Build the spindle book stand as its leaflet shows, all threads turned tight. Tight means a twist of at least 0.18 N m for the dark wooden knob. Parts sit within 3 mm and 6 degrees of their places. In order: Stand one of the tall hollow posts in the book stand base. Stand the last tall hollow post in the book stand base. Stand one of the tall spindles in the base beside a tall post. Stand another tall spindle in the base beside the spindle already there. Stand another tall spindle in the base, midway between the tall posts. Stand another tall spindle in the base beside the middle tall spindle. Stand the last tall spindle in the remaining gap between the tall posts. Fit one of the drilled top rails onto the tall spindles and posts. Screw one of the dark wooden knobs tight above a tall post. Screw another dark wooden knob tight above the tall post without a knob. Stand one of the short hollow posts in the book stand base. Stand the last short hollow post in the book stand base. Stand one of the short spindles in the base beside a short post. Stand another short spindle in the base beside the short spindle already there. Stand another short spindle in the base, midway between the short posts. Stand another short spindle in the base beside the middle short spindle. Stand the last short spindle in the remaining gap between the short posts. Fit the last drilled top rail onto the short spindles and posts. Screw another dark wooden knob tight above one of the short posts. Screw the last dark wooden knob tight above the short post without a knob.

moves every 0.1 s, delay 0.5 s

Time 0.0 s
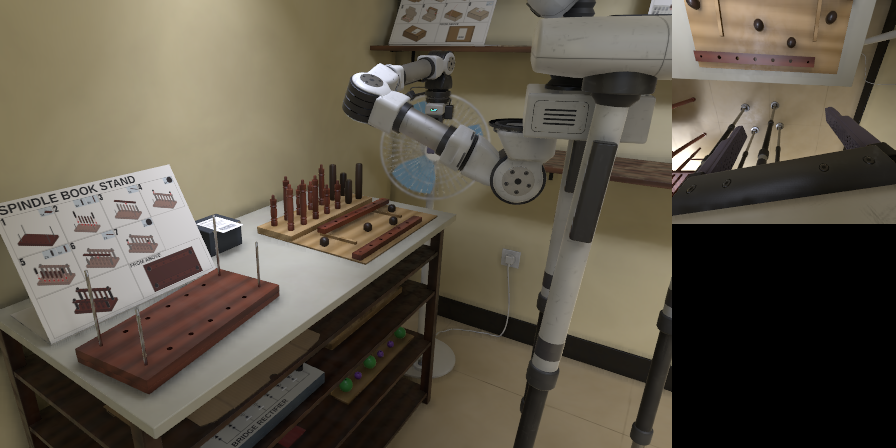C521 R566579598500600499533501594110e511534527

hold
B504501496
B516502485
B531504470
B546505457
B555506448
B560506444
B559506444
B553506450
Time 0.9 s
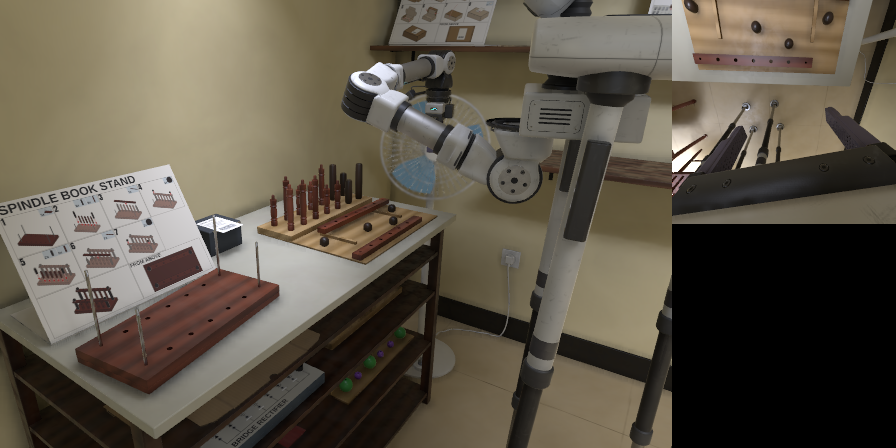C521 R566579601500600500536501593110e510534530

B543505459
B529504472
B513502487
hold
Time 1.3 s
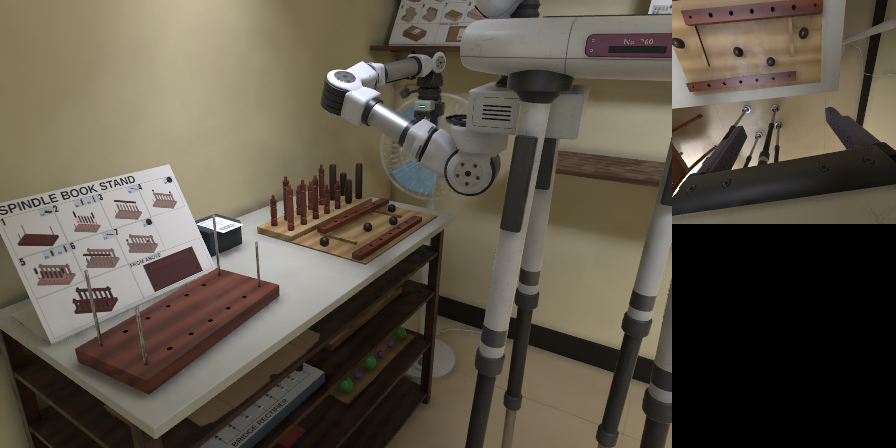C521 R562579617500600499549501587110e498534553

hold
hold
hold
hold
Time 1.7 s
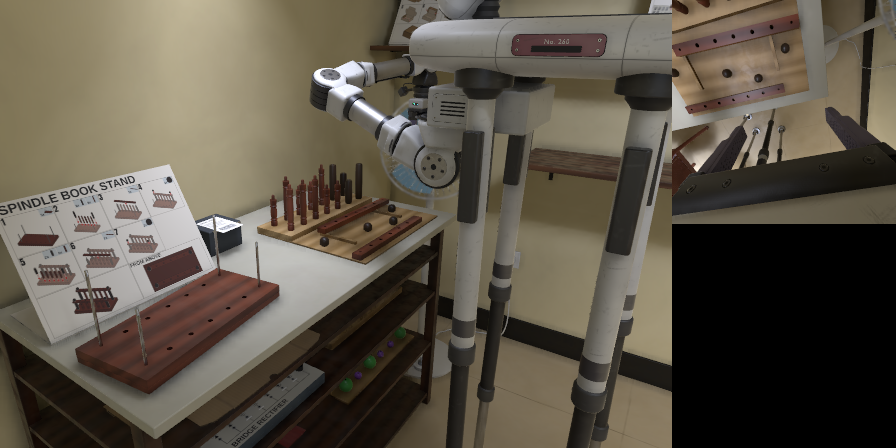C521 R561580630500600499558501581110e490534577

hold
R499491500500499500460
R497483502500498500460
R490481506500494500460
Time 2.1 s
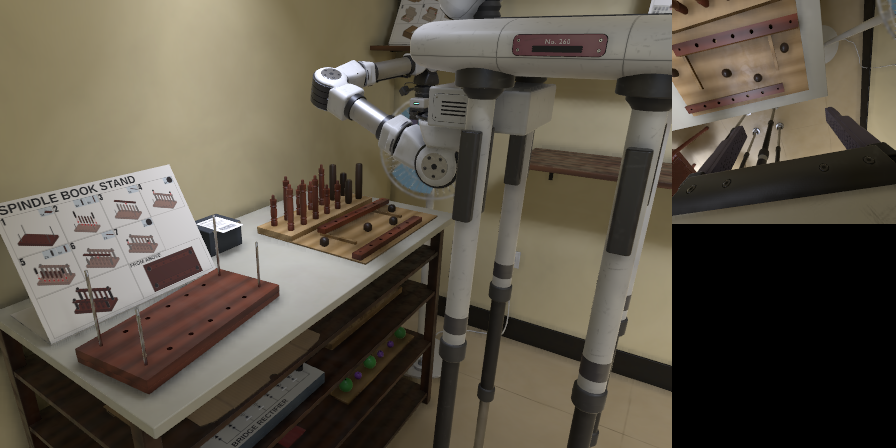C521 R562579629500600499558501581110e490534576

R482486511500489500460
R470497517500481500460
R462507522500475500468
R456512526500472500500
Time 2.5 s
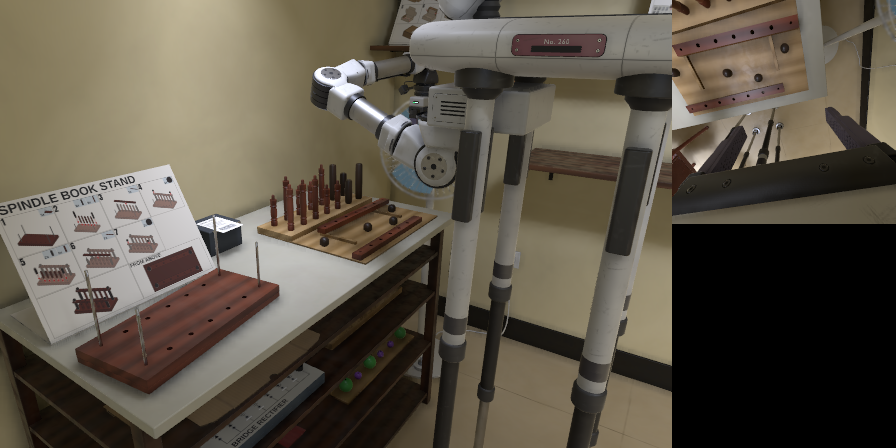C521 R562577629500600499558501582110e490534576

R453513528500471500500
R452513528501470500500
R452513528501469500500
R453513528501469500500
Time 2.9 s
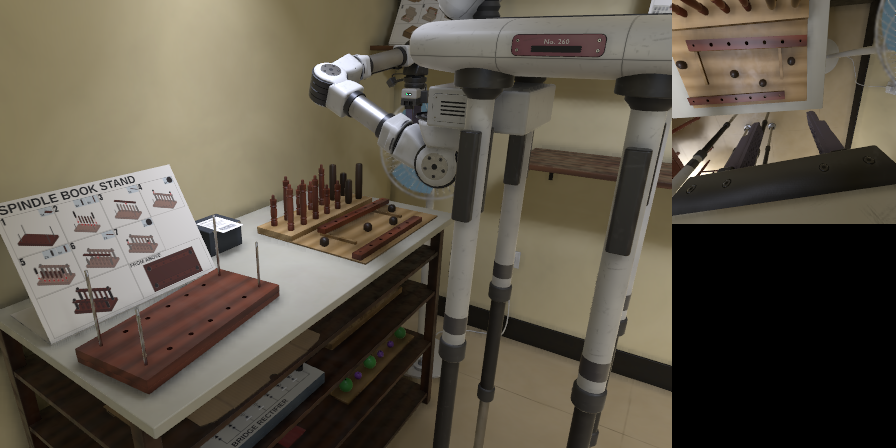C521 R550574636500600499535501594048e489532572

R453514528500470501500
R453514528500470501500
R453513528501470500500
R452513528501470500500
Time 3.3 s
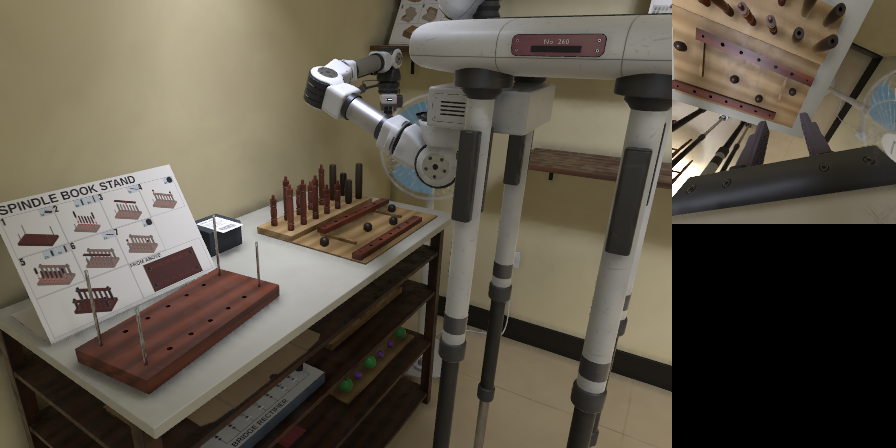C521 R534579647501600499499501600044e487533571

R453515528501470501500
R459520525501473501500
R467526521501478501500
R478529513500486500500
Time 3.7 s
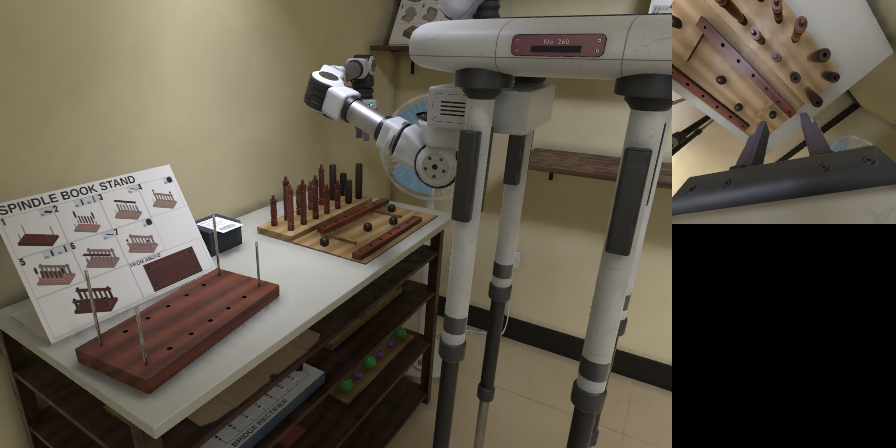C521 R515585659500600499456501590044e487536573

R489528508500493500500
R497521503
R500514501
R500507500
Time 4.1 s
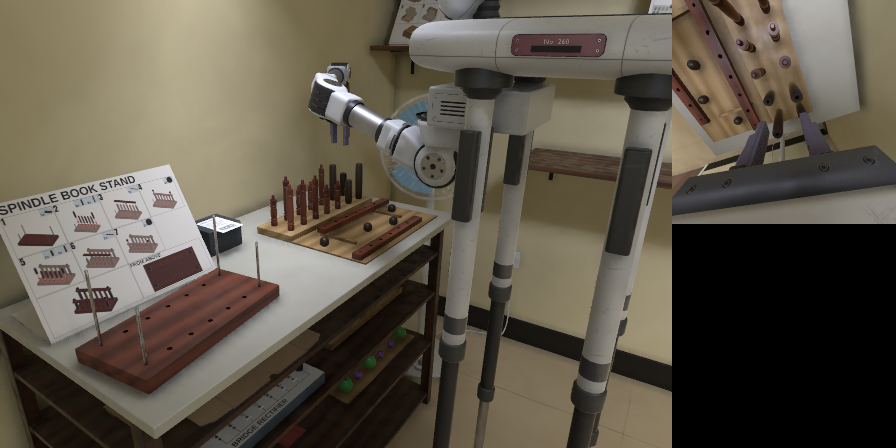C521 R495593671500600500422500563044e490543581

R500504500
hold
hold
hold
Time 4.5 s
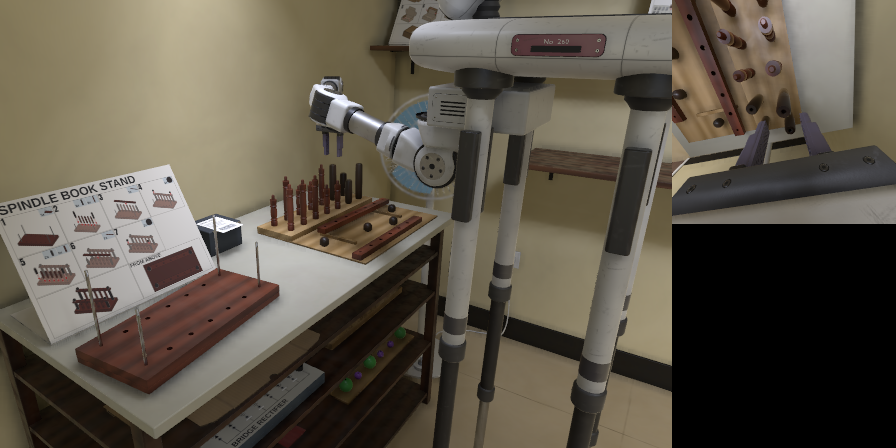C521 R492602673500600500418501558044e489547582

R500508500500500501500
R500517499500501501500
R499527499
R499531500
R499529500
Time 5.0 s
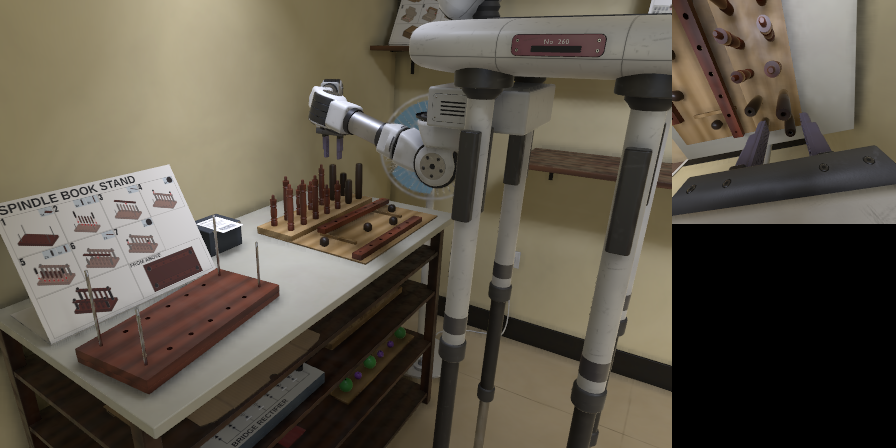C521 R492603673500600500418500558044e489548582

R500522500
R500511500
hold
hold
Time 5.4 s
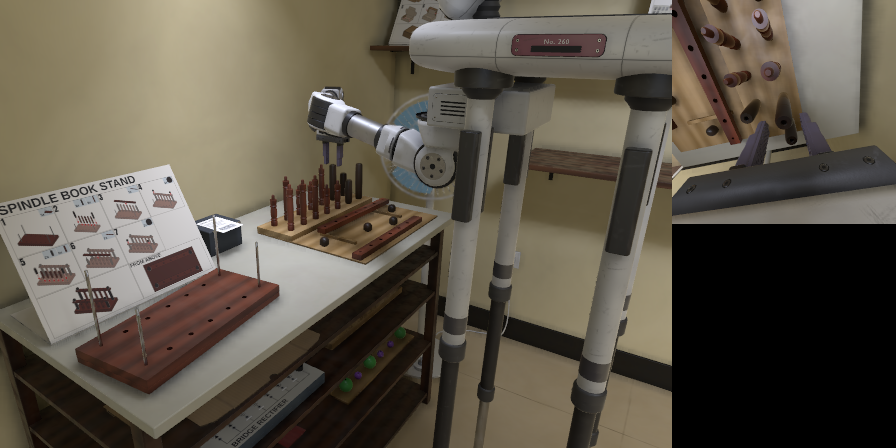C521 R492611672499600500419500559044e488550582

R500500500
R500500500500500500460
R500500500500500500460
R500500500500500500460
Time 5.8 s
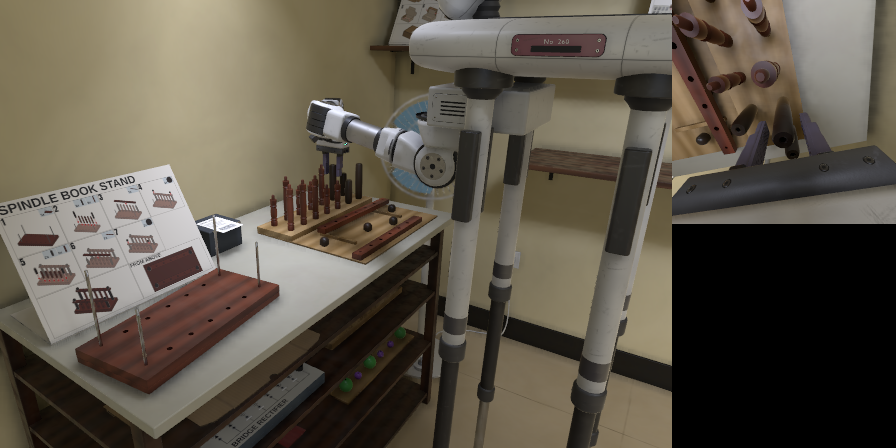C521 R492619672499600500419500559044e487555582

hold
R500500500500500500460
hold
R500499500
R500491500
R500480500
R500465500
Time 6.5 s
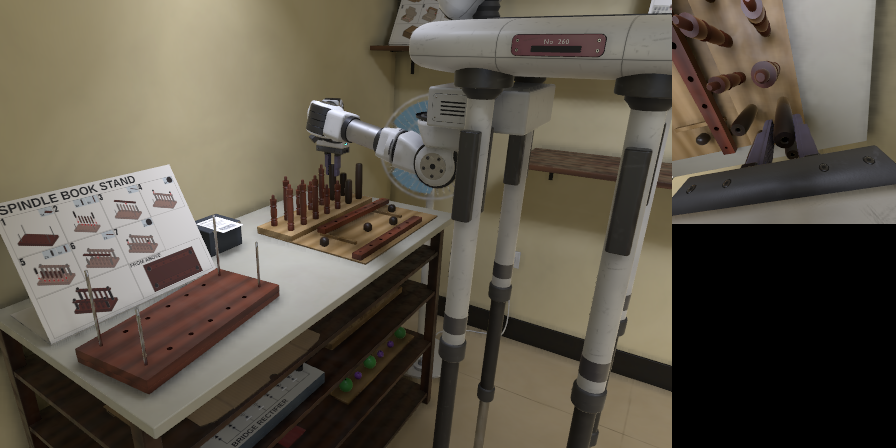C521 R492619672499600500419500559026e487555582

R500455500
R500447498
R499444496
R496446488
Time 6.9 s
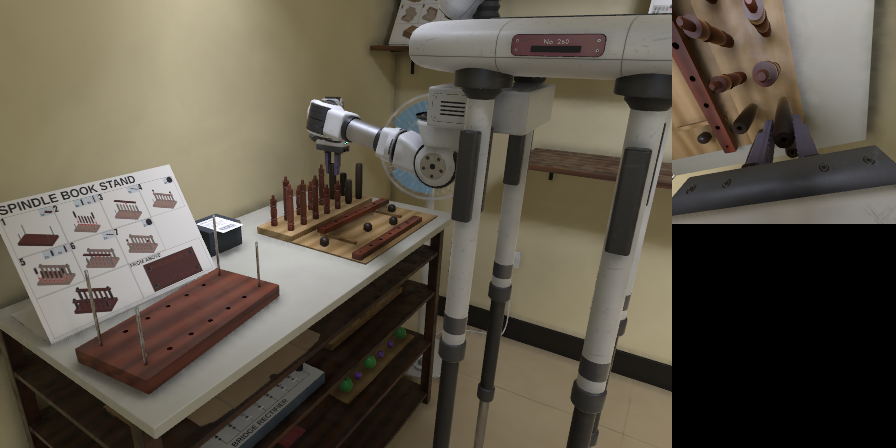C521 R492615672500600500419500559025e487553582

R492451478
R486462465
R483472456
R480484450
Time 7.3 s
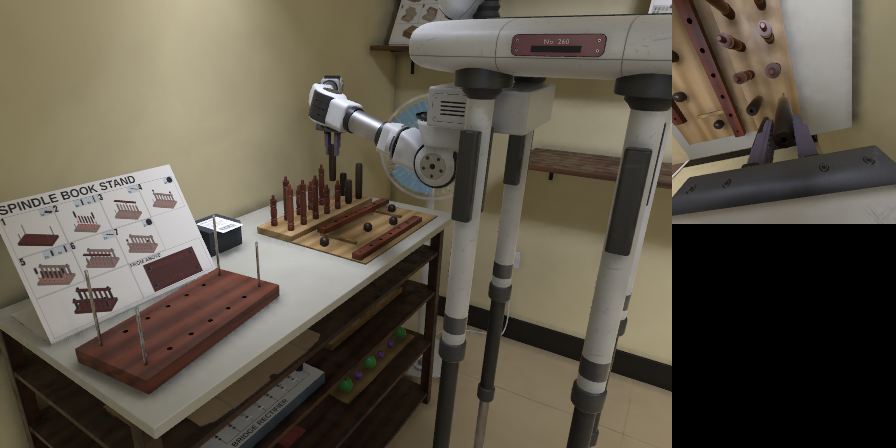C521 R492598672499600500419499559025e489546582

R479491447e481487447
R478495446e483491447
R479495446e482503449
R478496446499500500500e484509450
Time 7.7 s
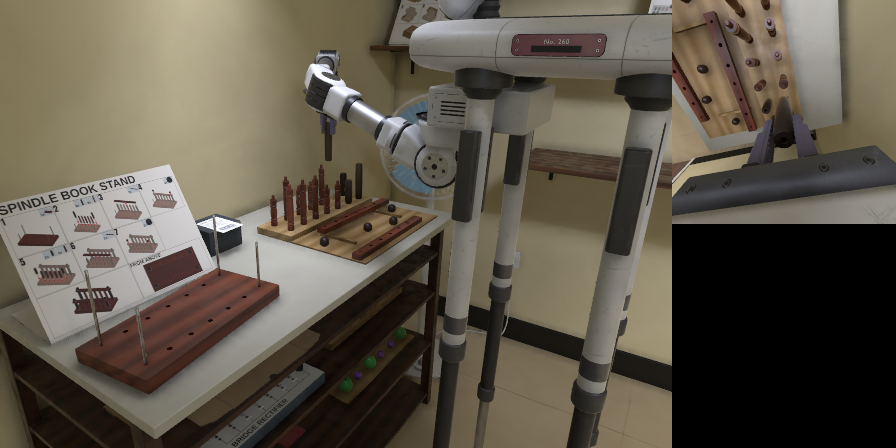C521 R487579662499600500419499558025e488536574

R478496446
R478495446
R479495446
R478496446
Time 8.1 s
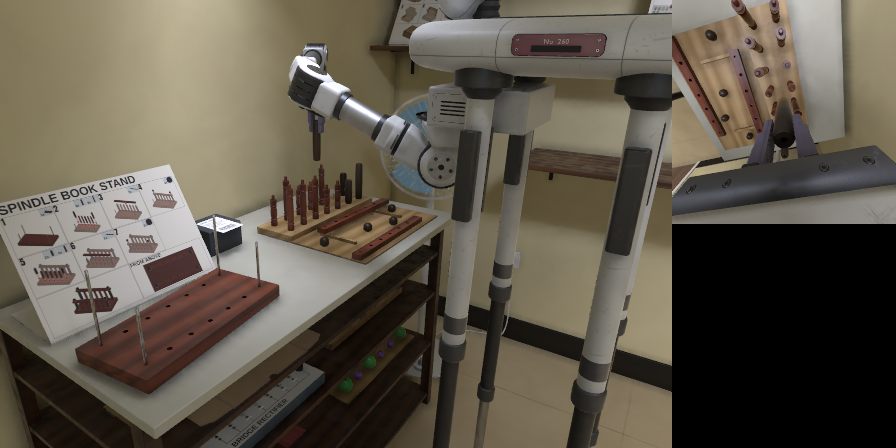C521 R477575638499600500419499559025e477532548

R478496446
R479495447500501500500
R479495447
R479495446
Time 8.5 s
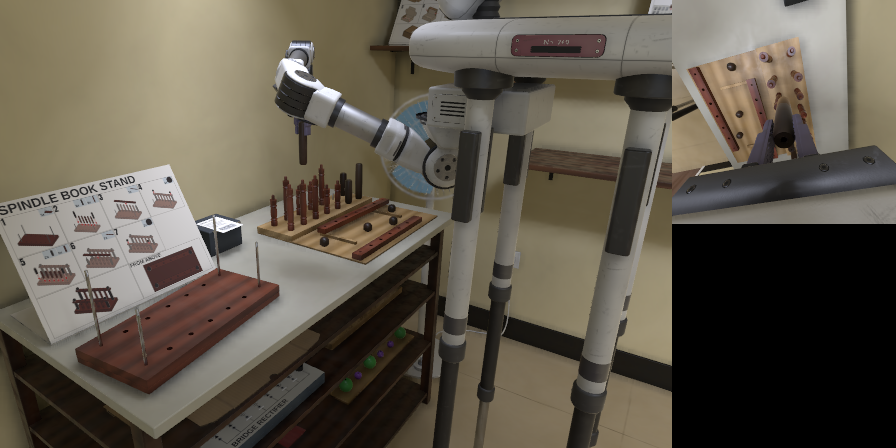C521 R469573618499600500419499559025e474533532

R478495446e515496459
R479495447499500500500
R479494447
R479495447
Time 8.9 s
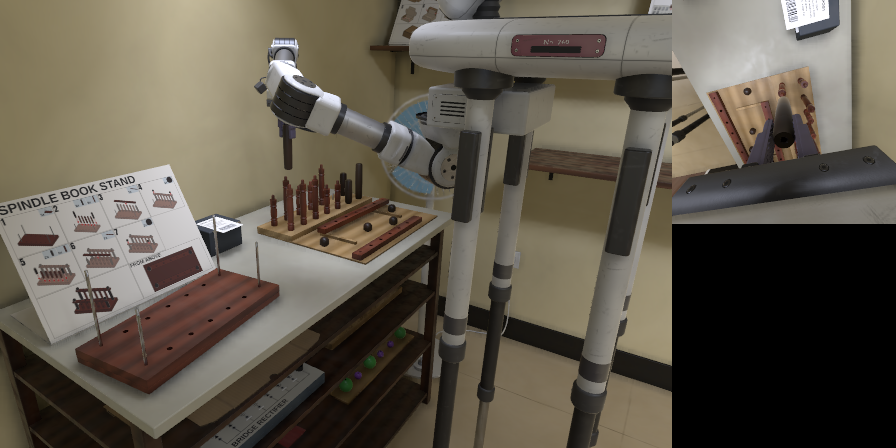C521 R458571594499600501420499559025e475534507

R478495446
R479495446
R479494447
R479495447
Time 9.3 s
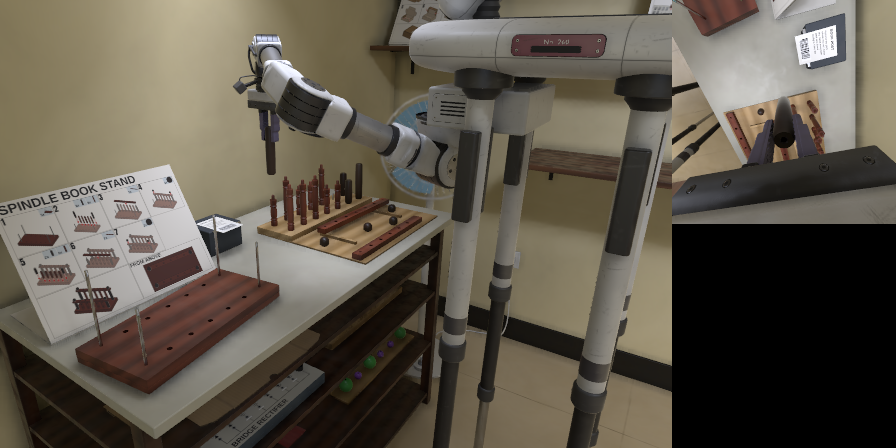C521 R450569575499600500420499559025e479534494

R479495447e515501480
R479495447e517496482
R480495448
R482499453
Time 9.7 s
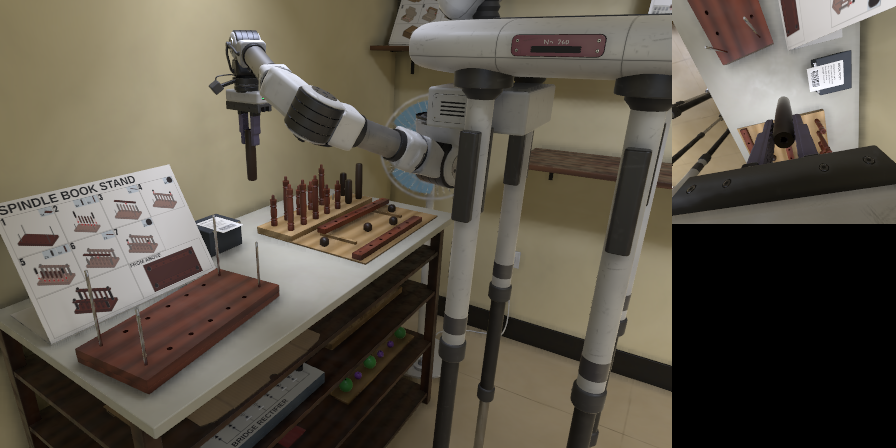C521 R439566550499600500420499559025e486537478

R485506461
R489516474
R494522485e506504492
R497520494e507498494
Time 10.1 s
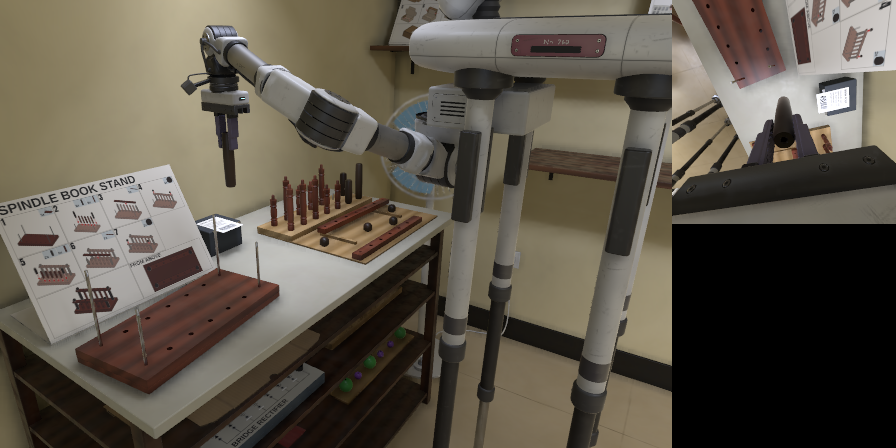C521 R430564528499600500420499559025e492537470

R499513498e505495497
R500507500
R500504500
hold
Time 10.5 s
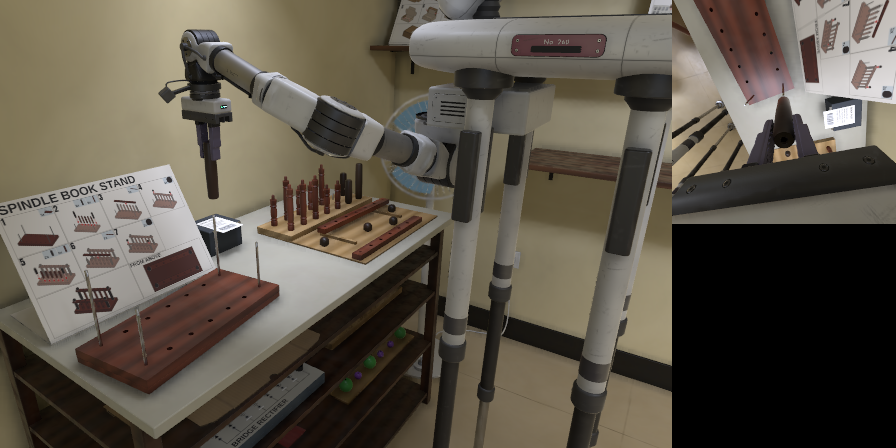C521 R424570517499600500420499559025e494540466

hold
hold
hold
R500505502
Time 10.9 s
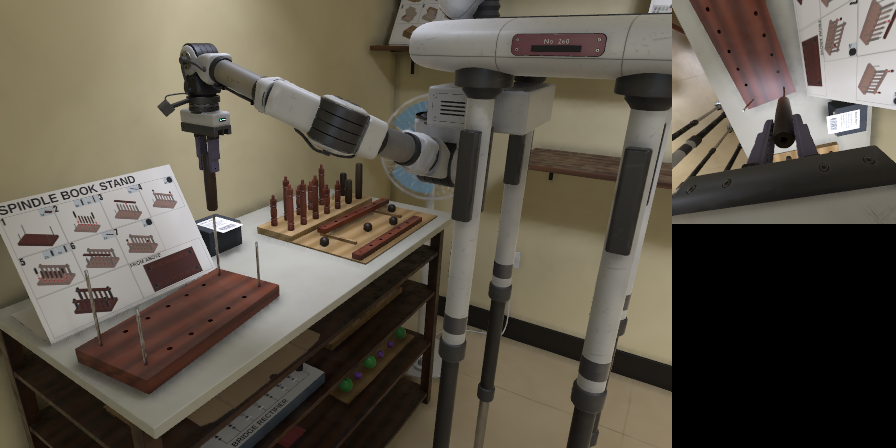C521 R424574516499600500420499559025e496539465

R500510503500500499500
R499512502
R499512501
R500516500
R500523500
R500531500
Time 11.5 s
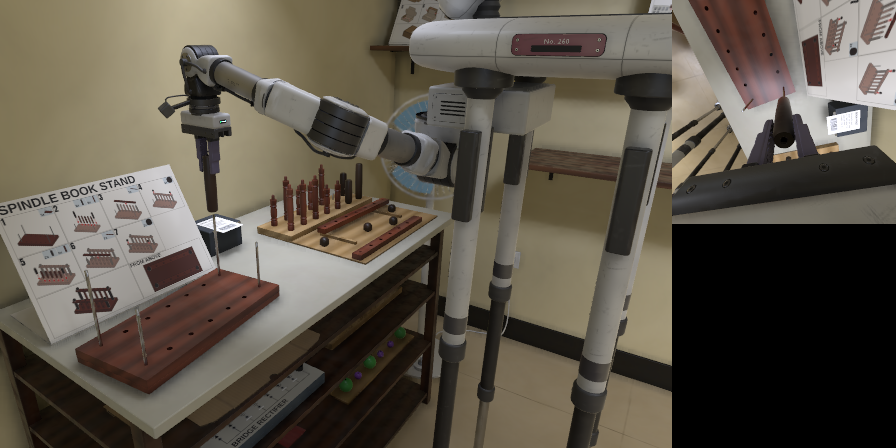C521 R424575517499600500420500559025e496539465

R499537500
R500540500
R500541500
R499540500
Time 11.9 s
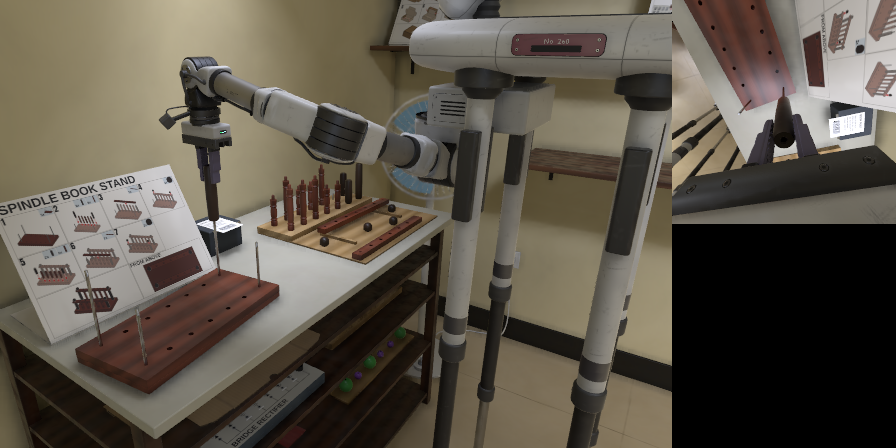C521 R424583517500600500420500559025e495543464

R499539500
R499534499
R499527499
R499519500
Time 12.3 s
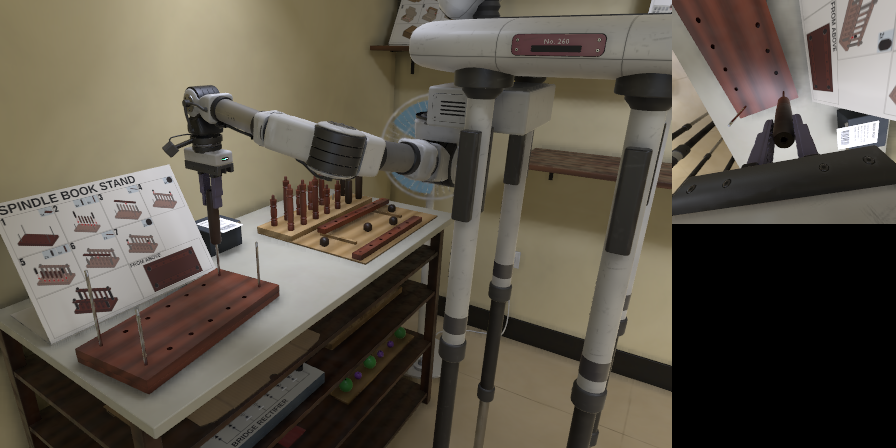C521 R424599517500600500420500559025e495551461

R499513500
R499506500
hold
hold
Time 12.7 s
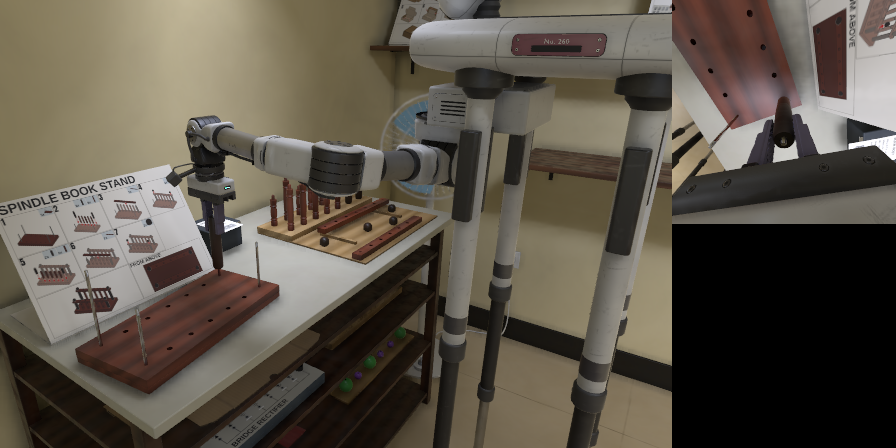C521 R424613517500600500420500560025e495558460

R499501499499500500519
hold
hold
hold
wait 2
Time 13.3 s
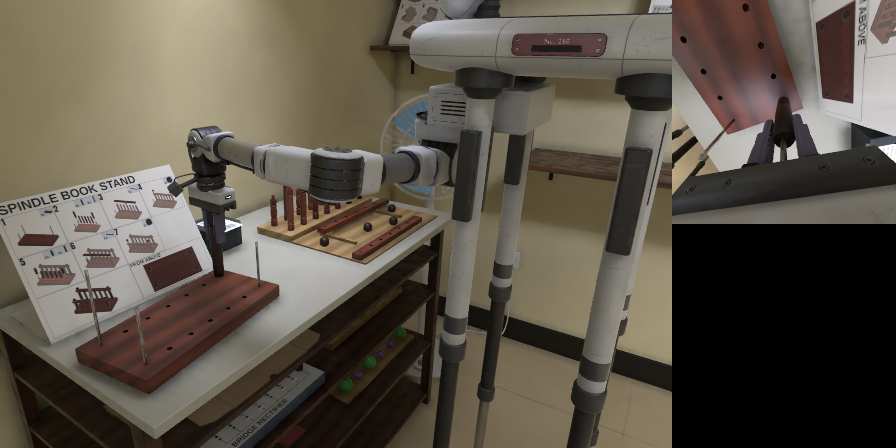C521 R424616517500600500420500560025e494560460

R500495500
R500486500
R501474501
R502464502
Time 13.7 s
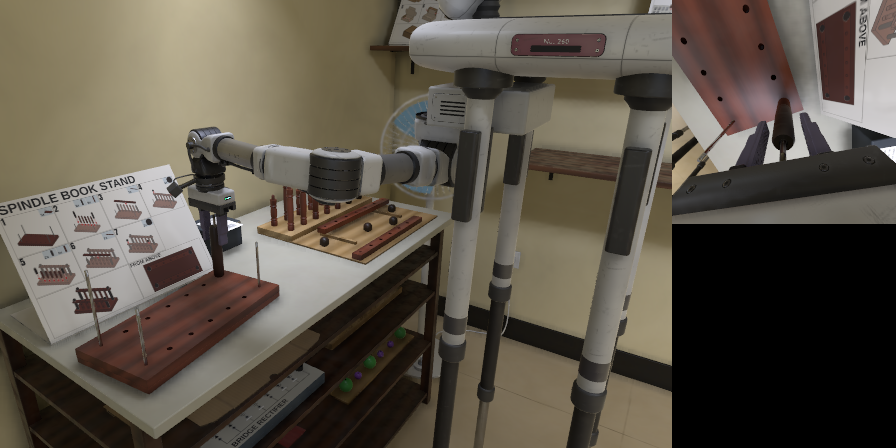C521 R424617517500600499420501560044e494560460

R504464508
R508471516
R515483528
R521492540
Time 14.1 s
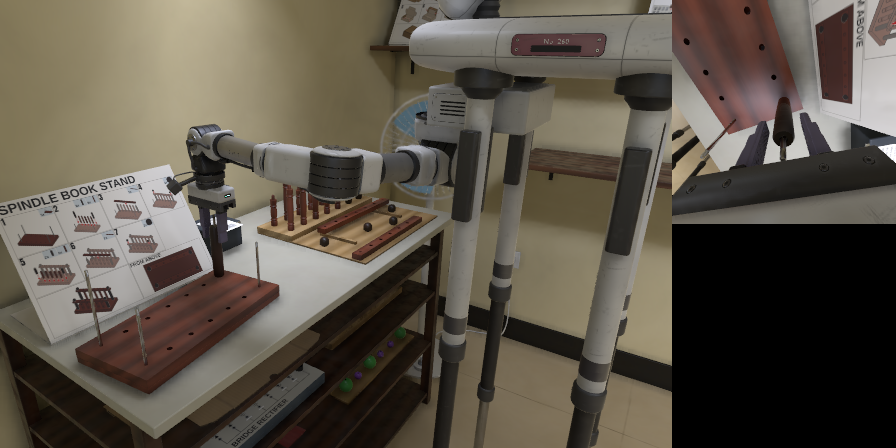C521 R424614517500600499420501560044e494558460

R525497548
R526499550
R527500551501500500500
R527500551
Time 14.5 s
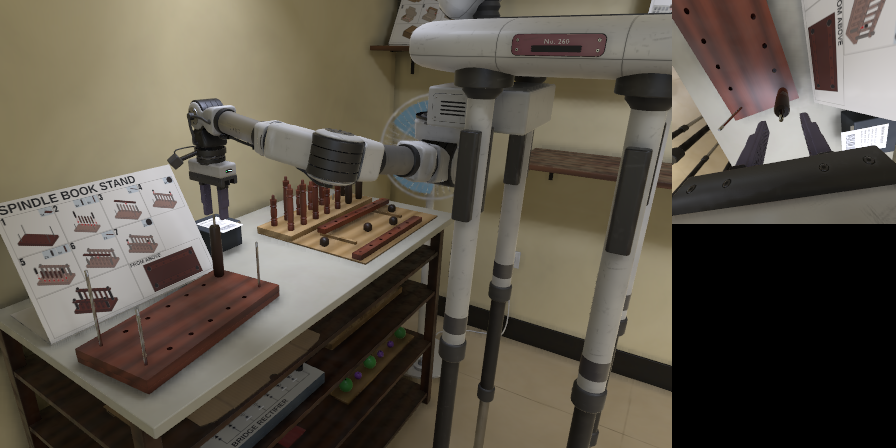C521 R426601520500600499420501559044e494551462

R527500551
R526499551
R527499551
R527499551
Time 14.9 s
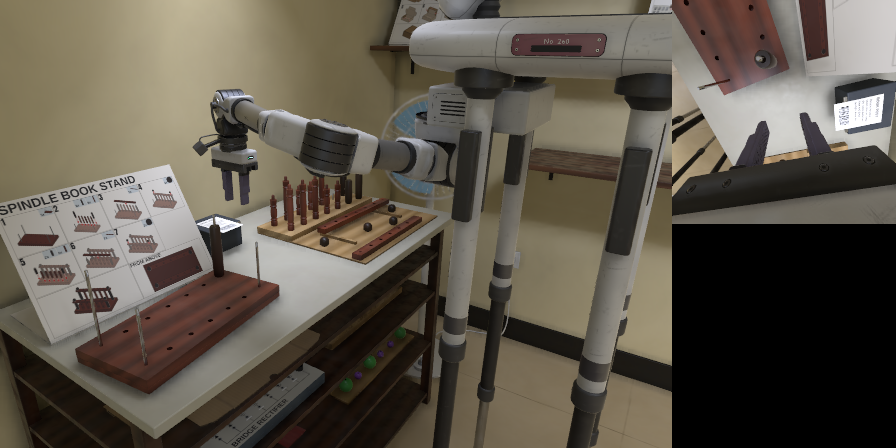C521 R436598538500600499420501559044e491548466

R527500551
R527500551
R527499551
R527499550
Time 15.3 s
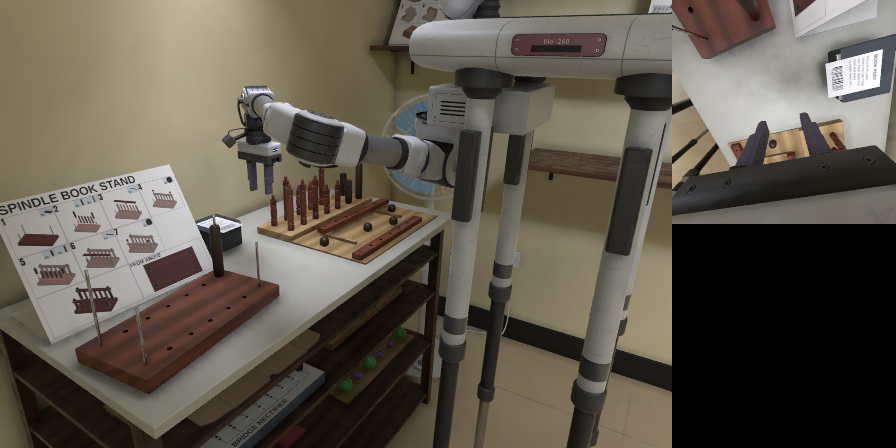C521 R449598561500600499420500559044e482545479

R527499550
R527499551501499500500
R527499552
R527499551
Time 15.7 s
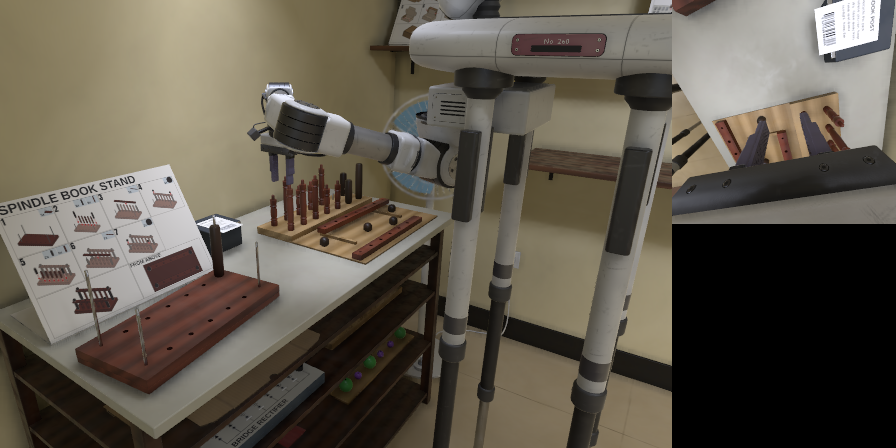C521 R461598582500600499420500559044e475542495

R527499550
R527499550
R527499551
R527499551
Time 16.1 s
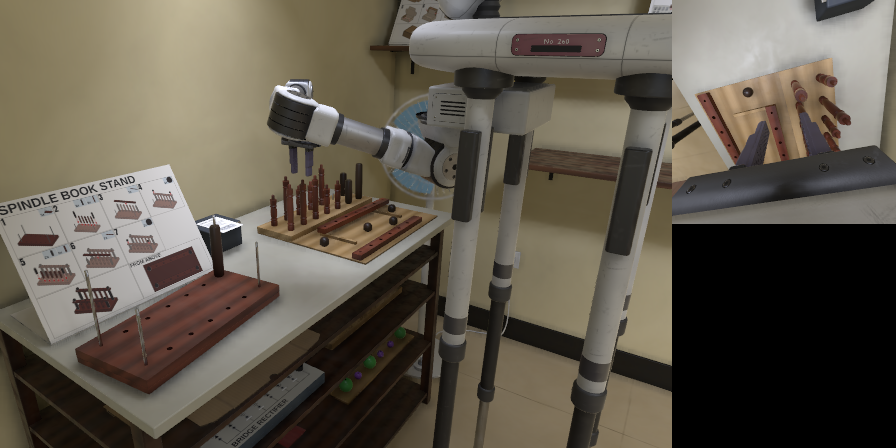C521 R472597600500600499419500559044e472540509

R527499551
R527500550
R528499550
R527499550
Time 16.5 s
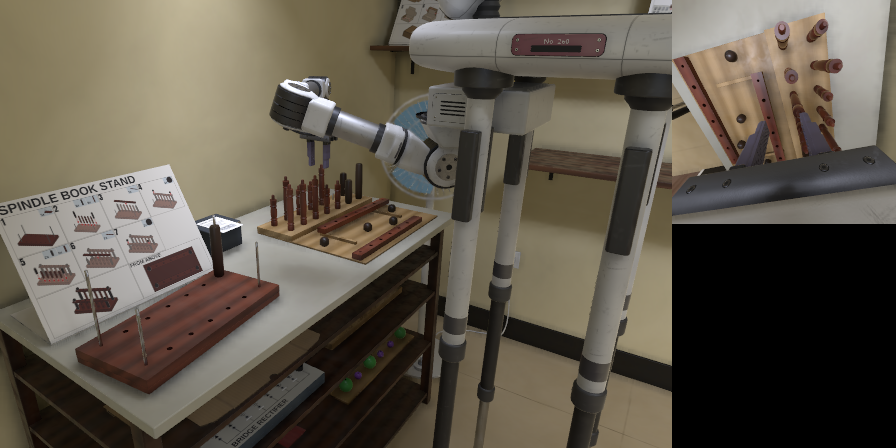C521 R483597620500600499419500559044e471539531

R527499551
R527500551
R526501548
R523503542
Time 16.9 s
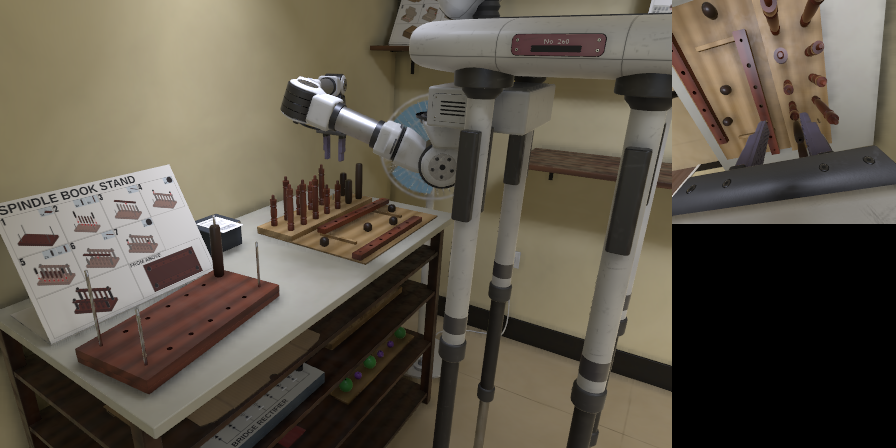C521 R497597643500600499419500559044e477539558

R517510532
R510518521
R504521511
R501516504
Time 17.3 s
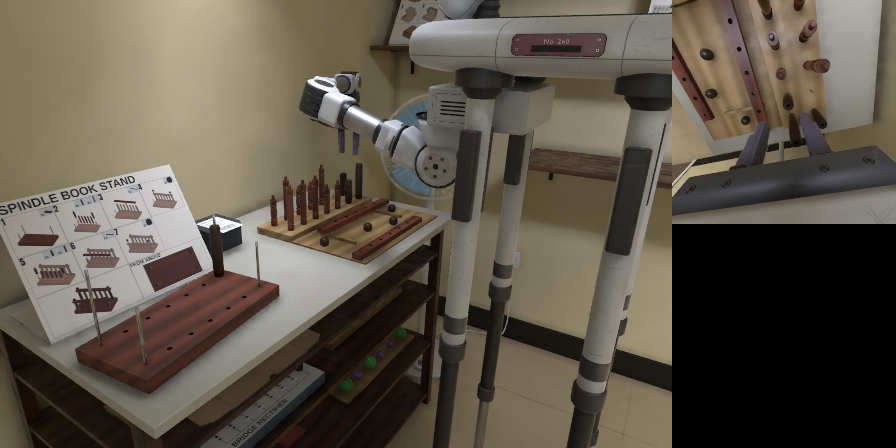C521 R507597661499600499419500559044e485541574

R500510500
R499506499
R499503500
hold
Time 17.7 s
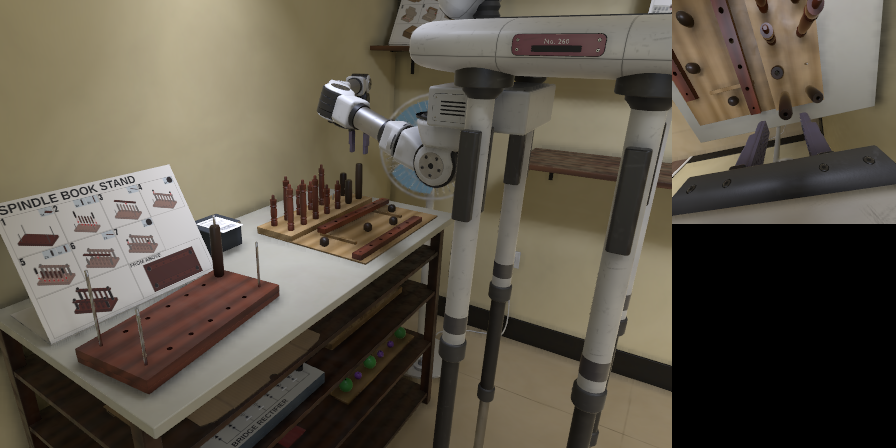C521 R515602676499600499419500559044e495546588

hold
hold
R500507500
R500515499
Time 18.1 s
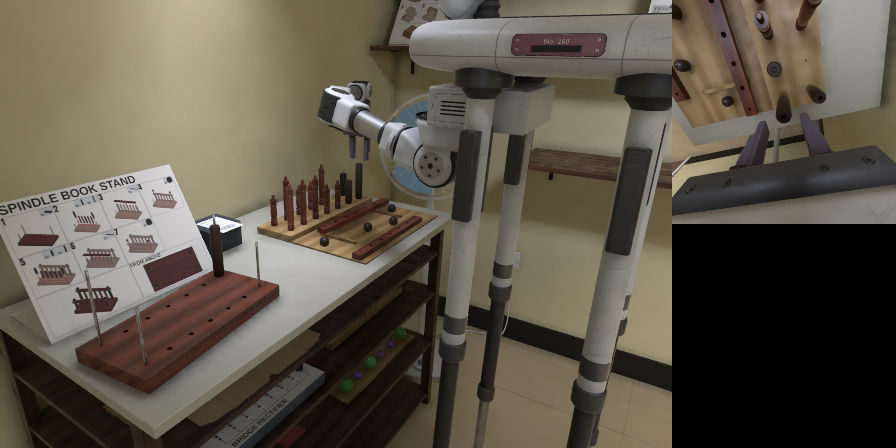C521 R516606676499600500419500559044e495547588

R500523499
R499526500
R499524500
R500518500
R500510500
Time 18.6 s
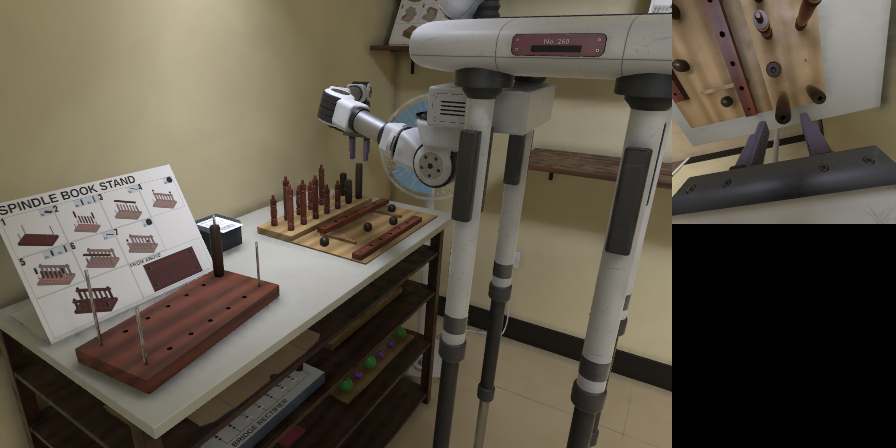C521 R515607676499600500419499559044e495548588

hold
hold
hold
R500499500500500500460
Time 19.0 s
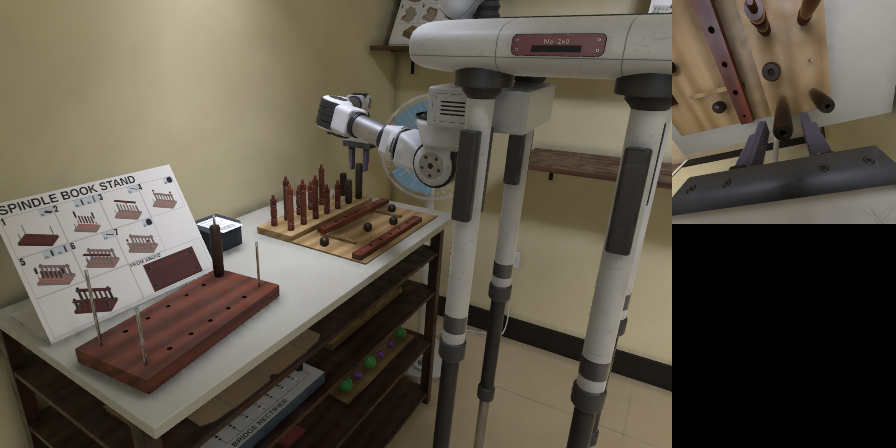C521 R515617676499600499419500559044e493552588

R500499500500500500460
R500500500500500500460
hold
R500500500500500500463
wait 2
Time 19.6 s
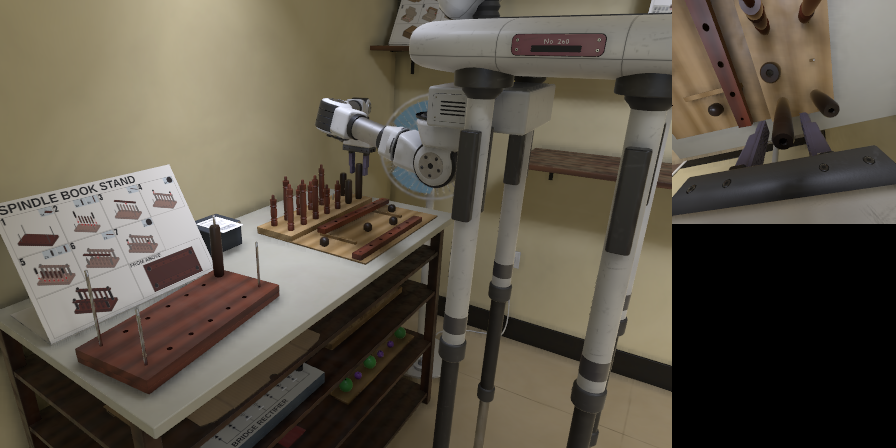C521 R515619676499600500419500559044e493554588

hold
R500495500
R500486500
R500473500
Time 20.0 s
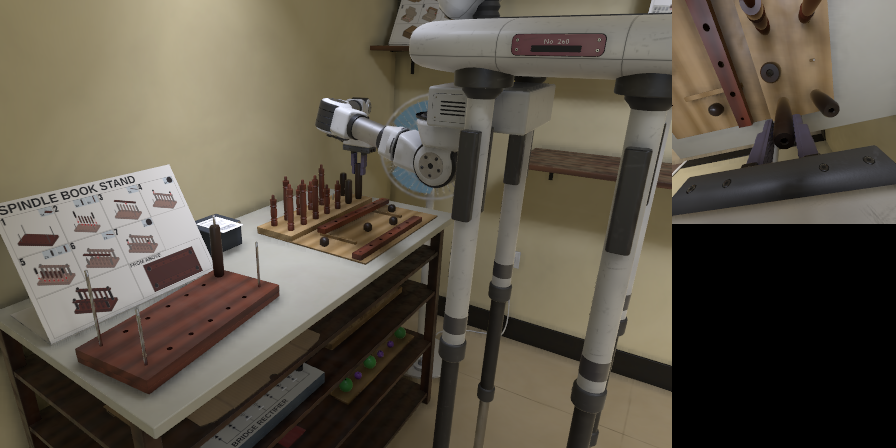C521 R515619676499600499419500559025e493554588

R500460500
R500451500
R501445499
R501443499
R501442500
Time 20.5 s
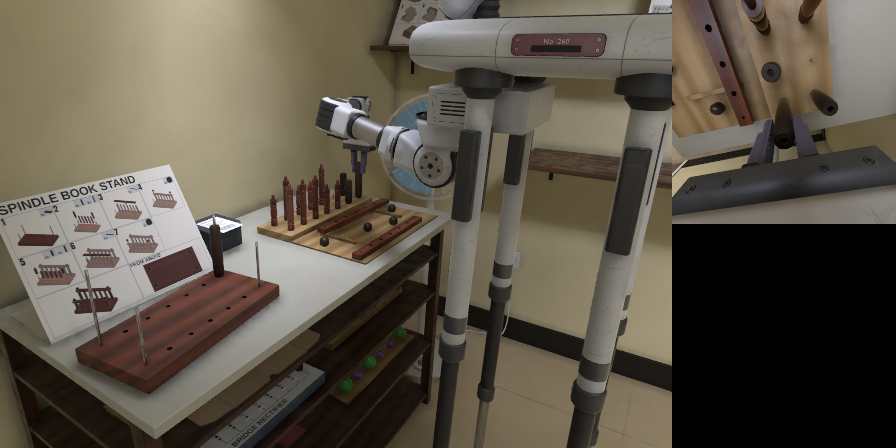C521 R515615676499600499419500559025e494551588

R500445500
R500450499
R500459499
R501471500
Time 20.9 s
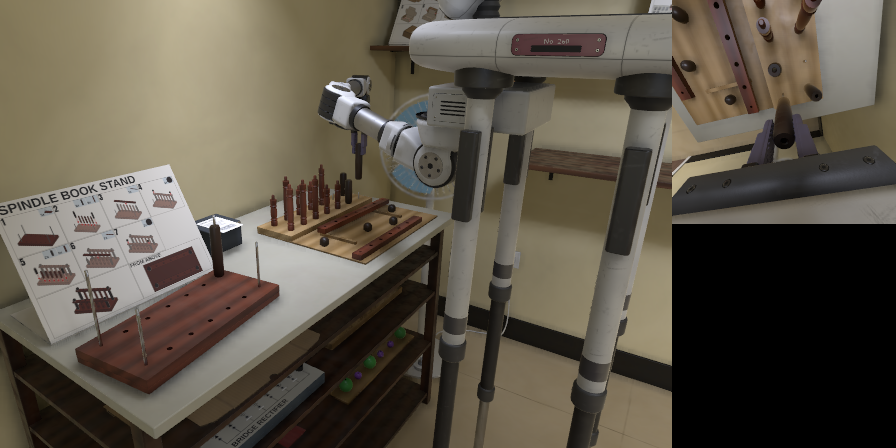C521 R515595676499600500419499559025e497541588

R501483500
hold
hold
hold
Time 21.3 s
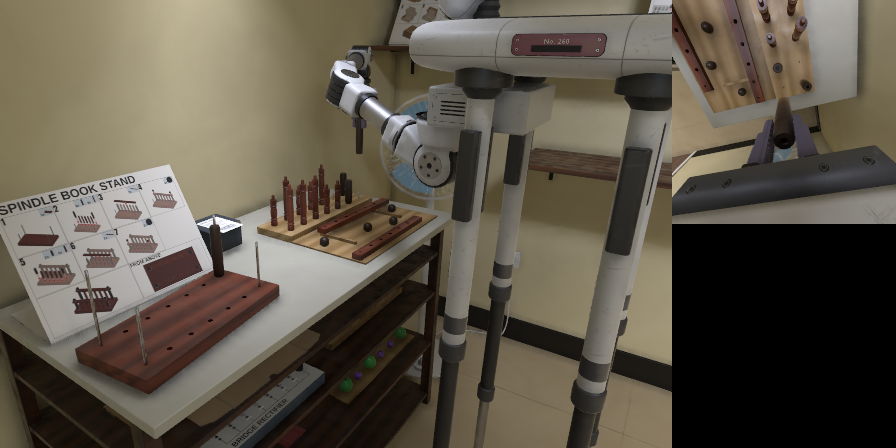C521 R515573676499600500419499559025e503533589

hold
hold
B500504500
B500512501
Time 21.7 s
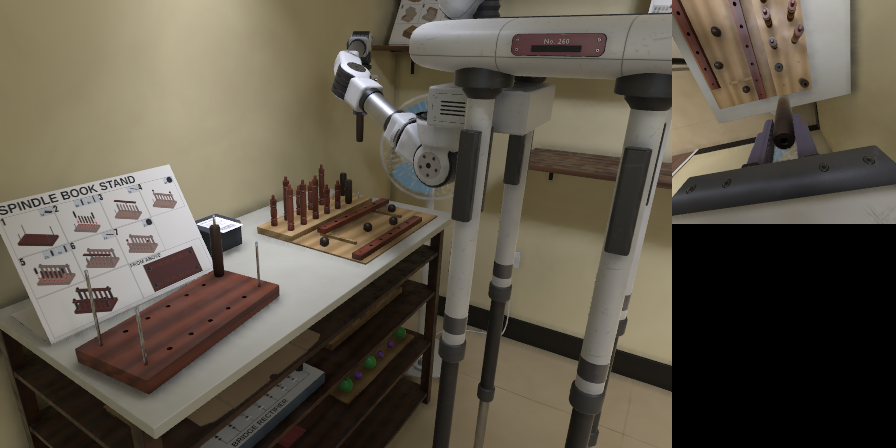C521 R515566676499600500419499559025e505531589

B501521501
B502529501
B502534501
B502538501
R500499500 B502539501
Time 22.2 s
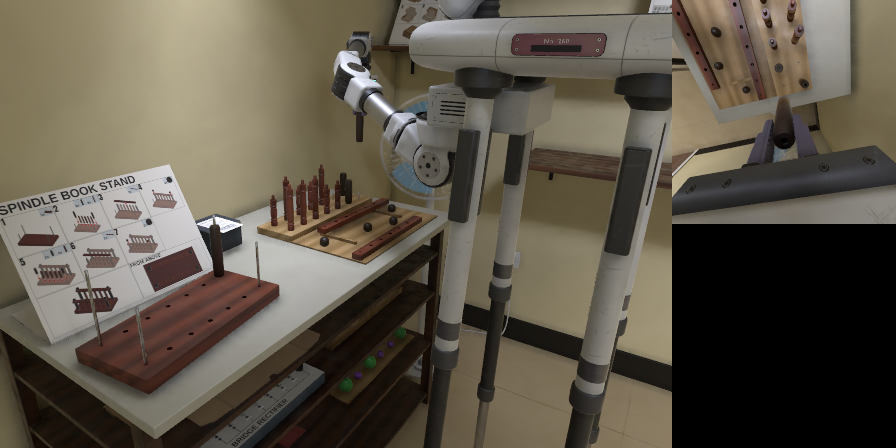C521 R515567675499600499419499559025e504531588

B503538501
B502535501
B502530501
B501523501
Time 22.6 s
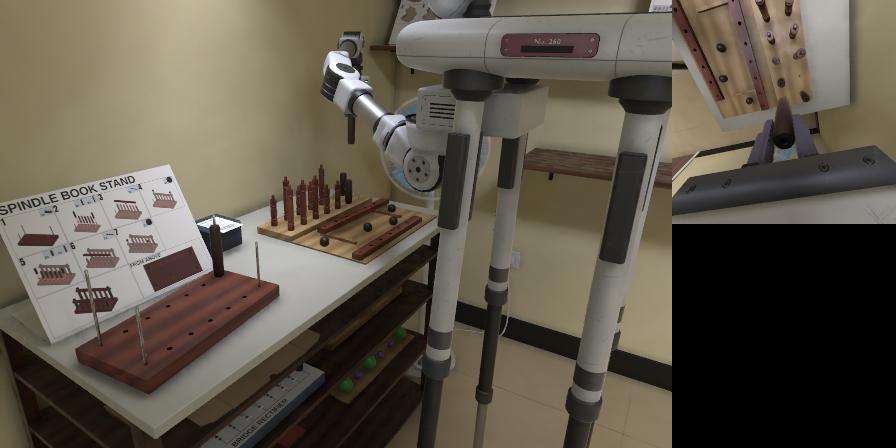C521 R507567665499600499419499558025e497531580

B501514501
B500506500
hold
hold
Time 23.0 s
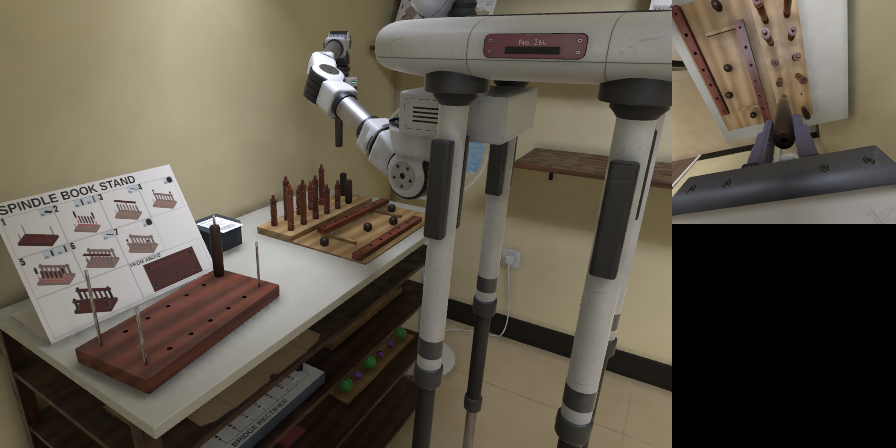C521 R495567652499600500419499558025e485531565

hold
hold
R500490500
R500480499
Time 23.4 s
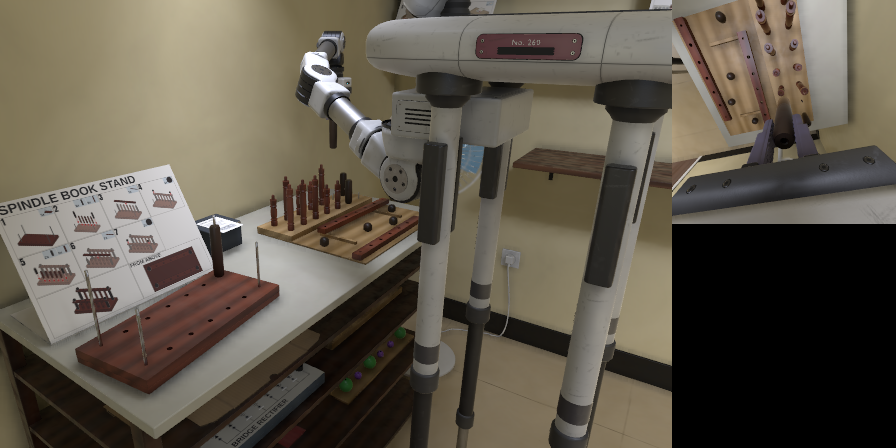C521 R493567649499600500419499558025e483531562

R498470494
R494467487
R487474474
R482485463
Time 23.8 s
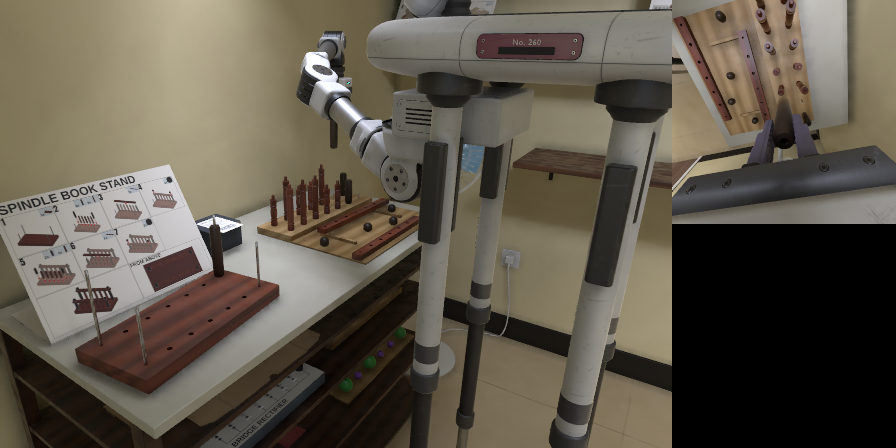C521 R493566649499600500418499558025e483531562

R477495454
R475499449
R474502446
R474502446e468506449
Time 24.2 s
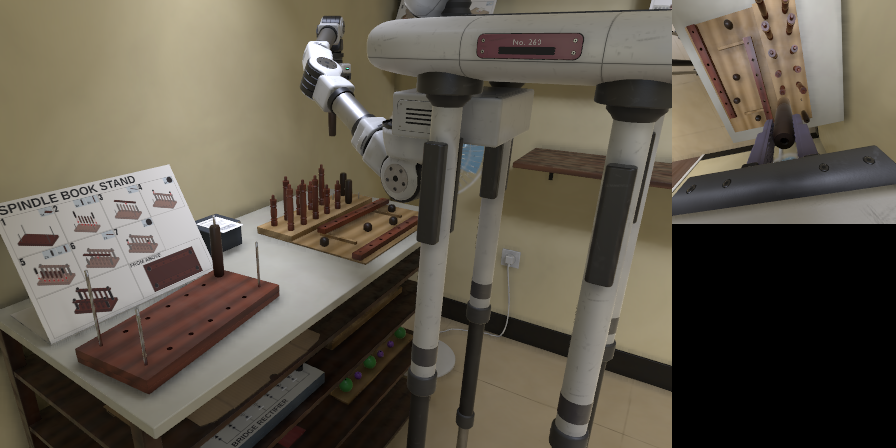C521 R491554645499600500419499558025e486527561

R474502446e471511451
R473503447
R474502447
R474502446
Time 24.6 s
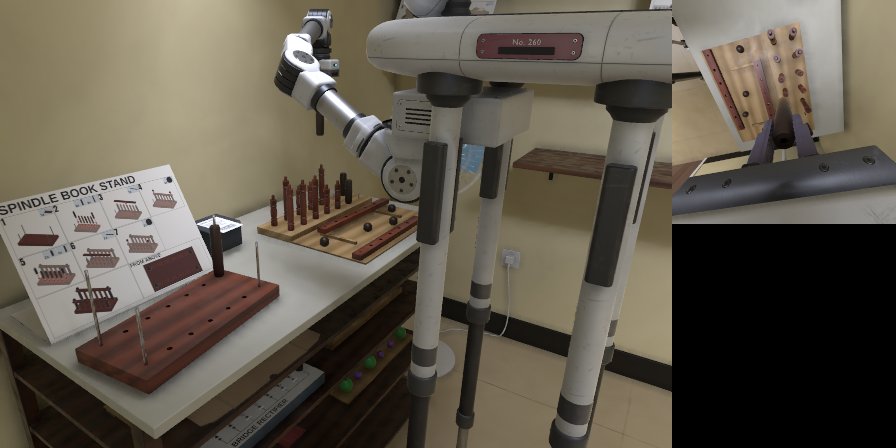C521 R480552624499600500418499558025e469522538

R474502446
R473503446
R474503447e499502447
R474502447
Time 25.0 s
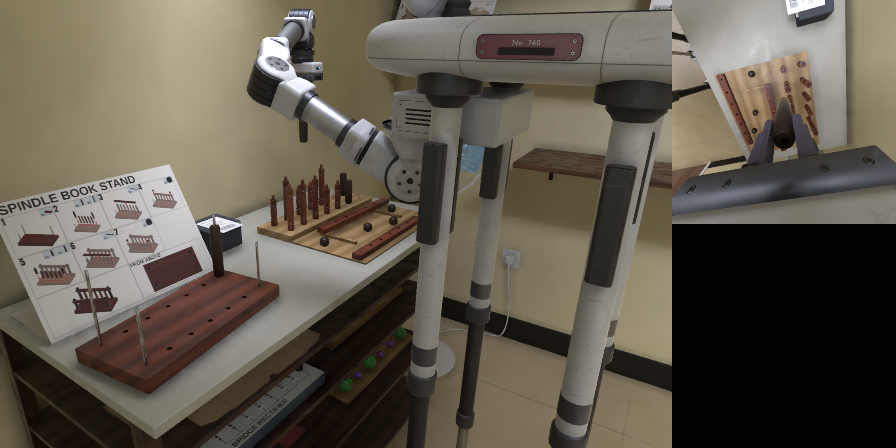C521 R468553602499600500418499558025e458525518

R474501447
R474502447
R474502447
R474502447
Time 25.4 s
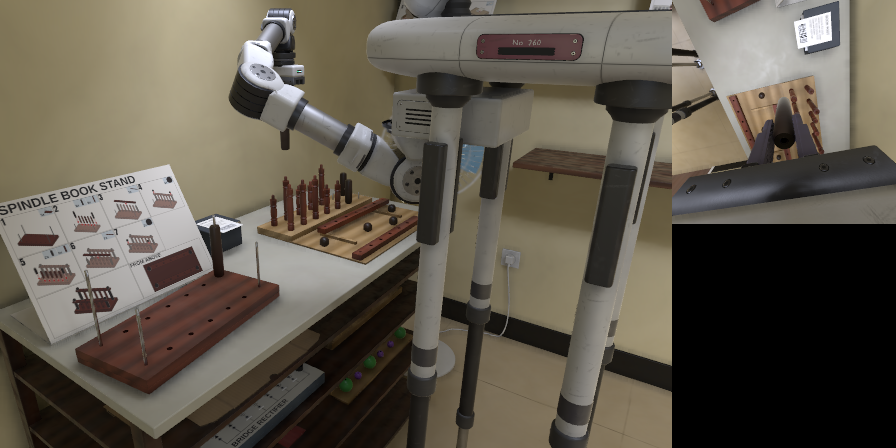C521 R457554580499600500418499558025e455528496

R474502447e514505458
R474502447e521497458
R474501447e524493461
R474501447e520500466
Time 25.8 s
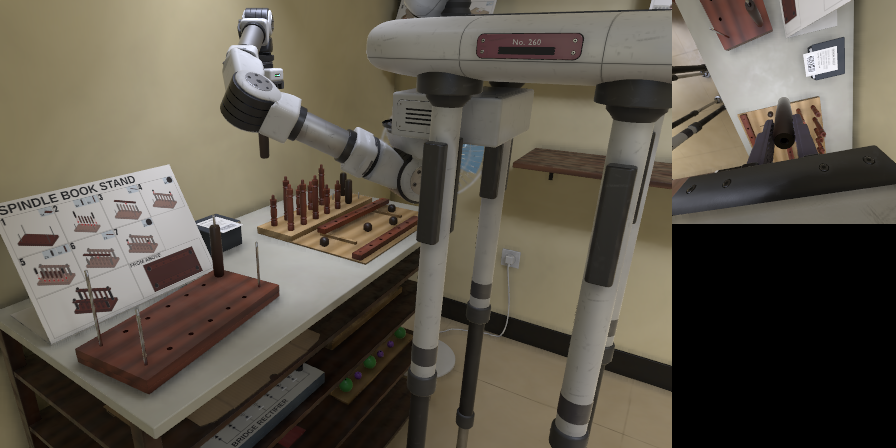C521 R446555559500600500419500558025e456532476

R474502447e520500469
R474502447e522498472
R475502447e519500476
R475501447
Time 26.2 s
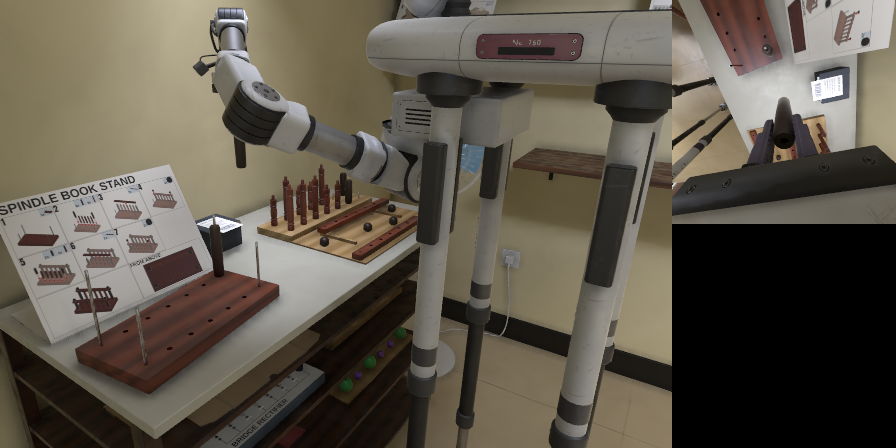C521 R434556537500600500419500558025e463532459

R474502447e515501483
R474502447e516495486
R475501447e513497489
R474501448
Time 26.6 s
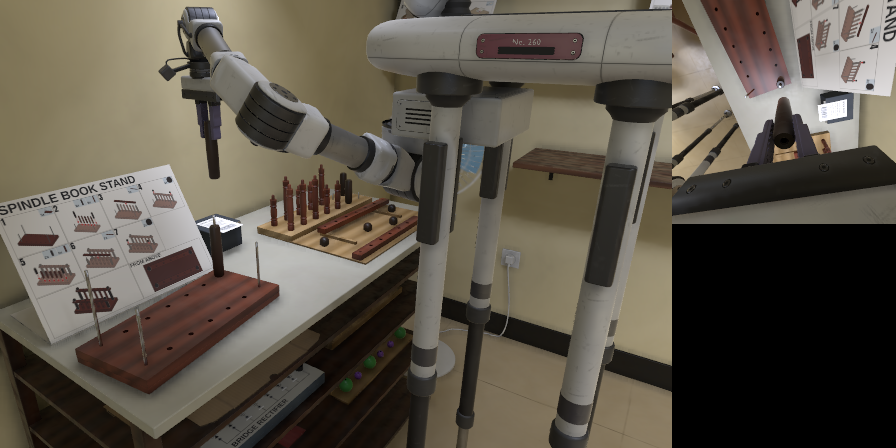C521 R424556518500600500419500558025e469532449

R474502448
R474502447
R475502447
R474502447
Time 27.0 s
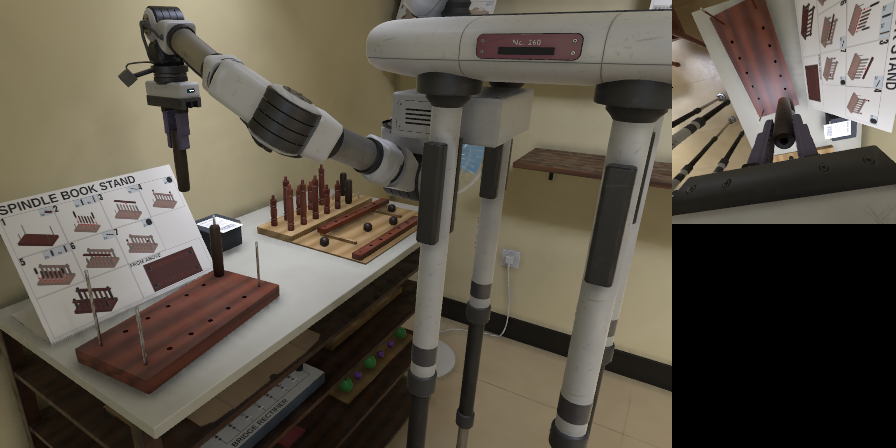C521 R411557494500600500419500558025e476533440

R474502448
R474503449
R477508454
R480514461
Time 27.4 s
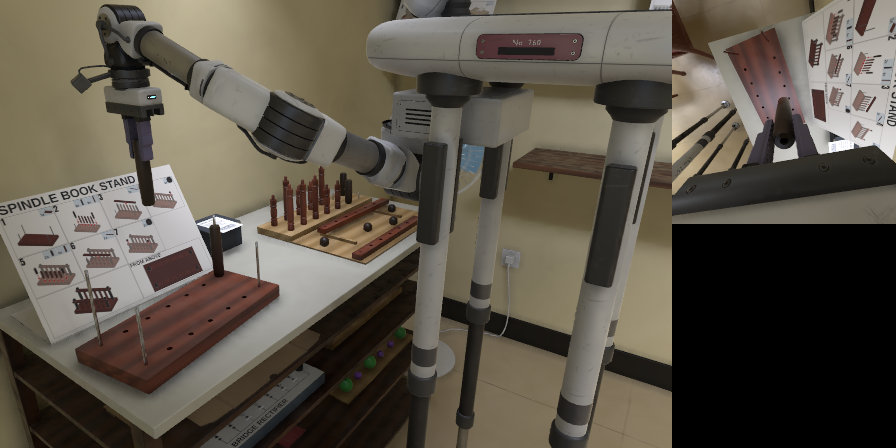C521 R400558472500600501419500558025e476535439

R486522474
R491527486
R496523495
R499515499
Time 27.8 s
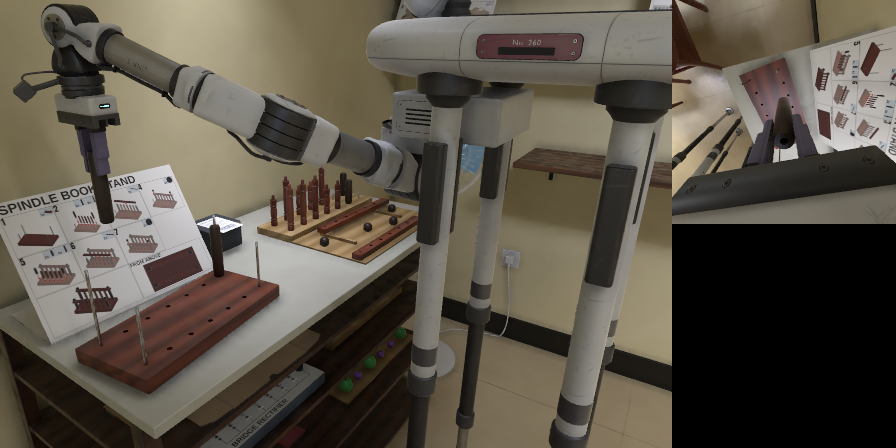C521 R389560452500600501419500558025e472536443

R500508501
R500504500
hold
hold
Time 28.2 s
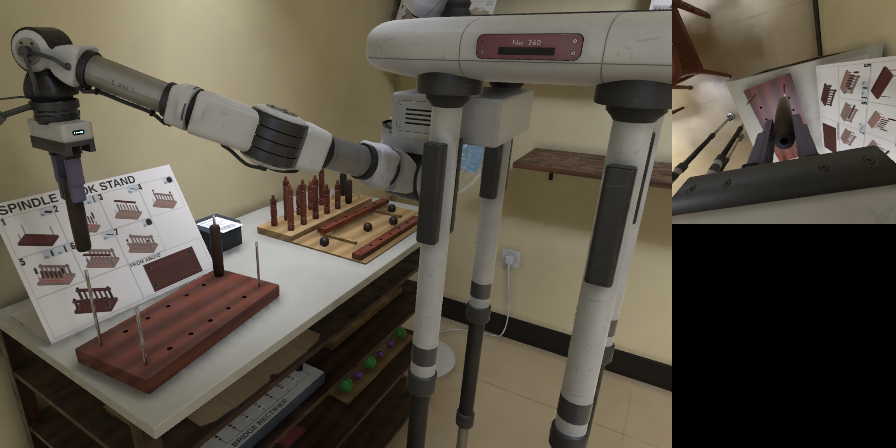C521 R385569444500600500419500558025e470541442

R500500501
hold
R500501500
R498505500
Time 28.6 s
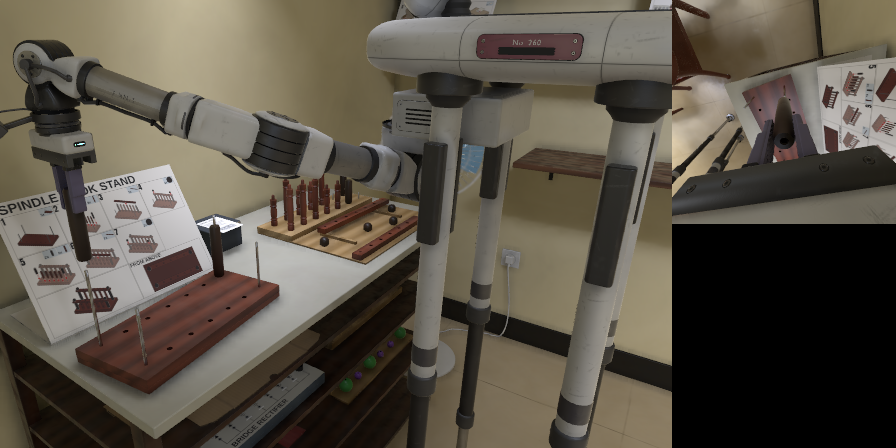C521 R385572444500600500419500558025e471542441

R497509501499501500500
R498511502
R500511501
R500510500
R500511500
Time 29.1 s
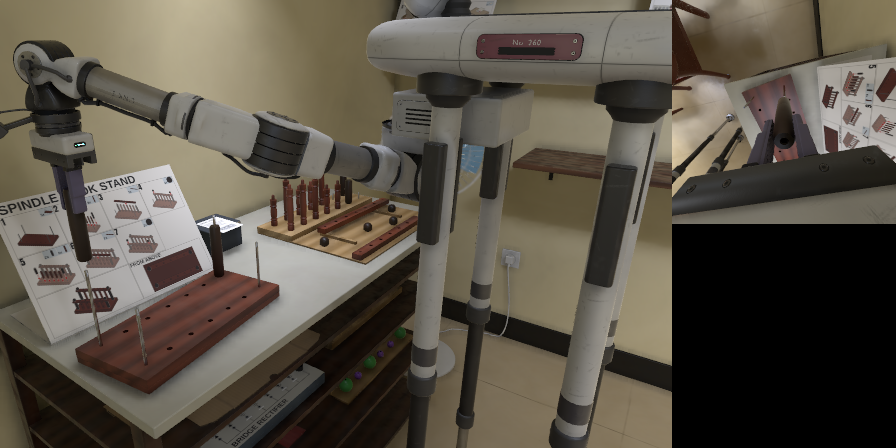C521 R385572444500600500419500558025e471542441

R500515500
R500522500
R500530500
R499537499
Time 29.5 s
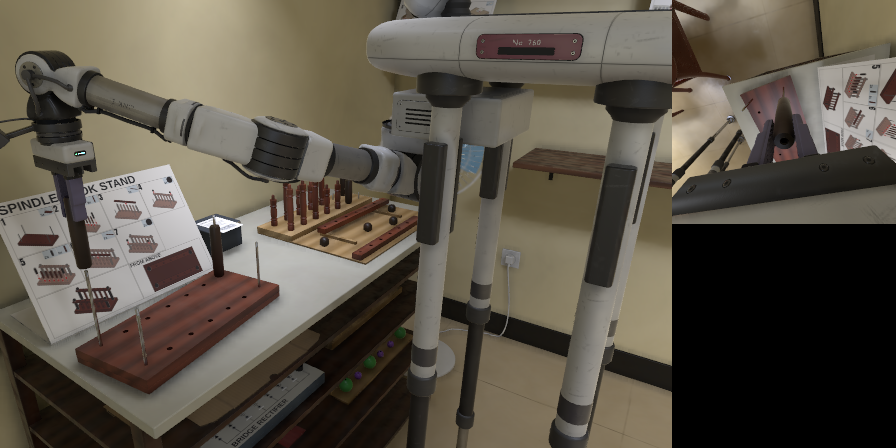C521 R384576444500600499419501559025e471545440

R499541499
R500541500
R500541500
R500540500
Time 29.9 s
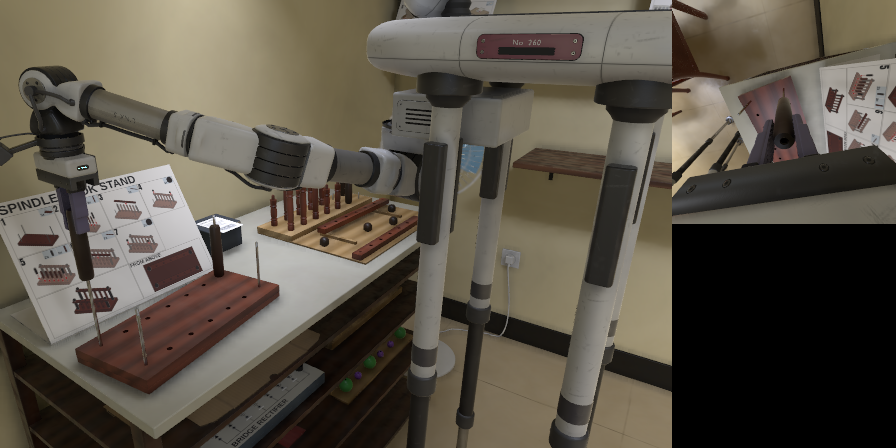C521 R384582445500600499419500559025e471548438

R499534500
R499528500
R499520500
R499514499
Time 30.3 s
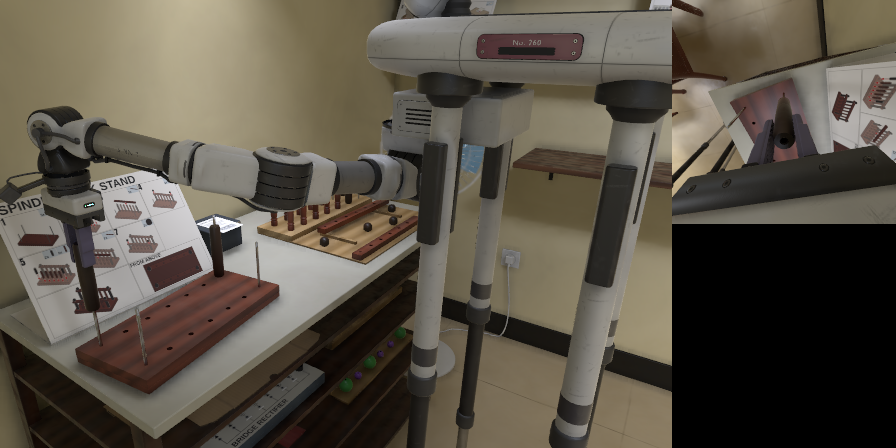C521 R384598445500600499419500559025e473556434

hold
R500502500
hold
hold
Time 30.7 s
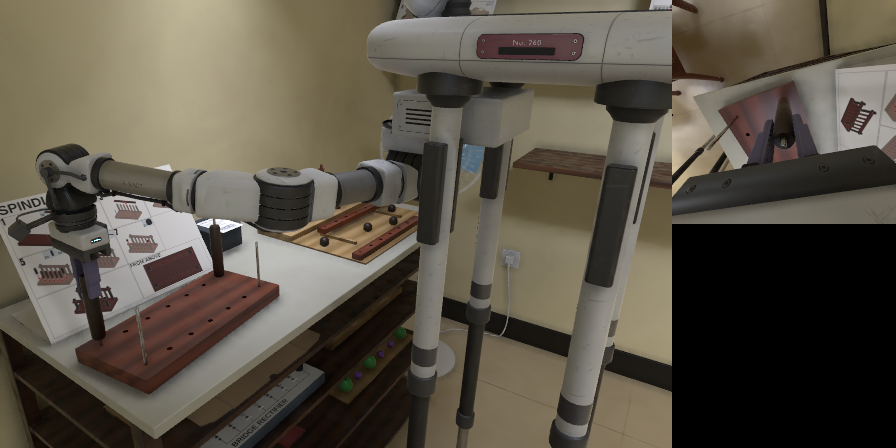C521 R384613445500600499419500559025e474563432

R499501500500500500515
hold
hold
hold
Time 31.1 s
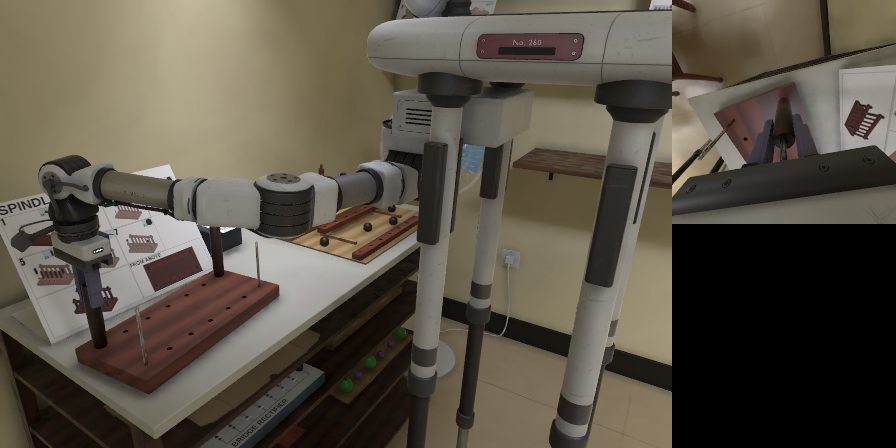C521 R384616445500600499419500559025e474565432

hold
R500499499
R501497499
R500490500
R500481500
R501469501
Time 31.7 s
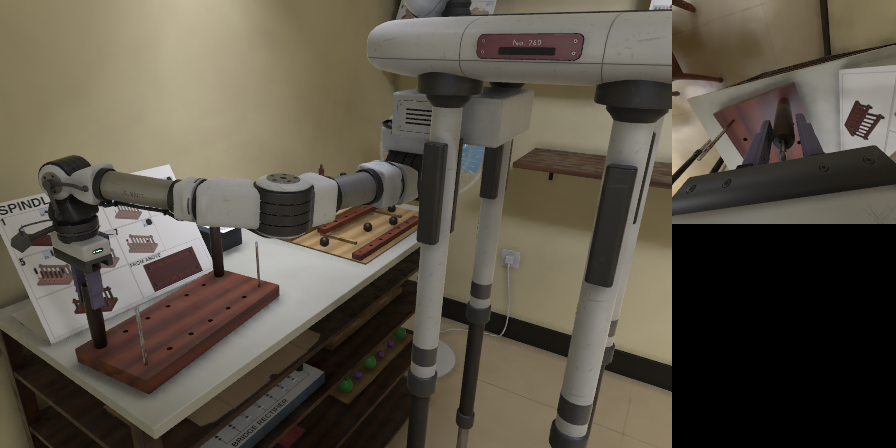C521 R384617445500600499419500559040e474565432

R502462504
R505465513
R510476523
R516488535
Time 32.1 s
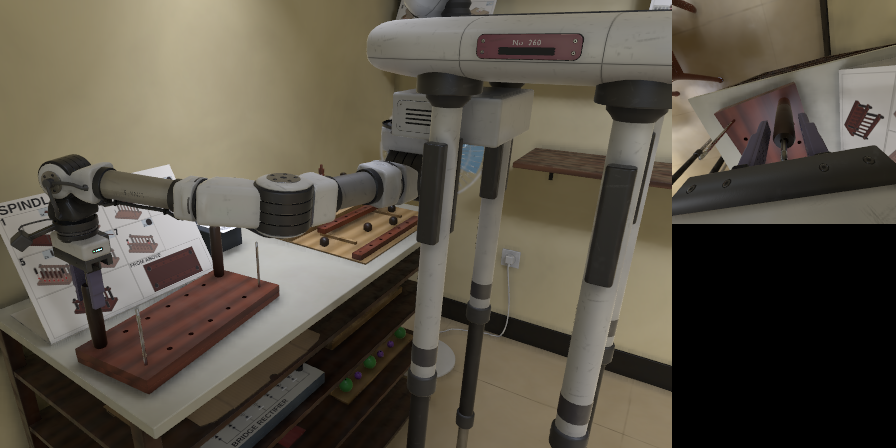C521 R384614445500600499419500559040e474563432

R520494545
R523498551
R523498552
R523498553
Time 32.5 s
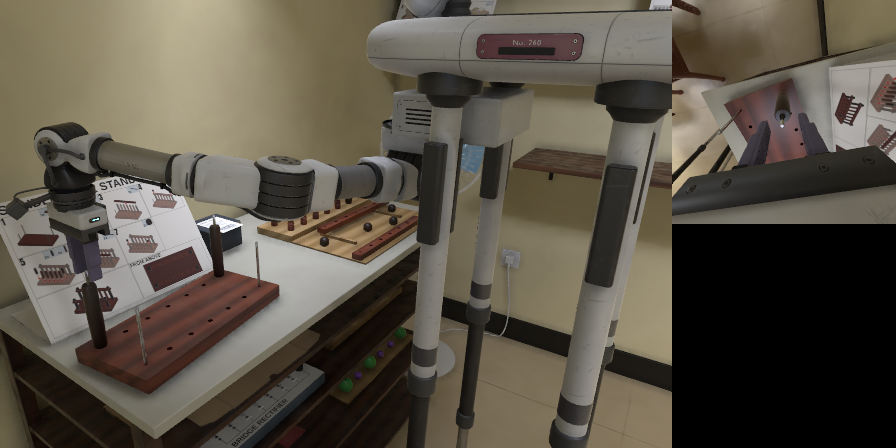C521 R385602447500600499419500559040e474557433

R523498553
R523499554e497486506
R523499553e495484508
R524498553e491488511
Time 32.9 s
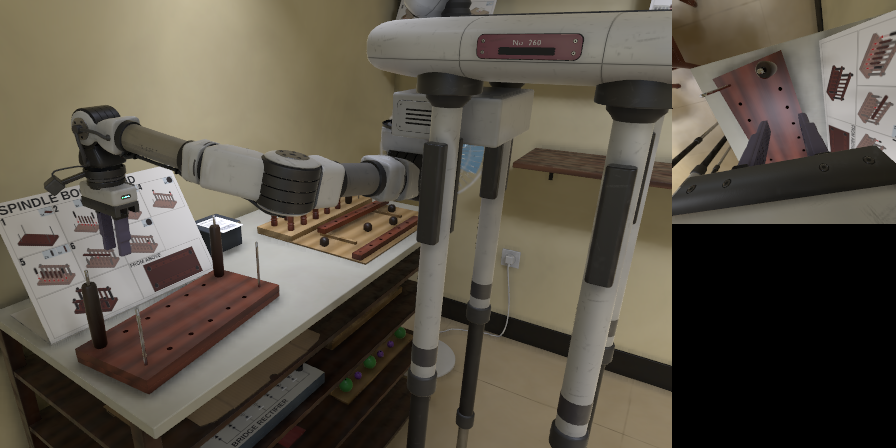C521 R395598466500600499419500559040e477555431

R524498554
R523498553
R523498553
R524498553
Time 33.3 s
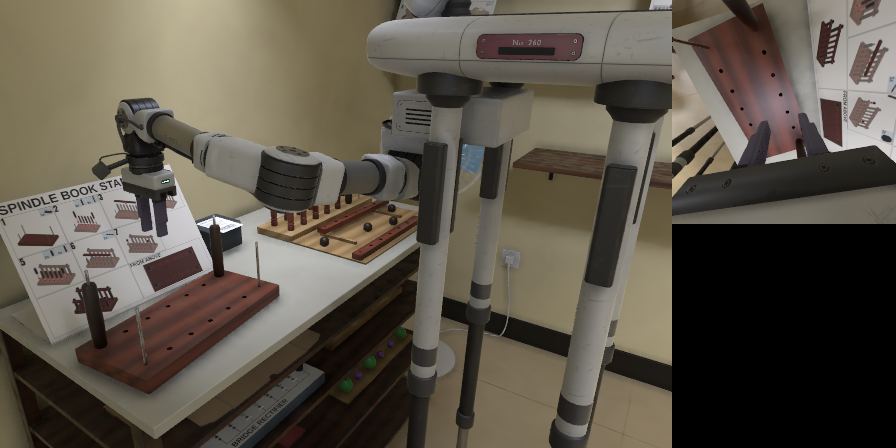C521 R405597487500600499419500559040e476550433

R524498553
R524498553
R523499553
R523499553501500500500
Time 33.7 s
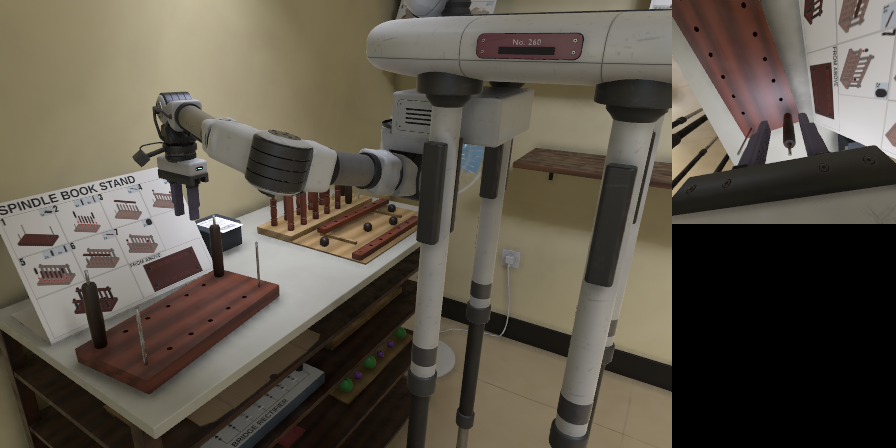C521 R414596506500600499419501559040e472548437

R524498552e479500534
R524498552e479501537
R523498553
R523498553
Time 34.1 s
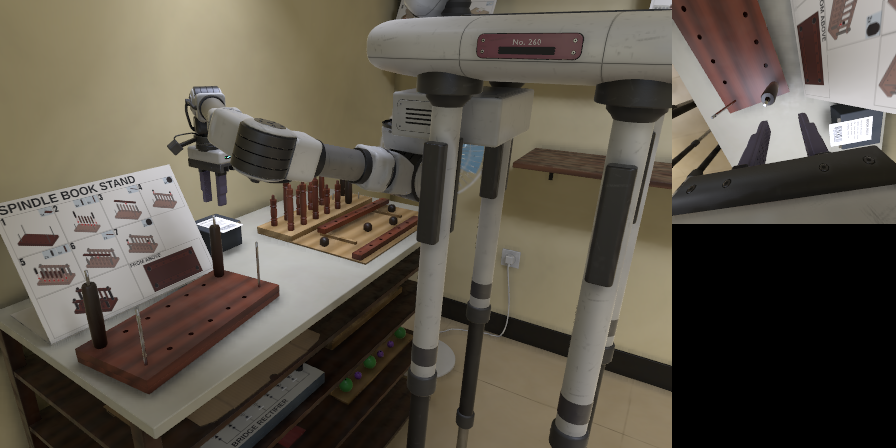C521 R425596528500600499419501559040e465545447

R524498552
R524498552
R524497553
R524498553501500499500
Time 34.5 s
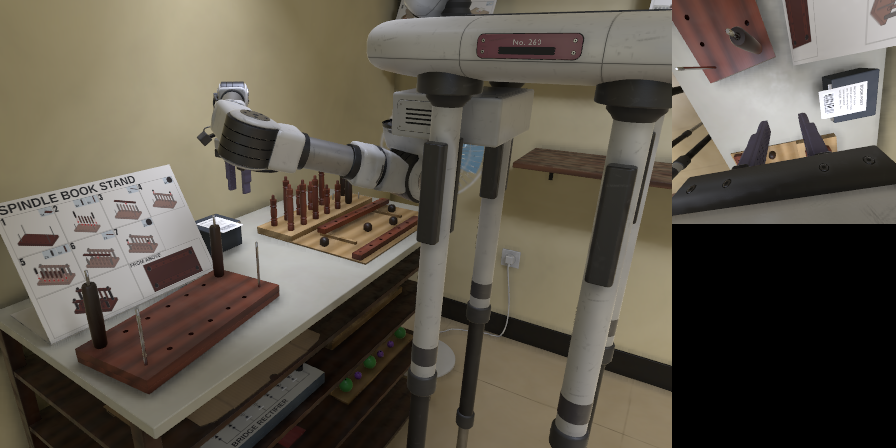C521 R436595549500600499419500559040e456544462

R523499552
R521501547
R518505540
R512513527
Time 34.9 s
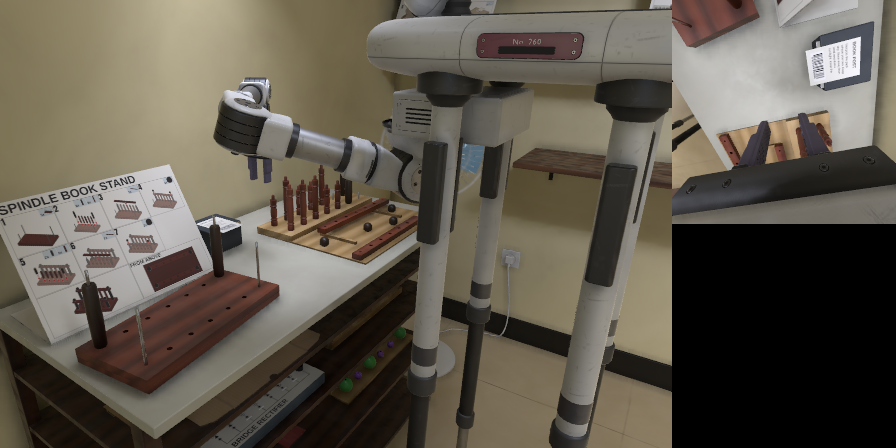C521 R446594570500600499419500559040e451541481

R507519516
R502519506
R501513502
R500508500
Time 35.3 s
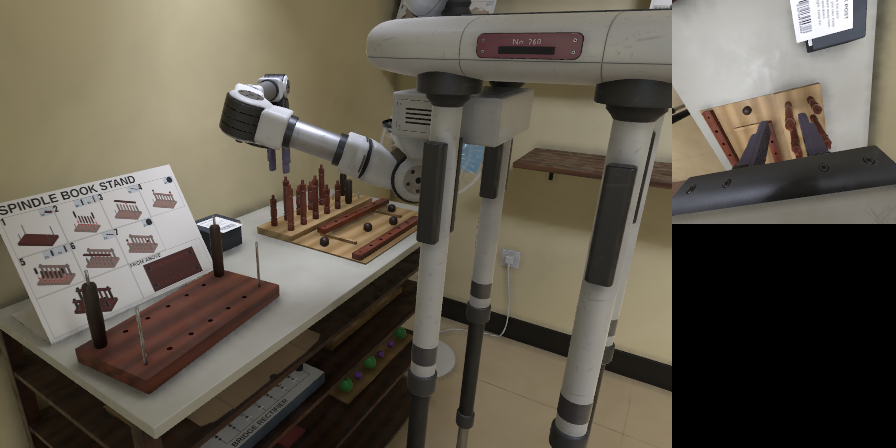C521 R457594593501600499419501559040e450540505

R500504500
hold
hold
hold
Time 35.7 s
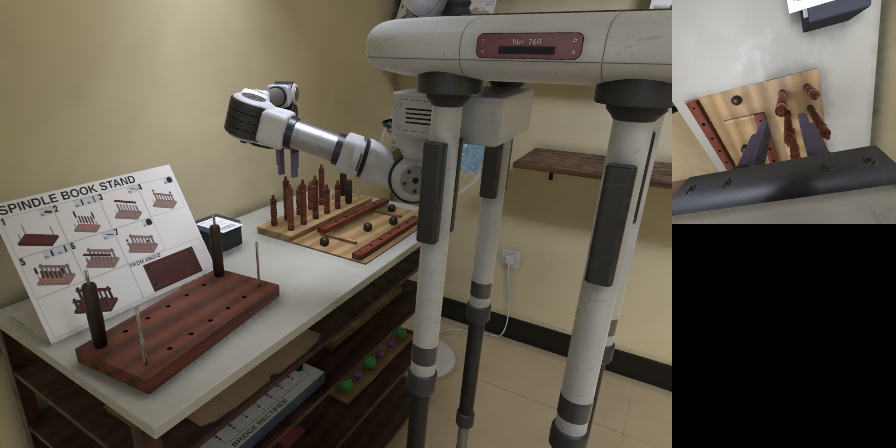C521 R460601599500600499419501559040e449543509

R501506498
R502512497
R502519498
R501523499500500501500
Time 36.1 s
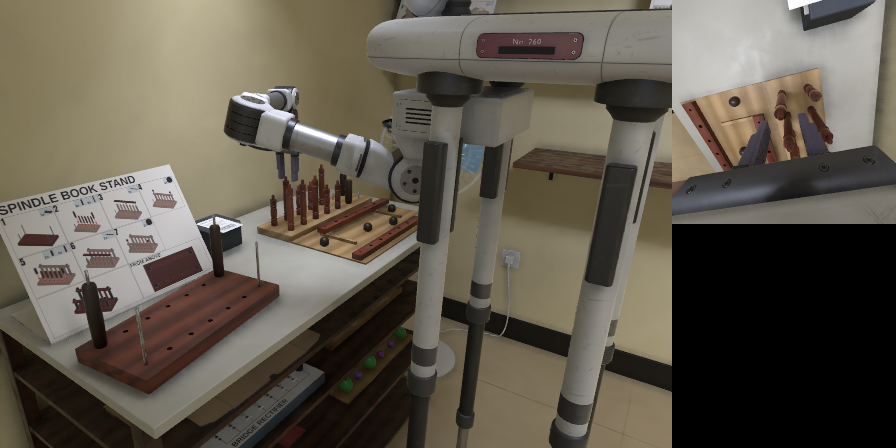C521 R460602599500600500419501559040e449544509

R500527499
R500526500
R500521500
R500515500
hold
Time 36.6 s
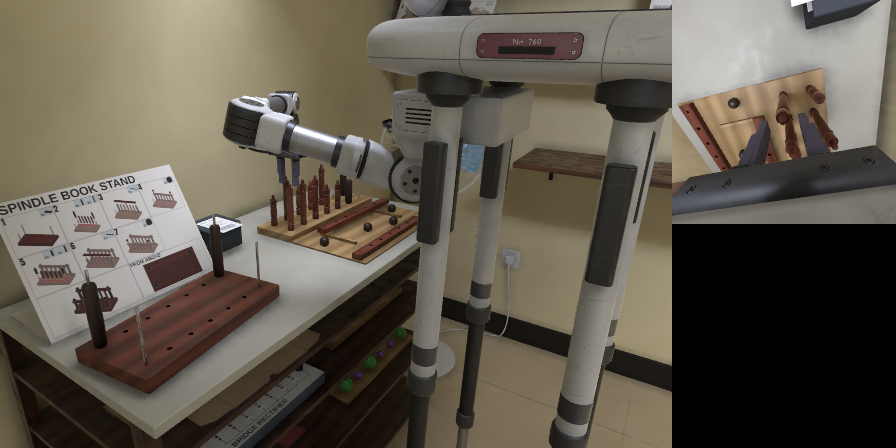C521 R461608598500600500419500559040e448546509

hold
R499500500
hold
hold
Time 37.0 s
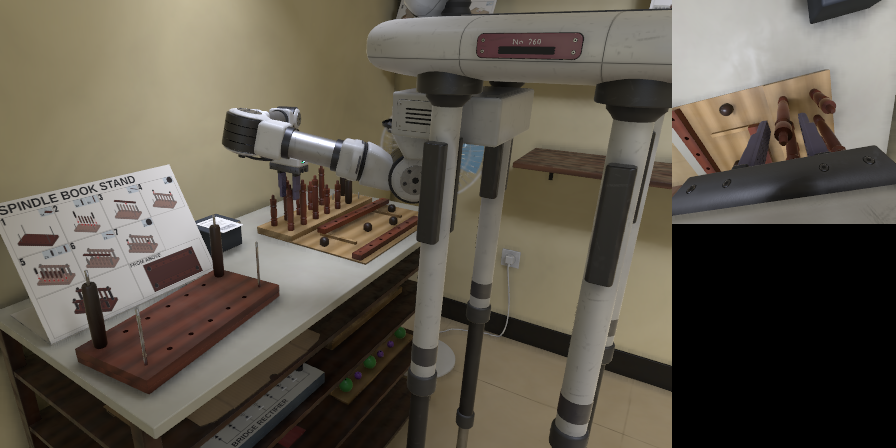C521 R461617598500600500419500559040e447550509

hold
R500500500500500500460
hold
hold
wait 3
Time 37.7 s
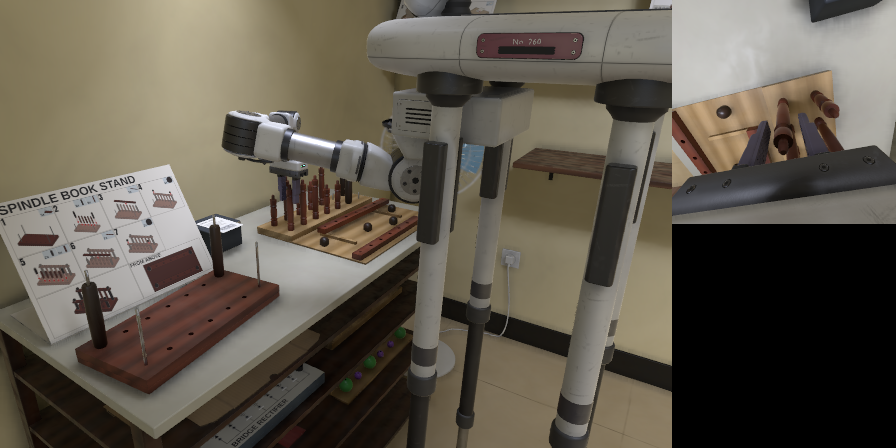C521 R461619598500600500419500559040e447551509

R500495500
R500485500
R500472500
R500459499
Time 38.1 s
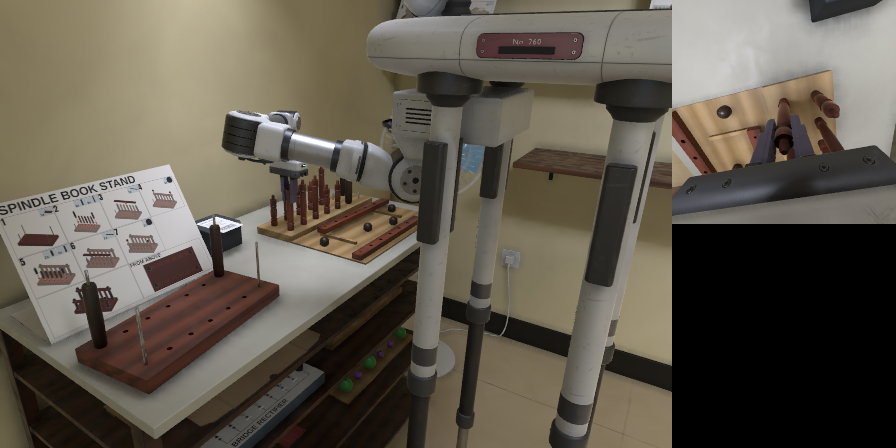C521 R461619598500600500419500559020e447551509

R498450495
R496447488
R491451478
R485458466
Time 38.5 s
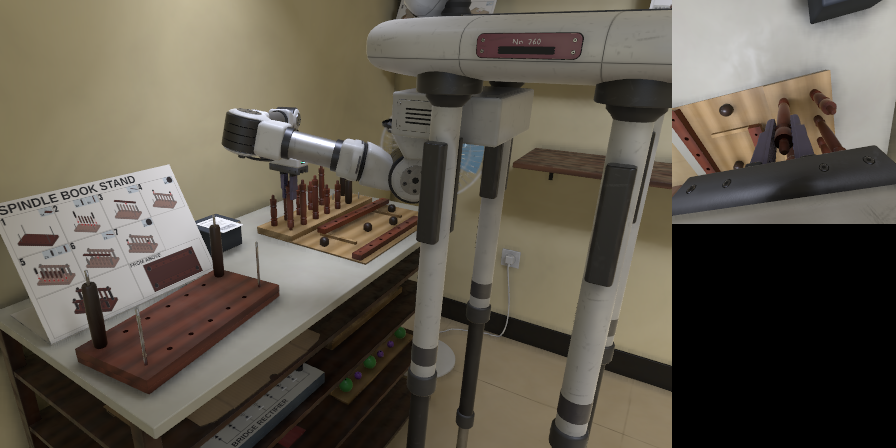C521 R461613598500600500419500559020e447548509

R480469457
R478479451
R477486449
R476488448
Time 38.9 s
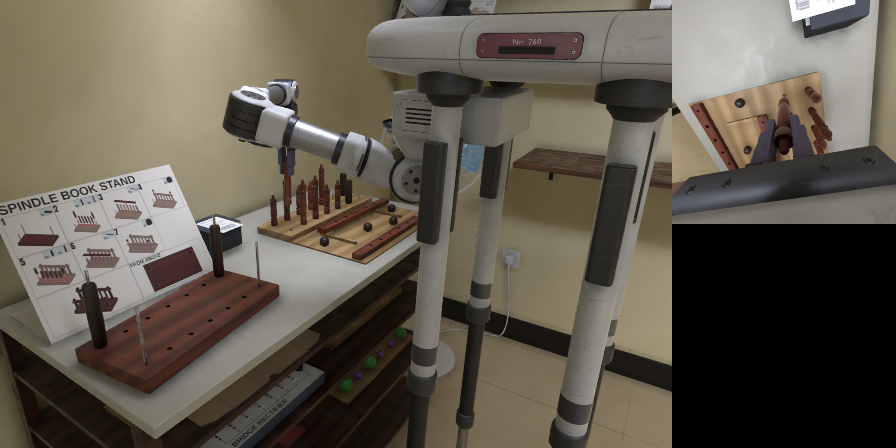C521 R458592593499600500419499559020e450539503

R476489447
R476489447
R476489447
R476489447
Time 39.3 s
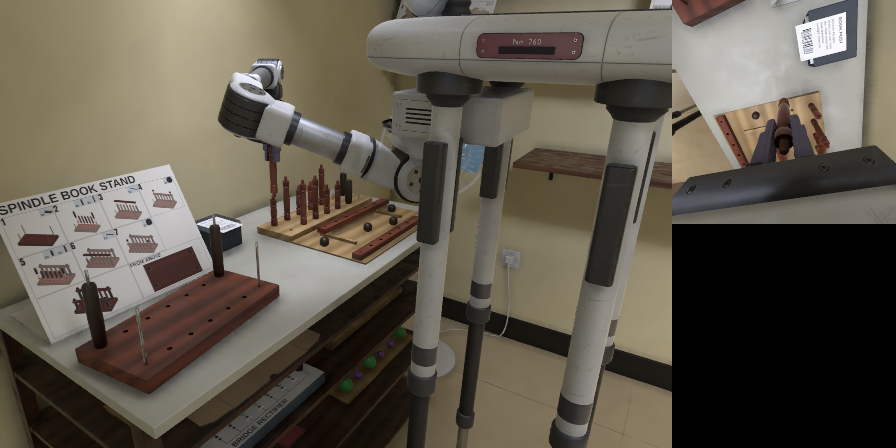C521 R449582575499600500419499559020e452536485

R476489448499500500500
R476489448
R476489447
R477489447
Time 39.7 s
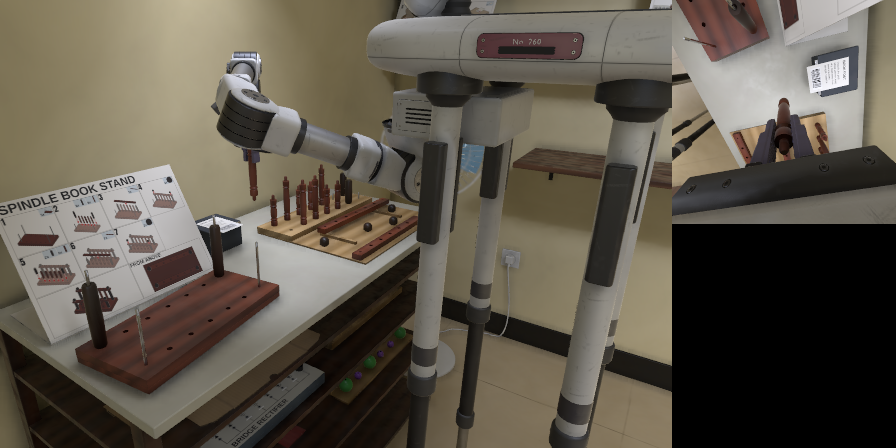C521 R440578556500600500419500559020e455537470

R477488448e520495477
R476489448e523487480
R476488447e520490483
R477488447e514498486
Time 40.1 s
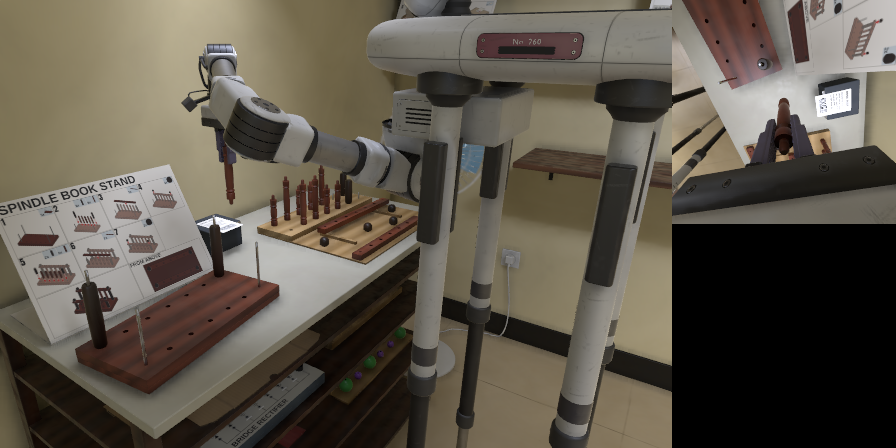C521 R429574534500600500419500559020e462539455

R477489448e510501489
R476489448
R476489448
R476489448
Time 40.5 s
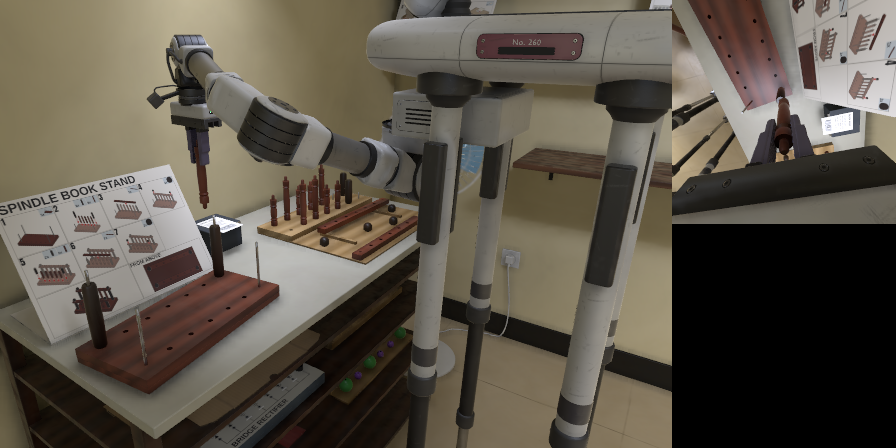C521 R418569513500600500419500559020e470537445

R477490448
R476492447
R477499450
R479511456
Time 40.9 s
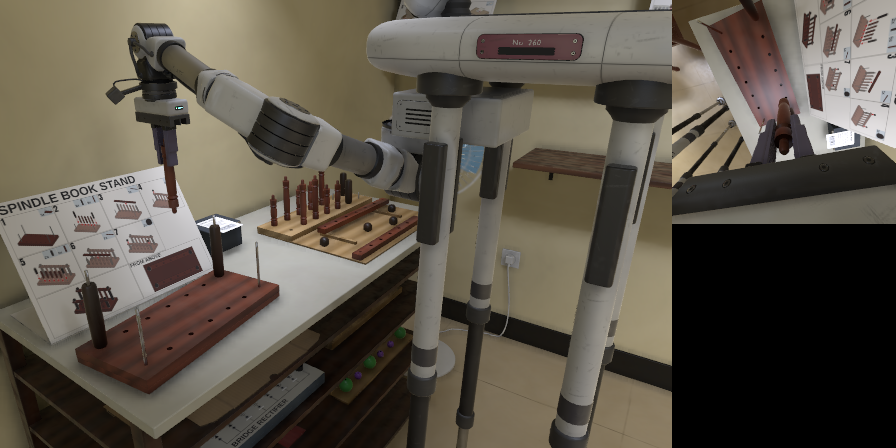C521 R408564491500600500419500559020e474537440

R483526466499501500500
R488541476e504511491
R493552487e507514487
R497557495
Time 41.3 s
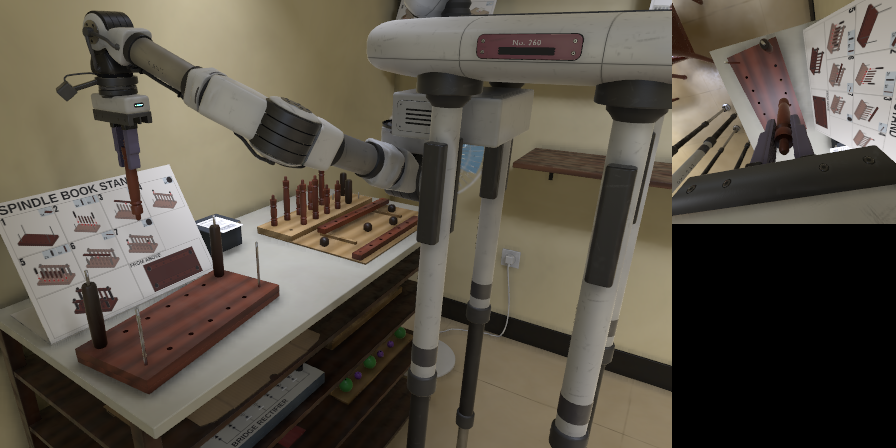C521 R396560467500600500419500559020e475537439

R499558499
R500557500
R500552500
R500543500
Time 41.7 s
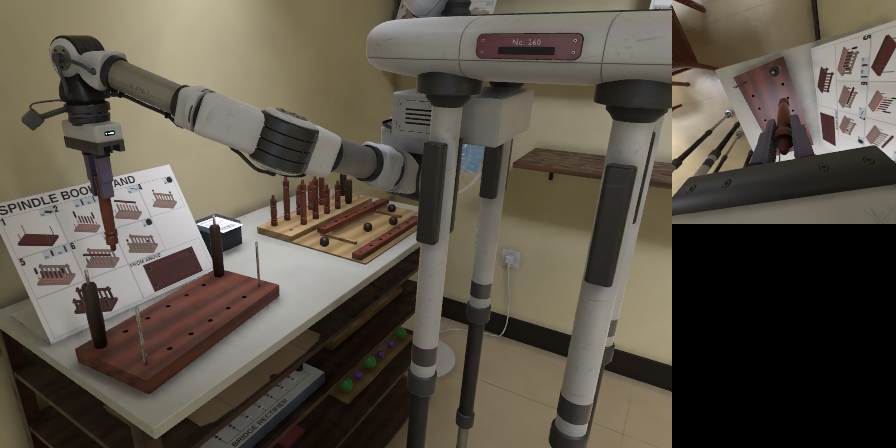C521 R391576457500600499420501559020e475542436

R500531500
R500519500
R500511500
R500506500
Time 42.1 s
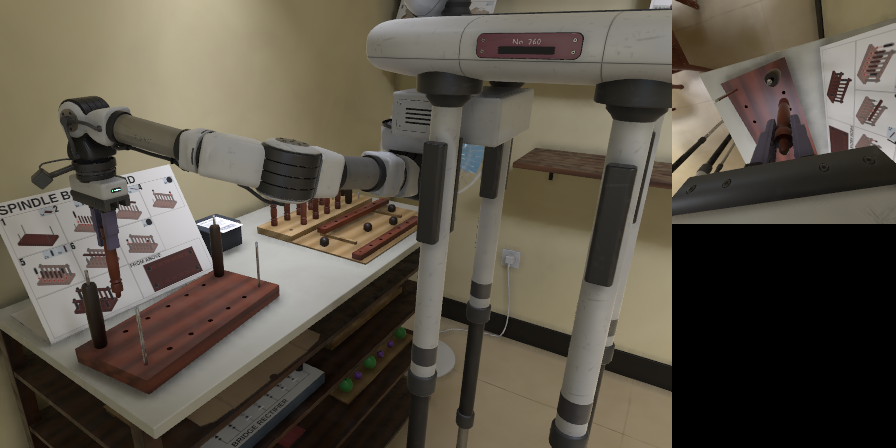C521 R391599457500600500420501560020e477553431

R500503500
hold
hold
hold
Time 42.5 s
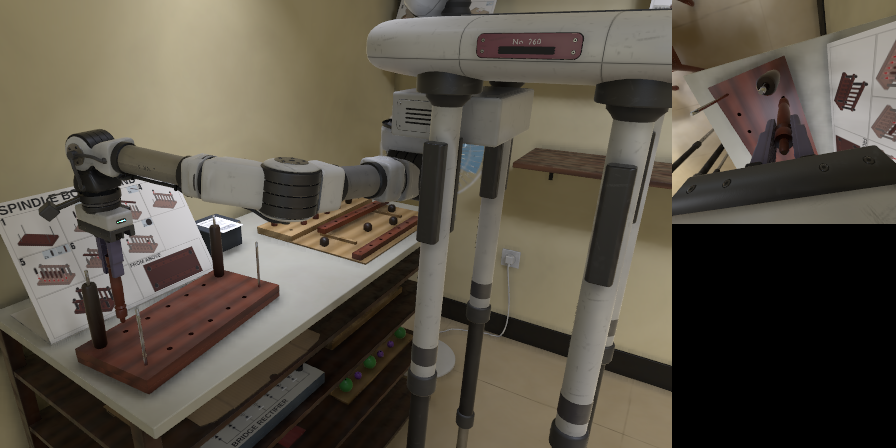C521 R391609457500600500420500559020e477558430

hold
R501505500500499500500
R501510500
R501513499
R500511499
R500511500
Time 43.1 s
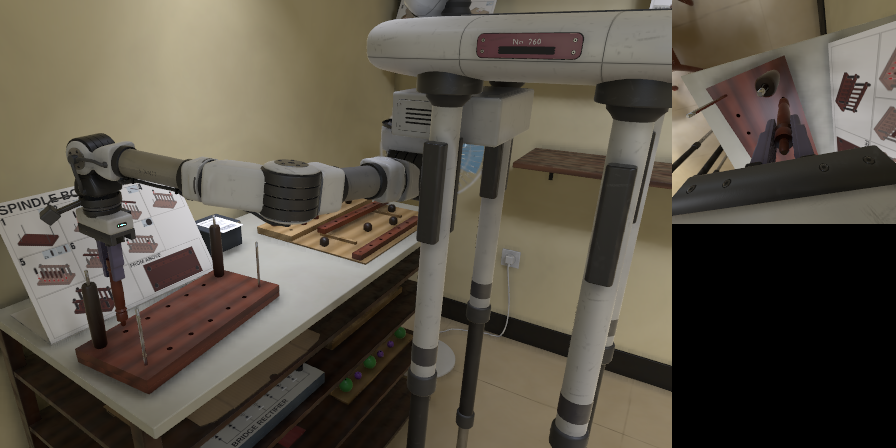C521 R391610457500600500420500560020e477558430

R500510500
R500507500
hold
hold
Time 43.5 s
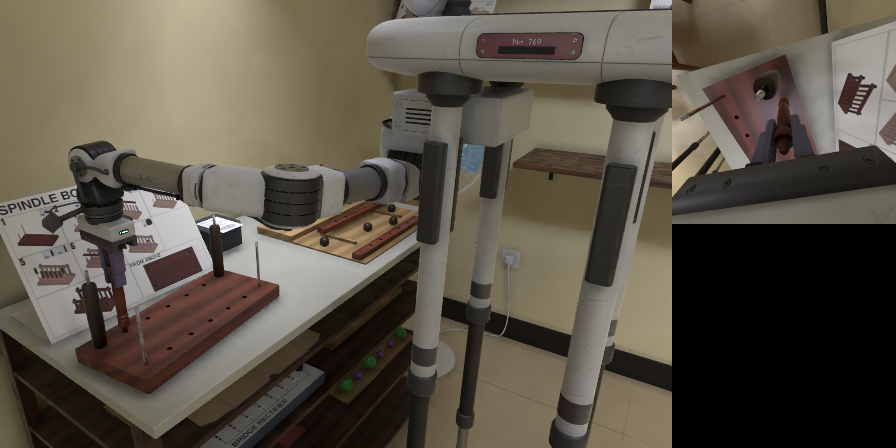C521 R391613456500600500419500559020e477560429

R500501500500500500521
hold
hold
hold
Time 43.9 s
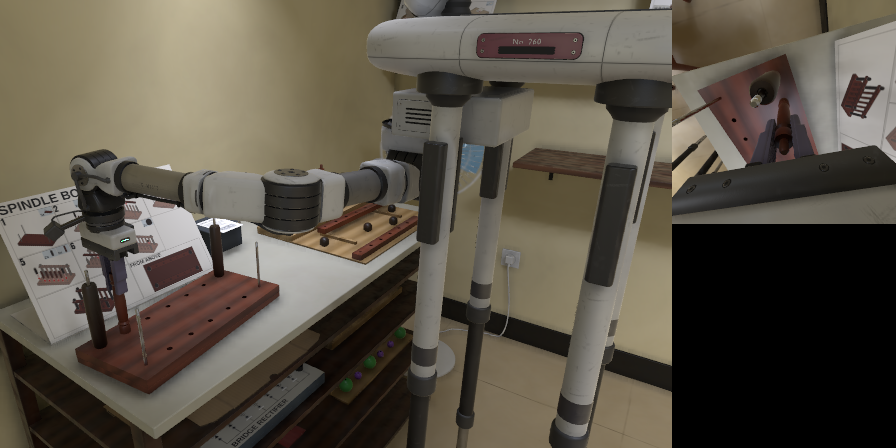C521 R391617456500600500419500559020e477562429

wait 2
R500494500
R500485500
R500474501
R501465502
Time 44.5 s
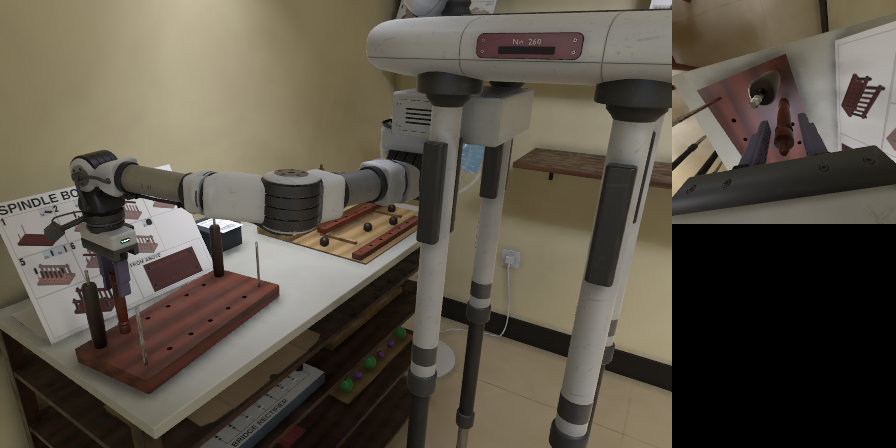C521 R391617456500600500419500559041e477562429

R504464508
R508471518
R514482530
R519491541
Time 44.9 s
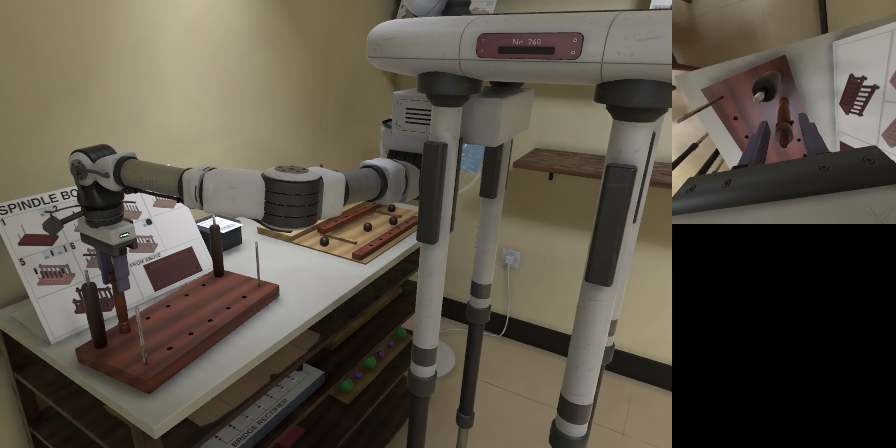C521 R391611457500600500419500559041e477559429

R522496548
R524498551
R524498552
R524498553
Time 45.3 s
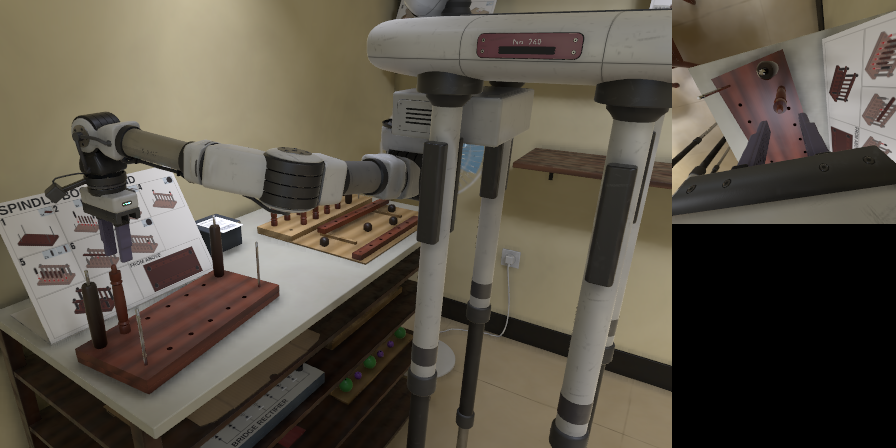C521 R393600461500600500419500559041e478554430

R524499553
R524499552
R524498552
R525498553
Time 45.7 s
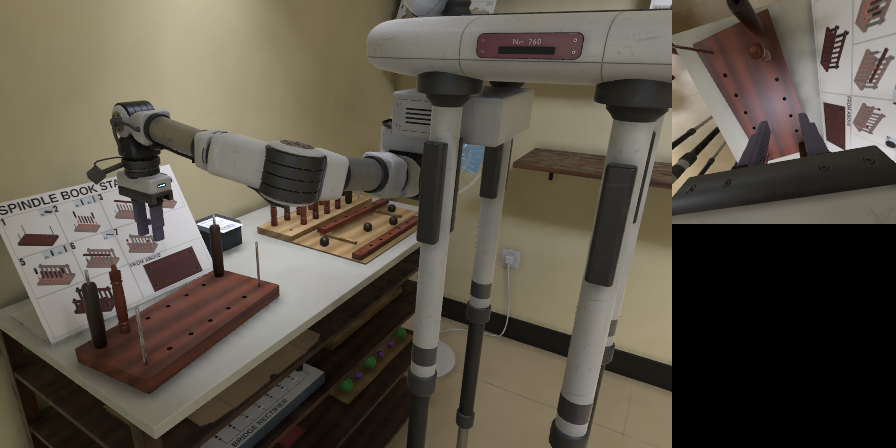C521 R405598483500600499419500559041e478551431

R525498553
R524498553
R524498553
R524498552
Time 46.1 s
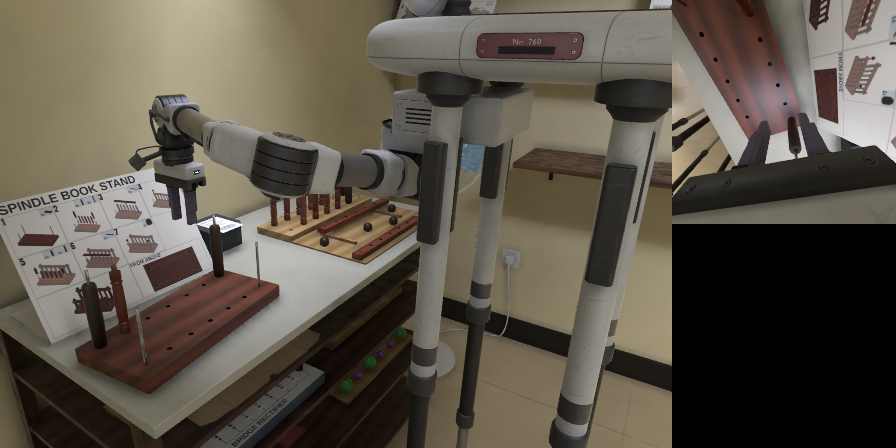C521 R416597505500600499419500559041e473548436

R525498552
R525498552
R524499553
R524498553
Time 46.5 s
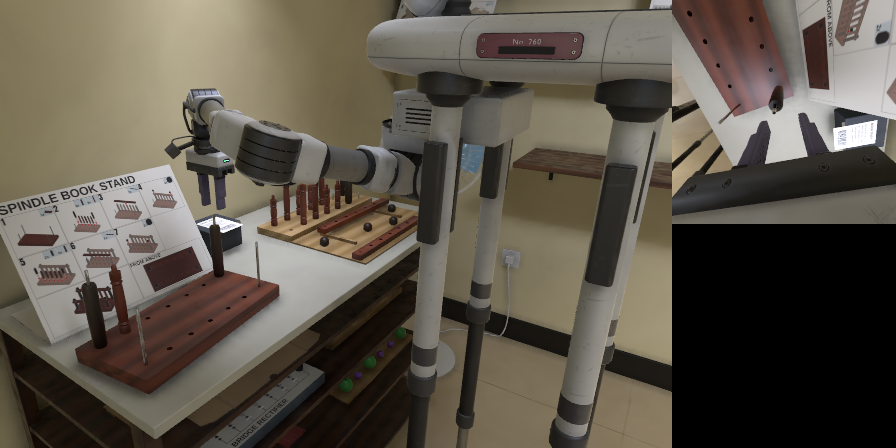C521 R426596526500600499419501559041e466545445

R524498553
R525498552
R525498552
R525498552
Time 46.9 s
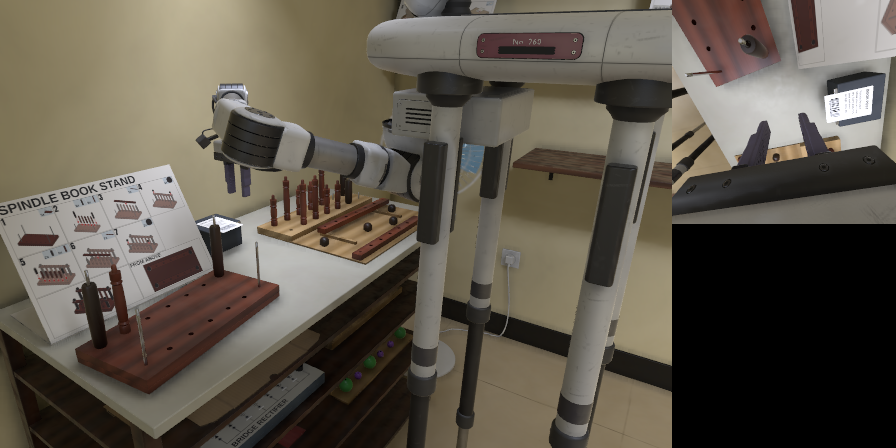C521 R437596547500600499419501559041e458542460

R525498553
R525498553
R524498552
R524497552e496512553
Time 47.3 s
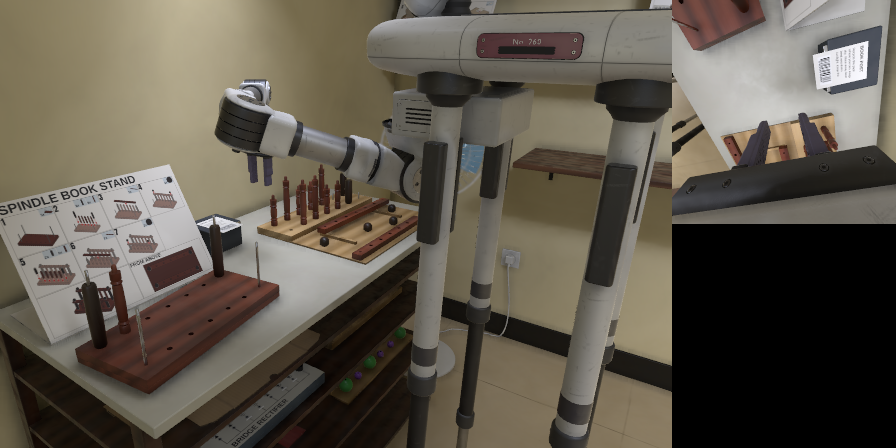C521 R448595569500600499419501559041e452539479

R523499549e498516550
R521503544501500500500
R516509534
R510517522
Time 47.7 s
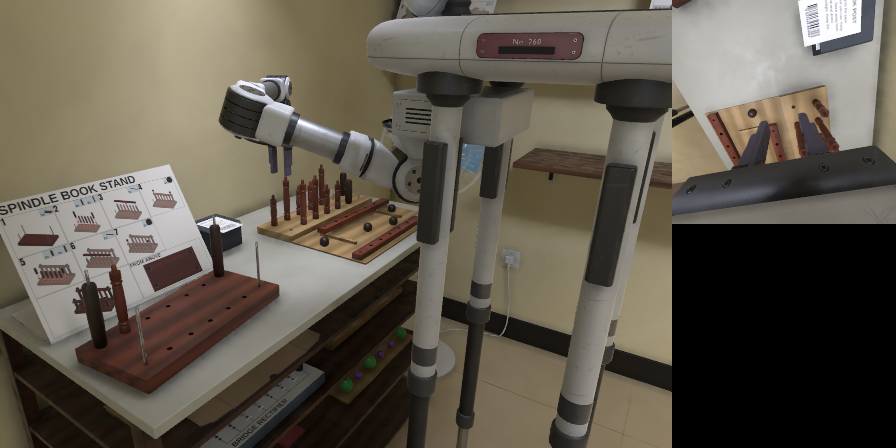C521 R459594590500600499419501559041e450537501

R505520511
R502516504
R500510500
R499506500
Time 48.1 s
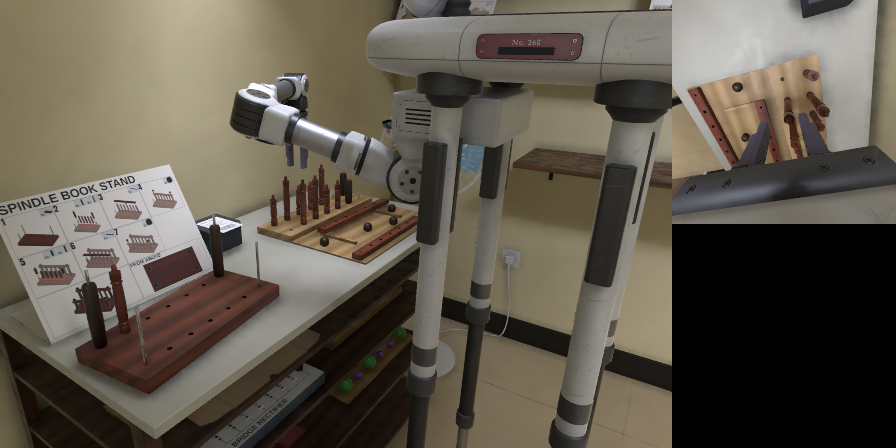C521 R467594607500600499419501559041e451541516

R499503500
hold
hold
hold
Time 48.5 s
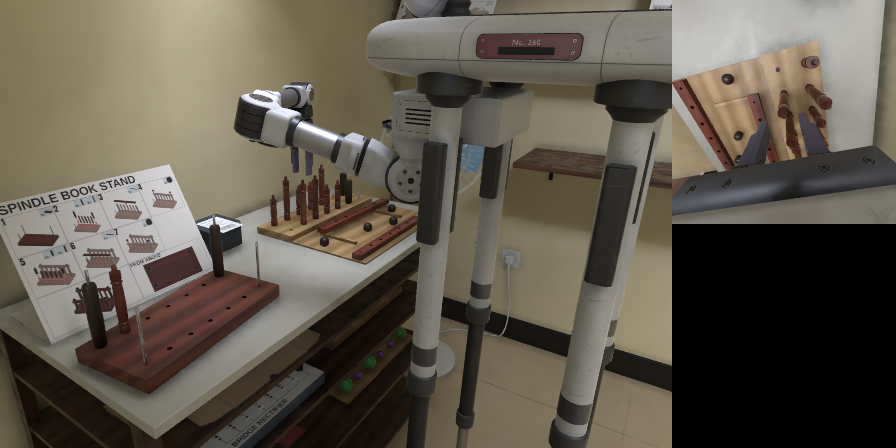C521 R470602611500600499419500559041e451544522

R500506500
R501512500500499500500
R501519500
R500523500
R499526500
R500525500
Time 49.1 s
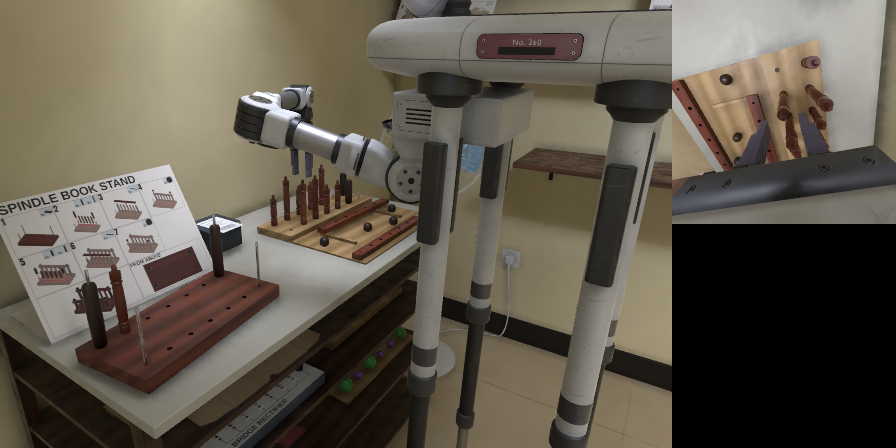C521 R469603611500600500419500559041e451545522

R500520501
R500514500
R500508500
hold
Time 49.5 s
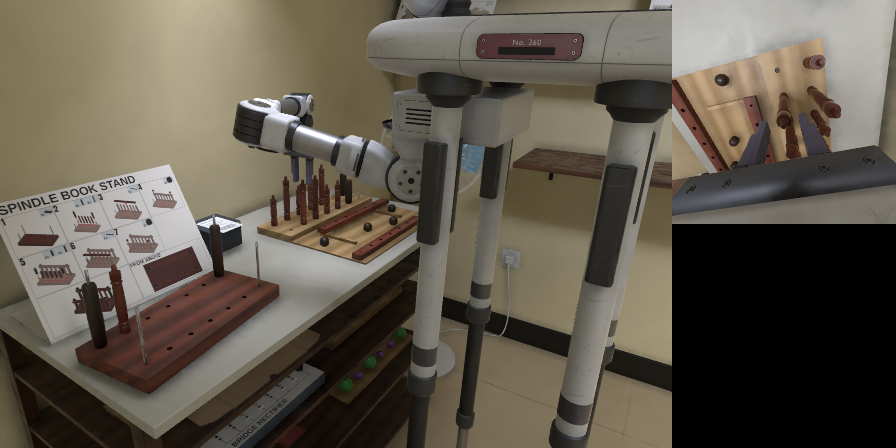C521 R470611611500600499419500558041e450549522

hold
hold
R500499500500500500460
hold
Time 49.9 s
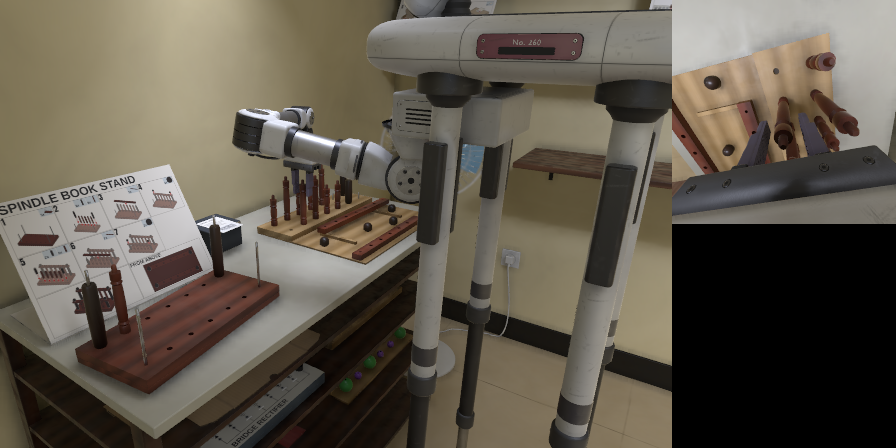C521 R470618611500600499419500558041e449552523

hold
hold
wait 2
R500495500
R500486500
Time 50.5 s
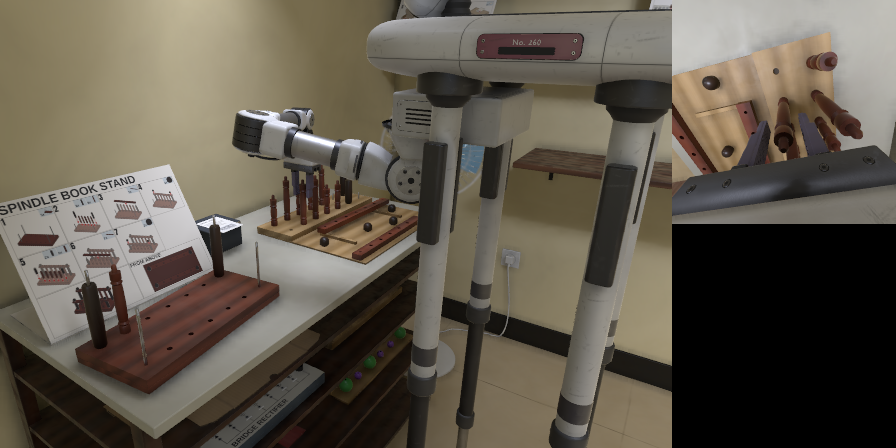C521 R470619611500600500419500558028e449552523

R499473498
R498461496
R495453489
R491452479
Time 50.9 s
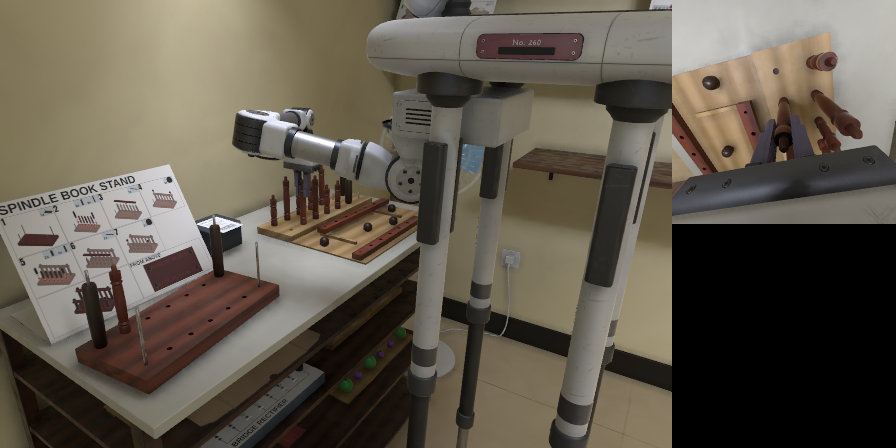C521 R470618611500600499419500558020e449552523

R486458468
R482467459
R478477453
R477483450
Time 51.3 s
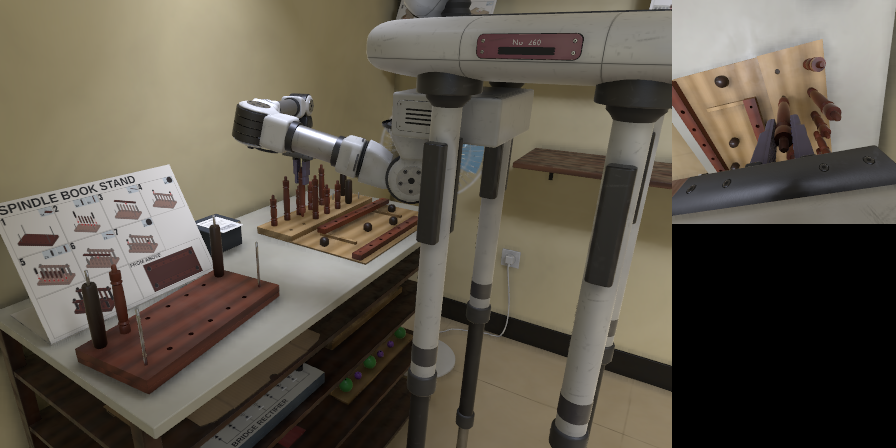C521 R469606610500600500419500558020e450547521

R476486449
R476487449
R476488449
R476488448
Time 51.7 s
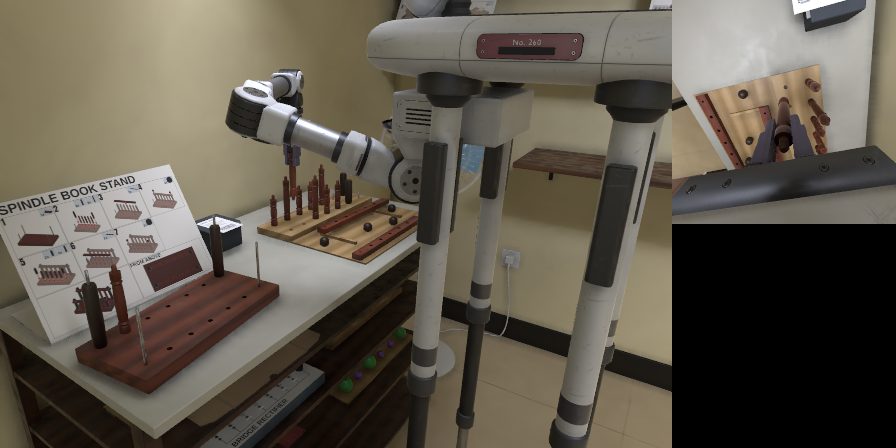C521 R461589594500600500419500558020e450539504

R476487448
R476487449
R476487449
R476487449
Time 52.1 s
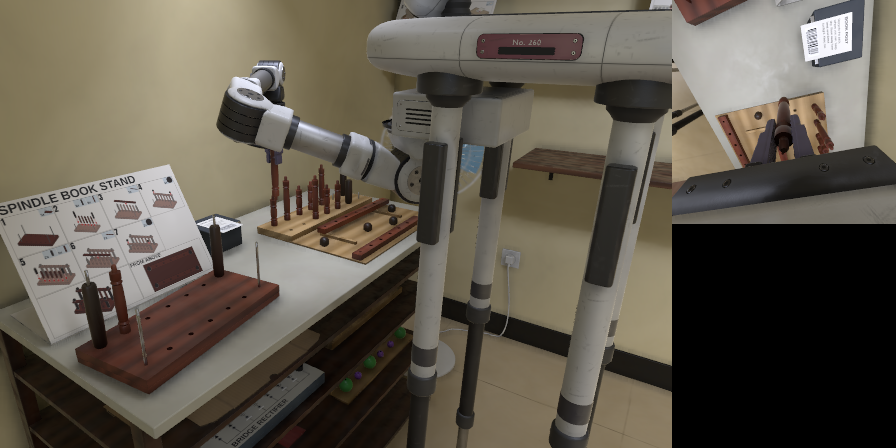C521 R450583573500600500419500558020e451538483

R476487448
R476487448
R476487449e524490470
R477487449e525486474
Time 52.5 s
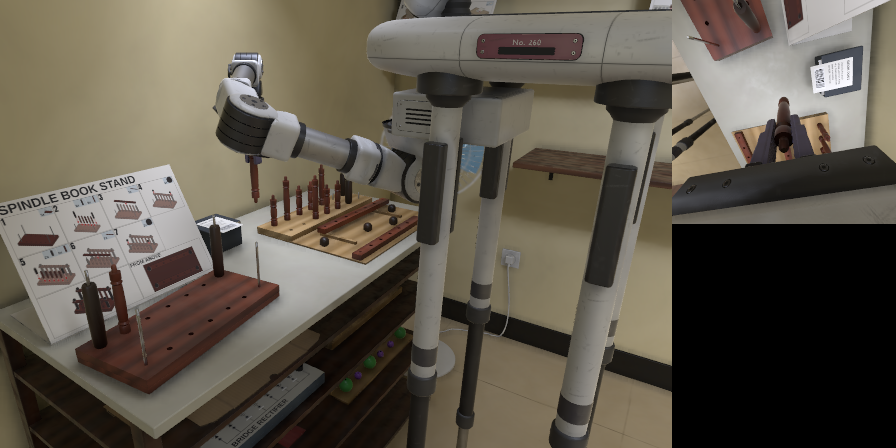C521 R441579554500600500419500558020e455539469

R477487449
R476487449
R475487449
R476487449499501500500e516492487
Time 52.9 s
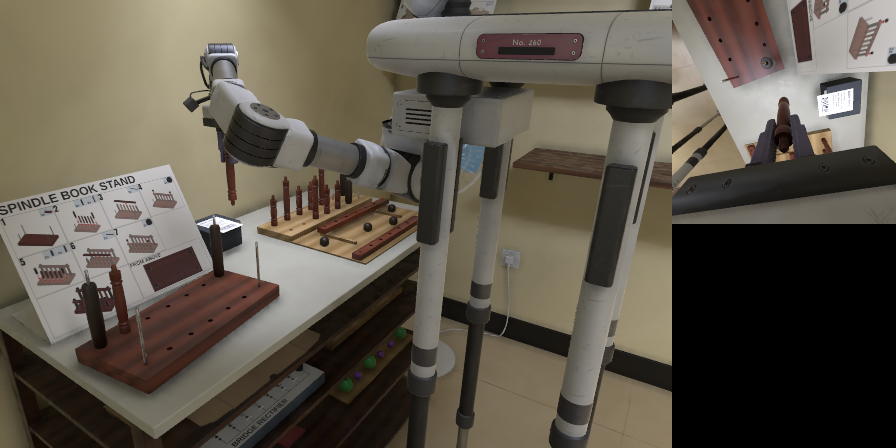C521 R429573531500600500419500558020e464539451

R477487449e518486490
R477486449e515489492
R477488449e508497494
R476491448e504500496
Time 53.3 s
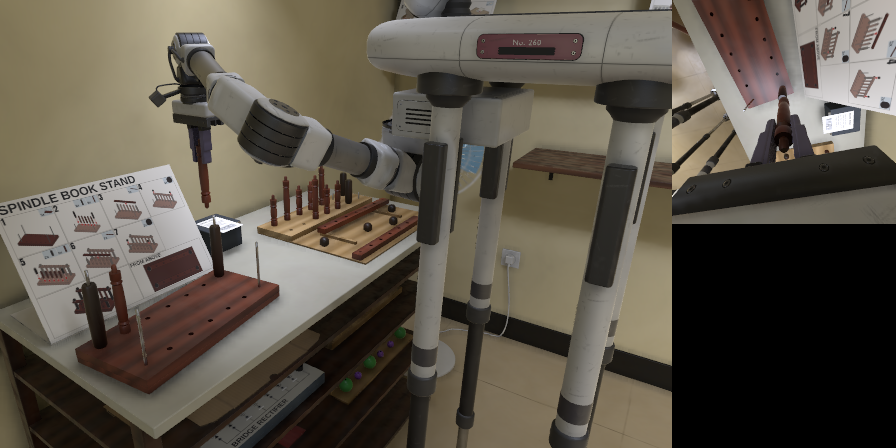C521 R418567510500600500419500558020e471538443

R477500451
R480511457
R484527468
R489542479
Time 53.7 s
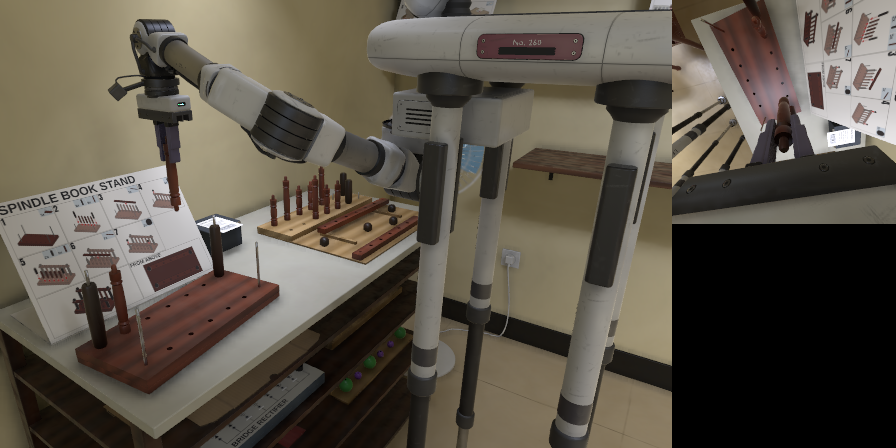C521 R408562489501600500419500559020e476535439

R494552489e506519487
R497556496e509516487
R499557499e506517489
R500556500
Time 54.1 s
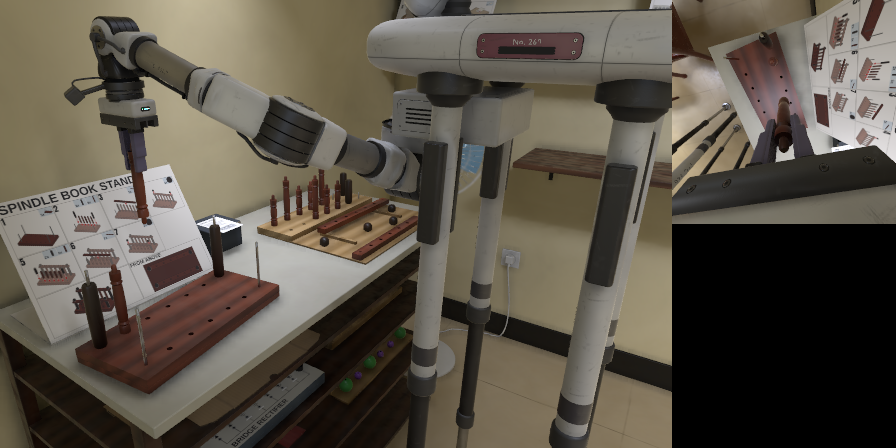C521 R399566471501600500419501559020e477538437

R500551500
R500541500
R500529500
R500519500
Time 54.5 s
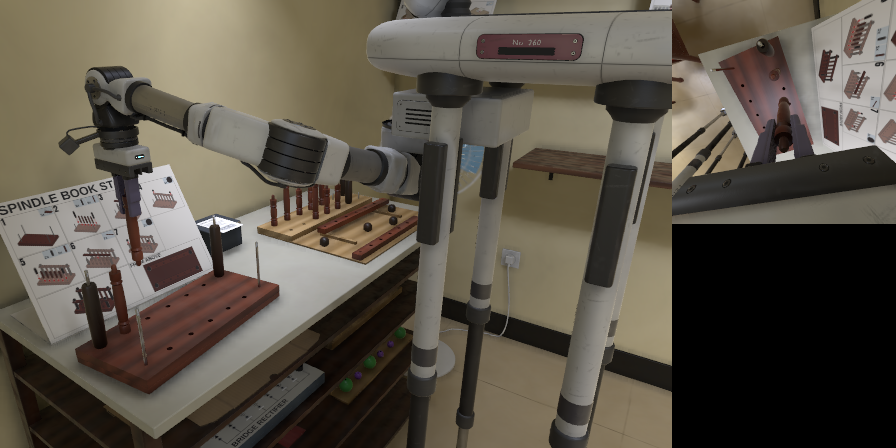C521 R398585469500600499419501559020e478544433

R500511500
R500506500
R500503500
hold
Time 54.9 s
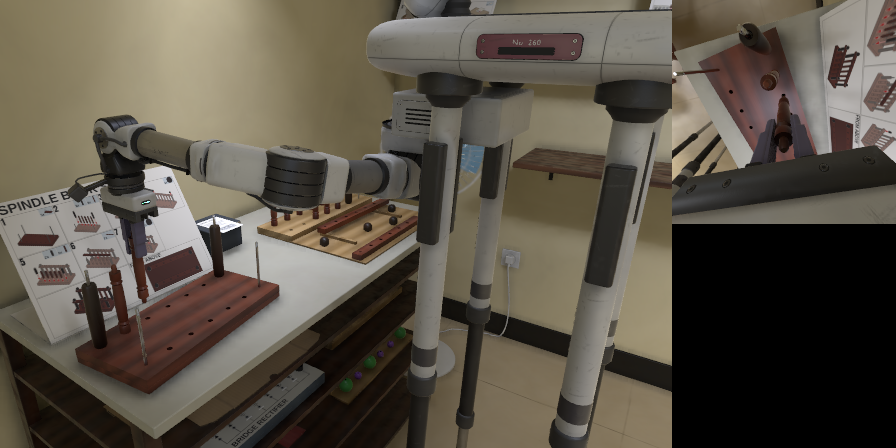C521 R398606469501600500419501559020e479554429

hold
hold
R501505499
R501510499
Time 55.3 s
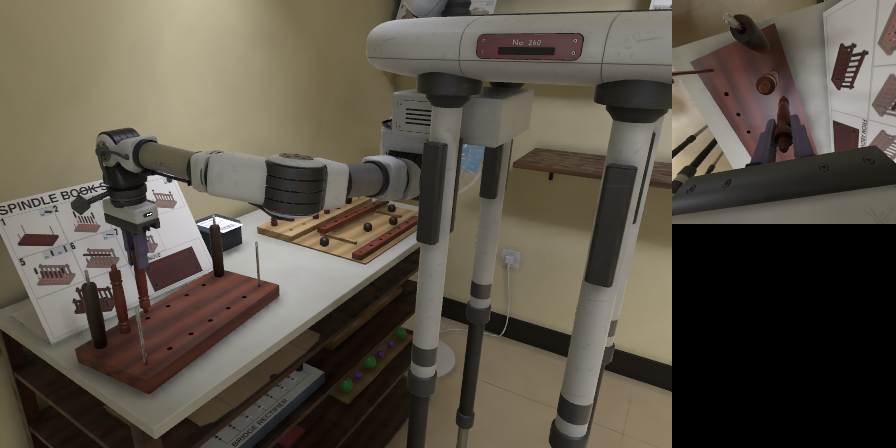C521 R398609469500600500419500559020e479556429

R501512500
R500510500
R500510500
R500510500
hold
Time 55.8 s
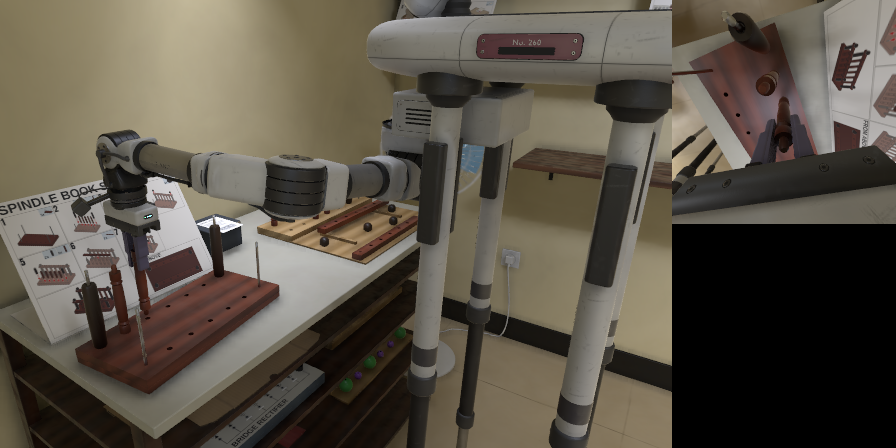C521 R398612469501600500419501559020e479557428

R500502500
hold
hold
R500501500500500500521
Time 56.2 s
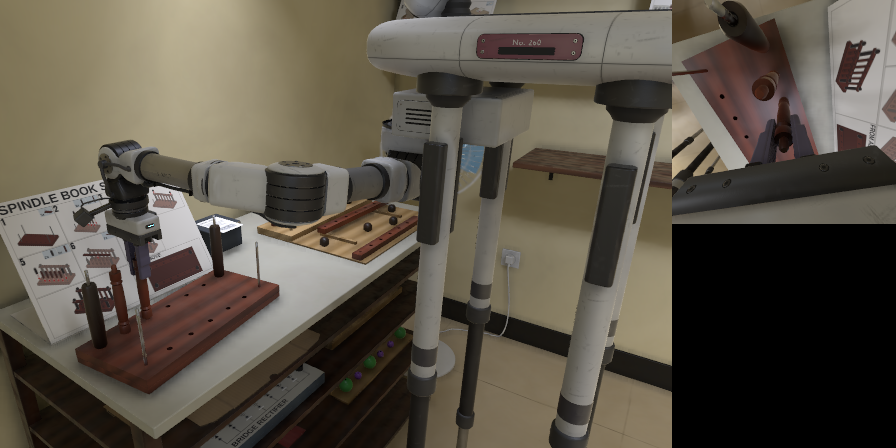C521 R398616469500600500419500559020e479559428

hold
hold
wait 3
R500495500
R500486500
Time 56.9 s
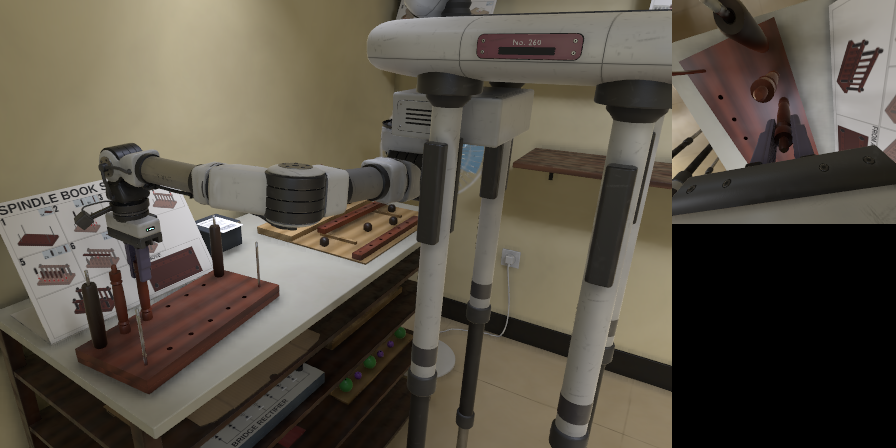C521 R398616469500600500419500559025e479559428

R500474501
R501464502
R503463508
R506471518
R510482532
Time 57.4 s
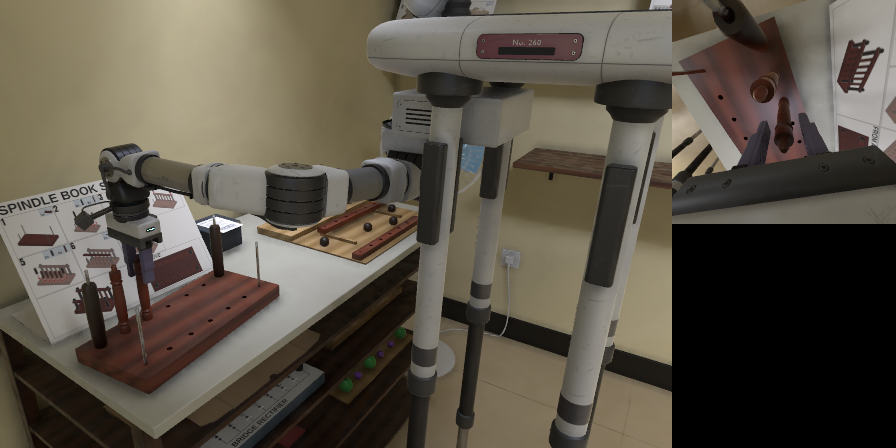C521 R398616469500600500419500559041e479559428

R515491544
R518496551
R518498554
R518499555
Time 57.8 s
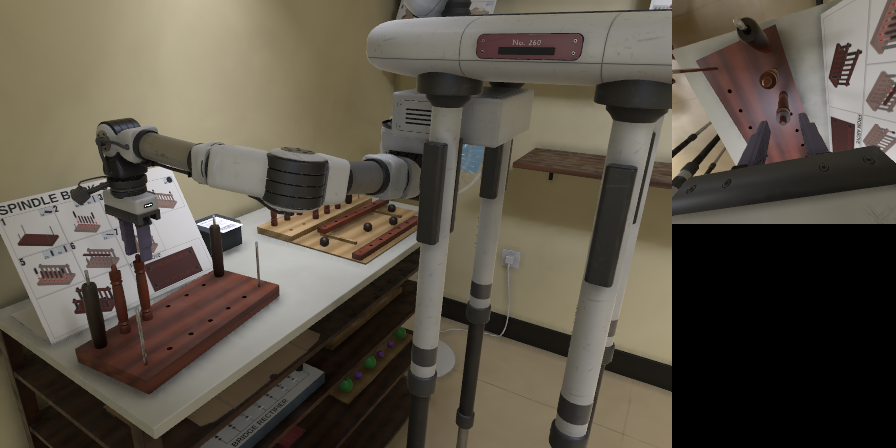C521 R399601471500600500419500559041e479551430

R519498556
R519498555
R519498555
R518498555
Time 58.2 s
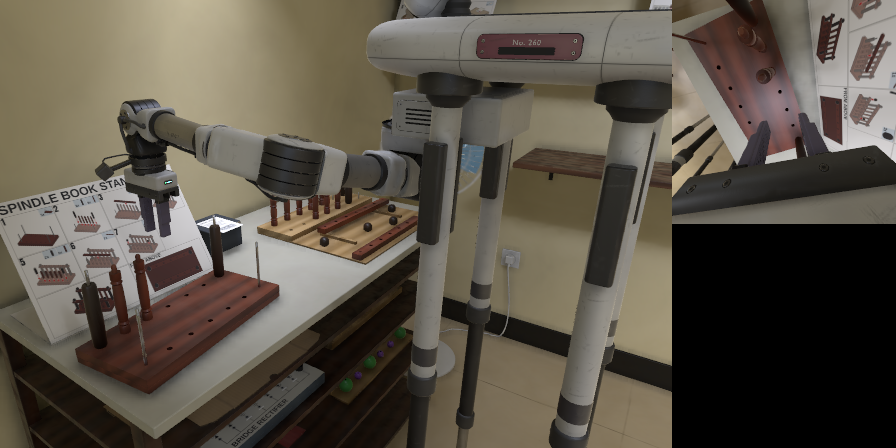C521 R405598486500600500419500559041e477549432

R518498555
R519498555
R519498555
R519498555
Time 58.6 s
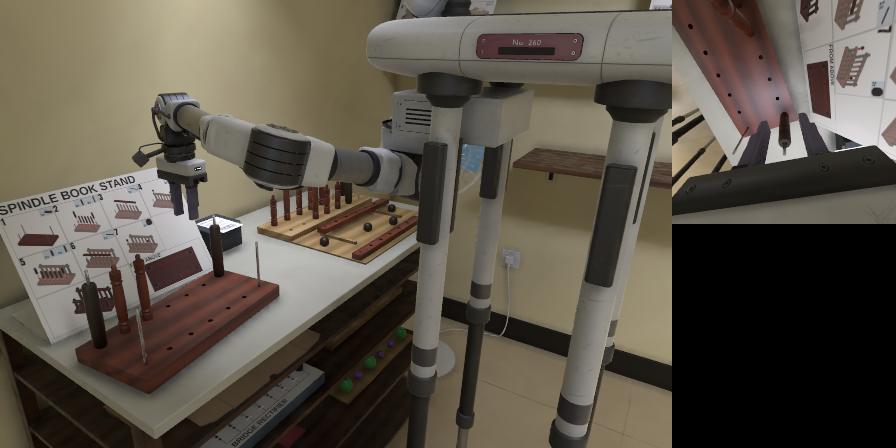C521 R414597511500600499419501559041e469545442

R519498556
R519498556
R519498555
R519498554
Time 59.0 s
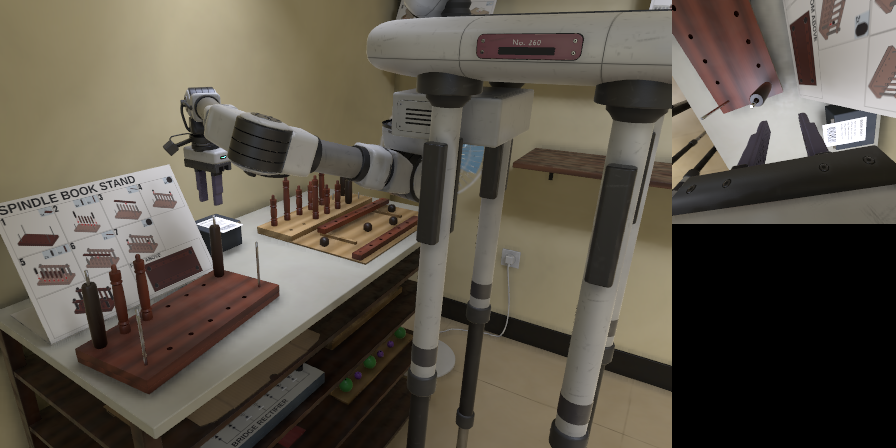C521 R422596531500600499419501559041e463543451

R519498555
R519498555
R519498555
R519498555
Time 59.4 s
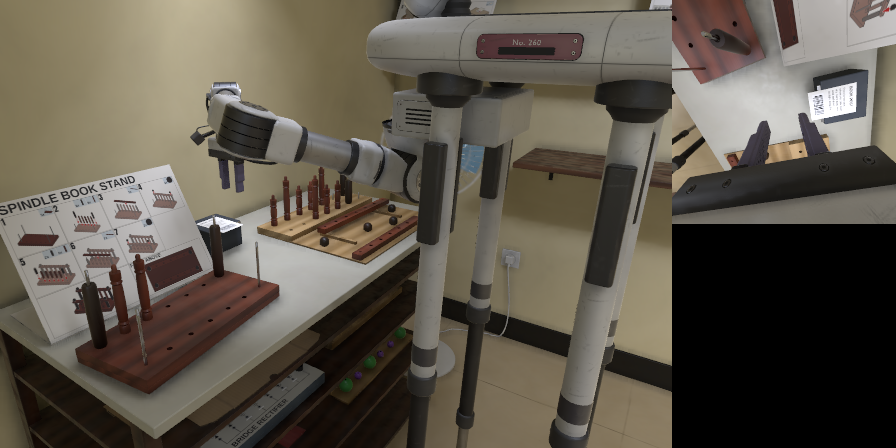C521 R431595556500600499419501559041e454540472

R519497555
R519498555
R519498555
R518499552501499500500
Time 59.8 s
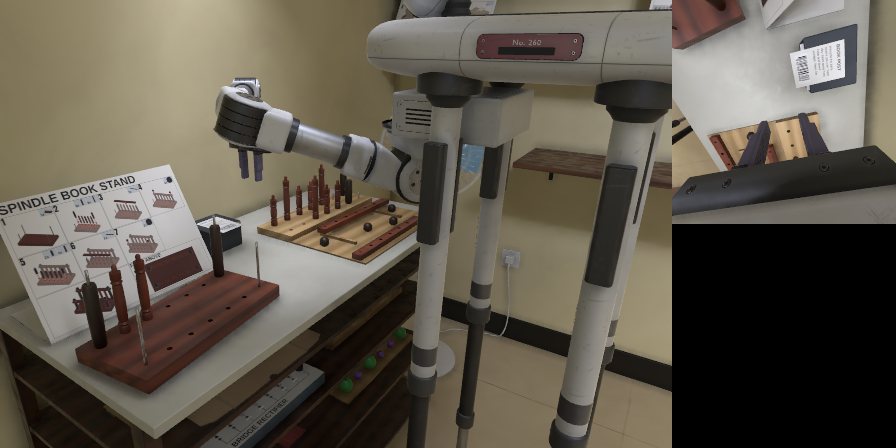C521 R439595576500600499419501559041e451539487

R516502546
R512509536
R508518523
R504520512
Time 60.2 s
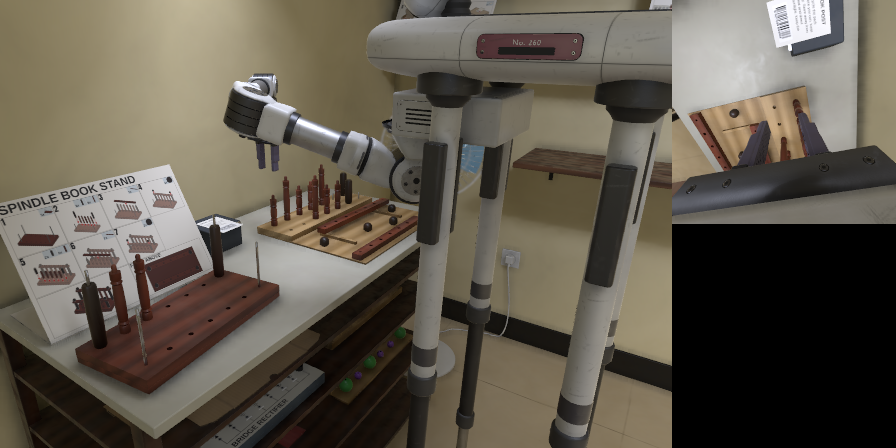C521 R448594601500600499419501559041e451539514

R501516505
R499510501
R500506500
R500503499
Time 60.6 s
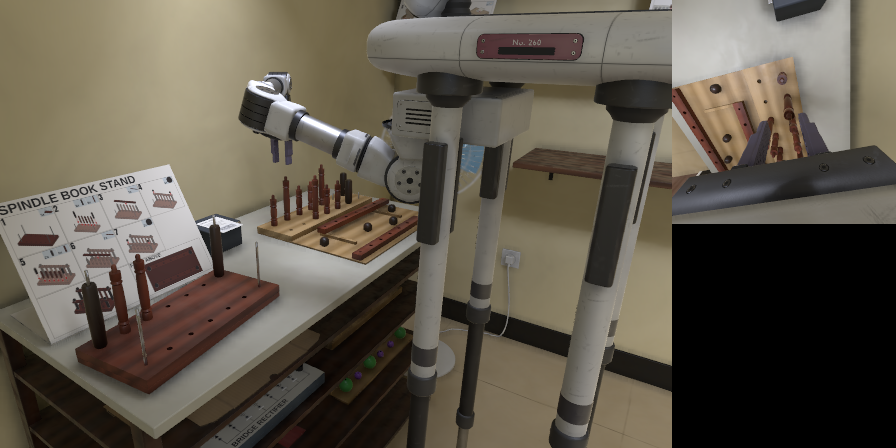C521 R455596619500600499418501558041e454542529

hold
hold
hold
R500505500
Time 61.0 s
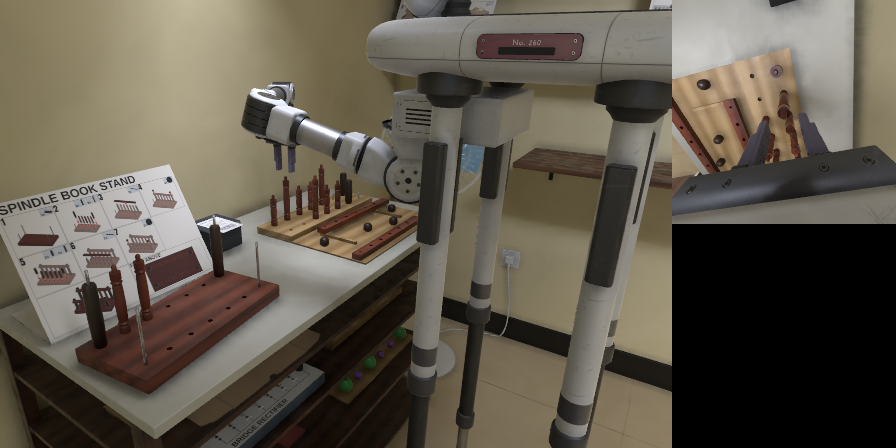C521 R456602621500600499419501558041e454544530

R500512501500501501500
R500520501
R500524500
R500526499
R500525500
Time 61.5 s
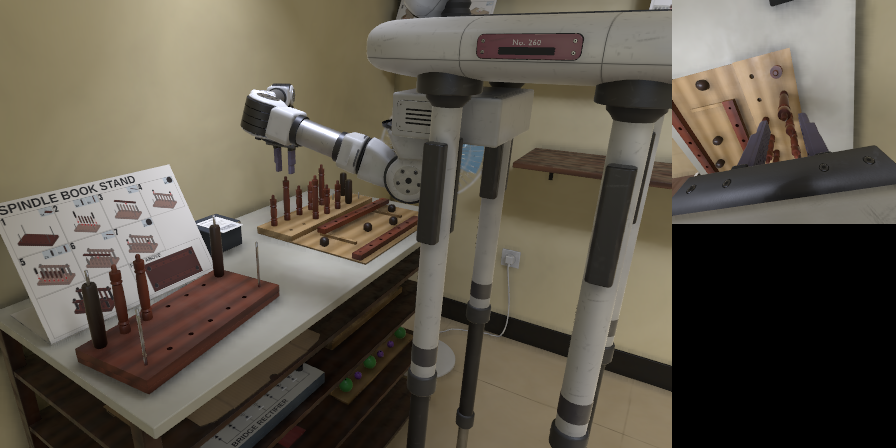C521 R456603620500600499419500558041e454544530

R500521500
R500515500
R500507500
hold
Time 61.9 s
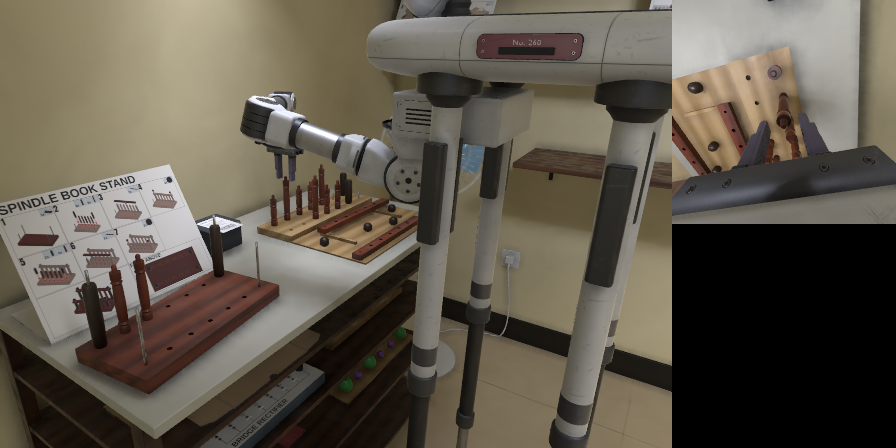C521 R456611620499600499419500559041e453549530

hold
R500500500500500500460
hold
hold
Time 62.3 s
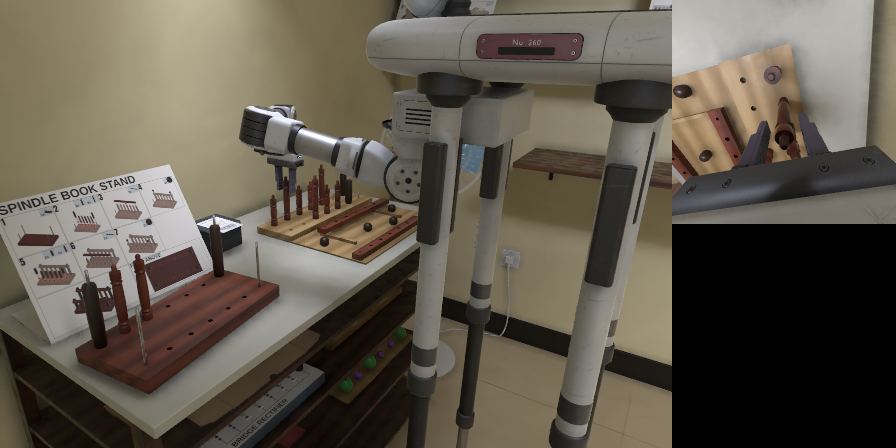C521 R456618620499600499419500559041e452551530

hold
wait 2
R500498500
R500490500
R500479500
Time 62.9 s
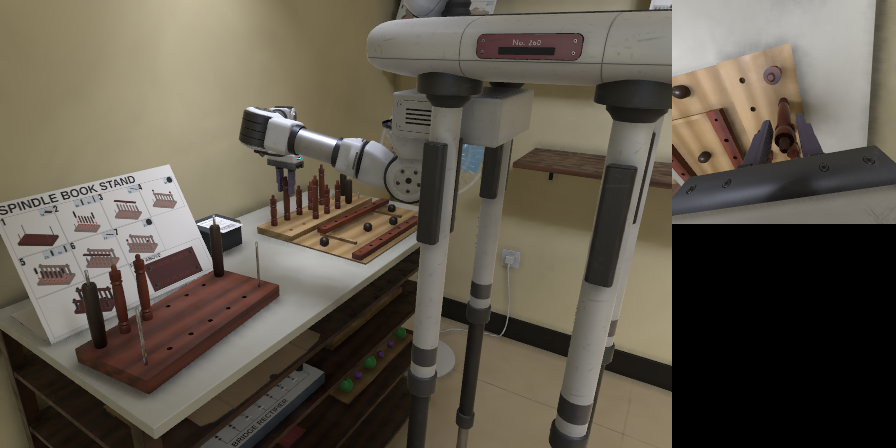C521 R456619620499600500419500559021e452552530

R500465499
R499454498
R497448491
R495448482
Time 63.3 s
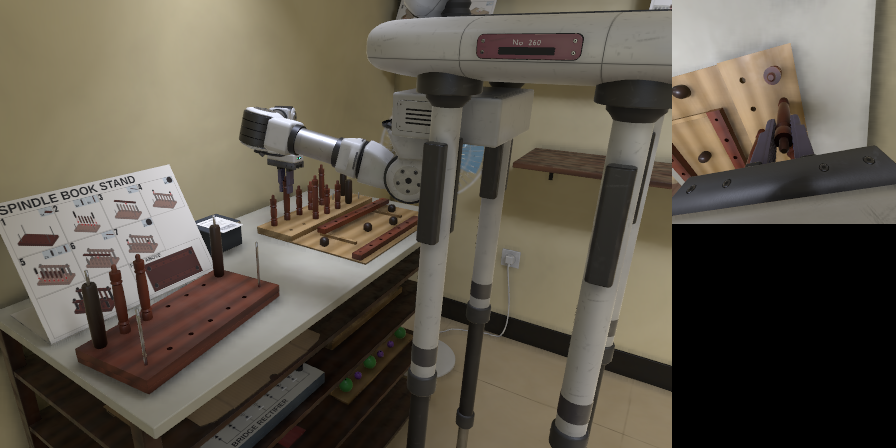C521 R456618620499600499419500559020e452552530

R490456469
R486466458
R483478449
R482487445
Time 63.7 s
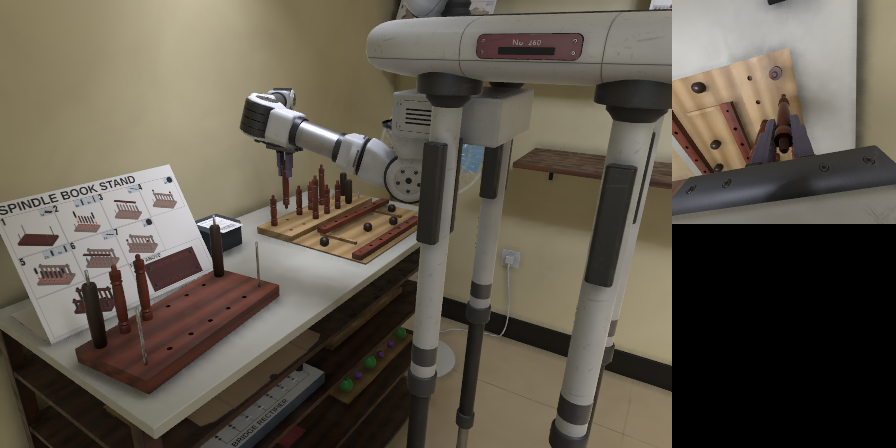C521 R455603620499600500419500559020e453546530

R482492444
R482493445
R482493445
R481493444
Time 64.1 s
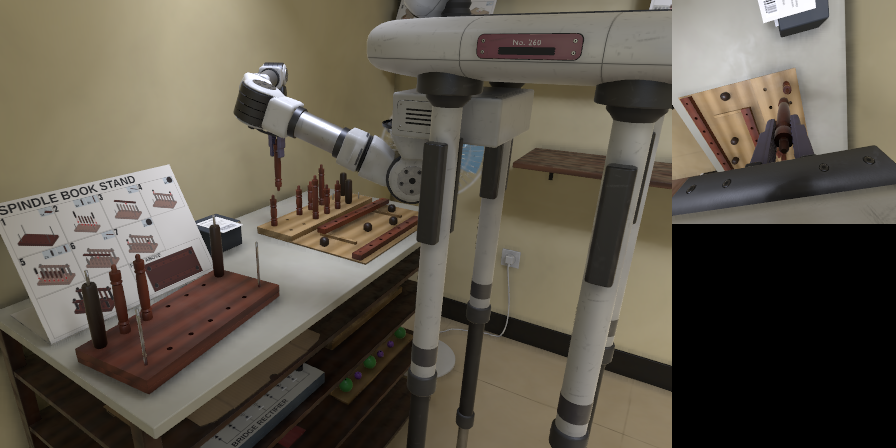C521 R450586606499600500419499559020e453536518

R481493443
R481493444
R482493445
R482493444
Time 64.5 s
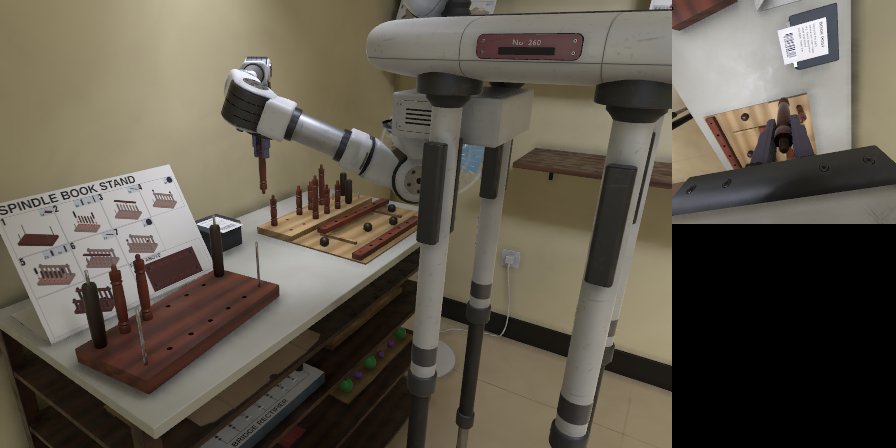C521 R442582584499600500419499559020e452534496

R482493444
R481493444
R481492445
R481492444e520502468
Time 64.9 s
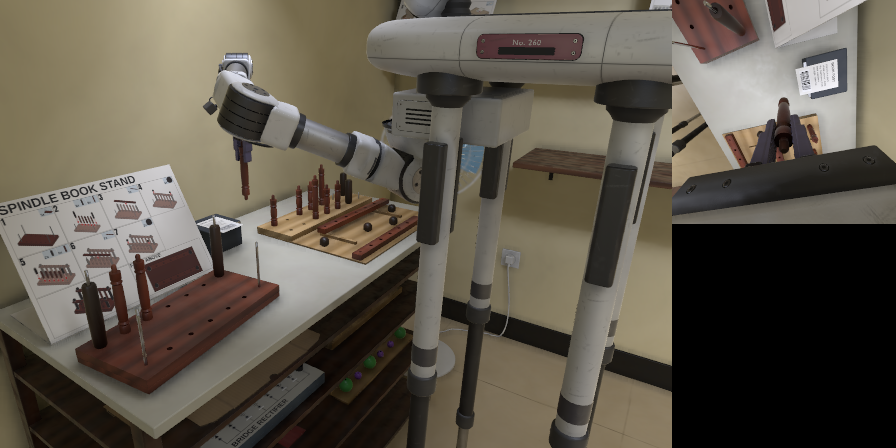C521 R434579561500600500419499559020e455535476

R482493444e520502471
R482493444e519503474
R482493445
R482493445
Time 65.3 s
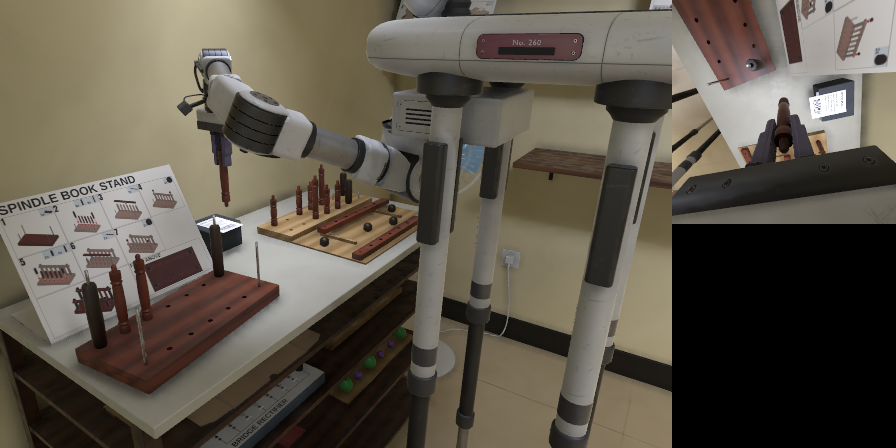C521 R425576538500600500419500559020e461536459

R482494444
R482497445
R483508450e513506485
R485521457e514501487
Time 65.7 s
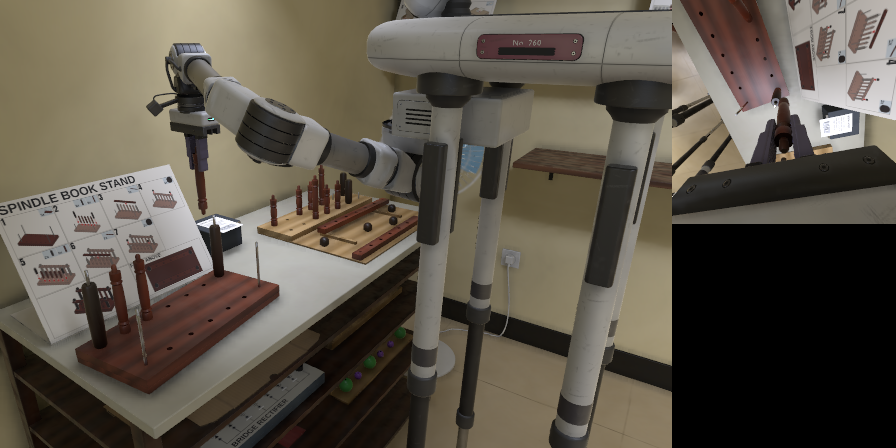C521 R416573512500600500419500559020e470538443

R489536468e512506487
R493547479e507518487
R497555491e503526488
R499556497e501525491
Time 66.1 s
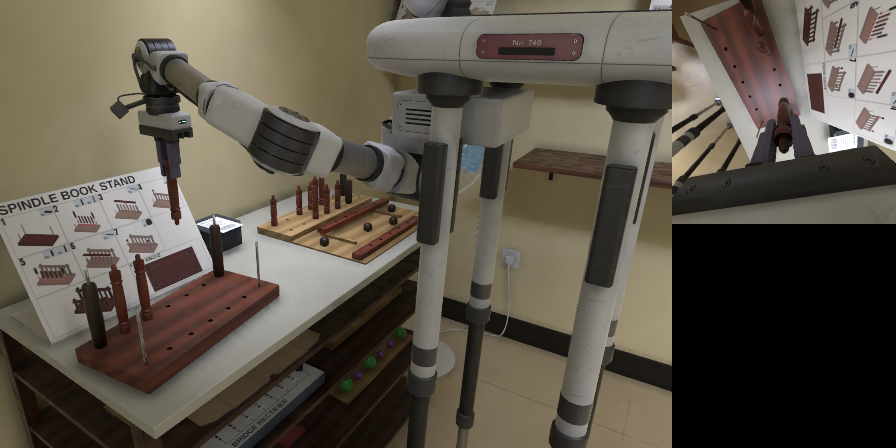C521 R408572490500600501419500559020e476541436

R500548500e501522493
R500538500
R500525500
R500515500
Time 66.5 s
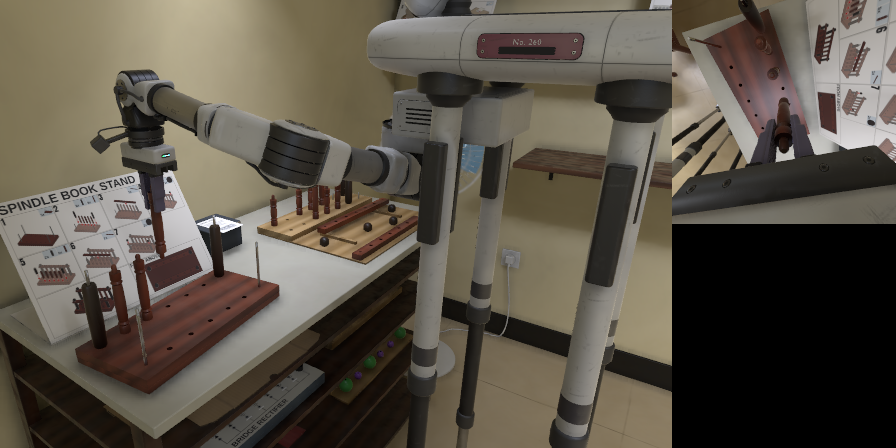C521 R405588481500600500419500559020e479544432

R500508500
R500505500
hold
hold
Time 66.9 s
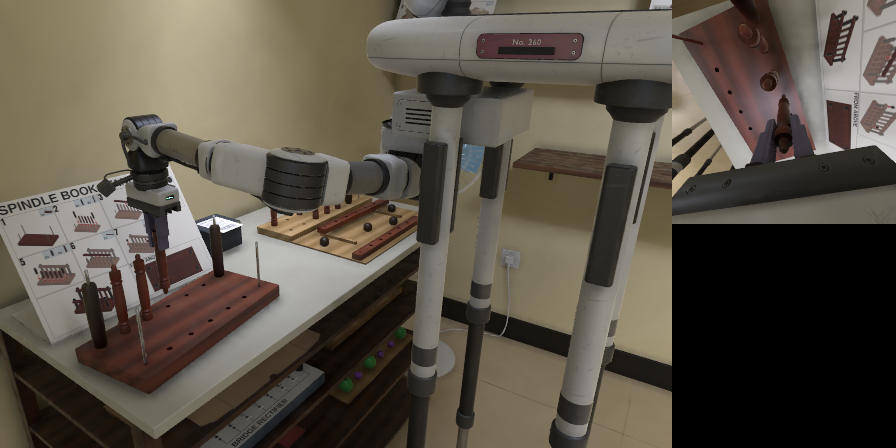C521 R405607481500600500419500559020e479555429

hold
hold
R500505500500501500500
R500510500
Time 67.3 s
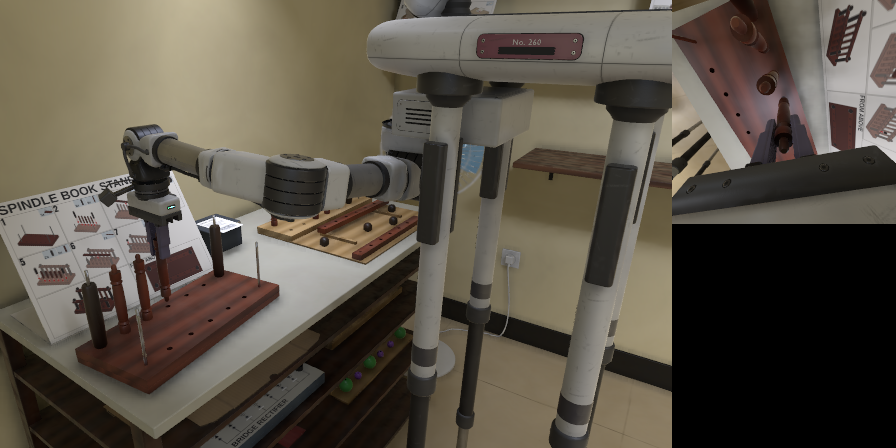C521 R405610481500600500419500559020e479556429

R500512500
R500510500
R500510499499500499500
R500510500
R500506500500500500500
R500502500
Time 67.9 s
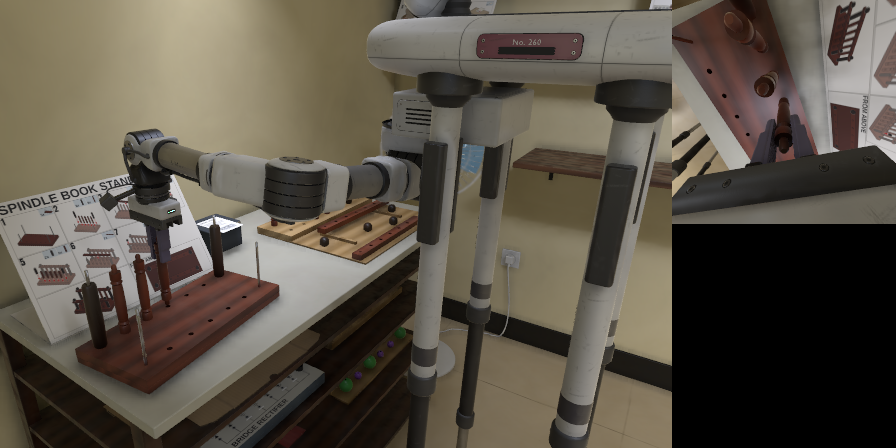C521 R405612481500600500420500560020e479557429

hold
hold
R500500500500500500521
hold
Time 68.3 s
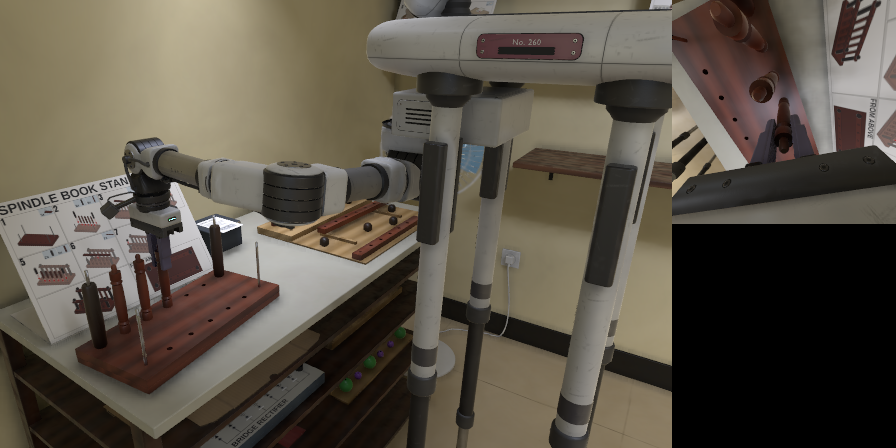C521 R405616481501600499420501560020e478559429

hold
hold
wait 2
R500495500
R500486500
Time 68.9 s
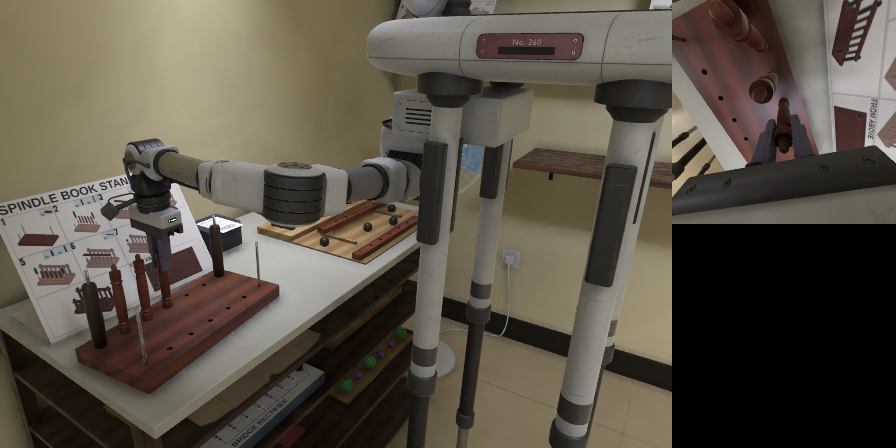C521 R405616481500600500420500559031e479559428

R500475501
R501465502
R504463508
R508470517
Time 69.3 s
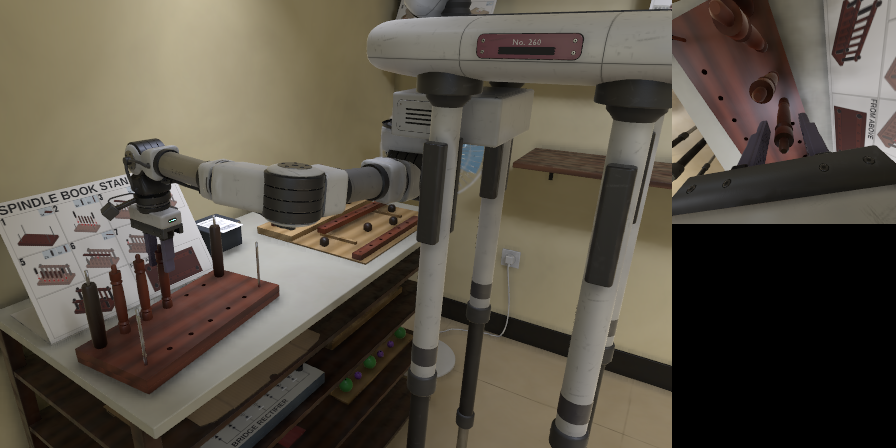C521 R405616481500600500420500559041e479559428

R514482529
R519492541
R523497549
R524498552
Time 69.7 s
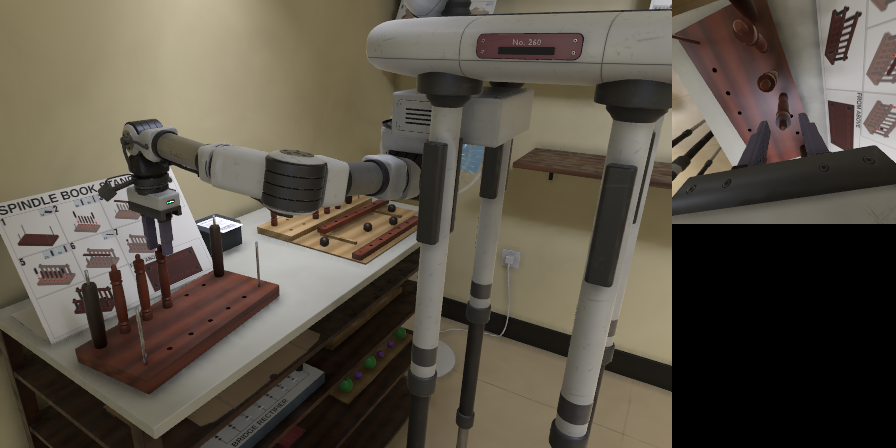C521 R405605481500600500420500559041e479554429

R525498552
R525498552
R525498552
R524498553
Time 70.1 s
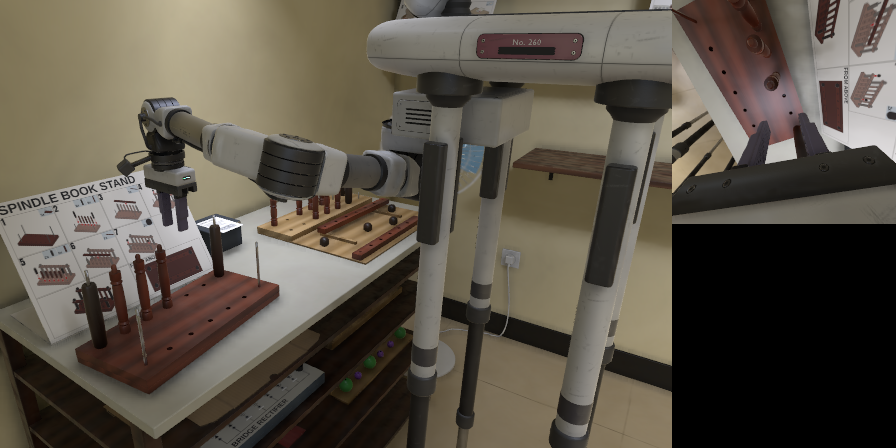C521 R412598494500600500420500559041e477549432

R525498553
R525498552
R525498552
R525498552
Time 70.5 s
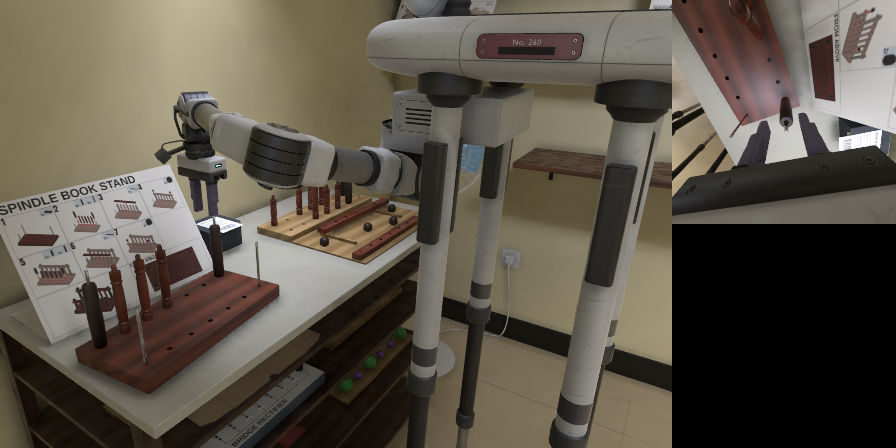C521 R424597518500600499419501559041e470545440

R525498552
R525498552
R525498553
R525498553501499500500
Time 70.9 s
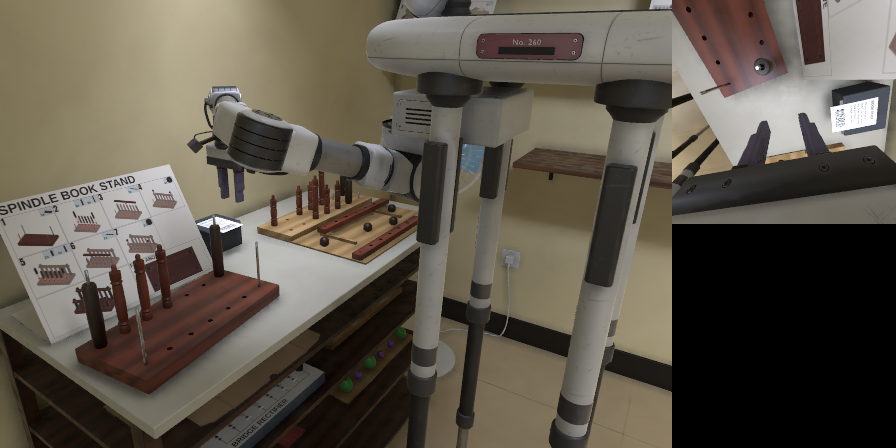C521 R434596537500600499419501559041e464543450

R525498552e485503546
R525498551e485511550
R525498552e488510552
R525498552e495500553
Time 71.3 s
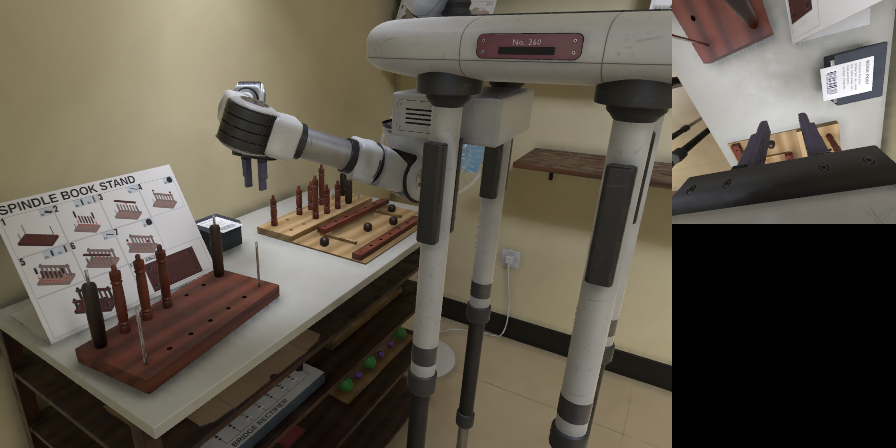C521 R445595558500600499419501559041e456539466

R525498552e500496553
R525498552
R525498552
R525498552
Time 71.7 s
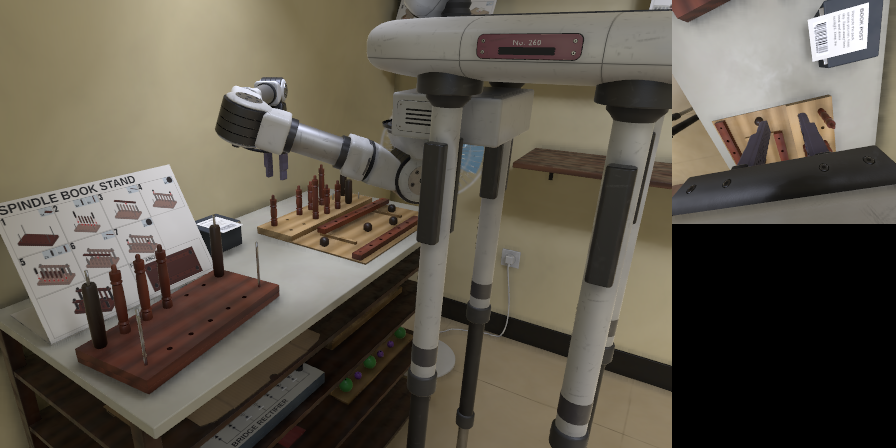C521 R456595579500600499419501559041e450540486

R523499549
R521502544
R516509533
R510518521
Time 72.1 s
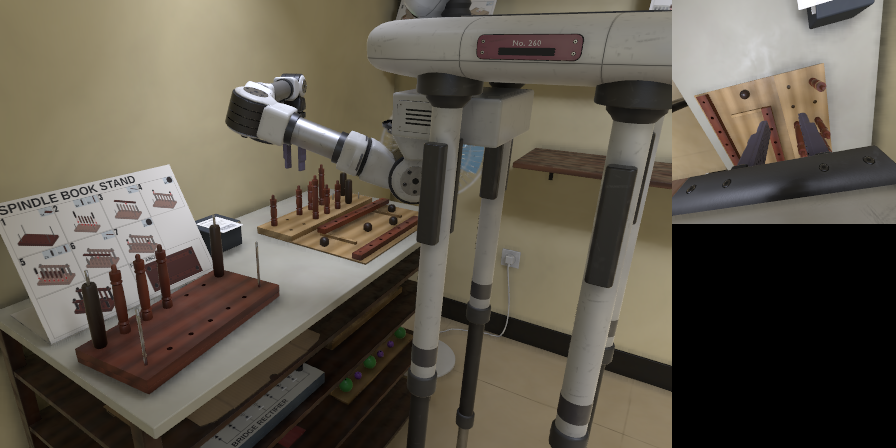C521 R467594600500600499419501558041e450539509

R504520511
R501516504
R500510501
R500506500
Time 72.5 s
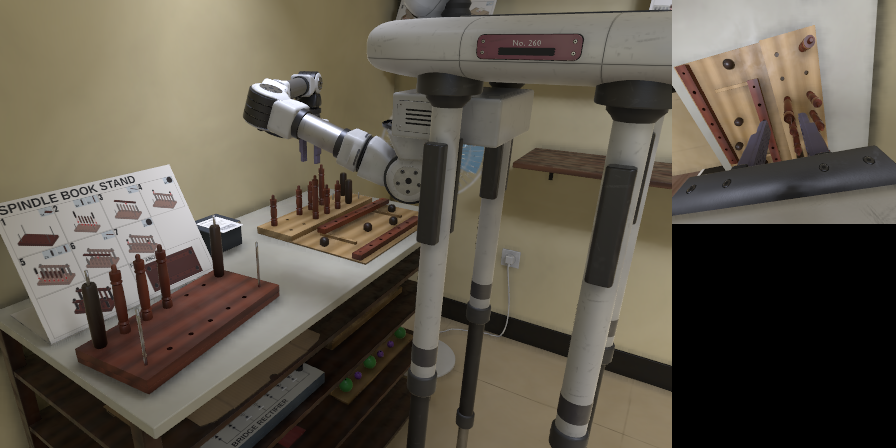C521 R477595621500600499419500559041e457540533

R500503500
hold
hold
hold
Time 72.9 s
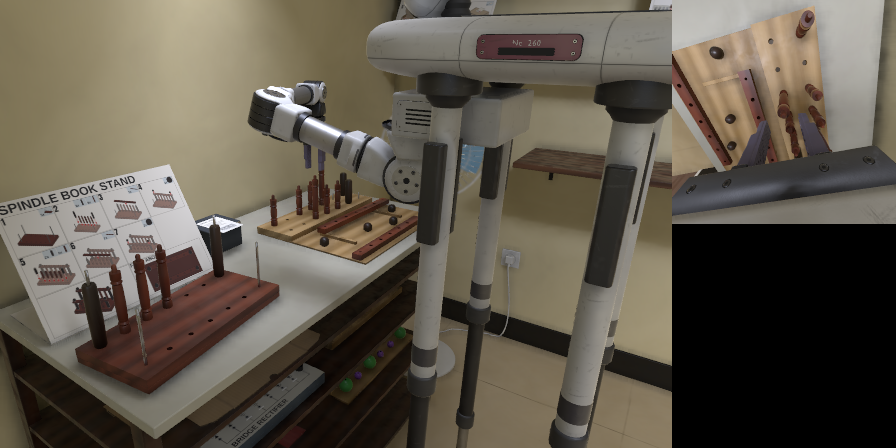C521 R479601623500600499419500559041e457543536

R500506500
R500512500500499500500
R500519500
R500523500
R500526500
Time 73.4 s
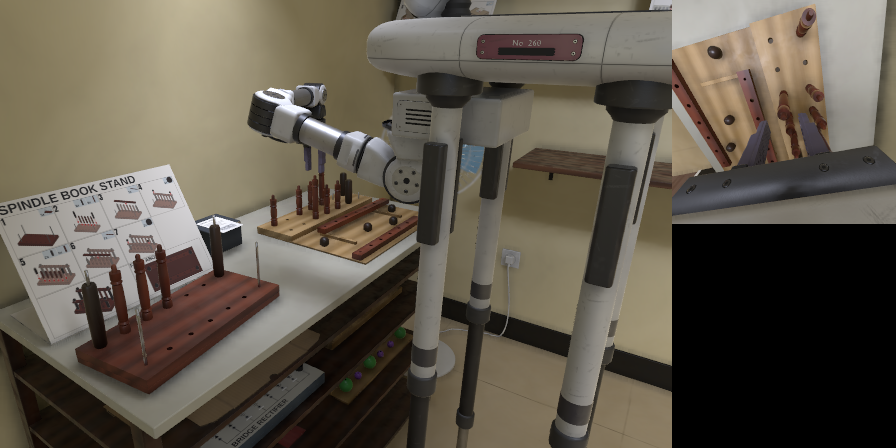C521 R479603623500600499419500559041e457544536

R499525500
R500521500
R500515500
R500507500
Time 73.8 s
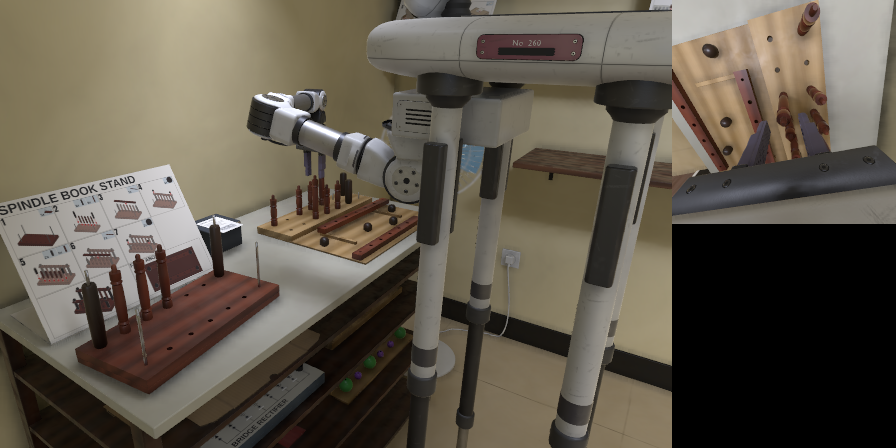C521 R479609623500600499418500558041e456547536

hold
hold
R500500500500500500460
hold
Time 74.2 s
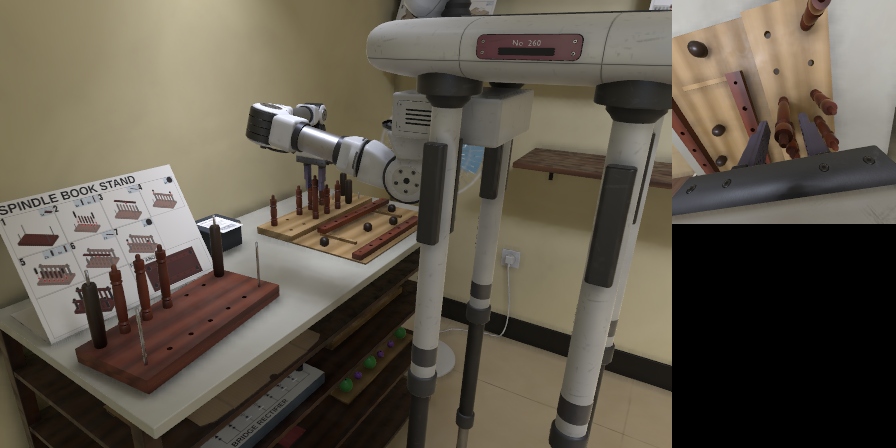C521 R479618623500600499418500558041e455551536

hold
hold
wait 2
R500499500
R500491500
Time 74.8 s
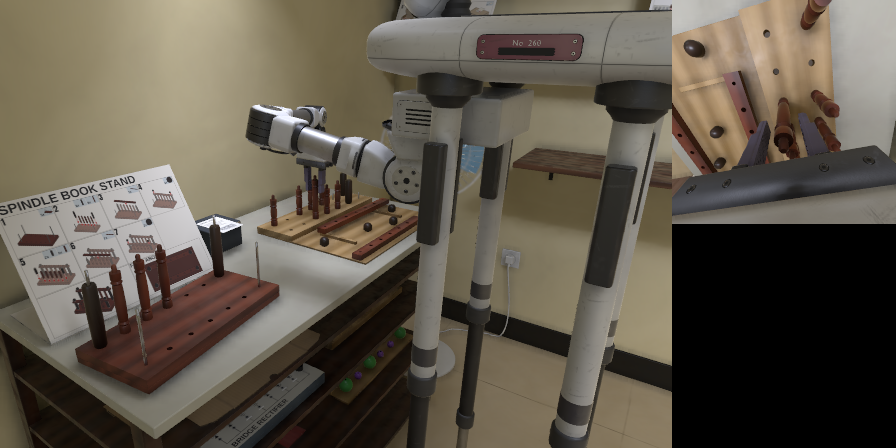C521 R478619623500600499419500558041e455551536

R500480499
R498466495
R495457489
R489457477
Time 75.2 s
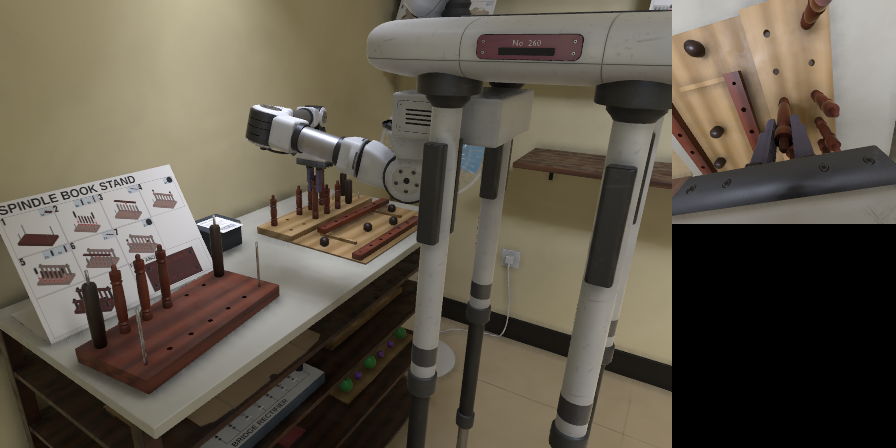C521 R479619623500600499419500558020e455551536

R484463466
R479473456
R477481451
R476485449
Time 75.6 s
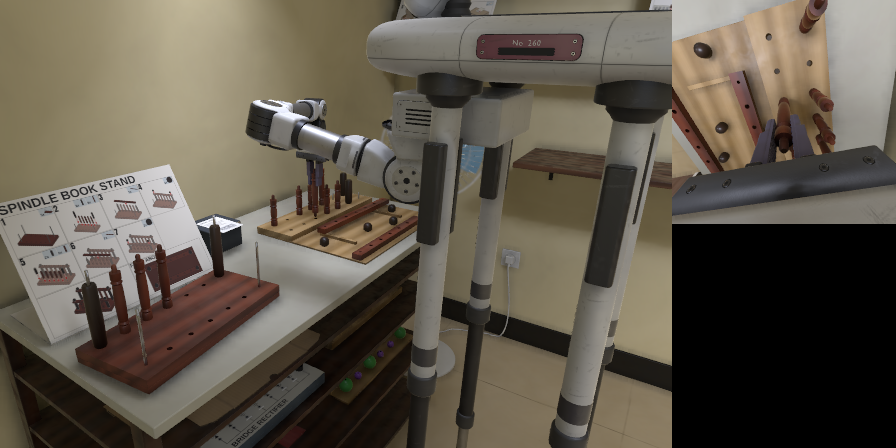C521 R478611623500600500418500558020e455548535

R475486449
R475486448
R475486448499501500500
R475486448
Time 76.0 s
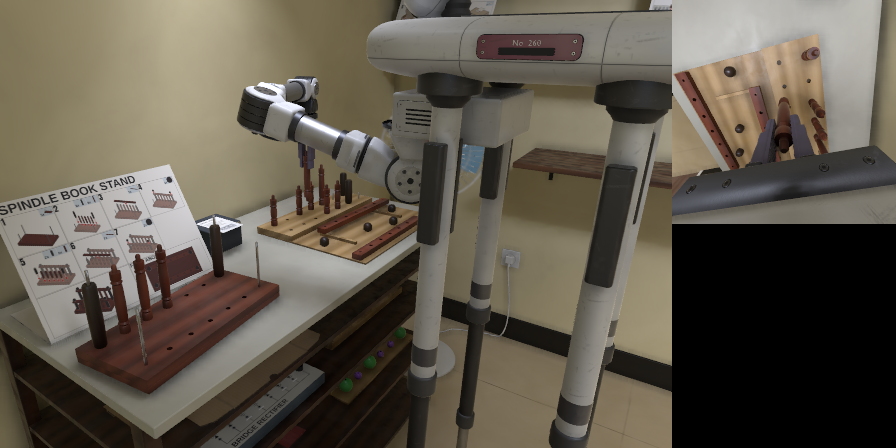C521 R472596610499600500418500558020e453540521

R475486448
R476486449
R476486449
R475486449
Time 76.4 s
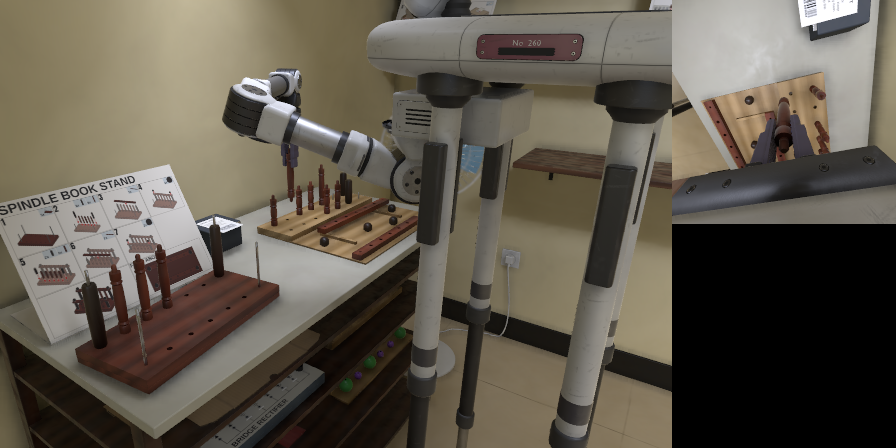C521 R460589587500600500419500558020e451537494

R475486448
R475486448
R476486448
R476486449
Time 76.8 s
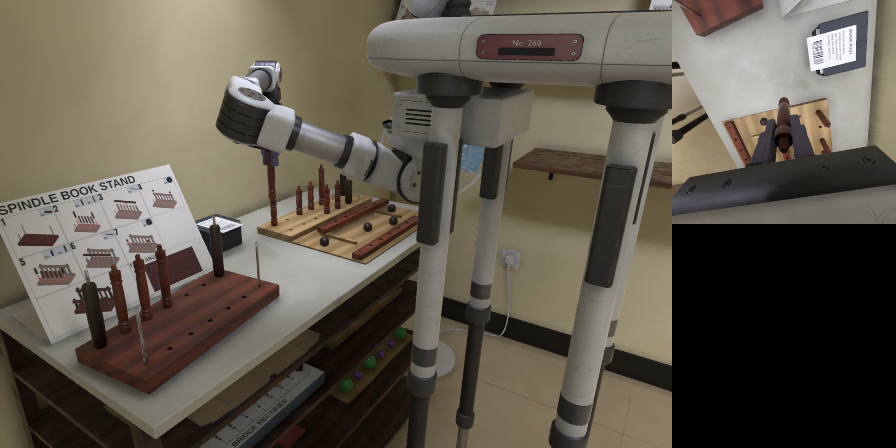C521 R450584568500600500419500559020e453537479

R476486449
R475486449e521494474
R476486449e525486476
R476485449e522490480
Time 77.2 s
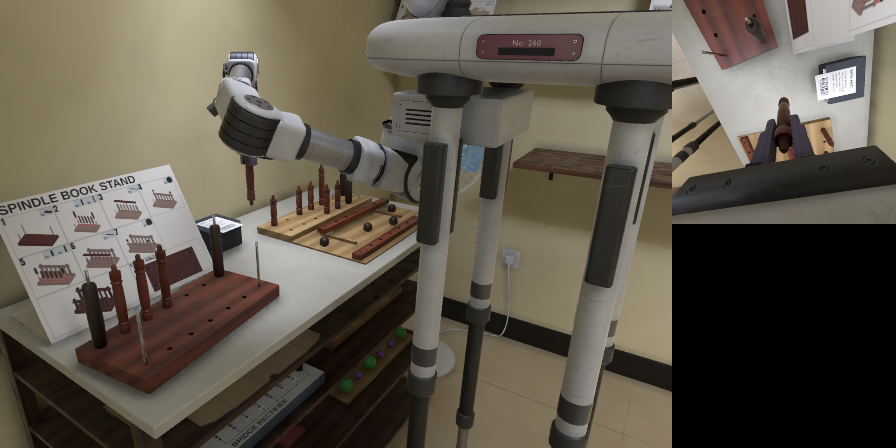C521 R439578547500600500419500559020e459539461

R476487449e516499483
R476493450e512505485
R477502453500501500500e511505486
R481517461e514500487
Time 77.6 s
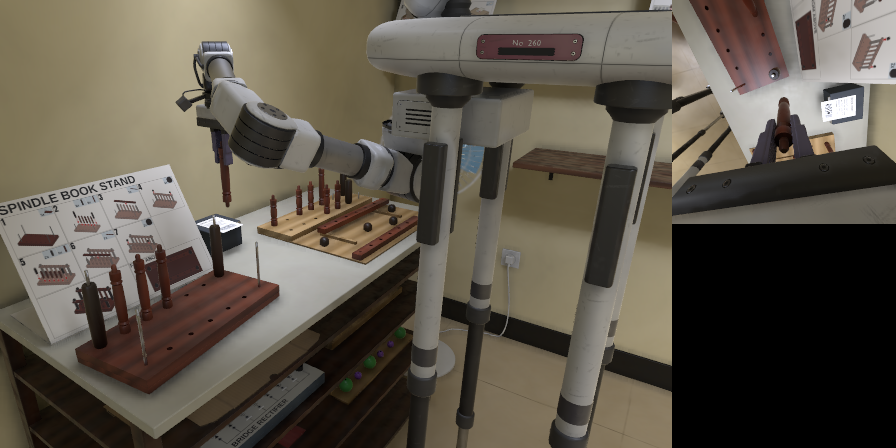C521 R427571524500600500419500559020e469537446

R486532471e512504487
R492546483
R496554492
R498558497
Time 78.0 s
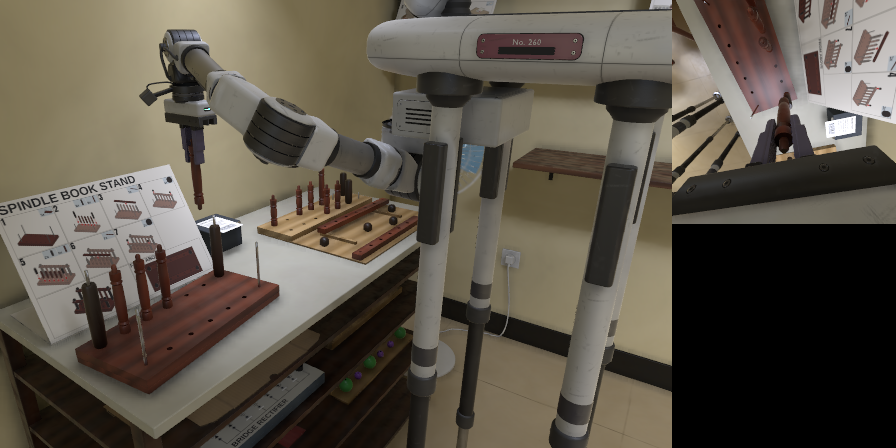C521 R418567506500600500419500559020e473538440

R499555500
R500547500
R500537500
R500525500500499500500
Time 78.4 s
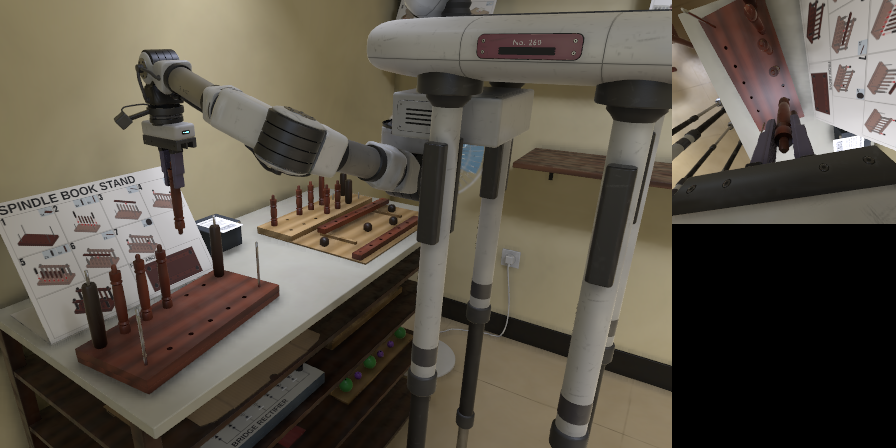C521 R411582493500600500420500559020e477544434

R500515500
R501508500
R500504500
R500501500
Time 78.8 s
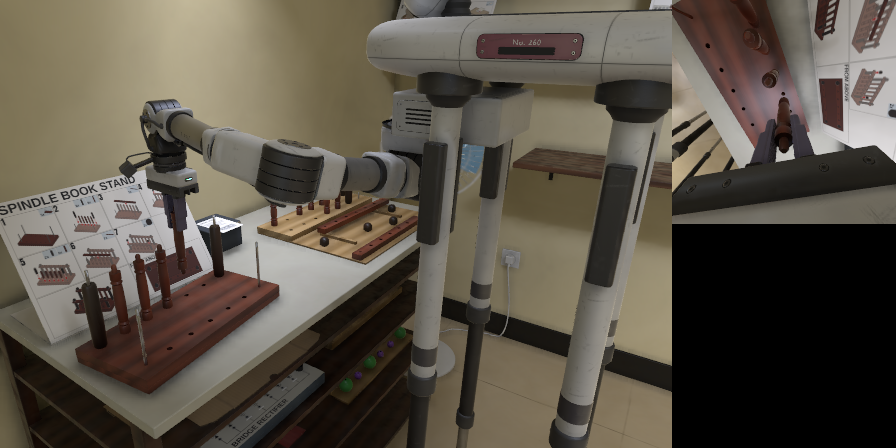C521 R411601493500600500420500560020e477552431

hold
hold
hold
R500505500
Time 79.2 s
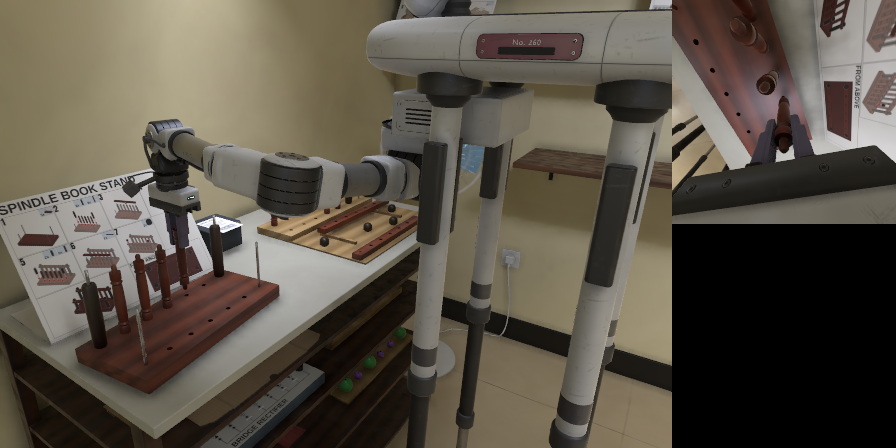C521 R411609493500600500419500559020e477556430

R500510500499500500500
R500512500
R500511500
R500511500
R500510500
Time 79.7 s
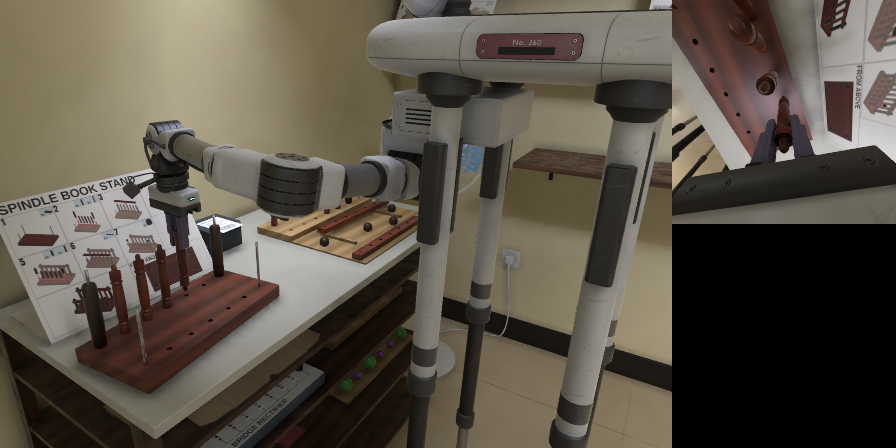C521 R411609493500600500419500559020e477556430

R500506500
hold
hold
R500501500500500500521
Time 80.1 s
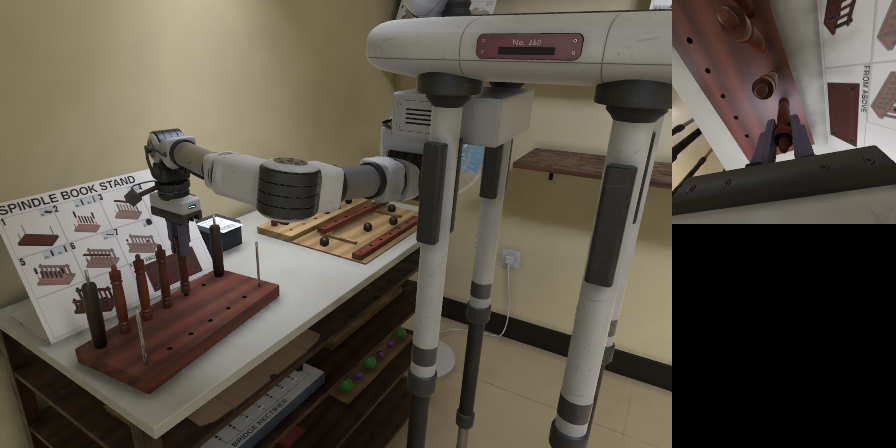C521 R411614493500600500419501559020e476558430

hold
hold
hold
hold
hold
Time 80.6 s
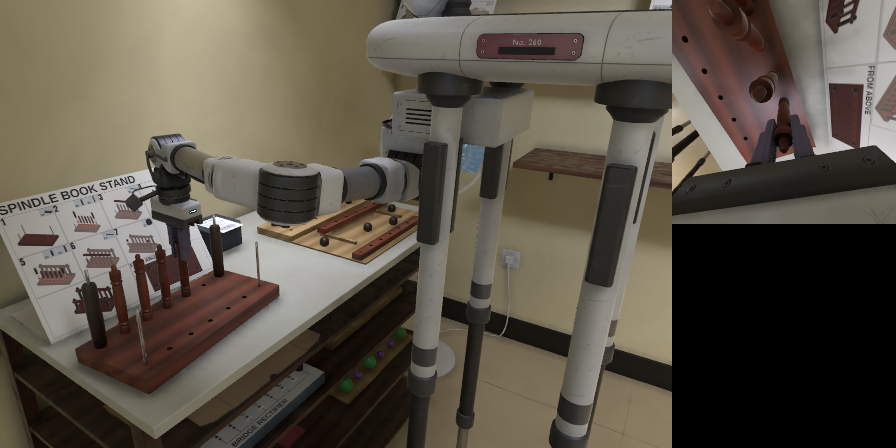C521 R411616493500600500419501559020e476559430

R500495500
R500486500
R500473500
R501461501
R503454508
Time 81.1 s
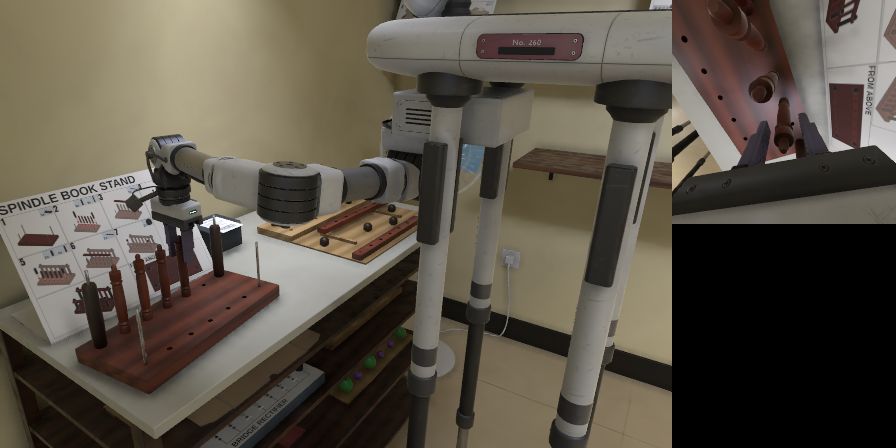C521 R411616493500600500419501559041e476559430

R507453517
R512461529
R516472540
R519484548
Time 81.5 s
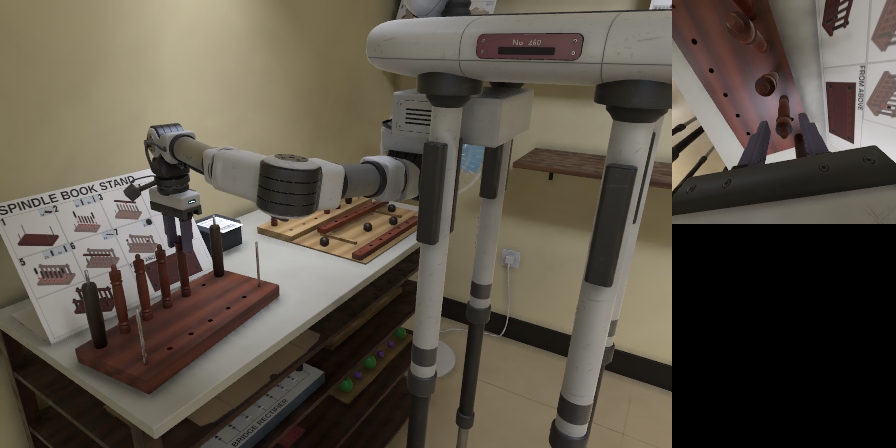C521 R411609493500600500419500559041e477556430

R520494552
R520500553
R520502554
R521501554
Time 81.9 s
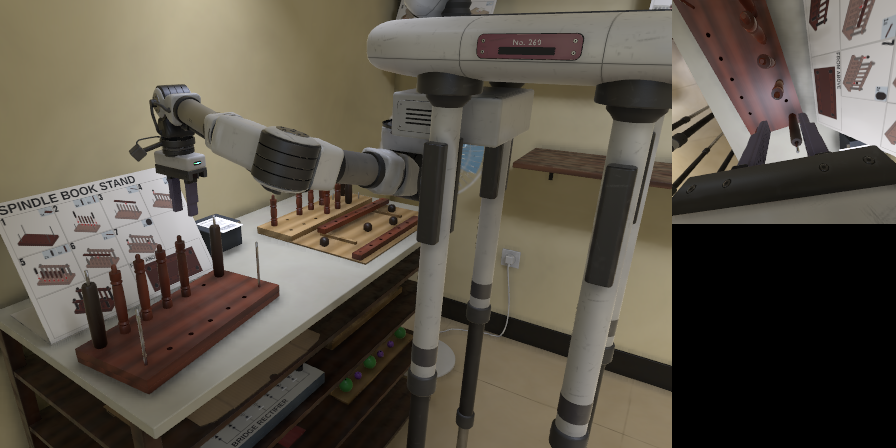C521 R416590503500600499419500559041e474545436

R521501553
R521501553501500500500
R521501553
R521501553
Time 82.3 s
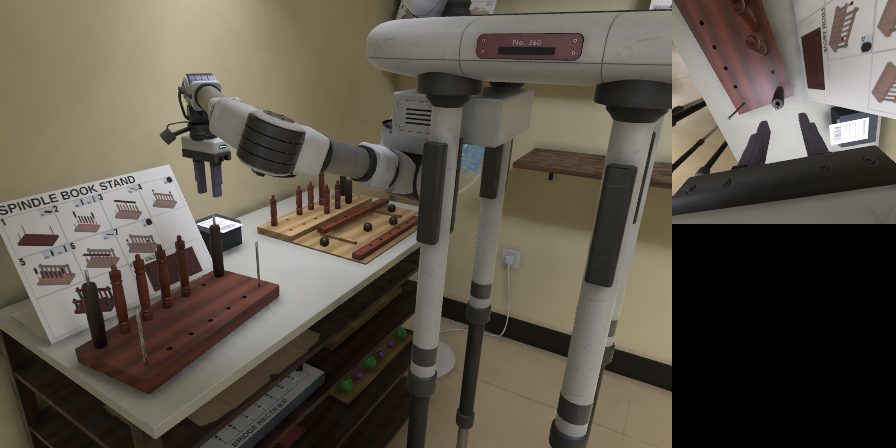C521 R425589525500600499419501559041e467541446

R521501553
R521501553
R521501553
R520501553e484509548
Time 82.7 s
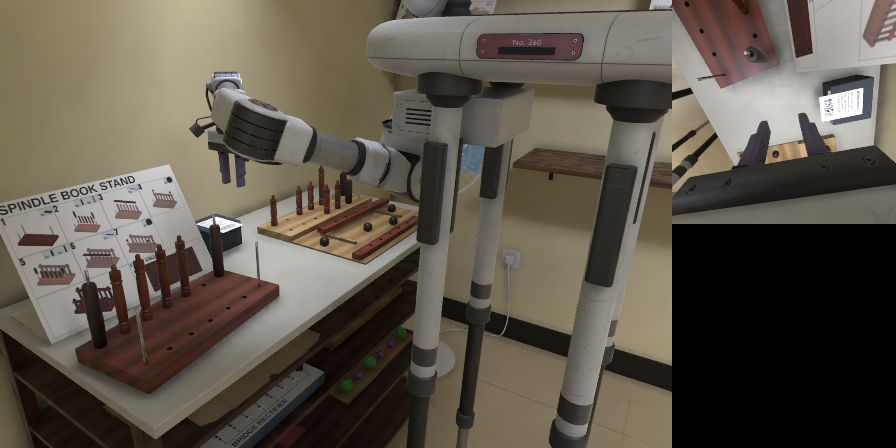C521 R433589544500600499419501559041e461539456

R521501553e486512549
R521502553
R521501553
R521500553501500500500
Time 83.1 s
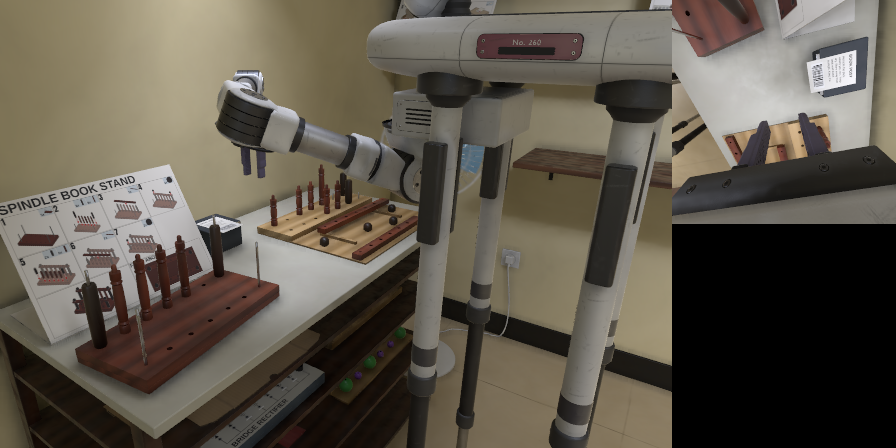C521 R444590568500600499419501559041e453536479

R521501553
R520501553
R521501553
R521501553
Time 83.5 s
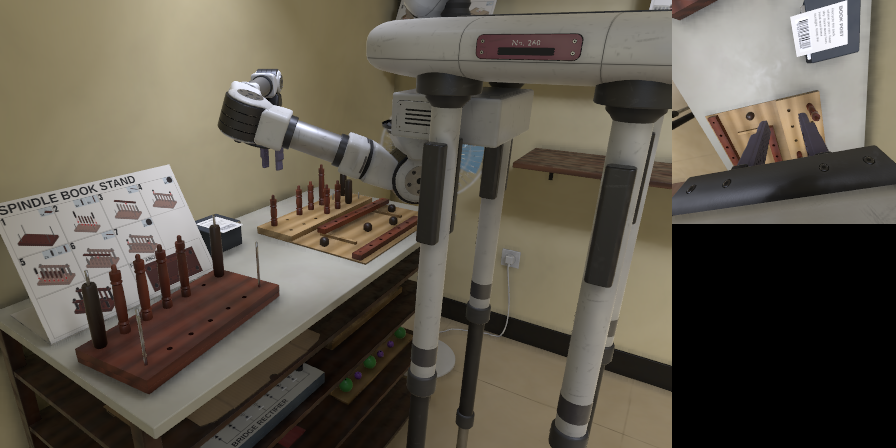C521 R452590587500600499419501559041e450539495

R521501553
R521501552
R521501552
R520501553
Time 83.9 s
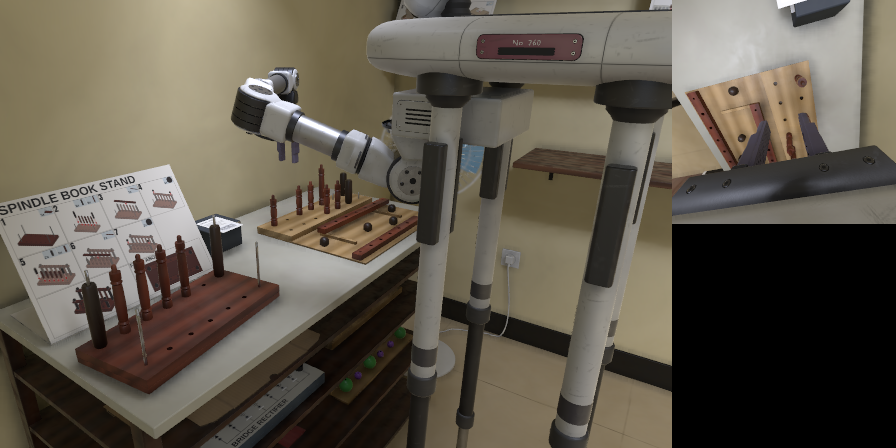C521 R461590609500600499419501559041e452539516

R520501553
R519504549
R517509543
R512516532e527510530
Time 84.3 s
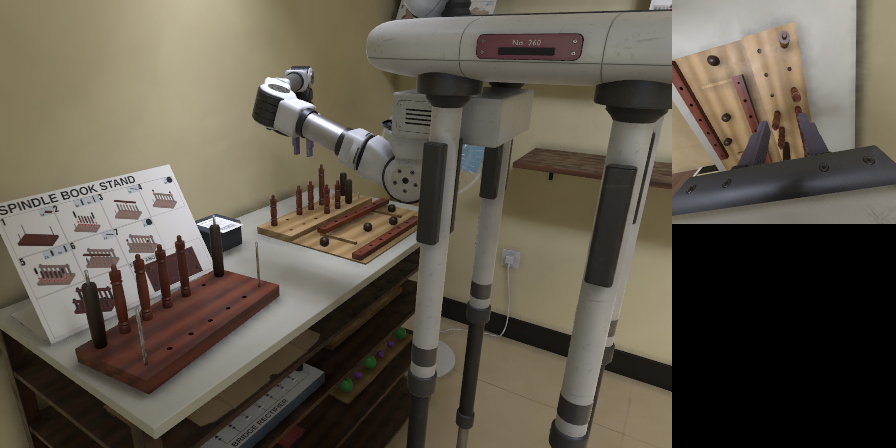C521 R472591633500600499419501558041e462541544

R507522520e515510517
R502523509
R499517503
R499510501
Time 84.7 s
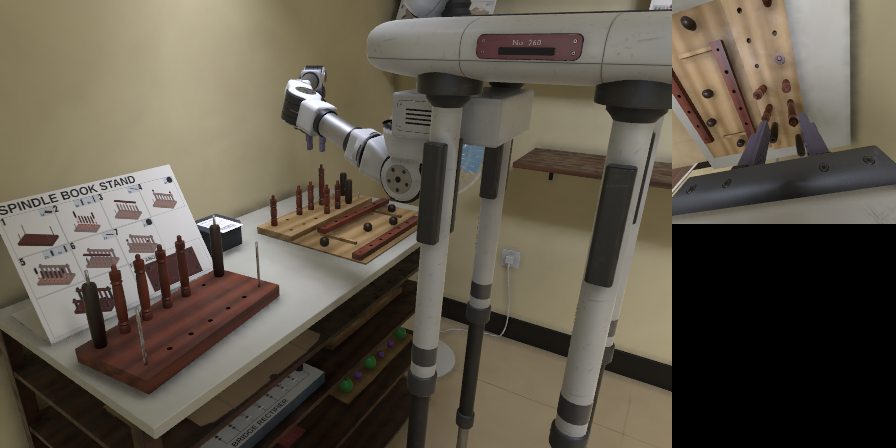C521 R480593653500600499419501559041e477545564

R500505500
R500503500
hold
hold
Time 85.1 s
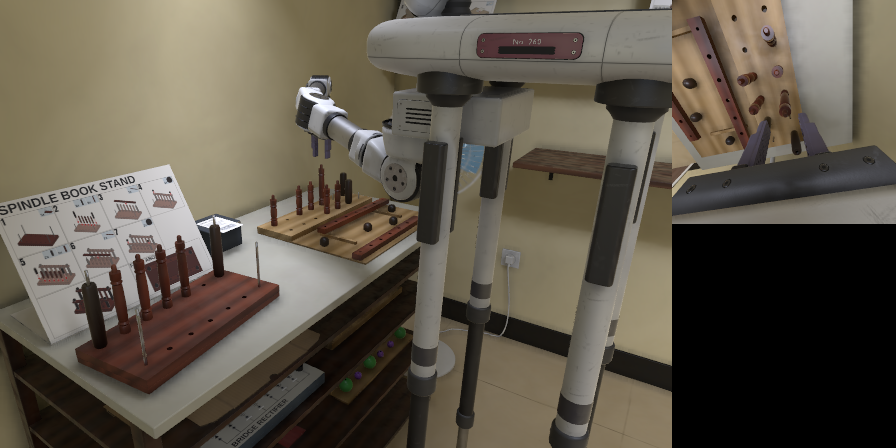C521 R483600658499600499419500559041e481548568

hold
R500505500500499500500
R500512500
R499520501
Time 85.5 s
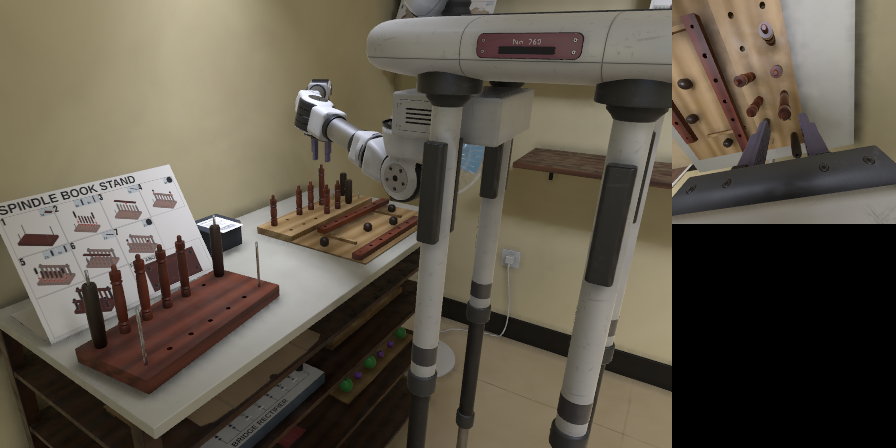C521 R483603658499600500419500559041e481550568

R499524501
R499526500
R500525500
R500520500
R500514500
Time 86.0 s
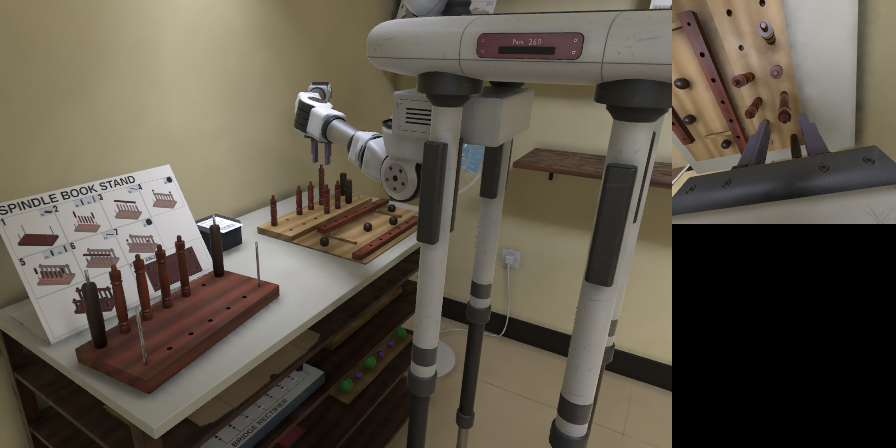C521 R483606658500600500418500558041e480551568

R500507500
R500503500
hold
hold
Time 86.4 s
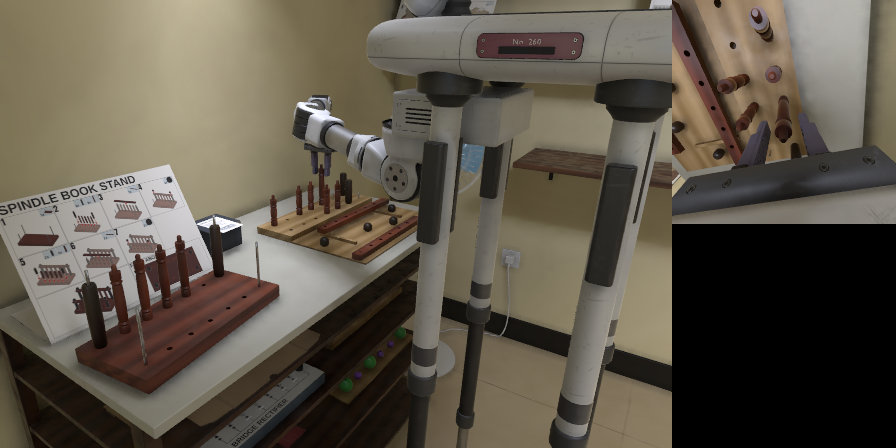C521 R482617659500600499419500558041e479556568

R500500500500500500460
hold
hold
hold
hold
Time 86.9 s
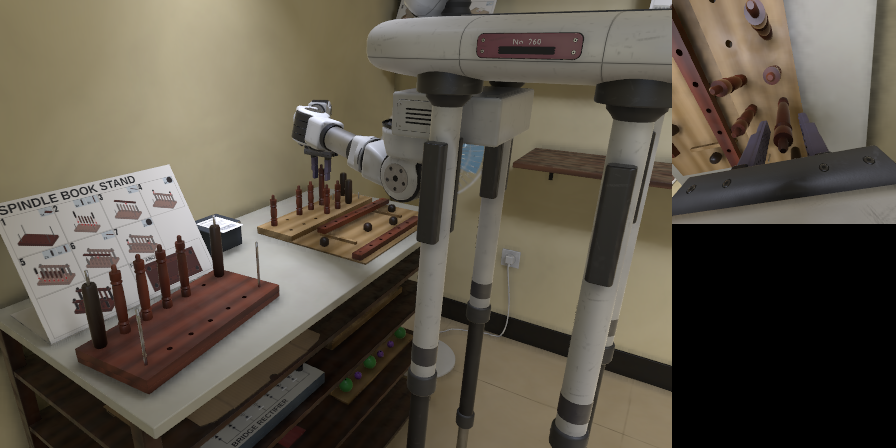C521 R482619659500600500419500558041e479557568

hold
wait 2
R500495500
R500486500
R500472499
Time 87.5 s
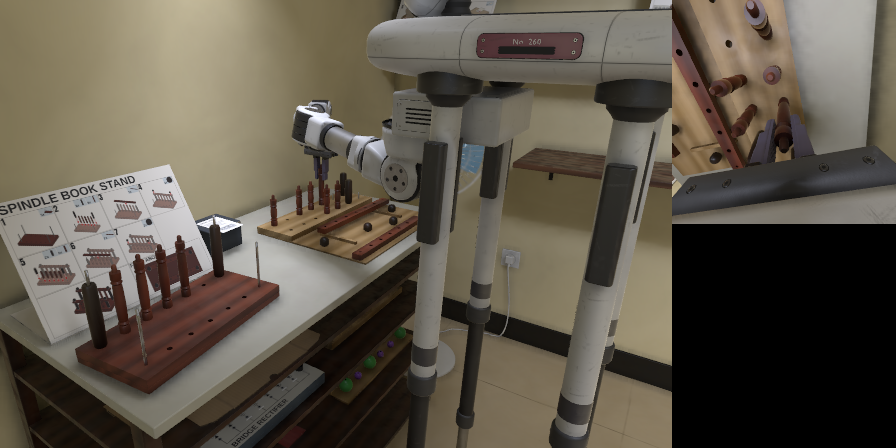C521 R482619659500600500419500558020e479557568

R500459499
R498450495
R496447488
R491452477
R487460465
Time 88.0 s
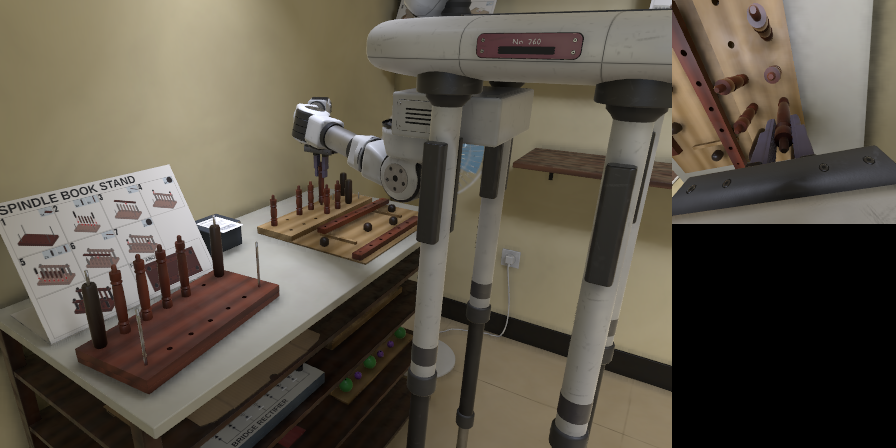C521 R482613659500600500419500558020e479555568

R483471455
R481482449
R479489447
R479492446
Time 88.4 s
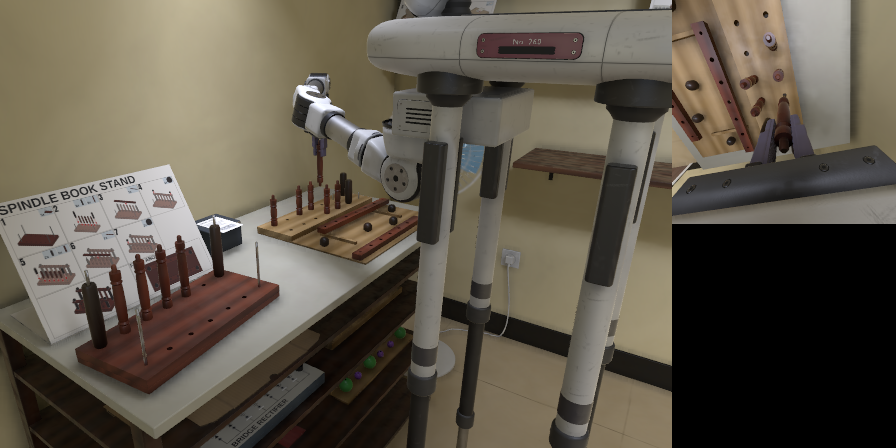C521 R481595655499600500419499558020e479547566

R479493446
R479493445499501500500e483489446
R479493445
R479493445
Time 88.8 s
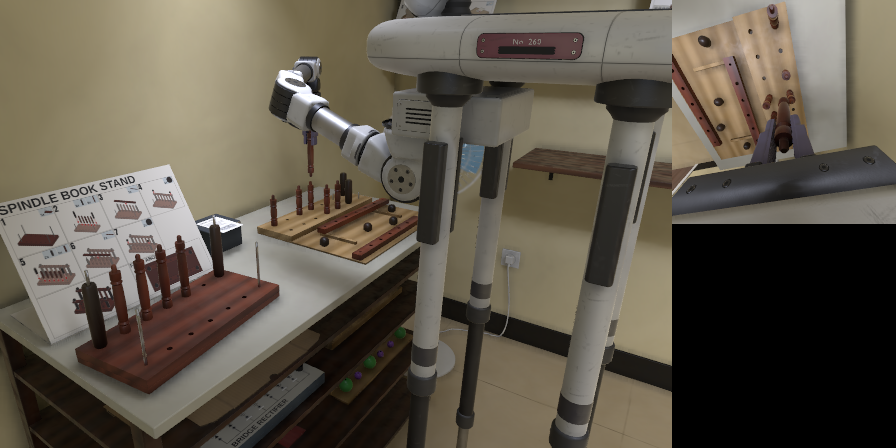C521 R473584637499600500418499558020e467538550

R479493446e486509449
R479493446e488513450
R478494446
R479493445
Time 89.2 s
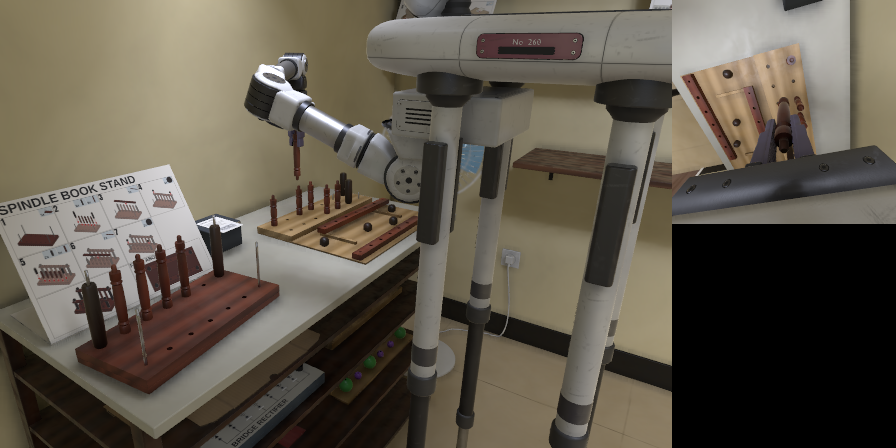C521 R464581615499600500419499559020e457534528

R479493445
R479493445
R479493446
R479493446e514497453
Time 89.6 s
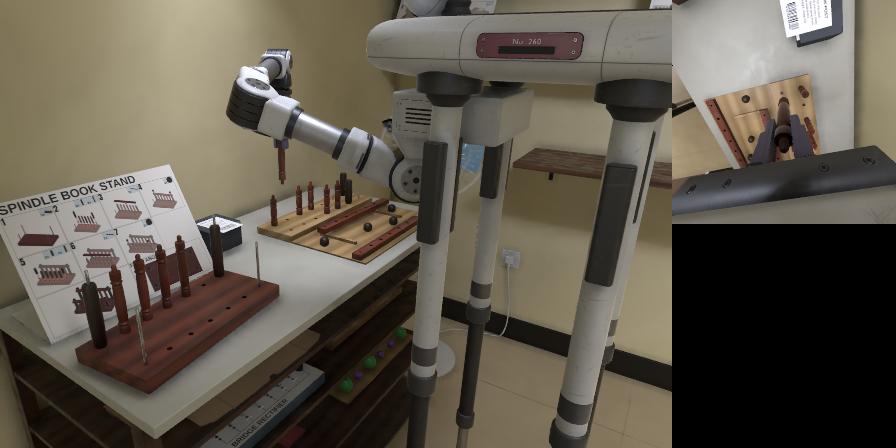C521 R453577590499600500419499559020e451535501

R479493446e516498455
R479492446e516501459
R479492446e516505461
R479492446
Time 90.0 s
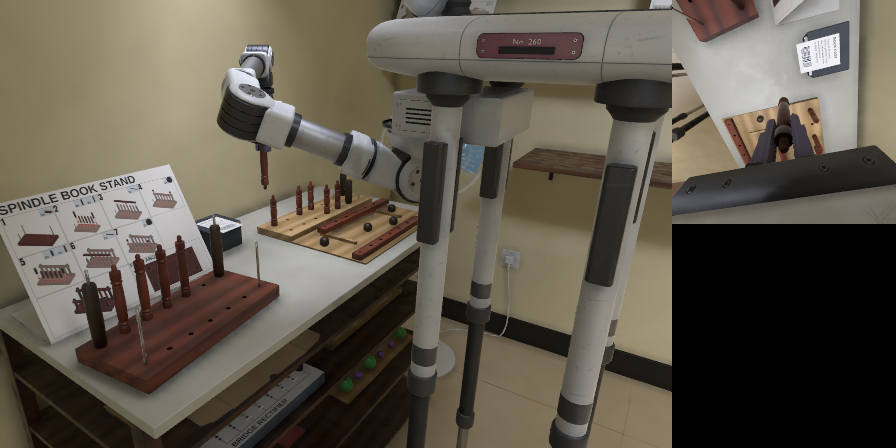C521 R444574568500600500419500559020e453536480

R480493446
R480493446
R479495446e521499471
R479499446e523497473
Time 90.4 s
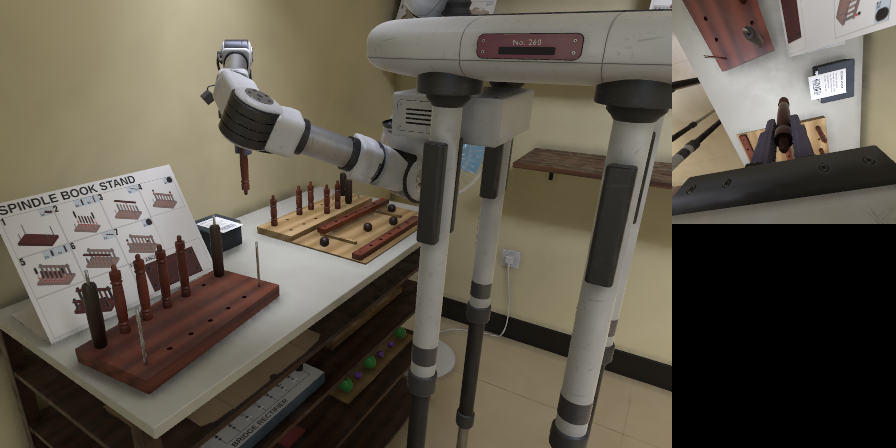C521 R435571546500600500419500559020e459537462

R481508451e524494476
R484522459e519503478
R489536471e511513482
R493549483
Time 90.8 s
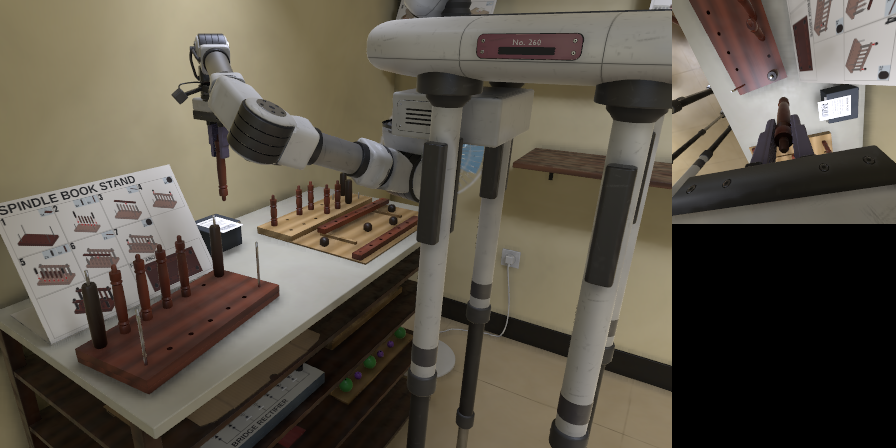C521 R426568524500600500419500559020e466539448

R496555492
R498557497
R500551500
R500542500
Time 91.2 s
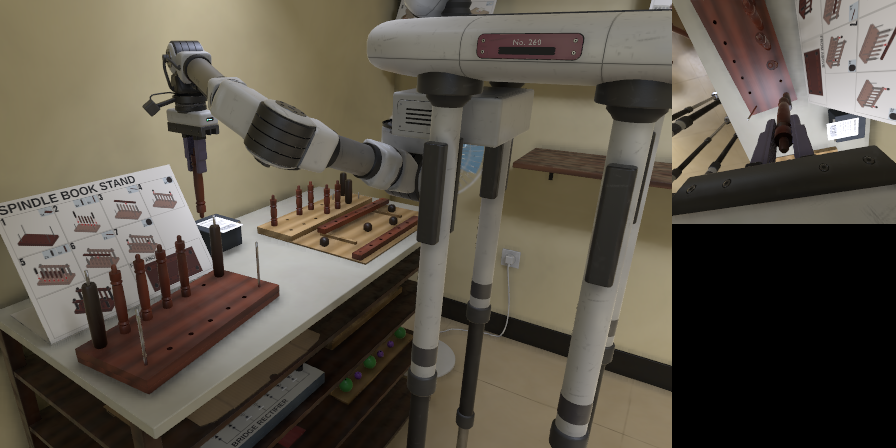C521 R419577507500600500419500559020e474540439

R500530500
R500519500
R500511501
R500505500
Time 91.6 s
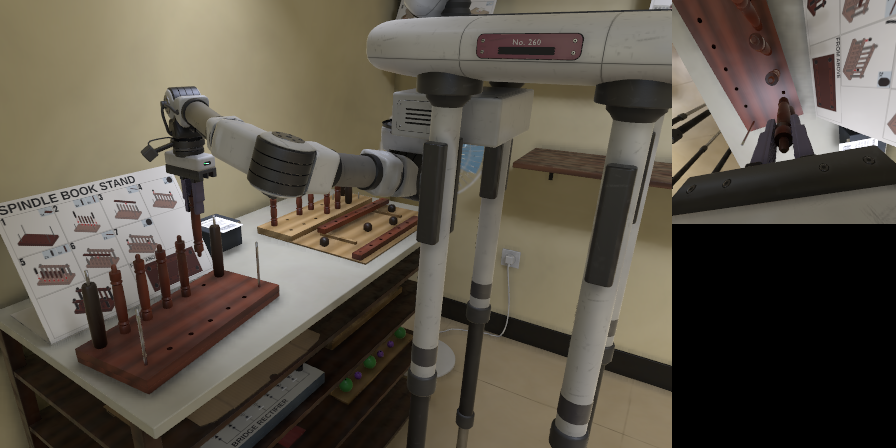C521 R418597505500600500419500559020e474549435

R500503500
hold
hold
hold
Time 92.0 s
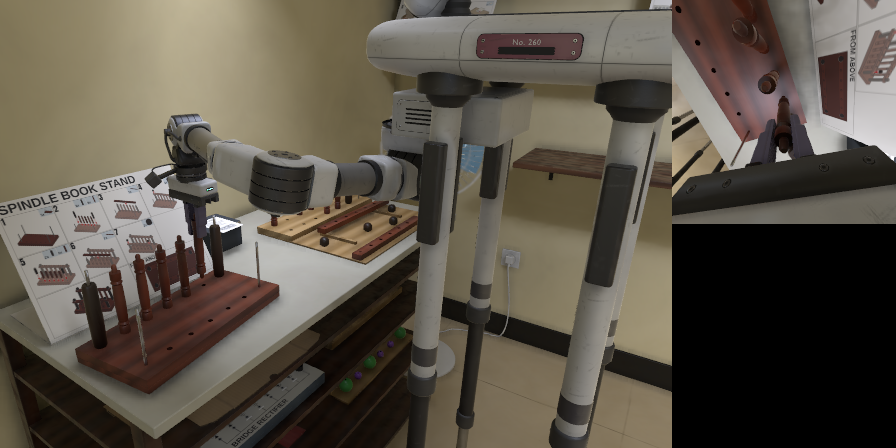C521 R418608505500600500419500559020e473556433

R501504500
R501509499500501499500
R501512499
R500511500
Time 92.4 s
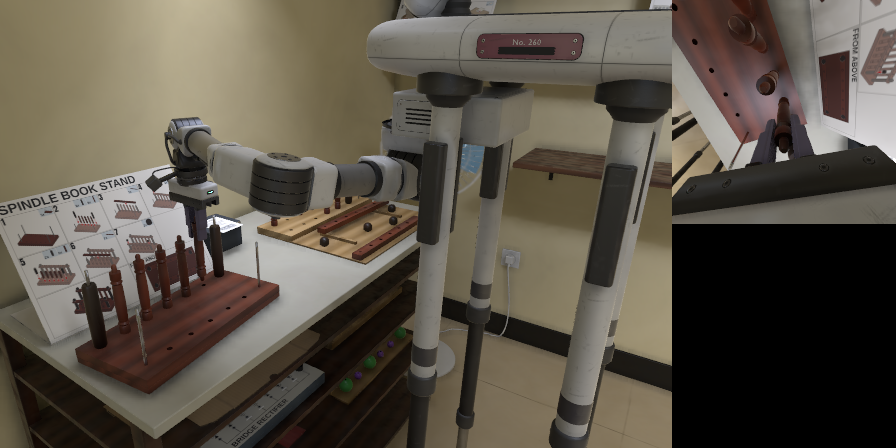C521 R418609505500600500419500559020e473557433

R500511500
R500510500
R500506500
R500502500
hold
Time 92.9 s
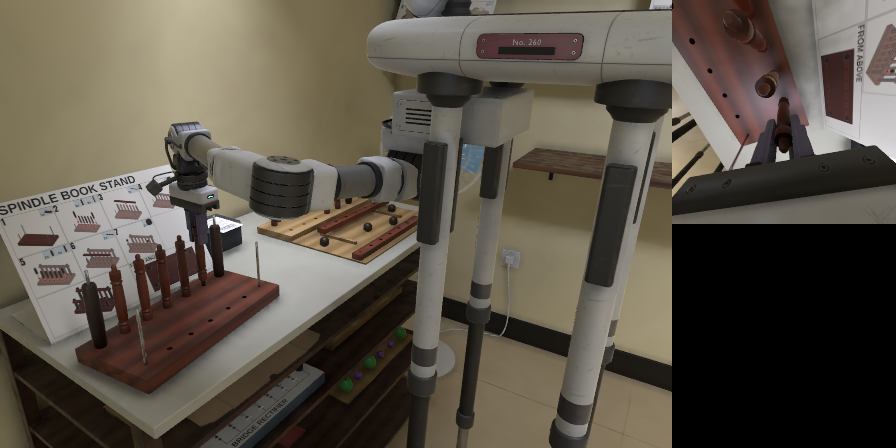C521 R418612505501600500420501559020e473558433

hold
R500501500500500500525
hold
hold
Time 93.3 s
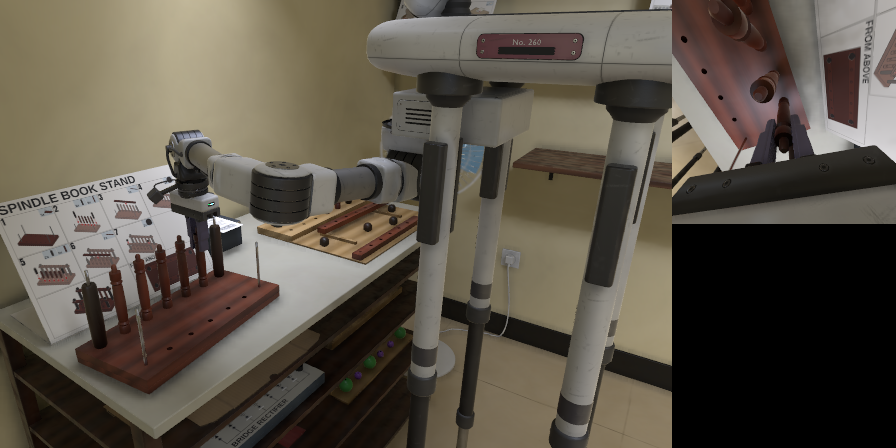C521 R418616505501600500420501559020e473560433

hold
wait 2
R500495500
R500486500
R500472500
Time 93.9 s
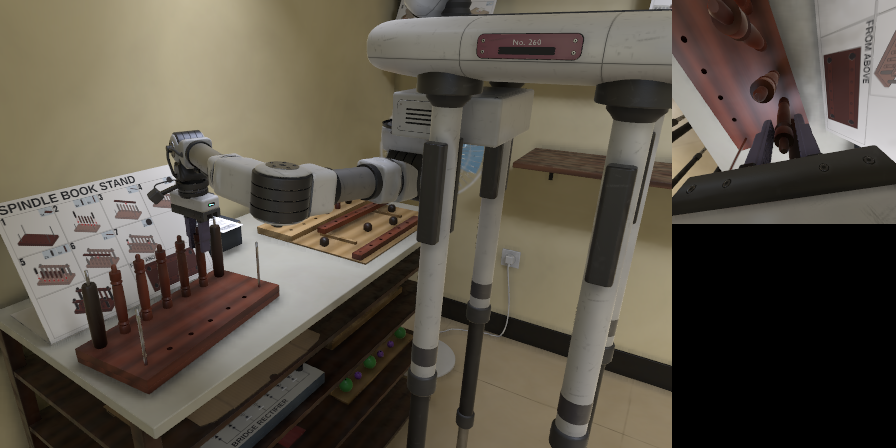C521 R418616505501600500420501559036e473560433

R501460501
R506457505
R513463510
R522477518
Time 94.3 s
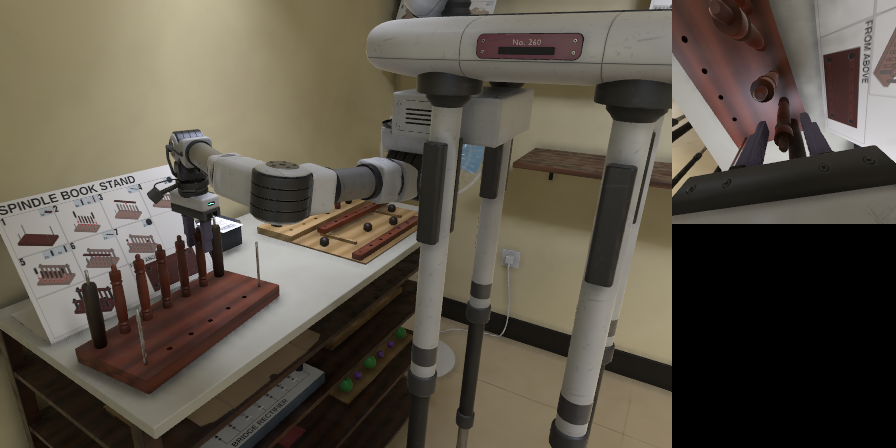C521 R418614505501600500420501559045e473559433

R532492526
R540504531
R543510534
R545512536
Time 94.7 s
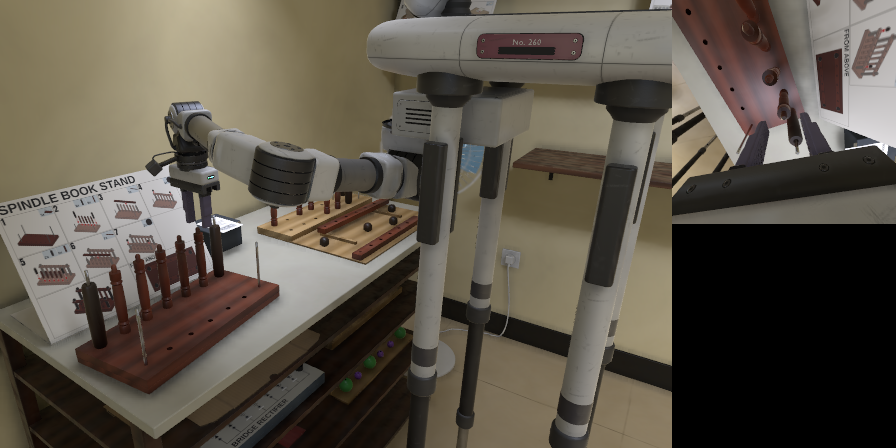C521 R420600506501600500420500559045e474552434

R545513536500499500500
R545513536
R545513535
R545512535
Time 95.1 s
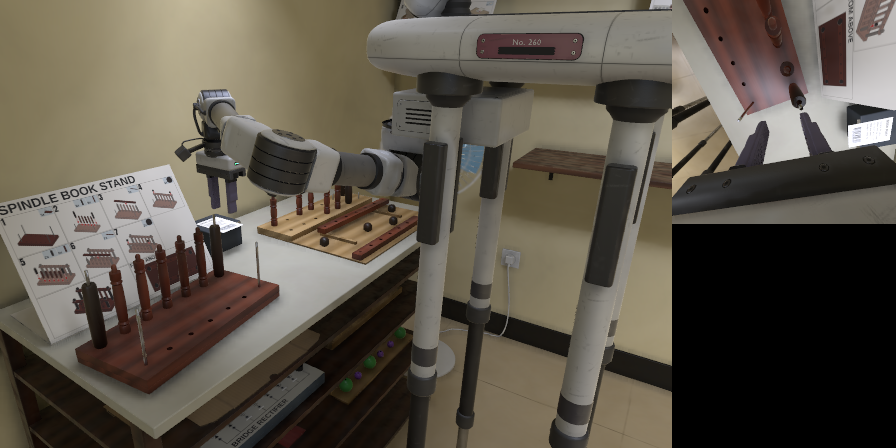C521 R436597518500600500420500559045e473548436

R545512536
R545513536
R545513536
R545512536
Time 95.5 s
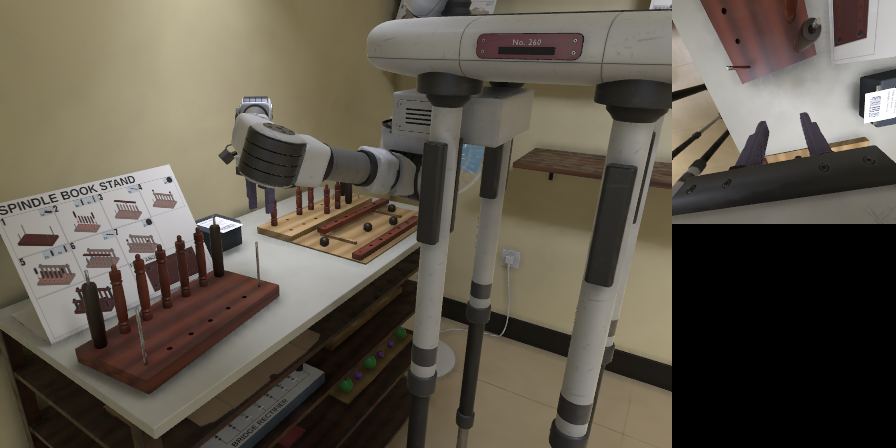C521 R455603532500600499419500559045e468546443

R545512537
R545512536
R545512536e482497562
R545512536e481513566
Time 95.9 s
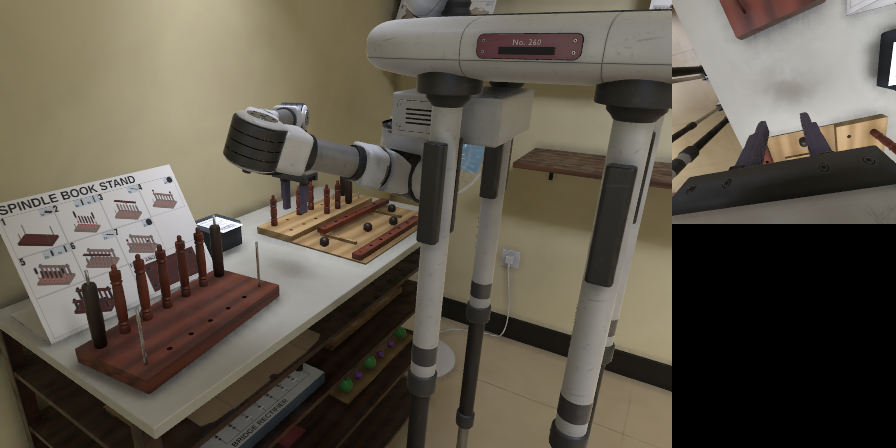C521 R474608546500600499419500559045e459543457

R546512536e486516570
R546513536e495509573
R546512536501500500500
R546512536
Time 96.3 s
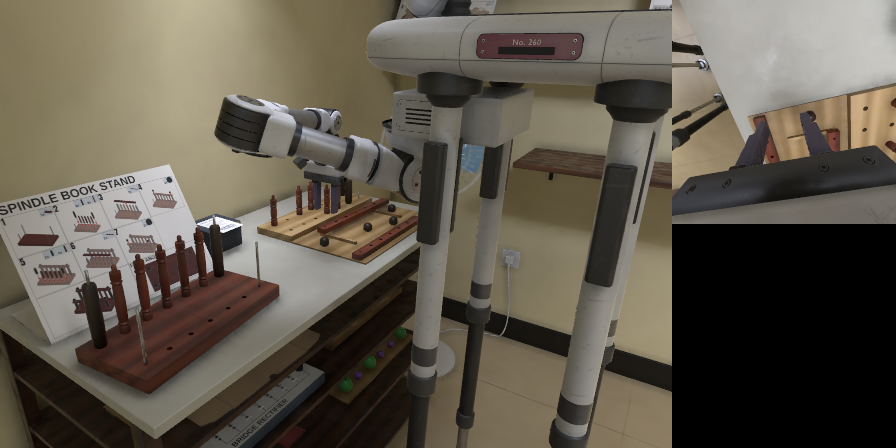C521 R491612558500600499419501559045e453540475

R545512536
R542515534
R539520530
R530525523
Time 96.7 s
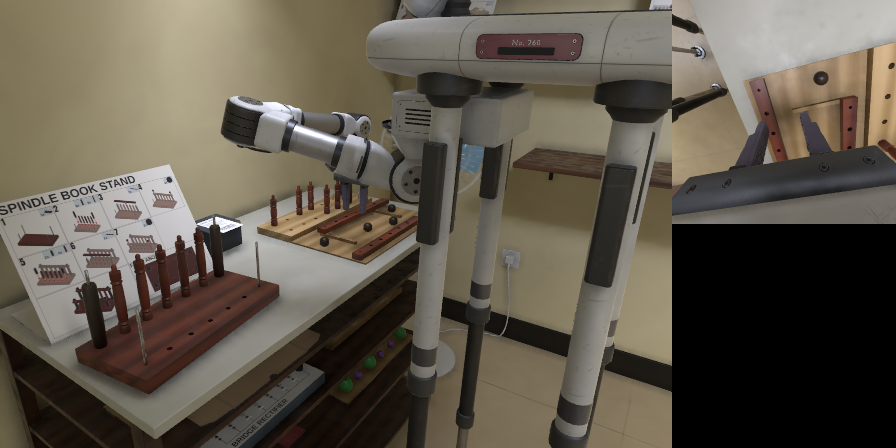C521 R510617572500600499419501559045e448543505

R518529514
R507526507
R502519502
R500511501
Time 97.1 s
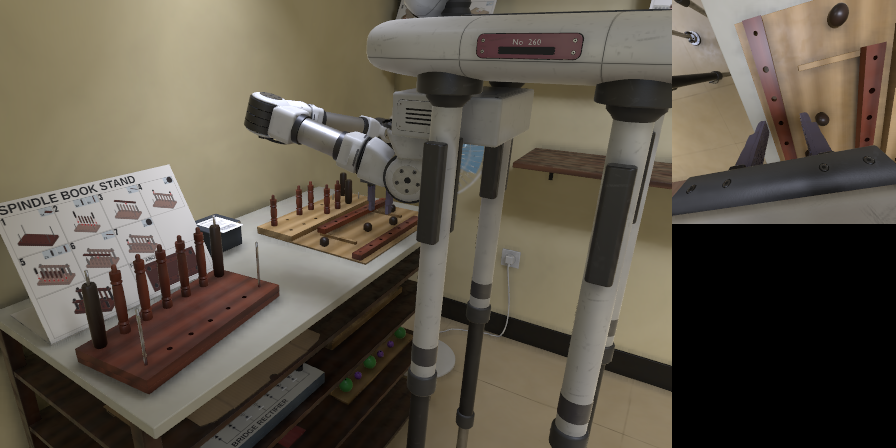C521 R529623586499600499419500559045e455544533

R500506500
hold
hold
R499500500500499500500
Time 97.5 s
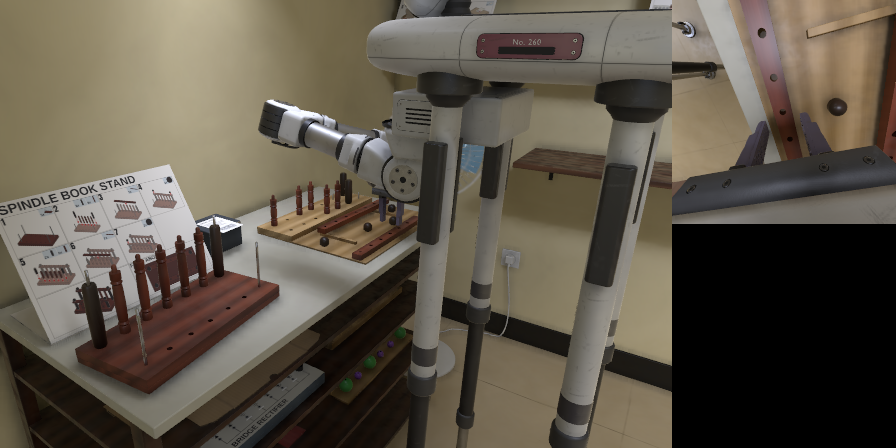C521 R536635591499600499419500559045e461551547

hold
hold
R500508498
R499516497
R499519497
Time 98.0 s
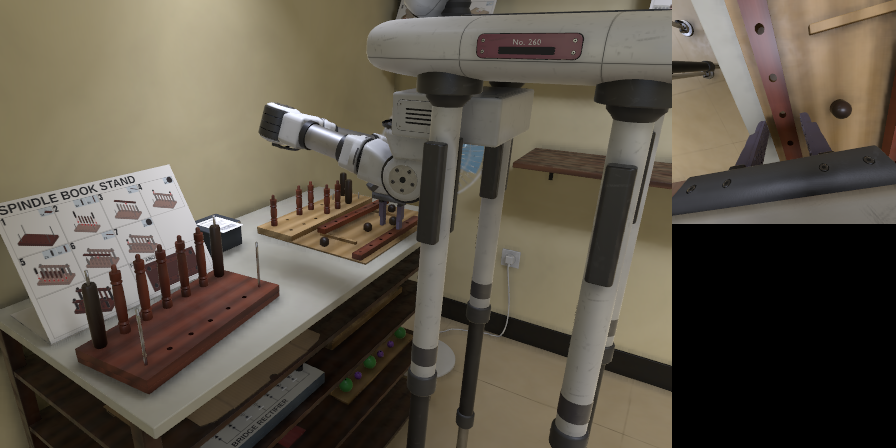C521 R536636591500600499419500559045e461552547

R499517499
R500511500
hold
hold
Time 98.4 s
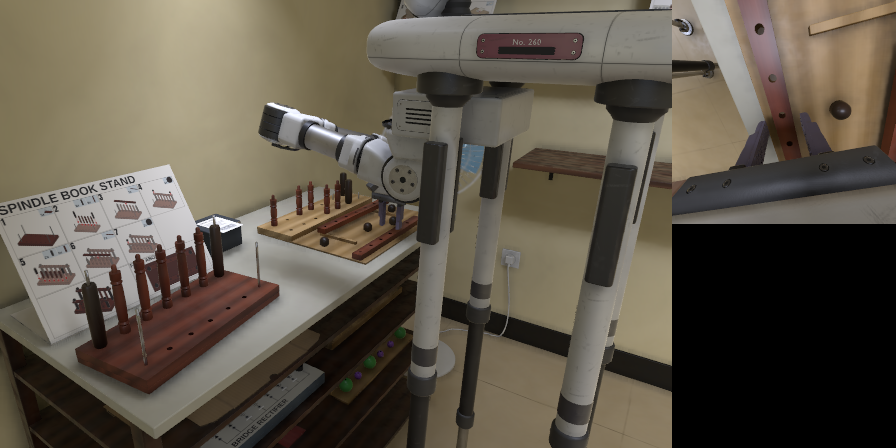C521 R536639590500600499418500558045e461553548

hold
hold
R500500500500500500460
R500500500500500500460
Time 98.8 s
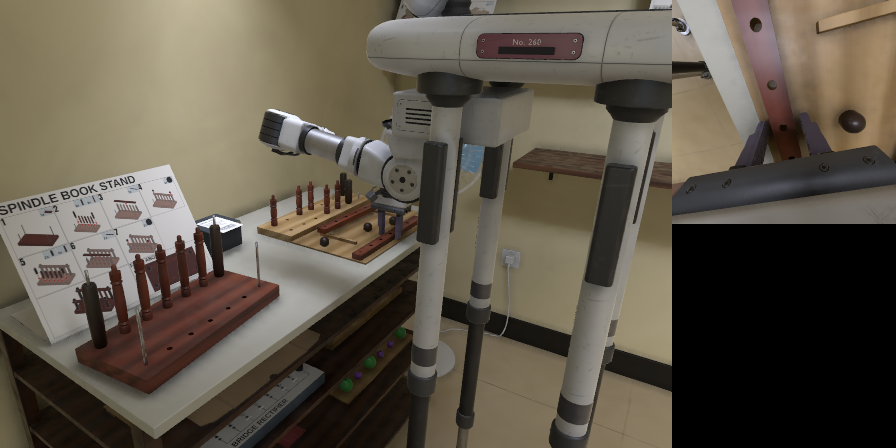C521 R535644590500600499418500558045e461556548

R500500500500500500460
hold
R500500500500500500460
hold
R500498500
R500491500
R500480500
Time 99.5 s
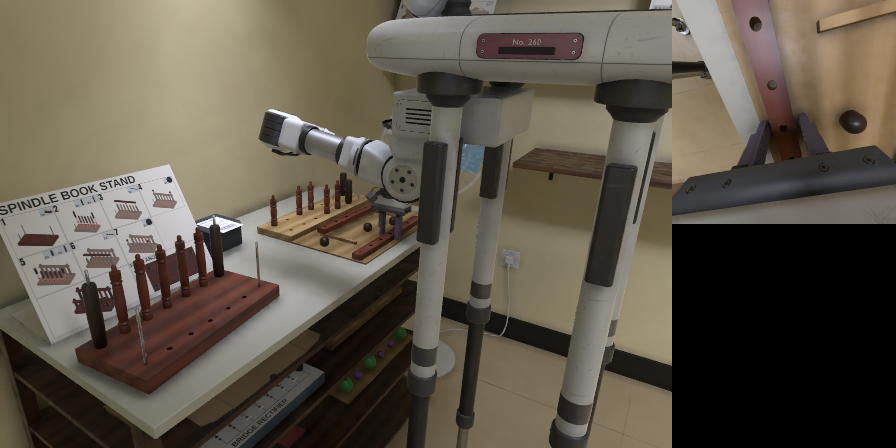C521 R535644590500600499419500558030e461556548

R497467497
R493456494
R484454487
R474458480
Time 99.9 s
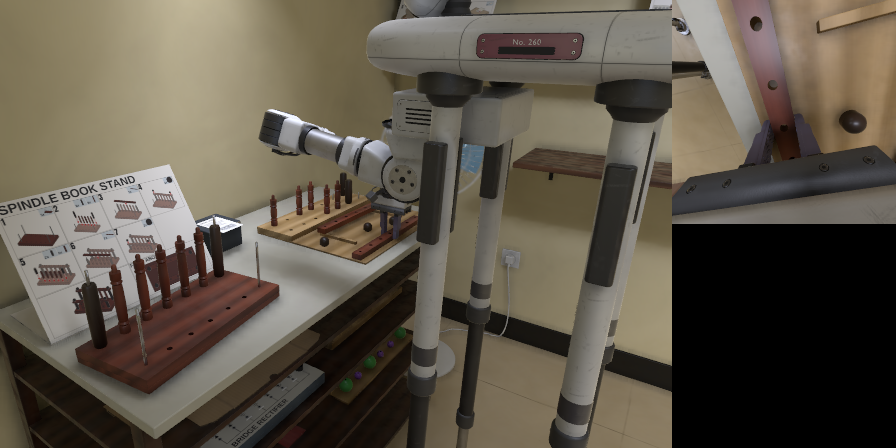C521 R535644590500600499418500558030e461556548

R464469472499499500500e481489445
R459478468e481494437
R456485466500499500500
R455487465500499500500
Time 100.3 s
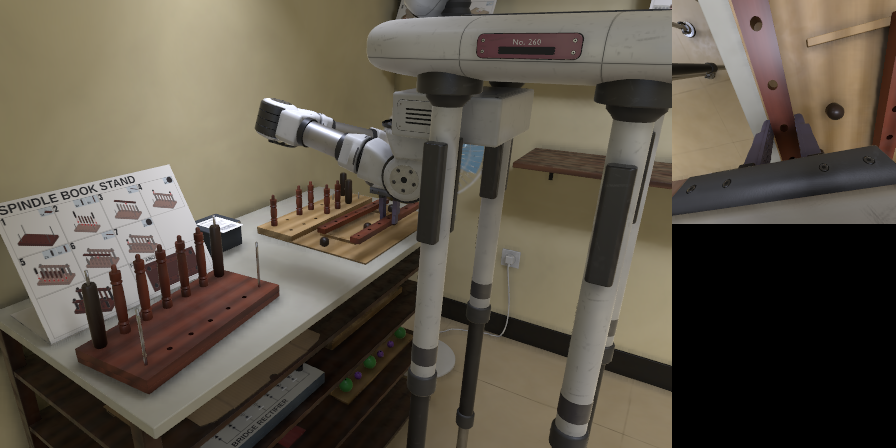C521 R532627588500600500419500558030e458546540

R455488464
R455488465499499500500
R456488465
R456488464500498501500
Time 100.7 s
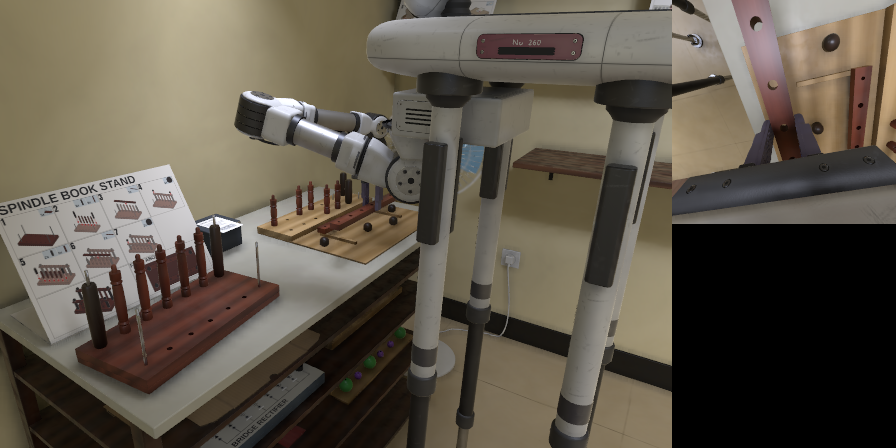C521 R516616576500600500418500557030e450542515

R456488463
R456488463
R456488463499499500500
R457488463
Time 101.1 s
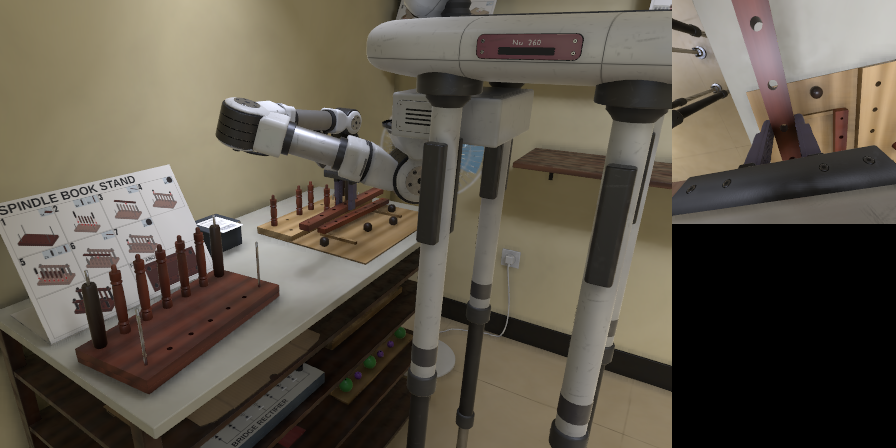C521 R497611562501600500417501556030e449543485

R458487463499498500500
R458487463
R458488462
R458488462500499500500
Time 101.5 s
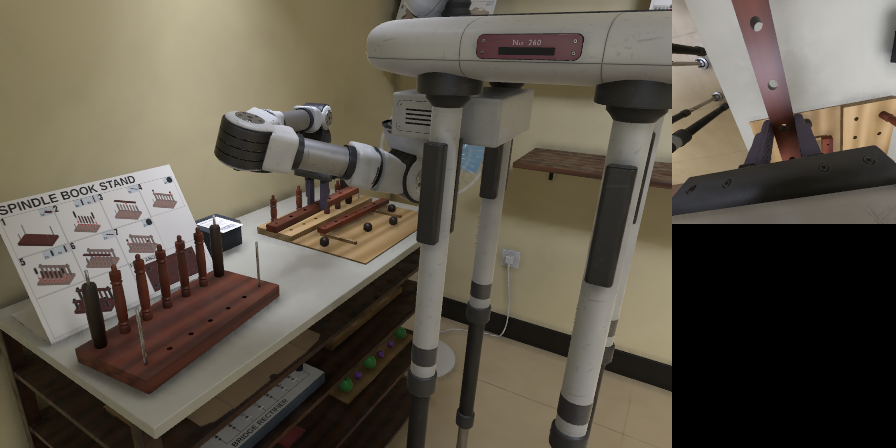C521 R481607549500600501417500555030e454546465

R458487461500498500500
R459487461
R459488461499499501500e519494484
R459488461499499501500e519484488
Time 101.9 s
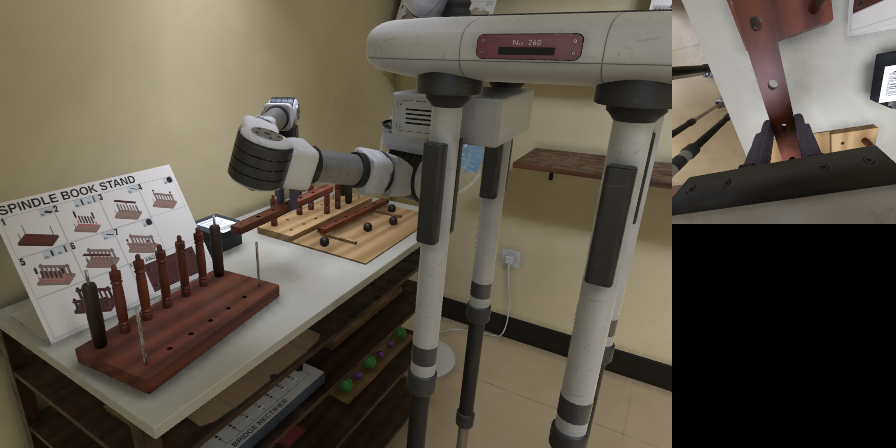C521 R463602535501600500416501554030e464549446

R460487461e516486491
R461487461500498501500
R460487460
R460487460
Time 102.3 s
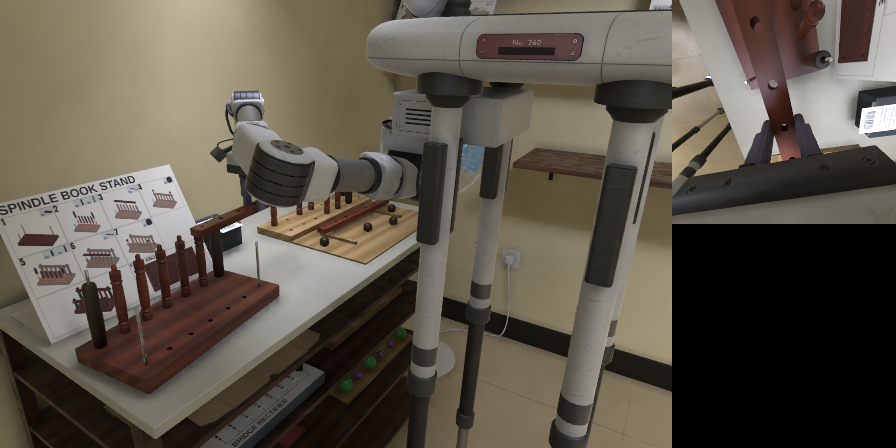C521 R446597519501600501415501552030e473552435

R461488460499499500500e502489502
R462489462e502483504
R466493466e499488505
R472500473500499501500
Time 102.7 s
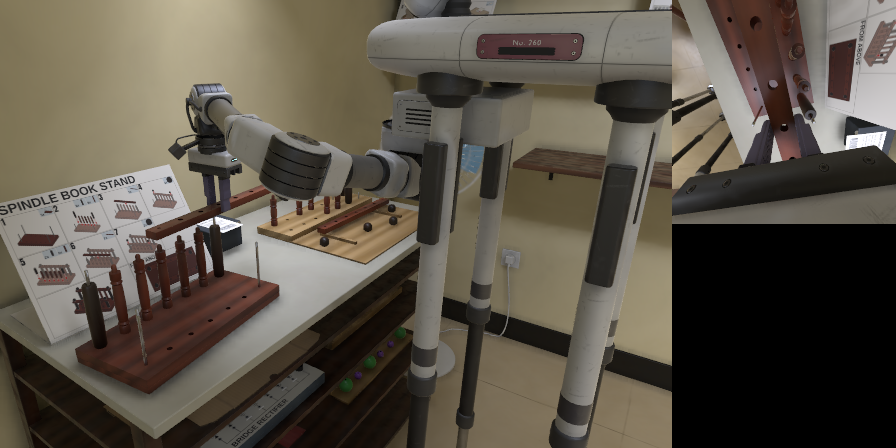C521 R426591501500600500414500551030e480549430

R480512482
R488520490
R495519496
R499513499
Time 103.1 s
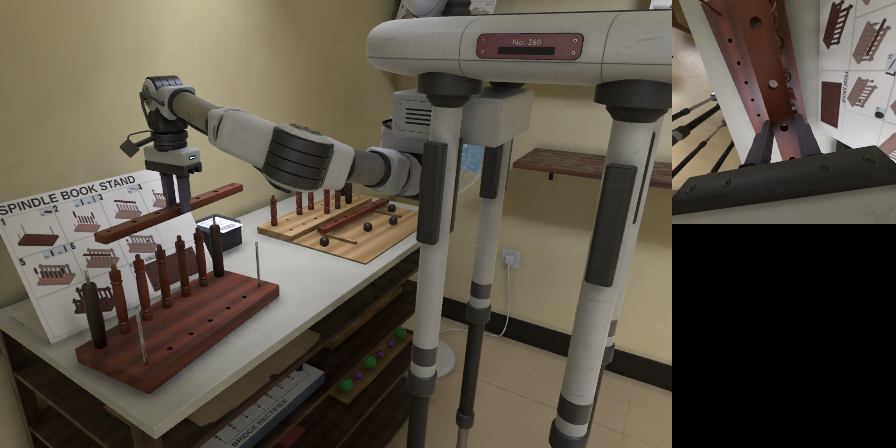C521 R412587487501600500413501550030e480545430

R500507500
R500504500
R500502500
hold
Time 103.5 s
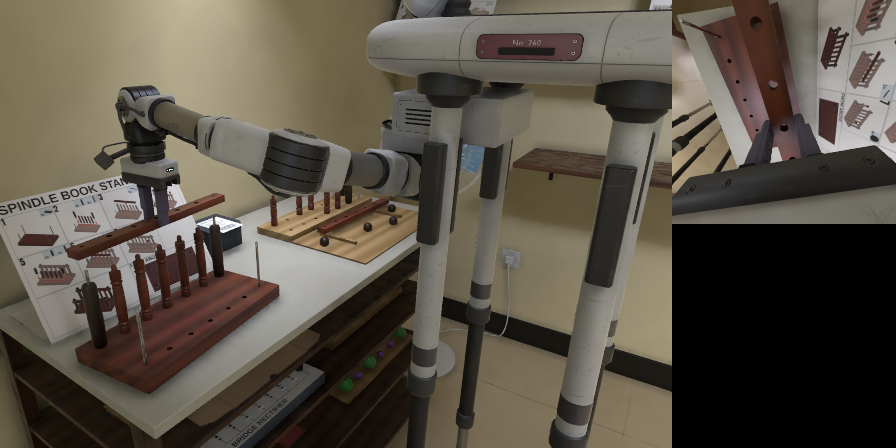C521 R404593481500600500413500549030e479548431

hold
hold
R500504500500499499500
R500509500500498499500
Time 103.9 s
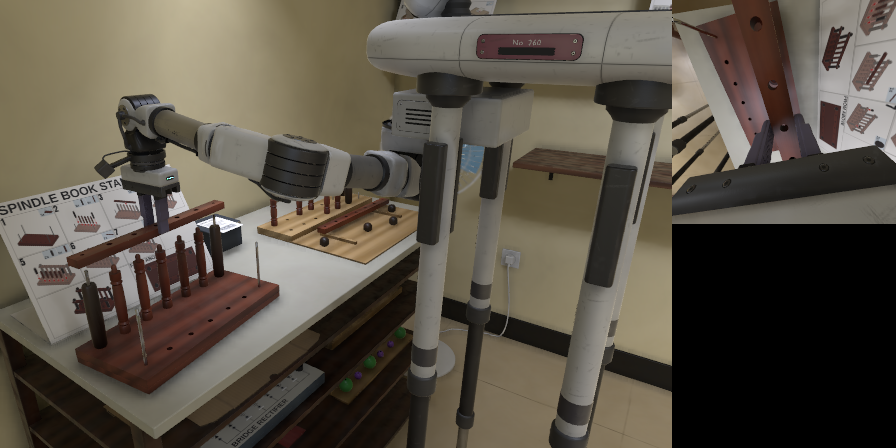C521 R404596481500600500413500549030e479549430

R500510500
R500508500
R500505500
R500503500
hold
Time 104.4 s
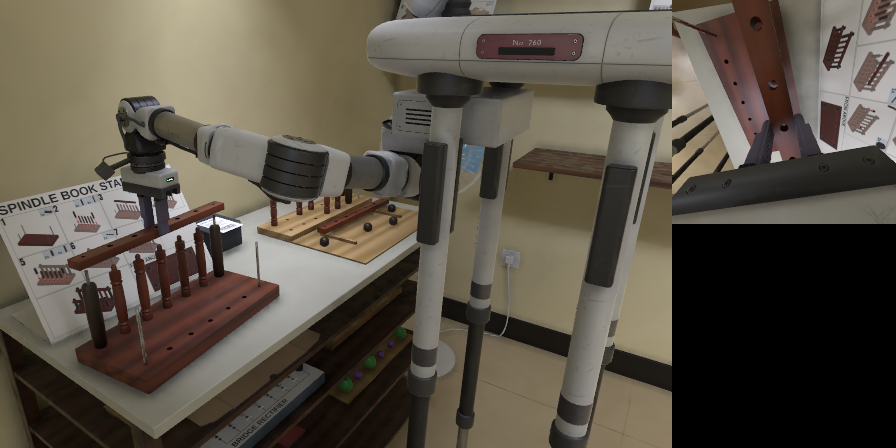C521 R404597481501600500412501548030e479549430

hold
hold
R500500499
R500501499
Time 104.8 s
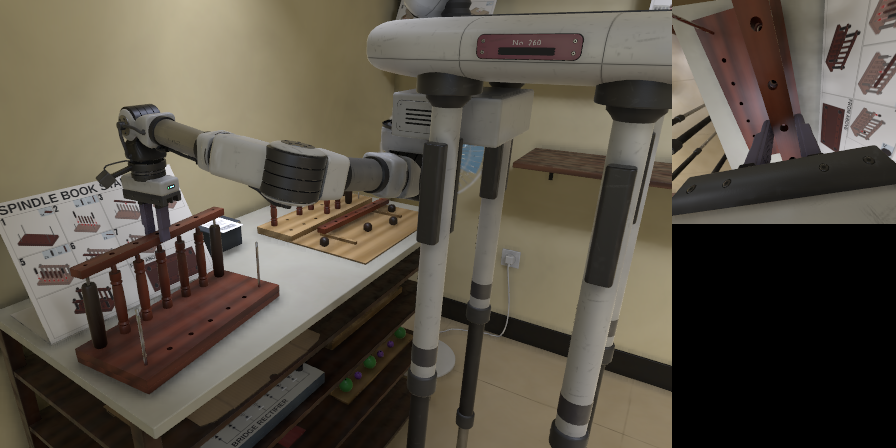C521 R404600481501600500412501548030e479551430

R500504499
R500507500
R500509500
R500509500
R500509500
R500509500500500500500
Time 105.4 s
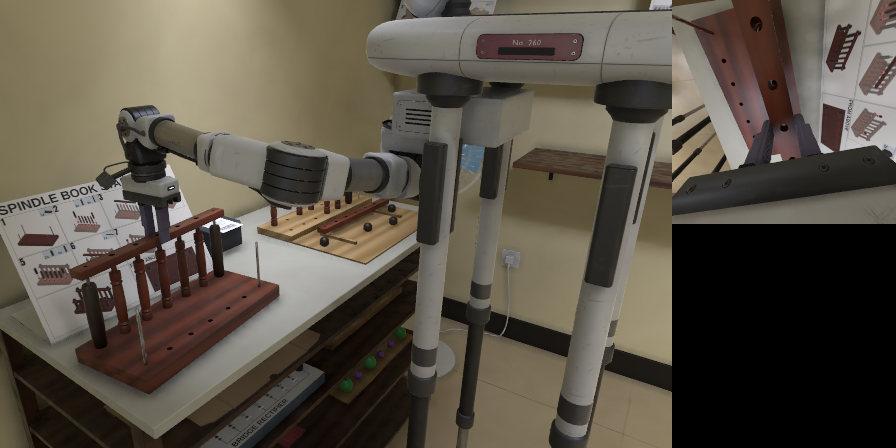C521 R404601480501600500412501548030e479552430

R500509500500500500500
hold
hold
R500505500
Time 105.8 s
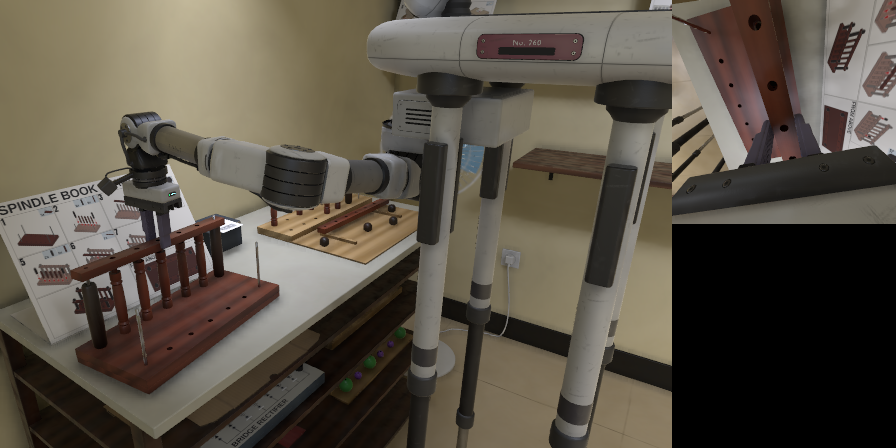C521 R404604480500600500412500548030e479553430

R500502500
R500501500
R500499500
hold
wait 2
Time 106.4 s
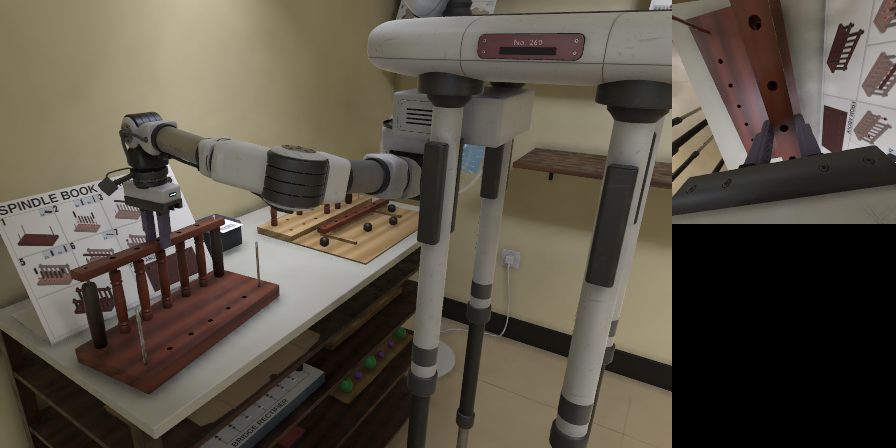C521 R405604480500600500412500548030e479553429

R500499500
hold
R500500500500501499500
R500502500501501499500
R500504500502500499500
R500505500503500499500
R500505500503500499500
R500503500
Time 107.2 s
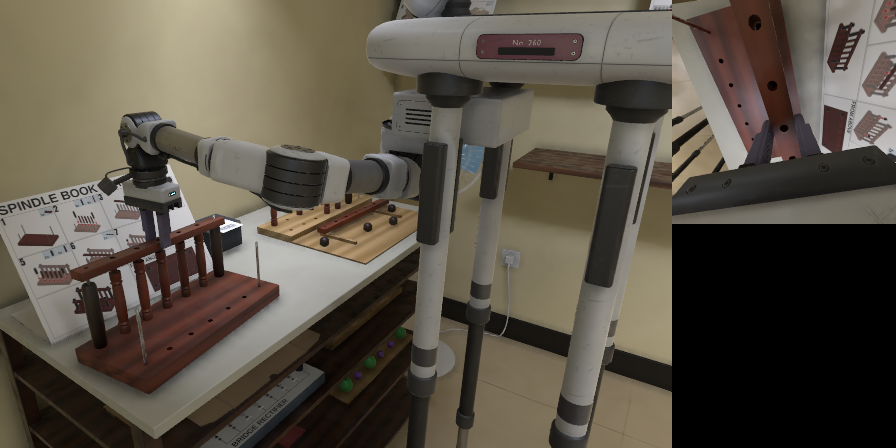C521 R404603480501600500412501548030e479553430

hold
hold
hold
R500500500500500499514
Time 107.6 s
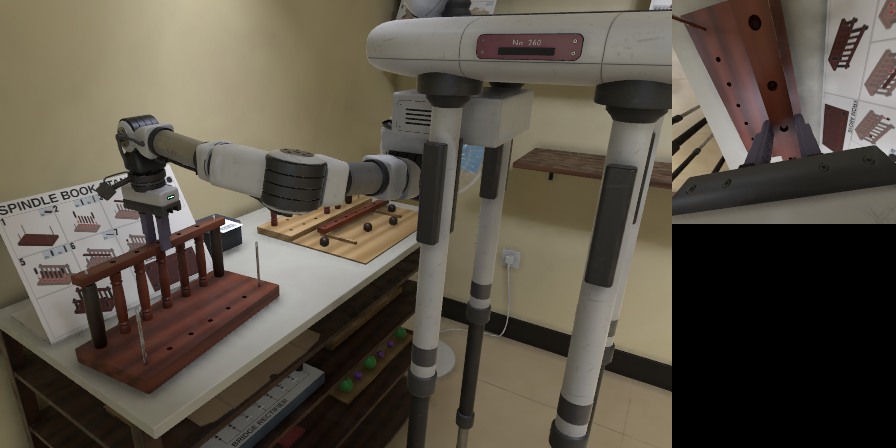C521 R404605480502600503413501548030e479554429

hold
R500501500500500500500
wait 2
R500500500
R500498500
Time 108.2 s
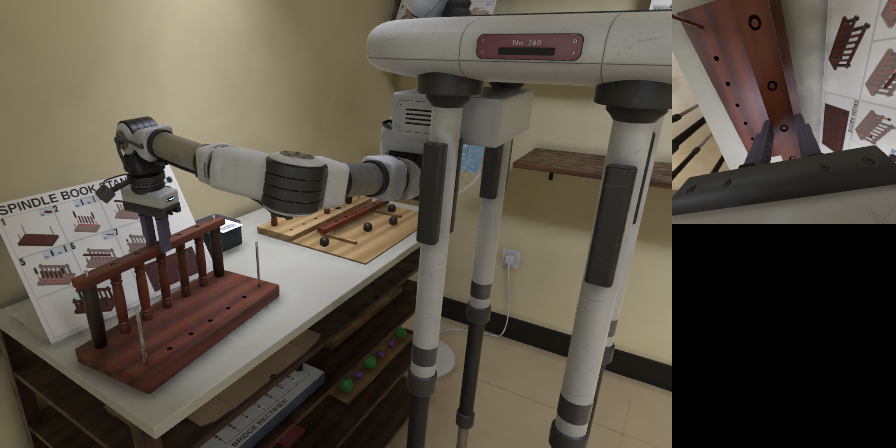C521 R404606480503600504412501548030e479555429

R500490500
R501480501
R504468505500498500500
R509461511500495500500
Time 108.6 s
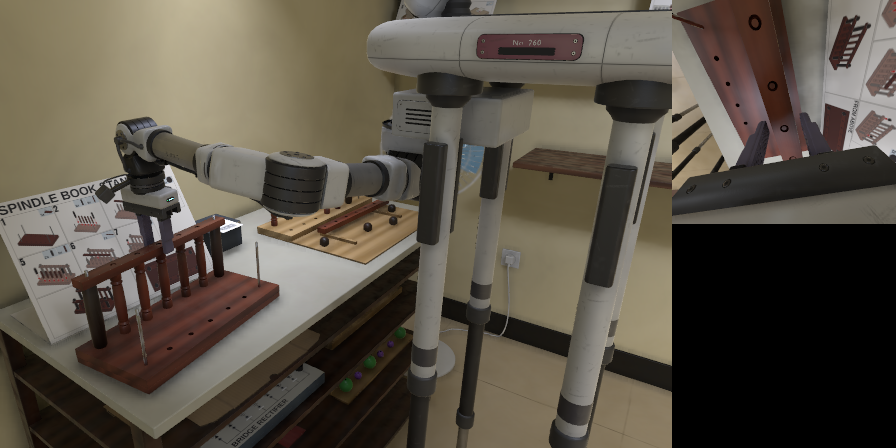C521 R404606480503600504412501548044e479555429

R516466521500491500500
R524478530500488500500
R530494538499484500500
R533505543499482500500
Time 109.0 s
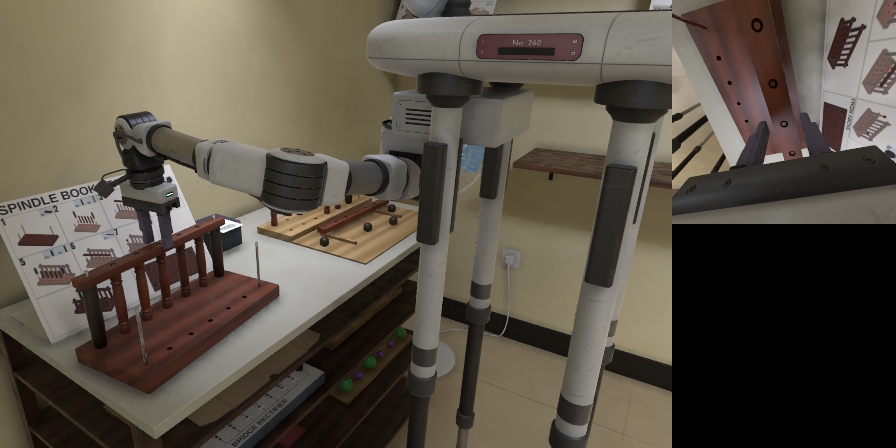C521 R405602481503600504412501548044e479553430

R535512545500481499500
R535515545500481499500
R535516545500481500500
R535516545500481500500
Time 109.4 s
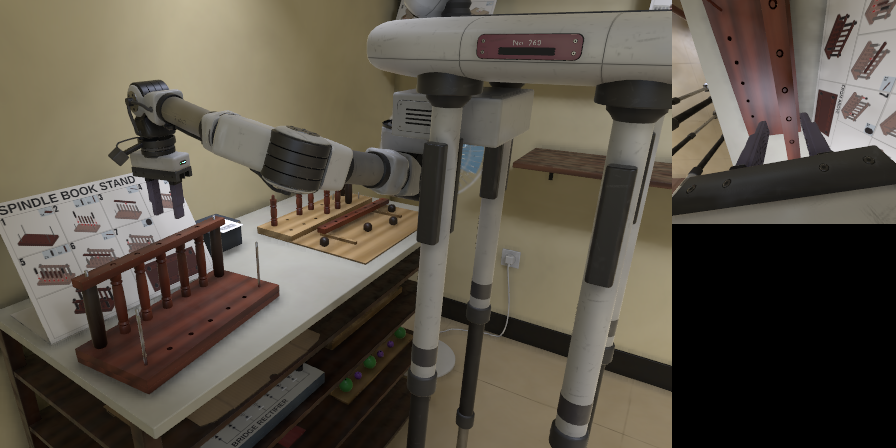C521 R411589488502600504407501538044e480545431

R535516545500481500500e484503512
R535516545500481499500e479505516
R535516545500481499500e479498521
R535515544500481500500e476501525
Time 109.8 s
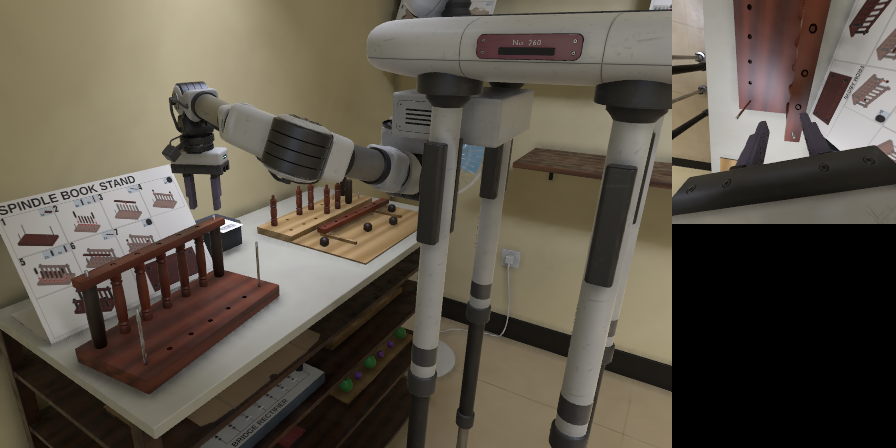C521 R428593508501600502400501509044e479540433

R536515545500481500500e472507528
R535515545500481500500e472502535
R535516545500481500500e474496540
R535515545500481500500e471507543
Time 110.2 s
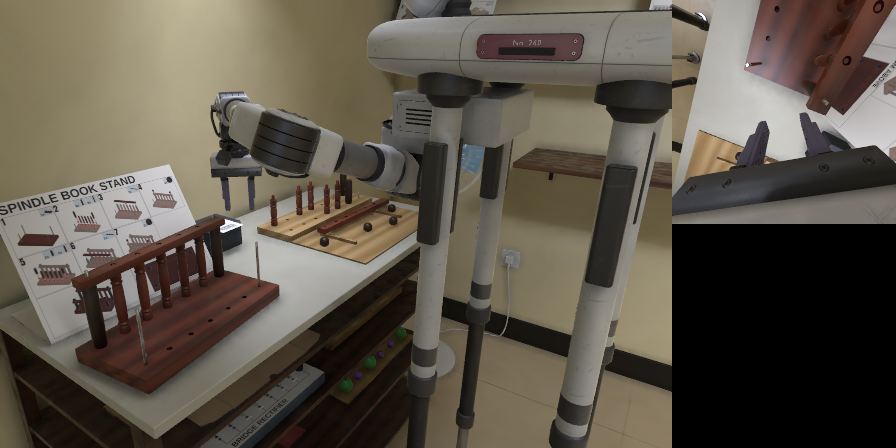C521 R443600526501600502402501482044e472540441

R536515545501480500500e473507548
R535516545500480500500e476502553
R535517544500481500500e482495557
R534519543500482499500
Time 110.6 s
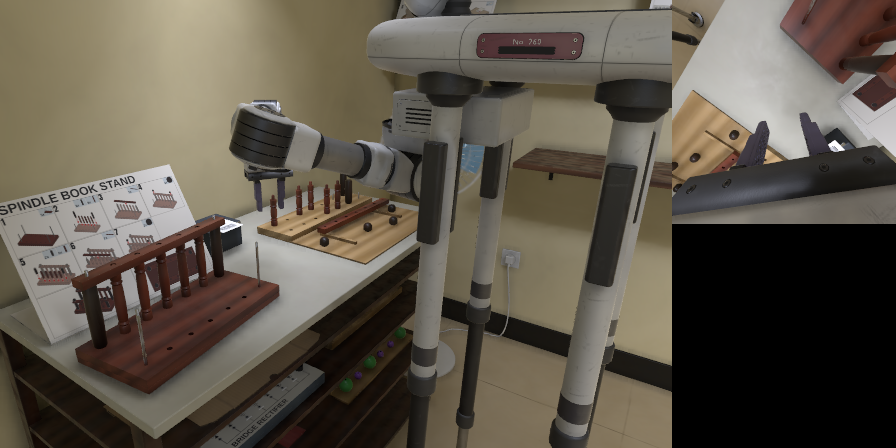C521 R458606544500600501410500456044e461540455

R530527538500484499500
R524535531500487500500
R515538519501492500500
R507534509501496500500
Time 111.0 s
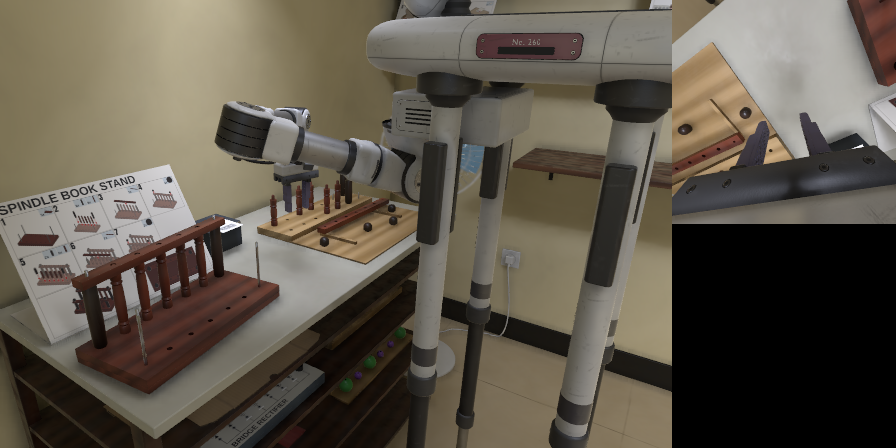C521 R473613562499600500426499433044e452541478

R502524503
R501515501
R500508500
R499504500
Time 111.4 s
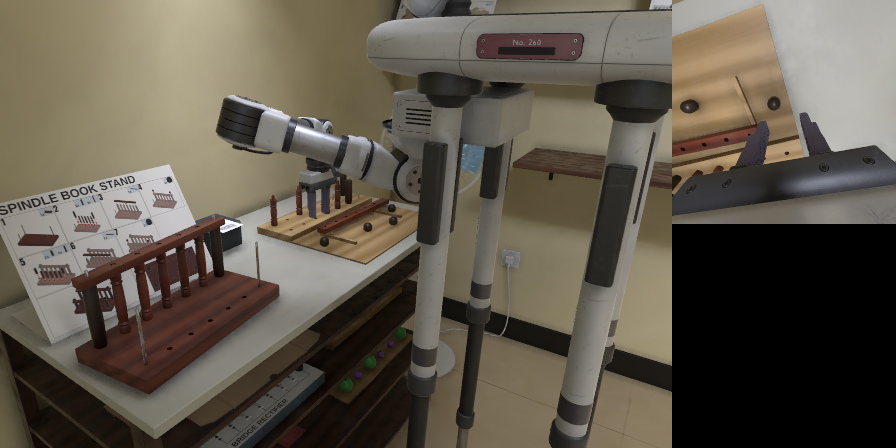C521 R484623575500600499440499420044e449542495

R499502500
hold
hold
hold
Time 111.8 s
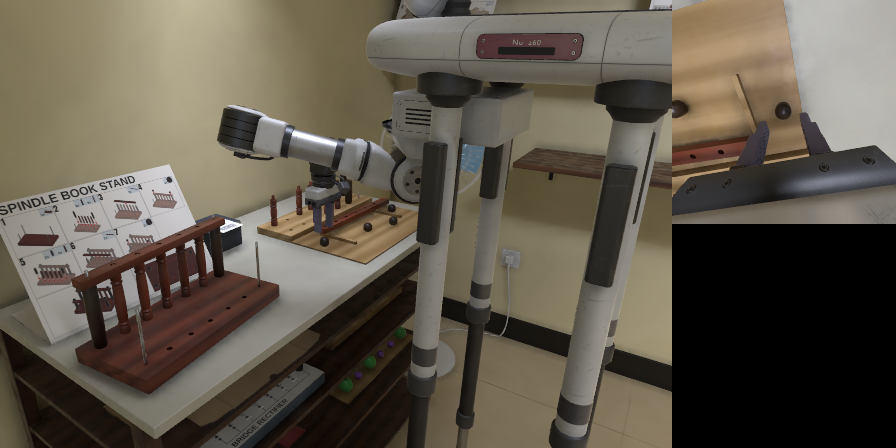C521 R487634577500600499443499418044e447548501

R500505500
R501511499
R501517500
R501519500
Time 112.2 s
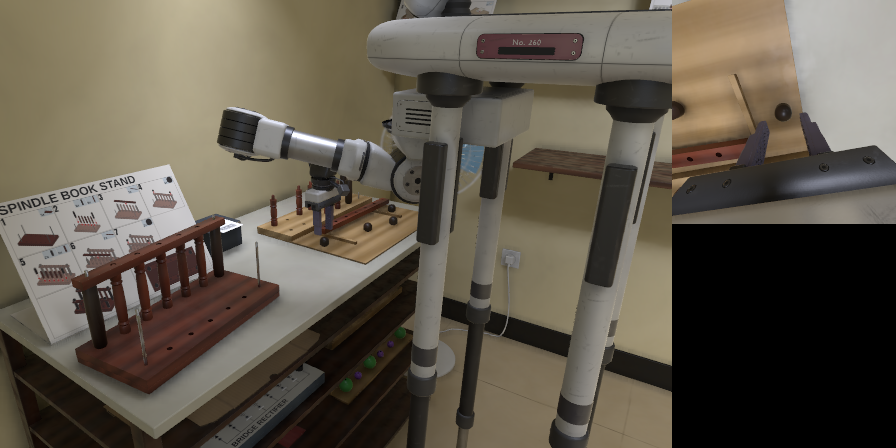C521 R486635577500600499443500418044e447548501

R500518500499499499500
R500513500
R500507500500500500500
hold
hold
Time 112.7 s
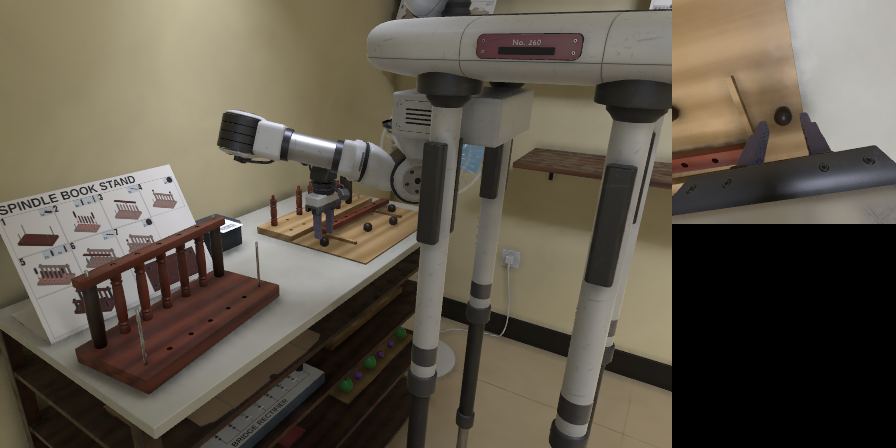C521 R487640577500600499443499418044e446551502

hold
R500500500500500500460
R500500500500500500460
R500500500500500500460
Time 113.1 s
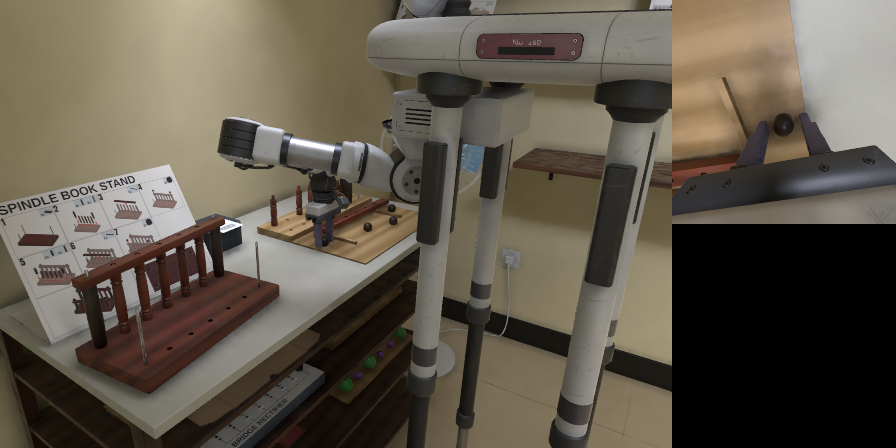C521 R487644577501600499443499418044e446553503

R500500500500500500460
hold
hold
R500495500
R500486500
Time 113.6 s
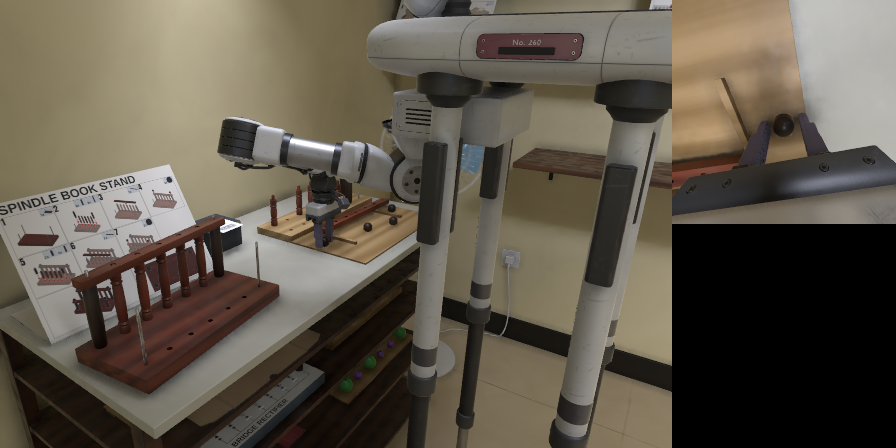C521 R487644577500600499443499418027e446553503

R499472498500499500500
R498459496500497500500
R493452490500493500500
R487452481500487500500e509479466
R480458471500481500500e507496452
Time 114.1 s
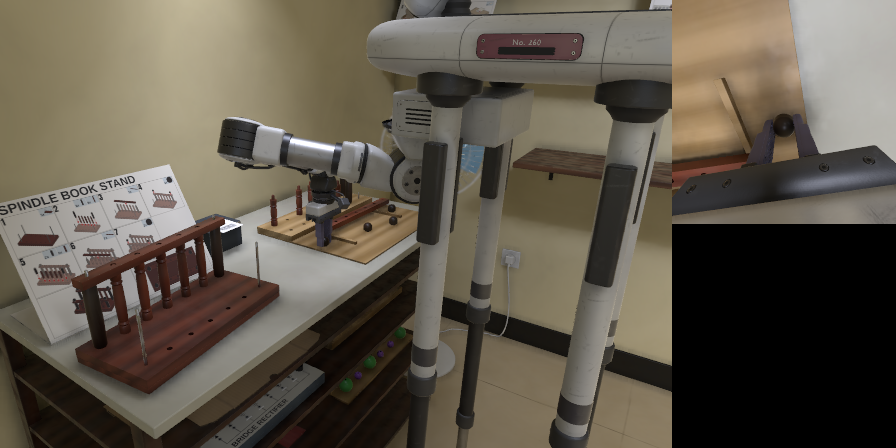C521 R487643577500600499443499418026e446552502

R473467463500475499500e510501445
R468476457500470499500e517495442
R467482454499468500500e522490443
R467485453499468500500
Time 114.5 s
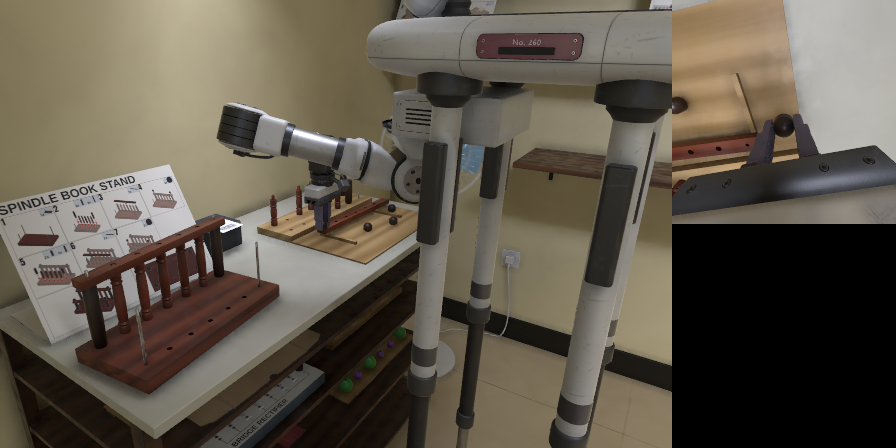C521 R485626574500600499449499414026e449542493

R466486454499468500500e524503449
R465486453500467500500e525511451
R466486454500467501500e527506457
R466486454500468501500
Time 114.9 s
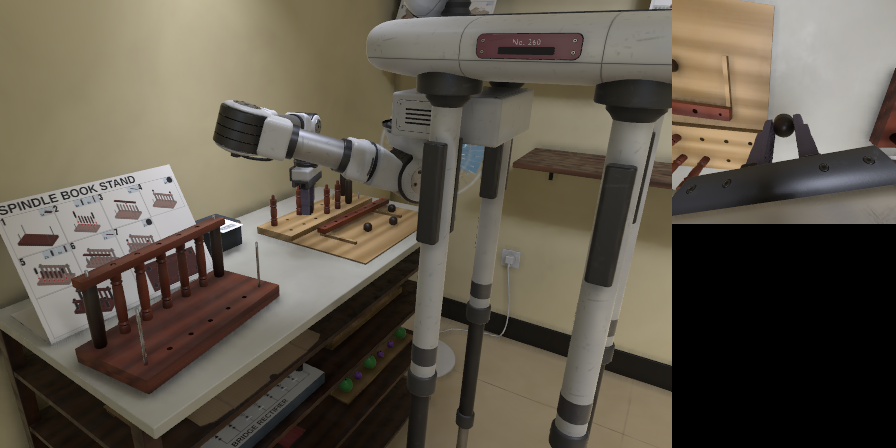C521 R473613559501600500484500401026e454541469

R466486454499468500500
R466486453500468500500
R466485454500468500500
R467485454500468500500
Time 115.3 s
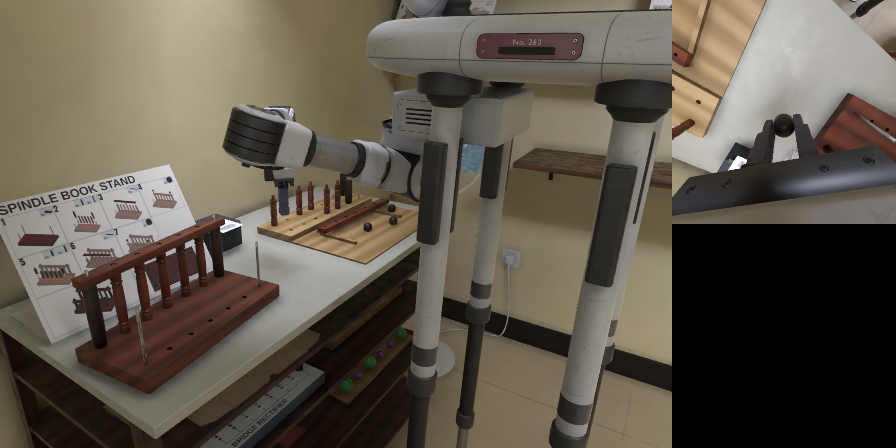C521 R460608543501600500525500403026e462542453

R467485454499468500500e518503484
R467486453499468501500e513512485
R467486453500468500500e511507489
R467486454500468500500e511497493
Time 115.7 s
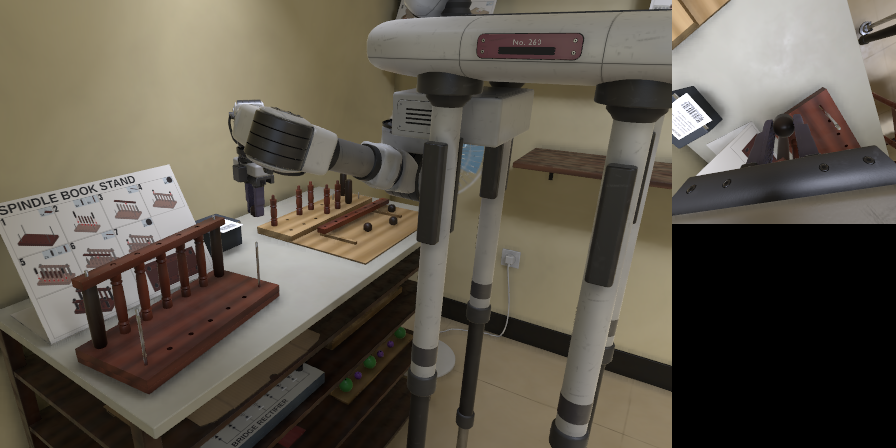C521 R444602522501600500570500428026e477539436

R467486454499468500500
R467486454499468501500
R467485454500468501500
R468485454500468500500
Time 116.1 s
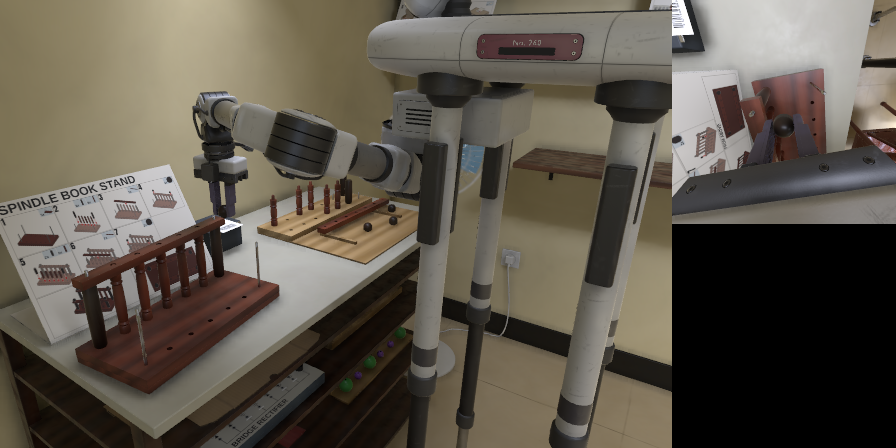C521 R429595503500600500595500467026e484541430

R468485454500468500500
R467486454499468501500
R467486454499468501500
R467487455500469500500
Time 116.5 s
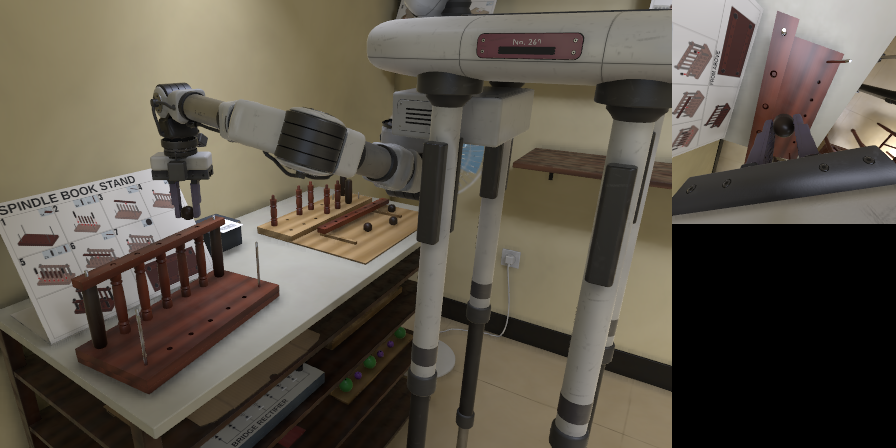C521 R415589484500600500599500513026e486538429

R468490456500470500500
R471501461499473501500
R477515469499478501500
R484527480499486501500
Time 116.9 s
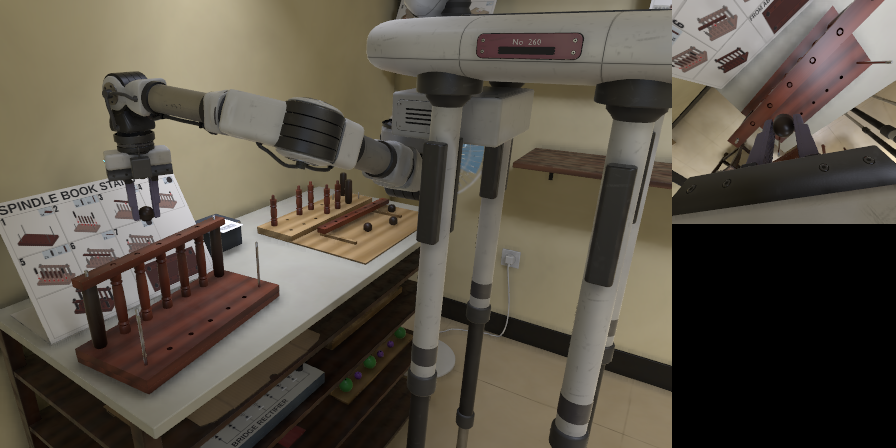C521 R403584468501600500586499552026e485535431

R491533490500493500500
R496529496500497500500
R499520499
R500511500
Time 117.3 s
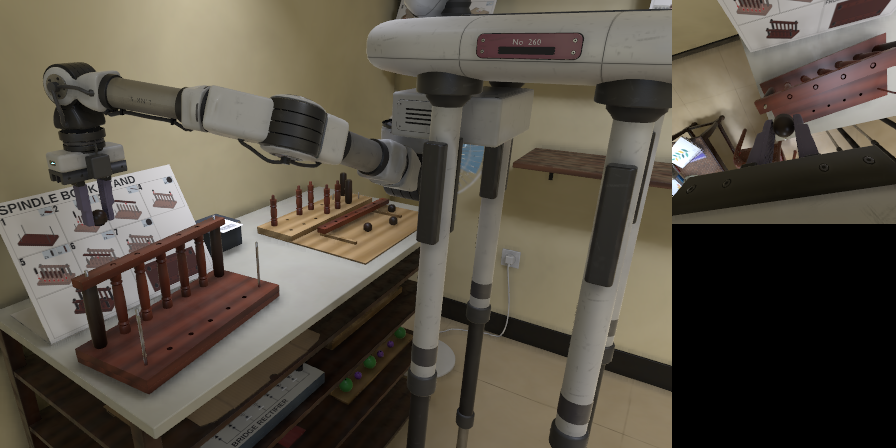C521 R388581449500600500553500585026e476537438

R500507501
hold
hold
R500500500
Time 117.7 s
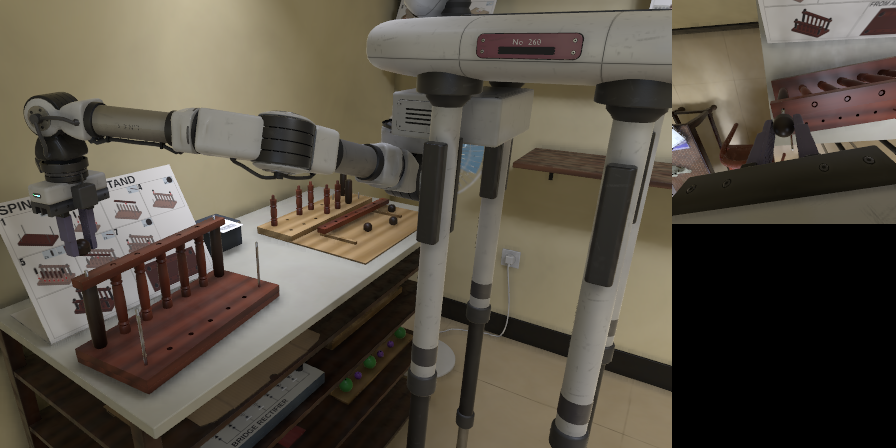C521 R385592444501600500544500590026e474542437

hold
hold
R501504500
R501508499
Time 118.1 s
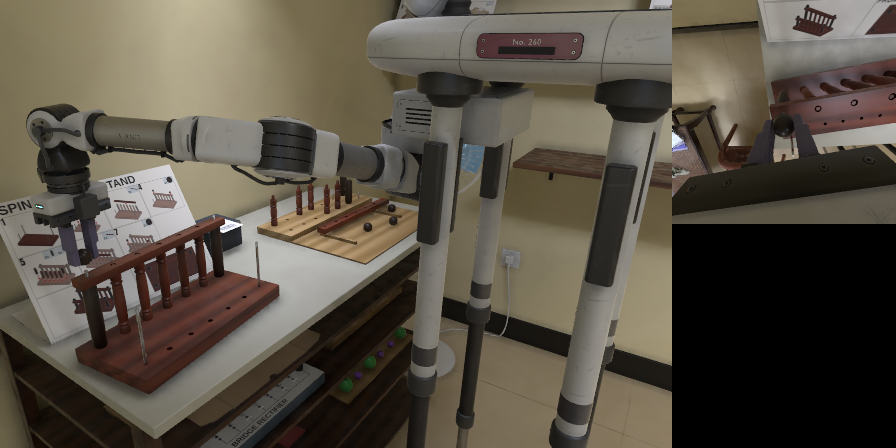C521 R385596445500600500544500590026e475543436

R501510499
R500509499
R500508500
R500507500500504500500
R500504500500523500500
R500501500500544500500
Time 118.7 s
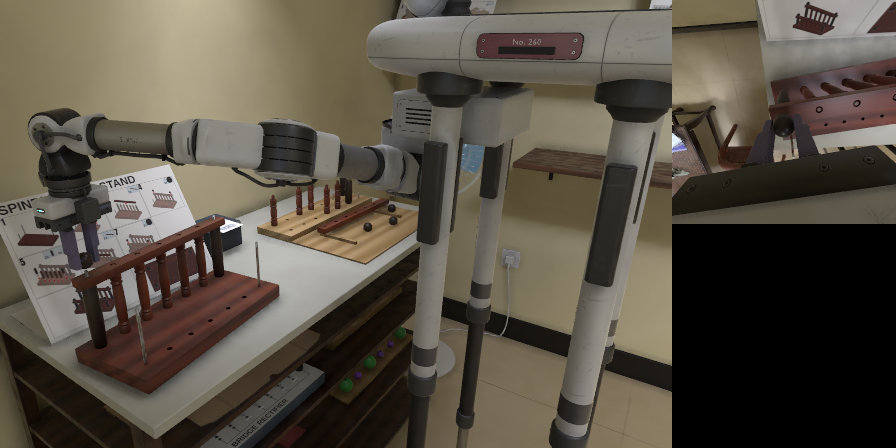C521 R385598444500600500544500590026e475544436

R500502500499556500500e498509498
R500502500499559500500
R500502500500559500500
R501502500500559500500
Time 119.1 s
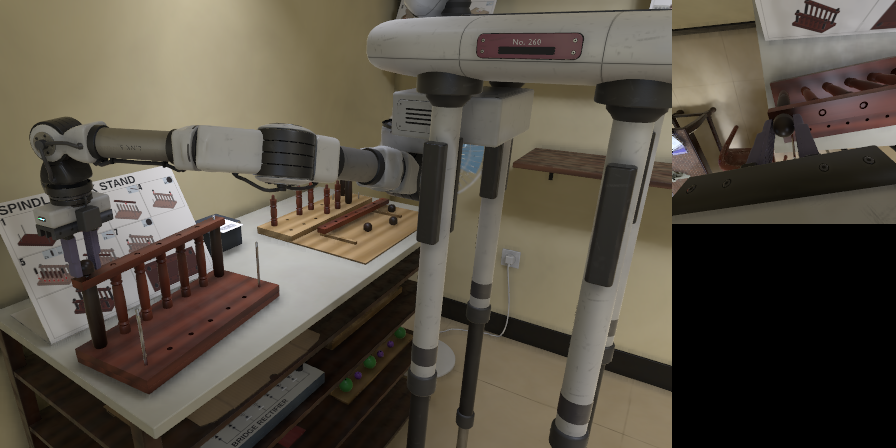C521 R385601444500600500548500587026e475545435

R501502500500559500500
R501502500500559500500
R501502500500559500500
R501502500500559500500
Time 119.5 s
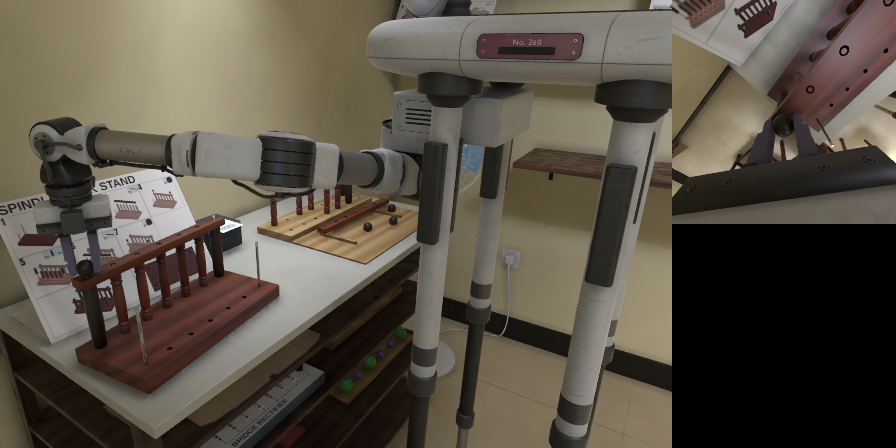C521 R385601444500600500596500528026e474548435

R501502500500558500500
R501502500500558500500
R501502500500559500500
R501502499500559499500
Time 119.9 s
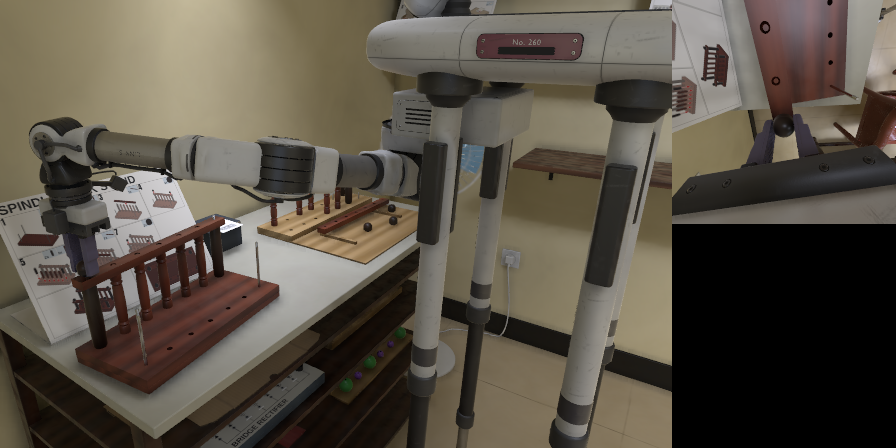C521 R384601444500600500585500447026e474550434

R502502499499559499500
R502502499499559500500
R501502499500559500500
R501502499500558499500
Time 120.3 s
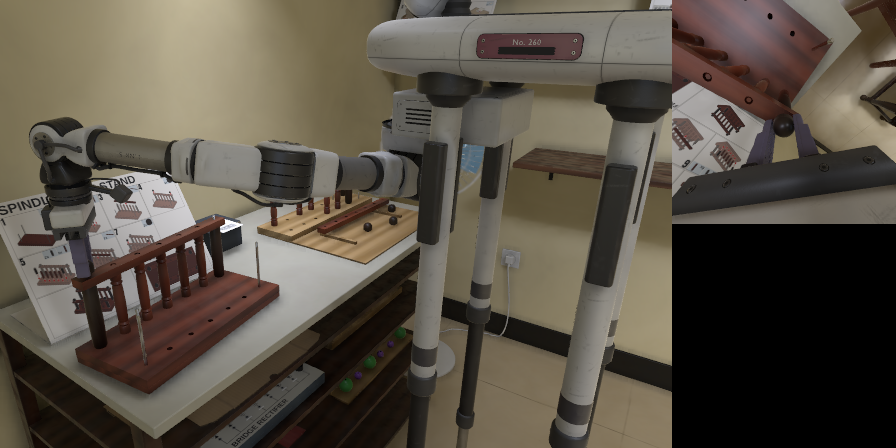C521 R384601444500600500518500402026e474551434

R501502499500558500500
R501502499500559500500
R501502499499559500500
R501502499499559500500
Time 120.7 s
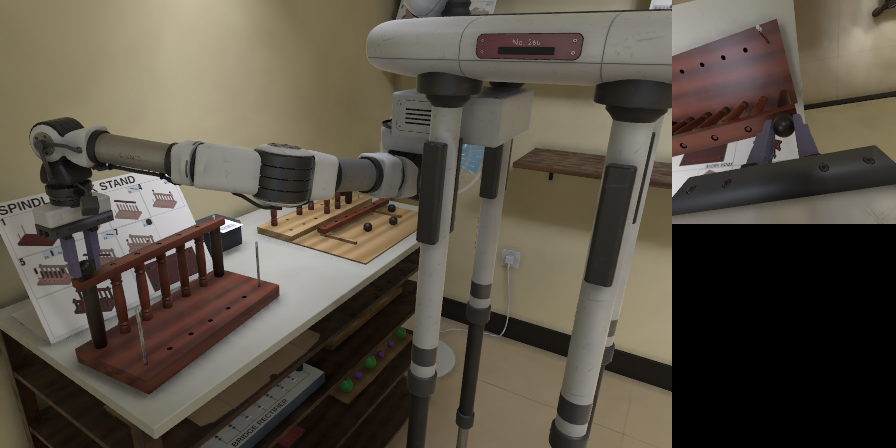C521 R384601445500600500439500421026e474553434

R501502499499559500500
R501502499500558499500
R501502499500558499500
R501502499500559500500
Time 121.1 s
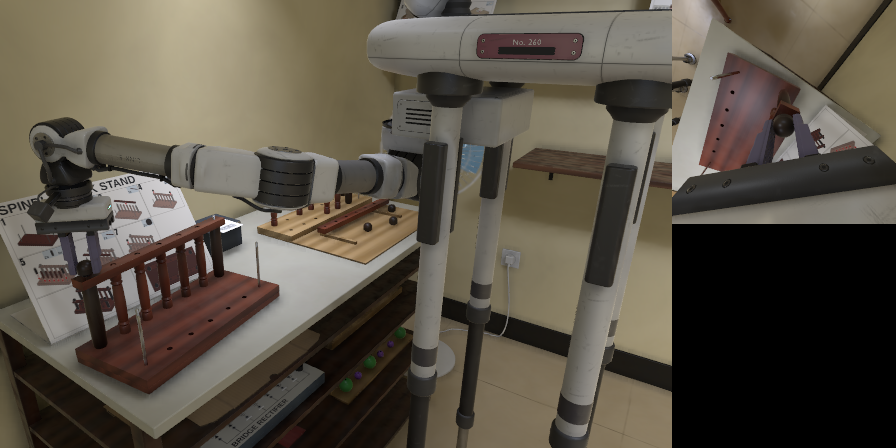C521 R385601445500600500400500502026e474554434

R501502499499559500500
R501502499499555500500
R501502499500535500500
R501502499500514499500
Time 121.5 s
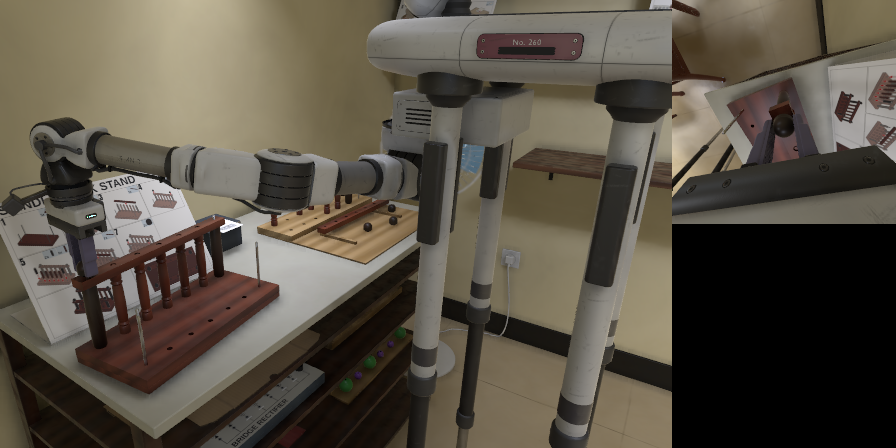C521 R385601445500600500434500575026e473555434

hold
hold
R501502499500500500510
hold
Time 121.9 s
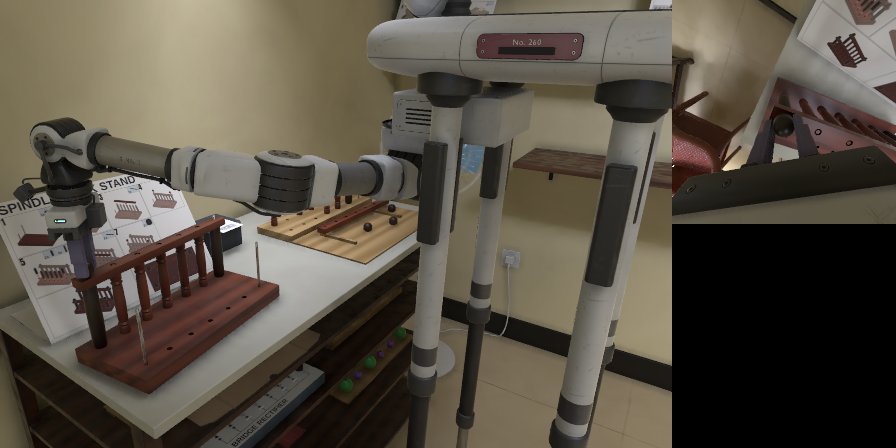C521 R385601444500600500500500600026e474556433

hold
hold
R500499500500496500500
R500499500500478500500
R500499500500458500500
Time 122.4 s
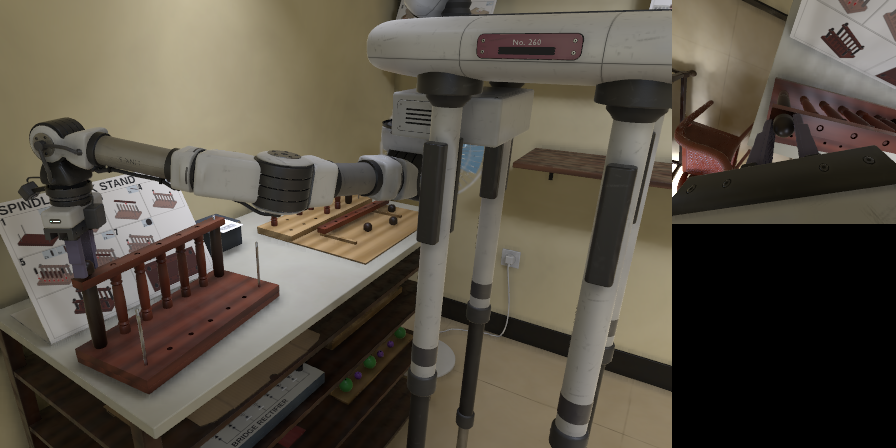C521 R385601444500600500503500600027e474556433

R500500500500447499500
R500500500500445499500
R499500500500445500500
R499499500500445500500
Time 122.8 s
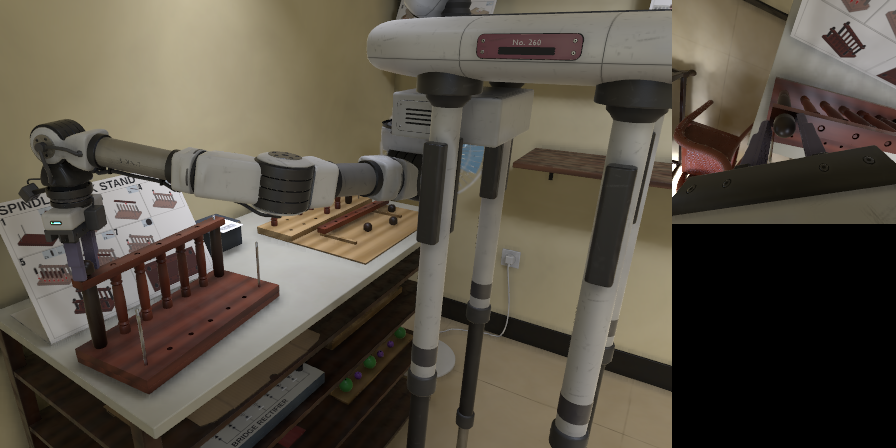C521 R385601444500600500501500600036e474556433

R500499500500445500500
R500499501500445500500e500501500
R500500500500445500500
R500500500500445500500
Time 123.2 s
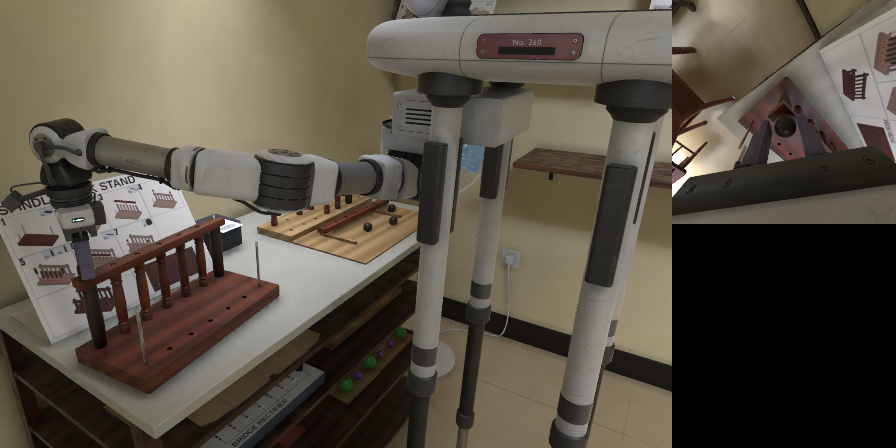C521 R385601444501600500438500578036e474555434

R500500500500444500500
R500499501500444500500
R500500500500445500500
R500500500500445500500
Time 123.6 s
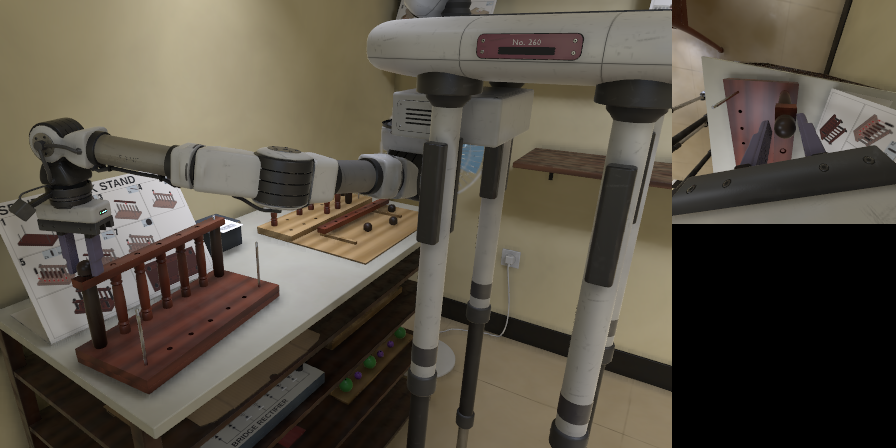C521 R385601444501600500400501502036e474555434

R500500500500445500500
R500500500500445500500
R500500500500445500500
R500500500500445500500
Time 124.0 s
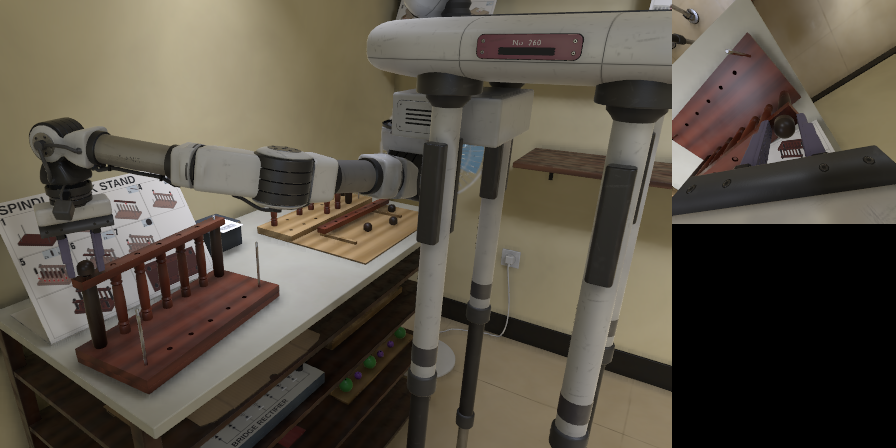C521 R385601444501600500422501437036e474554434

R500500500500445500500
R500500500500444500500
R500500500500444500500
R500500500500445500500
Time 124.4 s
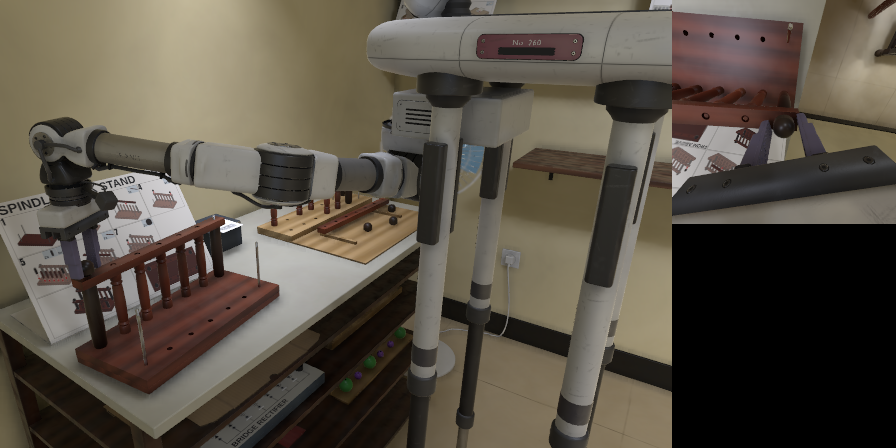C521 R385601444501600500500500400036e474552434

R500500500500445500500
R500500500500445500500
R500500500500445500500
R500500500500445500500
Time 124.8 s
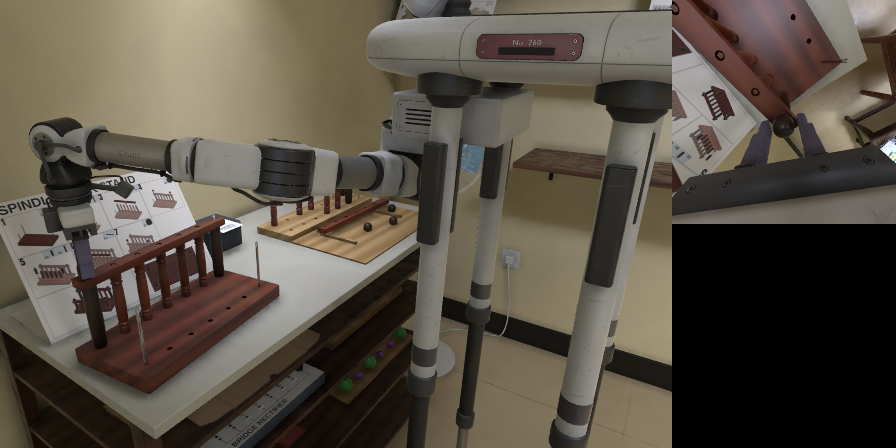C521 R385601444501600500564500423036e474551434

R500500500500445500500
R500500500500445500500
R500499501500445500500e499497501
R500499500500448500500
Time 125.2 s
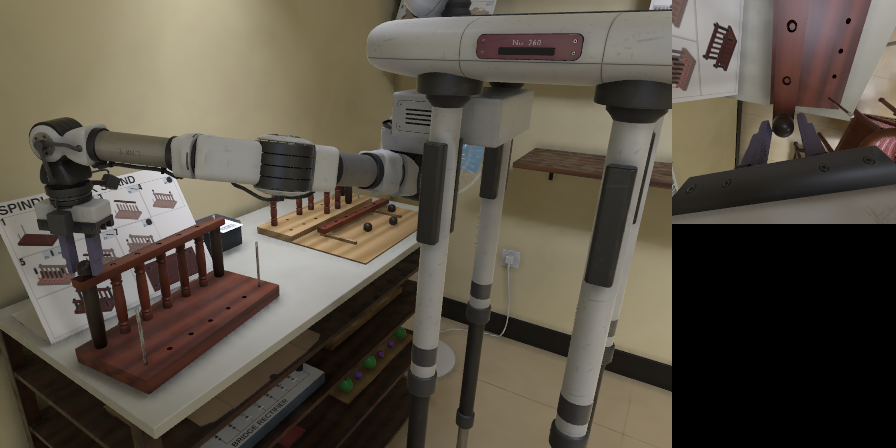C521 R385601444501600500600499491036e474549435

R500500500500466500500
hold
hold
hold
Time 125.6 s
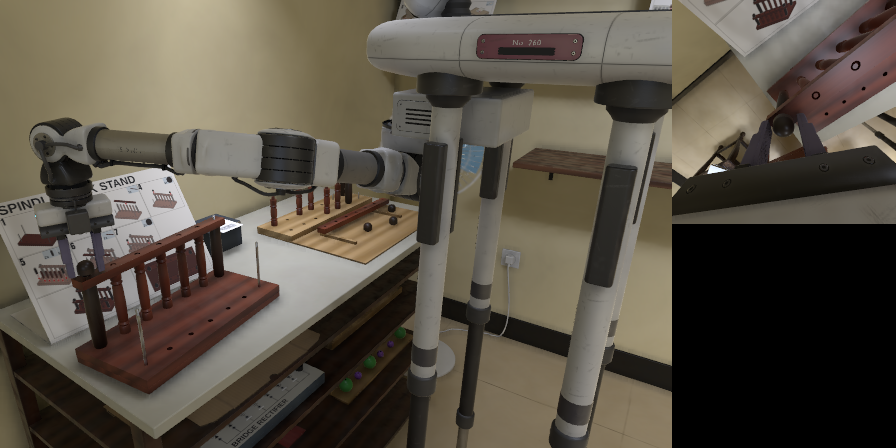C521 R385601444500600500570500571036e475546435

R500501500501500500464
hold
R500500500500500500500
hold
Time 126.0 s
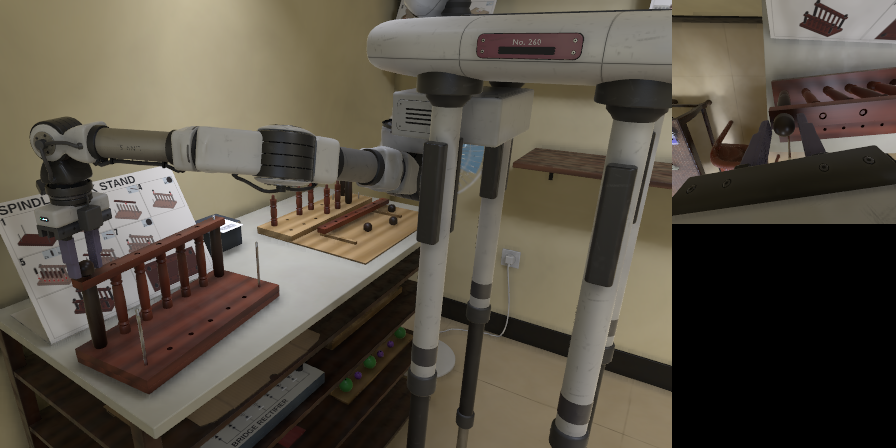C521 R385601444500600499537500593036e475546435

hold
hold
R500500500500512500500
R500500500500533500500
R500500500500549500500
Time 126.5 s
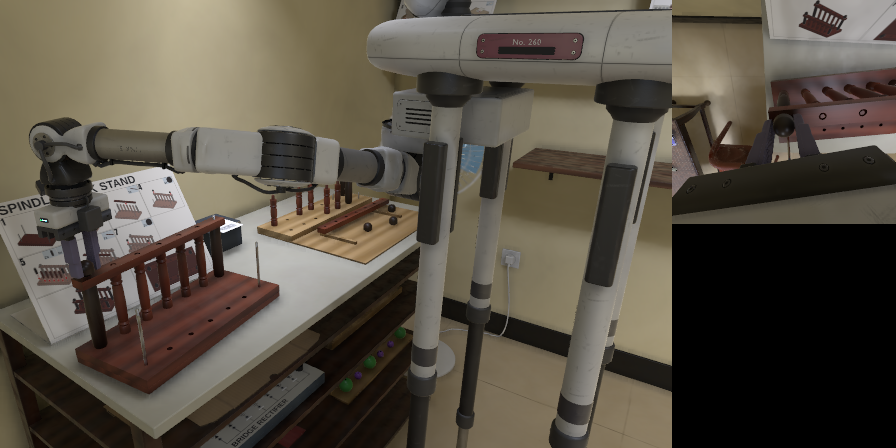C521 R385601444501600500537500593028e475546435

R500500500500554500500
R500500500500555500500
R500500500500556500500
R500500500500556500500
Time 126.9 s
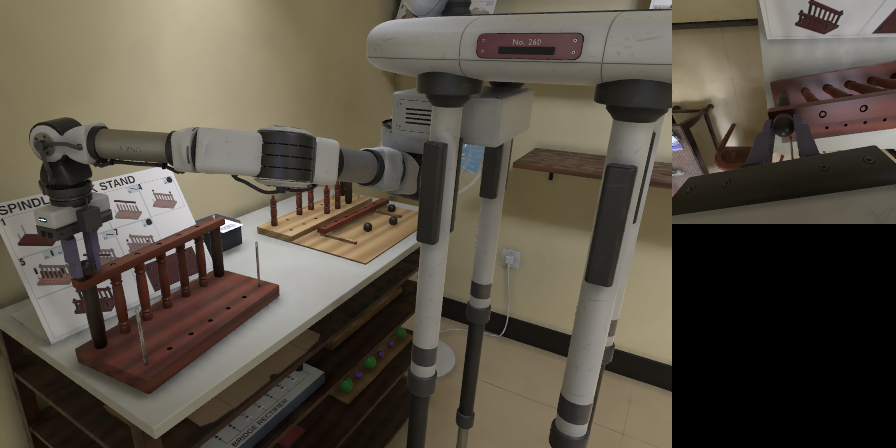C521 R385601444501600500547500588027e475546435

R501500500500555500500
R501500500500555500500
R501500500500556500500
R501500500500556500500
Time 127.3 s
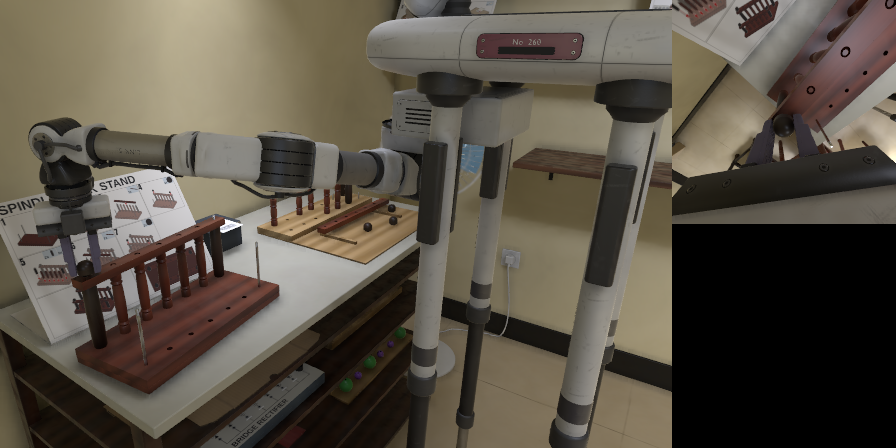C521 R385601444501600500598499520027e474548435

R501500500500555500500
R501500500500555500500
R501500500500556500500
R501500500500556500500
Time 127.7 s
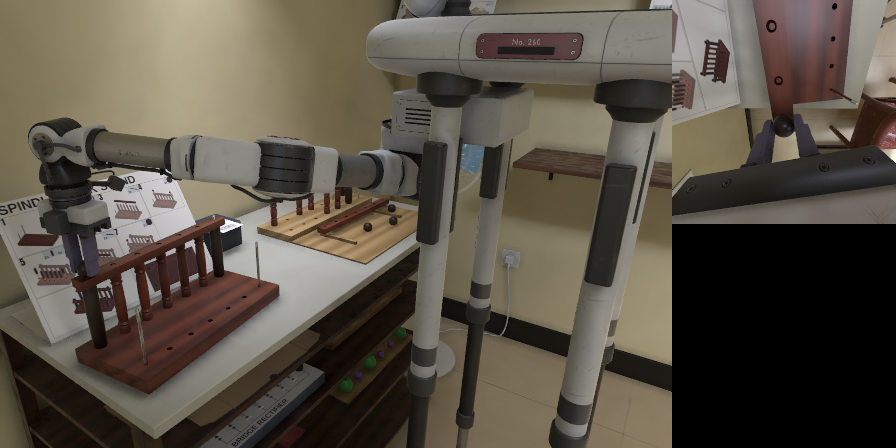C521 R385601444501600500588499453027e474550434

R502500500500555500500
R502500499500555500500
R502500499500555500500
R501500499500555500500
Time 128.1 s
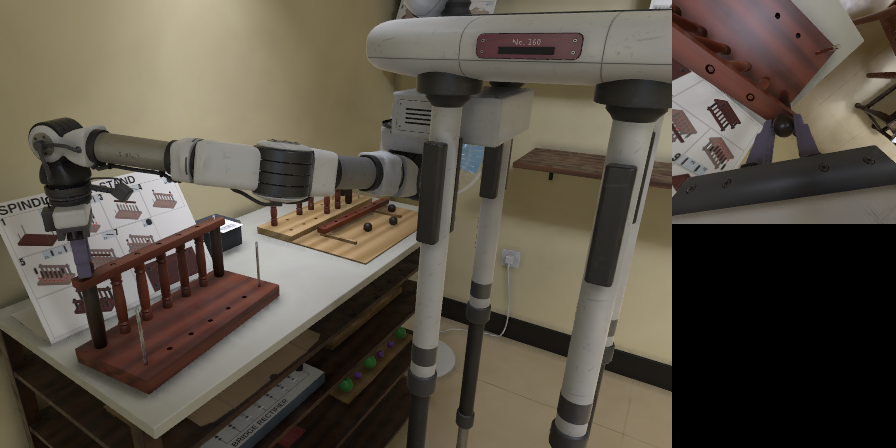C521 R384601444501600500519500402027e474552434

R501500499500556500500
R501500499500556500500
R501500499499555500500
R501500499499555500500
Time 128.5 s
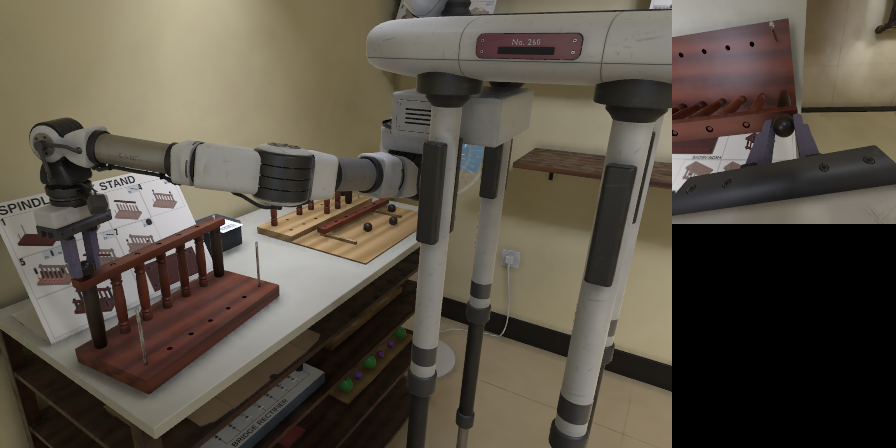C521 R384601445500600500452500412027e474552434

R501500499499555500500
R501500499500555500500
R501500499500556500500
R501500499500556500500
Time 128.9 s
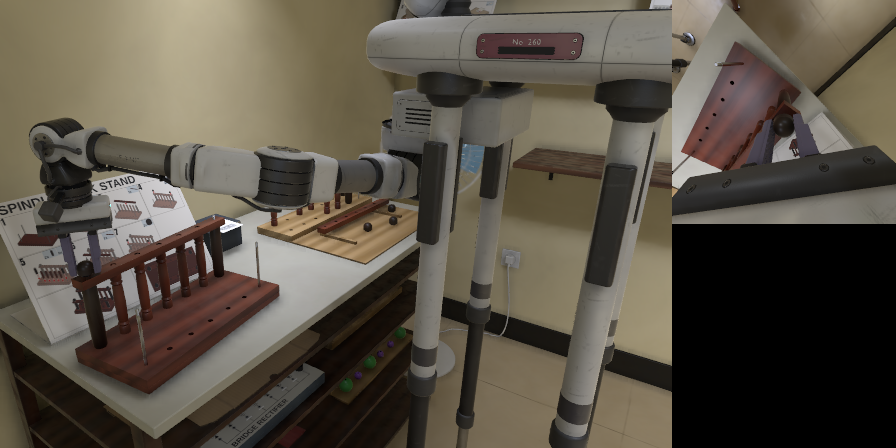C521 R384601445500600501404500473027e474554434

R501500499500555500500
R501500499500555500500
R501500499500555500500
R500500499500544500500
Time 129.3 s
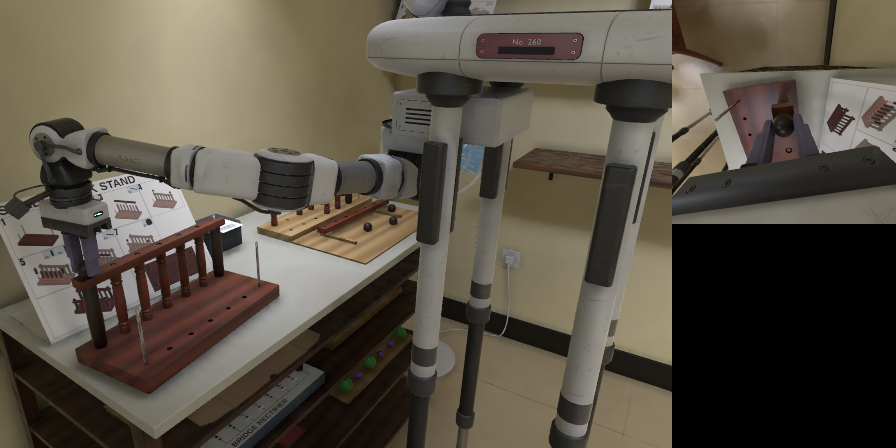C521 R385601445500600500413500549027e474555434

R500500499500523500500
hold
hold
R500500499500500500510
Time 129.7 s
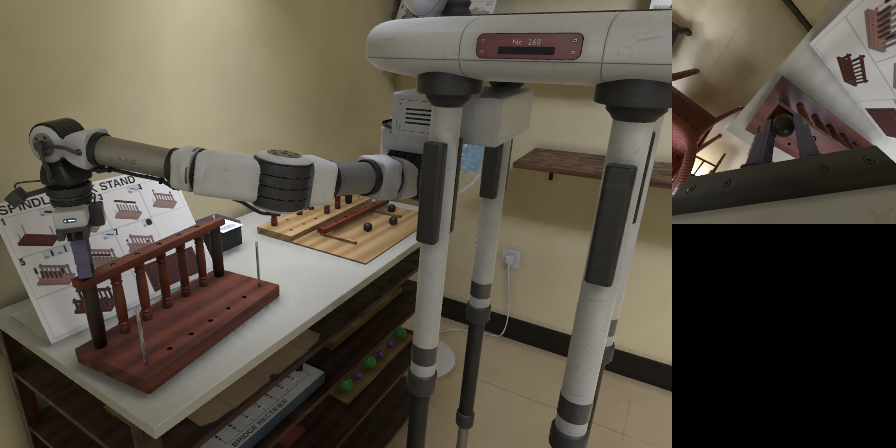C521 R385601445501600500474500597027e473555434

R500500499500500500509
hold
hold
R500500501500496500500
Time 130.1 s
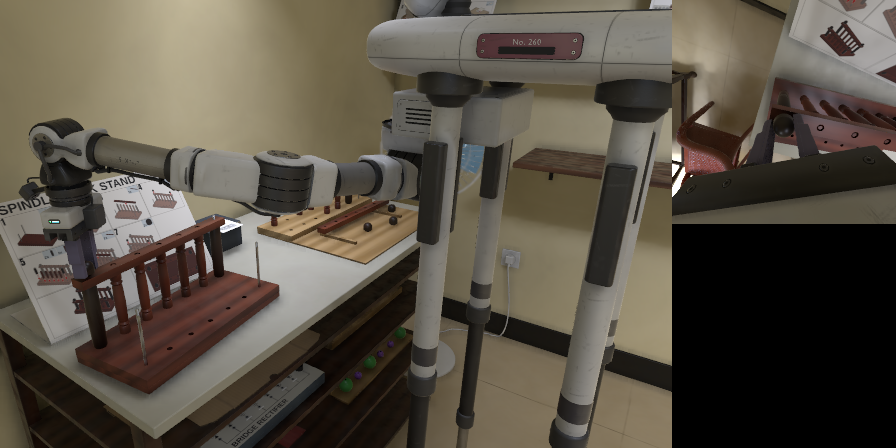C521 R385601444501600500504500600027e473556434

R500500501500478500500
R500500500500458500500
R500500500500447500500
R500500500500444500500
R500500500500444500500
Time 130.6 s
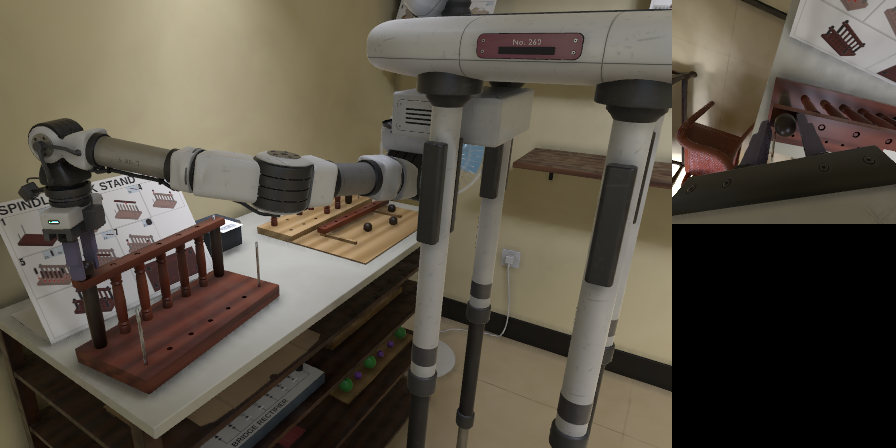C521 R385601444501600500504500600036e473556434

R500500500500445500500e499501500
R500500500500445500500
R500500500500444500500
R500500500500444500500
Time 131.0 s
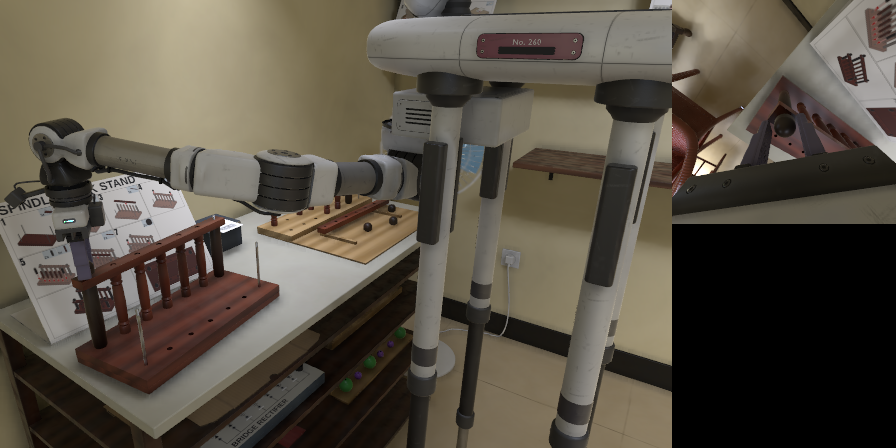C521 R385601444501600500456500590036e474555434

R500500500500445500500
R500500500501445500500
R500500500500445500500
R500500500500444500500
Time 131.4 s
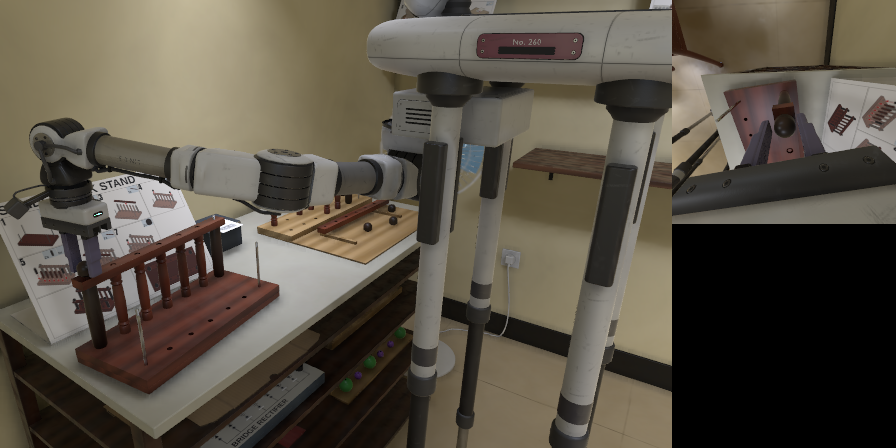C521 R385601444500600500402501522036e474555434

R500500501500444500500
R500500500500445500500
R500500500500445500500
R500499500500445500500
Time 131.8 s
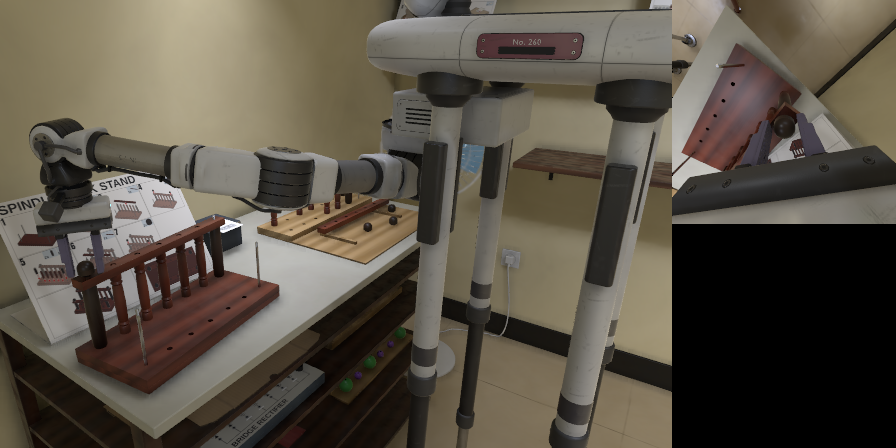C521 R385601444501600500411501455036e474554434

R500500500500444500500
R500500500500444500500
R500500500500445500500
R500499500500445500500
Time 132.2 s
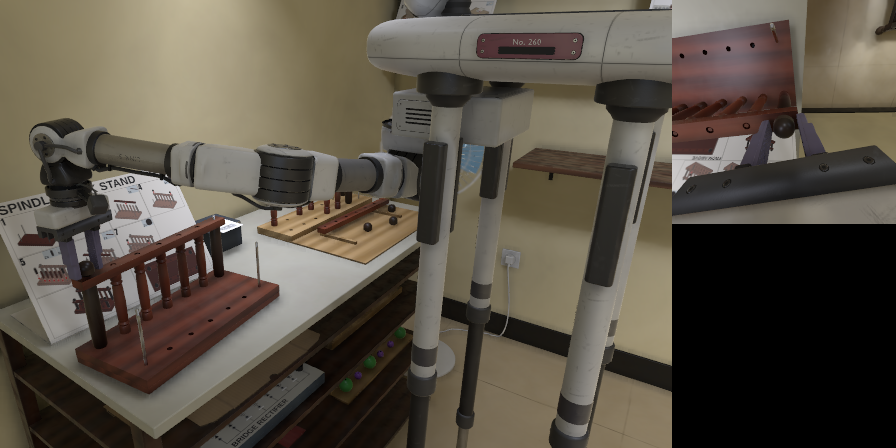C521 R385601444501600500470500405036e474553434

R500500500500444500500
R500500500500444500500
R500500500500445500500
R500500500500445500500
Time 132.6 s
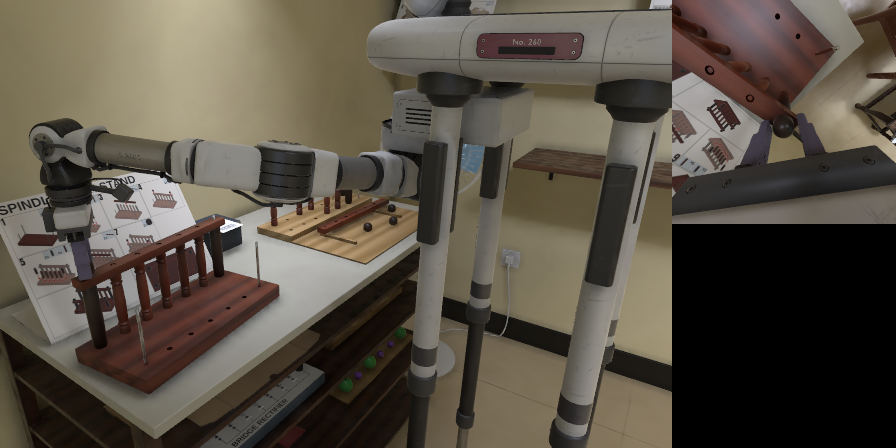C521 R385601444501600500556500417036e474551434

R500500500500445500500e500500500
R500500500500445500500
R500500500500444500500
R500500500500444500500
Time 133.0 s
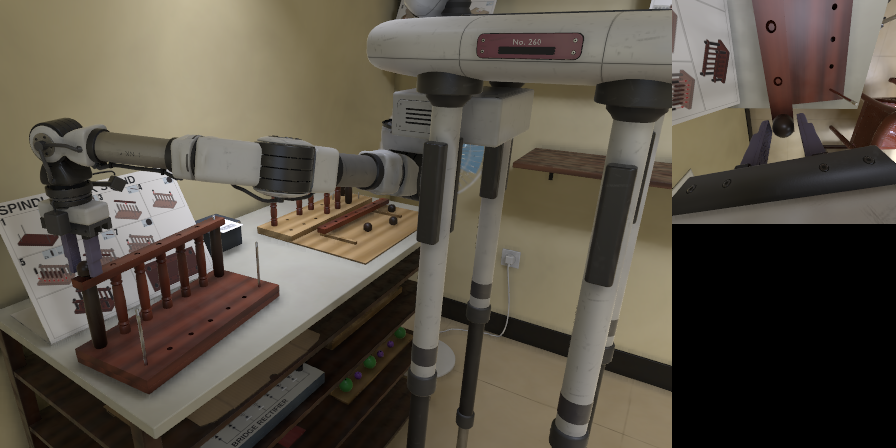C521 R385601444501600500596499472036e474549434

R500500501500448500500
R500500500501467500500
R500499500501487500500
R500500499500498500500
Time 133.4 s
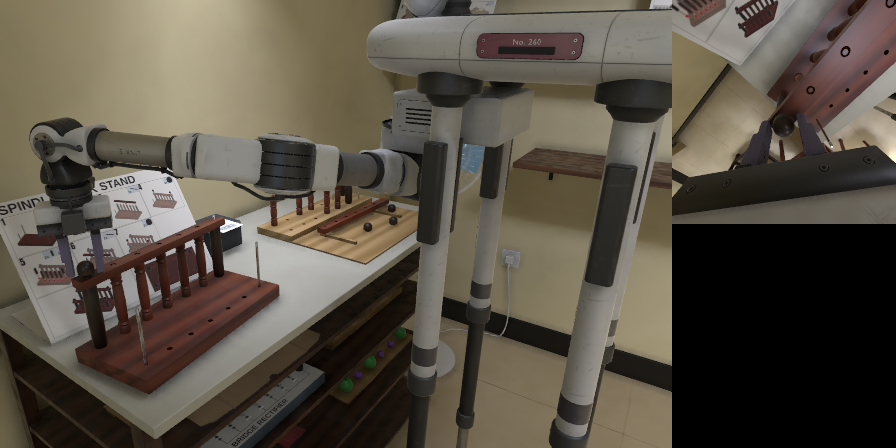C521 R385601444500600500588500548036e474549434

hold
R500500501500500500464
R500500500500500500500
R500500500
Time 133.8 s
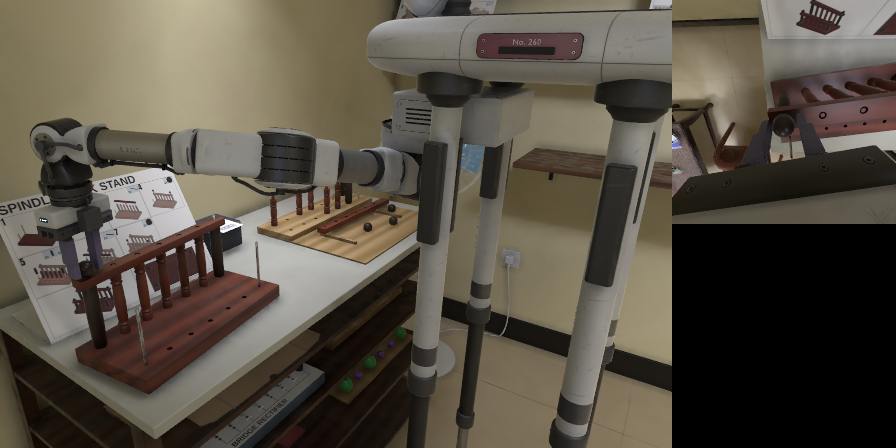C521 R385601444501600500538500592036e475547435

hold
hold
hold
R500500500500504500500
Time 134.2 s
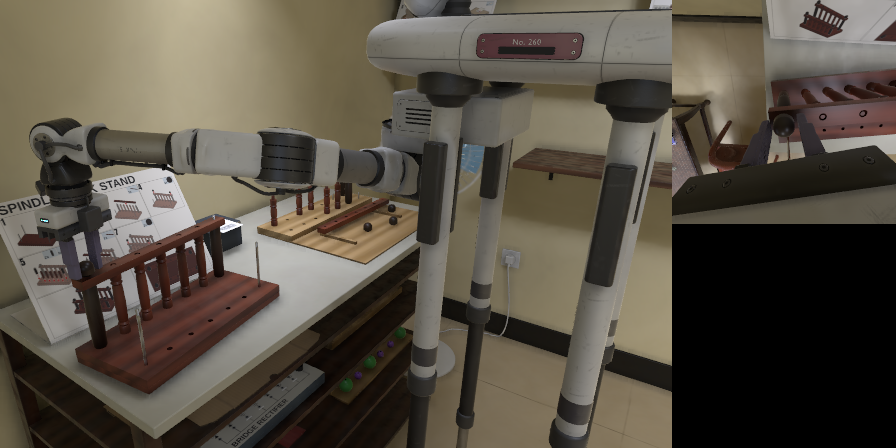C521 R385601444501600500536500593034e475547435

R500500500500522500500
R500500500500542500500
R500500500500553500500
R500500500500555500500
R500500500500556500500
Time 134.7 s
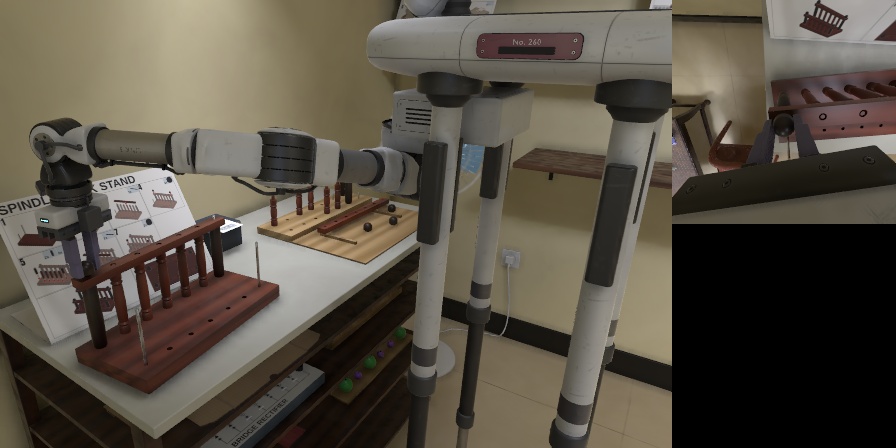C521 R385601444501600500536500593027e475547435

R500500500500556500500
R500500500500556500500
R501500500500555500500
R501500500500555500500
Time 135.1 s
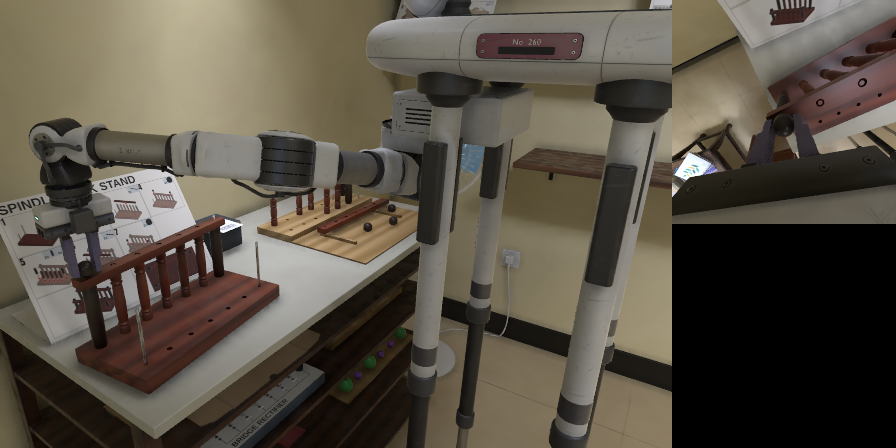C521 R385601444501600500582499557027e474548435

R501500500500555500500
R501500500500556500500
R501500500500556500500
R501500500500556500500
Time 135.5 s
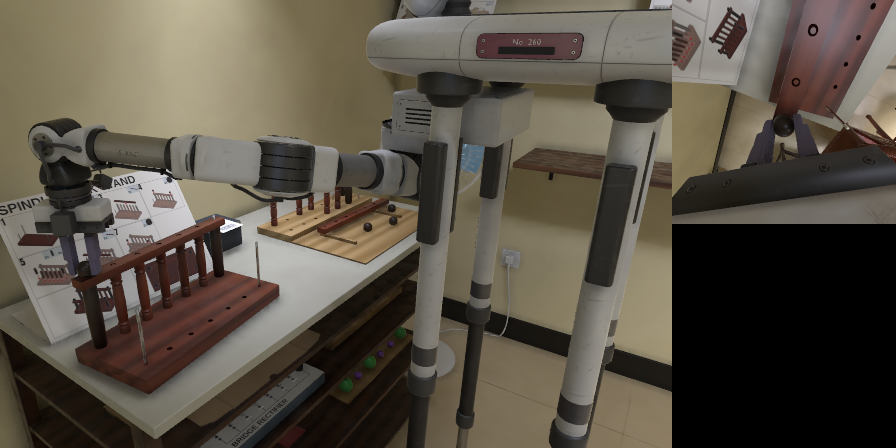C521 R385601444501600500600499491027e474550434

R501500500500555500500
R501500500500555500500
R502500499500555500500
R502500499500556500500
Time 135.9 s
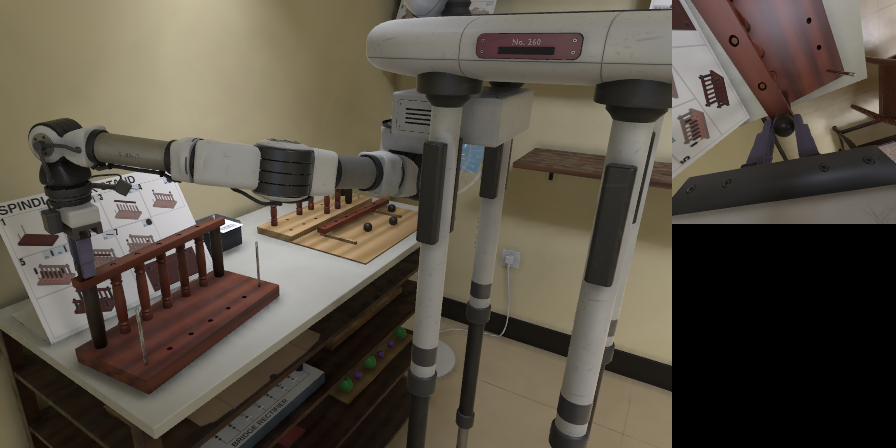C521 R384601444501600500555499417027e474551434

R502500499500556500500
R501500499500555500500
R501500499500555499500
R501500499499556500500
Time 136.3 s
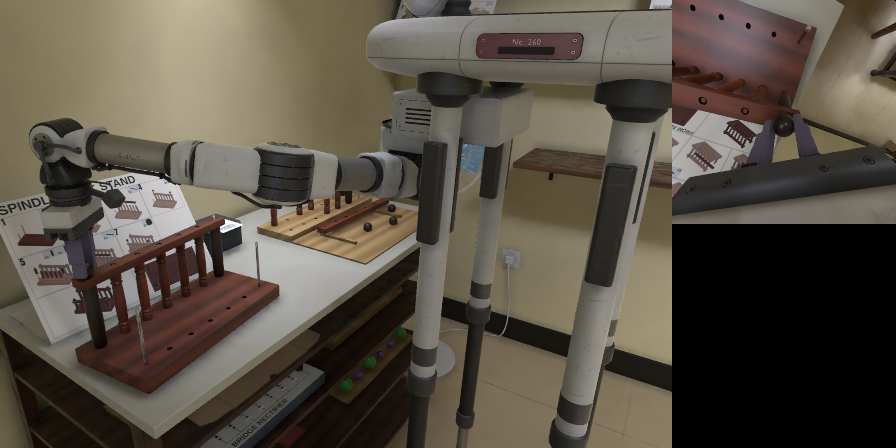C521 R384601444500600500480500402027e474553434

R501500499499556500500
R501500499500555500500
R501500499500555500500
R501500499500555500500
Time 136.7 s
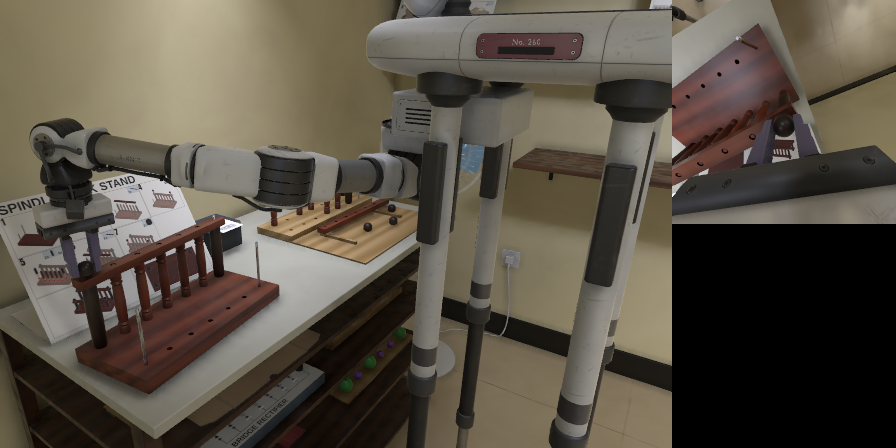C521 R384601445500600500422500438027e474554434

R501500499499556500500
R501500499499556500500
R501500499500555500500
R501500499500555500500
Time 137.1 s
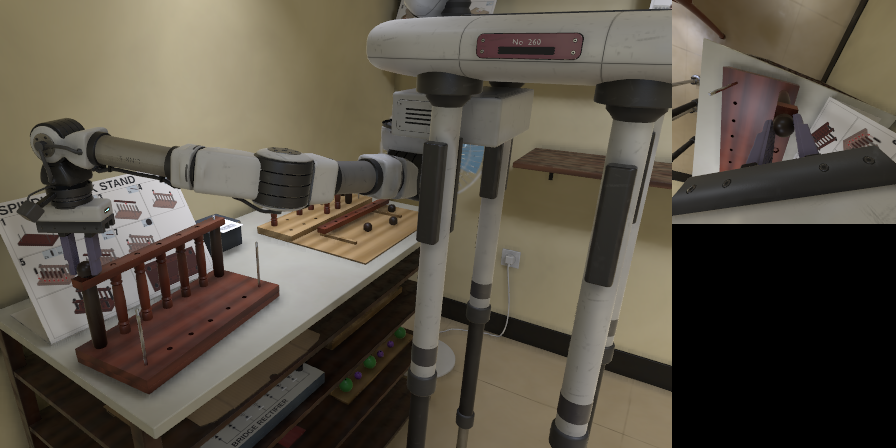C521 R385601445500600500402500522027e474555433

R501500499500552500500
R501500499500534500500
hold
hold
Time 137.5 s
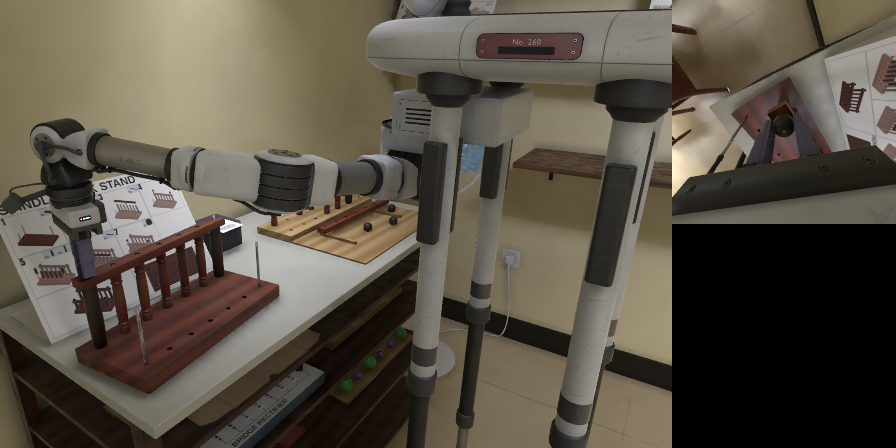C521 R385601445500600500448500585027e474556433

hold
R501500499500500500510
hold
hold
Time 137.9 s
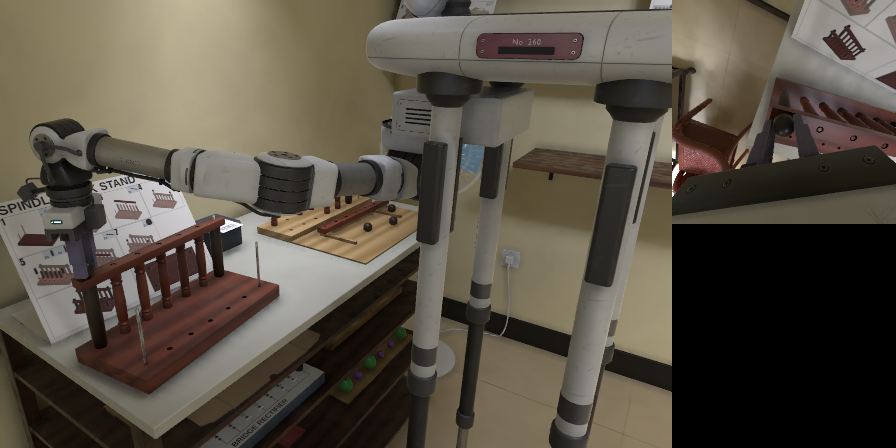C521 R385601444500600500502500600027e474556433

hold
hold
hold
R499500500500488500500
R499500500500467499500
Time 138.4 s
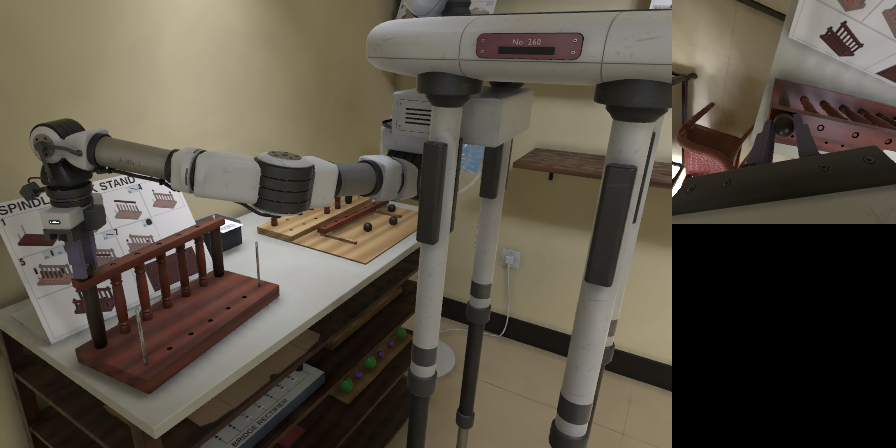C521 R385601444500600500505500600027e474556433

R500500500500451499500
R500500501500445500500
R500500500500444500500
R500500500500444500500
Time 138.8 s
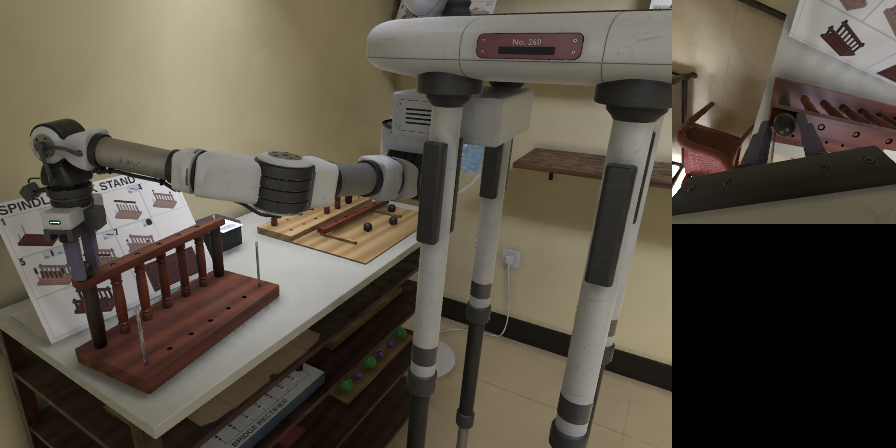C521 R385601444500600500499500600037e474556433

R500500500500445500500
R500500501500445500500e499502500
R500500500500445500500
R500500500500444500500
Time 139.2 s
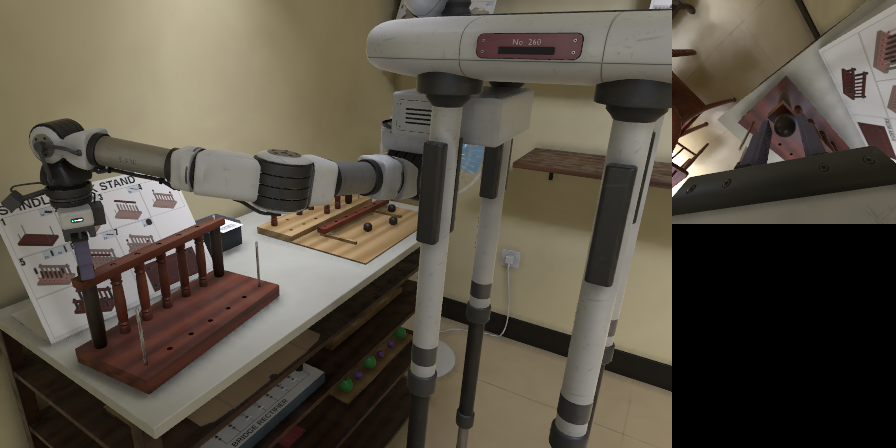C521 R385601444500600500439500580037e474555433

R500500500500444500500
R500500500500445500500
R500500500500445500500
R500500500500445500500
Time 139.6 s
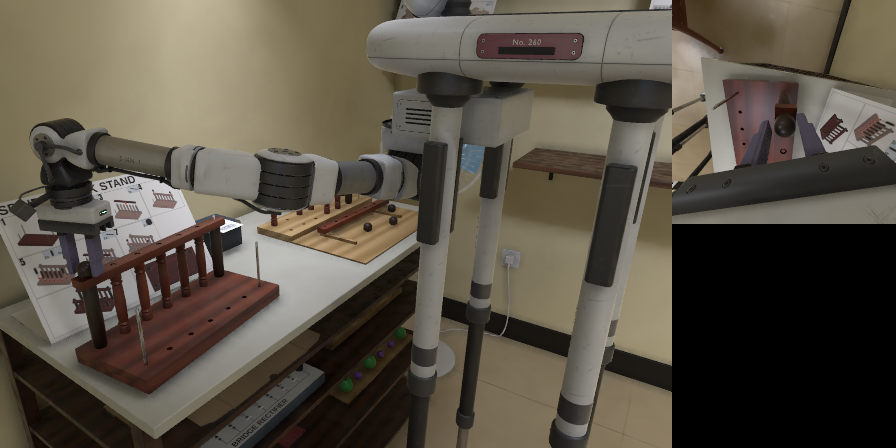C521 R385601444500600500400501503037e474555434

R500500500500444500500
R500500500500444500500
R500500500500445500500
R500500500500445500500
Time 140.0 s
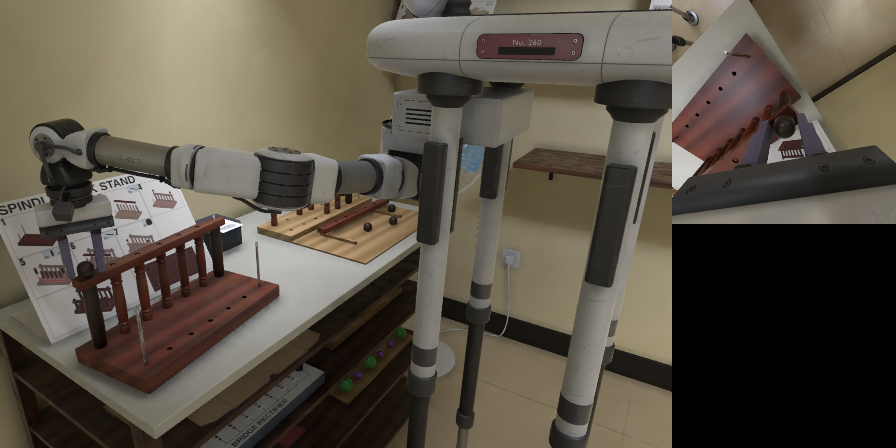C521 R385601444501600500421500438037e474554434

R500500500500445500500
R500500500500444500500
R500500500500444500500
R500499500500445500500
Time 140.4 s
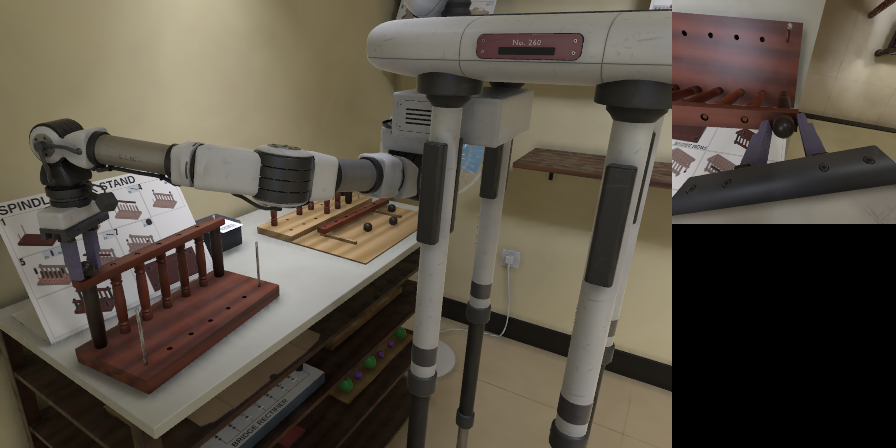C521 R385601444501600500499500400037e474553434

R500499500500445500500
R500500500500445500500
R500501500500444500500
R500500500500444500500
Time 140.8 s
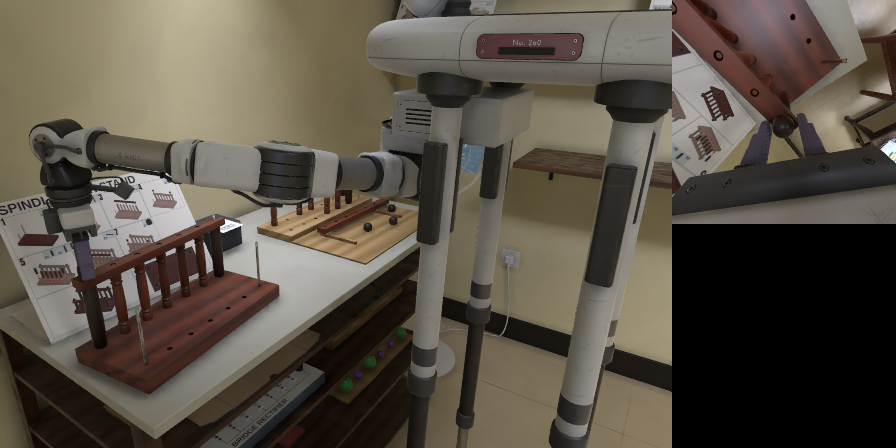C521 R385601444501600500571499429037e474551434

R500500500500445500500
R500500500500445500500
R500500500500445500500
R500500501500445500500
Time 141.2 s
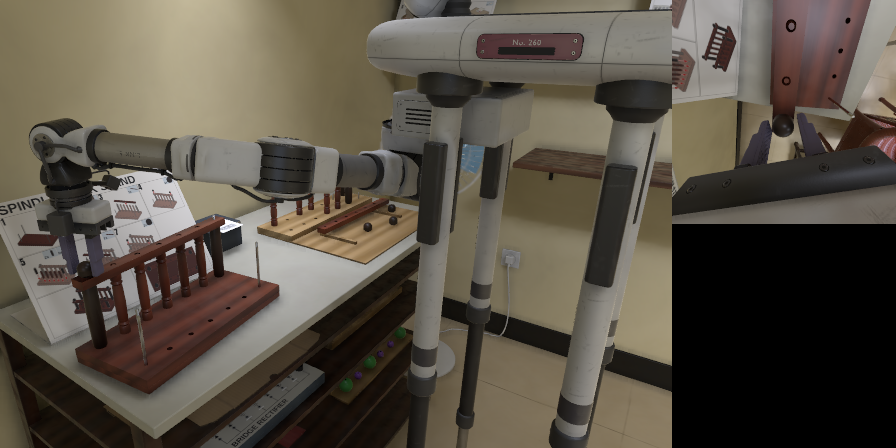C521 R385601444501600500600499501037e474549434

R500499501500456500500
R500500500500477500500
hold
hold
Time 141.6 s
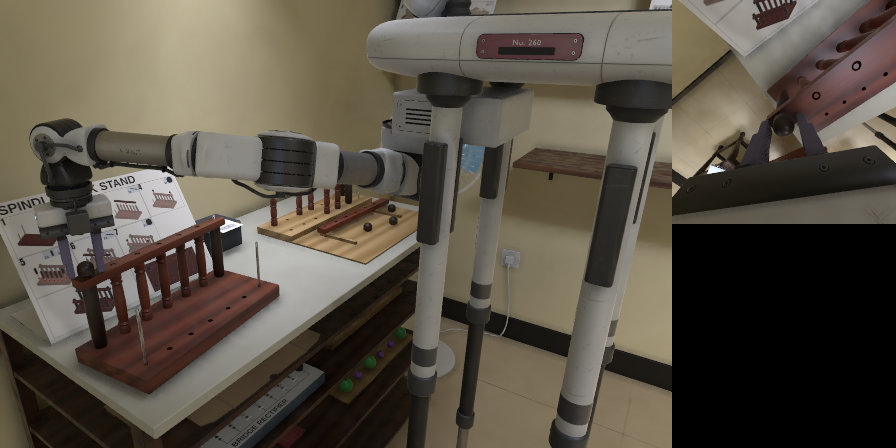C521 R385602444501600500570500572037e475547435

hold
R500499500500500500464
hold
hold
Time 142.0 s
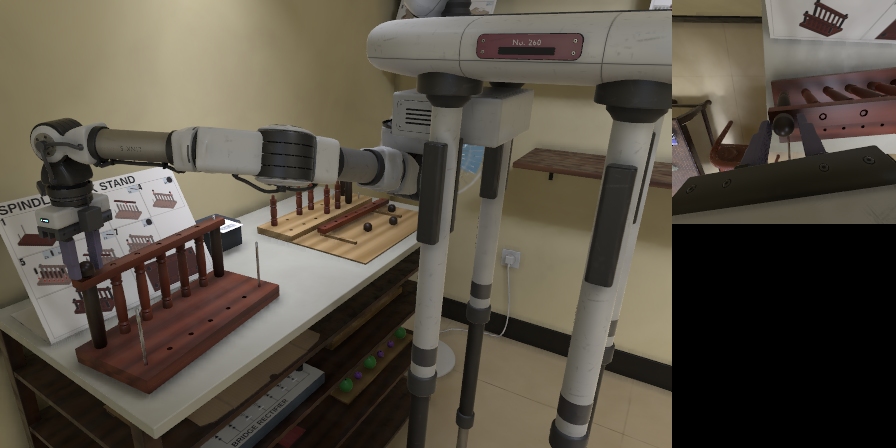C521 R385601444500600500536500593037e475546435

hold
hold
hold
R500500500500512500500
R500501500500533500500
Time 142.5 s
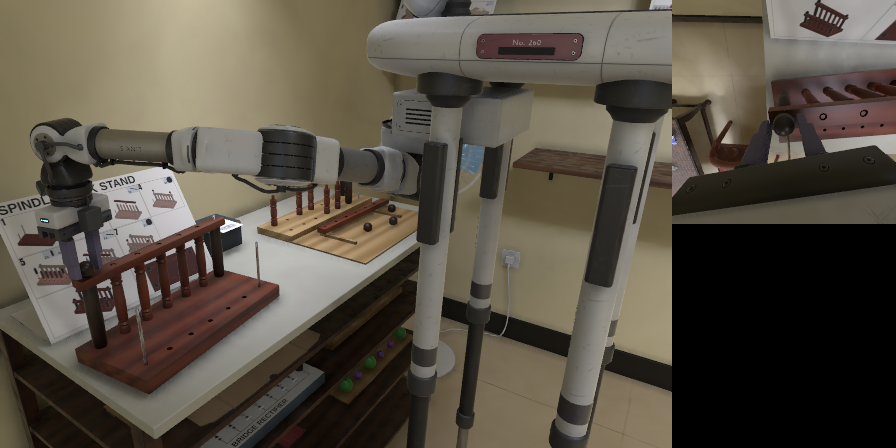C521 R385601444500600500536500593037e475546435

R500501500500549500500e498508498
R500501500500555500500
R500501500500556500500
R500501500500555500500
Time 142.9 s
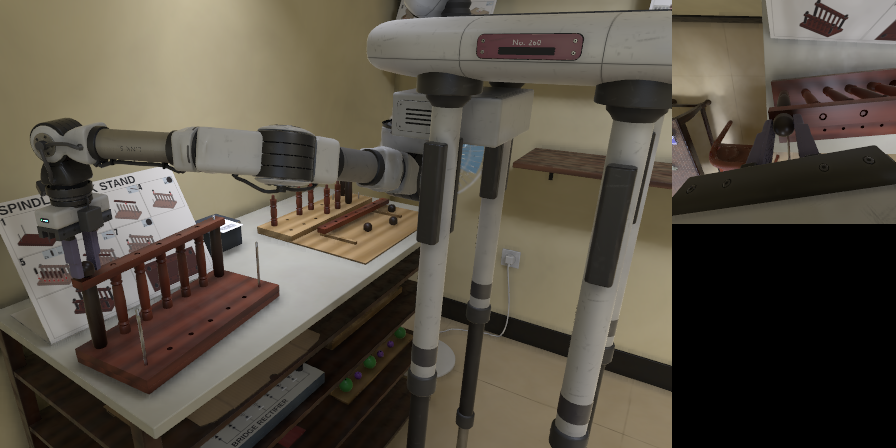C521 R385601444500600500537500593027e475546435

R500501500500555500500
R501501500500556500500
R501501500500556500500
R501501500500555500500
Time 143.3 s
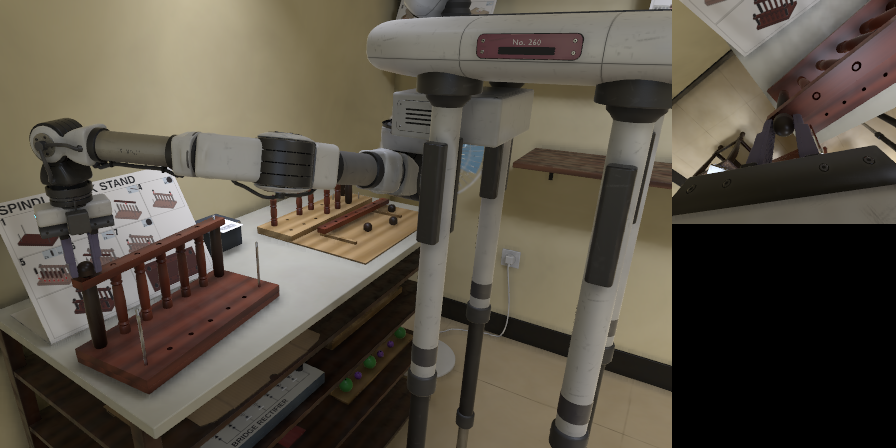C521 R385601444500600500588500548027e475548435

R501501500500555500500
R501501500500556500500
R501501500500556500500
R501501500500555500500
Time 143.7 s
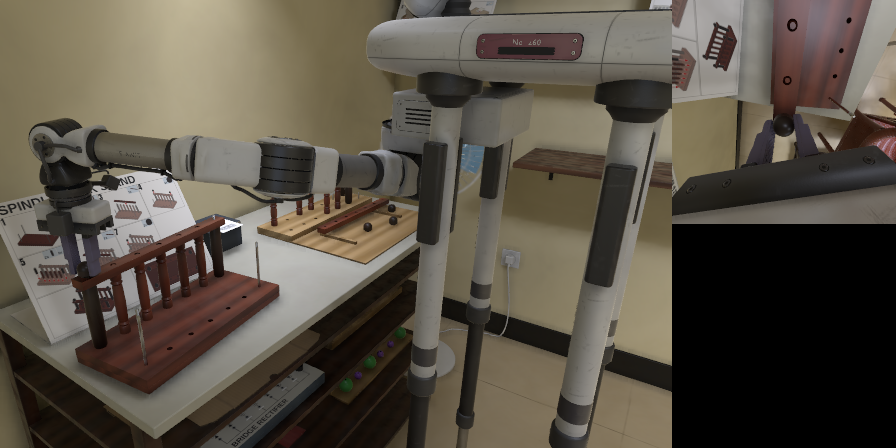C521 R385601444501600500596500471027e474550434

R502501500500555500500
R502501500500556500500
R502501499500556500500
R502501499499555499500
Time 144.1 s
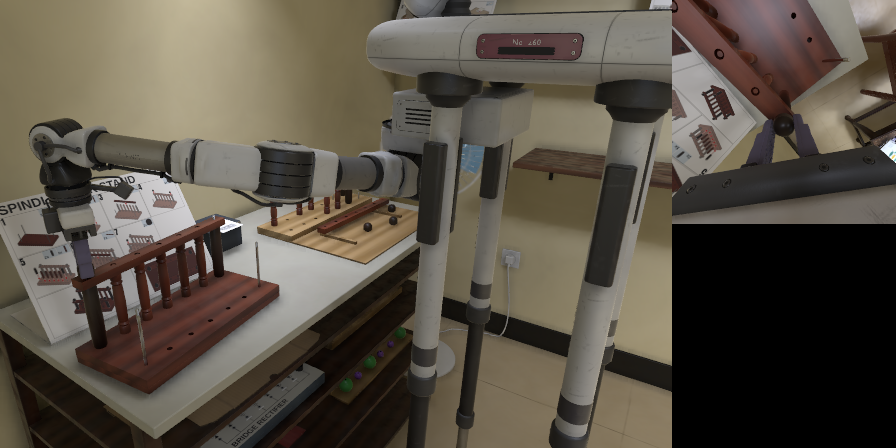C521 R384601444500600500547500412027e474551434

R502501499499555499500
R501501499499555500500
R501501499500556500500
R501501499500556500500
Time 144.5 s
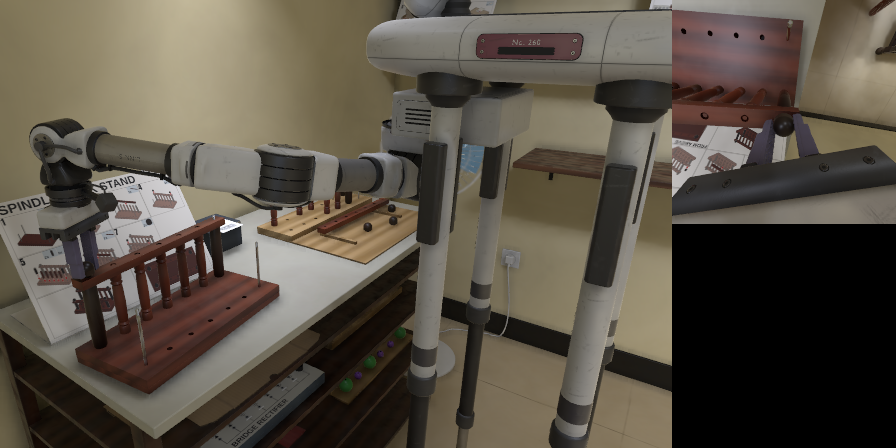C521 R384601445500600501460500408027e474553434

R501501499500555500500
R501501499499555500500
R501501499499555500500
R501501499500556500500
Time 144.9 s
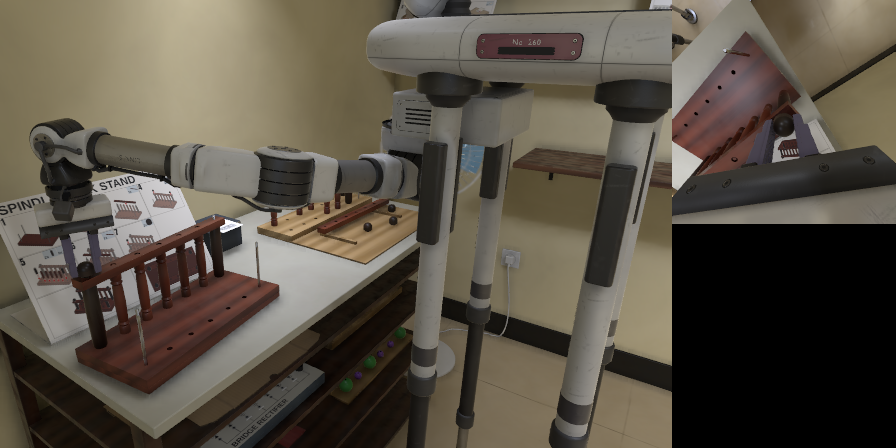C521 R384601445500600500407500464027e474554434

R501501499500556500500
R501501499500555500500
R501501499500555500500
R501501499499555500500
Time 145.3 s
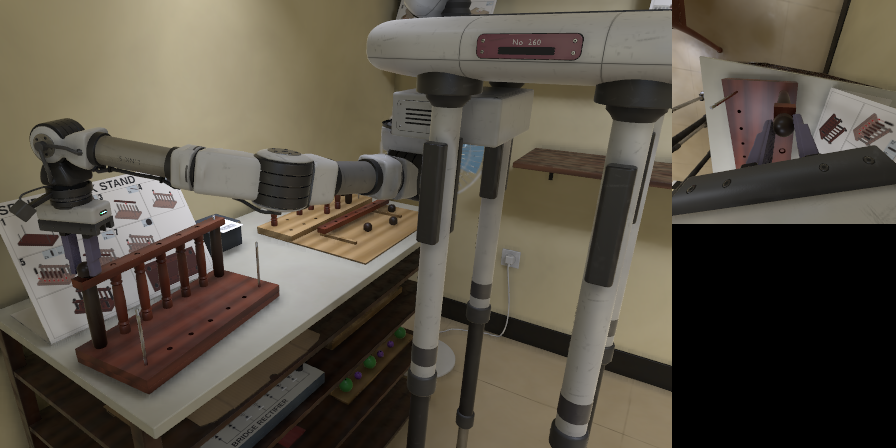C521 R385601445500600500409500541027e474555433

R500501499499544500500
R500501499500523500500
hold
hold
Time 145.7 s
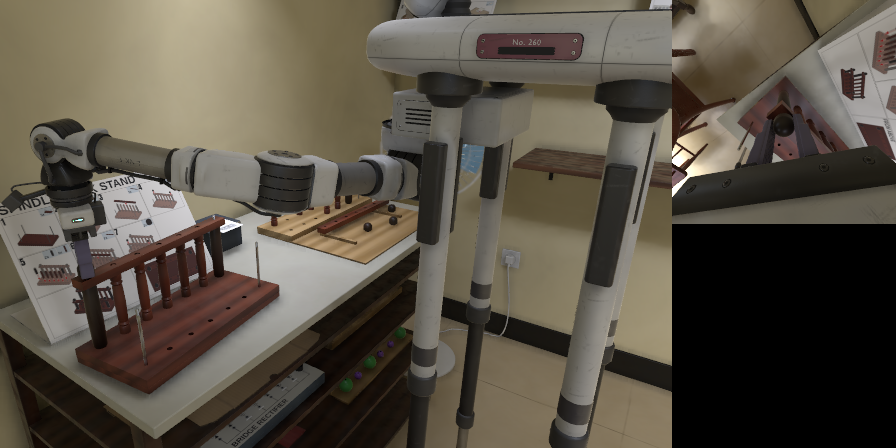C521 R385601445500600500456500590027e474556433

hold
R500501499500500499510
hold
hold
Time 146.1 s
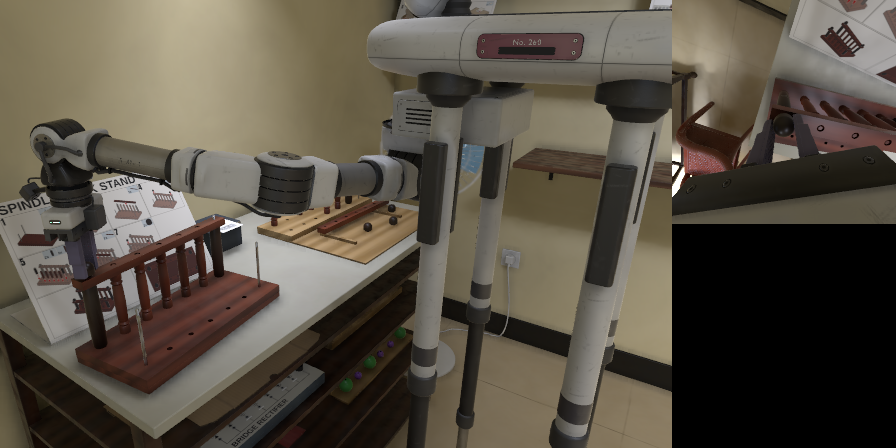C521 R385601444500600500504500600027e474556433

hold
hold
hold
R500499501500488500500
R500500500500467500500
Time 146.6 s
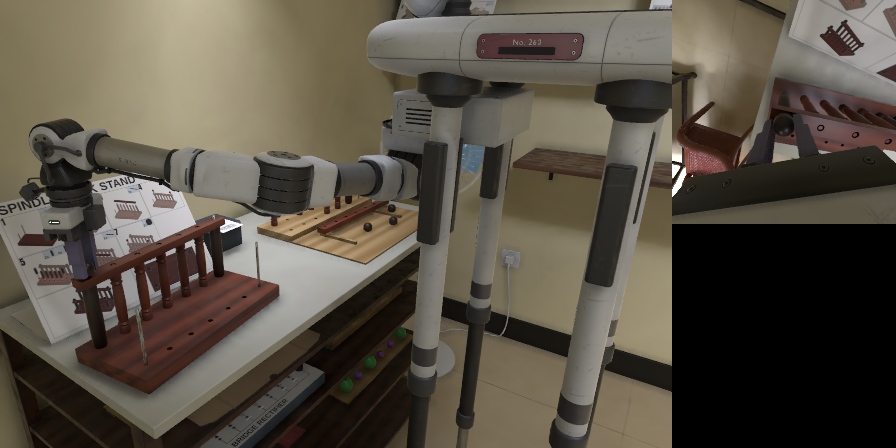C521 R385601444501600500505500600030e473556434

R500500500500451500500
R500500500500445500500
R500500500500444500500
R500500500500444500500
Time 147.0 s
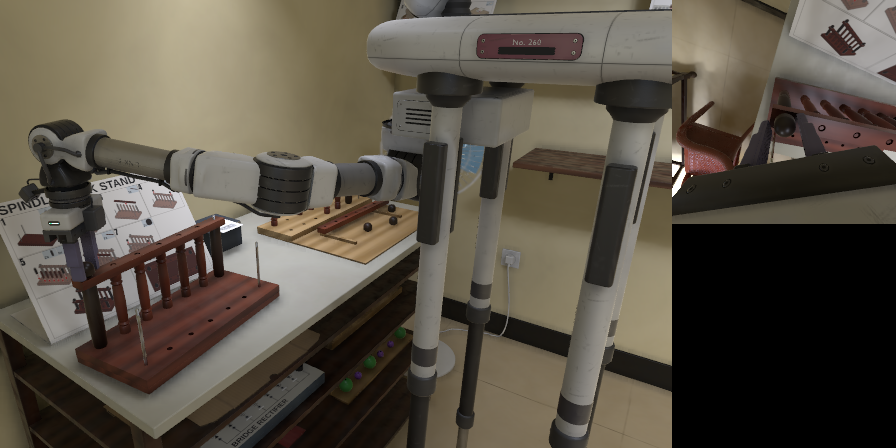C521 R385602444501600500499500600037e473556434

R500500500500445500500e499500500
R500500500500445500500
R500500500500444500500
R500500500500444500500
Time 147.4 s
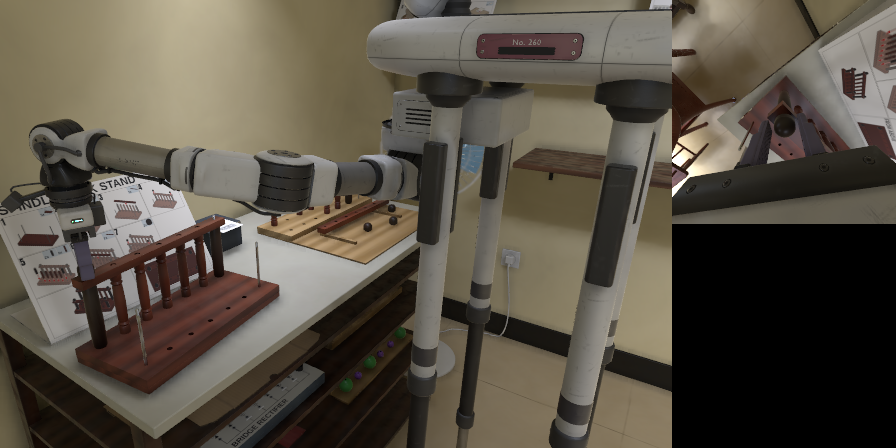C521 R385602444501600500432500573037e474555433

R500500500500445500500
R500500500500445500500
R500500500500445500500
R500500500500444500500
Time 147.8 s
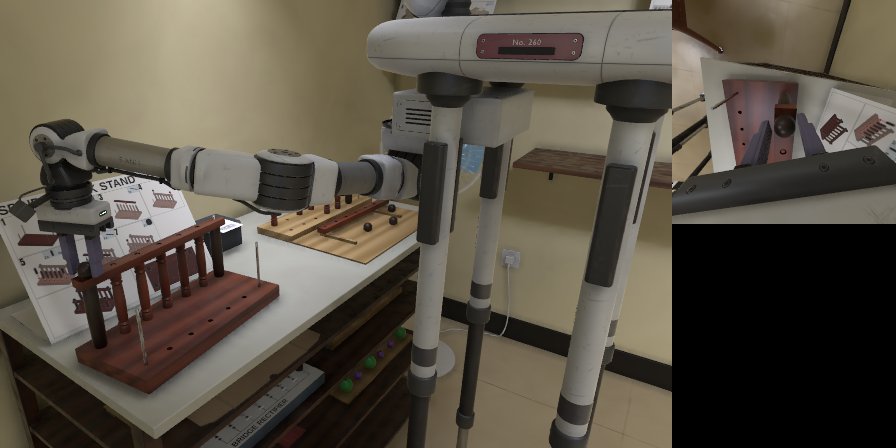C521 R385602444500600500401500513037e474555433

R500500500500444500500
R500500500500445500500
R500500500500445500500
R500500500500445500500
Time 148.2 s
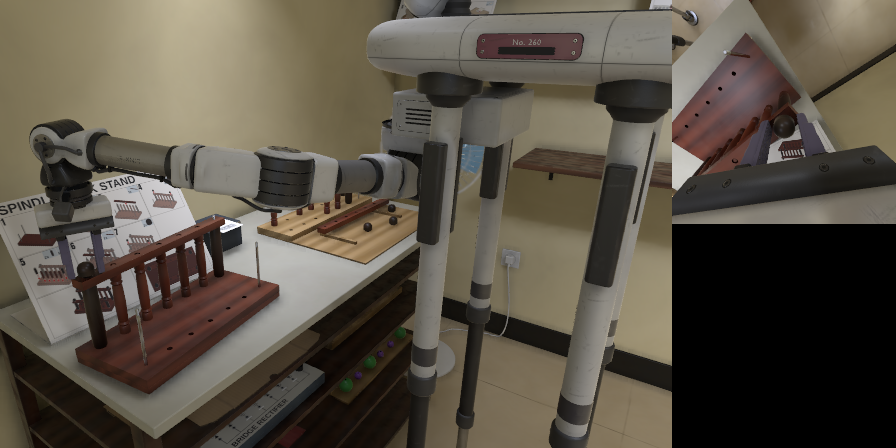C521 R385602444501600500428500431037e474554434

R500500500500444500500e500500500
R500500501500444500500
R500500501500445500500
R500500500500445500500
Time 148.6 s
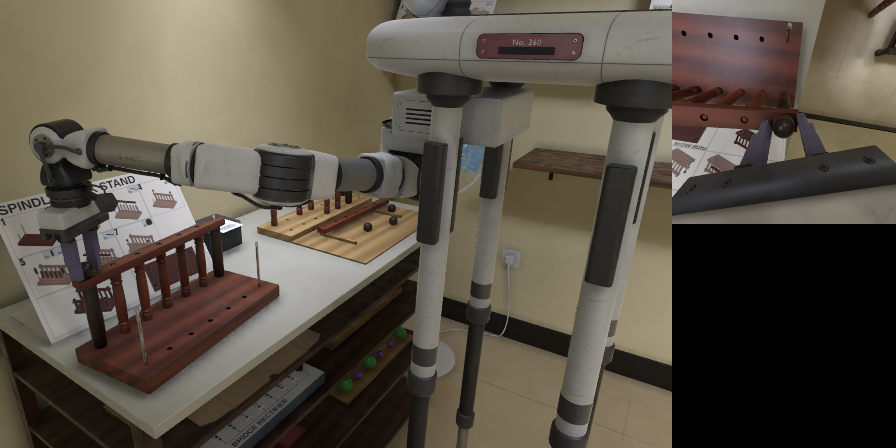C521 R385602444501600500489500401037e474553434

R500499500500445500500
R500500499500444500500
R500500500500444500500
R500500500500445500500
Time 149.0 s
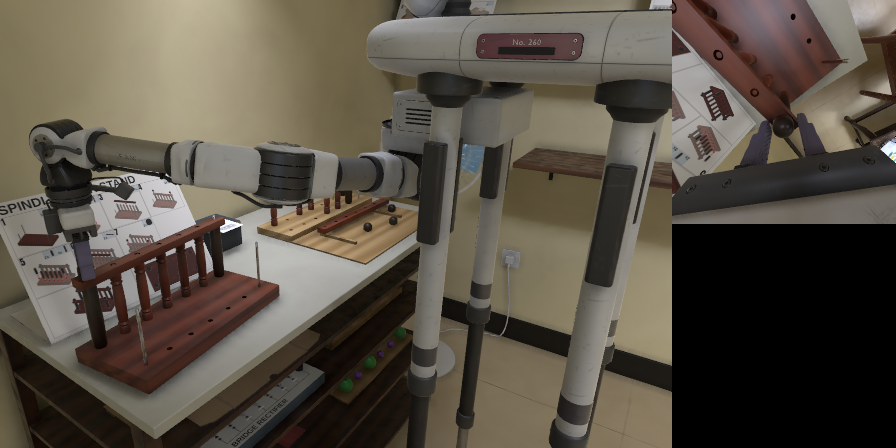C521 R385602444501600500563499423037e474552434

R500500500500445500500
R500500500500445500500
R500500500500444500500
R500500500500444500500
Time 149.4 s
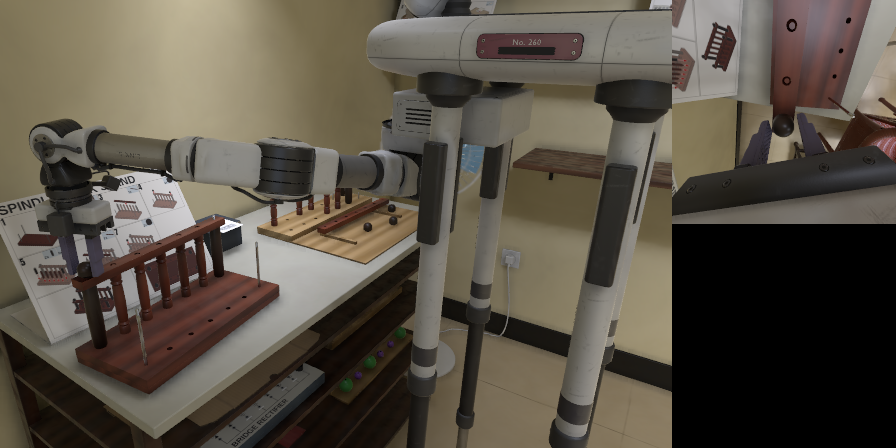C521 R385602444501600500600499501037e474550434

R500500500500456500500
R500499500500478500500
R500500500
hold
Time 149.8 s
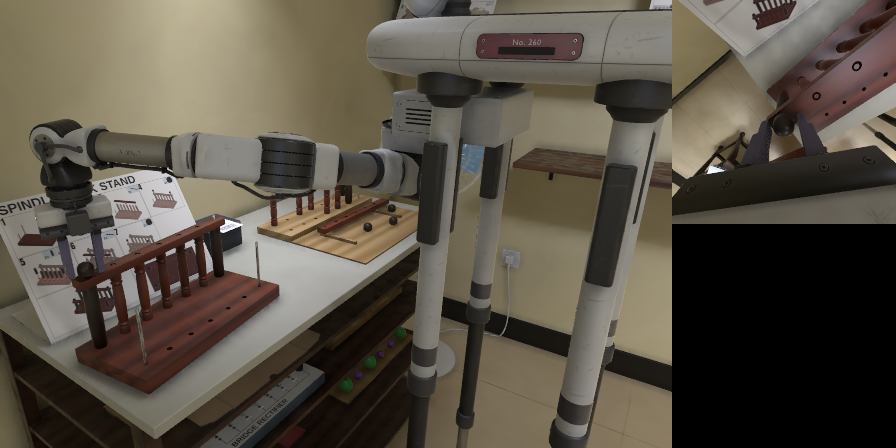C521 R385602444501600500570500572037e475548435

hold
R500500500500500500463
hold
hold
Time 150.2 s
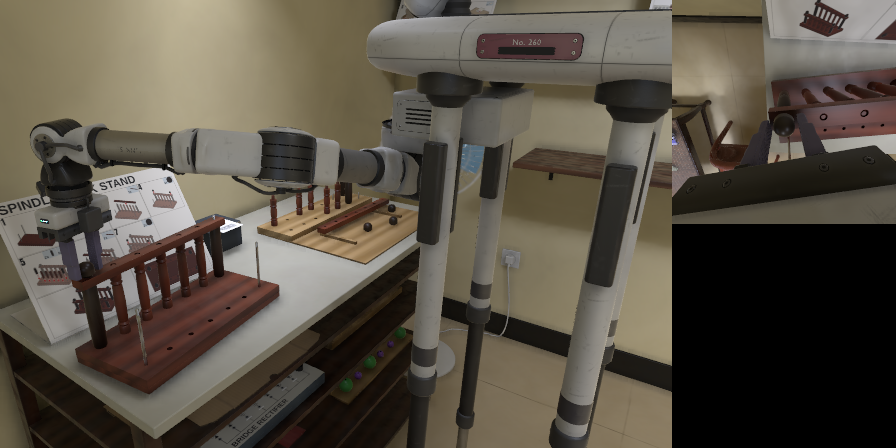C521 R385601444500600500536500593037e475546435

hold
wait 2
R500500500500511500500
R500500500500532500500
R500500500500548500500
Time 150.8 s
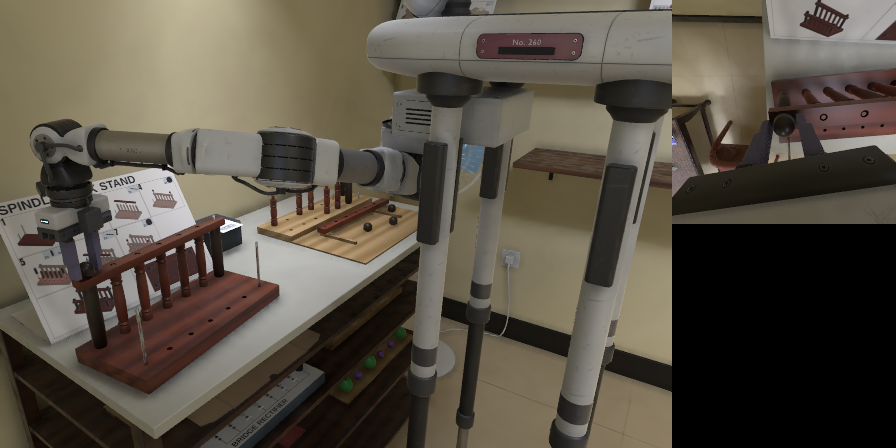C521 R385602444501600500536500593028e475547435

R500500500500553500500
R500500500500553500500
R500500500500554500500
R500500500500554500500
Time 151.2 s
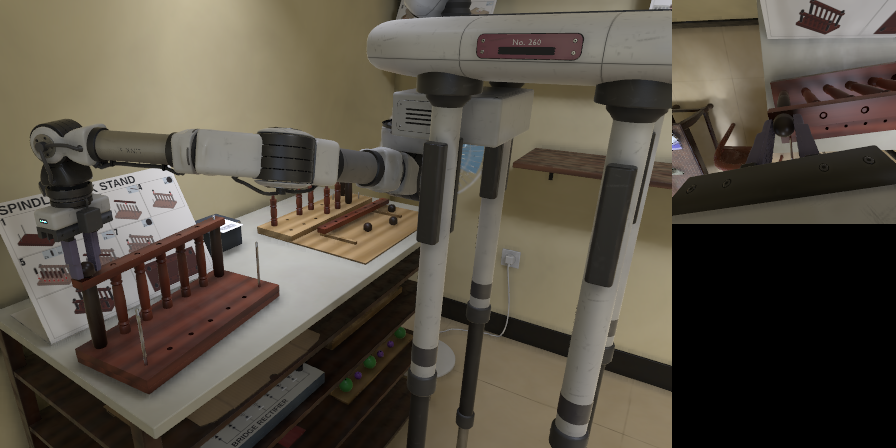C521 R385602444501600500554500584027e475547435

R501500500500554500500
R501500500500554500500
R501500500500554500500
R501500500500542500500
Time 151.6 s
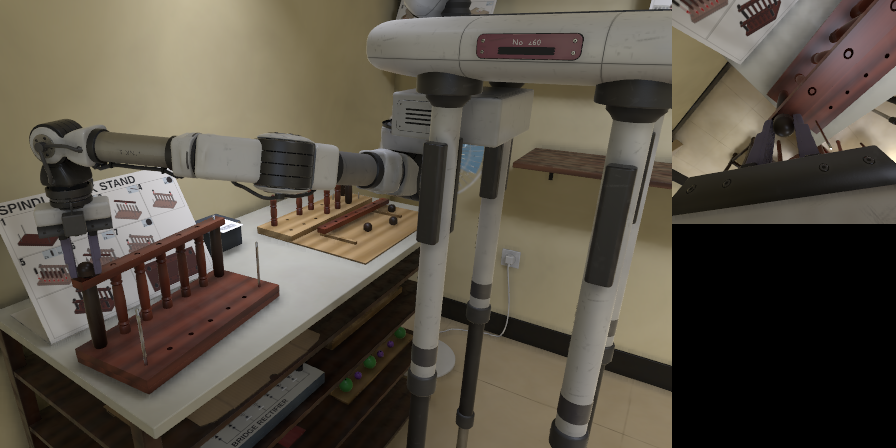C521 R385602444501600500594499533027e474548435

R501500500500522500500
hold
hold
R501500499500523500500
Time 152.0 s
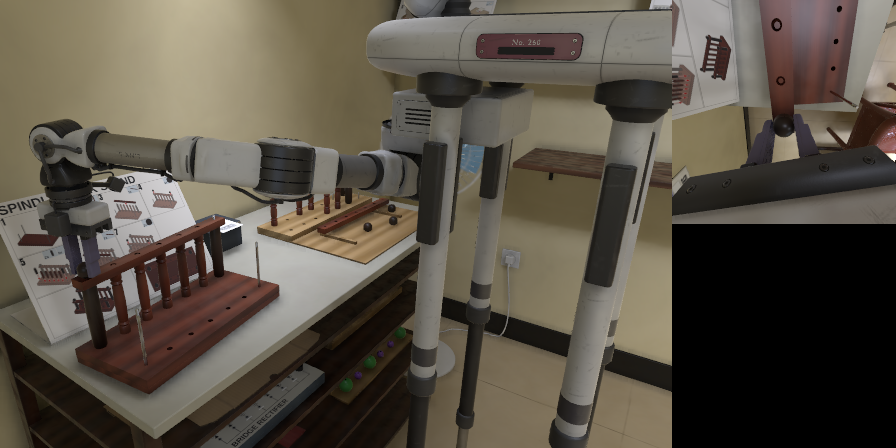C521 R385602444500600500586500449027e474550434

R501500499500547500500
R501500499500558500500
R501500499499559500500
R500500499499559500500
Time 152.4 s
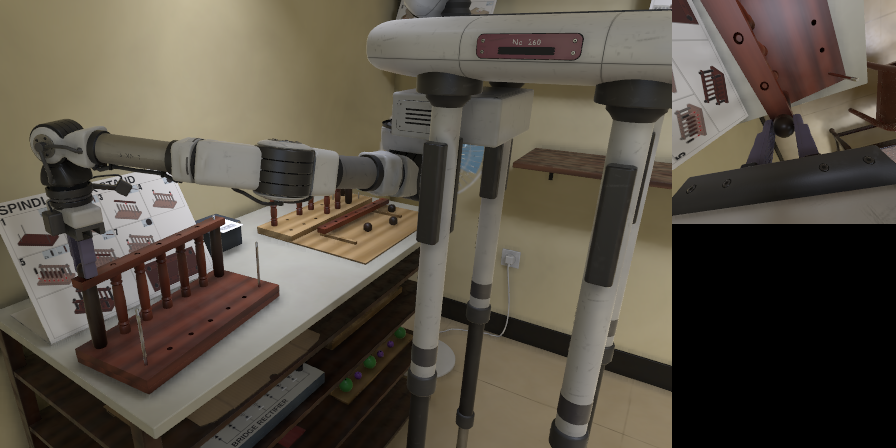C521 R385602444500600500575500434026e474551434

R500500499500559500500
R500500499500559500500
R500500500500556500500
R500500500500537500500
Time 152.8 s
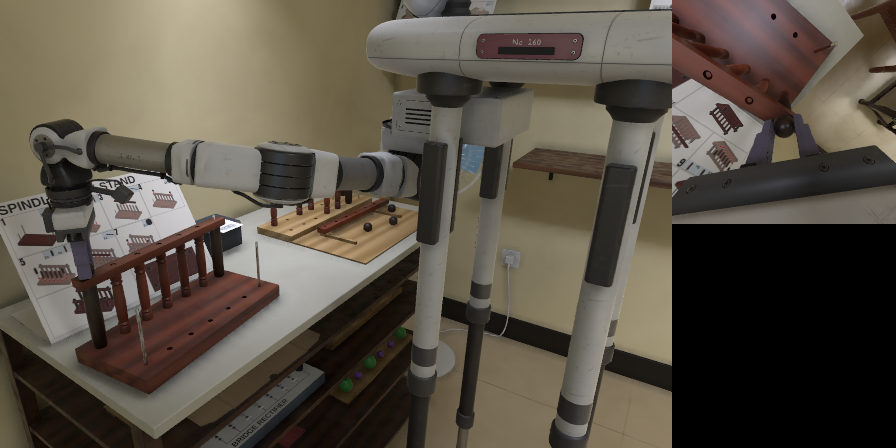C521 R385602444500600500512500401028e474552434

hold
hold
hold
hold
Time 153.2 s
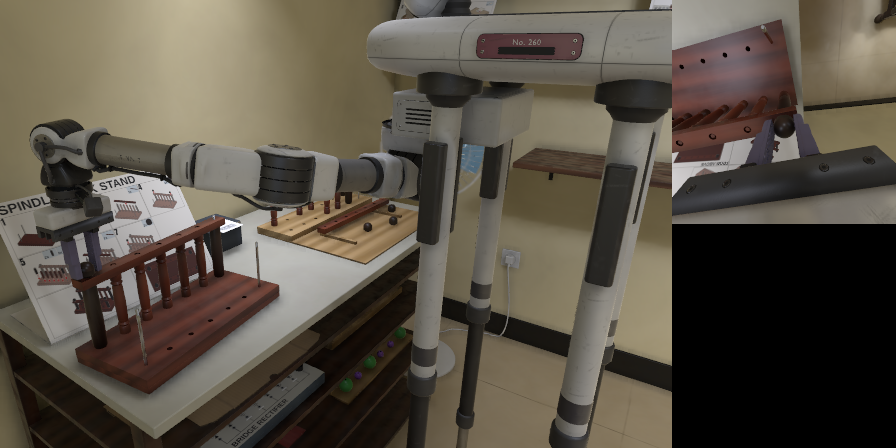C521 R385602444501600500436500423028e474553434

hold
R500500501
hold
hold
R500500501500500500517
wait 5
R500495500
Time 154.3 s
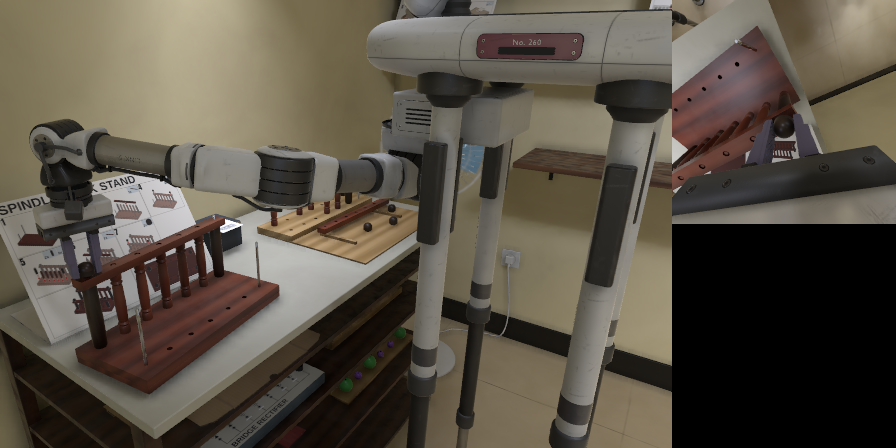C521 R385602444501600500427500432027e474553434

R500486500
R502475502
R505466505
R510467513
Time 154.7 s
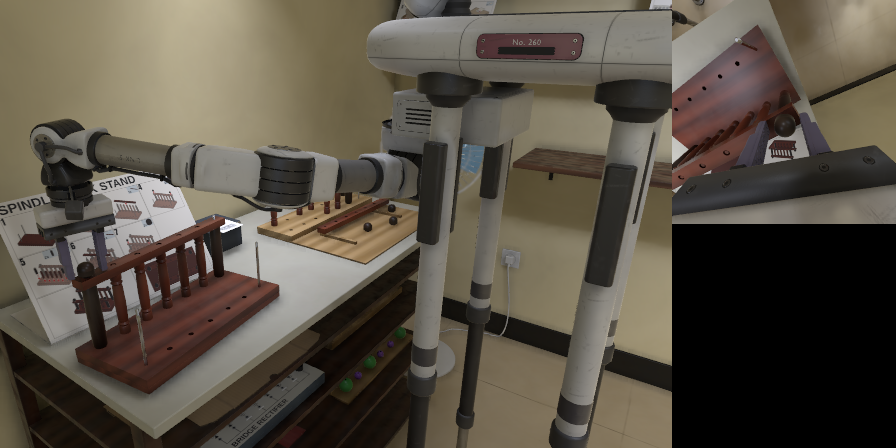C521 R385602445501600500427500432044e474553434

R517477523e511491494
R525490532
R531501539500501500500
R534508543
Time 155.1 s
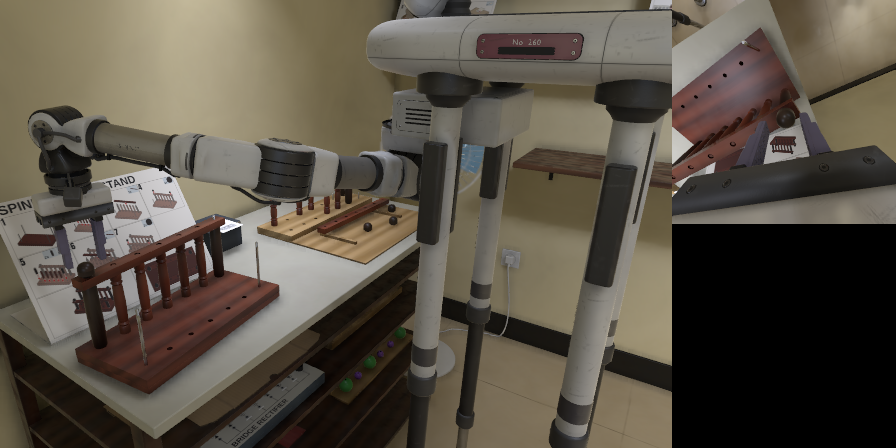C521 R385595445501600500427500432044e474551434

R535511545
R535512545
R535511546
R535511546
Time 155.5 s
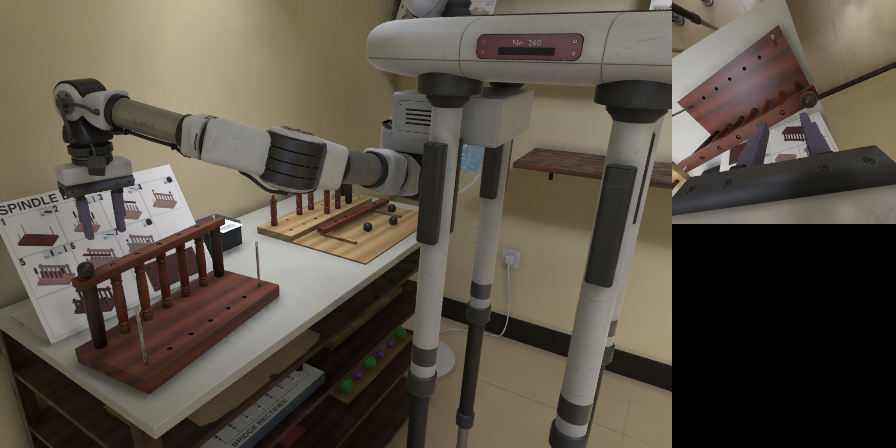C521 R394586455500600500427500432044e478546432

R535511546
R535511546
R535511546
R535511546
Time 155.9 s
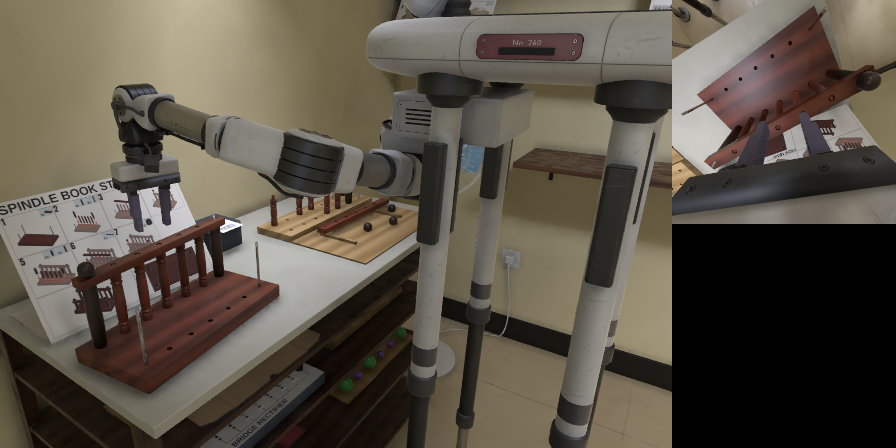C521 R409591473500600499426499433044e485546427

R536511546500501499500
R535511546
R535511545
R535511546501500500500
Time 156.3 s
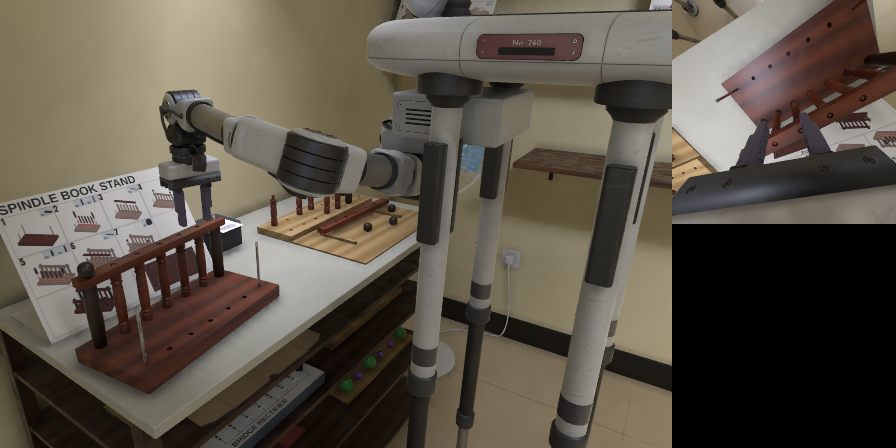C521 R424595491500600499426500433044e486546426

R535510546
R535510546
R535510545e473496528
R535511545500501500500
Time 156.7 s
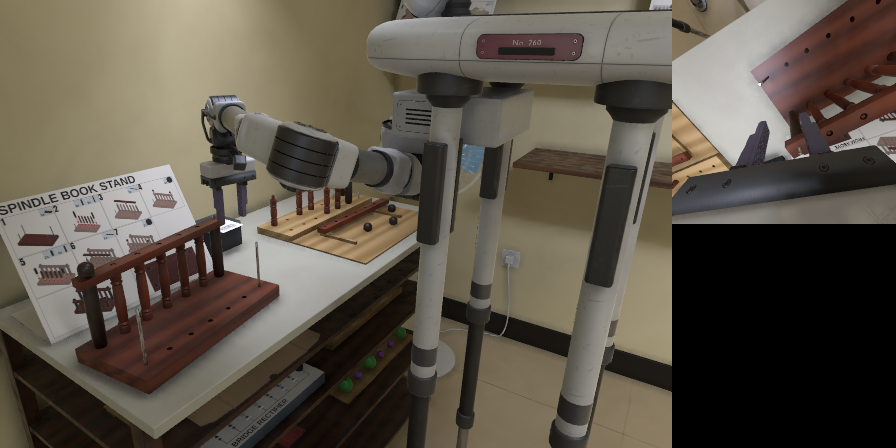C521 R441600512500600499426500433044e481544431

R535511546
R535510546e470496543
R535510545e466512546
R536510545e467514551
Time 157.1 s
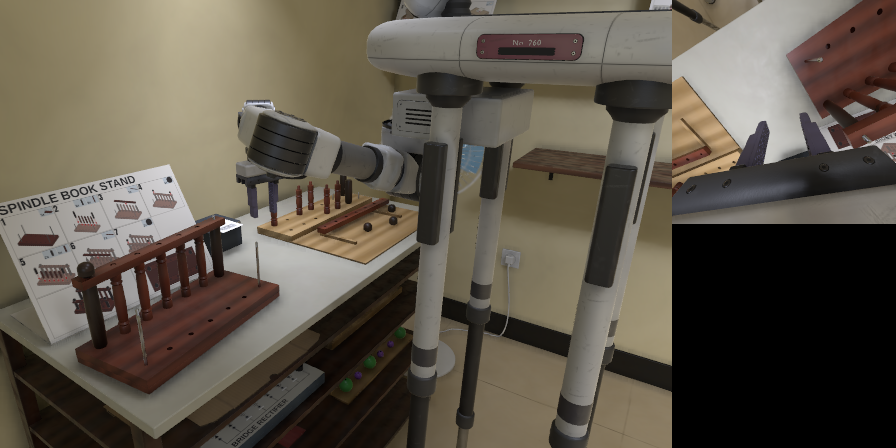C521 R456604530500600499426499433044e471541441

R536510546501501499500e474504556
R535510546e481495560
R535510546e485496563
R535510545e489499564
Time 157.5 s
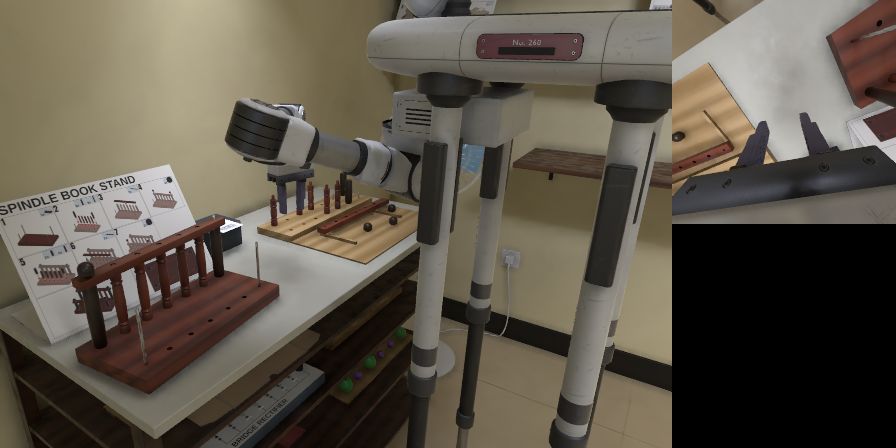C521 R471608548500600499425499434044e459541459

R536510545e494500565
R536510545e499501565
R536510545e503503565
R535510545e508505563
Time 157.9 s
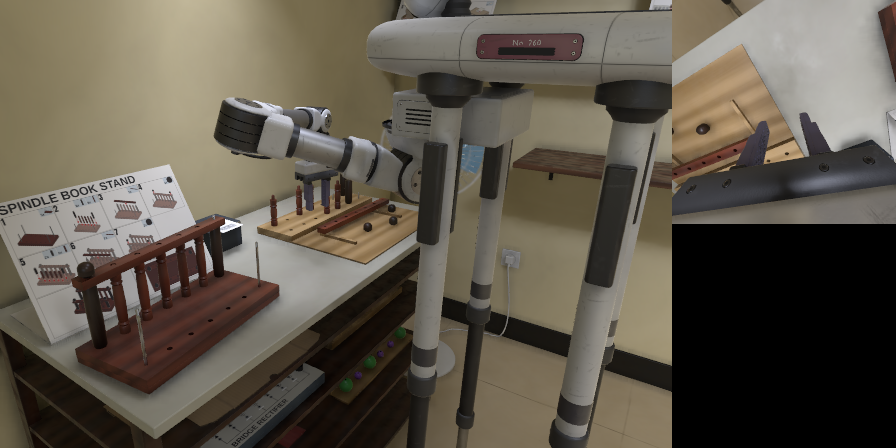C521 R487612566500600499425499434044e450541485

R535509545501501500500e512506561
R533513543
R530518538
R522524528
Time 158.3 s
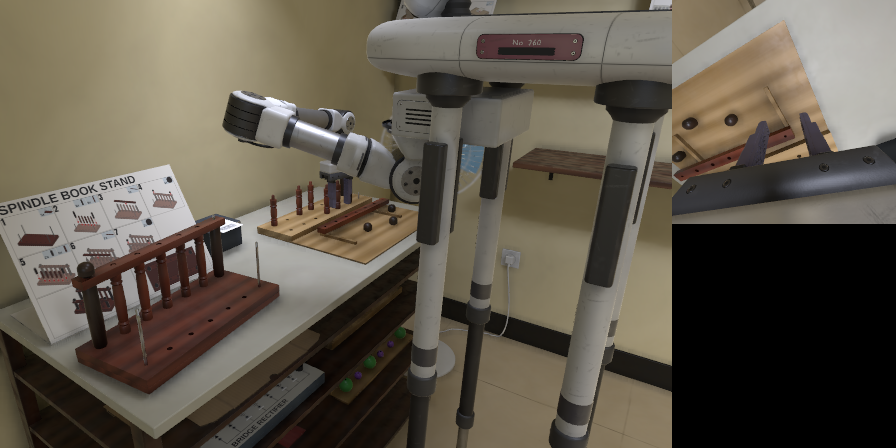C521 R502617584500600498425499434044e450541513

R513528517
R505526508
R502519502
R500511500
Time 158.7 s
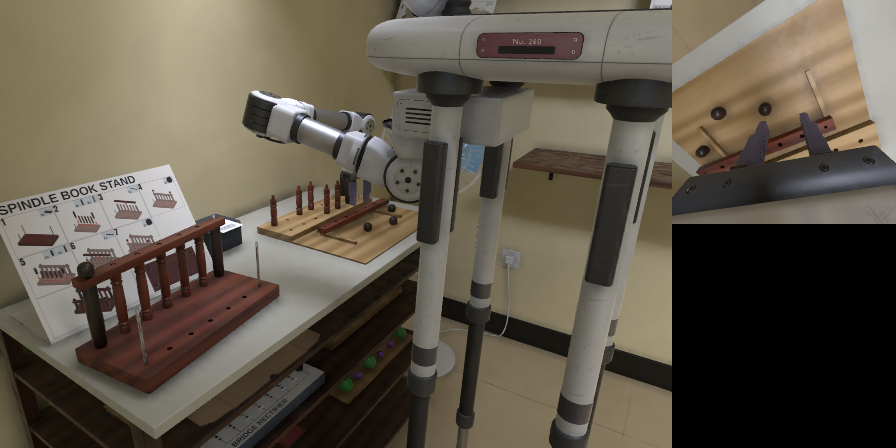C521 R515621600500600499424499435044e455543531

R500505500
R499502500
R499501500
hold
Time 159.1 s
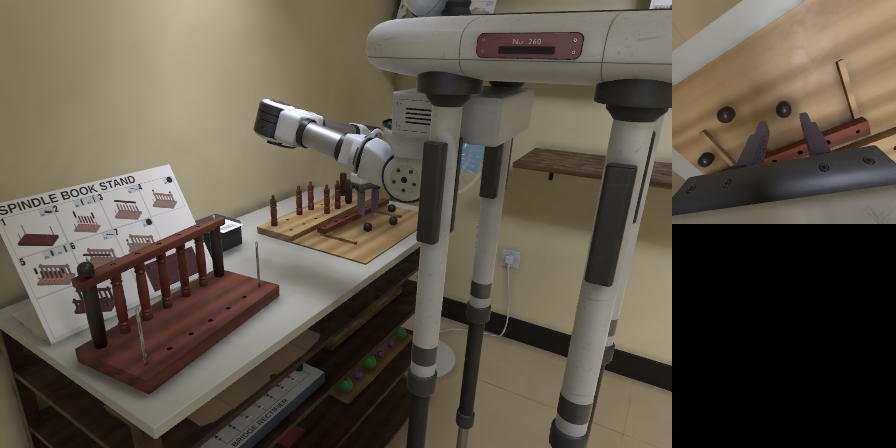C521 R520633606500600499424499435044e459550543

hold
R501506500
R501512499
R501519499
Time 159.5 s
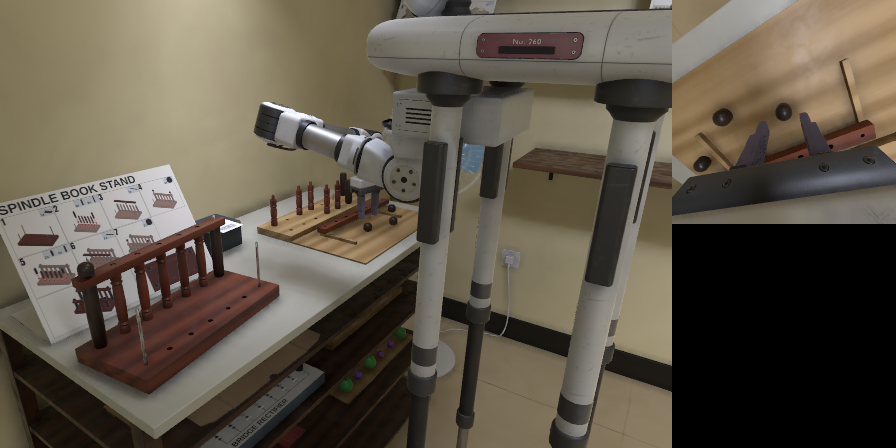C521 R520634606500600499424499435044e459551544

R500521500
R500519500
R500514500
hold
R499502500
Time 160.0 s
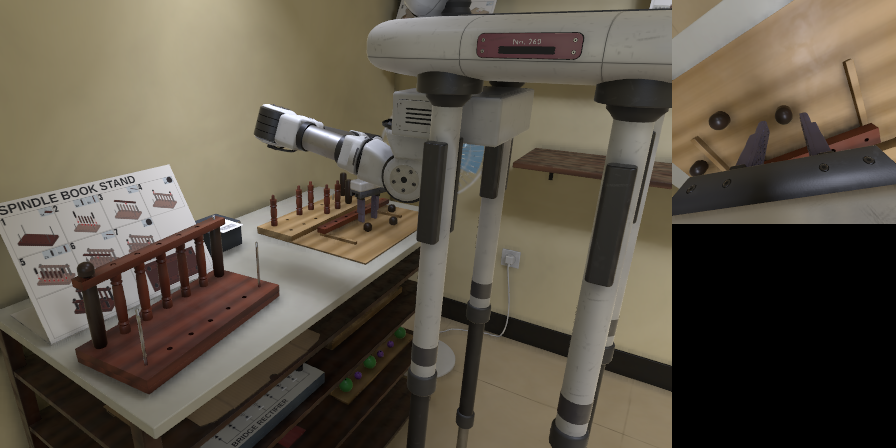C521 R520637606500600499424499435044e459552544

hold
hold
R500500500500500500460
R500500500500500500460
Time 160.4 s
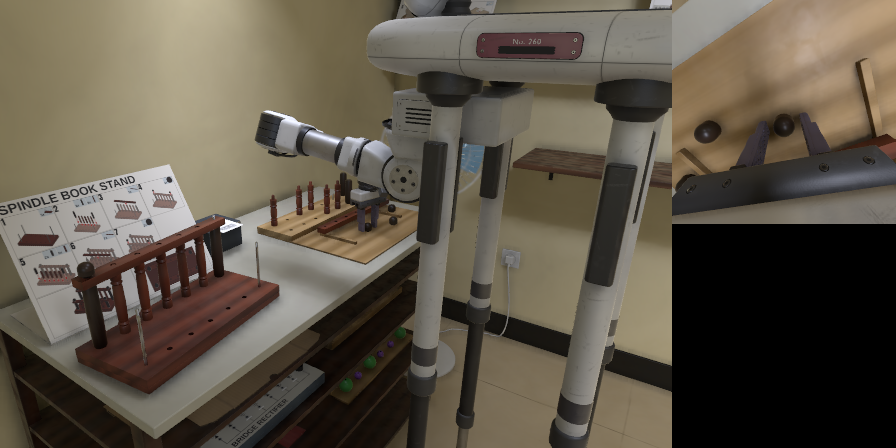C521 R520645605500600499424499435044e459556546

R500500500500500500460
R500500500500500500463
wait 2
R500499500
R500491500
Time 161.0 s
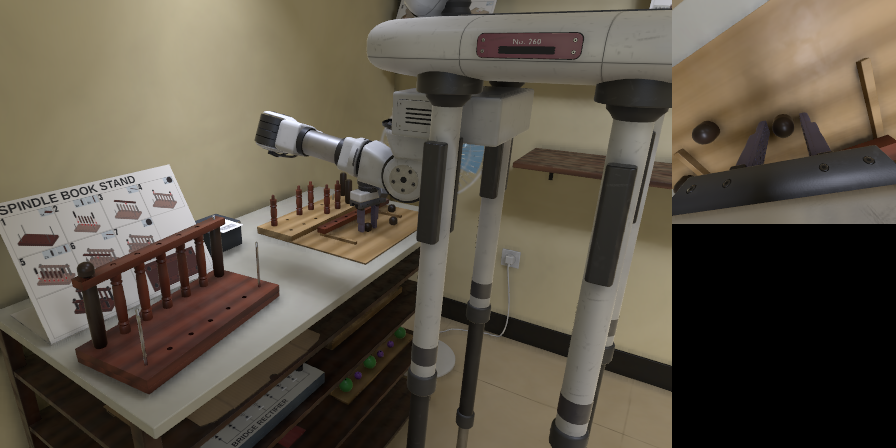C521 R520645605500600499424499435030e459556545

R500481499
R496469496500497500500
R491462491500493500500
R481463481500486500500
R472470472499480500500
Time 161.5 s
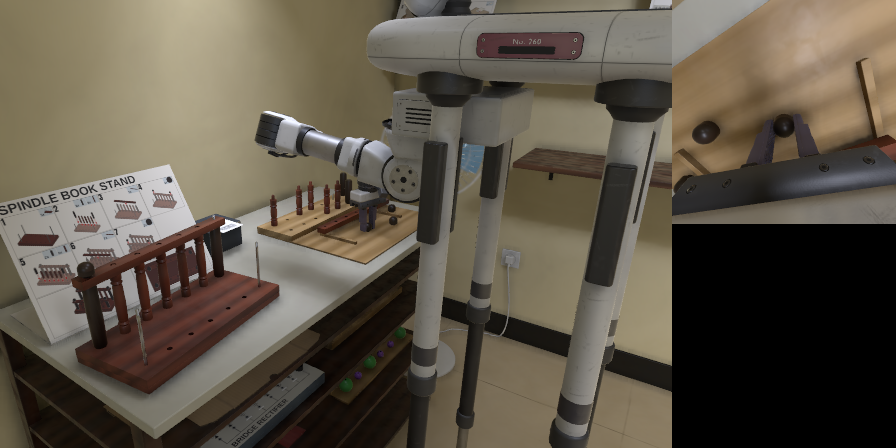C521 R520644605500600499424499435027e459556545

R465476466499475500500
R463480463500473500500e487488443
R462481462500472500500e486502440
R461482462499471499500e490504440
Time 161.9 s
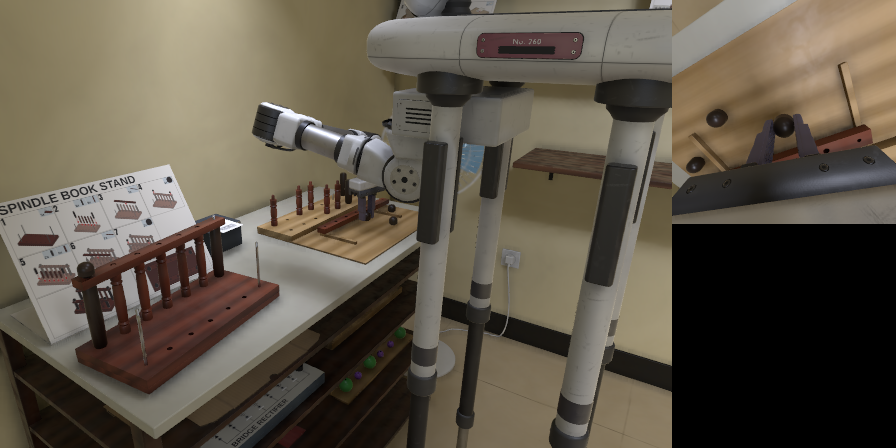C521 R517631603500600500428500430027e456547537

R460482463499471499500e497495440
R461481462500472500500e504489441
R462481462500472501500e505498442
R461481462499472500500e506506445
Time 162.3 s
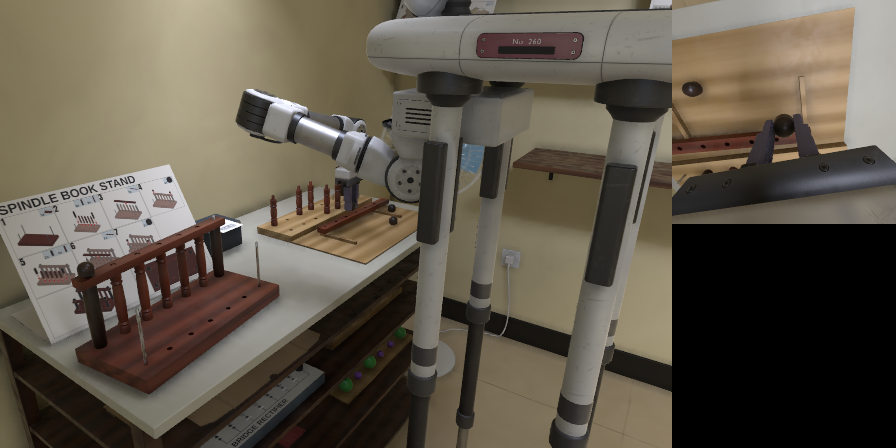C521 R502621589500600500458500409027e450542514

R461482463499472500500e510503449
R462482463500472500500e515497451
R463482462500472500500
R462481461500472500500
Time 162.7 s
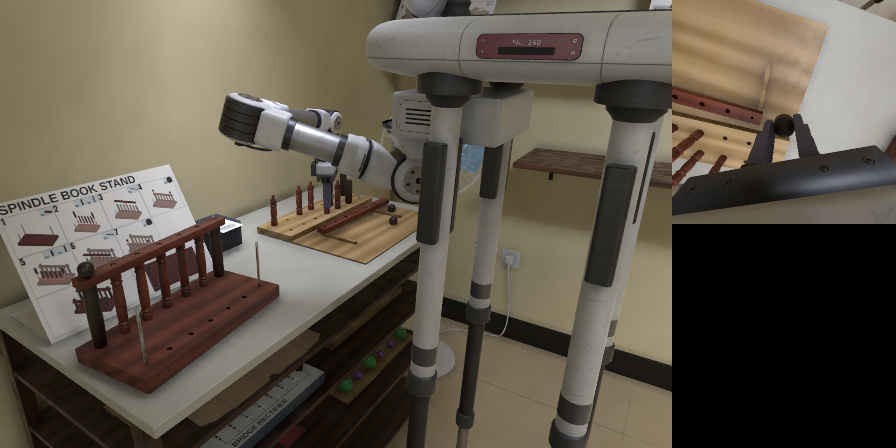C521 R488614576501600500493500400027e449541495

R462481462499472500500
R462481462499472500500
R462481462499472500500e518503469
R462482461500472500500e514512472
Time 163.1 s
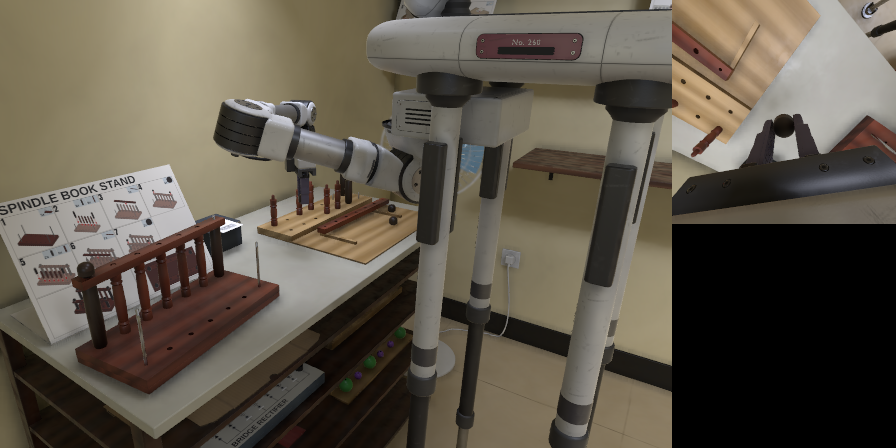C521 R470606560501600500538500407027e455541468

R462482461500473500500e515507476
R462482462500473500500e517495482
R464482463499473501500e516491486
R465484465499474501500
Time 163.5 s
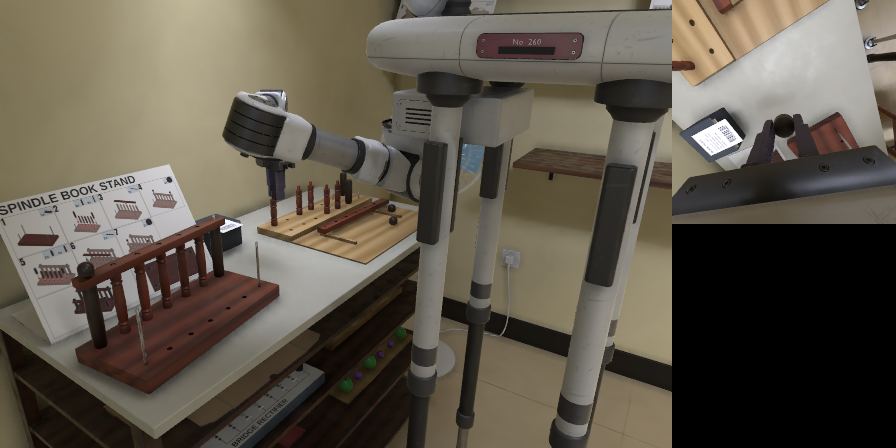C521 R455599546501600500568499426027e462537456

R471491470499478500500
R477500477500483500500
R486512486500490501500
R493521493500495501500
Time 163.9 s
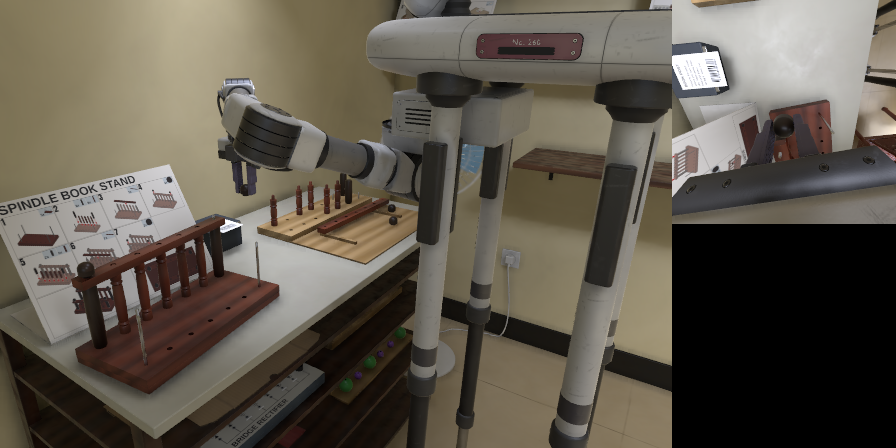C521 R437590529501600501593499463027e470538444

R498520498
R499514500
R500507501
R500504500
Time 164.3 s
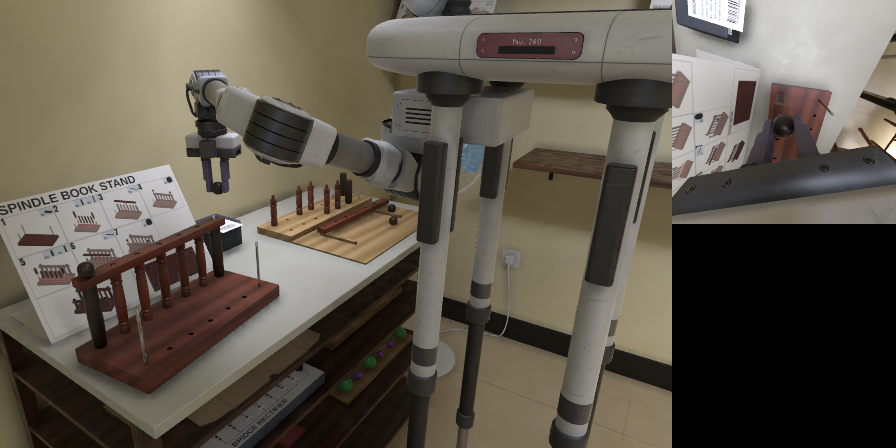C521 R425588518501600500600499491027e473538441

R500502500
hold
hold
R500504499500500499500
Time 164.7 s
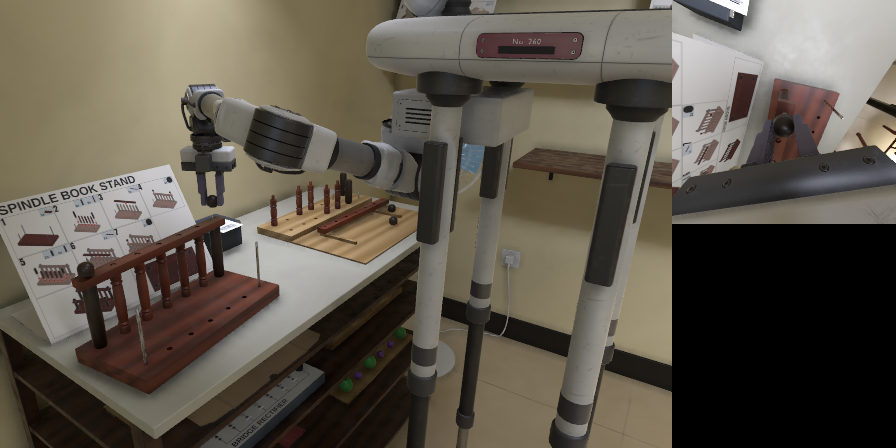C521 R424595517500600500600500494027e472540440

R500508498500500498500
R500510498
R500509499
R500508500
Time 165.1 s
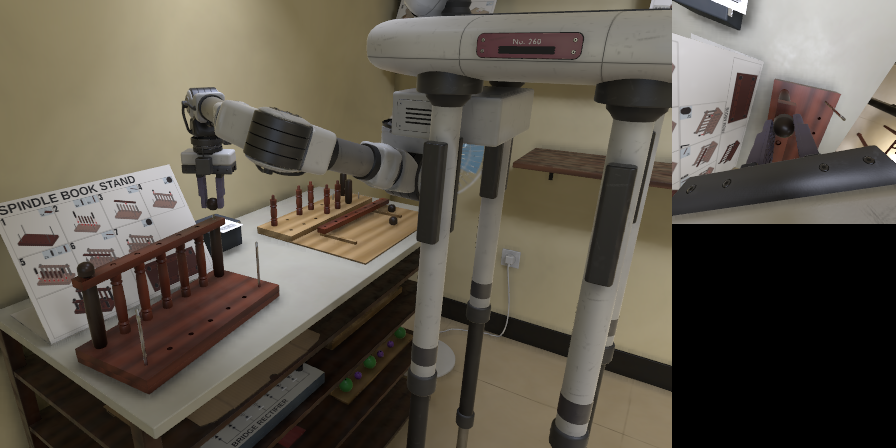C521 R424595517500600500600500494027e472540440

R500508500500503500500
R500505500500522500500
R500502500500543500500
R500502500500554500500e495519498
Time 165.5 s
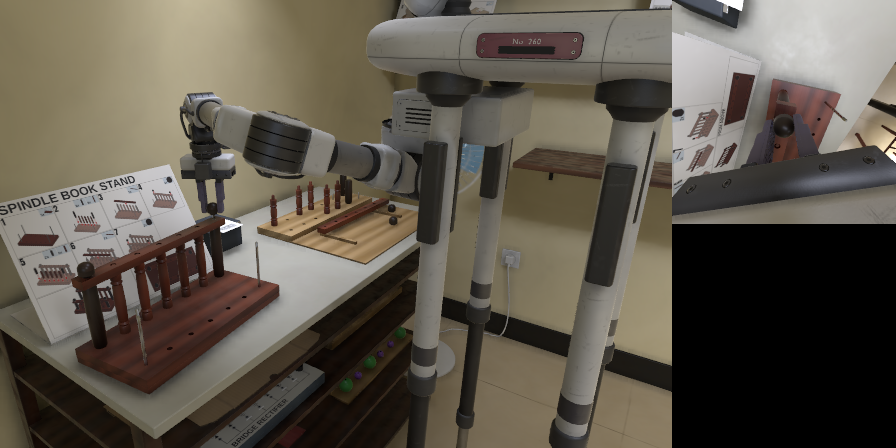C521 R424599516502600500600498494027e472542440

R500502500501556500500
R500502500501556500500
R500502500501557500500
R500502500500557500500
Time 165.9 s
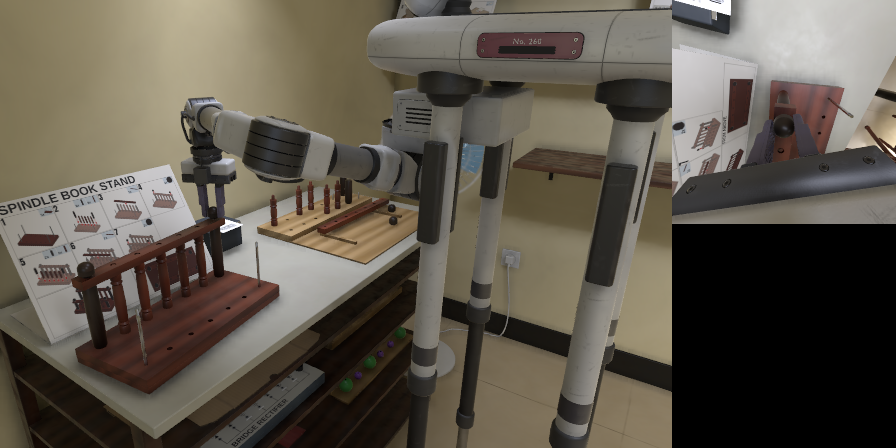C521 R424601517502600500594498465027e471545439

R500502500500556500500
R500502500501556500500
R500502500501557500500e499506500
R500502500501557500500e501500499
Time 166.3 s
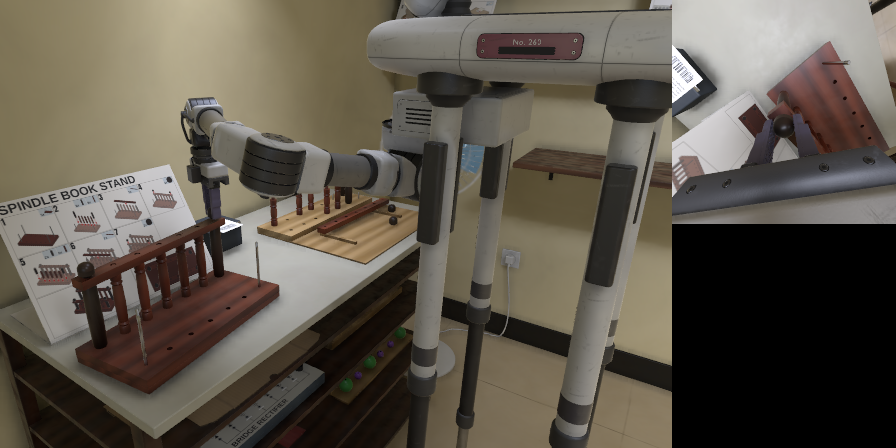C521 R424601517501600500549499413027e470550439

R500502500500557500500
R500502500500557499500
R500502500500556499500e499501501
R500502500501556500500e502493500
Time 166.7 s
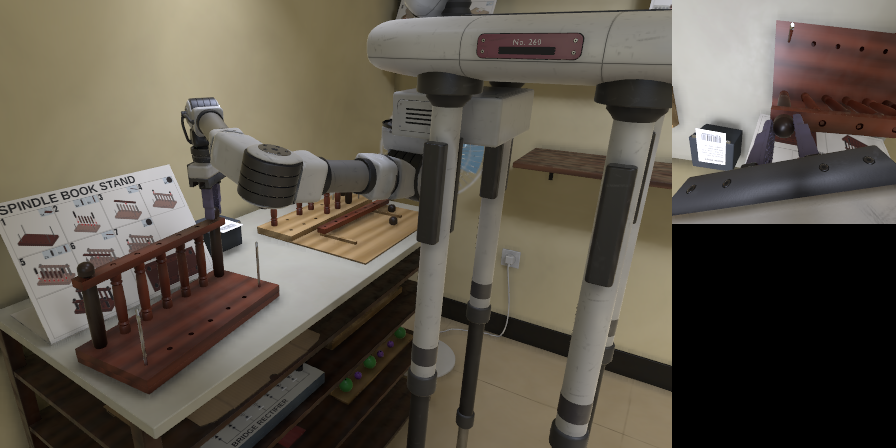C521 R424601517501600500462500407027e468555439

R501502499501557500500
R501502499501557500500
R501502499500557500500e500498501
R500502499500556500500
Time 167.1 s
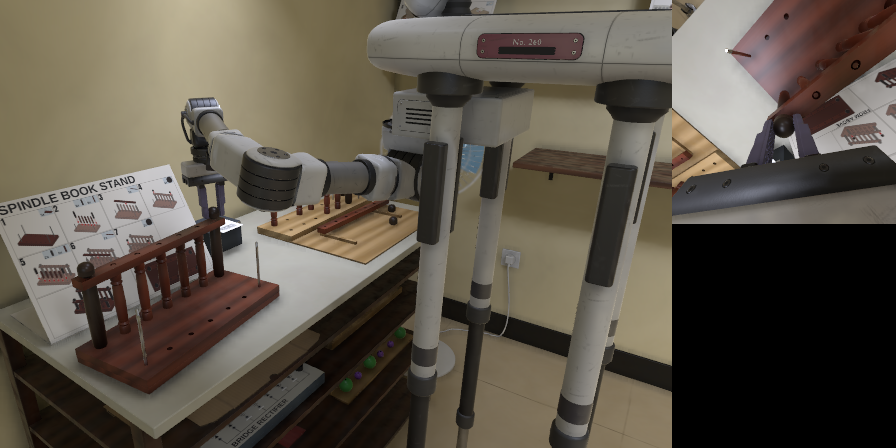C521 R424601517501600499411501454027e468556439

R500502499500556500500
R500502499500557499500e498508500
R500502499500557500500e501493501
R500502499500557500500
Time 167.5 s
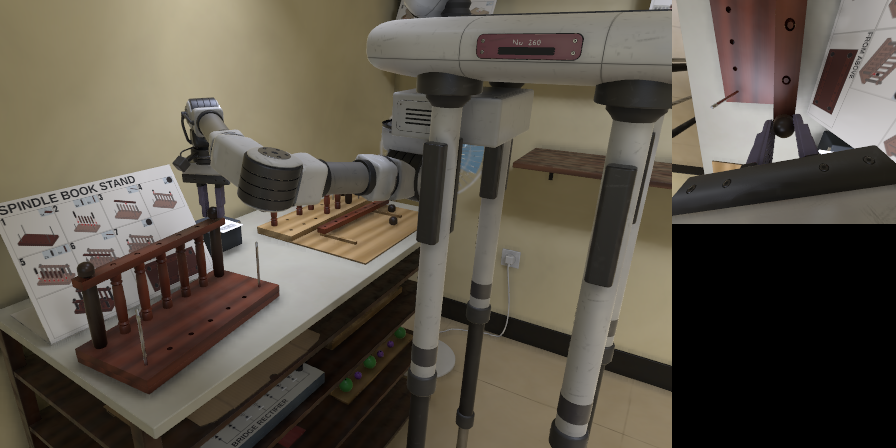C521 R424601517501600500405501531027e468556439

R500502499500556500500
R500502499500556500500
R500502499500557500500
R500502499500557500500
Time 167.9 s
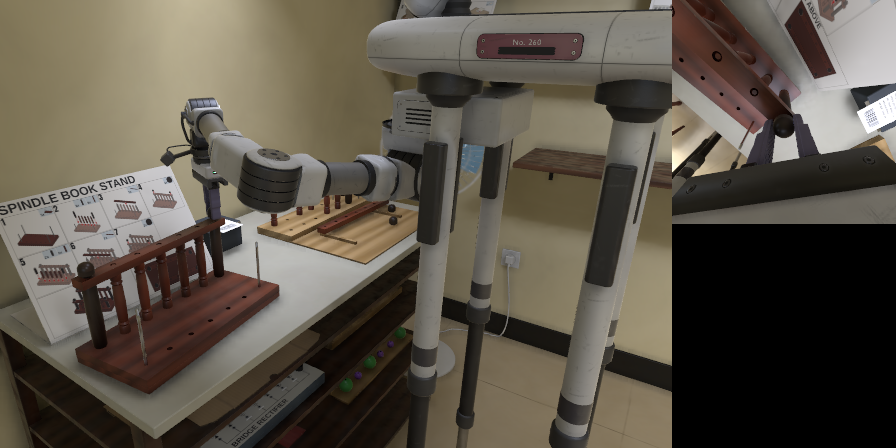C521 R424601517502600500456501590027e468557439

R500502499500553500500
R500502499500534499500
R500502499500514499500
hold
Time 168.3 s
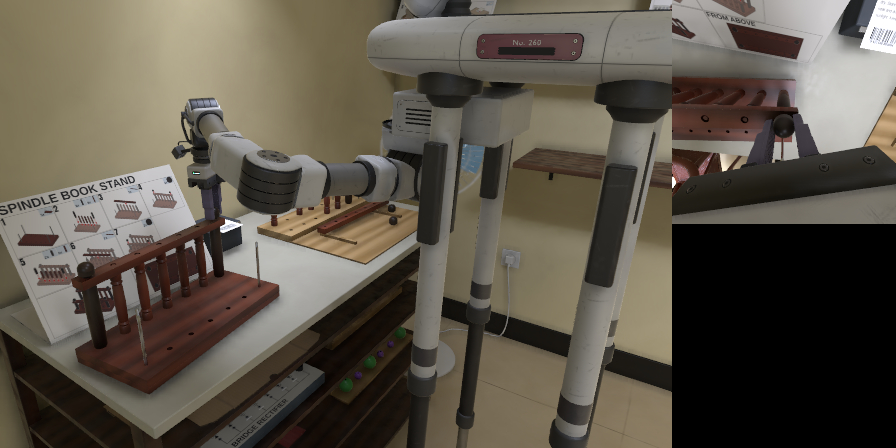C521 R424601517501600500534500594027e468557439

hold
R500502499500500500510
hold
hold
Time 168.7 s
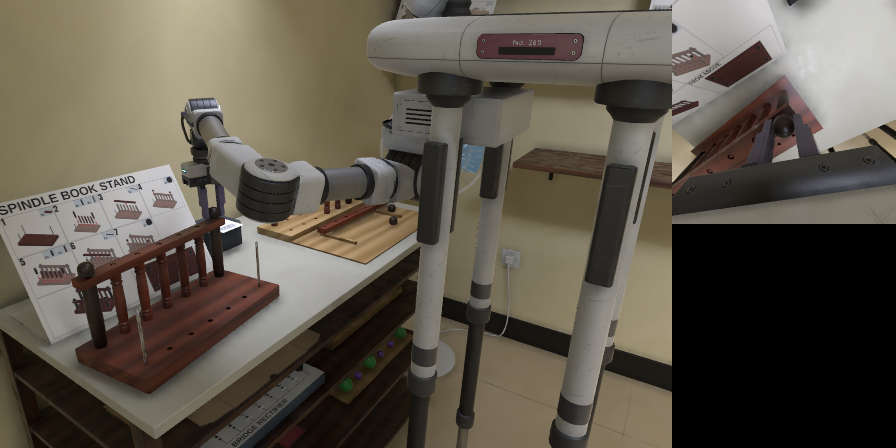C521 R424601517502600500581499558027e467561439

hold
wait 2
R500500500500496500500
R500499500500478500500
R500499500500458500500
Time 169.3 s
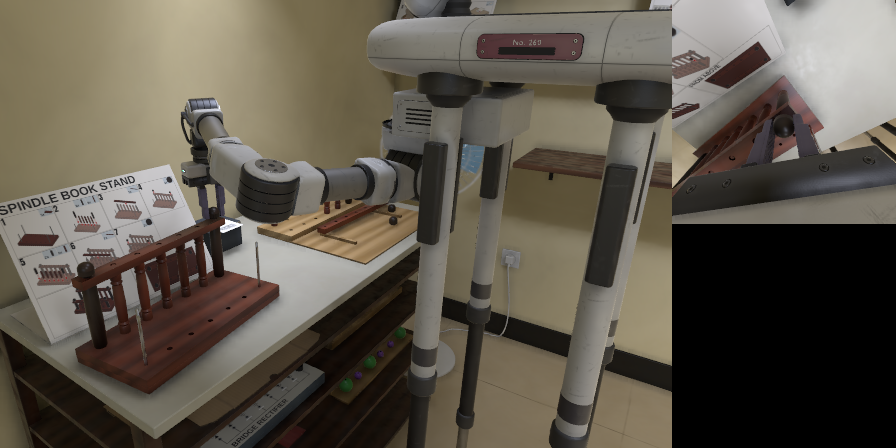C521 R424601517501600500582499558030e467561439

R500500500499448500500
R500500500499445500500
R500500500500445500500
R500499500500445500500e504485499
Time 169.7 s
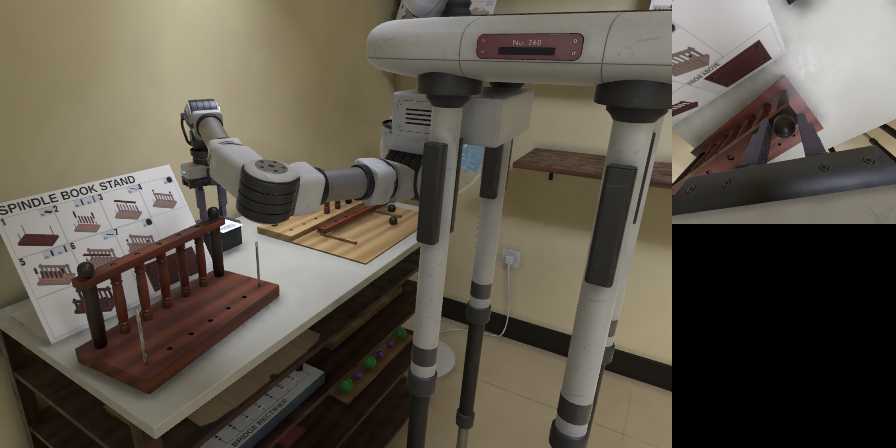C521 R424601516502600500574499567037e467561439

R500500500500445500500
R499499500500445500500
R500500500500445500500
R500500500500445500500
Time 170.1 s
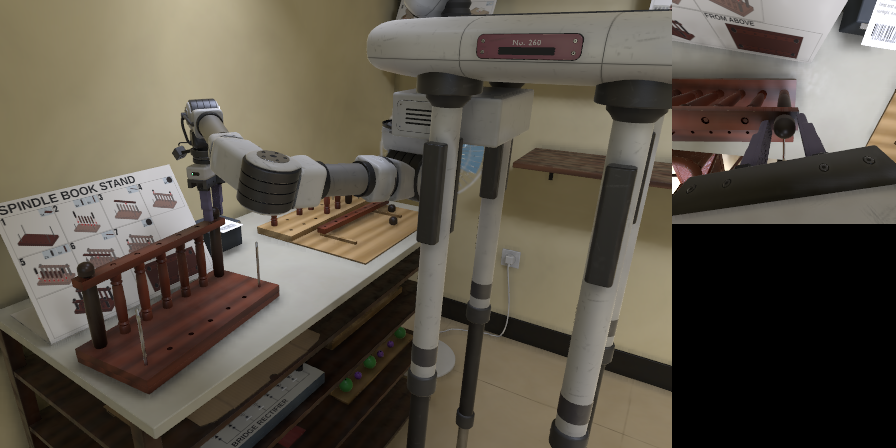C521 R424601517501600500507500600037e468556439

R500500501499445500500
R500500500499445500500
R500500500500445500500
R500500500500445500500
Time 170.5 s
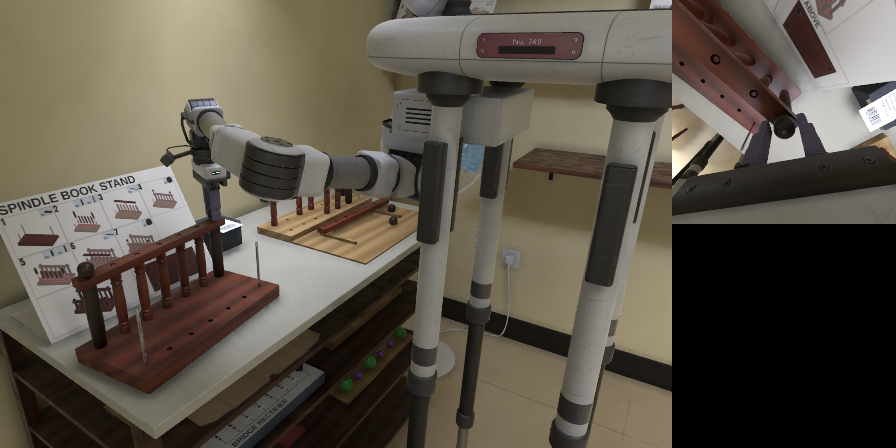C521 R424601516502600500434501575037e470550439

R500500501500445500500
R500500500500445500500e503492501
R500500500500445500500e501499500
R500500500500445500500
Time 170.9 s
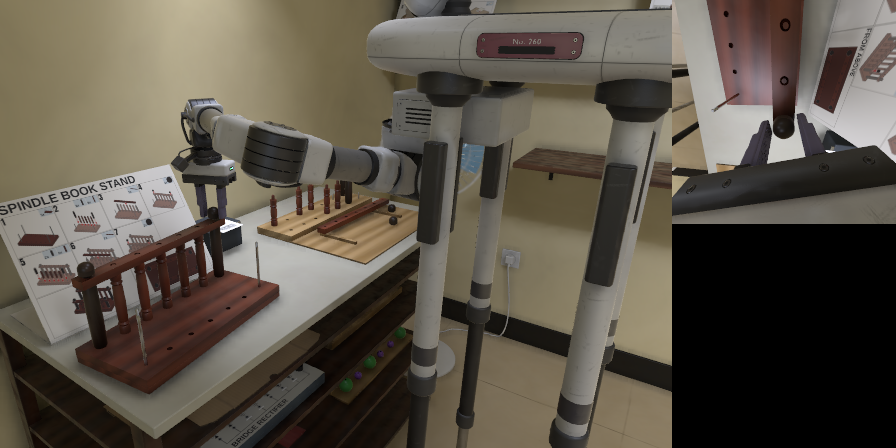C521 R424601516501600499400502506037e471544439

R500500500499445500500e499502500
R500499500499445500500e500501499
R500500500500445500500e500500500
R500500499499445500500e500501499
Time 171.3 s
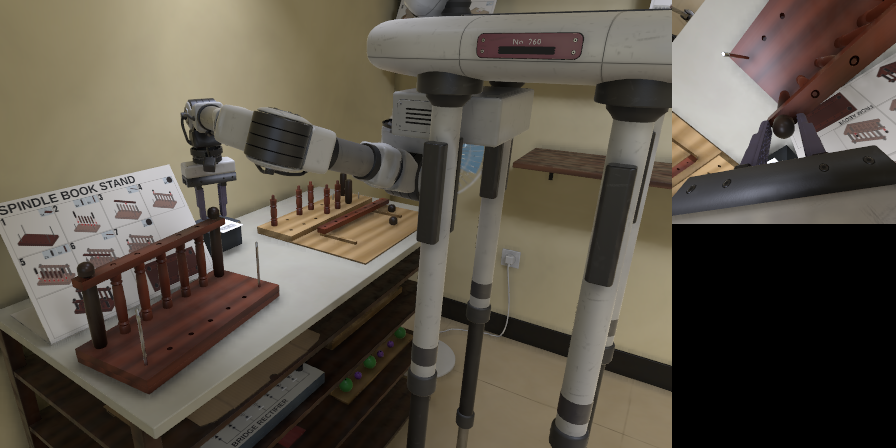C521 R424601516502600500419501441037e472540440

R500500500499445500500
R500500501500445500500e500501500
R500500500500444500500e500503499
R500500500500445500500
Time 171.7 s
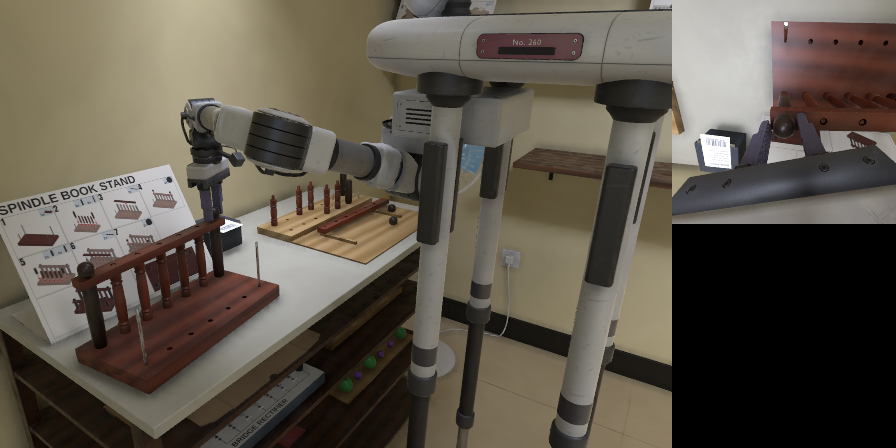C521 R424601517502600500484500401037e472541440

R500500499499445500500e499501500
R500500500499445500500e499502500
R500500501500445500500
R500500500500448500500
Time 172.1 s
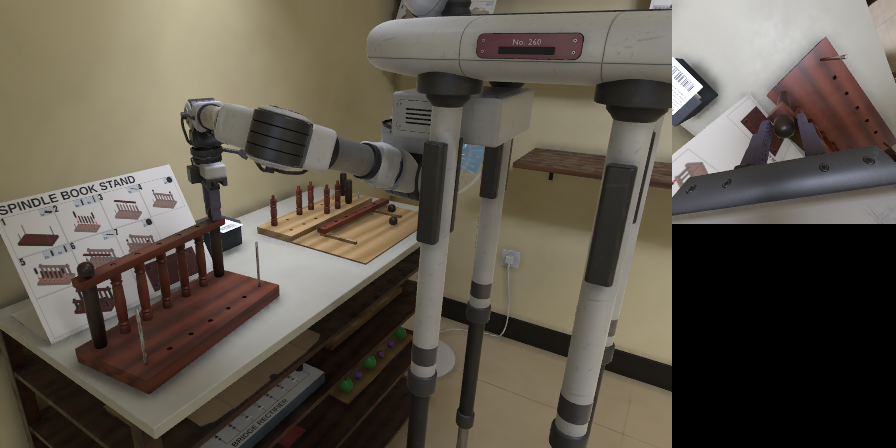C521 R425601517502600500567499426037e472541440

R500500500500466500500
R500500500
hold
hold
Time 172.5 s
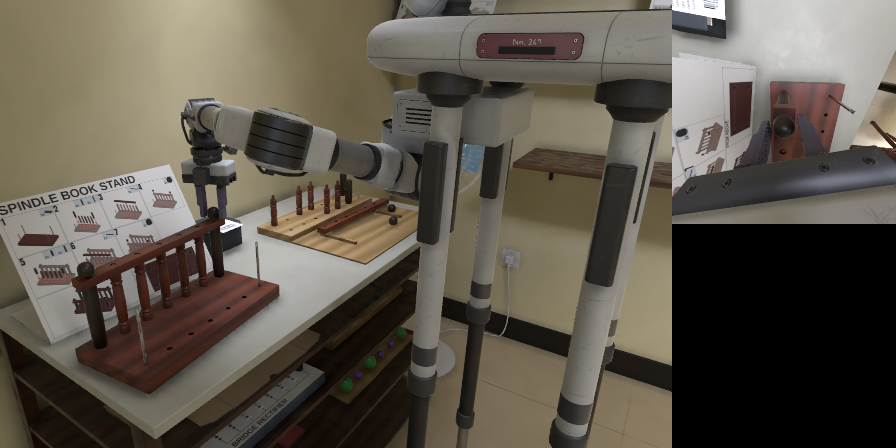C521 R424601517502600500600498495037e473539440

R500500500500500500464
hold
hold
hold
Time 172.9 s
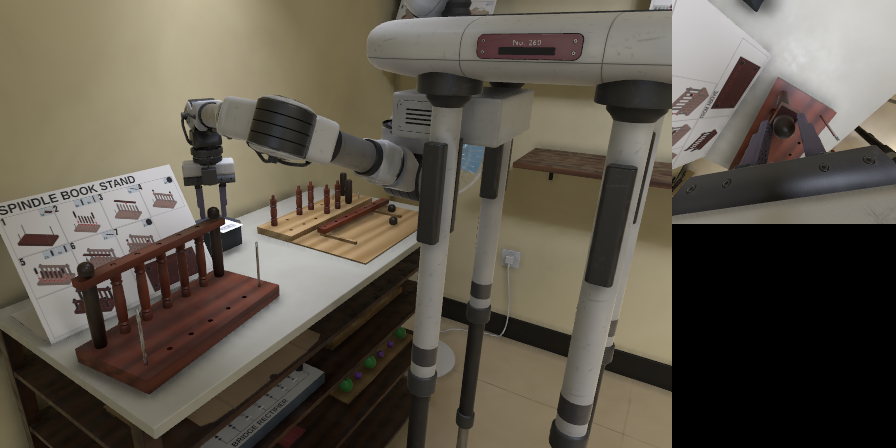C521 R424601517501600500597499525037e474536441

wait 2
R500500500500504500500
R500500500500522500500
R500500500500542500500
R500500499500552500500e494519496
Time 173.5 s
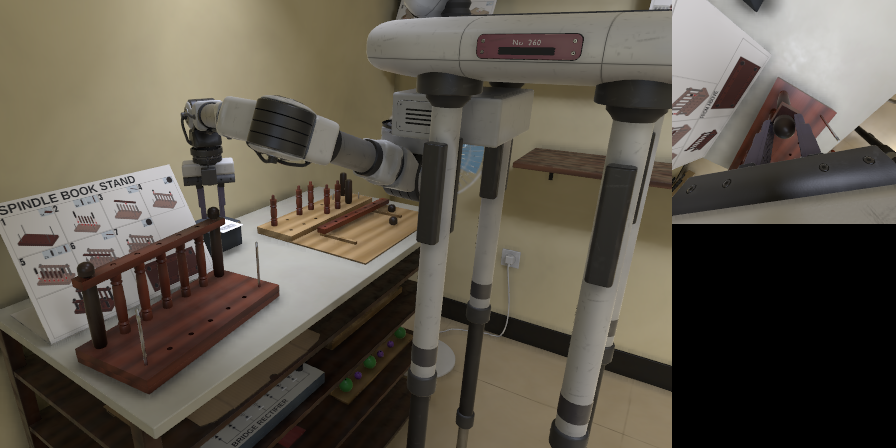C521 R424601517502600500597498525027e474536441

R500500499500554500500
R500500499500555500500
R500500499501555500500
R500500499501555500500
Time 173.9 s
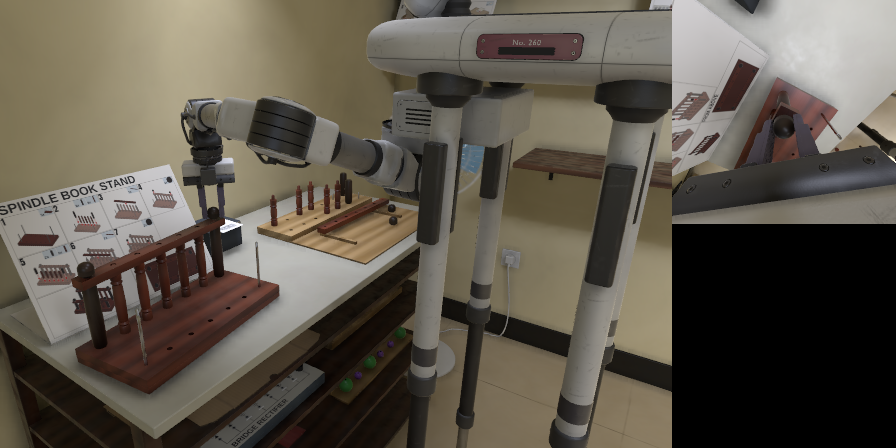C521 R424601517502600500600498505027e473539440

R500500499501555500500
R500500499500555500500
R500500499500555500500
R500500499501554500500e497515499
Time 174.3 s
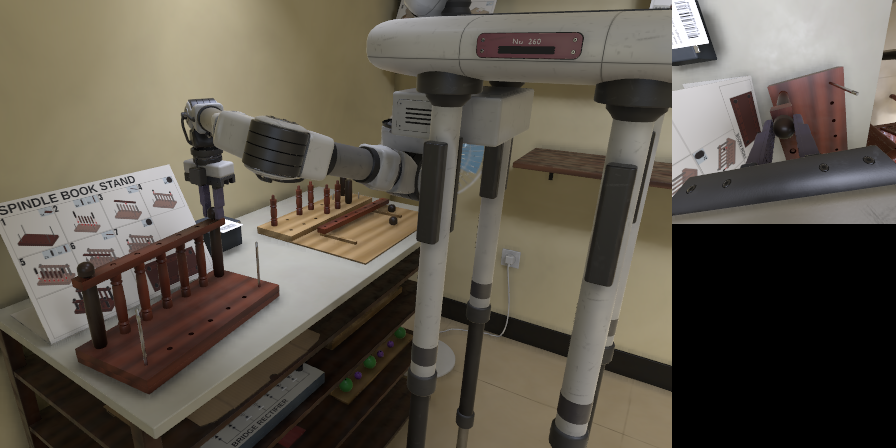C521 R425601517502600500581498441027e471544440

R500500499501554500500
R500500499501555500500
R500500499501555500500e499502501
R500500499501555500500e501496500
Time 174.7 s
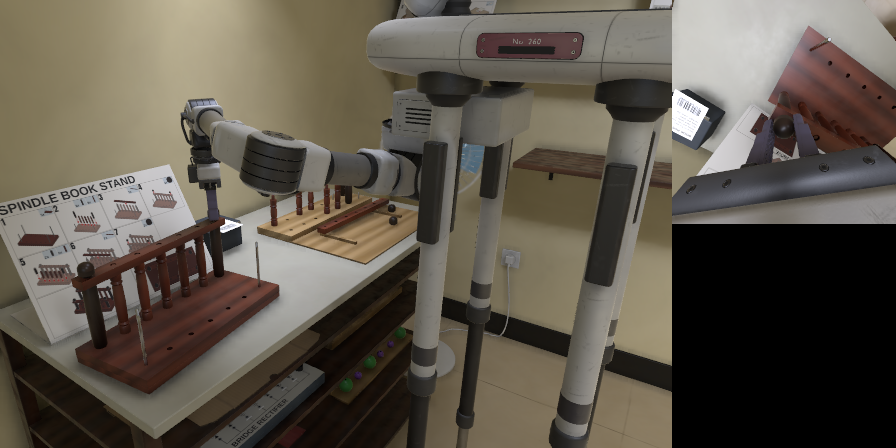C521 R425601517502600500505499400027e469551439

R500500499501555500500
R500500499500555500500
R500500499500555500500e500501500
R500500500500555500500e501493501
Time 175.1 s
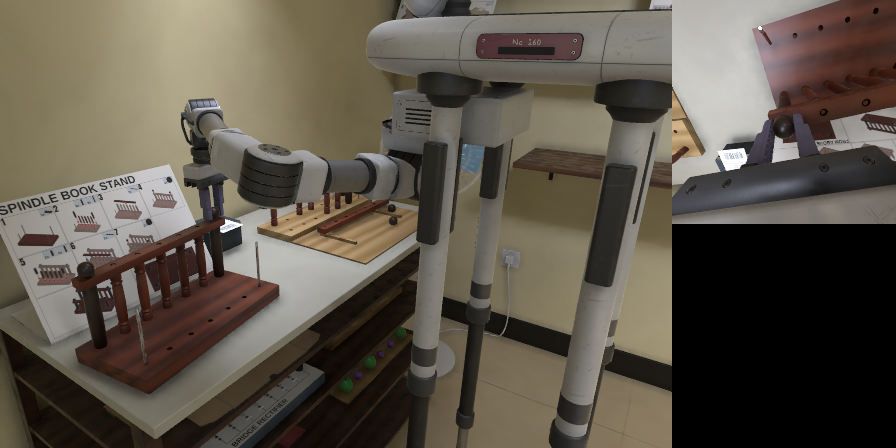C521 R425601517501600500433501425027e468555439

R500500499500555500500
R500500499500555500500
R500500499500555500500e500500500
R500500500500555500500e502493499
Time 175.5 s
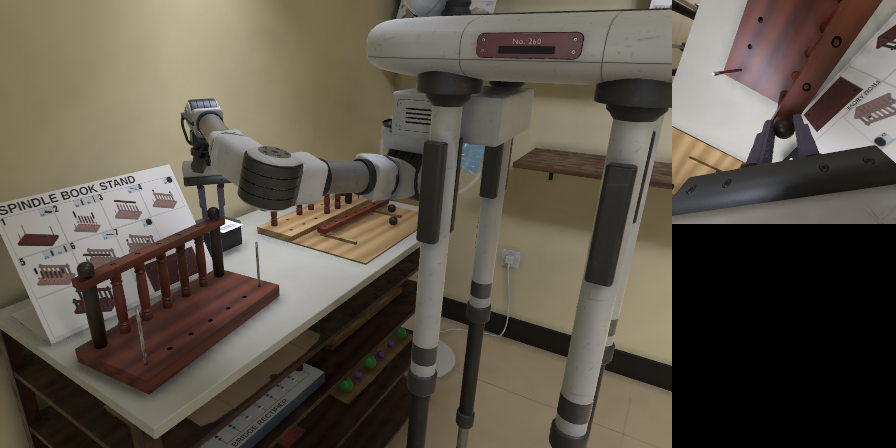C521 R424601517501600500400501494027e468556439

R500500499501554500500
R500500499501555500500
R500500499500555500500e500500500
R500500499500555500500e502492500
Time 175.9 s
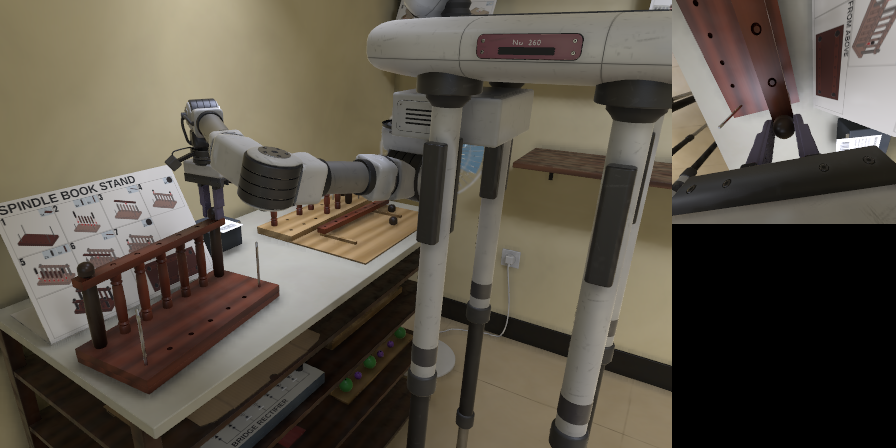C521 R424601517501600500425501567027e468556439

R500500499500555500500
R500500499500555500500
R500500499500551500500
R500500499500533500500
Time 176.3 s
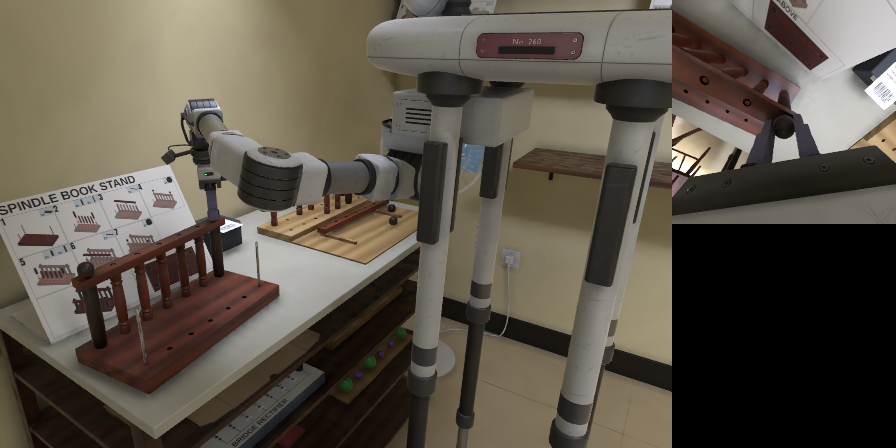C521 R424601517501600500494500600027e468556439

hold
hold
R500500499500500500500
hold
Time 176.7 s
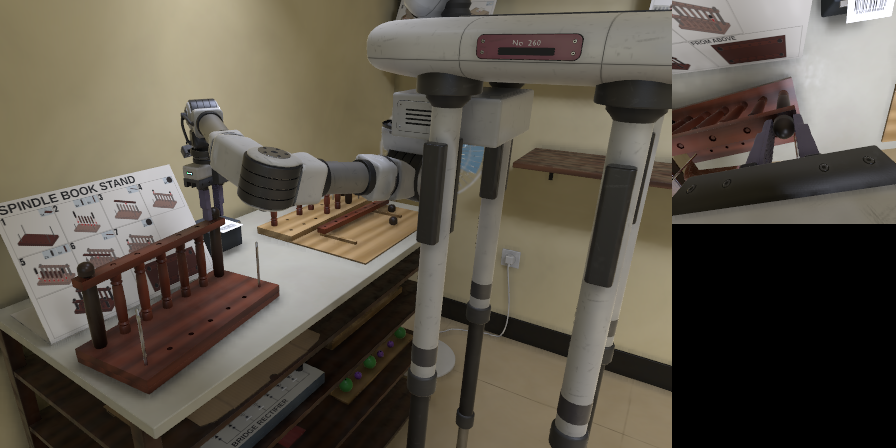C521 R424601517501600500559499581027e468556439

R500500499500500500510
R500500499500499500509
hold
hold
R500500500500497500500
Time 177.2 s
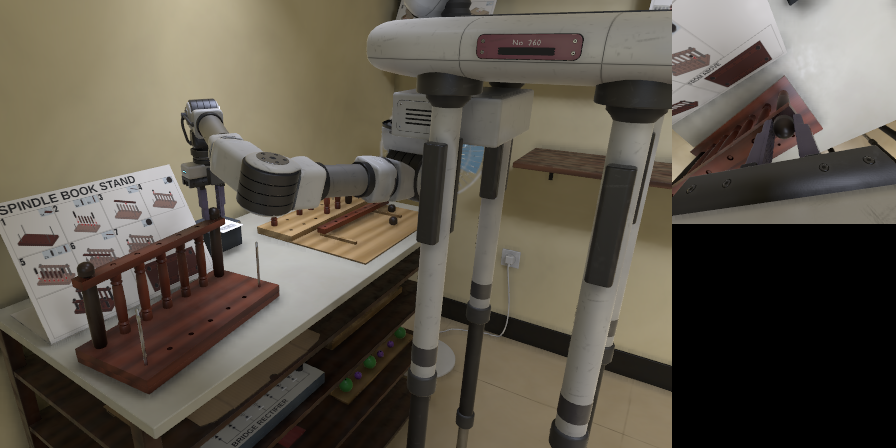C521 R424601517501600500580499560027e468558439

R500500500500478500500
R500500500500458500500
R500500500500447500500
R500500500500445500500
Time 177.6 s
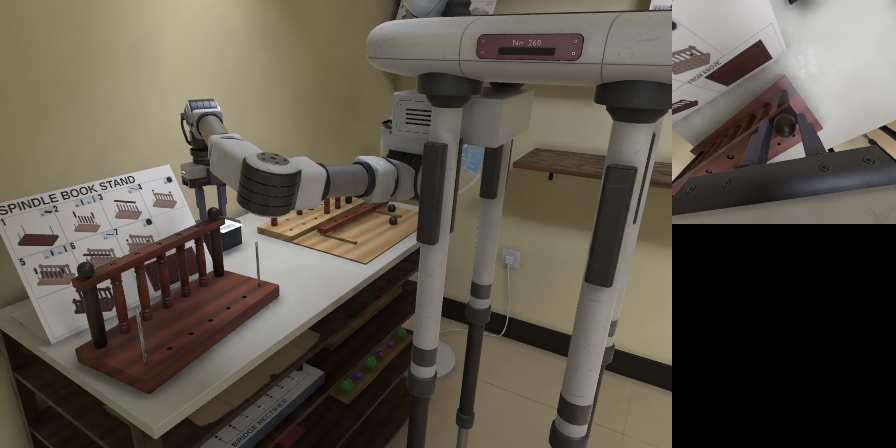C521 R424601516501600500580499561037e468558439

R500500501500445500500
R500500500499446500500
R500500500500446499500
R500500500500445500500
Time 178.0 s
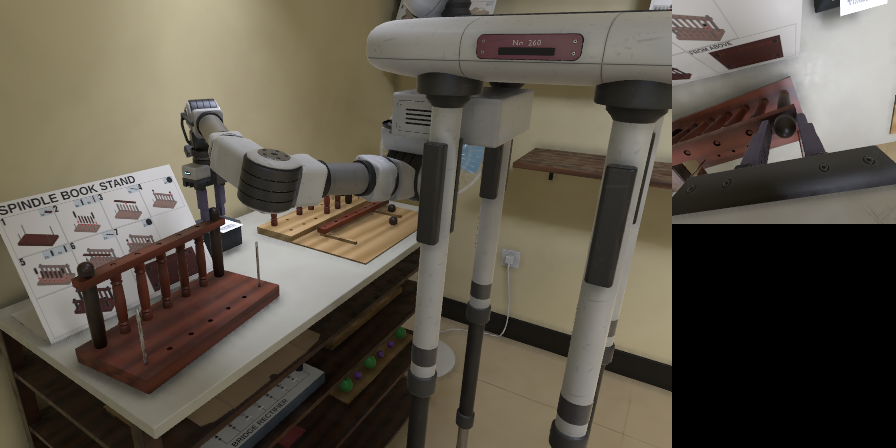C521 R424601516501600500542500591036e469555439

R500499500500445500500e505482501
R501499501500445500500
R500500501500445500500
R500501500500445500500
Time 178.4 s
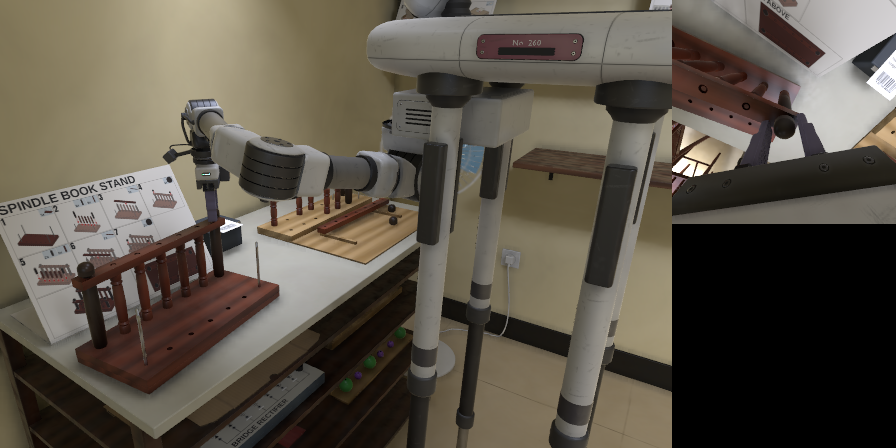C521 R424602516502600500466501594036e470550439

R500500500499445500500
R500499500499445500500e501497500
R500500500500445500500
R499500500500445500500e501498500
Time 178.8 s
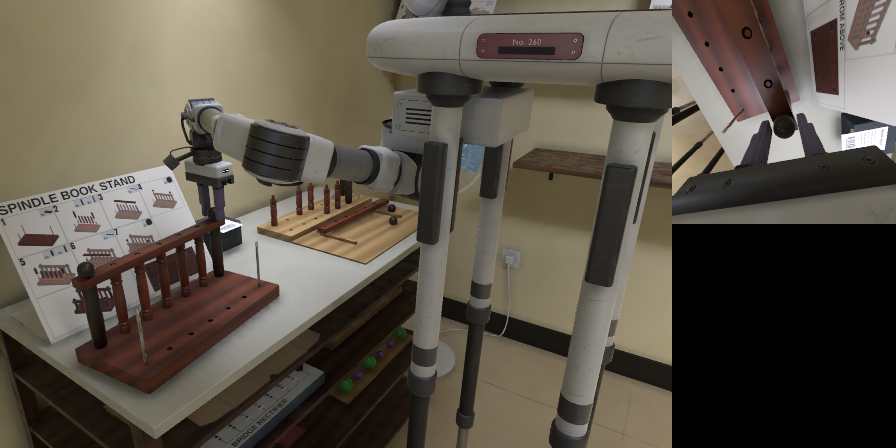C521 R425601517501600500414501551036e471545439

R500500500500445500500e500502499
R500500500500446500500
R500500500500446500500e500502499
R500499500499445500500e499502500
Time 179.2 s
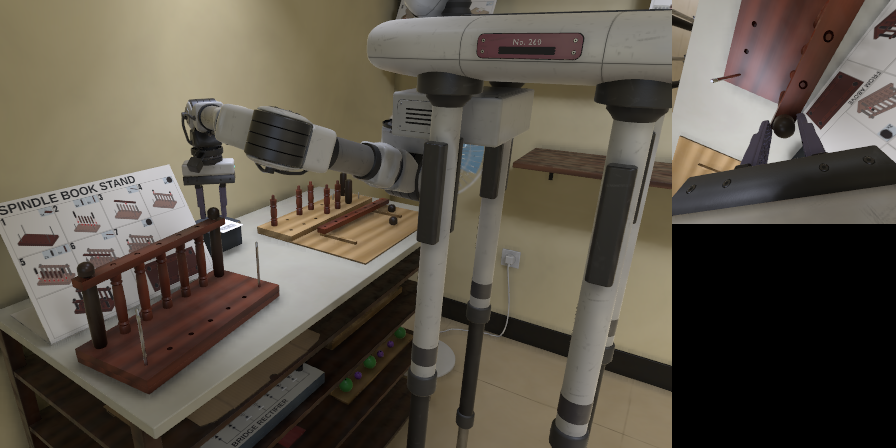C521 R425601517501600500403501475036e472540440

R500500500499445500500
R500500500499445500500e499502500
R500500500500445500500
R500501500500445500500e500500500
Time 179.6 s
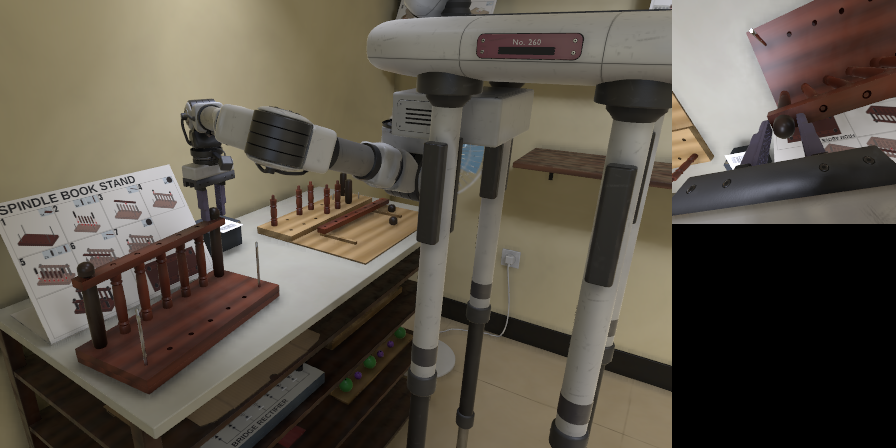C521 R424601516502600500458501409036e473540440

R500500499499445500500e499502500
R500500500499445500500
R500500500500445500500e500501500
R500500500500445500500e500503499
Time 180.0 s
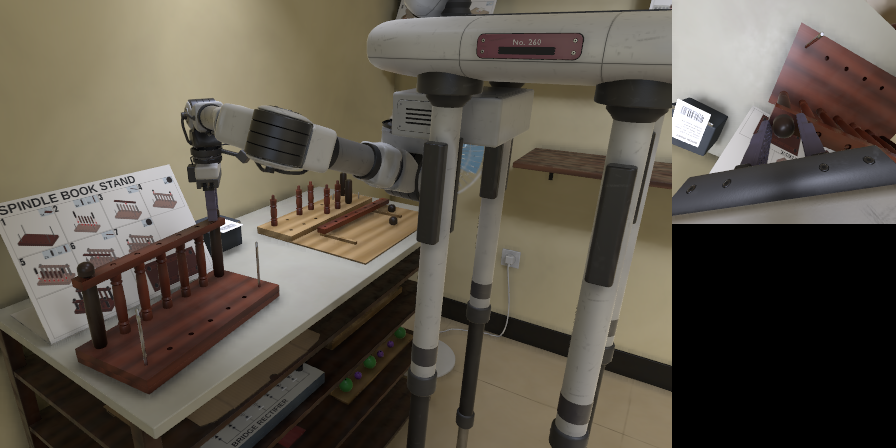C521 R424601517502600500535500406036e472540440

R500500500500445500500
R500500500499449500500
R500499500499467500500
R500500500500487500500
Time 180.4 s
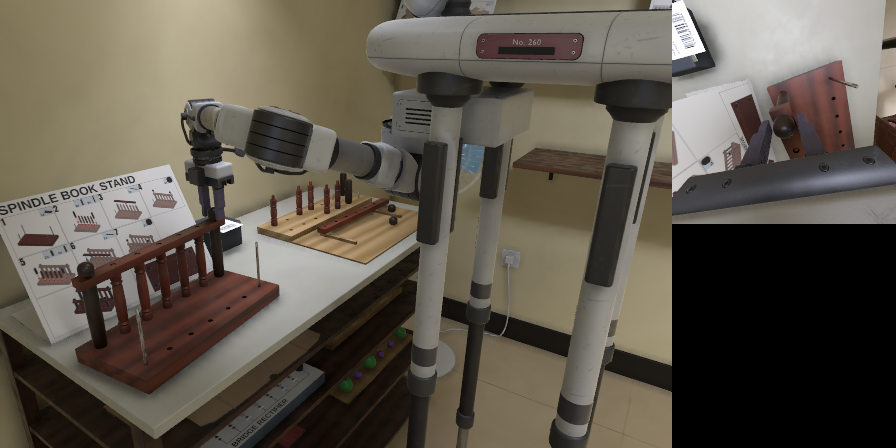C521 R424601516502600500591498458036e472540440

hold
hold
R500500500500500500464
hold
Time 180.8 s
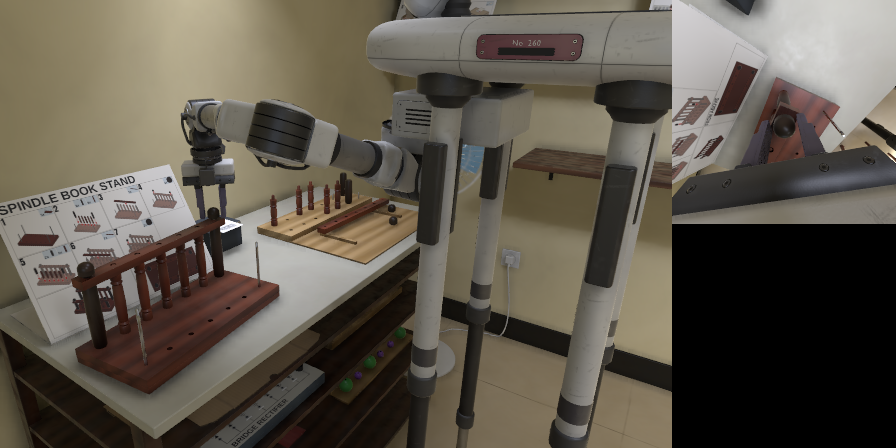C521 R425601516501600499597499524036e473536441

hold
hold
hold
R500500500
R500500500500504500500
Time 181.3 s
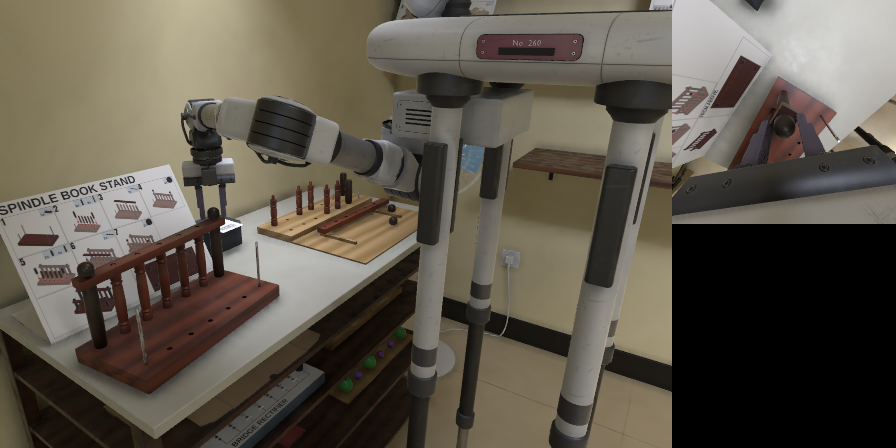C521 R424601516501600500597499526036e474536441

R500500500500522500500e497510497
R500500500500542500500
R500500500500552500500
R500500500501555500500
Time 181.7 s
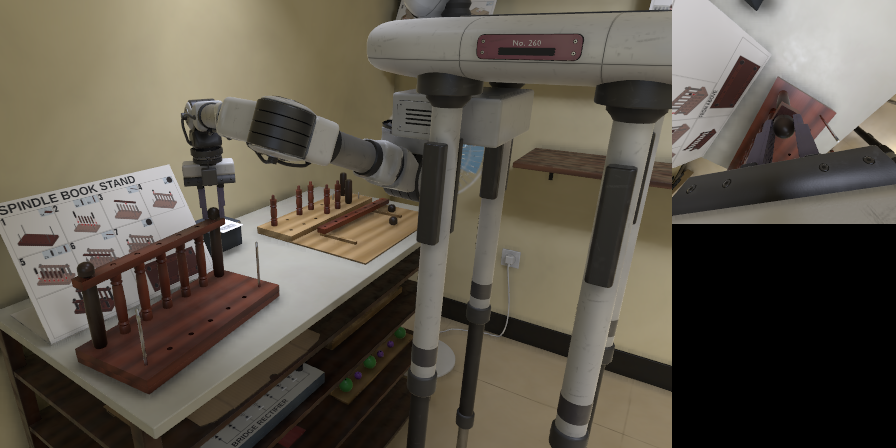C521 R424601516502600500597498526027e474536441

R500500500501555500500
R500500500501555500500
R500500500500555500500e495518498
R500500500500555500500
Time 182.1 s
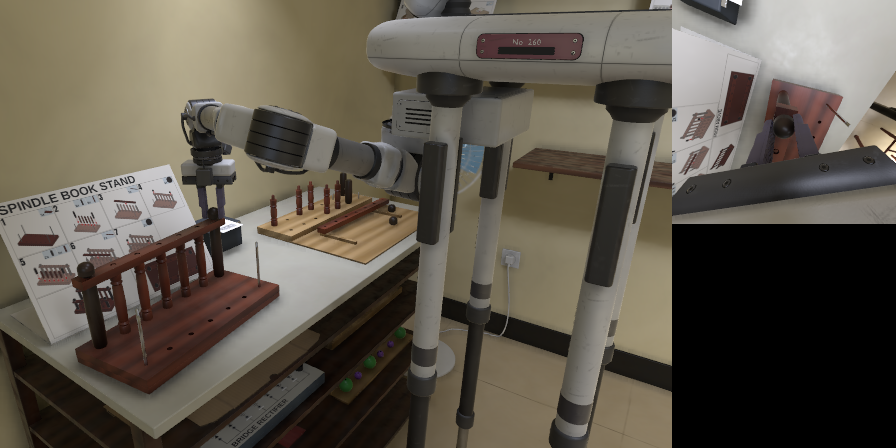C521 R424601516502600499597498477027e472541440

R500500500501555500500
R500500499501555500500
R500500499501555500500
R500500499501555500500
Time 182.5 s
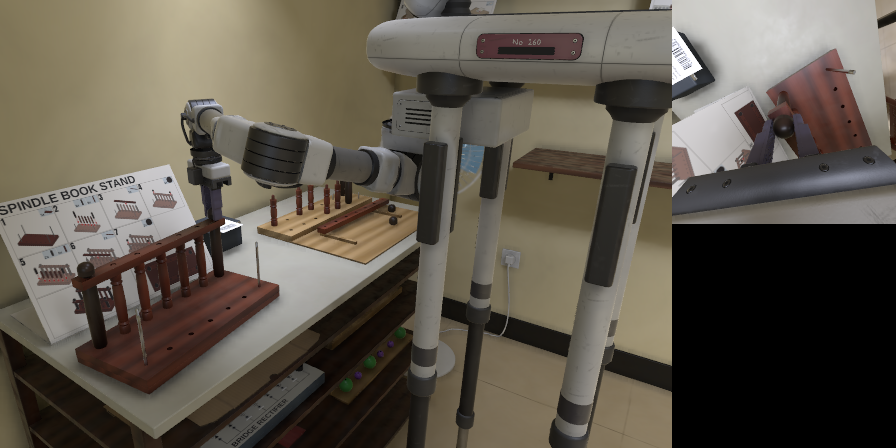C521 R424602517502600500552499415027e470548439

R500500499501555500500
R500500499501555500500e500502500
R500500499500554500500e501496500
R500500499500554500500
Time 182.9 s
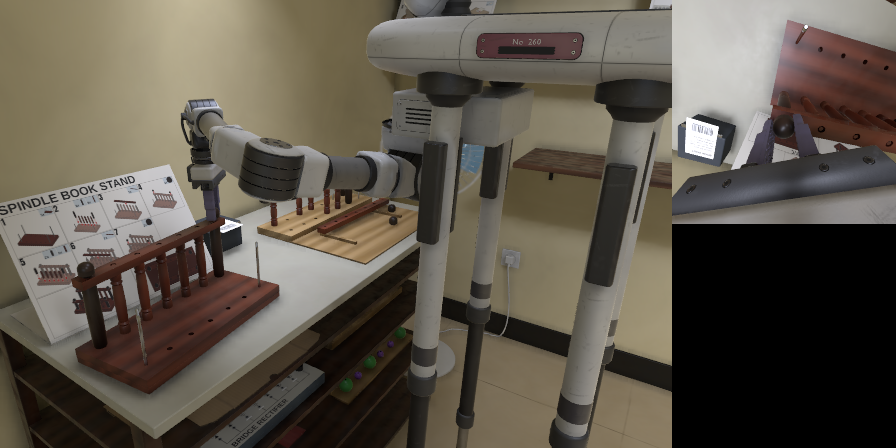C521 R424602517501600500477500403027e469553439

R500500499500555500500
R500500499500555500500e501499499
R500500499501555500500e502493500
R500500499500555500500
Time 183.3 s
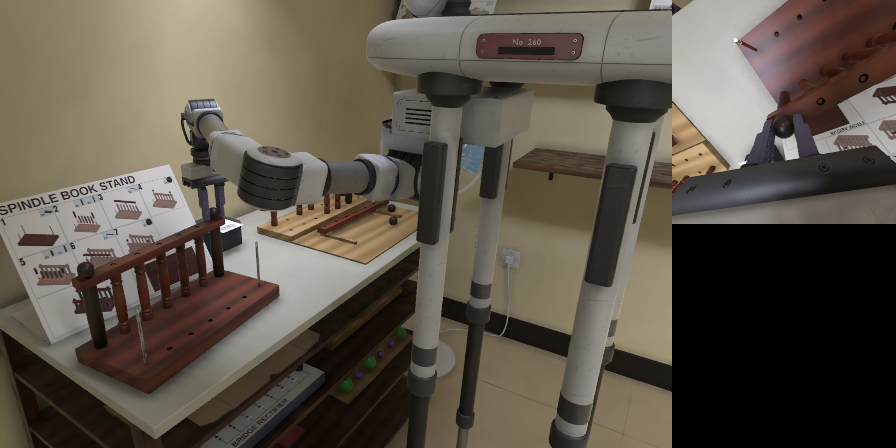C521 R424602517501600500420501440027e468556439

R500500499500555500500
R500500499500555500500e500499500
R500500499500555500500e502494499
R500500499500555500500
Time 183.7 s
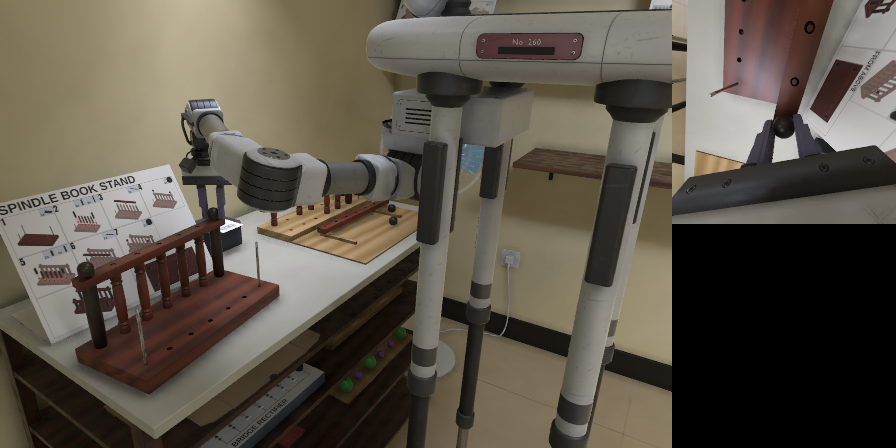C521 R424602517501600500401501513027e468556439

R500500499500555500500
R500500499500555500500e501499499
R500500499501555500500e502492500
R500500499501555500500
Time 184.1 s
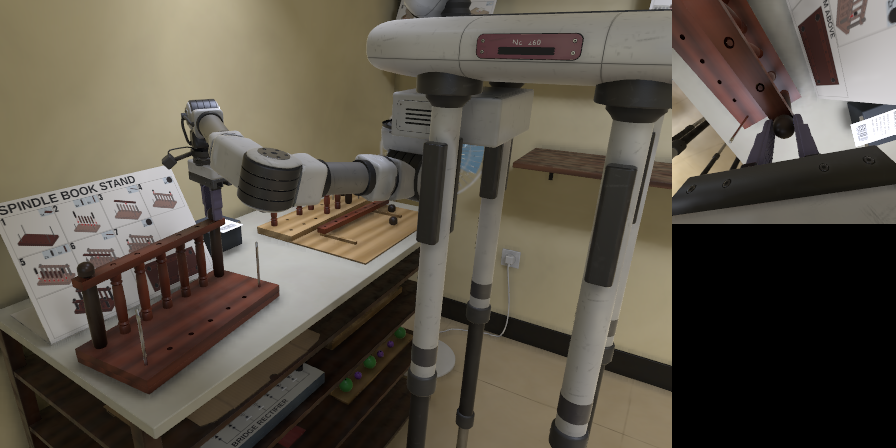C521 R424602517501600500448501585027e468555439

R500500499500555500500
R500500499500551500500
R500500499500533500500
R500500499500513500500
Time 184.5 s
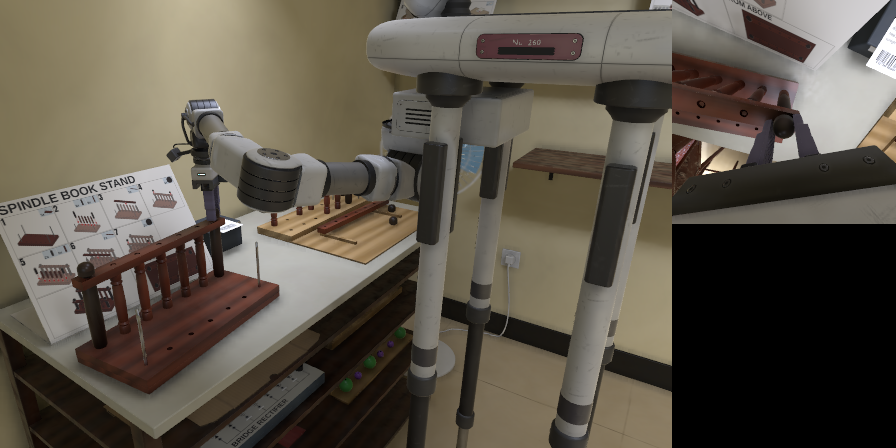C521 R424602517501600500514500599027e468556439

hold
hold
R500500499500500500510
hold
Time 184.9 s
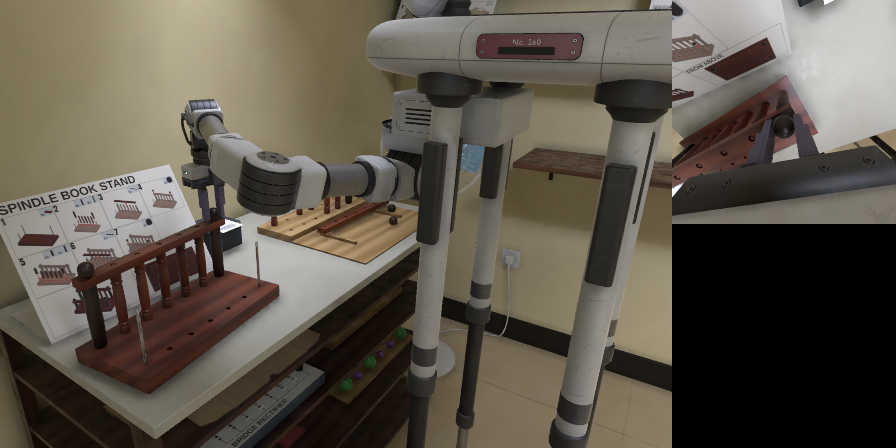C521 R424602517501600500579499562027e468558439

hold
hold
hold
hold
R500500501500496500500
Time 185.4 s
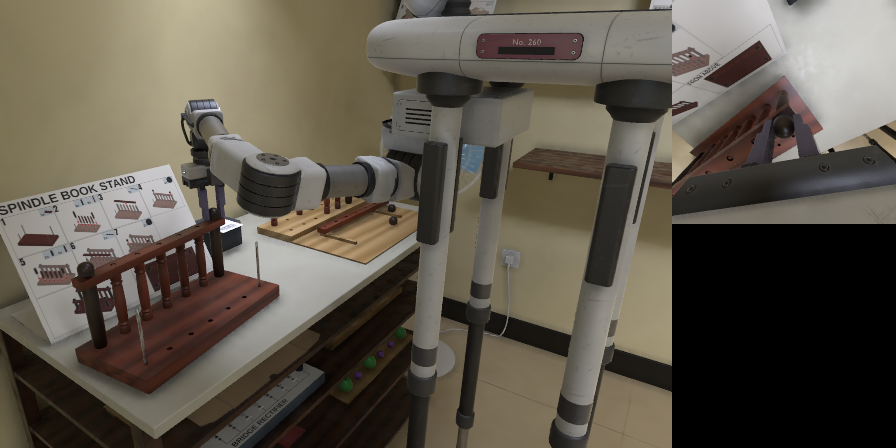C521 R424602517501600500580499560027e468558439

R500500501500478500500
R500500500500458500500
R500500500499447500500
R500500500499445499500
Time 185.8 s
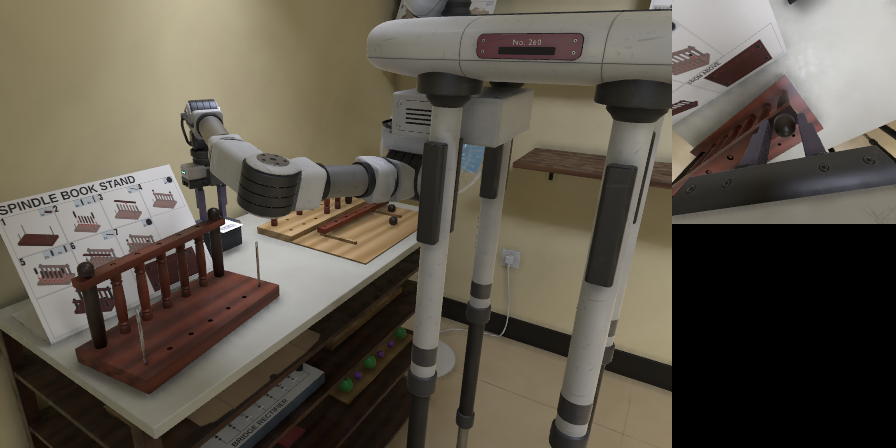C521 R424602516501600500580499560037e468558439

R500500500500445500500
R500500500500445500500
R500500500500445500500
R500500500500445500500
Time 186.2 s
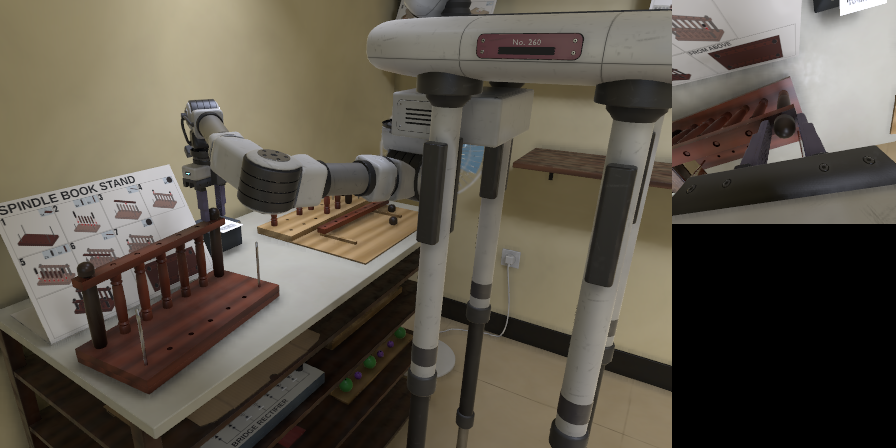C521 R424602516501600500551499586037e468557439

R500500500500445500500e505482501
R500499500500445500500
R500499501499445500500
R500500500499445500500
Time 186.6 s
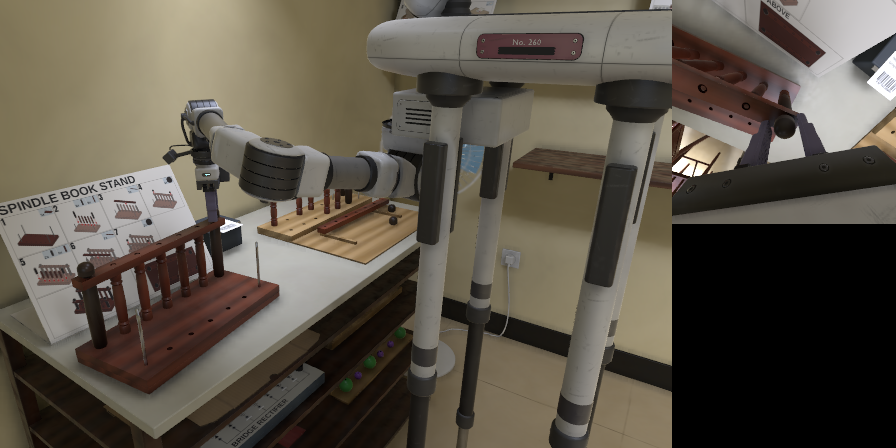C521 R424602516502600500475501597037e469552439

R500500500500446500500
R500500500500446500500e501500499
R500500500500445500500
R500500500500445500500e501498500
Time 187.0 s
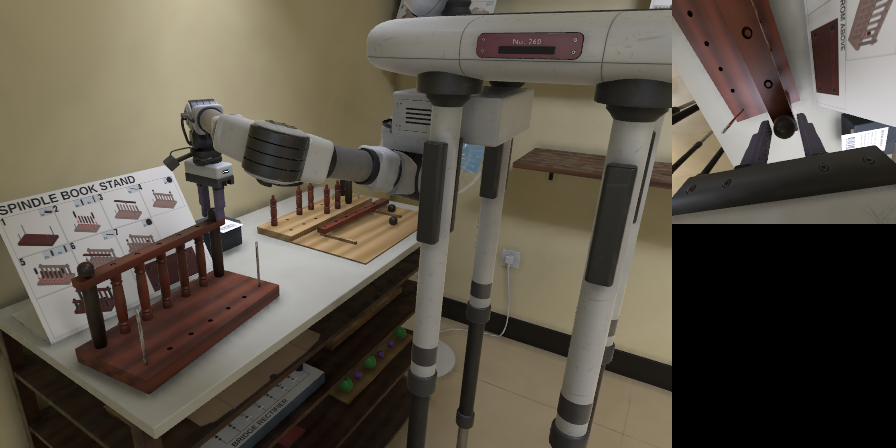C521 R424602516502600500409502541037e471543440

R500500500499445500500e500502499
R500500500500445500500
R500500500500445500500e500501500
R500500500499445500500e499503499
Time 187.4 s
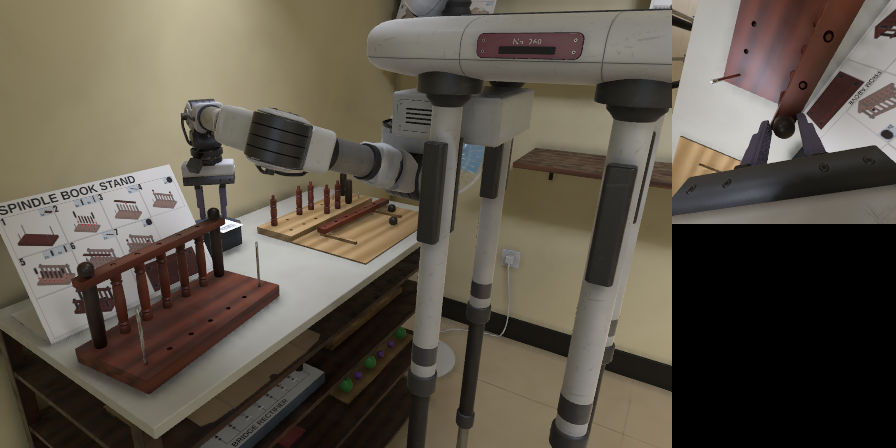C521 R425602516502600500403502475037e472540440

R500500501499445500500
R500500500499445500500e499502500
R500500500500445500500
R500500500500445500500e501499500
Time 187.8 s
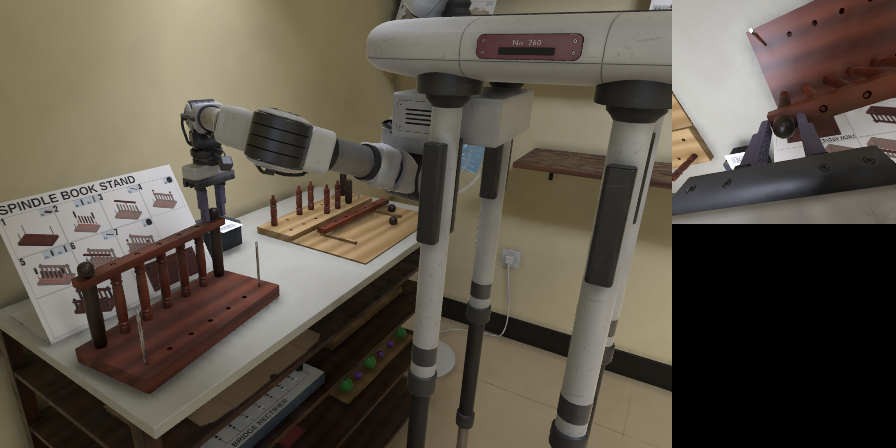C521 R424602516502600500458501409037e473540440

R500500499499445500500e499502500
R500500500499445500500
R500500500500445500500e501495501
R500500500500445500500e500502499
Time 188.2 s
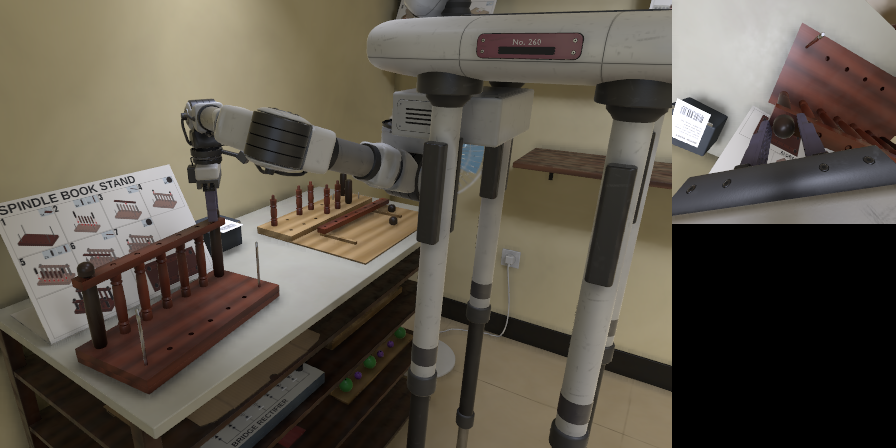C521 R424602517502600500526499403037e472540440

R500500500500446500500
R500500500499449500500e502491503
R500499500499467500500
R500500500500487500500
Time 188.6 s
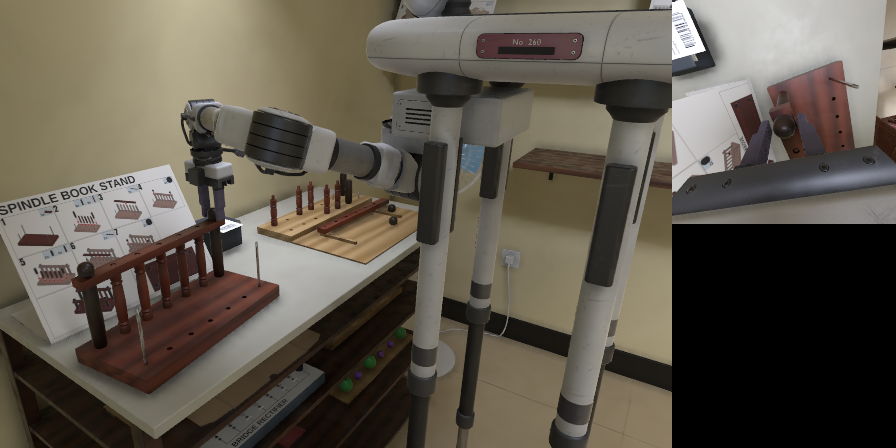C521 R424602516502600500591498459037e473539440

hold
hold
R500500500500500500464
hold
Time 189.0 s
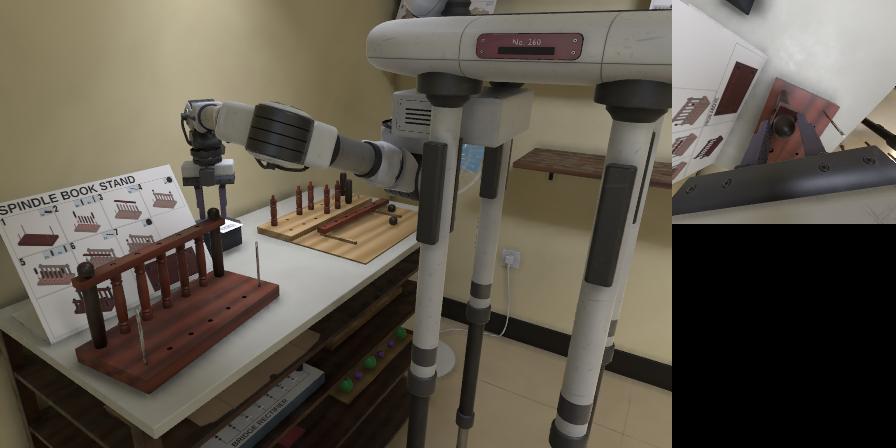C521 R424602516501600500598499521037e473538440

hold
hold
hold
hold
R500500500500504500500
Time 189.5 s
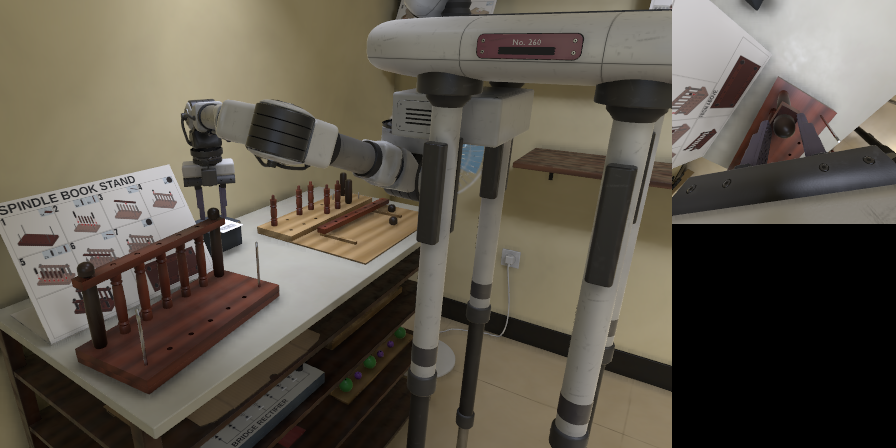C521 R424602516501600500597499526037e473538441

R500500500500522500500
R500500500500542500500
R500500500500552500500
R500500500501555500500
R500500500501555500500e495519497
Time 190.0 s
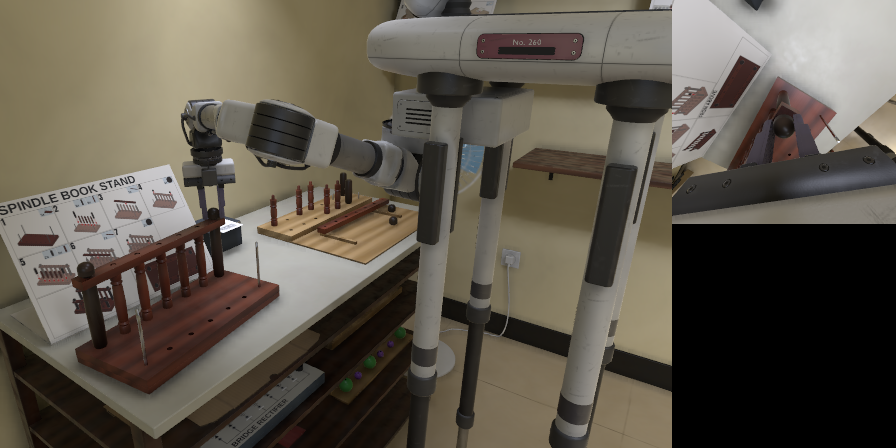C521 R425602516502600500597498525027e473538441

R500500500501555500500
R500500500500555500500
R500500500500555500500
R500500500501555500500
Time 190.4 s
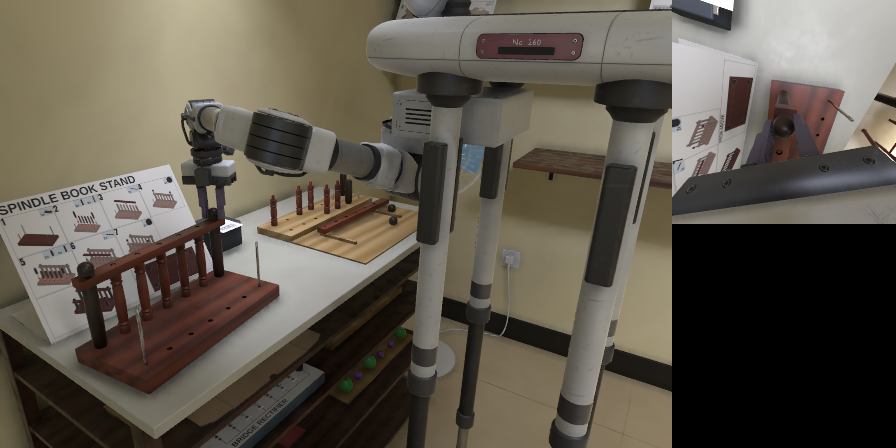C521 R424602516501600500595498468027e472543440

R500500499501555500500
R500500499501555500500
R500500499501555500500
R500500499501555500500e497514500
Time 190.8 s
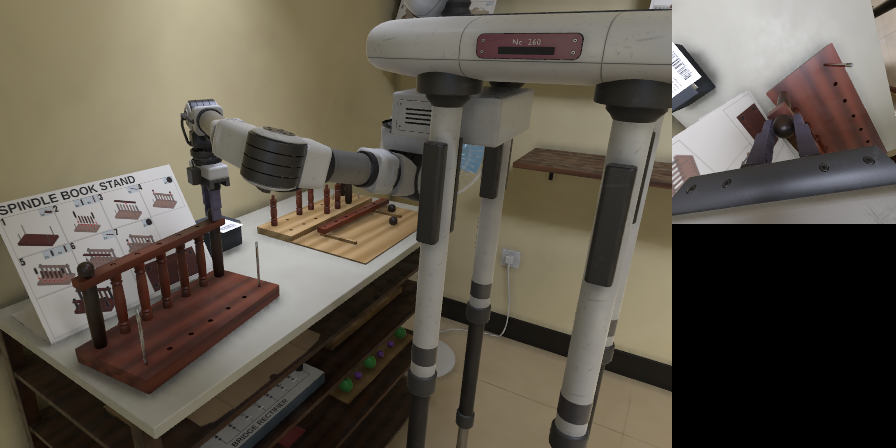C521 R424602517502600500552499415027e470548439

R500500499501555500500e499505500
R500500499500555500500e501496500
R500500499500555500500
R500500499500555500500
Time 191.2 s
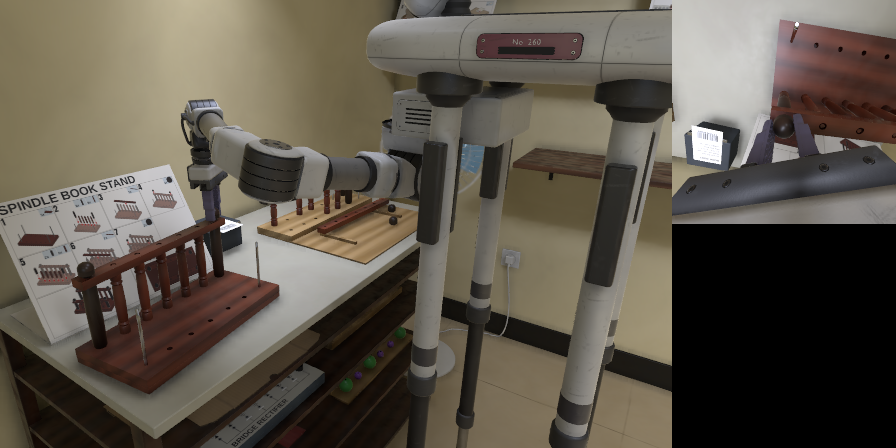C521 R424602517501600500467500405027e469554439

R500500499500555500500e500500500
R500500499501555500500e502492500
R500500499500555500500
R500500499500555500500
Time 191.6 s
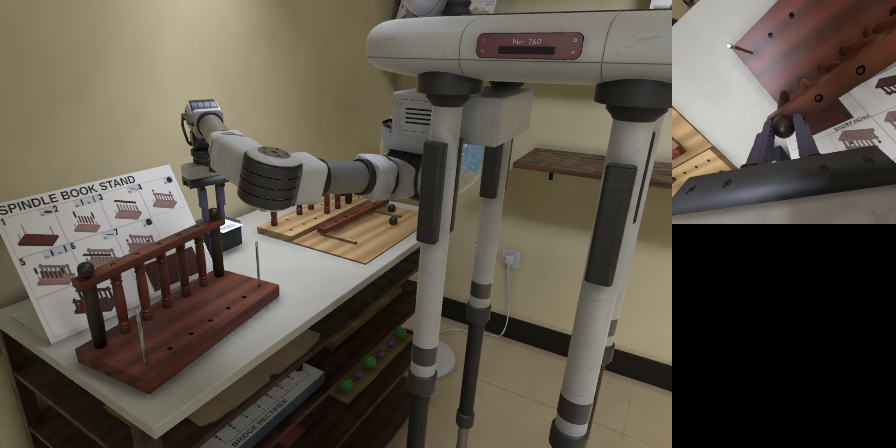C521 R424602517501600500410501457027e468556439

R500500499500555500500e500500500
R500500499500554500500e502494499
R500500499500554500500
R500500499500555500500
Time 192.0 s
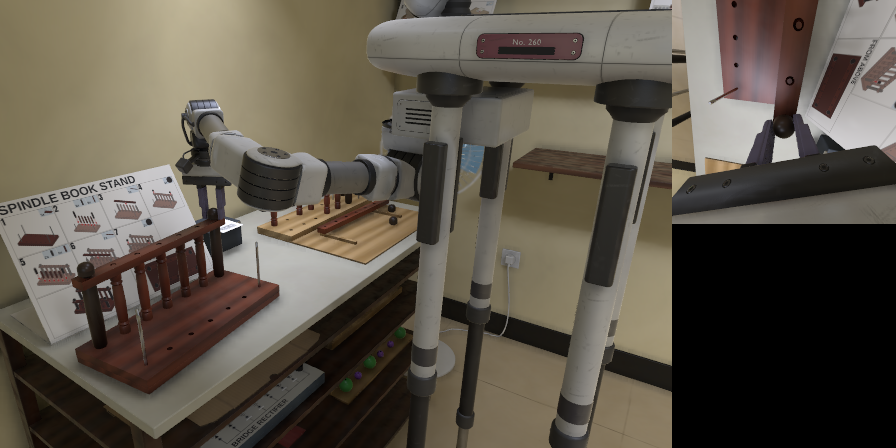C521 R424602517501600500406501533027e468555439

R500500499501555500500e500499501
R500500499501555500500e502492500
R500500499500555500500
R500500499500555500500
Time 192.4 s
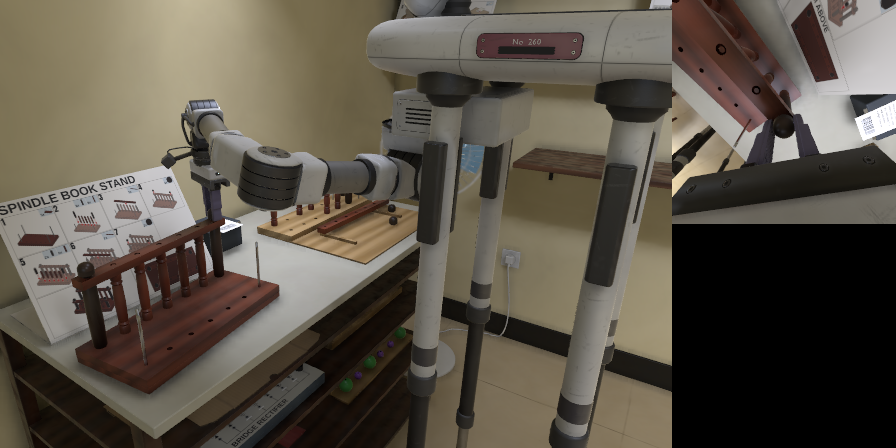C521 R425602517501600500448501585027e468555439

R500500499500552500500
R500500499500533500500
R500500499500513500500
hold
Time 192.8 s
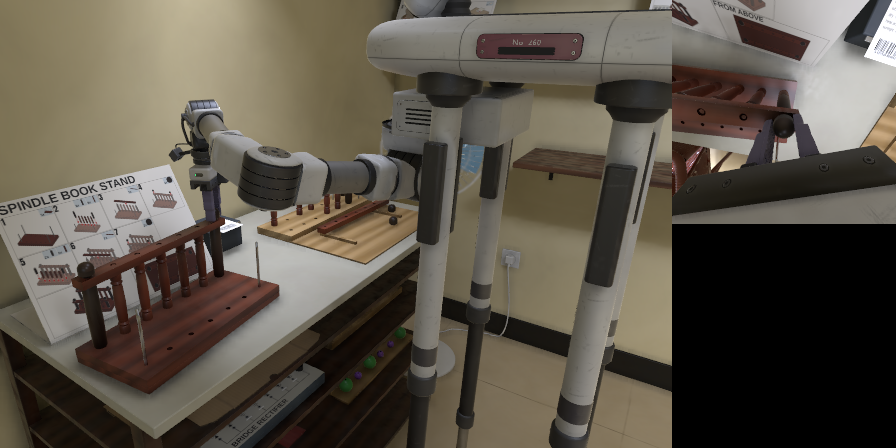C521 R425602517501600500523500597027e469555439

hold
R500500499500500500510
R500500499500500500509
hold
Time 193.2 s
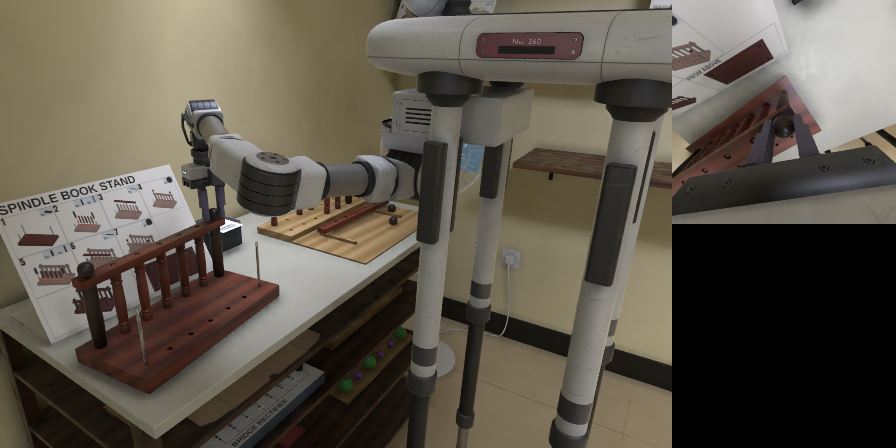C521 R424602517501600500580499560027e468558439

hold
hold
hold
R500500501500496500500
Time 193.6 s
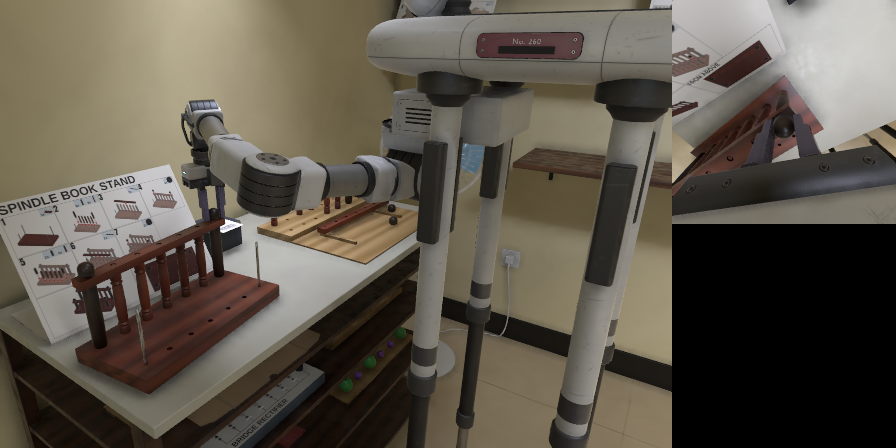C521 R424602517501600500581499559027e468558439

R500500501500478500500
R500500500500458500500
R500500500500447500500
R500500500500445500500
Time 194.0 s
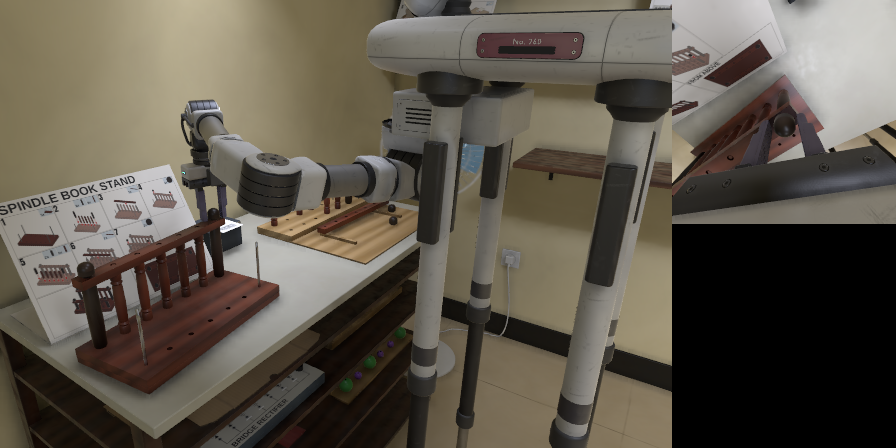C521 R424602516501600500580499560036e468558439

R500500500500445500500
R500500500500445499500
R500500500500445499500
R500500500499445500500
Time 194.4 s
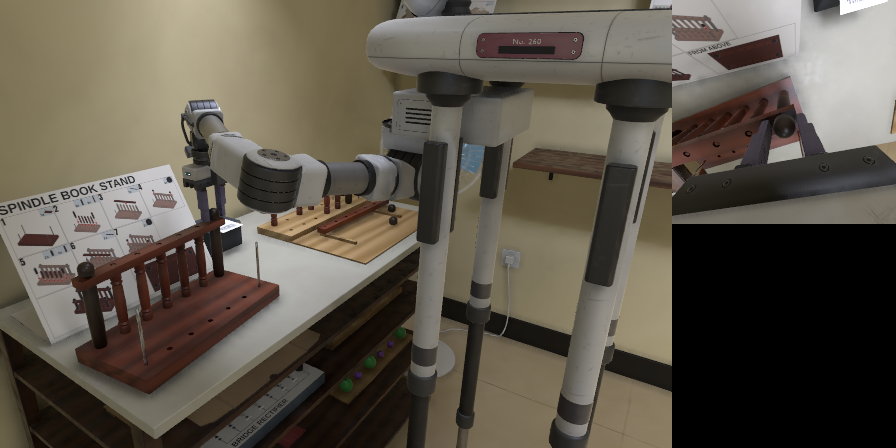C521 R424602516501600500542500591036e468556439

R500500500499445500500
R500500501500445500500e505482502
R500499501500445500500
R500499500500446500500
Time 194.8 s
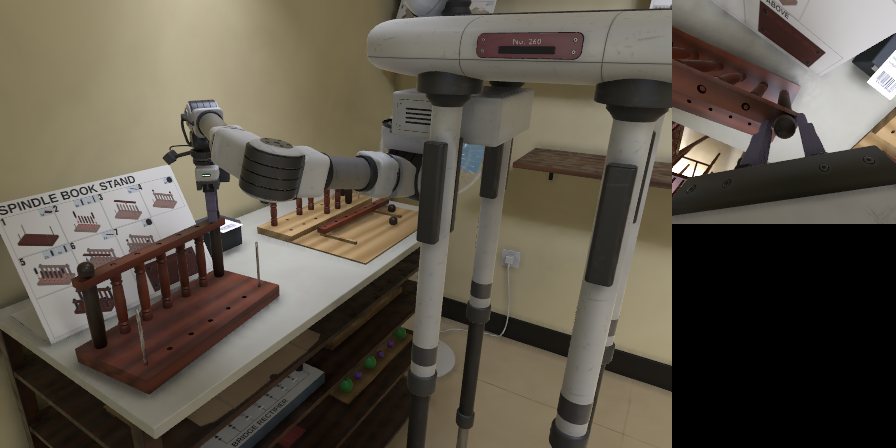C521 R424602516502600500466501594036e470551439

R500500500500446500500
R500500500500445500500e501498500
R500500500499445500500e499501500
R500500500499445500500
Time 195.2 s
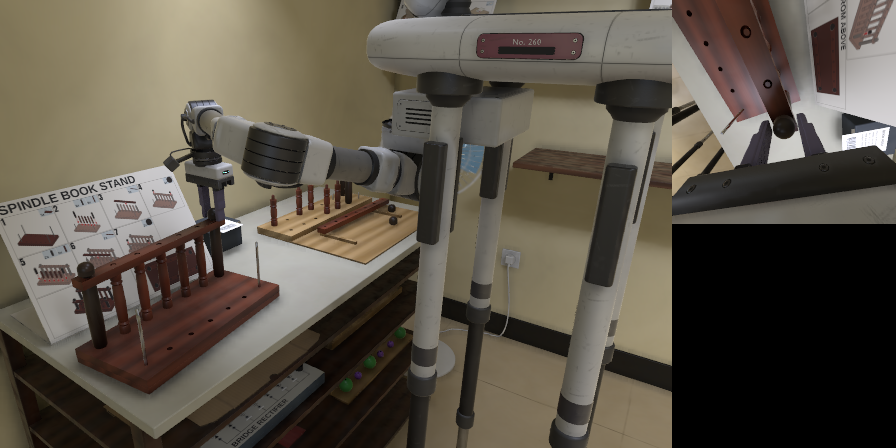C521 R424602517502600500414501551036e471546439

R500500500499445500500e500500500
R500500500500445500500
R499500500500445500500e501499500
R500500499499445500500e500502499
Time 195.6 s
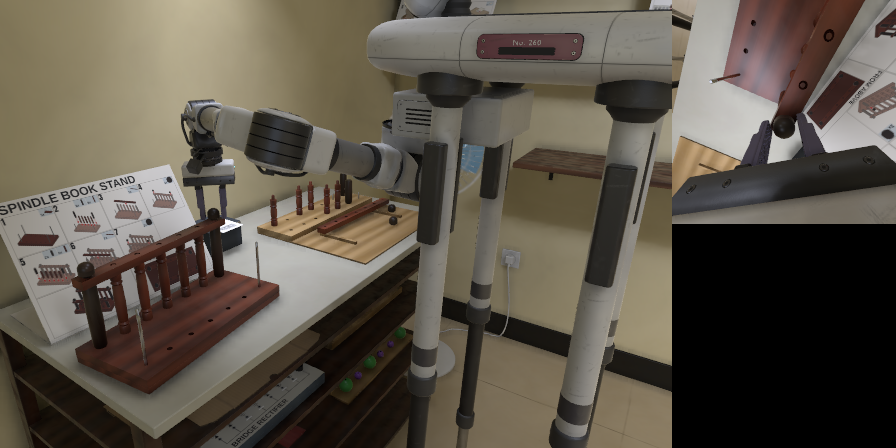C521 R424602517502600500406502466036e472541440

R500500500499445500500
R500500500500445500500e500501499
R500499500500445501500e499503499
R500500500500445500500
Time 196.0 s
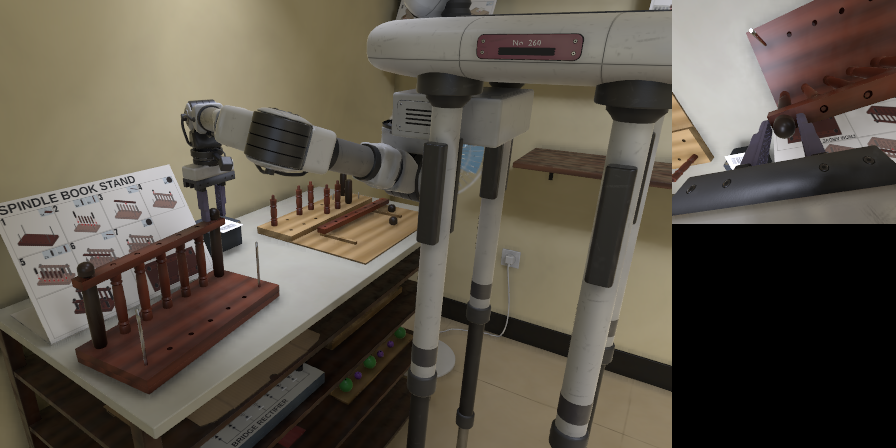C521 R424602516502600500449501414036e472540440

R500500500499445500500e499501501
R500500500499445500500e499501501
R500500501500445500500e500499501
R500500500500445500500e499502500
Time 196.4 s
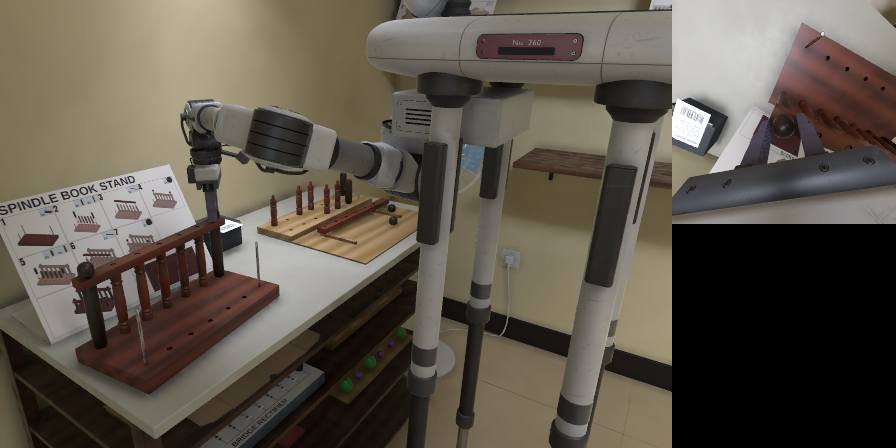C521 R424602516502600500525500403036e472540440

R500500500500445500500
R500501500499449500500
R500500500499467500500
R500500500500487500500
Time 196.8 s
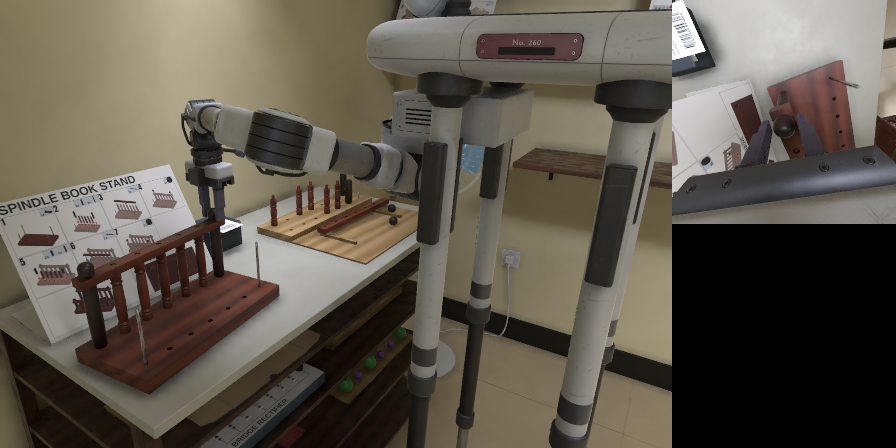C521 R424602517501600500586499450036e472541440

R500500500
hold
R500500500500500500464
R500500500
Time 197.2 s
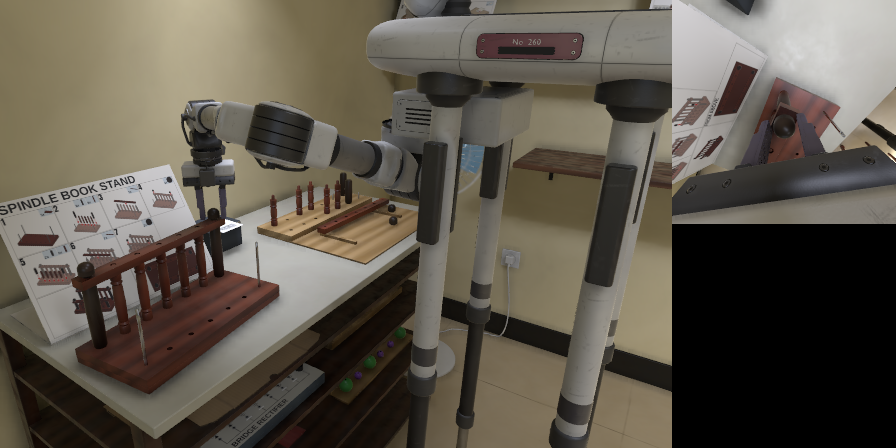C521 R424602516501600499598499521036e473538441

hold
hold
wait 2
R500500500500504500500
R500500500500522500500e497510498
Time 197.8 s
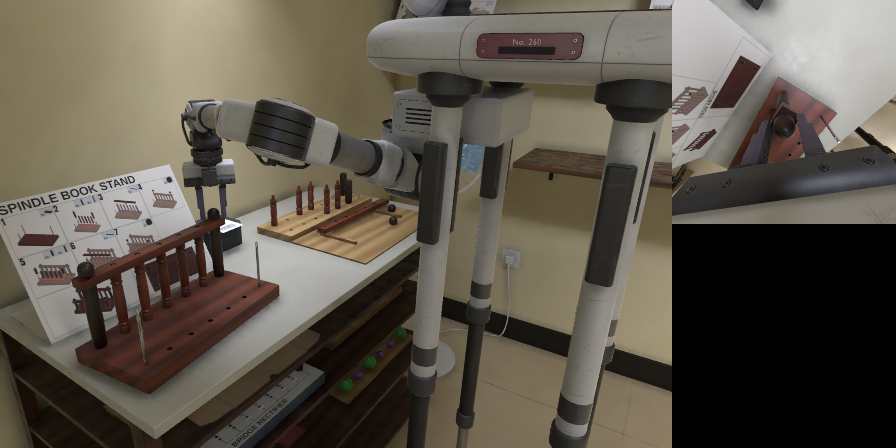C521 R424602516501600500597499526036e473537441

R500500500500542500500
R500500500501552500500
R500500500501554500500
R500500500500554500500
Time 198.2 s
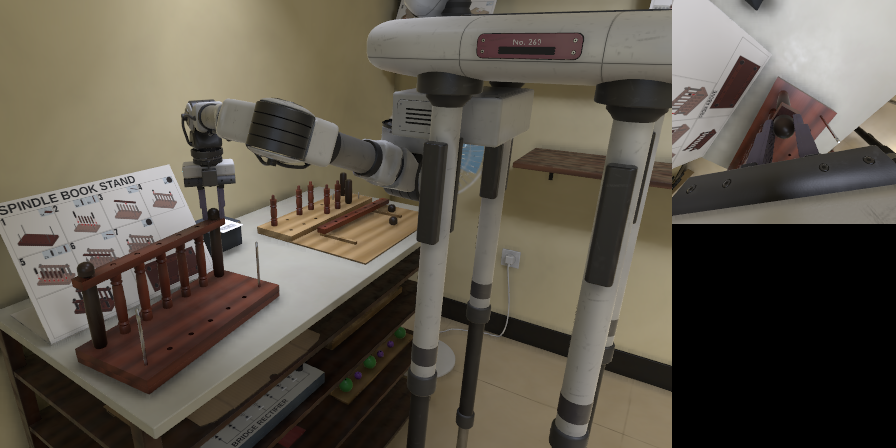C521 R424602516501600500597499525027e473537441

R500500499500554500500
R500500499500554500500e495517499
R500500499500555500500
R500500500501555500500
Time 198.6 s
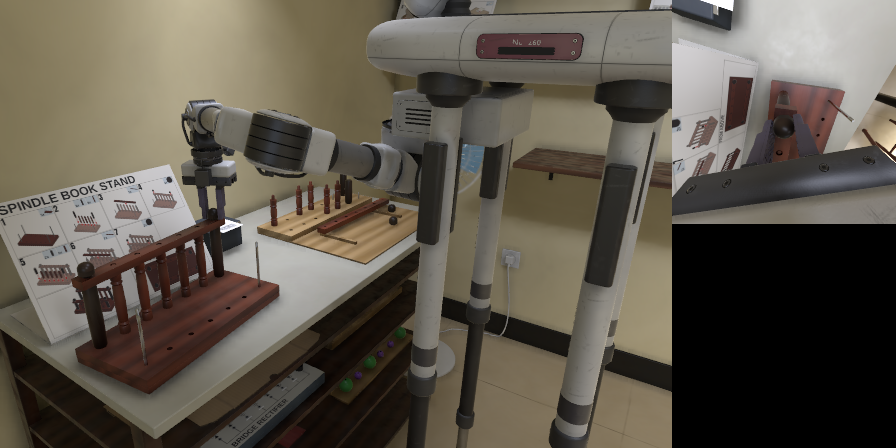C521 R424602517501600500595499468027e472544439

R500500499501554500500
R500500499501554500500
R500500499500551500500
R500500499500534500500
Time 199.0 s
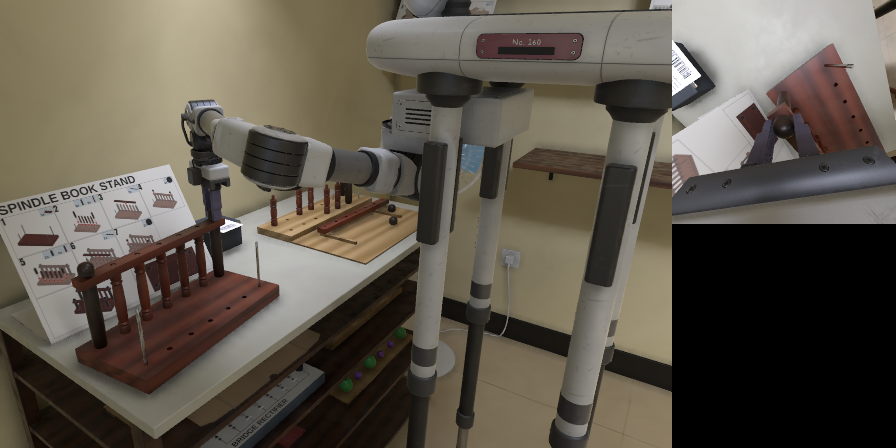C521 R424602517501600500545499411027e470550439

hold
hold
hold
R500500499500523500500
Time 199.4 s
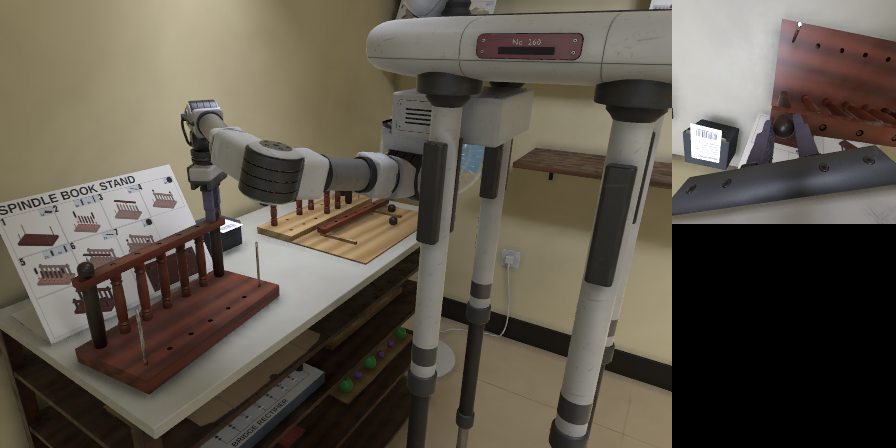C521 R424602517501600500470501405027e469555439

R500500499500547500500e500501500
R500500499500558500500e501496500
R500500499500559500500
R500500499501559500500
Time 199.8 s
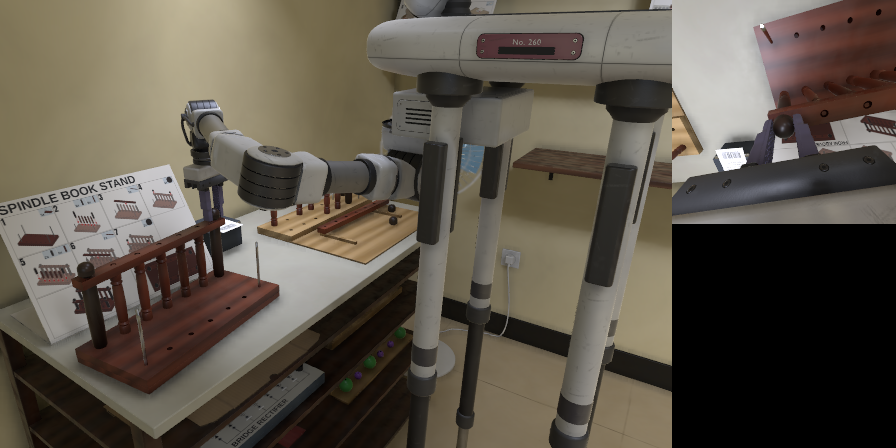C521 R424602517501600500452501413026e468555439

R500500500501559500500e501497500
R500500500500559500500
R500500500500556500500
R500500501500537499500
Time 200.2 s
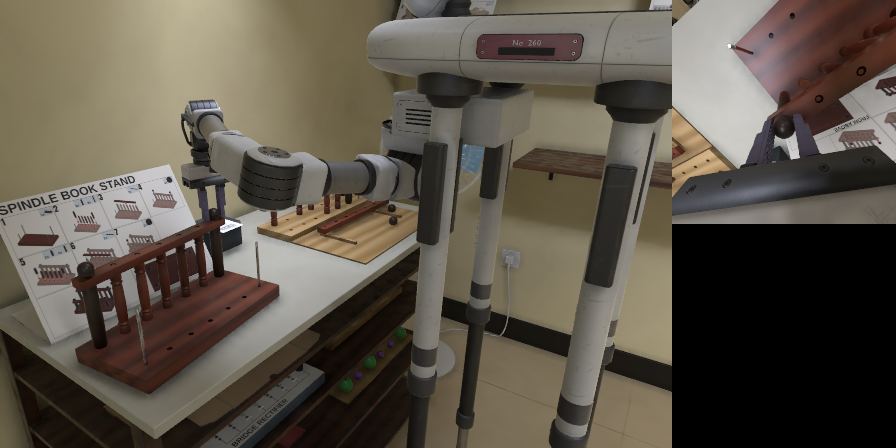C521 R425602517501600500415501448028e468555439

R501500500500515499500
hold
hold
R500500500500500500518
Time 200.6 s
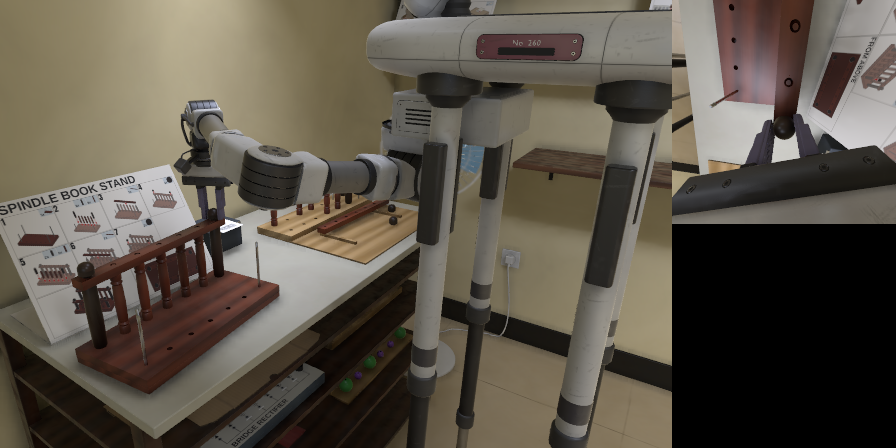C521 R424602516501600500407501537028e468556439

hold
hold
hold
hold
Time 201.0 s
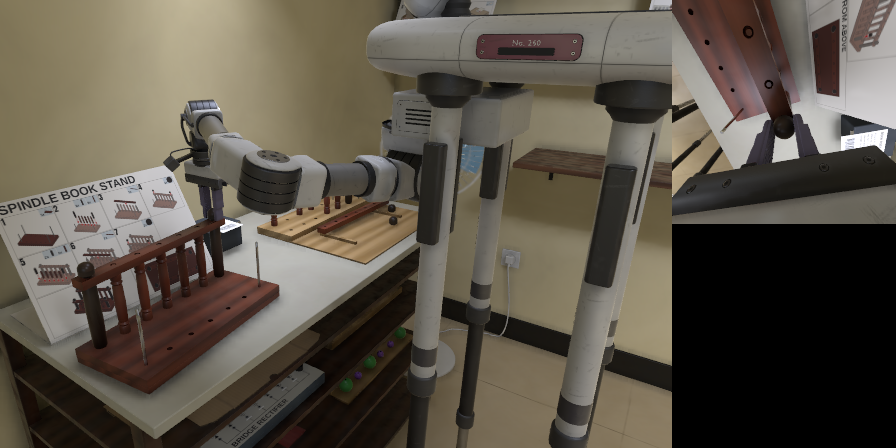C521 R424602516502600500418501557027e468557439

hold
R500499500
R501491500e502490500
R501480501e504478501
R502469504e505466505
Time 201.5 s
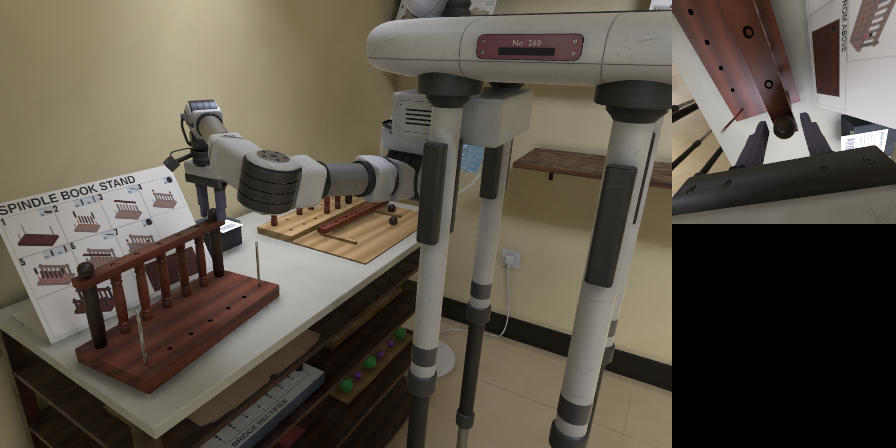C521 R424602516502600500418501557045e468557439

R505464510500501500500e502468509
R511470522500502500500
R517481534500503500500
R522494544500504500500
R525503549500505500500
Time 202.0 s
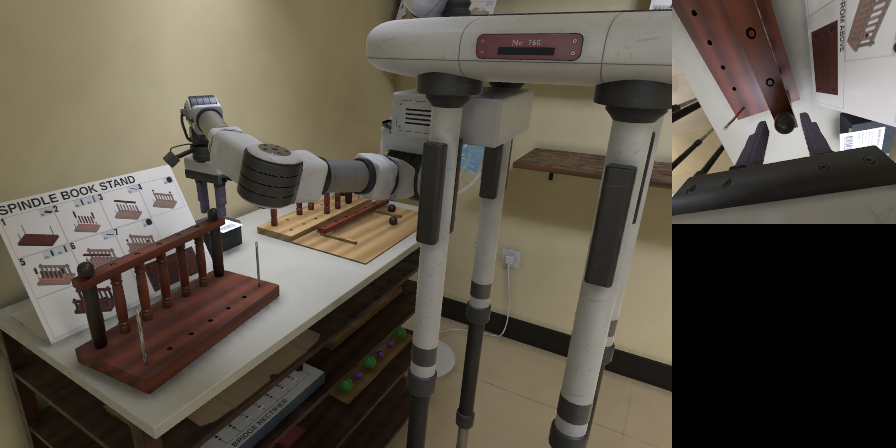C521 R425598517501600500418501557045e469553439

R527507552500505500500
R527507552501504500500
R527507552501504500500e478502538
R527507552501504500500e478504541
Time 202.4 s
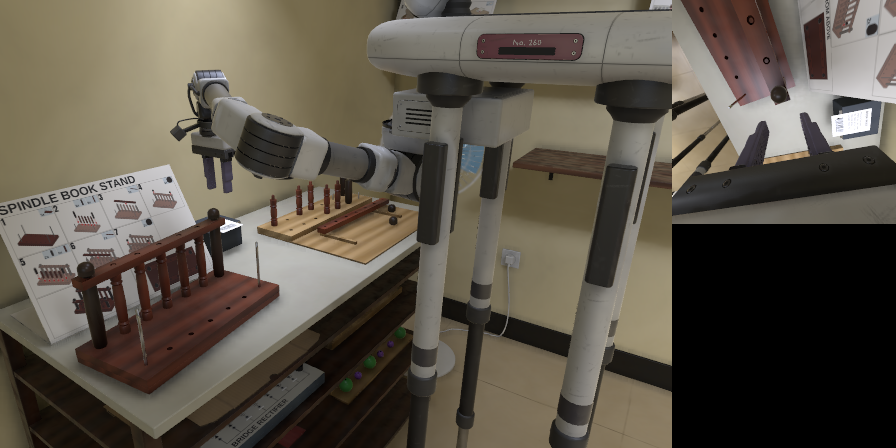C521 R430586527501600500420501560045e466542447

R527508552500505500500
R527507552500505500500
R527507552500505500500
R527507552501504500500
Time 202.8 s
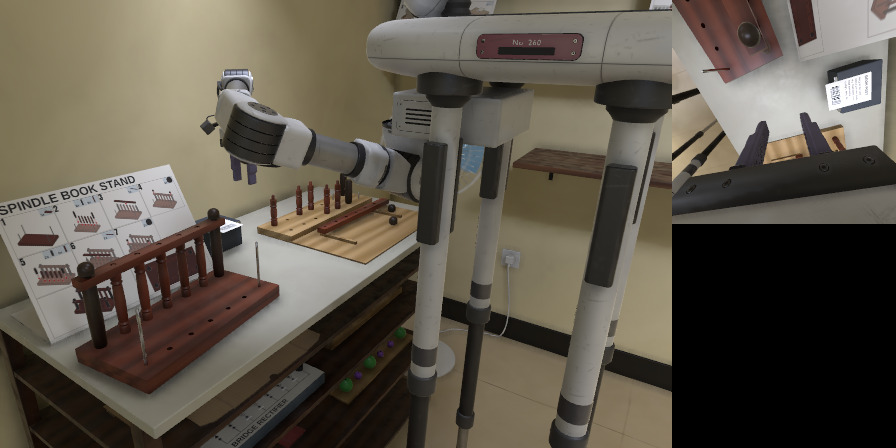C521 R440588545501600499423501564045e460540458

R526507552501504500500
R526506552501504500500
R527506552501505500500
R527507552500505500500
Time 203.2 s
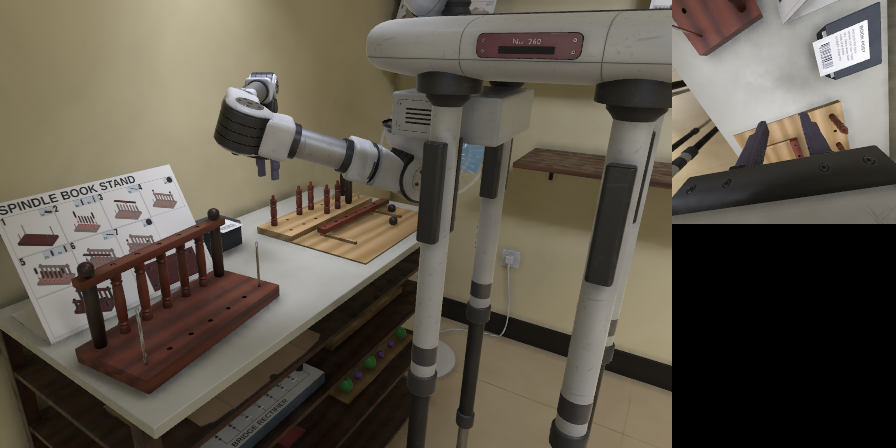C521 R454591569501600499428501570045e451540482

R527507552500505500500
R527507552501504501500
R527507552501504501500
R527507552501504500500
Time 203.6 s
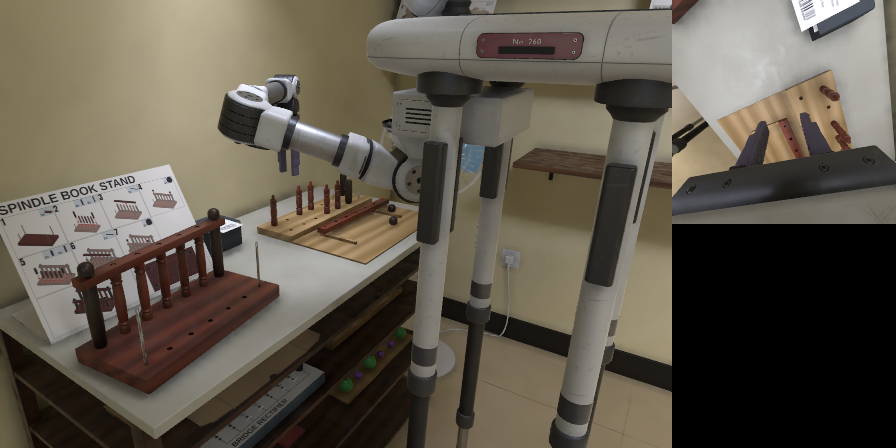C521 R465594590501600499433501574045e449540504

R527507552501505500500
R527507551501505500500
R527506551500505500500
R526506552500504500500
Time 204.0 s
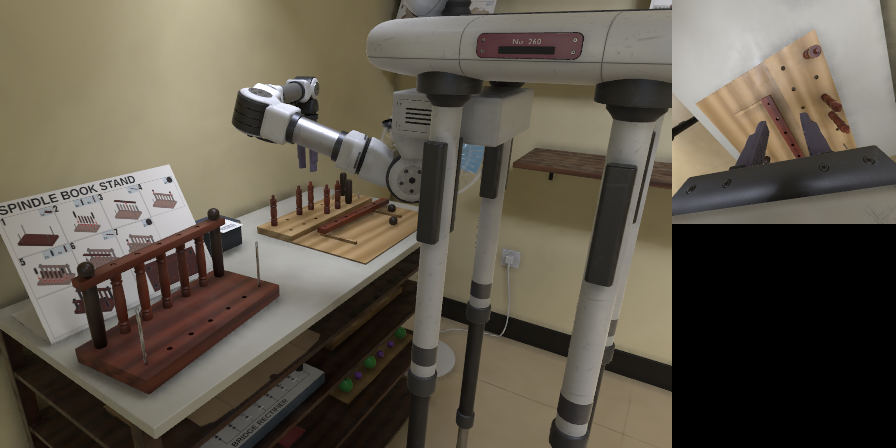C521 R476597608500600499437501578045e452541521

R526507552501504500500
R525508551501504500500
R523513546501504501500
R520519540501504501500
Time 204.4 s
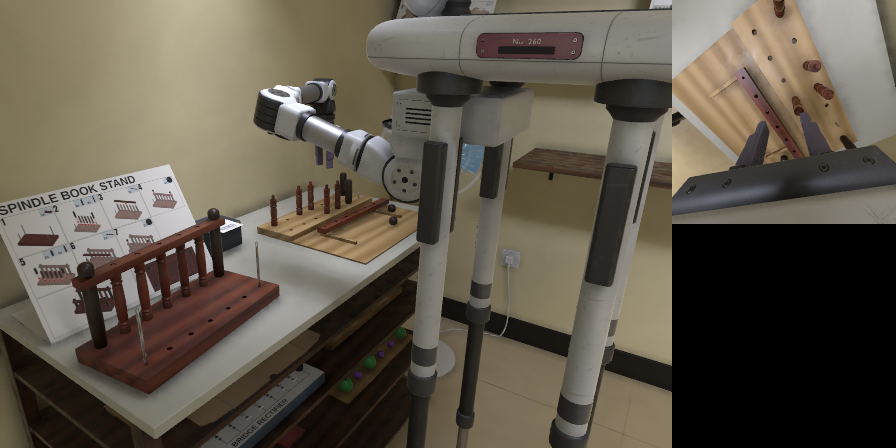C521 R489600632500600499443501582045e464545549

R513525527
R506528515
R501523506
R500516502
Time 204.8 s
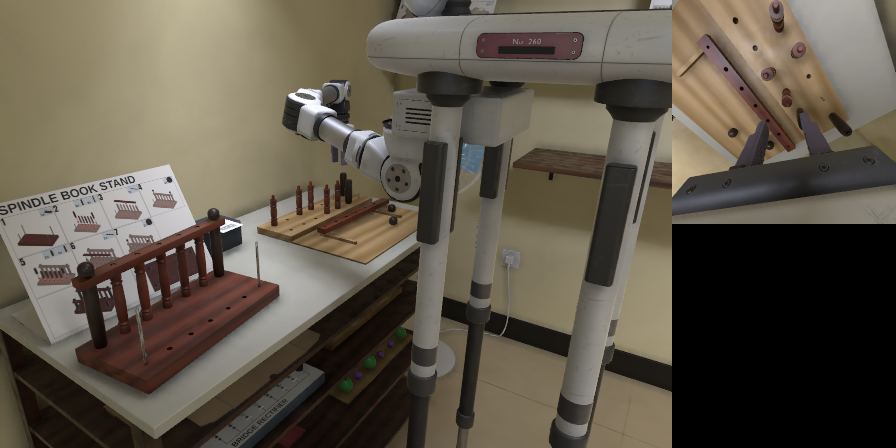C521 R499603650500600499447501585045e476548564

R500508500
R499505500
hold
hold
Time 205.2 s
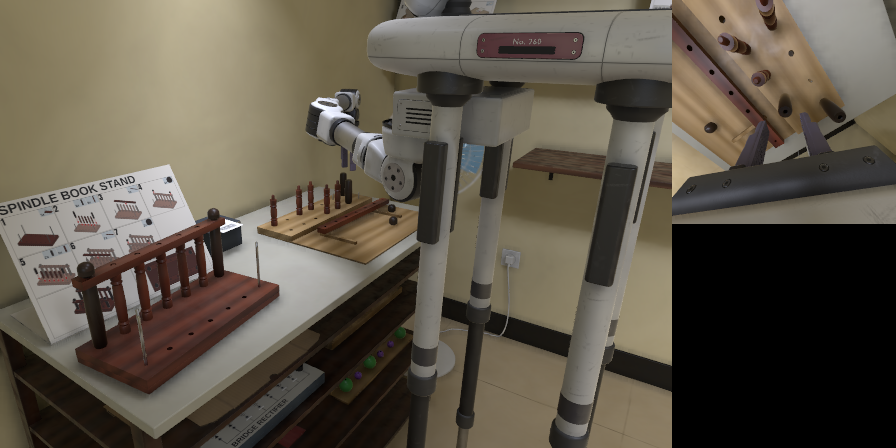C521 R506614662499600499450501587045e487556574

hold
R500507499500501500500
R500515499
R499523499500501500500
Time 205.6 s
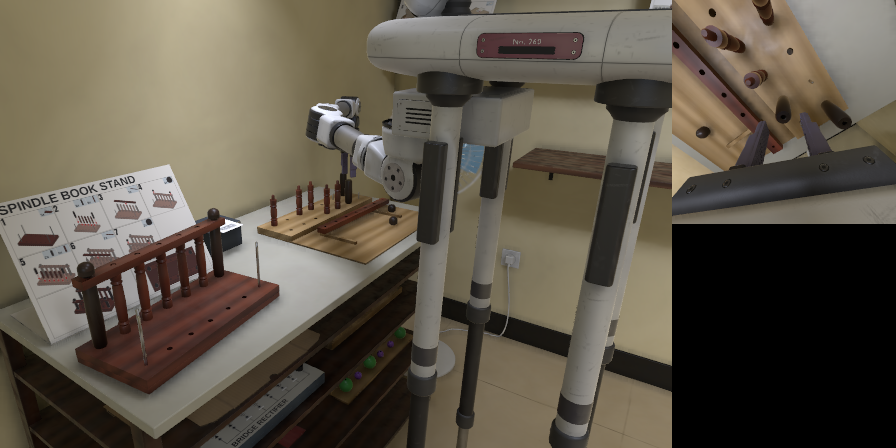C521 R506617663499600499450500587045e487557574

R499526500
R500524500
R500518500
R500510500
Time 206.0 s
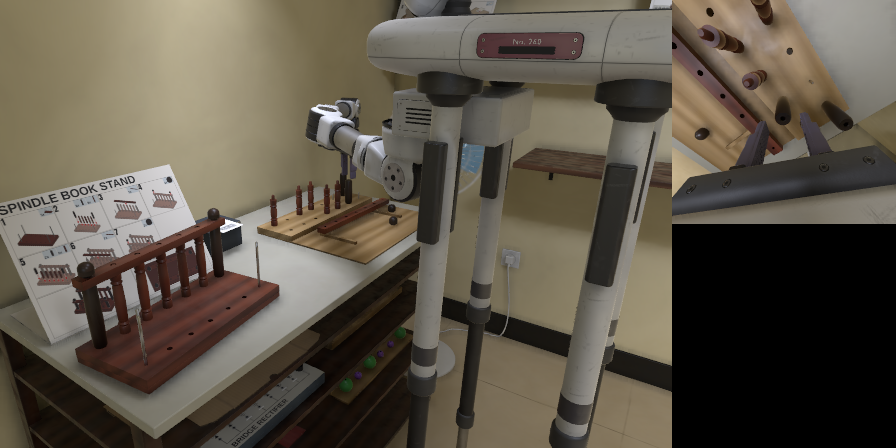C521 R506619662499600499451500587045e487557574

hold
hold
hold
R500499500500500500460
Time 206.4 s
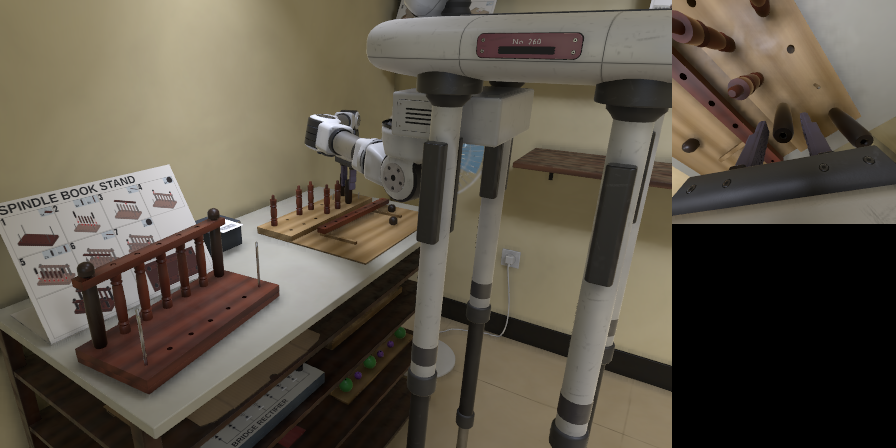C521 R506629662499600499452500588045e486563574

R500500500500500500460
R500500500500500500460
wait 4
R500500500500500500469
hold
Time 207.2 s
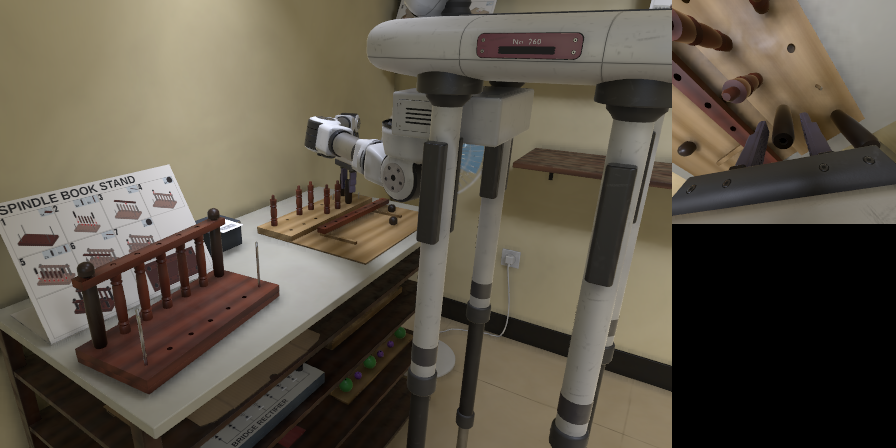C521 R506630662499600500452500587045e486564574

hold
R500495500
R500486500
R500473499
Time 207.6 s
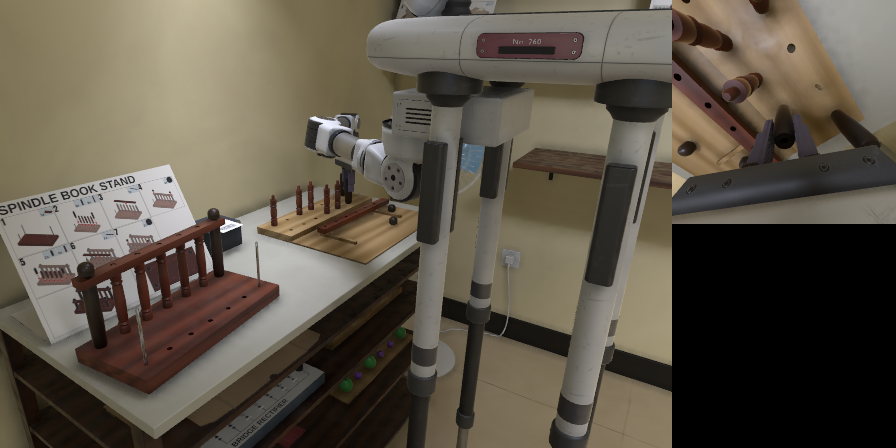C521 R506630662499600500452500587025e486564574

R499460498
R497452492
R494451483
R490457471
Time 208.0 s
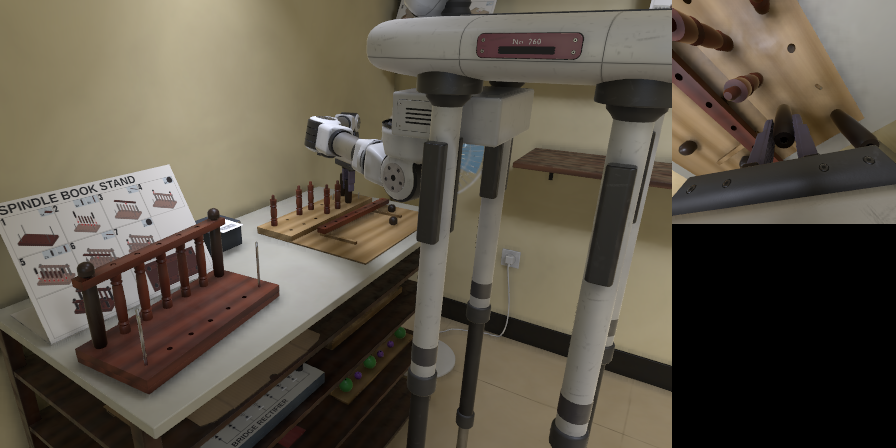C521 R506628662499600499452500587025e486562574

R485467460
R482478452
R480488448
R480494446
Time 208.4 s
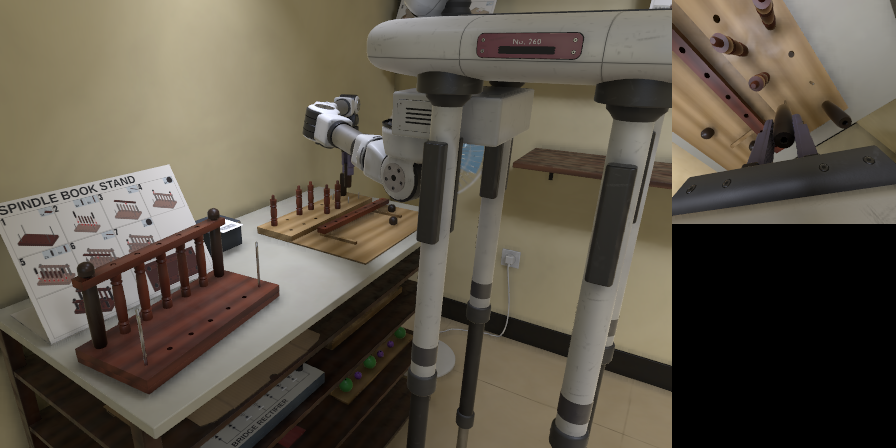C521 R505610659499600500452500587025e483553571

R480495446
R480495446
R480495446
R480496445
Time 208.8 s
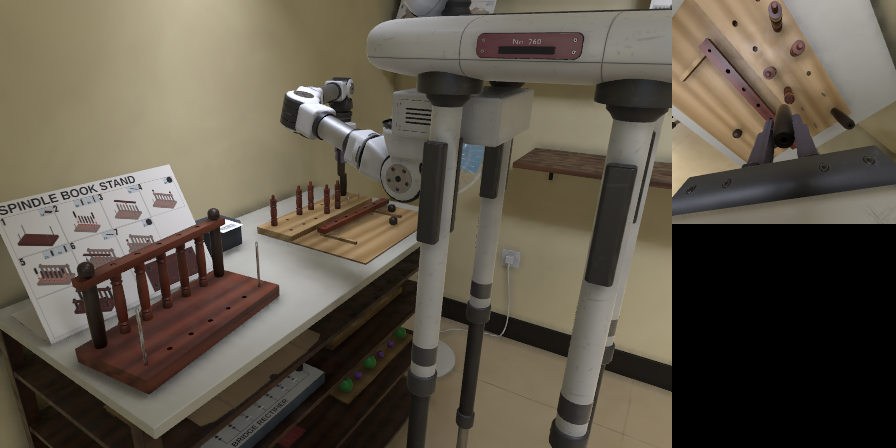C521 R498600644499600500452499587025e472546560

R480496445
R479496446
R480496446
R480496445
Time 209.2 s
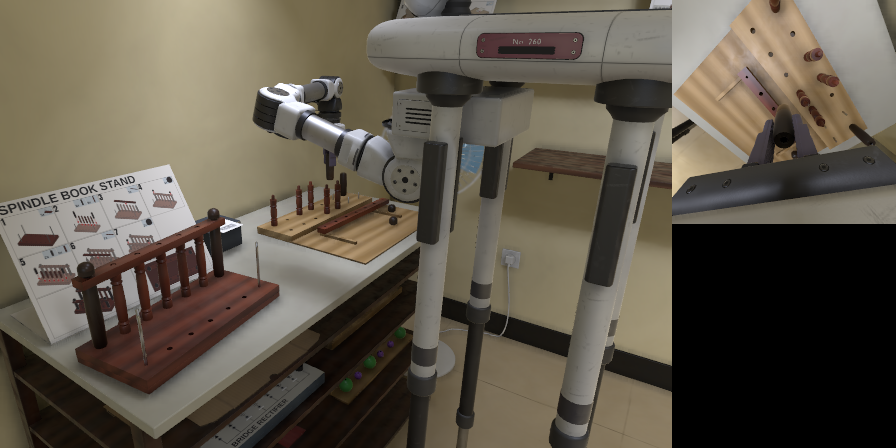C521 R489597622499600500451500587025e459542540

R480495445
R479495446499501500500
R479496446
R480496446
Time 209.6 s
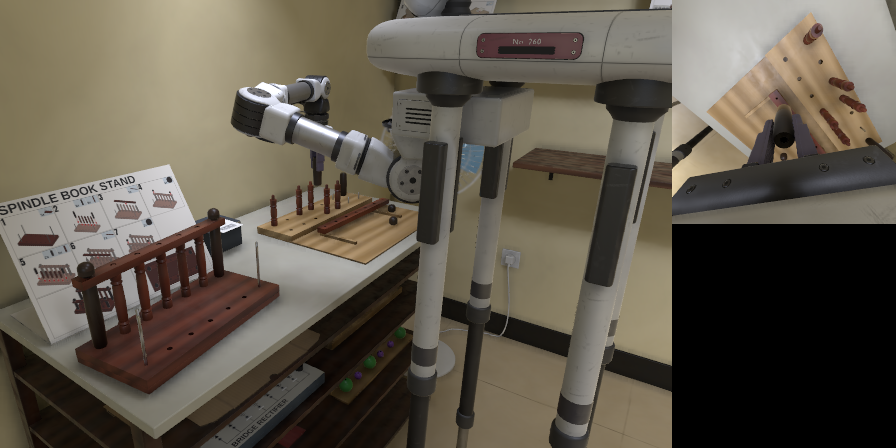C521 R480595600500600500451500587025e451540517

R480495445
R480495445
R479495446
R479495446
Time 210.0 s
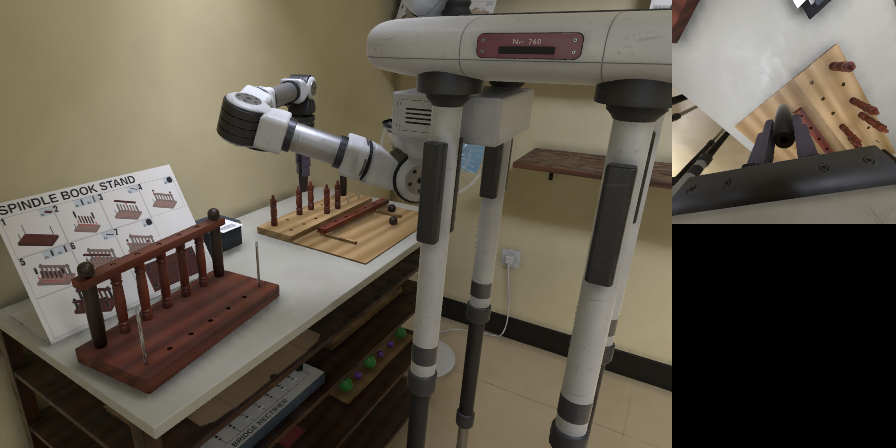C521 R471593578499600500452500588025e449541493

R480495446e526509450
R480495446e534495453
R480495446e537494455
R480495445e536499460
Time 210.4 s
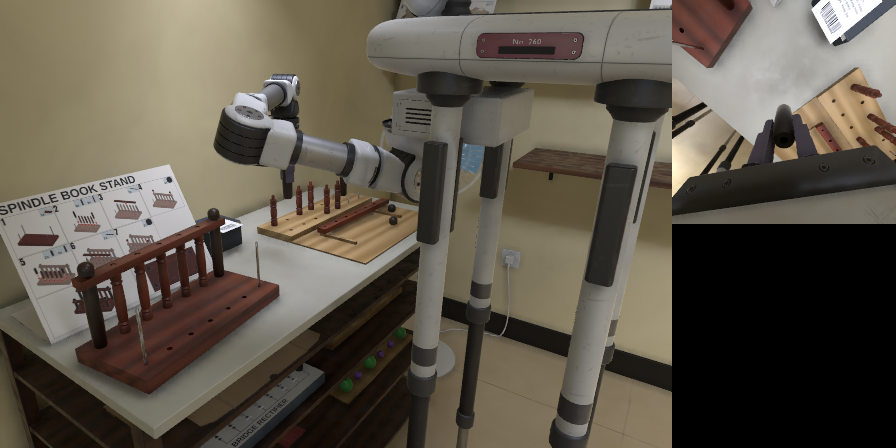C521 R462591556500600500452500588025e453544469

R480495446e539495464
R480495446e538494469
R480494446e533503473
R480495446e533499477
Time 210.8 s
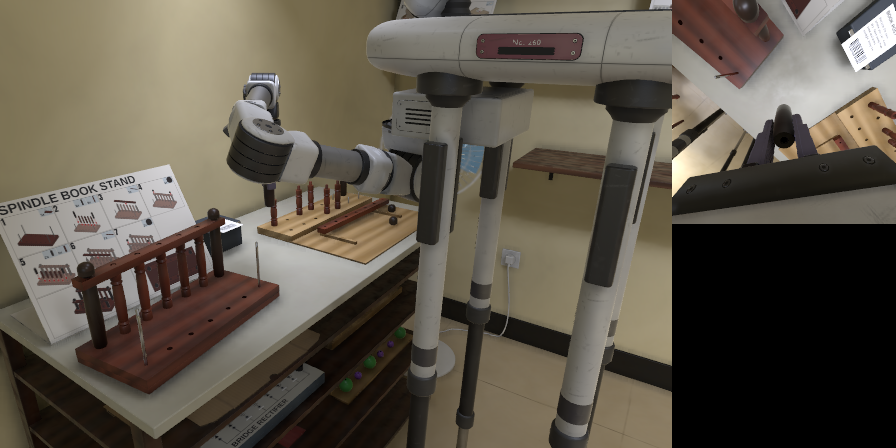C521 R453589534500600500452500588025e464546448

R480495446e534491482
R480494446e529495485
R481494446e522503488
R480495446e521497491
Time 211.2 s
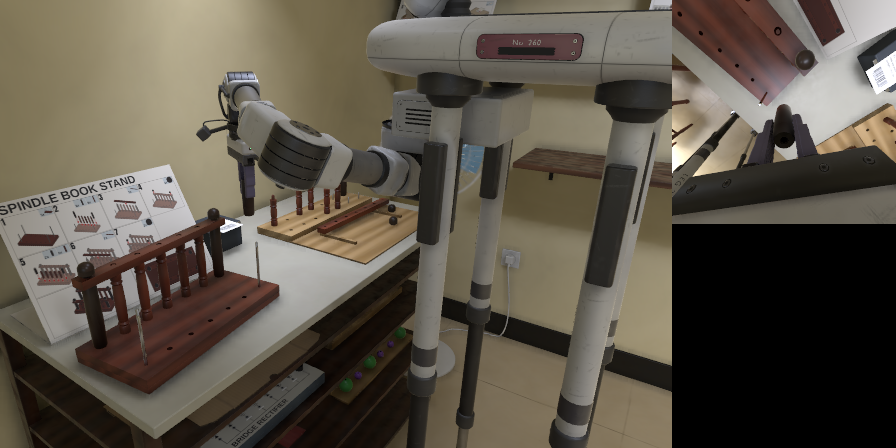C521 R444587512500600500452500588025e479545432

R480495446e521490494
R480494447e515493496
R480494447e510500496
R480495447
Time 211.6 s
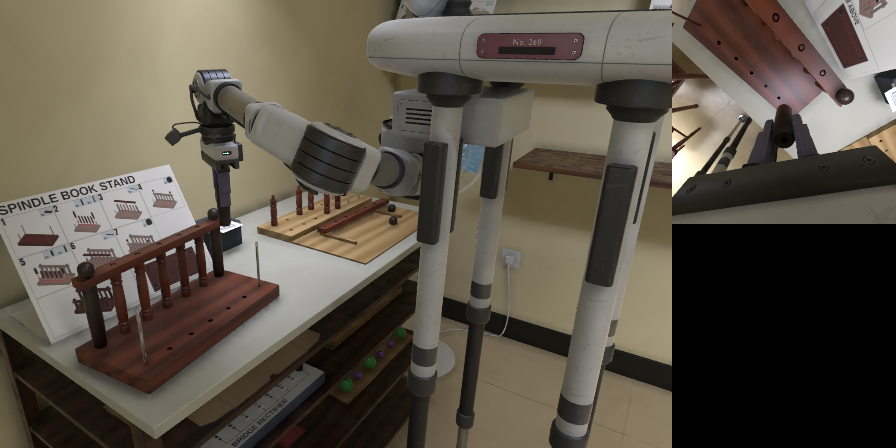C521 R435585489500600500452500588025e492544423

R481495446
R481496446
R480498447499500500500
R481506453
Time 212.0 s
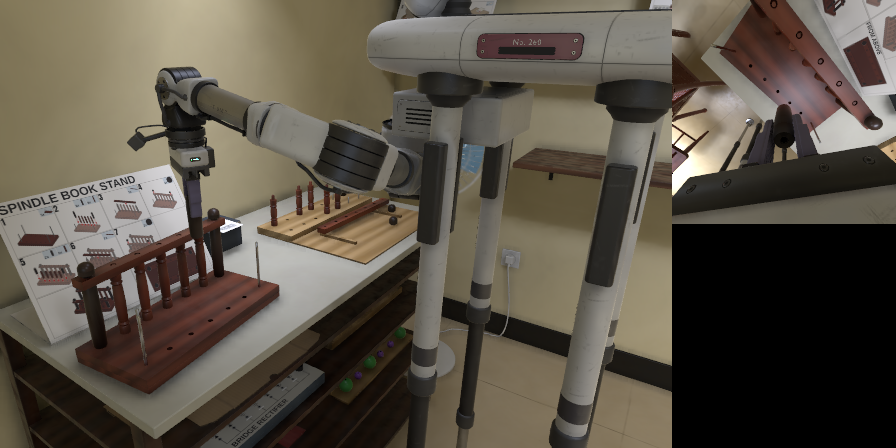C521 R426582468500600500452500588025e500542420

R485518461
R490527473
R493530485
R496526494
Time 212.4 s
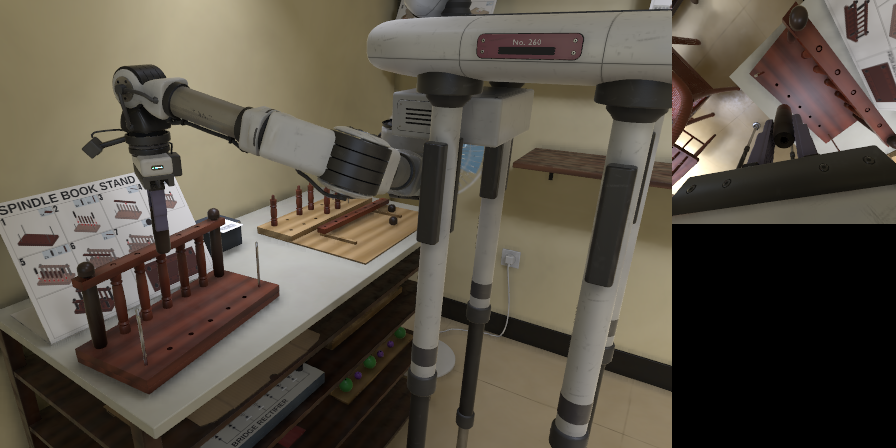C521 R418581445500600501452500588025e501544418

R499519499
R500511501
R500506501
hold
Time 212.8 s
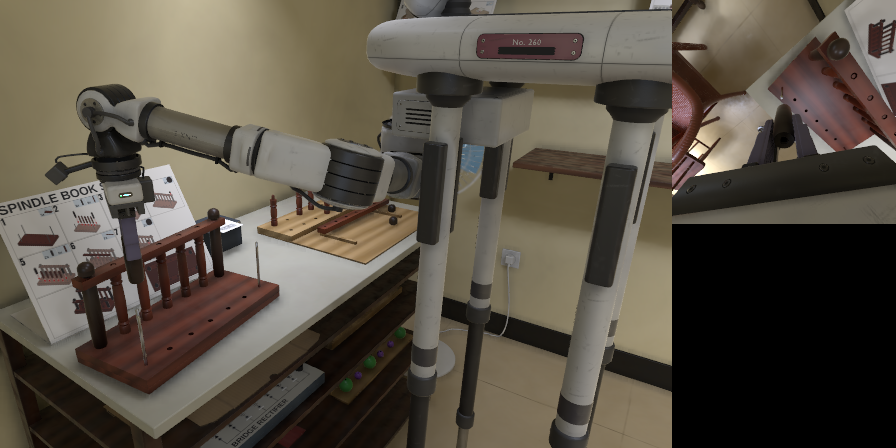C521 R411590431501600500452500588025e499550418

R500501500
hold
hold
R499505500
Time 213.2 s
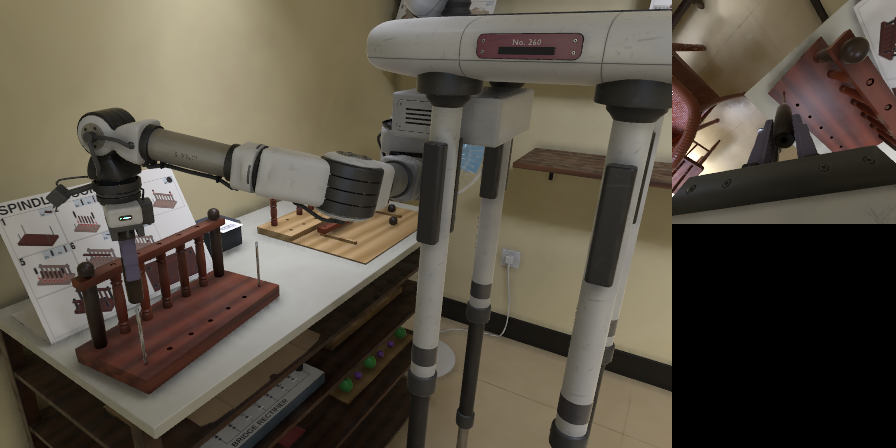C521 R411596430500600500452500588025e499552417

R499509499
R499511499
R500511500
R500514500
R500519500
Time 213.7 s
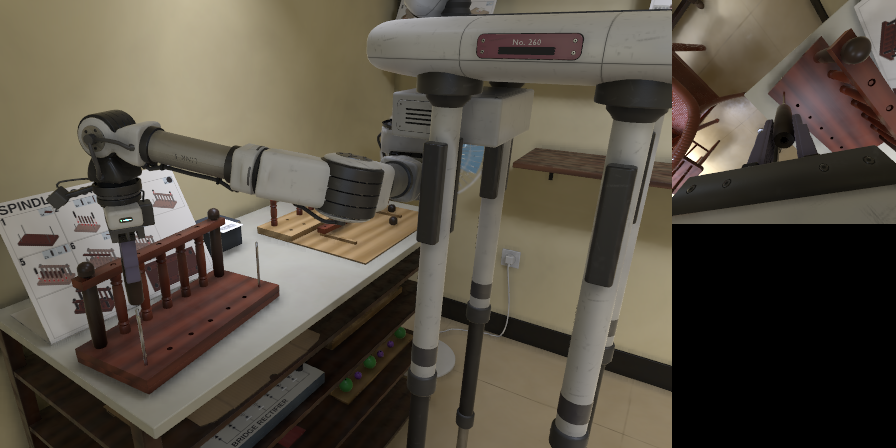C521 R411597430500600500452500588025e499553417

R500527500500500501500
R500534499
R500539499
R500538499
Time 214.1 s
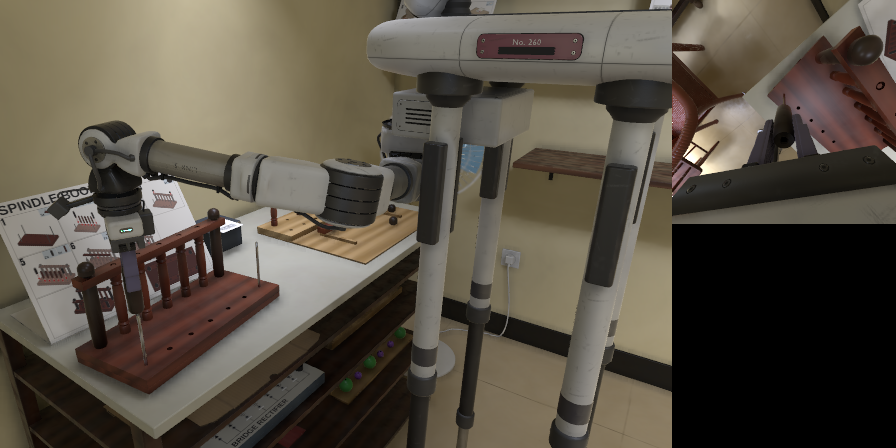C521 R411601430500600500452500588025e499555417

R500533499
R500526499
R500518499
R500513499
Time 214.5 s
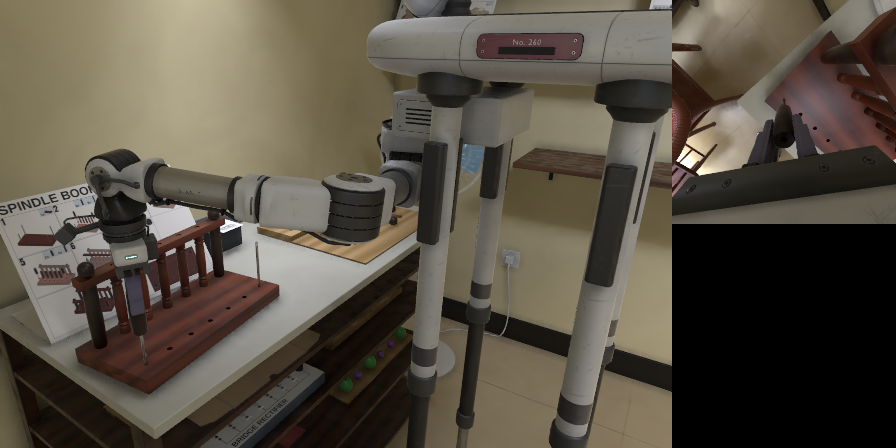C521 R411615430500600500453500588025e500562415

hold
hold
R500501499
hold
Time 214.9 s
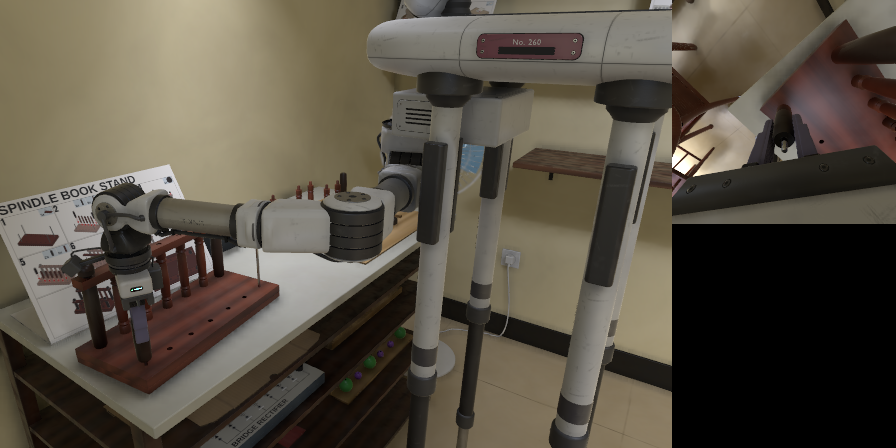C521 R411625430499600500453500588025e501567415

R500501499500500500515
hold
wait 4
R500498501
R500491500
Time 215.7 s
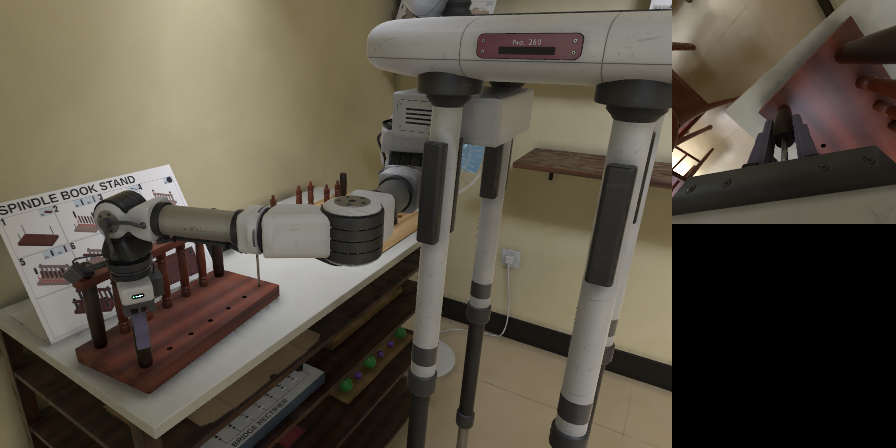C521 R411628430499600500453500588027e501569415

R500481500
R500468500
R500458501
R500450501
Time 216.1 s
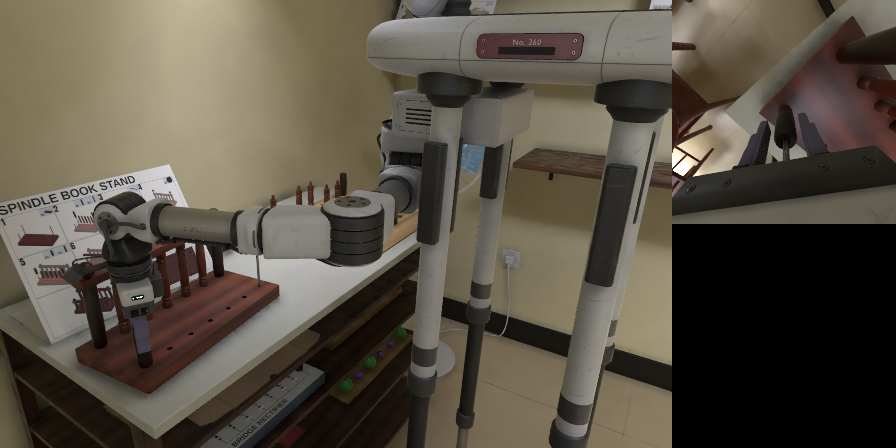C521 R411628430499600500452500588040e501569415

R500447501
R500450500
R500456500
R500468500
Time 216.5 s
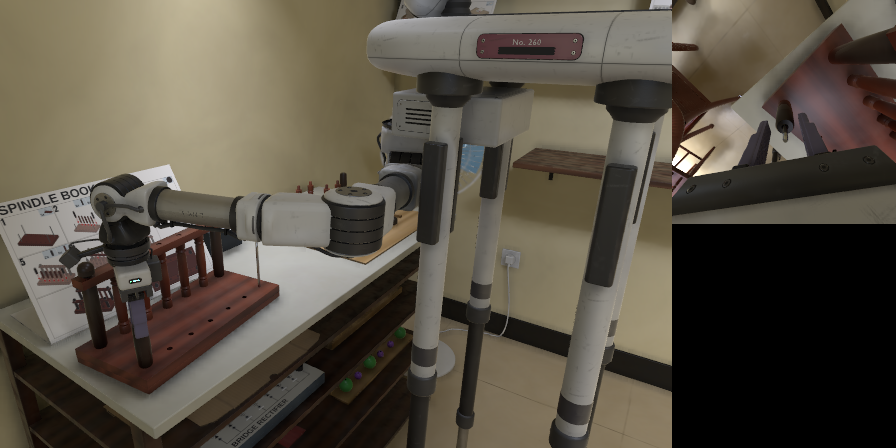C521 R411618430499600500452500588040e501565415

R500479500
R500490500
R500496500
hold
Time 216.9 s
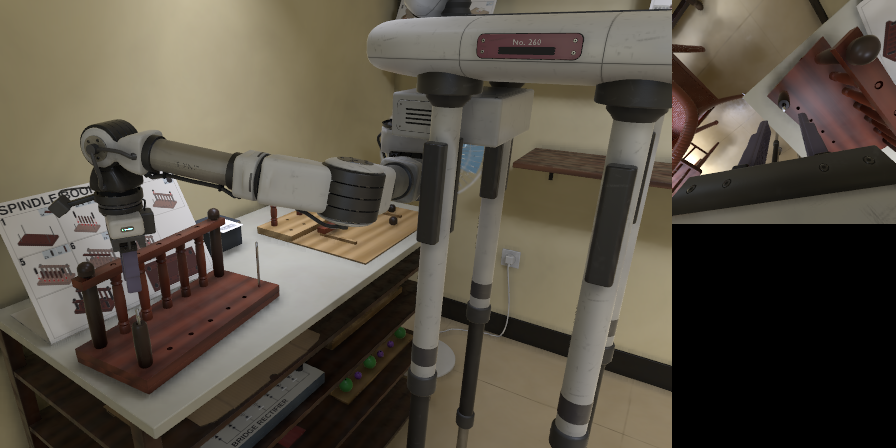C521 R411595430499600500452500588040e500552417

hold
hold
hold
hold
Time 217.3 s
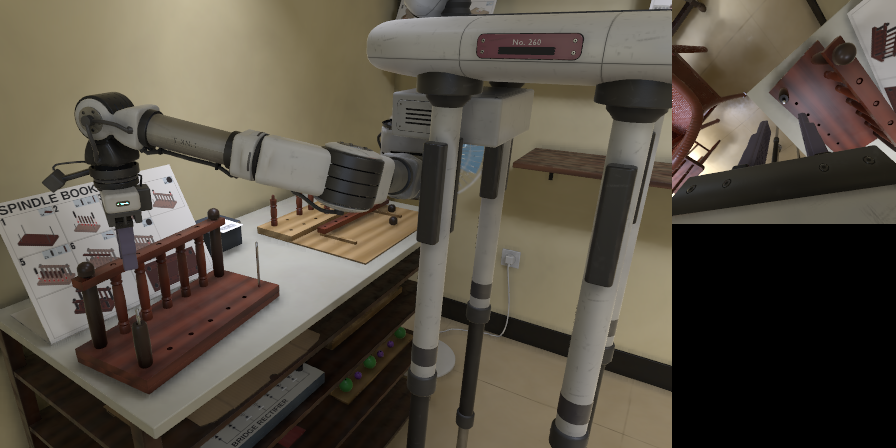C521 R411589430499600500452500588040e499549418

R500501499
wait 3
B500498500
B500491500
B501483499
B501474499
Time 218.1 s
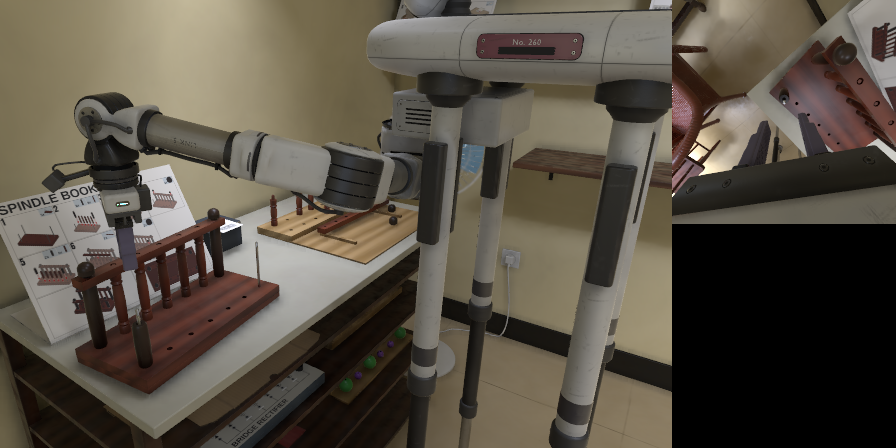C521 R411590430499600500452500588040e499549418

B501467498
B501463499
B501462499
B501463499
B501466498
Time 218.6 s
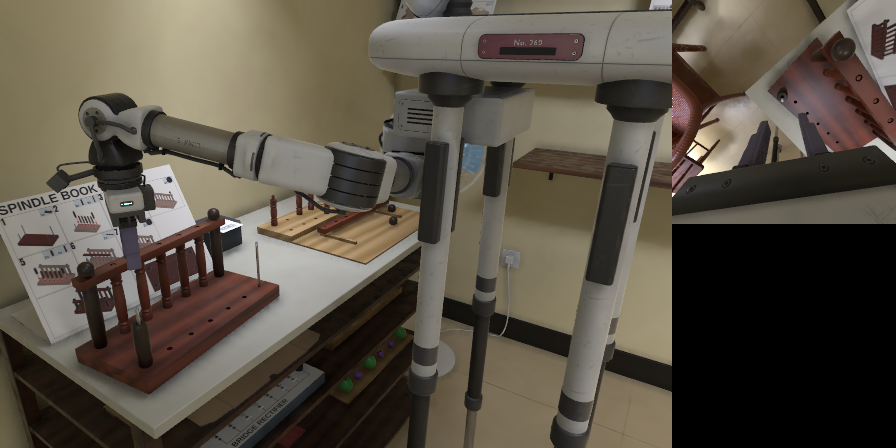C521 R412590432500600500452500588040e501549421

B501472498
B501480499
B500489500
hold
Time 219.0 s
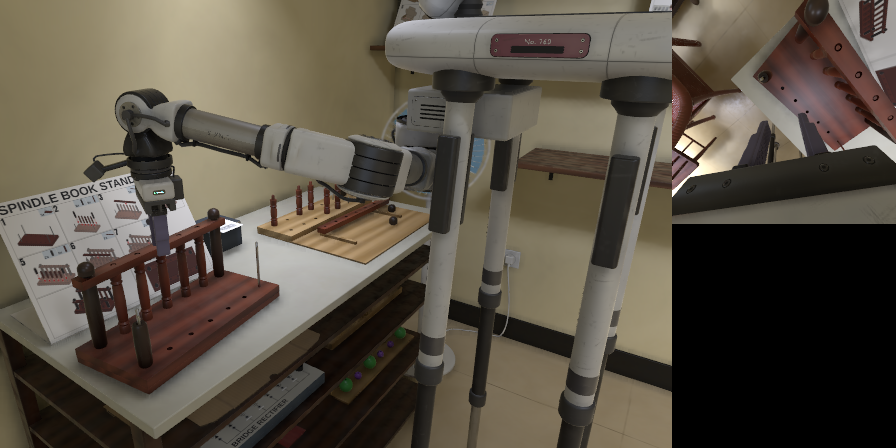C521 R422590447499600500453500588040e511549436

hold
hold
hold
hold
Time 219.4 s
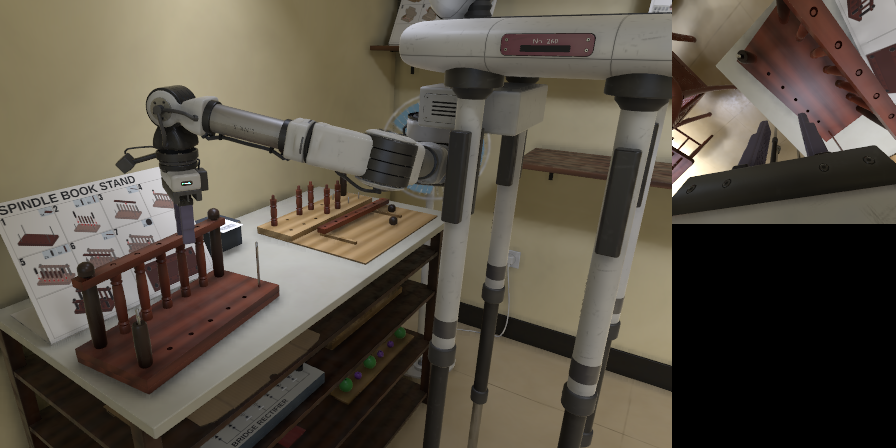C521 R427589457499600500453500588040e515549444

hold
hold
R500491501500500500504
R501482504
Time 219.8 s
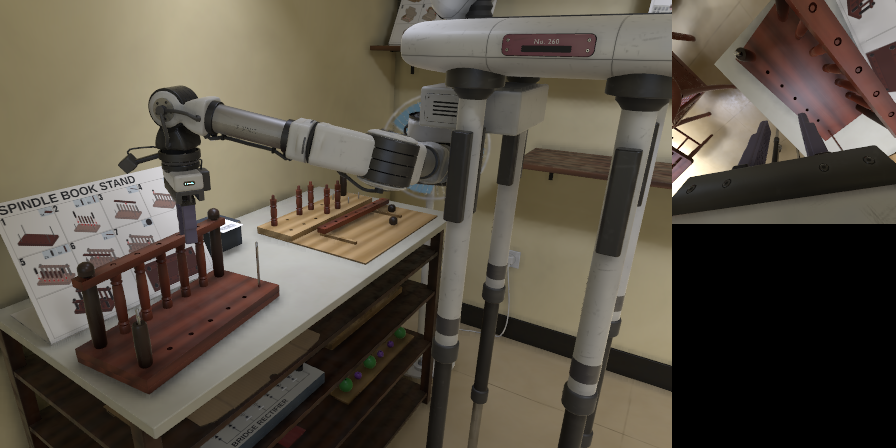C521 R427590457499600500453500588040e516549444

R504479513
R507483523500499500500
R510492536
R513500546500498500500
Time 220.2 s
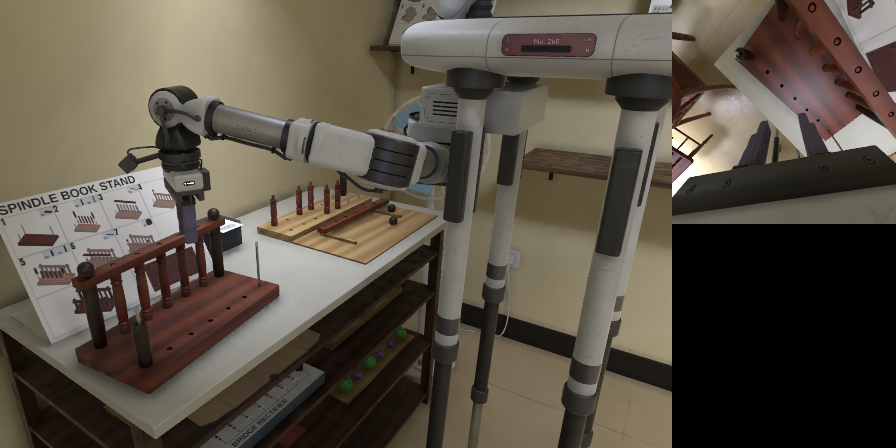C521 R428590457500600500453500588040e516549444

R515504552
R516505554500498500500
R515506556501498500500
R515505556501498500500
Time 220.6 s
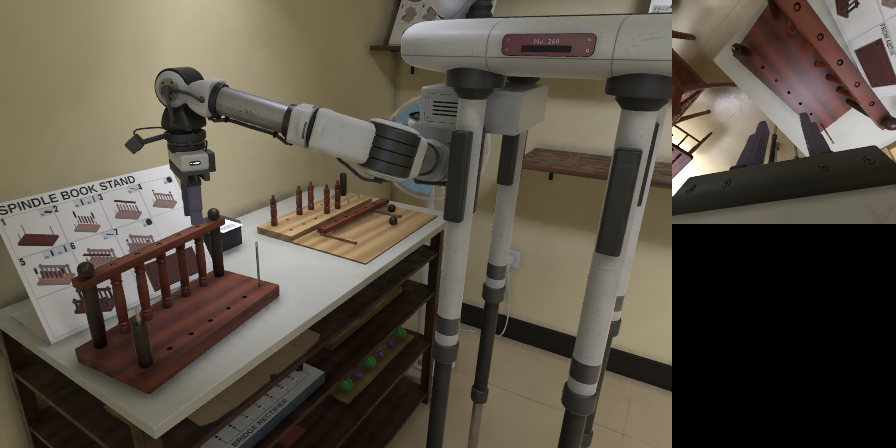C521 R430582466499600500452500588044e516545445

R516505556501498499500
R516505556501498499500
R515506556501498500500
R515505555500498500500e482490513
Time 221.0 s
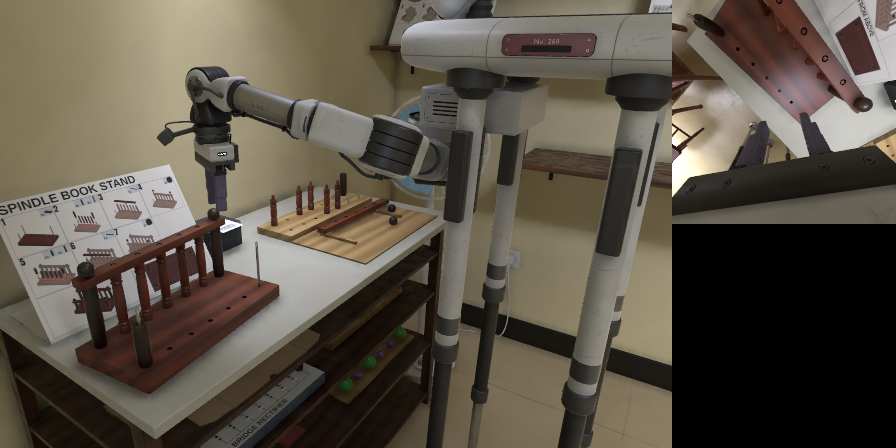C521 R437584485499600499450500587044e517544445

R516505555500498500500e480488516
R516505555501498499500e477489519
R516506556501498499500
R515505556501498500500
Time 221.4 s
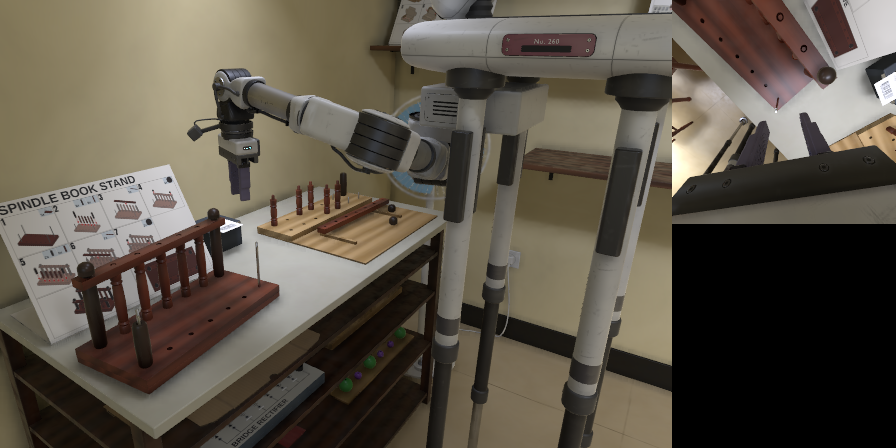C521 R444586508499600500448500585044e512543448

R516505555e466506525
R516505555501498500500e464508528
R516505555e467501533
R515505555500498500500e469495538
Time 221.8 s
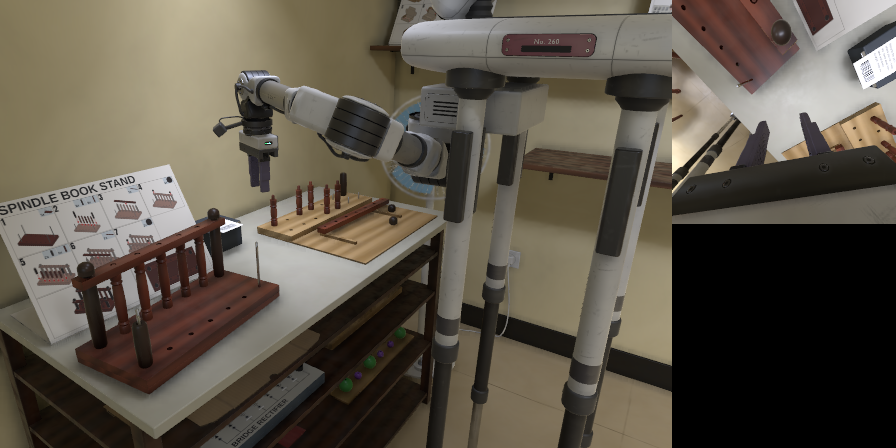C521 R452588533500600500445500583044e501537457

R516505556501498500500e466507541
R515505556501498500500e467508543
R515505555501498500500e473501546
R516504555500498500500e478495549
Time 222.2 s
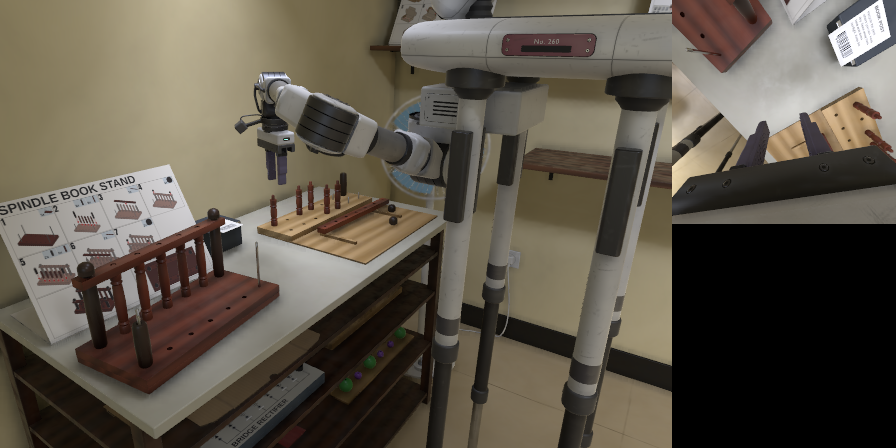C521 R459590555500600500442500582044e488537470

R517504555500498500500e481495551
R516505555501498500500e480507552
R516505555501498500500e481514554
R516506555501498500500
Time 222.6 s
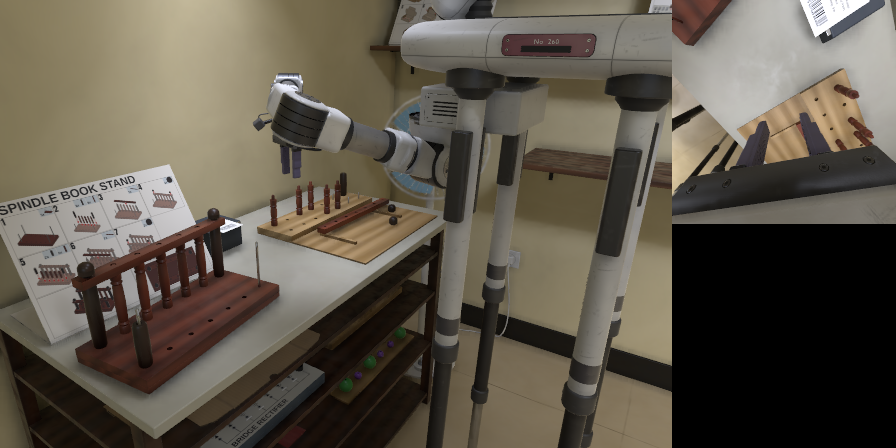C521 R466592575500600500440500580044e478539483

R516505555501498500500
R516504555501498500500
R516504555500498500500
R516505556500498500500
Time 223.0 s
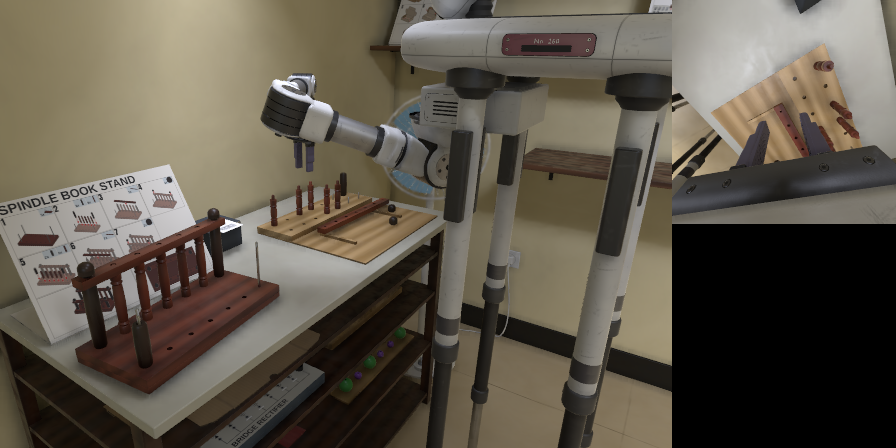C521 R474594601500600500438500578044e468540511

R516505556501498500500
R516505555
R515505554501498500500
R515505555
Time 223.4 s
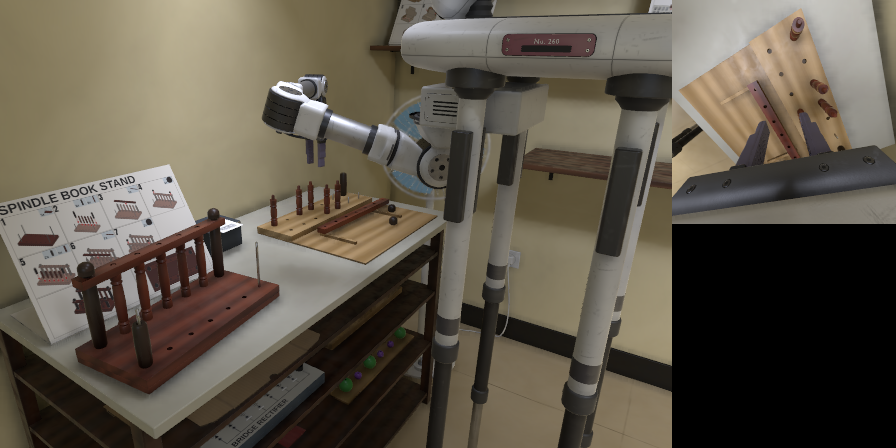C521 R481596623500600499435501576044e467541534

R515505555501498500500
R516505555501498500500
R516505555501498500500
R515506554501498500500
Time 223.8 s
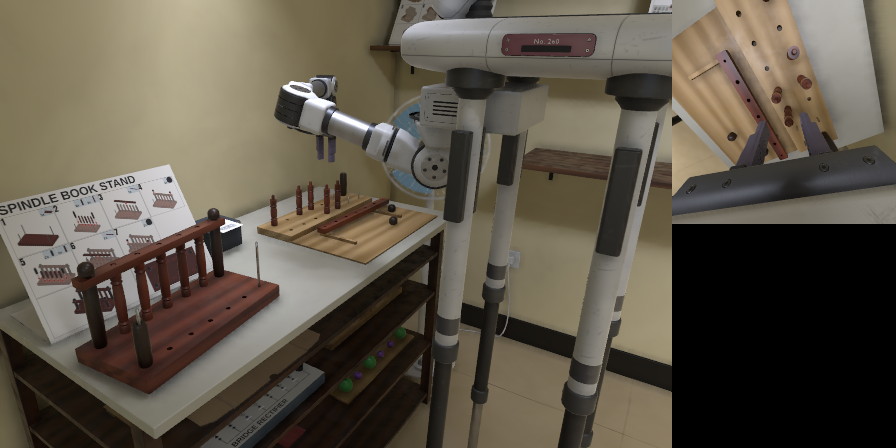C521 R488598643500600499434501575044e470542552

R513511548
R510518540501499501500
R506525526500499501500
R502527515
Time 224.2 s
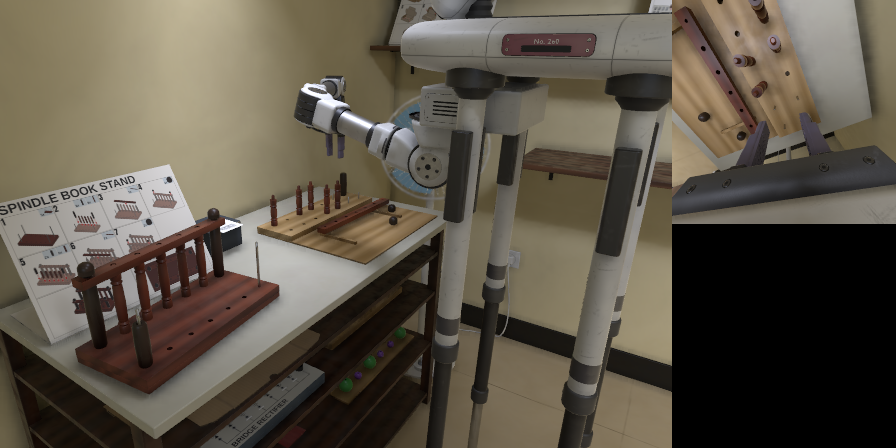C521 R495600666501600499431501573044e480545574

R499522506
R499514502501500500500
R499508500
hold
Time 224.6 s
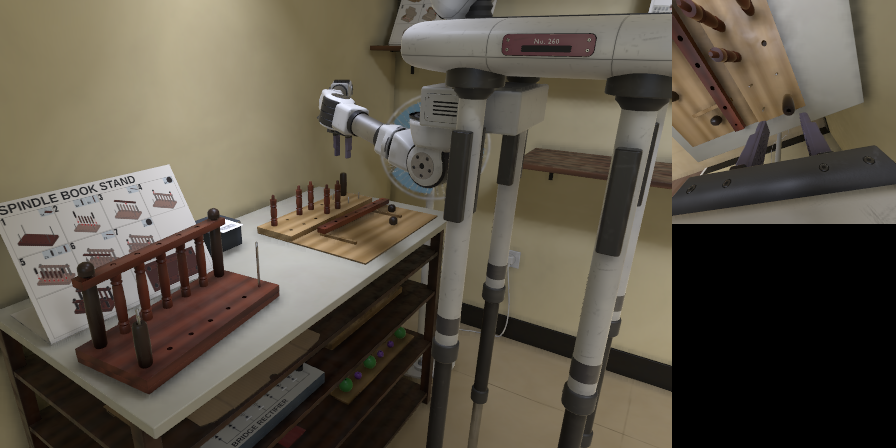C521 R501606684500600500430500571044e495551592

R500502500
hold
hold
hold
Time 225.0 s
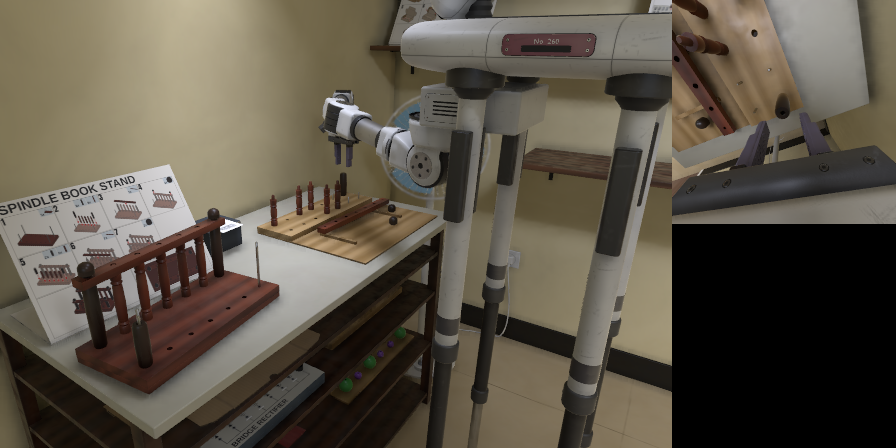C521 R502614687500600500430500571044e498556596

R500508498
R500517497500501501500
R500526498
R499530499
R499528500
R500521500
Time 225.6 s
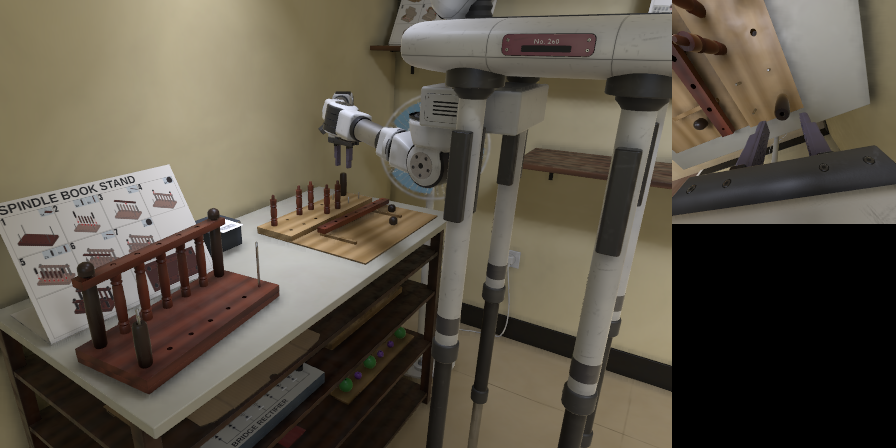C521 R502615687500600500430500571044e498557596

R500511500
hold
hold
hold
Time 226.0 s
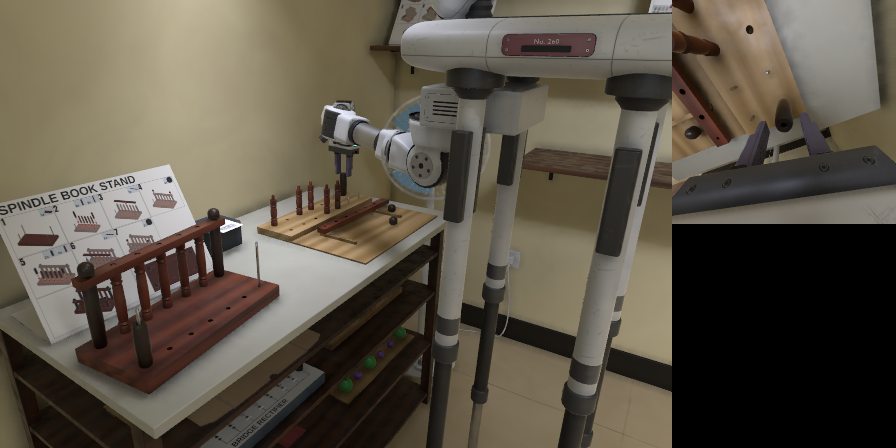C521 R502626686499600500430500572044e496562595

hold
hold
R500499500
hold
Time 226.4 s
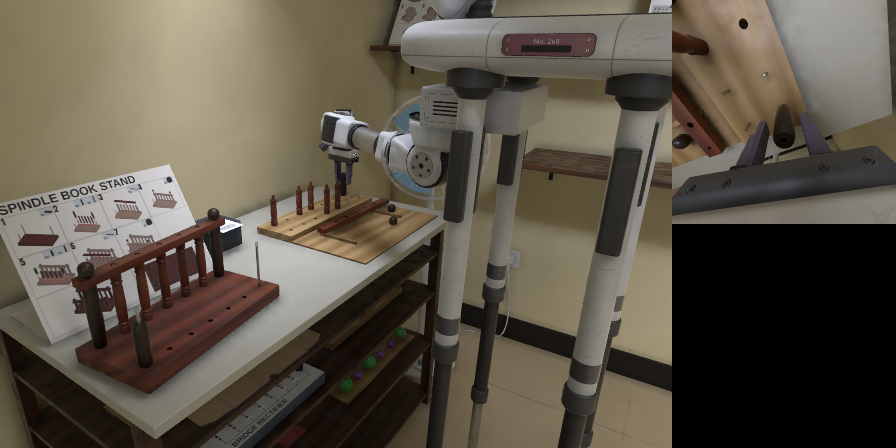C521 R502630686499600500430500572044e496564595

hold
hold
R500500500500500500460
R500500500500500500460
R500500500500500500460
hold
hold
R500500500500500500467
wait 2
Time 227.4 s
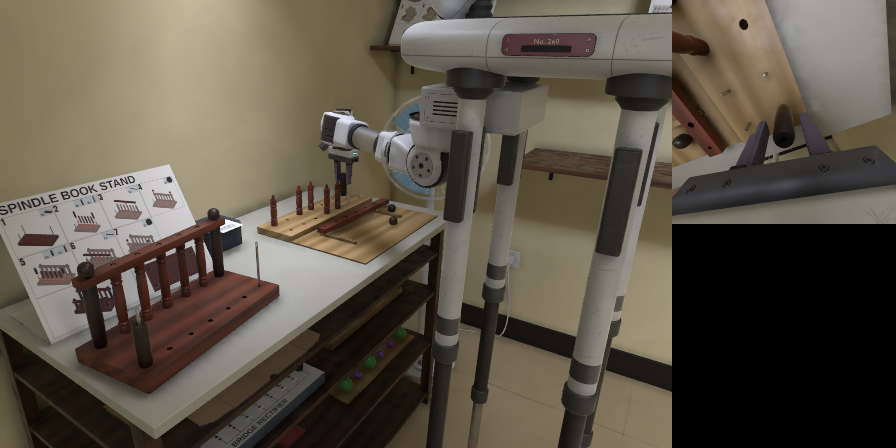C521 R502630686499600500430499572044e496564595

R500495500
R500486500
R500472498
R499459495
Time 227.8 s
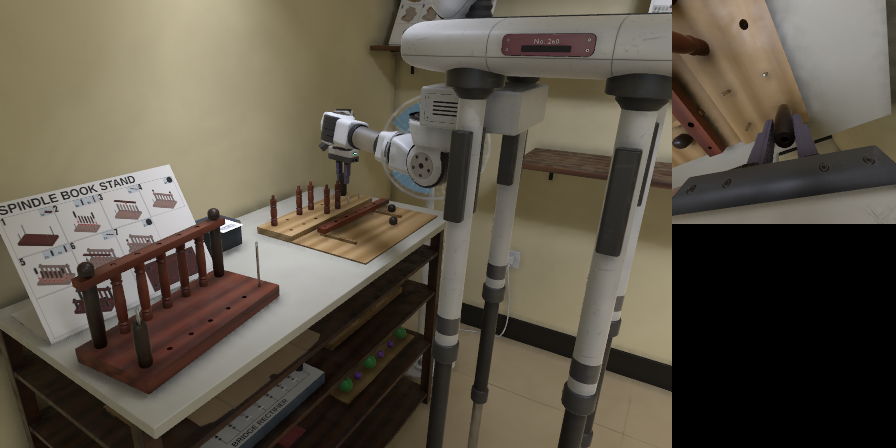C521 R502630686499600500430499572025e496564595

R497452486
R494453475
R490462462
R488474452
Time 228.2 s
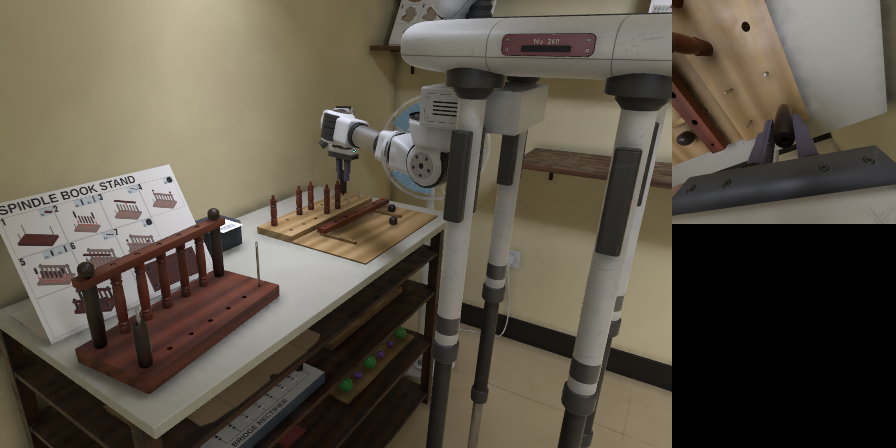C521 R502626686499600500430499572025e496562595

R487485446
R486491443
R486493442499501500500
R486495442
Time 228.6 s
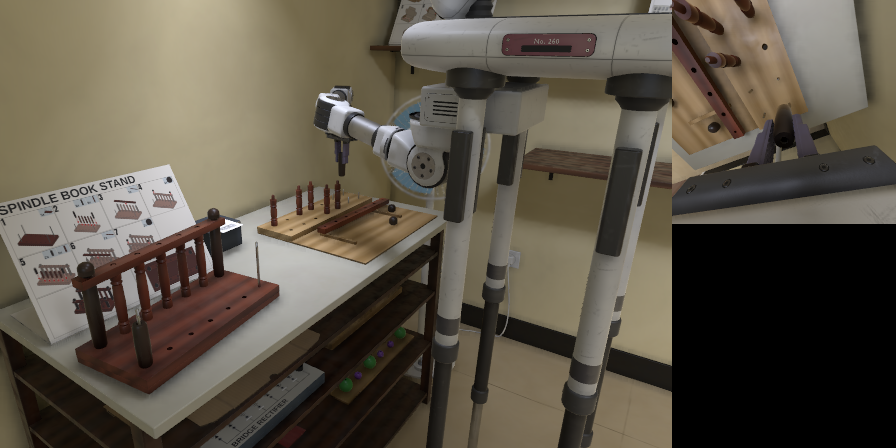C521 R500607678499600500430499572025e492552590

R486495442
R486495442
R486494442
R486494442
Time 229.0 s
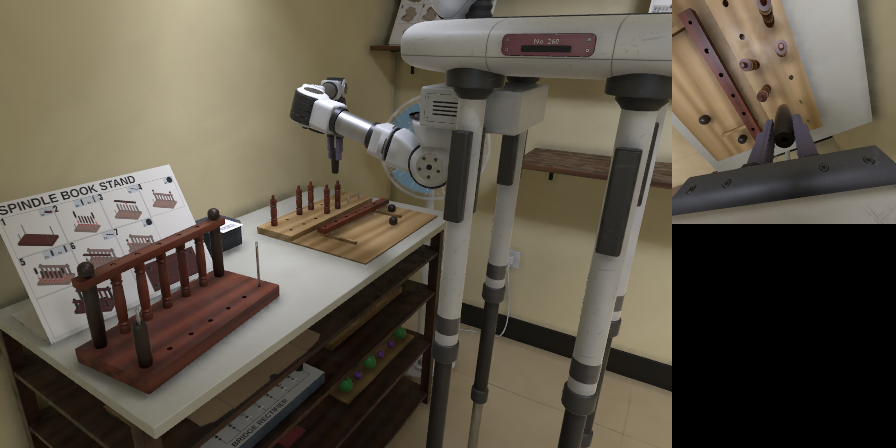C521 R493601656499600501430499572025e478545570

R486495442
R486495442
R486495442
R486495442
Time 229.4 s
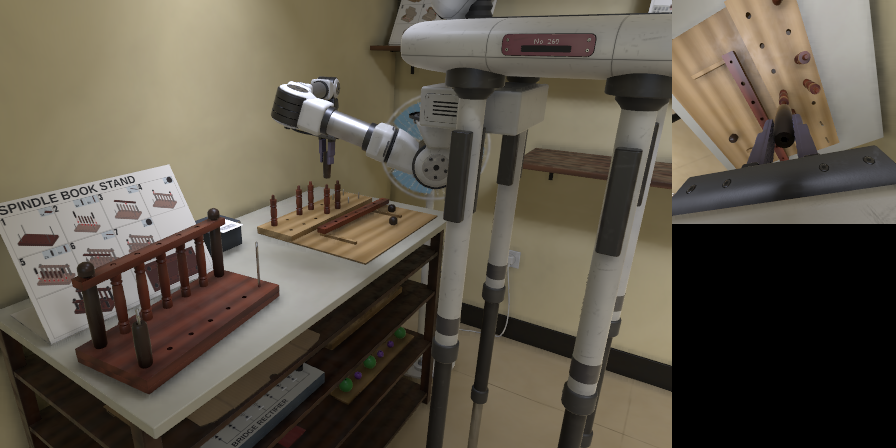C521 R486598630499600500431499572025e468541541

R486495442499500500500
R486494442
R486494442
R486494442
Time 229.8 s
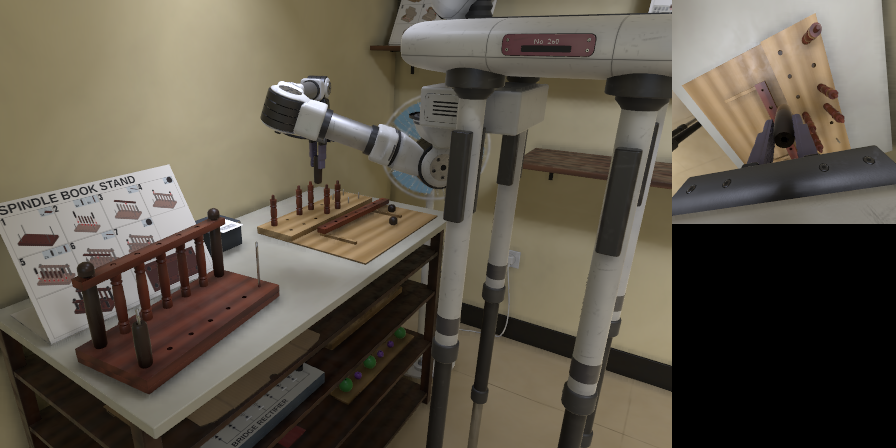C521 R481596609499600500431499572025e467540523

R486495442
R486495442
R486494443
R486494442
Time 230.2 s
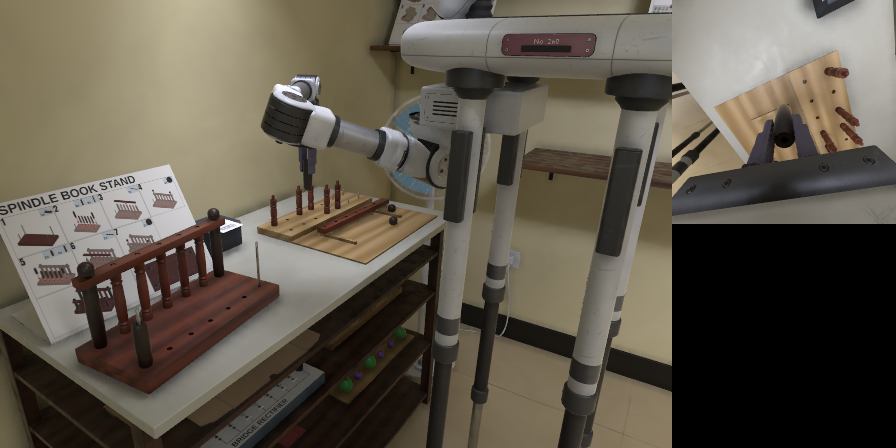C521 R473593583499600500431499572025e472541492

R486494442499500500500e535507461
R486494442e542493465
R486494443e542492469
R486494443e538500473
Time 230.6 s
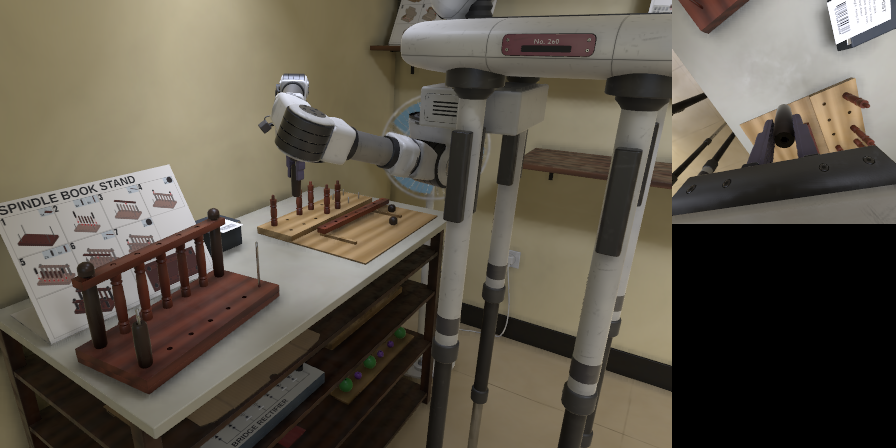C521 R468591562499600500431499572025e480544476

R486494443e537499477
R486494442e538493481
R487496446499500500500e532496485
R489501452e524504488
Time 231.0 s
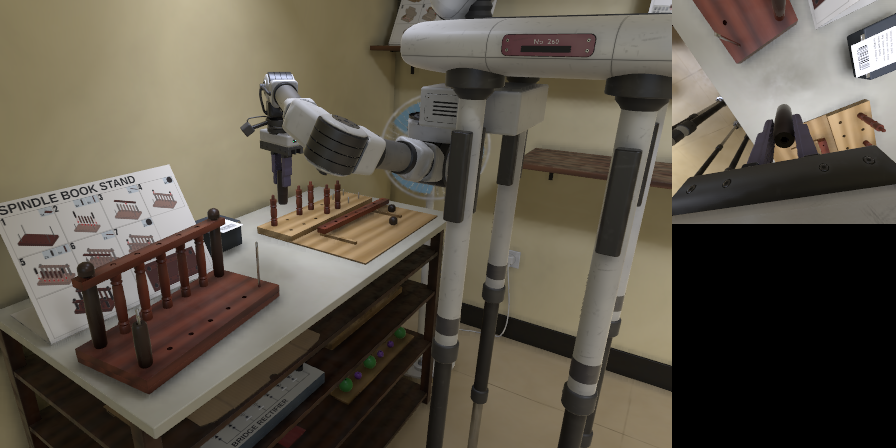C521 R461589539499600500431500572025e495546458

R491510463
R494519476
R496522488
R499518496
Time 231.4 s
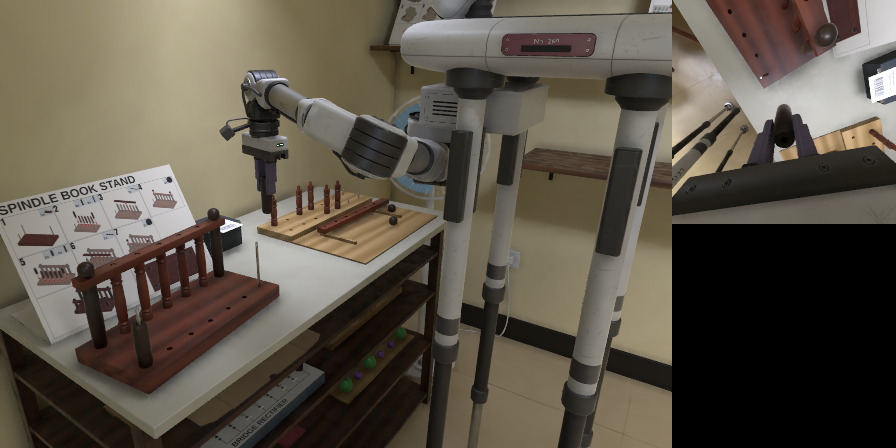C521 R455586515499600500431499572025e511545448

R500511500
R500506500
hold
hold
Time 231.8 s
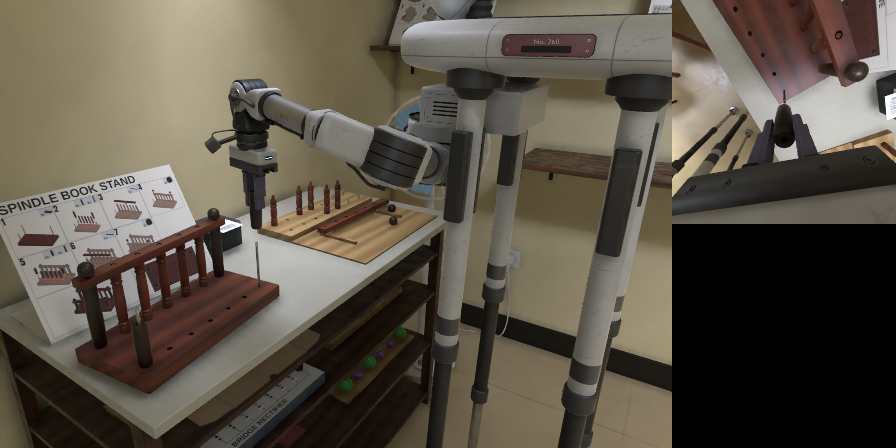C521 R451591502499600500431500572025e518548443

R500500501
hold
hold
R499504502
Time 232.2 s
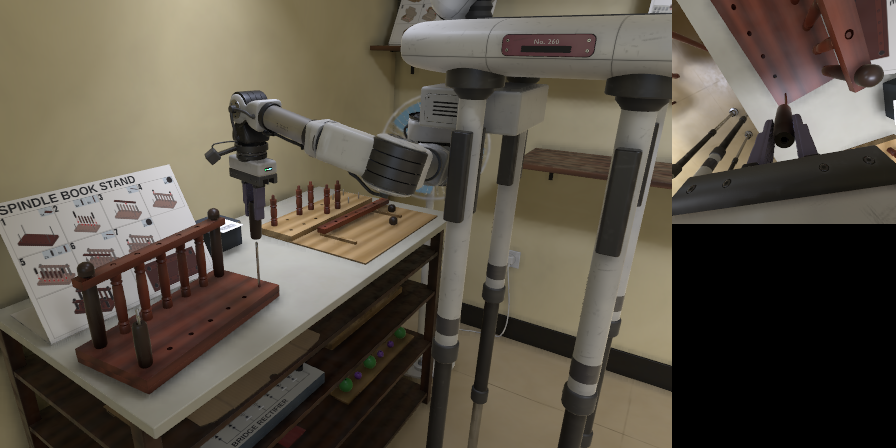C521 R451596501499600500431500572025e519551443

R499509504501500499500
R499511503
R499511501
R500514500
R500520500
R500528500
R499535499
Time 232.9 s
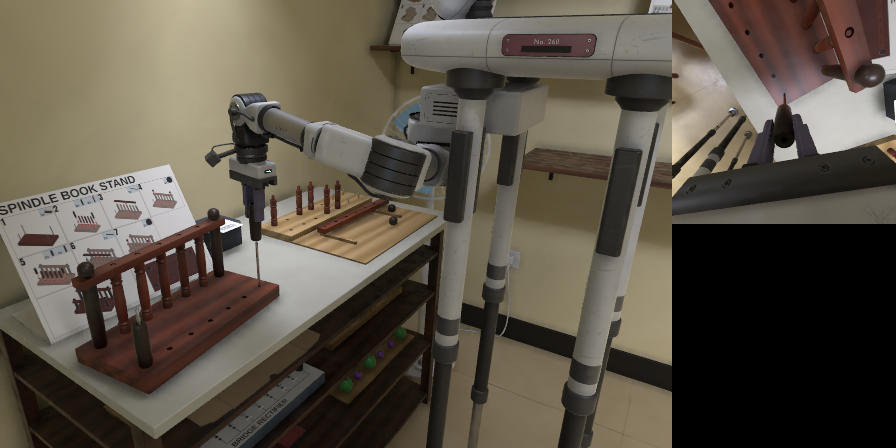C521 R451598503500600500431500572025e517553443

R500538500
R500537500
R500531500
R500524500
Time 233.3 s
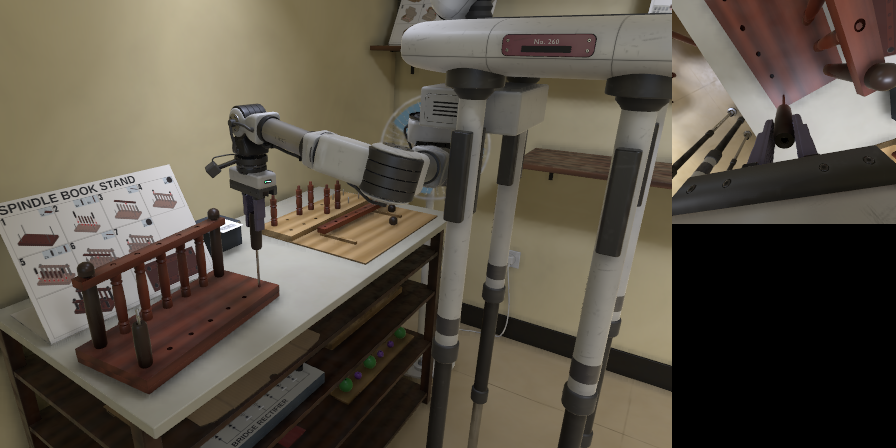C521 R450605503500600500431500572025e517557442

R500517500
R500511500
R500506500
hold
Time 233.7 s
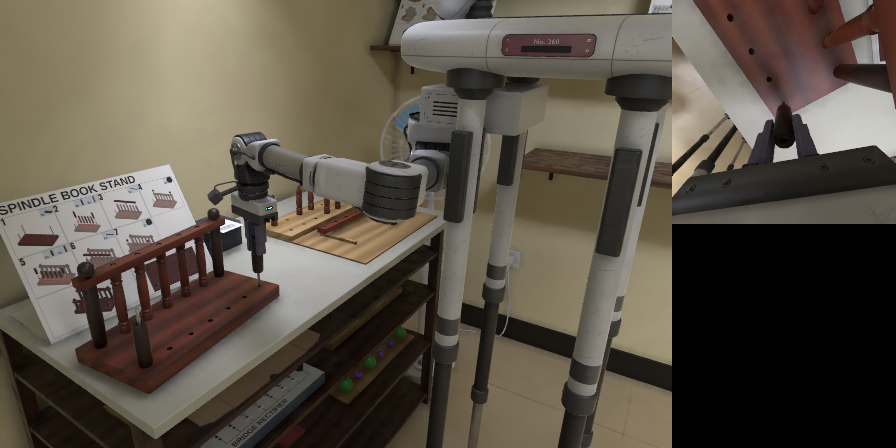C521 R451620503500600501431500572025e517564441

hold
R500502500500500500516
hold
hold
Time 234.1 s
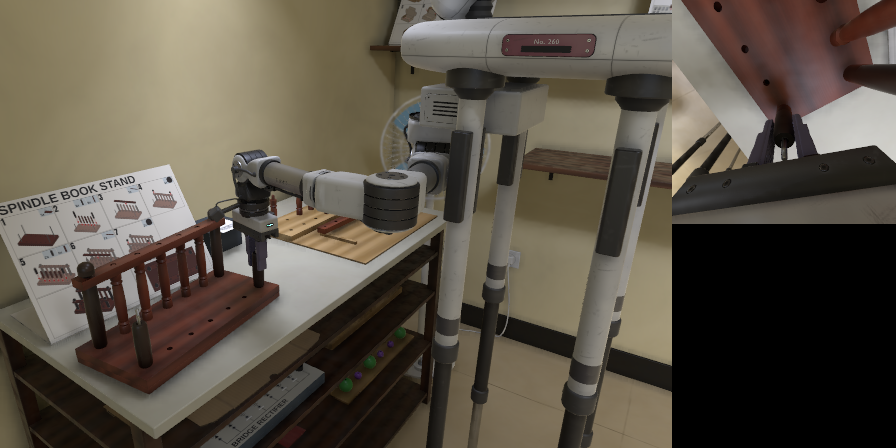C521 R451627503500600501431500572025e517567441

hold
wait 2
R500494500
R500486500
R500475500
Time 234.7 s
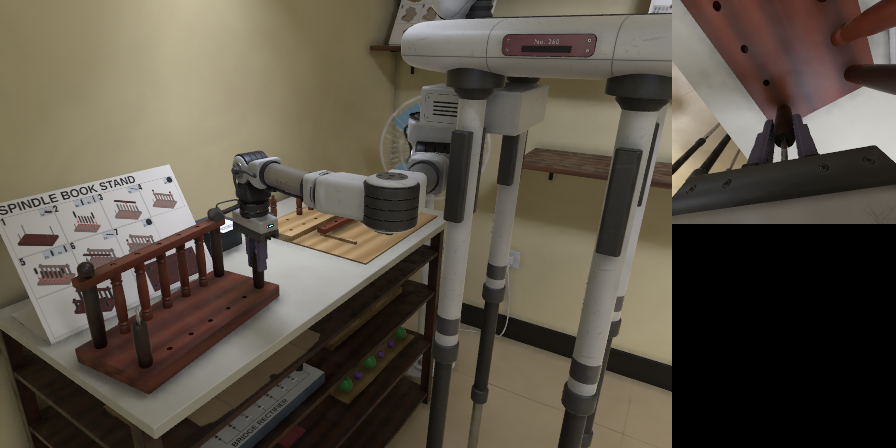C521 R451627503500600501431500572040e517567441

R500463502
R499455508
R499454517
R498461528
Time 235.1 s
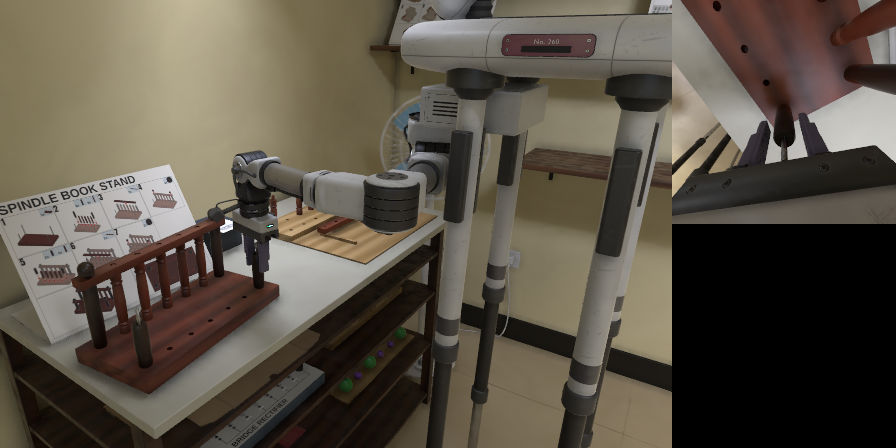C521 R451626503500600501431500572041e517567441

R497471540
R497483549
R497494554
R496500556
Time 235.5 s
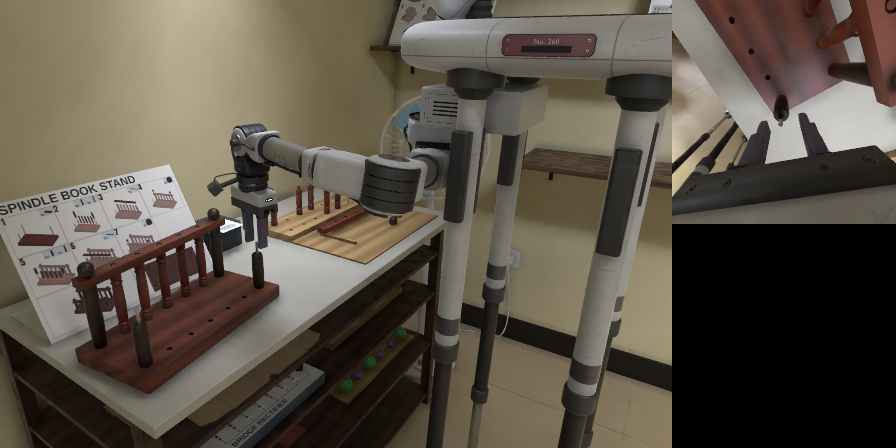C521 R450610505500600500431500572041e517559442

R496502556
R496502556
R496502556
R496502556
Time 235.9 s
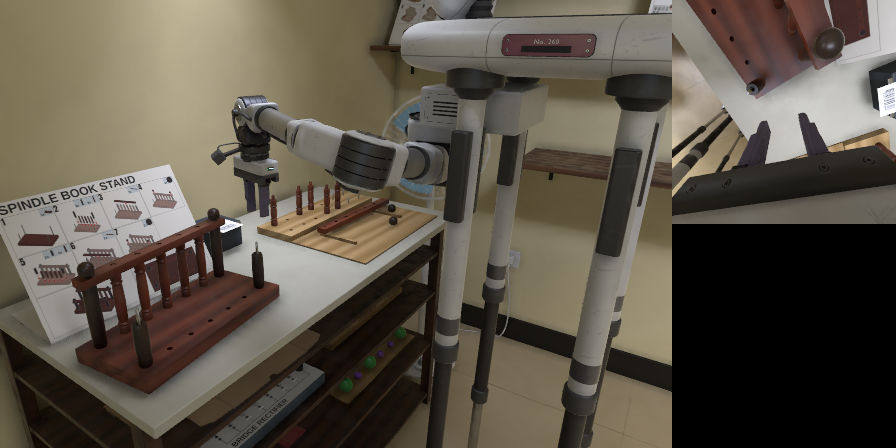C521 R450600525500600500431500572041e503550451

R496502555
R496501555
R497501555
R497502556
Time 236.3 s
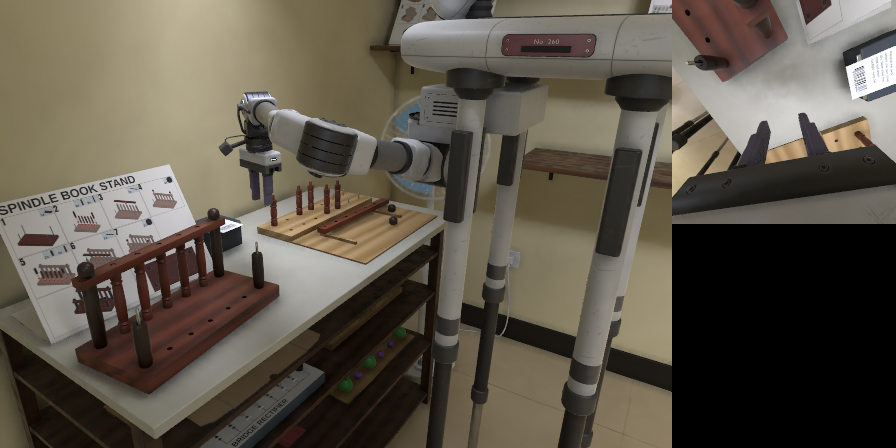C521 R449600545500600500431500572041e491548462

R496502556
R496502556
R496501555501499501500
R497504551
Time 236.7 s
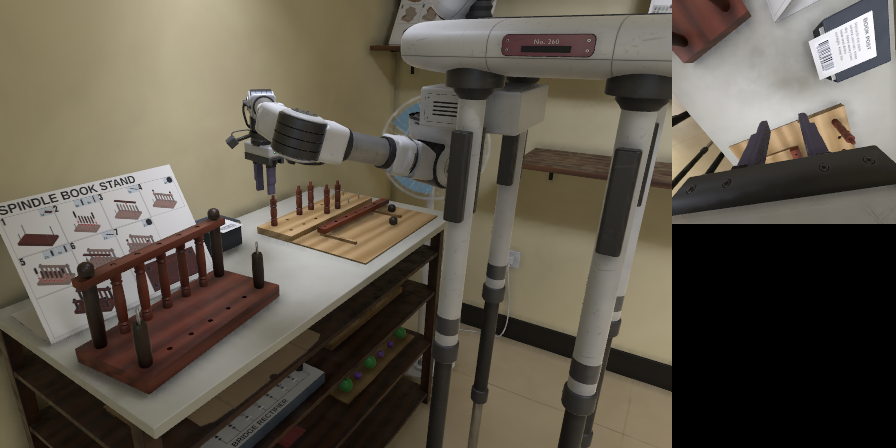C521 R448601571500600499431501572041e475546484

R497510544
R498517532
R498522518
R499522507
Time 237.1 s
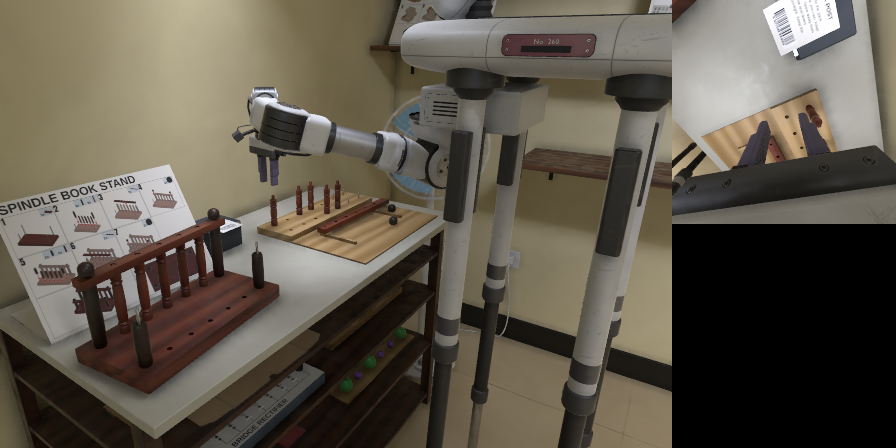C521 R447602594500600499430500572041e467546505

R500516502
R500510500
R500505500
R500503500
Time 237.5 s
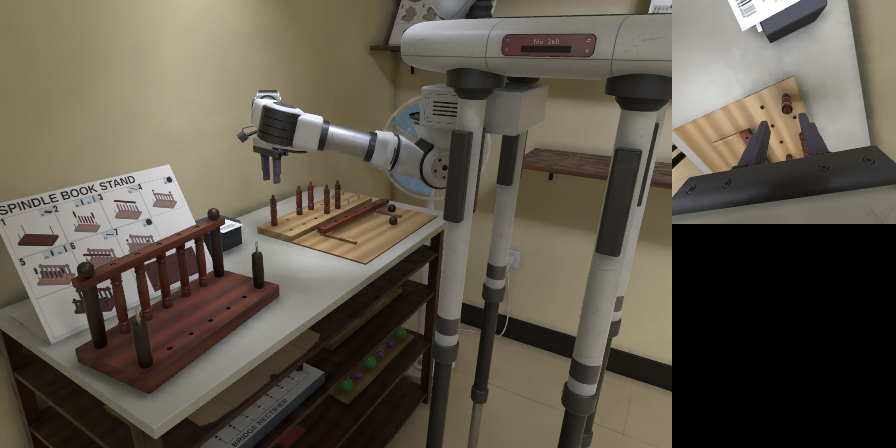C521 R447608608500600500430500572041e464549519

hold
hold
hold
R500505500
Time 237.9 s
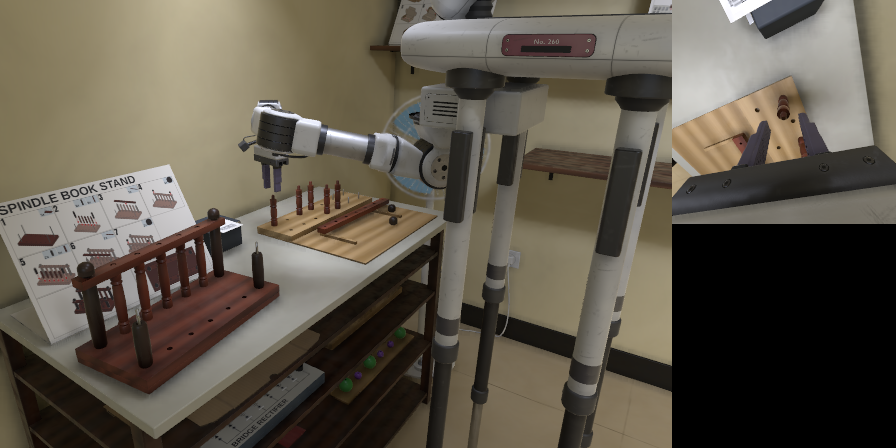C521 R447613608499600500430500572041e464551519

R500512500500500499500
R500520500
R500524500
R500526500
R500525500
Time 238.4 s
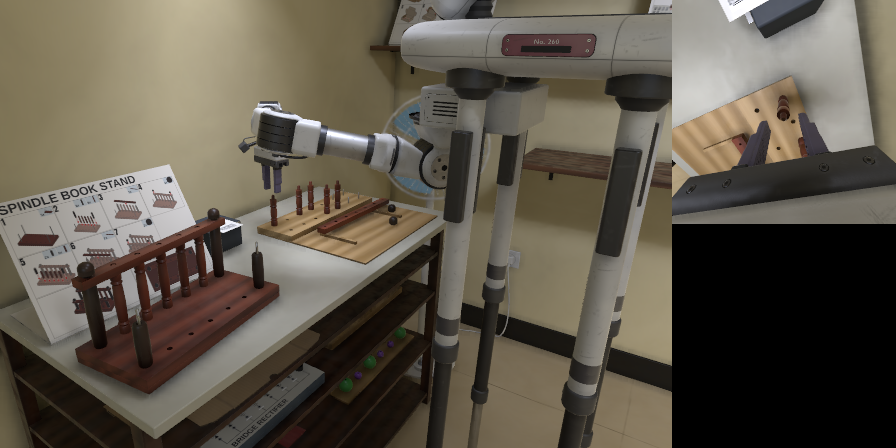C521 R447614608499600500430499572041e464552519

R500521500
R500515500
R500507500
R500502500
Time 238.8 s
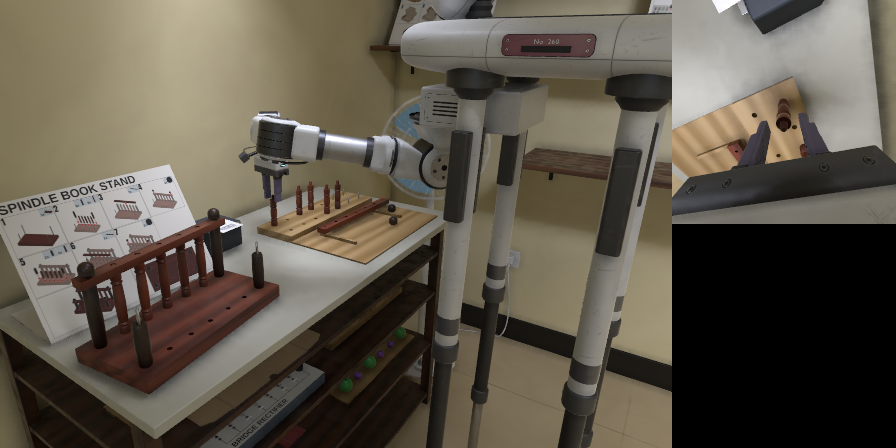C521 R447623608500600500430500572041e463556519

hold
hold
R500500500499500500460
hold
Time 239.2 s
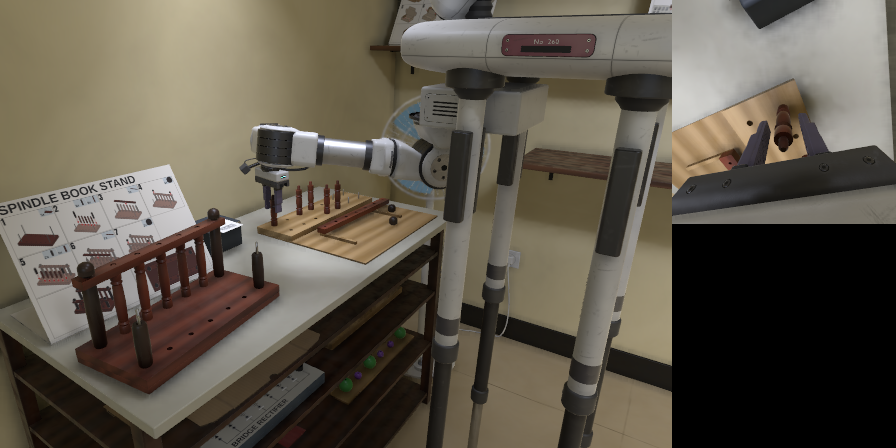C521 R447630608500600500430500572041e462560519

R500500500500500500500
hold
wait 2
R500495500
R500486500
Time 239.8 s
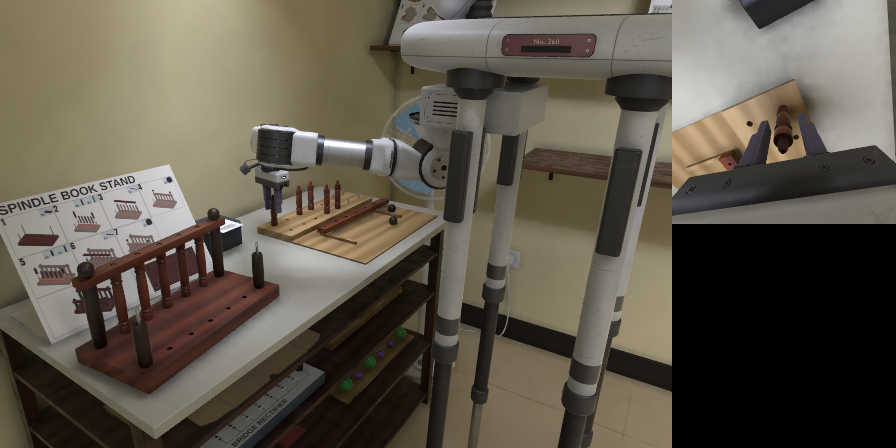C521 R447630608500600499430501572024e462559520

R500472500
R500459500
R501449500
R501444500
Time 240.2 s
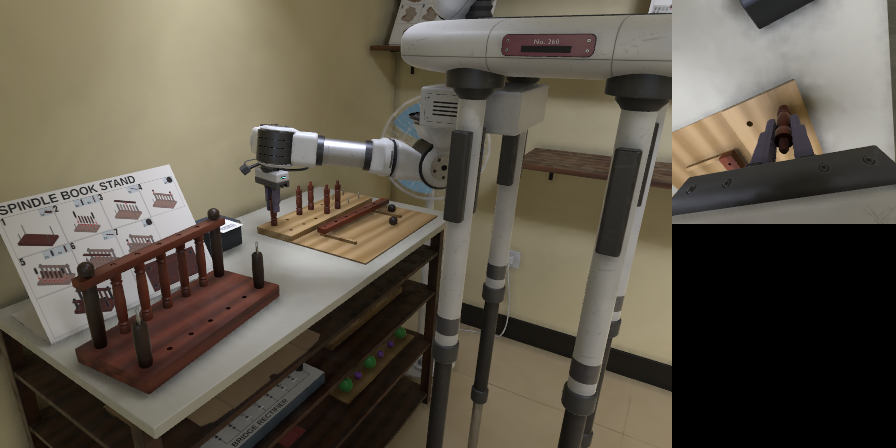C521 R447629608500600500430501572020e462559520

R500442496
R499443491
R497449479
R496459466
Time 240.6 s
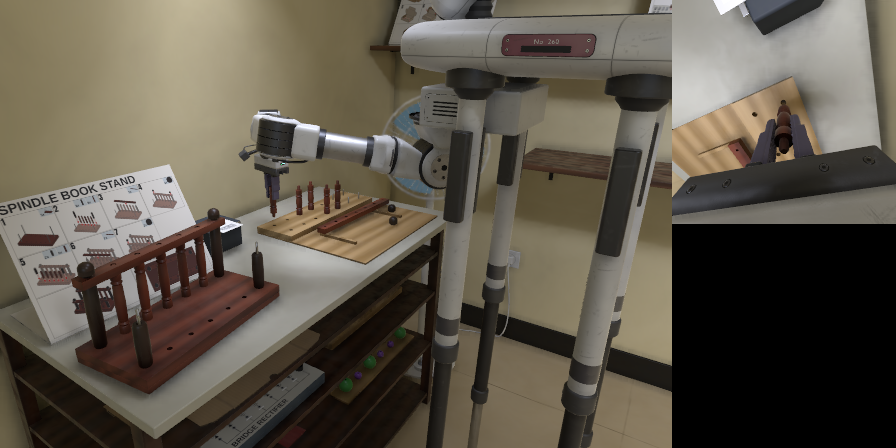C521 R447614608500600500430500572020e464552519

R494472454
R493484447
R491493443
R491496442
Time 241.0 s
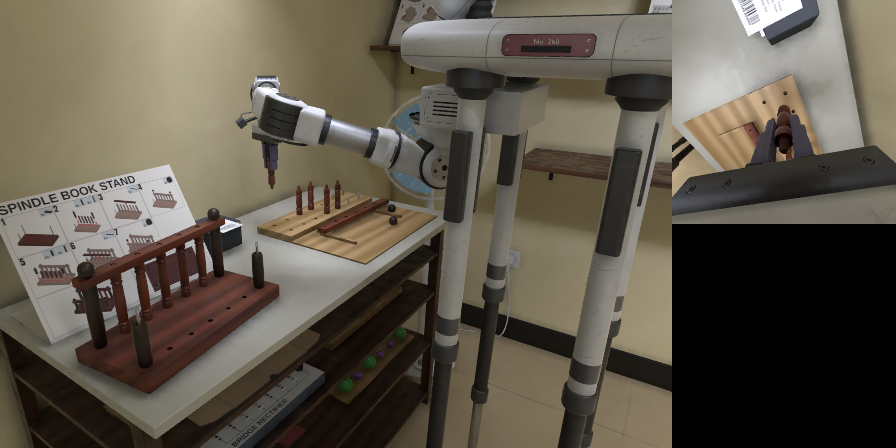C521 R446591604500600500430500572020e467541516

R492498442
R492498442
R492498441
R492497441499501500500
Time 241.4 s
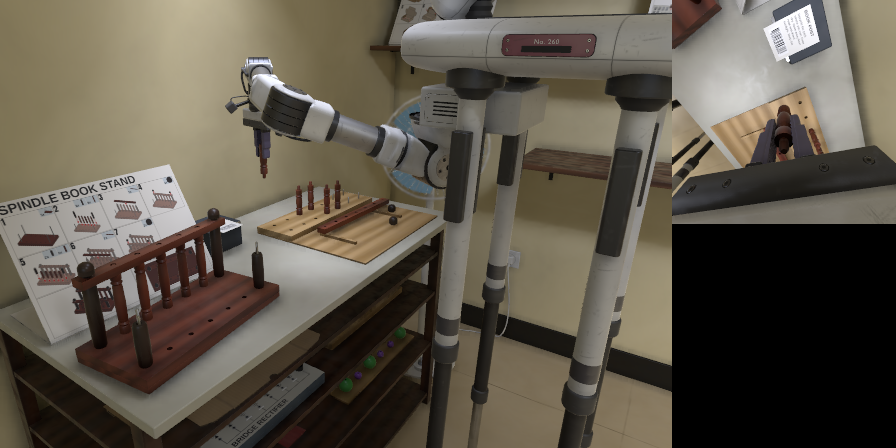C521 R443583587500600500430500572020e470538504

R492498442
R492498442
R491498441
R491497441
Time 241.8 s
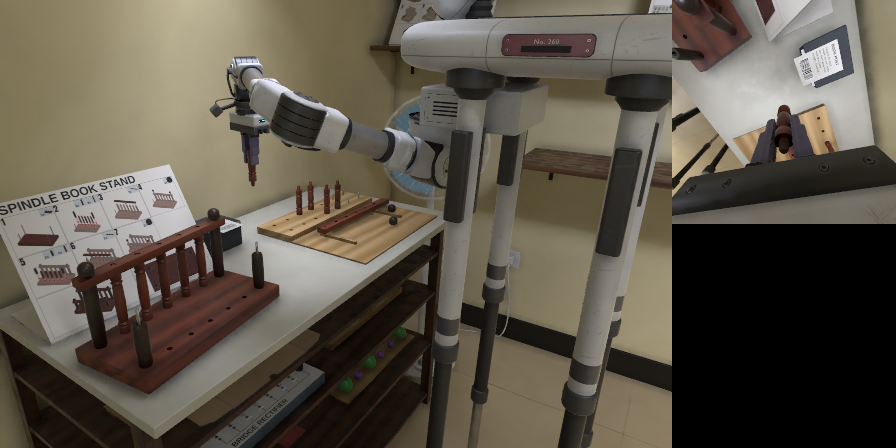C521 R438581560500600500430500572020e479540480

R492497442e527497476
R492498442e529491479
R492497442e526494482
R492498442e520501485
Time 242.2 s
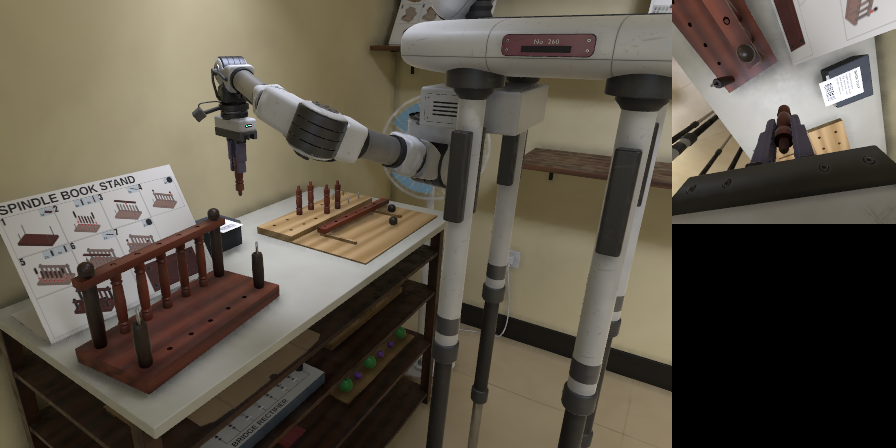C521 R434580535500600500431500572020e489543466

R491498442e518504486
R492498442
R492497442
R492497442
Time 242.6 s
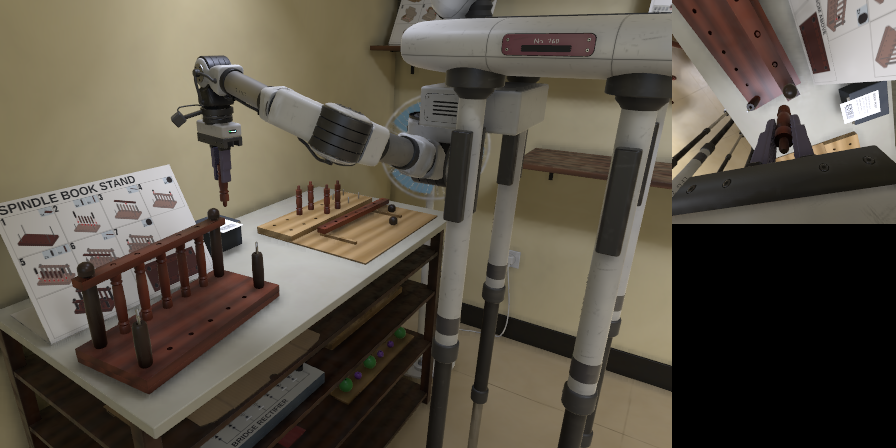C521 R430579511500600500431500572020e499541457

R492498441
R492498442
R492500442
R492503443
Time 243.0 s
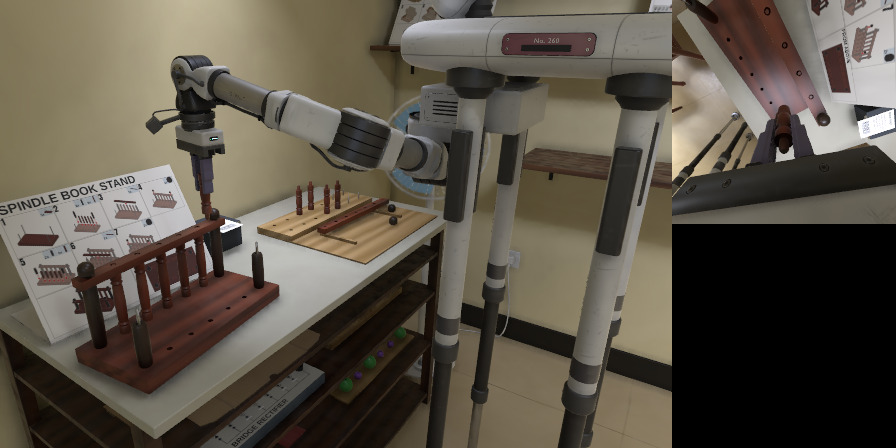C521 R426578487500600500431500572020e506543452

R492512447500500501500
R493525455
R495540467
R496550480499500500500
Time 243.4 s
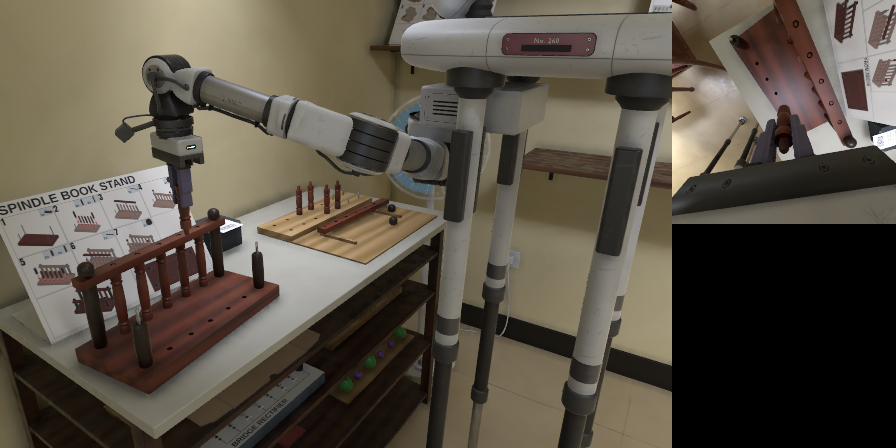C521 R422578463500600500431500572020e507544450

R498556491
R499558497
R499552499
R499543500
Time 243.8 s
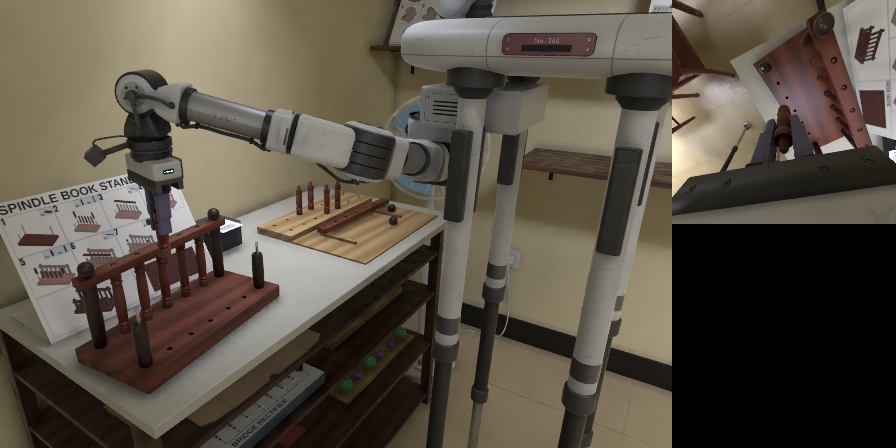C521 R418587445500600501431499572020e507549449

R500531501
R500520501
R500511500
R500506499
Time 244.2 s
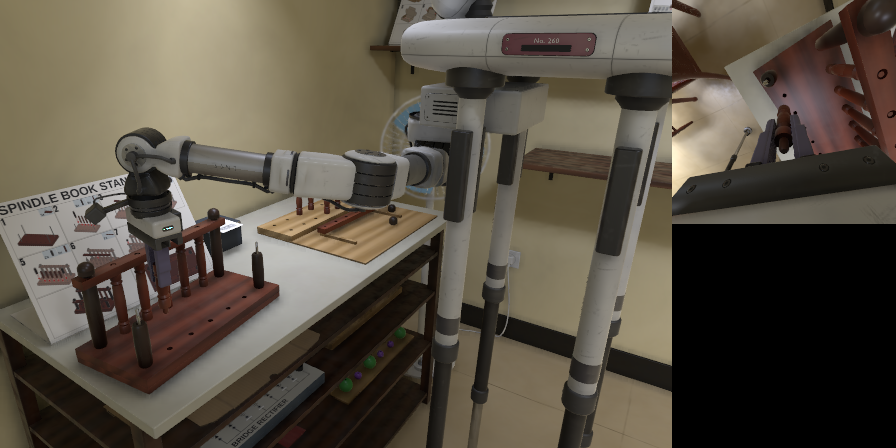C521 R418610442500600500431500573020e508561446

hold
R500501500
hold
hold
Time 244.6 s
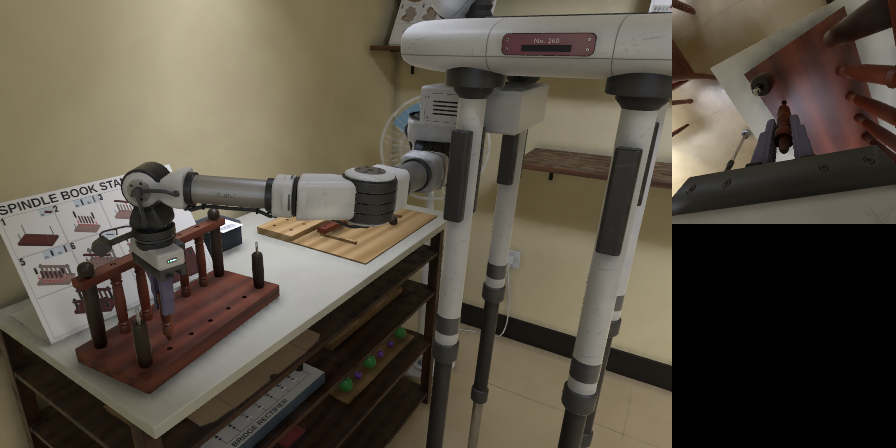C521 R418619442500600500431500573020e508565445

R499505500
R498510500
R499513501
R499511500
R500510500499500500500
R500510500
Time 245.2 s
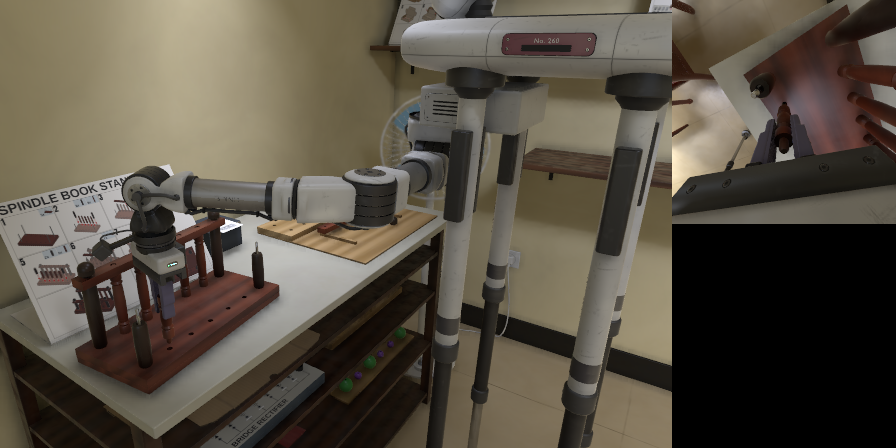C521 R418621442500600500431500573020e508566445

R500507500
hold
hold
R500501500500500500521
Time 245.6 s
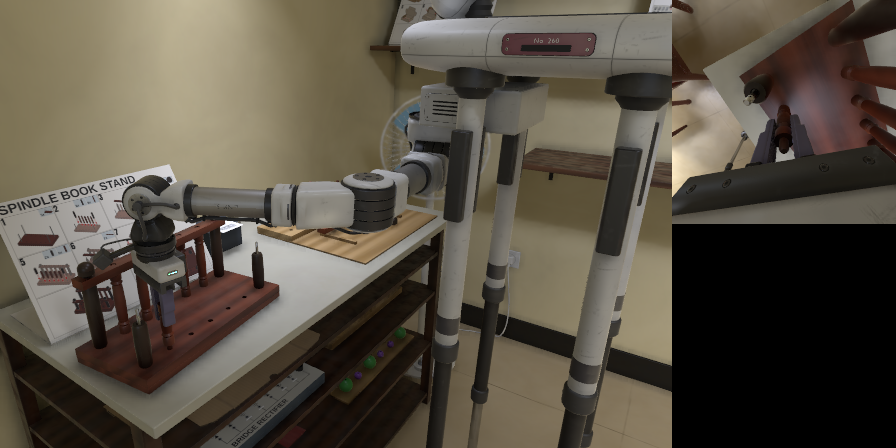C521 R417625442500600500431500573020e508569445

hold
hold
hold
hold
hold
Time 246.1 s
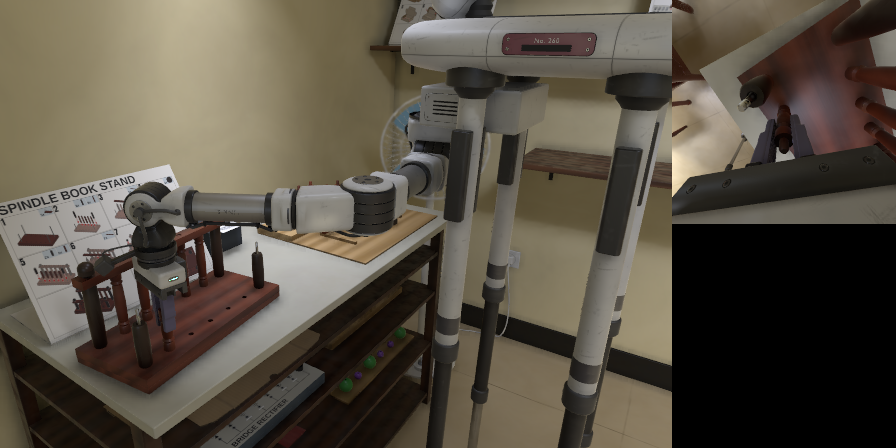C521 R417627442500600500431500573020e508569445

R500495500
R500486500
R500473500
R500460500
R501451503
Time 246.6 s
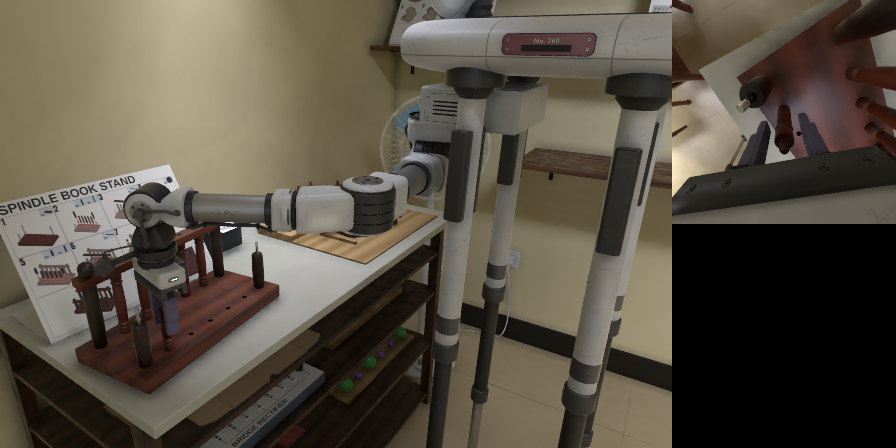C521 R417628442500600500431500573041e508569445

R502447509
R504450519
R506459531
R509472542
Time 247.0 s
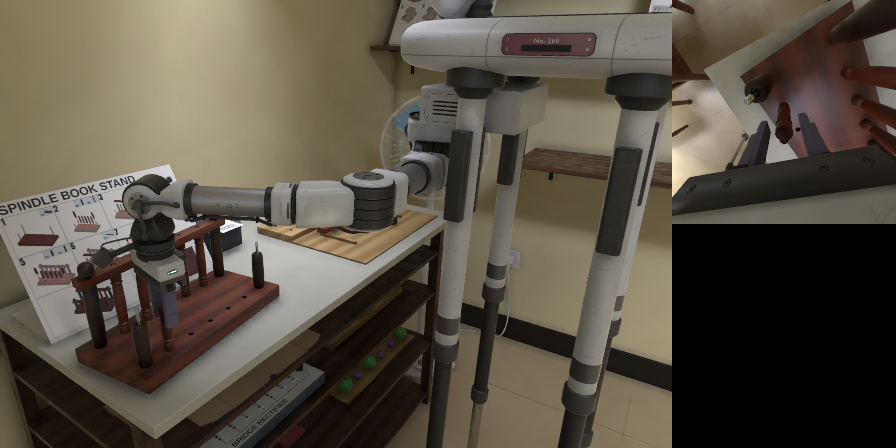C521 R417620442500600500431500573041e508564446

R511485551
R512494554
R512499556
R511500557
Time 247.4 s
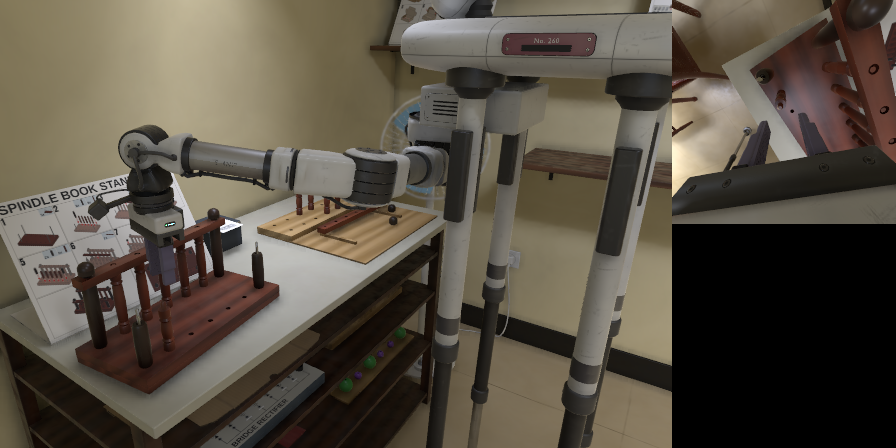C521 R419599448500600500431500572041e509554447

R511501557
R512501557
R512500557
R512500557
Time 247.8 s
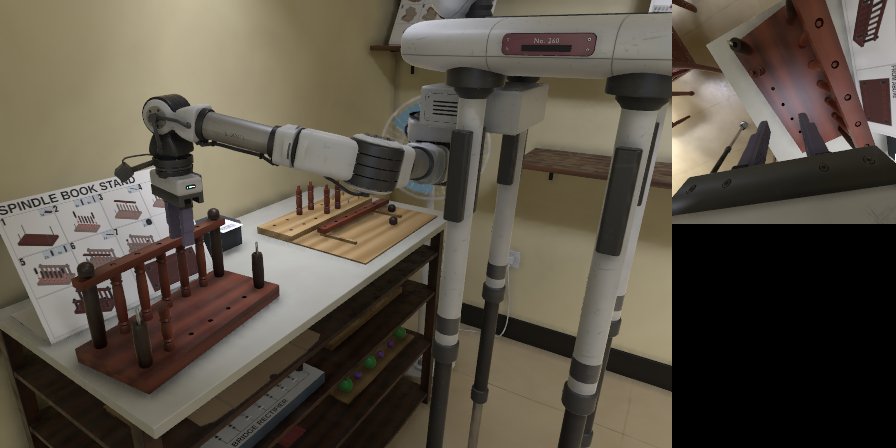C521 R424593468500600499431501572041e510551446

R511500556
R512500556
R512500557
R512501557
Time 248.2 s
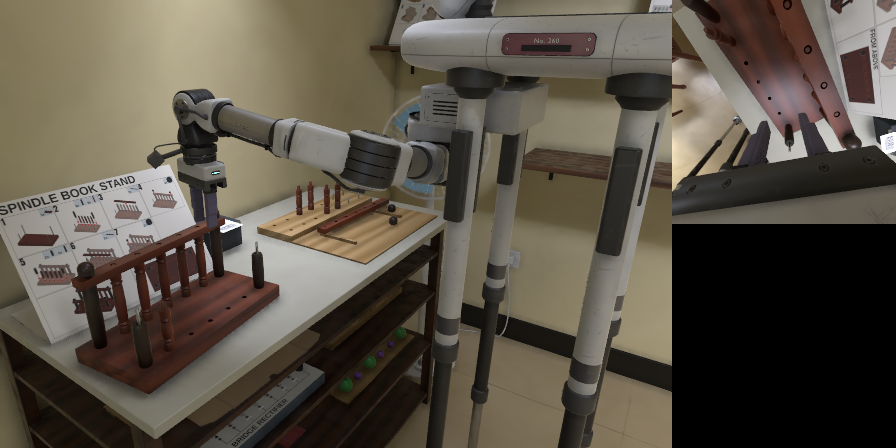C521 R430594491500600499431501572041e507550449

R512501557
R512500556
R512500556
R512500556
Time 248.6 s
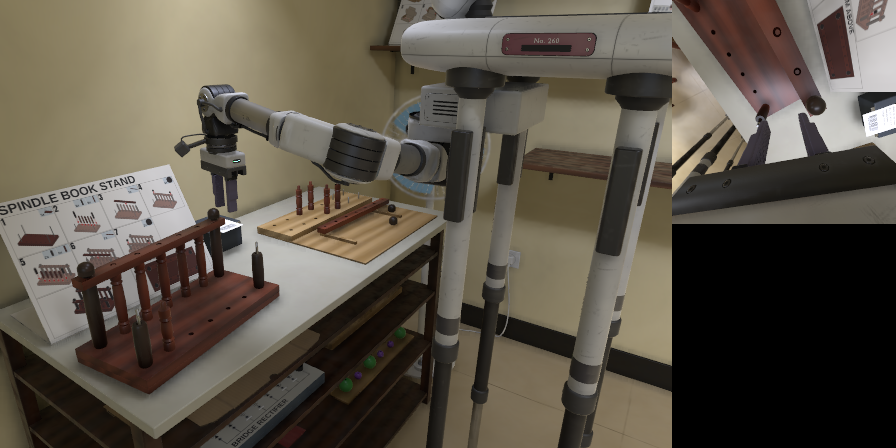C521 R435593514500600499431501572041e499547454

R512500557501500500500
R511500557
R512500557
R512500556
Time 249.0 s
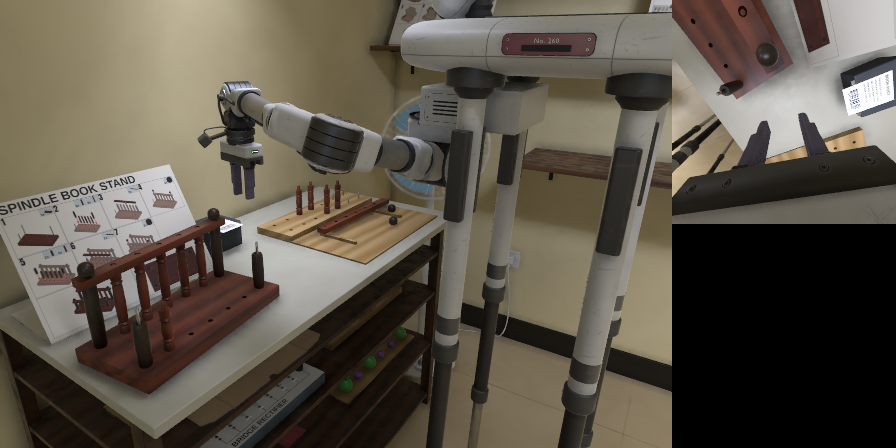C521 R440594535500600499431501572041e492545461

R512500556
R512499556
R512499557
R512500556
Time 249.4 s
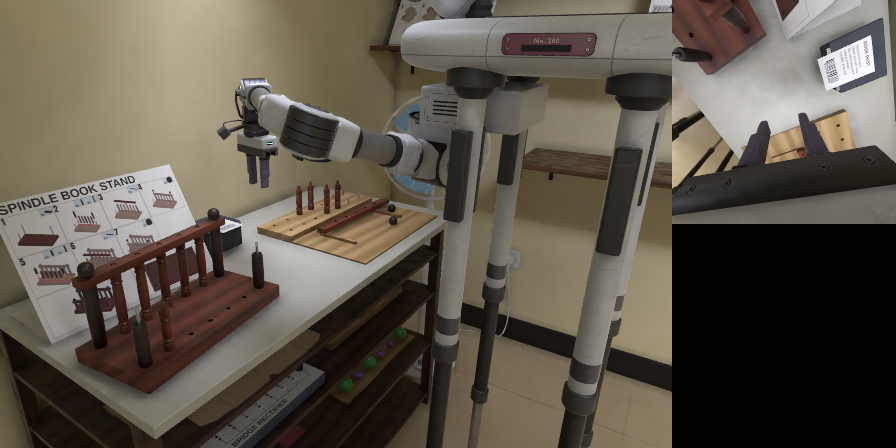C521 R447594561500600499431500572041e479542479

R512500556
R512500556501499500500
R512500557
R512503556
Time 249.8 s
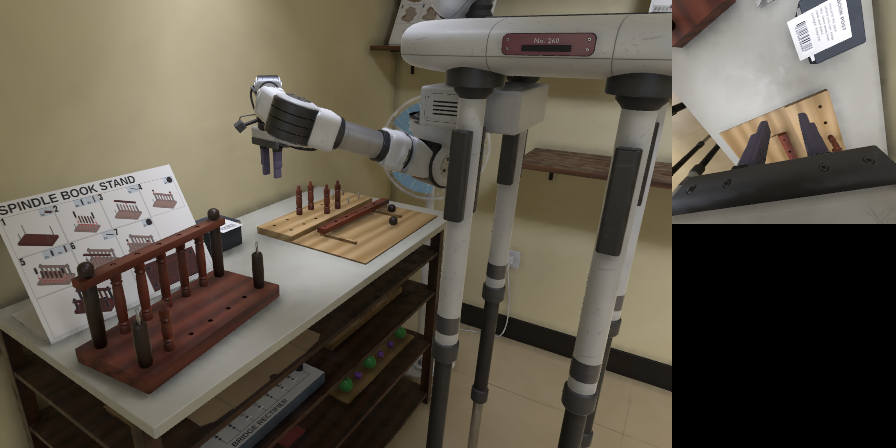C521 R452594581500600499431501572041e472540493

R512507555
R511517548
R508529538
R505536525
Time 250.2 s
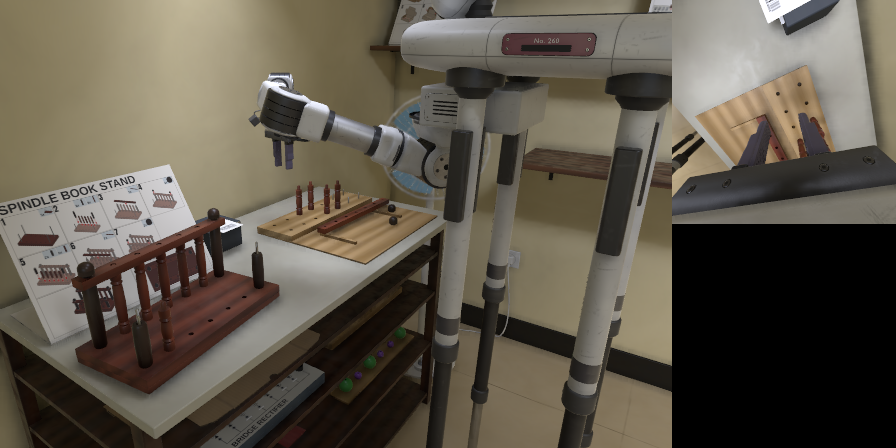C521 R458594607500600499430501572041e467539520

R502535514
R501527506
R500518501
R500511500
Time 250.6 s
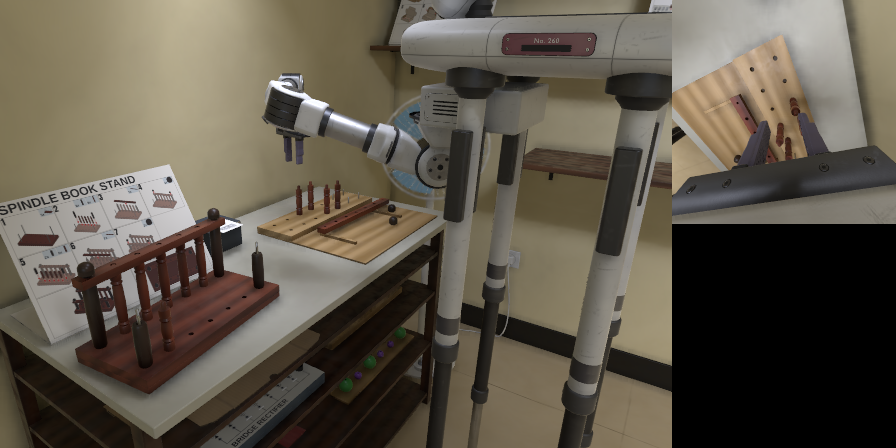C521 R464598628500600499430501572041e467543540

R500506500
R500503500
hold
hold
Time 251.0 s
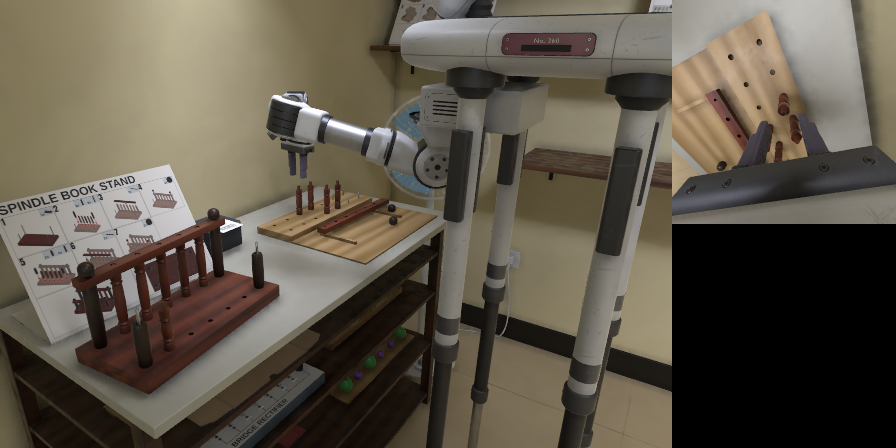C521 R465611634500600499430500572041e466549543

hold
R500505500
R500512499
R500519499
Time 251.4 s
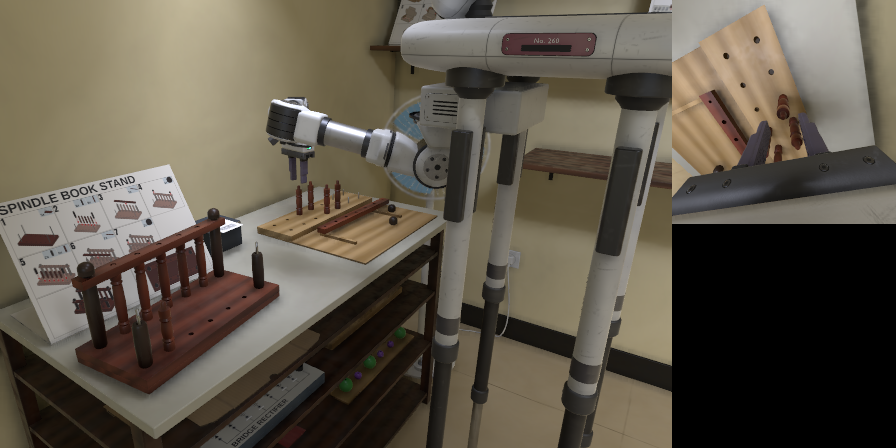C521 R465614634500600500430500572041e466550543

R499523500
R500526500
R500525500
R500520500
R500514500
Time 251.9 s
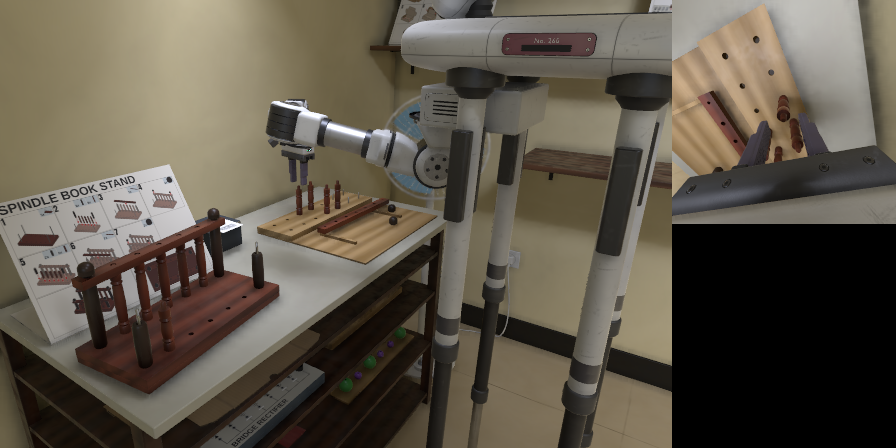C521 R465617633500600500430500572041e465552543

R500508500
hold
hold
hold
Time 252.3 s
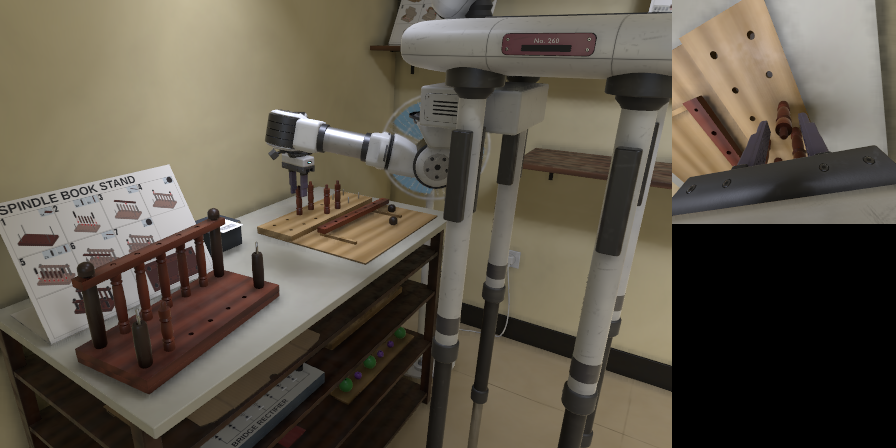C521 R465626633500600500430500572041e465555543

R500500500500500500460
hold
hold
hold
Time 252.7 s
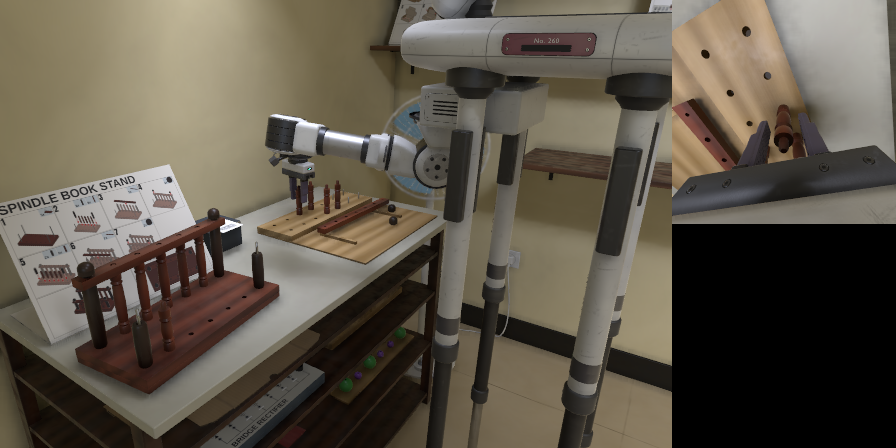C521 R465630633500600500430500572041e464557544

hold
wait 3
R500495500
R500486500
R499474498
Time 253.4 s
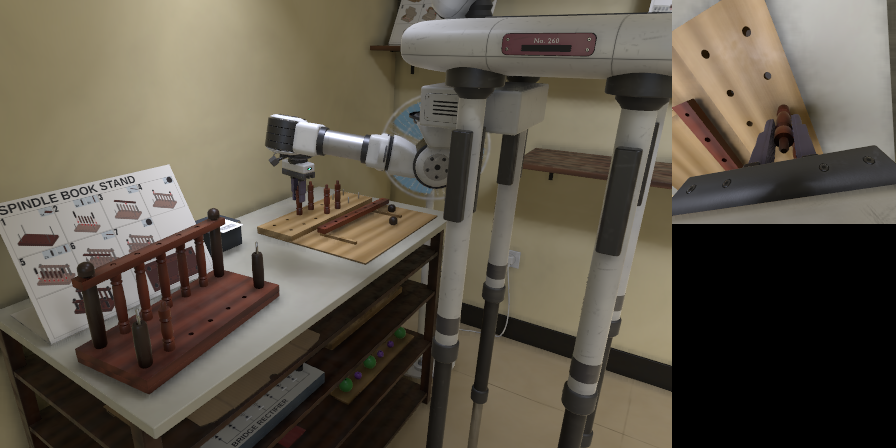C521 R465630633500600500430500572020e464557544

R499463493
R497460483
R495466471
R492477459
R490488450
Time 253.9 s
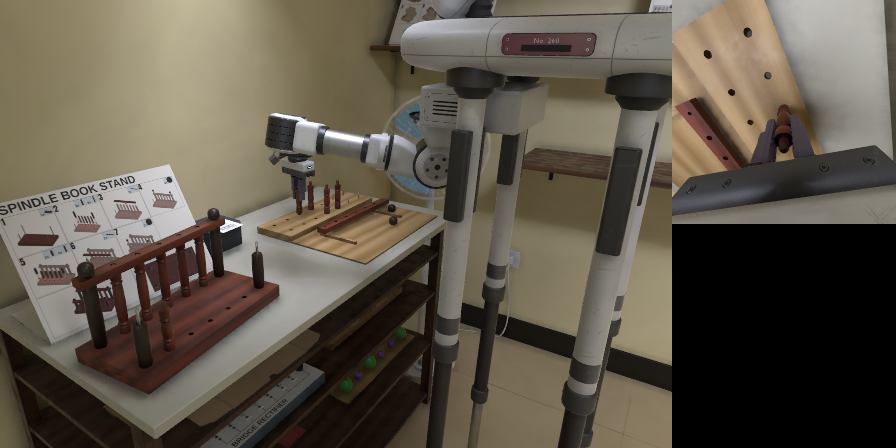C521 R465626633500600500430500572020e465555543

R489495445
R489497444
R489498444
R489499444
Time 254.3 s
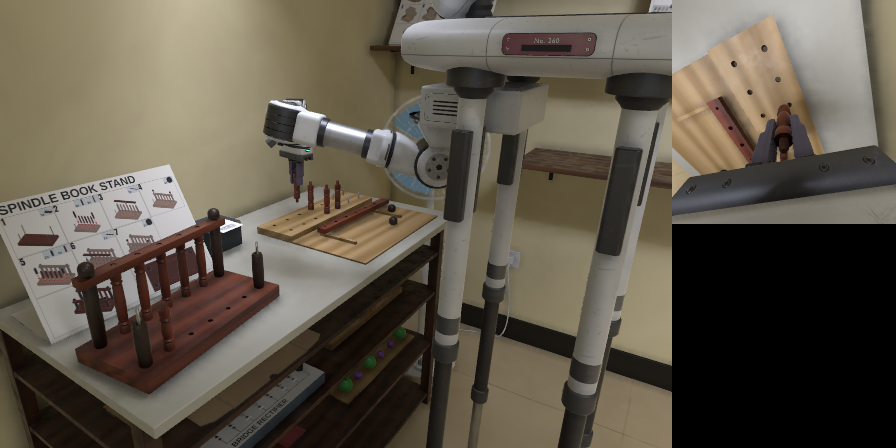C521 R463613627500600500430500572020e465548536

R489498444
R489498444499501500500
R489498444
R489498444
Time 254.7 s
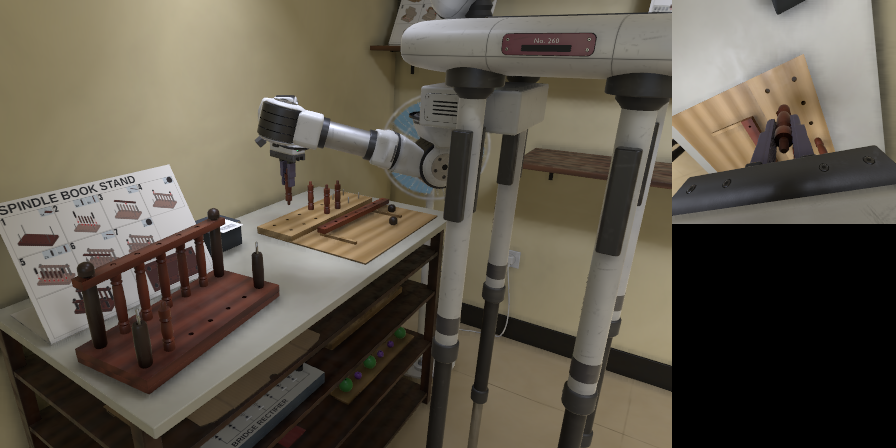C521 R458609605500600500430500572020e465545515

R489498444
R489498444
R489498444
R489498444
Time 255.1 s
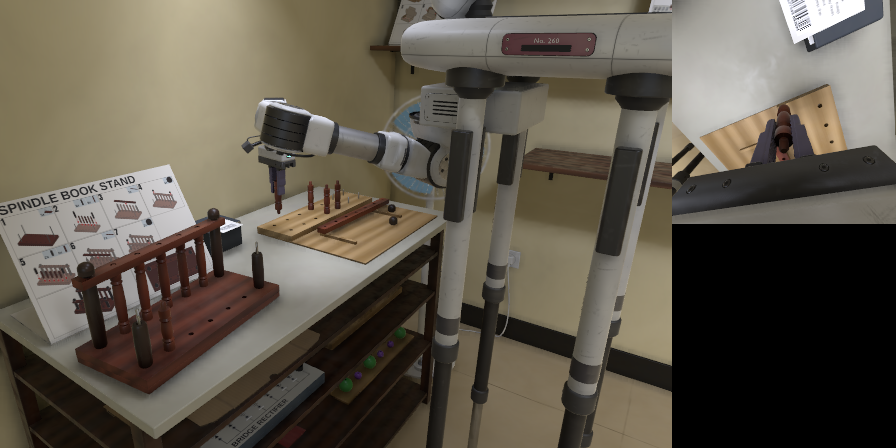C521 R453608582500600500431500572020e471545493

R489499444
R489499444
R489498443
R489497444
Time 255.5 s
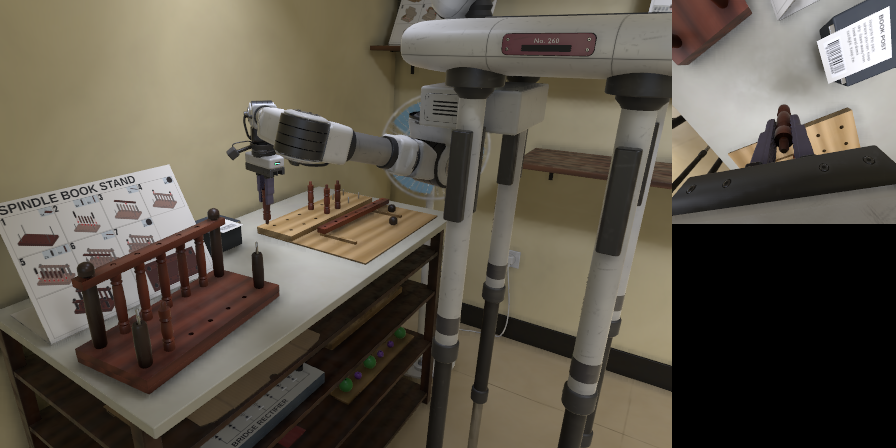C521 R447607556500600500431500572020e483546470

R489498444
R489498444
R490498444
R490497444
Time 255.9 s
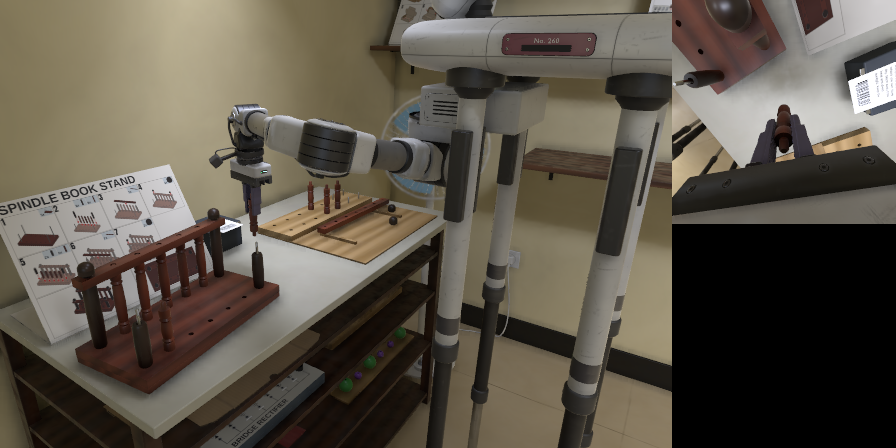C521 R442607534500600500431500572020e495549457

R489498444
R489498444
R489498444
R490498444
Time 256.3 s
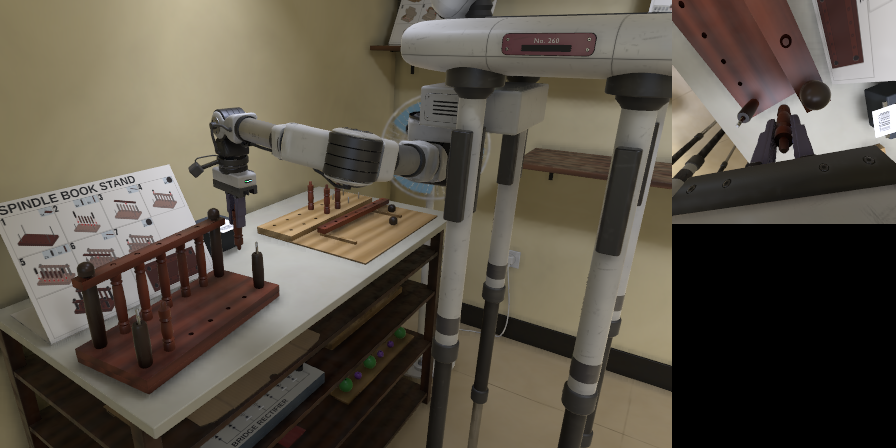C521 R437606513500600501431500572020e503550451

R490499445
R489502445
R490509450
R492521460
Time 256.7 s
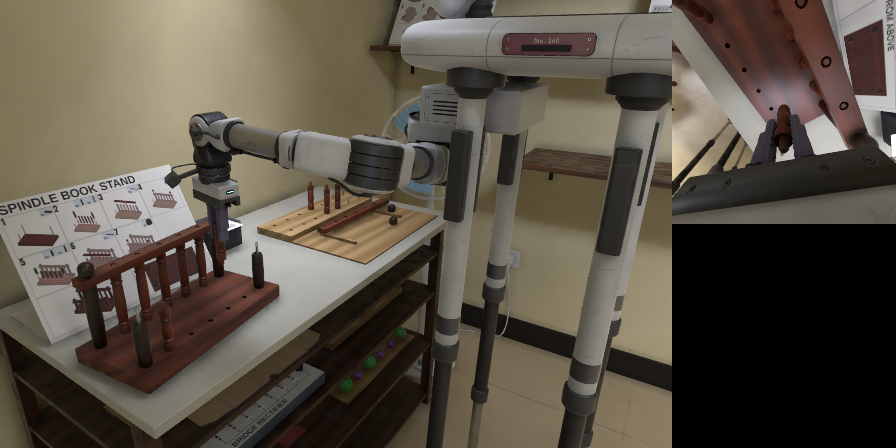C521 R432605490500600501431500572020e511552446

R495529473
R497531485
R498525493
R500518498
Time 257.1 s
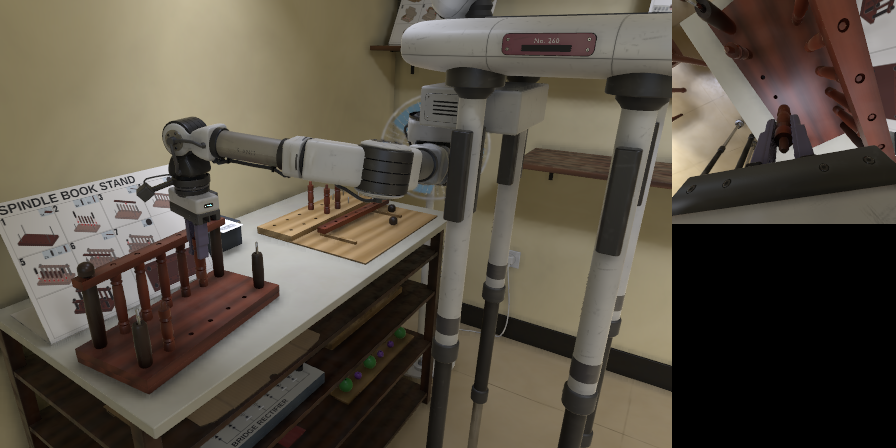C521 R426605465500600501431500572020e514554444

R500510500
R500506501
hold
hold
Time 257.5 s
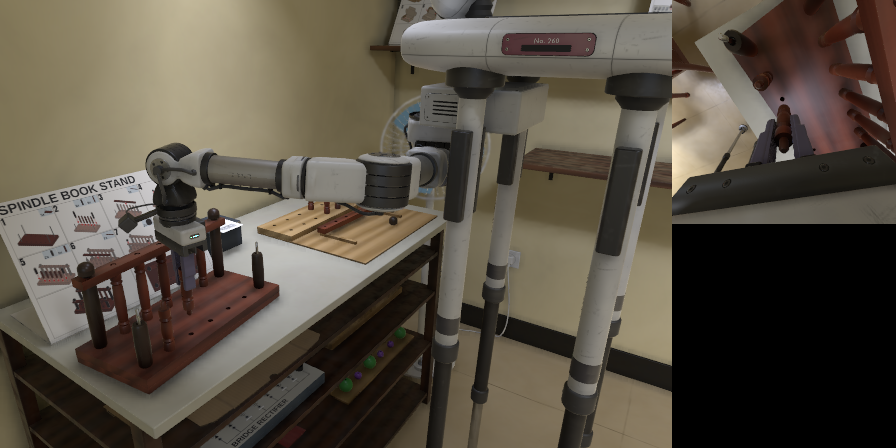C521 R424615455500600500431500572020e514559443

R500500500
hold
hold
R500505500
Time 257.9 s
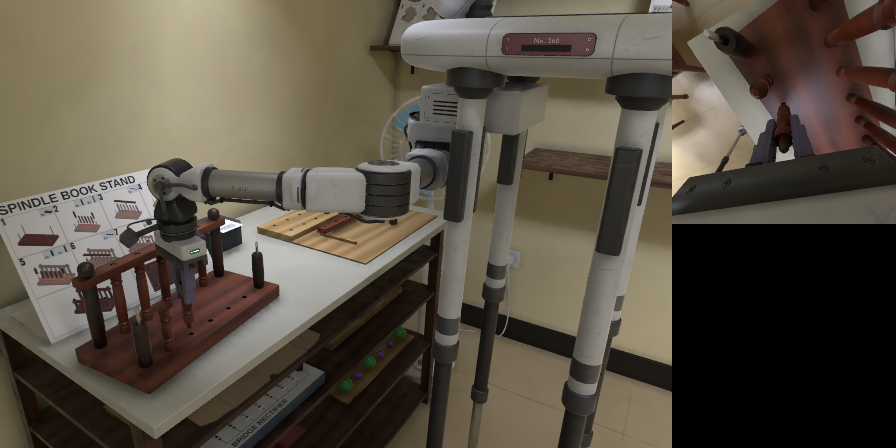C521 R424620455500600500431500572020e514562443

R501510499500501499500
R501512499
R500510500
R500510500
R500510500
hold
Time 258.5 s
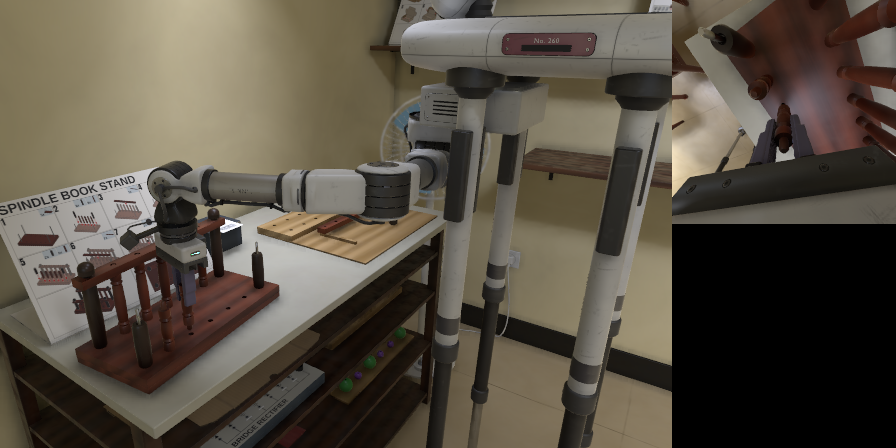C521 R424623455500600500431500573020e514563443

R500502500
hold
hold
R500501500500500500521
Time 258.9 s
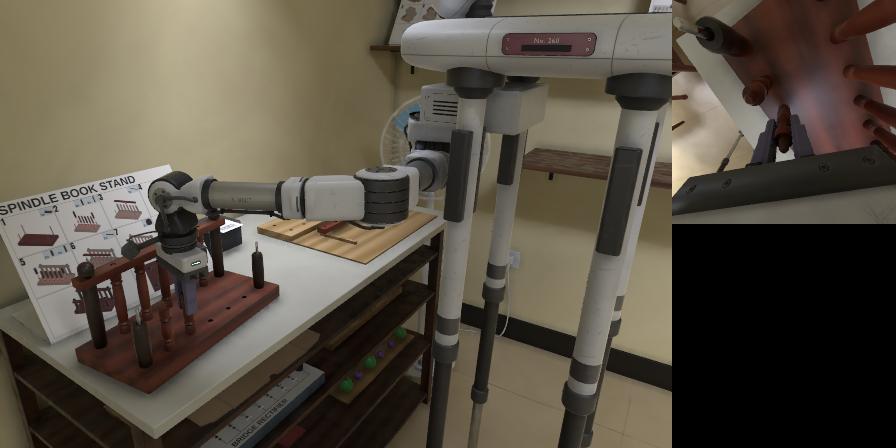C521 R424627455501600500432500573020e514564443

hold
hold
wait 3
R500495500
R500486500
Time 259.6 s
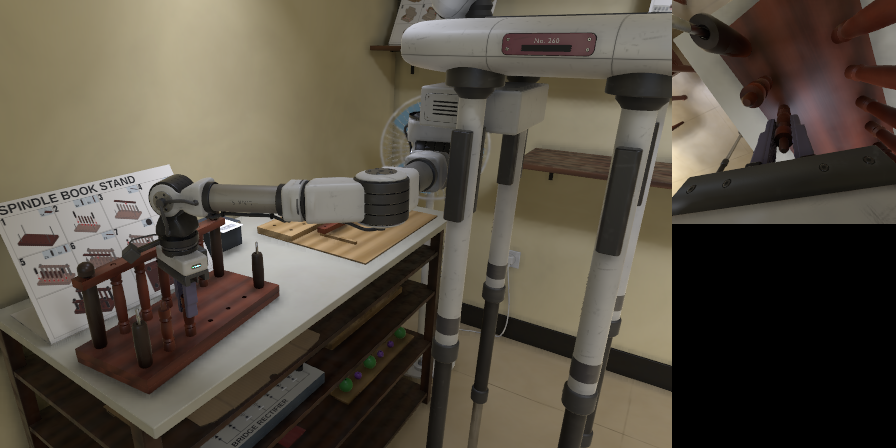C521 R424628455501600500432500573023e514565443

R500475500
R500465501
R502463508
R505470517
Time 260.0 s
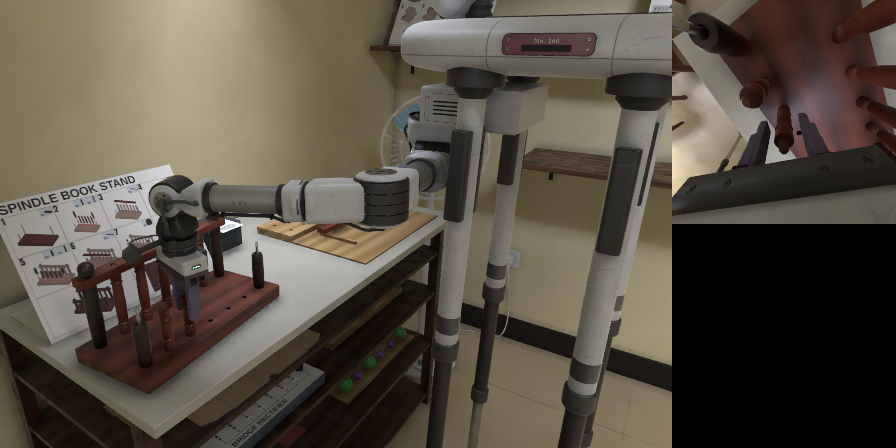C521 R424628455501600500432500573041e514565443

R510481529
R513491541
R515497550
R516499554
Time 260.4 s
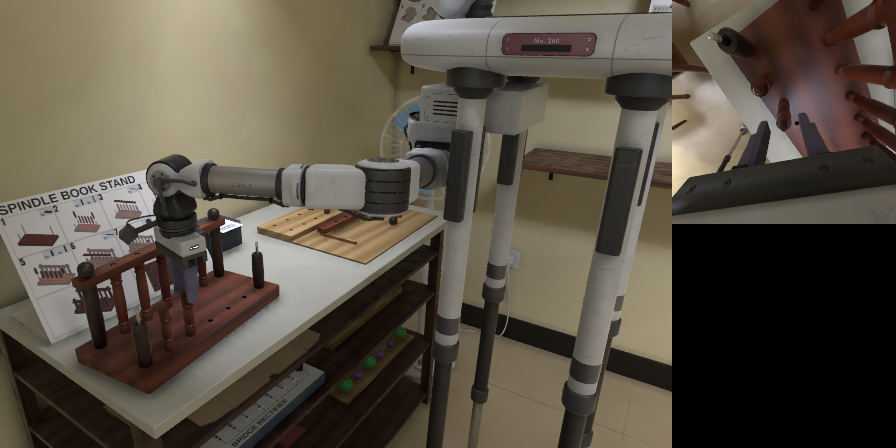C521 R424616455501600500432500573041e514561443

R516499554
R516498555
R517498555
R517499555
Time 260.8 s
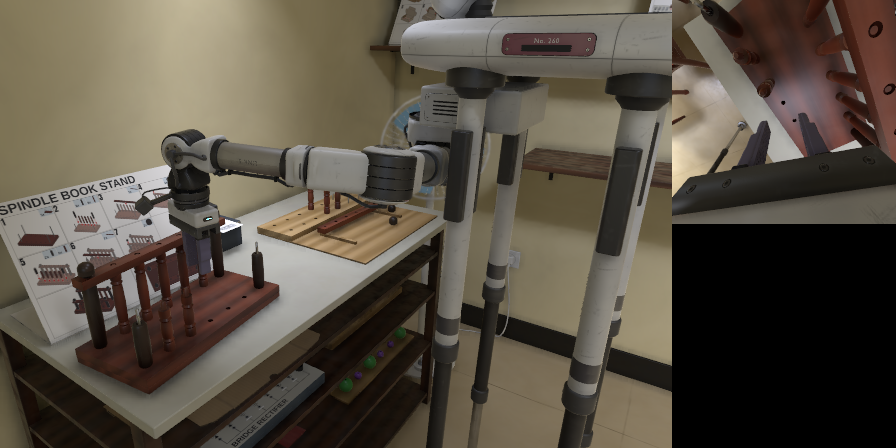C521 R429609468501600500432500573041e516555443

R517499554
R516499554501499500500
R516498554
R517498555
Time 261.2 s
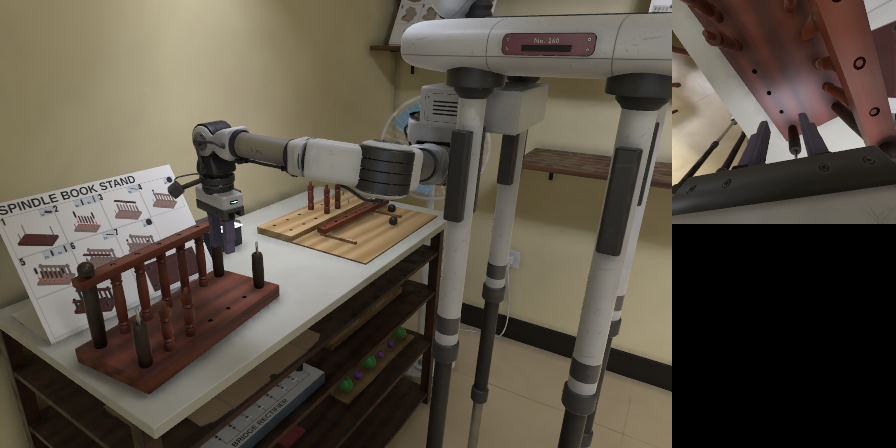C521 R438609493500600500432501573041e514553444

R517498555
R517499554
R517499554
R517498555
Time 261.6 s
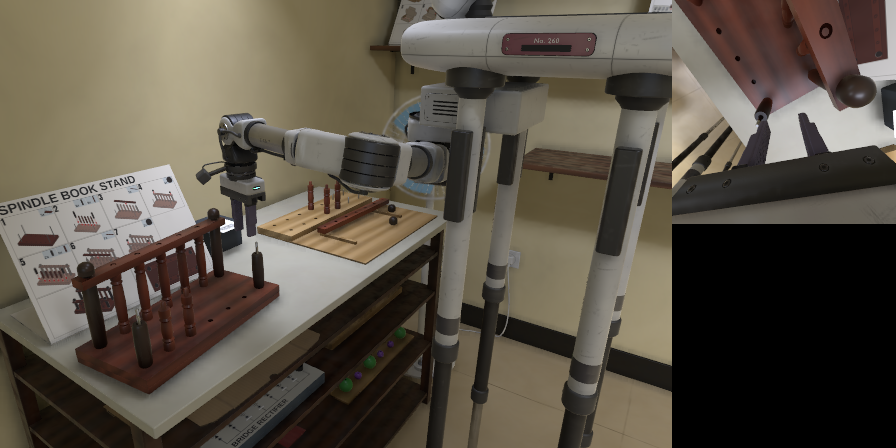C521 R444608513500600500431500572041e509551447

R517498555
R517499555
R516499554
R516498554
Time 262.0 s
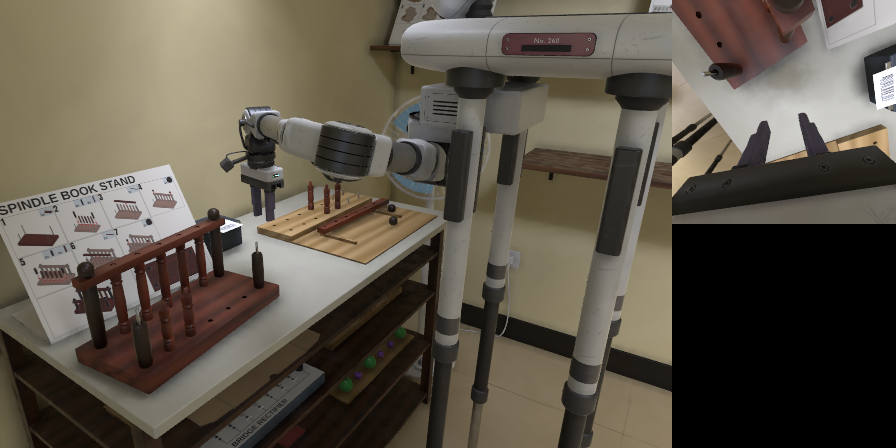C521 R453607538500600500431500572041e496547458

R517498554
R518498555
R517498555
R517498554
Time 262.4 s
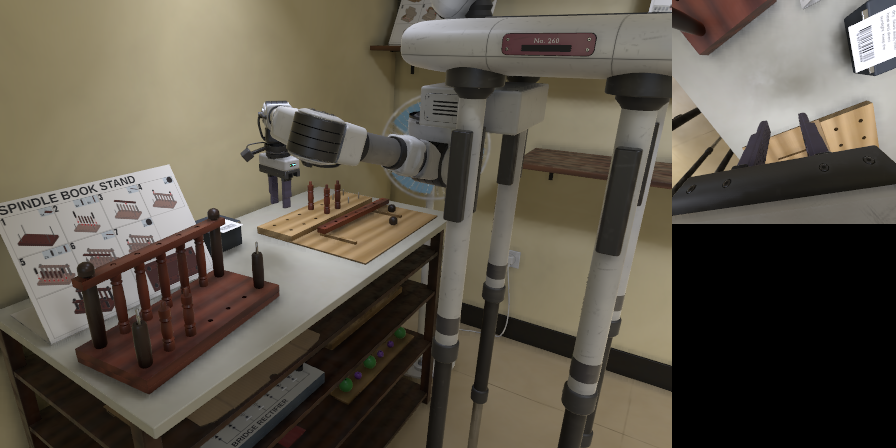C521 R460607557500600500431501572041e486544468

R517498554
R517498554
R517498555
R517498554
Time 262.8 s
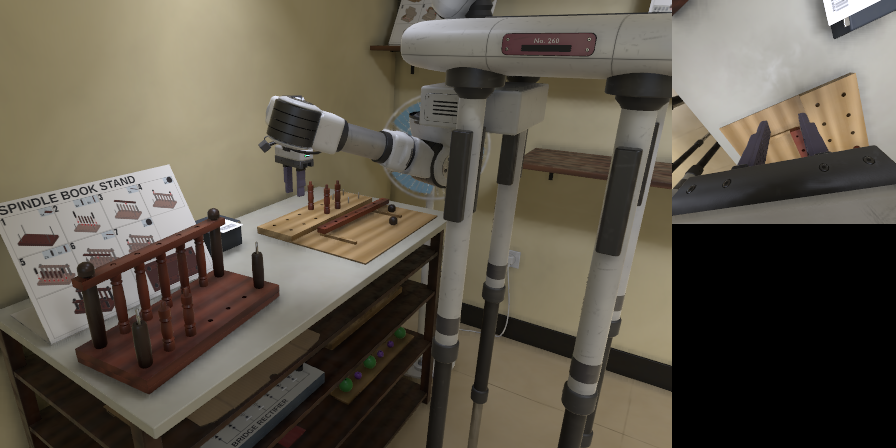C521 R468606579501600499431501572041e475541487

R517498554
R518498554
R517500551
R514503545
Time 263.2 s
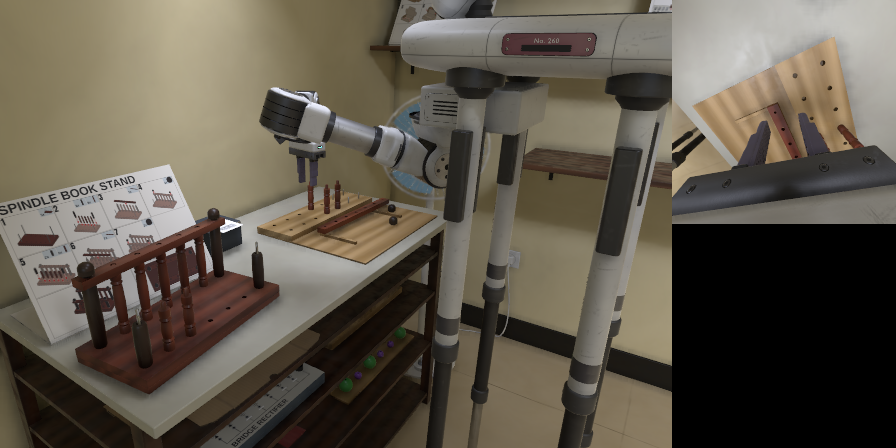C521 R476605604500600499431501572041e467539515

R510509534501499500500
R506517521
R503520510
R501516503
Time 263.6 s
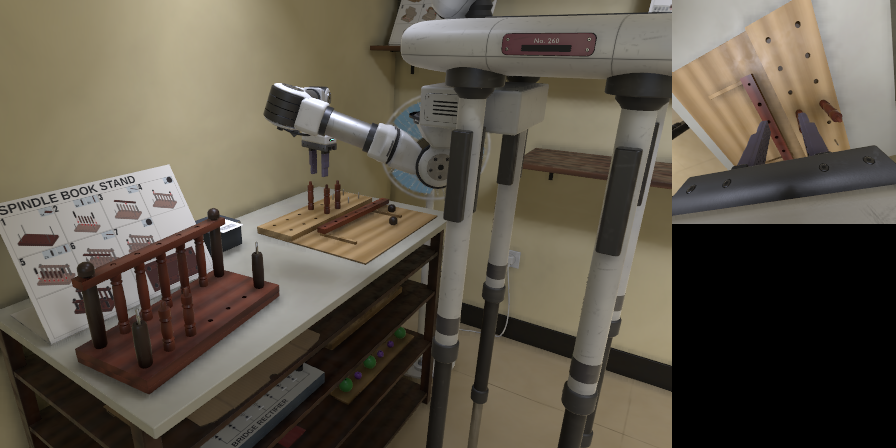C521 R483605624500600499431501572041e467539532

R500510501
R499506500
hold
hold
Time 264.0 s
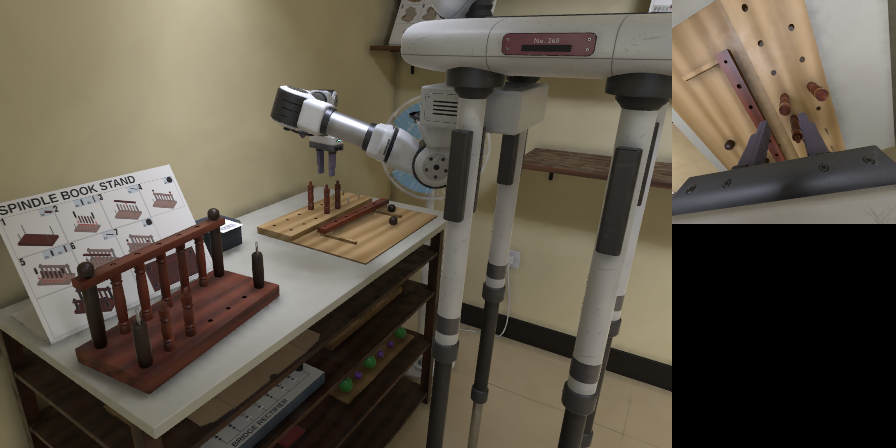C521 R487610636500600499430501572041e469542547

hold
R500506499
R500513499
R500520500
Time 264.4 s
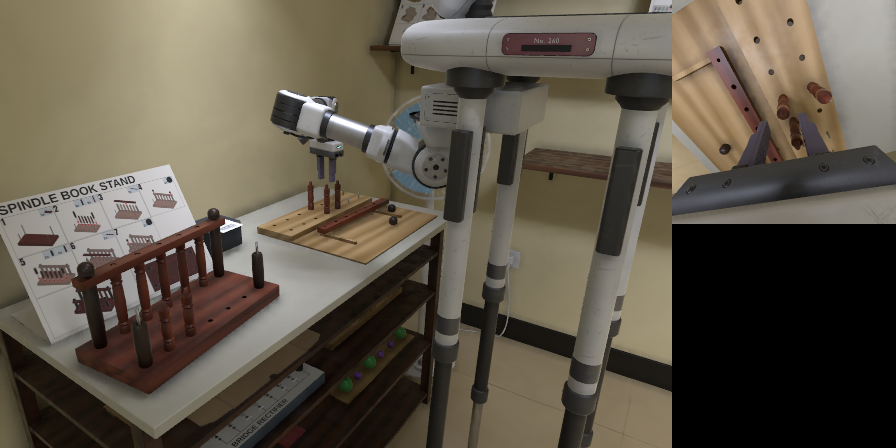C521 R487614636500600500430500572041e468545548

R500524500
R499527500
R499526500
R500521500
R500515500
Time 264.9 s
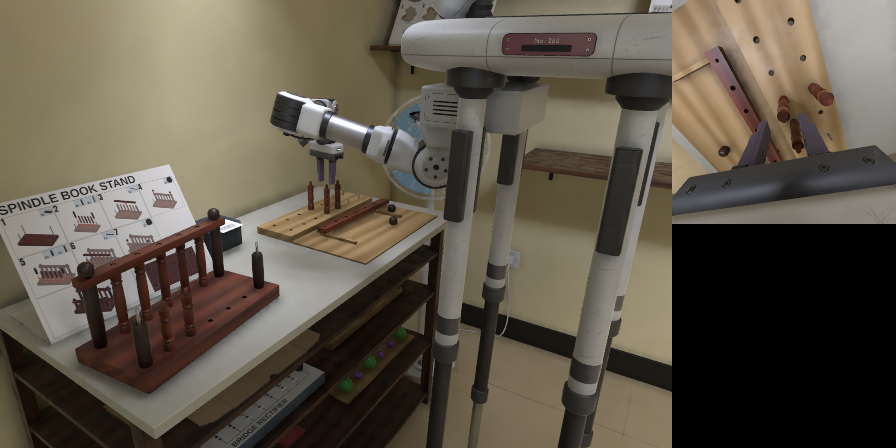C521 R487617636500600500430500572041e468547548

R500508500
hold
hold
R500500500500500500460
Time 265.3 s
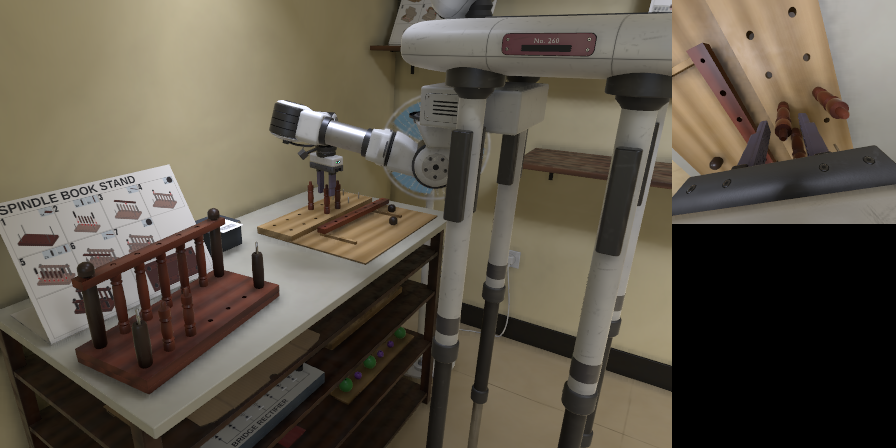C521 R487628636500600500430501572041e467552549

hold
hold
hold
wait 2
R500498500
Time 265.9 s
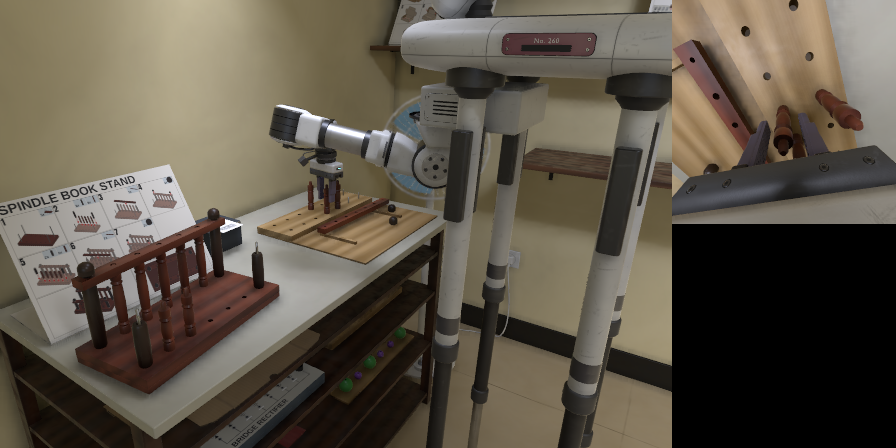C521 R487630636500600500430500572041e467553550

R500490500
R500480499
R498467495
R496460488
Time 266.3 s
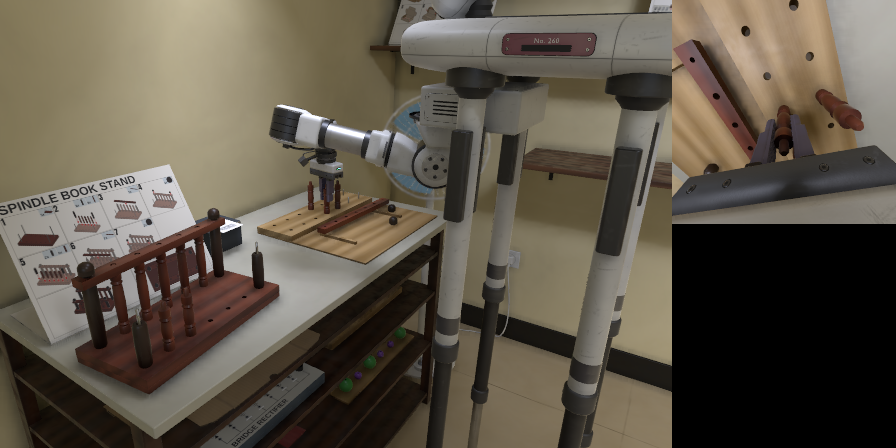C521 R487631636500600500430501572020e467553550

R493461475
R490471462
R485483451
R483492446499501500500
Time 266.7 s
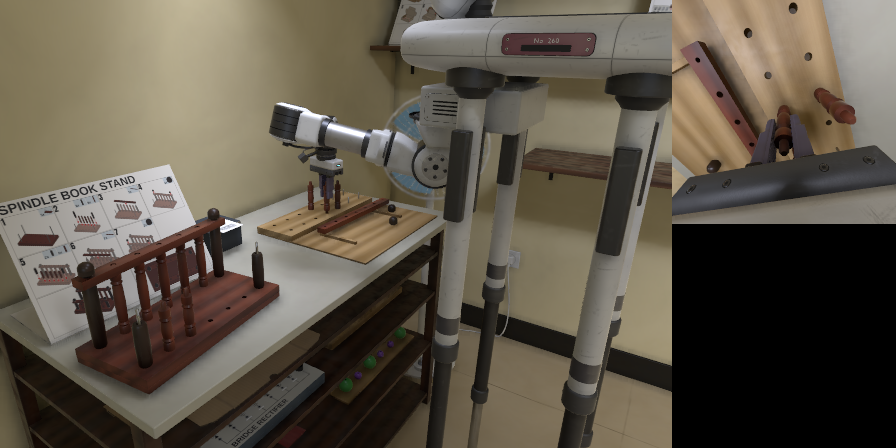C521 R487625636500600500430500572020e467549548

R483496443
R483497443
R483497443
R483497444
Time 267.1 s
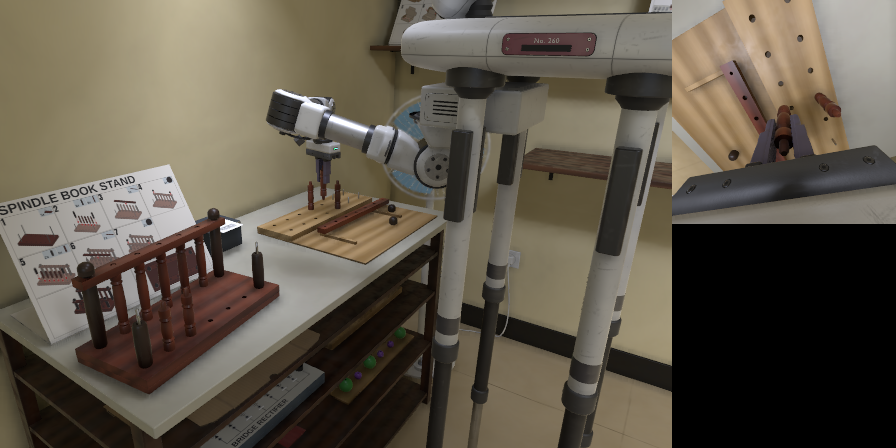C521 R484612627500600500430500572020e467543538

R483497443
R483497443
R483497443
R483497444
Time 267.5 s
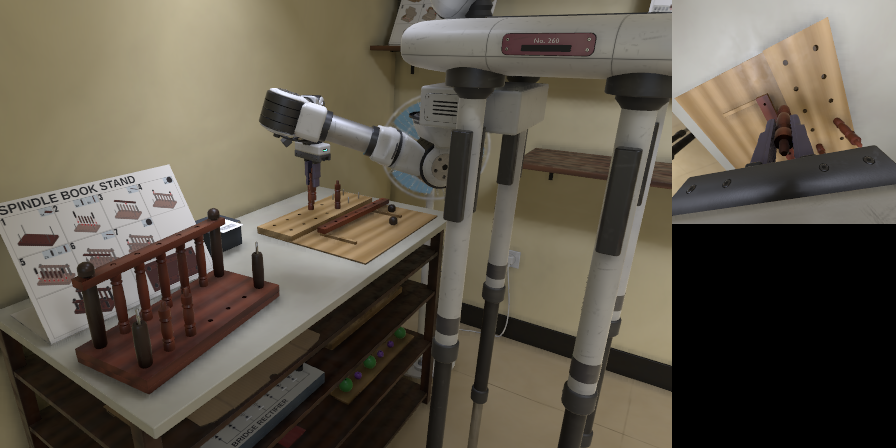C521 R477609604500600500431500572020e467540514

R483497443
R482497443
R483497443
R483497443
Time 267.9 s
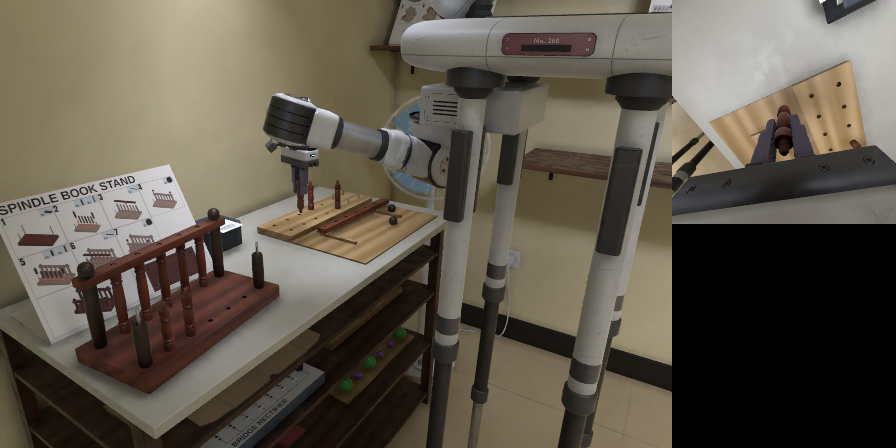C521 R469608581500600500431500572020e473541490

R483496443
R483496444
R483496444
R483497444
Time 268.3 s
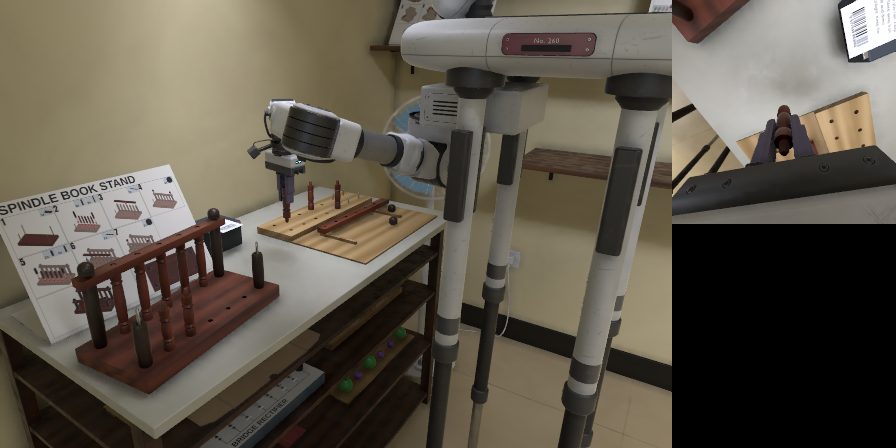C521 R460606555500600500431500572020e488544466

R483497443
R484497443e527501485
R484496443e523502488
R483496443e519504490
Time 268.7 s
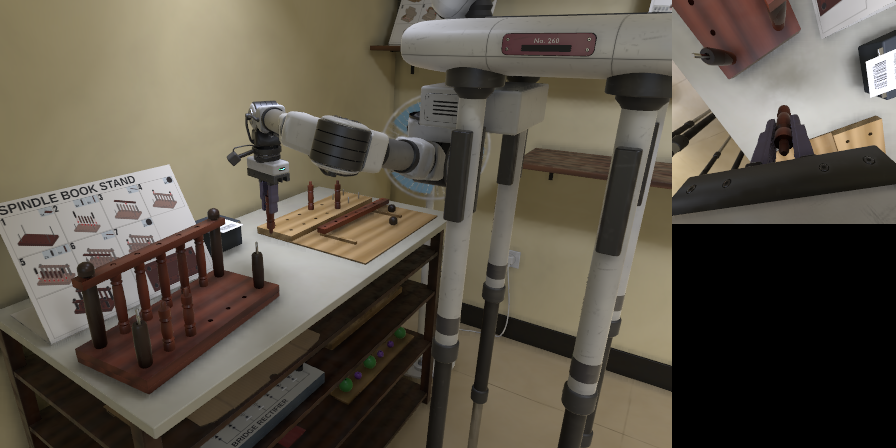C521 R453605532501600501431500572020e501547453

R483496444e515505492
R483498444e512504494
R484500444
R484506446
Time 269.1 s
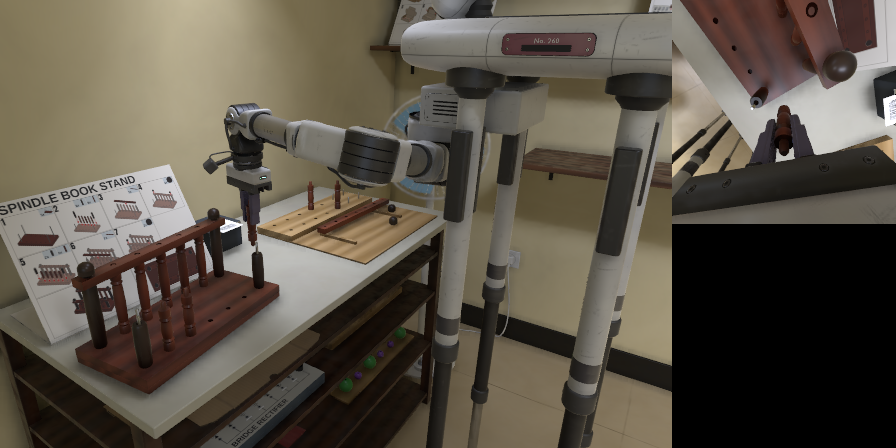C521 R445603508501600501431500572020e512549446

R486518454
R489530465
R493535479
R497534490
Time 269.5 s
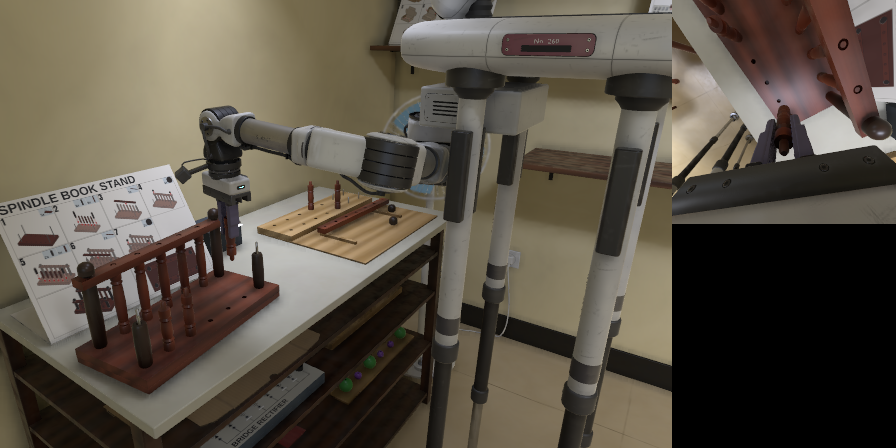C521 R437602485501600501431500572020e517551443

R499525497500501500500
R499515499
R499508500
R500505501
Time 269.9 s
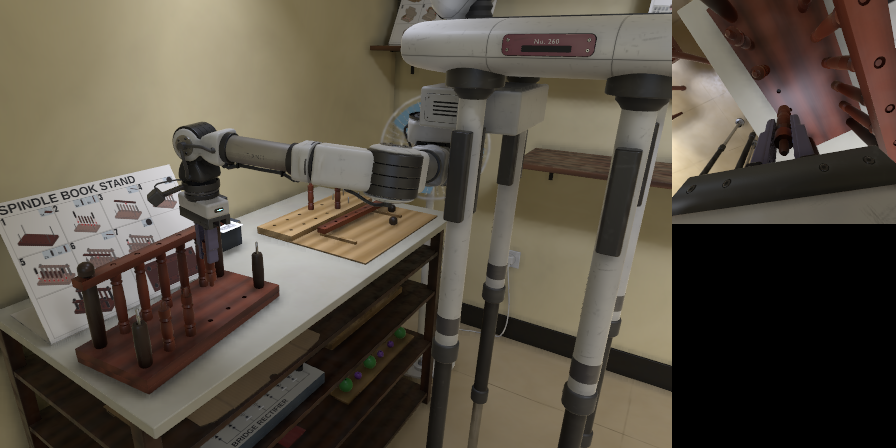C521 R431611468501600501431500572020e518557442

hold
hold
hold
R500504500
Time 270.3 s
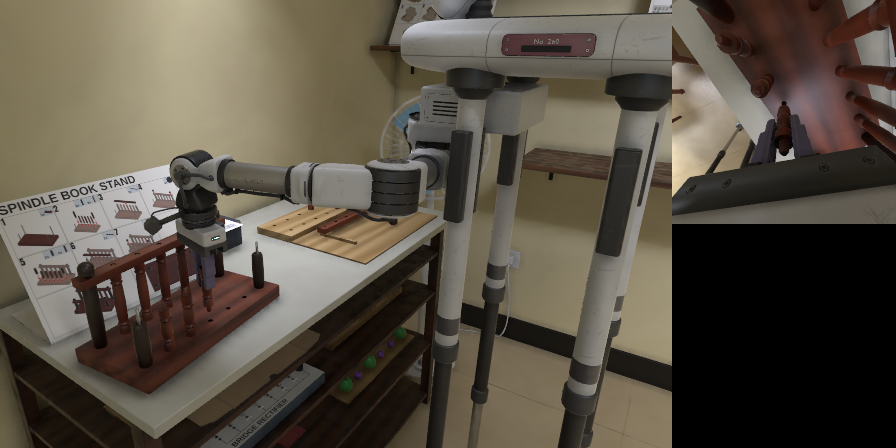C521 R431620466501600501432500573020e518561441

R501508500499499500500
R501510500
R500509499
R500509499
R500509500
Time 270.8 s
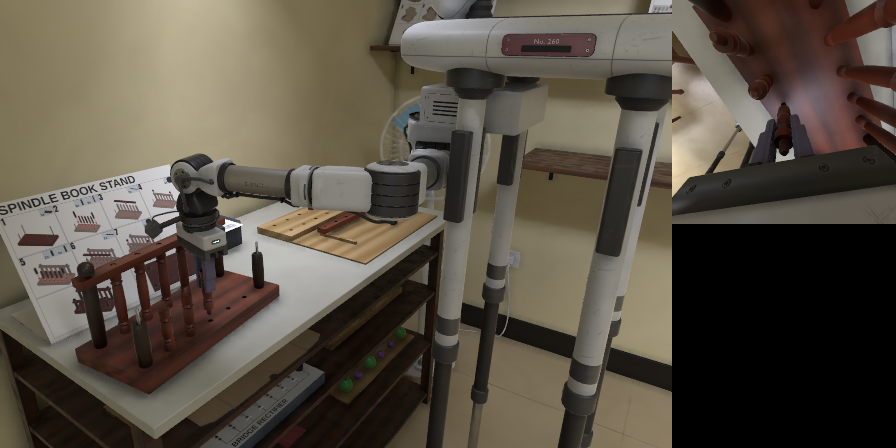C521 R431621467501600501432500573020e518562441

R500509500
R500508500
R500505500
hold
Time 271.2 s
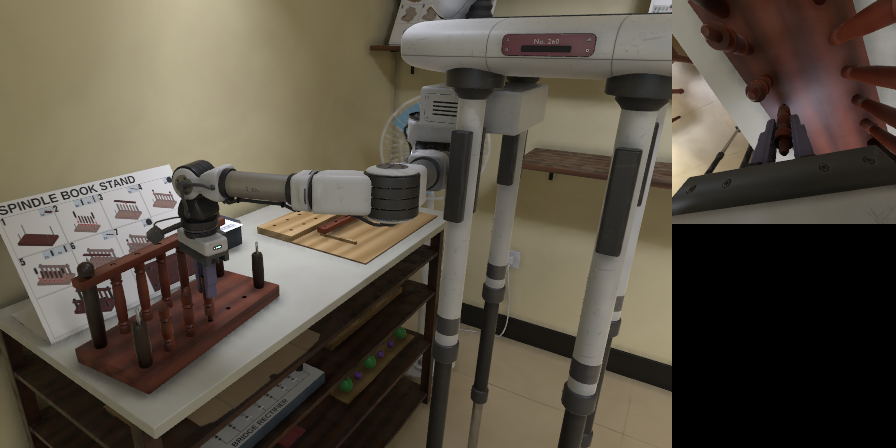C521 R431624467501600500431501572020e518563441

hold
R500501500500500500521
hold
hold
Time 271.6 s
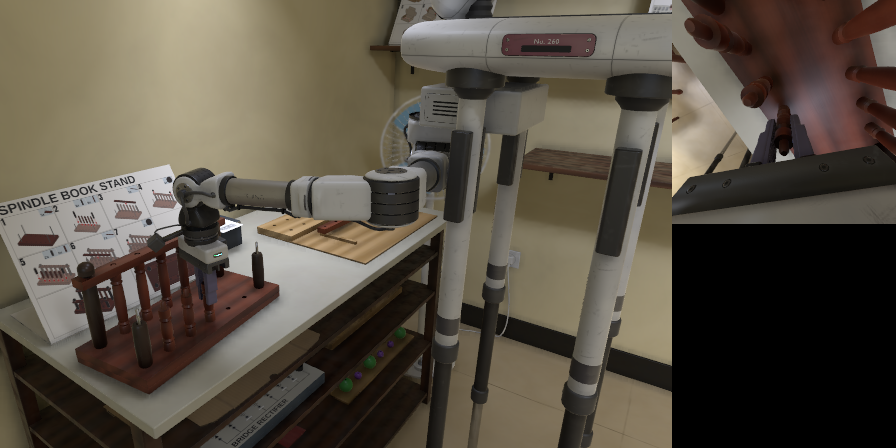C521 R431628467501600500431501572020e518565441

hold
hold
hold
R500495500
R500486500
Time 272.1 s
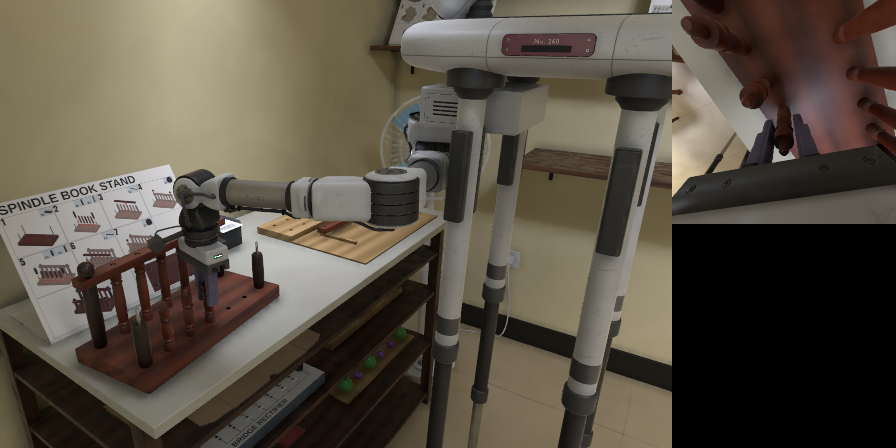C521 R431628467501600500431501572033e518565441

R500473501
R500460501
R501455507
R504459517
R506470530
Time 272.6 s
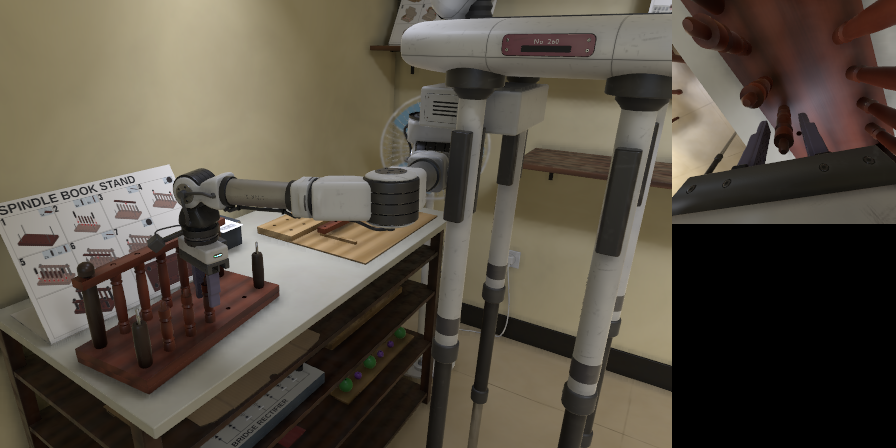C521 R431626467501600500431500572041e518564441

R508482543
R510492552
R512497556
R512499557
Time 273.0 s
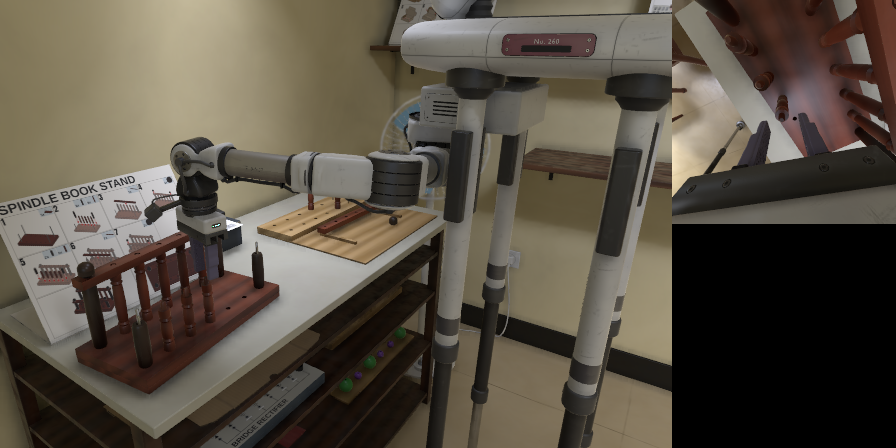C521 R432609470500600500431500572041e518555442

R511499557
R511499557501500500500
R511499558
R512499558
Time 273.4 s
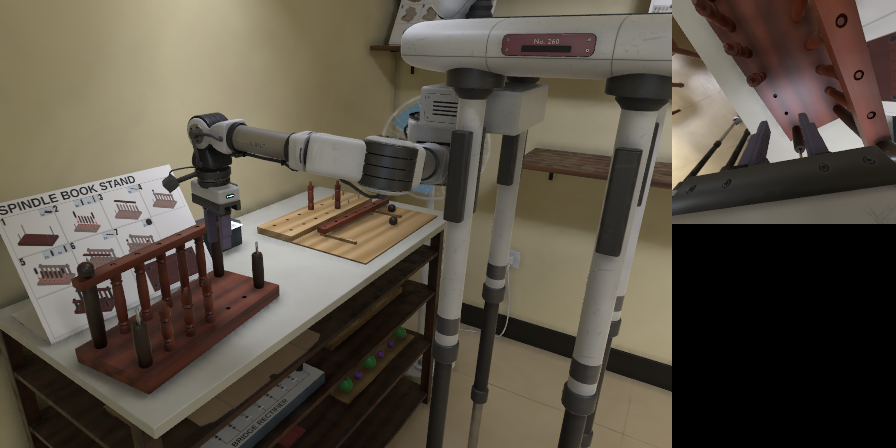C521 R436604489500600499431501572041e514551444

R512499557
R511499557
R511499558
R511499557
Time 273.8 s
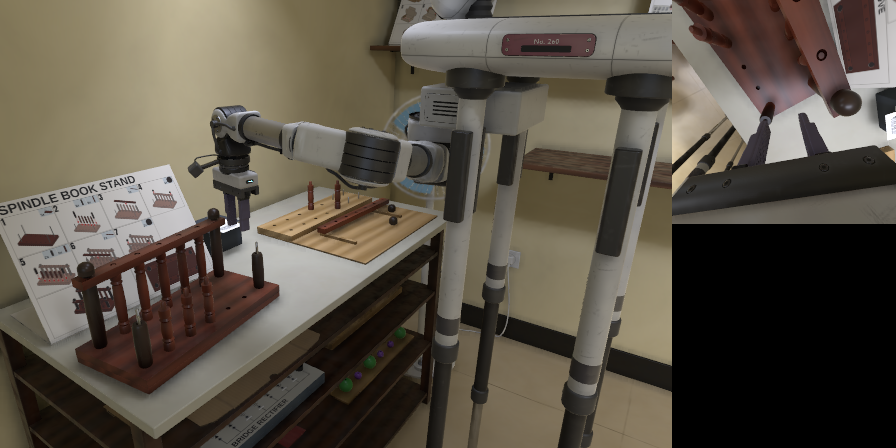C521 R441604510500600500431500572041e509549448

R512499557
R512499557
R512499558
R512499557
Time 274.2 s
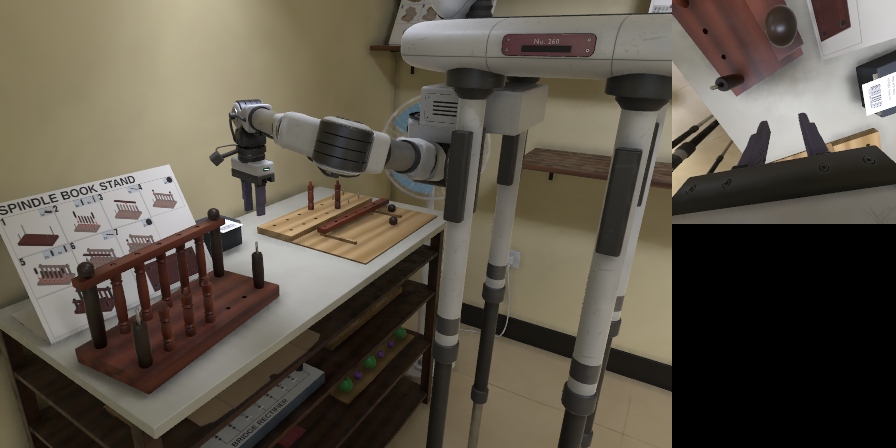C521 R447603536500600500431501572041e494545459

R512499557
R511499557
R511499558
R512499557
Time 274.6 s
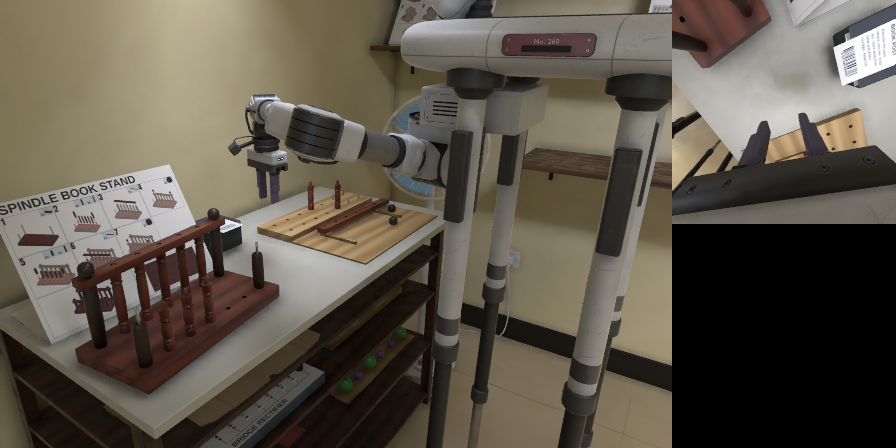C521 R452603557500600499431501572041e485543470

R512499557
R512498557
R512498557
R512499557
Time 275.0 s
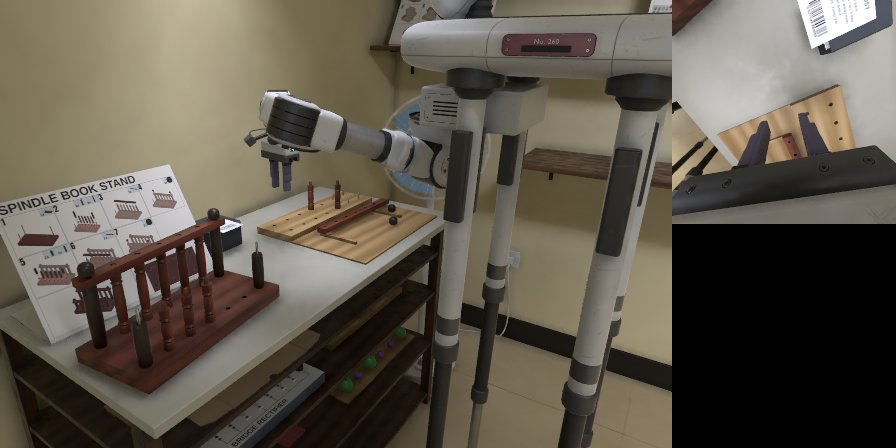C521 R458603583500600499431501572041e472540494

R512499557
R512499557
R512498557
R511503553
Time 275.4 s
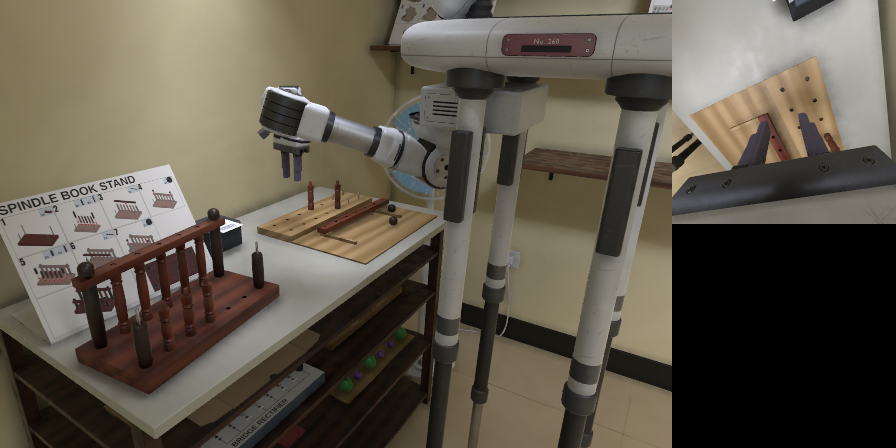C521 R463602604500600499431501572041e468540511

R510509546
R506517534
R503524521
R501525510501499500500
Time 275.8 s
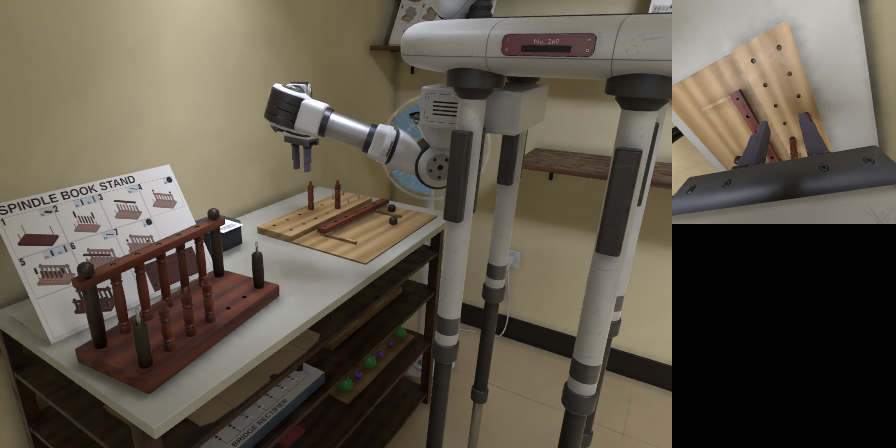C521 R469602627500600499431501572041e467541534

R500519503
R500511500
R500506499
R500503500
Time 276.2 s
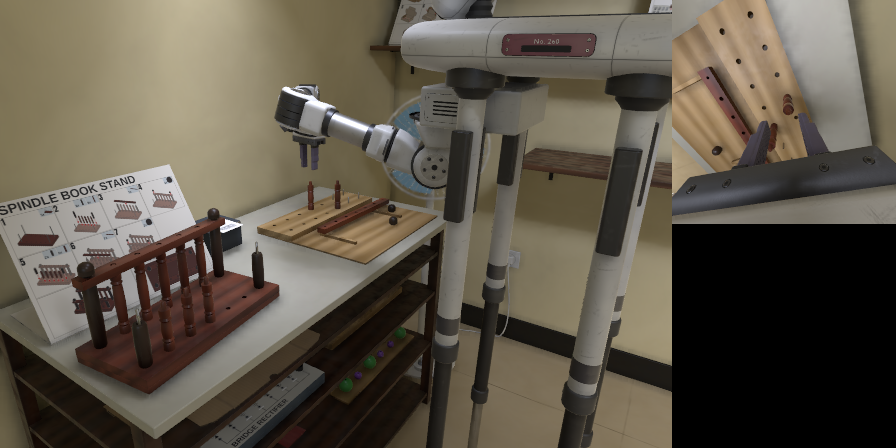C521 R473608645500600499431501572041e470546555

hold
hold
hold
R500505500
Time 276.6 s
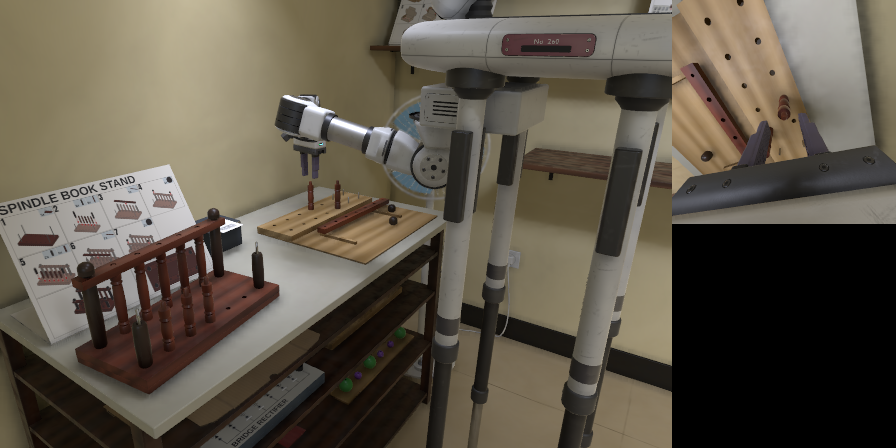C521 R474613646500600499430501572041e470548556

R500512501
R500520501
R500523501500500501500
R500526500
R500525500
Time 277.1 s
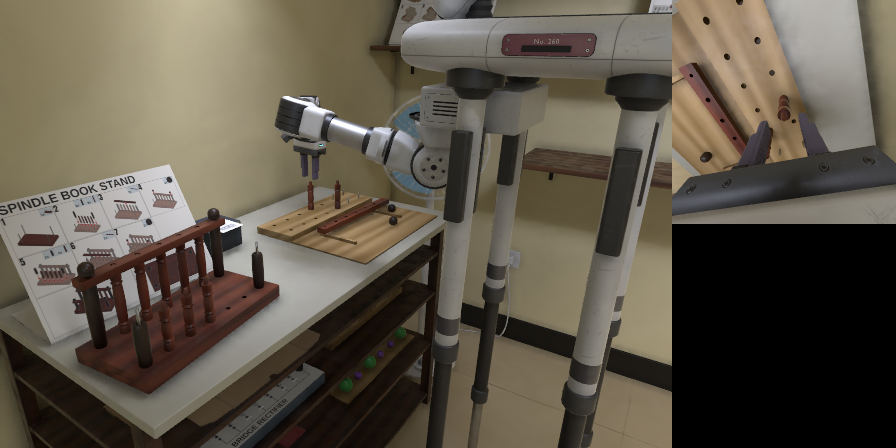C521 R474614646500600500430500572041e470549555

R499520500
R500514500
R500507500
R500503500
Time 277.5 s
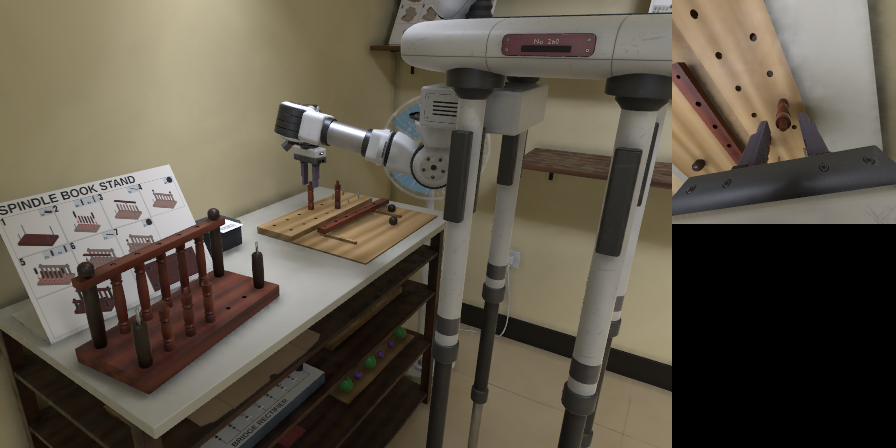C521 R474624646499600500430500572041e469553556

hold
hold
R500499500500500500460
hold
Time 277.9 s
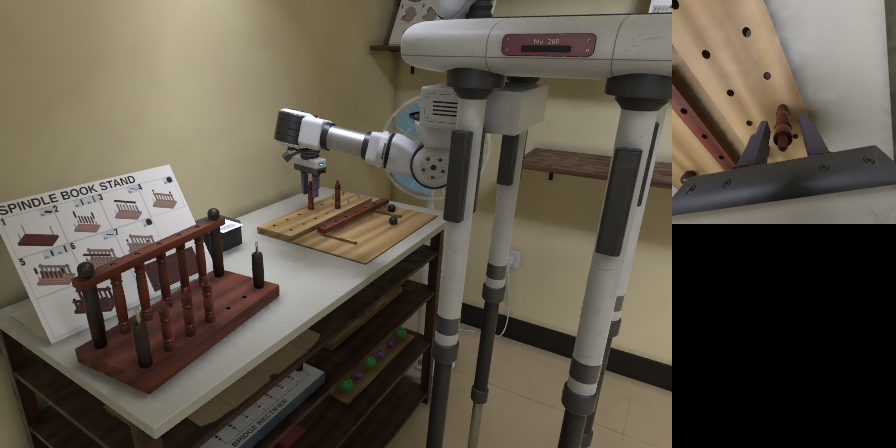C521 R474630646499600500430500572041e469556557

hold
hold
hold
hold
R500499500
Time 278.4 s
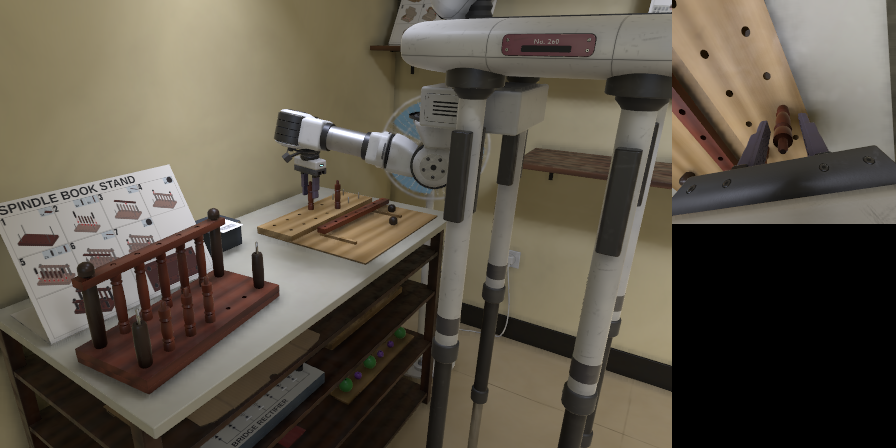C521 R474630646499600500430500572041e469556557

R500491500
R500482499
R499472494
R498468486
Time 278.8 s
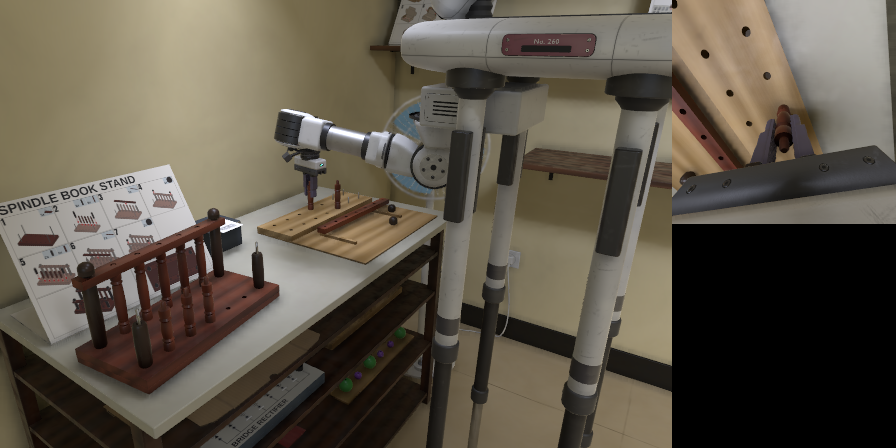C521 R474630646500600500430500572020e469556557

R495474473
R492483460
R490490451
R490493447
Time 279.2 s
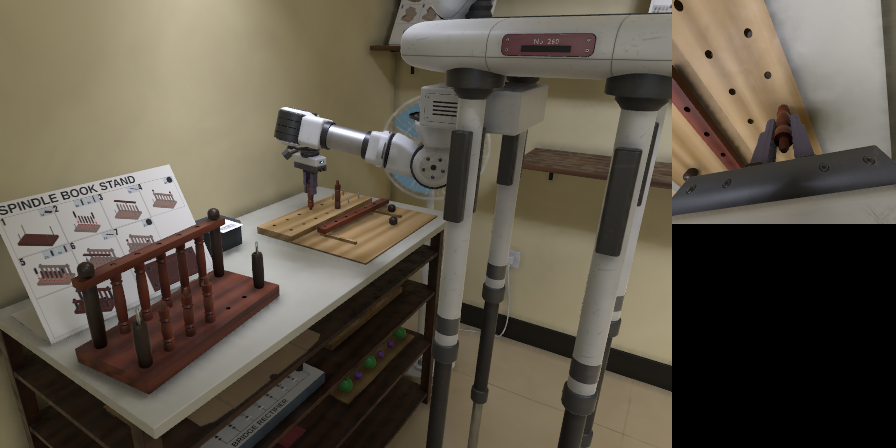C521 R474626646500600500430500572020e469555556

R490495444
R490495444
R489496444
R489496444499501500500
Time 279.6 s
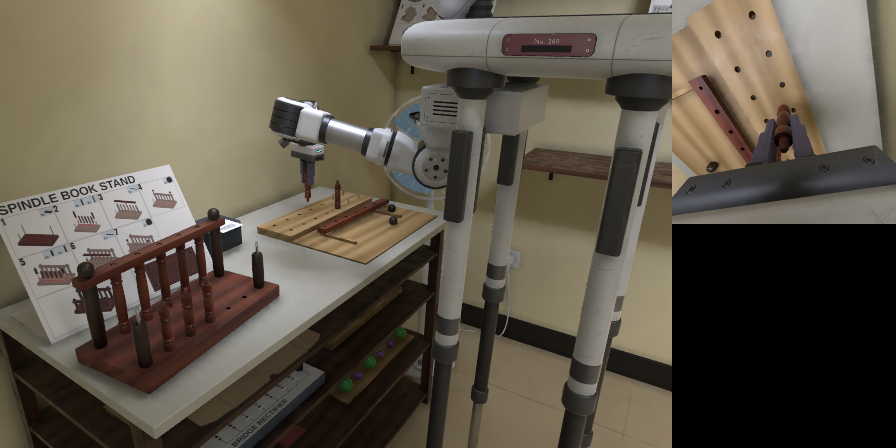C521 R471615633499600500430499572020e466547540

R489495443
R490495444
R490495444
R490495444
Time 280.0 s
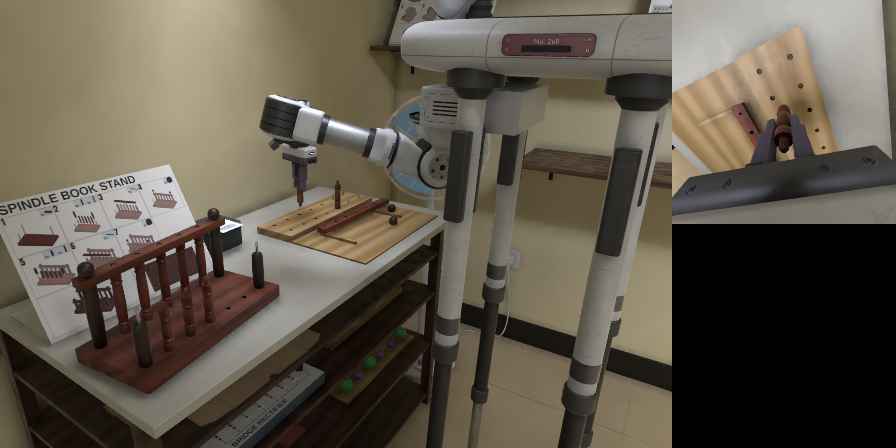C521 R466613611499600500430499572020e466544517

R489495444
R490495444
R490495444
R490495444
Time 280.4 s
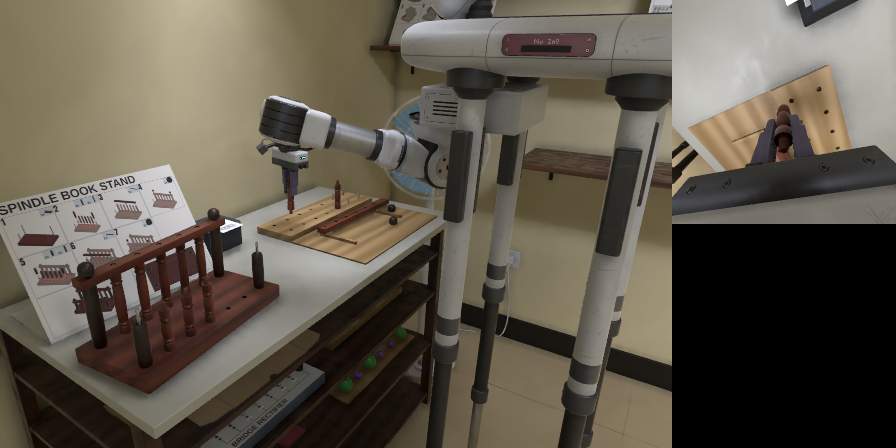C521 R461611590499600500431499572020e469543500

R489495444
R489495444e534500465
R490495444
R490495444
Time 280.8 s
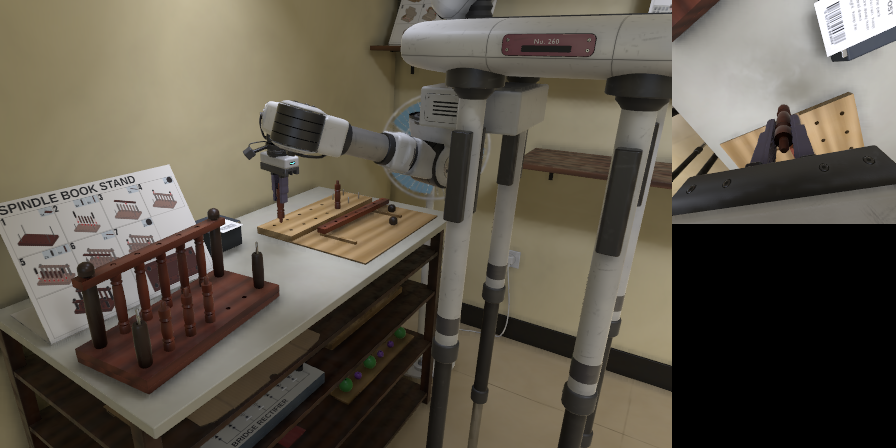C521 R456609565499600500431499572020e481543475

R490495444
R490495444
R490494444
R490494444
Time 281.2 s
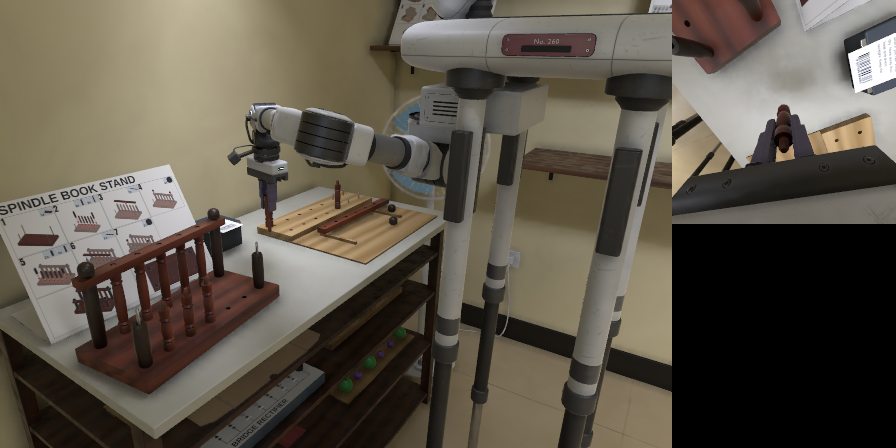C521 R451607542500600500431499572020e495544459

R490495444
R490496445
R490500446
R491507448
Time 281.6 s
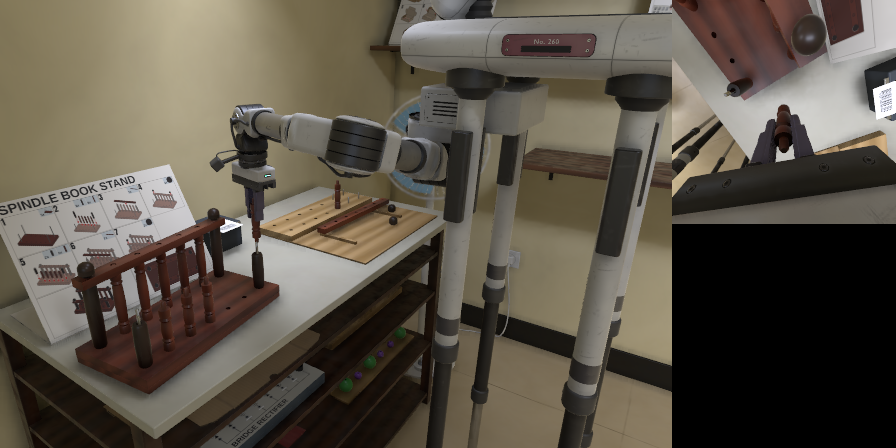C521 R446605519500600501431499572020e508546449

R492520457
R494530468
R496534481
R498531491
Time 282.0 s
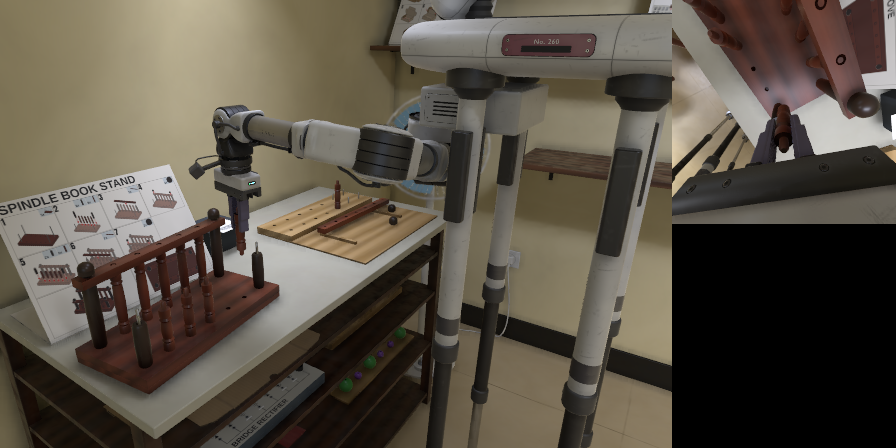C521 R441603496500600501431499572020e517548444

R500522498
R500514500
R500507500
R500504500
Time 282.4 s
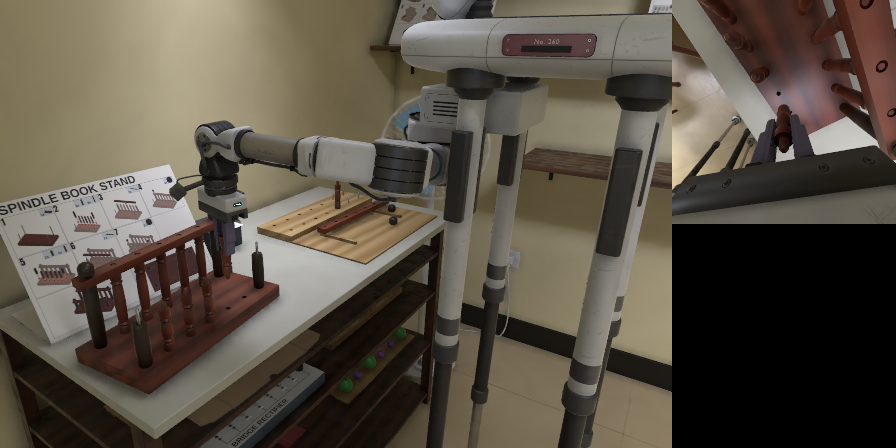C521 R438610481500600501431499572020e520553442

hold
hold
hold
R500505501
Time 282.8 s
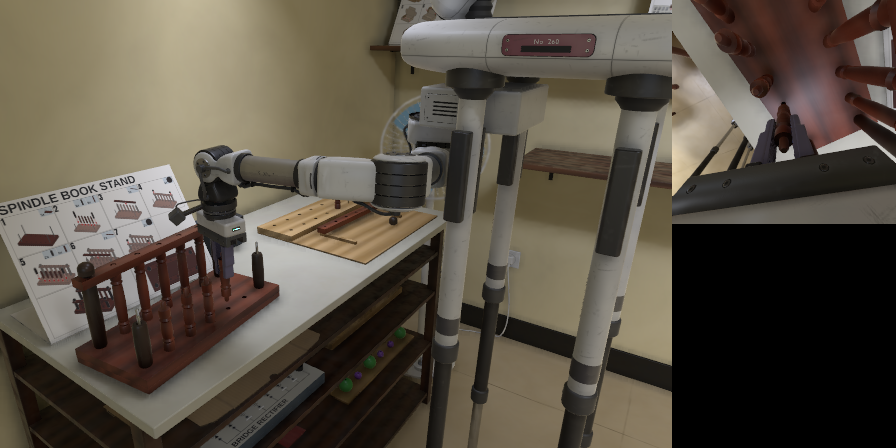C521 R437620479500600500431499572020e520558441

R500510501500501499500
R500512501
R500511500
R501511500
R500510500
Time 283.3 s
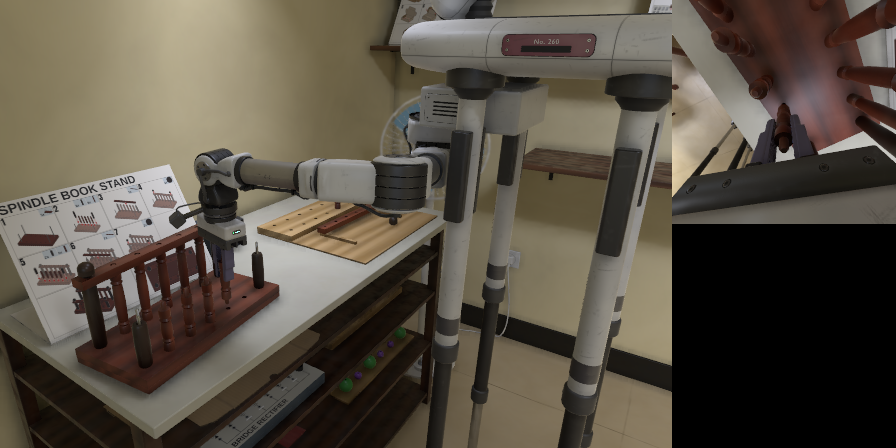C521 R437621479499600500431499572020e520558441

R500506500
R500502500
hold
hold
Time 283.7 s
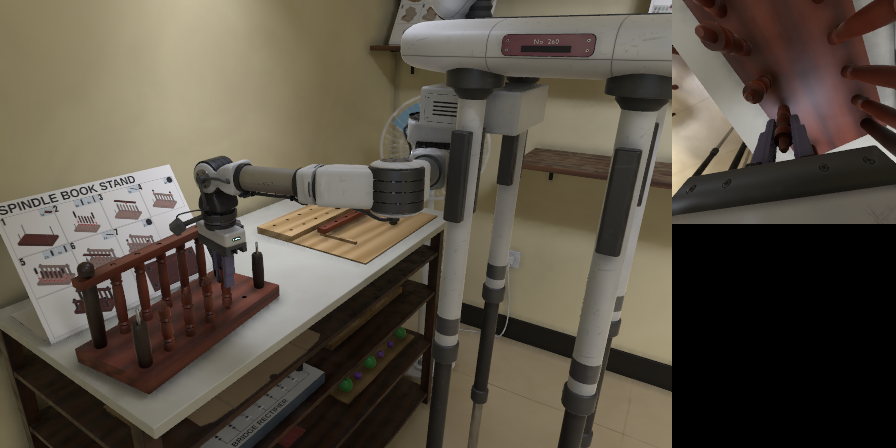C521 R437626479500600500432500573020e519561441

R500502500500500500521
hold
hold
hold
hold
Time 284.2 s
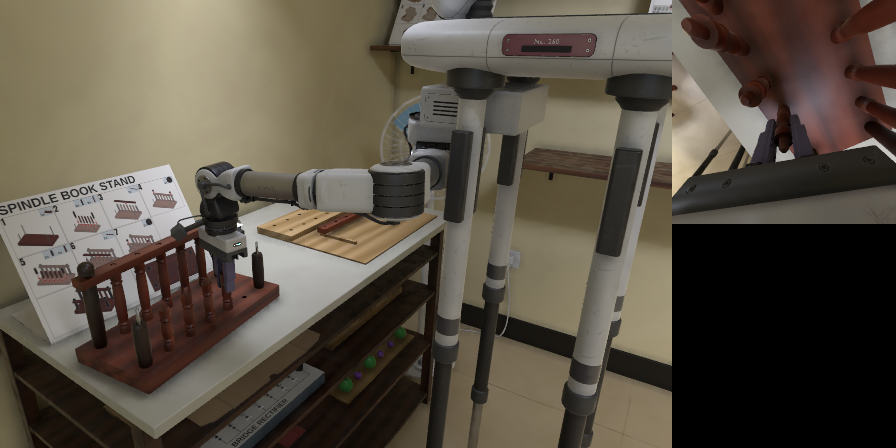C521 R438627479500600500432500573020e519561441

hold
R500494500
R500486500
R500474500
R501462501
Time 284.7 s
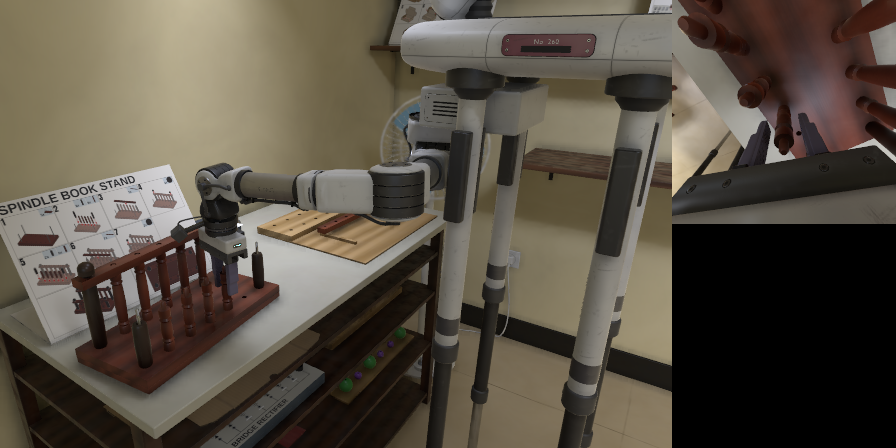C521 R438628479500600500432500573041e519562441

R502456507
R505458515
R508469528
R512482540
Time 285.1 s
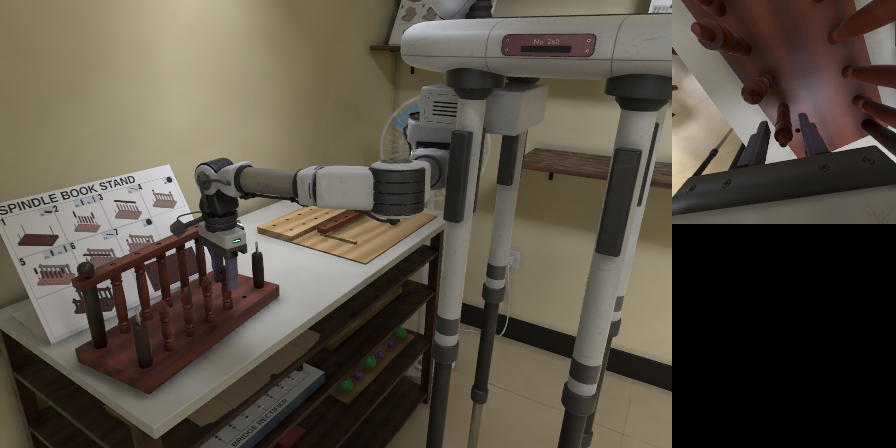C521 R438623479500600500432500573041e520559441

R515492549
R516496553
R516499555
R517500555
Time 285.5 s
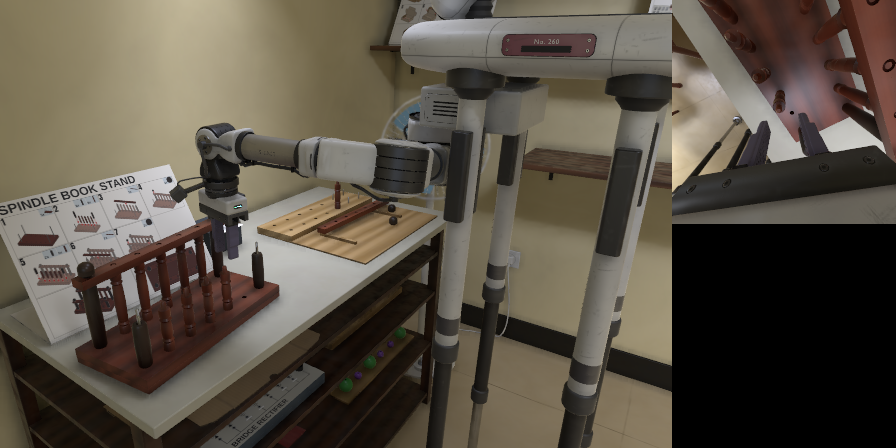C521 R439607483500600500432500573041e520552442

R517500555
R517499555
R517499555
R517499555
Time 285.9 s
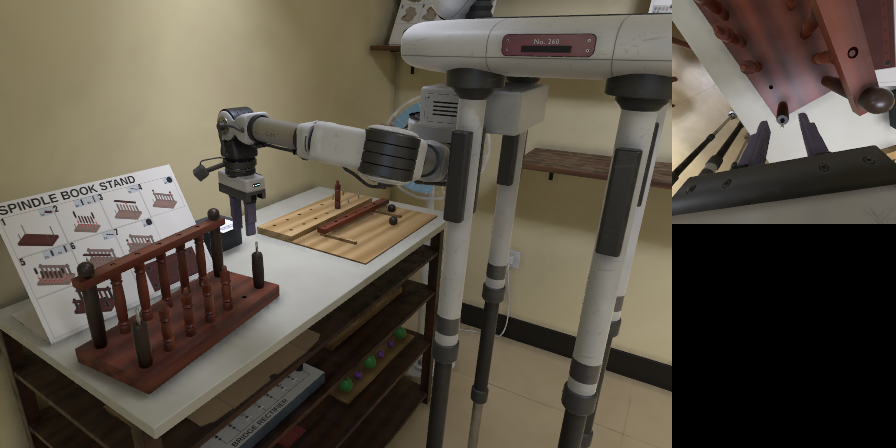C521 R447604506500600500431500573041e514547446

R517499555
R516499555e470487528
R517500555501500500500e466498531
R517500554e463508533
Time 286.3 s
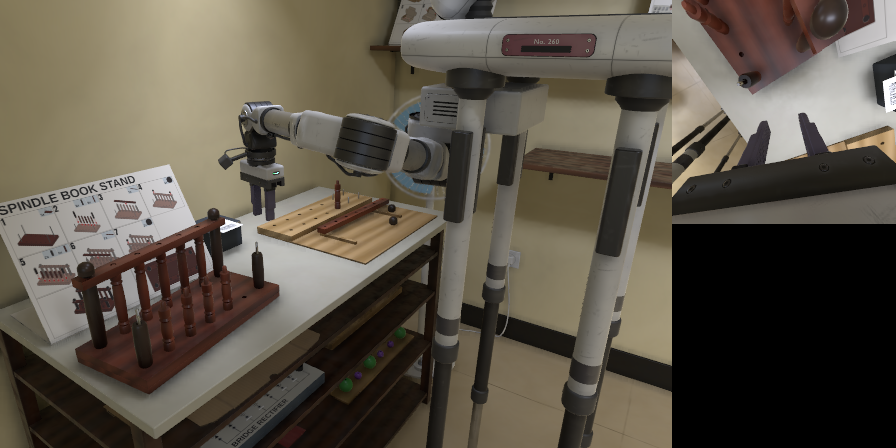C521 R454603525500600499431500573041e507544450

R517500555e463507538
R517499555
R517499555
R517499555
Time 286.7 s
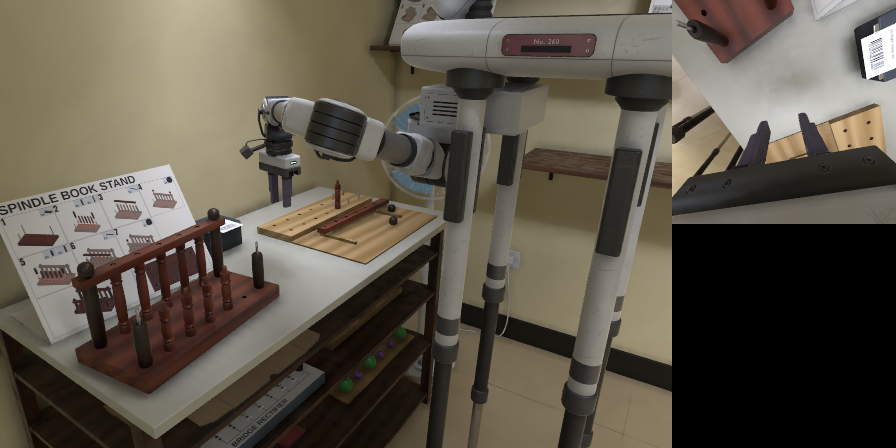C521 R462603550500600499431500573041e491539465

R516499554501499500500e473507551
R517498555e475511552
R517499555e480506555
R517499555e486500556
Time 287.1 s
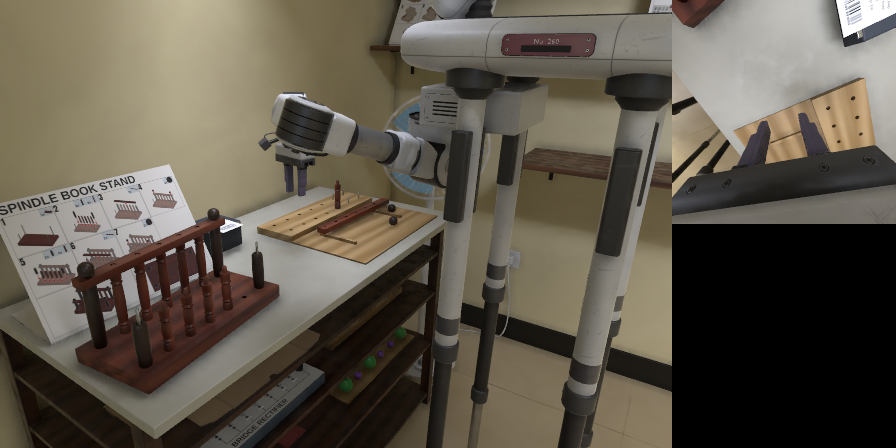C521 R469603570500600499431500573041e480540478

R517499554e491498557
R518499554
R518499554
R517499554
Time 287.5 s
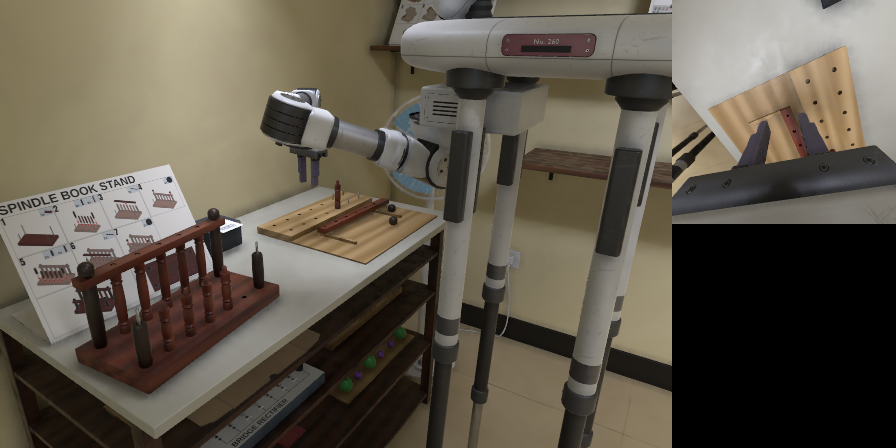C521 R477602592500600500431500572041e470541499

R517499555
R517499555
R516503550
R513510543500500500500
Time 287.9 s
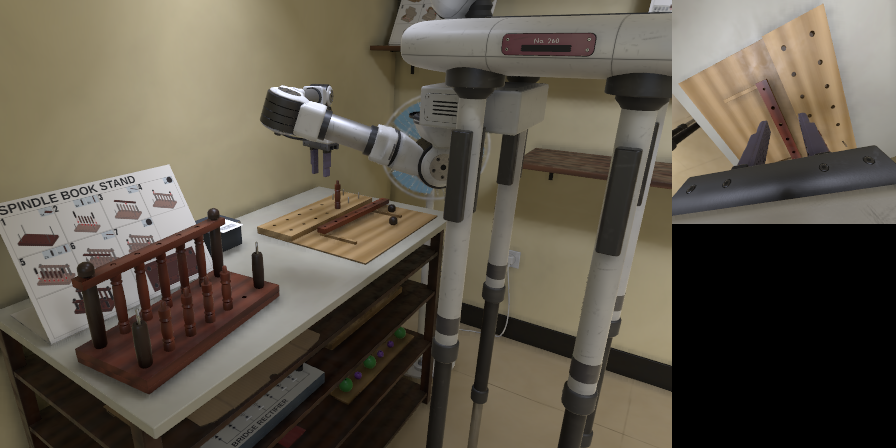C521 R485602615500600499431500572041e466541523

R509518531
R505525519
R501524508
R500518503
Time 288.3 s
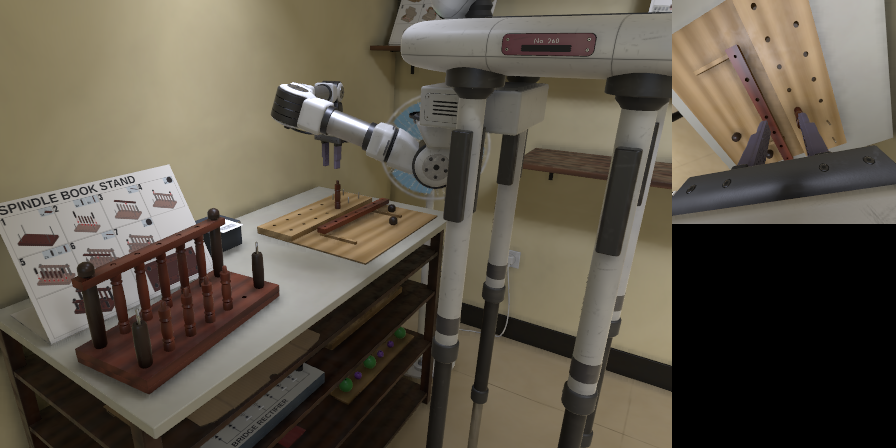C521 R493602639500600499431500572041e470542552

R500510500
R500506500
hold
hold
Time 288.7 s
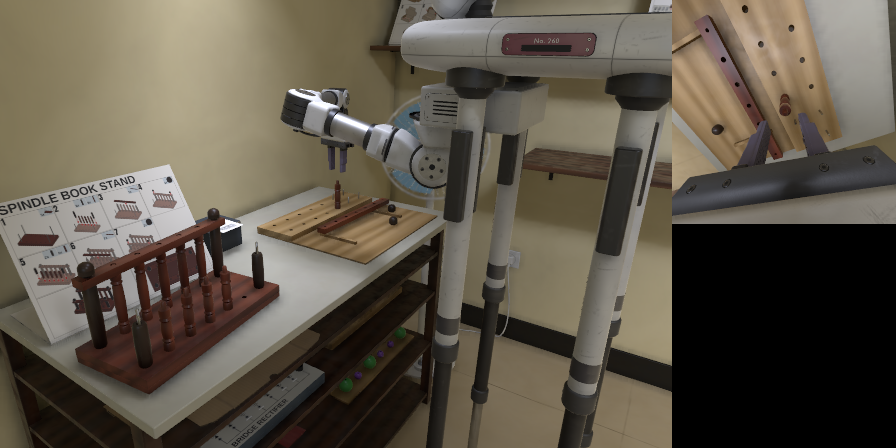C521 R496610648500600499431501572041e473545561

hold
R500506500
R500512500
R500520500501499500500
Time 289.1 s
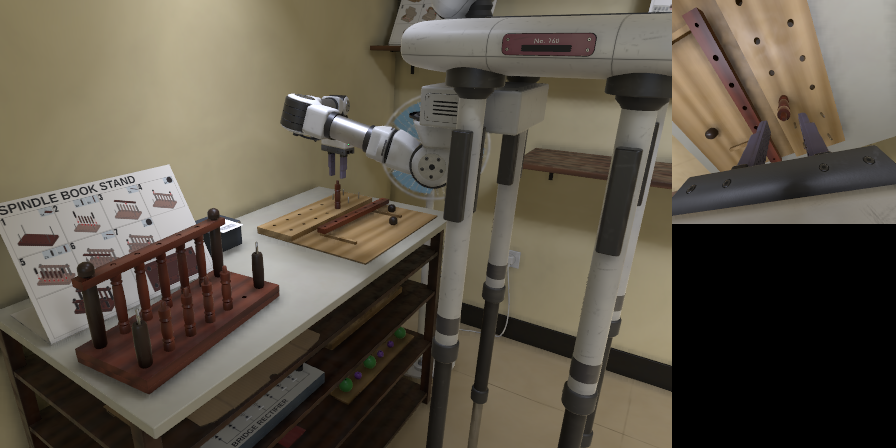C521 R496614649500600499431500572041e472548562

R500523500
R500526499
R500525500
R500521500
R500515500
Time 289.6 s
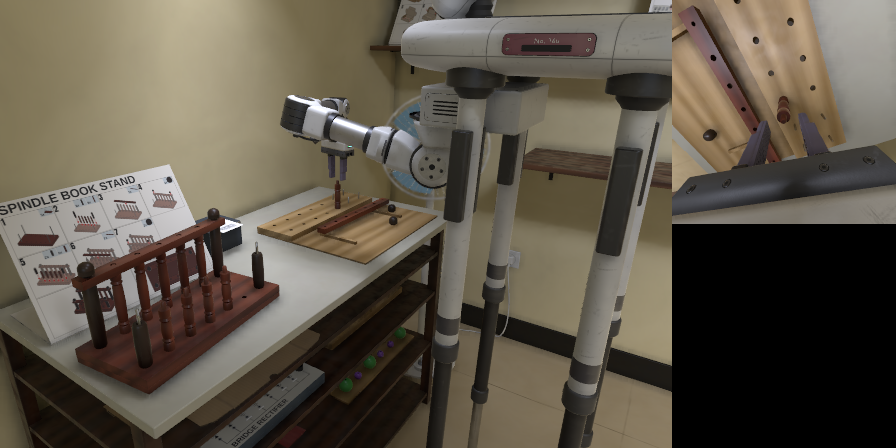C521 R496617649500600499431500572041e472550562

R500508500
hold
hold
hold
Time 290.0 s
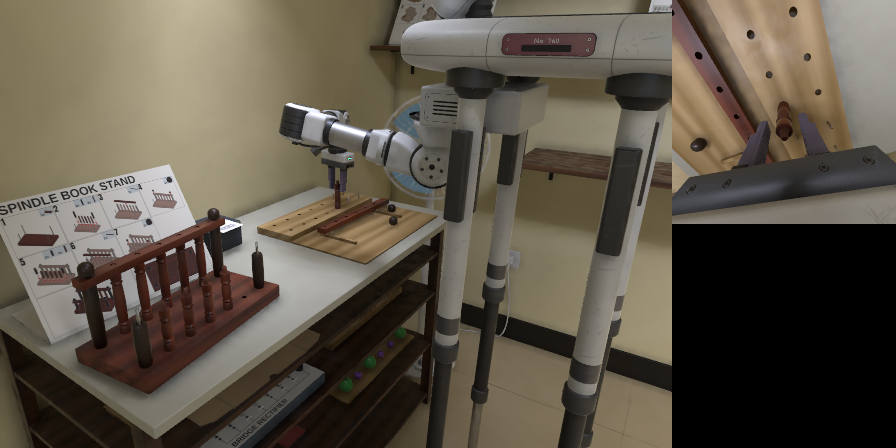C521 R496628649500600500430500571041e471555562

R500499500500500500460
hold
hold
hold
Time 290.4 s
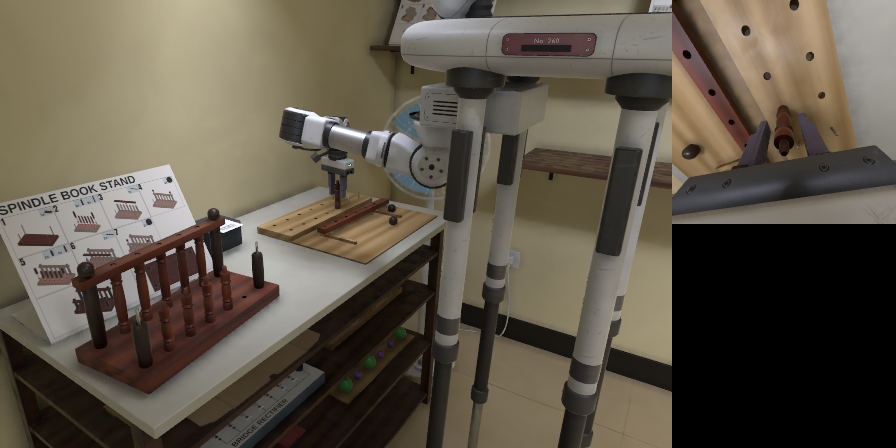C521 R496631648500600500430500571041e471556563

hold
hold
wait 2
R500495500
R500486500
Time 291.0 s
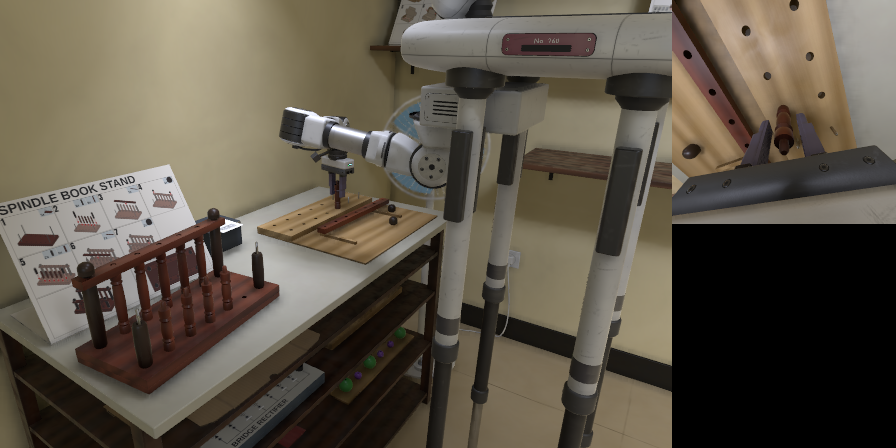C521 R496630648500600500430500571021e471556563

R499474497
R498464491
R495463480
R490469467
R486479455
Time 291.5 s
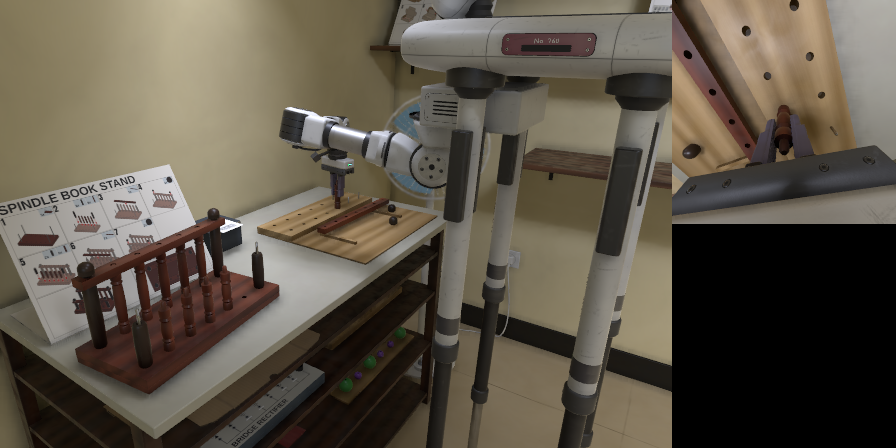C521 R496629649500600500430500571020e471555562

R484487448
R484491445499501500500
R483492444
R483492444
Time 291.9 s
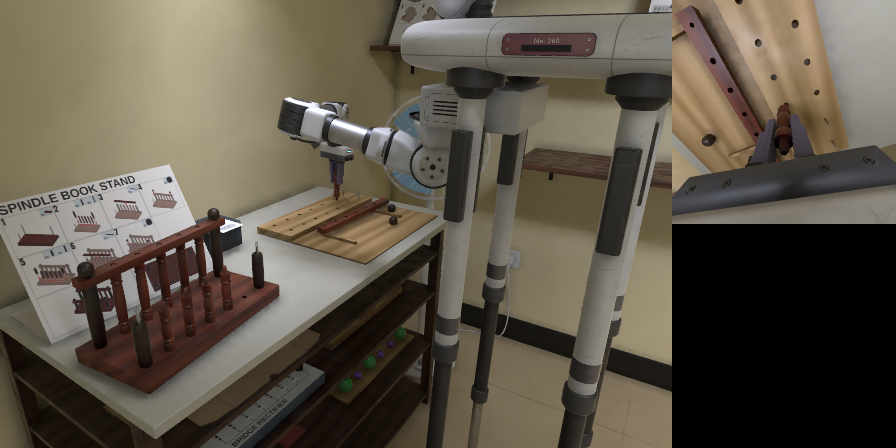C521 R495617645500600501430499571020e470549558

R483492444
R483492444
R483491443
R484491443
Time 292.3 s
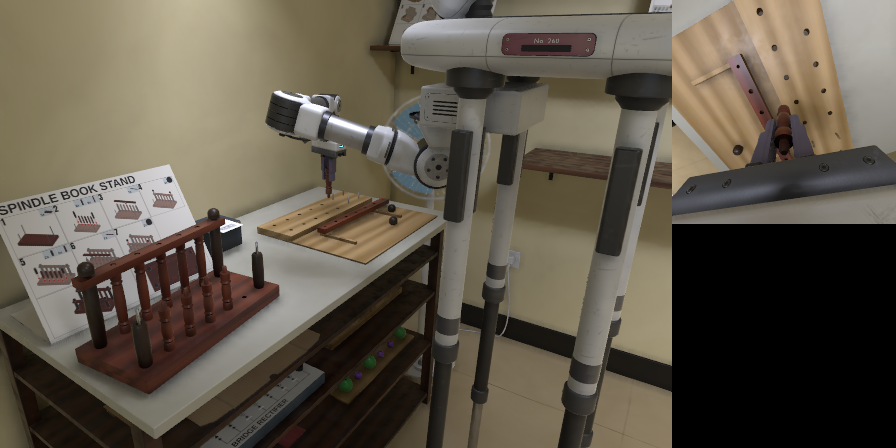C521 R488610622499600501431499572020e466543531

R484492444
R483492444
R483492444
R483491444
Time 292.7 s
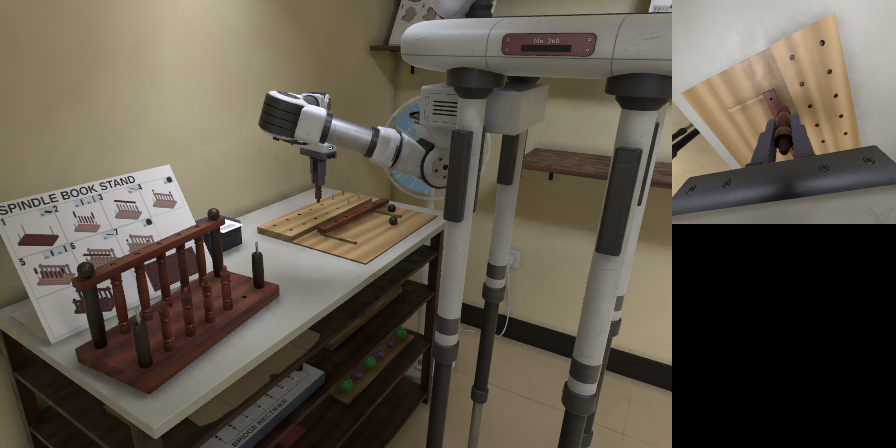C521 R481607602500600501431499572020e467542512

R483491444499500500500
R484491444
R484492444
R484492444
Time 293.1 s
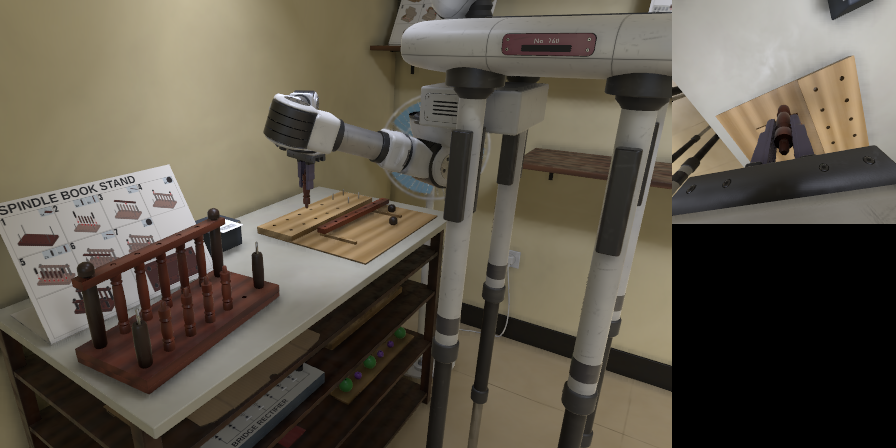C521 R472602576500600501431499572020e477543482

R483492444
R483491444
R484491445
R484491445
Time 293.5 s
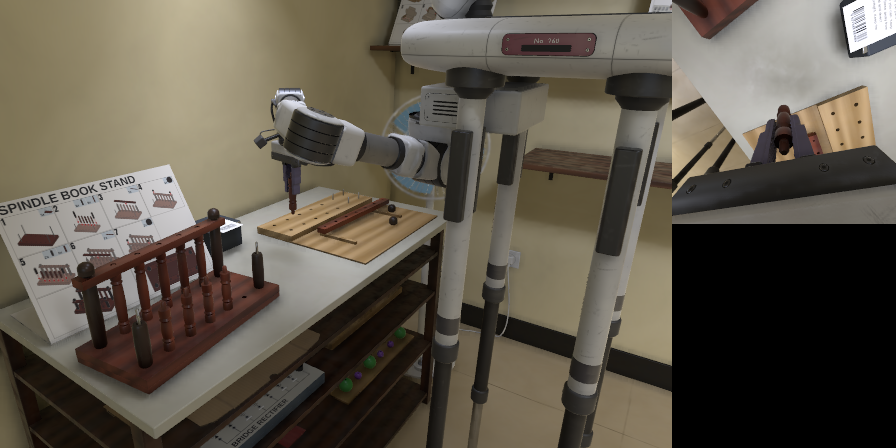C521 R465599553500600501431499572020e490546463

R484491444e529501484
R483493444499500500500e530489488
R484497444e528489490
R485507449e520501491
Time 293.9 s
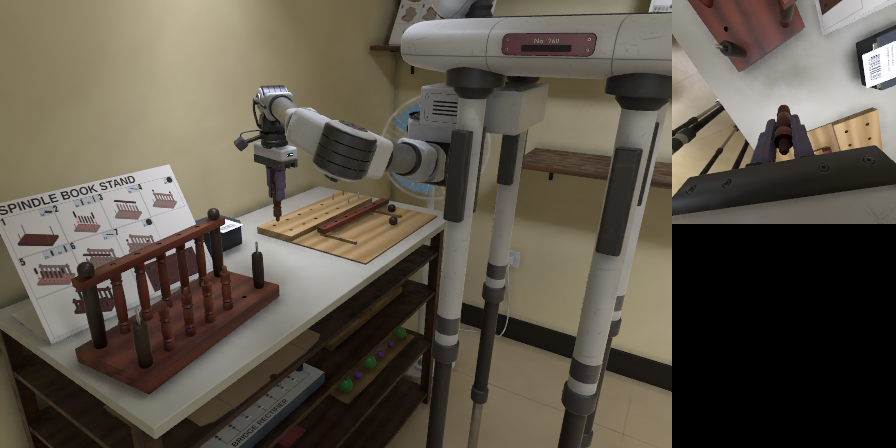C521 R458596533500600501431499572020e500548453

R487522458e513515491
R490536470e509520492
R494547482
R497548491
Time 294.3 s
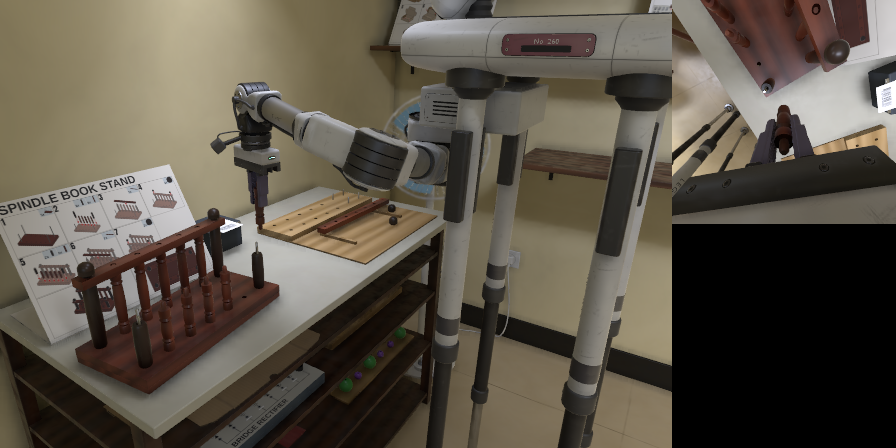C521 R451592511500600501431500572020e513549446

R499542497
R500531500
R500520501
R500511500
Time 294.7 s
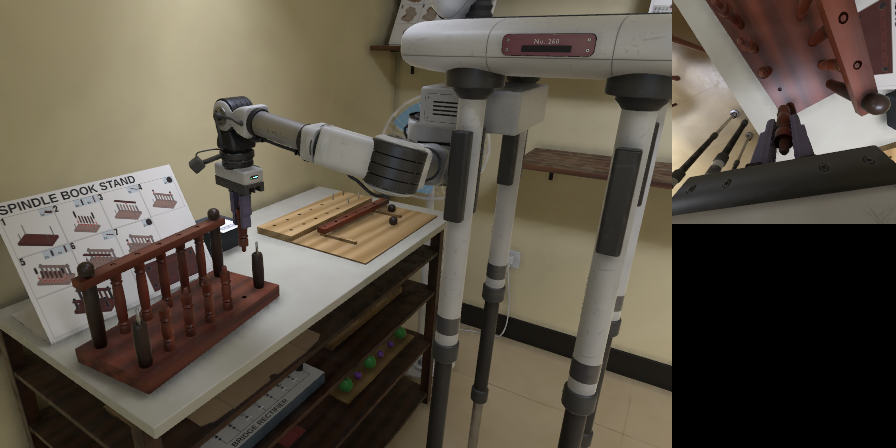C521 R444603492500600500431500572020e519555441

R500506500
R500503500
hold
hold
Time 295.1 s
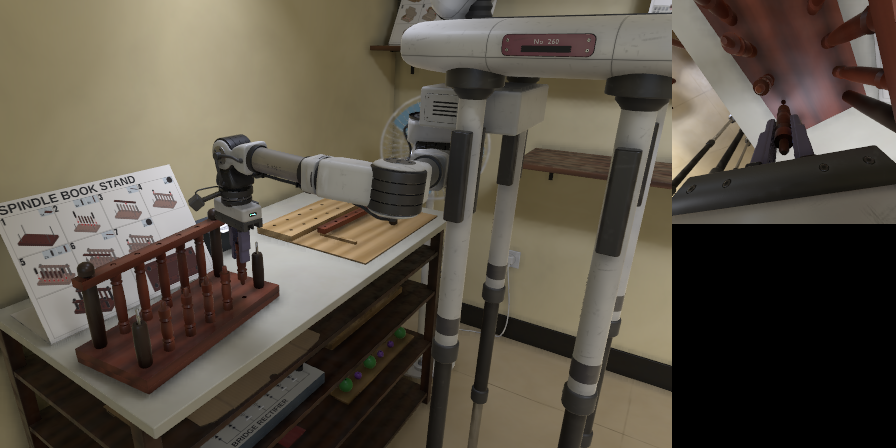C521 R444618491500600500431500572020e519562440

R501505500
R501510499501500499500
R500512499
R500511499
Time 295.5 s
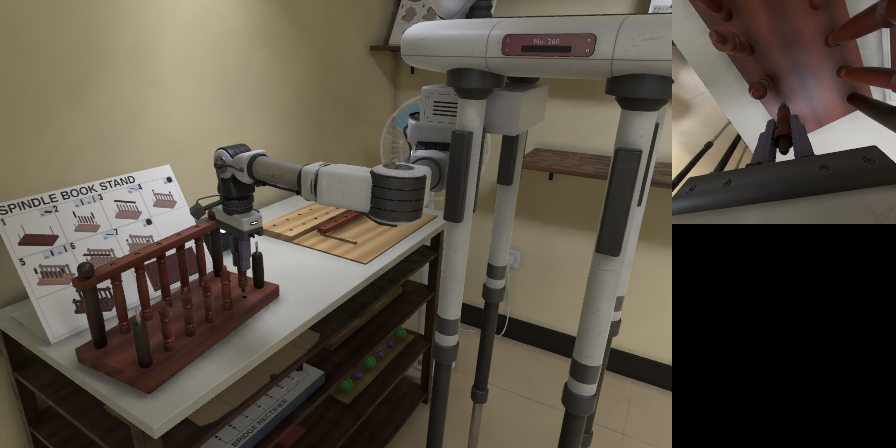C521 R444621491500600500431500572020e520563440

R500511500
R500510500
R500506500
hold
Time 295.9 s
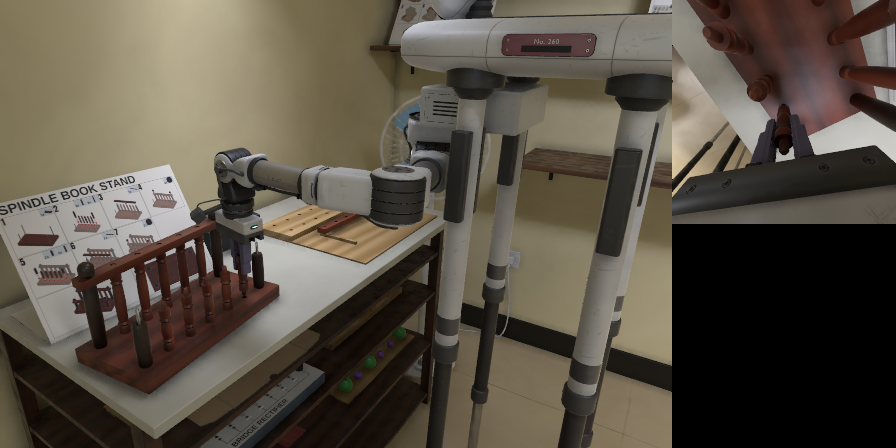C521 R444624491501600501431500572020e520564440

R500501500
hold
R500501500500500500525
hold
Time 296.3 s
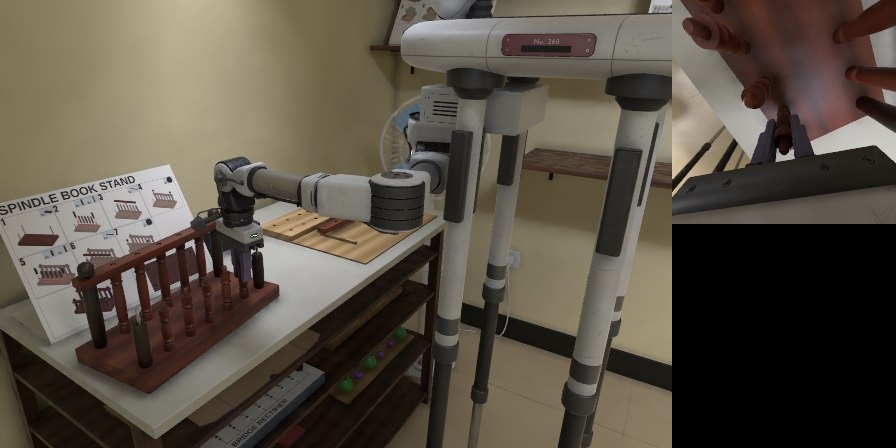C521 R444628491501600501431500572020e520566440

hold
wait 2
R500500500
R500499500
R500491500
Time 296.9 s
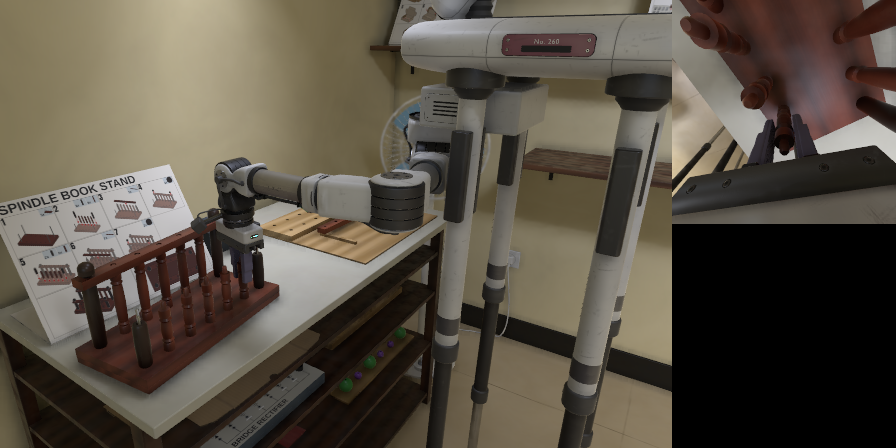C521 R444628491501600501431500572039e520566440

R500480500
R500466501
R501458503
R505458510
R509466519
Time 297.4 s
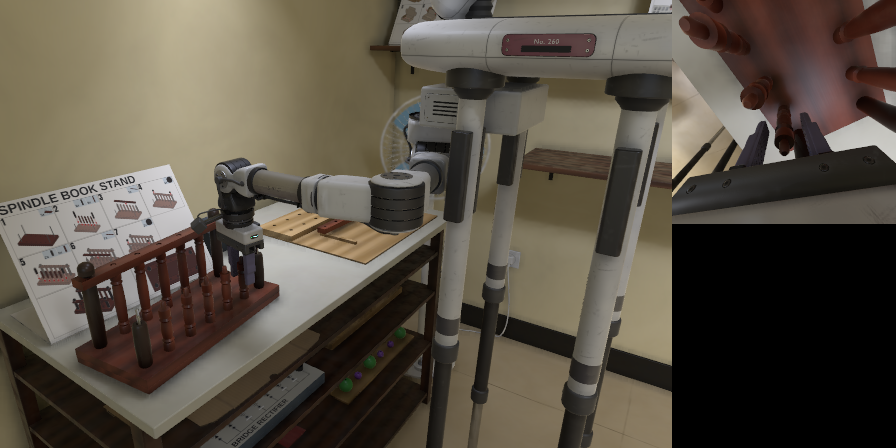C521 R444628491501600501431500572045e520566440

R513480533
R518493543500499500500
R521502550500498500500
R522505552500498500500
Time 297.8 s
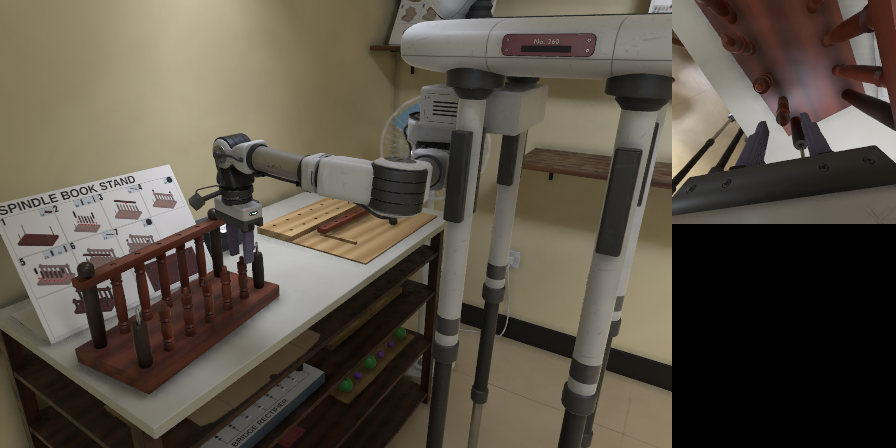C521 R444613491500600501431500572045e520560441

R523506553
R523507552500499500500
R523507552500498500500
R523507553
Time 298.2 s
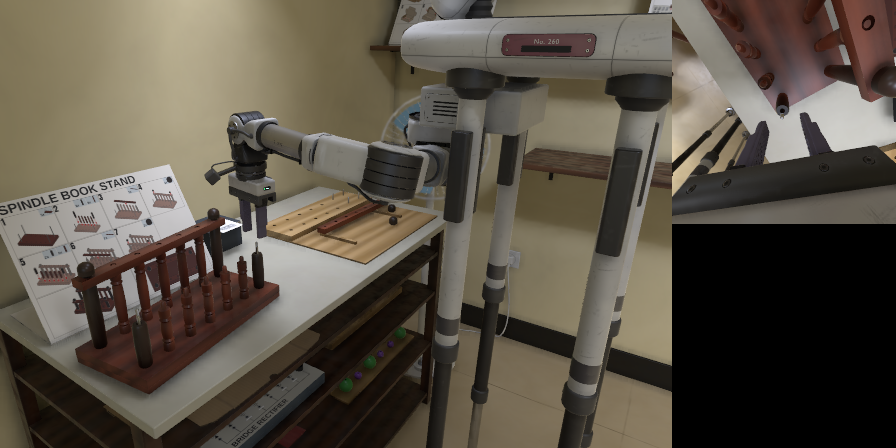C521 R452607508500600501430500571045e516553443

R523507553501498499500
R522507553
R522506553501498500500
R523506553
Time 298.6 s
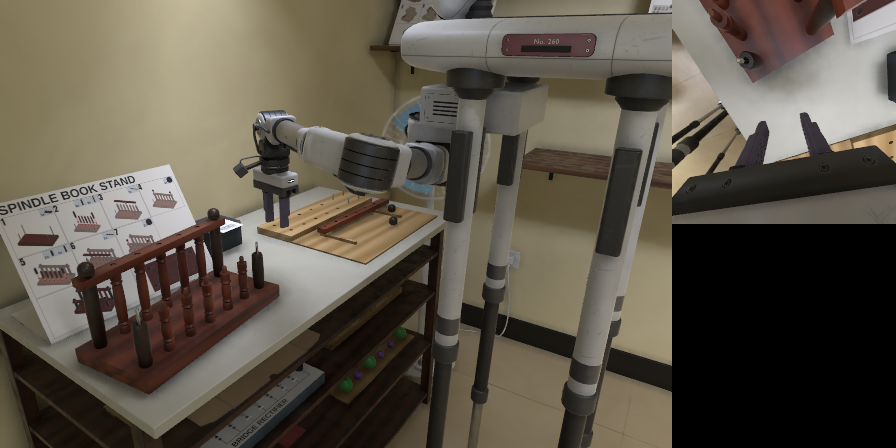C521 R461609527500600500429500570045e508552447

R523506553500499500500
R523507553500499500500
R523507553501498500500
R523506553
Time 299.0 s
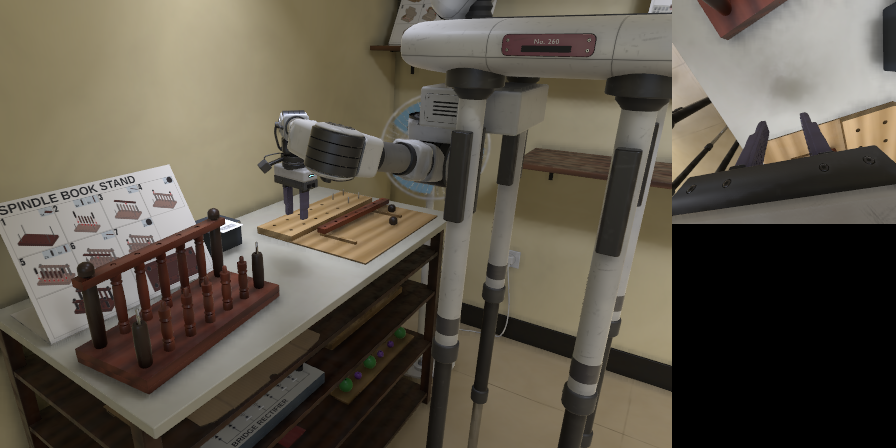C521 R473612551501600500426500568045e490548462

R523506553501499500500
R523506553500498500500e476502560
R523506553
R523506553501499500500
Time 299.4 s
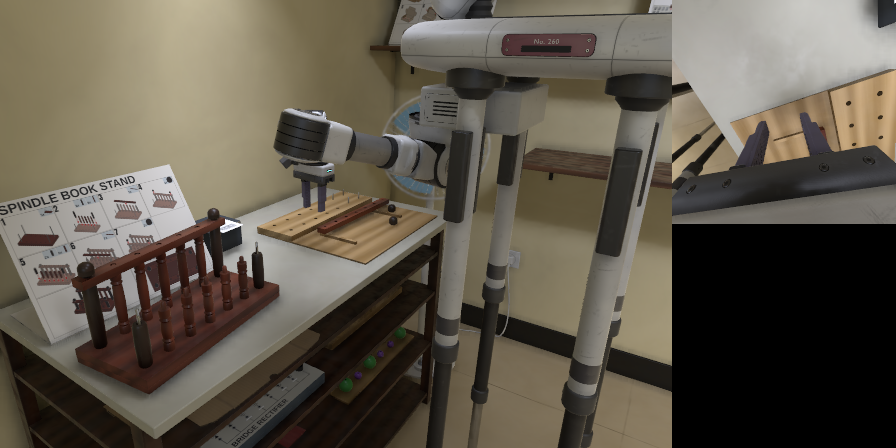C521 R483615572500600500425500566045e476545483

R523506553501499500500
R524506552501498500500
R524506552
R523507551501498500500
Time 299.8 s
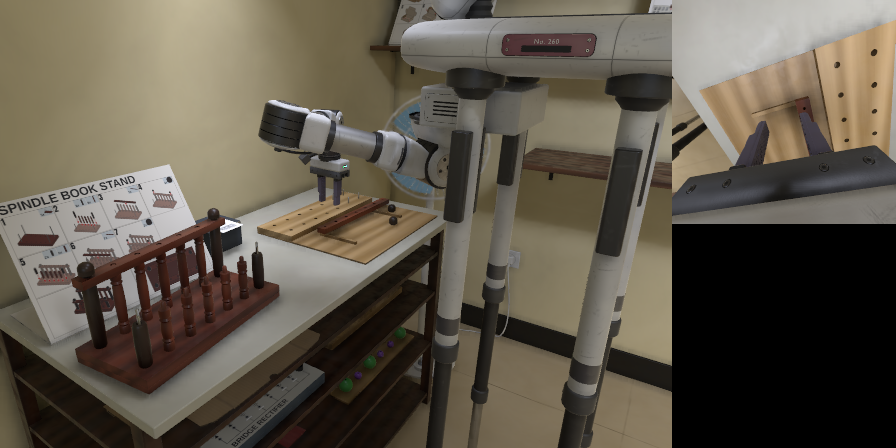C521 R493617594500600499423501564045e466545509

R520513546
R516519539
R510525525
R505527513500499500500
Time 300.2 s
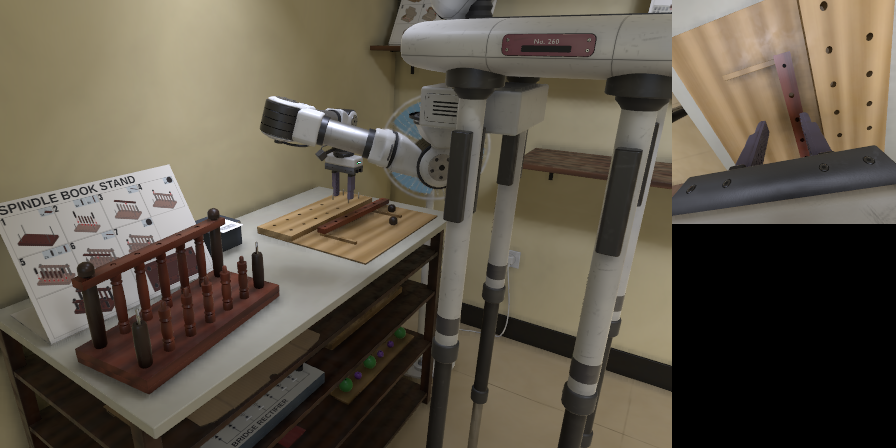C521 R504620615500600499422500563045e465546534

R502522505
R501514502
R500507500
R500504499
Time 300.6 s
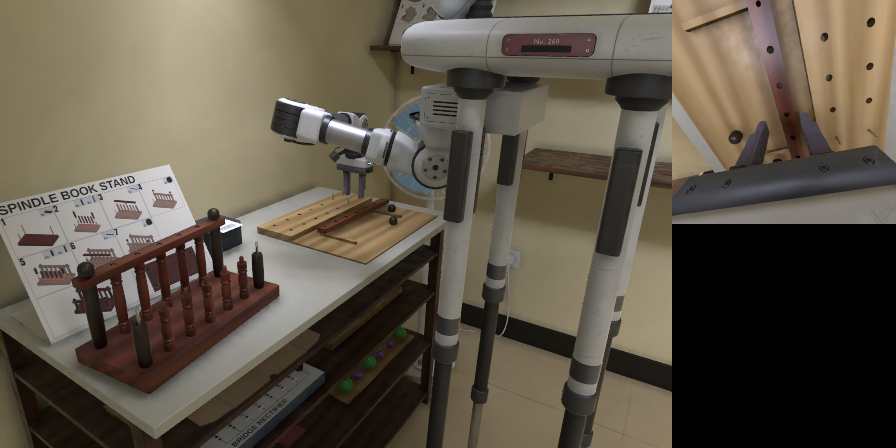C521 R511626630500600500421500562045e468549550

hold
hold
hold
R500508500
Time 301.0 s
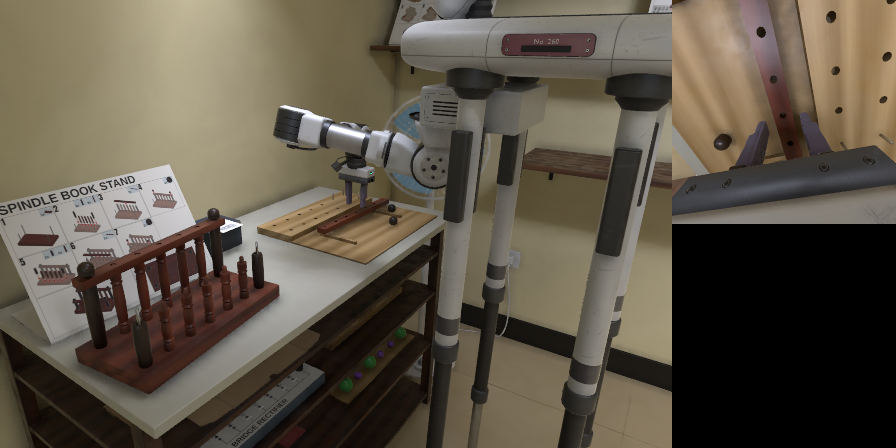C521 R512634632500600499421500561045e468554555

R500516499
R500520499
R500518499
R500511500
hold
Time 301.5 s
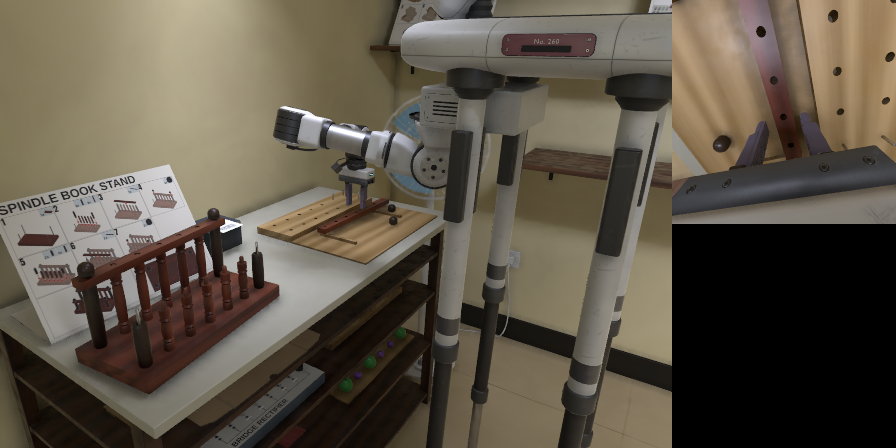C521 R512635632500600500421500561045e468555555

hold
hold
R500500500500501500460
R500500500500501500460
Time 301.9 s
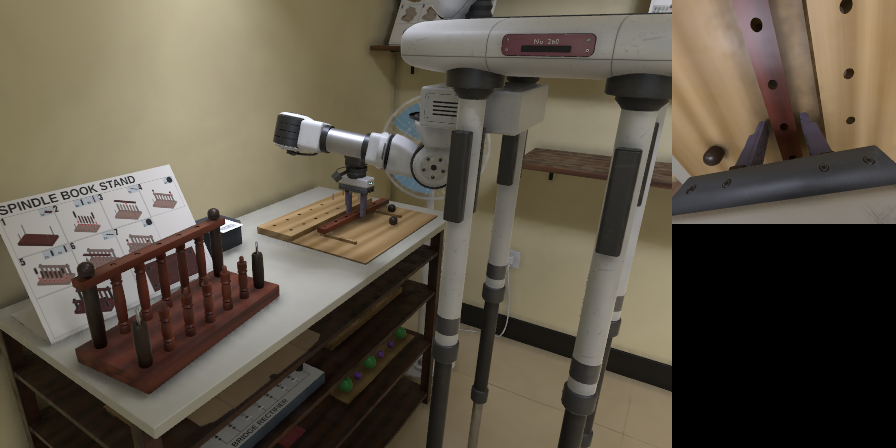C521 R512642631500600499421500561045e468558556

R500500500500500500460
hold
R500500500500500500461
hold
R500495500
R500486500
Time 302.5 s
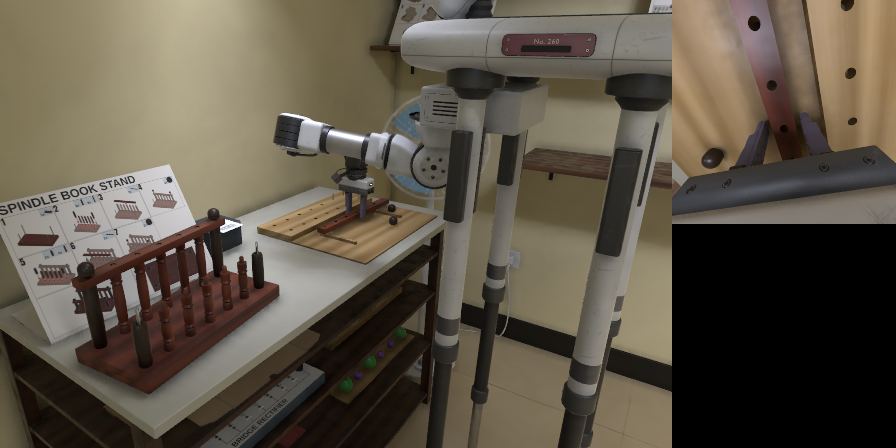C521 R512643632500600499421500562045e468559556

R499473498
R498461495
R494456486
R489457475500499500500
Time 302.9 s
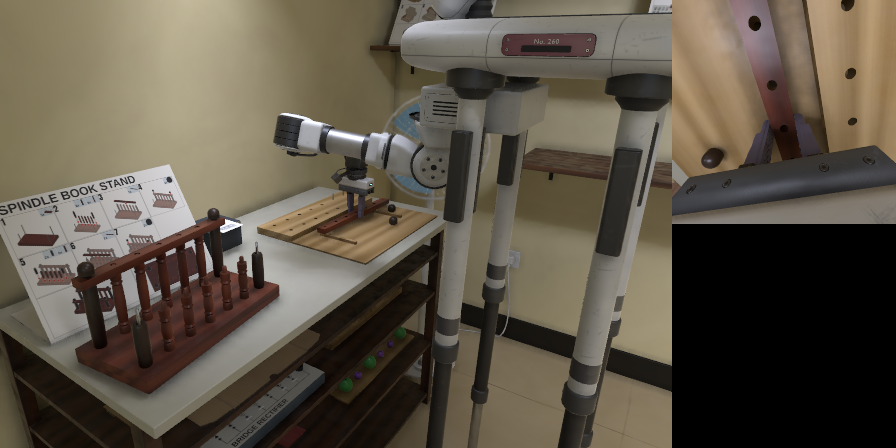C521 R512643631500600499421500561030e468558556

R484466463
R480477455
R477486450499499500500
R476491448499498500500
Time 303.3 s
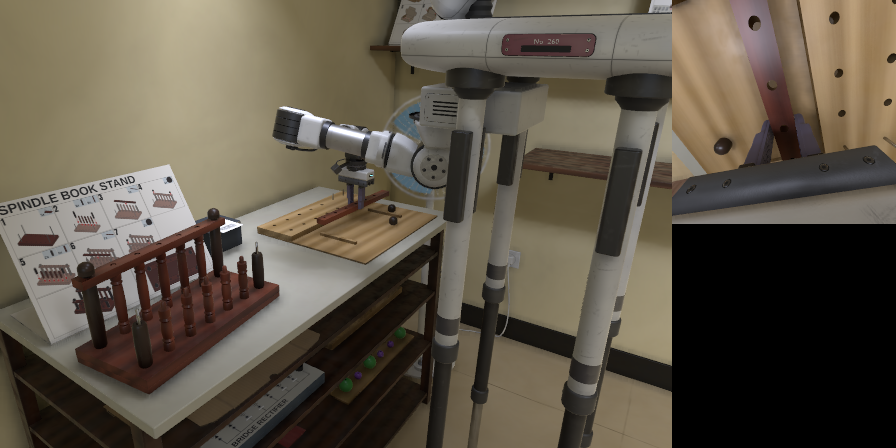C521 R511630630500600500421500561030e468551551

R476493448
R477493448500498500500
R477493448
R476493448499498500500
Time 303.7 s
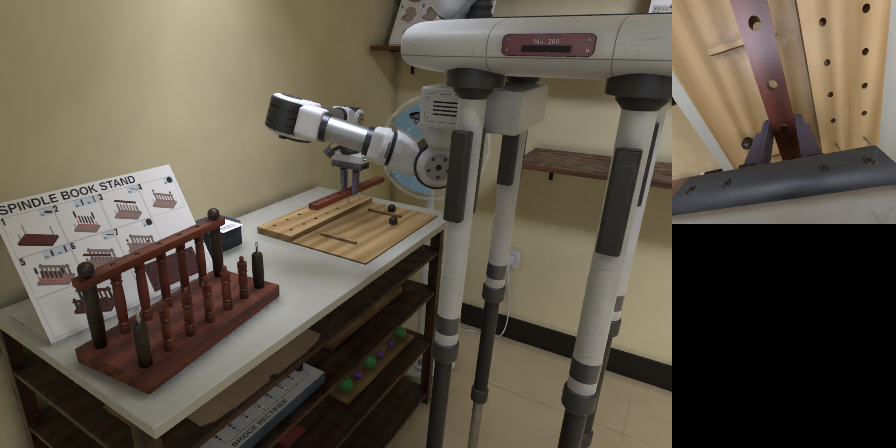C521 R503618615500600500421500561030e465544530

R476493448
R477492448
R477492448499499500500
R477493448499498500500
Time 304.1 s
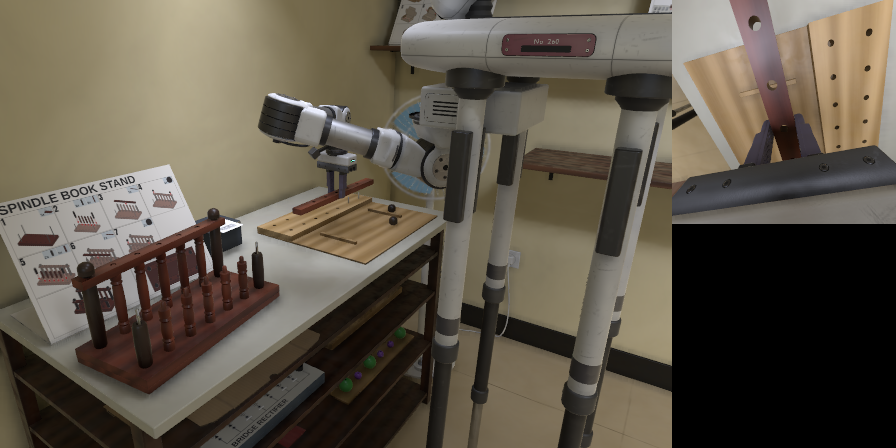C521 R493614594500600501419499559030e468543504

R476493448
R476493448500498500500
R476492448
R477492448499498500500
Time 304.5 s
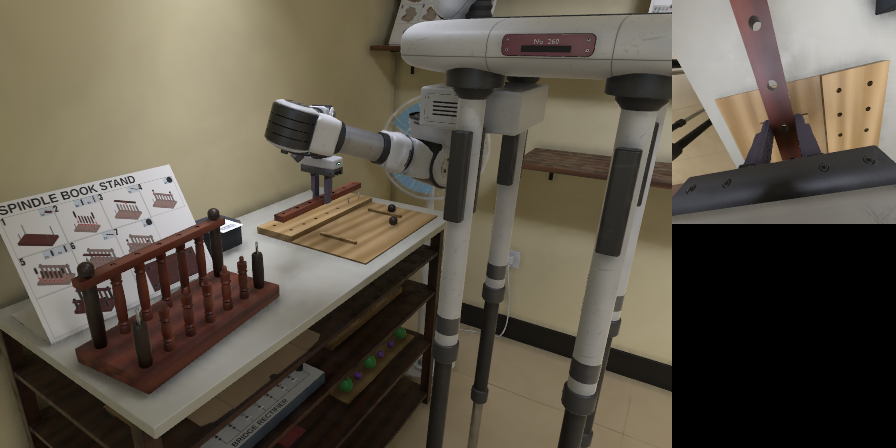C521 R484612575500600500418500558030e475543485

R477492448
R477493448499498500500
R477493448
R477492448500498500500
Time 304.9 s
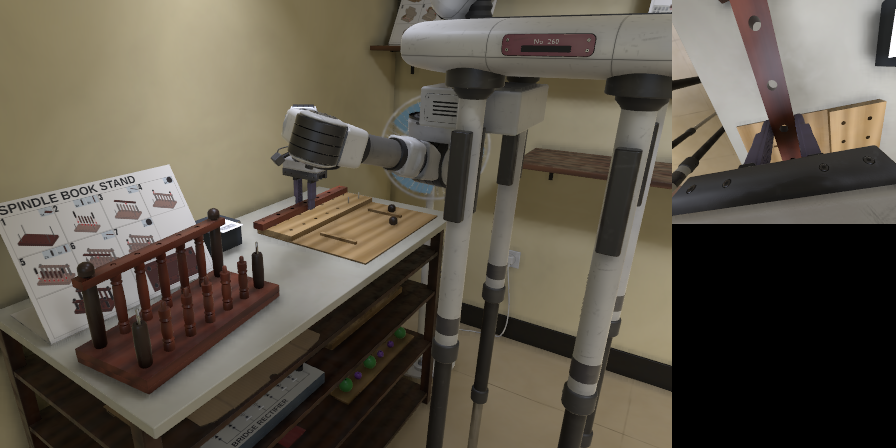C521 R472608552500600500417500555030e492547461

R477492448
R477492448
R477492449499499500500
R477492449499498500500
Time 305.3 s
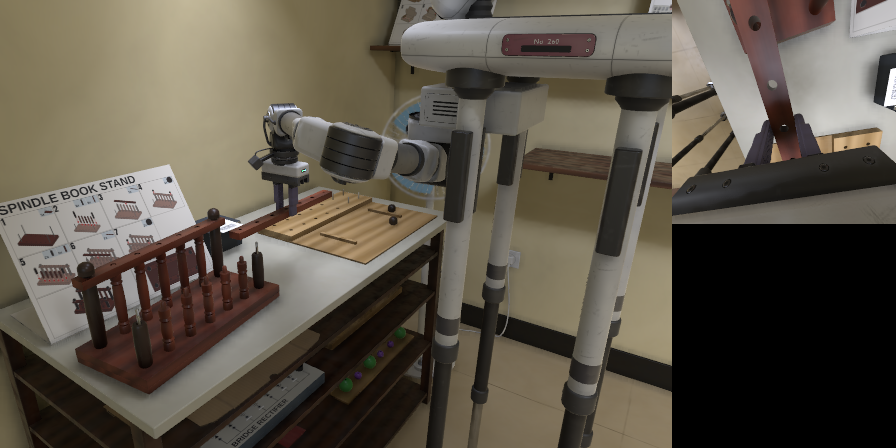C521 R462605531500600500416500554030e506549449

R477492449
R477492448500498500500
R477492448
R477492449
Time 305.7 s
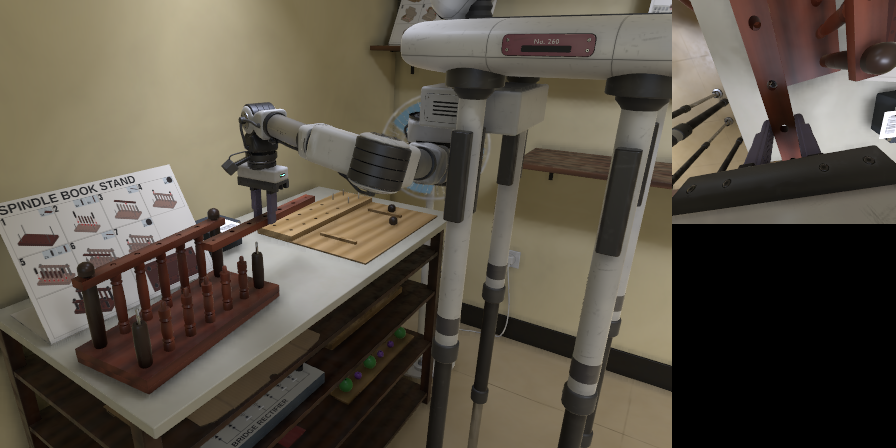C521 R453603512500600501415500553030e514551445

R479496453499499501500
R481501460499498501500
R486510470
R491518482
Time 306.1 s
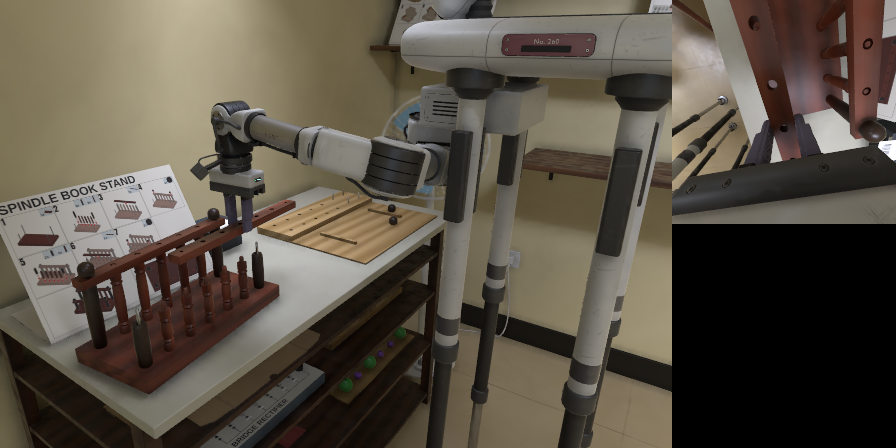C521 R443600491501600500414500551030e518552442

R495521492
R498517497
R499510499
R500505500
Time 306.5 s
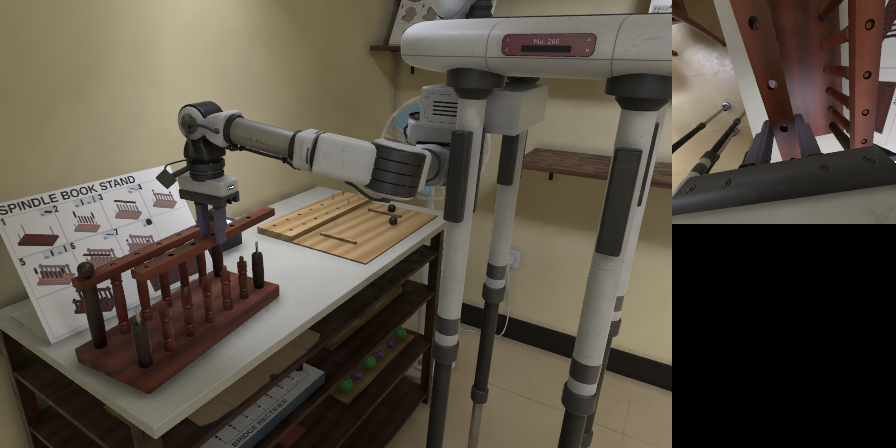C521 R434598472501600501413500549030e518553442

R500502501
hold
hold
hold
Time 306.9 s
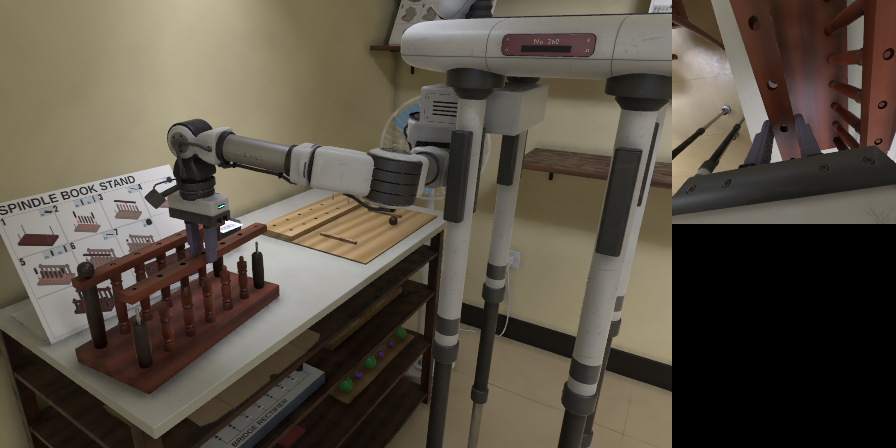C521 R431606467500600500413500549030e517557442

R500505499
R500510499
R500511499
R499508500
R500505500
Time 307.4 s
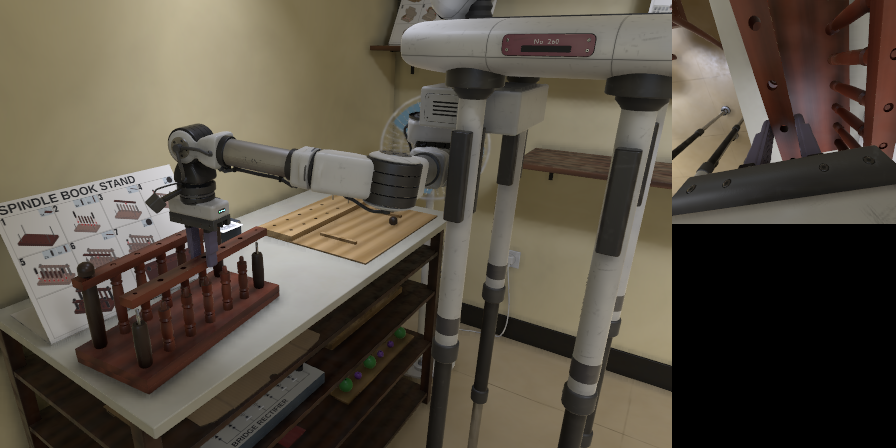C521 R431607467500600500413500549030e518557442

R500503500
hold
hold
hold
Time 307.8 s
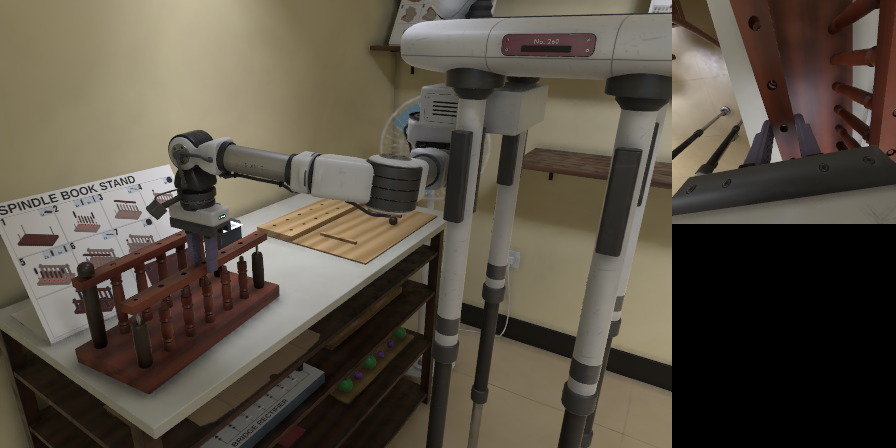C521 R431611466500600500413500549030e518559442

R500500501
R500502501
R500505500
R500507500501500500500
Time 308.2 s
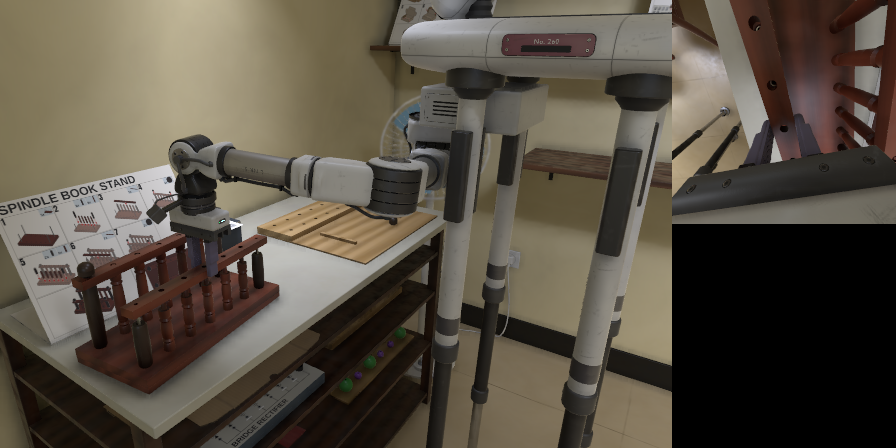C521 R431612466500600500413500549030e518560441

R500508500
R500508500
R500508500
R500507500
R500504500
hold
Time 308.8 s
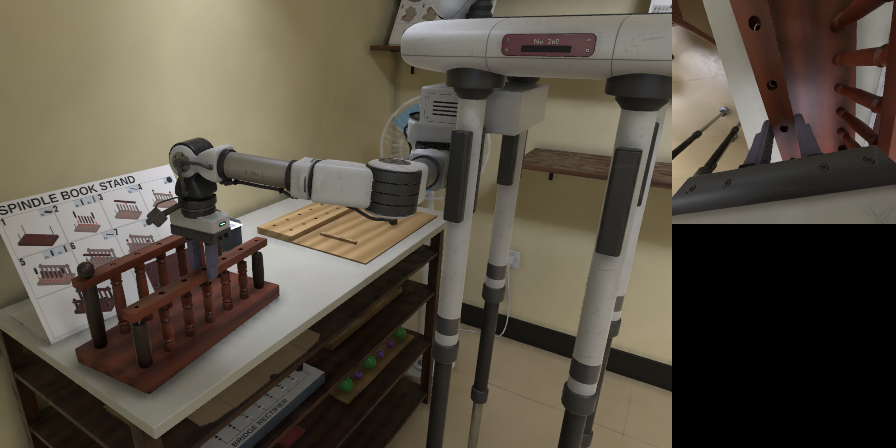C521 R431614467500600501413500549030e518561441

hold
R500502500500500500514
hold
hold
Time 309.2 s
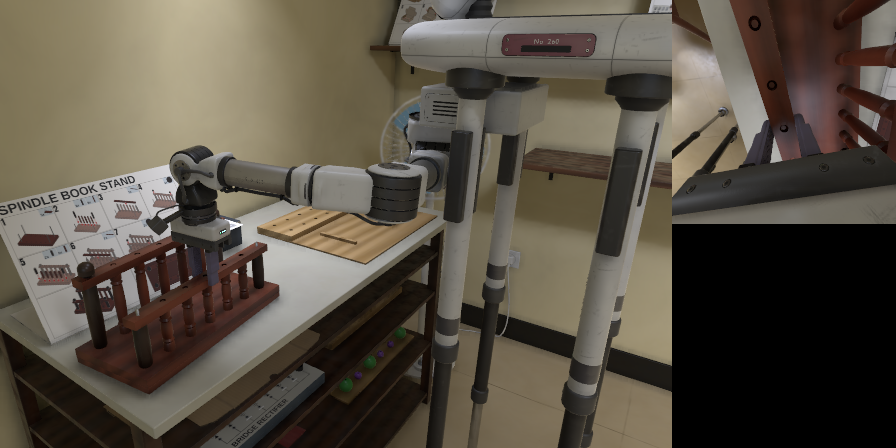C521 R431617467500600501413500549030e518563441

hold
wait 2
R500494500
R500485500
R501474502
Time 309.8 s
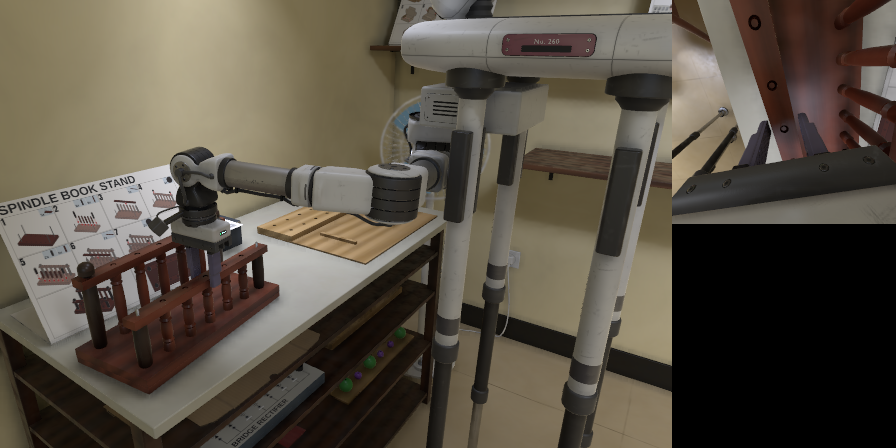C521 R431618467500600501413500549044e518563441

R503465507500499500500
R508466516500498500500
R513475527500496500500
R518489538500494499500
R521499547500492499500
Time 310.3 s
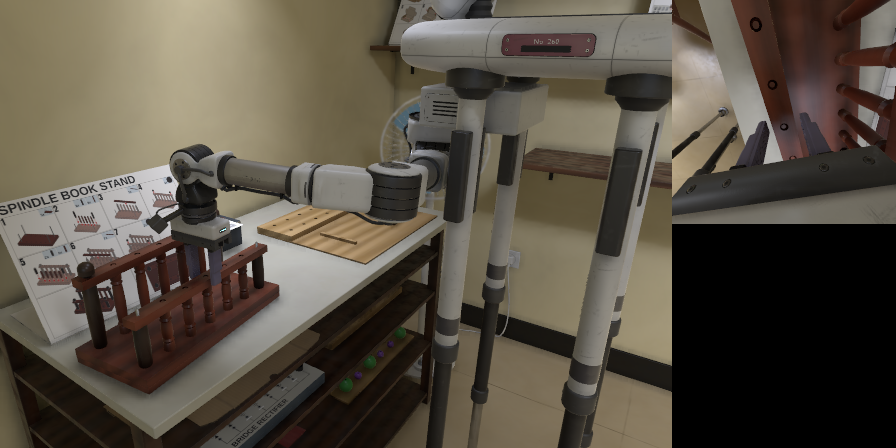C521 R431614467500600501413500549044e518560441

R524506551500492500500
R525507552500492500500
R525507553501492500500
R524507553501491500500
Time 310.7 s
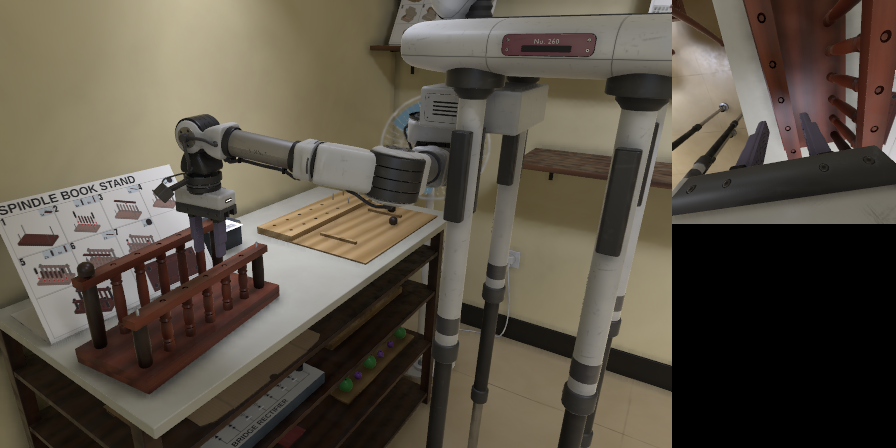C521 R435602475500600501411499545044e519554442

R525508553500491500500
R526507553500492500500
R526507553501492500500
R526507552501492499500
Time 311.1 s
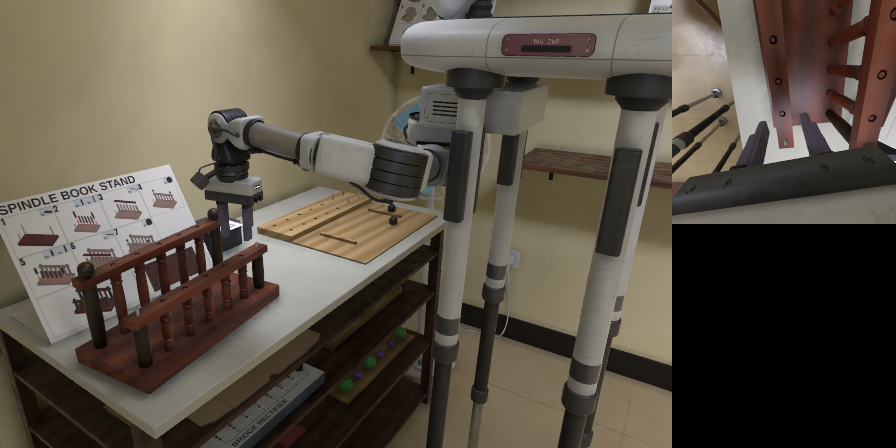C521 R444603492500600500407500536044e519553442

R528507551501492499500
R529507550500492500500e471495518
R530507550500492500500e468495522
R530507550501492500500e467491527
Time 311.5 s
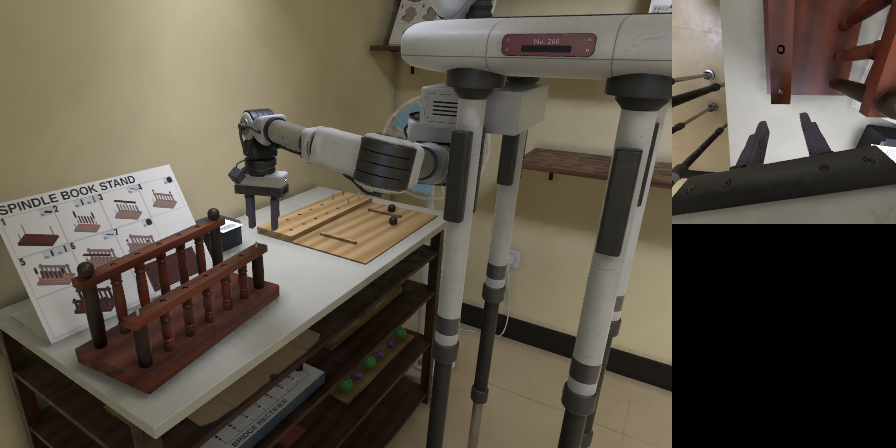C521 R457607517500600499403500523044e512550446

R532507549501491500500e466490532
R533507548501491500500e465490537
R534507548501492500500e465489541
R534507548501492499500
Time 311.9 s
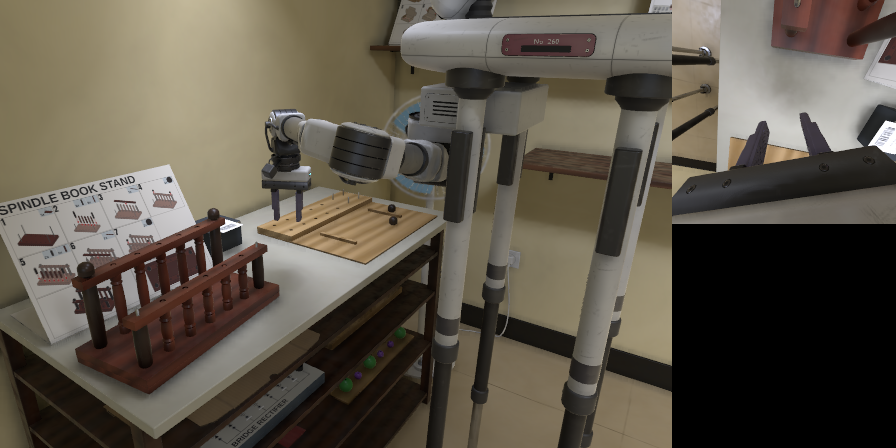C521 R469609537500600499401500511044e500547454

R535507547501492499500e466492552
R536507546501491500500e463509554
R537507545501491500500e467509560
R538507545501492500500e473502565
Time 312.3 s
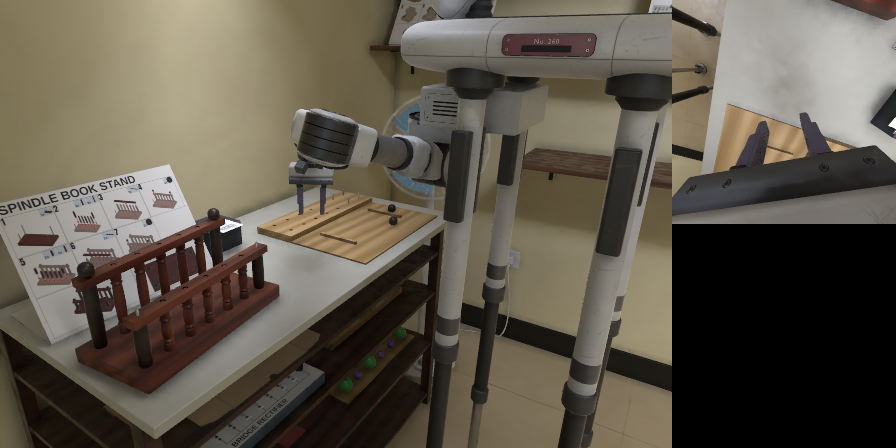C521 R481612554500600499400500500044e489543465

R538506544500492500500e481494569
R540506544501492499500e487495569
R540507544501491499500e493496571
R540507543501491500500e498497571
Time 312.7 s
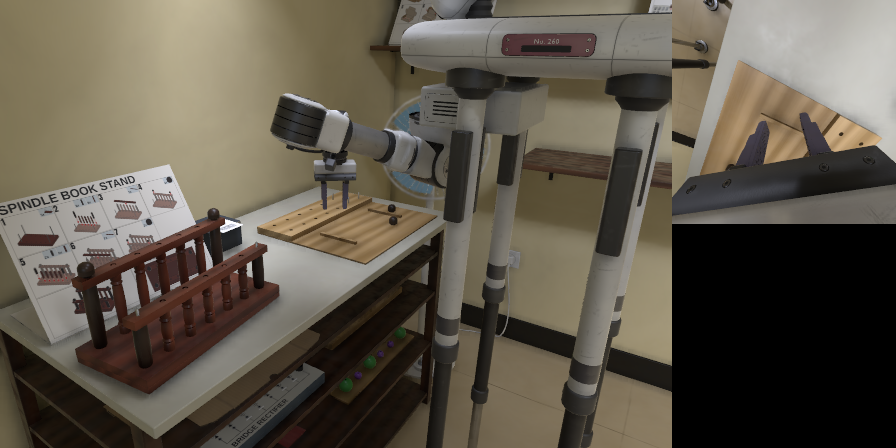C521 R496615573500600499401500488044e475541487

R540506543500492500500
R540506543501492500500
R537509541501492499500
R533515536501493499500
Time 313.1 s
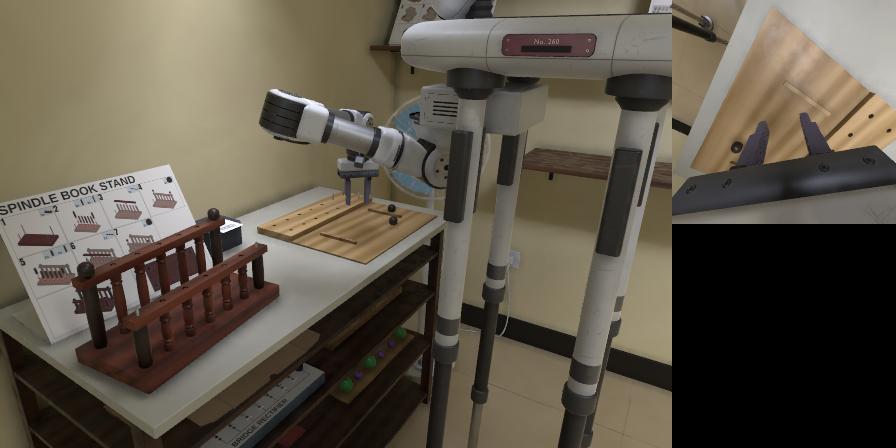C521 R515618593500600499403500475044e467540523

R525521527501495500500
R515527517500497500500
R506526508
R502519503
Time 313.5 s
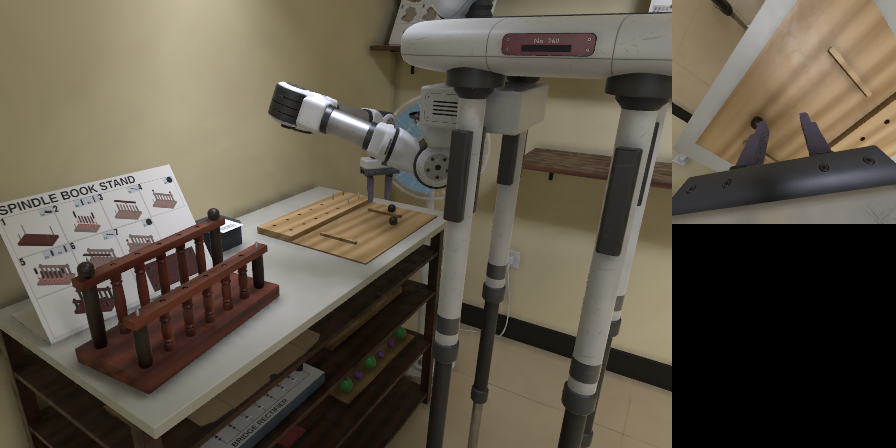C521 R532621610500600499407499464044e471540551

R500511500501500500500
R500506500
R500503499
R500501500
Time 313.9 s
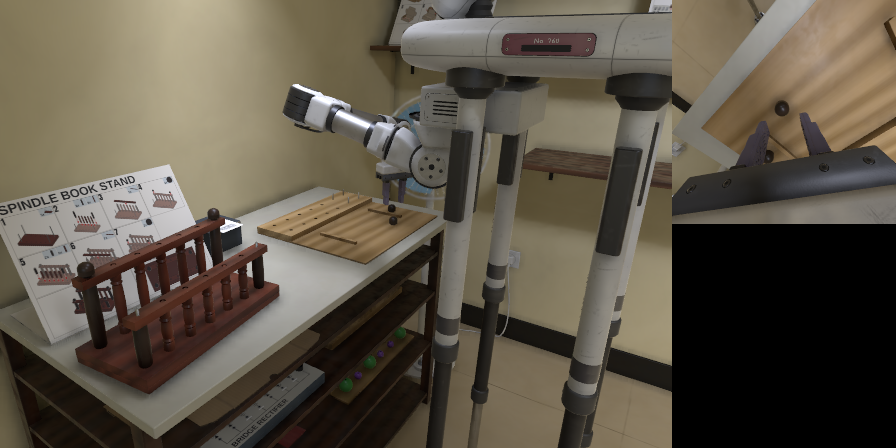C521 R541631619500600499409499458044e475545565

hold
hold
R500505500
R499511499
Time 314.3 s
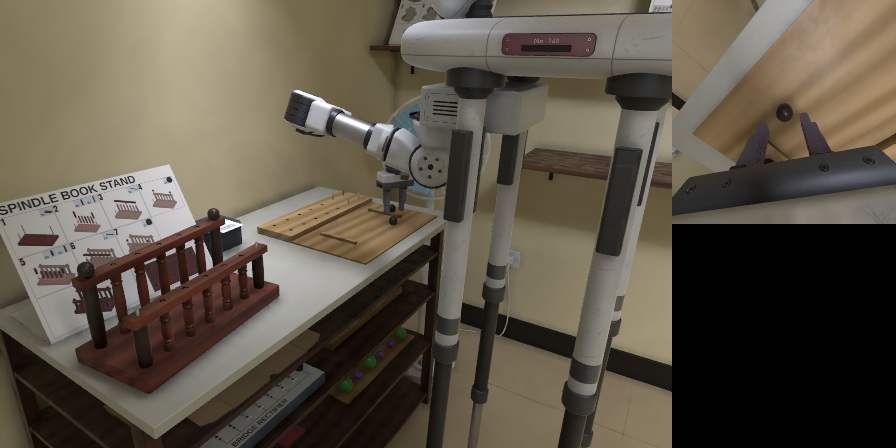C521 R542635620500600500409500457044e475547566

R499517499499500500500
R499519499
R500517500
R500513499
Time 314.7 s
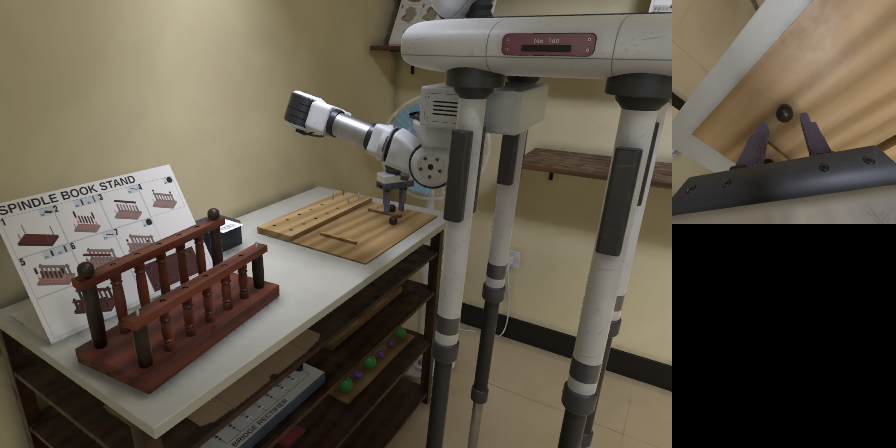C521 R541636620500600500409500458044e475547566

R500507500
hold
hold
hold
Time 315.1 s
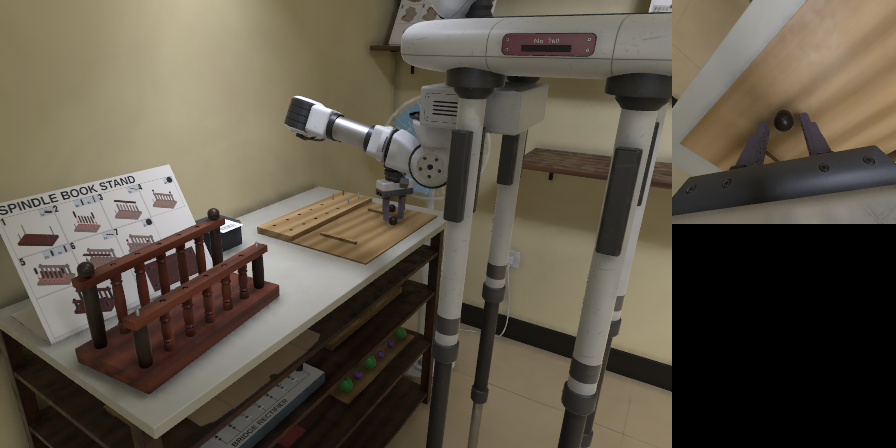C521 R541642619500600499409499458044e475550567

R500500500500500500460
R500500500500500500460
R500500500500500500460
R500500500500500500460
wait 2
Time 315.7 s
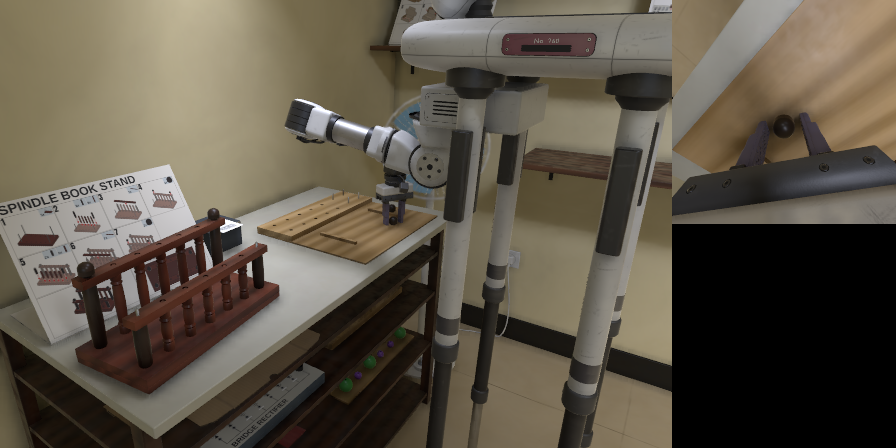C521 R541645619500600499409499458044e475552568

R500495500
R500486500
R498475497500498500500
R494466493500496500500
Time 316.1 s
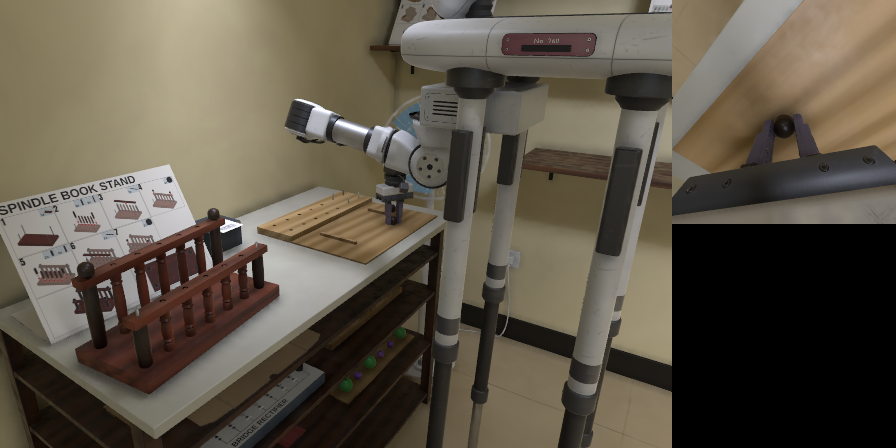C521 R541645619500600499409499458027e475552568

R485466485500490500500
R475473476500483500500
R466482467500478500500e483496444
R461488461500475500500e481508435
R459491460499473500500e486505432
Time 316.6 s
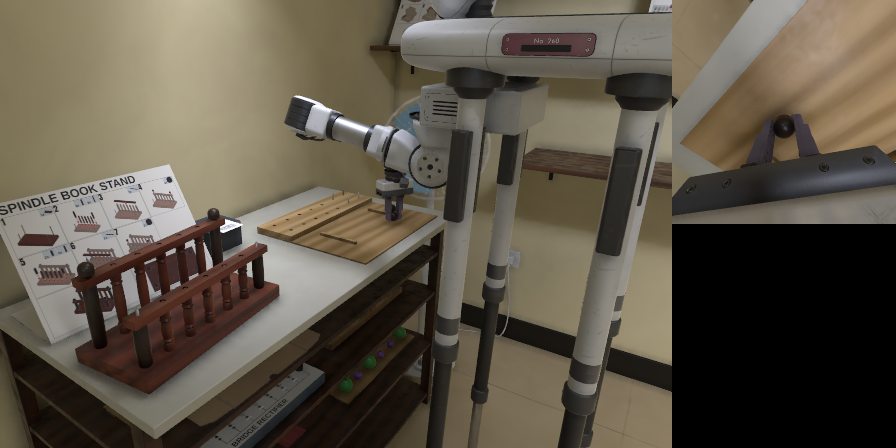C521 R541638619500600499410500456027e474547564

R459492459499472500500
R459492459499473500500
R459491459500473500500
R459491460500473500500e511502432
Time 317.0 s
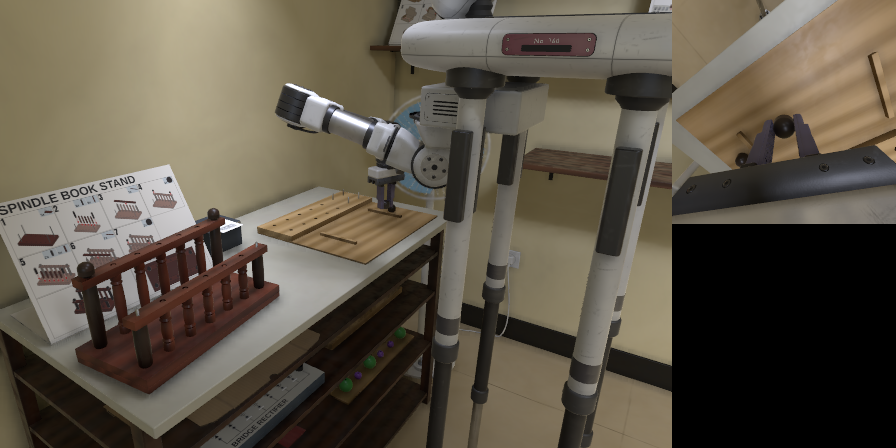C521 R531628610500600500421500438027e470542550

R459491459500473500500e514513433
R458491459499472500500e519509437
R458491459499472500500e525500444
R460491459499473501500e528495449
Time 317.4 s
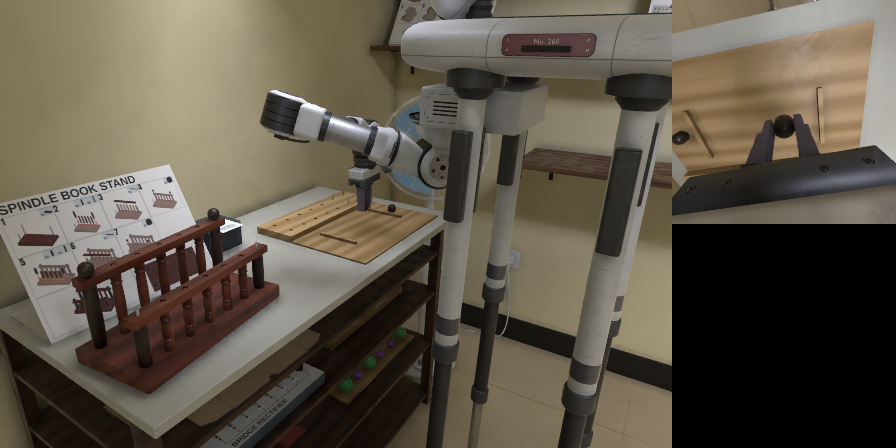C521 R512623592501600500455500411027e467541514

R461491459500473501500
R461491457500473500500
R462491456500472500500
R464491455499472500500
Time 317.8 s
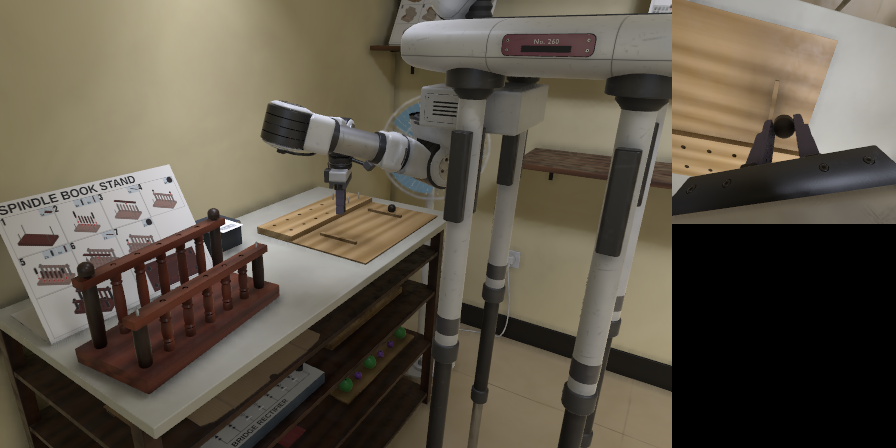C521 R494620576501600500493500400027e474544487

R465491455499472501500
R466491454500472500500
R468491453500472500500
R469491452500473500500
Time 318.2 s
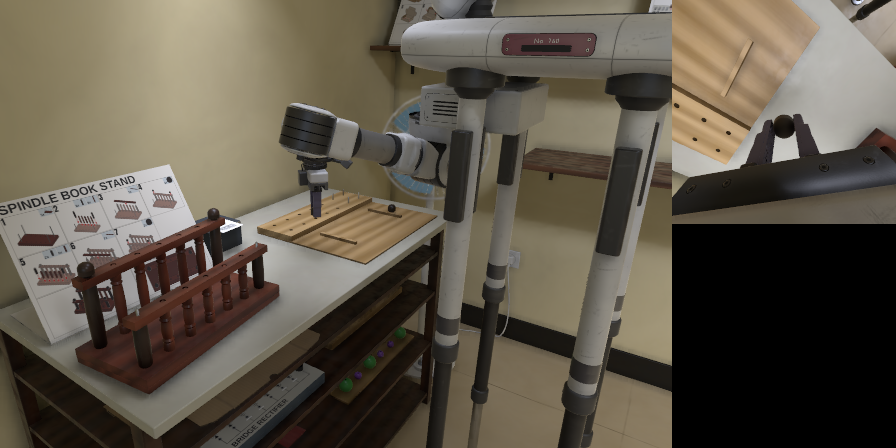C521 R478616559501600501532500405027e487542468

R470490451499473501500e524498485
R472490450499472500500
R473491449500472500500e519507486
R474491449500473500500e515514486
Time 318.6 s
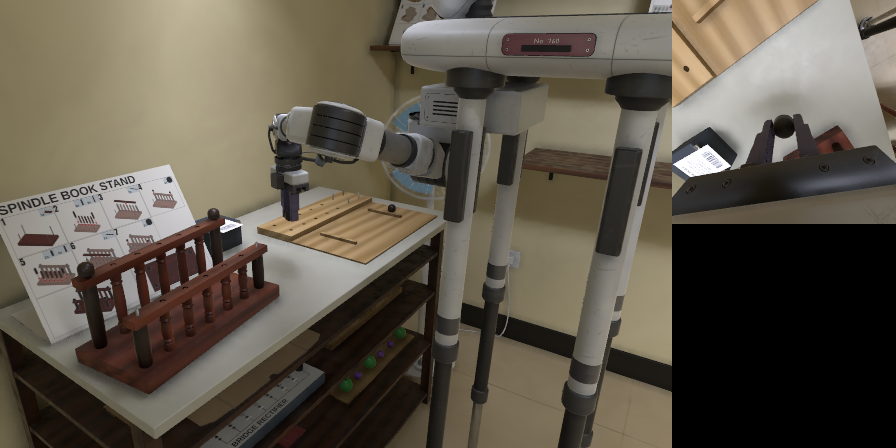C521 R463612541501600501567500426027e499540457

R476491448500473500500e514510489
R478491448499473500500e513501493
R479490447499472501500
R479490447500473501500
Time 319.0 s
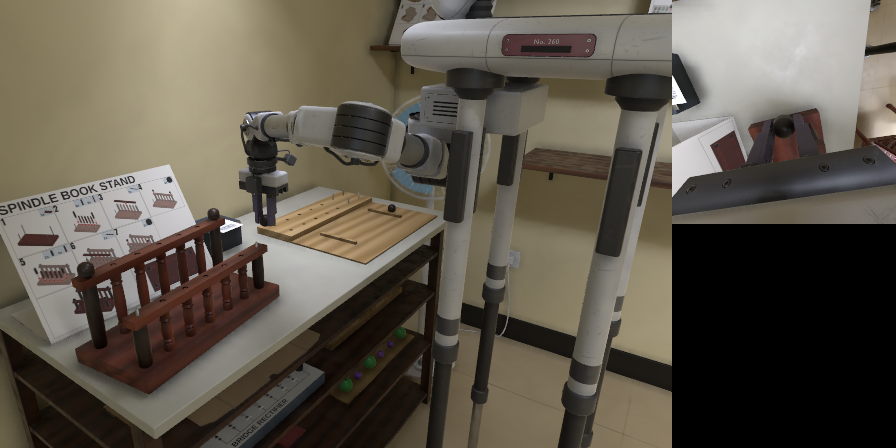C521 R451609524501600500588500453027e506539453

R480491446500473500500
R480491446500473500500
R481491446499473500500
R481491447499473500500
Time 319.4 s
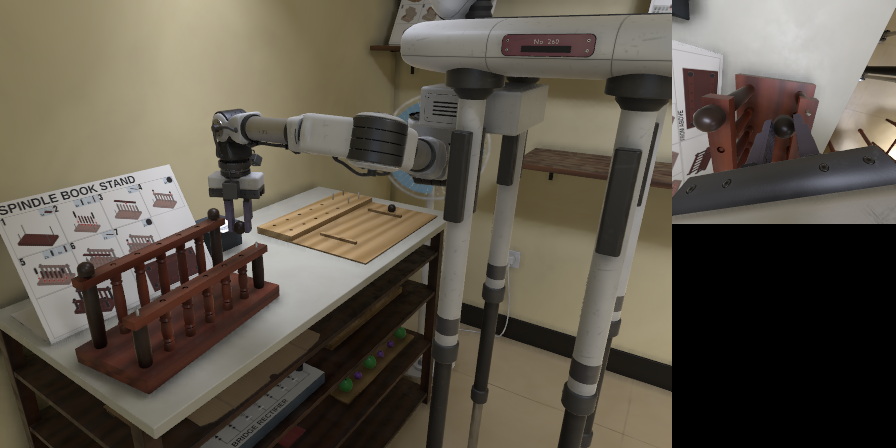C521 R440605503501600501600499491027e512543448

R480491447500473500500
R480491447500473500500
R480491447499473500500
R481491447499473501500
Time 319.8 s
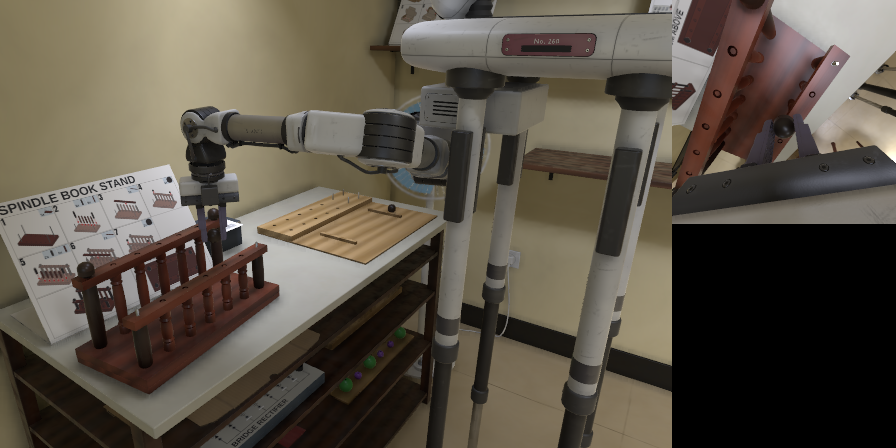C521 R431601481500600501595499530027e515541447

R481491448499474501500
R483498453500477500500
R485509463500481500500
R489520475499487500500
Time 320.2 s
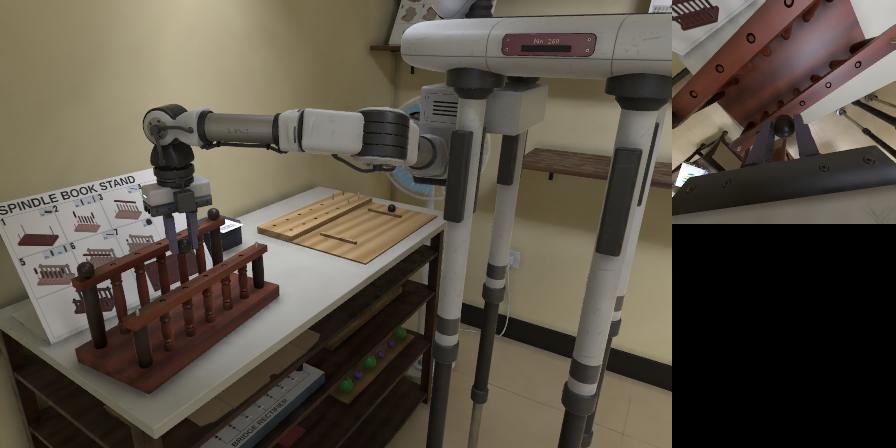C521 R422597459501600501577499564027e512541449

R493526486499493500500
R497526495499497500500
R499519498
R500511500
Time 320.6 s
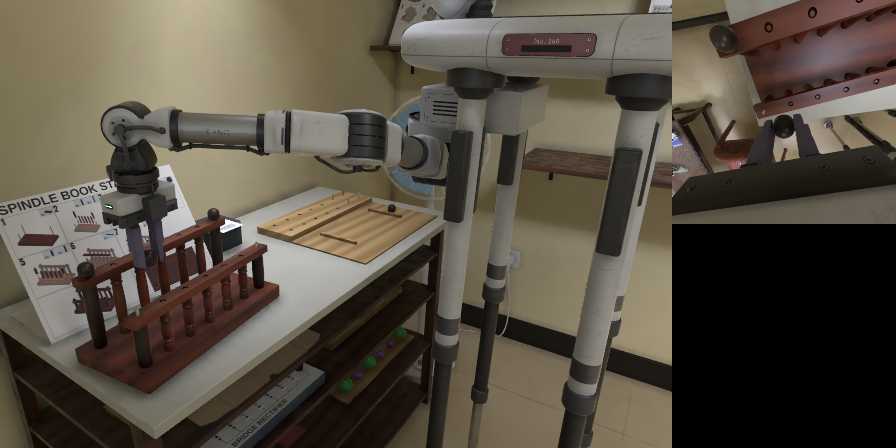C521 R414594437500600501548499588027e503543453

R500506500
hold
hold
R500500501
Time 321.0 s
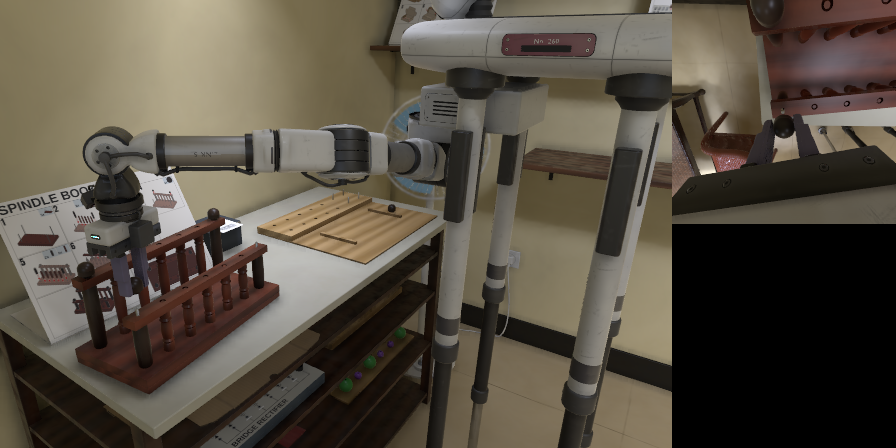C521 R411605430500600500536500593027e498550455

hold
R500500500
R499502500
R499507500
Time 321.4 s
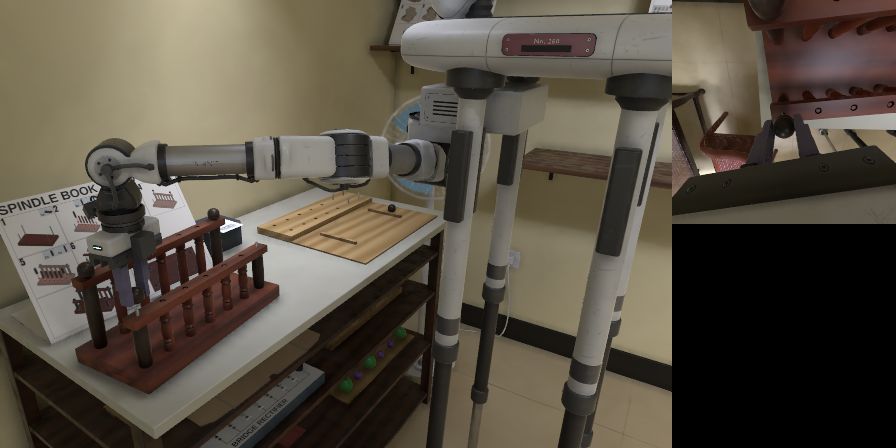C521 R411607430500600500536500593027e498551454

R499510500
R500510499
R500509500
R500508500
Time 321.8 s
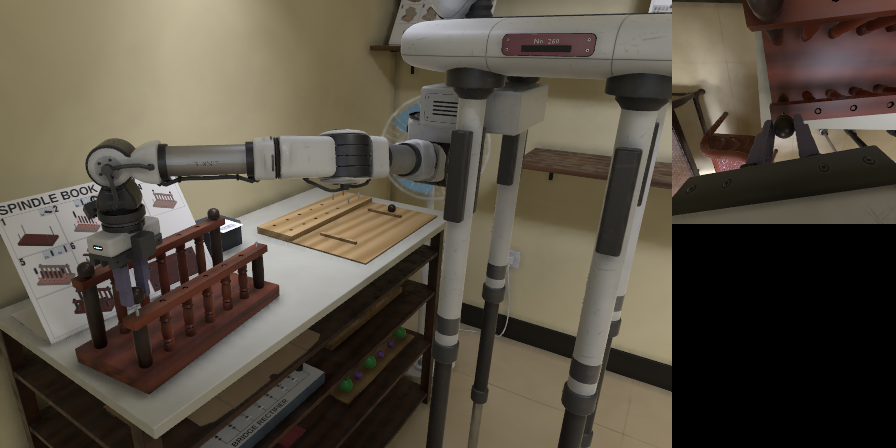C521 R411607430500600500536500593027e498551454

R500506500500512500500
R500503500500533500500
R500502500500549500500
R500502500500555500500
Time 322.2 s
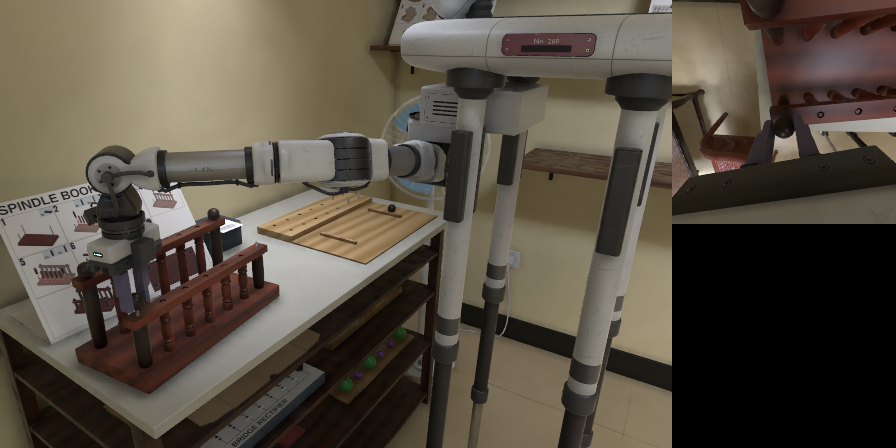C521 R411610430500600500536500593027e498552454

R500502501500556500500
R500502501500556500500
R500502500500557500500
R500502500500557501500
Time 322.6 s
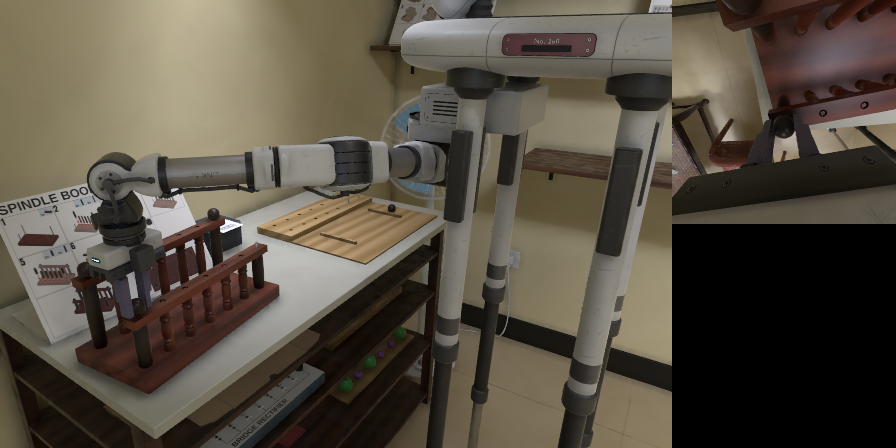C521 R411612430500600500554500584027e498554454

R500502500500556501500
R500502500500556500500
R500502500500557500500
R500502500500557500500
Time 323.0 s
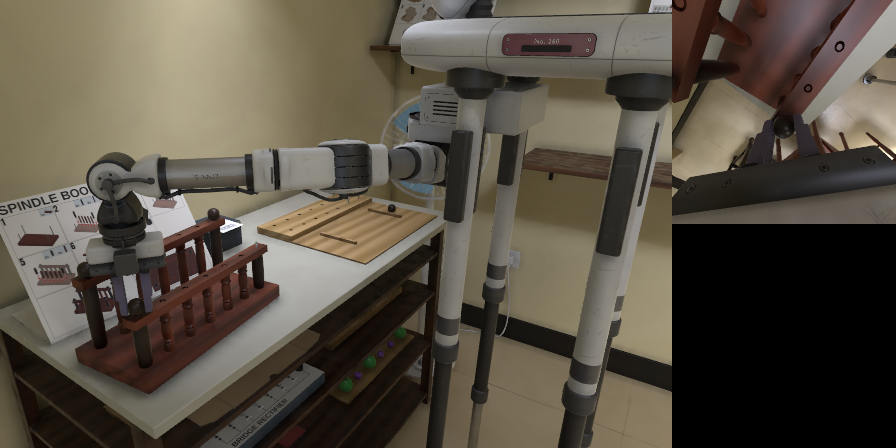C521 R411612430501600500599499512027e498555454

R500502500500556501500
R500502500500556501500
R500502500500556500500
R500502500500557500500
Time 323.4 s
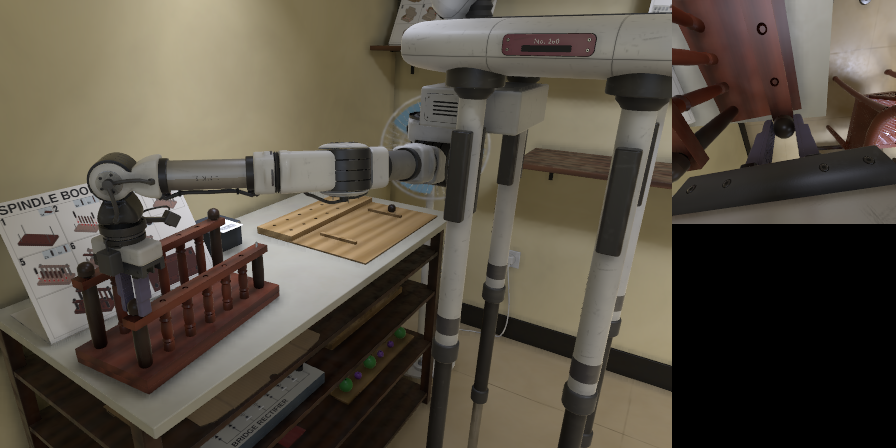C521 R411612430501600500578500437027e498556453

R500502500500557500500
R500502500500556500500
R500502500500556500500
R500502500500556500500
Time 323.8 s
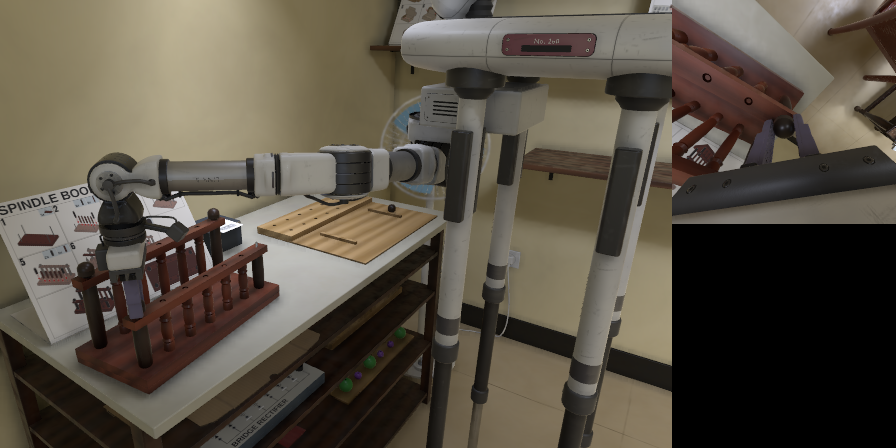C521 R411612430500600500509500400027e498557453

R500502500500557501500
R500502500500557501500
R500502500500556500500
R500502500500556500500
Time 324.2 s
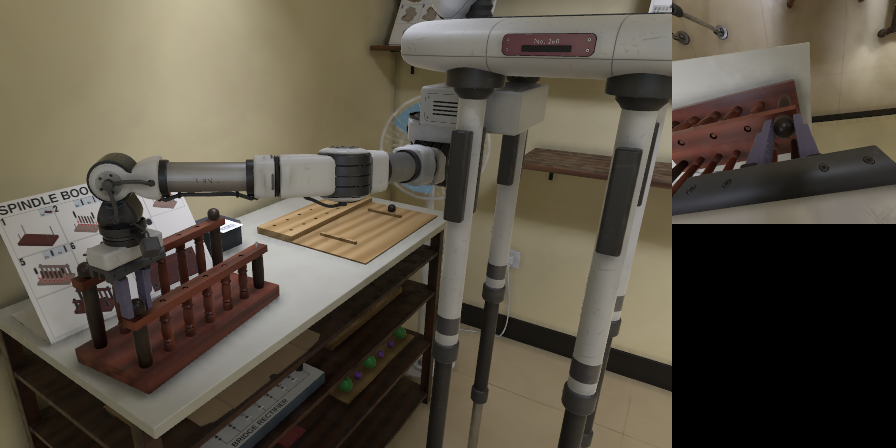C521 R411612430501600501443501418027e498558453

R500502500500556500500
R500502500499557500500
R500502500499557501500
R500502500500556501500
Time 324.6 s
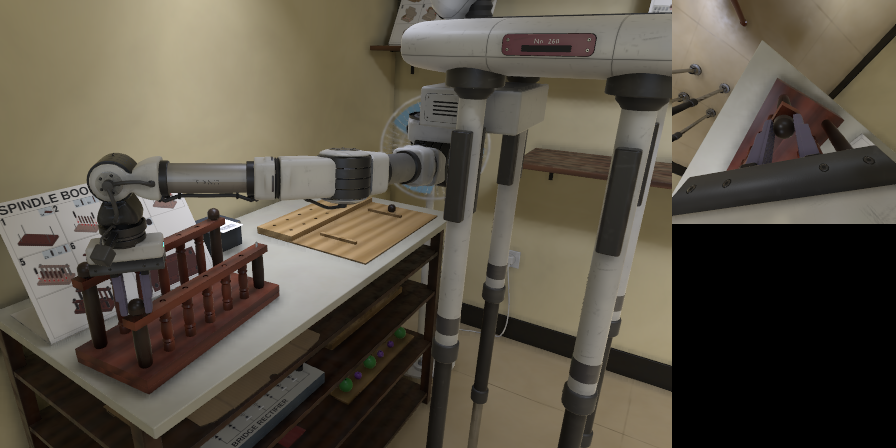C521 R411612430500600501400500494027e498558453

R500502500500544500500
R500502500500523500500
hold
hold
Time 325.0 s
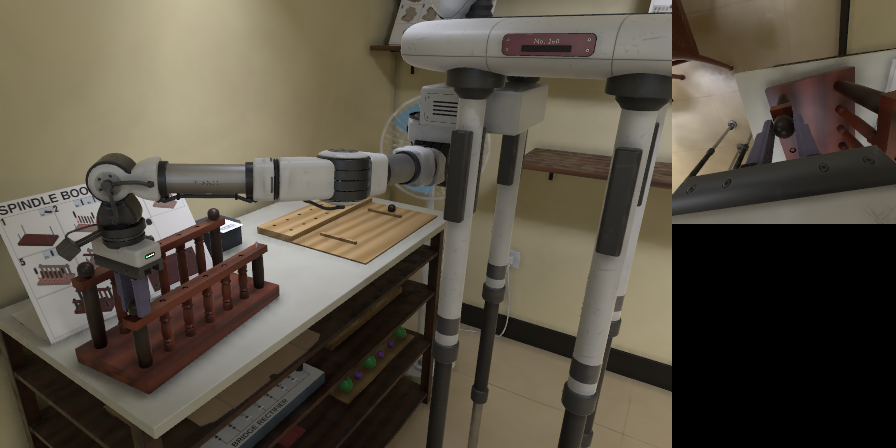C521 R411612430501600500426500567027e498559453

R500502500500501499510
R500502500500501499509
R500502500500500500500
hold
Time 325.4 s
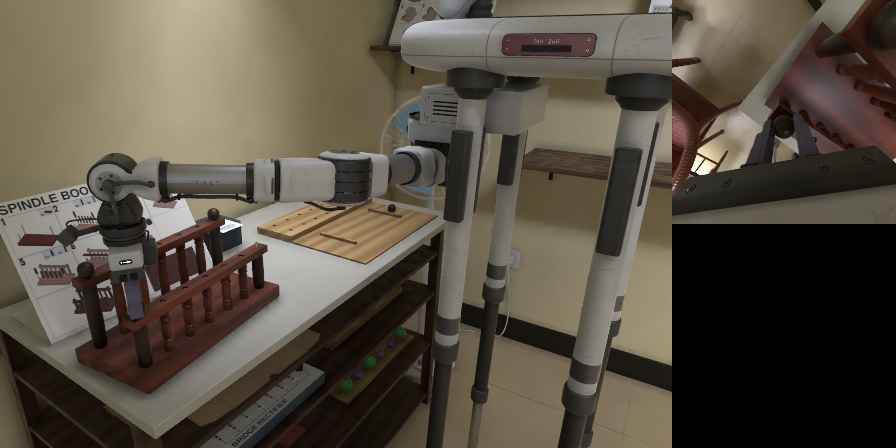C521 R411612430500600500466500594027e498559453

hold
hold
R500500500500497500500
R500499500500478500500
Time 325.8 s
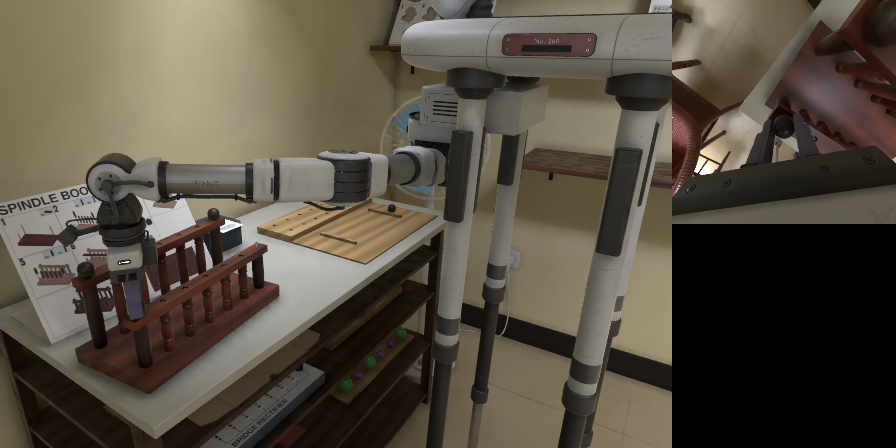C521 R411612430501600500467500595027e498559453

R500499500500458500500
R500499500500447499500
R500500500501445499500
R500500501501444500500
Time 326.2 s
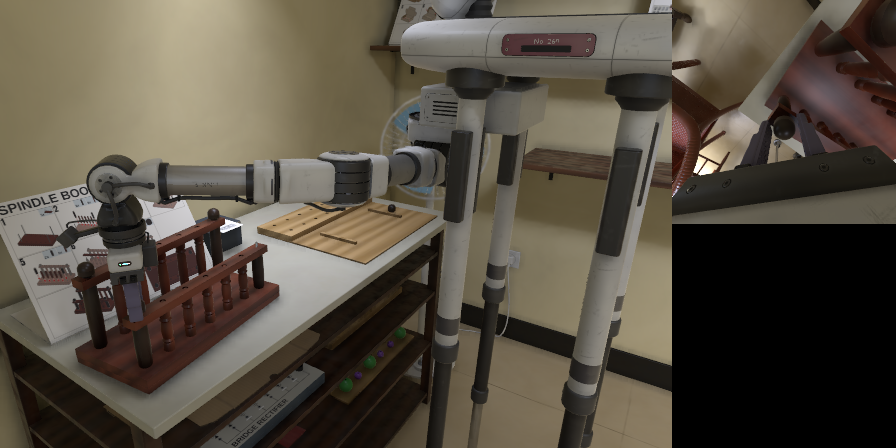C521 R411613430500600500467500594036e498560453

R501500500500444500500
R501499500500445500500
R500499500500445499500
R500499500500445499500
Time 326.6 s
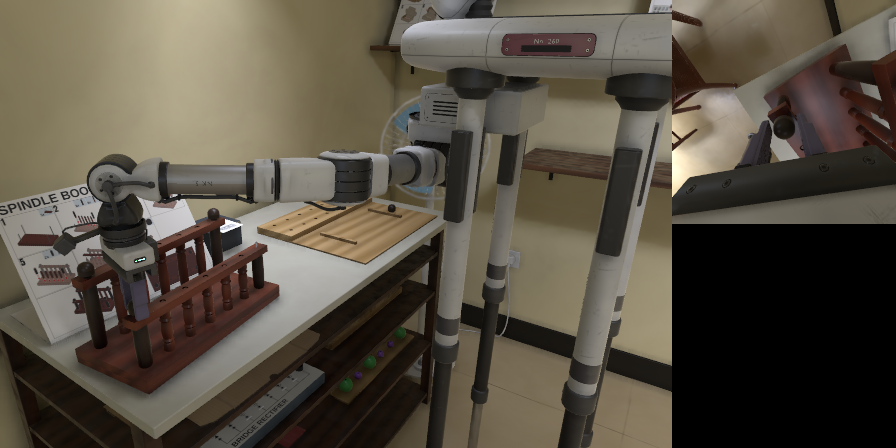C521 R411613430501600500420500560036e497559453

R500500500500444500500
R500500500500444500500
R500499500500445500500
R499499500500445500500
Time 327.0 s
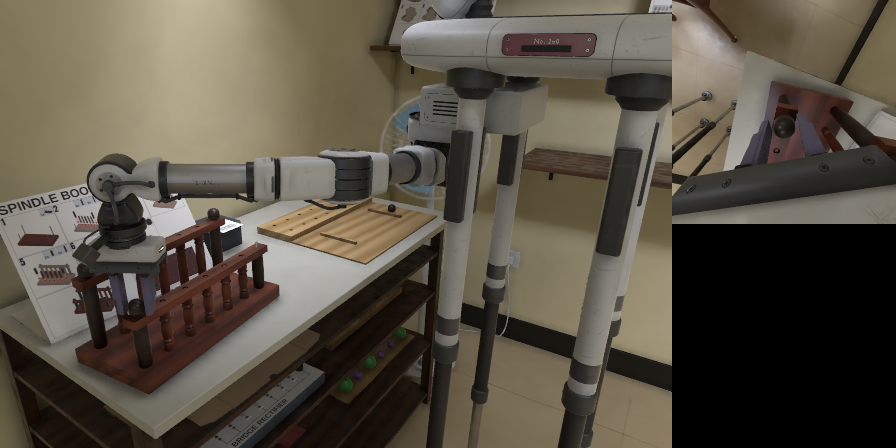C521 R411613430500600501401500485036e498558453

R500500500500445500500
R500500500500445500500
R500500500500444500500
R500500500500444499500
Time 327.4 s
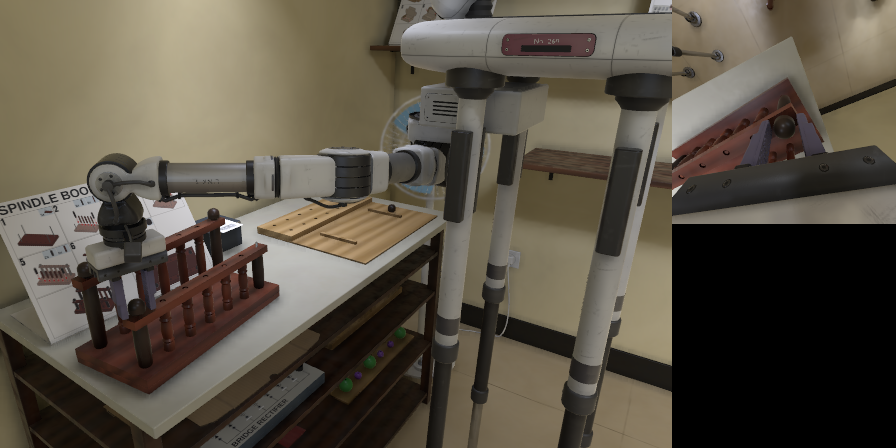C521 R411613430501600501434501425036e498558453

R500501500501445499500
R500500500500445500500
R500500500500444500500
R500499500500444500500
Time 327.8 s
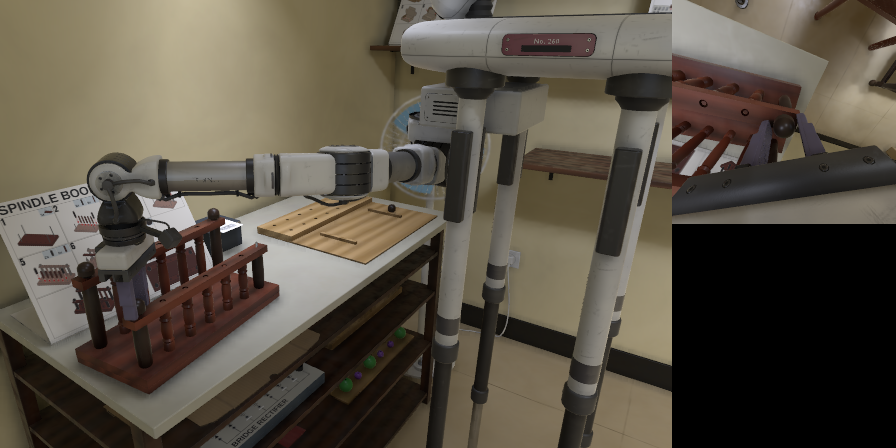C521 R411612430500600500516500401036e498556453

R500500500500445500500
R500500500500445500500
R500500500500445500500
R500500500501445499500
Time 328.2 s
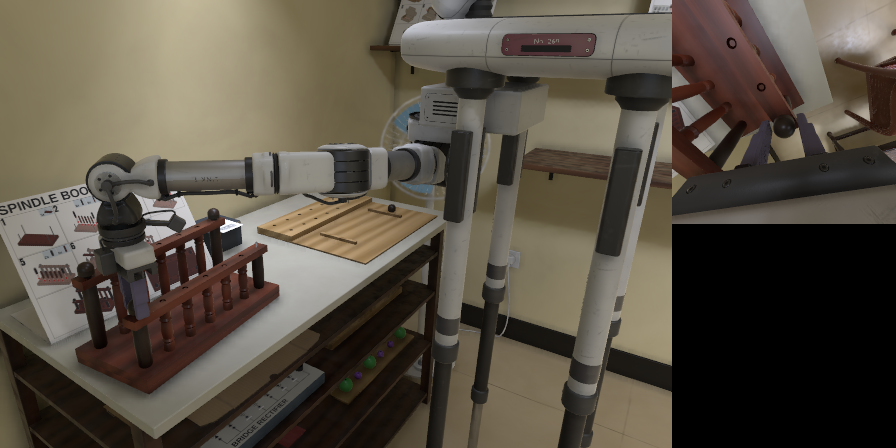C521 R411613430501600501576500435036e498556453

R500500500501445499500
R500500500500444499500
R500500500500444500500
R500500500500445500500
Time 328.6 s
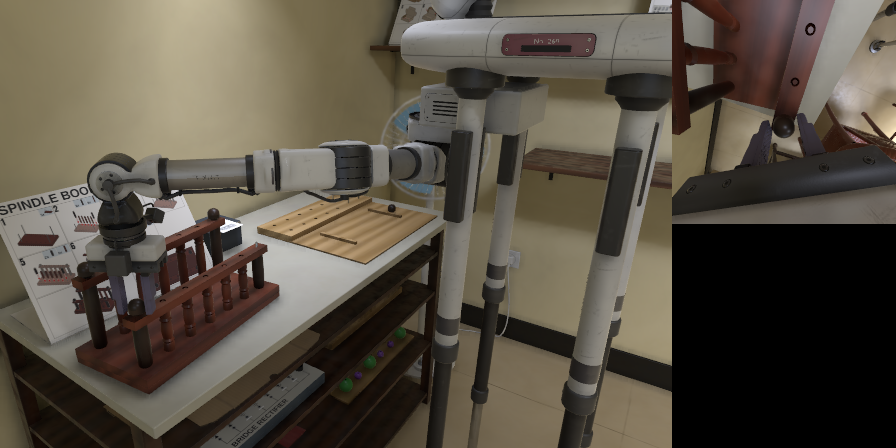C521 R411612430500600500600500508036e498555453

R500500500500448500500
R500500501500467500500
R500500500500487500500
hold
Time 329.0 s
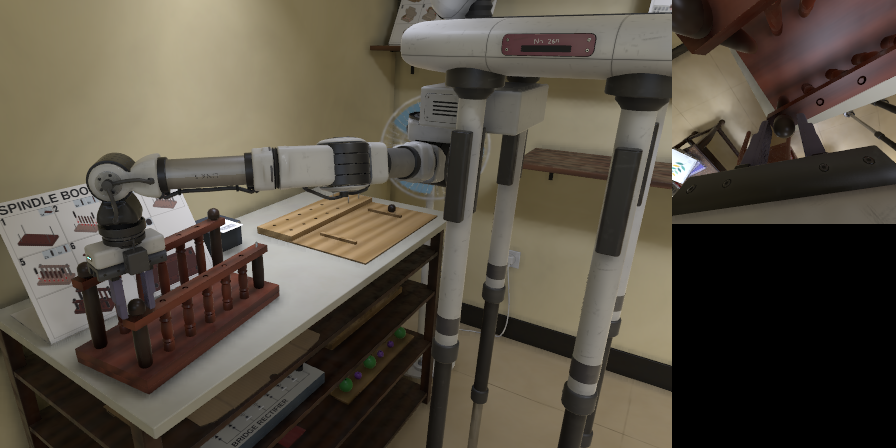C521 R411612430501600501556499583036e498553454

R500500500
R500501500500500500464
R500500500
hold
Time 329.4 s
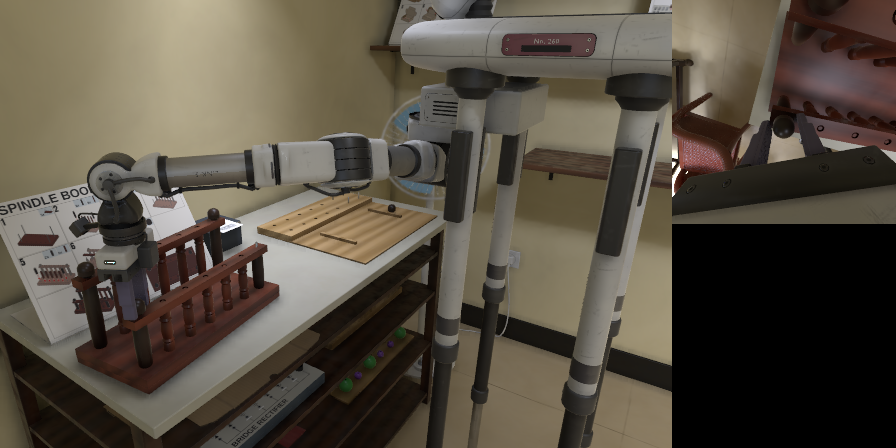C521 R411612430500600500501500600036e498552454

hold
hold
hold
R500500500500504500500
R500500500500522500500
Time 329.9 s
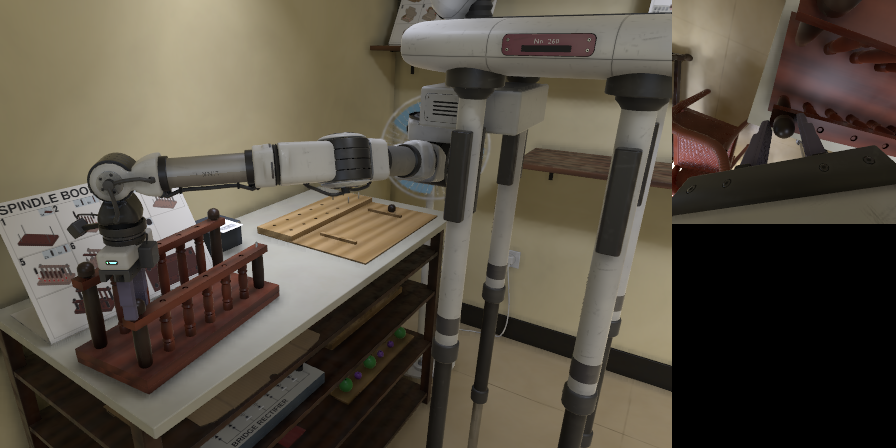C521 R411612430500600500500500600036e498552454

R500500500500542500500
R500500500500553500500
R500500500500555500500
R500500500500556500500
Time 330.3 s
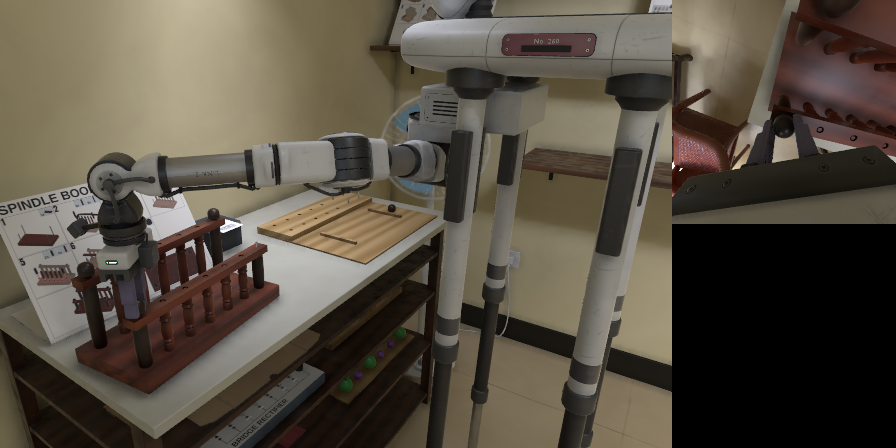C521 R411612430500600500500500600026e498552454

R500500500500556500500
R500500500500555501500
R500500500500555501500
R500500500500556501500
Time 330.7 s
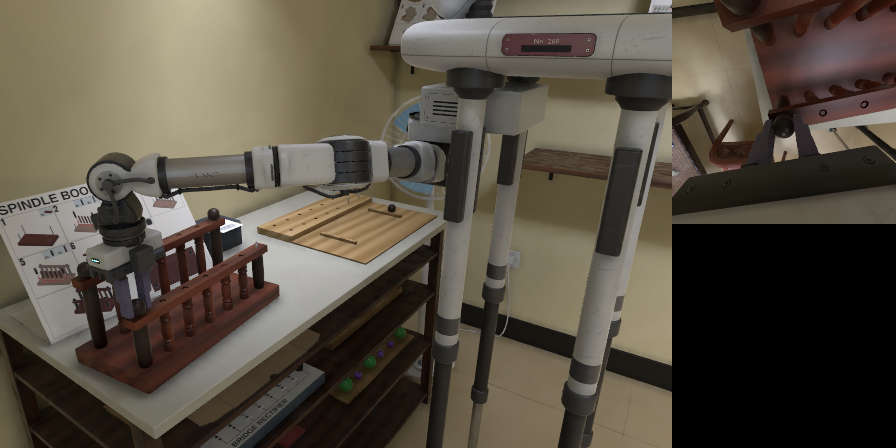C521 R411612430500600501556499583026e498553454

R500500500500556501500
R500500500500555501500
R500500500500555501500
R500500500500556501500
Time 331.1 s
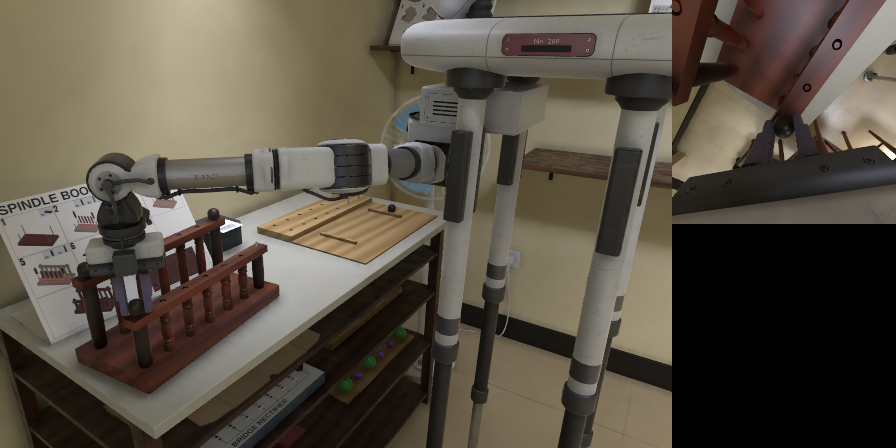C521 R411612430501600501600499509026e498555454

R500500500500556501500
R500500500500555501500
R500500500500555501500
R500501500501556501500
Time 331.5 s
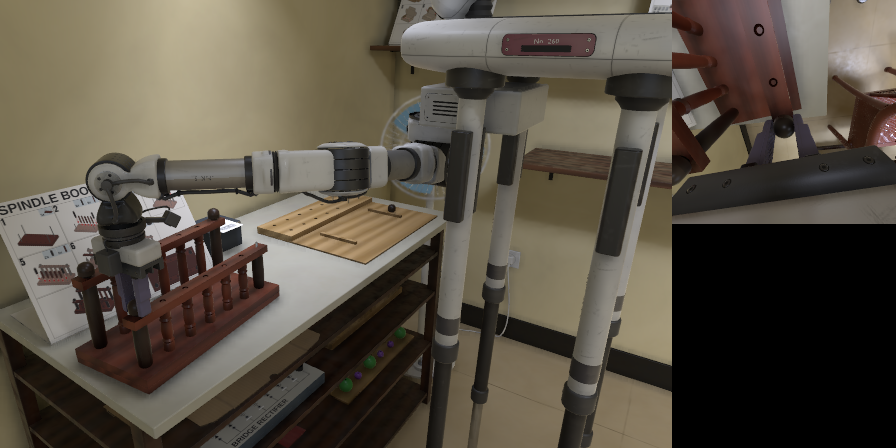C521 R411612430501600501582499443026e498555454

R500501500501556500500
R500501500500555500500
R500501500500555500500
R500501500500556500500
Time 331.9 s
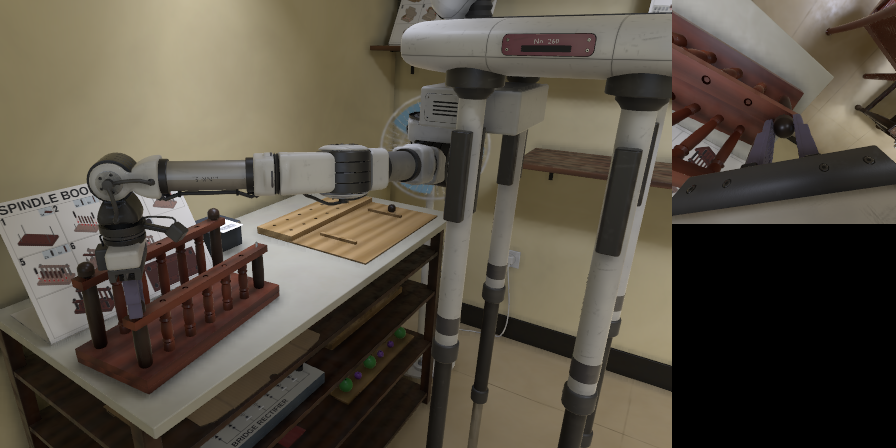C521 R411612430500600500507500400026e498556453

R500501500500556500500
R500501500500555500500
R500501500500555501500
R500501500500556501500
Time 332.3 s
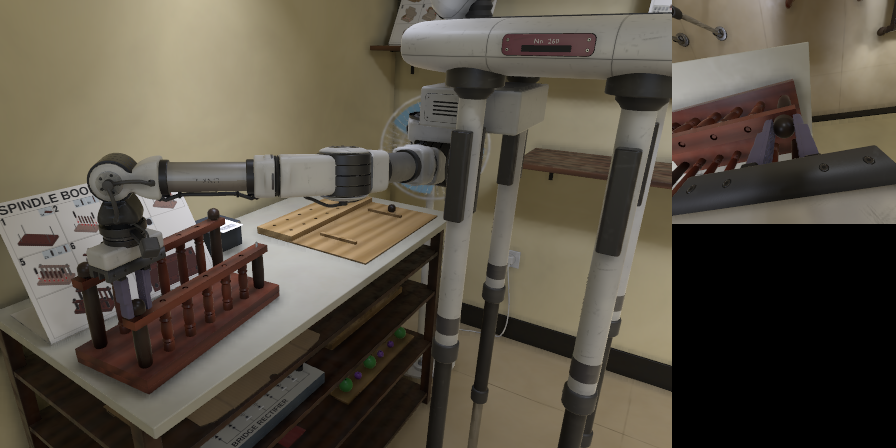C521 R411612430500600501434501425026e498557453

R500501500500556501500
R500501501500555500500
R500501500500555500500
R500501500500556501500
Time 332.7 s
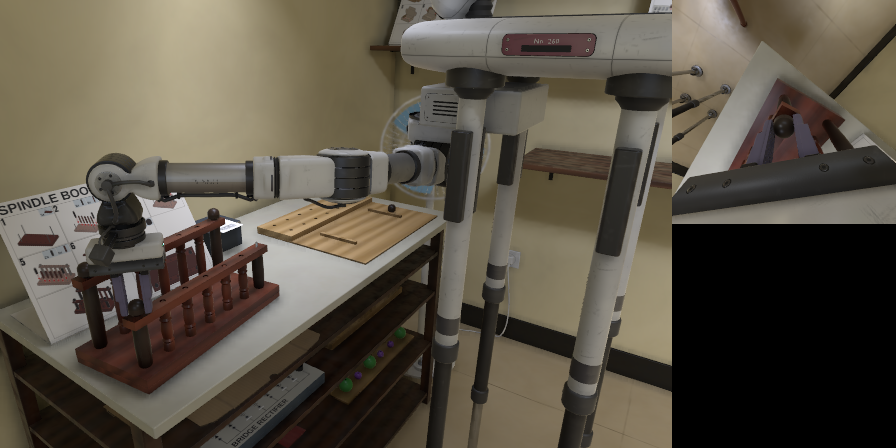C521 R411612430501600501400501495026e498558453

R501501500500552501500
R501500500500533500500
R501500500500513500500
hold
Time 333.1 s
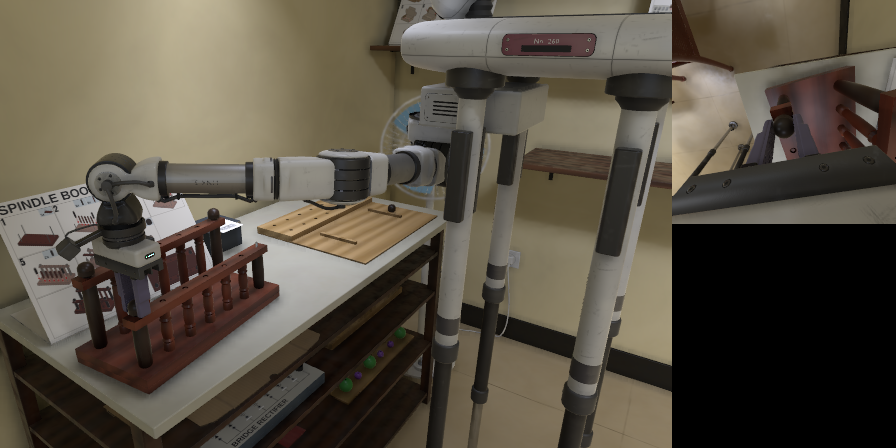C521 R411612430501600501426500567026e498559453

hold
R501500500500500500510
hold
hold
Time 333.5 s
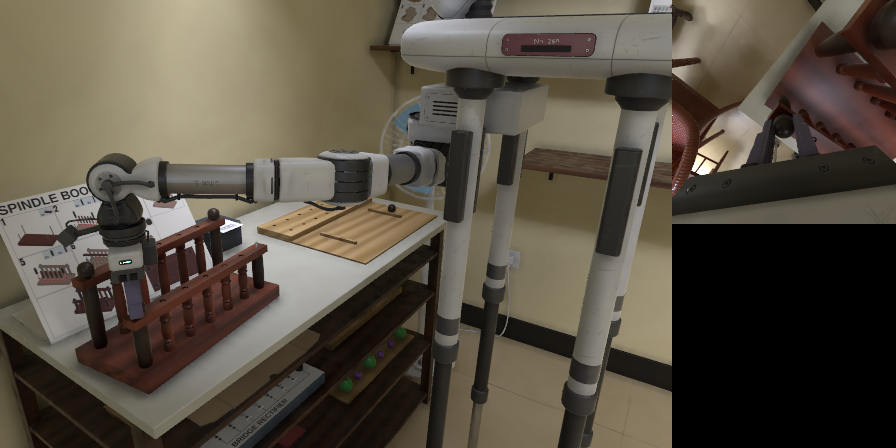C521 R411612430500600500467500594026e498559453

hold
R500500500500496500500
R499500500500478499500
R500500500501457499500
R500500501500447500500
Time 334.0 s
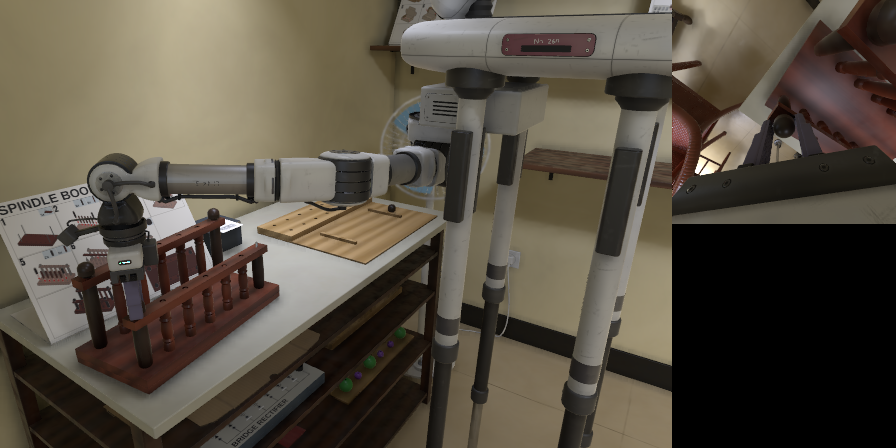C521 R411613430500600500468500595037e498559452

R500500500500445500500
R500500500500445500500
R500500500500444500500
R500500500500444500500
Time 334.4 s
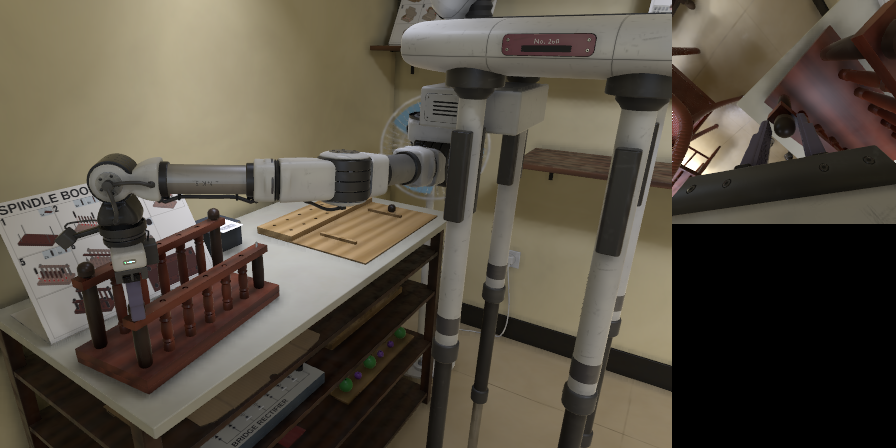C521 R411613430501600501441500581036e498559453

R500500500501444500500
R500500500501445500500
R499500500500445499500
R499499500500445499500
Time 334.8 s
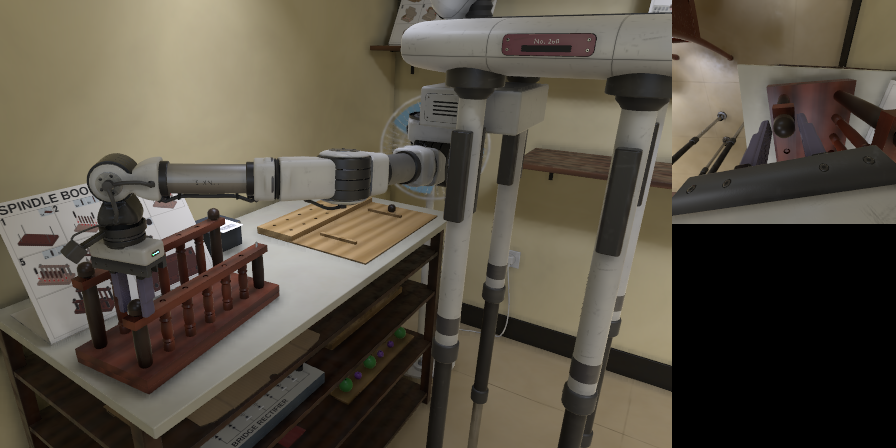C521 R411613430500600500403500525036e498559453

R500500500500444500500
R501500499500444500500
R500500500500445500500
R499500501500445500500
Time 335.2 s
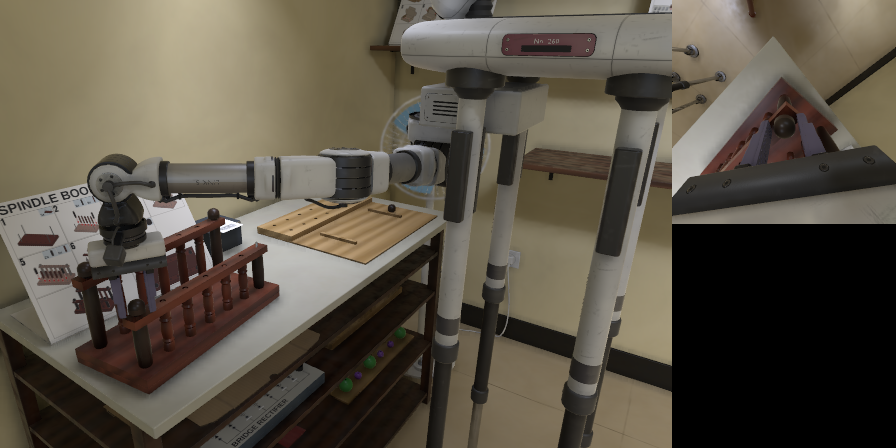C521 R411613430500600501414501448036e498558453

R500500501500445499500
R501500500500444499500
R500500500500444500500
R500500500500445500500
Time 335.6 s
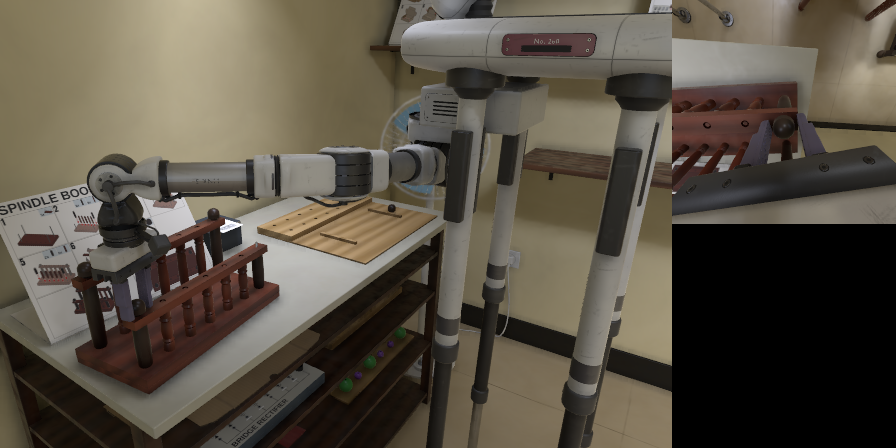C521 R411613430501600501477501403036e498557453

R500500500500445500500
R500500500500444500500
R500500500500444500500
R500499500500445500500
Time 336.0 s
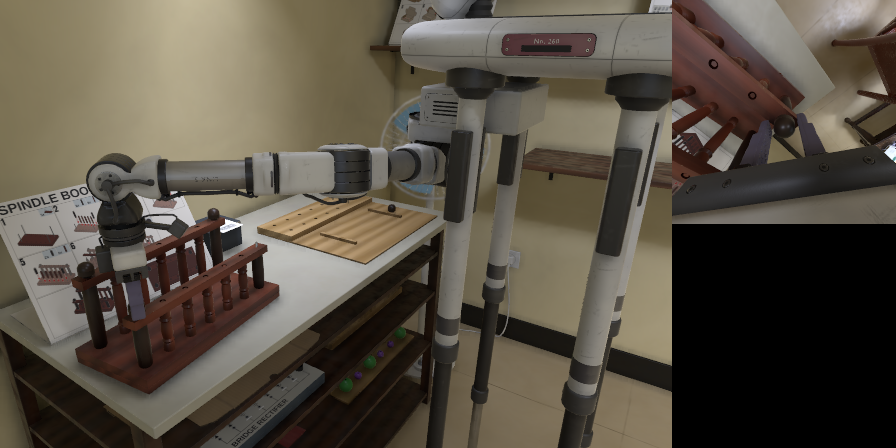C521 R411613430501600500562500421036e498556453

R500500500501445500500
R500500500501445499500
R500500500500444499500
R499500501500444499500
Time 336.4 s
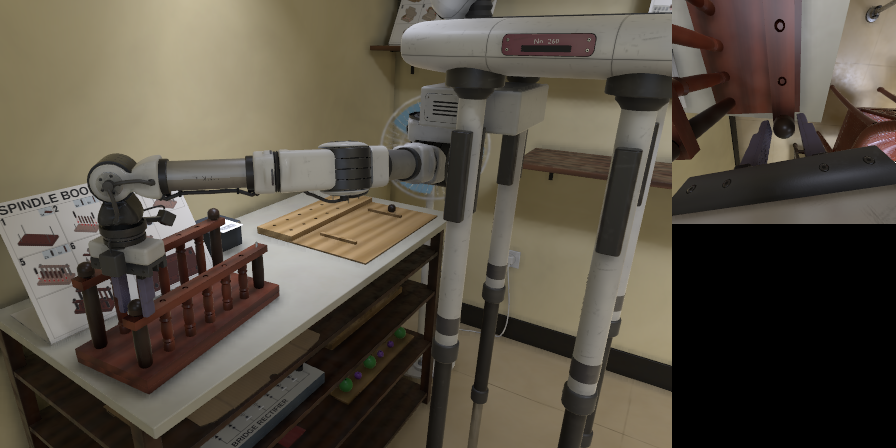C521 R411613430500600500599500489036e498555453

R500500499500445500500
R500500499500445500500
R500500500500448500500
R500500501500466500500
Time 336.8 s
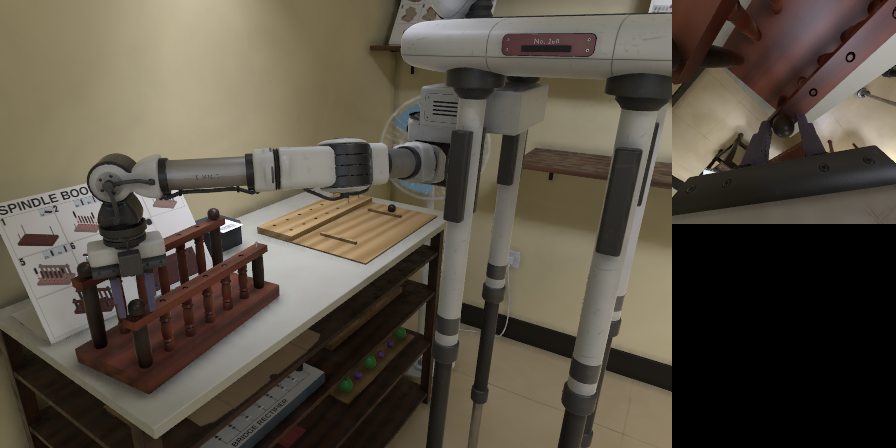C521 R411613430501600501584499555036e498554454

hold
hold
hold
R500500500500500500464
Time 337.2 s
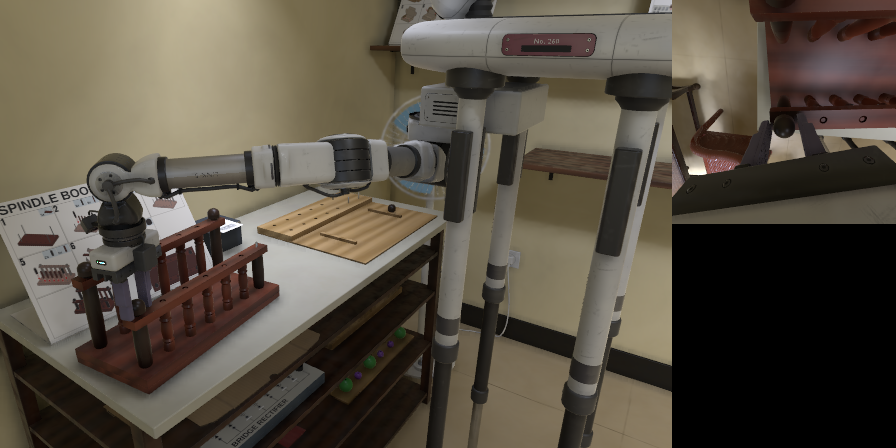C521 R411613430500600500520499598036e498553454

hold
hold
hold
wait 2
R500500500500512500500
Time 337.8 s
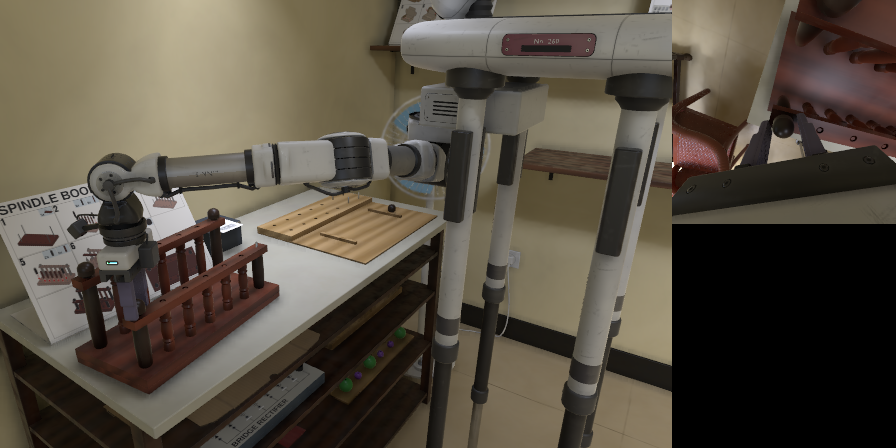C521 R411613430500600500500500600036e498552454

R500500500500533500500
R500500500500549500500
R500500500500555500500
R500500500500555500500
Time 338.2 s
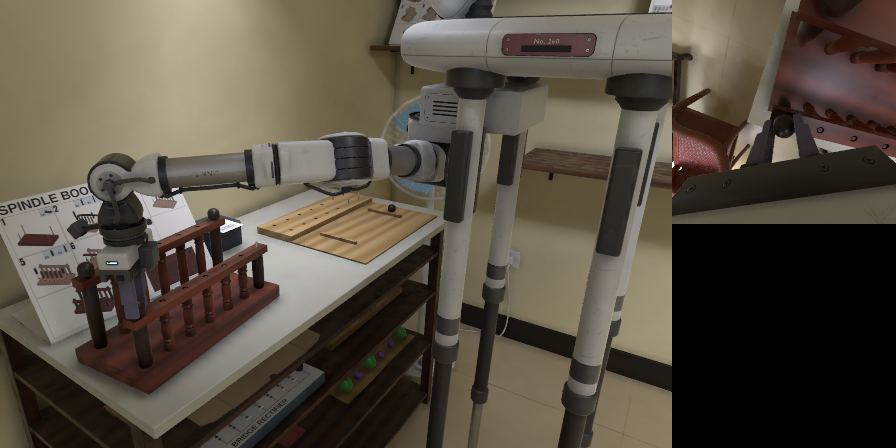C521 R411613430500600500500500600027e498552454

R500500500500555500500
R500500500500556500500
R500500500500556500500
R500500500500555501500
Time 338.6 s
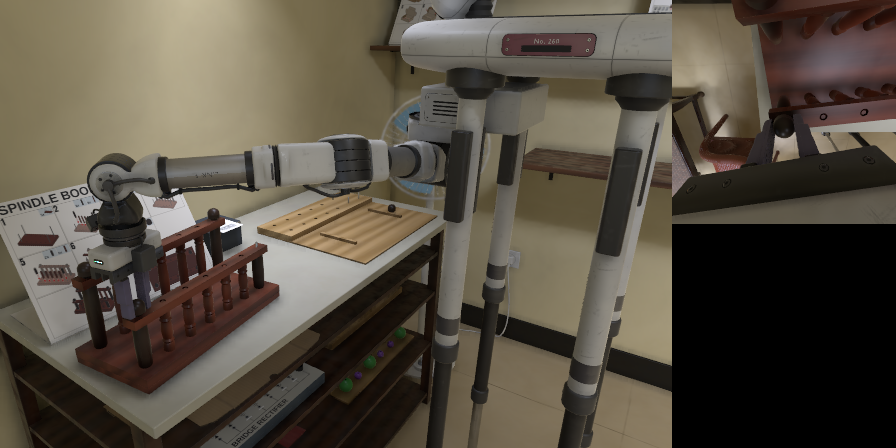C521 R411613430500600500556499583027e498553454

R500500500500555501500
R500500500500556501500
R500500500500556501500
R500500500500556501500
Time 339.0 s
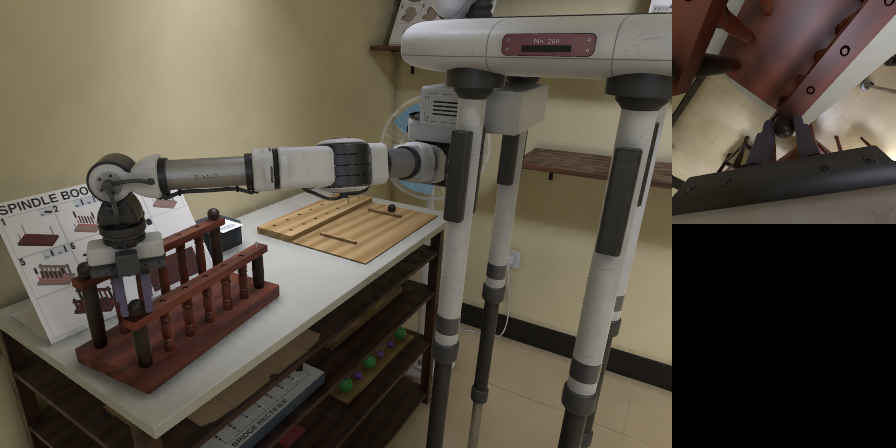C521 R411613430501600501598499518027e498554454

R500500500500555501500
R500500500500555501500
R500500500500556500500
R500500500500556500500
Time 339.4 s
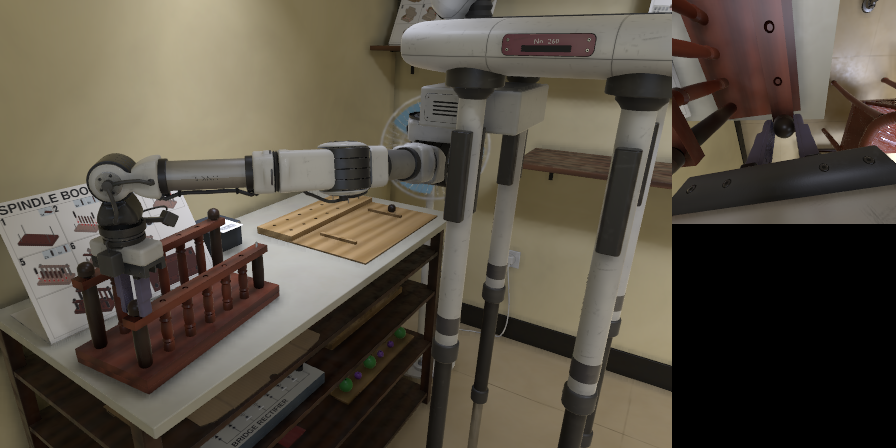C521 R411613430501600501582500443027e498555453

R500500500500555500500
R500500500500555500500
R500500500500556501500
R500500500500556501500
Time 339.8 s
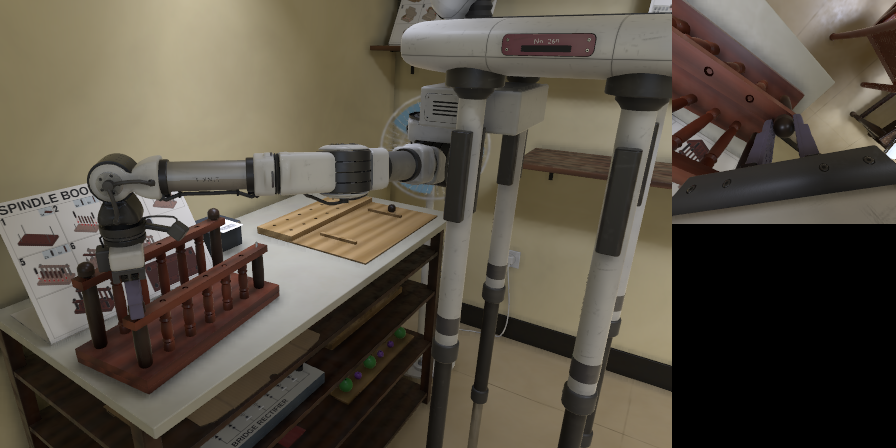C521 R411613430501600500517500401027e498556453

R500500500500556500500
R500500500500555500500
R500501500500555500500
R500501500500556501500
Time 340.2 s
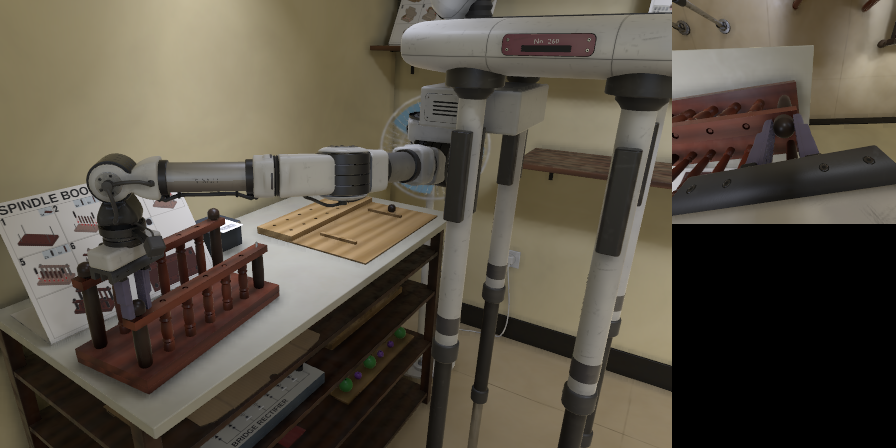C521 R411613430501600500450501413027e498557453

R500500500500556501500
R500500500500555501500
R500500500500555500500
R500500500500556500500
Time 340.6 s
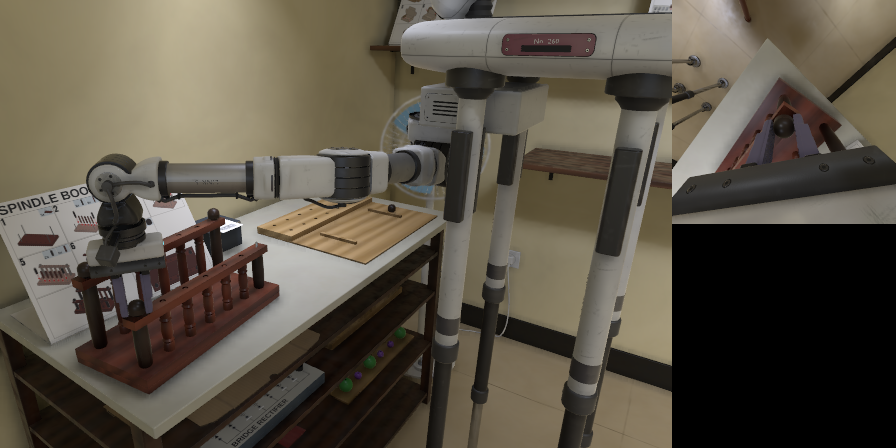C521 R411613430501600501401501485027e498558453

R500500500500556501500
R501500500500544501500
R501500500500522500500
R501500500500506500500
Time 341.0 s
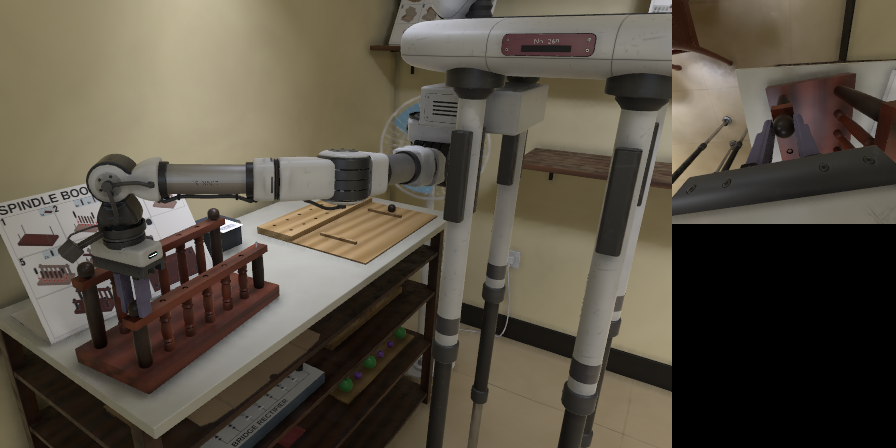C521 R411613430501600501420500560027e498559453

hold
hold
R501500500500500500510
R501500500500500500509
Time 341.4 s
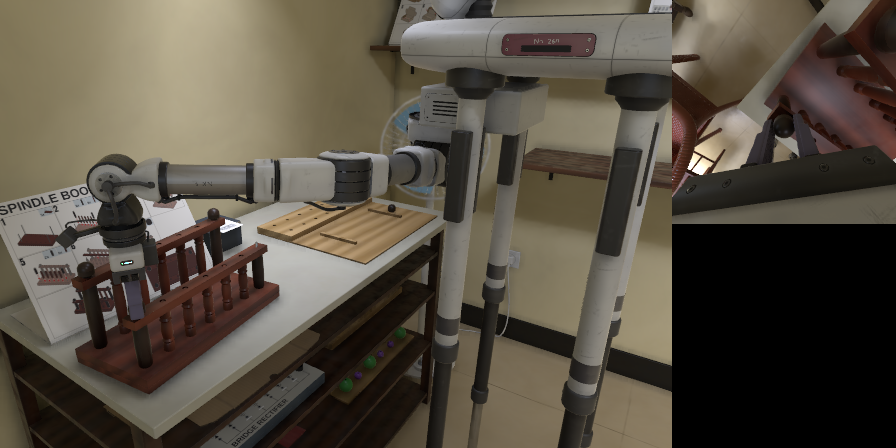C521 R411613430500600501467500594027e498559453

hold
hold
R500500500
hold
R499500500500488499500
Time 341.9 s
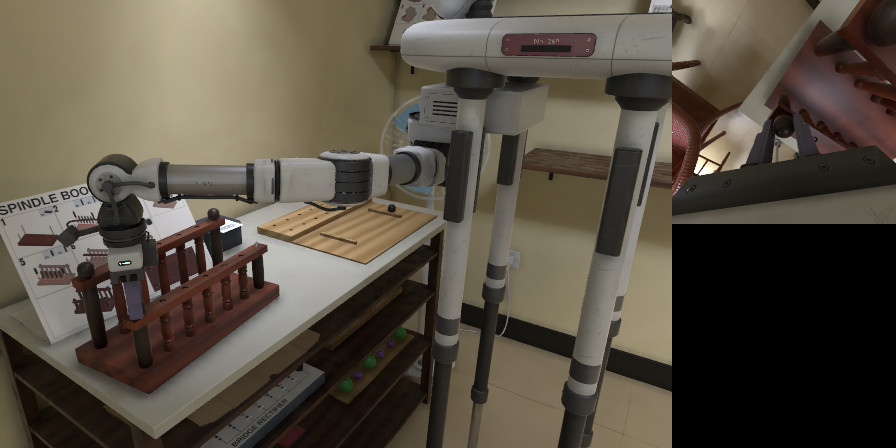C521 R411613430500600501468499595027e498559452

R500500501500467499500
R500500501500451500500
R500500500500445500500
R500500499500444500500
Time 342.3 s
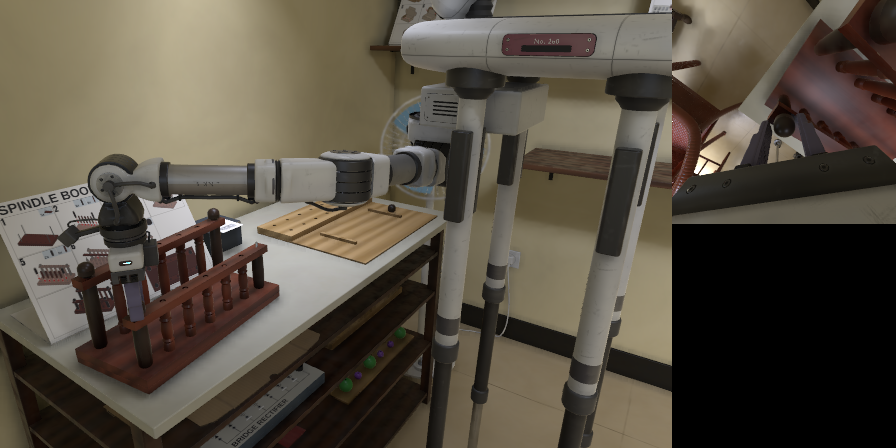C521 R411613430500600501468500595036e498559452

R500500500500444500500
R500500500500445500500
R500500500501445500500
R500500500501445500500
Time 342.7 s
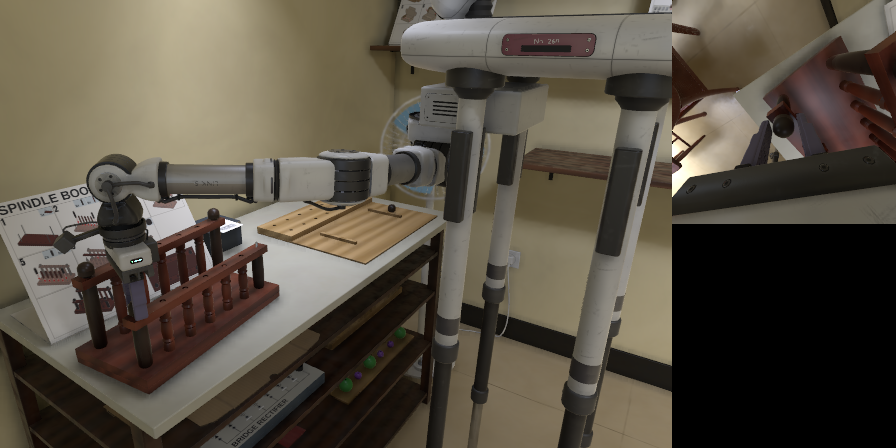C521 R411613430500600500426500568036e498559453

R500500500500444499500
R500500500500444499500
R500500500500445500500
R500500500500445500500
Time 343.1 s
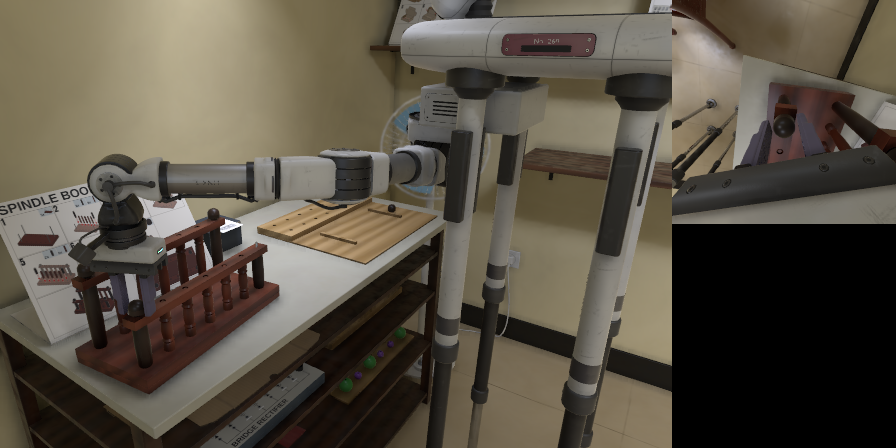C521 R411613430500600500400500495036e498558453

R500499500500445500500
R499500500500444500500
R500500500500444500500
R500500500500445499500
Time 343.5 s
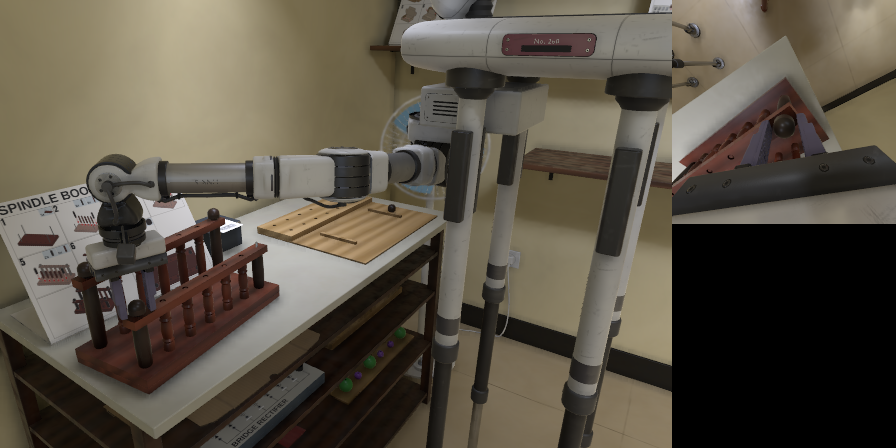C521 R411613430501600501434501425036e498557453

R500500500500445499500
R500500501500445500500
R500500500500444500500
R500500499500444500500
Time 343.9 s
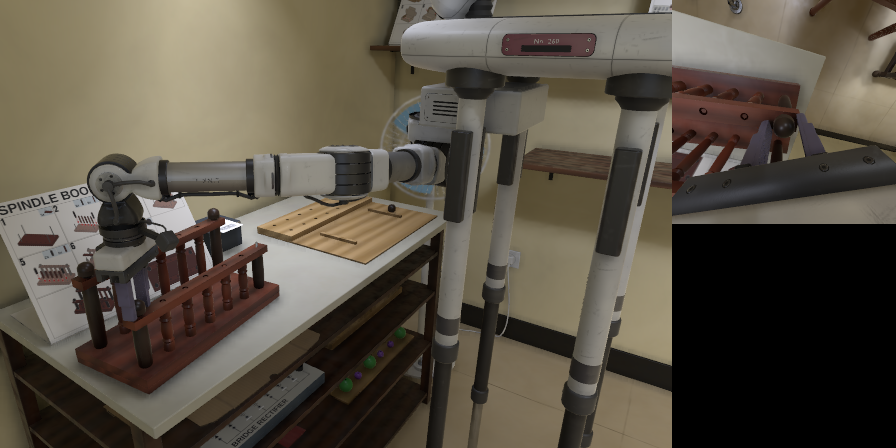C521 R411613430500600500497500400036e498557453

R500500500500445500500
R500500500500445500500
R500499500501444500500
R500500500501444500500
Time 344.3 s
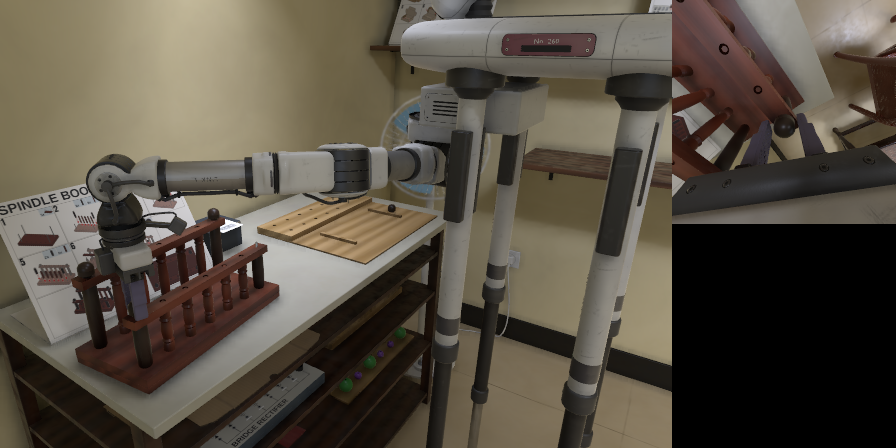C521 R411613430501600500576500435036e498556453

R500500500500445499500
R500500500500445499500
R500500501500445500500
R500500500500444500500
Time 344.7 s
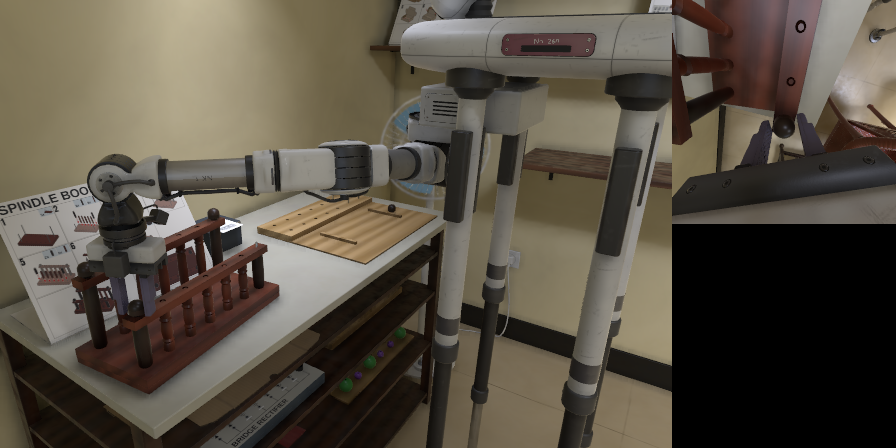C521 R411613430500600500600500508036e498554453

R500500500500444500500
R500500500500456499500
R500500500501478500500
R500500500501494500500
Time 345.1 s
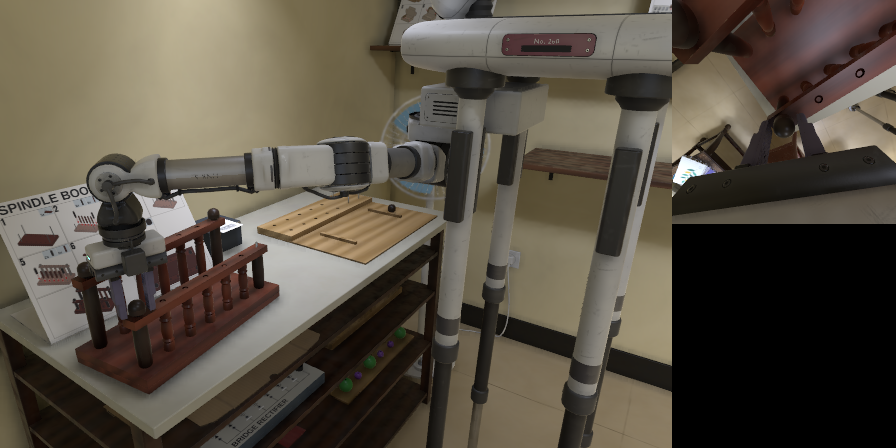C521 R411613430501600501571499570036e498554454

hold
hold
hold
R500500500500500500464
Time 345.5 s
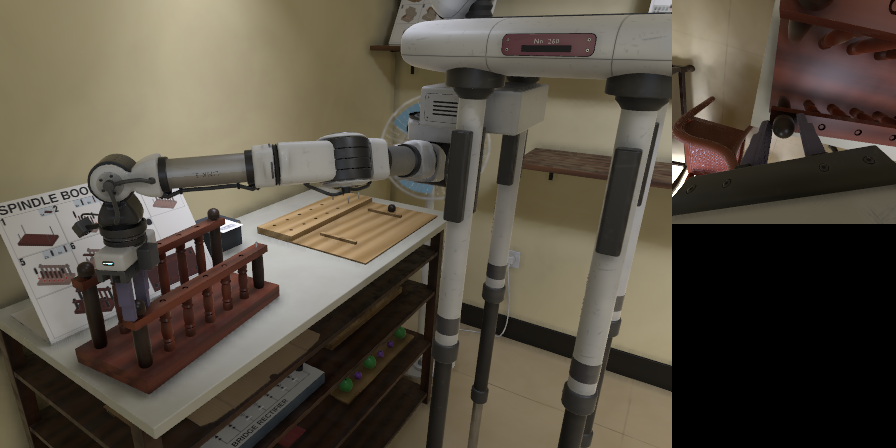C521 R411613430501600500505500600036e498552454

hold
hold
hold
R500500500500504500500
R500500500500522500500
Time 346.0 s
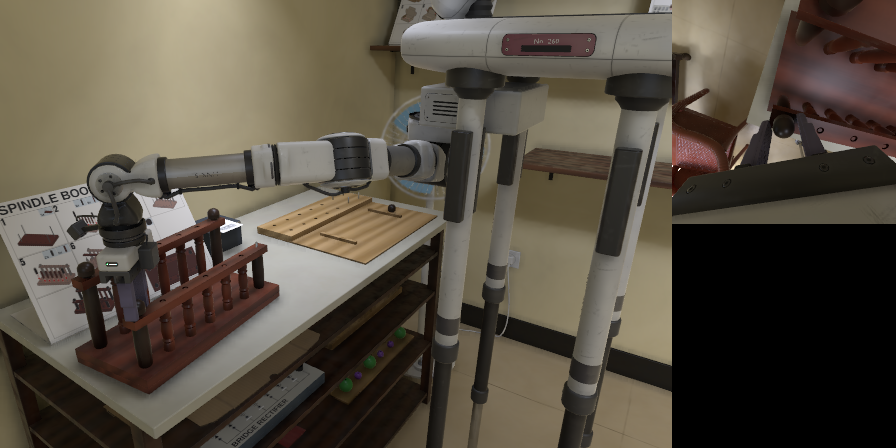C521 R411613430501600501500499600036e498552454

R500500500500542500500
R500500500500553501500
R500500500500555501500
R500500500499556501500
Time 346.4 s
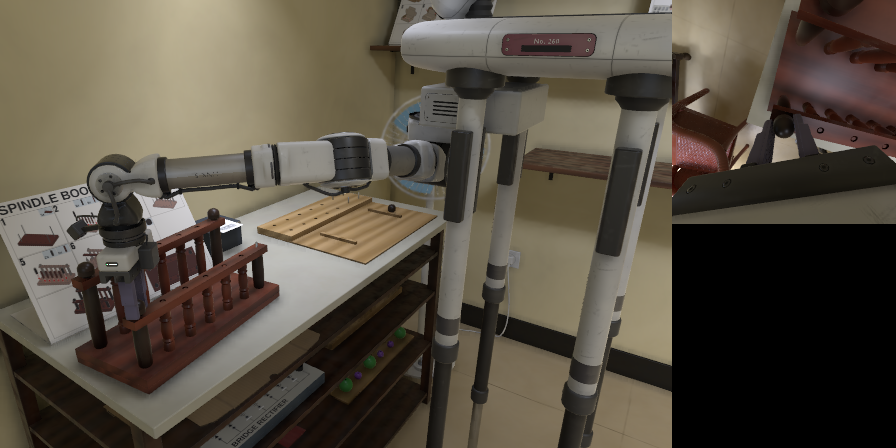C521 R411613430501600501500499600027e498552454

R500500500499556500500
R500500500500555500500
R500500500500555501500
R500500500500555501500
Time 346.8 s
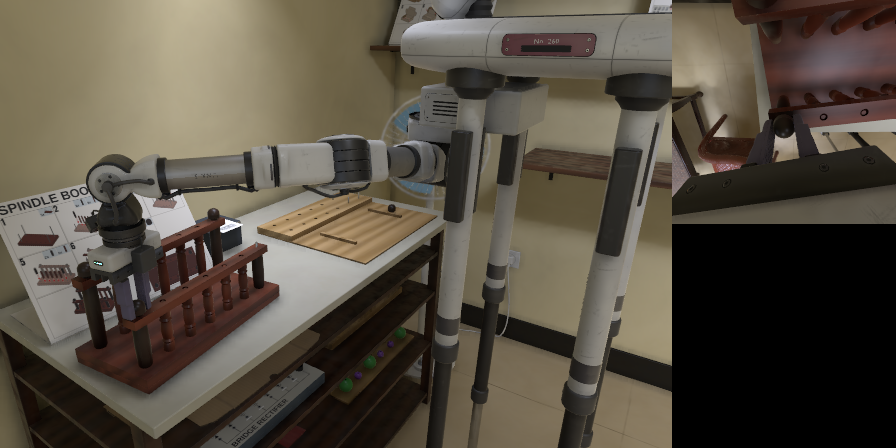C521 R411613430501600501547499588027e498553454

R500500500500556501500
R500500500500556501500
R500500500500555501500
R500500500500555501500
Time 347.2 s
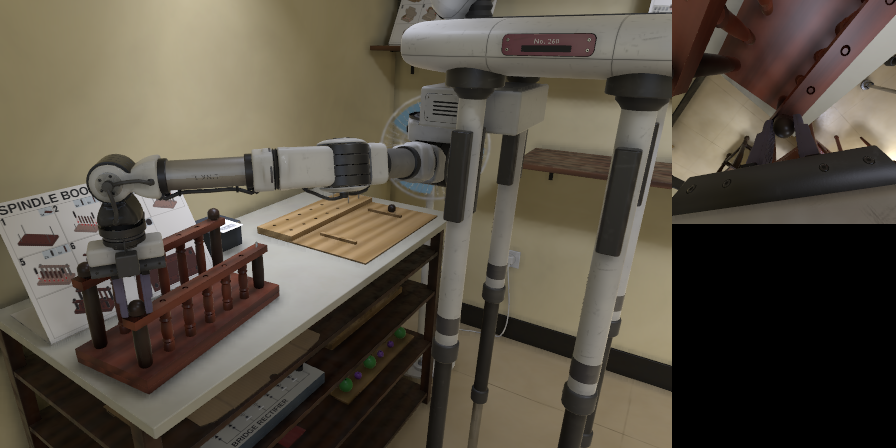C521 R411613430501600501598499519027e498555454

R500500500500556501500
R500500500500556500500
R500500500500555500500
R500500500500555501500
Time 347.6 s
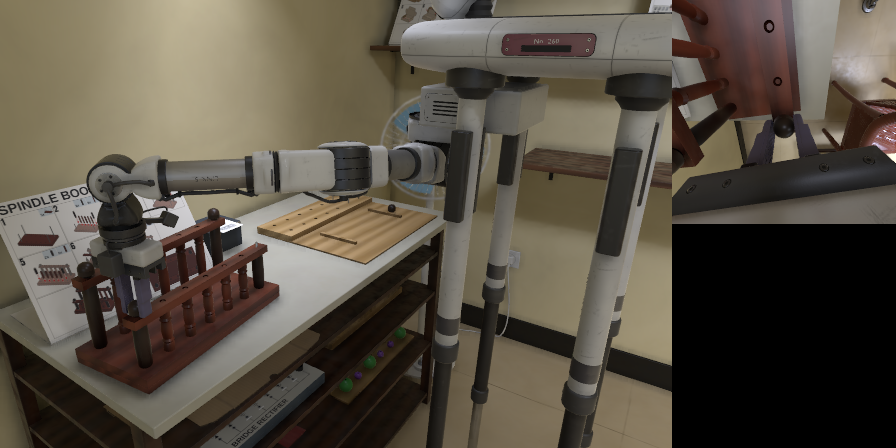C521 R411613430501600501587500451027e498555453

R500500500500556501500
R500500500500556500500
R500500500500555500500
R500500500500555500500
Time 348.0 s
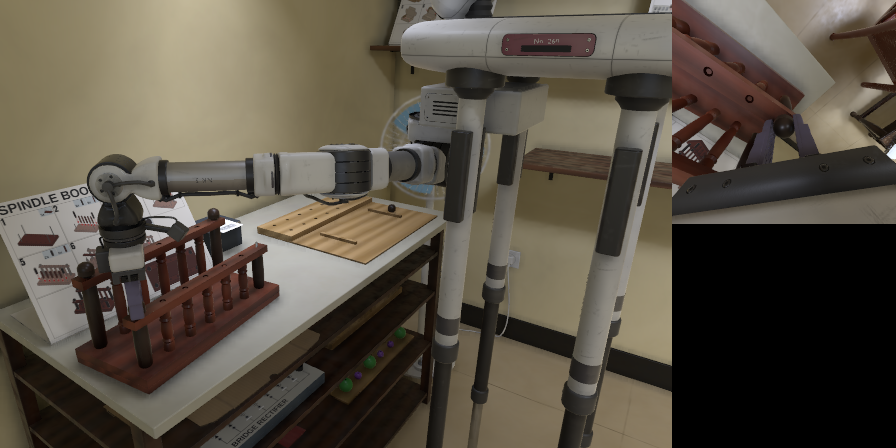C521 R411613430501600501527500404027e498556453

R500500500500556501500
R500500500500556501500
R500500500500555501500
R500500500499555500500
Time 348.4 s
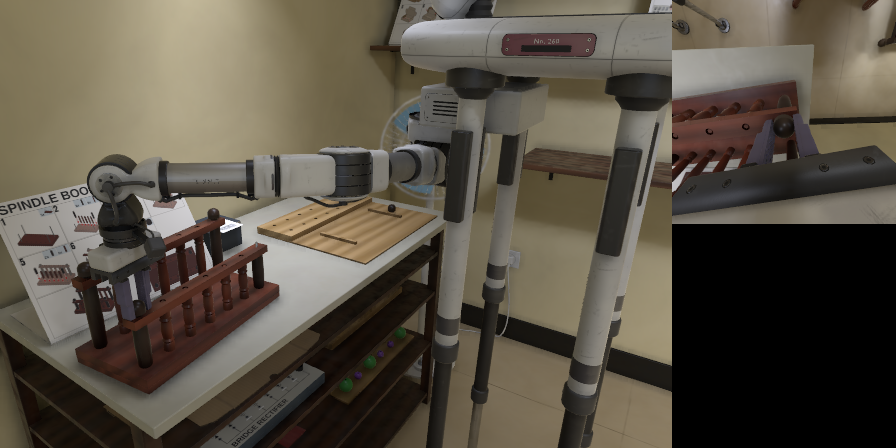C521 R411613430501600501442501419027e498558453

R500500500499556500500
R500500500500556501500
R500500500500555500500
R500500500500555500500
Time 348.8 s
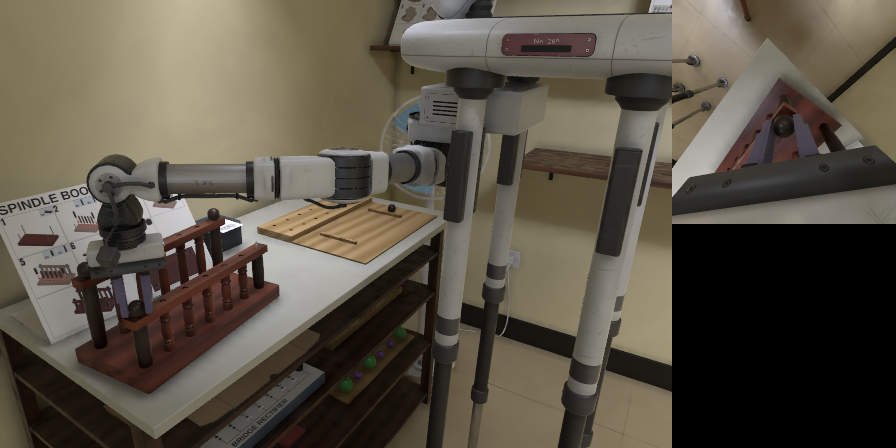C521 R411613430500600501403501475027e498558453

R500500500500552500500
R500500500500534500500
hold
hold
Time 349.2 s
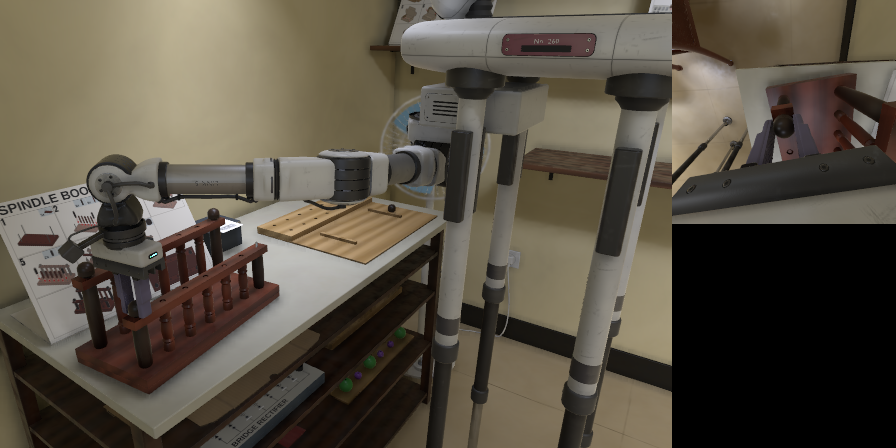C521 R411613430501600500414500551027e498559453

hold
R500500500500500500510
hold
hold
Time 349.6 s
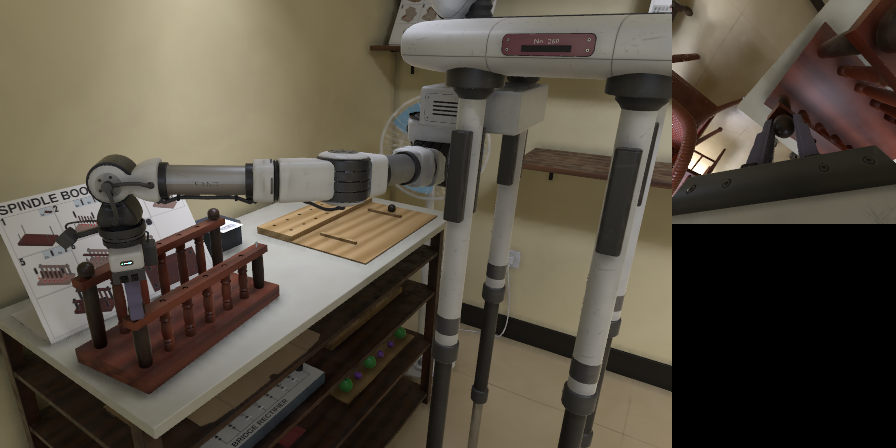C521 R411613430501600500466500594027e498559453

hold
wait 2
R500500500500488500500
R500500500500467500500
R500500500500451500500
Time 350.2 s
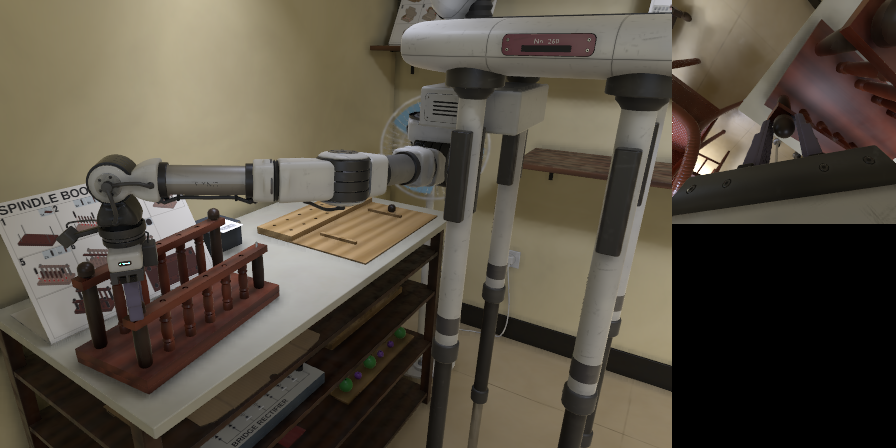C521 R411613430501600500467500594037e498559453

R501500500500446500500
R501500500500445500500
R500500500500444500500
R499500500500444500500
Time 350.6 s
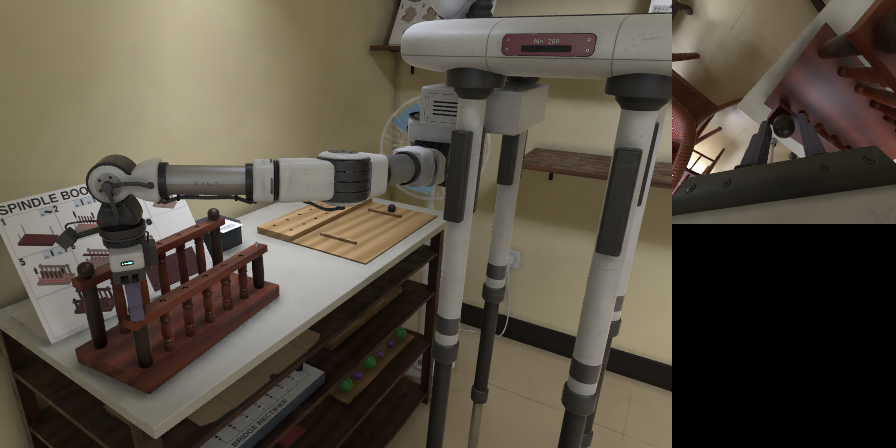C521 R411613430501600500456500590037e498559453

R499500500501445500500
R500500500501445500500
R500500500500445500500
R500500500500445499500
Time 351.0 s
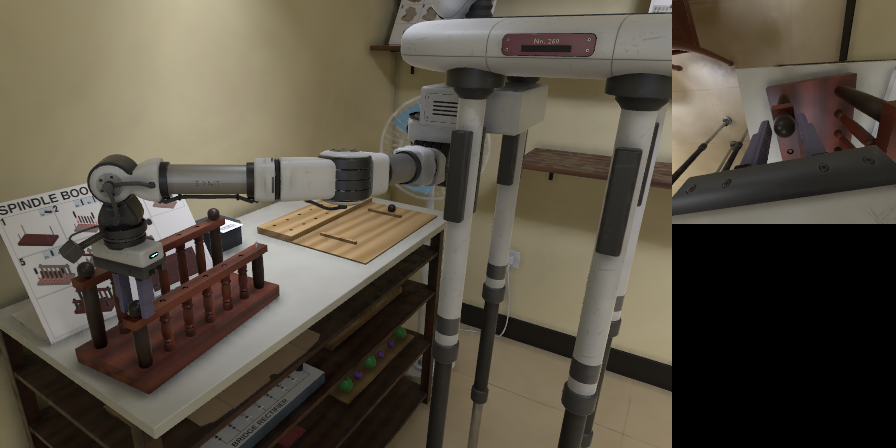C521 R411613430500600500406500533037e498559453

R500500500500444499500
R500500500500444500500
R500500500500445500500
R500499500500445500500
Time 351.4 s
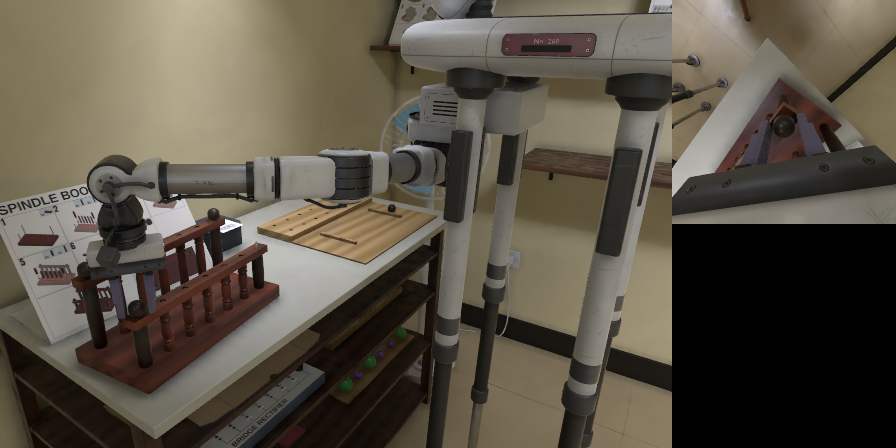C521 R411613430500600501415501448037e498558453

R500500501500445500500
R500500500500444500500
R500500500501444500500
R500500500501445500500
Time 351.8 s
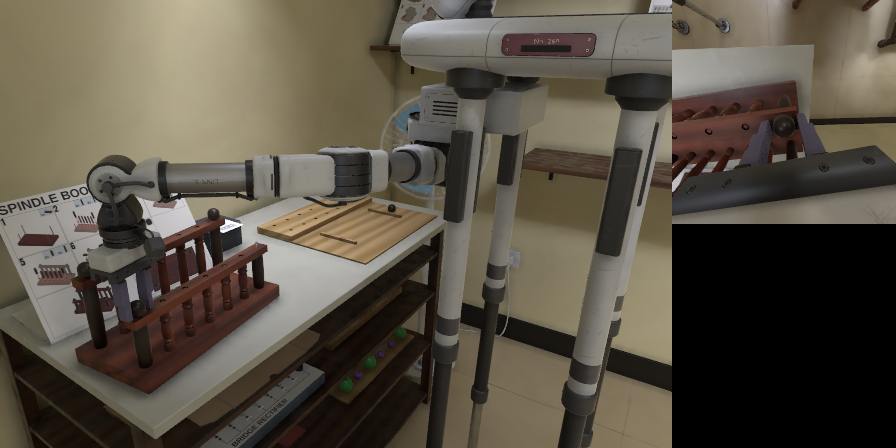C521 R411613430500600500468500405037e498557453

R500500500500445499500
R500500500500445499500
R500500500500444500500
R500500500500444500500
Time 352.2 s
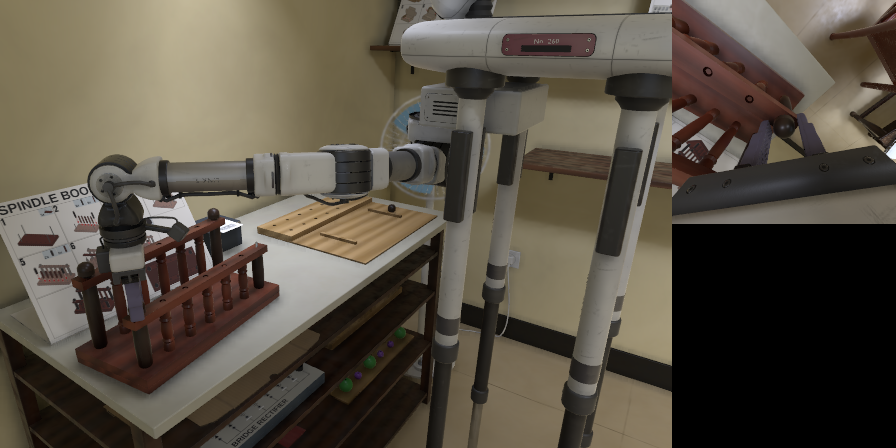C521 R411613430500600500545500411037e498556453

R500499500500445499500
R500500500500445499500
R500500500500445500500
R500500500500444500500
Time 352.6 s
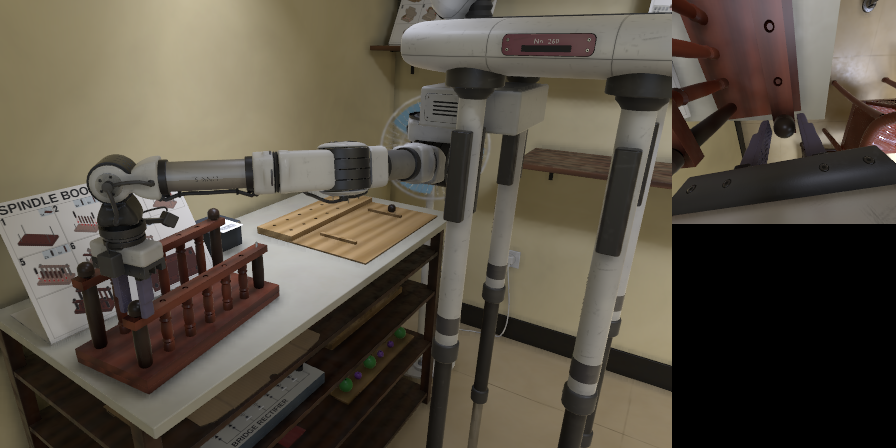C521 R411613430500600501598500479037e498555453

R500500500500444500500
R500500500501445500500e500502499
R500500500501445500500
R500500500500456499500
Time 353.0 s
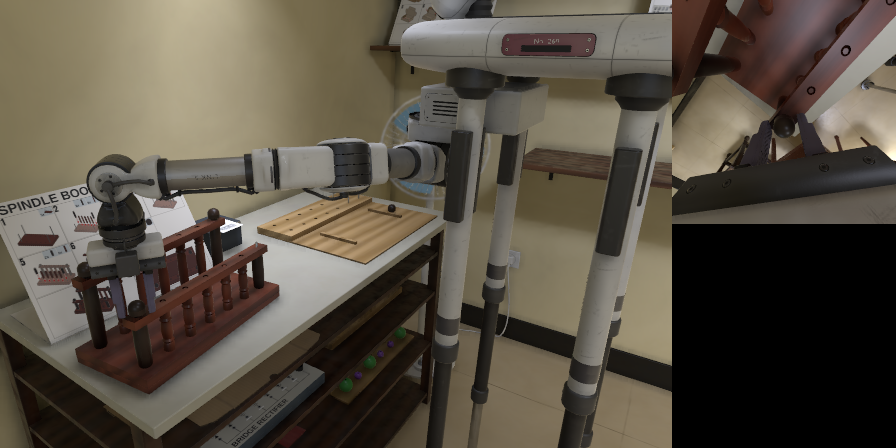C521 R411613430501600500584499555037e498554454

R500500500500477499500
R500500500500494500500
hold
hold
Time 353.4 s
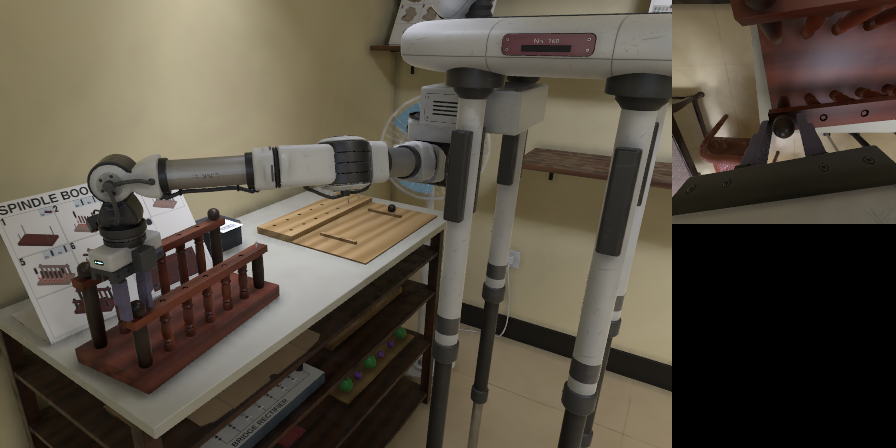C521 R411613430500600501519499598037e498554454

R500500500500500500464
hold
hold
hold
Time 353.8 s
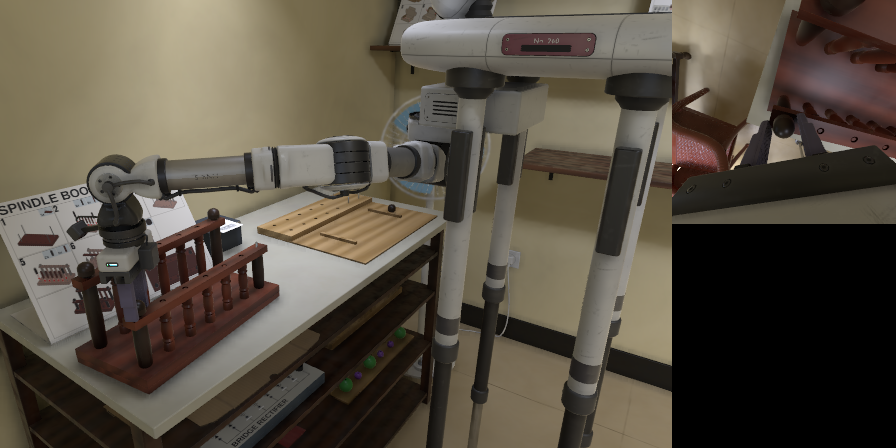C521 R411613430501600500499500600037e498553454

hold
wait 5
R500500500500511500500
R500500500500531500500
R500500500500545500500
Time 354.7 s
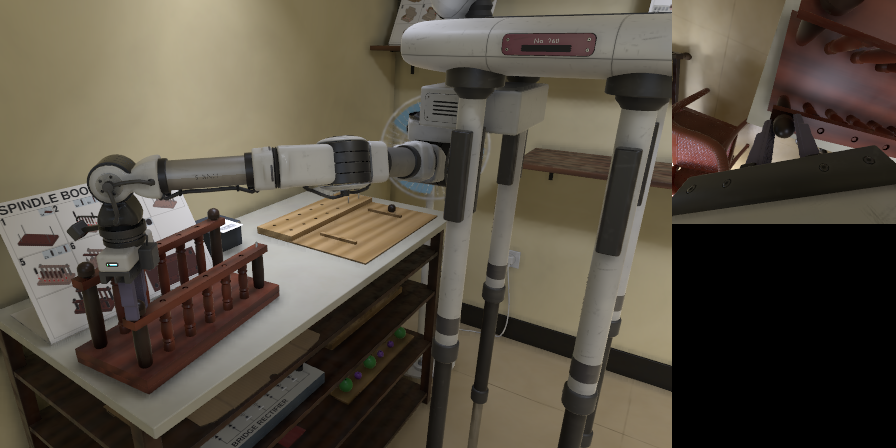C521 R411613430501600500499500600027e498553454

R500500500500550500500
R500500500500551501500
R500500500500551501500
R500500500500551501500
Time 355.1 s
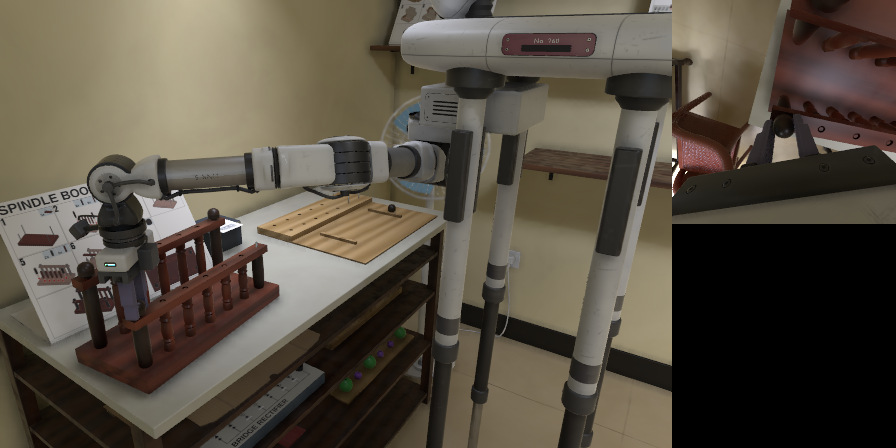C521 R411613430501600501518499598027e498554454

R500500500500551500500
R500500500499551500500
R500500500500551501500
R500500500500552501500
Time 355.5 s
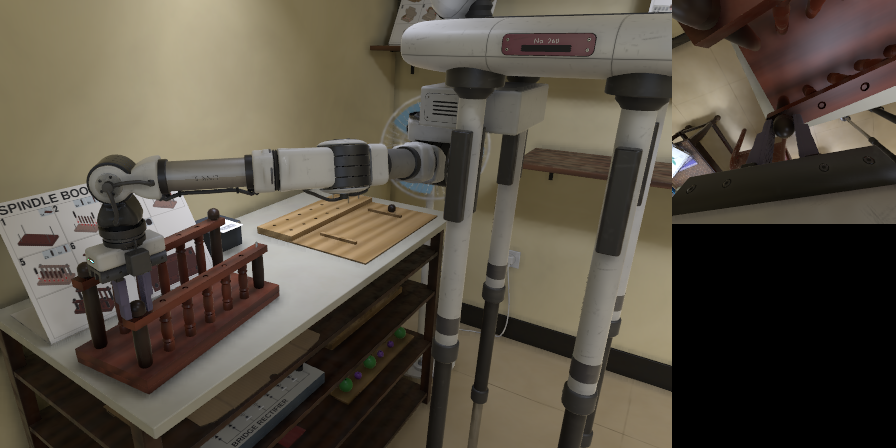C521 R411613430501600501573499568027e498555454

R500500500500552501500
R500500500500541501500
R500500500500521500500
hold
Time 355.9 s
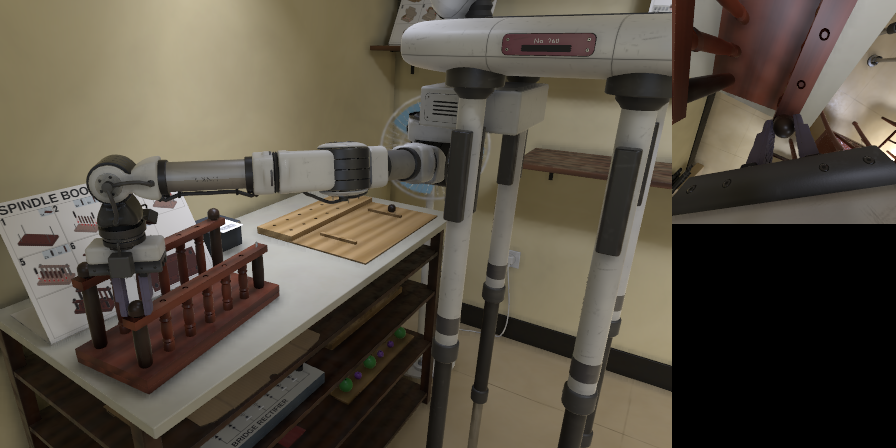C521 R411613430501600500600499503027e498556453

hold
R500500500500524500500
R500500500500547500500
R500500500500558501500
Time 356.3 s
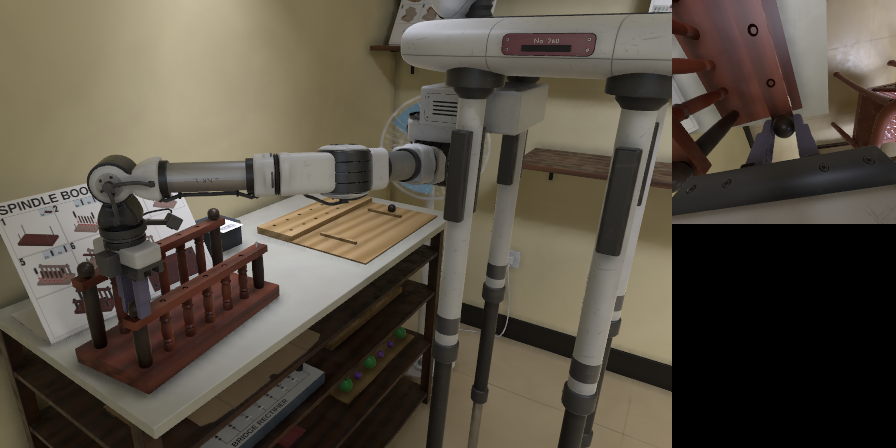C521 R411613430500600501583500444027e498556453

R500500500500559501500
R500500500500559500500
R500500500500559500500
R500500500500560500500
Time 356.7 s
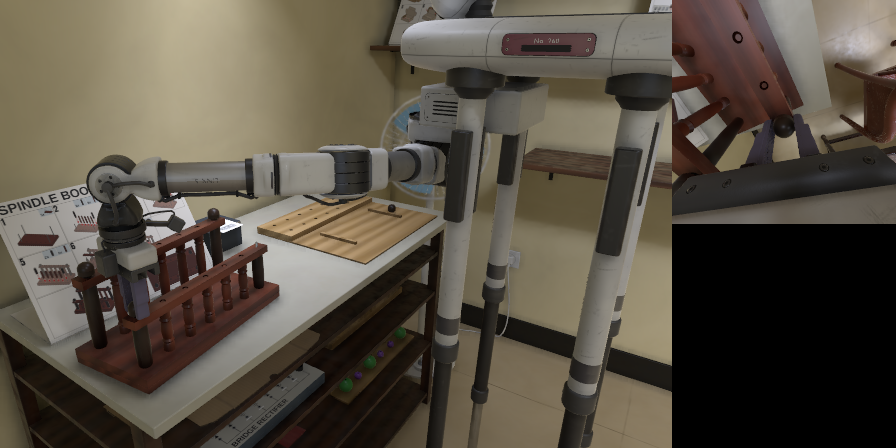C521 R411613430501600501560500420028e498557453

R501500500500556501500
R500500500500536501500
R500500500500515500500
hold
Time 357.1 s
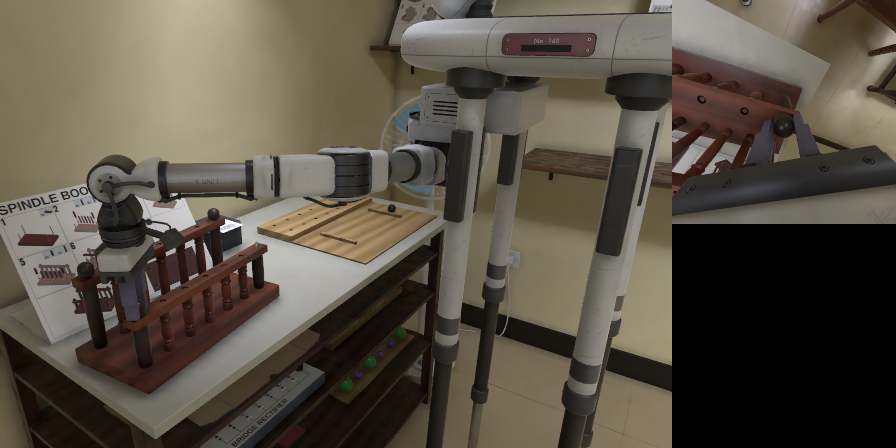C521 R411613430501600500481501402028e498558453

hold
R500500500500500500517
hold
hold
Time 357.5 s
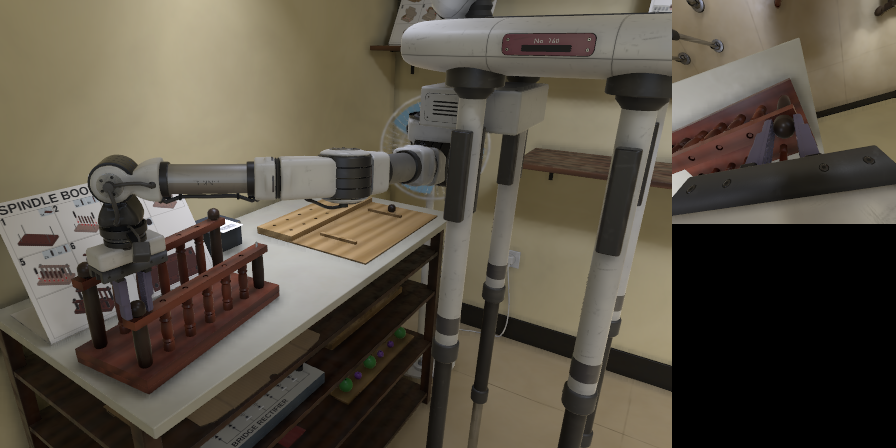C521 R411613430500600501435500424027e498558452

hold
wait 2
R500499500
R500491500
R500481501
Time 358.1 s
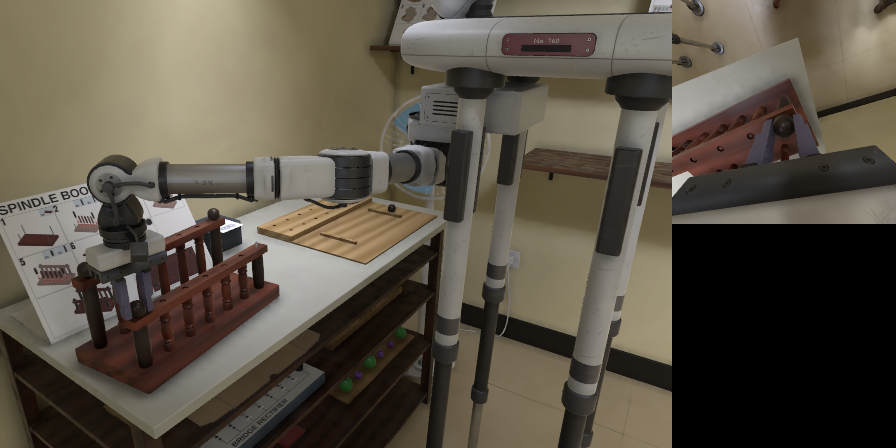C521 R411613430501600500434501425035e498558453

R502469505500501500500
R505464510500502500500
R510469519500503500500
R516480530500504500500
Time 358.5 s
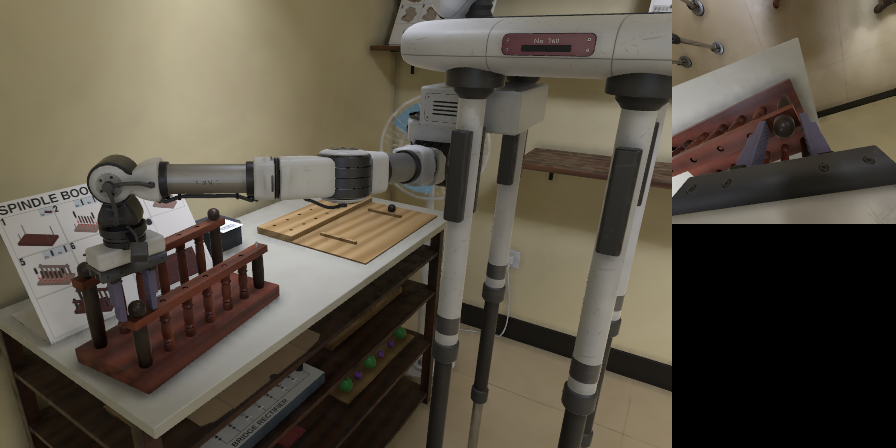C521 R411613430501600500434501425044e498558453

R522492540500506500500
R525501547500507500500
R526506551500508500500
R526507552501508499500
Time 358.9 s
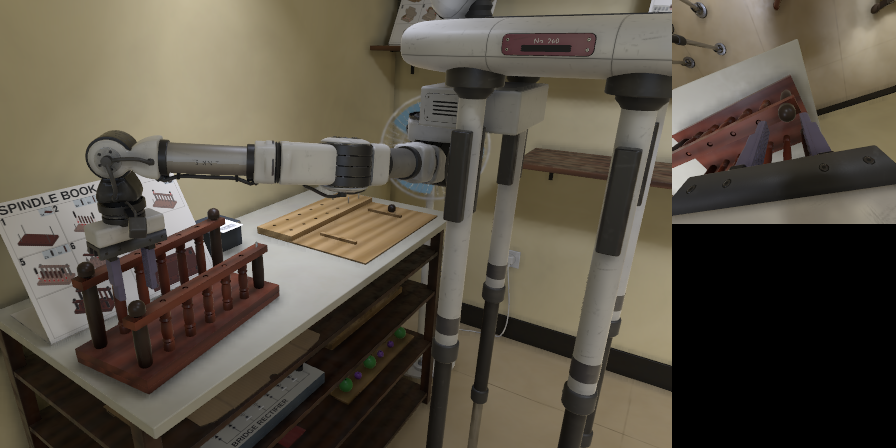C521 R412600433500600500433500426044e501551452

R526507551501508499500
R526507551501508499500
R526507551500508500500
R526506552500507500500
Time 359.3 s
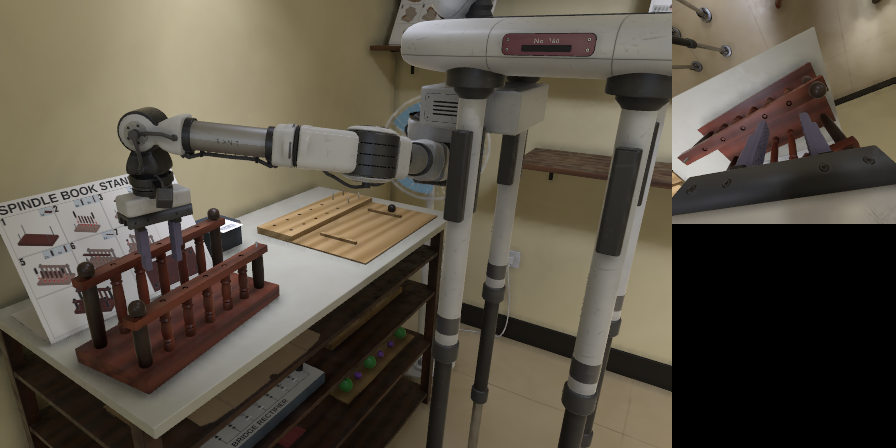C521 R422597450500600499427499432044e513547446

R526506552501507500500
R526507552501508499500
R526507551501508499500
R526507552500508500500
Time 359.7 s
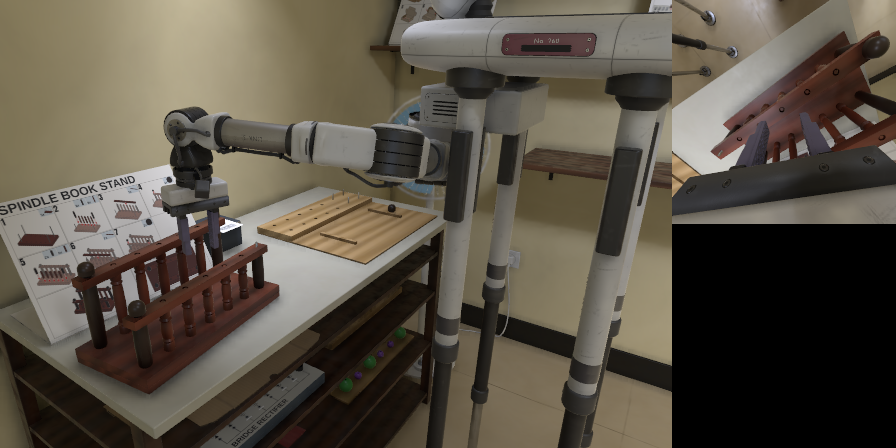C521 R433600470500600500419500441044e520546443

R526506551500508500500
R526506551500508500500
R526506551501507499500
R527507551501507499500
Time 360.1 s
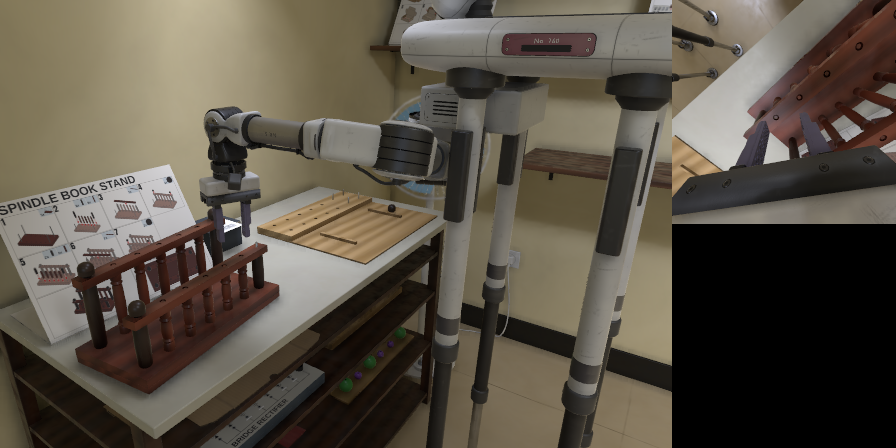C521 R445603491500600499413500450044e521545443

R527506551501508500500
R527506551500508500500
R527506551500508500500
R527507551501508500500
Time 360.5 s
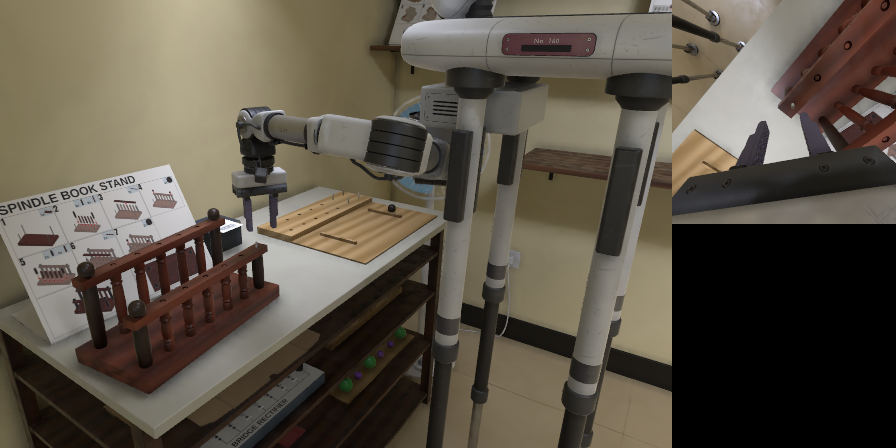C521 R456605512500600499408499460044e516543446

R527506550501507500500
R528506550501507499500
R528506550500508499500e457506536
R528506550500508500500e454515541
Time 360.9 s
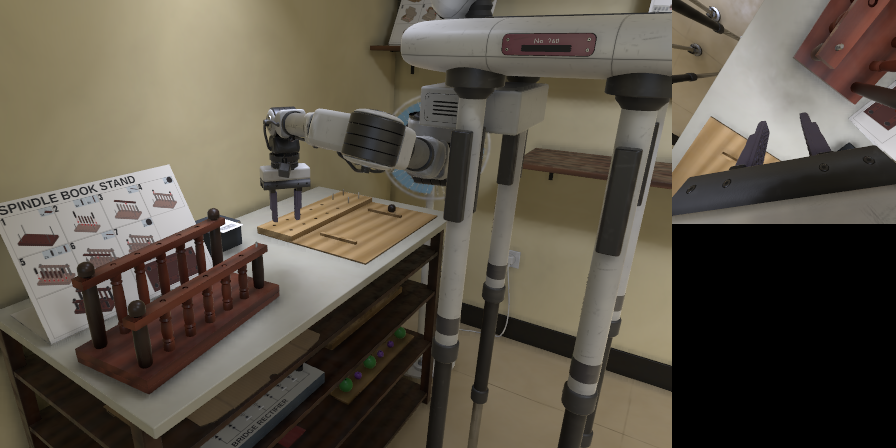C521 R468608532500600499405500470044e505541453

R529506550501508500500e458510547
R529506550501507500500e463500553
R529506550501507500500
R529506550501508500500
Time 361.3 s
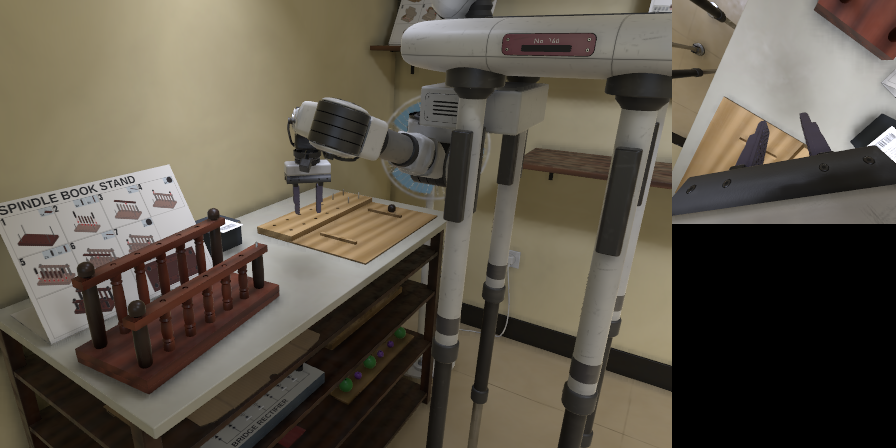C521 R481610553500600499402500481044e490540466

R530506549500508499500
R530505549500508499500
R530505550501507500500
R530506550501507500500
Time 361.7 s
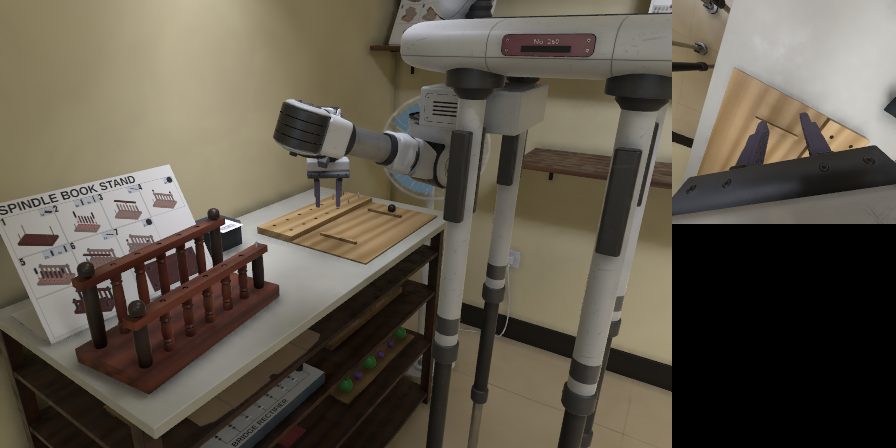C521 R493613573500600499400500492044e474541488

R530506549501508500500
R529505549501508500500
R530505549501508500500
R530506549500507499500
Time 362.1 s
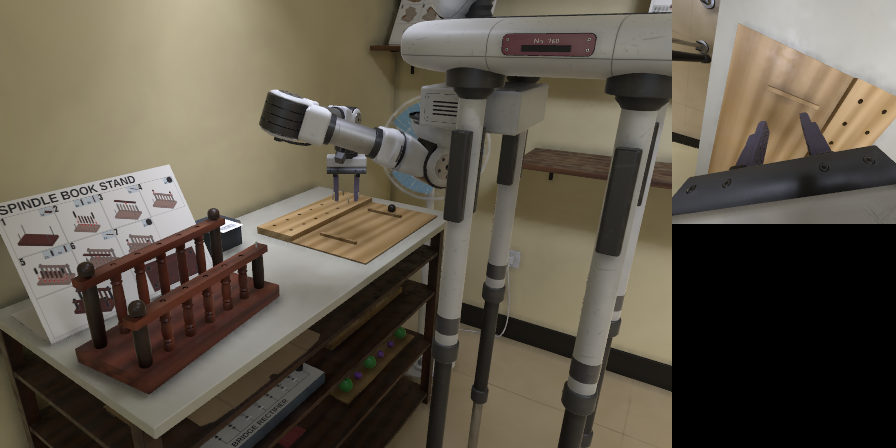C521 R506615593500600499400500503044e467540516

R530506549500507499500
R529506549501508500500
R530505548501508500500
R529506547501507500500
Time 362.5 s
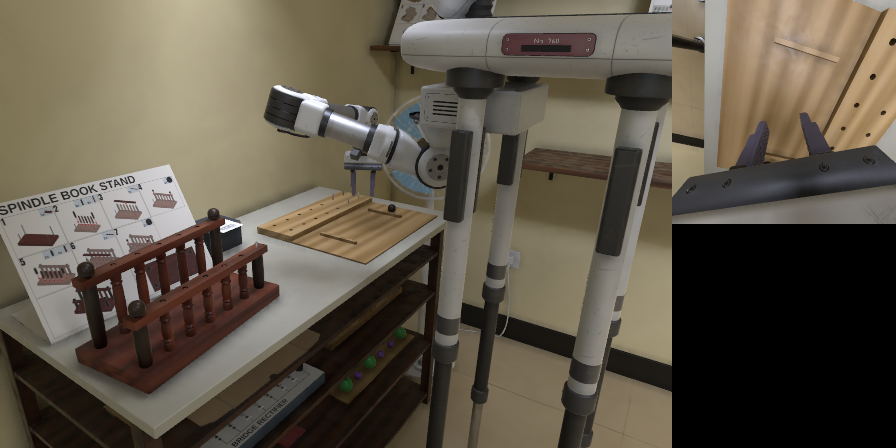C521 R517617610500600499401500512044e467541537

R526512543501506500500
R521519536501506500500
R513524524
R506527512500502500500
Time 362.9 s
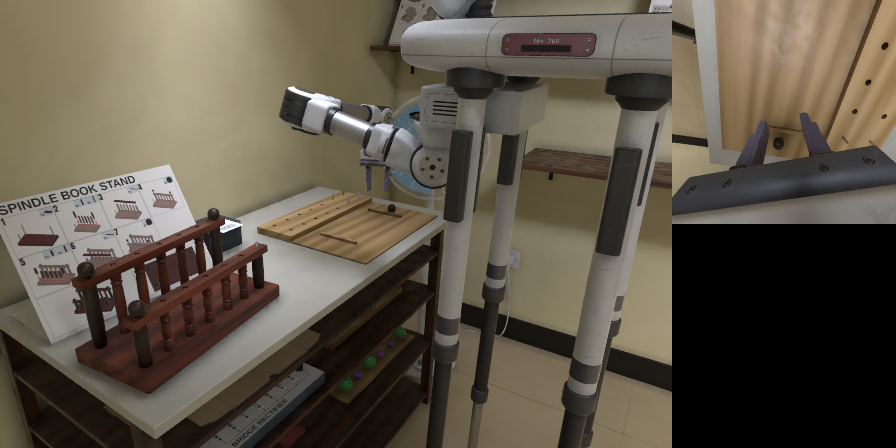C521 R532620632500600499403500525044e476545567

R501522504
R500515501
R499507500
R500504500
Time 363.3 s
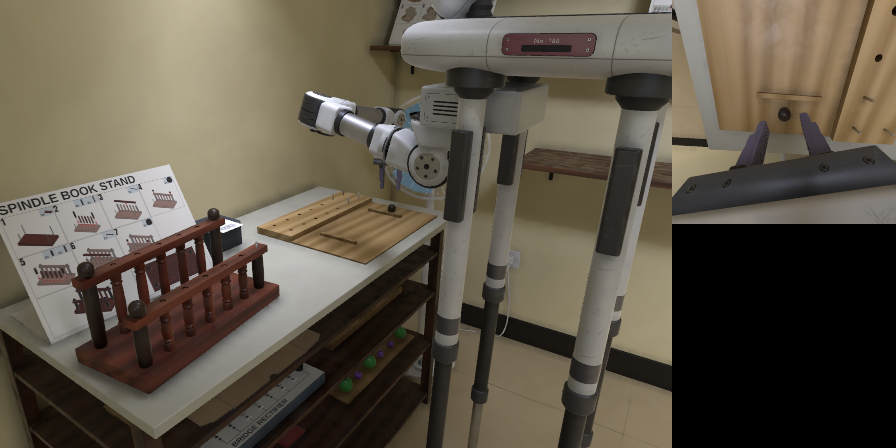C521 R542626649500600499406500533044e485551582

hold
R500501500
hold
hold
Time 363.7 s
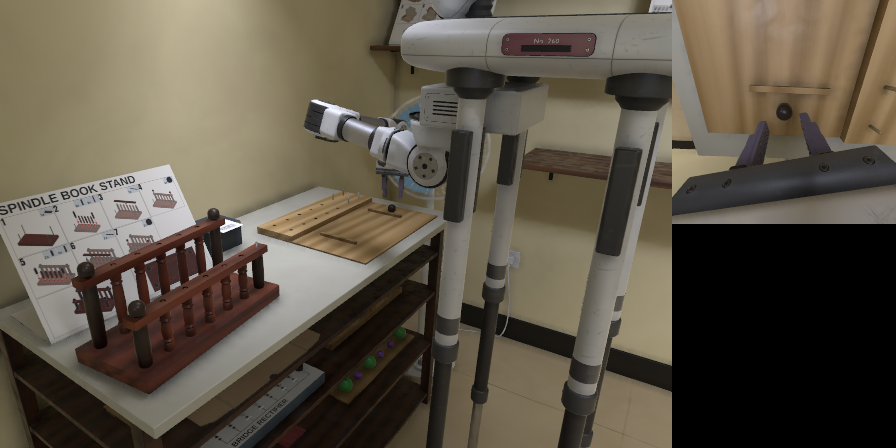C521 R543634650500600499406500534044e486555584

R500505500
R500511500
R500518500
R499520500
R499519500e499513501
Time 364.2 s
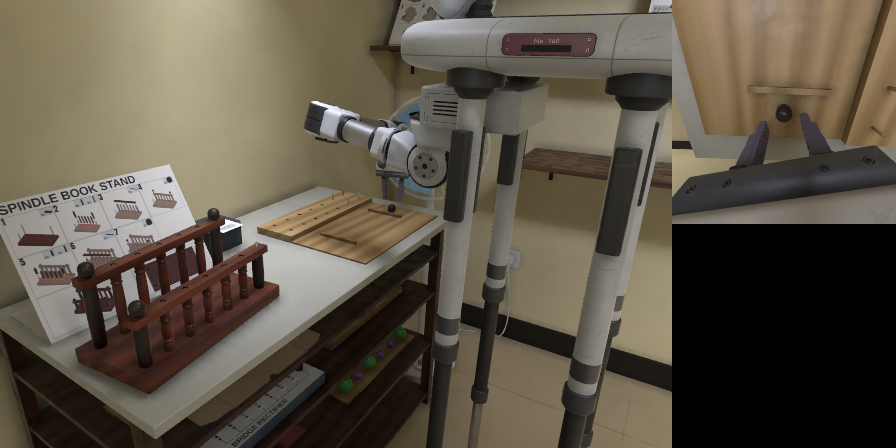C521 R543635650500600499406500534044e486555584

R500514500
R500507500
hold
hold
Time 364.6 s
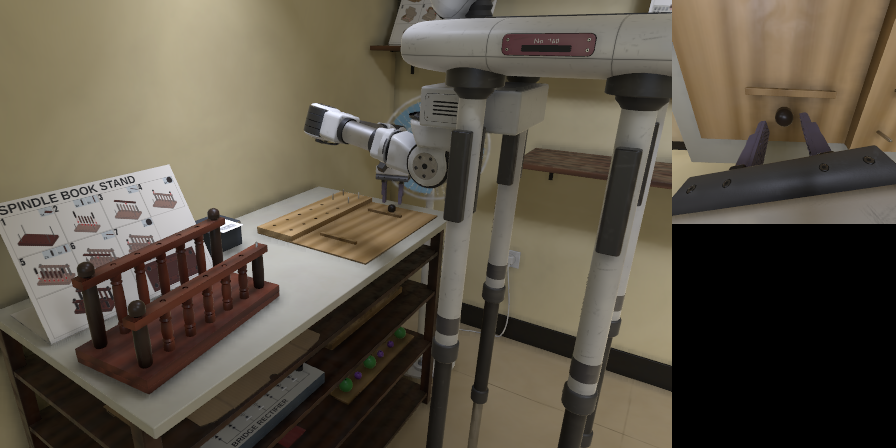C521 R543640650500600499406500534044e486558585

R500500500500500500460
R500500500500500500460
R500500500500500500460
hold
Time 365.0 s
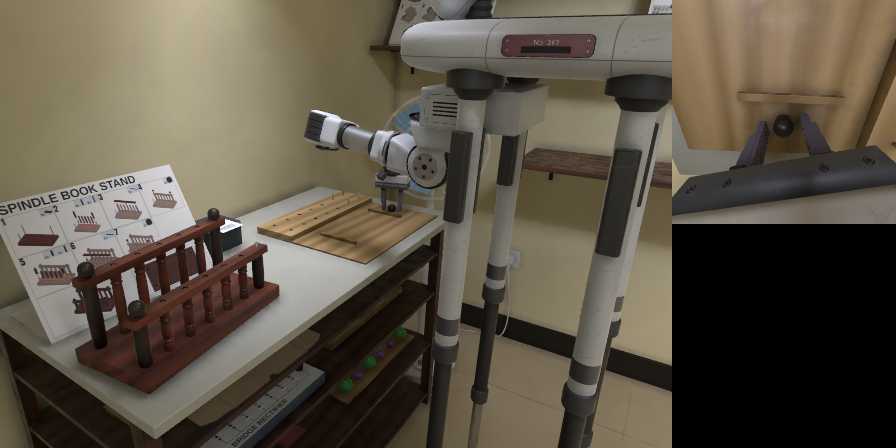C521 R543645650500600499406500534044e486561585

R500500500500500500468
hold
R500495500
R500486500
R499475497500498500500
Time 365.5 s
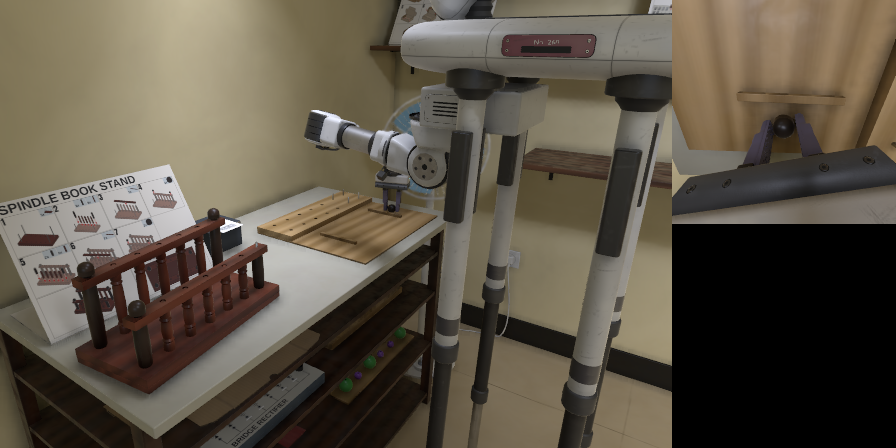C521 R543645650500600499406500534027e486561585

R496465492500494500500
R489465482500487500500
R482471470500478500500
R476480460500470499500
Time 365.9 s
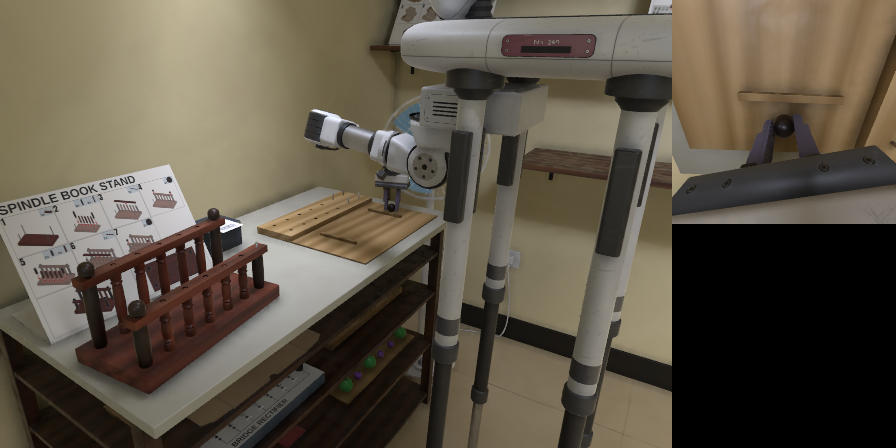C521 R543642650500600499406500534027e485560585

R472486454500465499500
R471489451500463500500
R471489451499463500500
R471489450499463500500e483492443
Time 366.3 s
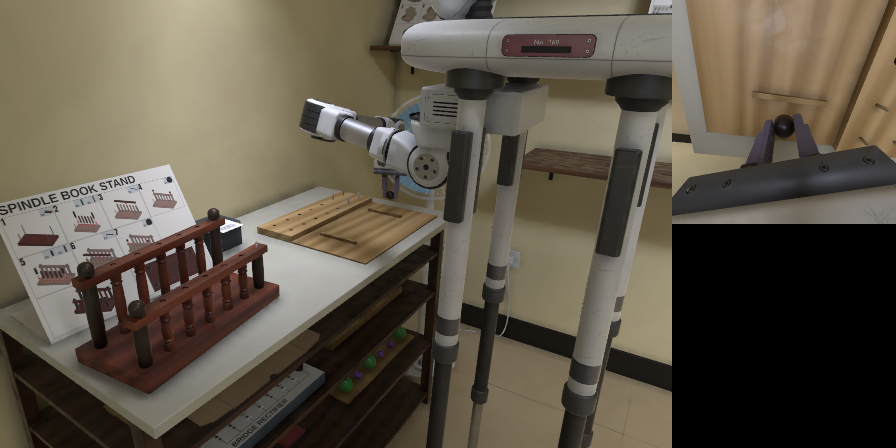C521 R539629643500600500401500516027e481551577

R471489451499463499500e484502440
R470490451500463500500e489499436
R470490451500463500500e497493435
R471489450499463500500e499502434
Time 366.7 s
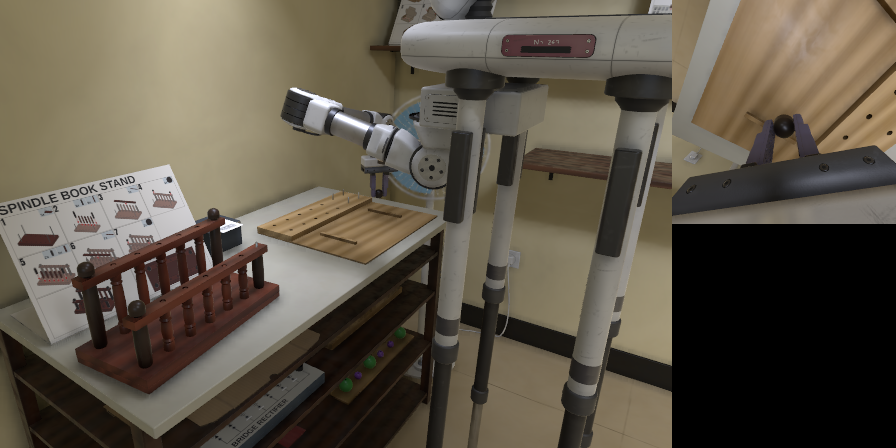C521 R527624624500600500406500465027e472542555

R471489450499463500500e503505432
R470489451500463500500
R470489451500463500500
R471489450499463500500
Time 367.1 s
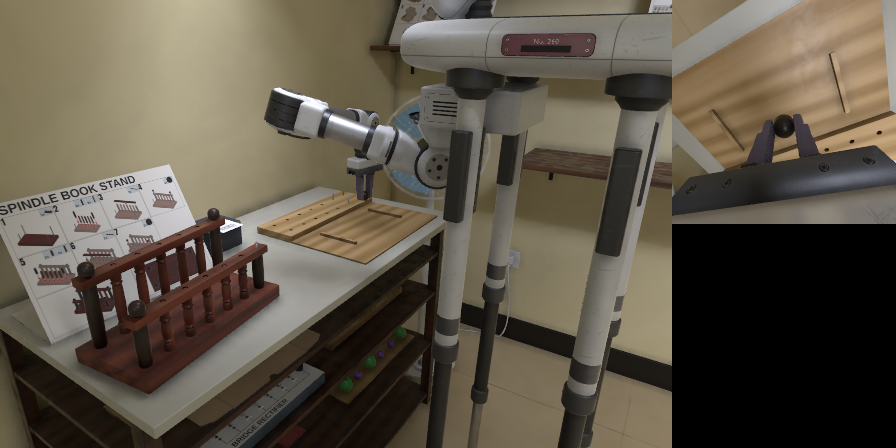C521 R514619604500600501437501423027e466541529

R471489450499463499500e527503436
R471489450500463500500e529514438
R471489450500463500500e534511444
R471489450499464500500
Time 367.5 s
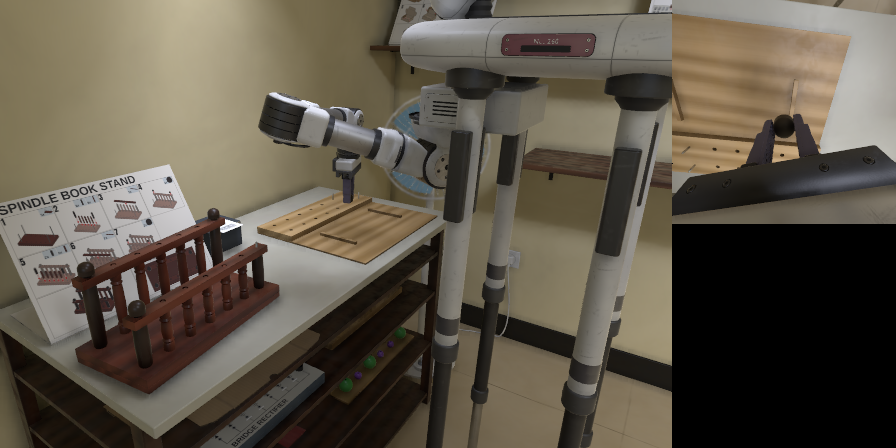C521 R501614585500600501485501401027e470541500

R472489451499464499500
R472489451500464500500
R471489450500464500500
R471488450500464500500
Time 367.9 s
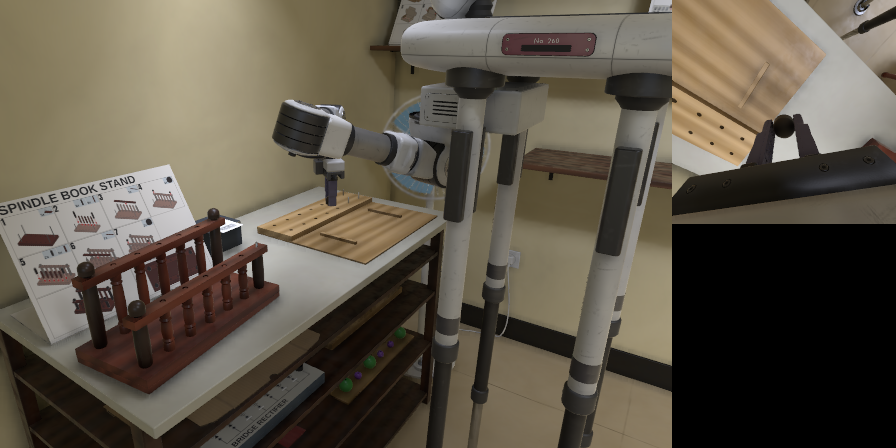C521 R489610564500600501538501407027e482543474

R472488450499464500500
R472489450499463500500e533494484
R471489451500463500500
R472489451500464500500
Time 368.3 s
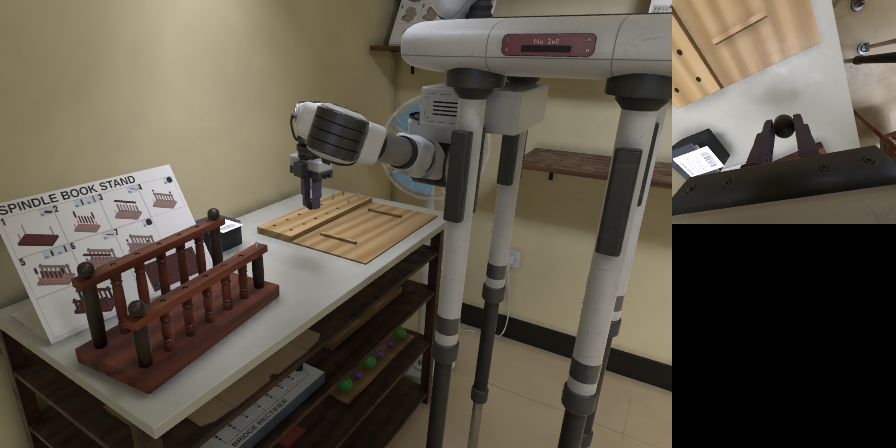C521 R478606547500600501575501434027e495541460

R473489451500465500500
R475492456500468500500
R479499464499473500500
R485509475499481500500
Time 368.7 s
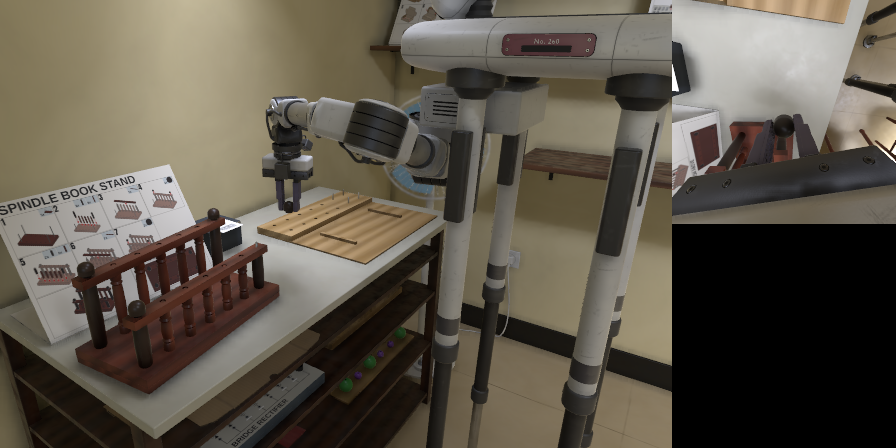C521 R464600524500600501599500487027e514538449

R491520485499489500500
R496522494
R499518499500499501500
R500511500
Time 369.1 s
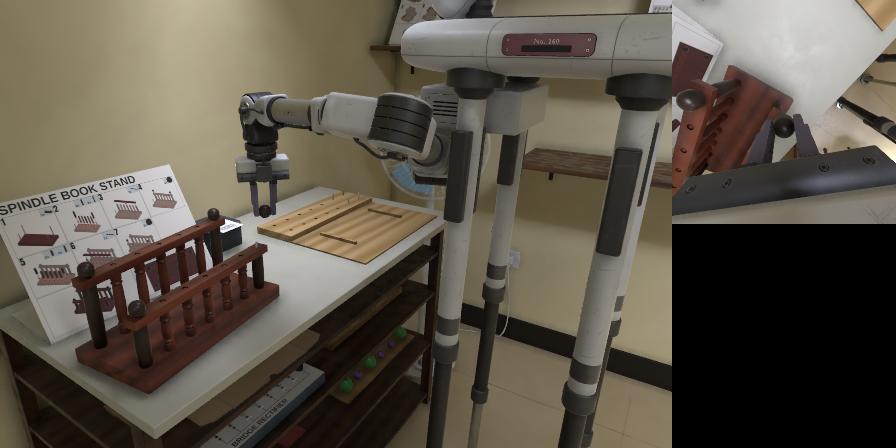C521 R453597507501600501595499533027e521535447

R500506500
Re499504499
R500501500
hold
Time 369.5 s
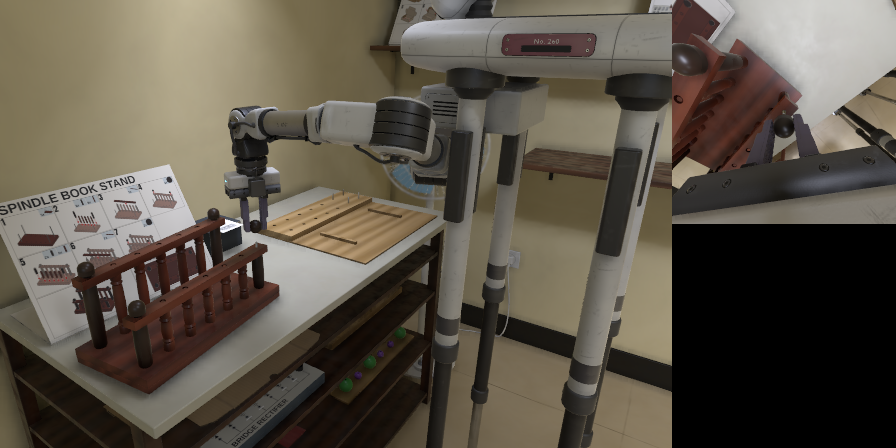C521 R451605503500600500591499542027e521538446

hold
R500504500500500499500
R500508500
R500510500500500499500
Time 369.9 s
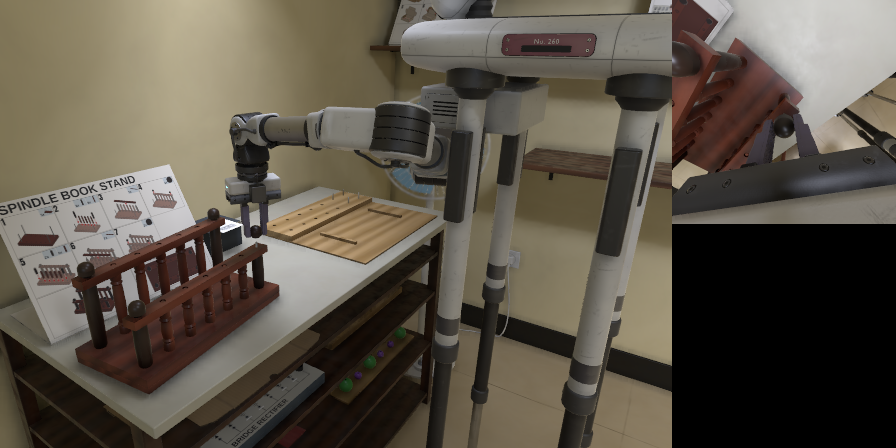C521 R451607503500600500591500542027e521539445

R500509500
R500508500
R500507500500503500500
R500504500500522500500
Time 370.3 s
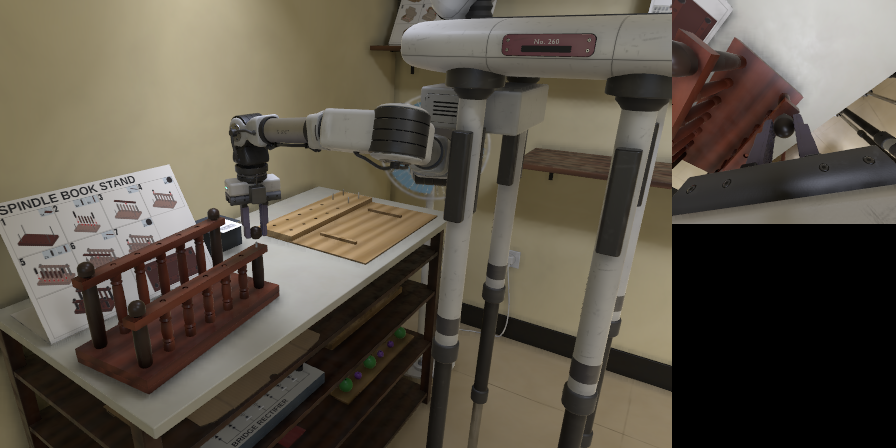C521 R451608503501600500591499542027e520540445

R500502500500544500500
R500502500500556500500
R500502500501558500500e498520495
R500502500501558500500
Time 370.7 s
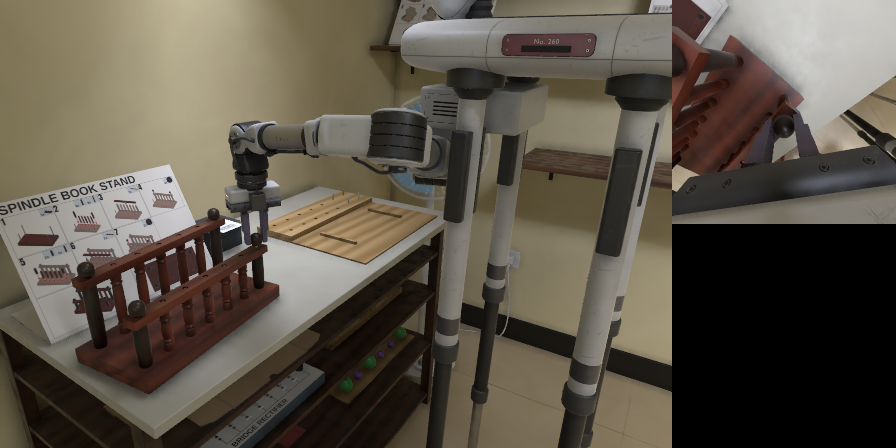C521 R451612503501600500591499542027e519541445

R500502500501558500500
R500502500500558500500
R500502500500559500500
R500502500501559500500
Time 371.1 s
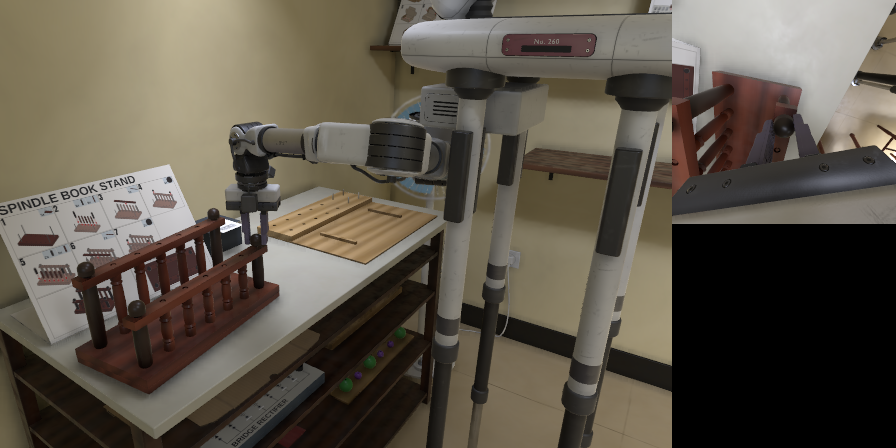C521 R451612503501600500596499473027e519547444

R500502500501558500500
R500502500501558500500
R500502500501559501500
R500502500501559500500
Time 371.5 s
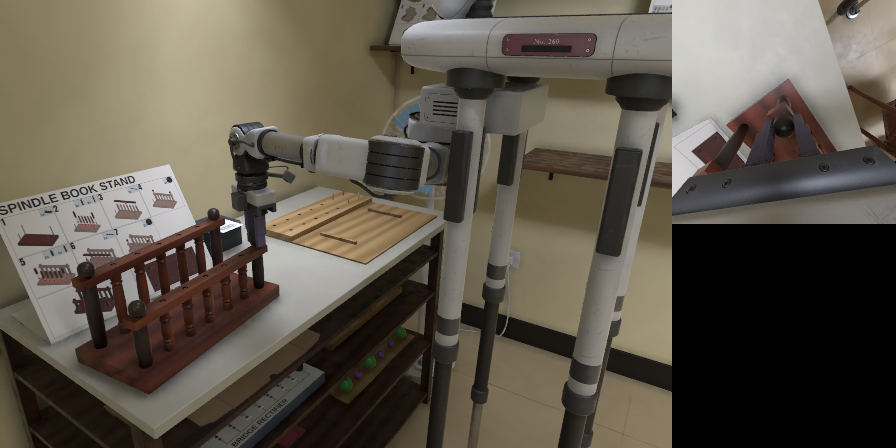C521 R451612503502600500555499416027e518551443

R500502499500558500500e498514499
R500502499500558500500
R500502499501558500500
R500502500501558500500
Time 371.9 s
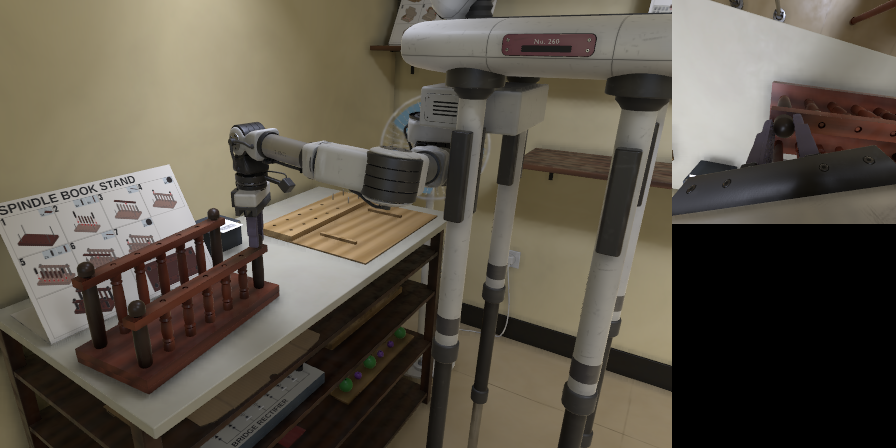C521 R451612503502600500475501403027e518556442

R500502500500558500500
R500502499500559500500
R500502499500559500500
R500502499500558500500
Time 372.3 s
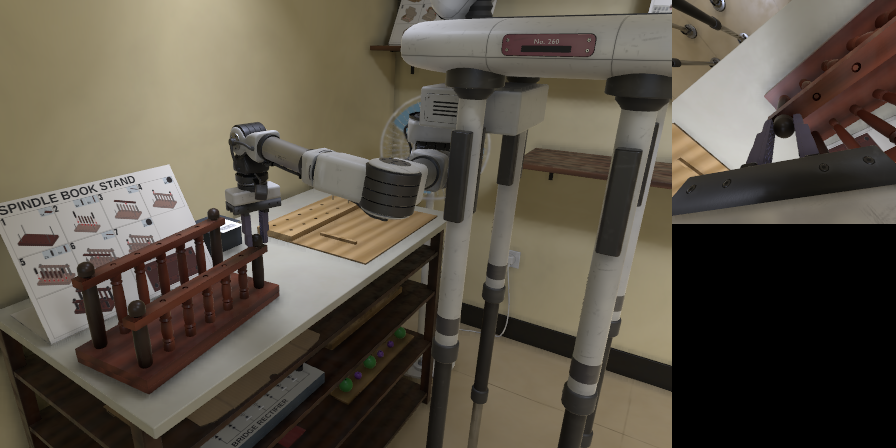C521 R451612503501600501408501462027e517562442

R500502500500558500500
R500502500500558500500e501493500
R501502500500559500500
R501502500500559500500
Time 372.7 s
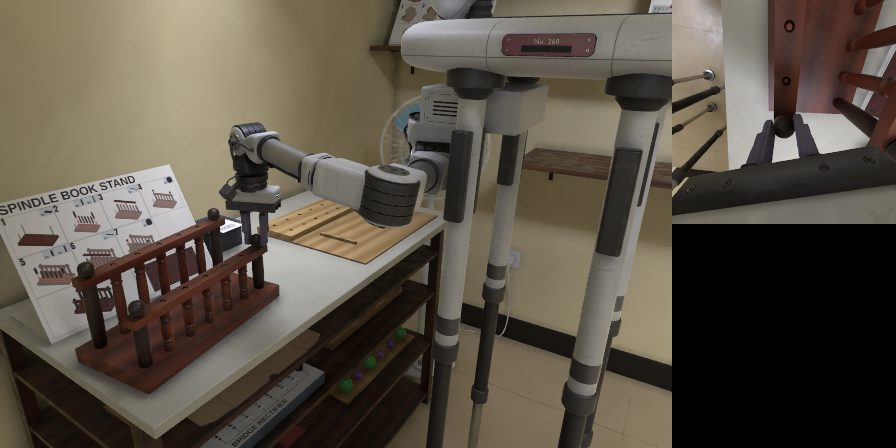C521 R451612503501600501405501533027e517564441

R501502499500558500500
R501502499500558500500
R501502499500554500500
R501502499500535499500
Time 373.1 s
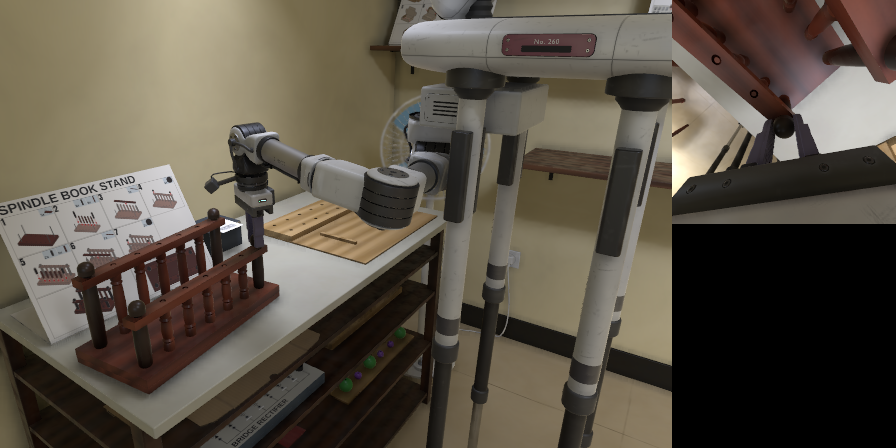C521 R450612503501600501459500591027e516565442

R501502499500515499500
hold
hold
R501502499500500500510
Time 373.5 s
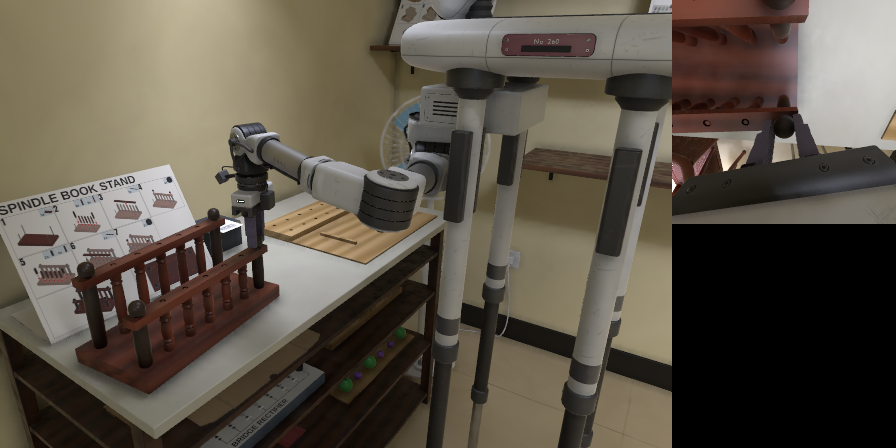C521 R450612503501600501539499592027e516566442

hold
hold
hold
hold
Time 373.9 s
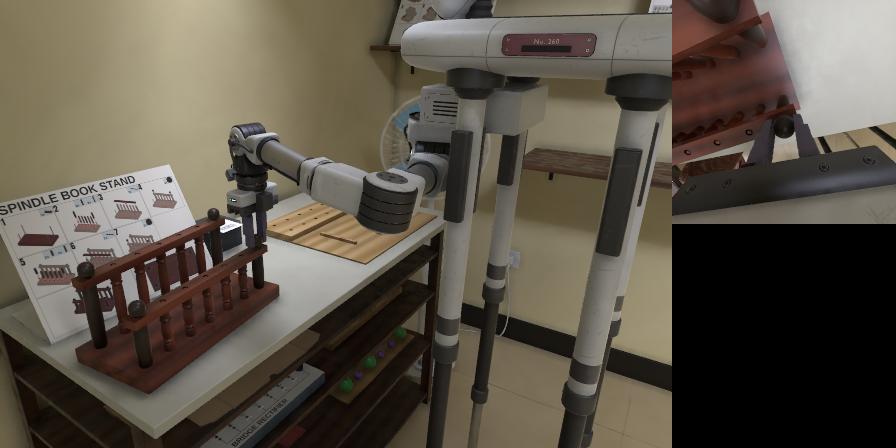C521 R451612503501600501559499581027e516567442

hold
R500499500500496500500
R500500500500478500500
R500500500500458499500
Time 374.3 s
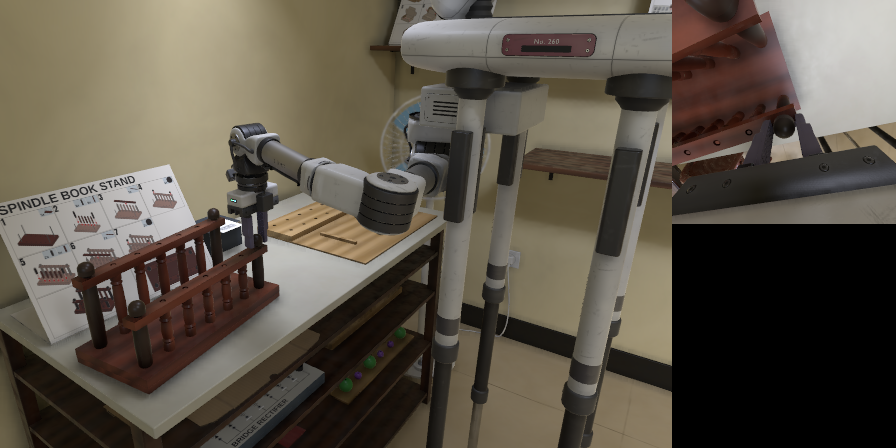C521 R451612503501600501559499581037e516567442

R500500500500447499500
R499499500499445500500
R500500500499445500500
R500500500500445500500
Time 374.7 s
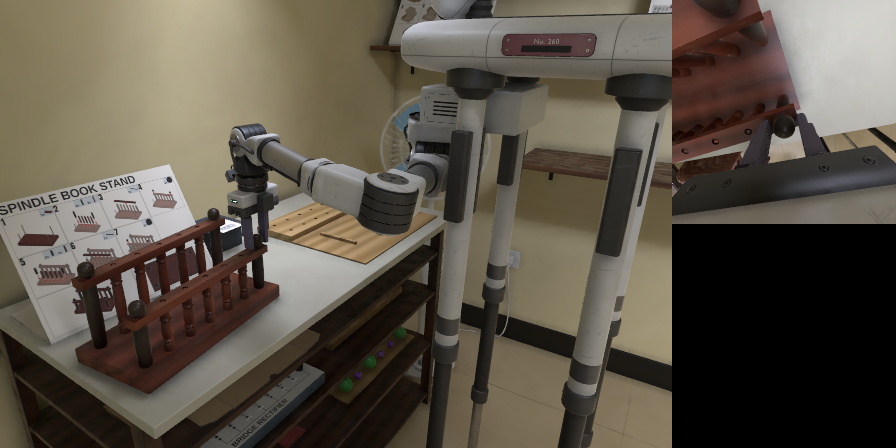C521 R451612503501600501554499584037e516567441

R500500500500445500500
R500499500500445500500
R500499500500445500500
R500500500500445500500
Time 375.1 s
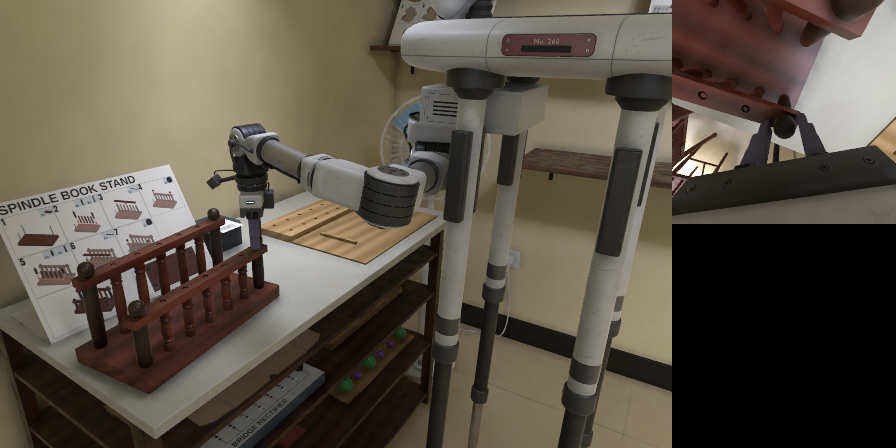C521 R451612503501600500474500597037e516563442

R500500500500445500500
R500500500500445500500
R500500500500445500500
R500500500500445499500
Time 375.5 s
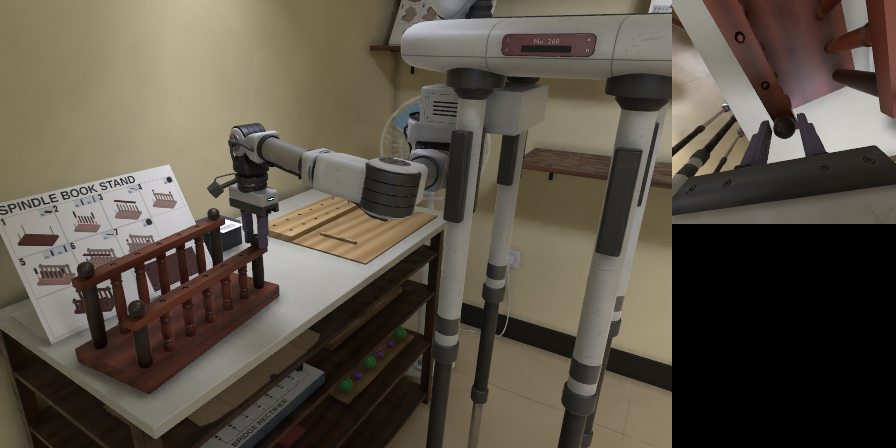C521 R451612503501600500418501558037e517561442

R500500500500445500500
R500500501500445500500e502491501
R500500500500445500500
R500500500500445500500
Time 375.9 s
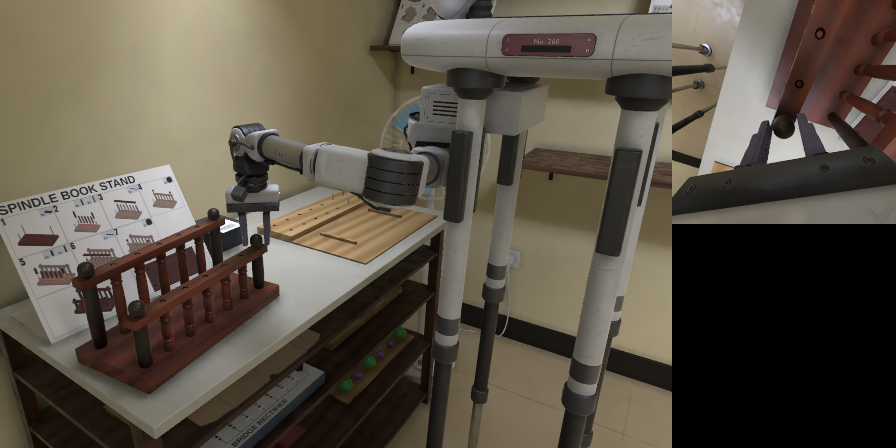C521 R451612503501600501401501483037e518556442

R500500500499445500500
R500500501500446500500
R500500500500446499500
R500500500500445500500
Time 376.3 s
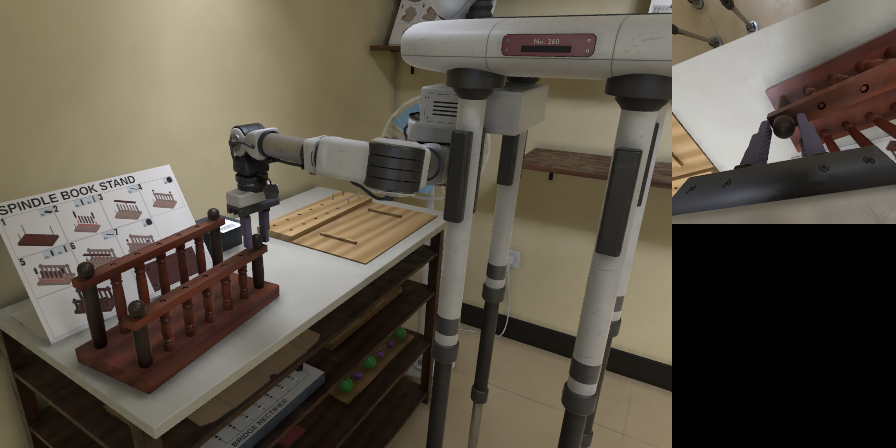C521 R451612503501600501443501418037e518552442

R500499500499445500500e501486504
R500500500500445500500
R499500500500445500500e499501500
R500500500500445500500e499502500
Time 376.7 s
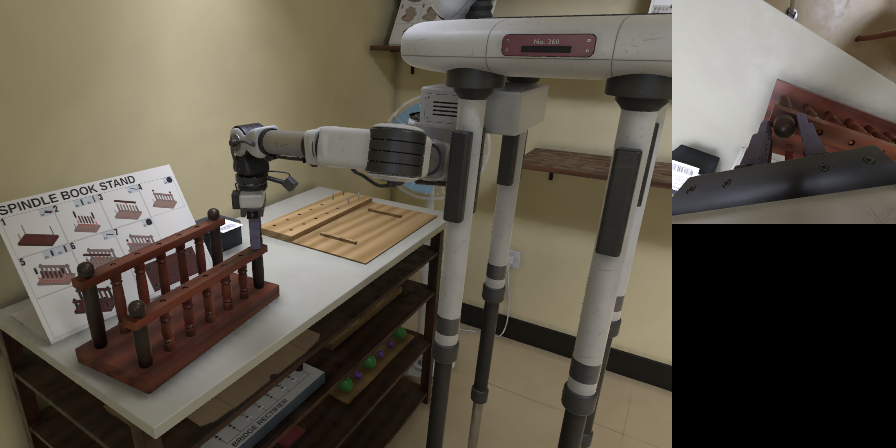C521 R451612503501600501517501401037e519546444

R500500500500445500500
R500500500500445500500e501487505
R500500500500445499500e499500500
R500500500500449499500e499504499
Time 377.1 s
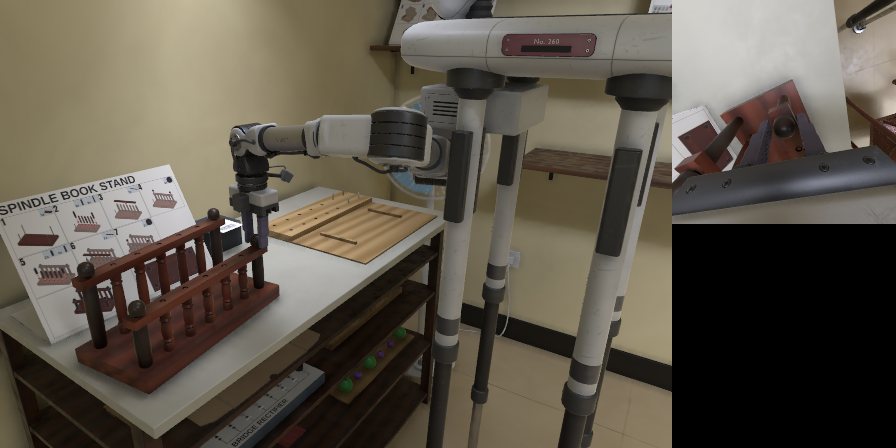C521 R451612503501600501582500443037e520541445

R500500500500467500500
R500500500499487500500
hold
R500500500500500500500
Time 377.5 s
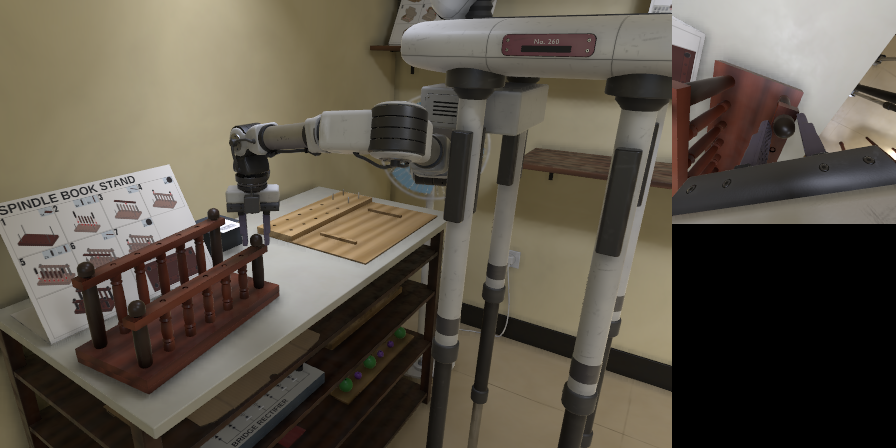C521 R451612503501600501596499527037e520539446

R500500500501500500463
hold
R500500500500500500500
hold
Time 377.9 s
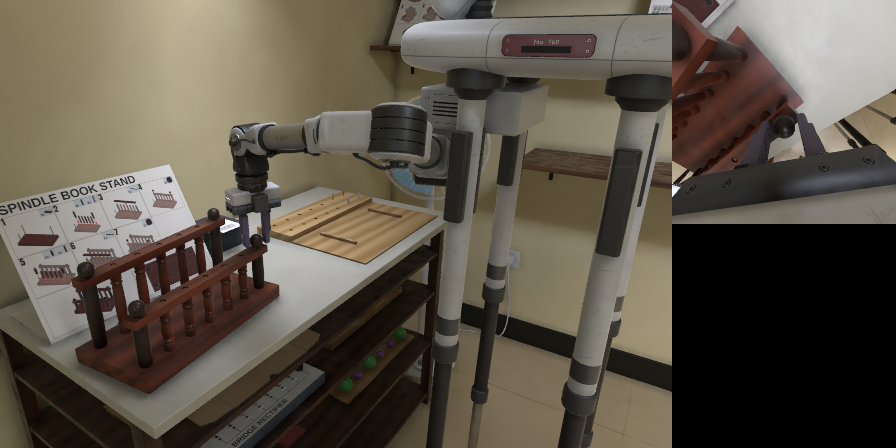C521 R451612503501600500584499554037e520539446

R500500500500504500500
R500500500500522500500
R500500500500542500500
R500500499500553500500
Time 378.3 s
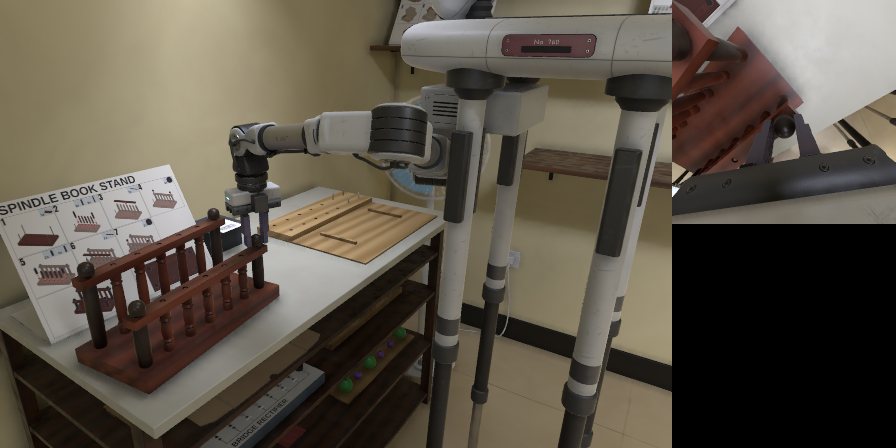C521 R451612503501600501584498554027e520539446

R500500499500554500500e499518494
R500500499500555501500
R500500499501555500500
R500501499501555500500
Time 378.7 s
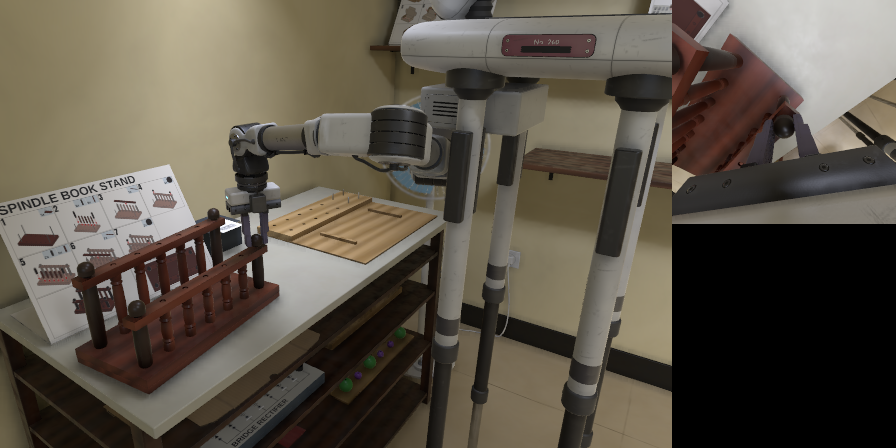C521 R451612503501600501593498536027e520540446

R500501499500555500500
R500501499500555501500
R500501499500555501500
R500501499500555500500
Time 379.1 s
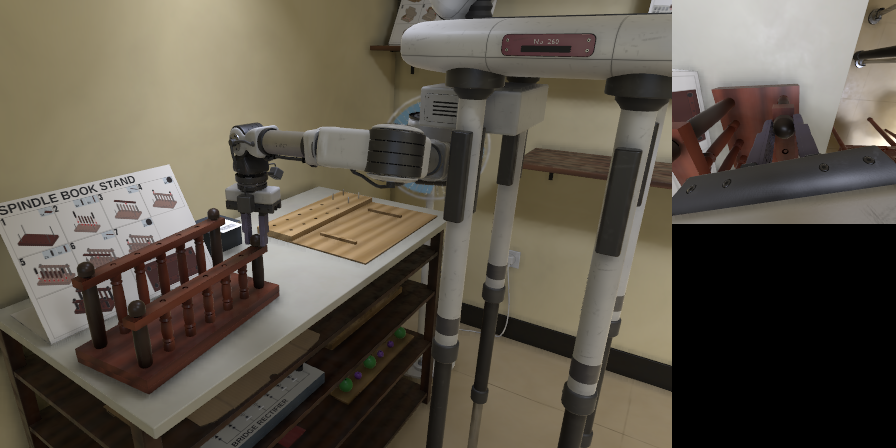C521 R451612503502600501587499451027e519548443

R500501499501555500500
R500501499501555500500
R500501500500555500500e497514499
R500501500500555500500
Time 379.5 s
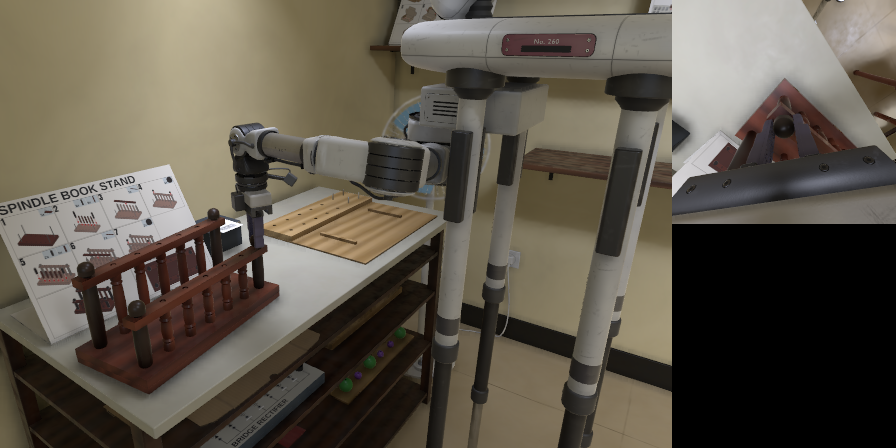C521 R451612503501600500527500404027e518553442

R500501500501555500500
R500501499501555500500
R500501499500555500500
R500501500500555500500
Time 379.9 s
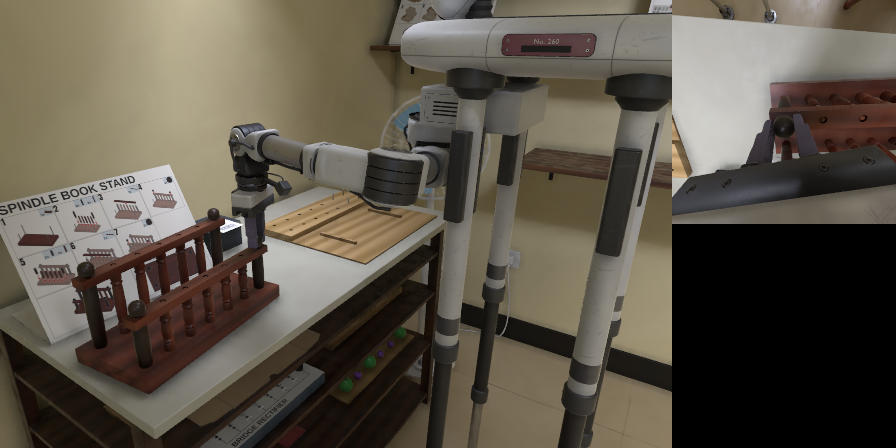C521 R451612503501600500451501413027e517558442

R500501500500555500500
R500501500501555500500
R500501500501555500500
R500501500500555500500
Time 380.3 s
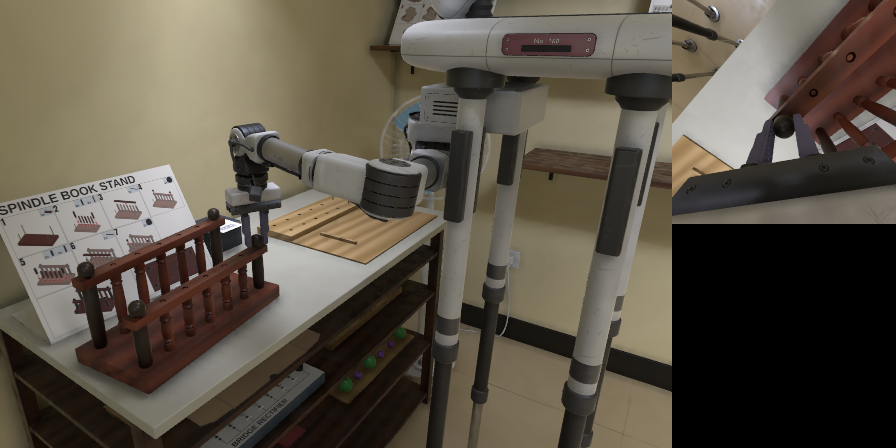C521 R451612503501600500404501473027e517562442

R501501499500555500500
R500501500500555500500e502495499
R501501500500555500500e503491499
R501501500501555500500
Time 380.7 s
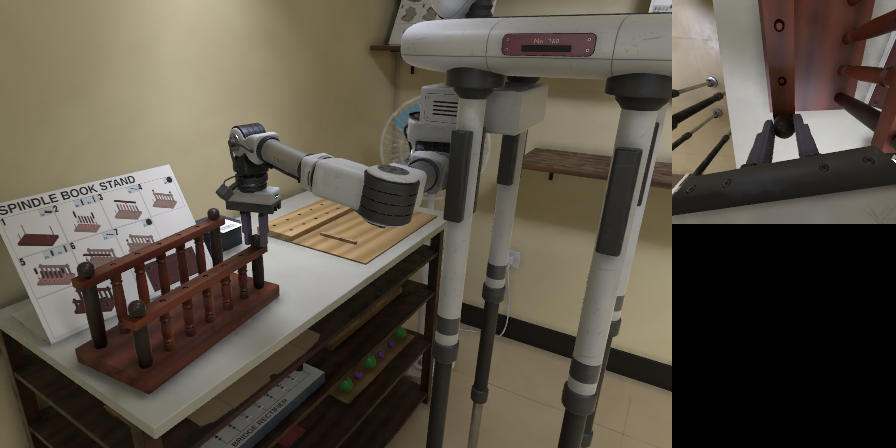C521 R451612503501600501409501541027e516564442

R501501499501555500500
R501501499500555500500
R501500499500552500500
R501500499500533500500
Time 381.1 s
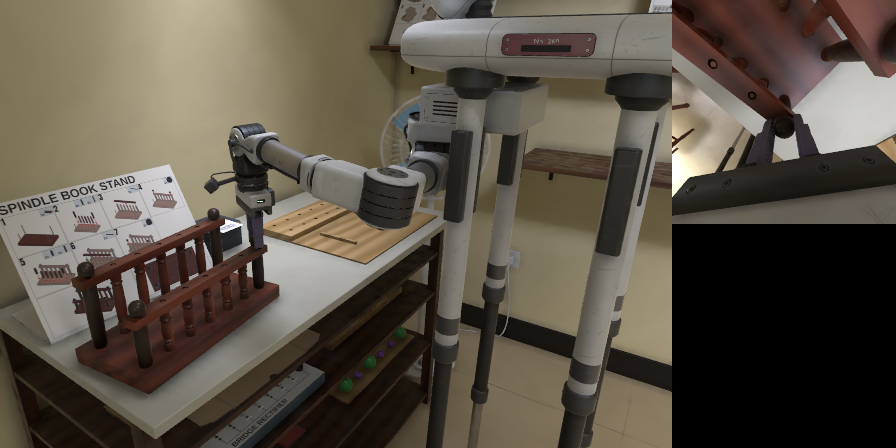C521 R451612503501600500464500593027e516565442

R501500499500513500500
hold
hold
R501500499500499500510
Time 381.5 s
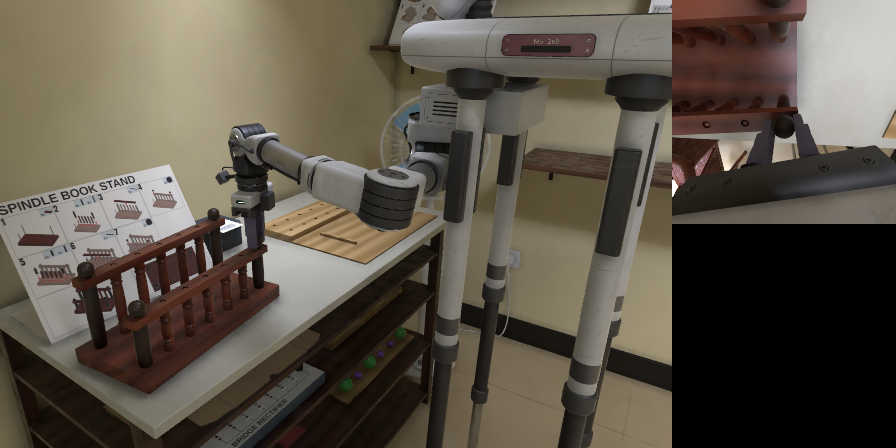C521 R451612503501600501541499591027e516565442

hold
hold
hold
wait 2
R500500500500497500500
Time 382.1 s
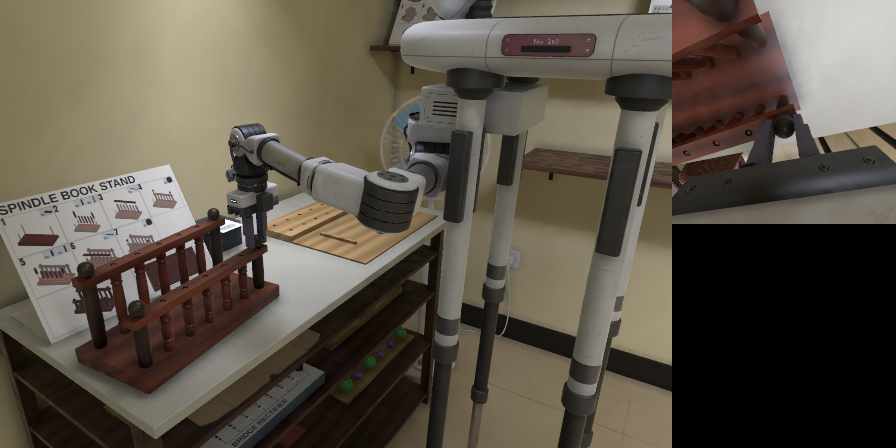C521 R451612503501600501558499581027e516567442

R500500500500479499500
R500500500500458499500
R499500500499447500500
R499500500499445500500
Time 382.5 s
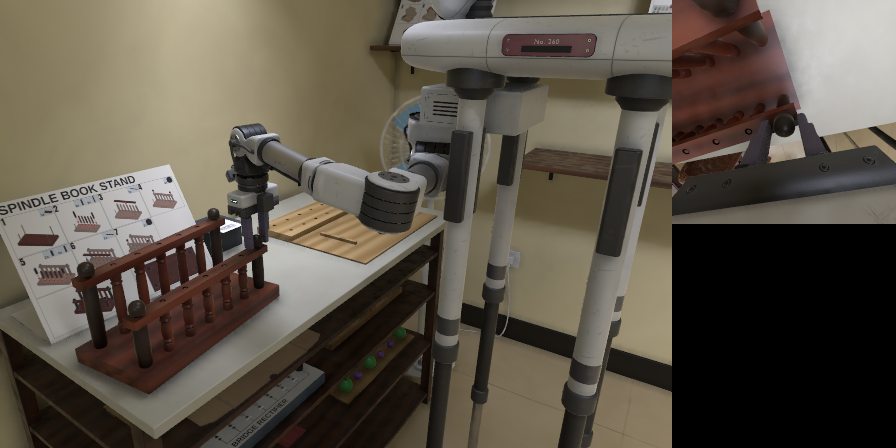C521 R451612502501600501558499582037e517567441

R500500500500445500500
R500500500500445500500
R500500500500445500500
R500500501500445500500
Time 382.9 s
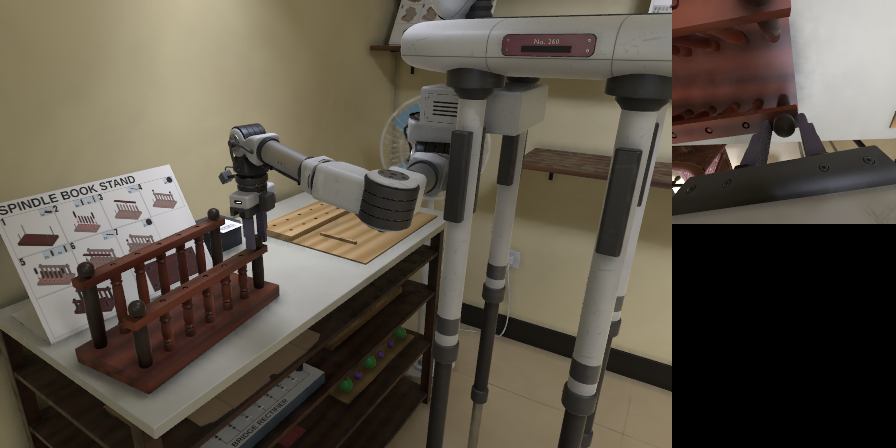C521 R451612502502600501532499595037e516565441

R500500500500445500500
R500500500500445500500
R500500500500445499500
R500500501500445499500e500493501
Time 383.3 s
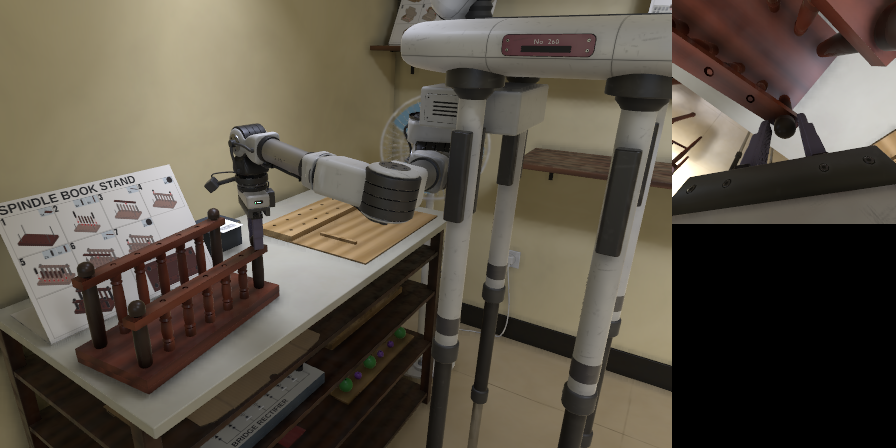C521 R451612502501600501455500590037e517562441

R500500500500445500500
R500500500499445500500
R500500500499445500500
R500500500500445500500
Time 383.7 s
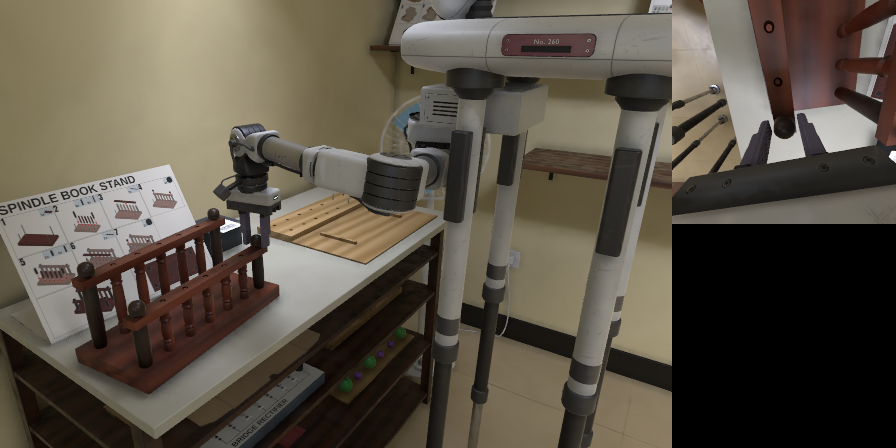C521 R451612502501600501405501532037e518558442

R500500500500445500500
R500499500500445500500
R500499501500445500500
R500500500500445500500
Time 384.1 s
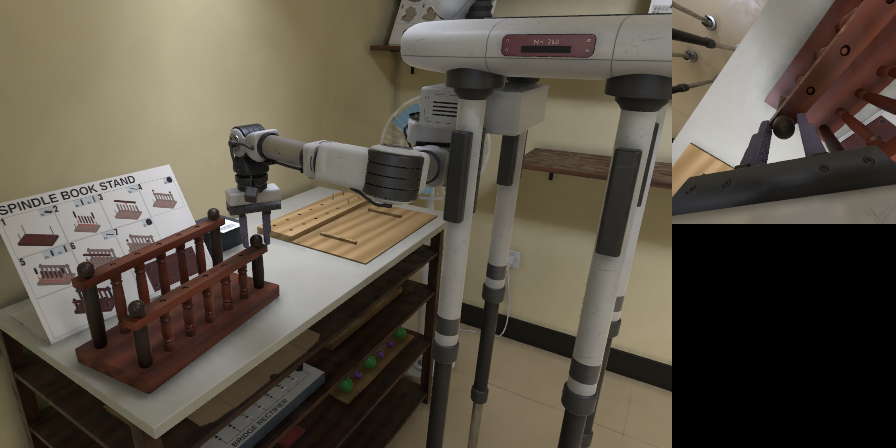C521 R451613502501600501411501455037e518554442

R500500500500445500500
R500500500499445500500e501488503
R500500500500445500500
R500500500500445500500e500497501
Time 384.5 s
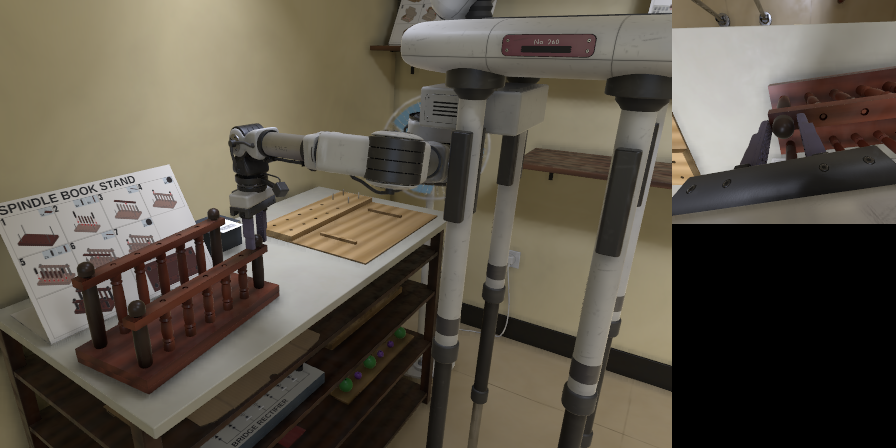C521 R451612503501600501469501405037e519549443

R500500500500445500500e499502500
R500500500500445499500
R499500500500445500500e499499501
R500500500499445500500e499504499
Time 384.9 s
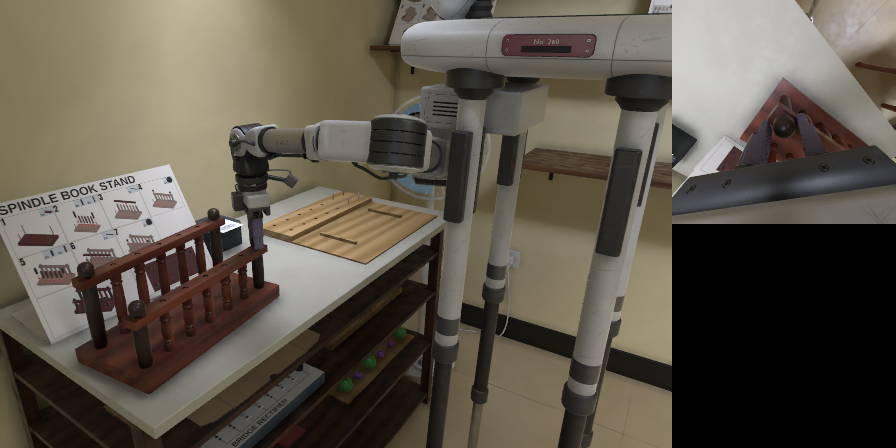C521 R451612503501600501546500411037e519543445

R500500500500445500500
R500500500500449500500
R500500500500467500500
R500500500500487499500
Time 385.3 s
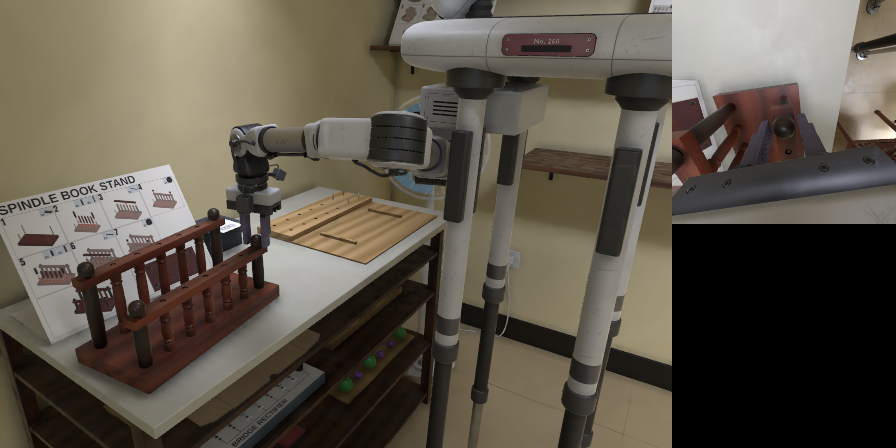C521 R451612502501600501598499479037e520541445

R500500500
hold
R500500500500501500463
hold
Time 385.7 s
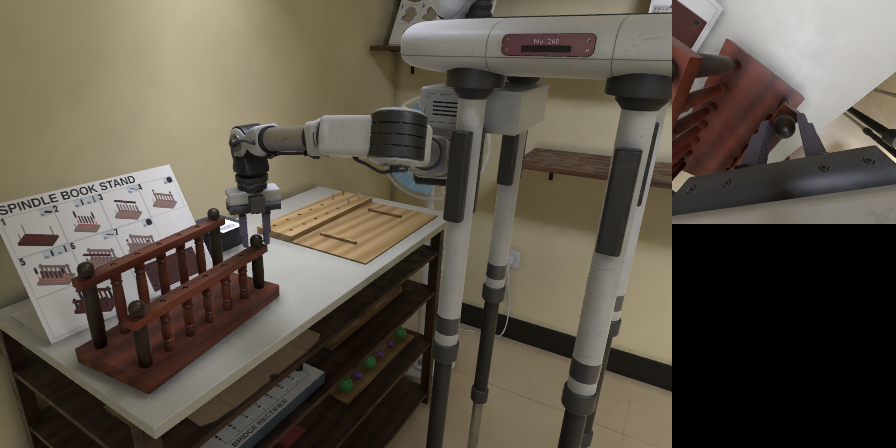C521 R451612502501600500586499550037e520539446

R500500500
hold
R500500500500503501500
R500500500500521501500
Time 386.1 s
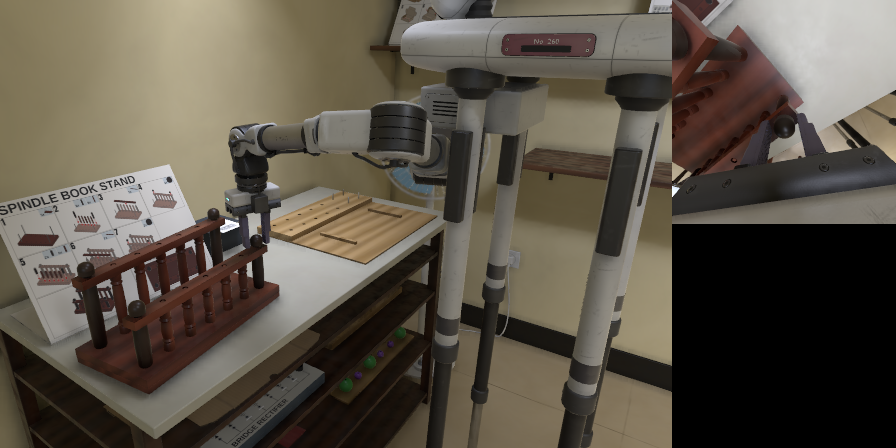C521 R451613503502600501584498555037e520539446

R500500500500542500500
R500500500500553500500
R500500500500555500500e498518495
R500500500500555500500
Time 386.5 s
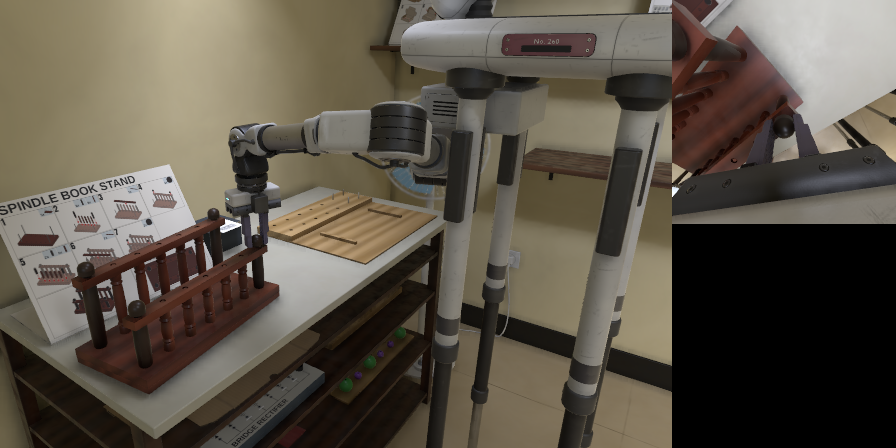C521 R451613503502600501584498554027e520539446

R500500500501555500500
R500500500501555500500
R500500500501555500500
R500500500500555501500
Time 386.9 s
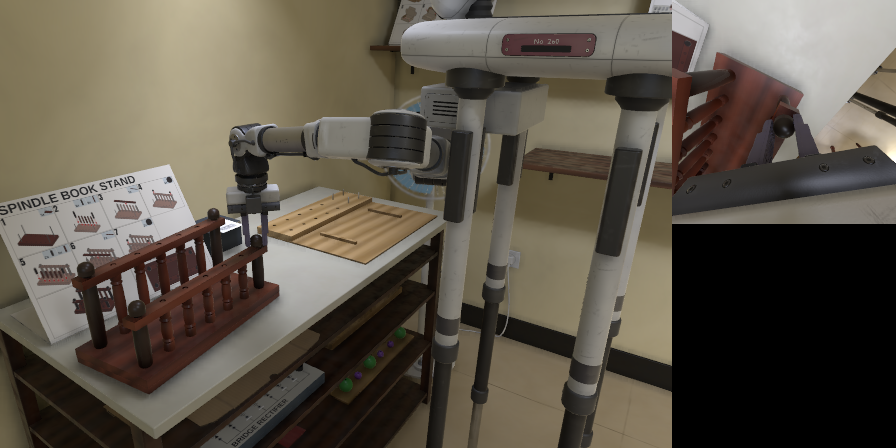C521 R451613503501600500600499498027e519544444

R500500500501555501500
R500500500501555500500
R500500500501555500500
R500500499500555500500
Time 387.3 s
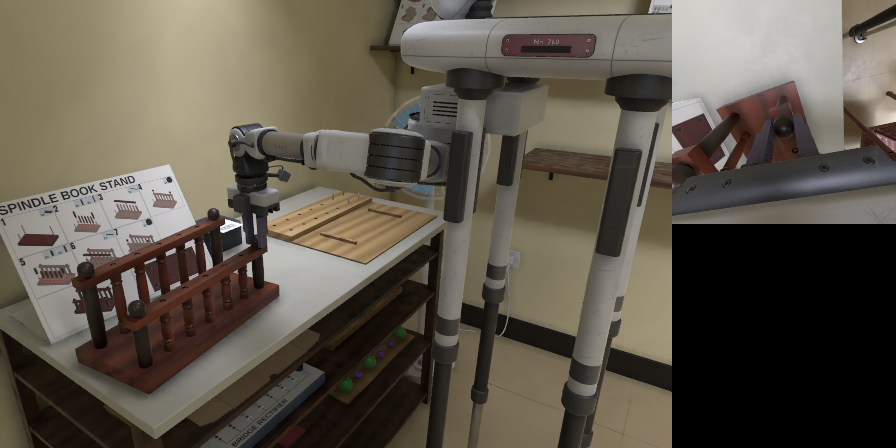C521 R451613503502600500569499428027e518550443

R500500499500555500500
R500500499501555500500e499514498
R500500500501555500500
R500500500501555500500
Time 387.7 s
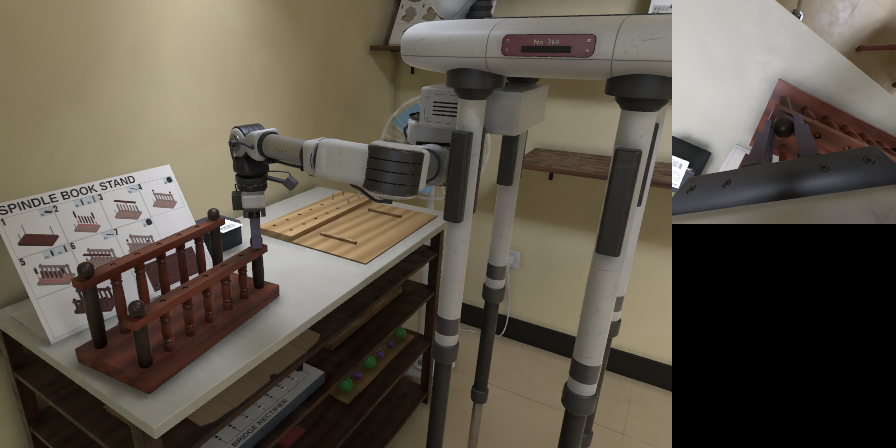C521 R451613503502600500498500400027e518555442

R500500499500555500500
R500500499500555500500
R500500499500555500500
R500500499501555500500
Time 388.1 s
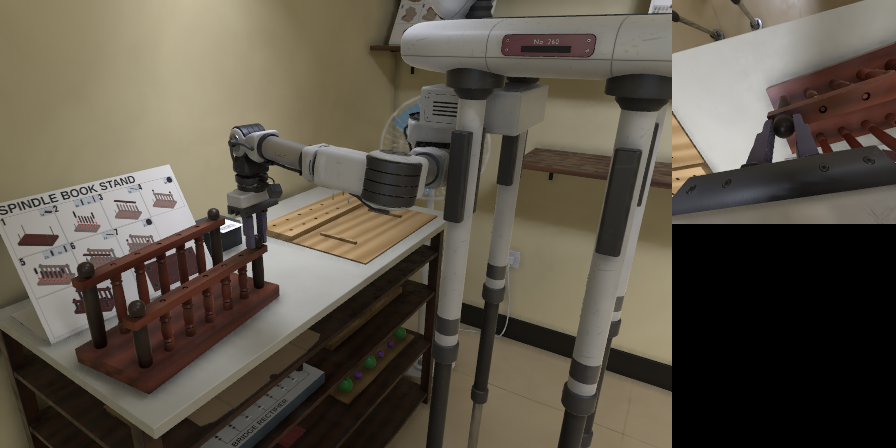C521 R451613503501600501428501431027e517560442

R500500499501555500500
R500500499500555500500
R500500499500555501500
R500500499500555501500
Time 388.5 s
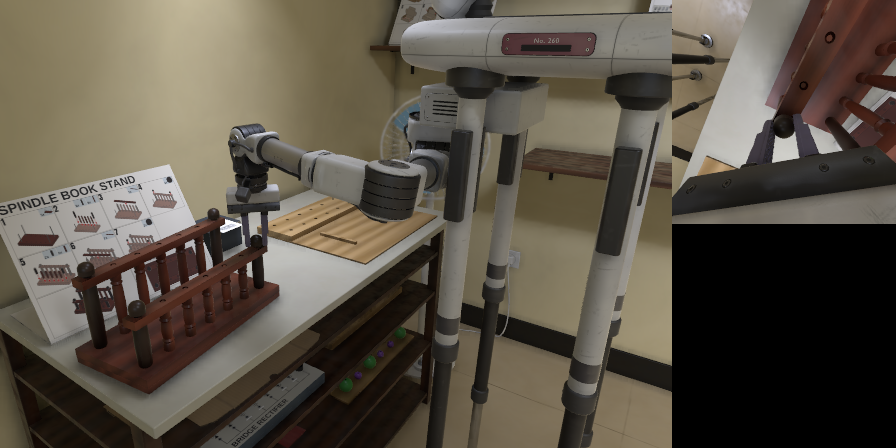C521 R451613503501600500400501493027e517562442

R500500500500555500500e502494499
R501500499500555500500
R501500499500555500500
R501500499500555500500
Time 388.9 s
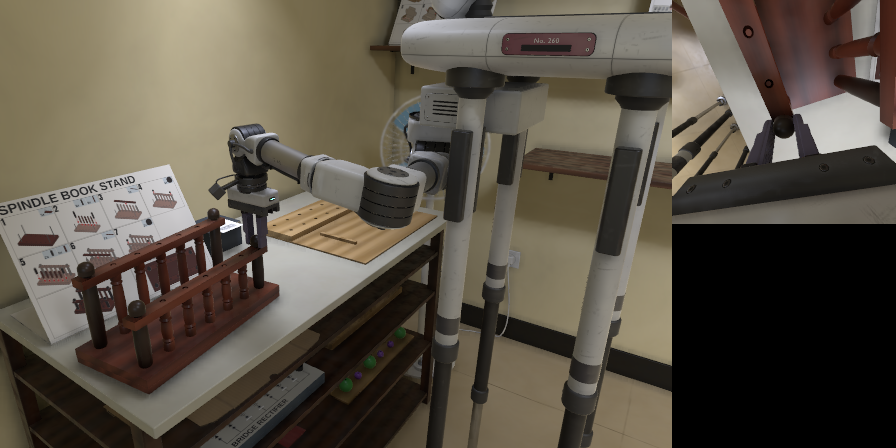C521 R451613503502600501424501565027e516565442

R501500499500552500500
R501500499500533500500
R501500499500513500500
hold
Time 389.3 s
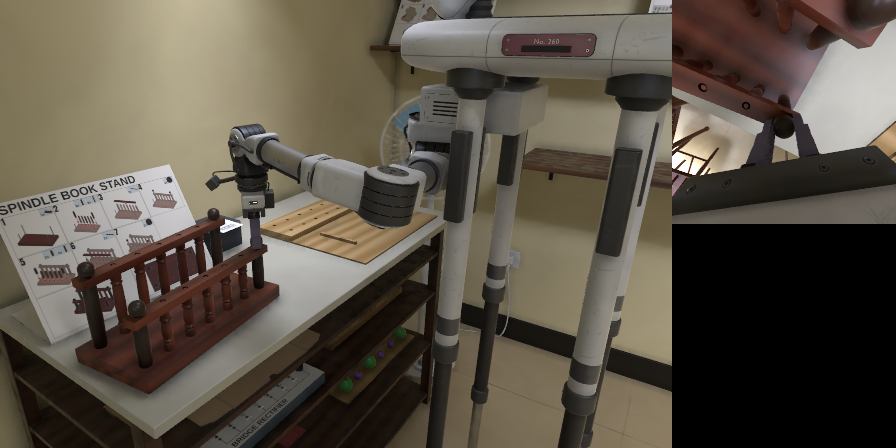C521 R451613503501600501493500600027e516564442

hold
R501500499500500500510
hold
hold
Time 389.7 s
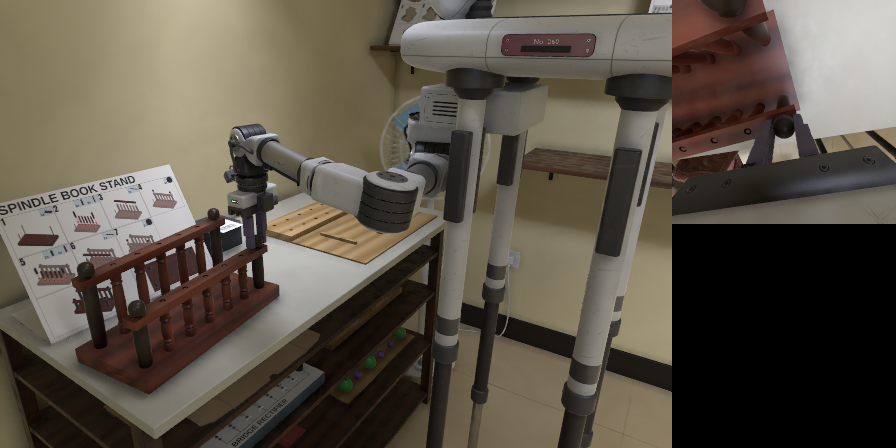C521 R451613503501600500557499582027e516567442

R501500499500499499500
hold
hold
R500500500500496500500
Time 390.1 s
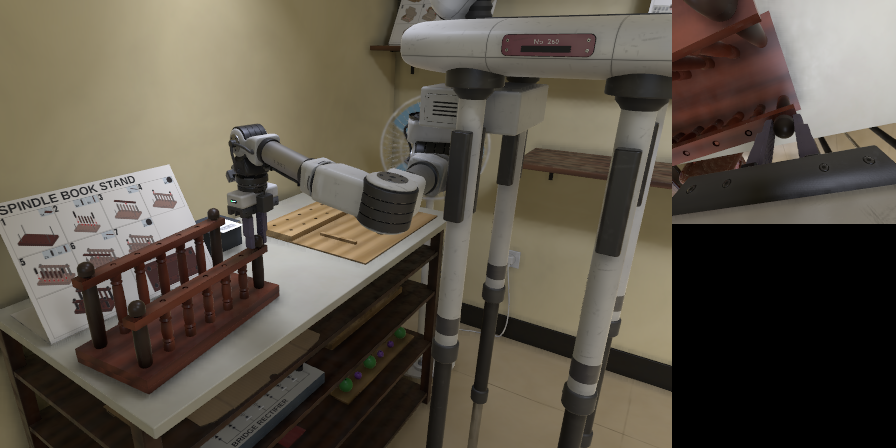C521 R451613503501600501559499581027e516567441

R500500500500478500500
R500500500500458500500
R500500500499447500500
R500500500499445500500
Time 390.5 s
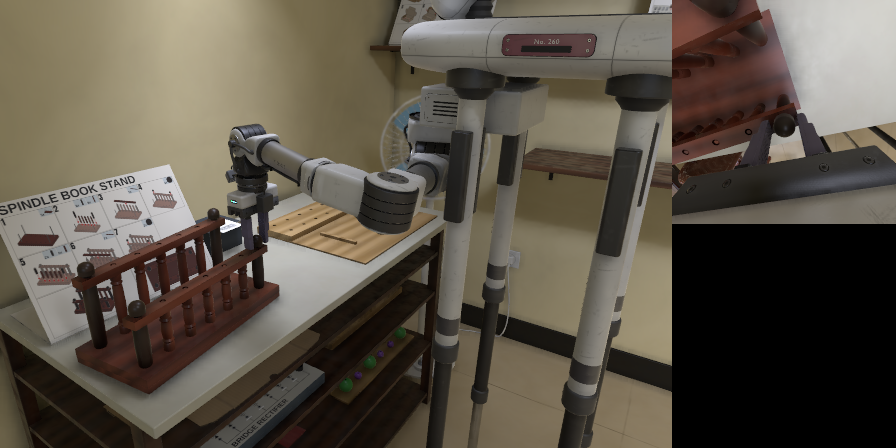C521 R451613502501600501558499581037e516567441

R500500501500445500500
R500500500500445500500
R500500500500445500500
R500500500500445500500
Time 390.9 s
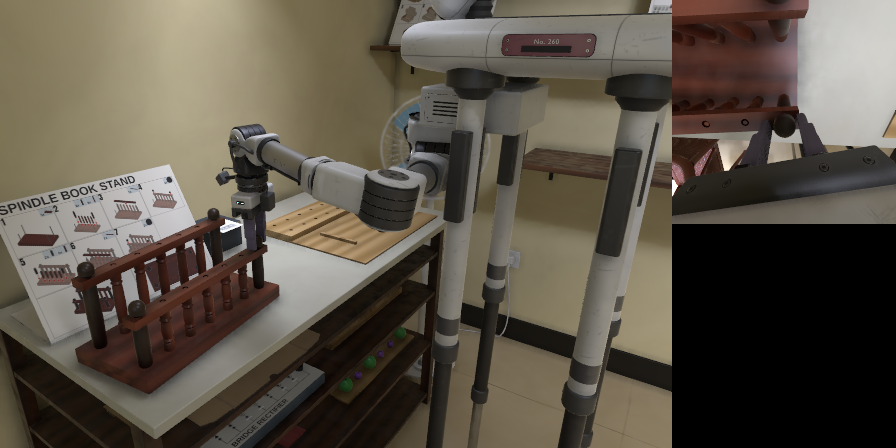C521 R451613502501600501522499598037e517566441

R500500500500446500500
R499500500500446500500
R499500500500445500500
R500500500500445500500
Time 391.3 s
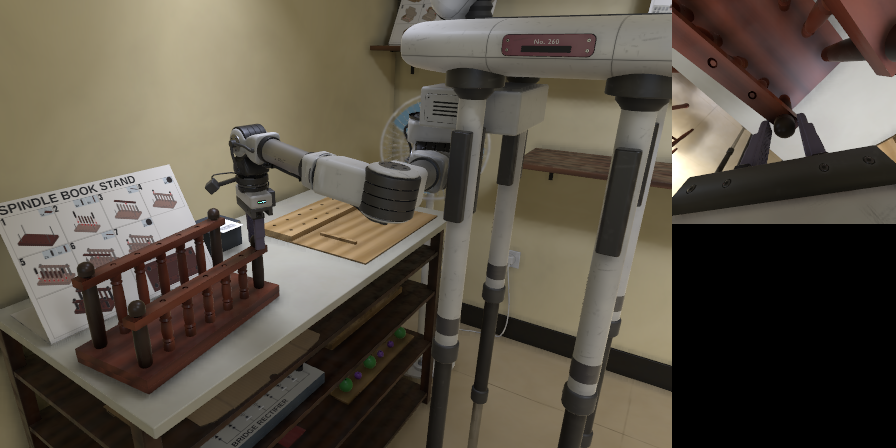C521 R451613502501600500438500579037e517561441

R501500500500445500500
R500499500500445500500
R499500501500445500500
R500500500500445499500
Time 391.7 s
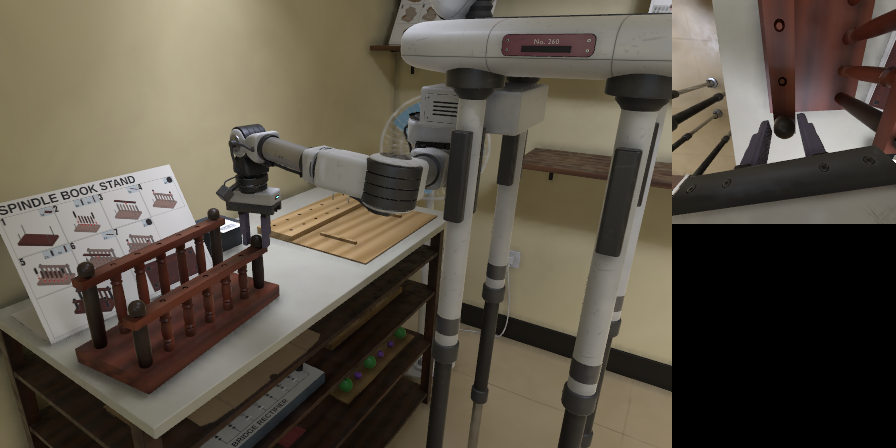C521 R451613502501600500401501513037e518557442

R500500500500445500500
R500500500500445500500
R500500501500445500500
R500500500500445500500
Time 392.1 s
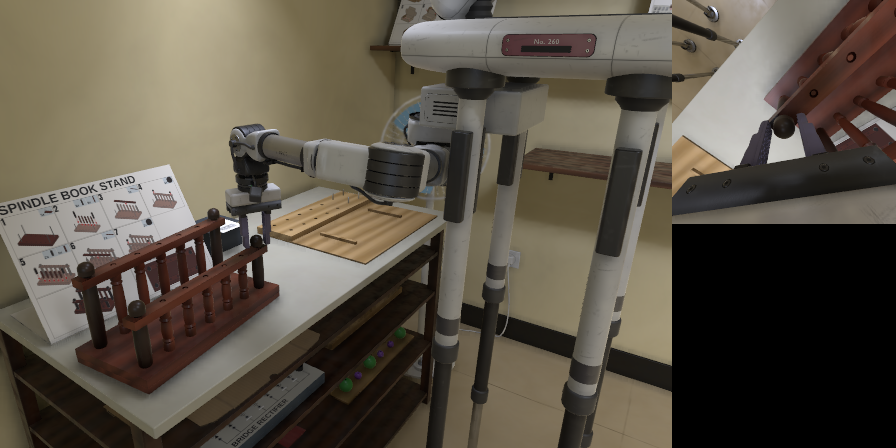C521 R451613502501600500421501438037e518553442

R500499500499445500500
R500500500499445500500
R500500500500445500500
R500500500500445500500e501501499
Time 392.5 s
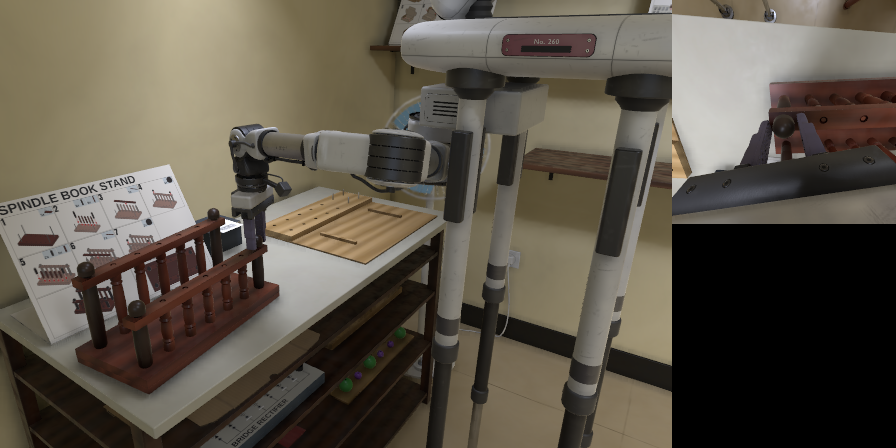C521 R451613503501600501488501401037e519547443

R500500500500445500500e500505498
R500500500500445500500
R500500500500446500500e499501500
R500500500500445499500e499504499
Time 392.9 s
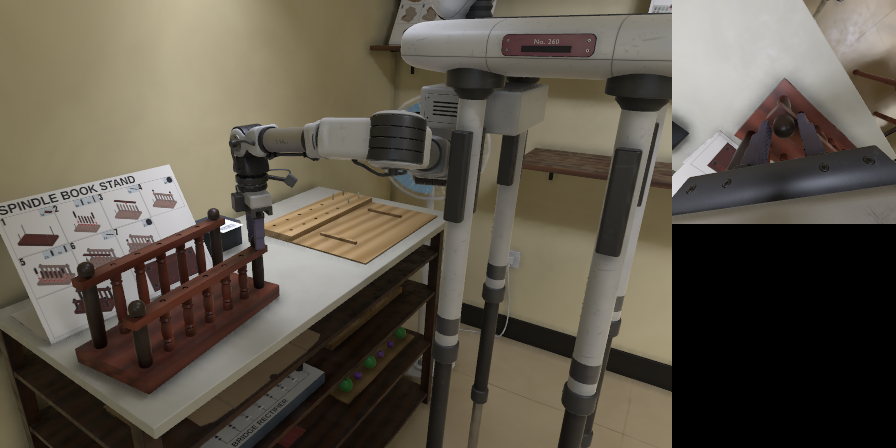C521 R451613503501600500562500422037e519540445

R500500500500445499500
R500500500499449500500
R500500500499467500500
R500500500500487500500
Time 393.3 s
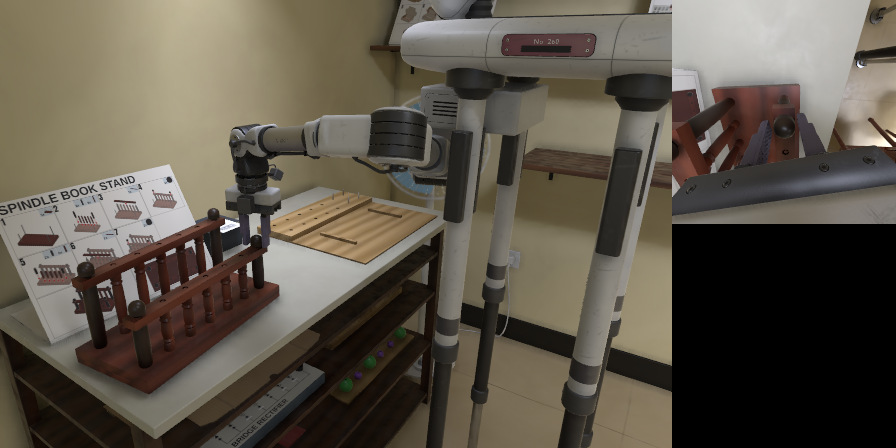C521 R451613502501600500598499479037e520541445

hold
hold
R500500500500500500463
hold
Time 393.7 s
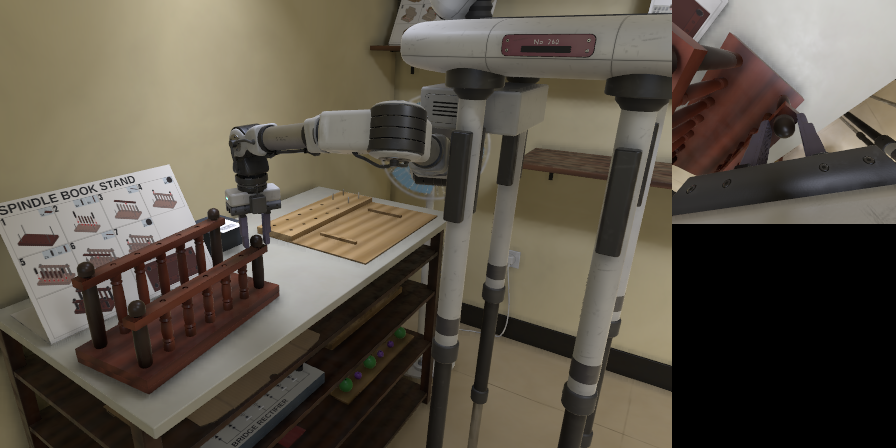C521 R451613503501600500585499552037e520537447

R500500500
hold
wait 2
R500500500500504500500
R500500500500522500500e499510496
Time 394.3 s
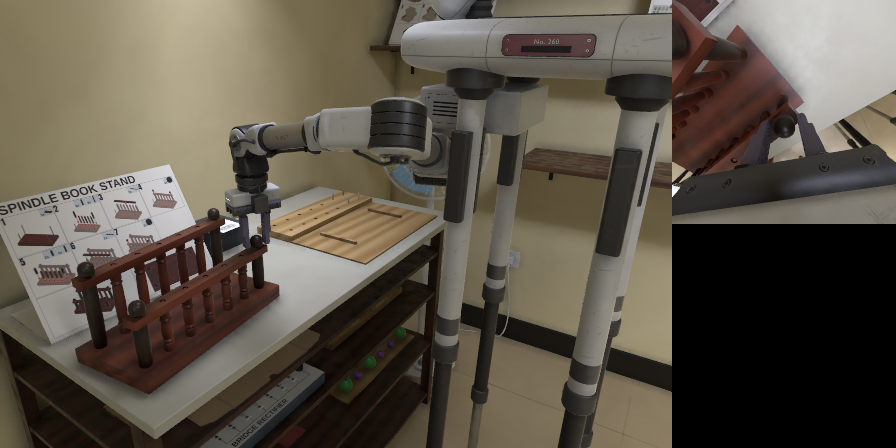C521 R451613502501600500584499554037e520537447

R500500500500542500500
R500500500501552500500
R500500500501554500500
R500500500501555500500
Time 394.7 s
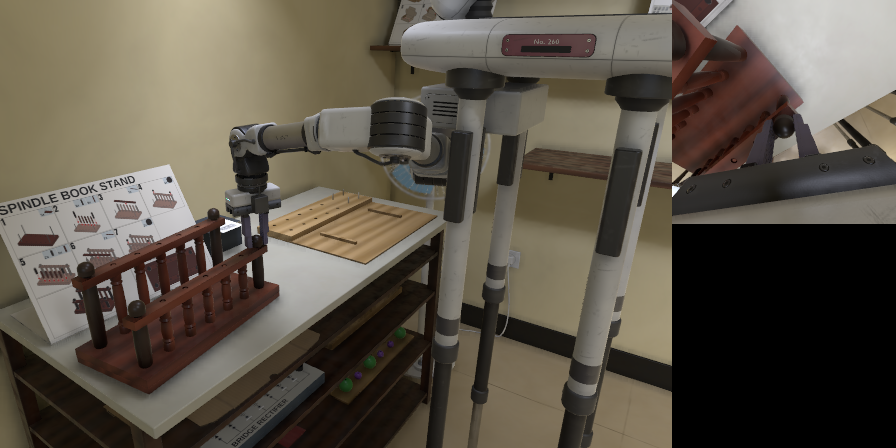C521 R451613502502600500584499554027e520537447

R500500500500555500500
R500500500500555501500
R500500500501555501500e500516496
R500500500501555500500
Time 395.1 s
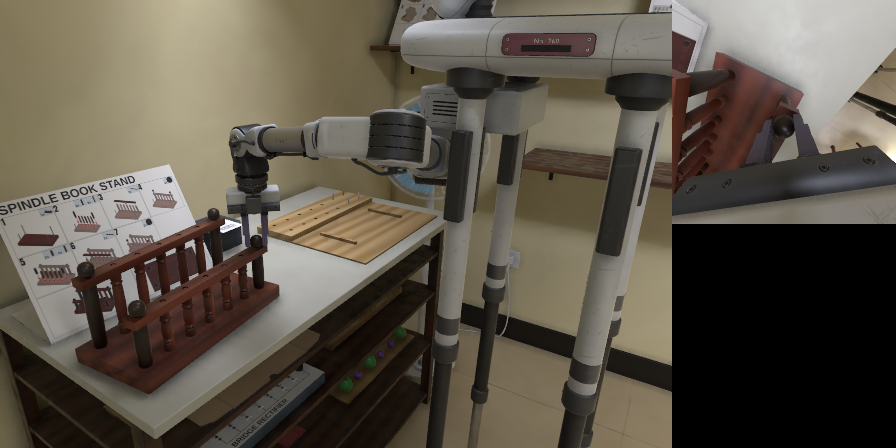C521 R451613503502600500600498508027e519542445

R500500500501555500500
R500500500500555500500
R500500500501555500500
R500500500501555500500
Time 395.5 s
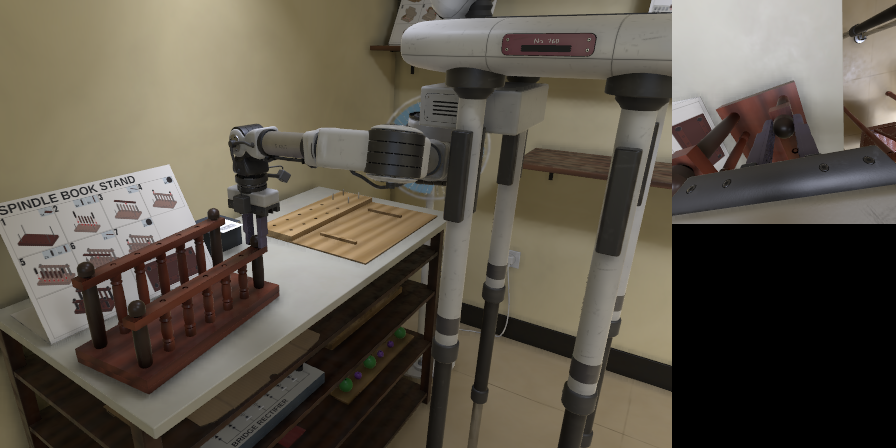C521 R451613503501600500576499435027e519548443

R500500499501555500500
R500500499501555500500
R500500499501555500500e498515499
R500500499500555500500
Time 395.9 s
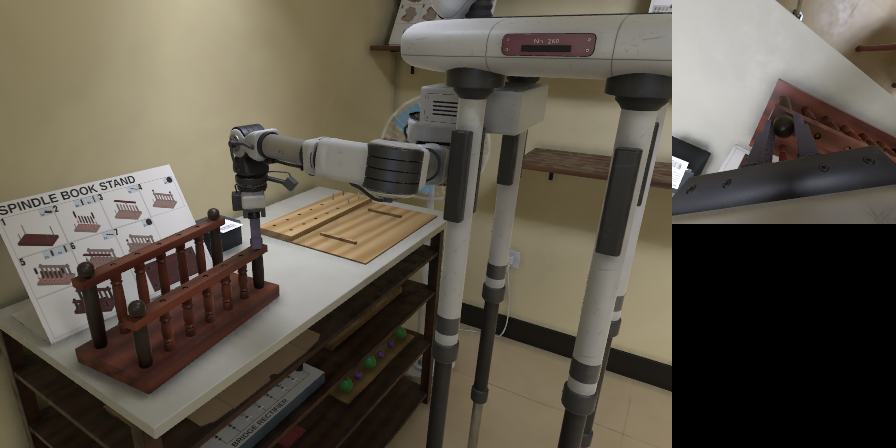C521 R451613503501600500508500400027e518553442

R500500499500555500500
R500500499500555500500
R500500499501555500500
R500500499501555500500
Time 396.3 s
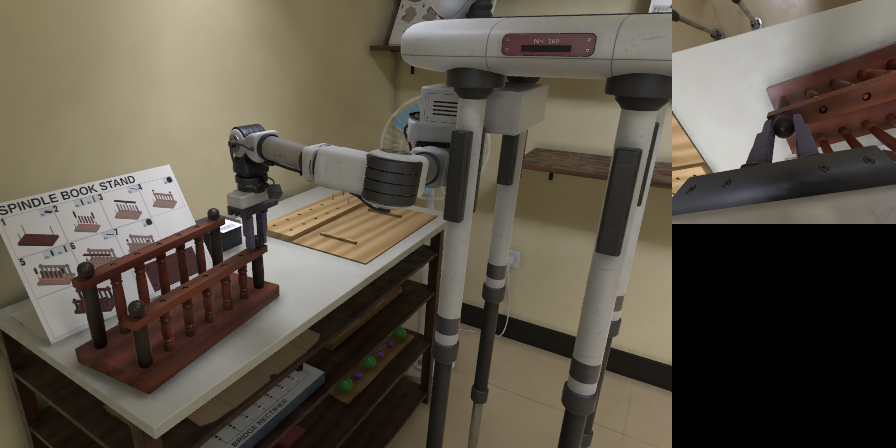C521 R451613503501600501435501424027e517557442

R500500499500555500500
R500500499500555501500
R500500499500555501500
R500500499500555500500
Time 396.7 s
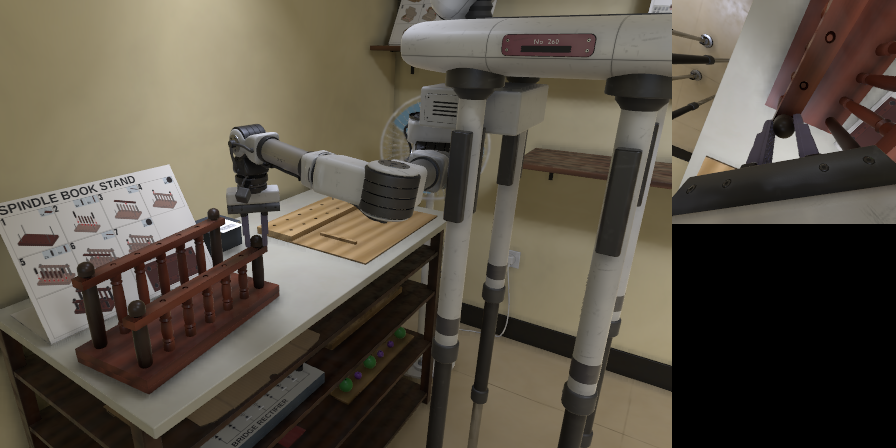C521 R451613503501600500400501502027e517563442

R500500499500555500500
R500500499501555500500e502490500
R500500499501555500500
R500500499500554500500
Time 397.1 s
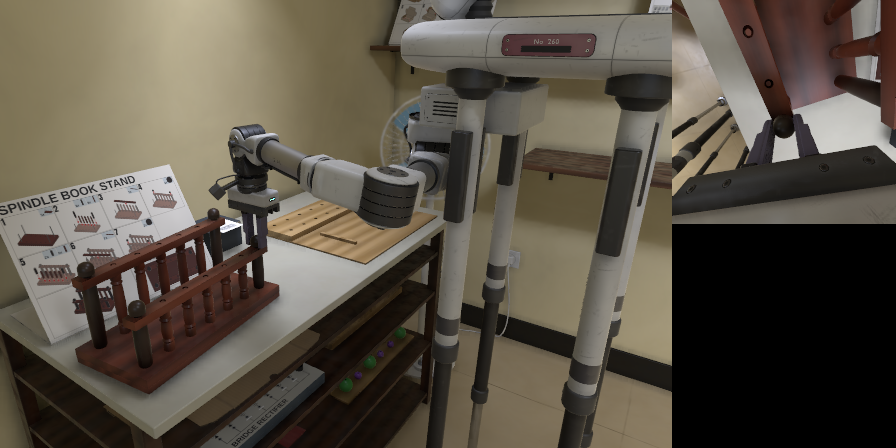C521 R451613503501600501431500573027e516566442

R500500499500551500500
R500500499500533500500
R500500499500513500500
hold
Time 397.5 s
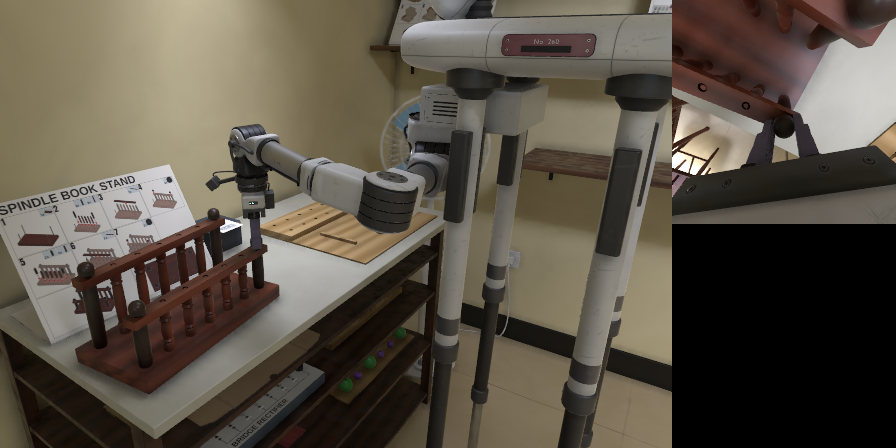C521 R451613503501600501493500600027e516565442

hold
R500500499500500500510
hold
hold
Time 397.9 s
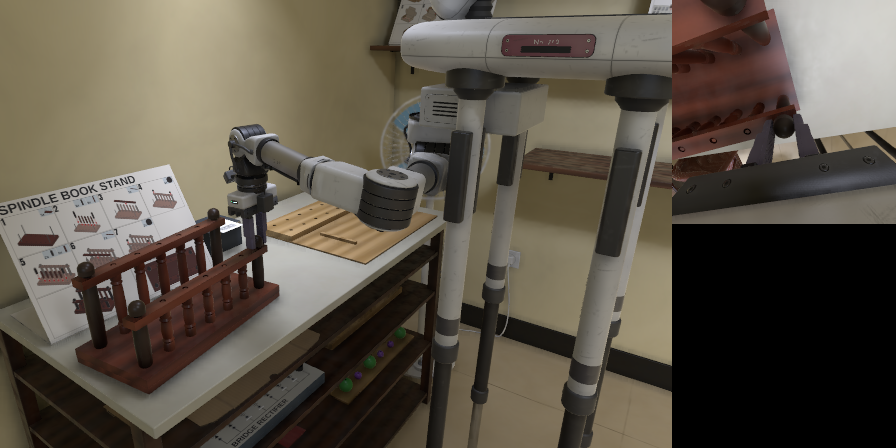C521 R451613503502600500557499582027e516566442

hold
hold
hold
R500500501500496500500
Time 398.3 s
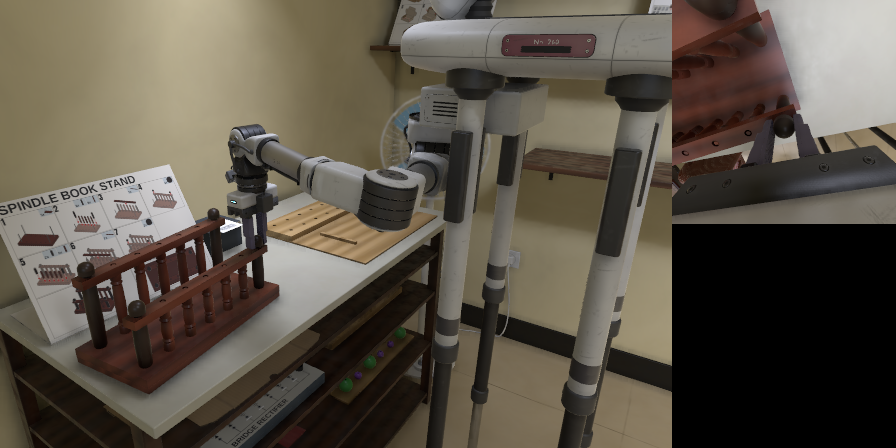C521 R451613503502600500558499581027e516566442

R500500501500478500500
R500500500500458500500
R500500500500447500500
R500500500500446500500
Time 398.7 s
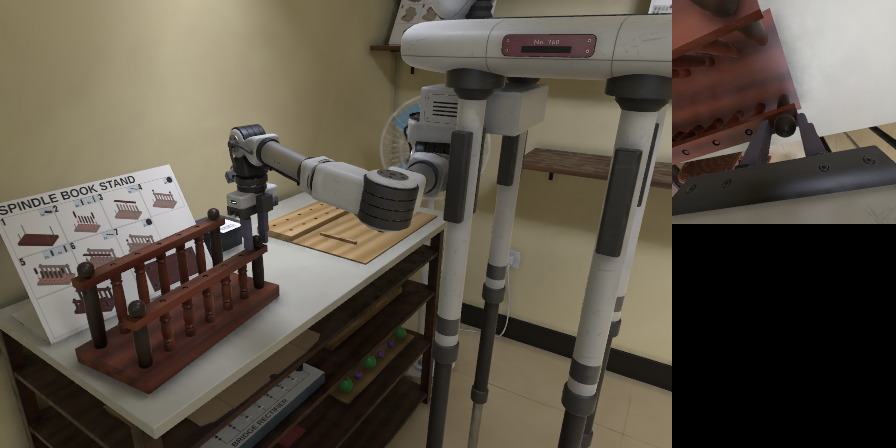C521 R451613502502600500558499582037e516566442

R500500500500446500500
R500500500500445500500
R501500500499445499500
R500500500500445499500
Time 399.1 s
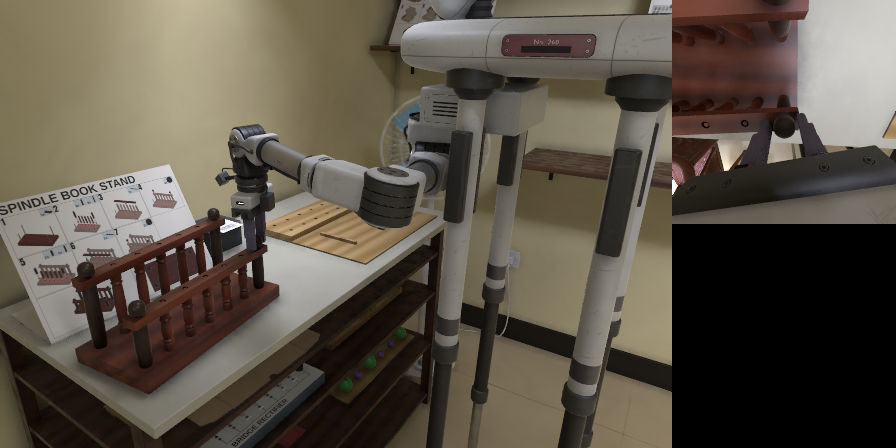C521 R451613503501600501512499599037e517564442

R500500500500445500500
R500500500500445500500
R500500501499445500500
R500500500499445500500
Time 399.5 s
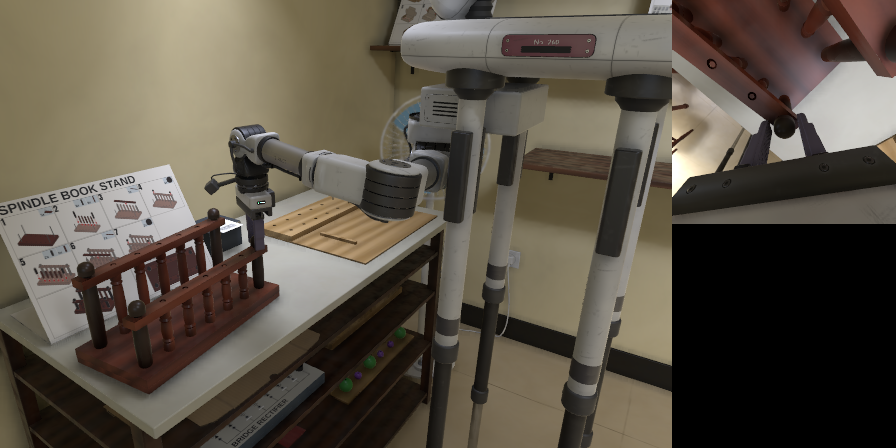C521 R451613502501600500439501579037e517560442

R500500500500446500500
R500500500500446500500
R500500500500445500500
R500500500500445500500
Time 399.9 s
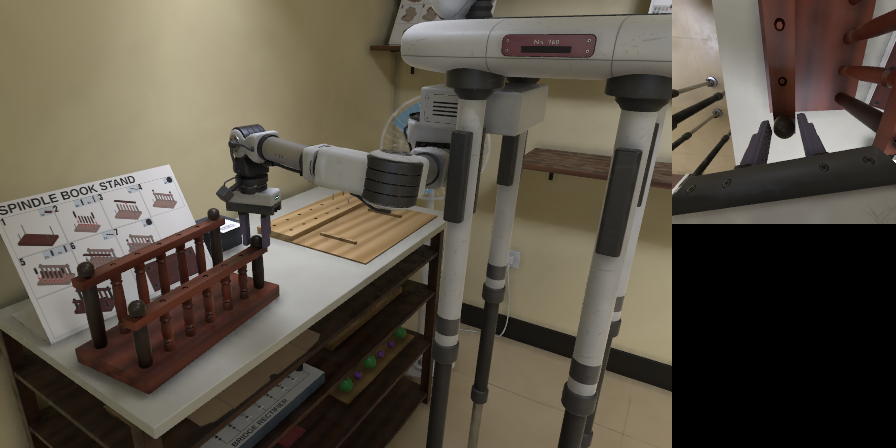C521 R451613503502600500401501512037e518556442

R500500500500445500500e501491502
R500500500500445500500
R500500500500445500500
R500499500499445500500
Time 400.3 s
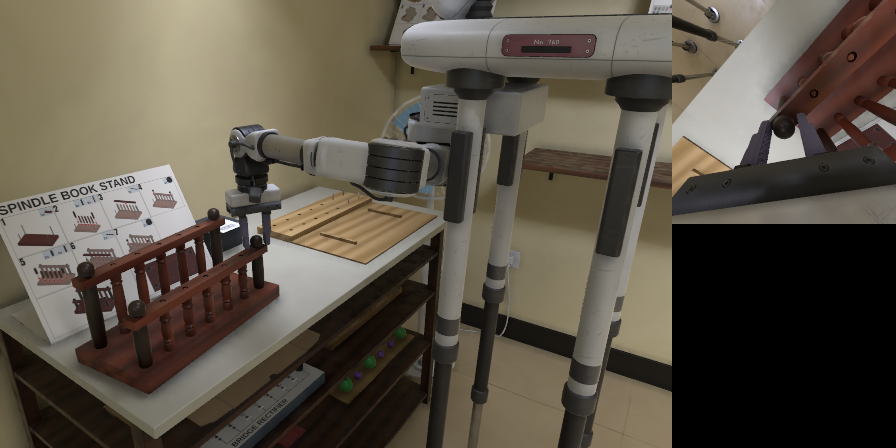C521 R451613503501600500421501439037e518551443

R500499500499446500500
R500500501500446500500
R500500500500445500500e500497501
R500500500500448500500e500505498
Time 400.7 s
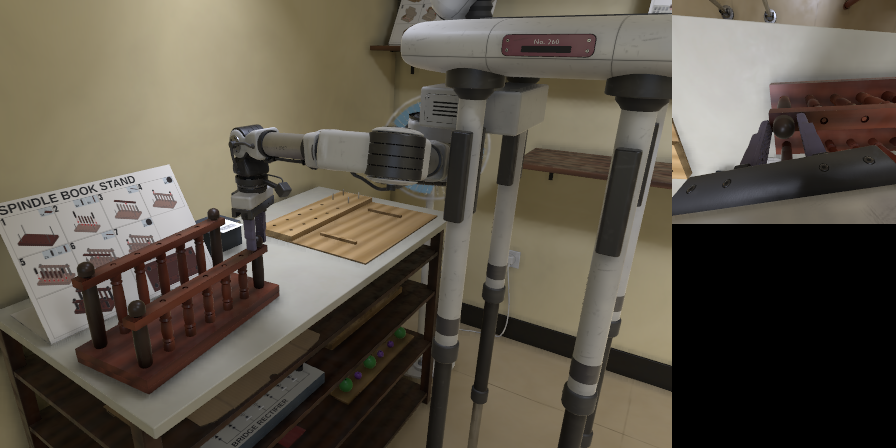C521 R451613503501600501488501401037e519546444

R500500500500467500500
R500500500500487500500
hold
hold
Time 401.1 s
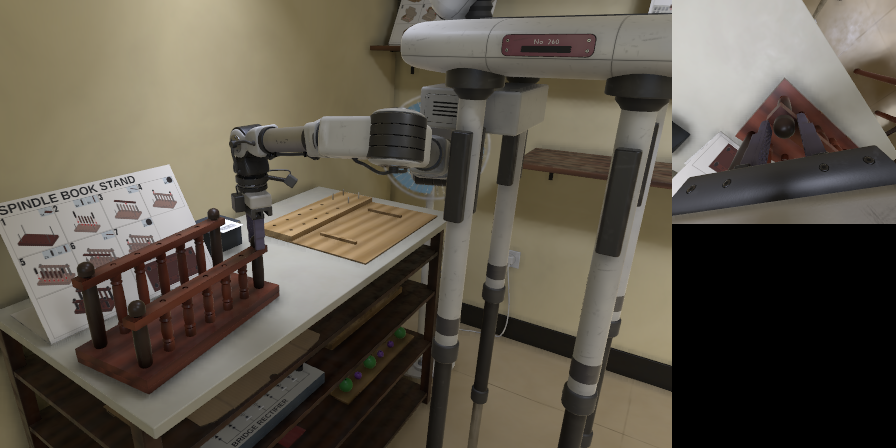C521 R451613503501600500553500415037e519541445

R499500500500501500463
hold
R500500500500500500500
hold
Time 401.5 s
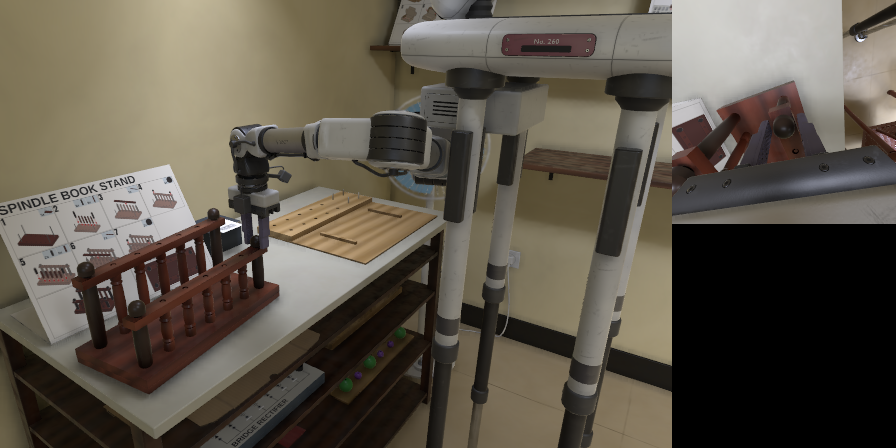C521 R451613503501600501582499442037e519542445

hold
hold
R500500500500503500500
R500500500500520500500
R500500500500538500500
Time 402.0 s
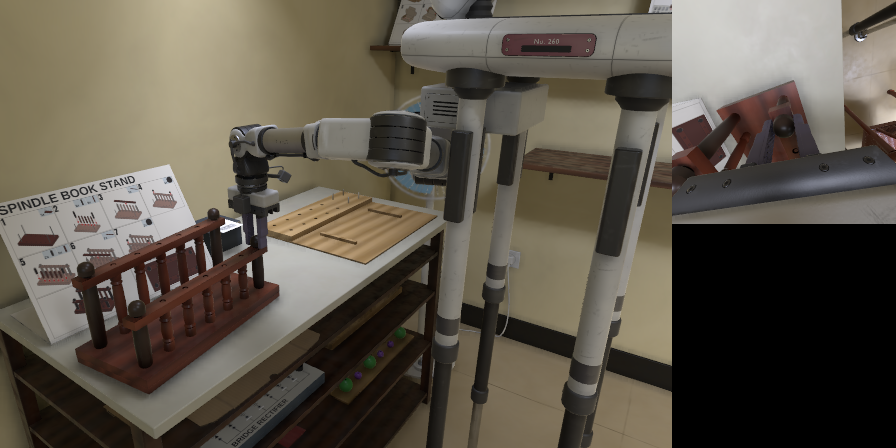C521 R451613502501600501581499442027e519542445

R500500500500548500500
R500500500501550500500
R500500500501550500500
R500500500501550500500
R500500500501550500500
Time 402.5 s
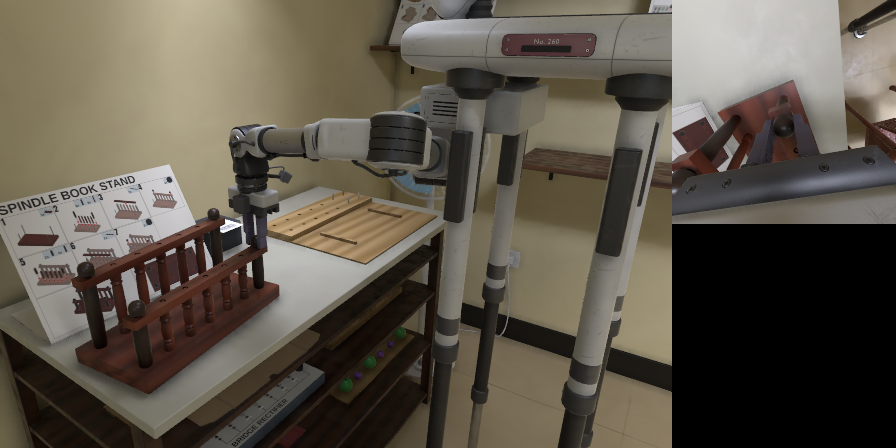C521 R451613503501600500570499428027e519544444

R500500500501550500500e499515497
R500500500501550500500
R500500500501550500500
R500500499501550500500
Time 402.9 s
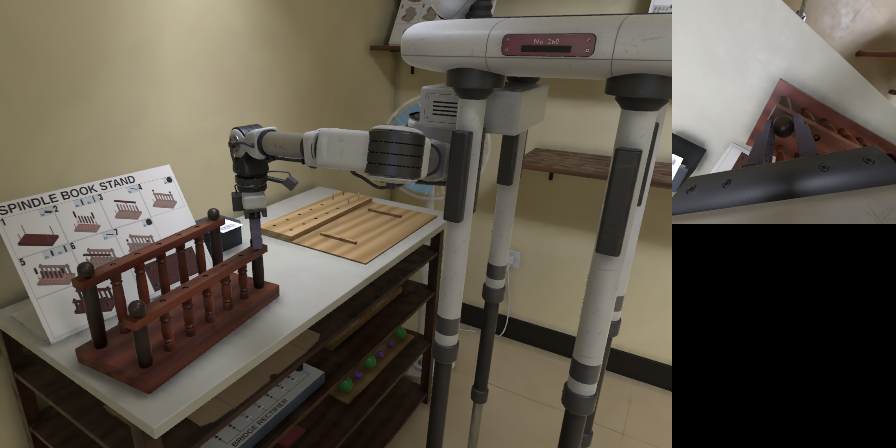C521 R451613503502600500515500401027e519548443

R500500499500547500500
R500500499500530500500
R500500499500512500500
hold
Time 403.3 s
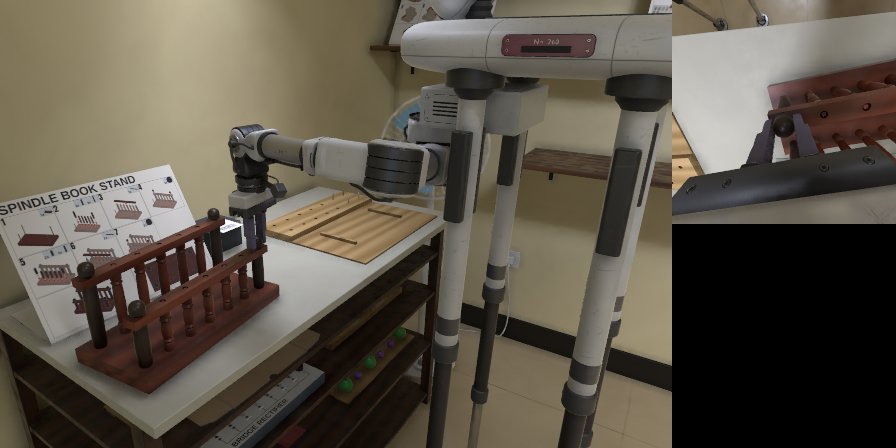C521 R451613503502600500439501421027e518554442

hold
R500500500500524500500
R500500500500547500500
R500500500500558500500
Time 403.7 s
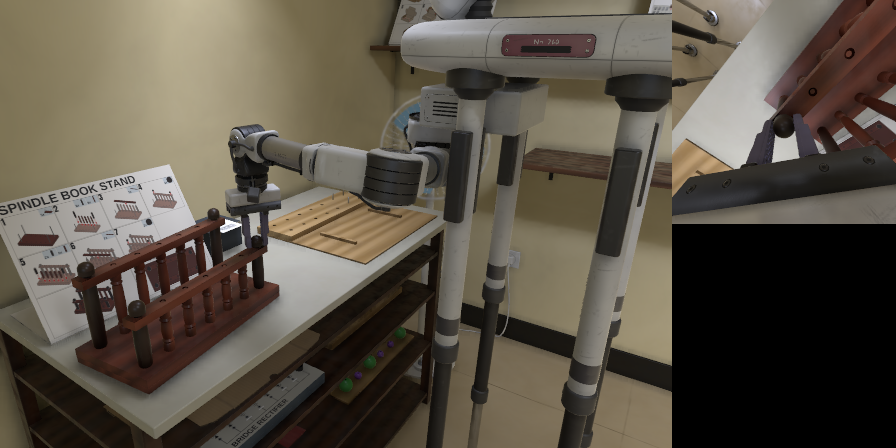C521 R451613503502600500408502461027e518557442

R500501500501559500500
R500501500501559500500
R500501500500559500500
R501500500500560500500
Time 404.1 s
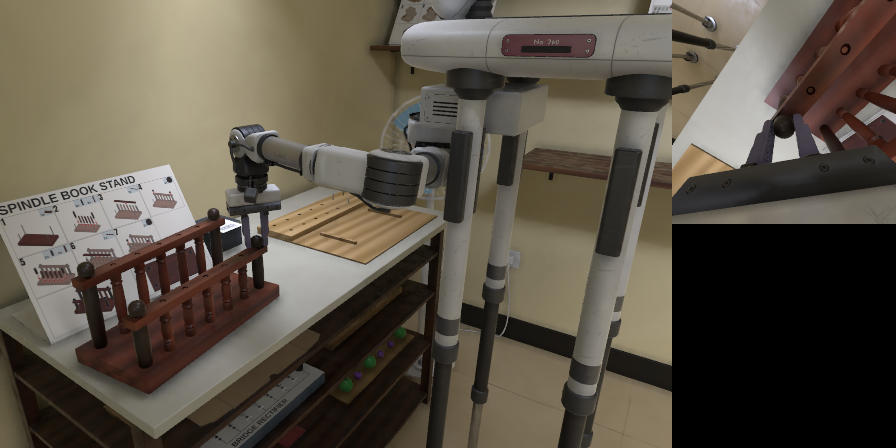C521 R451613502502600500404502473028e518557442

R501500500500556500500
R501500500500536500500
hold
R500500499500503500500
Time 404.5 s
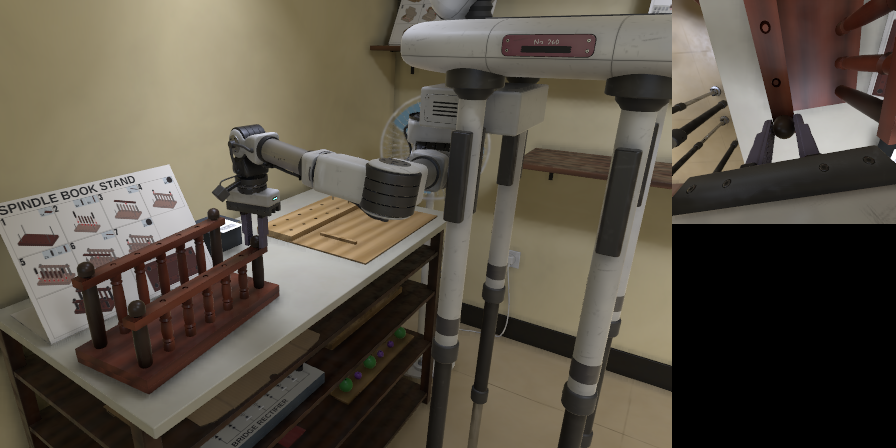C521 R451613502501600501415501552028e517561441

hold
hold
R500500499500501500533
hold
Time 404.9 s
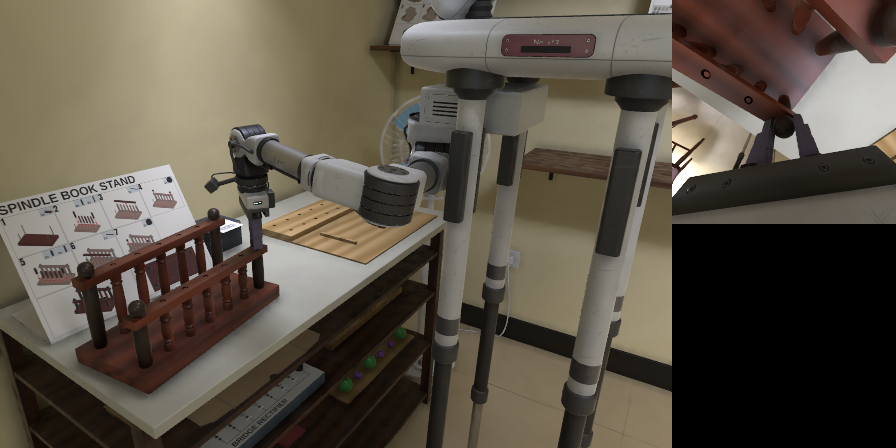C521 R451613503501600501472500596027e517564442

hold
hold
hold
hold
R500499500
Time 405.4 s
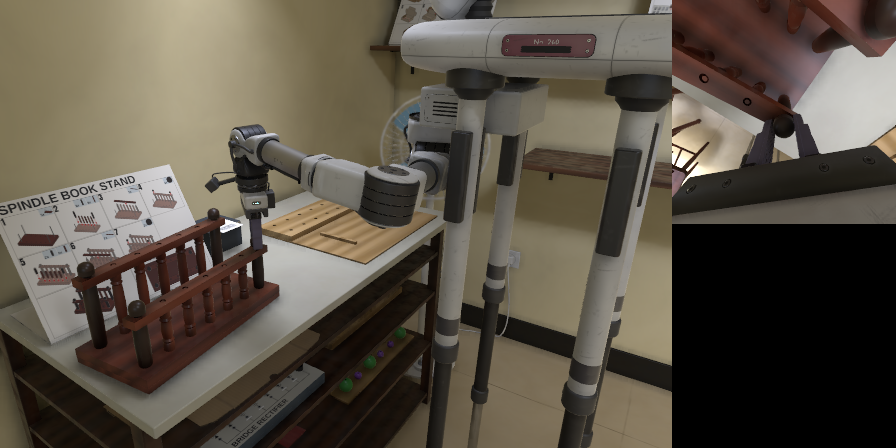C521 R451613503501600501473500596035e517564441

R500492500
R500482500
R500470501
R501462501e502466504
R500458501e503462505
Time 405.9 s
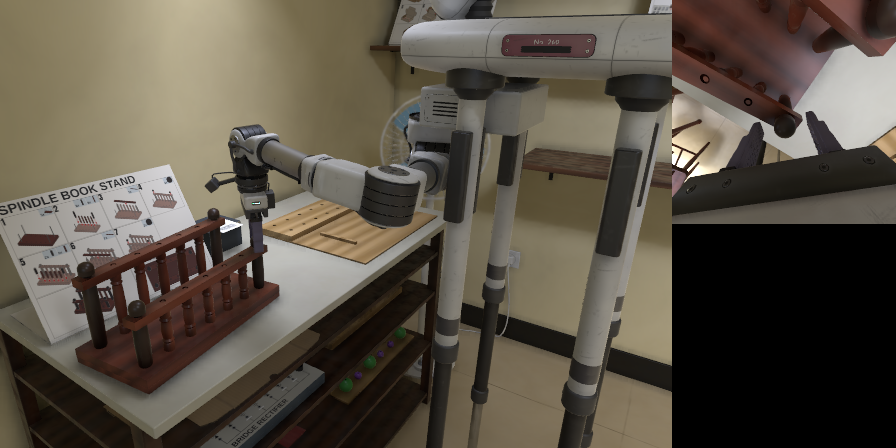C521 R451613502501600501473500596060e517564441

R500460500e502471505
R500470501
R500480500
R500490500
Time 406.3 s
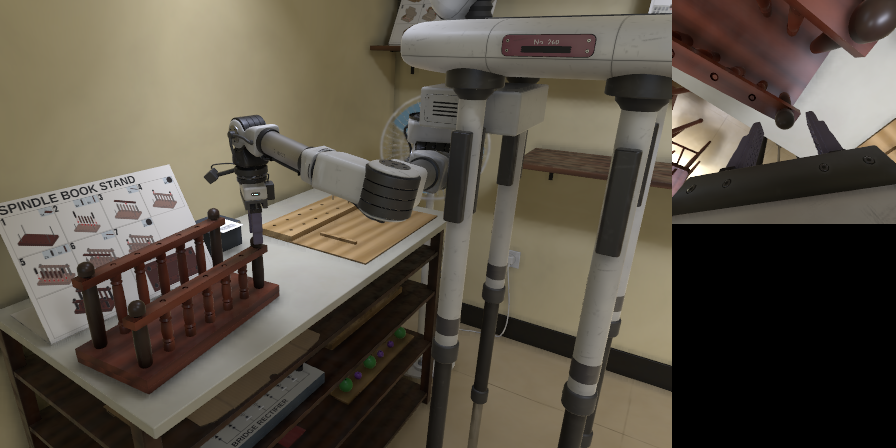C521 R451606502501600501473500596060e516561442

hold
hold
hold
hold
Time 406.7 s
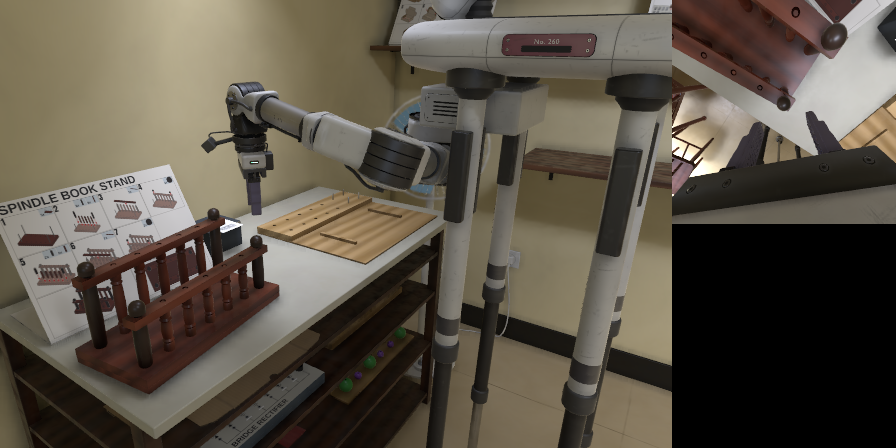C521 R451590503501600500473500596060e517548444

hold
hold
hold
hold
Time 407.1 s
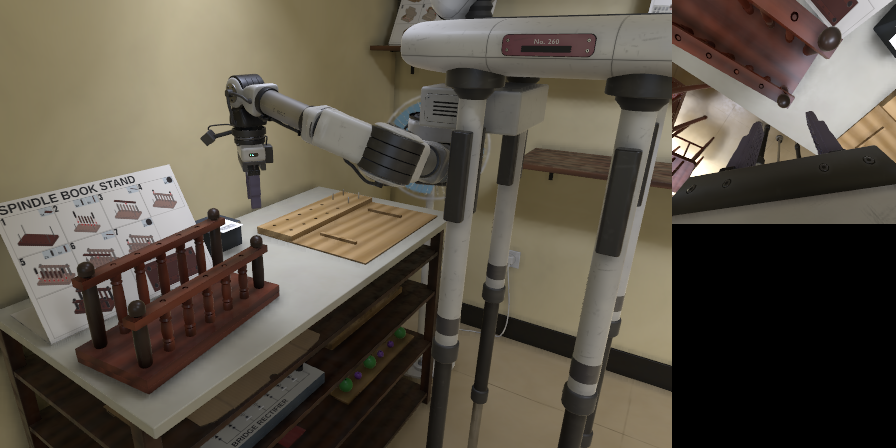C521 R451588503501600501473500596060e517547444

hold
hold
hold
hold
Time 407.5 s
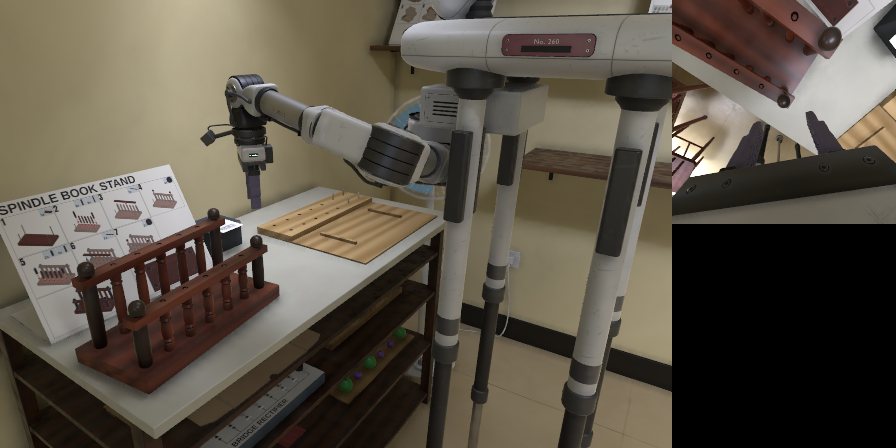C521 R451588503501600500473500596060e517547444

hold
hold
hold
hold
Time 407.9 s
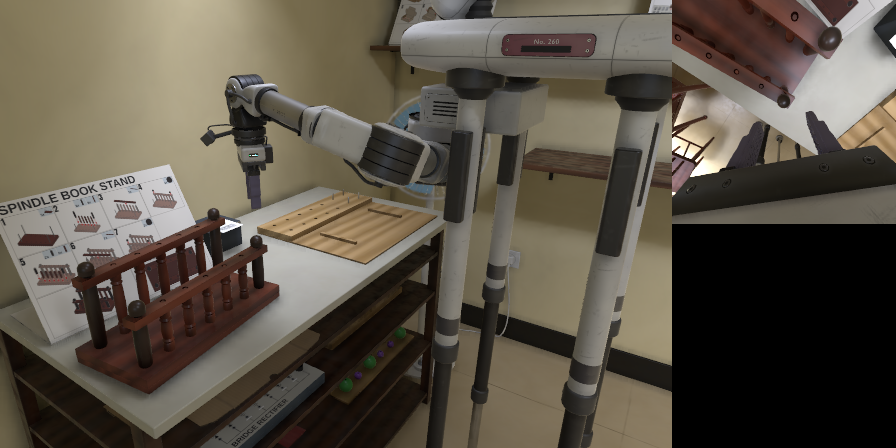C521 R451588503501600500473500596060e517547444

done
